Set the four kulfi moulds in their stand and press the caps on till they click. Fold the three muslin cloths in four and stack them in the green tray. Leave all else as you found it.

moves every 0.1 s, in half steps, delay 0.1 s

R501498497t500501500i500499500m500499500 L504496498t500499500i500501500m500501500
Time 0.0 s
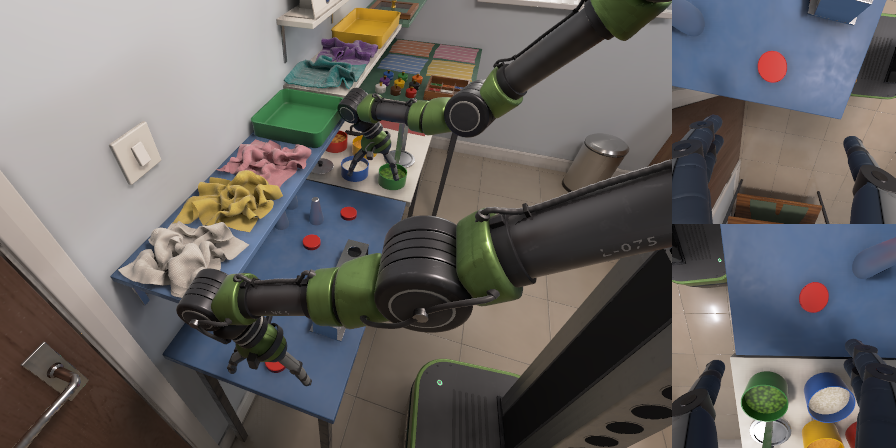C545 R531675488500600500403500523126t500425646i512574647m488574647e578594439 L468676328500600500597500477126t500575645i512426647m488426647e526580314

R501496497501500502500t500509500i500491500m500491500 L504496498501500502500t500491500i500509500m500509500
R501496497502502505500t500512500i500488500m500488500 L505492498502498505500t500488500i500512500m500512500
R498492495504504514500t500511500i500489500m500489500 L510488498504498514500t500489500i500511500m500511500
R496490491507508521500t500510499i500490499m500490499 L513480499505496522500t500489500i500511500m500511500
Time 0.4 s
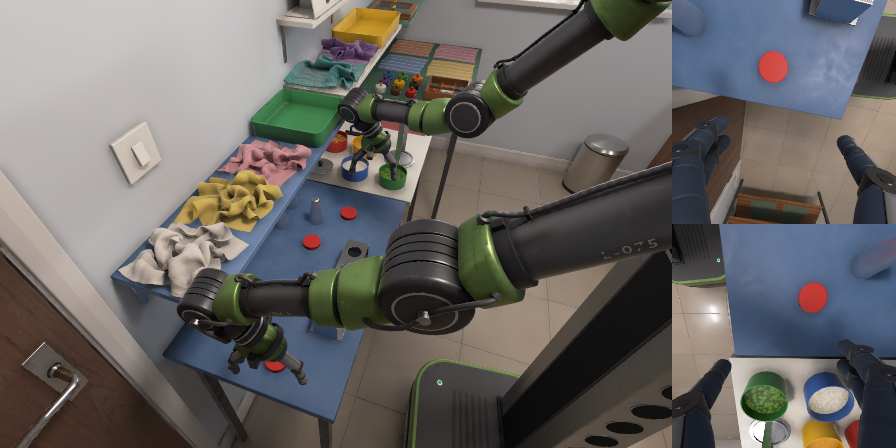C545 R531675488499600500403499524112t500434646i512564647m488564647e579595439 L468675328499600500597501477113t500566646i512436647m488436647e527581314

R492484488510512531500t500511500i500489500m500489500 L518472501509494529500t500489500i500511500m500511500
R490482487513514538500t500511500i500489500m500489500 L521464502512492536500t500489500i500511500m500511500
R487478486513518543500t500511500i500489500m500489500 L521460504514490540500t500499500i500500499m500500499
R485476482512520545500t500512500i500491500m500491500 L521456504515488544500t500487500i500510500m500510500
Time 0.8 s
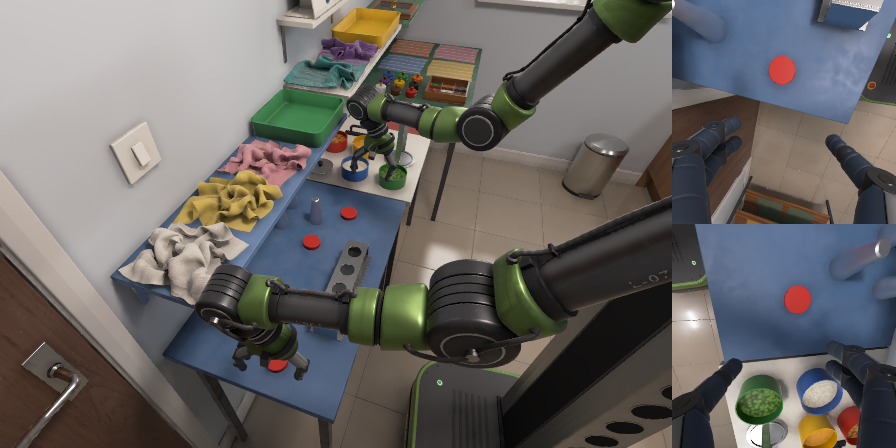C545 R529673487484598506406482529088t500447646i512552647m488552647e586600434 L469671329484599504597517480089t500554646i512448647m488448647e542595310

R484474483509522544500t500502500i500498500m500498500 L520454506517486543500t500497500i500504500m500504500
R485474482507524545500t500510500i500492500m500492500 L520454506517484543500
R485472482505526544500t500499500i500500499m500500499 L523452507520484539500t500490499i500510500m500510500
R486470480502528543500i500500499m500500499 L523450507520482539500t500500499i500500499m500500499
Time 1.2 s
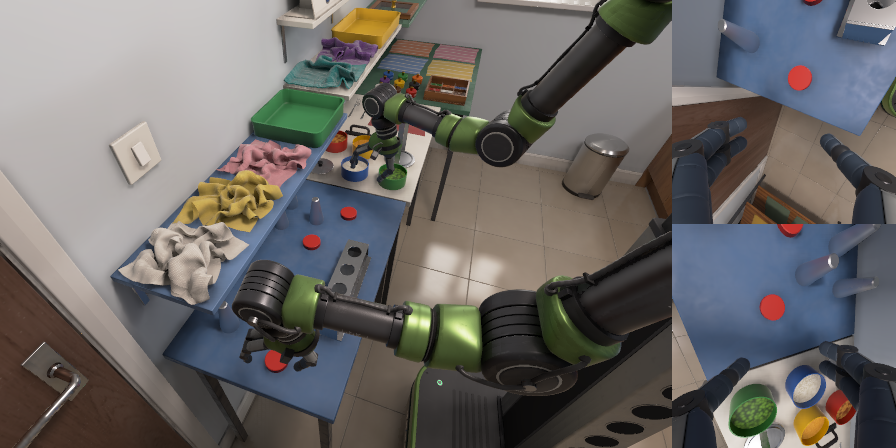C545 R526669485462592514417460538072t500456646i512544647m488544647e595606427 L472665330462592510591539490080t500549646i512452647m488452647e559604306

R488466479499530542500i500503500m500503500 L524448509524482538500i500499500m500499500
R492464477497530541500 L524448509524480538500
R494462476494530540500 L525446511526480534500t500503500
R496460476492530541500 L523444512528480533500
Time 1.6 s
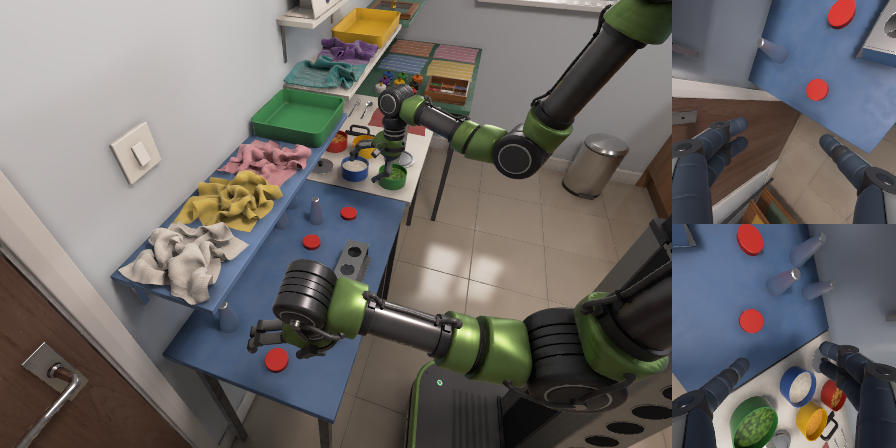C545 R524664482446582521434444550076t500453646i512546647m488546647e604609420 L474657331443581516582557504078t500548645i512453647m488453647e574609302

R496460476491530539500 L524444513529480531500
R496458476490530540500 L524444513530478528500
R496456476489530538500 L526444514534478526500
R496454476487530539500 L526442514537478523500
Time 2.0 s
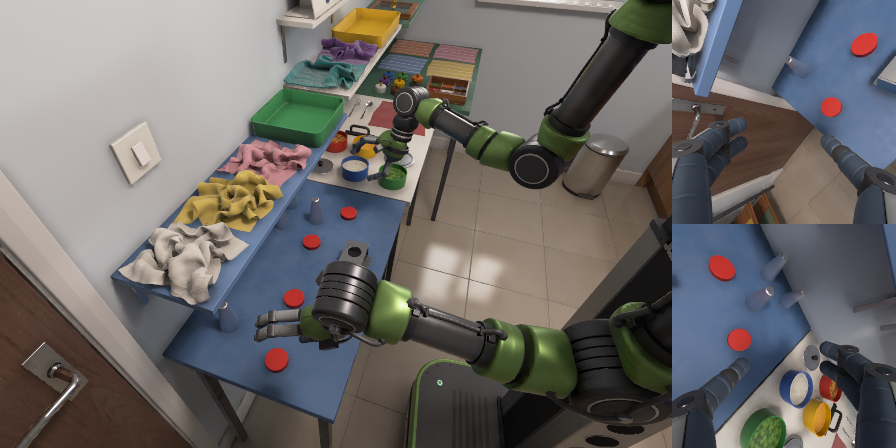C545 R522658479434570527456435562076t500453646i512546647m488546647e611611414 L477648334429568520571567522079t500549645i512452647m488452647e586611299

R497452475484530538500 L526442514538480520500
R497452473482530539500 L525440517539480518500
R497450473480530538500 L526440519541480517500
R495448474480528538500 L526440519542480514500
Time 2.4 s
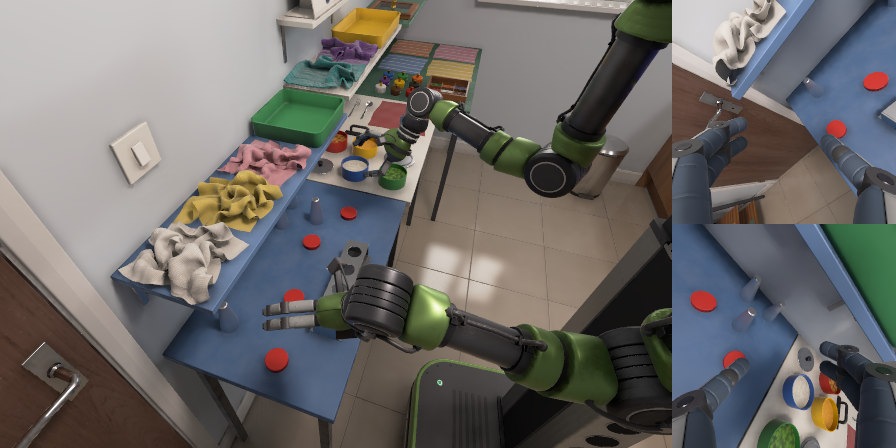C545 R521651475426559534480434572076t500453646i512546647m488546647e617611407 L481639336420556524560568543080t500549645i512452647m488452647e597612297

R495444474478526539500 L526440519543480511500
R496442471475526538500 L527440521544482509500
R496438471473524537500 L527442521545484506500
R496436471473522537500 L527442521546484504500
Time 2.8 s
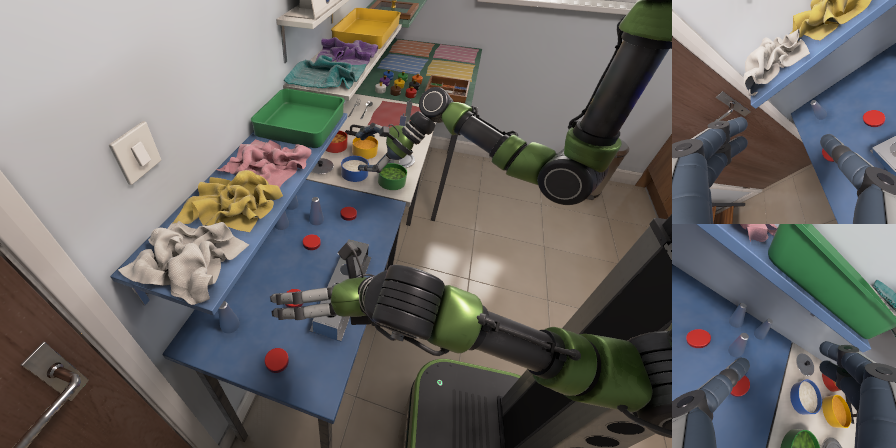C545 R520642471421548538504441581076t500453646i512546647m488546647e623611402 L485630340415545526550559563080t500549645i512452647m488452647e605611295

R496434471470520536500 L525440522544486500500
R494432472470520536500 L525442522545486497500
R496430471467518535500 L525440522544488495500
R495426469466514535500 L525442522546488495500
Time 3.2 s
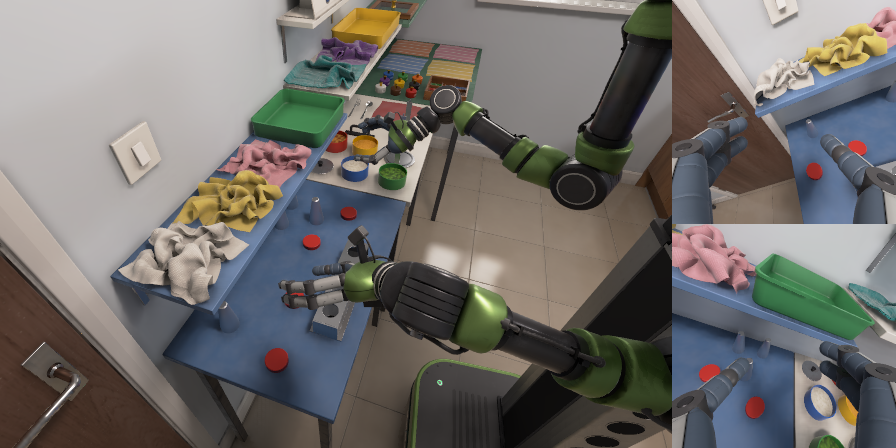C545 R519632467418540541523457588076t500453646i512546647m488546647e627611397 L488621343413539529545542579080t500549645i512452647m488452647e610610293

R495424469466512535500 L526442523545490493500
R495420469463510534500 L526442523546492490500
R496422471464506532500 L525444522543494489500
R497426473465504529500 L522448519541494488500
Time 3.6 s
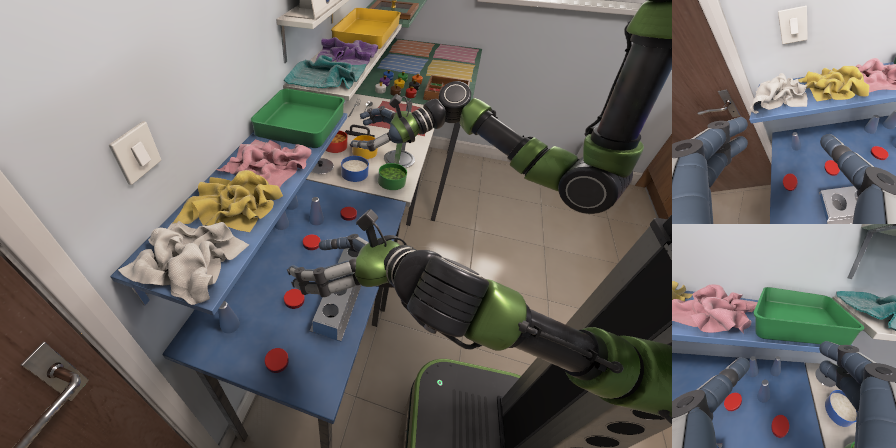C545 R518621463414532540535479591076t500453646i512546647m488546647e630610394 L492612347413536533541520589080t500549645i512452647m488452647e614609292

R498436477473500523500 L518458516533496490500
R499452483480500518500 L514468511525498493500
R500468489488500512500 L510480507
L506490504508500499500
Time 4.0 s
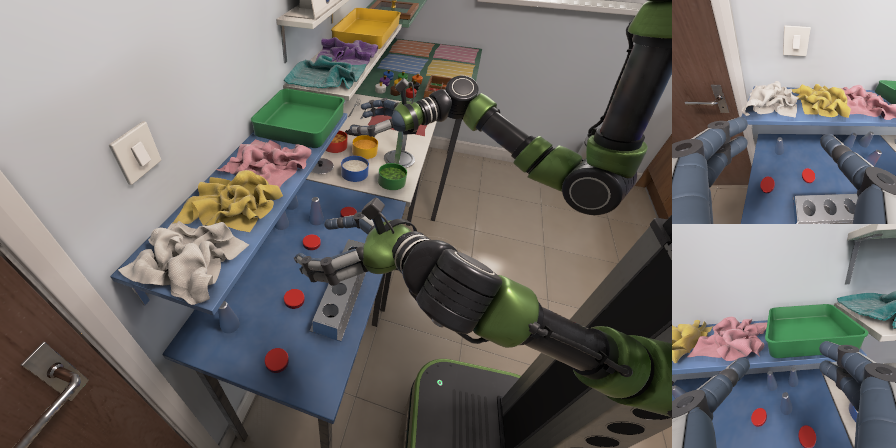C545 R517611459411527536537497593076t500453646i512546647m488546647e631610393 L494606349414534537540502592080t500549645i512452647m488452647e616609292

R500492496 L504496500
hold
hold
hold
hold
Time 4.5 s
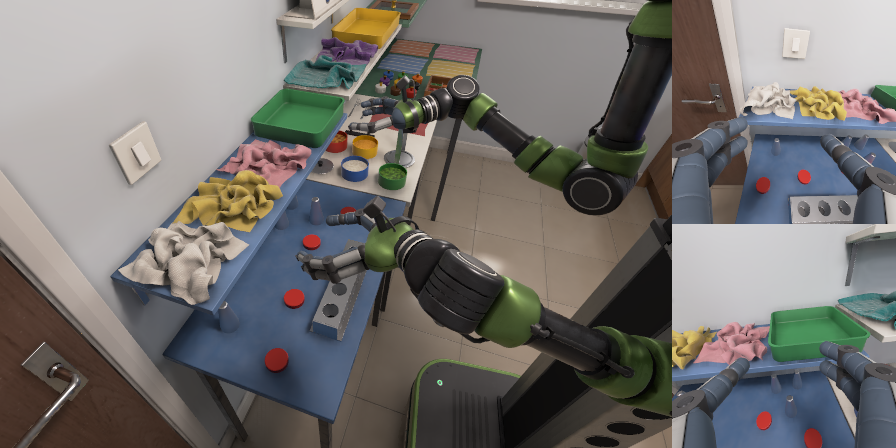C545 R517610459410526536537500593076t500453646i512546647m488546647e631610393 L495605350414534538540500592080t500549645i512452647m488452647e616609292

hold
hold
R504498498 L504498498
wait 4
R502500499 L502500499
R502508499e500510500 L502508499e500510500
R502518499e500520500 L502518499e500520500
R502530499e500532500 L502530499e500532500
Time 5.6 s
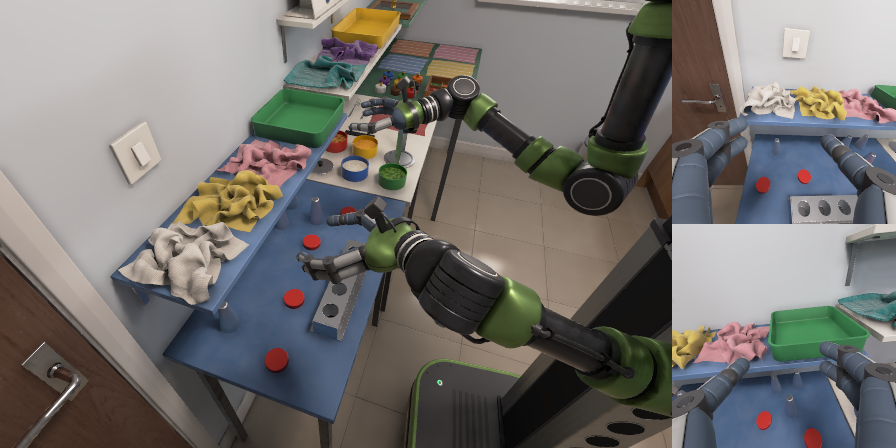C545 R517610459410526536537500593076t500453646i512546647m488546647e631610393 L495605350414534538540500592080t500549645i512452647m488452647e616609292

R502540499e500544500 L502542499e500544500
R502552499e500552500 L502552499e500552500
R502564499e500558500 L502564499e502556499
R502568499e501558497 L502568499e502558499
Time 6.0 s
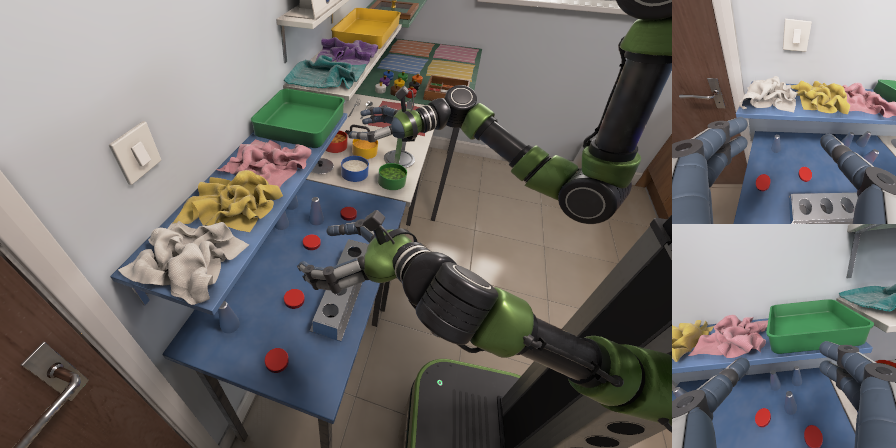C545 R517617459410526536537500593076t500453646i512546647m488546647e631616393 L495612350414534538540500592080t500549645i512452647m488452647e616614292

R502568499e501558497 L502568499e502558499
R504564498e500558500 L502564499e502558499
R504560498e500558500 L502560499e500558500
R502556499e500558500 L502556499e500558500
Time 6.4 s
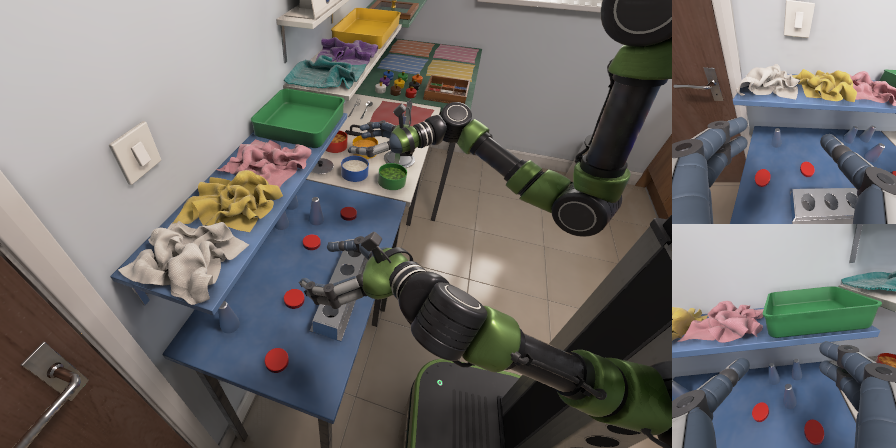C545 R517628459410526536537500593076t500453646i512546647m488546647e631625392 L495623350414534538540500592080t500549645i512452647m488452647e617623292

R502556499e498558501 L502556499e500558500
R502554499e498558501 L502554499e500558500
R502554499e498558501 L502554499e498558501
R502556499e500558500 L502556499e500558500
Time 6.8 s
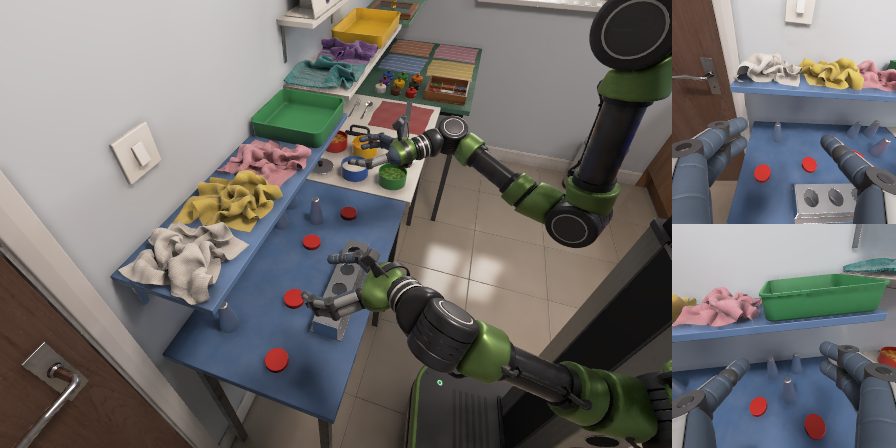C545 R517636459410526536537500593076t500453646i512546647m488546647e631634392 L495631350414534538540500592080t500549645i512452647m488452647e617632291

R502556499e498558501 L502556499e500558500
R502556499e498558501 L502556499e500558500
R502556499e500558500 L502558499e500558500
R502556499e498558501 L502556499e500558500
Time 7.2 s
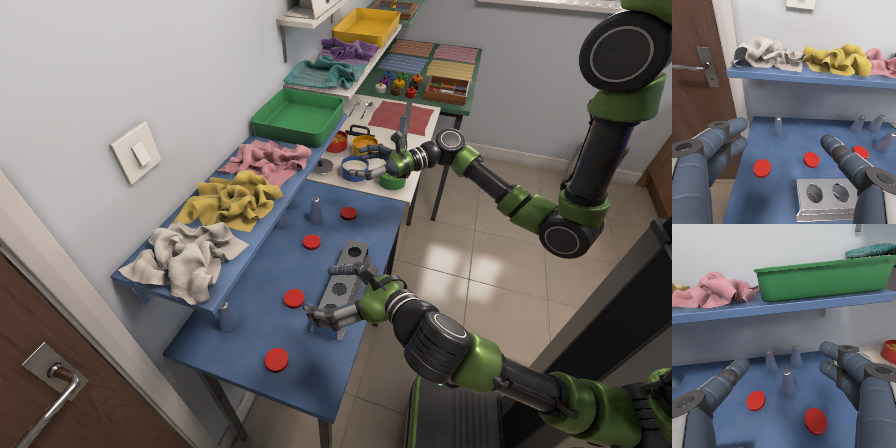C545 R517645459410526536537500593076t500453646i512546647m488546647e631642392 L495640350414534538540500592080t500549645i512452647m488452647e617641291

R502558499e500558500 L502558499e500558500
R502556499e500558500 L502556499e500558500
R502556499e500558500 L502556499e500558500
R502556499e500558500 L502556499e500558500
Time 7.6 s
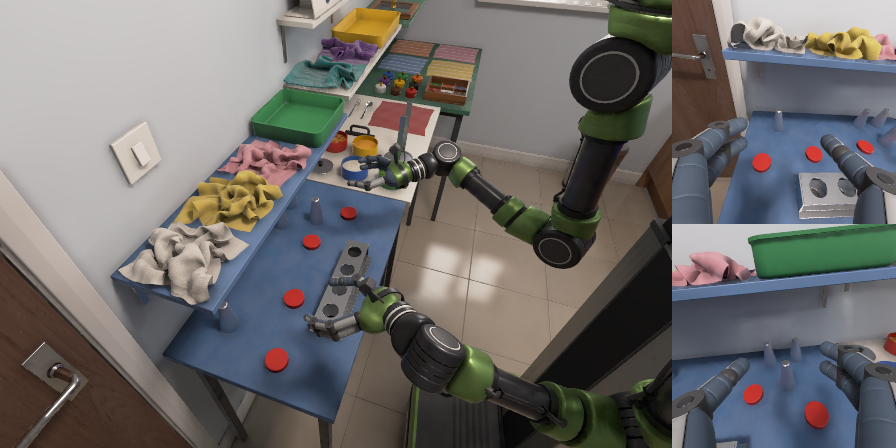C545 R517654459410526536537500593076t500453646i512546647m488546647e631651392 L495649350414534538540500592080t500549645i512452647m488452647e617650291

R502556499e498558501 L502556499e500558500
R502556499e500558500 L502556499e500558500
R502556499e500558500 L502556499e500558500
R502554499e498558501 L502556499e500558500
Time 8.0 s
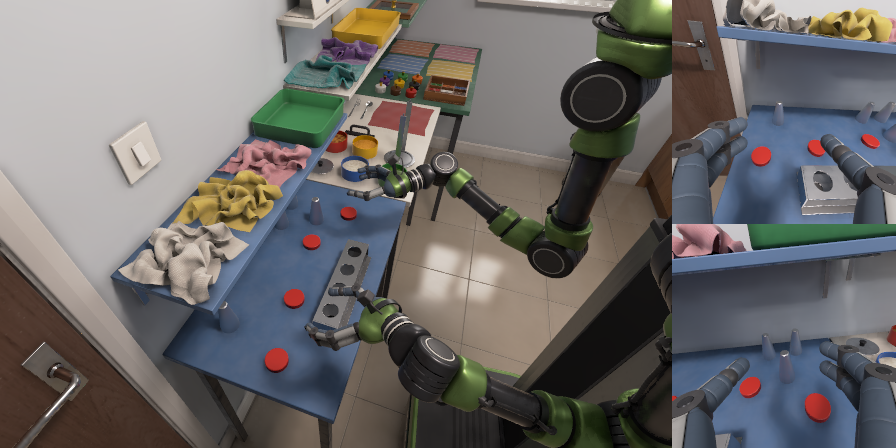C545 R517663459410526536537500593076t500453646i512546647m488546647e631660392 L495658350414534538540500592080t500549645i512452647m488452647e617659291

R502556499e500558500 L502556499e500558500
R502556499e500558500 L502556499e500558500
R502554499e498558501 L502554499e498558501
R502546499e498558501 L502546499e496560502
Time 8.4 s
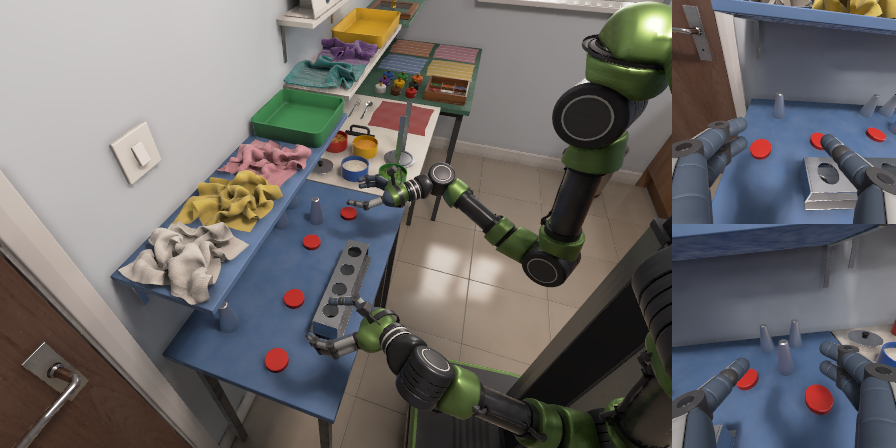C545 R517671459410526536537500593076t500453646i512546647m488546647e631669392 L495666350414534538540500592080t500549645i512452647m488452647e617668291

R502534499e498550501 L501534497e496550502
R502522499e498534501 L501522497e496534502
L502510499
R502504499
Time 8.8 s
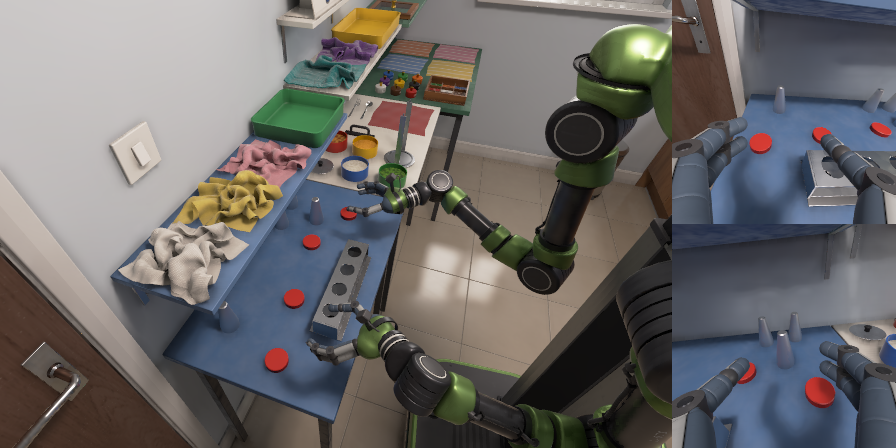C545 R517677459410526536537500593076t500453646i512546647m488546647e631677392 L495672349414534538540500592080t500549645i512452647m488452647e616676292

hold
hold
R498506501t500503500i500497500m500497500 L495506504500498500500t500495500i500504500m500504500
R492514501501500502500t500508499i500494500m500494500 L485512511501496502500t500494500
R482526504502502504500t500502500i500497500m500497500 L466522522502492505500t500479498i500515499m500515499
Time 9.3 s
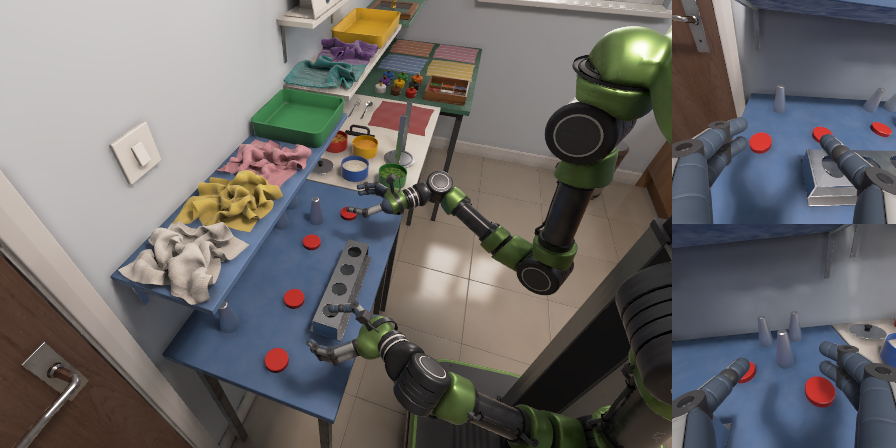C545 R517677459410526536537500593074t500454646i512545647m488545647e631678393 L495672350414534537540500592076t500547645i512454647m488454647e616676292

R472540506502504505500t500511499i500491500m500491500 L449532532504488509500t500495500i500504500m500504500
R463552510501504508500t500498500i500501500m500501500 L429544543503484512500t500502500i500499500m500499500
R453560512503504507500i500501500m500501500 L416552551504482514500t500509501i500495500m500495500
R448562515503504507500 L406556554504482514500
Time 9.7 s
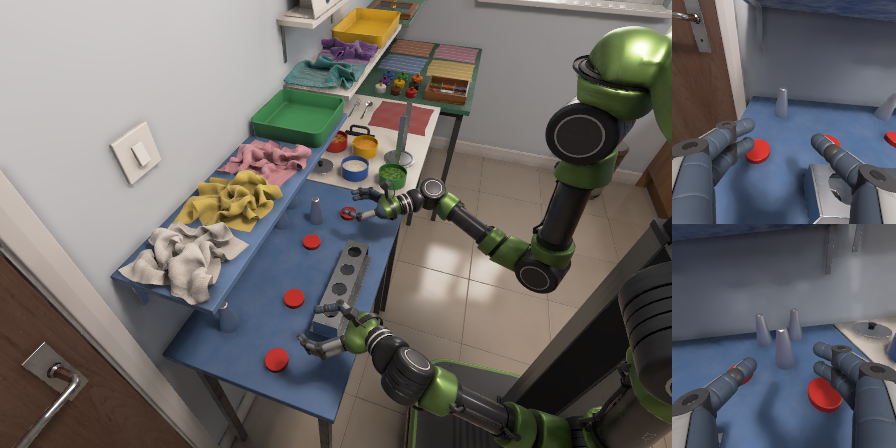C545 R513683460410523537538500592063t500460645i512540647m488540647e631678394 L486677355410530532534500594064t500540645i512459647m488459647e611677291

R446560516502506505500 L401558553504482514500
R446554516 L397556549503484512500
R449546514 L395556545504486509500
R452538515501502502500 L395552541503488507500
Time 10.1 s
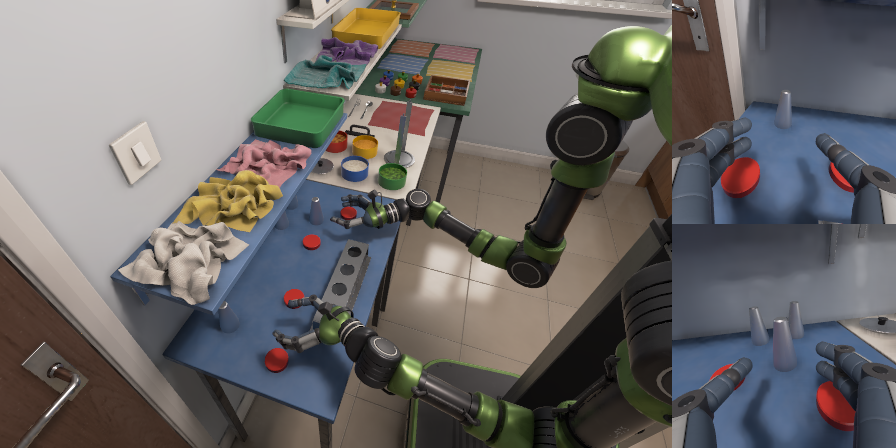C545 R504692463411520540541500591069t500456645i512543647m488543647e627679399 L471686363406523524525500597070t500544646i512457646m488457646e599679295

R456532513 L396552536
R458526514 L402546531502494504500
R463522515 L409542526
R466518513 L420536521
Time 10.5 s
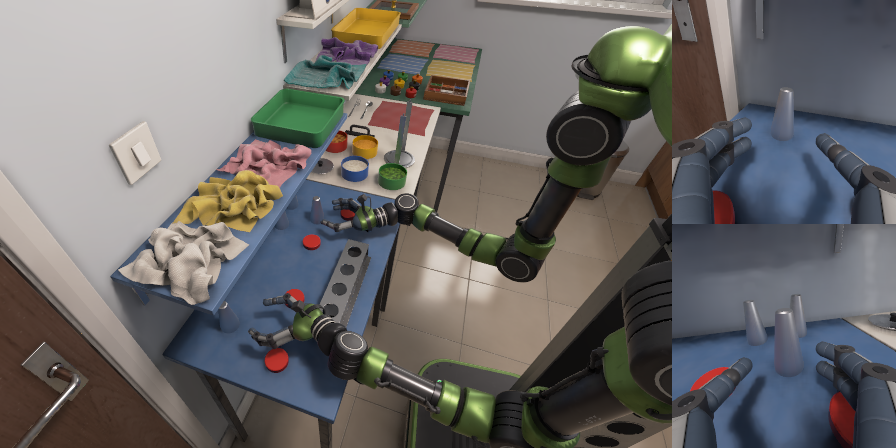C545 R497698465411519541541500591069t500456645i512543647m488543647e622679403 L455694368404519520520500598070t500544646i512457646m488457646e584678302

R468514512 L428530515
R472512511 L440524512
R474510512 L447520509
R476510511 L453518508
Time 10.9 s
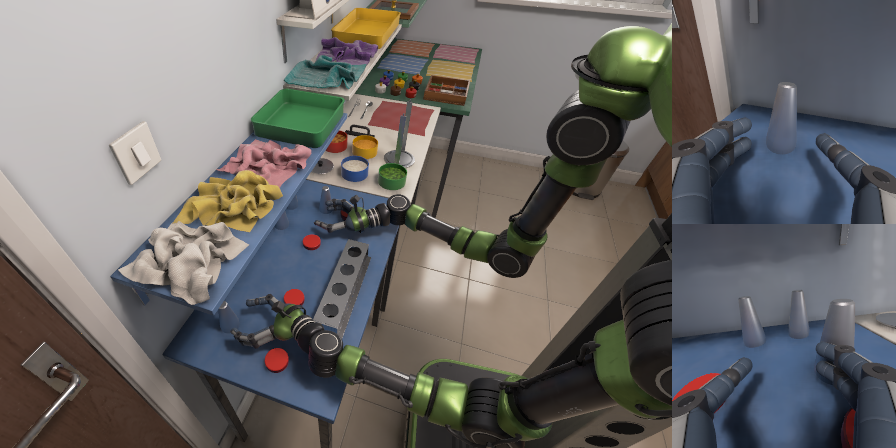C545 R492700467411519541541500591069t500456645i512543647m488543647e617679407 L443699371404519520520500598070t500544646i512457646m488457646e573676307

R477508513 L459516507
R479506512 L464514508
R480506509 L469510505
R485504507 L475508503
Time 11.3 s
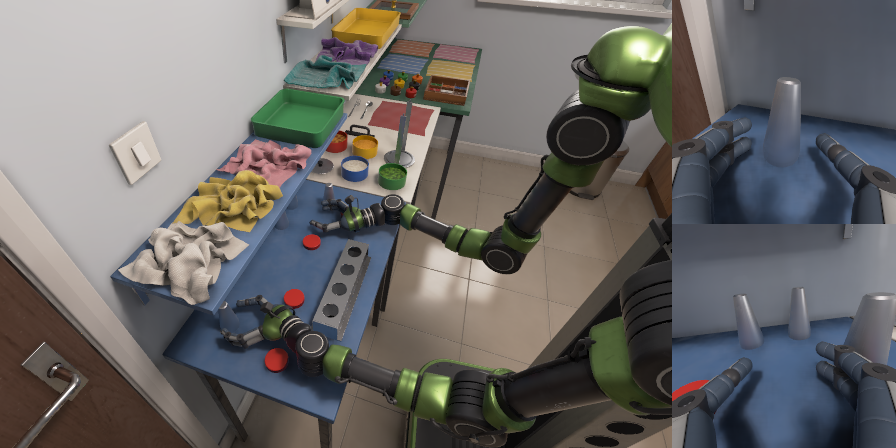C545 R488702469411519541541500591069t500456645i512543647m488543647e614679410 L437702373404519520520500598070t500544646i512457646m488457646e565674310

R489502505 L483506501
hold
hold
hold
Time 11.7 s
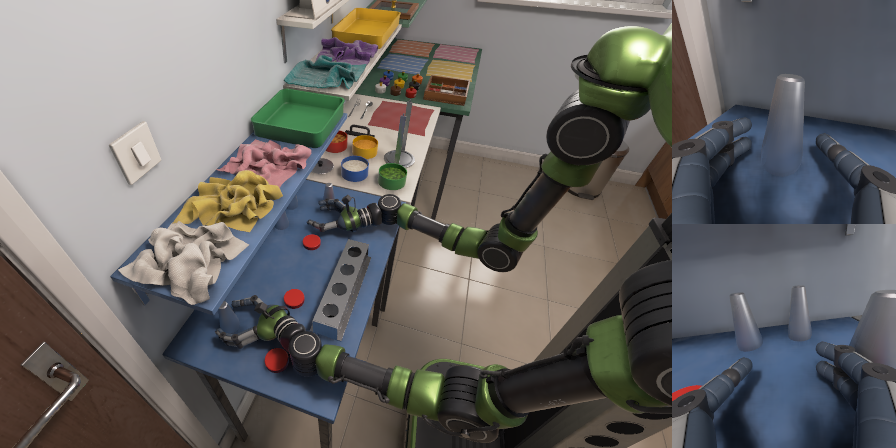C545 R486702470411519541541500591069t500456645i512543647m488543647e612679411 L434703373404519520520500598070t500544646i512457646m488457646e562672311

hold
R497496493500498500500 Lt500496500i500504500m500504500
R490494487500496500500 Lt500495500i500505500m500505500
R479490477500492500500 Li500505500m500505500
R468488468500488500500 Lt500495500i500505500m500505500
R457486463500484500500 Lt500495500i500505500m500505500
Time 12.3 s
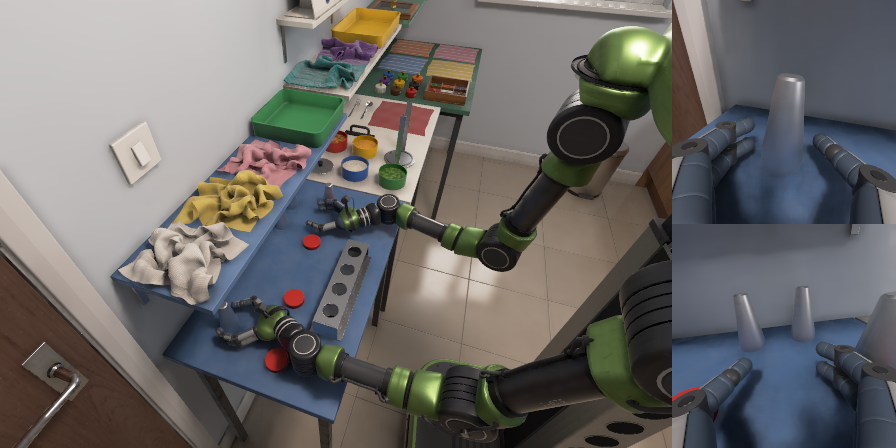C545 R485702469410519539540500592069t500456645i512543647m488543647e611678412 L434703373404519520520500598062t500540646i512461646m488461646e561672311

R449488460500482500500 Lt500495500i500505500m500505500
R440490465500484500500 Lt500495500i500505500m500505500
R439492473500486500500 Lt500495500i500505500m500505500
R440494488 Lt500495500i500505500m500505500
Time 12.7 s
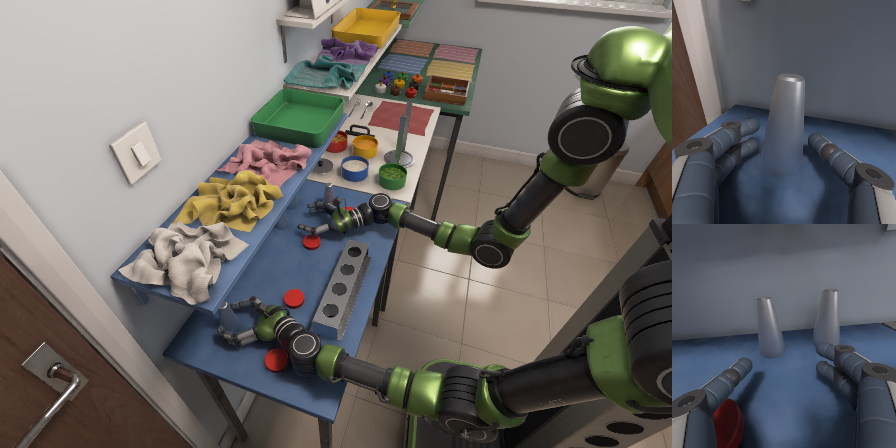C545 R477700463407519532532500595069t500456645i512543647m488543647e606678414 L434703373404519520520500598052t500535646i512466647m488466647e561672311

R444496497 Lt500495500i500505500m500505500
R448500506 Lt500495500i500505500m500505500
R451502509 Lt500495500i500505500m500505500
R457506511 Lt500500499i500505500m500500499
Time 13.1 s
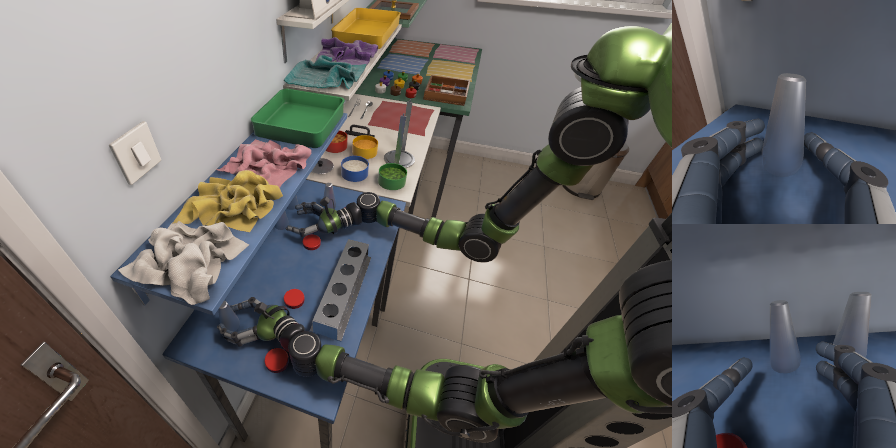C545 R468700462406519528529500596069t500456645i512543647m488543647e599676418 L434703373404519520520500598041t500529646i512471647m488471647e562672311

R458506510 Li500505500m500500499
R463508510 Lt500498500i500501500m500502500
R469506510 Lt500490498i500504499m500506499
R477506508 Lt500484496i500508497m500511498
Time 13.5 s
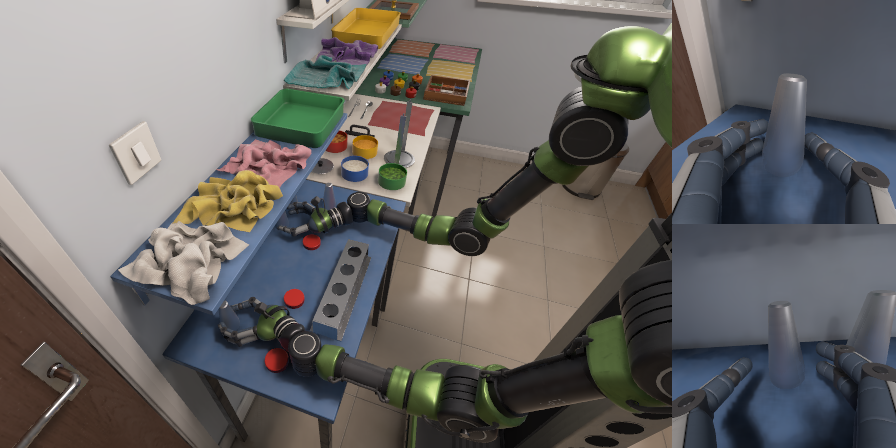C545 R461701463406519528529500596069t500456645i512543647m488543647e592673421 L434703373404519520520500598040t500530645i512475647m488471646e562672311

R485502505 Lt500482494i500512496m500514496
R492502501
Lt500484495
R500498500
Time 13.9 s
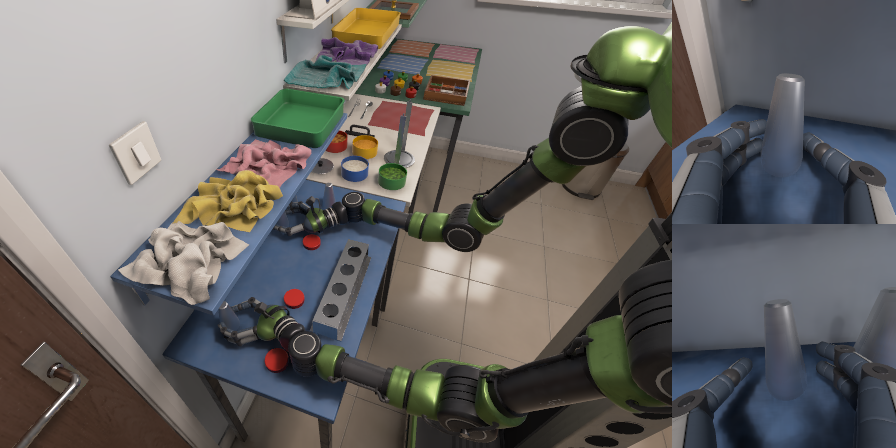C545 R458702465406519528529500596069t500456645i512543647m488543647e589672423 L434703373404519520520500598036t500526645i512475646m488471646e562672311

Lt500485496
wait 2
Rt500505500i500495500m500495500
hold
Rt500505500i500495500m500495500
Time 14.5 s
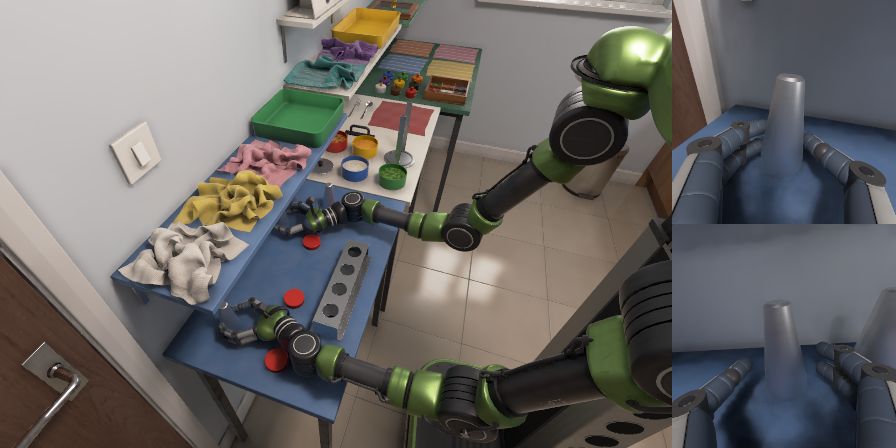C545 R458702465406519528529500596066t500458645i512541647m488541647e588672423 L434703373404519520520500598036t500526645i512475646m488472646e562672311

Rt500505500i500495500m500495500
Rt500505500i500495500m500495500
Rt500505500i500495500m500495500
Rt500505500i500495500m500495500
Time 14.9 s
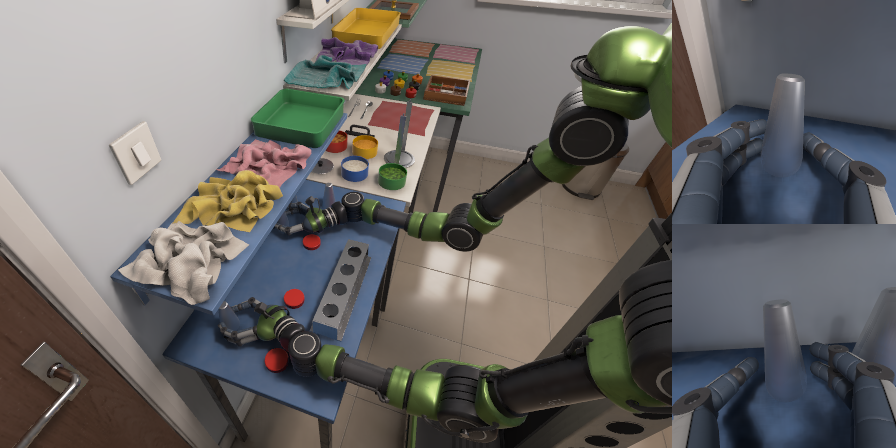C545 R458702465406519528529500596054t500464645i512535647m488535647e588672423 L434703373404519520520500598036t500526645i512475646m488472646e562672311

Rt500505500i500495500m500495500
Rt500505500i500495500m500495500
Rt500505500i500495500m500495500
Rt500505500i500495500m500495500
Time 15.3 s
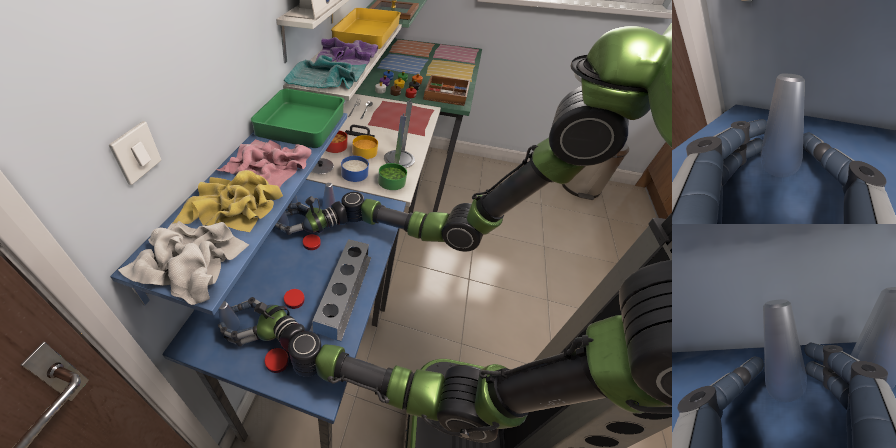C545 R458702465406519528529500596043t500470645i512530647m488530647e588672423 L434703373404519520520500598036t500526645i512475646m488472646e562672311

Rt500505500i500495500m500495500
Rt500499500i500495500m500499500
Rt500499500i500495500
Rt500504499i500498499m500496499
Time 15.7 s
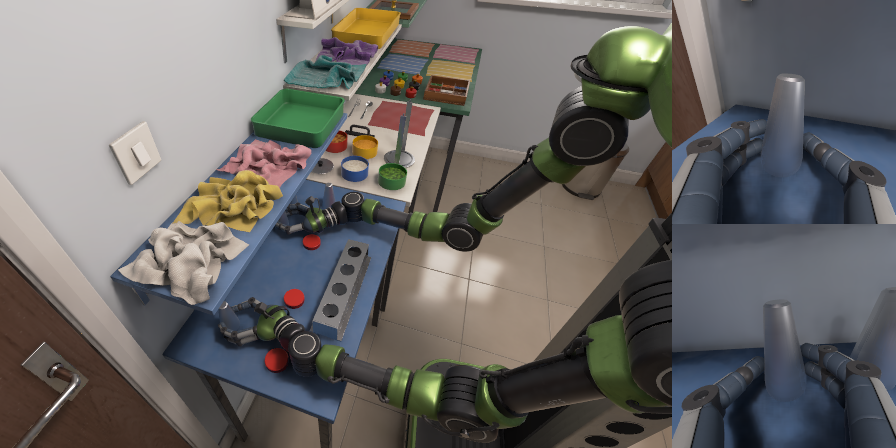C545 R458702465406519528529500596039t500471646i512525647m488529647e588672423 L434703373404519520520500598036t500526645i512475646m488472646e562672311

Rt500512497i500495498m500492498
Rt500518495i500491497m500488497
Rt500518494i500489496m500486496
Ri500488497
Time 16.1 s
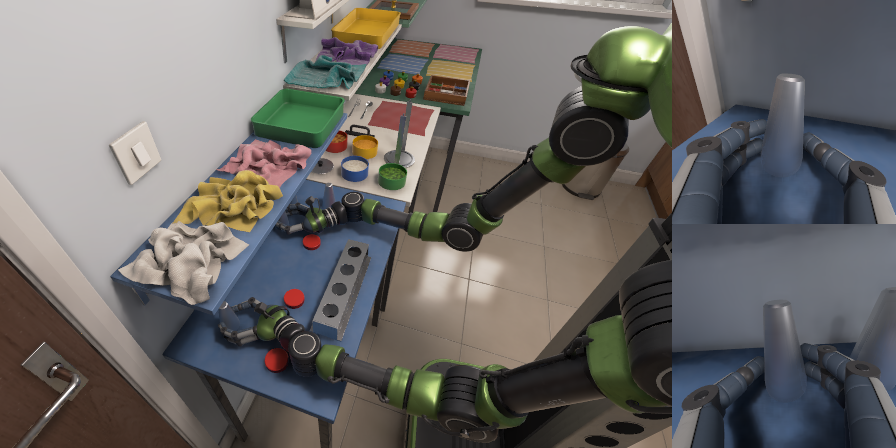C545 R458702465406519528529500596036t500473645i512525646m488528647e588672423 L434703373404519520520500598036t500526645i512475646m488472646e562672311

Rt500516495m500485496
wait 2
R504488498 L504488498
R505476498 L505476498498500501500
R510452498506498499500 L512450497494502501500
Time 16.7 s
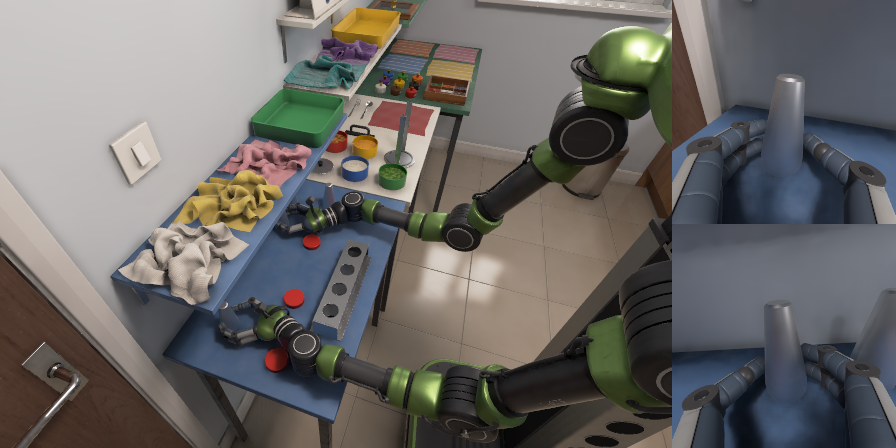C545 R458702465406519528529500596036t500474645i512525646m488528647e588672423 L434702373404519520520500598036t500526645i512475646m488472646e562672311

R517430494513496499500 L517428494488502503500
R527418492522494495500 L525416491478506505500
R535416486532494492500 L530418484468508508500
R537428485541492488500 L531434477458512508500
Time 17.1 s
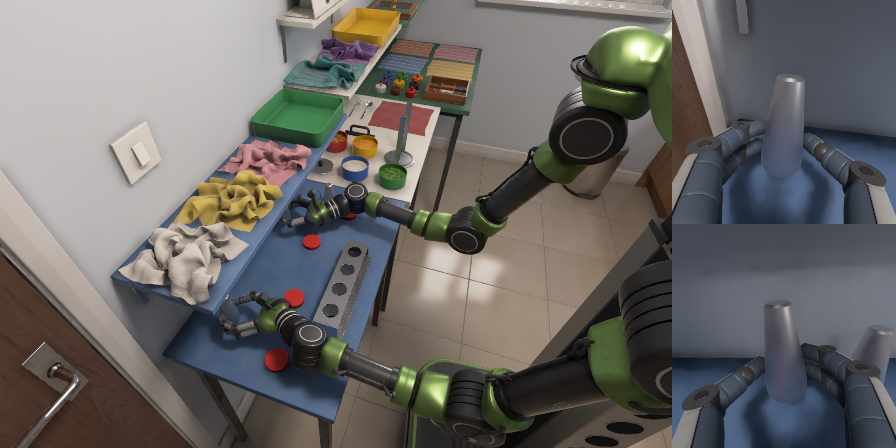C545 R460692464406519527526493596036t500474645i512525646m488528647e591673422 L437692373404519520522507597036t500526645i512475646m488472646e565674310

R536444482546490486500 L530448473454512510500
R534456483548490485500 L526464471451514509500
R531466482548490485500 L522470470452514511500
R531470482549490487500 L520476471450514512500
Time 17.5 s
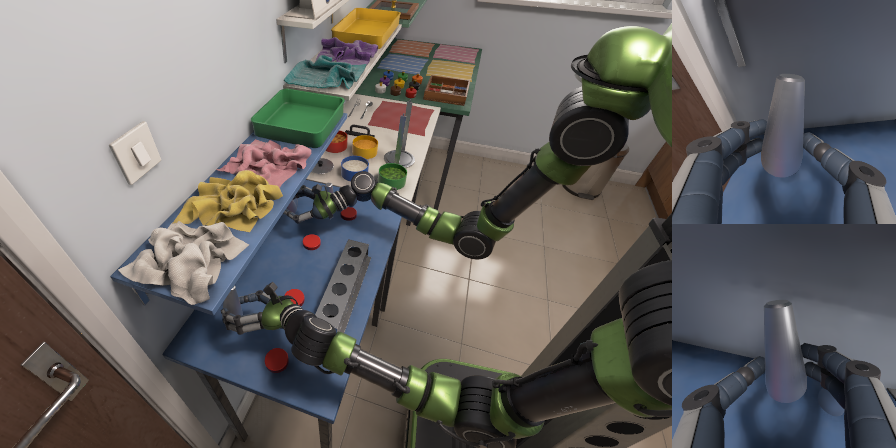C545 R466684461406519527520469593036t500474645i512525646m488528647e596675419 L441684369405519523528531591036t500526645i512475646m488472646e569675308

R530474480549490487500 L520478471450516512500
R530476478549490487500 L520480471450516512500
R530476478548490485500 L520480471452516511500t500485496m500515496
R528478479548490485500 L519482469453516512500
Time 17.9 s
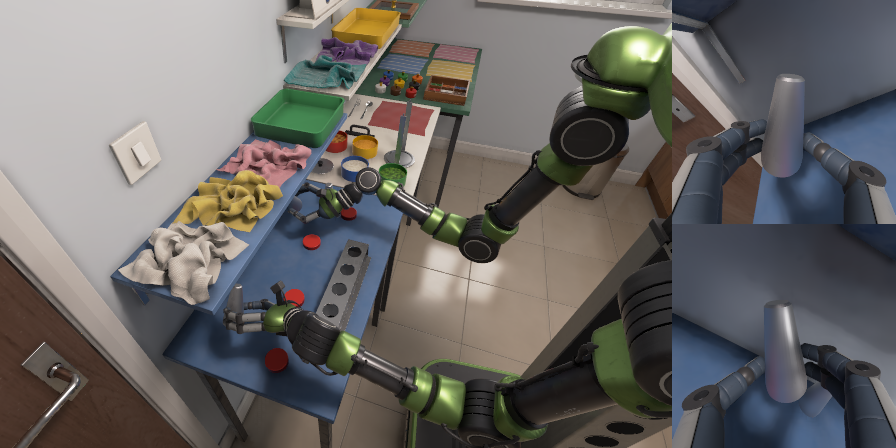C545 R470680458406519527512445583036t500474645i512525646m488528647e599676417 L444681365405520525532555577036t500526645i512475646m488472646e570676307

R529480481548490485500 L520482471453516512500
R528480479548488485500 L518484472451516513500
R530480478548488485500 L518484472451516513500
R530482478548488485500 L518484472451516513500
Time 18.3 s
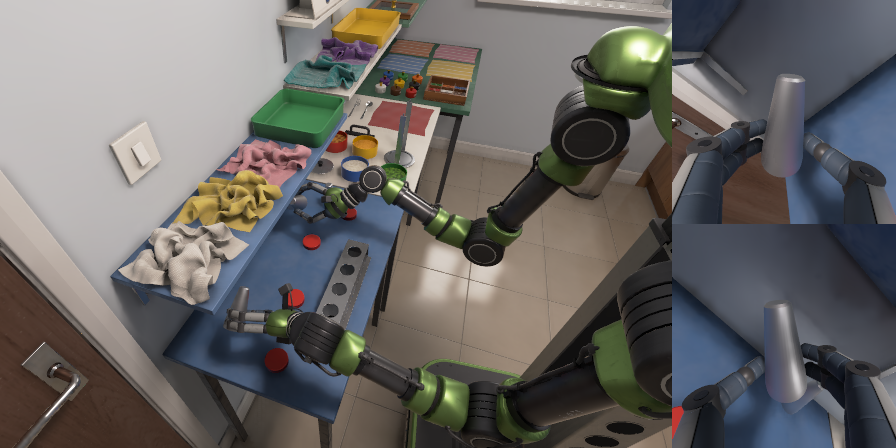C545 R474677455406520526503425566036t500474645i512525646m488528647e601677415 L446679361406520529534574558036t500527645i512475646m488472646e571676306

R530484478549490487500 L520486471452516515500
R529484476549490487500 L520486471452516515500
R531484477549490487500 L520488471452516515500
R530484475549490487500 L520486471454516514500
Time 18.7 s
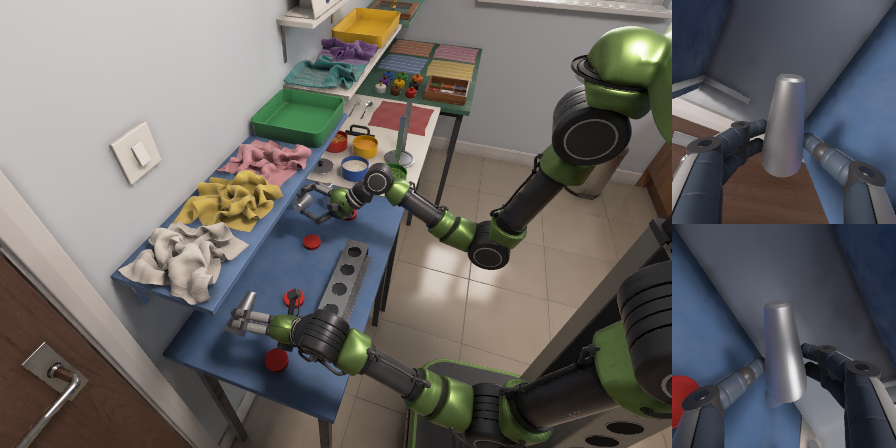C545 R478675452406520526493411545036t500474645i512525646m488528647e603677412 L449677357407521532531589534036t500527645i512475646m488472646e573676305

R531486477549490487500 L520486471455516516500
R532486474549490487500 L520488471453516517500
R534488474548490485500 L520488471453516517500
R536486473549490487500 L522490470453514517500
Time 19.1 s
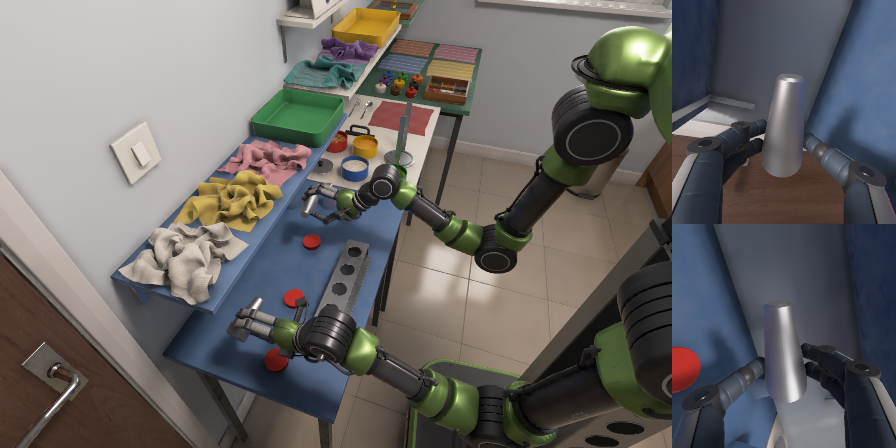C545 R483673448406520526485403520036t500474645i512525646m488528647e607678410 L452675352409521535525596508036t500527645i512475646m488472646e574677304

R538486472549490487500 L523488472454514519500
R541488468547488488500 L524490471454514519500
R542488466548490489500 L524490471454514521500
R545490464548490489500 L526490471455514522500
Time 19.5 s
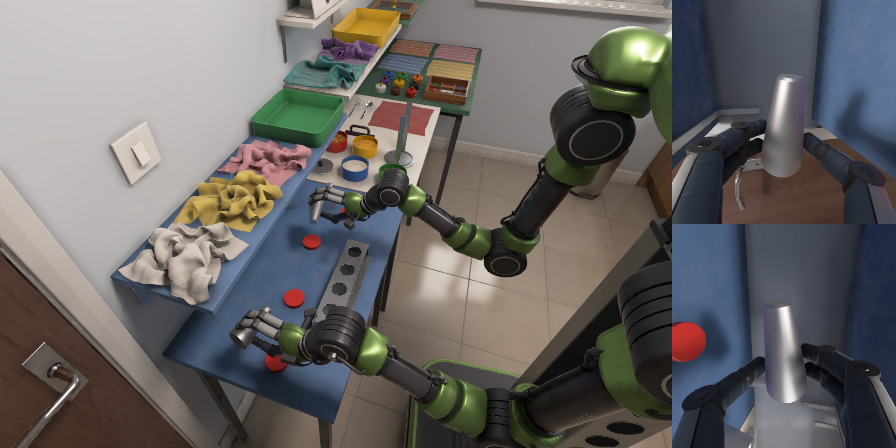C545 R489671444406521526477403494036t500474645i512525646m488528647e612679407 L455674348409521537515597482036t500527645i512475646m488472646e578677303

R546488462551490490500 L525490473455514522500
R547490459551490492500 L527492472456514524500
R549490458551490492500 L525492473454514525500
R551492457550492495500 L526492471455512527500
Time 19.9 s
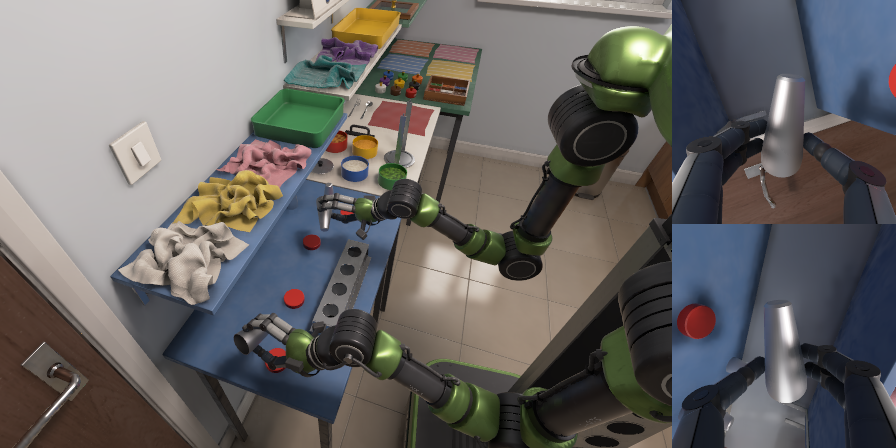C545 R495670438405519526473409468036t500474645i512525646m488528647e620679405 L459673344410519539502591459036t500527645i512475646m488472646e583678302

R551492457550492495500 L526492471456512529500
R549494458550492495500 L526492471458512528500
R547492459551492497500 L526492471459512530500
R544494462551494497500 L526492471459510532500
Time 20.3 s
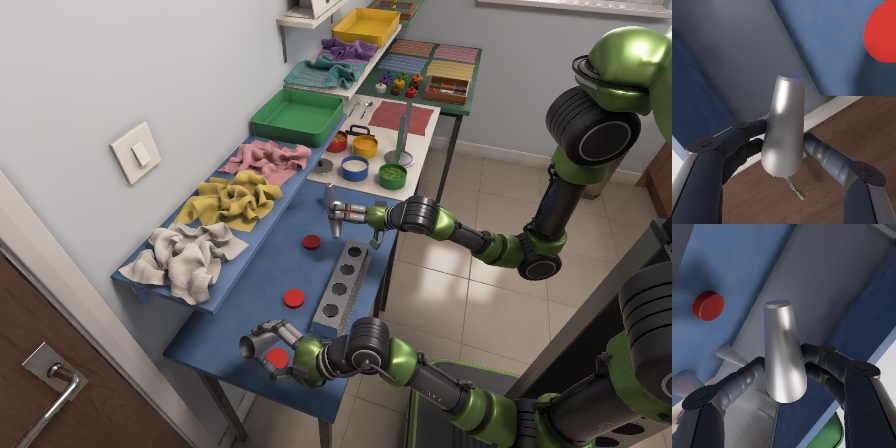C545 R503669432405515526472422444036t500474645i512525646m488528647e630679404 L463671340410515541486578440036t500527645i512475646m488472646e590679299

R541494464552494498500 L526494471460508533500
R537496470551496501500 L529494472460508533500
R532496474551496501500 L529494472460508533500
R528500479551496501500 L529494472461506535500
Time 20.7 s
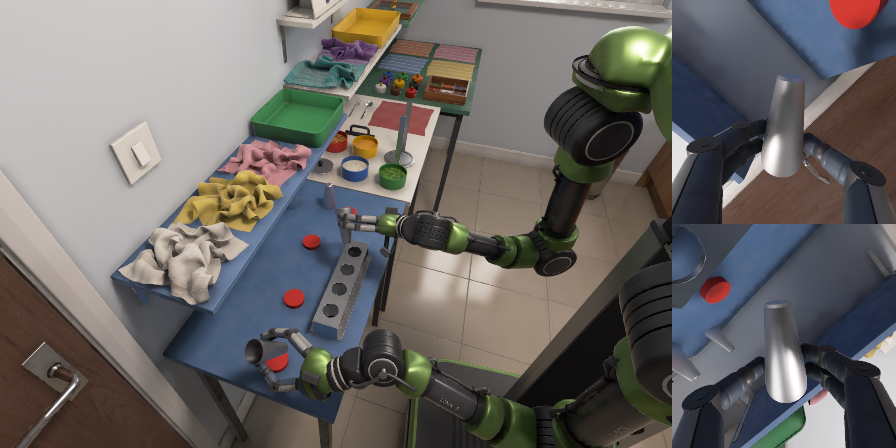C545 R509668427404509527473440424036t500474645i512525646m488528647e639677406 L466670335410509543471560426036t500527645i512475646m488472646e598679296

R525504482551498501500 L526496471462506537500
R522508486552498503500 L529498472464504536500
R520512486553500505500 L529498472465502538500
R518516487553500505500 L529498472465500538500
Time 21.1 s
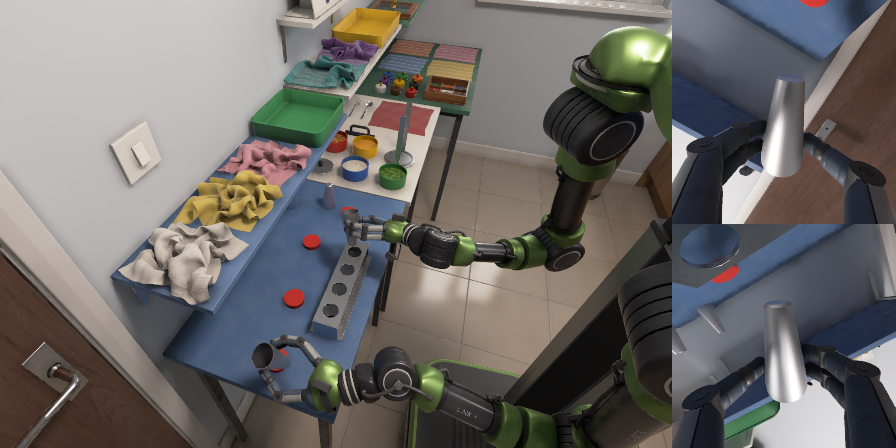C545 R512668424404501527474463411036t500474645i512525646m488528647e644676409 L470670331411501545459537417036t500527645i512475646m488472646e607678293

R517520488551502506500 L529498472465500538500
R514522492548502505500 L528500474468500536500
R510522493542502505500 L526500480471500533500t500486497
R506518495533502505500 L521500484478500525500
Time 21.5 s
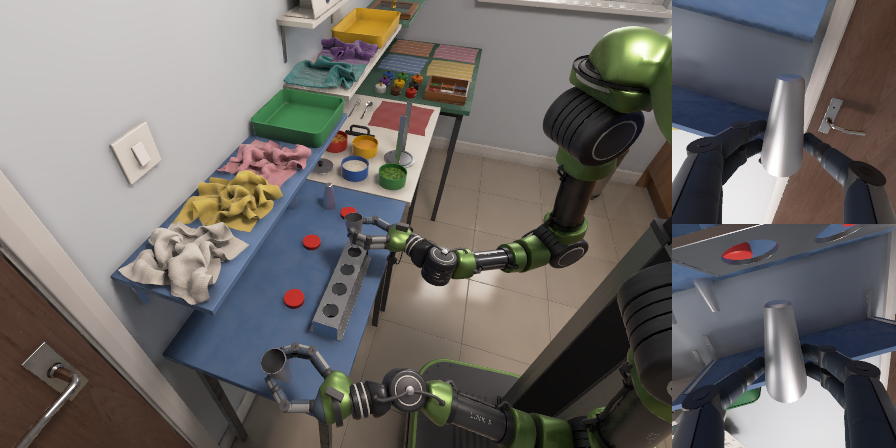C545 R514671423404492527474487404036t500474645i512525646m488528647e647675411 L474669326411492545454513412036t500527645i512475646m488472646e613677291

R503512497524502505500 L515500489484500518500
R502506499t500515496i500487496 L510500493
R502502499 L505500498494500507500
hold
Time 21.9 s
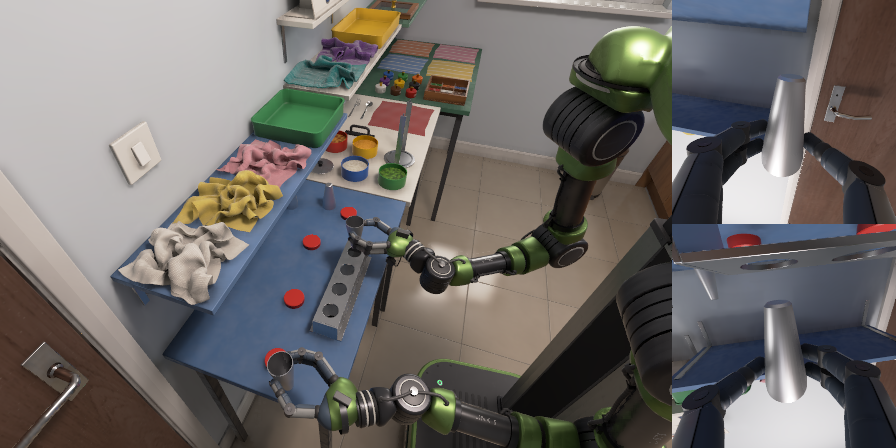C545 R515673422404486526474499404036t500474645i512525646m488528647e647675412 L476669325412487546453501412036t500527645i512475646m488472646e617676291

L502498499
hold
hold
R502502499
R501508502
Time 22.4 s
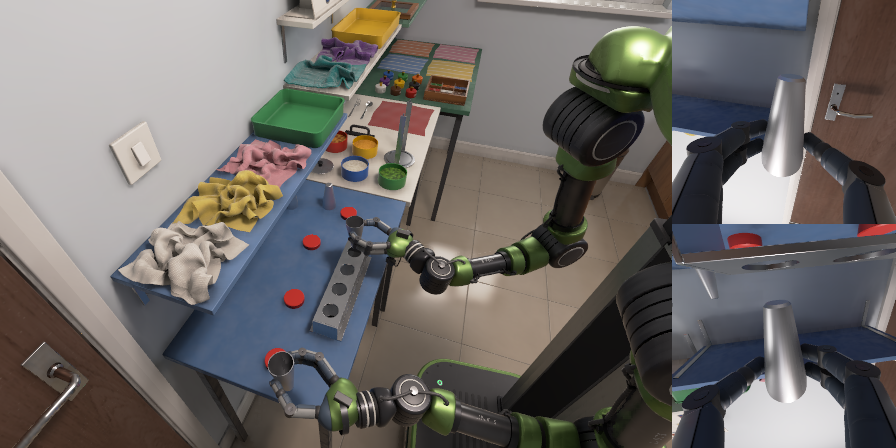C545 R515673422405486526473500404036t500473645i512524646m488528647e647675412 L477669325412486546453500412036t500527646i512475646m488472646e617676291

R501518502
R501526502
R502536499
R502542499
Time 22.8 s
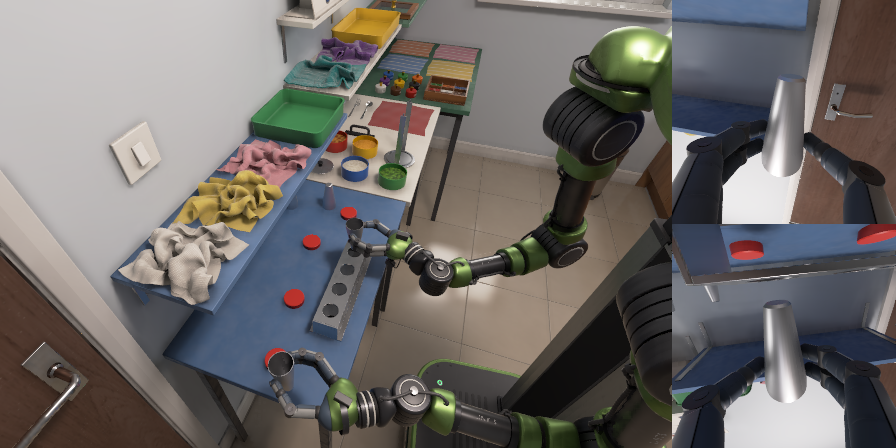C545 R515676422405486526473500404036t500473645i512524646m488528647e647675412 L477669325412486546453500412036t500527646i512475646m488472646e617676291

R502544499
R500540500
R501532502
R501522502
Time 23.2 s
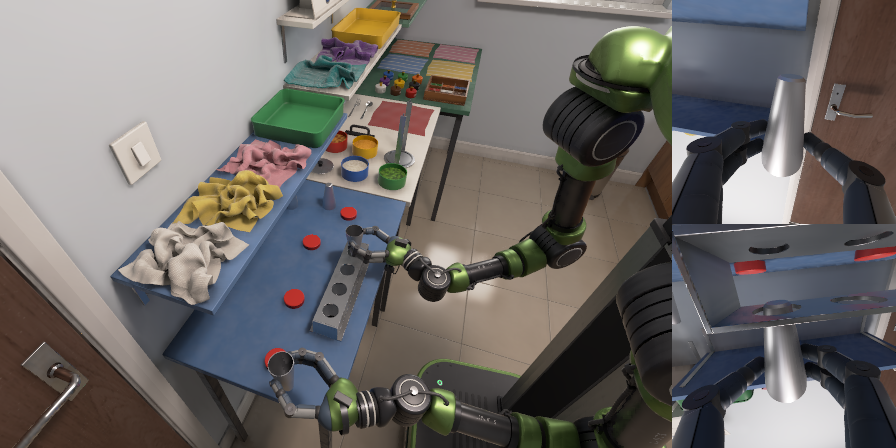C545 R515682422405486526473500404036t500473645i512524646m488528647e646675411 L477669325412486546453500411036t500527646i512475646m488472646e617676291

hold
R502506499
hold
hold
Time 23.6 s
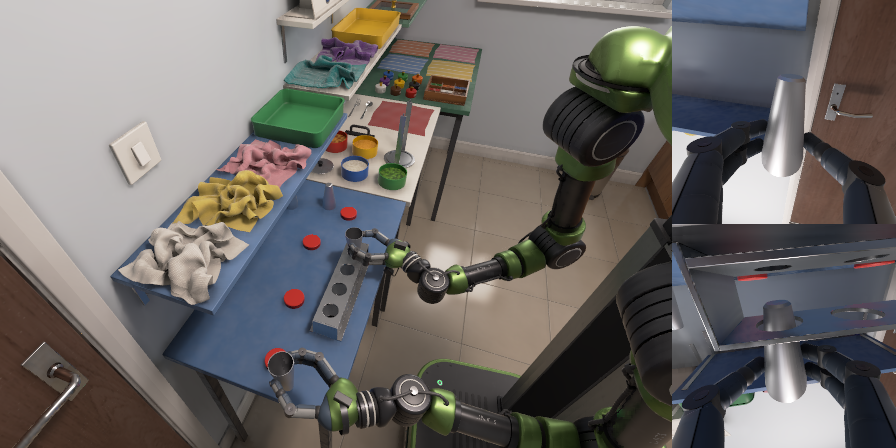C545 R515685422405486526473500404036t500473645i512524646m488528647e645675411 L477669325412486546453500412036t500527646i512475646m488472646e617676291

hold
Rt500511497i500491497m500489497
Rt500504499i500497499m500496499
Rt500499500i500501500m500501500
Rt500498500i500502500m500502500
Rt500497500i500503500m500503500
Rt500496500i500504500m500504500
Rt500493500i500508500m500506500
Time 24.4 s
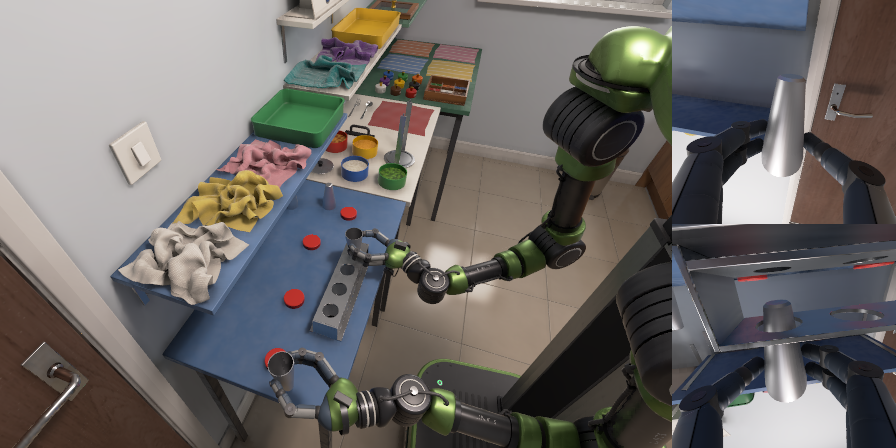C545 R515685422405486526473500404042t500470645i512527646m488531647e645675411 L477669325412486546453500412036t500527646i512475646m488472646e617676291

hold
Rm500502500
hold
hold
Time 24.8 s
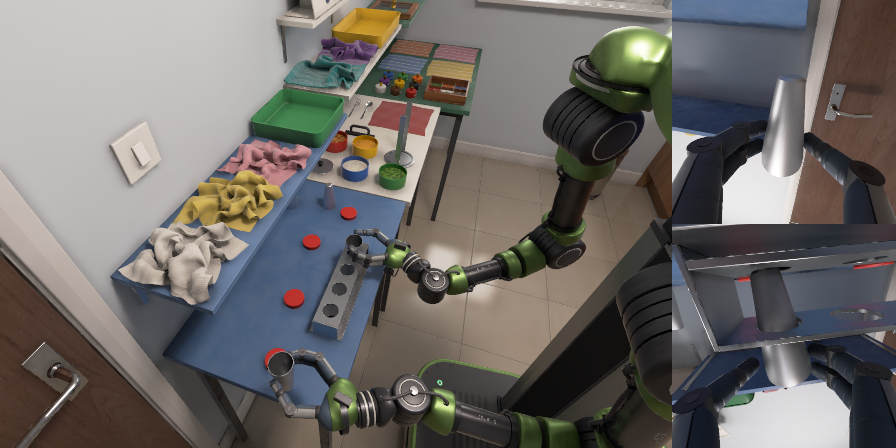C545 R515685422405486526473500404053t500464645i512534646m488535647e645675411 L477669325412486546453500412036t500527646i512475646m488472646e617676291

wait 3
R501498502
R502498504
R502498505
R504500505
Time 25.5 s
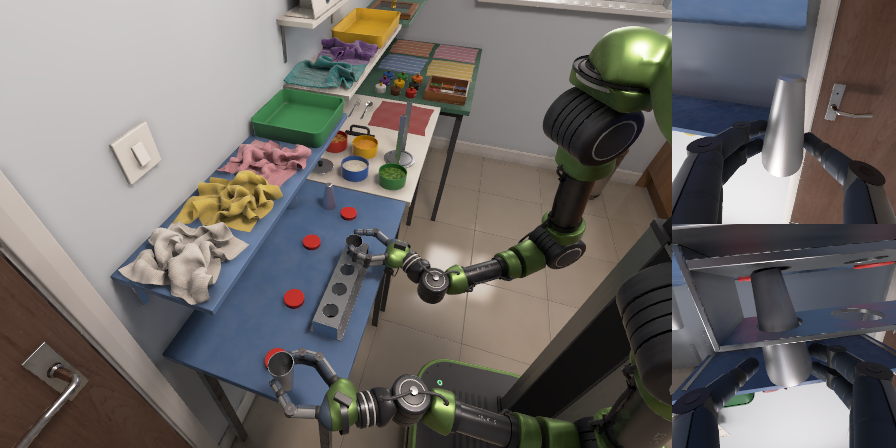C545 R515685423405486526473500404054t500464645i512534646m488535647e646675411 L477669325412486546453500412036t500527646i512475646m488472646e617676291

R504500505
hold
hold
hold
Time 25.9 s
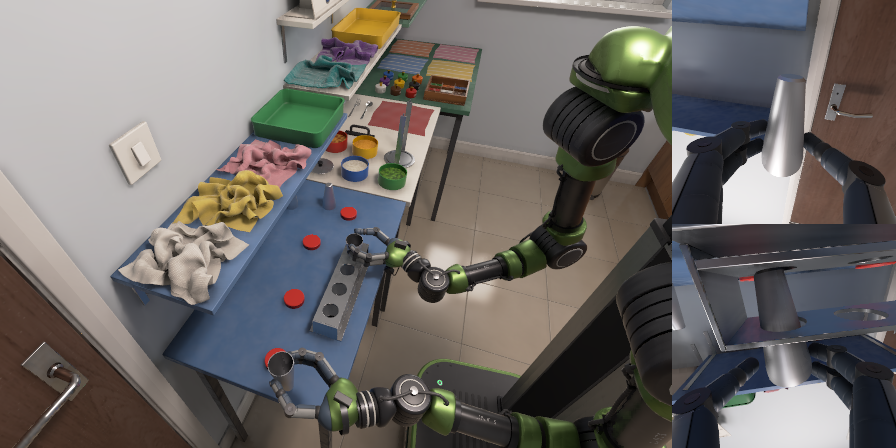C545 R515685423405486526473500404054t500464645i512534646m488535647e646675411 L477669325412486546453500412036t500527646i512475646m488472646e617676291

R501498502
hold
hold
hold
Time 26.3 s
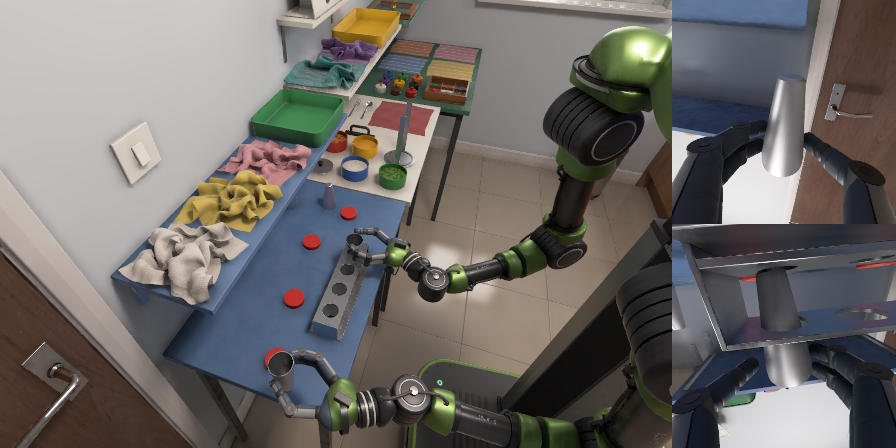C545 R515685424405486526473500404054t500464645i512534646m488535647e646675411 L477669325412486546453500412036t500527646i512475646m488472646e617676291

Lt500485496m500515495
R503500501
hold
R503500503
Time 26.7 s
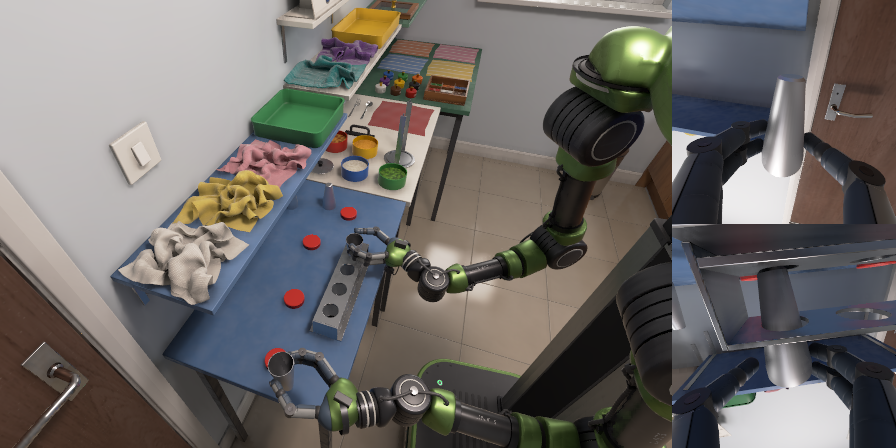C545 R515685424405486526473500404054t500464645i512534646m488535647e646675411 L477669325412486546453500412036t500527646i512475646m488472646e617676291

R502500505
R502498505
hold
hold
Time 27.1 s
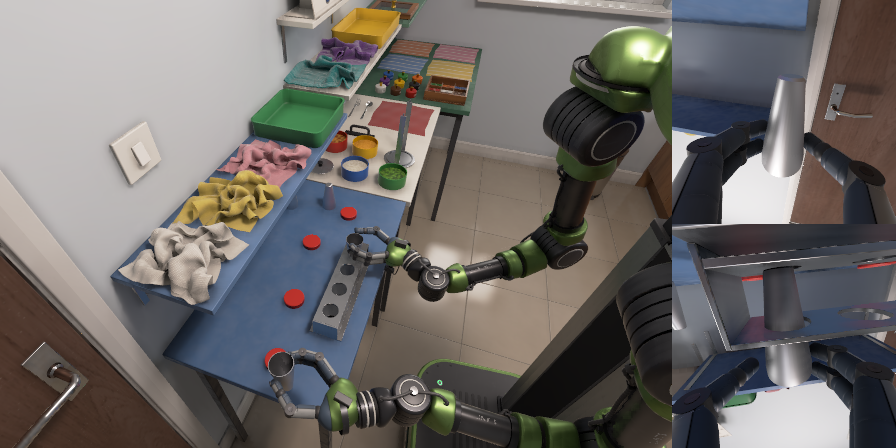C545 R515685424405486526473500404054t500464645i512535646m488535647e647675411 L477669325412486546453500411036t500527646i512476646m488472646e617676291

hold
R501498497t500496501i500504501m500504500
R501496493t500491501i500511501m500509500
R502492490t500491500i500511500
R506484489i500506500
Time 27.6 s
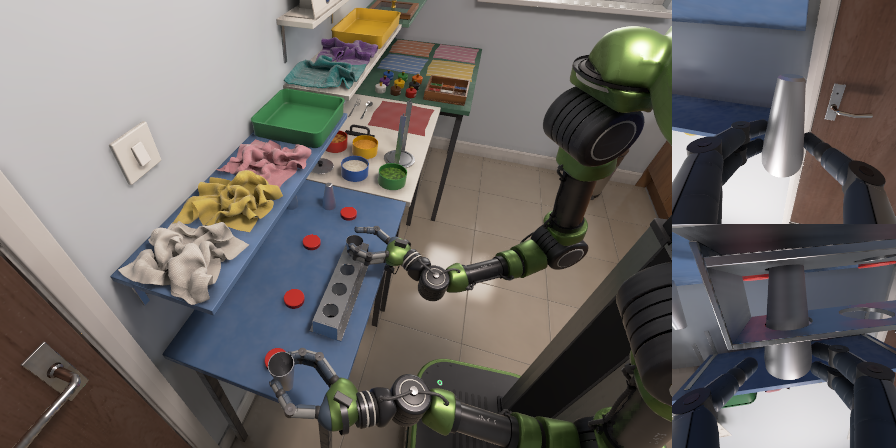C545 R515685424405486526473500404060t500461646i512539647m488538647e647675411 L477669325412486546453500412036t500527646i512476646m488472646e617676291

R509460491493500499500
R514436496484498498500
R513426501471496498500
R514434507460496498500
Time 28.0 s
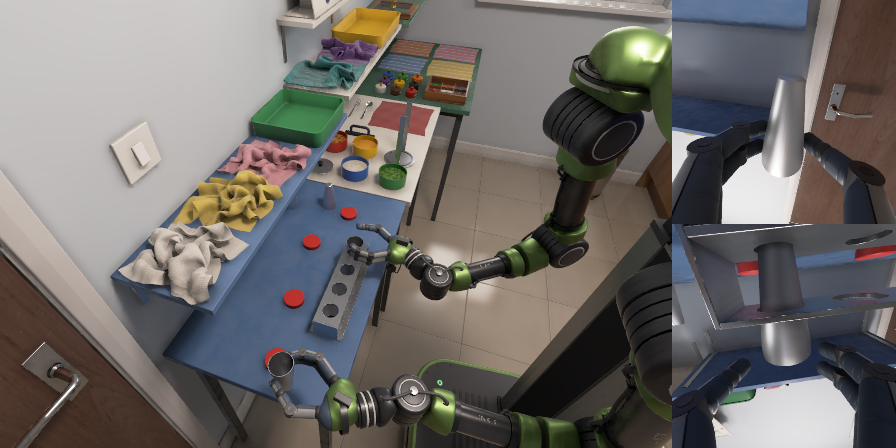C545 R516680423404487527473497404073t500455645i512545647m488543647e648675412 L477669325412486546453500412036t500527646i512476646m488472646e617676291

R510454513453496497500
R508474518449498499500
R506486524447500500500
R503494527445502501500
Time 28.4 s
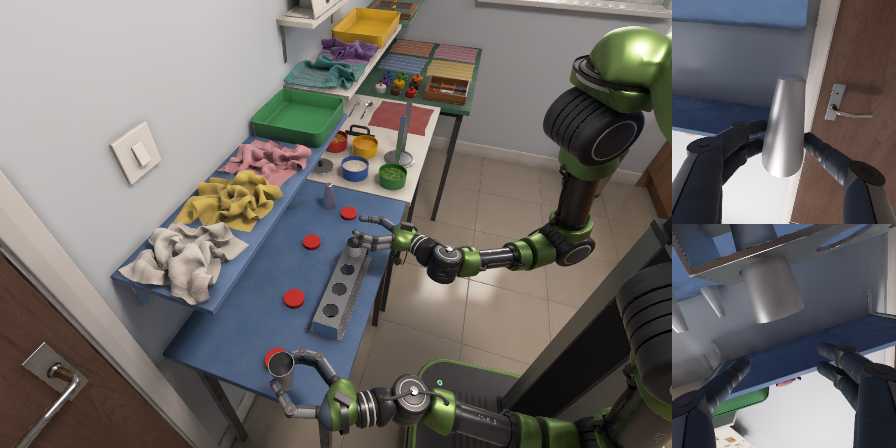C545 R518672425404495527475476406073t500455645i512545647m488544647e651674412 L477669325412486546453500412036t500527646i512476646m488472646e617676291

R503496531445502501500
R504496533445504501500
R502496534446504502500
R502496534446506502500
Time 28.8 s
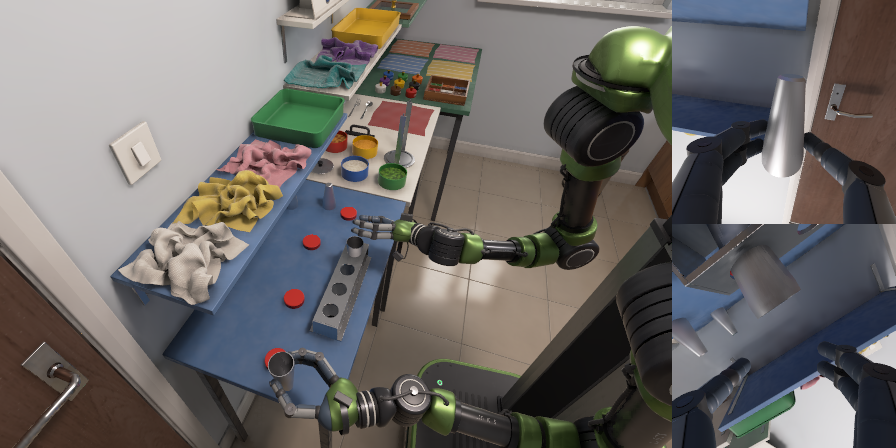C545 R518672429404502528474450417073t500455645i512545647m488544647e652673408 L477669325412486546453500412036t500527646i512476646m488472646e617676291

R503496536447506504500
R503496536447508504500
R504496538447510504500
R501498537447510504500
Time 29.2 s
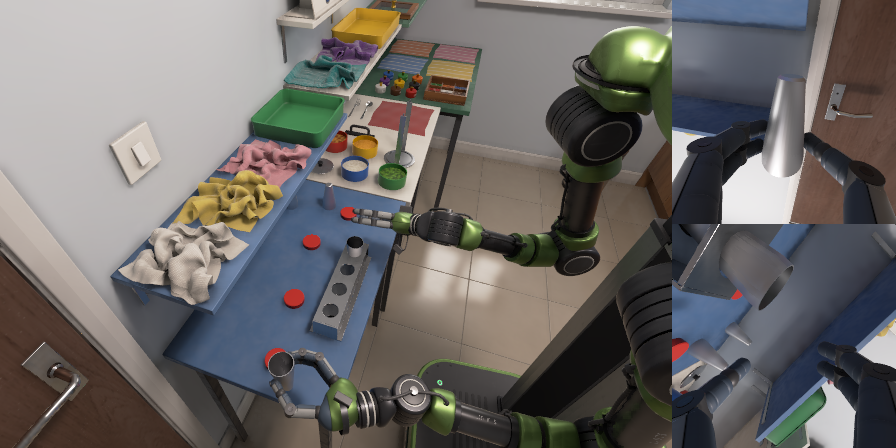C545 R519672435405509530473428436073t500454645i512545647m488544647e651674404 L477669325412486546453500411036t500527646i512476646m488472646e617676291

R502498539446510507500
R502498539447512509500
R502498539447512509500
R502496539449512510500
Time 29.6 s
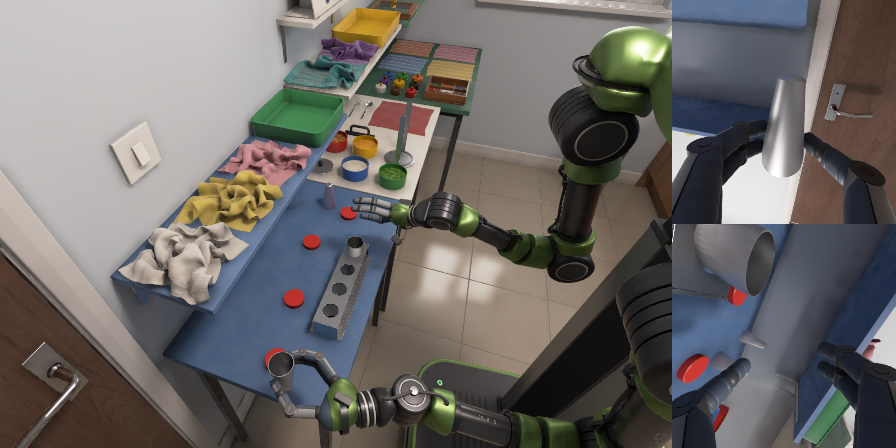C545 R519672441406515532473413460073t500454645i512545647m488544647e646675399 L477669325412486546453500411036t500527646i512476646m488472646e617676291

R502498539449512510500
R502498539450514512500
R500498539449514512500
R500498539449516514500
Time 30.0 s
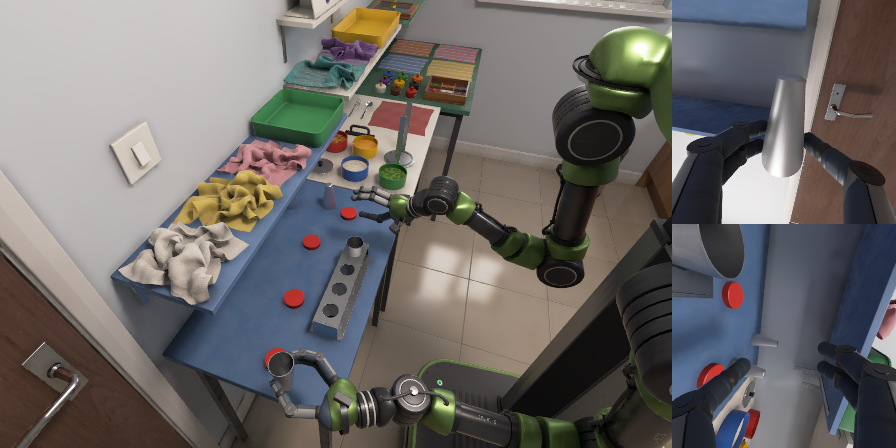C545 R519671447408519534476404487073t500454645i512545647m488544647e641676397 L477669325412486546453500412036t500527646i512476646m488472646e617676291

R498500540450516516500
R499502542451516518500
R498504545452516520500
R498508545452516520500
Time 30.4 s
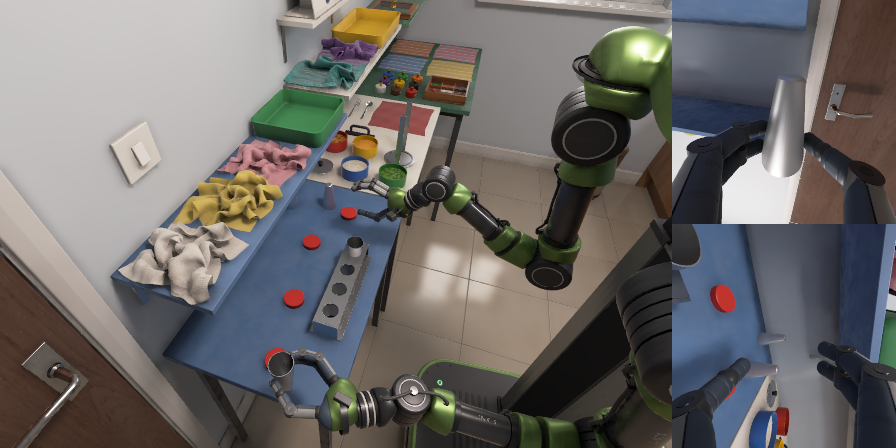C545 R519672453409521536484402515073t500454645i512545647m488544647e635678396 L477669325412486546453500412036t500527646i512476646m488472646e617676291

R496514546452516520500
R495516548453516521500
R494522549453516521500
R492524550453516521500
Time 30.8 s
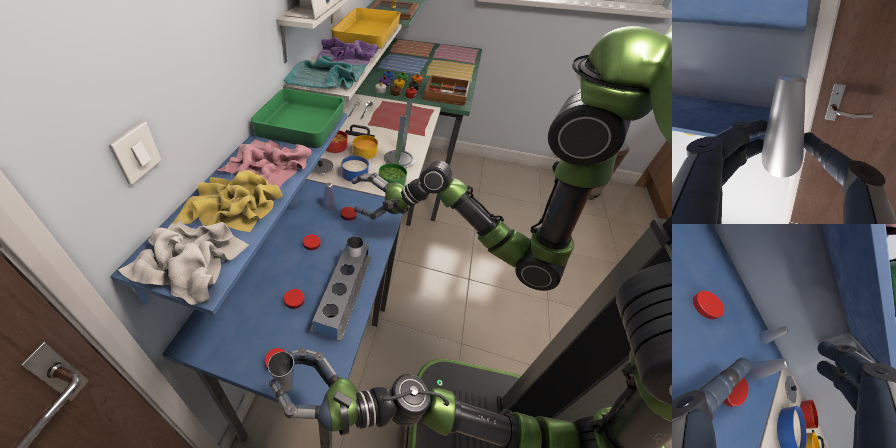C545 R518674460410521539496408540073t500454645i512545647m488544647e631678397 L477669325412486546453500412036t500527646i512476646m488472646e617676291

R491526548453516521500
R491528548453516523500
R492530545453516523500
R490530542453516523500
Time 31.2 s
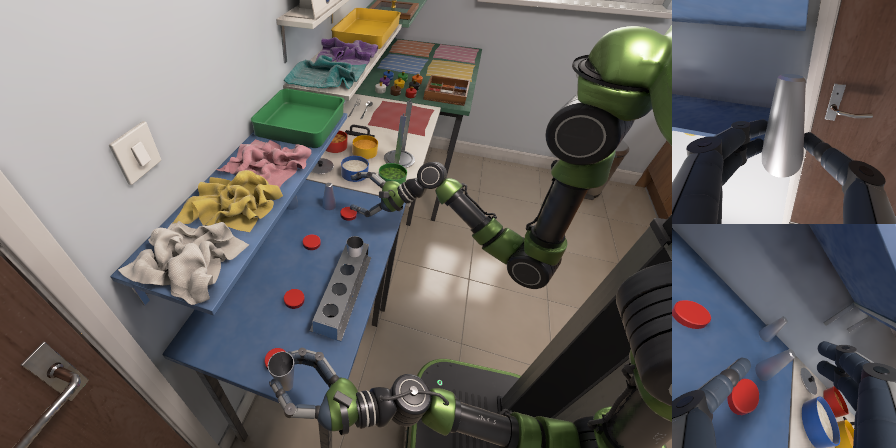C545 R516678468411521541510422561073t500454645i512545647m488544647e627679398 L477669325412487546453500412036t500527646i512476646m488472646e617676291

R491530537453516523500
R489530534456516524500
R489530529456518524500
R489530525457518526500
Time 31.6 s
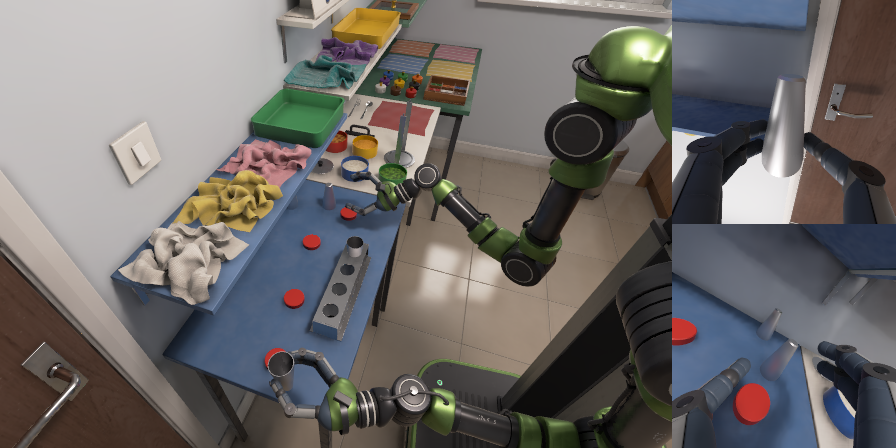C545 R515682474412520543525441577073t500454645i512545647m488544647e624679400 L477669325412487546453500412036t500527646i512476646m488472646e617676291

R489532520455518527500
R489532518455516527500
R488534517456516529500
R490534516458516528500
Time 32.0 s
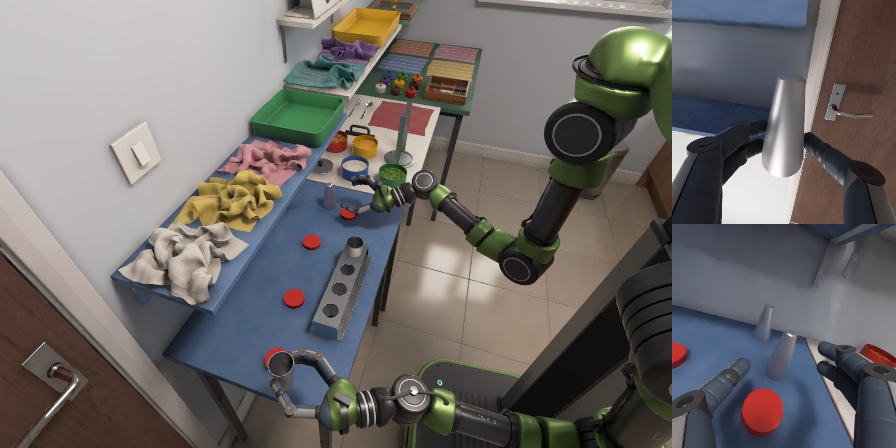C545 R513687478414518547539465585073t500454645i512545647m488544647e623679401 L477669325412487546453500412036t500527646i512476646m488472646e617676291

R490532511460516527500
R491530509465514525500
R494524505474510520500
R495516504482508515500
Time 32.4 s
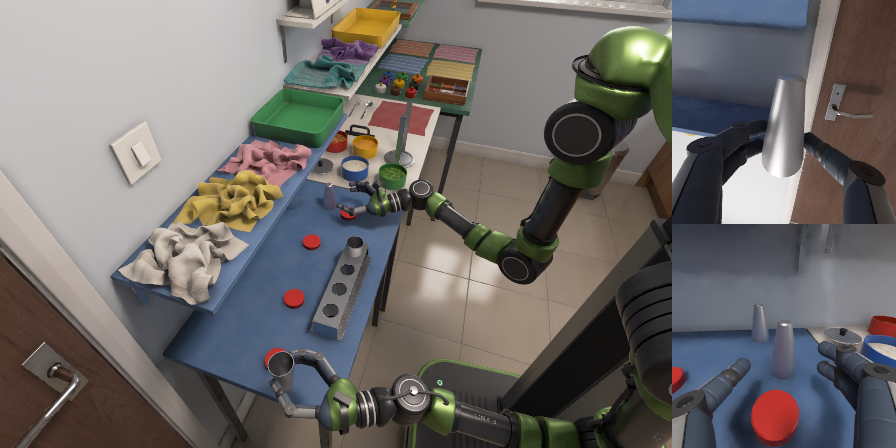C545 R511692480415517550549490587073t500454645i512545647m488544647e623679402 L477669325412487546453500412036t500527646i512476646m488472646e617676291

R498508501489504509500
R500502500
hold
hold
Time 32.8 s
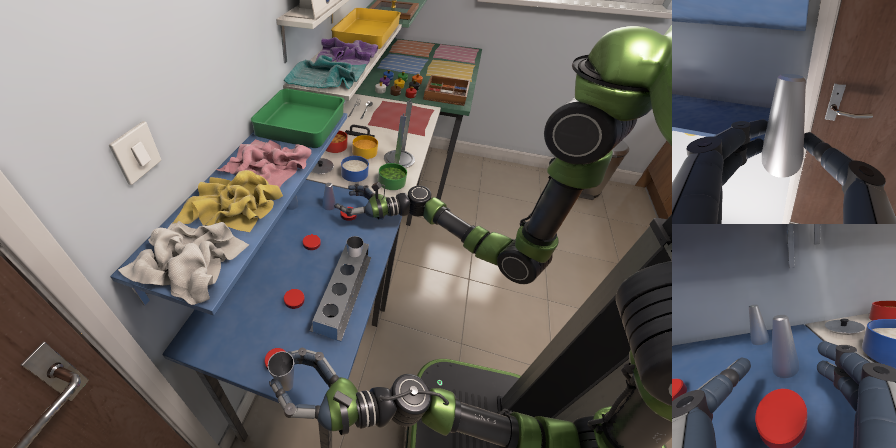C545 R510695480416516552552500585073t500454645i512545647m488544647e623679402 L477669325412487546453500412036t500527646i512476646m488472646e617676291

hold
R496502502t500504500i500496500m500496500
R491508504
R481516511t500501500i500500499m500499500
R472524515t500506500i500496500m500496500
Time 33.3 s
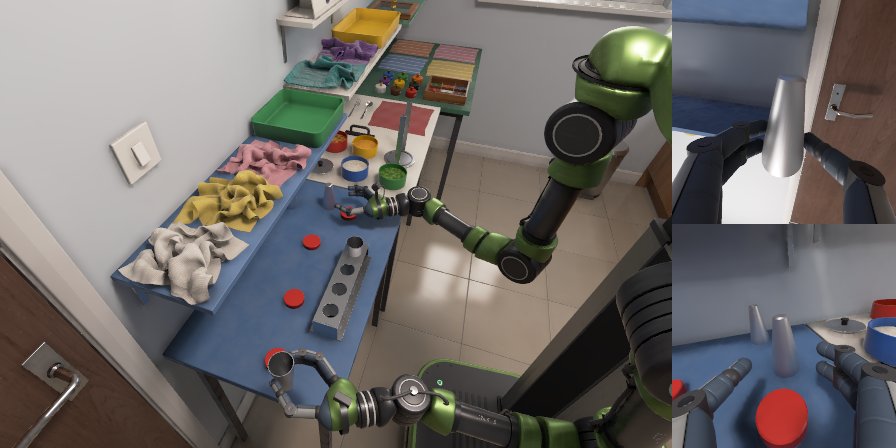C545 R509695481416515551552501585068t500457645i512542647m488541647e622679402 L477669325412486546453500412036t500527646i512476646m488472646e617676291

R465528520t500501500i500498500m500499500
R462528522t500506500i500495500m500496500
R462522522t500499500i500499500m500501500
R463518521m500501500
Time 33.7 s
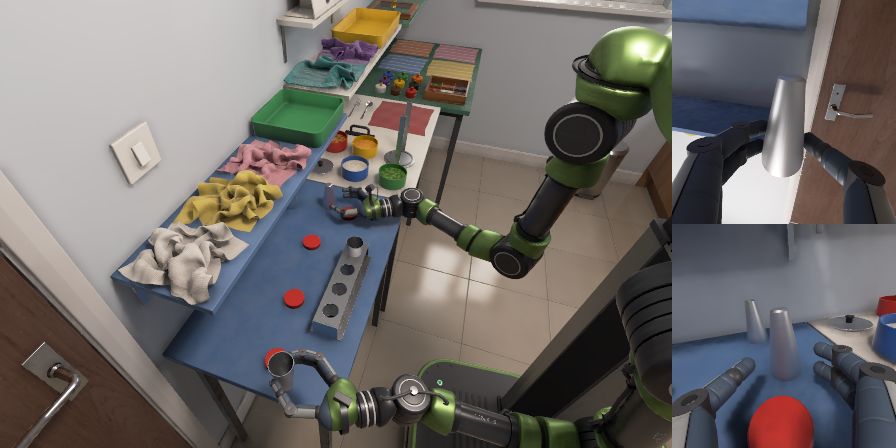C545 R504699483416515551552501585063t500460645i512540647m488539647e618679407 L477669325412487546453500412036t500527646i512476646m488472646e617676291

R467514519i500501500
R471508518
R476506515
R483502510
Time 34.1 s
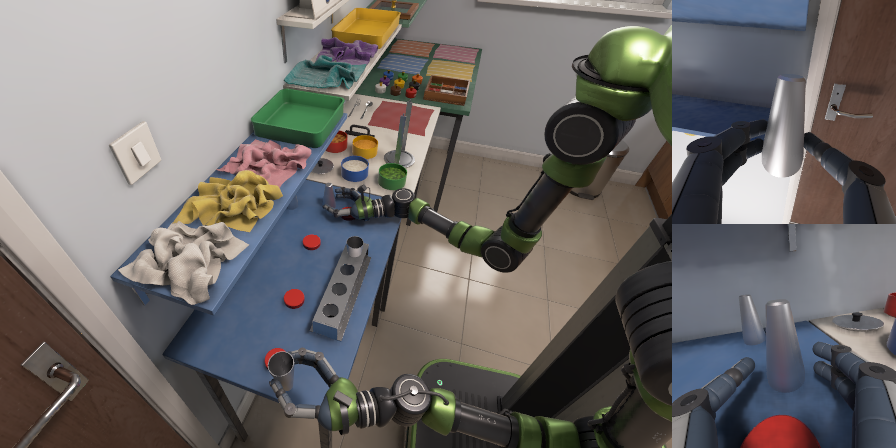C545 R499702487416515552552501585063t500459645i512539647m488540647e614679411 L477669325412487546453500412036t500527646i512476646m488472646e617676291

hold
hold
hold
hold
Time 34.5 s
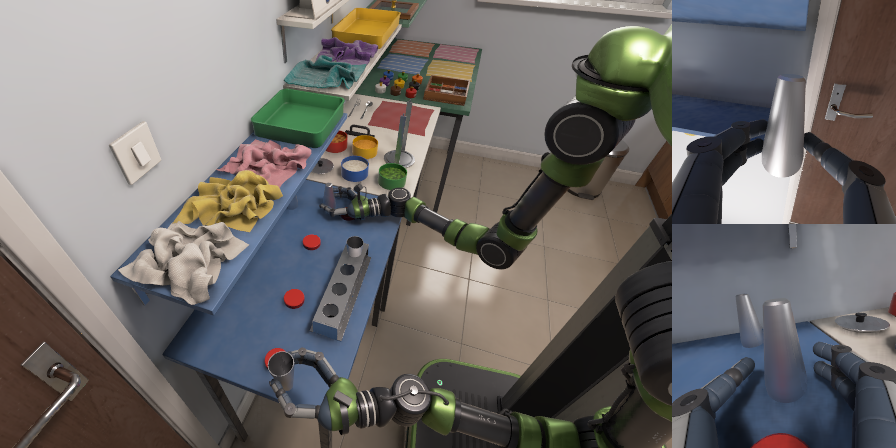C545 R496702488416515551552501585064t500459645i512539647m488540647e612678413 L477669325412486546453500412036t500527646i512476646m488472646e617676291

Rt500504500i500496500m500496500
Rt500505500i500495500m500495500
Rt500505500i500495500
Rt500505500i500495500m500495500
Rt500505500i500495500m500495500
Rt500505500i500495500m500495500
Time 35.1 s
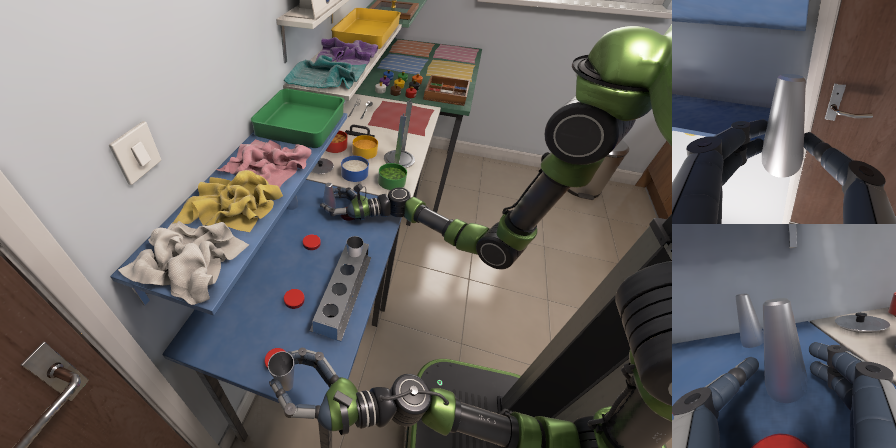C545 R496703488416515551552501585054t500464645i512535647m488535647e612678413 L477669325412486546453500412036t500527646i512476646m488472646e617676291

Rt500505500i500495500m500495500
Rt500505500i500495500m500494500
Rt500505500i500495500m500494500
Rt500505500i500494500m500494500
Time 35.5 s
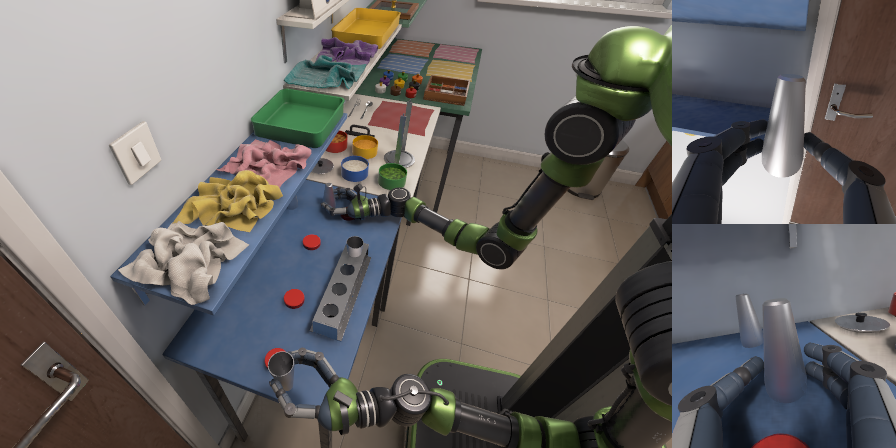C545 R496703488416515551552501585043t500470645i512529647m488530647e612678413 L477669325412486546453500412036t500527646i512476646m488472646e617676291

Rt500499500i500494500m500500499
Rt500499500i500494500m500500499
Rt500504499i500498499m500496499
Rt500512497i500495498m500491498
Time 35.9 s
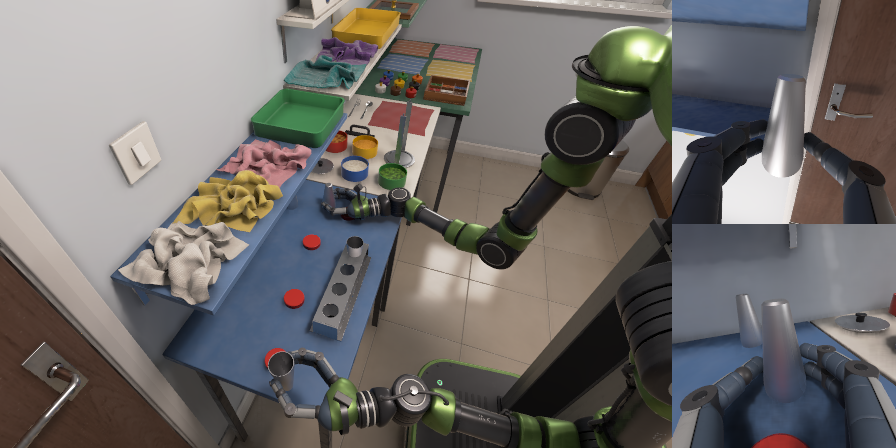C545 R496702488416515551552501585040t500470646i512524647m488529647e612678413 L477669325412486546453500412036t500527646i512476646m488472646e617676291

Rt500518495i500491497m500487497
Rt500519494i500488496m500486496
Rt500517495
Rm500485496
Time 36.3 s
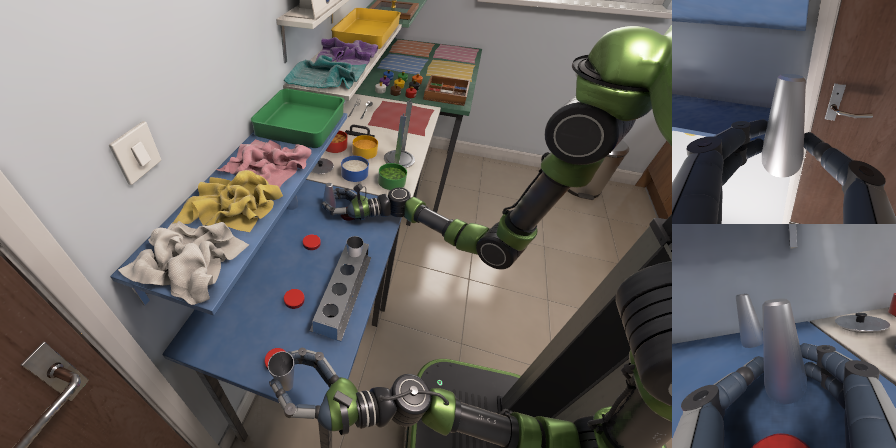C545 R496702488416515551552501585036t500473645i512524647m488528646e612678413 L477669325412486546453500412036t500527646i512476646m488472646e617676291

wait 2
R504490498
R506476499502500499500
R512450497505500498500
R515428495510498493500
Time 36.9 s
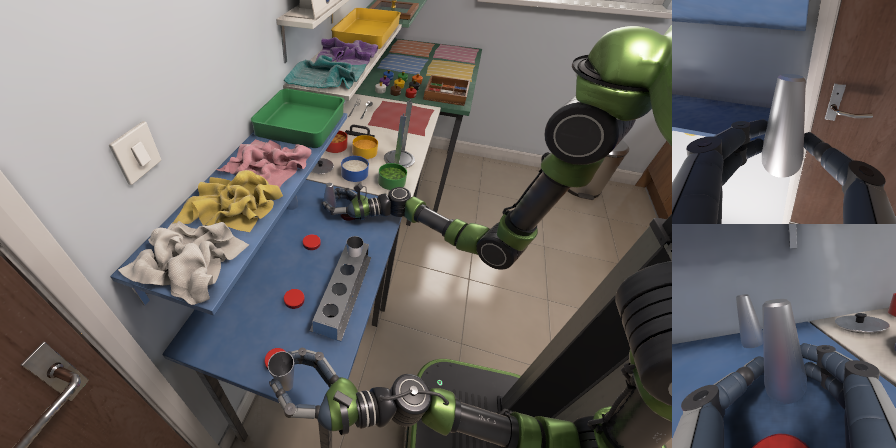C545 R497702488416516551552500585036t500473645i512524646m488528646e612678413 L477669325412487546453500412036t500527646i512476646m488472646e617676291

R519414489521494488500
R520414482531492482500
R516426473538490476500
R511440466541488475500
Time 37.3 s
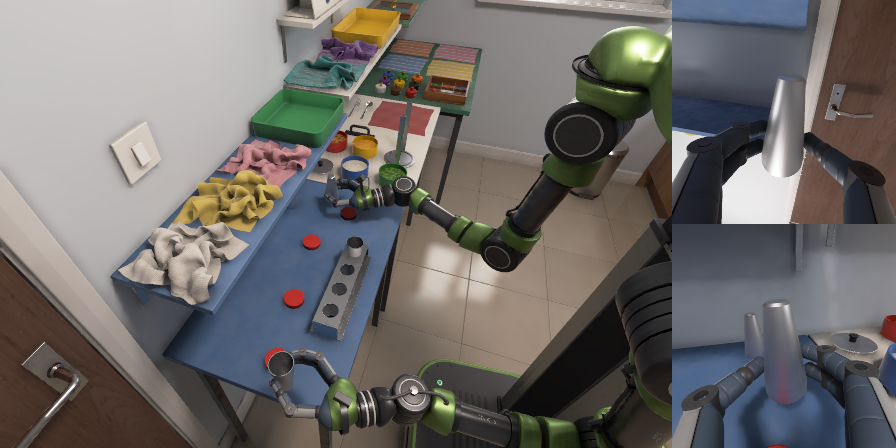C545 R499690487415516551550490586036t500473645i512524646m488528646e614679411 L477669325412486546453500411036t500527646i512476646m488472646e617676291

R507452462542486472500
R506460460543486474500
R505466458543486474500
R503468457543486474500
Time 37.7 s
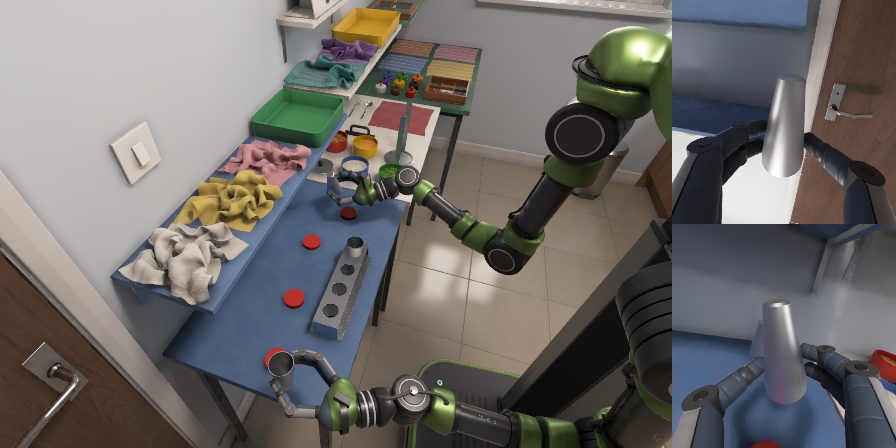C545 R500682481414517549541465584036t500473645i512524646m488528646e616679409 L477669325412486546453500411036t500527646i512476646m488472646e617676291

R502470455543484474500
R500472456545484473500
R502474455546484475500
R502476455544486476500
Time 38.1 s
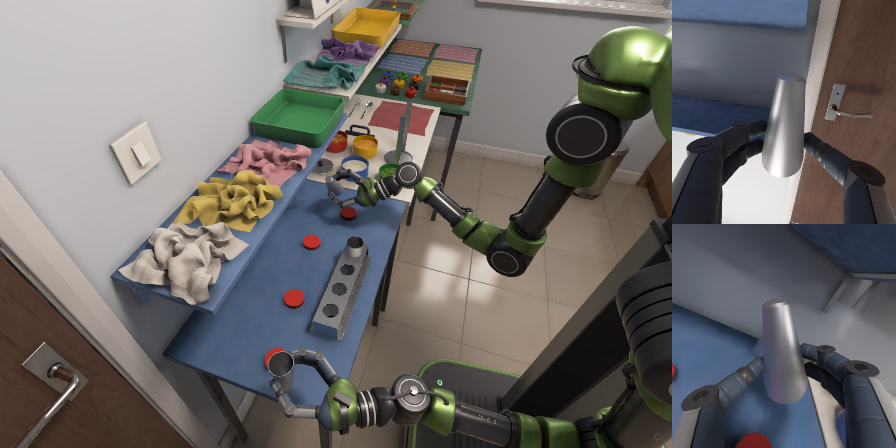C545 R500678475413518546528442576036t500473645i512524646m488528646e617679408 L477669325412486546453500411036t500527646i512476646m488472646e617676291

R501478453544486476500
R501478453544486476500
R500480452546486475500
R500480452547484477500
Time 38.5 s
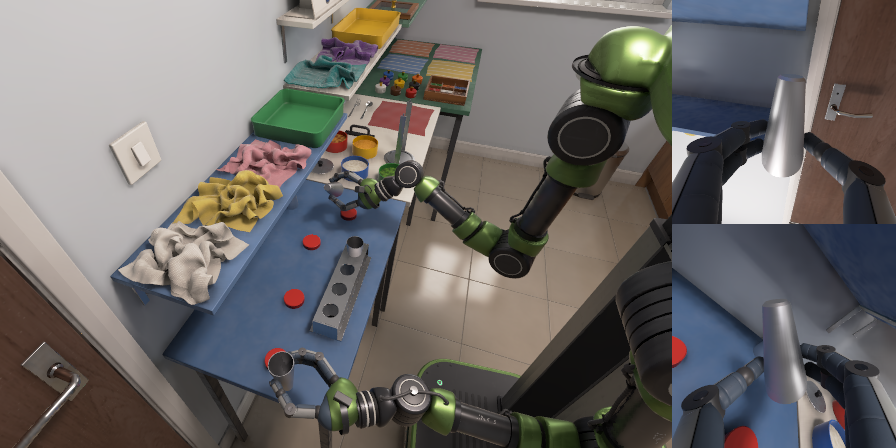C545 R500675468412519543514422562036t500473645i512524646m488528646e618679407 L477669325412486546453500411036t500527646i512476646m488472646e617676291

R502480451545484478500
R502482451545484478500
R502482451545486478500
R501484449547486477500
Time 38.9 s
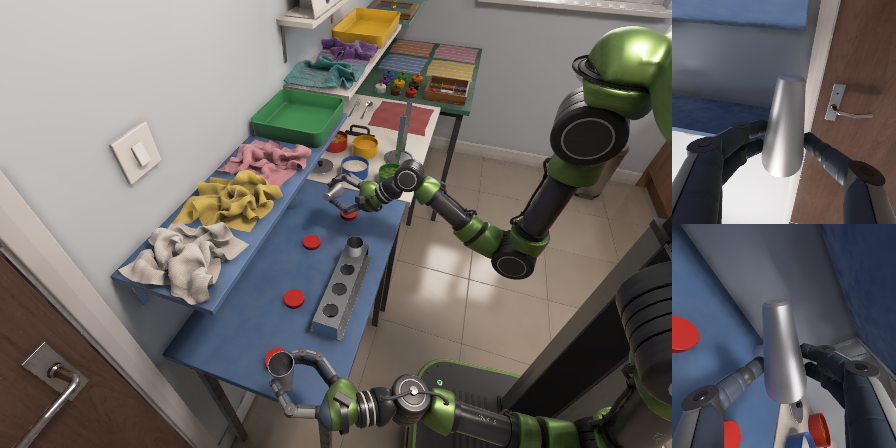C545 R500672460411520541499409541036t500473645i512524646m488528646e618679406 L477669325412486546453500411036t500527646i512476646m488472646e617676291

R503484448547486479500
R502484446547488479500
R503486444547488479500
R504488441548488480500
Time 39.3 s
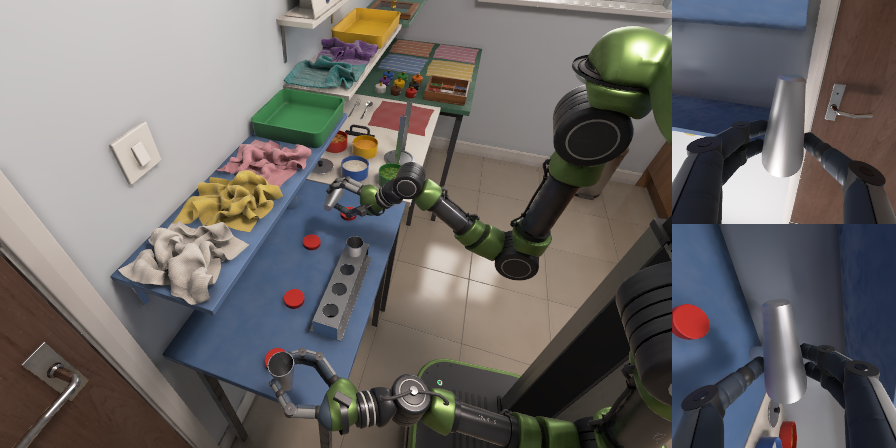C545 R500670453410521539485403517036t500473645i512524646m488528646e619679405 L477669325412486546453500411036t500527646i512476646m488472646e617676291

R506490436548488480500
R507490433549490482500
R508490426549490482500
R507488424550490484500
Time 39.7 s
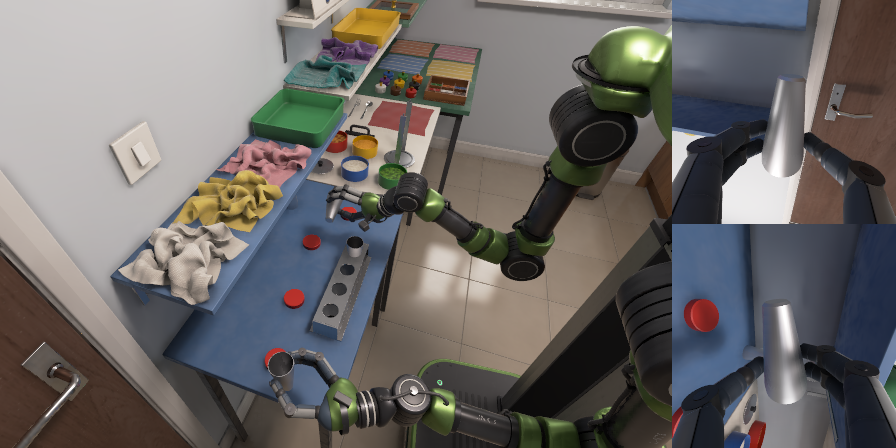C545 R500668443410521539474404491036t500473645i512524646m488528646e621679404 L477669325412486546453500411036t500527646i512476646m488472646e617676291

R508490422548490485500
R509492419548490485500
R509492419549490487500
R509492419551490488500
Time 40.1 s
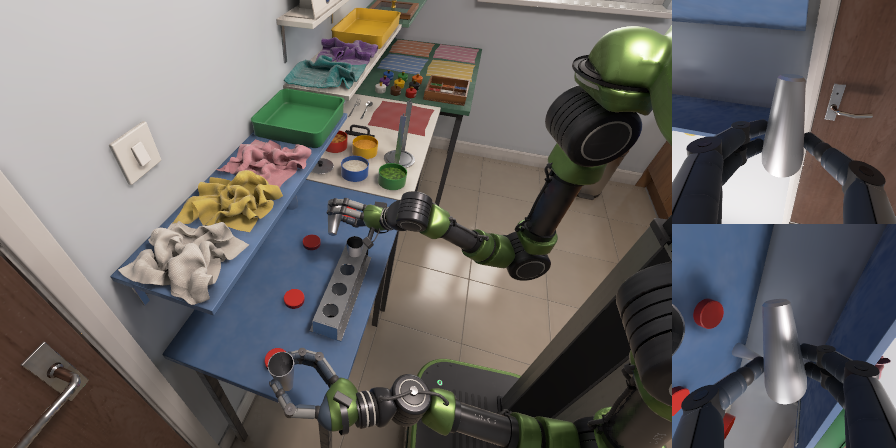C545 R501667432410518539467412466036t500473645i512524646m488528646e623679405 L476669325412486546453500411036t500527646i512476646m488472646e617676291

R511492423551492488500
R511494427552492489500
R513494432552494489500 Lt500484495i500510498m500514496
R514496439552494489500
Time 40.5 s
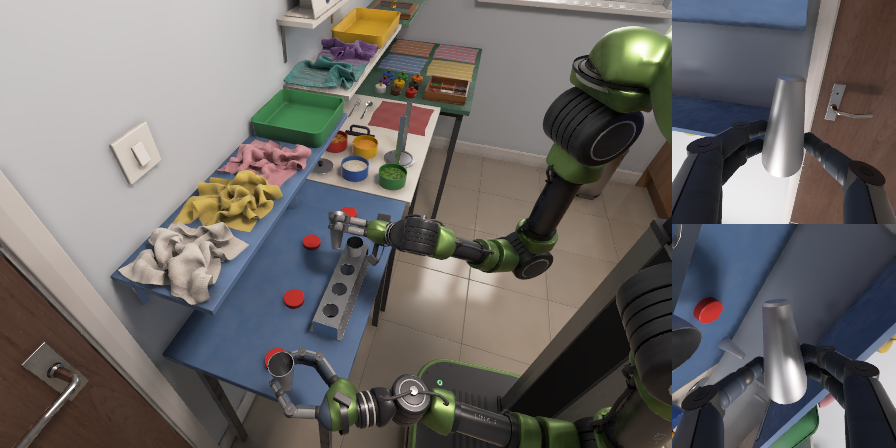C545 R503666420409514539463427442036t500473645i512524646m488528646e624679406 L476669325412486546453500411036t500527646i512476646m488472646e617676291

R514496448553494491500
R514498458551496492500
R515500469552496494500
R516504477552498494500
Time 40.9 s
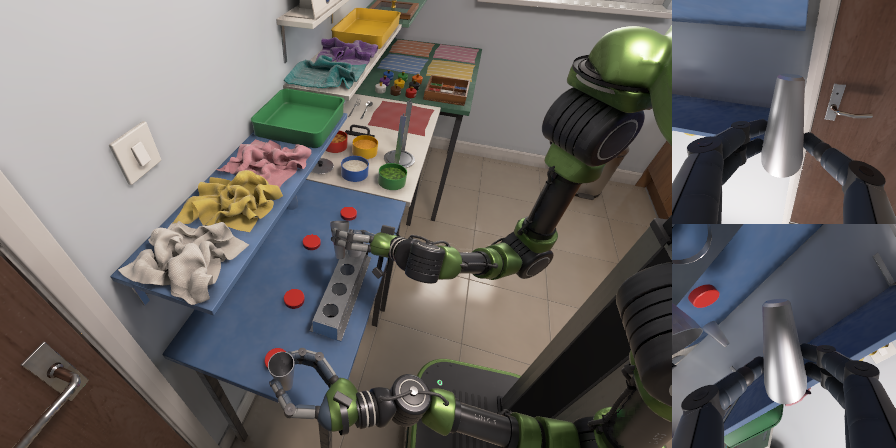C545 R504666411409508540462448423036t500473645i512524646m488528646e624679407 L476669325412486546453500411036t500527645i512475646m488472646e617676291

R515510484553498496500
R516518486553500496500
R515524489553500496500
R513530490551502497500
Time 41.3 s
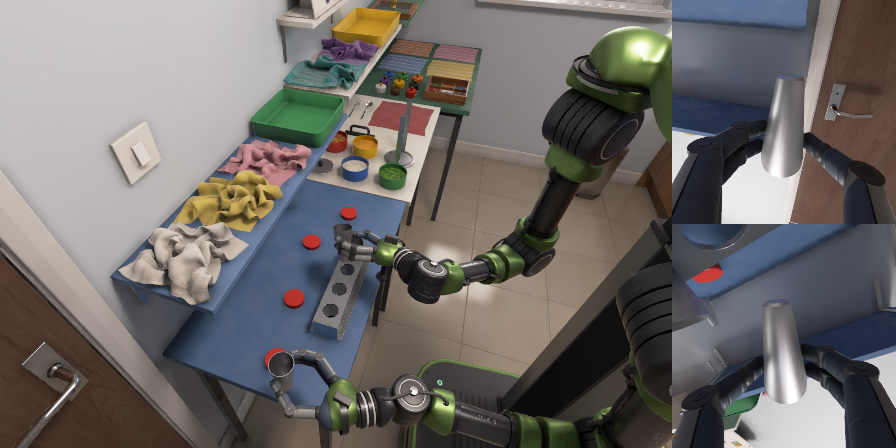C545 R506667408408500540462472412036t500473645i512524646m488528646e626679408 L477669325412486546453500412036t500527645i512475646m488472646e617676291

R512538492545502497500
R511544495535502500500
R508544499
R506544499t500515496m500484496
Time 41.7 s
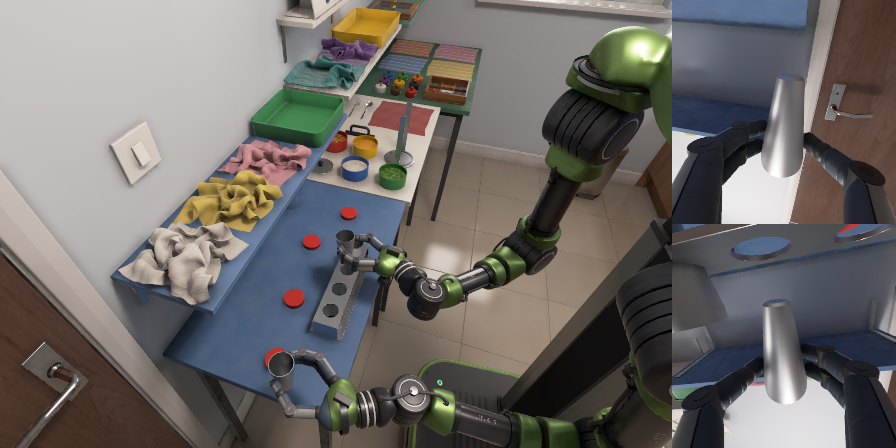C545 R508672407409491540460496408036t500473645i512524646m488528646e628679409 L477669325412486546453500411036t500527645i512475646m488472646e617676291

R504542500504500500500
R504542498
R504540498
R504540498
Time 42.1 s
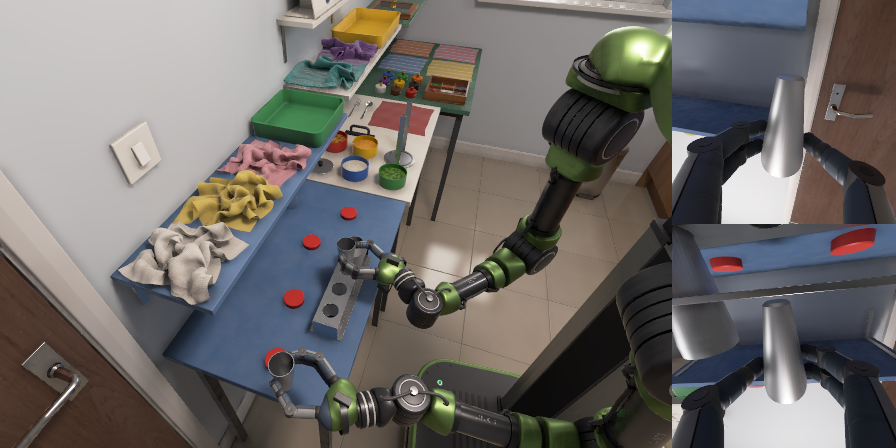C545 R509679407409489540460500408036t500473645i512524646m488528646e628679409 L477669325412486546453500411036t500527645i512475646m488472646e617676291

R504536500
R504534500
R504526500
R504518498
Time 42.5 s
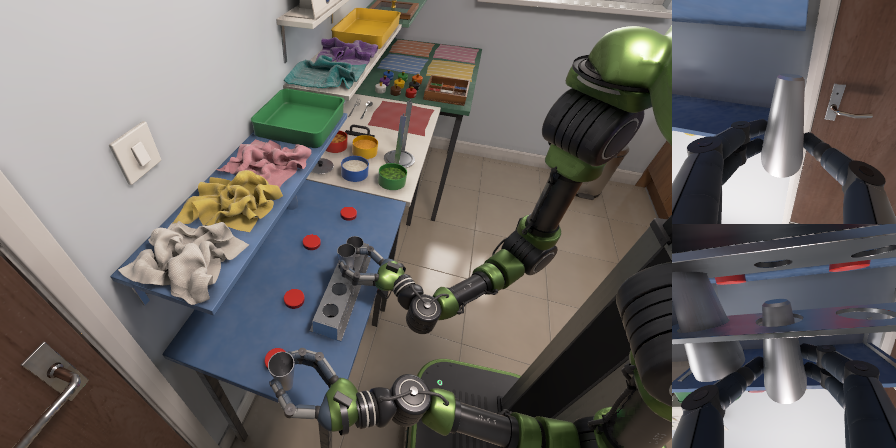C545 R509685406409489539460500408036t500473645i512524646m488528646e628679409 L477669325412486546453500411036t500527645i512475646m488472646e617676291

hold
R502504499
hold
hold
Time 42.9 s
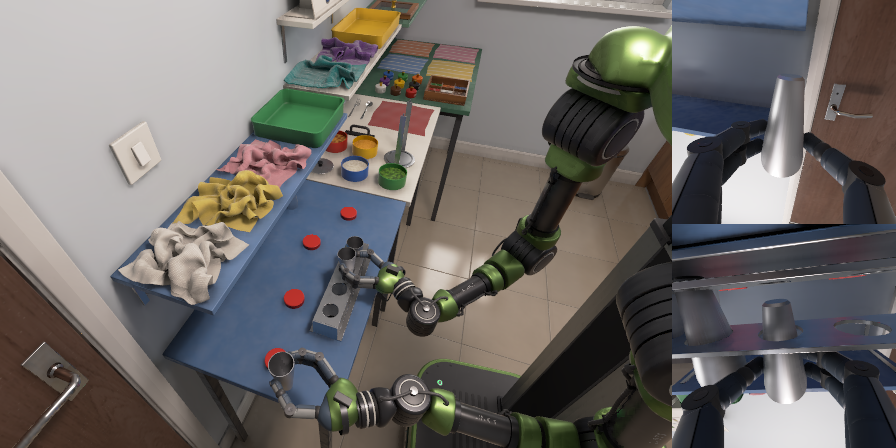C545 R509687406409489539460500408036t500473645i512524646m488528646e628679409 L477669325412486546453500411036t500527645i512475646m488472646e617676291

hold
R501498502501500502500
R501500502502500504500
Lt500485496i500511497
Rt500512497i500491498m500488497
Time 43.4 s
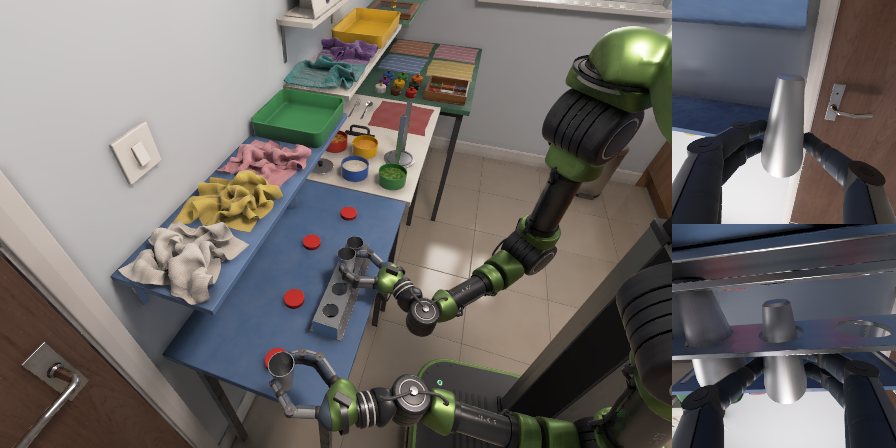C545 R509687407409488539460500408036t500473645i512524646m488528646e628679409 L477669325412486546453500412036t500527645i512475646m488472646e617676291

Rt500504499i500497499m500496499
Rt500499500i500501500m500501500
Rt500498500i500502500m500502500
Rt500497500i500503500m500503500
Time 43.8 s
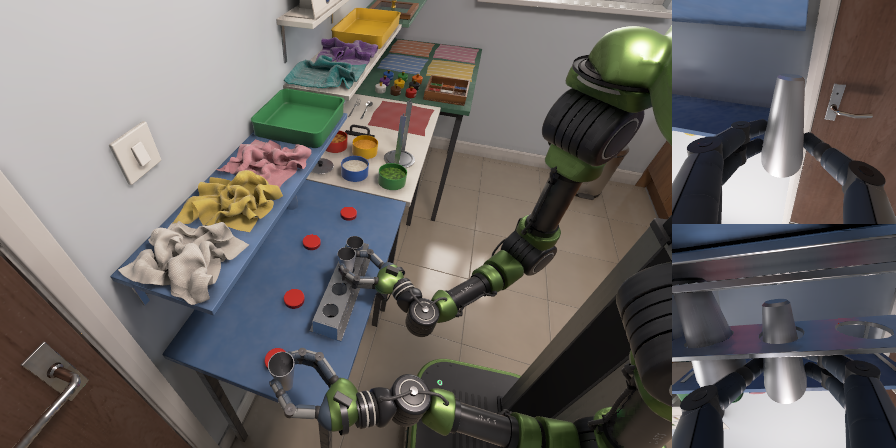C545 R509687407409488539460500408039t500471645i512525647m488529647e627679409 L477669325412486546453500412036t500527645i512475646m488472646e617676291

Rt500496500i500504500m500504500
Rt500495500i500507500m500504500
hold
Rt500498500m500501500
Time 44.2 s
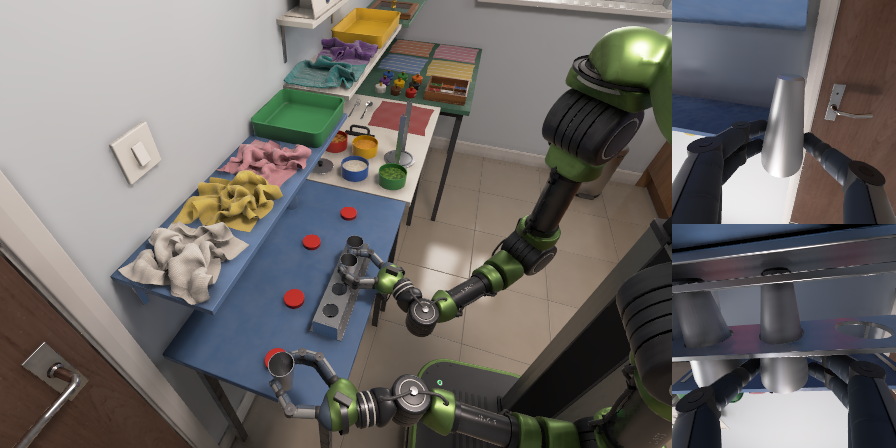C545 R509687407409488539460500408047t500467645i512530647m488533647e627679409 L477669325412486546453500412036t500527645i512475646m488472646e617676291

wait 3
R504498498
R509498496
R518494492
R526486488
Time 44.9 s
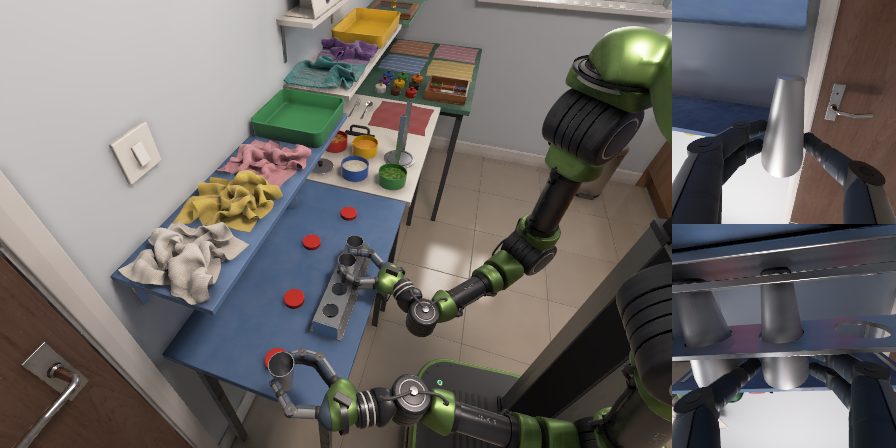C545 R509687406409488539460500408050t500466645i512533647m488533647e628679409 L477669325412486546453500412036t500527645i512475646m488472646e617676291

R528466489496500500500
R526444490489498500500
R523424492478498501500
R517416494469498503500t500495500i500505500m500504500
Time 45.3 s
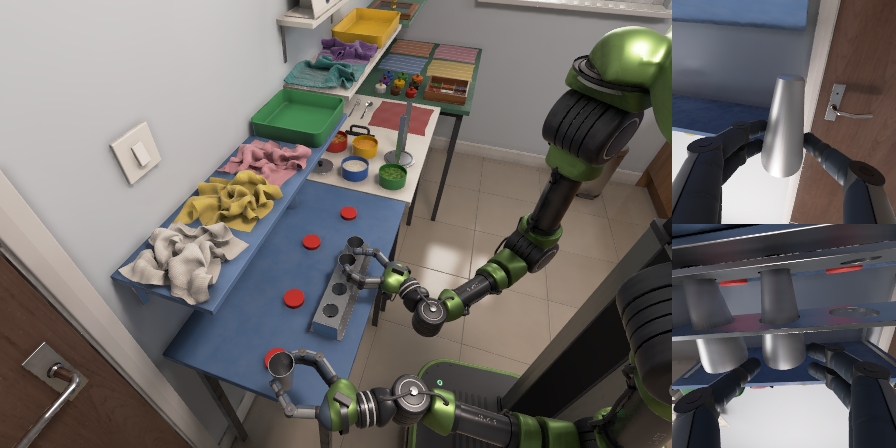C545 R513683405409489539460499408050t500466645i512533647m488533647e630678411 L477669325412486546453500412036t500527645i512475646m488472646e617676291

R511430504459496506500t500490500i500510500m500510500
R505452515452496506500
R501472526449496508500
R500482535448496506500i500503500
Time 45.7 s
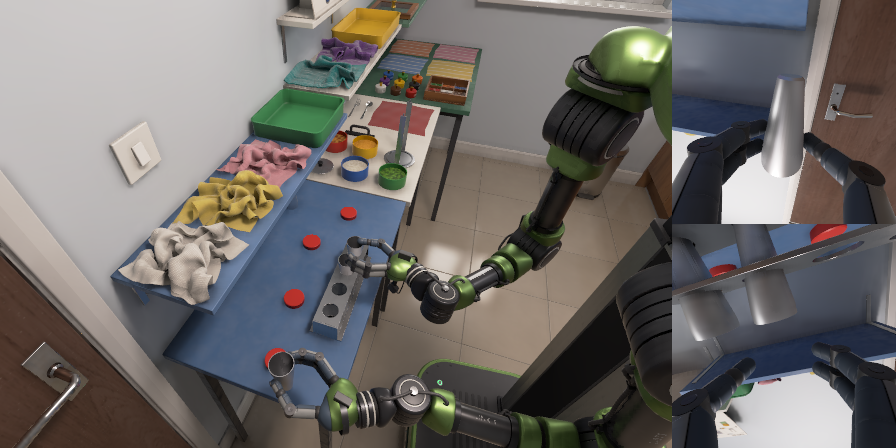C545 R515673405408495540462481410065t500458645i512540647m488540647e632678412 L477669324412486546453500412036t500527645i512475646m488472646e617676291

R499486542446496507500m500501500
R497488547447496509500
R496490550447498509500
R495492553447498509500
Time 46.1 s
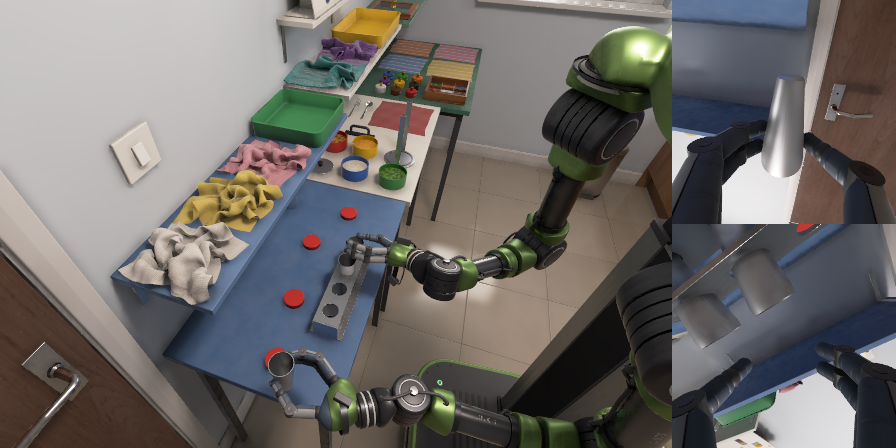C545 R514671411408502538465455418069t500456645i512542647m488543647e636678412 L477669325412486546453500412036t500527645i512475646m488472646e617676291

R494492555447500509500
R495492557447500509500
R495492557447502509500
R494494560447502509500
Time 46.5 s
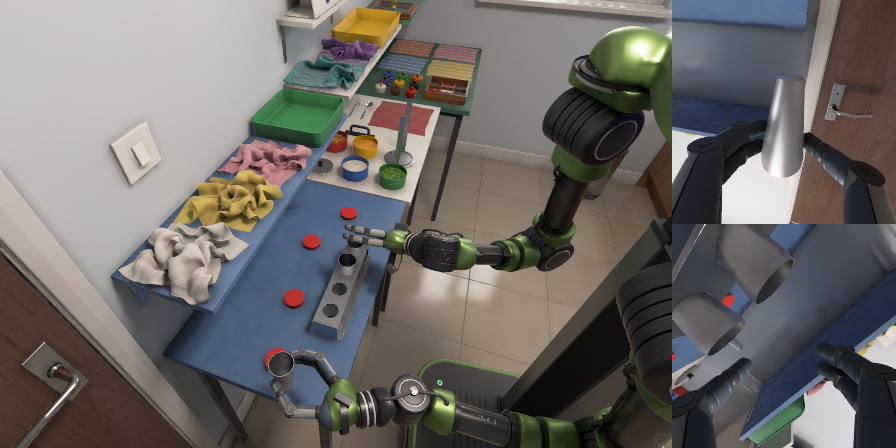C545 R513670419407509536468432434070t500456645i512542647m488543647e639677410 L477669325412486546453500412036t500527645i512475646m488472646e617676291

R494494560447502509500
R492494561447502509500
R492494561447504509500
R490494561448504511500
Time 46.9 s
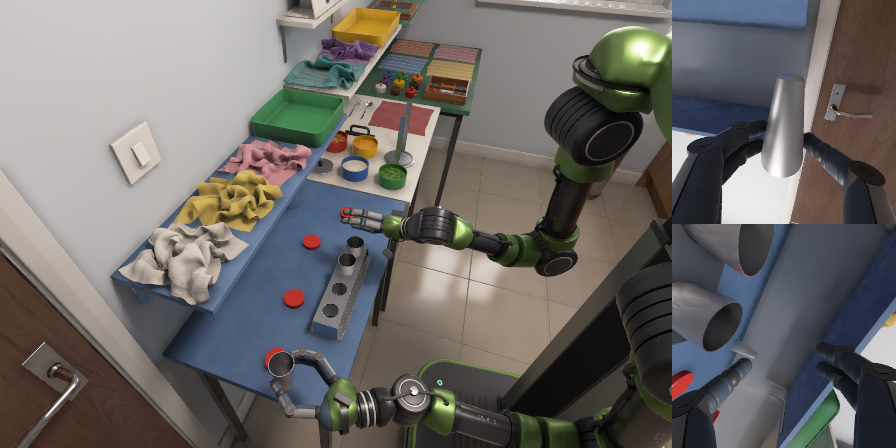C545 R512669428407514534471415456070t500456645i512542647m488543647e639677406 L477669325412486546453500412036t500527645i512475646m488472646e617676291

R489494562448504511500
R489496562448506511500
R486496561448506511500
R486498561449506512500
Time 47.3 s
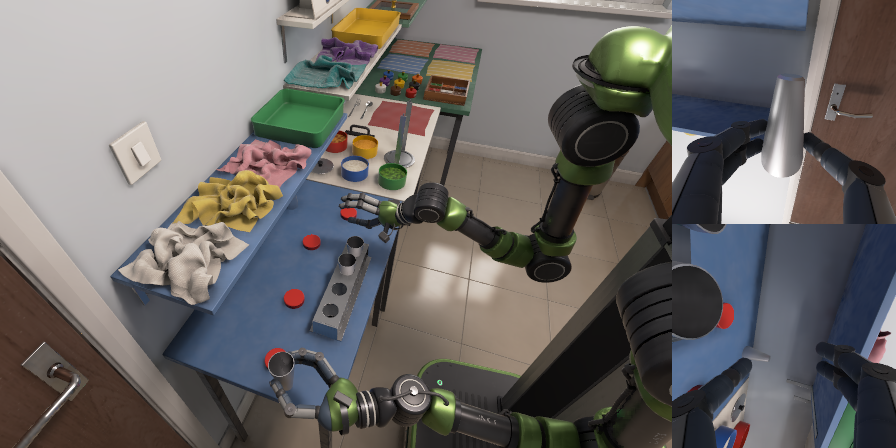C545 R510669438407518531475405482070t500456645i512542647m488543647e634678402 L477669325412486546453500412036t500527645i512475646m488472646e617676291

R483498560449506514500
R482500563449508514500
R479504565449508514500
R474510569450508516500
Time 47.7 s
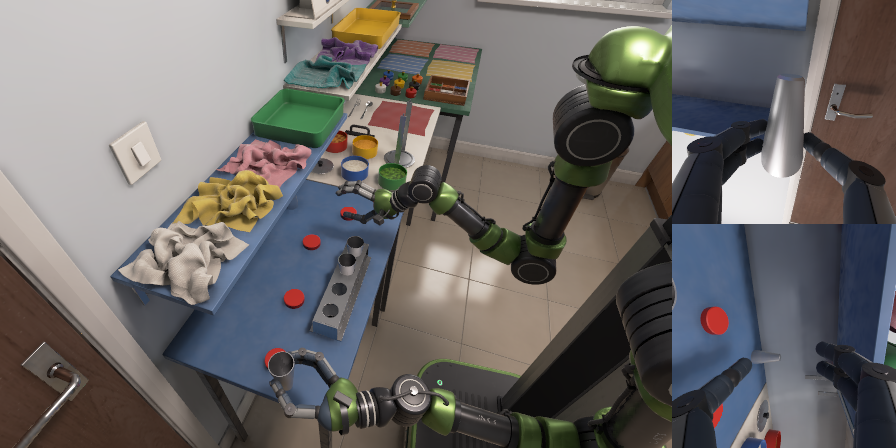C545 R507669447407521529481402509070t500456645i512542647m488543647e627679402 L477669325412486546453500412036t500527645i512475646m488472646e617676291

R469516571450508516500
R464522576448508517500 Li500512497
R460528577448508515500
R458532578448508515500
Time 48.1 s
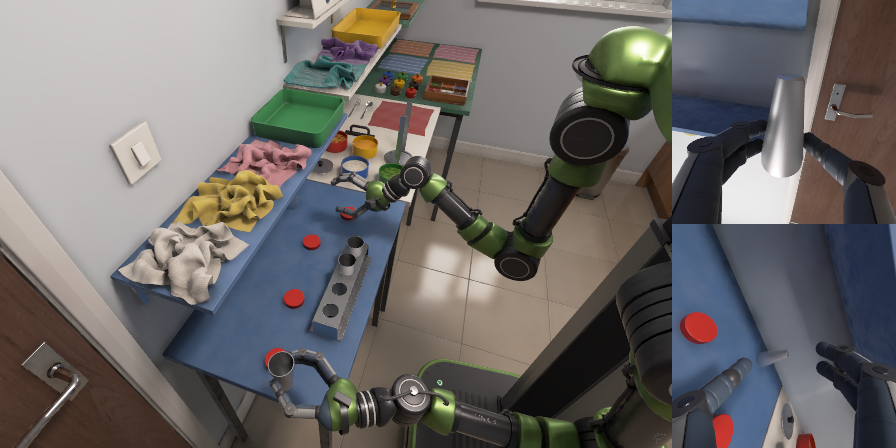C545 R502671458406520528490407536070t500456645i512542647m488543647e619679405 L477669325412487546453500412036t500527645i512475646m488472646e617676291

R456536577449508514500
R455538575449508514500
R453542572449508514500
R455542566449508514500
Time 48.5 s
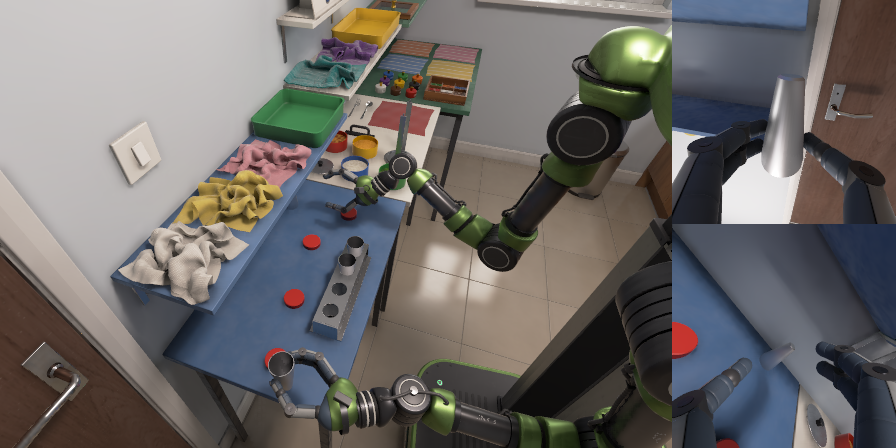C545 R495677469406520526499420560070t500456645i512542647m488543647e611678413 L477669325412487546453500412036t500527645i512475646m488472646e617676291

R457542559449508514500
R458542552450508516500
R462542541450508516500
R464540532449508514500
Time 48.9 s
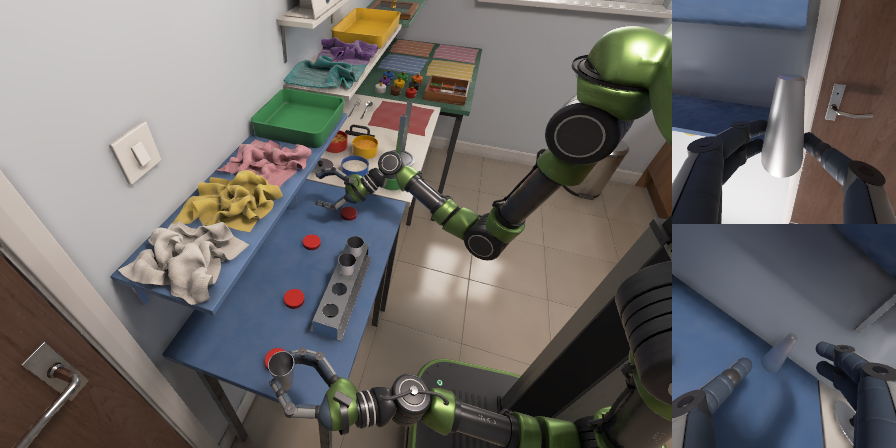C545 R488684479405520524507439579070t500456645i512542647m488543647e604676420 L477669325412487546453500412036t500527645i512475646m488472646e617676291

R467538524449508514500
R469536518448508515500
R472538517448508517500
R475538513450508516500
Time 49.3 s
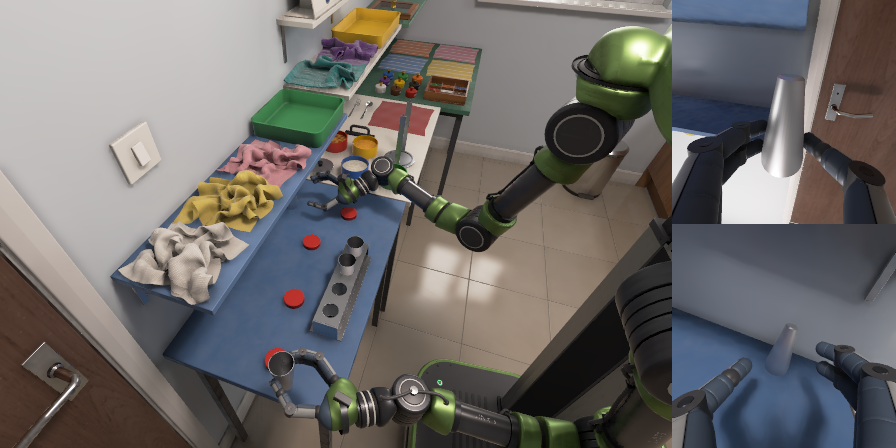C545 R483690484404519523515463592070t500456645i512542647m488543647e599674426 L477669325412487546453500412036t500527645i512475646m488472646e617676291

R479536512454506514500
R484532507458506514500
R489526505467504510500
R492518501477504508500
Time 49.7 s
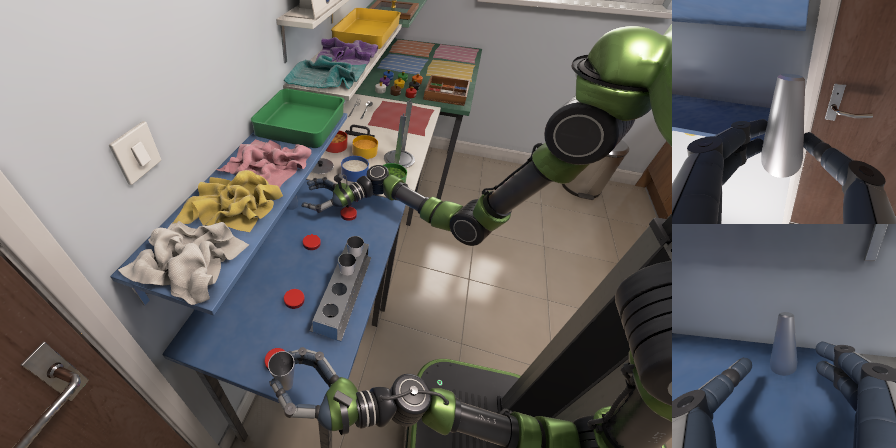C545 R479696486404517522520489597070t500456645i512542647m488543647e596672430 L477669325412487546453500412036t500527645i512475646m488472646e617676291

R496510500486502504500
hold
hold
hold
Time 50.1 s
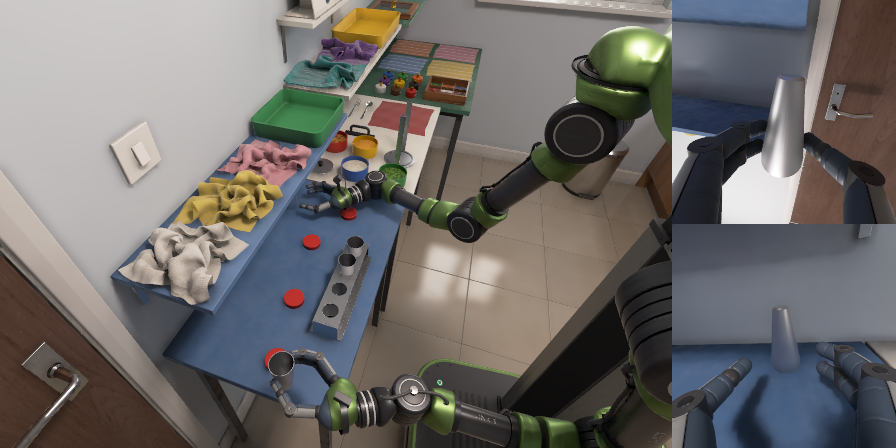C545 R478698486404516521522500598070t500456645i512542647m488543647e594672431 L477669325412486546453500412036t500527645i512475646m488472646e617676291

hold
hold
hold
R501496497
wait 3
R497498499t500504500i500497500m500496500
R492500501t500505500m500497500
R480504505t500503500i500497500m500497500
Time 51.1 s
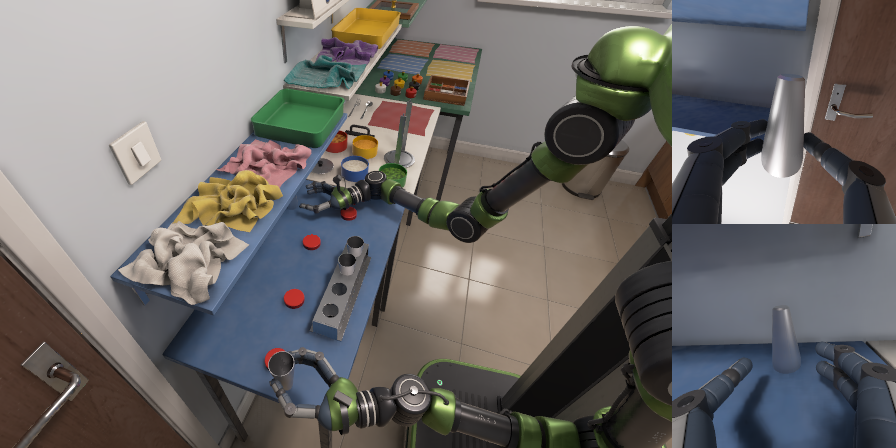C545 R477698486404516521522500598067t500458645i512542647m488542647e594672431 L477669325412486546453500412036t500527645i512475646m488472646e617676291

R470508507t500505500i500496500m500496500
R463510506t500500501i500499500m500499500
R459510507
R461510507t500498500
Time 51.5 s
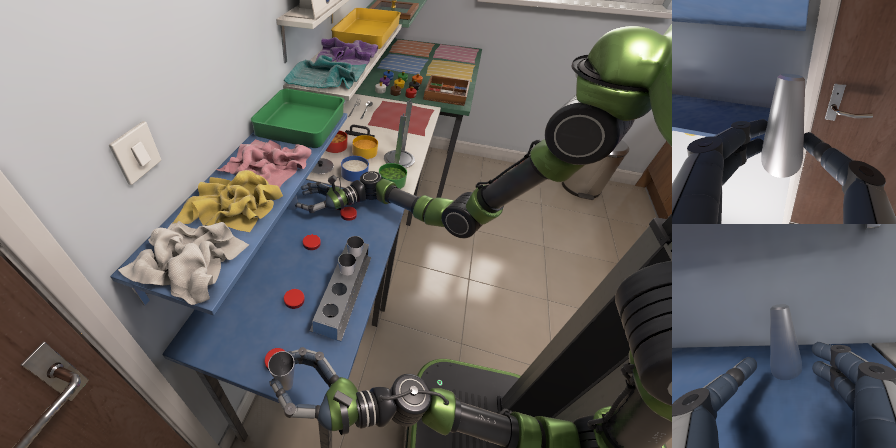C545 R473700487404515521522500598061t500461646i512539647m488539647e591670433 L477669325412487546453500411036t500527645i512475646m488472646e617676291

R461508507
R466508507
R469506505
R477506504
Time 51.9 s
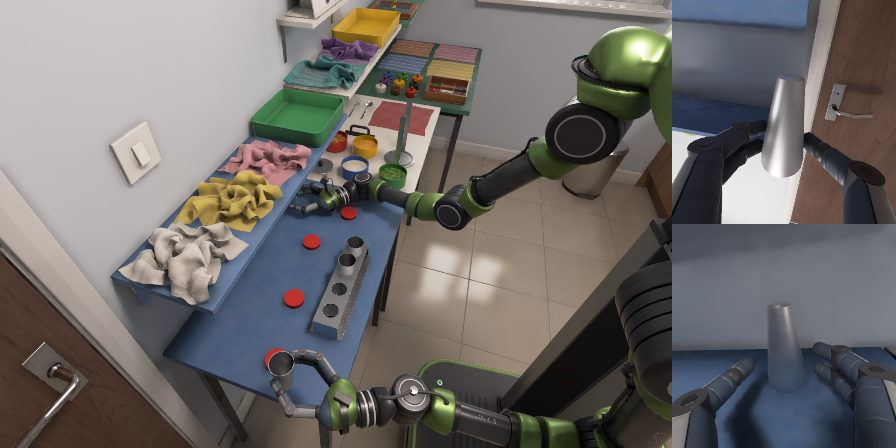C545 R467701488404515521522500598062t500460645i512539647m488539647e585666437 L477669325412487546453500411036t500527645i512475646m488472646e617676291

R485504500
hold
R497500499
hold
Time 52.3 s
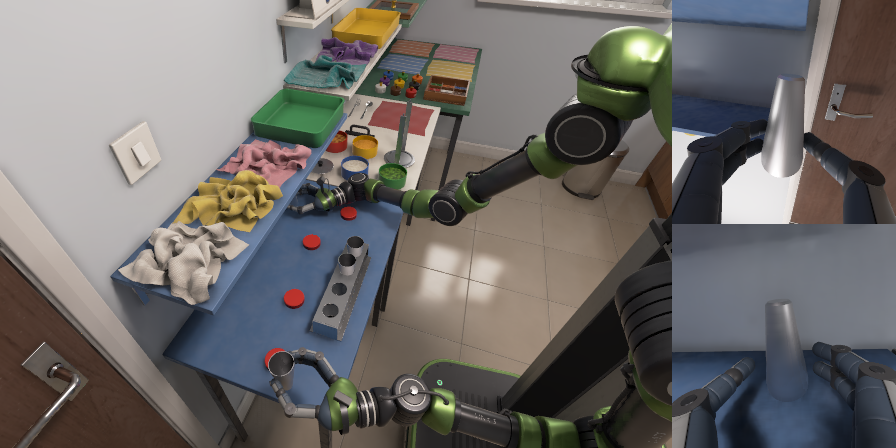C545 R464702489404516521522500598062t500460645i512539647m488539647e582664439 L477669325412487546453500412036t500527645i512475646m488472646e617676291

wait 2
Rt500504500i500496500m500496500
Rt500505500i500495500m500495500
Rt500505500i500495500
Rt500505500i500495500m500495500
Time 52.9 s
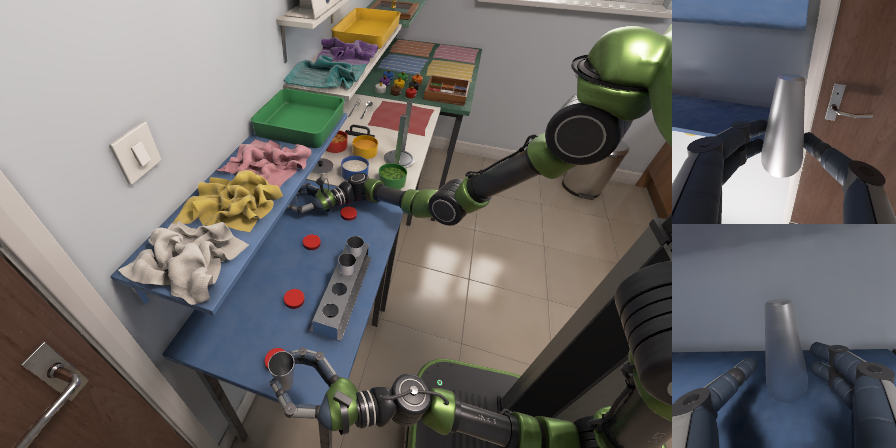C545 R464702489404516521522500598056t500463645i512536647m488536647e582664440 L477669325412487546453500411036t500527645i512475646m488472646e617676291

Rt500505500i500495500m500495500 Li500512496m500514497
Rt500505500i500495500m500495500
Rt500505500i500495500m500495500
Rt500505500i500495500m500495500
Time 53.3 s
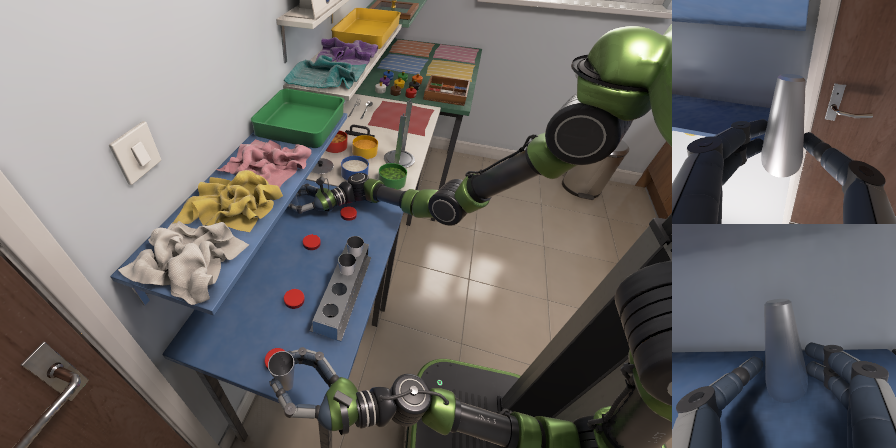C545 R464702489404516521522500598045t500468645i512531647m488531647e582664440 L477669325412486546453500412036t500527645i512475646m488472646e617676291

Rt500505500i500495500m500495500
Rt500499500i500495500m500499500
Rt500499500i500495500
Ri500494500
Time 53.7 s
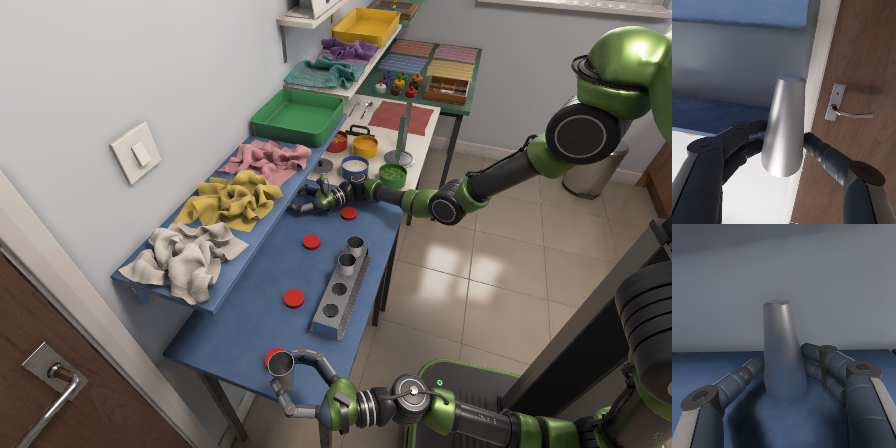C545 R464702489404516521522500598040t500470646i512525647m488529647e582664440 L477669325412486546453500412036t500527645i512475646m488472646e617676291

Ri500494500
Rt500506499i500496499m500495499
Rt500512497i500493497m500491498
Rt500517495i500490496m500488497
hold
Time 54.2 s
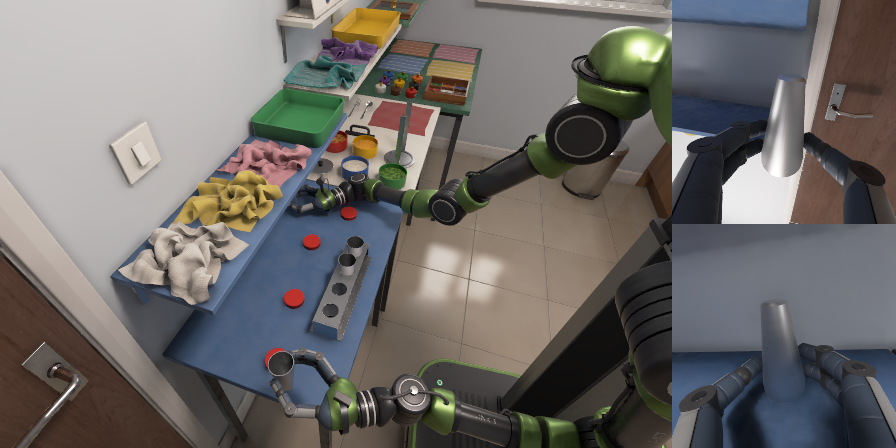C545 R464702489404516521522500598038t500470645i512523647m488527647e582664440 L477669325412486546453500412036t500527645i512475646m488472646e617676291

Rt500516495i500488496m500488497
hold
Ri500487496m500487497
hold
Rt500516496
hold
R502496499
R502488499
R504474498503500501500
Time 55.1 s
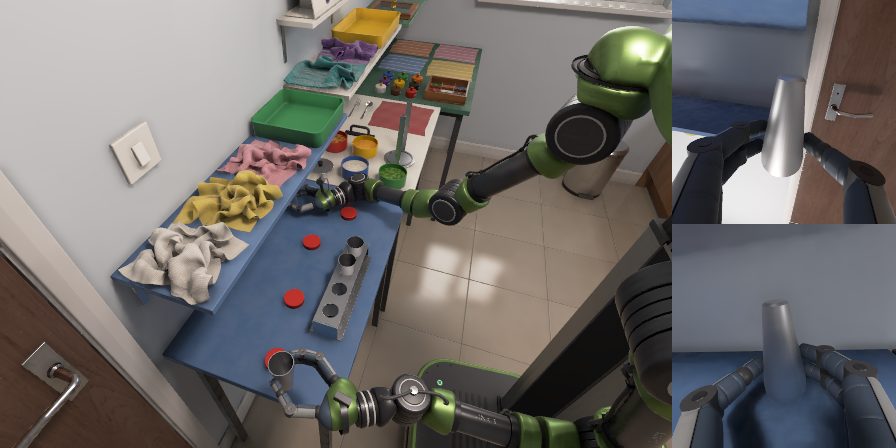C545 R464702489404516521522500598036t500472645i512523647m488527646e582664440 L477669325412486546453500412036t500527645i512475646m488472646e617676291

R509450496506498499500
R515428493513498499500
R525414487522496495500
R531410477533494491500
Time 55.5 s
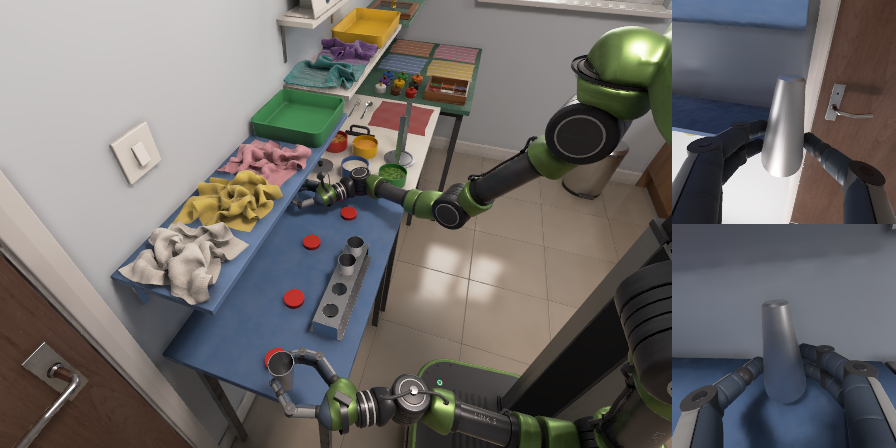C545 R465695489404515521521497598036t500472645i512523647m488527646e584665438 L477669325412486546453500412036t500527645i512475646m488472646e617676291

R535422466543494489500
R535436456548494489500
R532450450550494488500
R531456447550492488500
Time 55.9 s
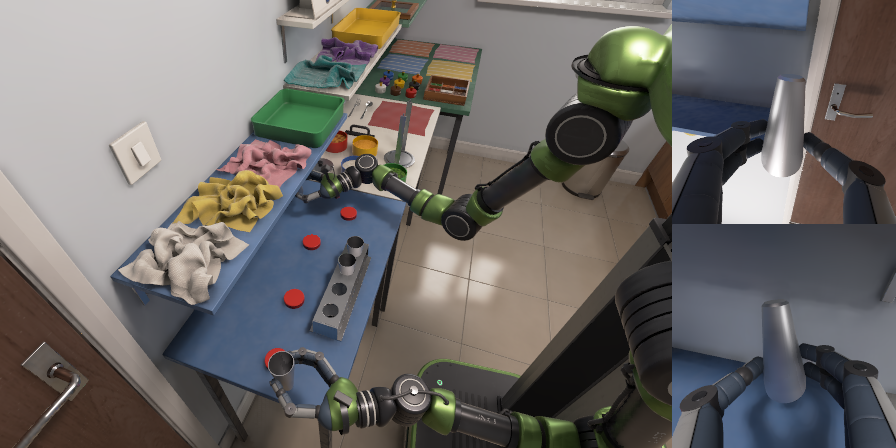C545 R470684484404516522517475595036t500472645i512523647m488527646e590670432 L477669325412486546453500411036t500527645i512475646m488472646e617676291

R528462446551492486500
R527464444551492486500
R526468442551492486500
R527470444551492486500
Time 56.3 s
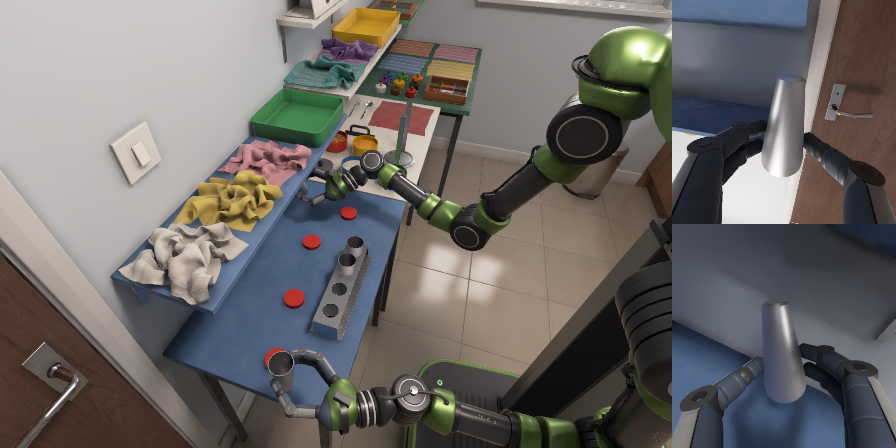C545 R474678475404518522510449586036t500472645i512523647m488527646e595673425 L477669325412486546453500411036t500527645i512475646m488472646e617676291

R526472442551492486500
R526474442551492486500
R526474440551492488500
R526476440549492487500
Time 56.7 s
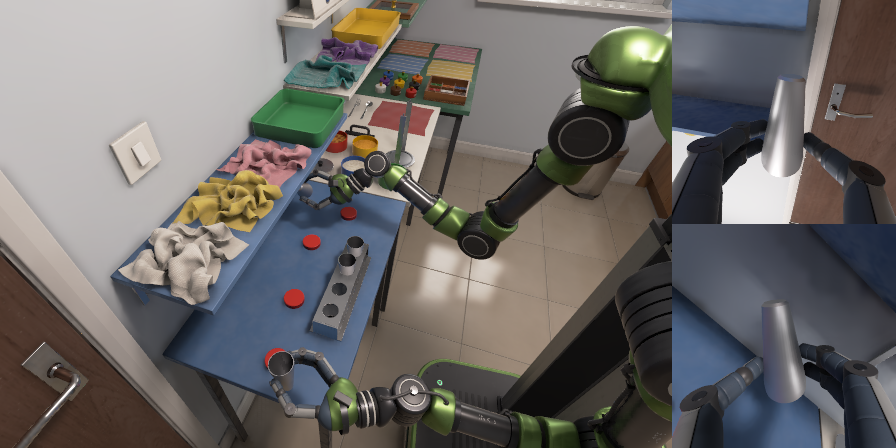C545 R478674467405519523502428569036t500472645i512523647m488527646e599676420 L477669325412486546453500411036t500527645i512475646m488472646e617676291

R526476440549492487500
R527478437549492487500
R527480437551492486500
R526480436551492486500
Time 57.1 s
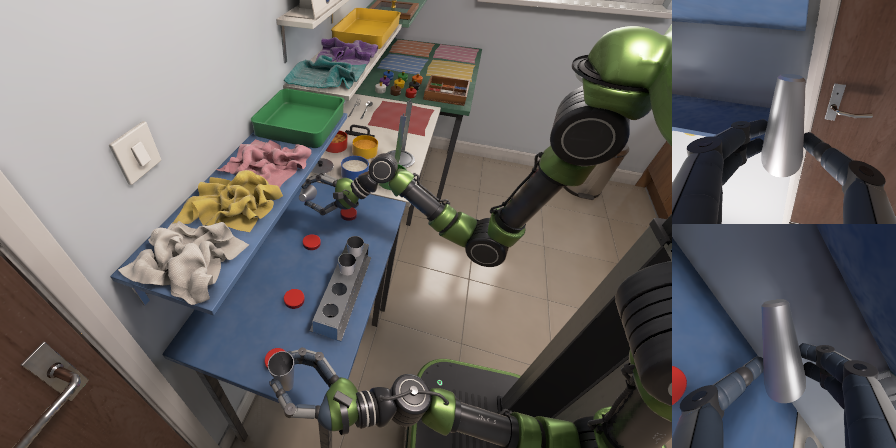C545 R481671458405520524494412548036t500472645i512523647m488527646e603677415 L477669325412486546453500411036t500527645i512475646m488472646e617676291

R526482436551492486500
R524482436551492486500
R526486436549492487500
R525486434549492487500
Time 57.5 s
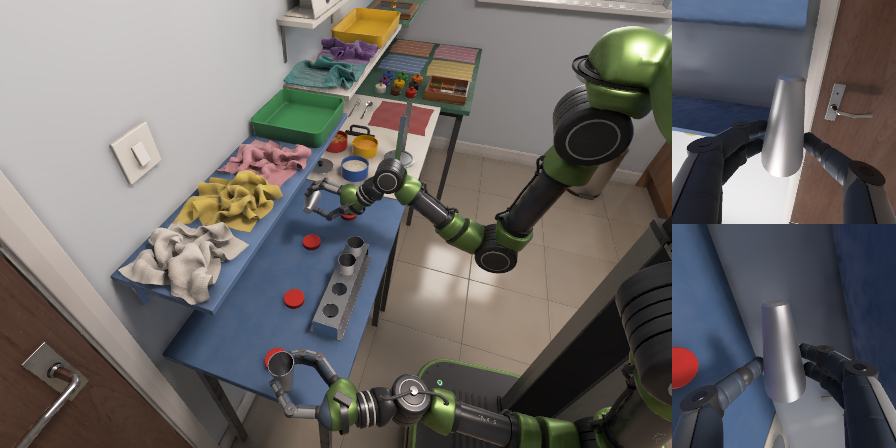C545 R485669448405520525485404523036t500472645i512523647m488527646e607678410 L477669325412486546453500411036t500527645i512475646m488472646e617676291

R525488429549492487500
R525490425551492486500
R525492420551492488500
R526494416551492488500
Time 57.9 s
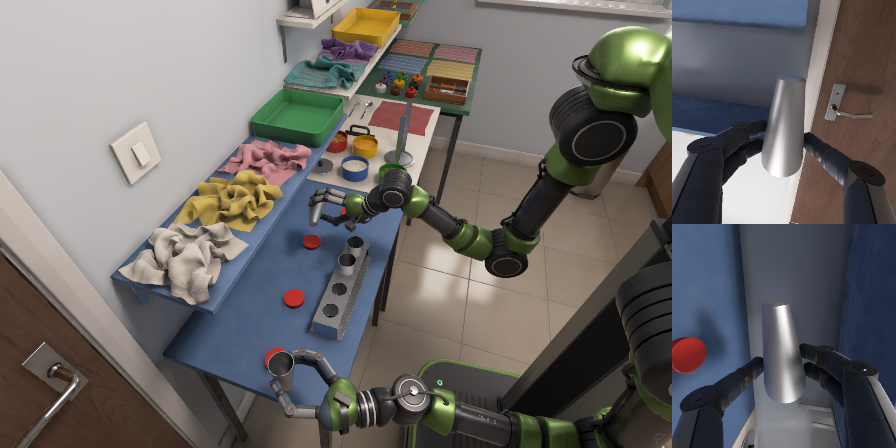C545 R489667437406521526478403496036t500472645i512523647m488527646e611679407 L477669325412486546453500411036t500527645i512475646m488472646e617676291

R523494410551492490500
R523494406551492490500
R523492404551494490500
R523494404551494492500
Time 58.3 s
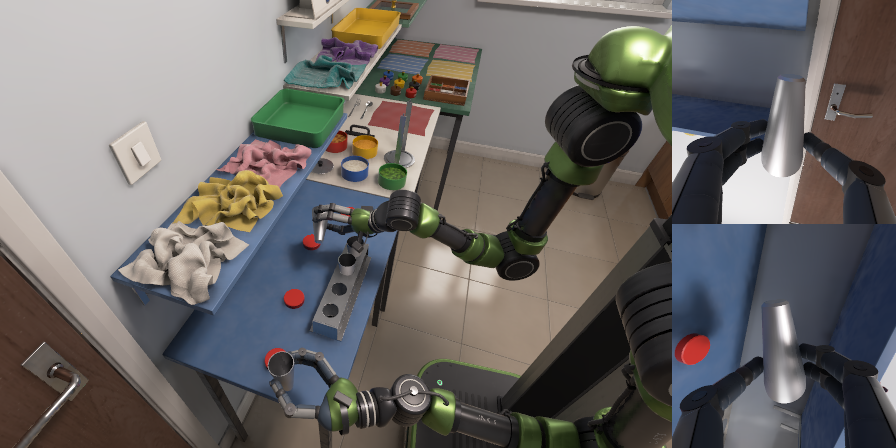C545 R492666424406519528473409469036t500472645i512523647m488527646e616679405 L477669325412486546453500411036t500527645i512475646m488472646e617676291

R523494404551496492500
R523496404552496494500
R522494409552498494500
R520496414552498494500
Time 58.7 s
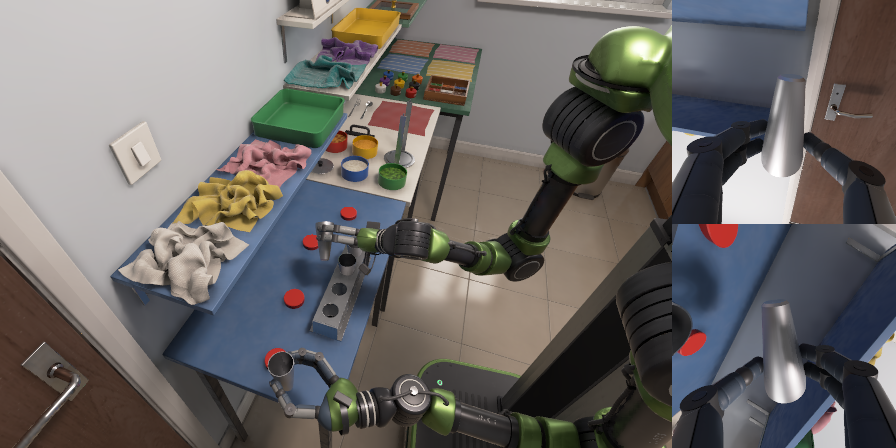C545 R495666409406515531470422445036t500472645i512523647m488527646e618679404 L477669325412486546453500411036t500527645i512475646m488472646e617676291

R520496423552498494500
R519498430553500496500
R518498443553500496500
R519498454553502496500
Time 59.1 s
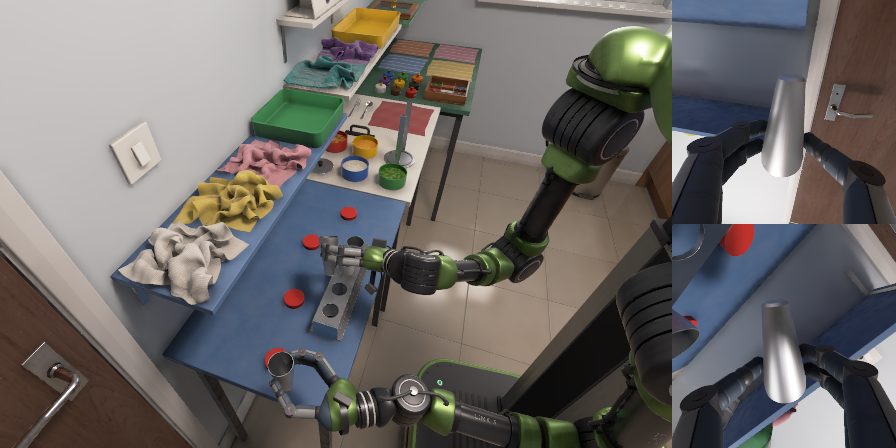C545 R498666397406510534468441426036t500472645i512523647m488527646e617679403 L476669325412486546453500411036t500527645i512475646m488472646e617676291

R518500468553502496500
R519506478554504498500
R517512484552506498500
R517520488552508498500
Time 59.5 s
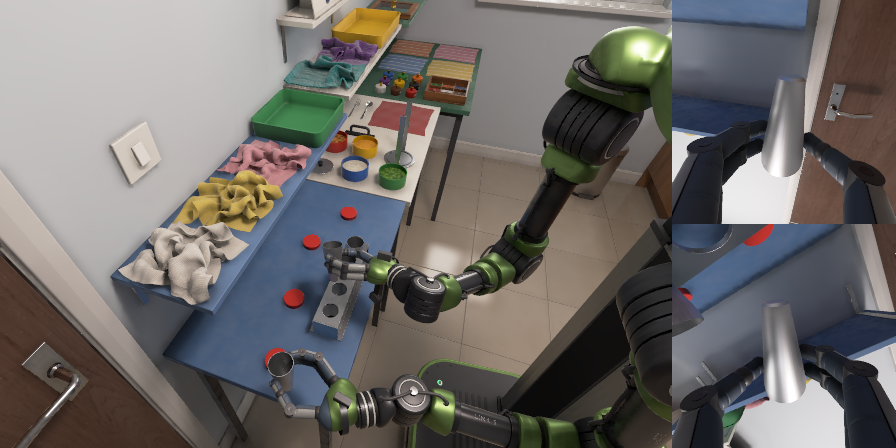C545 R500666392407502537465465413036t500472645i512523647m488527646e616679402 L476669324412486546453500411036t500527645i512475646m488472646e617676291

R515524489552508498500
R512530492550510499500
R510536493542508501500
R507542497531506501500
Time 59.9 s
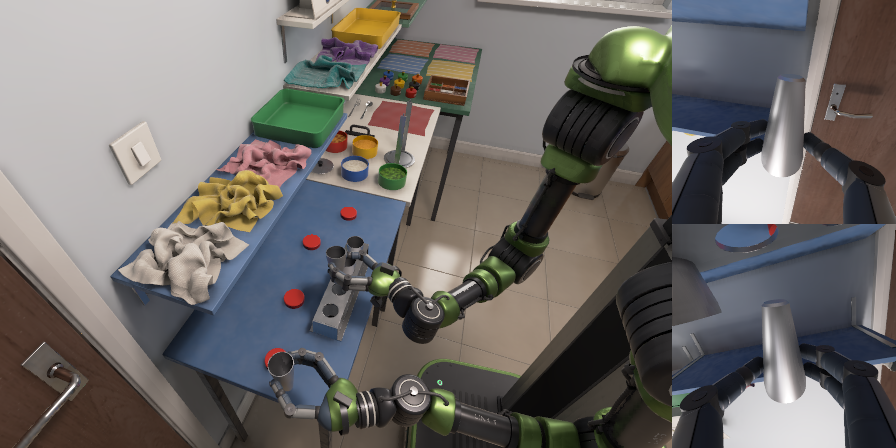C545 R502670391409492540461490409036t500472645i512523647m488527646e616679402 L476669324412486546453500411036t500527645i512475646m488472646e617676291

R505544498520504500500
R506542499
R504542500
R504540500
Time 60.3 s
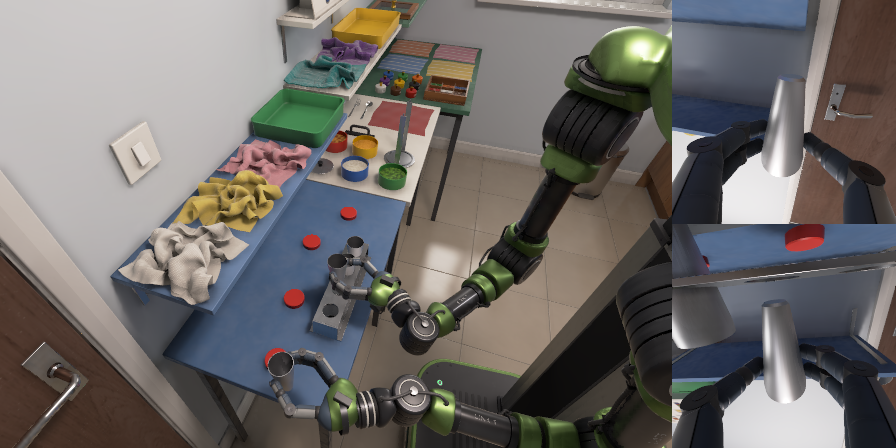C545 R503676390410488541459500409036t500472645i512523647m488527646e616679402 L476669324412487546453500411036t500527645i512475646m488472646e617676291

R504540500
R504538498
R504536498
R504534498
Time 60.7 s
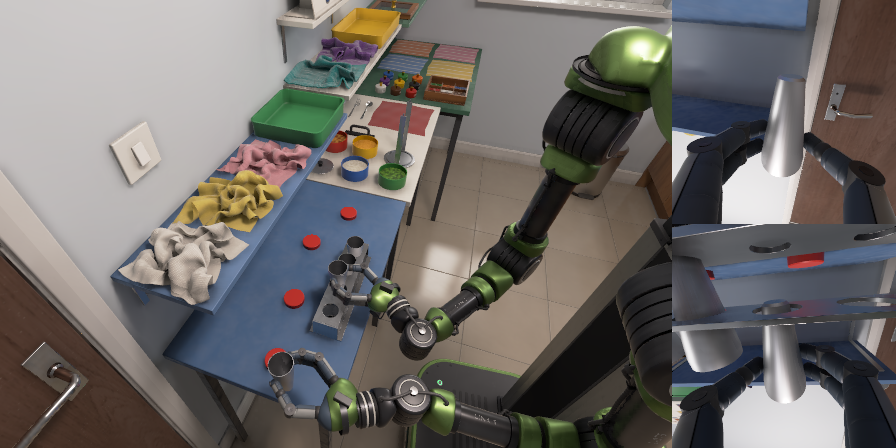C545 R503682390410487541459500409036t500472645i512523647m488527646e616679402 L476669324412486546453500411036t500527645i512475646m488472646e617676291

R504526500
R503518501
hold
hold
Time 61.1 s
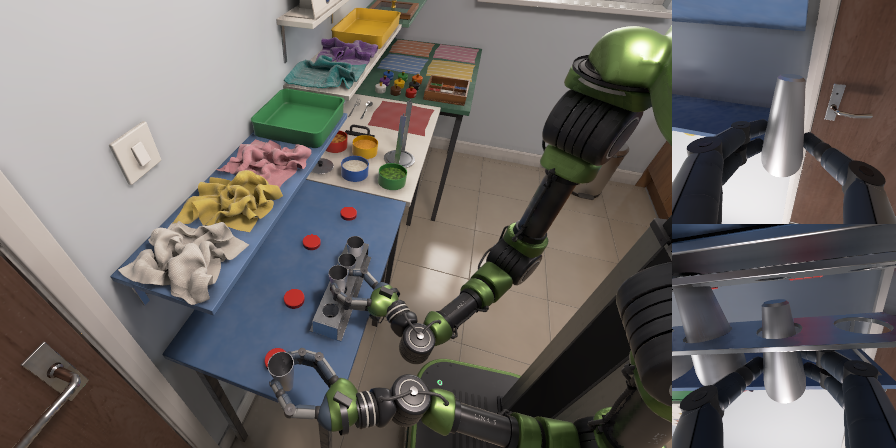C545 R503686390410487541459500409036t500472645i512523647m488527646e615679401 L476669324412486546453500411036t500527645i512475646m488472646e617676291

Rt500515496m500486496
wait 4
R503500501
hold
hold
Rt500508498i500493498m500493498
Rt500501500i500499500m500499500
Rt500498500i500502500m500502500
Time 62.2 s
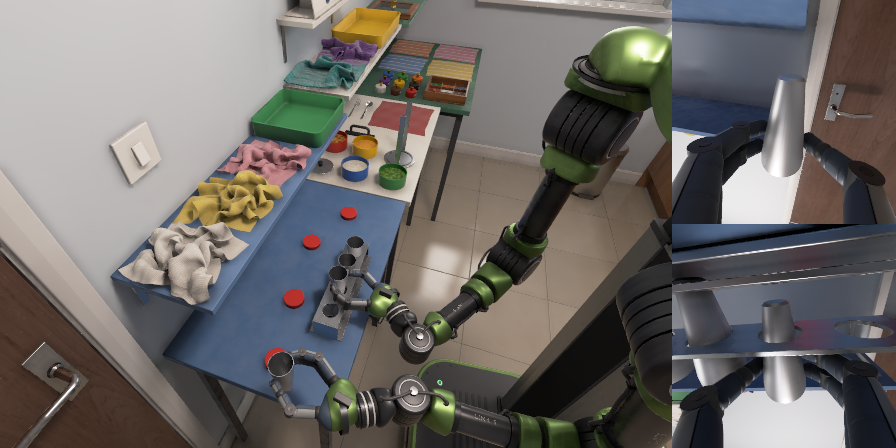C545 R503687390410488541459500409037t500471645i512523647m488527646e615679401 L476669324412486546453500412036t500527645i512475646m488472646e617676291

Rt500498500i500503500m500503500
Rt500497500i500504500m500504500
Rt500495500i500508500m500505500
hold
Rm500502500
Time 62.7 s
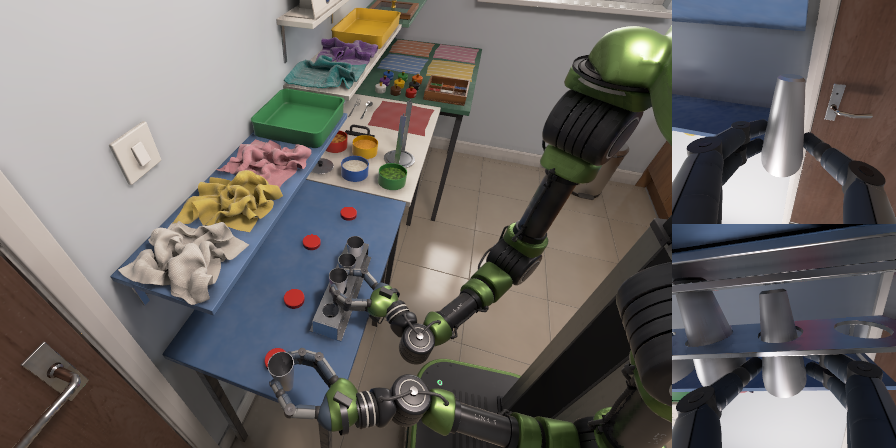C545 R503687390410488541459500409045t500468645i512528647m488531646e615679401 L476669324412486546453500412036t500527645i512475646m488472646e617676291

Rt500500501
Rt500501500
hold
hold
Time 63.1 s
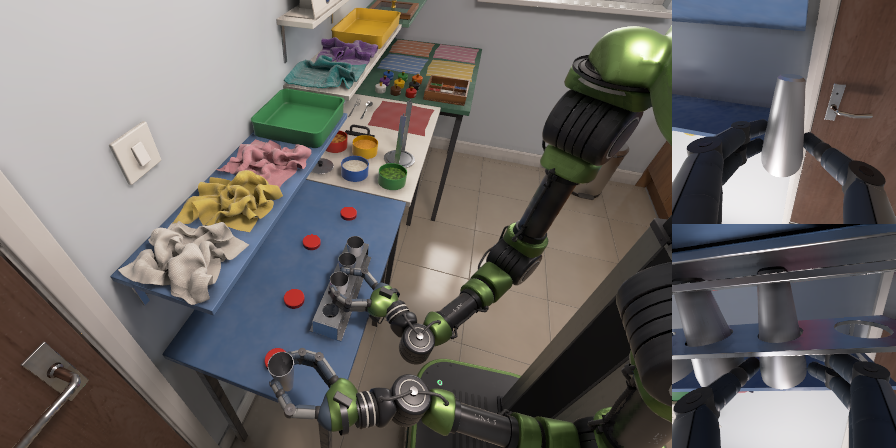C545 R503687390410488541459500409050t500465646i512533647m488533646e615679401 L476669324412486546453500411036t500527645i512475646m488472646e617676291

hold
hold
R506498499 Lt500486496m500515495
R510496498
R519494494
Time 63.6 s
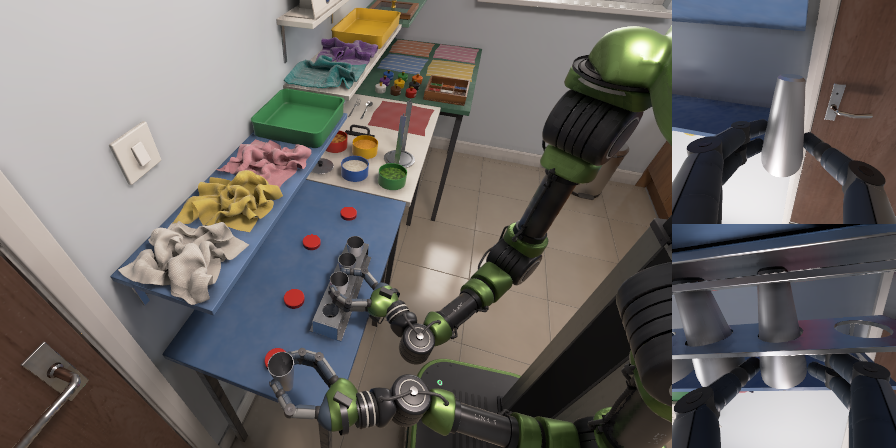C545 R504687390410488541459500409050t500466645i512533647m488533646e615679401 L476669324412486546453500412036t500527645i512476646m488472646e617676291

R526486488
R529466487
R528446489
R522428499499502494500
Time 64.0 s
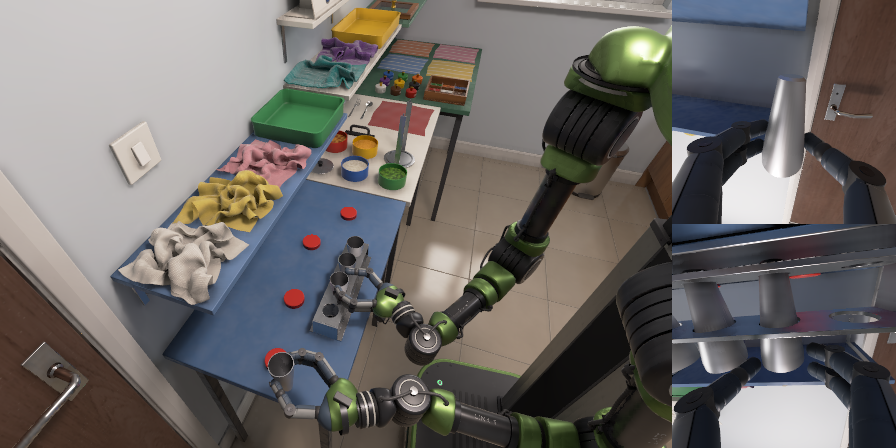C545 R507684389410488541459500409050t500466645i512533647m488533646e617679402 L476669324412486546453500412036t500527645i512476646m488473645e617676291

R517424508500506485500t500495500i500505500m500504500
R510434522498508472500t500488500i500512500m500512500
R508452532498512461500i500512500
R506466541495512454500
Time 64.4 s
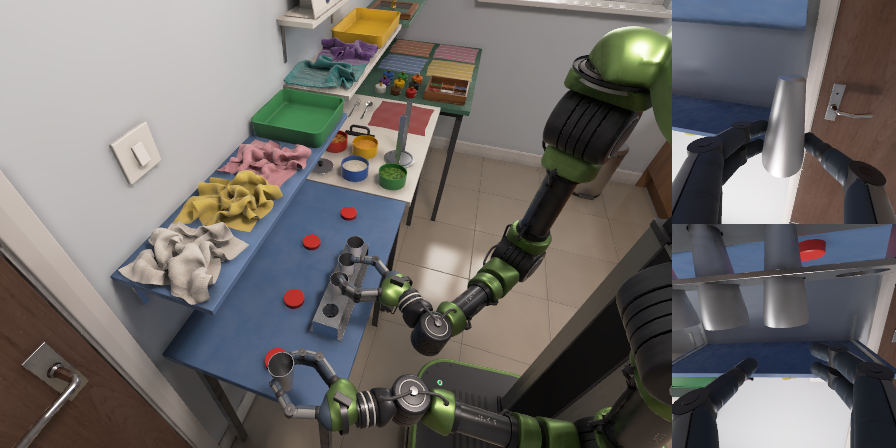C545 R509674390410496543457503410062t500460645i512539647m488539647e619679404 L477669324412486546453500412036t500527645i512476646m488473645e617676291

R505474546495512450500
R506478548492510449500
R506480552491508447500 L503498501
R505482555491506447500 L505498506
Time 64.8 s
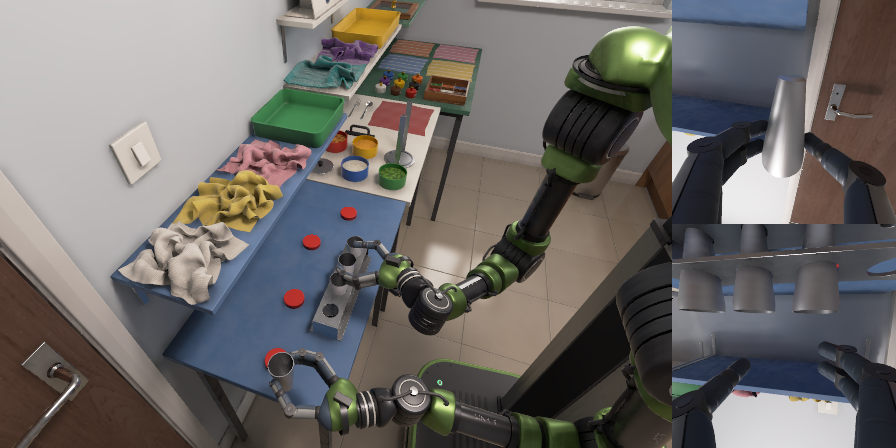C545 R510671397415521548453512412073t500455645i512545647m488545646e618679403 L476669324412486546453500412036t500527645i512476646m488473645e617676291

R505484559489504448500 L512498517
R504486562489502448500 L520498535
R506488566488500449500 L529498555501500502500
R505490570488498449500 L537498573
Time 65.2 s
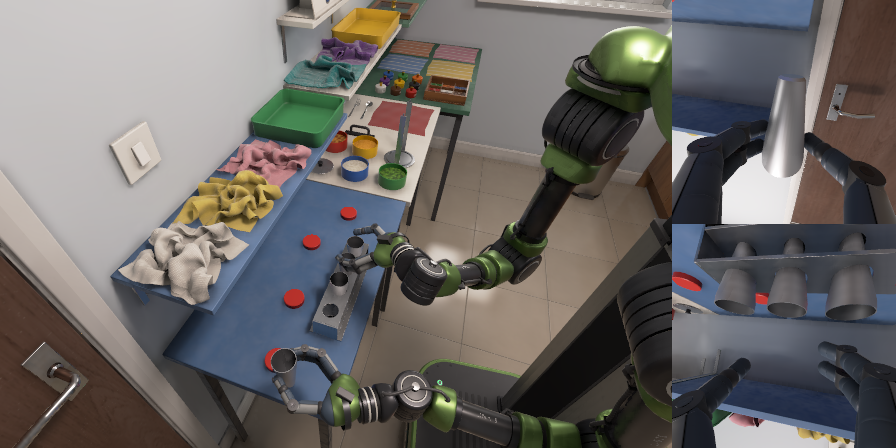C545 R510669406425546548456520412073t500455645i512545647m488545646e615679402 L478669327412486546454500411036t500527645i512476646m488473645e617676290

R505492574485496448500 L542500588
R503494584483494448500 L546500596503500501500
R503498595483490448500 L547498599
R504502606482488451500 L546498602
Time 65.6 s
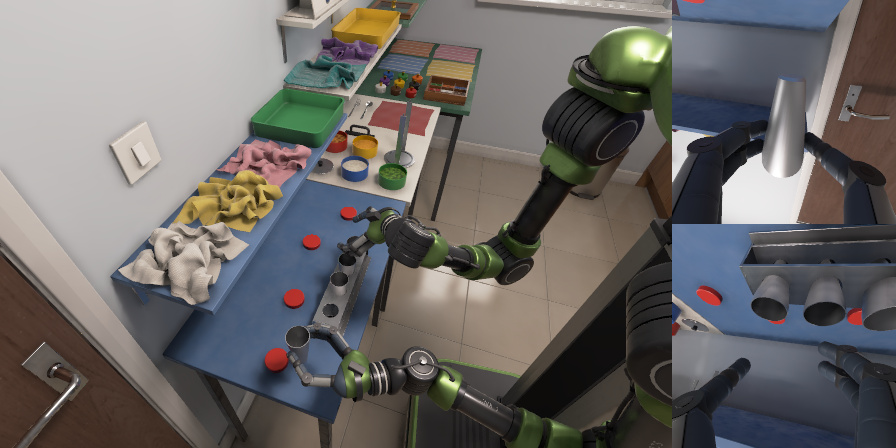C545 R511669417441569542464524410073t500455645i512545647m488545646e609678401 L484670340412486545454500411036t500527645i512476646m488473645e615676285

R504506615483484453500 L546498602
R503508624481482454500 L544500601
R504512630482478455500 L543500599
R504516634481474458500 L538502593
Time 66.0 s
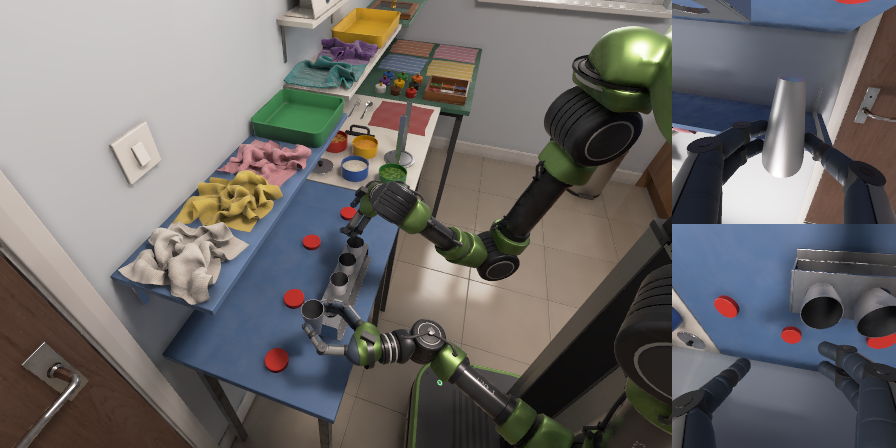C545 R511670434457585530478522405073t500455645i512545647m488545646e602677403 L491670356412485545454501411036t500527645i512476646m488473645e608677283

R503518637482472460500 L534504585
R504522634481468463500 L530508576
R504524625482466464500 L526514567
R505526612483462468500 L520524550
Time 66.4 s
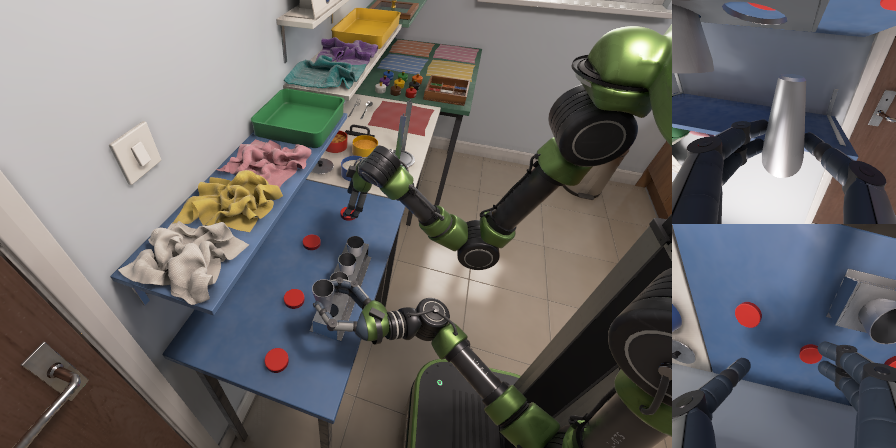C545 R512674455474595515497515401073t500455645i512545647m488545646e594675411 L496671369412485545454501411036t500527645i512476646m488473645e601678287

R503528595484460470500 L514532531
R502534578488456474500 L509538516t500485496i500511497m500514497
R502538563489454476500 L506540504
R501546550494450481500 L504540500
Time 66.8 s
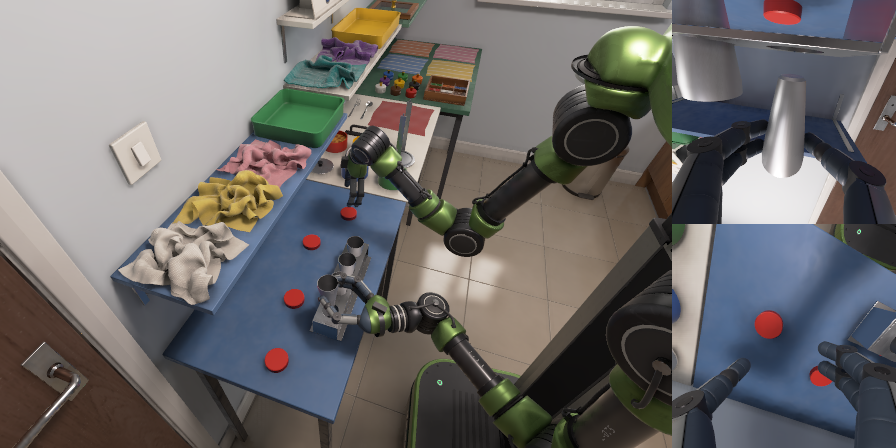C545 R512679469488599502520505402073t500454645i512545647m488545646e588672419 L498675374412485545454501411036t500527645i512476646m488473646e599679290

R501552541497450484500 L504540498
R501556532501452488500 L504538498
R503554521503458492500 L503538497
R501542513504466494500 L503536497
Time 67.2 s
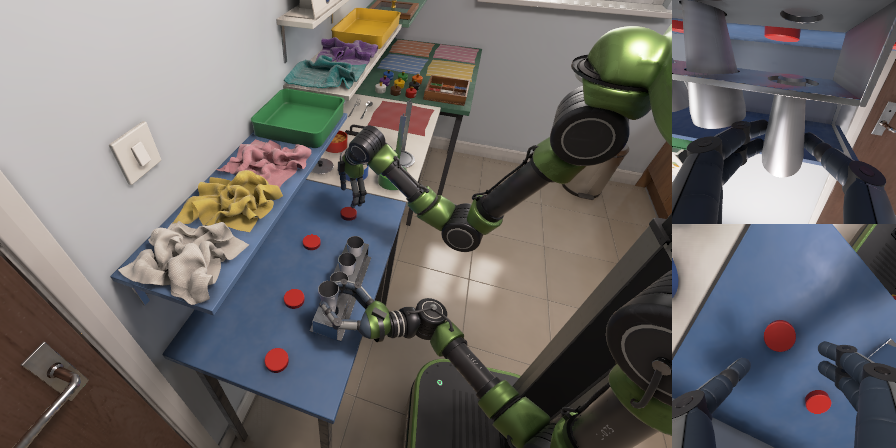C545 R512687476497600498545500411073t500454645i512545647m488545646e588672423 L498682374412485546454501411036t500527645i512476646m488473646e598679290

R502530505503476497500 L503532497
R501516502 L501524497
L502516499
L502510499
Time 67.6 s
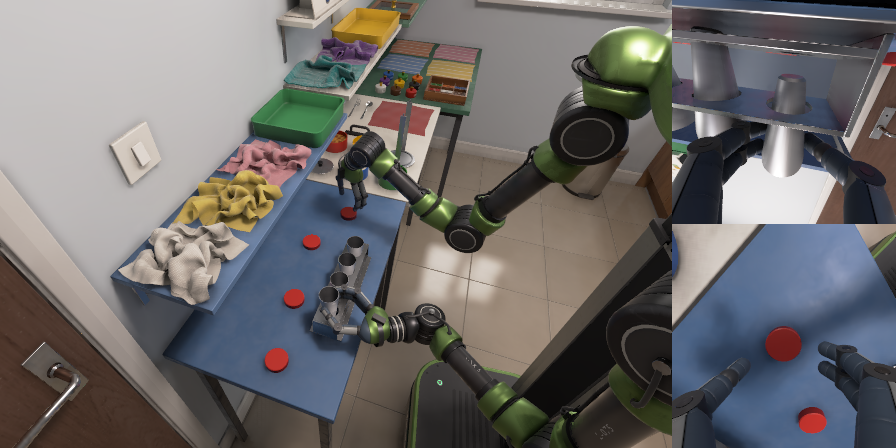C545 R513692477500600499556500417073t500454645i512545647m488545646e590672423 L498687374412485546454501411036t500527645i512476646m488473646e598679291

L502504499
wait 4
R501498497
L502498499501500502500
hold
hold
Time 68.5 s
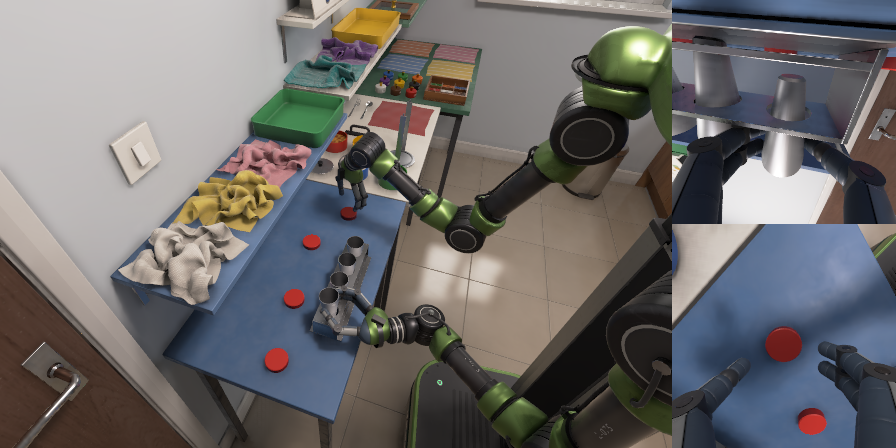C545 R512692477500600499556500417073t500454645i512545647m488545646e590672423 L498687374412485546454501411036t500527645i512476646m488473646e598679291

hold
R501502497t500501500m500499500 L499500498
R501506497t500505500i500497500m500496500 L497500499
R501516497t500501500i500498500m500498500
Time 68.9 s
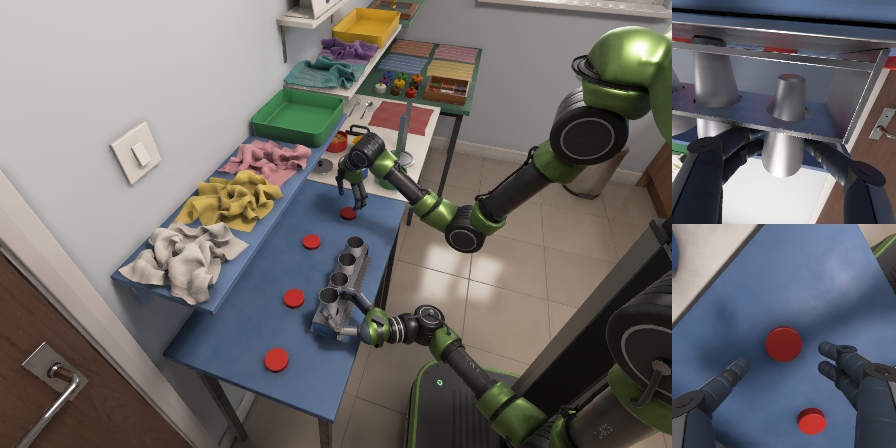C545 R512693477500600499556500417073t500455645i512545647m488545646e590672422 L498687374412484546454501411036t500527645i512476646m488473646e598679291

R501524497t500505500i500496500m500496500 L499498498t500488497i500508498m500511497
R501534497t500499500i500499500m500501500 Lt500496499i500503499m500504499
R501538497m500501500 Lt500501500i500499500m500499500
R501540497i500501500 Lt500502500i500498500m500498500
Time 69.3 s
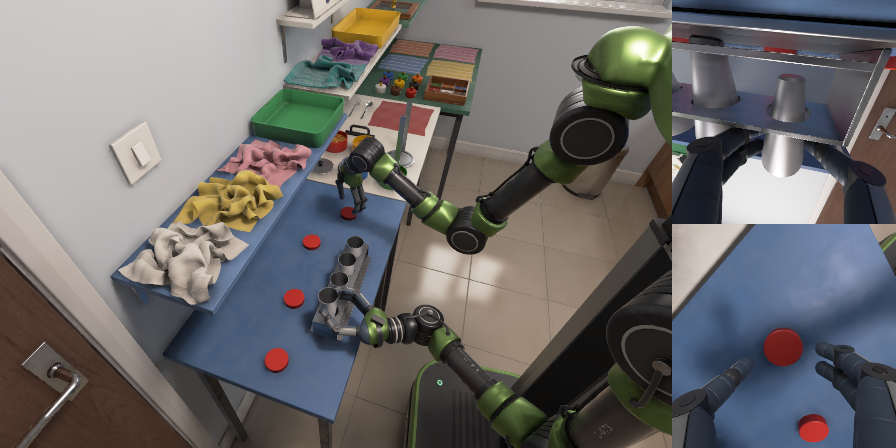C545 R512696477500600499556500417067t500458645i512542647m488542646e591673422 L498687374412484546454501411037t500528645i512475646m488472646e598679291

R501540497 Lt500503500i500497500m500497500
R501538497 Lt500504500i500496500m500496500
R501534497 Lt500505500i500494500m500495500
R501526497 Lt500503500
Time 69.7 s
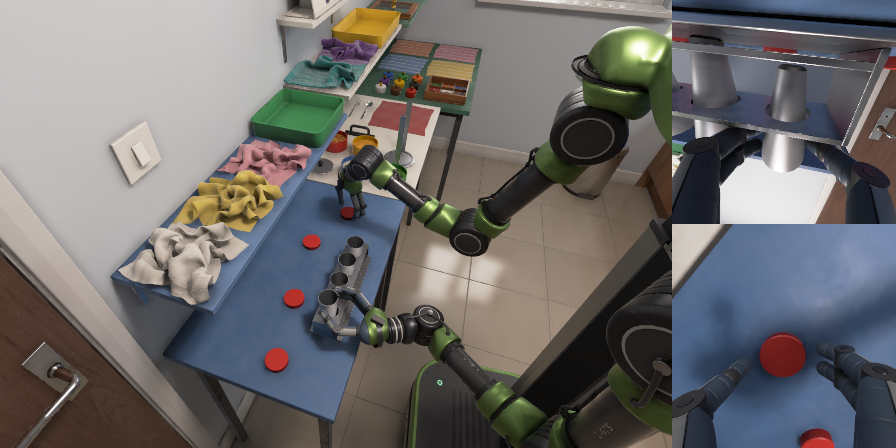C545 R512703477500600499556500417069t500456645i512543647m488543646e593674421 L498687374412484546454501411045t500532645i512472646m488468646e598679291

R499518498
Lm500500501
Lm500501501
hold
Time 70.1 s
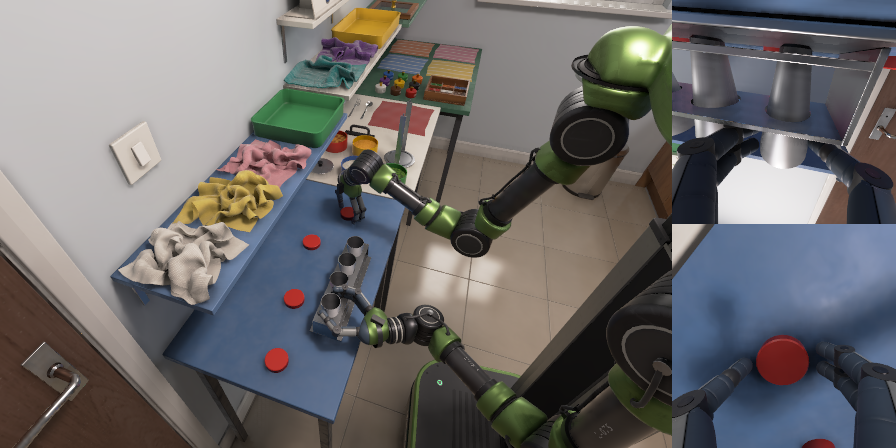C545 R512706476500600499556500417069t500456645i512543647m488543646e594674420 L498687374412484546454501411050t500534645i512468646m488466646e598679291

hold
Rt500505500i500495500m500495500
hold
Rt500505500m500495500
Rt500505500i500495500m500495500
Rt500505500i500495500m500495500
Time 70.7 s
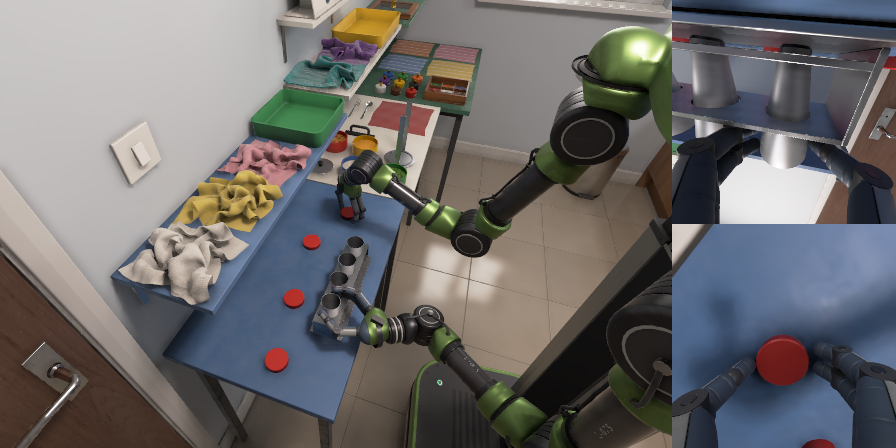C545 R512706476500600499556500417062t500461645i512540647m488539646e594674420 L498687374412484546454501411049t500534645i512468646m488467647e598679291

Rt500505500i500495500m500495500
Rt500505500i500495500m500495500
Rt500505500i500495500m500495500
Rt500499500i500495500m500500501
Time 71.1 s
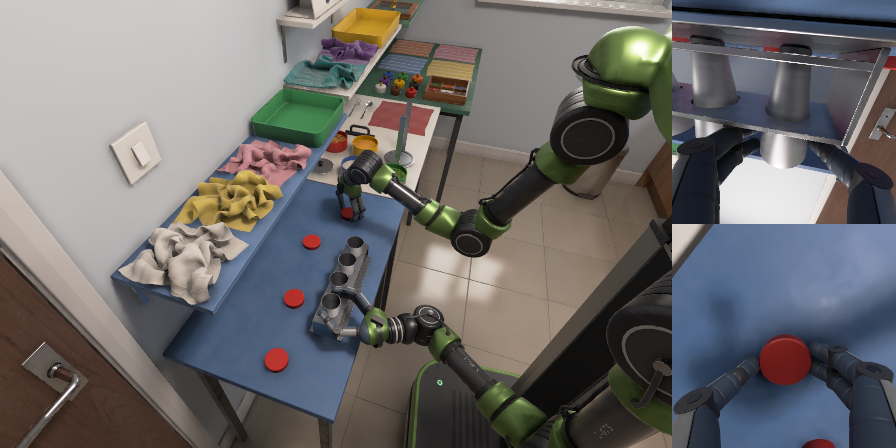C545 R512706476500600499556500417051t500466645i512535647m488534647e594674420 L498687374412484546454501411049t500534645i512468646m488467647e598679291

Rt500501500i500499500m500499500
Rt500512497i500491498m500491498
Rt500525493i500484496m500482496
Rt500531489i500477494m500476494
Ri500477494m500476494
Rt500529490i500475494m500475493
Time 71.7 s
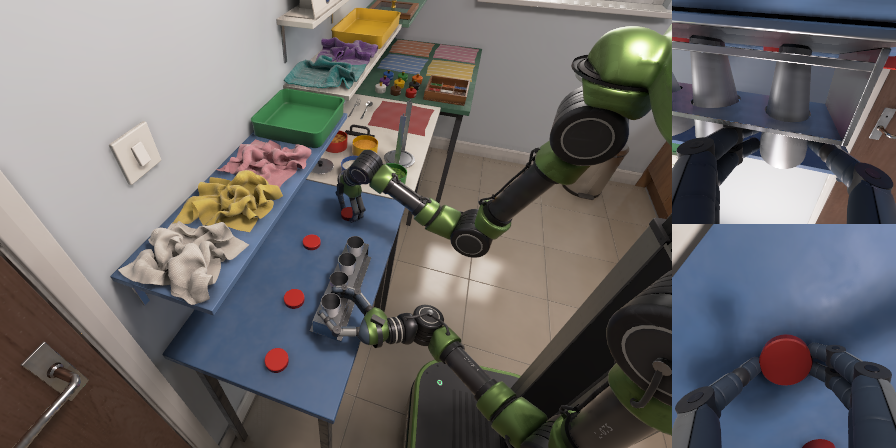C545 R512706476500600499556500417047t500469644i512533646m488533646e594674420 L498687374412484546454501411049t500534645i512468646m488467647e598679291

Rt500528490i500475493
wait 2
R502494499 L503498497
R502488499 L508498494
R501476497 L517494490
R501464497 L525486487
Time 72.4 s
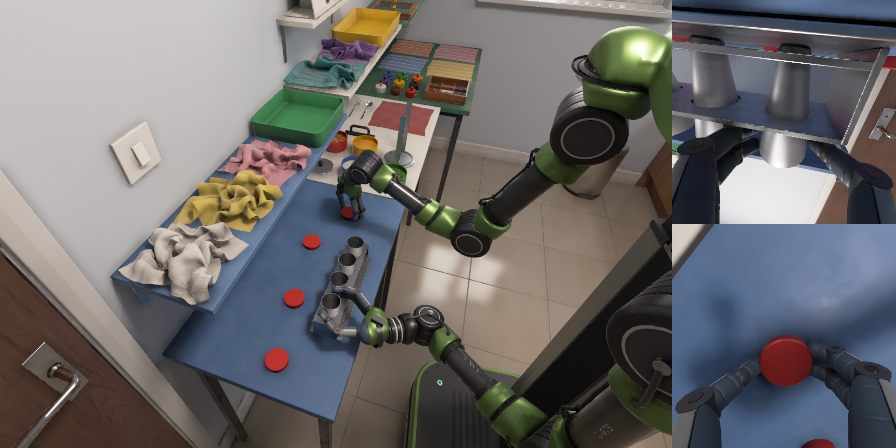C545 R512706476500600499556500417046t500470644i512533646m488533646e594674420 L498687374412484546454501411050t500534645i512468646m488467647e598679291

R502454495 L528466483
R501446493 L525446482499500498500
R500440491500498500500 L517428484496498495500
R501440487 L509422485489494490500t500504500i500495500m500496500
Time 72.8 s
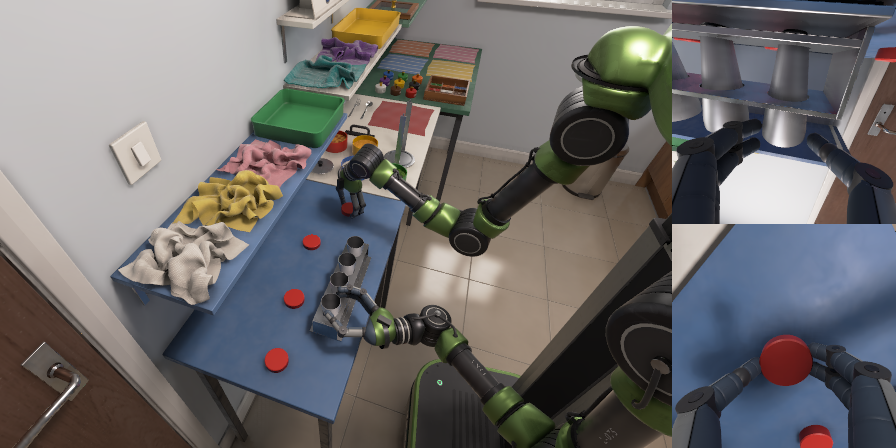C545 R512700476500600499556500417046t500470644i512533646m488533646e592674421 L501684372412485546454501411050t500534645i512468646m488467647e600678287

R503442481500496500500 L500434485481490482500t500511500i500488500m500489500
R504444474500496500500 L493452484472486473500
R504446470500494500500 L487468482467486467500t500508500
R505448463500492500500 L485476481466486463500i500497500
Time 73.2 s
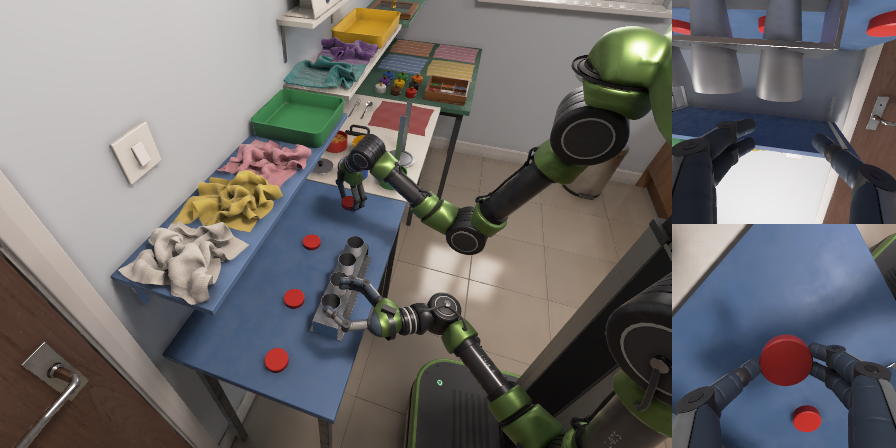C545 R512691474499600499558500418046t500470644i512533646m488533646e590673421 L502674370410496543457497410065t500542646i512459646m488459647e600678286

R506454460500490500500 L482480480467488460500
R508458455500490500500 L481484478467490460500
R509460452500490500500 L479486479466494458500
R509462452500490500500 L477488478466496458500
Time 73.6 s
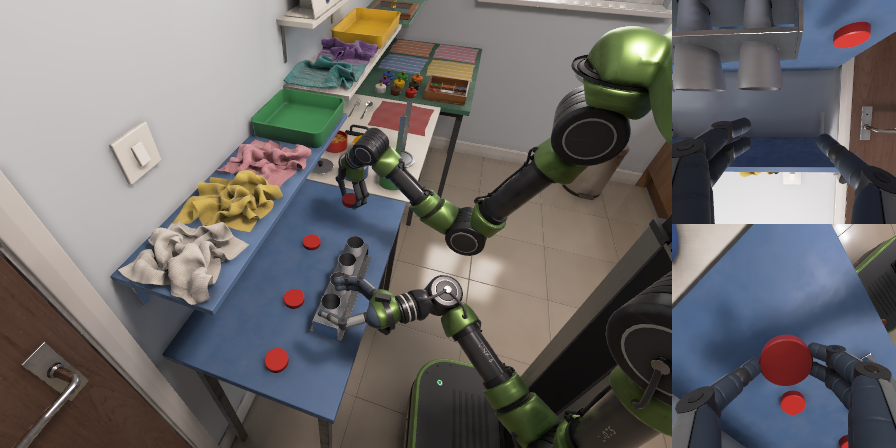C545 R513684468499600500561500421046t500470644i512533646m488533646e590673420 L499671366409521535462489408072t500545646i512456646m488456647e598679290

R508464450500488500500 L476490476466500458500
R507466448500488500500 L473492475468502458500
R508468446499488498500 L471496474469506455500
R508470444499488498500 L467500471469508455500
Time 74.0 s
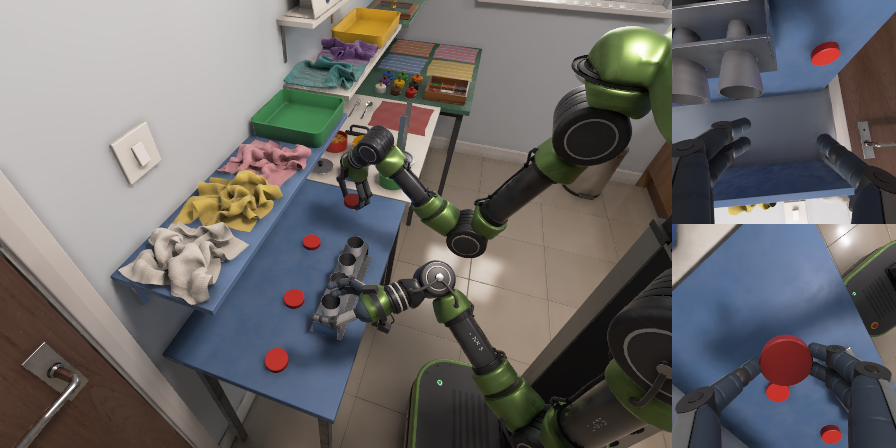C545 R514679461499600500566500425046t500470644i512533646m488533646e590673419 L495670363416546528460481410072t500545646i512456646m488456647e595679297

R507476442499488498500 L464504468469510457500
R507478442500488500500 L462508465469514457500
R504484441500488500500 L459512464472518458500
R504486441500488500500 L457514463472520458500
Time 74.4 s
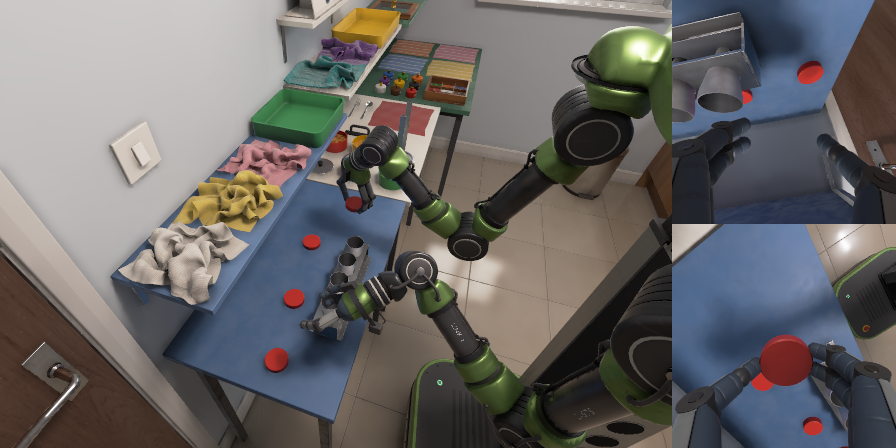C545 R515675452500600500570500429046t500470644i512533646m488533646e590673416 L490672359431568522451477416072t500545646i512456646m488456647e588679304

R503490444500490500500 L455518463473524460500
R501490445500490500500 L454520466474526461500
R500492447500492500500 L455524468476528461500
R501492449498492501500 L456524471476532462500
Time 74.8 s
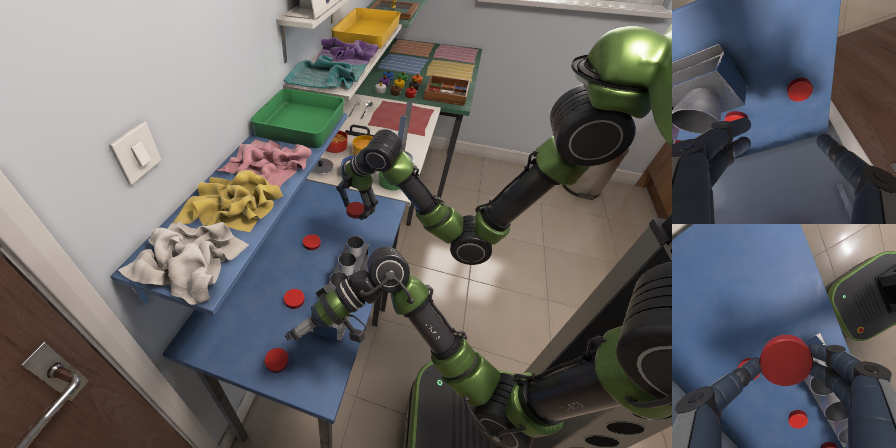C545 R515673444500600500574500433046t500470644i512533646m488533646e590674413 L483675353450585518436478426072t500545646i512456646m488456647e579677310

R500494452498492501500 L458526475477534464500
R501496453498492501500 L460526481479536468500
R500496456500492500500 L461528487480540470500
R501496458500494500500 L464528492482542471500
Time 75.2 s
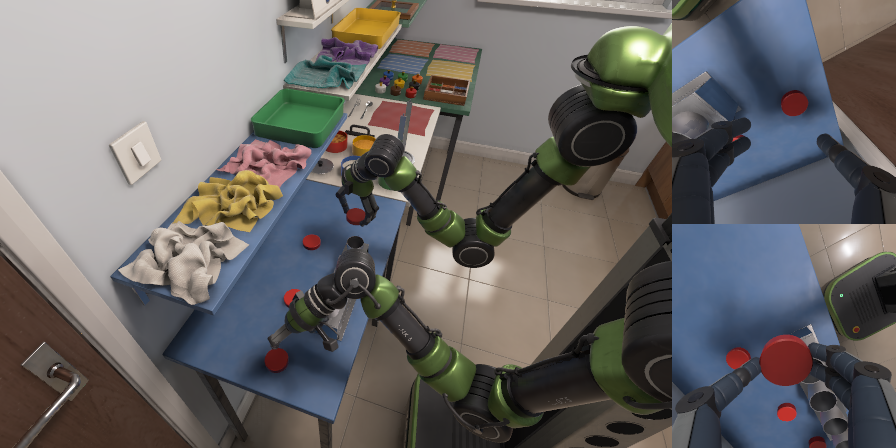C545 R515672436500600500577500437046t500470644i512533646m488533646e591674411 L477679349471595514421484441072t500545646i512456646m488456647e570675313

R501496458500494500500 L465530496482544475500
R500496461500494500500 L468532497483544477500
R500496461500494500500 L470536501485546481500
R499498463 L471538500485548482500
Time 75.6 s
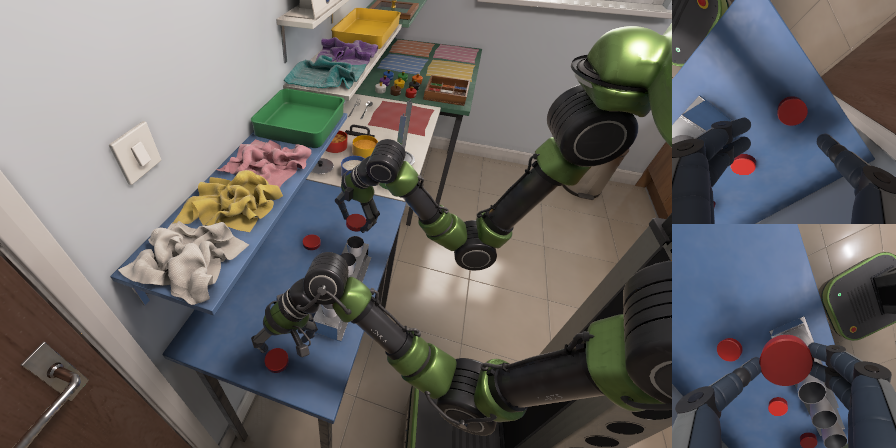C545 R514672430500600500579500439046t500470644i512533646m488533646e591674409 L472684348488599509408492462072t500545646i512456646m488456647e562672315

R500498465500496500500 L473536503487546486500
R499498470500496500500 L477534502488542488500
R500498476 L481526502492532493500
R501498482 L490518502494524496500
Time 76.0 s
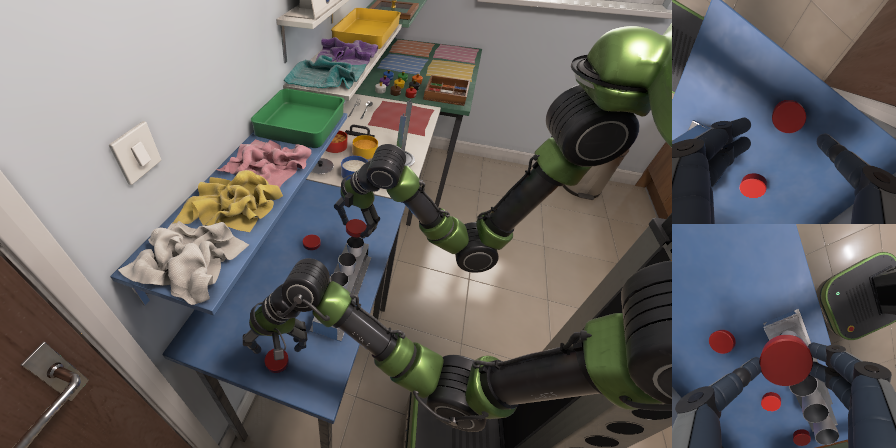C545 R514672425500600500581500441046t500470644i512533646m488533646e591675408 L467690349498600503401499485072t500545646i512456646m488456647e557670315

L495510502
hold
L500500500
hold
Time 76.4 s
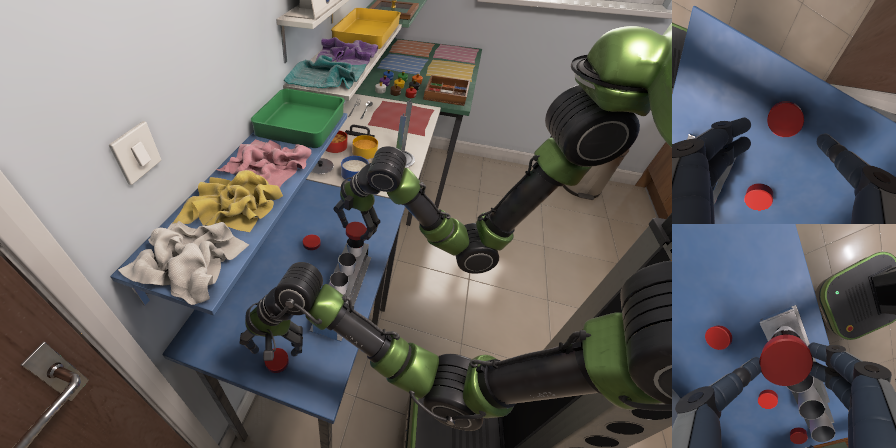C545 R514672423500600500581500442046t500470644i512533646m488533646e591675407 L466693349500600500400500496072t500545646i512456646m488456647e556669315

Rt500527491m500474492
hold
Lt500499500i500501500
R500502500 L502502499m500501500
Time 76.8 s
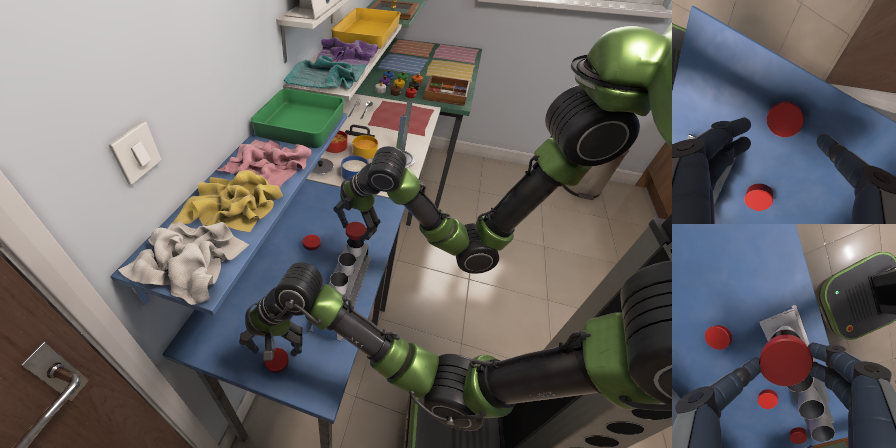C545 R514672423500600500581500442046t500470644i512533646m488532646e591675407 L466693349500600500400500496072t500545646i512456646m488456647e556669315

R500508500499500498500 L502508499
R500518500498500496500 L502516499
R502528499 L500524500
R502534499500500496500 L500532500
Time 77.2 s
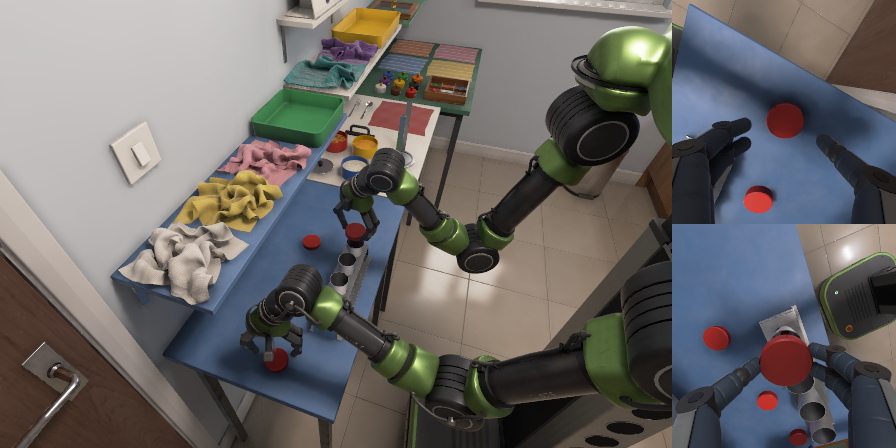C545 R514673423501600499581499442046t500470644i512533646m488532646e591675407 L466694349500600500400500496070t500544646i512457646m488457647e556669315

R502536499500500496500 L498538501
R502534499 L500542500
R502530499 L500542500
R502524499 L500538500
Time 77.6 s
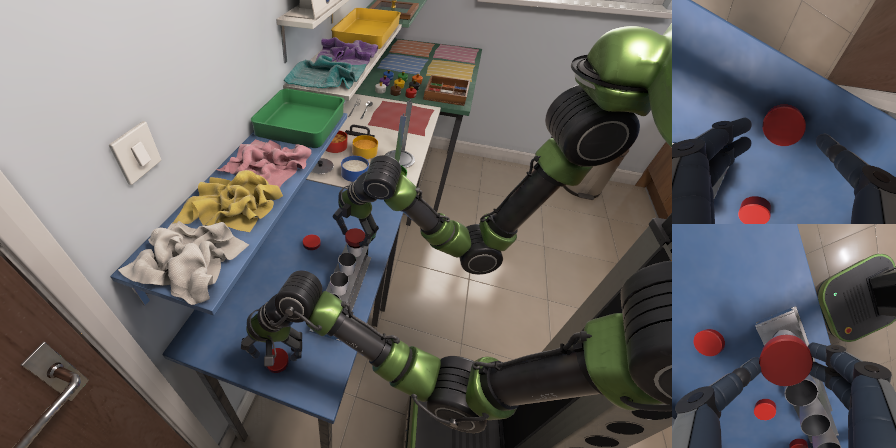C545 R514679423503600499581497442046t500470644i512533646m488532646e594675407 L465700349500600500400500496070t500544646i512457646m488457647e557670315

R502518499 L500534500
R500516500 L500524500
R502516499 L500518500
R502514499
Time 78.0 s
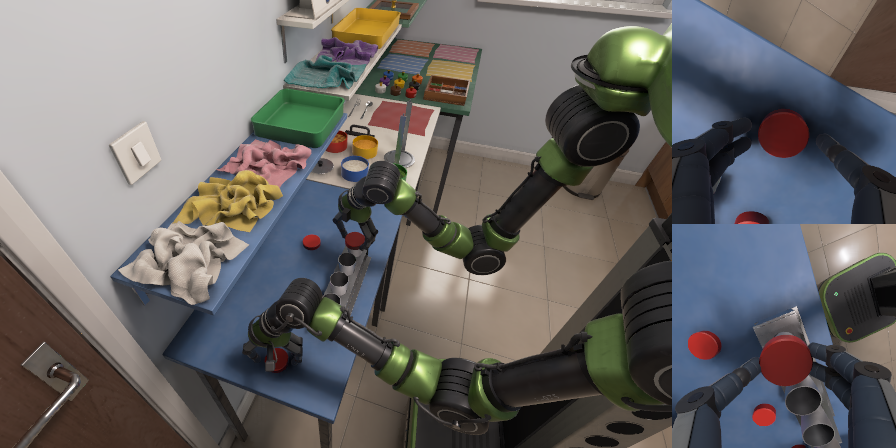C545 R513682423503600499581497442046t500470644i512533646m488532646e596676407 L465705349500600500400500496070t500544646i512457646m488457647e558670314

R502512499
R502508499
R502506499
hold
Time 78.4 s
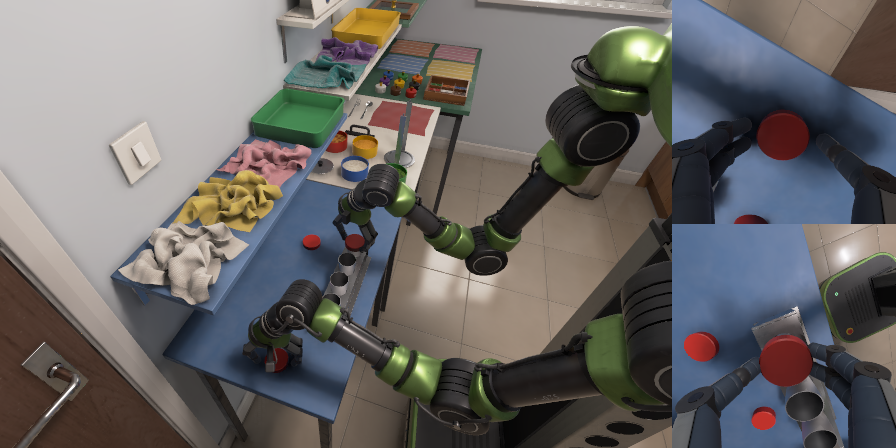C545 R513684423503600499581497442046t500470644i512533646m488532646e597676407 L465706349500600500400500496070t500544646i512457646m488457647e559671314

hold
hold
R502506499
R502508499
R502510499
hold
R503512501
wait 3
R502512499
R502514499
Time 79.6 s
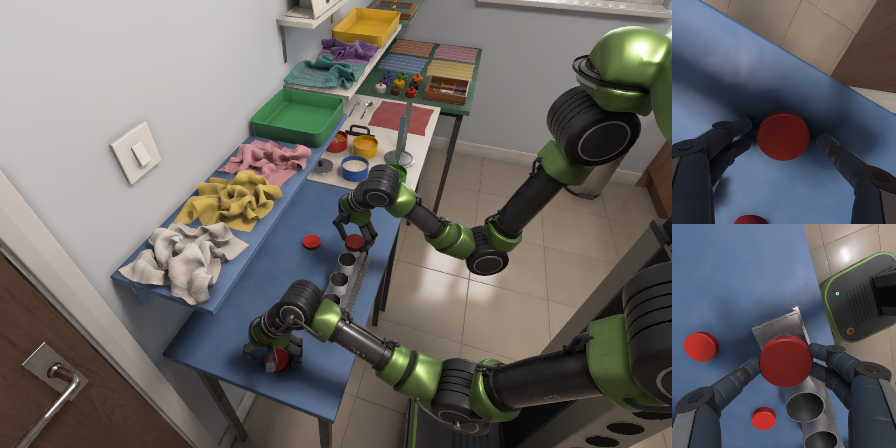C545 R513684423503600499581497442046t500469644i512533646m488532646e597676407 L465706349500600500400500496070t500544646i512457646m488457647e559670314

R502516499
R503518501
hold
Rt500529490i500476494m500477494
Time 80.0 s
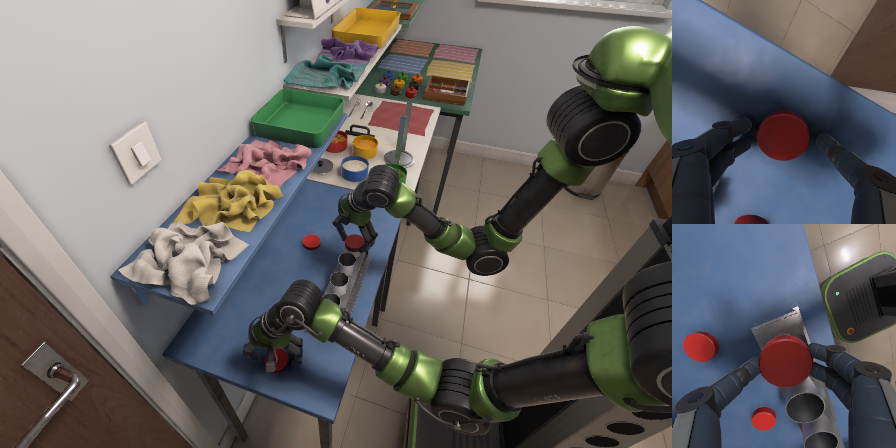C545 R513684423503600499581497442046t500469644i512533646m488532646e597676407 L465706349500600500400500496070t500544646i512457646m488457647e559670314

hold
hold
R502518499
hold
R502522499
hold
hold
R503522501
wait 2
R503524501
R503526501
R503528501
R504530500
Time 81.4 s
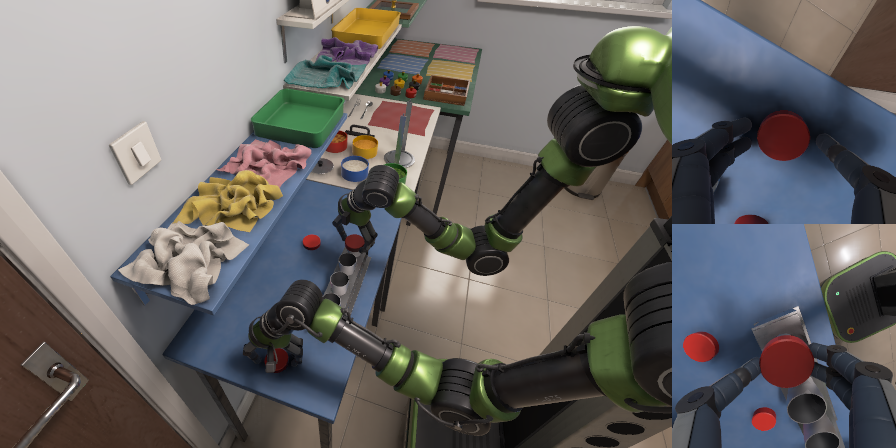C545 R513684423503600499581497442046t500470644i512533646m488533646e597676407 L465706349500600500400500496070t500544646i512457646m488457647e558670314

hold
hold
hold
hold
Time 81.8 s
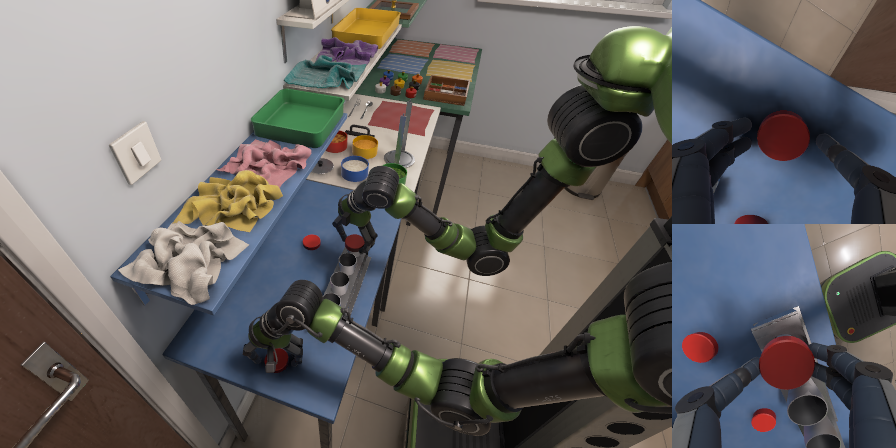C545 R513685423503600499581497442046t500470644i512533646m488533645e598676407 L465706349500600500400500496070t500544646i512457646m488457647e558670314

R502522499
R502518499
R503512501
R504506500
R504496500
R504488498
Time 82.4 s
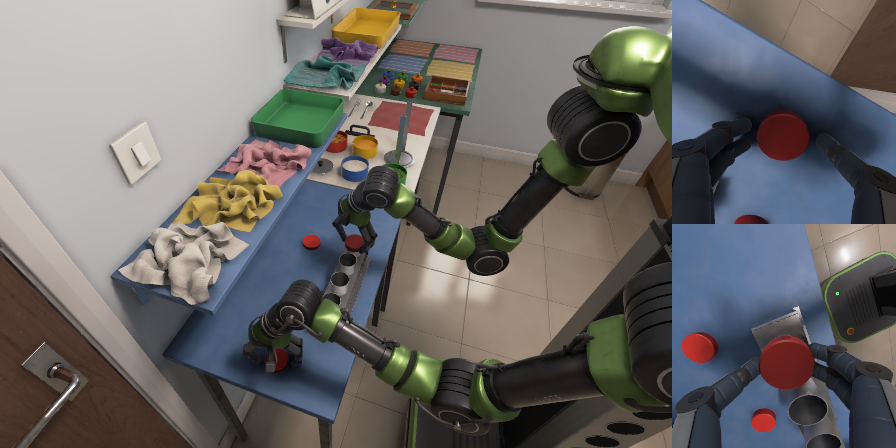C545 R513685423503600499581497442046t500470644i512533646m488533645e597676407 L465706349500600500400500496070t500544646i512457646m488457647e558671314

R502482499
R502476499
R502478499
R502482499
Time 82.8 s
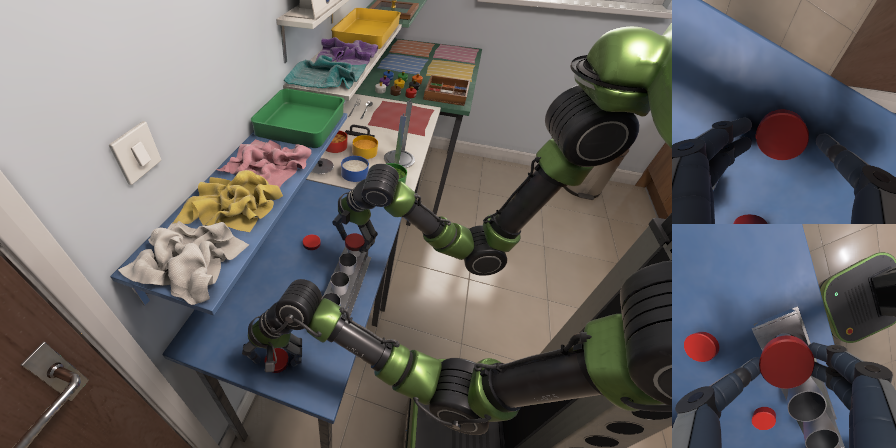C545 R513683423503600499581497442046t500470644i512534646m488533646e596676407 L465706349500600500400500496070t500544646i512457646m488457647e559671314

hold
hold
hold
hold
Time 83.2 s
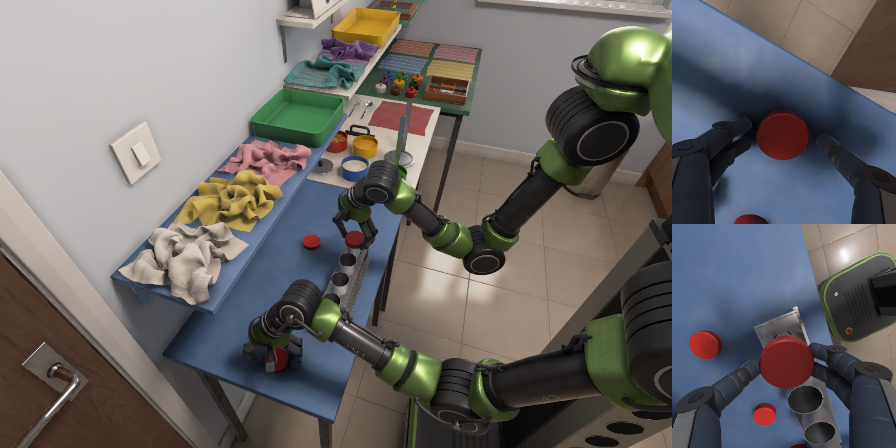C545 R513681423503600499581497442046t500470644i512534646m488533646e595676407 L465706349500600500400500496070t500544646i512457646m488457647e559671314

R502500499 Lt500495500i500505500m500505500
R502502499
R502506499 Lt500495500i500505500m500505500
R502508499 Lt500495500i500505500m500505500
R504512498 Lt500495500i500505500m500505500
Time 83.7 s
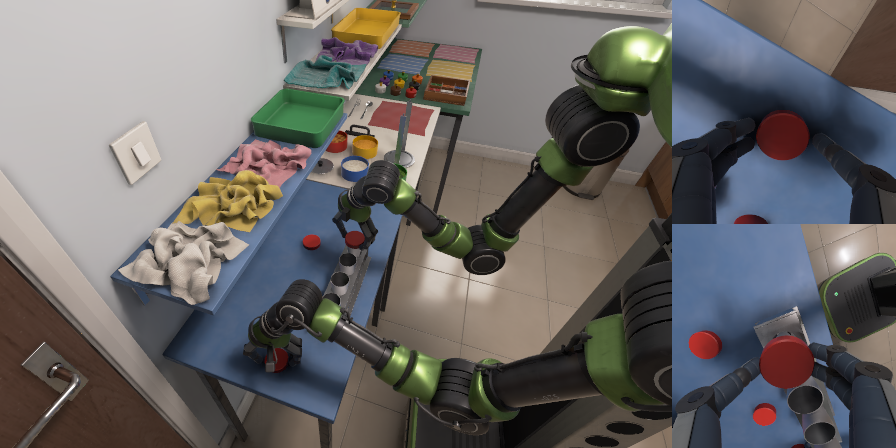C545 R513681423503600499581497442046t500470644i512534646m488533646e595676407 L465706349500600500400500496062t500540646i512461646m488461647e559671314

R502512499 Lt500495500i500505500m500505500
R502514499 Lt500495500i500505500m500505500
R502512499 Lt500495500i500505500m500505500
R503510501 Lt500500499i500499500m500505500
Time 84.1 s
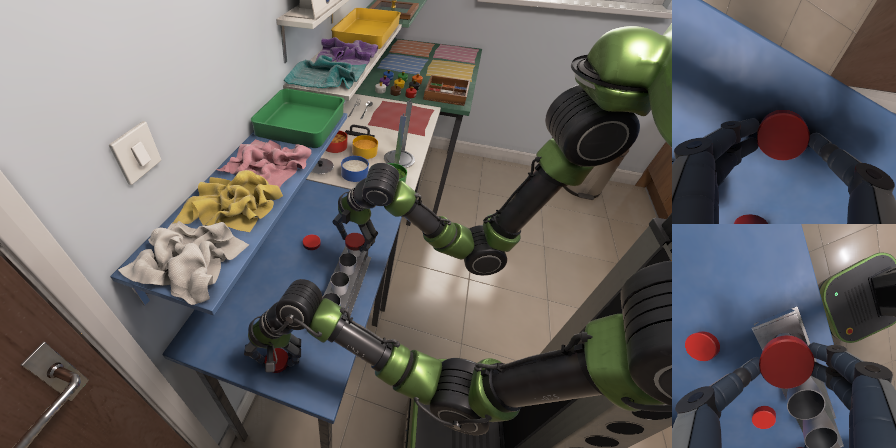C545 R513683423503600499581497442046t500470644i512534646m488533646e597676407 L465706349500600500400500496052t500535646i512466646m488466647e559671314

Lt500499500i500501500m500501500
Lt500487497i500509498m500509498
R502500499 Lt500475493i500518496m500517496
Lt500468489i500524494m500524493
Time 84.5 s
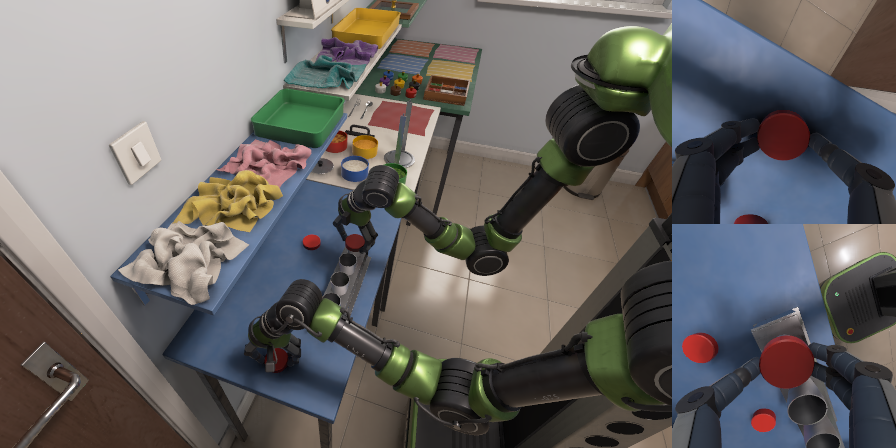C545 R513685423503600499581497442046t500470644i512534646m488533646e598676407 L465706349500600500400500496050t500534645i512466646m488467647e559671314

Lt500471489i500524494
Lt500471490i500526493m500525493
Lt500472490
hold
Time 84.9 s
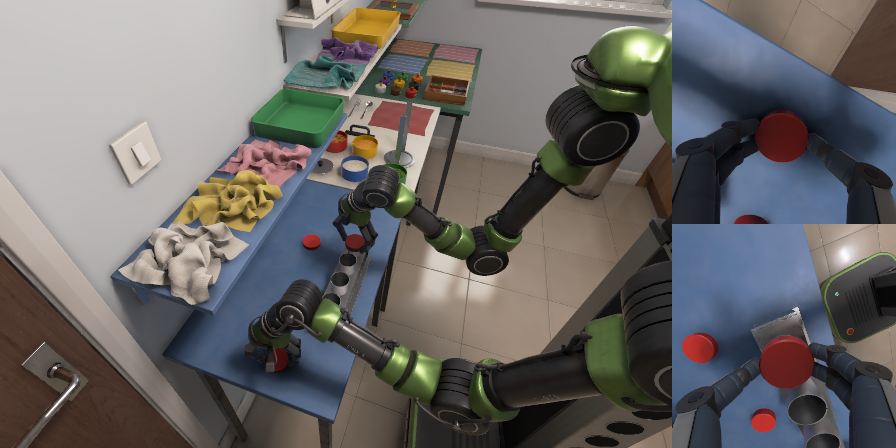C545 R513685423503600499581497442046t500470644i512534646m488533646e598676407 L465706349500600500400500496046t500530644i512466646m488468646e559671314

hold
hold
R502502499
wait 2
Rt500521494i500481496m500481496
Rt500507498i500493499m500493499
Rt500499500i500501500m500501500
Rt500498500i500502500m500502500
Rt500498500i500503500m500503500
Rt500497500i500504500m500504500
Rt500490501i500508500m500509500
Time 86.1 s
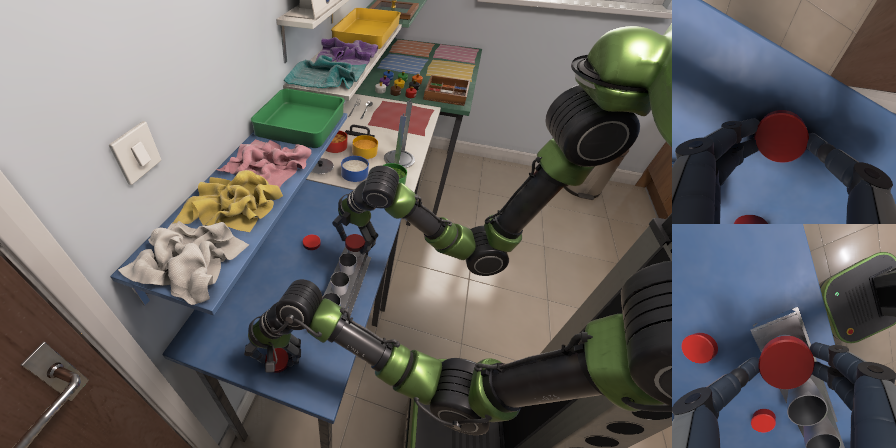C545 R514685423503600499581497442052t500467644i512536646m488536646e598676407 L465706349500600500400500496046t500530644i512466646m488468646e559671314

Rt500489501m500507500
Rt500492501i500503500m500504500
Rm500501501
hold
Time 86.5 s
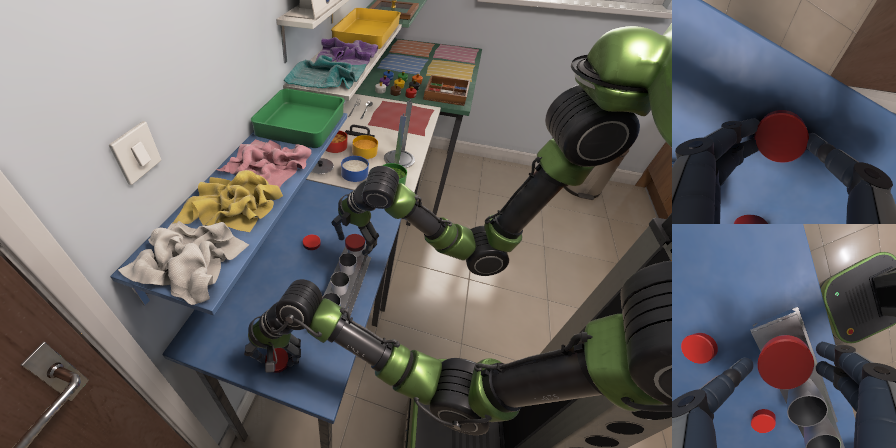C545 R514685423503600499581497442068t500457645i512542646m488542647e598676407 L465706349500600500400500496046t500530644i512466646m488468646e559671314

hold
R502490499t500498500i500502500m500501500 L502490499
R502478499 L502478499
R500456500 L504454500
R495440504m500501500 L506432499
R471450519499500503500 L514410502
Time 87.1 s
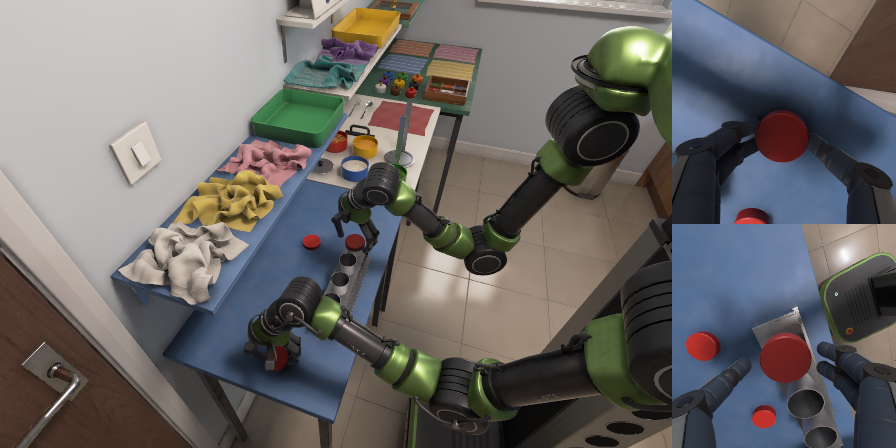C545 R513681423503600499581497442071t500455645i512544646m488543647e596676407 L465702349500600500400500496046t500530644i512466646m488468646e558670314

R443474539500500504500 L526396508500502500500
R421498553501500506500 L540396521499506498500
R410512563 L555400534499508498500
R412526562 L566412549499512498500t500473491
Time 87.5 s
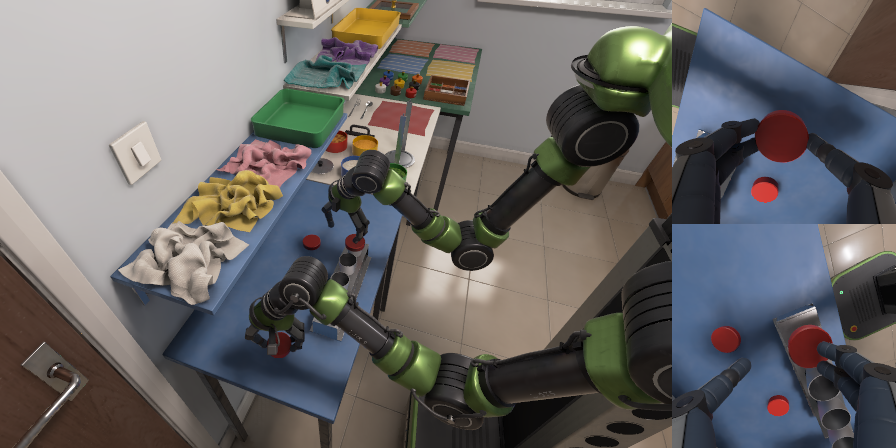C545 R505677428501600499581498442072t500455645i512544646m488544647e588674409 L469688351500600500400500497046t500530644i512466646m488468647e556669316

R416540558 L574424557500512500500
R428552550 L577438559500514500500
R438558543 L577452559500512500500
R450560536 L575466558499512498500
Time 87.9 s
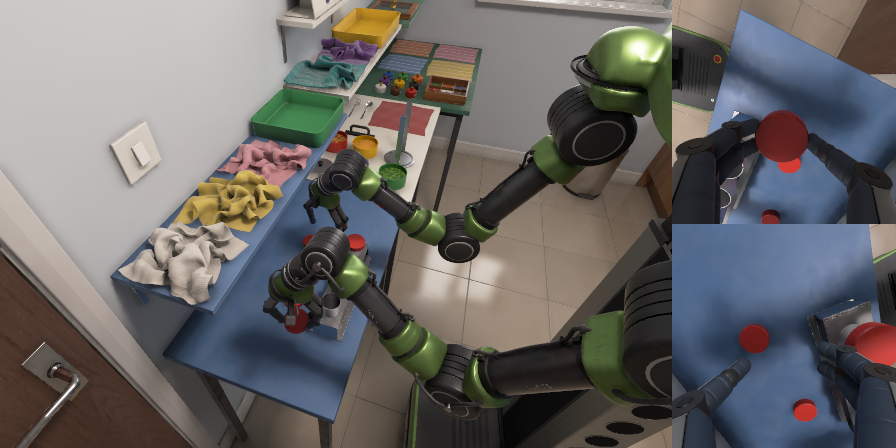C545 R492683437501600499581499442072t500455645i512544646m488544647e581670412 L479676359500600500400500504046t500530644i512466646m488468647e557669320

R459558530 L569476556501510497500
R464554523 L563484553501510497500
R471552518 L556488547502508499500
R475548513 L549492541500508500500
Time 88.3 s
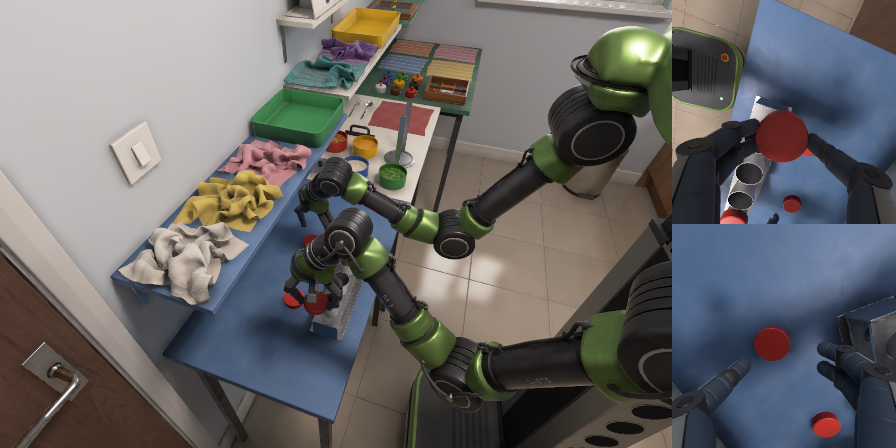C545 R485692442501600499581499442072t500455645i512544646m488544647e578669414 L490672368500600500400500509046t500530644i512466646m488468647e561669323

R483542510 L542494536500506500500
R488532508 L533496529
R493522503501500502500 L524498520500504500500
R496512502
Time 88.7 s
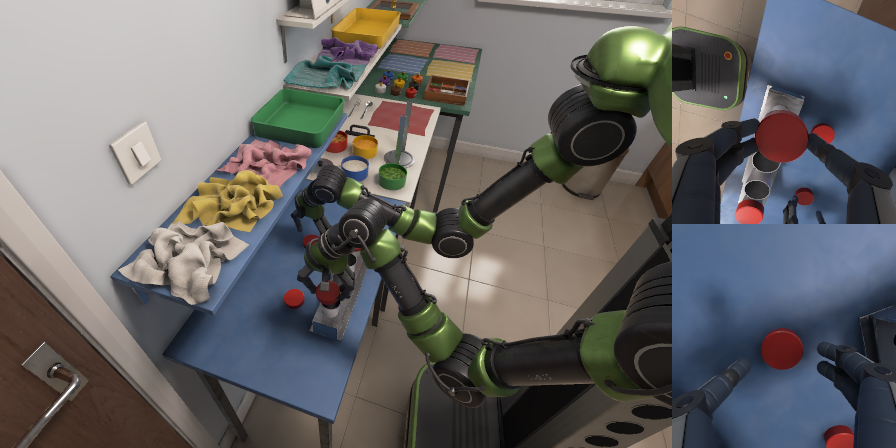C545 R482699444500600499581499442072t500455645i512544646m488544647e577668415 L496672374500600500401500512046t500530644i512466646m488468647e563669326

hold
hold
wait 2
R502500499t500503500i500498500m500498500 L502502499
R502504499t500508500i500494500m500495500 L502506499
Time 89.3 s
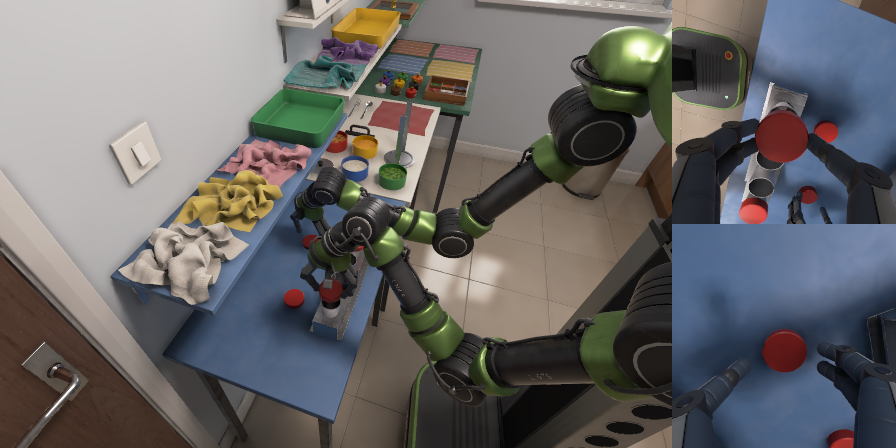C545 R482700444500600500581500442072t500455645i512544646m488544647e577668415 L497672375500600500401500513046t500530644i512466646m488468647e564669326

R502512499t500504500i500497500m500498500 L502516499499500498500
R502518499t500499500i500500501 L503526501
R502524499i500502500m500501500 L503532501500500496500
R502526499 L503536501
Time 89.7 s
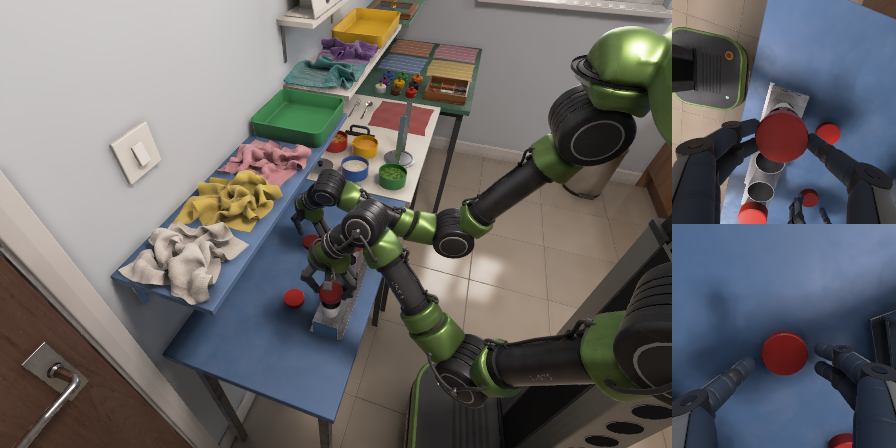C545 R482702444500600500581500442065t500459645i512541647m488541647e578668415 L497674375501600500401501513046t500530644i512466646m488468647e564670325

R502522499m500501500 L502534499
R504516498 L502530499
L502524499
R502502499 L502520499
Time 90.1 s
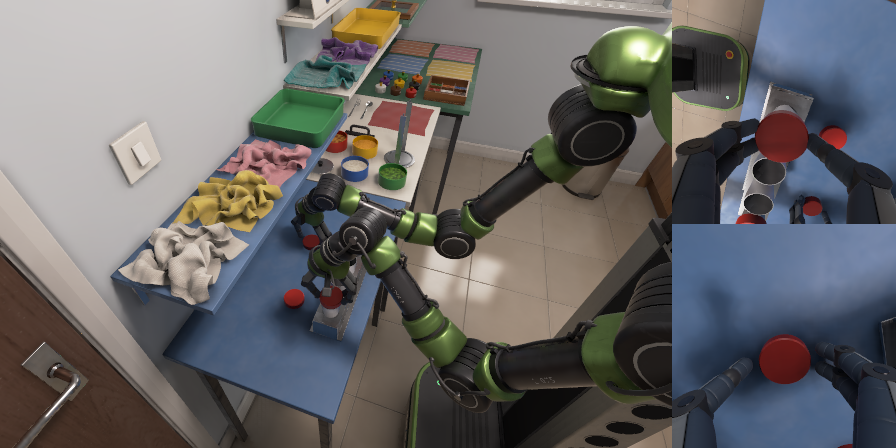C545 R482706444500600500581500442068t500457645i512542646m488542647e578669415 L497680375502600500401502513046t500530644i512466646m488468647e566671324

L504516498
L502514499
L502514499
L502518499
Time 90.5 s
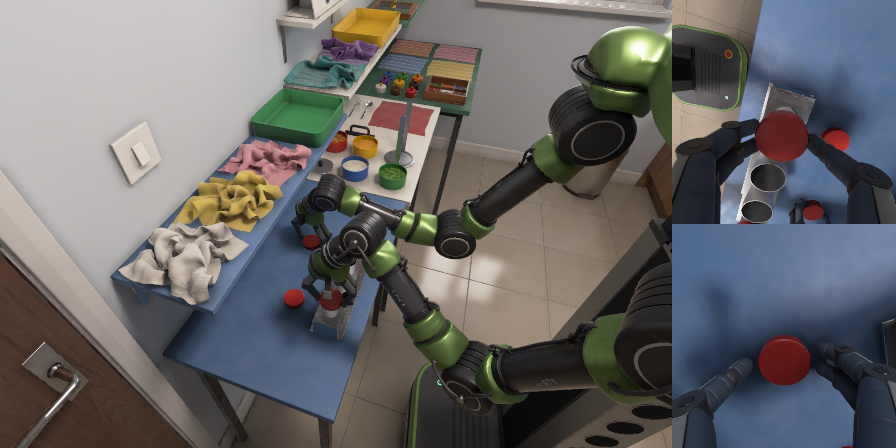C545 R482706444500600500581500442068t500457645i512542646m488542647e579669415 L497682375502600500401502513046t500530644i512467646m488468647e567671323

L502520499
L504524498
L503524497
L503522497500500500500
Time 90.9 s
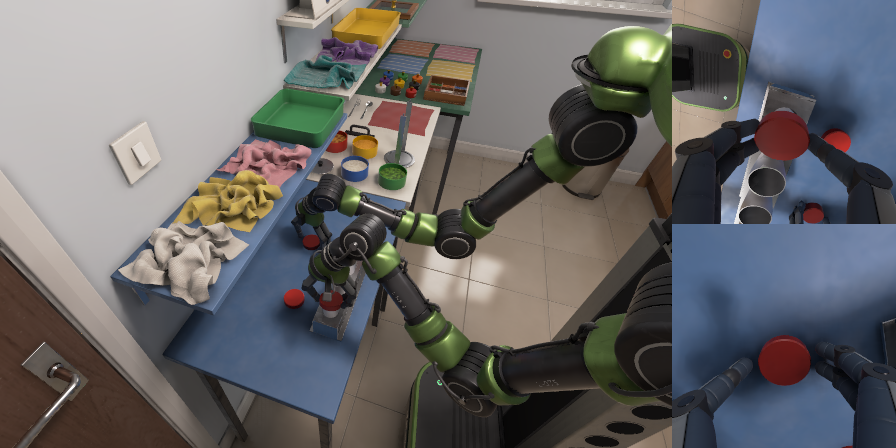C545 R482706444500600500581500442068t500457645i512542646m488542647e579669415 L497683375502600500401502513046t500530644i512467646m488469647e568672322

L503526497
L503528497t500472490i500524494m500523493
L503528497
L502528495
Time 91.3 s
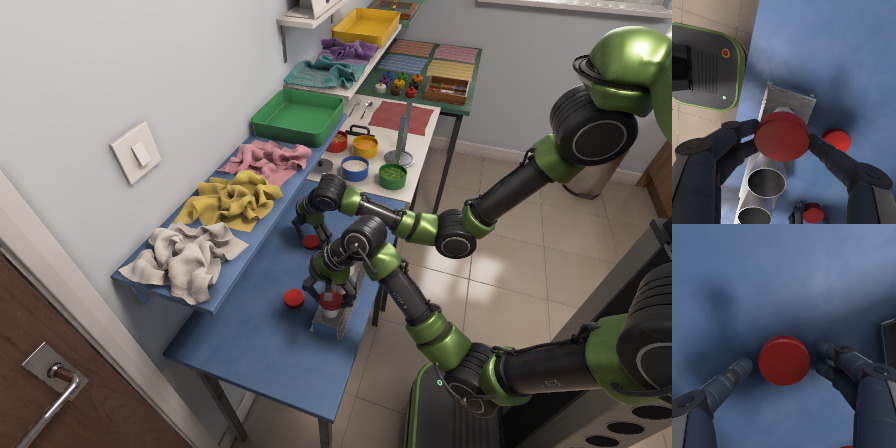C545 R482706444500600500581500442068t500457645i512542646m488542647e579669415 L497684375501600500401501513045t500530644i512467645m488469646e568672322

hold
hold
hold
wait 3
R499498498
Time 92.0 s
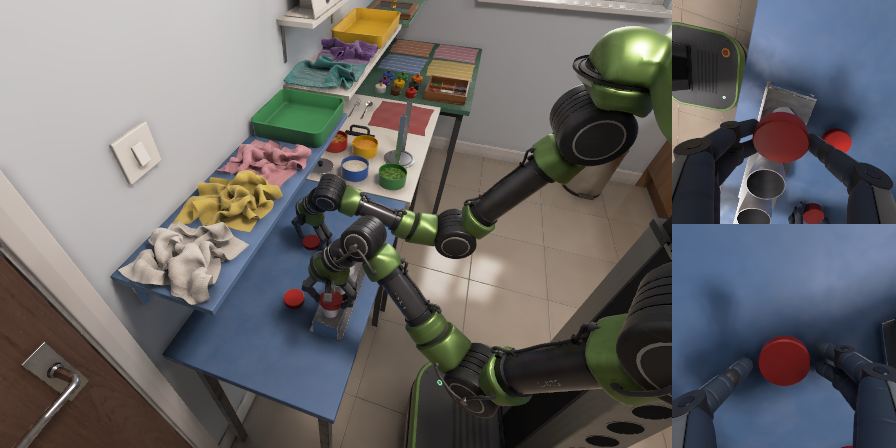C545 R482706444500600500581500442068t500457645i512542646m488542647e578669415 L497685376501600500401501513045t500530644i512466645m488469646e568672322

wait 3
L502520495
L502516495
L502512495
L504506494
L504502494
L505498496
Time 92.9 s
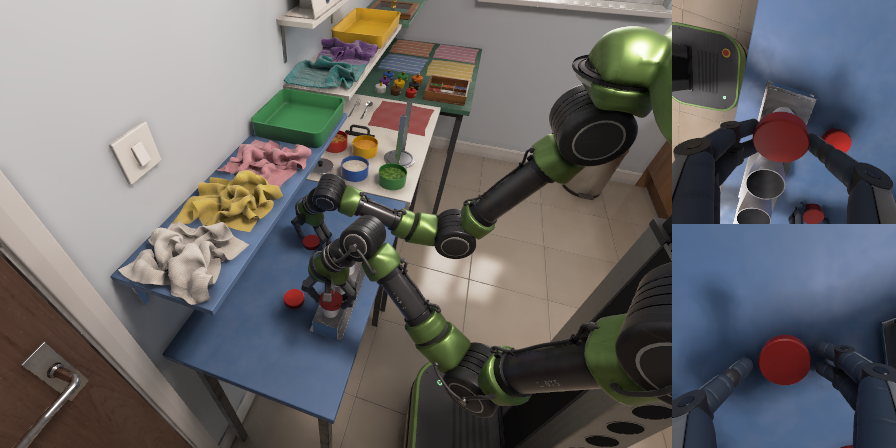C545 R482706444500600500581500442068t500457645i512542646m488542647e578669415 L497684375502600500401502513045t500530644i512466645m488469646e568672322

L503494497
hold
L501492497
hold
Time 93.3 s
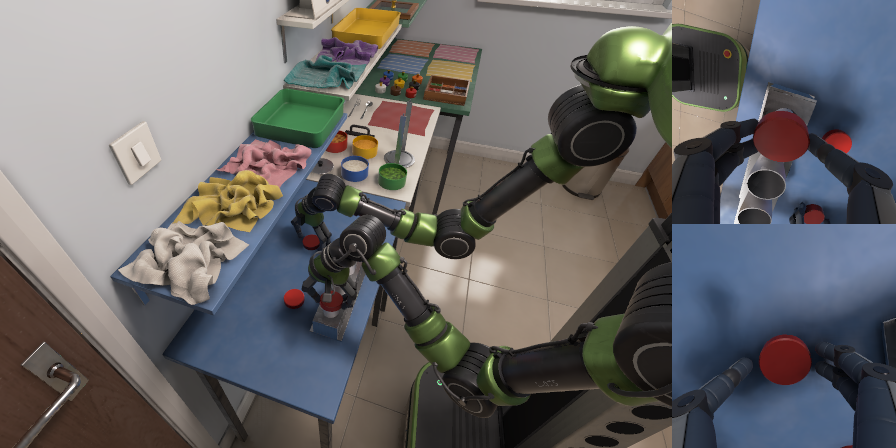C545 R482706444500600500581500442068t500457645i512542646m488542647e578669414 L497684375502600500401502513045t500530644i512466646m488469646e568672322

hold
L502498499
hold
hold
hold
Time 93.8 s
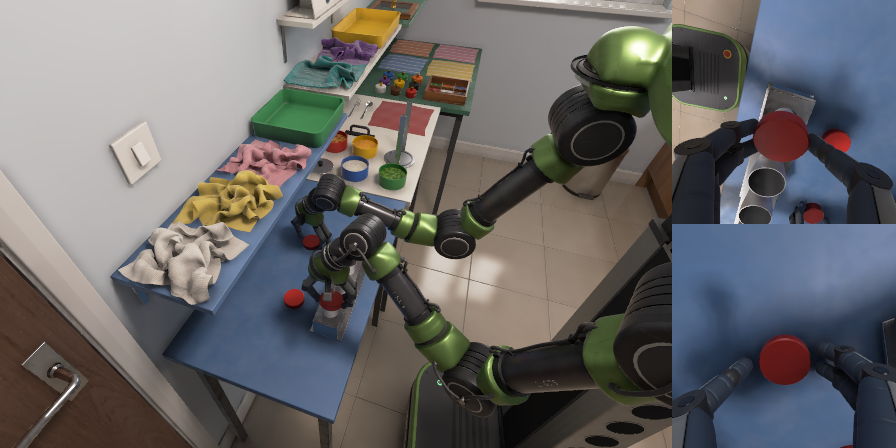C545 R482706444500600500581500442068t500457645i512542646m488542647e579669414 L497683375502600500401502513045t500530644i512466646m488469646e568672322

L502498499502500499500
L501500497504500498500
L501500497507500497500
L500500496510500498500
L500500496510500498500
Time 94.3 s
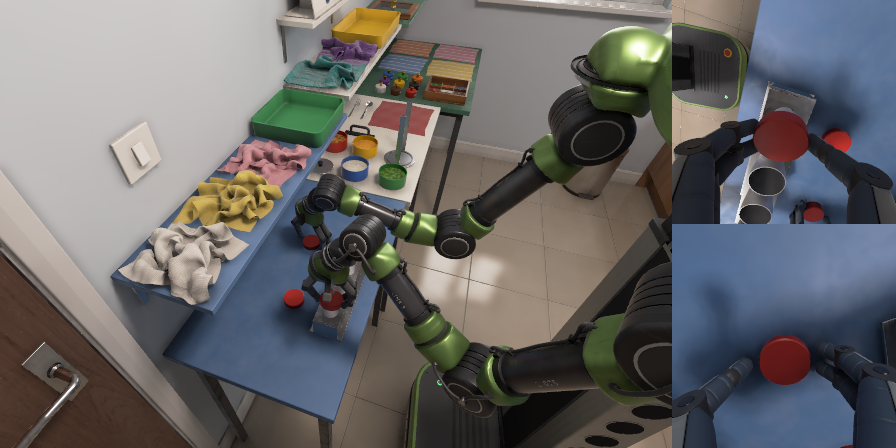C545 R482706444500600500581500442068t500457645i512542646m488542647e579669415 L497683375503600501401502513045t500530644i512466646m488469646e568672322

L500500496512500497500
L501502497512500497500
L501502497512500497500
L501502497512500497500
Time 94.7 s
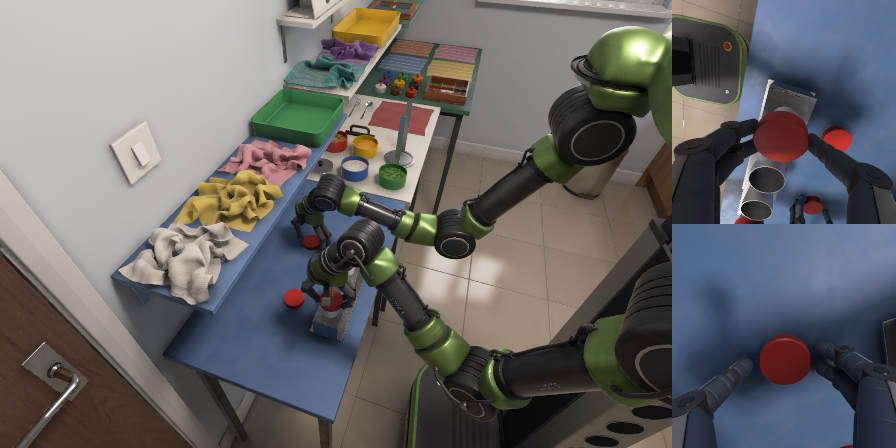C545 R482706444500600500581500442068t500457645i512542646m488542647e579669415 L497684375504600507401503514045t500530644i512466646m488469646e568672320

L501502497512500497500
L501504497512500497500
L501504497512500497500
L501504497510500498500
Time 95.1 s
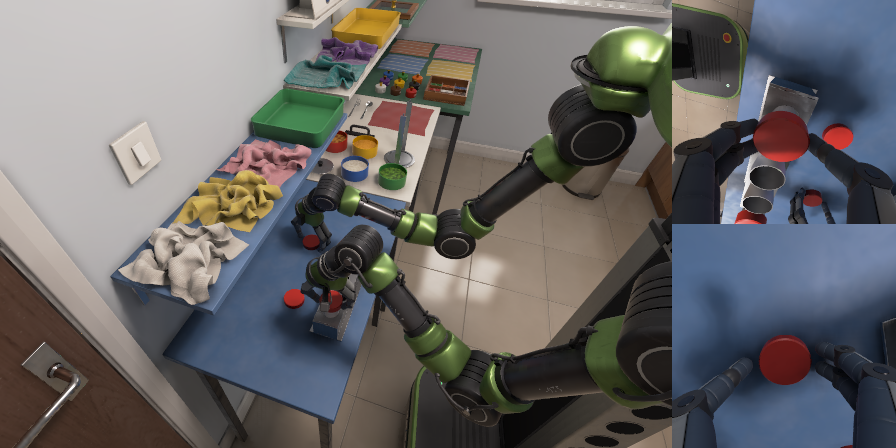C545 R482706444500600500581500442068t500457645i512542646m488542647e579669415 L497684375506599513401504514045t500530644i512466646m488469646e568673319

hold
L502502499505500498500
hold
L502500499
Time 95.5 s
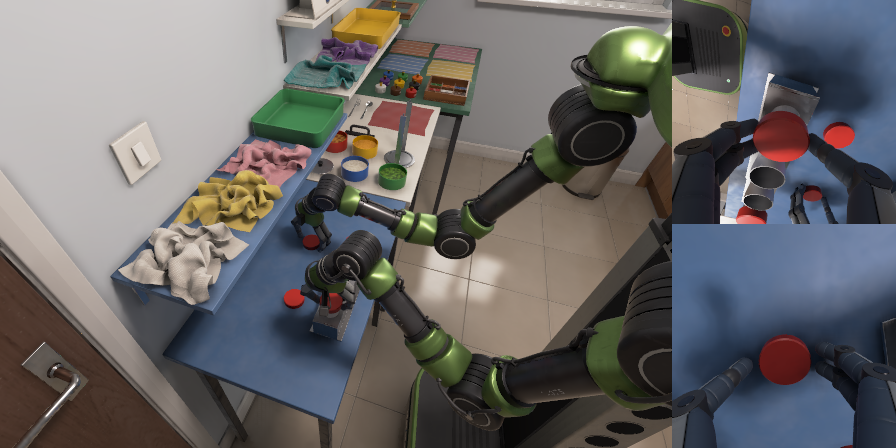C545 R482706444500600500581500442068t500457645i512542646m488542647e579669415 L497685375507598517401505514045t500530644i512466646m488469646e569673317

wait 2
L502502499
L502506499
L502508499
L501510497
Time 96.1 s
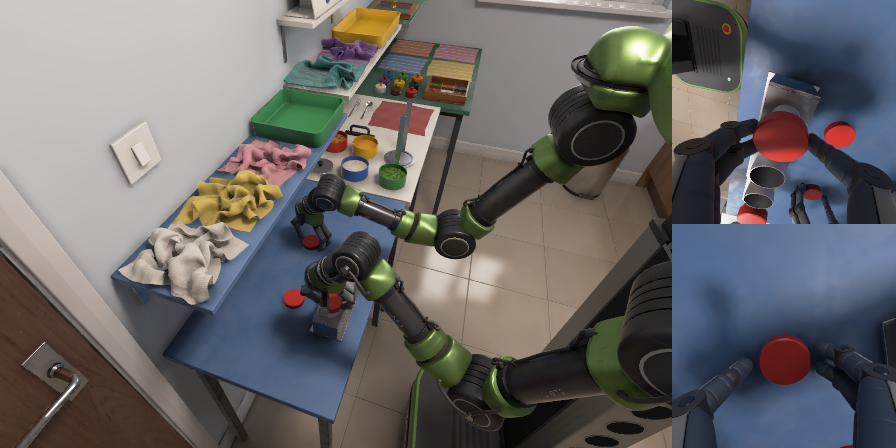C545 R482706444500600500581500442068t500457645i512542646m488542647e579669414 L497685375508598518401505514045t500530644i512466646m488469646e569674317

L501514497
L501516497
hold
hold
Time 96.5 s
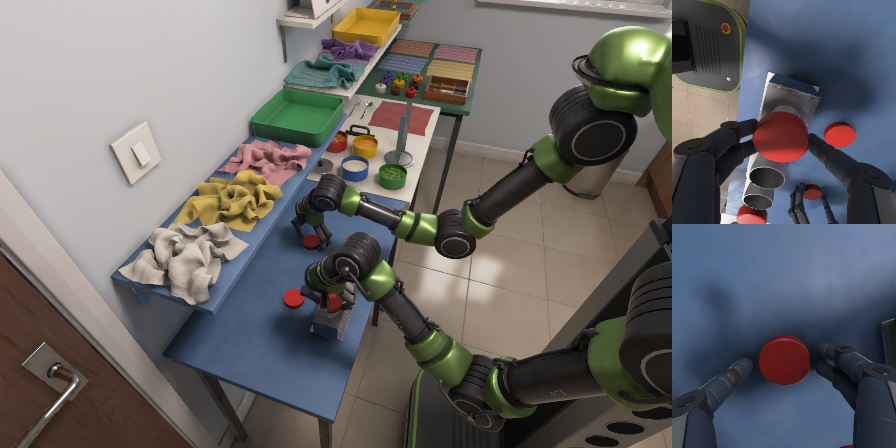C545 R482706444500600500581500442068t500457645i512542646m488542647e579669415 L497685375508598518401505514045t500530644i512466646m488469646e569674317

hold
L504516498
L504520498
hold
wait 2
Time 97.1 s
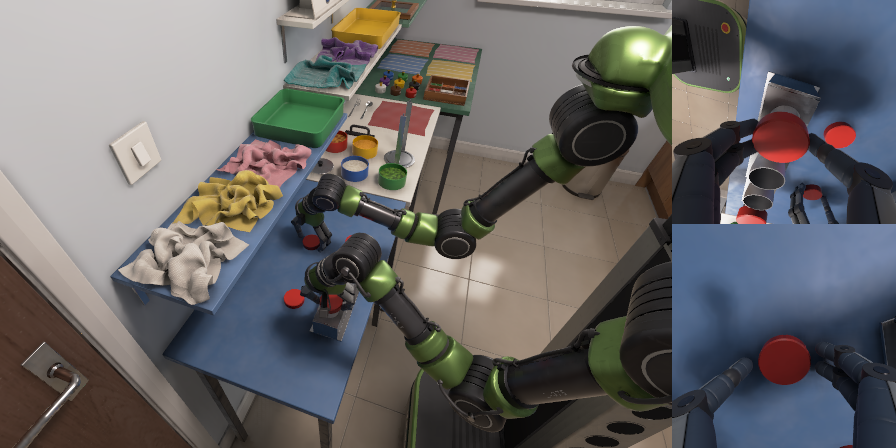C545 R482706444500600500581500442068t500457645i512542646m488542647e578669415 L497686375508598519401505514045t500530644i512466646m488469646e569674317

L502522499
L504524498
L504526498
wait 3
L503522497
L503520497
L503514497
L504508498
L504502498
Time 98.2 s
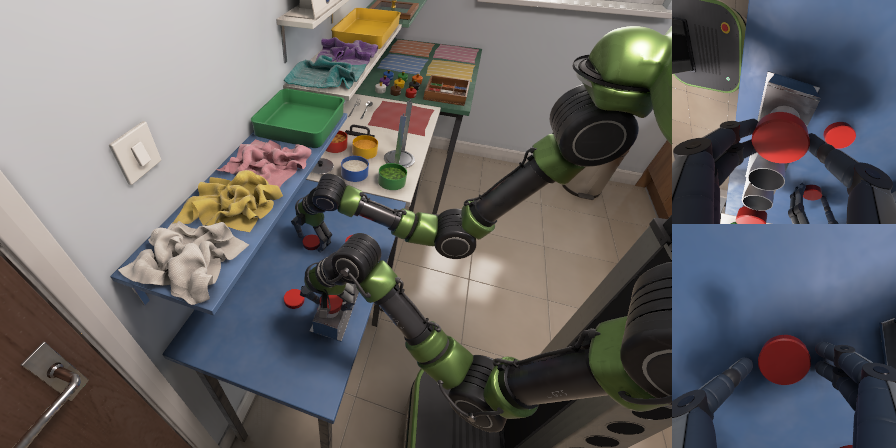C545 R482706444500600500581500442068t500457645i512542646m488542647e578669415 L497686375508598519401505514045t500529643i512466646m488469646e569674317

L504496498
L504490498
L504486498
L504484498
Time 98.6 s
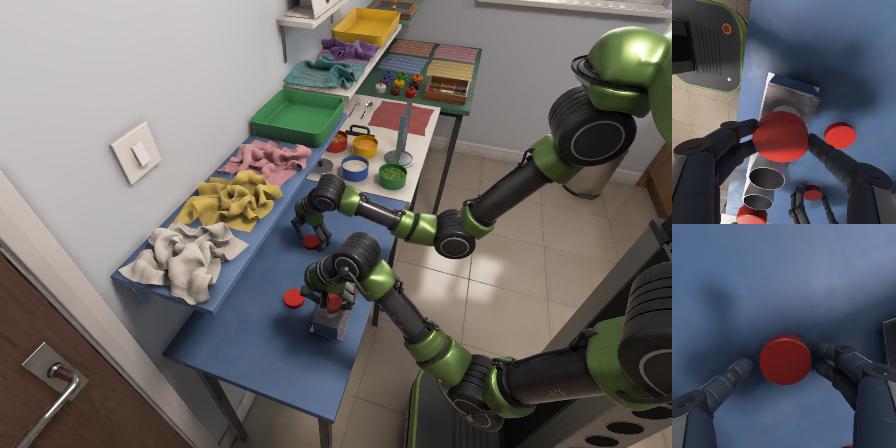C545 R482706444500600500581500442068t500457645i512542646m488542647e578669415 L497685375508598518401506514045t500529644i512466646m488469646e569674317

hold
L502492499
hold
hold
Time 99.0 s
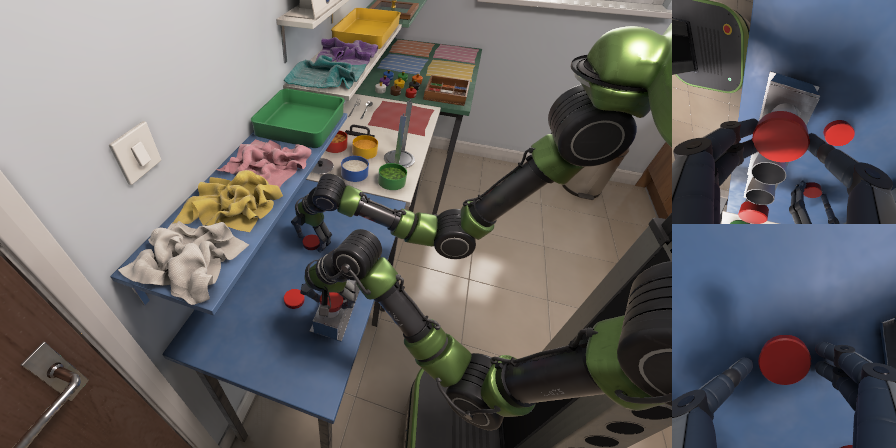C545 R482706444500600500581500442068t500457645i512542646m488542647e579669415 L497684375508598518401505514045t500529644i512466646m488469646e568673317

hold
Rt500504500i500496500m500496500 L501500497
Rt500505500i500495500m500495500
Rt500505500 L501504497
Rt500505500i500495500m500495500 L502508499
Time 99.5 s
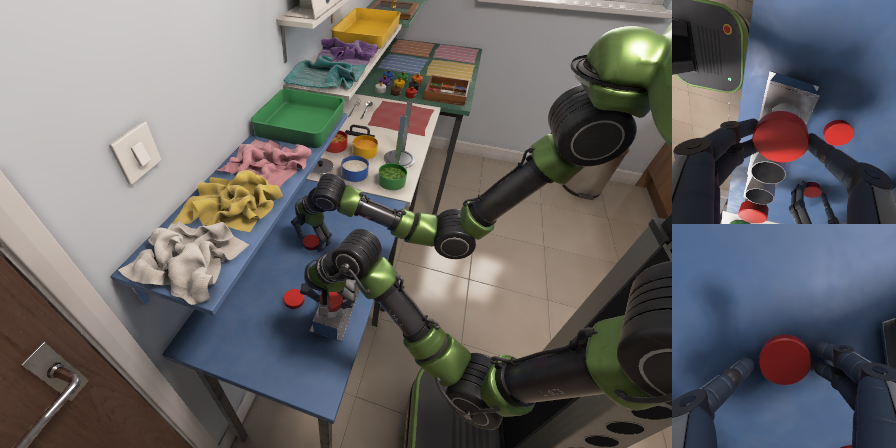C545 R482706444500600500581500442063t500459645i512540646m488539647e579669414 L497683375508598518401505514045t500529644i512466646m488469646e568673317

Rt500505500i500495500m500495500 L502510499
Rt500505500i500495500m500495500 L502510499
Rt500505500i500495500m500495500
Rt500501500i500495500m500495500 L502504499
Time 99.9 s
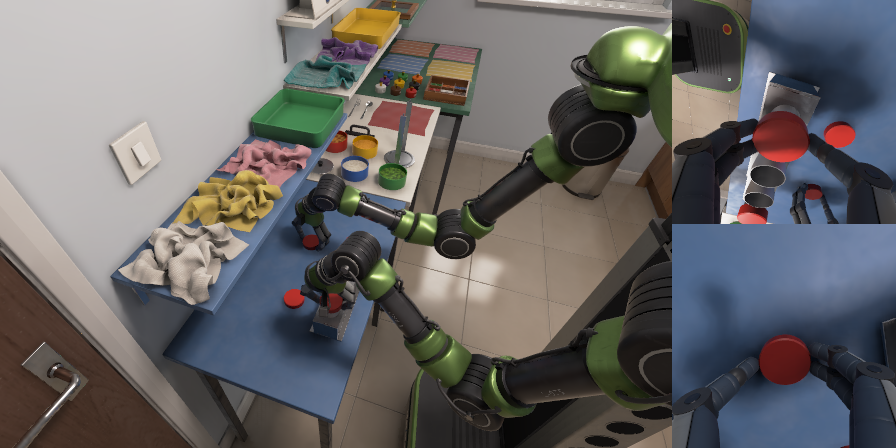C545 R482706444500600500581500442053t500465645i512535646m488534647e579669414 L497685375508598518401505514045t500529644i512466646m488469646e569674317

Rt500505499m500496499
Rt500517496i500488498m500488497
Rt500529491i500481495m500480495
Rt500531490i500477494m500477494
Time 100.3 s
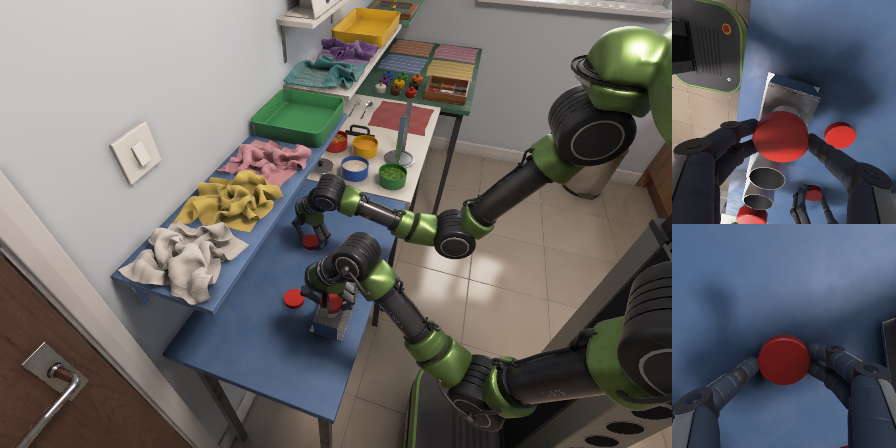C545 R482706444500600500581500442049t500466645i512533647m488532647e579669414 L497685375508598518401505514045t500530644i512466646m488469646e569674317

Rt500530489i500475493m500475493
Rt500529490
hold
hold
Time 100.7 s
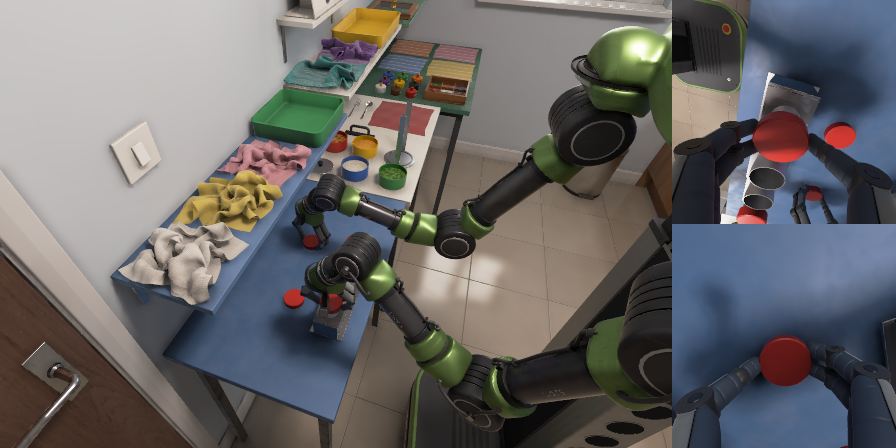C545 R482706444500600500581500442047t500469644i512533646m488532646e579669414 L497685375508598518401505514045t500530644i512466646m488469646e569674317

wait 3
Lt500486497i500513498m500512498
Lt500499500i500501500m500501500
Lt500501500i500499500m500499500
Lt500502500i500497500m500497500
Lt500503500i500496500m500496500
Lt500509500i500492500m500491500
Lt500511501
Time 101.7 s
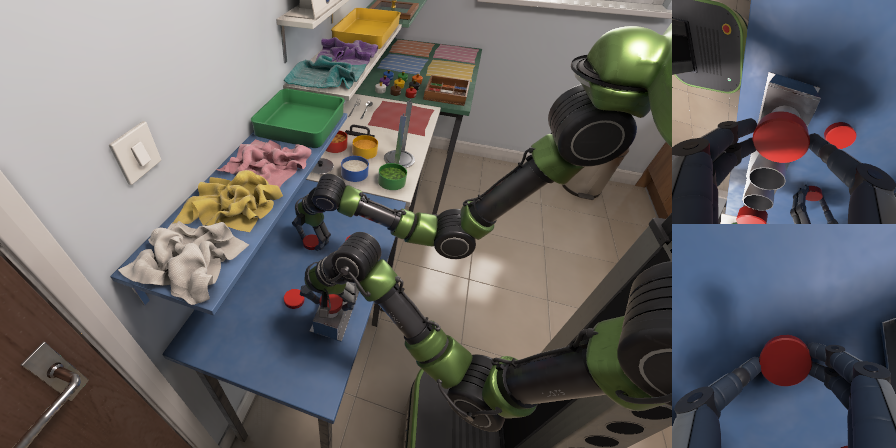C545 R482706444500600500581500442047t500469644i512533646m488532646e579669414 L497686375508598518401505514053t500533644i512462646m488465646e569674317

Lt500508501i500497500m500494500
Lt500504501
hold
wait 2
R505490498 L502490499
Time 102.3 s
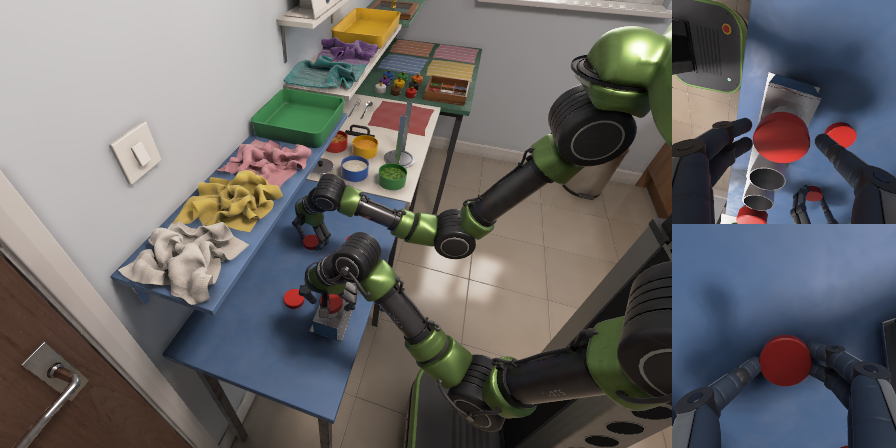C545 R482706444500600500581500442047t500469644i512533646m488532646e579669414 L497686375508598518401505514068t500543645i512458646m488458646e569674317

R511478495 L502478499
R520456491 L501452497
R530436484 L500430496498498501500
R538416472 L494410481496496502500
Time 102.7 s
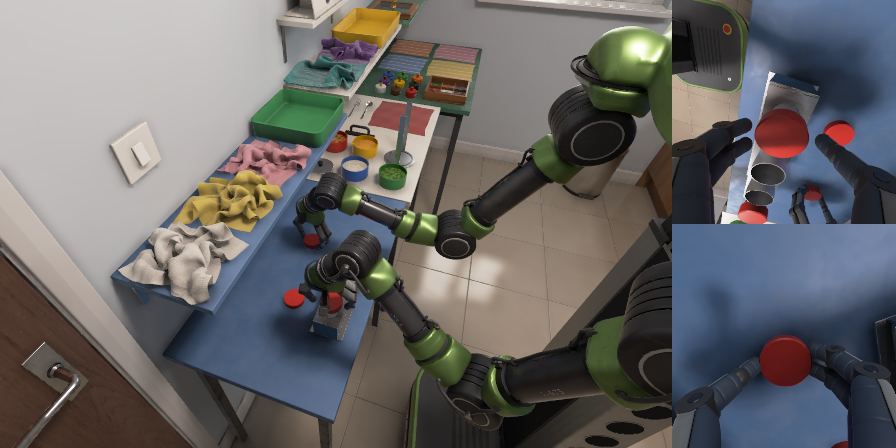C545 R483703444500600500581500442047t500469644i512533646m488532646e579669414 L497683375508598518401505514068t500543645i512458646m488458646e568673318

R543404459500498500500 L486400465495492502500
R544400443 L475404441490488502500
R544404432 L465416423488484503500
R547410424499496498500 L460432413484480503500
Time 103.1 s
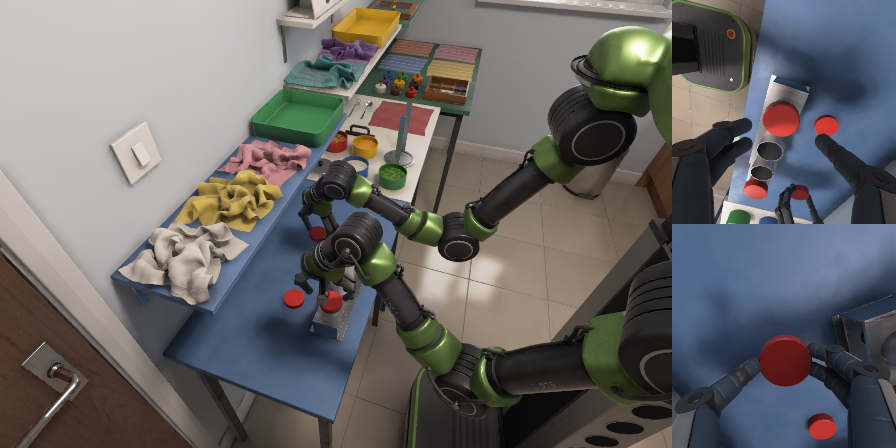C545 R489690439499600500582501442047t500469644i512533646m488532646e581670413 L495669371506599516401504511068t500543645i512458646m488458646e562670321

R551420420 L458448407484480503500
R554430421 L460462406482480504500
R555442422500496500500 L461472410485480505500
R551454429 L465480417485482505500
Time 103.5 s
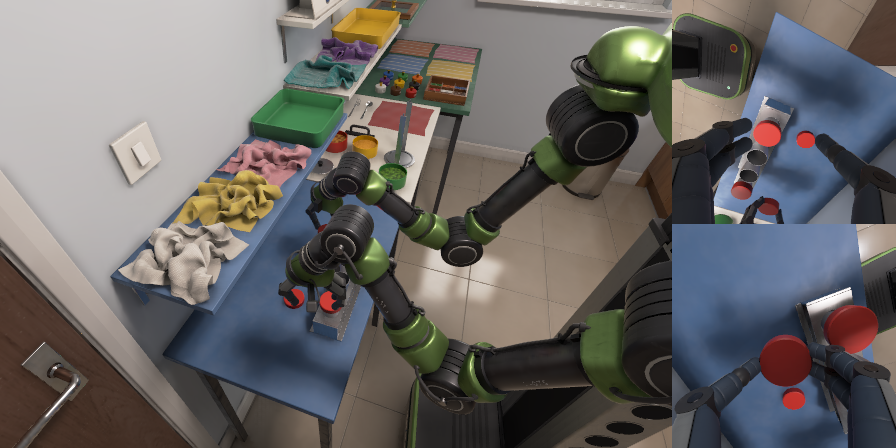C545 R496678427499600500583500444047t500469644i512533646m488532646e581671409 L488660357503600509400503500068t500543645i512458646m488458646e555667322

R549466434 L468486429486484504500
R544478438 L475492445490488502500
R540488442 L483496462492492501500
R533496448 L492498477496494502500
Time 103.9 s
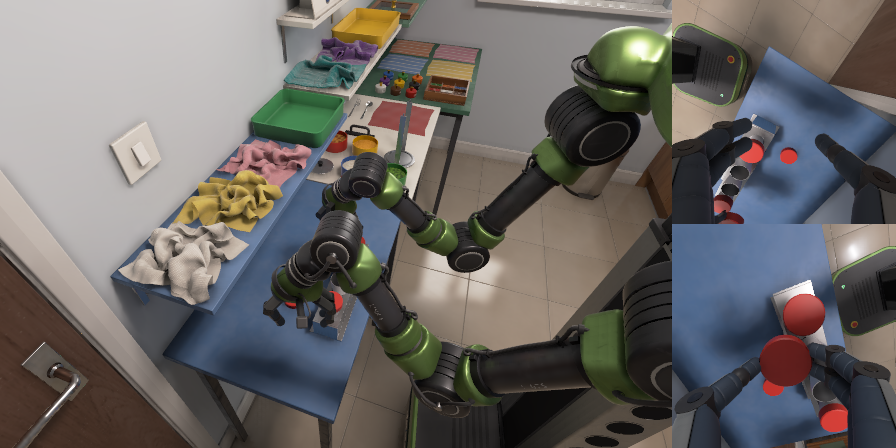C545 R503671416499600500583501445047t500469644i512533646m488532646e584672405 L483658345501600502400501491068t500543645i512458646m488458646e551666320

R528502455
R521502464
R515502476
R509502485499500498500
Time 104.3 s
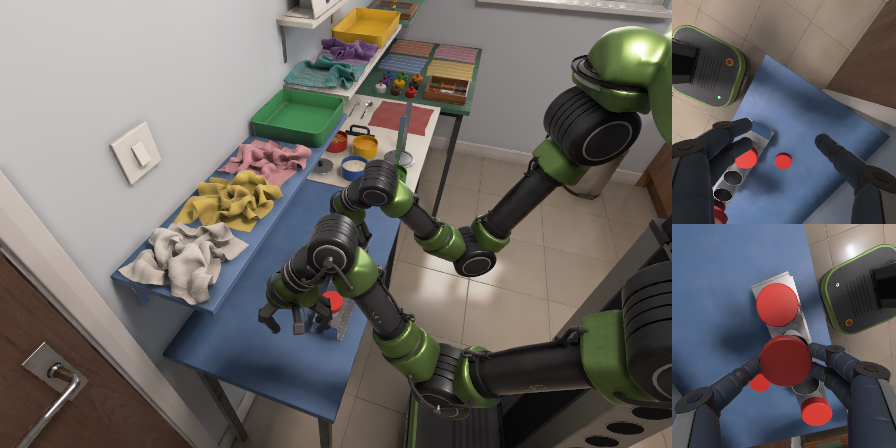C545 R508671409499600500583501445047t500469644i512533646m488532646e587673403 L482657343500600500401500489068t500543645i512458646m488458646e551666319

hold
hold
hold
hold
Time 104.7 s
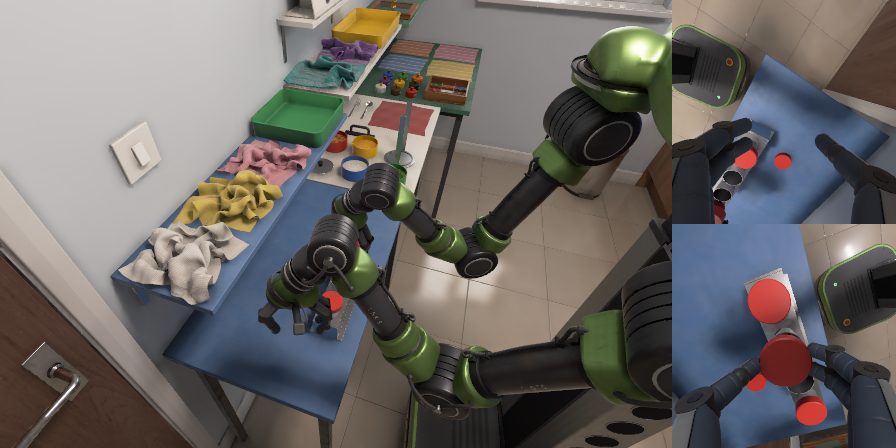C545 R508672407500600500583500445047t500469644i512533646m488532646e587673402 L482658343500600500401500488068t500543645i512458646m488458646e551666319

R502502499503500501500
R504506498504500500500
R503512497511500500500
R504520494513500499500
R503526492513500499500
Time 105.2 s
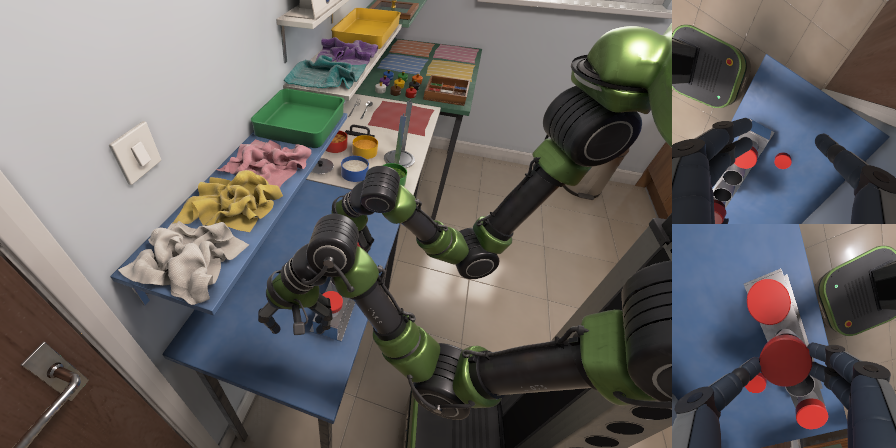C545 R509673407500600503583501445047t500469644i512533646m488532646e588674402 L482658343500600500401500488068t500543645i512458646m488458646e551666319

R504530494511500500500
R503528497508500499500
R502526499
R502522499
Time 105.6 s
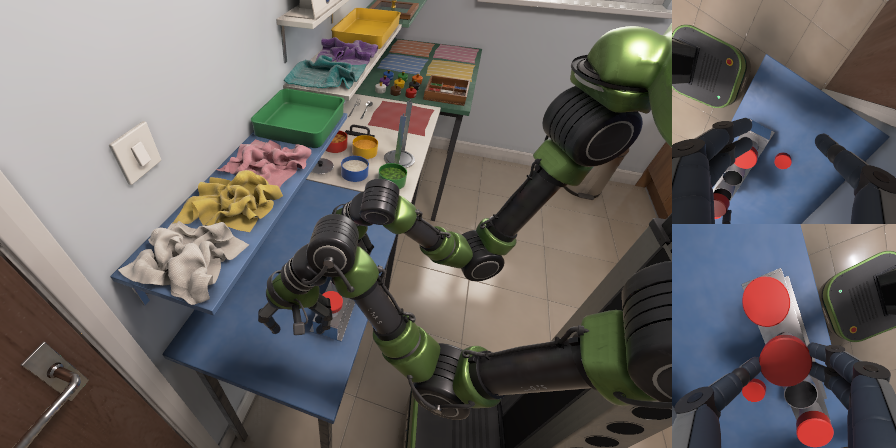C545 R509677406501600508583504445047t500469644i512533646m488532646e591674401 L482658343500600500401500488068t500543645i512458646m488458646e551666319

R502520499
R502514499
R502512499t500528491i500474492
R502508499
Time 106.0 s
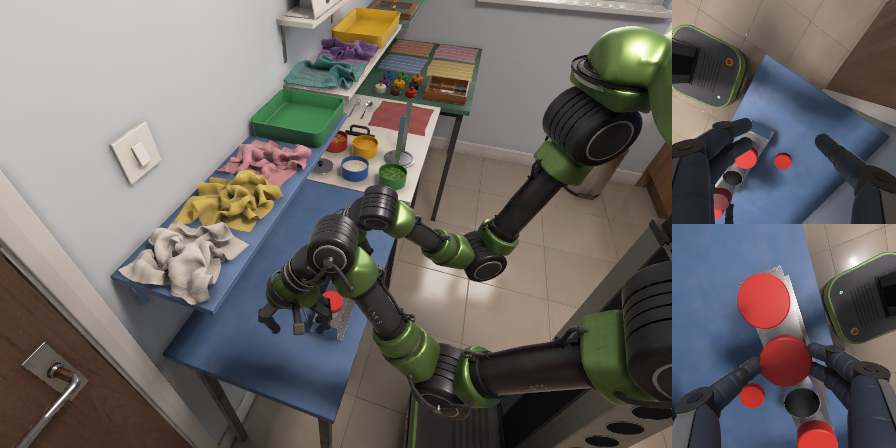C545 R509680406501600509583504445047t500469644i512533646m488532646e593675401 L482658343500600500401500488068t500543645i512458646m488458646e551666319

R502506499
hold
hold
hold
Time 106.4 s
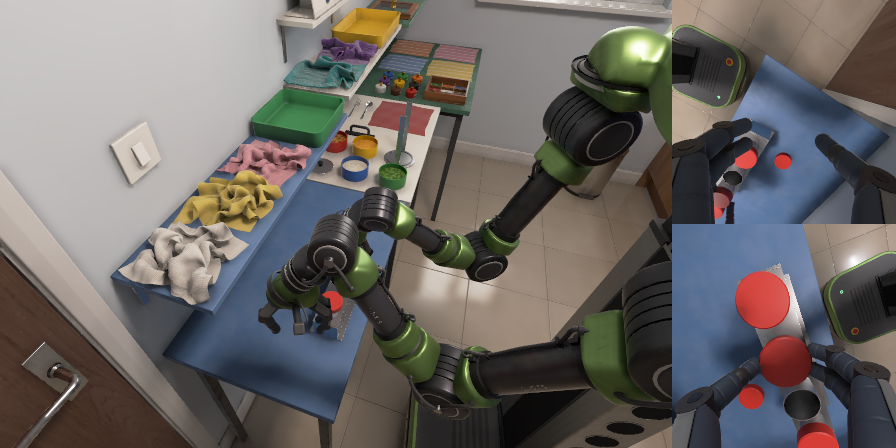C545 R509681406501600509583504445047t500469644i512532646m488531646e593675401 L482657343500600500401500488068t500543645i512458646m488458646e551666319

R502496499
R502492499
R499492498501500497500
R497494497504500494500
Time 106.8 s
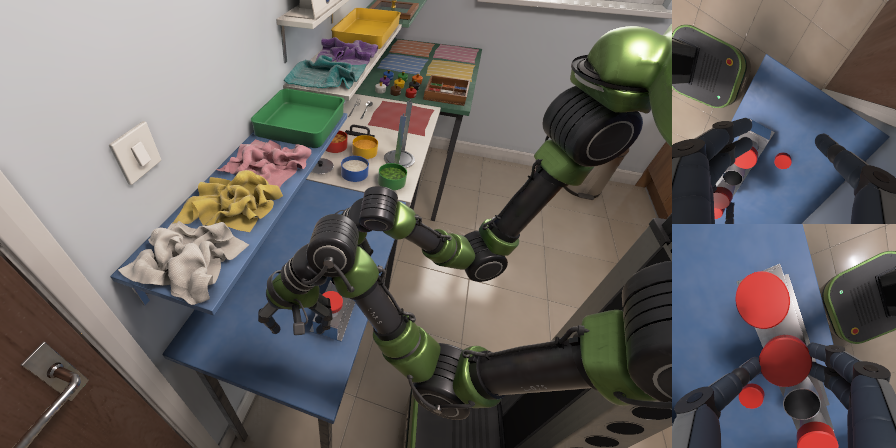C545 R509681406501600509583504445047t500468644i512532646m488531646e593675401 L482658343500600500401500488068t500543645i512458646m488458646e551666319

hold
hold
R500500500
R500504500
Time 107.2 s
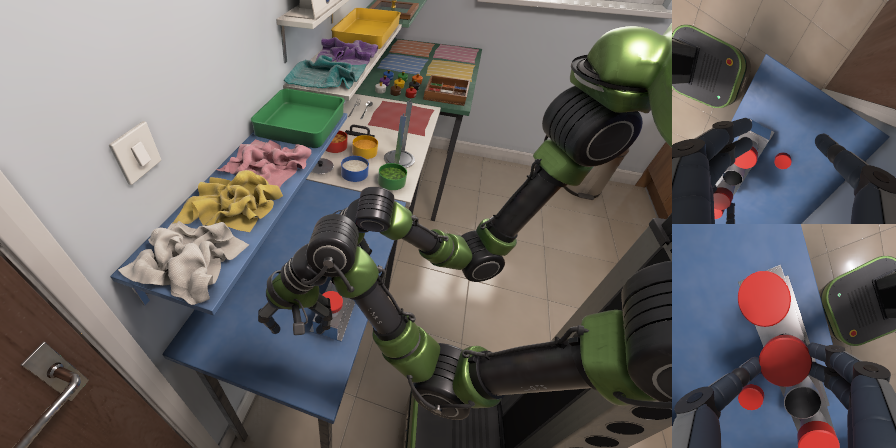C545 R508680406504599510583502445047t500468644i512532646m488531646e591674401 L482658343500600500401500488068t500543645i512458646m488458646e551666319

R502506499
R502506499
R502506499
R502508499
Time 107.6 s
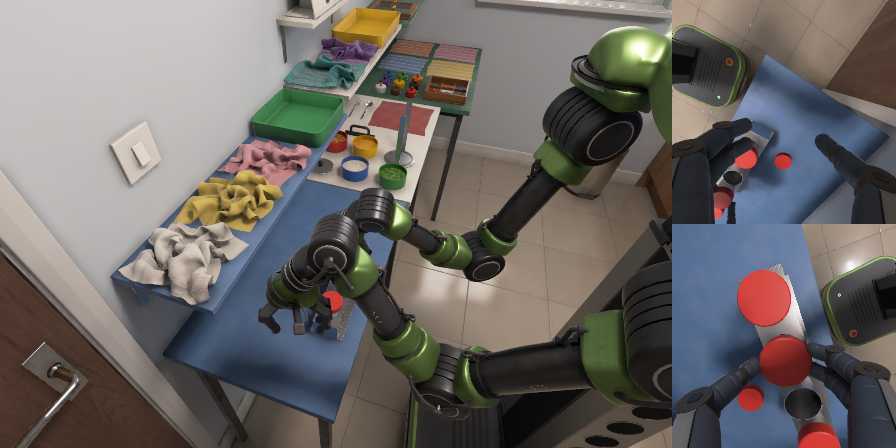C545 R508681406504599510583502445047t500468644i512532646m488531646e591674400 L482657343500600500401500488068t500543645i512458646m488458646e551666319

hold
hold
hold
R501498502
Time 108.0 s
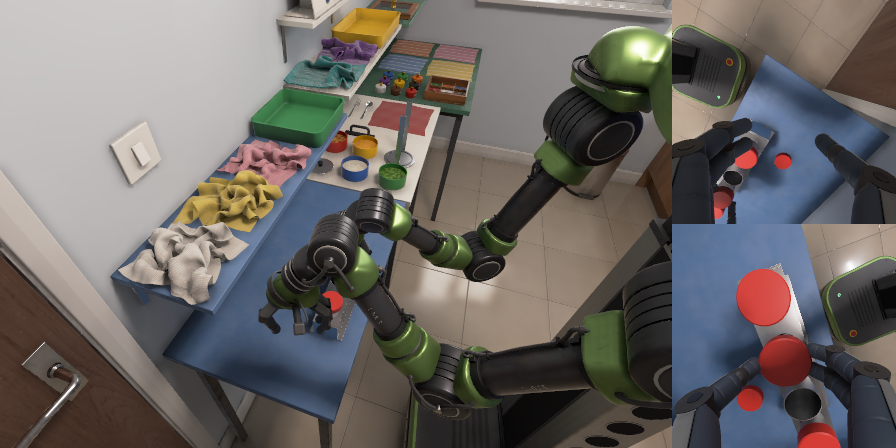C545 R508681406504599510584502445046t500468645i512532646m488531646e591674401 L482658343500600500401500488068t500543645i512458646m488458646e551666319

R503492501502500499500
R502490499508500499500
R502488495516500497500
R501490493523500496500
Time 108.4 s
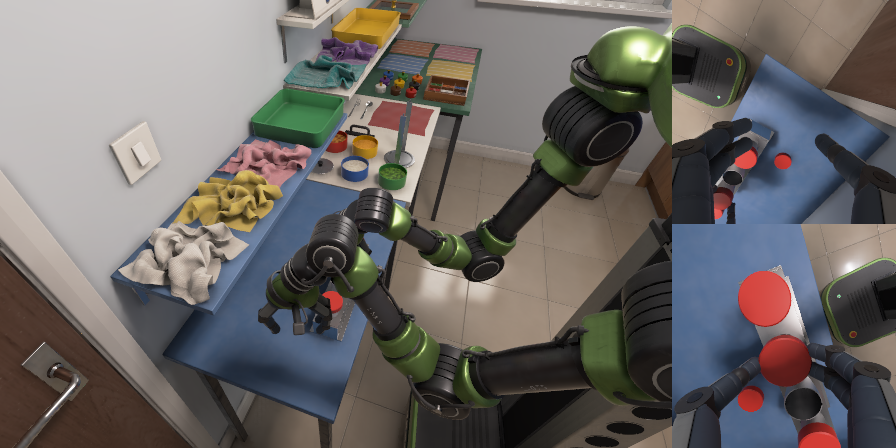C545 R508681406505599512584502445047t500468645i512532646m488531646e591674400 L482658343500600500401500488068t500543645i512458646m488458646e551666319

R502492490523500496500
R501496493518500496500
R500502496
R502506499
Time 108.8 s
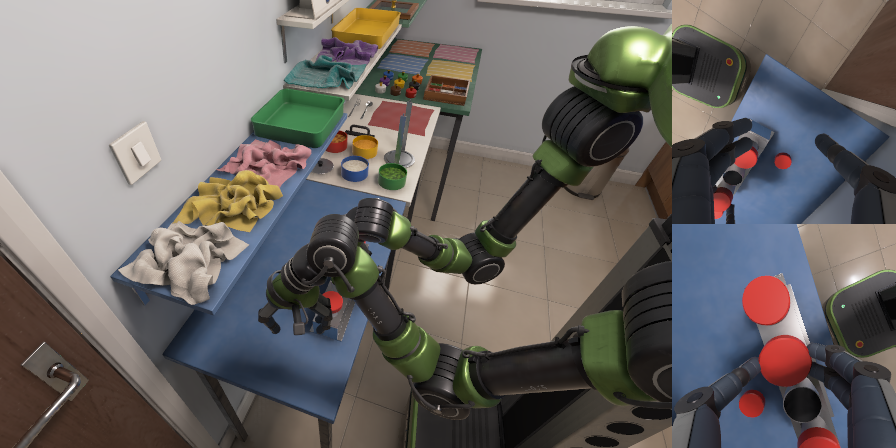C545 R508680405507597523584507446047t500468645i512532646m488531646e590674398 L482657343500600500401500488068t500543645i512458646m488458646e551666319

R503508501
R503506503
R502504504
R502502505
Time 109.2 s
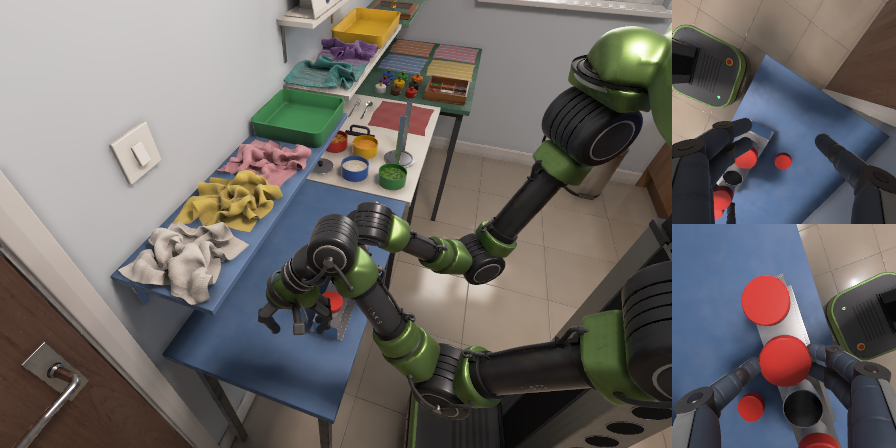C545 R508681405507597524584507446047t500468645i512532646m488531646e590674398 L482658343500600500401500488068t500543645i512458646m488458646e551666319

R503500507498500501500
R503500507496500502500
R502500505492500501500
R504502505488500503500
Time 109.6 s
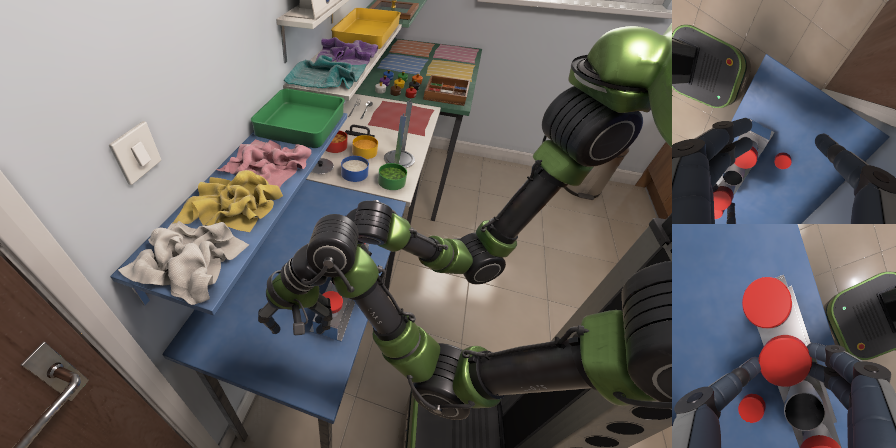C545 R508681406507597523584507446047t500468645i512532646m488531646e590674398 L482658343500600500401500488068t500543645i512458646m488458646e551666319

R503504503486500504500
R503504503485500505500
R503504503485500505500
R503506503486500502500
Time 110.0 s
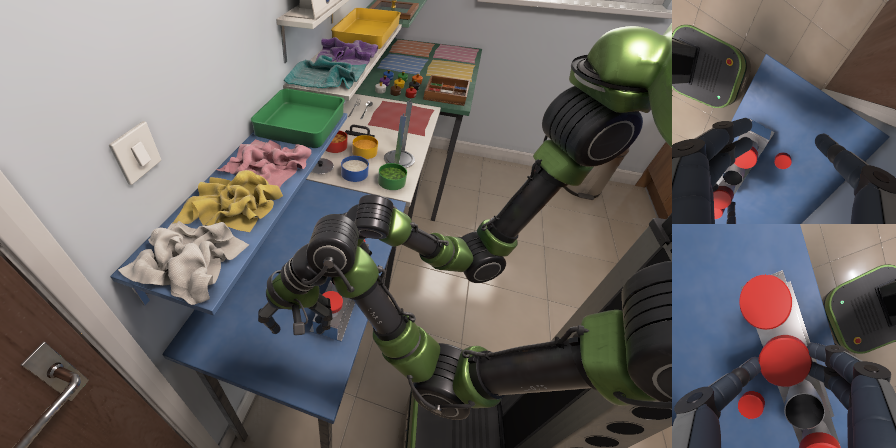C545 R508682407505599516584504445047t500468645i512532646m488531646e591675400 L482658343500600500401500488068t500543645i512458646m488458646e551666319

R503506503486500502500
R501504502490500502500
hold
hold
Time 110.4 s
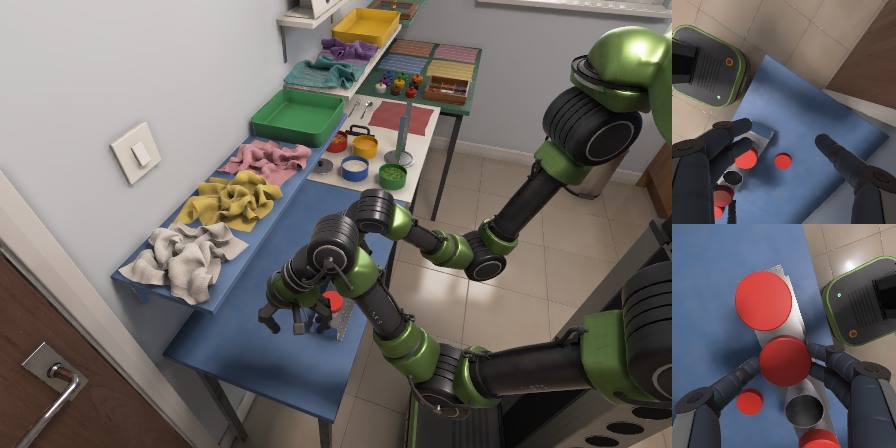C545 R508683407504599509584502445047t500468645i512532646m488531646e592675401 L482658343500600500401500488068t500543645i512458646m488458646e551666319

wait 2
R502502499
R502504499
R502508499
R502510499
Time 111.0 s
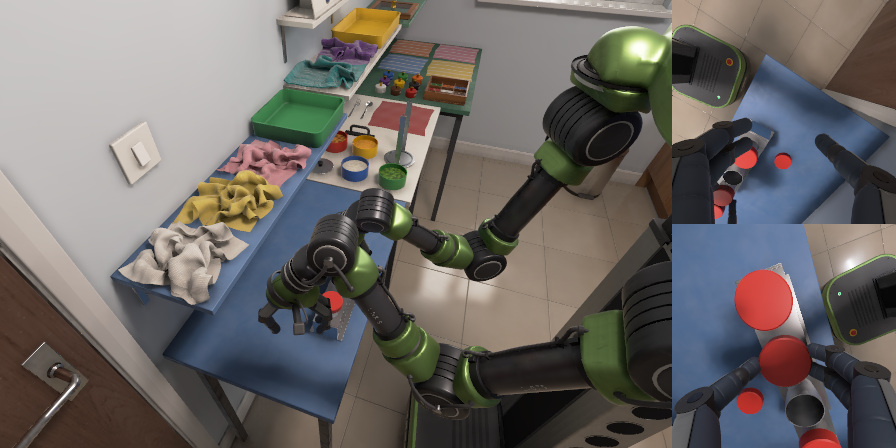C545 R508683407504600509584502445046t500468645i512532646m488531646e593675401 L482658343500600500401500488068t500543645i512458646m488458646e551666319

R503512501
R503516501
R503520501
R503522501
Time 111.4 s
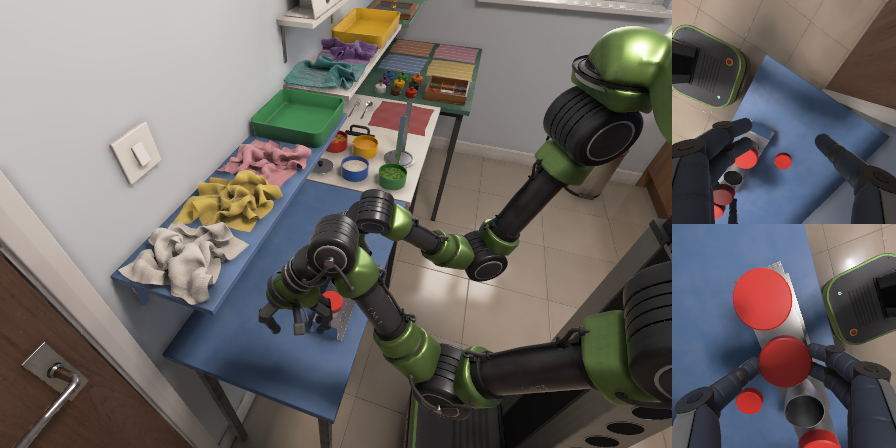C545 R508684407503600508584502445046t500468644i512532646m488531646e593675401 L482657343500600500401500488068t500543645i512458646m488458646e551666319

R503522501
R503524501t500530490i500477494m500477494
hold
hold
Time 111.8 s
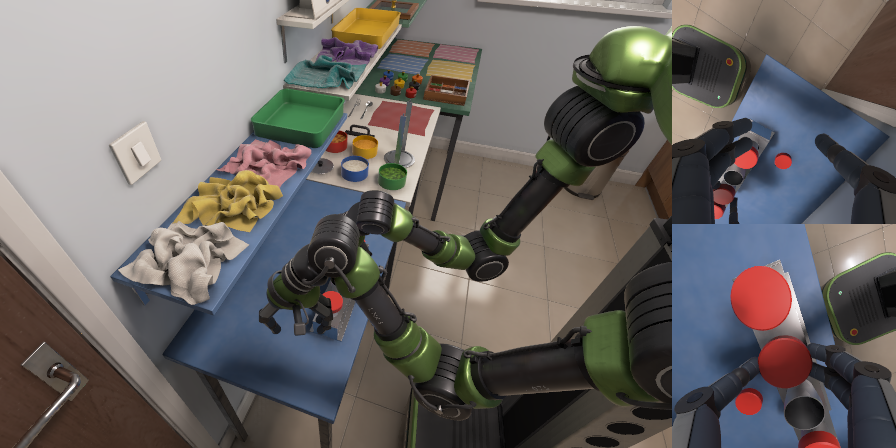C545 R508684406503600508584502445046t500468644i512532645m488531646e593675401 L482657342500600500401500488068t500543645i512458646m488458646e551666319

hold
R503520503
R503516503
R503512503
R503506503
R503500503
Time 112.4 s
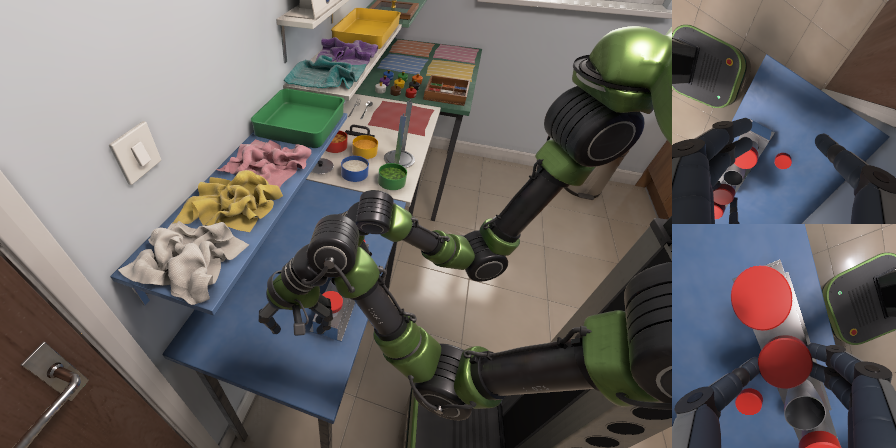C545 R508684406504600508584502445046t500469644i512532645m488531646e593675401 L482658342500600500401500488068t500543645i512458646m488458646e551666319

R503494503
R503490501
R503486501
R502484499
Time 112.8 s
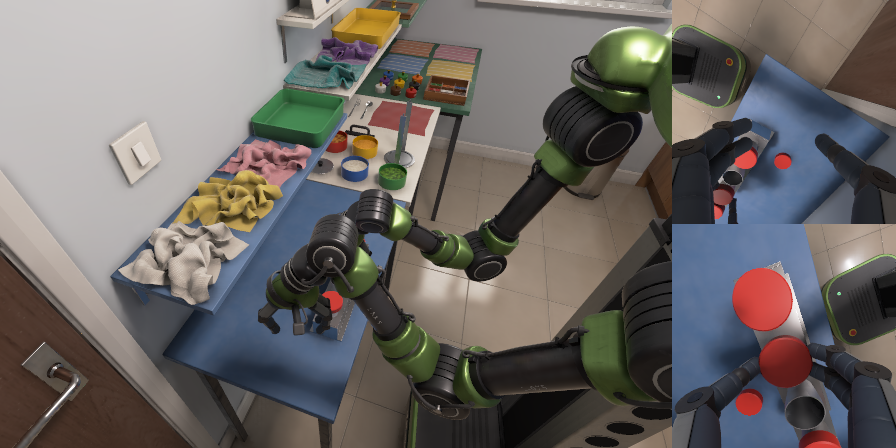C545 R508684407504600508584501445046t500469644i512533646m488531646e593675401 L482658343500600500401500488068t500543645i512458646m488458646e551666319

hold
R502492499
hold
hold
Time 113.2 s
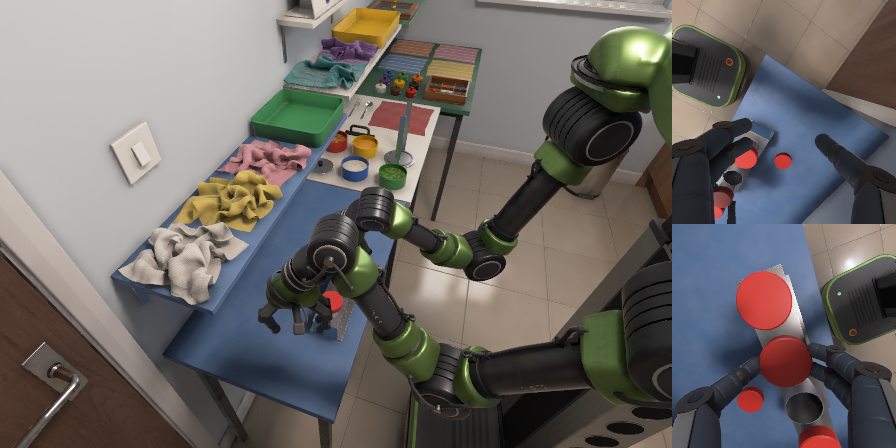C545 R508682407504600509584502445046t500469644i512533646m488532646e592675401 L482657343500600500401500488068t500543645i512458646m488458646e551666319

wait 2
R502500499
R502504499
R503508501
R503510501
R503510501
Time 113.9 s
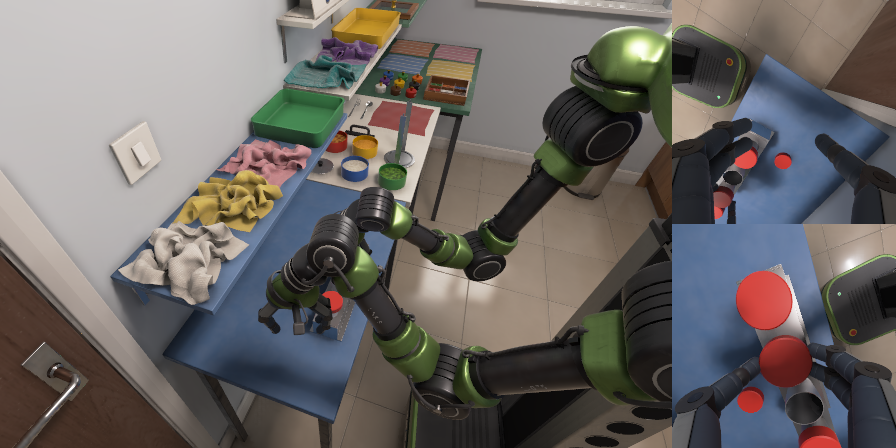C545 R508682407504600509584502445046t500469644i512533646m488532646e592675401 L482657343500600500401500488068t500543645i512458646m488458646e551666319

R502508499
hold
hold
hold
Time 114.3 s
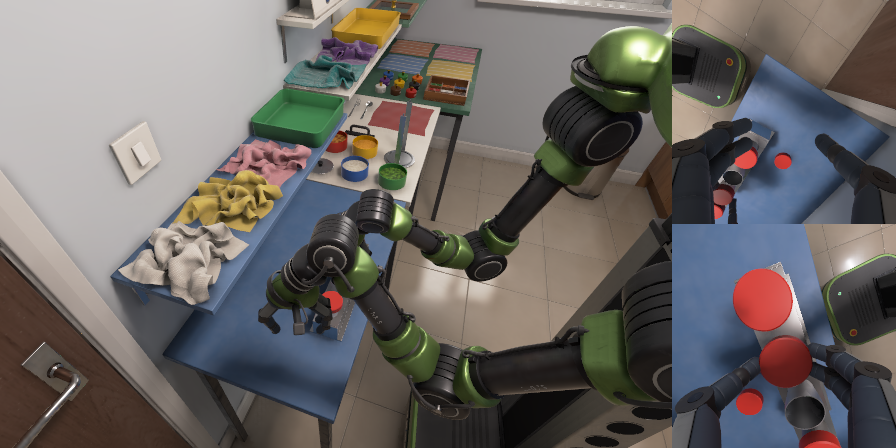C545 R508684407504600509584502445046t500469644i512533646m488532646e593675401 L482658343500600500401500488068t500543645i512458646m488458646e551666319

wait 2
Rt500515497i500487498m500487498
Rt500499500i500499500m500499500
Rt500499500i500501500m500501500
R503502501t500498500i500503500m500503500
Rt500497500i500504500m500504500
Rt500492500i500508500m500508500
Rt500491500m500508500
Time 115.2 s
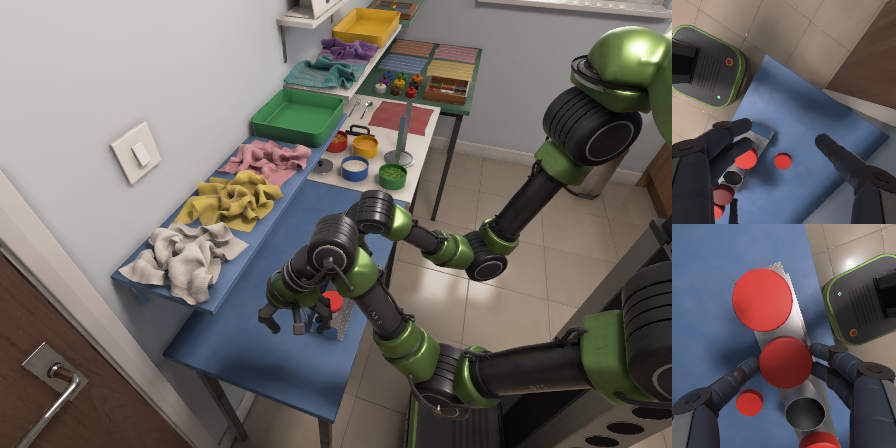C545 R508684407504600509584502445054t500465645i512536646m488535646e593675401 L482658343500600500401500488068t500543645i512458646m488458646e551666319

Ri500505500m500506500
Rt500497501
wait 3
R502488499t500499500i500501500m500501500
R502476499
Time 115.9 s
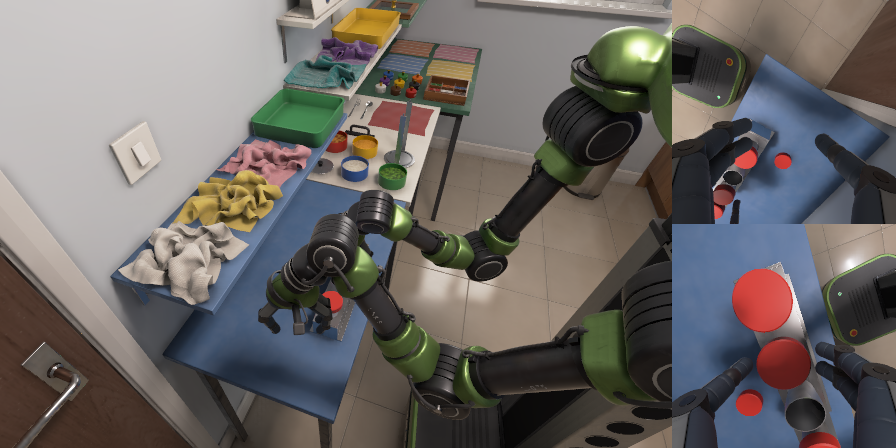C545 R508684407504600509584502445068t500457646i512542646m488542646e593675401 L482658343500600500401500488068t500543645i512458646m488458646e551666319

R497456497
R486442493498500505500
R459450481495500513500
R427466469494498520500
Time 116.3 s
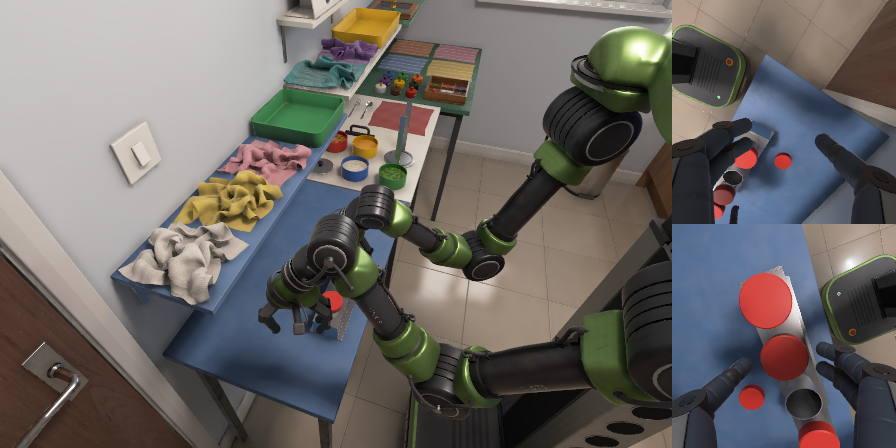C545 R508679407503600508583502445069t500456646i512542646m488542646e590674401 L482658343500600500401500488068t500543645i512458646m488458646e551666319

R402484459493498523500
R389494454493498523500
R388510452496500520500
R391524453
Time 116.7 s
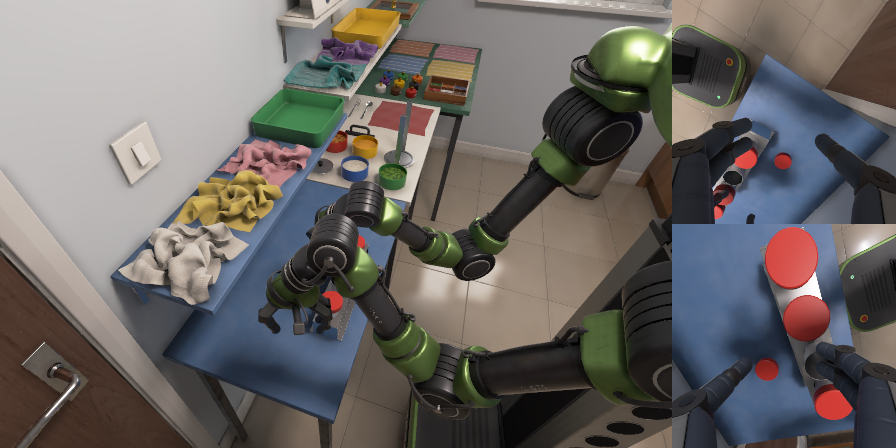C545 R495675401493600505583509445069t500456646i512543646m488542646e583671399 L482658343500600500401500488068t500543645i512458646m488458646e551666319

R404542458
R418556465500500504500
R437566473
R456570480
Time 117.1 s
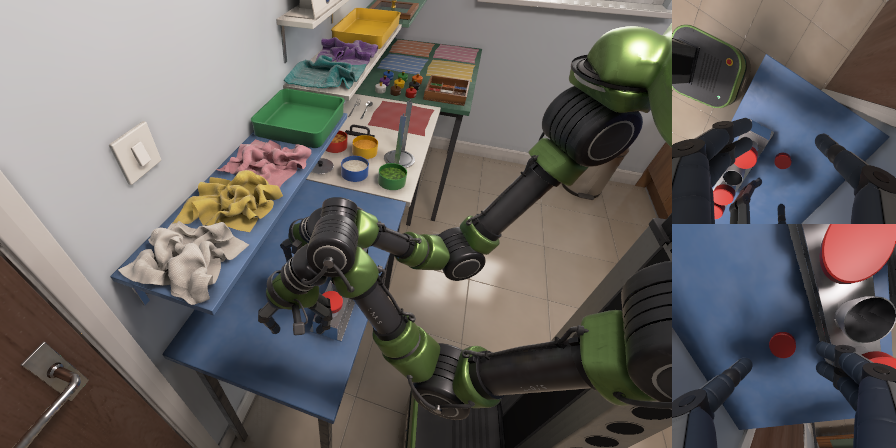C545 R479680395488599504583512445069t500456646i512543646m488542646e575667396 L482658343500600500401500488068t500543645i512458646m488458646e551666319

R473570488498500495500
R484566494495500489500
R490560498493500484500
R496552500493500484500
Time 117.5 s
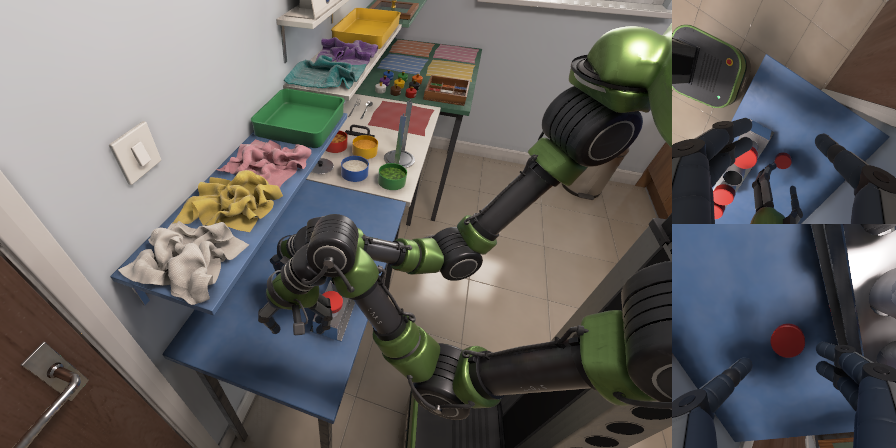C545 R473691392490599504583510445069t500456646i512543646m488542646e573666396 L482658343500600500401500488068t500543645i512458646m488458646e551666319

R498540501493500485500
R500528500495500489500
hold
hold
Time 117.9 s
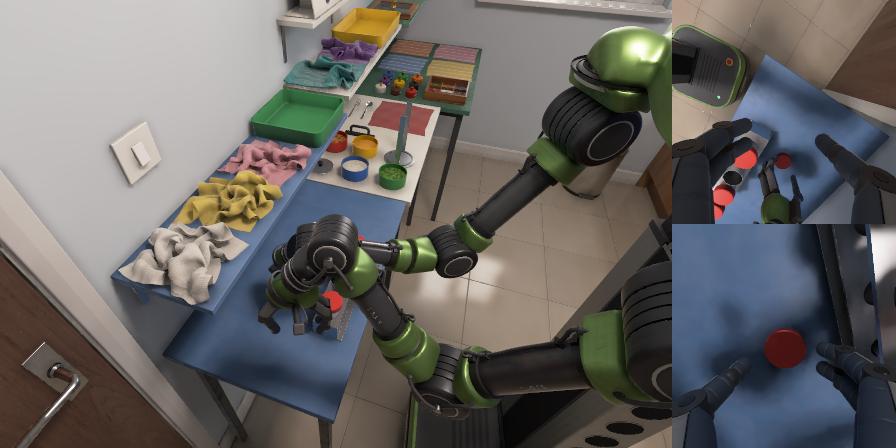C545 R472698392498600500583502445069t500456646i512543646m488542646e570665396 L482658343500600500401500488068t500543645i512458646m488458646e551666319

hold
hold
hold
R502502499t500502500i500498500m500498500
R502506499t500507499i500494500m500494500
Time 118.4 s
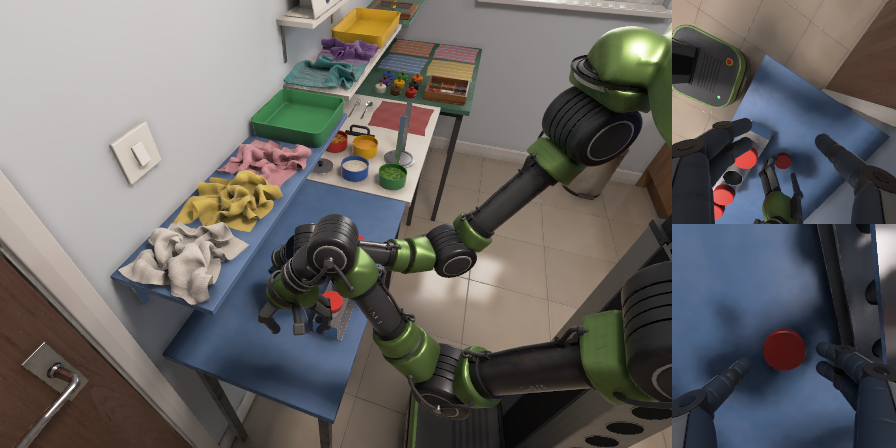C545 R472699392500600499583500445069t500456646i512543646m488542646e570664396 L482658343500600500401500488068t500543645i512458646m488458646e551666319

R502514499t500503500i500497500m500497500
R503522501t500499500i500500501m500500501
R504528500t500497500i500502500m500502500
R504528500t500498500
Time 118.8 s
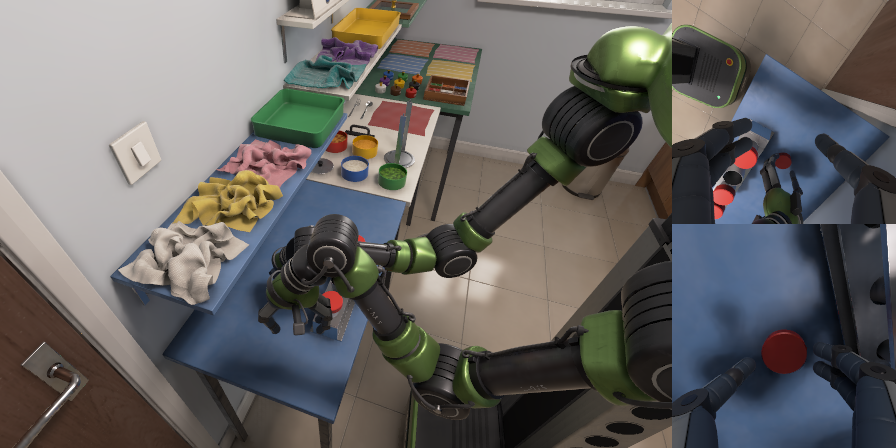C545 R472702392500600499583500445064t500459645i512540647m488540647e570664396 L482658343500600500401500488068t500543645i512458646m488458646e551666319

R504524500
R502516499
R502510499
hold
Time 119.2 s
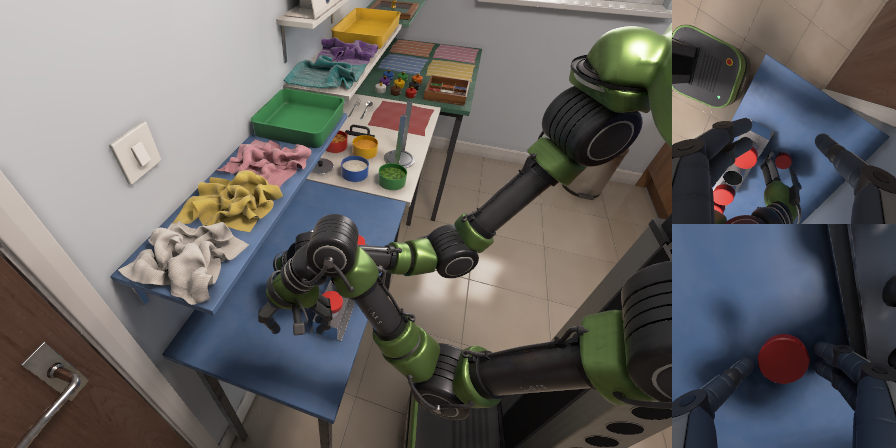C545 R472705392500600499583500445066t500458645i512541646m488541647e571665396 L482658343500600500401500488068t500543645i512458646m488458646e551666319

hold
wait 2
Rt500505500i500495500m500495500
hold
Rt500505500i500495500m500495500
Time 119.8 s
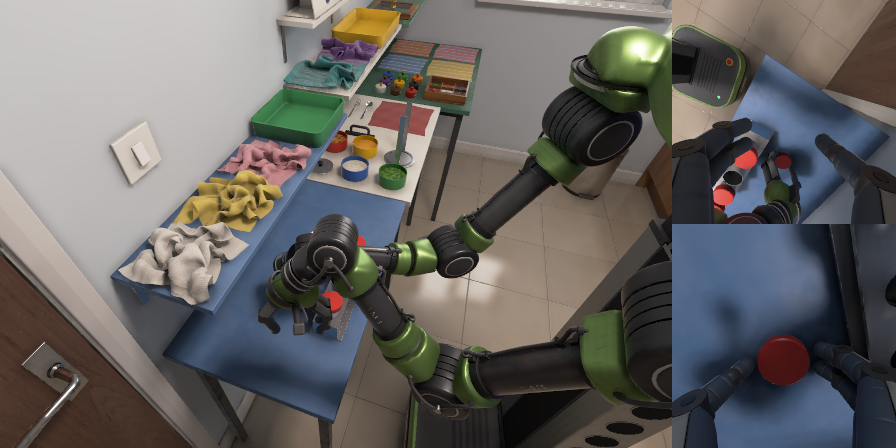C545 R472706392500600499583500445063t500460645i512539646m488539647e571665396 L482658343500600500401500488068t500543645i512458646m488458646e551666319

Rt500505500i500495500m500495500
Rt500505500i500495500m500495500
Rt500505500i500495500m500495500
Rt500505500i500495500m500495500
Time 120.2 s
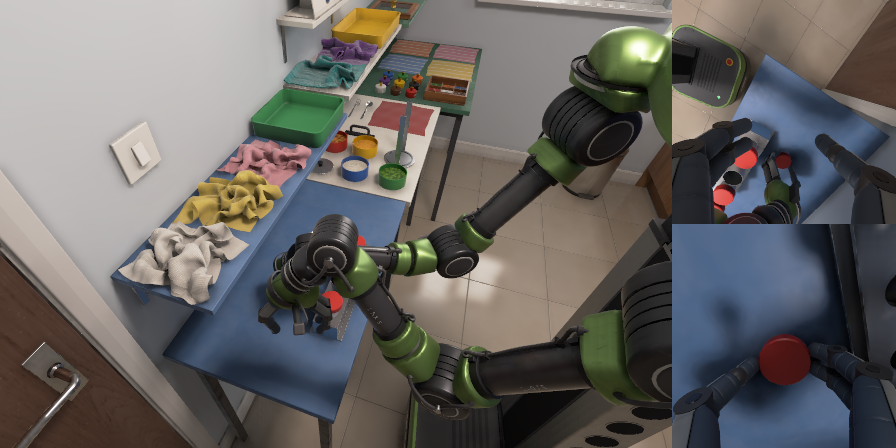C545 R472706392500600499583500445051t500466645i512534646m488533647e571665396 L482658343500600500401500488068t500543645i512458646m488458646e551666319

Rt500505499i500497499
Rt500516496i500488498m500488498
Rt500527491i500479495m500480495
Rt500530489i500476494m500476493
Rt500530489i500475493m500475492
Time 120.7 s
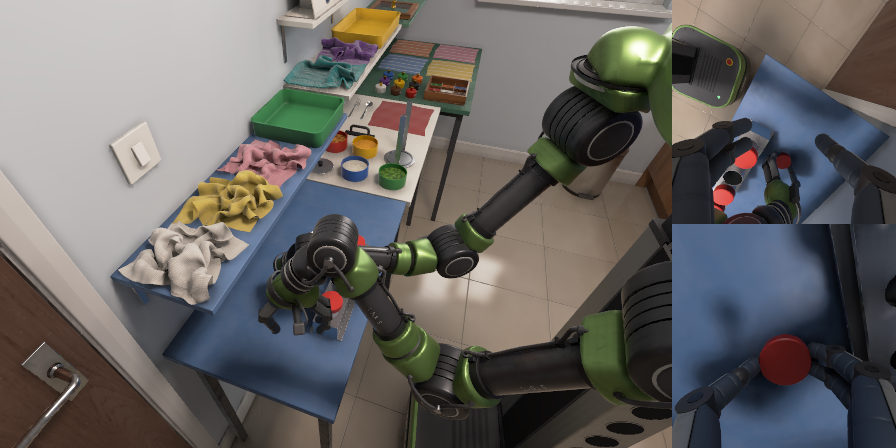C545 R472706392500600499583500445047t500468645i512533646m488532647e571665396 L482658343500600500401500488068t500543645i512458646m488458646e551666319

Rt500529490i500474493m500475493
Rt500528490
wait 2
R502488499501500502500
R503476501502500504500
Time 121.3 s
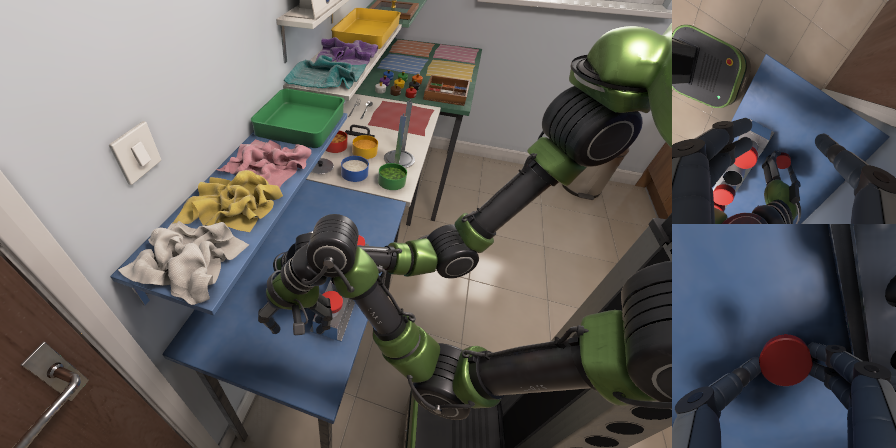C545 R472706392500600499583500445046t500469644i512533646m488532646e571665396 L482658343500600500401500488068t500543645i512458646m488458646e551666319

R506450499502500505500
R513426499504500509500
R521402497502500510500
R530388498502500510500
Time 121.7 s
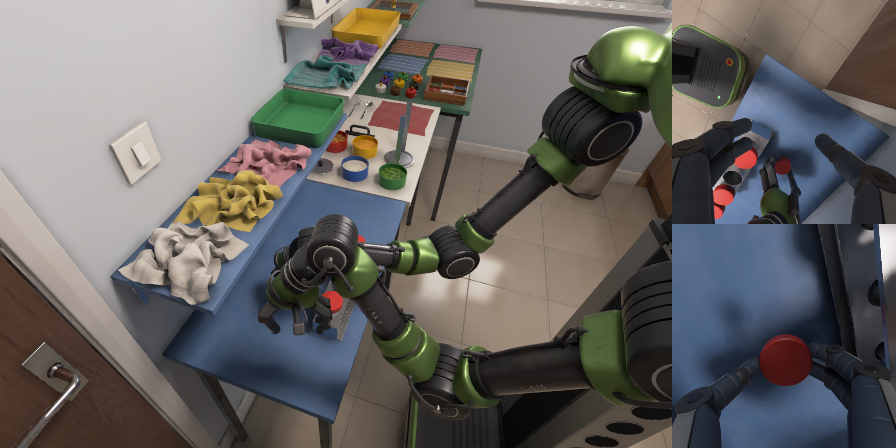C545 R473699392496600501583504445046t500469644i512533646m488532646e572666396 L482658343500600500401500488068t500543645i512458646m488458646e551666319

R541384499500500511500
R551390501500500509500
R563406502497500508500
R572426503495498504500
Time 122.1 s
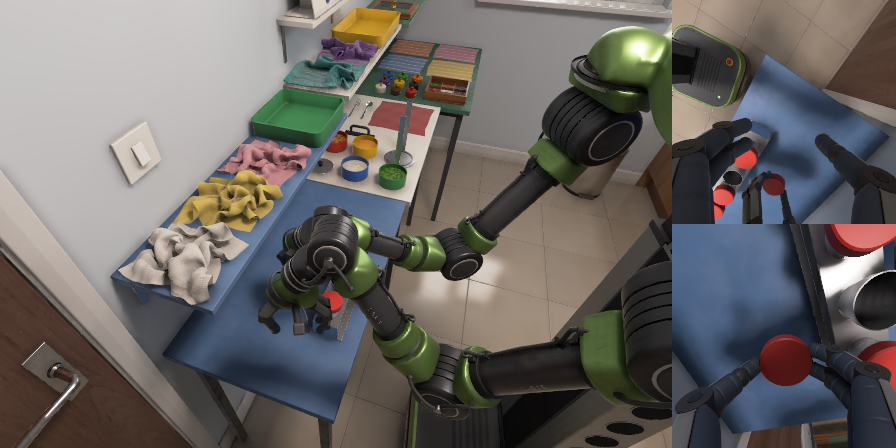C545 R479682392490600501583509445046t500469644i512533646m488532646e574667396 L482658343500600500401500488068t500543645i512458646m488458646e551666319

R576452503494498501500
R576474503492498497500
R569490502491500495500
R560496501490500493500
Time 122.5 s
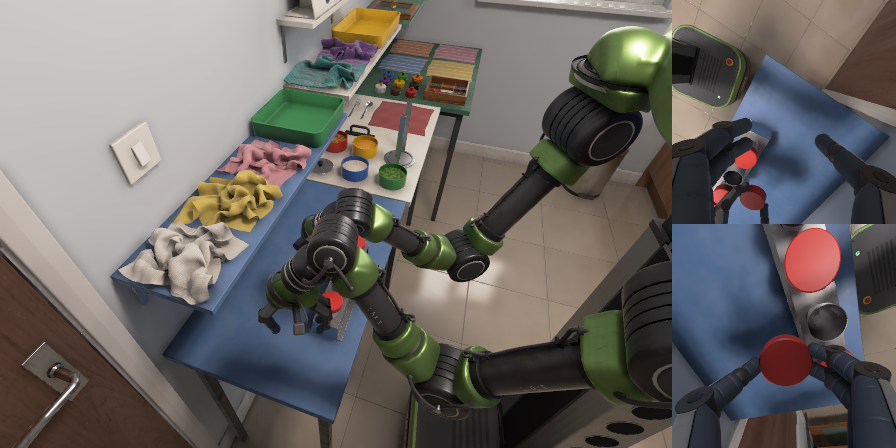C545 R490674392489599498583508445046t500469644i512533646m488532646e579669397 L482658343500600500401500488068t500543645i512458646m488458646e551666319

R554500502490500493500
R547498501490500493500
R542500501493500494500
R536500501493500494500
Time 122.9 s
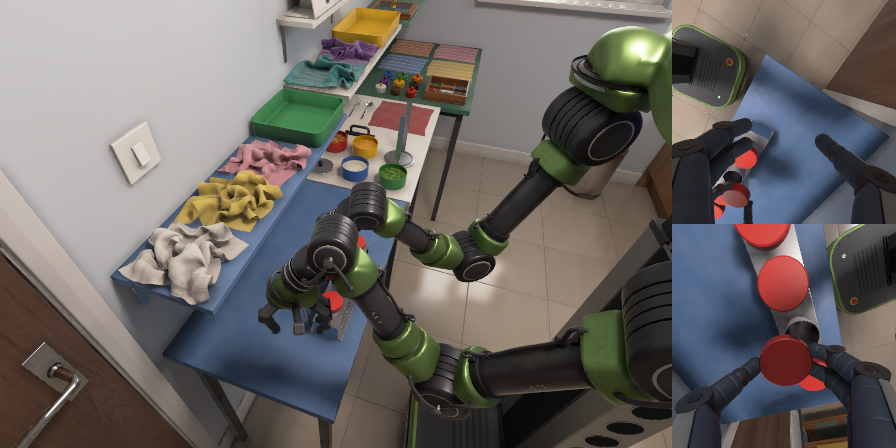C545 R498674392493599493583502445046t500469644i512533646m488532646e584672398 L482658343500600500401500488068t500543645i512458646m488458646e551666319

R531502501494500496500
R527506501494500496500
R518514501495500498500
R511520500
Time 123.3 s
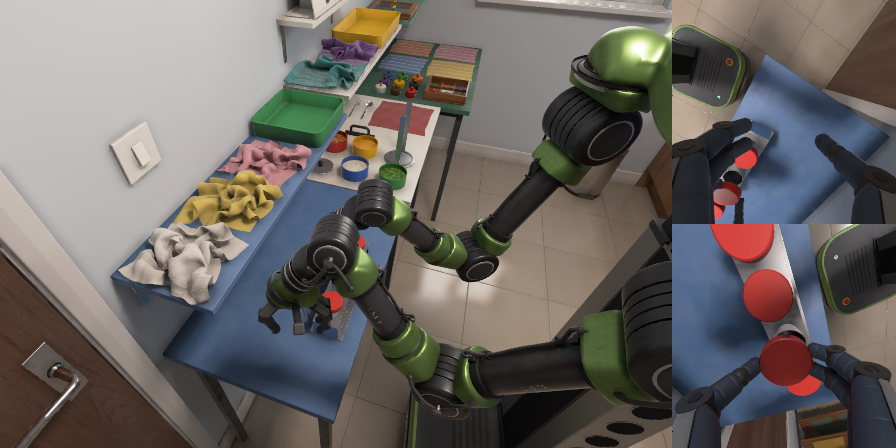C545 R502675392495599489583499445046t500469644i512533646m488532646e586673399 L482658343500600500401500488068t500543645i512458646m488458646e551666319

R504524500497500499500
R503524501
R503520501
R502514499
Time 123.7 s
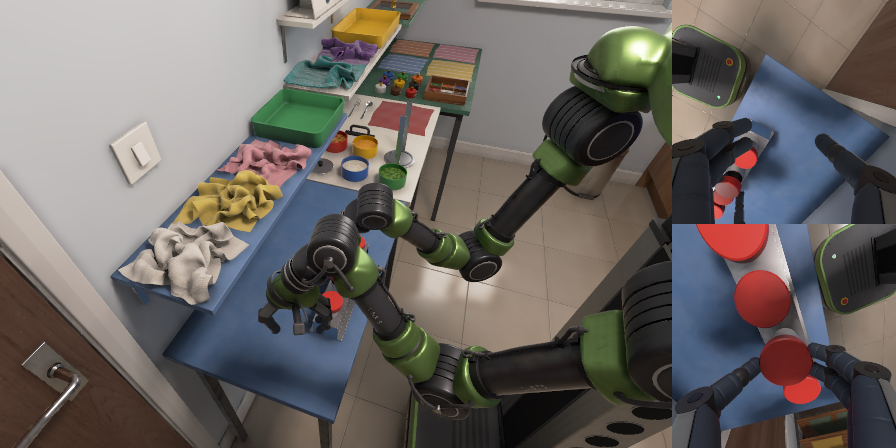C545 R503678392495599488583497445046t500469644i512533646m488532646e589674400 L482658343500600500401500488068t500543645i512458646m488458646e551666319

R502510499
R502508499
R502510499
R502510499
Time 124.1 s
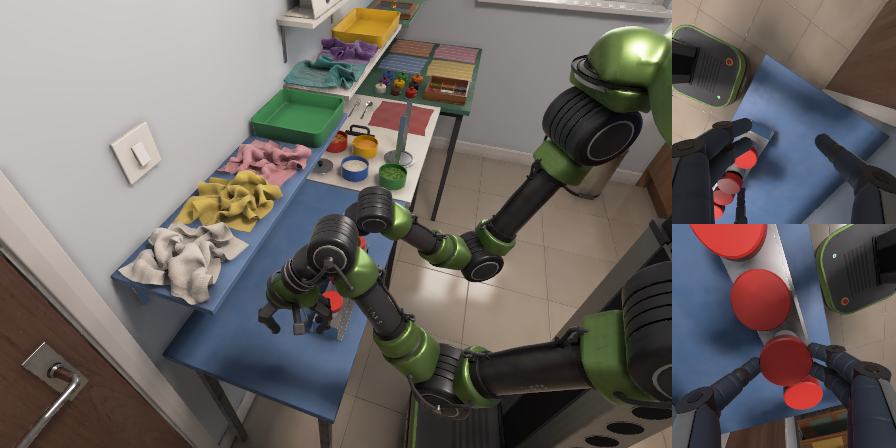C545 R503680392495599488583497445046t500469644i512533646m488532646e590674400 L482658343500600500401500488068t500543645i512458646m488458646e551666319

R501508497
R500504496
R501502493
R499502494
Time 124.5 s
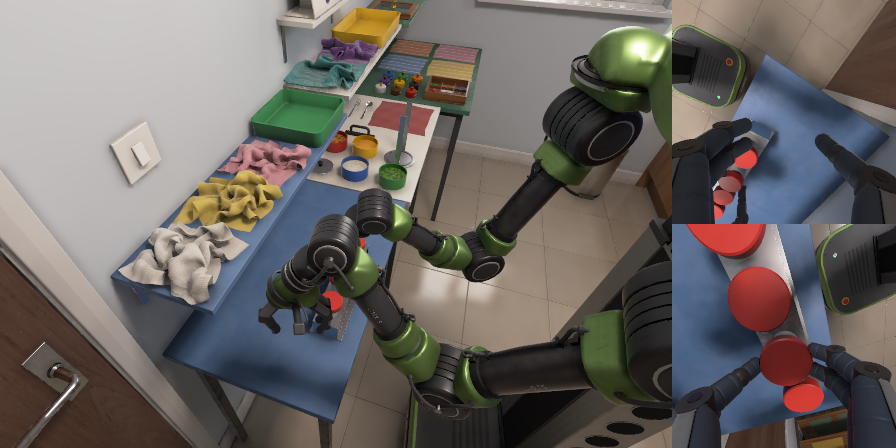C545 R503681392495599488583497445046t500469644i512533646m488532646e591674400 L482657343500600500401500488068t500543645i512458646m488458646e551666319

R501504493504500500500
R500504496508500499500
R502504495513500499500
R500506496514500498500
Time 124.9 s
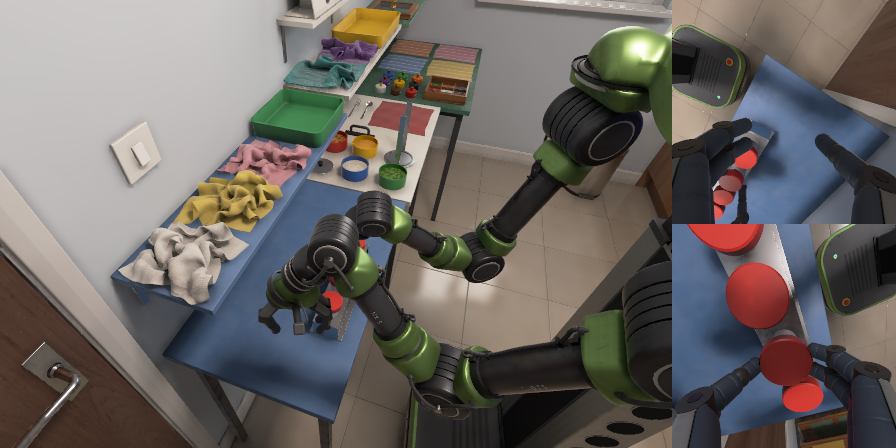C545 R503681391496599490583498445046t500469644i512533646m488532646e590674399 L482658343500600500401500488068t500543645i512458646m488458646e551666319

R500508496514500498500
R500504496514500498500
R503504497514500498500
R501504497514500498500
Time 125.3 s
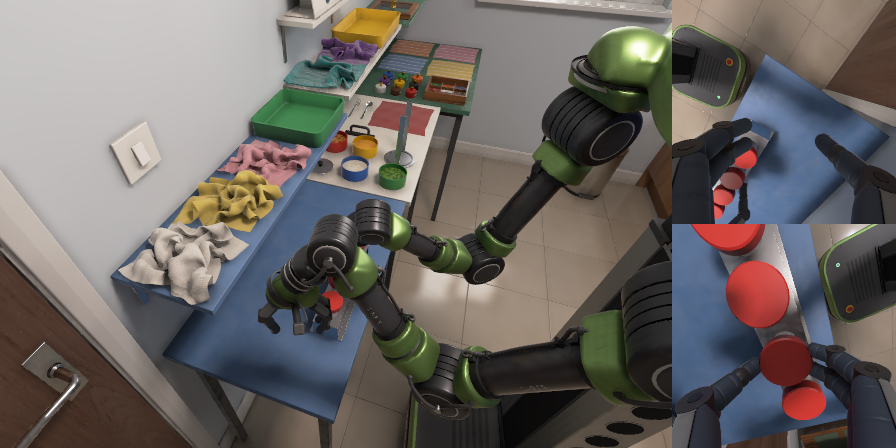C545 R502683390497600498583501445046t500469644i512533646m488532646e590674398 L482658343500600500401500488068t500543645i512458646m488458646e551666319

R501504497510500498500
hold
Rt500528491m500475492
hold
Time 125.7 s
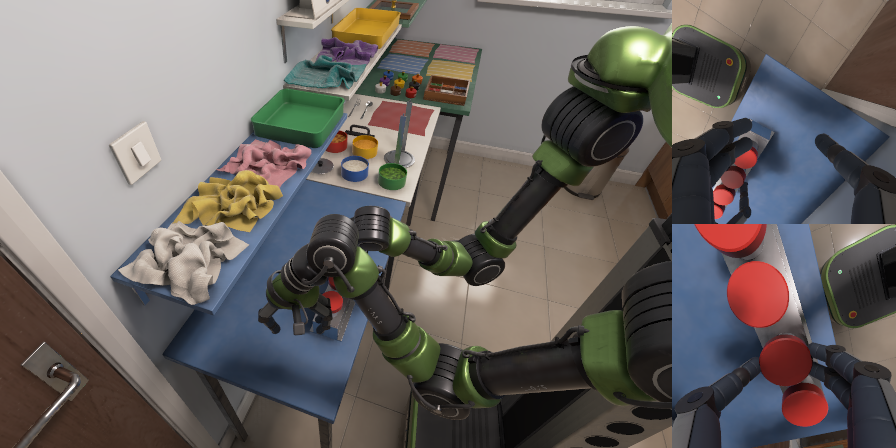C545 R502683390498600503583503445046t500469644i512533646m488532646e589674397 L482658343500600500401500488068t500543645i512458646m488458646e551666319

hold
hold
R503500501
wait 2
R503502501
R503506501
R503508501
R503512501
R501516502
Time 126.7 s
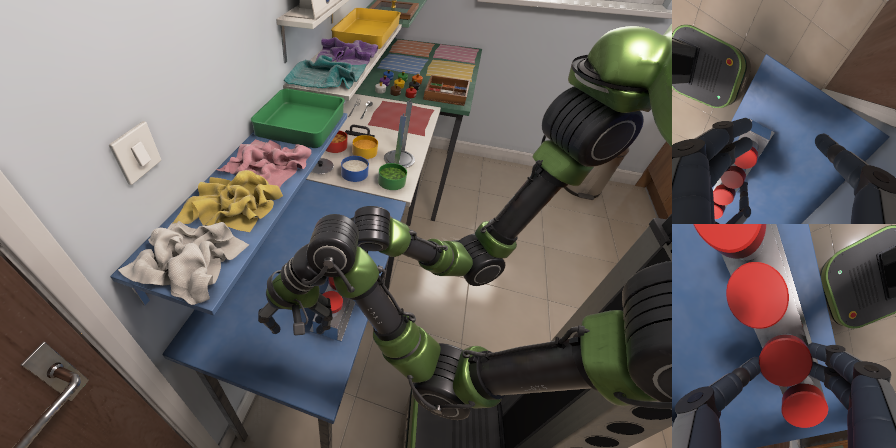C545 R503683390498600503583503445046t500469644i512532646m488531646e589674397 L482657343500600500401500488068t500543645i512458646m488458646e551666319

R501520502
R501522502
R503524501
R503526501t500529490i500476494m500477494
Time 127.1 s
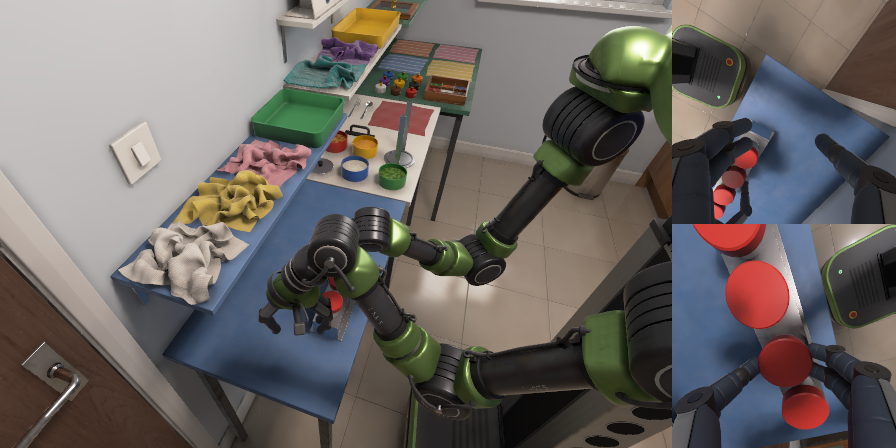C545 R502684390498600503583503445046t500469644i512532646m488531646e590674397 L482657343500600500401500488068t500543645i512458646m488458646e551666319

R503528501
hold
hold
hold
hold
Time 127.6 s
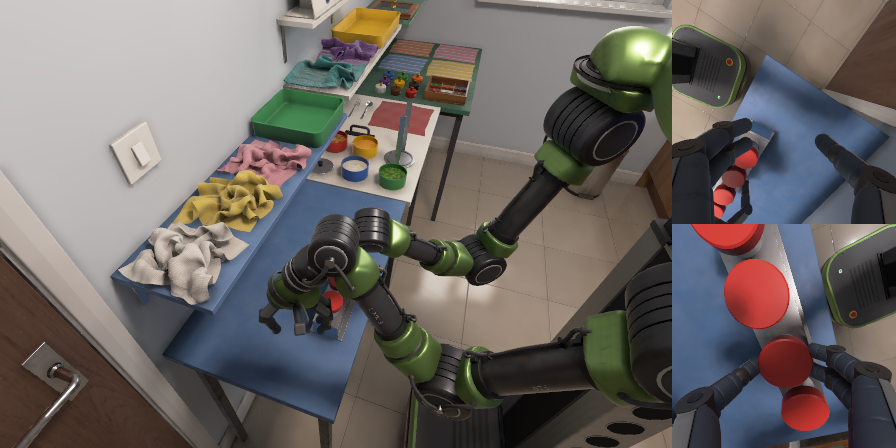C545 R502685390498600502583503445046t500469644i512532646m488531645e590674397 L482657343500600500401500488068t500543645i512458646m488458646e551666319

R503522501
R503518501
R503514501
R503508503
R503502503
R503494501
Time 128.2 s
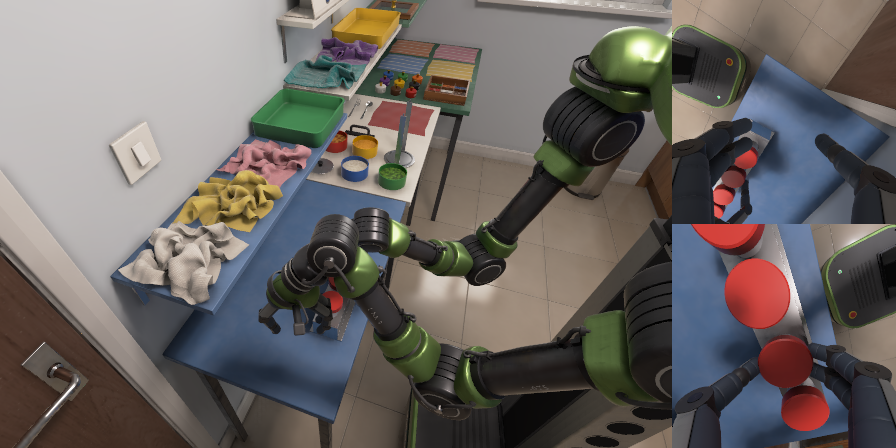C545 R502684390499600502584502445046t500469644i512532646m488531645e590674397 L482658343500600500401500488068t500543645i512458646m488458646e551666319

R503490501
R503486501
R503484501
hold
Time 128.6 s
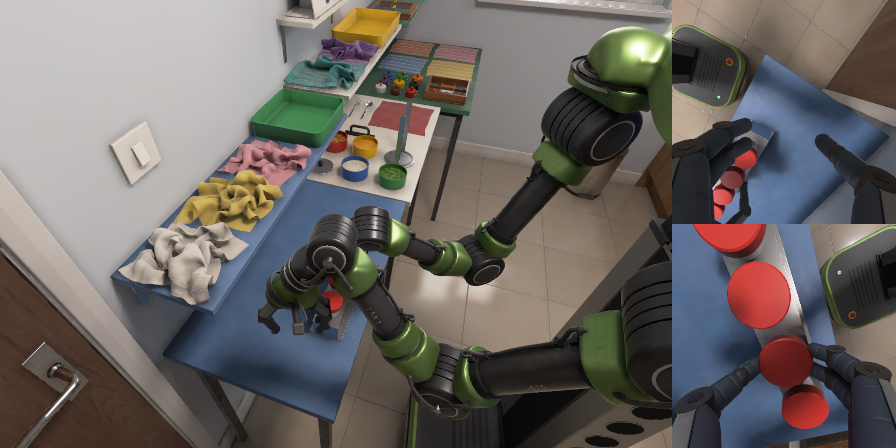C545 R502683391499600503583503445046t500469644i512533646m488531646e589674397 L482658343500600500401500488068t500543645i512458646m488458646e551666319

R502490499
hold
hold
hold
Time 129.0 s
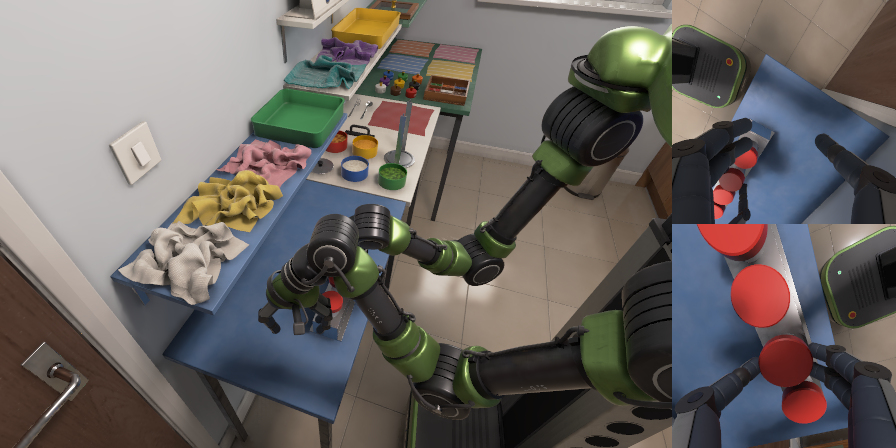C545 R502682390498600503583503445046t500469644i512533646m488531646e589673397 L482657343500600500401500488068t500543645i512458646m488458646e551666319

hold
R503500501
R503502501
R503506501
R502508499
R502508499
R502508499
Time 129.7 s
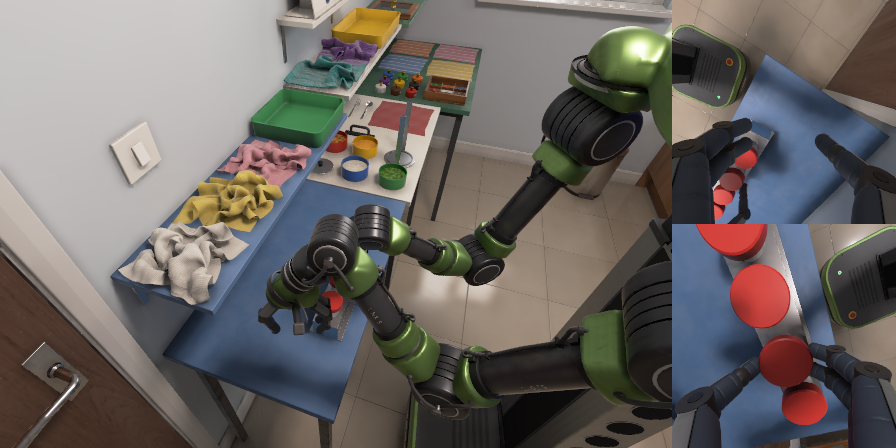C545 R503683391498600503583503445046t500469644i512533646m488531646e589674397 L482657343500600500401500488068t500543645i512458646m488458646e551666319

R502508499
hold
hold
hold
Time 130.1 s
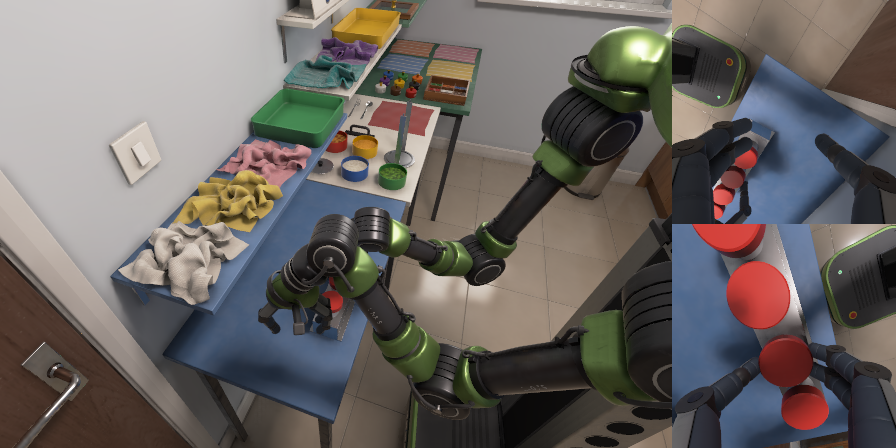C545 R503684390498600503583503445046t500469644i512533646m488531646e590674397 L482658343500600500401500488068t500543645i512458646m488458646e551666319

hold
Rt500515497i500487498m500488498
Rt500500501i500499500m500499500
Rt500498500i500501500m500501500
Rt500498500i500503500m500503500
Rt500497499i500504500m500504500
Rt500493500i500507500m500508500
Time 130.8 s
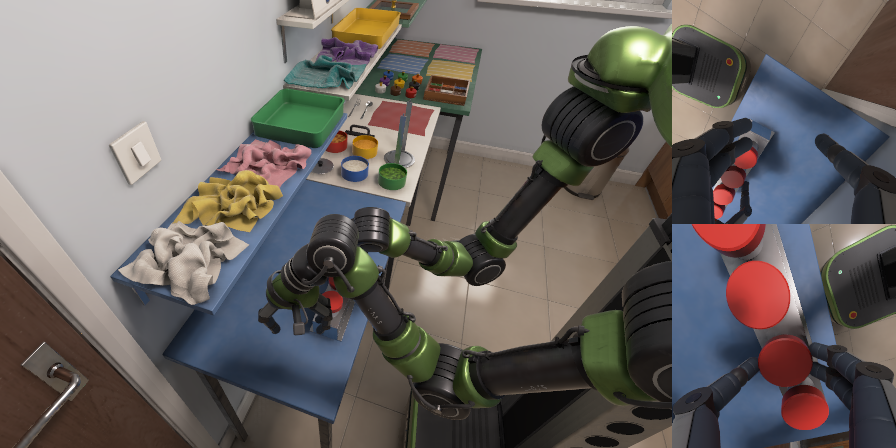C545 R503684390498600503583503445052t500466645i512535646m488534646e590674397 L482658343500600500401500488068t500543645i512458646m488458646e551666319

Rt500492500
Rt500494501i500504500
hold
hold
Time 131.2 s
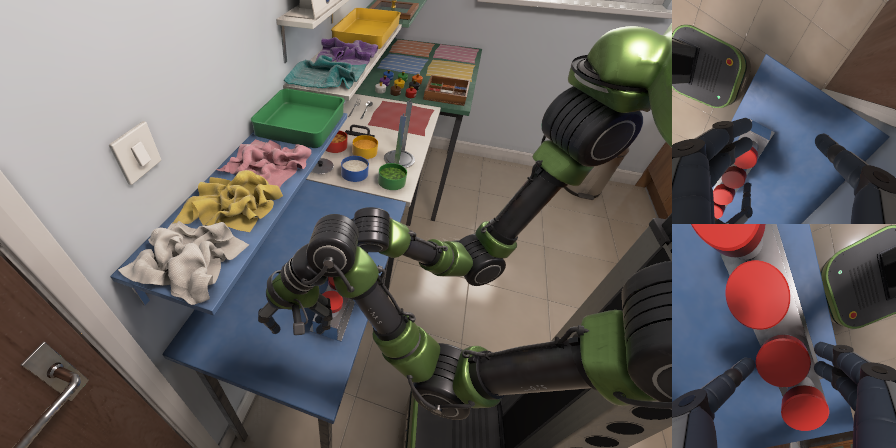C545 R503684390498600503583503445066t500458645i512541646m488541646e590674397 L482658343500600500401500488068t500543645i512458646m488458646e551666319

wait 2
R503496501 L503496501
R503488501e498488501 L503488501e498488501
R502476499e498474501 L503474501e498474501
R502460499e498458501 L502458499e500458500
R502446499e497446499 L502444499e498446501
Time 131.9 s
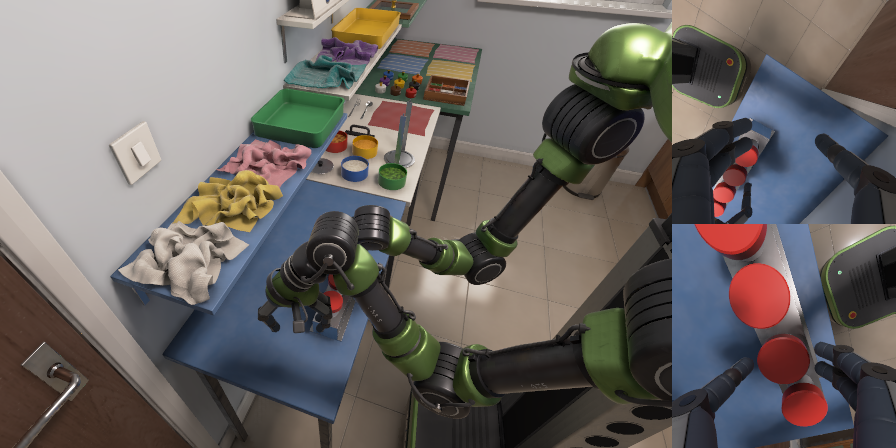C545 R503682391498600503583503445066t500458645i512541646m488541646e590673397 L482655343500600500401500488068t500543645i512458646m488458646e551665319

R502432499e493440499 L502432499e493438503
R503428501e493438499 L502430499e493436503
R503432501e493438499 L502432499e495438502
R503438501e496440500 L502436499e496438502
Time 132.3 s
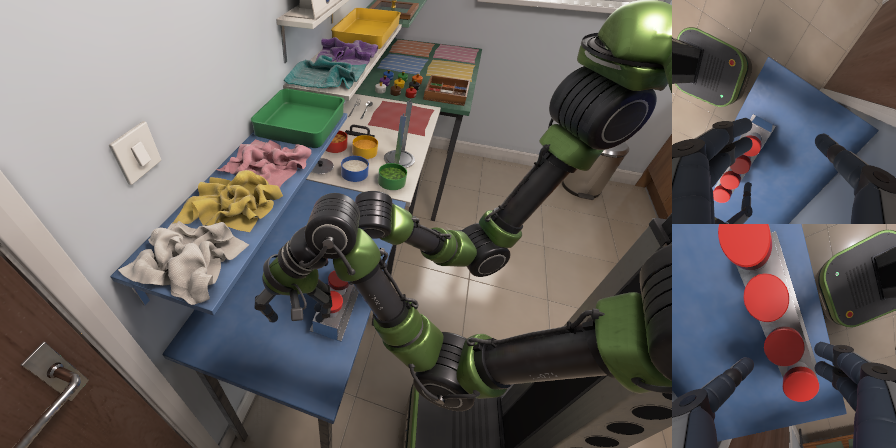C545 R503672390498600503583503445066t500458645i512541646m488541646e589664397 L482646343500600500401500488068t500543645i512458646m488458646e550656319

R502440499e497440499 L503438501e498440501
R502438499e497440499 L503438501e498440501
R502440499e497440499 L503442501e500440500
R502440499e498440501 L502442499e500440500
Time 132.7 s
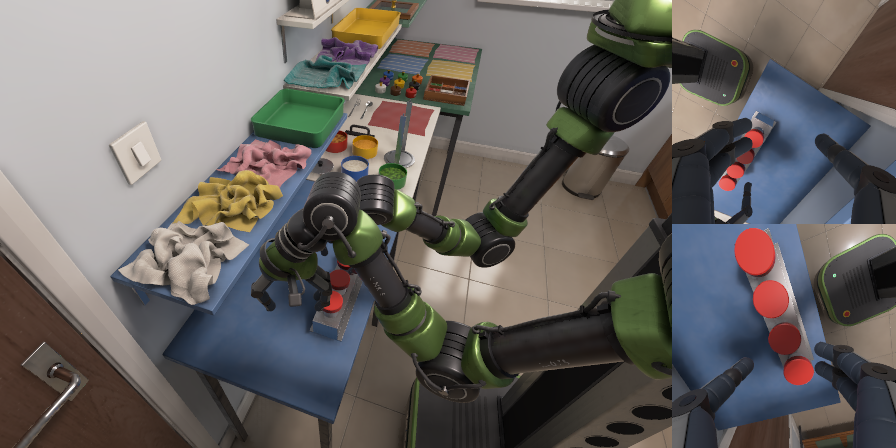C545 R503663390498600503583503445066t500458645i512541646m488541646e589655397 L482636343500600500401500488068t500543645i512458646m488458646e550647320

R503442501e498440501 L502442499e500440500
R503442501e498440501 L502440499e500440500
R503440501e497440499 L502438499e498440501
R502442499e497440499 L503440501e500442500
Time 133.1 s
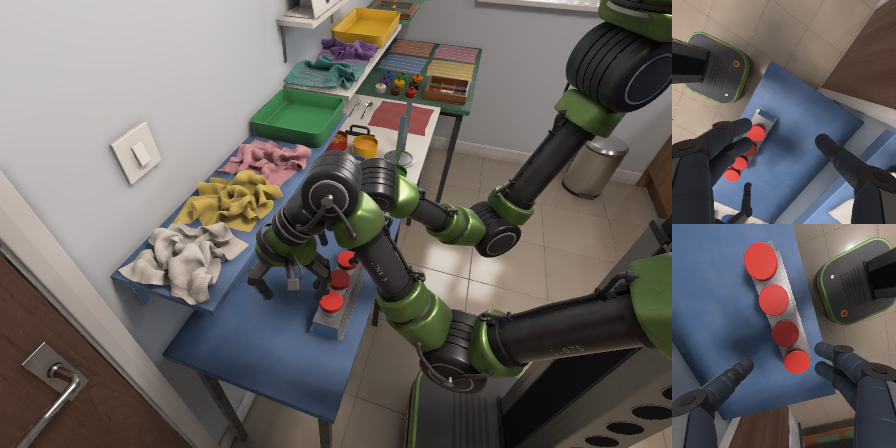C545 R503654390498600503583503445066t500458645i512541646m488541646e589646397 L482627343500600500401500488068t500543645i512458646m488458646e550638320

R502440499e497440499 L503440501e498440501
R502440499e497440499 L503440501e500440500
R502442499e498440501 L502442499e500440500
R503448501e503442501 L504448498e505444498
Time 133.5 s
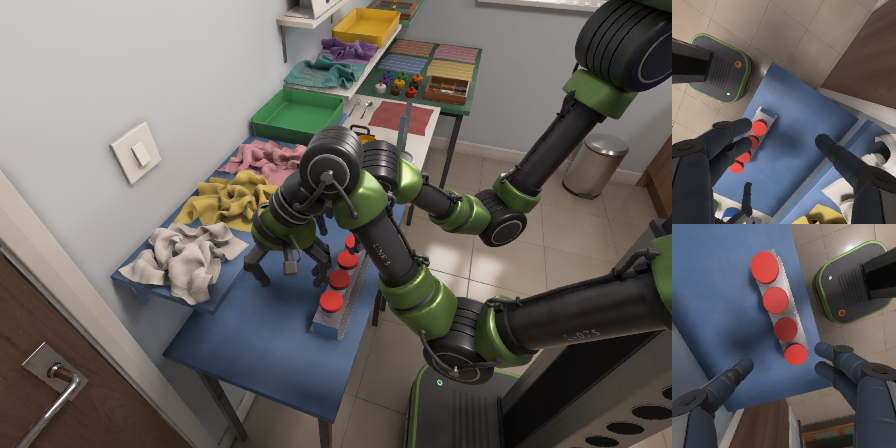C545 R503645390498600503583503445066t500458645i512541646m488541646e589637397 L482618343500600500401500488068t500543645i512458646m488458646e550629320

R503460501e503450503 L504460498e507454497
hold
hold
hold
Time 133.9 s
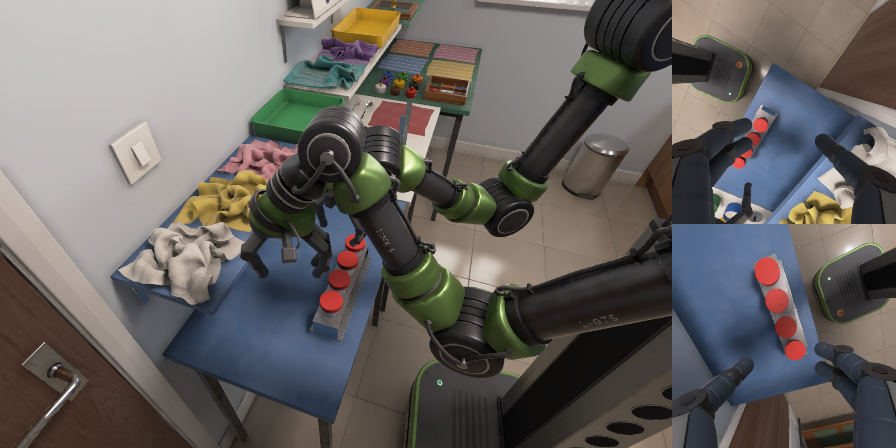C545 R503640391498600503583503445066t500458645i512541646m488541646e590629397 L482613343500600500401500488068t500543645i512458646m488458646e551621319

hold
hold
Rt500496501i500504501m500504501
Rt500485503i500514503m500514503
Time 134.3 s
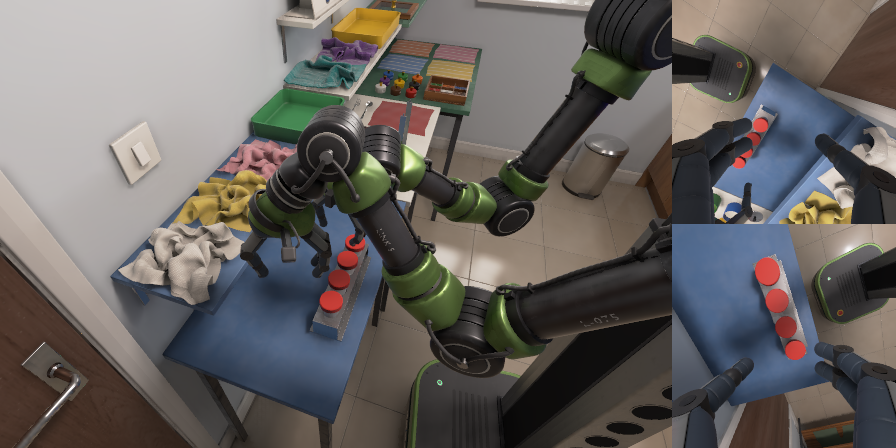C545 R502640391498600503583503445066t500458645i512541646m488541646e590629397 L482613343500600500401500488068t500543645i512458646m488458646e551621319

Rt500477502i500525501m500521502
Rt500473499i500527499m500528499
R502498499t500479498i500521498m500522498
Rt500488498
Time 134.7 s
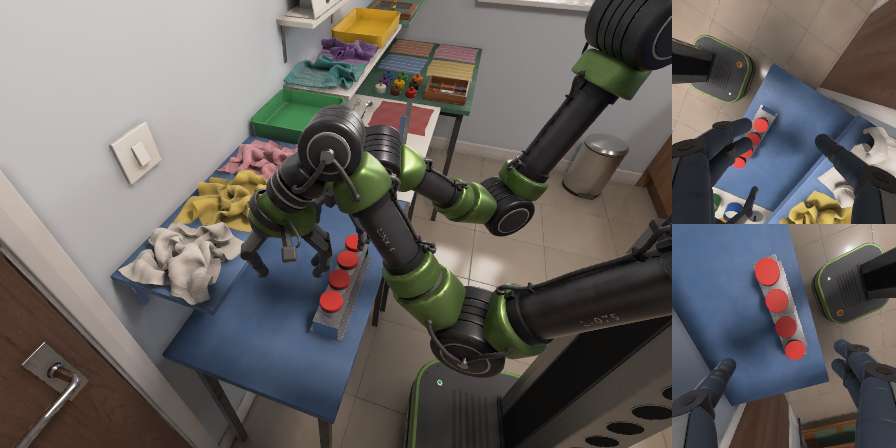C545 R503639391498600503583503445116t500433647i512566648m488565648e590629397 L482613343500600500401500488068t500543645i512458646m488458646e551621319

Rm500505499
hold
Rt500503500i500497500m500496500 Lt500499500m500501500
R502490499t500511500i500488500m500488500 L496498502i500501500
R502478499500498500500t500511500 L489496500
R500454500499494498500t500510499i500490499m500489499 L474494501500502500500
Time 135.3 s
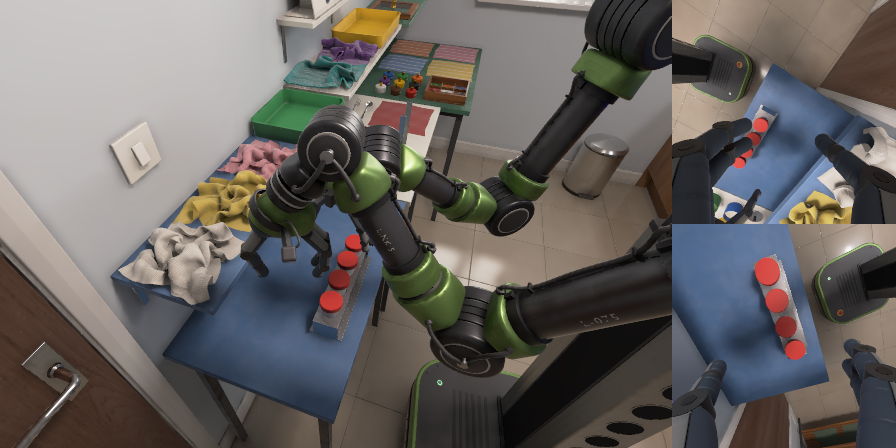C545 R503639390498600503583503445124t500429646i512570647m488569647e590629397 L482613343500600500401500488067t500542645i512458646m488458646e551621319

R497430499497490497500t500509499i500490499m500489499 L460494498
R488406499497486497500t500510500i500490500m500489500 L443492500500504500500
R478392495497480497500t500511500i500489500m500488500 L431490498500504500500
R456394489497474497500t500511500i500488500m500487500 L427490498500504500500
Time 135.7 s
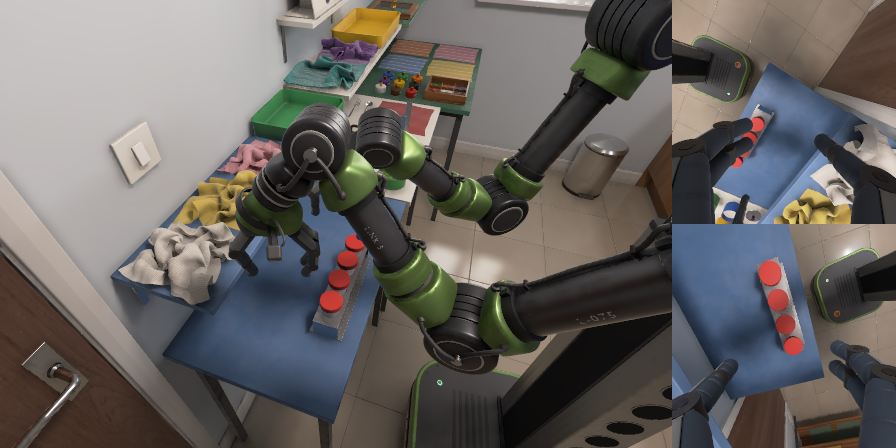C545 R502631390499600502586502448097t500442646i512556647m488555646e585627396 L476612343501600500401501489067t500542645i512458646m488459646e547619319

R433404482497470499500t500511500i500489500m500489500 L424490497501504502500
R411422474497470499500t500509500i500495500m500495500 L427490498499504503500
R396440470500470500500t500504500i500495500m500497500 L429490499499504503500
R389454469500472500500i500498500m500498500 L436490498
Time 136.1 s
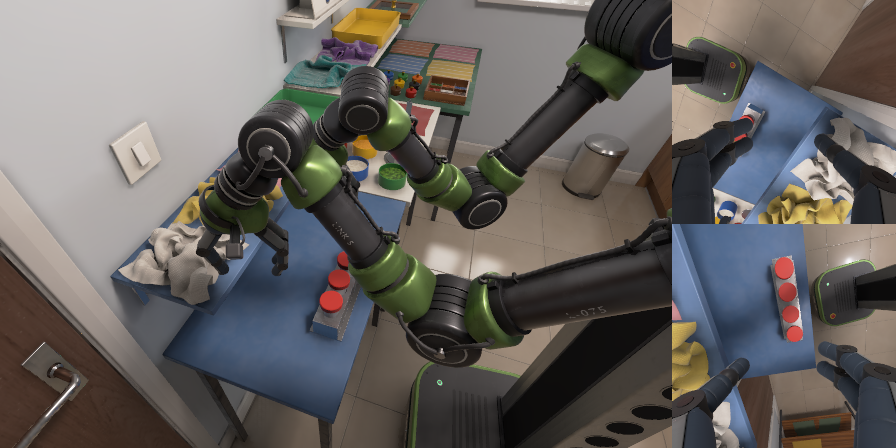C545 R493616388500600500592500461072t500454646i512544647m488543646e570619394 L465611342501600500400501492066t500542645i512458646m488459646e540614320

R388466467500476500500t500510499i500491500m500490500 L438490499501504502500
R394474469499478503500t500503500i500498500m500498500 L443492500
R399482471499480503500t500512498i500491499m500492499 L447492500500504500500
R407488474499482503500t500497500i500502500m500504500 L450492501
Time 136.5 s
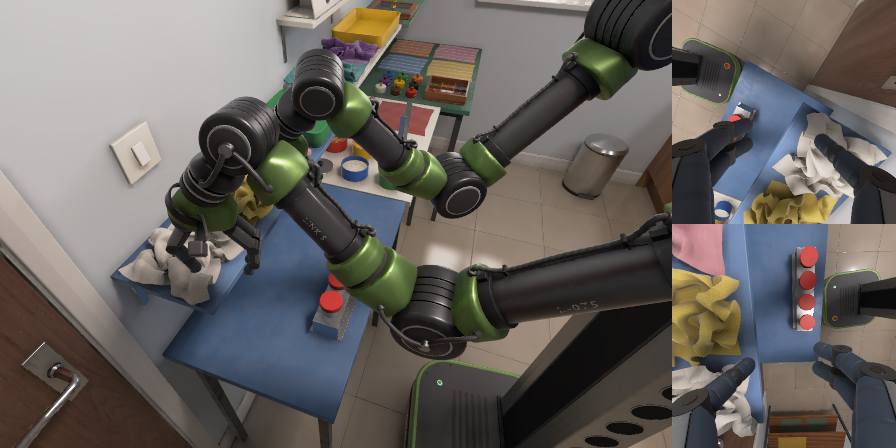C545 R476610383501600500597499474060t500461645i512539647m488537647e557609392 L454610342500600500400500494066t500542645i512458646m488459646e534609320

R414492475499484503500t500496500 L453492499
R427494478499488503500 L456492500501502502500
R437496482499490503500 L462492499501502502500
R454496486501492502500 L471494500
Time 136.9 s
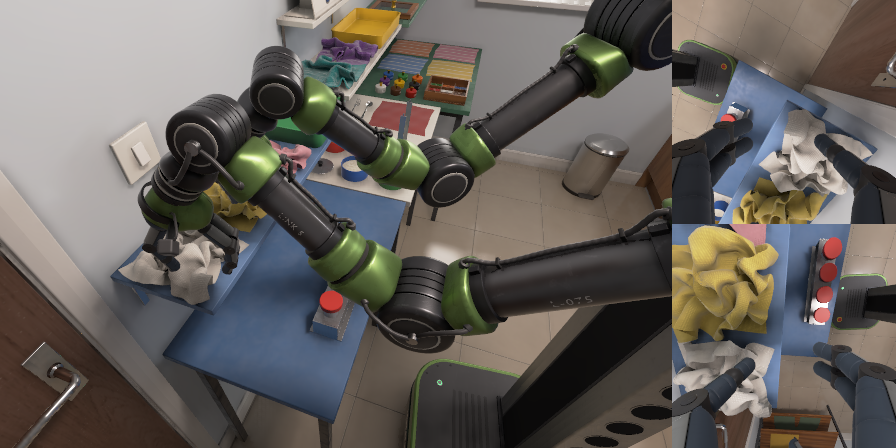C545 R462608379501600500599499483064t500459645i512540647m488540647e549601390 L446609342501600500400501495066t500542645i512458646m488459646e529604320

R469498490 L480494500
R482498495 L489496500
R494498496498498501500
hold
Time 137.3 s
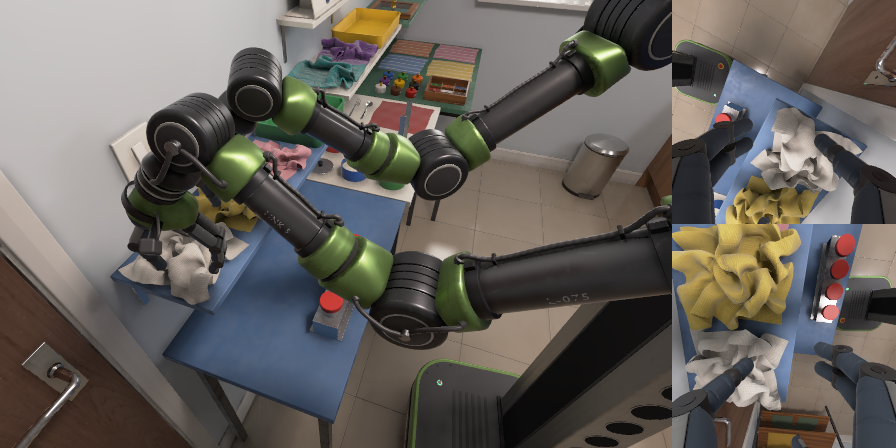C545 R455608377500600501599500486066t500458645i512541647m488541647e546596389 L442608342500600500400500496066t500542645i512458646m488459646e527602320

hold
R503498501
hold
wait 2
R503498503 L503498503
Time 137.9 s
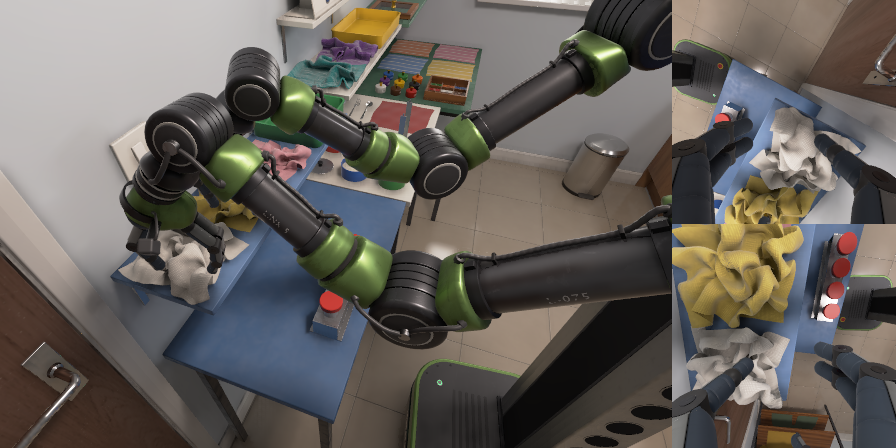C545 R454608377500600500599500487066t500458645i512541647m488541647e546596389 L442608342500600500400500496066t500542645i512458646m488459646e527602320

R503496503
hold
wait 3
R507498497502500504500t500505500i500495500m500495500 L505498496499502503500t500495500i500505500m500505500
R515500493501500508500 L504498489500502504500
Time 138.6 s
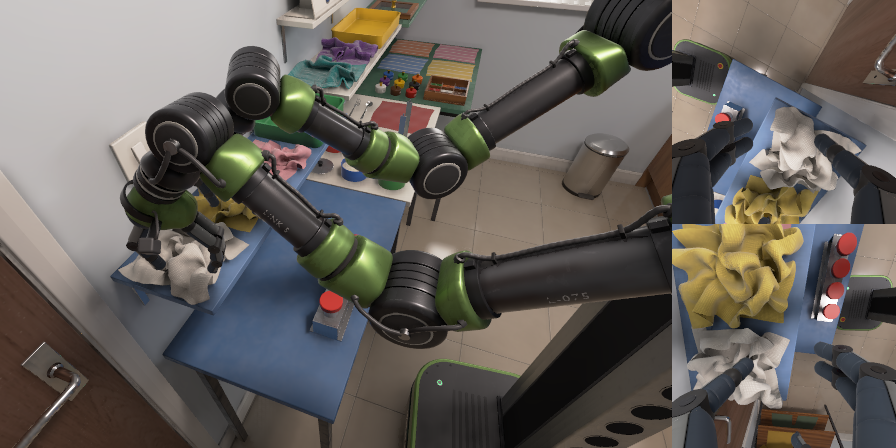C545 R454608377500600500599500487066t500458645i512541647m488541647e546596390 L442608342500600500400500496066t500542645i512458646m488459646e527602321

R524502485501502517500t500505500m500495500 L503502477499500512500t500495500i500505500m500505500
R530506478503502525500t500504500i500497500m500497500 L502504466499500518500t500497500i500502500m500502500
R533514472505504535500t500512498i500491499m500491499 L503506457499500522500t500488498i500509499m500509499
R534524469507504541500t500504499i500496499m500496499 L505508452499500527500t500497500i500502500m500503500
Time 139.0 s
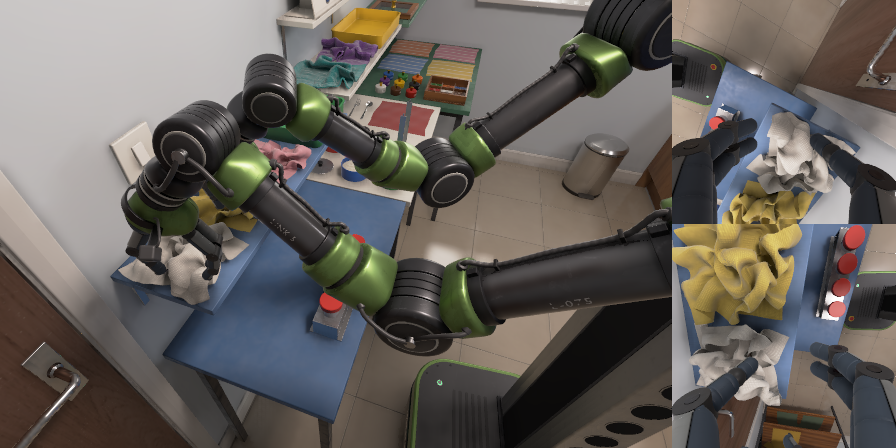C545 R457609375491600501599509486055t500464645i512536647m488536647e549600389 L441609339494600500400494496056t500537645i512463646m488464646e529604319

R529532472507506545500t500498500i500501500m500501500 L505510454498500529500t500490498i500509499m500509499
R524540476507508545500t500494501 L509512461499500531500t500505501i500498501m500497501
R516548482508510547500m500503501 L510514469499500531500t500505501
R512554488510510546500i500501500 L511514475499500531500
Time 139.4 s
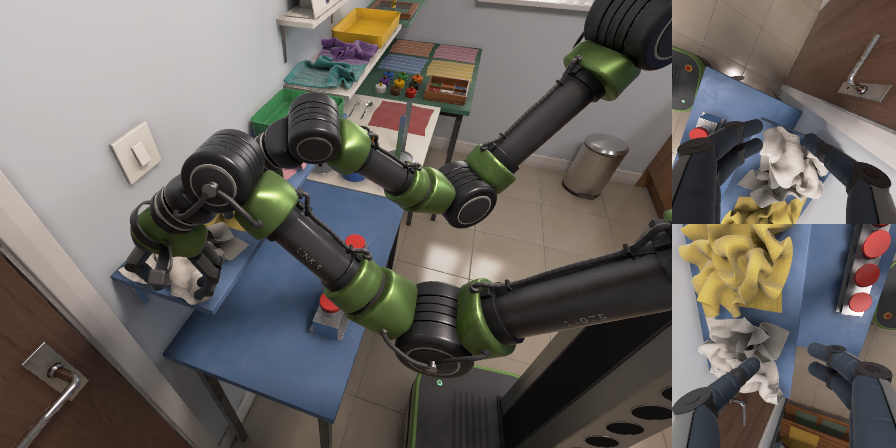C545 R460613371469595505593532484053t500465645i512534647m488534646e562612387 L442610332479598499402479496045t500531645i512468646m488469646e535611315

R506558493508510542500 L512514477499500531500
R503560497508510538500 L512514479499502531500
R497556499507508530500 L514514483499502531500
R494552501506508524500 L515514484499502531500
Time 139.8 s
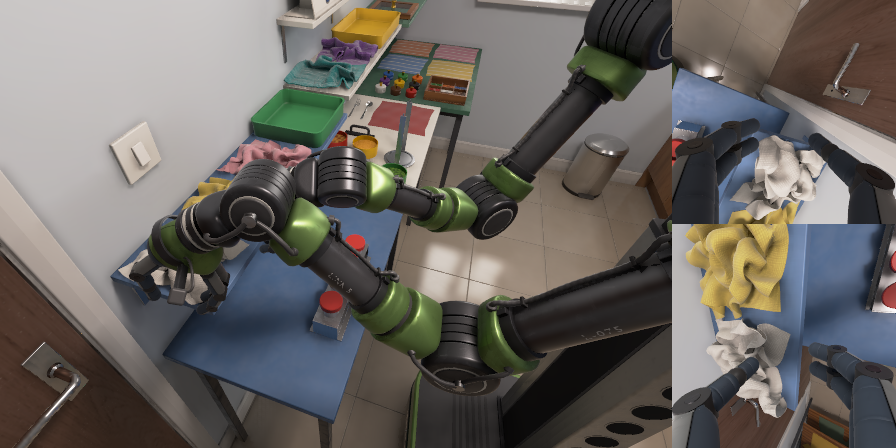C545 R460622370449585512583552480054t500464645i512535647m488535647e575621387 L443613328463593499407463497053t500536646i512466647m488465647e544619312

R490546502506506517500 L514514487499502531500
R490542502505506515500 L515516489499504531500
R490538502504504514500 L516514491498504529500
R492532501503504512500 L515514493499504527500
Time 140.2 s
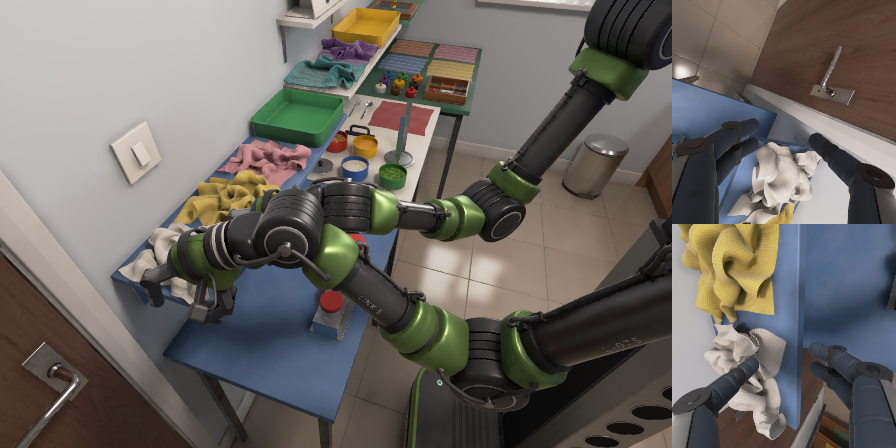C545 R458629370442580516577560479054t500464645i512535647m488535647e580624388 L444615326449586499414449498053t500536646i512466647m488465647e555625309

R495524502501504508500 L513510494499502522500
R496516502 L510506498500502515500
hold
R499504503 L504500500500500504500
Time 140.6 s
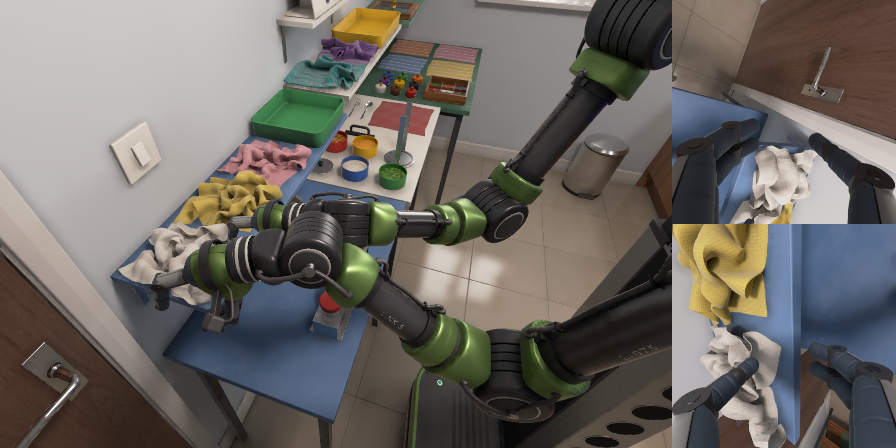C545 R457633370439577518574564478054t500464645i512535647m488535647e581624388 L445617325439580500420439500053t500536646i512466647m488465647e563629306

hold
L503498501
hold
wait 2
R503500501
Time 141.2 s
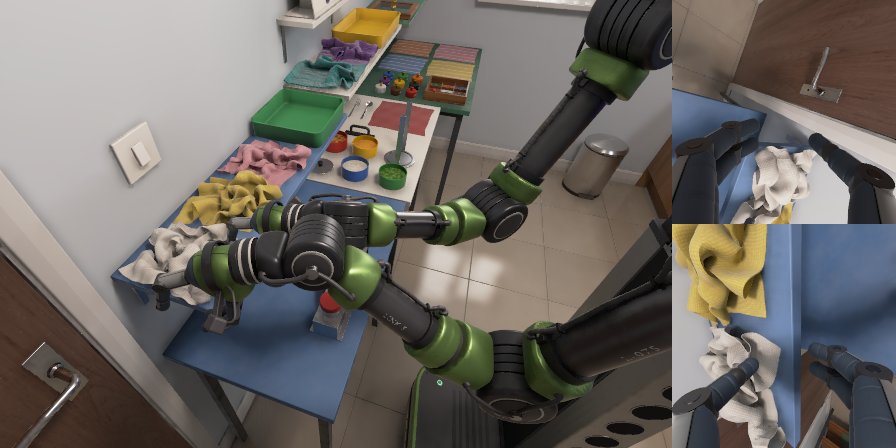C545 R457634370439577518574564478054t500464645i512535647m488535647e581624388 L445617325438579499421438500053t500536646i512466647m488465647e565629306

R503504501
R504508500
R504510500
R504512500
R503512501
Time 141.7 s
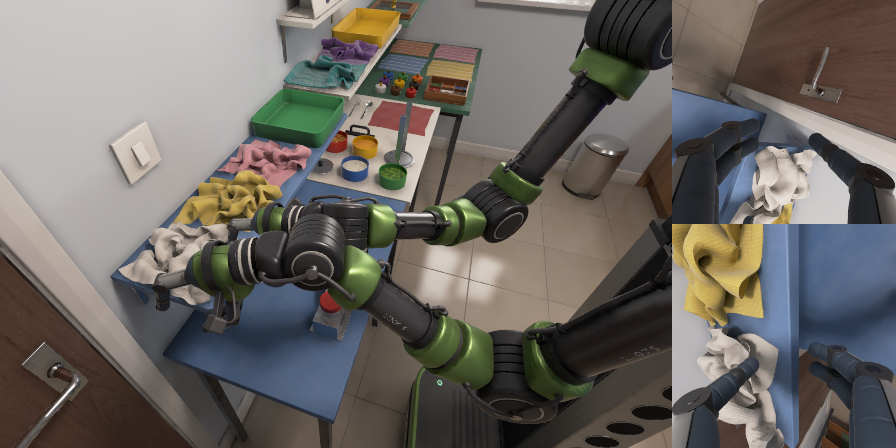C545 R457635370439577518574564478054t500464645i512535647m488535647e582624388 L445617325438579499421438500053t500536646i512466647m488465647e565629306

R503510501
R503508501
hold
hold
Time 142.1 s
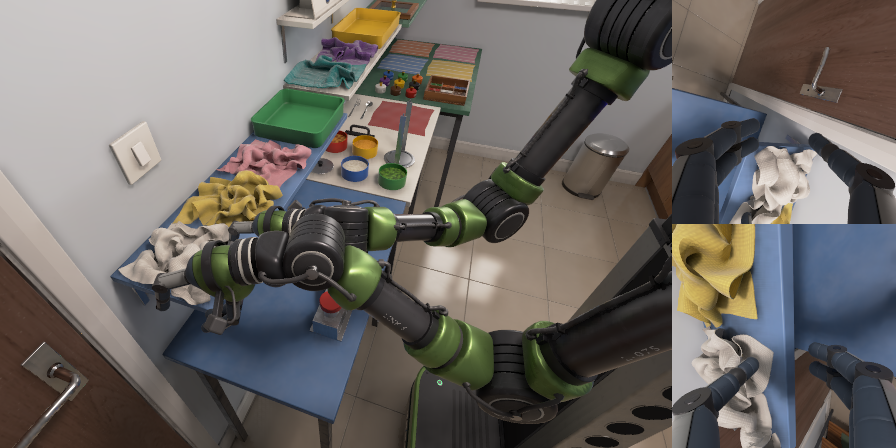C545 R457637370439577518574564478054t500464645i512535647m488535647e582625389 L445617325438579499421438500053t500536646i512466647m488465647e565629306

hold
R503500501
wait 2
R504498500
R506498499
R510498498
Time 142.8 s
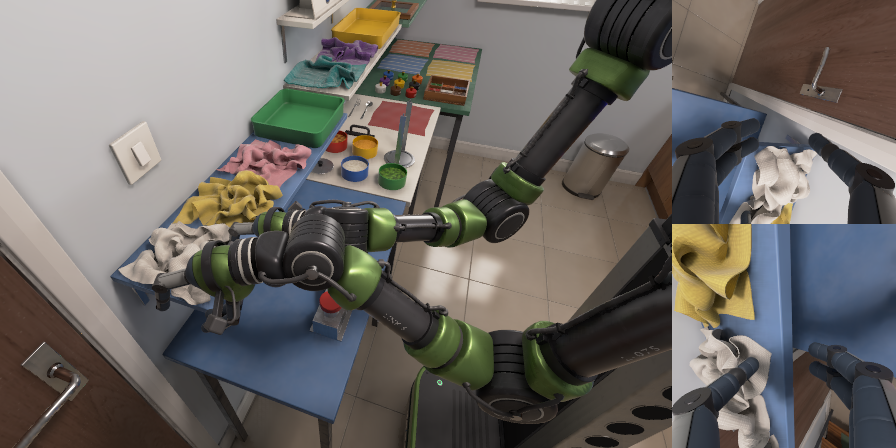C545 R457637370439577518574564478054t500464645i512535647m488535647e582625389 L445617325438579499421438500053t500536646i512466647m488465647e565629306

R514498498
R520498495
R522498495
R524498494
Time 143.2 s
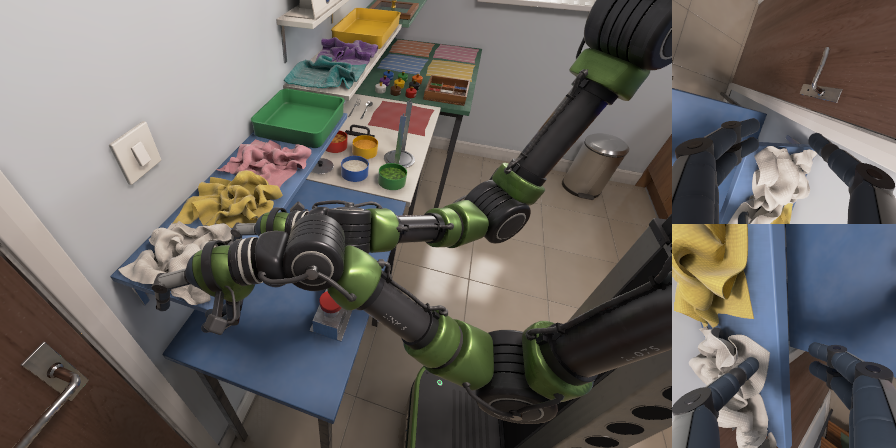C545 R459637370439577518574564478054t500464645i512535647m488535647e583625389 L445617325438579499421438500053t500536646i512466647m488465647e565629306

R524498494
R525498493
R525498491
R524500494
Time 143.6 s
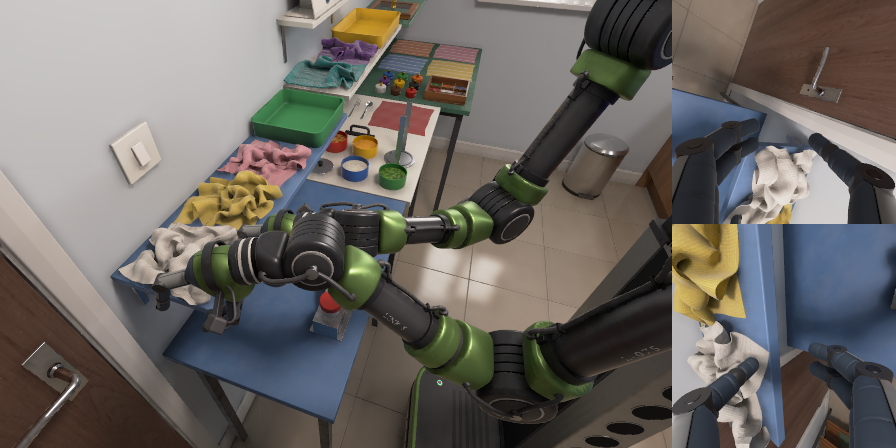C545 R462637368439577518574564478054t500464645i512535647m488535647e586626389 L445617325438579499421438500053t500536646i512466647m488465647e565629306

R520500495
R516498497
R512498497
hold
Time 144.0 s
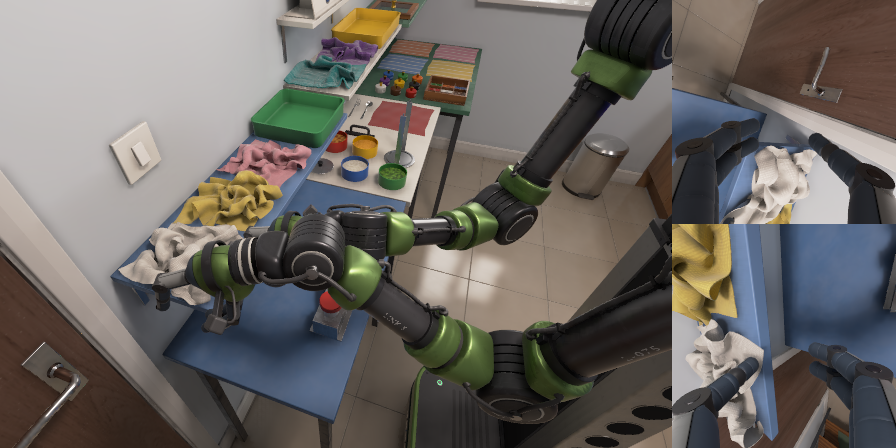C545 R465637367439577518574564478054t500464645i512535647m488535647e588627389 L445617325438579499421438500053t500536646i512466647m488465647e565629306

hold
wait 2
R503496501
R501494502
R500490504
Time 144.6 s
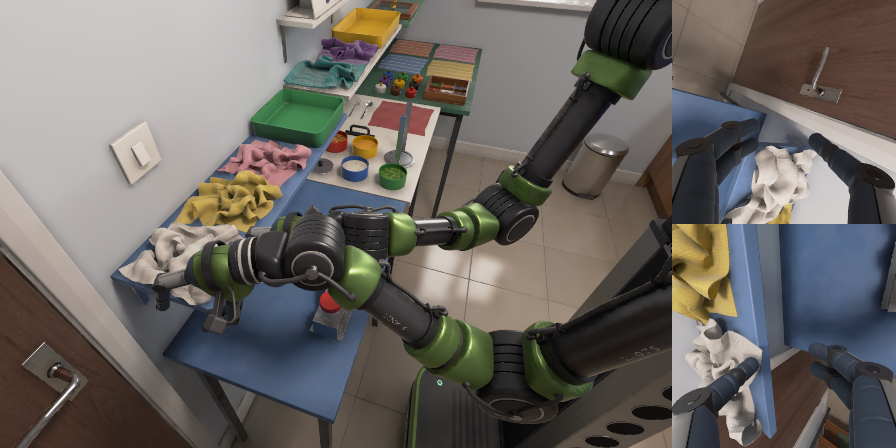C545 R465637367439577518574564478054t500464645i512535647m488535647e588627389 L445617325438579499421438500053t500536646i512466647m488465647e565629306

R496488506
R492488510
R487490515
R483496516
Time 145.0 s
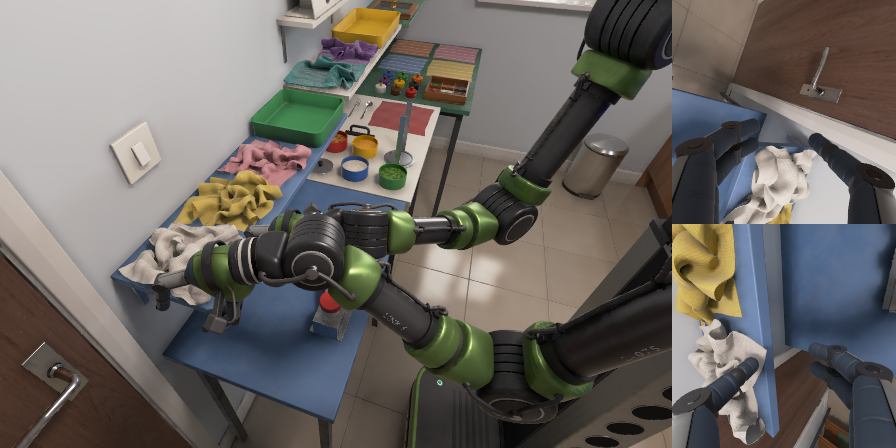C545 R465636368439577518574564478054t500464645i512535647m488535647e587627389 L445617325438579499421438500053t500536646i512466647m488465647e565629306

R483502516
R488508512
R493512510
R498512505
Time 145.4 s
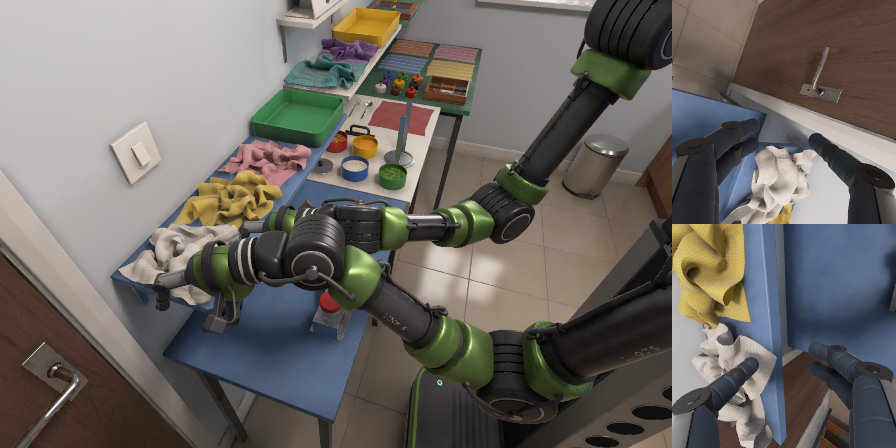C545 R462636370439577518574564478054t500464645i512535647m488535647e586626389 L445617325438579499421438500053t500536646i512466647m488465647e565629306

hold
R503506501
hold
hold
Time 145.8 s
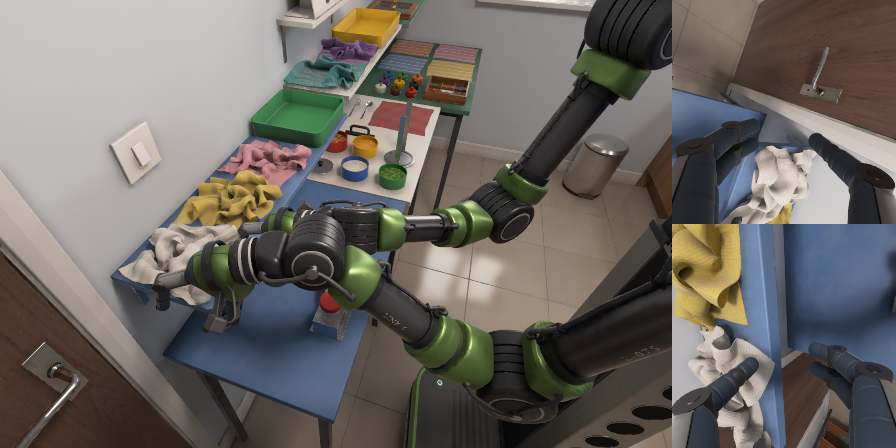C545 R461638370439577518574564478054t500463645i512535647m488535647e586626390 L445617325438579499421438500053t500536646i512466647m488465647e565629306

Rt500501500
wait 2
R503500501t500502500
R504500500500500500500
R508500499
R513500499
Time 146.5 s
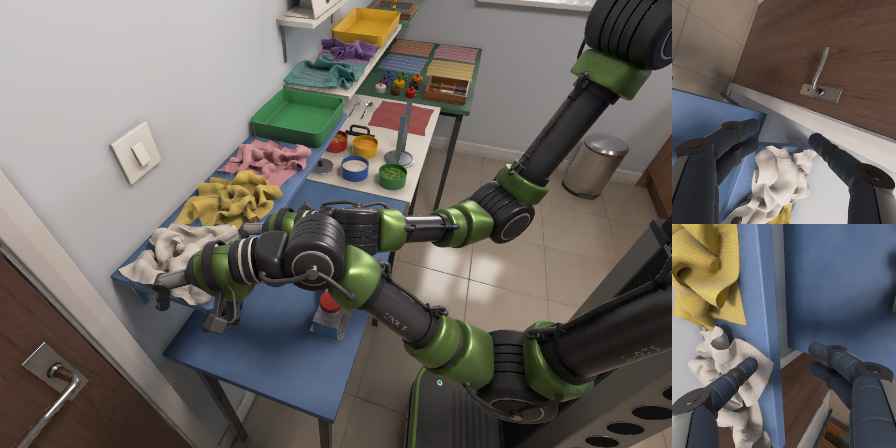C545 R461638370439577518574564478055t500463645i512535647m488535647e586627390 L445617325438579499421438500053t500536646i512466647m488465647e564629306

R516500497t500503500
R518500496
R520500495
R520500495t500504500
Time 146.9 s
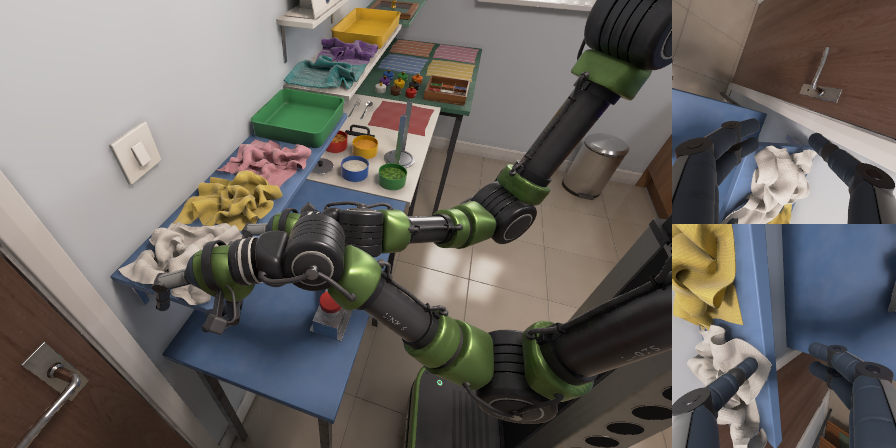C545 R463638370439577518574564478055t500463645i512535647m488535647e587627390 L445617325438579499421438500053t500536646i512466647m488465647e564629306

R518500496
R516500497
R514500498
Rt500504500
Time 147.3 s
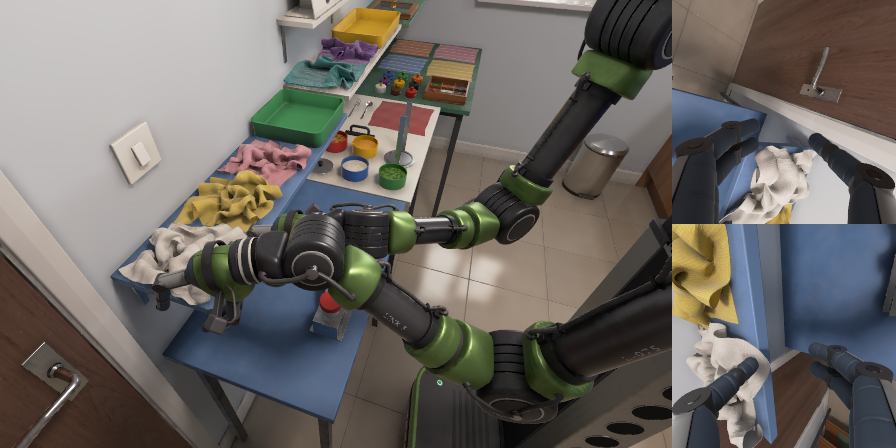C545 R466638369438577518573564478055t500463646i512535647m488535647e589628390 L445617325438579499421438500053t500536646i512466647m488465647e565629306

hold
R504500500
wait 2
R501500502i500498500m500498500
R499498503t500507499i500495499m500495499
R496496502
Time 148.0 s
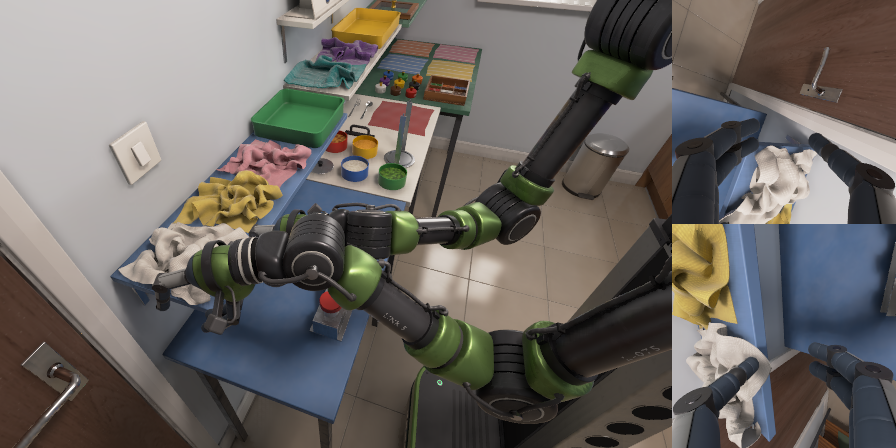C545 R466638369438577518573564478053t500464646i512534647m488534647e590628390 L445617325438579499421438500053t500536646i512466647m488465647e564629306

R496494502
R496494502t500506499i500497500m500497500
R495494504t500506499i500497500m500497500
R495494504t500506499i500497500m500496500
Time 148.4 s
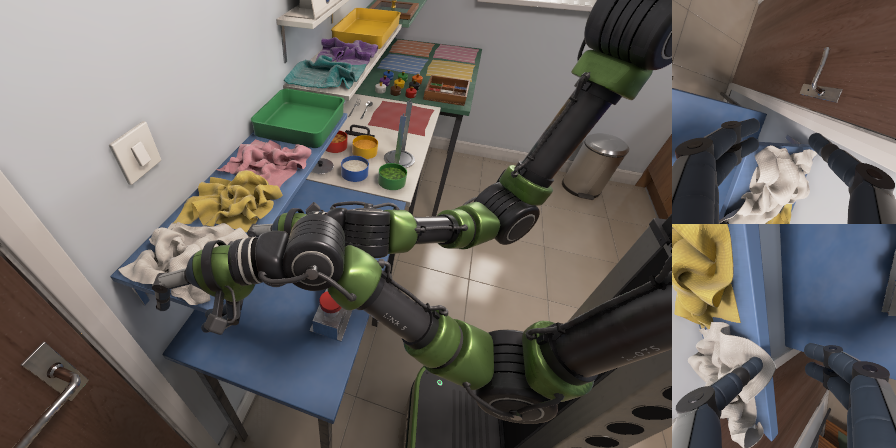C545 R466637369439577518574564478044t500469645i512529646m488530646e589628390 L445617325438579499421438500053t500536646i512466647m488465647e564629306

R495494504t500506499i500496500m500496500
R497494503t500507499i500495499m500495499
R496494502t500507499i500494499m500495499
R496494502t500502501i500497501m500497501
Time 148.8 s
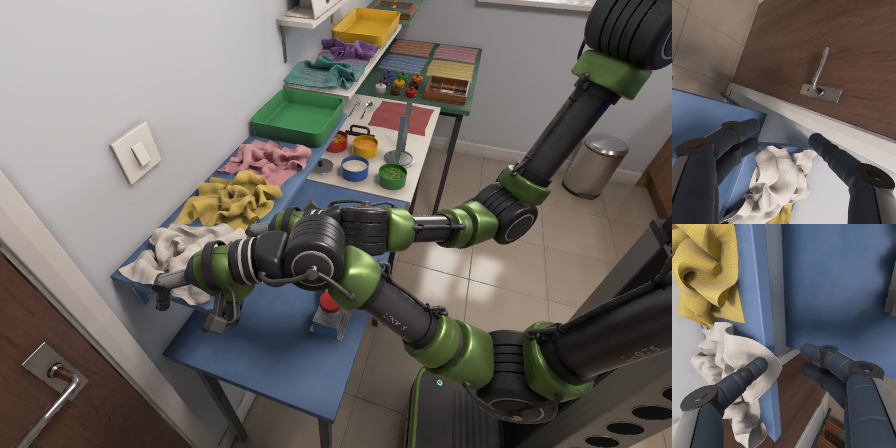C545 R464636369439577518574564478034t500474644i512525645m488525646e588627390 L445617325438579499421438500053t500536646i512466647m488465647e564629306

R495494502t500505501i500494501m500494501
R496492502t500501501i500500501m500499501
R497492503t500511497i500493498m500492498
R497492503t500504500i500496500m500495500
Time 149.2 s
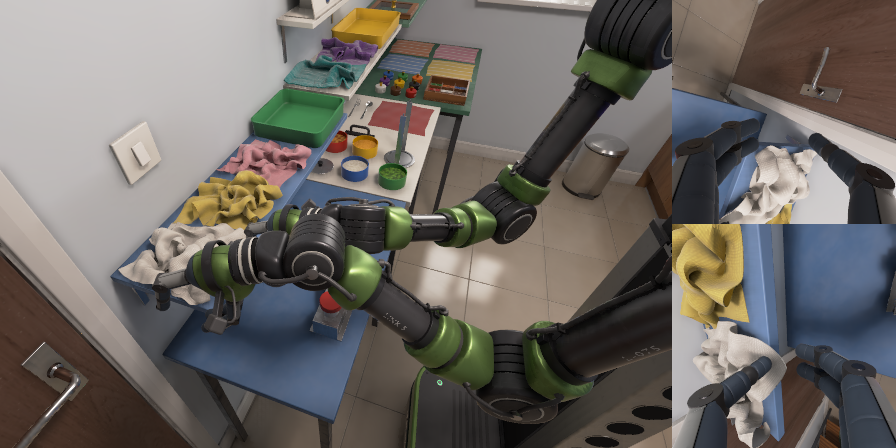C545 R464635370439577518574564478026t500478645i512521646m488521646e587627390 L445617325438579499421438500053t500536646i512466647m488465647e565629306

R497490503t500507501i500492501m500492501
R496492502t500500501i500500501m500499500
R498490501t500510497i500493498m500493498
R498492501t500504500i500495500m500495500
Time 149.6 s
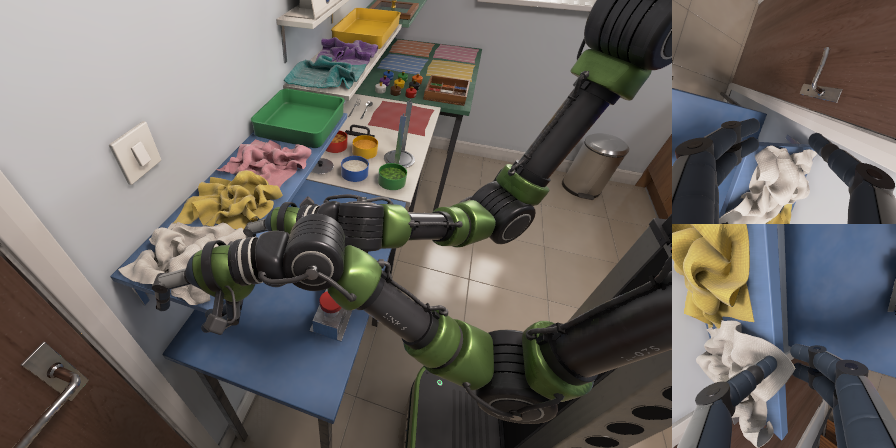C545 R463634370439577518574564478015t500484645i512516646m488515646e586627390 L445617325438579499421438500053t500536646i512466647m488465647e565629306

R499492503t500503501i500496501m500497501
R499494503t500500502i500498501m500498501
Rt500502501i500496500m500496500
Rt500504500i500495500m500495500
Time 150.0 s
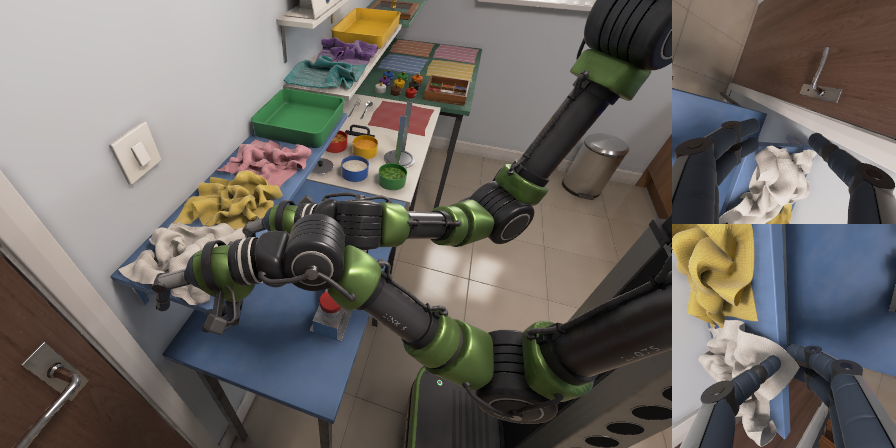C545 R462633370439577518574564478006t500488645i512511647m488511646e586626389 L445617325438579499421438500053t500536646i512466647m488465647e565629306

R503498501t500505500i500495500
Rt500505500i500495500m500495500
Rt500505500i500495500m500495500
Rt500505500i500495500m500495500
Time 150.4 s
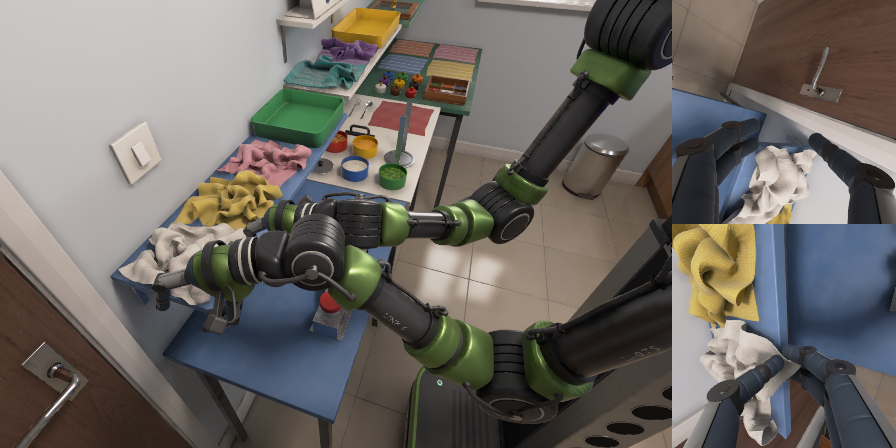C545 R462633370439577518574564478000t500492646i512506647m488506647e585626389 L445617325438579499421438500053t500536646i512466647m488465647e565629306

Rt500501500i500494500m500495500
Rt500513494i500491496m500491496
Rt500524486i500482490m500482490
Rt500532479i500476485m500476485
Rt500531480m500477486
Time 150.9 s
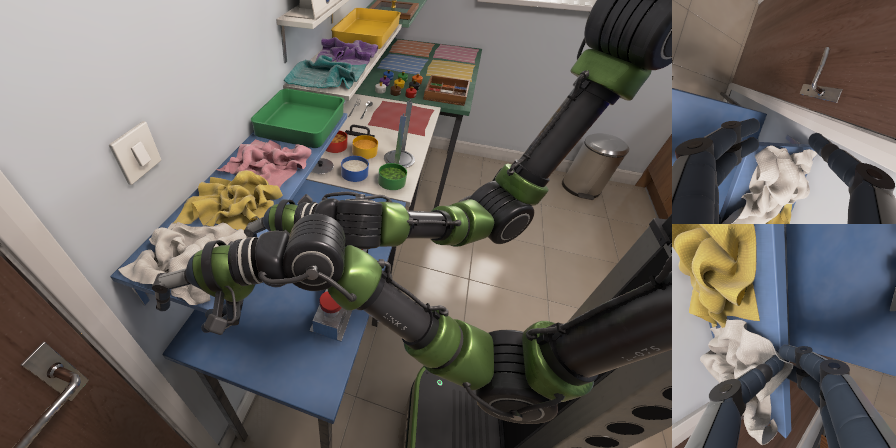C545 R462633370439577518574564478000t500493646i512503647m488503647e585626389 L445617325438579499421438500053t500536646i512466647m488465647e565629306

Rt500529481i500478487
Rt500529482m500478487
R503500501
R504496500
R507490501
R512482501
R517474503
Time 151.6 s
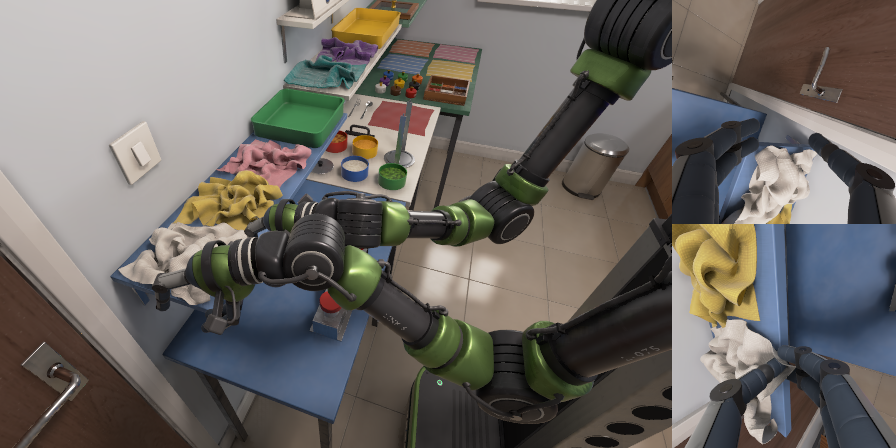C545 R462632370439577519574564478000t500495645i512502646m488502646e585626389 L445617325438579499421438500053t500536646i512466647m488465647e565629306

R523468507
R530466513
R533468520
R536472526
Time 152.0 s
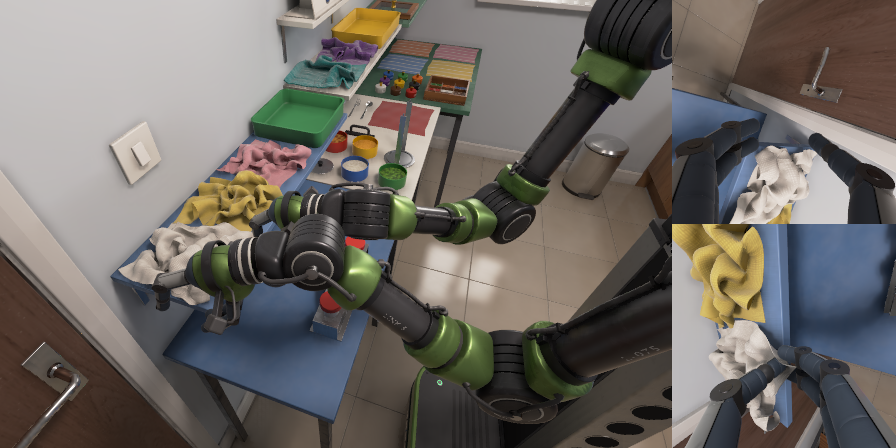C545 R466628371439577518574564478000t500495645i512502646m488502646e587627390 L445617325438579499421438500053t500536646i512466647m488465647e565629306

R536478532
R536482536
R533486538
R532488541
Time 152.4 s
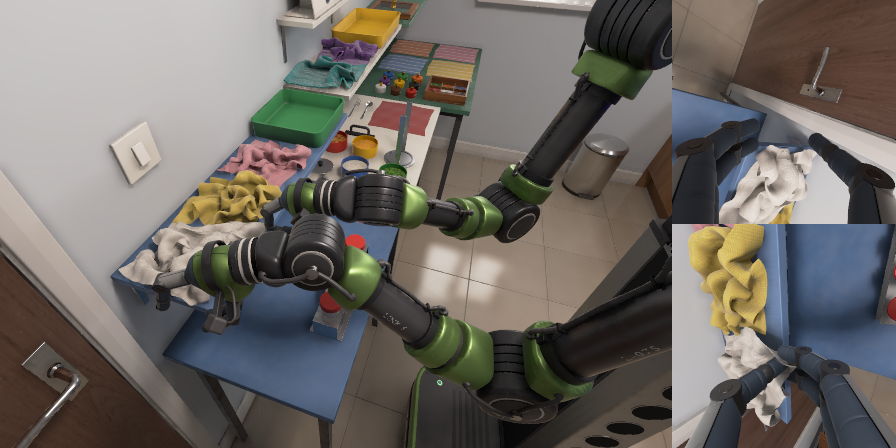C545 R471625376439577518574564478000t500495645i512502646m488502646e590628392 L445617325438579499421438500053t500536646i512466647m488465647e565629306

R530490541
R528492542
R523494542
R519496537
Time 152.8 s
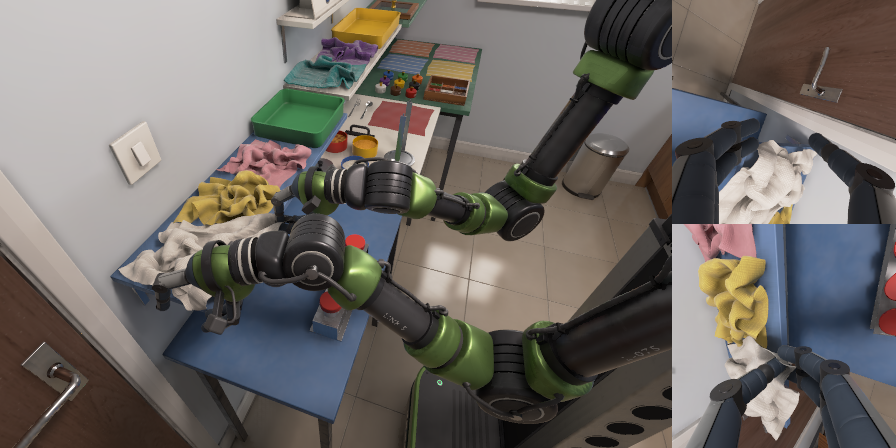C545 R475623382439577518574564478000t500495645i512502646m488502646e594630395 L445617325438579499421438500053t500536646i512466647m488465647e565629306

R516496530
R511498519
R508498512
hold
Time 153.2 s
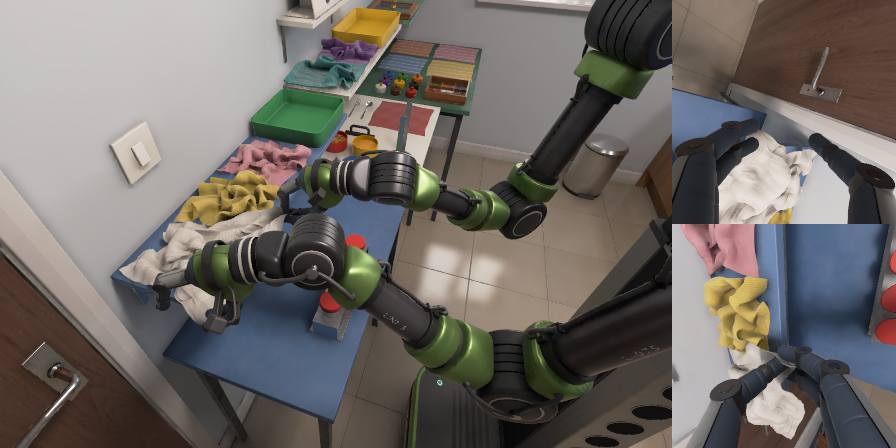C545 R477623386439577518574564478000t500495645i512502646m488502646e597631397 L445617325438579499421438500053t500536646i512466647m488465647e564629306

hold
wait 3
L507502501500502500500
L513506501
L523514503501506502500
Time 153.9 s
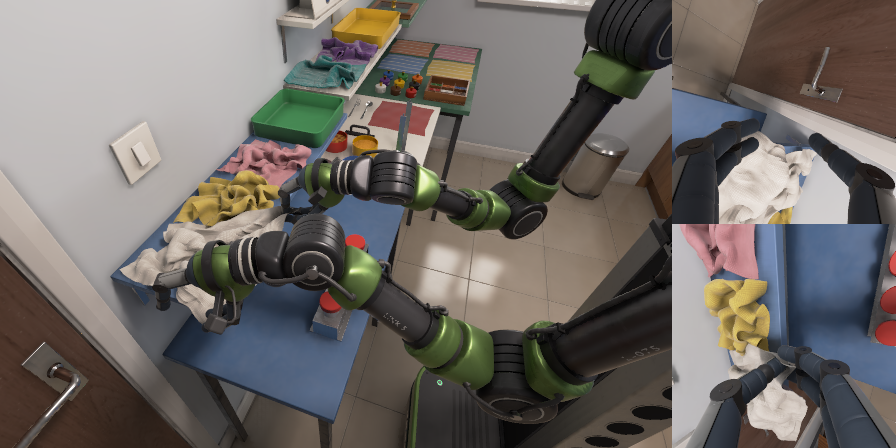C545 R477623387439577518574564478000t500495645i512502646m488502646e597631397 L446617325438579500421438500053t500536646i512466647m488465647e565629306

L534522502500508504500
L542532505500512504500
L545540508500512504500
L545542512500512504500
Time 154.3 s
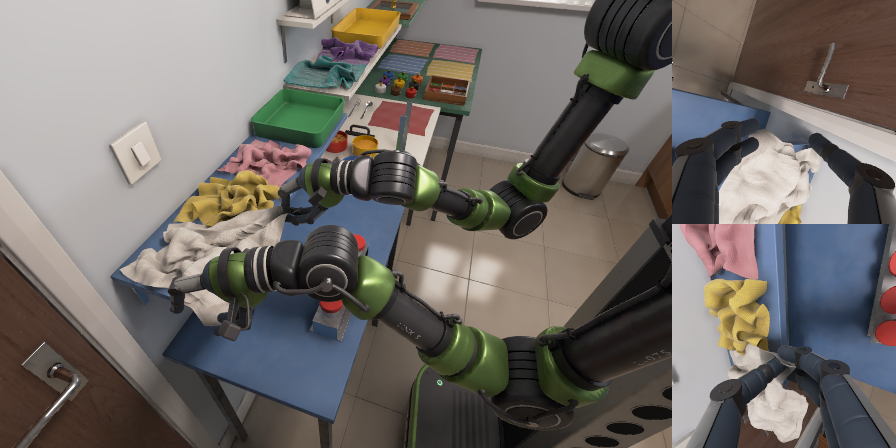C545 R477623387439577518574564478000t500495645i512502646m488502646e597631397 L450621326437578502422437503053t500536646i512466647m488465647e570631304

L540542515502510504500
L530534513501508502500
L520524511
L512512508
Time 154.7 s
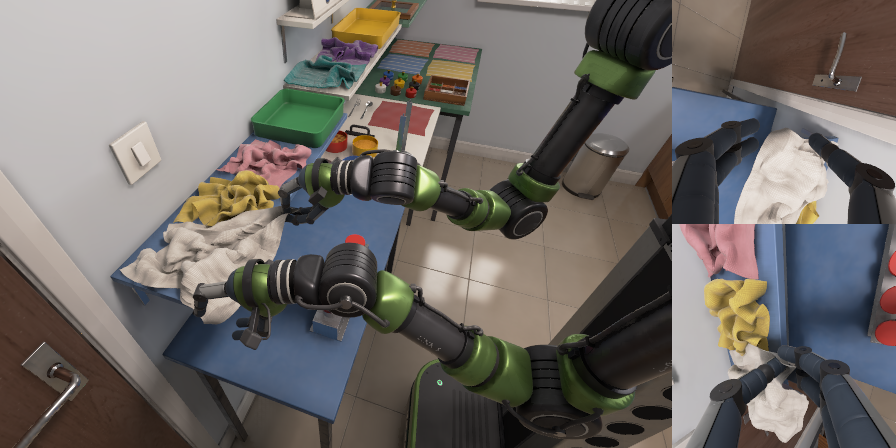C545 R477623387439577518574564478000t500495645i512502646m488502646e597631397 L456627328436577506424436507053t500536646i512466647m488465647e579633302

hold
hold
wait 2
L503502501499502503500t500502500i500498500m500499500
L503504503500502504500t500507500i500492500m500493500
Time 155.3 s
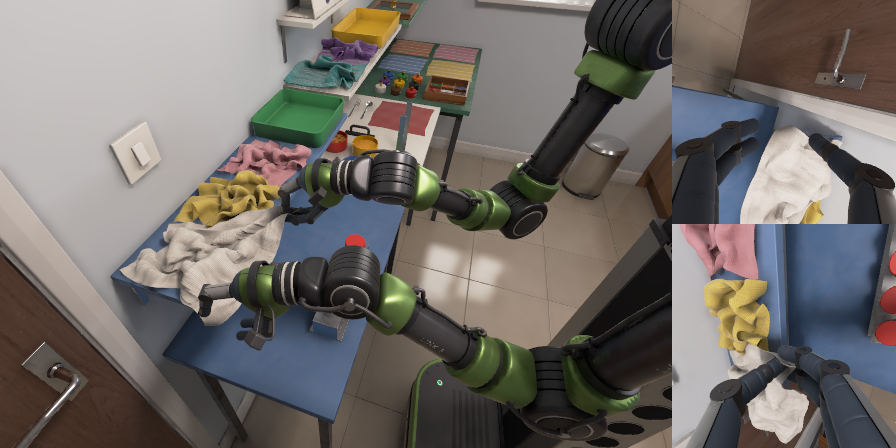C545 R477623387439577518574564478000t500495645i512502646m488502646e597631397 L456628328436577506424436508053t500536646i512466647m488465647e581633301

L503512507500504511500t500507500
L504520514502504514500i500494500
L503528521502506519500
L500534524503506521500
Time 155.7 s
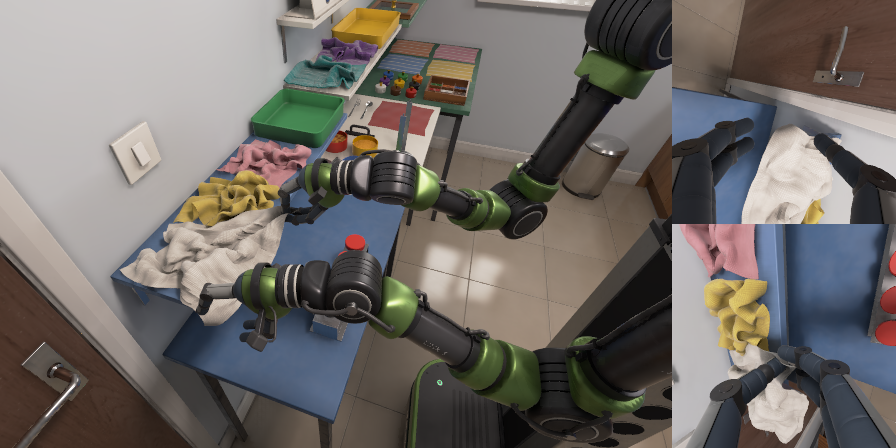C545 R477623387439577518574564478000t500495645i512502646m488502646e597631397 L456630329433574507426433509066t500542646i512459647m488459647e583633301

L494530527503506521500
L489528525503504516500
L488518521501504513500
L492512517
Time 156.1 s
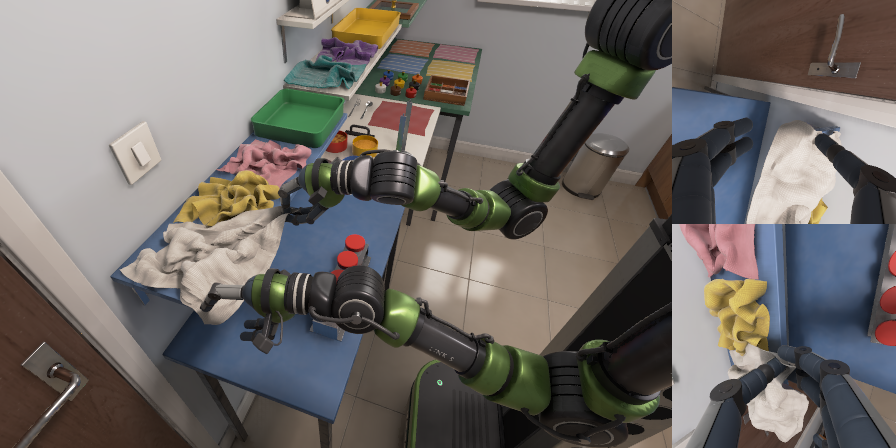C545 R477623387439577518574564478000t500495645i512502646m488502646e597631397 L455634333426567510434426510067t500543646i512458647m488459647e587634300

L496506511
hold
hold
hold
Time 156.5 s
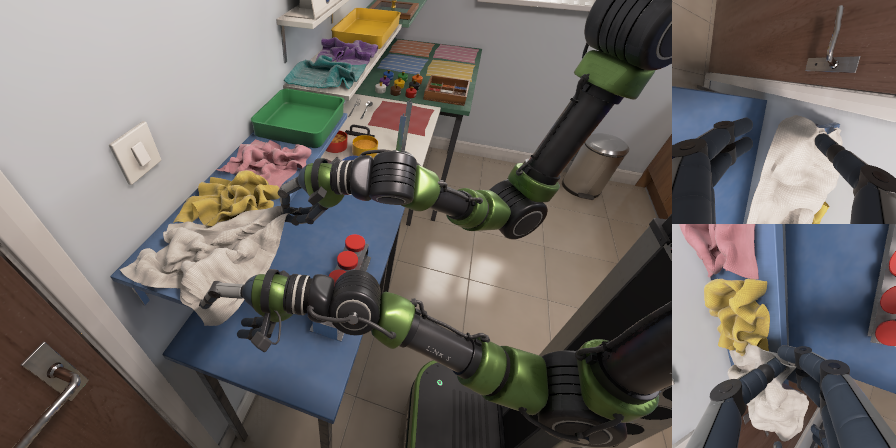C545 R477623387439577518574564478000t500495645i512502646m488502646e597631397 L454636335425565511436424510067t500543646i512458647m488459647e587634300

L498500501
L496500502
L489500505500502500500
L484498507
L476498511501504502500
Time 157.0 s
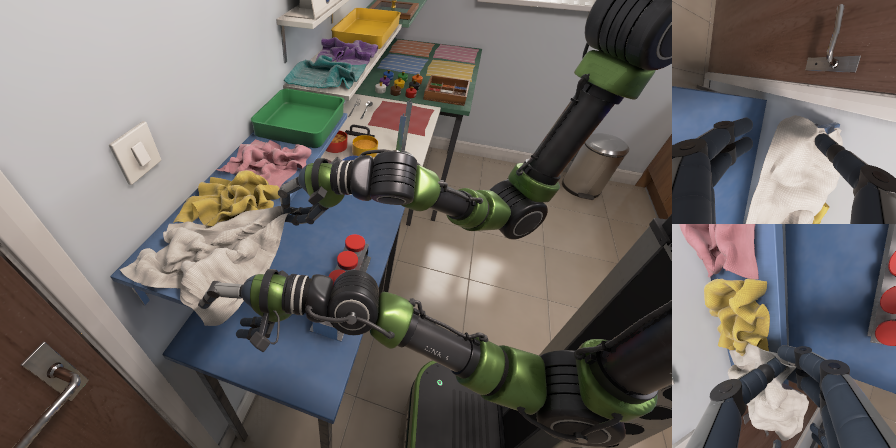C545 R477623387439577518574564478000t500495645i512502646m488502646e597631397 L453636335425565511436424510067t500543646i512458647m488459647e586634300

L473498512501506502500
L469496514
L472490515500506500500
L477480513500506500500
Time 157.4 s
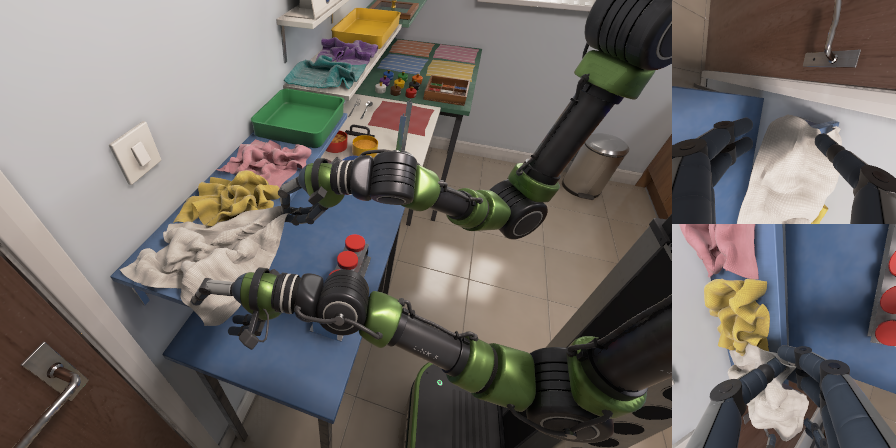C545 R477623387439577518574564478000t500495645i512502646m488502646e597631397 L449636337425564514437423512067t500543646i512458647m488459647e582633301

L485474507
L493466503
L498462501
L501460497
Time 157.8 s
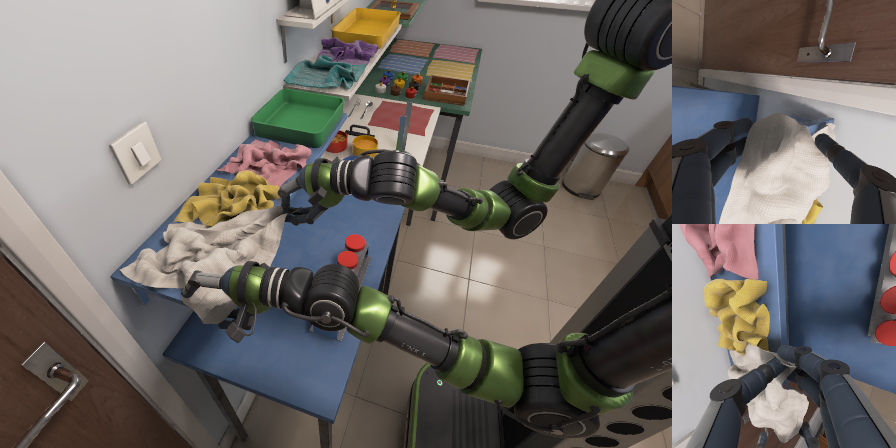C545 R477623387439577518574564478000t500495645i512502646m488502646e597631397 L446633339425564515437423513067t500543646i512458647m488459647e578633302

L503460497
L503462497
L503468497
L503474497
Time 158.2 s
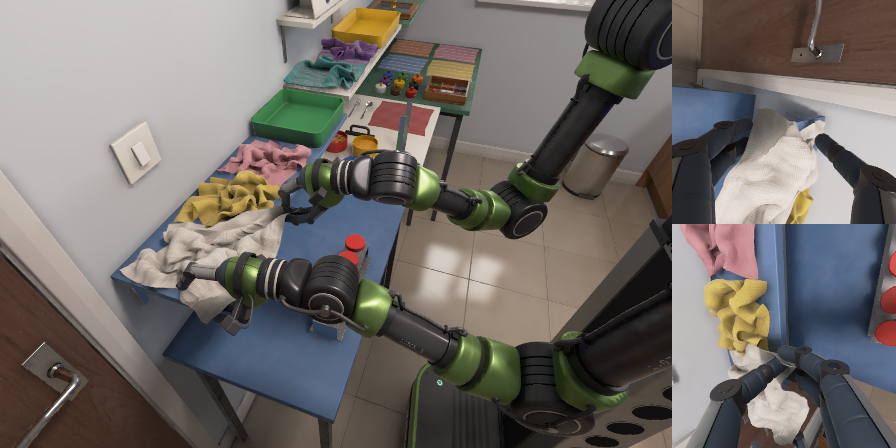C545 R477623387439577518574564478000t500495645i512502646m488502646e597631397 L446627338425564516437423513067t500543646i512458647m488459647e577632303

L503482497
L504488498
hold
hold
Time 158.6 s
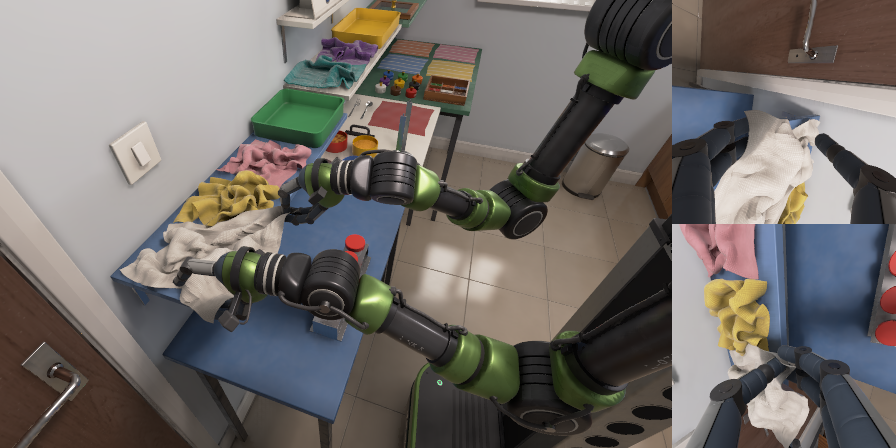C545 R477623387439577518574564478000t500495645i512502646m488502646e597631397 L446624338425564516437423513067t500543646i512458647m488459647e576632303

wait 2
Lt500497500i500502500m500502500
L502498499500498500500t500490499i500507499m500507499
Lt500498500i500502500m500501500
L500496500t500489498i500509499m500509499
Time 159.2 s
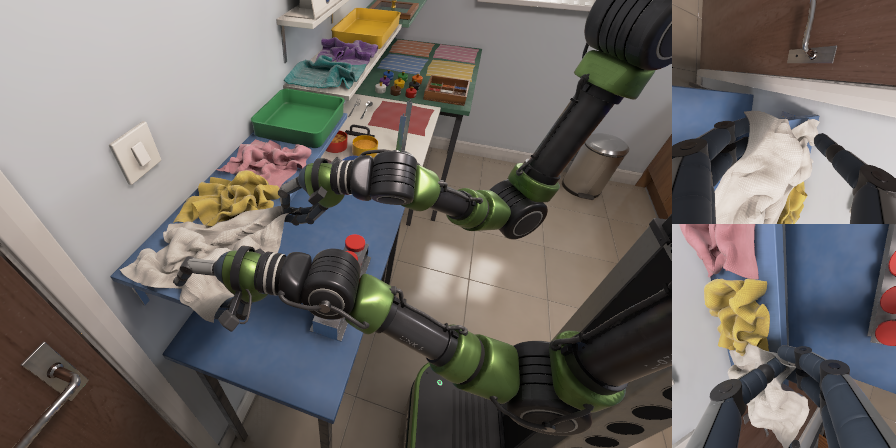C545 R477623387439577518574564478000t500495645i512502646m488502646e597631397 L446624338425564515437423513063t500540645i512460647m488460647e576632303

L501498502500498500500t500498500i500503500m500503500
L501500502500496500500t500493500i500505500m500505500
L500504500t500485497i500512498m500512498
L500504500t500497501i500504501m500505501
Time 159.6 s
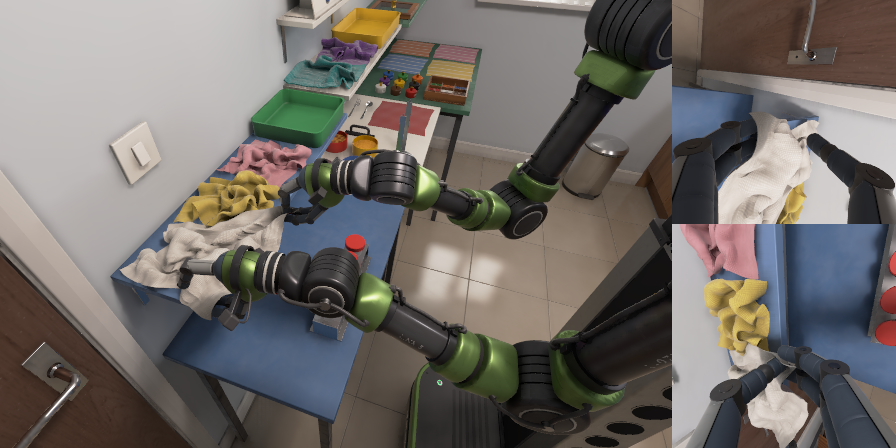C545 R477623387439577518574564478000t500495645i512502646m488502646e597631397 L445624338425564514437423512050t500533645i512466646m488466646e576632303

L500506500500498500500t500499500i500501500m500501500
L501506502500498500500t500496500i500504500m500504500
L503506501t500500501i500503500m500502500
L506504499t500495499i500505499m500505499
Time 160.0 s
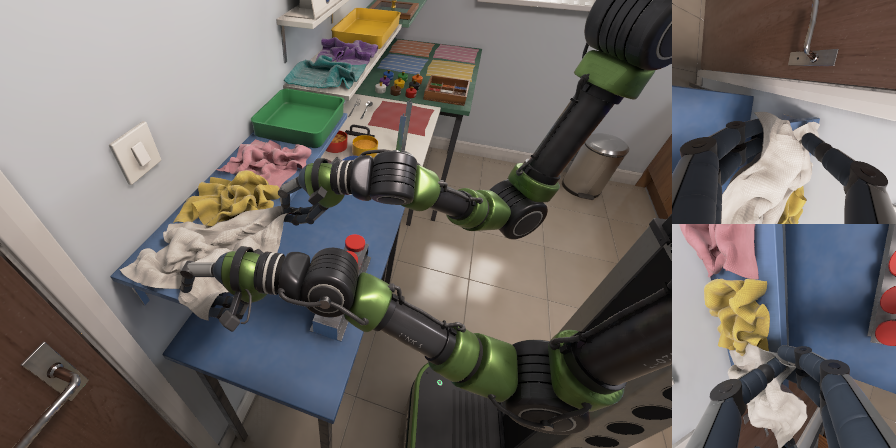C545 R477623387439577518574564478000t500495645i512502646m488502646e597631397 L445625338425564513437424511039t500527645i512471646m488471646e576632303

L508504499t500500501i500501501m500502501
L508504499t500497500i500502500m500502500
L508504499t500488497i500509498m500509498
L506504499t500496500i500504500m500505500
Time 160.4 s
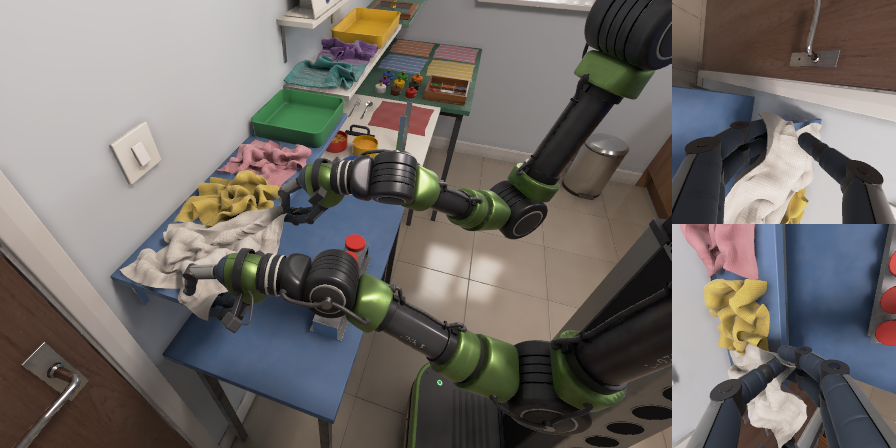C545 R477623387439577518574564478000t500495645i512502646m488502646e597631397 L446626337425564513436424511032t500524645i512474646m488475646e576632303

L507504501t500498501i500503501
L507504501t500500502i500501501m500502501
L509506500i500503501m500503501
L508504499t500496500i500504500m500504500
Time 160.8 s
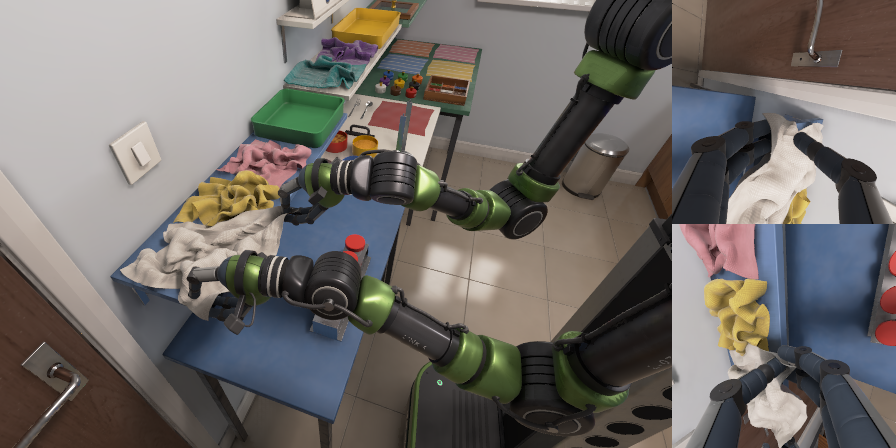C545 R477623387439577518574564478000t500495645i512502646m488502646e597631397 L446627337425565513436424511022t500519645i512479646m488480646e577633303

L508504499t500496500i500504500m500504500
L508504499t500495500i500505500m500505500
L508506499i500505500m500505500
L508506499t500496500m500505500
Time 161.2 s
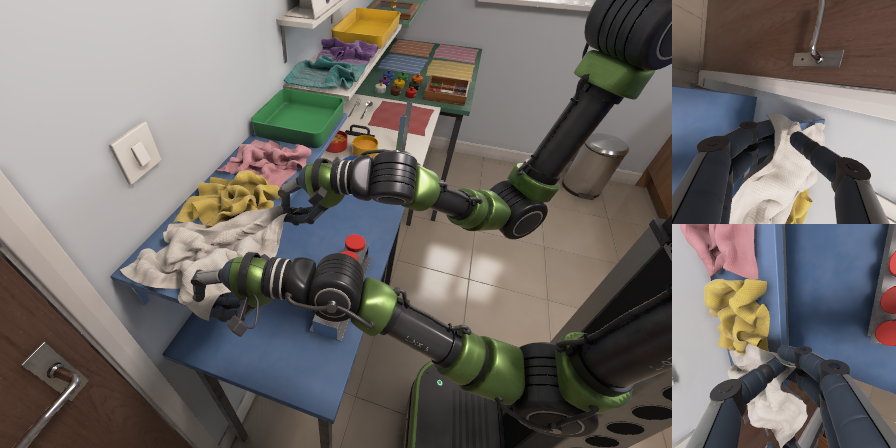C545 R477623387439577518574564478000t500495645i512502646m488502646e597631397 L447628337425564513437424511013t500514645i512483646m488484646e578633303

L509506500t500495500i500505500m500505500
Li500505500m500505500
L507502501t500495500i500505500m500505500
L504500500t500495500i500505500m500505500
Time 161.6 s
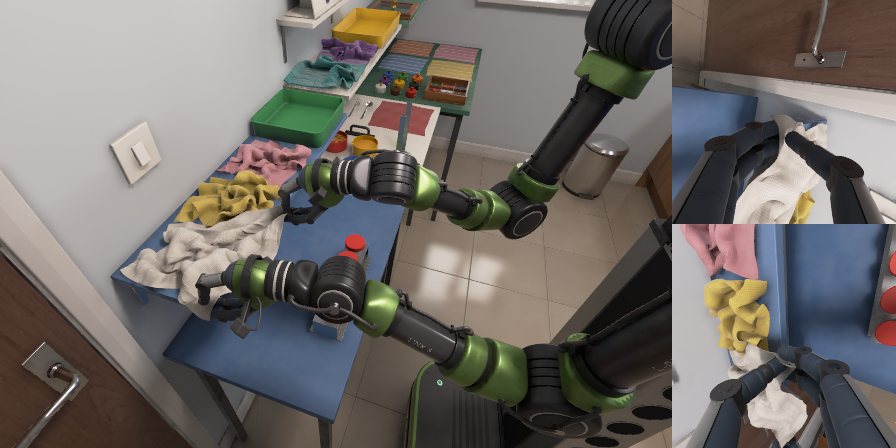C545 R477623387439577518574564478000t500495645i512502646m488502646e597631397 L448629337425564513437424511003t500509645i512489647m488490647e580633302

Lt500495500i500505500m500505500
Lt500495500i500505500m500505500
Lt500495500i500506500m500506500
Lt500498499i500507499m500507499
Lt500494497i500505498m500506497
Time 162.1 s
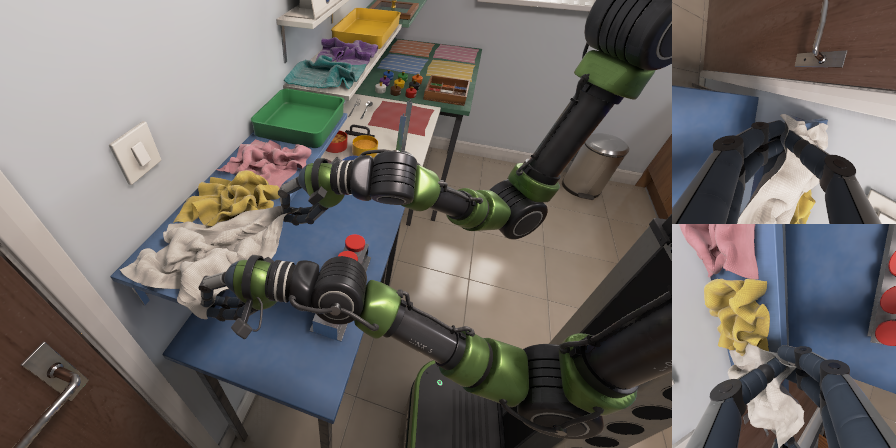C545 R477623387439577518574564478000t500495645i512502646m488502646e597631397 L448629337425564513436424511000t500506647i512493648m488494648e580633302

Lt500482490i500514493m500515492
Lt500472483i500521488m500522487
Lt500468479i500525486m500526485
Lt500470480i500524486m500525486
hold
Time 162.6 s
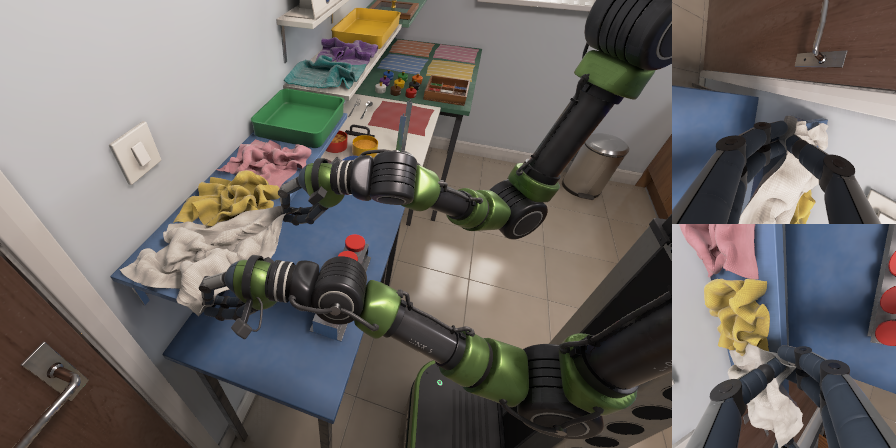C545 R477623387439577518574564478000t500495645i512502646m488502646e597631397 L448629337425564513436424511000t500504645i512495647m488496647e580633302

hold
R501496502 L503496501500498500500t500471481
R501494502 L504492500499498498500
R501490502 L504482498498496496500
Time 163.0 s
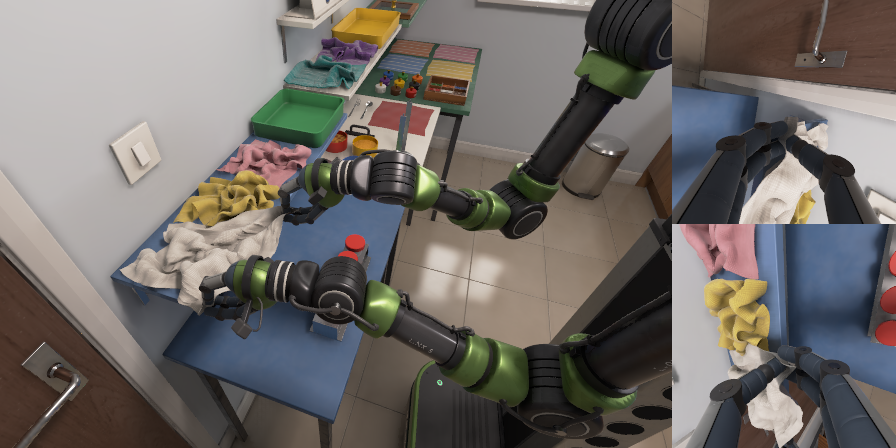C545 R477623387439577518574564478000t500495645i512502646m488502646e597631397 L448629337425565513436424511000t500503645i512495647m488496647e580633302

R499486503 L507474497499496494500
R499482503 L509466496499494492500
R497478503 L513462494498494490500
R497476503 L515458493498492490500
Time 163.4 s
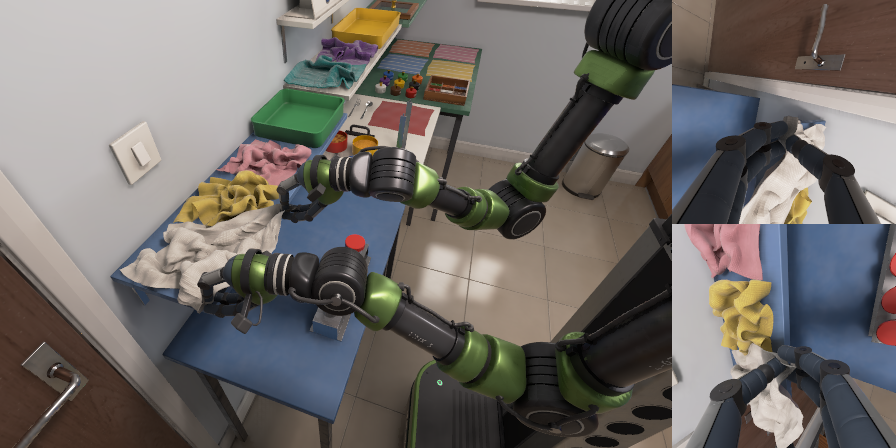C545 R477621387439577518574564478000t500495645i512502646m488502646e596631397 L449626336427567511434426510000t500503645i512495647m488496647e578633303

R497474503 L516458493500492489500
R497474503 L518458492500492489500
R497476503 L520460491500492489500
R497478503 L520464491498492490500
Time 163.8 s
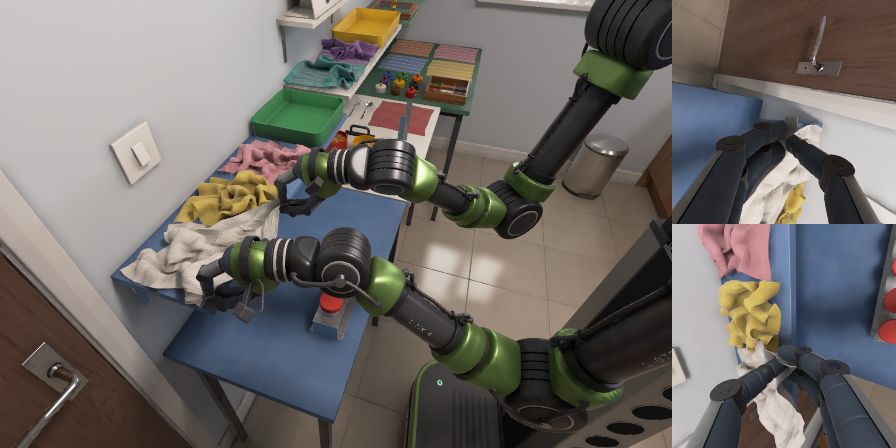C545 R476618387439577518574564478000t500495645i512502646m488502646e594630396 L451620335430571507429430507000t500503645i512496647m488497647e576632304

R497480503 L520468491499492492500
R499484503 L519476494
R499488503 L514482496
L510490498499498498500
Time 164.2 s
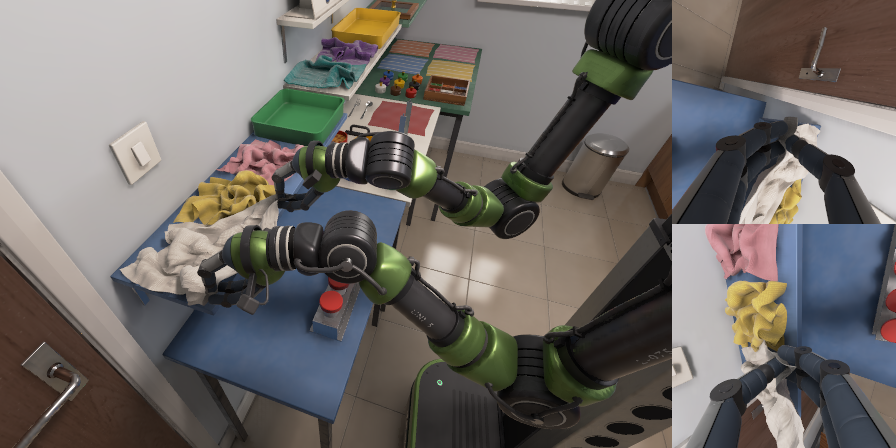C545 R475615388439577518574564478000t500495645i512502646m488502646e592630396 L454615334433574504426433505000t500503645i512496647m488497647e573632305

hold
hold
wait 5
R503492501 L502492499
R504486500 L502486499
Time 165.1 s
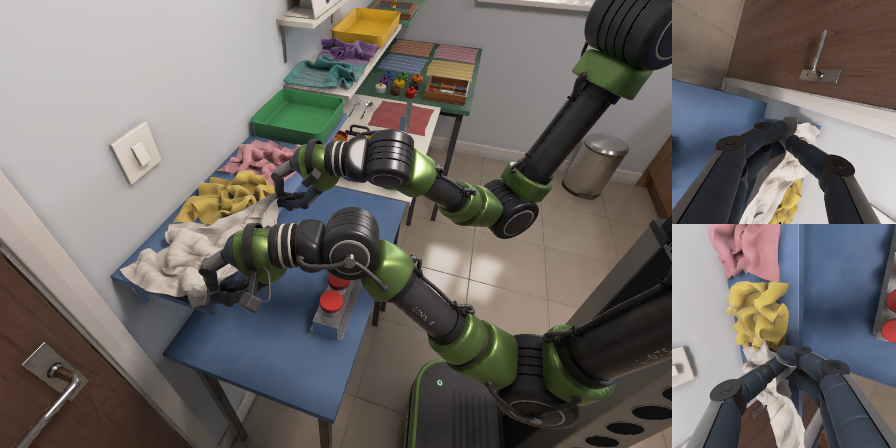C545 R475614388439577518574564478000t500495645i512502646m488502646e591629396 L455615333433574504426433505000t500503645i512496647m488497647e573632305

R504472500499500498500 L504472500501500497500
R505460502 L504460500500498496500
R507448501498500496500 L508446499499496494500
R510438502498500495500 L510438498499494492500
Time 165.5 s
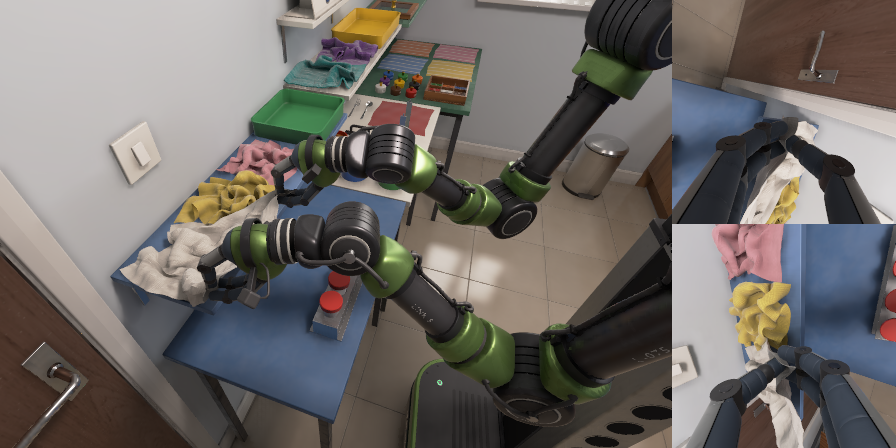C545 R475611388439577518574564478000t500495645i512502646m488502646e590629395 L455612333434575504425434505000t500503645i512496647m488497647e571631306

R513434501 L514432496500494491500
R517430499498500495500 L517432494500492491500
R523434496499500494500 L523432492500492491500
R528434494499502494500 L527436492500490491500
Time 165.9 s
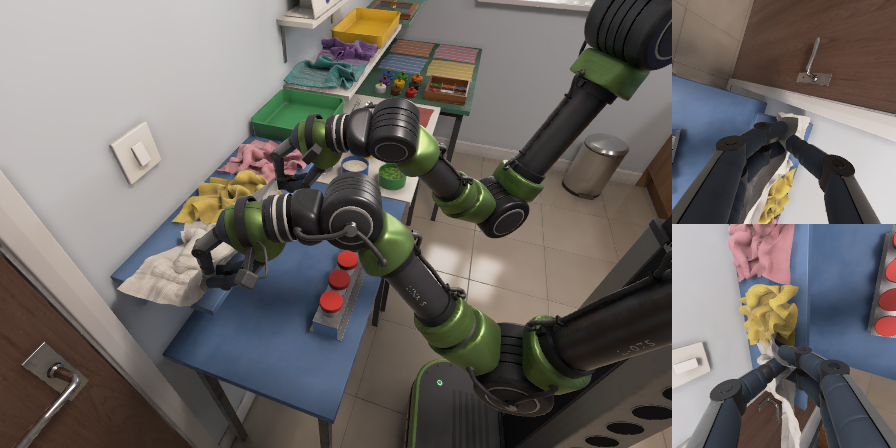C545 R476602388441579517576561477000t500495645i512502646m488502646e584626393 L456602333437578502422437503000t500503645i512496647m488497647e564629309

R536440492499502494500 L534440489500488491500
R542446492498504495500 L543446487500488491500
R551458488497504493500 L550456484500488491500
R559470484497504493500 L557470481500488489500
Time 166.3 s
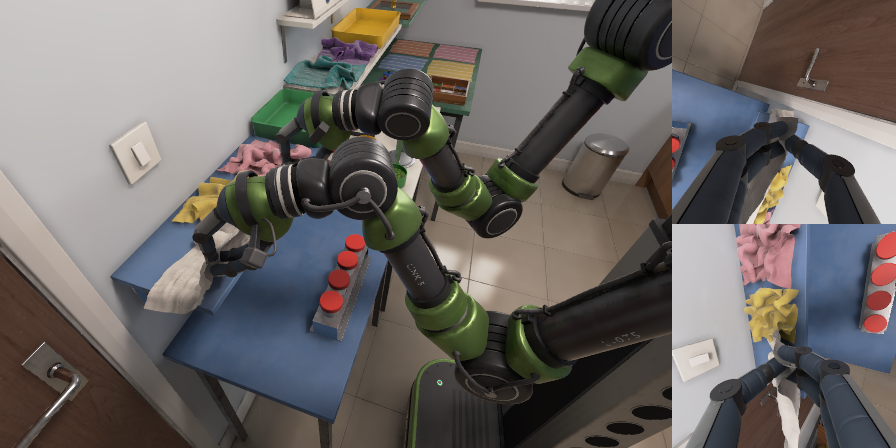C545 R481593387444581518577559476000t500495645i512502646m488502646e579624391 L460593331441580499420441498000t500503645i512496647m488497647e558626312

R558482483498504490500 L557482481500490489500
R554490484498504490500 L553490482500492489500
R544494487 L543494487
R531498490498502495500 L531496490499496494500
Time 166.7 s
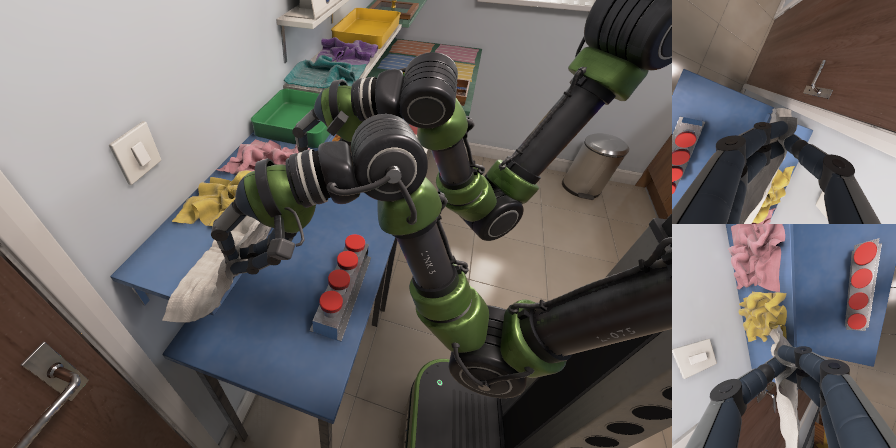C545 R489589385448583517579555474000t500495645i512502646m488502646e579623388 L469590328445583495417445493000t500503645i512496647m488497647e557625313

R519498494 L519498494500498496500
R510500498 Li500523487
hold
hold
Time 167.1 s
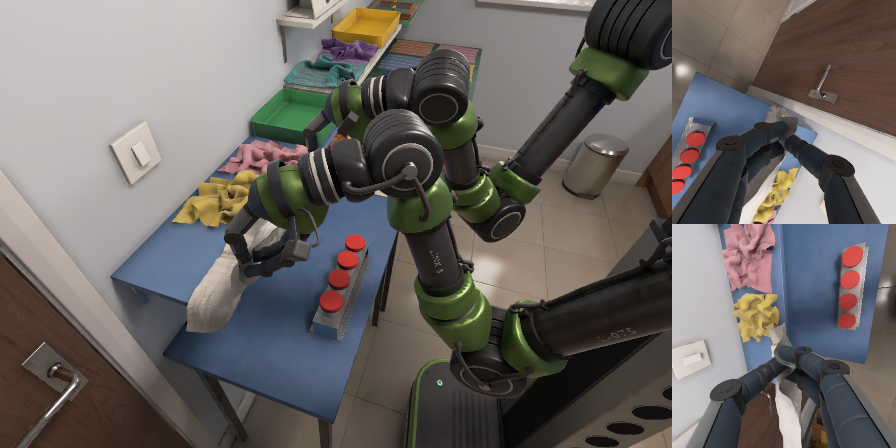C545 R493589383450585517580553473000t500495645i512502646m488502646e579623387 L472589327447585495415447492000t500503645i512496647m488497647e557625314

hold
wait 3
R508500499 L508500499
R514502496 L514502498
R525508493500502500500 L525508493
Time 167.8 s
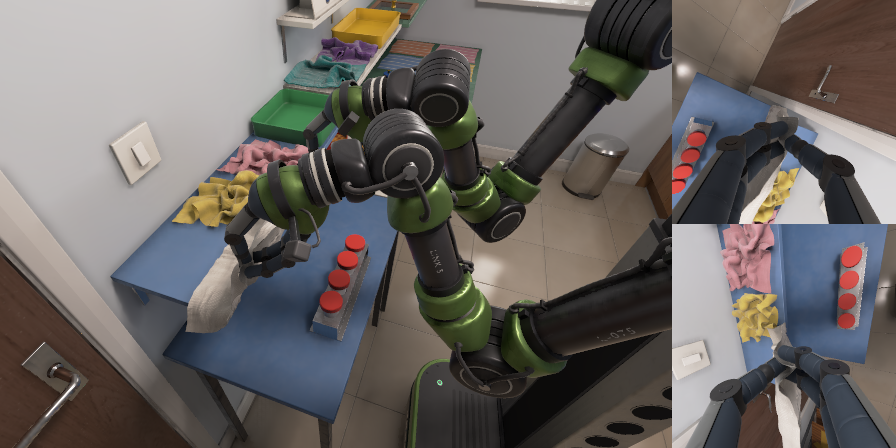C545 R493589383450585517580553473000t500495645i512502646m488502646e579623387 L473589327448585495415447492000t500503645i512496647m488497647e557625314

R536514488 L534514489
R546522486500506500500 L544522487
R550532484500506500500 L550532484
R546542486500508500500 L548542485
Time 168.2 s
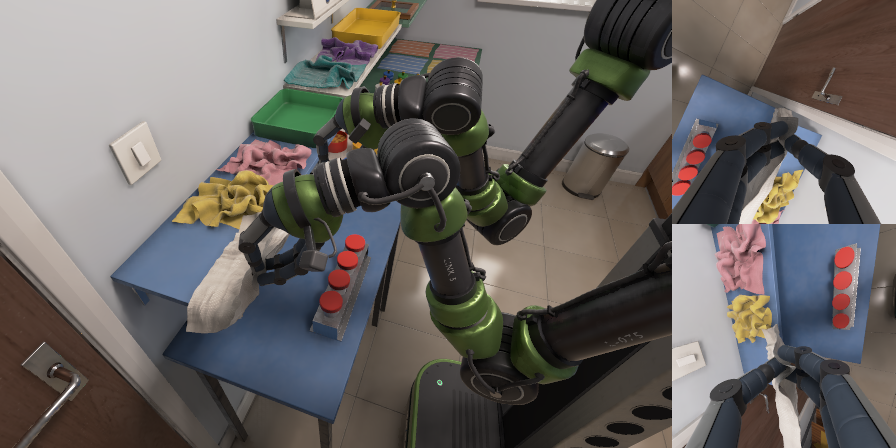C545 R498592381450585518580553471000t500495645i512502646m488502646e583625387 L477592325448585495415447492000t500503645i512496647m488497647e561627312

R542550486500508500500 L542550486500502500500
R533552490500508500500 L533552490
R525550493502508499500 L525550491
R517540494 L517540494500502500500
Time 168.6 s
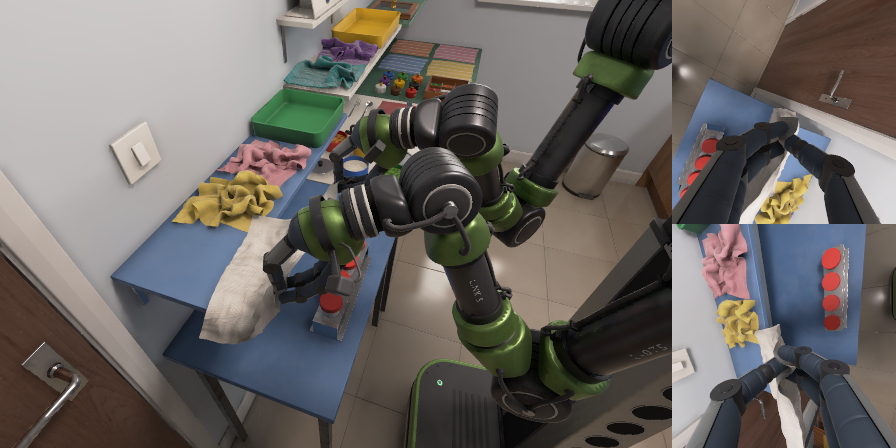C545 R504599379451585520579553468000t500495645i512502646m488502646e591628389 L483599323447585495415447493000t500503645i512496647m488497647e572631307

R512530497500504500500 L512530497
R506518499500504500500
L504508500
hold
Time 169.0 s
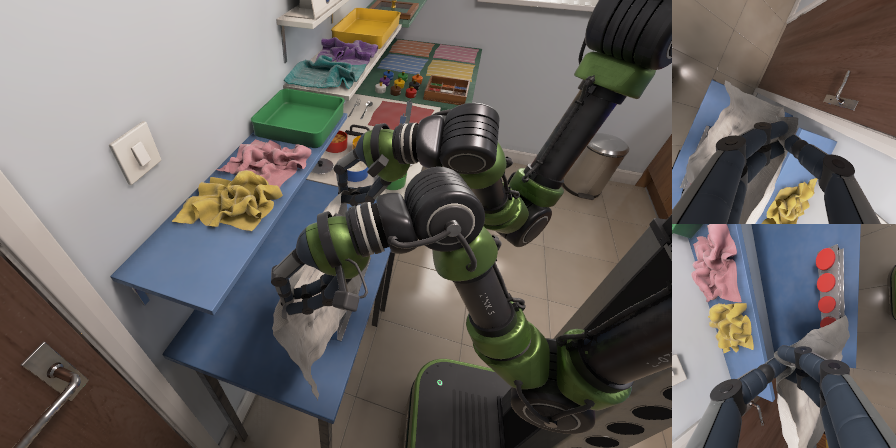C545 R505604379451585521578553466000t500495645i512502646m488502646e596630390 L485604322447585496415447493000t500503645i512496647m488497647e579633304

hold
hold
hold
hold
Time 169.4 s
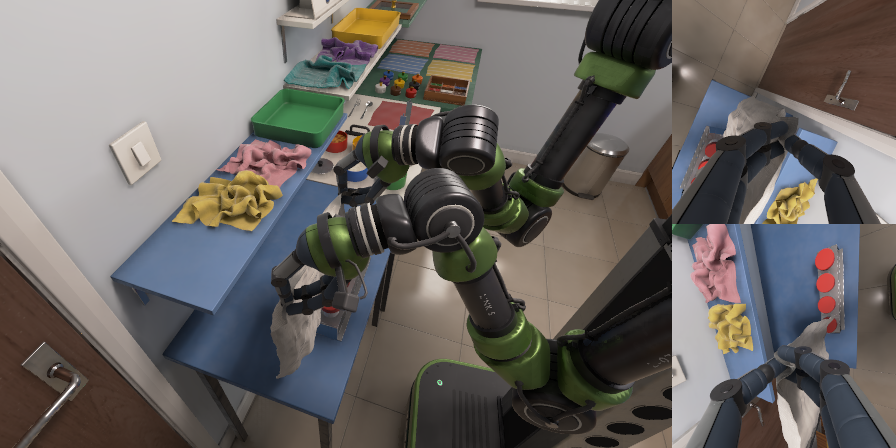C545 R505604379452585522578553466000t500495645i512502646m488502646e596630390 L485604322447585496415447493000t500503645i512496647m488497647e579633304

hold
hold
hold
hold
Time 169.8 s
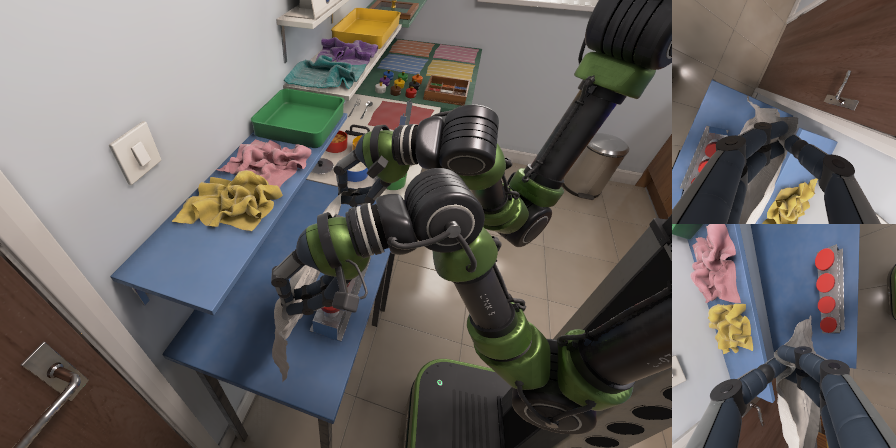C545 R505604379452585522578553466000t500495645i512502646m488502646e596630390 L485604322447585496415447493000t500503645i512496647m488497647e579633304

hold
hold
hold
hold
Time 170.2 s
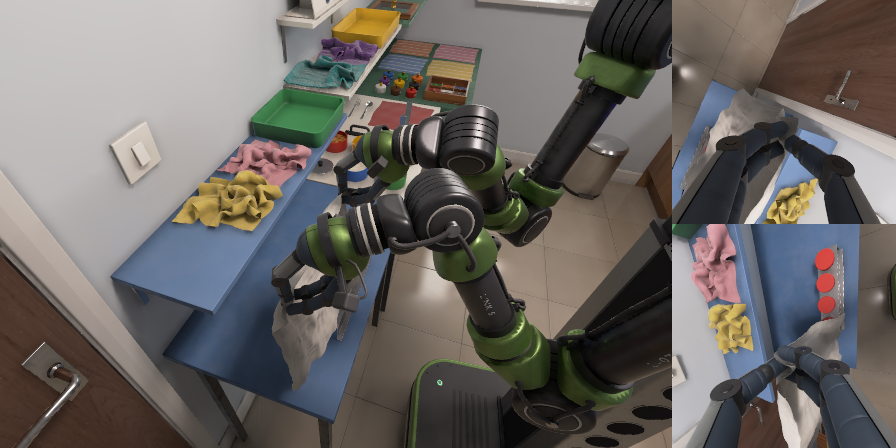C545 R505604379452585522578553466000t500495645i512502646m488502646e596630390 L485604322447585496415447493000t500503645i512496647m488497647e579633304

hold
hold
hold
hold
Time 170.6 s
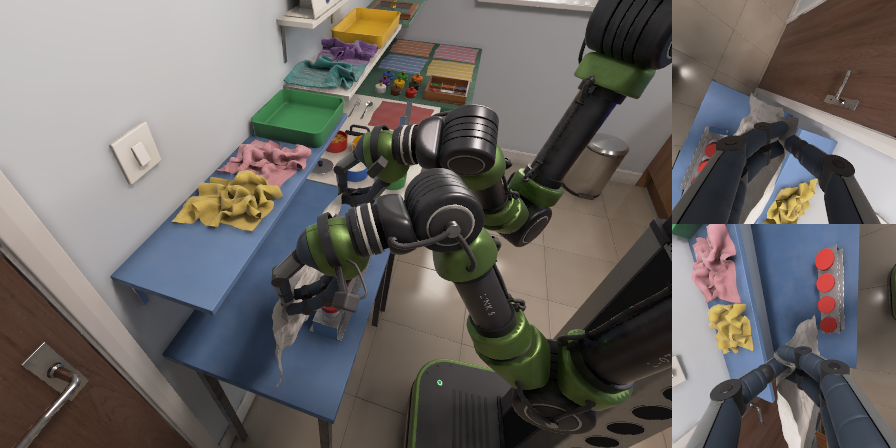C545 R505604379452585522578553466000t500495645i512502646m488502646e596630390 L485604322447585496415447493000t500503645i512496647m488497647e579633304

hold
hold
hold
hold
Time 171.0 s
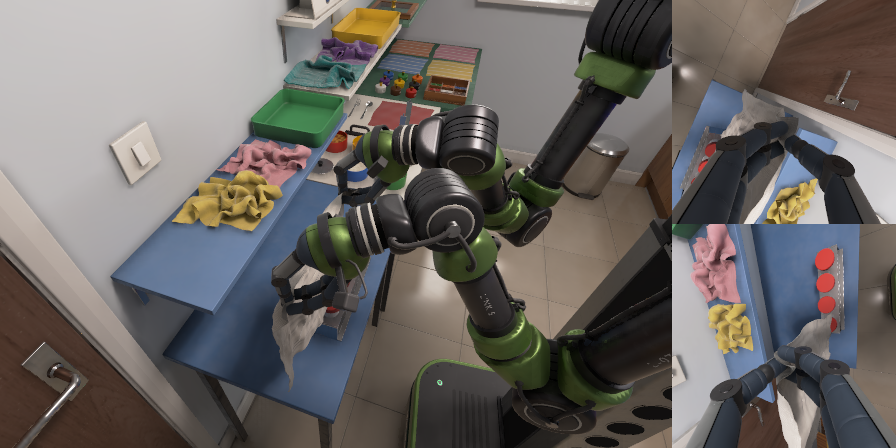C545 R505604379452585522578553466000t500495645i512502646m488502646e596630390 L485604322447585496415447493000t500503645i512496647m488497647e579633304

hold
hold
hold
hold
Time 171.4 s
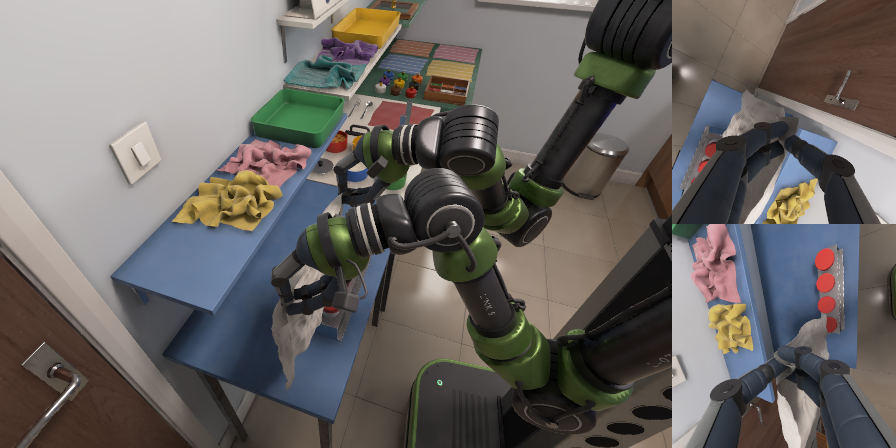C545 R505604379452585522578553466000t500495645i512502646m488502646e596630390 L485604322447585496415447493000t500503645i512496647m488497647e579633304

hold
hold
hold
hold
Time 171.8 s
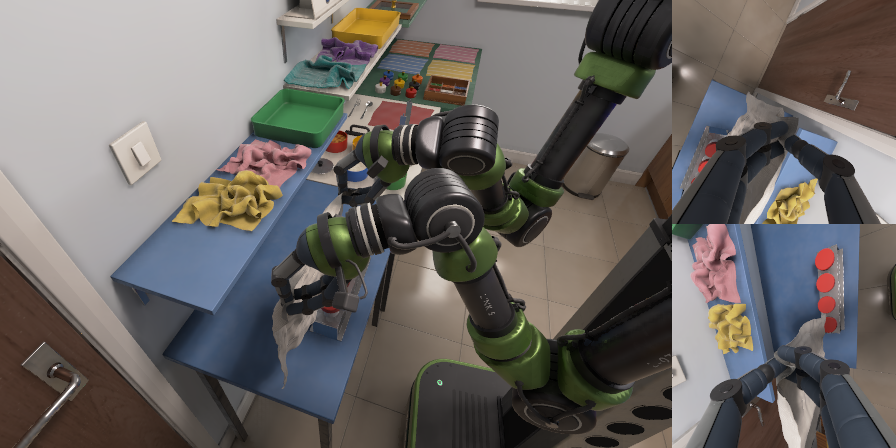C545 R505604379452585522578553466000t500495645i512502646m488502646e596630390 L485604322447585496415447493000t500503645i512496647m488497647e579633304

hold
hold
B500499500
B500492498
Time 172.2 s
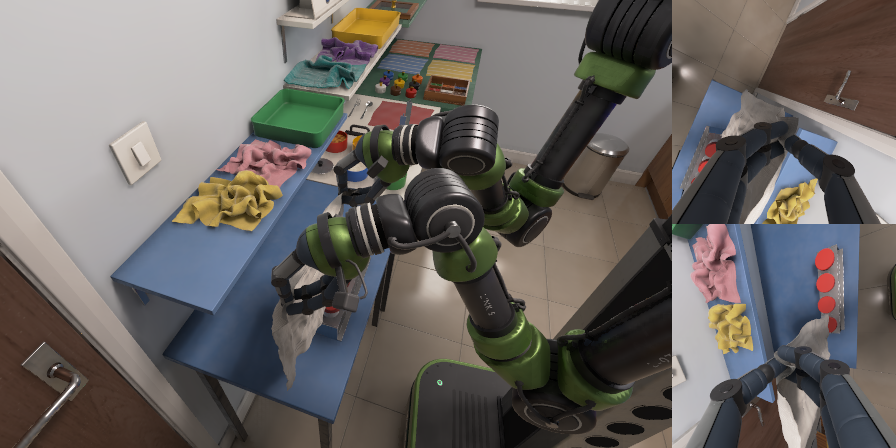C545 R505604379452585522578553466000t500495645i512502646m488502646e596630390 L485604322447585496415447493000t500503645i512496647m488497647e579633304

B499479493
B497463488
B496451484
B496442482
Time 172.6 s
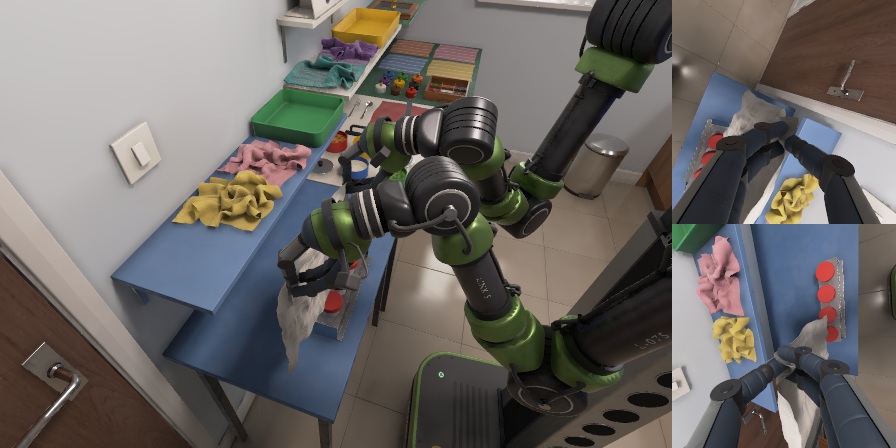C545 R509604390452585523577553465000t500495645i512502646m488502646e599630398 L487605333448585497415448495000t500503645i512496647m488497647e581633312

B496438481
B496438481
B496445483
B497455485
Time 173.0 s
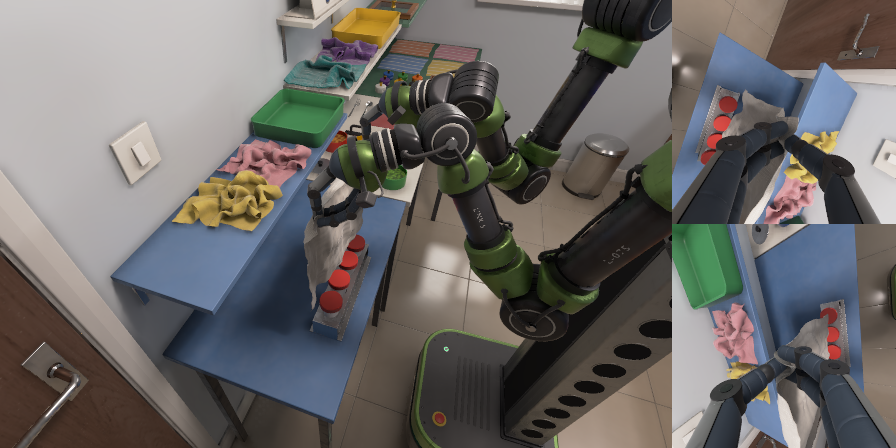C545 R520604423453585525575553460000t500495645i512502646m488502646e610630423 L495604368447585499415447500000t500503645i512496647m488497647e587633338

B498468489
B499483494
hold
hold
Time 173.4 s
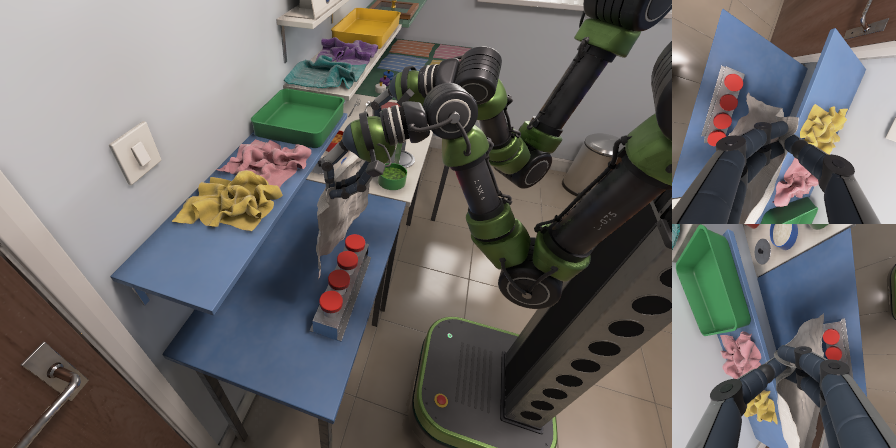C545 R526604437454585526574553458000t500495645i512502646m488502646e617630438 L499604383447585501415447502000t500503645i512496647m488497647e591633353

hold
hold
hold
hold
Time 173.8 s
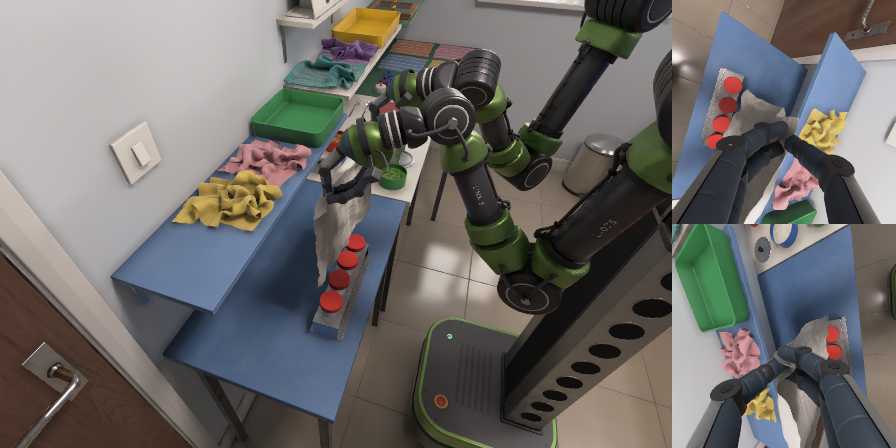C545 R525604434454585527574553458000t500495645i512502646m488502646e616630437 L498605380447585501415447502000t500503645i512496647m488497647e591633353

hold
hold
hold
hold
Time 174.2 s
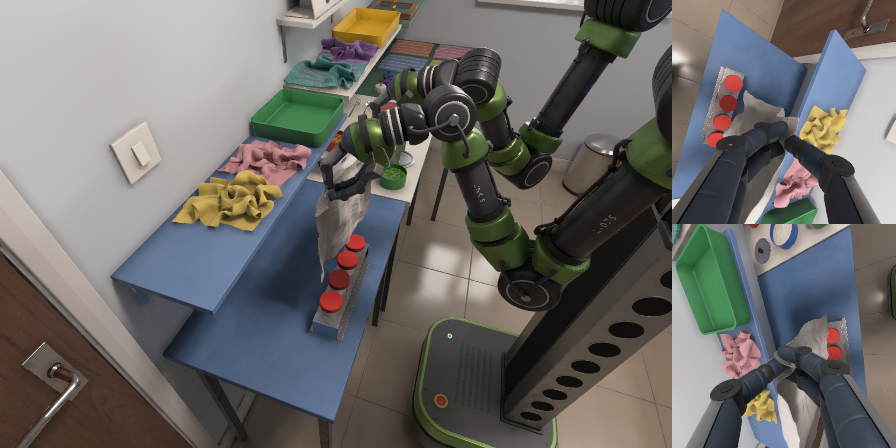C545 R525604436454585526574553458000t500495645i512502646m488502646e617630438 L499604381447585501415447502000t500503645i512496647m488497647e591633353

hold
hold
hold
hold
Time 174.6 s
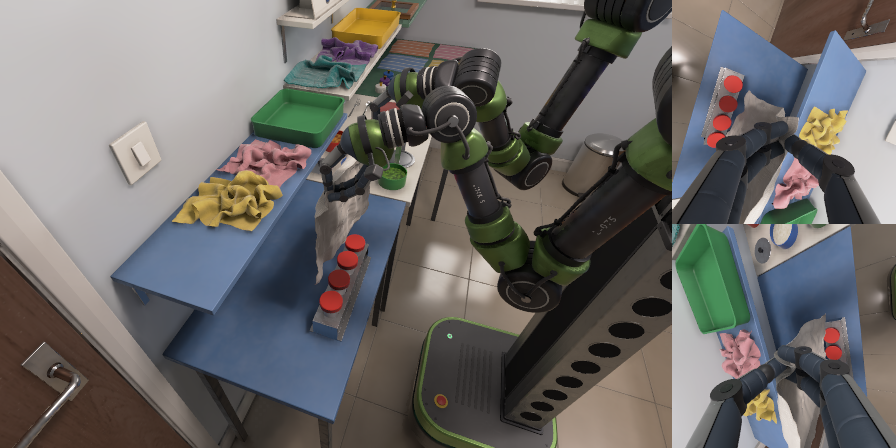C545 R525604435454585527574553458000t500495645i512502646m488502646e617630437 L499604381447585501415447502000t500503645i512496647m488497647e591633353

hold
hold
hold
hold
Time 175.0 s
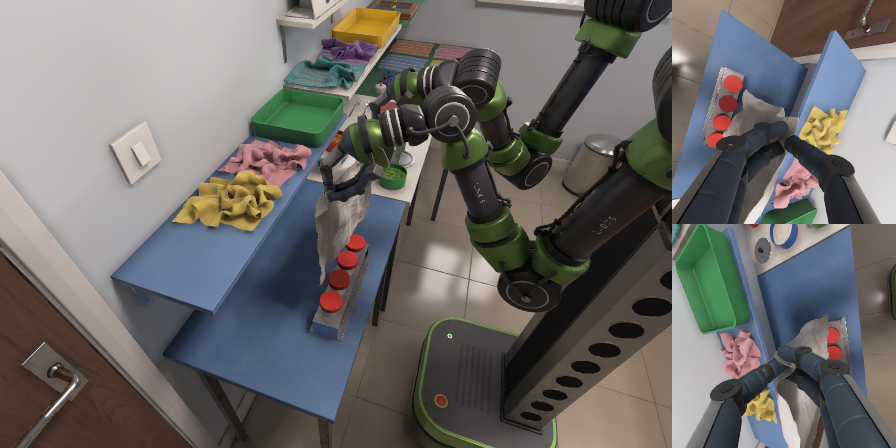C545 R525604435454585527574553458000t500495645i512502646m488502646e617630437 L499604381447585501415447502000t500503645i512496647m488497647e591633353

hold
hold
hold
hold
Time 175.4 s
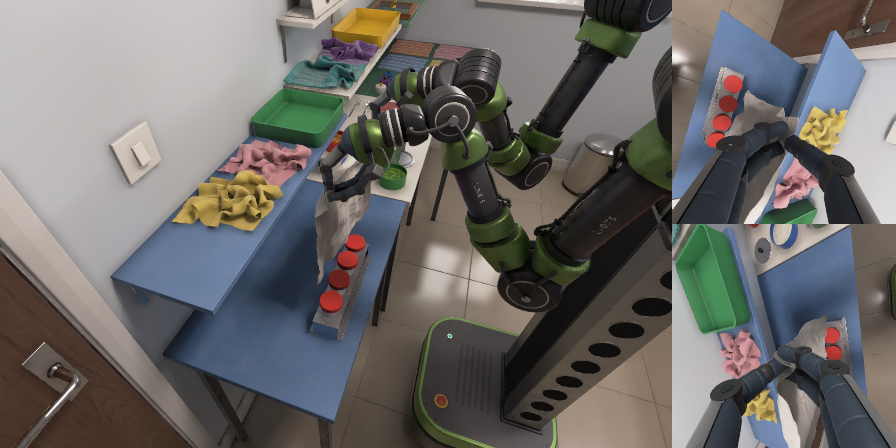C545 R525604435454585527574553458000t500495645i512502646m488502646e617630437 L499604381447585501415447502000t500503645i512496647m488497647e591633353

hold
hold
R504498505 L504498505
R505500511 L509498509
R508500523 L514500520
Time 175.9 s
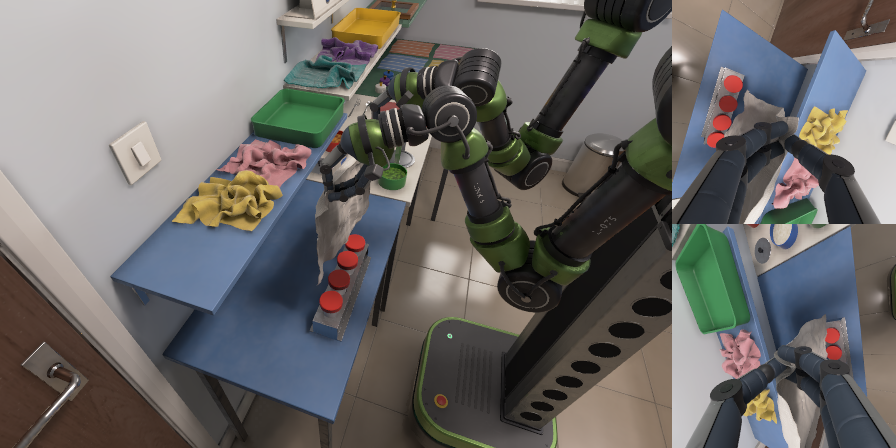C545 R525604435454585527574553458000t500495645i512502646m488502646e617630437 L499604381447585501415447502000t500503645i512496647m488497647e591633353

R512500536499502498500 L521500532499502498500
R518502553 L530500546
R522504567498504496500 L537502558501504497500
R526506581497506497500 L543504571500506496500
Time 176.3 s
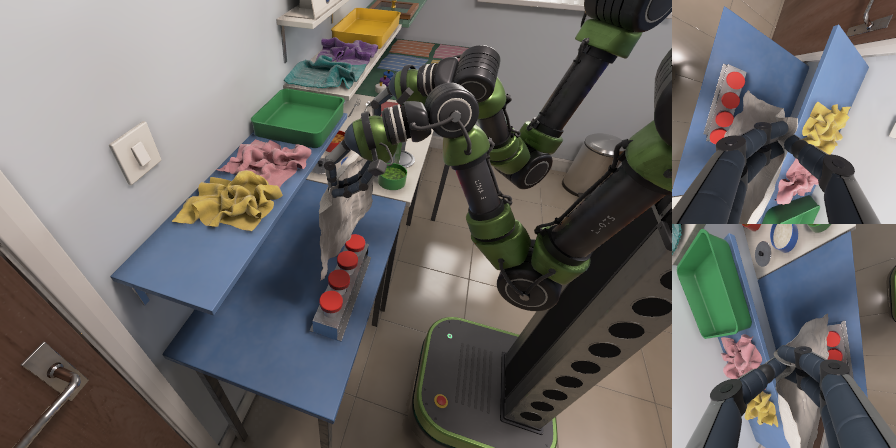C545 R526604440455585526574552458000t500495645i512502646m488502646e618631439 L501604385448585501415448503000t500503645i512496647m488497647e591633354

R529508588497506497500 L547506580500508496500
R531510593497508497500 L550506585500508496500
R534512594498508496500 L550508587499508494500
R535512596498510495500 L550508587499510494500
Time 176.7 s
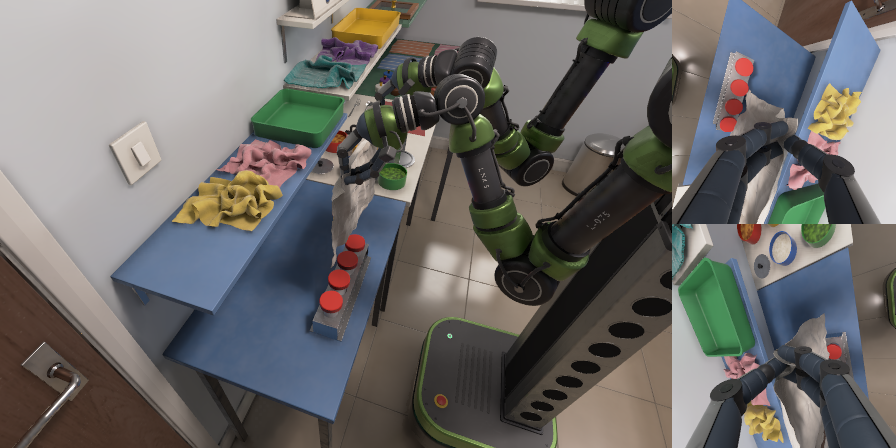C545 R530606452457586526574550455000t500495645i512502646m488502646e622632444 L507605396449586503414449506000t500503645i512496647m488497647e592633357

R536514594498510495500 L549510590499510494500
R536514594496510495500 L547510589501512493500
R537514591498512495500 L542512588501512493500
R539514590498512495500 L541514587501514493500
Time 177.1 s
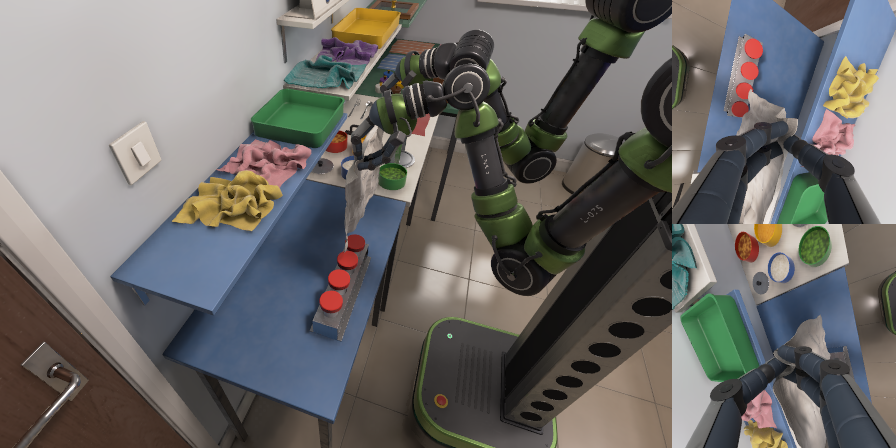C545 R535608467461588527573548450000t500495645i512502646m488502646e626633448 L515607410452588505413452510000t500503645i512496647m488497647e592632362

R540516587498514495500 L539514586499514494500
R540518583496514495500 L540516583499514494500
R543522580496516495500 L540518579499514492500
R544526572498516495500 L542524573499514492500
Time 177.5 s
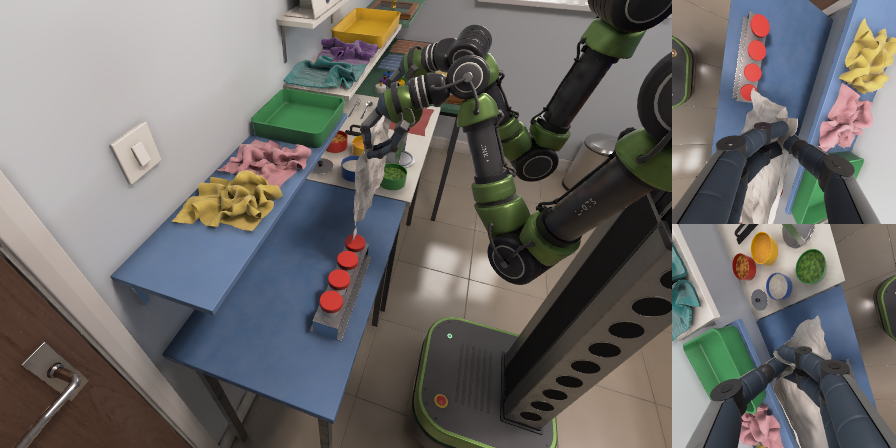C545 R541611481465590527570544445000t500495645i512502646m488502646e629633450 L521609424456589508412455516000t500503645i512496647m488497647e592631367

R547532564498516495500 L545528565499516492500
R551540549498516495500 L549536550499514492500
R553548535496516495500 L551544534499514494500
R555552519496514495500 L552550518499512494500
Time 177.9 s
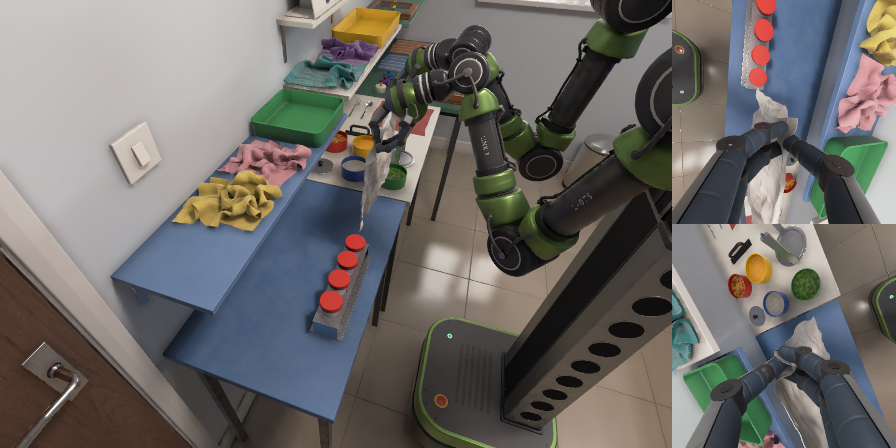C545 R547616492470591528567541438000t500495645i512502646m488502646e635634451 L527614435460591510412459524000t500503645i512496647m488497647e593630370

R555552510496512495500 L554554508499510494500
R554552502498510496500 L553554500
R551552497 L551554497500504496500
R551550492499504498500 L551550490
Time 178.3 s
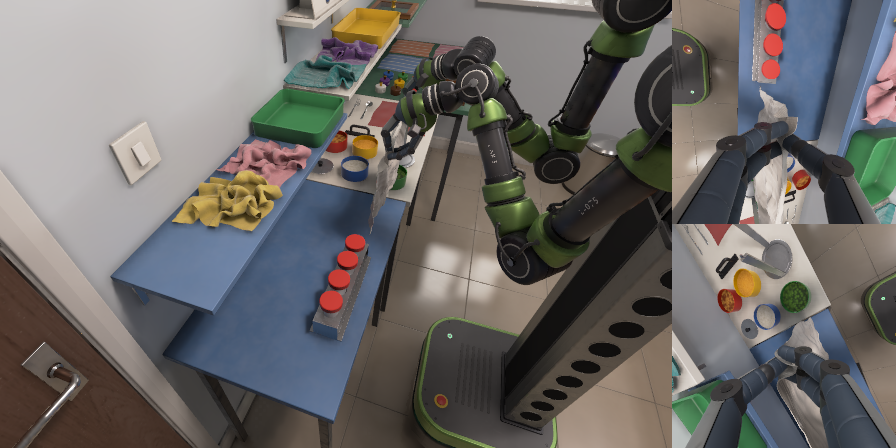C545 R556624494474592528564538433000t500495645i512502646m488502646e645634448 L535622437464592511412462528000t500503645i512496647m488497647e597632365

R550546488 L549544487
R549540487 L549540482
R547536483 L546536481
R543532483 L543532483
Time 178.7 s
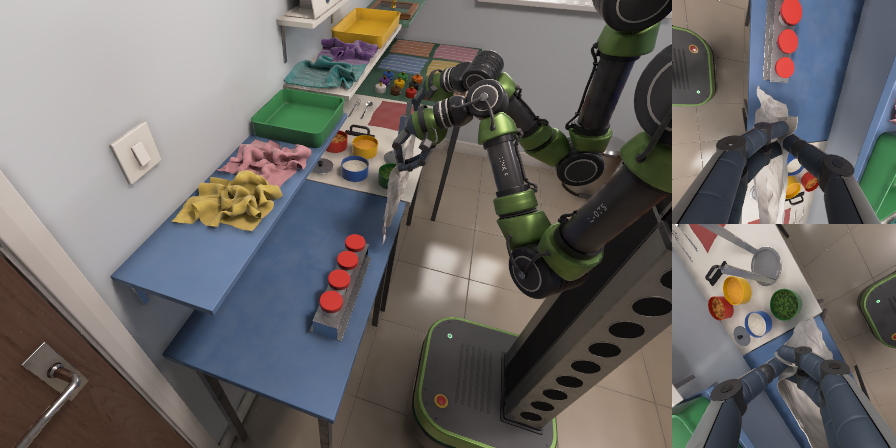C545 R563631493475593527563537432000t500495645i512502646m488502646e658633444 L542629436465593512412463529000t500503645i512496647m488497647e601633358

R539530485 L538530483
R532532488 L531532486
R526534488 L524532489
R516534493 L515534493
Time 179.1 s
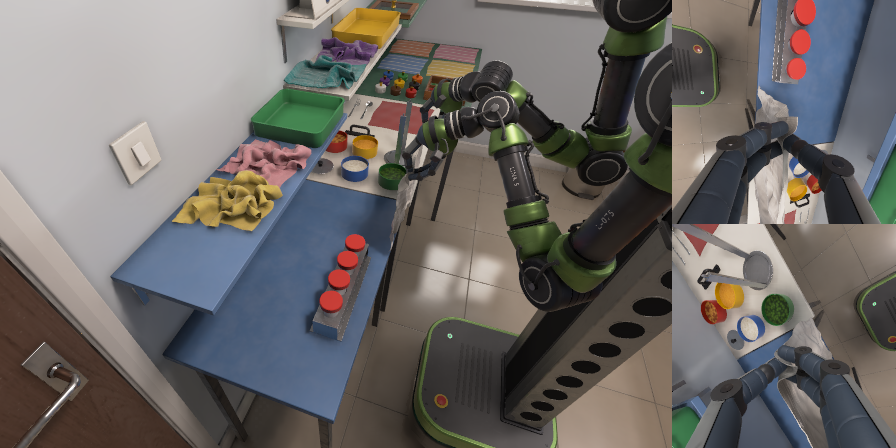C545 R569636491475593527563537432000t500495645i512502646m488502646e668630442 L548634434465593512412463529000t500503645i512496647m488497647e603634351

R507534497503502501500 L506534495501502502500
R500534500 L501536497
R496534500503500503500 L496536500502502504500
R490532502504500505500 L492532501502500505500
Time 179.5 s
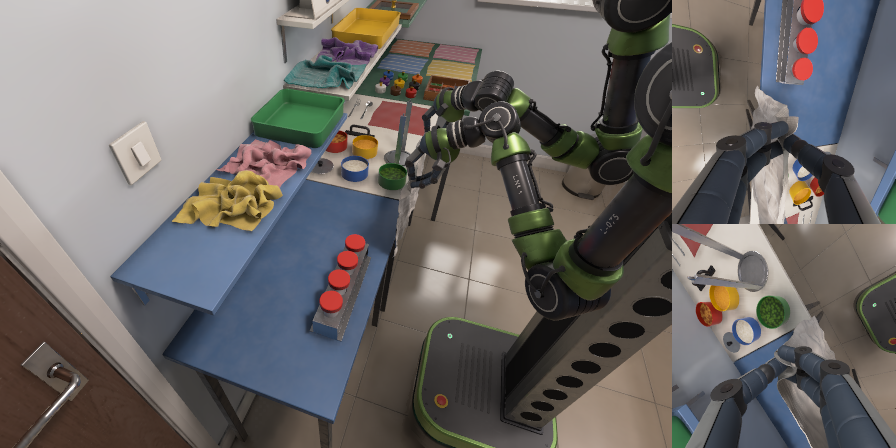C545 R571642490475593528562538432000t500495645i512502646m488502646e673628440 L550640433464593512412462530000t500503645i512496647m488497647e604634347

R485530505505500506500 L486528502501500508500
R477524508507500506500 L478524505501500508500
R472518511507498506500 L471518509501500508500
R464512512507498506500 L464514512503500507500
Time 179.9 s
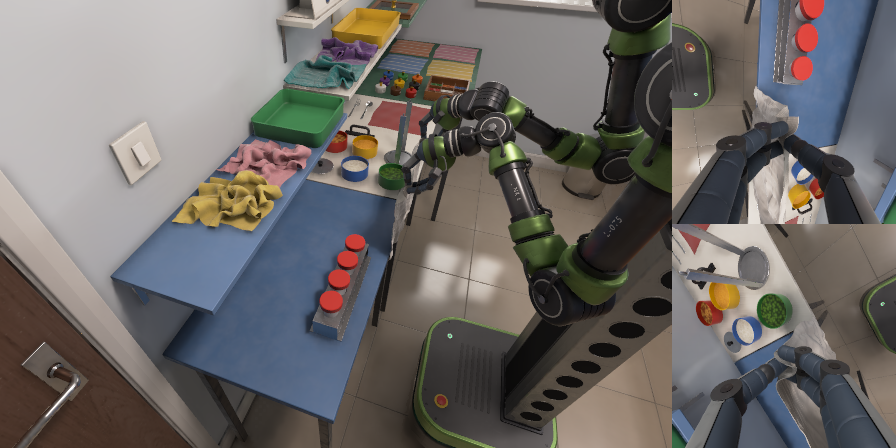C545 R568646491472591530562541433000t500496645i512502646m488502646e674628440 L548644434461591513414459529000t500503645i512496647m488497647e605634345

R460510514505496506500 L460510514503500507500
R456508515504496505500 L456508515503500507500
R455508516504496505500 L454506514503500507500
R453508517504496505500 L452508515503500507500
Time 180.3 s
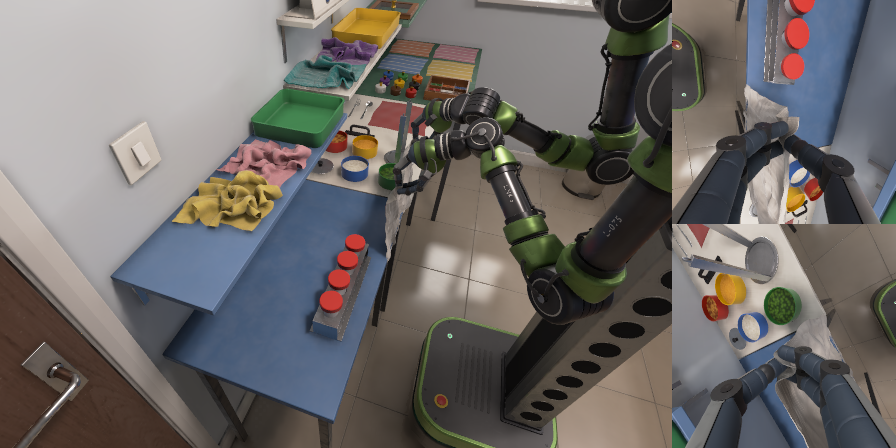C545 R563648493469589532562545435000t500496645i512502646m488502646e671629441 L542646436458590514415456529000t500503645i512496647m488497647e605634346

R451510518505496506500 L450510516503500507500
R448512517507496506500 L448512517503500507500
R448514517 L448514517503500507500
R448514517504498505500 L448514517503500507500
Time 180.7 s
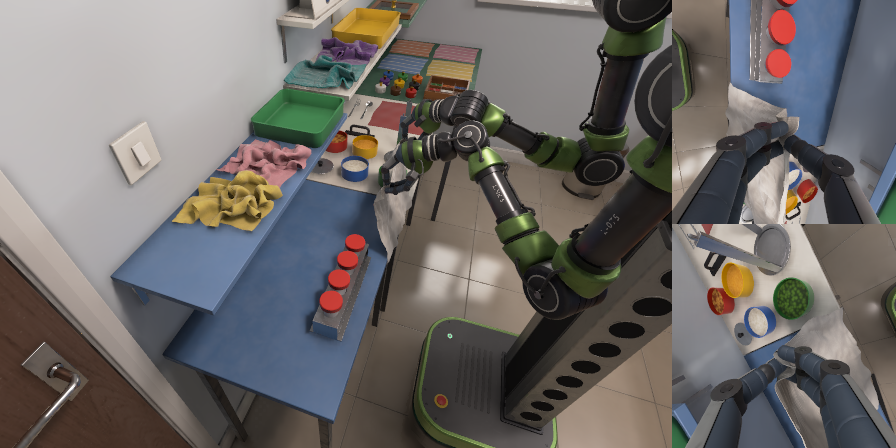C545 R555650496466588534562548438000t500496645i512502646m488502646e665631443 L534648439455588515417452528000t500503645i512496647m488497647e603634349

R450514516504498505500 L448514517
R453512517504498505500 L452512515502500505500
R456512515504498505500 L456512513501500506500
R462510513504498505500 L462510513
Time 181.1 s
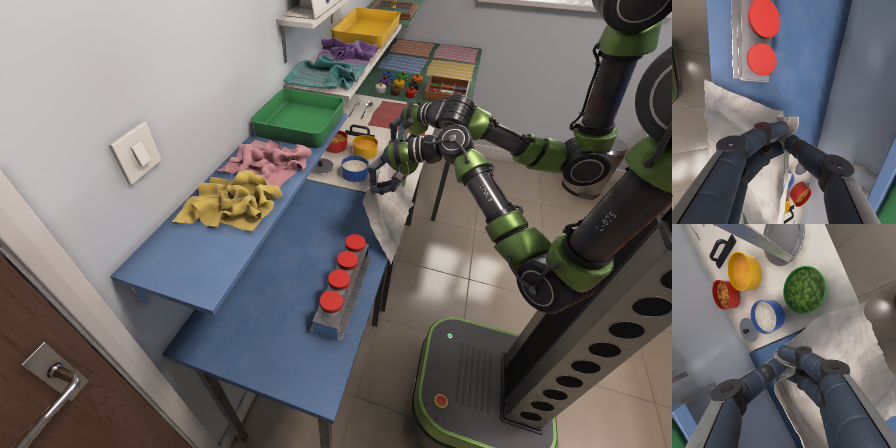C545 R547652499464586536562551440000t500496645i512502646m488502646e658633444 L526650442452586516418450527000t500503645i512496647m488497647e602634352

R469508510 L469508510
R477506508 L476506506
R485504505 L486504504
L492500501501500502500
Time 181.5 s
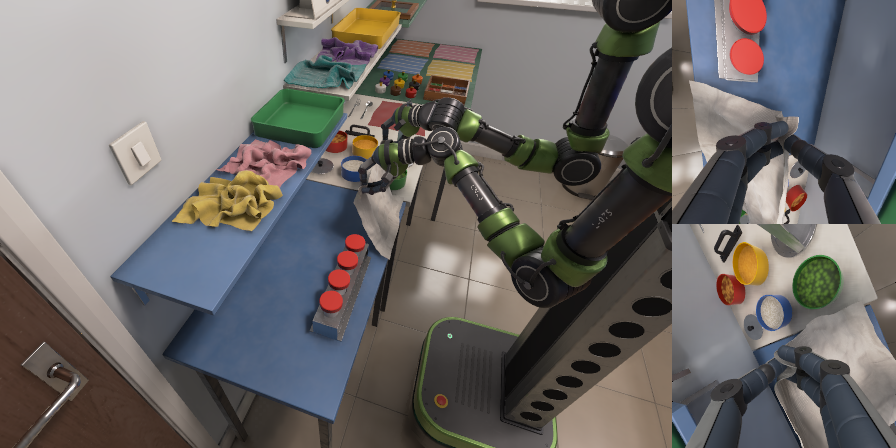C545 R541654501462585537561553441000t500496645i512502646m488502646e654633446 L521652444450585516419448527000t500503645i512496647m488496647e600634355

hold
hold
R502498499
hold
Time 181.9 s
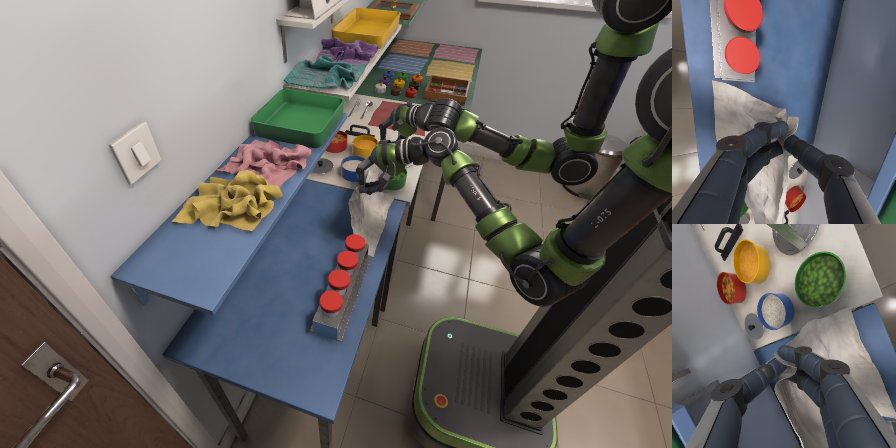C545 R540654501462585537561553441000t500496645i512502646m488502646e653633446 L519652444450585516419447527000t500503645i512496647m488496647e600634355

hold
hold
hold
R501498497 L500500496
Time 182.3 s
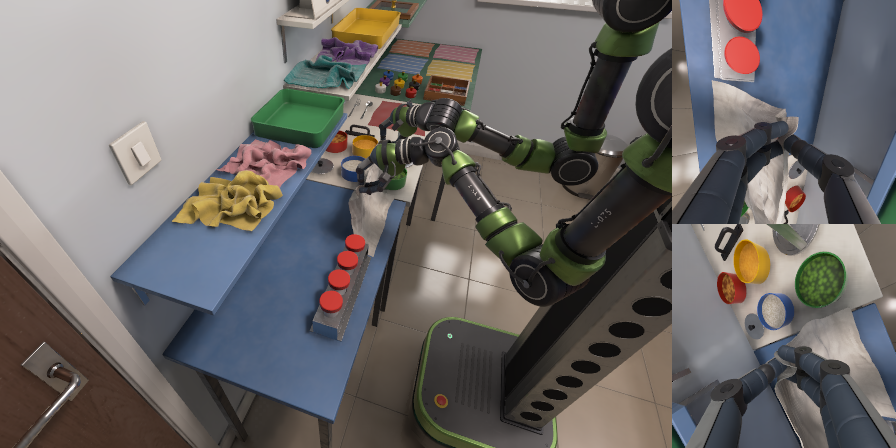C545 R540654501462585537561553441000t500496645i512502646m488502646e653633446 L519652444450585516419447527000t500503645i512496647m488496647e600634355

hold
hold
hold
hold
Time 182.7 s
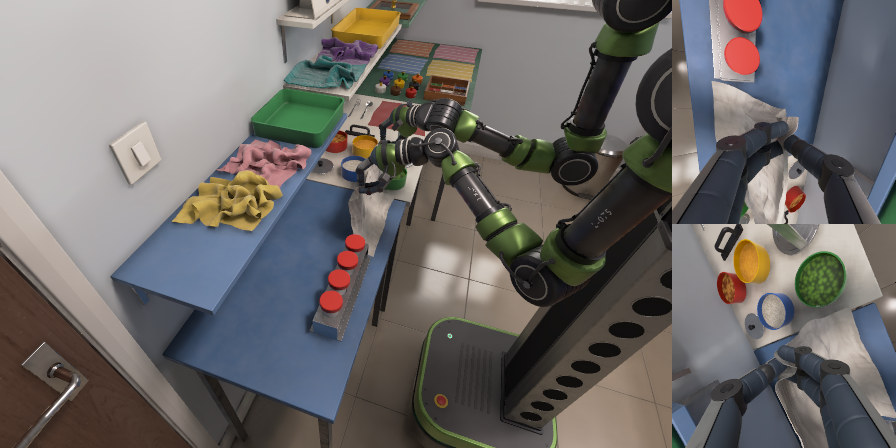C545 R540654501462585537561553441000t500496645i512502646m488502646e653633446 L519652444450585516419447527000t500503645i512496647m488496647e600634355

R497502499 L499502498
R494506501 L496504500
R488514503 L488512503
R481520506 L481520506
R475530509 L475528507
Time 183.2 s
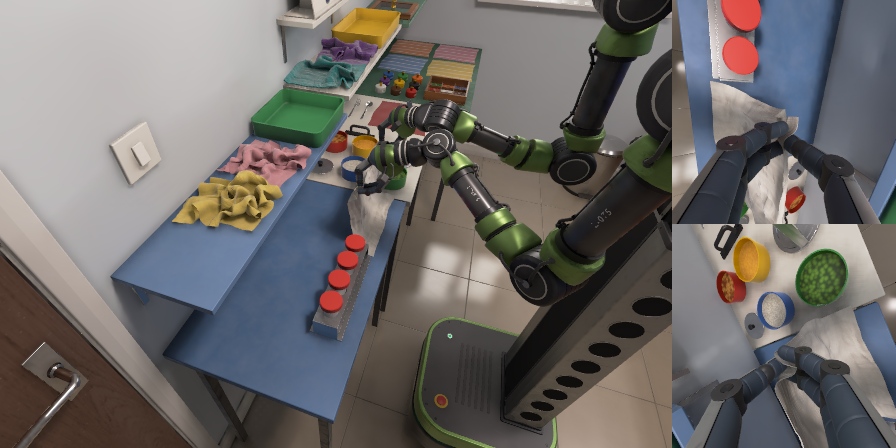C545 R539656501462585537561553441000t500496645i512502646m488502646e652634446 L518653444450585516419447527000t500503645i512496647m488496647e600633355

R470534511 L471534509
R467538510 L467536510
R466538511 L467538510
R466538511 L466538511
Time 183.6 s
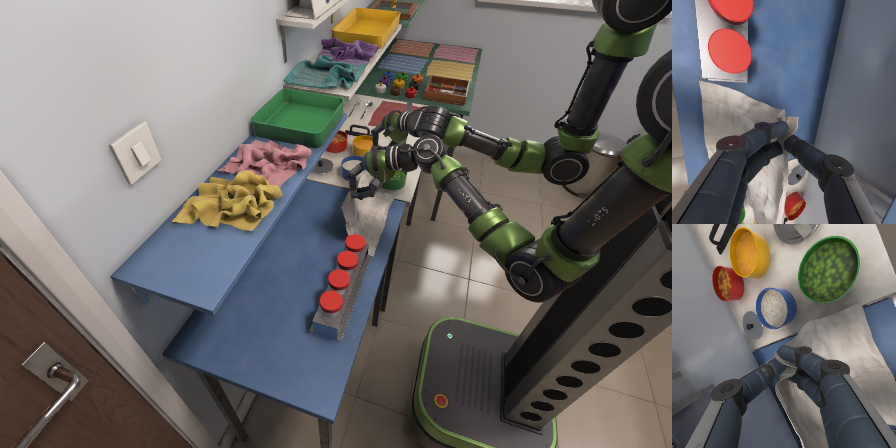C545 R534661503462585537561553441000t500496645i512502646m488502646e649634447 L513659446450585516419447527000t500503645i512496647m488496647e598633357

R466538511 L467538510
R467540510 L466538511
R466538511 L466536511
R466538511 L466536511
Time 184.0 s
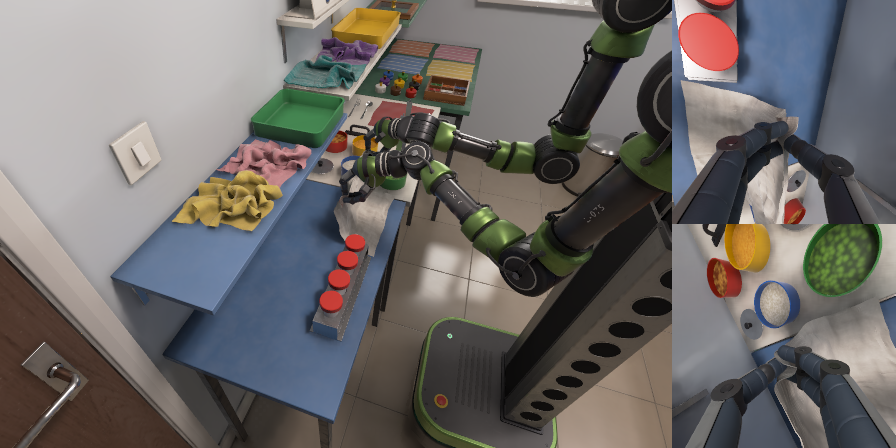C545 R528667505462585537561553441000t500496645i512502646m488502646e644634449 L508665448450585516419447527000t500503645i512496647m488496647e596633360

R466536511 L467536509
R467536510 L467534509
R470534511 L469532510
R472534511 L471532509
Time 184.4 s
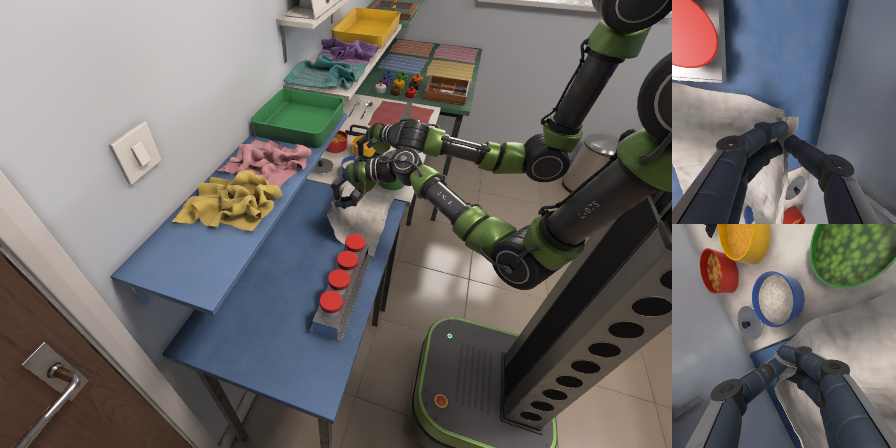C545 R523673507462585537561553441000t500496645i512502646m488502646e638634450 L502670450450585516419447527000t500503645i512496647m488496647e593632364

R474534510 L473532508
R476536506 L476536506
R483536506 L482536504
R488532503 L490532502
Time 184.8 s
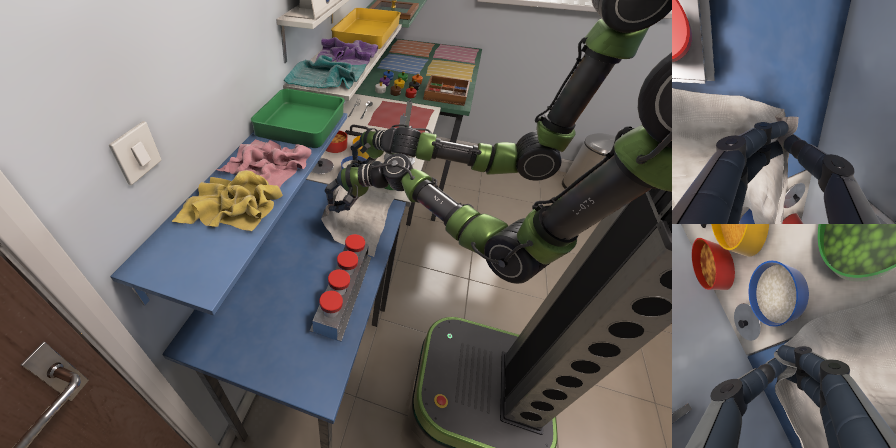C545 R519679508462585537561553441000t500496645i512502646m488502646e634634452 L498676451450585516419447527000t500503645i512496647m488496647e590631367

R498528501 L497528499
R509518496 L511520495
R521512493 L522514490
R528508489 L532510488
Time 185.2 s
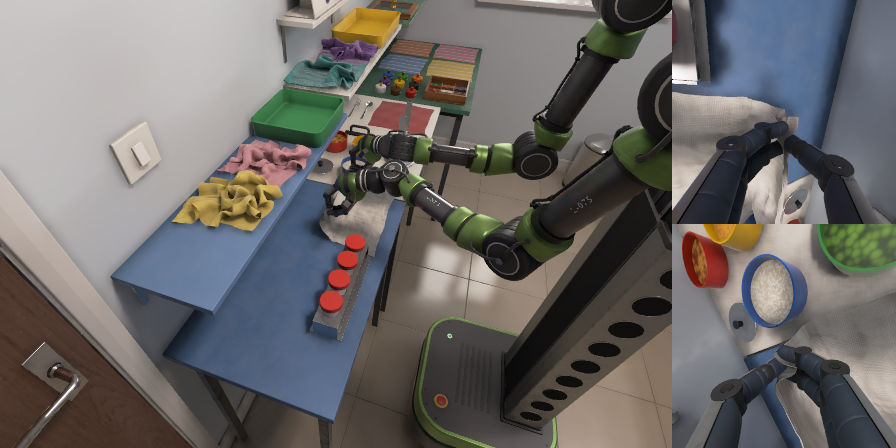C545 R518683509462585537561553441000t500496645i512502646m488502646e632634452 L498680452450585516419447527000t500503645i512496647m488496647e589630368

R534506487 L537508485
R535510486 L541510484
R535512486 L541514484
R537516485 L543518483
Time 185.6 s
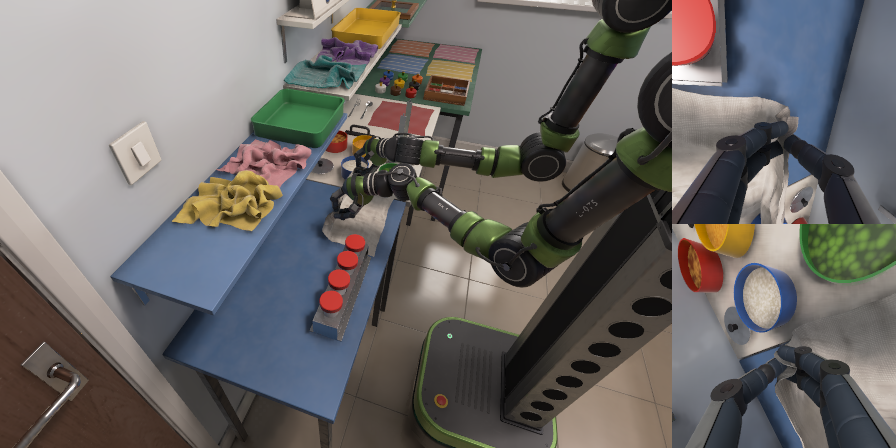C545 R523685507462585537561553441000t500496645i512502646m488502646e636634451 L503682450450585516419447527000t500503645i512496647m488496647e592631365

R537518485 L541520484
R537522485 L540526482
R537522485 L541526484
R538524487 L541528484
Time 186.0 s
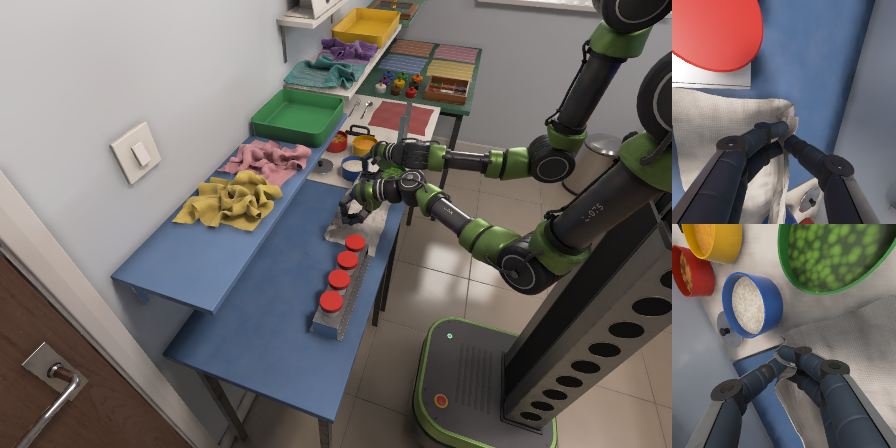C545 R528688505462585537561553441000t500496645i512502646m488502646e641634449 L509685447450585516420447527000t500503645i512496647m488496647e595632361

R538526487 L541528484
R536526488 L539530485
R535526486 L539530485
R535526486 L539530485
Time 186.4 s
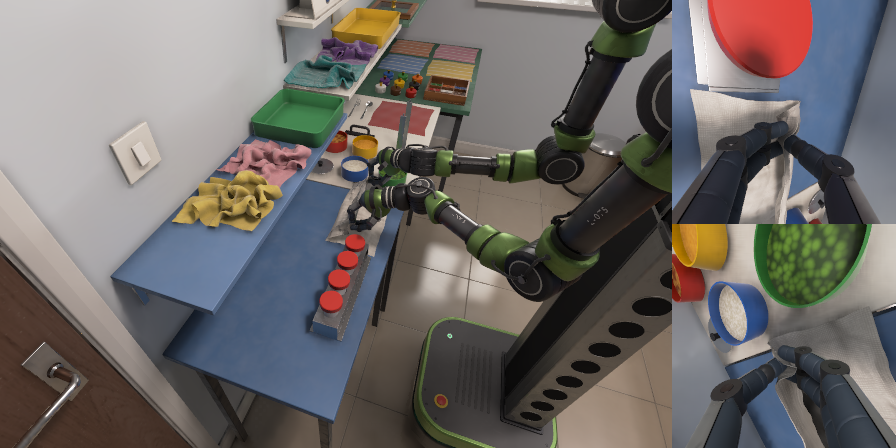C545 R534692503462585537561553441000t500496645i512502646m488502646e646634448 L515690445450585516420447527000t500503645i512496647m488496647e598633358

R535526486 L537530485
R534526487 L537530485
R532526488 L535530486
R530526489 L534528487
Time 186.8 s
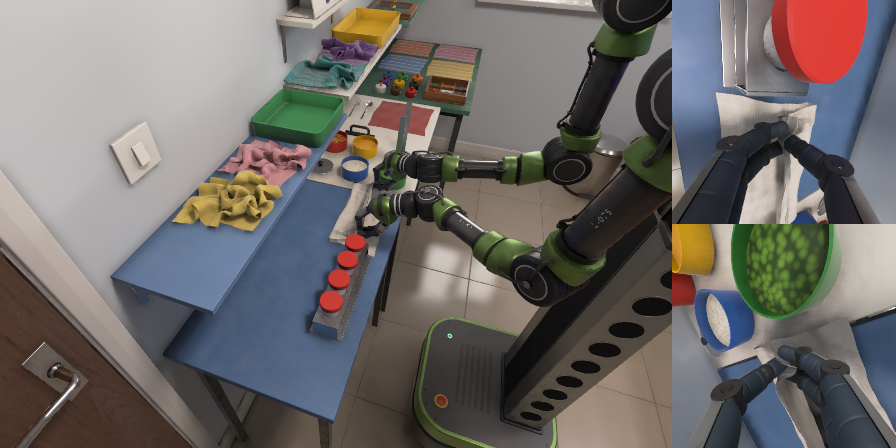C545 R539696501462585537561553441000t500496645i512502646m488502646e650634447 L521695443450585516420447527000t500503645i512496647m488496647e600634355

R526524490 L532528488
R525522491 L527526488
R523520492 L524522489
R516516493 L518518492
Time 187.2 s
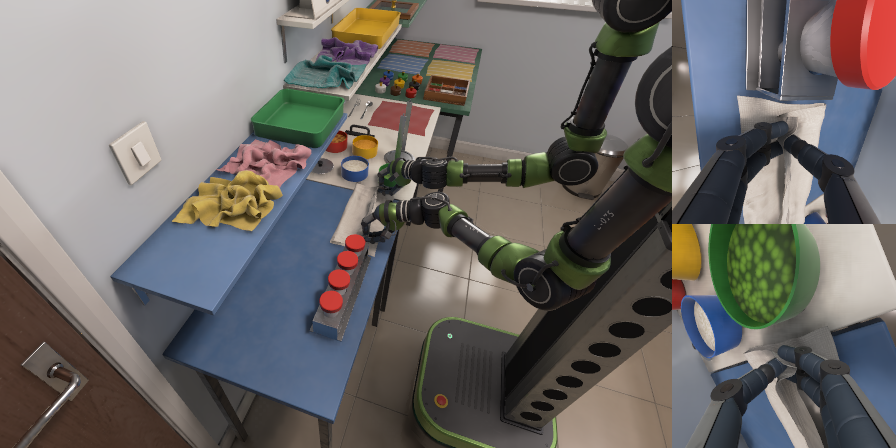C545 R543700500462585537561553441000t500496645i512502646m488502646e653633446 L525699442450585516419447527000t500503645i512496647m488496647e601634353

R511510495 L513512494
hold
hold
hold
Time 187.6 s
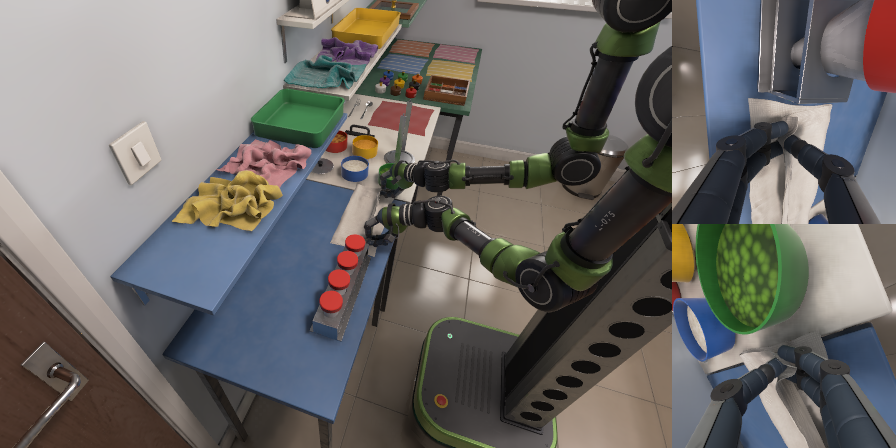C545 R544701499462585537561553441000t500496645i512502646m488502646e654633446 L527701441450585516420447527000t500503645i512496647m488496647e602634353

hold
R504500498 L503500497
R504502498499500498500 L503504497501500497500
R505508496496500495500 L505510496499500494500
R505512496495500494500 L504514494499500492500
R505516496493500494500 L506518493498502490500
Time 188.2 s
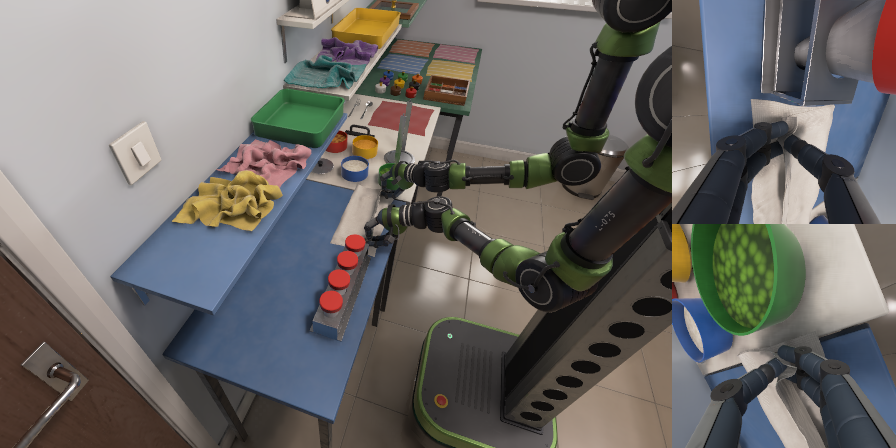C545 R545702499463586536562551441000t500496645i512502646m488502646e654633446 L528702441451586516419449527000t500503645i512496647m488496647e602634352

R505516496493500494500 L504518494496502491500
R505516496493500494500 L504518494497500493500
R505516496495500494500 L504516494497500493500
R504512498 L502512495
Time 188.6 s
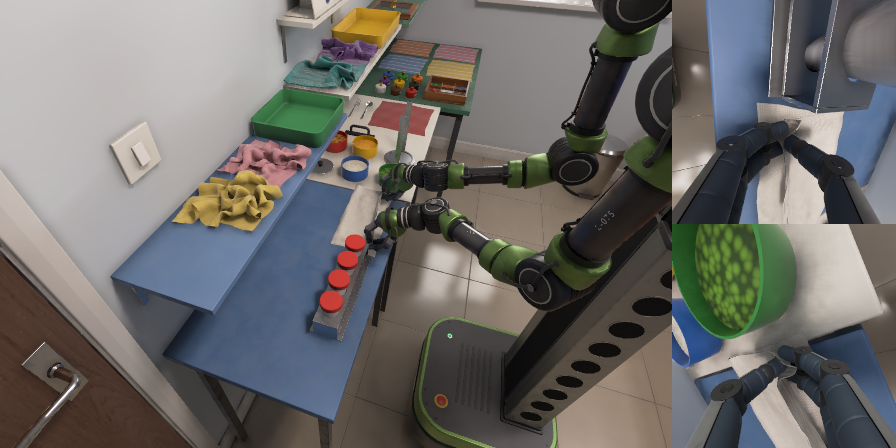C545 R545705498466588532564547439000t500496645i512502646m488502646e653633446 L528705440455588515416453528000t500503645i512496647m488497647e601634353

R504510498 L503508497
L501506497
hold
R502502499
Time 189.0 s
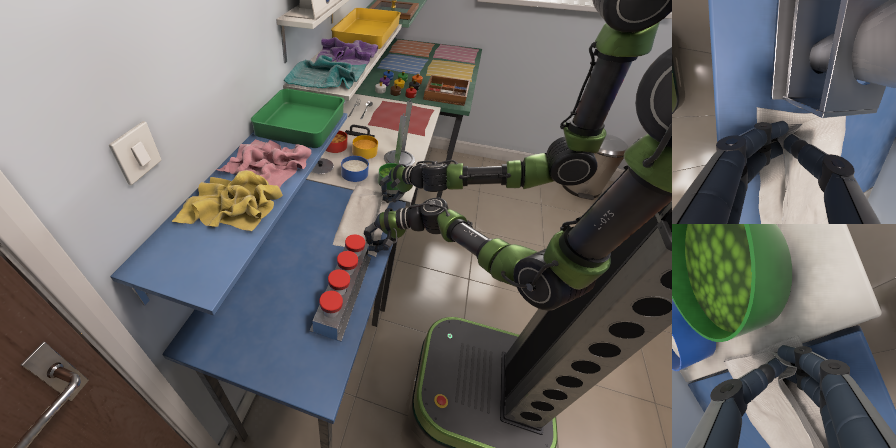C545 R546706498467589532564546439000t500496645i512502646m488502646e652633446 L528706440457589514416454529000t500503645i512496647m488497647e601634353

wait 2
R504502498 L503504497
R505502498 L506504495
R511502495 L510504493
R517502494 L516504491
R525502491 L520504491
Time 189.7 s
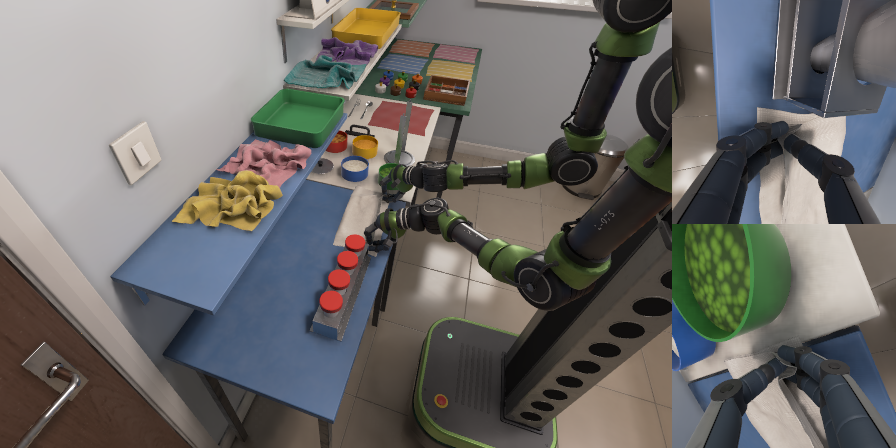C545 R546706498467589532564546439000t500496645i512502646m488502646e653633446 L529706439457589514416454529000t500503645i512496647m488497647e601634353

R527502492 L524504489
R528502489 L526504488
R529502491 L526504488
R530502489 L525504487
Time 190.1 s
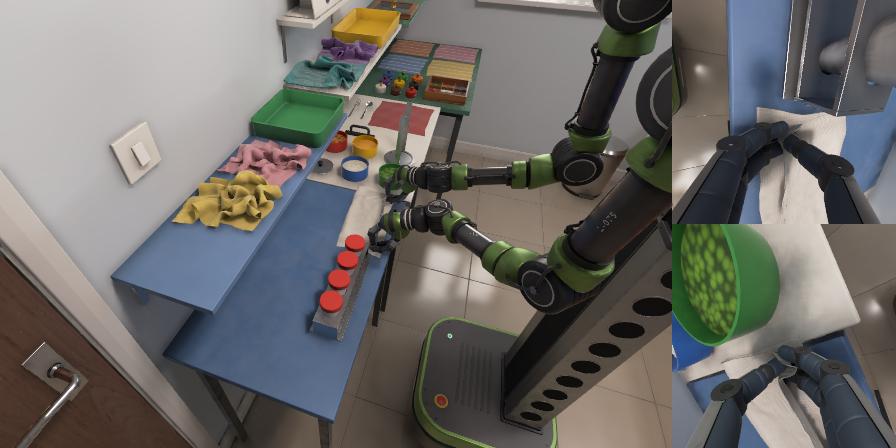C545 R549706497467589532564546439000t500496645i512502646m488502646e656633445 L531706438457589514416454529000t500503645i512496647m488497647e602634351

R530502489 L527504488
R530502489 L527504488
R531502490 L527504488
R531502490 L525504487
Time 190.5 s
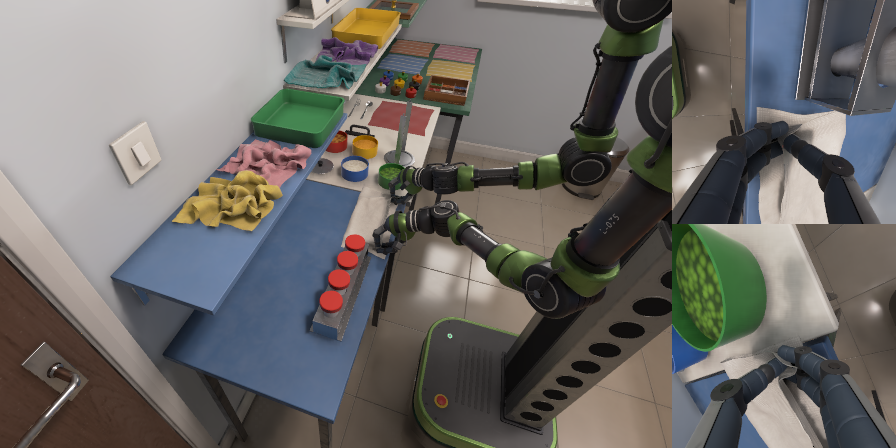C545 R553706495467589532564546439000t500496645i512502646m488502646e660632444 L535706437457589514416454528000t500503645i512496647m488497647e603634349

R530502489 L526504488
R528502489 L524504489
R525502491 L522504490
R519502494 L517504490
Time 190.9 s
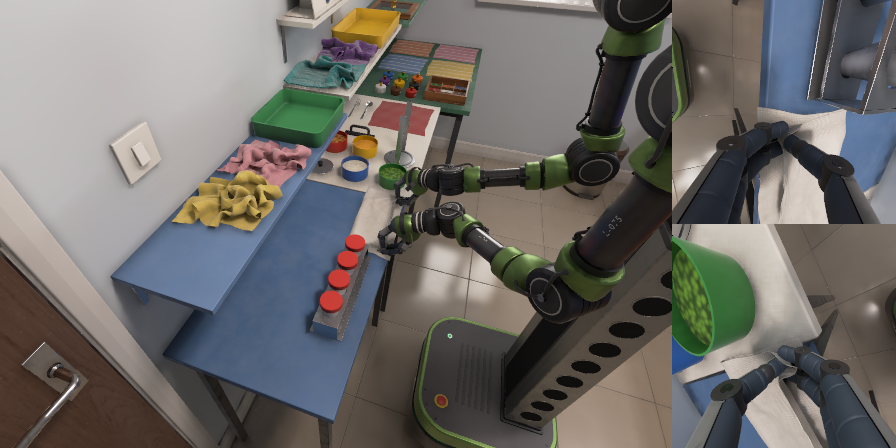C545 R557706494467589532564546439000t500496645i512502646m488502646e664631443 L539706436457589514416454529000t500503645i512496647m488497647e604634347

R515502495 L514504492
hold
hold
hold
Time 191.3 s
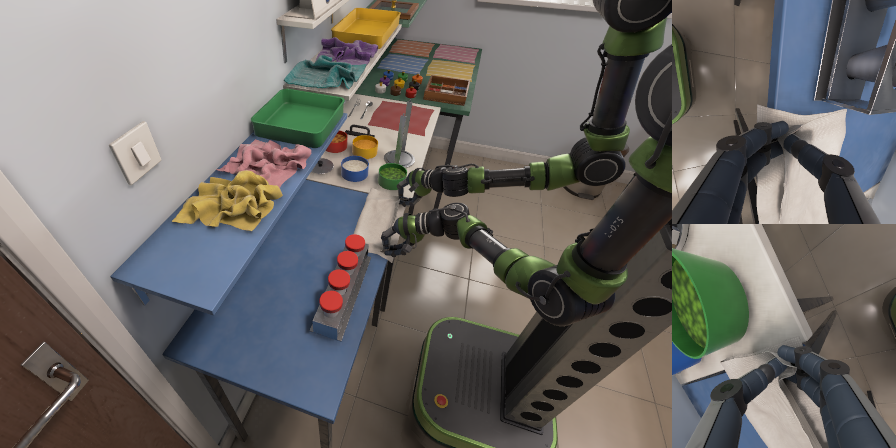C545 R560706493467589532564546439000t500496645i512502646m488502646e666631442 L541706435457589514416454529000t500503645i512496647m488497647e605634345

R502502499
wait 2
R502500499 L503502497
R504498498501500502500 L505500496501500502500
R504494500503500503500 L507496492502500504500
R506490499505500506500 L511492491503500507500
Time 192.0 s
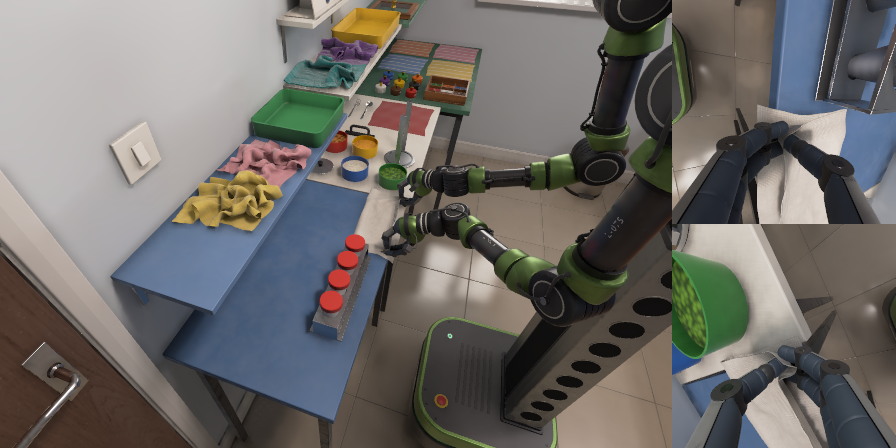C545 R560706493467589532564546439000t500496645i512502646m488502646e666631442 L541706435456589514416454529000t500503645i512496647m488497647e605634345

R509486500508500507500 L513490490504500509500
R511486500509500509500 L517492488503500512500
R512488501510500508500 L518494485504500514500
R512490501509500509500 L518496485505500515500
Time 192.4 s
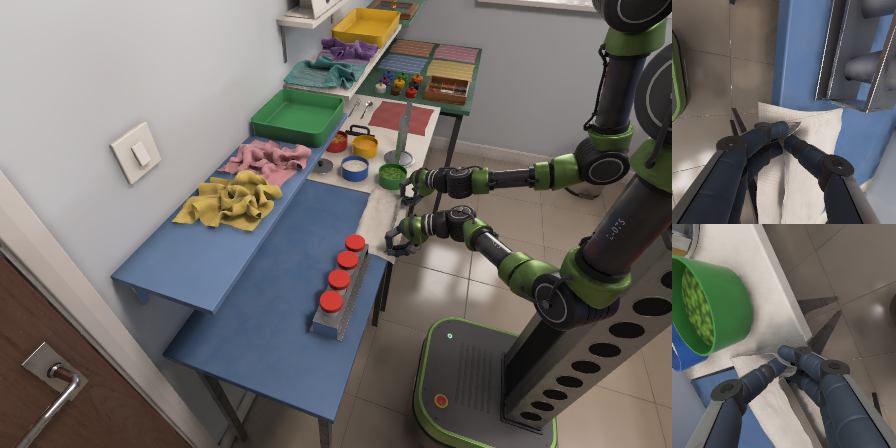C545 R561705493463586535563550441000t500496645i512502646m488502646e668630442 L543705434452586516418450528000t500503645i512496647m488496647e606634343

R511494500508502507500 L515496489504500514500
R509496500507502506500 L511498491503500512500
R504498500504502505500
L503500492502500504500
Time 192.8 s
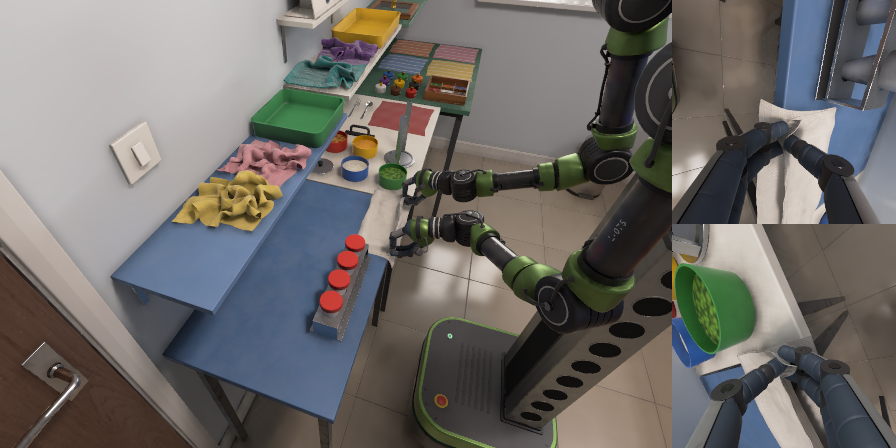C545 R562704492460584538561555443000t500496645i512502646m488503646e671629442 L545704433447583518422444527000t500503645i512496647m488496647e606634341

L501500493
hold
hold
R502498504500500500500t500526483i500479488 Lt500473482m500523487
Rt500517489i500488492m500487492 Lt500483488i500514491m500514491
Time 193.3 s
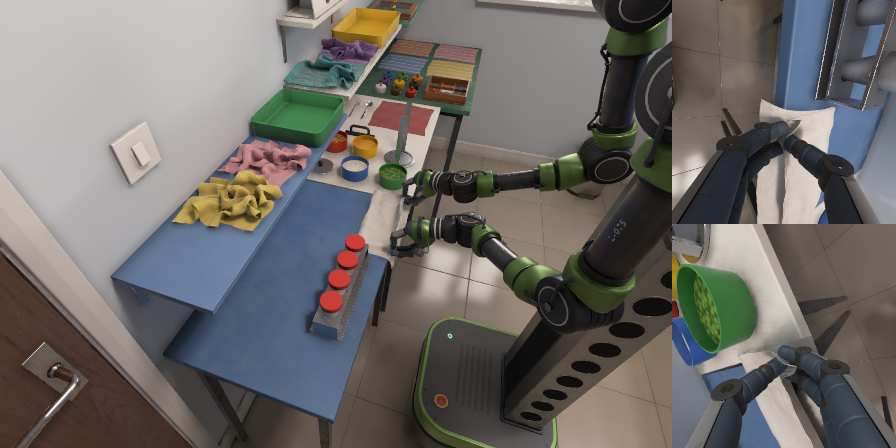C545 R562704492459583538560556443000t500496645i512502646m488503646e671629442 L545704433446582518422443526000t500503645i512496647m488496647e606634340

Rt500498498i500505498m500505498 Lt500503497i500497497m500497497
Rt500484501i500517500m500517500 Lt500518501i500485500m500484500
Rt500480502i500519501m500518501 Lt500520502i500482501m500482501
Rt500481502i500518501m500517501 L499498498t500519502i500483502m500483501
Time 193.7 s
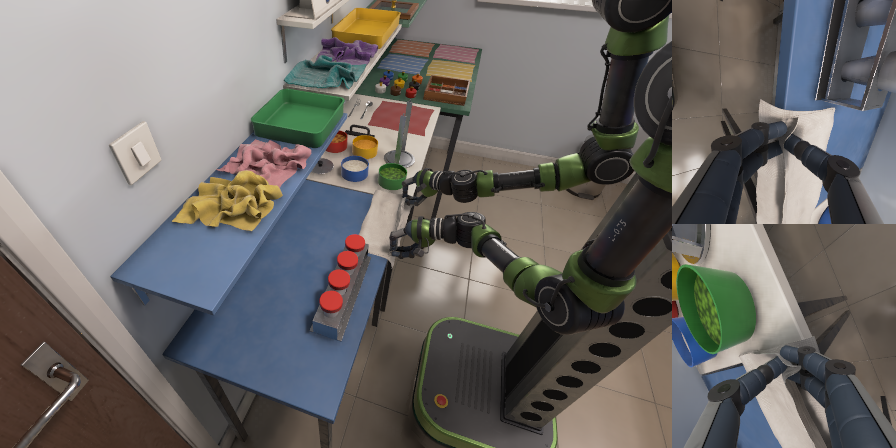C545 R563703493459583538560556443000t500493643i512507645m488508645e671629442 L545704432446582518422443526000t500507643i512493645m488492645e606634340

Rt500492501i500508501m500508501 L500498500t500508500i500492500m500492500
Rt500499500i500502500m500502500 Lt500502500i500498500m500498500
Lt500499500
R498498501i500499500 L498498501
R496496502 L496496500t500499500m500501500
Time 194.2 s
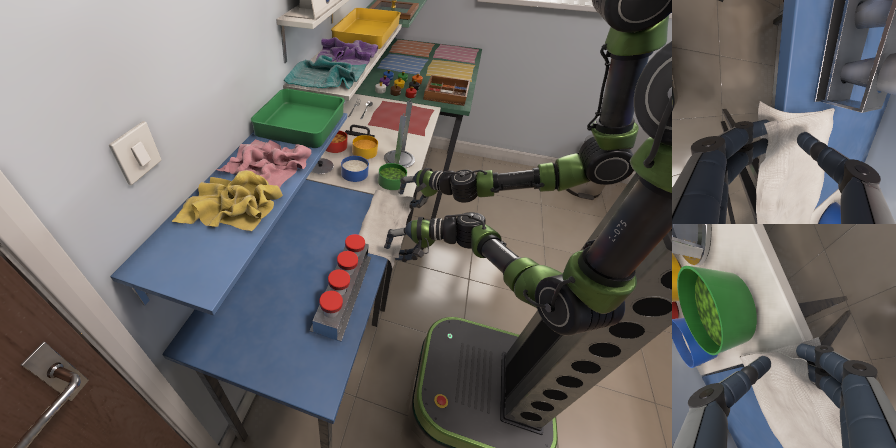C545 R562703493459583538560556443027t500477646i512522646m488522647e671629442 L545704432446582518422443526028t500523645i512478646m488478647e606634340

R497494503 L496496500
R495494504 L496494500
R495494504 L495494502
R495494504 L495494502
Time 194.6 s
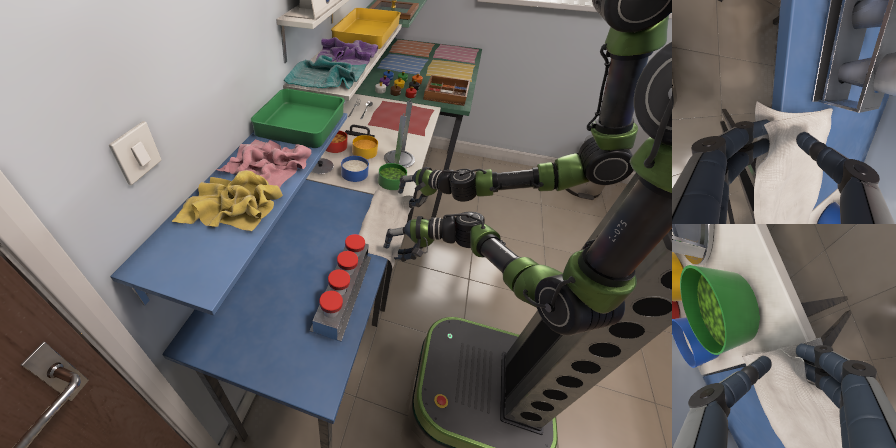C545 R562703494459583538560556443027t500478646i512521646m488522646e670629441 L544704432446582518422443526026t500522645i512479647m488479647e606634340

R495494504 L495494502
R495494504 L494494501
R495494504 L494494501
R495494504 L494494501
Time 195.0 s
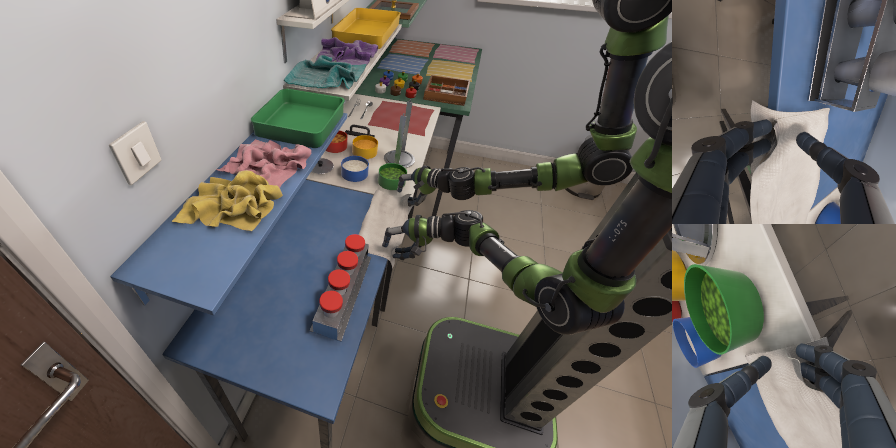C545 R561702494459583538560556443027t500478646i512521646m488522646e670630441 L543703433446582518422443526026t500522645i512479647m488479647e606634340

R497494503 L494494501
R497494503 L494494501
hold
R498496501
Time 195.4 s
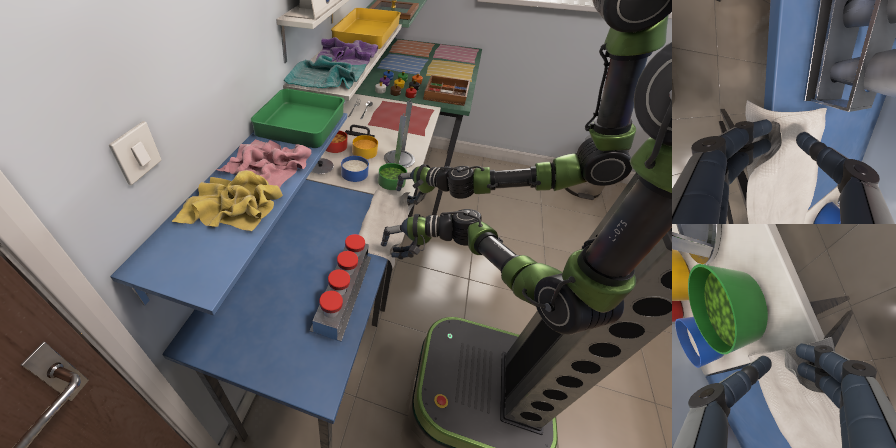C545 R560701495459583538560556443027t500478646i512521646m488522646e669630441 L542702433446582518422443526026t500522645i512479647m488479647e606634341

hold
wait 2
R502498499498500496500t500499500i500501500m500501500 L502498499498500496500t500501500i500499500m500499500
R503498497495500494500t500498500i500502500m500502500 L504498500497500493500t500502500i500498500m500498500
R503498497491500489500 L504498500496500486500
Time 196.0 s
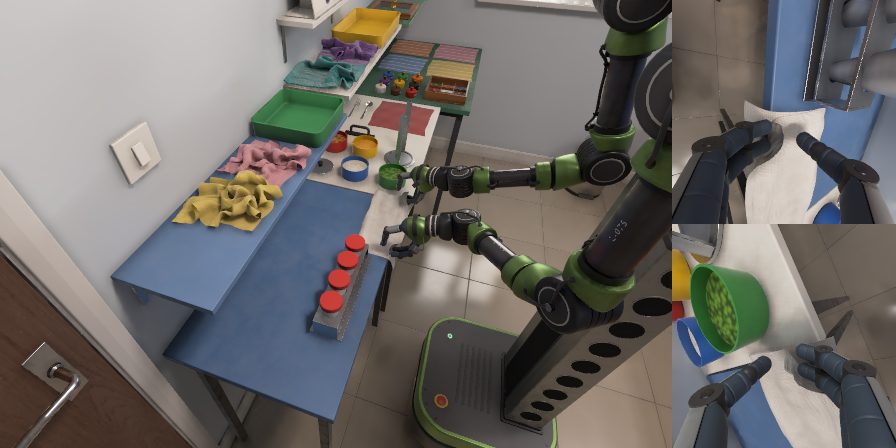C545 R560701495460583538560555443027t500478646i512521646m488522646e669630441 L542702433446582518422443526026t500522645i512479647m488479647e606634341

R503500497487500486500t500497500i500503500m500503500 L504498500494500481500t500503500i500497500m500497500
R502500495484500483500 L504500500492500477500
R501500493481500482500t500496500i500504500m500503500 L505498502490500474500t500504500i500496500m500496500
R499500492479500479500 L506500504491500471500
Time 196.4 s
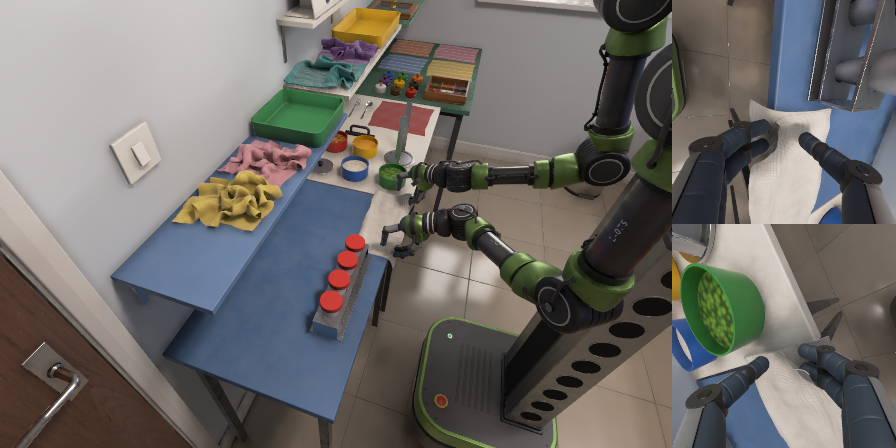C545 R561701495465588533564548440033t500475646i512524646m488524647e668630441 L542702433453587516418451528032t500525645i512476647m488476647e606634341

R499500492479498477500t500496500i500504500m500504500 L506500504490500469500t500504500i500496500m500496500
R499500492478498475500 L507500506490500467500
R500502491476498476500t500496500i500504500m500504500 L507502506490500467500t500504500i500496500m500496500
R500504489476496476500 L508502507490500467500
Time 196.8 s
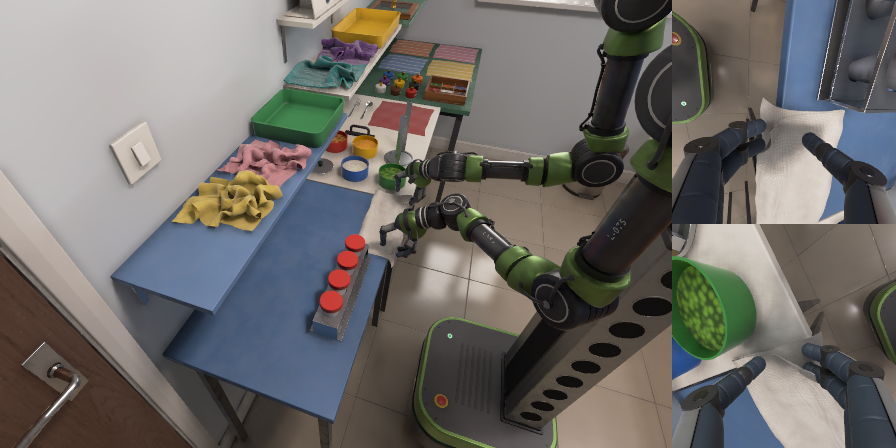C545 R561702494476594523568534435040t500471646i512528646m488528647e664631441 L544702434467594511411466530040t500529646i512472647m488472647e605634344

R499504487475496474500t500496500i500504500m500504500 L506502508490500467500t500504500i500496500m500496500
R497504488475494474500 L506502508490500467500
R497504488478494475500t500496500i500504500m500504500 L506504508490500467500t500504500i500496500m500496500
R497506488479494477500m500503500 L507504510490500467500
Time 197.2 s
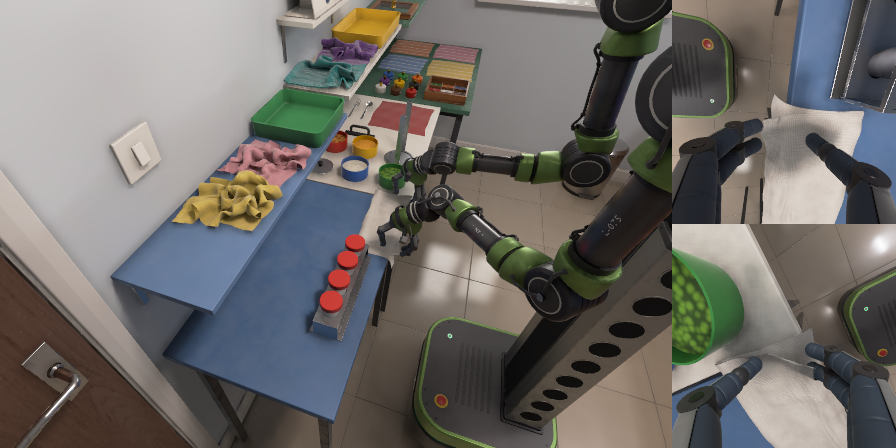C545 R561703492488599511573516433048t500467646i512532646m488532647e658633443 L545703435484599505406483531047t500533645i512468647m488468647e603634348

R498506490479494477500t500496500i500504500m500504500 L507504510489500470500t500504500i500496500m500496500
R498506490481492478500i500504500m500504500 L507506510489500472500t500503500m500496500
R496506491482492480500i500503500m500503500 L506504508490500474500m500497500
R497506493485492481500 L506506508491500475500
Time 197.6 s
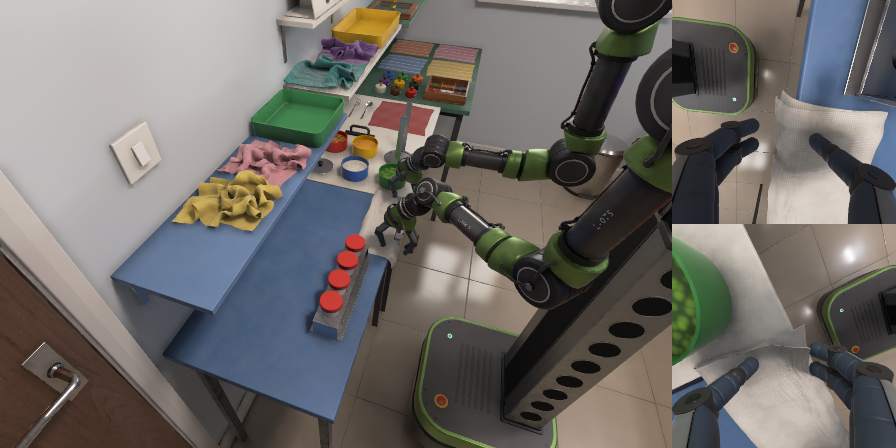C545 R560704490501600499576499435055t500463646i512535646m488535647e651634445 L546704436500600500405501532055t500537645i512465647m488465647e600634355

R495506494485492482500 L501504508494500476500t500501500i500499500
R496504495488492483500 L501504508495500480500
R497504497489492485500 L499502507494500483500
R497506497491494489500t500499500 L500504504496500486500
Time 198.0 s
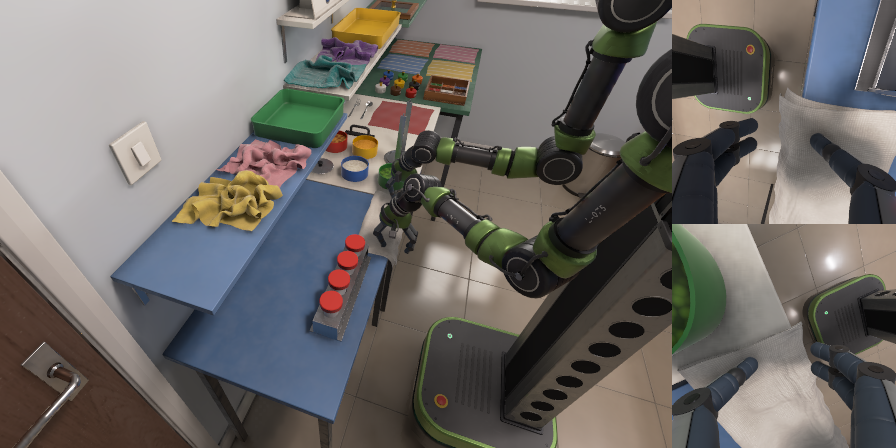C545 R559705490510599492578487439057t500463645i512537646m488537647e645634448 L547705438513599496406514531057t500537645i512464647m488463647e597633360

R498508496491496491500 L502506504
Rt500498500 L503508501497500493500
Rt500497501 Lt500502501
Rt500496501 Lt500503501
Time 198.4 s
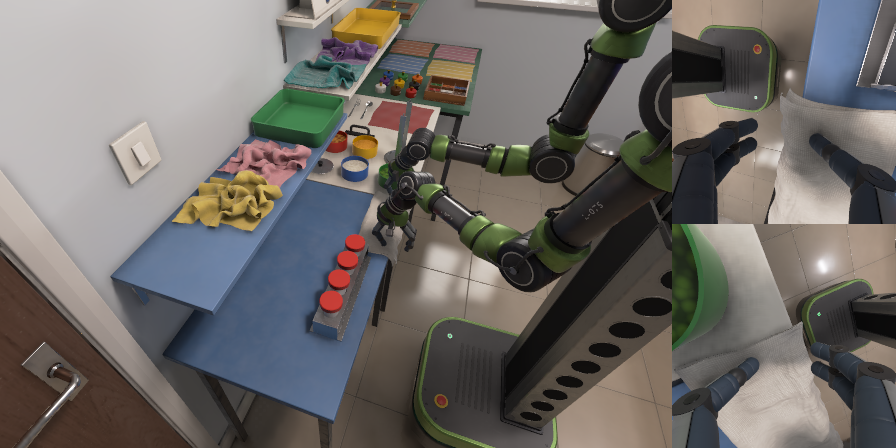C545 R559704489515598488579481441055t500464645i512537646m488537647e642634449 L546704439518598494407519531056t500536645i512464647m488463647e595632363

Rt500495501
Lt500504501
Rt500494501
Rt500494502 Lt500504501
R501508497t500494502 L501508497t500505501
R499506498t500493502 L499506498
R496506500 L496506500
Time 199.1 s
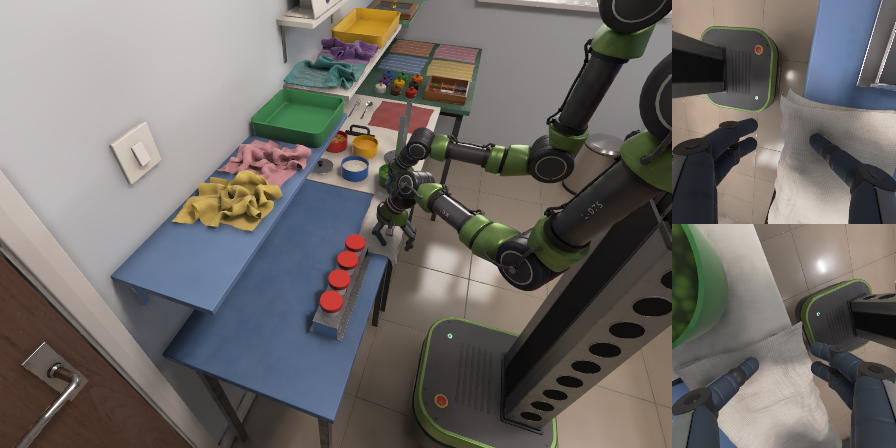C545 R559704489515598488579481441056t500464645i512537646m488537647e641634449 L547704439519598494407520531056t500537645i512463647m488463647e595632363

R492506501 L490506502t500505501
R486506504t500493501 L485506505t500506501
R483506506 L480506505
R481506506 L478506505t500506501
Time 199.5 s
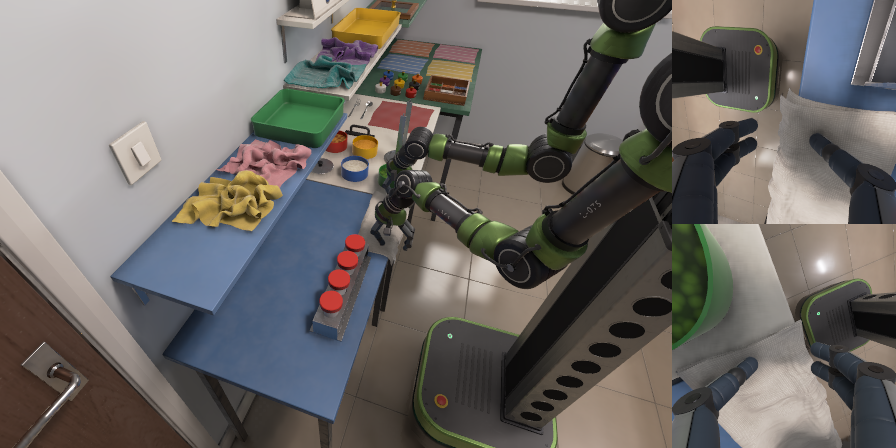C545 R557704490515598488579480442057t500463646i512537646m488537647e640634450 L545704439519598493407520531056t500537645i512463647m488463647e594632364

R481508506t500493500 L478506505t500506501
R483508506 L478506505t500507501
R483508506 L478506505
R483508506 L480508505
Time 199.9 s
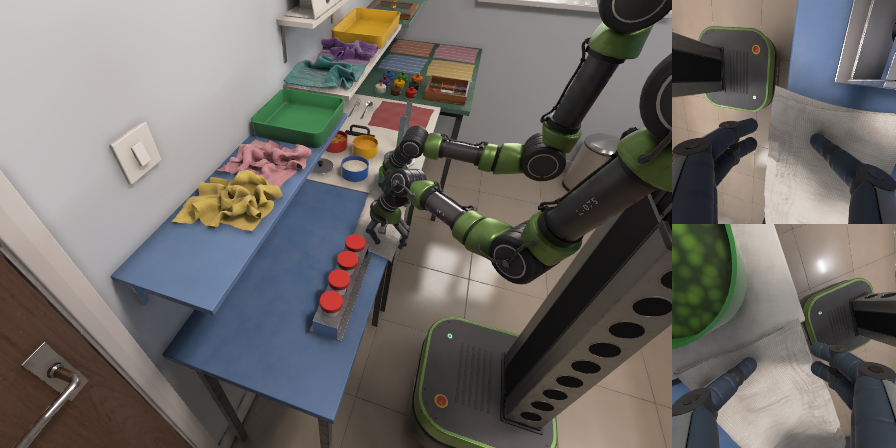C545 R554704491515598488579480442059t500461646i512537646m488537647e637634451 L542704441519598493407520531057t500538646i512463647m488463647e592631366

R485508505 L482508504
R488508503t500495500 L486508504
Rt500496500 L490508502
hold
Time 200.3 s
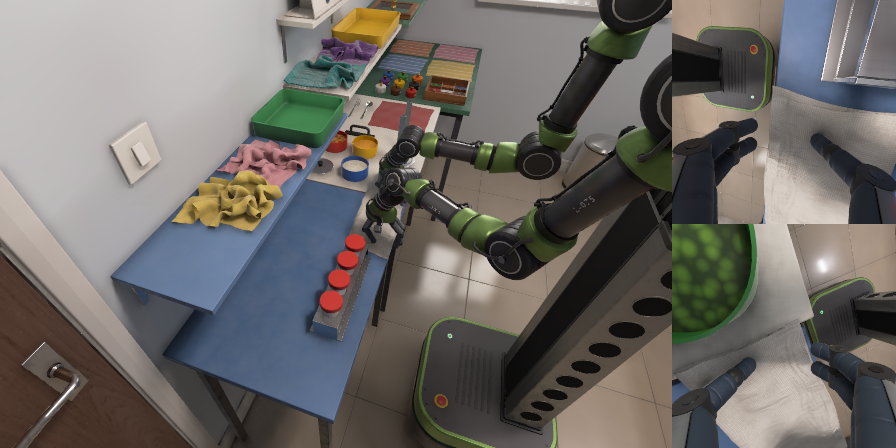C545 R552704492515598488579480442059t500461645i512537646m488537647e635634453 L539704442519598493407520531057t500538646i512463647m488463647e590630368

R499506498
Rt500496501
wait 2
R502500499t500502501i500496500m500496500 L502500495500502500500t500499500i500503500m500504500
R501492497499502498500t500504500i500497500m500497500 L502490495t500493499i500505499m500506499
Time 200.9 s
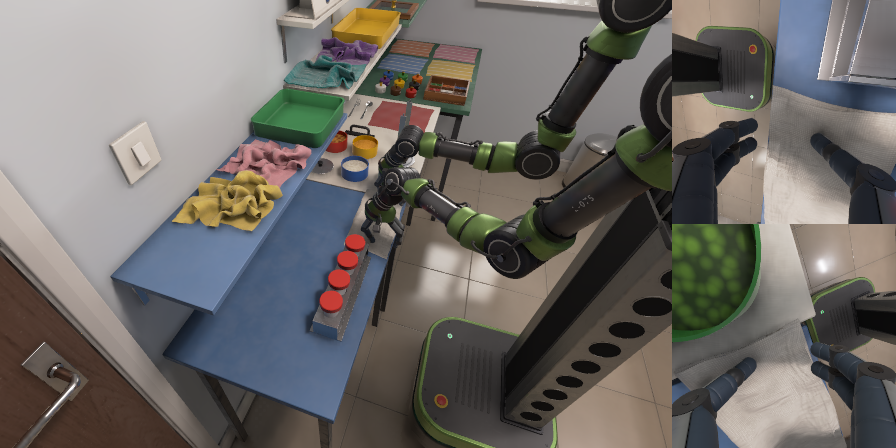C545 R551704492516598488579480442059t500461645i512537646m488537647e634634453 L538704442519598493407520531057t500538646i512463647m488463647e590630369

R503478497500504500500t500514498i500490499m500490499 L502470495499502503500t500497500i500503500m500503500
R501464493503508501500t500502499i500498500m500498500 L501446497502498504500t500490498i500507499m500507499
R502458490504514505500t500512497i500490498m500490498 L498426501506492504500t500500501i500500501m500499500
R501462487504520505500t500496501i500503501m500503501 L493414503512484503500t500501500m500499500
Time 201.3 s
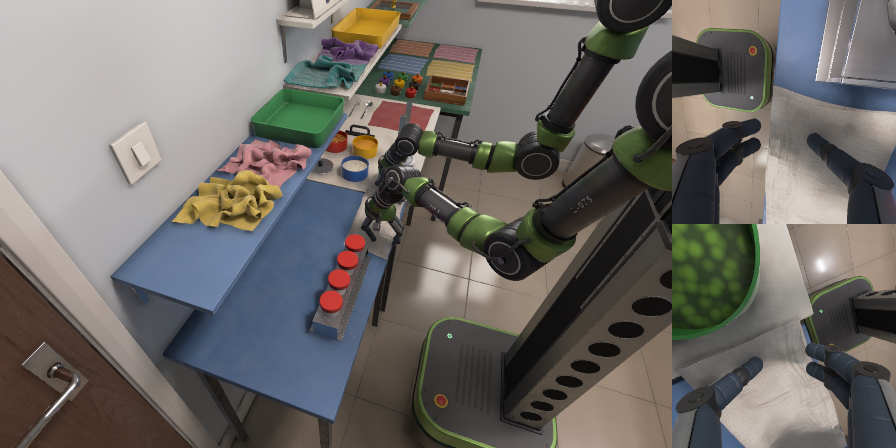C545 R551702492516598487578480440044t500470645i512530646m488530646e635634452 L538701442518598493407519532049t500533645i512468646m488468646e591630368

R501468482505524506500 L480410505519474498500
R499474478504528505500i500505501m500505501 L473412503523466496500i500499500
R497478475506532504500 L468418501525460493500
R497478473506536504500 L465422500526458490500
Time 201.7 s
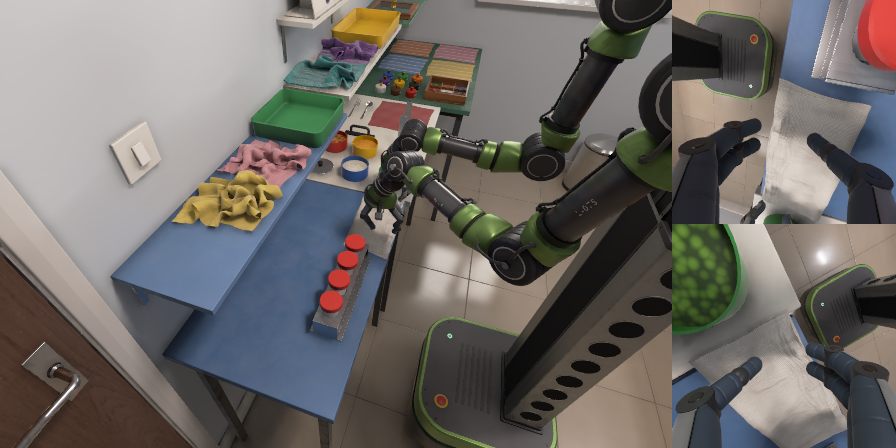C545 R551697490512599488571484432048t500467645i512532647m488532647e637634451 L536688443518598503404517523050t500534645i512467647m488467646e591631365

R499480468507540506500 L466426498528456489500
R500482467507542506500 L467430495527456488500
R500486465506544504500 L471434493527456488500
R500486465506544504500 L471436493526456488500
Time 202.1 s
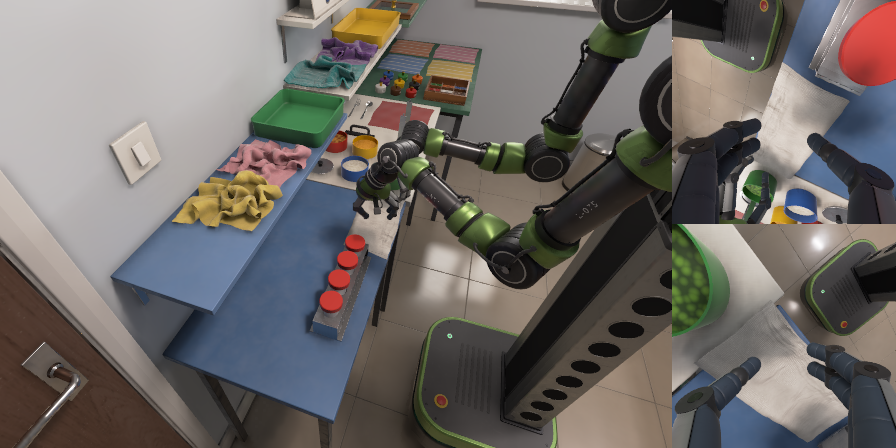C545 R550694485507599490556488418050t500466646i512533647m488533647e639634450 L531676443520596522402520503050t500534645i512467647m488467646e590631364

R497488464508544503500 L474440490525454487500
R497490464508544503500 L474442490525454487500
R497492464507544501500 L477444488525454487500
R497492464505544502500 L480448489524456485500
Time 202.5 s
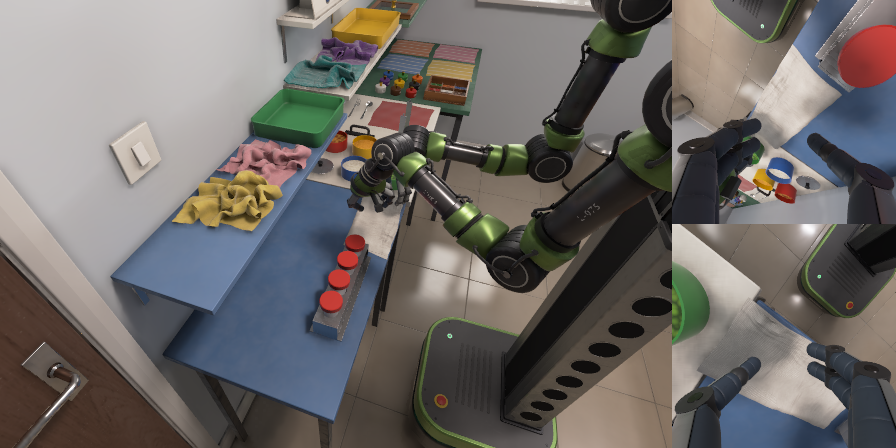C545 R550692480503600492536492407050t500466646i512533647m488533647e639634450 L526667443519590539405527483050t500534645i512467647m488467646e589631362

R498494466505542502500 L479450488524456485500
R496494467504540500500 L479454488524454485500
R497496469504538500500 L478456486522454486500
R495496469504538500500 L478460486522454486500
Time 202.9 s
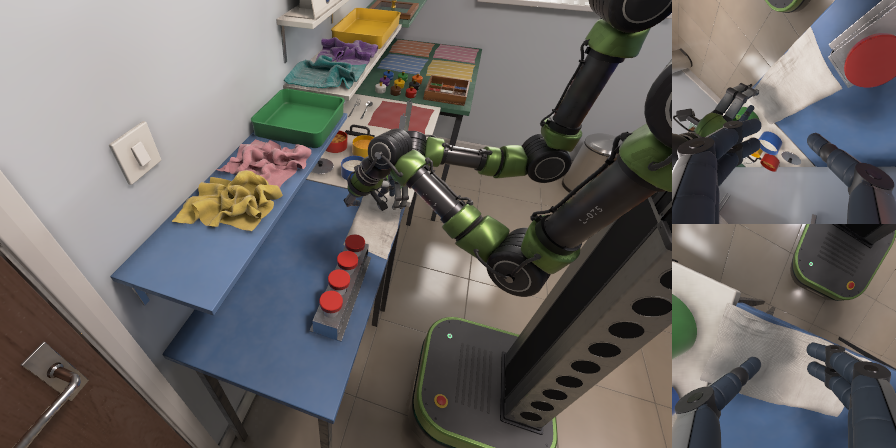C545 R549691475500600495514495401050t500466646i512533647m488533647e637634450 L522659441515583554414538465050t500534645i512467647m488467646e589632360

R495496469504538500500 L477464484522454486500
R497496469504538500500 L479466483521454484500
R497496469504540498500 L478470481519452485500
R495496469504538498500 L478472481519454485500
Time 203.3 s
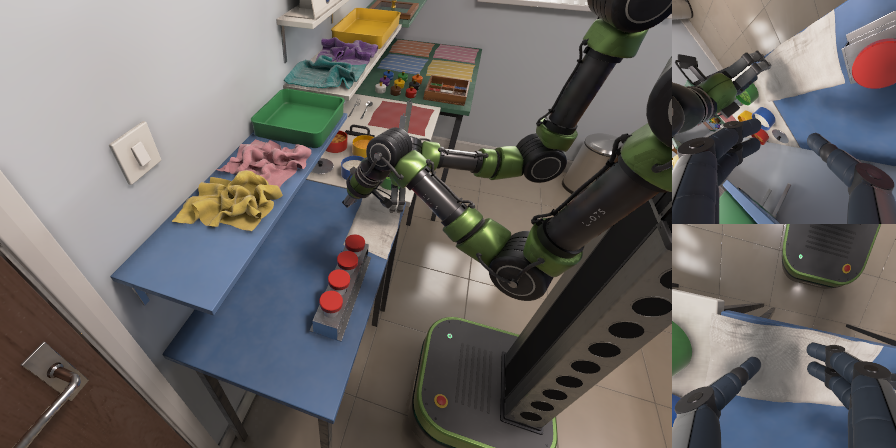C545 R548691471500600497494497400050t500466646i512533647m488533647e634634450 L519653440506575566428549451050t500534645i512467647m488467646e590632358

R496498471504536498500 L479476483518456485500
R495498474502532499500 L481480482516462486500
R497498479502526499500 L485486487513470490500
R498498486502518499500 L491490489507478492500
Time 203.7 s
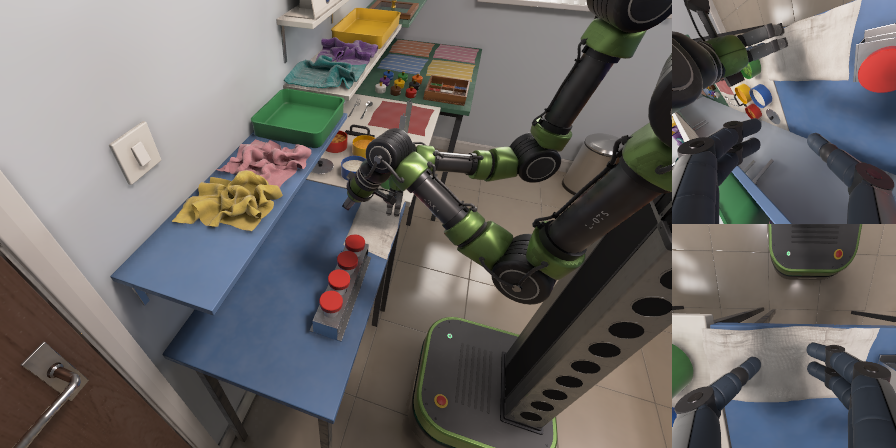C545 R547690466500600499474499403050t500466646i512533647m488533647e629633449 L515649437495568573446560441050t500534645i512467647m488467646e590632357

R500498491
hold
hold
hold
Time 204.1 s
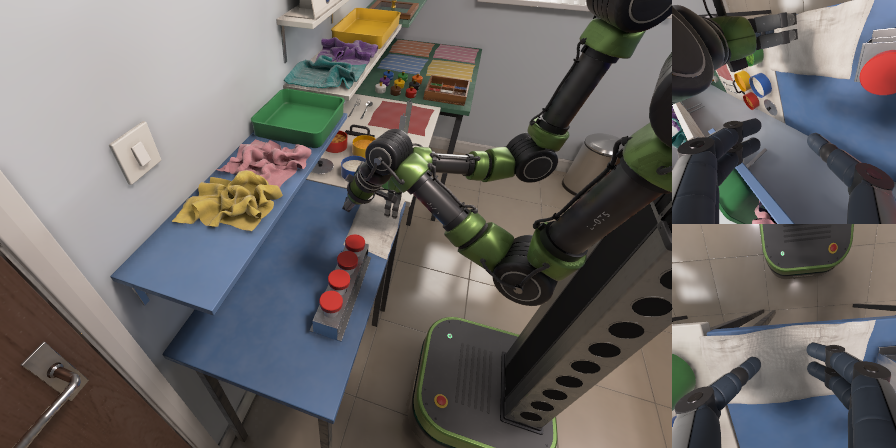C545 R547690464500600500467500406050t500466646i512533647m488533647e628633449 L513648436490566575453563438050t500534645i512467647m488467646e590632356

R502500499 L502500499
R502510499e498510501 L502510499e500510500
R502526499e498526501 L502526499e500526500
R502546499e498542501 L502546499e502544499
R502558499e498554501 L502558499e502554499
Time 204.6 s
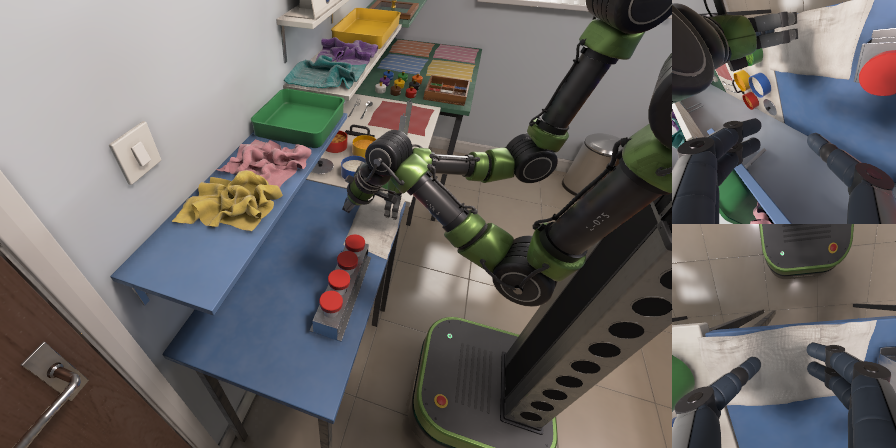C545 R547691464500600500467500406050t500466646i512533647m488533647e627634449 L513649436490566575453563438050t500534645i512467647m488467646e590633356

R500560500e498558501 L502560499e502558499
R500552500e498558501 L502552499e498558501
R502534499e498542501 L502534499e498542501
hold
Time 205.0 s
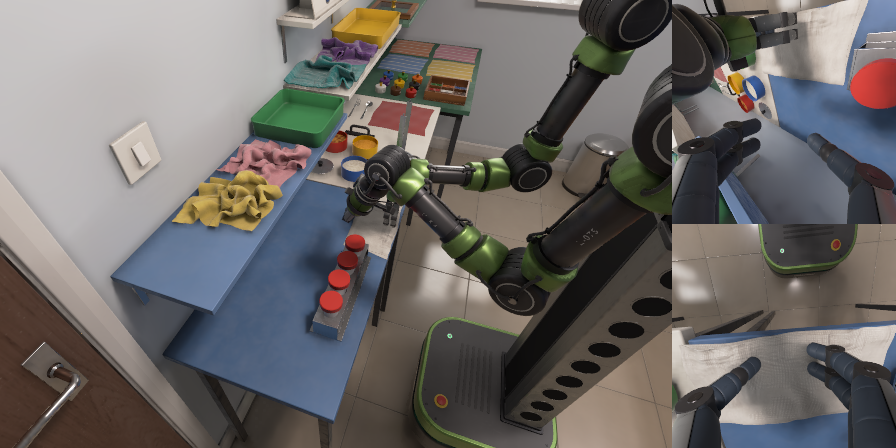C545 R547700464500600500467500406050t500466646i512533647m488533647e627642449 L513658436490566575454563438050t500534645i512467647m488467646e591642356

hold
hold
hold
hold
R499502498498500501500
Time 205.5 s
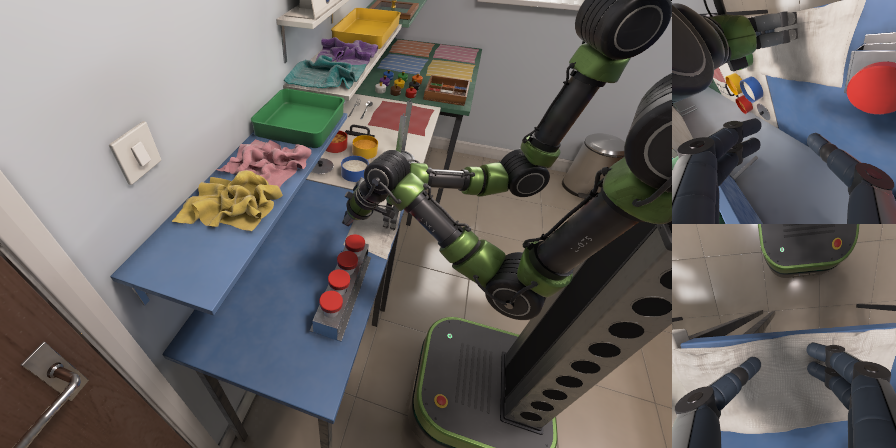C545 R547703464500600500467500406050t500466646i512533647m488533647e628646449 L513660436490566575453563438050t500534645i512467647m488467646e590645356

R497504499
R496506500496502502500
R496510500
R496512500
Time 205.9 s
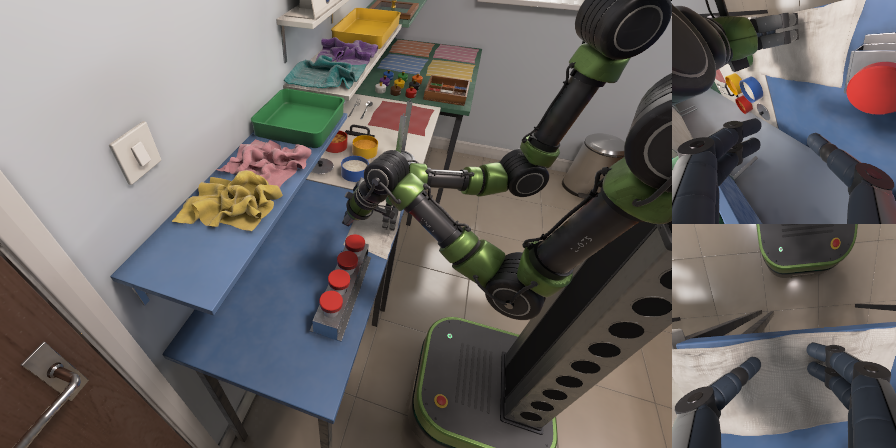C545 R546703464500600499467499406050t500466646i512533647m488533647e627645449 L513660436490566575453563438050t500534645i512467647m488467646e590645356

R497514499
R499514498
R502512499
hold
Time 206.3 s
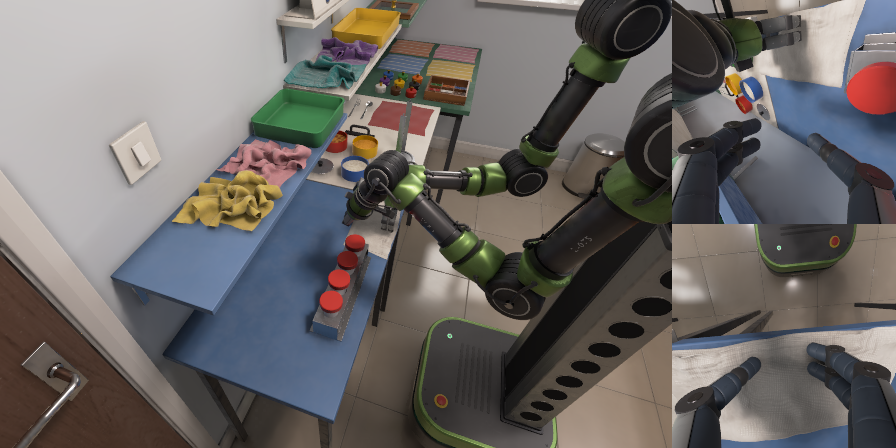C545 R546706464500600498466498406050t500466646i512533647m488533647e626645449 L513660436490566575453563438050t500534645i512467647m488467646e590645356

hold
hold
R502504499t500503500i500498500m500497500 L504496498504496498500
Rt500510498i500493499m500492499 L505492496505492498500
Rt500519495i500485497m500485497 L501490493508484494500
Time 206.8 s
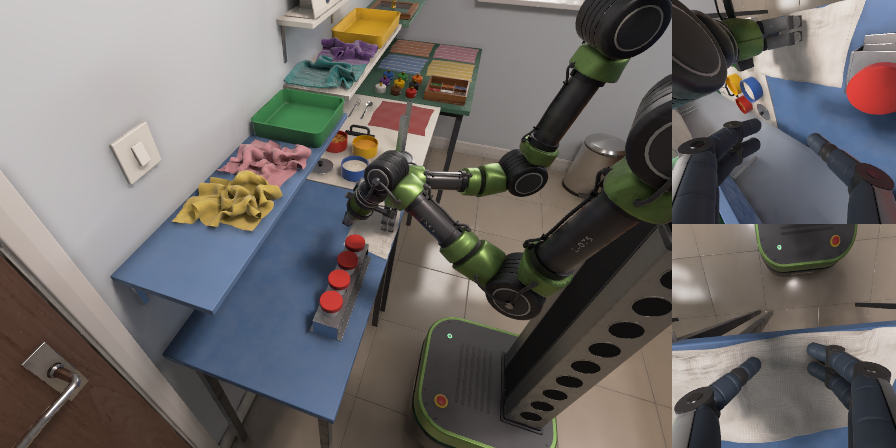C545 R546706464499600499466499406050t500466645i512533647m488533647e626645449 L513660436490566575454563438050t500534645i512467647m488467646e590645356

Rt500528490i500478494m500478494 L497488493511476491500
Rt500522492i500481495 L490486492514468487500
Rt500512496i500489497m500489497 L487486491517462484500
Rt500498502i500499501m500500501 L484486490519458483500
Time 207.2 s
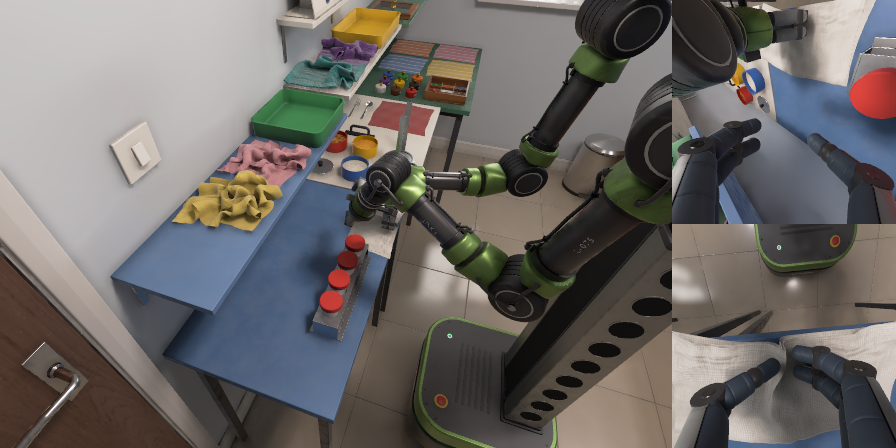C545 R546706464500600499466498406005t500491638i512514642m488513642e626645449 L513659435485562577463568437050t500534645i512467647m488467646e592645355

Rt500487507i500509504m500509504 L483486488520456480500
Rt500481508i500514505m500514505 L483488486520456480500
Rt500485506i500511504m500511504 L480488485520456480500
R502500499i500507502 L482490484518456481500
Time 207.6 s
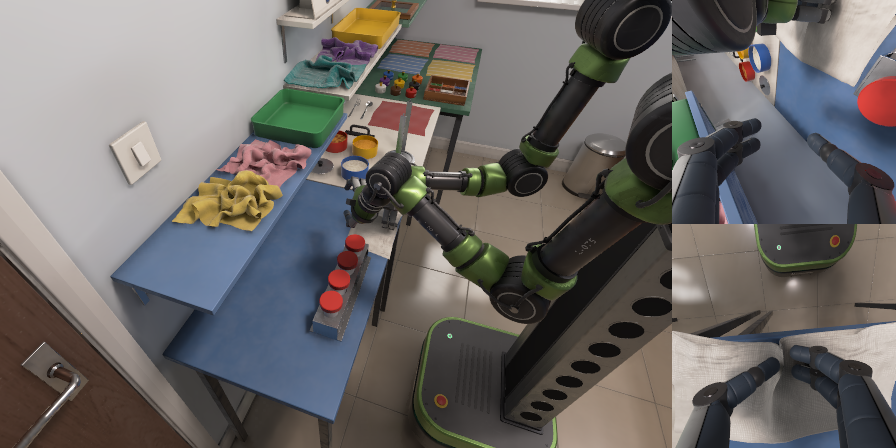C545 R546706464499600498466498406016t500484643i512517644m488517645e626645449 L510657433473557578485577438050t500534645i512467647m488467646e592645354

Ri500503501m500502501 L480492485518456481500
Rt500497502 L483492486518454481500
Rt500500501i500499501m500498500 L483494486517454479500
Rt500506498i500494499m500493498 L483494486519456478500
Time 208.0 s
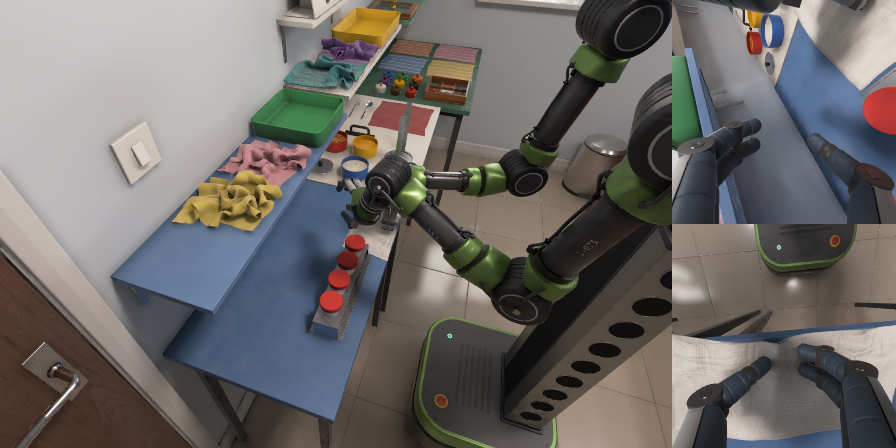C545 R546706464499600499466498406028t500478645i512522646m488522647e626645449 L506655431460553575507583445050t500534645i512467647m488467646e592645354

Rt500516494i500486496m500486496 L482496484519456478500
Rt500525488i500479492m500479492 L483496486519456478500
Rt500523489i500481493m500481493 L486496484517456479500
Rt500513495i500488496m500488496 L489496485517456479500
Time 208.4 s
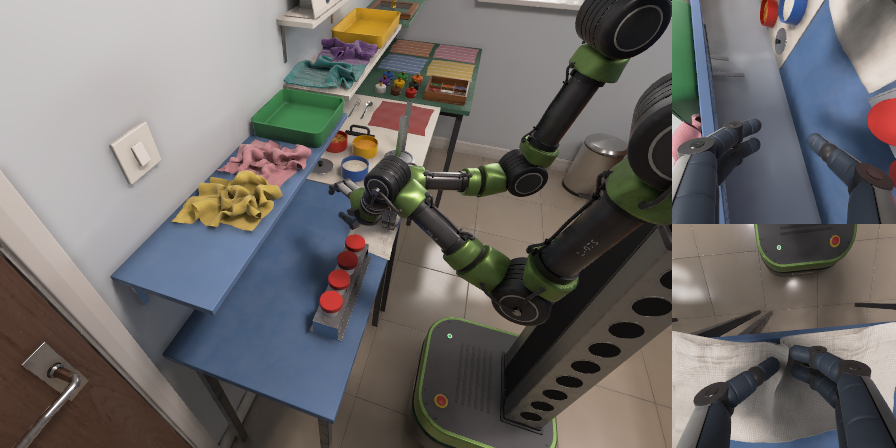C545 R546706464500600498466498406003t500491640i512511643m488511643e626645449 L503655429449551569528586458050t500534645i512467647m488467646e592645354

Rt500508498i500492498m500492498 L492498486519456478500
Rt500507498i500493498m500493498 L492500488519456478500
Rt500507498i500493498m500492498 L493502490518458477500
Rt500506498m500493498 L492502493518458477500
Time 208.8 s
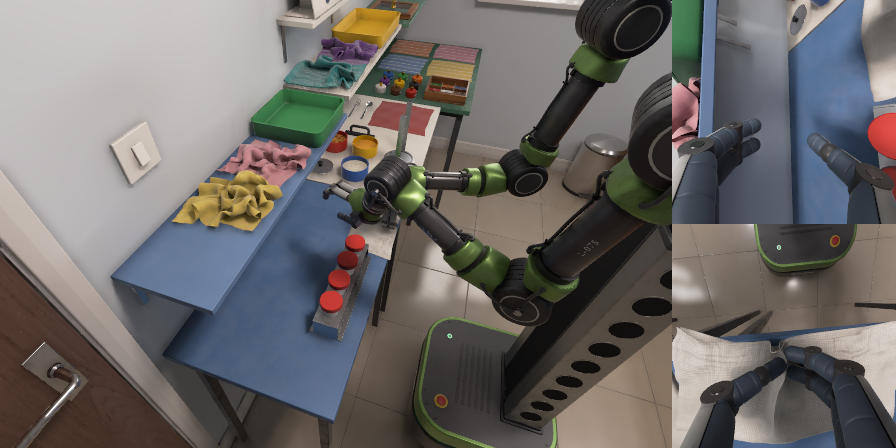C545 R546706464499600498466498406000t500494640i512509644m488509644e626645449 L501654427439551561546585475050t500534645i512467647m488467646e593645353

Rt500508497i500491497m500491497 L493502494520458476500
Rt500512495i500489496m500488496 L493504494520458476500
Rt500514493i500486494m500486494 L494506496519458474500
Rt500517490i500484492m500483492 L495506498519460474500
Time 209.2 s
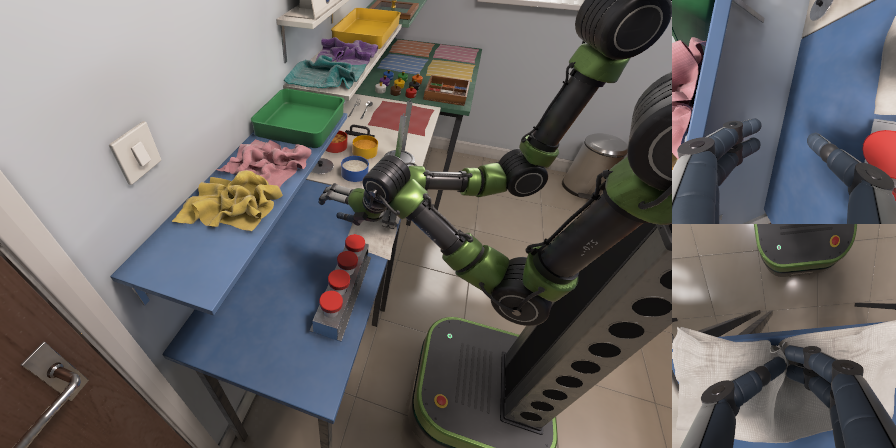C545 R546706464499600498466498406000t500493641i512509644m488509644e626645449 L499655425433554552560580495050t500534645i512467647m488467646e592645354

Rt500518490i500483492 L496508500518460472500
L496508502518460472500
Rt500519490m500482492 L498510501518460472500
L499510503517460470500
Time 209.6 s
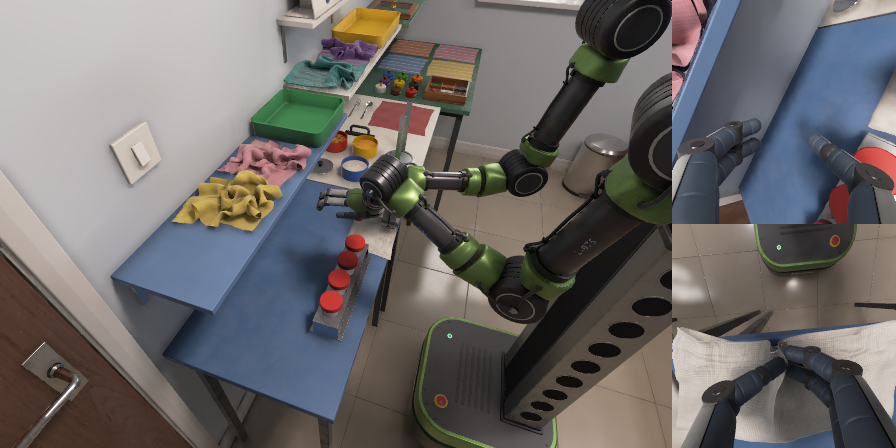C545 R546706464499600498466498406000t500494641i512509644m488508645e626645449 L498657425431559542570570516050t500534645i512467647m488467646e591645355

L502512504517462470500
Rm500482491 L502512504516462468500
Rt500519489i500482492 L504514505516462468500
L507514506516462467500
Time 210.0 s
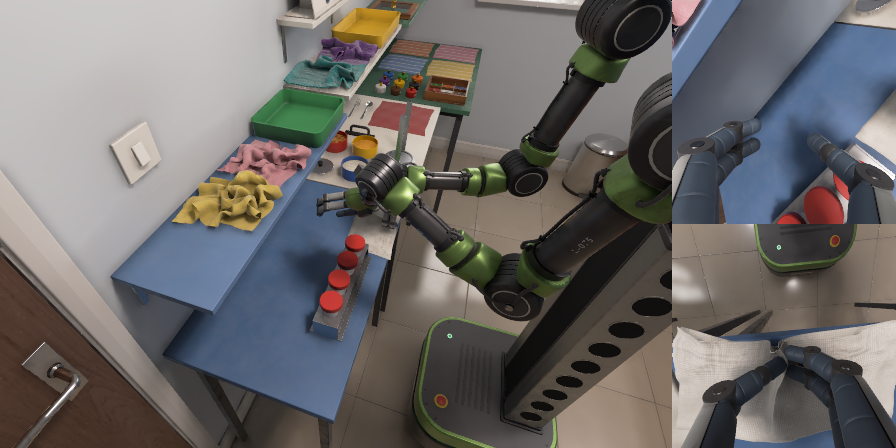C545 R546706464499600498466498406000t500494641i512509645m488509645e626645449 L498659425433566534574556537050t500534645i512467647m488467646e589645356

L510514507514464467500
L513514509514464467500
L516514510513464466500
L517516514512464464500
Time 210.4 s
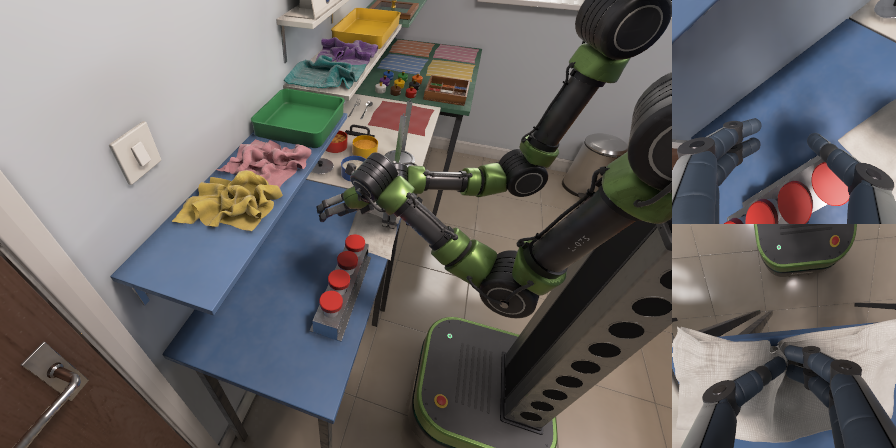C545 R546706464499600498466498406000t500494641i512509645m488509645e626645449 L499661426439575526573539556050t500534645i512467647m488467646e587644357

L520514515514466463500
L522516519511466462500
L525514522511468462500
L528514527510468460500
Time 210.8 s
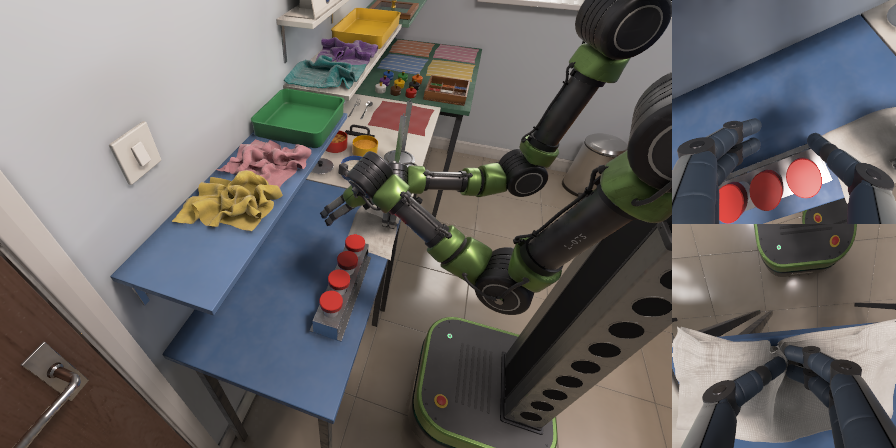C545 R546706464499600498466498406000t500494641i512509645m488509645e626645449 L502664428450584521567521571050t500534645i512467647m488467646e585643359

L531514530510468460500
L533512533510470460500
L534512535510470458500
L537510538510472458500
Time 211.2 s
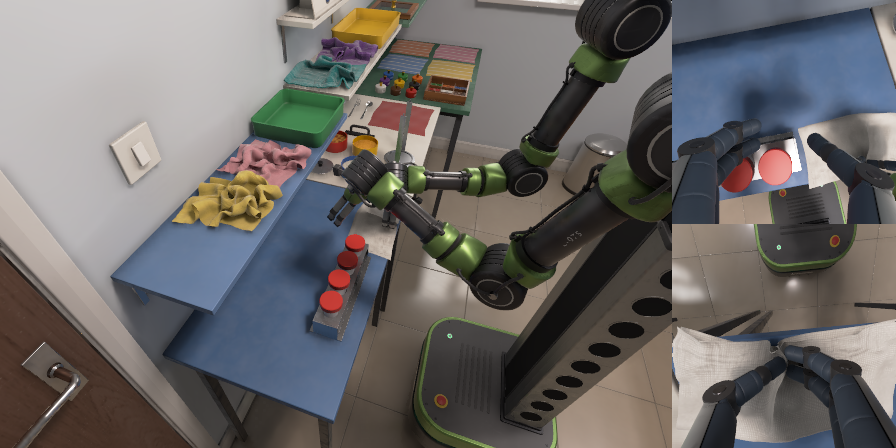C545 R546706464499600498466498406000t500494641i512509645m488509645e626645449 L506666432466592519556504583050t500534645i512467647m488467646e583643361

L536508541507472457500
L535506539508474459500
L532504536505478463500
L526502528505482472500
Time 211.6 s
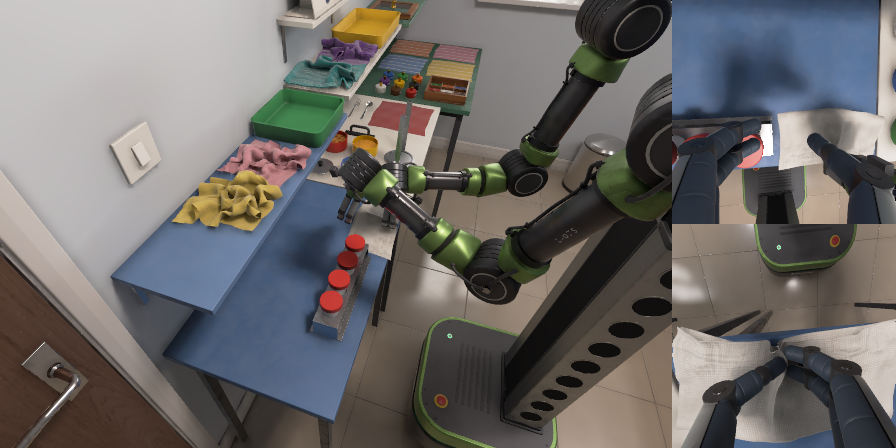C545 R546706464499600498466498406000t500494641i512509645m488509645e626645449 L512668438484597519543489590050t500534645i512467647m488467646e580641363

L521500521504488480500
hold
hold
L503498503501500497500
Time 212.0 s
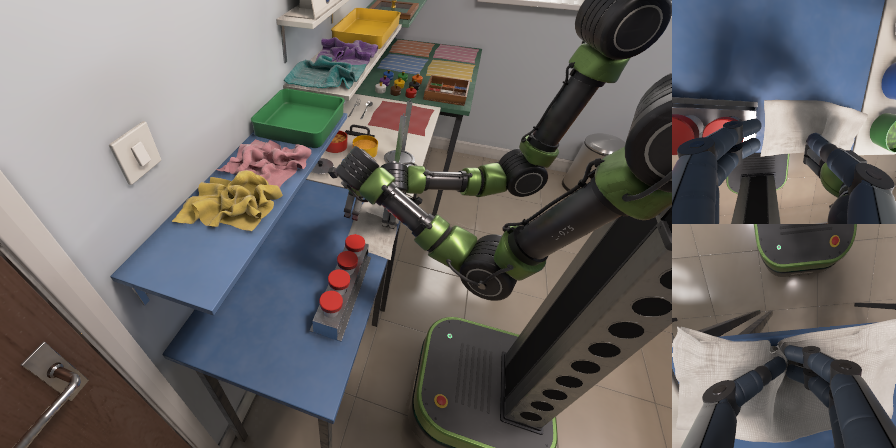C545 R546706464499600498466498406000t500494641i512509645m488509645e627645449 L516669442495598520533482593050t500534645i512467647m488467646e579641365

hold
L502498499
hold
hold
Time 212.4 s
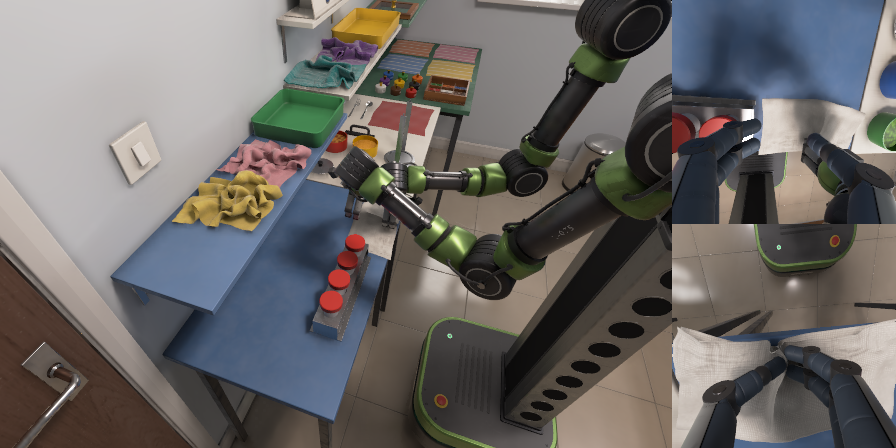C545 R546706464499600498466498406000t500494641i512509645m488509645e627645449 L516669443496598521533482593050t500534645i512467647m488467646e579641365

R501500497498500501500t500511494i500489495m500489495
R500500496495500502500t500496501i500502500m500502500
R500500496490500502500t500486504i500511502m500511502
R500500496486500504500t500483504i500513502m500514502
R500498496483500506500t500485504i500513502
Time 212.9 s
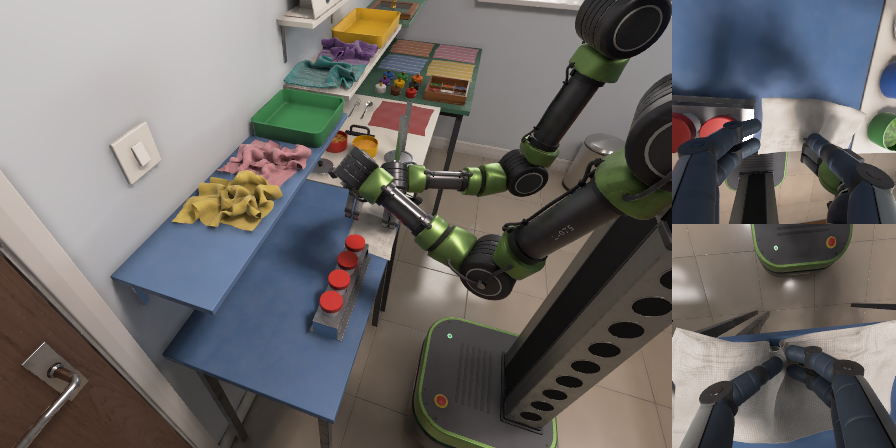C545 R546706464499600495466495406008t500488643i512513645m488513646e627645449 L516669443496598521533482593050t500534645i512467647m488467646e579641365

R499498494484500507500t500488503m500506501
R501500493487500506500t500490502i500502500
R500502491
R500504491t500492502
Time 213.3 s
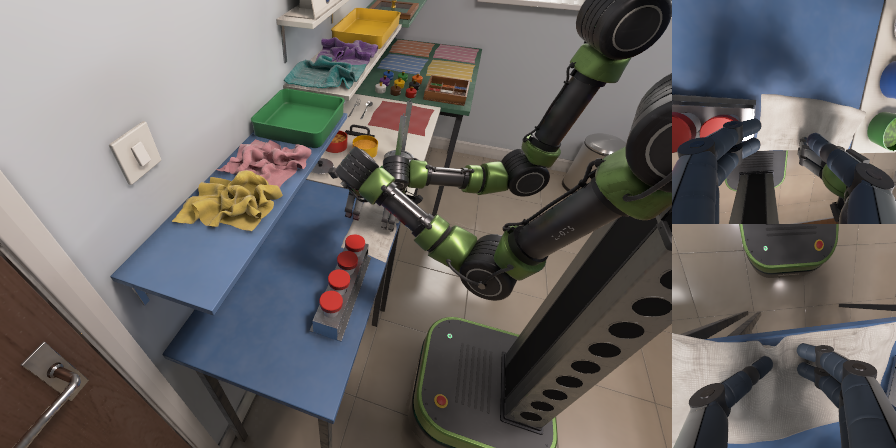C545 R545705462495599488466487407027t500478645i512522647m488521647e628646450 L516669442496598521533482593050t500534645i512467647m488467646e579641365

R499504492
R499504492499500498500
R500506491503500497500t500496502
R500510491509498496500
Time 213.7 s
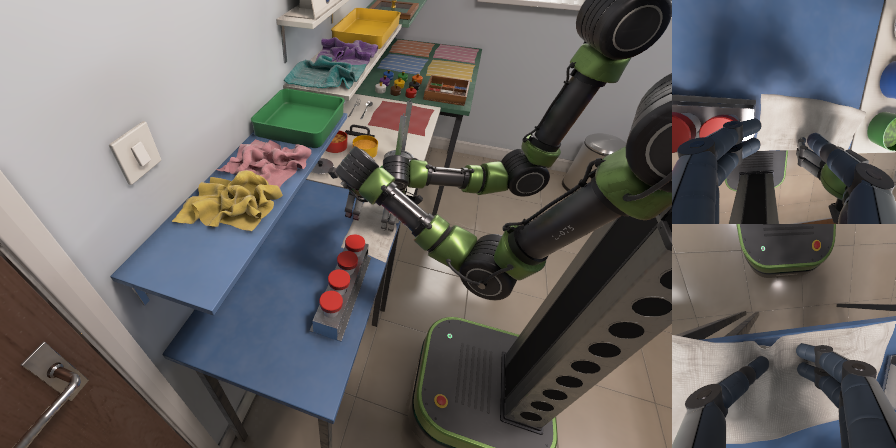C545 R545705461495599488466487407030t500475646i512522647m488522647e628646450 L516669442496598521533482593050t500534645i512467647m488467646e579641365

R500512491515498493500t500499501
R501514493519500494500t500500501
R499516494519500494500t500501501
Rt500502501
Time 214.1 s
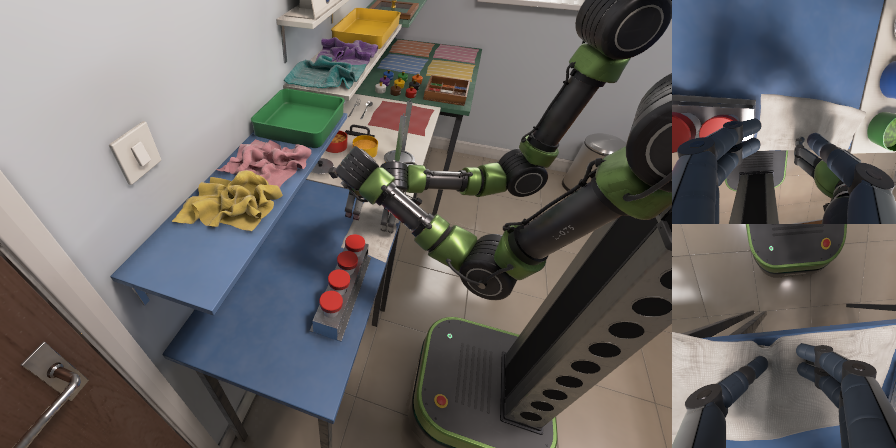C545 R544705461498600496466496406031t500474646i512522647m488522647e626645449 L516669442496598521533482593050t500534645i512467647m488467646e579641365

R500512496507500497500t500502500
Rt500503500
hold
Rt500503500
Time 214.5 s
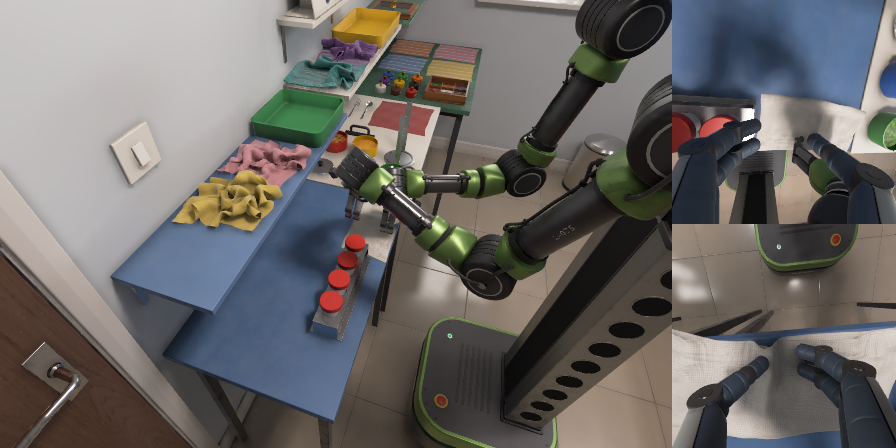C545 R544706461500600501466501406029t500475646i512521646m488521647e624645448 L516669442496598521533482593050t500534645i512467647m488467646e579641365

Rt500503500
R504510498m500499500
R504510500t500509497i500495499m500494498
R505510502t500517494i500489497m500488496
R504508505t500524489i500482494m500481493
R505506506t500524488i500481493m500480492
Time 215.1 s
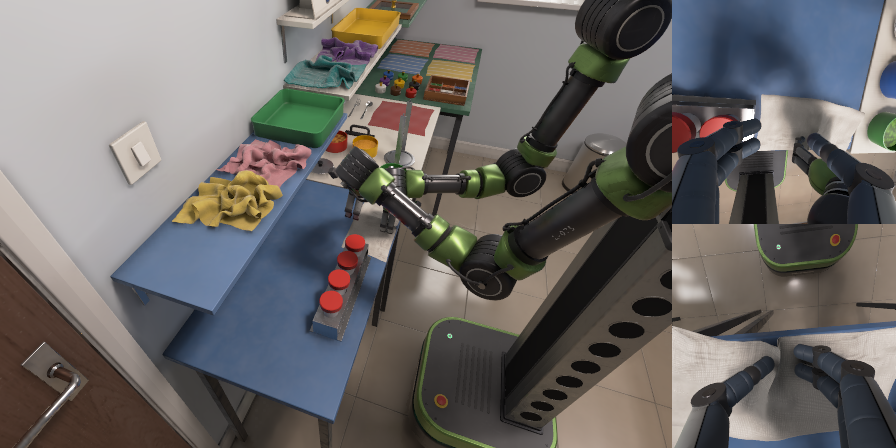C545 R544706460500600501466501406016t500484644i512517645m488516645e624645448 L516669442496598521533482593050t500534645i512467647m488467646e579641365

R505504506i500483494m500484494
R505502506t500514493
R505502506t500515493m500486495
Ri500487495
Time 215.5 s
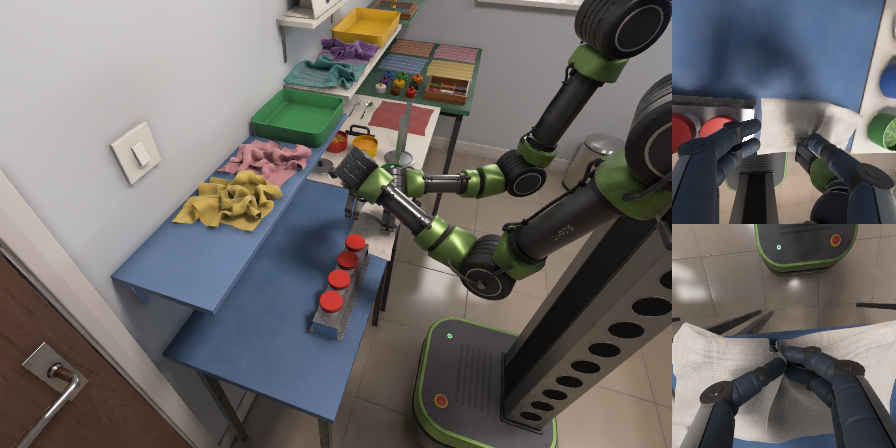C545 R545707461500600500466501406000t500494639i512508643m488508643e625645448 L516669442496598521533482593050t500534645i512467647m488467646e579641365

R503502507t500516492i500486494m500485494
R503504507
R503504507t500517491i500485493
R505504506m500484493
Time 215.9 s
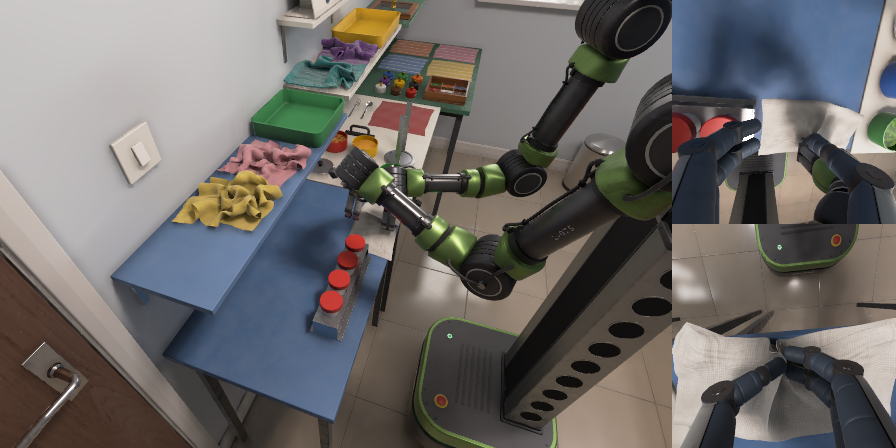C545 R545706462500600500466500406000t500494640i512509643m488508643e625645449 L516669442496598521533482593050t500534645i512467647m488467646e579641365

R505504506
R505504506
hold
hold
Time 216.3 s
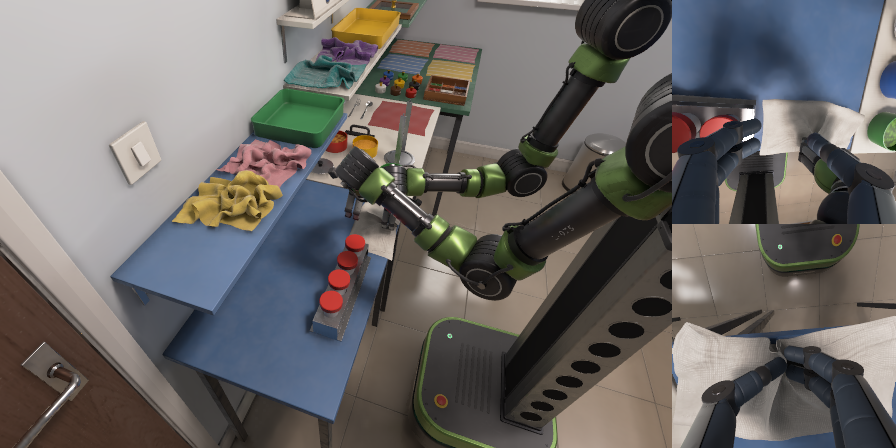C545 R545706463500600500466500406000t500494640i512509644m488508644e626645449 L516669442496598521533482593050t500534645i512467647m488467646e579641365

hold
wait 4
R503504501501498502500 L501500502t500499500i500501500
R504502500502498505500 L502502504498500501500t500492499i500507499m500506500
R504500500503498512500 L502504510t500497500i500504500m500503500
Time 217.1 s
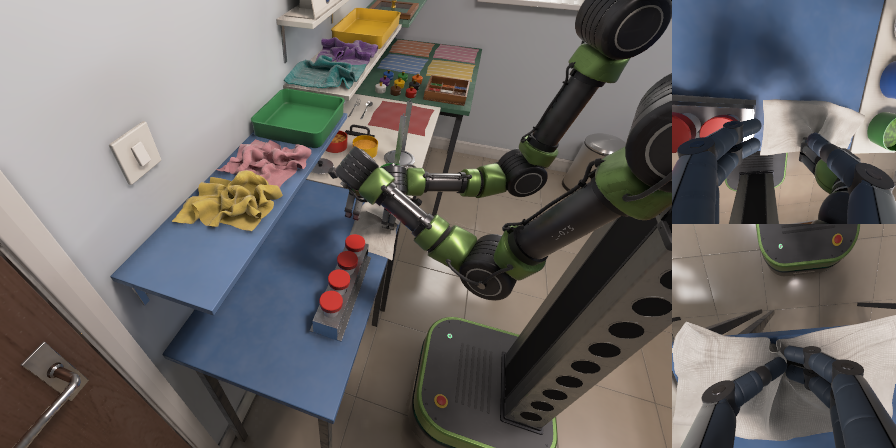C545 R545706463499600501467500406000t500494640i512509644m488508644e626645449 L516669442496598521533482593050t500534645i512467647m488467646e579641365

R504498500506496519500 L504508514497500499500t500491498i500507498m500507499
R504496498509496525500 L505510520497500499500t500482495i500515497m500515497
R504494498511494530500i500484493 L505514526496502500500t500501500i500499500m500500501
R504492498512494532500 L506518532496502500500t500506502m500497501
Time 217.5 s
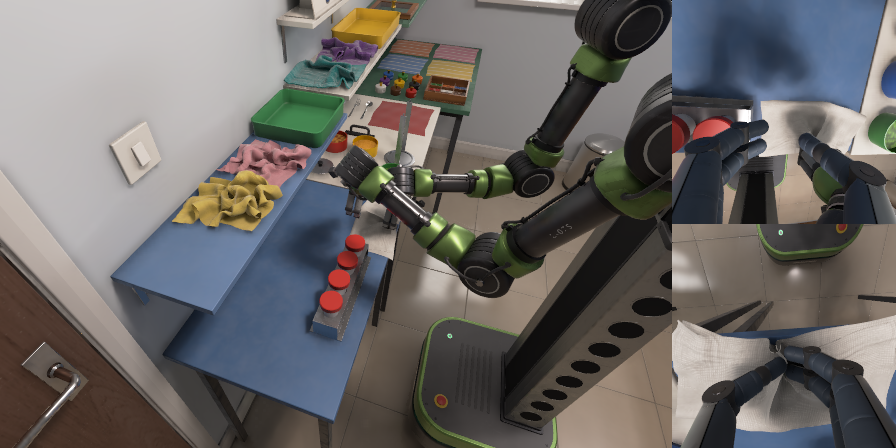C545 R546706464490599504468500405000t500494641i512509643m488508644e631646449 L516670445497598519533483593026t500520643i512478645m488477645e578640366

R504490498513492534500 L506522537494502501500
R503490497512492532500t500518490m500483492 L509530544493502499500
R504492498511492528500 L512534550493502499500
R504494498508494523500 L513538553491504500500
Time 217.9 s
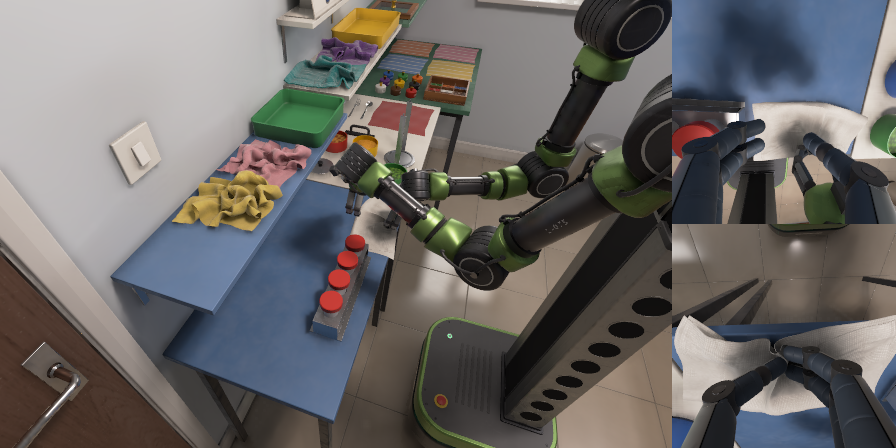C545 R545705464474596510472502404000t500494641i512508644m488508644e640647449 L517674451497599516534486593041t500530645i512472646m488472647e577639369

R504496498507496516500 L514540555491504500500
R504496498506496513500i500484493 L515540557491504500500
R504498498507496510500 L516540554491502500500
L516540554491502500500
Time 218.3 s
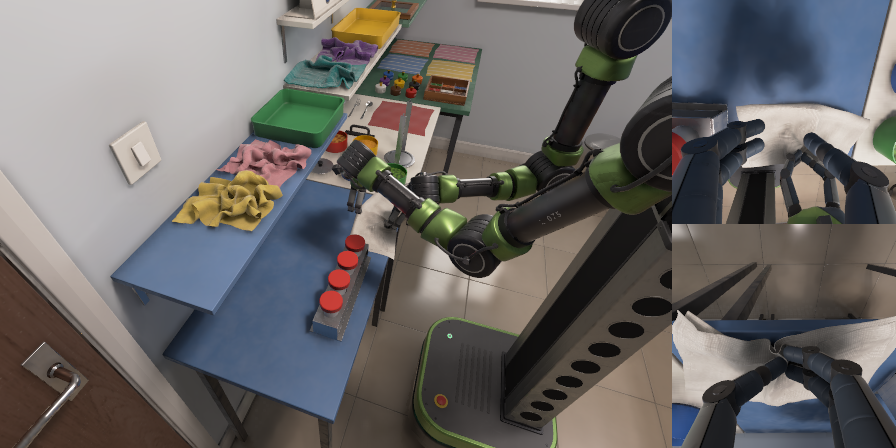C545 R546704464465593512474503404000t500494641i512508644m488508645e646647450 L519680459498599511536491593042t500530646i512471646m488472647e575636375

R501498497503498507500 L517540552491502500500
R501498497502498505500 L514542551491504500500
R502498499502498505500 L515544548491504500500
L513548543493504499500
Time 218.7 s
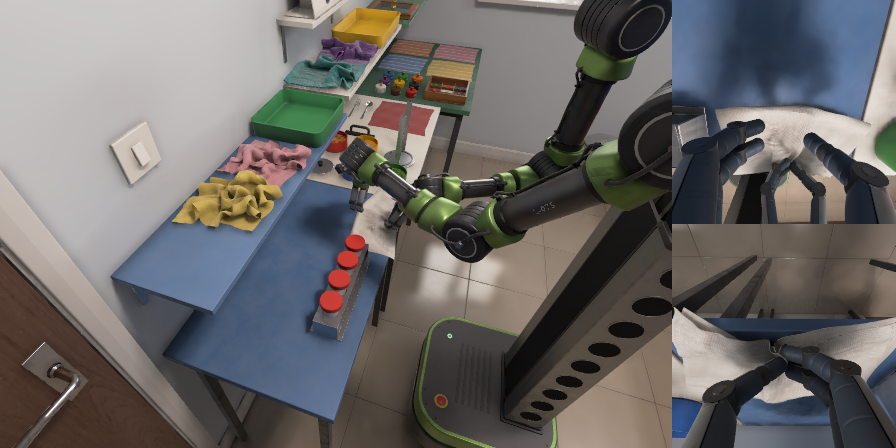C545 R546704463461591514475504403000t500494641i512508644m488508645e648646450 L521687467499600506537495593042t500530646i512471646m488472647e572633382

L512550536493502499500
L511550528494502501500
L508548523496502500500
L506540517496502500500
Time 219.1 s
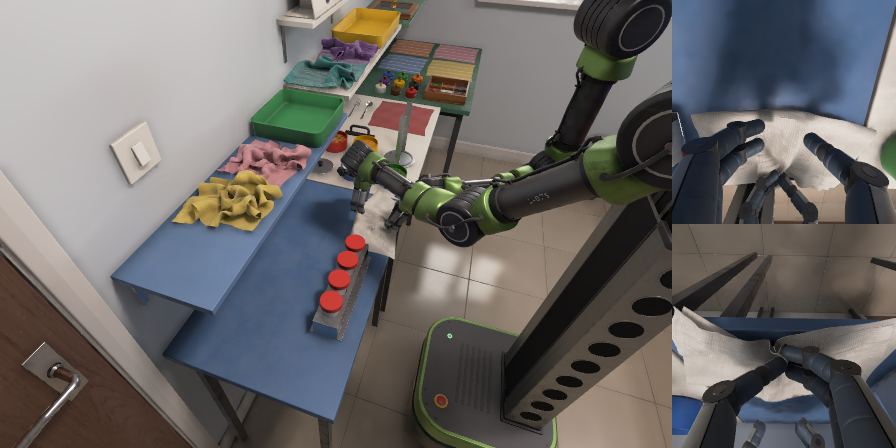C545 R546704464460591514475504403000t500494641i512508644m488508645e649646450 L523694473499600501538499592042t500530646i512471646m488472647e570629388

L506534513497502499500
L504524509
L503518503
L503508501
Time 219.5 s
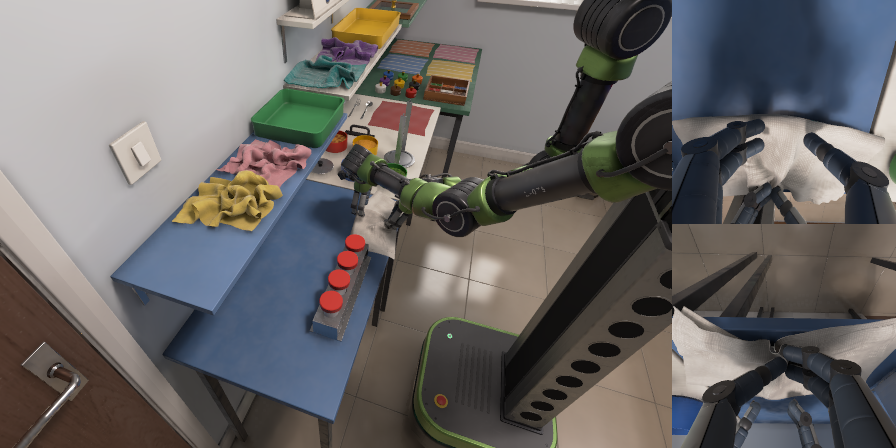C545 R546704464460591514475504403000t500494641i512508644m488508645e649646450 L523700475500600500539500592042t500530646i512471646m488472647e568625392

R501498497
hold
hold
L501502497
L500504496
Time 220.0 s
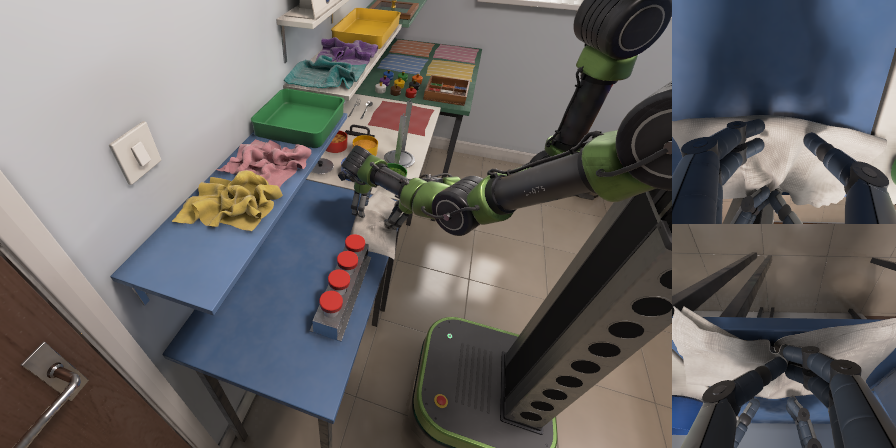C545 R546704464460591514475504403000t500494641i512508644m488508645e649646450 L523701475500600500539500592042t500530646i512471646m488472647e568625393

L500510496
L499512494
L500516496
L500518496
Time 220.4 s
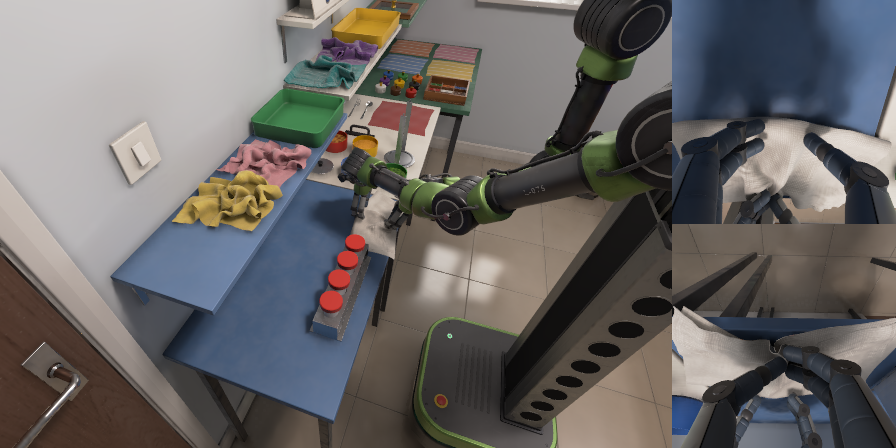C545 R546704464460591514475504403000t500494641i512508644m488508645e649646450 L523702475500600500540500592042t500530646i512471646m488472647e568625393

L501518497
L501518497
L501516497
L501512497
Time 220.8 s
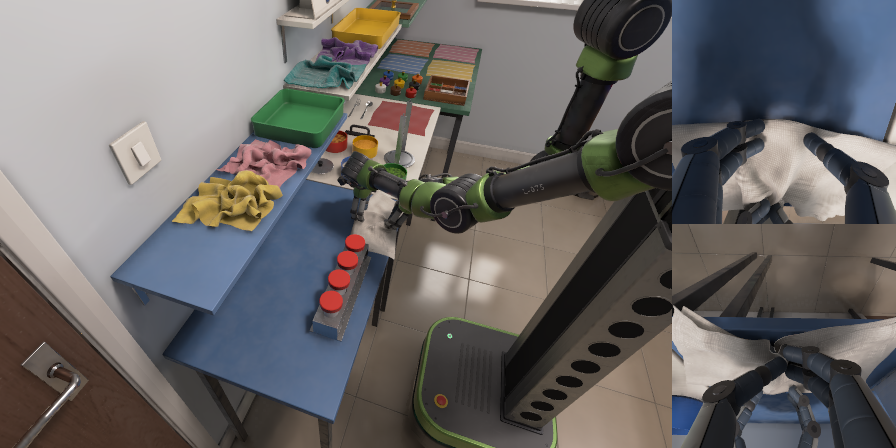C545 R546704464460591514475504403000t500494641i512508644m488508645e649646450 L523705475500600500540500592042t500530646i512471646m488472647e567624393

hold
hold
hold
hold
hold
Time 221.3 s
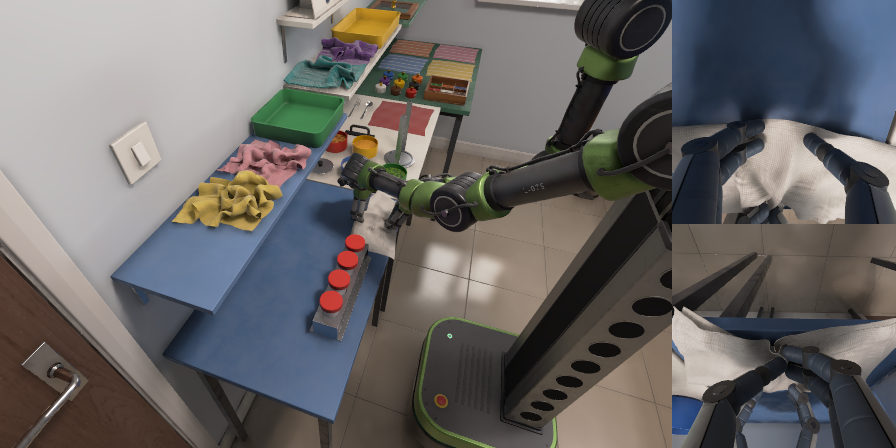C545 R546704463460591514475504403000t500494641i512508644m488508645e649646450 L523706475500600500539500592041t500530645i512471646m488472646e567623394

Lt500492498i500505499m500505499
Lt500484496i500511498m500511498
Lt500479493i500516496m500516496
Lt500485495i500512497
Lt500495499i500506499m500507499
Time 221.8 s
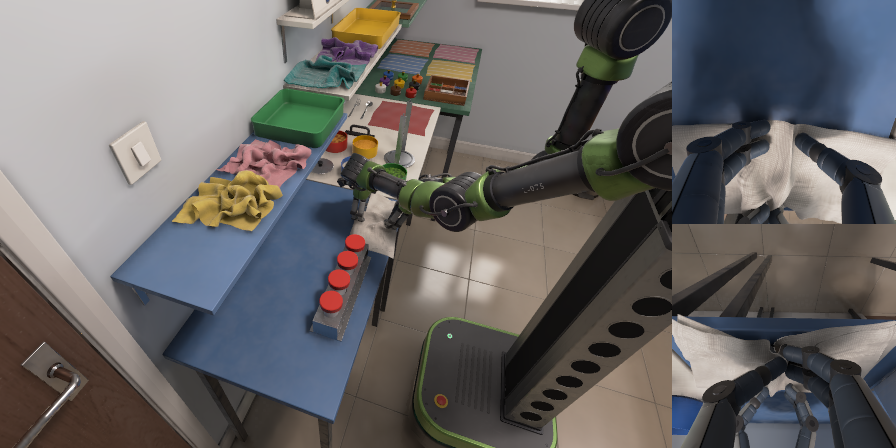C545 R545704463460591514475504403000t500494641i512508644m488508645e649646450 L523707475500600500539500592020t500517642i512480644m488480644e567623394

Lt500502503i500501502m500501502
Lt500504503i500498502m500498502
Lt500508503i500495502m500495502
Lt500512503i500491502m500491502
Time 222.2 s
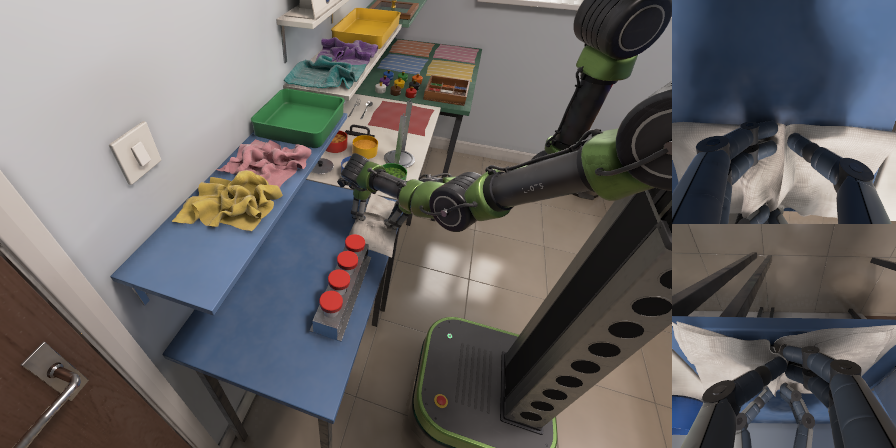C545 R546704463460591514475504403000t500494641i512508644m488508645e649646450 L523707475500600500539500592010t500513642i512485644m488486644e567623394

Lt500512503i500490502m500489502
Lt500511503i500491502m500489503
Lt500509502i500493501m500491502
Lt500507502i500494501m500493502
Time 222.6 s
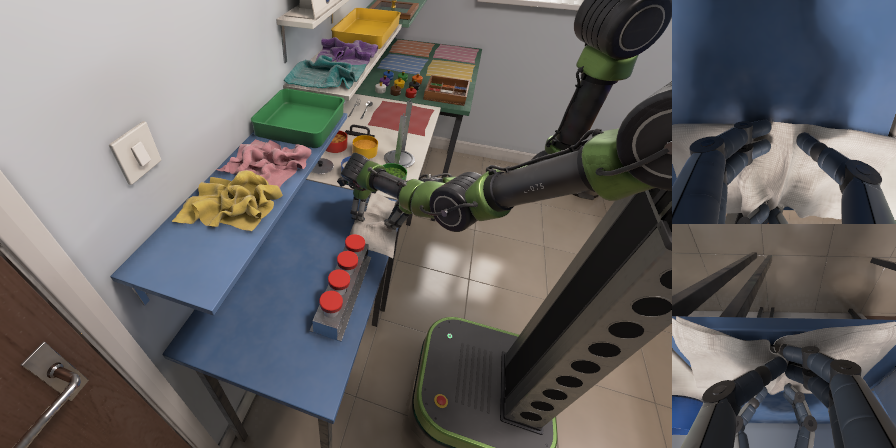C545 R546704463460591514475504403000t500494641i512508644m488508645e649646450 L523706475500600500539500592029t500523645i512477646m488478646e567623394

Lt500506501i500497500
L503506497t500497500i500503500m500501500
Lt500487496i500511497m500510497
Lt500476491i500519494m500518494
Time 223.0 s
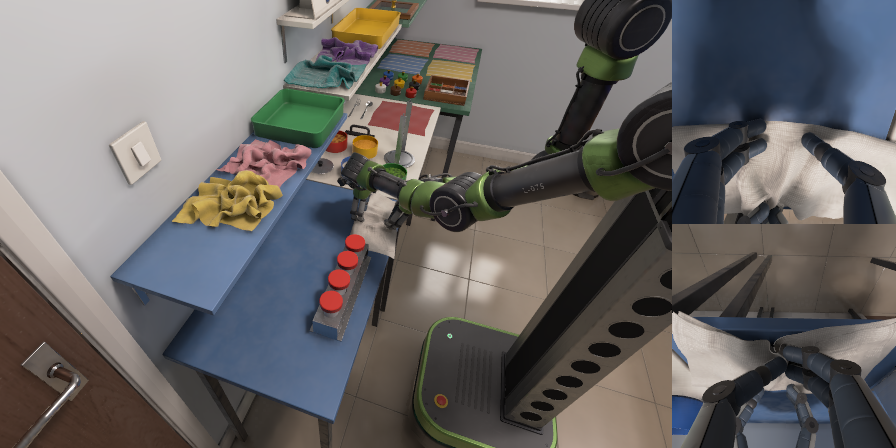C545 R546704463460591514475504403000t500494641i512508644m488508645e649646450 L523706475500600500539500592037t500528646i512473647m488474647e567623394

Lt500474489i500521493m500521493
Lt500485494i500513496m500513496
Lt500498502i500503501m500504501
Lt500503503i500499502m500500502
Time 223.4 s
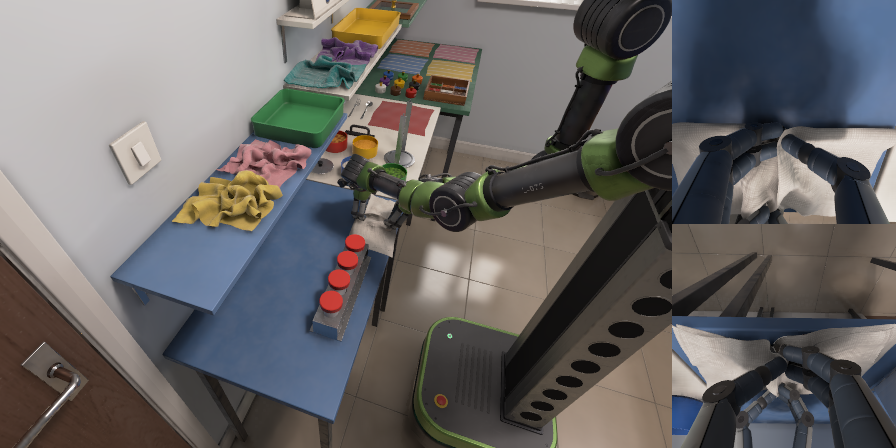C545 R545704464460591514475504403000t500494641i512508644m488508645e649646450 L523707475500600500539500592000t500505638i512491641m488491641e567623394

Lt500508505i500495503m500495503
Lt500514505i500490503m500490503
Lt500514505i500489503m500488503
Lt500513504i500489503m500488503
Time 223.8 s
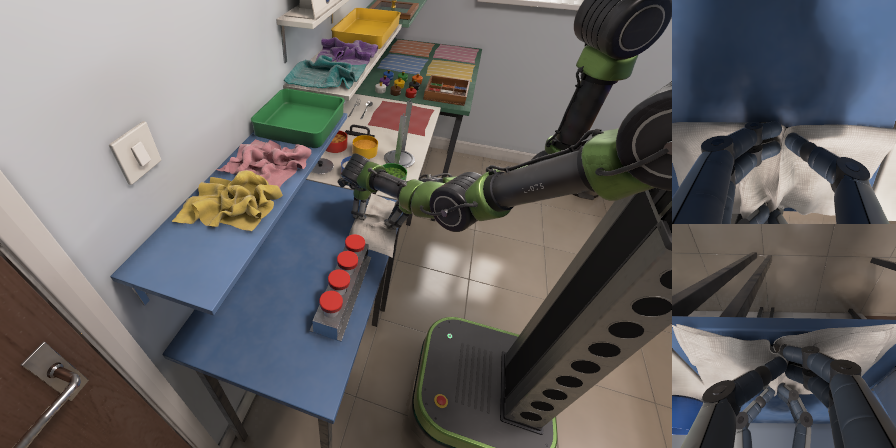C545 R546704463460591514475504403000t500494641i512508644m488508645e649646450 L523707475500600500539500592006t500512642i512488644m488488644e567623394

Lt500511502i500491502m500490502
Lt500509502i500493502m500493502
Lt500508502m500494502
Lt500497500i500502500m500501500
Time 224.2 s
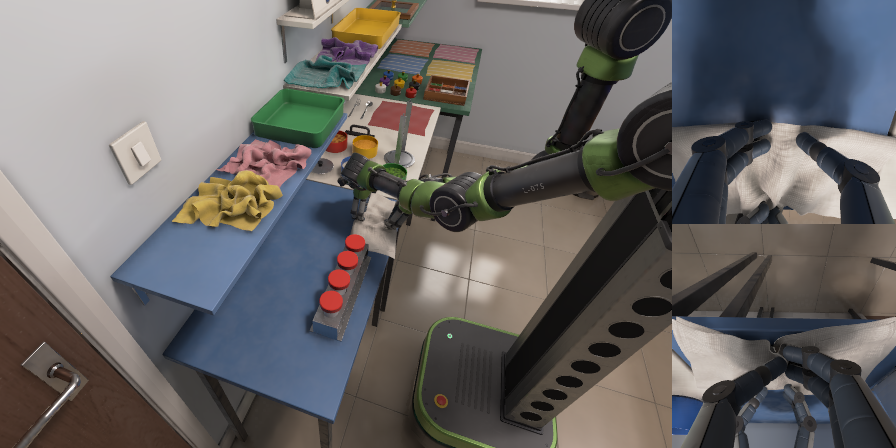C545 R546704463460591514475504403000t500494641i512508644m488508645e649646450 L523706475500600500539500592028t500523645i512478646m488478646e567623394

Lt500485495i500511497m500510497
Lt500475489i500519493m500519493
Lt500475488i500520492m500520493
Lt500487494i500512496m500512496
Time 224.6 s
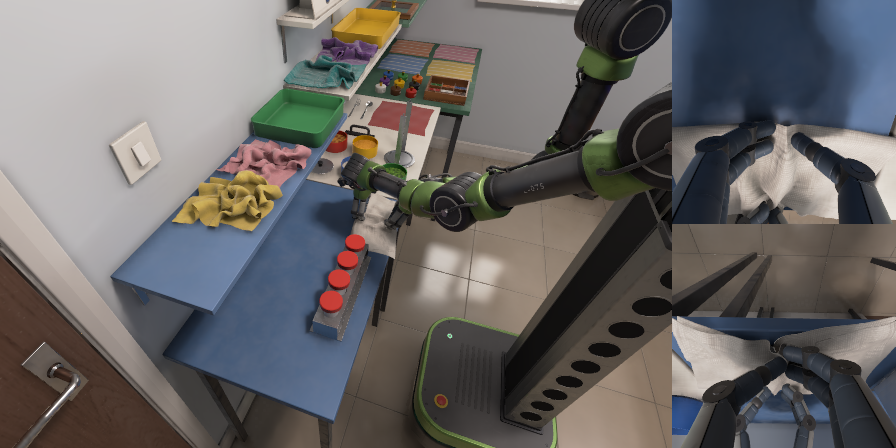C545 R546704463460591514475504403000t500494641i512508644m488508645e649646450 L523707475500600500539500592009t500512642i512486644m488485644e567623394

Lt500499502i500503501m500503501
Lt500501503i500501501m500502501
Lt500506504i500497502m500498502
Lt500514507i500491504m500492504
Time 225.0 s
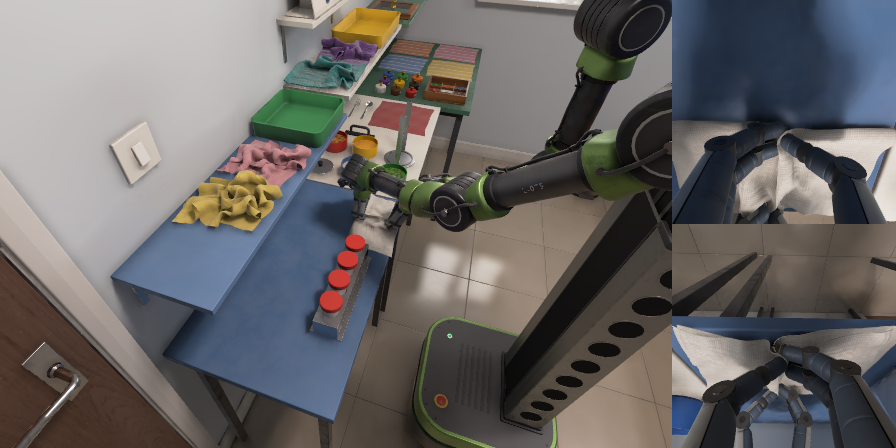C545 R546704463460591514475504403000t500494641i512508644m488508645e649646450 L523707475500600500539500592000t500505640i512492644m488491643e567623394

Lt500515506i500490504m500491504
Lt500505503i500496502m500496502
Lt500496499i500504499m500503499
Lt500490496i500508497m500507497
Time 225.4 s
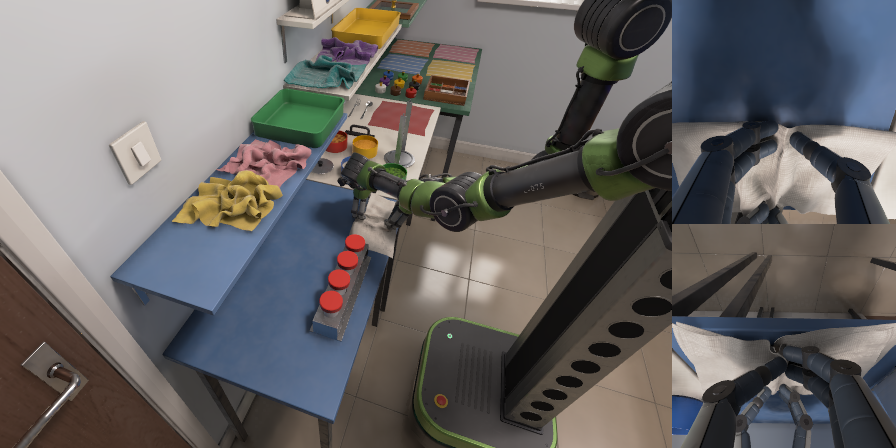C545 R546704463460591514476504403000t500494641i512508644m488508645e649646450 L523706475500600500539500592013t500515645i512485647m488486646e567623394

Lt500490496i500508497m500507498
Lt500495498m500504499
Lt500499500i500501500m500501500
Lt500495498i500504499m500504499
Lt500490495i500508497m500508497
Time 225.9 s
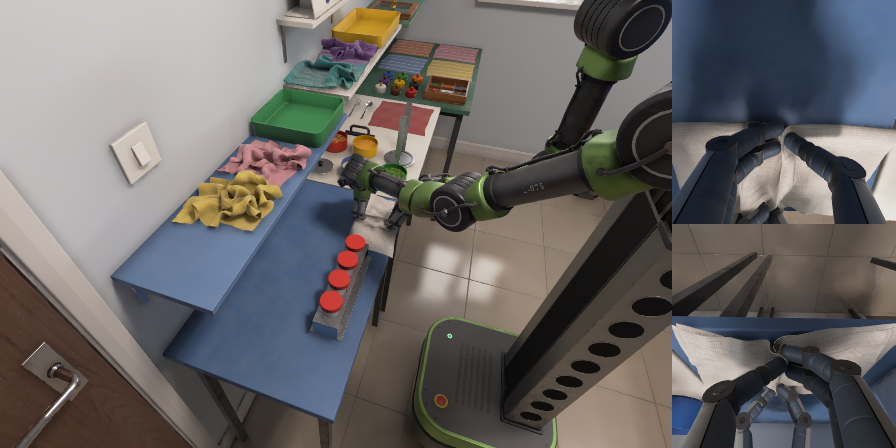C545 R546704463460591514475504403000t500494641i512508644m488508645e649646450 L523707475500600500539500592000t500507642i512492644m488491644e567623394

Lt500483491i500514494m500514494
Lt500480488i500516492m500517492
hold
Lt500481489i500515493m500516493
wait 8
R502496499 L501498497
R502494499 L501494497
R502488499 L501486497
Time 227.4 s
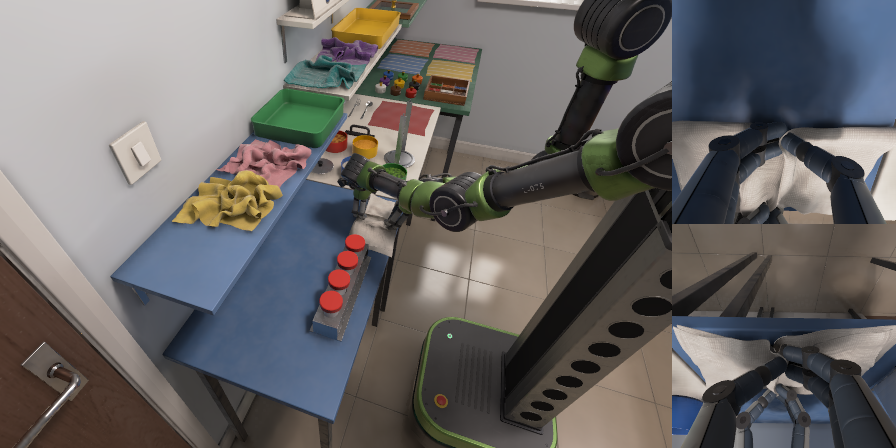C545 R546704464460591514476504403000t500494641i512508644m488508645e649646450 L523707475500600500540500592000t500506641i512494644m488493644e567623394

R502482499 L503478497501500502500t500481489
R504476498501500502500 L503468497503498501500i500516493m500516493
R504470498 L505462496503498503500i500516492
R505466498 L504458494m500516492
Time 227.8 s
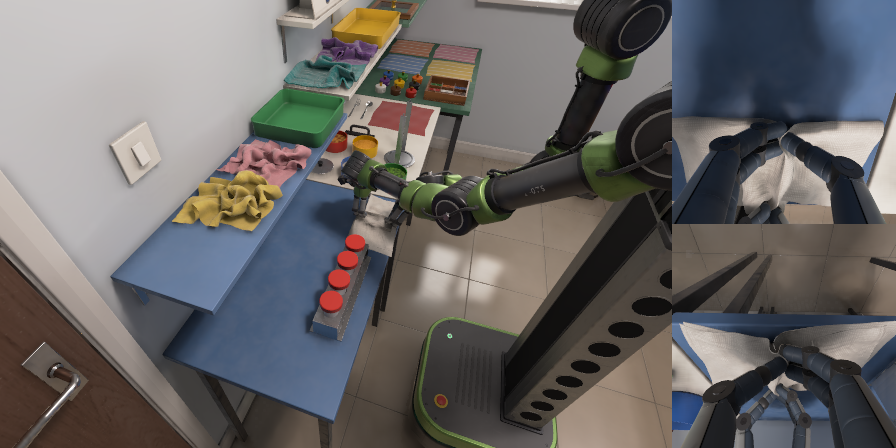C545 R546701464460591514476504403000t500494641i512508644m488508645e649646450 L523704475499600500539500592000t500506642i512494644m488494644e568625393

R506462499503498501500 L504454494503496503500t500480488
R506460499 L506452493
R506458499 L504448494503496503500
R506454499503498501500 L506446493503496503500
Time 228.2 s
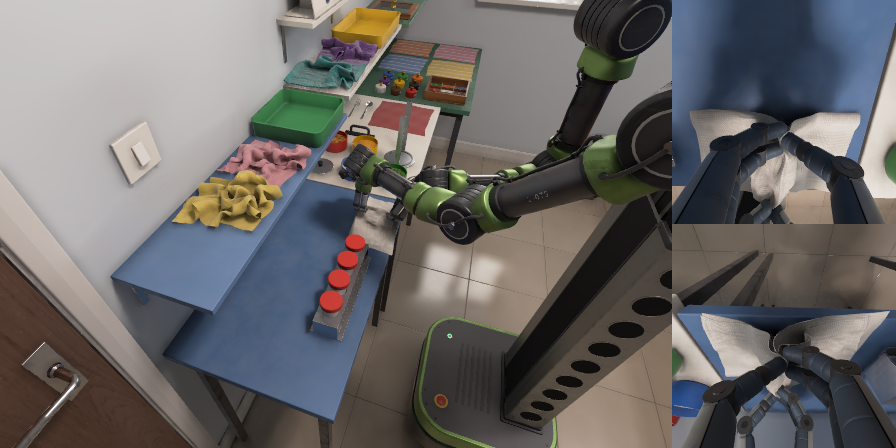C545 R546696464459590515476505403000t500494641i512508644m488508645e650646450 L524697474498600502538499593000t500506642i512494644m488494644e570628389

R506452499 L506444493505496502500
R508450499503496501500 L507444492505496502500
R508448499 L507444492505496502500
R509446500502494499500 L507442492505496502500
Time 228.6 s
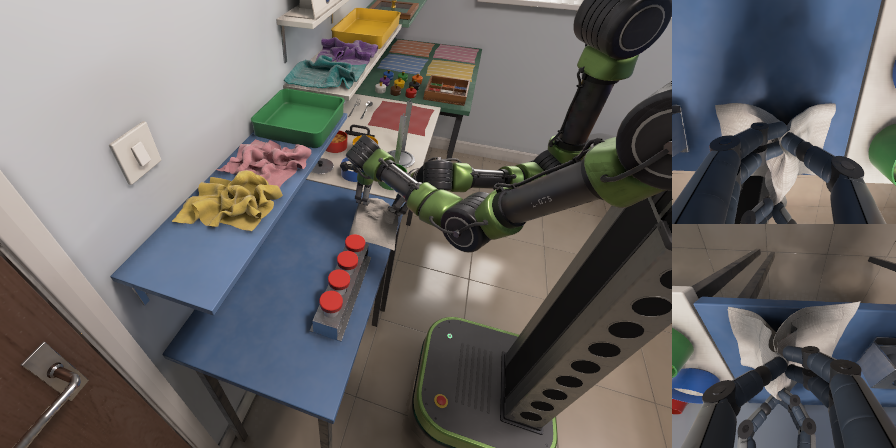C545 R547689464459590515477506403000t500494641i512507644m488508645e651646451 L524689473497600504536497593000t500506642i512494644m488494644e573631386

R509444500502494499500 L507442492503496503500
R510444502504492498500 L507442490503496503500
R512442501504492500500 L507442492503494503500
R512442501504492500500 L509440491505494502500
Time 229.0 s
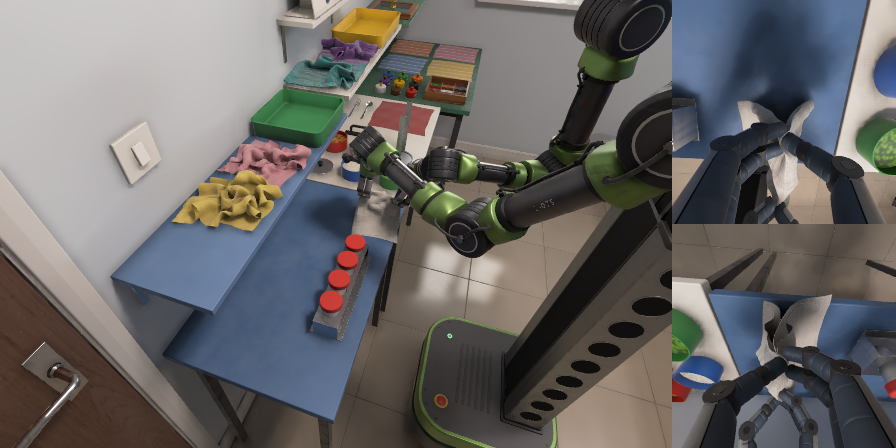C545 R548680464459590514481507402000t500494641i512507644m488508645e652646451 L525680472495600507534495594000t500506642i512494644m488494644e575633384

R511442500504492498500 L509442491505494502500
R511444500504492498500 L508446490505496502500
R509450500504492498500 L507452490503496503500
R509460500504494498500 L506462493503496503500
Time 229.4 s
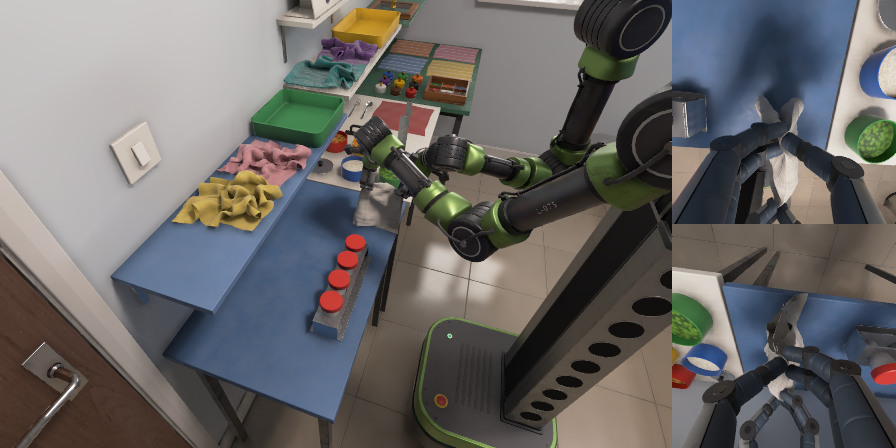C545 R550672464459590514485509402000t500494641i512507644m488508645e653646451 L526671471494599509531493595000t500506642i512494644m488494644e576634383

R506472499 L504472494
R504484500502498499500 L505484496
hold
R502496499
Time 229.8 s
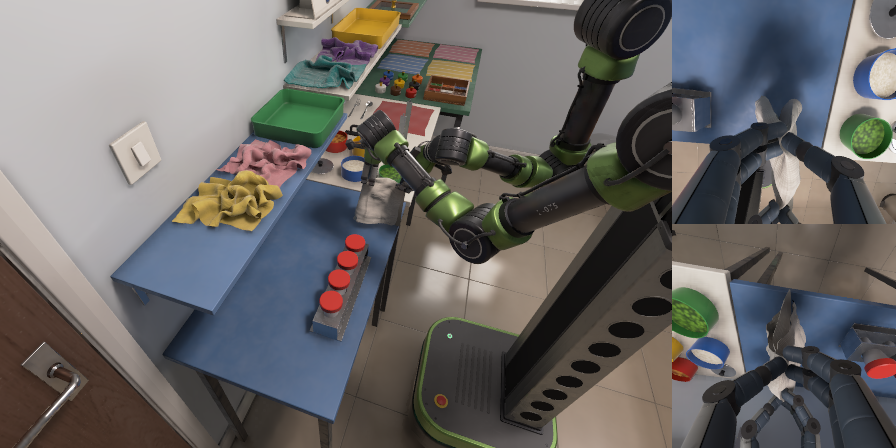C545 R551667465459590514487510401000t500494641i512507644m488508645e653646451 L527667471493599510530492595000t500506642i512494644m488494644e577634382

hold
hold
hold
hold
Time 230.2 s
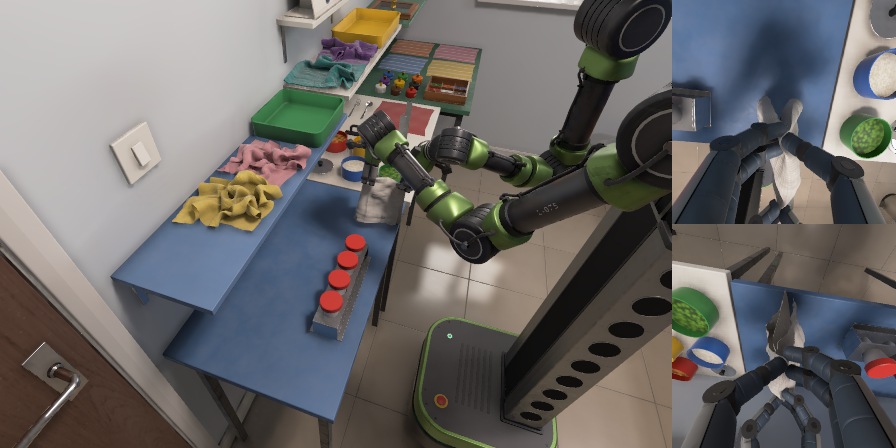C545 R551667465459590515488510401000t500494641i512507644m488508645e653646451 L527667471493599510530492595000t500506642i512494644m488494644e577634382

hold
hold
hold
hold
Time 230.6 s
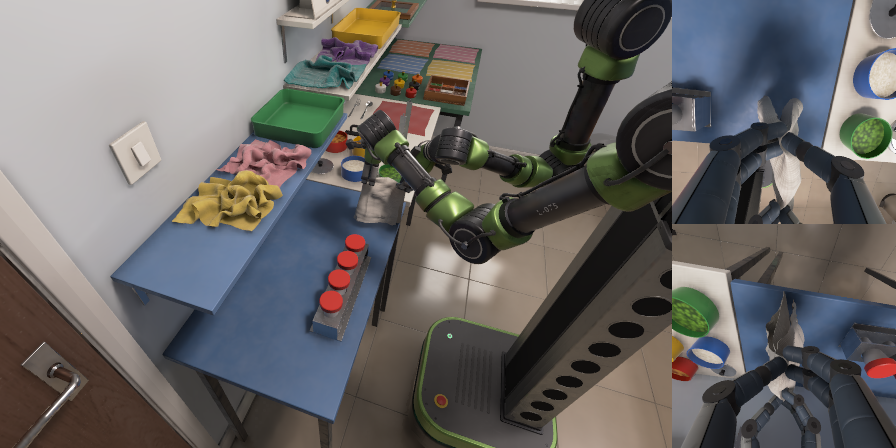C545 R551667465459590515488510401000t500494641i512507644m488508645e653646451 L527667471493599510530492595000t500506642i512494644m488494644e577634382

hold
hold
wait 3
R502494499500498500500 L501494497
R503490501502496499500 L500488496503498501500
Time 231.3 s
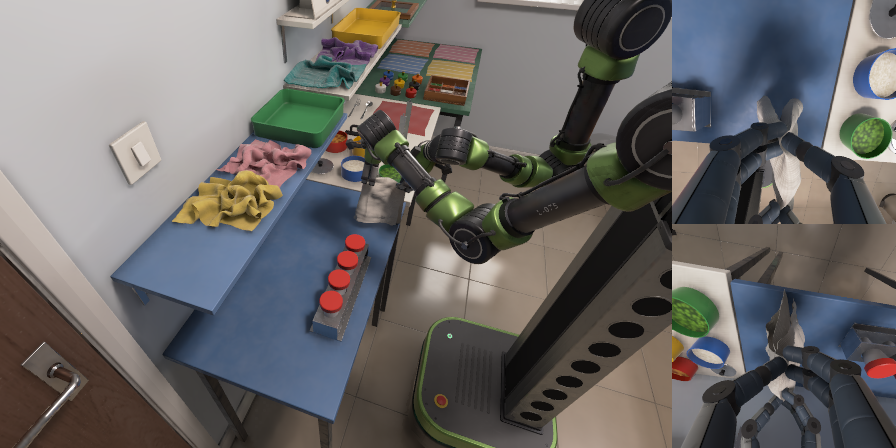C545 R551667465459590515488510401000t500494641i512507644m488508645e653646451 L527667471493599510530492595000t500506642i512494644m488494644e577634382

R502480504502492499500 L499478494503494501500
R503470507504490498500 L500470489504490500500
R503454512506486499500 L501456487506484499500
R501444517508480499500 L499444483506480499500
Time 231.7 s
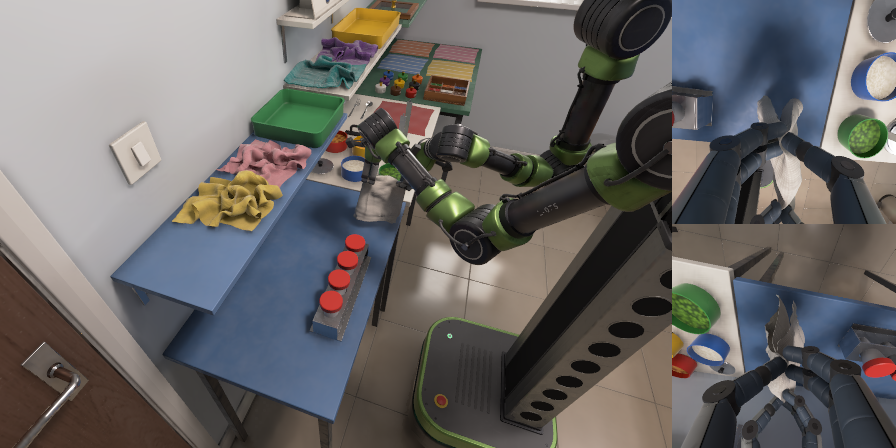C545 R551665465459590514491511401000t500494641i512507644m488508645e653646451 L526665470492599511528491596000t500506642i512494644m488494644e577635381

R500434520510478498500 L498434481507478501500
R496430521509476496500 L498430481507476501500
R495428522509476496500 L498428481509476500500
R493428523510474498500 L498428481509476500500
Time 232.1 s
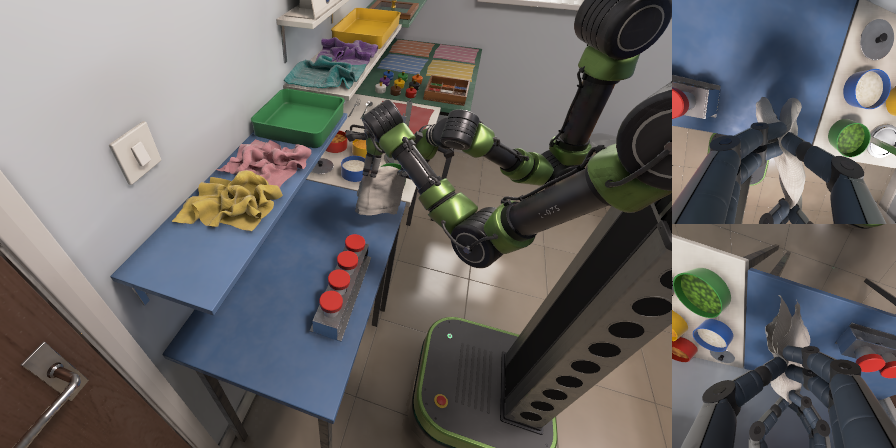C545 R551656468459590513501515401000t500494641i512507644m488508645e652646450 L526656468491599514517488598000t500506642i512494644m488494644e578636380

R491426524512474497500 L499428483509476500500
R491426524512472497500 L499426483510476502500
R487422525512472497500 L501424487510476502500
R487422525512472497500 L500422489510476502500
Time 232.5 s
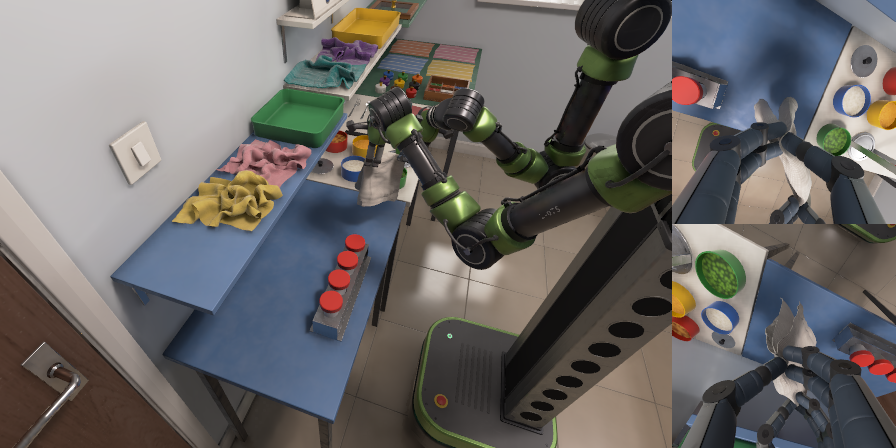C545 R549645472459590512515520403000t500494641i512507644m488508645e647646449 L525645466488598517505483598000t500506642i512494644m488494644e578636379

R483420525512472497500 L499422492509476500500
R481420526512470497500 L499420494509476500500
R479422527511470495500 L498420496509476500500
R475422527513470494500 L497422497508476503500
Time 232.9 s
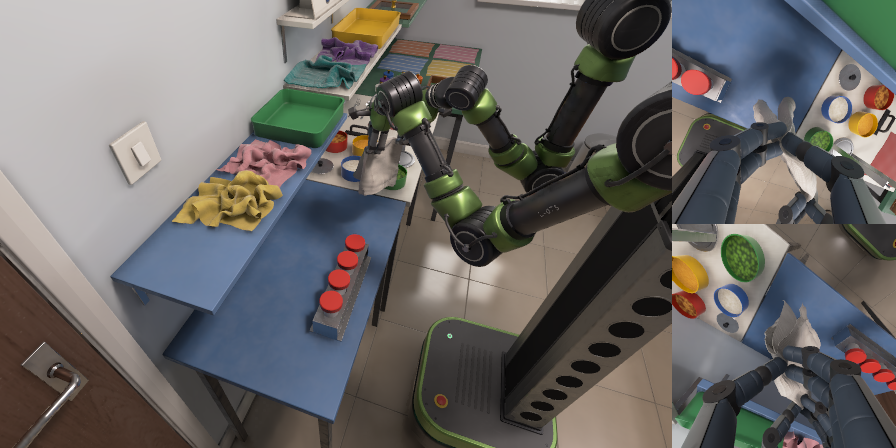C545 R547633476459590511530525408000t500495641i512507644m488508645e638647449 L525633464485597521492478597000t500505642i512494644m488494644e577635381

R472424526514470496500 L495424498508478503500
R468424526514468496500 L491424500508478503500
R463426525512470497500 L489426500510480502500
R460428527512470497500 L487428501507480501500
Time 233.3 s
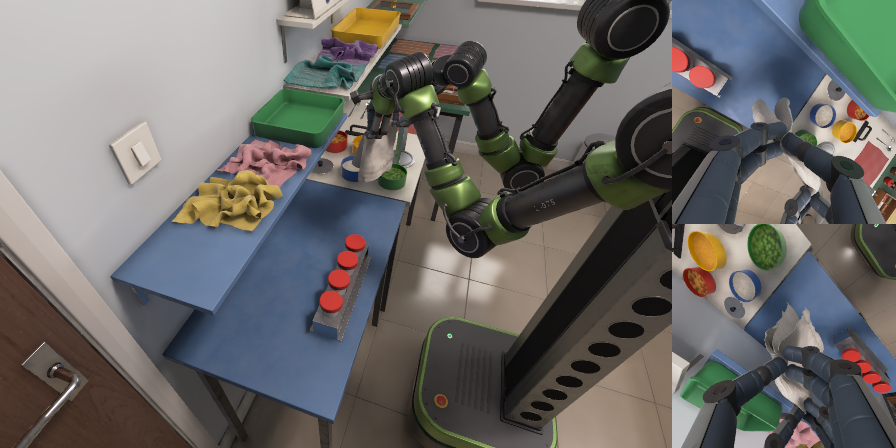C545 R542622480460591510545530416000t500495641i512508644m488508645e625645452 L524622464482596523481474595000t500505642i512494644m488494644e575632385

R456430529510472498500 L485432500507482501500
R453432528510474498500 L483434501505482502500
R451436529510478498500 L481438502505484502500
R447438528508480499500 L477440504503486503500
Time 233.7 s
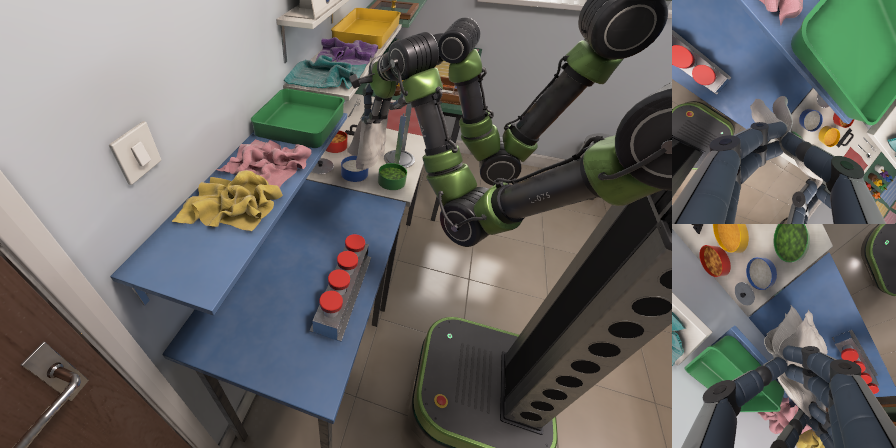C545 R536612485460591509558533426000t500495641i512508644m488508645e610641457 L521611465479595525472470591000t500505642i512494644m488494644e572629390

R445444529508484499500 L472446506502486504500
R443450528506486499500 L463450510502488504500
R443456528506488499500m500482491 L456456515502490504500
R442462526504490500500 L452462520502492504500
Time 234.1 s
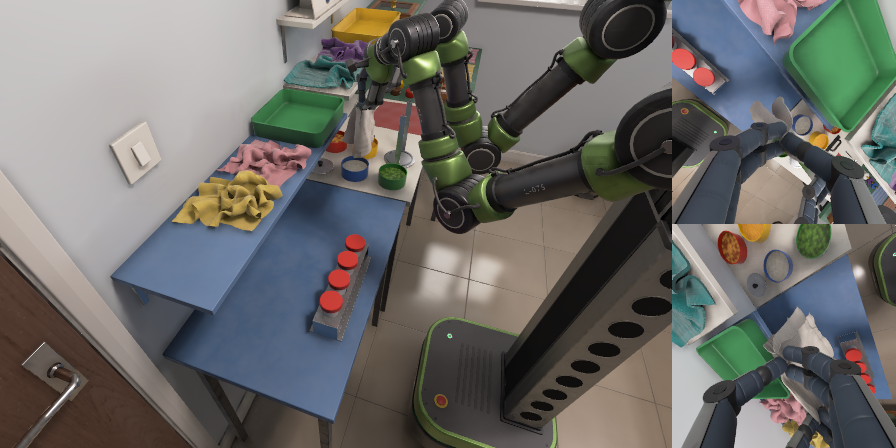C545 R527603490460591509566535433000t500495641i512507644m488508645e598635462 L517603466475594524465468588000t500505642i512494644m488494644e569624395

R442466526504492500500t500518490 L448466521499494503500
R444470526 L448470521499494503500
R451476522503496501500 L452476520
R459482516i500484492 L458482514499496503500
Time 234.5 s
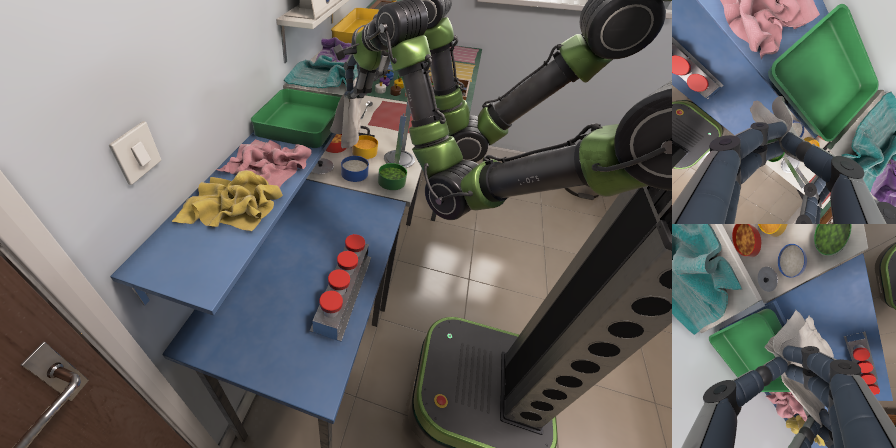C545 R518598494460591509569536437000t500495641i512508644m488508645e590629466 L509598470473594523462468587000t500505642i512494644m488494644e564618399

R470488511 L469488510
R481492506 L480492505
L489494500501500502500
hold
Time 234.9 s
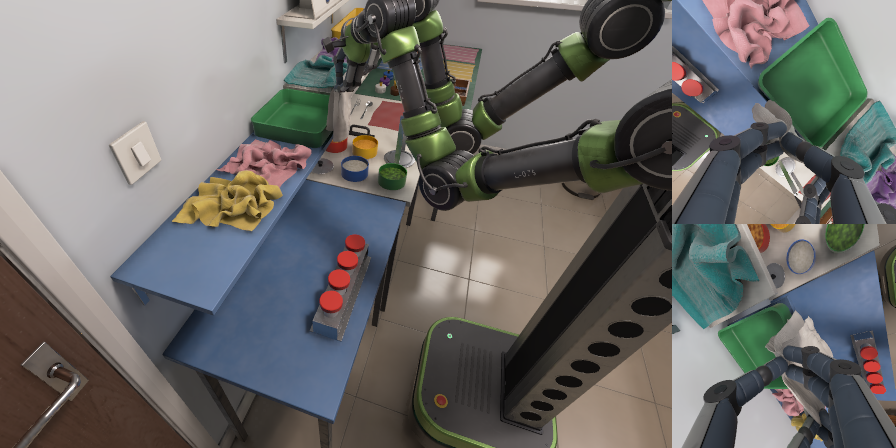C545 R512595496460591509570537439000t500495641i512508644m488508645e586626467 L504595473472593522461468586000t500505642i512494644m488494644e561614401

R499498498
L501500497
hold
hold
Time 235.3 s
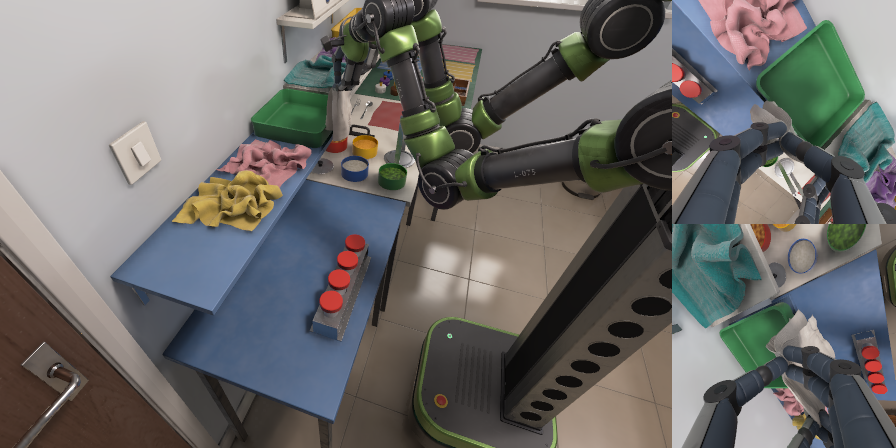C545 R511595497460591509570537438000t500495641i512508644m488508645e586626468 L503595473472593523461467586000t500505642i512494644m488494644e561614401

hold
hold
hold
hold
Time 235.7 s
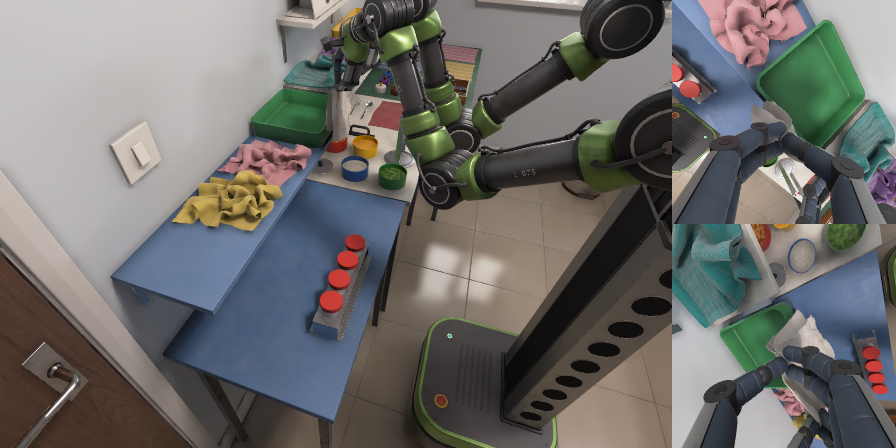C545 R511595497460591509570537438000t500495641i512508644m488508645e586626467 L503595473472593523461467586000t500505642i512494644m488494644e561614401

R501500497 L500500496
R497504499 L497502497
R492508501 L493508499500498500500
R486512502 L487512499
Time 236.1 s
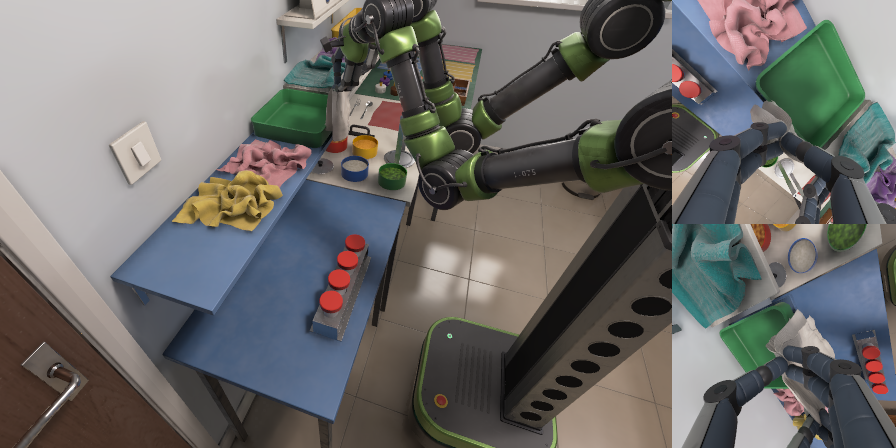C545 R511596497460591509570537438000t500495641i512508644m488508645e586626467 L503595473472593523461467586000t500505642i512494644m488494644e561614401

R480516505 L479516503502496499500
R474518505 L471518504
R467516509 L467516509502496499500
R463514510 L462514508500496500500
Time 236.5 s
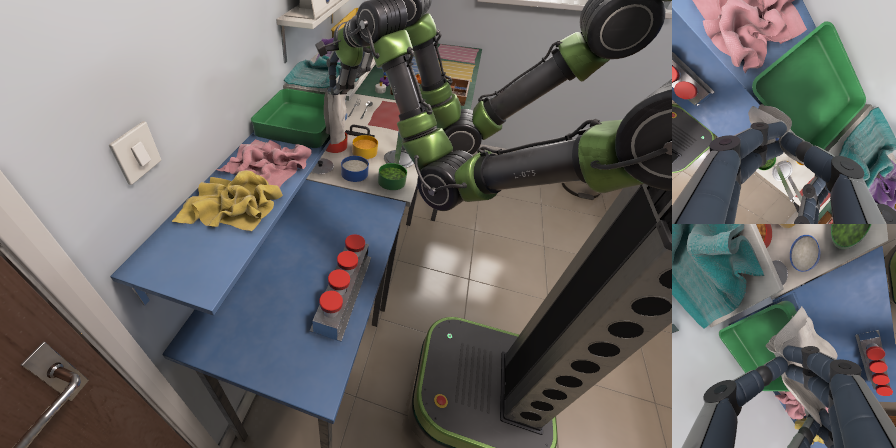C545 R508598498460591509570537438000t500495641i512508644m488508645e586627467 L499598474472593523460467585000t500505642i512494644m488494644e560614400

R460510514502498499500 L461512511
R460510514 L457510511498496501500
R458508514503496501500 L457508513498496501500
R456508515 L456506513498496501500
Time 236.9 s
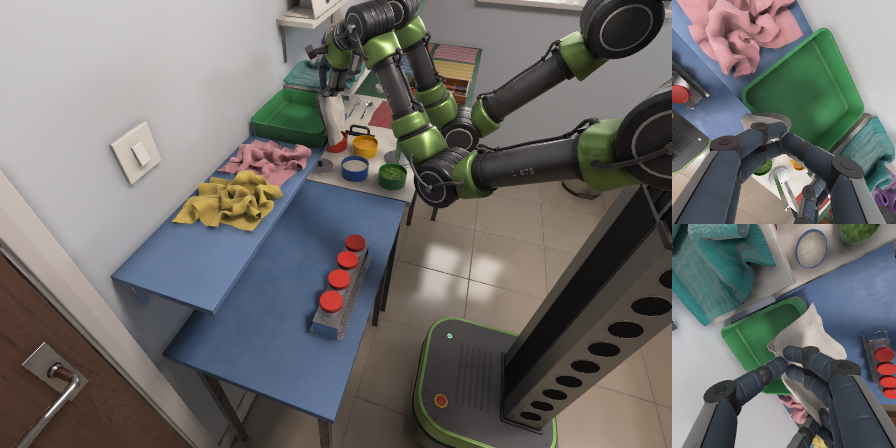C545 R501600500460591509570536439000t500495641i512508644m488508645e585625468 L493600476472593522458468585000t500505642i512494644m488494644e558613401

R456508515503496501500 L456508513498496501500
R455510516 L454508514
R454512514 L454512514500496500500
R454514514502498499500 L452514515500494500500
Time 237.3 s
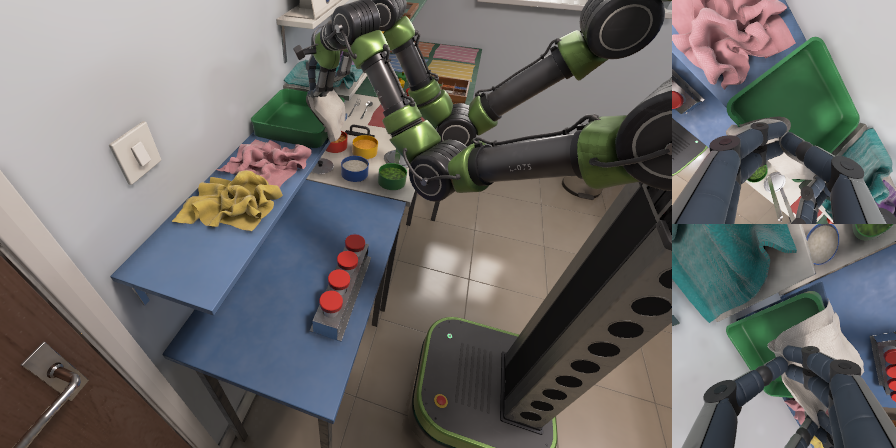C545 R494602503460591509571537441000t500495641i512508644m488508645e583623469 L486602479471594520457469584000t500505642i512494644m488494644e555609402

R456518513 L453518512
R456522513502496499500 L455520512501494502500
R458524514 L457524513501494502500
R460526514499496498500 L459526512503494501500
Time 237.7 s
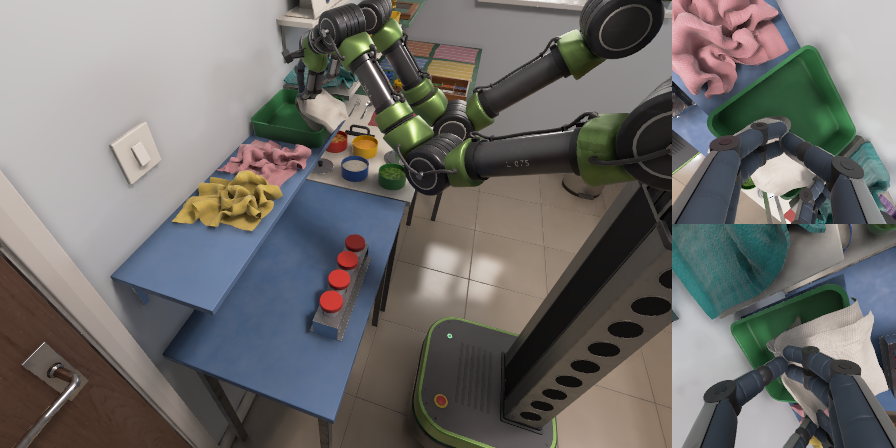C545 R487605505461592509573537442000t500495641i512508644m488508645e581621470 L479605481471594519454469583000t500505642i512494644m488494644e553606403

R462528513 L461528511502494499500
R464528512501498497500 L463530510
R466530511501498497500 L463530510500496500500
R466530511501498497500 L465528509500496500500
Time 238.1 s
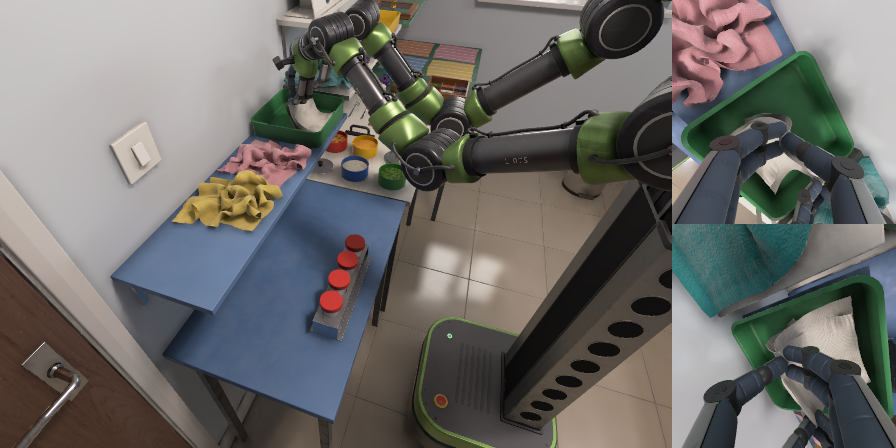C545 R481610508462592508574536443000t500495641i512508644m488508645e579619471 L472610484471594519452469582000t500505642i512494644m488494644e551603403

R467530509501498497500 L467530509500494500500
R467530510501498497500 L469530510
R469530510 L469530510503494501500
R471530509502498499500 L471530509
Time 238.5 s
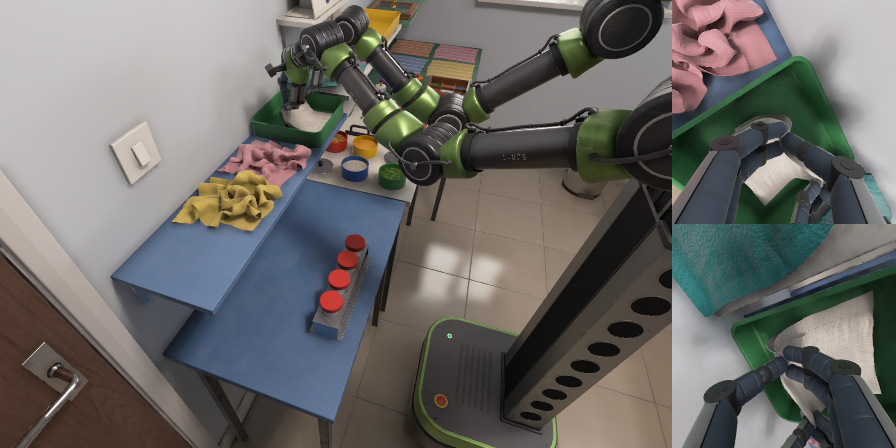C545 R475615509463593508575534444000t500495641i512508644m488508645e577618471 L467615486470594518450469581000t500505642i512494644m488494644e549600404

R475530507502498499500 L475530507501496502500
R476528506 L476530506500496500500
R478528505 L478528505
R478528505502500499500 L478526505500496500500
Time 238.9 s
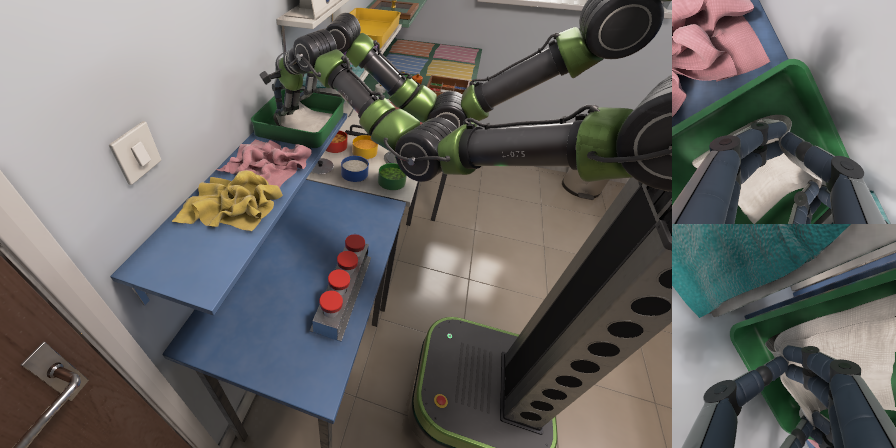C545 R471620511464593508576534445000t500495641i512508644m488508645e576616472 L463620487470594517448469579000t500505642i512494644m488494644e547598404

R482526504 L482526504
R484522503502500499500 L486522502
R489516500 L489516500500498500500
R492510501502498499500 L493510499
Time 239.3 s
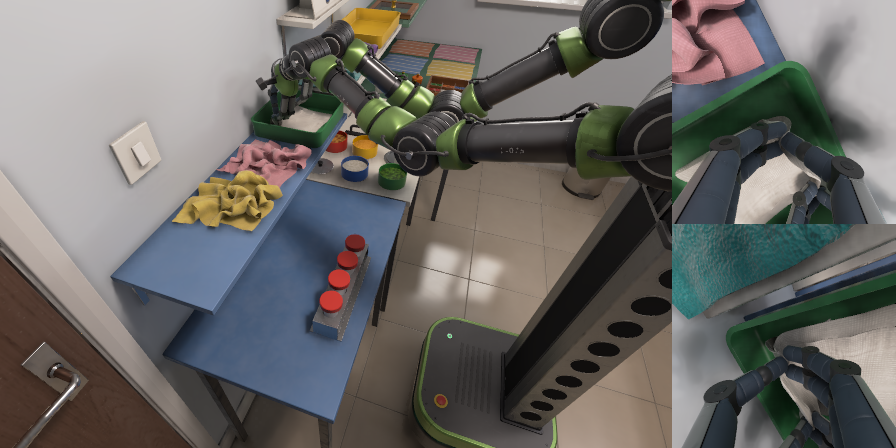C545 R468624512465593508576534445000t500495641i512508644m488508645e575615472 L460624489470594517447469579000t500505642i512494644m488494644e546595405

hold
hold
hold
hold
hold
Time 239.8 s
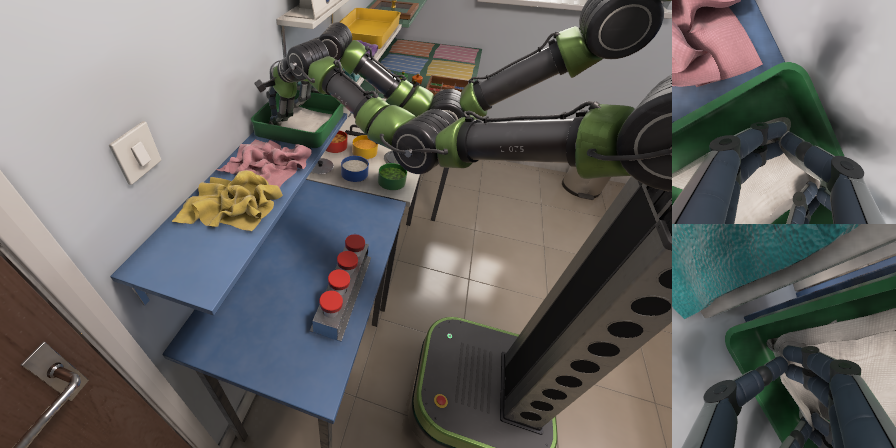C545 R467625513465593509577534446000t500495641i512508644m488508645e575615472 L459625489470594516446469578000t500505642i512494644m488494644e546594405

hold
hold
L502498495
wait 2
R505494496 L504494494
R506490495 L506490495
R511484495 L512484492
R515476493501502502500 L516476491501502502500
R520468491 L522468490
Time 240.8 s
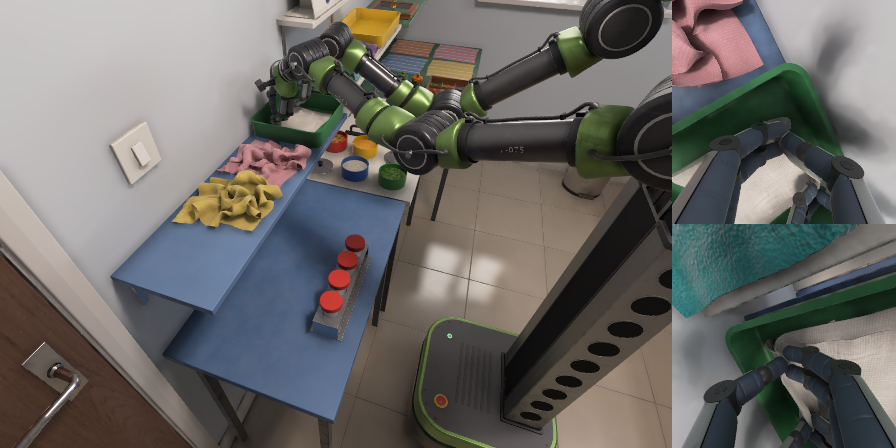C545 R468624512465593509577534446000t500495641i512508644m488508645e575615472 L459624488470594516446469578000t500505642i512494644m488494644e546595405

R524462489499502503500 L524462489500504500500
R526456490 L527458488500504500500
R528456489 L529456487500504500500
R528454489498502501500 L529452487500504500500
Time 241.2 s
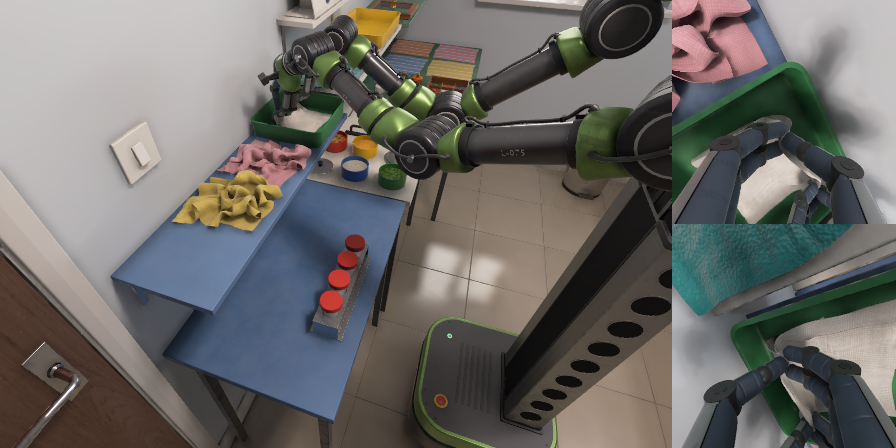C545 R471619511464593509576535445000t500495641i512508644m488508645e576616472 L462619487470594517448469579000t500505642i512494644m488494644e547597404

R530450489 L529450487500504500500
R529448487498502501500 L528448485500504500500
R531446486498502501500 L530448484500504500500
R529444487496502502500 L528450485500506500500
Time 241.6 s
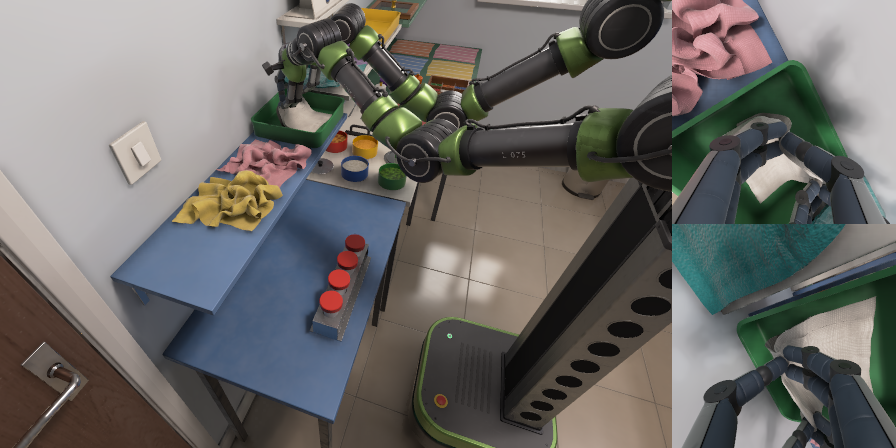C545 R475612510463593508575535444000t500495641i512508644m488508645e576616472 L466612486470594518449468580000t500505642i512494644m488494644e548599404

R527442488 L528452485
R528440489498502501500 L527454486500506500500
R526440490498502501500 L527454486
R528442489498504501500 L527454486500504500500
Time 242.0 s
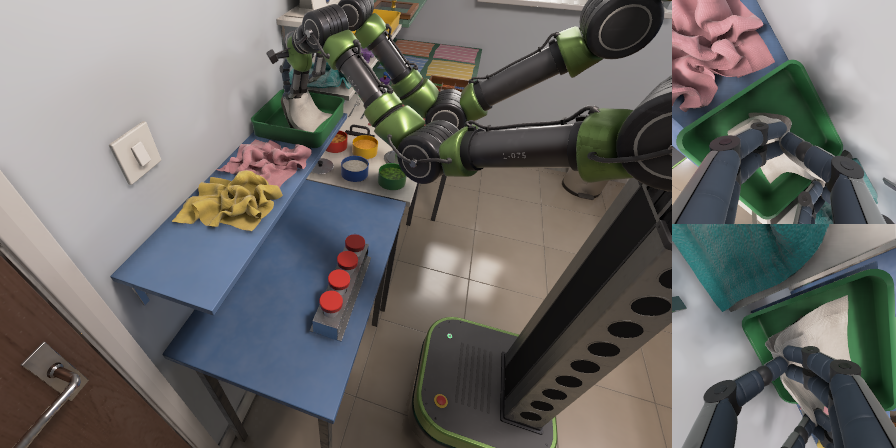C545 R479604508463592507575535443000t500495641i512508644m488508645e575615472 L470605484470594519452468581000t500505642i512494644m488494644e549599404

R527442488 L526452484500504500500
R527446488496504502500 L526450484498504501500
R525450487 L526446484498506501500
R522464486494502501500 L524442485498506501500
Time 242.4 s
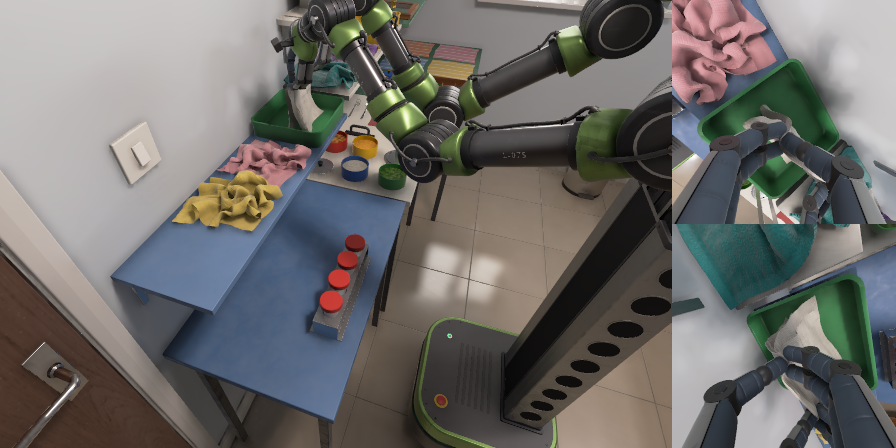C545 R483596507462592507574534442000t500495641i512508644m488508645e573613473 L474598483470593519453468583000t500505642i512494644m488494644e549599405

R520478486494502501500 L519440485498506501500
R515488484491502500500 L516440486498506501500
R514494483490504498500 L514444487498506501500
R509498481488502499500 L512446488
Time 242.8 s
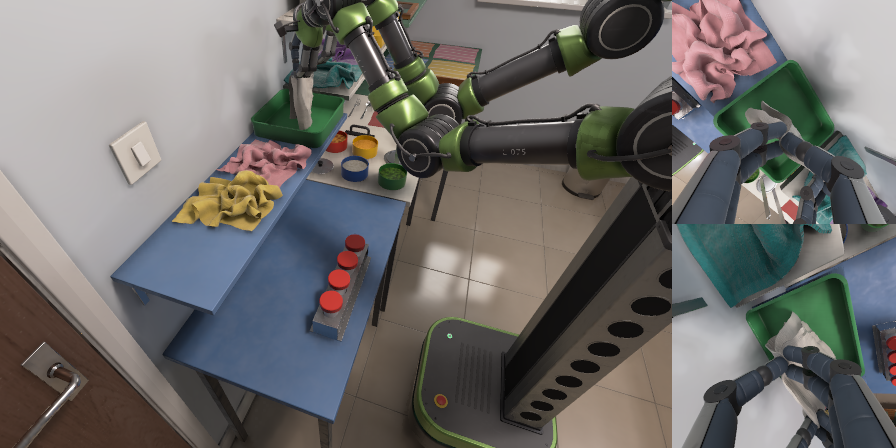C545 R486591505462592504573533440000t500495641i512508644m488508645e572611473 L477589481470594519456469584000t500505642i512494644m488494644e548597406

R506500480488502499500 L510448489500504500500
R503500477487502499500 L510450489
R500502476486502502500 L509456491500502500500
R497504475486500502500 L507460492
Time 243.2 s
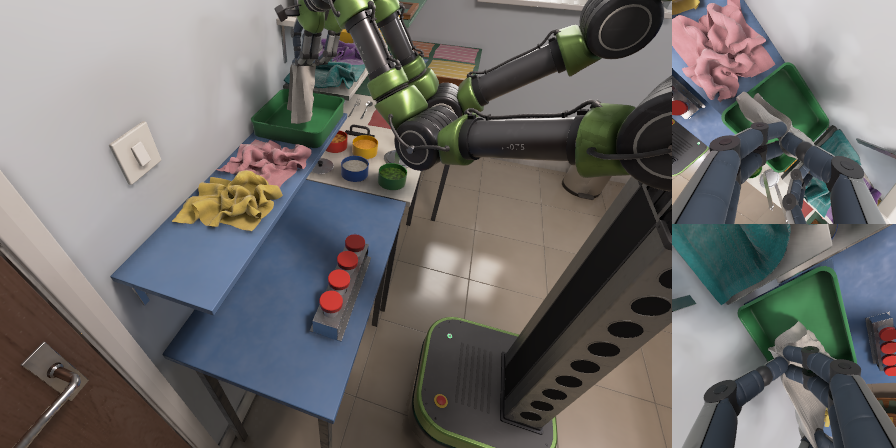C545 R486591502462593499572529437000t500495641i512507644m488507645e572611473 L479582480471594520458469585000t500505642i512494644m488494644e547593407

R498506477486500504500 L505466496
R498506481488500503500 L505474496
L503482497
R500504491 L503486497
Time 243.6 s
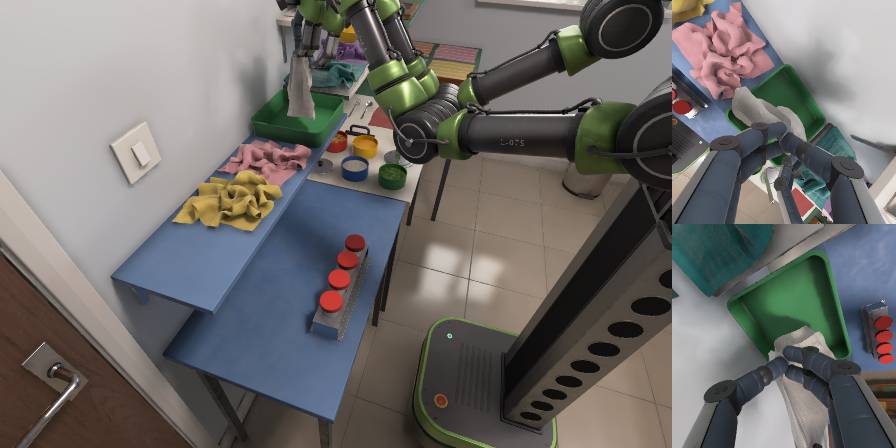C545 R486592498461592492572525435000t500495641i512507644m488507644e572612473 L479577479471594519459469586000t500505642i512494644m488494644e546590408

R500502496498500501500
hold
R501502497
hold
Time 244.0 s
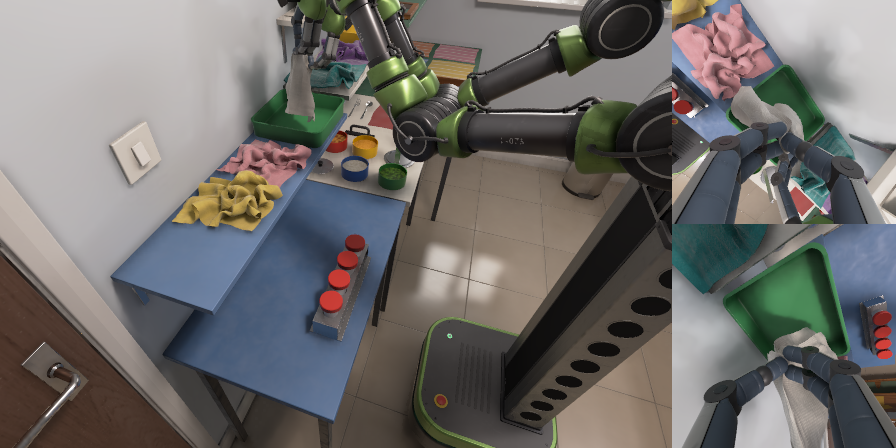C545 R486592498460591490571524434000t500495641i512507644m488507644e573612473 L479576479471594519459469586000t500505642i512494644m488494644e546589408

hold
hold
hold
hold
hold
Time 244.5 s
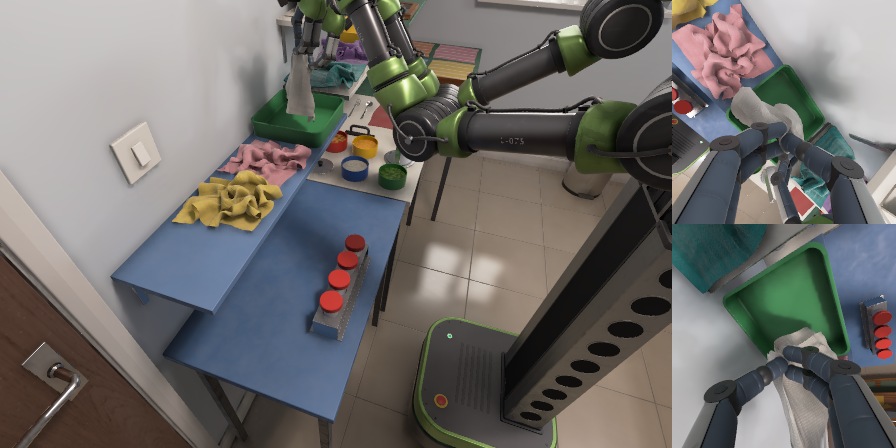C545 R486592497460591490571524434000t500495641i512507644m488507644e573612473 L479576479471594519459469586000t500505642i512494644m488494644e546589408

hold
hold
Rt500516491i500486493m500485493
Rt500504498i500496498m500496498
Rt500488503i500510501m500510501
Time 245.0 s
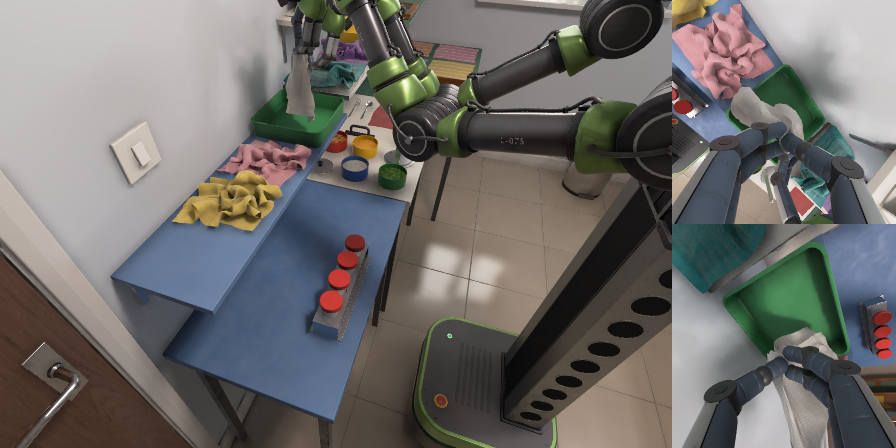C545 R486592497460591490571524434000t500495641i512507644m488507644e573612473 L479576479471594519459469586000t500505642i512494644m488494644e546589408

Rt500481504i500515502m500516502
Rt500479505i500517503m500518503
Rt500487503i500510502m500511502 L503500497
Rt500496501m500504501
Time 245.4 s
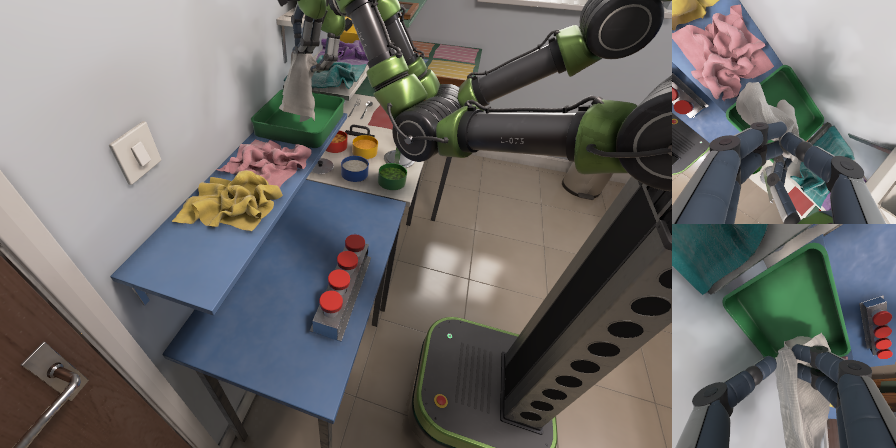C545 R486592498460591490571524434022t500480645i512519646m488519646e573612473 L479575479471594520459469586000t500505642i512494644m488494644e546589408

hold
hold
hold
hold
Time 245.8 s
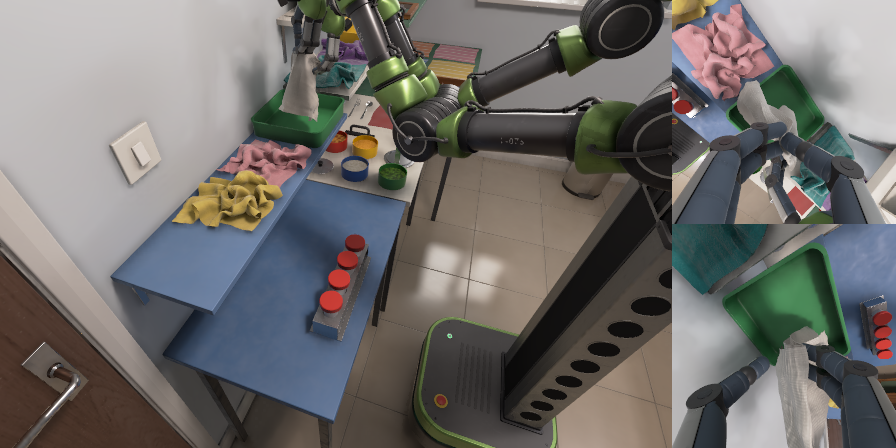C545 R486592498460591490571524434031t500476646i512523647m488523647e573612473 L479576479471594520459469586000t500505642i512494644m488494644e546589408

hold
R503498497
hold
hold
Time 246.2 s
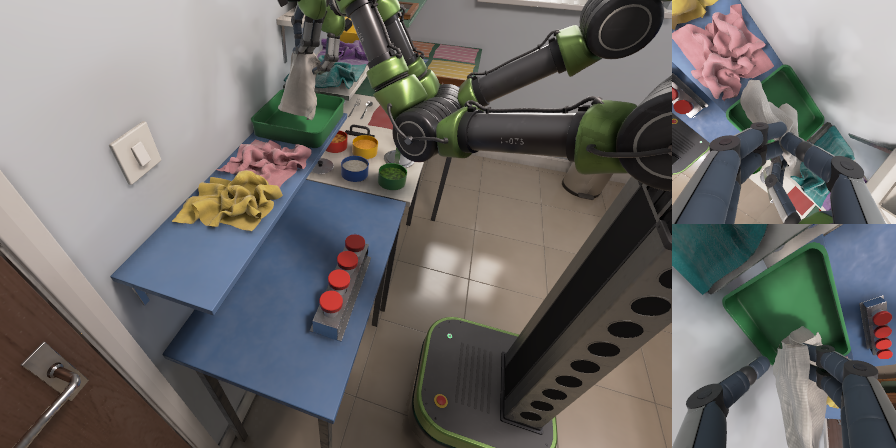C545 R486592498460591490571524434031t500476646i512523647m488523647e573612473 L479576479471594520459469586000t500505642i512494644m488494644e546589408

hold
hold
hold
hold
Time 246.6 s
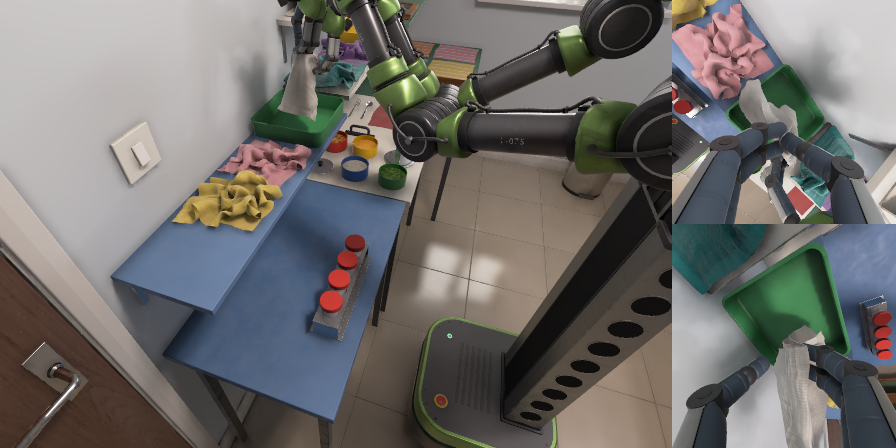C545 R486592498460591490571524434031t500476646i512523647m488523647e573612473 L479576479471594520459469586000t500505642i512494644m488494644e546589408

hold
hold
hold
hold
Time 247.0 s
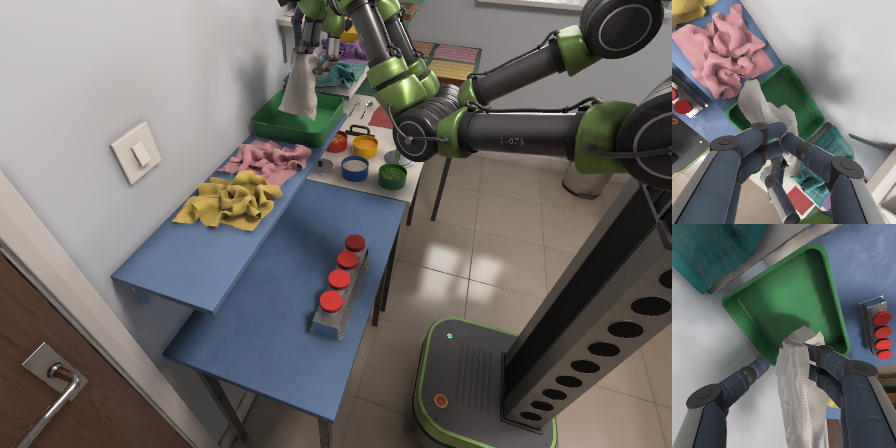C545 R486592498460591490571524434031t500476646i512523647m488523647e573612473 L479576479471594520459469586000t500505642i512494644m488494644e546589408

hold
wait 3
Rt500505500i500495500m500495500
hold
Rt500505500i500495500m500495500
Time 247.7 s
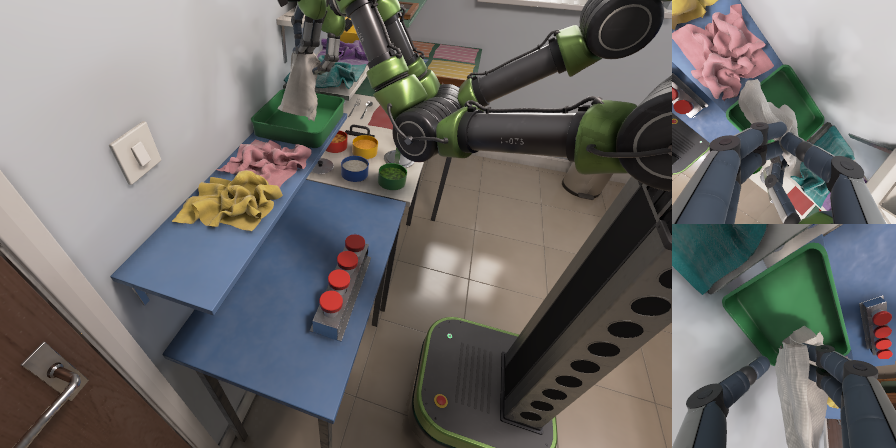C545 R486592498460591490571524434029t500476646i512523647m488523647e573612473 L479576479471594520459469586000t500505642i512494644m488494644e546589408

Rt500505500i500494500m500494500
Rt500505500i500494500m500495500
Rt500505500i500494500m500494500
Rt500505500i500494500m500494500
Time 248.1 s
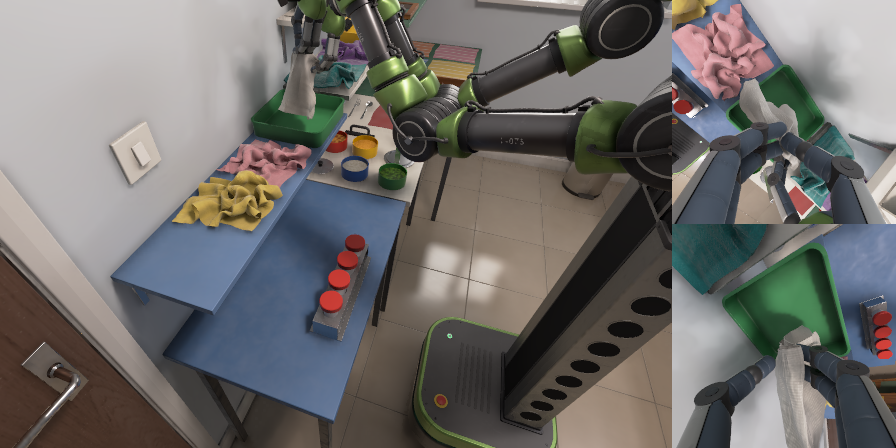C545 R486592498460591490571524434016t500483646i512516647m488516647e573612473 L479576479471594520459469586000t500505642i512494644m488494644e546589408

Rt500505500i500494500m500494500
Rt500505500i500494500m500494500
Rt500505500i500494500m500494500
Rt500505500i500494500m500494500
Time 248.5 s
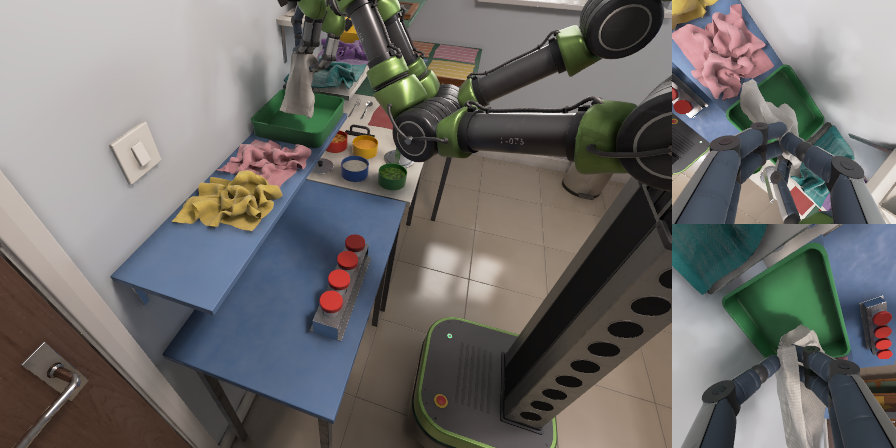C545 R486592498460591490571524434004t500489646i512509647m488510647e573612473 L479576479471594520459469586000t500505642i512494644m488494644e546589408

Rt500506500i500494500m500494500
Rt500505499i500492499m500493499
Rt500510496i500491497m500492497
Rt500522489i500482491m500482491
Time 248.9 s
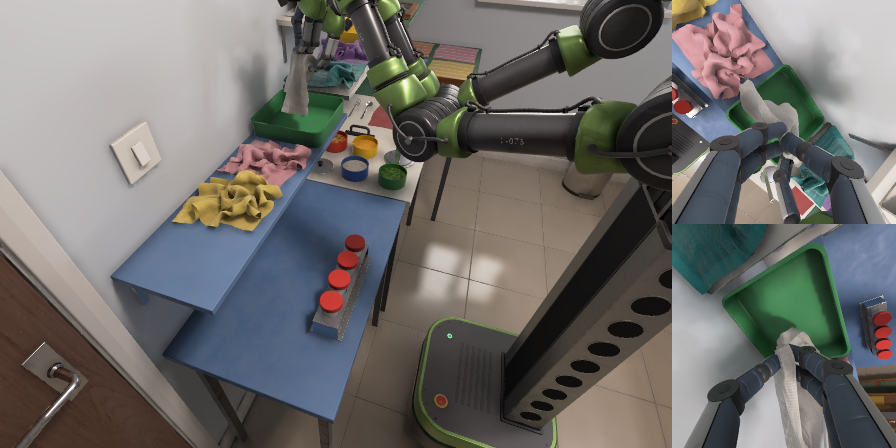C545 R486592498460591490571524434001t500489647i512507649m488507649e573612473 L479576479471594520459469586000t500505642i512494644m488494644e546589408

Rt500531481i500475486m500475486
Rt500533479i500473484m500473485
hold
hold
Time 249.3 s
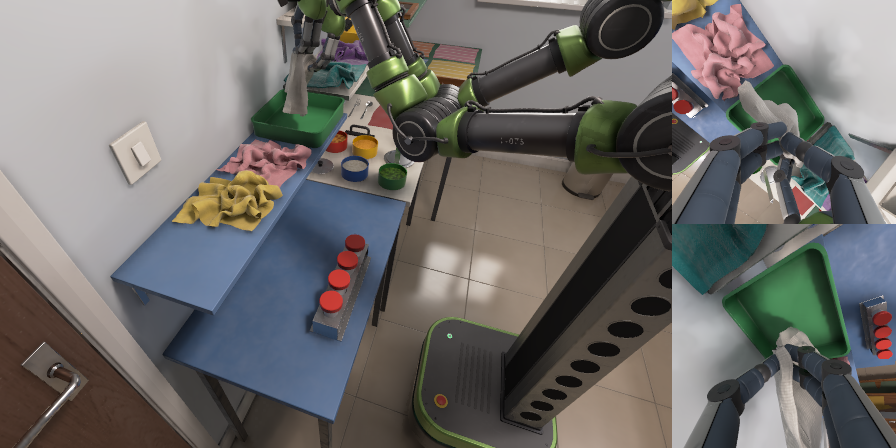C545 R486592498460591490571524434000t500490647i512506648m488506648e573612473 L479576479471594520459469586000t500505642i512494644m488494644e546589408

hold
hold
hold
hold
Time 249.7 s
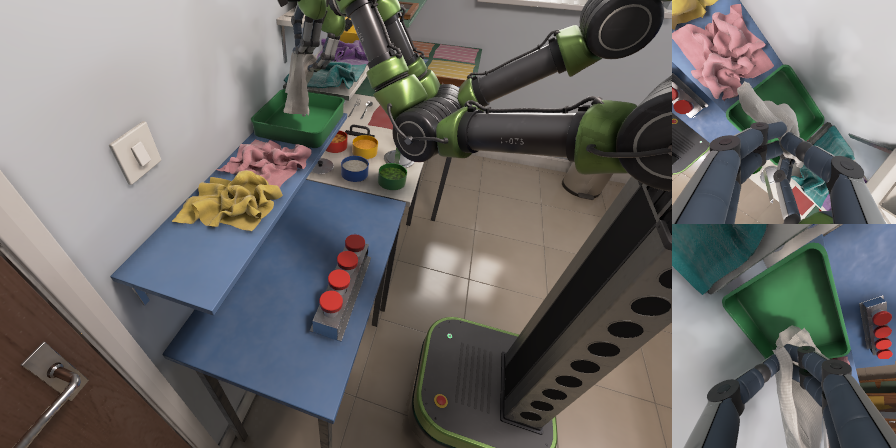C545 R486592498460591490571524434000t500490647i512506648m488506648e573612473 L479576479471594520459469586000t500505642i512494644m488494644e546589408

hold
hold
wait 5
R501496497 L501498497500498500500
R501496497502500499500 L501498497500496500500
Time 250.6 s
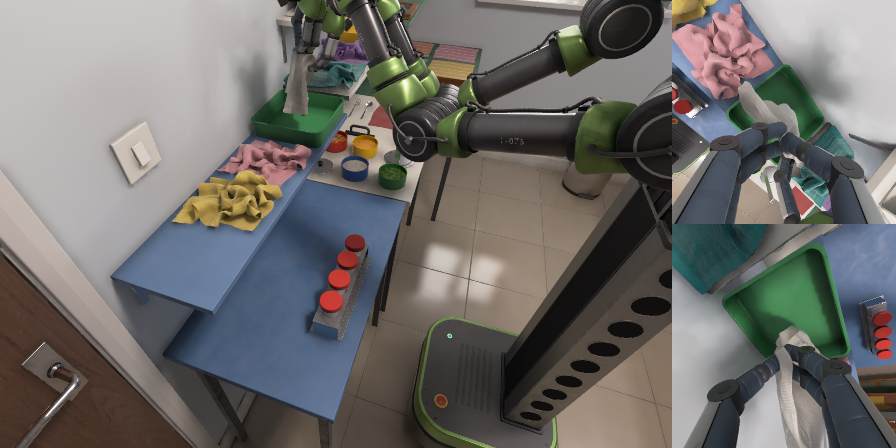C545 R486592498460591490571524434000t500490647i512506648m488506648e573612473 L479576479471594520459469586000t500505642i512494644m488494644e546589408

R500492500504500498500 L499498498502492499500
R499490503508500499500 L497500497503488501500
R496484506511502500500 L493502499504482500500
R492480510515504500500 L488506499504480500500
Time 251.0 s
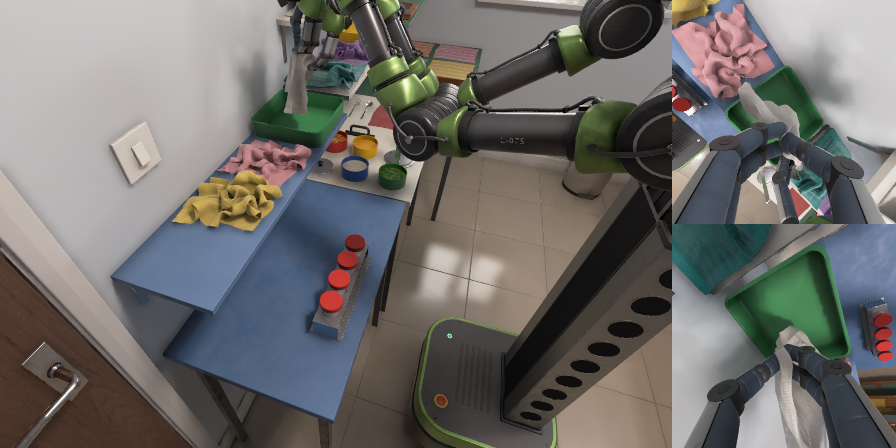C545 R485591498461592492572525435000t500490647i512506648m488506648e572611473 L479576479470593519455469584000t500505642i512494644m488494644e546589409

R483470516522506499500 L478508501506482499500
R477462521527506501500 L469512503510488502500
R467456524528508503500 L459514507513496505500
R461458524529510507500 L453518508515502509500
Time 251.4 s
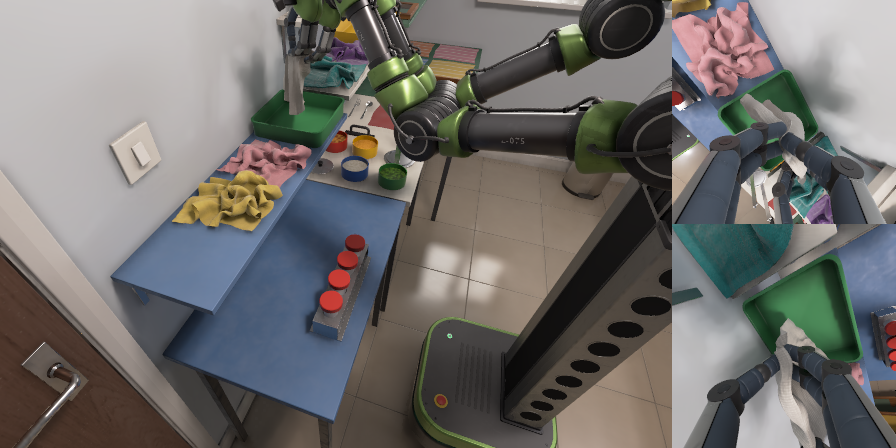C545 R483587501461592503570532436000t500490647i512506648m488506648e570609472 L475577480468593520448466578000t500505642i512494644m488494644e546590409

R453468523526510508500 L447522509514506511500
R450480520525510511500 L445524510515506513500
R450494516520508511500 L446528511515504513500
R451506513516506510500 L449528510514504511500
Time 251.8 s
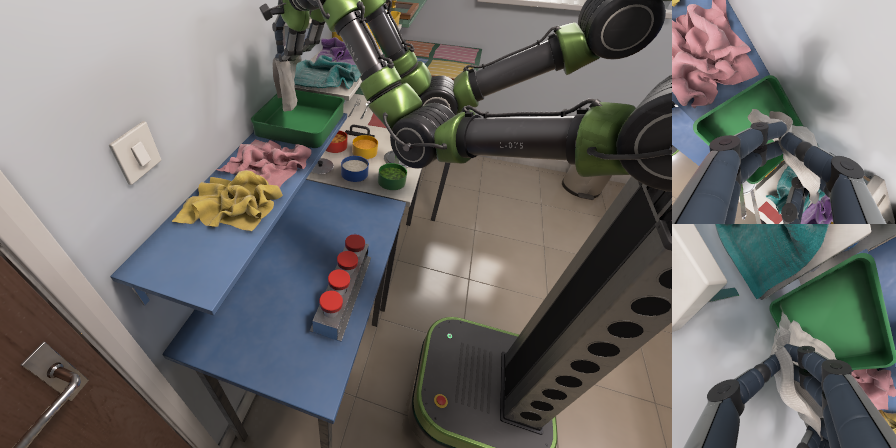C545 R475583506458589517565543438000t500490647i512506648m488506648e566605470 L467581482464589527452457577000t500505642i512494644m488494644e545591406

R458514510513504509500 L458526508513502509500
R466516507509502509500 L466522507510502508500
R477514504 L478516505
R486510502504500505500 L486510502504500505500
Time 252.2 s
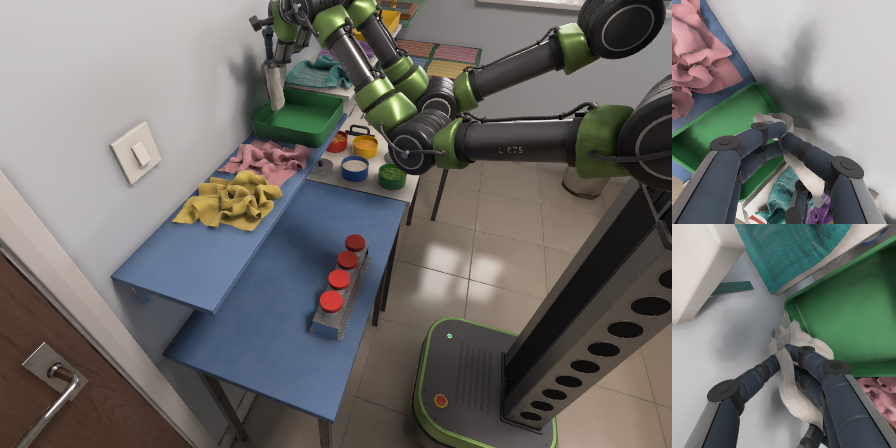C545 R468585508454586524562550439000t500490647i512506648m488506648e566605468 L460585484460586533455450574000t500505641i512494644m488494644e543593404

hold
hold
hold
hold
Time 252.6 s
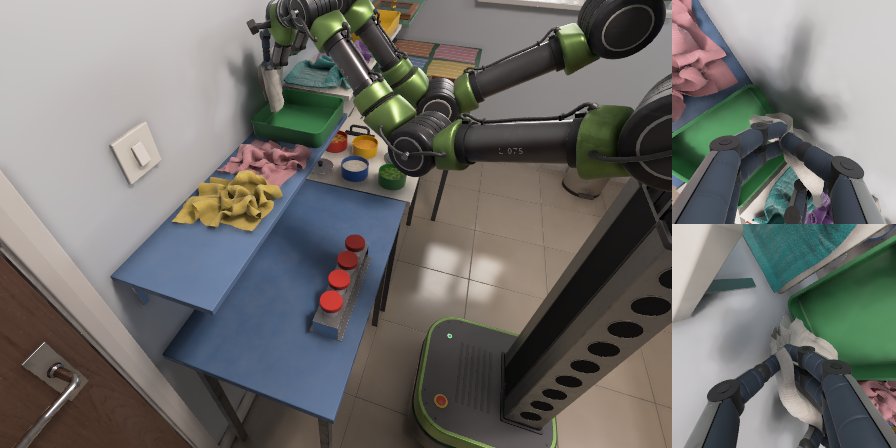C545 R467586508453585525561552440000t500490647i512506648m488506648e566606468 L459586485459585534456449574000t500505641i512494644m488494644e543594403

hold
hold
hold
hold
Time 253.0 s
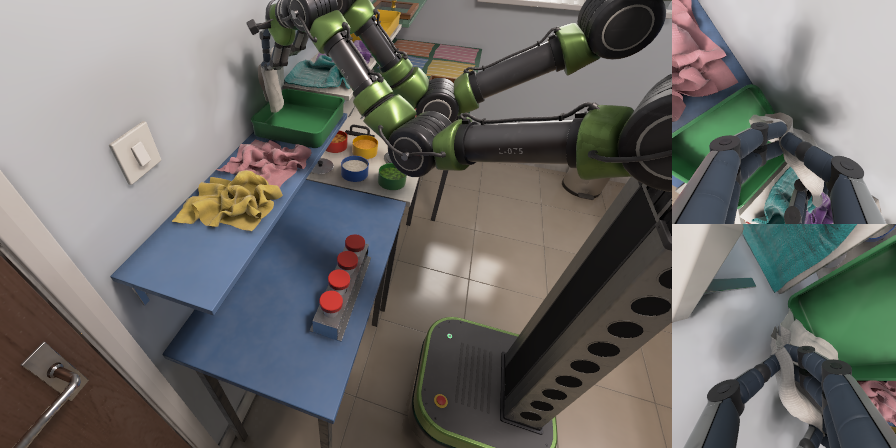C545 R467586508453585525561552440000t500490647i512506648m488506648e566606468 L458586485459585534456449574000t500505641i512494644m488494644e543594403

hold
hold
hold
hold
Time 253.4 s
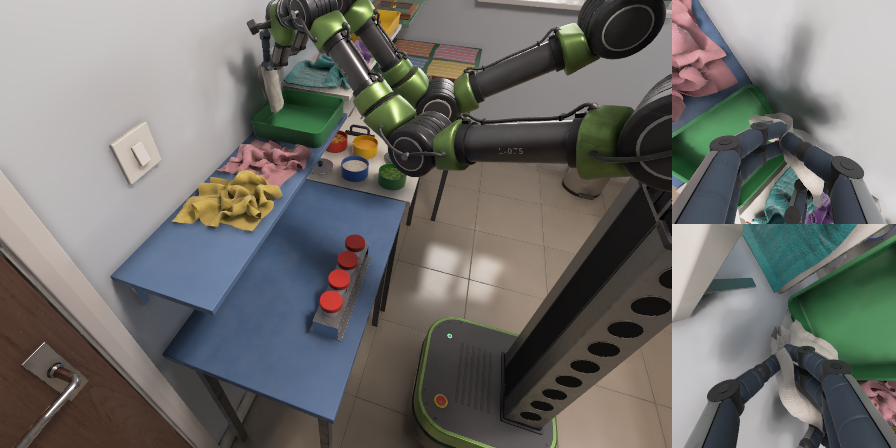C545 R467586508453585525561552440000t500490647i512506648m488506648e566606468 L459586485459585534456449574000t500505641i512494644m488494644e543594403

hold
R504500498 L499500498
R505504498 L497502499
R506508495 L494508501
R508514494 L490516502501500502500
R510520493 L486522504
R512524492 L486530504502500504500
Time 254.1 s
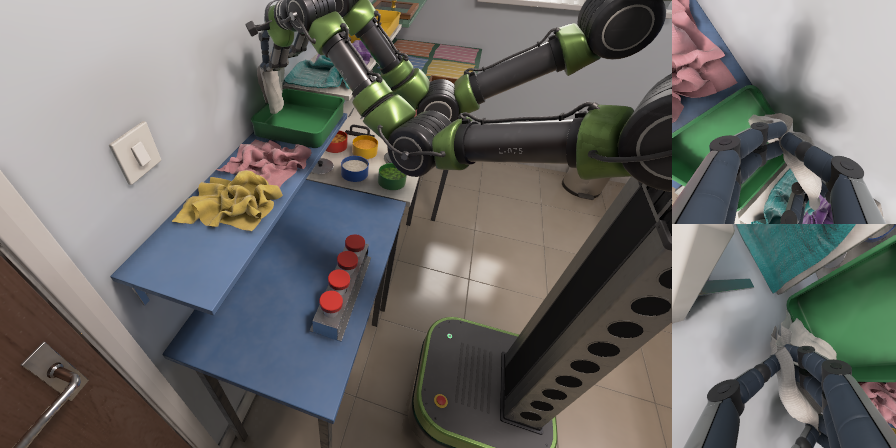C545 R467587508453585525561552440000t500490647i512506648m488506648e567607468 L457587485459584534456449574000t500505641i512494644m488494644e543594403

R513528490 L487532506502498504500
R511528491 L490534507502498505500
R511530491 L494536505
R512532492 L499538503
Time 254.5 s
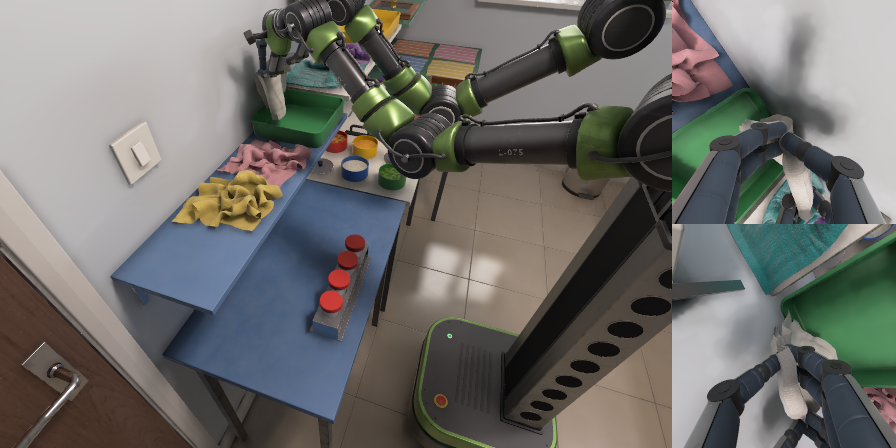C545 R469591507453585525561552440000t500490647i512506648m488506648e569610467 L455592487457584535456447573000t500505641i512494644m488494644e543595402

R514530492 L507534497
R516528493 L516528493500500500500
R521520493497500497500 L526520488497500499500
R525512493496498495500 L533514485497502497500
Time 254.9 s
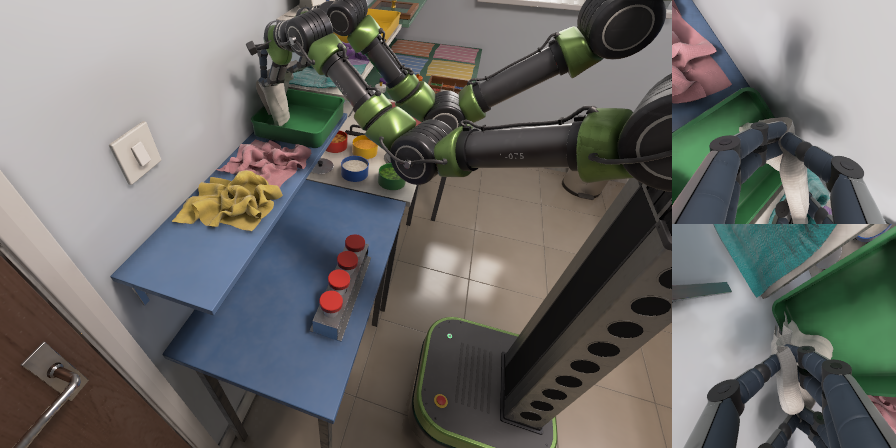C545 R470597506453585525561552440000t500490647i512506648m488506648e572614466 L455598487456583535457447573000t500505641i512494644m488494644e545598401

R528510494495498494500 L535510484494502496500
R527512492495498494500 L536512484493502494500
R524514494495498494500 L533512485493500494500
R519514494497498493500 L529514487495500494500
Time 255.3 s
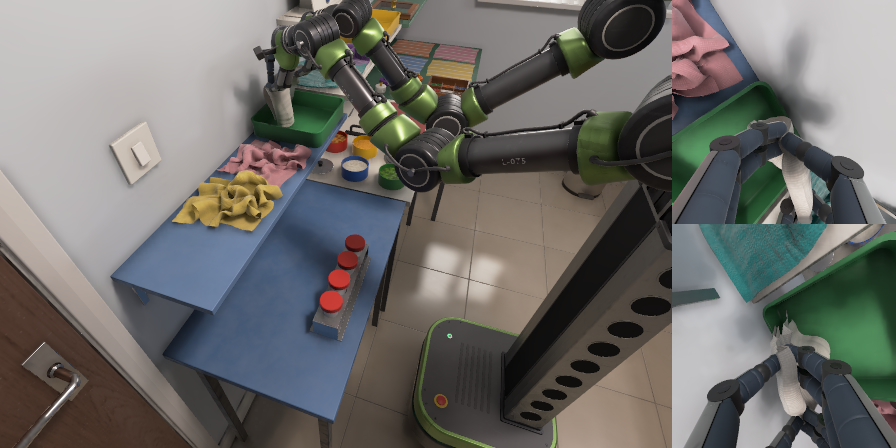C545 R474599505455586522563549439000t500490647i512506648m488506648e574616466 L460600485458584533457449574000t500505641i512494644m488494644e547602401

R515514495498498495500 L522512490496500495500
R511510495498498496500 L515508493
L509504496
L507502497499500498500
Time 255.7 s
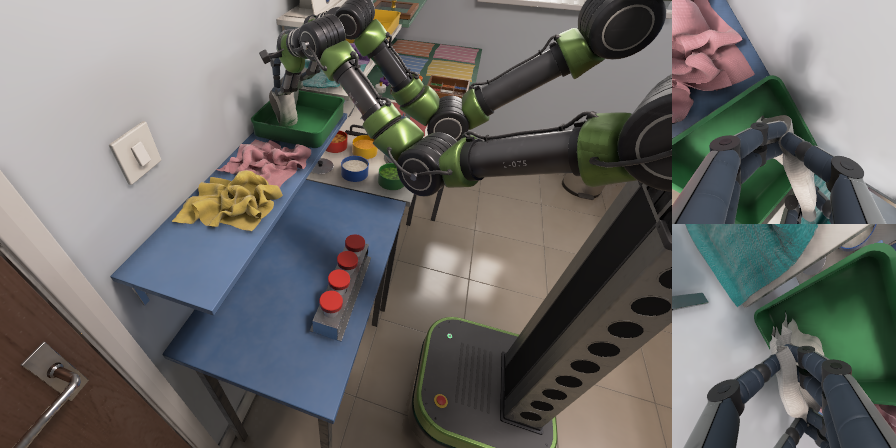C545 R476601505457588520565546439000t500490647i512506648m488506648e575617466 L464602484460586531455452576000t500505641i512494644m488494644e548604400

hold
L503500497
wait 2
R501502497 L503500497
R503506497 L505504496
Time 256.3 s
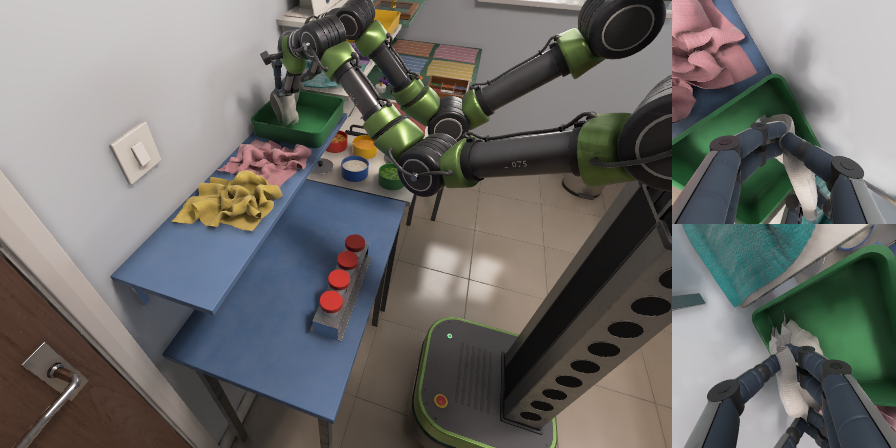C545 R477602505458588520565545439000t500490647i512506648m488506648e575617466 L464603484461587531455453576000t500505641i512494644m488494644e549604400

R503514497 L506512495498502501500
R505522498499500498500 L510520493497502499500
R507530497 L512528492
R509536496498500496500 L516534493497500497500
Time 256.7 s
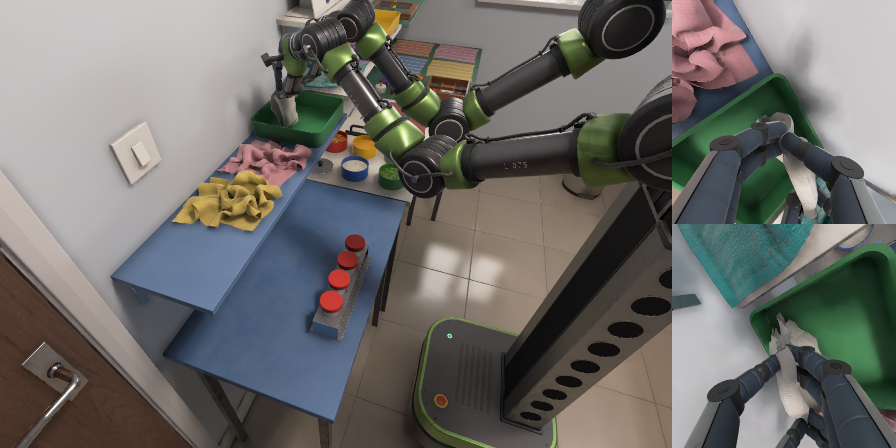C545 R477604505458588520565545439000t500490647i512506648m488506648e576618466 L465604483461587530455453576000t500505641i512494644m488494644e549605400

R511538495498500496500 L520536491497500497500
R515538493498498495500 L522536490494500496500
R516536493498498495500 L524536489496500495500
R520536491497498493500 L524534489495502494500
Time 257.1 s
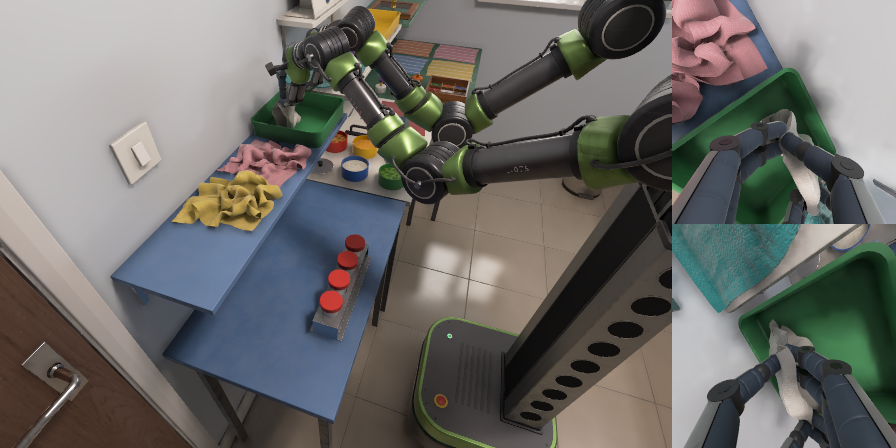C545 R478609504459589519566543439000t500490647i512506648m488506648e579620465 L467610482463588529455456577000t500505642i512494644m488494644e551608399

R520536491497498493500 L525534487495502494500
R522534490496498491500 L527534486494502492500
R522534490496498491500 L528532485493502490500
R522532490495498489500 L529530487493502490500
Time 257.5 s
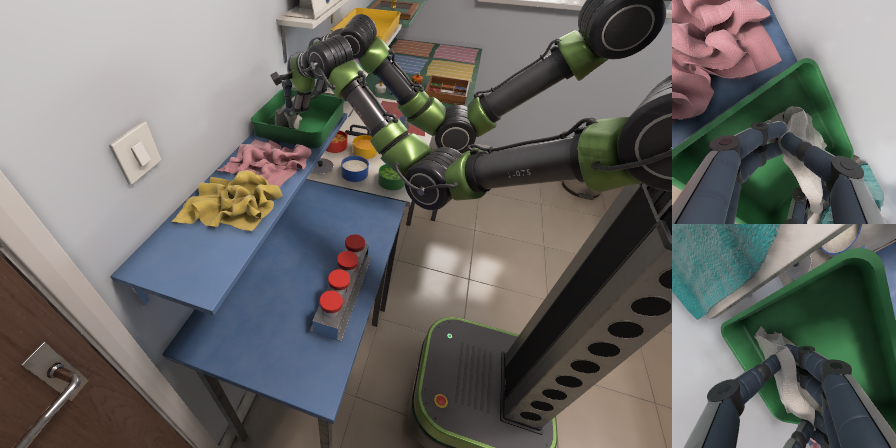C545 R481615503463591517569539439000t500490647i512506648m488506648e581623465 L471615481466590527454459579000t500505642i512494644m488494644e553611397

R522530490497498488500 L527528488493502490500
R520524491498498490500 L526526488493500490500
R516518493499498492500 L520518491
R513512494499500494500 L514512492498500495500
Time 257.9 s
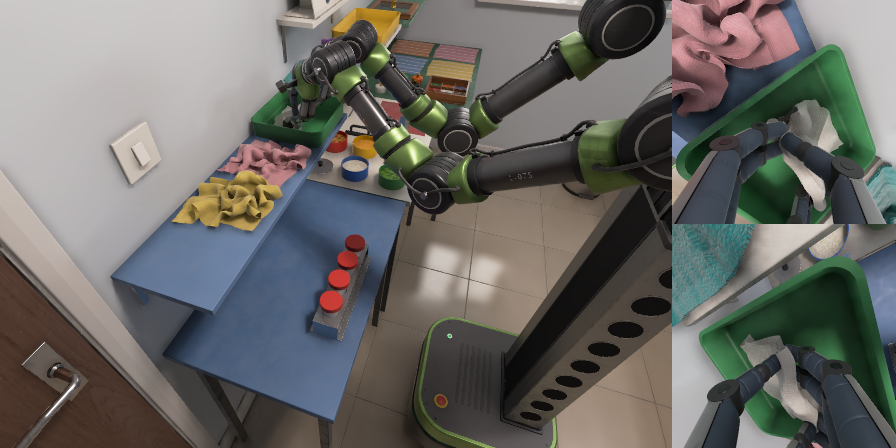C545 R484620502468594515571534439000t500490647i512506648m488506648e583624465 L475620479471593524453465581000t500505642i512494644m488494644e554613396

L508506494
hold
R503500497499500498500 L503500497499500498500
hold
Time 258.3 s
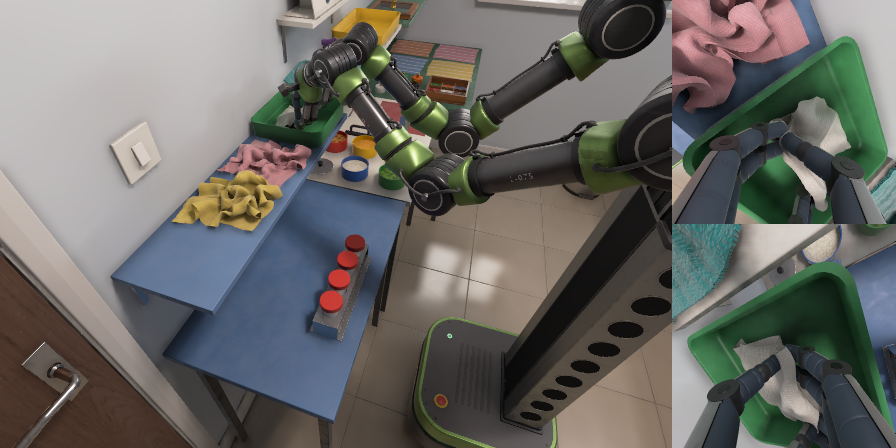C545 R485622501470594514572532439000t500490647i512506648m488506648e583625464 L476622478473594523452467581000t500505642i512494644m488494644e555614396

hold
hold
R504498500 L505498498
R509500500499500498500 L507500497499500498500
R514500502498498495500 L513500494496502495500
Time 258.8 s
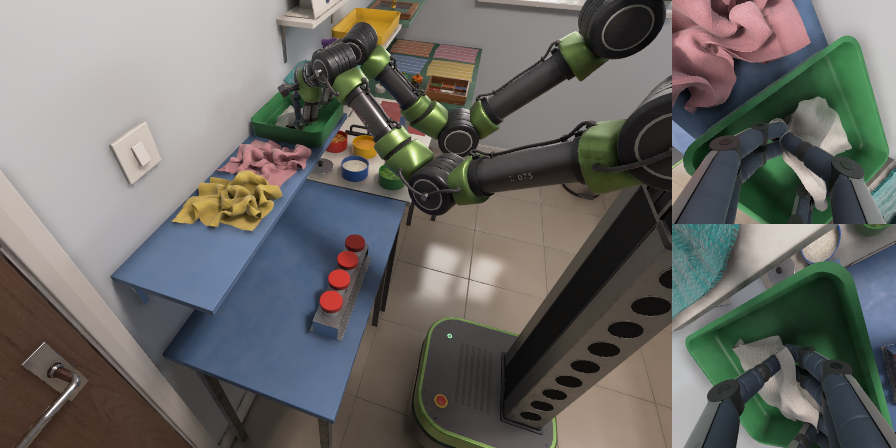C545 R485622501471595514573531439000t500490647i512506648m488506648e583625465 L476622478474594522452467581000t500505642i512494644m488494644e555613396

R519502503495498489500 L516502493495502494500
R525504502492498486500 L522502490493502490500
R529506502490496483500 L527502488492502486500
R531506501490496483500 L527502488491502484500
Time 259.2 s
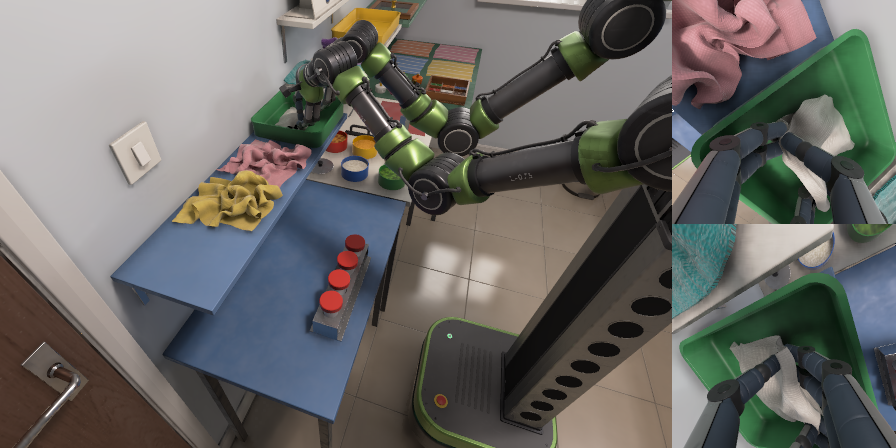C545 R488623502475596511574527439000t500490647i512506648m488507648e583624465 L479623478477595520451470582000t500505642i512494644m488494644e555613397

R529504500491496484500 L526502488491502484500
R522502499494498487500 L519502489492502488500
R514500498496498491500 L516502491494500492500
hold
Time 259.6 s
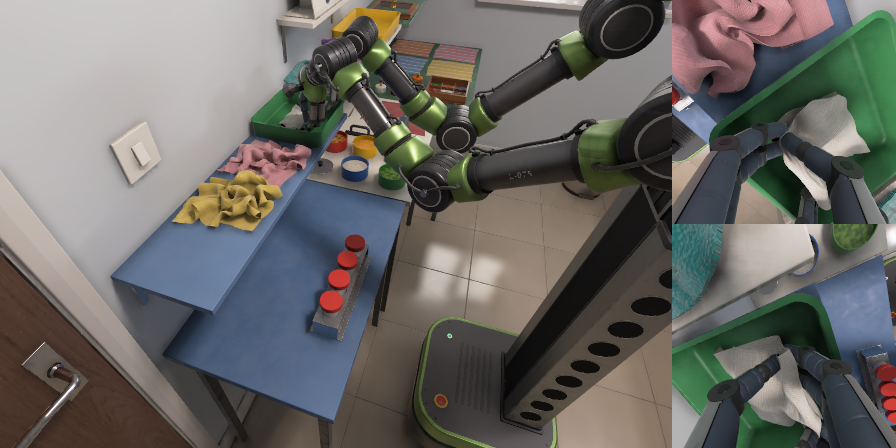C545 R492624502483598506578517439000t500490647i512506648m488507648e582623467 L482623477484597516450478584000t500505642i512494644m488494644e554612397

R506498499 L506500493497500497500
L502500495
hold
hold
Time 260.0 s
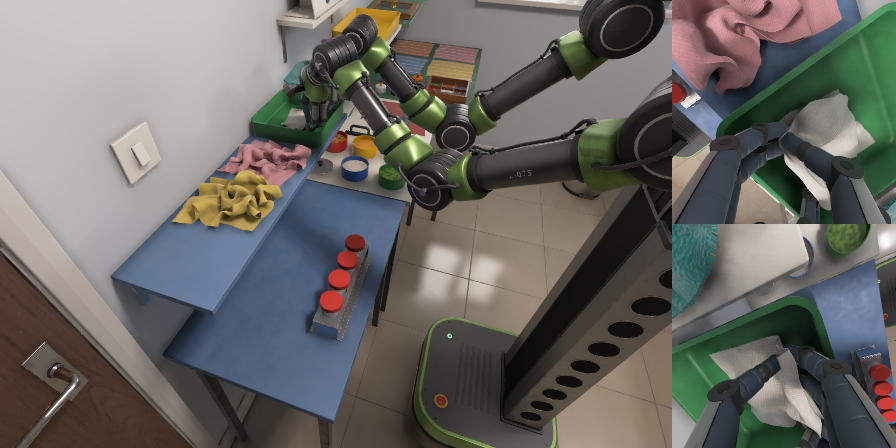C545 R493624501485599505578515440000t500490647i512506648m488507648e582623467 L484623476486598515450480584000t500505642i512494644m488494644e554612398

hold
R500494500
R498492501502502504500 L500498496501500502500
R495488502503502507500 L500498496502500504500
R493486503504502514500 L498496496502500505500
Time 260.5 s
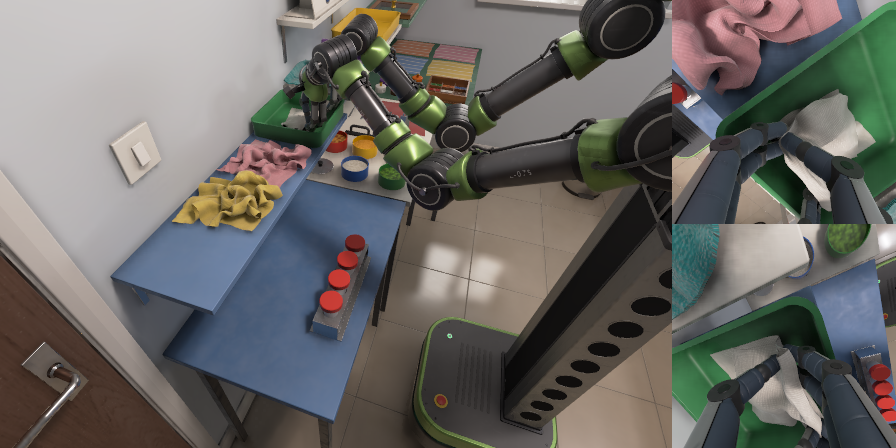C545 R493624502484599505578515439000t500490647i512506648m488507648e582623467 L484623476486598515450480584000t500505642i512494644m488494644e554612398

R488486503506502519500 L498498496503498507500
R485488505508504523500 L498498496501498508500
R483494506509504525500 L498498496502498510500
R483498506507504525500 L497500497502500510500
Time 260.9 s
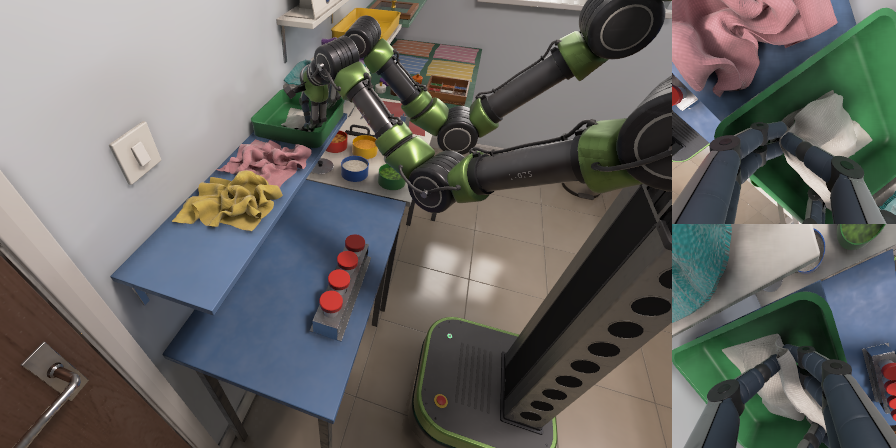C545 R490623502476597508576524439000t500490647i512506648m488507649e583624467 L483623476483597516450478584000t500505642i512494644m488494644e555613397

R484506503507504525500 L497502497504500509500
R486508502506504524500 L497504497503500507500
R490510502506502519500 L497504497
R492506501 L498502496500498504500
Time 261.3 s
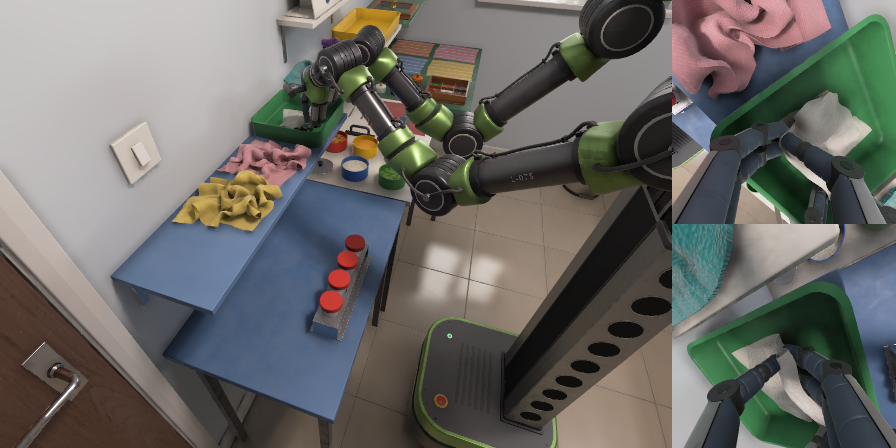C545 R487624503464593512571535439000t500490647i512506648m488507649e587627465 L482623476479596518451474583000t500505642i512494644m488494644e556614397

hold
R498500501502502504500
L500500496501500502500
hold
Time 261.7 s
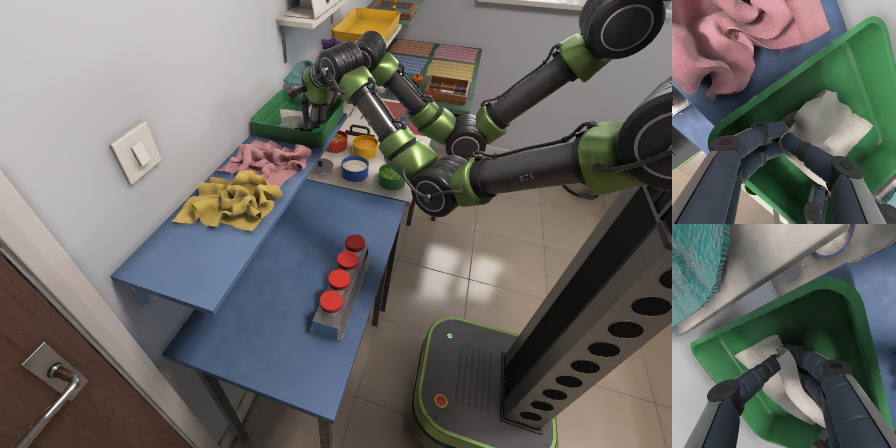C545 R487624504461591514569539439000t500490647i512506648m488507649e589629465 L482624477477596517451473583000t500505642i512494644m488494644e556615397

R502496499501500502500
hold
hold
R500494500 L498496496
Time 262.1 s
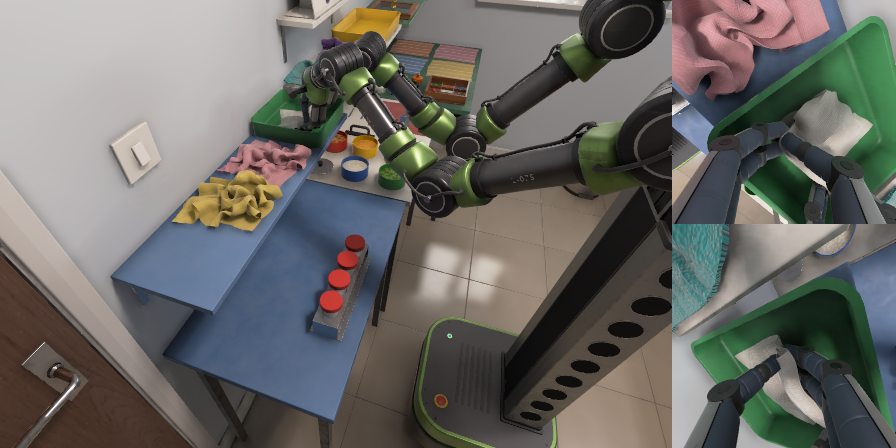C545 R487624504461591514569539439000t500490647i512506648m488507649e589629465 L482624477477596518451473583000t500505642i512494644m488494644e557615396

R500490500 L497492497
R496480500 L492482497502500504500
R496470500 L490472498
R494456501 L485460500503500507500
R492444501499500498500 L483448501503498507500
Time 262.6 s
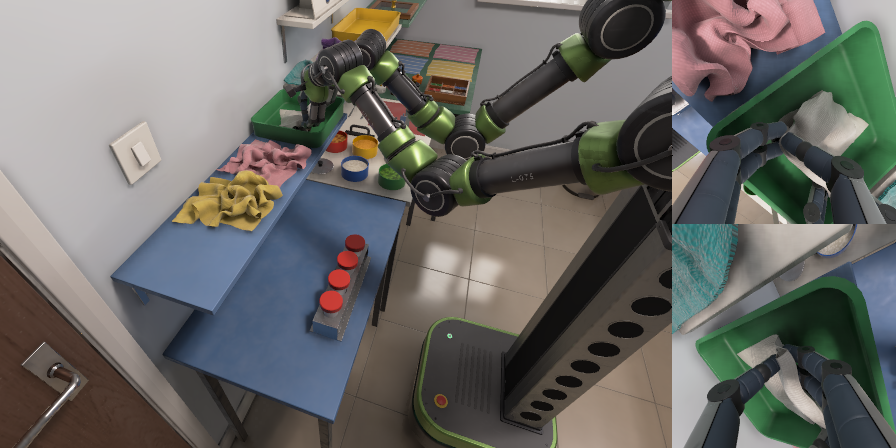C545 R486623504460591514569539439000t500490647i512506648m488507649e588628465 L481622477476595519452472583000t500505642i512494644m488494644e556614397

R492428501 L482432499504498509500
R495416502 L485420500506498508500
R500406500499502498500 L490410498506500508500
R505400498498502496500 L498404495505500506500
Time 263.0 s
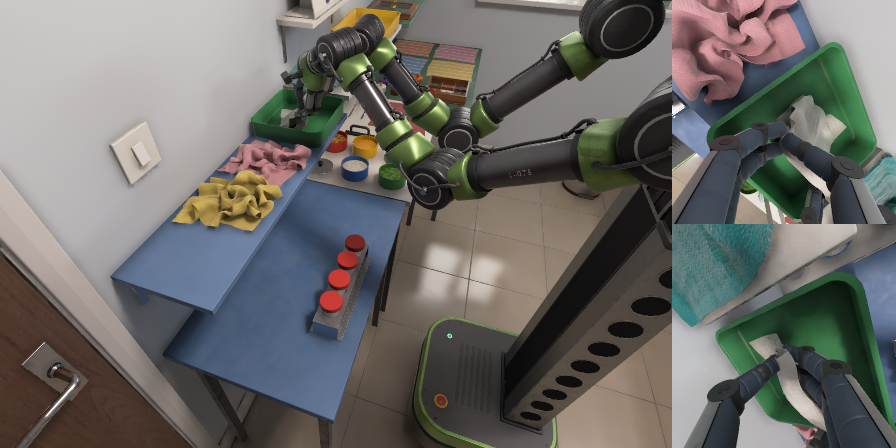C545 R485614504461591513570538439000t500490647i512506648m488507649e583624467 L478613478472594520452468582000t500505642i512494644m488494644e554611398

R513396494 L502398495504500505500
R518394492500500496500 L506398493504500505500
R529398487500500496500 L511400491
R542402481498502495500 L522406486
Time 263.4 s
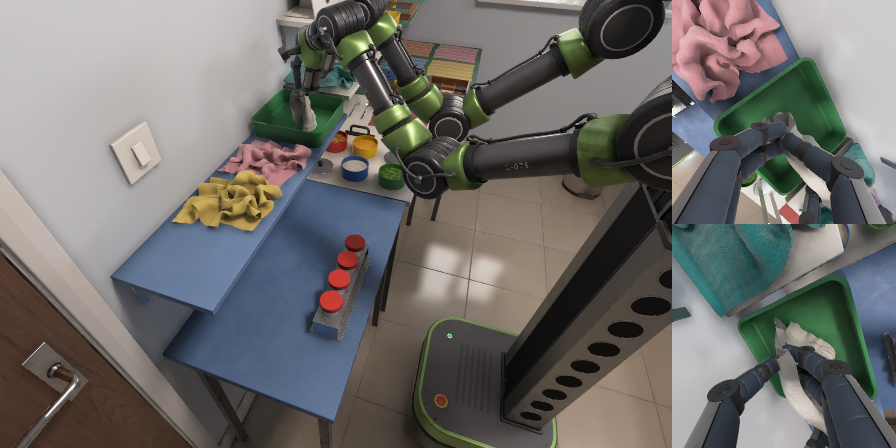C545 R486599504463592513570537438000t500490647i512506648m488507649e576617469 L478599478470593523453465581000t500505642i512494644m488494644e551606401

R561416475495504494500 L540418477500502500500
R577432467494508492500 L561434470499504498500
R593450462493510490500 L578452465498508496500
R600464459493510490500 L588468462498508496500
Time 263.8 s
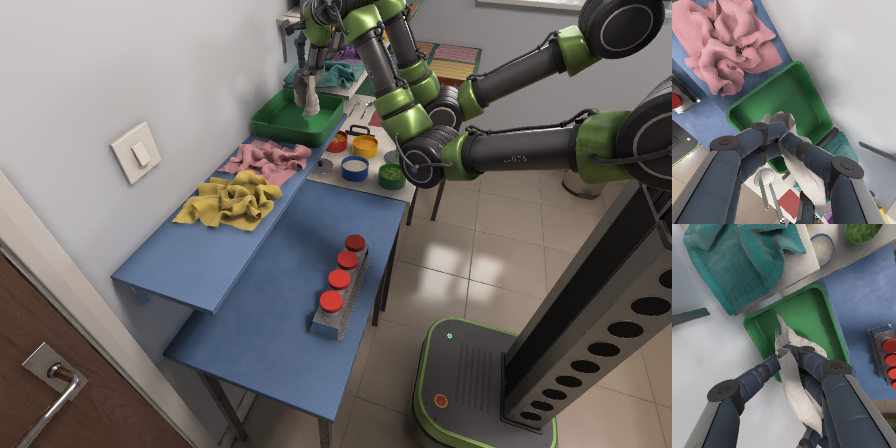C545 R493586501466593512570533437000t500490647i512506648m488507649e571611469 L482586475469592524454464581000t500505642i512494644m488494644e550602404

R604486457493510490500 L593492462498510495500
R604508457493508490500 L591512463498510495500
R598534460493508490500 L587538465496510495500
R593554462493508490500 L582556467496508495500
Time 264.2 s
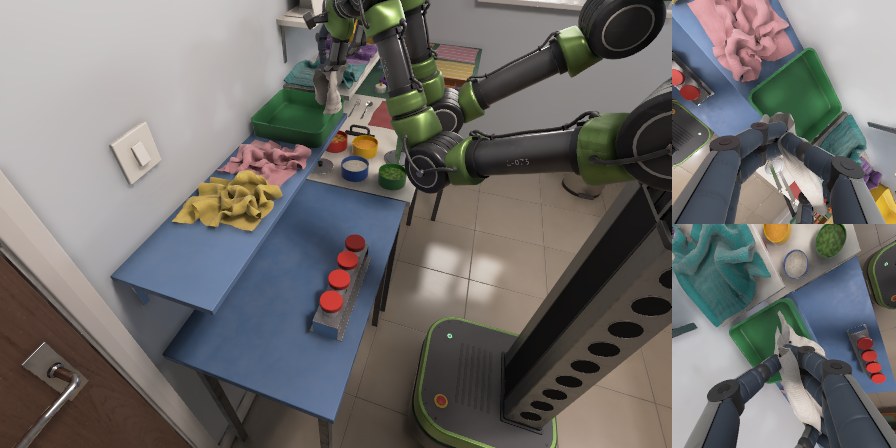C545 R508583495471595510568528432000t500490647i512506648m488507649e572613468 L496583470472593525457465583000t500505642i512494644m488494644e553606403

R587568465495506489500 L576570470494508496500
R582576467495506489500 L573578471494508496500
R578580469496506491500 L569584473494508496500
R576584470497506493500 L567588474496508495500
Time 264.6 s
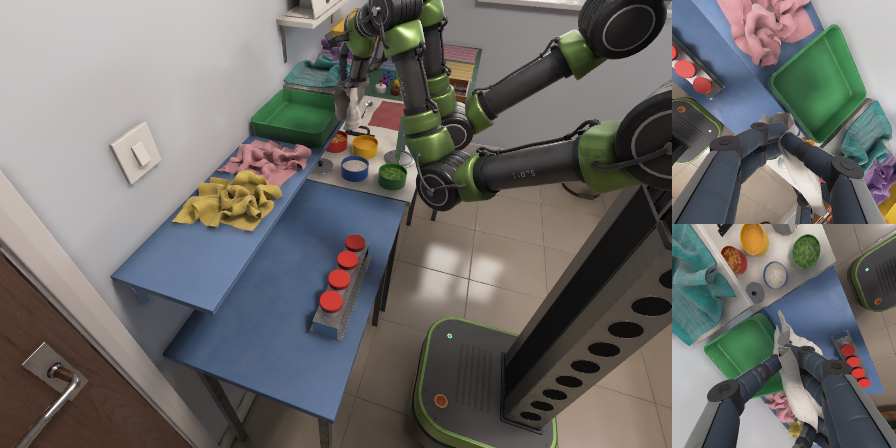C545 R522592490476597508567522429000t500490647i512506648m488507649e579621464 L508592466475594524460468586000t500505642i512494644m488494644e560615399

R573586471497504493500 L564590476497506497500
R569590473497504493500 L562592476497506497500
R565592473498504495500 L558594478497506499500
R561594475496504495500 L554596480497506499500
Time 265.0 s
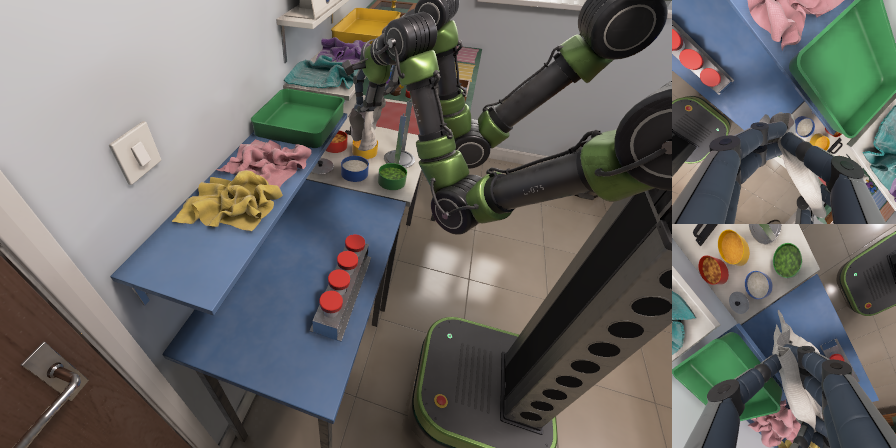C545 R533606485480598507566519427000t500490647i512506648m488507649e592632460 L517605463478595523463470588000t500505642i512494644m488494644e569626392

R559596475496504495500 L553598481497506499500
R557596476497504497500 L551598481497506499500
R557598476498504496500 L551598481
R560596477499504498500 L553598481499506498500
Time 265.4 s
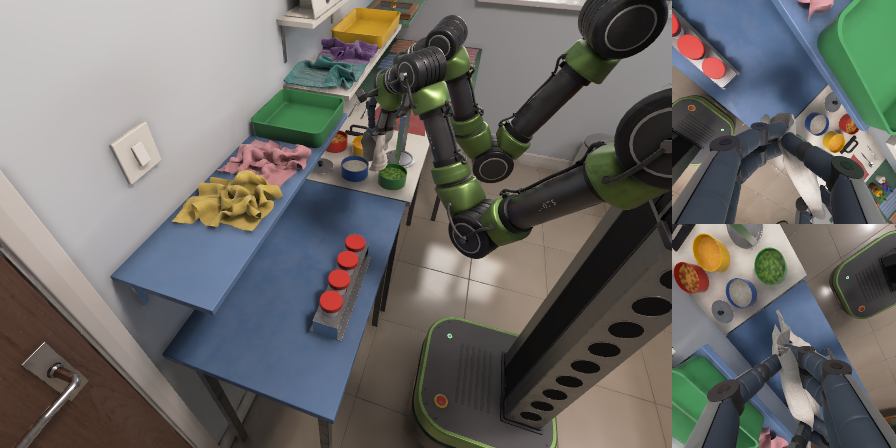C545 R541620482483598506565516426000t500490647i512506648m488507649e609640456 L526620460479595522465472589000t500505642i512494644m488494644e578634383

R562594476499504498500 L554596480499506498500
R564592476 L556594479497506499500
R565588473500504500500 L558590478497506499500
R565586475500504500500 L560586477498508501500
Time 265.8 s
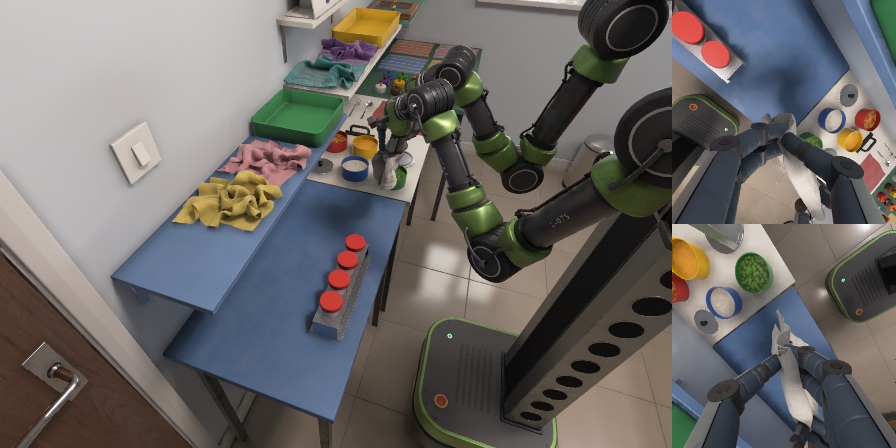C545 R550635478484599505564515424000t500490647i512506648m488507649e629646451 L533635457480596522468473591000t500505642i512494644m488494644e587641373

R565584475500504500500 L558584478498508501500
R564582476498504501500 L558584478498508501500
R559582475 L554584480
R555584477 L551586481497506499500
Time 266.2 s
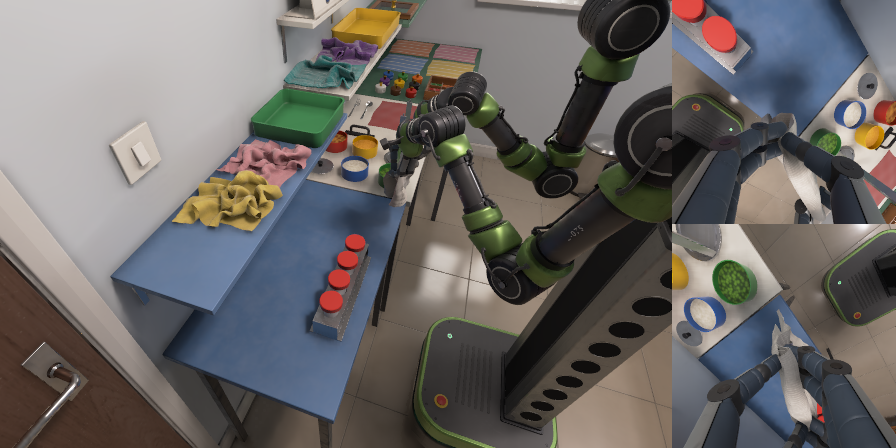C545 R560649475484599506562515423000t500490647i512506648m488507649e649646448 L542648454481596522472473592000t500505642i512494644m488494644e595645362

R548586480500502500500 L545586484498508501500
R543586483 L540586486498508501500
R535586486 L534586487498508501500
R530584489 L528586489500506500500
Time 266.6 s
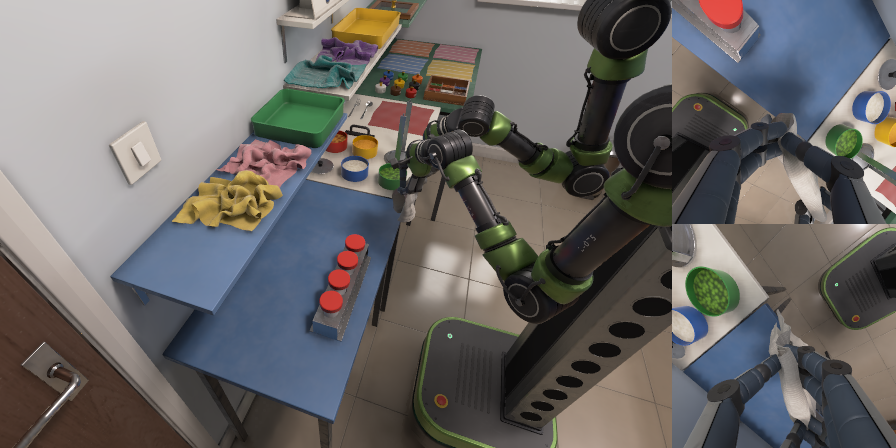C545 R567662472484599505561514422000t500490647i512506648m488507649e666643447 L549662452481596521475475593000t500505642i512494644m488494644e601646353

R525582491 L522582490500506500500
R516576493 L516576493
R498562501502498504500 L499564498501502502500
R477548508504496509500 L480550505502498505500
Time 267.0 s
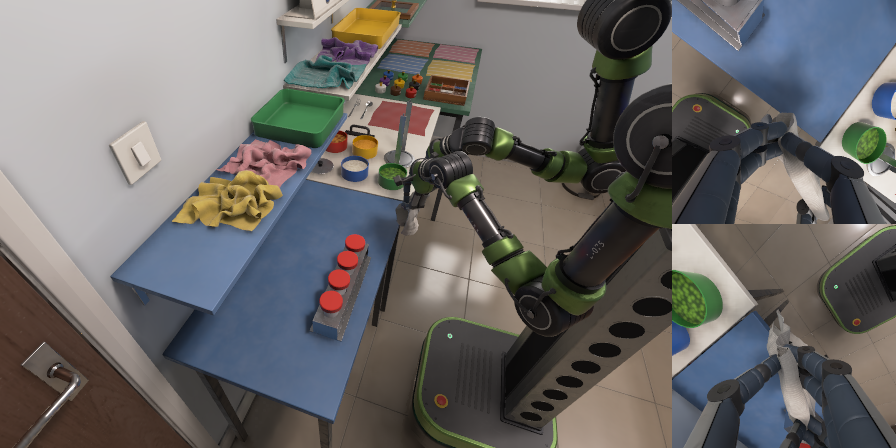C545 R571675470484599506561514422000t500490647i512506648m488507649e675640447 L553675451482596521478475594000t500505642i512494644m488494644e604647347

R461536515505494511500 L465536509502494505500
R452528520506494513500 L457528513504492505500
R446522520506494513500 L454520514504492505500
R446518520506494513500 L454518514504492505500
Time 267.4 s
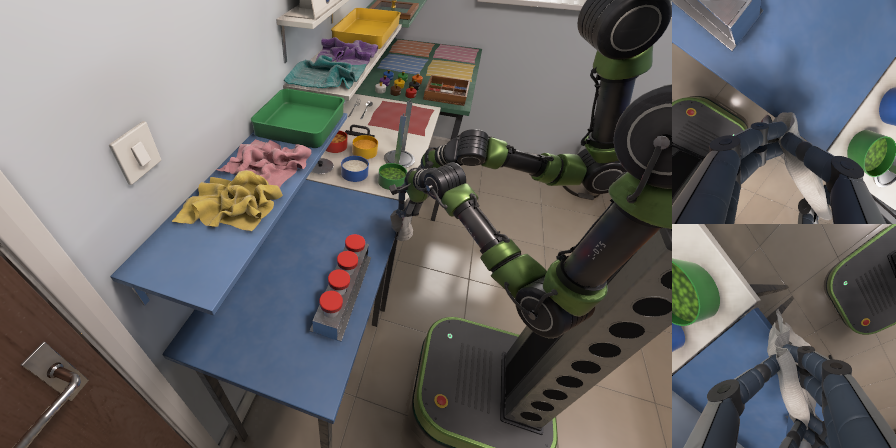C545 R567681472479598507562519424000t500490647i512506648m488507649e674641446 L549681452480595522477473594000t500505642i512494644m488494644e604647347

R447514519505494511500 L457514511504492505500
R452512520506494508500 L460512509
R457508517505494506500 L467508509503494503500
R465506514 L473506508
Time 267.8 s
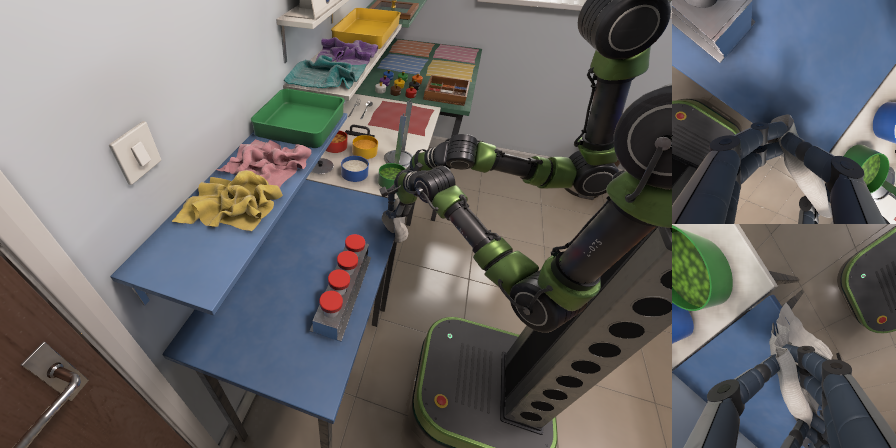C545 R558684475474596509563524427000t500490647i512506648m488507649e669642445 L542684454477594523473471592000t500505642i512494644m488494644e602646350

R474502510502496504500 L480504505501496502500
R485500505502498504500 L487502501
R493500503 L494500501
hold
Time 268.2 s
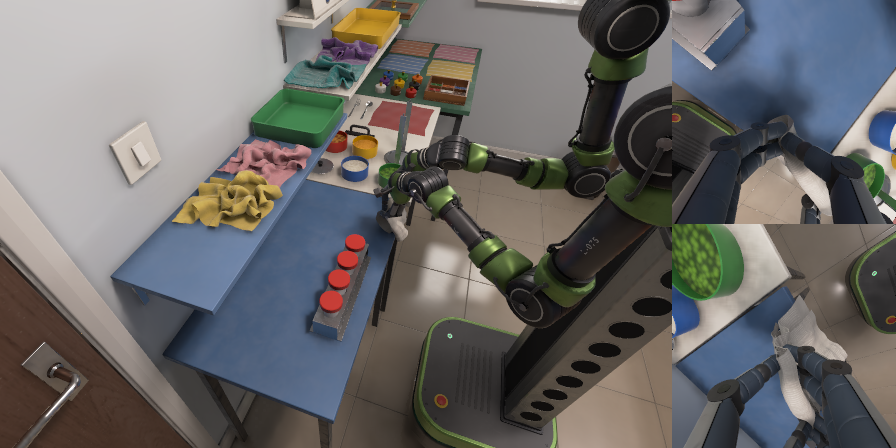C545 R553685478472595510565527428000t500490647i512506648m488507649e665644445 L538685455476594523472470591000t500505642i512494644m488494644e601646352

R500498500
hold
hold
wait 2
R502498499 L500498500
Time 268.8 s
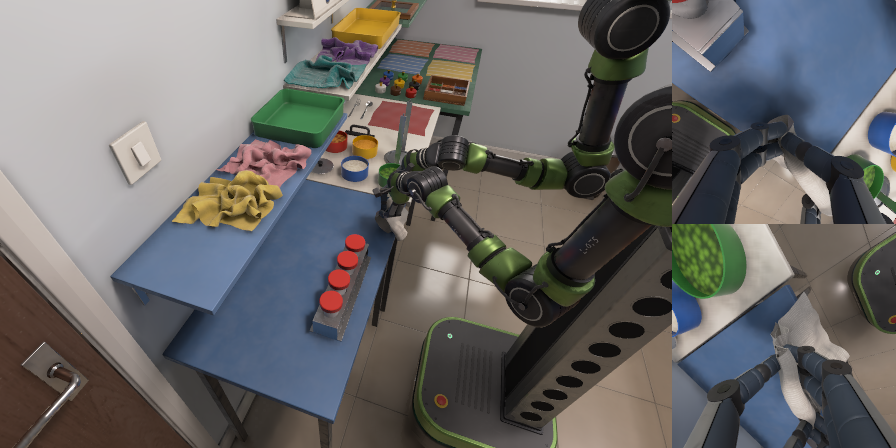C545 R553685478471595510564527429000t500490647i512506648m488507649e665644445 L538685456476594523472470591000t500505642i512494644m488494644e600646353

hold
L500500500
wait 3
R498502501 L499500498
R495506502500498500500 L496504500
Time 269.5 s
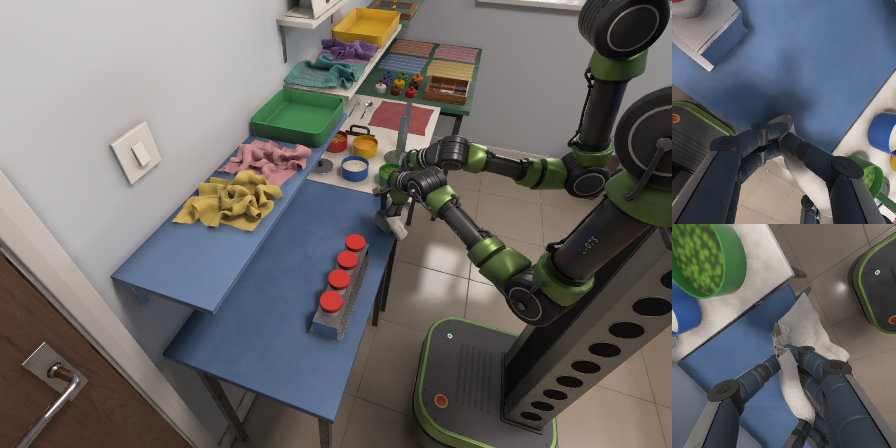C545 R553685478471595510564527429000t500490647i512506648m488507649e665644445 L538685456476594523472470591000t500505642i512494644m488494644e600646353

R487512506501496502500 L489512500501498502500
R479518507 L484518503501496502500
R472524511503494503500 L478524505502494504500
R466528513503494503500 L475528507502494504500
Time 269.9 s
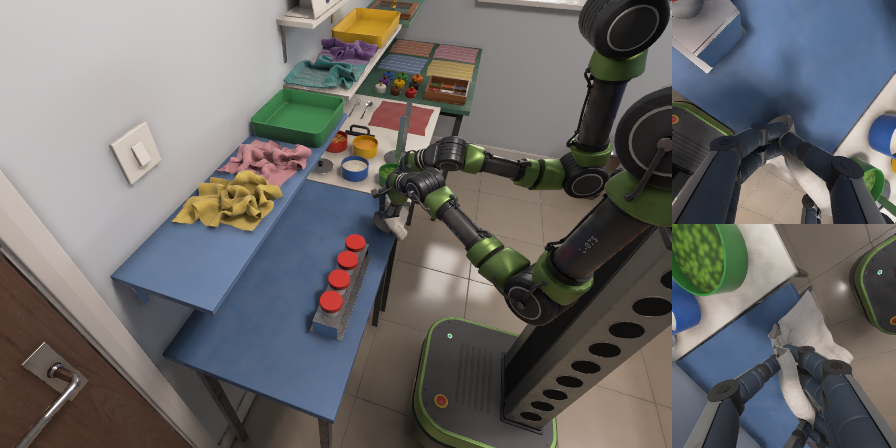C545 R551687479470595510565528430000t500490647i512506648m488507649e664644445 L536687456475594523471470591000t500505642i512494644m488494644e600646353

R462530513504492505500 L473532508502494504500
R460530514504492505500 L470532507502494504500
R460530514506492504500 L470532507502492504500
R460530514506492504500 L470530507502492504500
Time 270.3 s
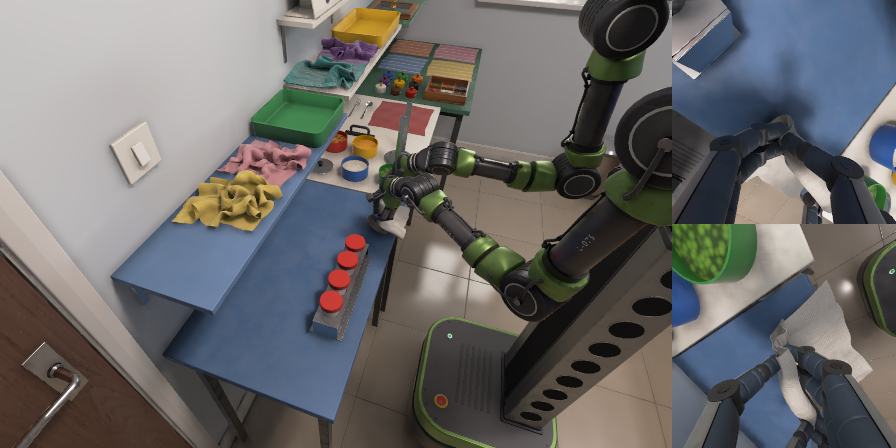C545 R545692481469594511567530433000t500490647i512506648m488507649e659645446 L532691457473593523469469590000t500505642i512494644m488494644e599646355

R460532514506492504500 L472532506502492504500
R460532514504490505500 L473530508502492505500
R460532514504490505500 L475532507
R460530514505490502500 L476532506502492504500
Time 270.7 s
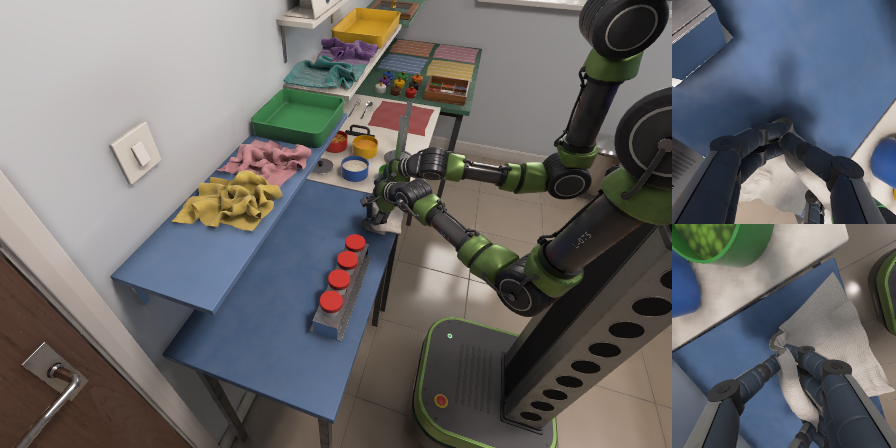C545 R539697483467593512570533437000t500490647i512506648m488507649e654646447 L527696459470593523465467588000t500505642i512494644m488494644e597645358

R463528510505490502500 L477530504501492502500
R465526509504490500500 L480526505503492501500
R475520507 L486520502
R482514504502494499500 L492514501502496499500
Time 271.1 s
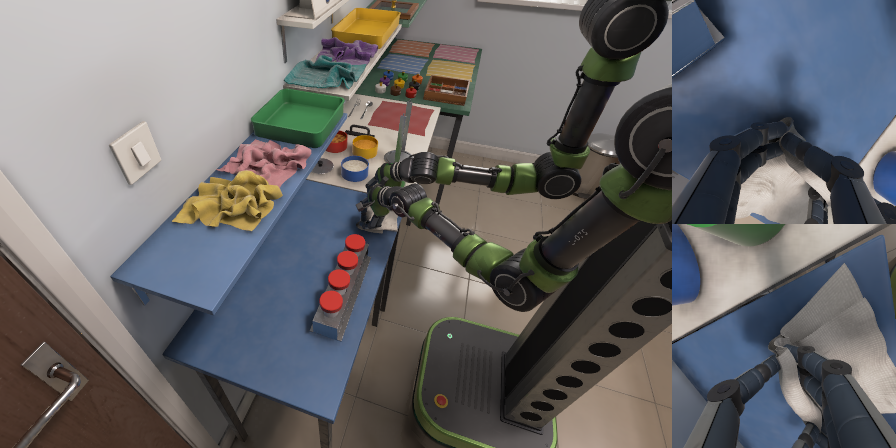C545 R533701485465593512573535441000t500490647i512506648m488507649e649646448 L524701460468592522462466586000t500505642i512494644m488494644e595645361

R490508502502496499500 L496508500
hold
hold
hold
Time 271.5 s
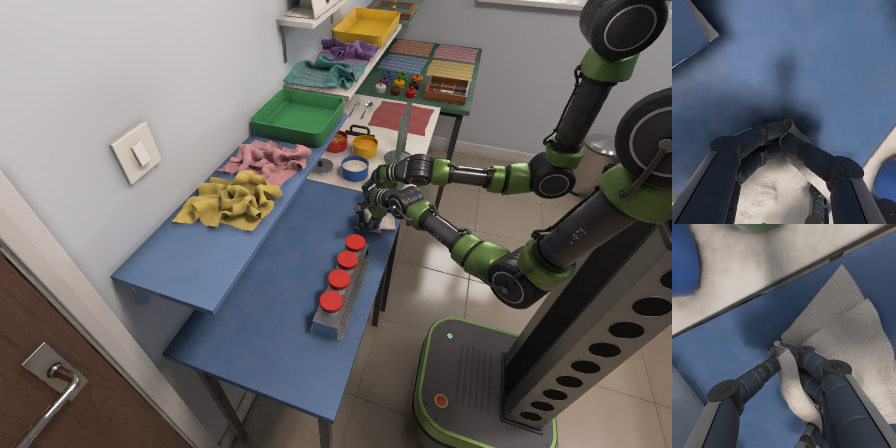C545 R530703486465593512575536444000t500490647i512506648m488507649e646646448 L522703460468592522461466585000t500505641i512494644m488494644e594645361

hold
R504500498
R507502497497502499500 L503500497499502498500
R516504493497504497500 L506502495498502495500
R524504489495508494500 L510504493497504493500
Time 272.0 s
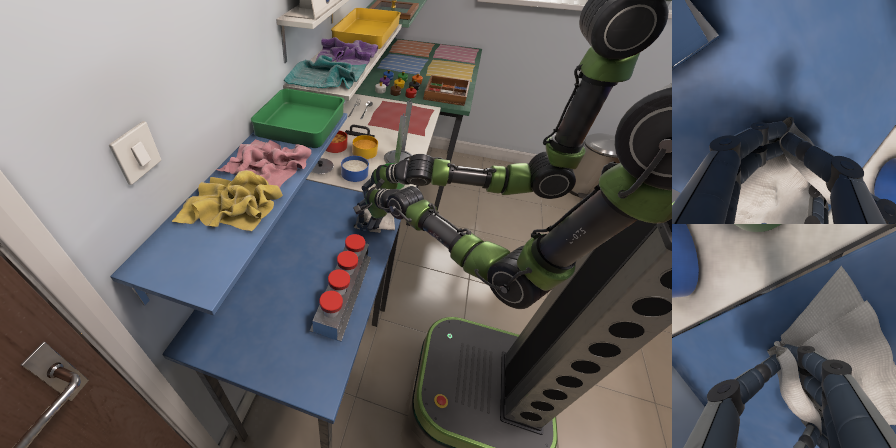C545 R530703486465593512575535444000t500490647i512506648m488507649e646646448 L522703460469592522461466585000t500505642i512494644m488494644e594645362

R531504486493510490500 L512504492494506492500
R537504485492514488500 L514504492493508490500
R539504485491514489500 L516504491493510490500
R540504482491516489500 L518502492493512490500
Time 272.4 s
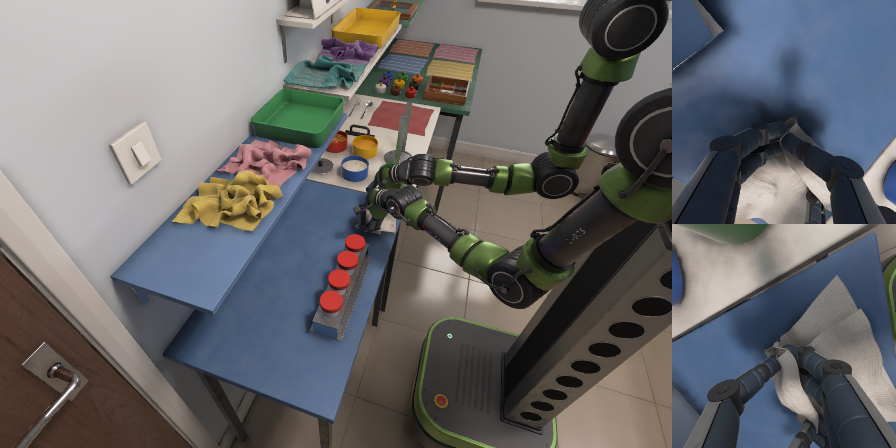C545 R535704484470595511573530438000t500490647i512506648m488507649e648646448 L524704459474594521462470588000t500505642i512494644m488494644e594644362

R537504481491516491500 L518502492494514492500
R536504482492514493500 L516500493493514494500
R529504487495512494500 L513500494496512495500
R522504490496508495500 L509500496497508497500
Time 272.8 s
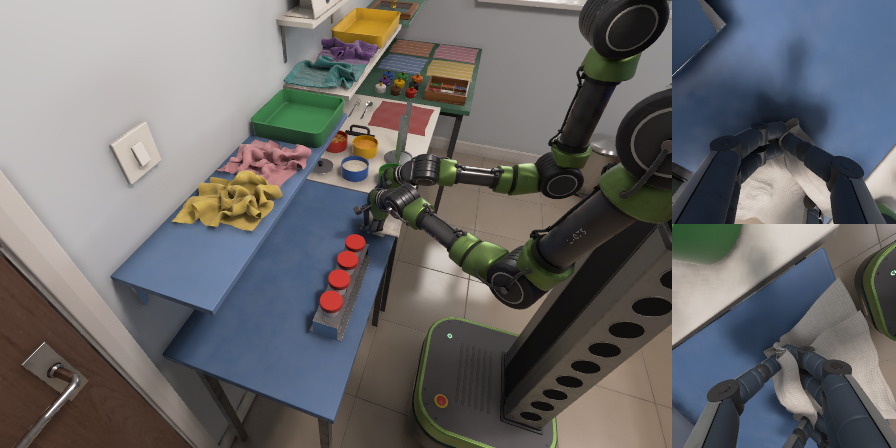C545 R540704481475596509569524432000t500490646i512506648m488507649e650646448 L527705458479596519467475591000t500505642i512494644m488494644e594644361

hold
hold
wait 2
R500502500m500473484 L501498502t500481489
R499502503t500525486i500481490m500479489 L500496504t500487493i500510495m500510495
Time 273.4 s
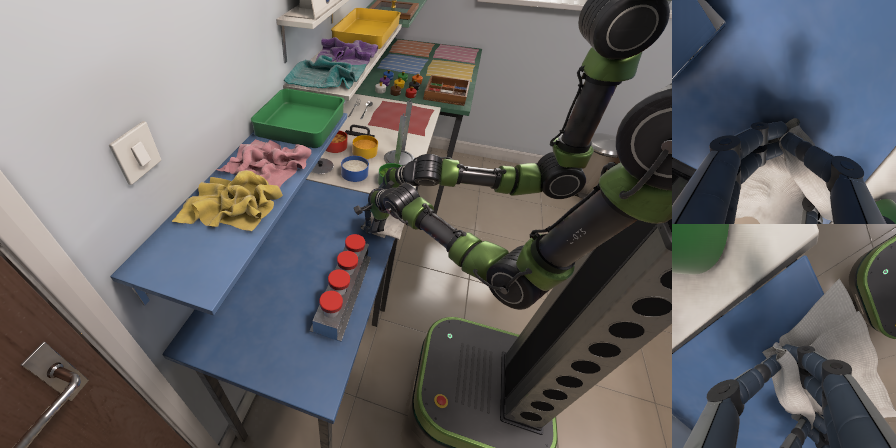C545 R542704480477597508568522430000t500490646i512506648m488507649e652646447 L528705458481596518469476592000t500505642i512494644m488494644e593644361

R496502506t500508495i500497496m500495495 L499496507t500499500i500499500m500499500
R496502506t500501499i500502499m500500498 L497496508t500510503i500491502m500491502
R494500507t500491499i500511499m500510498 L497498508t500514504i500487503m500488503
R492498506t500495500i500505500m500504499 L497498508t500514504
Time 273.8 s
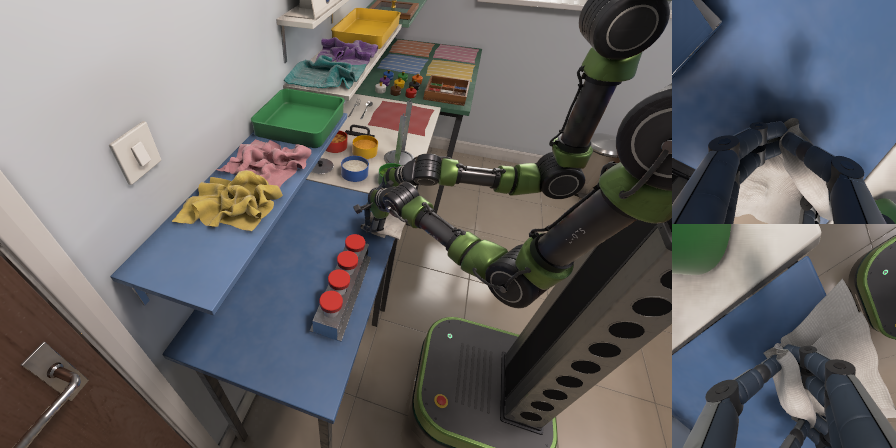C545 R542704481477597508568522430000t500491645i512508647m488508647e651646447 L527704459481596518469476592000t500507642i512492645m488491645e593644362

R492496506t500487500i500513499m500513499 L499496507t500511502i500490501m500490501
R494494505t500495500i500504500m500504500 L499494507t500505500i500496500m500495500
R497488503t500491500i500509500m500509500 L502484504t500504500i500495500m500492500
R501480502t500497500i500504500m500504500 L504472500i500497500
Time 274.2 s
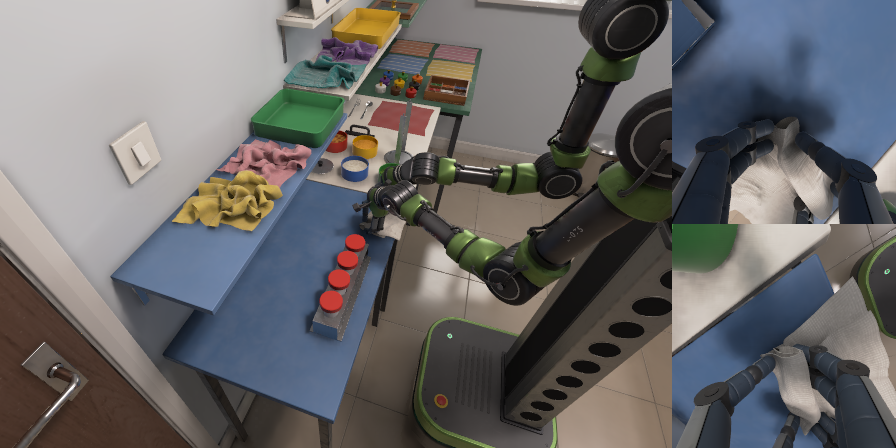C545 R540704482477597508568522430020t500481645i512518646m488518646e650646448 L527704460481596518469476592024t500522646i512480647m488481646e592644363

R506462499t500494500i500507500m500507500 L508448494t500504500i500495500m500495500
R513448499t500497500i500504500m500504500 L516430486t500504500m500497500
R521440497502500499500t500495500i500505500m500505500 L522420477500502500500t500504500i500496500m500497500
R529440496504498500500t500496500i500504500m500504500 L530418464497506499500t500504500i500496500m500497500
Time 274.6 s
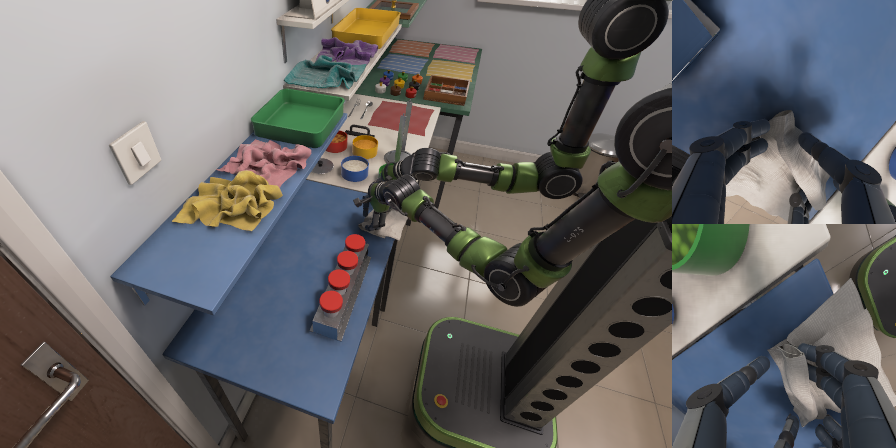C545 R541700482477597508568522430032t500475645i512524646m488524646e650646447 L528698460481596518469476592033t500525646i512476647m488475646e593644362

R540444495510496502500t500496500i500504500m500504500 L537424455497508499500t500504500i500496500m500497500
R548448494515494504500t500496500i500504500m500504500 L541430446497510497500m500497500
R556458492522490505500t500496500i500504500m500504500 L544440438497512497500t500504500i500496500m500496500
R558464493525490506500t500496500i500504500m500504500 L547448435497512497500m500496500
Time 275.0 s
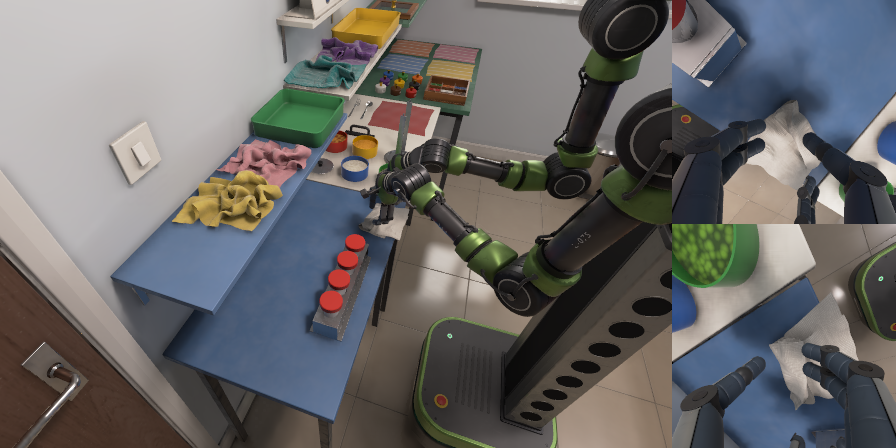C545 R546691482476596511568525431040t500471646i512528647m488528646e656645446 L532686454482597518472477593041t500530646i512472647m488472647e597645357

R552474494523490507500t500496500i500504500m500504500 L542460442497512499500t500504500i500496500m500496500
R541482494518492505500 L534472454497510499500
R527490497512494503500 L520484471
hold
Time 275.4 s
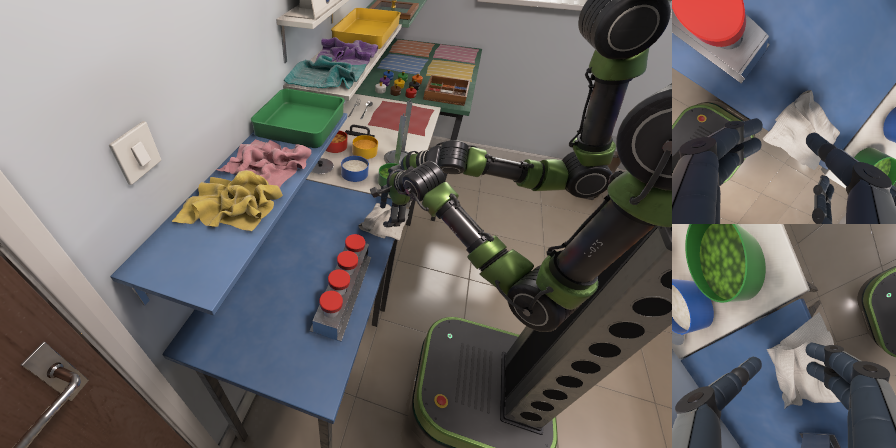C545 R554686482472594521571535439049t500466645i512532647m488532646e667643445 L539679445483597518478478595048t500533646i512468647m488468647e601646350

L504496494
hold
hold
hold
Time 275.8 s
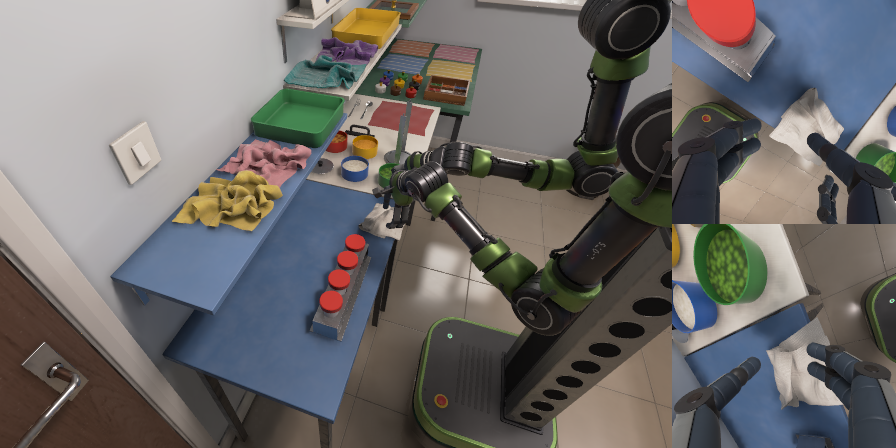C545 R555686481471593523572537441050t500466645i512533647m488533646e669642445 L540679444484597518479479596050t500534646i512467647m488467647e602646349

Rt500498500i500502500m500502500 L500496491500504509500t500502500i500498500m500498500
R504500498501500502500 L495492485497508519500
R505500498502498504500 L482482469491518539500m500498500
R509502496 L467470456483528560500
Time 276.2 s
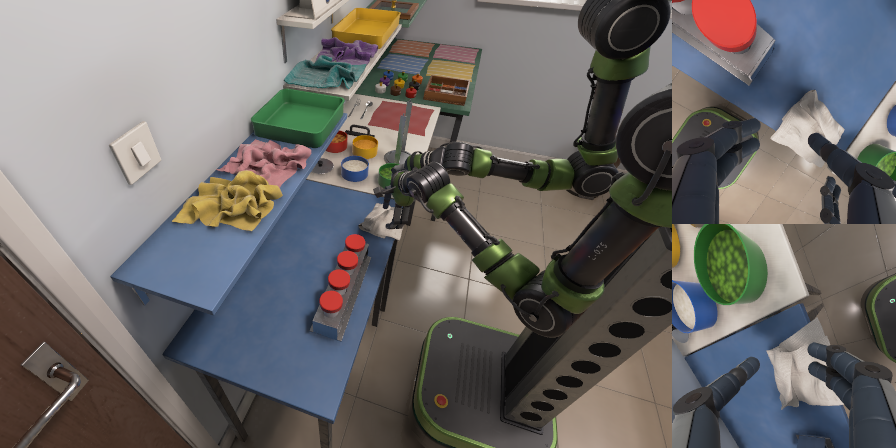C545 R555686481471593524571537441053t500464645i512534646m488534646e669642445 L539678442480596517482479596052t500535646i512466647m488466646e603647348

R512502497504498505500 L454454446475536581500
R514502496505496506500 L446440439469542595500
R514504496505496506500 L445424441461544603500
R514506496505496506500 L445412446456546606500
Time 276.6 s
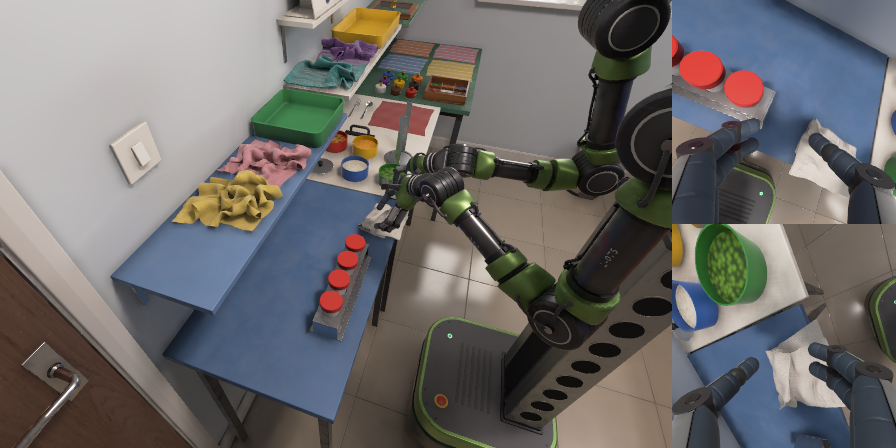C545 R557687481468591525571540443053t500464645i512534646m488534646e672642445 L531671434445583513508489599053t500536646i512466647m488466646e607646341

R513506494505496506500 L451402459449544606500
R513508494505496506500 L456398470447544605500
R512508497505496506500 L463398486441542603500
R512510497505496506500 L470398501439542602500
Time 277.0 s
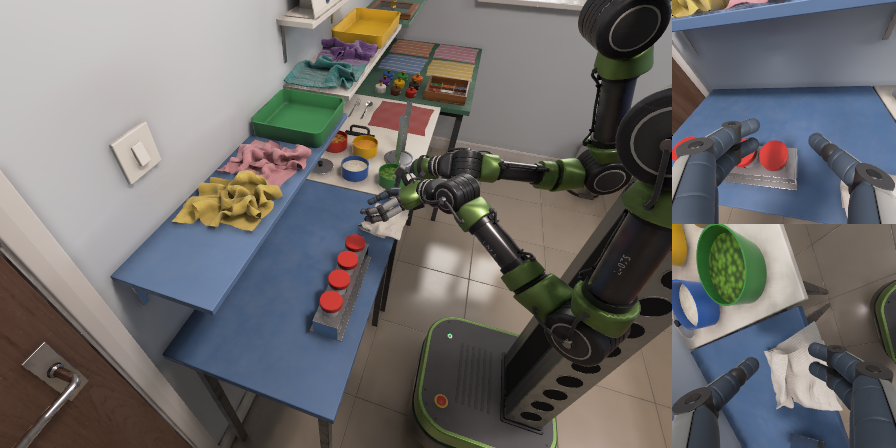C545 R558688481465590527571544445053t500464645i512534646m488534646e676640445 L523656428412545514527525593053t500536646i512466647m488465646e612646334

R512510497505496506500 L480404514433540600500
R512510497505496506500 L490410522430538598500
R512512497505496506500 L500422529425536596500
R512512497506496508500 L509434533423534592500
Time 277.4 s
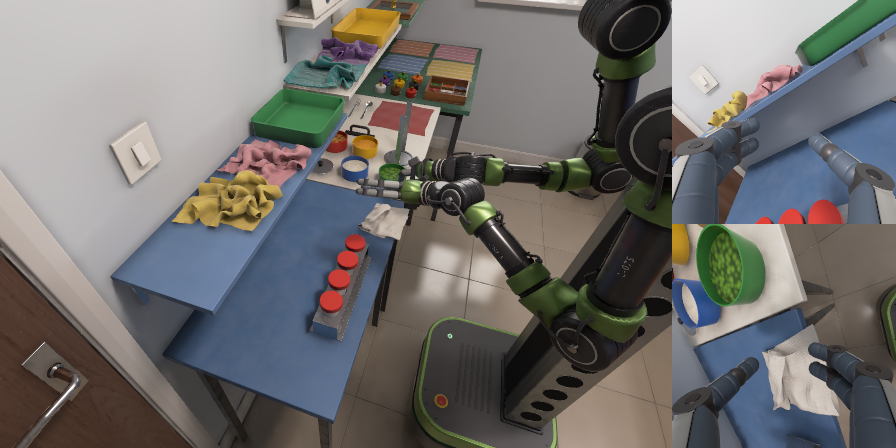C545 R560689480461588528571548448053t500464645i512534646m488534646e679639445 L519640430403502526520567571053t500536646i512466647m488465646e613645331

R510512498 L519450537420532591500
R509512496505496506500 L526464543417532588500
R509514496505496506500 L533482544414532587500
R509514496505496506500 L537498547411530584500
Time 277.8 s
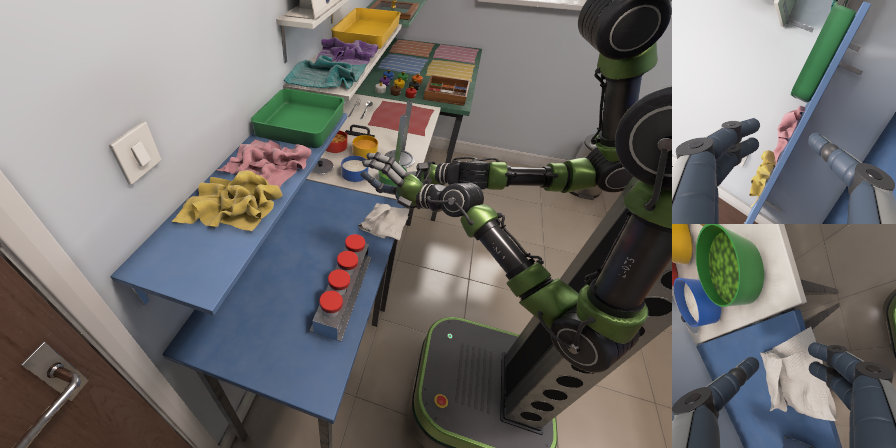C545 R561691480458586530570552451053t500464645i512534646m488534646e681638444 L522632436416473548490593535053t500536646i512466647m488465646e614645331

R509514496503496507500 L538514546410528582500
R508514494503496507500 L540528545407528580500
R507516492503498507500 L539544542406528578500
R505514491505498506500 L539558537405526576500
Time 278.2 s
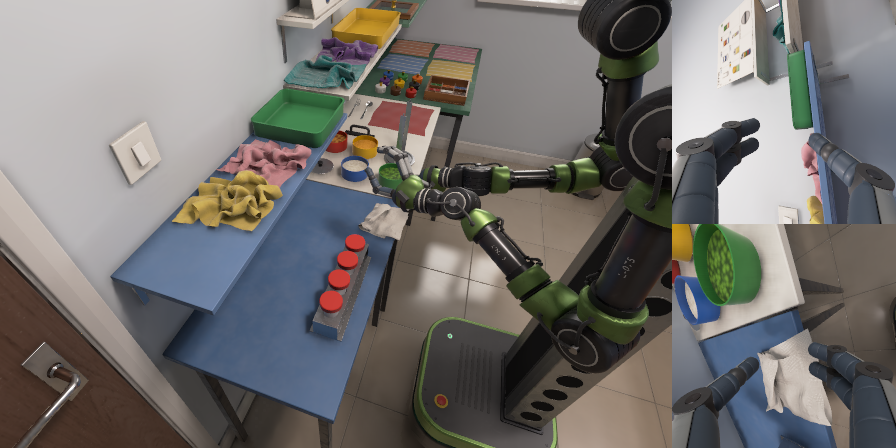C545 R562693479454583531569555453053t500464645i512534646m488534646e683637444 L528633444439471574451587495053t500536646i512466647m488465646e614645330

R505514491504498505500 L536570532403526577500
R502514490504498505500 L533578525402526575500
R502514490 L530586517402526575500
R502514490502498505500 L526592510401526573500
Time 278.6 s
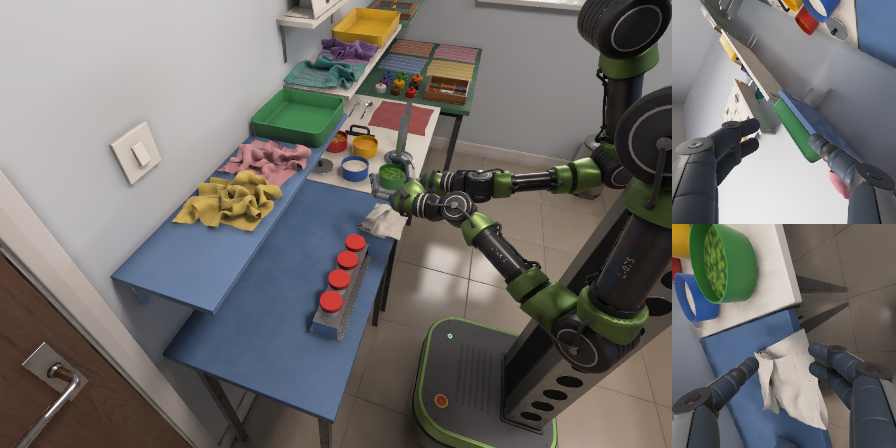C545 R563696478451581532568558455053t500464645i512534646m488534646e685636446 L534644450459493591420550467053t500536646i512466647m488465646e613645330

R502514490 L526598504401526573500
R501512488502498505500 L523602498401526573500
R501512488 L524606494403530572500
R501512488502498504500 L527612492403532572500
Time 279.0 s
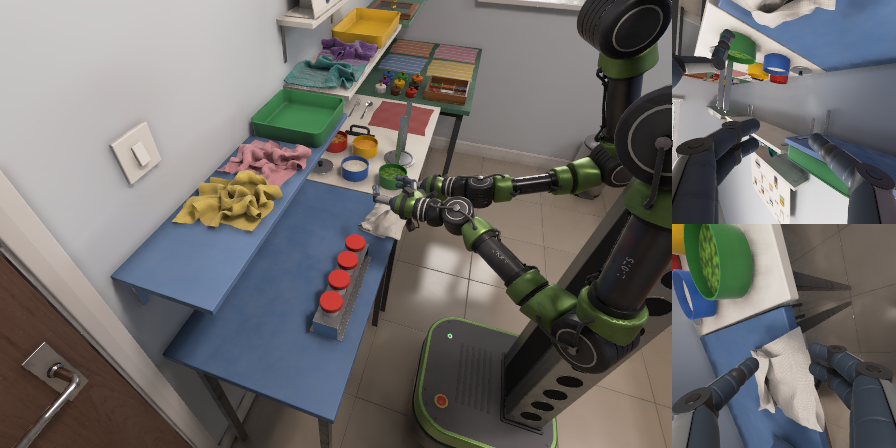C545 R563698477449580533567560456053t500464645i512534646m488534646e685636447 L538660451468527591406497467053t500536646i512466647m488465646e613645330

R501514488502498504500 L532616492405538572500
R501514488502498504500 L537620490405542572500
R501514488503498503500 L543624489407546571500
R501512488503498503500 L549624487411548571500
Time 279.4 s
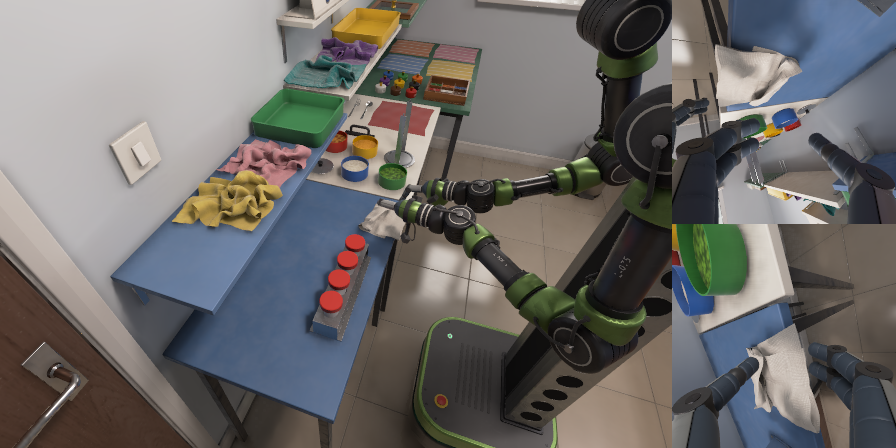C545 R563700475447578533566562458053t500464645i512534646m488534646e685636449 L543679449468558575412452499053t500536646i512466647m488465646e612645330

R500512489 L550616488420550565500
R500510491502498504500 L547602488430548558500
R501508493 L539578489445538544500
R500506496 L529556491462528533500
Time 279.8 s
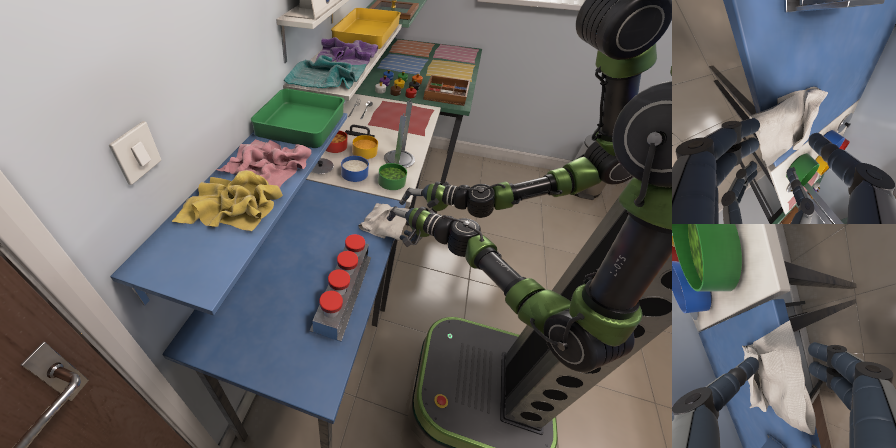C545 R563702474446577533565564459053t500464645i512534646m488534646e684636451 L550697447461574555438435544053t500536646i512466647m488465646e610645330

R501504497 L517532494478516519500
hold
hold
hold
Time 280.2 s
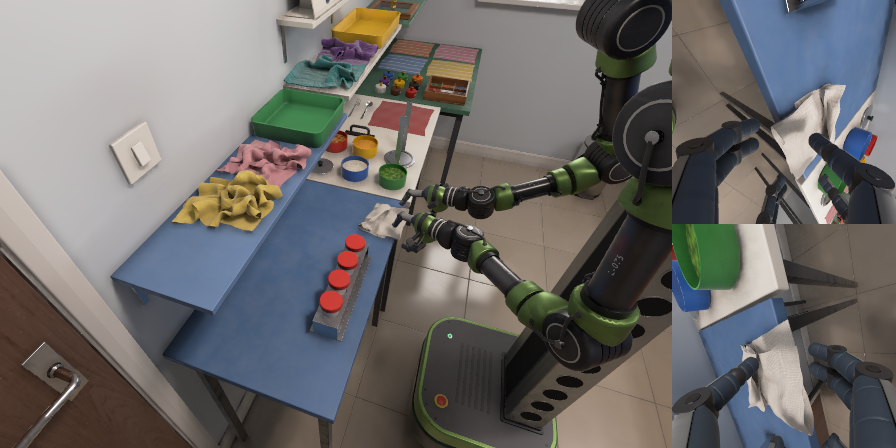C545 R563702473445577533565564459053t500464645i512534646m488534646e684637451 L552702446458576549450435557053t500536646i512466647m488465646e610645330

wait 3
L499502498
L498506496
R502502499 L499512494
L499518494
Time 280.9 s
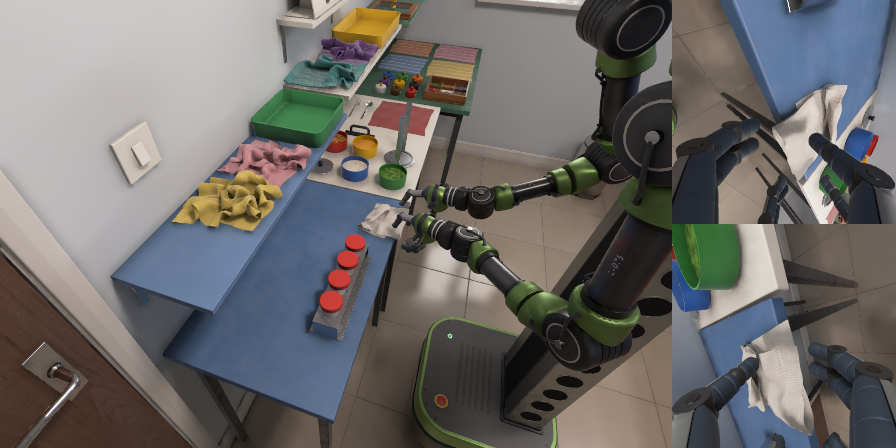C545 R563702473445577533565564459053t500464645i512534646m488534646e684637451 L552703446458576549450435558053t500536646i512466647m488465646e610645330

R502504499 L499522494
R499506498 L499526494
R499506498 L498526496
R499506498 L499526498
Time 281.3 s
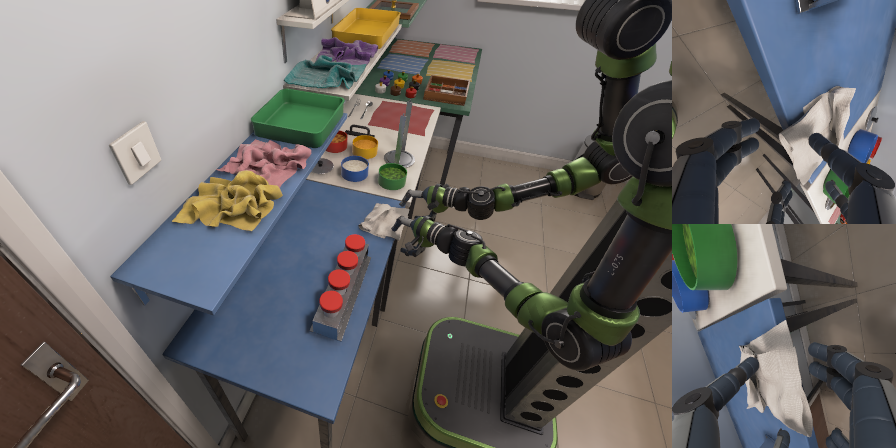C545 R563703473445577533565564459053t500464645i512534646m488534646e684637451 L552706445458576549450435557053t500536646i512466647m488465646e610645331

R500506500 L501524502
R502506499 L503522507
R502506499 L506516513
R502506499 L508510518
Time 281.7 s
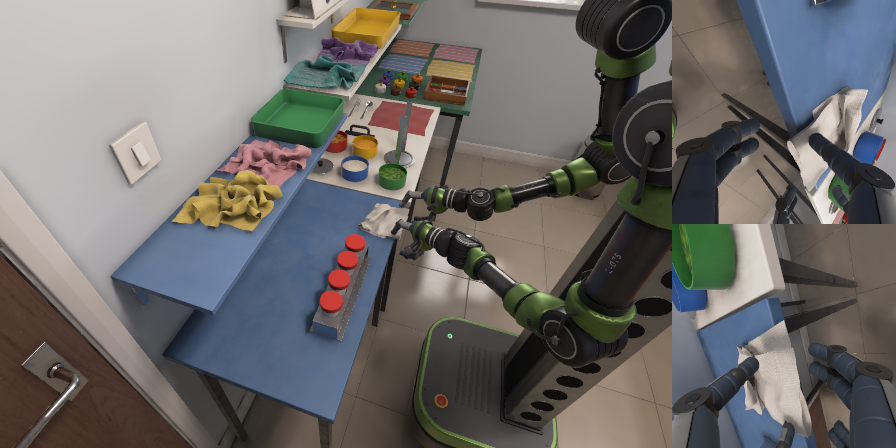C545 R563704473445577533565564459053t500464645i512534646m488534646e683637451 L552710446458576549450435557053t500536646i512466647m488465646e609646332

R500506500 L510506522
R500506500 L511502524
R500506500 L512502526
L509500525
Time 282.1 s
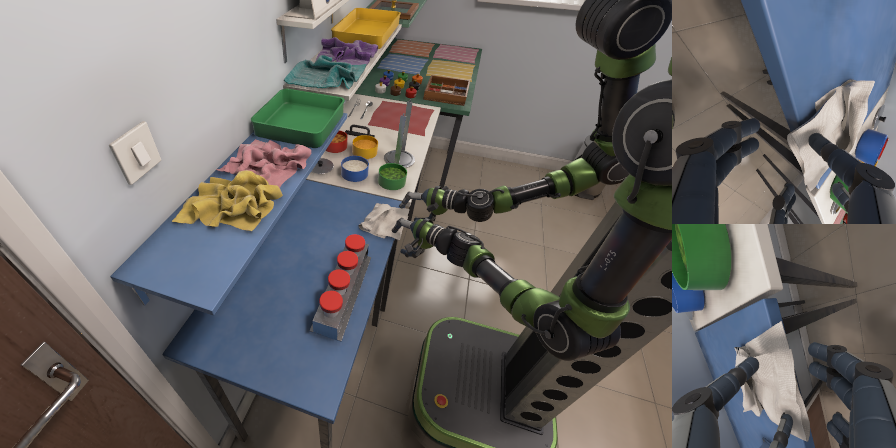C545 R563705473445577533565564459053t500464645i512534646m488534646e683637451 L553711449458576549450435557053t500536646i512466647m488465646e608646335

R501504497 L507498521
L505498515
hold
hold
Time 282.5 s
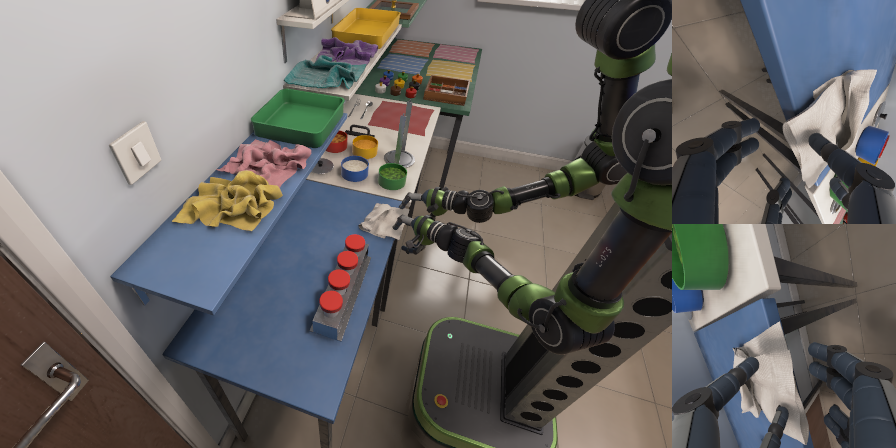C545 R563706473445577533565564459053t500464645i512534646m488534646e683637451 L554711452458576549450435557053t500536646i512466647m488465646e607646338

hold
R500498500
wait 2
R501500497 L501498497
R499504494 L499496494
R500508489 L498494486
R498514486 L496494477
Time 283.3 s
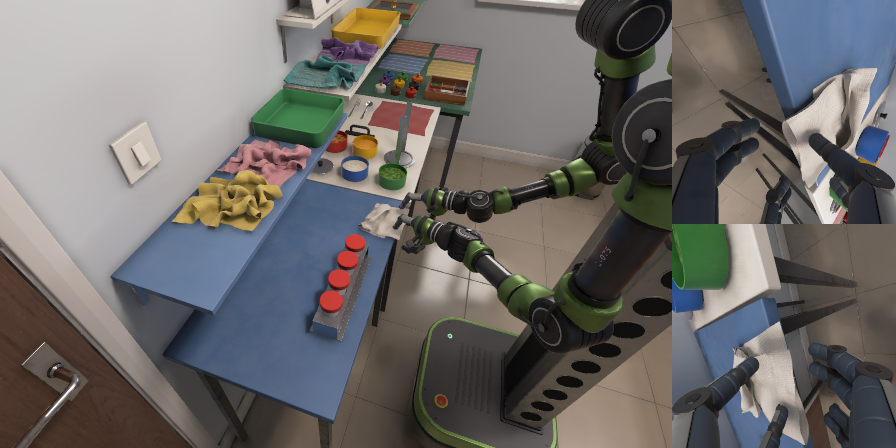C545 R563706473445577533565564459053t500464645i512534646m488534646e683637452 L555711452458576549450435557053t500536646i512466647m488465646e607646338

R498518486 L497502475
R498522486 L499508478
R500524489 L501512487
R502526495 L500512491
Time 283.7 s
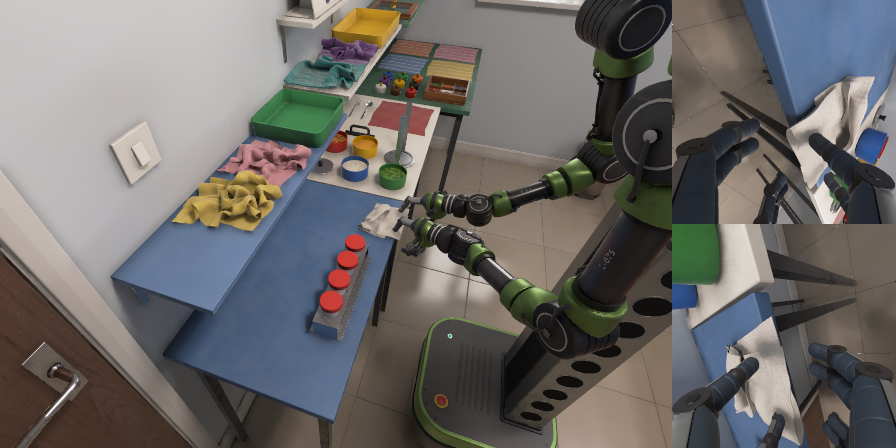C545 R563708471445577533565564459053t500464645i512534646m488534646e681638454 L554711449458576549450435557053t500536646i512466647m488465646e608646335

R504520498 L500508496
R503514503 L499504498t500499500i500501500
R501504502t500507499i500495500m500495500 L498500501t500494499i500505499m500504500
R499500503t500503500i500497500m500497500 Lt500496500i500504500m500503500
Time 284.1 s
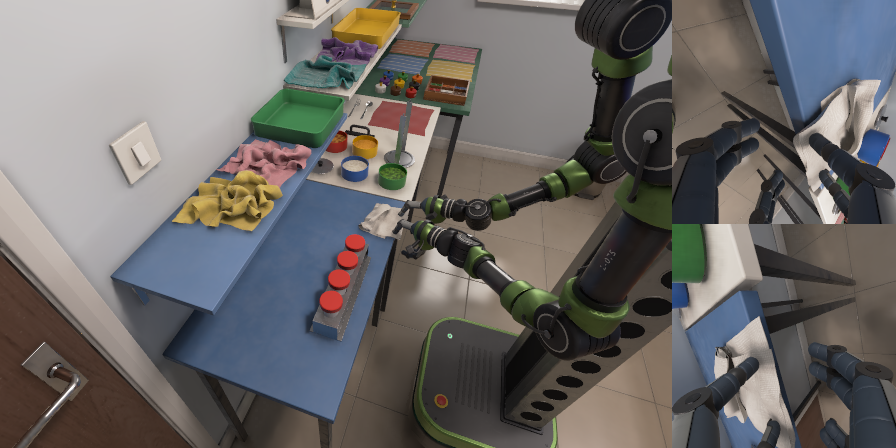C545 R563712471445577533565564459053t500464645i512534646m488534646e680639454 L554712448458576549450435557054t500536646i512466647m488465646e608646335

R496496502t500502500i500499500m500499500 L497498503t500498500i500502500m500501500
R495496504t500509499i500494499m500494499 L497496503t500490498i500507499m500507499
R494494505t500503500i500497500m500497500 L495496504t500497500i500503500m500503500
R494494505t500505500i500495500m500495500 L495494504t500495500i500505500m500505500
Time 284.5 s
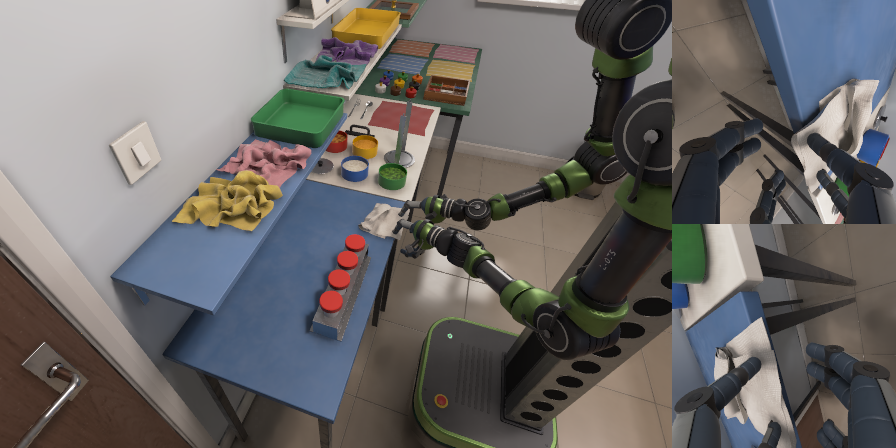C545 R562712471445577533565564459047t500467645i512532646m488531646e680639453 L554712449458576549450435557047t500533645i512470647m488468646e608646335

R495494502t500504501i500496501m500496501 L495496504t500496501i500503501m500504501
R495494502i500496500m500496500 L495494504i500504500m500504500
R495494502t500505500i500495500m500495500 L496494506t500495500i500505500m500505500
R495494502t500506500i500495500m500495500 L495494504t500495500i500505500m500505500
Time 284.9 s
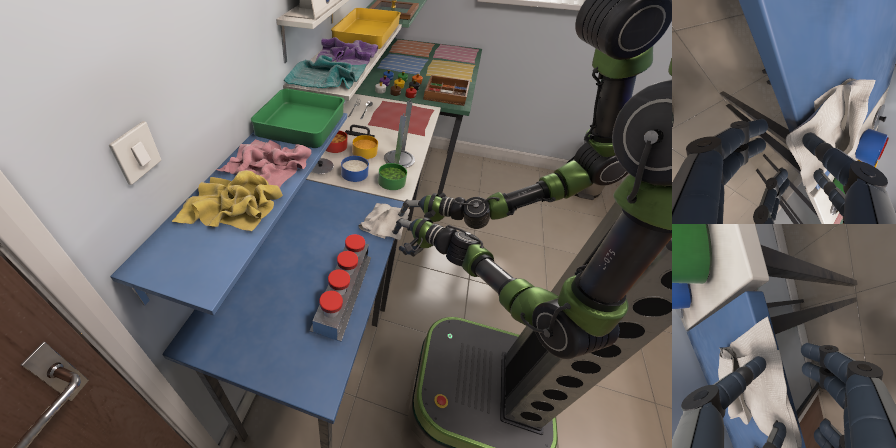C545 R562711472445577533565564459037t500472646i512526647m488526647e679639453 L553711449458576549450435557037t500528646i512475647m488474647e608646336

R495494502t500506500i500495500m500495500 L496494506t500495500i500505500m500505500
R495494502t500505500i500495500m500495500 L495494504t500495500i500505500m500505500
R495494502t500506500i500495500m500495500 L496494506t500495500i500505500m500505500
R496494502t500506500i500495500m500495500 L497492503t500495500i500505500m500505500
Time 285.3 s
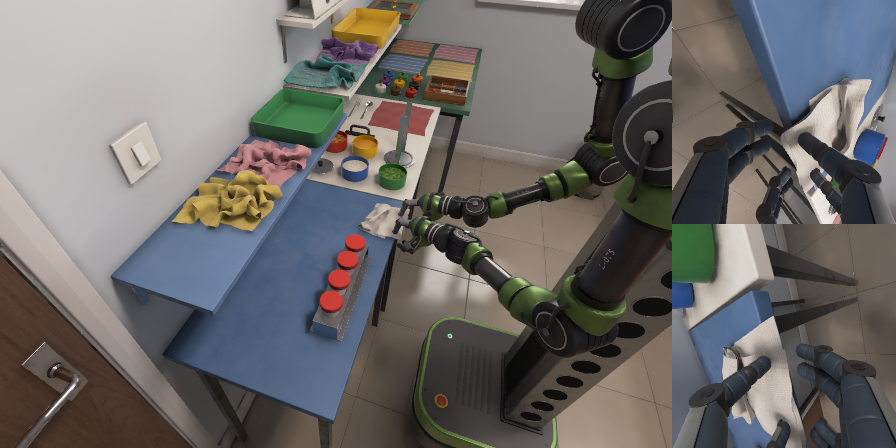C545 R561710472445577533565564459026t500478646i512521647m488521647e679639452 L552710450458576549450435557027t500523646i512480647m488479647e608646336

R496492502t500506500i500495500m500495500 L499492503t500495500i500505500m500505500
R497492503t500506499i500495500m500495500 L499492503t500495500i500505500m500505500
R499492503t500506499i500495500m500495500 L501492502t500495500i500505500m500505500
R499492503t500506500i500495500m500495500 L502490504t500495500i500505500m500505500
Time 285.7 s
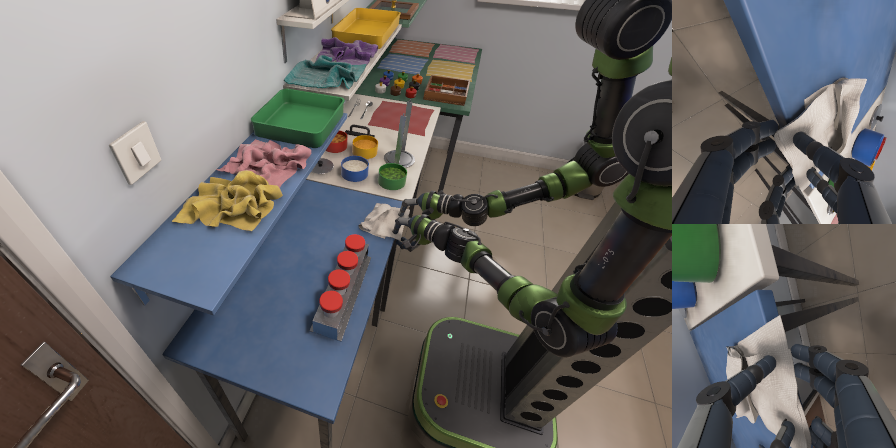C545 R560709473445577533565564459015t500484646i512515647m488515647e679639452 L552709451458576549450435557016t500518646i512486647m488485647e607646337

R498492501t500505500i500495500m500495500 L502490504t500495500i500505500m500505500
R496490502t500505500i500495500m500495500 L502490504t500494500i500505500m500505500
Rt500506500i500495500m500495500 Lt500494500i500505500m500505500
Rt500506500i500495500m500495500 Lt500494500i500506500m500505500
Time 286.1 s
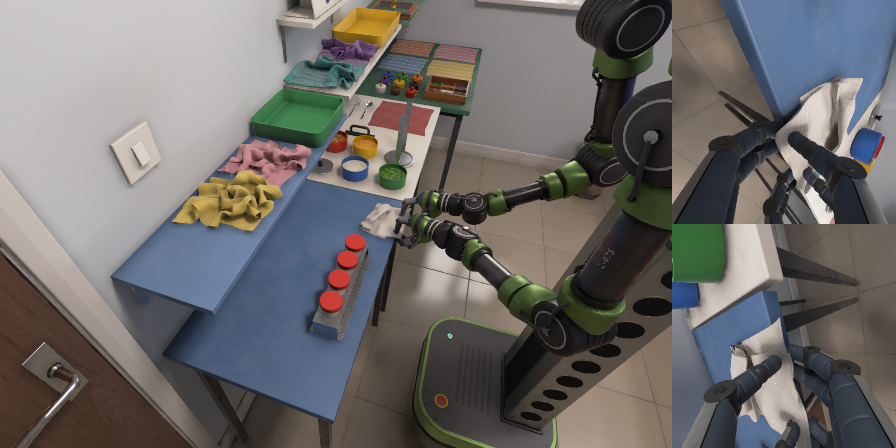C545 R560708473445577533565564459003t500489646i512510647m488510647e679639451 L552708451458576549450435558004t500512646i512491647m488490647e607646337

Rt500506500i500494500m500495500 Lt500494500i500503500m500505500
Rt500507499i500494499m500494499 Lt500494500i500501499m500506500
Rt500502499i500493499m500493499 Lt500493499m500506499
Rt500511495i500492496m500492496 Lt500491496i500509497m500507497
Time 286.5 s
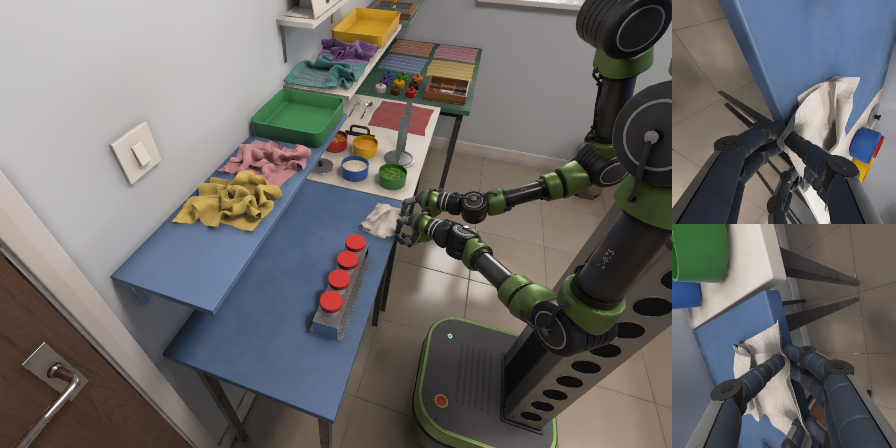C545 R559707473445577533565564459000t500492647i512507648m488507648e679639451 L552707452458576549450435557000t500508647i512492648m488494648e607646337

Rt500522488i500483492m500484492 Lt500490495i500511496m500508496
Rt500531481i500476487m500477487 Lt500490495i500512496m500509496
Rt500532479i500475486m500476486 Lt500492496i500510497m500507497
Ri500476486
Rt500528483i500479488m500479489
Ri500478488
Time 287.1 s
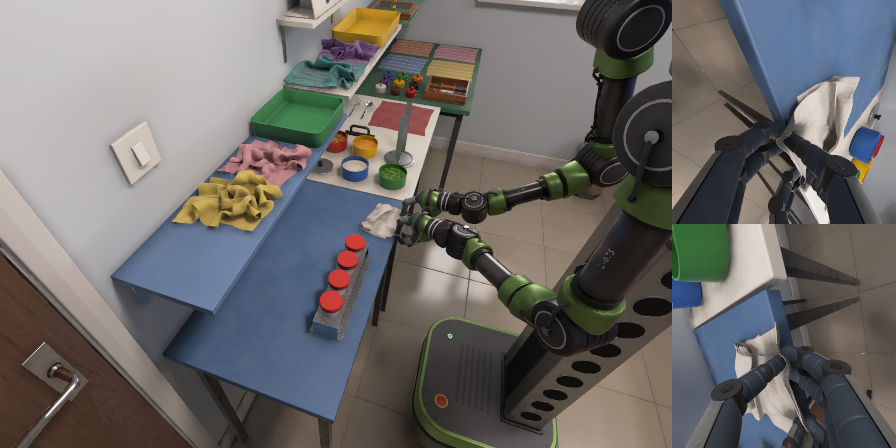C545 R559707473445577533565564459000t500494646i512505647m488505647e679639451 L552707452458576549450435557000t500507647i512493648m488494648e607646337

Rt500529482m500478488
R501500502t500530481i500477487 L497496499
R500496500499500498500m500477487 L497492499
R498486501498502496500t500530480i500476486 L493484499497500499500
R496476502498502495500 L491474500497498497500
R495462502496502491500 L488462499496496495500
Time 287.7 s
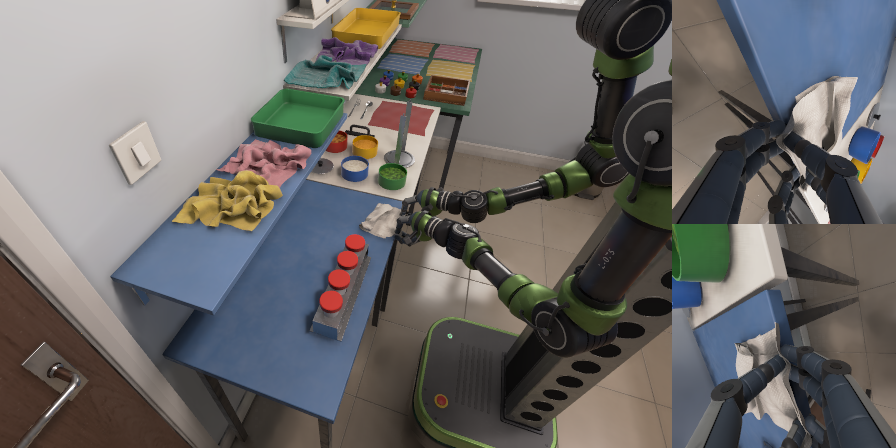C545 R559706473446577533565563459000t500494646i512504647m488505647e679639451 L552706452459577549449436558000t500507646i512492649m488495648e607646336

R492450501495502489500i500477487 L485448500495494494500
R490436502492502486500 L485438500494494492500i500509496
R487426501491504484500 L485428500492494488500t500490496i500509496m500507497
R486418502487502482500 L486420498492494486500i500510495m500508496
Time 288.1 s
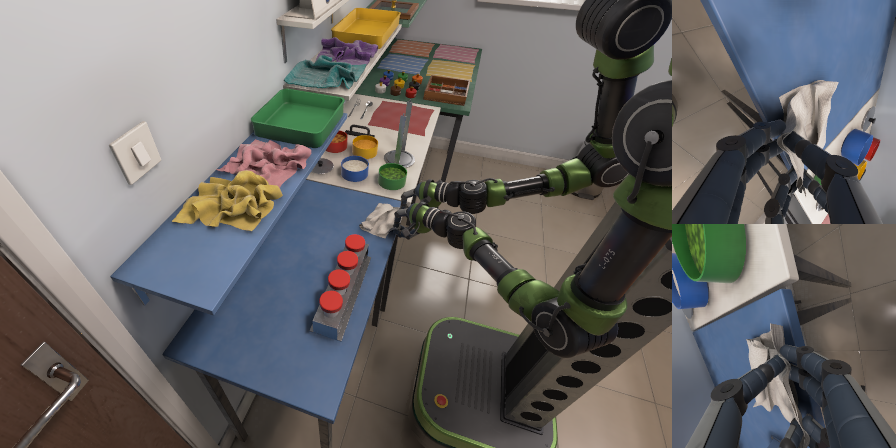C545 R558699473451581531569558456000t500494646i512504647m488505647e680639450 L550699452460579546446439558000t500507646i512493649m488495648e608646336

R486412502486502478500 L486416498491494484500t500489495i500511495m500509496
R484410503485502476500 L486412498489494485500t500488495
R486408502484500474500 L488412497488494483500t500487494i500512495m500510496
R487406501484500474500 L489408496487494482500t500486493i500512494m500511495
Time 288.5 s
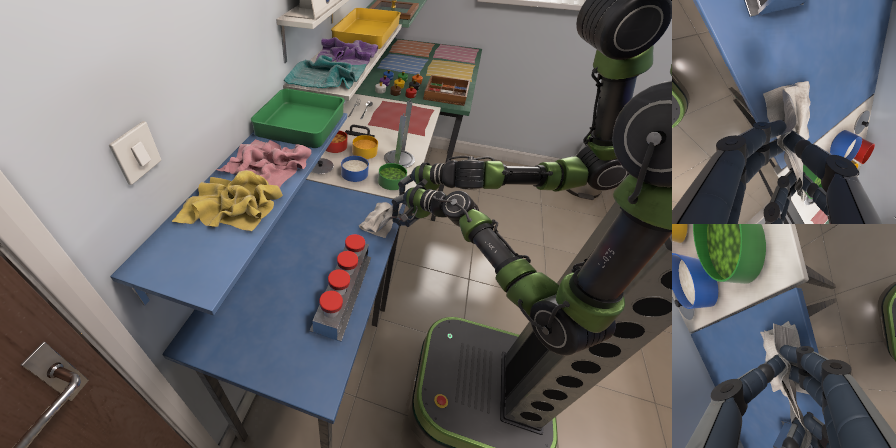C545 R556687474460588526573547451000t500494646i512504647m488505647e677640449 L548686452465584541439446558000t500507646i512494648m488495647e608646338

R491404500484500474500 L492408497487496482500t500485493i500513494
R494402501485500476500 L496406495487496482500i500514493m500512494
R497402499486500478500 L498404495487498482500t500484492
R500404500486502480500 L499404494489498481500t500483492i500515493m500513494
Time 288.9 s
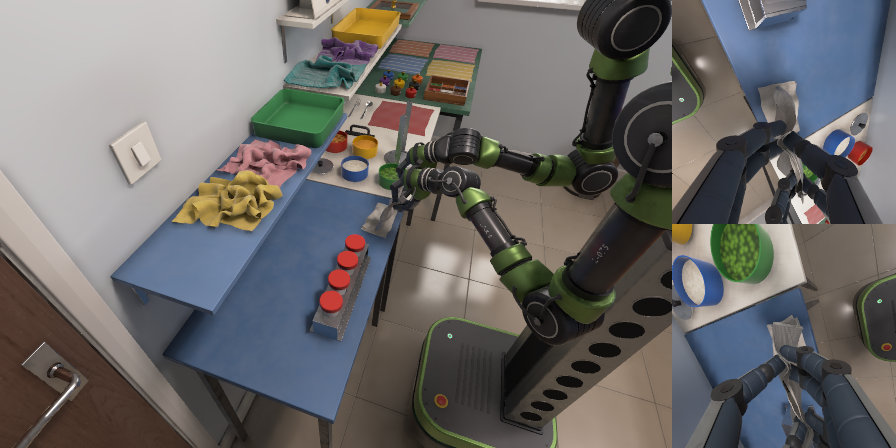C545 R554673474472594518578533447000t500494646i512504646m488505647e669643447 L546673452472589535433456559000t500507646i512494648m488495647e606647343

R502404499489502481500 L501406493489500481500t500482491i500515492
R504408498490502483500 L503410492487500482500t500482490i500516492m500514493
R504408500490502483500 L503412492487500482500t500481490i500517492m500515493
R506412499488504483500 L503414492487500482500t500480489i500517491m500515492
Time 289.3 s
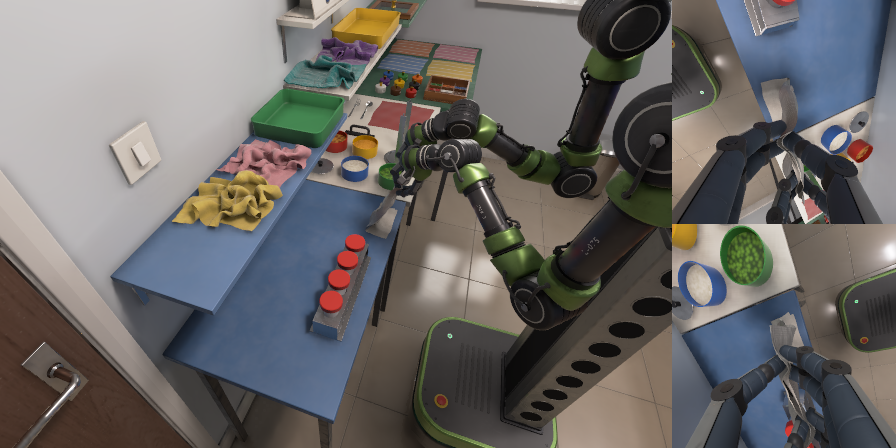C545 R554659473481598512581522445000t500494646i512504646m488505647e658645447 L547659452481594530429466561000t500507646i512494648m488495647e603646351

R508414499488504483500 L505416491487500482500i500518491m500516492
R514420496488504483500 L511420491488500483500t500479488
R520424495490504483500 L517426488491500484500t500478488i500519490m500517491
R525436493491504484500 L524438485492500486500t500477487
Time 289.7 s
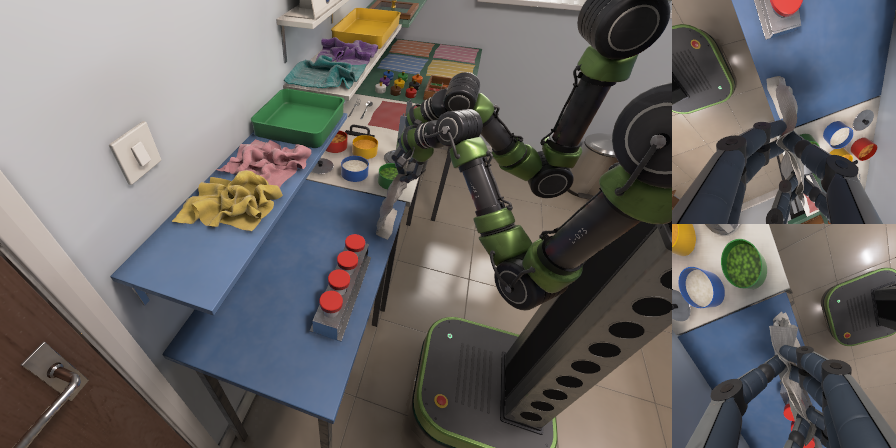C545 R555647473490599506581512443000t500494646i512504646m488505647e644647449 L548647451490596525426476563000t500506646i512494648m488495647e598645361

R530448493492504486500 L528450483493500490500i500520489m500518491
R530462493493502490500 L528464483494500492500t500476486i500521489m500519490
R526470495495502494500 L524474485i500522488
R520480495498502495500 L518482487496500495500t500475485m500520490
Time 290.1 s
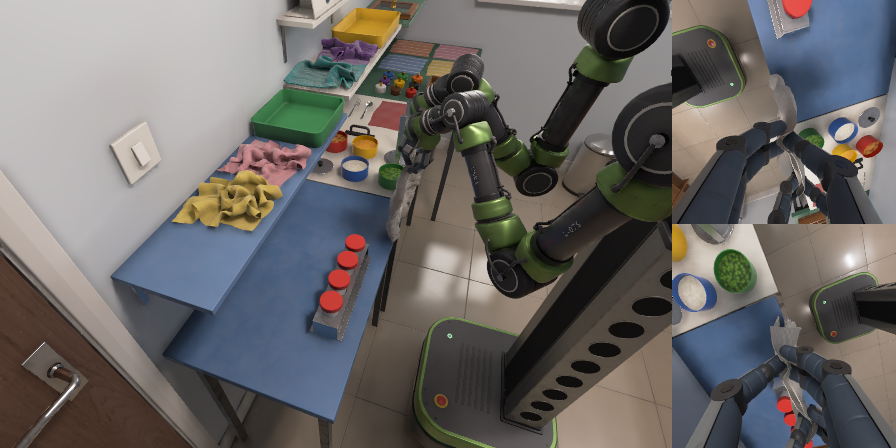C545 R559639471496600502581504441000t500494646i512504646m488505647e635646450 L552639450495597522425482564000t500506646i512494648m488496647e595644366

R514486498498502496500 L513488490t500474484i500523487m500520489
Lt500473484m500521489
Lt500473483m500521488
Lt500472482i500524486m500522488
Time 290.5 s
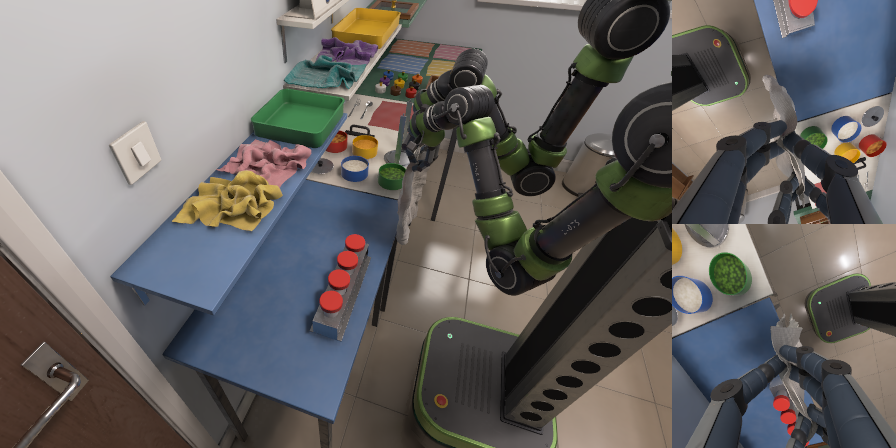C545 R561637470498600500581502441000t500494646i512504646m488505647e633646451 L554637449497598521425484564000t500506646i512494648m488496647e595643368

Li500525486
Lt500471481i500525485m500523487
hold
hold
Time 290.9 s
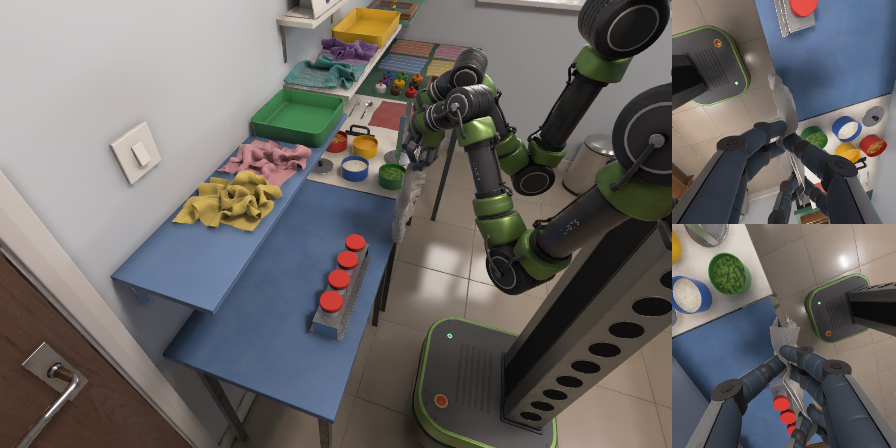C545 R561637470498600500580502441000t500494646i512504646m488505647e633646451 L554637449497598521425484564000t500506645i512495648m488496647e595643368

hold
hold
hold
hold
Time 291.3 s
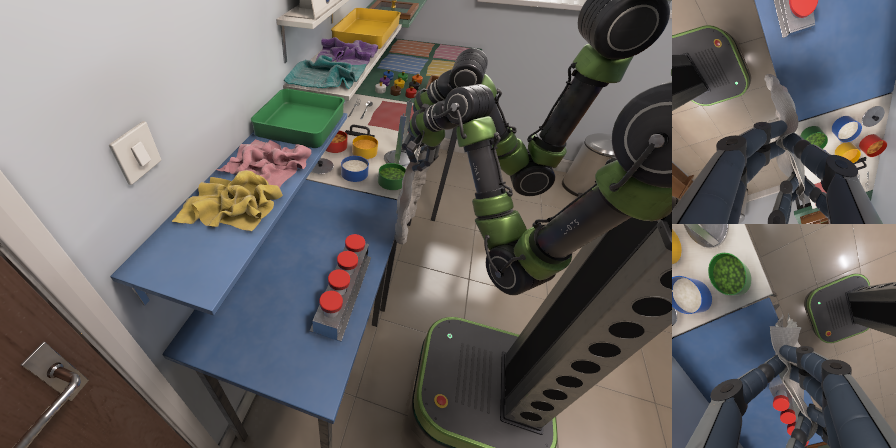C545 R561637470498600500580501441000t500494646i512504646m488505647e633646451 L554637449497598521425484564000t500506645i512495648m488496647e595643368

hold
hold
hold
hold
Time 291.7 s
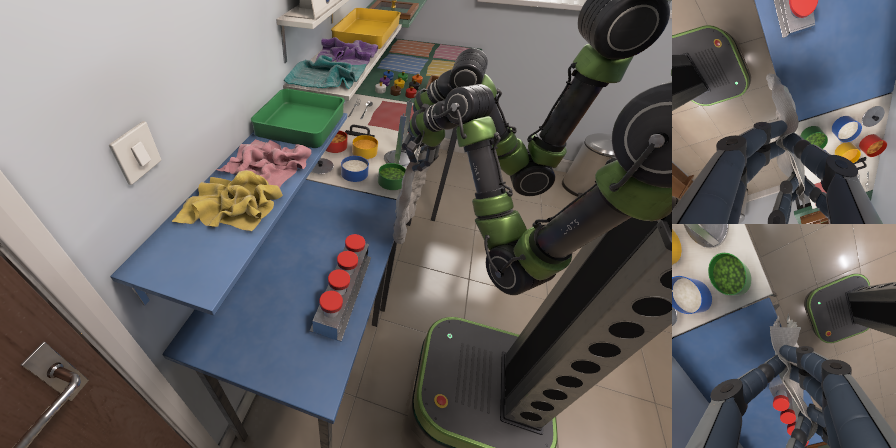C545 R561637470498600500580501441000t500494646i512504646m488505647e633646451 L554637449497598521425484564000t500506645i512495648m488496647e595643368

hold
hold
hold
hold
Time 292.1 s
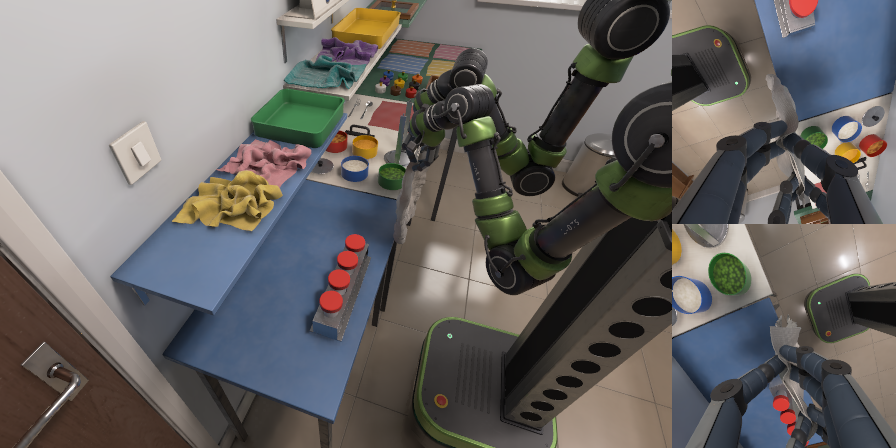C545 R561637470498600500580501441000t500494646i512504646m488505647e633646451 L554637449497598521425484564000t500506645i512495648m488496647e595643368

hold
hold
hold
hold
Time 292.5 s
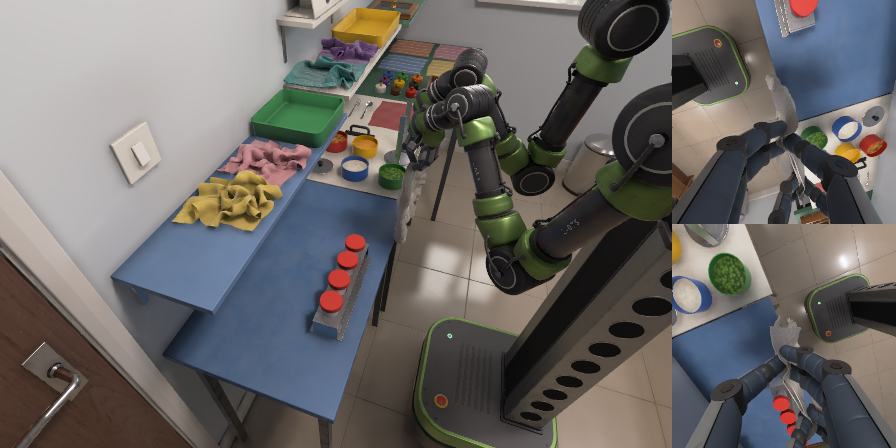C545 R561637470498600500580501441000t500494646i512504646m488505647e633646451 L554637449497598521425484564000t500506645i512495648m488496647e595643368

R504496500499500498500 L501500493
R507498501498500496500 L505500491497500499500
R511498500497500493500 L508500490497502497500
R514500498494502492500 L513502490496502495500
R521504497492502488500 L518506487493502494500
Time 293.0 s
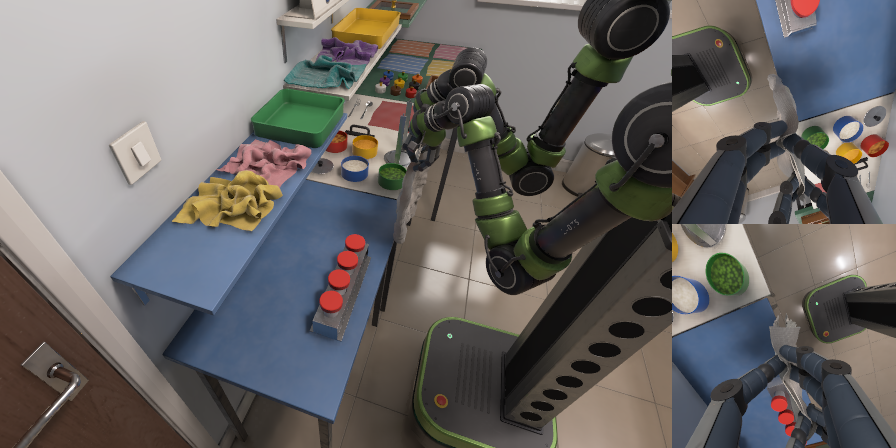C545 R562637470501600499581499441000t500494646i512504646m488505647e632646451 L554637449498598520425485564000t500506645i512495648m488496647e595643368

R524510496489502485500 L522512486492500493500
R521520497 L518522487493500494500
R514530498 L513534490
R509538500 L507542490497500497500
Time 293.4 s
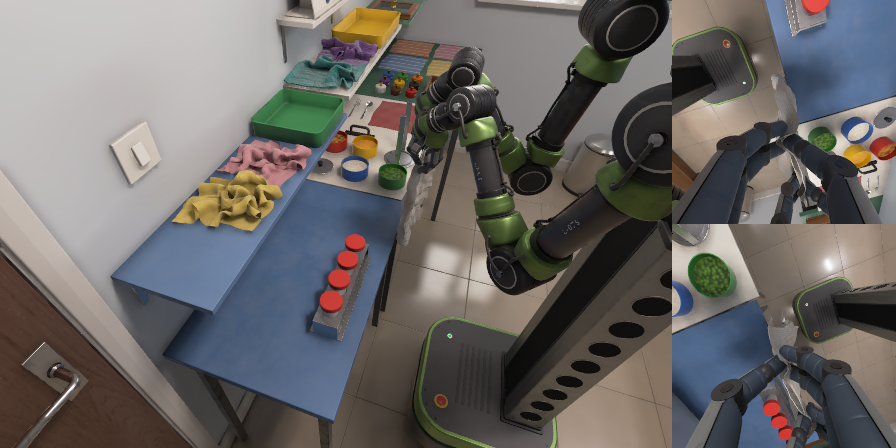C545 R565639469507600494580491441000t500494646i512504646m488505647e632646451 L557639448501598517425489565000t500506645i512495648m488496647e595643368

R504542500502500499500 L501546493
R494540505505500506500 L491540495501500502500
R482534508509500511500 L478536501502500505500
R466524513513502518500 L465526505507498510500
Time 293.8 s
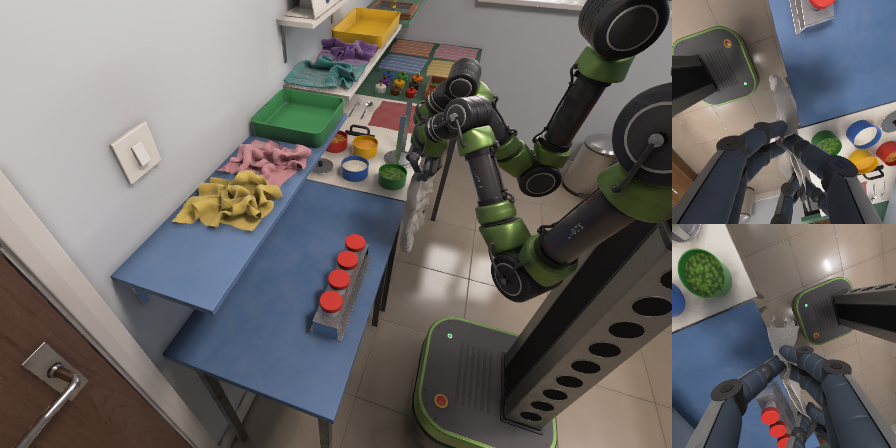C545 R565646469507600495580492441000t500494646i512504646m488505647e637646450 L557646448502599517425490565000t500506645i512495648m488496647e597644364

R457516517516502521500 L452518511510498513500
R448510521517502523500 L444514512513496514500
R443508524517500523500 L439512515514496516500
R438508524517500523500 L437510515514496516500
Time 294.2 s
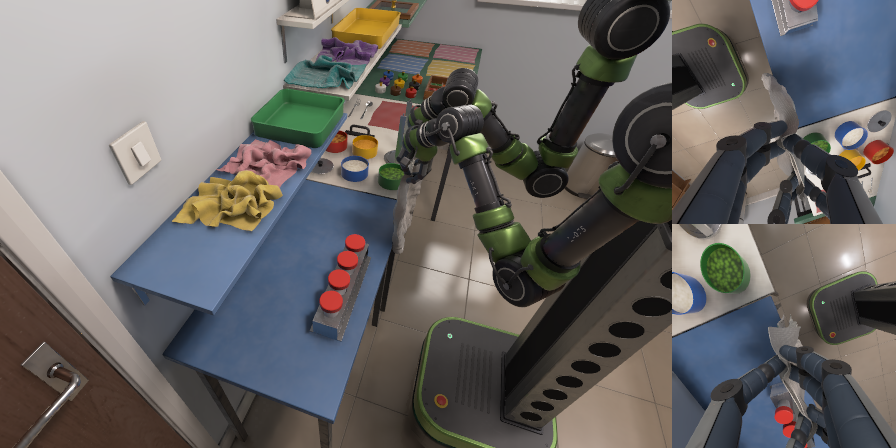C545 R558649472496600502580504441000t500494646i512504646m488505647e641647449 L550649451496597522425482564000t500506645i512495648m488496647e597645362

R436508524516498521500 L433510517512496517500
R436508524516498521500 L433510517511494515500
R436510524516498521500 L431512518511494515500
R437518526516498521500 L433520517511494515500
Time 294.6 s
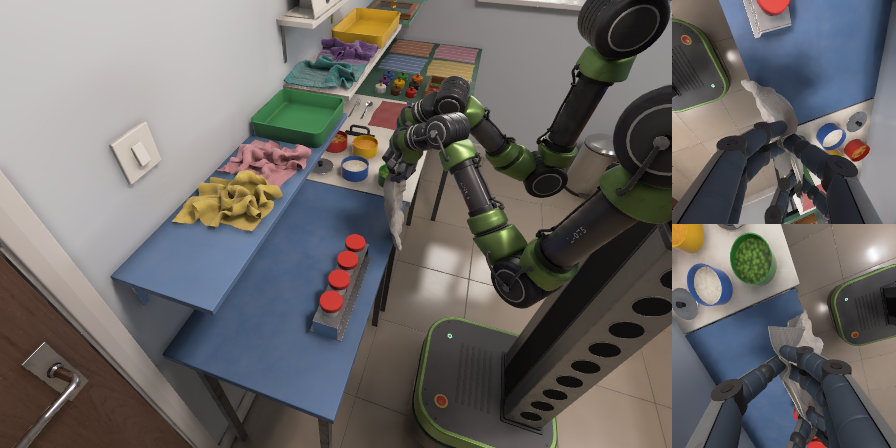C545 R548650475486598510580517442000t500495646i512504646m488505647e641647449 L540650454488595528425472561000t500506645i512495648m488496647e596645362

R441528525515500519500 L437530515510494517500
R445538523513500518500 L443540515509494516500
R450546520512500517500 L447548513508494514500
R452550520512500517500 L449552512508494514500
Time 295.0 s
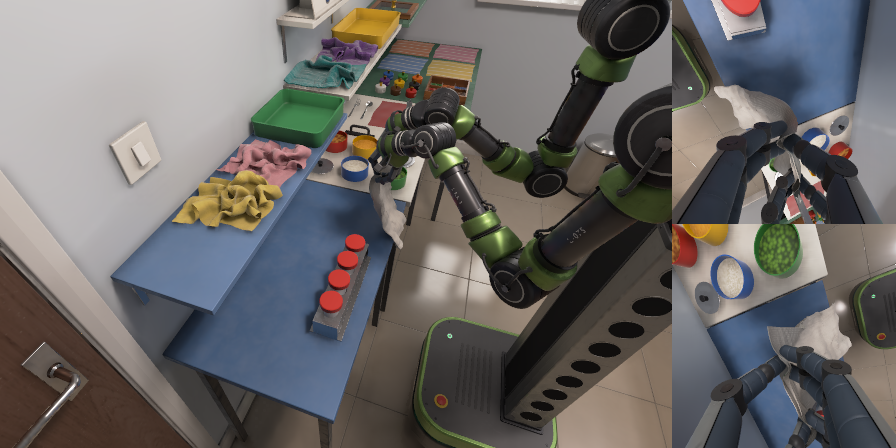C545 R538654479476596516578529444000t500495645i512504646m488505647e641647449 L531654458480592533426464557000t500505645i512495648m488496647e595645362

R454554519511502515500 L450554512508494512500
R455554518510502513500 L452556511508494512500
R455554518508500512500 L454556510507496510500
R457554517507500510500 L456556509507496510500
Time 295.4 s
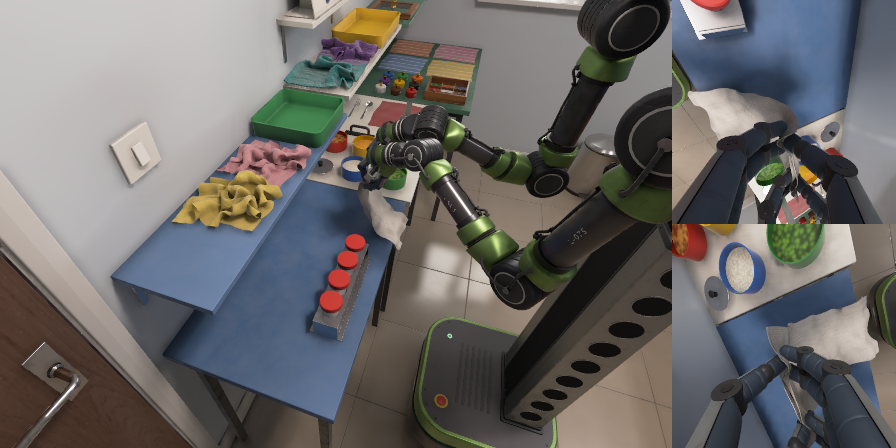C545 R531663481470593521575537446000t500495645i512504647m488505647e642647449 L523662460474589536427457553000t500505645i512495648m488496647e595645361

R461554515507500510500 L458556508506496508500
R465552516 L462554508506496508500
R471548513505500506500 L468550506
R476540511505500506500 L474542505502498505500
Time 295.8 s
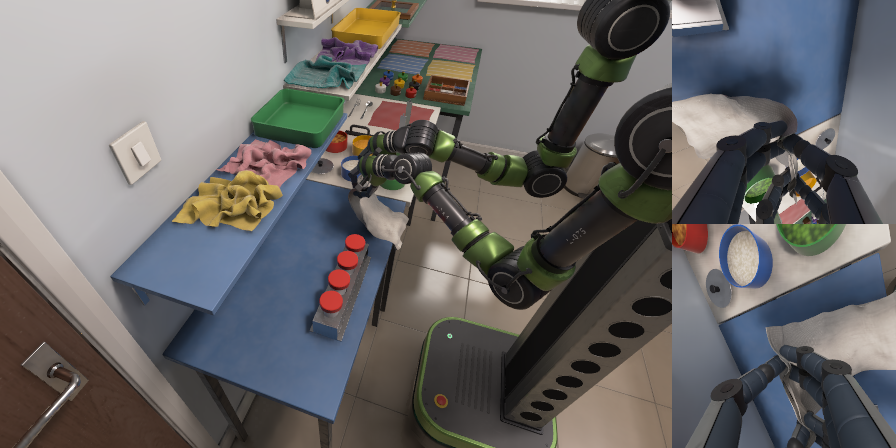C545 R524671484466591524574542447000t500495645i512504647m488505647e640647449 L517671463469587539428452550000t500505645i512495648m488496647e594645361

R482532508 L479534503502500505500
R488522508 L485524500
R494514505 L490516498
R497508503
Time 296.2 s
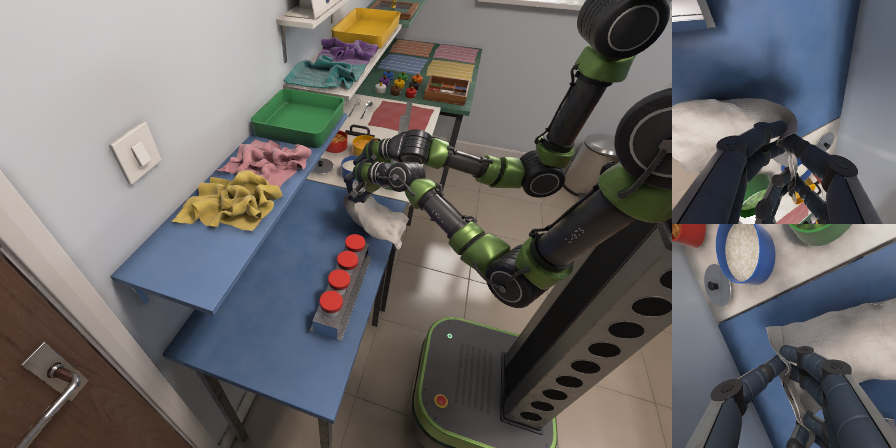C545 R521676485464590525573544448000t500495645i512504647m488505647e639647450 L514676464468586540429450550000t500505645i512495648m488496647e593644362

hold
hold
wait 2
R499496503 L496500495
R497496503 L494500496
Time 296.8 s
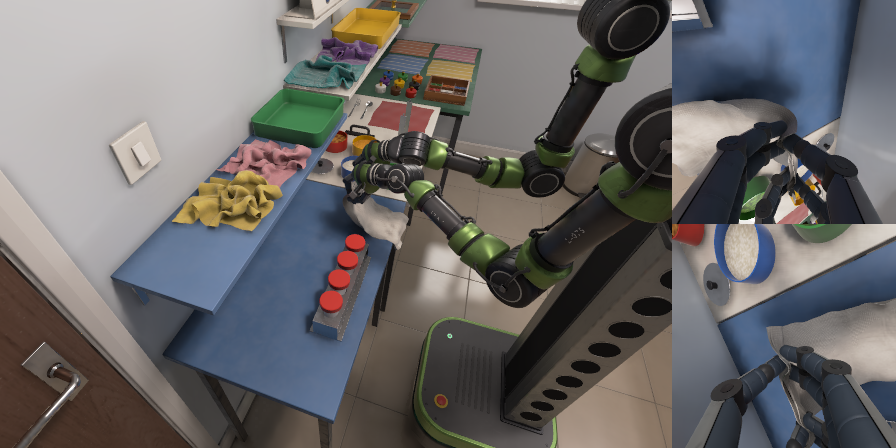C545 R521677485463590525573545448000t500495645i512504647m488505647e639647450 L513677464467586540429450549000t500505645i512495648m488496647e593644362

R492496506 L487498499
R486498508 L481498502
R482498508 L475498503
R480500509 L473500503
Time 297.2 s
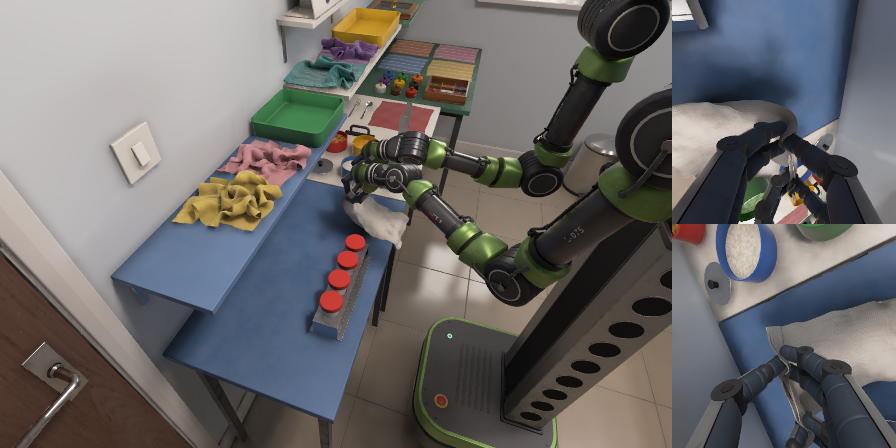C545 R520677485463590525573545448000t500495645i512504647m488505647e638647450 L512677464467586540429450549000t500505645i512495648m488496647e592644363

R484504507 L478506501
R494510505 L488512499
R507512501 L502516495
R518512496503500501500 L515514489
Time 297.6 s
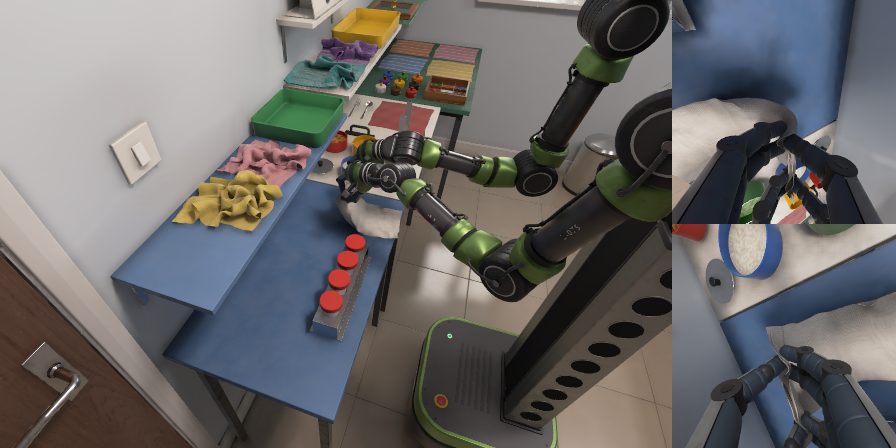C545 R517678486463590525573544448000t500495645i512504647m488505647e635646450 L508678465467586540429450549000t500505645i512495648m488496647e590643365

R530508493 L528510485501500502500
R537506490503500503500 L537506481
R544504487502498504500 L543504478502502504500
R550504484502498504500 L548506476502502504500
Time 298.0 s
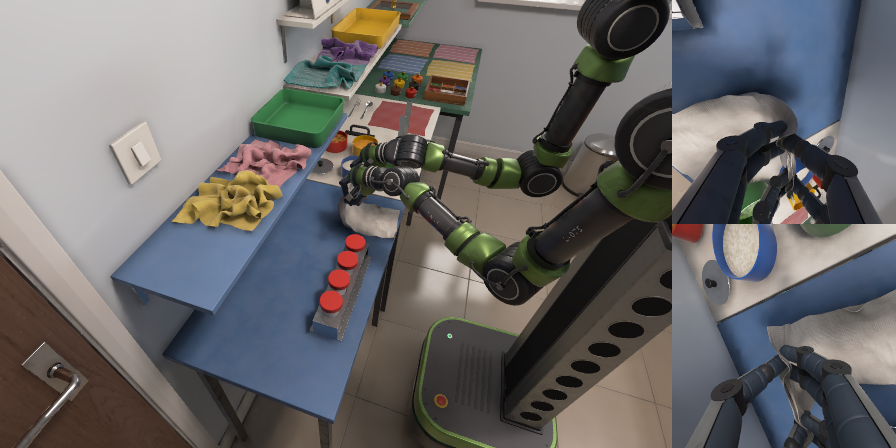C545 R520679485463589526573545449000t500495645i512504647m488505647e639647450 L511679464467585540429449549000t500505645i512495648m488496647e592644363

R553508482502498504500 L555510475502504505500
R555512482504498505500 L556516474
R558518483504498505500 L558520474501504506500
R558522483504498505500 L558524474501504506500
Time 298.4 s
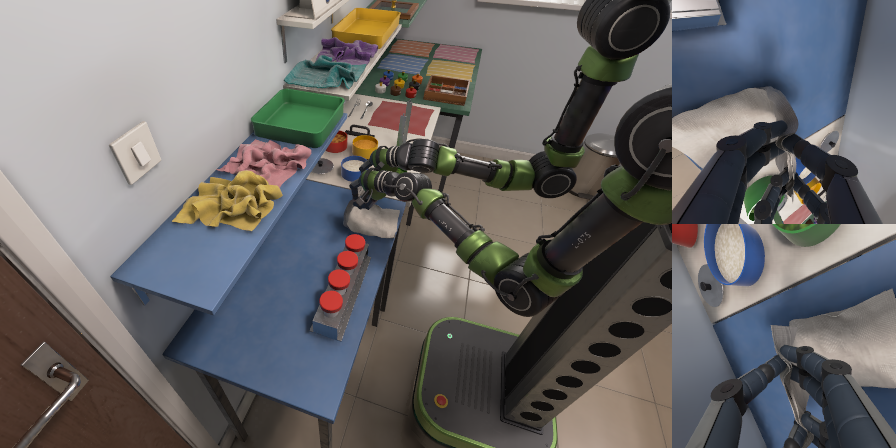C545 R527681482461588526573547450000t500495645i512504647m488505647e647646449 L519680461466584542431447550000t500505645i512495648m488496647e597646357

R558526483504496505500 L558528474501506506500
R558530483505498506500 L559530475501506506500
R555532482505498506500 L556534474501506506500
R553534482505498506500 L555534475501506506500
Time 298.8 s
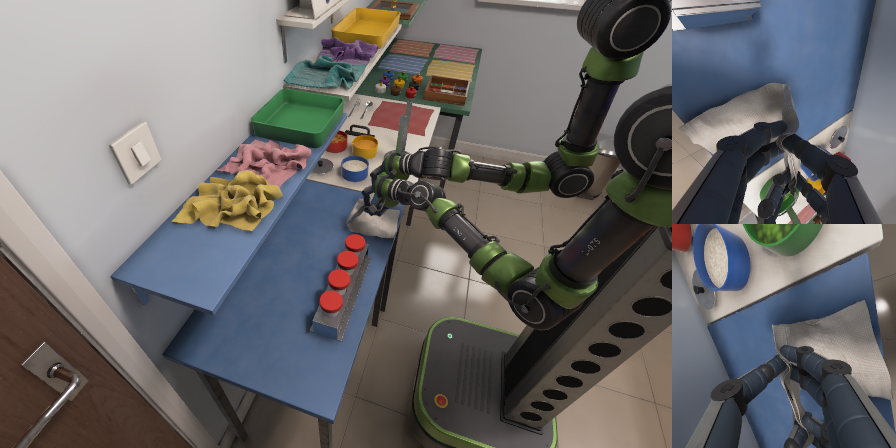C545 R535684479458587527572550452000t500495645i512504647m488505647e657645448 L527684458464583543434445551000t500505645i512495648m488496647e602646350

R550532484505498506500 L549534478501506506500
R544530487505498506500 L542532481499506507500
R533524490 L533526485
R524518494 L523520487500502504500
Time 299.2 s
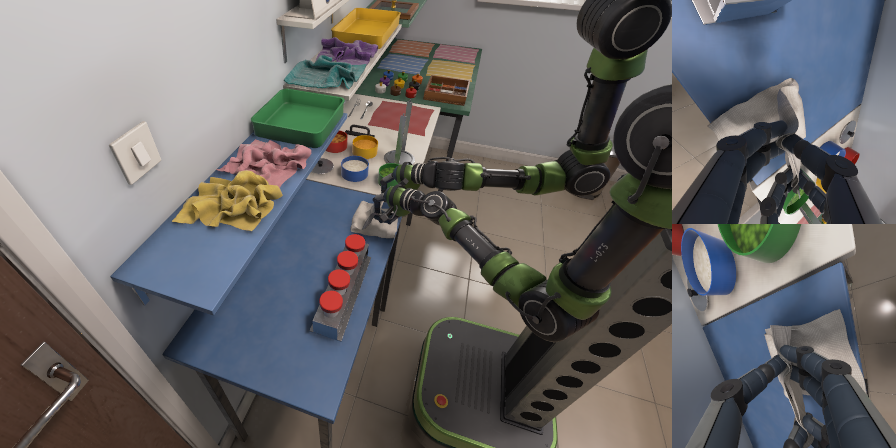C545 R542689477455584529571554454000t500495645i512504647m488505647e666643448 L535689456463581545438443553000t500505645i512495648m488496647e605647345

R514510498502500504500
hold
R504502500
hold
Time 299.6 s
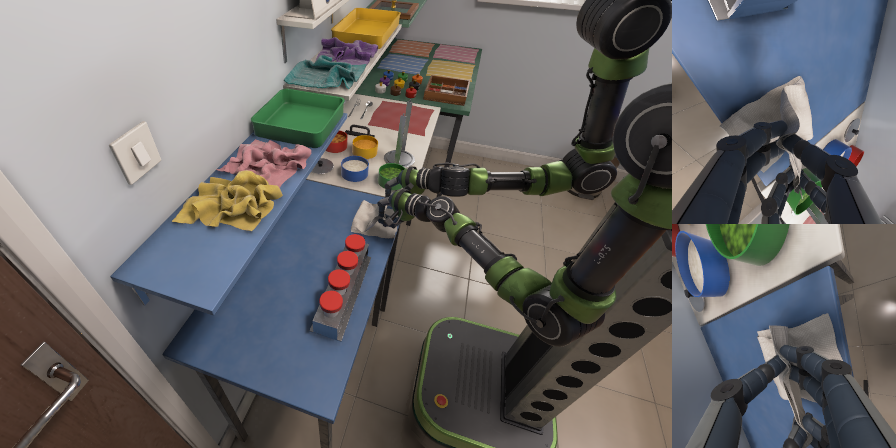C545 R545692476453583529570556455000t500495645i512504647m488505647e669643448 L538692455462581545439441554000t500505645i512495648m488496647e606647343

hold
hold
R504500500 L502502495
R504504500 L506506493498502501500
R508512499503498501500 L509514491499504503500
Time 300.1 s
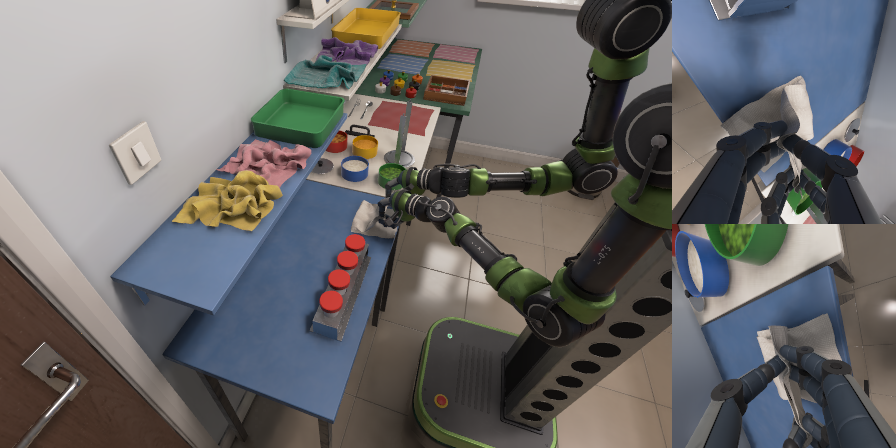C545 R545692476453583529570556455000t500495645i512504647m488505647e669642448 L538692455462581545439441554000t500505645i512495648m488496647e606647342

R510520498503498503500 L514522492500504504500
R514526496504498505500 L519528489501506506500
R515532495505498506500t500529481 L523534487501506508500
R519536494506498508500 L526536488501508508500
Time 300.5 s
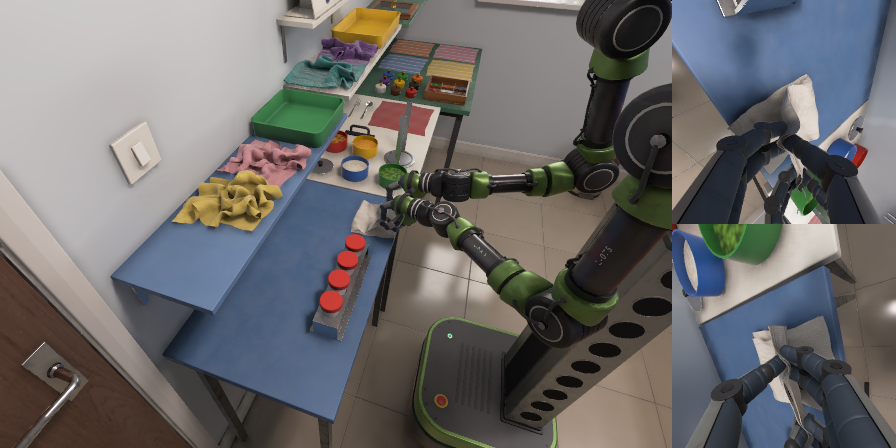C545 R546695475451582530569557456000t500495645i512504647m488505647e670642448 L540695454461580546442440555000t500505645i512495648m488496647e607647341

R519536494506498508500 L525538487500508509500
R520536495506500508500 L523536487500508509500
R515532495504500509500 L521534488500506509500
R512524497503500507500 L516526491501506508500
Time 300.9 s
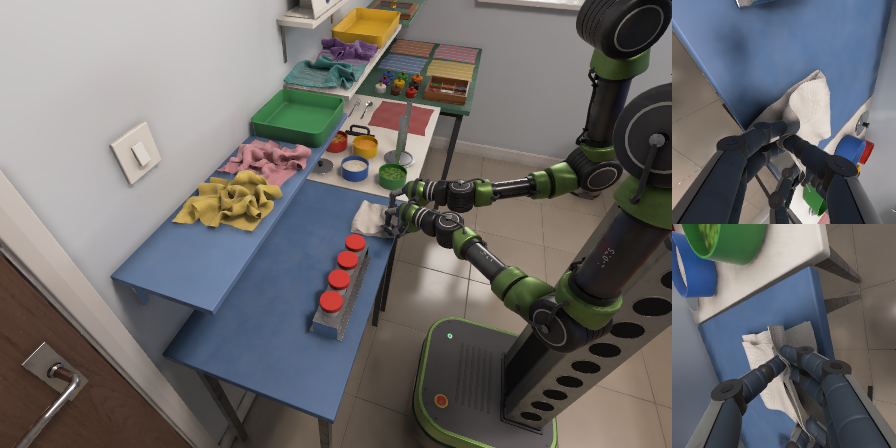C545 R549700474448579532567561459000t500495645i512504647m488505647e672642449 L543700453460578548447437557000t500505645i512495648m488496647e607646339

R510516498502500505500 L514520492t500472482
R508508499t500521487i500484491m500483491 L509510491t500480488i500518490m500516491
R508502499t500508496i500495497m500494497 L507502492t500493496i500506496m500505497
R508496499t500492500i500508500m500507500 L507498490t500508501i500493499m500492500
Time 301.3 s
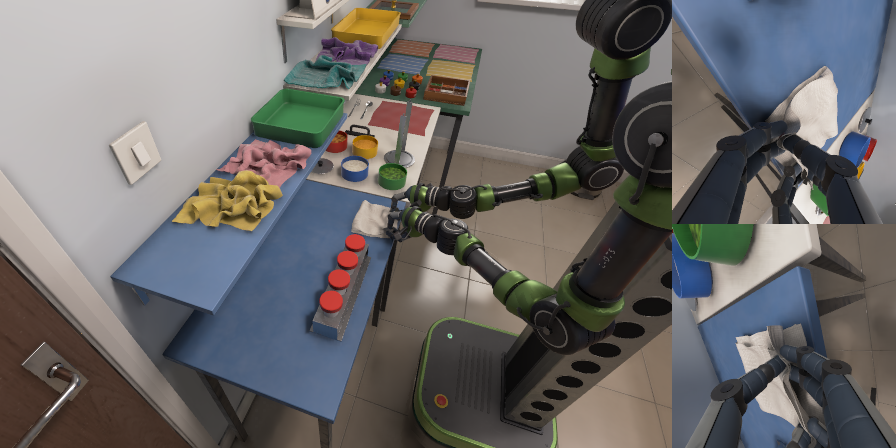C545 R550703474445577533566564459000t500495645i512504647m488506647e673641450 L545703452458576549450435558000t500505645i512495648m488496647e608646338

R508494499t500495500i500504500m500503499 L507496490t500505501i500497499m500495500
R507492497t500487500i500512500m500510499 L507494490t500513501i500489500m500487500
R506492495t500494501i500505500m500504500 L506492493t500505500i500495500m500495500
R506492495t500491500i500510500m500509500 L506492493t500509500i500490500m500491500
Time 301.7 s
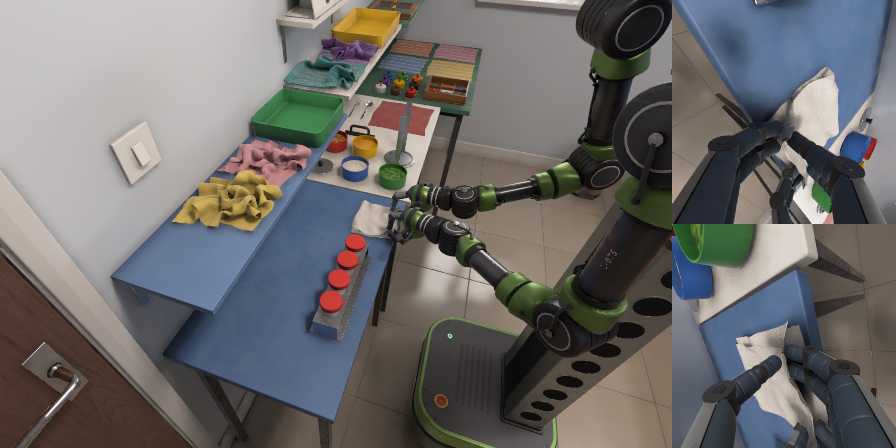C545 R551702474445577533565564459008t500487645i512512647m488512646e674641450 L546703451458576549450436558008t500514646i512488647m488488647e608646337

R506494495t500497500i500504500m500504500 L504494494t500503500i500497500m500497500
R506494495t500493500i500507500m500507500 L506494493t500507500i500493500m500493500
R506494495t500496500i500504500m500504500 L506494495t500503500i500496500m500496500
R506492495t500494500i500507500m500507500 L506494495t500506500i500493500m500493500
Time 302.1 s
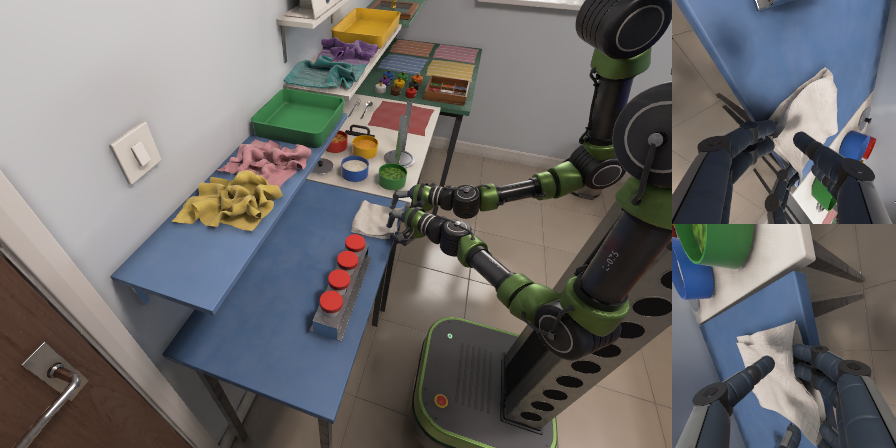C545 R552702473445577533565564459022t500480645i512519647m488518646e675640451 L546702450458576549450436558021t500520646i512482647m488482647e609646336

R507492497i500504500m500504500 L506494493t500503500i500496500m500497500
R507494497t500494500i500506500m500506500 L506494493t500506500i500494500m500494500
R507494497t500496500 L506494493t500503500i500497500m500497500
R506494495t500494500i500506500m500506500 L506494493t500507500i500494500m500493500
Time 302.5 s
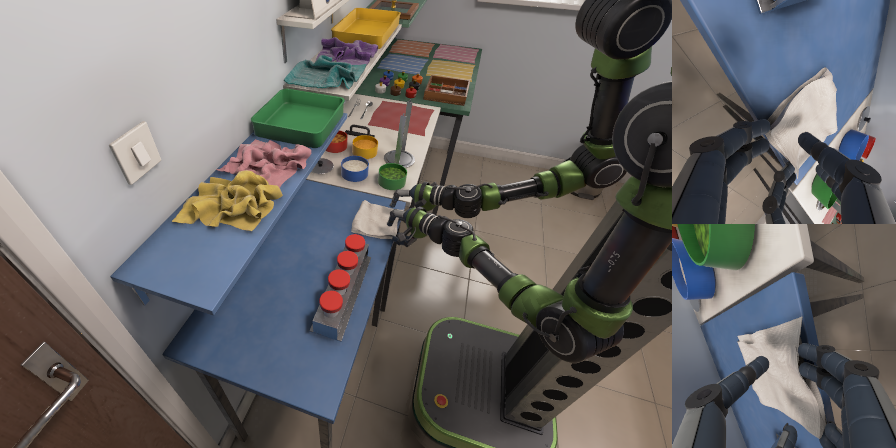C545 R553701472445577533565564459033t500474645i512524647m488524646e676640451 L547701449458576549450435558032t500525646i512476647m488476647e609646334

R506492495t500496500i500504500 L504492494t500503500i500497500m500497500
R506492495t500494500i500506500m500506500 L504492494t500507500i500493500m500493500
R506492495t500497500i500504500m500504500 L505492496t500503500i500496500m500497500
R506494495t500495500i500506500m500506500 L506494495t500506500i500493500m500493500
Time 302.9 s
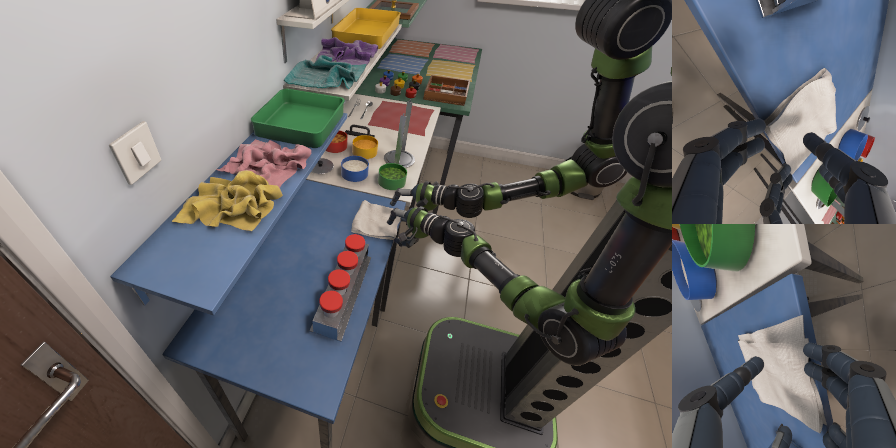C545 R554700472445577533565564459045t500468645i512530647m488530646e677640452 L548700448458576549450435558043t500531646i512471647m488471647e609646333

R506494495t500496500 L506494495
Lm500496500
hold
hold
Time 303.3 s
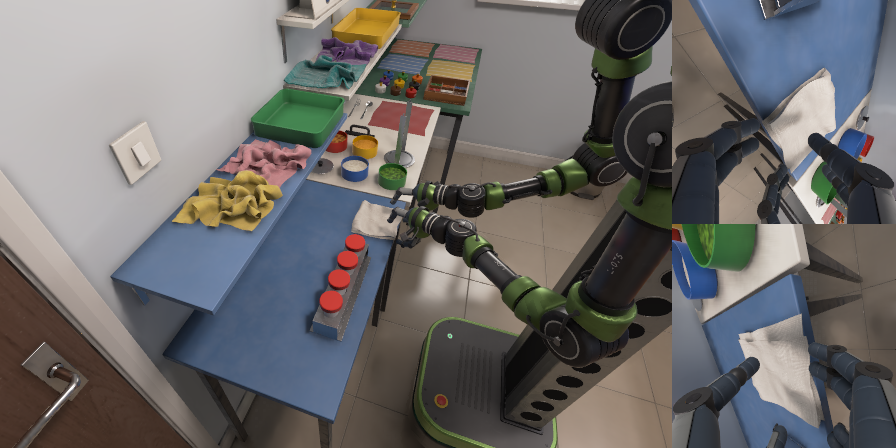C545 R555699471445577533565564459053t500464645i512535647m488535646e678639452 L548699448458576549450435558053t500535646i512465647m488465647e610646332

hold
R502504499 L501504497
R504510498 L501510497
R505522498 L503522497
R506532495 L503532497
R506540495 L503540497
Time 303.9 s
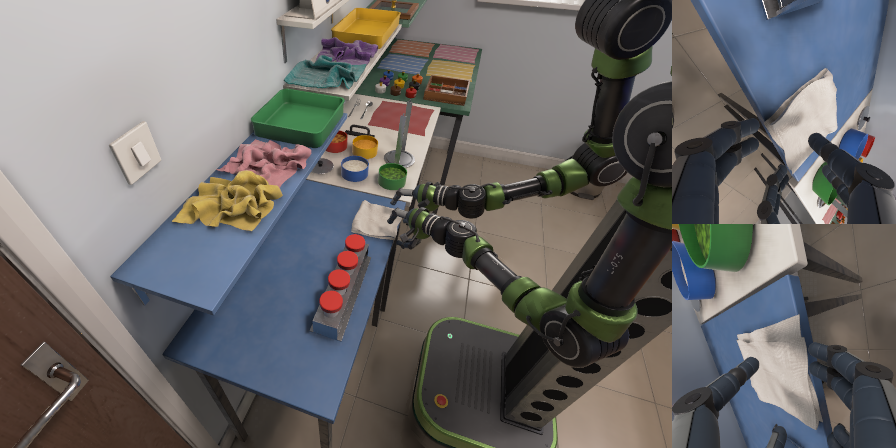C545 R555700471445577533565564459054t500464645i512535647m488535646e678639452 L548700448458576549450435558053t500535646i512465647m488465647e610646332

R504542494 L501540497
R505540496 L502540499
R503538497 L502538499
R504536498 L502534499
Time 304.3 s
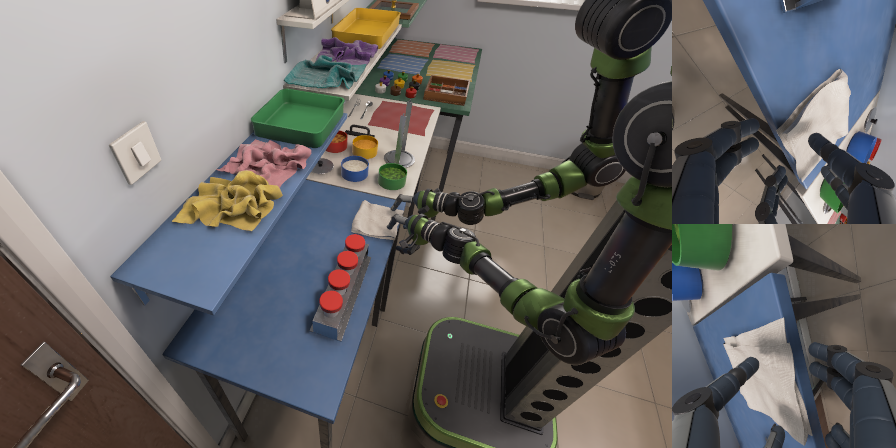C545 R556706471445577533565564459054t500464645i512535647m488535646e676640453 L549706447458576549450435558053t500535646i512465647m488465647e609646334

R502532499 L502530499
R502524499 L502524499
L502516499
R503506497
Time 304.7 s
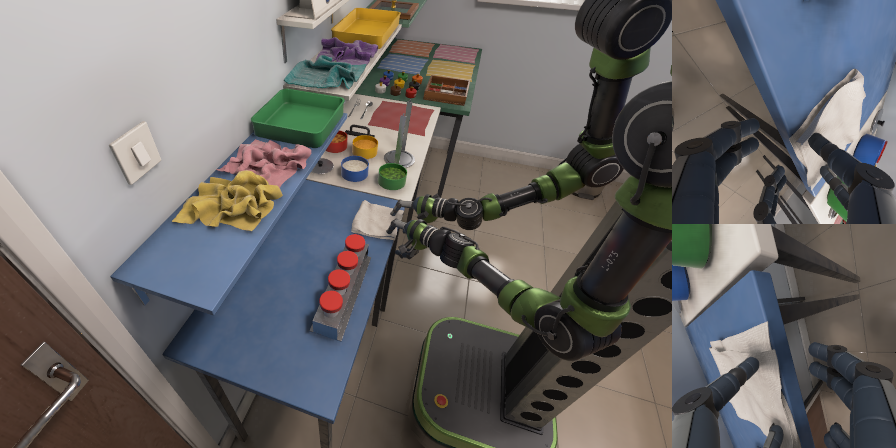C545 R556712470445577533565564459054t500464645i512535647m488535646e675641453 L549712447458576549450435558053t500535646i512465647m488465647e609646335

R505504498 L503504497
R511502495 L507502497
R515502495 L513502494
R521502493t500502500 L515502495
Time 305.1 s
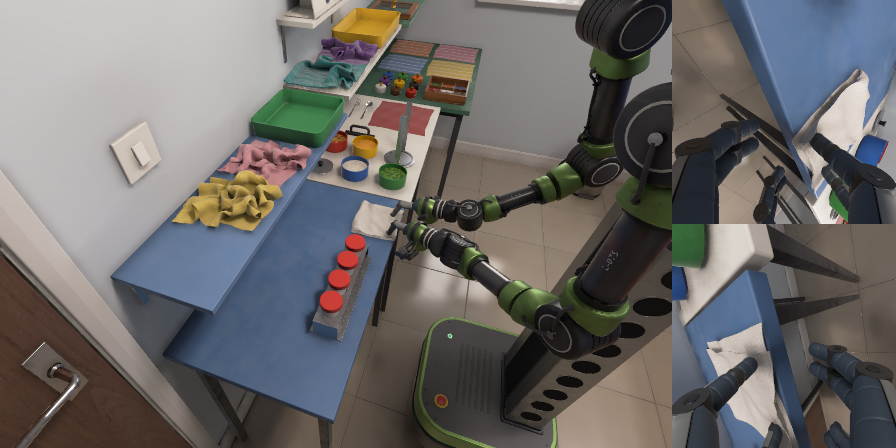C545 R557712470445577533565564459056t500462646i512535647m488535646e674641453 L549712447458576550450435558055t500537646i512465647m488465647e608646336

R523502492t500503500 L516502493
R525500491 L516502493t500498499
R523500492t500504500 L516500493
R519500494 L513500494t500497499
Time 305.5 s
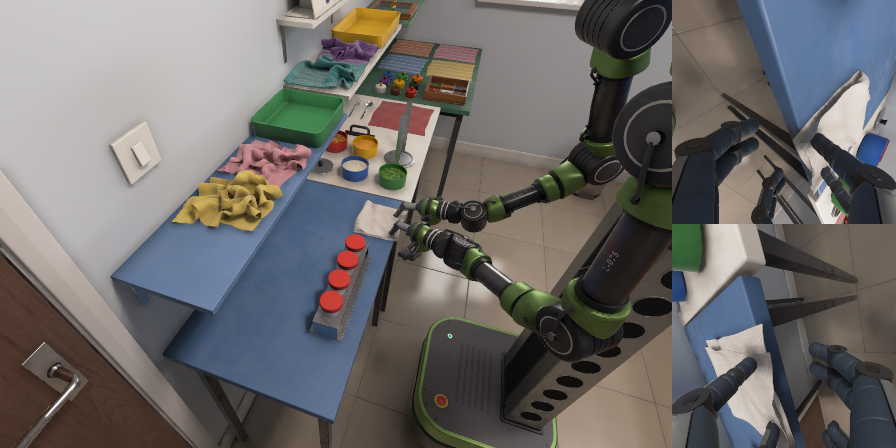C545 R560712469445577533565564460056t500462646i512535647m488535646e677640454 L551712446458576550450435558056t500538646i512465647m488465647e609646334

R513500494t500505500i500497500m500497500 L510500498t500495500i500503500m500502500
R507500497t500504499 L504498500t500496500m500503500
R502498499t500512498i500490499m500491499 L501496502t500488498i500509498m500510498
R499498503t500502500i500499500m500499500 L499496503t500495500i500504500m500504500
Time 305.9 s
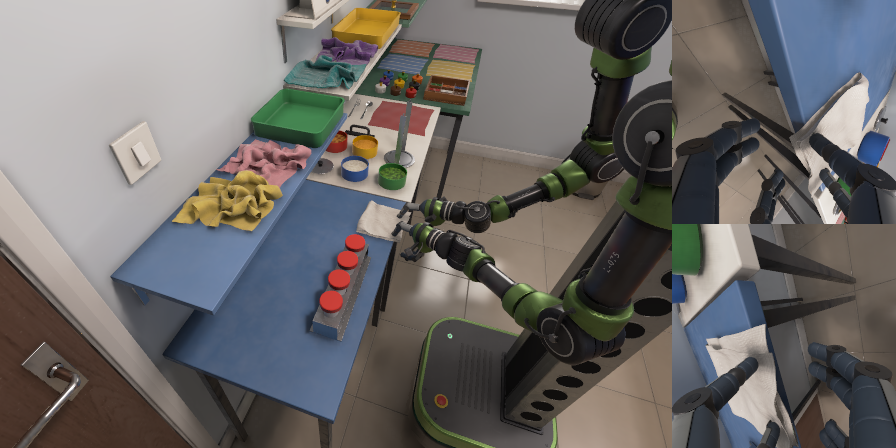C545 R562712468445577533565564460053t500463646i512533647m488533646e678639456 L553712446458576550450435558053t500536645i512467647m488466647e609646333

R497496503t500511498i500492499m500493499 L497496503t500495500i500505500m500505500
R497498503t500499501i500498501m500498501 L495496504t500495500i500504500m500504500
R495496502t500506499i500495499m500495499 L494496505t500498500i500502500m500503500
R495496502t500515497i500489498m500489498 L494496507t500496500i500503500m500503500
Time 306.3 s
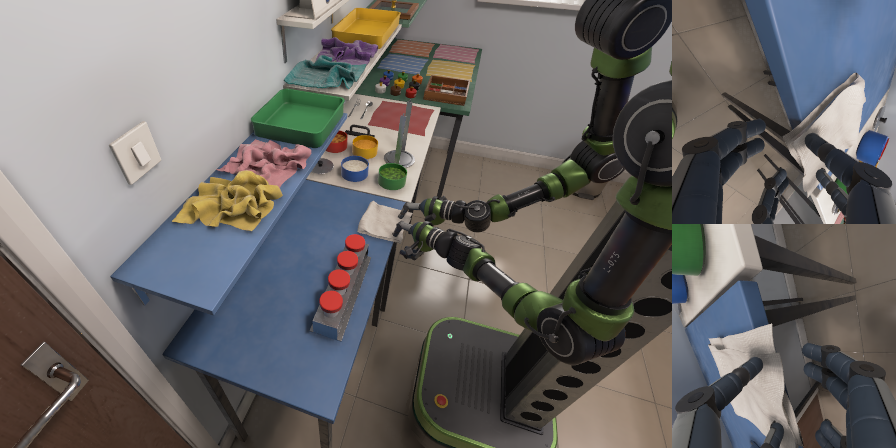C545 R561711469445577533565564460041t500469645i512527646m488528646e678639455 L553712446458576550450435558041t500531645i512472646m488472646e609646333

R493494503t500504500i500495500m500496500 L494496507t500496501i500504501m500504501
R495494504t500499501m500497501 L496494506
R495496504t500504500i500498500m500498500 L495494504t500496500i500504500m500505500
R495496504t500515496i500490497m500490497 L495494504t500495500i500505500m500505500
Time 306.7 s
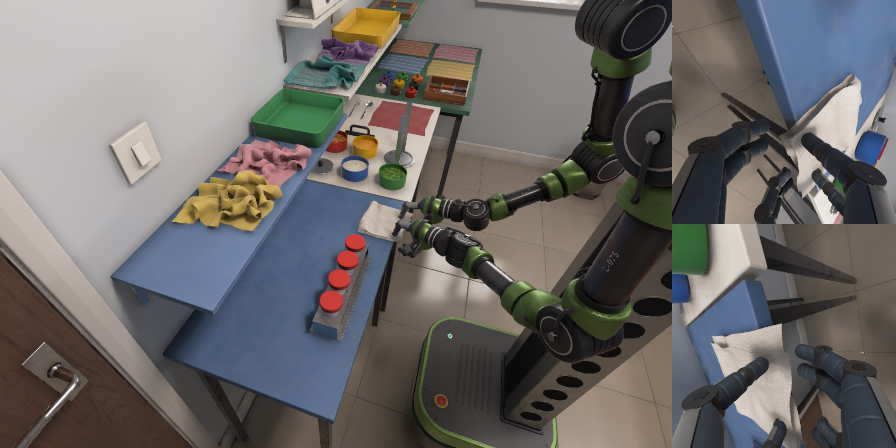C545 R561711469445577533565564459031t500474644i512521646m488522646e678639455 L552711447458576550450435558034t500527645i512476647m488476647e608646334

R495494502t500506501i500496501m500496501 L495494504t500495500i500506500m500506500
R495494502i500498501 L495494504t500495500m500505500
R496494502t500493502i500499502m500500502 L497492503t500495500i500505500m500506500
R495494502t500498500i500499500 L499492503t500495500i500505500
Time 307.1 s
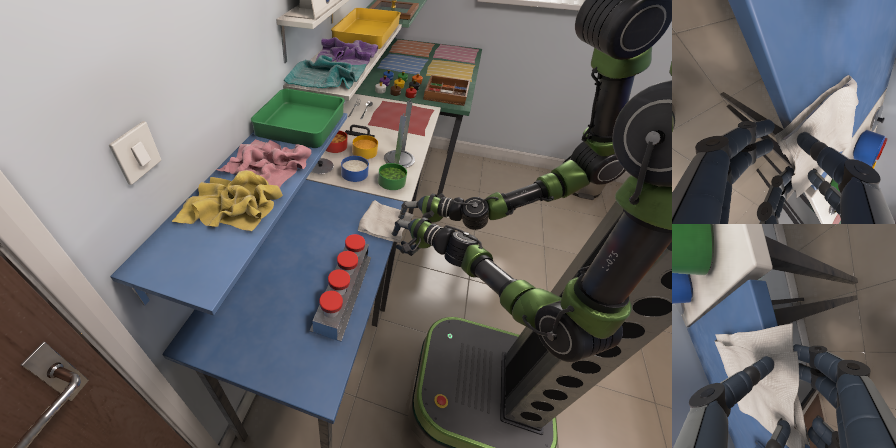C545 R560710470445577533565564459020t500480645i512516646m488517646e678639454 L551710448458576549450435558023t500522645i512482647m488482647e608646335

R496492502t500510496i500493497m500492497 L499490503t500495500i500506500m500506500
R496490502t500503500i500497500m500497500 L502490504t500495500i500505500
R499490503t500503501i500497501m500496501 L501488502t500495500i500506500m500506500
R499488503t500500502m500498501 L501488502t500495500i500506500m500506500
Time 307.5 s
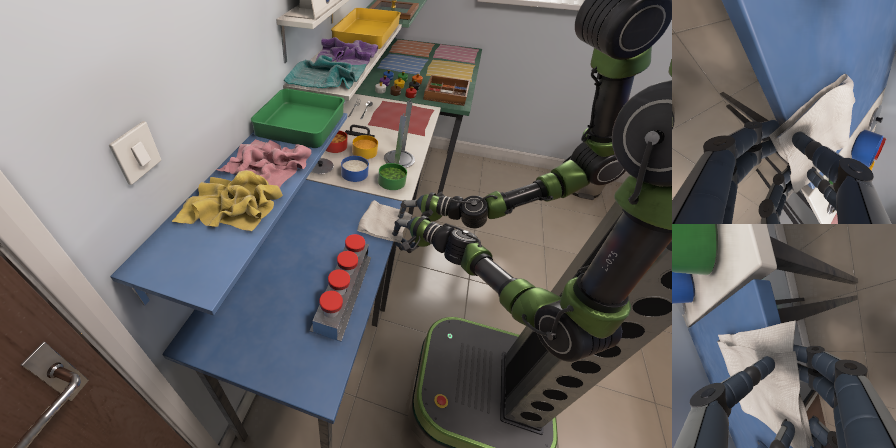C545 R559709470445577533565564459012t500483643i512512645m488513645e678639454 L551709449458576549450435558012t500517646i512487647m488488647e608646335

R499490503t500503501i500496500m500496500 L501490502t500495500i500506500m500506500
R498492501t500504500i500495500m500494500 L501492502t500495500i500506500m500506500
Rt500505500i500495500 Lt500495500i500506499m500506499
Rt500505500i500495500m500495500 Lt500494500i500507499m500506499
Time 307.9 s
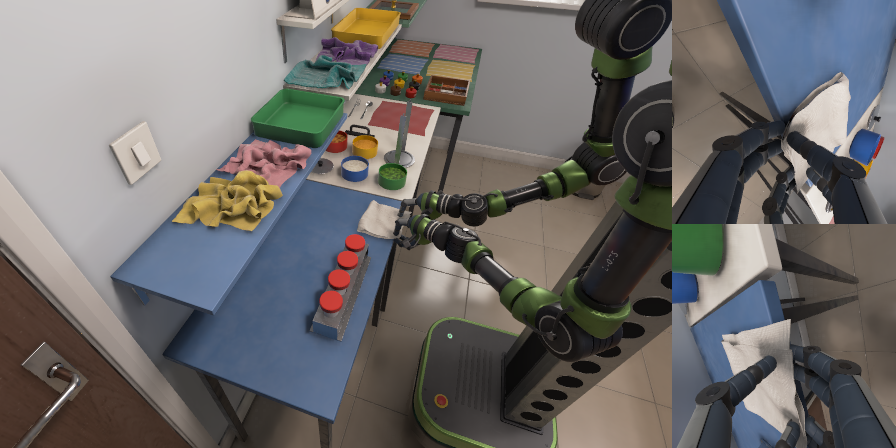C545 R559707471445577533565564459009t500484645i512510646m488510647e678639453 L551707449458576549450436558001t500512646i512493647m488494647e608646334

R500498500t500504500i500495500m500494500 Lt500493499i500502499
Rt500505500i500495500m500494500 Lt500492497i500508497m500507497
Rt500505500i500494500m500494500 Lt500491496i500509496m500509496
Rt500506499 Li500510496
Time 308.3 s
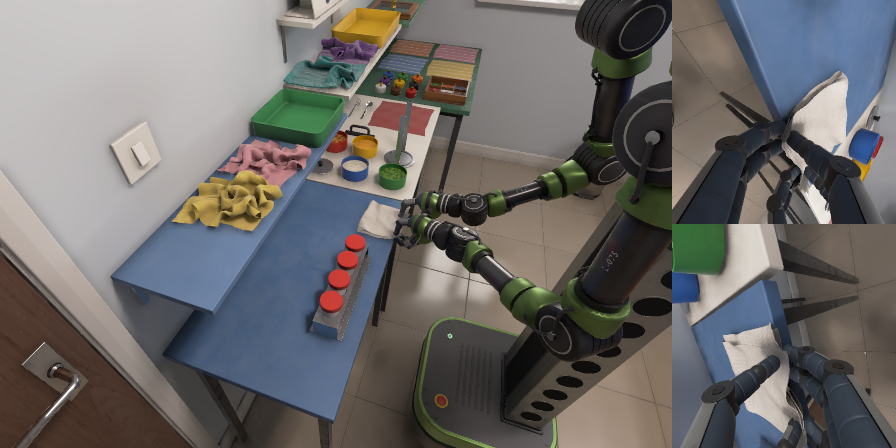C545 R559707471445577533565564459001t500487646i512506647m488505648e678639453 L551707449458576549450435558000t500511647i512493648m488494648e608646334

Rt500513494i500489495m500489495
Rt500524487i500481489m500480489
Rt500532480i500474484m500473484
Lm500508497
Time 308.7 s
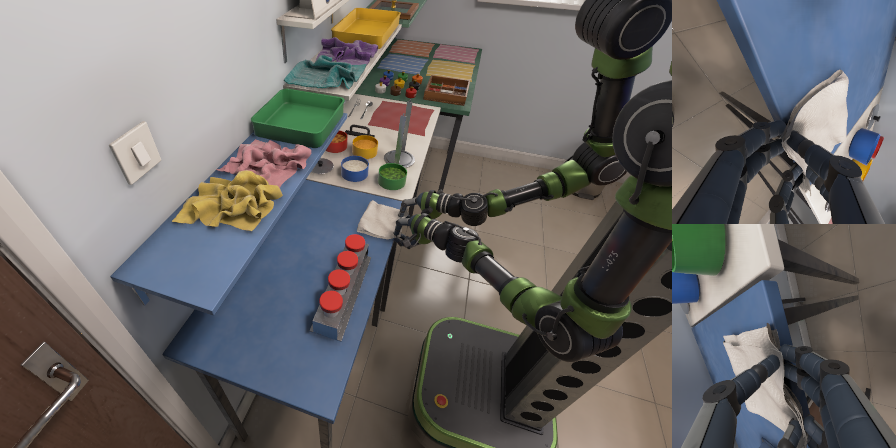C545 R559707471445577533565564459000t500487646i512503647m488504648e678639453 L551707449458576549450435558000t500511647i512493648m488495648e608646334

Rt500530483i500477487m500475486 L498500501
Rt500529484i500478488m500476487
Rt500530483i500477487m500476486
Rm500475486
Rt500531481i500476486m500474485
Rt500532481
hold
R500500500
R500498500 L498496501
R498492501499500498500 L496490502
R498484501498502496500 L495482502499498498500
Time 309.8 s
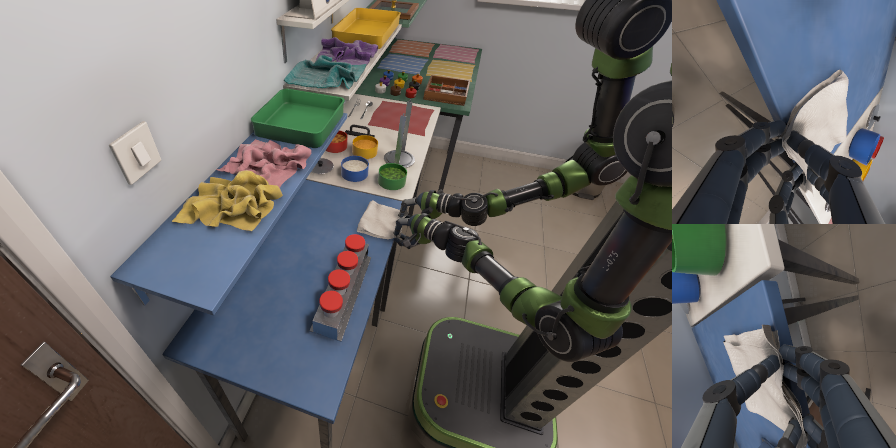C545 R559707471445577533565564460000t500488646i512503647m488504648e678639453 L551707449458576549450436558000t500511647i512493648m488496648e608646335

R494472501498502495500 L492472501497496497500
R492460501497502493500 L490460502496496495500
R490448502493502490500i500476486 L488448503495494494500
R489434505492502486500 L488436503493494490500t500490496i500510496m500508496
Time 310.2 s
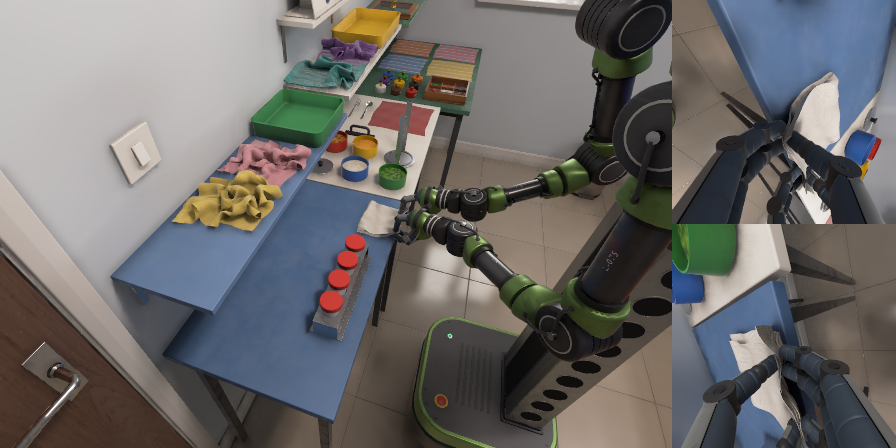C545 R558703471448579532567561458000t500488646i512503647m488504648e679639453 L550703450459578547448437558000t500510647i512494648m488496648e608646335

R487422506490504483500 L488426503492494488500m500509496
R485416507489502481500 L487418506493494485500t500489495i500511495
R484410507486502480500 L485414507493494484500t500488495i500512495m500510496
R482408508485502476500 L482410508492494482500t500487494m500511495
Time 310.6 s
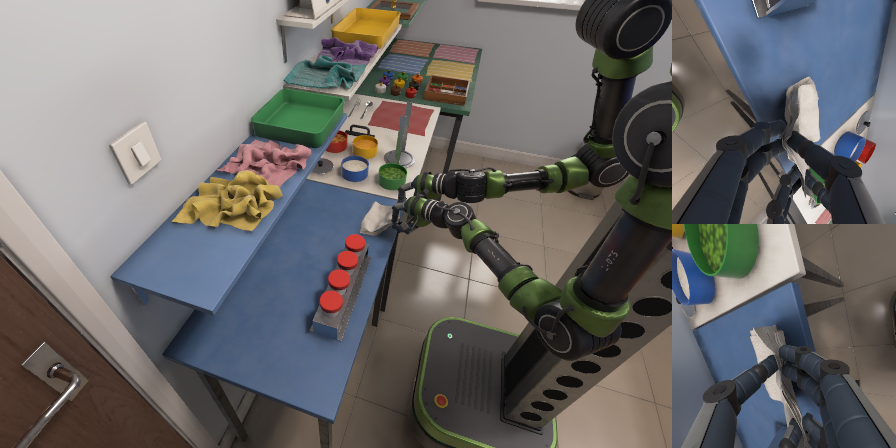C545 R556692472456585529571553454000t500488646i512503647m488504648e678639451 L548692450462582543442443558000t500510646i512494648m488496648e608646335

R480404509485502476500 L482406508491494480500t500486494i500513494
R478400510485500476500 L480402509492496482500t500485493i500514494m500512494
R478398510486500478500 L478398510492496482500i500514493
R476394511486500480500 L476396511493496484500t500484492i500515493m500513493
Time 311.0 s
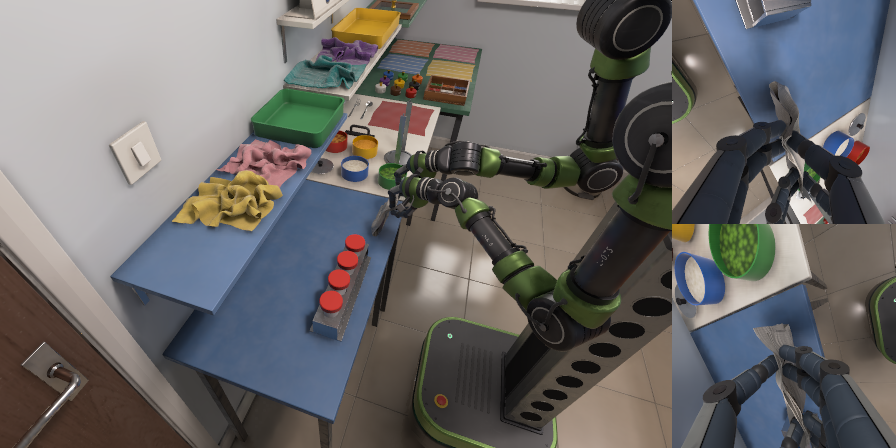C545 R553678473466592522576540449000t500488646i512503647m488504648e672642448 L545678452470587539435451558000t500510646i512494648m488496648e607646340

R473392514487502482500 L474394510493496484500t500483492m500514493
R472392515488502483500 L472392511493496485500m500513494
R470392516489502485500 L470392511493498485500
R468390517490504487500 L468392512494498487500t500482491i500516492m500514493
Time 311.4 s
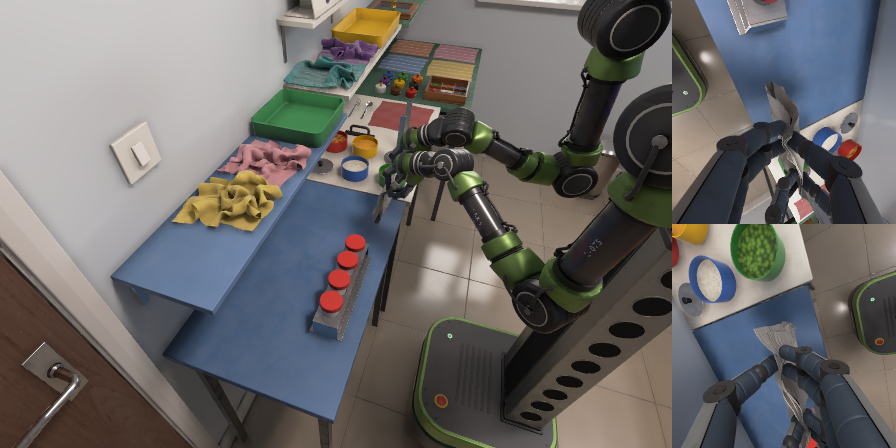C545 R549662475475596516579529446000t500488646i512503647m488504648e658645447 L541662454476591535430459558000t500510646i512494648m488497648e603646349

R468390517491504489500 L468392512495498489500
R466390517491504491500 L466392513496496491500t500479490i500518491m500516492
R464390518493504494500 L465390514t500478489i500519490m500517491
R463392519496506495500 L462392513498496495500t500478488i500520490m500518491
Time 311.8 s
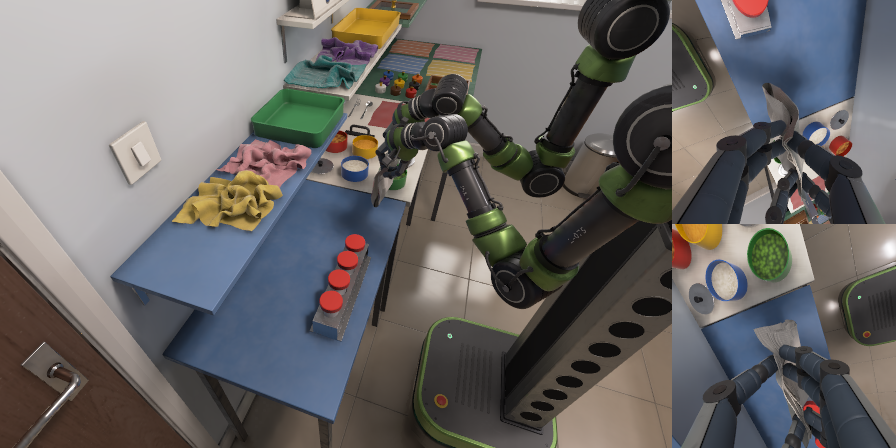C545 R544645477481598511580522444000t500488646i512503647m488504648e639647450 L536646456482593533427465558000t500510646i512494648m488497647e596645361

R461392520497506499500 L460392514500496496500t500477487m500518490
R459394521498506501500 L458394514503494497500t500476487i500521489m500519490
R459396521499506503500 L456396515505494498500i500522489
R457398522500506504500 L455398516505494498500t500475486i500522488m500520489
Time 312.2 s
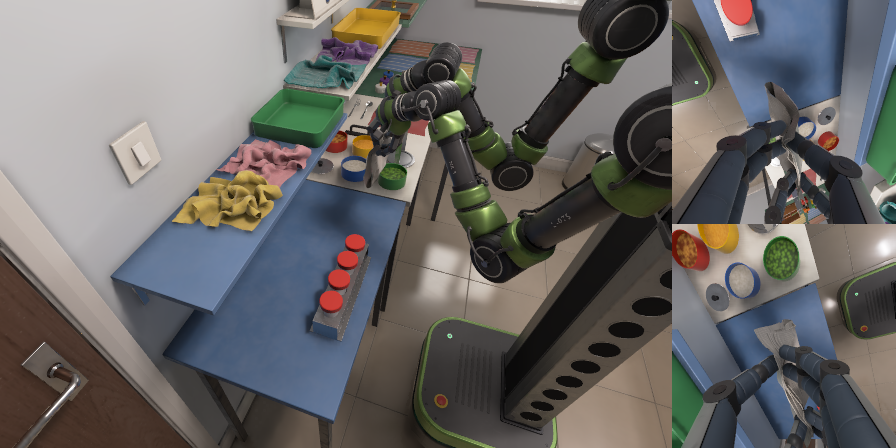C545 R538629480482598509579520442000t500488646i512503647m488504648e620644453 L530629459483593533425467556000t500510646i512494648m488497647e588640374

R453400521500506504500 L452400515505494498500i500523488
R449402523501506506500 L448404517506494499500t500474485i500523487m500521488
R447406524501506508500 L445408518506494499500t500473484i500524487
R445410525502504510500 L445412518507492501500i500524486m500522487
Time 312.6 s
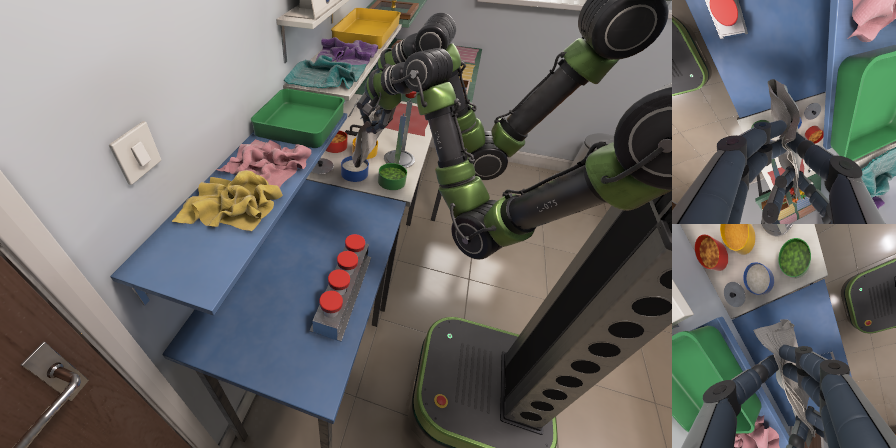C545 R530615483480597509577522441000t500488646i512503647m488504648e602638457 L522614462483592535423466553000t500510646i512494648m488498647e579634384

R444416526506504513500 L441416520506492504500t500472483i500525486
R442422526506504513500 L441422520507492506500t500471483m500523487
R438434528508504512500 L435436521t500471482i500526485m500523486
R432452529507502510500 L428454521504494505500t500470482
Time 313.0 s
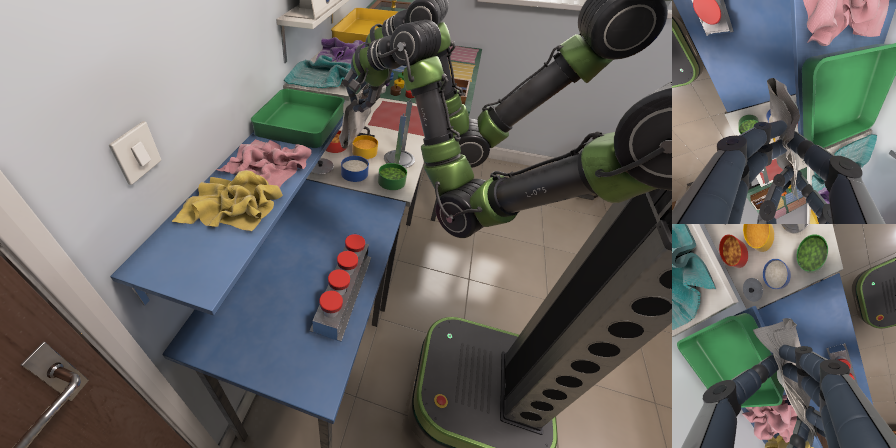C545 R521602487474596512575528440000t500488646i512503647m488504648e590630461 L513602466481591537421463550000t500509646i512495648m488498647e571626392

R425472529 L423472524503494503500
R424490530502500505500 L421490525
R425502529 L423500524501494502500
R429508528501500502500 L428508521
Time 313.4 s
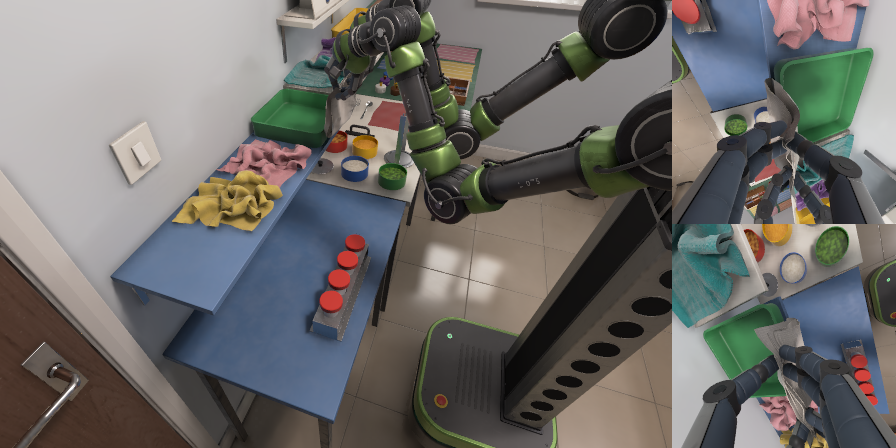C545 R510598491471595514575531442000t500488646i512503647m488504648e583625463 L502598470480590538421462547000t500509646i512495648m488498647e564620396

R433510526 L432510520500496500500
R435514527500500500500 L434514519
R437518526 L436518518500496500500
R439520525497500499500 L438522517
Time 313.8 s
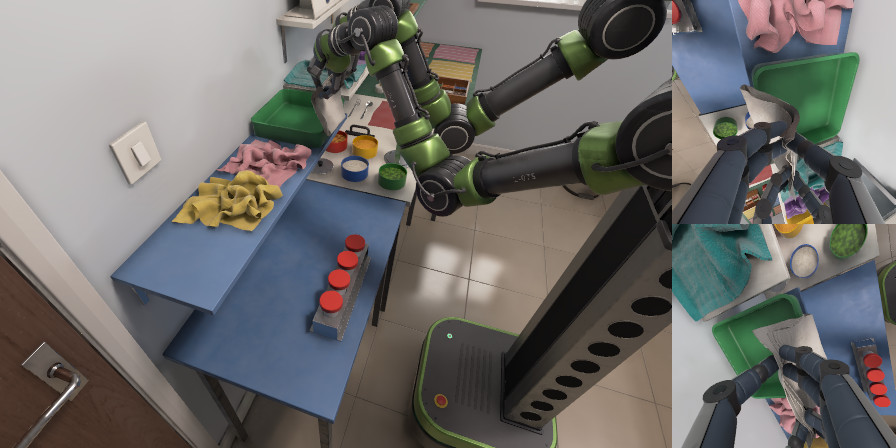C545 R499599495471595513576531442000t500488646i512503647m488504648e579621465 L492599474479590538420462546000t500509646i512495648m488498647e559616398

R442524522497500499500 L439524516500496500500
R445524523497500497500 L441526516499498498500
R446526522498500496500 L443528515499498498500
R446528522498500496500 L443528515497498499500
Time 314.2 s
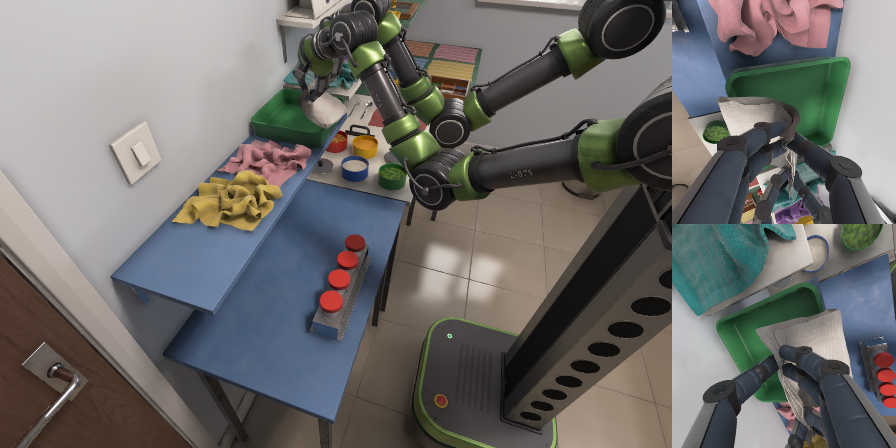C545 R490603499473595511577529443000t500488646i512503647m488504648e577618466 L483603477480591537419463546000t500509646i512495648m488498647e556612399

R448530521498500496500 L445530514497496499500
R450530520497500497500 L448532515497496499500
R454532519497500497500 L451534513497498497500
R456534520497500497500 L453536512497498497500
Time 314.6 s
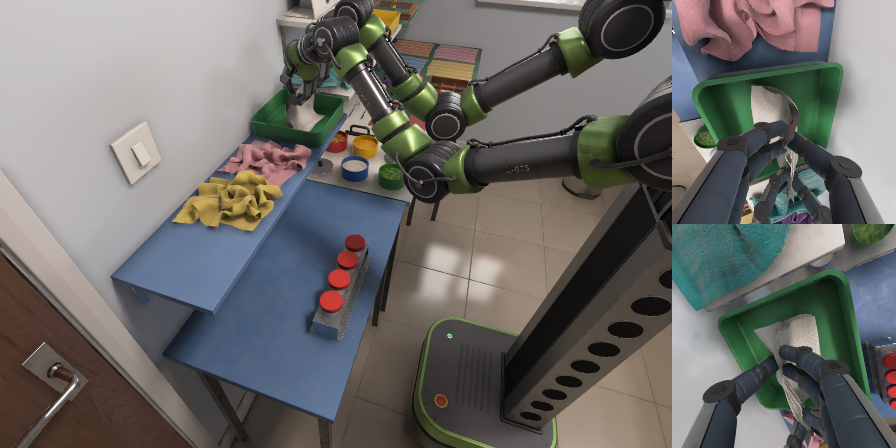C545 R482607502475596509578526443000t500488646i512503647m488504648e574615468 L474607480481591536418465545000t500509646i512495648m488498647e552608400

R458536519498500496500 L457536511495498498500
R459538516498498496500 L458538510497498497500
R465538514498498495500 L462540508497500497500
R471540513496498495500 L468542506496500495500
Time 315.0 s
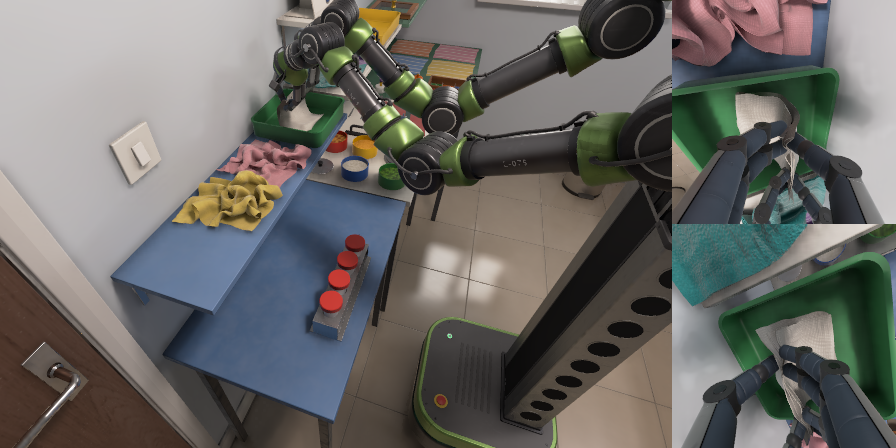C545 R476613504477597508580523444000t500488646i512503647m488504648e572612469 L468612483482593533417468546000t500509646i512495648m488498647e549604401

R478540510496498495500 L476540504
R484538509 L483540501496500495500
R492534506498500496500 L489536500
R497530503 L495530498
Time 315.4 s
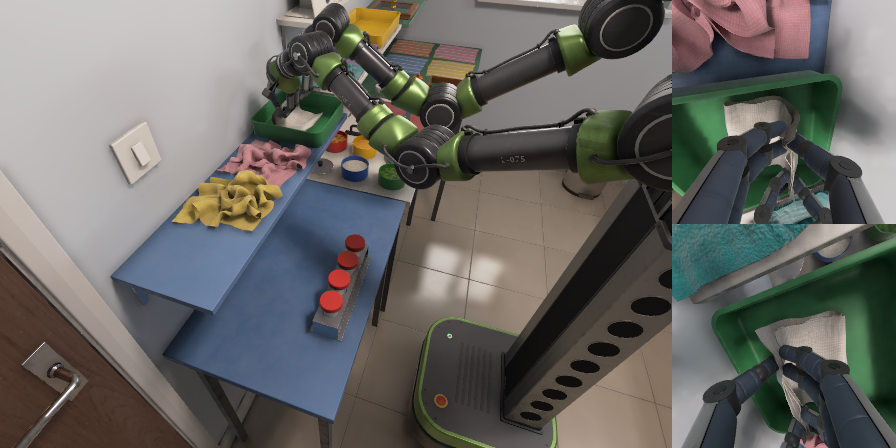C545 R472619505479598505581520445000t500488646i512503647m488504648e570610471 L464618484485594531417471547000t500509646i512495648m488498647e547600401

R499524503 L498524496
R501518502 L500518496
hold
L500508496
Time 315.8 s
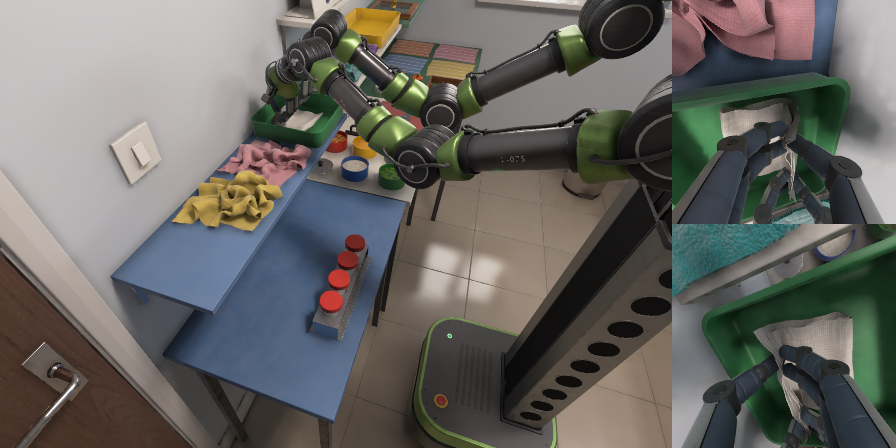C545 R471622506480598504582519445000t500488646i512503647m488504648e571610471 L463622484486594531417472547000t500509646i512495648m488498647e546600401

hold
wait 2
R504500500 L504502494499500498500
R506498499499502498500 L506500493
R510496498 L513500490
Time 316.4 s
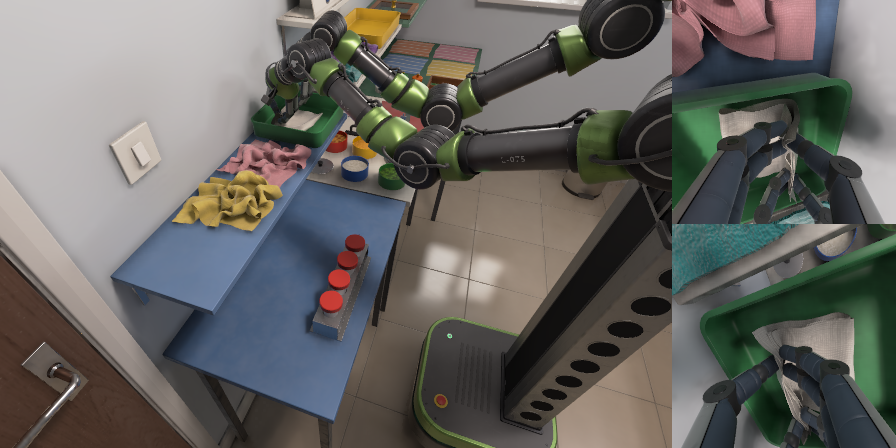C545 R471623506480598504582519445000t500488646i512503647m488504648e571611471 L463622484486594531417472547000t500509646i512495648m488498647e546600401

R514496498498502496500 L519498489499500498500
R518496496498502496500 L527498486497500497500
R522496495498502495500 L531496486496500495500m500523486
R524496494498502495500 L535498484496500495500
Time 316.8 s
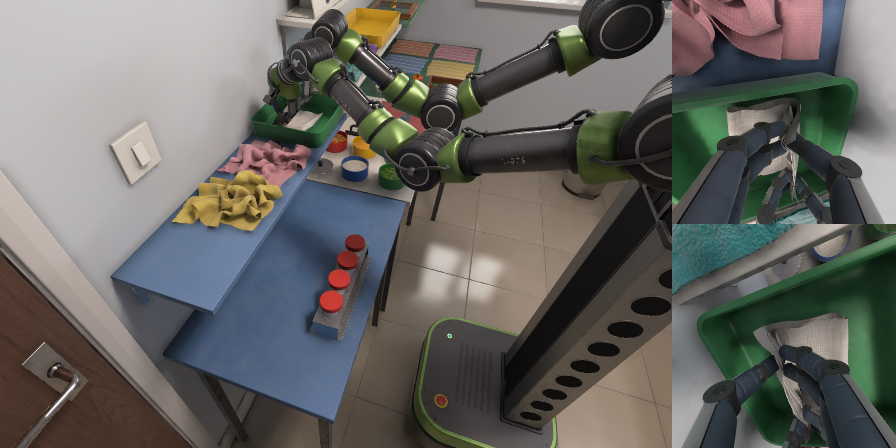C545 R473622505481598503582517445000t500488646i512503647m488504648e571611471 L465622483487594531416473548000t500509646i512495648m488498647e547602401

R524498494498502495500 L535500484495500494500
R524500496498502495500 L535502484495502494500
R523502496497502493500 L532504483494502492500
R514506498496502491500 L523508487492502488500
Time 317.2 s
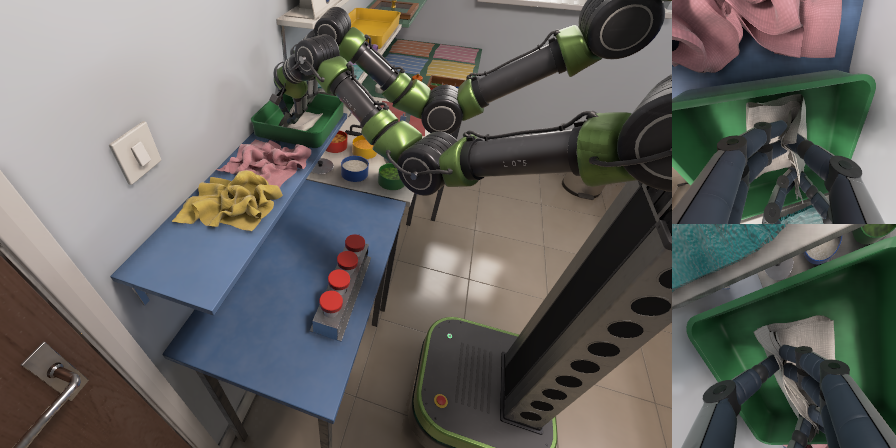C545 R476622504484599502582514445000t500488646i512503647m488505648e572612471 L470621482490595529416477549000t500509646i512495648m488498647e549604401

R505510502493502490500 L511514491492502486500
R495512504493502490500 L497514497492502488500
R489512509494502492500 L487514499493502490500
R488510508497502493500 L485512500
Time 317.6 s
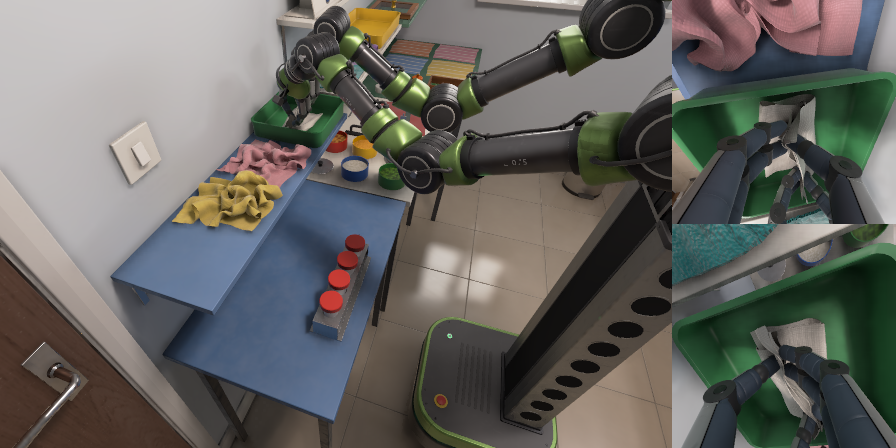C545 R477623503489599499583509445000t500489646i512503647m488505649e571610471 L473622481496597525415483551000t500509646i512495648m488498647e548603401

R490508507 L488508499
L494506496
hold
hold
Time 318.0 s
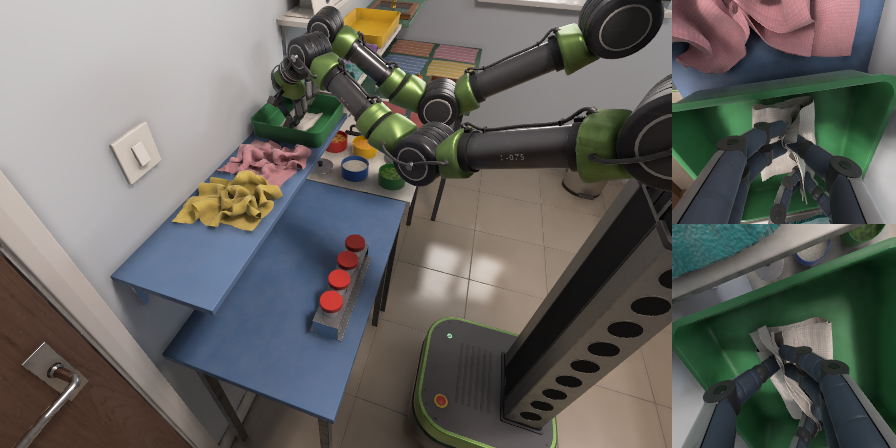C545 R475624504492600497583505445000t500489646i512503647m488505649e569608472 L471624482499597524415487552000t500509646i512495648m488498647e546599402

hold
hold
R502502504 L498506496497500499500
R502506504 L498508496
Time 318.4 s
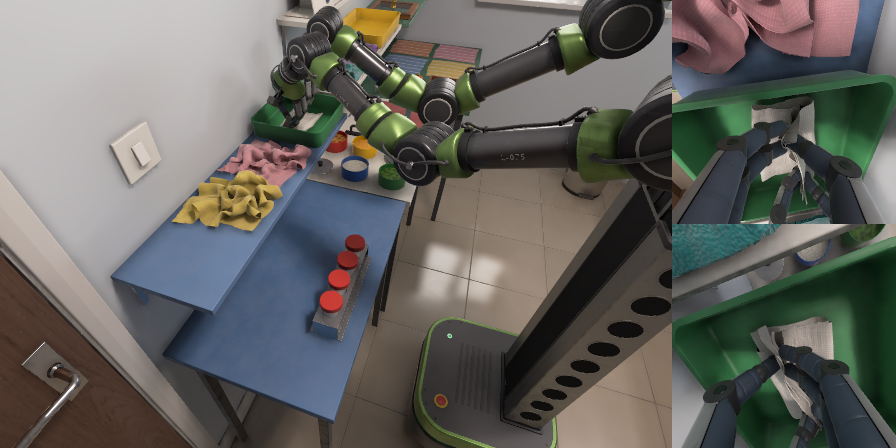C545 R475624504492600497583505445000t500489646i512503647m488505649e569607472 L471624482499597524415487552000t500509646i512495648m488498647e546599402

R502510504499502498500 L498512496497500497500
R502516504 L498518495496500495500
R502520504 L499522494
R503524501499502498500 L499526494
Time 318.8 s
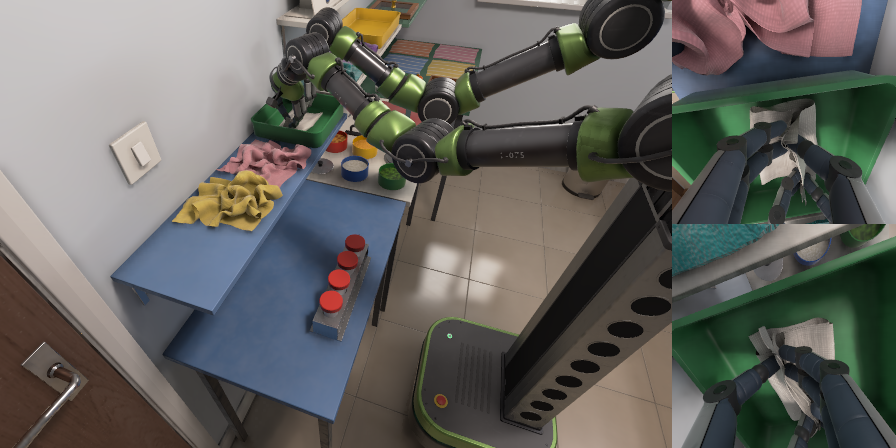C545 R475625504492600496583504445000t500489646i512503647m488505649e569607473 L470625482501597522416489552000t500509646i512495648m488498647e545598402

R504522500 L506524493
R506518499 L509520491
R511514500 L515514489499500498500
R516508497501502497500 L518512487
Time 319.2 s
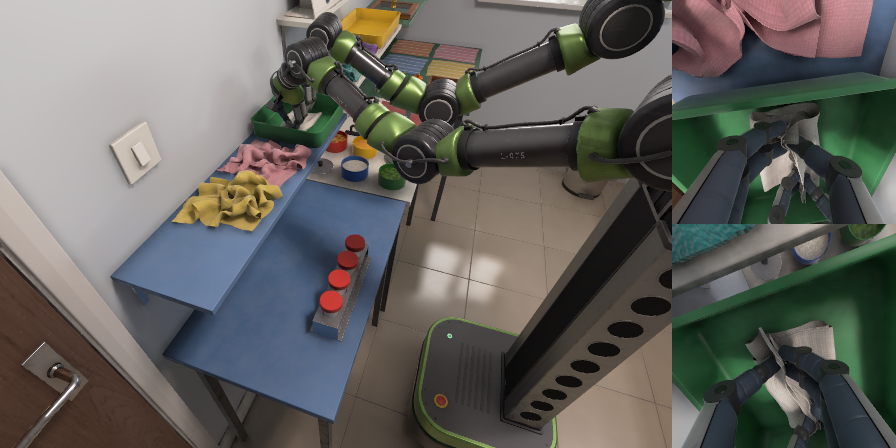C545 R475628504493600495584503445000t500490645i512503647m488506649e569608472 L471628482502598522415490552000t500509646i512495648m488498647e545598402

R522506495 L525510487497500497500
R526504495500502496500 L530508484
R528506494498502496500 L534508483496500495500
R528504494498502496500 L536508482
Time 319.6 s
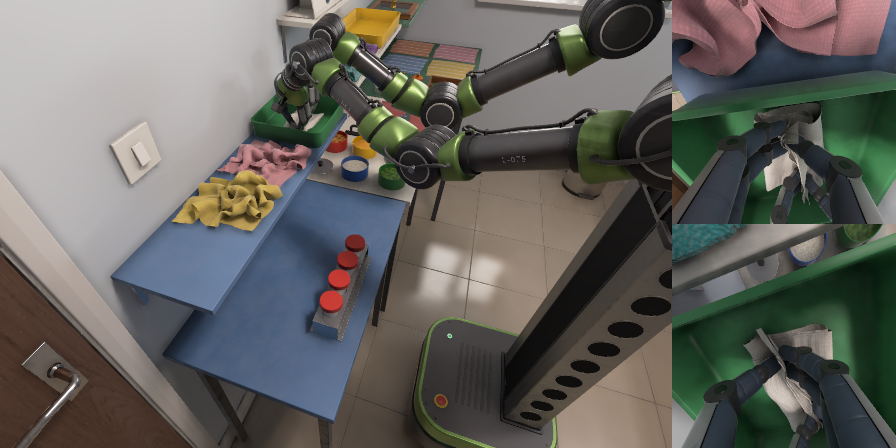C545 R478628503494600495584502445000t500490645i512503647m488506649e571610472 L474628480503598521416491553000t500509646i512495648m488499647e547601402

R526504495498502496500 L534508483
R523504496 L530508484497500497500
R519506498 L522506486
L517508488
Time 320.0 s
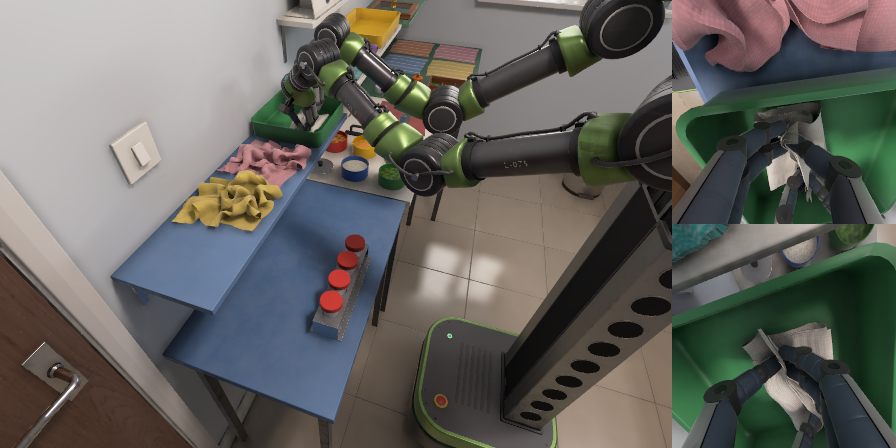C545 R482628502495600494584501446000t500490645i512503647m488506649e572612472 L479628479504598521416492553000t500509646i512494648m488499647e549604401

hold
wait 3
R504502505 L503506492
R504500505 L501502493
R502494504 L501498493
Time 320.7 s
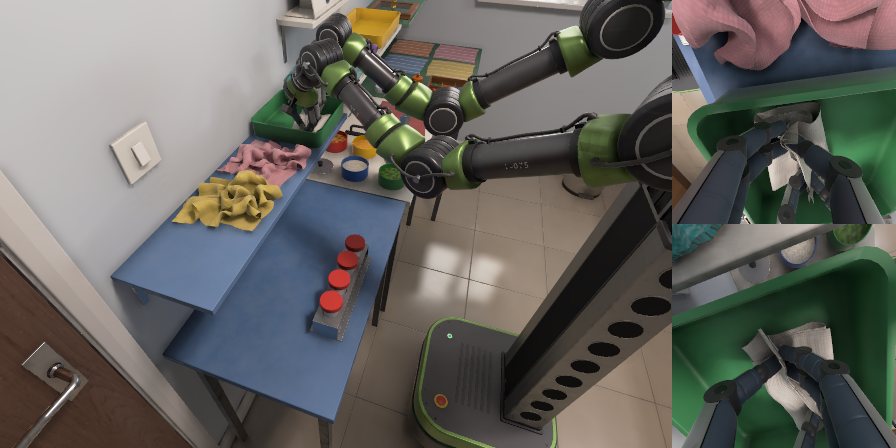C545 R483628501495600494584501446000t500490645i512503647m488507649e573613471 L480628478505598521416493553000t500509646i512494648m488499647e550606400

R500488504 L499492492
R498482505503504501500m500471483 L495484494499498503500
R494476507 L491478495
R489474509503504503500 L484478498502498504500
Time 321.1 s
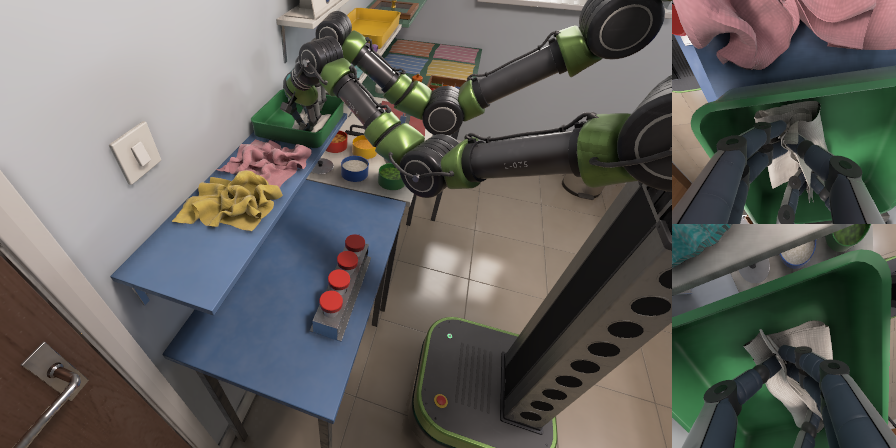C545 R482627501496600494584500446000t500490645i512503647m488507649e572612471 L480627478505598520416493553000t500509646i512494648m488499647e550605401

R483476510503502503500 L478480501502498504500
R477480513503502503500 L469484503502498504500
R473484514503502503500 L463488506502498505500
R470492516 L459494507502498505500
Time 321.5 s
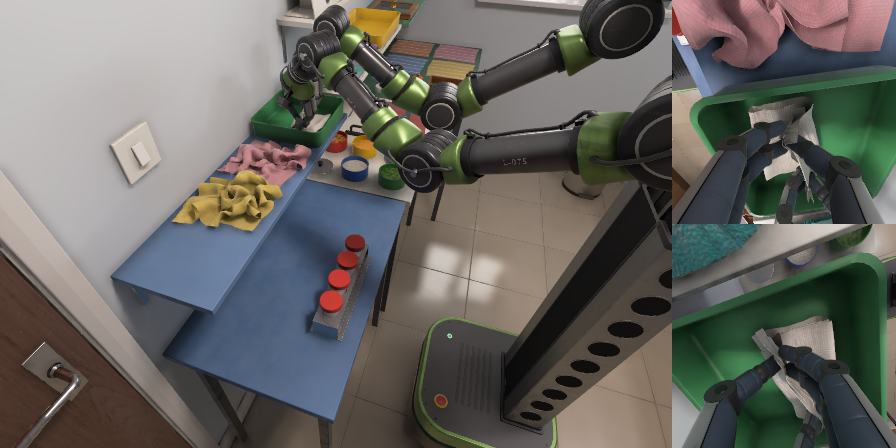C545 R480623502494600495584502445000t500490645i512503647m488507649e571610472 L477623479503598522415491553000t500509646i512495648m488499647e548602401

R469498514503504503500 L459502507503498507500
R469506514 L459508507503498507500
R473510512504502505500 L461514507
R476514511 L468516506
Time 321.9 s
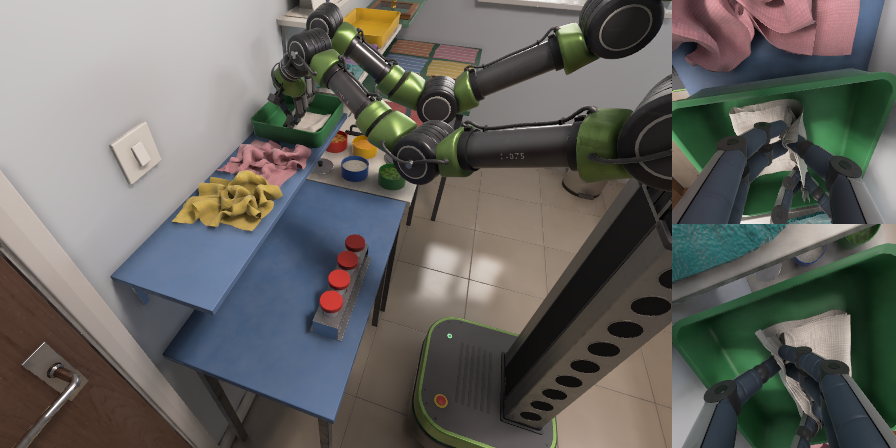C545 R475623504493600496584503445000t500490645i512503647m488507649e568606473 L471622482500597523415487552000t500509646i512495648m488499647e546598402

R482516508 L473518503502498504500
R488514508 L483516501
R495510504 L488512499
R499506503
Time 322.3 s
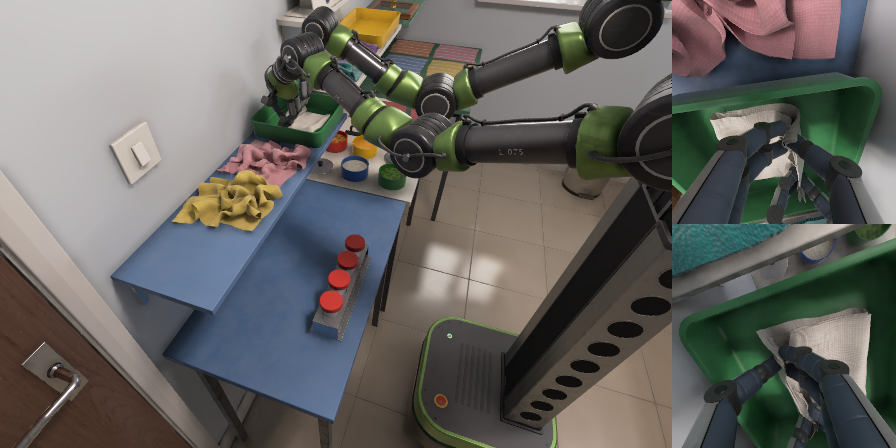C545 R472625506492600497584505445000t500490645i512503647m488506649e567604473 L466624483498597524415486551000t500509646i512495648m488499647e544595403

hold
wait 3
Rt500526485i500480488m500475485 Lt500474485i500523487m500519489
Rt500515493i500491494m500487492 Lt500485492i500511493m500507494
Rt500502499i500504499m500500497 Lt500498499i500499498m500495499
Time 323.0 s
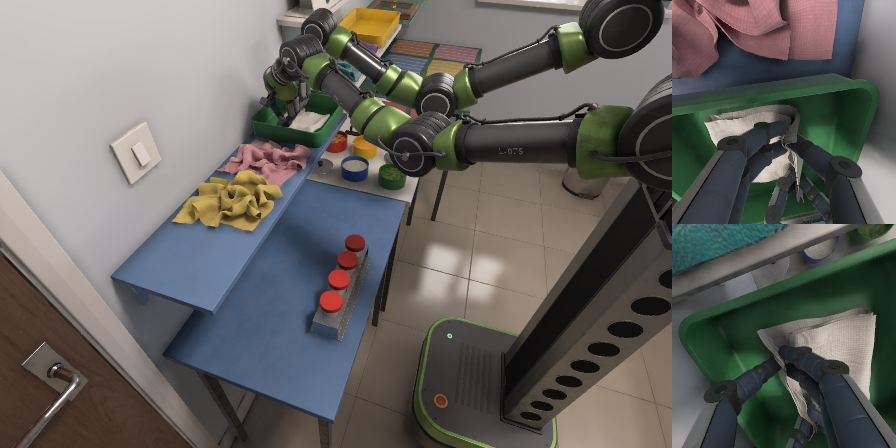C545 R471625506492600497584505445000t500490645i512503647m488506649e567604473 L465625484498597525415485551000t500509646i512495648m488499647e543594403

Rt500498501i500507500m500504498 Lt500503500i500495499m500491500
Ri500507500m500503498 Li500495499m500492501
Rt500497501i500506500m500502498 Li500496499m500493501
R501500497500502500500t500499500i500503500m500501499 L501502497i500498499m500497500
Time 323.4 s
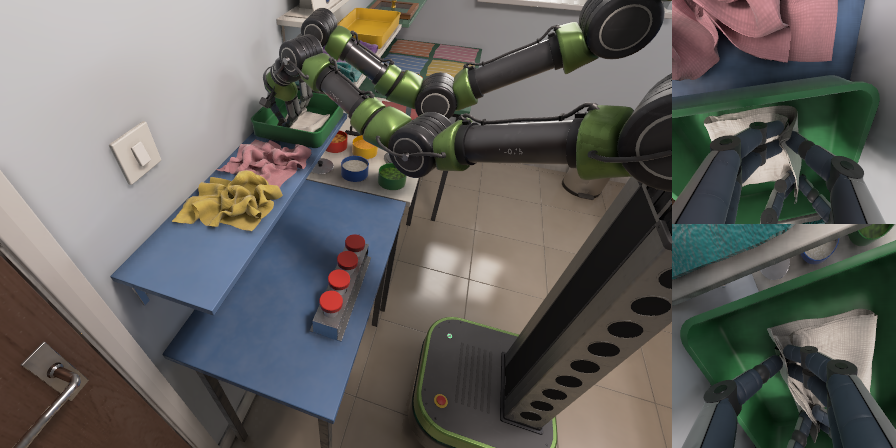C545 R471626506492600497583505445003t500489645i512509647m488510647e567604473 L465625483498597524415485551003t500511645i512491647m488491646e543595403

Rt500499500i500501500m500501500 Lt500501500i500499500
Rt500498500i500501500m500503501 Lt500502500i500498500m500499500
Rt500499500m500501501 Li500499501
R501498497t500496500i500504500m500504501 L501498497t500504500i500496500m500496500
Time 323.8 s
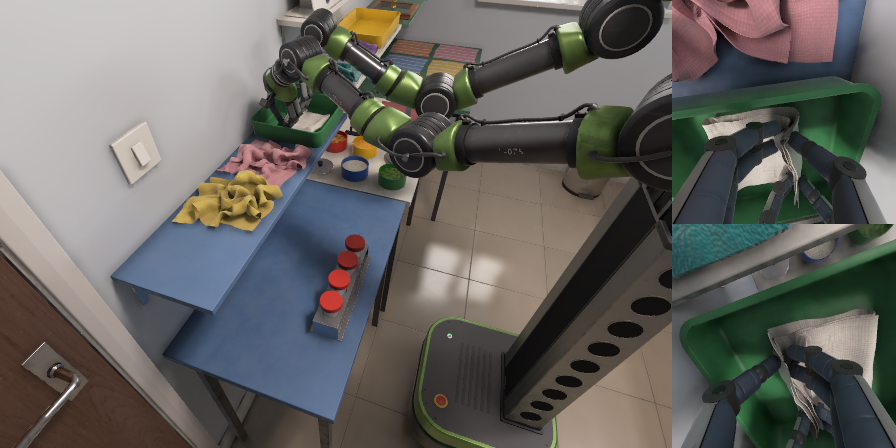C545 R471626506492600497583505444007t500488646i512512647m488511646e567604473 L465626483497597524415485551007t500513646i512488646m488488647e543595403

hold
Rm500503500
hold
hold
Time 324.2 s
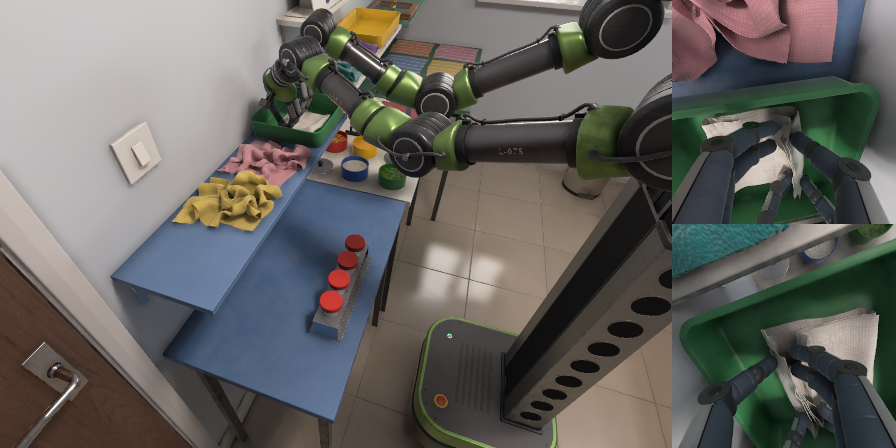C545 R471626506492600497583505444014t500484646i512515647m488515647e567604473 L465626483497597524415485551014t500516646i512485646m488485647e543594403

Lt500501500i500499500m500499500
Rt500497500i500503500m500503500 L501496497t500503500i500497500m500498500
R501496497t500499500i500501500m500501500 L501494497t500501500i500499500m500499500
R501494497t500495500i500505500m500505500 L501492497t500504500i500496500m500496500
R501492497t500499500i500501500m500501500 L501492497t500501500i500499500m500499500
R501490497t500494500i500506500m500506500 L501492497t500506500i500494500m500494500
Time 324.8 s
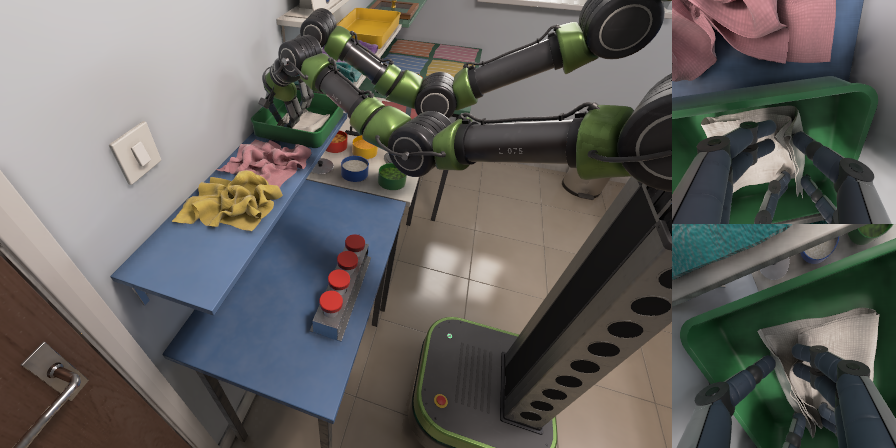C545 R471626506492600497583505444018t500482646i512517647m488517647e567604473 L465625483497597524415485551019t500518646i512483646m488483647e543594403

R501490497 L501492497
R501490497 L501492497
R501490497 L501490497
R503488497503500503500 L501488497
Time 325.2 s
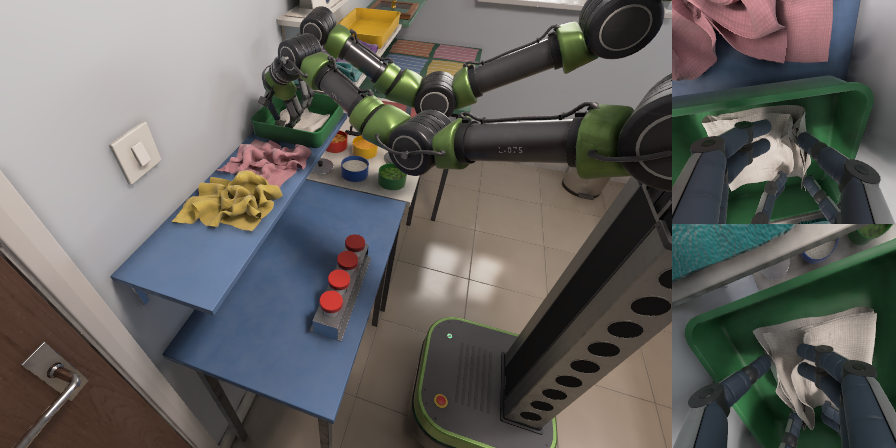C545 R471625506492600497583505444029t500476646i512522647m488522647e566604473 L464625483497597524415485551029t500524646i512478646m488478647e543593403

R503484497504502505500 L499482498501498502500
R505478496508502507500 L498476496502496505500
R506470493509504509500 L500468496505496506500
R507462490511504510500 L501464493506496508500
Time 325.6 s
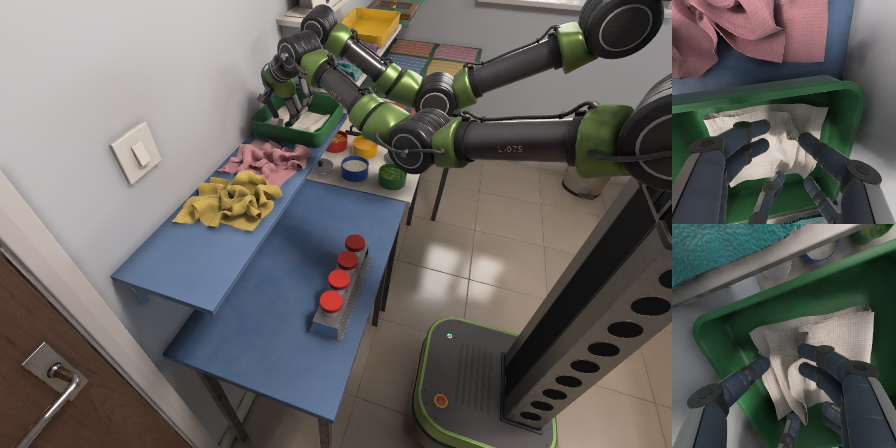C545 R471623506490599499582508444030t500476646i512523647m488523647e567604473 L464623483497597524415484550030t500524646i512477646m488477647e543593403

R508458490512504512500 L503458492504494509500
R511454486512504512500 L506454489503494512500
R516452482513504514500 L508452483503492512500
R522450477513506514500 L512452477501492513500
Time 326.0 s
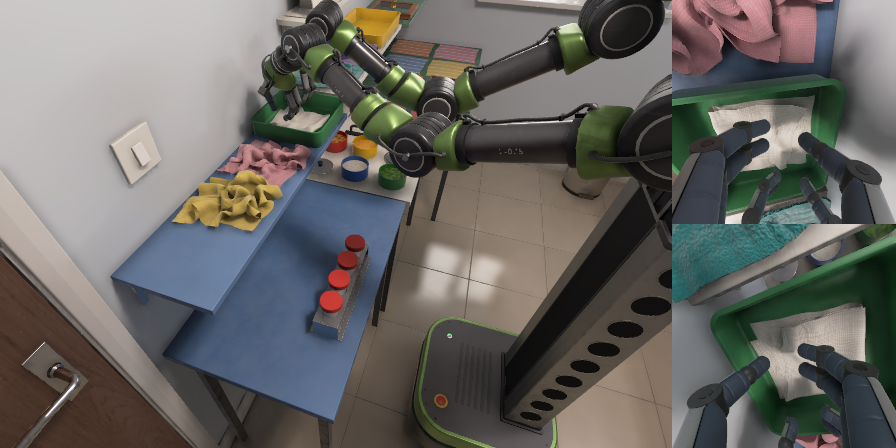C545 R471617505484599505581516443030t500476646i512523647m488523647e568607471 L464617483491596527415479548030t500524646i512477646m488477647e544595403

R528450474512506512500 L514450472502492514500
R533452472509504511500 L518454468500494515500
R533456472509504509500 L520458467500494515500
R531466473 L519466469499494512500
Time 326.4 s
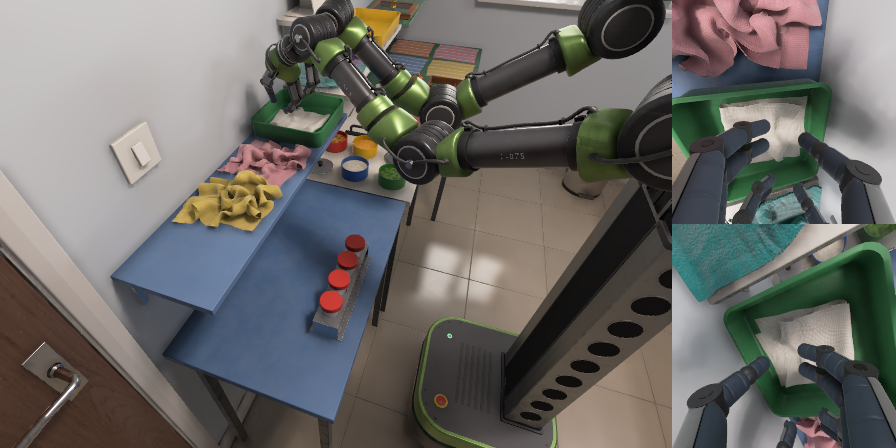C545 R475610502477597512578525442030t500476646i512523647m488523647e570610468 L465610479483595527414472544030t500524646i512477646m488477647e546599402

R525474478504502505500 L517474475
R518484485 L511484482498496505500
hold
L504496494
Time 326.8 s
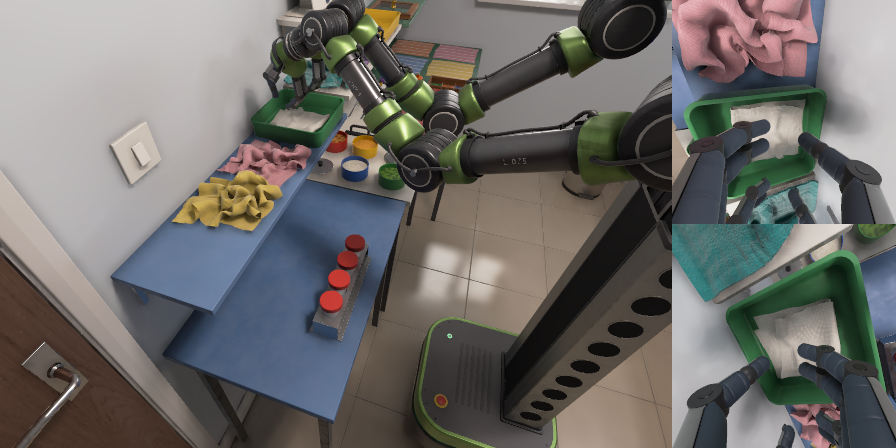C545 R479605499474596515576529442030t500476646i512523647m488523647e571613465 L467605475478594526415468542030t500524646i512477646m488477647e548603401

R503498497
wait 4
L503498497
L505496496
hold
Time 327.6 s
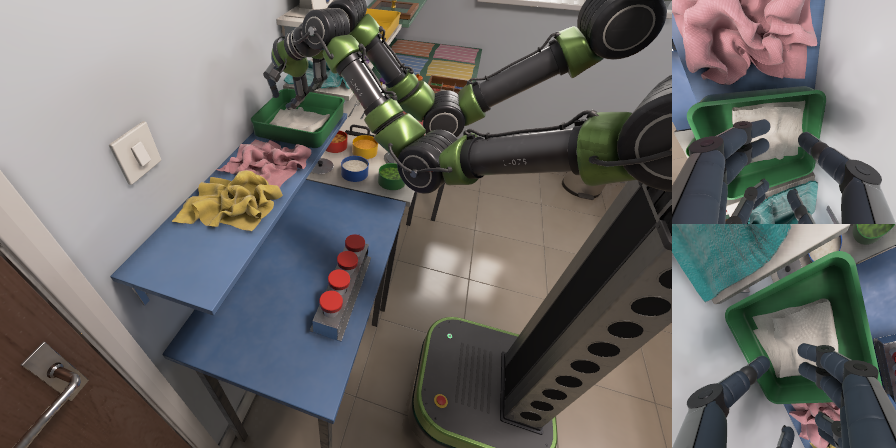C545 R479605499474596515576529442030t500476646i512523647m488523647e571613465 L468605475477594526415467541030t500524646i512477646m488477647e549603401

hold
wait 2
R502500499t500497500i500503500m500503500 L503496492t500505500i500495500m500495500
R503502501498498496500t500496500m500504500 L504494485501500502500t500512500i500488500m500488500
R507506506497496493500t500495500i500505500m500505500 L506490469500498504500
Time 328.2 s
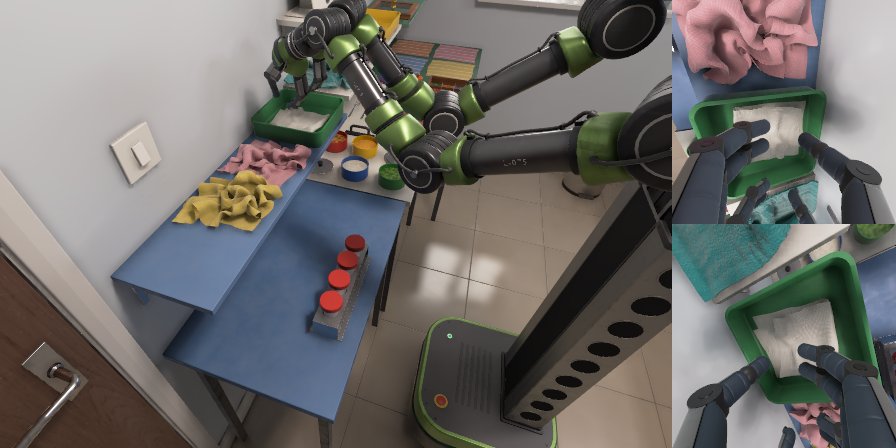C545 R479605499474596515576529442031t500475646i512524647m488523647e571613465 L468604475477594526415468541032t500525646i512476646m488476647e549603401

R509508509495496489500t500497500i500503500m500503500 L508484455501496508500
R510516513493494485500t500495500i500505500m500505500 L510482439500494511500
R512522517493494484500t500497500m500503500 L512482429499492513500
R512530517492494482500t500494500i500506500m500506500 L513486422499492513500
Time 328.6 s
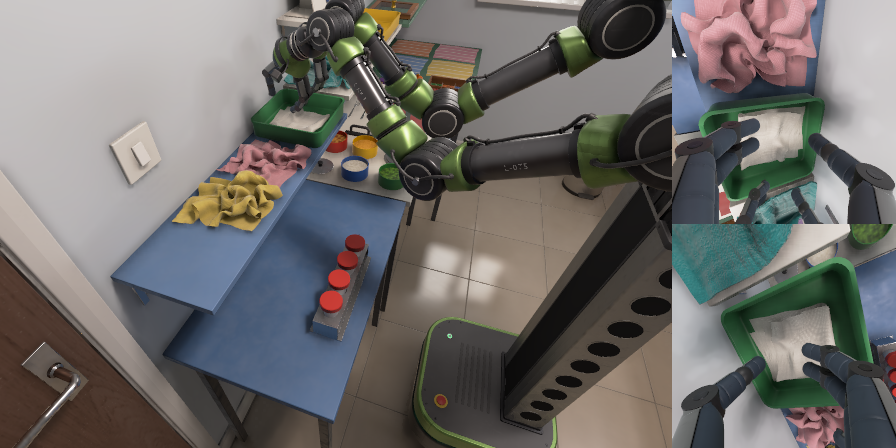C545 R480606500478597512578525443040t500471646i512528647m488528647e571612467 L469603469473593526415465540053t500536646i512465646m488466647e550607399

R511532515493494484500 L514490419500490515500
R510534513493494484500 L512496415500490515500
R508534512493494485500 L512502415500490515500
R506536508493494485500 L513506417500490515500
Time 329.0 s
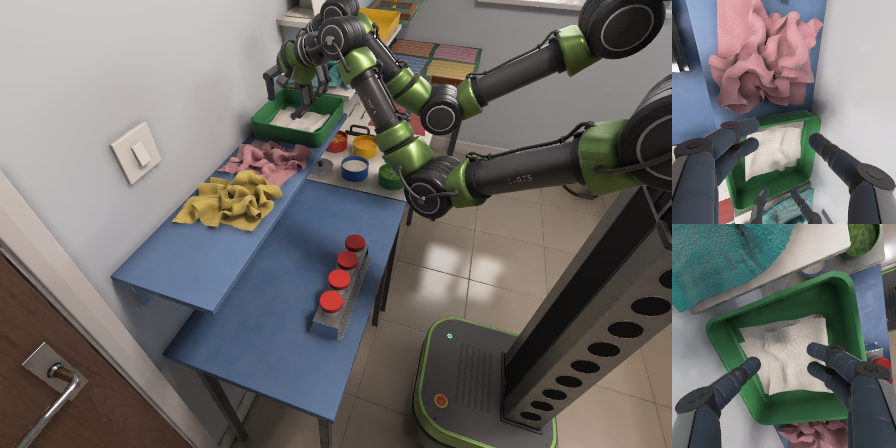C545 R481611502487599507582515445051t500465646i512533647m488533647e570610469 L470601458465590524417458536054t500536646i512465646m488465647e553614393

R503538507492496488500 L515510416500490515500
R502538505493496490500 L513512417501490517500
R502538505493498490500 L513516417501492517500
R502538504494498492500 L514522419501492517500
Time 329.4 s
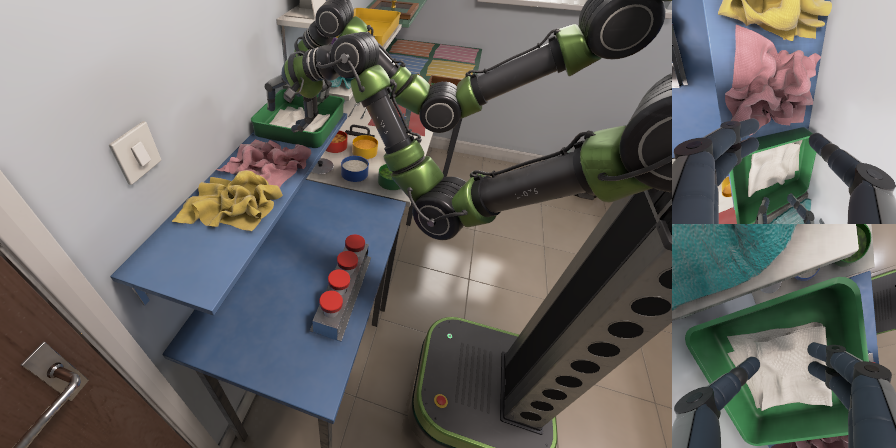C545 R482617504494600503584507447052t500465646i512534647m488534647e570609471 L472602445456587523419451531054t500536646i512465646m488465647e557623386

R502538504497498493500 L515526421501492517500
R501538502498498495500 L513530422501490517500
R500538500 L512532424501490517500
R502534499 L513534431503492516500
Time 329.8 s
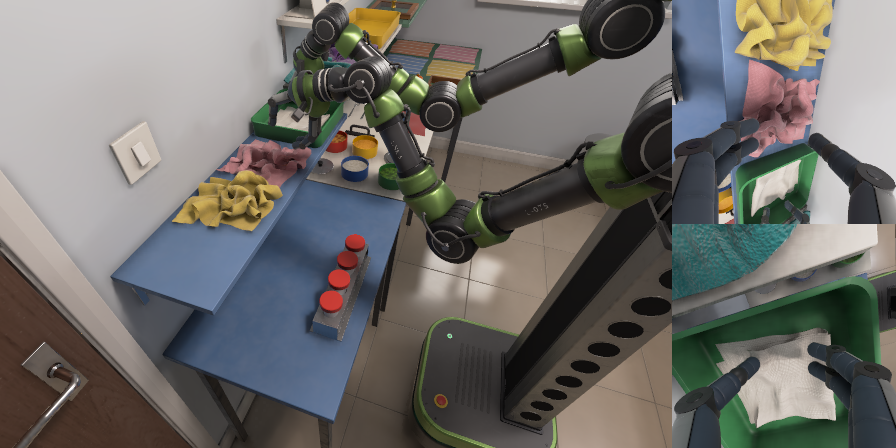C545 R482623505499600501585502447052t500465646i512534647m488534647e570610472 L473606433447582522422443527054t500536646i512465646m488465647e564631378

R502530499 L511532438502492514500
R502520499 L509526452
R501514497 L507518466501496508500
L504510480
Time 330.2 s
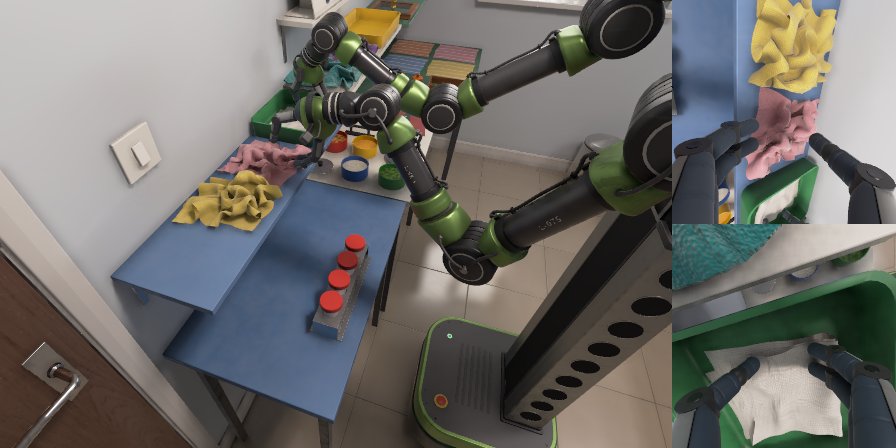C545 R482629505500600500585501448052t500465646i512534647m488534647e571611472 L474611423440578520426437524054t500536646i512465646m488465647e572637370

hold
hold
hold
hold
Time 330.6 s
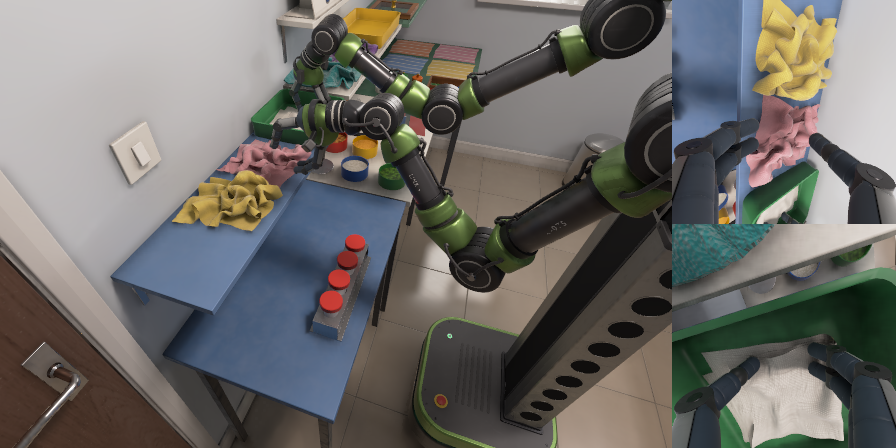C545 R482629505499600500585501448052t500465646i512534647m488534647e572611472 L475612421439576520427435523054t500536646i512465646m488465647e574638368

hold
L502500499
hold
Rm500500499
L502500499
hold
L502500499
Rt500500499
hold
Rt500498500i500503500m500503501
R500500500
R498500501t500496500i500506500m500505500
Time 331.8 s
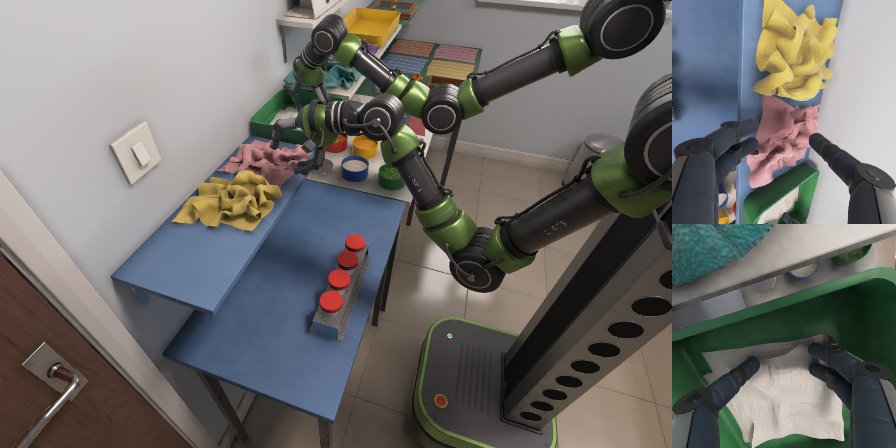C545 R482629505500600500585501448053t500464645i512534646m488535646e572611472 L475613421439576520427435523054t500536646i512465646m488465647e574639368

R496500502t500496500i500506500m500504500
R496500502t500496500i500507500m500505500
R497500503t500496500i500508500m500506500 L502498499
R497500503t500496500i500508500m500507500
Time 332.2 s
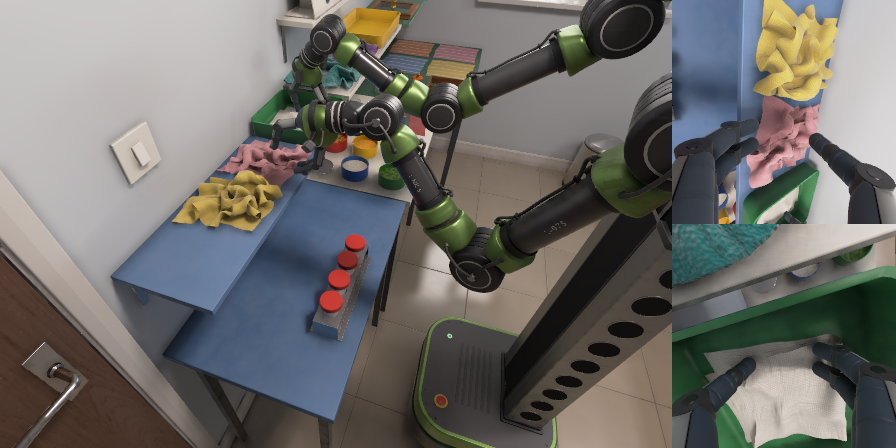C545 R481629505500600500585501448062t500460645i512539646m488539647e571611472 L474613421439576520427435523054t500536646i512465646m488465647e574639368

R495500504t500495500i500509500m500508500
R495500502t500496500i500508500m500507500
R495500502t500495500i500508500m500508500
R495500502t500494500i500508500m500507500
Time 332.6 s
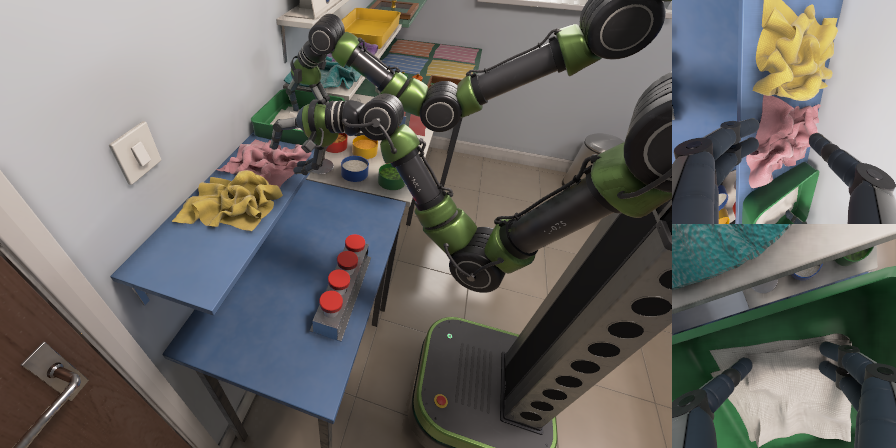C545 R480630506500600500585500448073t500456645i512547646m488546647e570610472 L474613421439576520427435523054t500536646i512465646m488465647e574639368

R495500502t500492500i500509500m500508499
R495500502t500491500
R495500504t500488499i500508500m500507499
R495500504t500488499i500508500m500503500
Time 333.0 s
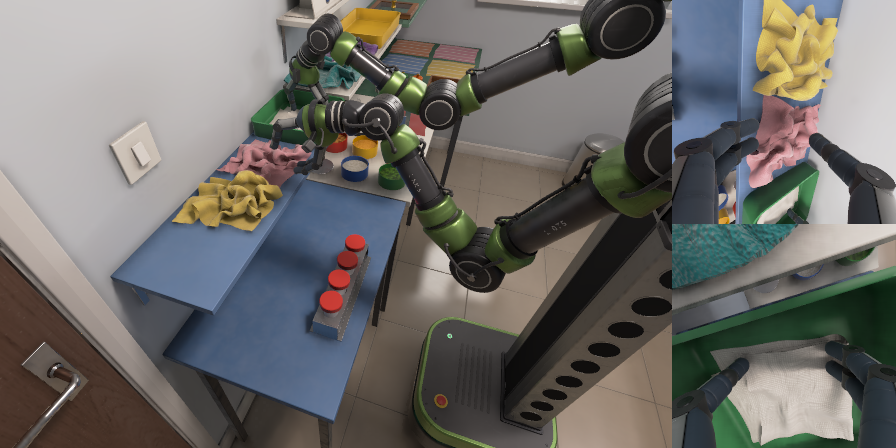C545 R479630506500600500585500448083t500452646i512552646m488553646e570609473 L475613421439576520427435523054t500536646i512465646m488465647e574638368

R495500504t500486499i500510500
R495500502t500485499m500501501
R496500502t500485498i500512499
Rt500485498
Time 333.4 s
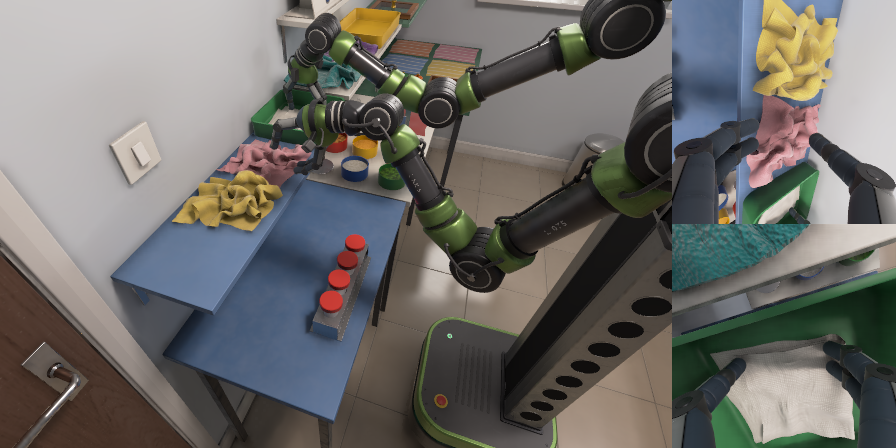C545 R478629507500600500585500448091t500445646i512553647m488554646e569607473 L475613421439576520427435523054t500536646i512465646m488465647e574638368

Rt500500499m500499500
Rt500507501
Ri500499500
Rt500505501i500498500m500498500
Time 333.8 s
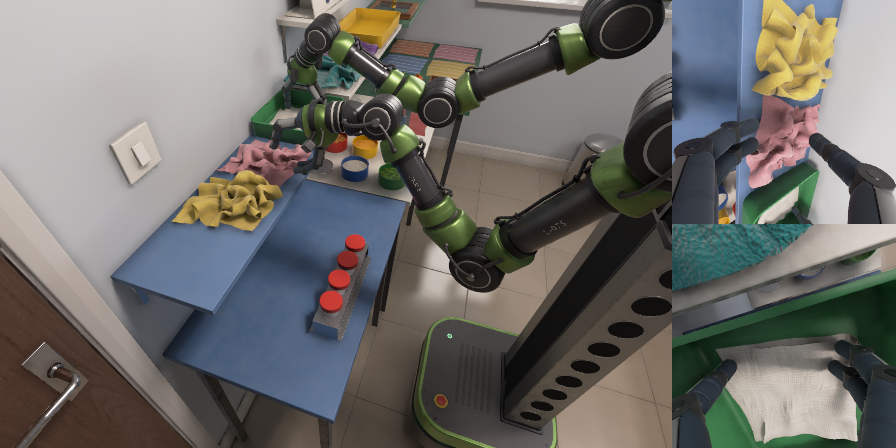C545 R478630507500600500585500448101t500441645i512562646m488555647e569607473 L474613421439576520427435523054t500536646i512465646m488465647e574639368

Ri500496500
R504494498i500496500m500498500
R505488498t500504500i500495500m500496500
R508482499i500493501m500497500
R510480498t500505500i500493501m500495500
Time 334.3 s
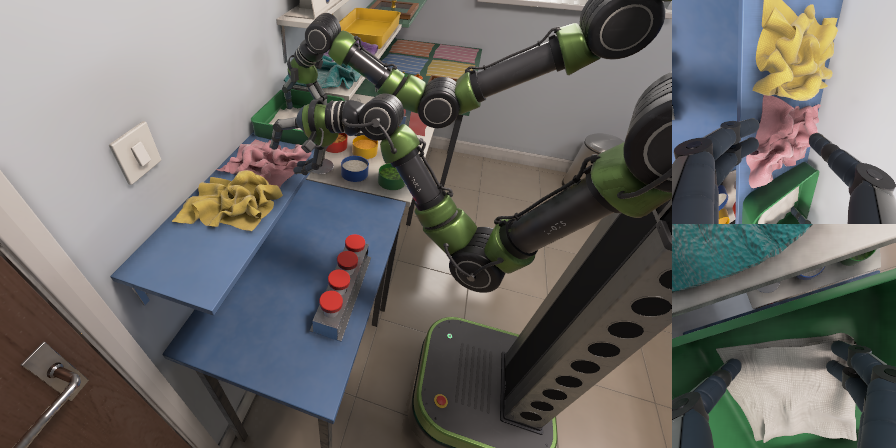C545 R478629507499600500585501448094t500445645i512558646m488553646e569607473 L474613421439576520427435523054t500536646i512465646m488465647e574639368

R510482498t500504500i500493500
R509486496t500505500i500495500m500495500
R509492496t500504500i500495500m500496500
R509496496t500504500
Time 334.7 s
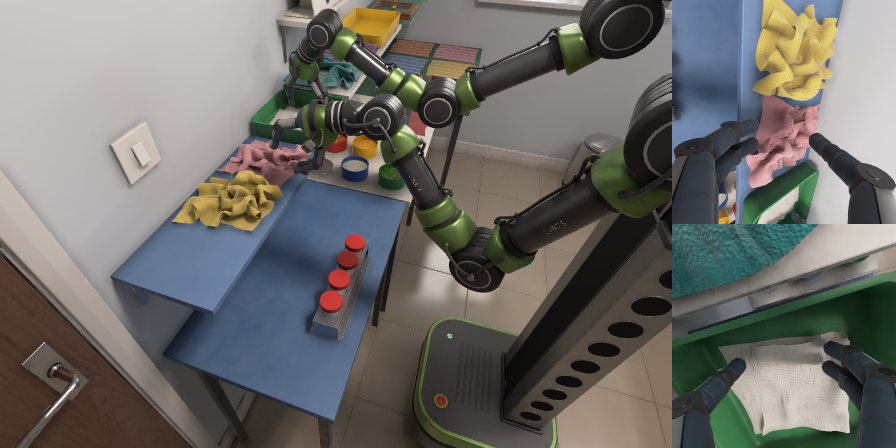C545 R479627507499600500585501448082t500450645i512550646m488549646e569607473 L474613421439576520427435523054t500536646i512465646m488465647e574639368

R509498496t500514499i500489500m500489500
R509500496t500505500i500495500m500495500
R509502496t500504500i500495500m500495500
R509504496t500506500i500495500m500495500
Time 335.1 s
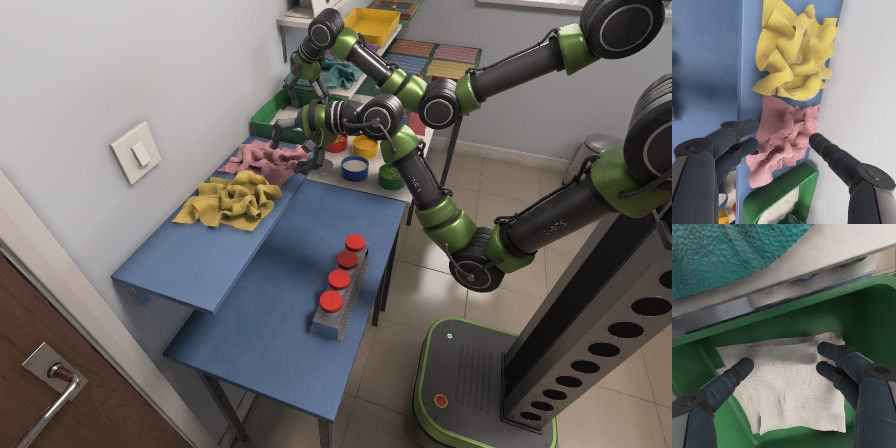C545 R480627507499600500585501448065t500460645i512542647m488541646e570608473 L474613421439576520427435523054t500536646i512465646m488465647e574639368

R510508498t500515498i500488499m500489499
R510510498t500504500i500495500m500495500
R508512499t500502500i500498500
R505512498t500495501i500500501
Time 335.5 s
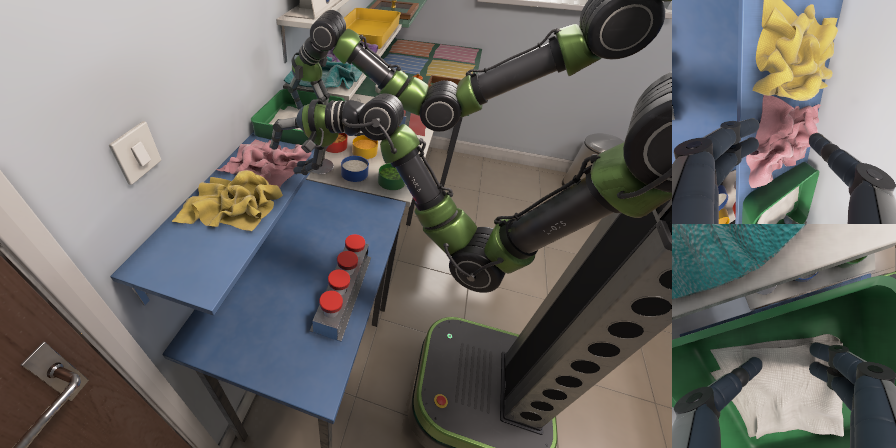C545 R481628506499600500585501448048t500469644i512535646m488534646e571610473 L474613421439576520427435523054t500536646i512465646m488465647e574639368

hold
hold
R500500500
R498500501
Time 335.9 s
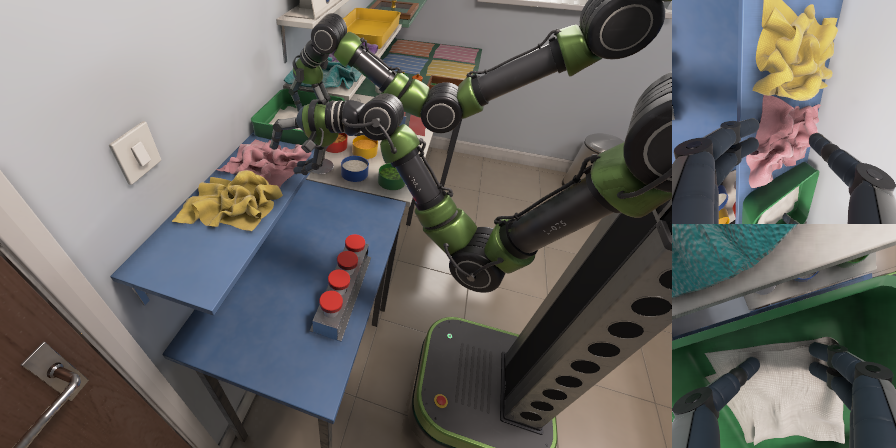C545 R481629506499600500585501448053t500465645i512535647m488535646e571611472 L474613421439576520427435523054t500536646i512465646m488465647e574638368

R495500502
R490500502
R488500503i500500499
R486500504
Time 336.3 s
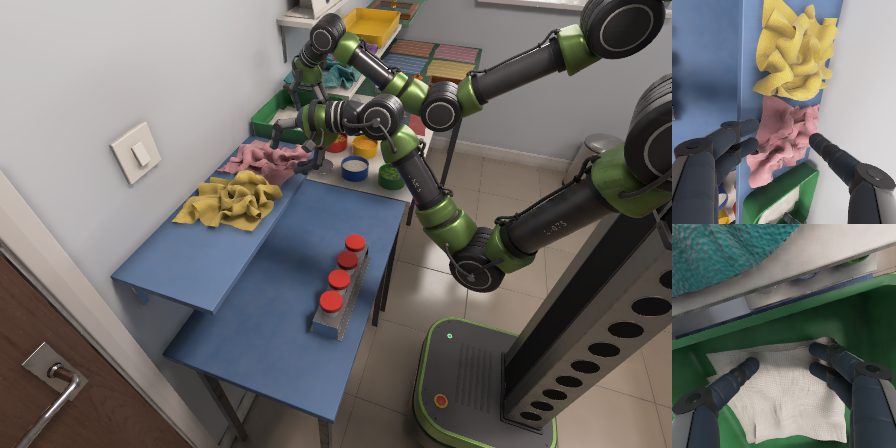C545 R481629507500600500585501448054t500464645i512535647m488535646e571610473 L474613421439576520427435523054t500536646i512465646m488465647e574638368

R486500504
R486498504
R488498503
R493498503
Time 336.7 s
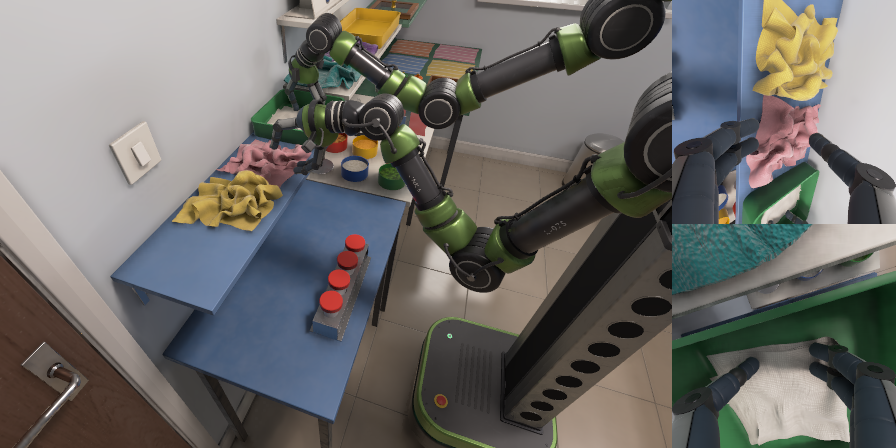C545 R478629507500600500585500448054t500464645i512535646m488535646e569608473 L474613421439576520427435523054t500536646i512465646m488465647e574639368

R496496502i500500501
R500490500
R502480499
R502470499i500499500
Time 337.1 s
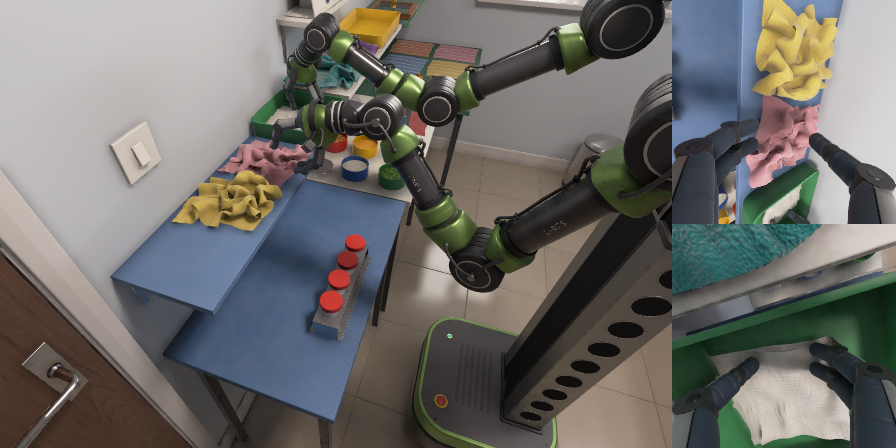C545 R477629508500600500585501448054t500464645i512536647m488535646e568606473 L474613421439576520427435523054t500536646i512465646m488465647e574639368

R502460499
R503454497
R505450491502500504500
R507450486503502507500
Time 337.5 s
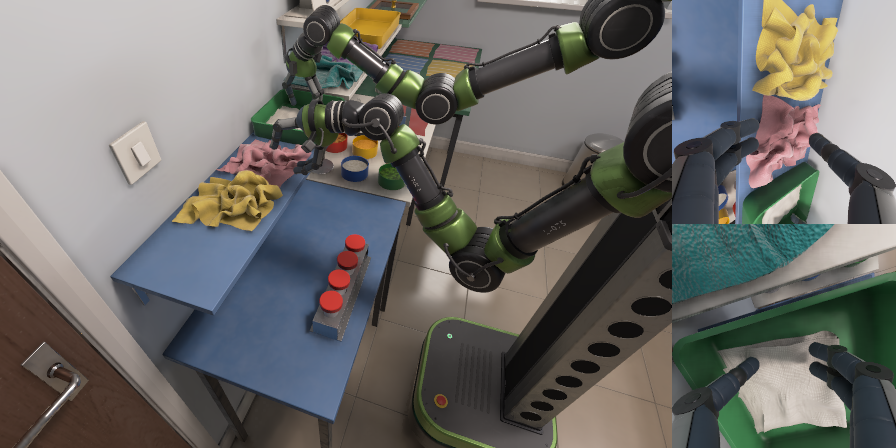C545 R477624508499600500585501448054t500464645i512535647m488535646e567605474 L474613421439576520427435523054t500536646i512465646m488465647e574639368

R511452480507502510500
R512456473508502514500
R514460467510504517500
R515464465513504518500
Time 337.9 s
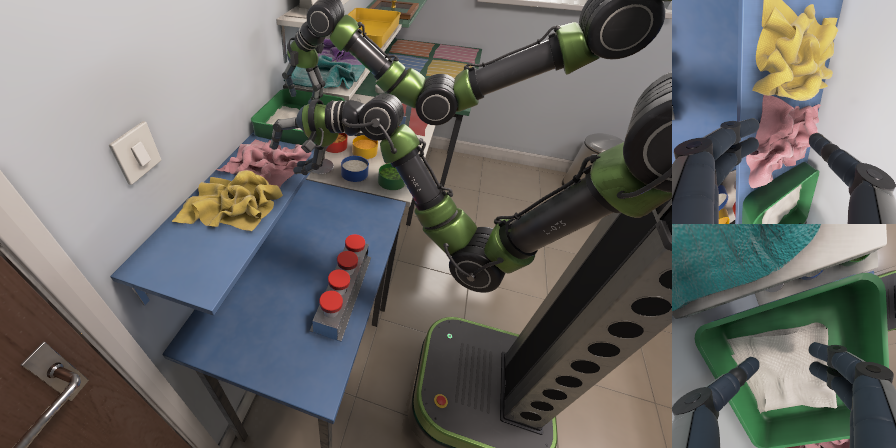C545 R478617506495600503585506447054t500464645i512535647m488535646e567606472 L474613421439576520427435523054t500536646i512465646m488465647e574639368

R514470463514504520500
R515476465513504518500
R513484470509502516500
R510488478507502510500
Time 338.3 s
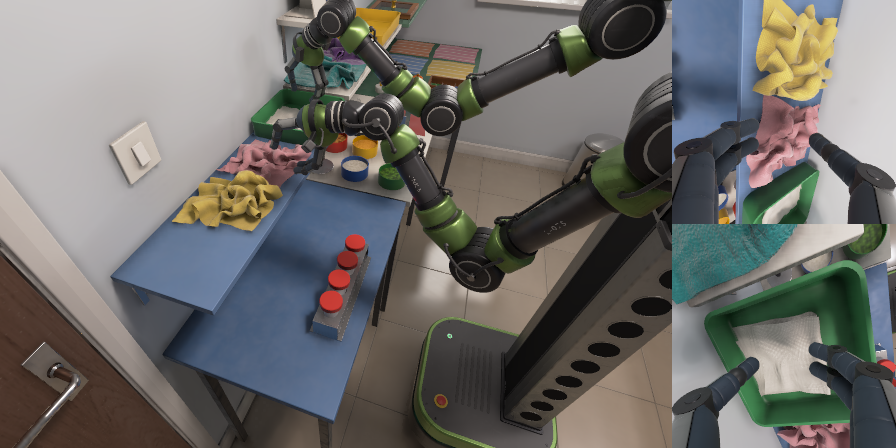C545 R479612501485598510582518446054t500464645i512535647m488535646e570611468 L474613421439576520427435523054t500536646i512465646m488465647e574639368

hold
hold
R503498497501500502500
R504498498
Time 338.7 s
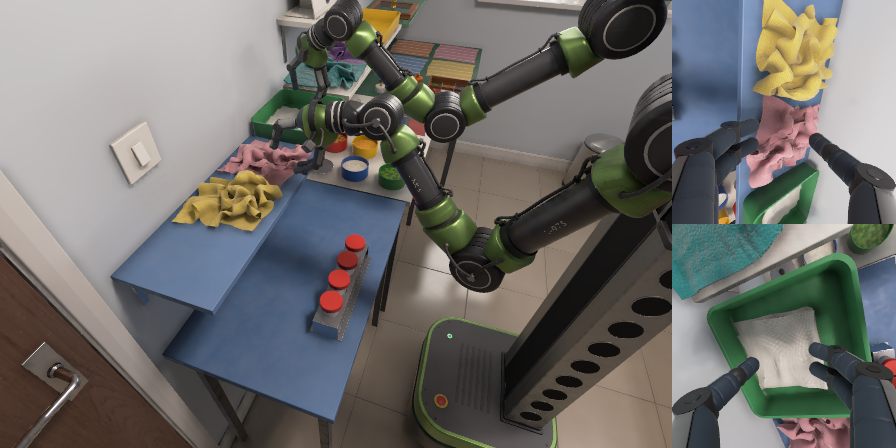C545 R480611498480597513581523446054t500464645i512535647m488535646e572614466 L474613421439576520427435523054t500536646i512465646m488465647e574638368

hold
hold
R504494494501500502500 L502504499t500503500i500497500m500497500
R506490489502500504500 L501514497t500504500i500496500m500496500
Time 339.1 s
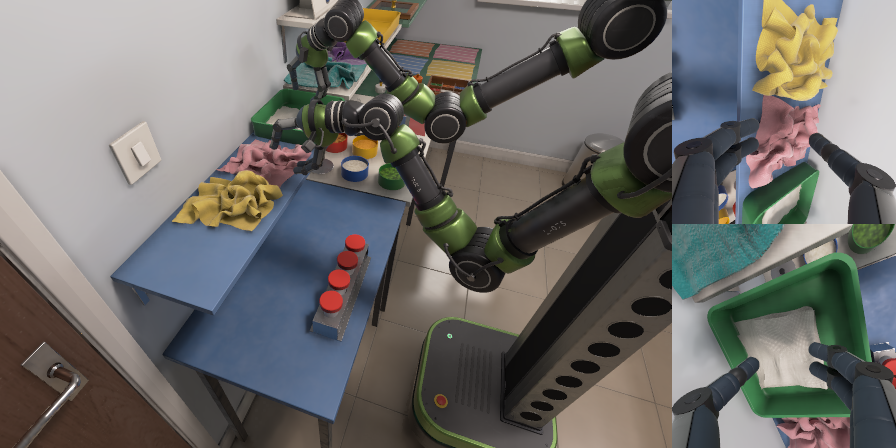C545 R480611498480597513581524446054t500464645i512535647m488535646e572614466 L474613421439576520427435523054t500536646i512465646m488465647e574638368

R510482478506500508500 L500530496t500506500i500494500m500494500
R512474468508500512500 L501546493t500503500i500496500m500496500
R516468453512500517500 L499560494t500506500i500494500m500494500
R518466443513500518500 L499570494t500504500i500496500m500496500
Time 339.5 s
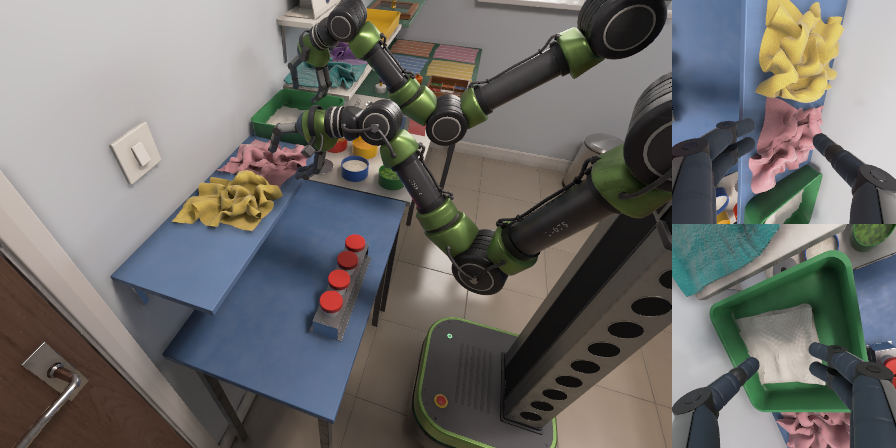C545 R481609496477596515580528447054t500464645i512535647m488535646e573615464 L474616421439576520427436523063t500541646i512460646m488460647e576639366

R521472435514500520500 L498578495t500506500i500495500m500494500
R521482429514500520500 L498580496m500496500
R520490427514500520500 L497576499
R519498426514502520500 L498570501t500501500
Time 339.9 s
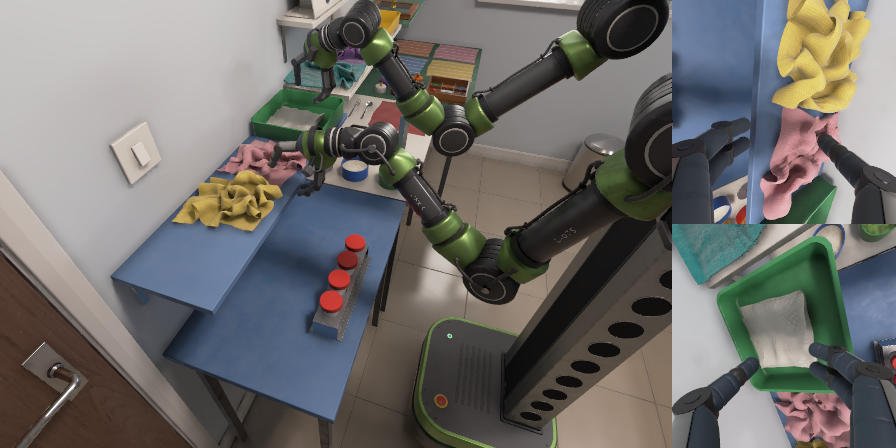C545 R483605487467592521577539449054t500464645i512535647m488535646e577620458 L474627420439576520427435523074t500546646i512456646m488455647e581642362

R519502426514502520500 L498554501i500499500
R518506424513502518500 L500540500
R516508425513502518500 L500526500
R516512425512502517500 L502518499
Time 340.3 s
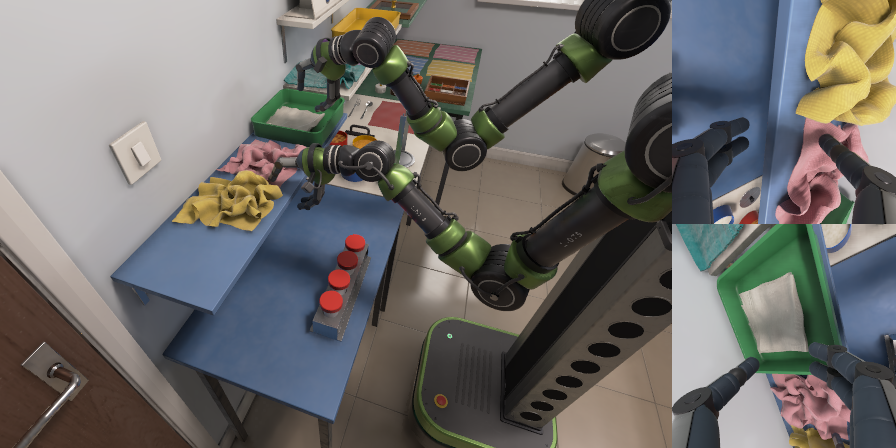C545 R485605476458586528571551452054t500464645i512535647m488535646e583626450 L473637420439576520427436523076t500547646i512455646m488454647e584643360

R515518427511502515500 L502514499
R514522428508502514500 L502512499
R512524435508504512500
R509524443507504510500
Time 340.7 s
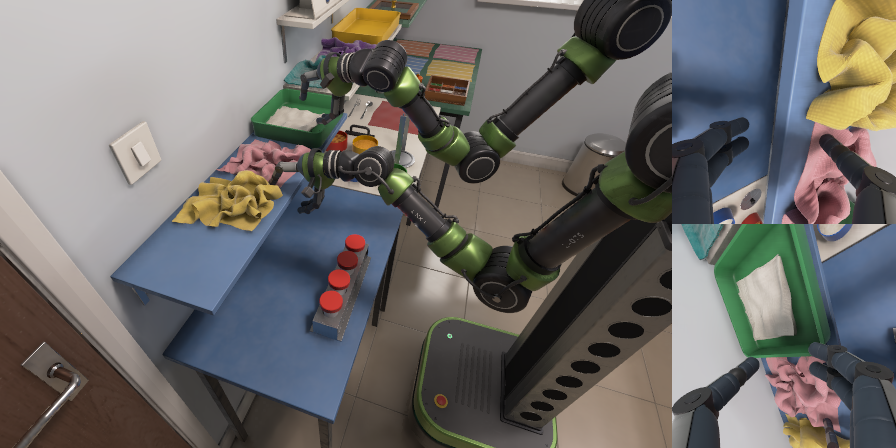C545 R487607465451581534566559454054t500464645i512535647m488535646e590631444 L473640420438576520427435523077t500548646i512454646m488454647e585643359

R507520457 Lt500498500
R504516470502502505500
R503508483502500504500 Lt500497500
hold
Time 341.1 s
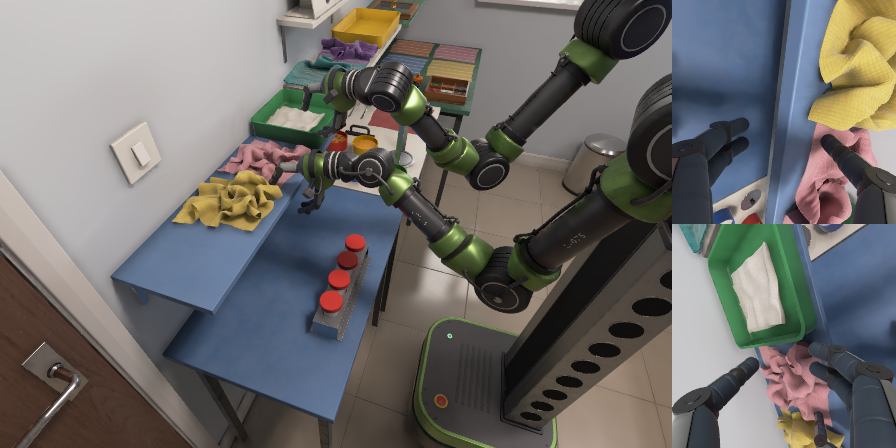C545 R488610457448577537563563455054t500464645i512535647m488535646e594633440 L473640420438576520428435522078t500549645i512454646m488454647e585643359

R503502497
L503504501t500496500
hold
hold
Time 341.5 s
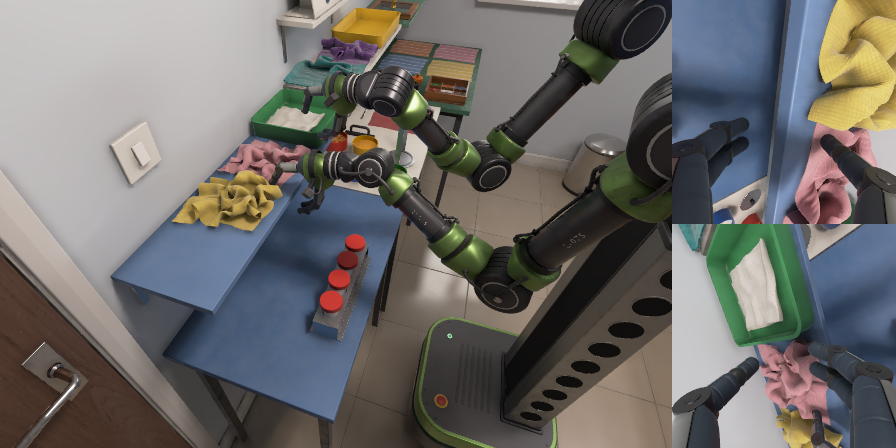C545 R488611456448577537562564455054t500464645i512535647m488535646e595633440 L473640420438576520428435522077t500549645i512454646m488454647e585643359

L506502499i500501500m500501500
L511502500t500498500m500500499
L516502502t500492500i500505500m500505500
L522500501t500483499i500511499m500511499
L529498500t500496500i500502500m500503500
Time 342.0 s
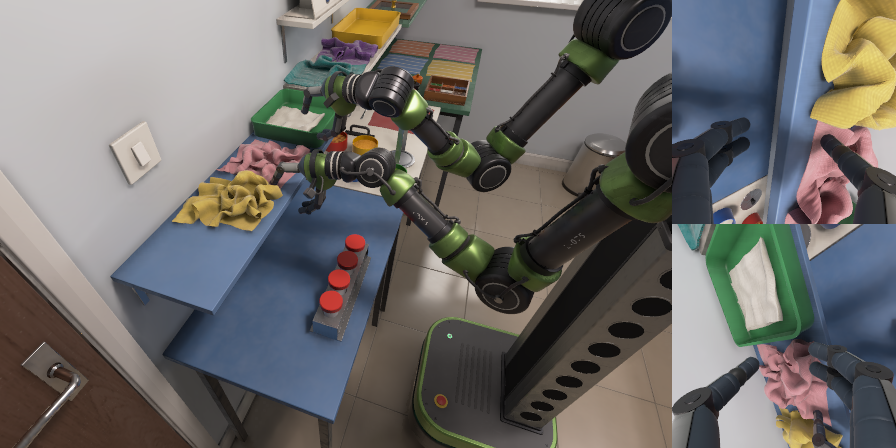C545 R488611456448577537562564455054t500464645i512535647m488535646e595634440 L474640420438576520428435522075t500548645i512457646m488456646e586644359

L532500499t500491500i500505500m500505500
L534500498t500492500i500504500m500504500
L533500496t500490500m500505500
L534498493t500490500i500505500m500505500
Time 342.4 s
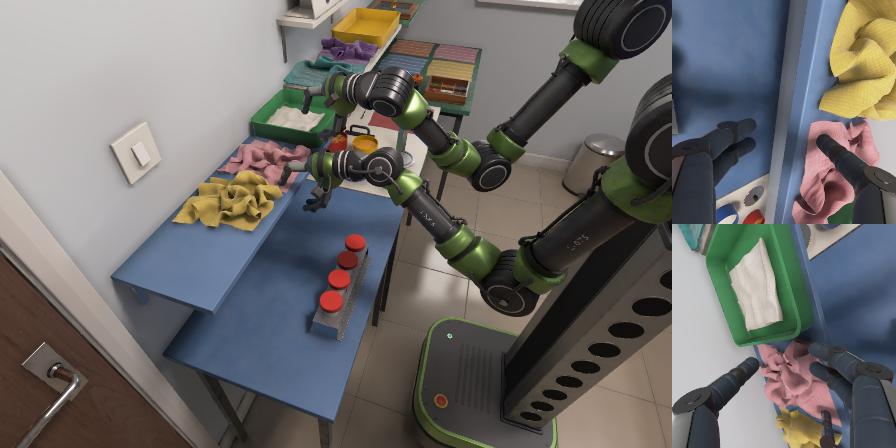C545 R488611456448577537562564455054t500464645i512535647m488535646e595634440 L478639420438576520428435522063t500543645i512463646m488463646e588644358

L533500491t500489500i500505500m500505500
L531500490t500492500i500503500m500503500
L527500492t500492500i500503500m500503500
L521502493t500497500i500497500m500498500
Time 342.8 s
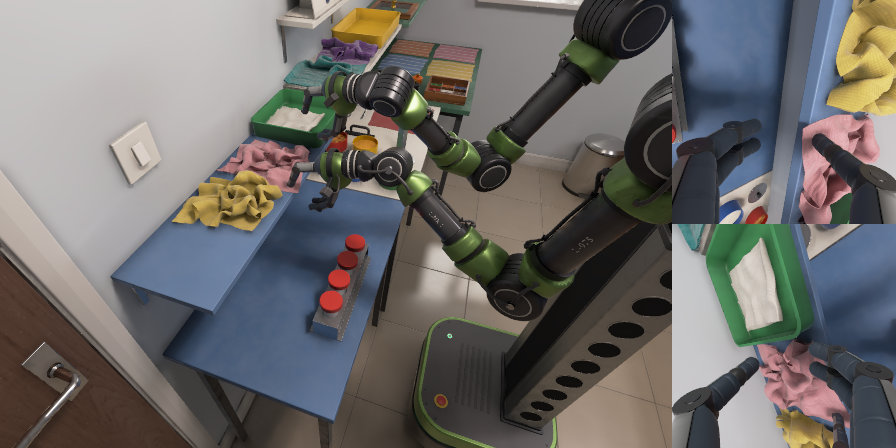C545 R488611456448577537562564455054t500464645i512535647m488535646e595634440 L483638419438576520428435522055t500539645i512468646m488468646e591645356

L515502495t500496500
Lt500496500
Lt500495500
hold
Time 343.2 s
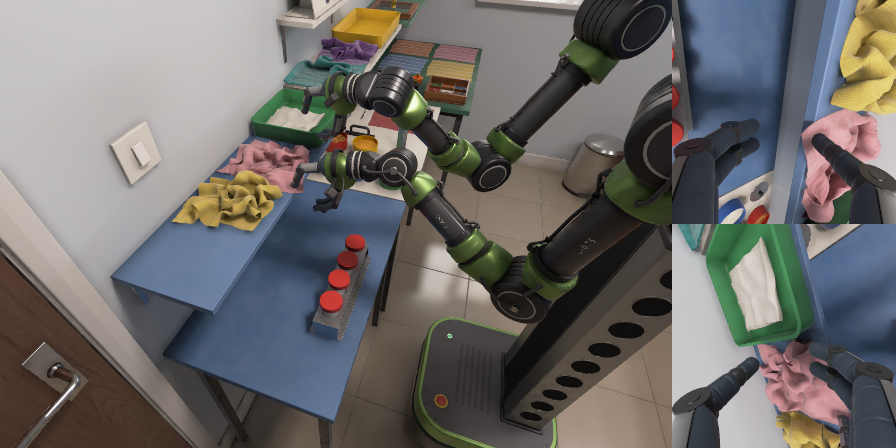C545 R488611456448577537562564455054t500464645i512535647m488535646e595634440 L485638418438576520428435522057t500539646i512465646m488466646e593645355

Lt500494500
Lt500493500
hold
Lt500497499i500503500m500502500
L503502501t500492499i500505500m500505500
L500500500t500483496i500512498m500512498
L496498502t500474493i500518496m500518496
L496498502t500474493i500517496m500518496
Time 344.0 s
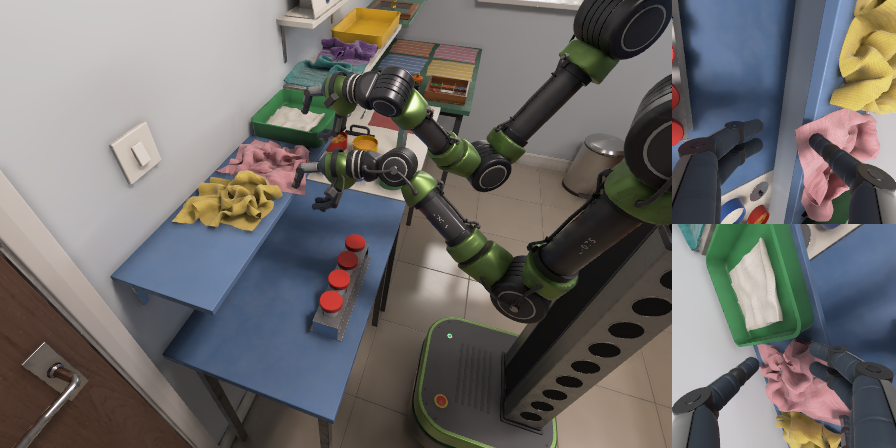C545 R488611456448577537562564455054t500464645i512535647m488535646e595634440 L485638418438576520428435522044t500533644i512472645m488473645e593645355

L495500502t500480495i500514497m500514497
L495500502t500487497i500509499m500509499
L495492502t500499502i500503501m500503501
L496490502t500512506i500492504m500492504
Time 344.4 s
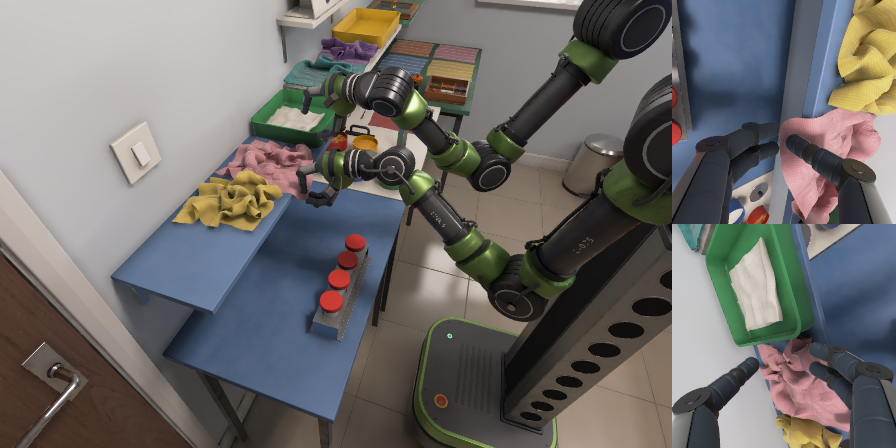C545 R488611456448577537562564455054t500464645i512535647m488535646e595634440 L483638419439576520427435523005t500510639i512488642m488489642e592645356

L496490502t500513506i500490504m500489504
L496492502t500508504i500494503m500494503
L495492502t500500501i500502500m500502500
L493492503t500493498i500510497m500511497
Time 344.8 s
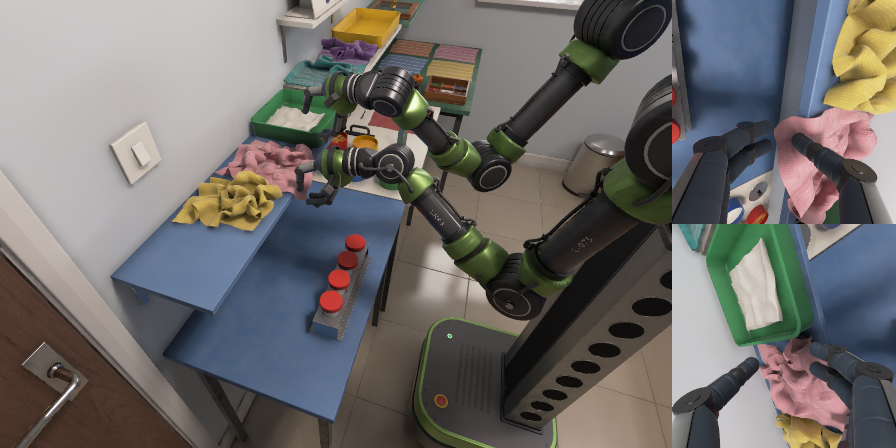C545 R488611456448577537562564455054t500464645i512535647m488535646e595634440 L483637419439576520427435523019t500517643i512480646m488481646e591645356

L493494503t500484493i500517494m500517494
L495494502t500479489i500520492m500521491
L498492501t500482490i500516493
L500490500t500488494i500512495m500512495
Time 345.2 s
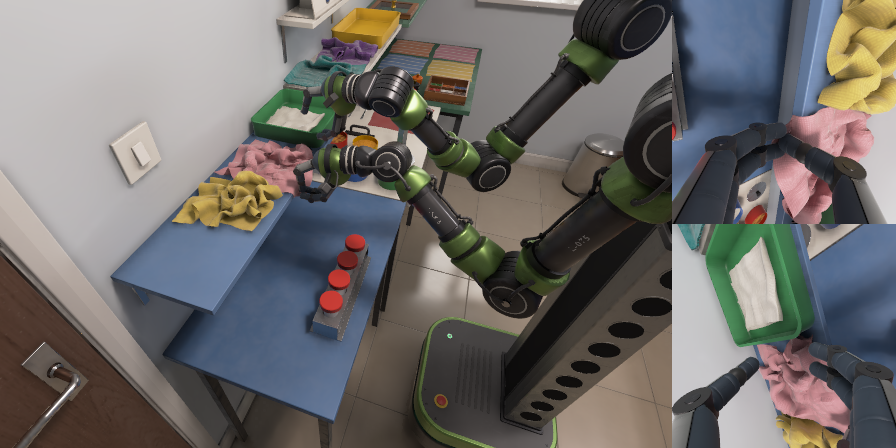C545 R488611456448577537562564455054t500464645i512535647m488535646e595633440 L481636419439576520427436523000t500502637i512495642m488496641e590645357

L500488500i500511496m500510496
L500490500
L498490501t500489495i500512496m500511496
L498490501t500488494i500512495m500511495
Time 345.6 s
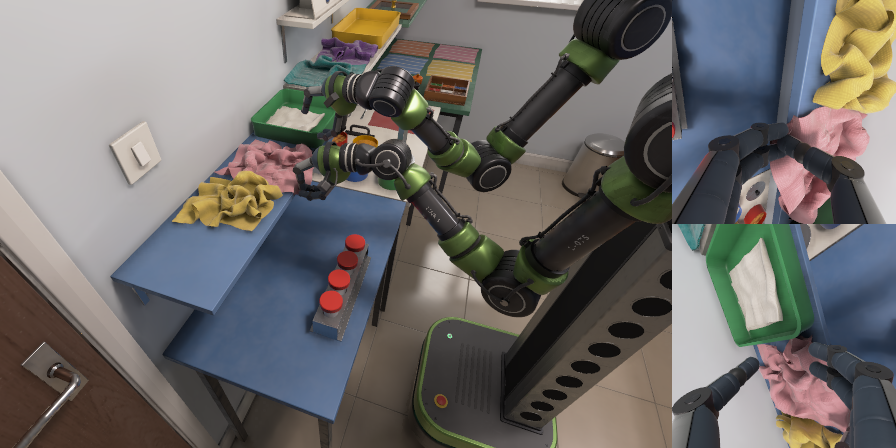C545 R488611456448577537562564455054t500464645i512535647m488535646e595634440 L481635419439576520427435523000t500502638i512496642m488498642e589644358

Lt500487494
Lt500486493i500513494m500512494
hold
Li500514493m500513494
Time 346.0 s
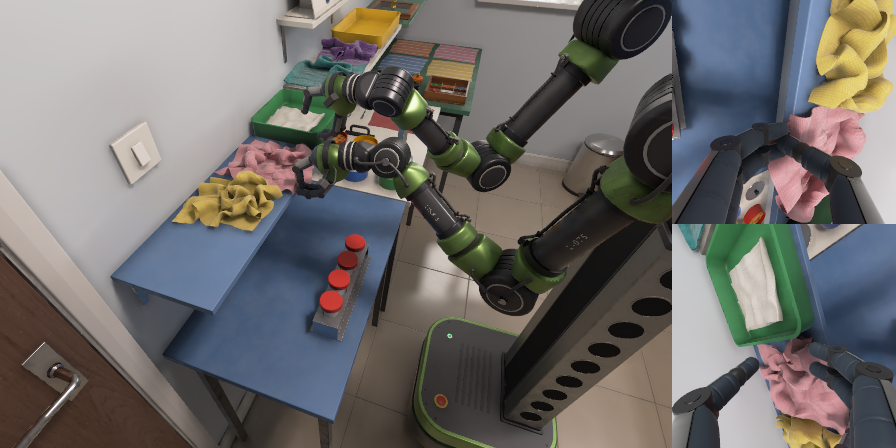C545 R488611456448577537562564455054t500464645i512535647m488535646e595634440 L481634419439576520427435523000t500501639i512496643m488498642e588644358

Lt500486492i500515492
Lm500514493
hold
hold
hold
hold
L504498500
hold
hold
L503498501
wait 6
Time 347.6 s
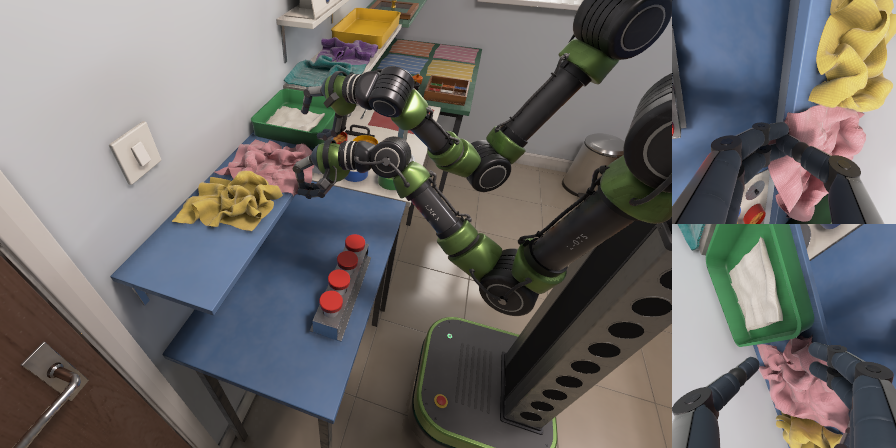C545 R488611456448577537562564455054t500464645i512535647m488535646e595634440 L481634419439576520427435523000t500501639i512496644m488499643e588644358

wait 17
L504496500
L504492498
L505486498
L505480498
L506474495
L506470495
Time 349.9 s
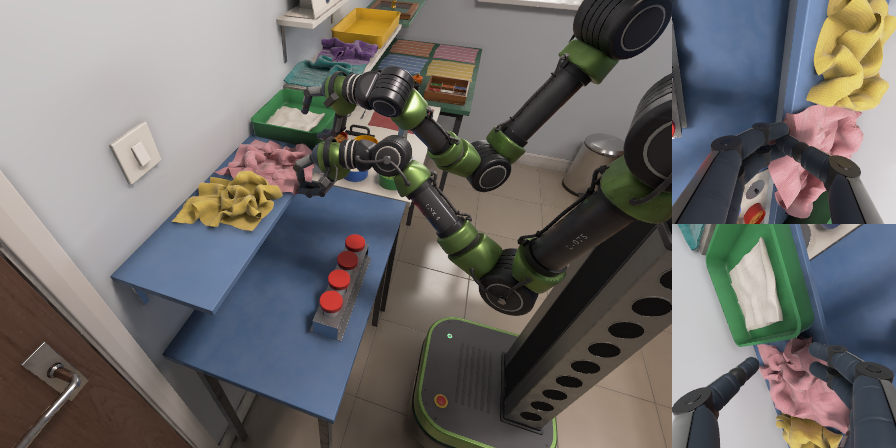C545 R488611456448577537562564455054t500464645i512535647m488535646e595634440 L481632419439576520427435523000t500501639i512496644m488499643e588644358

L506470495
L506472495
L507478497
L505482498
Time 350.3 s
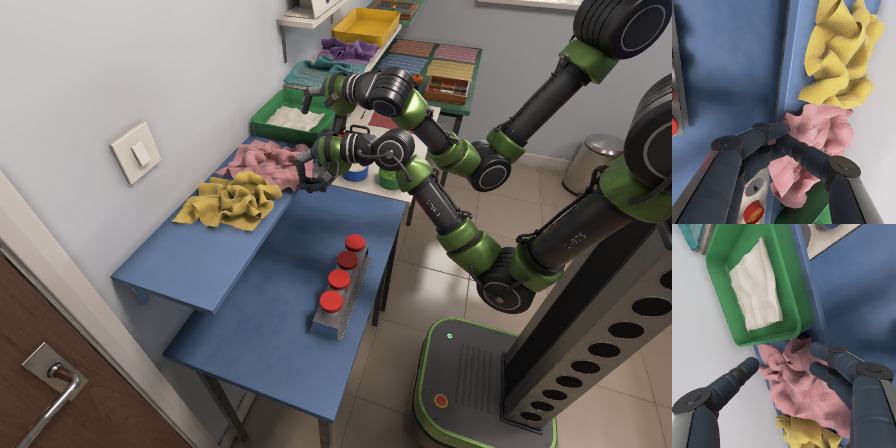C545 R488611456448577537562564455054t500464645i512535647m488535646e595634440 L482628418439576520427435523000t500501639i512496644m488499643e587644359

hold
hold
hold
hold
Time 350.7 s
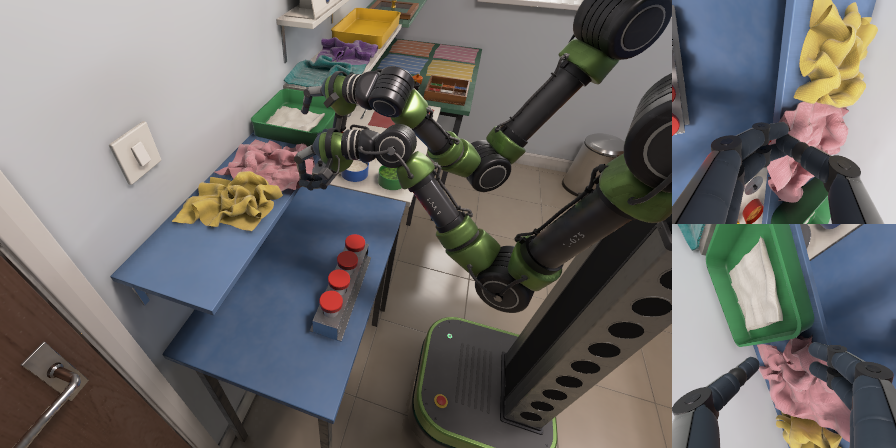C545 R488611456448577537562564455054t500464645i512535647m488535646e595634440 L482626418439576520427435523000t500501639i512496644m488499643e586644360

L502494499
L503488497500498500500
L501476493
L502466490499496498500
L500454485499494498500
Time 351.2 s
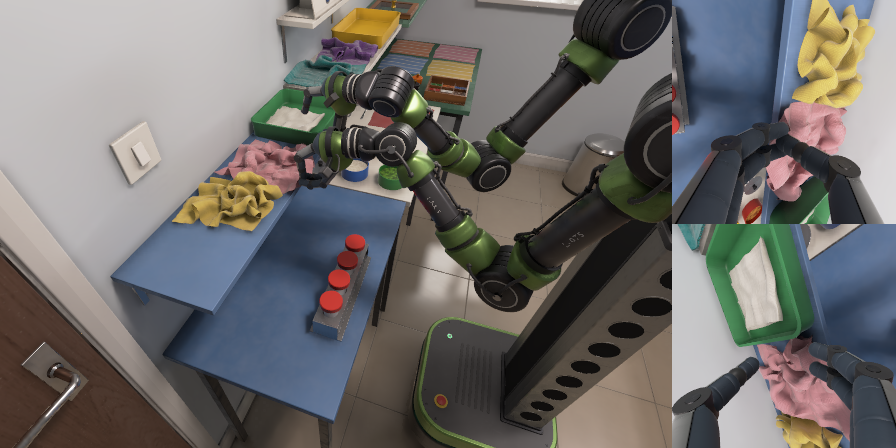C545 R488611456448577537562564455054t500464645i512535647m488535646e595634440 L482625418439576520427435522000t500501639i512496644m488499643e586643360

L500446480499492498500
L497444475498492496500
L496444471498490496500
L494446468498490496500
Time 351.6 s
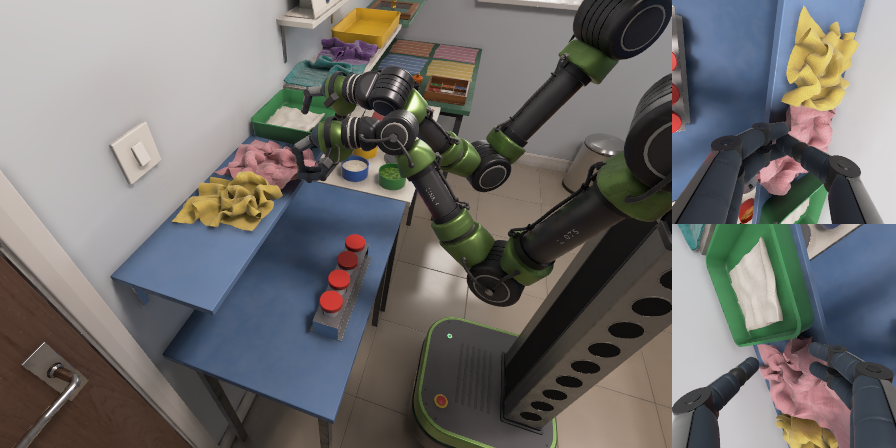C545 R488611456448577537562564455054t500464645i512535647m488535646e595634440 L482618415439577517425436520000t500501639i512496644m488499643e582642363

L494450463498490496500
L493452459499490498500
L491456456499490498500
L489460452500488500500
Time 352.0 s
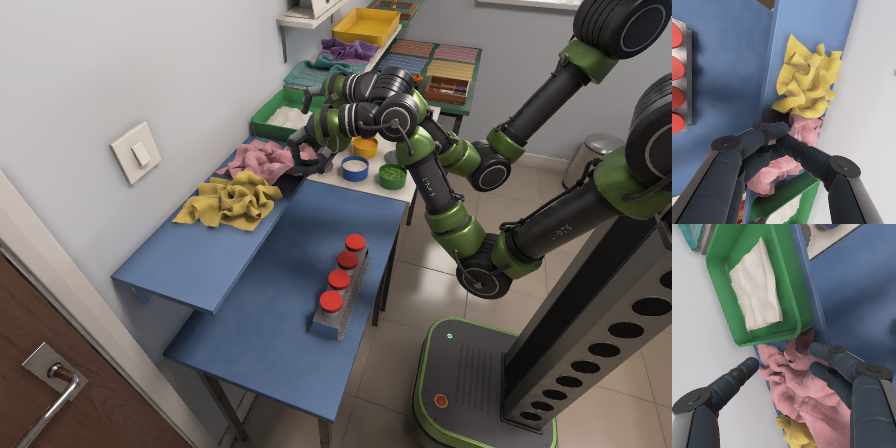C545 R488611456448577537562564455054t500464645i512535647m488535646e595634440 L480610410440578514423438516000t500501639i512496644m488499643e576640365

L488464450500488500500
L488468453500488500500
L489474457500488500500
L491482465
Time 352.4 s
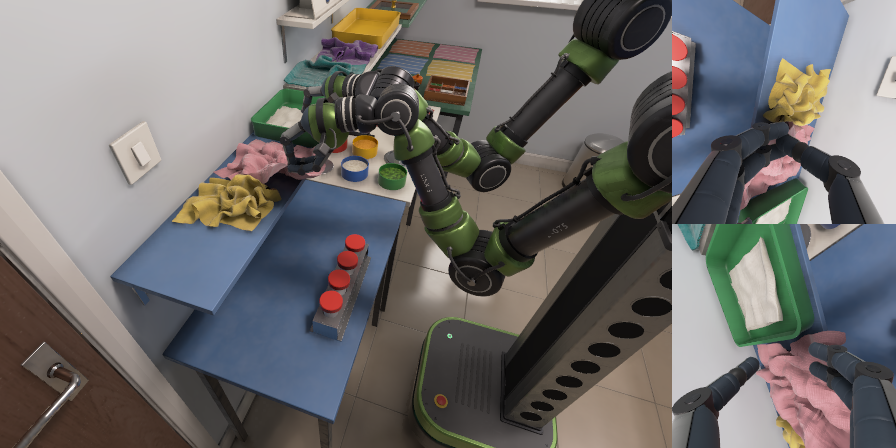C545 R488611456448577537562564455054t500464645i512535647m488535646e595634440 L478605402439579510422438512000t500501639i512496644m488499643e572638366

L496488476500494500500
L498492486
hold
hold
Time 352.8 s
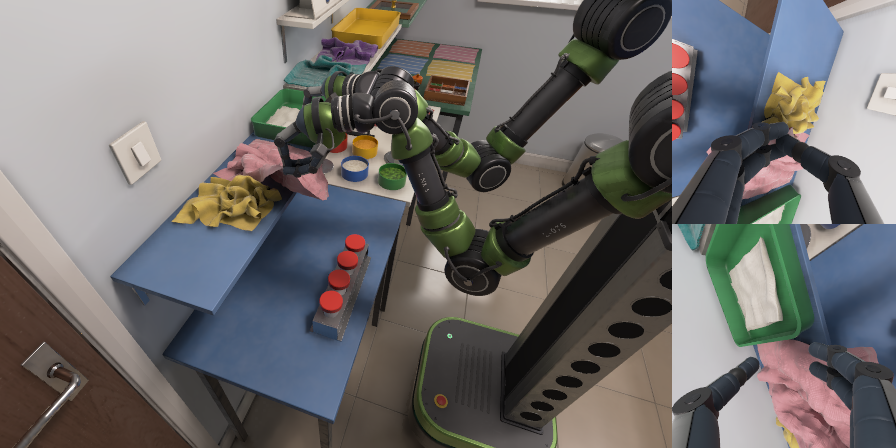C545 R488611456448577537562564455054t500464645i512535647m488535646e595634440 L477602398439579508422438509000t500500639i512496644m488499643e570638366

hold
hold
hold
hold
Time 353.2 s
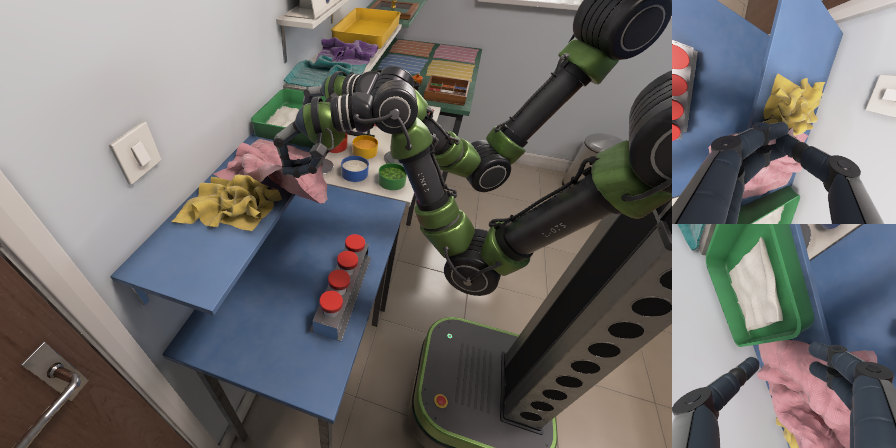C545 R488611456448577537562564455054t500464645i512535647m488535646e595634440 L477602397439579508422438509000t500500639i512496644m488499643e570638365

hold
hold
hold
hold
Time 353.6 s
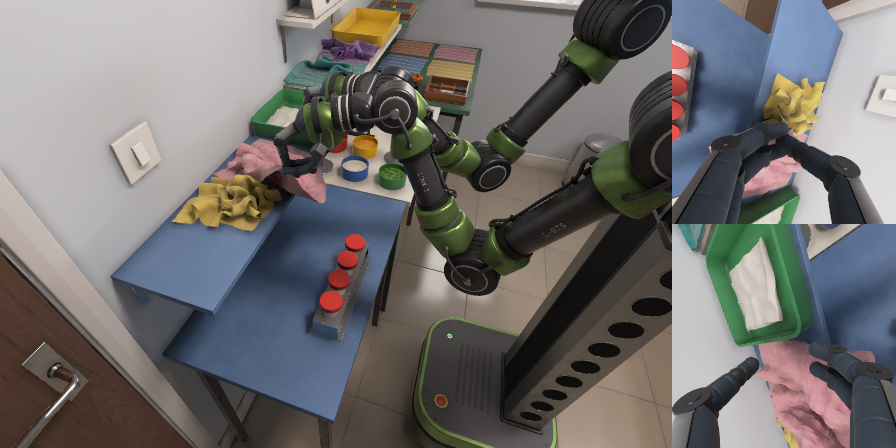C545 R488611456448577537562564455054t500464645i512535647m488535646e595634440 L477602397439579508422438509000t500500639i512496644m488499643e570638365

hold
hold
R499498498
R495500494
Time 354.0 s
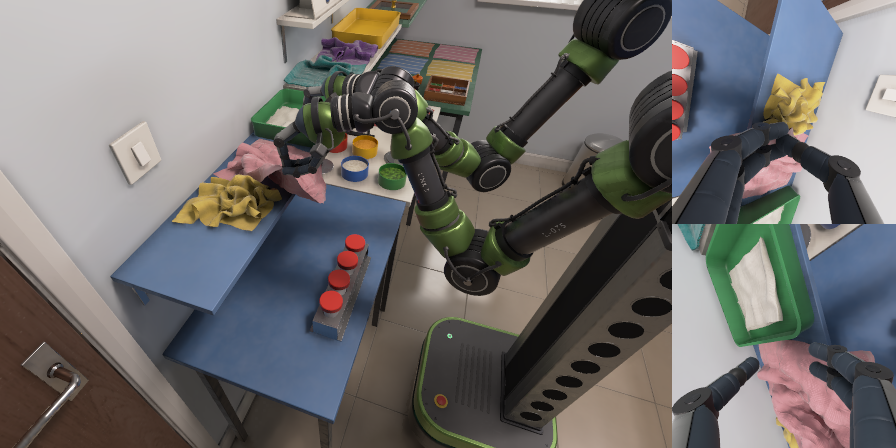C545 R488611456448577537562564455054t500464645i512535647m488535646e595634440 L477602397439579508422438509000t500500639i512496644m488499643e570638365

R485502487
R477506482
R468514477
R463524477
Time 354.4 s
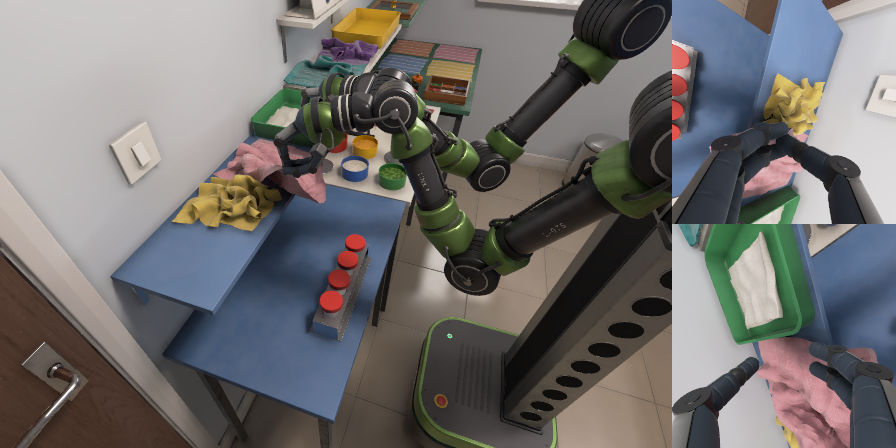C545 R486611455448577537562564455054t500464645i512535647m488535646e594633439 L477602397439579508422438509000t500500639i512496644m488499643e570638365

R465534481
R471542485
R477546488
R486544493
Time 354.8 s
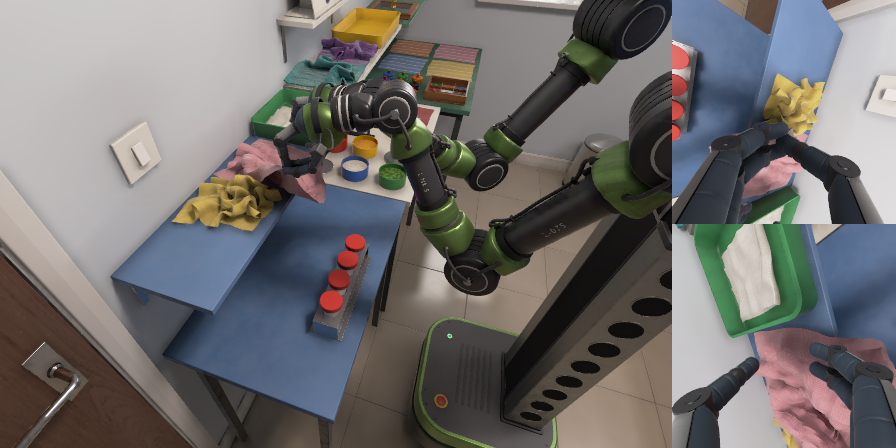C545 R480616451448577537562564455054t500464645i512535647m488535646e592631438 L477602397439579508422438509000t500500639i512496644m488499643e570638366

R492536497
R497528499
R498522501
R498520501
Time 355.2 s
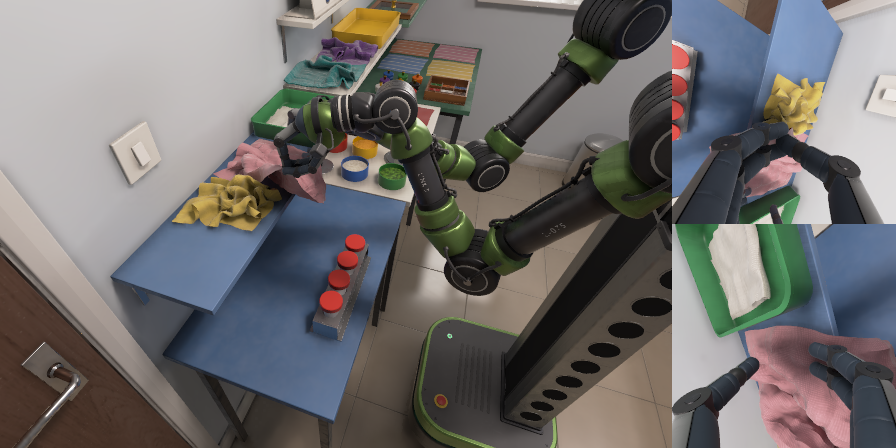C545 R478622451448577537562564455054t500464645i512535647m488535646e593632438 L477602397439579508422438509000t500500639i512496644m488499643e570638366

R498518501
R498514501
R497510503
R494504505 L500498500
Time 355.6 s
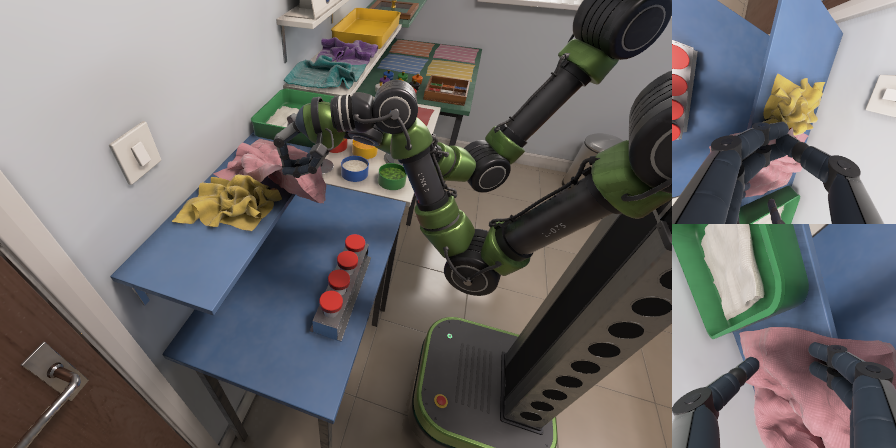C545 R478625451448577537562564455054t500464645i512535647m488535646e593633438 L477602397439579508422438509000t500500639i512496644m488499643e570638365

R484500509 L496500500
R475500513 L491500500500498500500
R466500517i500501500 L488500499
R463500519 L488500497
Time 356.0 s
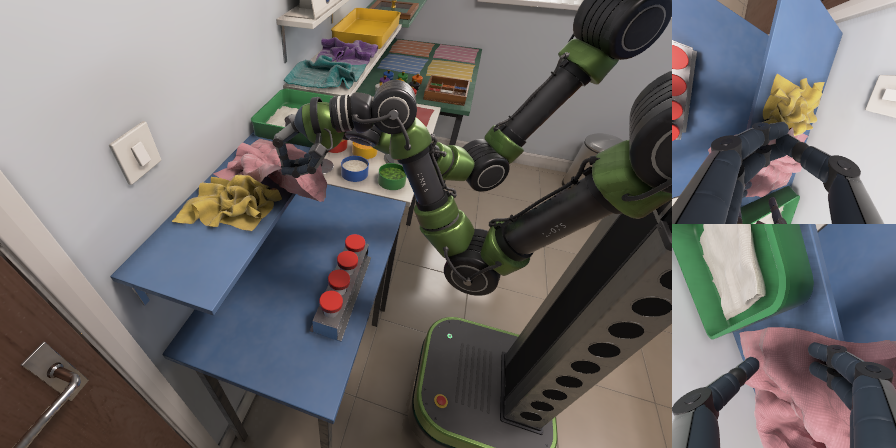C545 R475626452448577537562564455053t500464645i512534646m488535646e592632439 L476602397439579508422438508000t500500639i512496644m488499643e570637366

R462500517 L488500497
R462498517 L488500499
R462498517 L488500499
R463498519 L488500499
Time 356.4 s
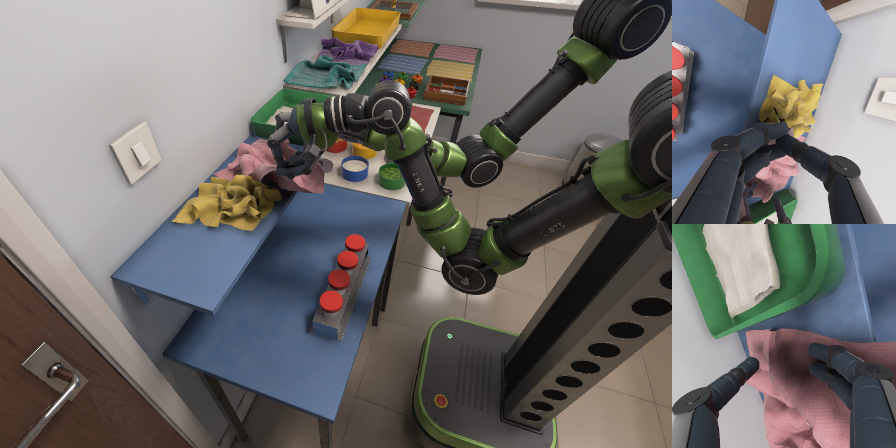C545 R469626454448577537562564455053t500464645i512534646m488535646e588629439 L474603397439579507421439508000t500500639i512496644m488499643e569637366

R463500519 L488500497
R463500519 L488500497
R463500519i500502500 L488500497500498500500
R463498519 L488500499
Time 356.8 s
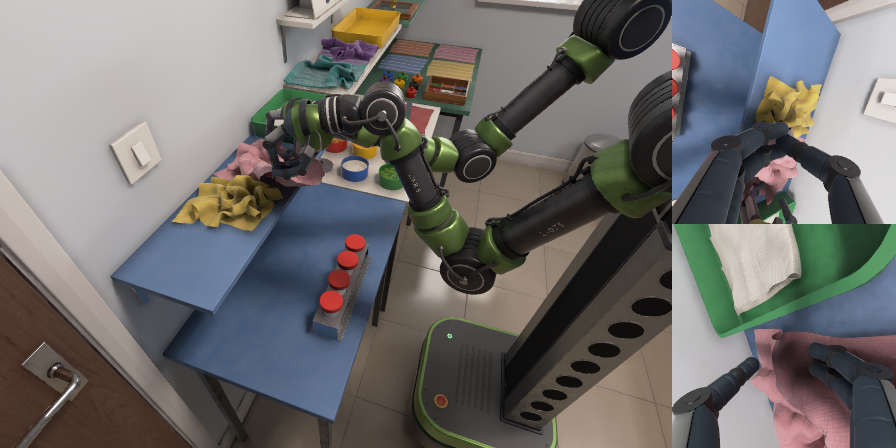C545 R463626457448577537562564455053t500464645i512534646m488535646e583626440 L471603397439579507421439508000t500500639i512496644m488499643e567636365

R463500519i500502501 L488500499
R463500519 L488500499
R470500516i500502501
R478500510 L496500500
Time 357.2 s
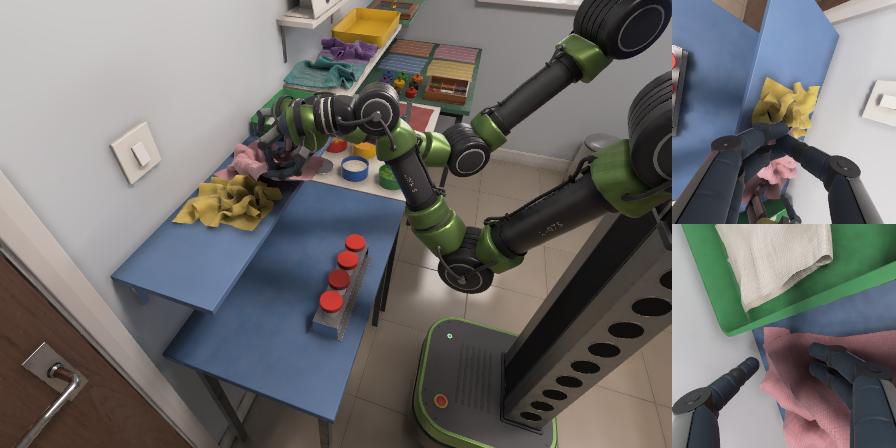C545 R457626460448577537562564455053t500464645i512534647m488535646e579622441 L469603396439579507421439507000t500500639i512496644m488499643e566636366

hold
L500498500
R501500502
Ri500503500
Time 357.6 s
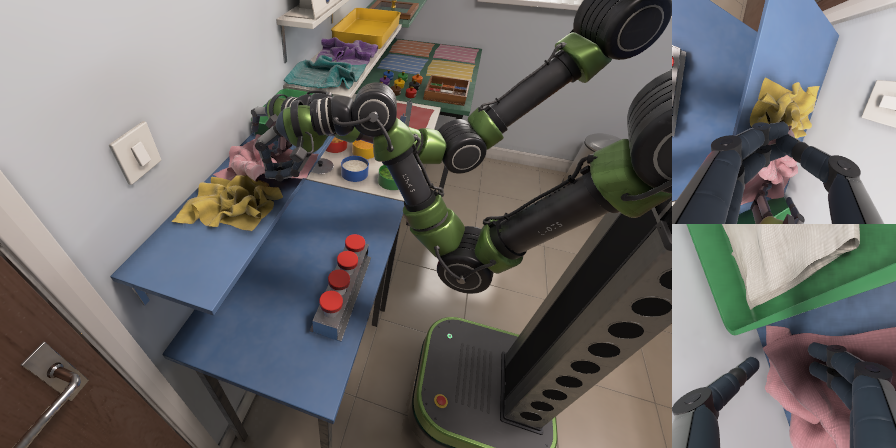C545 R454626461448577537562564455053t500464645i512534647m488535646e577620442 L468603396439579507421439507000t500500639i512496644m488499643e566636366

hold
hold
Rm500501501
hold
Ri500503501
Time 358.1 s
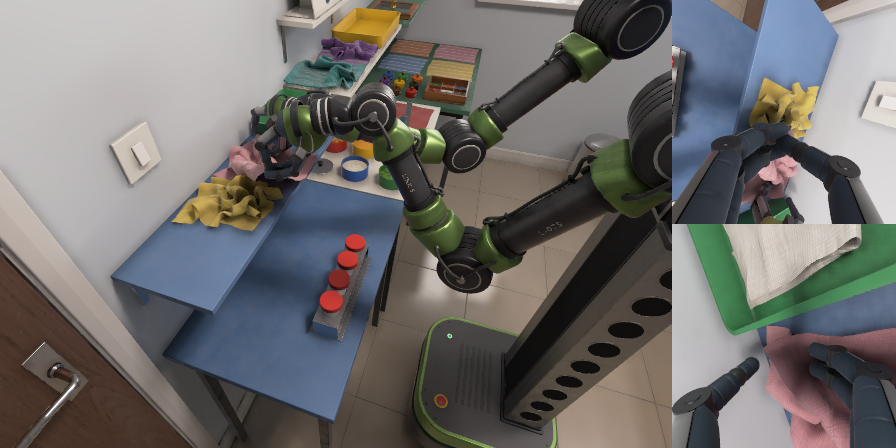C545 R454626461448577537562564455054t500464645i512535646m488535646e577620442 L468603396439579507421439507000t500500639i512496644m488499643e566636366

hold
R503500501
hold
R504494500m500501500
R508486499
R520472495
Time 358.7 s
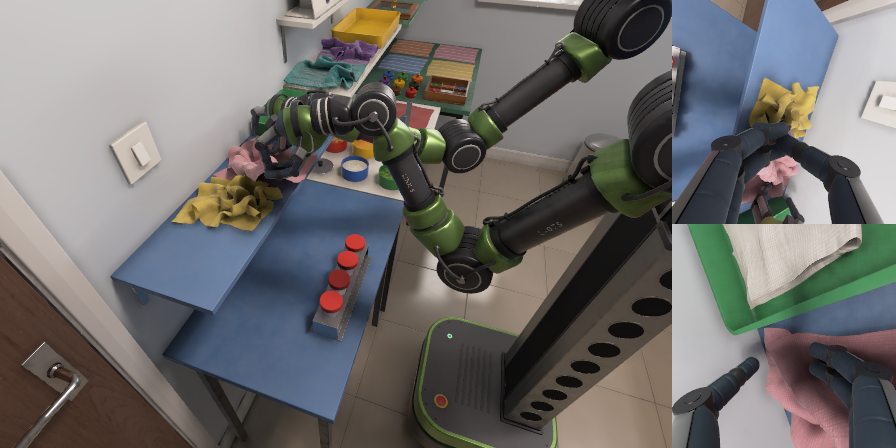C545 R454626461448577537562564455054t500464645i512535647m488535647e576620442 L468603396439579507421439507000t500500639i512496644m488499643e566636366

R533462490
R554460480i500499499m500500499
R571468472i500498499
R584478467
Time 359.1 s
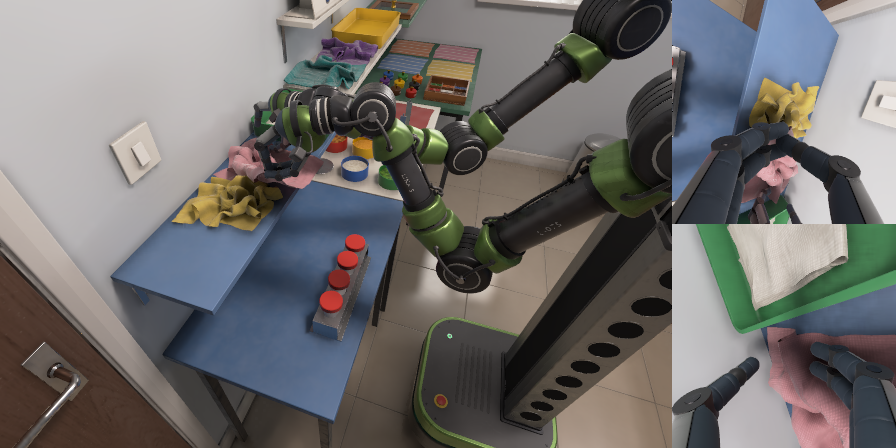C545 R458622460448577537562564455055t500464645i512537647m488535647e578621441 L468603396439579507421439507000t500500639i512496644m488499643e566636366

R590486466
R591492463
R593498462
R592500461
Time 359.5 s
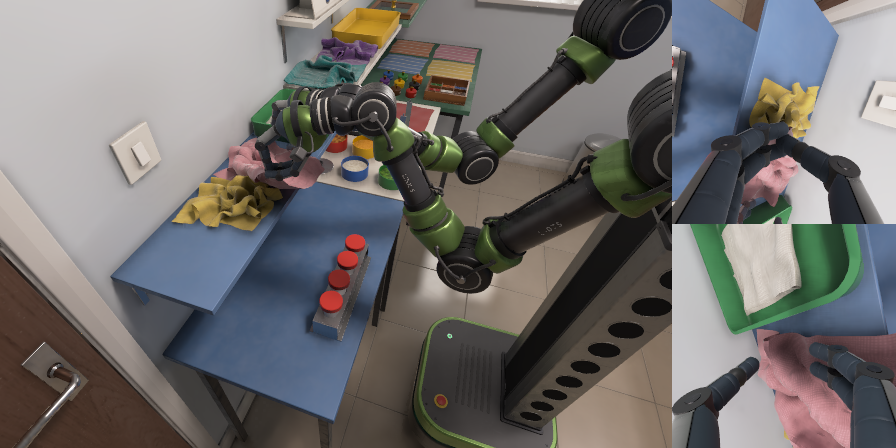C545 R470619455447577537562564455054t500464645i512535646m488535646e586628439 L468603396439579507421439507000t500500639i512496644m488499643e566636366

R590504461
R587514460
R579526460
R564540467
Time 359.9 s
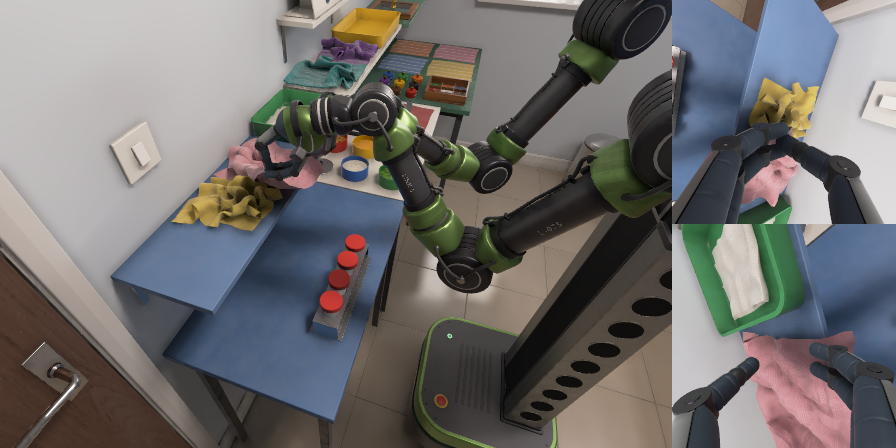C545 R484620448447577537562564455054t500464645i512535646m488535646e596634438 L468603396439579507421439507000t500500639i512496644m488499643e566636366

R547550472
R529546482
R517538490
hold
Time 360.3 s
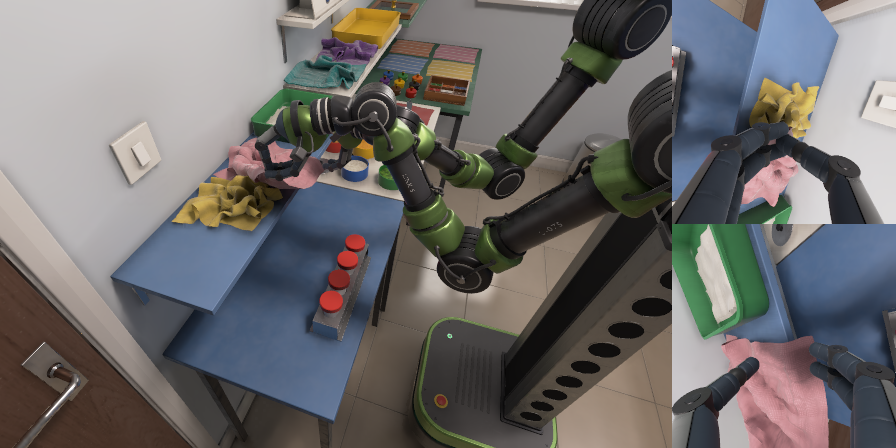C545 R492626444447577537562564455054t500464645i512535646m488535646e604638437 L468603396439579507421439507000t500500639i512496644m488499643e566636366

R505510498
hold
hold
hold
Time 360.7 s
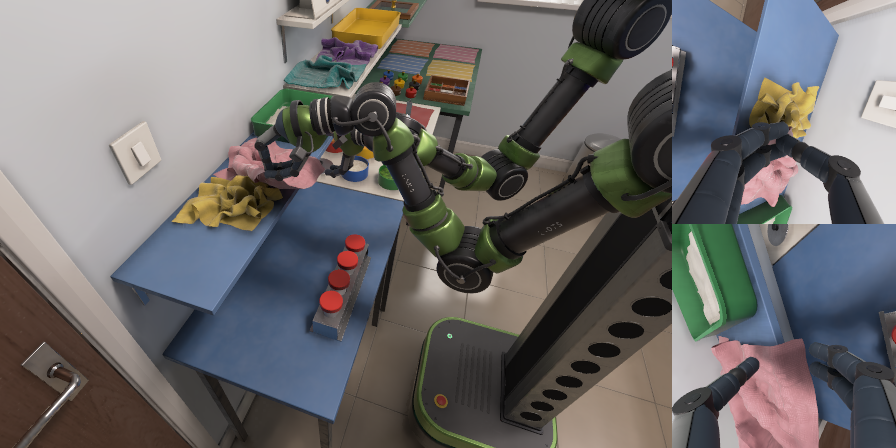C545 R493629443448577537562564455054t500464645i512535646m488535646e606639438 L468603396439579507421439507000t500500639i512496644m488499643e566636366

hold
R503500501
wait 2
R503506503t500498500i500501500m500501500
R502512504t500496500i500503500m500503500
R500522504
R495530502t500496500i500504500m500504500
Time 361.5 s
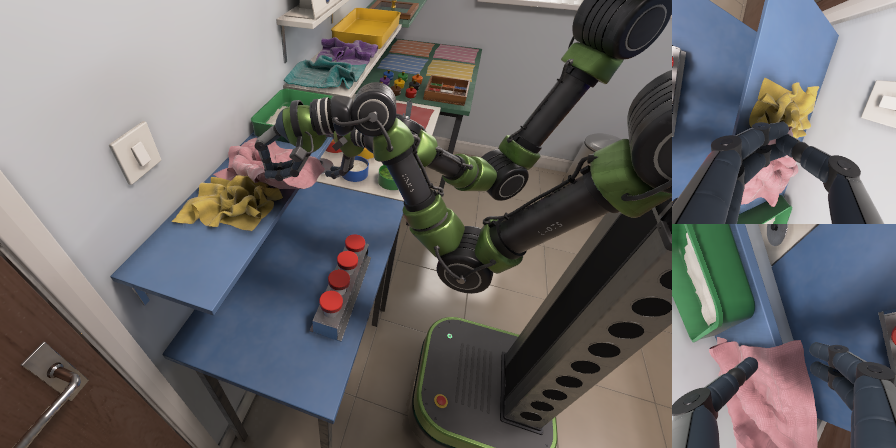C545 R493630443448577537562564455058t500462645i512537646m488537646e606639438 L468603396439579507421439507000t500500639i512496644m488499643e566636366

R486532504
R479532507
R472524511
R466516513
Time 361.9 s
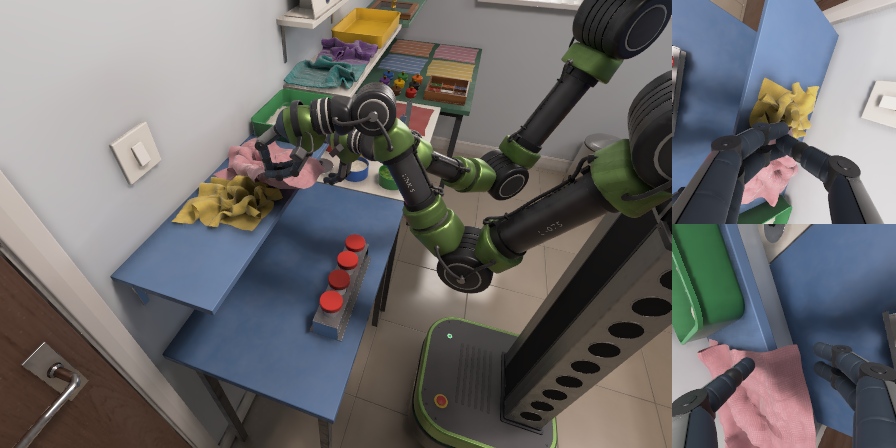C545 R490635444448577537562564455063t500459645i512539646m488539646e607639438 L468603396439579507421439507000t500500639i512496644m488499643e566636366

R468506512
R472498511t500501500i500499500m500499500
R481488506
R491480504t500503500i500497500m500497500
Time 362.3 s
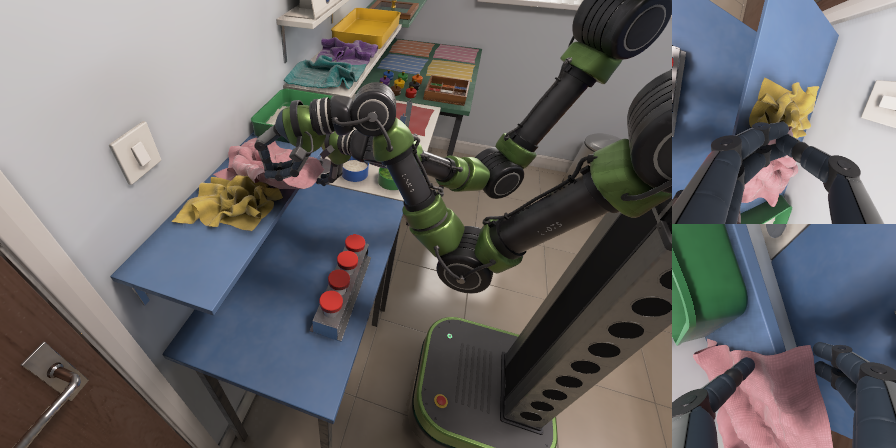C545 R485637446448577537562564455063t500459645i512539646m488539646e603638438 L468603396439579507421439507000t500500639i512496644m488499643e566636366

R500476500t500506500i500495500m500495500
R506472499t500503500i500497500m500497500
R509470496t500506500i500496500m500496500
R511472495t500514498i500489499m500489499
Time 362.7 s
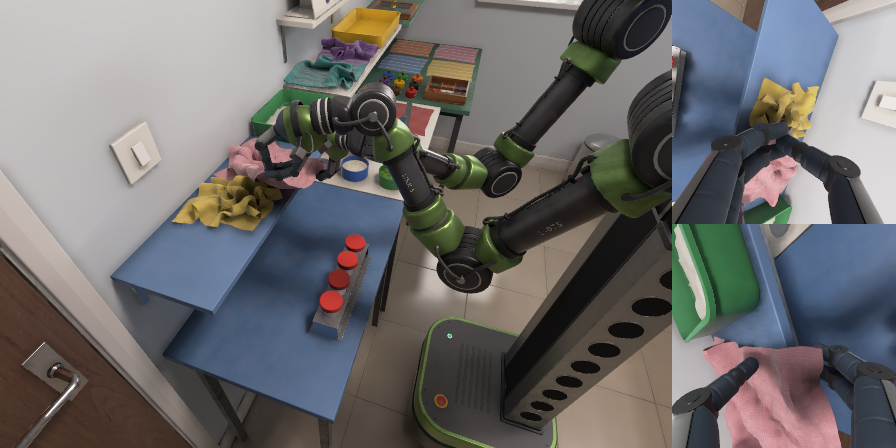C545 R485633446448577537562564455055t500464645i512536646m488536646e601637438 L468603396439579507421439507000t500500639i512496644m488499643e566636366

R513476494t500502500i500499500m500499500
R513482494t500510498i500492499m500492499
R514486496t500499501i500499501m500498501
R513492494t500506499i500495499m500495500
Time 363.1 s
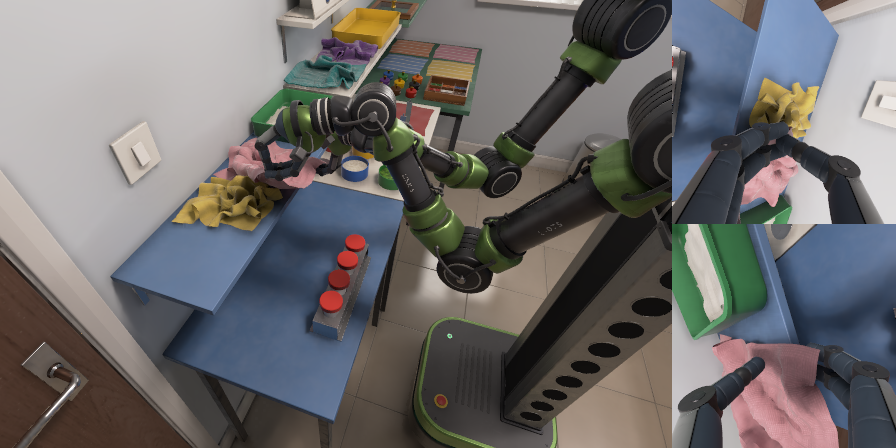C545 R486630445448577537562564455041t500472644i512530646m488530646e601637438 L468603396439579507421439507000t500500639i512496644m488499643e566636366

R511498495t500500501i500498501m500499501
R511500495t500505499i500496499m500496499
R507502497t500515495i500488497m500488497
Rt500503500i500497500m500497500
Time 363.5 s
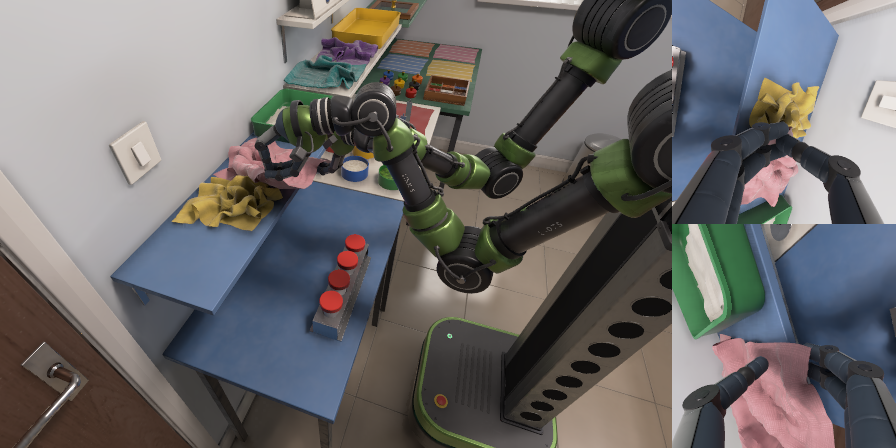C545 R487630444448577537562564455034t500475644i512526646m488526646e602637437 L468603396439579507421439507000t500500639i512496644m488499643e566636366

Rt500495502i500501501m500501501
hold
hold
hold
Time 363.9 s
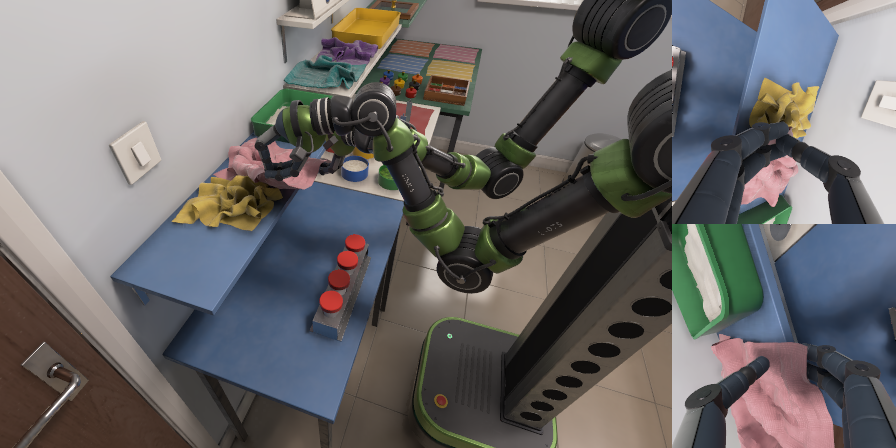C545 R488630444448577537562564455033t500475645i512524646m488524646e602637437 L468603396439579507421439507000t500500639i512496644m488499643e566636366

R503500501t500501500
R504502500t500507498i500496499m500496499
R504504498t500504500i500497500m500497500
R504504498t500505500i500496500m500496500
R504504498t500503501i500496501m500496501
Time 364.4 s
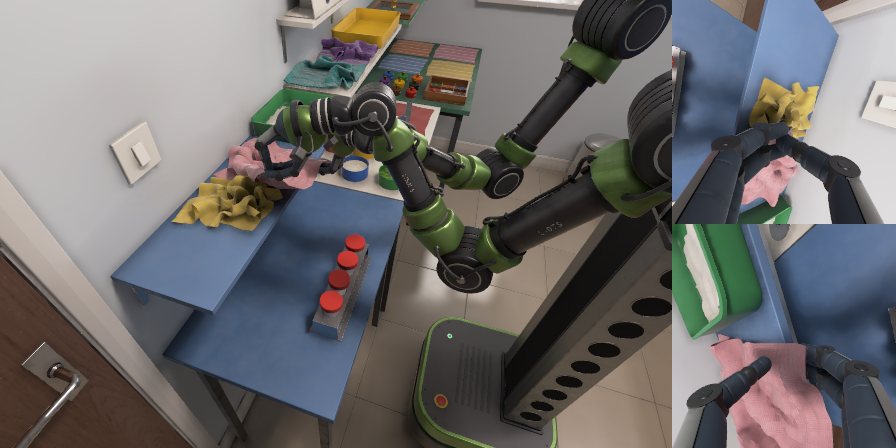C545 R488630444448577537562564455028t500478645i512522646m488522646e602637437 L468603396439579507421439507000t500500639i512496644m488499643e566636366

R504502498t500504500i500496500
R505502498t500505500i500495500m500496500
R507502497t500505500i500495500m500495500
R509502496t500505500i500495500m500495500
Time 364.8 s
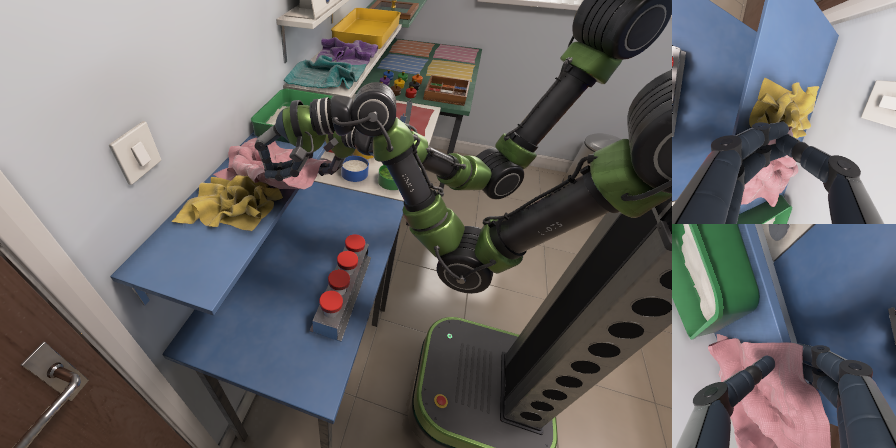C545 R488631444448577537562564455019t500482645i512518646m488519647e603637437 L468603396439579507421439507000t500500639i512496644m488499643e566636366

R509502496t500505500i500495500m500495500
R509502496t500505500i500495500m500495500
R507502497t500505500i500495500m500495500
R505502498t500505500i500495500m500495500
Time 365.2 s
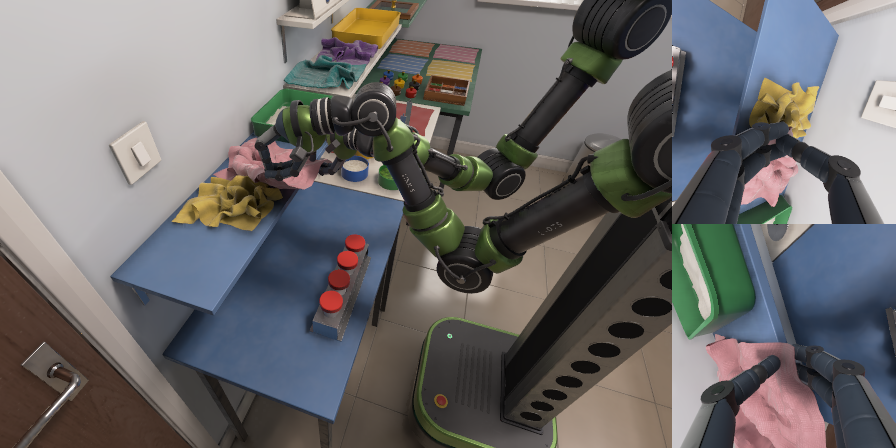C545 R489632443448577537562564455008t500488645i512512647m488513647e604638437 L468603396439579507421439507000t500500639i512496644m488499643e566636366

Rt500505500i500495500m500495500
Rt500505500i500495500m500494500
Rt500505500i500495500m500494500
Rt500505500i500494500m500494500
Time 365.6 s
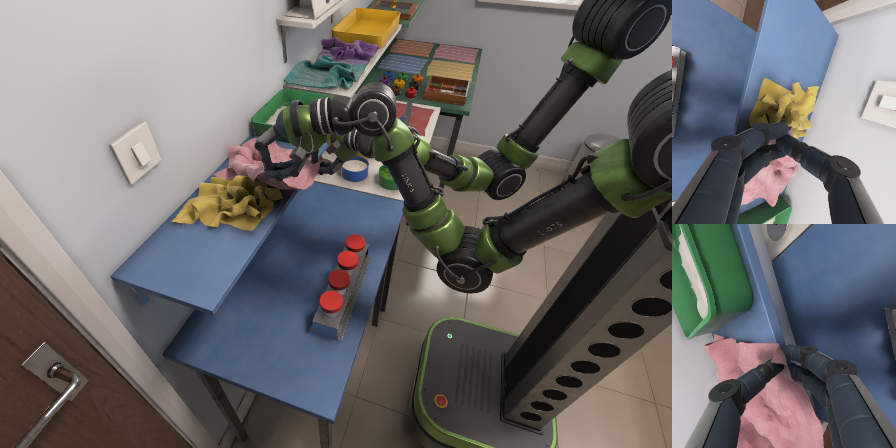C545 R489632443448577537562564455000t500493646i512508647m488508647e604638437 L468603396439579507421439507000t500500639i512496644m488499643e566636366

Rt500506499i500493499m500493499
Rt500505498i500495498m500495498
Rt500517491i500486493m500486493
Rt500527483i500478488m500478488
Rt500531480i500475486m500475486
Rm500475486
hold
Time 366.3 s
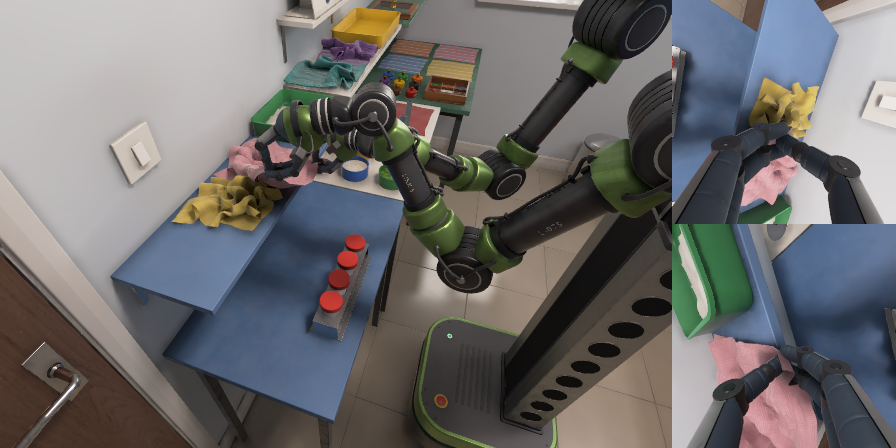C545 R489632443448577537562564455000t500496646i512504647m488504647e604638437 L468603396439579507421439507000t500500639i512496644m488499643e566636366

Rt500528481
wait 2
R503494501
R503488501 L504498498
R503480503 L503496497
R504472505499502498500 L502494495
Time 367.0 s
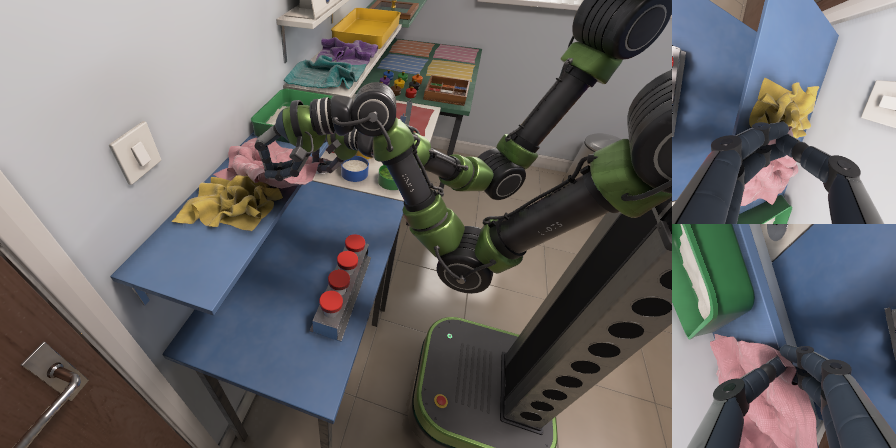C545 R489631443448577537562564455000t500497645i512504647m488504647e604638437 L468603396439579507421439507000t500500639i512496644m488499643e566636366

R507462506 L503492492500498500500
R507452506498502496500 L505492491
R510442507498502496500 L507490490
R510436508496502495500 L510490489
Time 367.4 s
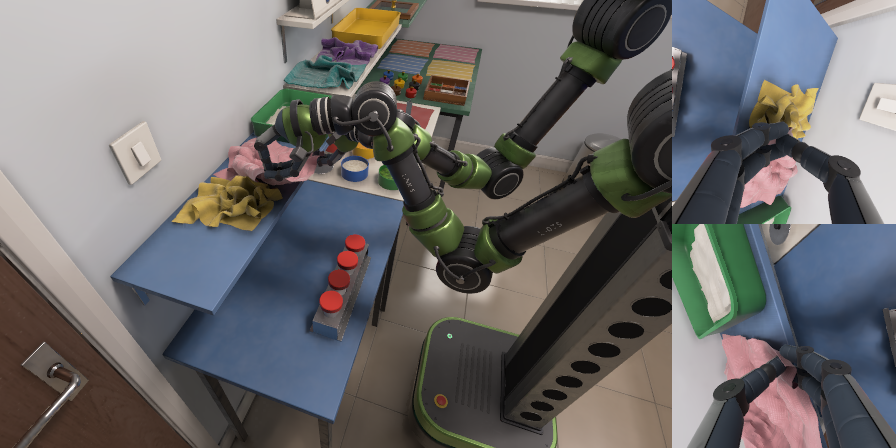C545 R490626443449578537563563454000t500497645i512504647m488504647e602637437 L468602395439579506421439507000t500500639i512496644m488499643e565635365

R513432509496502495500 L512488488499498503500
R517430512495502494500 L515488489
R521430512494504492500 L519488489500498500500
R527432512494504492500 L525488491
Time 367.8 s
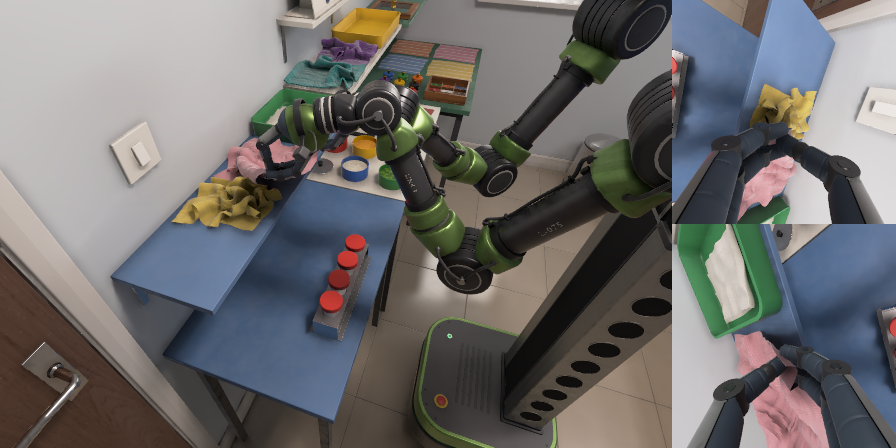C545 R492616445451580536564560452000t500497645i512504647m488504647e597634436 L470601393438579506422438506000t500500639i512496644m488499643e566636365

R533434509493504490500 L533488491
R541436508493504490500 L541488493
R551440506493504490500 L551488492499500498500
R562446505491504489500 L558488491498500496500
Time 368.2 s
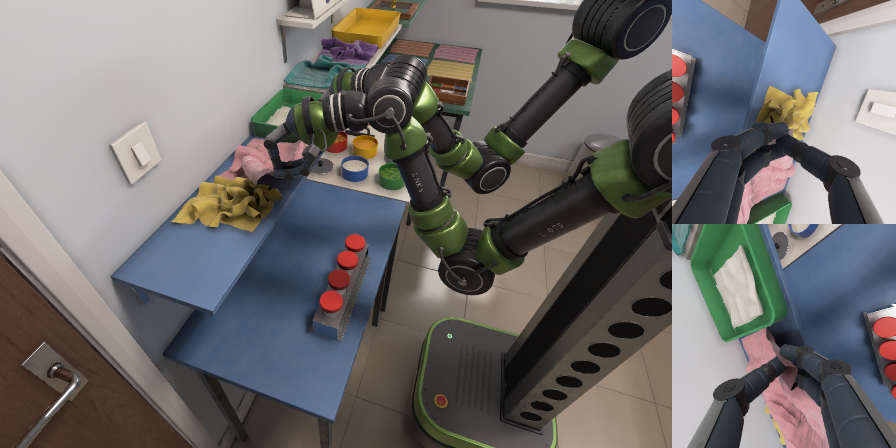C545 R496606446456583534566555449000t500497645i512504647m488504647e592631435 L474599392439579506421439506000t500500639i512496644m488499643e567636365

R570454504491504489500 L565488493
R576464507490504487500 L573490496499500494500
R580476512490506487500 L577496500499500494500
R582488520489506485500 L582498507499502492500
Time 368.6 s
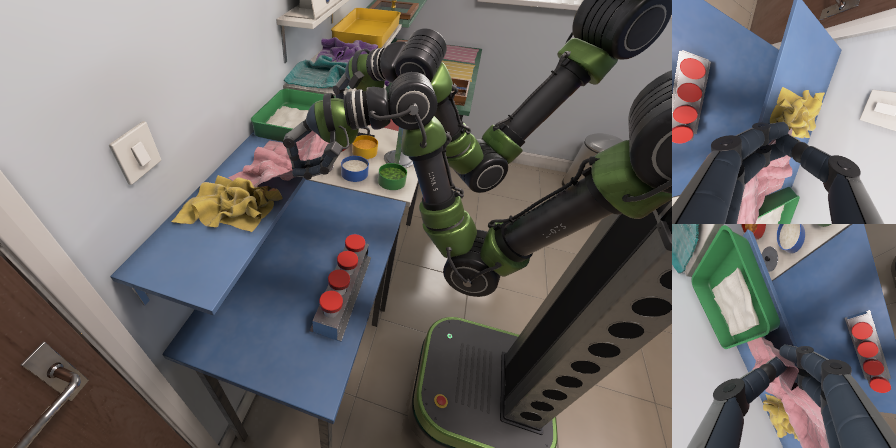C545 R506599447462587531568549445000t500497645i512504647m488504647e589629434 L484598390441580505420440506000t500500639i512496644m488499643e569637365

R580498532489506485500 L583502519499504492500
R577504540489506485500 L582504531499506494500
R574508548490506487500 L581508543499508494500
R571510551490506487500 L578510550499510494500
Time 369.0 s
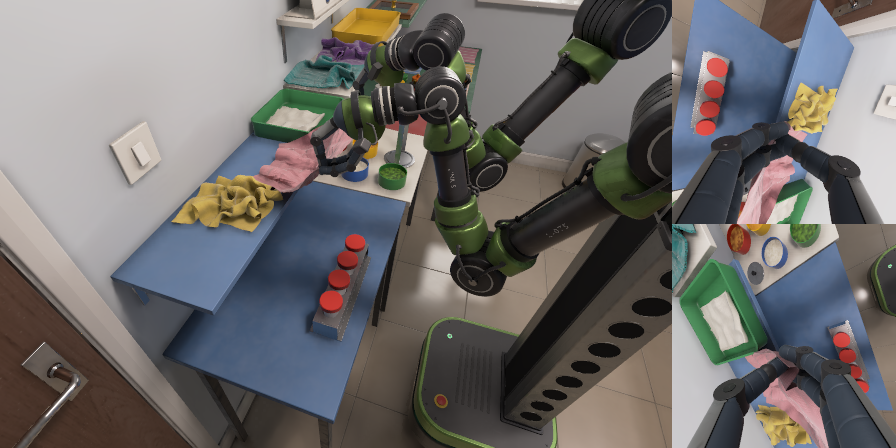C545 R518599451469591526569541440000t500497645i512503647m488503647e590630436 L496598393443582506418443508000t500500639i512496644m488499643e574639366

R568512557491508489500 L574512557499510494500
R566514563491508489500 L569516561500510496500
R561518567491506489500 L563518566500510496500
R556520571491506489500 L557520568501512497500
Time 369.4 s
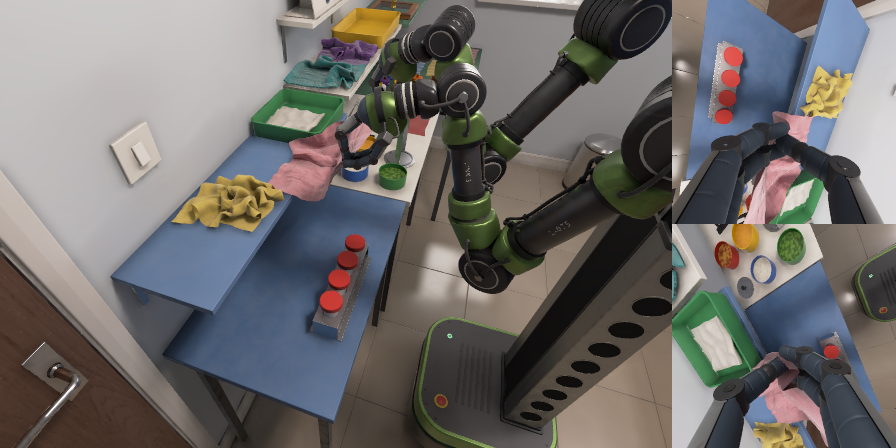C545 R529601460475594522569533436000t500497645i512503646m488503647e591632441 L507601402446584509417445512000t500500639i512496644m488499643e579640368

R551522574491506491500 L554522570499512498500
R549524574491506491500 L550524572499512498500
R546526573 L548526573499510498500
R546526572495504494500 L547526571501510497500
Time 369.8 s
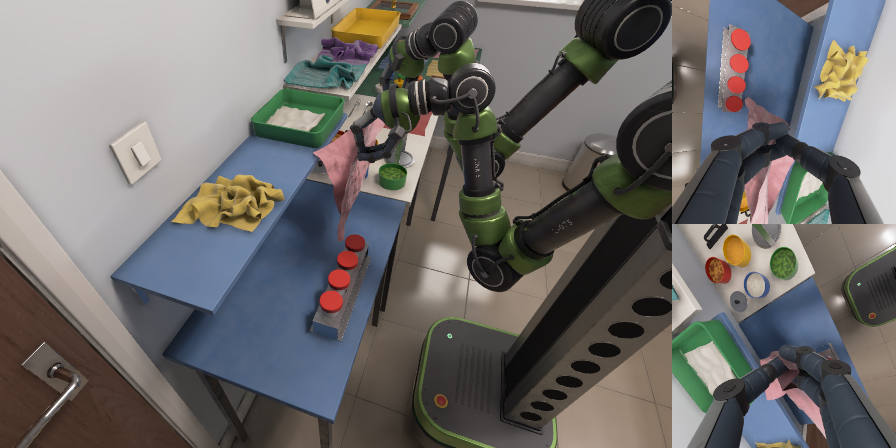C545 R536605471481596518569526432000t500497645i512503646m488502647e594634448 L515604413448584511417446518000t500500639i512496644m488499643e585641370

R545526570498504496500 L547528569501510497500
R544528568499506498500 L546528567502510499500
R542530564 L544530563500508500500
R541532561503506501500 L541530561500508500500
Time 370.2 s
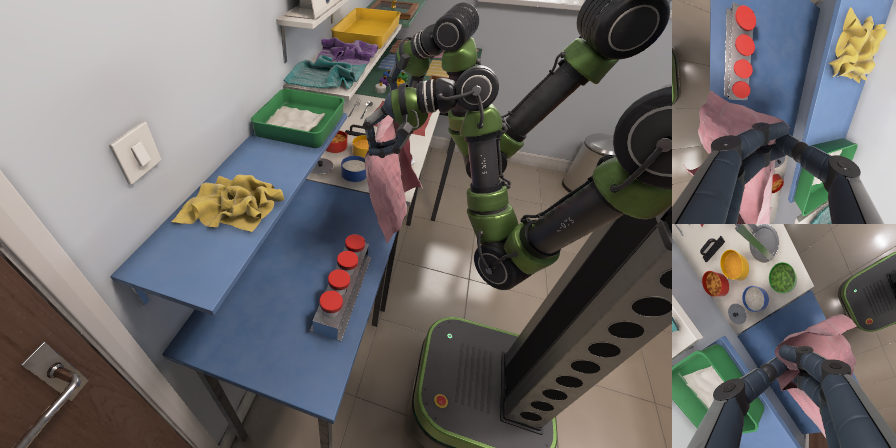C545 R543609482483597517568524430000t500497645i512503646m488502647e600637454 L522609424449585514418447521000t500500639i512496644m488499643e589642371

R536530556 L538530555500506500500
R531528550503504503500 L533528549
R525522541 L526524539500504500500
R520518530503502503500 L520518530
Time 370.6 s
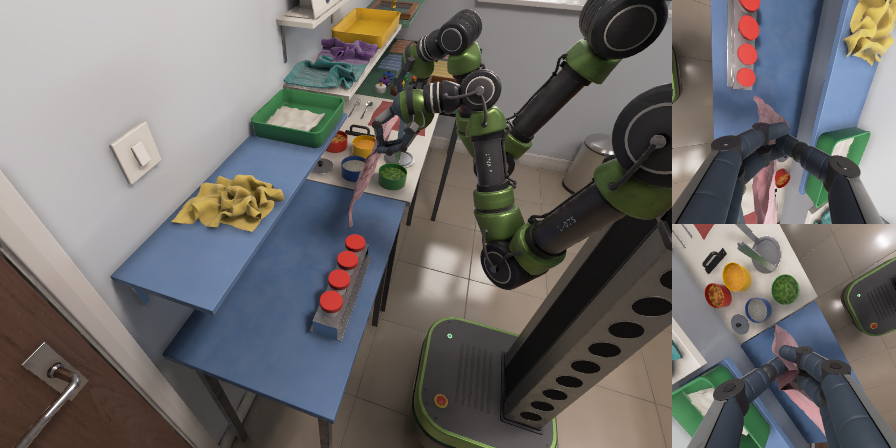C545 R548614491483597519566525429000t500497645i512503646m488502647e608640457 L527613432449585515419447524000t500500639i512496644m488499643e593642371

R514512520503502503500 L515512519
R509508511 L510508513
hold
hold
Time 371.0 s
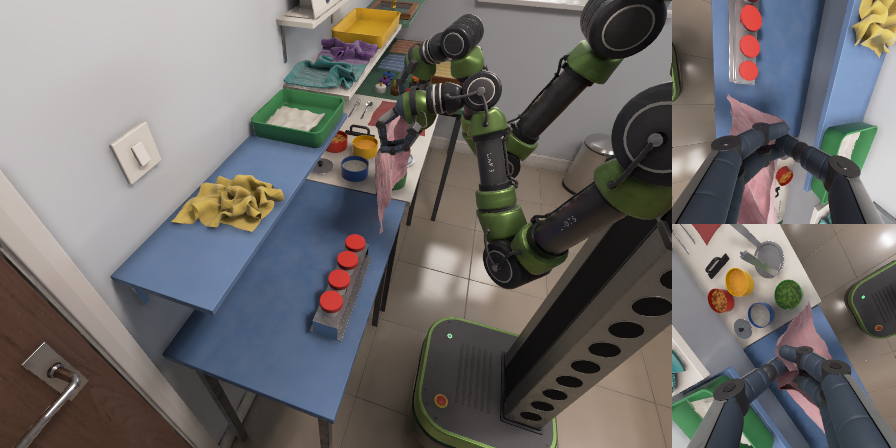C545 R550616494482596520565527429000t500497645i512503646m488502647e613642458 L529615436450585516419447525000t500500639i512496644m488499643e594642371

hold
hold
hold
hold
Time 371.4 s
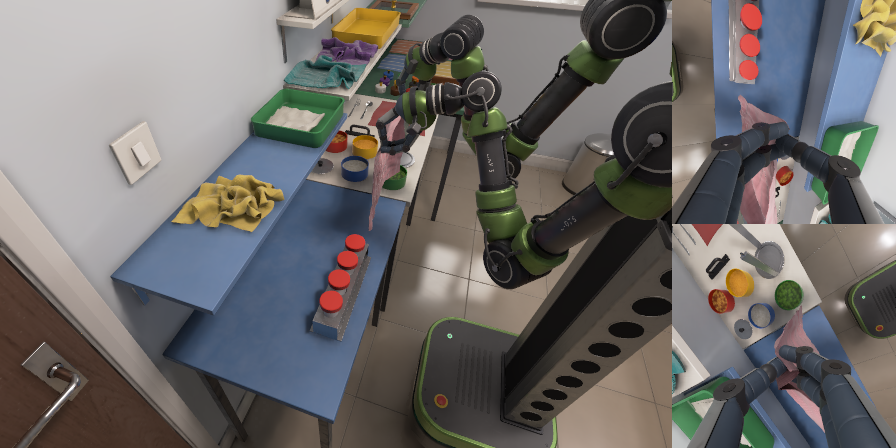C545 R550616495482596520565527429000t500497645i512503646m488502647e613642458 L529616436450585516419447525000t500500639i512496644m488499643e594642371

hold
L500498496
hold
hold
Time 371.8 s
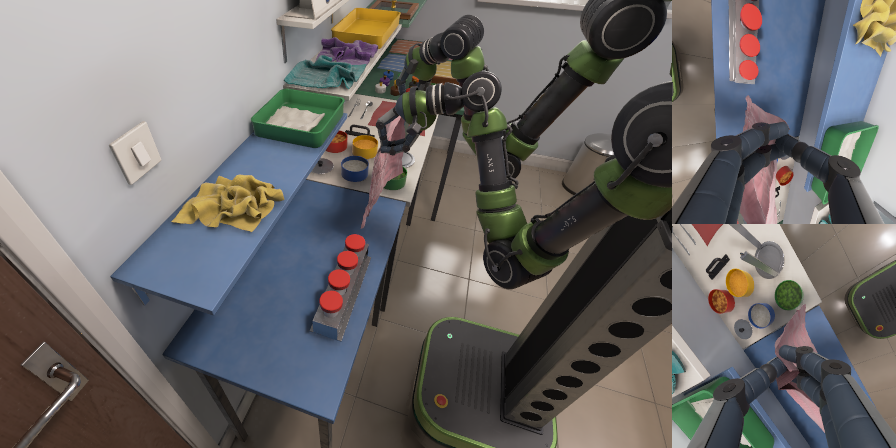C545 R550616495482596520565527429000t500497645i512503646m488502647e613642458 L529616436450585516419447525000t500500639i512496644m488499643e594642371

hold
hold
hold
hold
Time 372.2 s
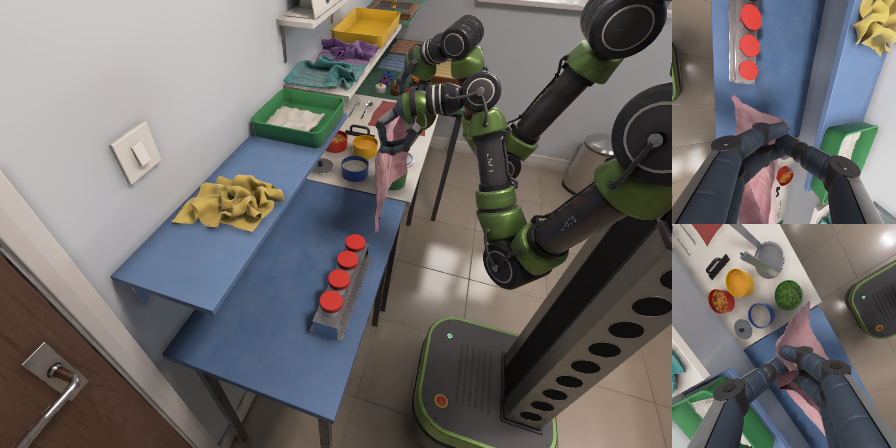C545 R550616495482596520565527429000t500497645i512503646m488502647e613642458 L529616436450585516419447525000t500500639i512496644m488499643e594642371

hold
hold
hold
hold
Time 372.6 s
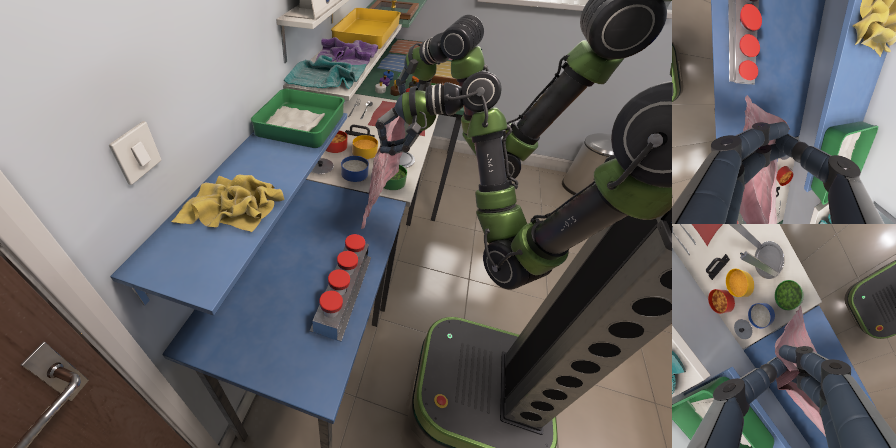C545 R550616495482596520565527429000t500497645i512503646m488502647e613642458 L529616436450585516419447525000t500500639i512496644m488499643e594642371

hold
hold
hold
hold
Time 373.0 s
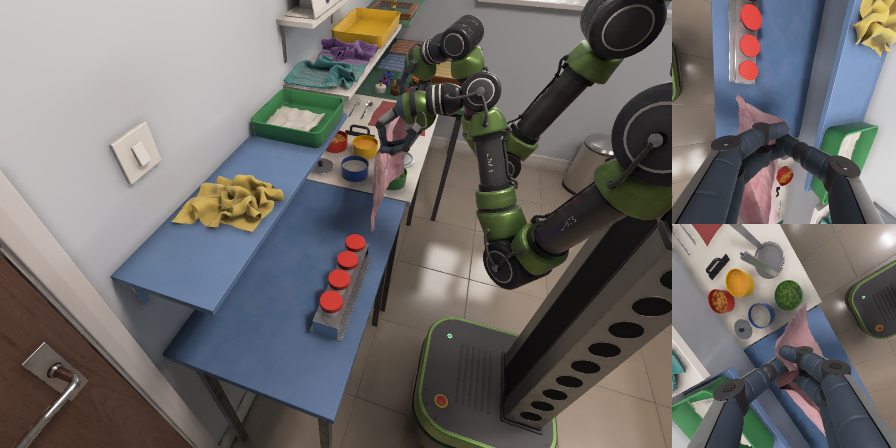C545 R550616495482596520565527429000t500497645i512503646m488502647e613642458 L529616436450585516419447525000t500500639i512496644m488499643e594642371

hold
hold
hold
hold
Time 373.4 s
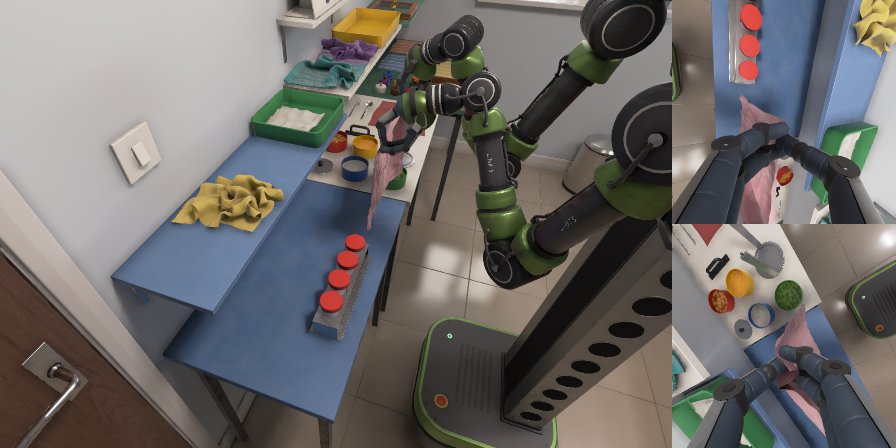C545 R550616495482596520565527429000t500497645i512503646m488502647e613642458 L529616436450585516419447525000t500500639i512496644m488499643e594642371

hold
R503502497 L505500498
R507504497497500499500 L507504497
R512510497497500497500 L514508496500502500500
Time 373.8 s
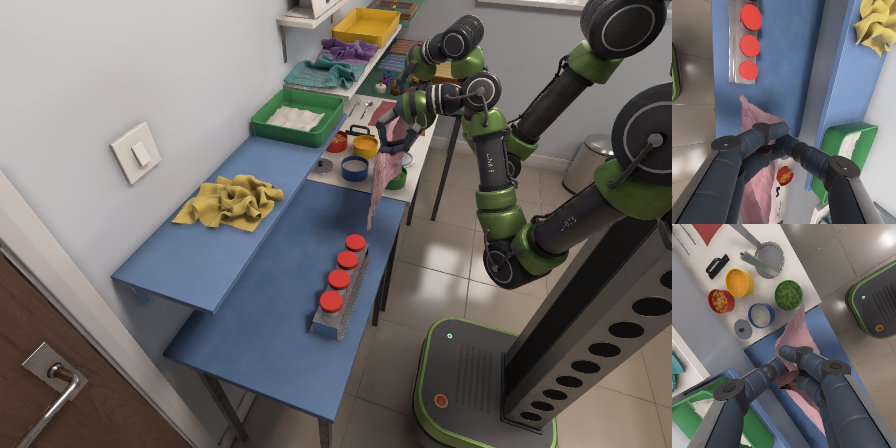C545 R550617494482596520565527429000t500497645i512503646m488502647e613642458 L529616436450585516419447525000t500500639i512496644m488499643e594642371

R517516499494500496500 L520514495499502498500
R523524498492500493500 L528520494
R530532498490500492500 L534528493500502496500
R536538497488500488500 L541532493499502494500
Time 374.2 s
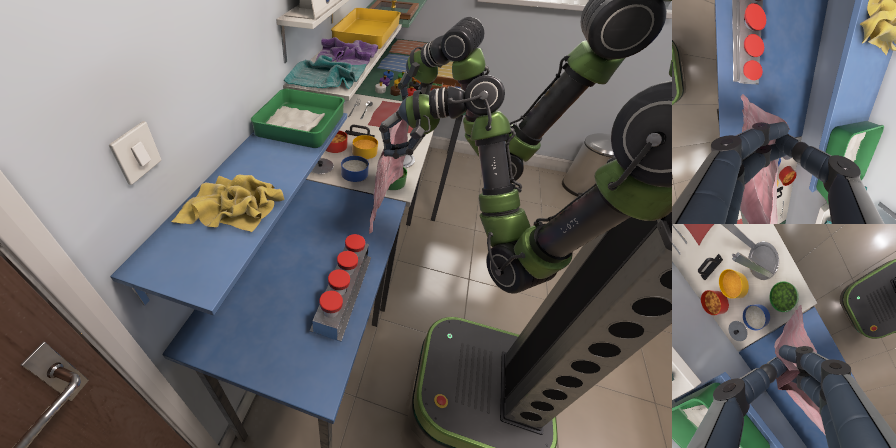C545 R553619494484597517566523428000t500497645i512503646m488502647e615642458 L532618436450585516419448526000t500500639i512496644m488499643e595643369

R540544495485500487500 L544536491499502492500
R541544494485500487500 L546536490496502491500
R542546492484500485500 L547538488496502491500
R544542491484500485500 L549536487495500489500
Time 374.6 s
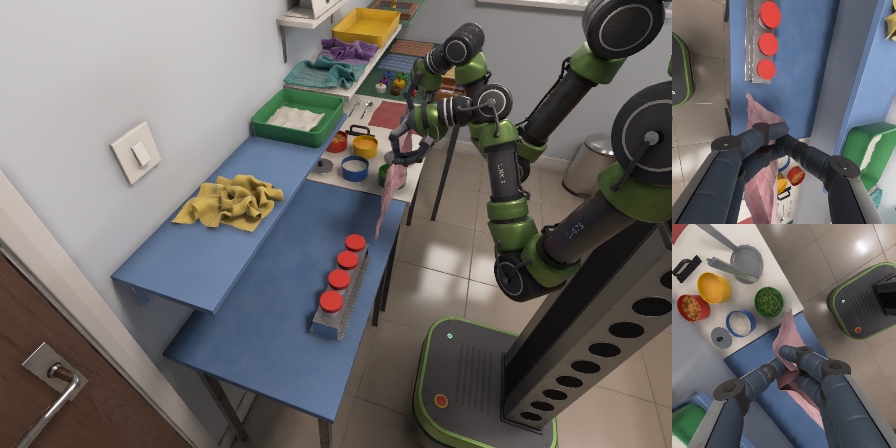C545 R559626494491599510567514427000t500497645i512503646m488502647e620644457 L539624434454587516417451527000t500500639i512496644m488499643e598644364

R543540489484500485500 L549532487497500488500
R545536488484500485500 L548528485497500488500
R543534487484500485500 L546528486497500488500
R539534489485500487500 L542528486497500488500
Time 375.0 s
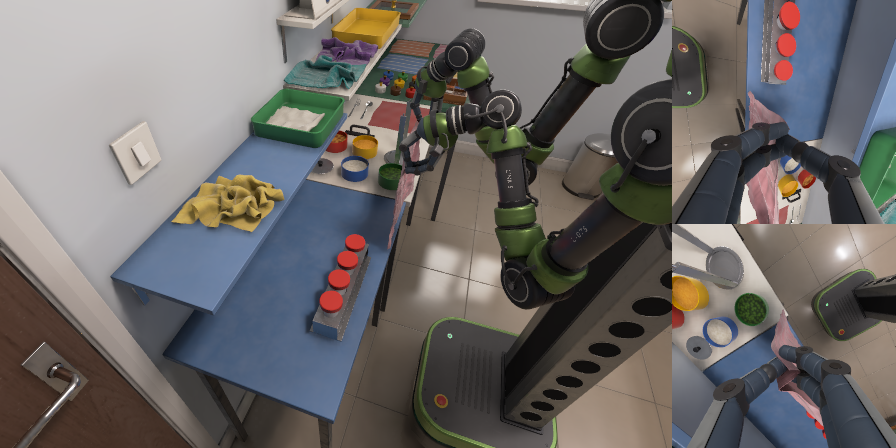C545 R565632492498600501568502426000t500497645i512503646m488502647e626645456 L546629433459590514414457528000t500500639i512496644m488499643e601645360

R533536490488500488500 L536530488497500488500
R523540492 L526532490
R515542493 L515538493
R505542498 L505540498
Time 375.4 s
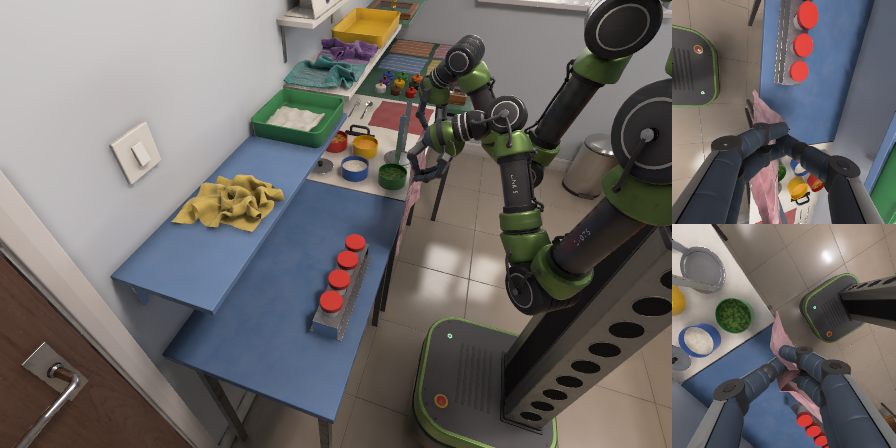C545 R570638491504600495567494426000t500497645i512503646m488502647e630646455 L551634431464592513412462529000t500500639i512496644m488499643e602646357

R501542497503500501500 L498542501
R494538501505500506500 L490540502
R487534501509500509500 L481536506
R478526505513500514500 L473526508502500504500
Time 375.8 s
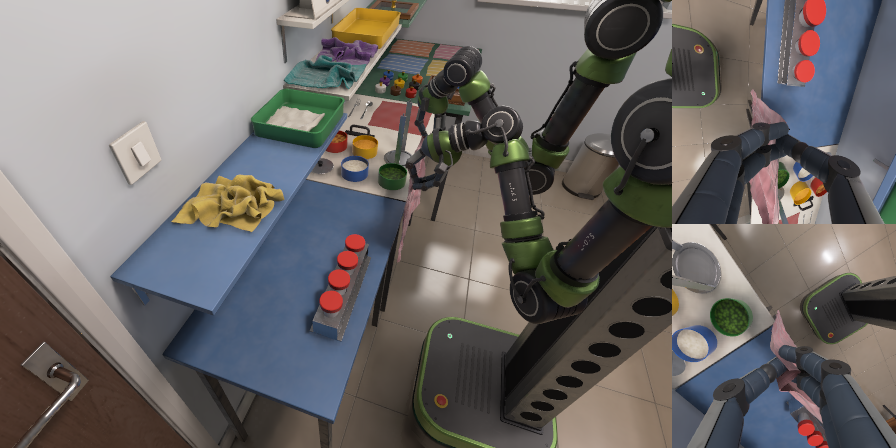C545 R570645491503600496568495426000t500497645i512503646m488502647e636646452 L551640431465593512412462529000t500500639i512496644m488499643e603646353

R471520509518500516500 L463520510502500505500
R465514509519500518500 L459512512501500508500
R459508512520500520500 L456510513501500508500
R457508513519500518500 L453508517503500507500
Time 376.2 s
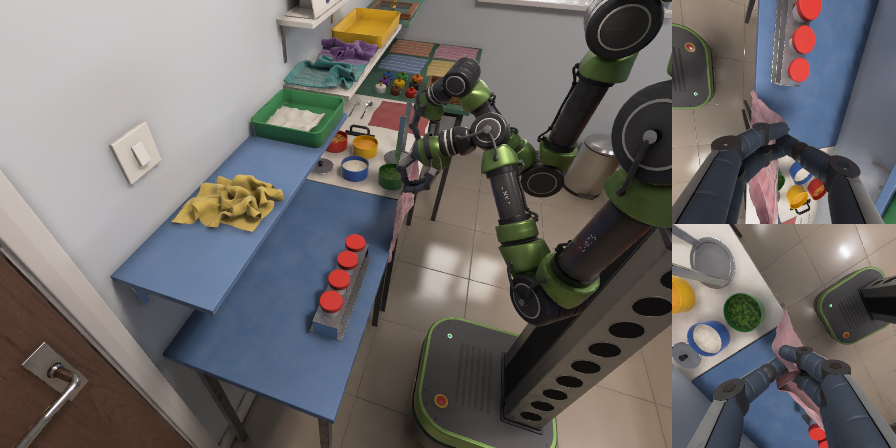C545 R565648493495600505567507426000t500497645i512503646m488502647e641647450 L545643433462592513413460529000t500500639i512496644m488499643e603646352

R456508513519500518500 L451508518503500507500
R456510513519500518500 L448508517503500507500
R454510514518500516500 L448510517503500507500
R451510513518500516500 L448510517503500507500
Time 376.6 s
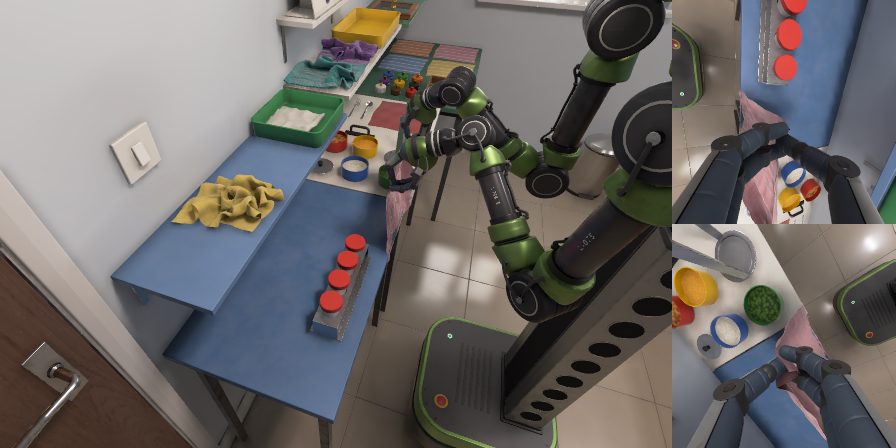C545 R558649495486598514566520428000t500497645i512503646m488502647e643647449 L537645436459590514414457528000t500500639i512496644m488499643e602646354

R452510515517500514500 L448510517503500507500
R450512516516500515500 L447510518501500508500
R448512517515500513500 L447512518501500508500
R448514517513500514500 L445514518
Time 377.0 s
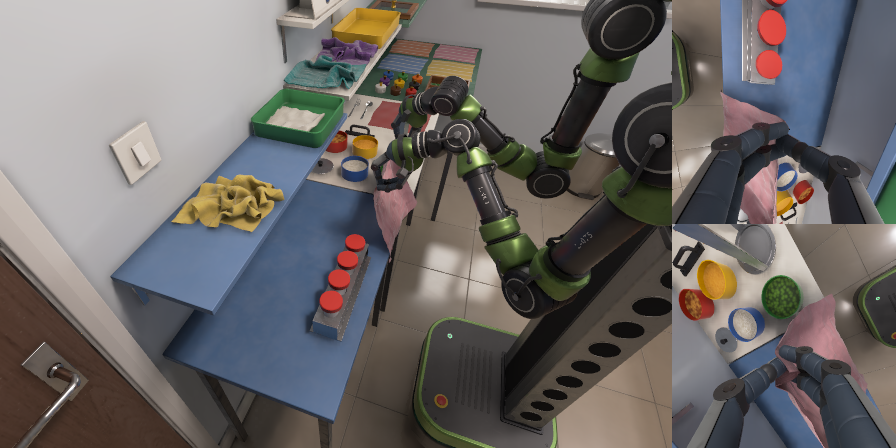C545 R550651498479595523564531430000t500498645i512503646m488502647e644647449 L529646439456588515416453528000t500500639i512496644m488499643e600646356

R448516517512500512500 L445516518502500505500
R448520517512500512500 L447520518502500505500
R448524517511500510500 L448524517502500505500
R452530515509500509500 L452530515502500505500
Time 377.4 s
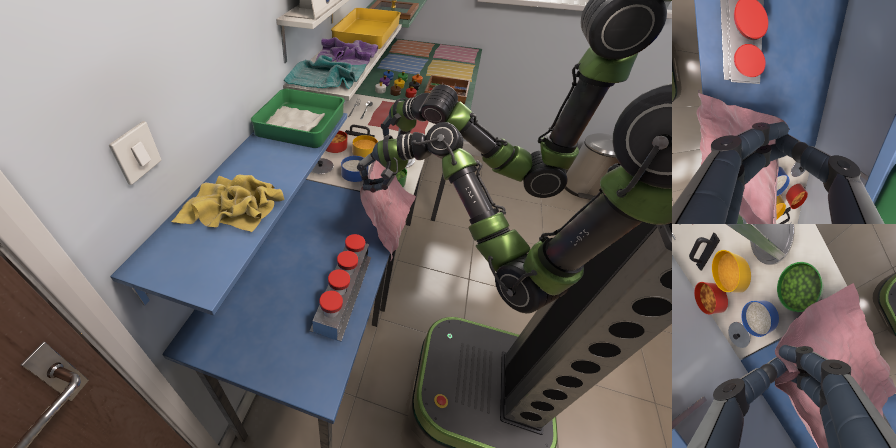C545 R541654501474592529562539432000t500498644i512503646m488502647e642647449 L520649442453587516417451527000t500500639i512496644m488499643e598645359

R456534513508500507500 L456534515502500505500
R461538511507500506500 L460536514502500505500
R464538512507500506500 L464538512t500486492
R469538510 L467538510502500504500
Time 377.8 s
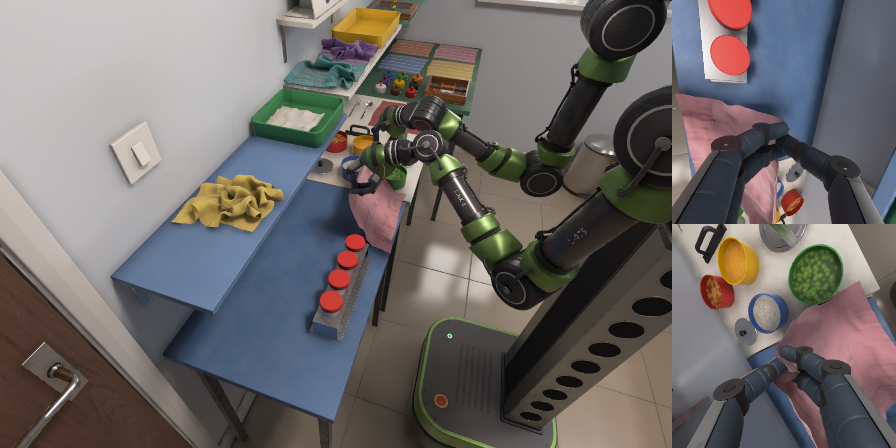C545 R534659504470590532561544434000t500498644i512503647m488502647e640647450 L513654445451586516419449527000t500500639i512496644m488499643e596645361

R473536508 L473538508
R478532505502500504500 L478534505i500516492m500514493
R485526505 L485526505
R488520503 L490518502501500502500
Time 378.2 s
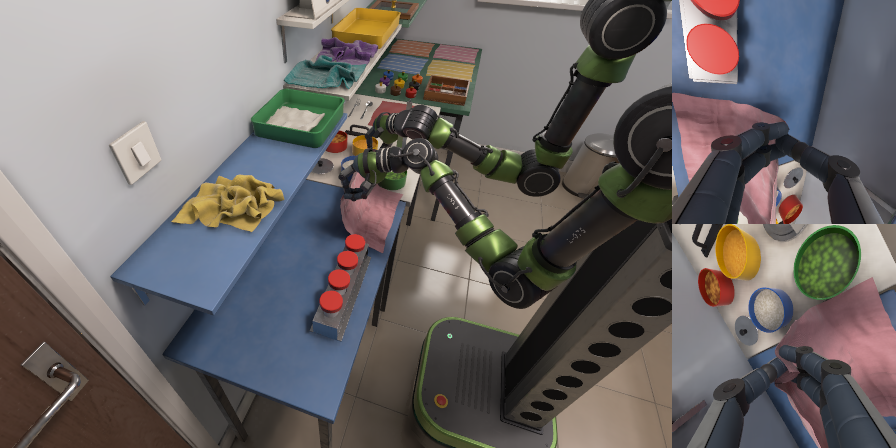C545 R530665505469589534560546434000t500498644i512503647m488502647e638647450 L509660446450585517419448526000t500500639i512496644m488499643e595645362

R494512501 L494512501t500485491
R496506500 Lm500514492
hold
L500500500
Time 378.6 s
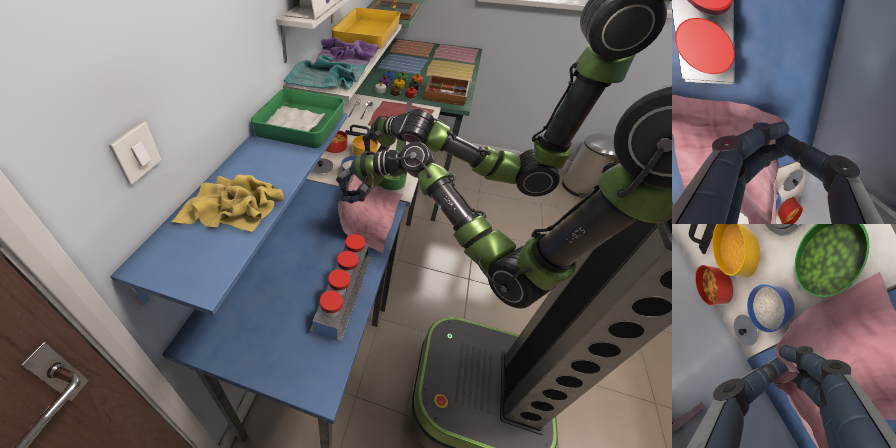C545 R528667506468589534560547435000t500498644i512503647m488502647e637646451 L507662447450585517419447526000t500500640i512496644m488499643e594645362

hold
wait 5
R500502500 L499500498
R498504501 L497504499
R495510502503498501500 L494510501
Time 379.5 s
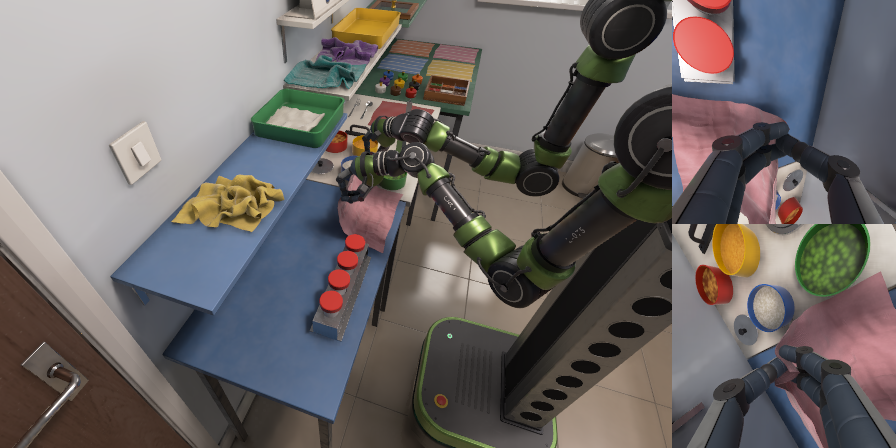C545 R528668506468589534560547435000t500498644i512503647m488502647e637646451 L507663447450585517419447526000t500500640i512496644m488499643e594644362

R490516502503498503500 L490516502
R486524504503496503500 L486524504
R485530505503496503500 L485528505
R485534505503496503500 L485532505
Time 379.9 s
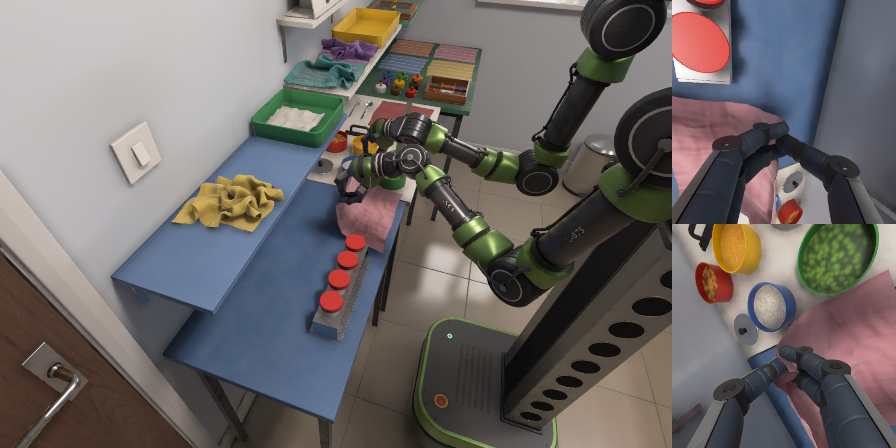C545 R527670506467588535560548436000t500498644i512503647m488502647e637646451 L506665448450585517419447526000t500500640i512496644m488499643e594644362

R487534506 L486532504
R489534505 L488532503
R493534503501498502500 L490532502
R495534504 L492530501
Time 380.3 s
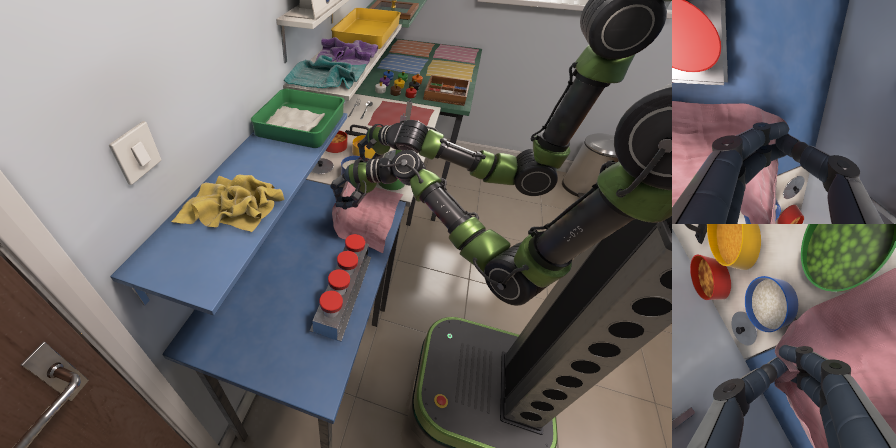C545 R524675507466587535561549437000t500498644i512503647m488502647e636646451 L503670449450585517419447526000t500500640i512496644m488499643e593644363

R499532503 L496528500
R508524499 L506520495
R517516494 L518514492
R526508490 L529508487
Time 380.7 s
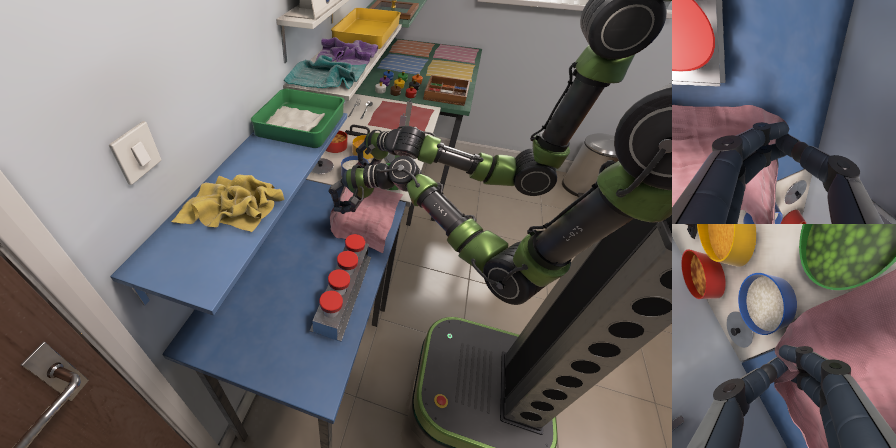C545 R524680508465587535561550438000t500498644i512503647m488502647e636646451 L502674449450585517419447526000t500500640i512496644m488499643e593644363

R533504490 L536504484
R536504488 L538502483
R538508487 L541504484
R538510487 L541508484
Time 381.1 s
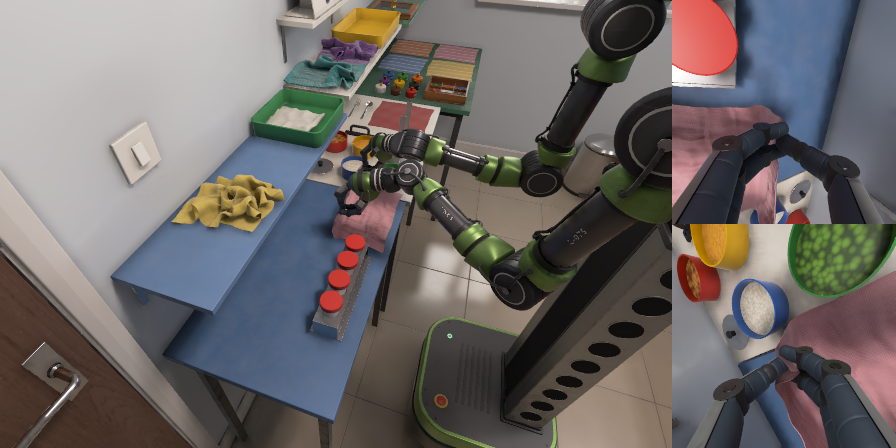C545 R528682507465587535561550438000t500498644i512503647m488502647e640647450 L507676447450585517419447526000t500500640i512496644m488499643e595645360

R538512487 L541512484
R538514487 L540514482
R538514487 L540516482
R538516487 L540518482
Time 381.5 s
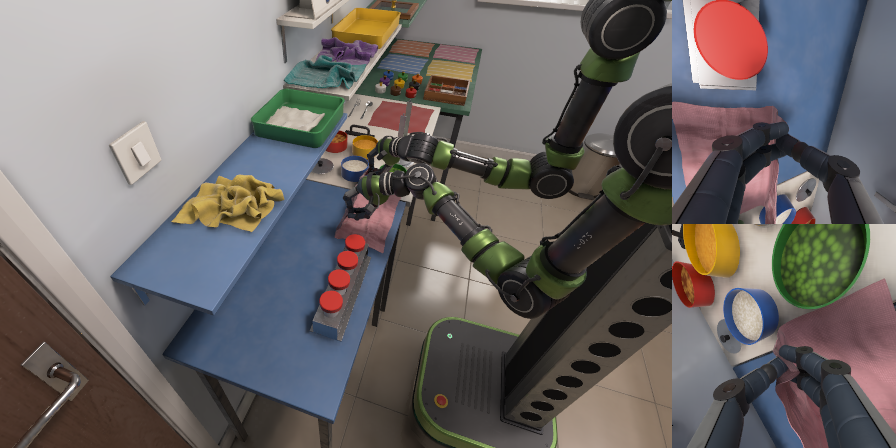C545 R534684505465587535561550438000t500498644i512503647m488502647e646646448 L513677445450585517419447526000t500500640i512496644m488499643e598646356

R538518487 L541520484
R536520488 L541520484
R536522488 L540524482
R534522489 L538526483
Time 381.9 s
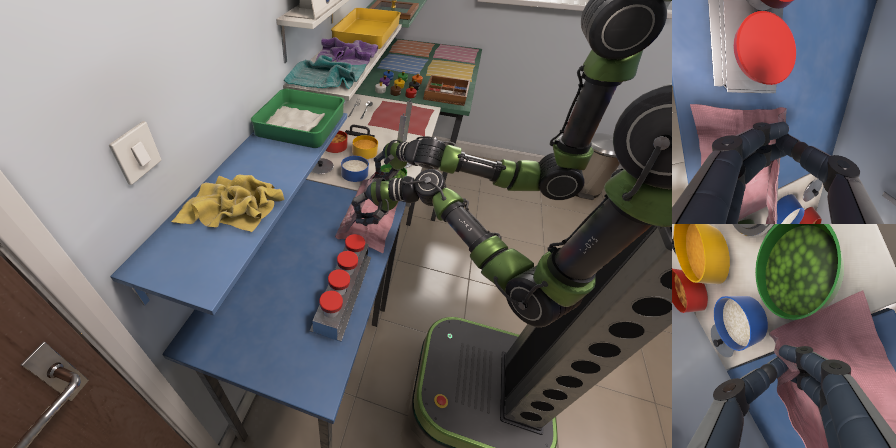C545 R539687503465587535561550438000t500498644i512503647m488502647e652646446 L519680442450585517419447526000t500500640i512496644m488499643e601646352

R533524490 L538528483
R530524489 L536528484
R528524489 L535530484
R526526490 L531532486
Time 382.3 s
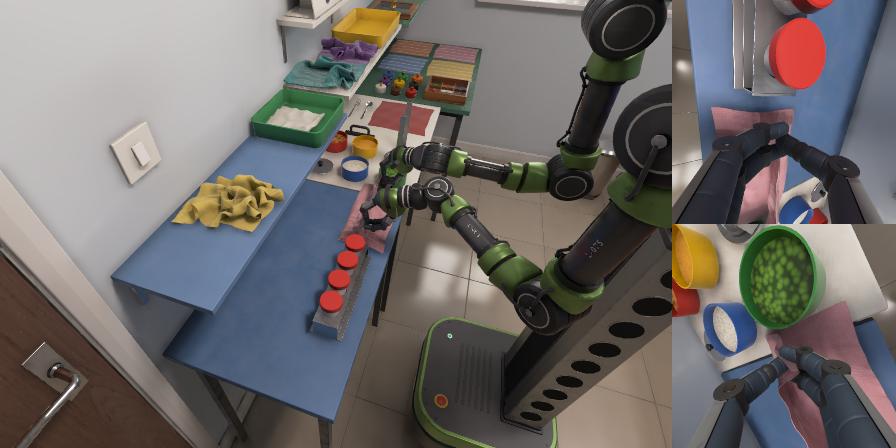C545 R544690502465587535561550438000t500498644i512503647m488502647e656645445 L524684440450585517419447526000t500500640i512496644m488499643e604647348

R525526493 L529532487
R523524492 L527532488
R519522494 L524528489
R515516495 L518520492
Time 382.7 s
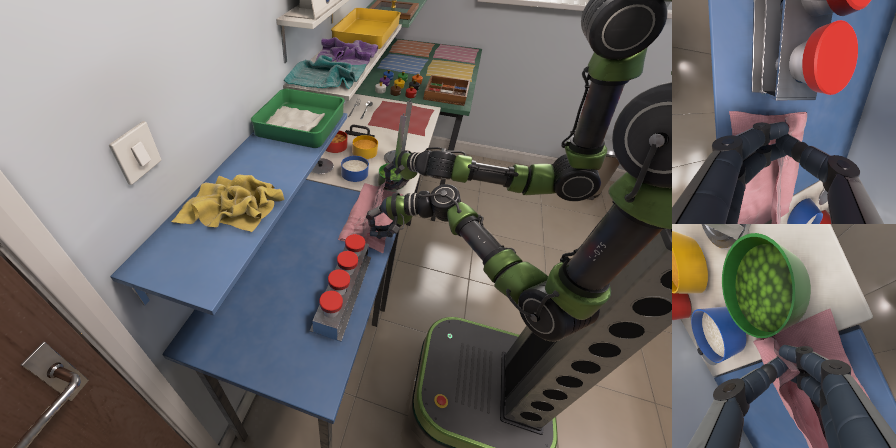C545 R548694500465587535561550438000t500498644i512503647m488503647e660645443 L529689438450585517419447526000t500500639i512496644m488499643e605647345

R512512497 L513514494
L507508497
hold
hold
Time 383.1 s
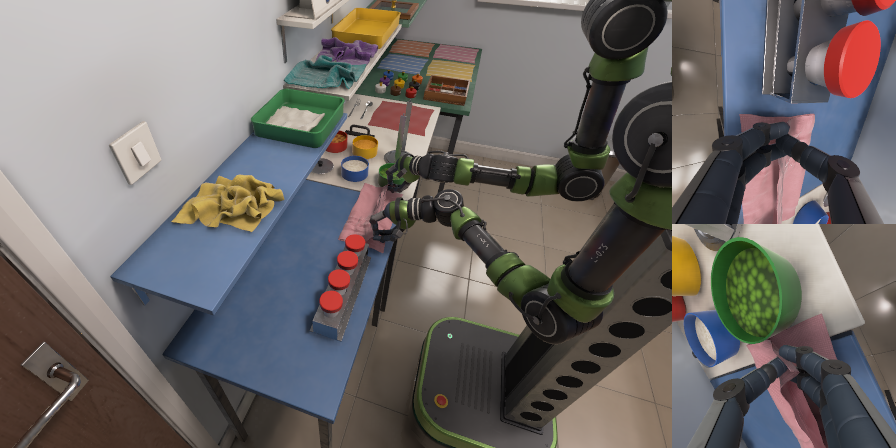C545 R550697500465587535561550438000t500498644i512503647m488503647e661644443 L531692437450585517419447526000t500500639i512496644m488499643e606647344

hold
hold
R504500498 L505502498
R505502498 L507504497
R510506498 L512510492
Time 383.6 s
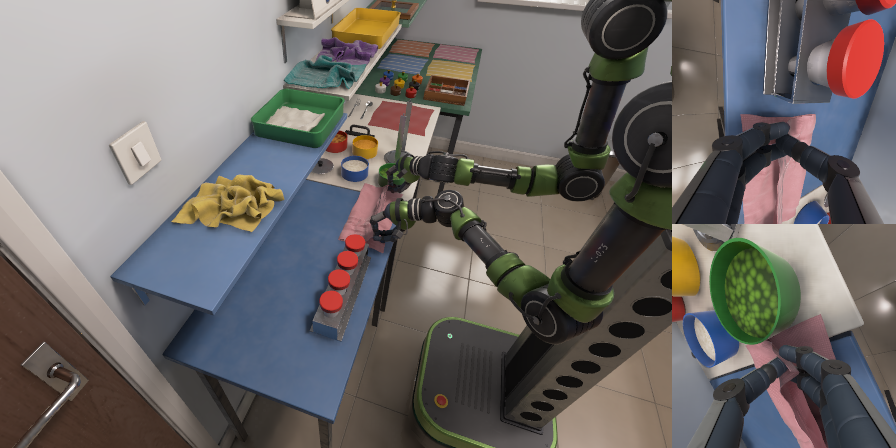C545 R550697500465587535561550438000t500498644i512503647m488503647e661644443 L531693437450585517419447526000t500500639i512496644m488499643e606647344

R512510497 L516514491
R514514498 L519518489
R516516497 L521520488
R516516497 L520522491
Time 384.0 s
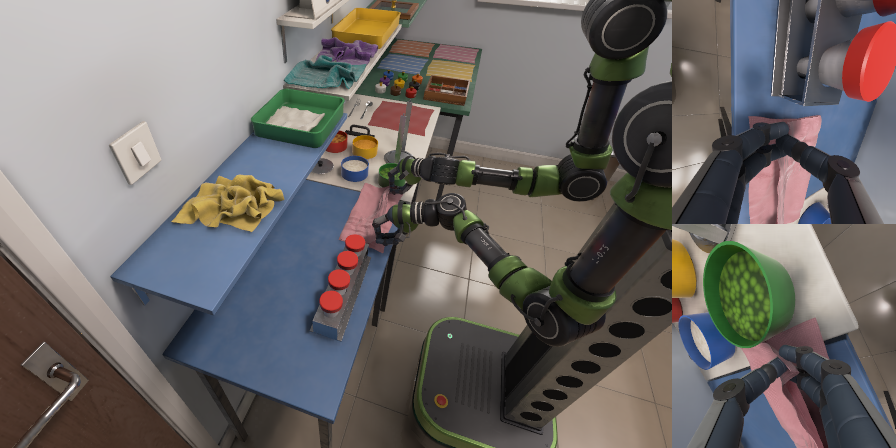C545 R551699500465587535561550438000t500498644i512503647m488503647e662644443 L533695436450585517419447526000t500500639i512496644m488499643e606647342

R516516497 L520522491
R516516497 L517522490
R514514498 L516522491
R514514498 L516522491
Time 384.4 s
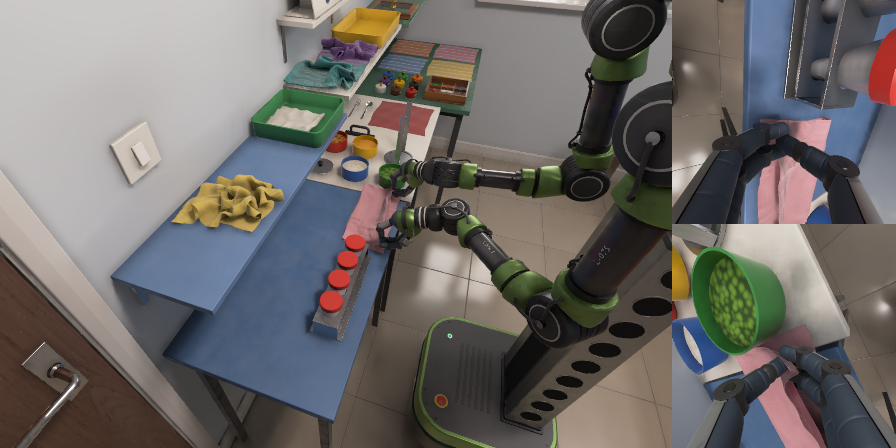C545 R554701499465587535561550438000t500498644i512503647m488503647e664644442 L536698435450585517419447526000t500500639i512496644m488499643e606646341

R513512501 L514520492
R513514501 L513520490
R512512501 L511518491
R509510500 L507516492
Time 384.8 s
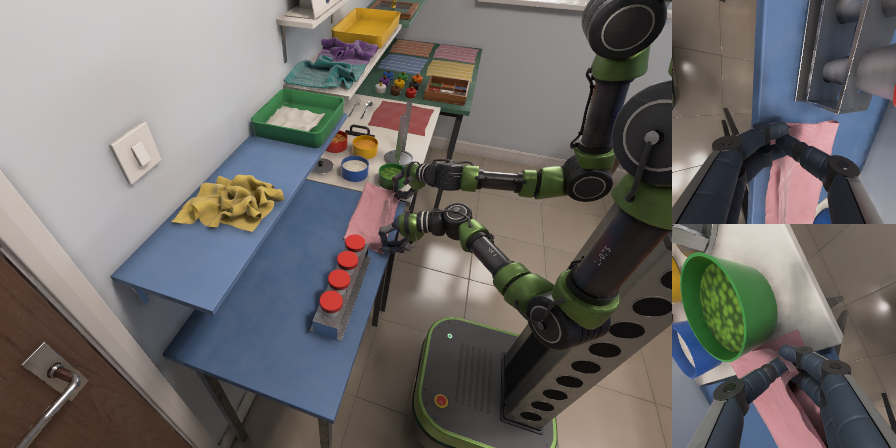C545 R555703499465587535561550438000t500498644i512503647m488503647e665643441 L538702434450585517419447526000t500500639i512496644m488500643e607646340

L506510495
R504504500
L503502497
hold
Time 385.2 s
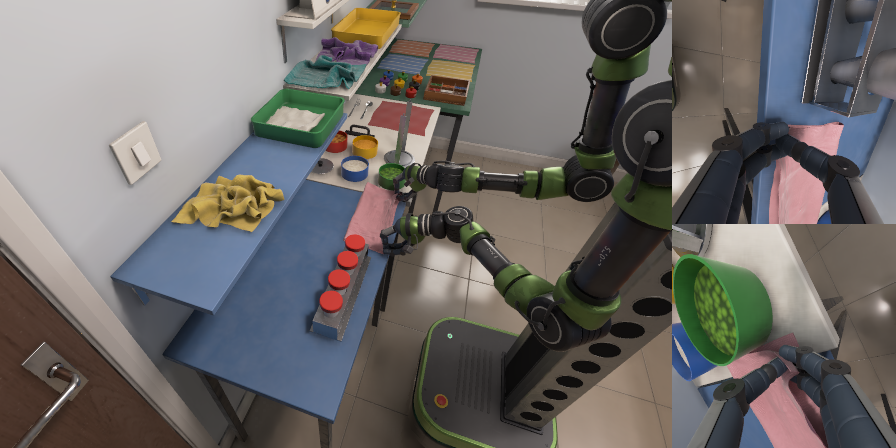C545 R556705499465587535561550438000t500498644i512503647m488503647e665643441 L539703434450585517419447526000t500500639i512496644m488500643e607646339

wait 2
R503496501t500524485i500480489m500480489 L503498497t500487493i500514493m500512494
R504494498t500513493i500489494m500489494 L505496496t500497499i500505497m500502498
R505492498t500494500i500505499m500506499 L506496495t500510504i500494501m500491502
R506492495t500494501i500504500m500504500 L506494495t500514506i500490503m500488503
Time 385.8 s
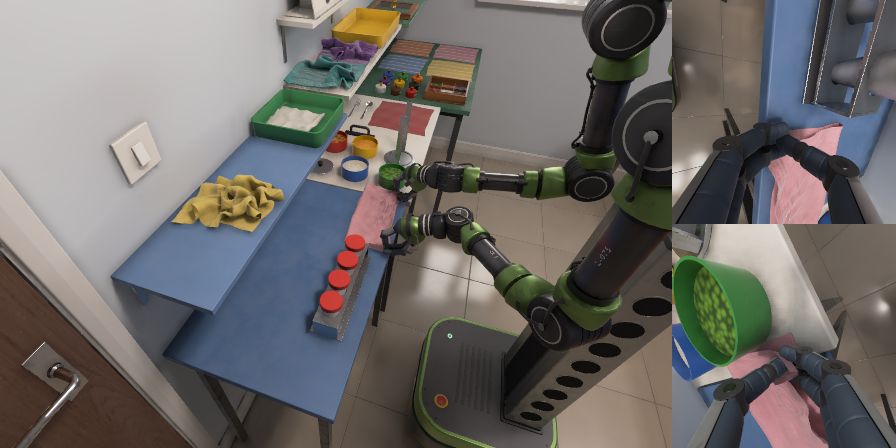C545 R556705499465587535561550438000t500498644i512504647m488503647e666643441 L539703433450585517419447526000t500501640i512497644m488498644e607646339

R508492494t500484501i500513500m500514500 L507494497t500516505i500488503m500487503
R507492492t500490502i500506500m500507500 L507494497t500510503i500492502m500491502
R506492493t500487501i500511500m500513500 L510494498t500508501i500492501m500492501
R506492493t500496500i500503500m500504500 L510494498t500504500i500496500m500496500
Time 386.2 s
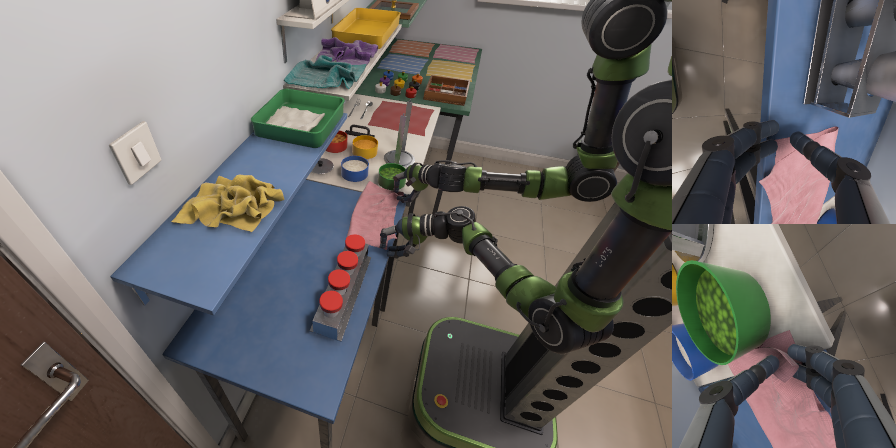C545 R558704498465587535561550438011t500485646i512513646m488513646e667643441 L540703433450585517419447526013t500516645i512485647m488486647e607646338

R506492493t500493500i500508500m500508500 L510492498t500506500i500494500m500494500
R507492492t500497500i500504500m500503500 L507490497500502500500t500503500i500497500m500496500
R511488486497502499500t500493500i500508500m500507500 L510486498t500506500i500494500m500493500
R516484482497504497500t500497500i500504500m500503500 L514480496500504500500t500503500i500496500m500496500
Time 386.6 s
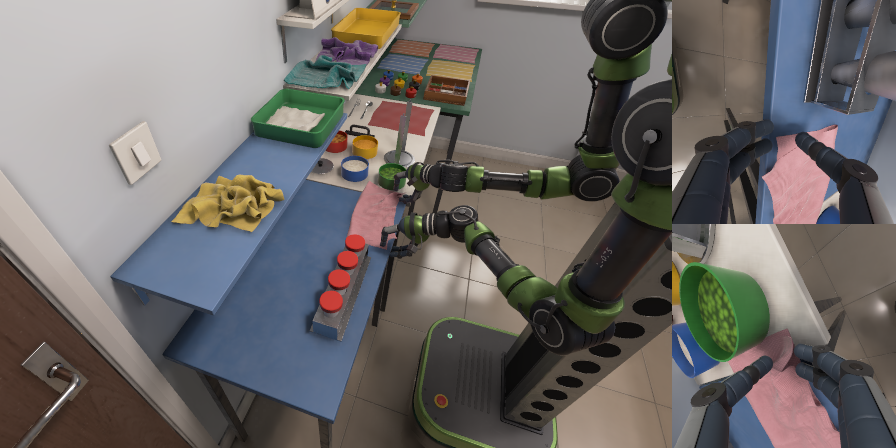C545 R558702497465587535561550438024t500479646i512520647m488520646e668642441 L541702433450585517420447527024t500521645i512480647m488480647e607646337

R514478474495508494500t500493500i500507500m500507500 L517472494500504500500t500507500i500493500m500494500
R511472471492512493500t500497500i500503500m500504500 L517466494501506502500t500503500i500496500m500497500
R499468470490518492500t500493500i500507500m500507500 L517462494501508502500t500506500i500494500m500494500
R491466471488522492500t500497500i500503500m500503500 L515462493501508502500t500503500i500497500m500496500
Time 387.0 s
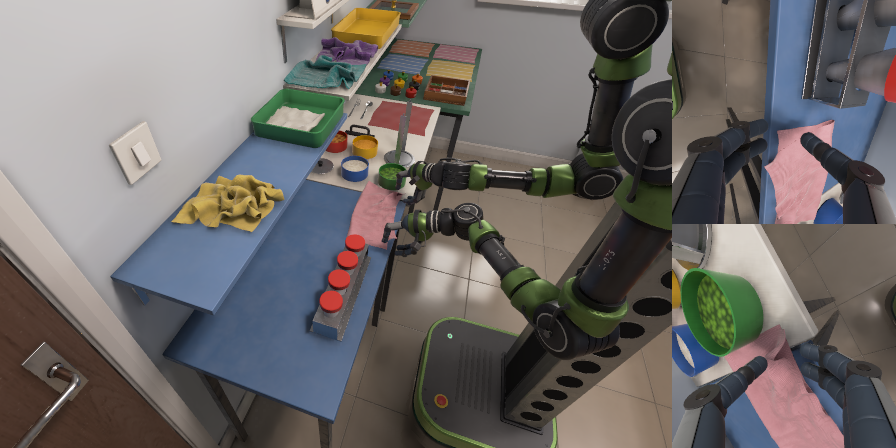C545 R560699493469589534559546434036t500473646i512526647m488526647e670642442 L544698432450585518420447528036t500527646i512474647m488474647e608646335

R481468473487526491500t500493500i500507500m500507500 L514462492501510502500t500506500i500494500m500493500
R479472477487528491500t500497500i500503500m500503500 L512460492501510502500t500503500i500497500m500497500
R475474478487528491500t500493500i500507500m500507500 L512460492501512502500t500506500i500494500m500494500
R474476481487528491500t500497500i500503500m500503500 L511460491501512502500
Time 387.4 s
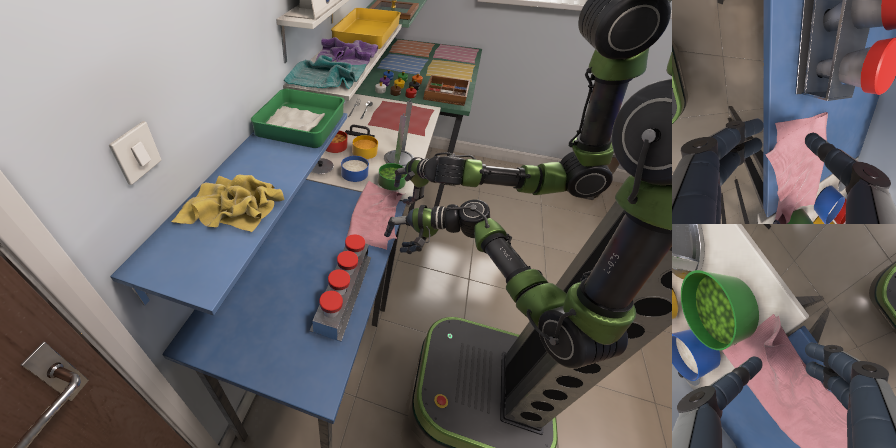C545 R558695490478592532552539424047t500467646i512531647m488531647e666643446 L546692431450584521422446532046t500532646i512469647m488469647e608645331

R473478484487528491500t500493500i500507500m500507500 L513460490501514502500
R472482486488530492500t500497500i500503500m500504500 L513460490501516502500
R472484486488530492500t500493500i500507500m500507500 L511462491500516500500
R472486486489530494500t500497500i500504500m500504500 L510466493500516500500
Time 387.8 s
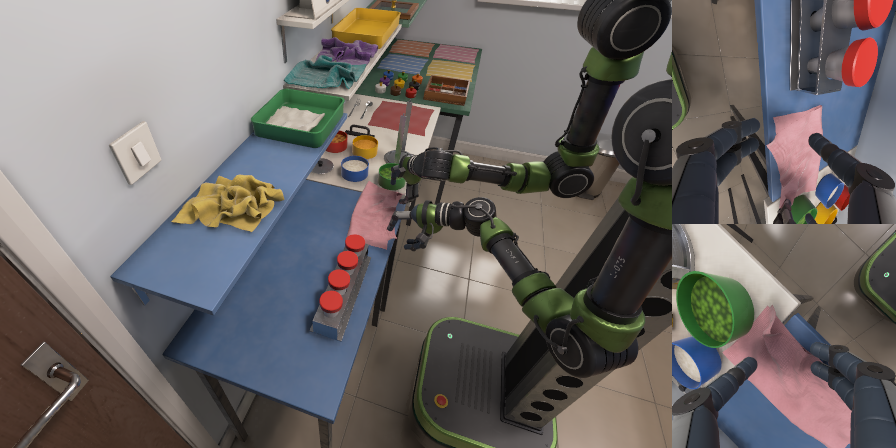C545 R554692487486595528541531414058t500462646i512537647m488537647e656646448 L547686430451584525425445538053t500536646i512466647m488465647e610645327

R474488486489530494500t500493500i500507500m500507500 L508472494500512500500
R474492486489530496500t500497500i500504500m500504500 L506480495500510500500
R474496486488530499500t500493500i500507500m500507500
R476496485488530499500t500496500i500504500m500504500
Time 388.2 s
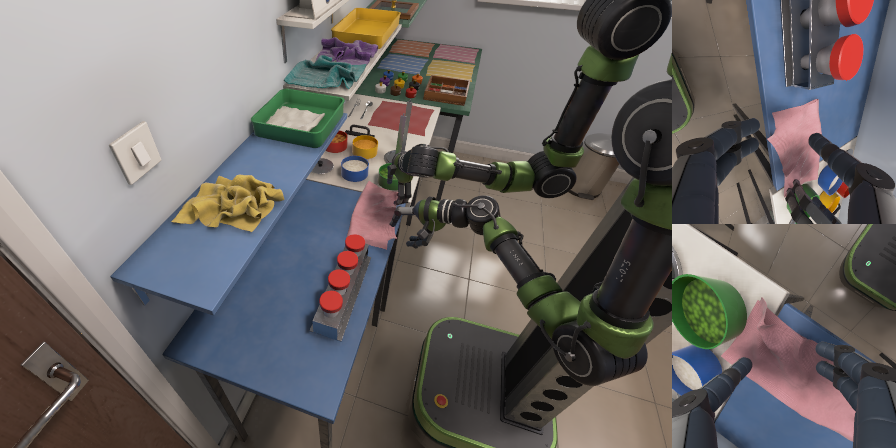C545 R550691485493597524527525407070t500456646i512543647m488543647e645647449 L548682429453584528428446543053t500536646i512466647m488465647e611644323

R476498485488530499500t500493500i500507500m500507500
R476498485488530499500t500496500i500504500m500504500 L502498499
R475500483488530499500t500494500i500507500m500507500
R475500483488530499500m500504500
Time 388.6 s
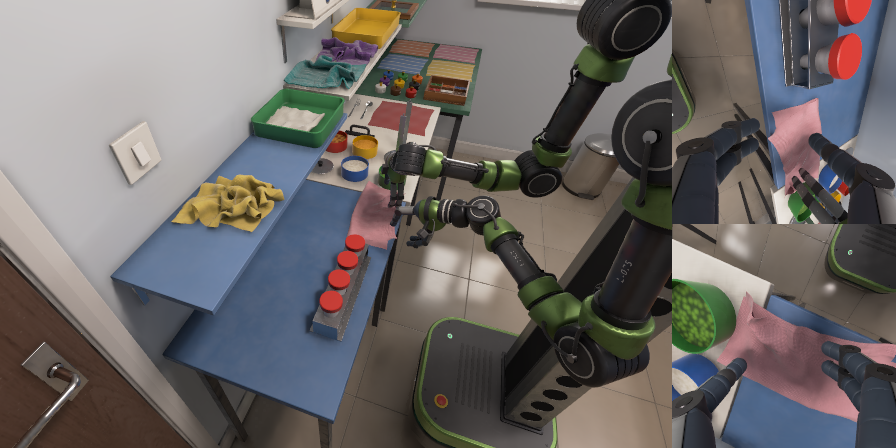C545 R546690483497598519512519403082t500450646i512549647m488549647e637646450 L549681429454584529428446544053t500536646i512466647m488465647e611644323

R477502484489530500500t500494500i500506500m500506500
R477502484487530501500i500504500
R477504484487530501500t500494500i500506500m500506500
R476504485487530501500m500505500
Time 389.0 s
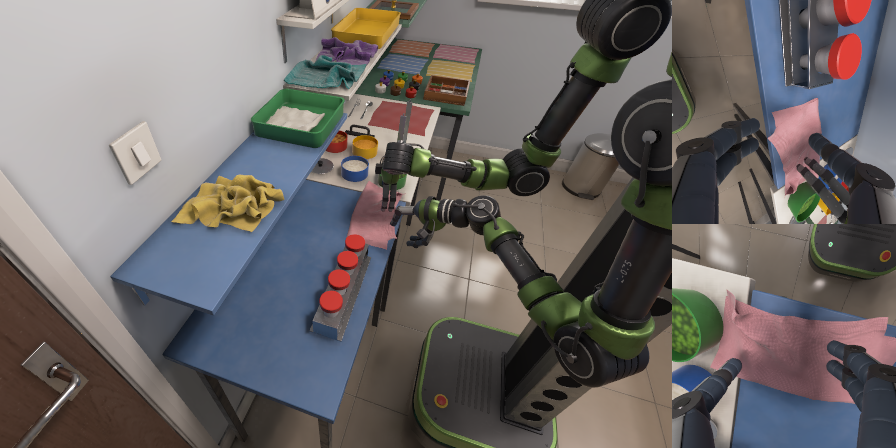C545 R542691480499599513496513401094t500444646i512555647m488555647e628646450 L549681429454584529428446543053t500536646i512466647m488465647e611644323

R476506487489530500500t500494500i500506500m500506500
R476508487487530501500t500495500i500505500m500505500
R478510486487532501500t500494500i500506500m500506500
R478512486487530501500t500495500i500505500m500505500
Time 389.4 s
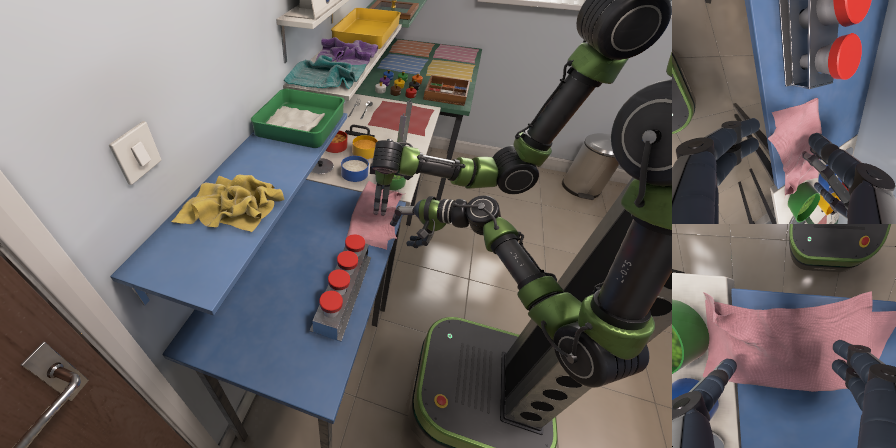C545 R538692478500600507481507402107t500438646i512561647m488561647e621644451 L549681429454584529428446543053t500536646i512466647m488465647e611644323

R479512488489528500500t500495500i500505500m500506500
R482512489490526502500t500495500i500505500m500505500
R485510491492520501500t500495500i500505500m500505500
R490508493495514502500
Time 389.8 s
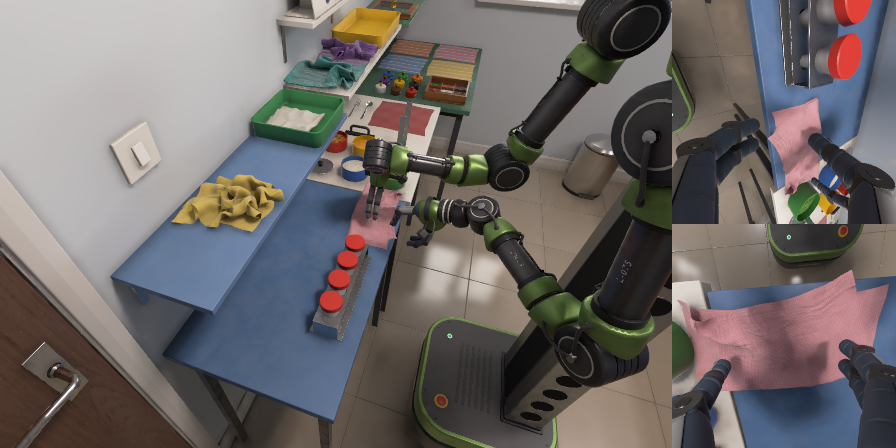C545 R535694476500600501466501406120t500431646i512568647m488568647e615643451 L549681429454584529428446543053t500536646i512466647m488465647e611644323

hold
R499502498498504501500
hold
hold
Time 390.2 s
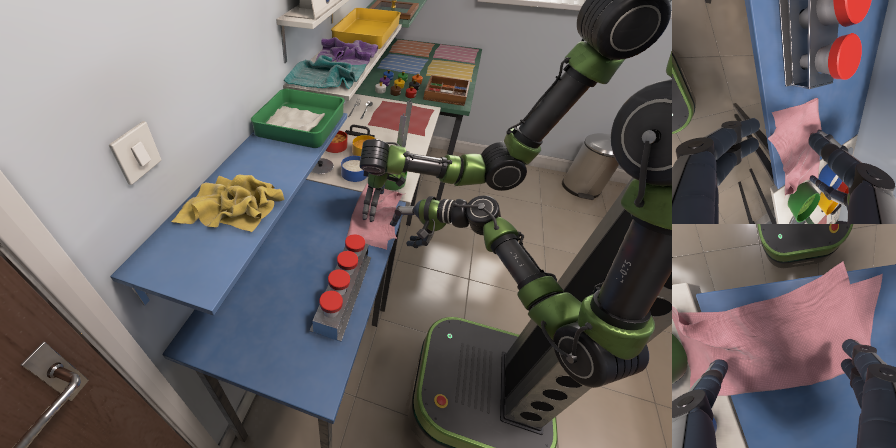C545 R534695475500600499462499408125t500428646i512571647m488571647e613642452 L549681429454584529428446543053t500536646i512466647m488465647e611644323

hold
R502498499
hold
L501500502
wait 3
L503502503501500502500t500499500i500501500m500501500
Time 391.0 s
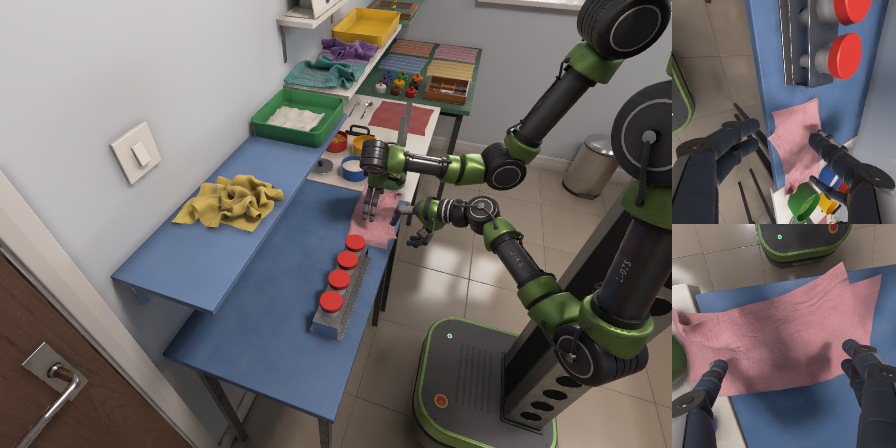C545 R534695475500600499461499408125t500428646i512570647m488571647e613642452 L548682429454584529428446543053t500536646i512466647m488465647e611644323

L505504506502500504500t500495499i500504499m500504499
L507512515503498507500t500499500i500501500m500501500
L508520523507496510500t500494499i500505499m500504499
L509530529508494512500t500501500i500499500m500500501
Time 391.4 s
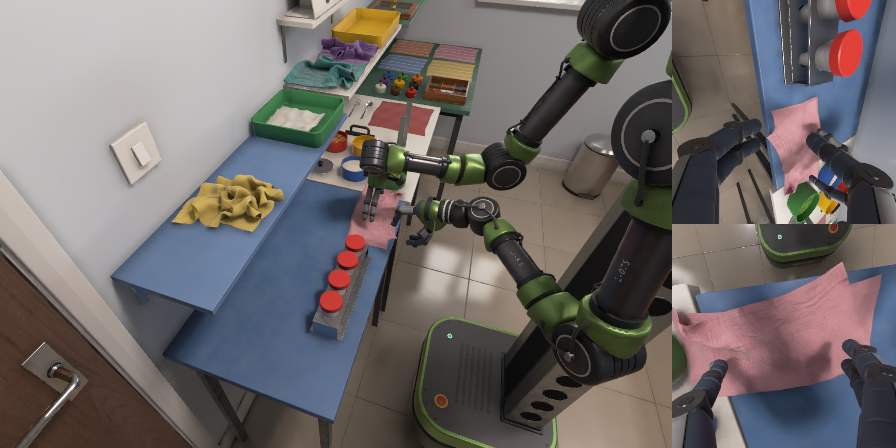C545 R534695475500600499461499408125t500428646i512570647m488571647e613642452 L549682431452583529429444543049t500533645i512468647m488467646e611644323

L511536534508494514500
L510538537508494514500
L510540537508496514500
L509542535508496512500
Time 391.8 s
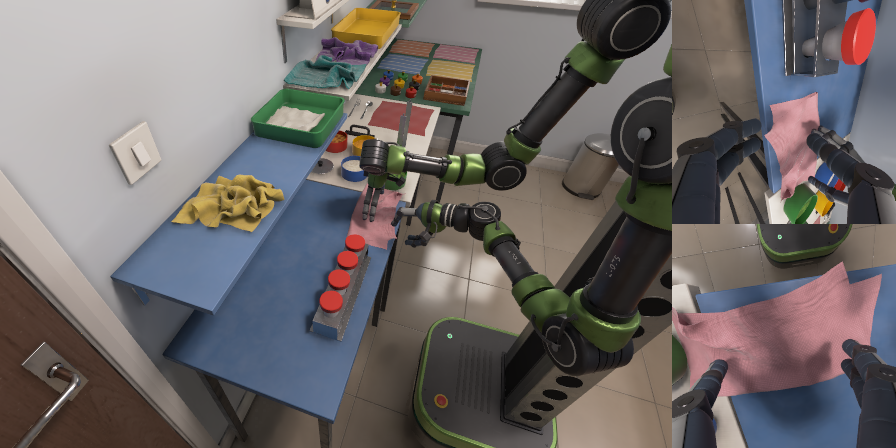C545 R534695475500600499461499408125t500428646i512570647m488571647e613642452 L550688436445578531432437538049t500534645i512467646m488467647e608645327

L509544533507496510500
L509546533504496509500
L508548532503496507500
L507548530502498505500
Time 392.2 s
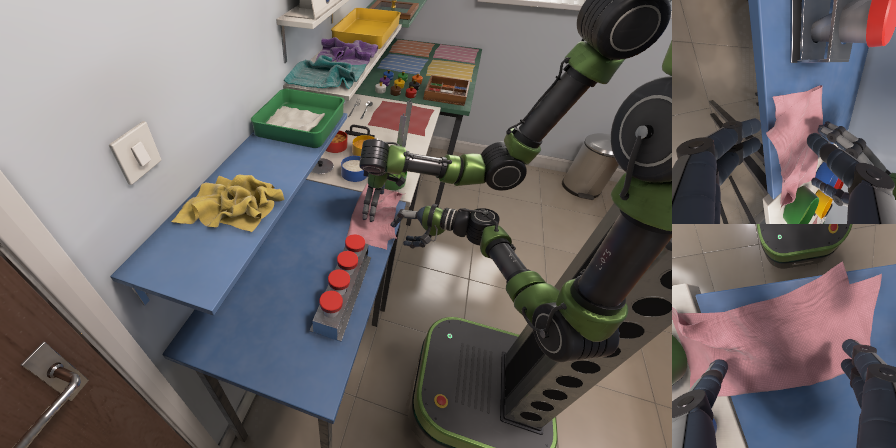C545 R534695475500600499461499408125t500428646i512570647m488571647e613642452 L551695441440574532435432534050t500534645i512467646m488467647e606646333

L505550526
L503550525
L502550523501500502500m500501499
L500546520t500495500i500504500m500505499
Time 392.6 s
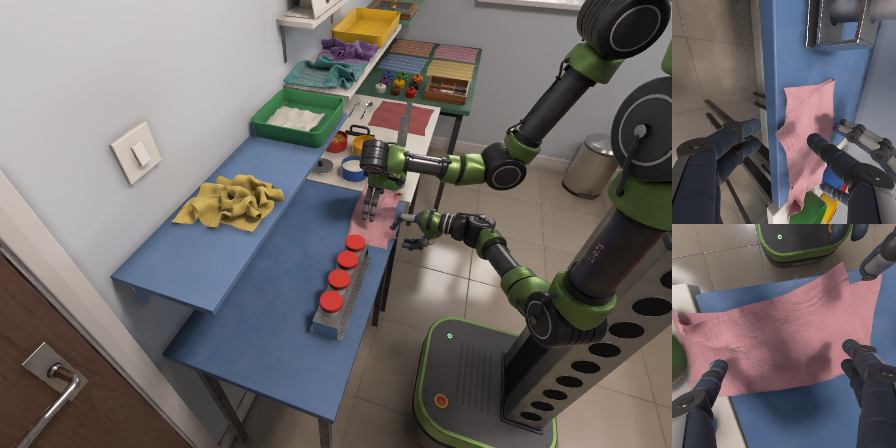C545 R534695475500600499461499408125t500428646i512570647m488571647e613642452 L551702445439572532436431533050t500534645i512467646m488467647e605646340

L501542517t500498500i500502500m500502499
L501532513t500493499i500506499m500506499
L501526508t500501500i500500501m500499500
L500520504i500499500
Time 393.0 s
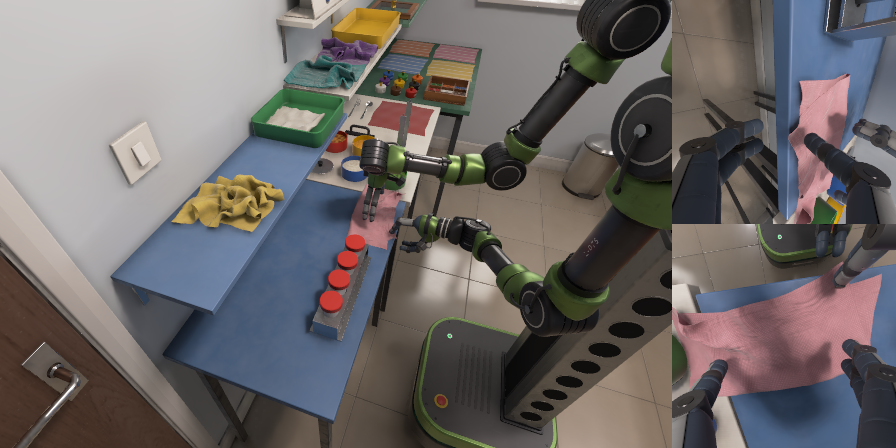C545 R534695475500600499461499408125t500428646i512570647m488571647e613642452 L551709448438572532436430533042t500530645i512471646m488471646e605647345

L500520500t500503501
L501518497i500499500
L502516499i500501500
L504510498t500496500i500504500m500503500
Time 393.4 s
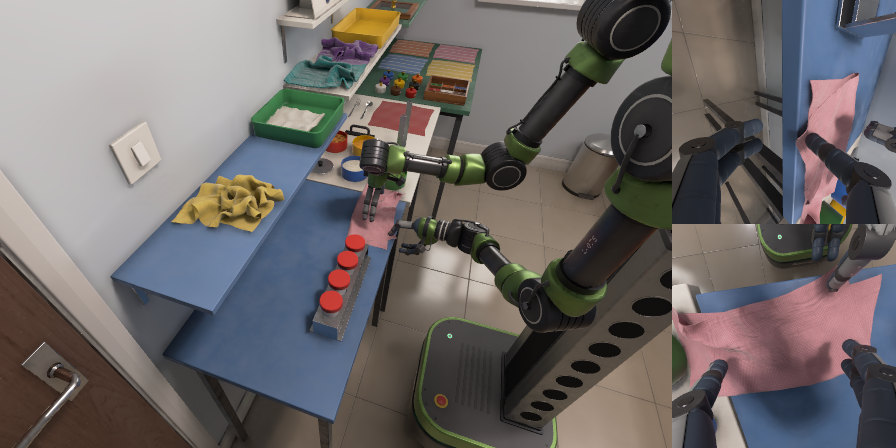C545 R534695475500600499461499408125t500428646i512570647m488571647e613642452 L551712448438572532436430533046t500532645i512469647m488469646e605647347

L505504498t500497500i500503500
L506500495t500490498i500506499m500506499
L508500494t500499500i500503500m500502500
L508498494t500493498i500504499m500503499
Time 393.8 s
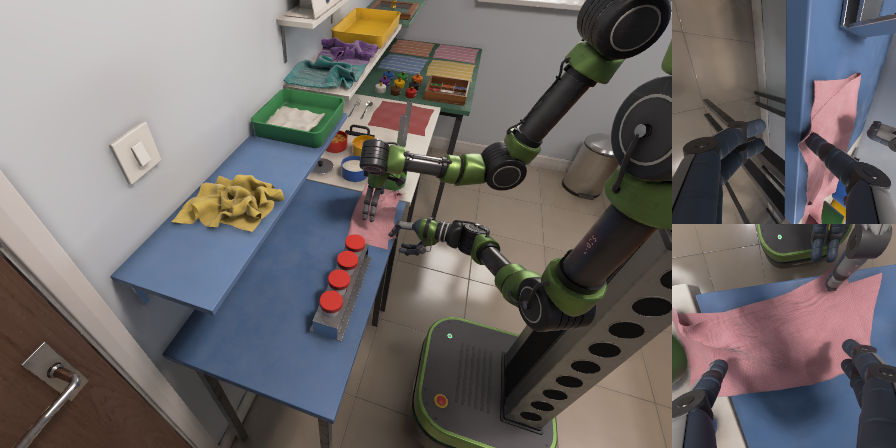C545 R534695475500600499461499408125t500428646i512570647m488571647e613642452 L551712448438571532437430533041t500531645i512473646m488473646e605647348

L506498495t500485496i500510498m500509498
L501494497t500498500i500501500m500500501
L494490501t500491498i500506499m500505499
L486490504t500484495i500511497m500511497
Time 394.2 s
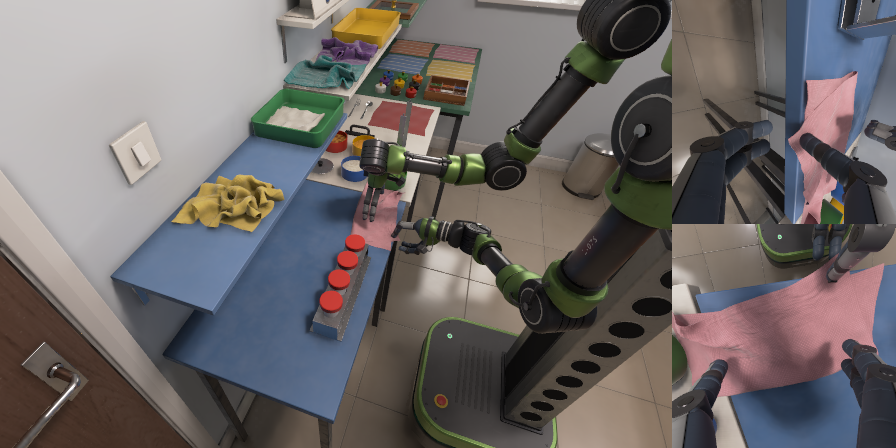C545 R534695475500600499461499408125t500428646i512570647m488571647e613642452 L552712448438571532437430533031t500526644i512479645m488477645e605647347

L480486509t500480493i500515495m500515495
L481486511t500502502i500499502m500499502
L484488507t500505504i500495503m500495503
L491486504t500498501i500501501m500501501
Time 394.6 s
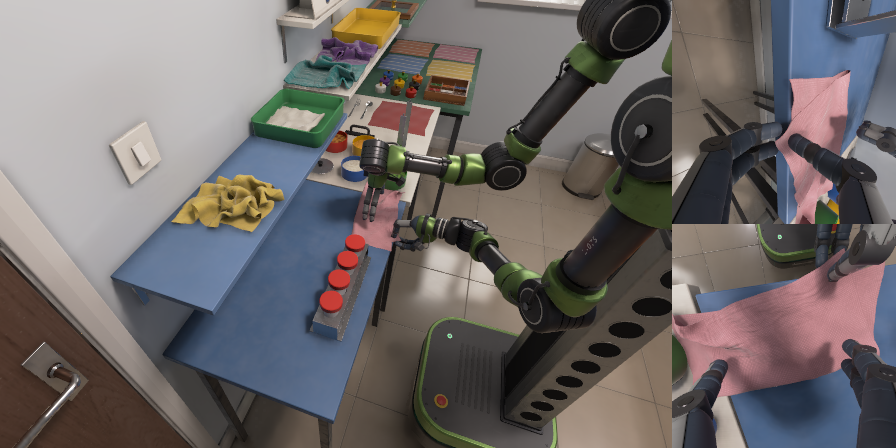C545 R534695475500600499461499408125t500428646i512570647m488571647e613642452 L549710449438572532436430533012t500516642i512487644m488485644e605647347

L496484502t500500502i500499501m500501501
Lt500498501i500500501m500502501
L502492499t500500501i500502500m500500501
Lt500497499i500504499m500502499
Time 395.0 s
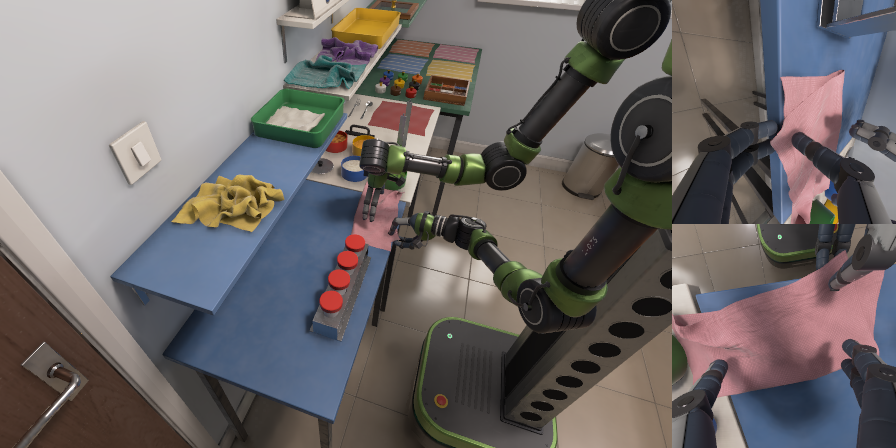C545 R534695475500600499461499408125t500428646i512570647m488571647e613642452 L548708450438572532436430533016t500517645i512484646m488484646e605647347

Lt500496499i500505499m500503499
hold
hold
L501496497t500501502i500499501m500499502
L500494496t500499500i500503499m500501500
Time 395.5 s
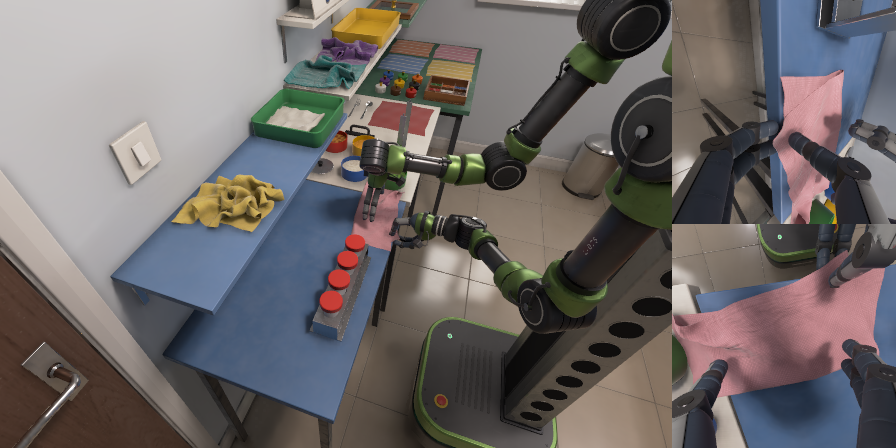C545 R534695475500600499461499408125t500428646i512570647m488571647e613642452 L549708450438572532436430533010t500513644i512485646m488487645e605647347

L502494495t500498499i500504499
L504496494t500496498i500505498m500503499
Lt500497499i500505499
L506500495
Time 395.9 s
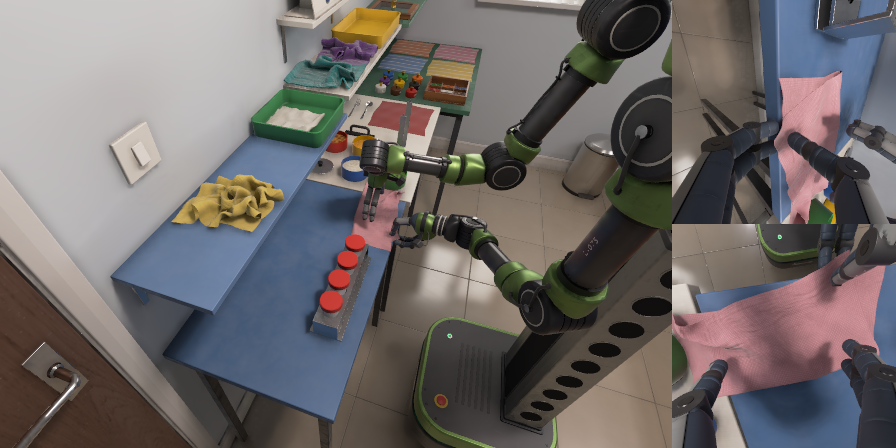C545 R534695475500600499461499408125t500428646i512570647m488571647e613642452 L549707449438572532436430533008t500512644i512486646m488488645e605647346

hold
Lm500501500
Lt500498500i500502500m500502500
Lt500502502i500501501m500500501
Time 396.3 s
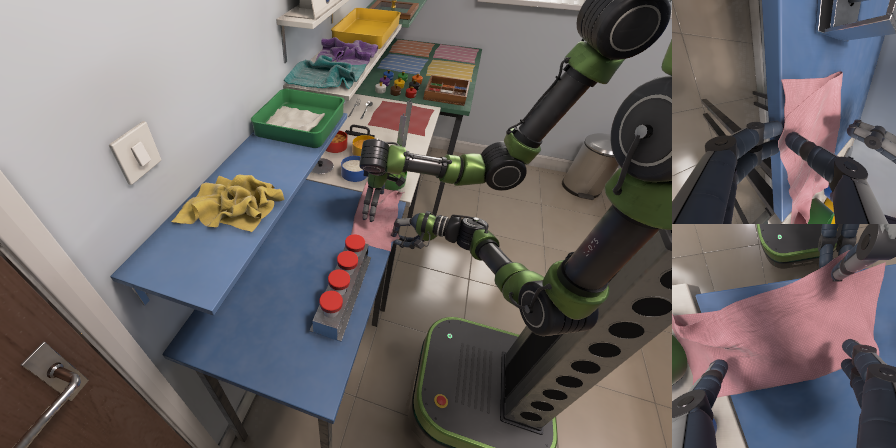C545 R534695475500600499461499408125t500428646i512570647m488571647e613642452 L549707449438572532436430533002t500509643i512491645m488490645e605647346

Lt500500502i500502501m500502501
Lt500499502i500500501m500502501
Lt500497501i500498501m500503501
L500498500t500496500i500498500m500504500
Lt500495500m500505500
Lt500495500m500505500
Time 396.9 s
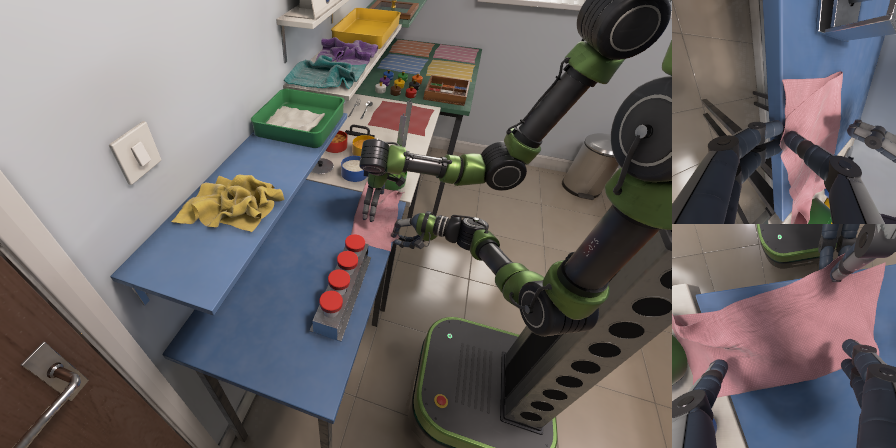C545 R534695475500600499461499408125t500428646i512570647m488571647e613642452 L549707449438572532436430533000t500508646i512490647m488492647e605647346

Lt500495500m500505500
Lt500496498i500503499m500504498
Lt500493496i500506498m500507497
L502496499
L502490499
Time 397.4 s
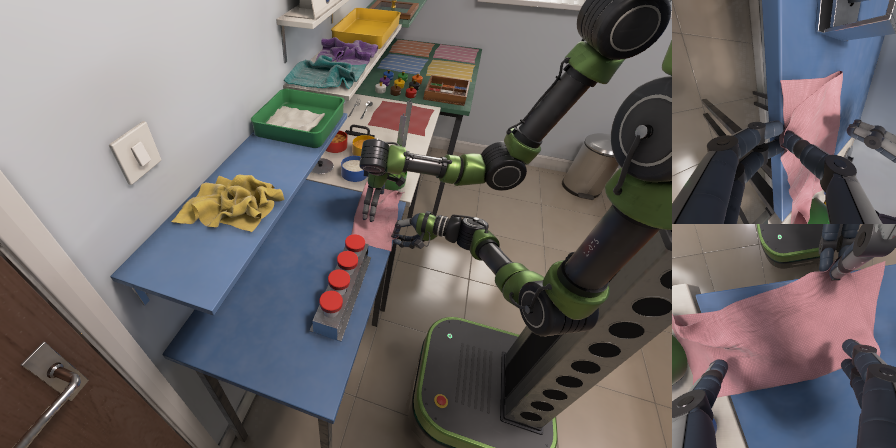C545 R534695475500600499461499408125t500428646i512570647m488571647e613642452 L549707449438572532436430533000t500505645i512491646m488494647e605647346

L499480498499500498500t500494498i500504499
L497474497498500496500
L496468495498500495500
L494466496498500495500t500493497i500504499m500508497
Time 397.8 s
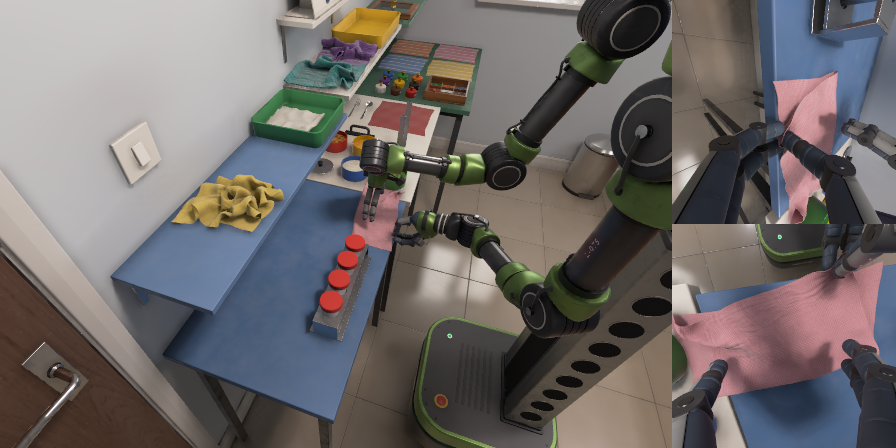C545 R534695475500600499461499408125t500428646i512570647m488571647e613642452 L549705448439573532435431533000t500504645i512492646m488493647e605647345

L492466493497502493500
L490468492497502493500t500492496i500505498m500509496
L485470487497502493500t500491496i500506498m500510496
L483472486497502493500t500490495i500506497
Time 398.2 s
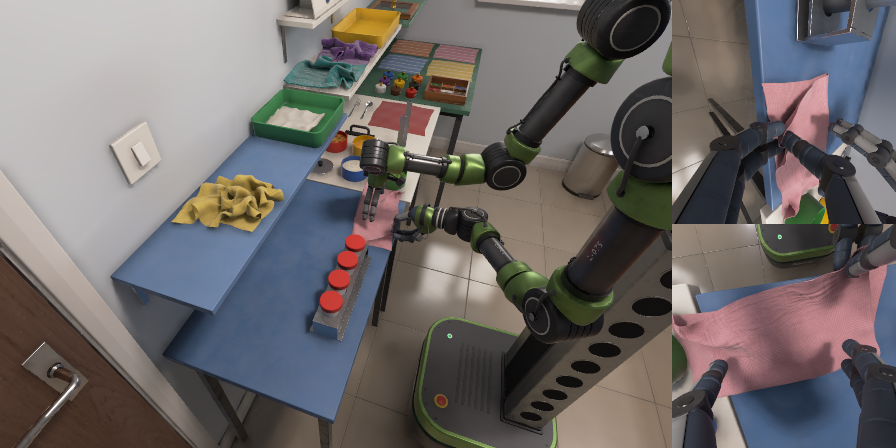C545 R534695475500600499461499408125t500428646i512570647m488571647e613642452 L548700447442575531433434535000t500504645i512492646m488493647e605647342

L481476482495504494500t500489494i500507497m500511495
L480480480495504494500m500512495
L479486477495506494500t500488494i500507497
L477490478497506493500t500487493i500508496m500513494
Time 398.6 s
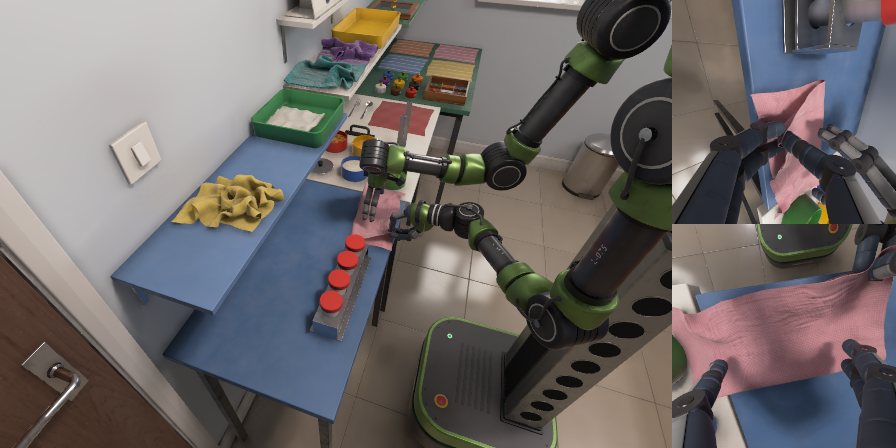C545 R534695475500600499461499408125t500428646i512570647m488571647e613642452 L545696445446578530431438538000t500504645i512493646m488494647e606646340

L476494476497504493500i500509496
L476496476497504493500t500486493m500514494
L477500473498504495500t500485492i500510496m500514493
L480500474498504495500m500515493
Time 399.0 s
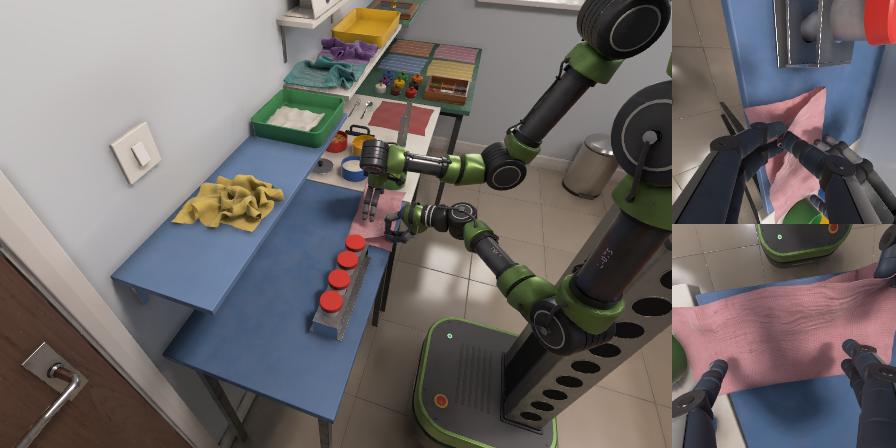C545 R534695475500600499461499408125t500428646i512570647m488571647e613642452 L541696441450581530430442541000t500503645i512493646m488494647e607646337

L484500479498504496500t500484491i500511495
L489500485t500483491m500516493
L494500492t500482490i500512494m500517492
hold
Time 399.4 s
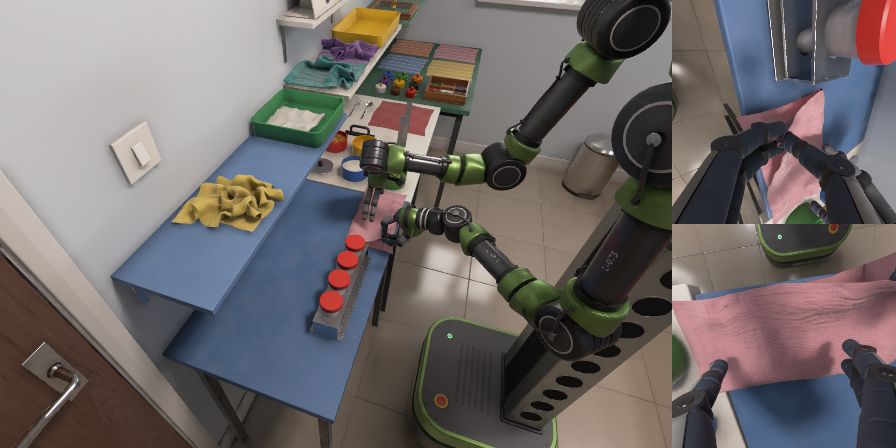C545 R534695475500600499461499408125t500428646i512570647m488571647e613642452 L538696438452582530429443543000t500503645i512494645m488495647e609646335

Lt500482489i500513494m500518491
Lt500481489
Lt500480488i500514493m500519490
hold
L502500499t500479487i500515493m500520490
L503502497i500515492m500520489
L505506496500502500500t500478486i500516492m500521489
L507512492t500478485m500521488
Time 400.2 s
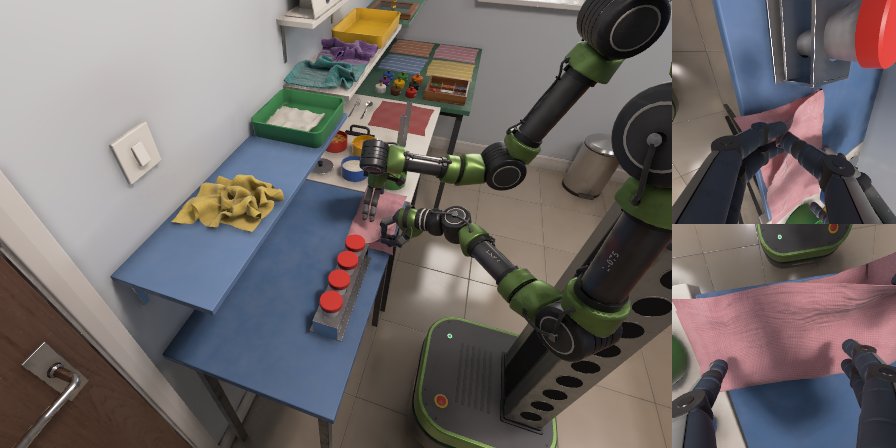C545 R534695475500600499461499408125t500428646i512570647m488571647e613642452 L538696438452582530429443543000t500502644i512494645m488495647e609646335

L509516491500504500500t500477485i500517491m500522488
L513520490500504500500
L513524490500506500500t500476484i500518490m500523487
L513526490
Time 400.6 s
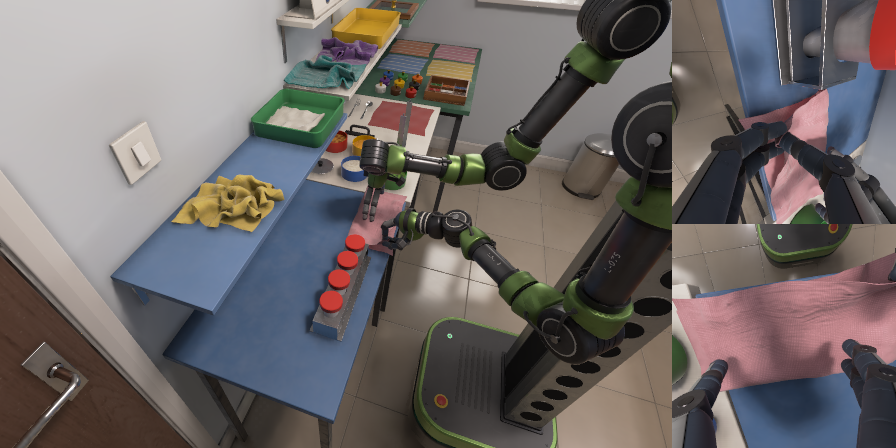C545 R534695475500600499461499408125t500428646i512570647m488571647e613642452 L539698437453582531430443544000t500502644i512494645m488495647e610646334

L511526491500504500500
L511526491500504500500
L511524491
L510520493
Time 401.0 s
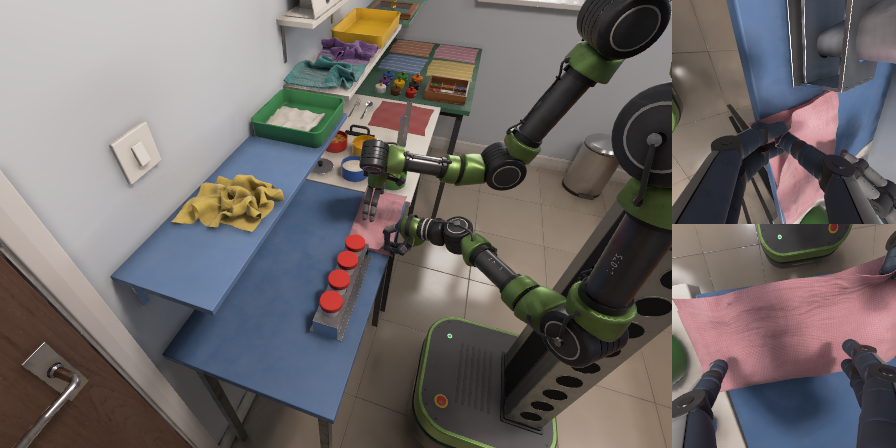C545 R534695475500600499461499408125t500428646i512570647m488571647e613642452 L540702436453582532431443545000t500501644i512494645m488495647e610646332

L509514496
L507506497t500485490i500512494m500515492
L506500495t500499498i500502499m500503497
L506496495t500512502i500493502m500492500
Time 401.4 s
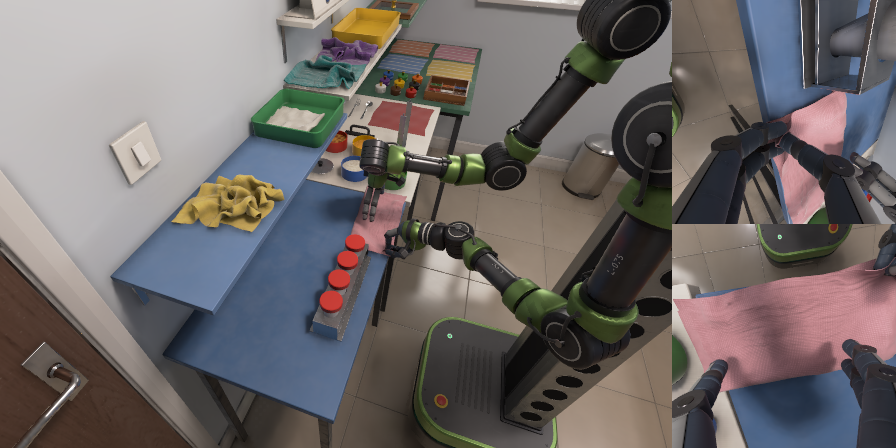C545 R534695475500600499461499408125t500428646i512570647m488571647e613642452 L542705435454583532432444546000t500502644i512494645m488495647e610645332

L506494495t500510502i500494502m500493500
L507494497t500516502i500488502m500488500
L507494497t500508501i500494501m500494501
L507494497t500508500i500493500m500493500
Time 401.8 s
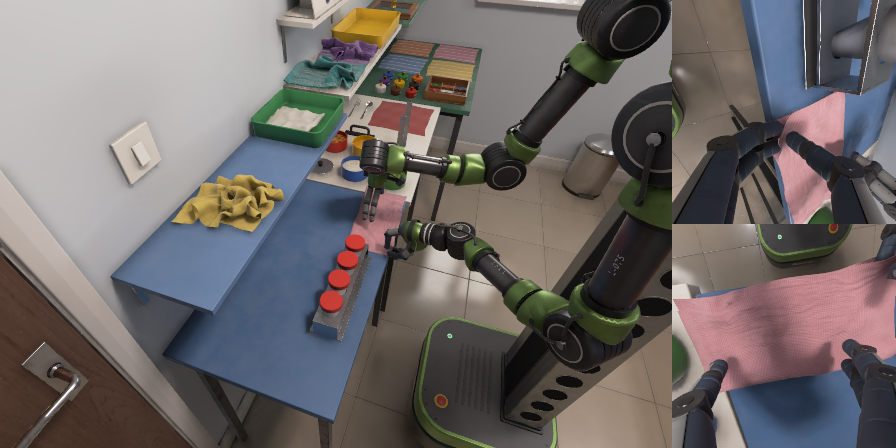C545 R534695475500600499461499408125t500428646i512570647m488571647e613642452 L542705434454583532431444546007t500512645i512489647m488489646e610645331

L507494497
L506496495t500505500i500495500m500495500
L508496494i500495500m500495500
L510496493t500505500i500494500m500494500
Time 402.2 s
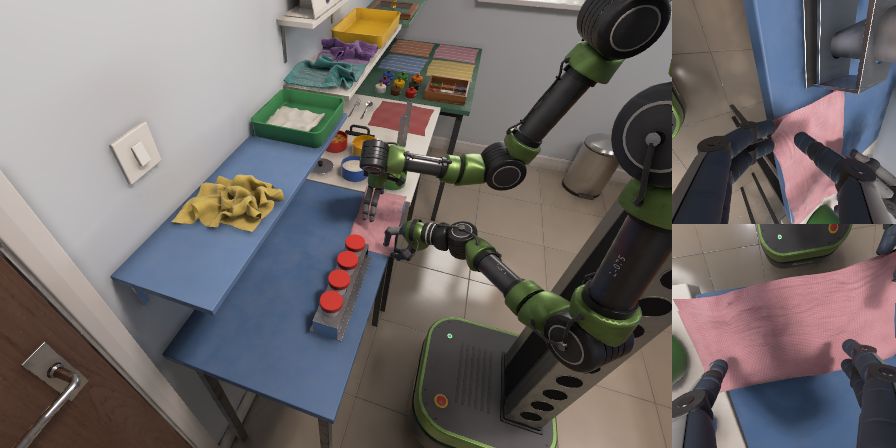C545 R534695475500600499461499408125t500428646i512570647m488571647e613642452 L543704434454583532432444546021t500520645i512482647m488482646e611645330

L515498493t500504500
L522498490t500505500i500495500m500495500
L529498487t500504500i500496500m500496500
L536492482t500505500i500495500m500495500
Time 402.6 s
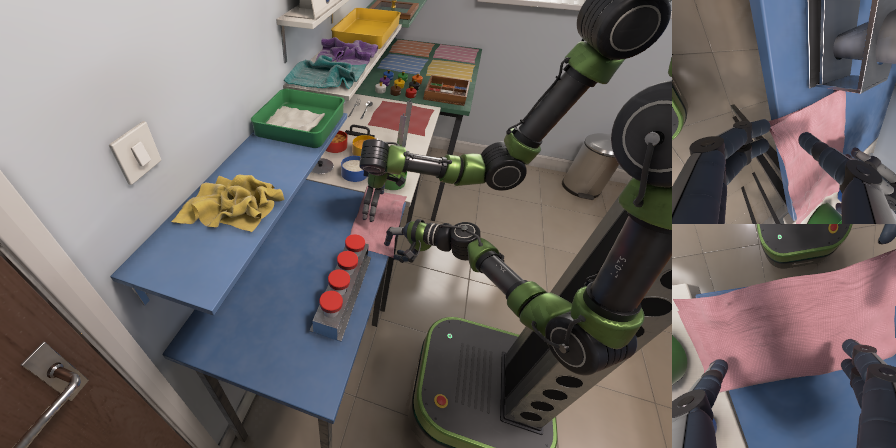C545 R534695475500600499461499408125t500428646i512570647m488571647e613642452 L545704433454583532431444546032t500525646i512476647m488476646e611645328

L537484479t500504500i500496500m500496500
L534472478t500505500i500494500m500494500
L528460483500498500500t500504500
L520452486t500505500i500494500m500494500
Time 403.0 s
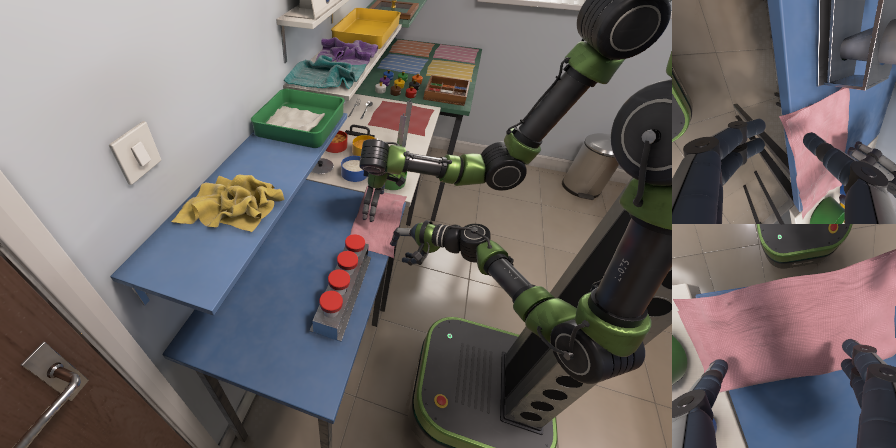C545 R534695475500600499461499408125t500428646i512570647m488571647e613642452 L550702430454582532432443546042t500530646i512471647m488471647e611644324

L513448490t500504500
L507446492
L503444492
L499444494497500499500
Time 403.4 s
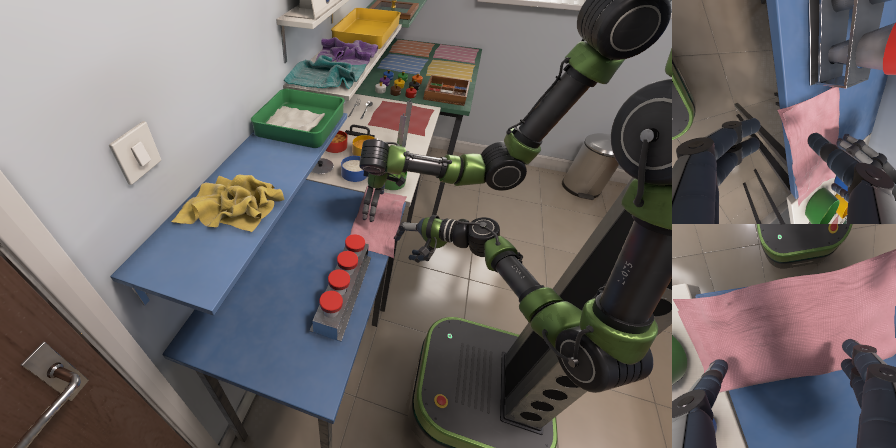C545 R534695475500600499461499408125t500428646i512570647m488571647e613642452 L552694428453583532431444545052t500535646i512466647m488466646e611643320

L496444495
L493448499
L491454500499500498500
L492466501
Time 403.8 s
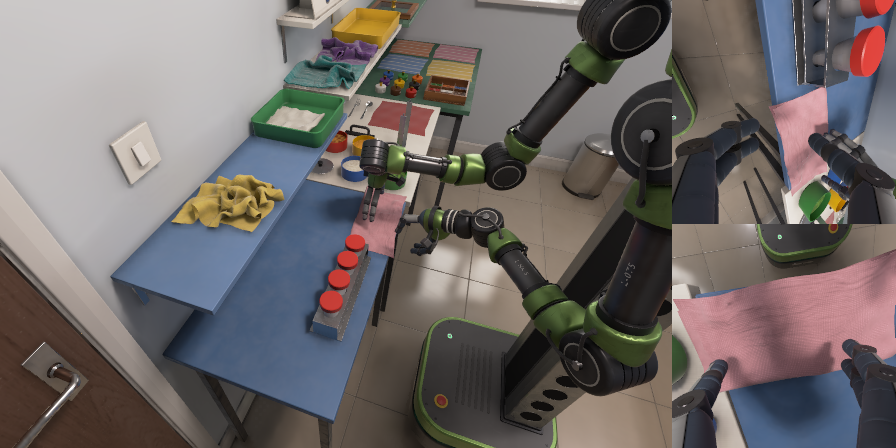C545 R534695475500600499461499408125t500428646i512570647m488571647e613642452 L552686427454583531431445546053t500535646i512465647m488465646e612643319

L494476501
L496486502
hold
hold
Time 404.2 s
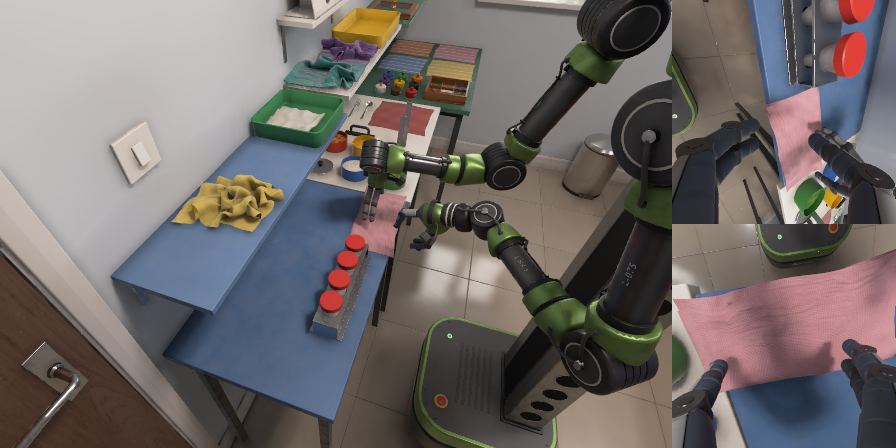C545 R534695475500600499461499408125t500428646i512570647m488571647e613642452 L551682427455584531430445546053t500535646i512465647m488465646e612643319

hold
R502500499t500499500i500501500m500501500
R503504497500498500500
R506508493
R510518489500494500500
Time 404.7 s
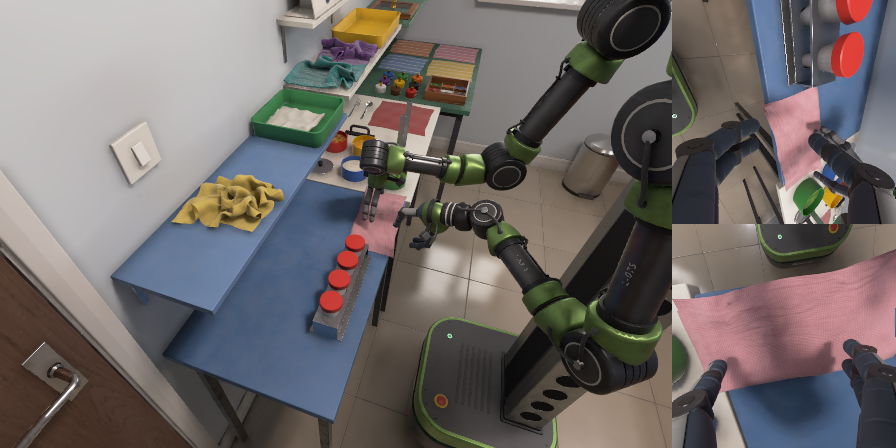C545 R534696475500600499462499408126t500428646i512571647m488572647e613642452 L550681428455584531430445546053t500535646i512465647m488465646e612643319

R513528485500492500500
R516536482500488500500
R517538479500488500500
R516532482500490500500
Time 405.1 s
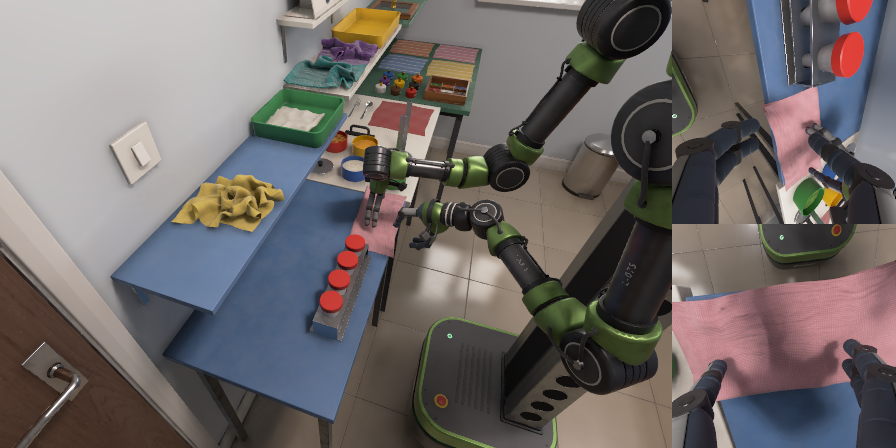C545 R535700473500600499466499406126t500427646i512572647m488572647e615643451 L550681428455584531430445546053t500535646i512465647m488465646e612643320

R511524486
R508518490501496502500
R506518493
R505518496
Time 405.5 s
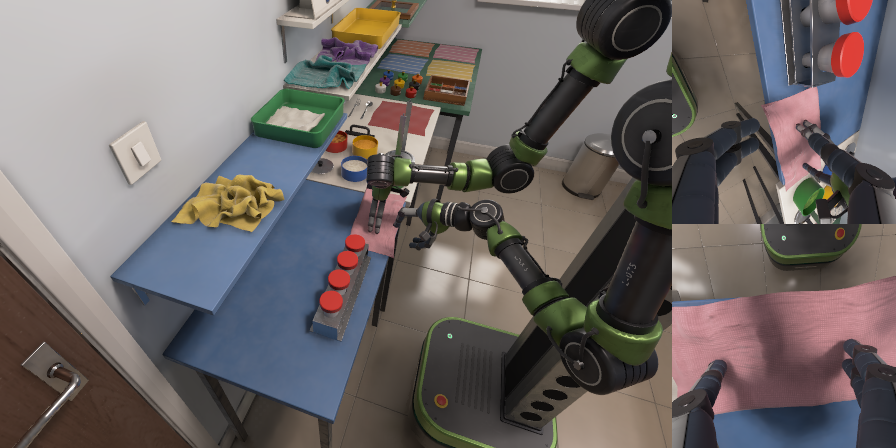C545 R537704471500600499469499405126t500427646i512572647m488572647e617643450 L550681428455584531430445546053t500535646i512465647m488465646e612643319

R504514498
R500510500
R495504502
R489502505500498500500
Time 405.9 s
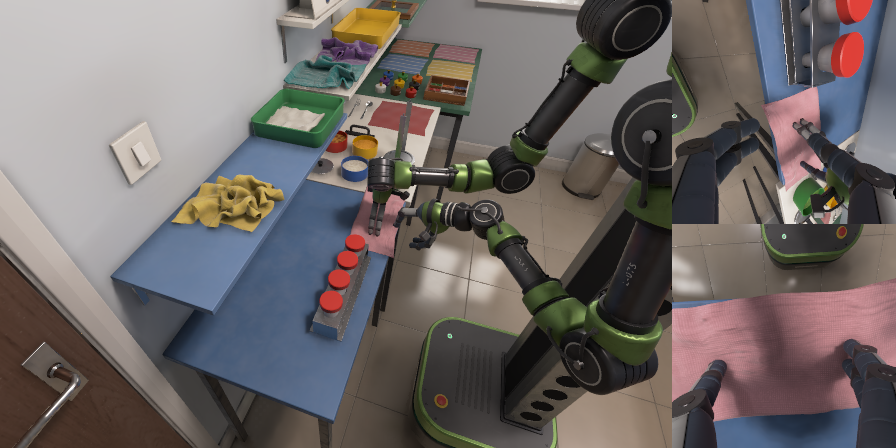C545 R537706470500600499470499405126t500427646i512572647m488572647e618644450 L550681428455584531430445546053t500535646i512465647m488465646e612643320

R482502508498496501500t500501500
R474502510498494501500
R470502511498494501500t500501500
R466502513498492501500
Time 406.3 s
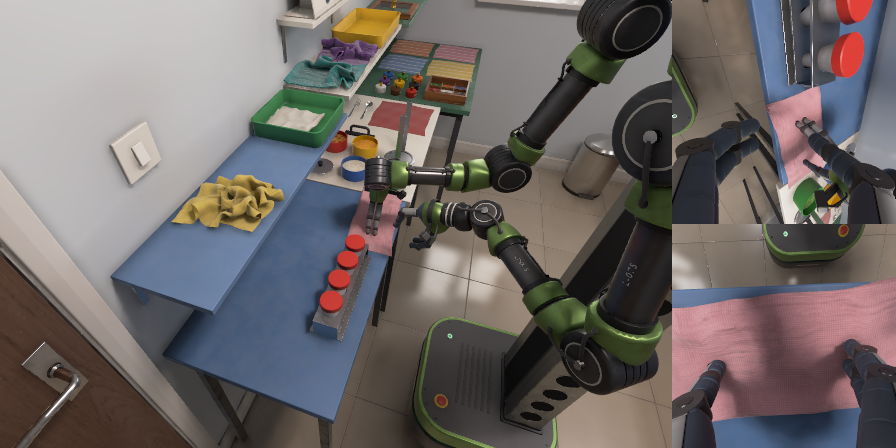C545 R534706471500600499471499404126t500426645i512572647m488572647e616643450 L550681428455584531430445546053t500535646i512465647m488465646e612643320

R466502513500490500500t500502500
R465500514500488500500
R466500513500486500500
R465500514498484501500i500499500
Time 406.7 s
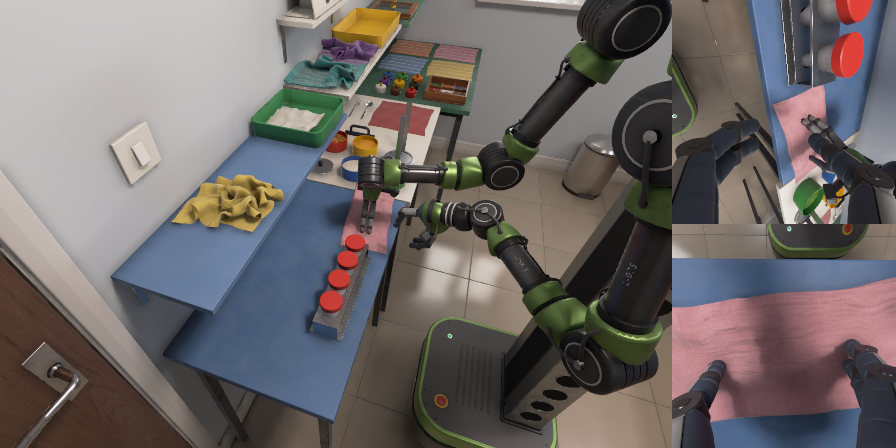C545 R529706473500600500476500403126t500428645i512572647m488572647e611641451 L550681428454584531430445546053t500535646i512465647m488465646e612643320

R466500513498482501500
R466502511498480501500t500501501m500499500
R469500510500476500500t500501501
R474502510500474500500
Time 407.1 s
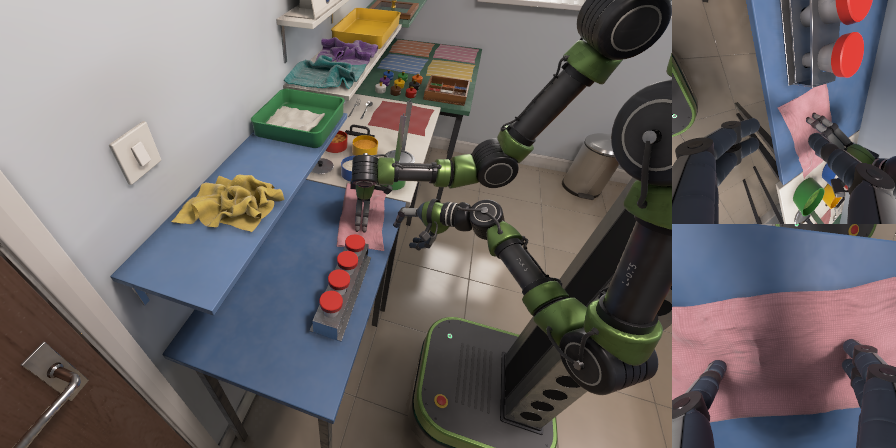C545 R523706475500600499485499401126t500427645i512571647m488571647e607640452 L550681428454584531430445546053t500535646i512465647m488465646e612643320

R477502508500472500500
R481502506498472501500
R485502505498470501500
R488502503498470501500
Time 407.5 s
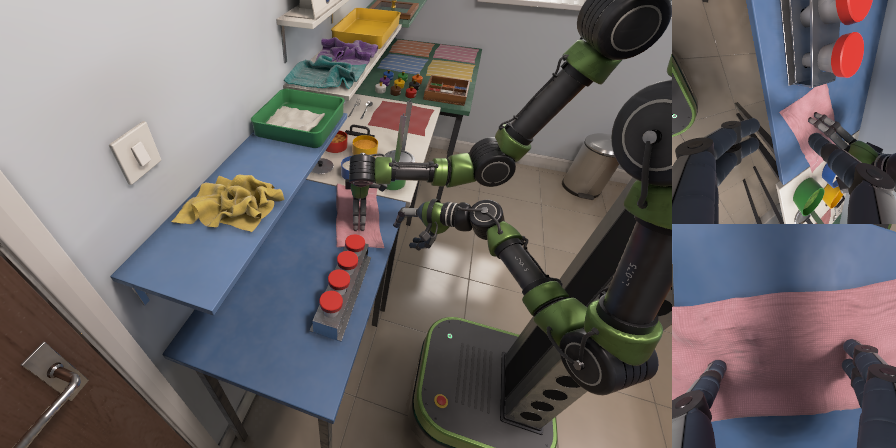C545 R520706477501600500499500400126t500427645i512571647m488571647e605639452 L550681427455584531430445546053t500535646i512465647m488465646e612643319

R491502504498470501500
R495502502498470501500
R496502502498472501500
R500502500498480501500t500502501
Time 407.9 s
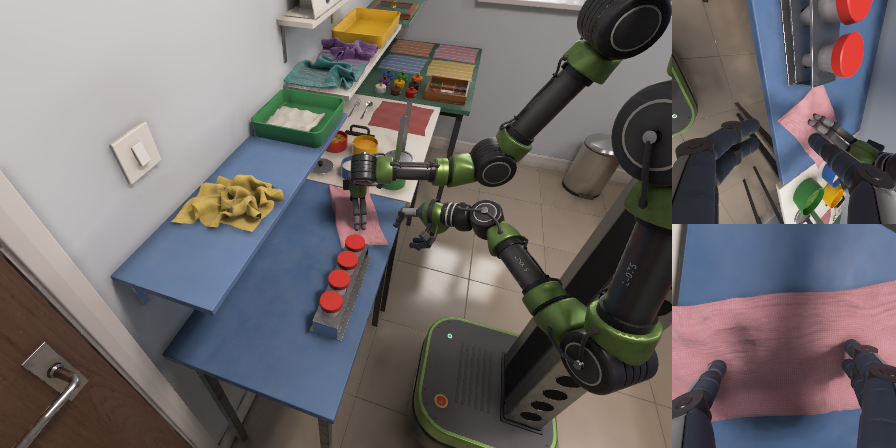C545 R518706477501600500515499401126t500427645i512571647m488571647e606639452 L550681428455584531430445546053t500535646i512465647m488465646e612643320

hold
R502502499
hold
hold
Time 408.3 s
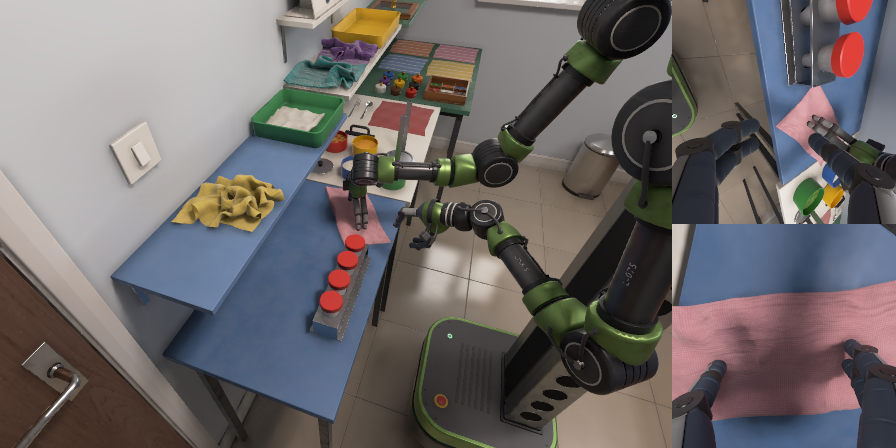C545 R518706477500600500521500402126t500427645i512571647m488571647e607640452 L550681428455584531430445546053t500535646i512465647m488465646e612643320

R502502499498496501500
R502502499498494501500
R502502499498488501500
R502502499499484498500
R502502499499478498500
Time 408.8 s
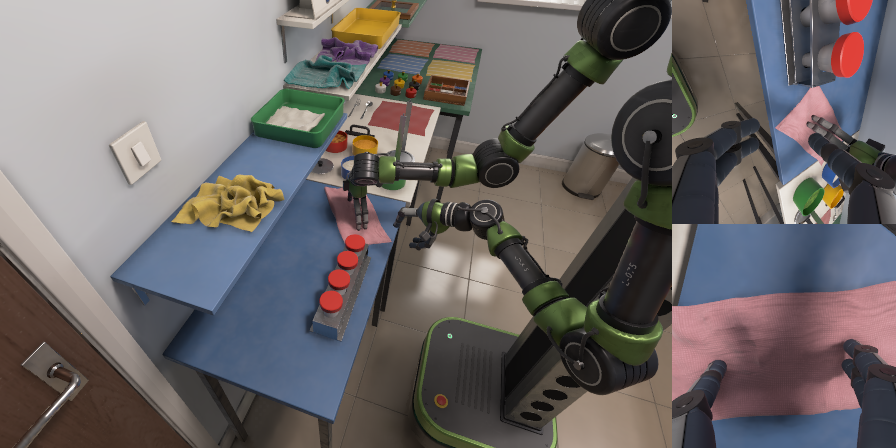C545 R518706477500600500524500403126t500427645i512571647m488571647e608640452 L550681428455584531430445546053t500535646i512465647m488465646e612643320

R502502499497474499500
R502502499498472501500
R502502499498472501500
R502502499498472501500
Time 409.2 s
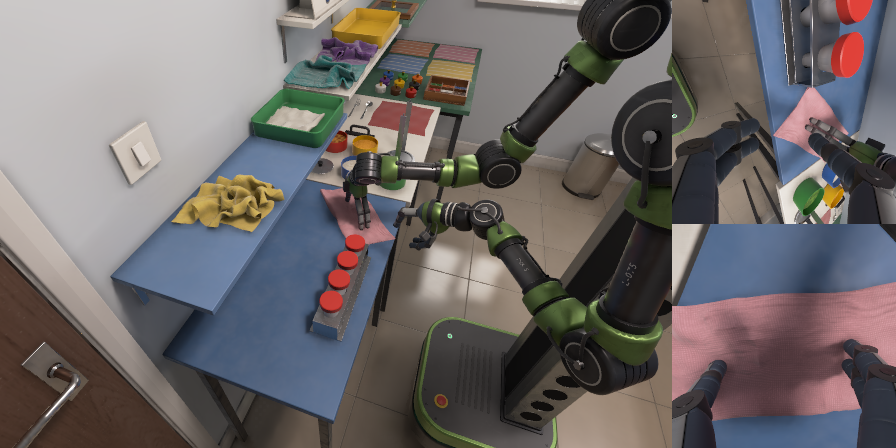C545 R518706477500600500537500407126t500427646i512571647m488571647e609641452 L550681428455584531430445546053t500535646i512465647m488465646e612643320

R502502499497470499500
R502502499497470499500
R504502500500470500500
R506502499500470500500
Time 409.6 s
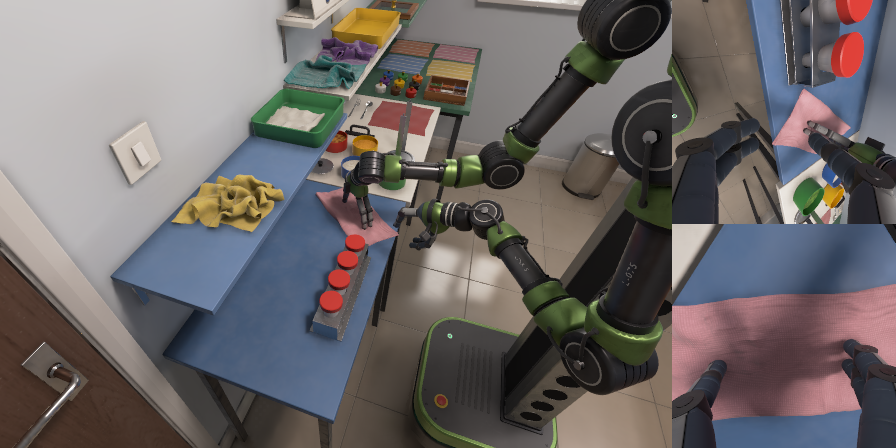C545 R518706477500600500550499413126t500427646i512571647m488571647e612642452 L550681428455584531430445546053t500535646i512465647m488465646e612643320

R508502499500470500500
R509502496497470499500
R509502496497472499500
R511502495497472499500
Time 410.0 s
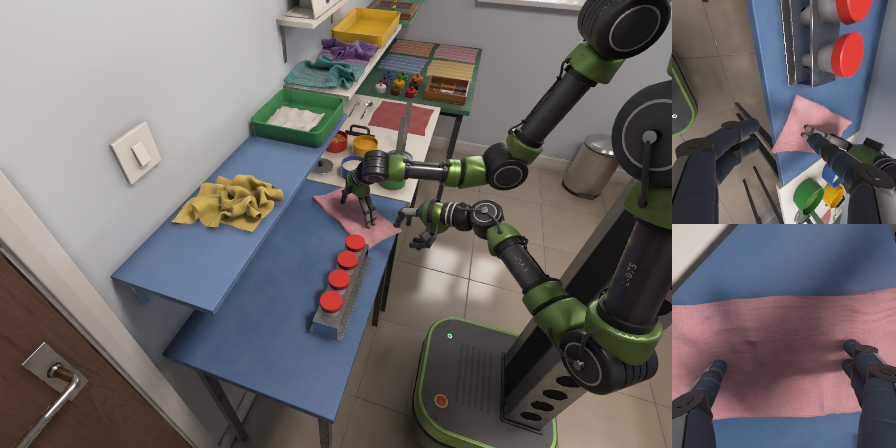C545 R519706477500600500563500422126t500427646i512571647m488571647e615643453 L550681428455584531430445546053t500535646i512465647m488465646e612643320

R513502494500472500500
R513502494500470500500
R513502494500470500500
R513502494499470498500
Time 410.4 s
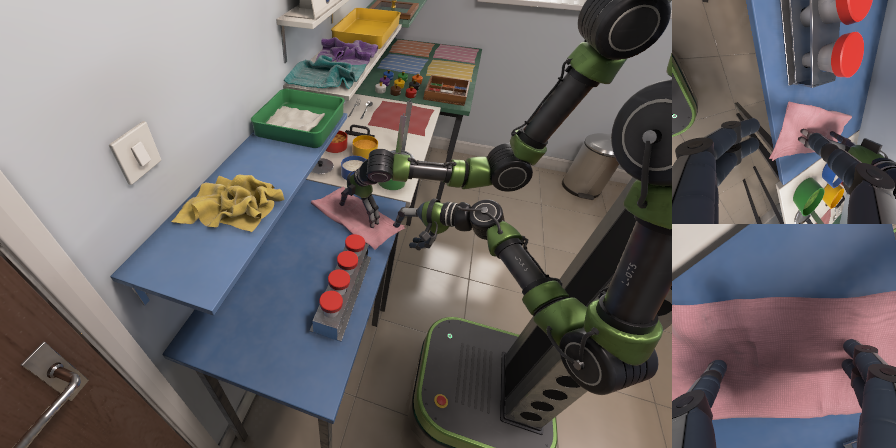C545 R520706476500600500573500432126t500427646i512571647m488571647e618643452 L550681428455584531430445546053t500535646i512465647m488465646e612643320

R513502494497470499500
R514502496497470499500
R514502496498470501500
R515502493500470500500
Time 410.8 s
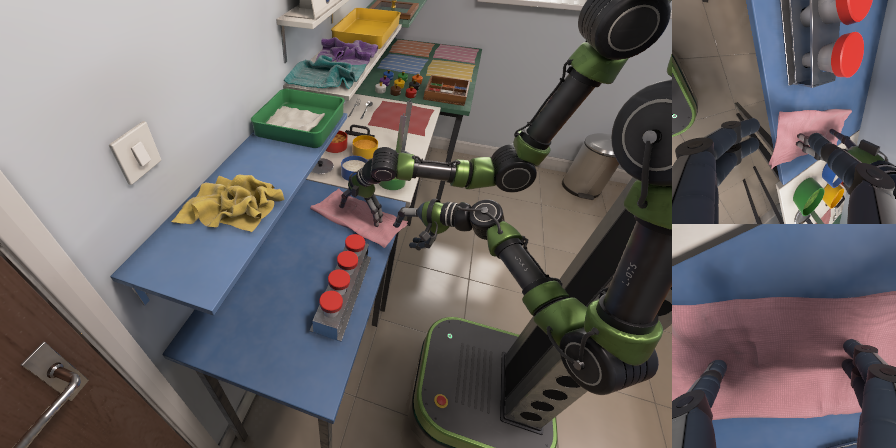C545 R522706475500600500583500444126t500427646i512571647m488571647e621644452 L550681428455584531430445546053t500535646i512465647m488465646e612643320

R515502493499472498500
R515500493499474498500t500502501
R514500496499476498500
R512502497500480500500
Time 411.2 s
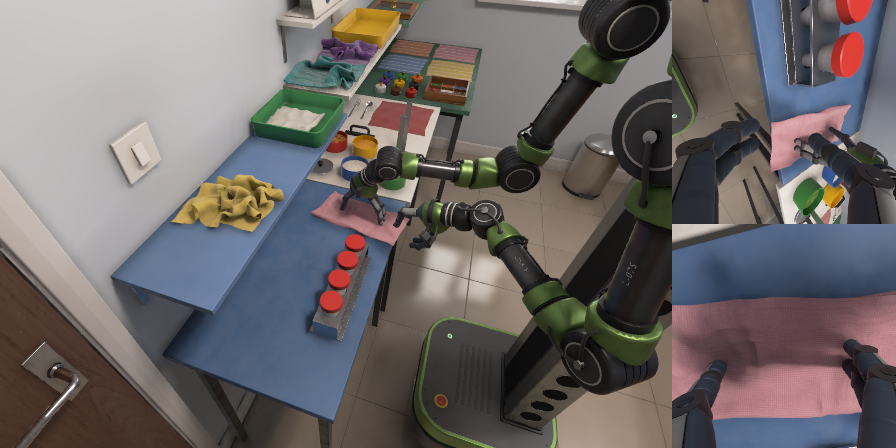C545 R523706475500600500590500457126t500427646i512571647m488571647e624645452 L550681428455584531430445546053t500535646i512465647m488465646e612643320

R509502496500486500500
R507502497
R505502498499496498500t500503500
hold
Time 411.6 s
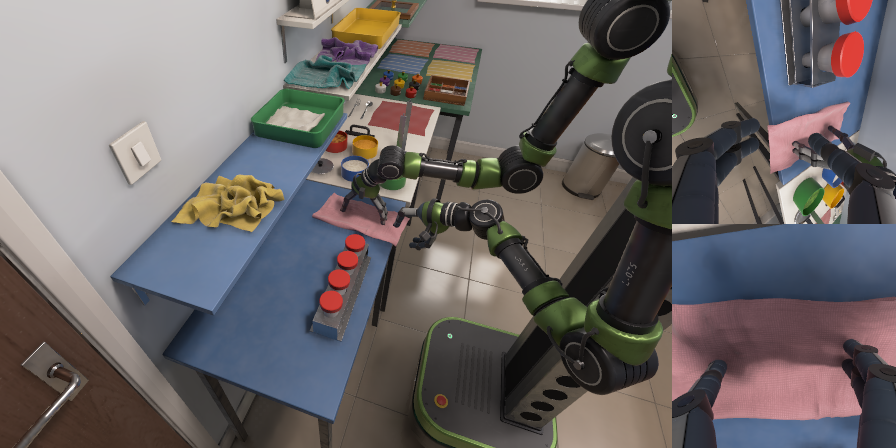C545 R524706474500600500593500463126t500427646i512571647m488571647e626645452 L550681428454584531430445546053t500535646i512465647m488465646e612643320

Rt500502500
Rm500501500
hold
R502500499
R500500500t500501501
R499500503500498500500
R495500504m500499500
R493502508500496500500
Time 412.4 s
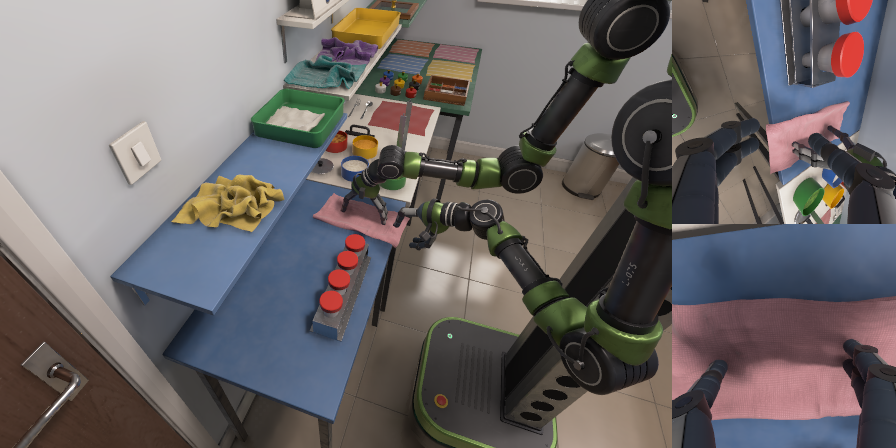C545 R524706474500600500593500464126t500428646i512571647m488572647e625645452 L550681428455584531430445546053t500535646i512465647m488465646e612643320

R489502509499494498500
R487502510t500499500
R487502510499494498500
R487502510
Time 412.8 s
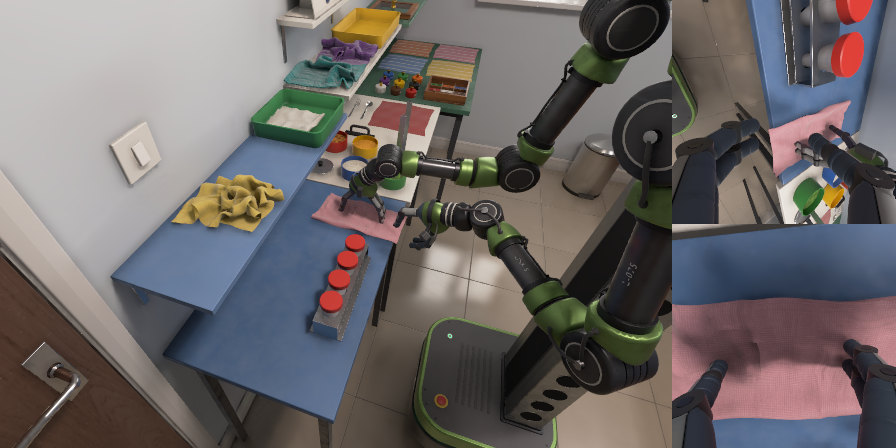C545 R522706476500600500594500466126t500428646i512571647m488571646e624645453 L550681428455584531430445546053t500535646i512465647m488465646e612643320

R491502509499496498500
R493502508
hold
hold
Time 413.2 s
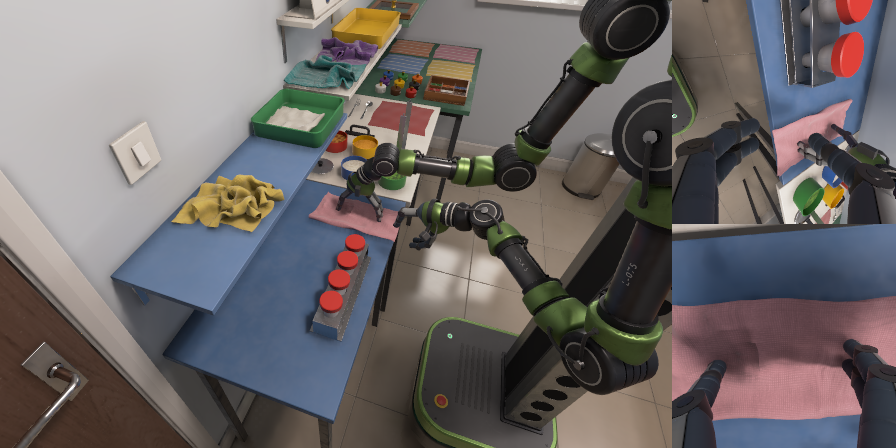C545 R521706477500600500595500468126t500427646i512571647m488571646e622644453 L550681428455584531430445546053t500535646i512465647m488465646e612643320

Rt500501500
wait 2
R504498500t500506502i500496501m500496501
R504492500t500518505i500486504m500486504
R506484499500502500500t500531506i500477505m500476505
R508474499500504500500t500535504i500474504m500474504
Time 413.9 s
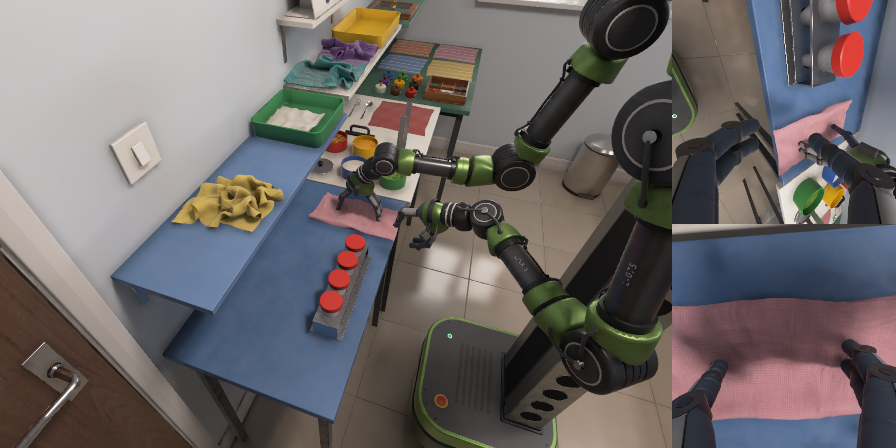C545 R521706477500600499595500468120t500431647i512568648m488568648e621644454 L550681428455584531430445546053t500535646i512465647m488465646e612643320

R514466498500506500500t500527500i500479501m500479501
R517458499502506504500t500518497i500485499m500486499
R524456500503506507500t500512495i500489497m500489497 L502502499
R529458500506506513500t500490496i500502496m500502496 L503504501502500499500
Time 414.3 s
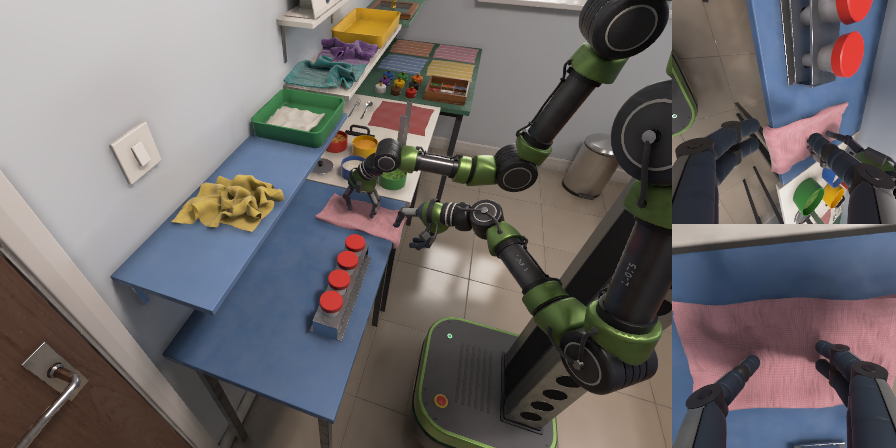C545 R522702477500600500594500466058t500466650i512541651m488541651e623645453 L550681428455584531430445546053t500535646i512465647m488465646e612643320

R533464500507506516500t500478497i500513496m500513496 L502510504504500500500
R533468500506506519500t500498499i500495498m500495498 L501516508507500501500t500499500i500501500m500501500
R533474500507506521500t500499499i500499499m500499499 L500524511507500501500
R533478500509506520500t500495500i500505500m500505500 L500528515510500502500
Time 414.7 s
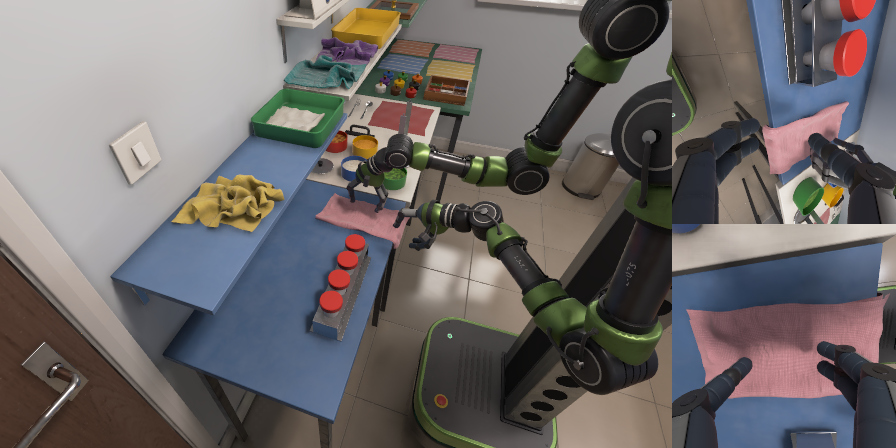C545 R526696477492600503593508463072t500455646i512544647m488544647e631646451 L550683428455583532430444545053t500535646i512465647m488466646e612643320

R535484500509504520500t500486500i500513500m500514500 L501528517510500502500
R537488499509504520500t500497500i500502500m500502500 L500528520510500502500
R539492498509504520500t500496499i500504499m500504499 L501526522508500503500
R540494495509504520500t500501499i500499499m500498499 L500524524508500503500
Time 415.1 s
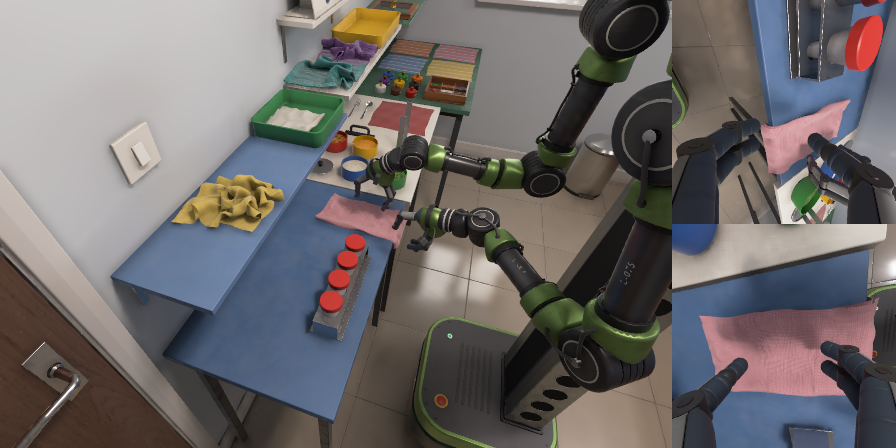C545 R531693477482598508590520461081t500451646i512548647m488549647e641647449 L550687431454581536431442542052t500535646i512466647m488466647e612643321

R541498494509504520500 L501522526508500503500
R543500494509504520500t500503500i500497500m500497500 L502520528t500499500i500501500
R543502494510504522500t500508500i500494500m500494500 L502518528507498501500m500501500
R543502494510502522500t500504500i500496500m500496500 L502520528507498501500
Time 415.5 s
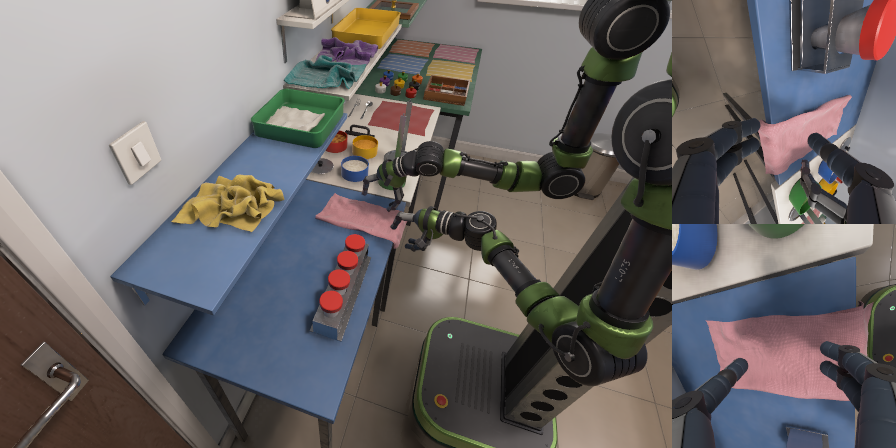C545 R537692477472595513587531461078t500452645i512547646m488546646e652646447 L550691435453579539432439540051t500535646i512466647m488466647e611644324

R546502495510502522500t500505500i500496500m500495500 L500518529
R546504495509502520500t500514498i500489499m500488499 L500518529505500502500t500499500i500501500
R548506494509504520500t500503500i500498500m500498500 L500520529505500502500m500501500
R547506492509504520500t500512498i500490499m500491499 L500522529505500502500
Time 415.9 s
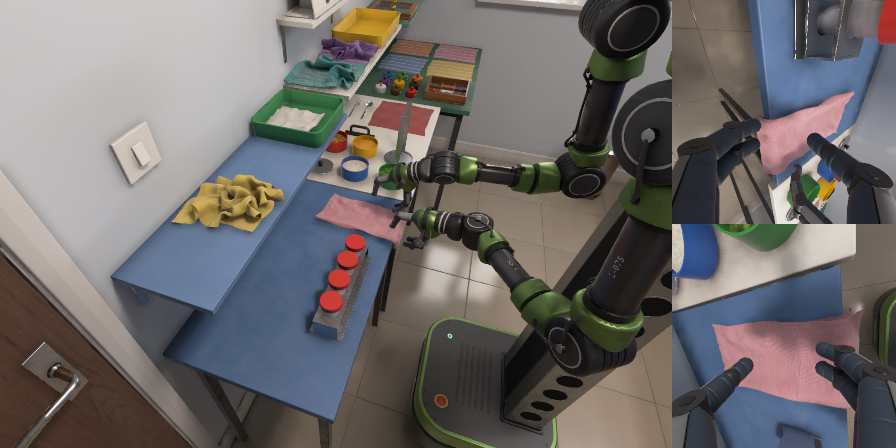C545 R543693476462591518582542461064t500460645i512541646m488540646e664644446 L550694439452577541432437537050t500534646i512467647m488467647e609645328

R548508489509504520500t500498501i500499501m500500501 L501522526505500502500
R550510488509502520500t500502501i500496501m500496501 L500524524
R547518488508502518500t500502501i500499501m500498501 L501526522503500503500
R543526487507502516500t500509499i500494499m500494499 L500528520503500503500
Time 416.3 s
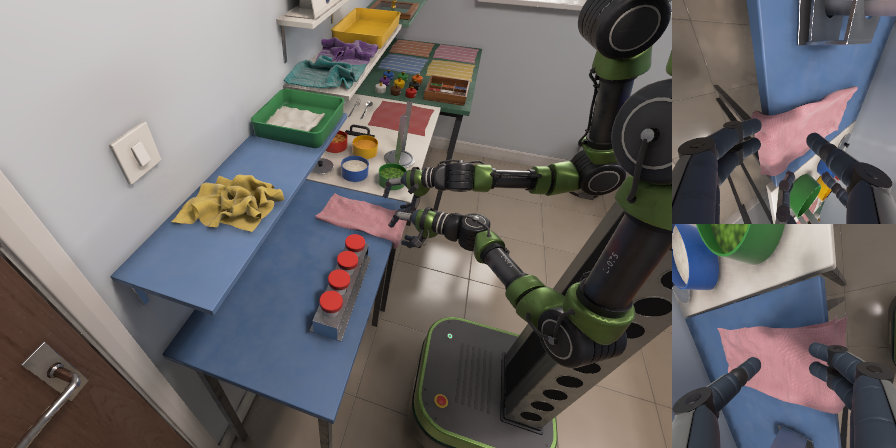C545 R550694476453585523576552462053t500465645i512535647m488535647e674641445 L550697444451576543432436536049t500533646i512467647m488467647e608646332

R534534487507502515500t500503500i500497500m500498500 L499528518
R527538488506502513500t500511497i500490498m500490498 L499530518504500500500t500499500i500501500
R523542487505500511500t500497500i500499500m500500501 L500532515m500501500
R519544489504500509500i500501500m500501500 L499532513
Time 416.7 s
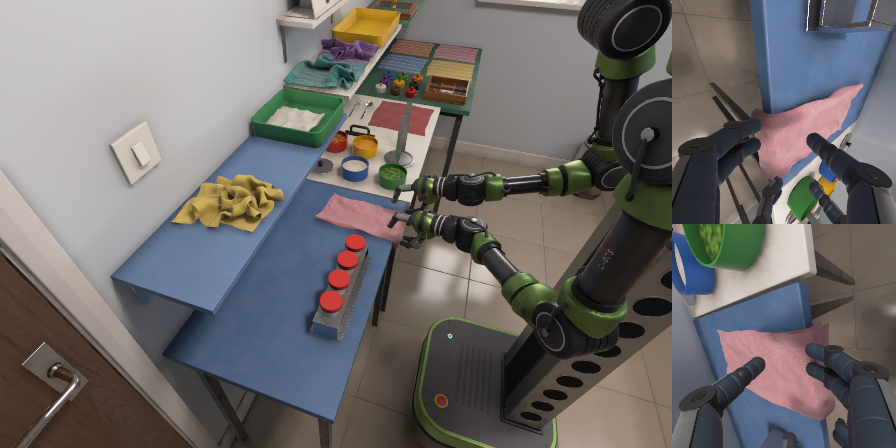C545 R556698474447580527571560463042t500472645i512530646m488530646e680638447 L550701447450574545433434535049t500533646i512467647m488467647e607646335

R517542490t500493502 L501528513503500501500
R514538492502502505500m500502500 L500526509t500499500i500501500
R512530492 L501520506m500501500
R508522494 L500516504
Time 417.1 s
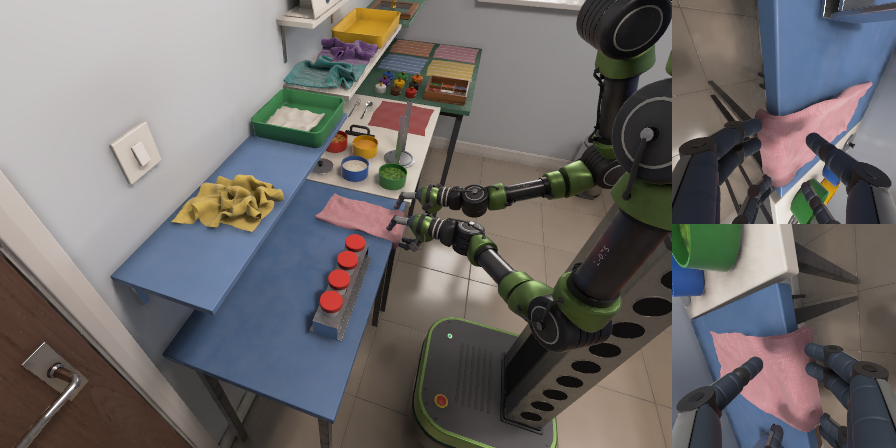C545 R558705472444578529569563464046t500468645i512531646m488531646e681638449 L549706449450574546433434534047t500533646i512468647m488468647e606646339

R505520496 L501516502
R501520497 L500520500
R501520497 L502520499
R500518500 L500518500
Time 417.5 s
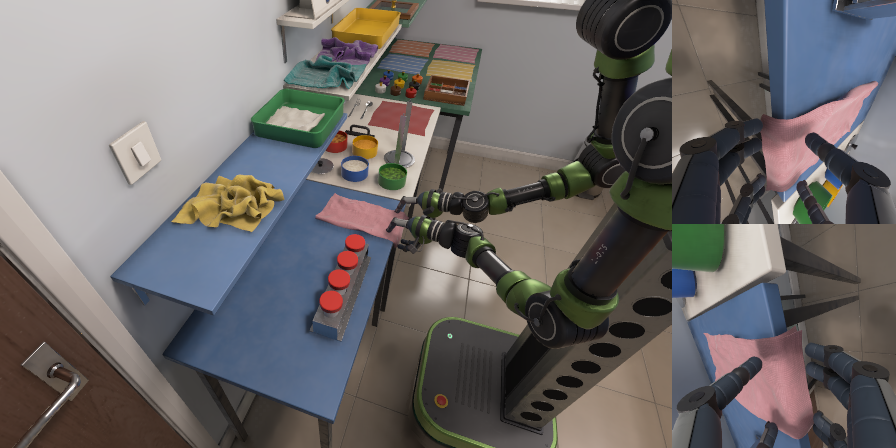C545 R559709472443577529568564464047t500467646i512531646m488531646e680638450 L549709450450573546433434533046t500532646i512469647m488469647e606646340

R500514500 L502516499
R502514499t500501499 L502512499t500499500i500501500
Rt500505499i500497500m500497500 Lm500501500
R504504498t500503500i500498500m500498500 L504502498t500498500i500503500m500503500
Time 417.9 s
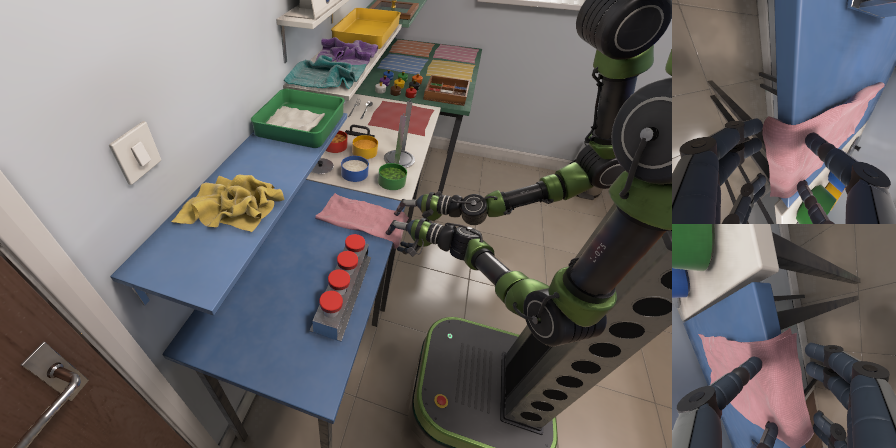C545 R559711472443577529568564464046t500468646i512531646m488531646e679639449 L549712449450573546433434534046t500532646i512469647m488469647e606647341

R507500497t500507498i500495499m500495499 L507500497t500494499i500504499m500504499
R512500497t500503500i500498500m500498500 L513500494t500497500i500503500m500503500
R514498496t500508498i500495499m500494499 L517498494t500492498i500506499m500505499
R515498495t500498501i500499501m500499501 L519498494t500497500i500502500m500502500
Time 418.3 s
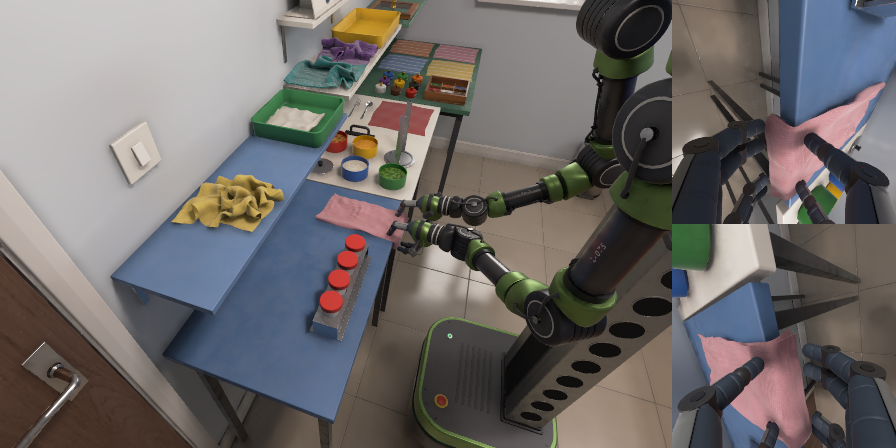C545 R560711472443577529568564464040t500470645i512527646m488527646e679639450 L550712449450573546433433533041t500530646i512472646m488472646e606646341

Rt500508498i500495499m500495499 L515498493t500491498i500506499m500505499
R509498496t500517495i500488497m500488497 L511500495t500484495i500511497m500511497
Rt500524492i500483495m500483495 Lt500480493i500514496m500514496
Rt500518495i500487497m500487497 Lt500486496i500509498m500509498
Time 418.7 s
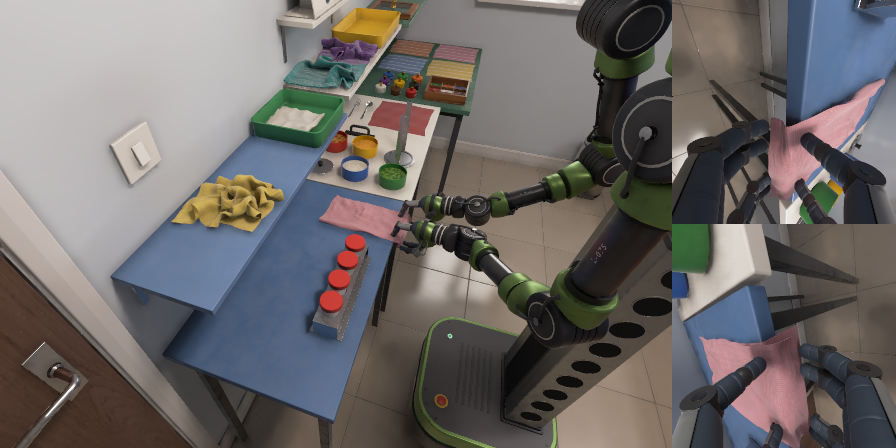C545 R561711471443577529568564464031t500475644i512523645m488522645e681638450 L552711449450573546433433533030t500525644i512478646m488477645e606646340

R502504499t500508499i500495500m500495500 Lt500494499i500503500m500502500
Rt500498503i500500502 Lt500500502i500498502m500497502
Rt500495504m500502502 Lt500501502i500497502m500496502
Rt500495503i500502502m500502502 Lt500501502i500497501m500497502
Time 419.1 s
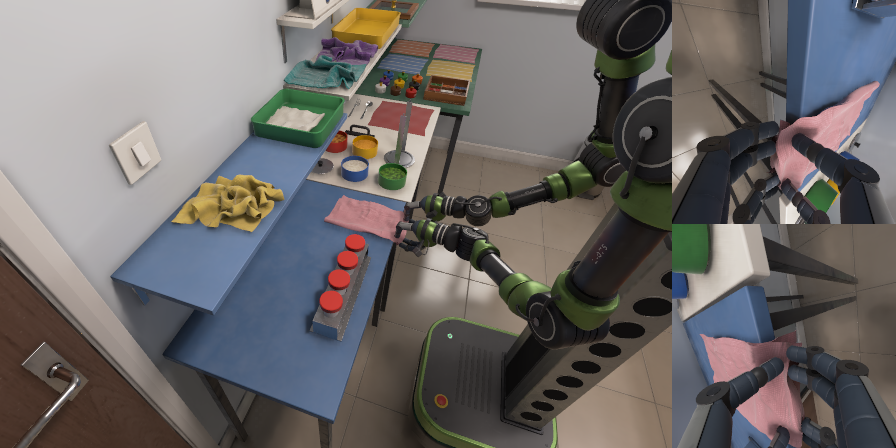C545 R562711471443577529568564464004t500490640i512512643m488511643e681638451 L553711449449573546434433533015t500517642i512486644m488485644e606646340

Rt500496503 Lt500501502i500498501
Ri500502501m500501501 Lt500501502i500498501m500499501
R498500501t500498501m500501501 Lt500502502i500498501m500499501
R496502502t500493501i500507501m500507501
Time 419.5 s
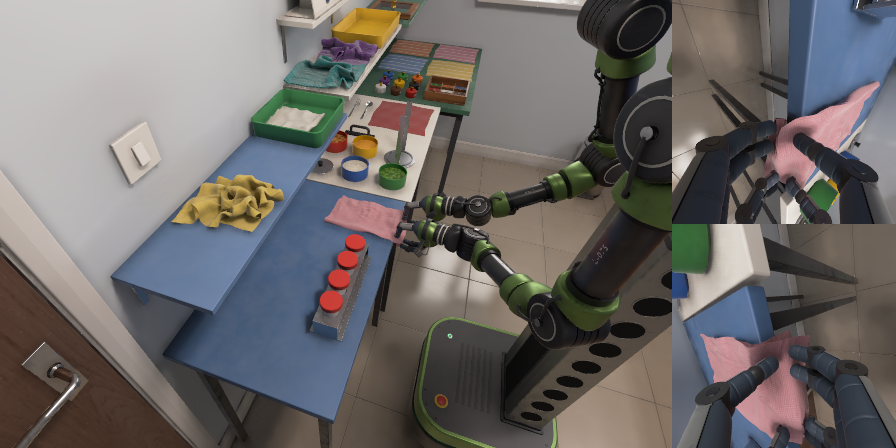C545 R562711471443577529568564464011t500485644i512514645m488513645e681638450 L554711448449573546434433533019t500518644i512483646m488482646e606646339

Rt500488501i500512501m500512501 Lt500510502i500492501m500493501
Rt500487501i500511501 Lt500511501
Rt500486502 Lt500512501
R498500501t500486502 L500498500500500500500t500508501
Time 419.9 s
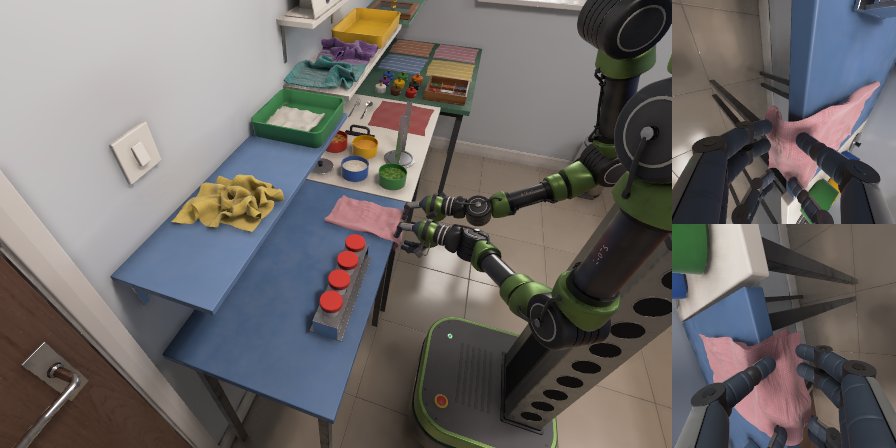C545 R562711471443577529568564464024t500482643i512523646m488522646e681638450 L554711448450573546434433533030t500524645i512477647m488477647e606646339

Rt500485503 L502496499t500505501
Rt500484503m500501500 Lt500498500
Rt500483503 Lt500496500
Rt500483503
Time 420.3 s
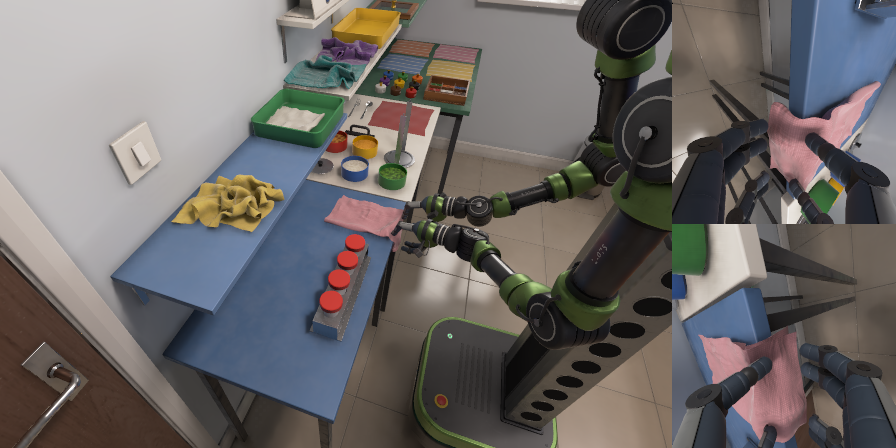C545 R563712471443577529568564464030t500478643i512526646m488525647e682638451 L554711448450573546434433533040t500532646i512475647m488475647e606646339

Rt500483503 Lt500497500
Rt500492502
Rt500506500
Rt500510499
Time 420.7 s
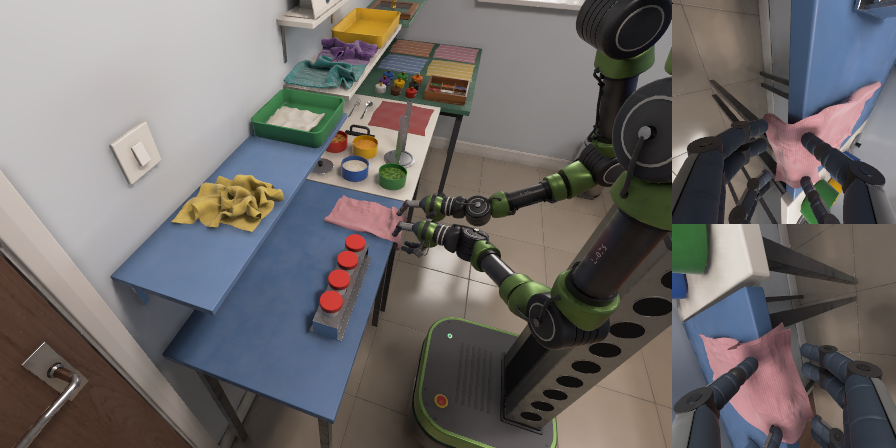C545 R562712471443577529568564464047t500462647i512526646m488526647e681638450 L553711448450573546434433533036t500527646i512475647m488475647e606646339

hold
Rt500506499
Rt500505499
Rt500505499
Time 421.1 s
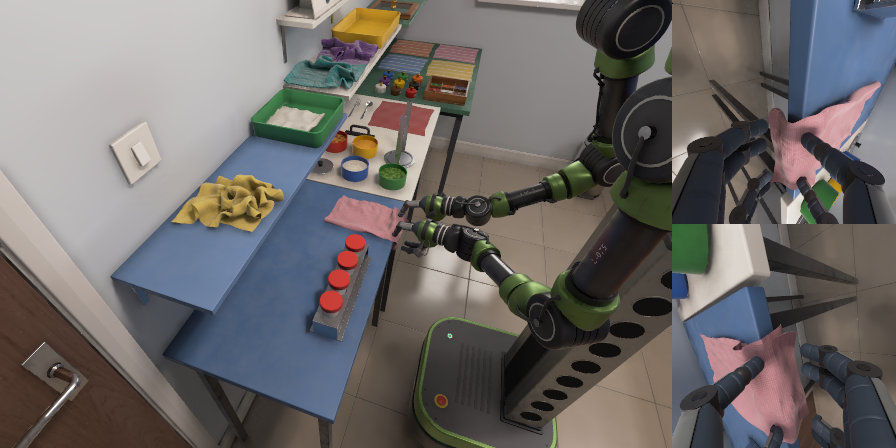C545 R562711471443577529568564464039t500470646i512526646m488526647e681638450 L553711448449573546434433533035t500527646i512475647m488475647e606646339

Rt500505499
Rt500505499
hold
hold
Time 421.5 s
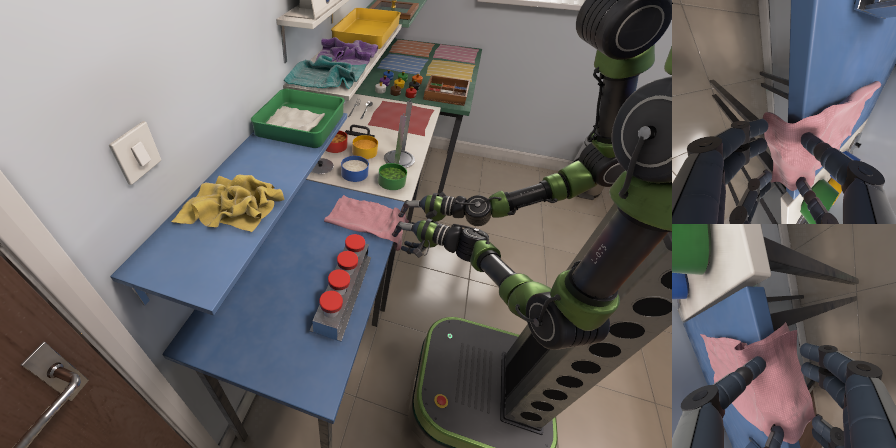C545 R562711471443577529568564464037t500472645i512526646m488526647e681638450 L553711448450573546434433533035t500527646i512475647m488475647e606646339

Rt500504500
Rt500504500
hold
hold
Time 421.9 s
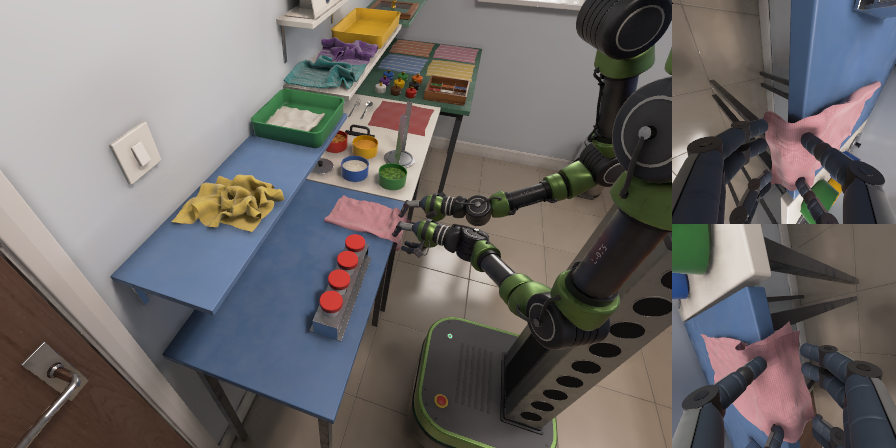C545 R562711471443577529567564464036t500473645i512526646m488526647e681638450 L553711448450573546434433533035t500527646i512475647m488475647e606646339

hold
hold
Rt500504499
hold
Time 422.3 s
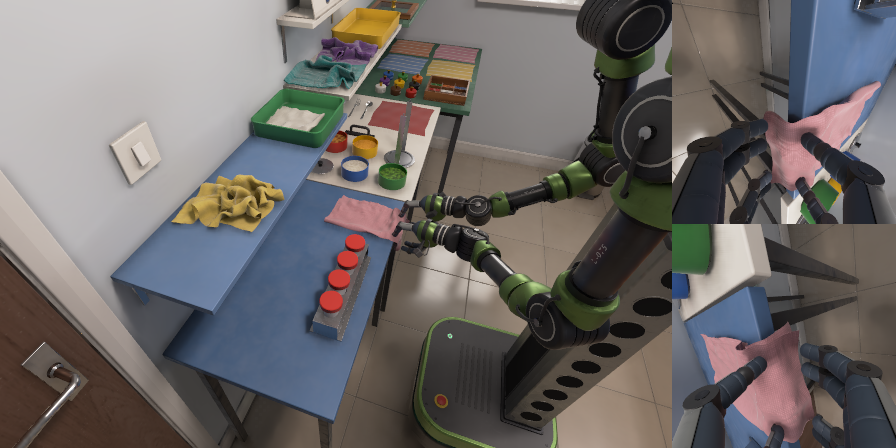C545 R562711471443577529567564464036t500473646i512526646m488526647e681638450 L554711448450573546434433533035t500527646i512475647m488475647e606646339

hold
hold
R502498499t500502500i500502500m500502500 L498502501499500498500t500501500i500499500m500499500
R502492499t500499500i500505500m500504500 Lt500503500i500496500m500496500
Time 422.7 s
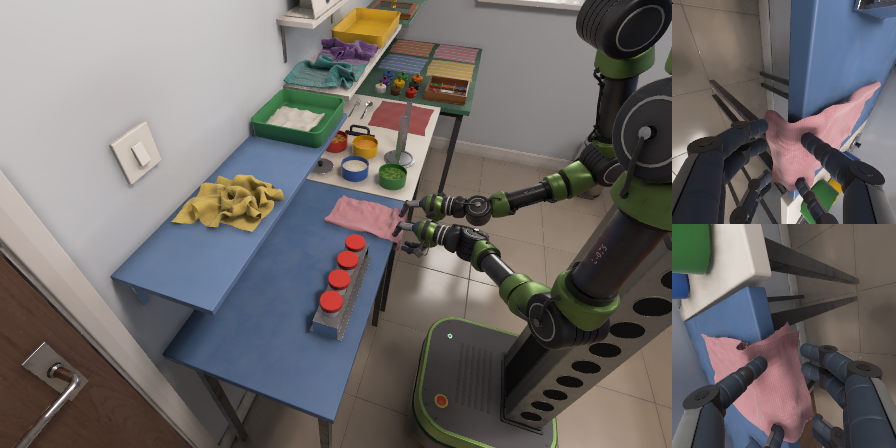C545 R562711471443577530567564464036t500473645i512526646m488526647e681638450 L553711448450573546434433533035t500527646i512474647m488475647e606646339

R497492499502500499500t500496500i500506500m500505500 L498504501t500505500i500494500m500494500
R492496501t500496500i500503500m500503500 L499506498t500503500i500497500m500497500
R492506501t500493500i500505500m500505500 L501508497t500506500i500494500m500494500
R497514499i500503500m500503500 L503508497t500503500i500497500m500497500
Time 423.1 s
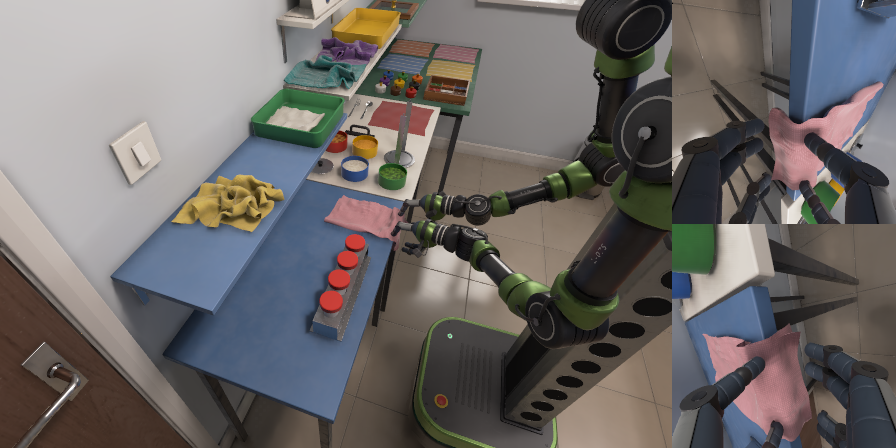C545 R561710471443577530568564464043t500470645i512531646m488530647e681638451 L553712448450574546433434534044t500531646i512470647m488470647e606646340

R501516497t500493500i500506500m500506500 Lt500507500i500494500m500494500
R501512497t500496500i500503500m500503500 L504506498t500504500i500497500m500497500
R497506499t500494500i500505500m500505500 L497506499t500507500i500495500m500495500
R492504501i500503500 L494504501t500504500
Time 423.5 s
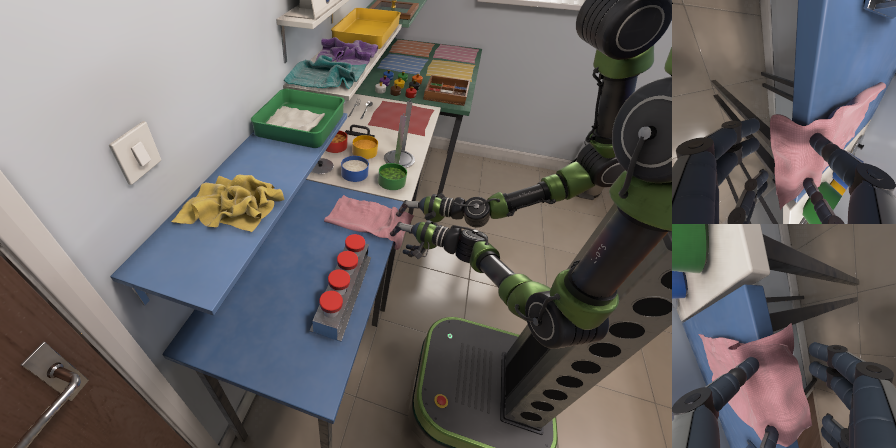C545 R561712471443576530568564464055t500464645i512535646m488535647e680639451 L554713448450574546433434534055t500537646i512465647m488465647e606646340

R488502503t500496500 L488502503
R485502505t500498500 L485500505
R483500506t500500501 L483500506t500499500
R483500506t500501500 L483500506
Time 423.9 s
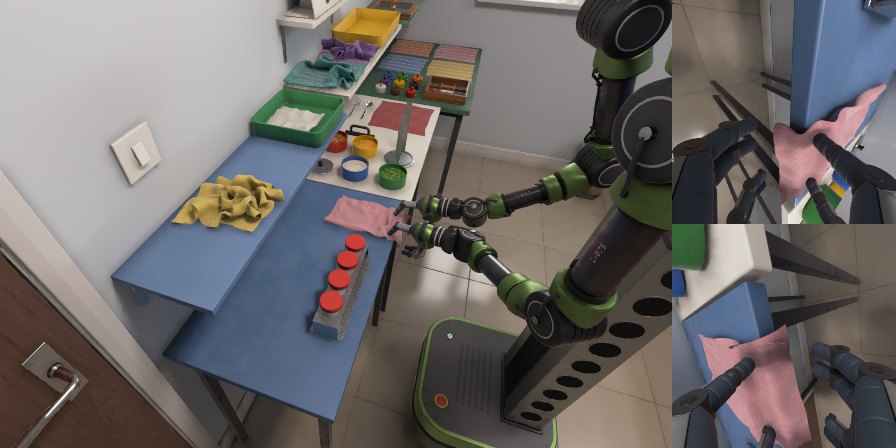C545 R559713472443577530568564464061t500460645i512538646m488538647e678639450 L552713449450574546433434534061t500540646i512463647m488463647e606647341

R483498506 L483500506
R483500506 L483498506
R483500506t500501500 L483498506t500498500
R485500505 L485498505
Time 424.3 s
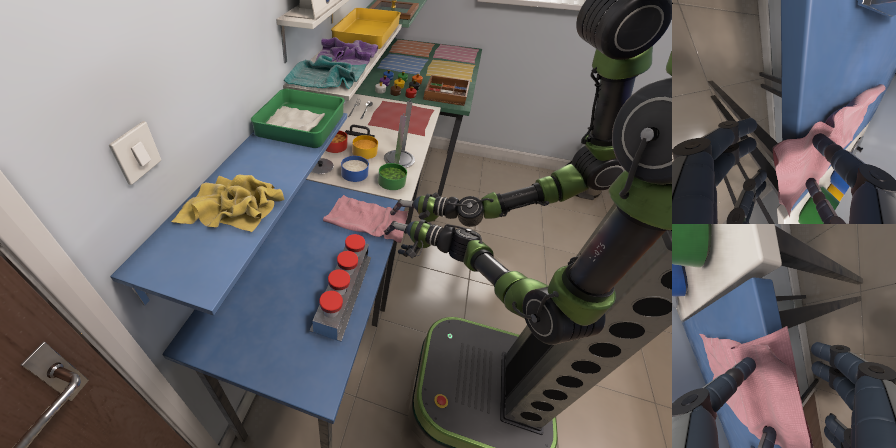C545 R557713473443576530568564464060t500461645i512538646m488538647e676640449 L549713450450574546433434534060t500540646i512462647m488463647e606647342

R486500504t500501500 L486500504
L490500502
R495500502
Lt500499499
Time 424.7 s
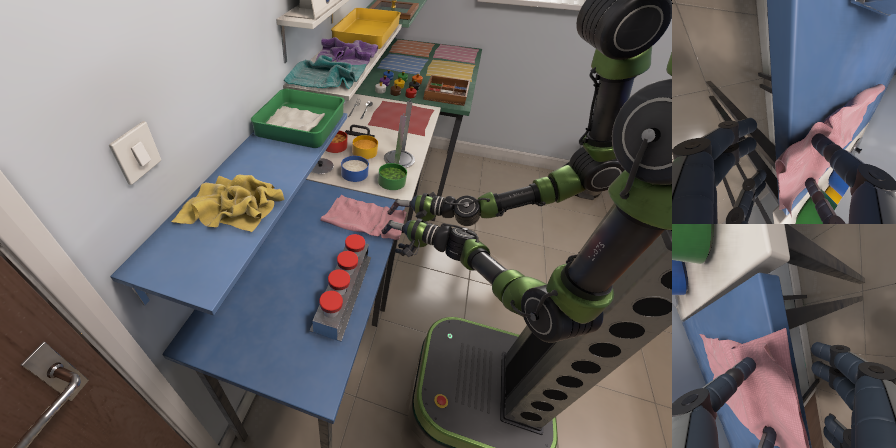C545 R555713473443576530568564464060t500461645i512538646m488538647e674641449 L547713450450574546433434534059t500539646i512462647m488463647e605647343

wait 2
R503500497 L502500499
R507500497 L505500498
R513500494 L507500497
R517500494 L511500495t500500501
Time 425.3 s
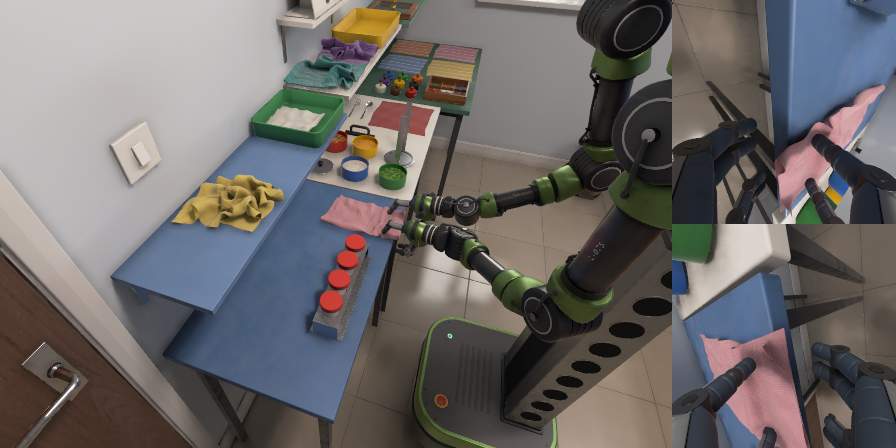C545 R555713473443576530568564464060t500461645i512538646m488538647e674641449 L547713451450574546433434534059t500539645i512462647m488463647e605647344

R518500492 L511500495
R516498493 L509498496
R511492495t500502500 L505492498
R506486499t500501500i500499500m500499500 L504486498t500499500i500501500m500501500
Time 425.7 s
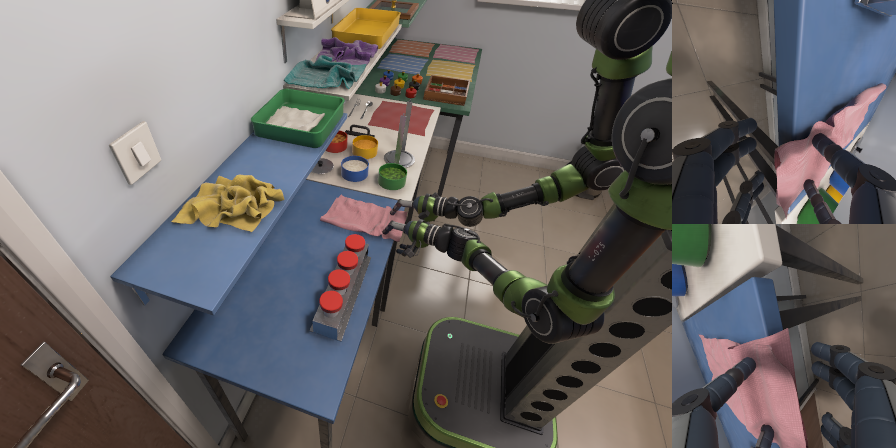C545 R557713472443576530568564464060t500461645i512538646m488538647e676640449 L548713450450574546433434534060t500540646i512462647m488463647e605647343

R495480504t500505500i500496500m500496500 L502478499t500496499i500504499m500504499
R487476510t500503500i500497500m500497500 L501474502t500496500i500504500m500503500
R483478512t500507499i500495499m500495499 L498476505t500493499i500505499m500505499
R484480514t500515497i500489498m500489498 L495480509t500485497i500511498m500511498
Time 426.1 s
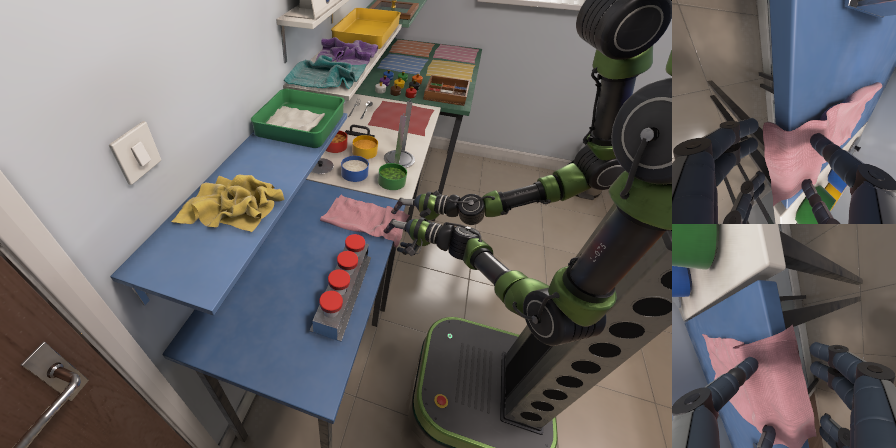C545 R557711473443577530568564464054t500464645i512535646m488535647e677640449 L549711450450574546433434534055t500537645i512465646m488465646e606647341

R488484512t500503500i500498500m500498500 L493482510t500498500i500501500m500501500
R491484513t500512498i500490499m500490499 L492484512t500491498i500508499m500507499
R494486511t500520493i500482496m500482496 L494486511t500502501i500500501m500500501
R497486508t500526490i500478494m500478494 L497488508t500494500i500505500m500505500
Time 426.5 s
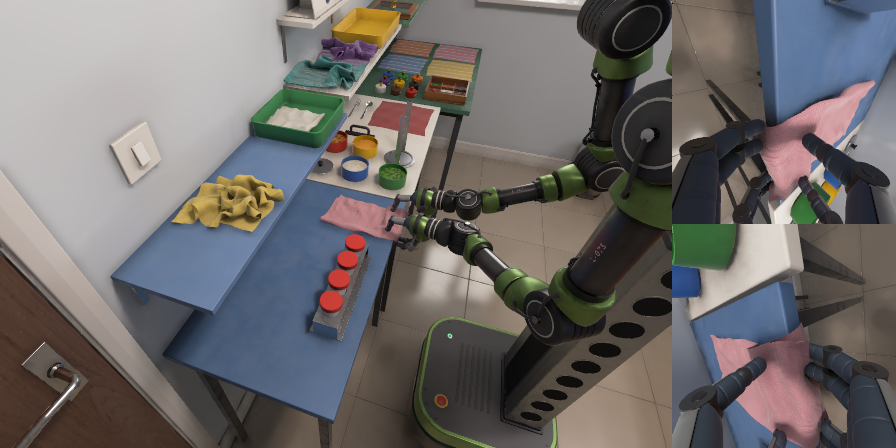C545 R555708475443577530568564464040t500472644i512529646m488529646e676640447 L548708451450574546433434534041t500529644i512471646m488470646e606647342

R498488505t500521492i500481495m500477494 L502490504t500500502i500501501m500501501
R495486502t500489506i500504502m500502501 L504492500t500496500i500503500m500503500
R494490501t500491507i500500502m500497501 L504494498t500487496i500511498m500510498
R495492498t500497504i500495500m500492499 L504498498t500499500i500501500m500501500
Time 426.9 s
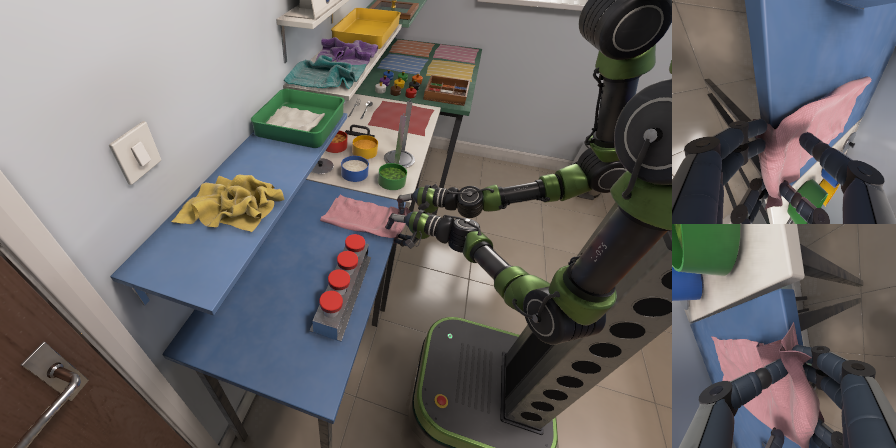C545 R556707476444577530568564464007t500495637i512517644m488521645e678640446 L548706452450574546433434534035t500525645i512474646m488474646e606647342

Rt500490503i500503502m500498501 Lt500490497i500508498m500508498
Rm500498501 Lt500506503i500500501m500499502
R496498500i500505502 Lt500504502
hold
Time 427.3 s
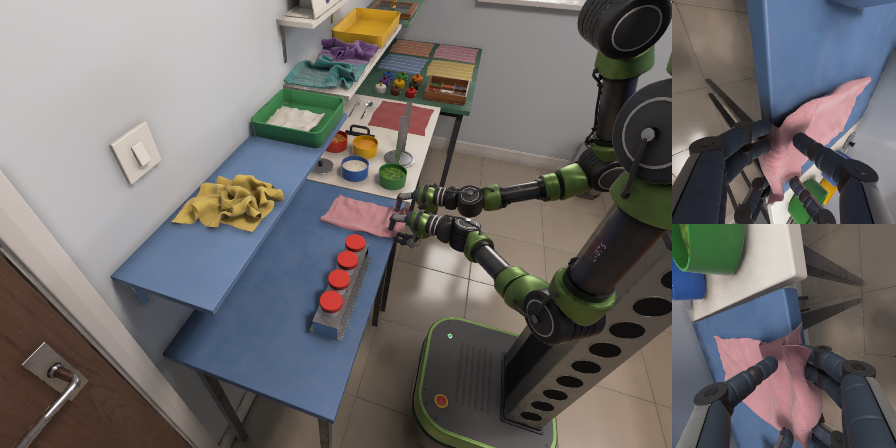C545 R556706476443577530568564464024t500482644i512521646m488524646e678639446 L548706452450574546433434534021t500517643i512478646m488480645e606647342

Ri500501500 L499500498m500499500
Ri500499499m500496500
Rm500495500
hold
Rm500494499
L499500498i500501500
Rm500493499
hold
Rm500493499
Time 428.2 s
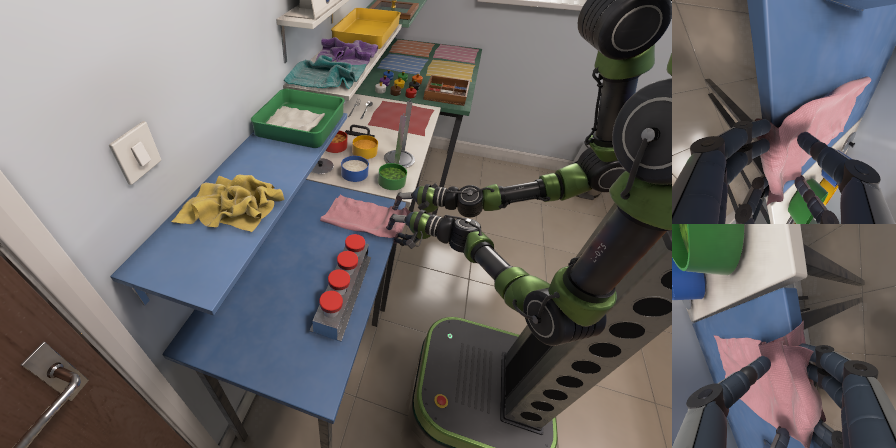C545 R556706476443577530568564464030t500477645i512522646m488524647e678639446 L548706452450574546433434534029t500523646i512477647m488478646e606647342

Rm500492499
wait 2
R506504493t500497500i500503500m500494498 L506506493t500503500i500498500m500497500
R516510486t500495500i500505500m500497498 L512512488t500504500i500496500m500496500
R523516483t500494500i500505500m500499498 L521520484t500505500i500494500m500495500
R527520486m500503499 L524520485i500496500
R524522489t500496500i500504500m500508501 L523522487t500505500i500495500m500495500
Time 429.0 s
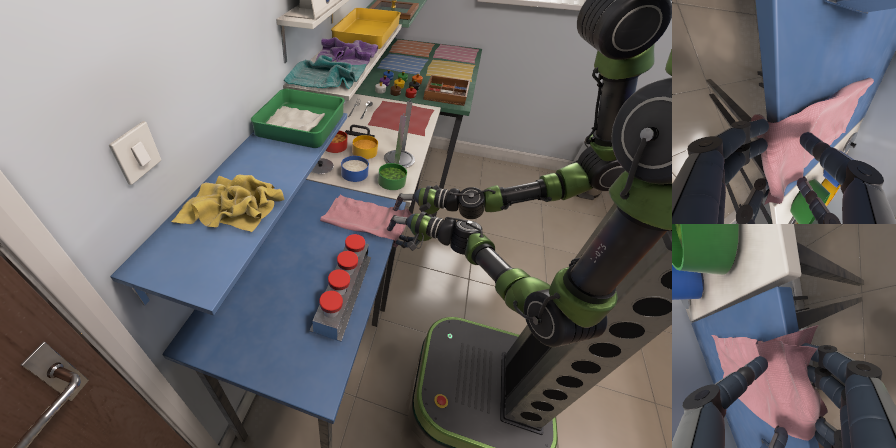C545 R557707474443577530568564464034t500473645i512526646m488521646e679639448 L549707451450574546433434534035t500527646i512474647m488474646e606647341

R518520492t500497500i500504500m500508501 L520520491i500497500
R512520492t500495500i500505500m500509501 L515520493t500505500i500495500m500495500
R508518494i500504500 L509518496i500497500
R505516498t500495500i500505500m500506500 L505514498t500505500i500495500m500495500
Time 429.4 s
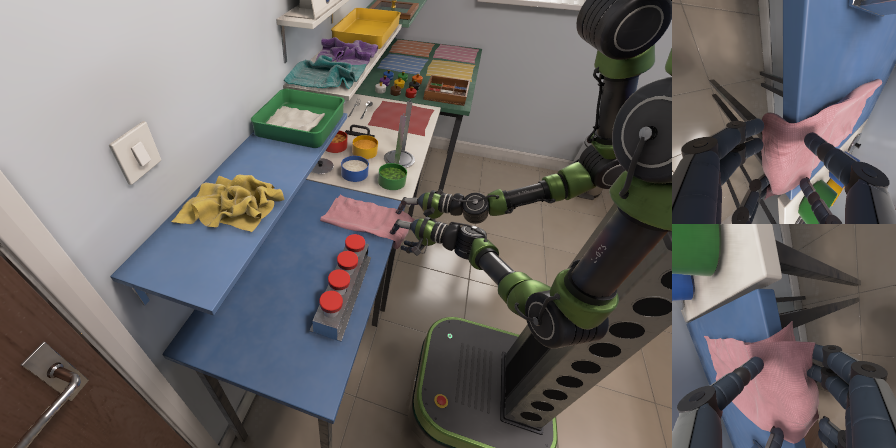C545 R560710473443576530568564464044t500468645i512530646m488529646e680638449 L553711449450574546433434534045t500532646i512470647m488470647e606646340

R501510497i500504500m500505500 L501512497
R497506499t500495500i500505500m500506500 L496508500t500505500i500494500m500494500
R496504500i500504500 L492506501i500496500m500496500
R490504502t500495500i500504500 L486504504t500505500i500496500m500496500
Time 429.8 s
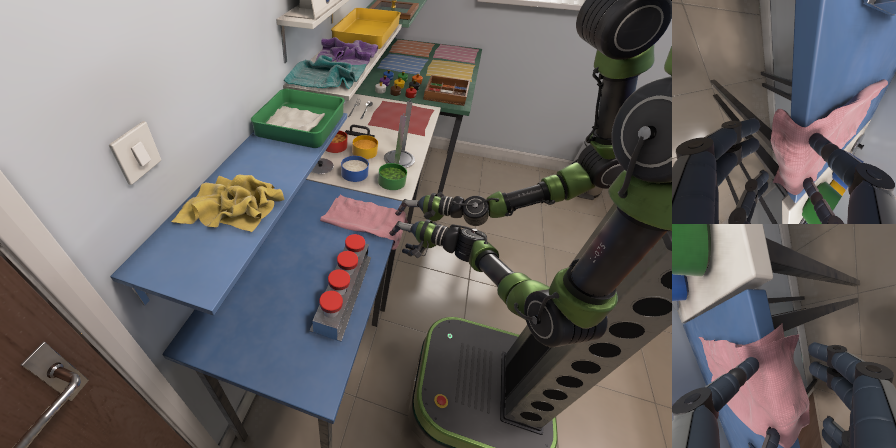C545 R561712473443577530568564464055t500464645i512535646m488535646e680639449 L553713449450574546433434534055t500537646i512465647m488465647e606646341

R485504505t500497500m500502500 L483504506
R479502507 L479502507
R477500508 L476500506
R479500507 L476498506
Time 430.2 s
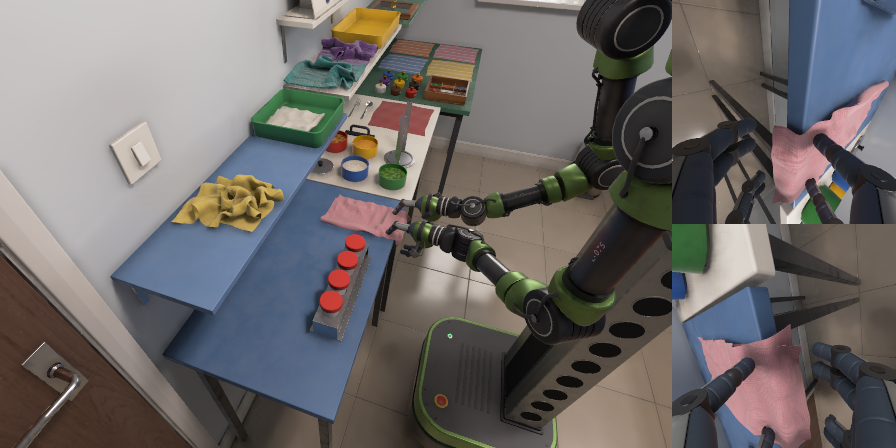C545 R559713473443577530568564464062t500459645i512538646m488538646e678639449 L551713450450574546433434534063t500541646i512462647m488462647e605647342

R481498506t500501500 L479498507
R485500505 L483500506
R488498503 L488498503t500499500
R492494501 L493494503
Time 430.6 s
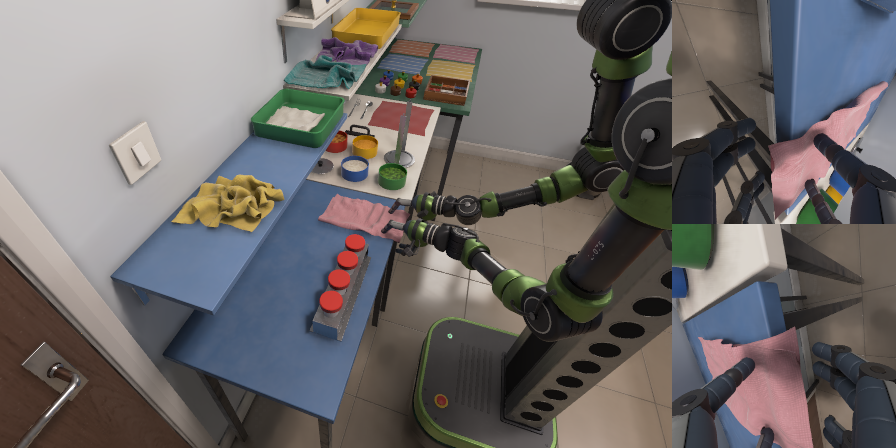C545 R556713474443577530568564464062t500460645i512539646m488539646e675641448 L547713451450574546433434534063t500541646i512461647m488461647e605647344

R496488500 L496488502
R500482500t500500501 L500482500
R502478499 L501480497
L503482497
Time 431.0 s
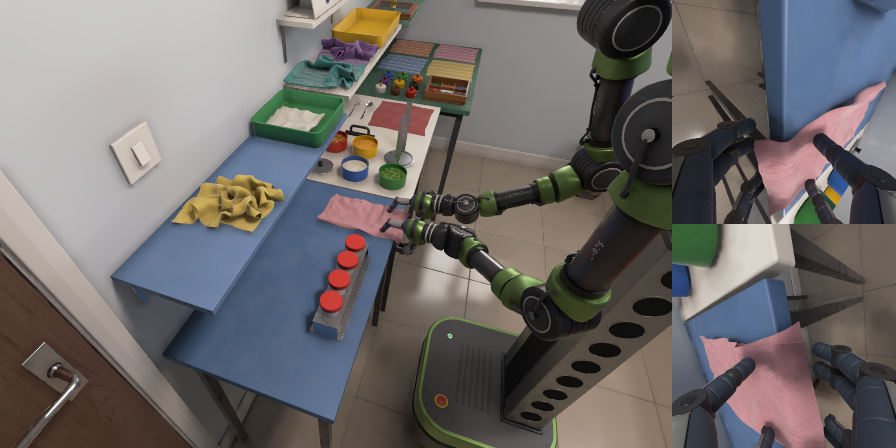C545 R555712475443577530568564464062t500460645i512539646m488539646e675641448 L546712451450574546433434534062t500541646i512461647m488461647e605647344

hold
hold
hold
hold
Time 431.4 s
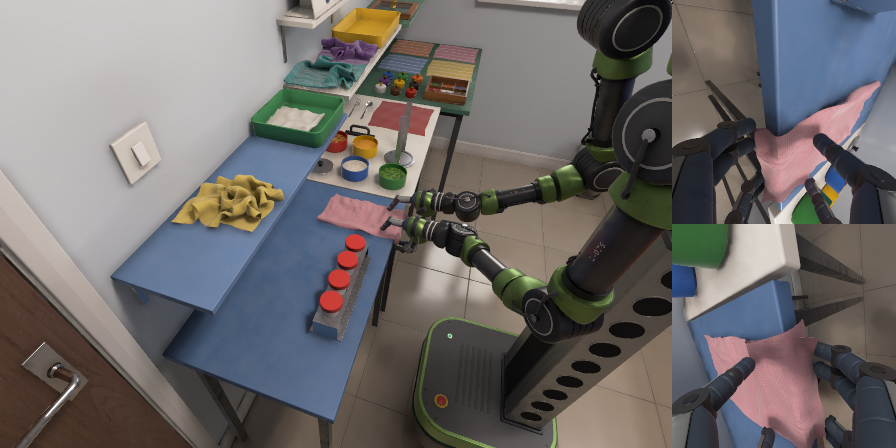C545 R555710475443577530568564464062t500460646i512539646m488539646e676640447 L547710451450574546433434534062t500541646i512461647m488461647e605647343

hold
hold
R504498498
hold
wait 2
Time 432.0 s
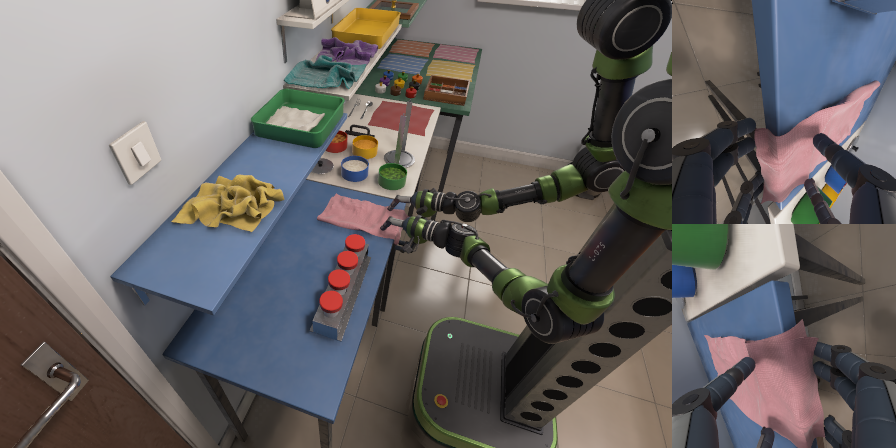C545 R555710475443577530568564464062t500460646i512539646m488539646e676640448 L547710451450574546433434534062t500541646i512461647m488461647e605647343

hold
R503498497t500503499i500498500m500498500 L504498498t500497500i500502500m500502500
R506496495t500513497i500491499m500491499 L507498497t500487498i500510499m500509499
R512494492t500505499i500496500m500496500 L512496492t500497500i500503500m500503500
R518492492t500514497i500488498m500488498 L518492487t500486497i500512498m500512498
R523488487t500495501i500503501m500502501 L526486484t500504500i500497500m500498500
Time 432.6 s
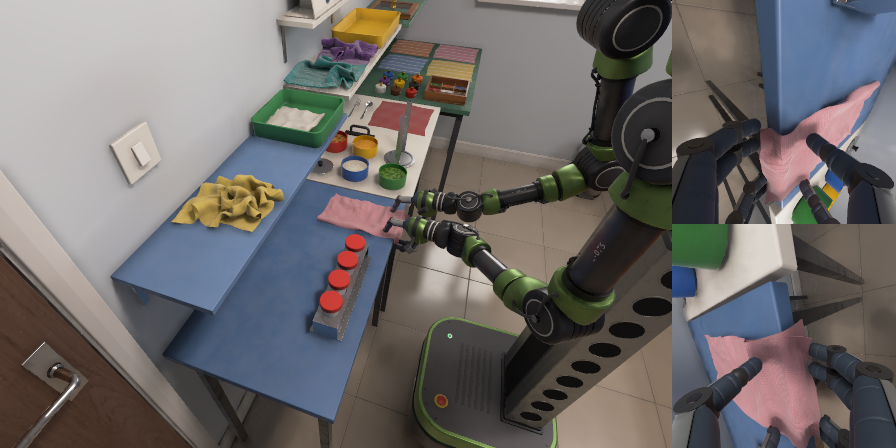C545 R556709474443577530568564464049t500468644i512533646m488533646e677640448 L547710451450574546433434534050t500534645i512467647m488466646e606647342

R527482486 L529480482
R525472487i500506501m500506501 L526468484t500508501m500494501
R517460490 L519460489t500504501
R506450495499498498500 L510448498497502499500
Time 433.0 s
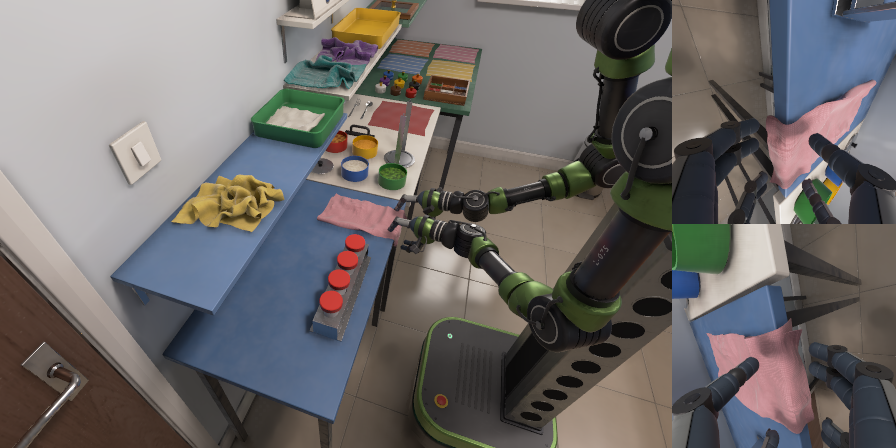C545 R560707472443577530568564464055t500464645i512535647m488535647e681638449 L551707448450574546433434534054t500536645i512465646m488465646e606646338

R496442502 L499442503497504499500
R483442510498500496500 L484442514495508498500
R468446517497500497500 L470448522494510501500
R451460522497498497500 L452460530494512501500
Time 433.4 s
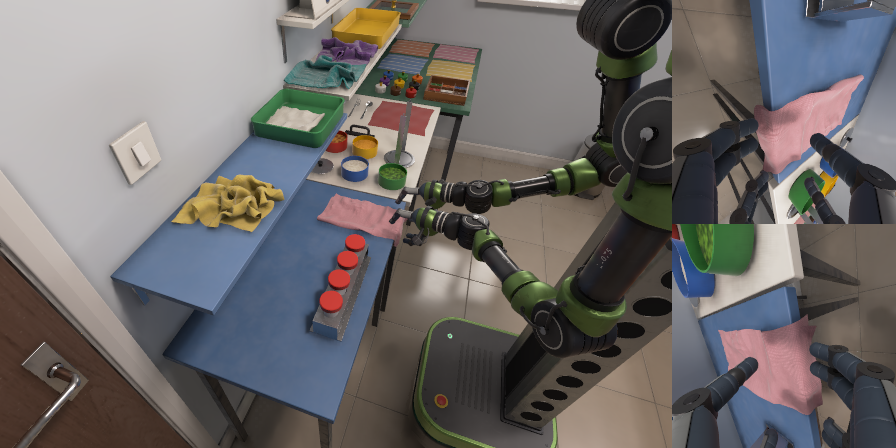C545 R559698473444578529569563464056t500463645i512536646m488536646e684637449 L551698449452575545433435536056t500537645i512464646m488464646e607646336

R435472527496496500500 L439472534495514502500
R425482529496496500500 L429482537496514502500
R422490531496496500500 L424490536496512502500
R420492532496496502500 L424492536496510502500
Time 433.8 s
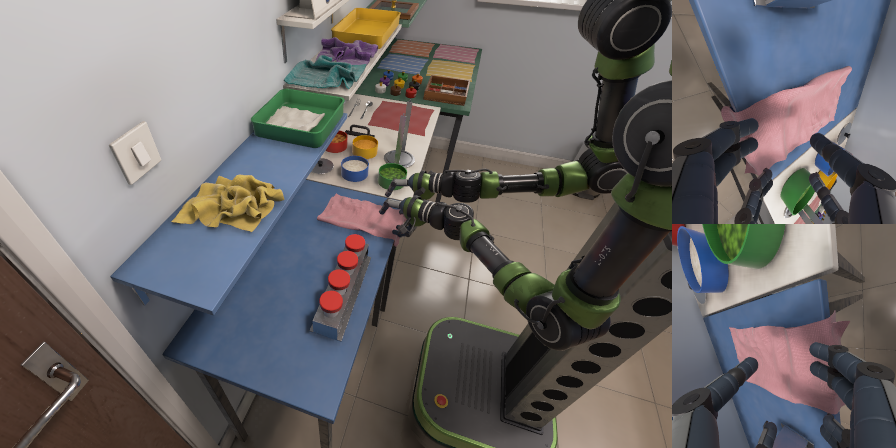C545 R550694477444579527570562464056t500463645i512536646m488536646e677640445 L542694454455576546437436543056t500537645i512464646m488464646e607646340

R420496532496496502500 L423494535498508501500
R419496530 L423496535498506501500
R423500528 L423500533
R427504529 L426504531
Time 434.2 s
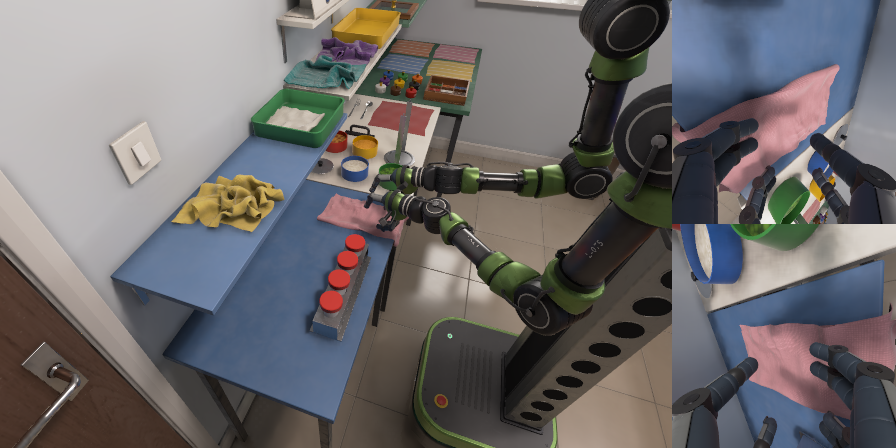C545 R537694481443579524570561464056t500463645i512536646m488536646e666643445 L530694460456577547439436547056t500537645i512464646m488464646e603647348

R431508527 L430510530
R436512524 L437512526
R442514522 L442516522
R449516519 L452516520
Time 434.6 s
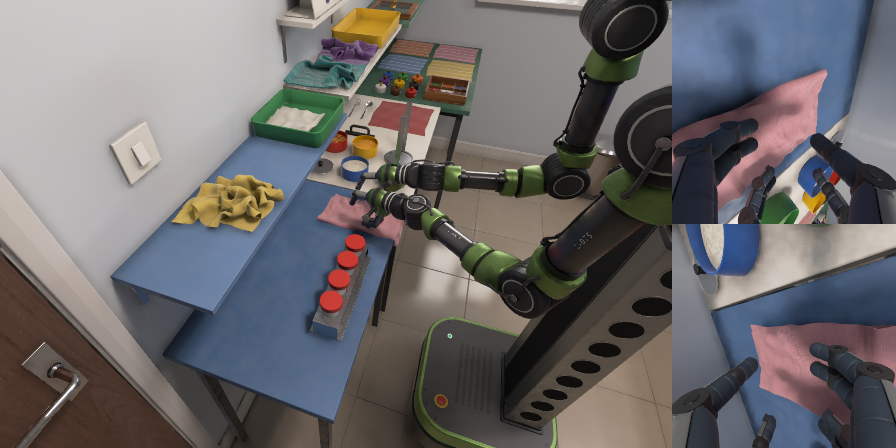C545 R526695486443579524570561464056t500463645i512536646m488536646e654646446 L520696465457577547439436547056t500537645i512464646m488464646e598646357

R459514516 L458514514
R470510511 L470510511
R479508507 L479508507
R488510503 L489508505
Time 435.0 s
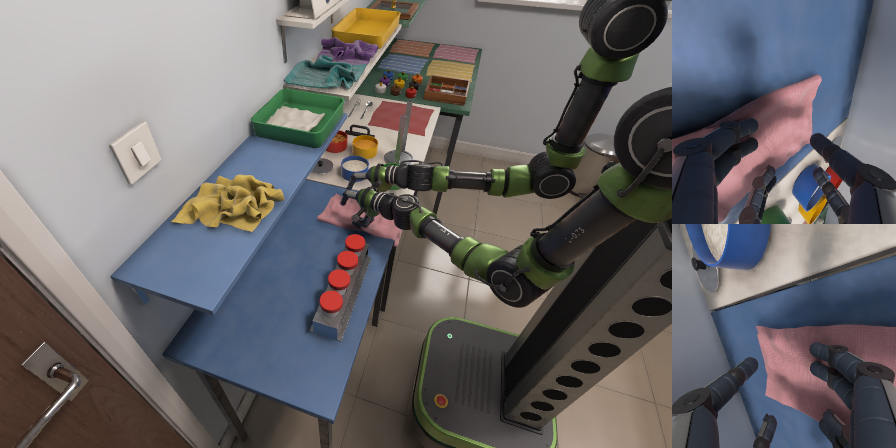C545 R520698488443579524570561464056t500463645i512536646m488536646e646646448 L513698467456577547439436547056t500537645i512464646m488464646e594644362

R494512501 L495512502
R497514499 L497514499
R499514498 L499514498
R497510499 L497510499
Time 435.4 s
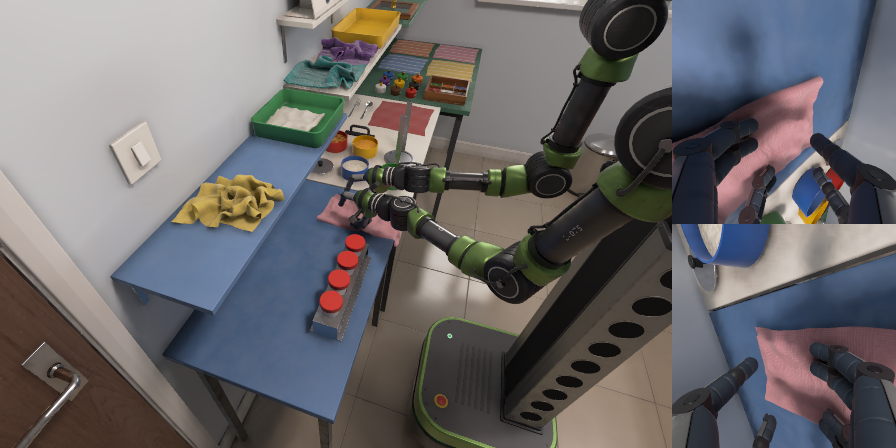C545 R518700489443579524570561464056t500463645i512536646m488536646e644647449 L512700468456577547439436547056t500537645i512464646m488464646e593644364

R496504500 L496506500
R490502502 L488500503
R485500505 L483500506
R477498508 L477498508
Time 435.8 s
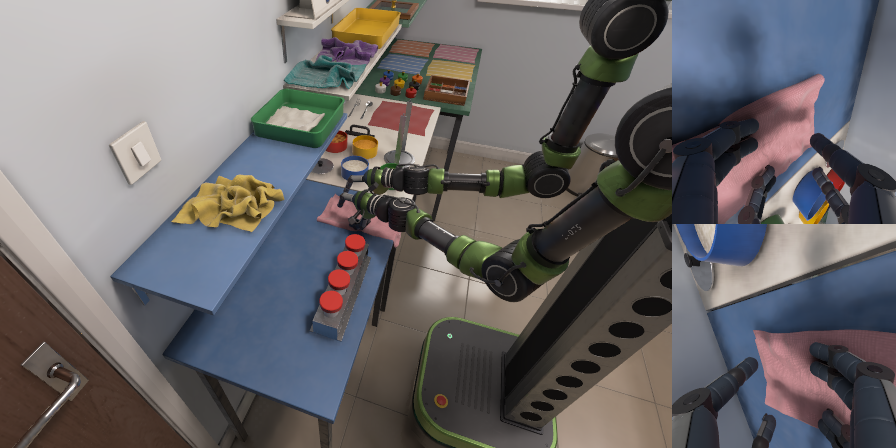C545 R517701489443579524570561464056t500463645i512536646m488536646e643647449 L511701468456577547439436547056t500537645i512465646m488464646e592644365

R474498510 L473500508
R472498511 L471498509
R471498509 L471498509i500498501
R473498508 L475498507
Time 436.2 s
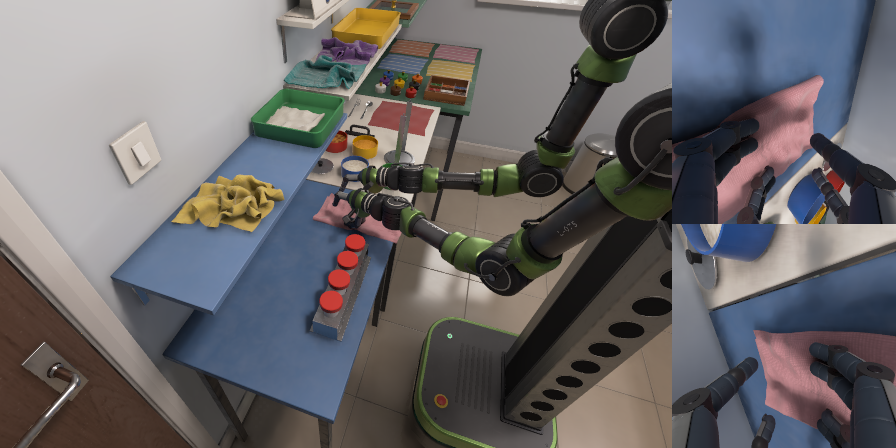C545 R513701491443579524570561464056t500463645i512536646m488536646e639647450 L506701470456577547439436547055t500537645i512465646m488464646e589643368

R476500506 L477498508
R483498506 L483498506i500497501
R488498503 L488498503
R495496502
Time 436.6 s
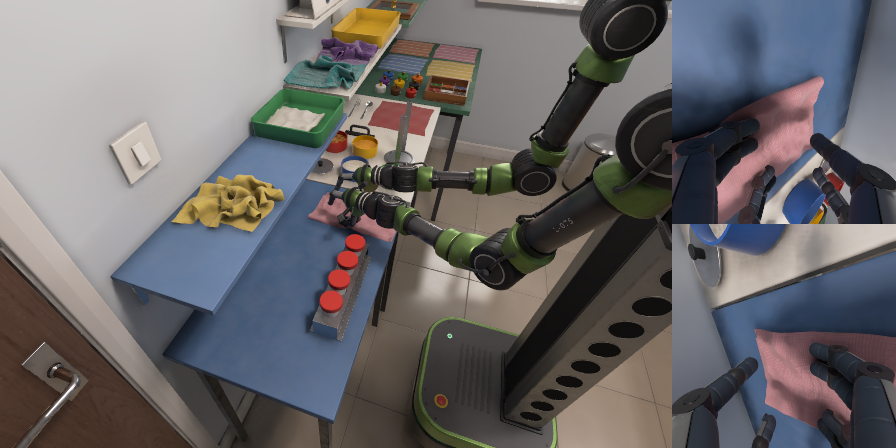C545 R510701492443579524570561464056t500463645i512535646m488536646e635646451 L503701471456577547439436547055t500537645i512466647m488464646e587641370

L497496499i500496500
R500494500 L499494498i500496500
R499492498 L501492497
R501492497 L502490499i500496500
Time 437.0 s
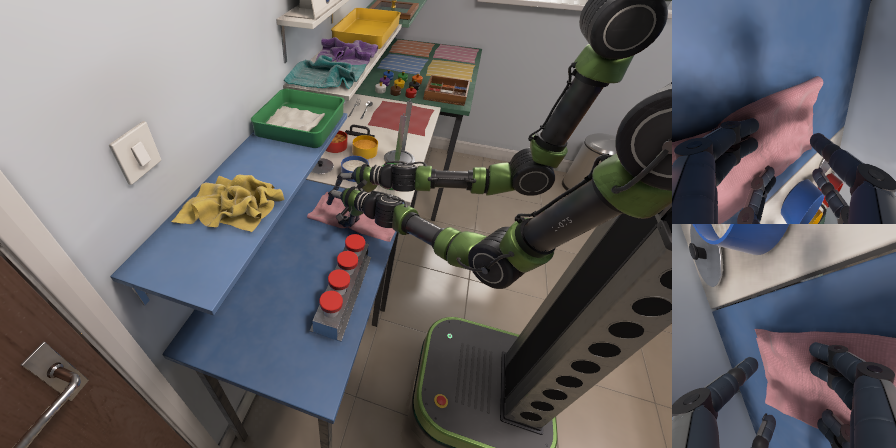C545 R509701492443579524570561464056t500463645i512536646m488536646e634646451 L502701471456577547439436547056t500537645i512464647m488464646e586641371

R501490497 L504488498
R502486499 L502484499
R502482499 L504482498i500501500
R504478498 L504476498i500502500
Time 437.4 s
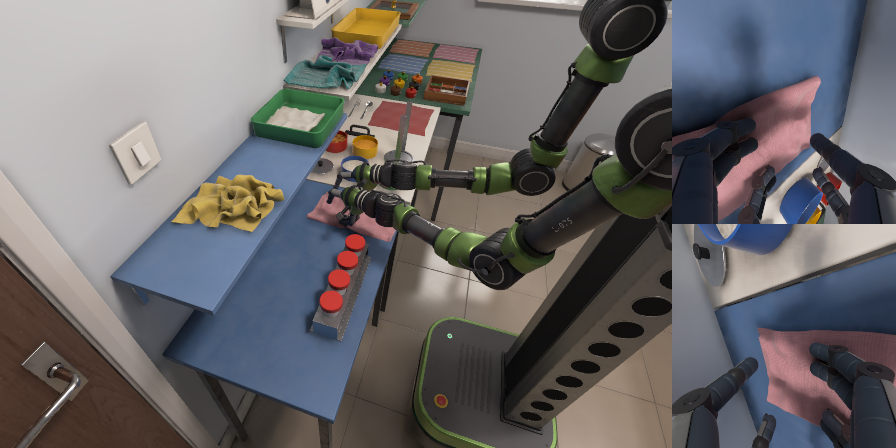C545 R509699492443579524570561464056t500463645i512536646m488536646e634646451 L502699471456577547439436547057t500537645i512461647m488464646e586641371

R507474497 L507474497
L505478498i500502500
hold
R503494497
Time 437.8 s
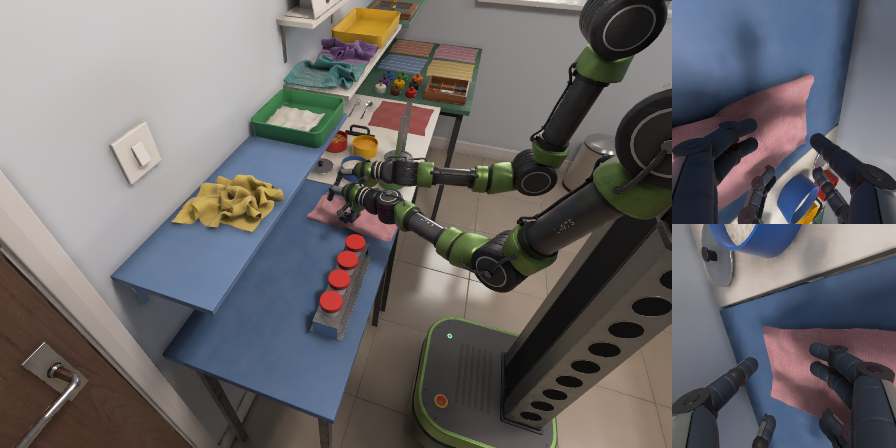C545 R510696492443579524570561464056t500463645i512536646m488536646e636646451 L503696471456577547439436547056t500537645i512463647m488464646e587642369

hold
L501498497
hold
Rt500503500i500498500m500497500 L503498497t500497500i500503500m500503500
R505496498t500507499i500495499m500495499 L506496495t500492499i500506499m500505499
R511494495t500503500i500498500m500498500 L513496494t500497500i500503500m500502500
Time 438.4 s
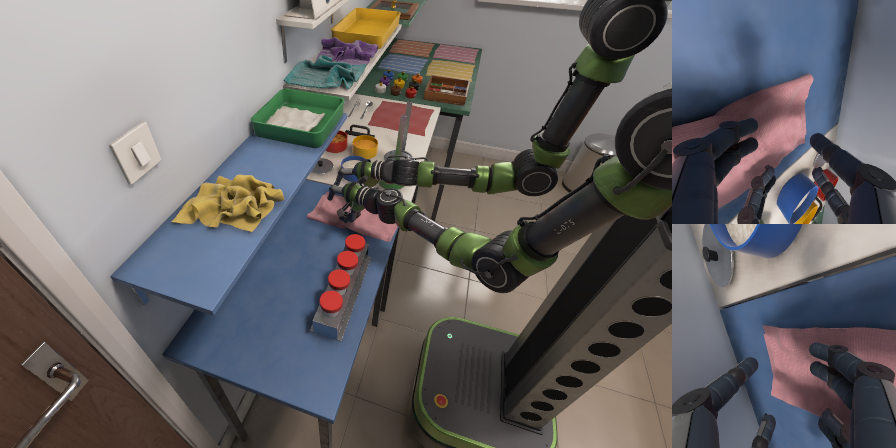C545 R510696492443579524570561464055t500463645i512535646m488535646e636646451 L503696471456577547439436547056t500537645i512464647m488465646e587642369

R525492491t500509498i500493499m500493499 L524492489t500491498i500507499m500507499
R535490486t500498501i500500501m500501501 L535490486t500502501i500499501m500499501
R550488480t500498501 L547486479i500499500
R561486475i500503501 L561486475t500504501
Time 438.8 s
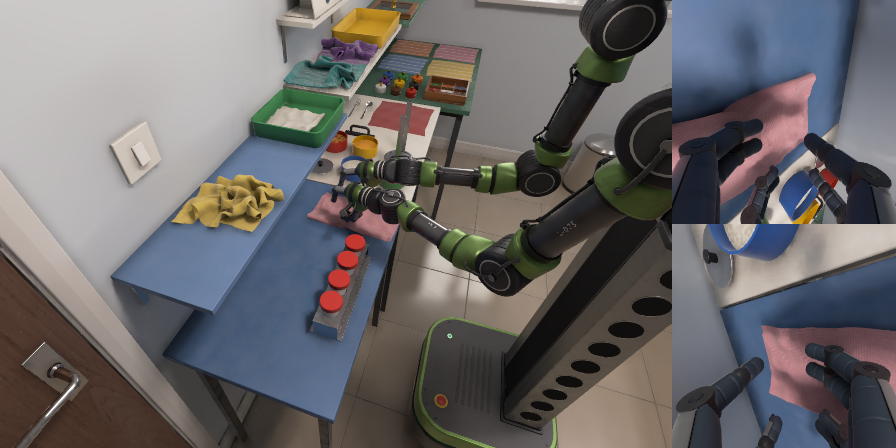C545 R512695491443579524570561464043t500470644i512530646m488530646e639647450 L505695470456577547439436547043t500530645i512470646m488470646e589643367

R570488470 L570488470t500502500
R574490469 L575492466
R578494469 L578494465500498500500
R578496469502502499500 L578496465502496499500
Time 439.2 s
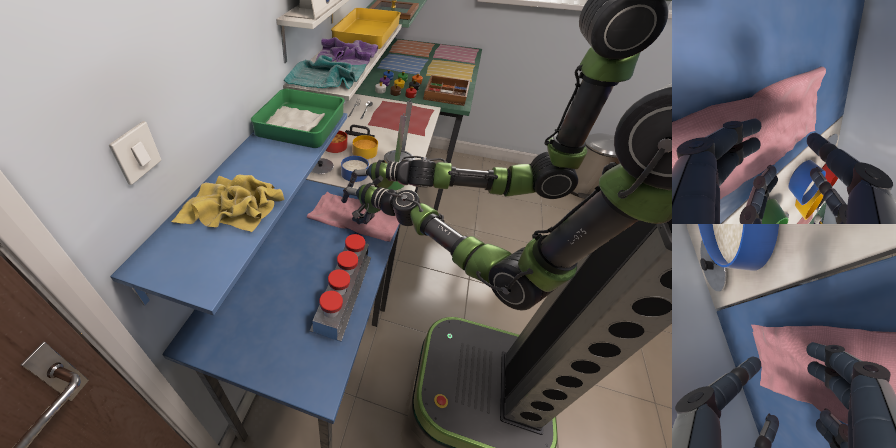C545 R522693487443579524570561464050t500466646i512533647m488533647e649646448 L515693466456577547439436547050t500534646i512467646m488467647e596645360

R579498471 L578498465502494499500
R578498469504504500500 L578498463504492498500
R579498471504504500500 L576498464504490498500
R576498470504504500500 L574498464504490500500
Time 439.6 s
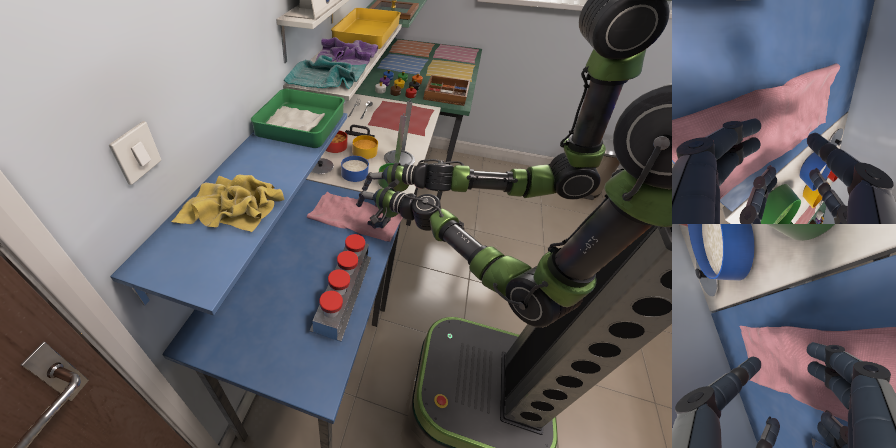C545 R534693483444579525570561464050t500466646i512533647m488533647e661645445 L527693461455576547438436545050t500534645i512467646m488467647e602646351

R575498471504504500500 L572498465504490500500
R573500471 L570500466504490500500
R571504472503502501500 L565506468504490500500
R567510474503500503500 L557512472504492500500
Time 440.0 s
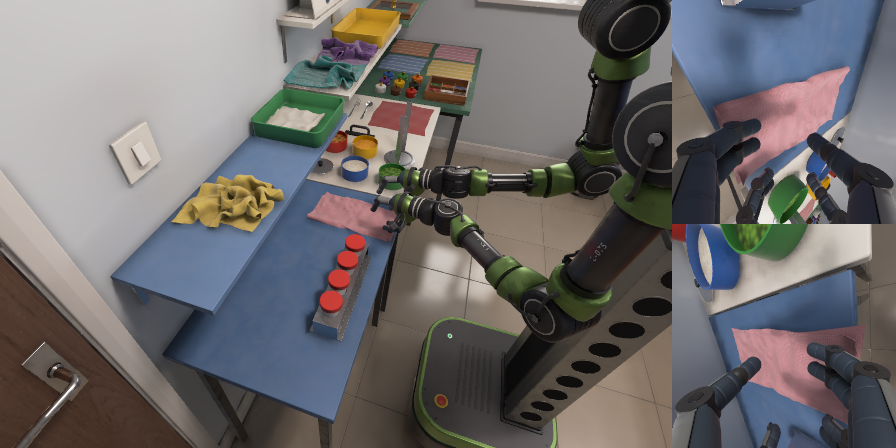C545 R545693478445578528569562464050t500466646i512533647m488533647e672642445 L538693455453575546435435540050t500534645i512467646m488467647e606647343

R560520477 L548522474504492500500
R552530479 L541530479504494500500
R541536484501500502500 L532538483
R531540486501500502500 L526542488502496499500
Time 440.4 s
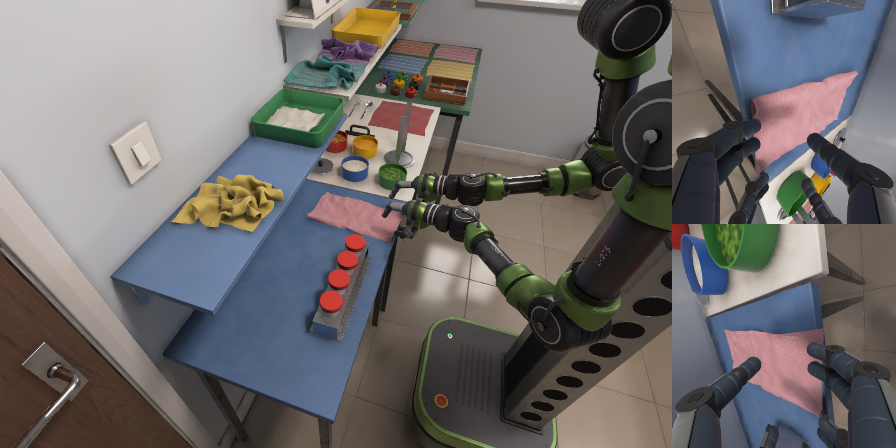C545 R555695475444577529569563464050t500466646i512533647m488533647e681638447 L546696451451574545434434536050t500534645i512467646m488467647e607646339

R520542491 L514544492
R511540495 L507542497
R502536499 L501536502
R499530503 L497530503
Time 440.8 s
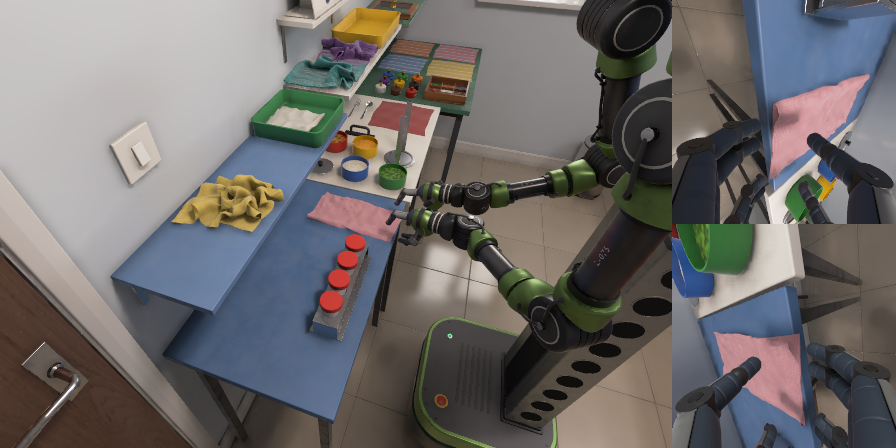C545 R559702473443577529568564465050t500466646i512533647m488533647e682637448 L549702450450574545433434534050t500534645i512467646m488467647e606646339

R497522503 L497522503
R498516501 L496514502
hold
hold
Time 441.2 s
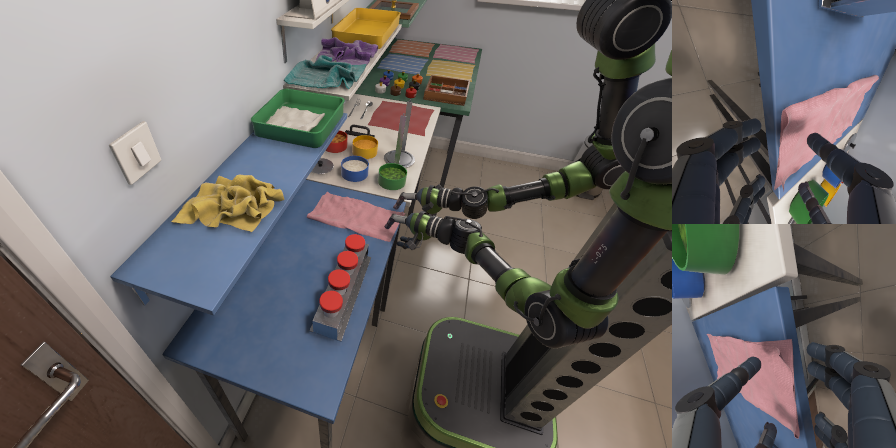C545 R558706474443577529568564465050t500466646i512533647m488533647e680638448 L548706451450574545433434534050t500534645i512467646m488467647e606646341

R500500500
hold
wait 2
R500504491t500503499i500498499m500498499 L498504490t500497500i500502500m500503500
R502510486t500509498i500493499m500493499 L493510485t500490498i500507499m500508498
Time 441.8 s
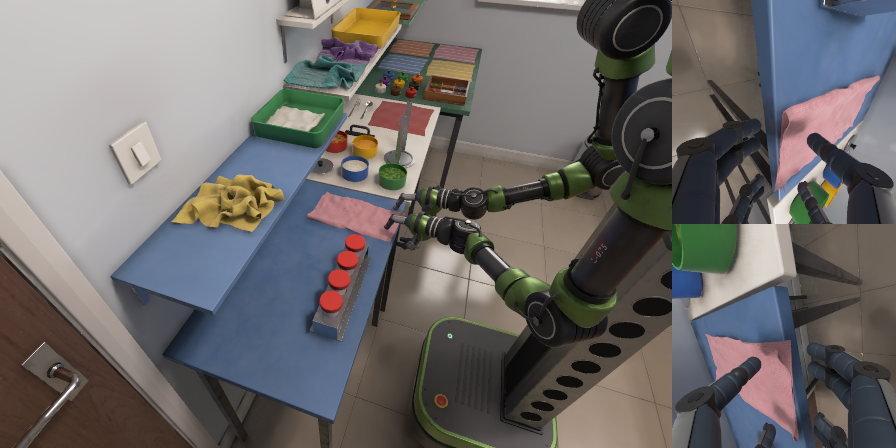C545 R558706474443577529568564465050t500466646i512533647m488533647e680638448 L548707451450574545433434534050t500534645i512467646m488467647e606647341

R501514487t500502500i500498500m500498500 L493516485t500498500i500501500m500502500
R499516492t500510498i500492499m500492499 L494516492t500490498i500508499m500508499
R497514497t500501501i500498500m500498500 L494514496t500499501i500502501m500502501
R496512500t500506499i500495499m500495499 L494510501t500494499i500505499m500505499
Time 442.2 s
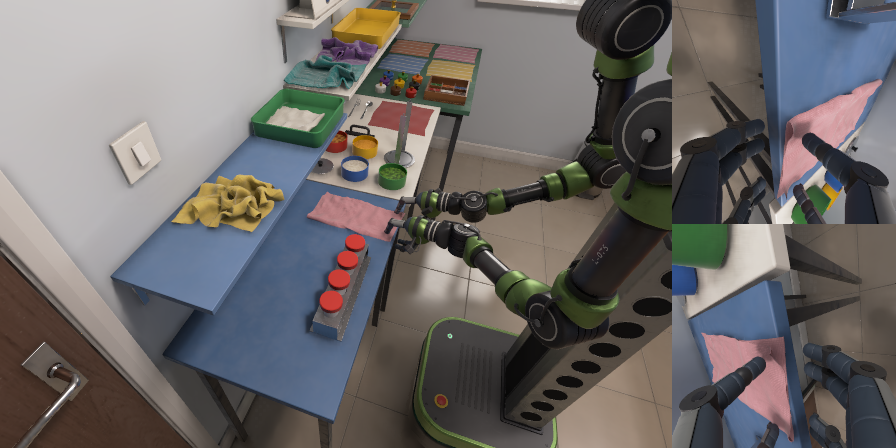C545 R558708472443577529568564465037t500473644i512527646m488528646e679639449 L547709449450574545433434534037t500527644i512472646m488473646e606646340

R498510501t500515495i500487497m500487497 L496510500t500484495i500513497m500513497
R500508500t500502500i500499500m500498500 L498508501t500498500i500502500m500502500
Rt500509498i500493499m500493499 L502504499t500492498i500507499m500508499
R502500499t500494503i500504502m500504502 L504502498t500499501i500503500m500502500
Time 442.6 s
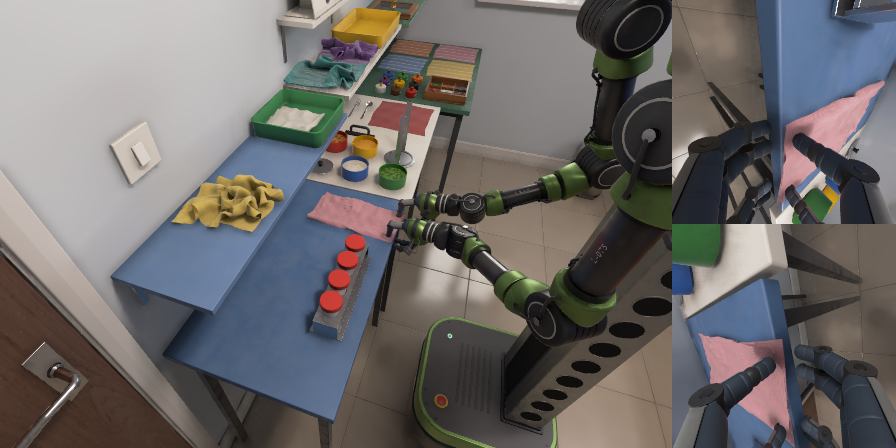C545 R558710472443577529568564465022t500482643i512520645m488520645e678639449 L547710449450574545433434534023t500519643i512478645m488480645e606647341

Rt500503500i500497500m500497500 L505498498t500499501i500502500m500501500
R502498499t500498502i500500501m500500501 L505498498t500499500i500502500m500500501
R502496499t500498501i500501501m500501501 L507496497t500498500
R502494499t500505499i500496499m500496499 L508496499t500497499i500503500m500501500
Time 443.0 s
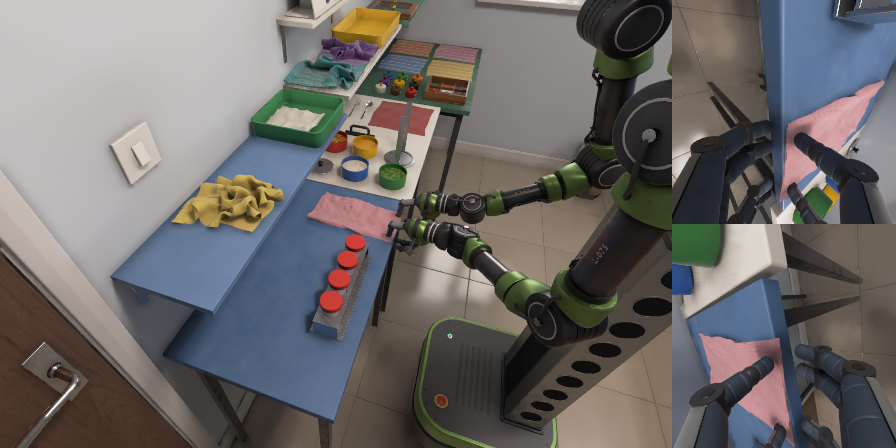C545 R558710472443577529568564465022t500480644i512520646m488520646e678639449 L547710449450574545433434534021t500519644i512480645m488482646e606646341

R502494499t500501501i500499501m500498501 L508494499t500496499i500503500m500503499
R502494499t500503501i500496501m500496501 L508494499t500501502i500500502m500502501
R503494501t500502501m500497501 L507494497t500499502i500502501m500503501
R503494501t500504500i500496500m500495500 L507494497i500503501
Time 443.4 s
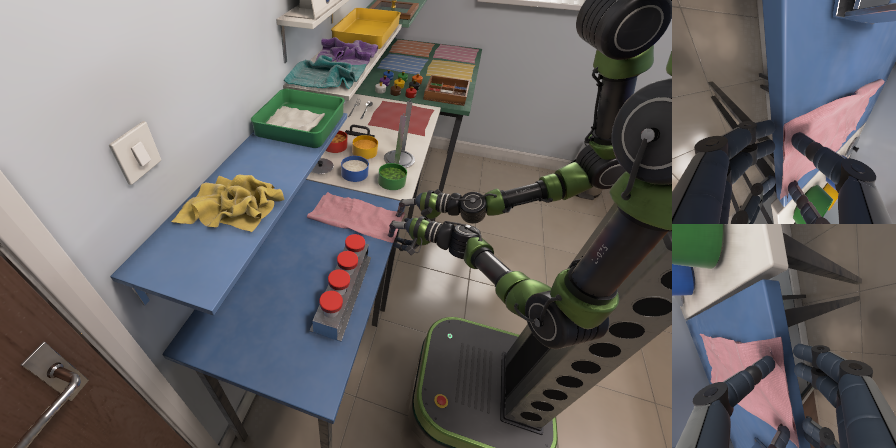C545 R558709472443577529568564465019t500482645i512518647m488518647e679639449 L548709449450574545433434534018t500517644i512482646m488484646e606646340

Rt500504499i500497499m500496499 Lt500496500i500505500m500503500
R502496499t500512495i500490496m500490496 L504496498t500496499i500503499m500503499
Rt500503499i500497499m500497499 Lt500487494i500510496m500511496
Rt500509496i500492497m500492497 Lt500496499i500503499m500503499
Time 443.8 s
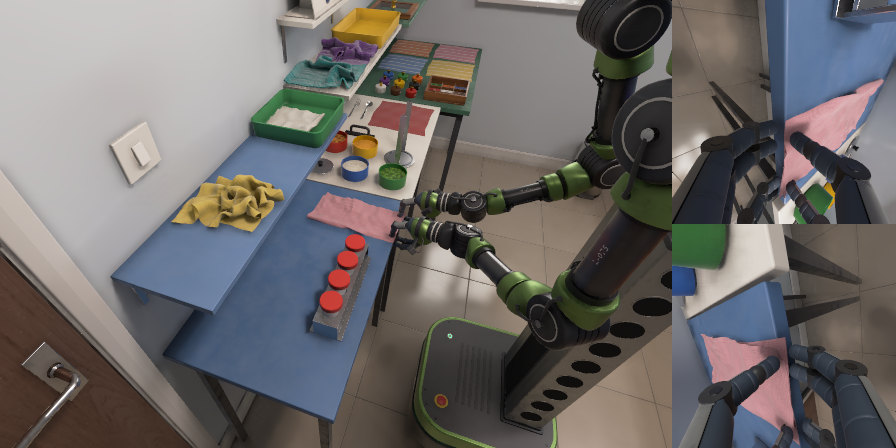C545 R558708472443577529568564465005t500489643i512512645m488511645e679639449 L549709448450574545433434534011t500514645i512486646m488487646e606646339

Rt500497502i500503501m500502501 Lt500491496i500508497m500508497
Rt500503500i500498500m500498500 Lt500503502i500497501m500498501
Rt500507497i500495498m500494498 Lt500499500i500501500m500501500
Ri500494498m500494498 Lt500500501i500500501m500500501
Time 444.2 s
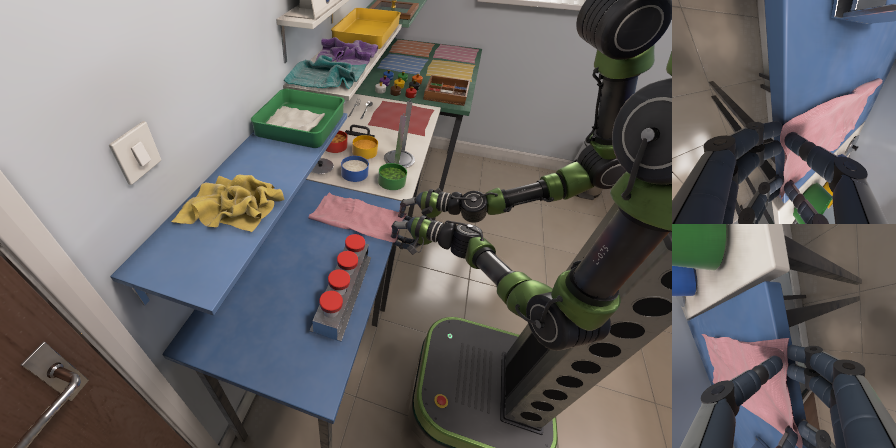C545 R558708472443577529568564465003t500490644i512511645m488510645e679639449 L549709448450574545433434534003t500510643i512489645m488491645e606646339

Rt500505498i500496499m500496499 Lt500498500m500501500
Rt500501500i500500501m500499500 Lt500497499i500502499m500502499
Rt500500501 Lt500496499i500504499m500503499
R501500497t500499501i500501501m500501500 L502500499t500497499i500503499
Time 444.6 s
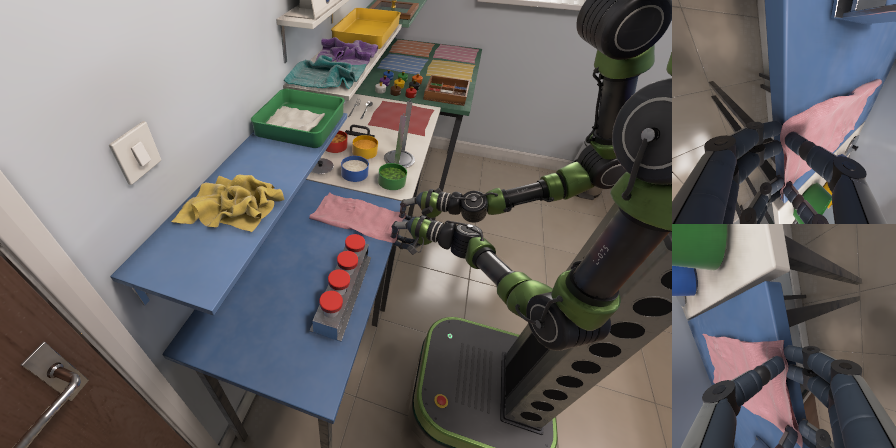C545 R558708472443577529568564465000t500492643i512509645m488508645e679639449 L549709448450574545433434534002t500510644i512490645m488492645e606646339

R501498497t500496502i500503501m500503501 L505496498t500501500i500499500m500498500
R498496496t500490502i500508501m500509501 Lt500508501i500493501m500491501
R495496498t500489502i500510501m500510501 L499496498t500510502i500491502m500489502
R493498499t500490501m500509501 L496500500t500510502i500491502m500490502
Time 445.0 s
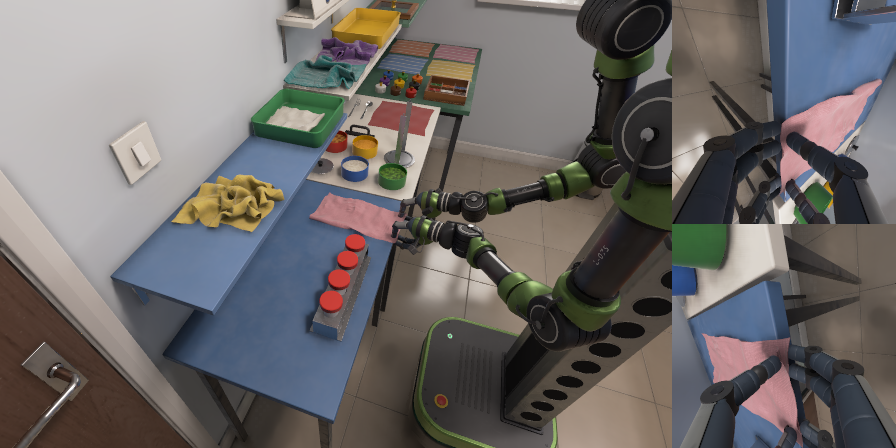C545 R558708472443577529568564465009t500486645i512513646m488513646e680639449 L550708448450574545433434534009t500513644i512487646m488488645e606646339

R494504501t500493501i500507501m500507501 L494504501t500508501i500493501m500493501
R496510500 L494510501i500496500
R498514501 L496514502t500502500
R500514500t500499500i500501500 L500512500
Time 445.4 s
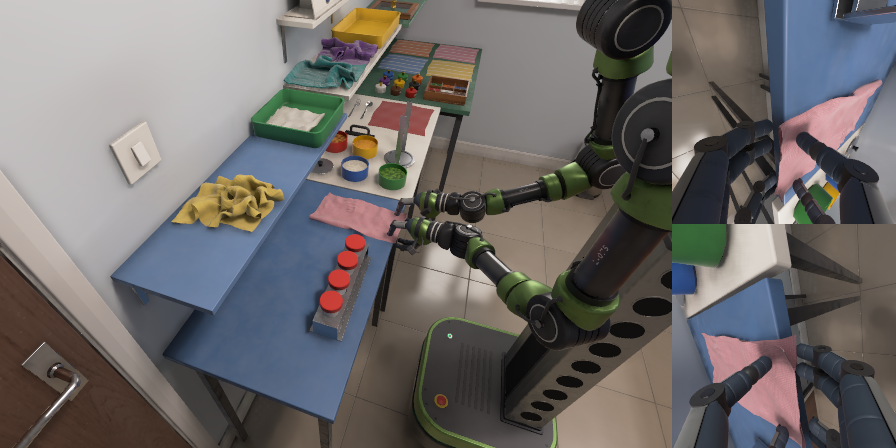C545 R557709472443577529568564465026t500478646i512521647m488521647e679639449 L549709448450574545433434534026t500523646i512479647m488480647e606646339

L502508499m500499500
R504504498 L505504498
R509500496 L509502496
R513500494 L513502494
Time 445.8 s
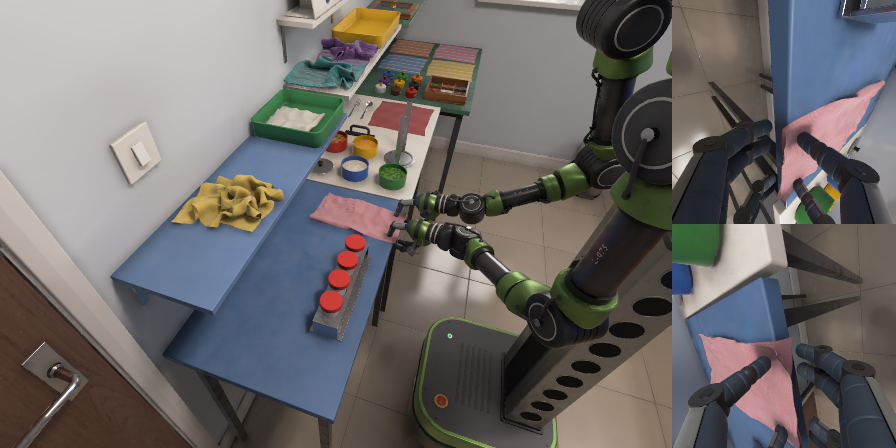C545 R557710472443577529568564465027t500477646i512521647m488521647e678639449 L549710448450574545433434534027t500523646i512479647m488479647e606646340

R515500493 L515502493
R513500494 L515500493
R511500495 L511500495
Rt500503499i500498499m500498499 Lt500497499i500502499m500502499
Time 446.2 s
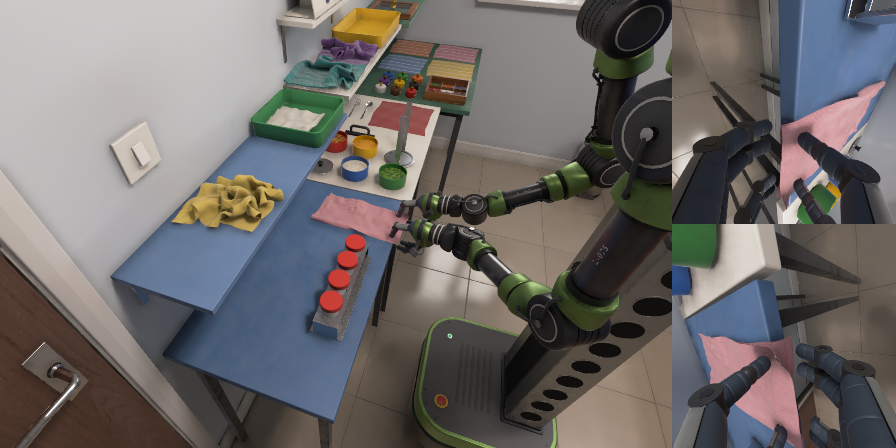C545 R559710471443577529568564465027t500477646i512521647m488521647e679639450 L551710448450574545433434534028t500524646i512479647m488478647e606646339

R502498499t500509497i500493498m500493498 L502498499t500491497i500507498m500507498
Rt500503499i500498499m500497499 Lt500496498i500503499m500502499
R498498501t500510497i500493498m500493498 L498498501t500489496i500507498m500507498
Rt500514495i500490497m500490497 Lt500500501i500498501m500499501
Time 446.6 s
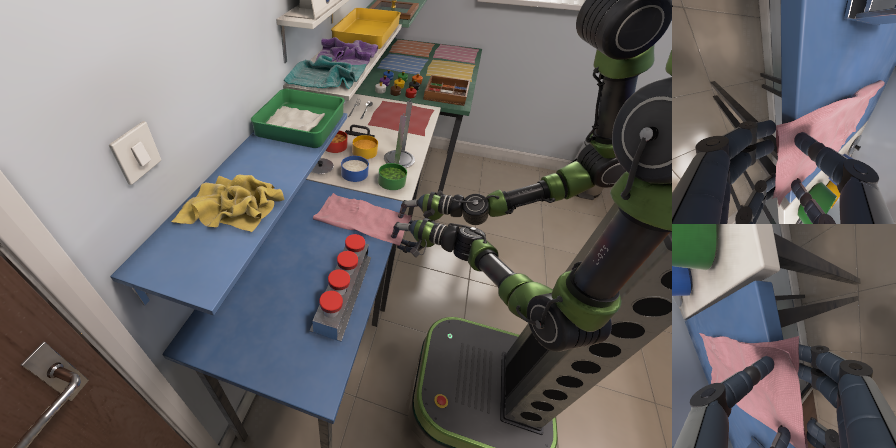C545 R560710471443577529568564465019t500481644i512517645m488517645e680639450 L551710448450574545433434534020t500520644i512483646m488482645e606646339

Rt500513495i500491497m500491497 Lt500496500i500502500m500502500
Rt500508498i500495499m500495499 Lt500492498i500506499m500505499
Rt500502500i500500501m500500501 Lt500502501i500497501m500498501
R502504499t500499502i500503502m500503502 Li500496501
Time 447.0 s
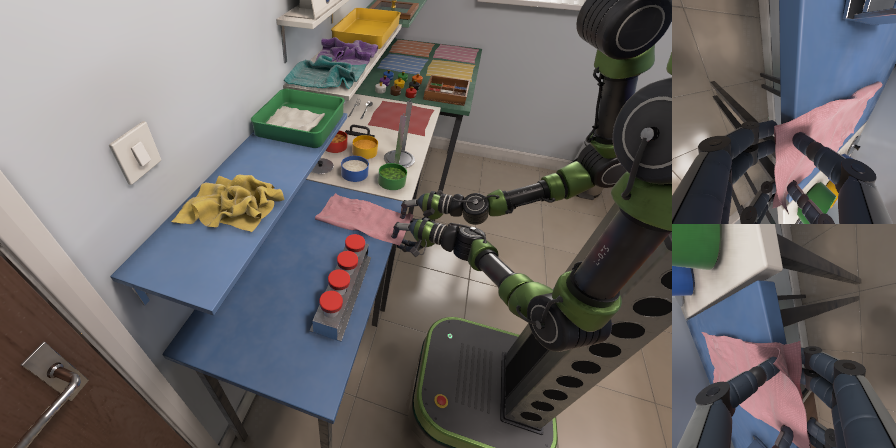C545 R559709471443576530568564465003t500489642i512509643m488509643e680639450 L551710448450574545433434534014t500517644i512486645m488486645e606646339

Rt500498502i500503502 L500502500500500500500t500504502
Rt500498502i500503502m500503502 Lt500503502
Rm500502501
Rt500499501
Lt500499500
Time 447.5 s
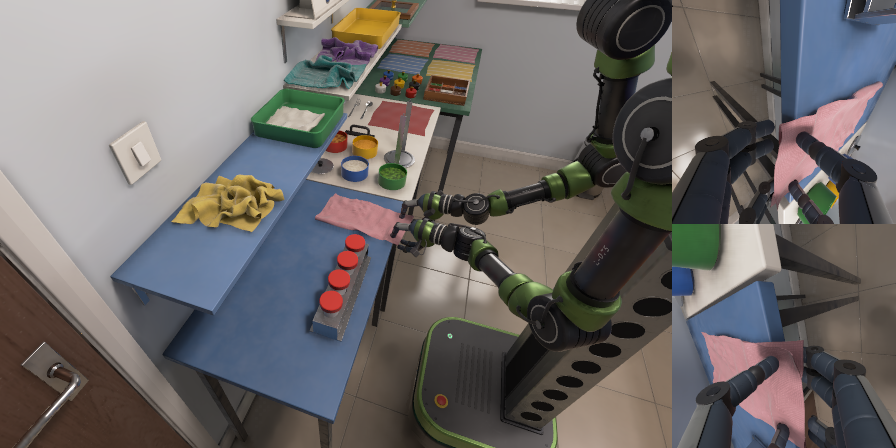C545 R560709471443577530568564465010t500485644i512513646m488513646e680638450 L551710448450574545433434534024t500522647i512481646m488482647e606646339

Lt500497499
R496502502t500499500i500501500m500501500 L498498501t500491497i500505499m500505499
R495500502t500498501m500502501 L496496502t500493499i500504500m500504500
R495498502t500505499i500495499m500496499 L495494502i500504500m500504500
R495494502t500515494i500488496m500489496 Lt500497499m500502500
R496492502t500524488i500481492m500481492 L496494502t500485494i500511496m500511496
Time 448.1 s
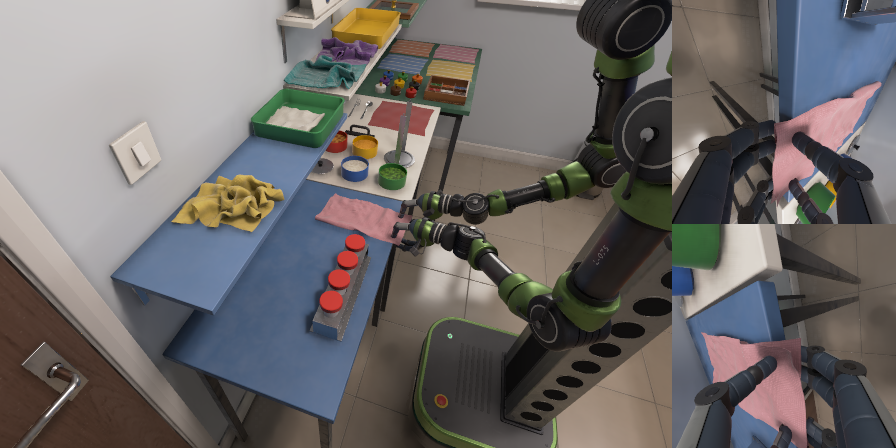C545 R559709471443577529568564465012t500484645i512513646m488513646e680639450 L551709448450574545433434534015t500517645i512485646m488485646e606646339

R496490502t500524487i500481491m500481491 L498492501t500476488i500519492m500519492
R498490501 L498488501t500474485i500520490m500521490
R500488500 L499490498t500480489i500516493
R501490502 L499490498
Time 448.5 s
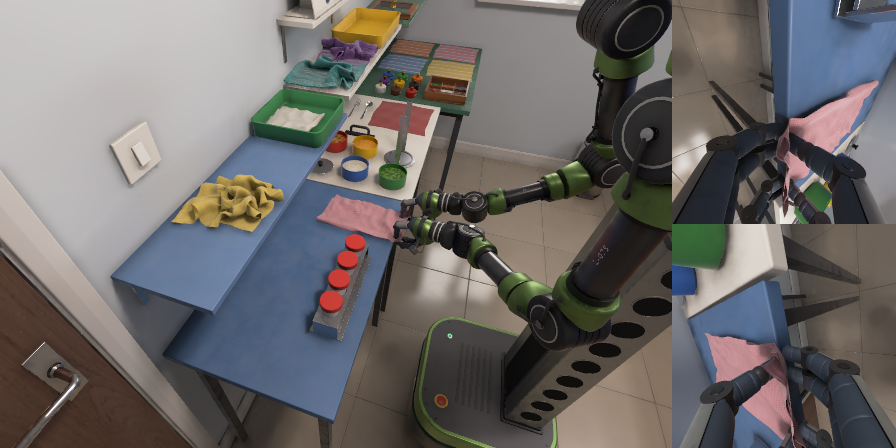C545 R559708472443577529568564465000t500491642i512506644m488507644e680639450 L550708448450574545433434534000t500507641i512493643m488493644e606646339

R503492501 L501492497m500515493
hold
Lm500516493
Lt500481489
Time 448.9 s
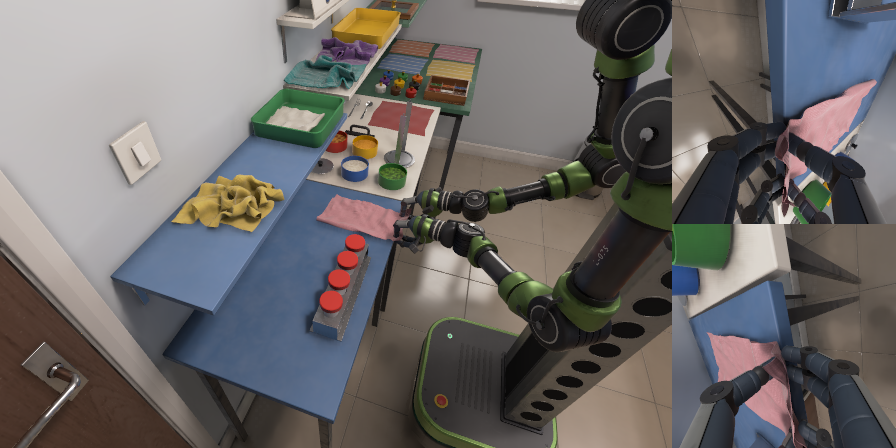C545 R559707472443577529568564465000t500491642i512506644m488507644e680638449 L550707448450574545433434534000t500506641i512494644m488493644e606646339

hold
Li500515493
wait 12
R500496500 L501496497
R500494500500502500500 L499494498
R498488501 L499488498
R498480501499502498500 L497482497
R496470502498502496500 L497472497499502498500m500516492
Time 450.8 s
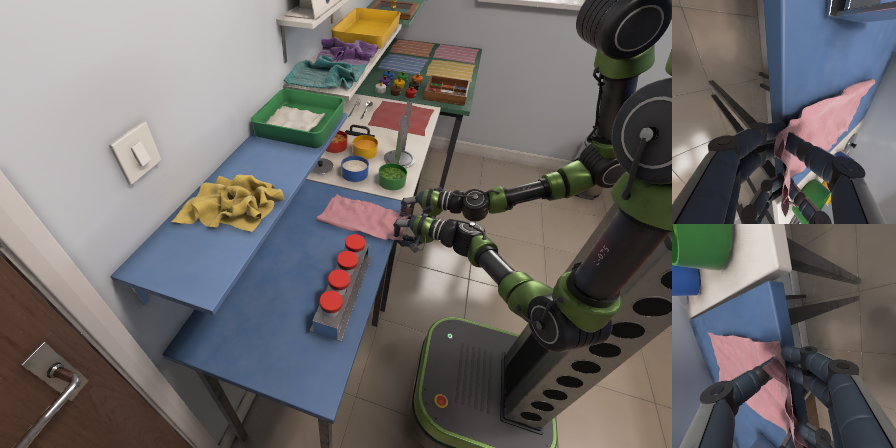C545 R559706472443577529568564464000t500491642i512506644m488507644e680638450 L550706449450574545433434534000t500506641i512494644m488494644e606646338

R495462502498504495500 L495462498
R490450502496506491500 L493450499498504496500
R488440503495506489500 L491440500496504495500
R486430504494506487500 L487432501495504494500
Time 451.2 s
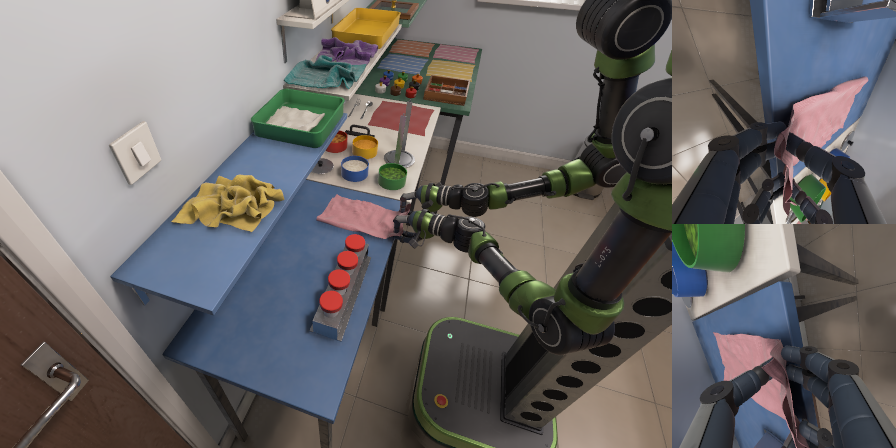C545 R558701472446579529569562462000t500491642i512506644m488507644e681638450 L550702449452575546433435535000t500506641i512494644m488494644e607646337

R485424505493506485500 L486424502494504492500
R484420507491508484500 L485420505493506490500
R484416507490508483500 L483416506492506488500
R482412508489508481500 L481412506492506486500
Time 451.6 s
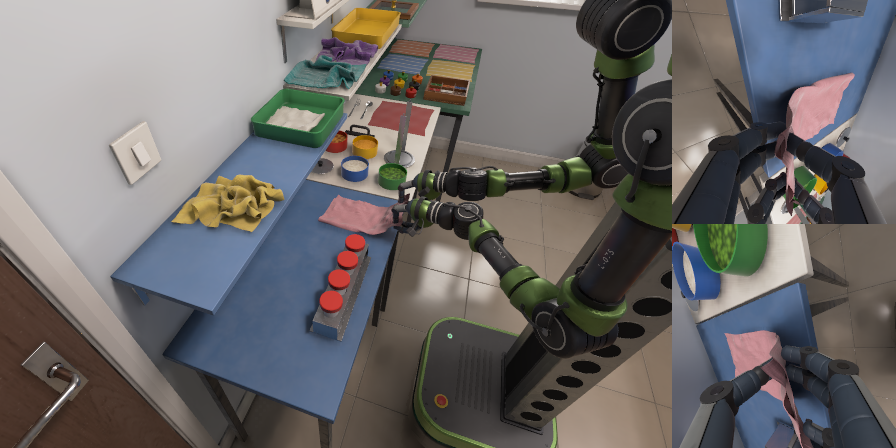C545 R555691473452583528572555458000t500491642i512506644m488507644e680639449 L548691450456578544431439538000t500506641i512494644m488494644e607646336

R482410508488506479500 L478408505491506484500
R480406509486506480500 L478404505491506484500
R478404510486504480500 L476402506491508484500
R476402511487504482500 L477400508491506484500
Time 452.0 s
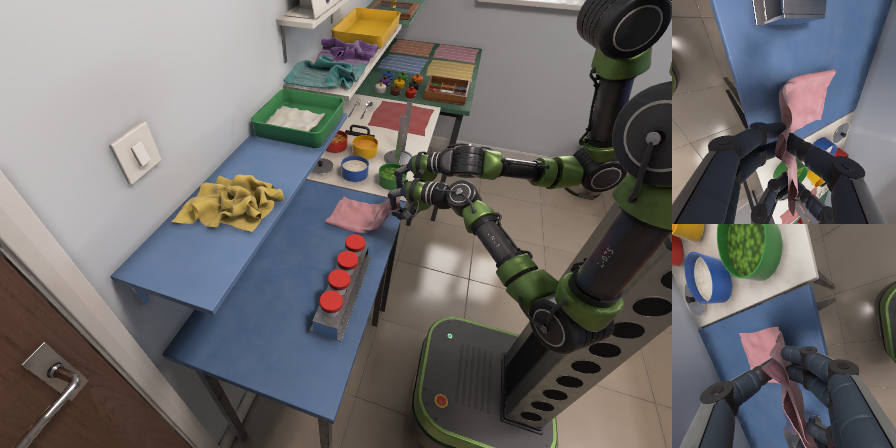C545 R553678474462589525575545451000t500491642i512506644m488507644e673641448 L545678451463583542427446543000t500506641i512494644m488494644e607646339

R477400513488504483500 L475400509491506484500
R477400513488504483500 L475400509492506486500
R478398514486504484500 L475400509492506486500
R475398513487504486500 L475400509492506488500
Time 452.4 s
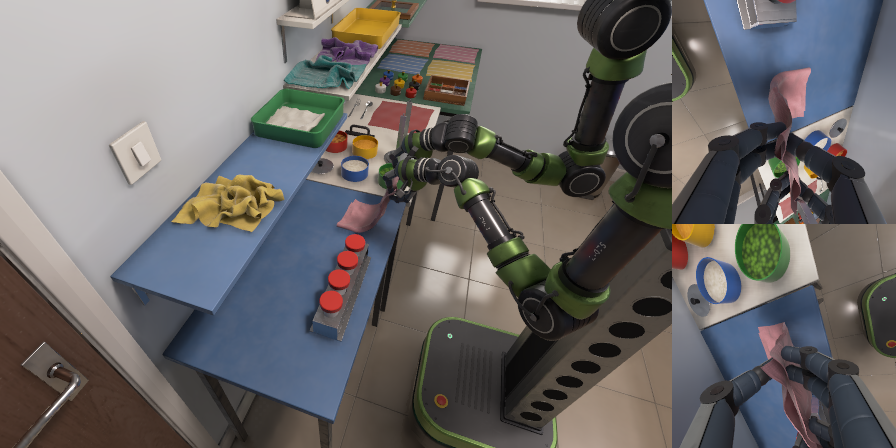C545 R549663476471594519577535447000t500491642i512506644m488507644e660645447 L541664453471587539425454547000t500506641i512494644m488494644e604647347

R474398516488504488500 L474400510493504490500
R474400516491504489500 L474400510494504492500
R474400516492504493500 L472400511495502494500
R473402514494504496500 L470402511495502494500
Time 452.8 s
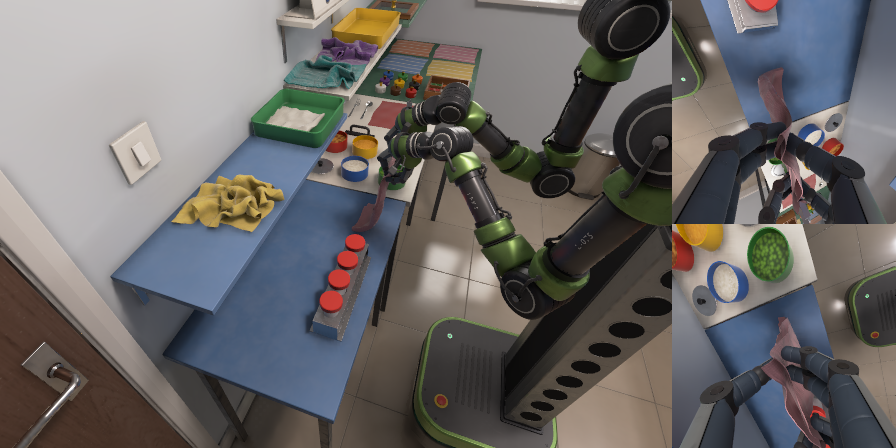C545 R545649478477596513578526443000t500491642i512506644m488507644e643647449 L537649455478590537423460551000t500506641i512494644m488494644e599646357

R472402517495504498500 L470402511498500495500
R471404518496504500500 L468404512
R471406518496504502500 L468406512501498497500
R468408517496506502500 L468408512501498497500
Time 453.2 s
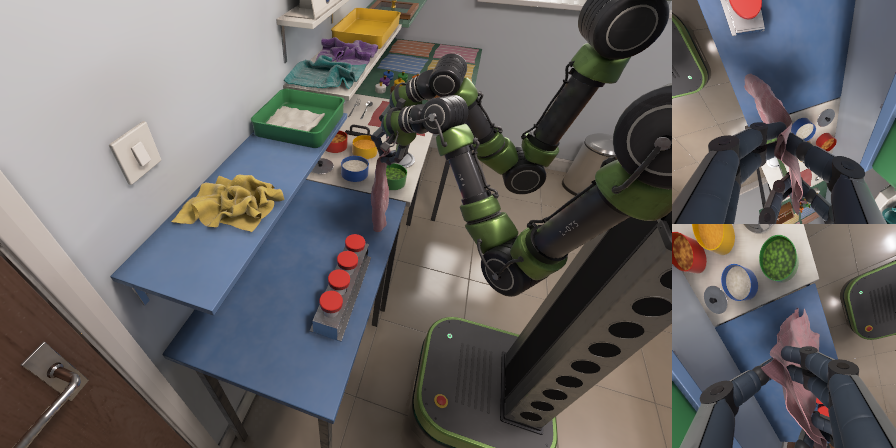C545 R541634480479597510577523441000t500491642i512506644m488507644e626645452 L533635457481591535423464552000t500506641i512494644m488494644e591643369

R468410517 L466410511503498497500
R466412517499504503500 L464412512
R464414518 L462414513
R464418518502502504500 L462418513502498499500
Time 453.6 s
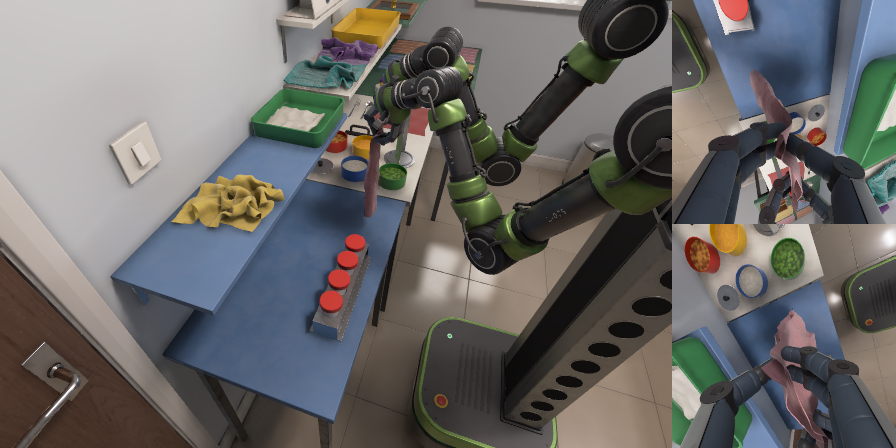C545 R535621483479597509576522439000t500491642i512506644m488507644e610641456 L527621460482591536422464551000t500506641i512494644m488494644e584638379

R462422517502502504500 L459422512503498501500
R462426517502502505500 L459426512503496503500
R462430517505502506500 L459430512
R464438516506502508500 L461438511504496505500
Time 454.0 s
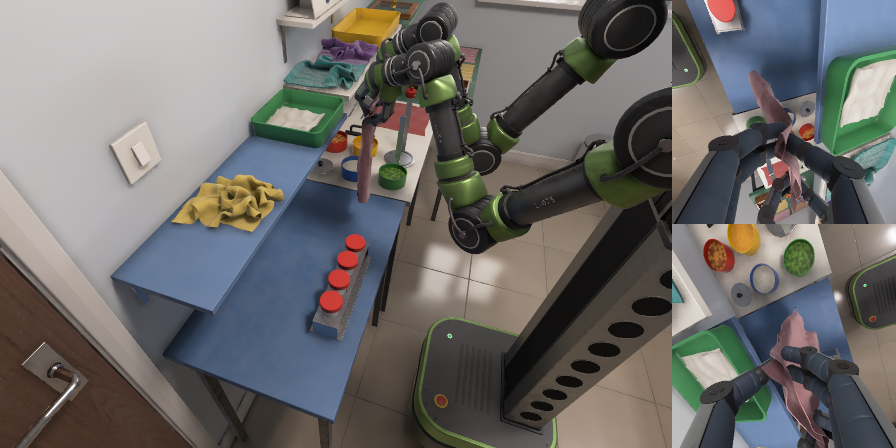C545 R529610485477597510575524439000t500491642i512506644m488507644e597635459 L521610462482591537421464550000t500506641i512494644m488494644e577632387

R465444516509502509500 L463446510
R471456513 L468456508504496505500
R475464509505502506500 L474464505
R484474507504502505500 L481472502
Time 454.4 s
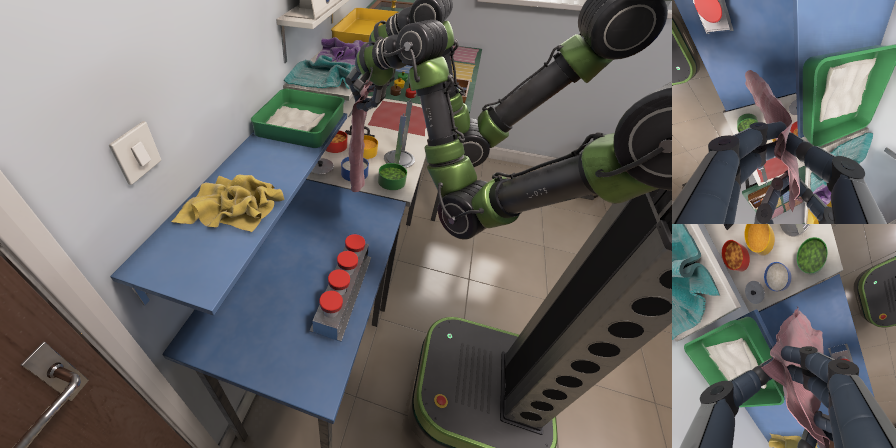C545 R523601488473595513574529439000t500491642i512506644m488507644e589630461 L516601465480590538421462548000t500506641i512494644m488494644e571627393

R489482505 L487482499
L492488497501498502500
R500494500501500502500
hold
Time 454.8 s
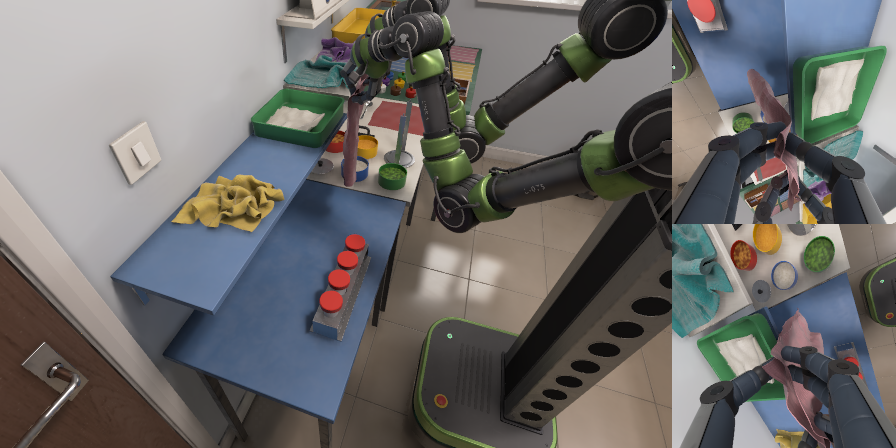C545 R521598489472595515573531439000t500491642i512506644m488507644e587628461 L513598466478590539421460547000t500506641i512494644m488494644e569624394

R502496499
hold
hold
hold
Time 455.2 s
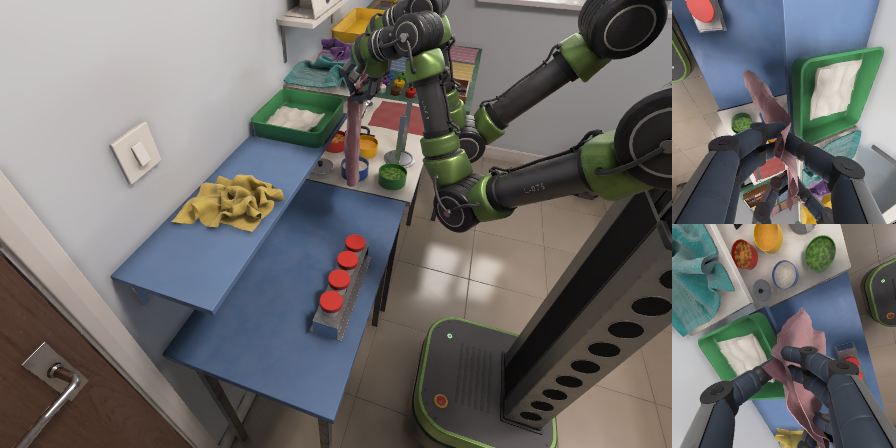C545 R521598489471595515573532440000t500491642i512506644m488507644e587628461 L513598466478589539421460547000t500506641i512494644m488494644e569624394

R503492501 L500494496
R503482501e500484500 L502484495e497484499
R504468500e501470502 L502468495e499470498
R504450500e500454500 L502450495e497452499
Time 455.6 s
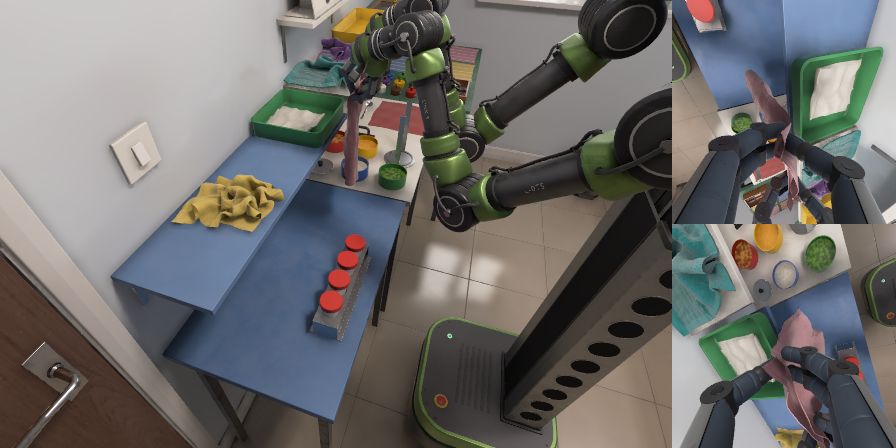C545 R521597489471595515573532440000t500491642i512506644m488507644e586627462 L513597466478589539421460547000t500506641i512494644m488494644e569624395

R504436498e495442502 L502436495e495442502
R504428498e490436502 L502430495e494436505
R502430499e492436501 L499432494e493436503
R502436499e496438502 L499436494e496438500
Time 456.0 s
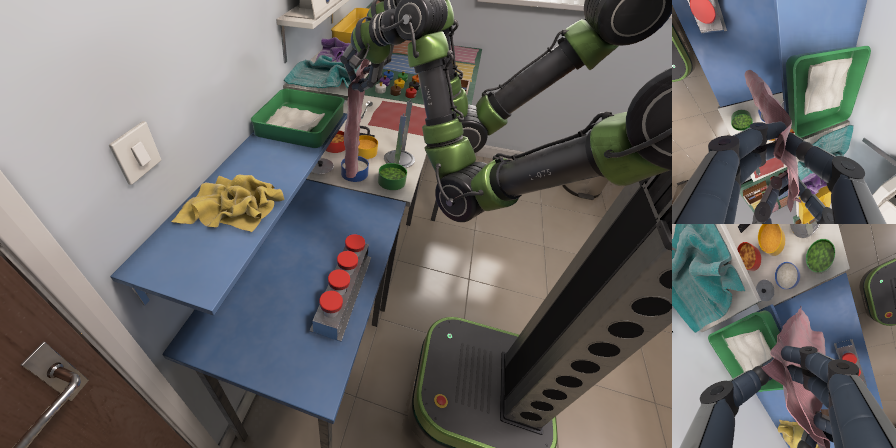C545 R521589489471595515573532440000t500491642i512506644m488507644e586619462 L513589466478589539421460547000t500506641i512494644m488494644e569616395

R502438499e500440500 L499438494e497440499
R503440501e500440500 L500438496e497440499
R503438501e500440500 L502438495e497440499
R503438501e501440502 L502438495e497440499
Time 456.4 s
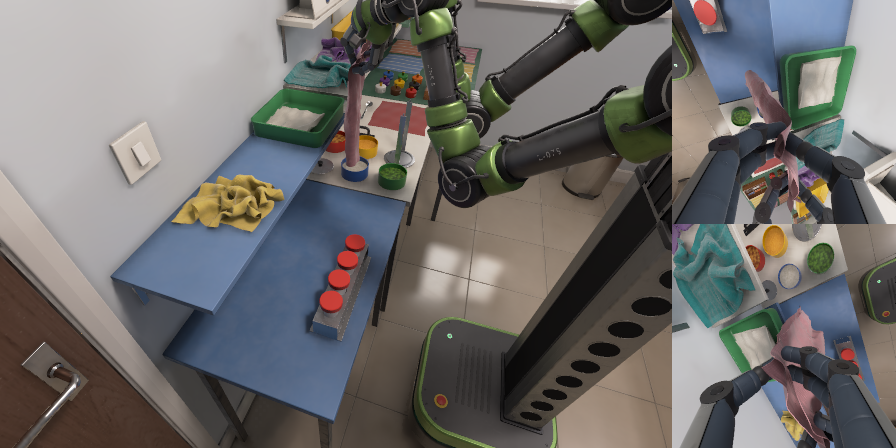C545 R521579489471595515573532440000t500491642i512506644m488507644e585610462 L513580466478589539421460547000t500506641i512494644m488494644e569607395

R502440499e502440499 L500440496e497440499
R504440498e502440499 L499438494e497440499
R504440498e502442499 L499440494e497440497
R504440498e500442500 L501440493e497440497
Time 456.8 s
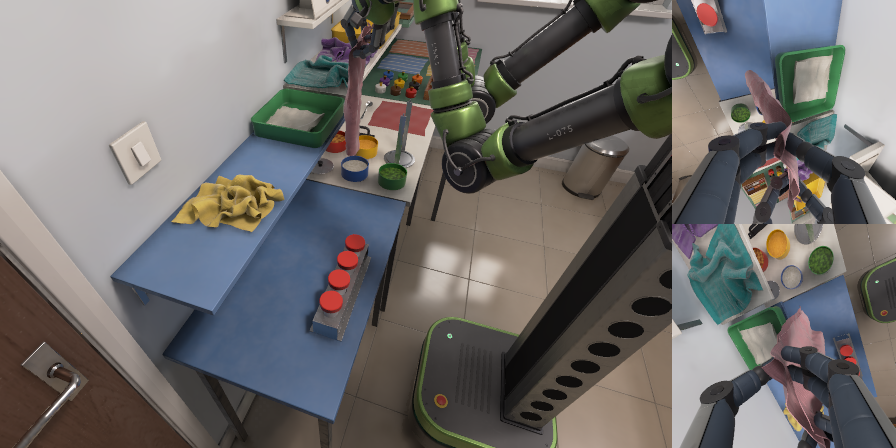C545 R521570489471595515573532440000t500491642i512506644m488507644e585601462 L513570466478589539421460547000t500506641i512494644m488494644e569598395

R502440499e500442500 L502440495e497442499
R503444501e503444501 L502444495e498444496
R503454501e511450500 L500454496e503450492
R503470501 L500470496
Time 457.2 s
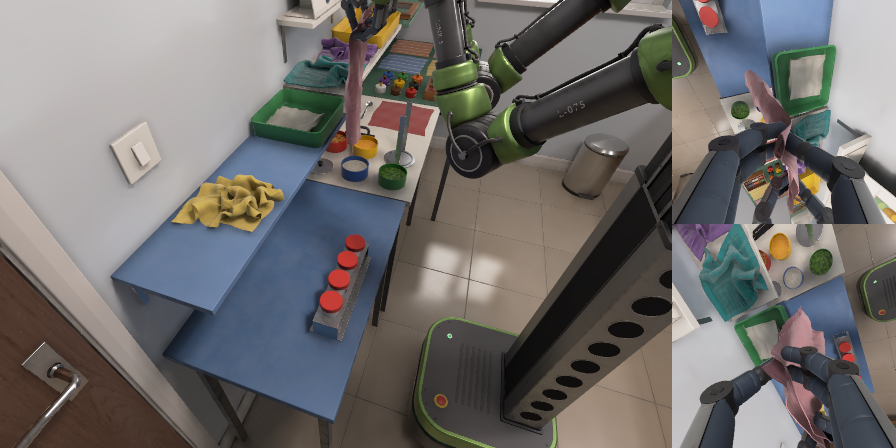C545 R521561489471595515573532440000t500491642i512506644m488507644e585592462 L513561466478589539421460547000t500506641i512494644m488494644e569589395

R504484498
hold
hold
hold
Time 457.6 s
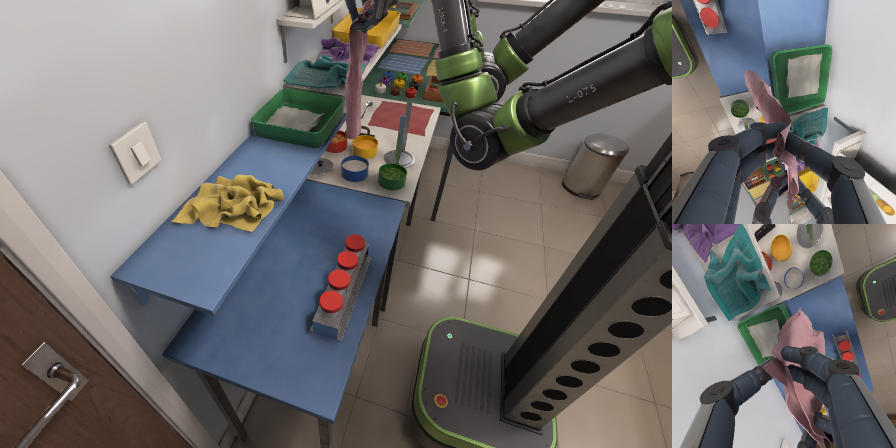C545 R521558489471595515573532440000t500491642i512506644m488507644e587588461 L513558466478589539421460547000t500506641i512494644m488494644e570585394

hold
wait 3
R500498500 L498498495
R495498502 L494498496
R486498504501502502500 L484498498501500502500
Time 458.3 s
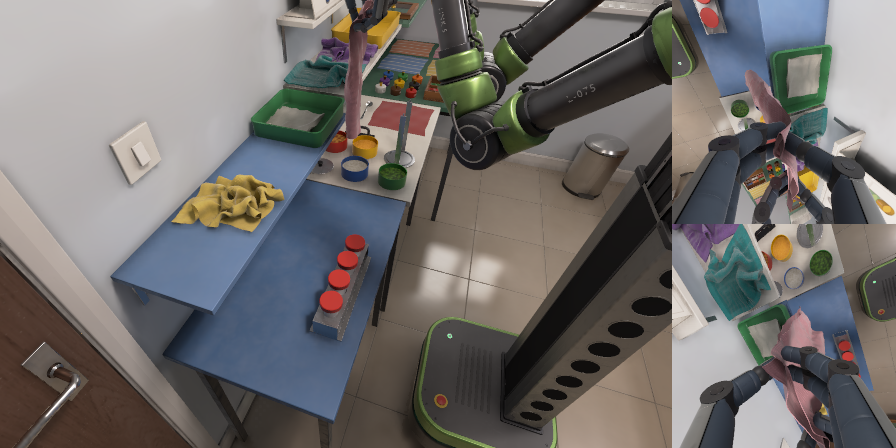C545 R521558489471595515573532440000t500491642i512506644m488507644e587588461 L513558466478589539421460547000t500506641i512494644m488494644e569585395

R477500508 L475498503
R466502511503502503500 L463498506502500504500
R456504513503500503500 L453500508502498504500
R448506517504500505500 L446500511504498505500
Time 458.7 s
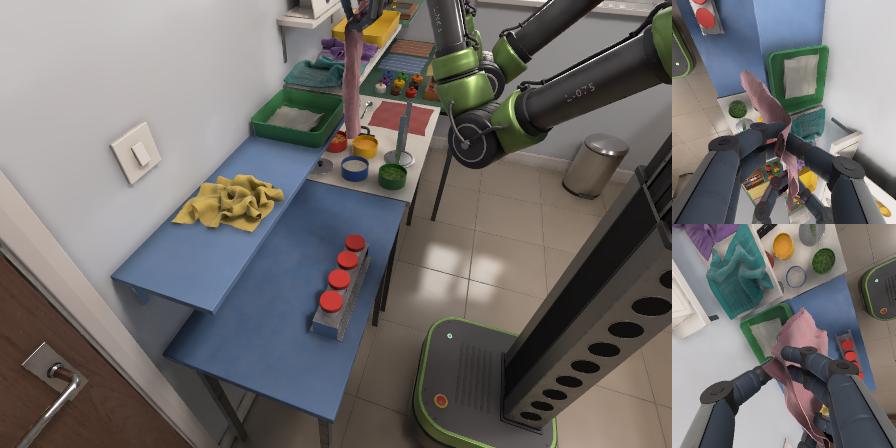C545 R518558490471594515573532439000t500491642i512506644m488507644e586587462 L510558467477589539421459547000t500506641i512494644m488494644e568584395

R445508518504500505500 L444502512504498505500
R443510519504502505500 L442506513504498505500
R445512518505502506500 L442510513504498505500
R447514518 L445514514502498505500
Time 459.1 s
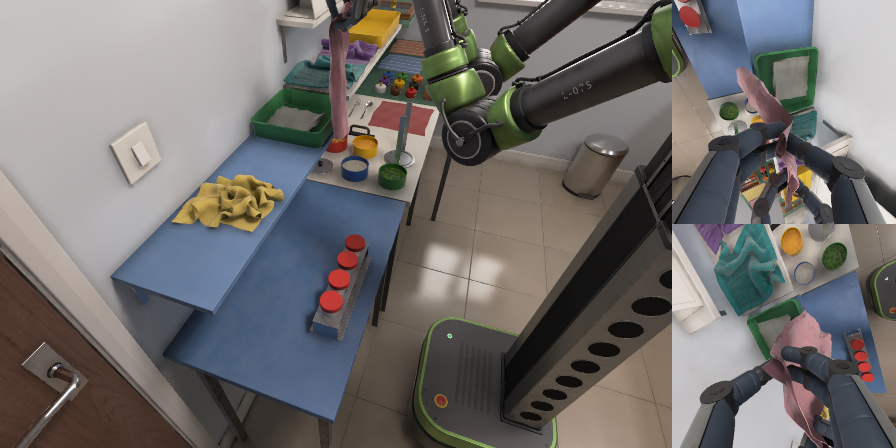C545 R509560493469594517572535440000t500491642i512506644m488507644e584586462 L501559470475588541422457545000t500506641i512494644m488494644e565582395

R449516519505502506500 L447516513502498505500
R451518518 L449518512502498505500
R454520519505500506500 L451520513505498506500
R455520518 L453520512
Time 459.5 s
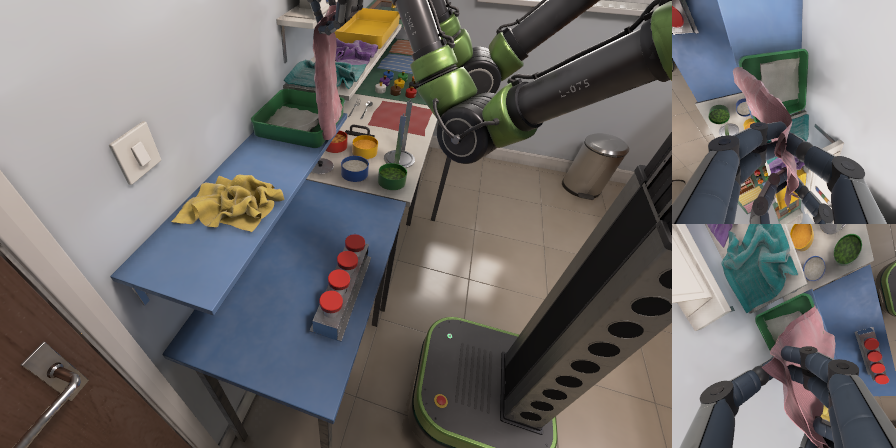C545 R501562496467592519571538440000t500491642i512506644m488507644e583585462 L493561473473587541423455544000t500506641i512494644m488494644e563581395

R455520518505500506500 L453520512505500506500
R457520517 L454520510
R458522514502502505500 L456520509504498505500
R460522514502502505500 L458522508504498505500
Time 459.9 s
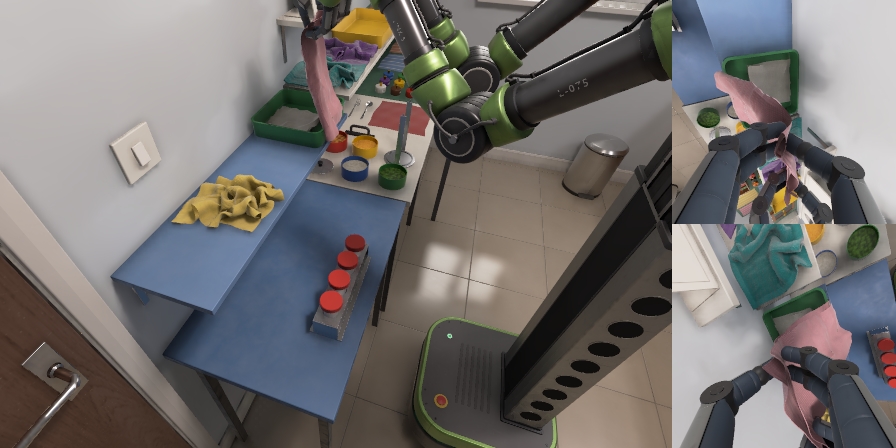C545 R493565498465591521570540441000t500491642i512506644m488507644e583585463 L486565475471585543424452543000t500506641i512494644m488494644e561580394

R463522515504502505500 L460522509504498505500
R463522515504502505500 L462522508502498505500
R465524514505500506500 L464522508502498505500
R466526513 L464524508502498505500
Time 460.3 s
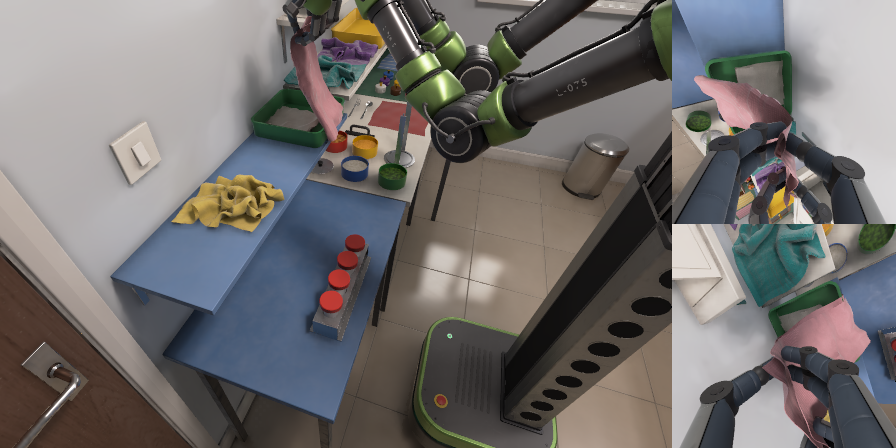C545 R487569500463590522569543442000t500491642i512506644m488507644e582584463 L479568478469584545424449542000t500506641i512494644m488494644e559579394

R471526513505500506500 L466524507505498506500
R473526512505502506500 L468526506505498506500
R473528512505502506500 L469526505505498506500
R474528510505502506500 L471528504505498506500
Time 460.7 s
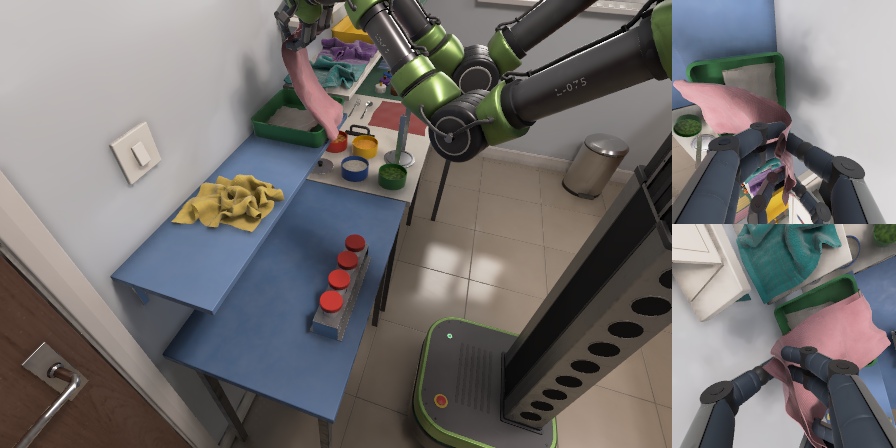C545 R482573502460589524568546443000t500491642i512506644m488507644e583585463 L474572480466582546426447540000t500506641i512494644m488494644e559579393

R475528509 L476526504
R479526507504502505500 L479526503502498505500
R484522507 L483520501502498505500
R489516505503500503500 L487516499
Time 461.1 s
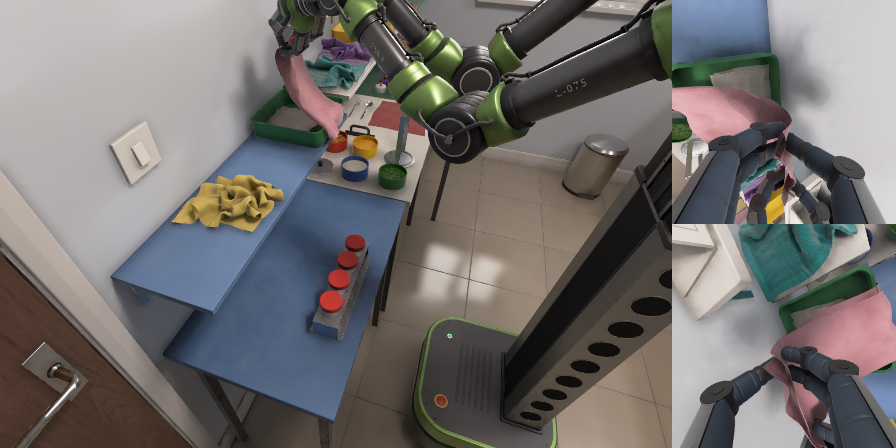C545 R477577504458587526566549443000t500491642i512506644m488507644e583585463 L470576481464580547427444539000t500505641i512494644m488494644e558579393

R495510502502500504500 L490508498
hold
hold
hold
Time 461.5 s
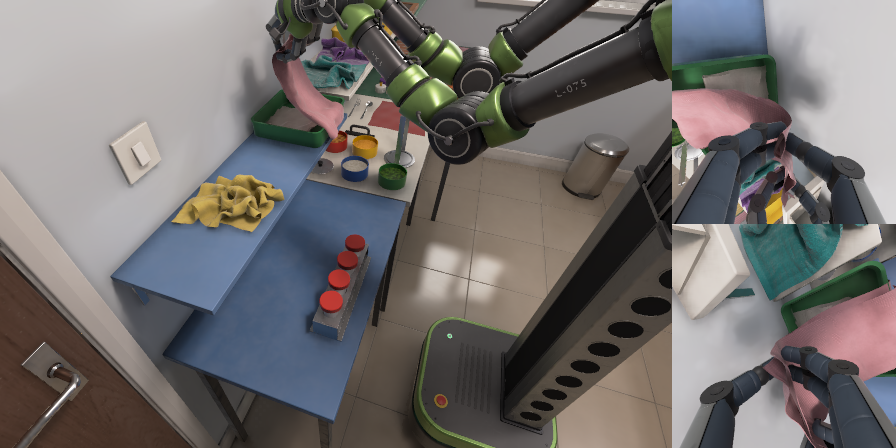C545 R476579505457586527565550444000t500491642i512506644m488507644e584585463 L468579482462579547427443538000t500505641i512494644m488494644e558579392

L500498496
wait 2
R503498501
hold
R501500502 L500498496
R499500503 L498500495
R495504502 L494504496503500501500
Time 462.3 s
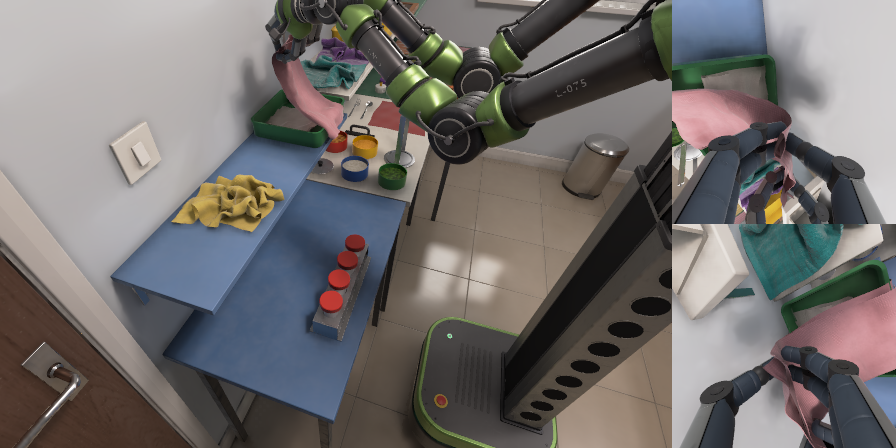C545 R475580505456586527565551444000t500491642i512506644m488507644e584586463 L468579482462579547427442538000t500505641i512494644m488494644e558579392

R491508504503500501500 L488508499
R487514506 L483514501
R484516507503500503500 L479516503501500502500
R482518508 L479518503502498504500
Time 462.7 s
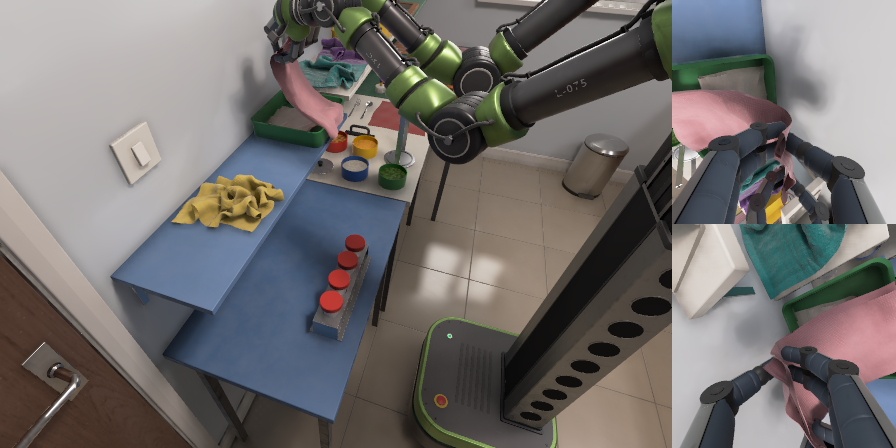C545 R474581505456586527565551444000t500491642i512506644m488507644e583585463 L466580482462579548428442537000t500505641i512494644m488494644e558579392

R480520509503500503500 L479520503
R480520509503498503500 L479520503502498504500
R482520508 L479520503502500504500
R482520508502498504500 L479518503503500503500
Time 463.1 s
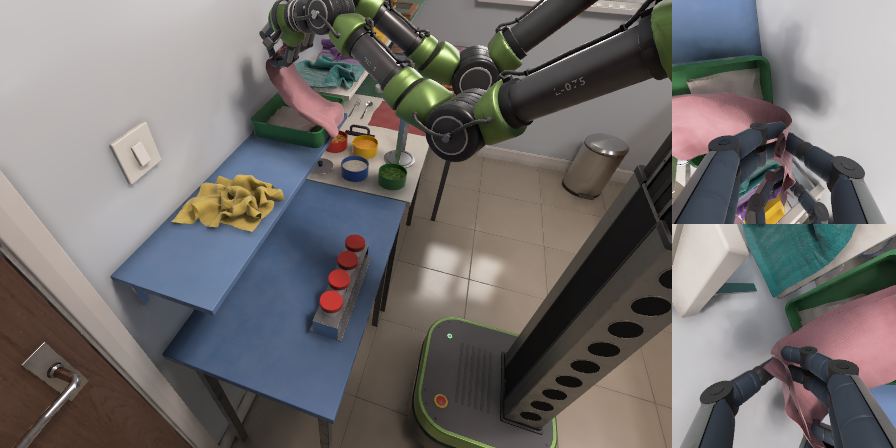C545 R471584506455585528565553445000t500491642i512506644m488507644e583585463 L463583484460578548428441537000t500505641i512494644m488494644e557578393

R482520508502500505500 L479518503504500505500
R482520508502500505500 L479518503
R484520507504500505500 L481518502502498505500
R484518507 L481518502
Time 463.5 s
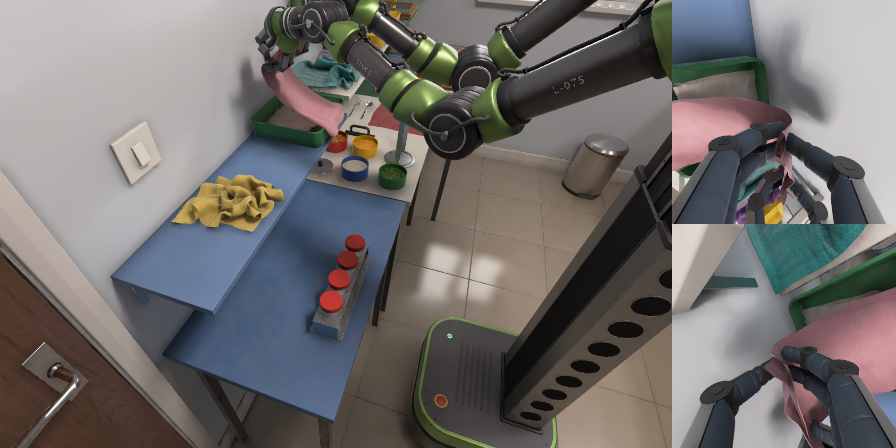C545 R467587508453584528564554446000t500491642i512506644m488507644e583584463 L459587485459577550429439536000t500505641i512494644m488494644e556577393

R484518507504498505500 L481518502502498505500
R485518507 L483518501
R485516507504498505500 L485516500504498505500
R489512505 L488512499
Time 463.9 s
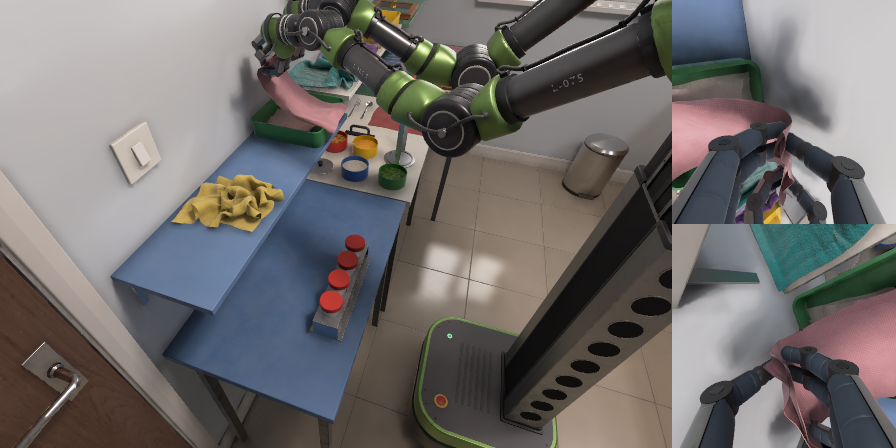C545 R464590509451582529564556448000t500491642i512506644m488507644e582584464 L456590486457575550430437535000t500505641i512494644m488494644e555576393

R493508503502500504500 L492508497
hold
hold
hold
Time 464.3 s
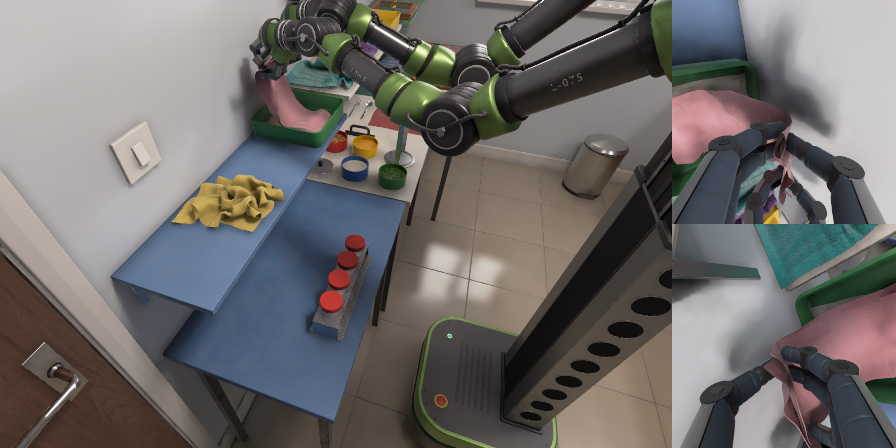C545 R462592509450581530563558449000t500491642i512506644m488507644e582584464 L455592486456574551431436533000t500505641i512494644m488494644e554576393

L500498496
hold
hold
hold
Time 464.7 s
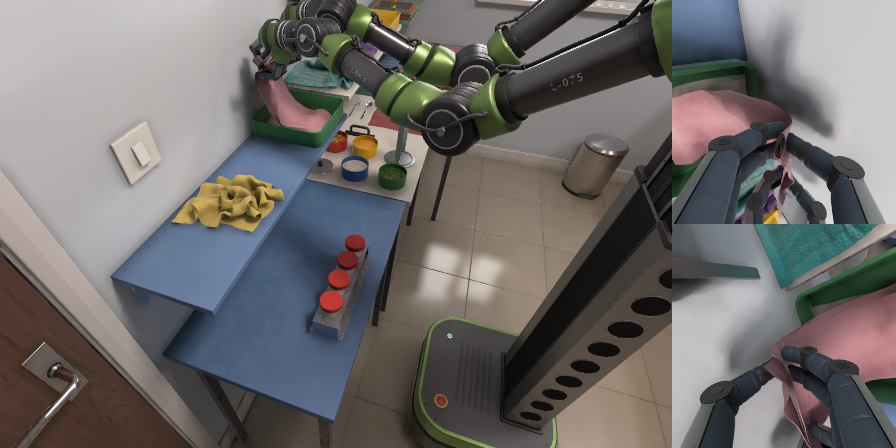C545 R462592509450581530563558448000t500491642i512506644m488507644e582584464 L455592486456574551431436533000t500505641i512494644m488494644e554576393

hold
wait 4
R503496501 L500494496
R503494501 L500492496
R503488501 L499486494
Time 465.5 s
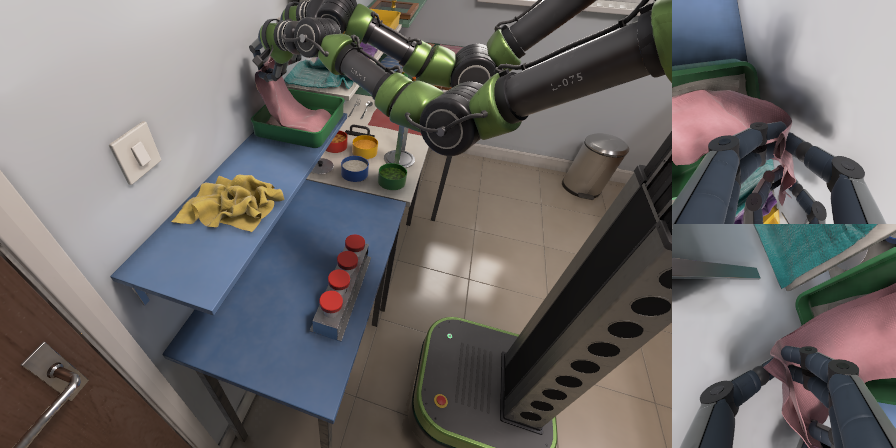C545 R462592509450581530563558448000t500491642i512506644m488507644e582584464 L454592487456574551431436533000t500505641i512494644m488494644e554576393

R503484501 L498480495
R502478499502502499500 L498474495
R502476499 L498470495
R502472499 L498470495
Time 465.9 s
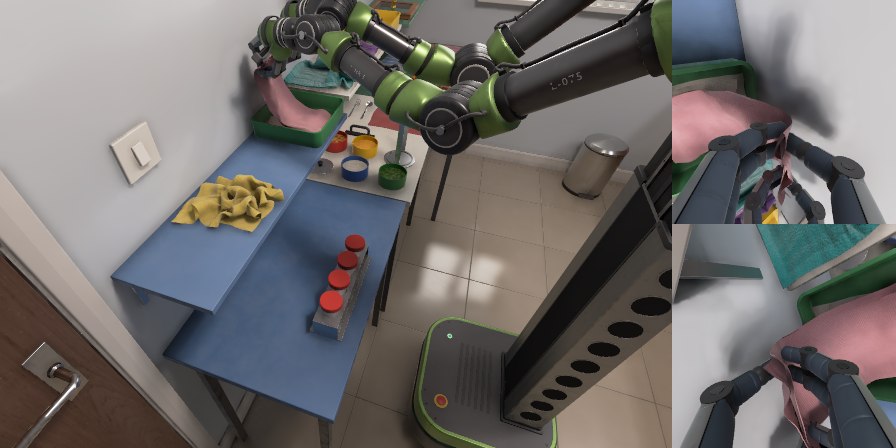C545 R462591509450581530563558448000t500491642i512506644m488507644e582584464 L454590487456574551431436533000t500505641i512494644m488494644e554575394

R502472499500502500500 L498468495
R502472499 L496468495
R502474499 L496468495
R502474499500502500500 L496470495
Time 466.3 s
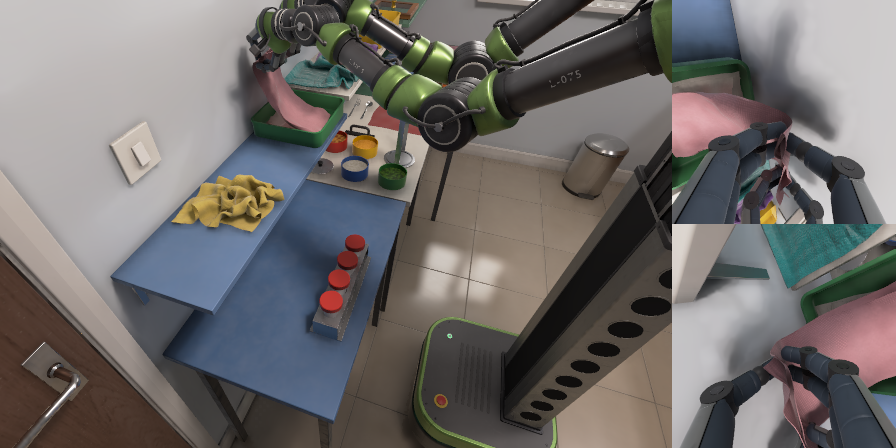C545 R462587509450581531563558448000t500491642i512506644m488507644e580582464 L454586487456574551431436533000t500505641i512494644m488494644e553574394

R502476499 L498472495
R502480499 L498476495
R502486499 L499482494
hold
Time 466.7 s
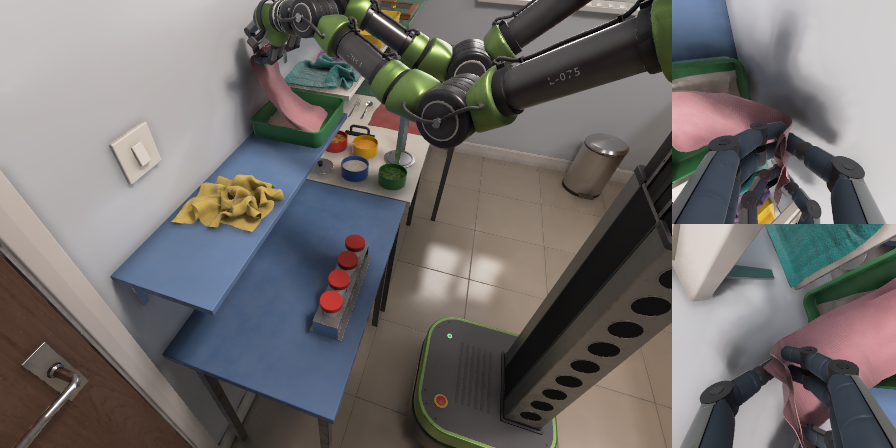C545 R462584509450581531562558448000t500491642i512506644m488507644e579581464 L453582487456574551431436533000t500505641i512494644m488494644e552573395

hold
hold
hold
hold
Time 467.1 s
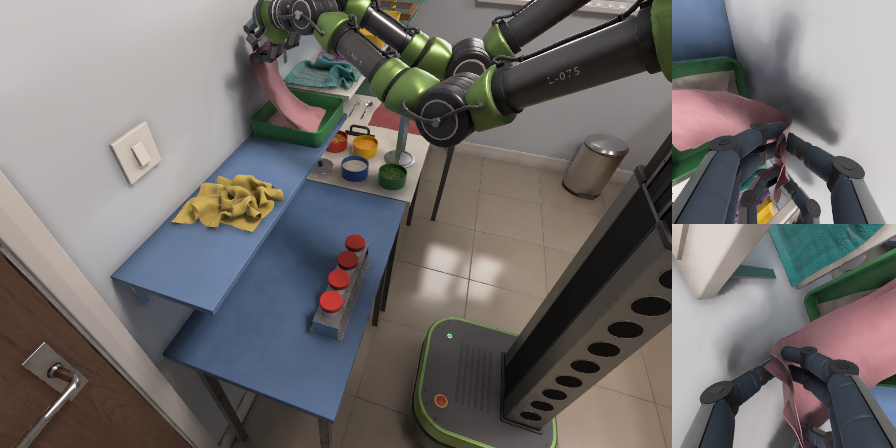C545 R462583509450581531562558448000t500491642i512506644m488507644e579581464 L453581487456574551431436533000t500505641i512494644m488494644e552572395

hold
R503500501 L502500495
R503504501 L502504495
R503510501 L502514495
R501518502 L502522495
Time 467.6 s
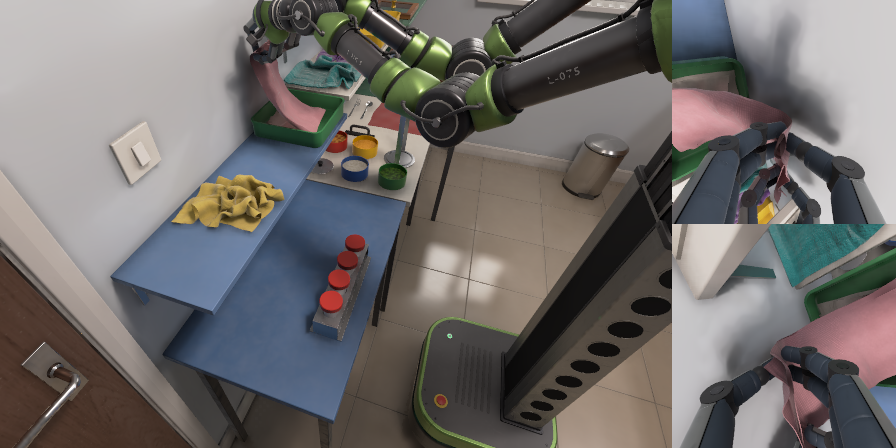C545 R462583509450581531562558448000t500491642i512506644m488507644e579581464 L453581487456574551431436533000t500505641i512494644m488494644e552572395

R502526504 L502532495
R502532504500498500500 L503538497
R502536504 L503540497
R502540504 L503542497
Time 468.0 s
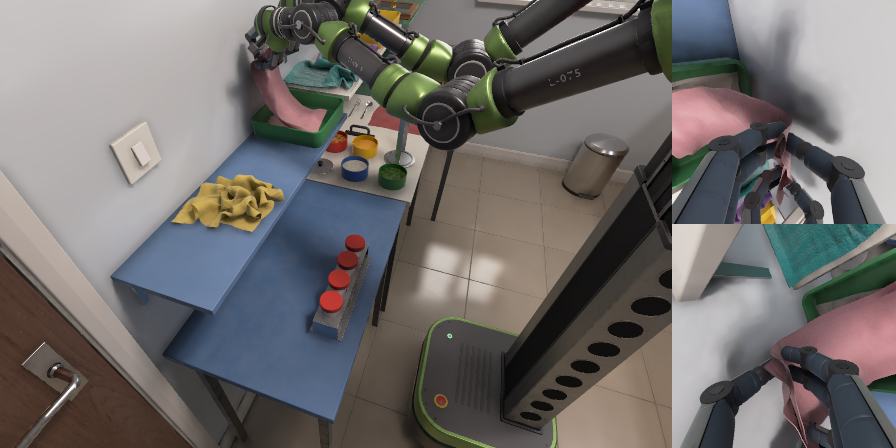C545 R461587509450581530563558448000t500491642i512506644m488507644e579582464 L453586487456574551431436533000t500505641i512494644m488494644e552573394

R503540503 L503542497
R503540503 L503544497
R503540503 L503542497
R504540500 L503540497
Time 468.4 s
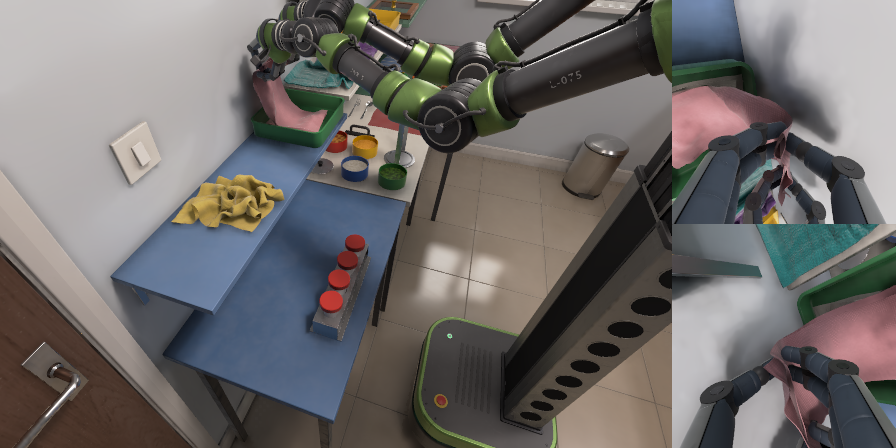C545 R461593510450581530563558448000t500491642i512506644m488507644e581583464 L453593487456574551431436533000t500505641i512494644m488494644e553574394

R504538500 L503536497
R506534499 L504534494
R514526498498500496500 L512526492497500497500
R524516496495500494500 L521518488494502492500
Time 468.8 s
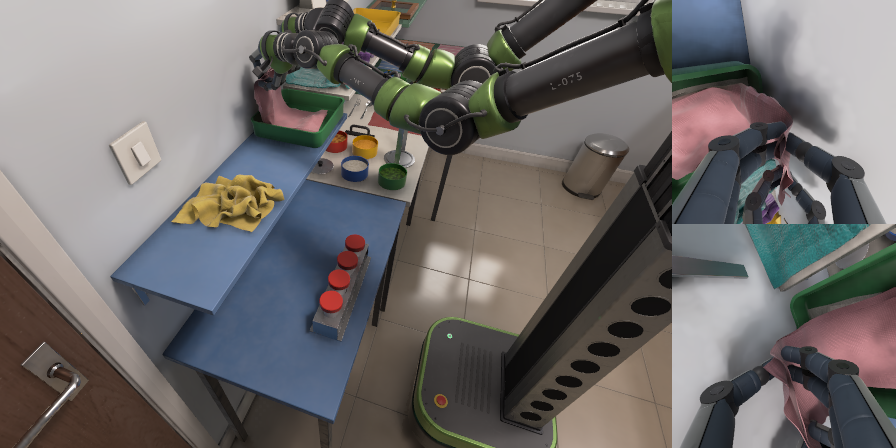C545 R461599510450581530563558448000t500491642i512506644m488507644e582584464 L454599487456574551431436533000t500505641i512494644m488494644e554575393

R532510492492498488500 L531512486492504488500
R537506490490498487500 L537510485490504487500
R540508491489498485500 L539510485489504485500
R540510491488500483500 L541512484488504483500
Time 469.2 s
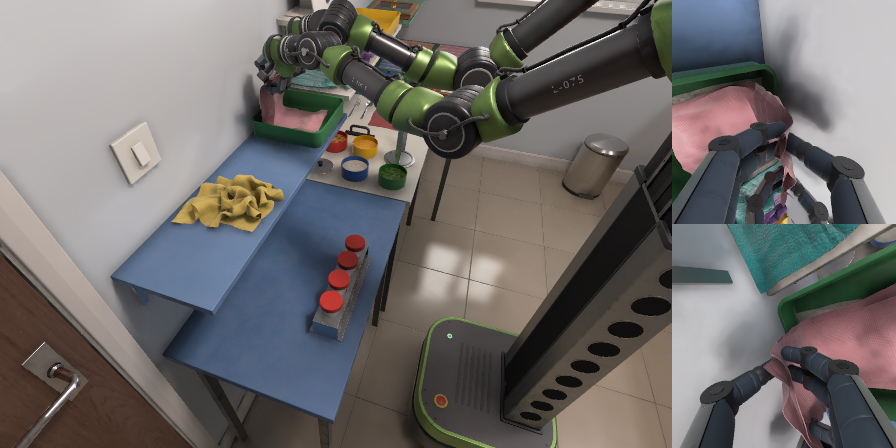C545 R466601509454585526566552447000t500491642i512506644m488507644e584586464 L458601486461578548428441537000t500505641i512494644m488494644e555577393

R539514489488500483500 L538514483488504483500
R539516489488500483500 L538516483488504483500
R536518488488498483500 L538518483488504483500
R537520490488498483500 L539520485488504483500
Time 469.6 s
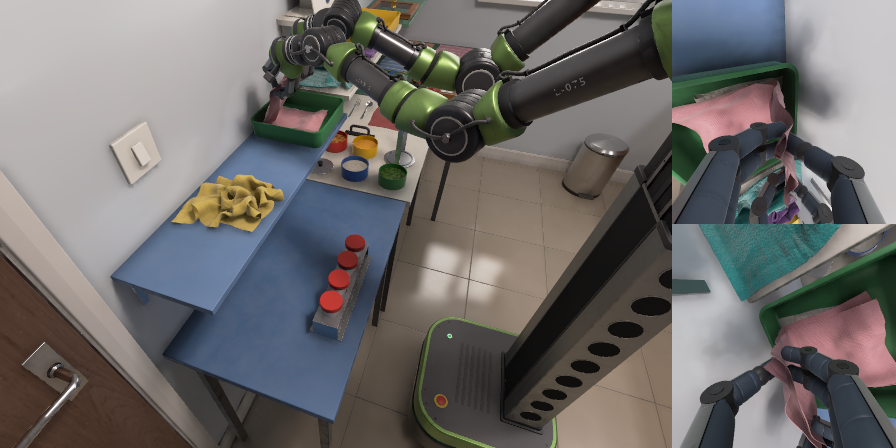C545 R471604507461590521571543444000t500491642i512506644m488507644e585587464 L463604484468584544424450542000t500505641i512494644m488494644e556578392

R535522491488498483500 L537522485488504483500
R533524491488500483500 L535524486486504484500
R532524492490500483500 L533524485487504486500
R529524491490500483500 L531526486487504486500
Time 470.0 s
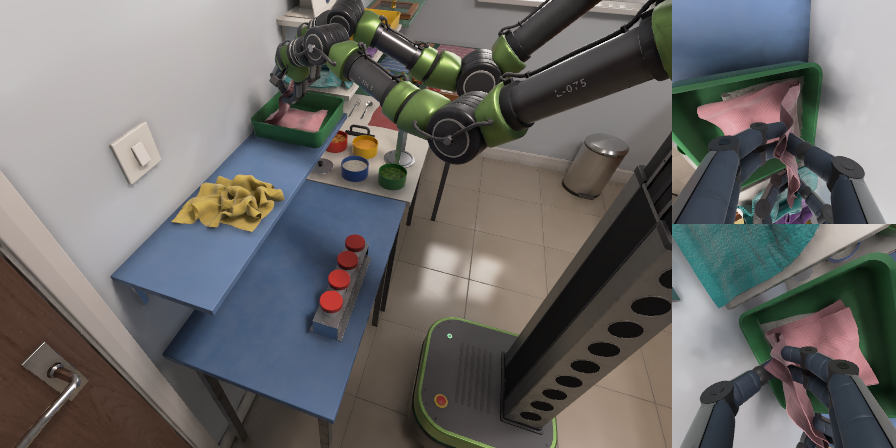C545 R476608505469594514574533442000t500491642i512506644m488507644e586587464 L469607482476589539421459546000t500505641i512494644m488494644e557579392

R527526492491500484500 L529528487487504486500
R525526493490498487500 L527528488485504487500
R524526494491498489500m500483492 L524526489488502488500
R520522495493500490500 L520524491489502490500t500481489
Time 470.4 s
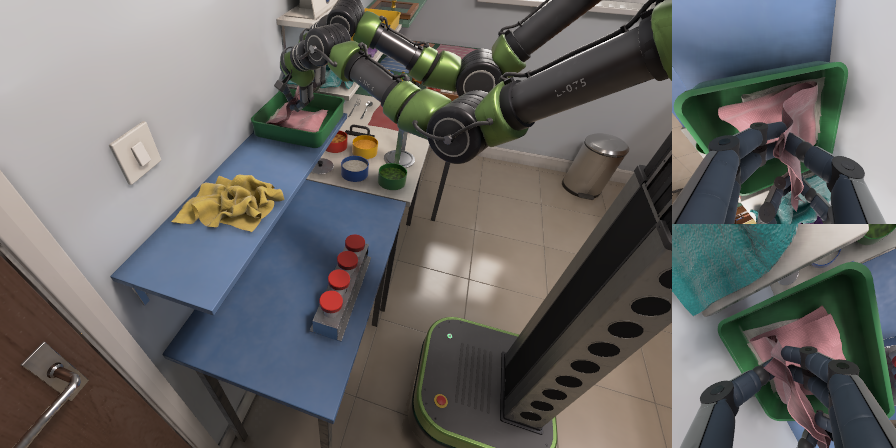C545 R480612504476597509577524441000t500491642i512506644m488507644e587587465 L473612481484593533420468550000t500505641i512494644m488494644e558579392

R516518497494500492500 L516520491
R512512497 L512514492494502496500
R508506499498500496500t500520489
hold
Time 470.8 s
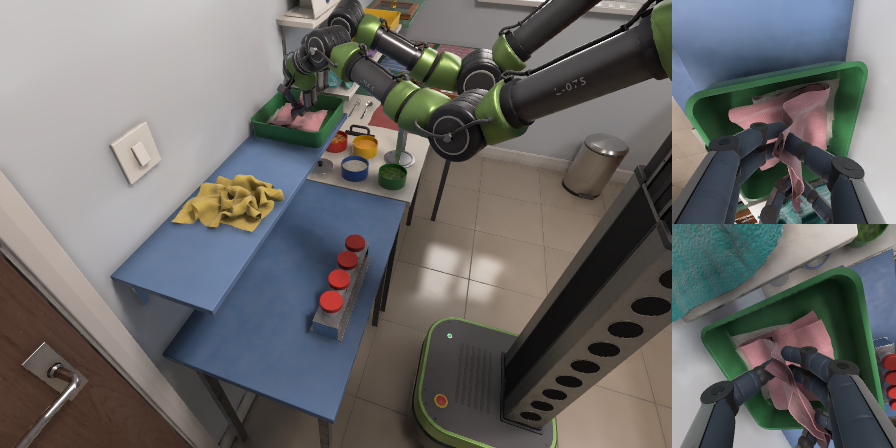C545 R482615503480598506578519441000t500492642i512506644m488507644e587588465 L476615480487595530419473552000t500505641i512494644m488494644e558579393

hold
hold
R504500500499500498500 L504502494499500498500
R506502499498500496500 L506504493497500497500
R508508499495500494500 L510510493493500494500
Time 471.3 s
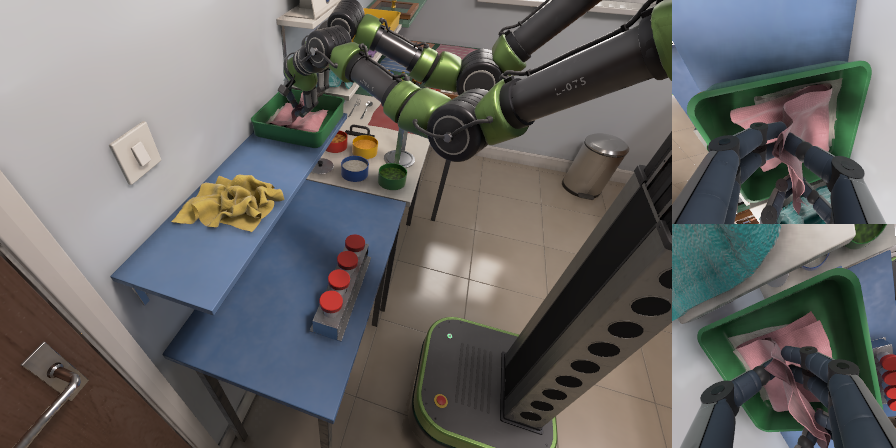C545 R483616503481598506578518441000t500492642i512506644m488507644e587588465 L476615480488595529419473553000t500505641i512494644m488494644e558579393

R512512497494500492500 L514514492490502493500
R514516498493500490500 L516518491490502492500
R516520497493500490500 L518520492489502490500
R516520497493500490500 L516520493490502492500
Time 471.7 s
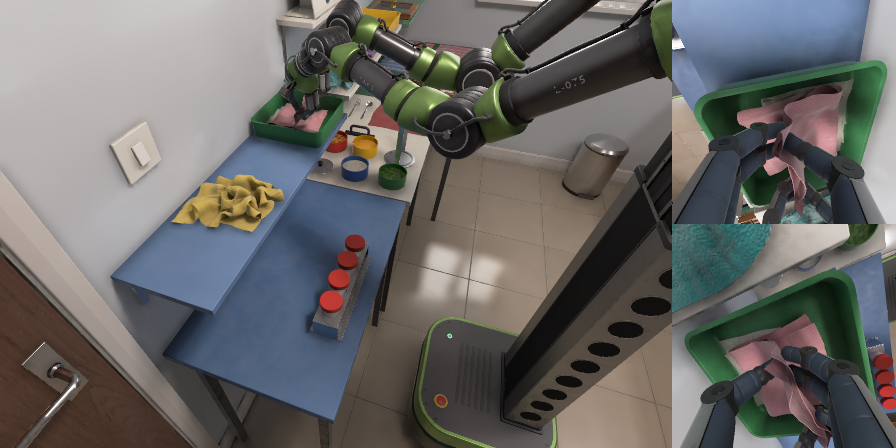C545 R484618503485599502579513440000t500492642i512506644m488507644e587587466 L478618479491596525419479554000t500505641i512494644m488494644e558578394

R516520497494500492500 L516520493490502492500
R514520498494500492500 L515520493490502493500
R514520498495500494500 L515520493490500493500
R513520499495500494500 L514520492491500495500
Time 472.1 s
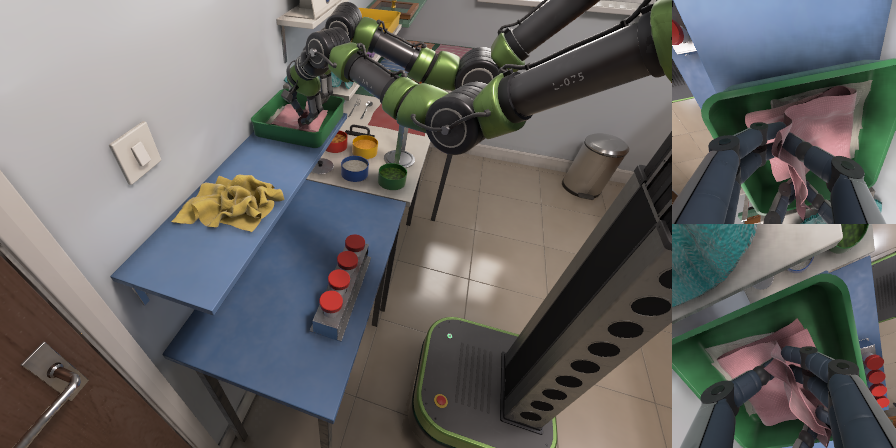C545 R486621502490599499580507440000t500492642i512506644m488507644e586587466 L480621479496598520419485556000t500505641i512494644m488494644e557576395

R511516500496500495500 L512518492493500494500
R508514499498500495500 L510514493494500496500
R506508499 L506510493
hold
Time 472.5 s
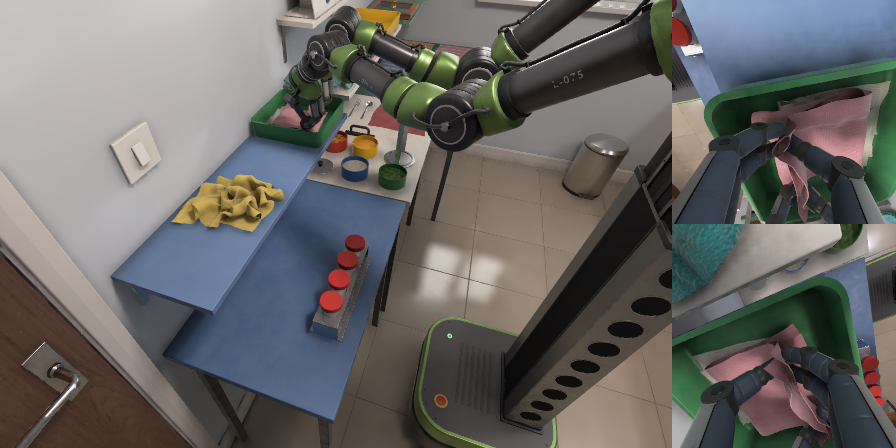C545 R487624502493600497580504440000t500492642i512506644m488507644e587587467 L482624479498599517418489557000t500505641i512494644m488494644e557576396

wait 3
R504498500
R506498499t500516492i500489495m500487494 Lt500486493i500511495m500512495
R508498499t500503499i500500499m500498499 L504498494t500499500i500500499m500500499
R510498498t500492503i500510503m500508502 L506498493t500510503i500491502m500491502
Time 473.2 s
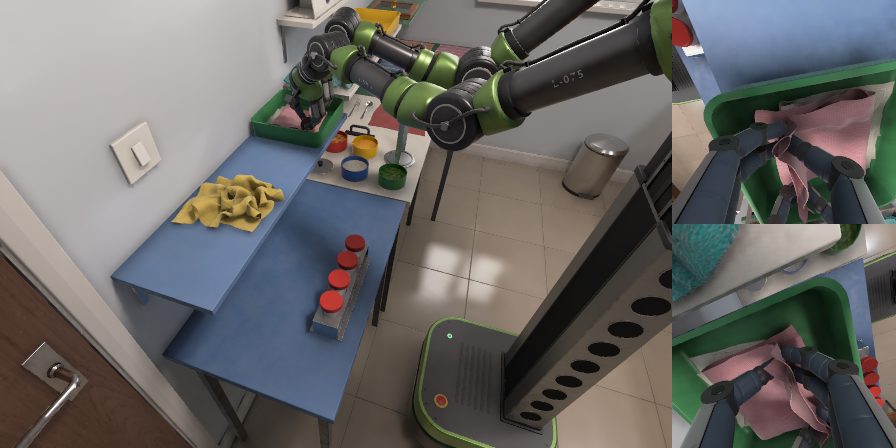C545 R488624502494600496580503441000t500492642i512506644m488507644e586587467 L482625479498599516418490557000t500505641i512494644m488494644e557575396

R512498497t500487504i500514503m500512502 L507498492t500516504i500486503m500486502
R511496495 L507496492t500514504i500489503m500488503
R510492493t500490502i500509501m500509501 L508492494t500511502i500490501m500490501
R510488493t500496500 L508486494t500505500i500495500
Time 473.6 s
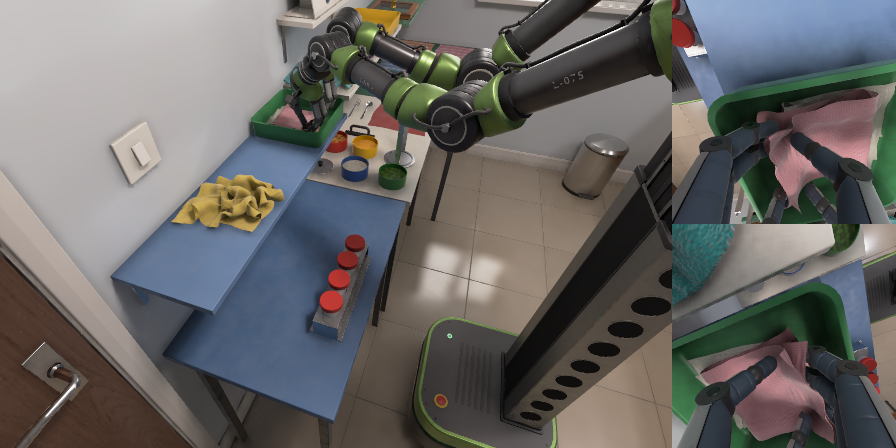C545 R489625502494600497580503440018t500482645i512517646m488517646e588588467 L482625478498599516418490557017t500518645i512483646m488484646e557576396

R512482492i500502500m500502500 L511482495t500502500m500498500
R516480493 L513478494i500499500
R518474492 L515474493
R520472491 L518472492
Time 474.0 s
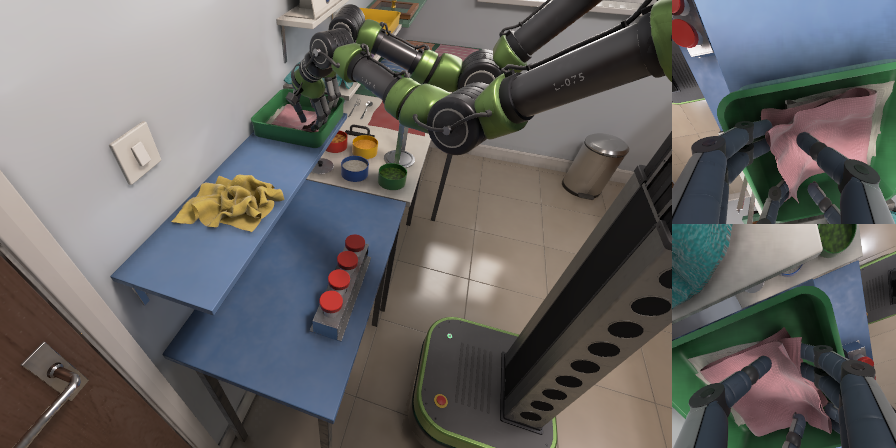C545 R490623501493600497580503440026t500478646i512521647m488521647e588588466 L483622478498599516418490557026t500522645i512479646m488479647e558577396

R518466492 L518466492
R518464492 L520462491
R515458493 L518458492
R515454493 L516454493
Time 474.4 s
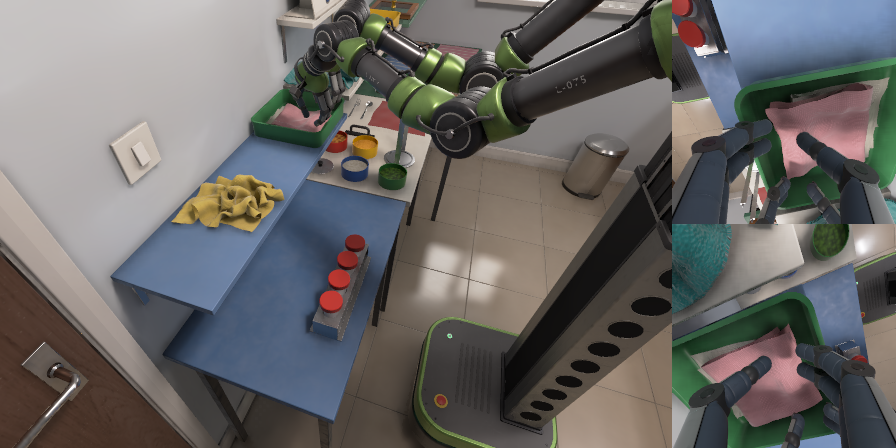C545 R493618500493600497580503440026t500478646i512521647m488521647e590589466 L486618477498599516418490557026t500522646i512479646m488479647e559579395

R510452493 L514452492
R506452495 L510452493
R505458496 L506456495
R503464497 L505464496
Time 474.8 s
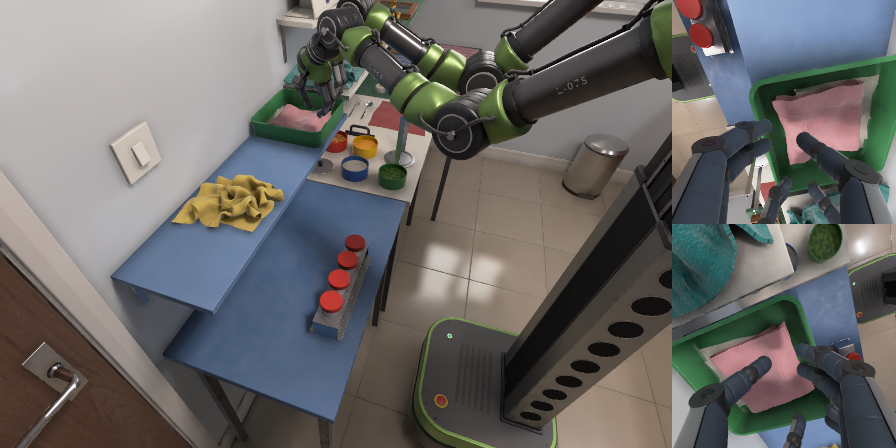C545 R495612500493600497580503440026t500478646i512521647m488521647e589589466 L488611476498599516418490557026t500522646i512479646m488479647e560579395

R504476498 L503474497
hold
hold
hold
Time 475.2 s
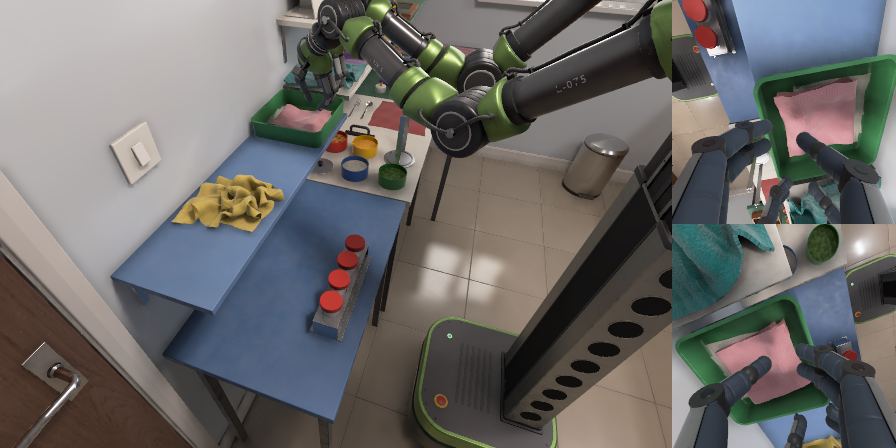C545 R495607500494600497580503440026t500478646i512521647m488521647e588588467 L488607476498599516418490557026t500522646i512479646m488479647e560578395

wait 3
R502496495 L503498497
L505498496
hold
hold
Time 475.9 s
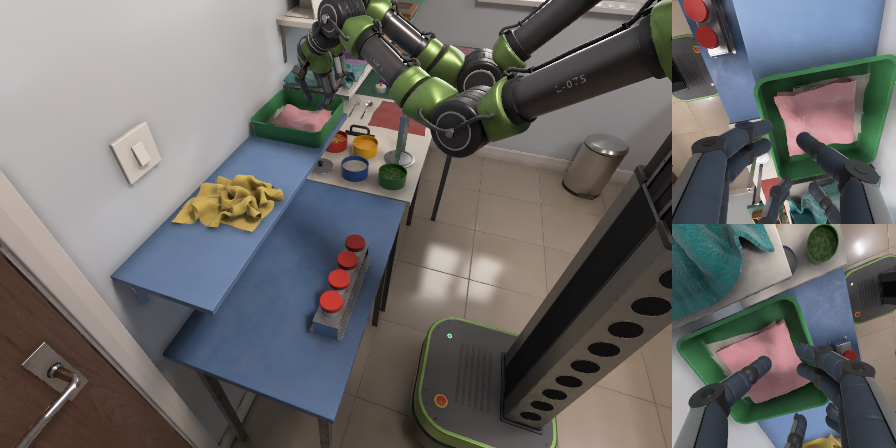C545 R495607500494600497580503440026t500478646i512521647m488521647e588588467 L488606476498599516418490557026t500522646i512479646m488479647e560578395

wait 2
R502498495t500498500i500503500m500503500 L501496493t500502500i500498500m500497500
R501496493501500502500t500496500i500504500m500504500 L501496487501500502500t500504500i500496500m500495500
R501494487502500504500t500495500i500505500m500505500 L497494475503498503500t500505500i500495500
R502490479505500506500 L493492461505494506500
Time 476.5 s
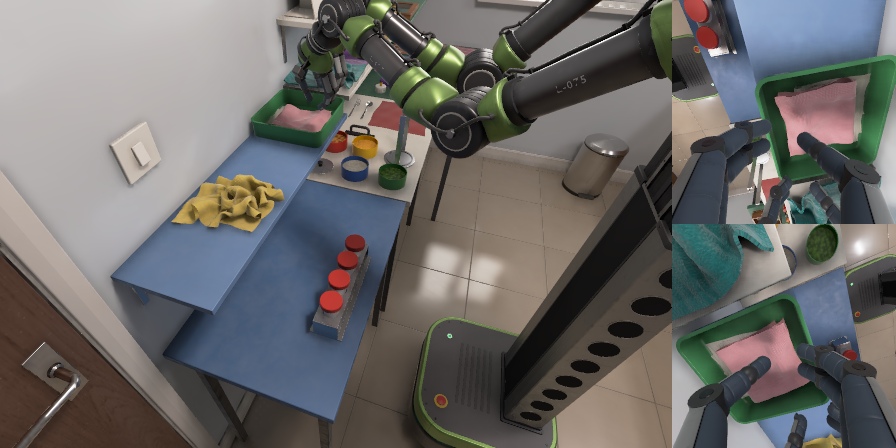C545 R495607499494600497580503440030t500476646i512523647m488523647e588588466 L488606475498599516418490557029t500524646i512477646m488477647e560579395

R501488469508498507500t500496500i500504500m500504500 L490488443509492509500t500504500i500496500m500496500
R500486461509498511500t500497500i500504500m500504500 L485486428510490513500t500504500i500496500m500496500
R497484451513498514500t500495500i500505500m500505500 L483486413512488517500t500505500i500495500m500495500
R494484443514498516500t500497500 L480488403513486518500
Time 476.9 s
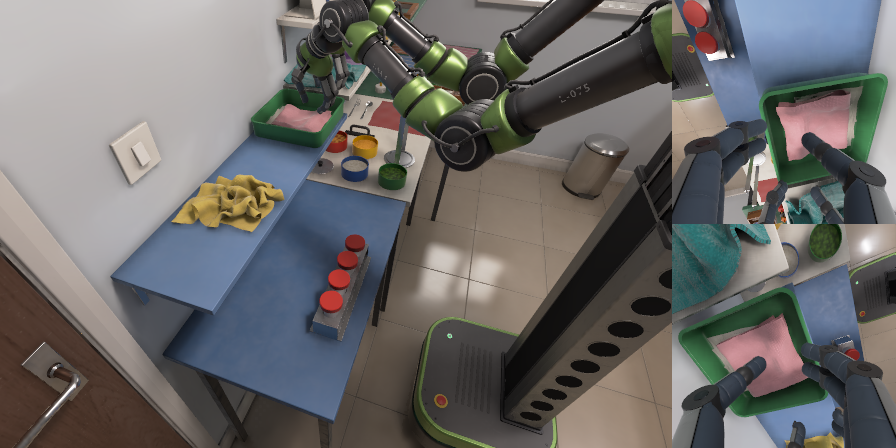C545 R494605496490599500580508441039t500471646i512527647m488527647e589589464 L487605469494598519417484553039t500529646i512472646m488473647e562583390

R493488435515496518500t500495500i500505500m500505500 L479490395511484519500t500505500i500495500m500495500
R491490432515496518500 L477494390509484520500
R489494428515494518500t500495500i500505500m500505500 L476498388507482521500t500505500i500495500m500495500
R489498426515494519500 L476500388506482524500
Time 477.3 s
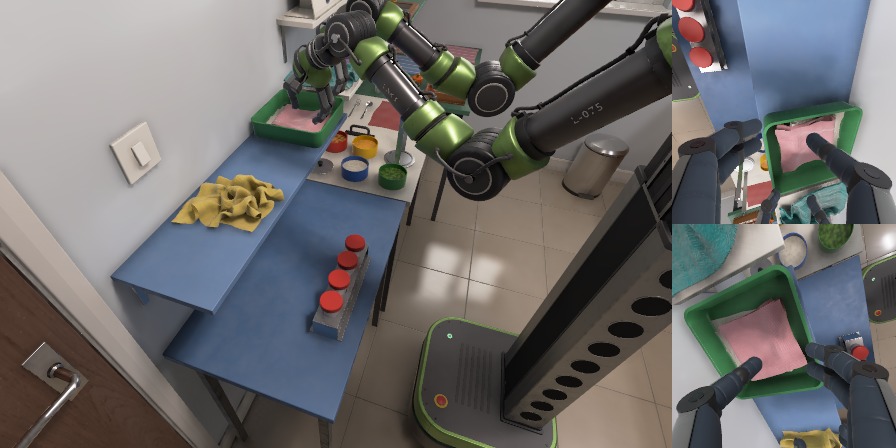C545 R493604487481598507580519443049t500467646i512532647m488532647e593593459 L483603454482595524415473546049t500534646i512468646m488468647e566591380

R487500423515494519500 L474502389504482524500t500505500i500495500m500495500
R485502419515492519500 L472504390504482524500
R485502414515492519500t500499500 L472506390504482523500t500505500i500495500m500494500
R485504413515490519500 L469508389504482523500
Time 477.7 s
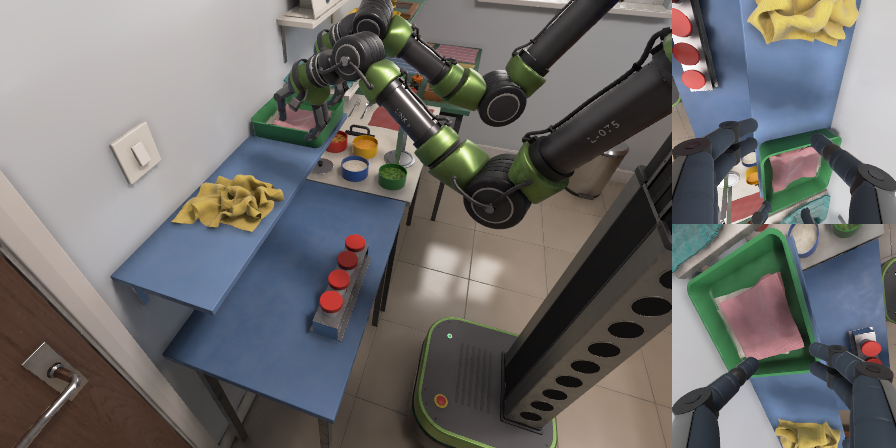C545 R490603476471595514579532448055t500464646i512535647m488535647e597596453 L478604437469592525415461537058t500539646i512463646m488463647e573598370

R483504409515490519500 L469508389504484523500m500497500
R481506405514490520500 L470510391501484522500
R481506401514488520500 L471512392501484522500
R482512398512488521500 L472516394500482520500
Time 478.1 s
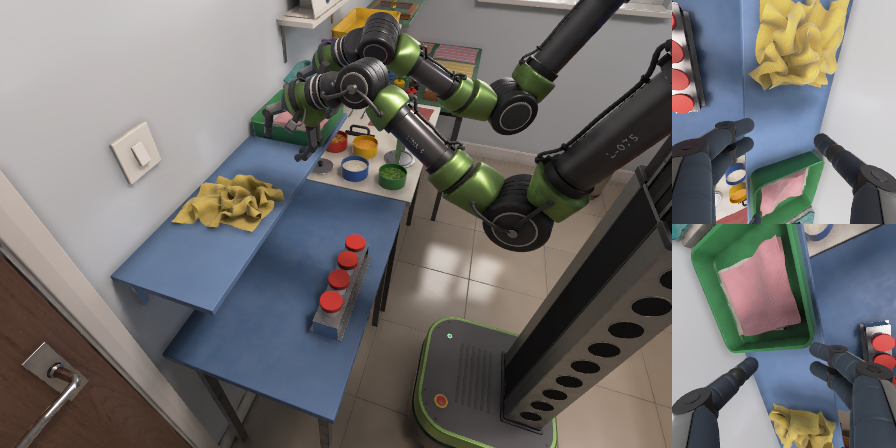C545 R487604463461590520578544455056t500463646i512536647m488535647e601598447 L473605420456587524418451528065t500542646i512460646m488459647e579602361

R482516398511486519500 L474524400501482517500
R481522401511486519500 L475530406501484517500
R483528404509486516500 L477534416498484516500
R484532411507486516500 L481538423498486514500
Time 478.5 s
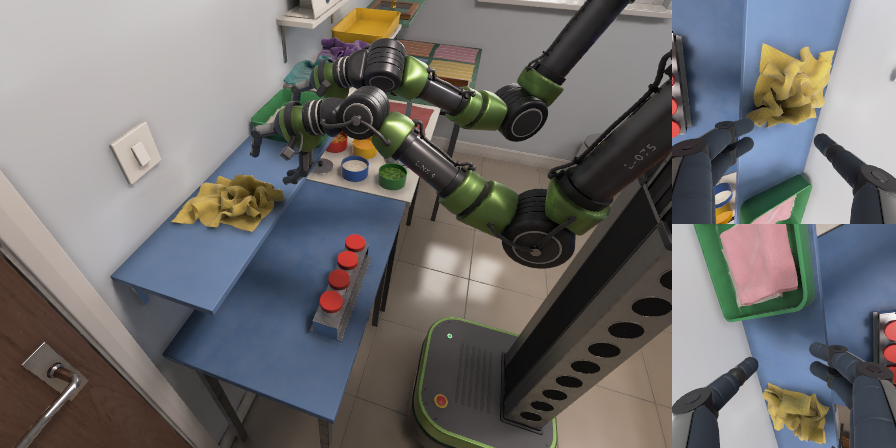C545 R484606447451584523576554463056t500463646i512536647m488535647e604599442 L468608404446582520421443521065t500542646i512460646m488459647e585604355

R485532419506488513500 L483538433496488511500
R489530426505488511500 L484536441498490510500
R490526439504490509500 L488530455497492508500
R493520450503492507500 L492524464498492505500
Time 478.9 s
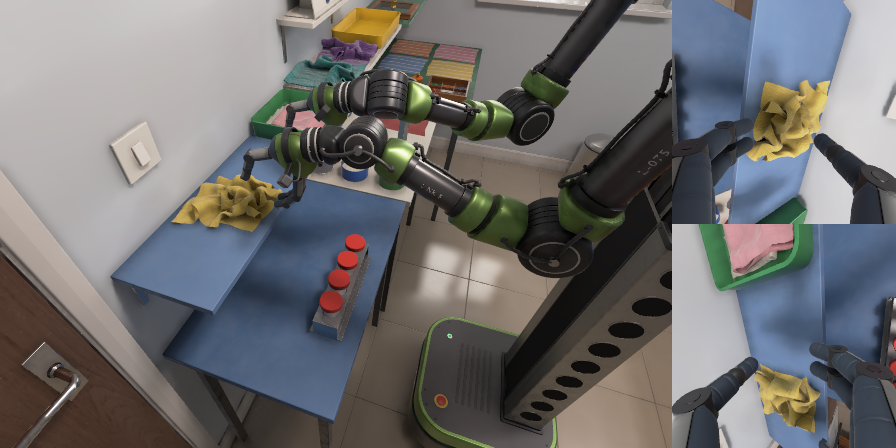C545 R481611434444579522574561470056t500463646i512536647m488535647e606599439 L465614393440579515423438516065t500542646i512460646m488459647e589605351

R495514465502494505500 L496516476
R498508477 L499510483499496503500
R501504487
L502502495
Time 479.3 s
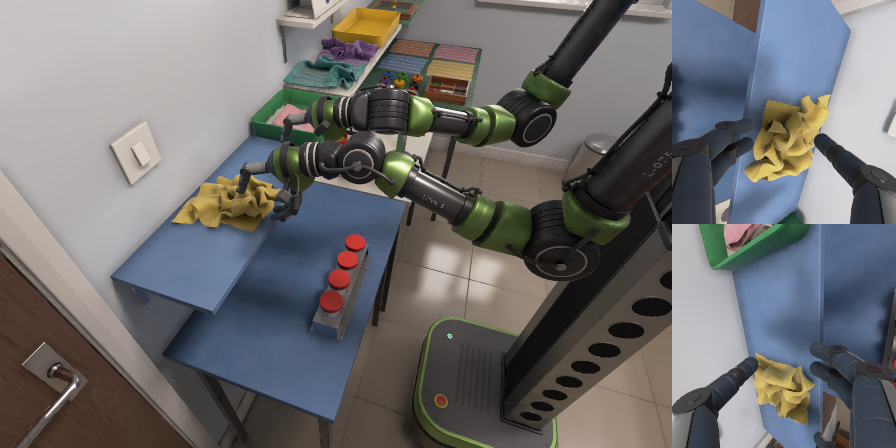C545 R479614428440577522573564474056t500463646i512536647m488535647e606599437 L463617388438577513424436514065t500542646i512460646m488459647e591606350

L502500499
hold
hold
hold
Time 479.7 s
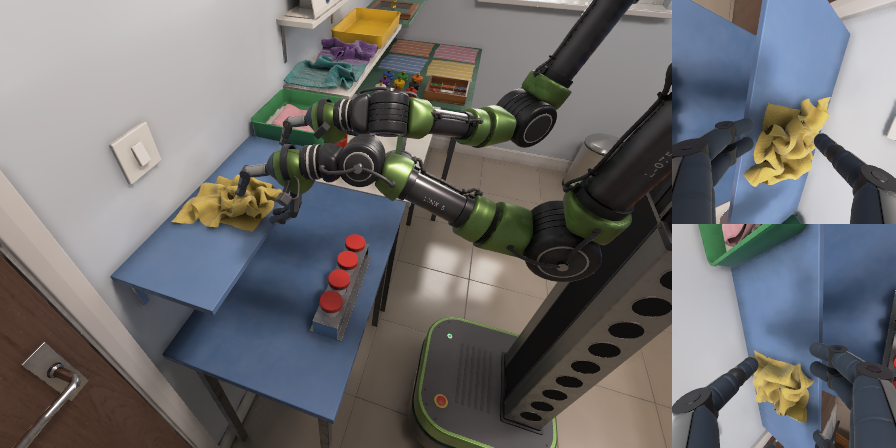C545 R479614427440577522573564474056t500463646i512536647m488535647e606599437 L463618388437577512424436514065t500542646i512460646m488459647e591606350

hold
hold
R502500505 L504498505
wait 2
R503498503
hold
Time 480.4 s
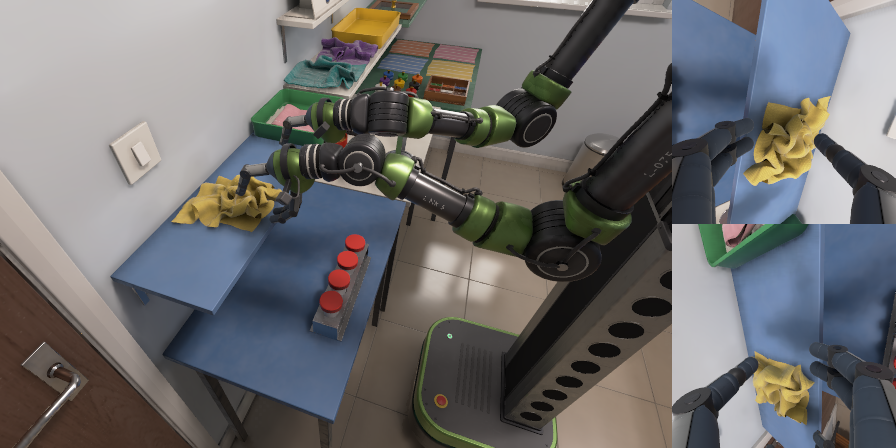C545 R479614427440577522573564474056t500463646i512536647m488535647e606599437 L463618388437577512424436514065t500542646i512460646m488459647e591606350

hold
R503500497501498502500 Lt500502500i500497500m500498500
R501502493501496502500 L503500501
R499506483500492500500 L503506501m500498500
R497508475498488501500 L502510499i500499500
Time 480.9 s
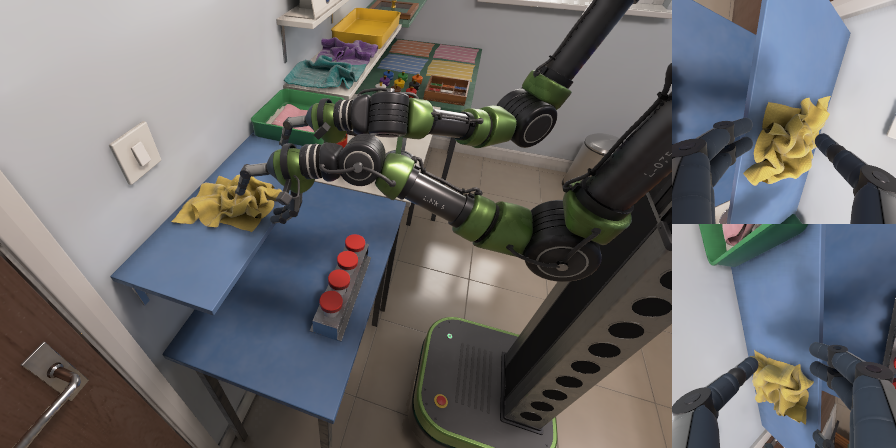C545 R479615427439577521573564475056t500463646i512536647m488535647e606599437 L463618388437577512424436514068t500543646i512458646m488458647e591606350

R494514468498484501500 L502516499
R493520461498482501500 L504520498
R493526461500480500500 L504526498
R493528461500480500500 L504530498
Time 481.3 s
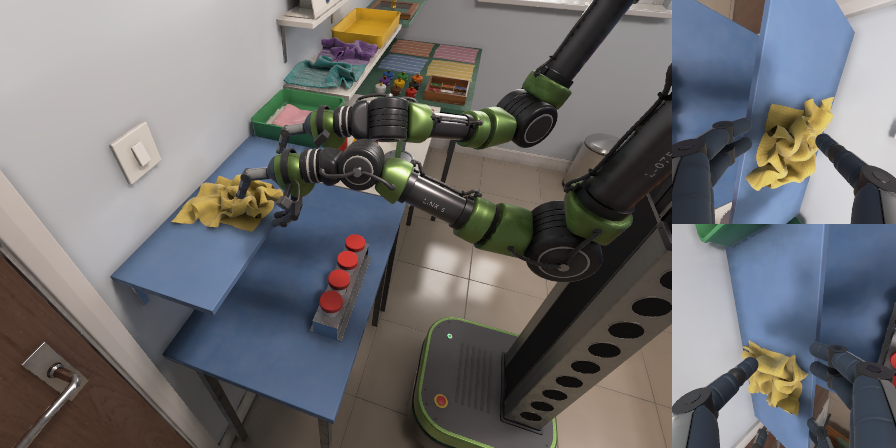C545 R478617422438577516574564481056t500463646i512536647m488535647e606599437 L463621388437577512424436514069t500544646i512457646m488458647e591606350

R492532464500482500500 L502532499
R491534467500484500500 L503536501
R493536470500486500500 L503536501
R494538476500486500500 L503538501
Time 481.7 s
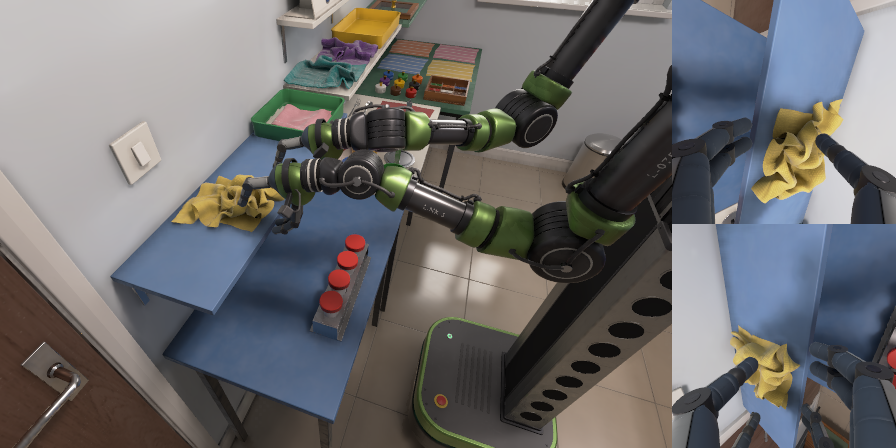C545 R476622416437577510576564488056t500463646i512536647m488535647e606599437 L463626388437577512424436514069t500544646i512457646m488458647e592606350

R495540480500488500500 L503536501
R495538485 L504536500
R497534488498494501500 L504532500
R498530490498494501500 L503528501
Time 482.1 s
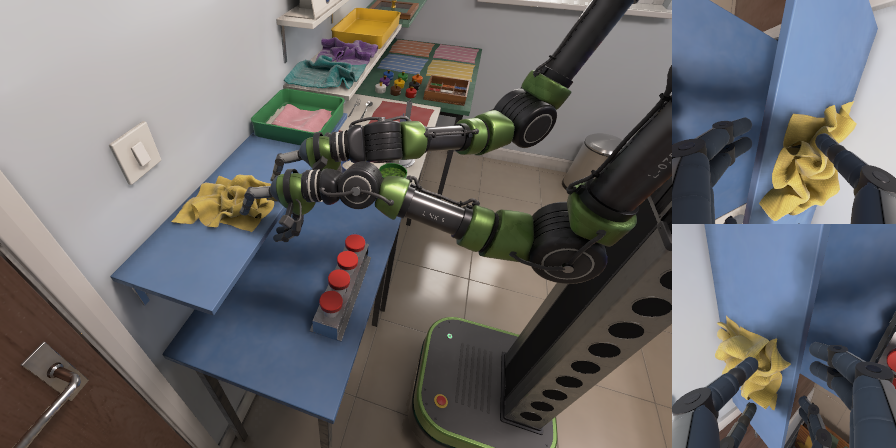C545 R475628413437577507577564492056t500463646i512536647m488535647e606599436 L463632388437577512424436514069t500544646i512457646m488458647e593606350

R499522494 L503520501
R501516497 L503514501
R502516499 L503512501
R503520501 L503514501
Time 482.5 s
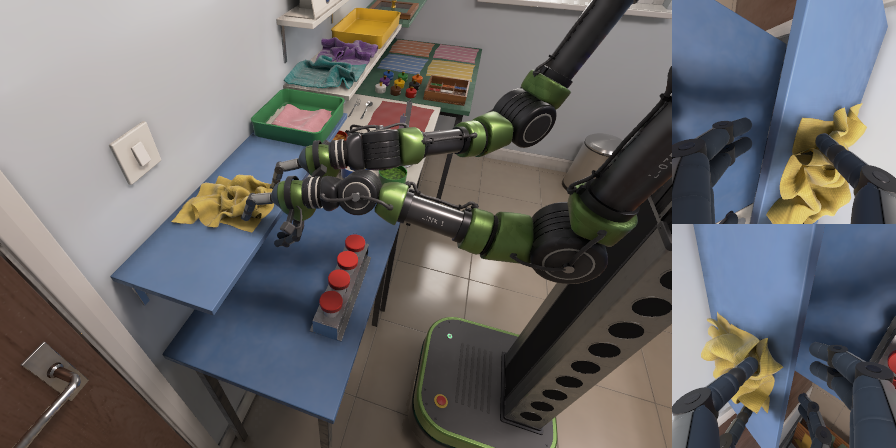C545 R474632411436577505577564494056t500463646i512536647m488535647e605598436 L463635388437577512424436514069t500544646i512457646m488458647e593606349

R503524501 L503514501
R503524501 L503514501
R503522501 L503514501
R503518501 L503512501
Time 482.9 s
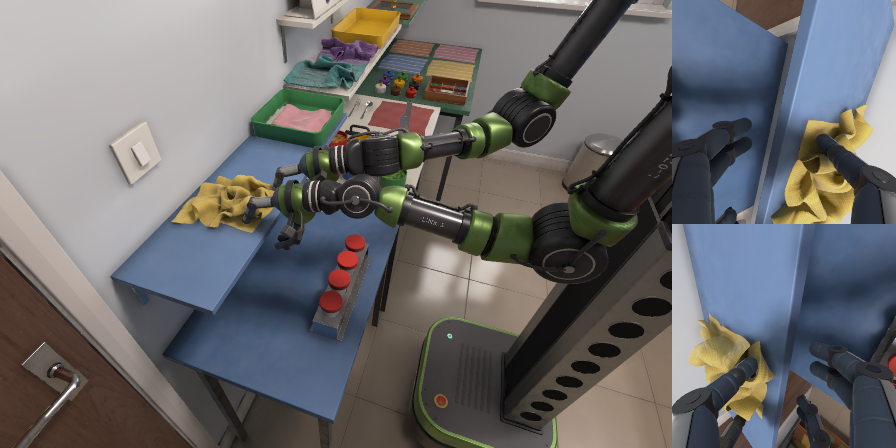C545 R474636411436577505577564494056t500463646i512536647m488535647e605598436 L463638388437577512424436514069t500544646i512457646m488458647e593606349

R503512503500502500500
R507506506500504500500 L504502498
R511502510500508500500 L505502496
R514502516500512500500 L503502492
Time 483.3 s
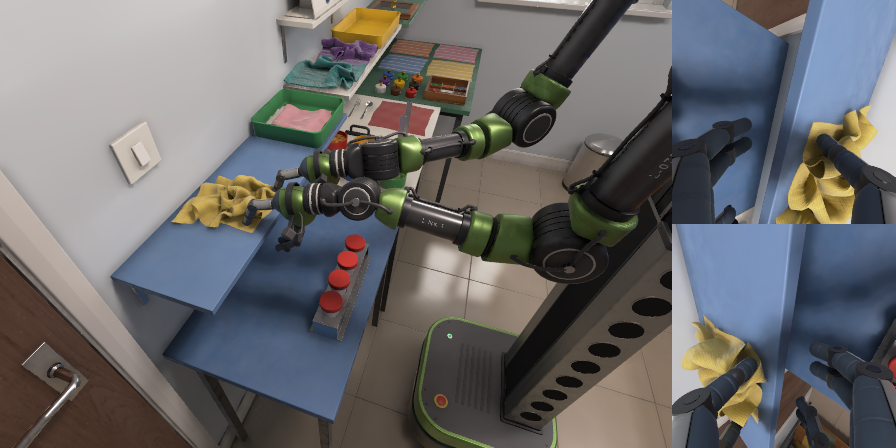C545 R474638412436577505576564493057t500462646i512536647m488535647e605598436 L463639388437577512425436514070t500545646i512457646m488458647e593606349

R518500520500514500500 L504500489500498500500
R520500526500518500500t500502500 L504500489
R521500528500518500500 L505500487
R520500530500520500500 L505500487500498500500t500498500
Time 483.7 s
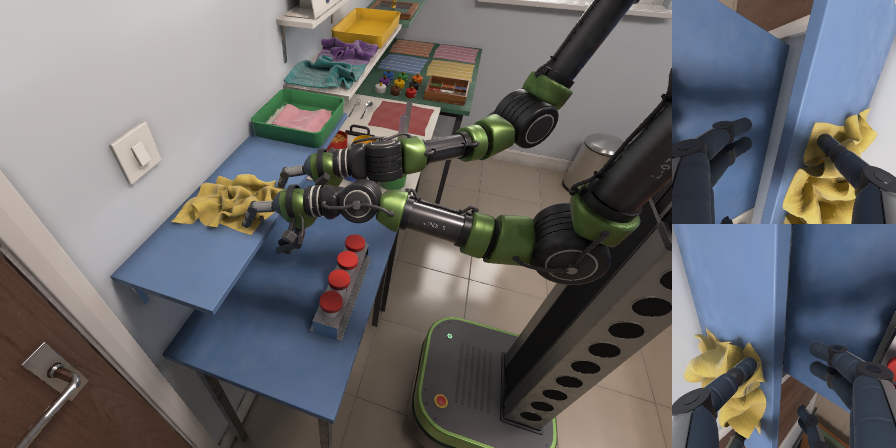C545 R477638415436577510576564487057t500461646i512536647m488535647e606599436 L463639386437577512425436513071t500545645i512457646m488458647e594606349

R518500531502520499500t500503500 L503500488
R517500532502520499500 L503500488500496500500
R517500532500520500500 L503500488t500497500
R515500533500520500500 L502500486
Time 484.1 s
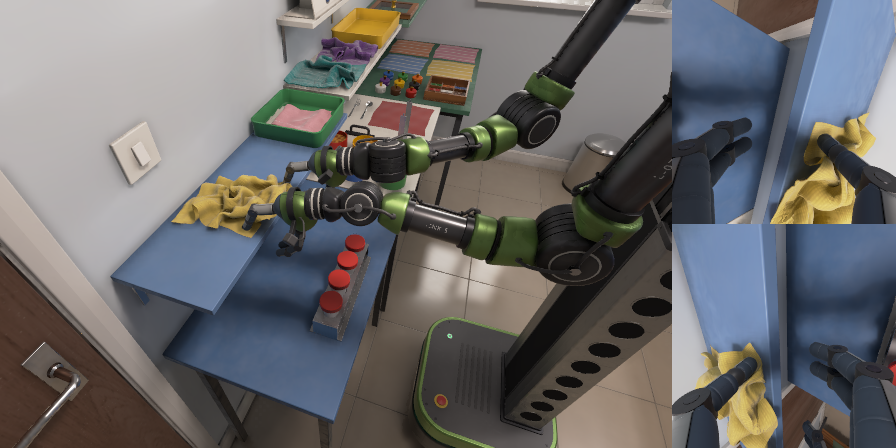C545 R479638419438576517574564480057t500462646i512536647m488535647e608600437 L464639384436576511425435512071t500545645i512457646m488458647e594606349

R516500535500520500500t500503500 L502498486499498498500
R516500535499520498500 L502500486499498498500t500497500
R516502535499518498500t500503499 L503500488499496498500t500497500
R513502534500518500500t500503499 L503500488t500497500
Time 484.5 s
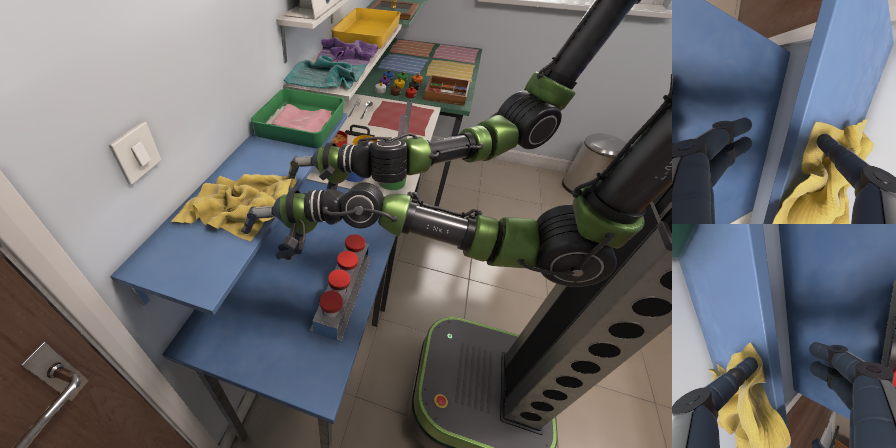C545 R481638424440577523571564472056t500462646i512536647m488535647e609600437 L464639382437577510424436512070t500545645i512457646m488458647e595606348

R512502532500516500500 L504500489500496500500
R511502530500516500500t500503500 L502500490
R509502525 L503500492t500497500
R508502518501508497500 L502500495
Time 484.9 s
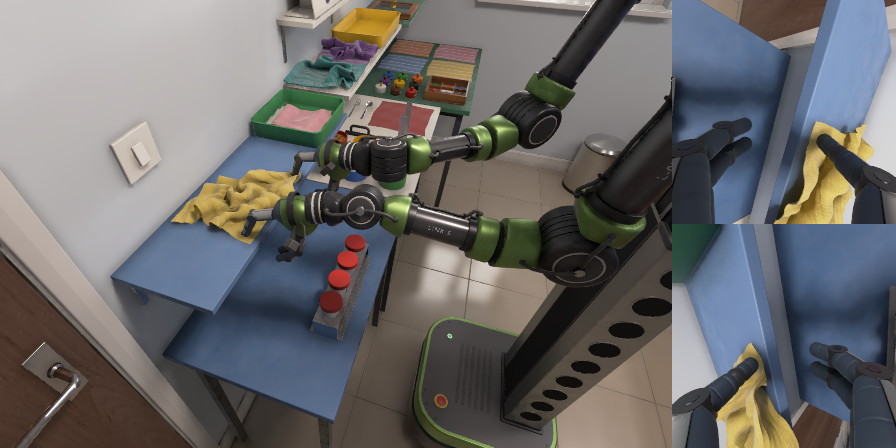C545 R483638429442576528569565466055t500463645i512536647m488535647e609600437 L464639380436577509424436510070t500544645i512457646m488458647e595606348

R505502511 Lt500497500
R503502507499504498500t500502500
hold
hold
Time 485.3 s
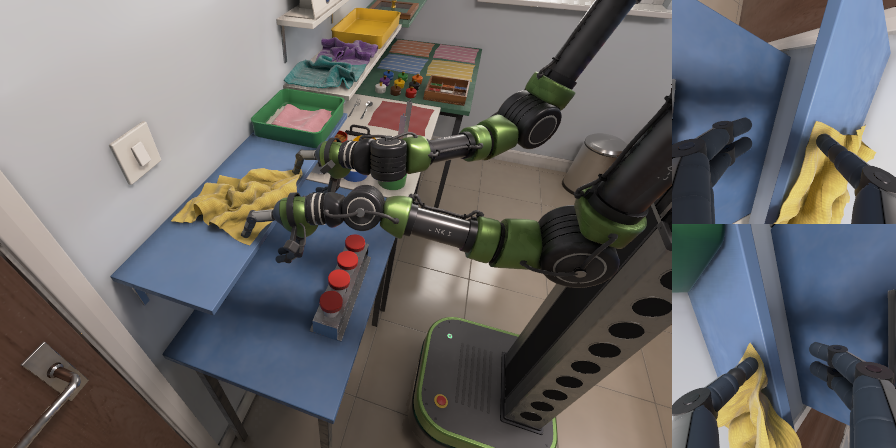C545 R484638430443577529568564465055t500463645i512536647m488535647e609600437 L464639379436577509424436510070t500544645i512457646m488458647e596606348

hold
R503500501i500499500m500499500 L503498501
Rt500505499i500496499m500496499 L504498500t500493500i500505500m500505500
R507498501t500503500i500497500m500498500 L505496498t500496500i500503500m500503500
R510498502t500508499i500494499m500495499 L509494496t500494500i500505500m500505500
R513498501t500503500i500498500m500498500 L513494494t500483498i500512499m500511499
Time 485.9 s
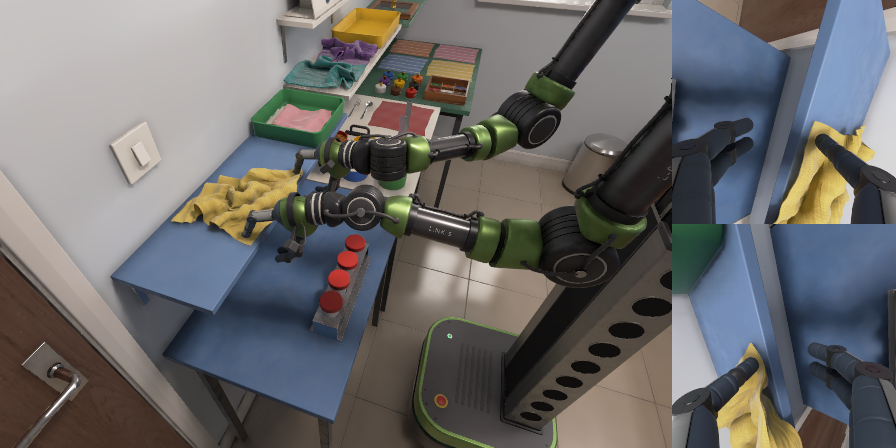C545 R484637431443577530568564464052t500464645i512533646m488533646e609600437 L464639379436577509424436510066t500543645i512460646m488460647e596606348

R513498501t500505500i500496500m500496500 L517494494t500495500i500505500m500505500
R515496500t500515497i500489498m500489498 L517494494t500500501i500505500m500505500
R513496501t500501500i500499500m500499500 L519496494t500493500i500504500m500505500
R513496501t500509499i500494499m500494499 L515494495t500482496i500512498m500512498
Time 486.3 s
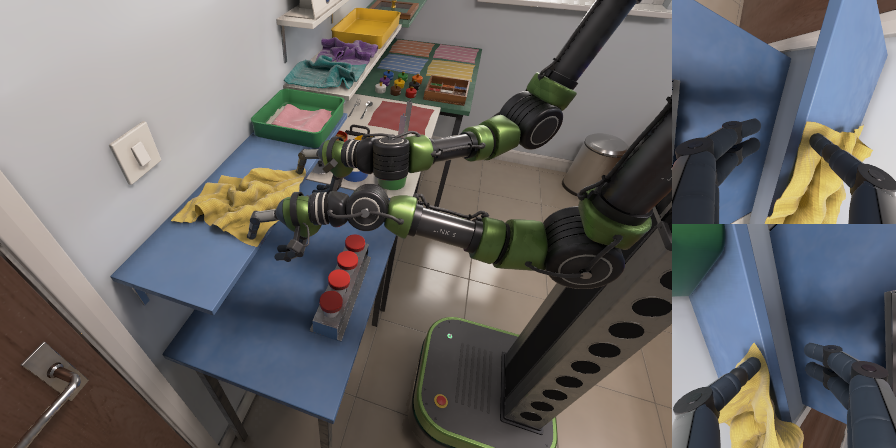C545 R485637431443577530568564464044t500467645i512528646m488529646e610601438 L466638378436577509424436510054t500538645i512467646m488467646e598606347

R512498501t500498501i500500501m500500501 L513494494t500497500i500503500m500503500
R510496502t500508499i500495500m500495500 L511496495t500499500
Rt500502501i500499501m500499501 L507496497t500493500i500504500m500505500
R503496503t500504501i500499501m500498501 L502494499t500481495i500513497m500513497
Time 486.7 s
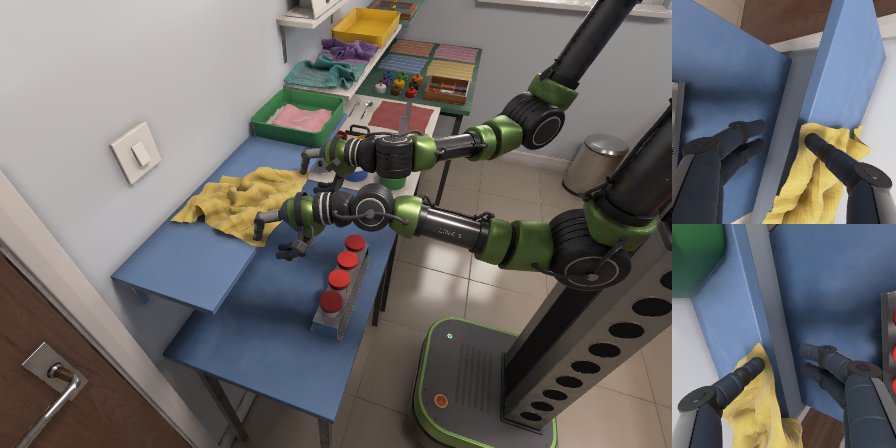C545 R487636431443577529568564464037t500470645i512524646m488525646e612601438 L468637377436577509424436510043t500532645i512472646m488473646e600607347

R502496504t500503501i500498501m500498501 L498492501t500496500i500504500m500504500
R499496503t500505500 L498494501t500503501i500502501m500502501
R497496503t500506500i500496500m500496500 L496496502t500498501i500501501m500501501
R497496503t500506500 L495494502t500486496i500509497m500510497
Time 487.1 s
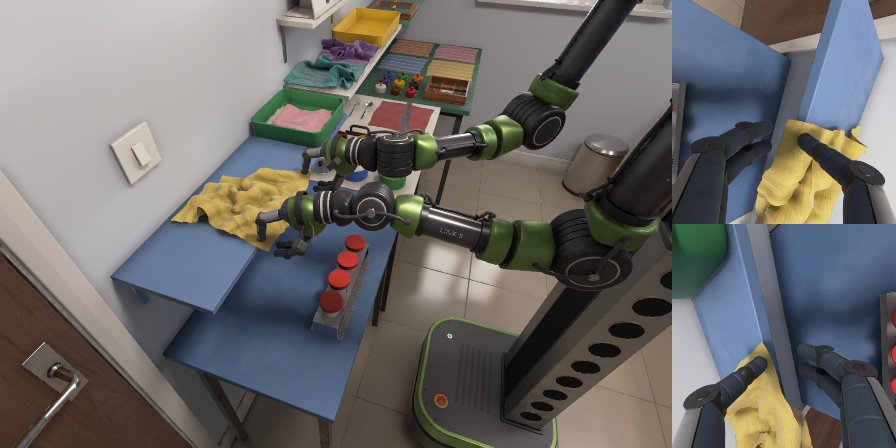C545 R487636431443577529568564464032t500473646i512522647m488522647e612601438 L468636377436577509424436510029t500525644i512479645m488479646e600607347

R497496503t500503499i500497499 L495494502t500496501i500503501m500502501
Rt500511496i500491497m500491497 Lt500498501i500500501
Rt500505498i500497499m500497499 Lt500497500i500502500m500502500
Rt500511497i500493498m500493498 Lt500485494i500512496m500513495
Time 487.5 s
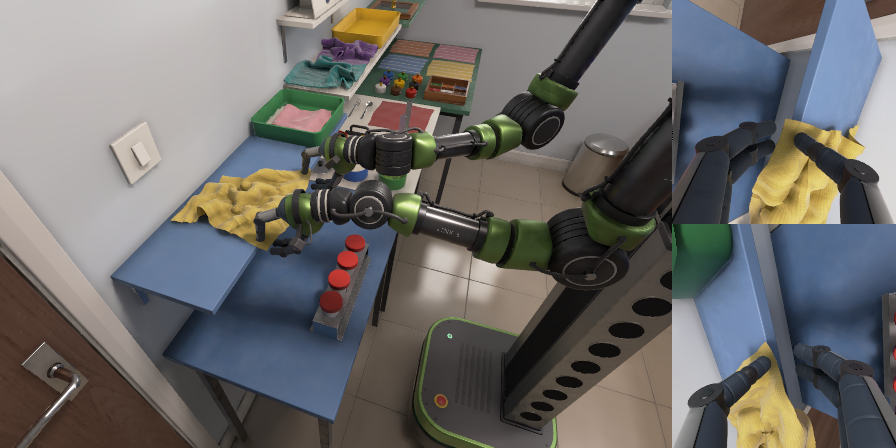C545 R486635431443577529568564464023t500478645i512518646m488519646e611601438 L467635377436577509424436510021t500520645i512482646m488483646e599607347

Rt500514495i500491497m500491497 Lt500499501i500499501m500499500
Rt500498502i500504502m500504502
Ri500507502 L503502501t500507504
Rt500491505 Lt500506503i500496501
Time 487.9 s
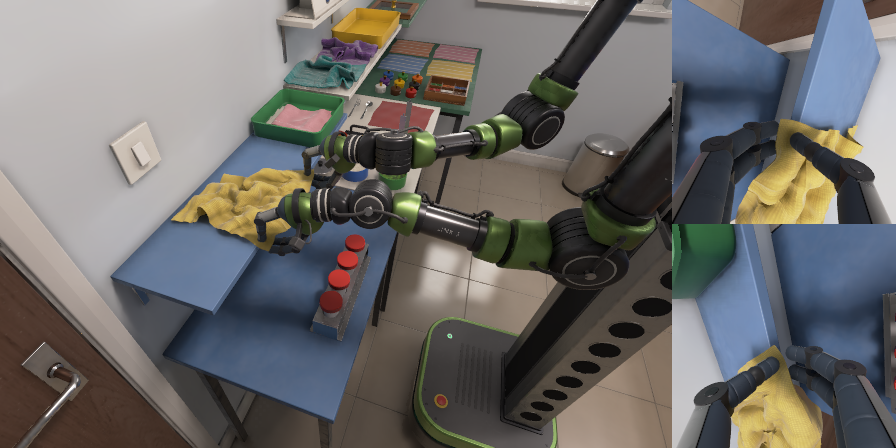C545 R486634431443577530568564464006t500487642i512510644m488511644e611601438 L467635377436577509424436510014t500516644i512485646m488486645e599607347

Rt500493503m500504501
Lt500503501
Lt500501500
hold
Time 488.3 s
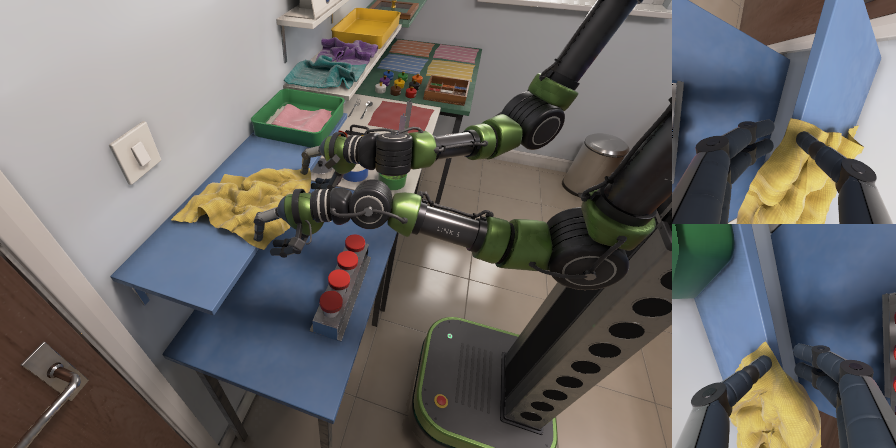C545 R486635431443577530568564464025t500477647i512519646m488519647e611601438 L467635377436577509424436510024t500523647i512481647m488482646e599607347

Rt500501500 Lt500499499
Rt500502499 Lt500498499
Lt500497499
Rt500503499 Lt500497499
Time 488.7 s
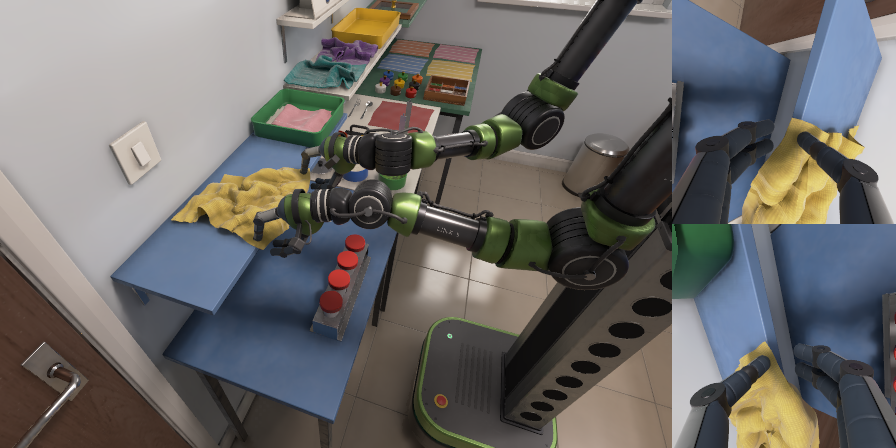C545 R486635431443577529568564464026t500476647i512519646m488519647e611601438 L467635377436577509424436510025t500523646i512481647m488482646e599607347

Rt500503499 Lt500497499
Rt500504499 Lt500497499
Rt500502498i500502500m500502499 Lt500496499i500503500m500502500
Rt500502499m500502500 L500498500t500494498i500504499m500503499
R504502500t500501499i500503500m500503500 L498496501t500498500i500502500m500501500
R504502500t500499499i500503500m500504500 L496494502t500495500i500504500m500504500
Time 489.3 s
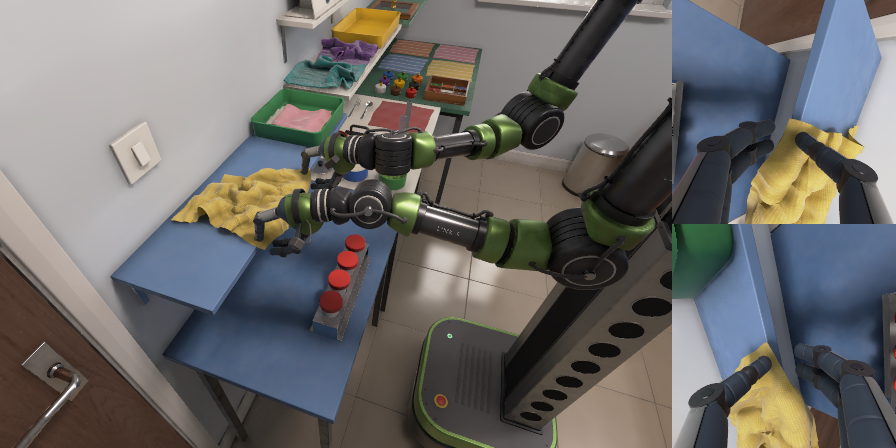C545 R486635431443577529568564464025t500478645i512520646m488520646e611601438 L467635377436577509424436510021t500520645i512483647m488483646e599607347

R504504500t500498499i500503500 L496494502i500505500
R504504498t500497500i500503500m500503500 L498490501t500496500m500504500
L498488501t500495500i500505500m500505500
L500486500t500495500i500505500
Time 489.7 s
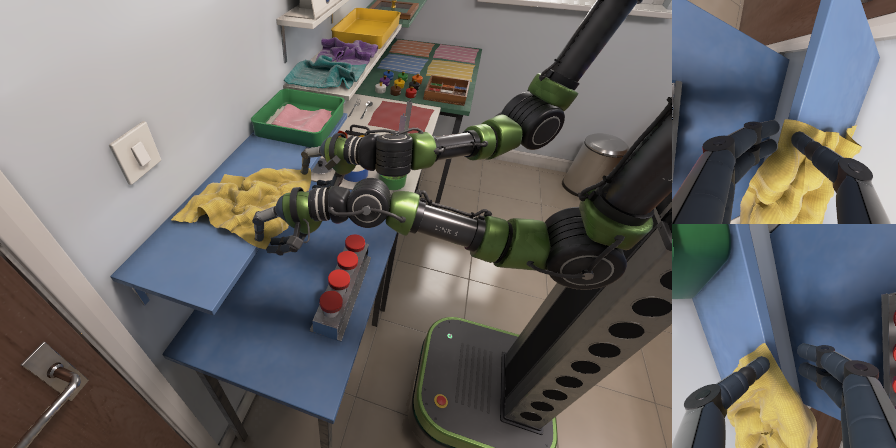C545 R486636431443577529568564464031t500475645i512523646m488523646e612601438 L466634377437577509424436510013t500516645i512487647m488486646e598607347

L500486500t500495500i500505500m500505500
L502486499t500495500i500505500m500505500
Lt500495500i500505500m500505500
Lt500495500i500505500m500505500
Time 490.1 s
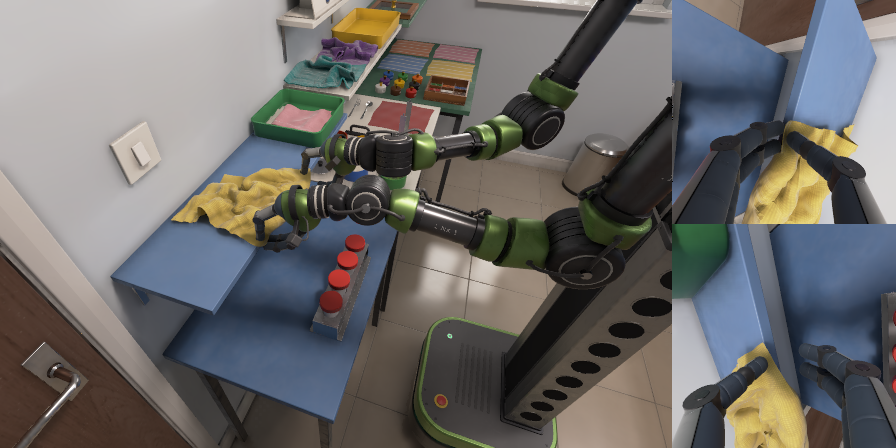C545 R487636431443577529568564464034t500474645i512525646m488524647e612601438 L466633377437577509424436510002t500511645i512492647m488491647e598606347

Lt500495500i500505500m500505500
L503494501t500495500i500505500m500505500
L503490501t500493499m500506499
Rt500501501 L503480501t500489495i500510496m500509496
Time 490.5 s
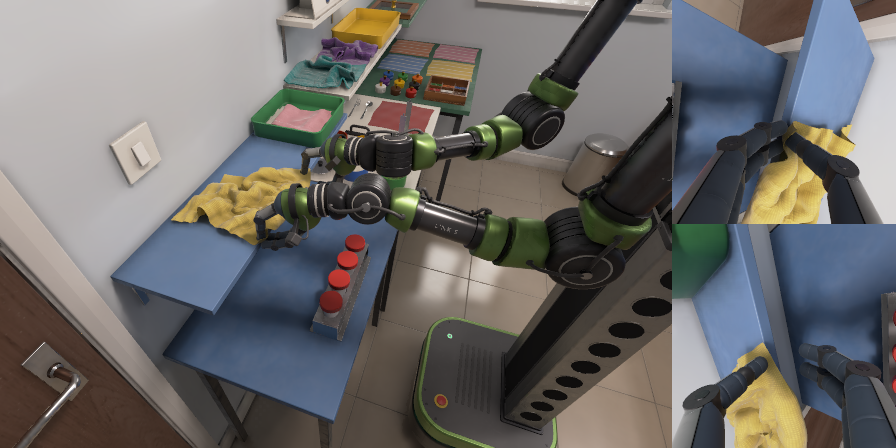C545 R487636431443577529568564464034t500474645i512525646m488524647e612601438 L466632377437577509424436510000t500508647i512495648m488494648e598606347

L500470500t500478487i500519490m500518491
L500462500t500469479i500527484m500525485
L498458501m500525486
L496458502t500472481i500524486
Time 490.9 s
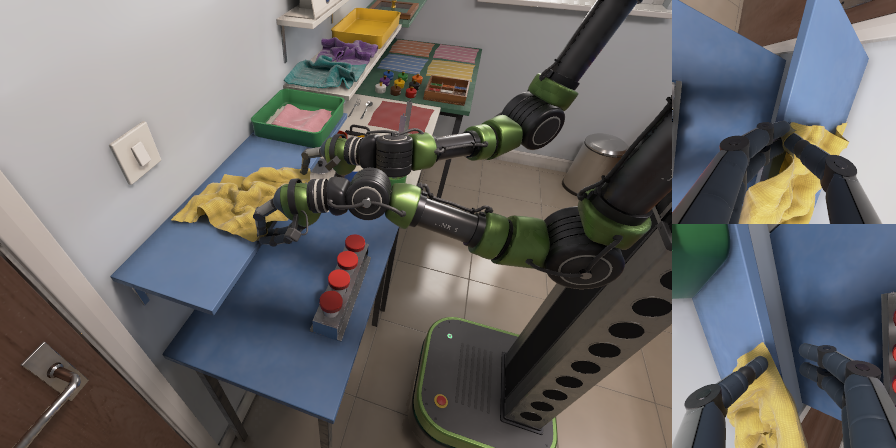C545 R487636431443577529568564464033t500474646i512525646m488524647e612601438 L465628377437577509424436510000t500505645i512498647m488496647e597606347

R501502502 L495458502
L493458503499500498500t500472482
L491458504
L489458505498500496500
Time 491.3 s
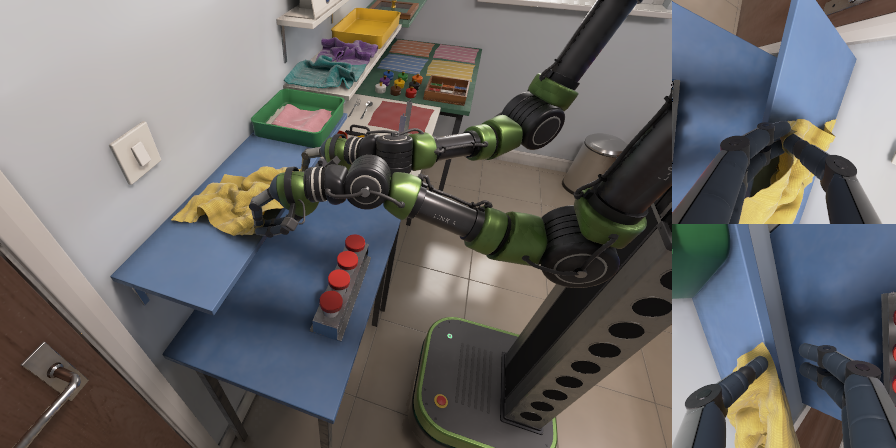C545 R486636431443577529568564464033t500474646i512525646m488524647e611601438 L464622377437577509424436510000t500504645i512498647m488497647e595606348

Rt500501499 L487458506500500496500
L489466505
L491474504500500496500
Rt500502500
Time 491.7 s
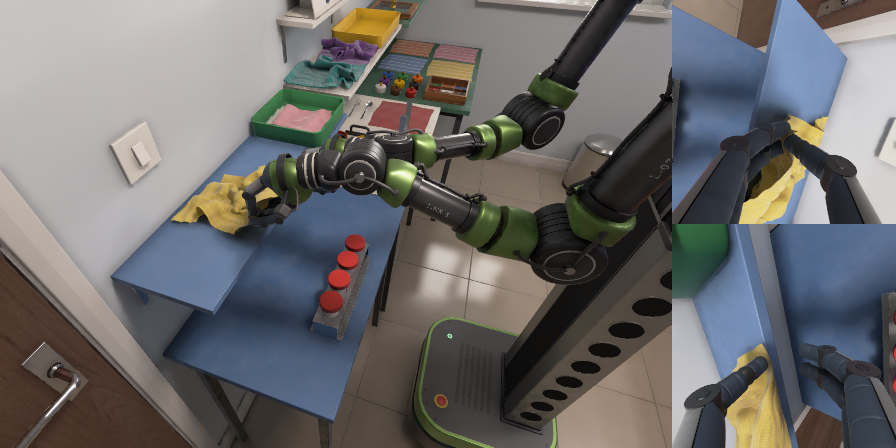C545 R486636431443577529568564464034t500474645i512525646m488524647e611601438 L462616378438578509422438510000t500504645i512498647m488497647e591606349

L498490501499500498500
hold
hold
hold
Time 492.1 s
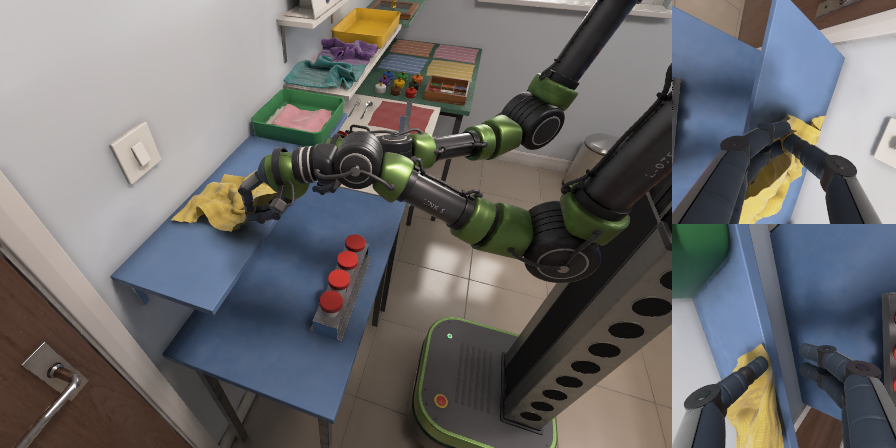C545 R486636431443577529568564464033t500474645i512525646m488524647e611601438 L462615378439579509422439510000t500504645i512498647m488497647e589605349

R503500501 L504498505
L506498508
R503498501 L508498512
R503494501 L508498512
R503492501
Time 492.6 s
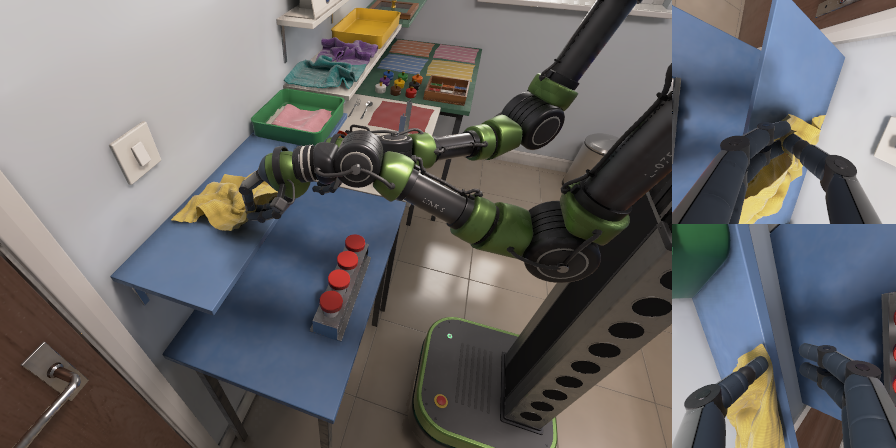C545 R486636431443577529568564464033t500474646i512525646m488524647e611601438 L462615379439579508422439510000t500504645i512498647m488497647e589605350

R500488500
R494488501 L503498503
R489490500t500499500
R487496499
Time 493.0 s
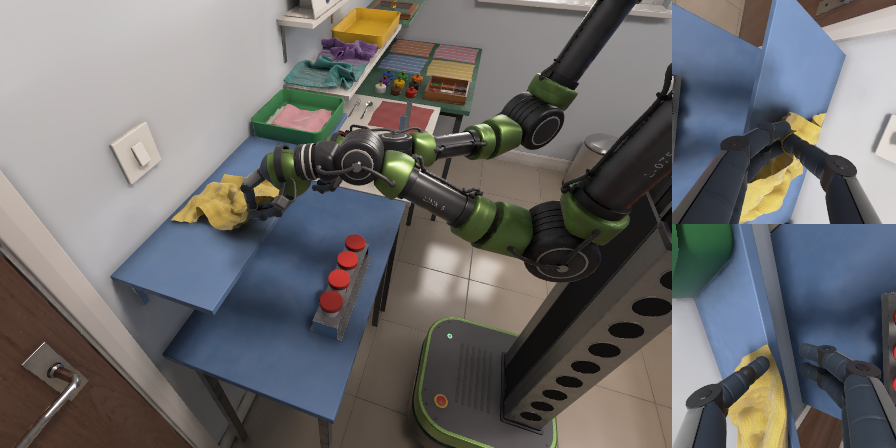C545 R486634431443577529568564464032t500476645i512525646m488524647e611601438 L462615380439579508422439510000t500504645i512498647m488497647e590605350

R487502499
R491508500
R496512500
R503510501 L504498498
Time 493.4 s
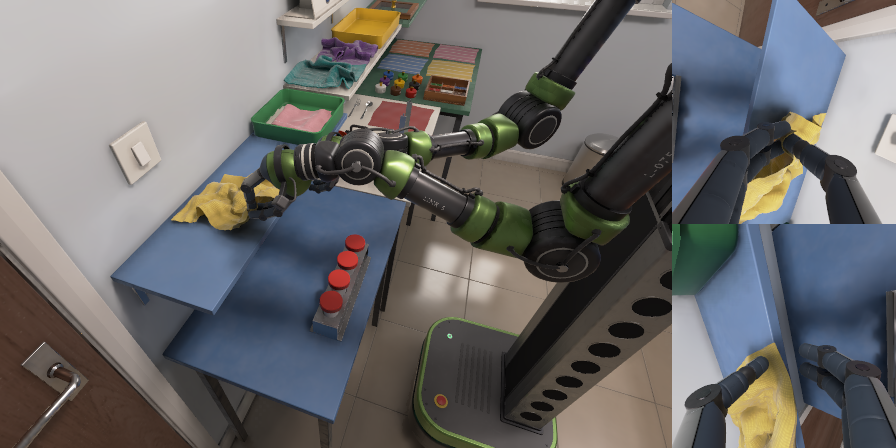C545 R484635431443577529568564464033t500475646i512525646m488524647e609600437 L462615380439579508422439510000t500504645i512498647m488497647e590605350

R506506499 L505498498
R511502500 L511498495
R515502500 L513498494
R517500499 L516498493
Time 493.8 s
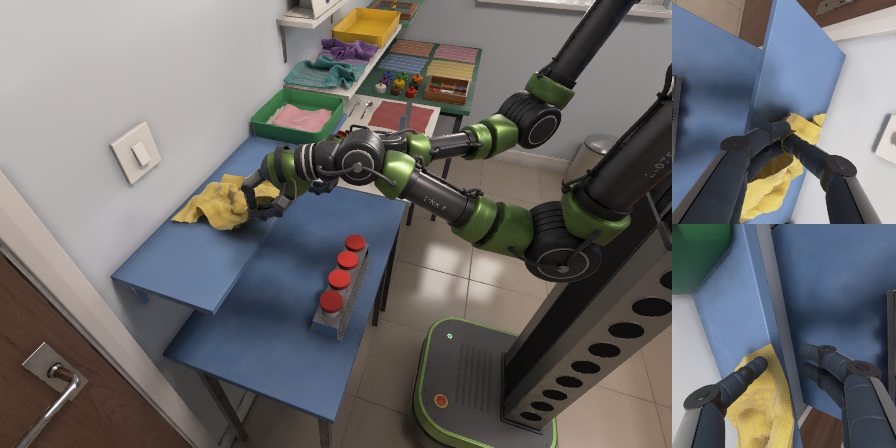C545 R484636431443577529568564464034t500473646i512525646m488524647e609600437 L463614380439579508422439510000t500504645i512498647m488497647e590605350

R517500499t500504500i500497500m500498500 L516498493
R513498501t500508498i500495499m500495499 L515498493
Rt500504500i500497500m500497500 L511498495
R503496503t500506498i500497499m500497499
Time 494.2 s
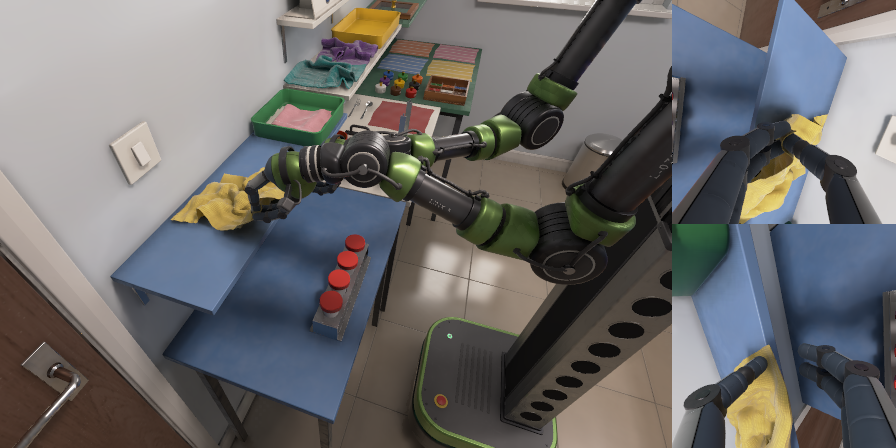C545 R486636430443577529568564464032t500474646i512523646m488523646e611601438 L465614378439579508422439510000t500504645i512498647m488497647e592606349

Rt500515495i500490497m500490497
R500496504t500503499i500499500m500498500
Rt500512496i500492498m500491498
Rt500496503i500503502m500504502
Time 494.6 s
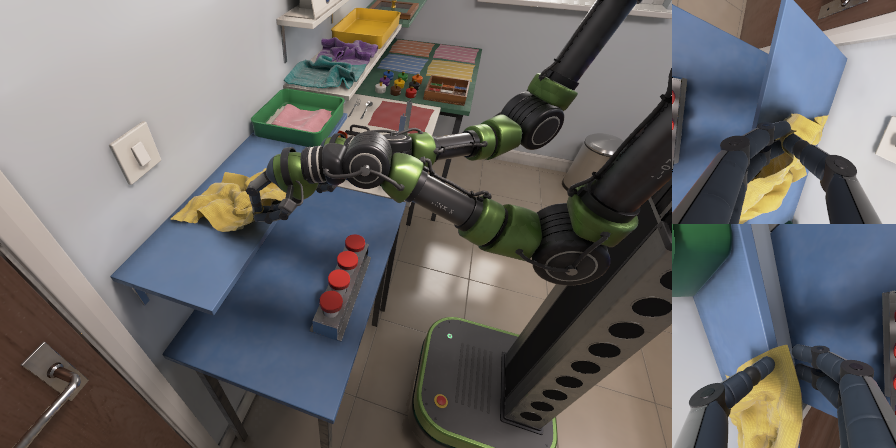C545 R486635431443577529568564464016t500483643i512516645m488516645e611601438 L465615378439579508422439510000t500504645i512498647m488497647e593606349

Rt500501501i500499500m500499500
Rt500505499i500496499m500496499
Ri500495499
Rt500503500i500497500m500497500
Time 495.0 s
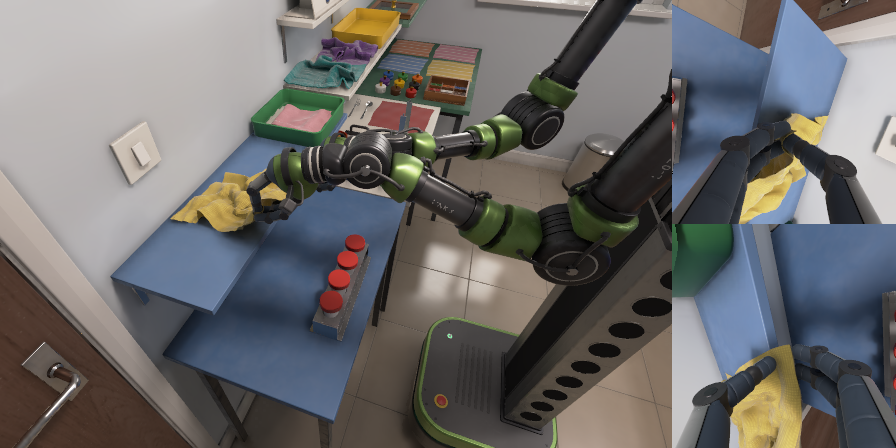C545 R486635431443577529568564464015t500484644i512516645m488515645e611601438 L465614378439579508422439510000t500504645i512498647m488497647e593606349

Rt500500501i500500501m500500501
Rt500499501
hold
Rt500499501
hold
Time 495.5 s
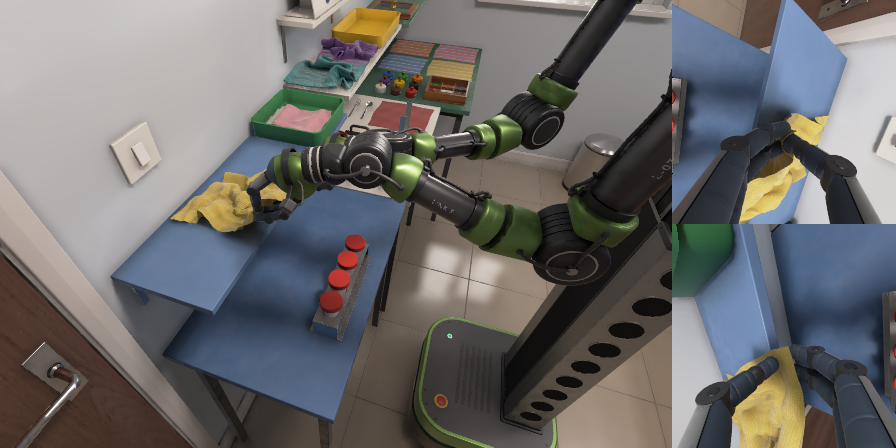C545 R486635431443577529568564464010t500486644i512513645m488513646e611601438 L465615378439579508422439510000t500504645i512498647m488497647e593606349

R499500503t500501500i500498500m500499500
R497498503m500498500
R495496504t500502500
R495494504
R497492503t500501500i500499500m500498500
R497490503t500502500i500498499m500498499
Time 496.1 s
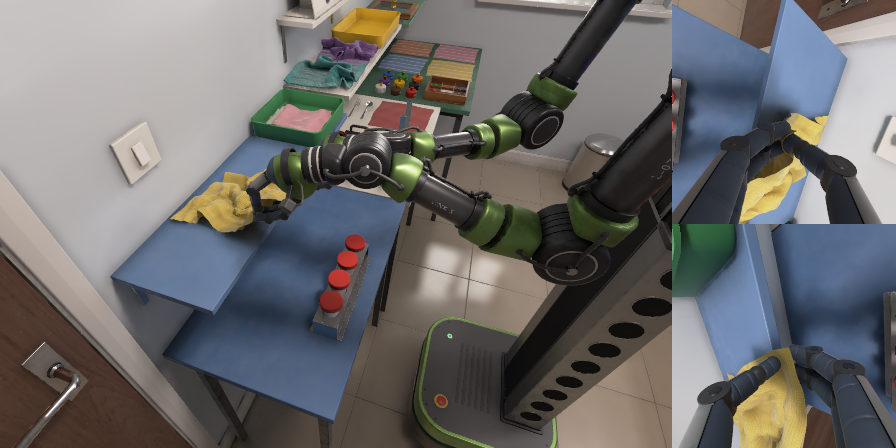C545 R485634431443577529568564464006t500488643i512512645m488511646e611601438 L465615378439579508422439510000t500504645i512498647m488497647e593606349

R499486503t500503499i500497499m500497499
R501484502t500504499i500496499m500497499
R503486501t500504499i500496499m500496499
R504490500t500504499i500496499m500496499
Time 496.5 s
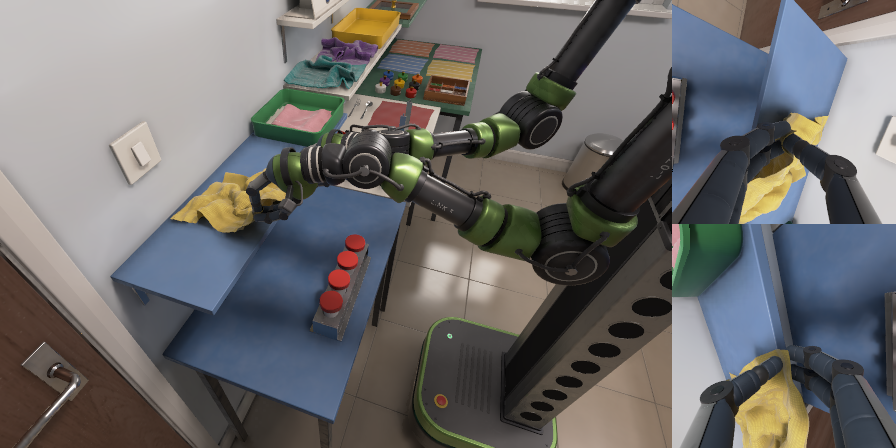C545 R485633431443577529568564464001t500491643i512509645m488509645e610601438 L465615378439579508422439510000t500504645i512498647m488497647e593606349

Rt500504499i500496499m500496499
Rt500505498i500496499m500496499
Rt500506498i500495499m500495499
R503498501t500507497i500495498m500494498
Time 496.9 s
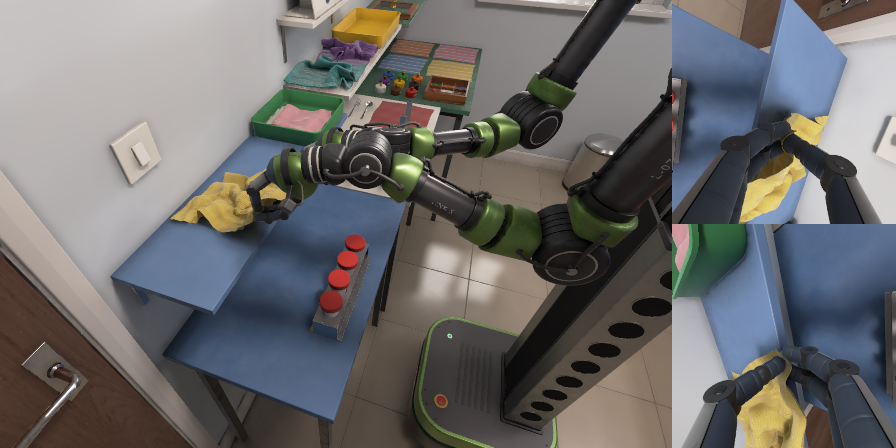C545 R485632431443577529568564464000t500493642i512506644m488507645e610601438 L465615378439579508422439510000t500504645i512498647m488497647e593606349

Rt500507497i500494498m500493498
Rt500508496i500493497m500492497
Rt500509496i500492497
Rt500510495m500491496
Rt500511495i500491496
R503496501t500512495m500490496 L503496501
R503494501t500513494i500490495m500490495 L503494501
R503488501t500513493i500489495m500489495 L503490501
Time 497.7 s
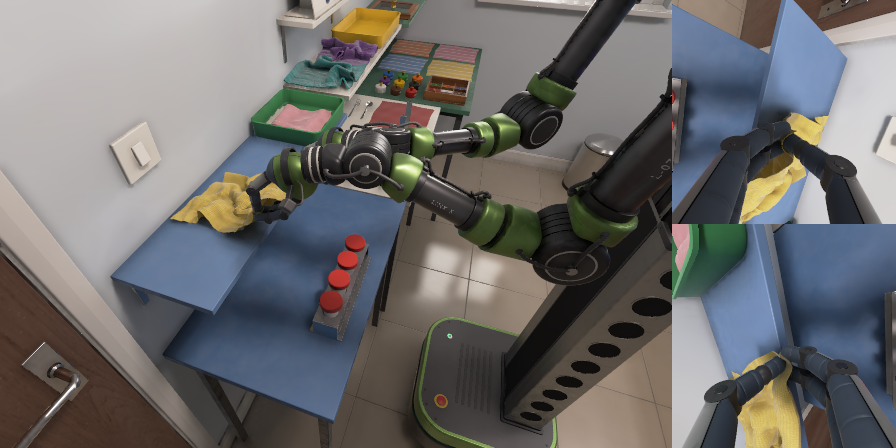C545 R485632431443577529568564464000t500494643i512506645m488506645e610601438 L465615378439579508422439510000t500504645i512498647m488497647e593606349

R504482500t500514492i500488494m500488494 L504484500
R504472500499500498500t500515492m500487494 L504478500500498500500
R506464499499502498500i500487494 L506472499
R507456501498502496500t500516491i500486494m500486493 L507466501
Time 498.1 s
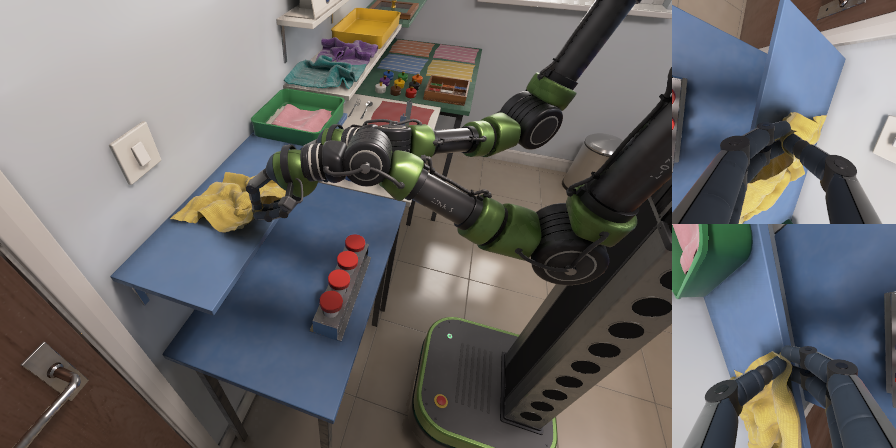C545 R485630431443577529568564464000t500494642i512506645m488505645e610601438 L465613378439579508422439510000t500504645i512498647m488497647e592606349

R509452500498502496500t500517491 L508462503500498500500
R511446500498502495500t500517490i500485493m500485492 L508458503
R512444501498502495500t500518489i500485492m500484492 L510456502500498500500
R513440501498504495500t500519489i500484492 L512456503500498500500
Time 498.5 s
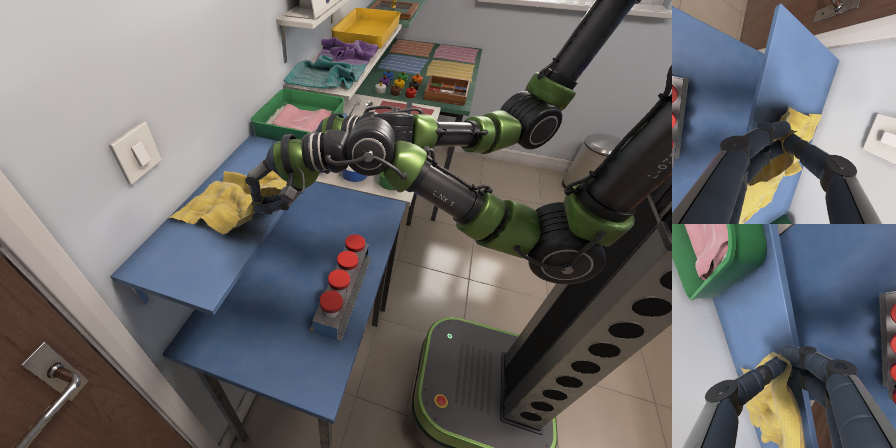C545 R486623431445578529569562463000t500494642i512505645m488505645e610600438 L466608378439579508421439509000t500504645i512498647m488497647e591606349

R517438503498504495500m500483491 L514454502500496500500
R521436504498504495500t500520488i500483491 L519454503
R524436505498504495500t500521488m500482491 L521452502
R527434506495504494500t500521487 L524452505
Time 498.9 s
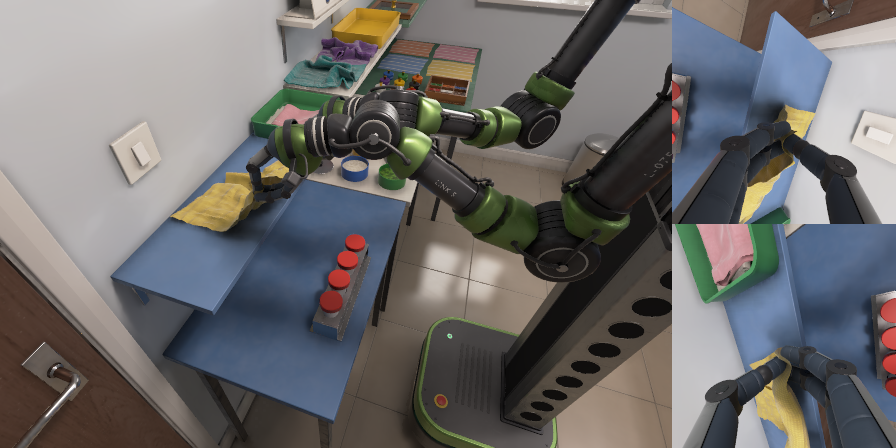C545 R488614432448580529570559461000t500494642i512505645m488505645e608600437 L467601378439579507421439508000t500504645i512498647m488497647e590605350

R529432507495504494500 L526452504
R532432508494504492500 L530452504
R536430508496506491500 L535454504
R539430509496506491500 L539454504499500498500
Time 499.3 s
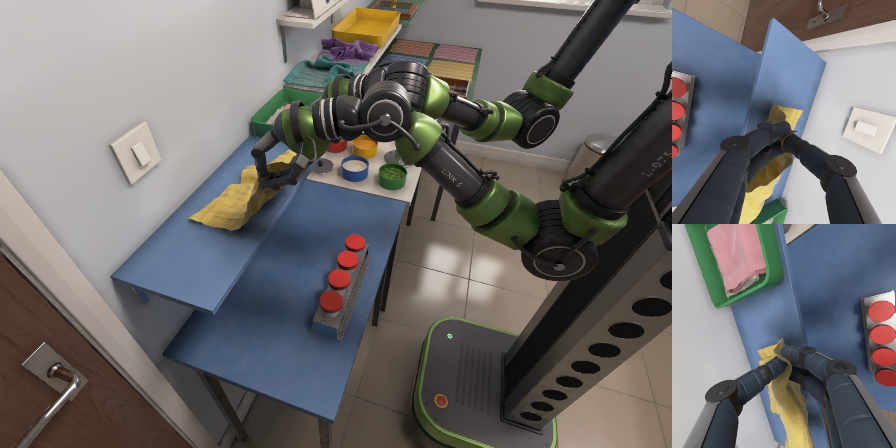C545 R492604432452583528571556458000t500494642i512505645m488505645e607599437 L471594378439579507421439508000t500504645i512498647m488497647e589605350

R544430509496506491500 L545454506
R550432513494508492500 L547456507498502496500
R553434515493508490500 L552456509500502496500
R558436522493510490500 L559458513499504494500
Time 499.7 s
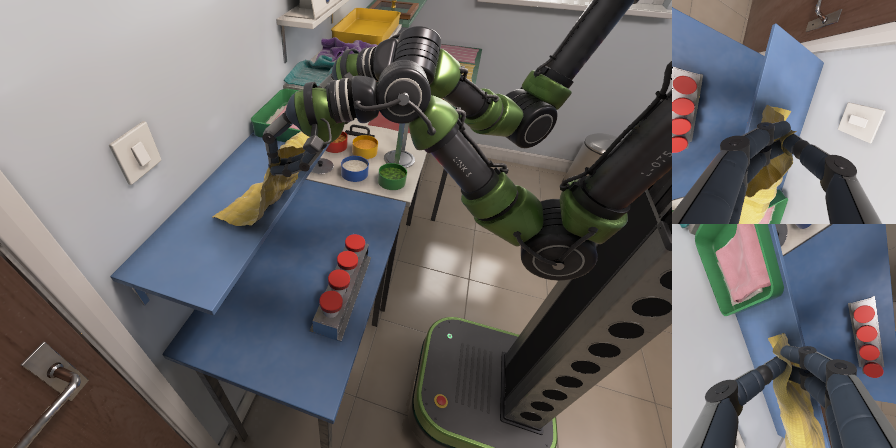C545 R498594433456586527572552454000t500494642i512505645m488505645e605598436 L477587379440580506421439508000t500504645i512498647m488497647e590605351

R560442526493510490500 L561462518
R547458521 L549472517
R531476515498504495500
R516490506 L516492506
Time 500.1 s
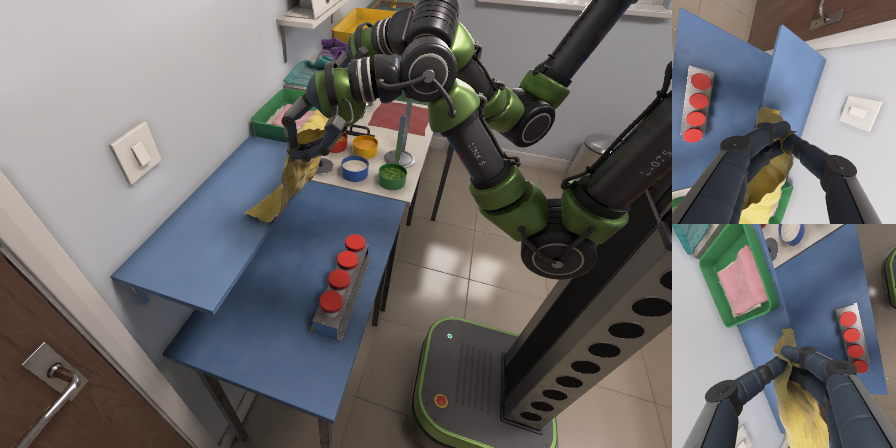C545 R506585437462589526572546449000t500494642i512505645m488505645e604598436 L485582381442581507419441509000t500504645i512498647m488497647e590605351

hold
hold
hold
hold
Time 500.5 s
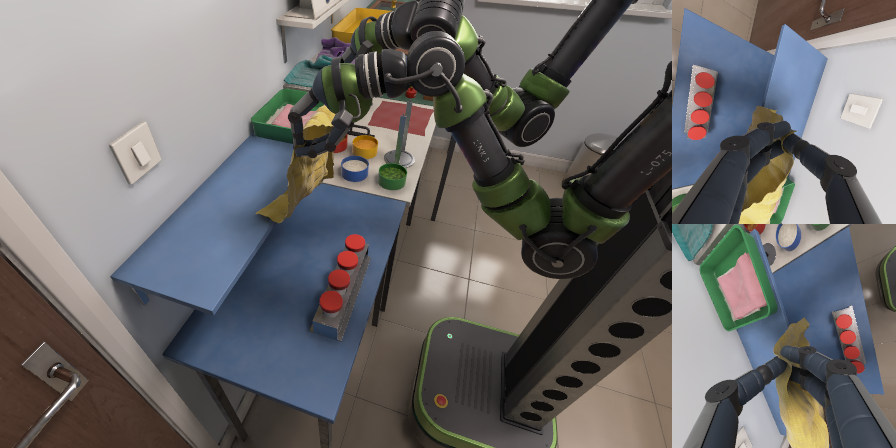C545 R508584437463589526573545448000t500494642i512505645m488505645e604598436 L487581382442581507419442509000t500504645i512498647m488497647e591605351

hold
hold
hold
L503498501
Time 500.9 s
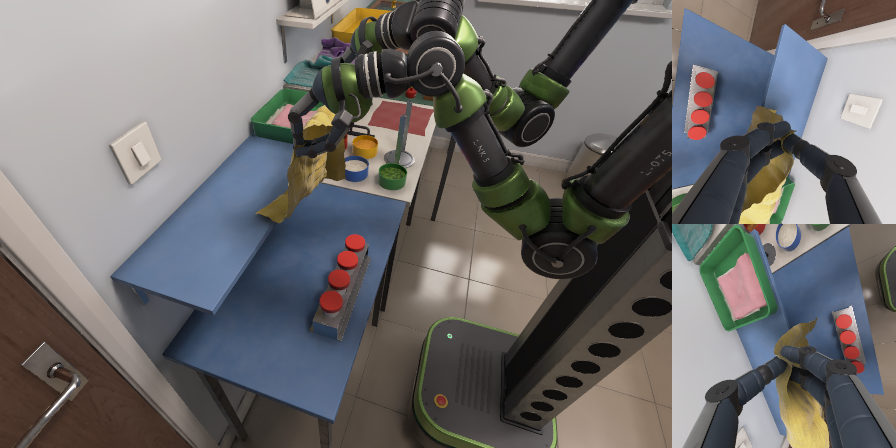C545 R508584437463589526573545448000t500494642i512505645m488505645e604598436 L487581382442581507419442509000t500504645i512498647m488497647e591605351

hold
hold
hold
hold
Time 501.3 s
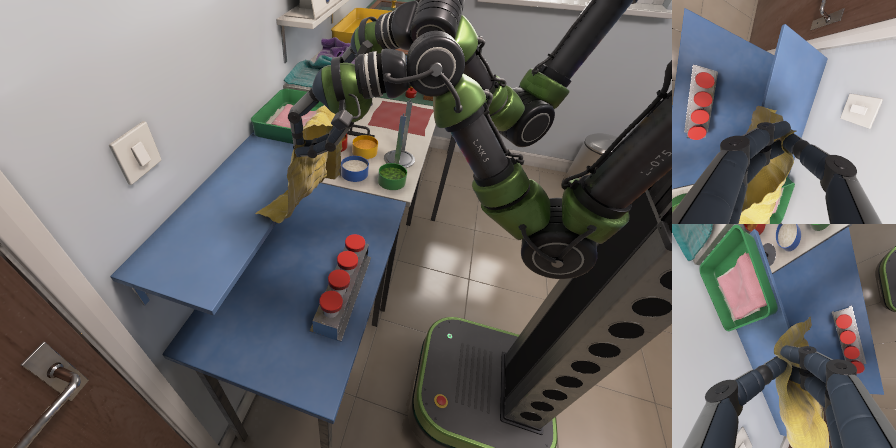C545 R508584437463589526573545448000t500494642i512505645m488505645e604598436 L487581382442581507419442509000t500504645i512498647m488497647e590605351

hold
hold
hold
hold
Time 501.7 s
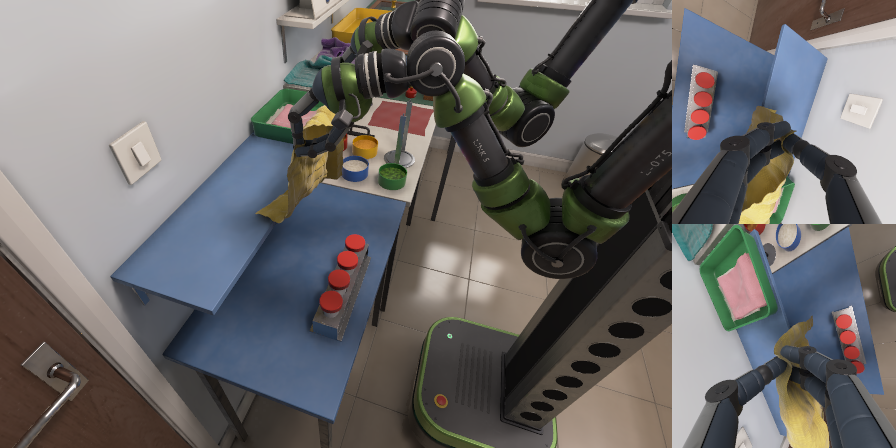C545 R508584437463589526573545448000t500494642i512505645m488505645e604598436 L487581382442581507419442509000t500504645i512498647m488497647e590605351

hold
hold
hold
hold
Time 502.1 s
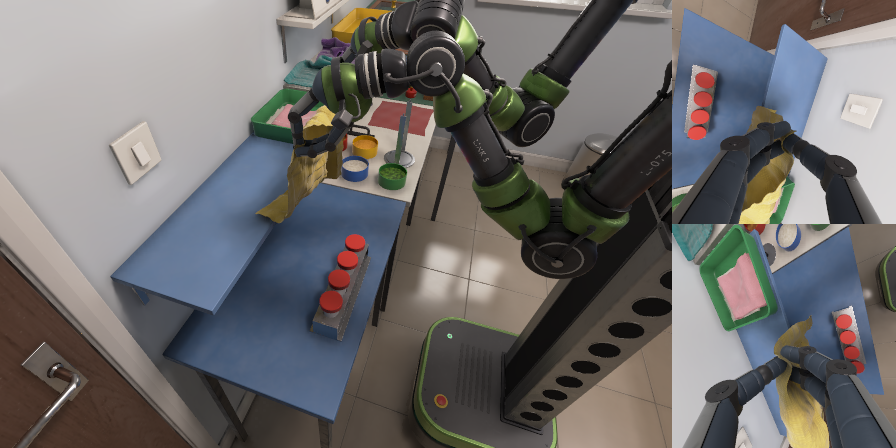C545 R508584437463589526573545448000t500494642i512505645m488505645e604598436 L487581382442581507419442509000t500504645i512498647m488497647e590605352

hold
hold
hold
hold
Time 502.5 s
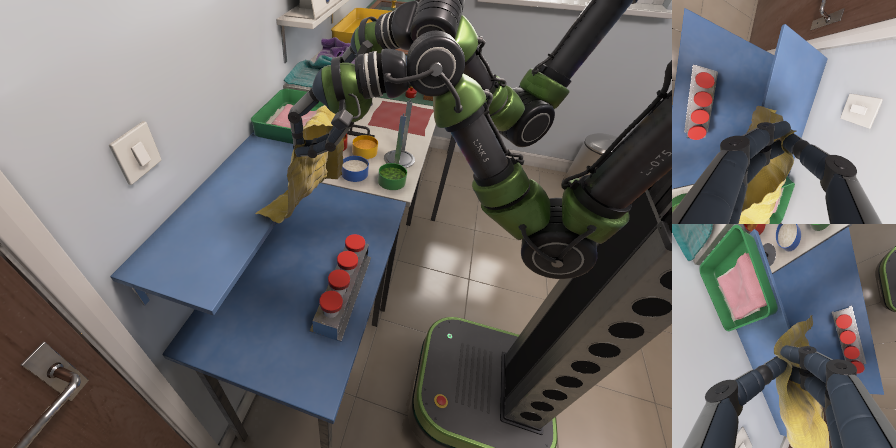C545 R508584437463589526573545448000t500494642i512505645m488505645e604598436 L487581382442581507419442509000t500504645i512498647m488497647e590605351

hold
R521488517497504499500 L522490514499502498500
R541478532496506495500 L542482529499506498500
R556470547495508494500 L558476546498508496500
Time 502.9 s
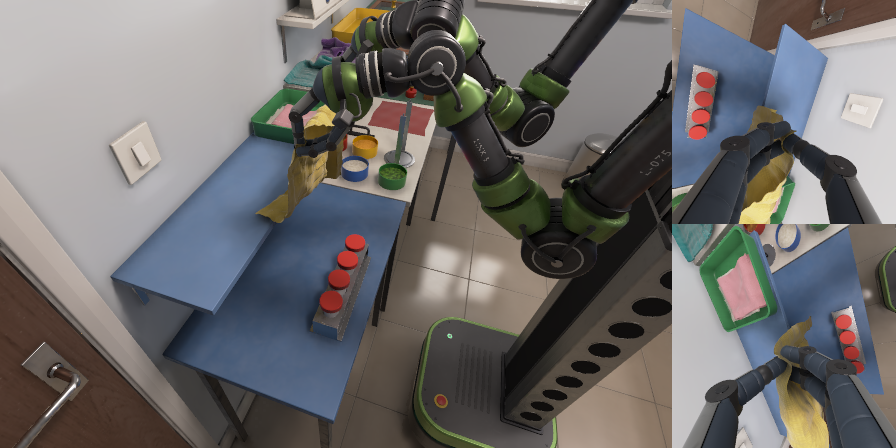C545 R509583438464589526572545448000t500494642i512505645m488505645e604598436 L488581383443582507419442510000t500504645i512498647m488497647e590605352

R562470555494508492500 L567476555498508496500
R563472562495508494500 L567478560500508496500
R562476564495510494500 L566482563501508497500
R561480567495510494500 L564486563501508497500
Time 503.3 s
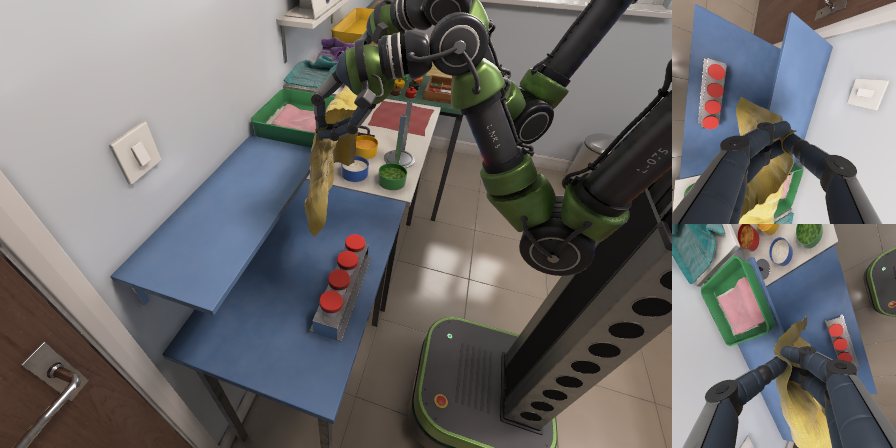C545 R518579446468591525572541443000t500494642i512505645m488505645e604598438 L497577391444583509419444514000t500504645i512498647m488497647e591605353

R558484566495508494500 L562488564499508498500
R559488568495508494500 L560490565499508498500
R557490568495508494500i500482491 L556492567499508498500
R555492569 L555494567501508497500
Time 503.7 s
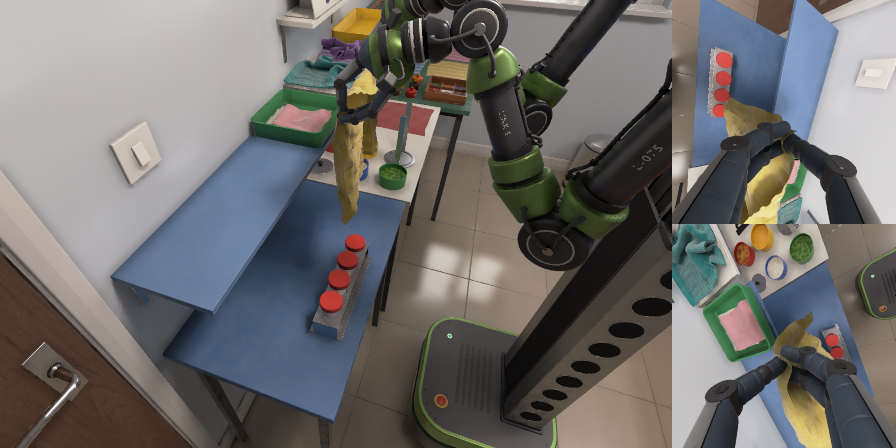C545 R526577456472593523570536439000t500494642i512505645m488505645e606599442 L506575401445583511419444517000t500504645i512498647m488497647e593605355

R551492569498506495500 L553494568501506497500
R548494568498506495500 L550494567499506498500
R546494567498506495500 L550496567499506498500
R546494567498506495500 L548496566499506498500
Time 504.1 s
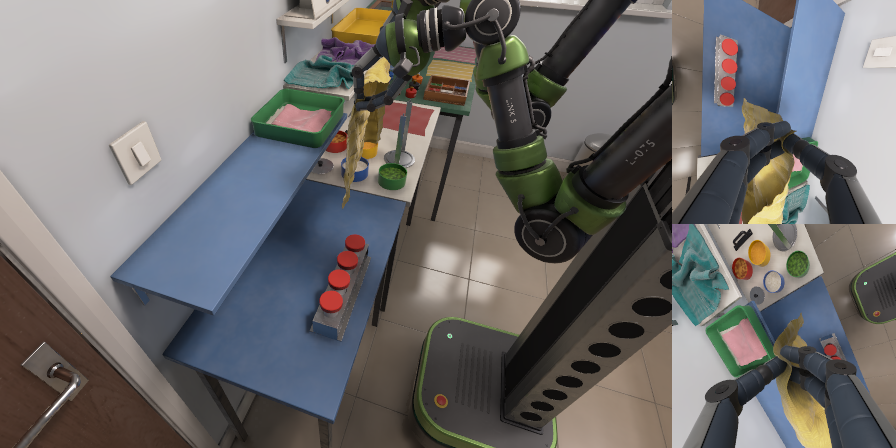C545 R534576467475594522569533436000t500494642i512505645m488505645e608601446 L514575411447584513419445520000t500504645i512498647m488497647e593605359

R543496566498506496500 L545498565501506497500
R541496567497506497500 L543498566501506497500
R540498565497506497500 L542498564
R538498564497506497500 L540500563499506498500
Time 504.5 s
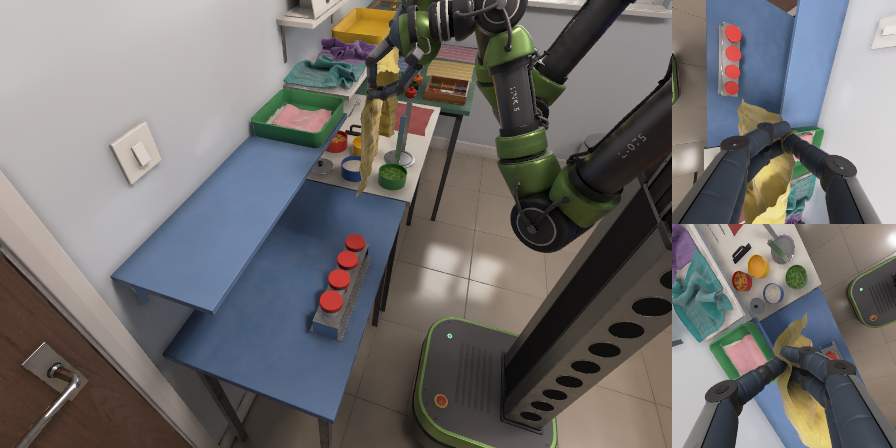C545 R540575477478595522568531433000t500494642i512505645m488505645e610601450 L520575421448584515419446522000t500504645i512498647m488497647e593604363

R535498563498506496500 L537500562
R531498558498506496500 L533500558499504498500
R528498553499506498500 L530500552501504497500
R524498544499504498500 L526500543
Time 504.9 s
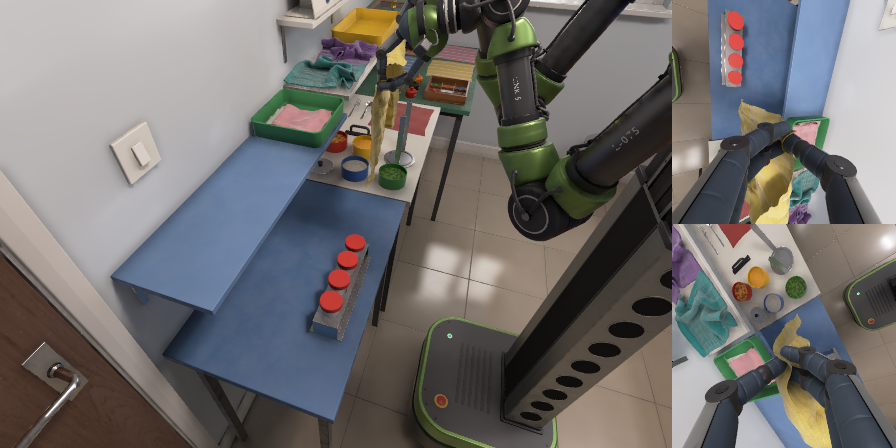C545 R545575487480596521566528431000t500494642i512505645m488505645e611601455 L526575431449585515419447524000t500504645i512498647m488497647e593603368

R521498537499504498500 L523500536
R515498524 L516500526500502500500
R510498517 L512498517
hold
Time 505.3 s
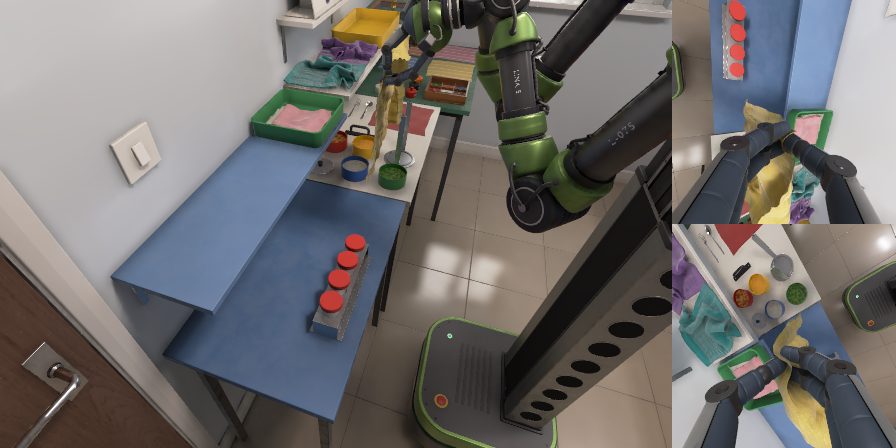C545 R548575493482596520565528429000t500494642i512505645m488505645e611601457 L529575437450585516419447525000t500504645i512498647m488497647e594602372

hold
hold
hold
hold
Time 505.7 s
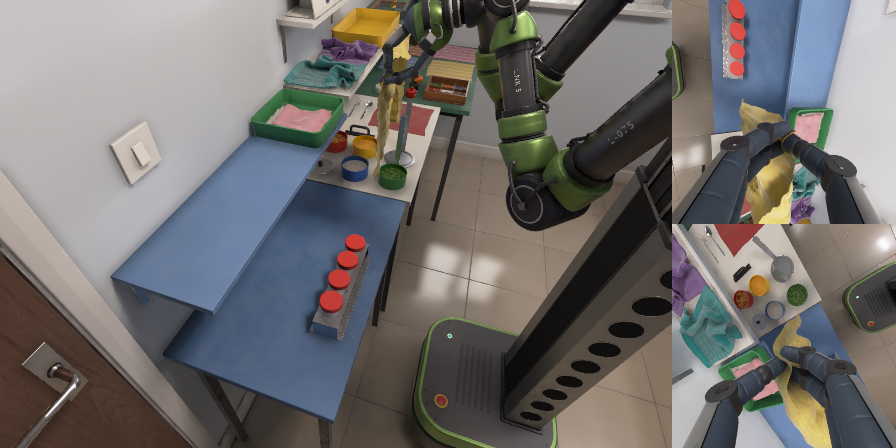C545 R549575494482596520565527429000t500494642i512505645m488505645e611601458 L529575438450585516419447525000t500504645i512498647m488497647e594602372

hold
R502500495 L503500497
R501500493 L502500495
hold
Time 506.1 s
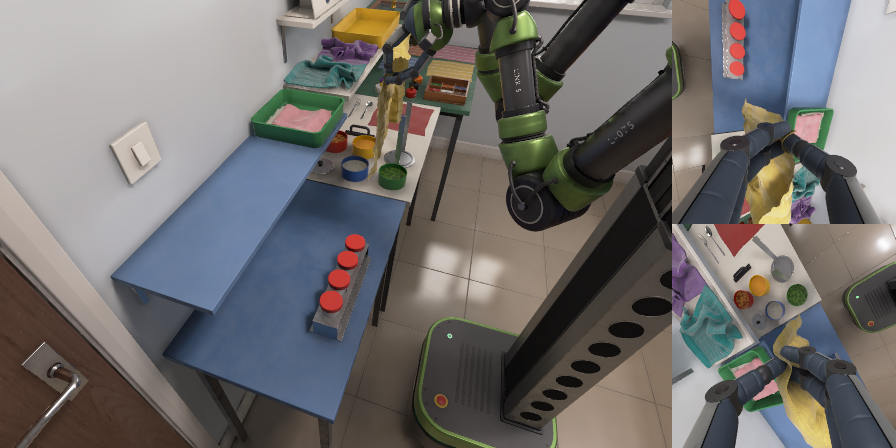C545 R549576494482596521565527429000t500494642i512505645m488505645e611601458 L529575438450585516419447525000t500504645i512498647m488497647e594602372

R502498495
hold
hold
hold
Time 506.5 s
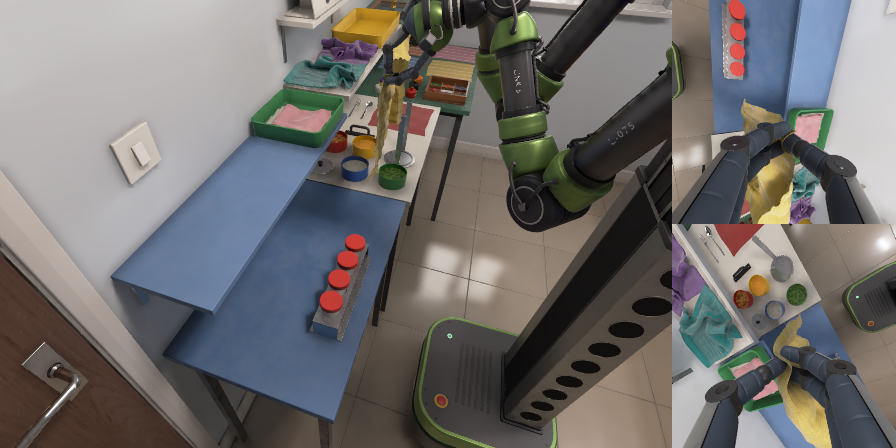C545 R549576493482596521565527429000t500494642i512505645m488505645e612601458 L529575437450585516419447525000t500504645i512498647m488497647e594602372

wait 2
R501502497 L501504497
R501512497e500512500 L501514497e499512498
R501528497e500528500 L501528497e500528500
R503544497e500544500 L503544497e498544501
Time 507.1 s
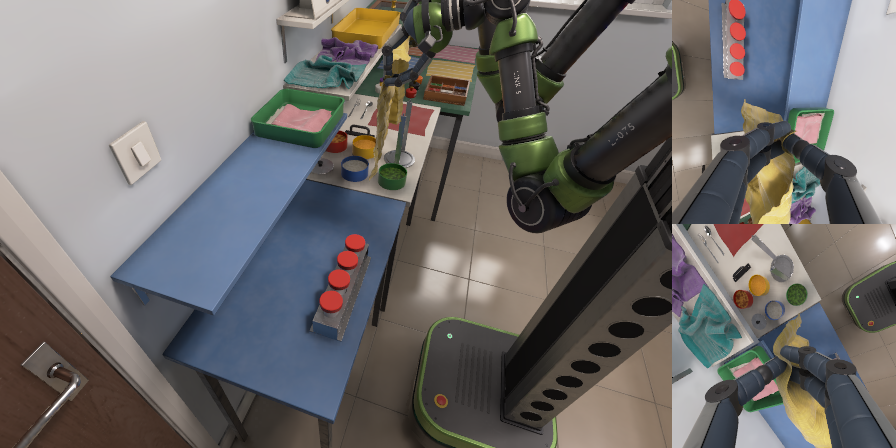C545 R548577493482596521565527429000t500494642i512505645m488505645e612602458 L529576437450585516419447525000t500504645i512498647m488497647e594602372

R503558497e504556500 L501558497e501556497
R502568499e510562498 L501568497e503562492
R502568499e508562499 L501568497e502562495
R502564499e504562500 L503564497e501562497
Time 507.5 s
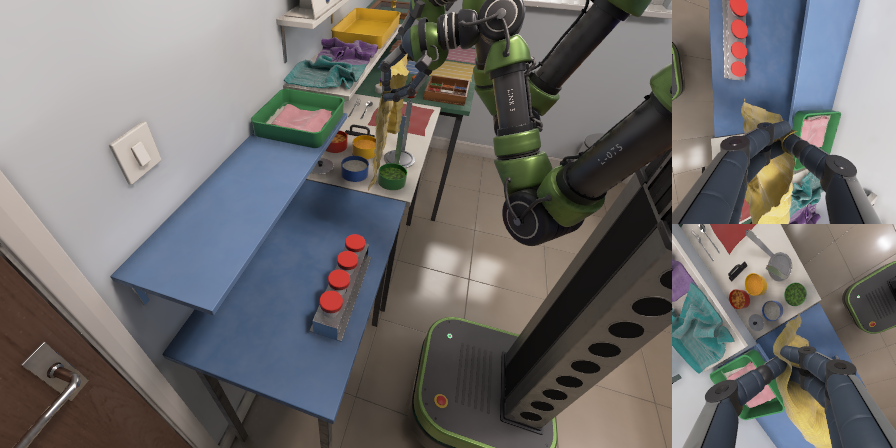C545 R548586493482596520565527429000t500494642i512505645m488505645e613609457 L529585437450585516419447525000t500504645i512498647m488497647e594610371

R503560497e500560500 L503560497e500560500
R503558497e498560501 L504558498e498560501
R503558497e498560501 L502558499e498560501
R501558497e496560502 L502558499e499560503
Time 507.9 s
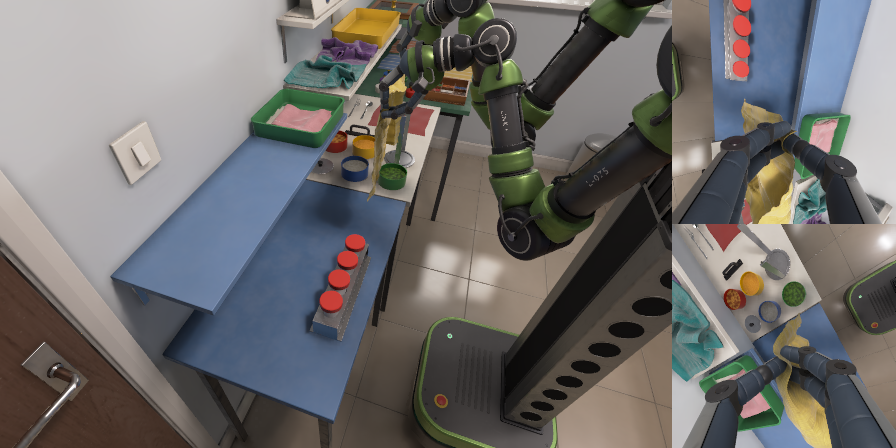C545 R549595493482596520565527429000t500494642i512505645m488505645e613619457 L529595437449585516419447525000t500504645i512498647m488497647e594619370

R501558497e498560501 L501560497e498560501
R501560497e500560500 L501560497e500560500
R502558499e500560500 L503560497e500560500
R504558498e498558501 L503558497e498560501
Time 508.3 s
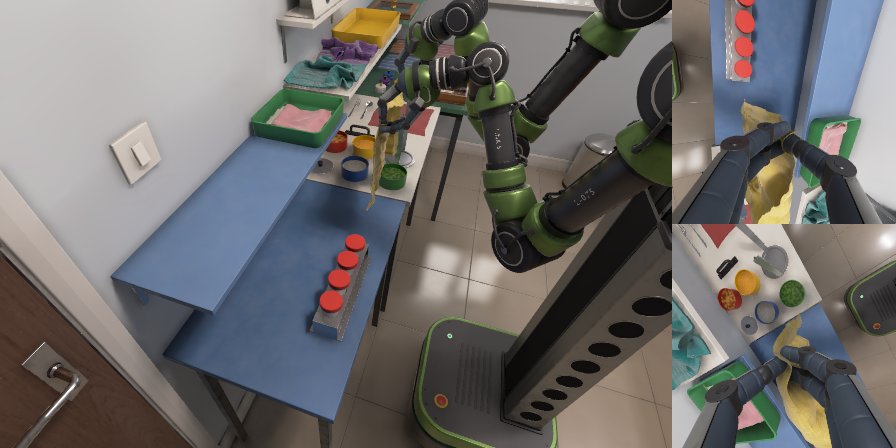C545 R548605493482596521565527429000t500494642i512505645m488505645e613628457 L529604437450585516419447525000t500504645i512498647m488497647e594629370

R504556498e496558502 L504556498e499560503
R503550497e491556504 L502550499e496558506
R501540497e485550505 L502540499e494550511
R501524497e486534504 L501526497e495534509
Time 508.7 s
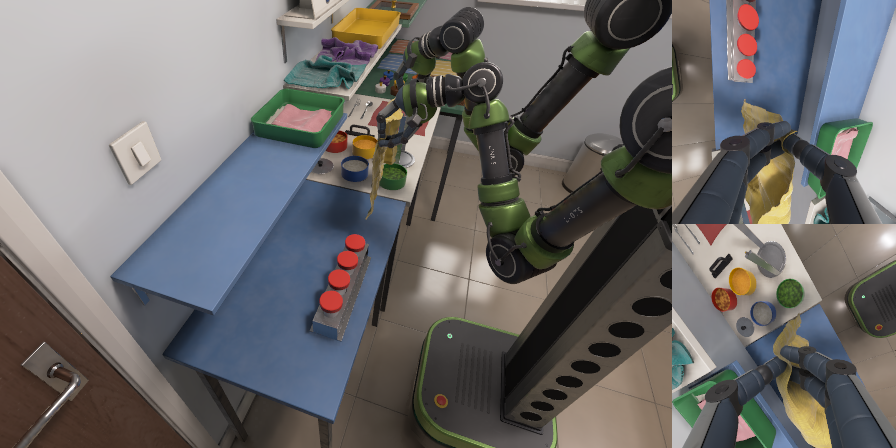C545 R549613493482596520565527429000t500494642i512505645m488505645e613637457 L529613437450585516419447525000t500504645i512498647m488497647e594638371

L501512497
hold
hold
hold
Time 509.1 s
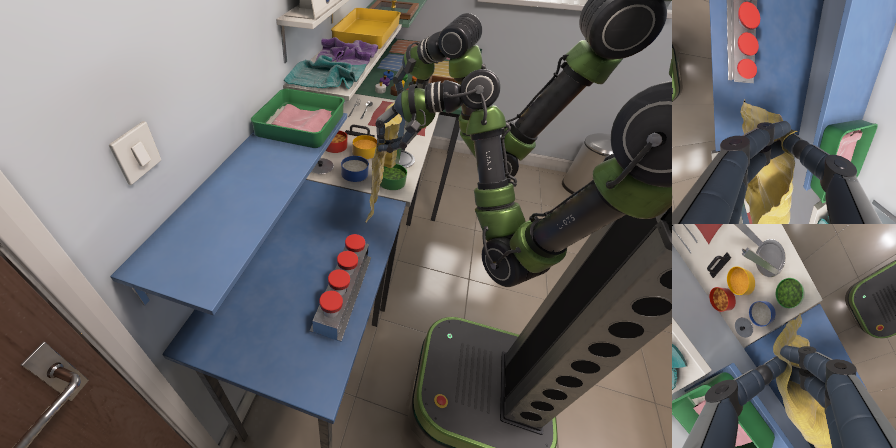C545 R549615493482596521565528429000t500494642i512505645m488505645e611641458 L529615437450585516419447525000t500504645i512498647m488497647e594642372

hold
hold
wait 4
R504502498498500501500 L504500498
R504504498 L505502498
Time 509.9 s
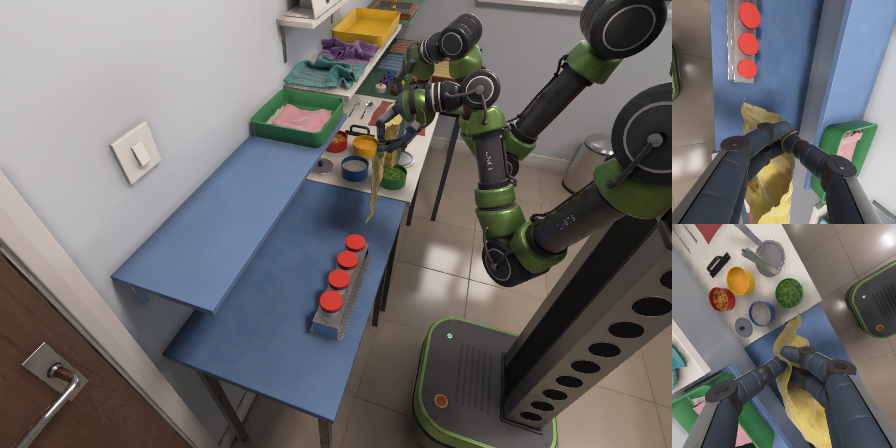C545 R549615493482596521565527429000t500494642i512505645m488505645e612641458 L529615437450585516419447525000t500504645i512498647m488497647e594642372

R506510499497500499500 L508504499499500498500
R510516498497500497500 L510506498
R514524498496500495500 L513510499498502496500
R516532497496500495500 L517512499
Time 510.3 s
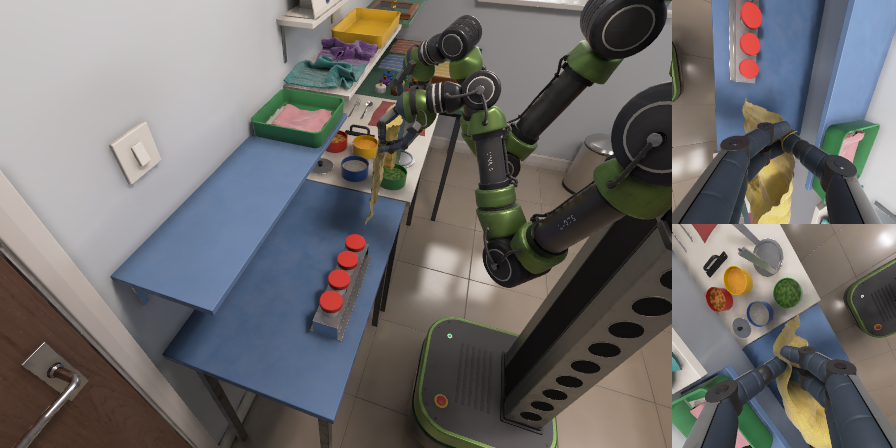C545 R549617493482597519565526429000t500494642i512505645m488504645e613642458 L530616437450585516419448526000t500504645i512498647m488497647e594642372

R519538498495500494500 L521516497500502496500
R521540497493500494500 L523516498500502496500
R523542496492500493500 L523518498499500494500
R523544496492500493500 L523518498498500495500
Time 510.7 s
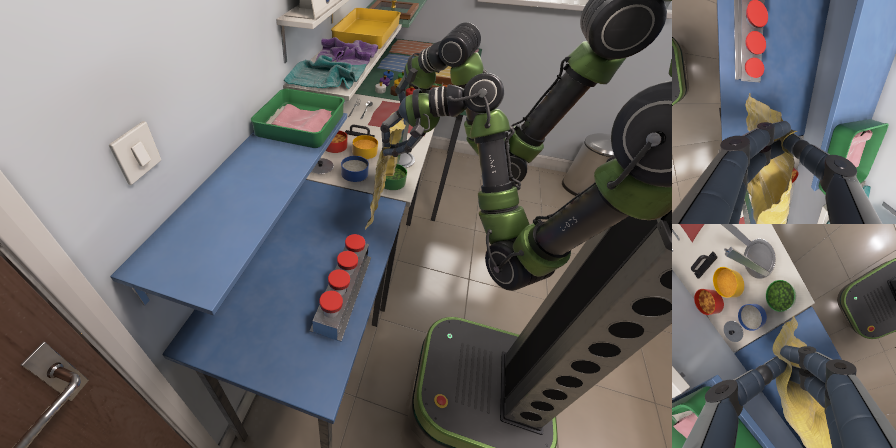C545 R552623493485598516566522428000t500494642i512505645m488504645e618643457 L533618437452586516418449527000t500504645i512498647m488497647e595643370

R521542497492500493500 L522518499498500495500
R521540497493500494500 L521518497498502496500
R519534498 L517514499498502496500
R516528497496500495500 L514512498
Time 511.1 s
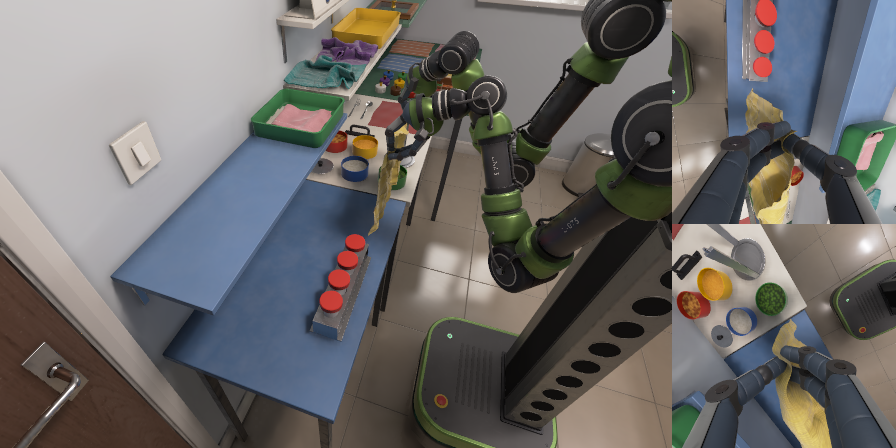C545 R555630493489599512567516427000t500494642i512505645m488504645e623645456 L536621437454588515417452527000t500504645i512498647m488497647e596643369

R512520497 L512508497
R507512497
R504506498 L505502498
hold
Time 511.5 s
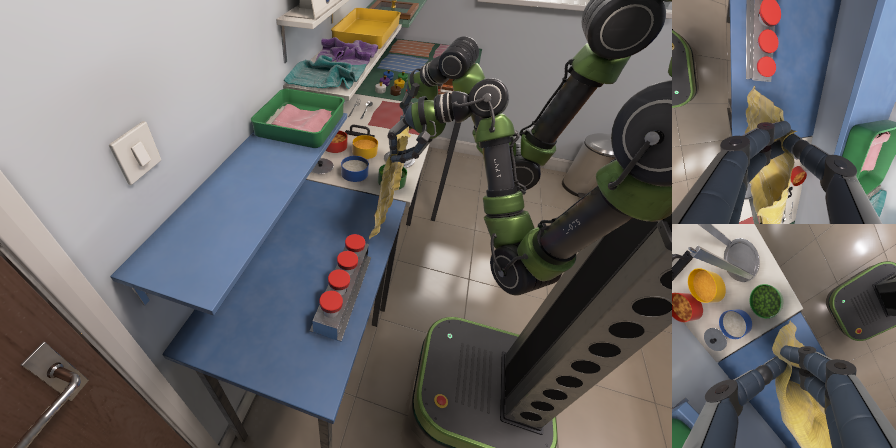C545 R557633493491599510567514427000t500494642i512505645m488504645e627645455 L537623437455588515416453528000t500504645i512498647m488497647e597644368

hold
hold
hold
hold
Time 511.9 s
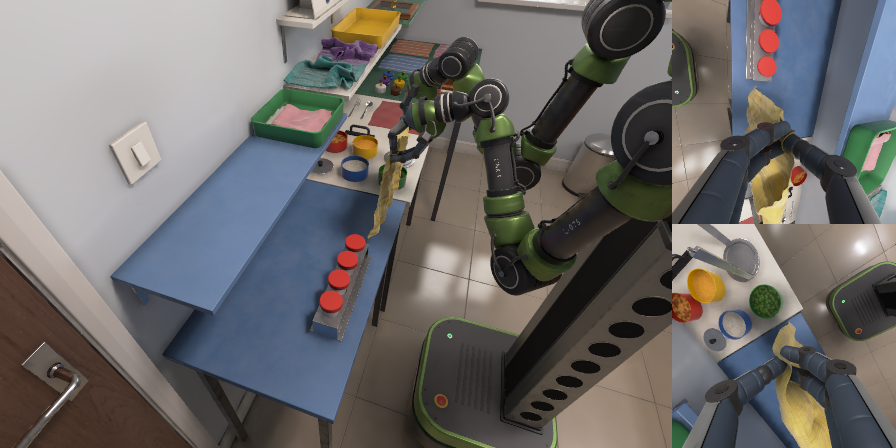C545 R557633493491599510567514427000t500494642i512505645m488504645e627645455 L537623437455588515416453528000t500504645i512498647m488497647e597644367

hold
hold
hold
hold
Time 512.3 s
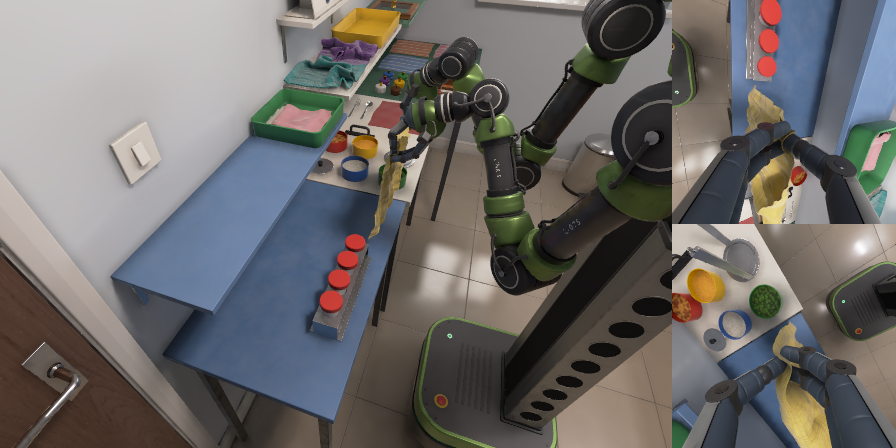C545 R557633493491599510567514427000t500494642i512505645m488504645e627645455 L537623437455588515416453528000t500504645i512498647m488497647e597644367

hold
R503500497 L504500498
R505500498497500499500 L507500497501500497500
R509500496497500497500 L511500495
R514500496496500495500 L517500494
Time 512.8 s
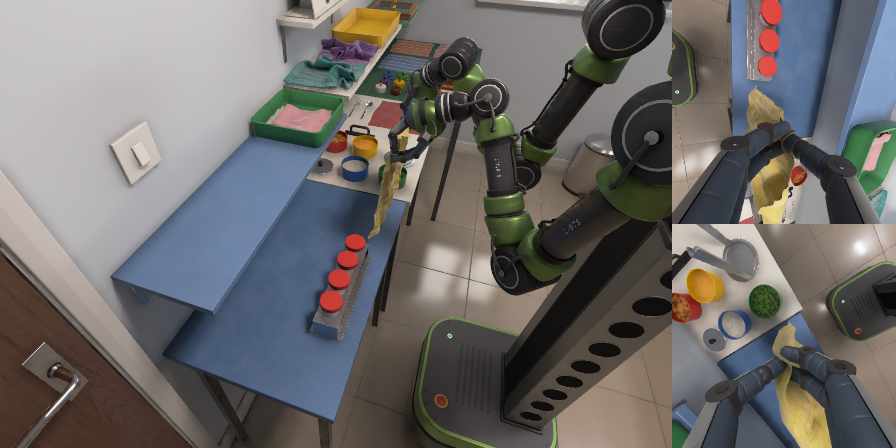C545 R557633493491599510567513427000t500494642i512505645m488504645e627645455 L538623437456588515416453528000t500504645i512498647m488497647e597644367

R517502494494500496500 L524502494498500496500
R520504495493500494500 L529502491
R524506494492500493500 L535504491498500495500
R526508495491500491500 L539506489498500495500
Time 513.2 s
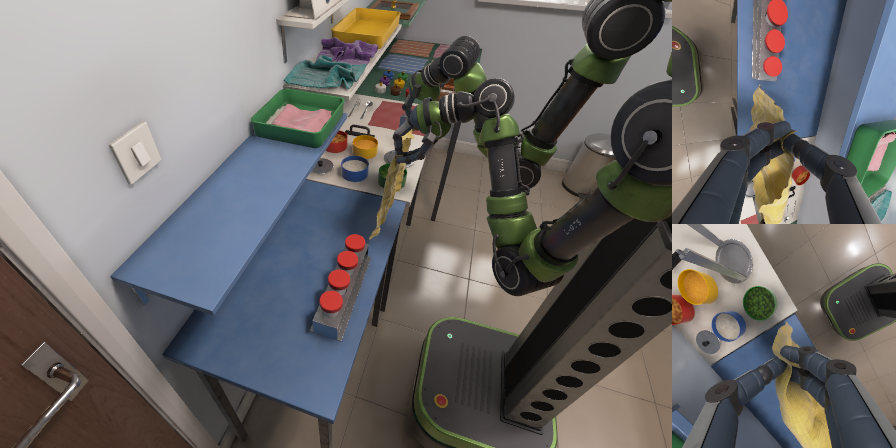C545 R559634492493600507567509427000t500494642i512505645m488504645e627645455 L541623437457589514415455528000t500504645i512498647m488497647e598644367

R527510492491500491500 L542508490498500495500
R527512492490500492500 L539510489498500495500
R527514492490500492500 L539512489499500494500
R528518494491500491500 L539514489499500492500
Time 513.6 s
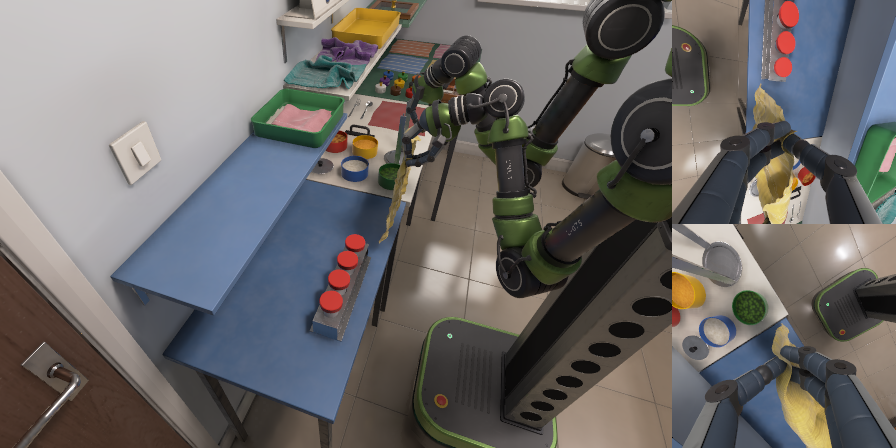C545 R563636491498600502568503426000t500494642i512505645m488504645e628645455 L547625435460590513414457529000t500504645i512498647m488497647e600644366

R527520492492500493500 L539518489
R525524493492500493500 L537520490498500495500
R524526494493500494500 L535522491498500495500
R522530495493500494500 L532526492
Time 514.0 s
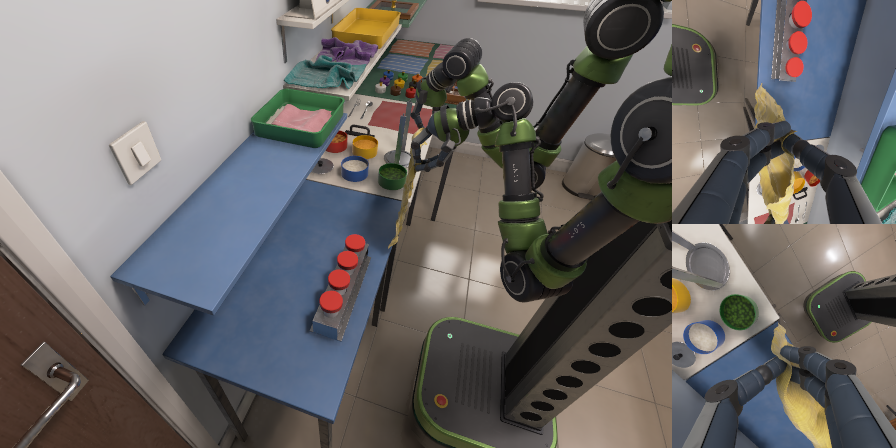C545 R567639491502600497568496426000t500494642i512505645m488504645e631646454 L553627434462592513413460529000t500504645i512498647m488497647e601645363

R517534494 L525530493498500496500
R514536496 L517532494
R509540496 L511536495
R505540498 L507536497499502498500
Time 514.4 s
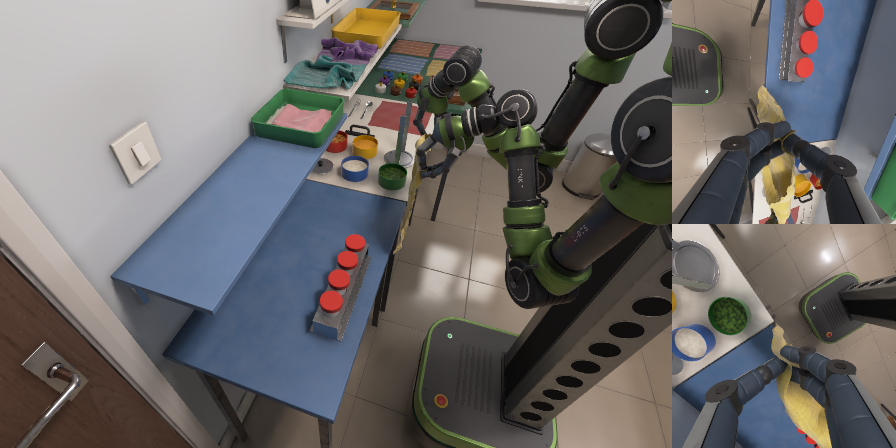C545 R570644490504600495568493427000t500494642i512505645m488504645e635646452 L556632433464593512412462529000t500504645i512498647m488497647e602645360

R502540499503500501500 L504536498
R499536498503500503500 L502534499
R499530498 L499528498502500499500
R499524498503500503500 L499524498
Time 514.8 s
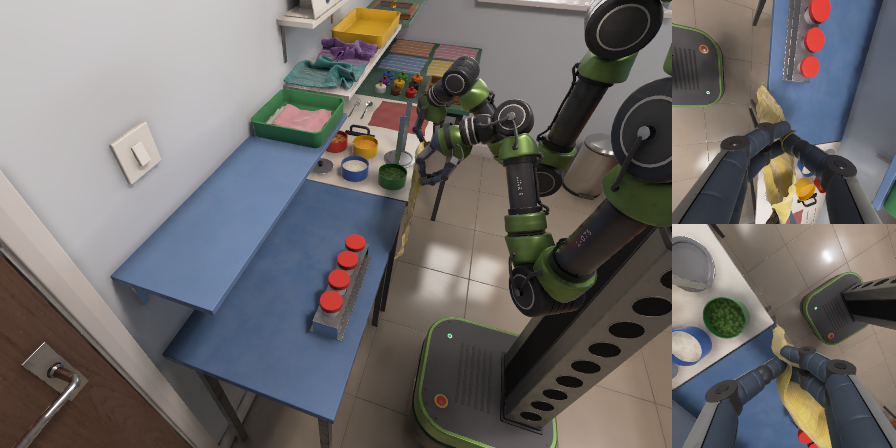C545 R570650490504600496568494427000t500494642i512505645m488504645e640647450 L557638433465593512412463530000t500504645i512498647m488497647e603646355

R501518497503500503500 L499518498
R501512497 L500512500
hold
hold
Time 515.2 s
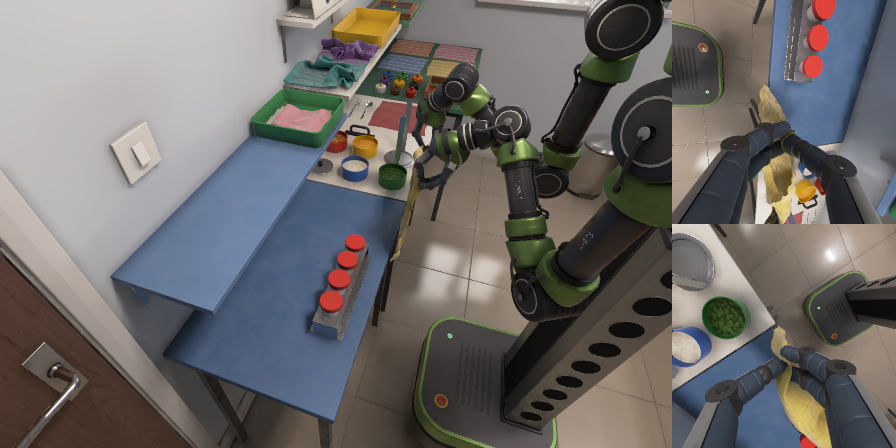C545 R570653490503600497568496426000t500494642i512505645m488504645e644647448 L556640433465593512412463529000t500504645i512498647m488497647e604646353

L501500497
hold
hold
R502498499
hold
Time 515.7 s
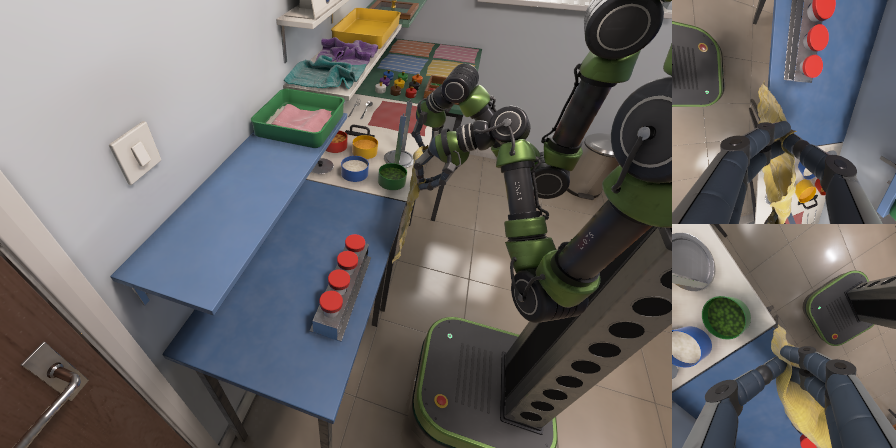C545 R570654490503600497568496426000t500494642i512505645m488504645e644647448 L556641433465593512412463529000t500504645i512498647m488497647e604646353

hold
R500500500 L500498500
R500500500501500502500 L497500499
R496500502503500503500 L492500501501500502500
R493500503504500505500 L487500501
R487502506508498507500 L479500503502500504500
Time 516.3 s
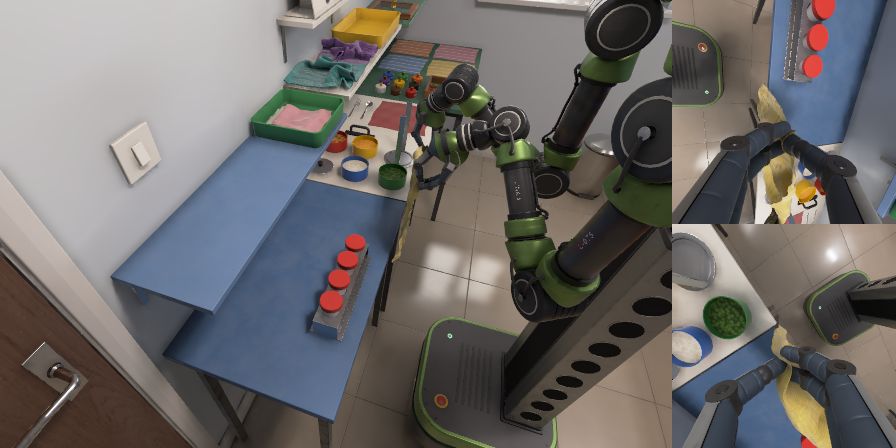C545 R569654490502600498568497426000t500494642i512505645m488504645e644647448 L556641433465593512412463529000t500504645i512498647m488497647e604646353

R482504508509498509500 L471500504
R478504510511496510500 L464502508502500504500
R474506512512496512500 L460502509500500504500
R473506512512496512500 L457504511501500506500
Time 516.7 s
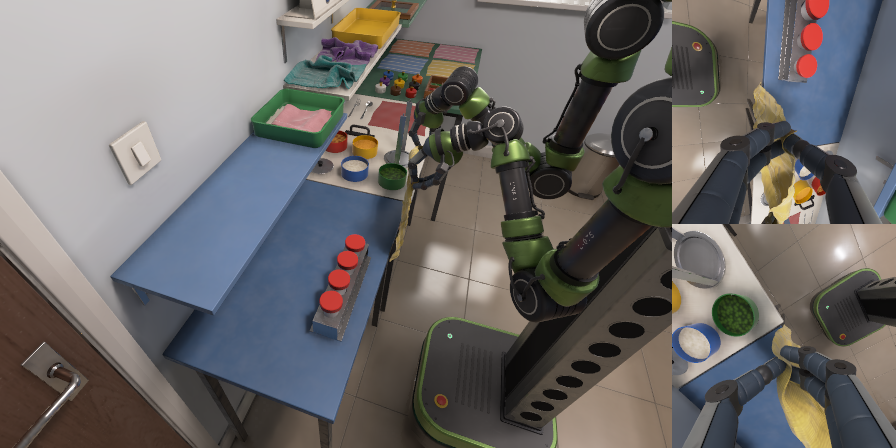C545 R567654492498600502568503427000t500494642i512505645m488504645e645647448 L552641434464592513412461529000t500504645i512498647m488497647e603646353

R471508513513498514500 L457504511502500505500
R471506513513498514500 L456506509502500505500
R471508513513498514500 L456506509502500505500
R469508514512498512500 L456506509502500505500
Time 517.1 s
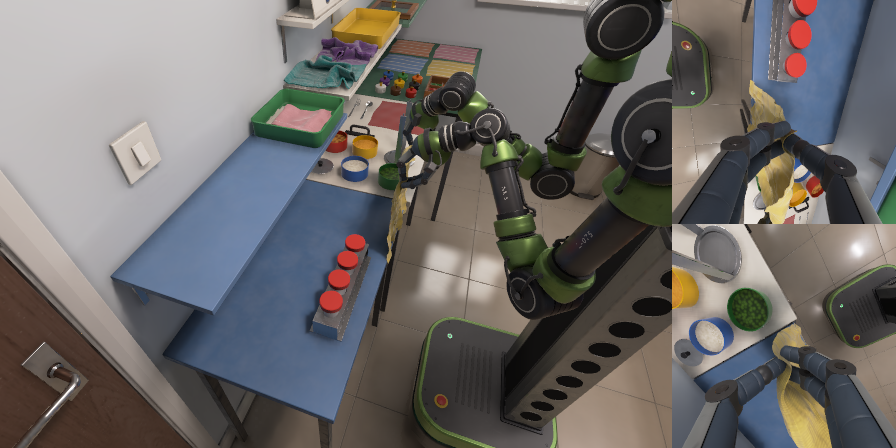C545 R562656494492599508569512429000t500494642i512505645m488504645e647646447 L545642436461591513413459529000t500504645i512498647m488497647e602646355

R468508512512500512500 L455506512502500505500
R466508513512500512500 L455506512502500505500
R466508511512500512500 L455506512502500505500
R466510511512500512500 L457506511502500505500
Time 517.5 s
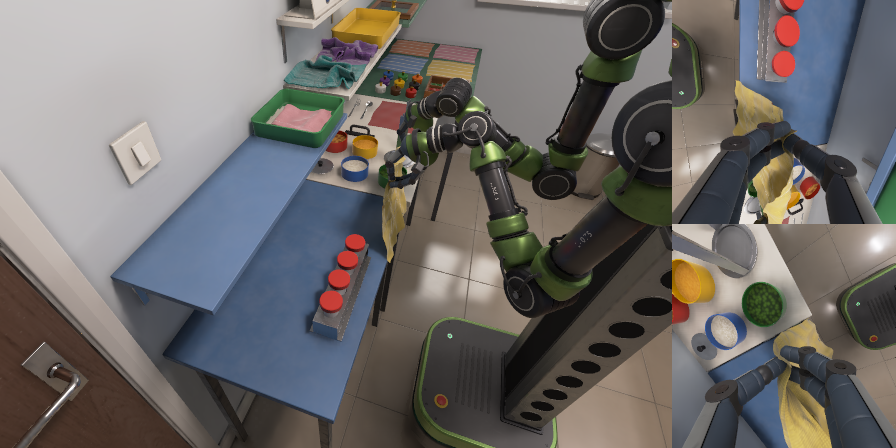C545 R557657497485598514568521430000t500494642i512505645m488504645e647646447 L538643438459590514415457528000t500504645i512498647m488497647e601646357

R466508511514500511500 L457508511502500505500
R466510511512500512500 L457510511502500505500
R466508511512500512500 L457510513502500505500
R466510511512500512500 L457510513502500505500
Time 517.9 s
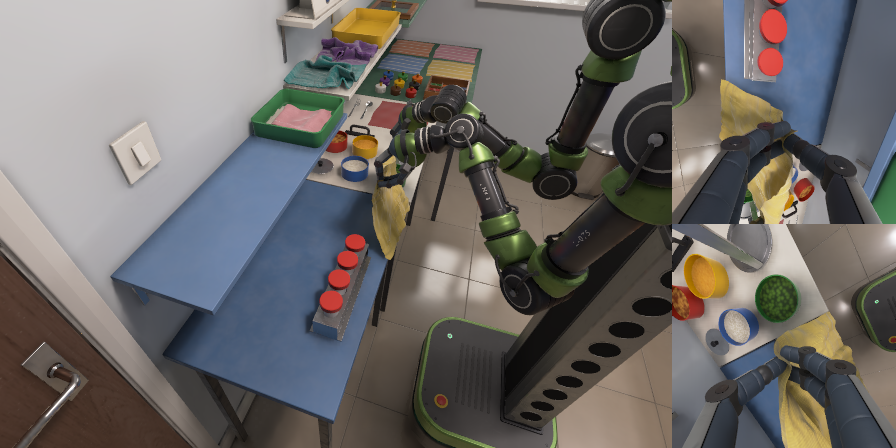C545 R551659499480596521567529432000t500495642i512505645m488505645e648646447 L531644440457589515416454528000t500504645i512498647m488497647e599646358

R466510511511500510500 L457510513
R465512509509500509500 L457514513501500506500
R465514509509500509500 L457514511
R467516509508500507500 L457516513
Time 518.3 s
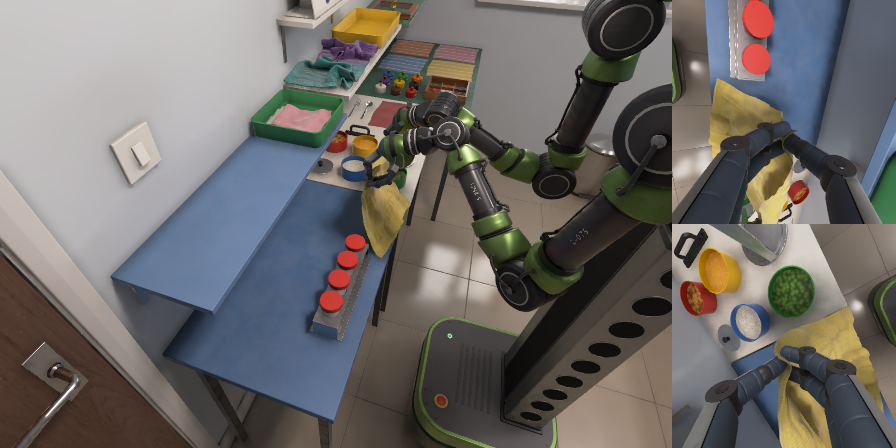C545 R545660501474593526565536433000t500495642i512505645m488505645e647646447 L524646443454588516417452528000t500504645i512498647m488497647e598645360

R467518510508500507500 L459518512502500504500
R469520510507500506500 L461520511
R471520509505500506500 L463524510502500504500
R473524508505500506500 L463526510502500504500
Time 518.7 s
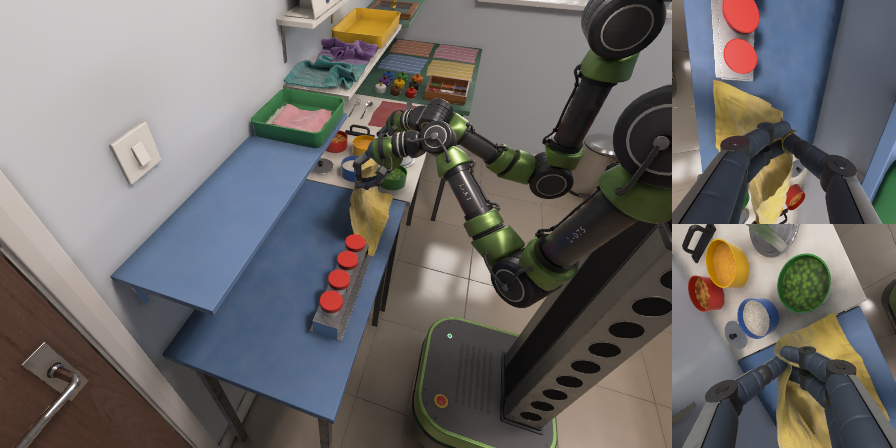C545 R540663503471591530564541435000t500495642i512505645m488505645e645647448 L517649445453587516418450527000t500504645i512498647m488497647e596645362

R473526508 L465528509
R475530507504500505500 L467530509502500504500
R476530506504500505500 L468532508
R478532505 L470532507502500504500
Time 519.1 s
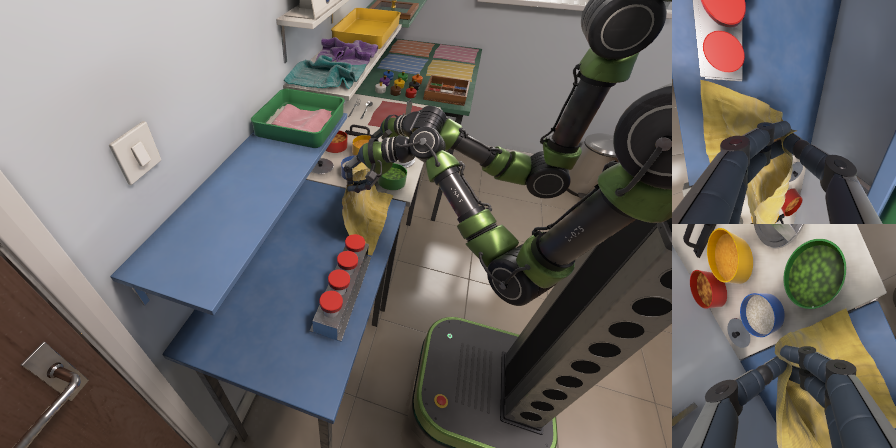C545 R535667504469590532563544436000t500495642i512505645m488505645e643647449 L511653447451586516418449527000t500504645i512498647m488497647e594644363

R480528505503500503500 L473530508
R482526504 L478528505
R486522504 L480522505
R490516502 L486518502
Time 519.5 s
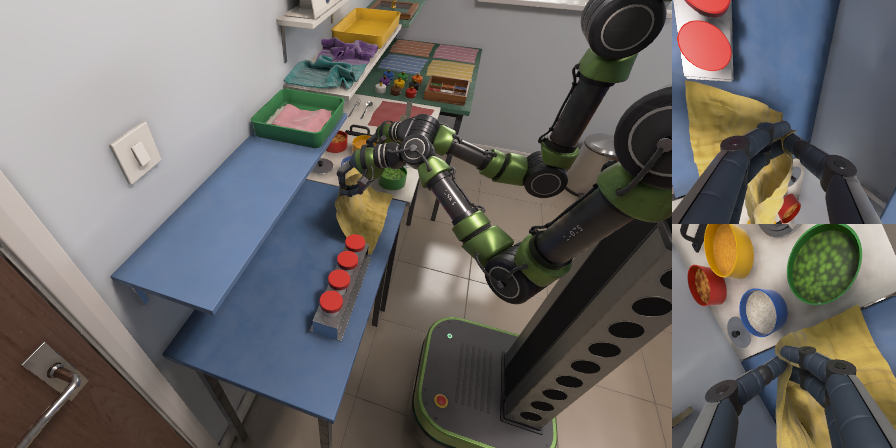C545 R532672505467589533562546437000t500495642i512505645m488505645e642647449 L507658448450585516419448527000t500504645i512498647m488497647e593644364

R494512501 L490512502
hold
hold
hold
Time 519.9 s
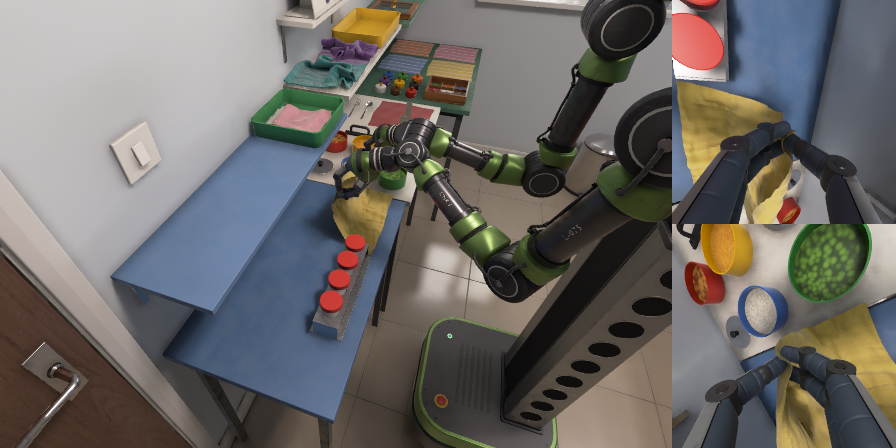C545 R530674506467588533562547437000t500495642i512505645m488505645e641647449 L505661449450585517419448527000t500504645i512498647m488497647e592644364

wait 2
R500500500 L499500498
R498500501
R492502501 L496502500501500502500
R488504503501500502500 L492504501
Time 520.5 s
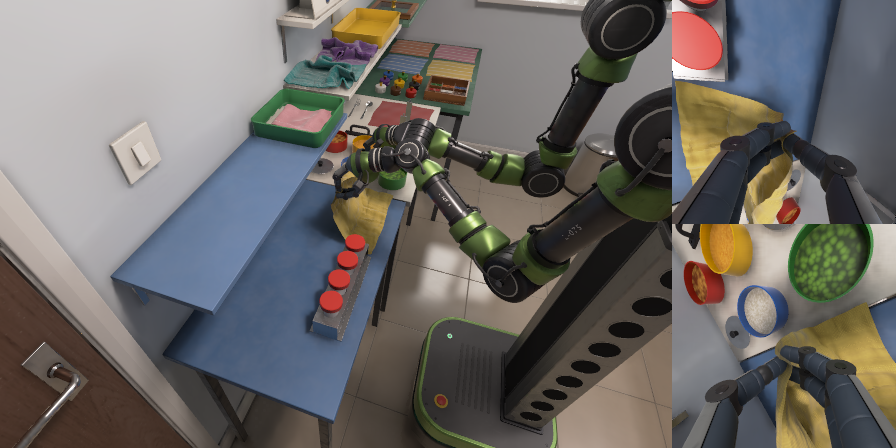C545 R530675506467588533562547437000t500495642i512505645m488505645e641647450 L504661449450585517419447527000t500504645i512498647m488497647e592644365

R480508505 L486508502502500504500
R475512507503500503500 L484510503
R471514509 L480514505502500504500
R469518510503500503500 L480518505
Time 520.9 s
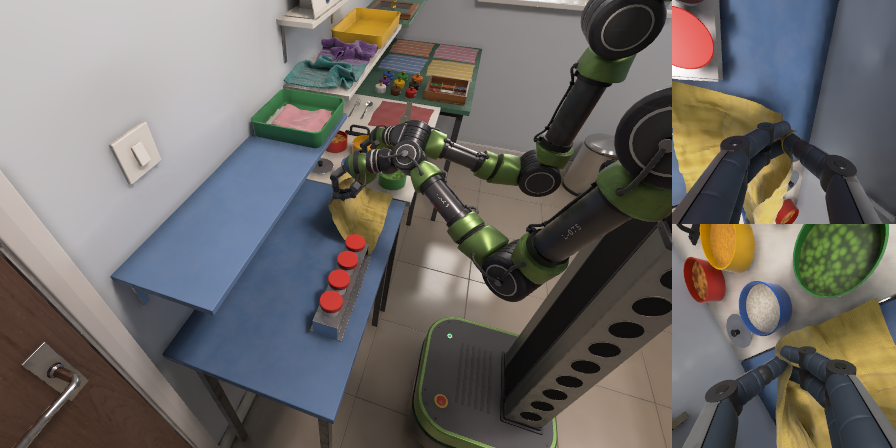C545 R527676507467588534561548437000t500495642i512505645m488505645e639647450 L502663449449584517420446526000t500504645i512498647m488497647e592644365

R469520510 L478522505502502504500
R467522510 L477526504
R469526510501500502500 L477528504
R471528509 L480530505501500502500
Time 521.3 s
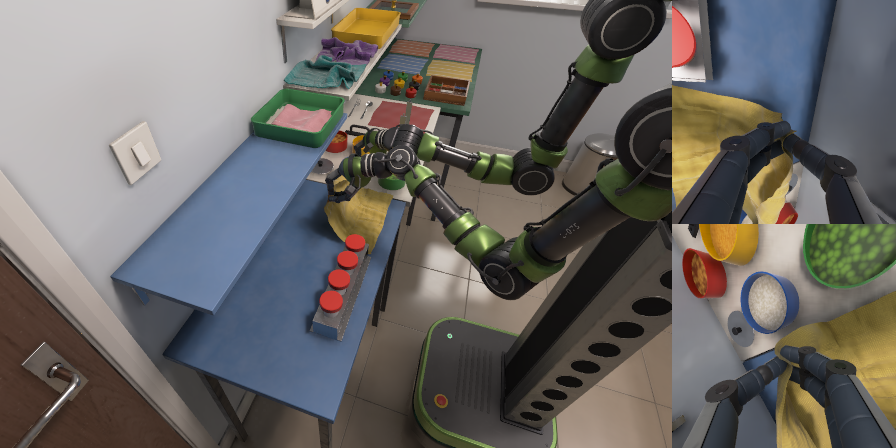C545 R522680509466587535561549438000t500495642i512505645m488505645e635646452 L499666451448583518421445527000t500504645i512498647m488497647e591643366

R473528508 L482532504
R476530506501500502500 L484534503
R483528506 L489536500
R490526502500500500500 L498534496
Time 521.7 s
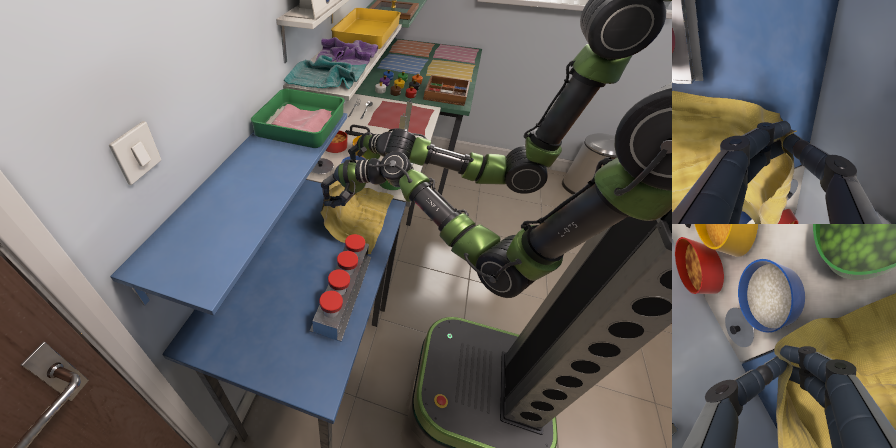C545 R518684510465587535561549438000t500495642i512505645m488505645e630646453 L496671451447583518421444526000t500504645i512498647m488497647e589643367

R504520498499500498500 L512526492499500498500
R515512493498500496500 L527518488498500496500
R522508490497500497500 L535510486498500495500
R526506490497500497500 L541508484499500494500
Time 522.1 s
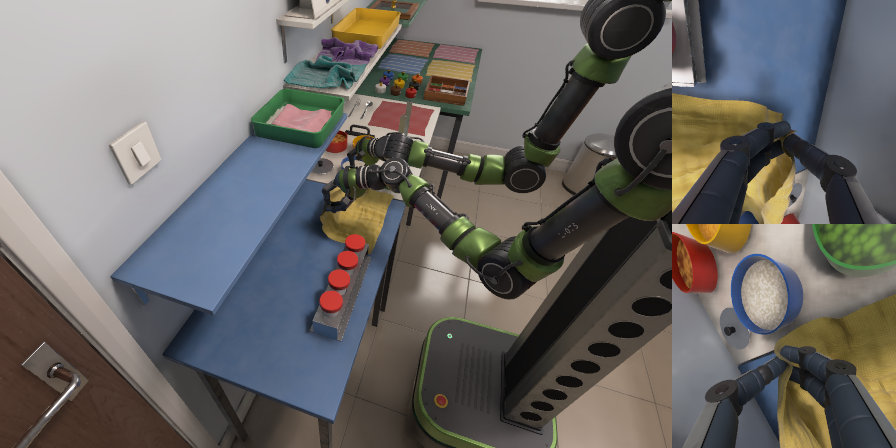C545 R518687510466587535561549437000t500495642i512505645m488505645e630646453 L497676451448584517421445527000t500504645i512498647m488497647e590643366

R526506490497500497500 L541508484499500494500
R526506490497500497500 L541512484
R526506490497500497500 L539512485498500496500
R526508488497500497500 L539514485498500496500
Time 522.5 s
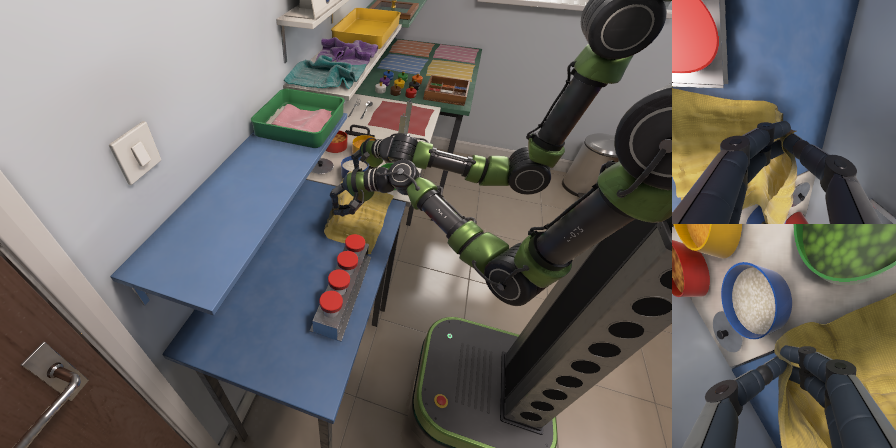C545 R522689509467589533562546437000t500495642i512505645m488505645e633646452 L503677448451585517419448527000t500504645i512498647m488497647e593644363

R526508490498500496500 L539516485498500496500
R526510488498500496500 L539516485
R524510489 L536516484
R522510490 L533516485499500498500
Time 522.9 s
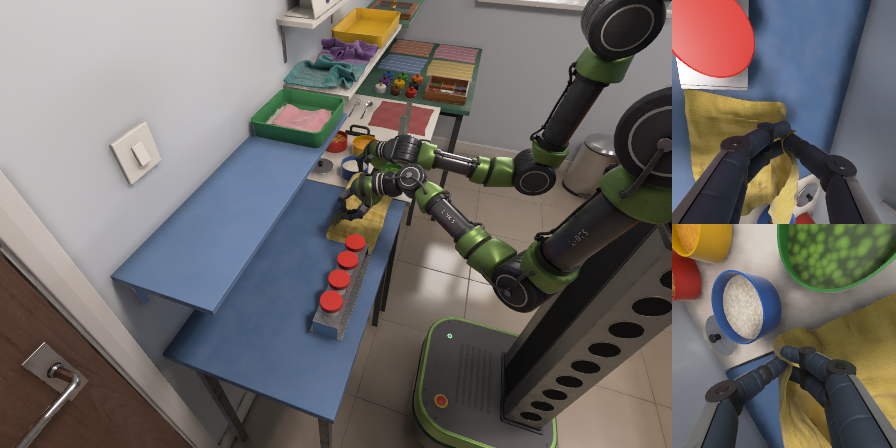C545 R525690507469590532563544436000t500495642i512505645m488505645e636646451 L509680446452586516418449527000t500504645i512498647m488497647e596645360

R518508492 L527514488
R515506493 L524512489
R511504495 L516508493
R509502496 L513506494
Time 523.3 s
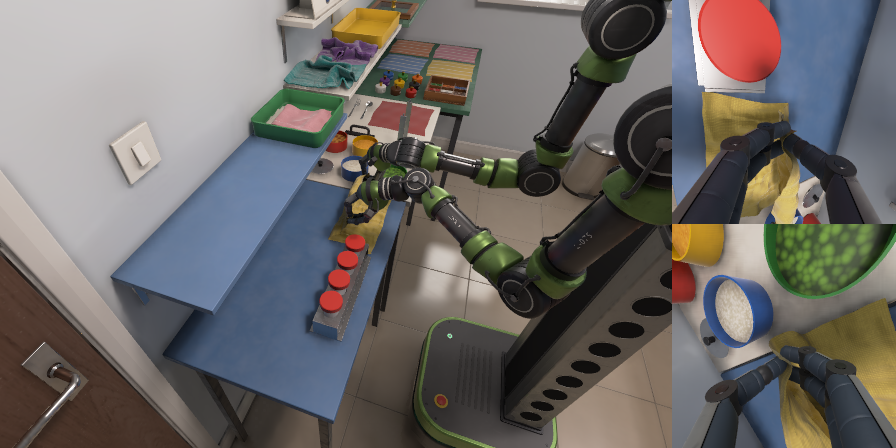C545 R528692506469590531563544436000t500495642i512505645m488505645e638647450 L513682445453587516418450527000t500504645i512498647m488497647e598646357

hold
hold
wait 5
R501500502
hold
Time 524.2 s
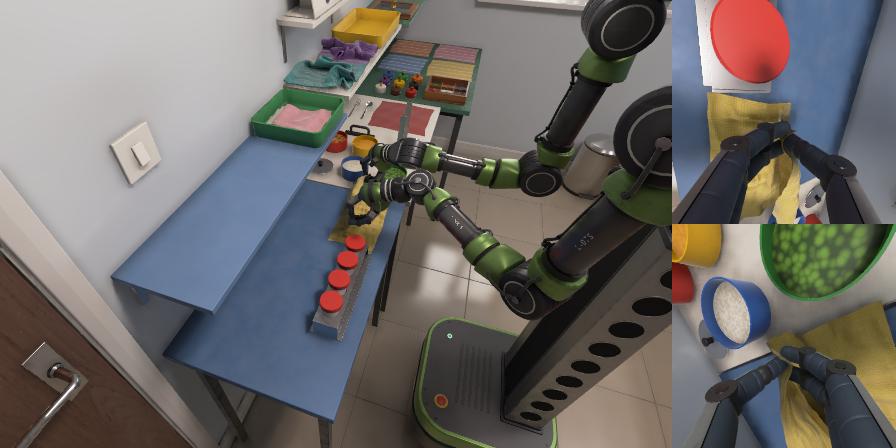C545 R529692506469590532563544436000t500495642i512505645m488505645e639647450 L514683444453587516418450527000t500504645i512498647m488497647e599646356

hold
R502498499
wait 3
R504500498 L504500498
R505502498 L507504497
R507502497 L511506495
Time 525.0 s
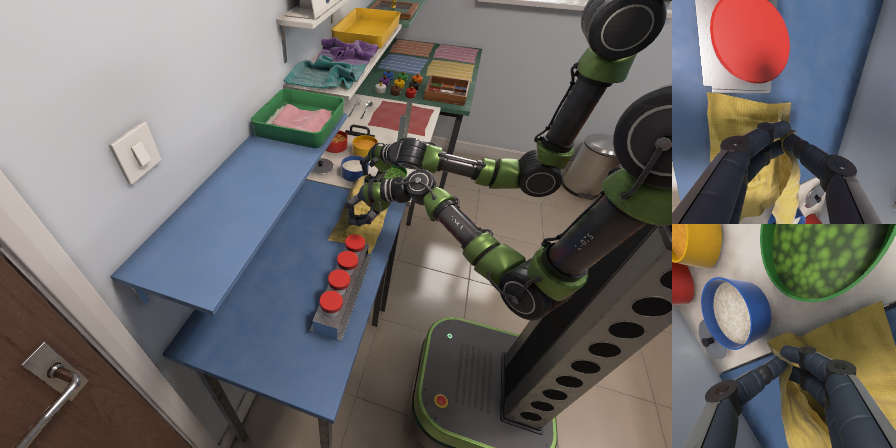C545 R529692506469590532563544436000t500495642i512505645m488505645e639647450 L514683444453587516418450527000t500504645i512498647m488497647e599646356

R509504496 L515510493
R511504495 L516512493
R513506494 L518516492
R515508493501500502500 L520518491
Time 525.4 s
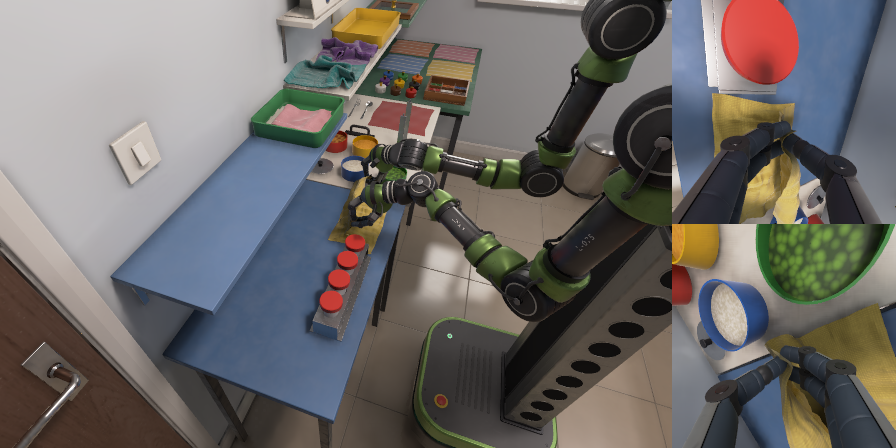C545 R530693506469590532563544436000t500495642i512505645m488505645e640647450 L516684444453587516418450527000t500504645i512498647m488497647e599646355

R516510493 L522518490
R518510492 L522520490
R518510492503500501500 L522520490
R516508493 L522520490
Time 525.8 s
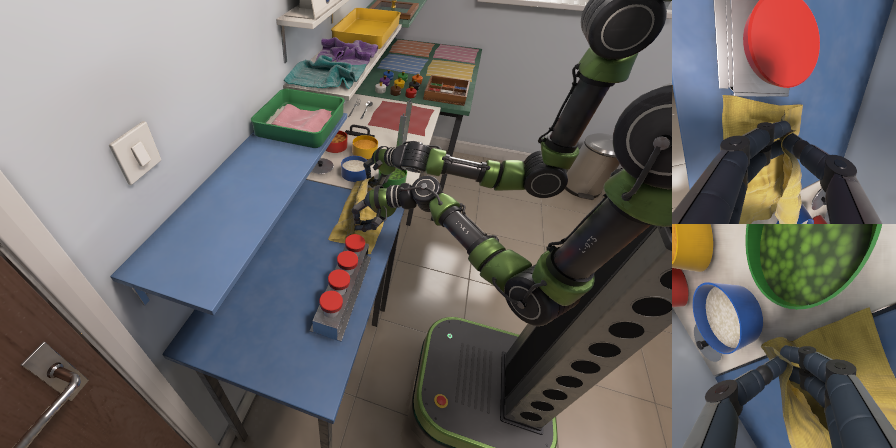C545 R532694505469590532563545436000t500495642i512505645m488505645e643647449 L519687442453587516418450527000t500504645i512498647m488497647e601646353

R516510493503500503500 L523520492
R517510494 L522522490
R517512494 L520522491
R517510494502500504500 L519522489
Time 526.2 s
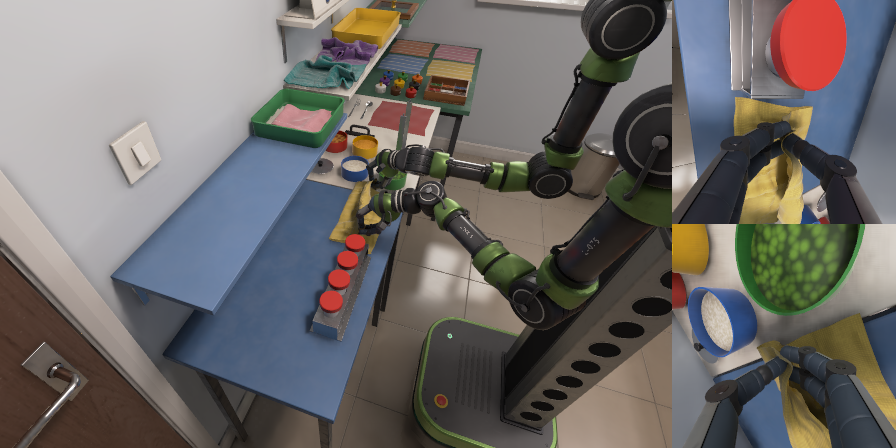C545 R534696504468589533562546437000t500495642i512505645m488505645e645647448 L522691441453587516418450527000t500504645i512498647m488497647e602646351

R517510494 L520522491
R519512494503500503500 L520522491
R519512494 L520522491
R519512494503500503500 L519522489
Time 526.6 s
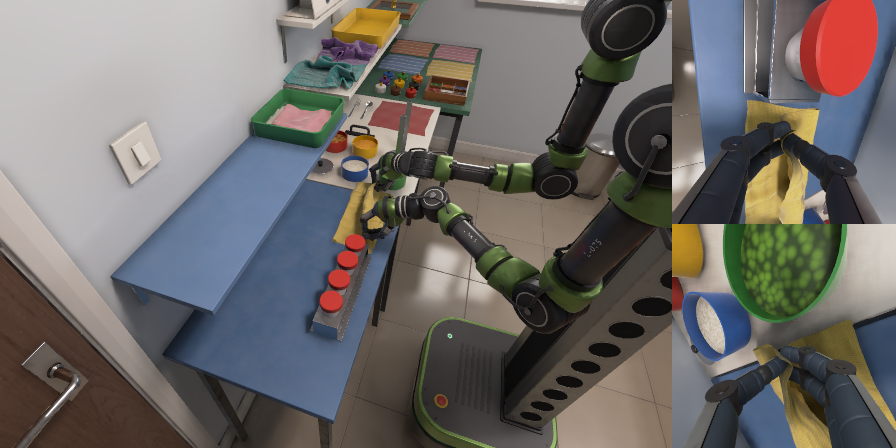C545 R537698503467588534562547437000t500495642i512505645m488505645e648646447 L525694440453587516418450527000t500504645i512498647m488497647e603647349

R517512494503500503500 L517524490
R517512494503500503500 L517524490
R516512493504500505500 L516522491
R515510493 L516522491
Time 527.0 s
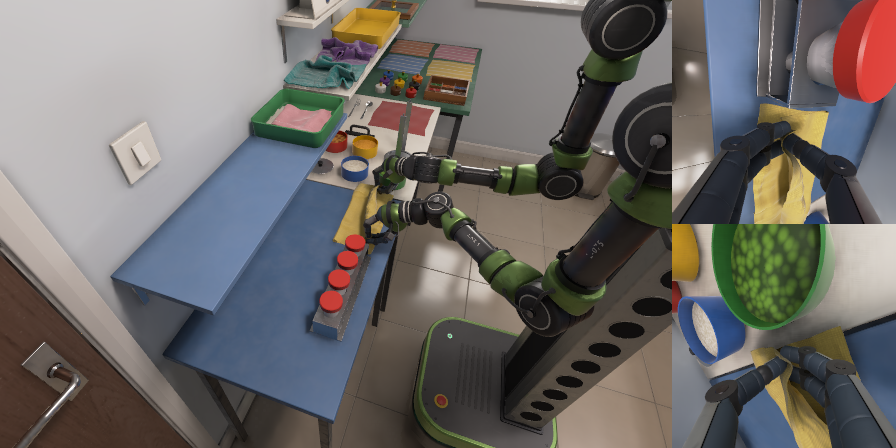C545 R539700503466587535561549438000t500495642i512505645m488505645e651646446 L527698439453587516418450527000t500504645i512498647m488497647e604647347

R515508493504500505500 L512518492
R512506497 L510516493
R510504498 L509510496
R505502498501500502500 L507508497
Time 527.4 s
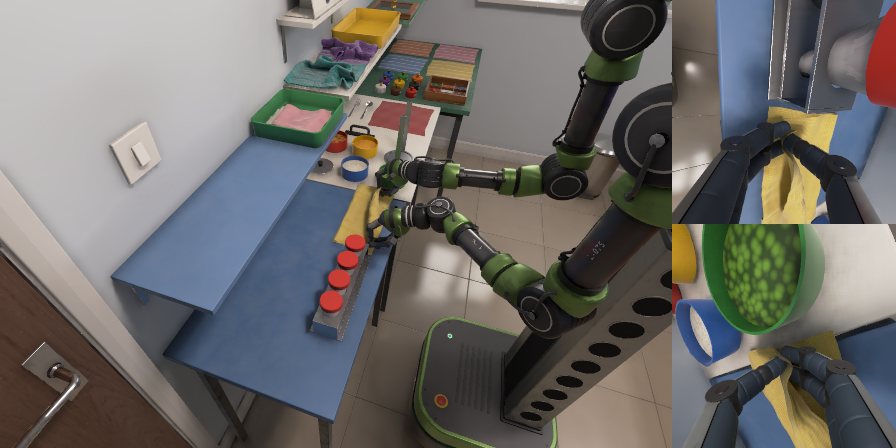C545 R541701502464586537560552439000t500495642i512505645m488505645e653646446 L529701438453587516418450527000t500504645i512498647m488497647e604647346

R504500498
hold
hold
hold
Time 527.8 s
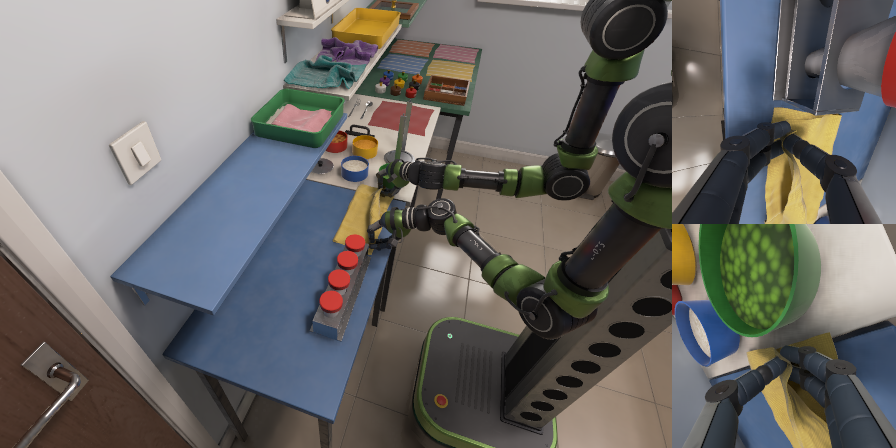C545 R542702502463585537560552439000t500495642i512505645m488505645e654646446 L530702438453587516418450527000t500504645i512498647m488497647e605647346

R501496497 L502500499
R502494495 L504500500
R503492492
R502492490i500483491 L505500502
R505494491t500515492i500488494m500488494
R506494493t500501499i500500499m500500499
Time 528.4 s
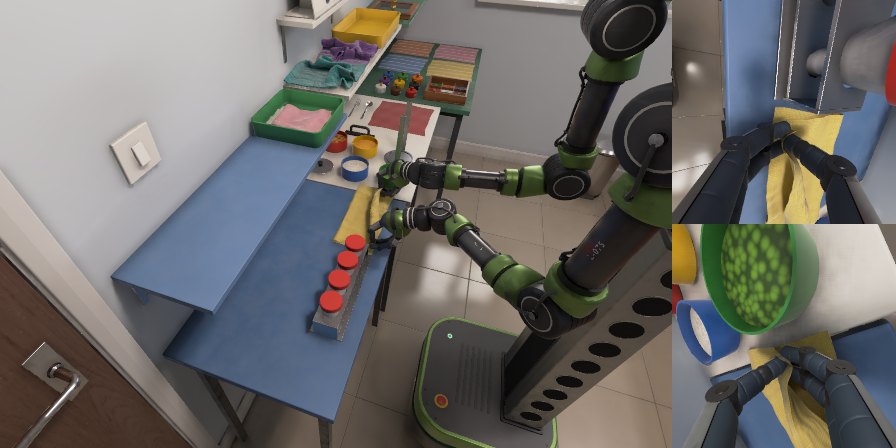C545 R542701501463585537560552439000t500495642i512505645m488505645e655646446 L530702438453587516418450527000t500504645i512498647m488497647e604647346

R509494496t500491503i500508502m500509502 L502500499
R510492498t500490504i500509502m500510502
R513492499t500485504i500513502m500514502
R514492498t500493502i500507501m500506501
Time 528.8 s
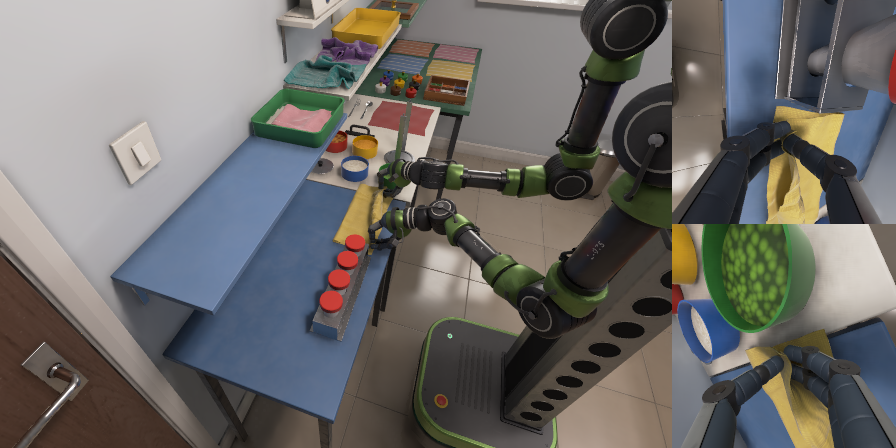C545 R543700500463585537560552439004t500489644i512510646m488510646e656646445 L531703438453587516418450527000t500504645i512498647m488497647e604647346

R514494498t500493500i500508500m500507500
R514494498t500498500i500503500m500502500
R513494499t500494500i500506500m500506500
R514494498t500497500i500503500m500503500
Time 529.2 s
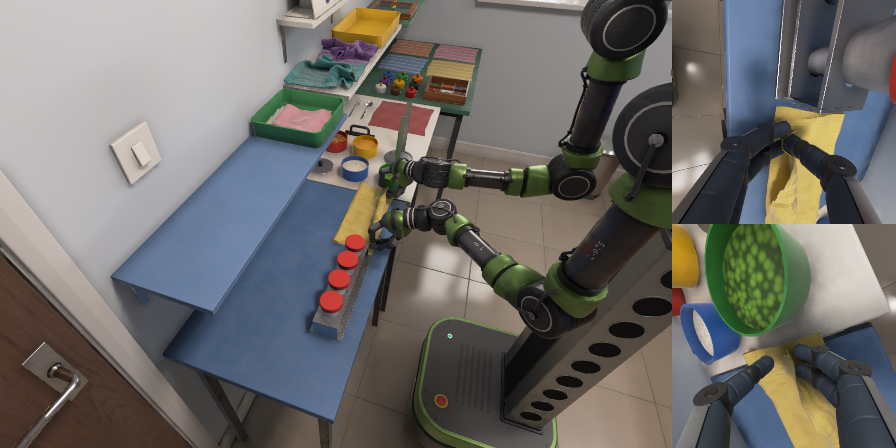C545 R545699500463585537560552439022t500480646i512519647m488519647e657645445 L531703438453587516418450527000t500504645i512498647m488497647e604647346

R514494498t500493500i500507500m500507500
R514494498i500505500
R510494498
hold
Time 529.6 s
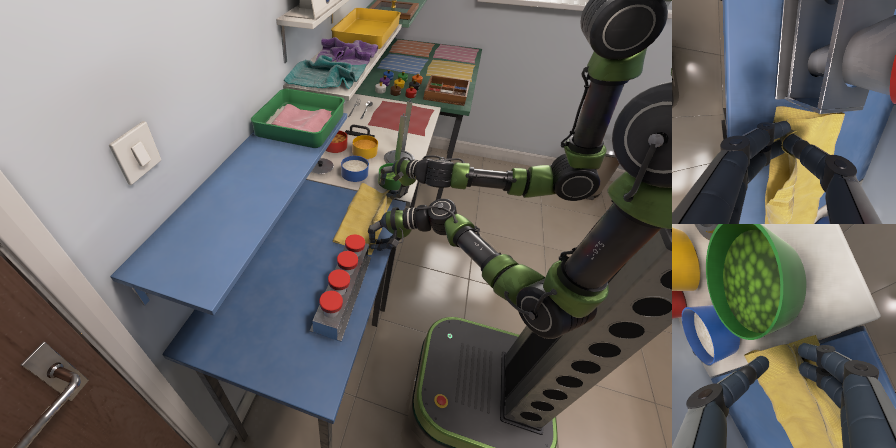C545 R547699500463585537560552439034t500474646i512525647m488525647e659645444 L531703438453587516418450527000t500504645i512498647m488497647e604647346

R504496498
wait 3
L503500497
L501500493
L501500488500502500500
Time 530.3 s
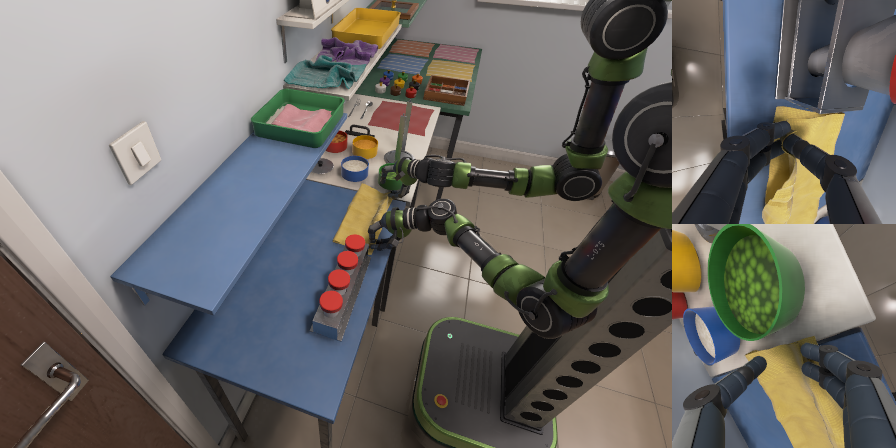C545 R547698500463585537560552439037t500472646i512526647m488527647e660645444 L531703438453587516418450527000t500504645i512498647m488497647e604647346

L500500485
L499502483
L500502485500502500500
L498502486
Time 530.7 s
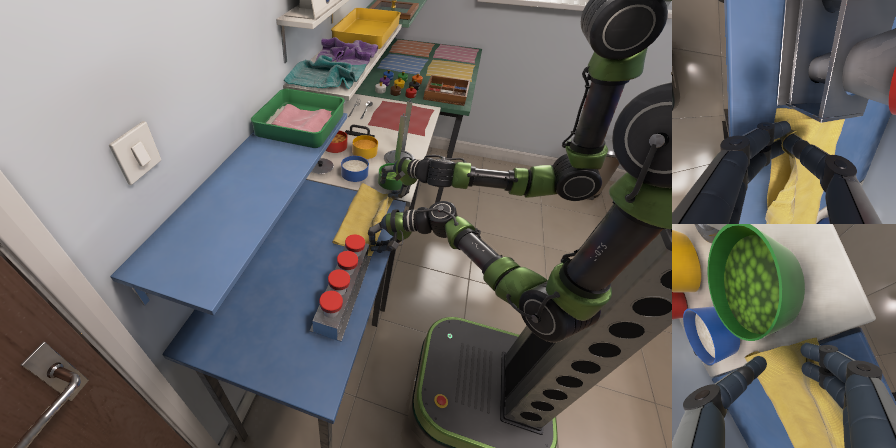C545 R547698500463585537560552439037t500472646i512526647m488527647e660645444 L530703436453587516418450528000t500504645i512498647m488497647e605647345

L500500489
Rt500498500i500502500m500502500 L500500491t500473482i500523486m500523487
R502496499 L504498494t500480488i500516490m500516491
R501492497t500497500i500503500m500503500 L506496495t500493496i500504496m500505496
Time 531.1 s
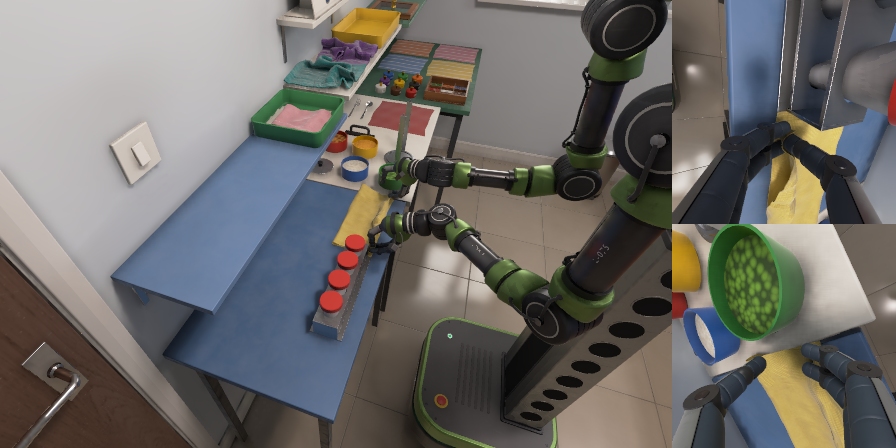C545 R547698500463585537560552439039t500471646i512527647m488527647e660645444 L530703434453587517418450529000t500504645i512498647m488497647e606647343

R502486495500502500500t500496500i500504500m500504500 L508494494t500510500i500489499m500490499
R502480490499502498500t500497500i500503500 L509494496t500505501i500494500m500496500
R503474488499504498500t500496499i500505499m500505499 L511494495t500514501i500486500m500488500
R502470486497504497500i500503499m500503499 L511494495t500507501i500493501m500494501
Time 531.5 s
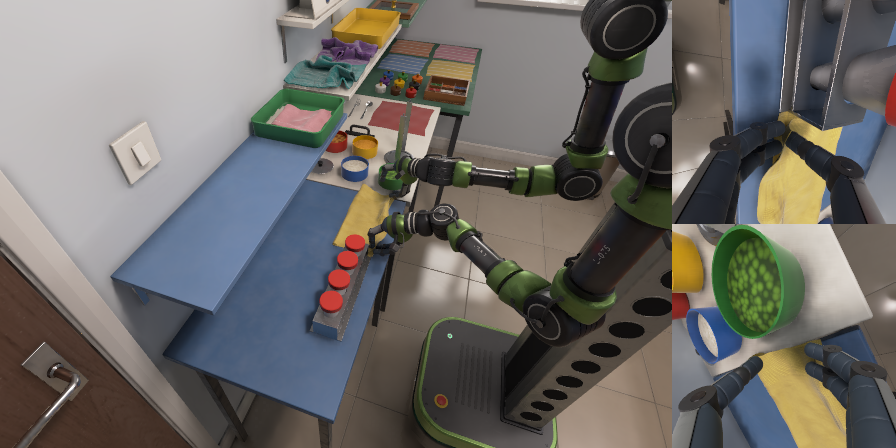C545 R547696499464585537559552439046t500468646i512531647m488531647e660645444 L531703434453587517418450529001t500510645i512492646m488491646e606647342

R501468487497506497500t500495500i500505500m500505500 L511492495t500511500i500488500m500489500
R500468485496508495500 L513490494t500503500i500496500m500496500
R497466484496508495500t500495500i500506500m500505500 L517488494t500506500i500494500m500494500
R496466482493510494500i500504500 L523486492t500503500
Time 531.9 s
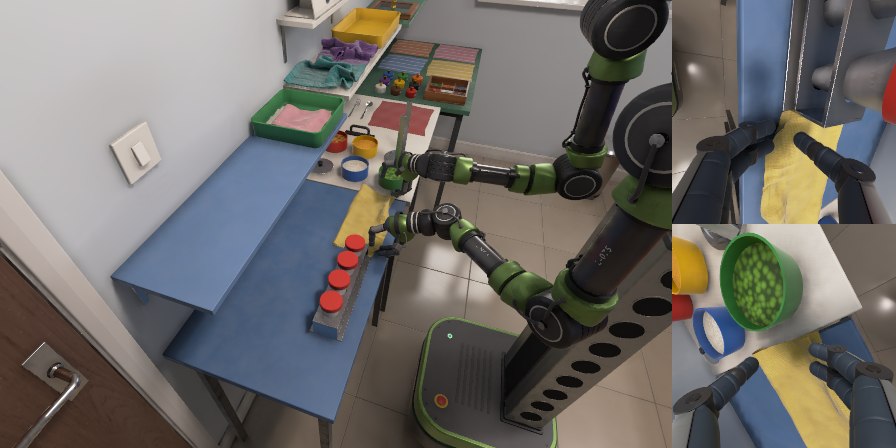C545 R547692497466587537558550436055t500463646i512535647m488536647e660645445 L533702433453587517418450529020t500519645i512482646m488482646e607647341

R496468482493510494500t500495500i500506500m500505500 L528480489
R495468480490512493500i500503500 L532474488
R495470480490514493500t500495500i500505500m500506500 L528476489
R493472479490516492500m500504500 L523480492
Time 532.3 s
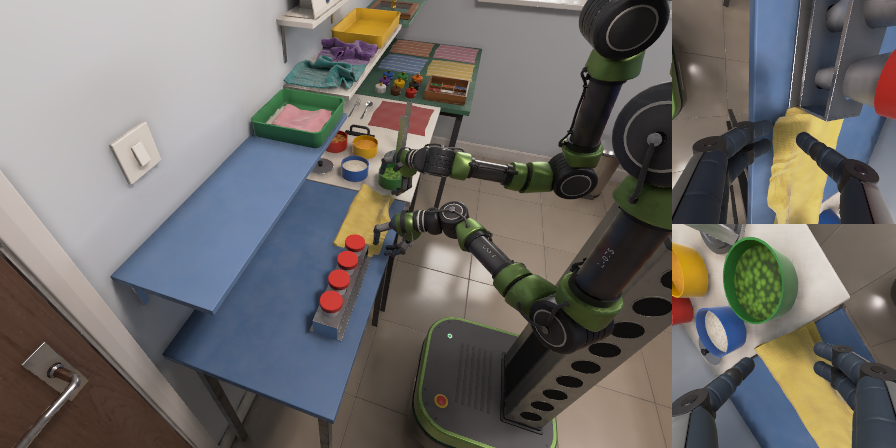C545 R547687495471589535556546431065t500458646i512540647m488540647e658645446 L537699432453587517418450529026t500522645i512479647m488479646e608646338

R491476480490516492500t500494500i500506500m500506500 L523482492499500498500
R492482482490516492500t500496500i500504500m500504500 L525476493
R494486487493512494500t500494500i500506500m500505500 L531470490498498496500
R498490490494508496500i500504500 L535464491500498496500
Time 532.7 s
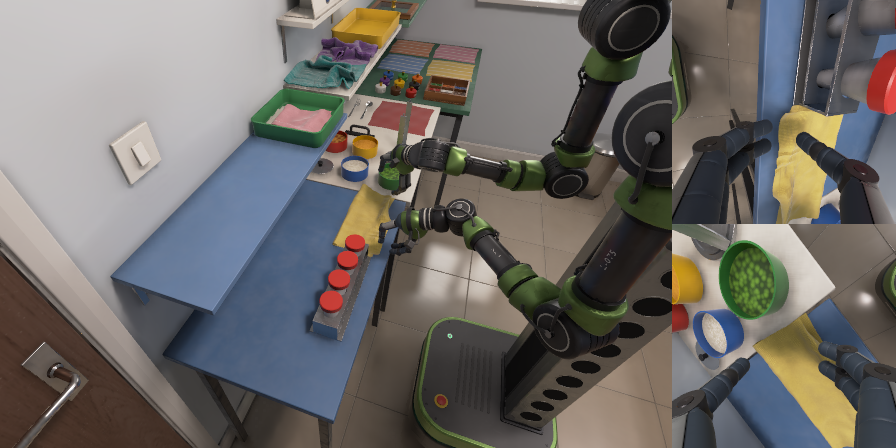C545 R545684492478592532552539424076t500453646i512546647m488546647e653646448 L540696431454587516418451529026t500522645i512479647m488479646e608646336

R499494494m500503500 L536460488498498495500
Rt500499500 L536456488498498495500
R501498497500502500500 L533454490
L530452489498500495500
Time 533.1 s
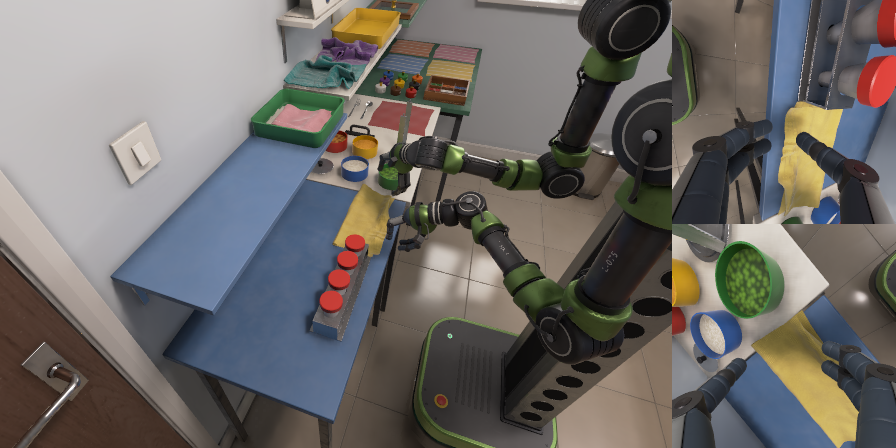C545 R545683491480593531550537422082t500450646i512549647m488549647e651646448 L545690429456588515416453528026t500522645i512479647m488479646e608646333

L526454490
L523458492499500494500
L516468493
L513476494
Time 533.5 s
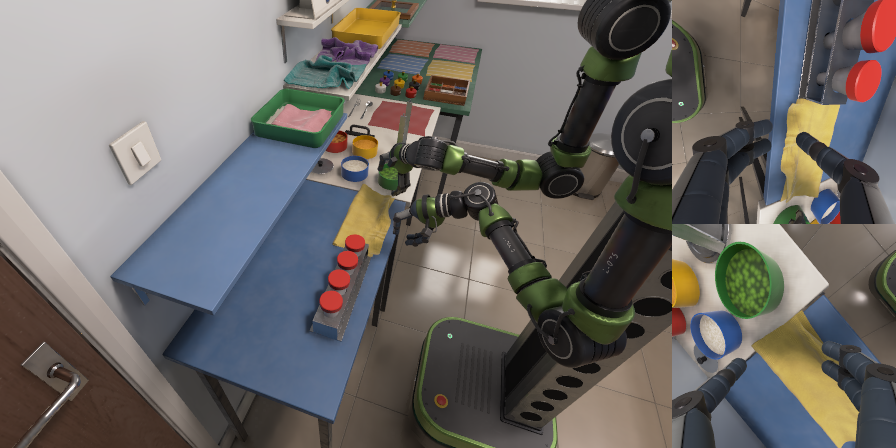C545 R545683491480593531550537422082t500450646i512549647m488549647e650646448 L549683428458590514415456529026t500522645i512479647m488479646e608646331

hold
hold
hold
hold
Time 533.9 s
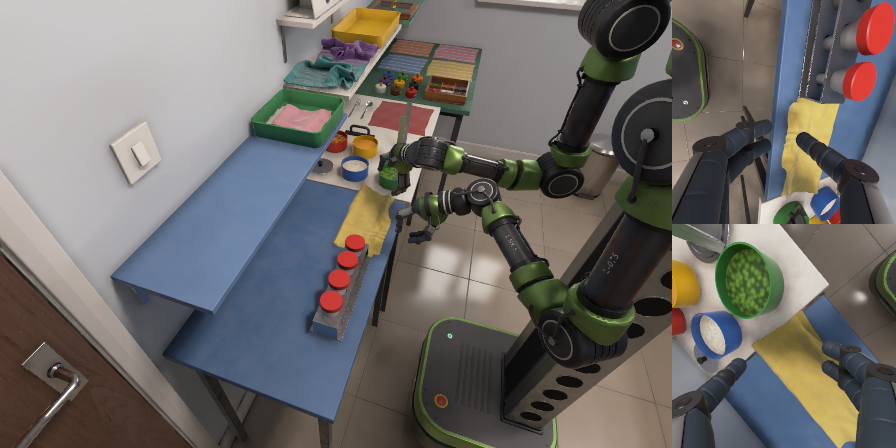C545 R545683491480593531550537422082t500450646i512549647m488549647e650646448 L550681427459590514415456528026t500522645i512479647m488479646e608645331

hold
hold
hold
L501498502
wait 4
R499498498500502500500t500497500i500503500m500503500
R498498496499504498500t500496500i500505500m500505500
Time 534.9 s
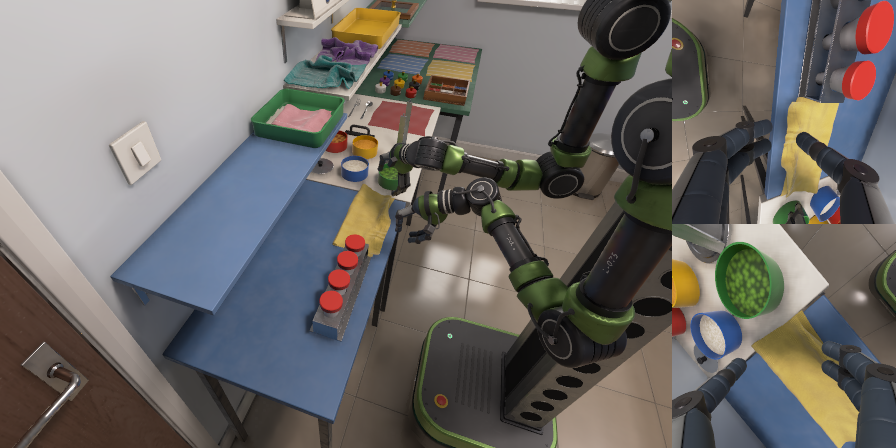C545 R545683491480593531550537422082t500450646i512549647m488549647e650646448 L550681428459590514415456528026t500522645i512479647m488479646e608646331

R495498494497508497500t500495500i500505500m500505500
R491500489494512496500t500496500i500504500m500504500
R486500484492518497500t500495500i500505500m500505500
R480500480491524495500t500496500
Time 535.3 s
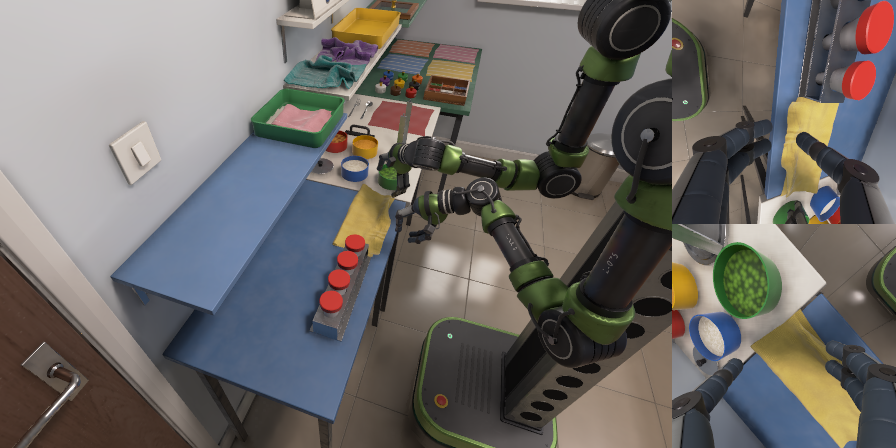C545 R544683490482593531547536420091t500445646i512554647m488553647e648646448 L550681428459590514415456528026t500522645i512479647m488479646e608646331

R479500477489528494500t500495500i500505500m500505500
R475502474486532493500t500495500i500505500m500505500
R474502472486532493500t500494500i500506500m500506500
R474504472487534495500
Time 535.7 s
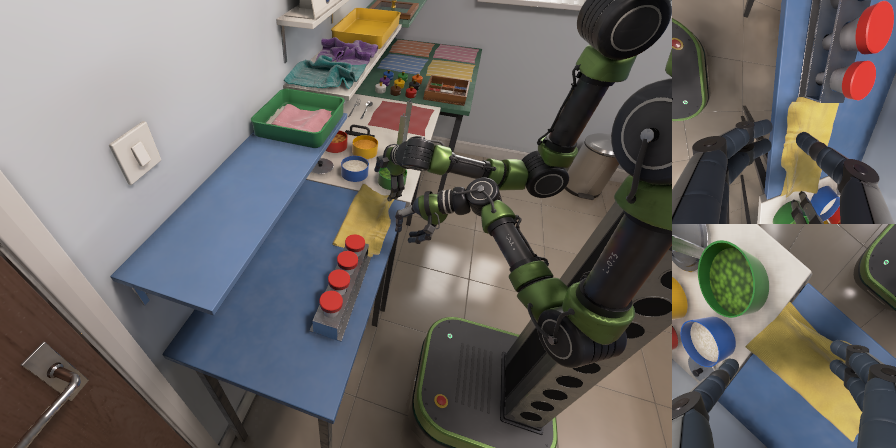C545 R541684487488595528537530412102t500440646i512559647m488559647e640647449 L550681428459590514415456528026t500522645i512479647m488479646e608646331

R474504472485534496500t500495500i500505500m500505500
R472506473485536496500t500495500i500505500m500505500
R472506473485536496500t500495500i500505500m500505500
R472508473486536498500t500496500i500504500m500504500
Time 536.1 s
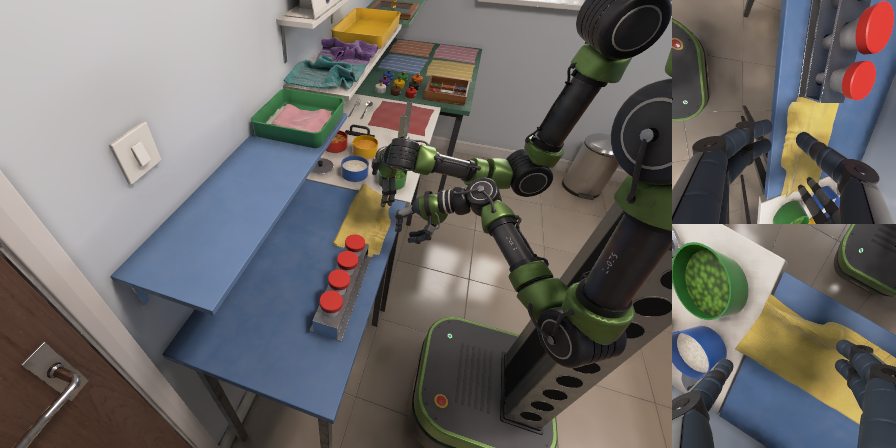C545 R537685483495598522521522405114t500434646i512565647m488565647e629646450 L550681428459590514415456528026t500522645i512479647m488479646e608646331

R472508473487534499500t500496500i500504500m500504500
R473510475487534499500t500497500i500504500m500504500
R473512475486534502500
R475514474486536502500t500499500i500501500m500501500
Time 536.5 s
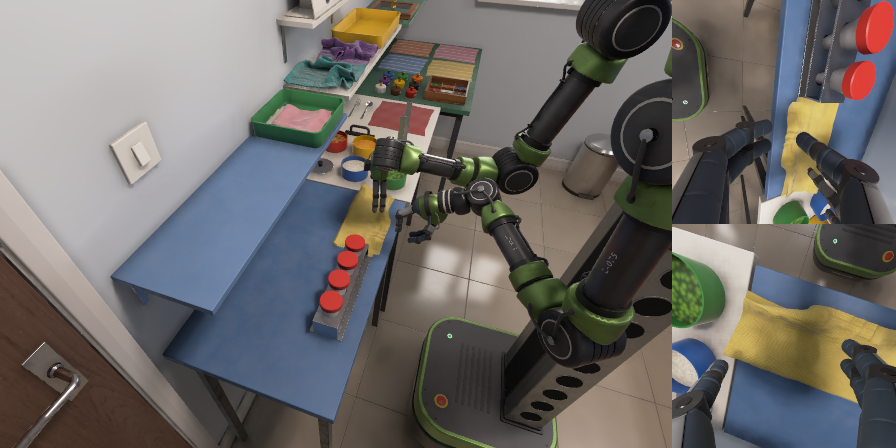C545 R533686479500599515503515401125t500428646i512571647m488571647e619644450 L550681428459590514415456528026t500522645i512479647m488479646e608646331

R476516476486536502500
R474518477486536502500
R474526477486534502500
R477532478486534502500
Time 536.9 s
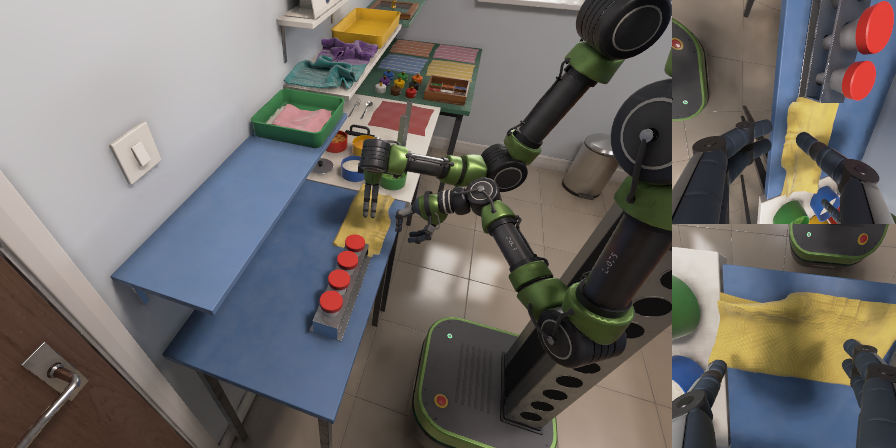C545 R529689475501600507484507402126t500427646i512572647m488572647e612642450 L550681428459590514415456528026t500522645i512479647m488479646e608646331

R481538482488528503500
R485544487490522502500
R491546491
R498546495
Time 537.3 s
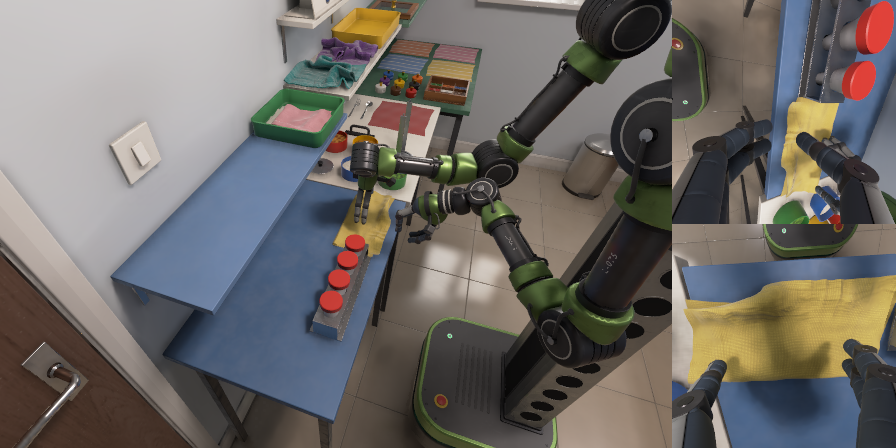C545 R525695472500600501469501405126t500427646i512572647m488572647e606640451 L550681428459590514415456528026t500522645i512479647m488479646e608645331

R501542497
R502534499
R502524499
R500516500
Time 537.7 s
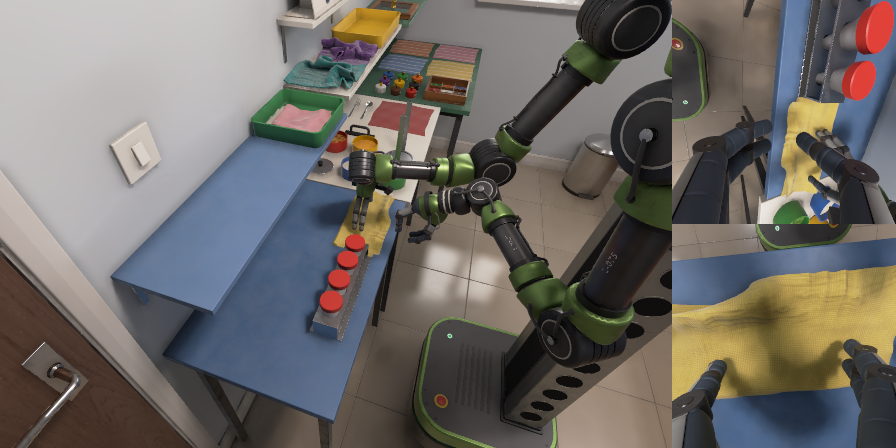C545 R525701471500600499466499406126t500427646i512572647m488572647e605639451 L550681428459590514415456528026t500522645i512479647m488479646e608645331

R500512500
R502512499
R502512499
R502510499
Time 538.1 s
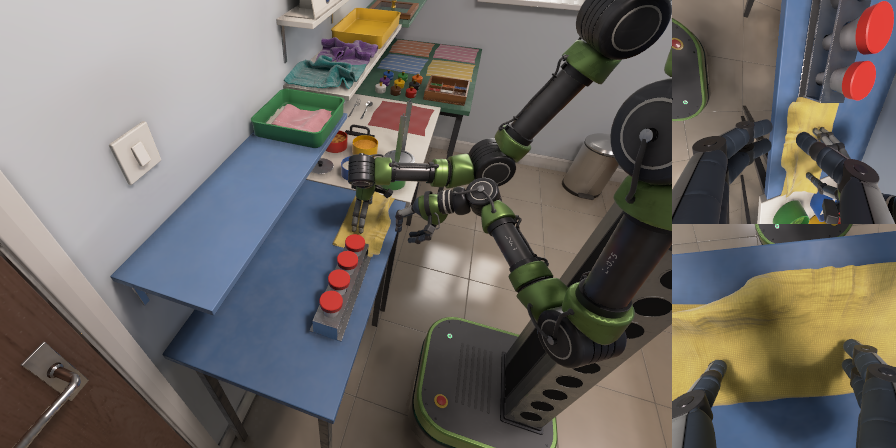C545 R524704471500600499466499406126t500427646i512572647m488572647e604639451 L550681428459590514415456528026t500522645i512479647m488479646e608645331

R502508499
R502506499
hold
R502502499
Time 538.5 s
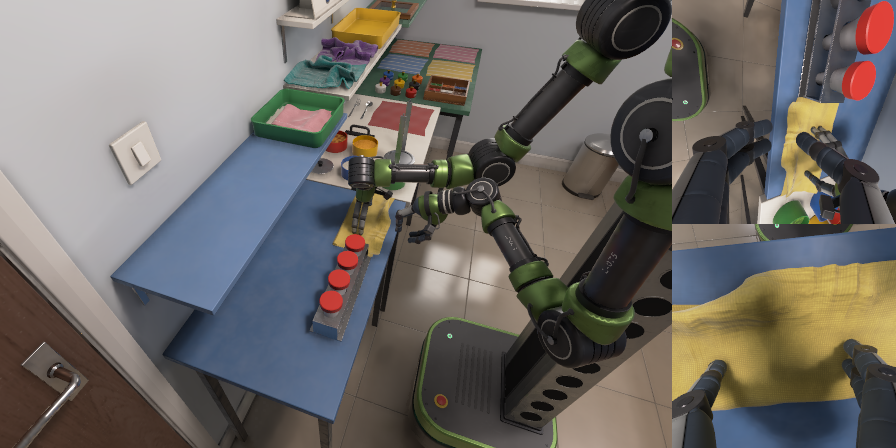C545 R524706471500600499466499406126t500427646i512572647m488572647e604639451 L550681428459590514415456528026t500522645i512479647m488479646e608645331

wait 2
R501500502
hold
R498500505500498500500
R496500506
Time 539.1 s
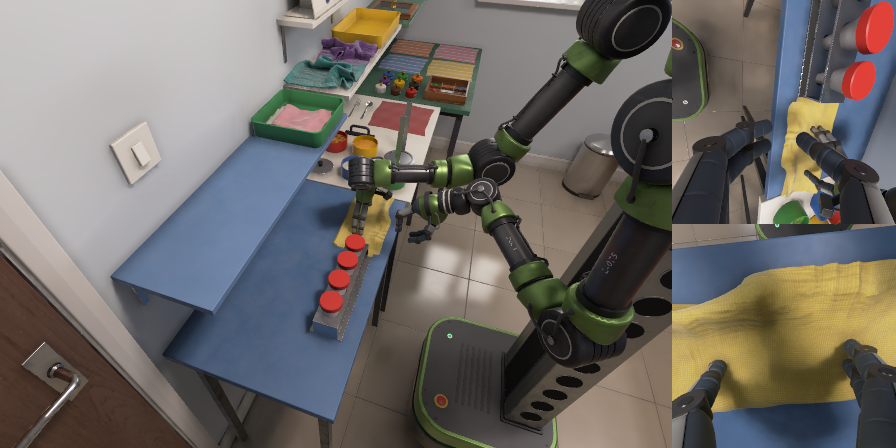C545 R524706471500600499466499406126t500427646i512572647m488572647e604639451 L550681428459590514415456528026t500522645i512479647m488479646e608645331

R492500510500496500500
R489498514500494500500
R488498517500492500500
R486498517500490500500
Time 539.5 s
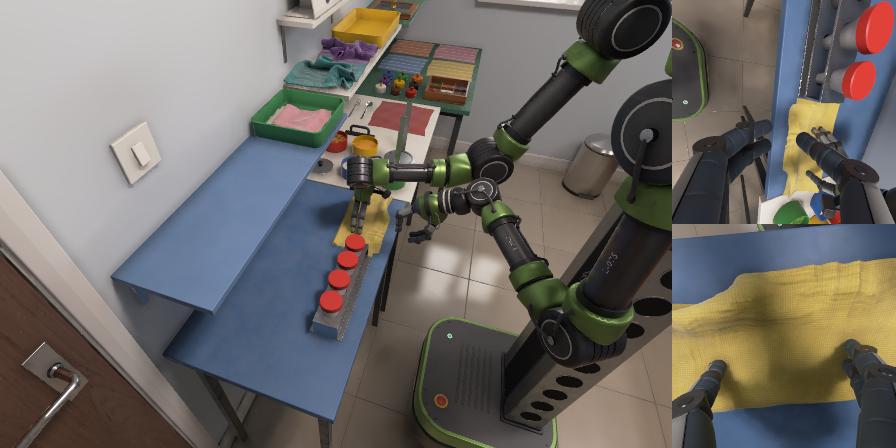C545 R523706473500600499468500405126t500427646i512572647m488572647e603638451 L550681428459590514415456528026t500522645i512479647m488479646e608645331

R484500518500486500500
R482500519499482503500
R483500516499478503500
R485500516501476502500
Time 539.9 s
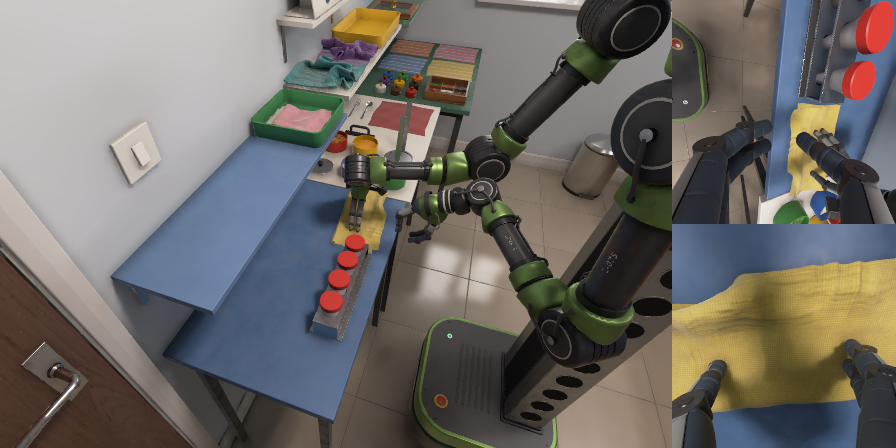C545 R520706476500600499475499403126t500427646i512572647m488572647e601637452 L550681428459590514415456528026t500522645i512479647m488479646e608646331

R486500513500474500500
R489500509500472500500
R492498506500470500500
R495500504500470500500
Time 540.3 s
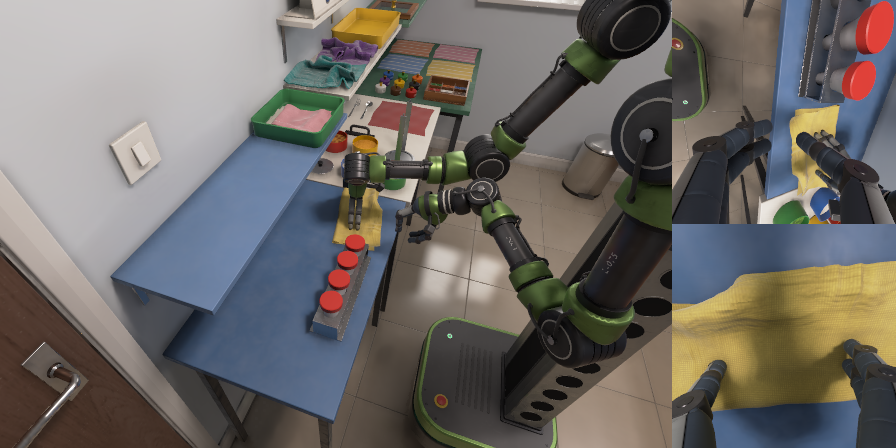C545 R518706478500600499489499401126t500427646i512572647m488572647e601637453 L550681428459590514415456528026t500522645i512479647m488479646e608645331

R497500503500470500500
R497500503498470501500
R498498501498470501500
R498498501498470501500t500501500
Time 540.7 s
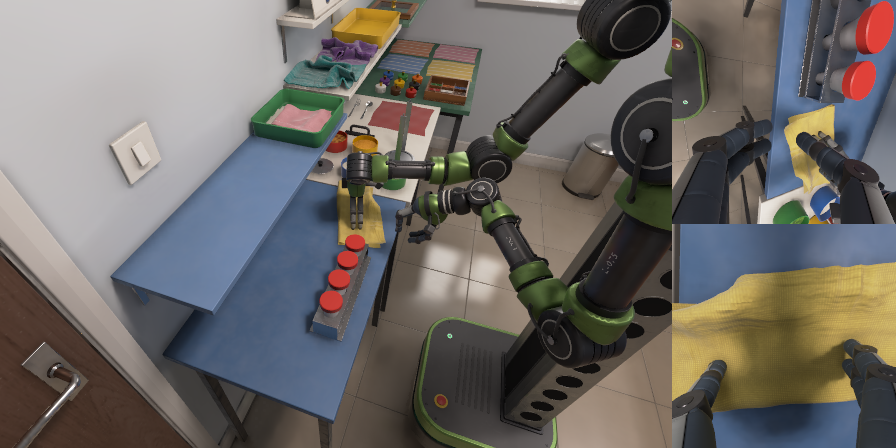C545 R517706478501600499505499400126t500427646i512572647m488572647e603638453 L550681428459590514415456528026t500522645i512479647m488479646e608645331

R500500500501470502500
R502500499501472502500
R502500499501480502500
hold
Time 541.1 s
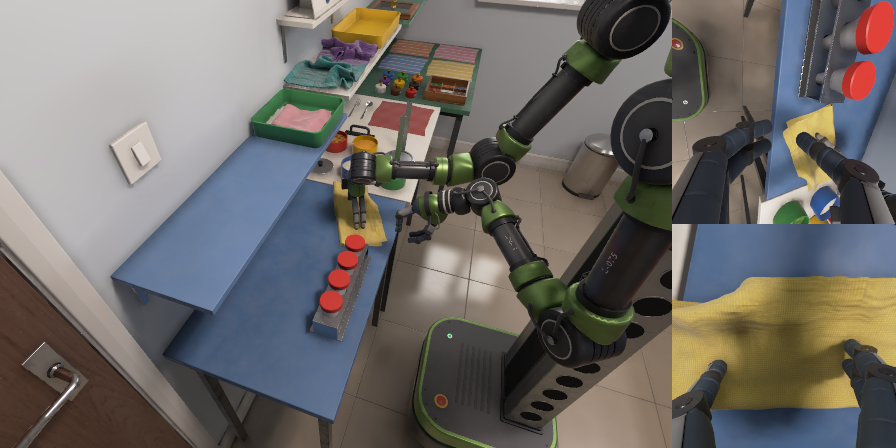C545 R517706478500600500520500402126t500428645i512572647m488572647e605639453 L550681428459590514415456528026t500522645i512479647m488479646e608646331

hold
hold
hold
R502498499500498500500
R502500499500496500500t500500499
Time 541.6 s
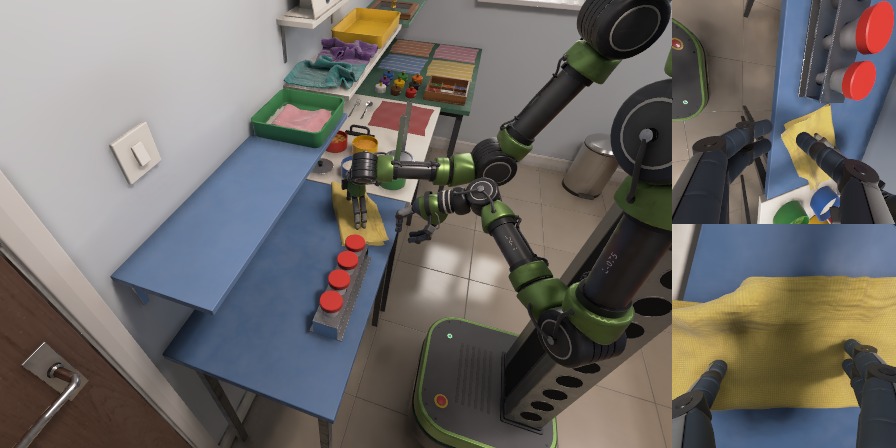C545 R517706478500600500523500403126t500428645i512572647m488572647e607640453 L550681428459590514415456528026t500522645i512479647m488479646e608646331

R499500498500492500500
R499500498500490500500t500499500
R497498499500486500500
R498498501500480500500
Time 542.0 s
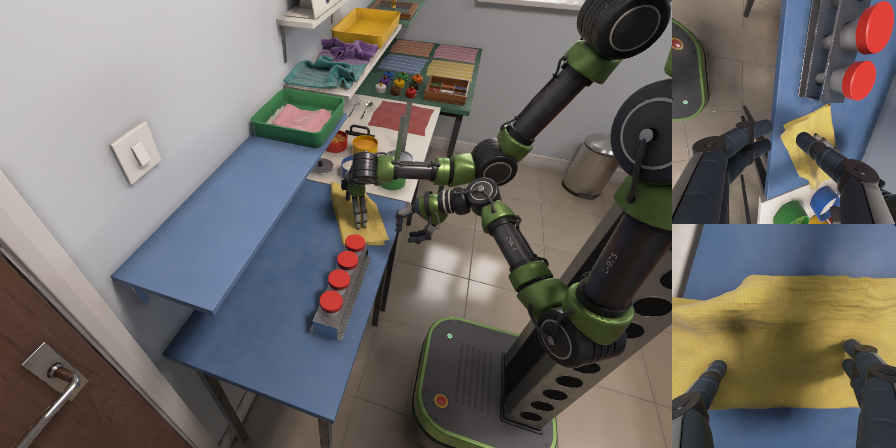C545 R517706478500600499527499404126t500427645i512572647m488572647e607640453 L550681428459590514415456528026t500522645i512479647m488479646e608645331

R496498500500476500500
R497498499500474500500
R497498499500472500500
R498500501500472500500t500501501
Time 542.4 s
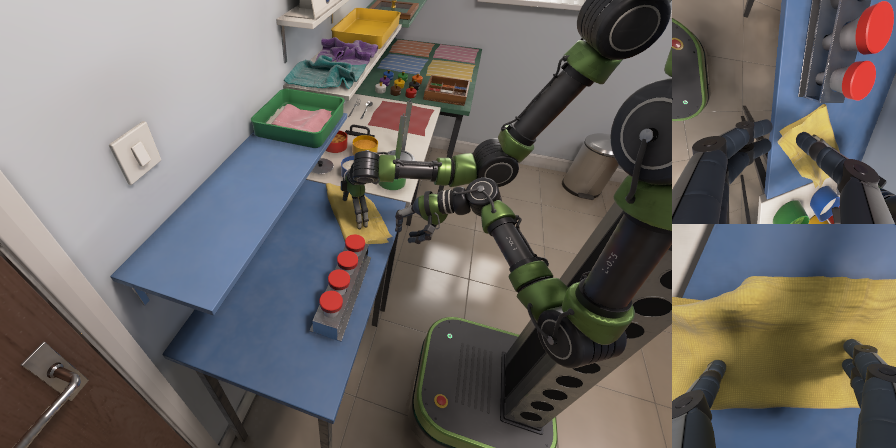C545 R516706478501600500538499408126t500427645i512572647m488572647e608640453 L550681428459590514415456528026t500522645i512479647m488479646e608646331

R500500500500472500500
R500500500500472500500
R501500497498472501500t500501500
R501500497498472501500
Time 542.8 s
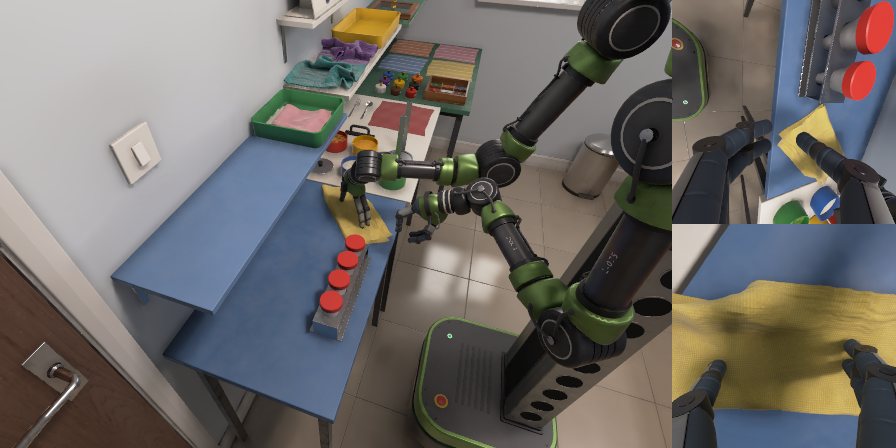C545 R516706478501600500552499414126t500427646i512572647m488572647e610641453 L550681428459590514415456528026t500522645i512479647m488479646e608645331

R501500497500472500500
R502498499500472500500t500501500
R502498499500472500500
R502498499498472501500t500501500
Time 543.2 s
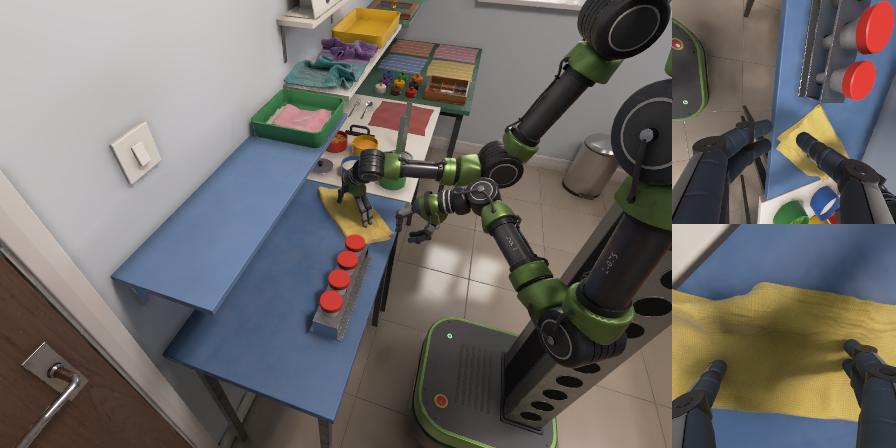C545 R516706478501600500564499423126t500428646i512572647m488572647e612642453 L550681428459590514415456528026t500522645i512479647m488479646e608646331

R502500499500472500500
R502500499500472500500
R502500499500472500500
R504498498500470500500
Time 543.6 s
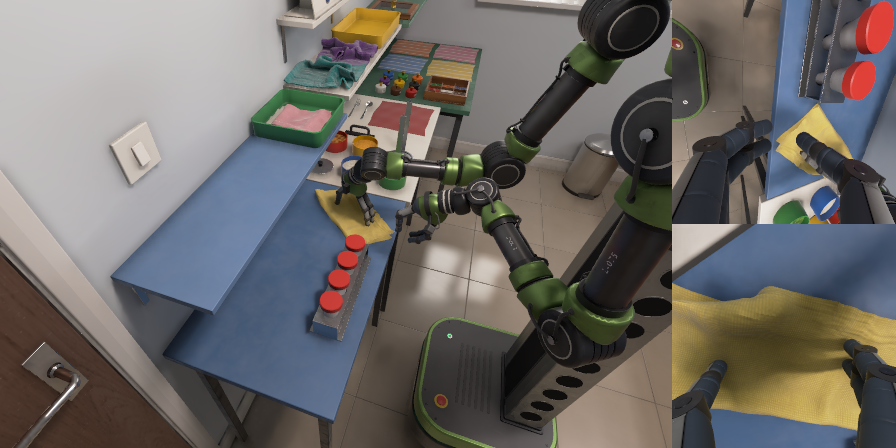C545 R516706478501600500574499433126t500428645i512572647m488572647e613642453 L550681428459590514415456528026t500522645i512479647m488479646e608646331

R504498500500470500500
R506498499500470500500
R508500499498472501500
R510500498498472501500
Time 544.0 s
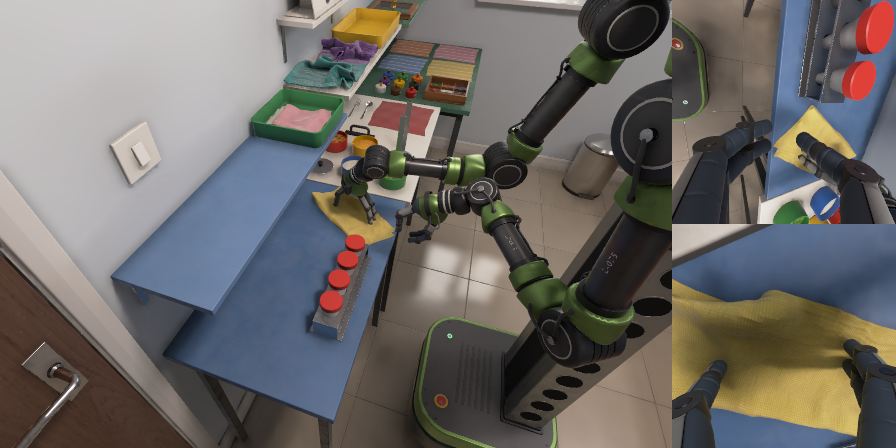C545 R516706478501600500584499446126t500428645i512572647m488572647e615643454 L550681428459590514415456528026t500522645i512479647m488479646e608646331

R510500498500474500500t500499500
R510498498500476500500
R510498498500478500500
R510498498500482500500
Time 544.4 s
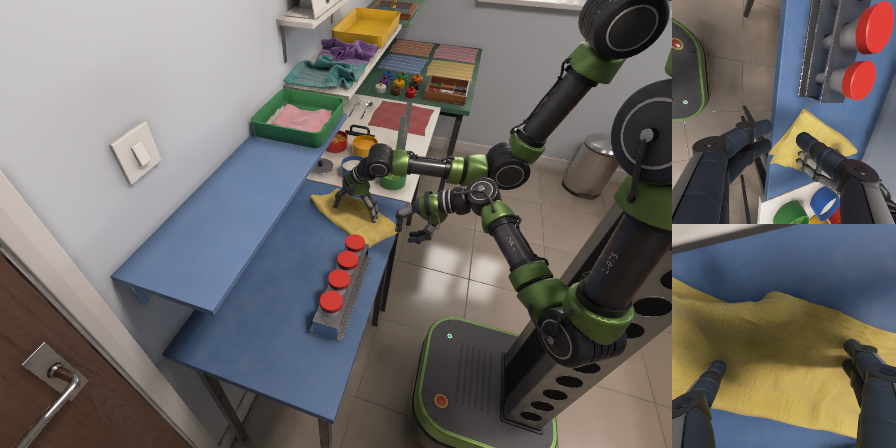C545 R517706478501600500591499458126t500427645i512572647m488572647e617643454 L550681428459590514415456528026t500522645i512479647m488479646e608645331

R508500499500486500500
Rt500501501
hold
R504498498
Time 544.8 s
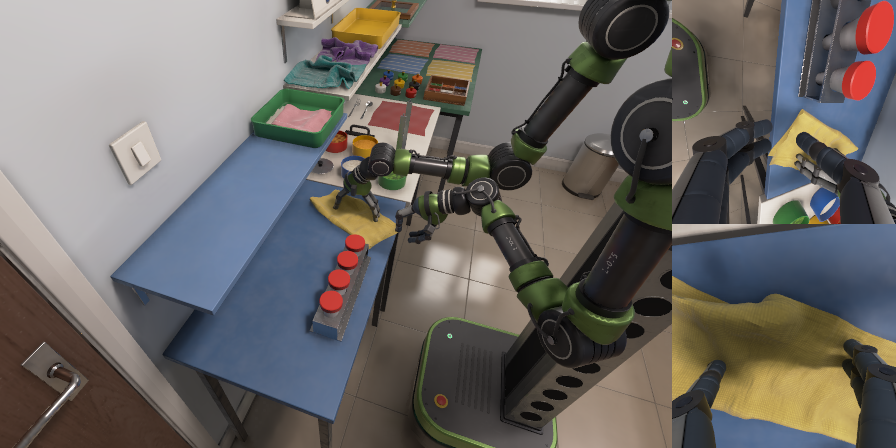C545 R518706478501600500593499464126t500427645i512572647m488572647e619644454 L550681428459590514415456528026t500522645i512479647m488479646e608646331

hold
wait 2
R502498499499500498500t500503501i500498501m500498501
R500496500498500496500t500507503i500494502m500495502
R499494498496502491500t500511503i500491502m500492502
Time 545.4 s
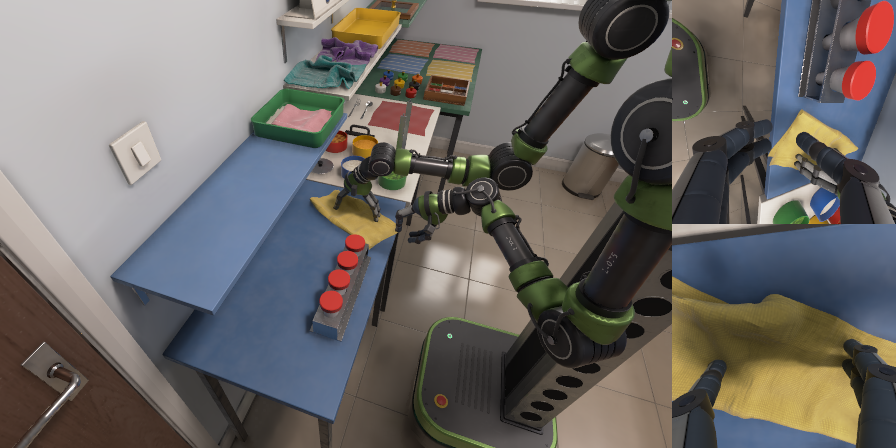C545 R519706477501600500594499465126t500427646i512572647m488572647e619644454 L550681428459590514415456528026t500522645i512479647m488479646e608646331

R498492496494504487500t500510503i500493502m500493502
R497492493493510485500t500508502i500495501m500495501
R496492491493518485500t500493497i500507498m500506498
R494496487495524489500t500490496
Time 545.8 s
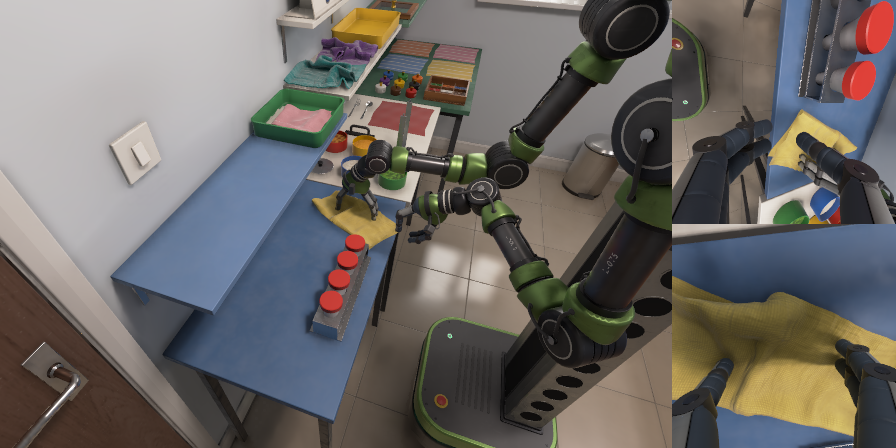C545 R518705477505600498593494463112t500435648i512564649m488564649e616643455 L550681428459590514415456528026t500522645i512479647m488479646e608645331

R493498485497528493500t500489496
R491498484498528496500t500493497
R491498484499528498500t500496498
R493498484499528498500t500498499
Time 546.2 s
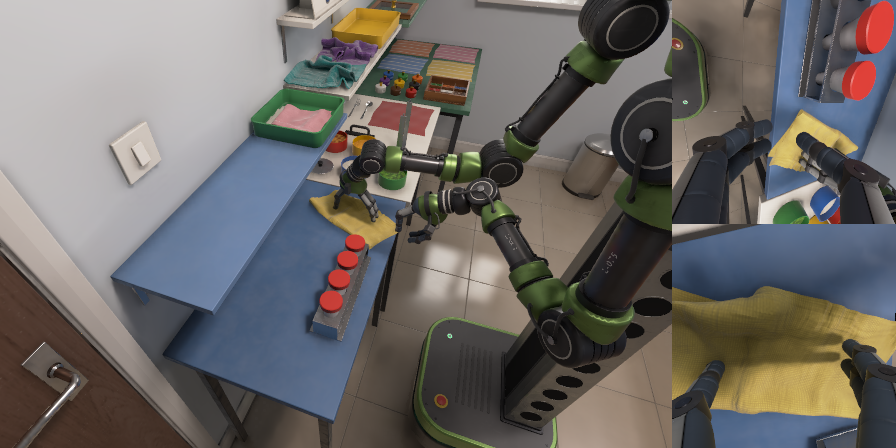C545 R517704475509599494587489451126t500425645i512571647m488571647e612642454 L550681428459590514415456528026t500522645i512479647m488479646e608646331

R491498484500530500500t500500499
R491498484500530500500t500502501
R491498484503528501500t500504502
R492500486503528503500
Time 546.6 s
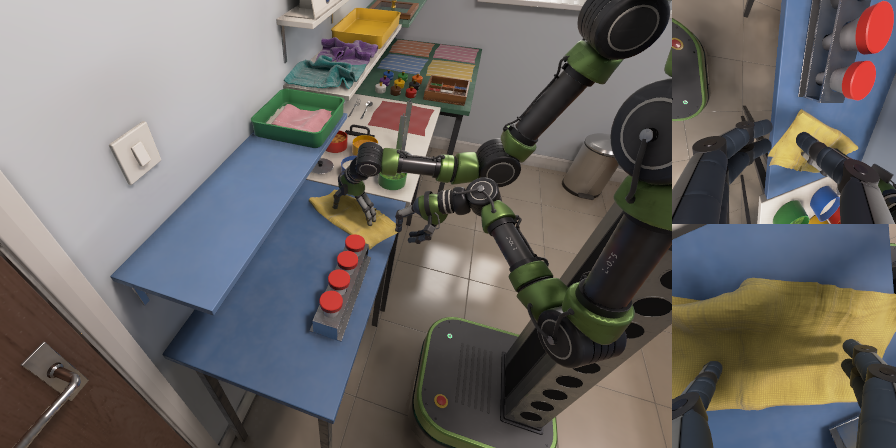C545 R516704473509599493578488439126t500424643i512571647m488571647e610641454 L550681428459590514415456528026t500522645i512479647m488479646e608646331

R492504486507526506500
R494508487509522509500t500502501
R498510490512514512500
R501510493511508510500
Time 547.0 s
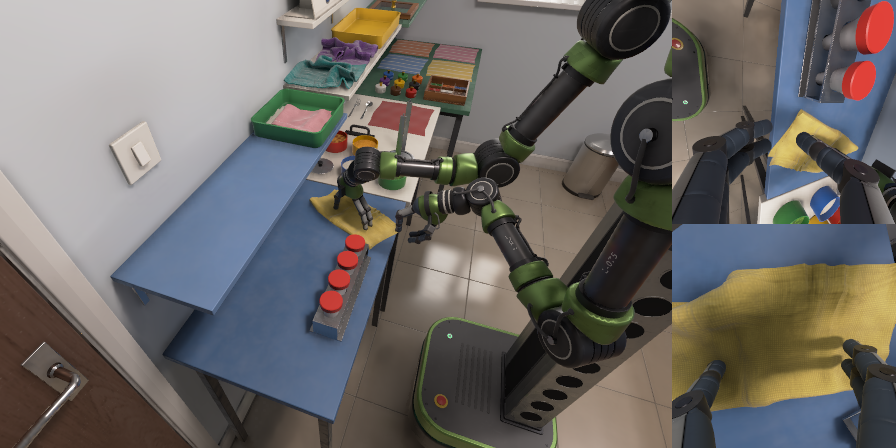C545 R514705471506600494569492428126t500427645i512571647m488571647e609641453 L550681428459590514415456528026t500522645i512479647m488479646e608645331

R502508495508504507500
R502504499504502505500t500502501
R502502499
hold
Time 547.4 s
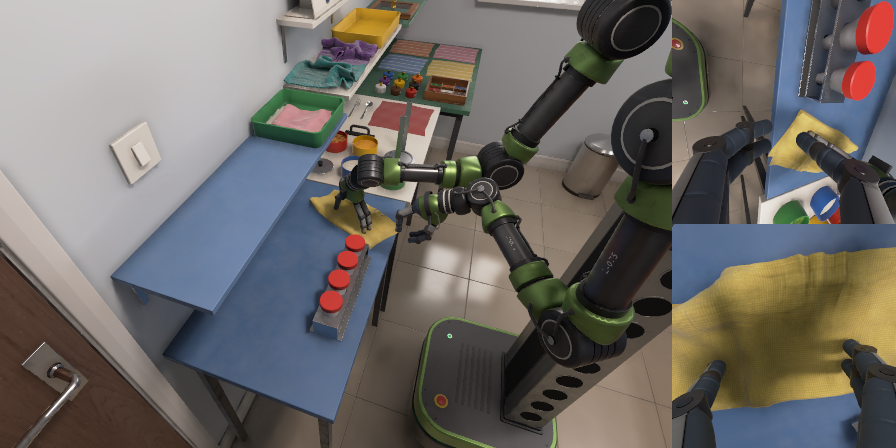C545 R514706470501600499566499425126t500427645i512571647m488571647e611641451 L550681428459590514415456528026t500522645i512479647m488479646e608645331

R502500499500498500500
R503500501500496500500t500502500
R503500501500492500500
R503500503500488500500
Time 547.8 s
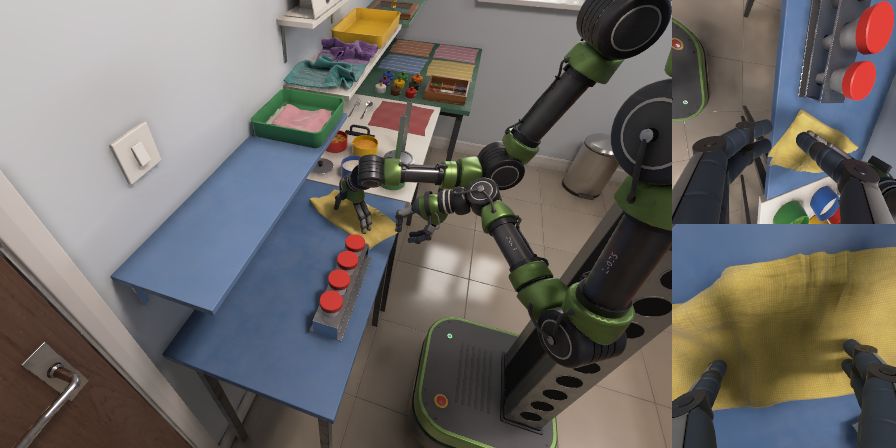C545 R514706470500600500567500426126t500427646i512571647m488571647e611642451 L550681428459590514415456528026t500522645i512479647m488479646e608645331

R505500502500486500500
R506500504500484500500
R506500504500482500500m500501500
R506500504500480500500t500499500
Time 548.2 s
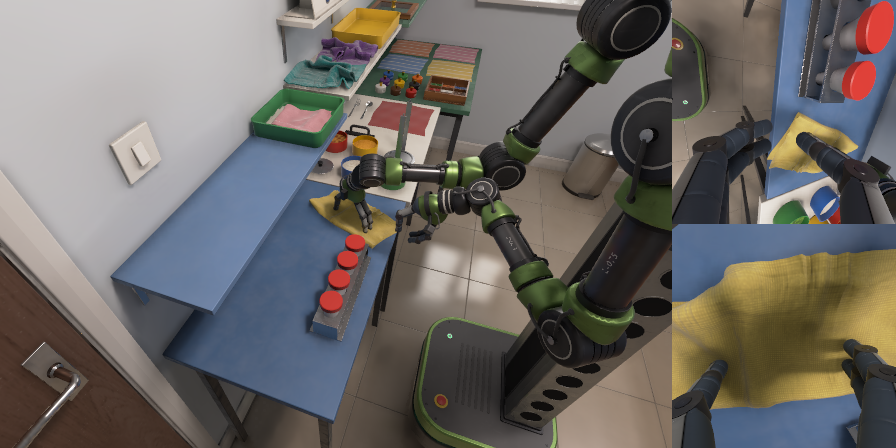C545 R514706471500600500572500430126t500429646i512572647m488571647e612642452 L550681428459590514415456528026t500522645i512479647m488479646e608646331

R508500503500480500500
R506500504500478500500
R506500504500478500500m500499500
R507500506500478500500
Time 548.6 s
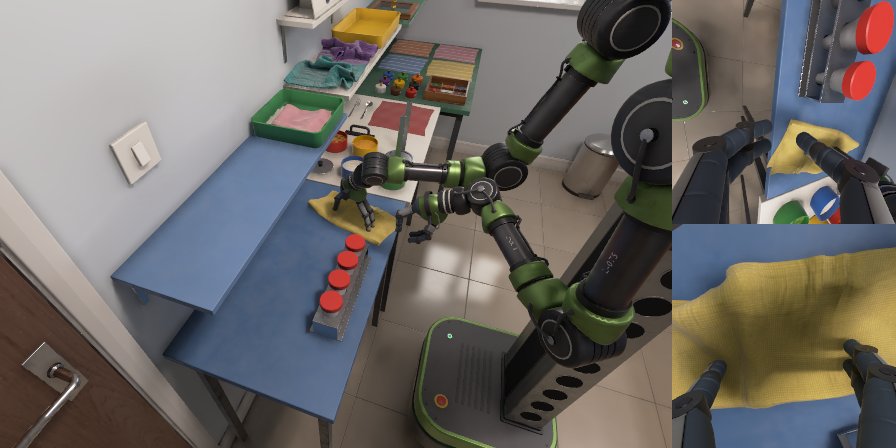C545 R515706471500600500578500438126t500427645i512572647m488572647e614642452 L550681428459590514415456528026t500522645i512479647m488479646e608646331

R509500505500480500500
R509500505500480500500
R509500505500480500500
R508500503500480500500
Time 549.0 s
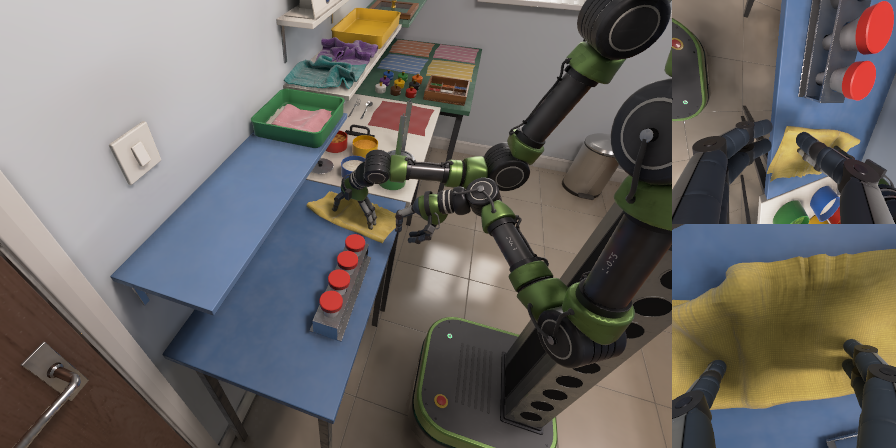C545 R516706472501600500585499447126t500427645i512572647m488572647e616643452 L550681428459590514415456528026t500522645i512479647m488479646e608645331

R508500503500480500500
R508500503500480500500t500501501
R509500505500482500500
R506500504500484500500
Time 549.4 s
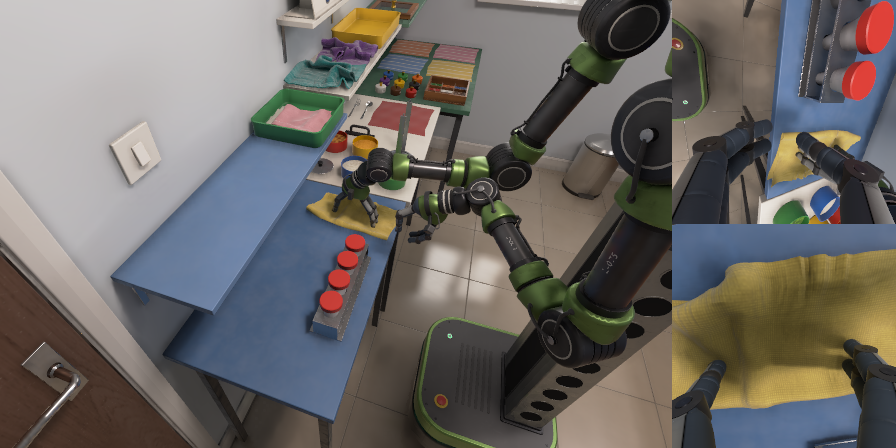C545 R517706473501600500590499456126t500427645i512572647m488572647e618643453 L550681428459590514415456528026t500522645i512479647m488479646e608646331

R506500504500486500500
R505500502500490500500
Rt500502500
R504500500500496500500
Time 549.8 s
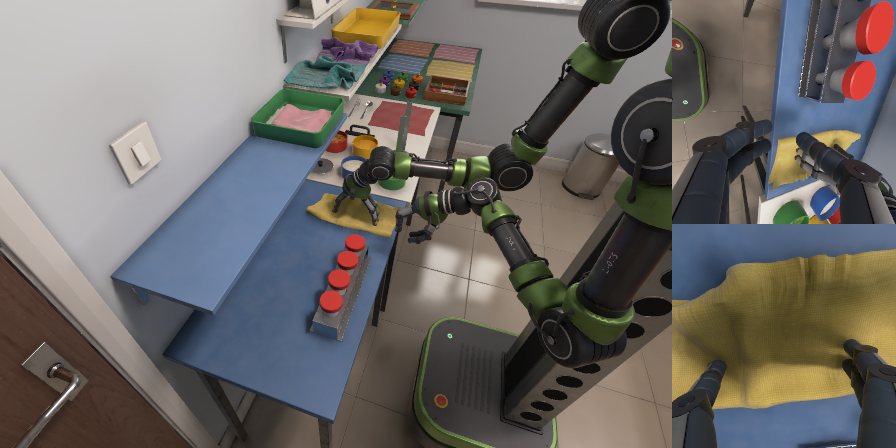C545 R518706473500600500593500463126t500427646i512572647m488572647e619644453 L550681428459590514415456528026t500522645i512479647m488479646e608646331

hold
hold
hold
hold
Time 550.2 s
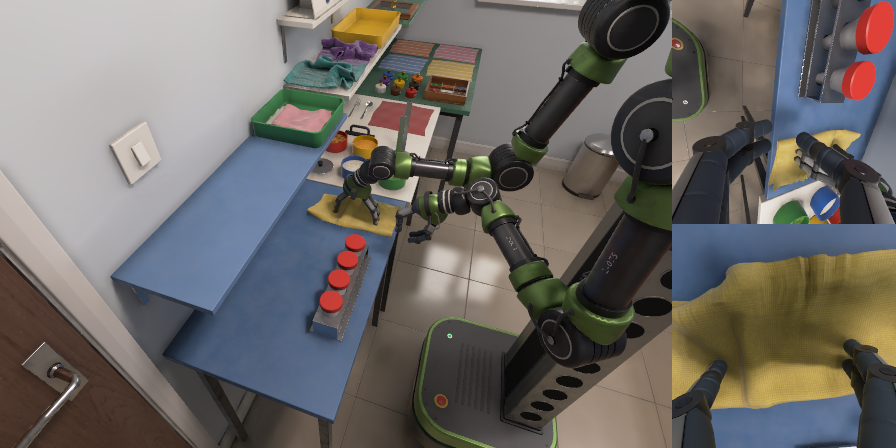C545 R518706473500600500594500465126t500428645i512572647m488572647e619644453 L550681428459590514415456528026t500522645i512479647m488479646e608646331

hold
R504498498501500502500
R505498498
R509496496500500504500
R511496495501500506500
R511496495t500499500
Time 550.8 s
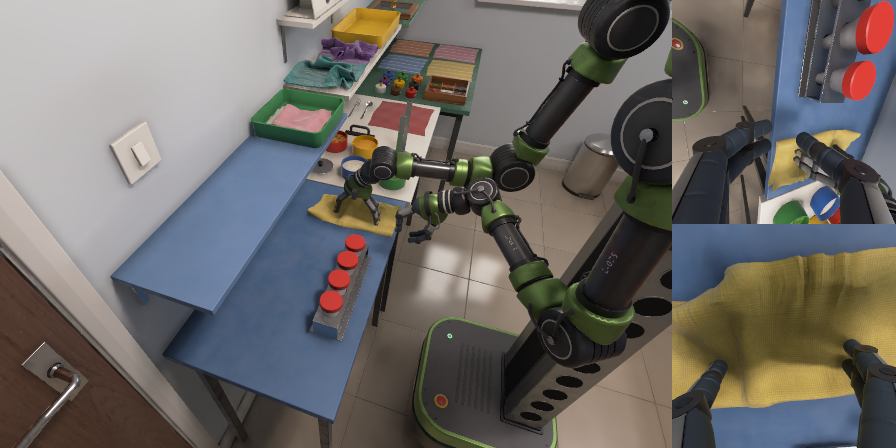C545 R519706473499600500594501465126t500428646i512572647m488572647e620644453 L550681428459590514415456528026t500522645i512479647m488479646e608646331

R511496495502500505500
R511496495
R509496496502500505500
R510496498
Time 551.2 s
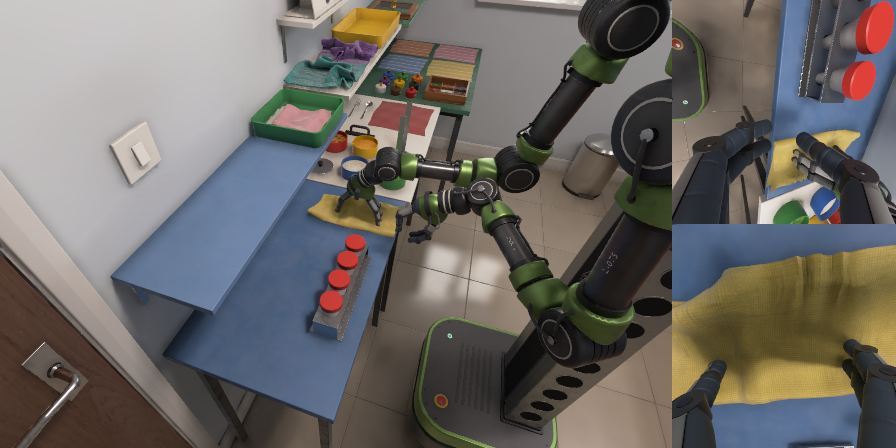C545 R520705473497600501594503465126t500427645i512572647m488572647e623645452 L550681428459590514415456528026t500522645i512479647m488479646e608646331

hold
R504496498
R502494499
R500492500
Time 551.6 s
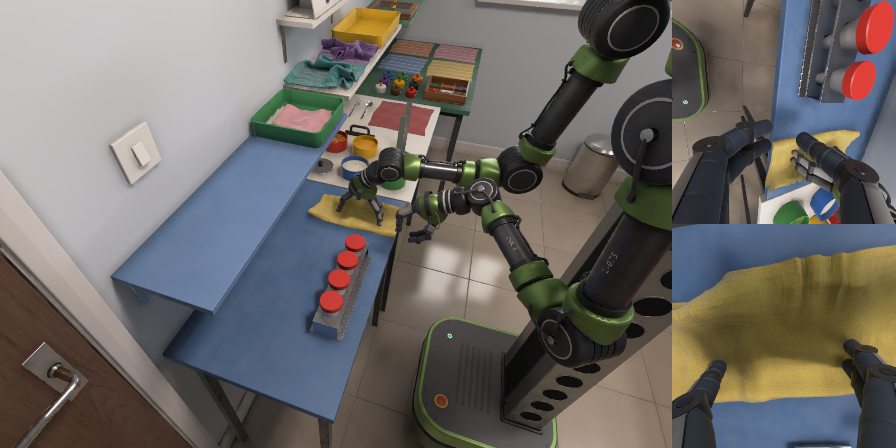C545 R521705472495600502594505465126t500427645i512572647m488571647e625645452 L550681428459590514415456528026t500522645i512479647m488479646e608646331

R502490499
R502488499
R502484499
R502478499501500502500
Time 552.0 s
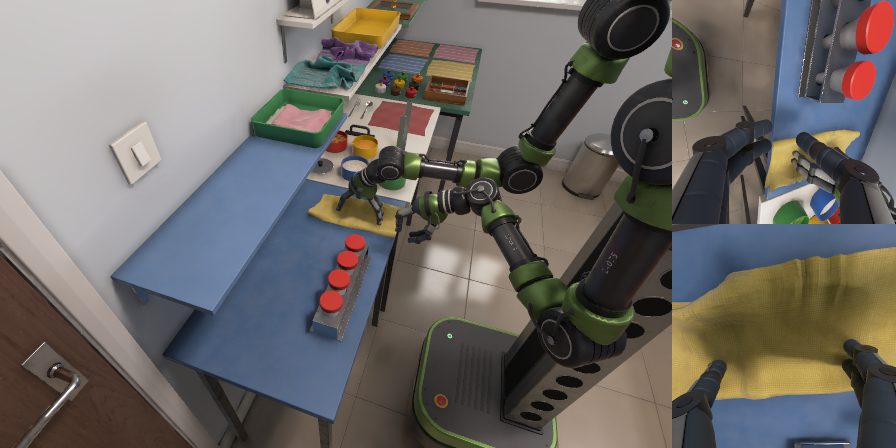C545 R521704472495600502594505465126t500427645i512572647m488571647e625645452 L550681428459590514415456528026t500522645i512479647m488479646e608646331

R502472499502500504500
R502470499502500505500
R502476499
hold
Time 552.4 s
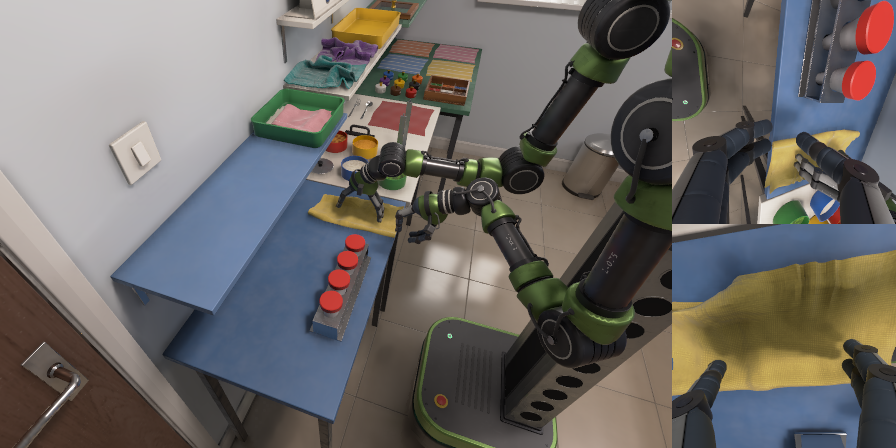C545 R521700472493600502593507465126t500427645i512572647m488571647e626645452 L550681428459590514415456528026t500522645i512479647m488479646e608646331

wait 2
R502498499
hold
Rt500503500i500497500m500497500 Lt500501500m500499500
R504496498t500508503i500494502m500494502
R504494500501500502500t500503500i500497500m500497500 L502500499
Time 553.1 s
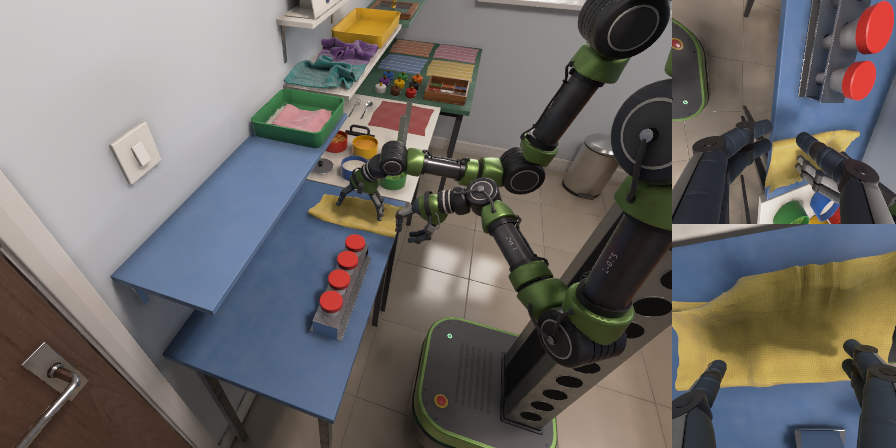C545 R521699472493600503593508465126t500428646i512571647m488571647e627645452 L550681428459590514415456528026t500522645i512479647m488479646e608646331

R506490499t500504501i500497501m500497501 L504500500501502502500
R507484501502502504500t500512502i500491502m500491502 L505502502
R512478501502502505500t500502499i500497499m500497499 L509502505502504504500
R515474504503502507500t500501499 L510504507503504503500
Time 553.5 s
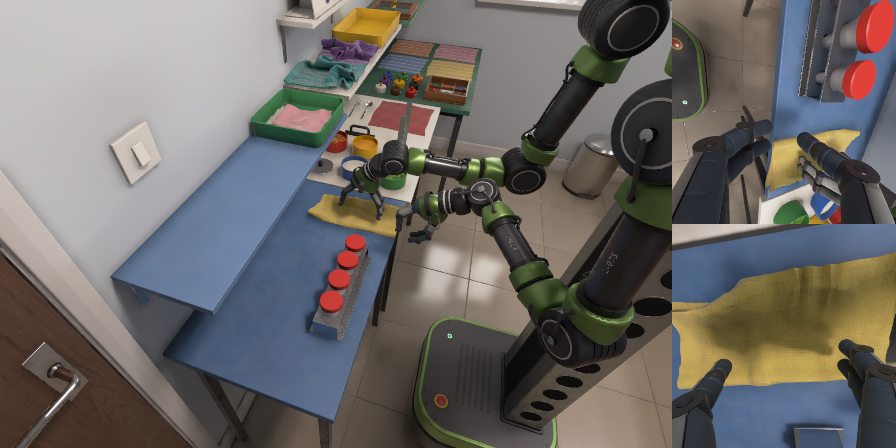C545 R521698473492600503593508465114t500434647i512566648m488566648e628646451 L550681428458590515415456529027t500523645i512479647m488478647e608645331

R520468504502502510500t500498498i500500498m500500498 L510506507504504505500
R522468505503502512500t500501499i500498499m500498499 L510506508504506505500
R527468506504504514500t500503499i500496500m500496500 L512508512507506506500
R530472504507504515500t500503499i500495500m500495500 L513510514507508506500
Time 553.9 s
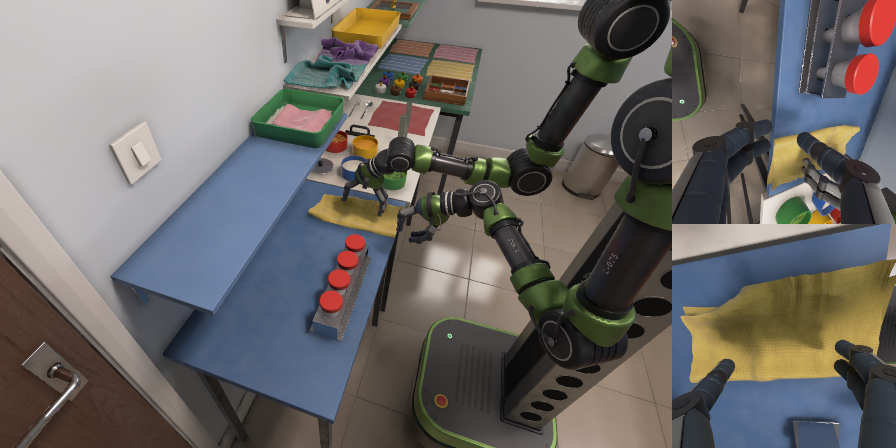C545 R524694473488599505592513464108t500437646i512562647m488562647e632646451 L551682429457589517417454530027t500523645i512479647m488478647e608645330

R537480505507504515500t500504500i500495500m500495500 L512512517508508507500
R541488503507504516500t500505500i500495500m500495500 L509514520508510507500
R544494504508504518500t500505500i500495500m500495500 L507514521508510507500
R544498504509504520500t500505500i500495500m500495500 L508516523510508507500
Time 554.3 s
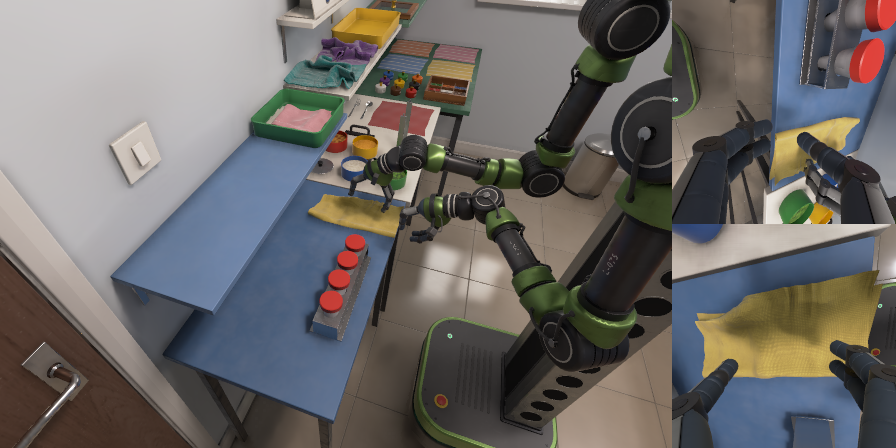C545 R528690474480598508590521463099t500441646i512557647m488557647e640647449 L553683432455586522420450532027t500523645i512479647m488478647e608645329

R545500502509504520500t500505500i500495500m500495500 L506514524510508507500
R545500502508504518500t500505500i500495500m500495500 L506514524510508507500
R547500501508504518500t500505500i500495500m500495500 L505514522507508506500
R545498502508502518500t500505500i500495500m500495500 L505514522507506506500
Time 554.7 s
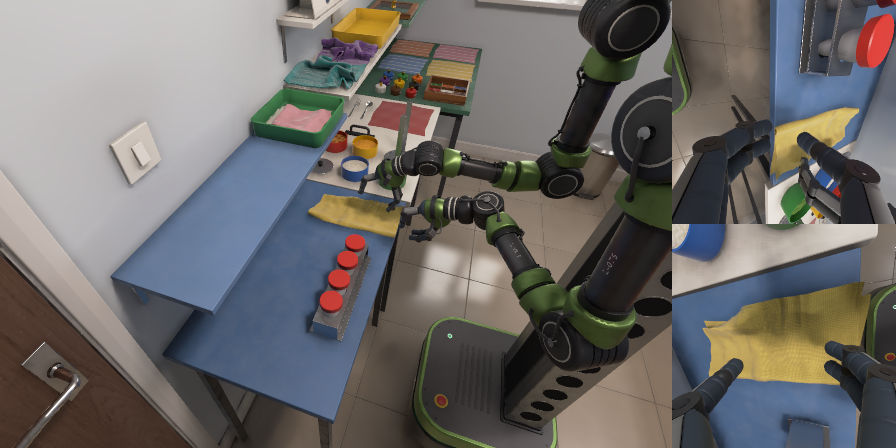C545 R535690475471595513587532462087t500447645i512551647m488551647e652646448 L554686436453584528423446533027t500523645i512479647m488478647e608645329

R547500501508502518500t500505500i500495500m500495500 L505516522507506506500
R546500499508502518500t500505500i500495500m500495500 L504516524509506505500
R546500499508502518500t500505500i500495500m500495500 L504518524509508505500
R545500497508502518500t500505500i500495500m500495500 L503518525509508505500
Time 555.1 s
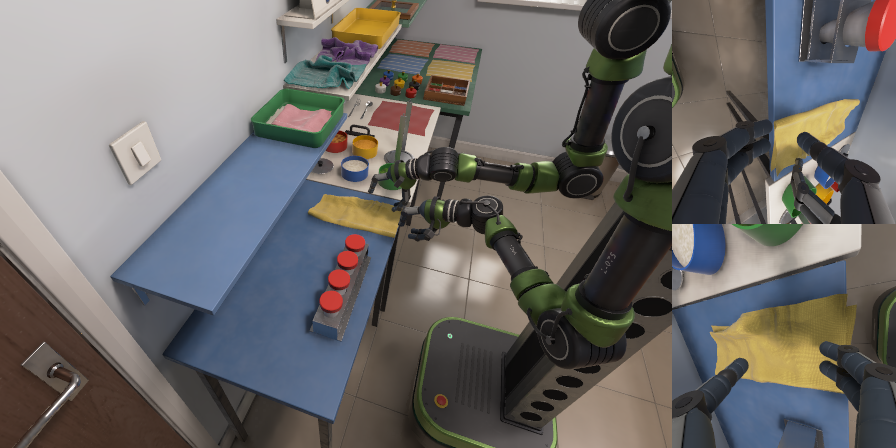C545 R541690475462591517583542462076t500453645i512546647m488546647e662644446 L554688439452581533426442533027t500523645i512479647m488478647e607645330

R544502495507504516500t500505500i500495500m500495500 L503520525507506506500
R544506495507504516500t500505500i500495500m500495500 L500520524507506506500
R542510496507504515500t500505500i500495500m500495500 L498520525506506504500
R541514494507502515500t500505500i500495500m500495500 L495520524506506504500
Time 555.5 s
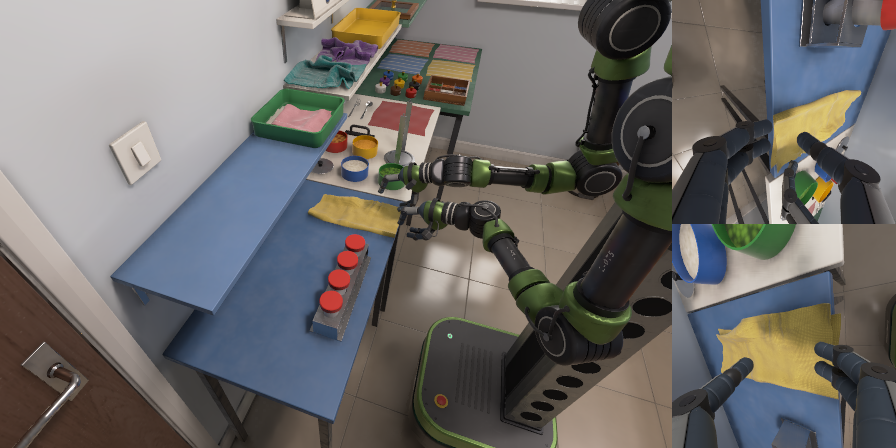C545 R548690475454586522578551463065t500458645i512540647m488540647e672642445 L554691443451578538428439533027t500523645i512479647m488478647e607646332

R539518493508502512500t500505500i500495500m500495500 L495520524506506504500
R538522492508502512500t500505500i500495500m500495500 L493520523
R534524493506502513500t500505500i500495500m500495500 L492520521503504503500
R532526494505502511500t500505500i500495500m500495500 L492522521503504503500
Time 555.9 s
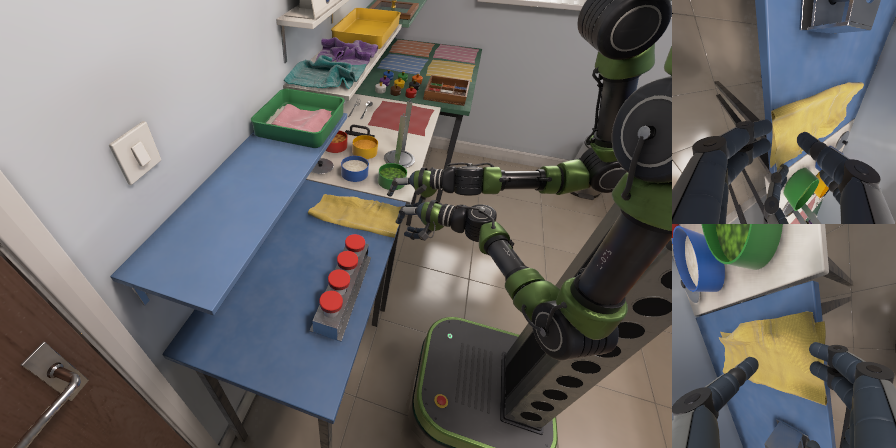C545 R553693474449582526573557464054t500464645i512535647m488535647e679639446 L554694447450576542431436534027t500523645i512479647m488478647e607646335

R529528496505502511500t500505500i500495500m500495500 L491524519503504503500
R526532495504502509500t500505500i500495500m500495500 L493524519505504502500
R522536495503502507500t500505500i500495500m500495500 L493528514
R515536495t500505500i500495500m500495500 L495532509503502501500
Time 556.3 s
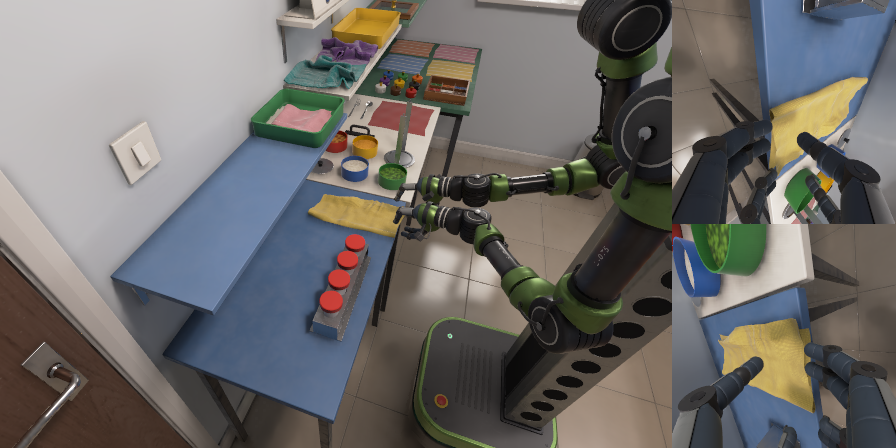C545 R558697474445578528570562464043t500470646i512529647m488529647e683637447 L552698451450575544432435534027t500523645i512479647m488478647e606646338

R510536498t500505500i500495500m500495500 L496534506
R504534498t500505500i500495500m500495500 L496532502
R500530500t500507498i500495499m500495499 L498530501
R499526498t500502500i500498500m500498500 L499526498
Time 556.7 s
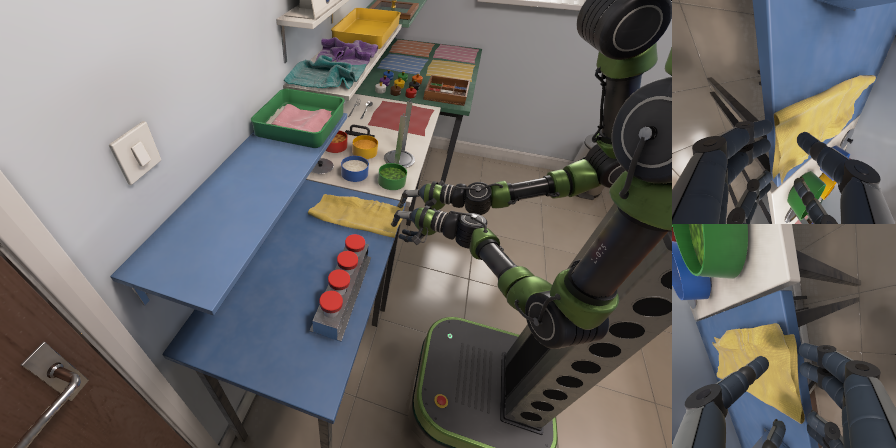C545 R560702474443577529568564464032t500475646i512524647m488524647e683637448 L551703452450574545433434534027t500523645i512479647m488478647e606646340

R500518500t500509497i500493498m500493498 L499518498
R500514500t500499501i500500501m500500501 L499512498
R496510502t500498501 L498510501
R492510501i500503501m500503501 L496510502
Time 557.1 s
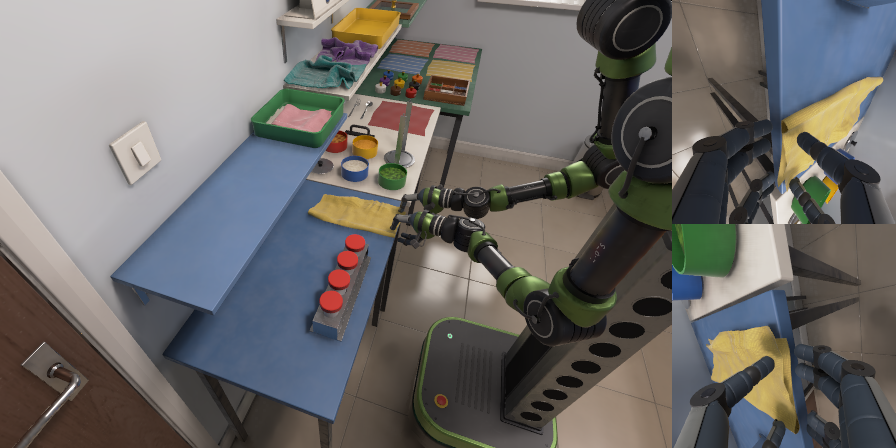C545 R560706474443577529568564464020t500482644i512519646m488519646e682638448 L551706452450574545433434534027t500523645i512479647m488478647e606647341

R488508503 L495508502
R486506504 L492506501
R488506503 L492506501
R492508501 L494508501
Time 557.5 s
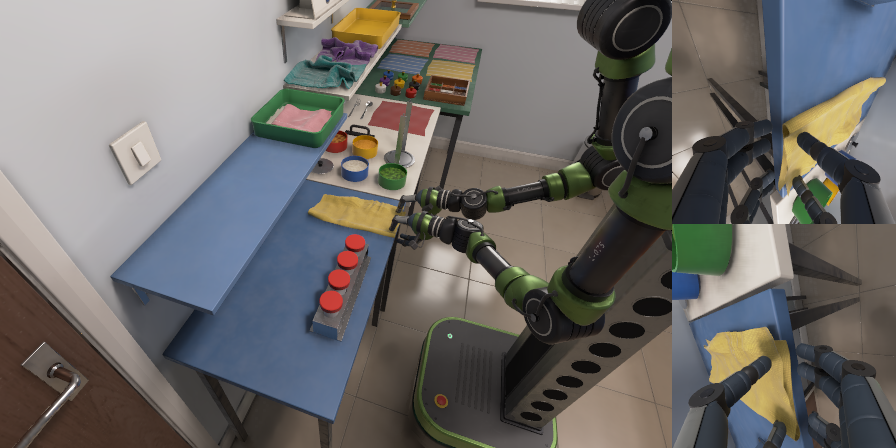C545 R558707474443577529568564464027t500478646i512522647m488521647e680639447 L550708452450574545433434534027t500523645i512479647m488478647e605647342

R496510500 L498508501
R498510501 L500510500
R500508500 L502510499
R500508500 L502510499
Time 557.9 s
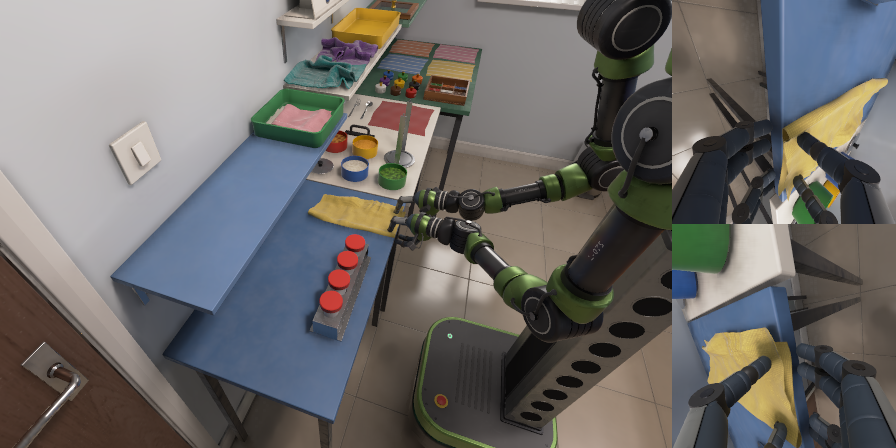C545 R557709474443577529568564464027t500478646i512522647m488522647e678639447 L549709453450574545433434534027t500523645i512479647m488478647e605647343

hold
hold
hold
hold
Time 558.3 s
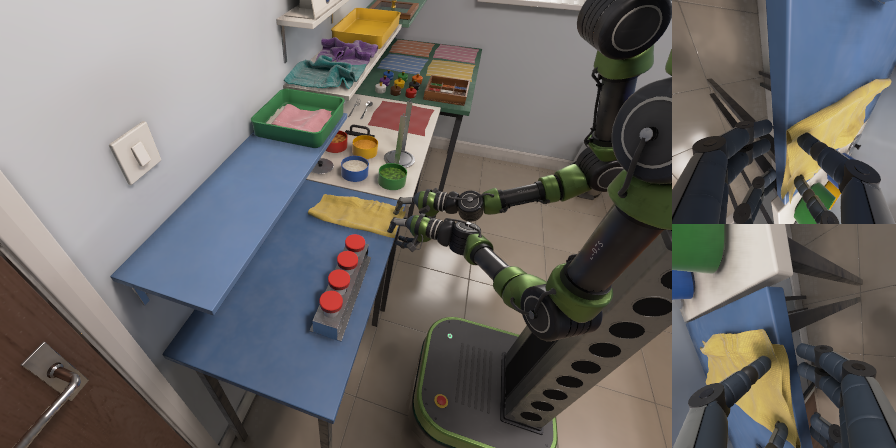C545 R557710475443577529568564464027t500477646i512522647m488522647e678640447 L550710453450574545433434534027t500523645i512479647m488478647e605647344

Lt500499500
R501502497
R504502498 L501500497
R505500498 L505500498
R509500496 L507500497
R509500496 L509500496t500499500
R511500495 L509500496
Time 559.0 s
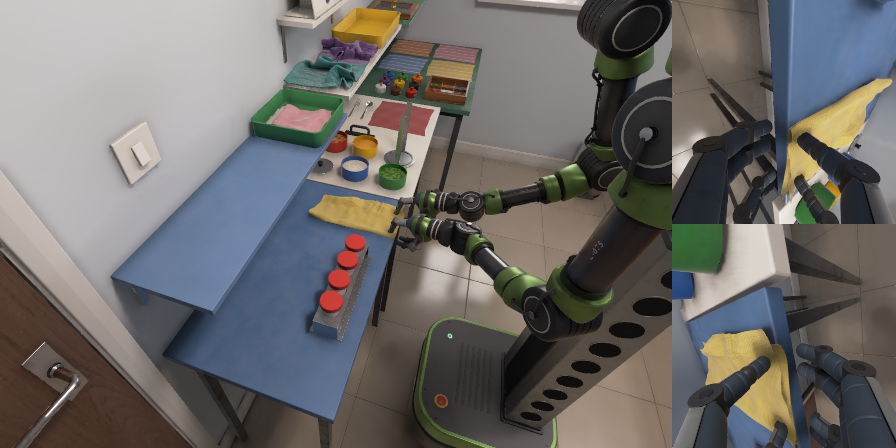C545 R558710474443577529568564464028t500476646i512522647m488522647e678639447 L550710452450574545433434534027t500523646i512479647m488478647e605647344

R511500495i500499500 L509500496t500497500i500502500m500503500
R509498496t500507498i500495499m500495499 L507498497t500494498i500505499m500504499
Rt500503500i500497500m500497500 L506498495t500497500i500502500m500502500
R506496499t500509497i500494498m500493498 L506498495t500491497i500506498m500505498
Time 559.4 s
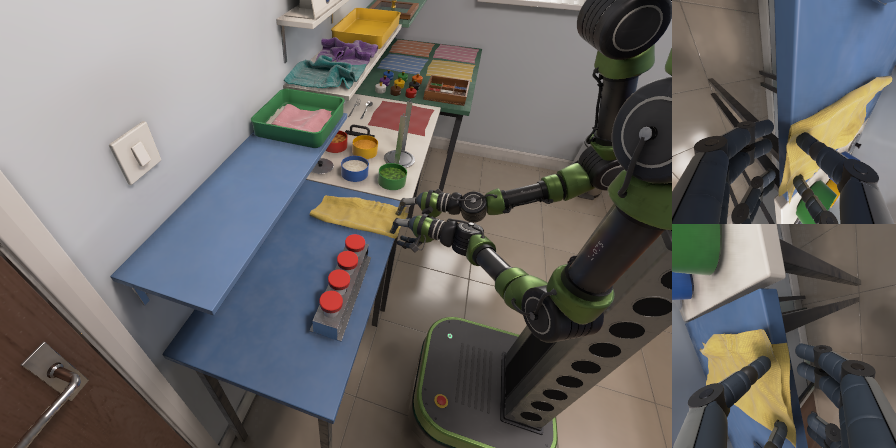C545 R559710474443577529568564464025t500478645i512520646m488520646e679639448 L551710452450574545433434533023t500521645i512481646m488481646e605647343

R508498499t500501500i500500501m500500501 L507498497t500501500i500499500m500499500
Ri500501500m500501500 L507498497t500500501m500500501
R507500497t500498501i500502501 Lt500502501i500497501m500498501
Rt500499501m500501500 L504500498
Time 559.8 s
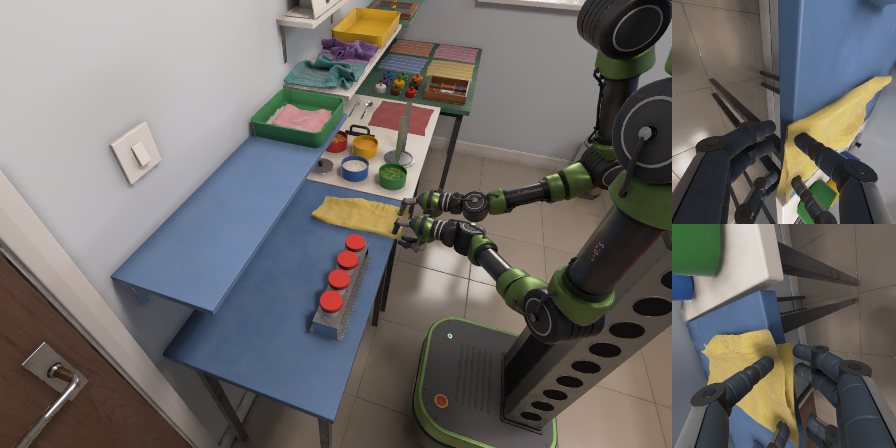C545 R560710474443577529568564464021t500480645i512518646m488518646e680638448 L552710451450574545433434534022t500520645i512482646m488481646e605647342

hold
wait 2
R498498501t500504499i500498500m500498500 L498496501t500497499i500502500m500502500
R496496502t500511496i500492498m500493498 L496494502t500489496i500507498m500508498
R495494502t500506500i500495500m500496500 L496492502t500495500i500505500m500505500
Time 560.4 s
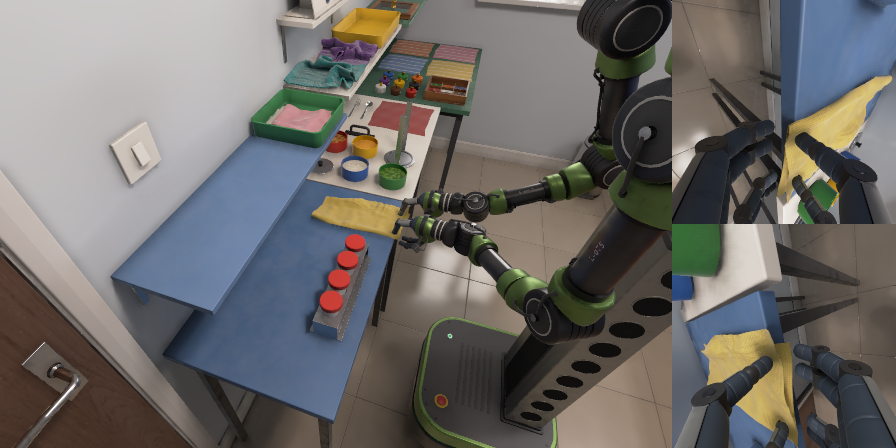C545 R560710473443577529568564464021t500480646i512518647m488518646e681638448 L553710451450574545433434534021t500520645i512482646m488482646e605647342

R496492502i500495500m500496500 L496492502t500497501m500504501
R496492502t500502501i500497501m500498501 L496492502t500499502i500503501m500503501
R498490501t500504500i500496500m500496500 L496490502t500497501i500504501m500504501
R498488501t500505500i500495500m500496500 L498488501t500495500i500504500m500506500
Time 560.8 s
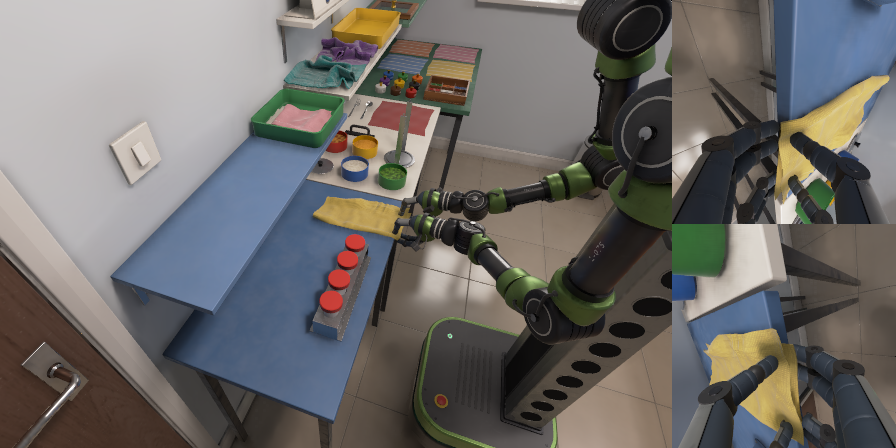C545 R560709474443577529568564464010t500486645i512512647m488513646e680638447 L552709452450574545433434534011t500515646i512487646m488487647e605647342

R500488500i500495500m500496500 L500486500t500494500i500505500m500506500
R502490499t500504500i500495500m500496500 Lt500494500i500506500m500506500
R502492499t500505500i500495500m500496500 L502492499t500495500m500506500
Rt500505500i500495500m500496500 Lt500494500i500506500m500506500
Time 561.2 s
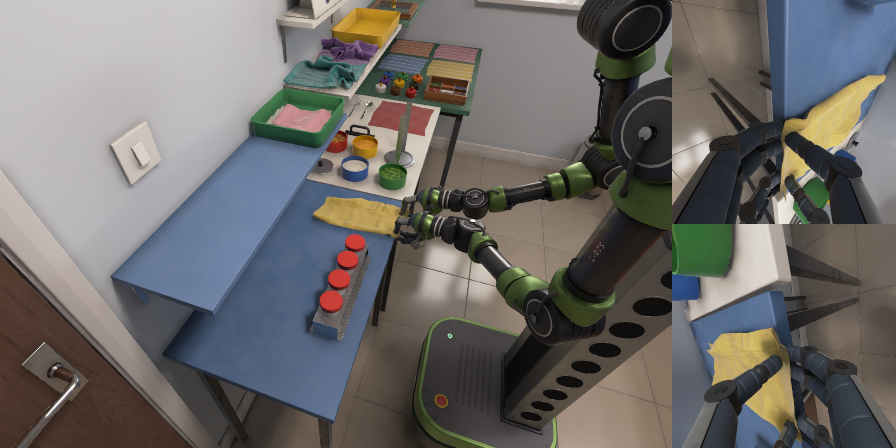C545 R560707474443577529568564464001t500490646i512507647m488509646e681638447 L552707452450574545433434534000t500509646i512492647m488493647e606647342

Rt500506500i500494500m500496500 Lt500494499i500506499m500506499
Rt500502499i500493499m500495500 Lt500495499i500507499
Rm500494500 Lt500489495i500508497m500509496
Ri500495498m500493499 Lt500478488i500516492m500518491
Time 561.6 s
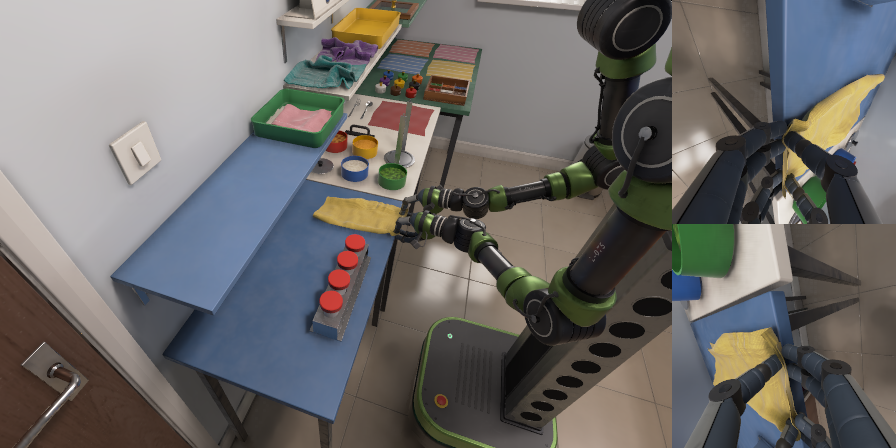C545 R560707474443577529568564464000t500490647i512505648m488508648e681638447 L552707452450574545433434534000t500508647i512495648m488496648e606647342

Rt500507497i500494497m500496498 Lt500469479i500524486m500525485
Rt500518492i500487494m500489494 Lt500469479m500525485
Rt500528485i500479489m500481489 Lt500471481m500522487
Rt500532480i500475485m500476486 Lt500475485i500520489m500518490
Lt500479488i500517491m500515492
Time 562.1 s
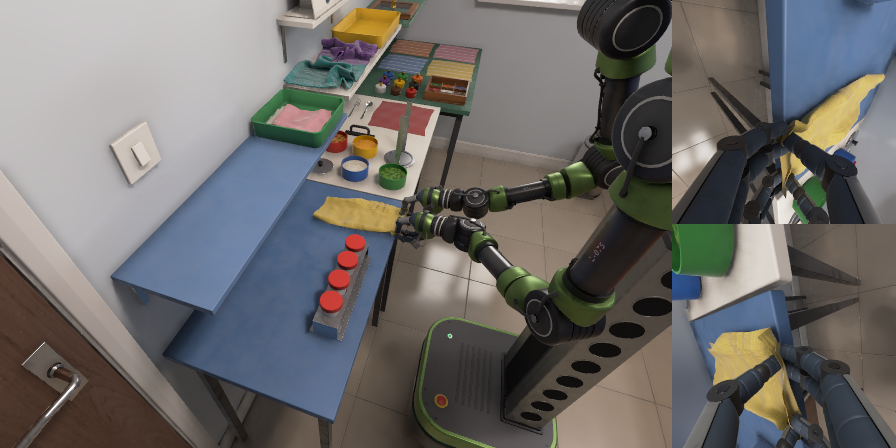C545 R560707474443577529568564464000t500491646i512504647m488506647e681638447 L552707452450574546433434534000t500506645i512495647m488499646e606647342

Lt500480489i500516492m500514493
Li500517491m500515492
Lt500478488
Lt500480489i500516492m500514493
R501498502 L501498497t500483491i500514493m500512494
R501494502 L501496497t500482491
R500490500 L499490498t500481490i500515492m500513493
R498484501499502498500 L499486498i500516492m500514493
R497478499498504496500 L497478499499502498500t500480489
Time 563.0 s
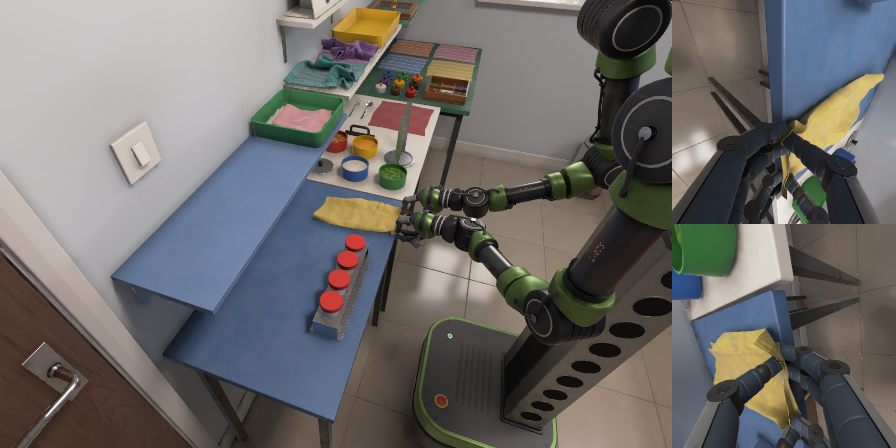C545 R559706474443577529568564465000t500492645i512503647m488506647e681638447 L552706452450574546433434534000t500506646i512495647m488499646e606647342

R496470500 L497470499m500515492
R493462499498504495500 L496462500499502498500t500479488i500517491
R491456500497504493500t500529482 L494456501497502497500t500478487i500518490m500516491
R489450500496504491500 L492452501497504497500t500477487
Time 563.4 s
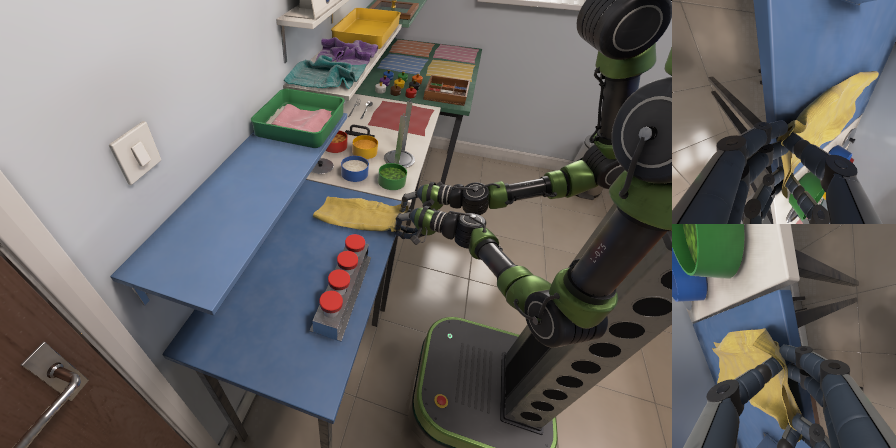C545 R559702474445578529569562463000t500492645i512503647m488506647e682638448 L551702453451574546432435534000t500506646i512495647m488499646e606646340

R490446502496504491500 L493446503496504495500i500519490m500517491
R488442503495506489500 L490444502498504495500t500476485i500520489m500518490
R488440503493506490500 L491440504497504493500t500475485
R486438502492506488500i500476486 L488438503496504491500i500521488m500519489
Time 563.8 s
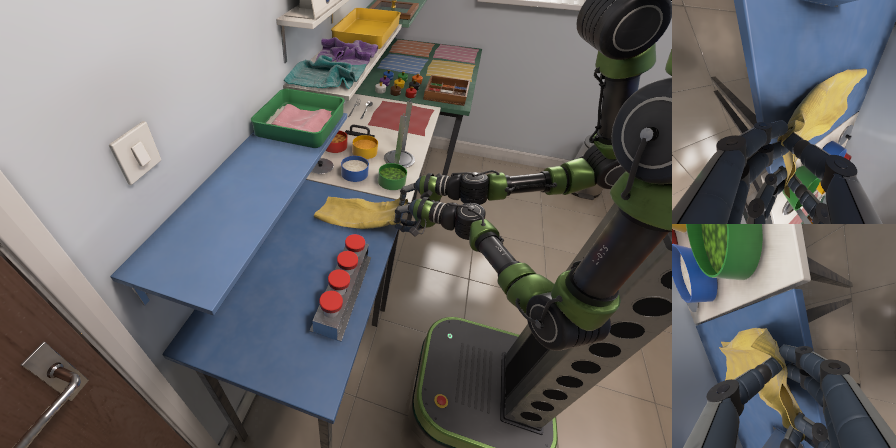C545 R557695474450581529571558460000t500492645i512503647m488506647e681638448 L550695453454576545432437537000t500506646i512495647m488500646e606646339

R486438502492506486500 L488436503493504490500t500474484
R486436502491506484500 L486434504493506490500i500522488m500520489
R485434505491506484500 L484434503492506488500t500473482i500522487m500520488
R485432505491504484500 L484432503492506488500t500472482i500523487
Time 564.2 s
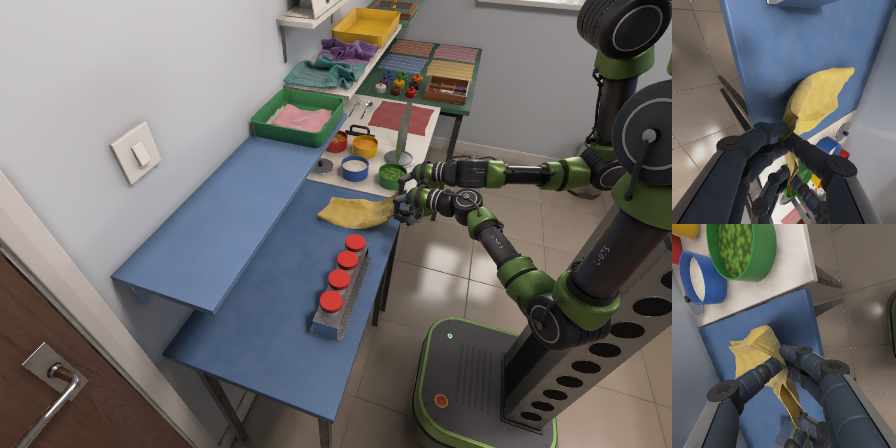C545 R555686475456586527573551455000t500492645i512503647m488506647e678639447 L548686454459580544429442540000t500505645i512495647m488500646e606646339

R484430503491504484500 L484430503492506488500t500471481i500524486m500521487
R484428503492504486500 L484428503492504488500
R483426506492504486500 L482426504493504490500
R483424506490504487500 L482426504493504490500
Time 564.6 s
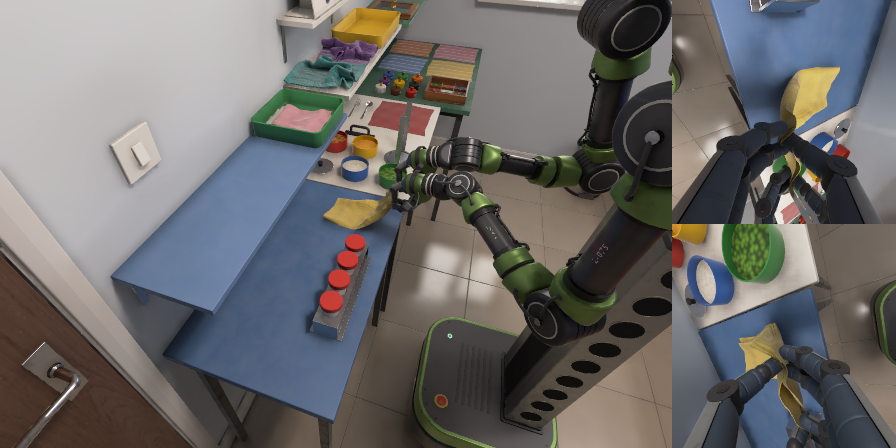C545 R553675475464590523576543451000t500492645i512503647m488506647e672642447 L546675455465584542427448544000t500505645i512495647m488500646e606647342

R481424506490504487500 L480426505493504490500
R480424505490504487500 L480424505493504490500
R481424506491504489500 L480424505493504490500
R481424506491504489500 L480424505494504492500
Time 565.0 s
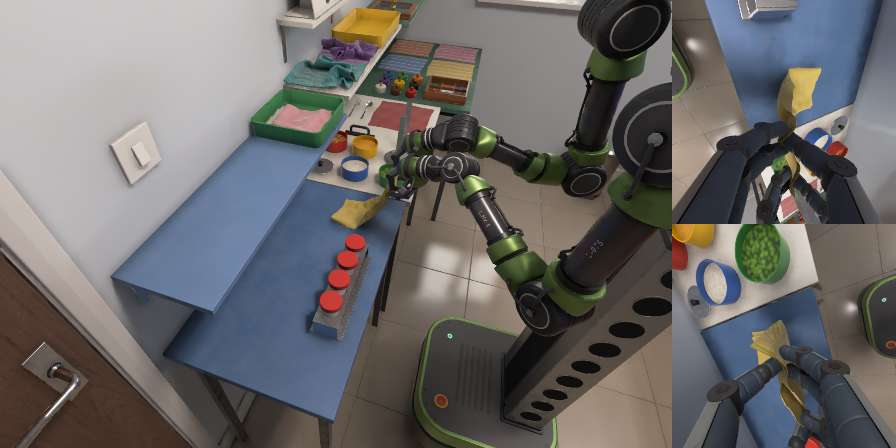C545 R550664476470594519577535447000t500492645i512503647m488506647e662644447 L543664456471587539425454547000t500505645i512495647m488500646e604647348

R481426506491502489500 L480426505494504492500
R481426506491502491500 L480426505494504492500
R481426506492502493500 L480426505496502491500
R480424509493504494500 L478424505497502493500
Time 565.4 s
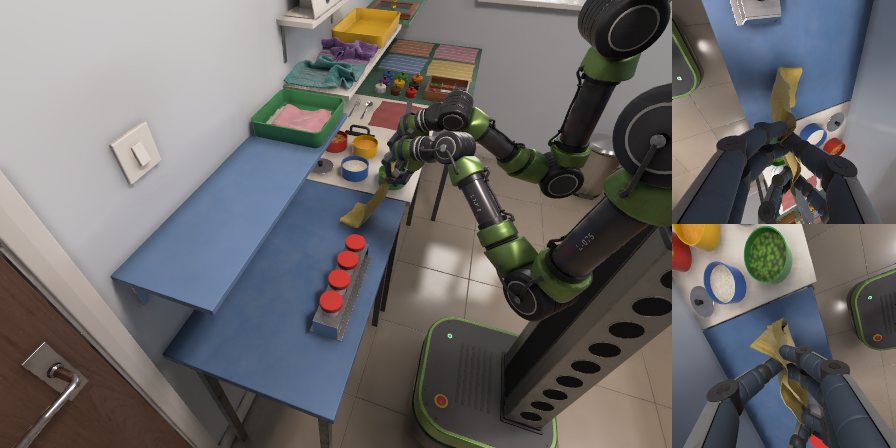C545 R547653477476596515578528444000t500492645i512503647m488506647e649646448 L540653457476590537424459550000t500505645i512495647m488500646e600646356

R477426508493504494500 L478426505
R477426508 L478426505498502496500
R477426508495504498500 L478426505498500496500
R477428508 L476428504
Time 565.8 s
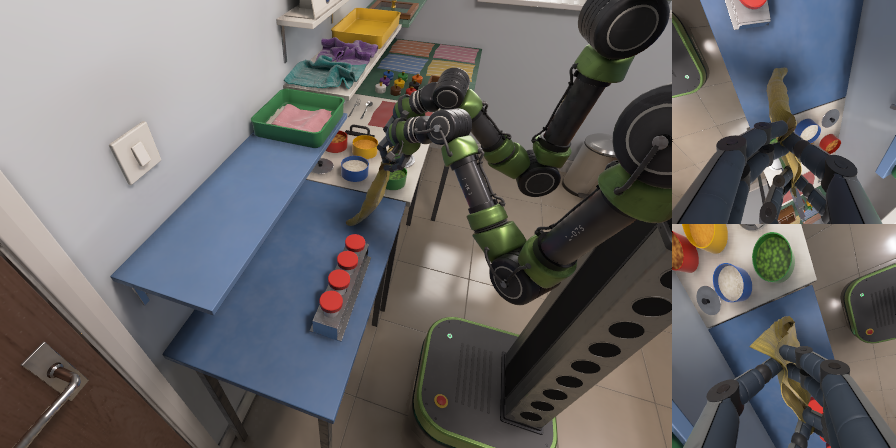C545 R543642479479597511578524442000t500492645i512503647m488506647e635646450 L536642458479591536423462552000t500505645i512495647m488500646e595644364

R475428509496504502500 L476428506
R475430509 L475430507501500497500
R475430509499504503500 L475430507
R474430510499504503500 L474430505501500497500
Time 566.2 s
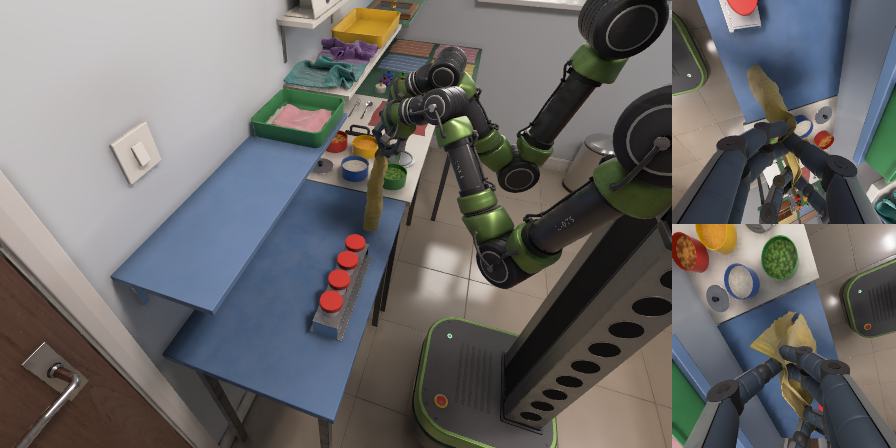C545 R540631480479597510577523441000t500492645i512503647m488507647e622644453 L532631459481591535422464552000t500505645i512495647m488500646e590641372

R474432510 L474432505501498497500
R472434511499504503500 L472432506
R471434509 L470434507502498499500
R469436510 L471436509
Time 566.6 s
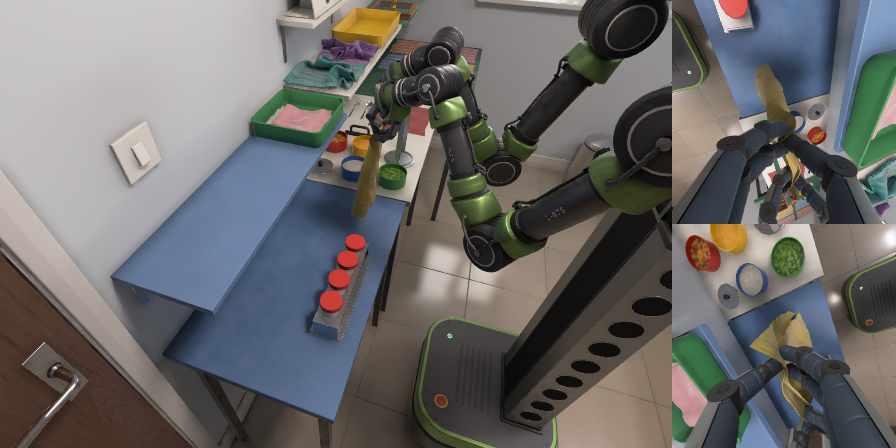C545 R536621481478597509576523440000t500492645i512503647m488507647e610641455 L528621461482592536422465551000t500505645i512495647m488500646e584637380

R467436510501504502500 L468438508502498499500
R468440512502504504500 L468440508503498501500
R466440513 L467442509
R466444513504502505500 L467444509503498503500
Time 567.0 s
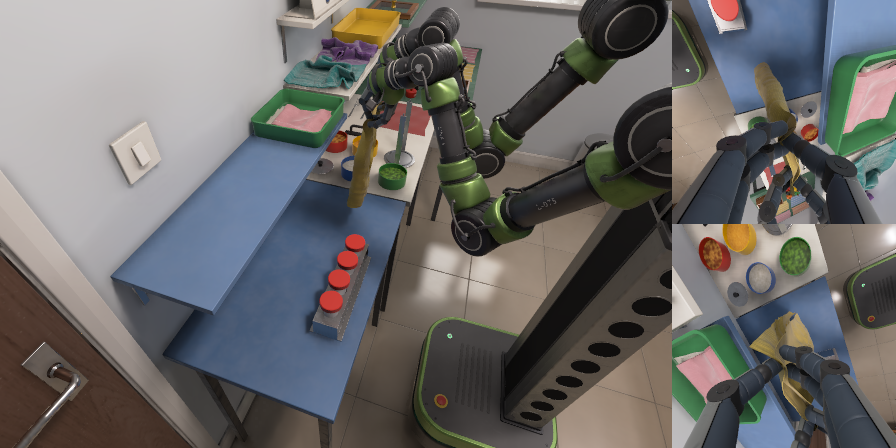C545 R531612483478597510575524439000t500492645i512503647m488507647e599636458 L523612462482591537421464550000t500505645i512495647m488500646e578633386

R466446511505502506500 L467446509503498503500
R467450510506502508500 L467450509504496505500
R469456510506502508500 L468456508
R474462510506500508500 L473462508
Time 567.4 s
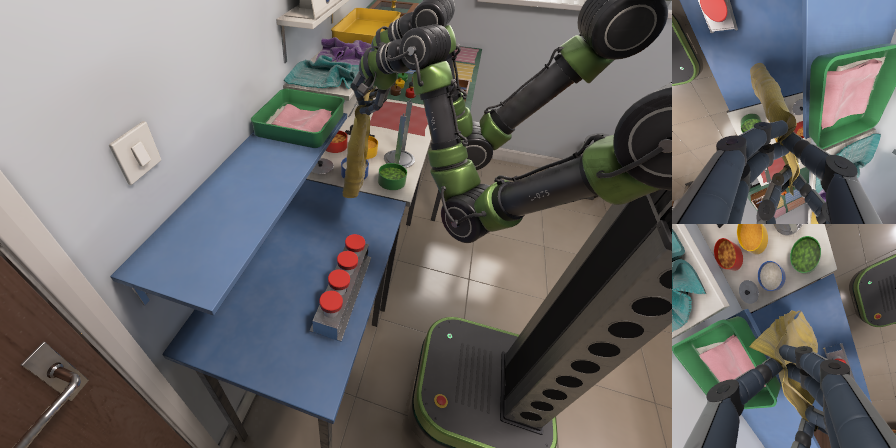C545 R525603485475596512574527439000t500492645i512503647m488507647e591631459 L518603464481590538421463549000t500505645i512495647m488500646e573628391

R477470508505500506500 L476470506502498504500
R483478506 L484478503
R488484503 L489484500
hold
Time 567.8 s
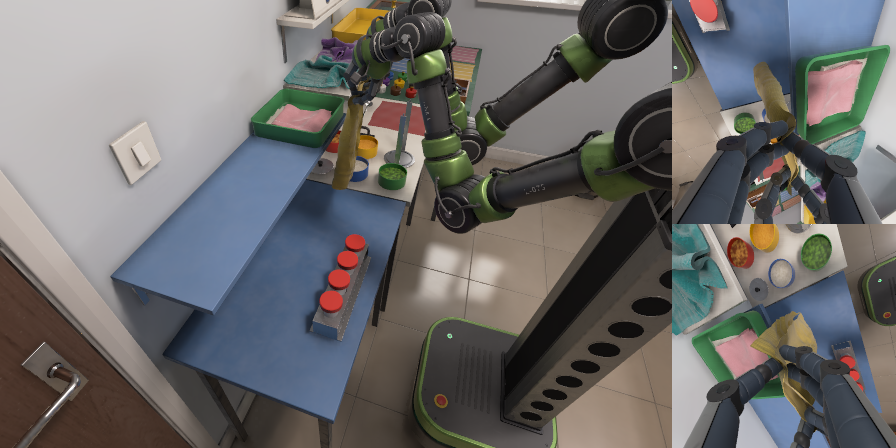C545 R521598487472595514574531440000t500492645i512503647m488507647e587628460 L514598466479590539421461547000t500505645i512495647m488500646e570625394

R498494501501502502500
R500498500
L501500497
hold
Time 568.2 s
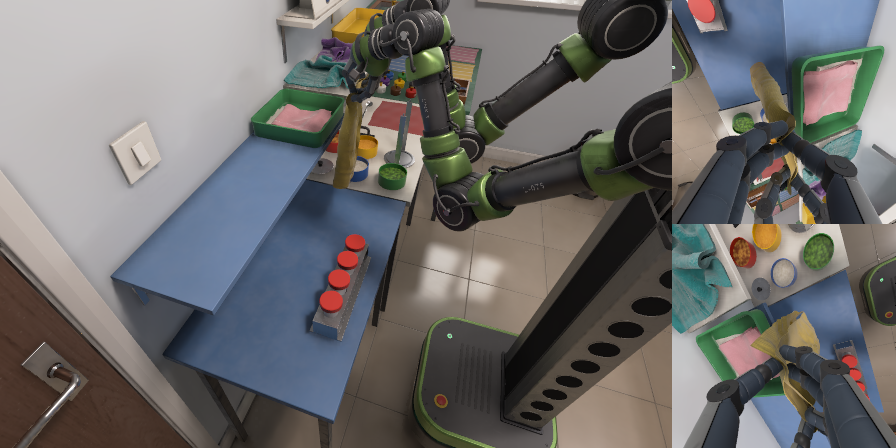C545 R520597487471595514573531439000t500492645i512503647m488507647e586627460 L513597466478590539421460547000t500505645i512495647m488500646e569624395

L501500497
hold
hold
hold
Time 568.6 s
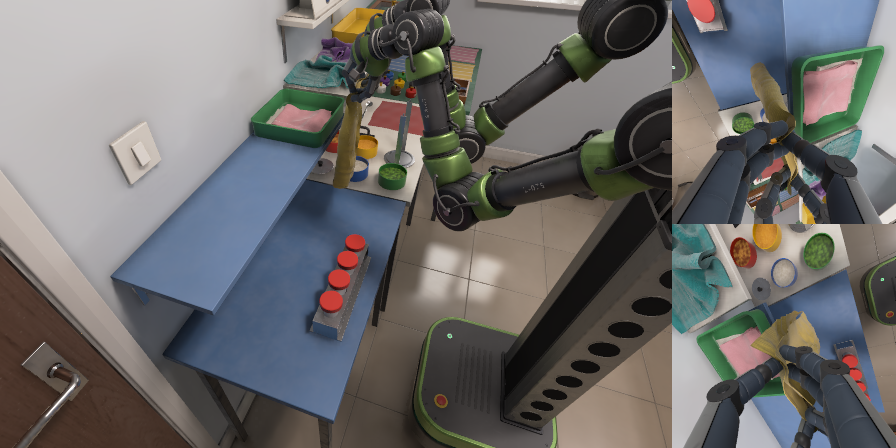C545 R520597487471595514573531439000t500492645i512503647m488507647e586628460 L513597466478590539421460547000t500505645i512495647m488500646e569624395

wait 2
R502496499 L501496497
R502486499e500488500 L501486497e499488498
R502472499e502474499 L501472497e501474497
R502456499e502456499 L503456497e501458497
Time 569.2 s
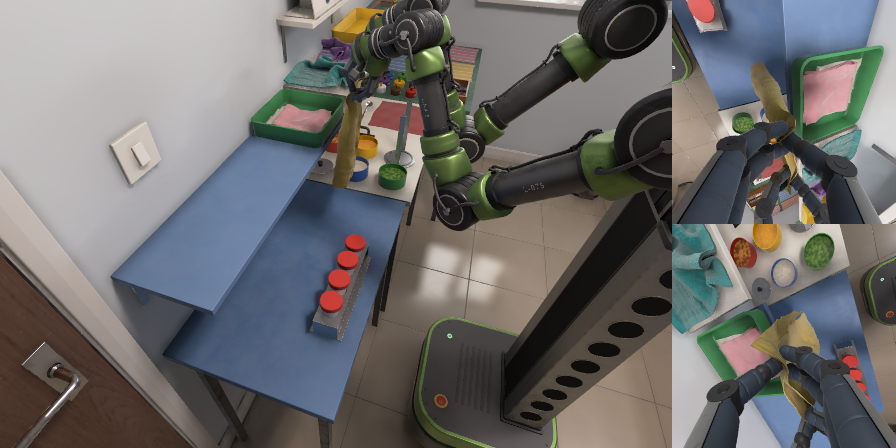C545 R520597487471595514573531439000t500492645i512503647m488507647e586627460 L513597466478590539421460547000t500505645i512495647m488500646e569624395

R502440499e498444501 L503440497e498446501
R502430499e492436501 L503430497e495438504
R502430499e492436501 L502430495e496438502
R500434500e496438502 L500436496e498440501
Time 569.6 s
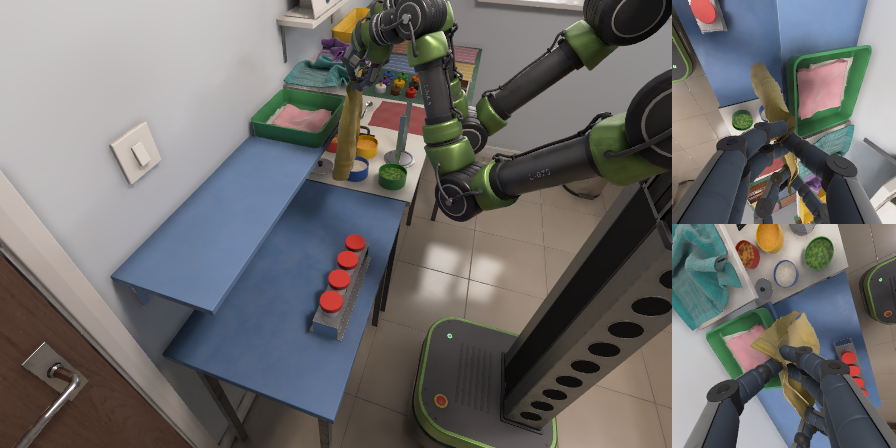C545 R520589487471595515573531439000t500492645i512503647m488507647e585620460 L513589466478590539421460547000t500505645i512495647m488500646e569616395

R500440500e500440500 L500440496e499442498
R502440499e502442499 L501440497e499442498
R502440499e502442499 L501440497e499442498
R502440499e502442499 L503440497e499442498
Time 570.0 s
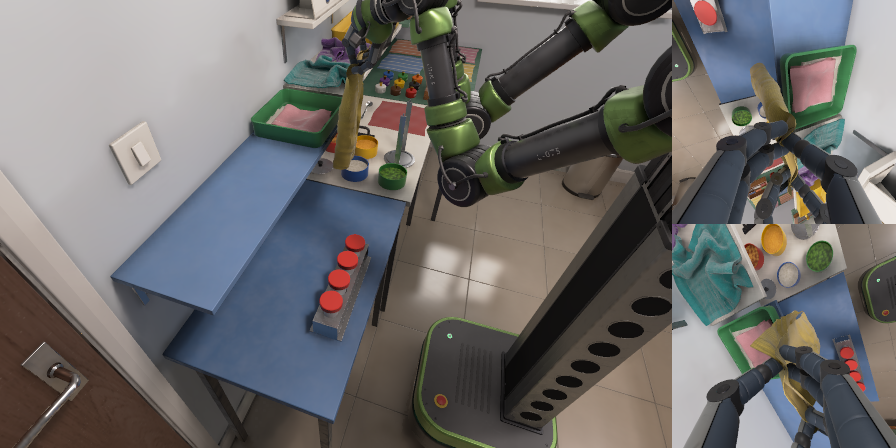C545 R520579487471595514573531439000t500492645i512503647m488507647e585610461 L513579466478590539421460547000t500505645i512495647m488500646e569607396

R502438499e500440500 L503438497e499442498
R502440499e502442499 L502440495e501442497
R501440497e500440500 L500440496e499440498
R501440497e502442499 L500440496e499442498
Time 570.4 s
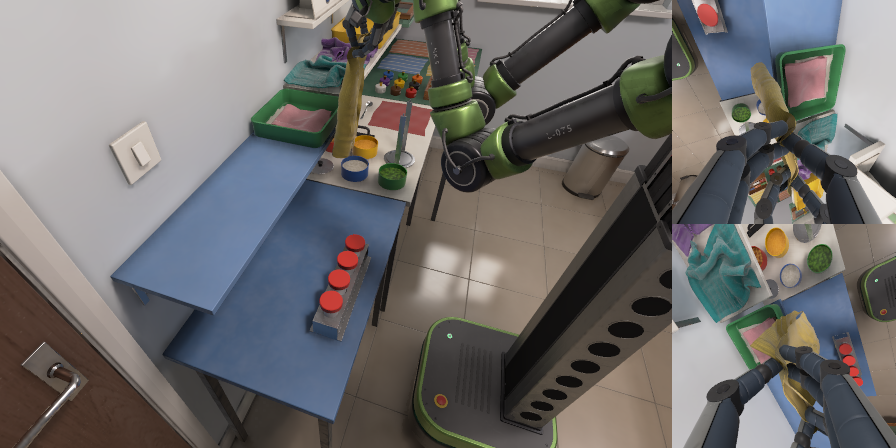C545 R520570487471595515573532439000t500492645i512503647m488507647e585601461 L513570466478590539421460547000t500505645i512495647m488500646e569597396

R501442497e502442499 L501442497e501442497
R502446499e506446499 L503446497e502444495
R502456499e513452499 L503456497e505452491
R502472499e511468500 L503470497e505466491
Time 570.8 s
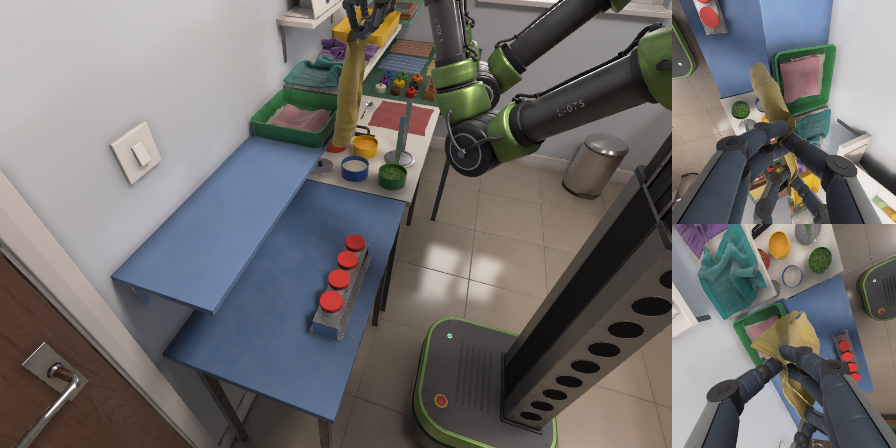C545 R520561487471595515573531439000t500492645i512503647m488507647e585592461 L513561466478590539421460547000t500505645i512495647m488500646e569588396

hold
hold
hold
hold
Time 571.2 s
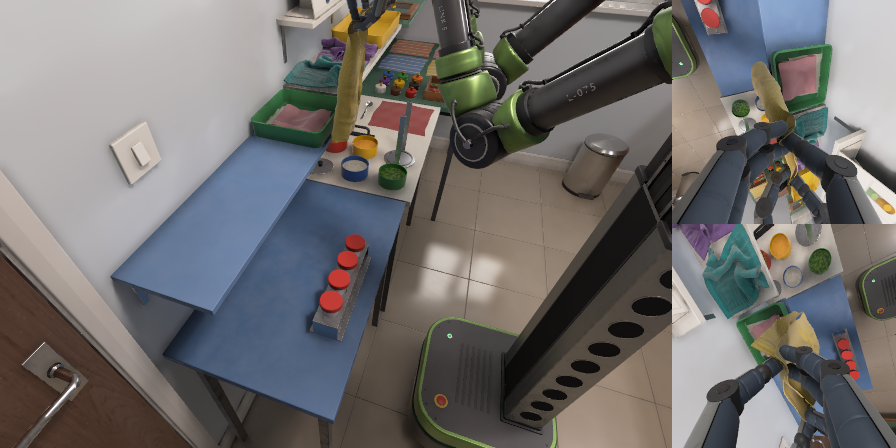C545 R520558487471595515573531439000t500492645i512503647m488507647e586588460 L513557466478590539421460547000t500505645i512495647m488500646e569584395

hold
hold
hold
hold
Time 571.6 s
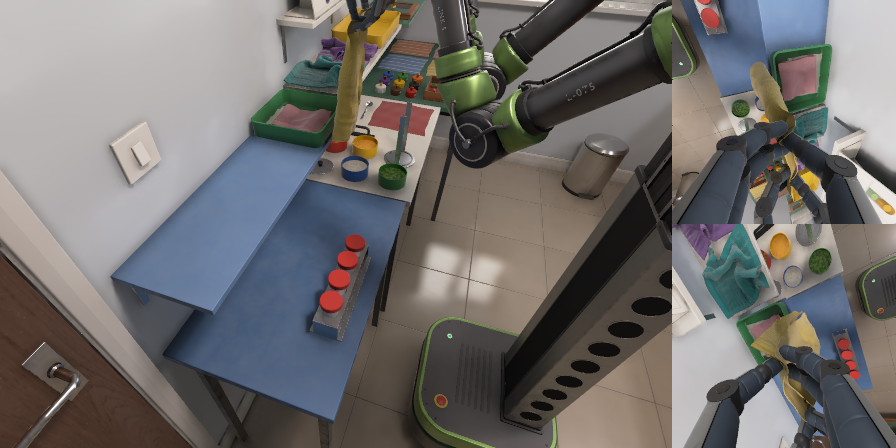C545 R520558487471595514573531439000t500492645i512503647m488507647e586588460 L513557466478590539421460547000t500505645i512495647m488500646e569584395

hold
R500498500 L498500496
R496498500 L497500497501500502500
R492498501503500501500 L493498499
R487498501 L487498499
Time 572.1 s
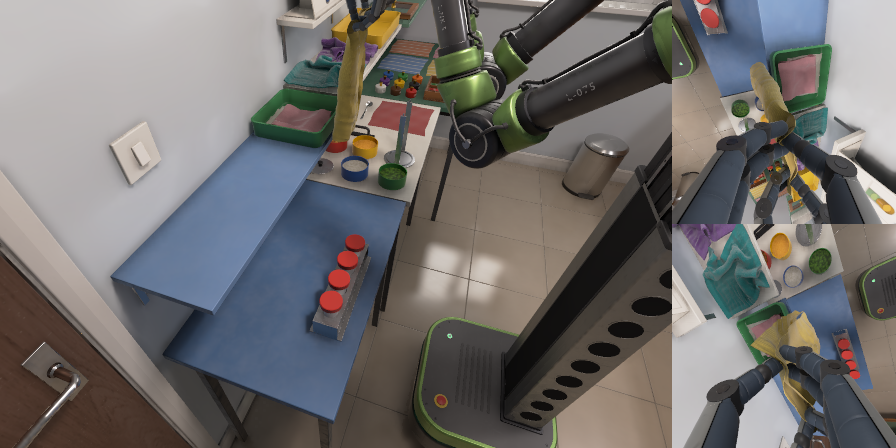C545 R520557487471595514573531439000t500492645i512503647m488507647e586588460 L513557466478589539421460547000t500505645i512495647m488500646e569584395

R482496504 L481498502503500501500
R475496507502500504500 L475498503
R468496508 L469498505503500503500
R463498510502498504500 L464498508
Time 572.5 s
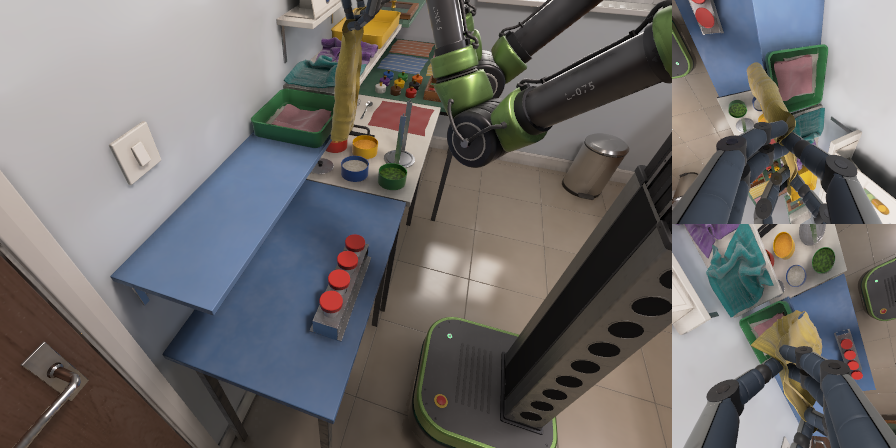C545 R517557488471594515573533440000t500492645i512503647m488507647e585587460 L510557467478589540422459547000t500505645i512495647m488500646e568583395

R461500511503498503500 L462498508503500503500
R459500512 L460498509503498503500
R459500512502500505500 L460500509504498505500
R460500514 L459502512
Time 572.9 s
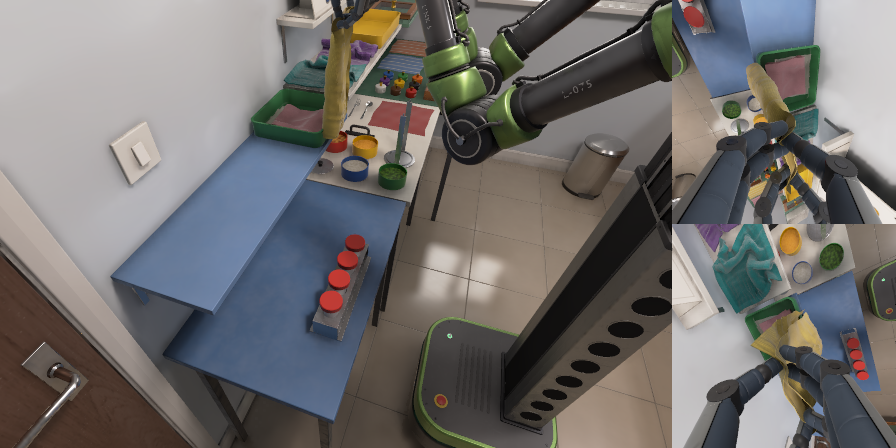C545 R511557490469594516574534441000t500492645i512503647m488507647e583585461 L504557469476588541422458546000t500505645i512495647m488500646e566582395

R460506514502502505500 L459504512504500505500
R460508514502502505500 L459508512
R460512514 L461512511504500505500
R462514513502500505500 L461516511
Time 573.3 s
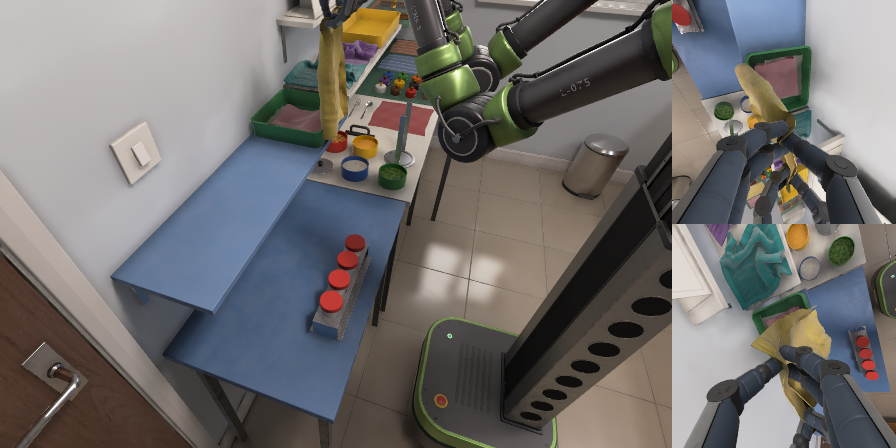C545 R504558492467593517572536441000t500492645i512503647m488507647e582584462 L497558471475587542423456545000t500505645i512495647m488500646e563581395

R462516513 L463518510504498505500
R462518513501500506500 L463518510
R462518513501502506500 L463518510504498505500
R462518513 L463518510504498505500
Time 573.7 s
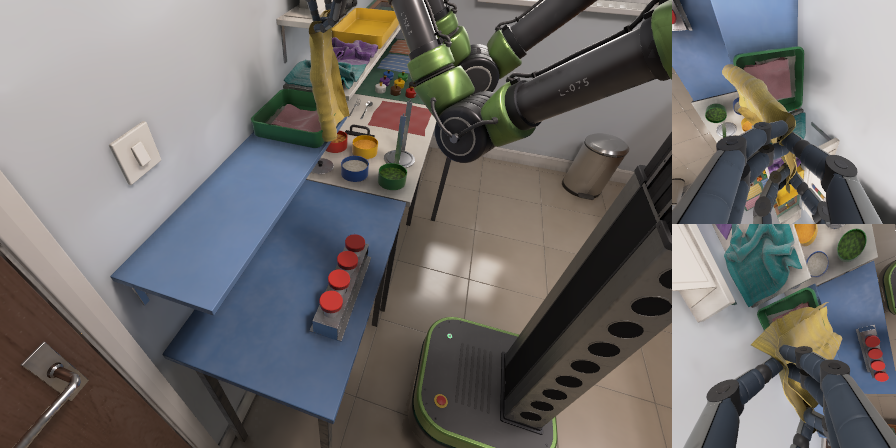C545 R498560494465592517572538442000t500492645i512503647m488507647e582584462 L491560473473586544423453544000t500505645i512495647m488500646e562580394

R462518513502502505500 L463518510
R464518512 L463518510506498504500
R464518512502500505500 L463520510
R464518512504500505500 L465520509506500504500
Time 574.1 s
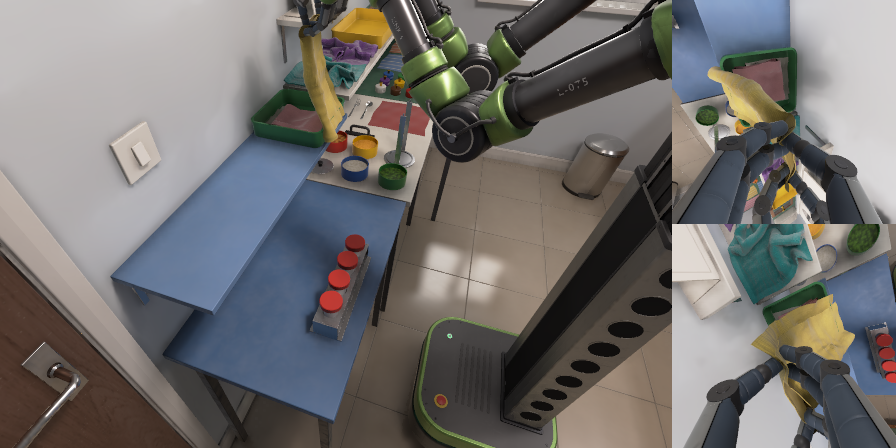C545 R492563496463591518571540442000t500492645i512503647m488507647e582584463 L485563475471584545424451542000t500505645i512495647m488500646e560580394

R466520511504500505500 L465520509
R466522511504502505500 L467522509504498505500
R467522510504502505500 L467522509504498505500
R467522510504502505500 L469524510504498505500
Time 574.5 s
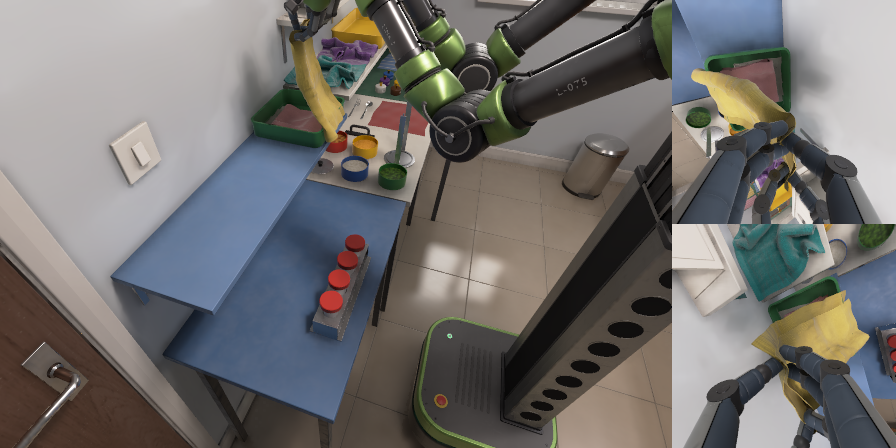C545 R487566498462590520570542442000t500492645i512503647m488507647e581583463 L480566477470583547424449541000t500505645i512495647m488500646e559579393

R469524510504502505500 L469524510504498505500
R471526509503500507500 L471526509504498505500
R473526508503500507500 L472526506505498506500
R475528509503500507500 L474528505505498506500
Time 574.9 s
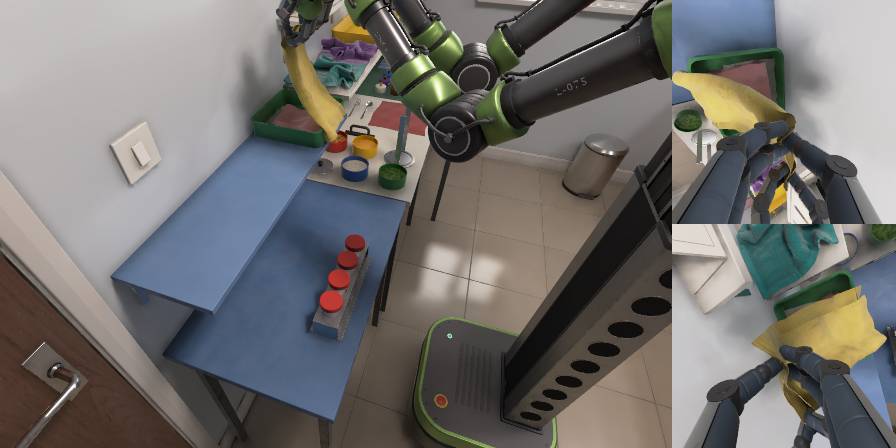C545 R482570500460589522569545443000t500492645i512503647m488507647e581583463 L474570479467581548425447539000t500505645i512495647m488500646e558579393

R477526508505502506500 L476528504505498506500
R477526508 L476528506505498506500
R476526506504502505500 L476528506
R476526506504500505500 L476526504504498505500
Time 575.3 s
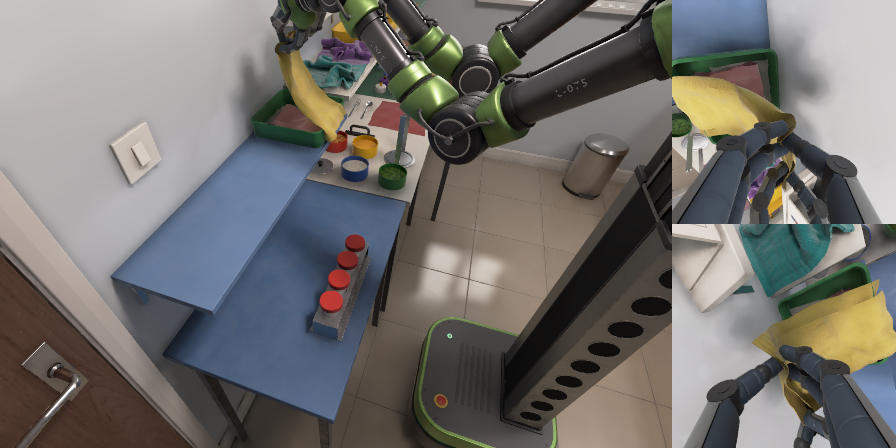C545 R478574502457587524567548443000t500492645i512503647m488507647e582584463 L470574481465579550426444537000t500505645i512495647m488500646e558579392

R476524506504500505500 L477526504
R479522507504500505500 L478522505504498505500
R486516504 L486516502
hold
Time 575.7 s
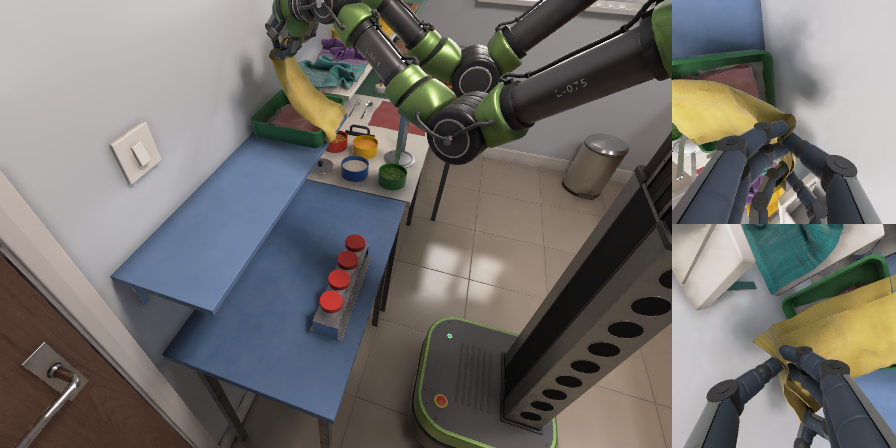C545 R474578503455586525566551444000t500492645i512503647m488507647e582584462 L467578482463578551427442536000t500505645i512495647m488500646e557579392

L499504498
L501502497
hold
hold
R502500499
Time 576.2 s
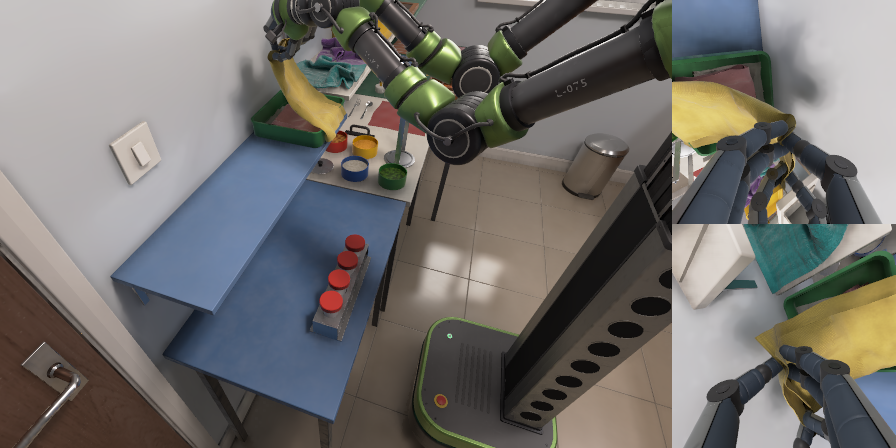C545 R473578503455585526566551445000t500492645i512503647m488507647e582584462 L466579482462577551428441535000t500505645i512495647m488500646e557579392

R500502500 L499502498
R493508503 L494508501
R486514504501500502500 L486514502501500502500
R481518506 L482518504
R479520507502502504500 L478522505502500504500
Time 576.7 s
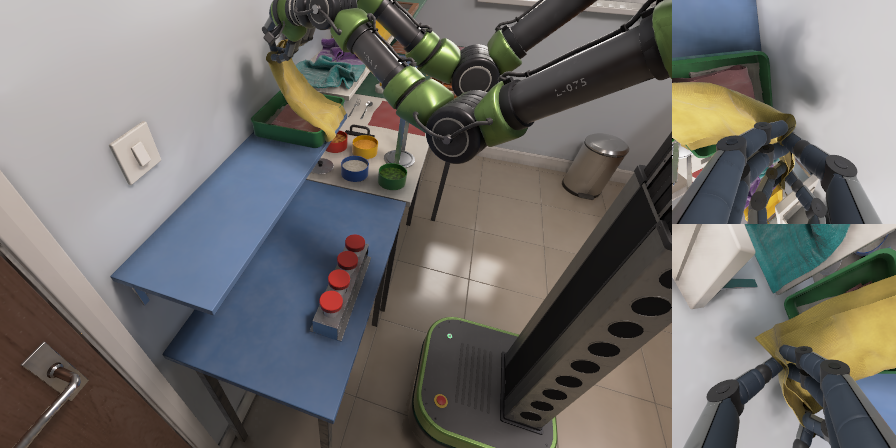C545 R472580504455585526566552445000t500492645i512503647m488506647e582584463 L464580483462577551428441535000t500505645i512495647m488500646e557579392

R479520507502502504500 L478522505
R479520507 L480522505502498504500
R480520505504500505500 L480520505503498503500
R480518505 L480522505504498505500
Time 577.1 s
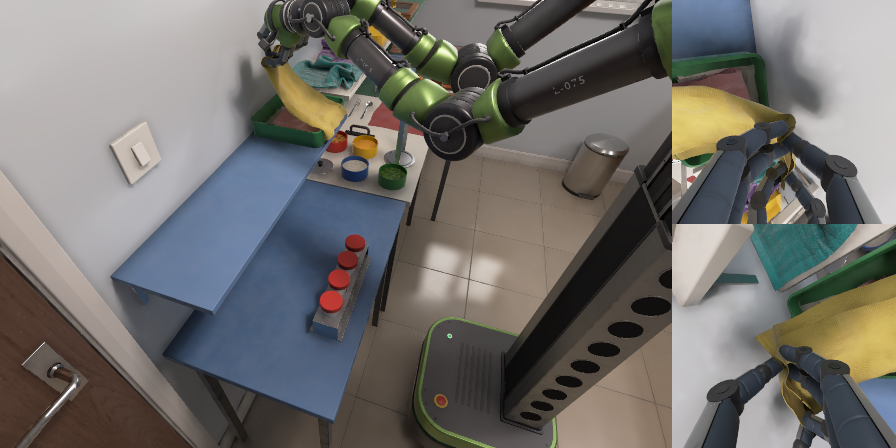C545 R468583505454584527565553445000t500492645i512503647m488506647e581584463 L461583484461576552428439535000t500505645i512495647m488500646e556577392

R481520506504500505500 L480522505
R481520506 L482522504504500505500
R483518506502502505500 L484520503502500505500
R485516505 L486518502502498505500
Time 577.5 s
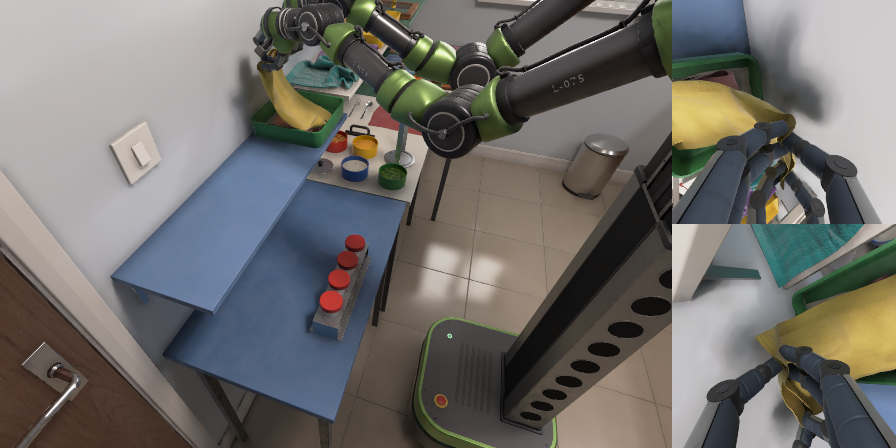C545 R465586506452583528563555446000t500492645i512503647m488506647e581583463 L457586486459574553429437533000t500505645i512495647m488500646e555576393

R488514503502500505500 L487514501
R492510501503500503500 L491512500503498503500
R496508500 L496508500
R498504501 L497506499
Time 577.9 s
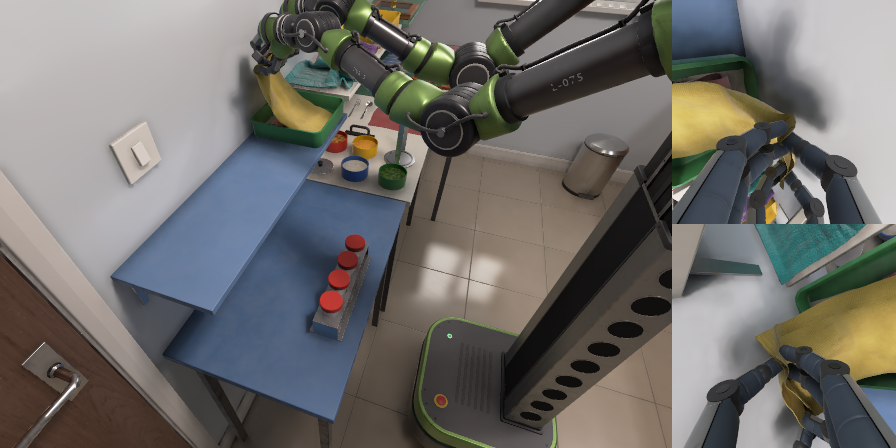C545 R462589507450582529562557446000t500492645i512503647m488506647e581583463 L455588486457573553430436532000t500505645i512495647m488500646e554576393

hold
hold
hold
hold
R502500499 L503500497
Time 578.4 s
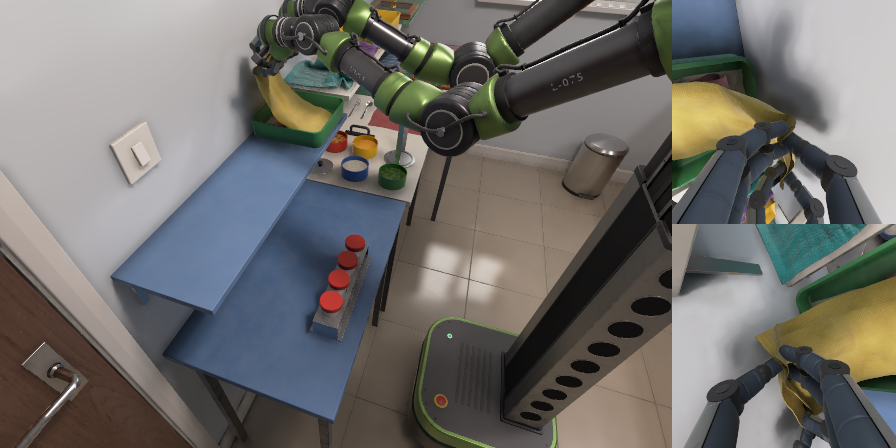C545 R462589507450581530562557447000t500492645i512503647m488506647e581583463 L455589487457572554431435532000t500505645i512495647m488500646e554576393

R501502497 L503502497
R501506497 L501506497
R501510497 L501512497
R501516497 L500516496
R501520497 L500522496
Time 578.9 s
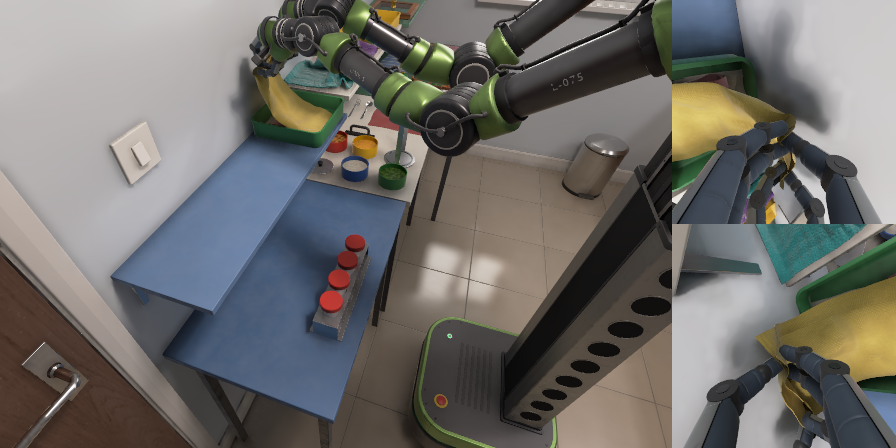C545 R462590507450581530562558447000t500492645i512503647m488506647e581583463 L454590487457572554431435532000t500505645i512495647m488500646e554576393

R501524497 L502526495
R503526497 L504528494
R511522495497500497500 L512522492497502497500
R521516493495500494500 L521516488495502494500
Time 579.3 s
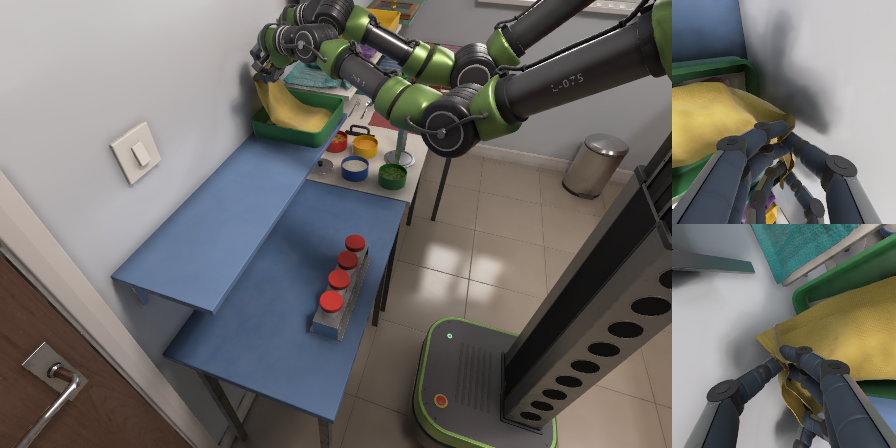C545 R461594507450581530562557447000t500492645i512503647m488506647e581584463 L454594487457572554431435531000t500505645i512495647m488500646e554576392

R529508491491500491500 L529508487493504490500
R533506490491500489500 L535506486492504488500
R534504489491500489500 L537504485491504489500
R534506487490498487500 L539506485491504489500
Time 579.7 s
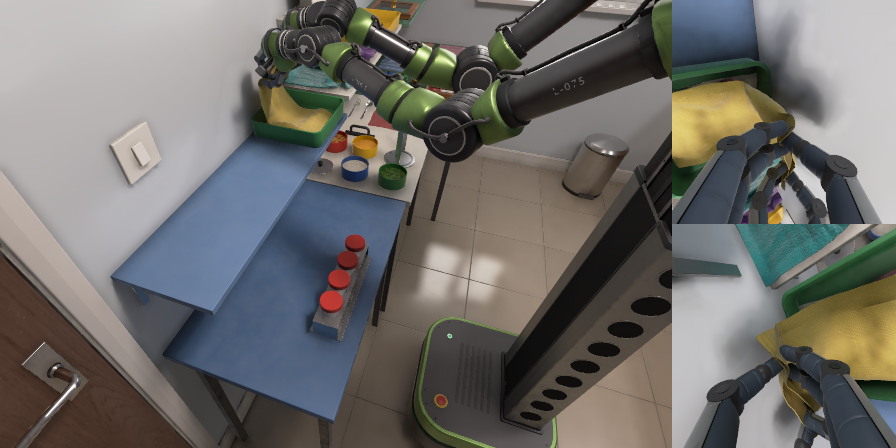C545 R464596506453584527564553445000t500492645i512503647m488506647e583585463 L457596485461576552428439534000t500505645i512495647m488500646e555578391

R534508487490498487500 L537508485490504487500
R534510487490498487500 L537508485490504487500
R534510489490498487500 L535510484490504487500
R534510489492500486500 L535510486492504486500
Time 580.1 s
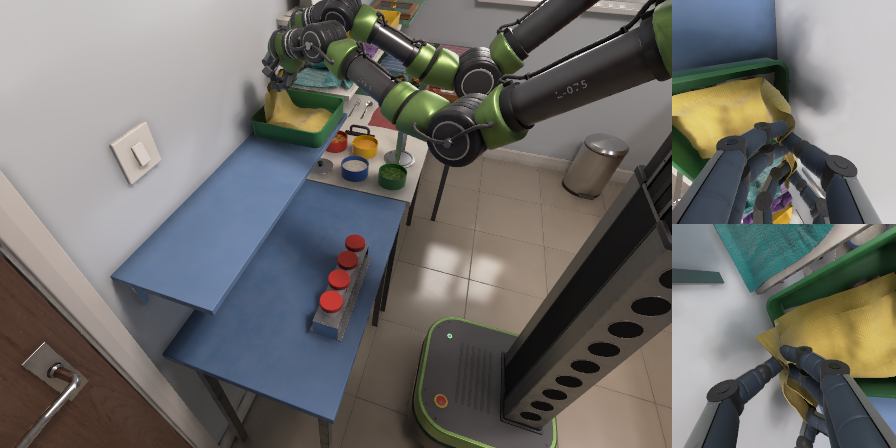C545 R469598504459588522568546443000t500492645i512503647m488506647e584586463 L463598483467581549426446539000t500505645i512495647m488500646e557580391

R534512489492500486500 L535512484492504486500
R533514490490500487500 L534514487490504487500
R533516490490498487500 L533516485490504487500
R531518490489498485500 L532516488490504487500
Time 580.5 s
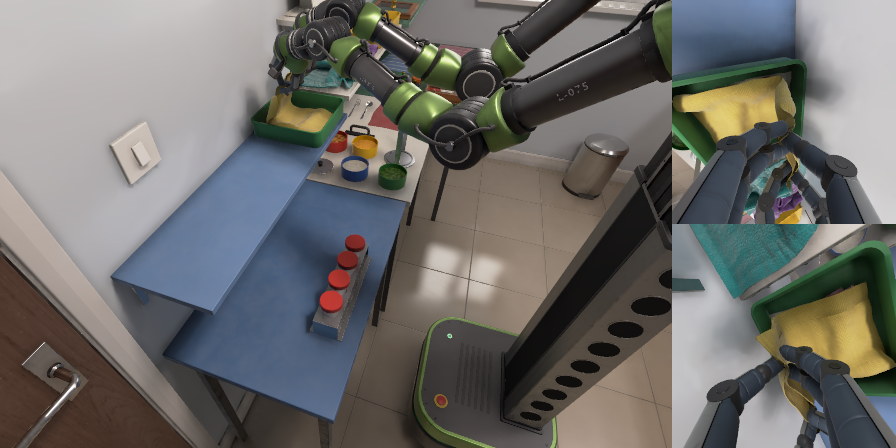C545 R474600502465592517571538441000t500492645i512503647m488506647e585587463 L468600481473585546423453543000t500505645i512495647m488500646e558581390

R528518489490498487500 L529518487490504487500
R526520490490500487500 L529520487490504487500
R526522490490500487500 L527524488490504487500
R525524491492500488500 L526524488491504489500
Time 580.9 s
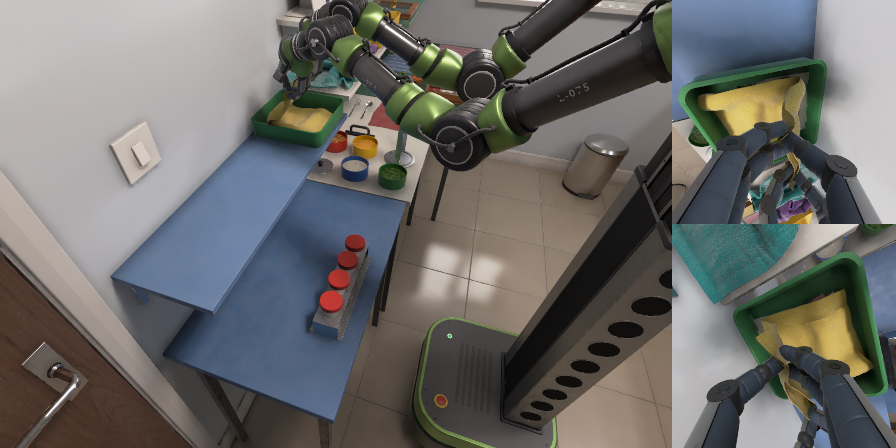C545 R479603501471595512574530440000t500492645i512503647m488507647e586587463 L473603480480589541421461547000t500505645i512495647m488500646e559581390

R525524491492498488500 L524524489491504489500
R523524492492498488500 L524526489489504490500
R524524494491500489500 L525526491489502490500
R522524495491500489500 L525526491489502490500
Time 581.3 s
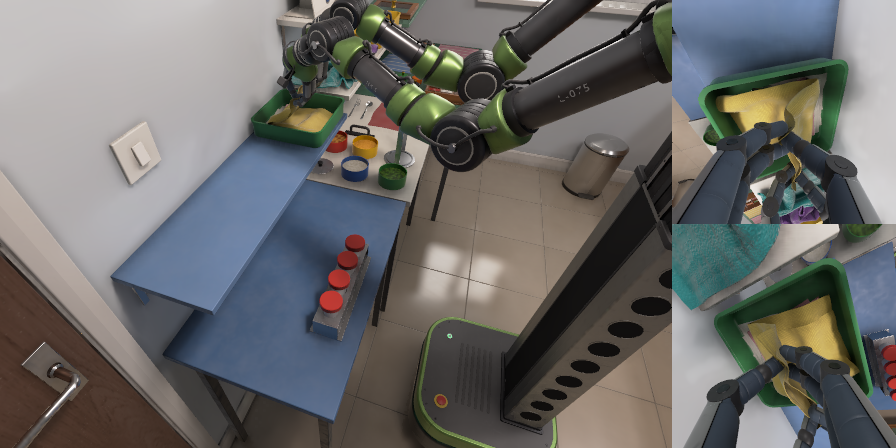C545 R482607499477597507576522440000t500492645i512503647m488507647e587588464 L476607478486592537420468550000t500505645i512495647m488500646e559581390

R522526495491500489500 L523524492489502490500
R521524493492500488500 L522524490489504490500
R519524494492498488500 L520522491489504490500
R519524494492498488500 L519524489487504491500
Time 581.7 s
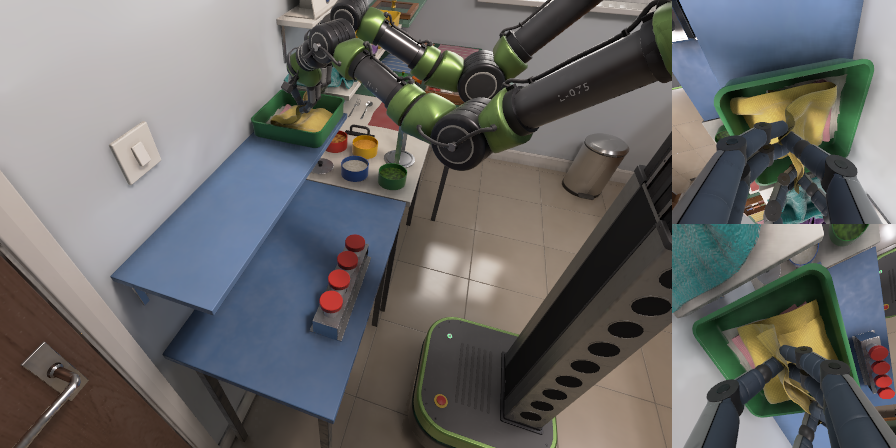C545 R485611499483599502578515439000t500492645i512503647m488507647e588588464 L480611477492594532419475553000t500505645i512495647m488500646e559581391

R517524494491500489500 L518524492487502491500
R515522495491500491500 L516524493488502492500
R514520496494500492500 L515522493490502493500
R512520497495500494500 L512520492491502495500
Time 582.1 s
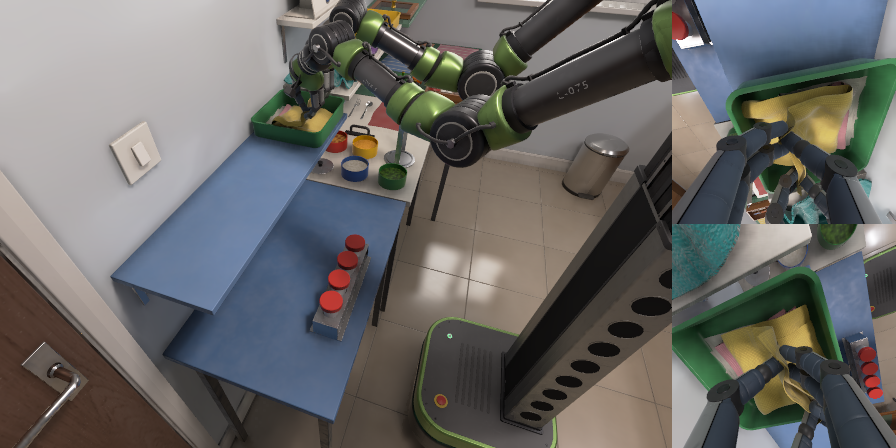C545 R488615498489599498579508439000t500492645i512503647m488507647e588588465 L483615476497597526419483555000t500505645i512495647m488500646e559580392

R509516496498500495500 L510516493493502494500
R507512497 L508514494494500496500
R505508498498500496500 L506510495
L505506496497500499500
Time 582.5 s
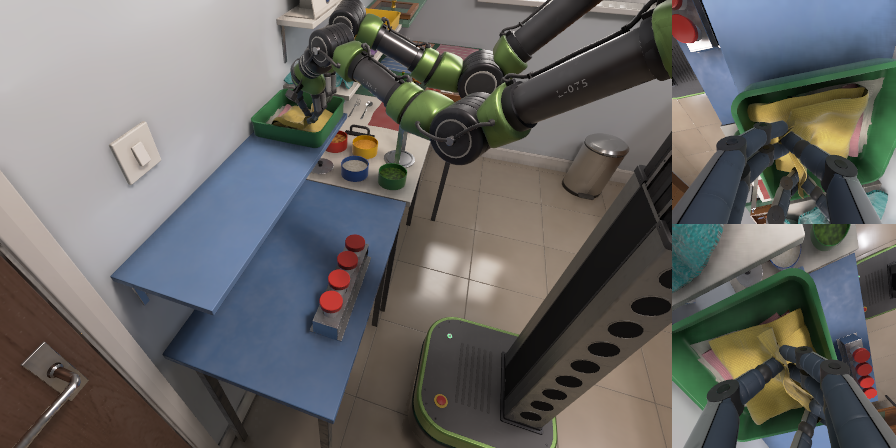C545 R489618497492600496579504439000t500493645i512503647m488507647e588588465 L484618476500598522419487557000t500505645i512495647m488500646e559580392

hold
hold
hold
R502500499 L500500496
R502504499t500528483i500477487m500476487 L500502496t500472482i500523487m500520488
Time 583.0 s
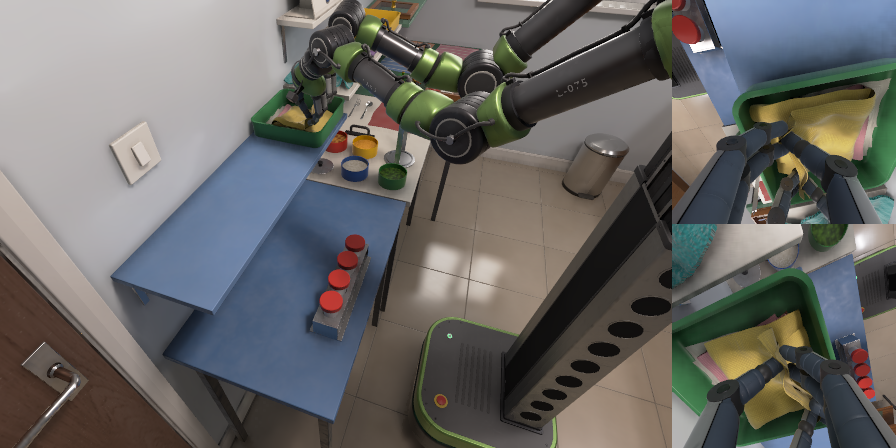C545 R490619497493600495579502439000t500493645i512503647m488507647e588588465 L485619476501598521419488557000t500505645i512495647m488500646e559580393

R502506499t500521488i500484491m500482490 L500504496t500479487i500517490m500513492
R502506499t500508496i500496497m500493496 Lt500492496i500506496m500502498
Rt500493500i500510500m500506499 Lt500509500i500491499m500487501
Rt500491501i500512500m500508499 Lt500511501i500490500m500485501
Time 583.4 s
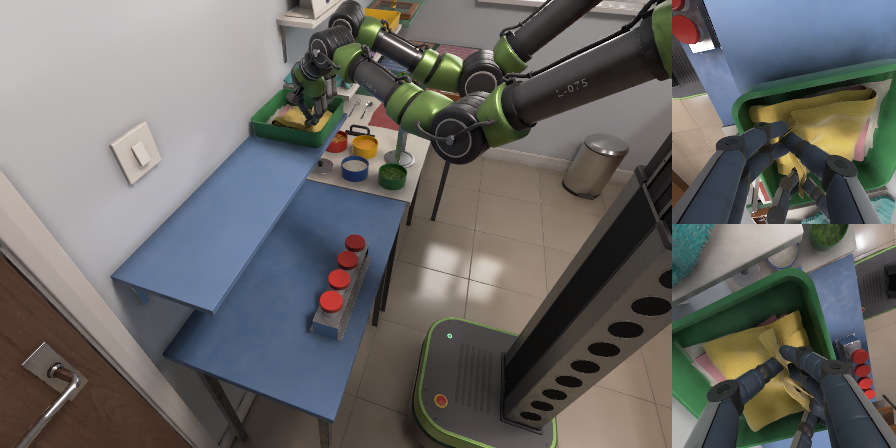C545 R490620497493600495579502439000t500493645i512503647m488507647e588588465 L485620476501598521419488557000t500505645i512495647m488500646e559580392

Rt500490501i500512500m500508499 Lt500513501i500489500m500484501
R503498497t500494501i500507500m500505500 Lt500507500i500494500m500491500
Rt500499500i500502500m500502500 Lt500502500i500498500m500497500
Rt500498500i500502500m500502500 Lt500502500i500498500m500498500
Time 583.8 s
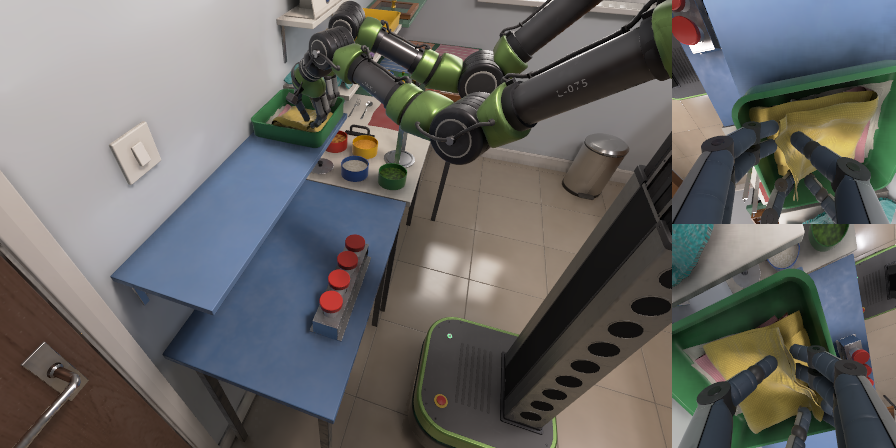C545 R490621497493600495579502439015t500483646i512515646m488515646e588588465 L484620475501598521419488557015t500517646i512485646m488485646e559580392

R505498496 Lt500501500
R506498495t500496500i500504500m500504500 L504498498t500504500i500496500m500496500
R510498493 L505496498t500503500m500497500
R511496495t500496500i500504500m500504500 L505494498t500504500i500496500m500496500
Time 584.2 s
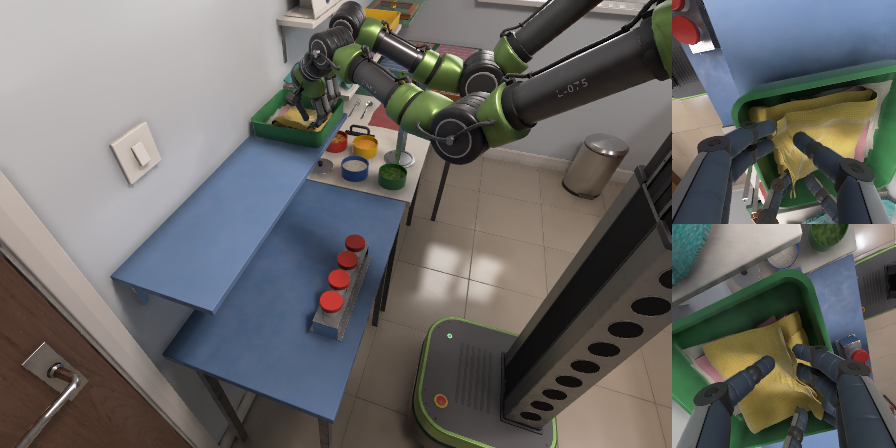C545 R490620497493600495579502439020t500481646i512518646m488517646e588588465 L484620476501598521419488557020t500519646i512482646m488482646e559580392

R511492495 L506490495
R511488495 L506486495
R513482494 L508482494
R516480493 L513478494
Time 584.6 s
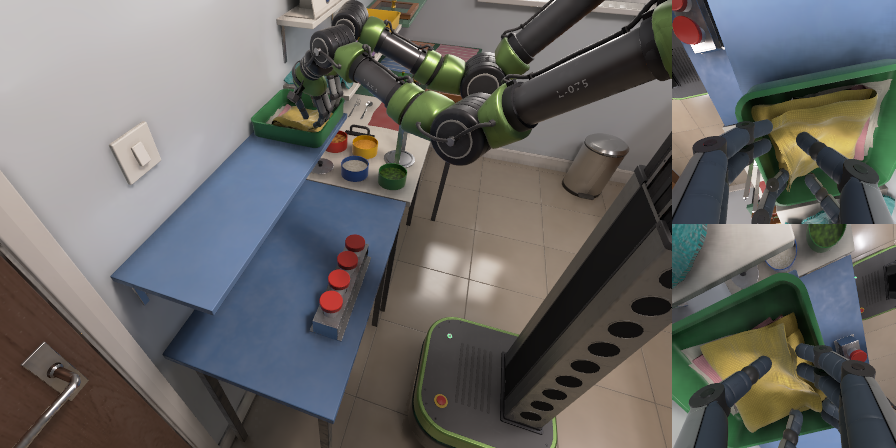C545 R492620496493600495579502439026t500478646i512521647m488521646e589589465 L485619475500598521419488557026t500522646i512479647m488479646e559580392

R518476492 L516474493
R518472492 L518472492
R518466492 L520466491
R518462492 L520462491
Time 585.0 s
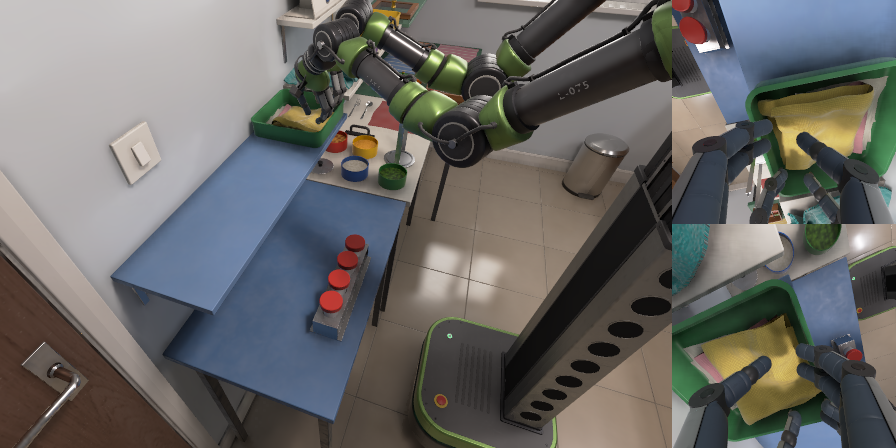C545 R494616496493600495579503439026t500478646i512521647m488521646e590590464 L487615475500598521419488557026t500522646i512479647m488479646e560581392

R516458493 L518458492
R514454492 L516456493
R510452493 L512454492
R506452495 L510456493
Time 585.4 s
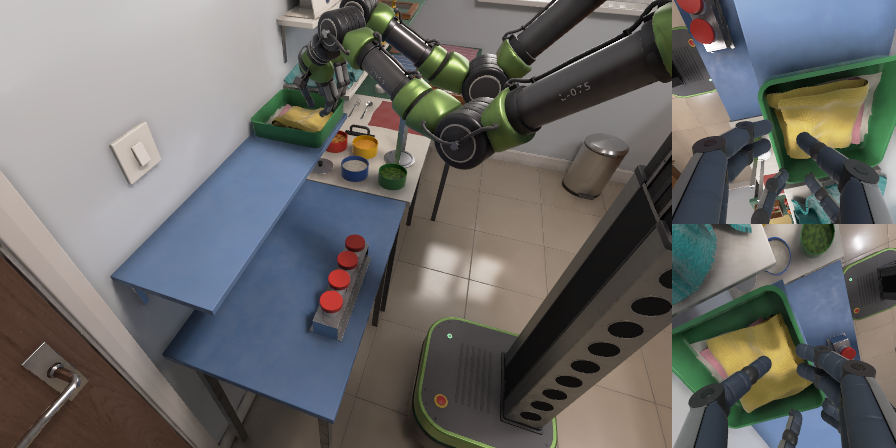C545 R496610495493600495579503439026t500478646i512521647m488521646e590590464 L490609474500598521419488557026t500522646i512479647m488479646e561582392

R505458496 L506460495
R503464497 L505466496
L503476497
hold
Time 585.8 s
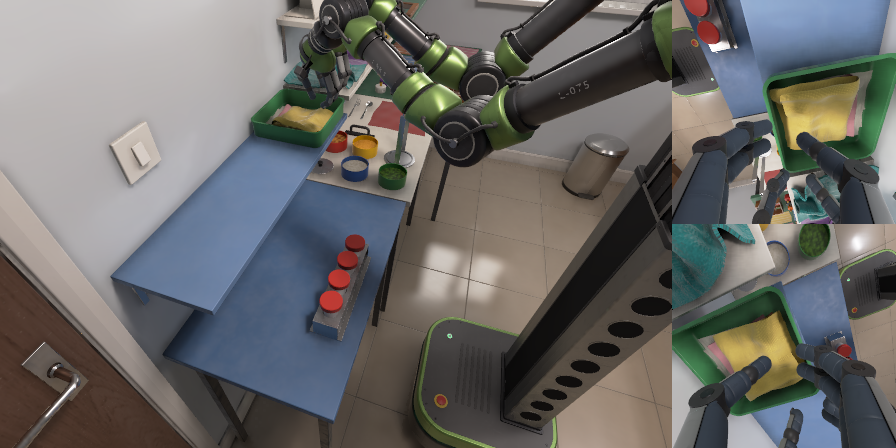C545 R497604495493600495579502439026t500478646i512521647m488521646e589589465 L490604473500598521419488557026t500522646i512479647m488479646e561581392

hold
hold
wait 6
R505496498t500497500i500503500m500504500 L505498496t500503500i500497500m500497500
R507494497501500502500t500496500i500504500m500505500 L506496493t500504500i500496500m500496500
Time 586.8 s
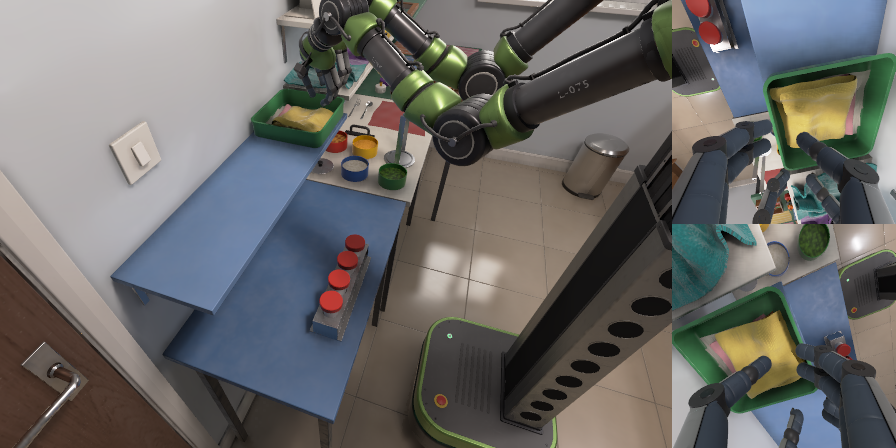C545 R497603495493600495579502439026t500478646i512521647m488521646e588588465 L490603473501598521419488557026t500522646i512479647m488479646e560581393

R514492496t500494500i500506500m500506500 L511494491501498502500t500506500i500494500m500494500
R519490494502502504500t500497500i500504500 L517490488502498504500t500503500i500496500m500496500
R527486492504502505500t500494500i500506500m500506500 L523488483502496505500t500506500i500493500m500494500
R533482490505502506500t500496500i500504500m500504500 L529484481503496507500t500504500i500496500m500496500
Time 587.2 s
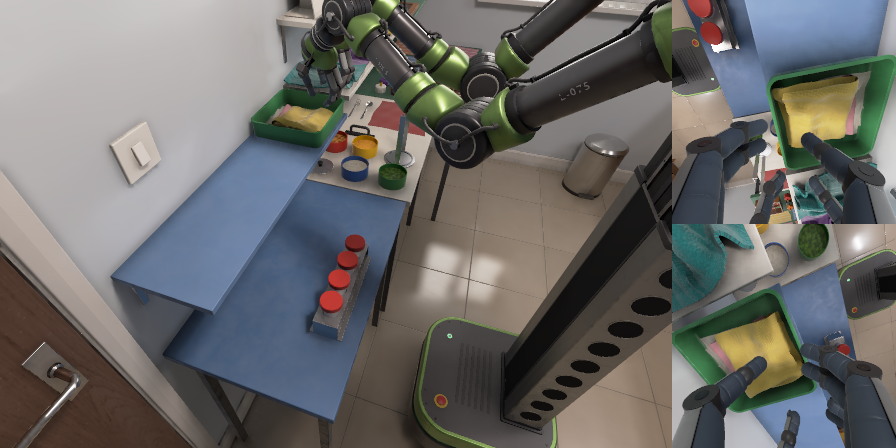C545 R498602494492600495579503439037t500472646i512526647m488527646e589589465 L492602472499598521418487556037t500527646i512474647m488473647e561582392

R539480489507502506500t500493500i500507500m500507500 L532482474503494507500t500507500i500493500m500493500
R543480489507504506500t500497500i500504500m500503500 L536482473503494507500t500503500i500497500m500497500
R548480489507504506500t500493500i500507500m500507500 L537482470503492507500t500507500i500493500m500493500
R548482489507504506500t500496500i500504500m500504500 L537482470501492508500t500504500i500496500m500496500
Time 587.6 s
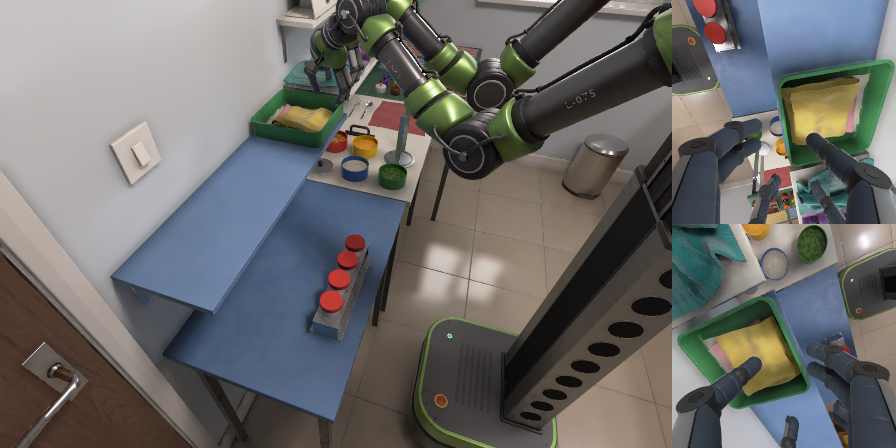C545 R504600493489599499578508438049t500467646i512532647m488532646e593592463 L496599469495597523417483554048t500533646i512468647m488468647e565586389

R549482491508504507500t500492500i500508500m500508500 L538484467501492508500t500508500i500492500m500492500
R549484491507504506500t500497500i500504500m500504500 L537484466502492510500t500503500i500497500m500497500
R551486490507504506500t500493500i500508500m500508500 L538488463502492510500t500508500i500492500m500492500
R551488490507504506500t500497500i500504500m500504500 L538490463502490510500t500503500i500496500m500496500
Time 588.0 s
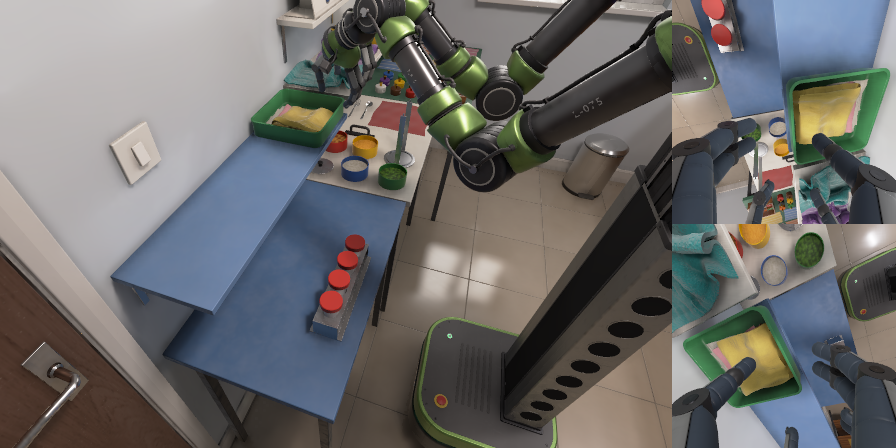C545 R511597492485599503576513437061t500460646i512539647m488539646e599596461 L501597464489597524416478550061t500540646i512462647m488462647e570590386

R550492493506504504500t500492500i500508500m500508500 L537492461501490508500t500508500i500492500m500492500
R548492494506504504500t500496500i500503500m500503500 L536492459501490508500t500503500i500496500m500496500
R547494496508504503500t500492500i500508500m500508500 L534494458500490509500t500508500i500492500m500492500
R547494496t500496500i500504500m500504500 L532494459500490509500t500504500i500496500m500496500
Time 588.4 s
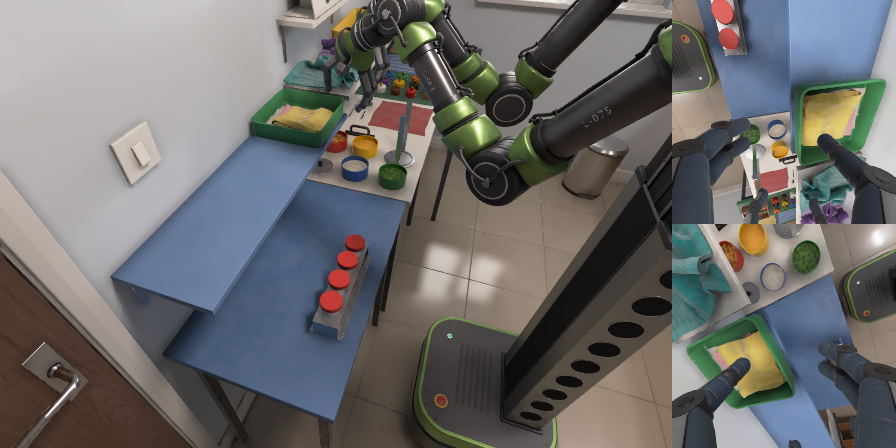C545 R518596491483598507574517435074t500454646i512545647m488545646e605599459 L507596459483596524415474545074t500546646i512455647m488455647e576594382

R546494499508504503500t500492500i500508500m500508500 L531494457500490509500t500508500i500492500m500492500
R546494499t500496500i500504500m500504500 L531494457500490509500t500504500i500496500m500496500
R546494499506504504500t500492500i500508500m500508500 L530494456500490509500t500508500i500492500m500492500
R546494499505504502500t500496500i500504500m500504500 L530496456500490509500t500504500i500496500m500496500
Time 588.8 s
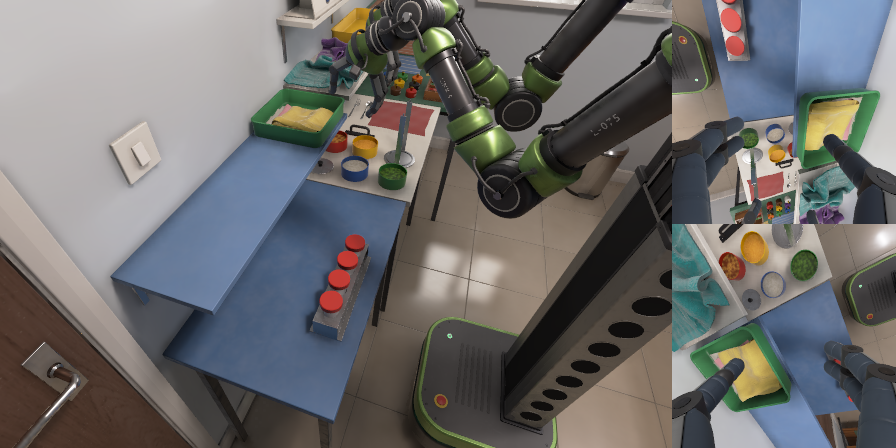C545 R525595491481598510573521435088t500447646i512552647m488552647e610601457 L511595453478595523414470541087t500553646i512448647m488448647e581598377

R547494501506504504500t500493500i500508500m500508500 L530496456500490509500t500508500i500492500m500492500
R545496502507504501500i500505500m500505500 L531496457497490508500t500504500i500495500m500495500
R545496502507504501500t500493500i500507500m500507500 L531498457497490508500t500507500i500492500m500492500
R547498501507504501500 L531498457497490508500i500495500m500495500
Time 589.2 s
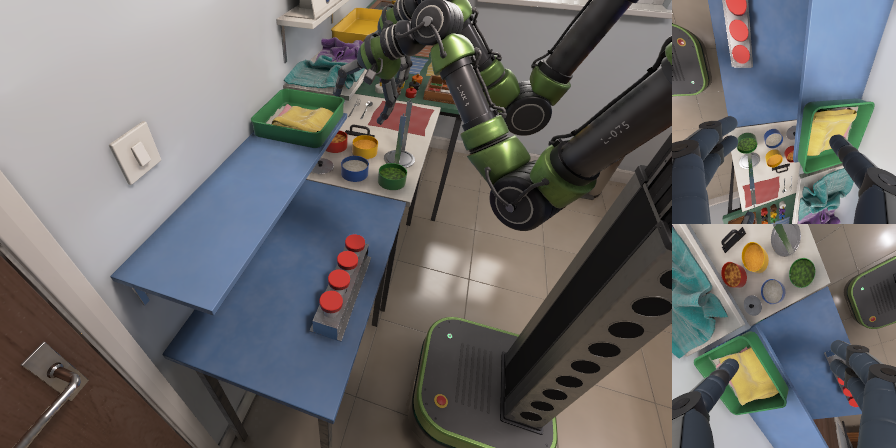C545 R532595492480597514571524434102t500440646i512559647m488559647e616603456 L515595446472594521413466536102t500560646i512441647m488441647e586601372

R546498499505504502500t500493500i500507500m500507500 L531498457497490508500t500507500i500493500m500493500
R548500498505504502500 L534498458497490508500
R548498498505504502500t500493500i500507500m500507500 L534498458497490508500t500507500i500494500m500494500
R548498498505504502500 L535500460497490508500i500496500m500496500
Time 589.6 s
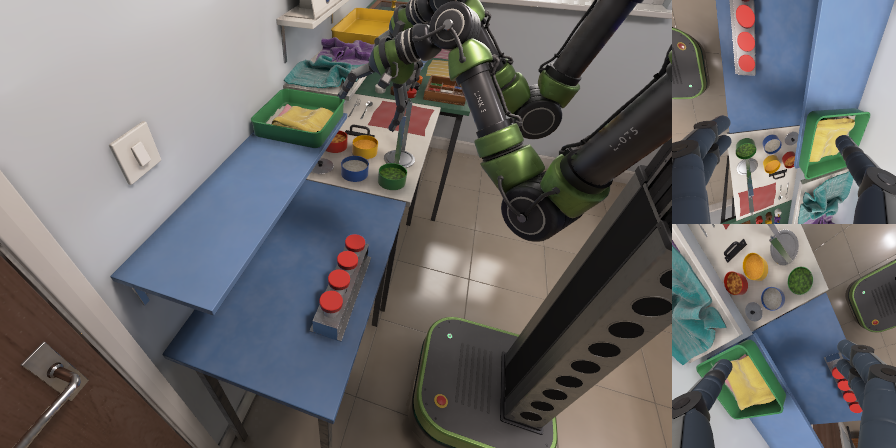C545 R538595492479596517570527433116t500433646i512566647m488566647e622604454 L520594440467593518413463532116t500567646i512434647m488434647e590603368

R546498499505504502500t500494500i500506500m500506500 L534498463497492508500t500506500i500494500m500494500
R543498498505504502500t500496500 L531500466497492508500t500504500
R537500499t500496500i500503500m500504500 L528500470496494506500t500504500i500496500m500496500
R530500499503504503500 L523500474496494506500
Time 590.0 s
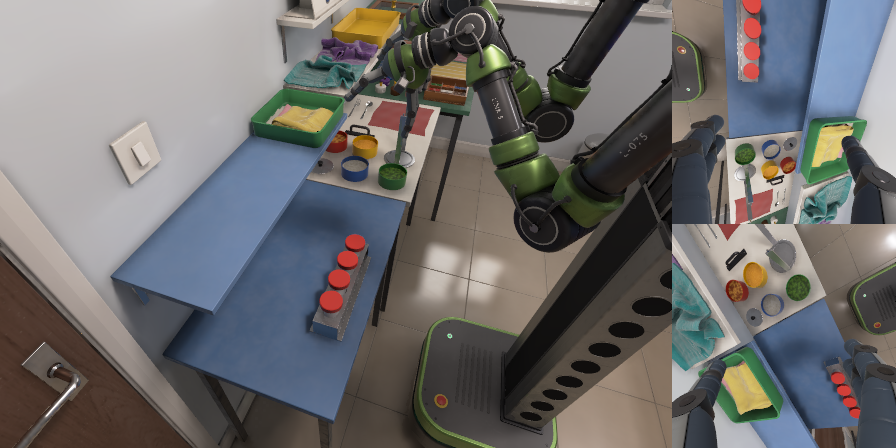C545 R545594492479596520568529433126t500426646i512573647m488573647e629606453 L525594434462591515413459529126t500574646i512427647m488427647e594604363

R523500498i500501500 L518498481
R517498499 L511500486
hold
hold
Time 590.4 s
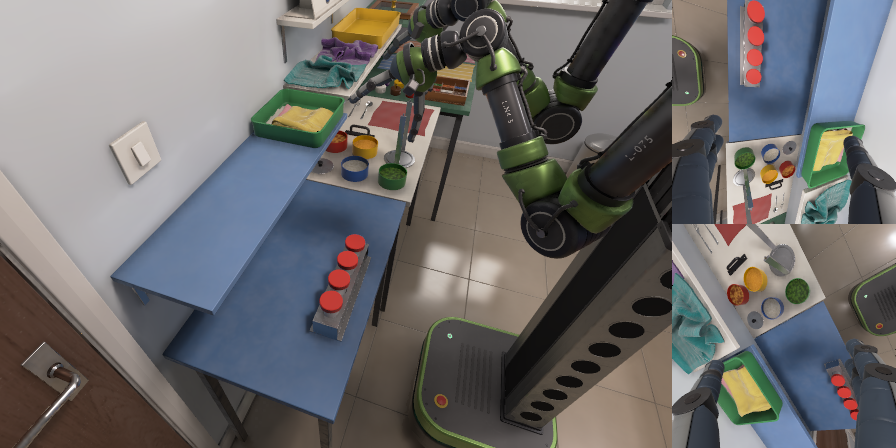C545 R548594492478595522567531432126t500424646i512574647m488575647e633606452 L527595432460591513414458528126t500576646i512426647m488426647e597605360

hold
hold
L504498498
hold
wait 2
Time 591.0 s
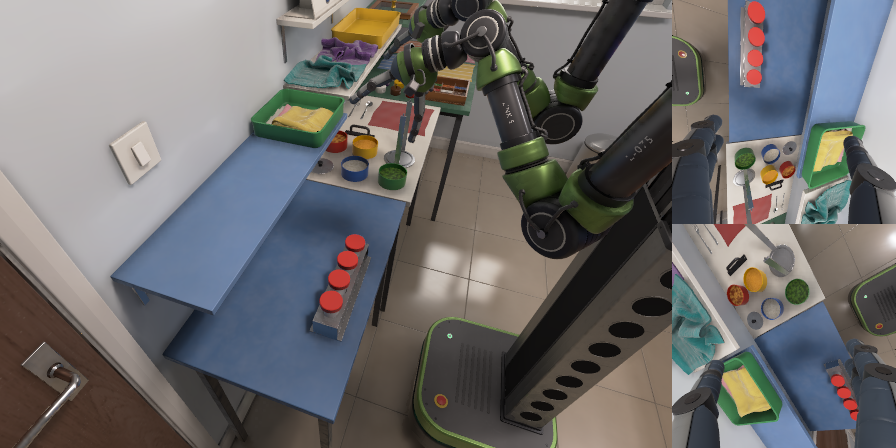C545 R549594492478595522567531432126t500424646i512574647m488575647e633606452 L527595431460591513414458528126t500576646i512426647m488426647e597605360

hold
hold
hold
hold
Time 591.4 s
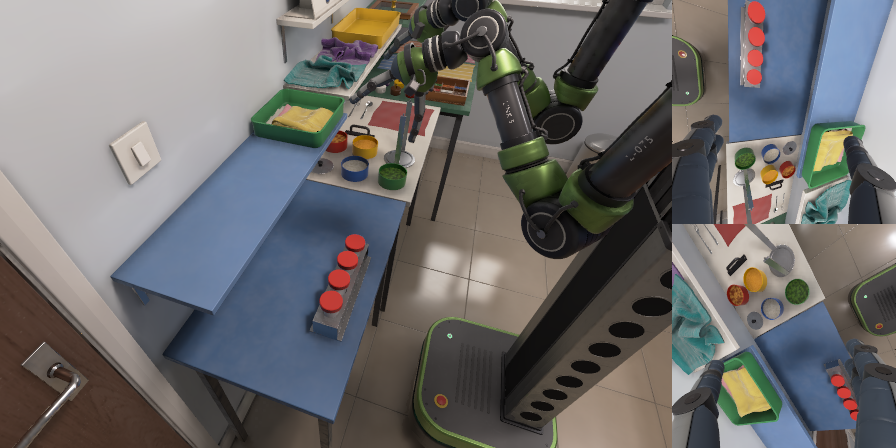C545 R549594492478595522567531432126t500424646i512574647m488575647e633606452 L527595431460591513414458528126t500576646i512426647m488426647e597605360

hold
hold
hold
hold
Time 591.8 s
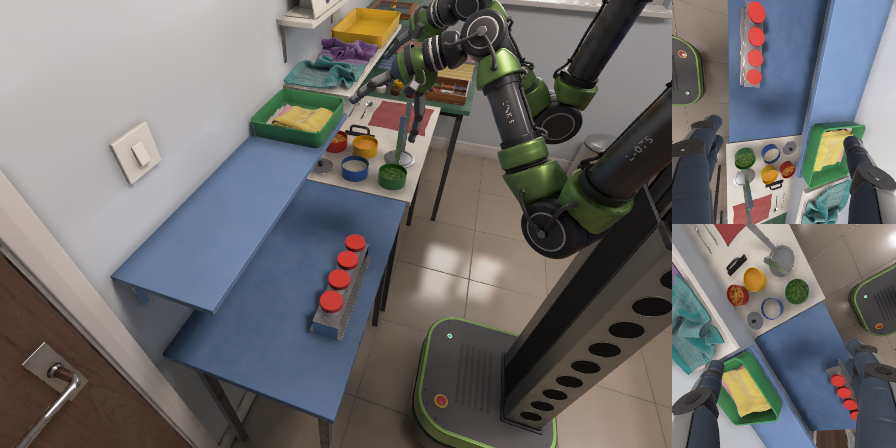C545 R549594492478595522567531432126t500424646i512574647m488575647e633606452 L527595431460591513414458528126t500576646i512426647m488426647e597605360

done
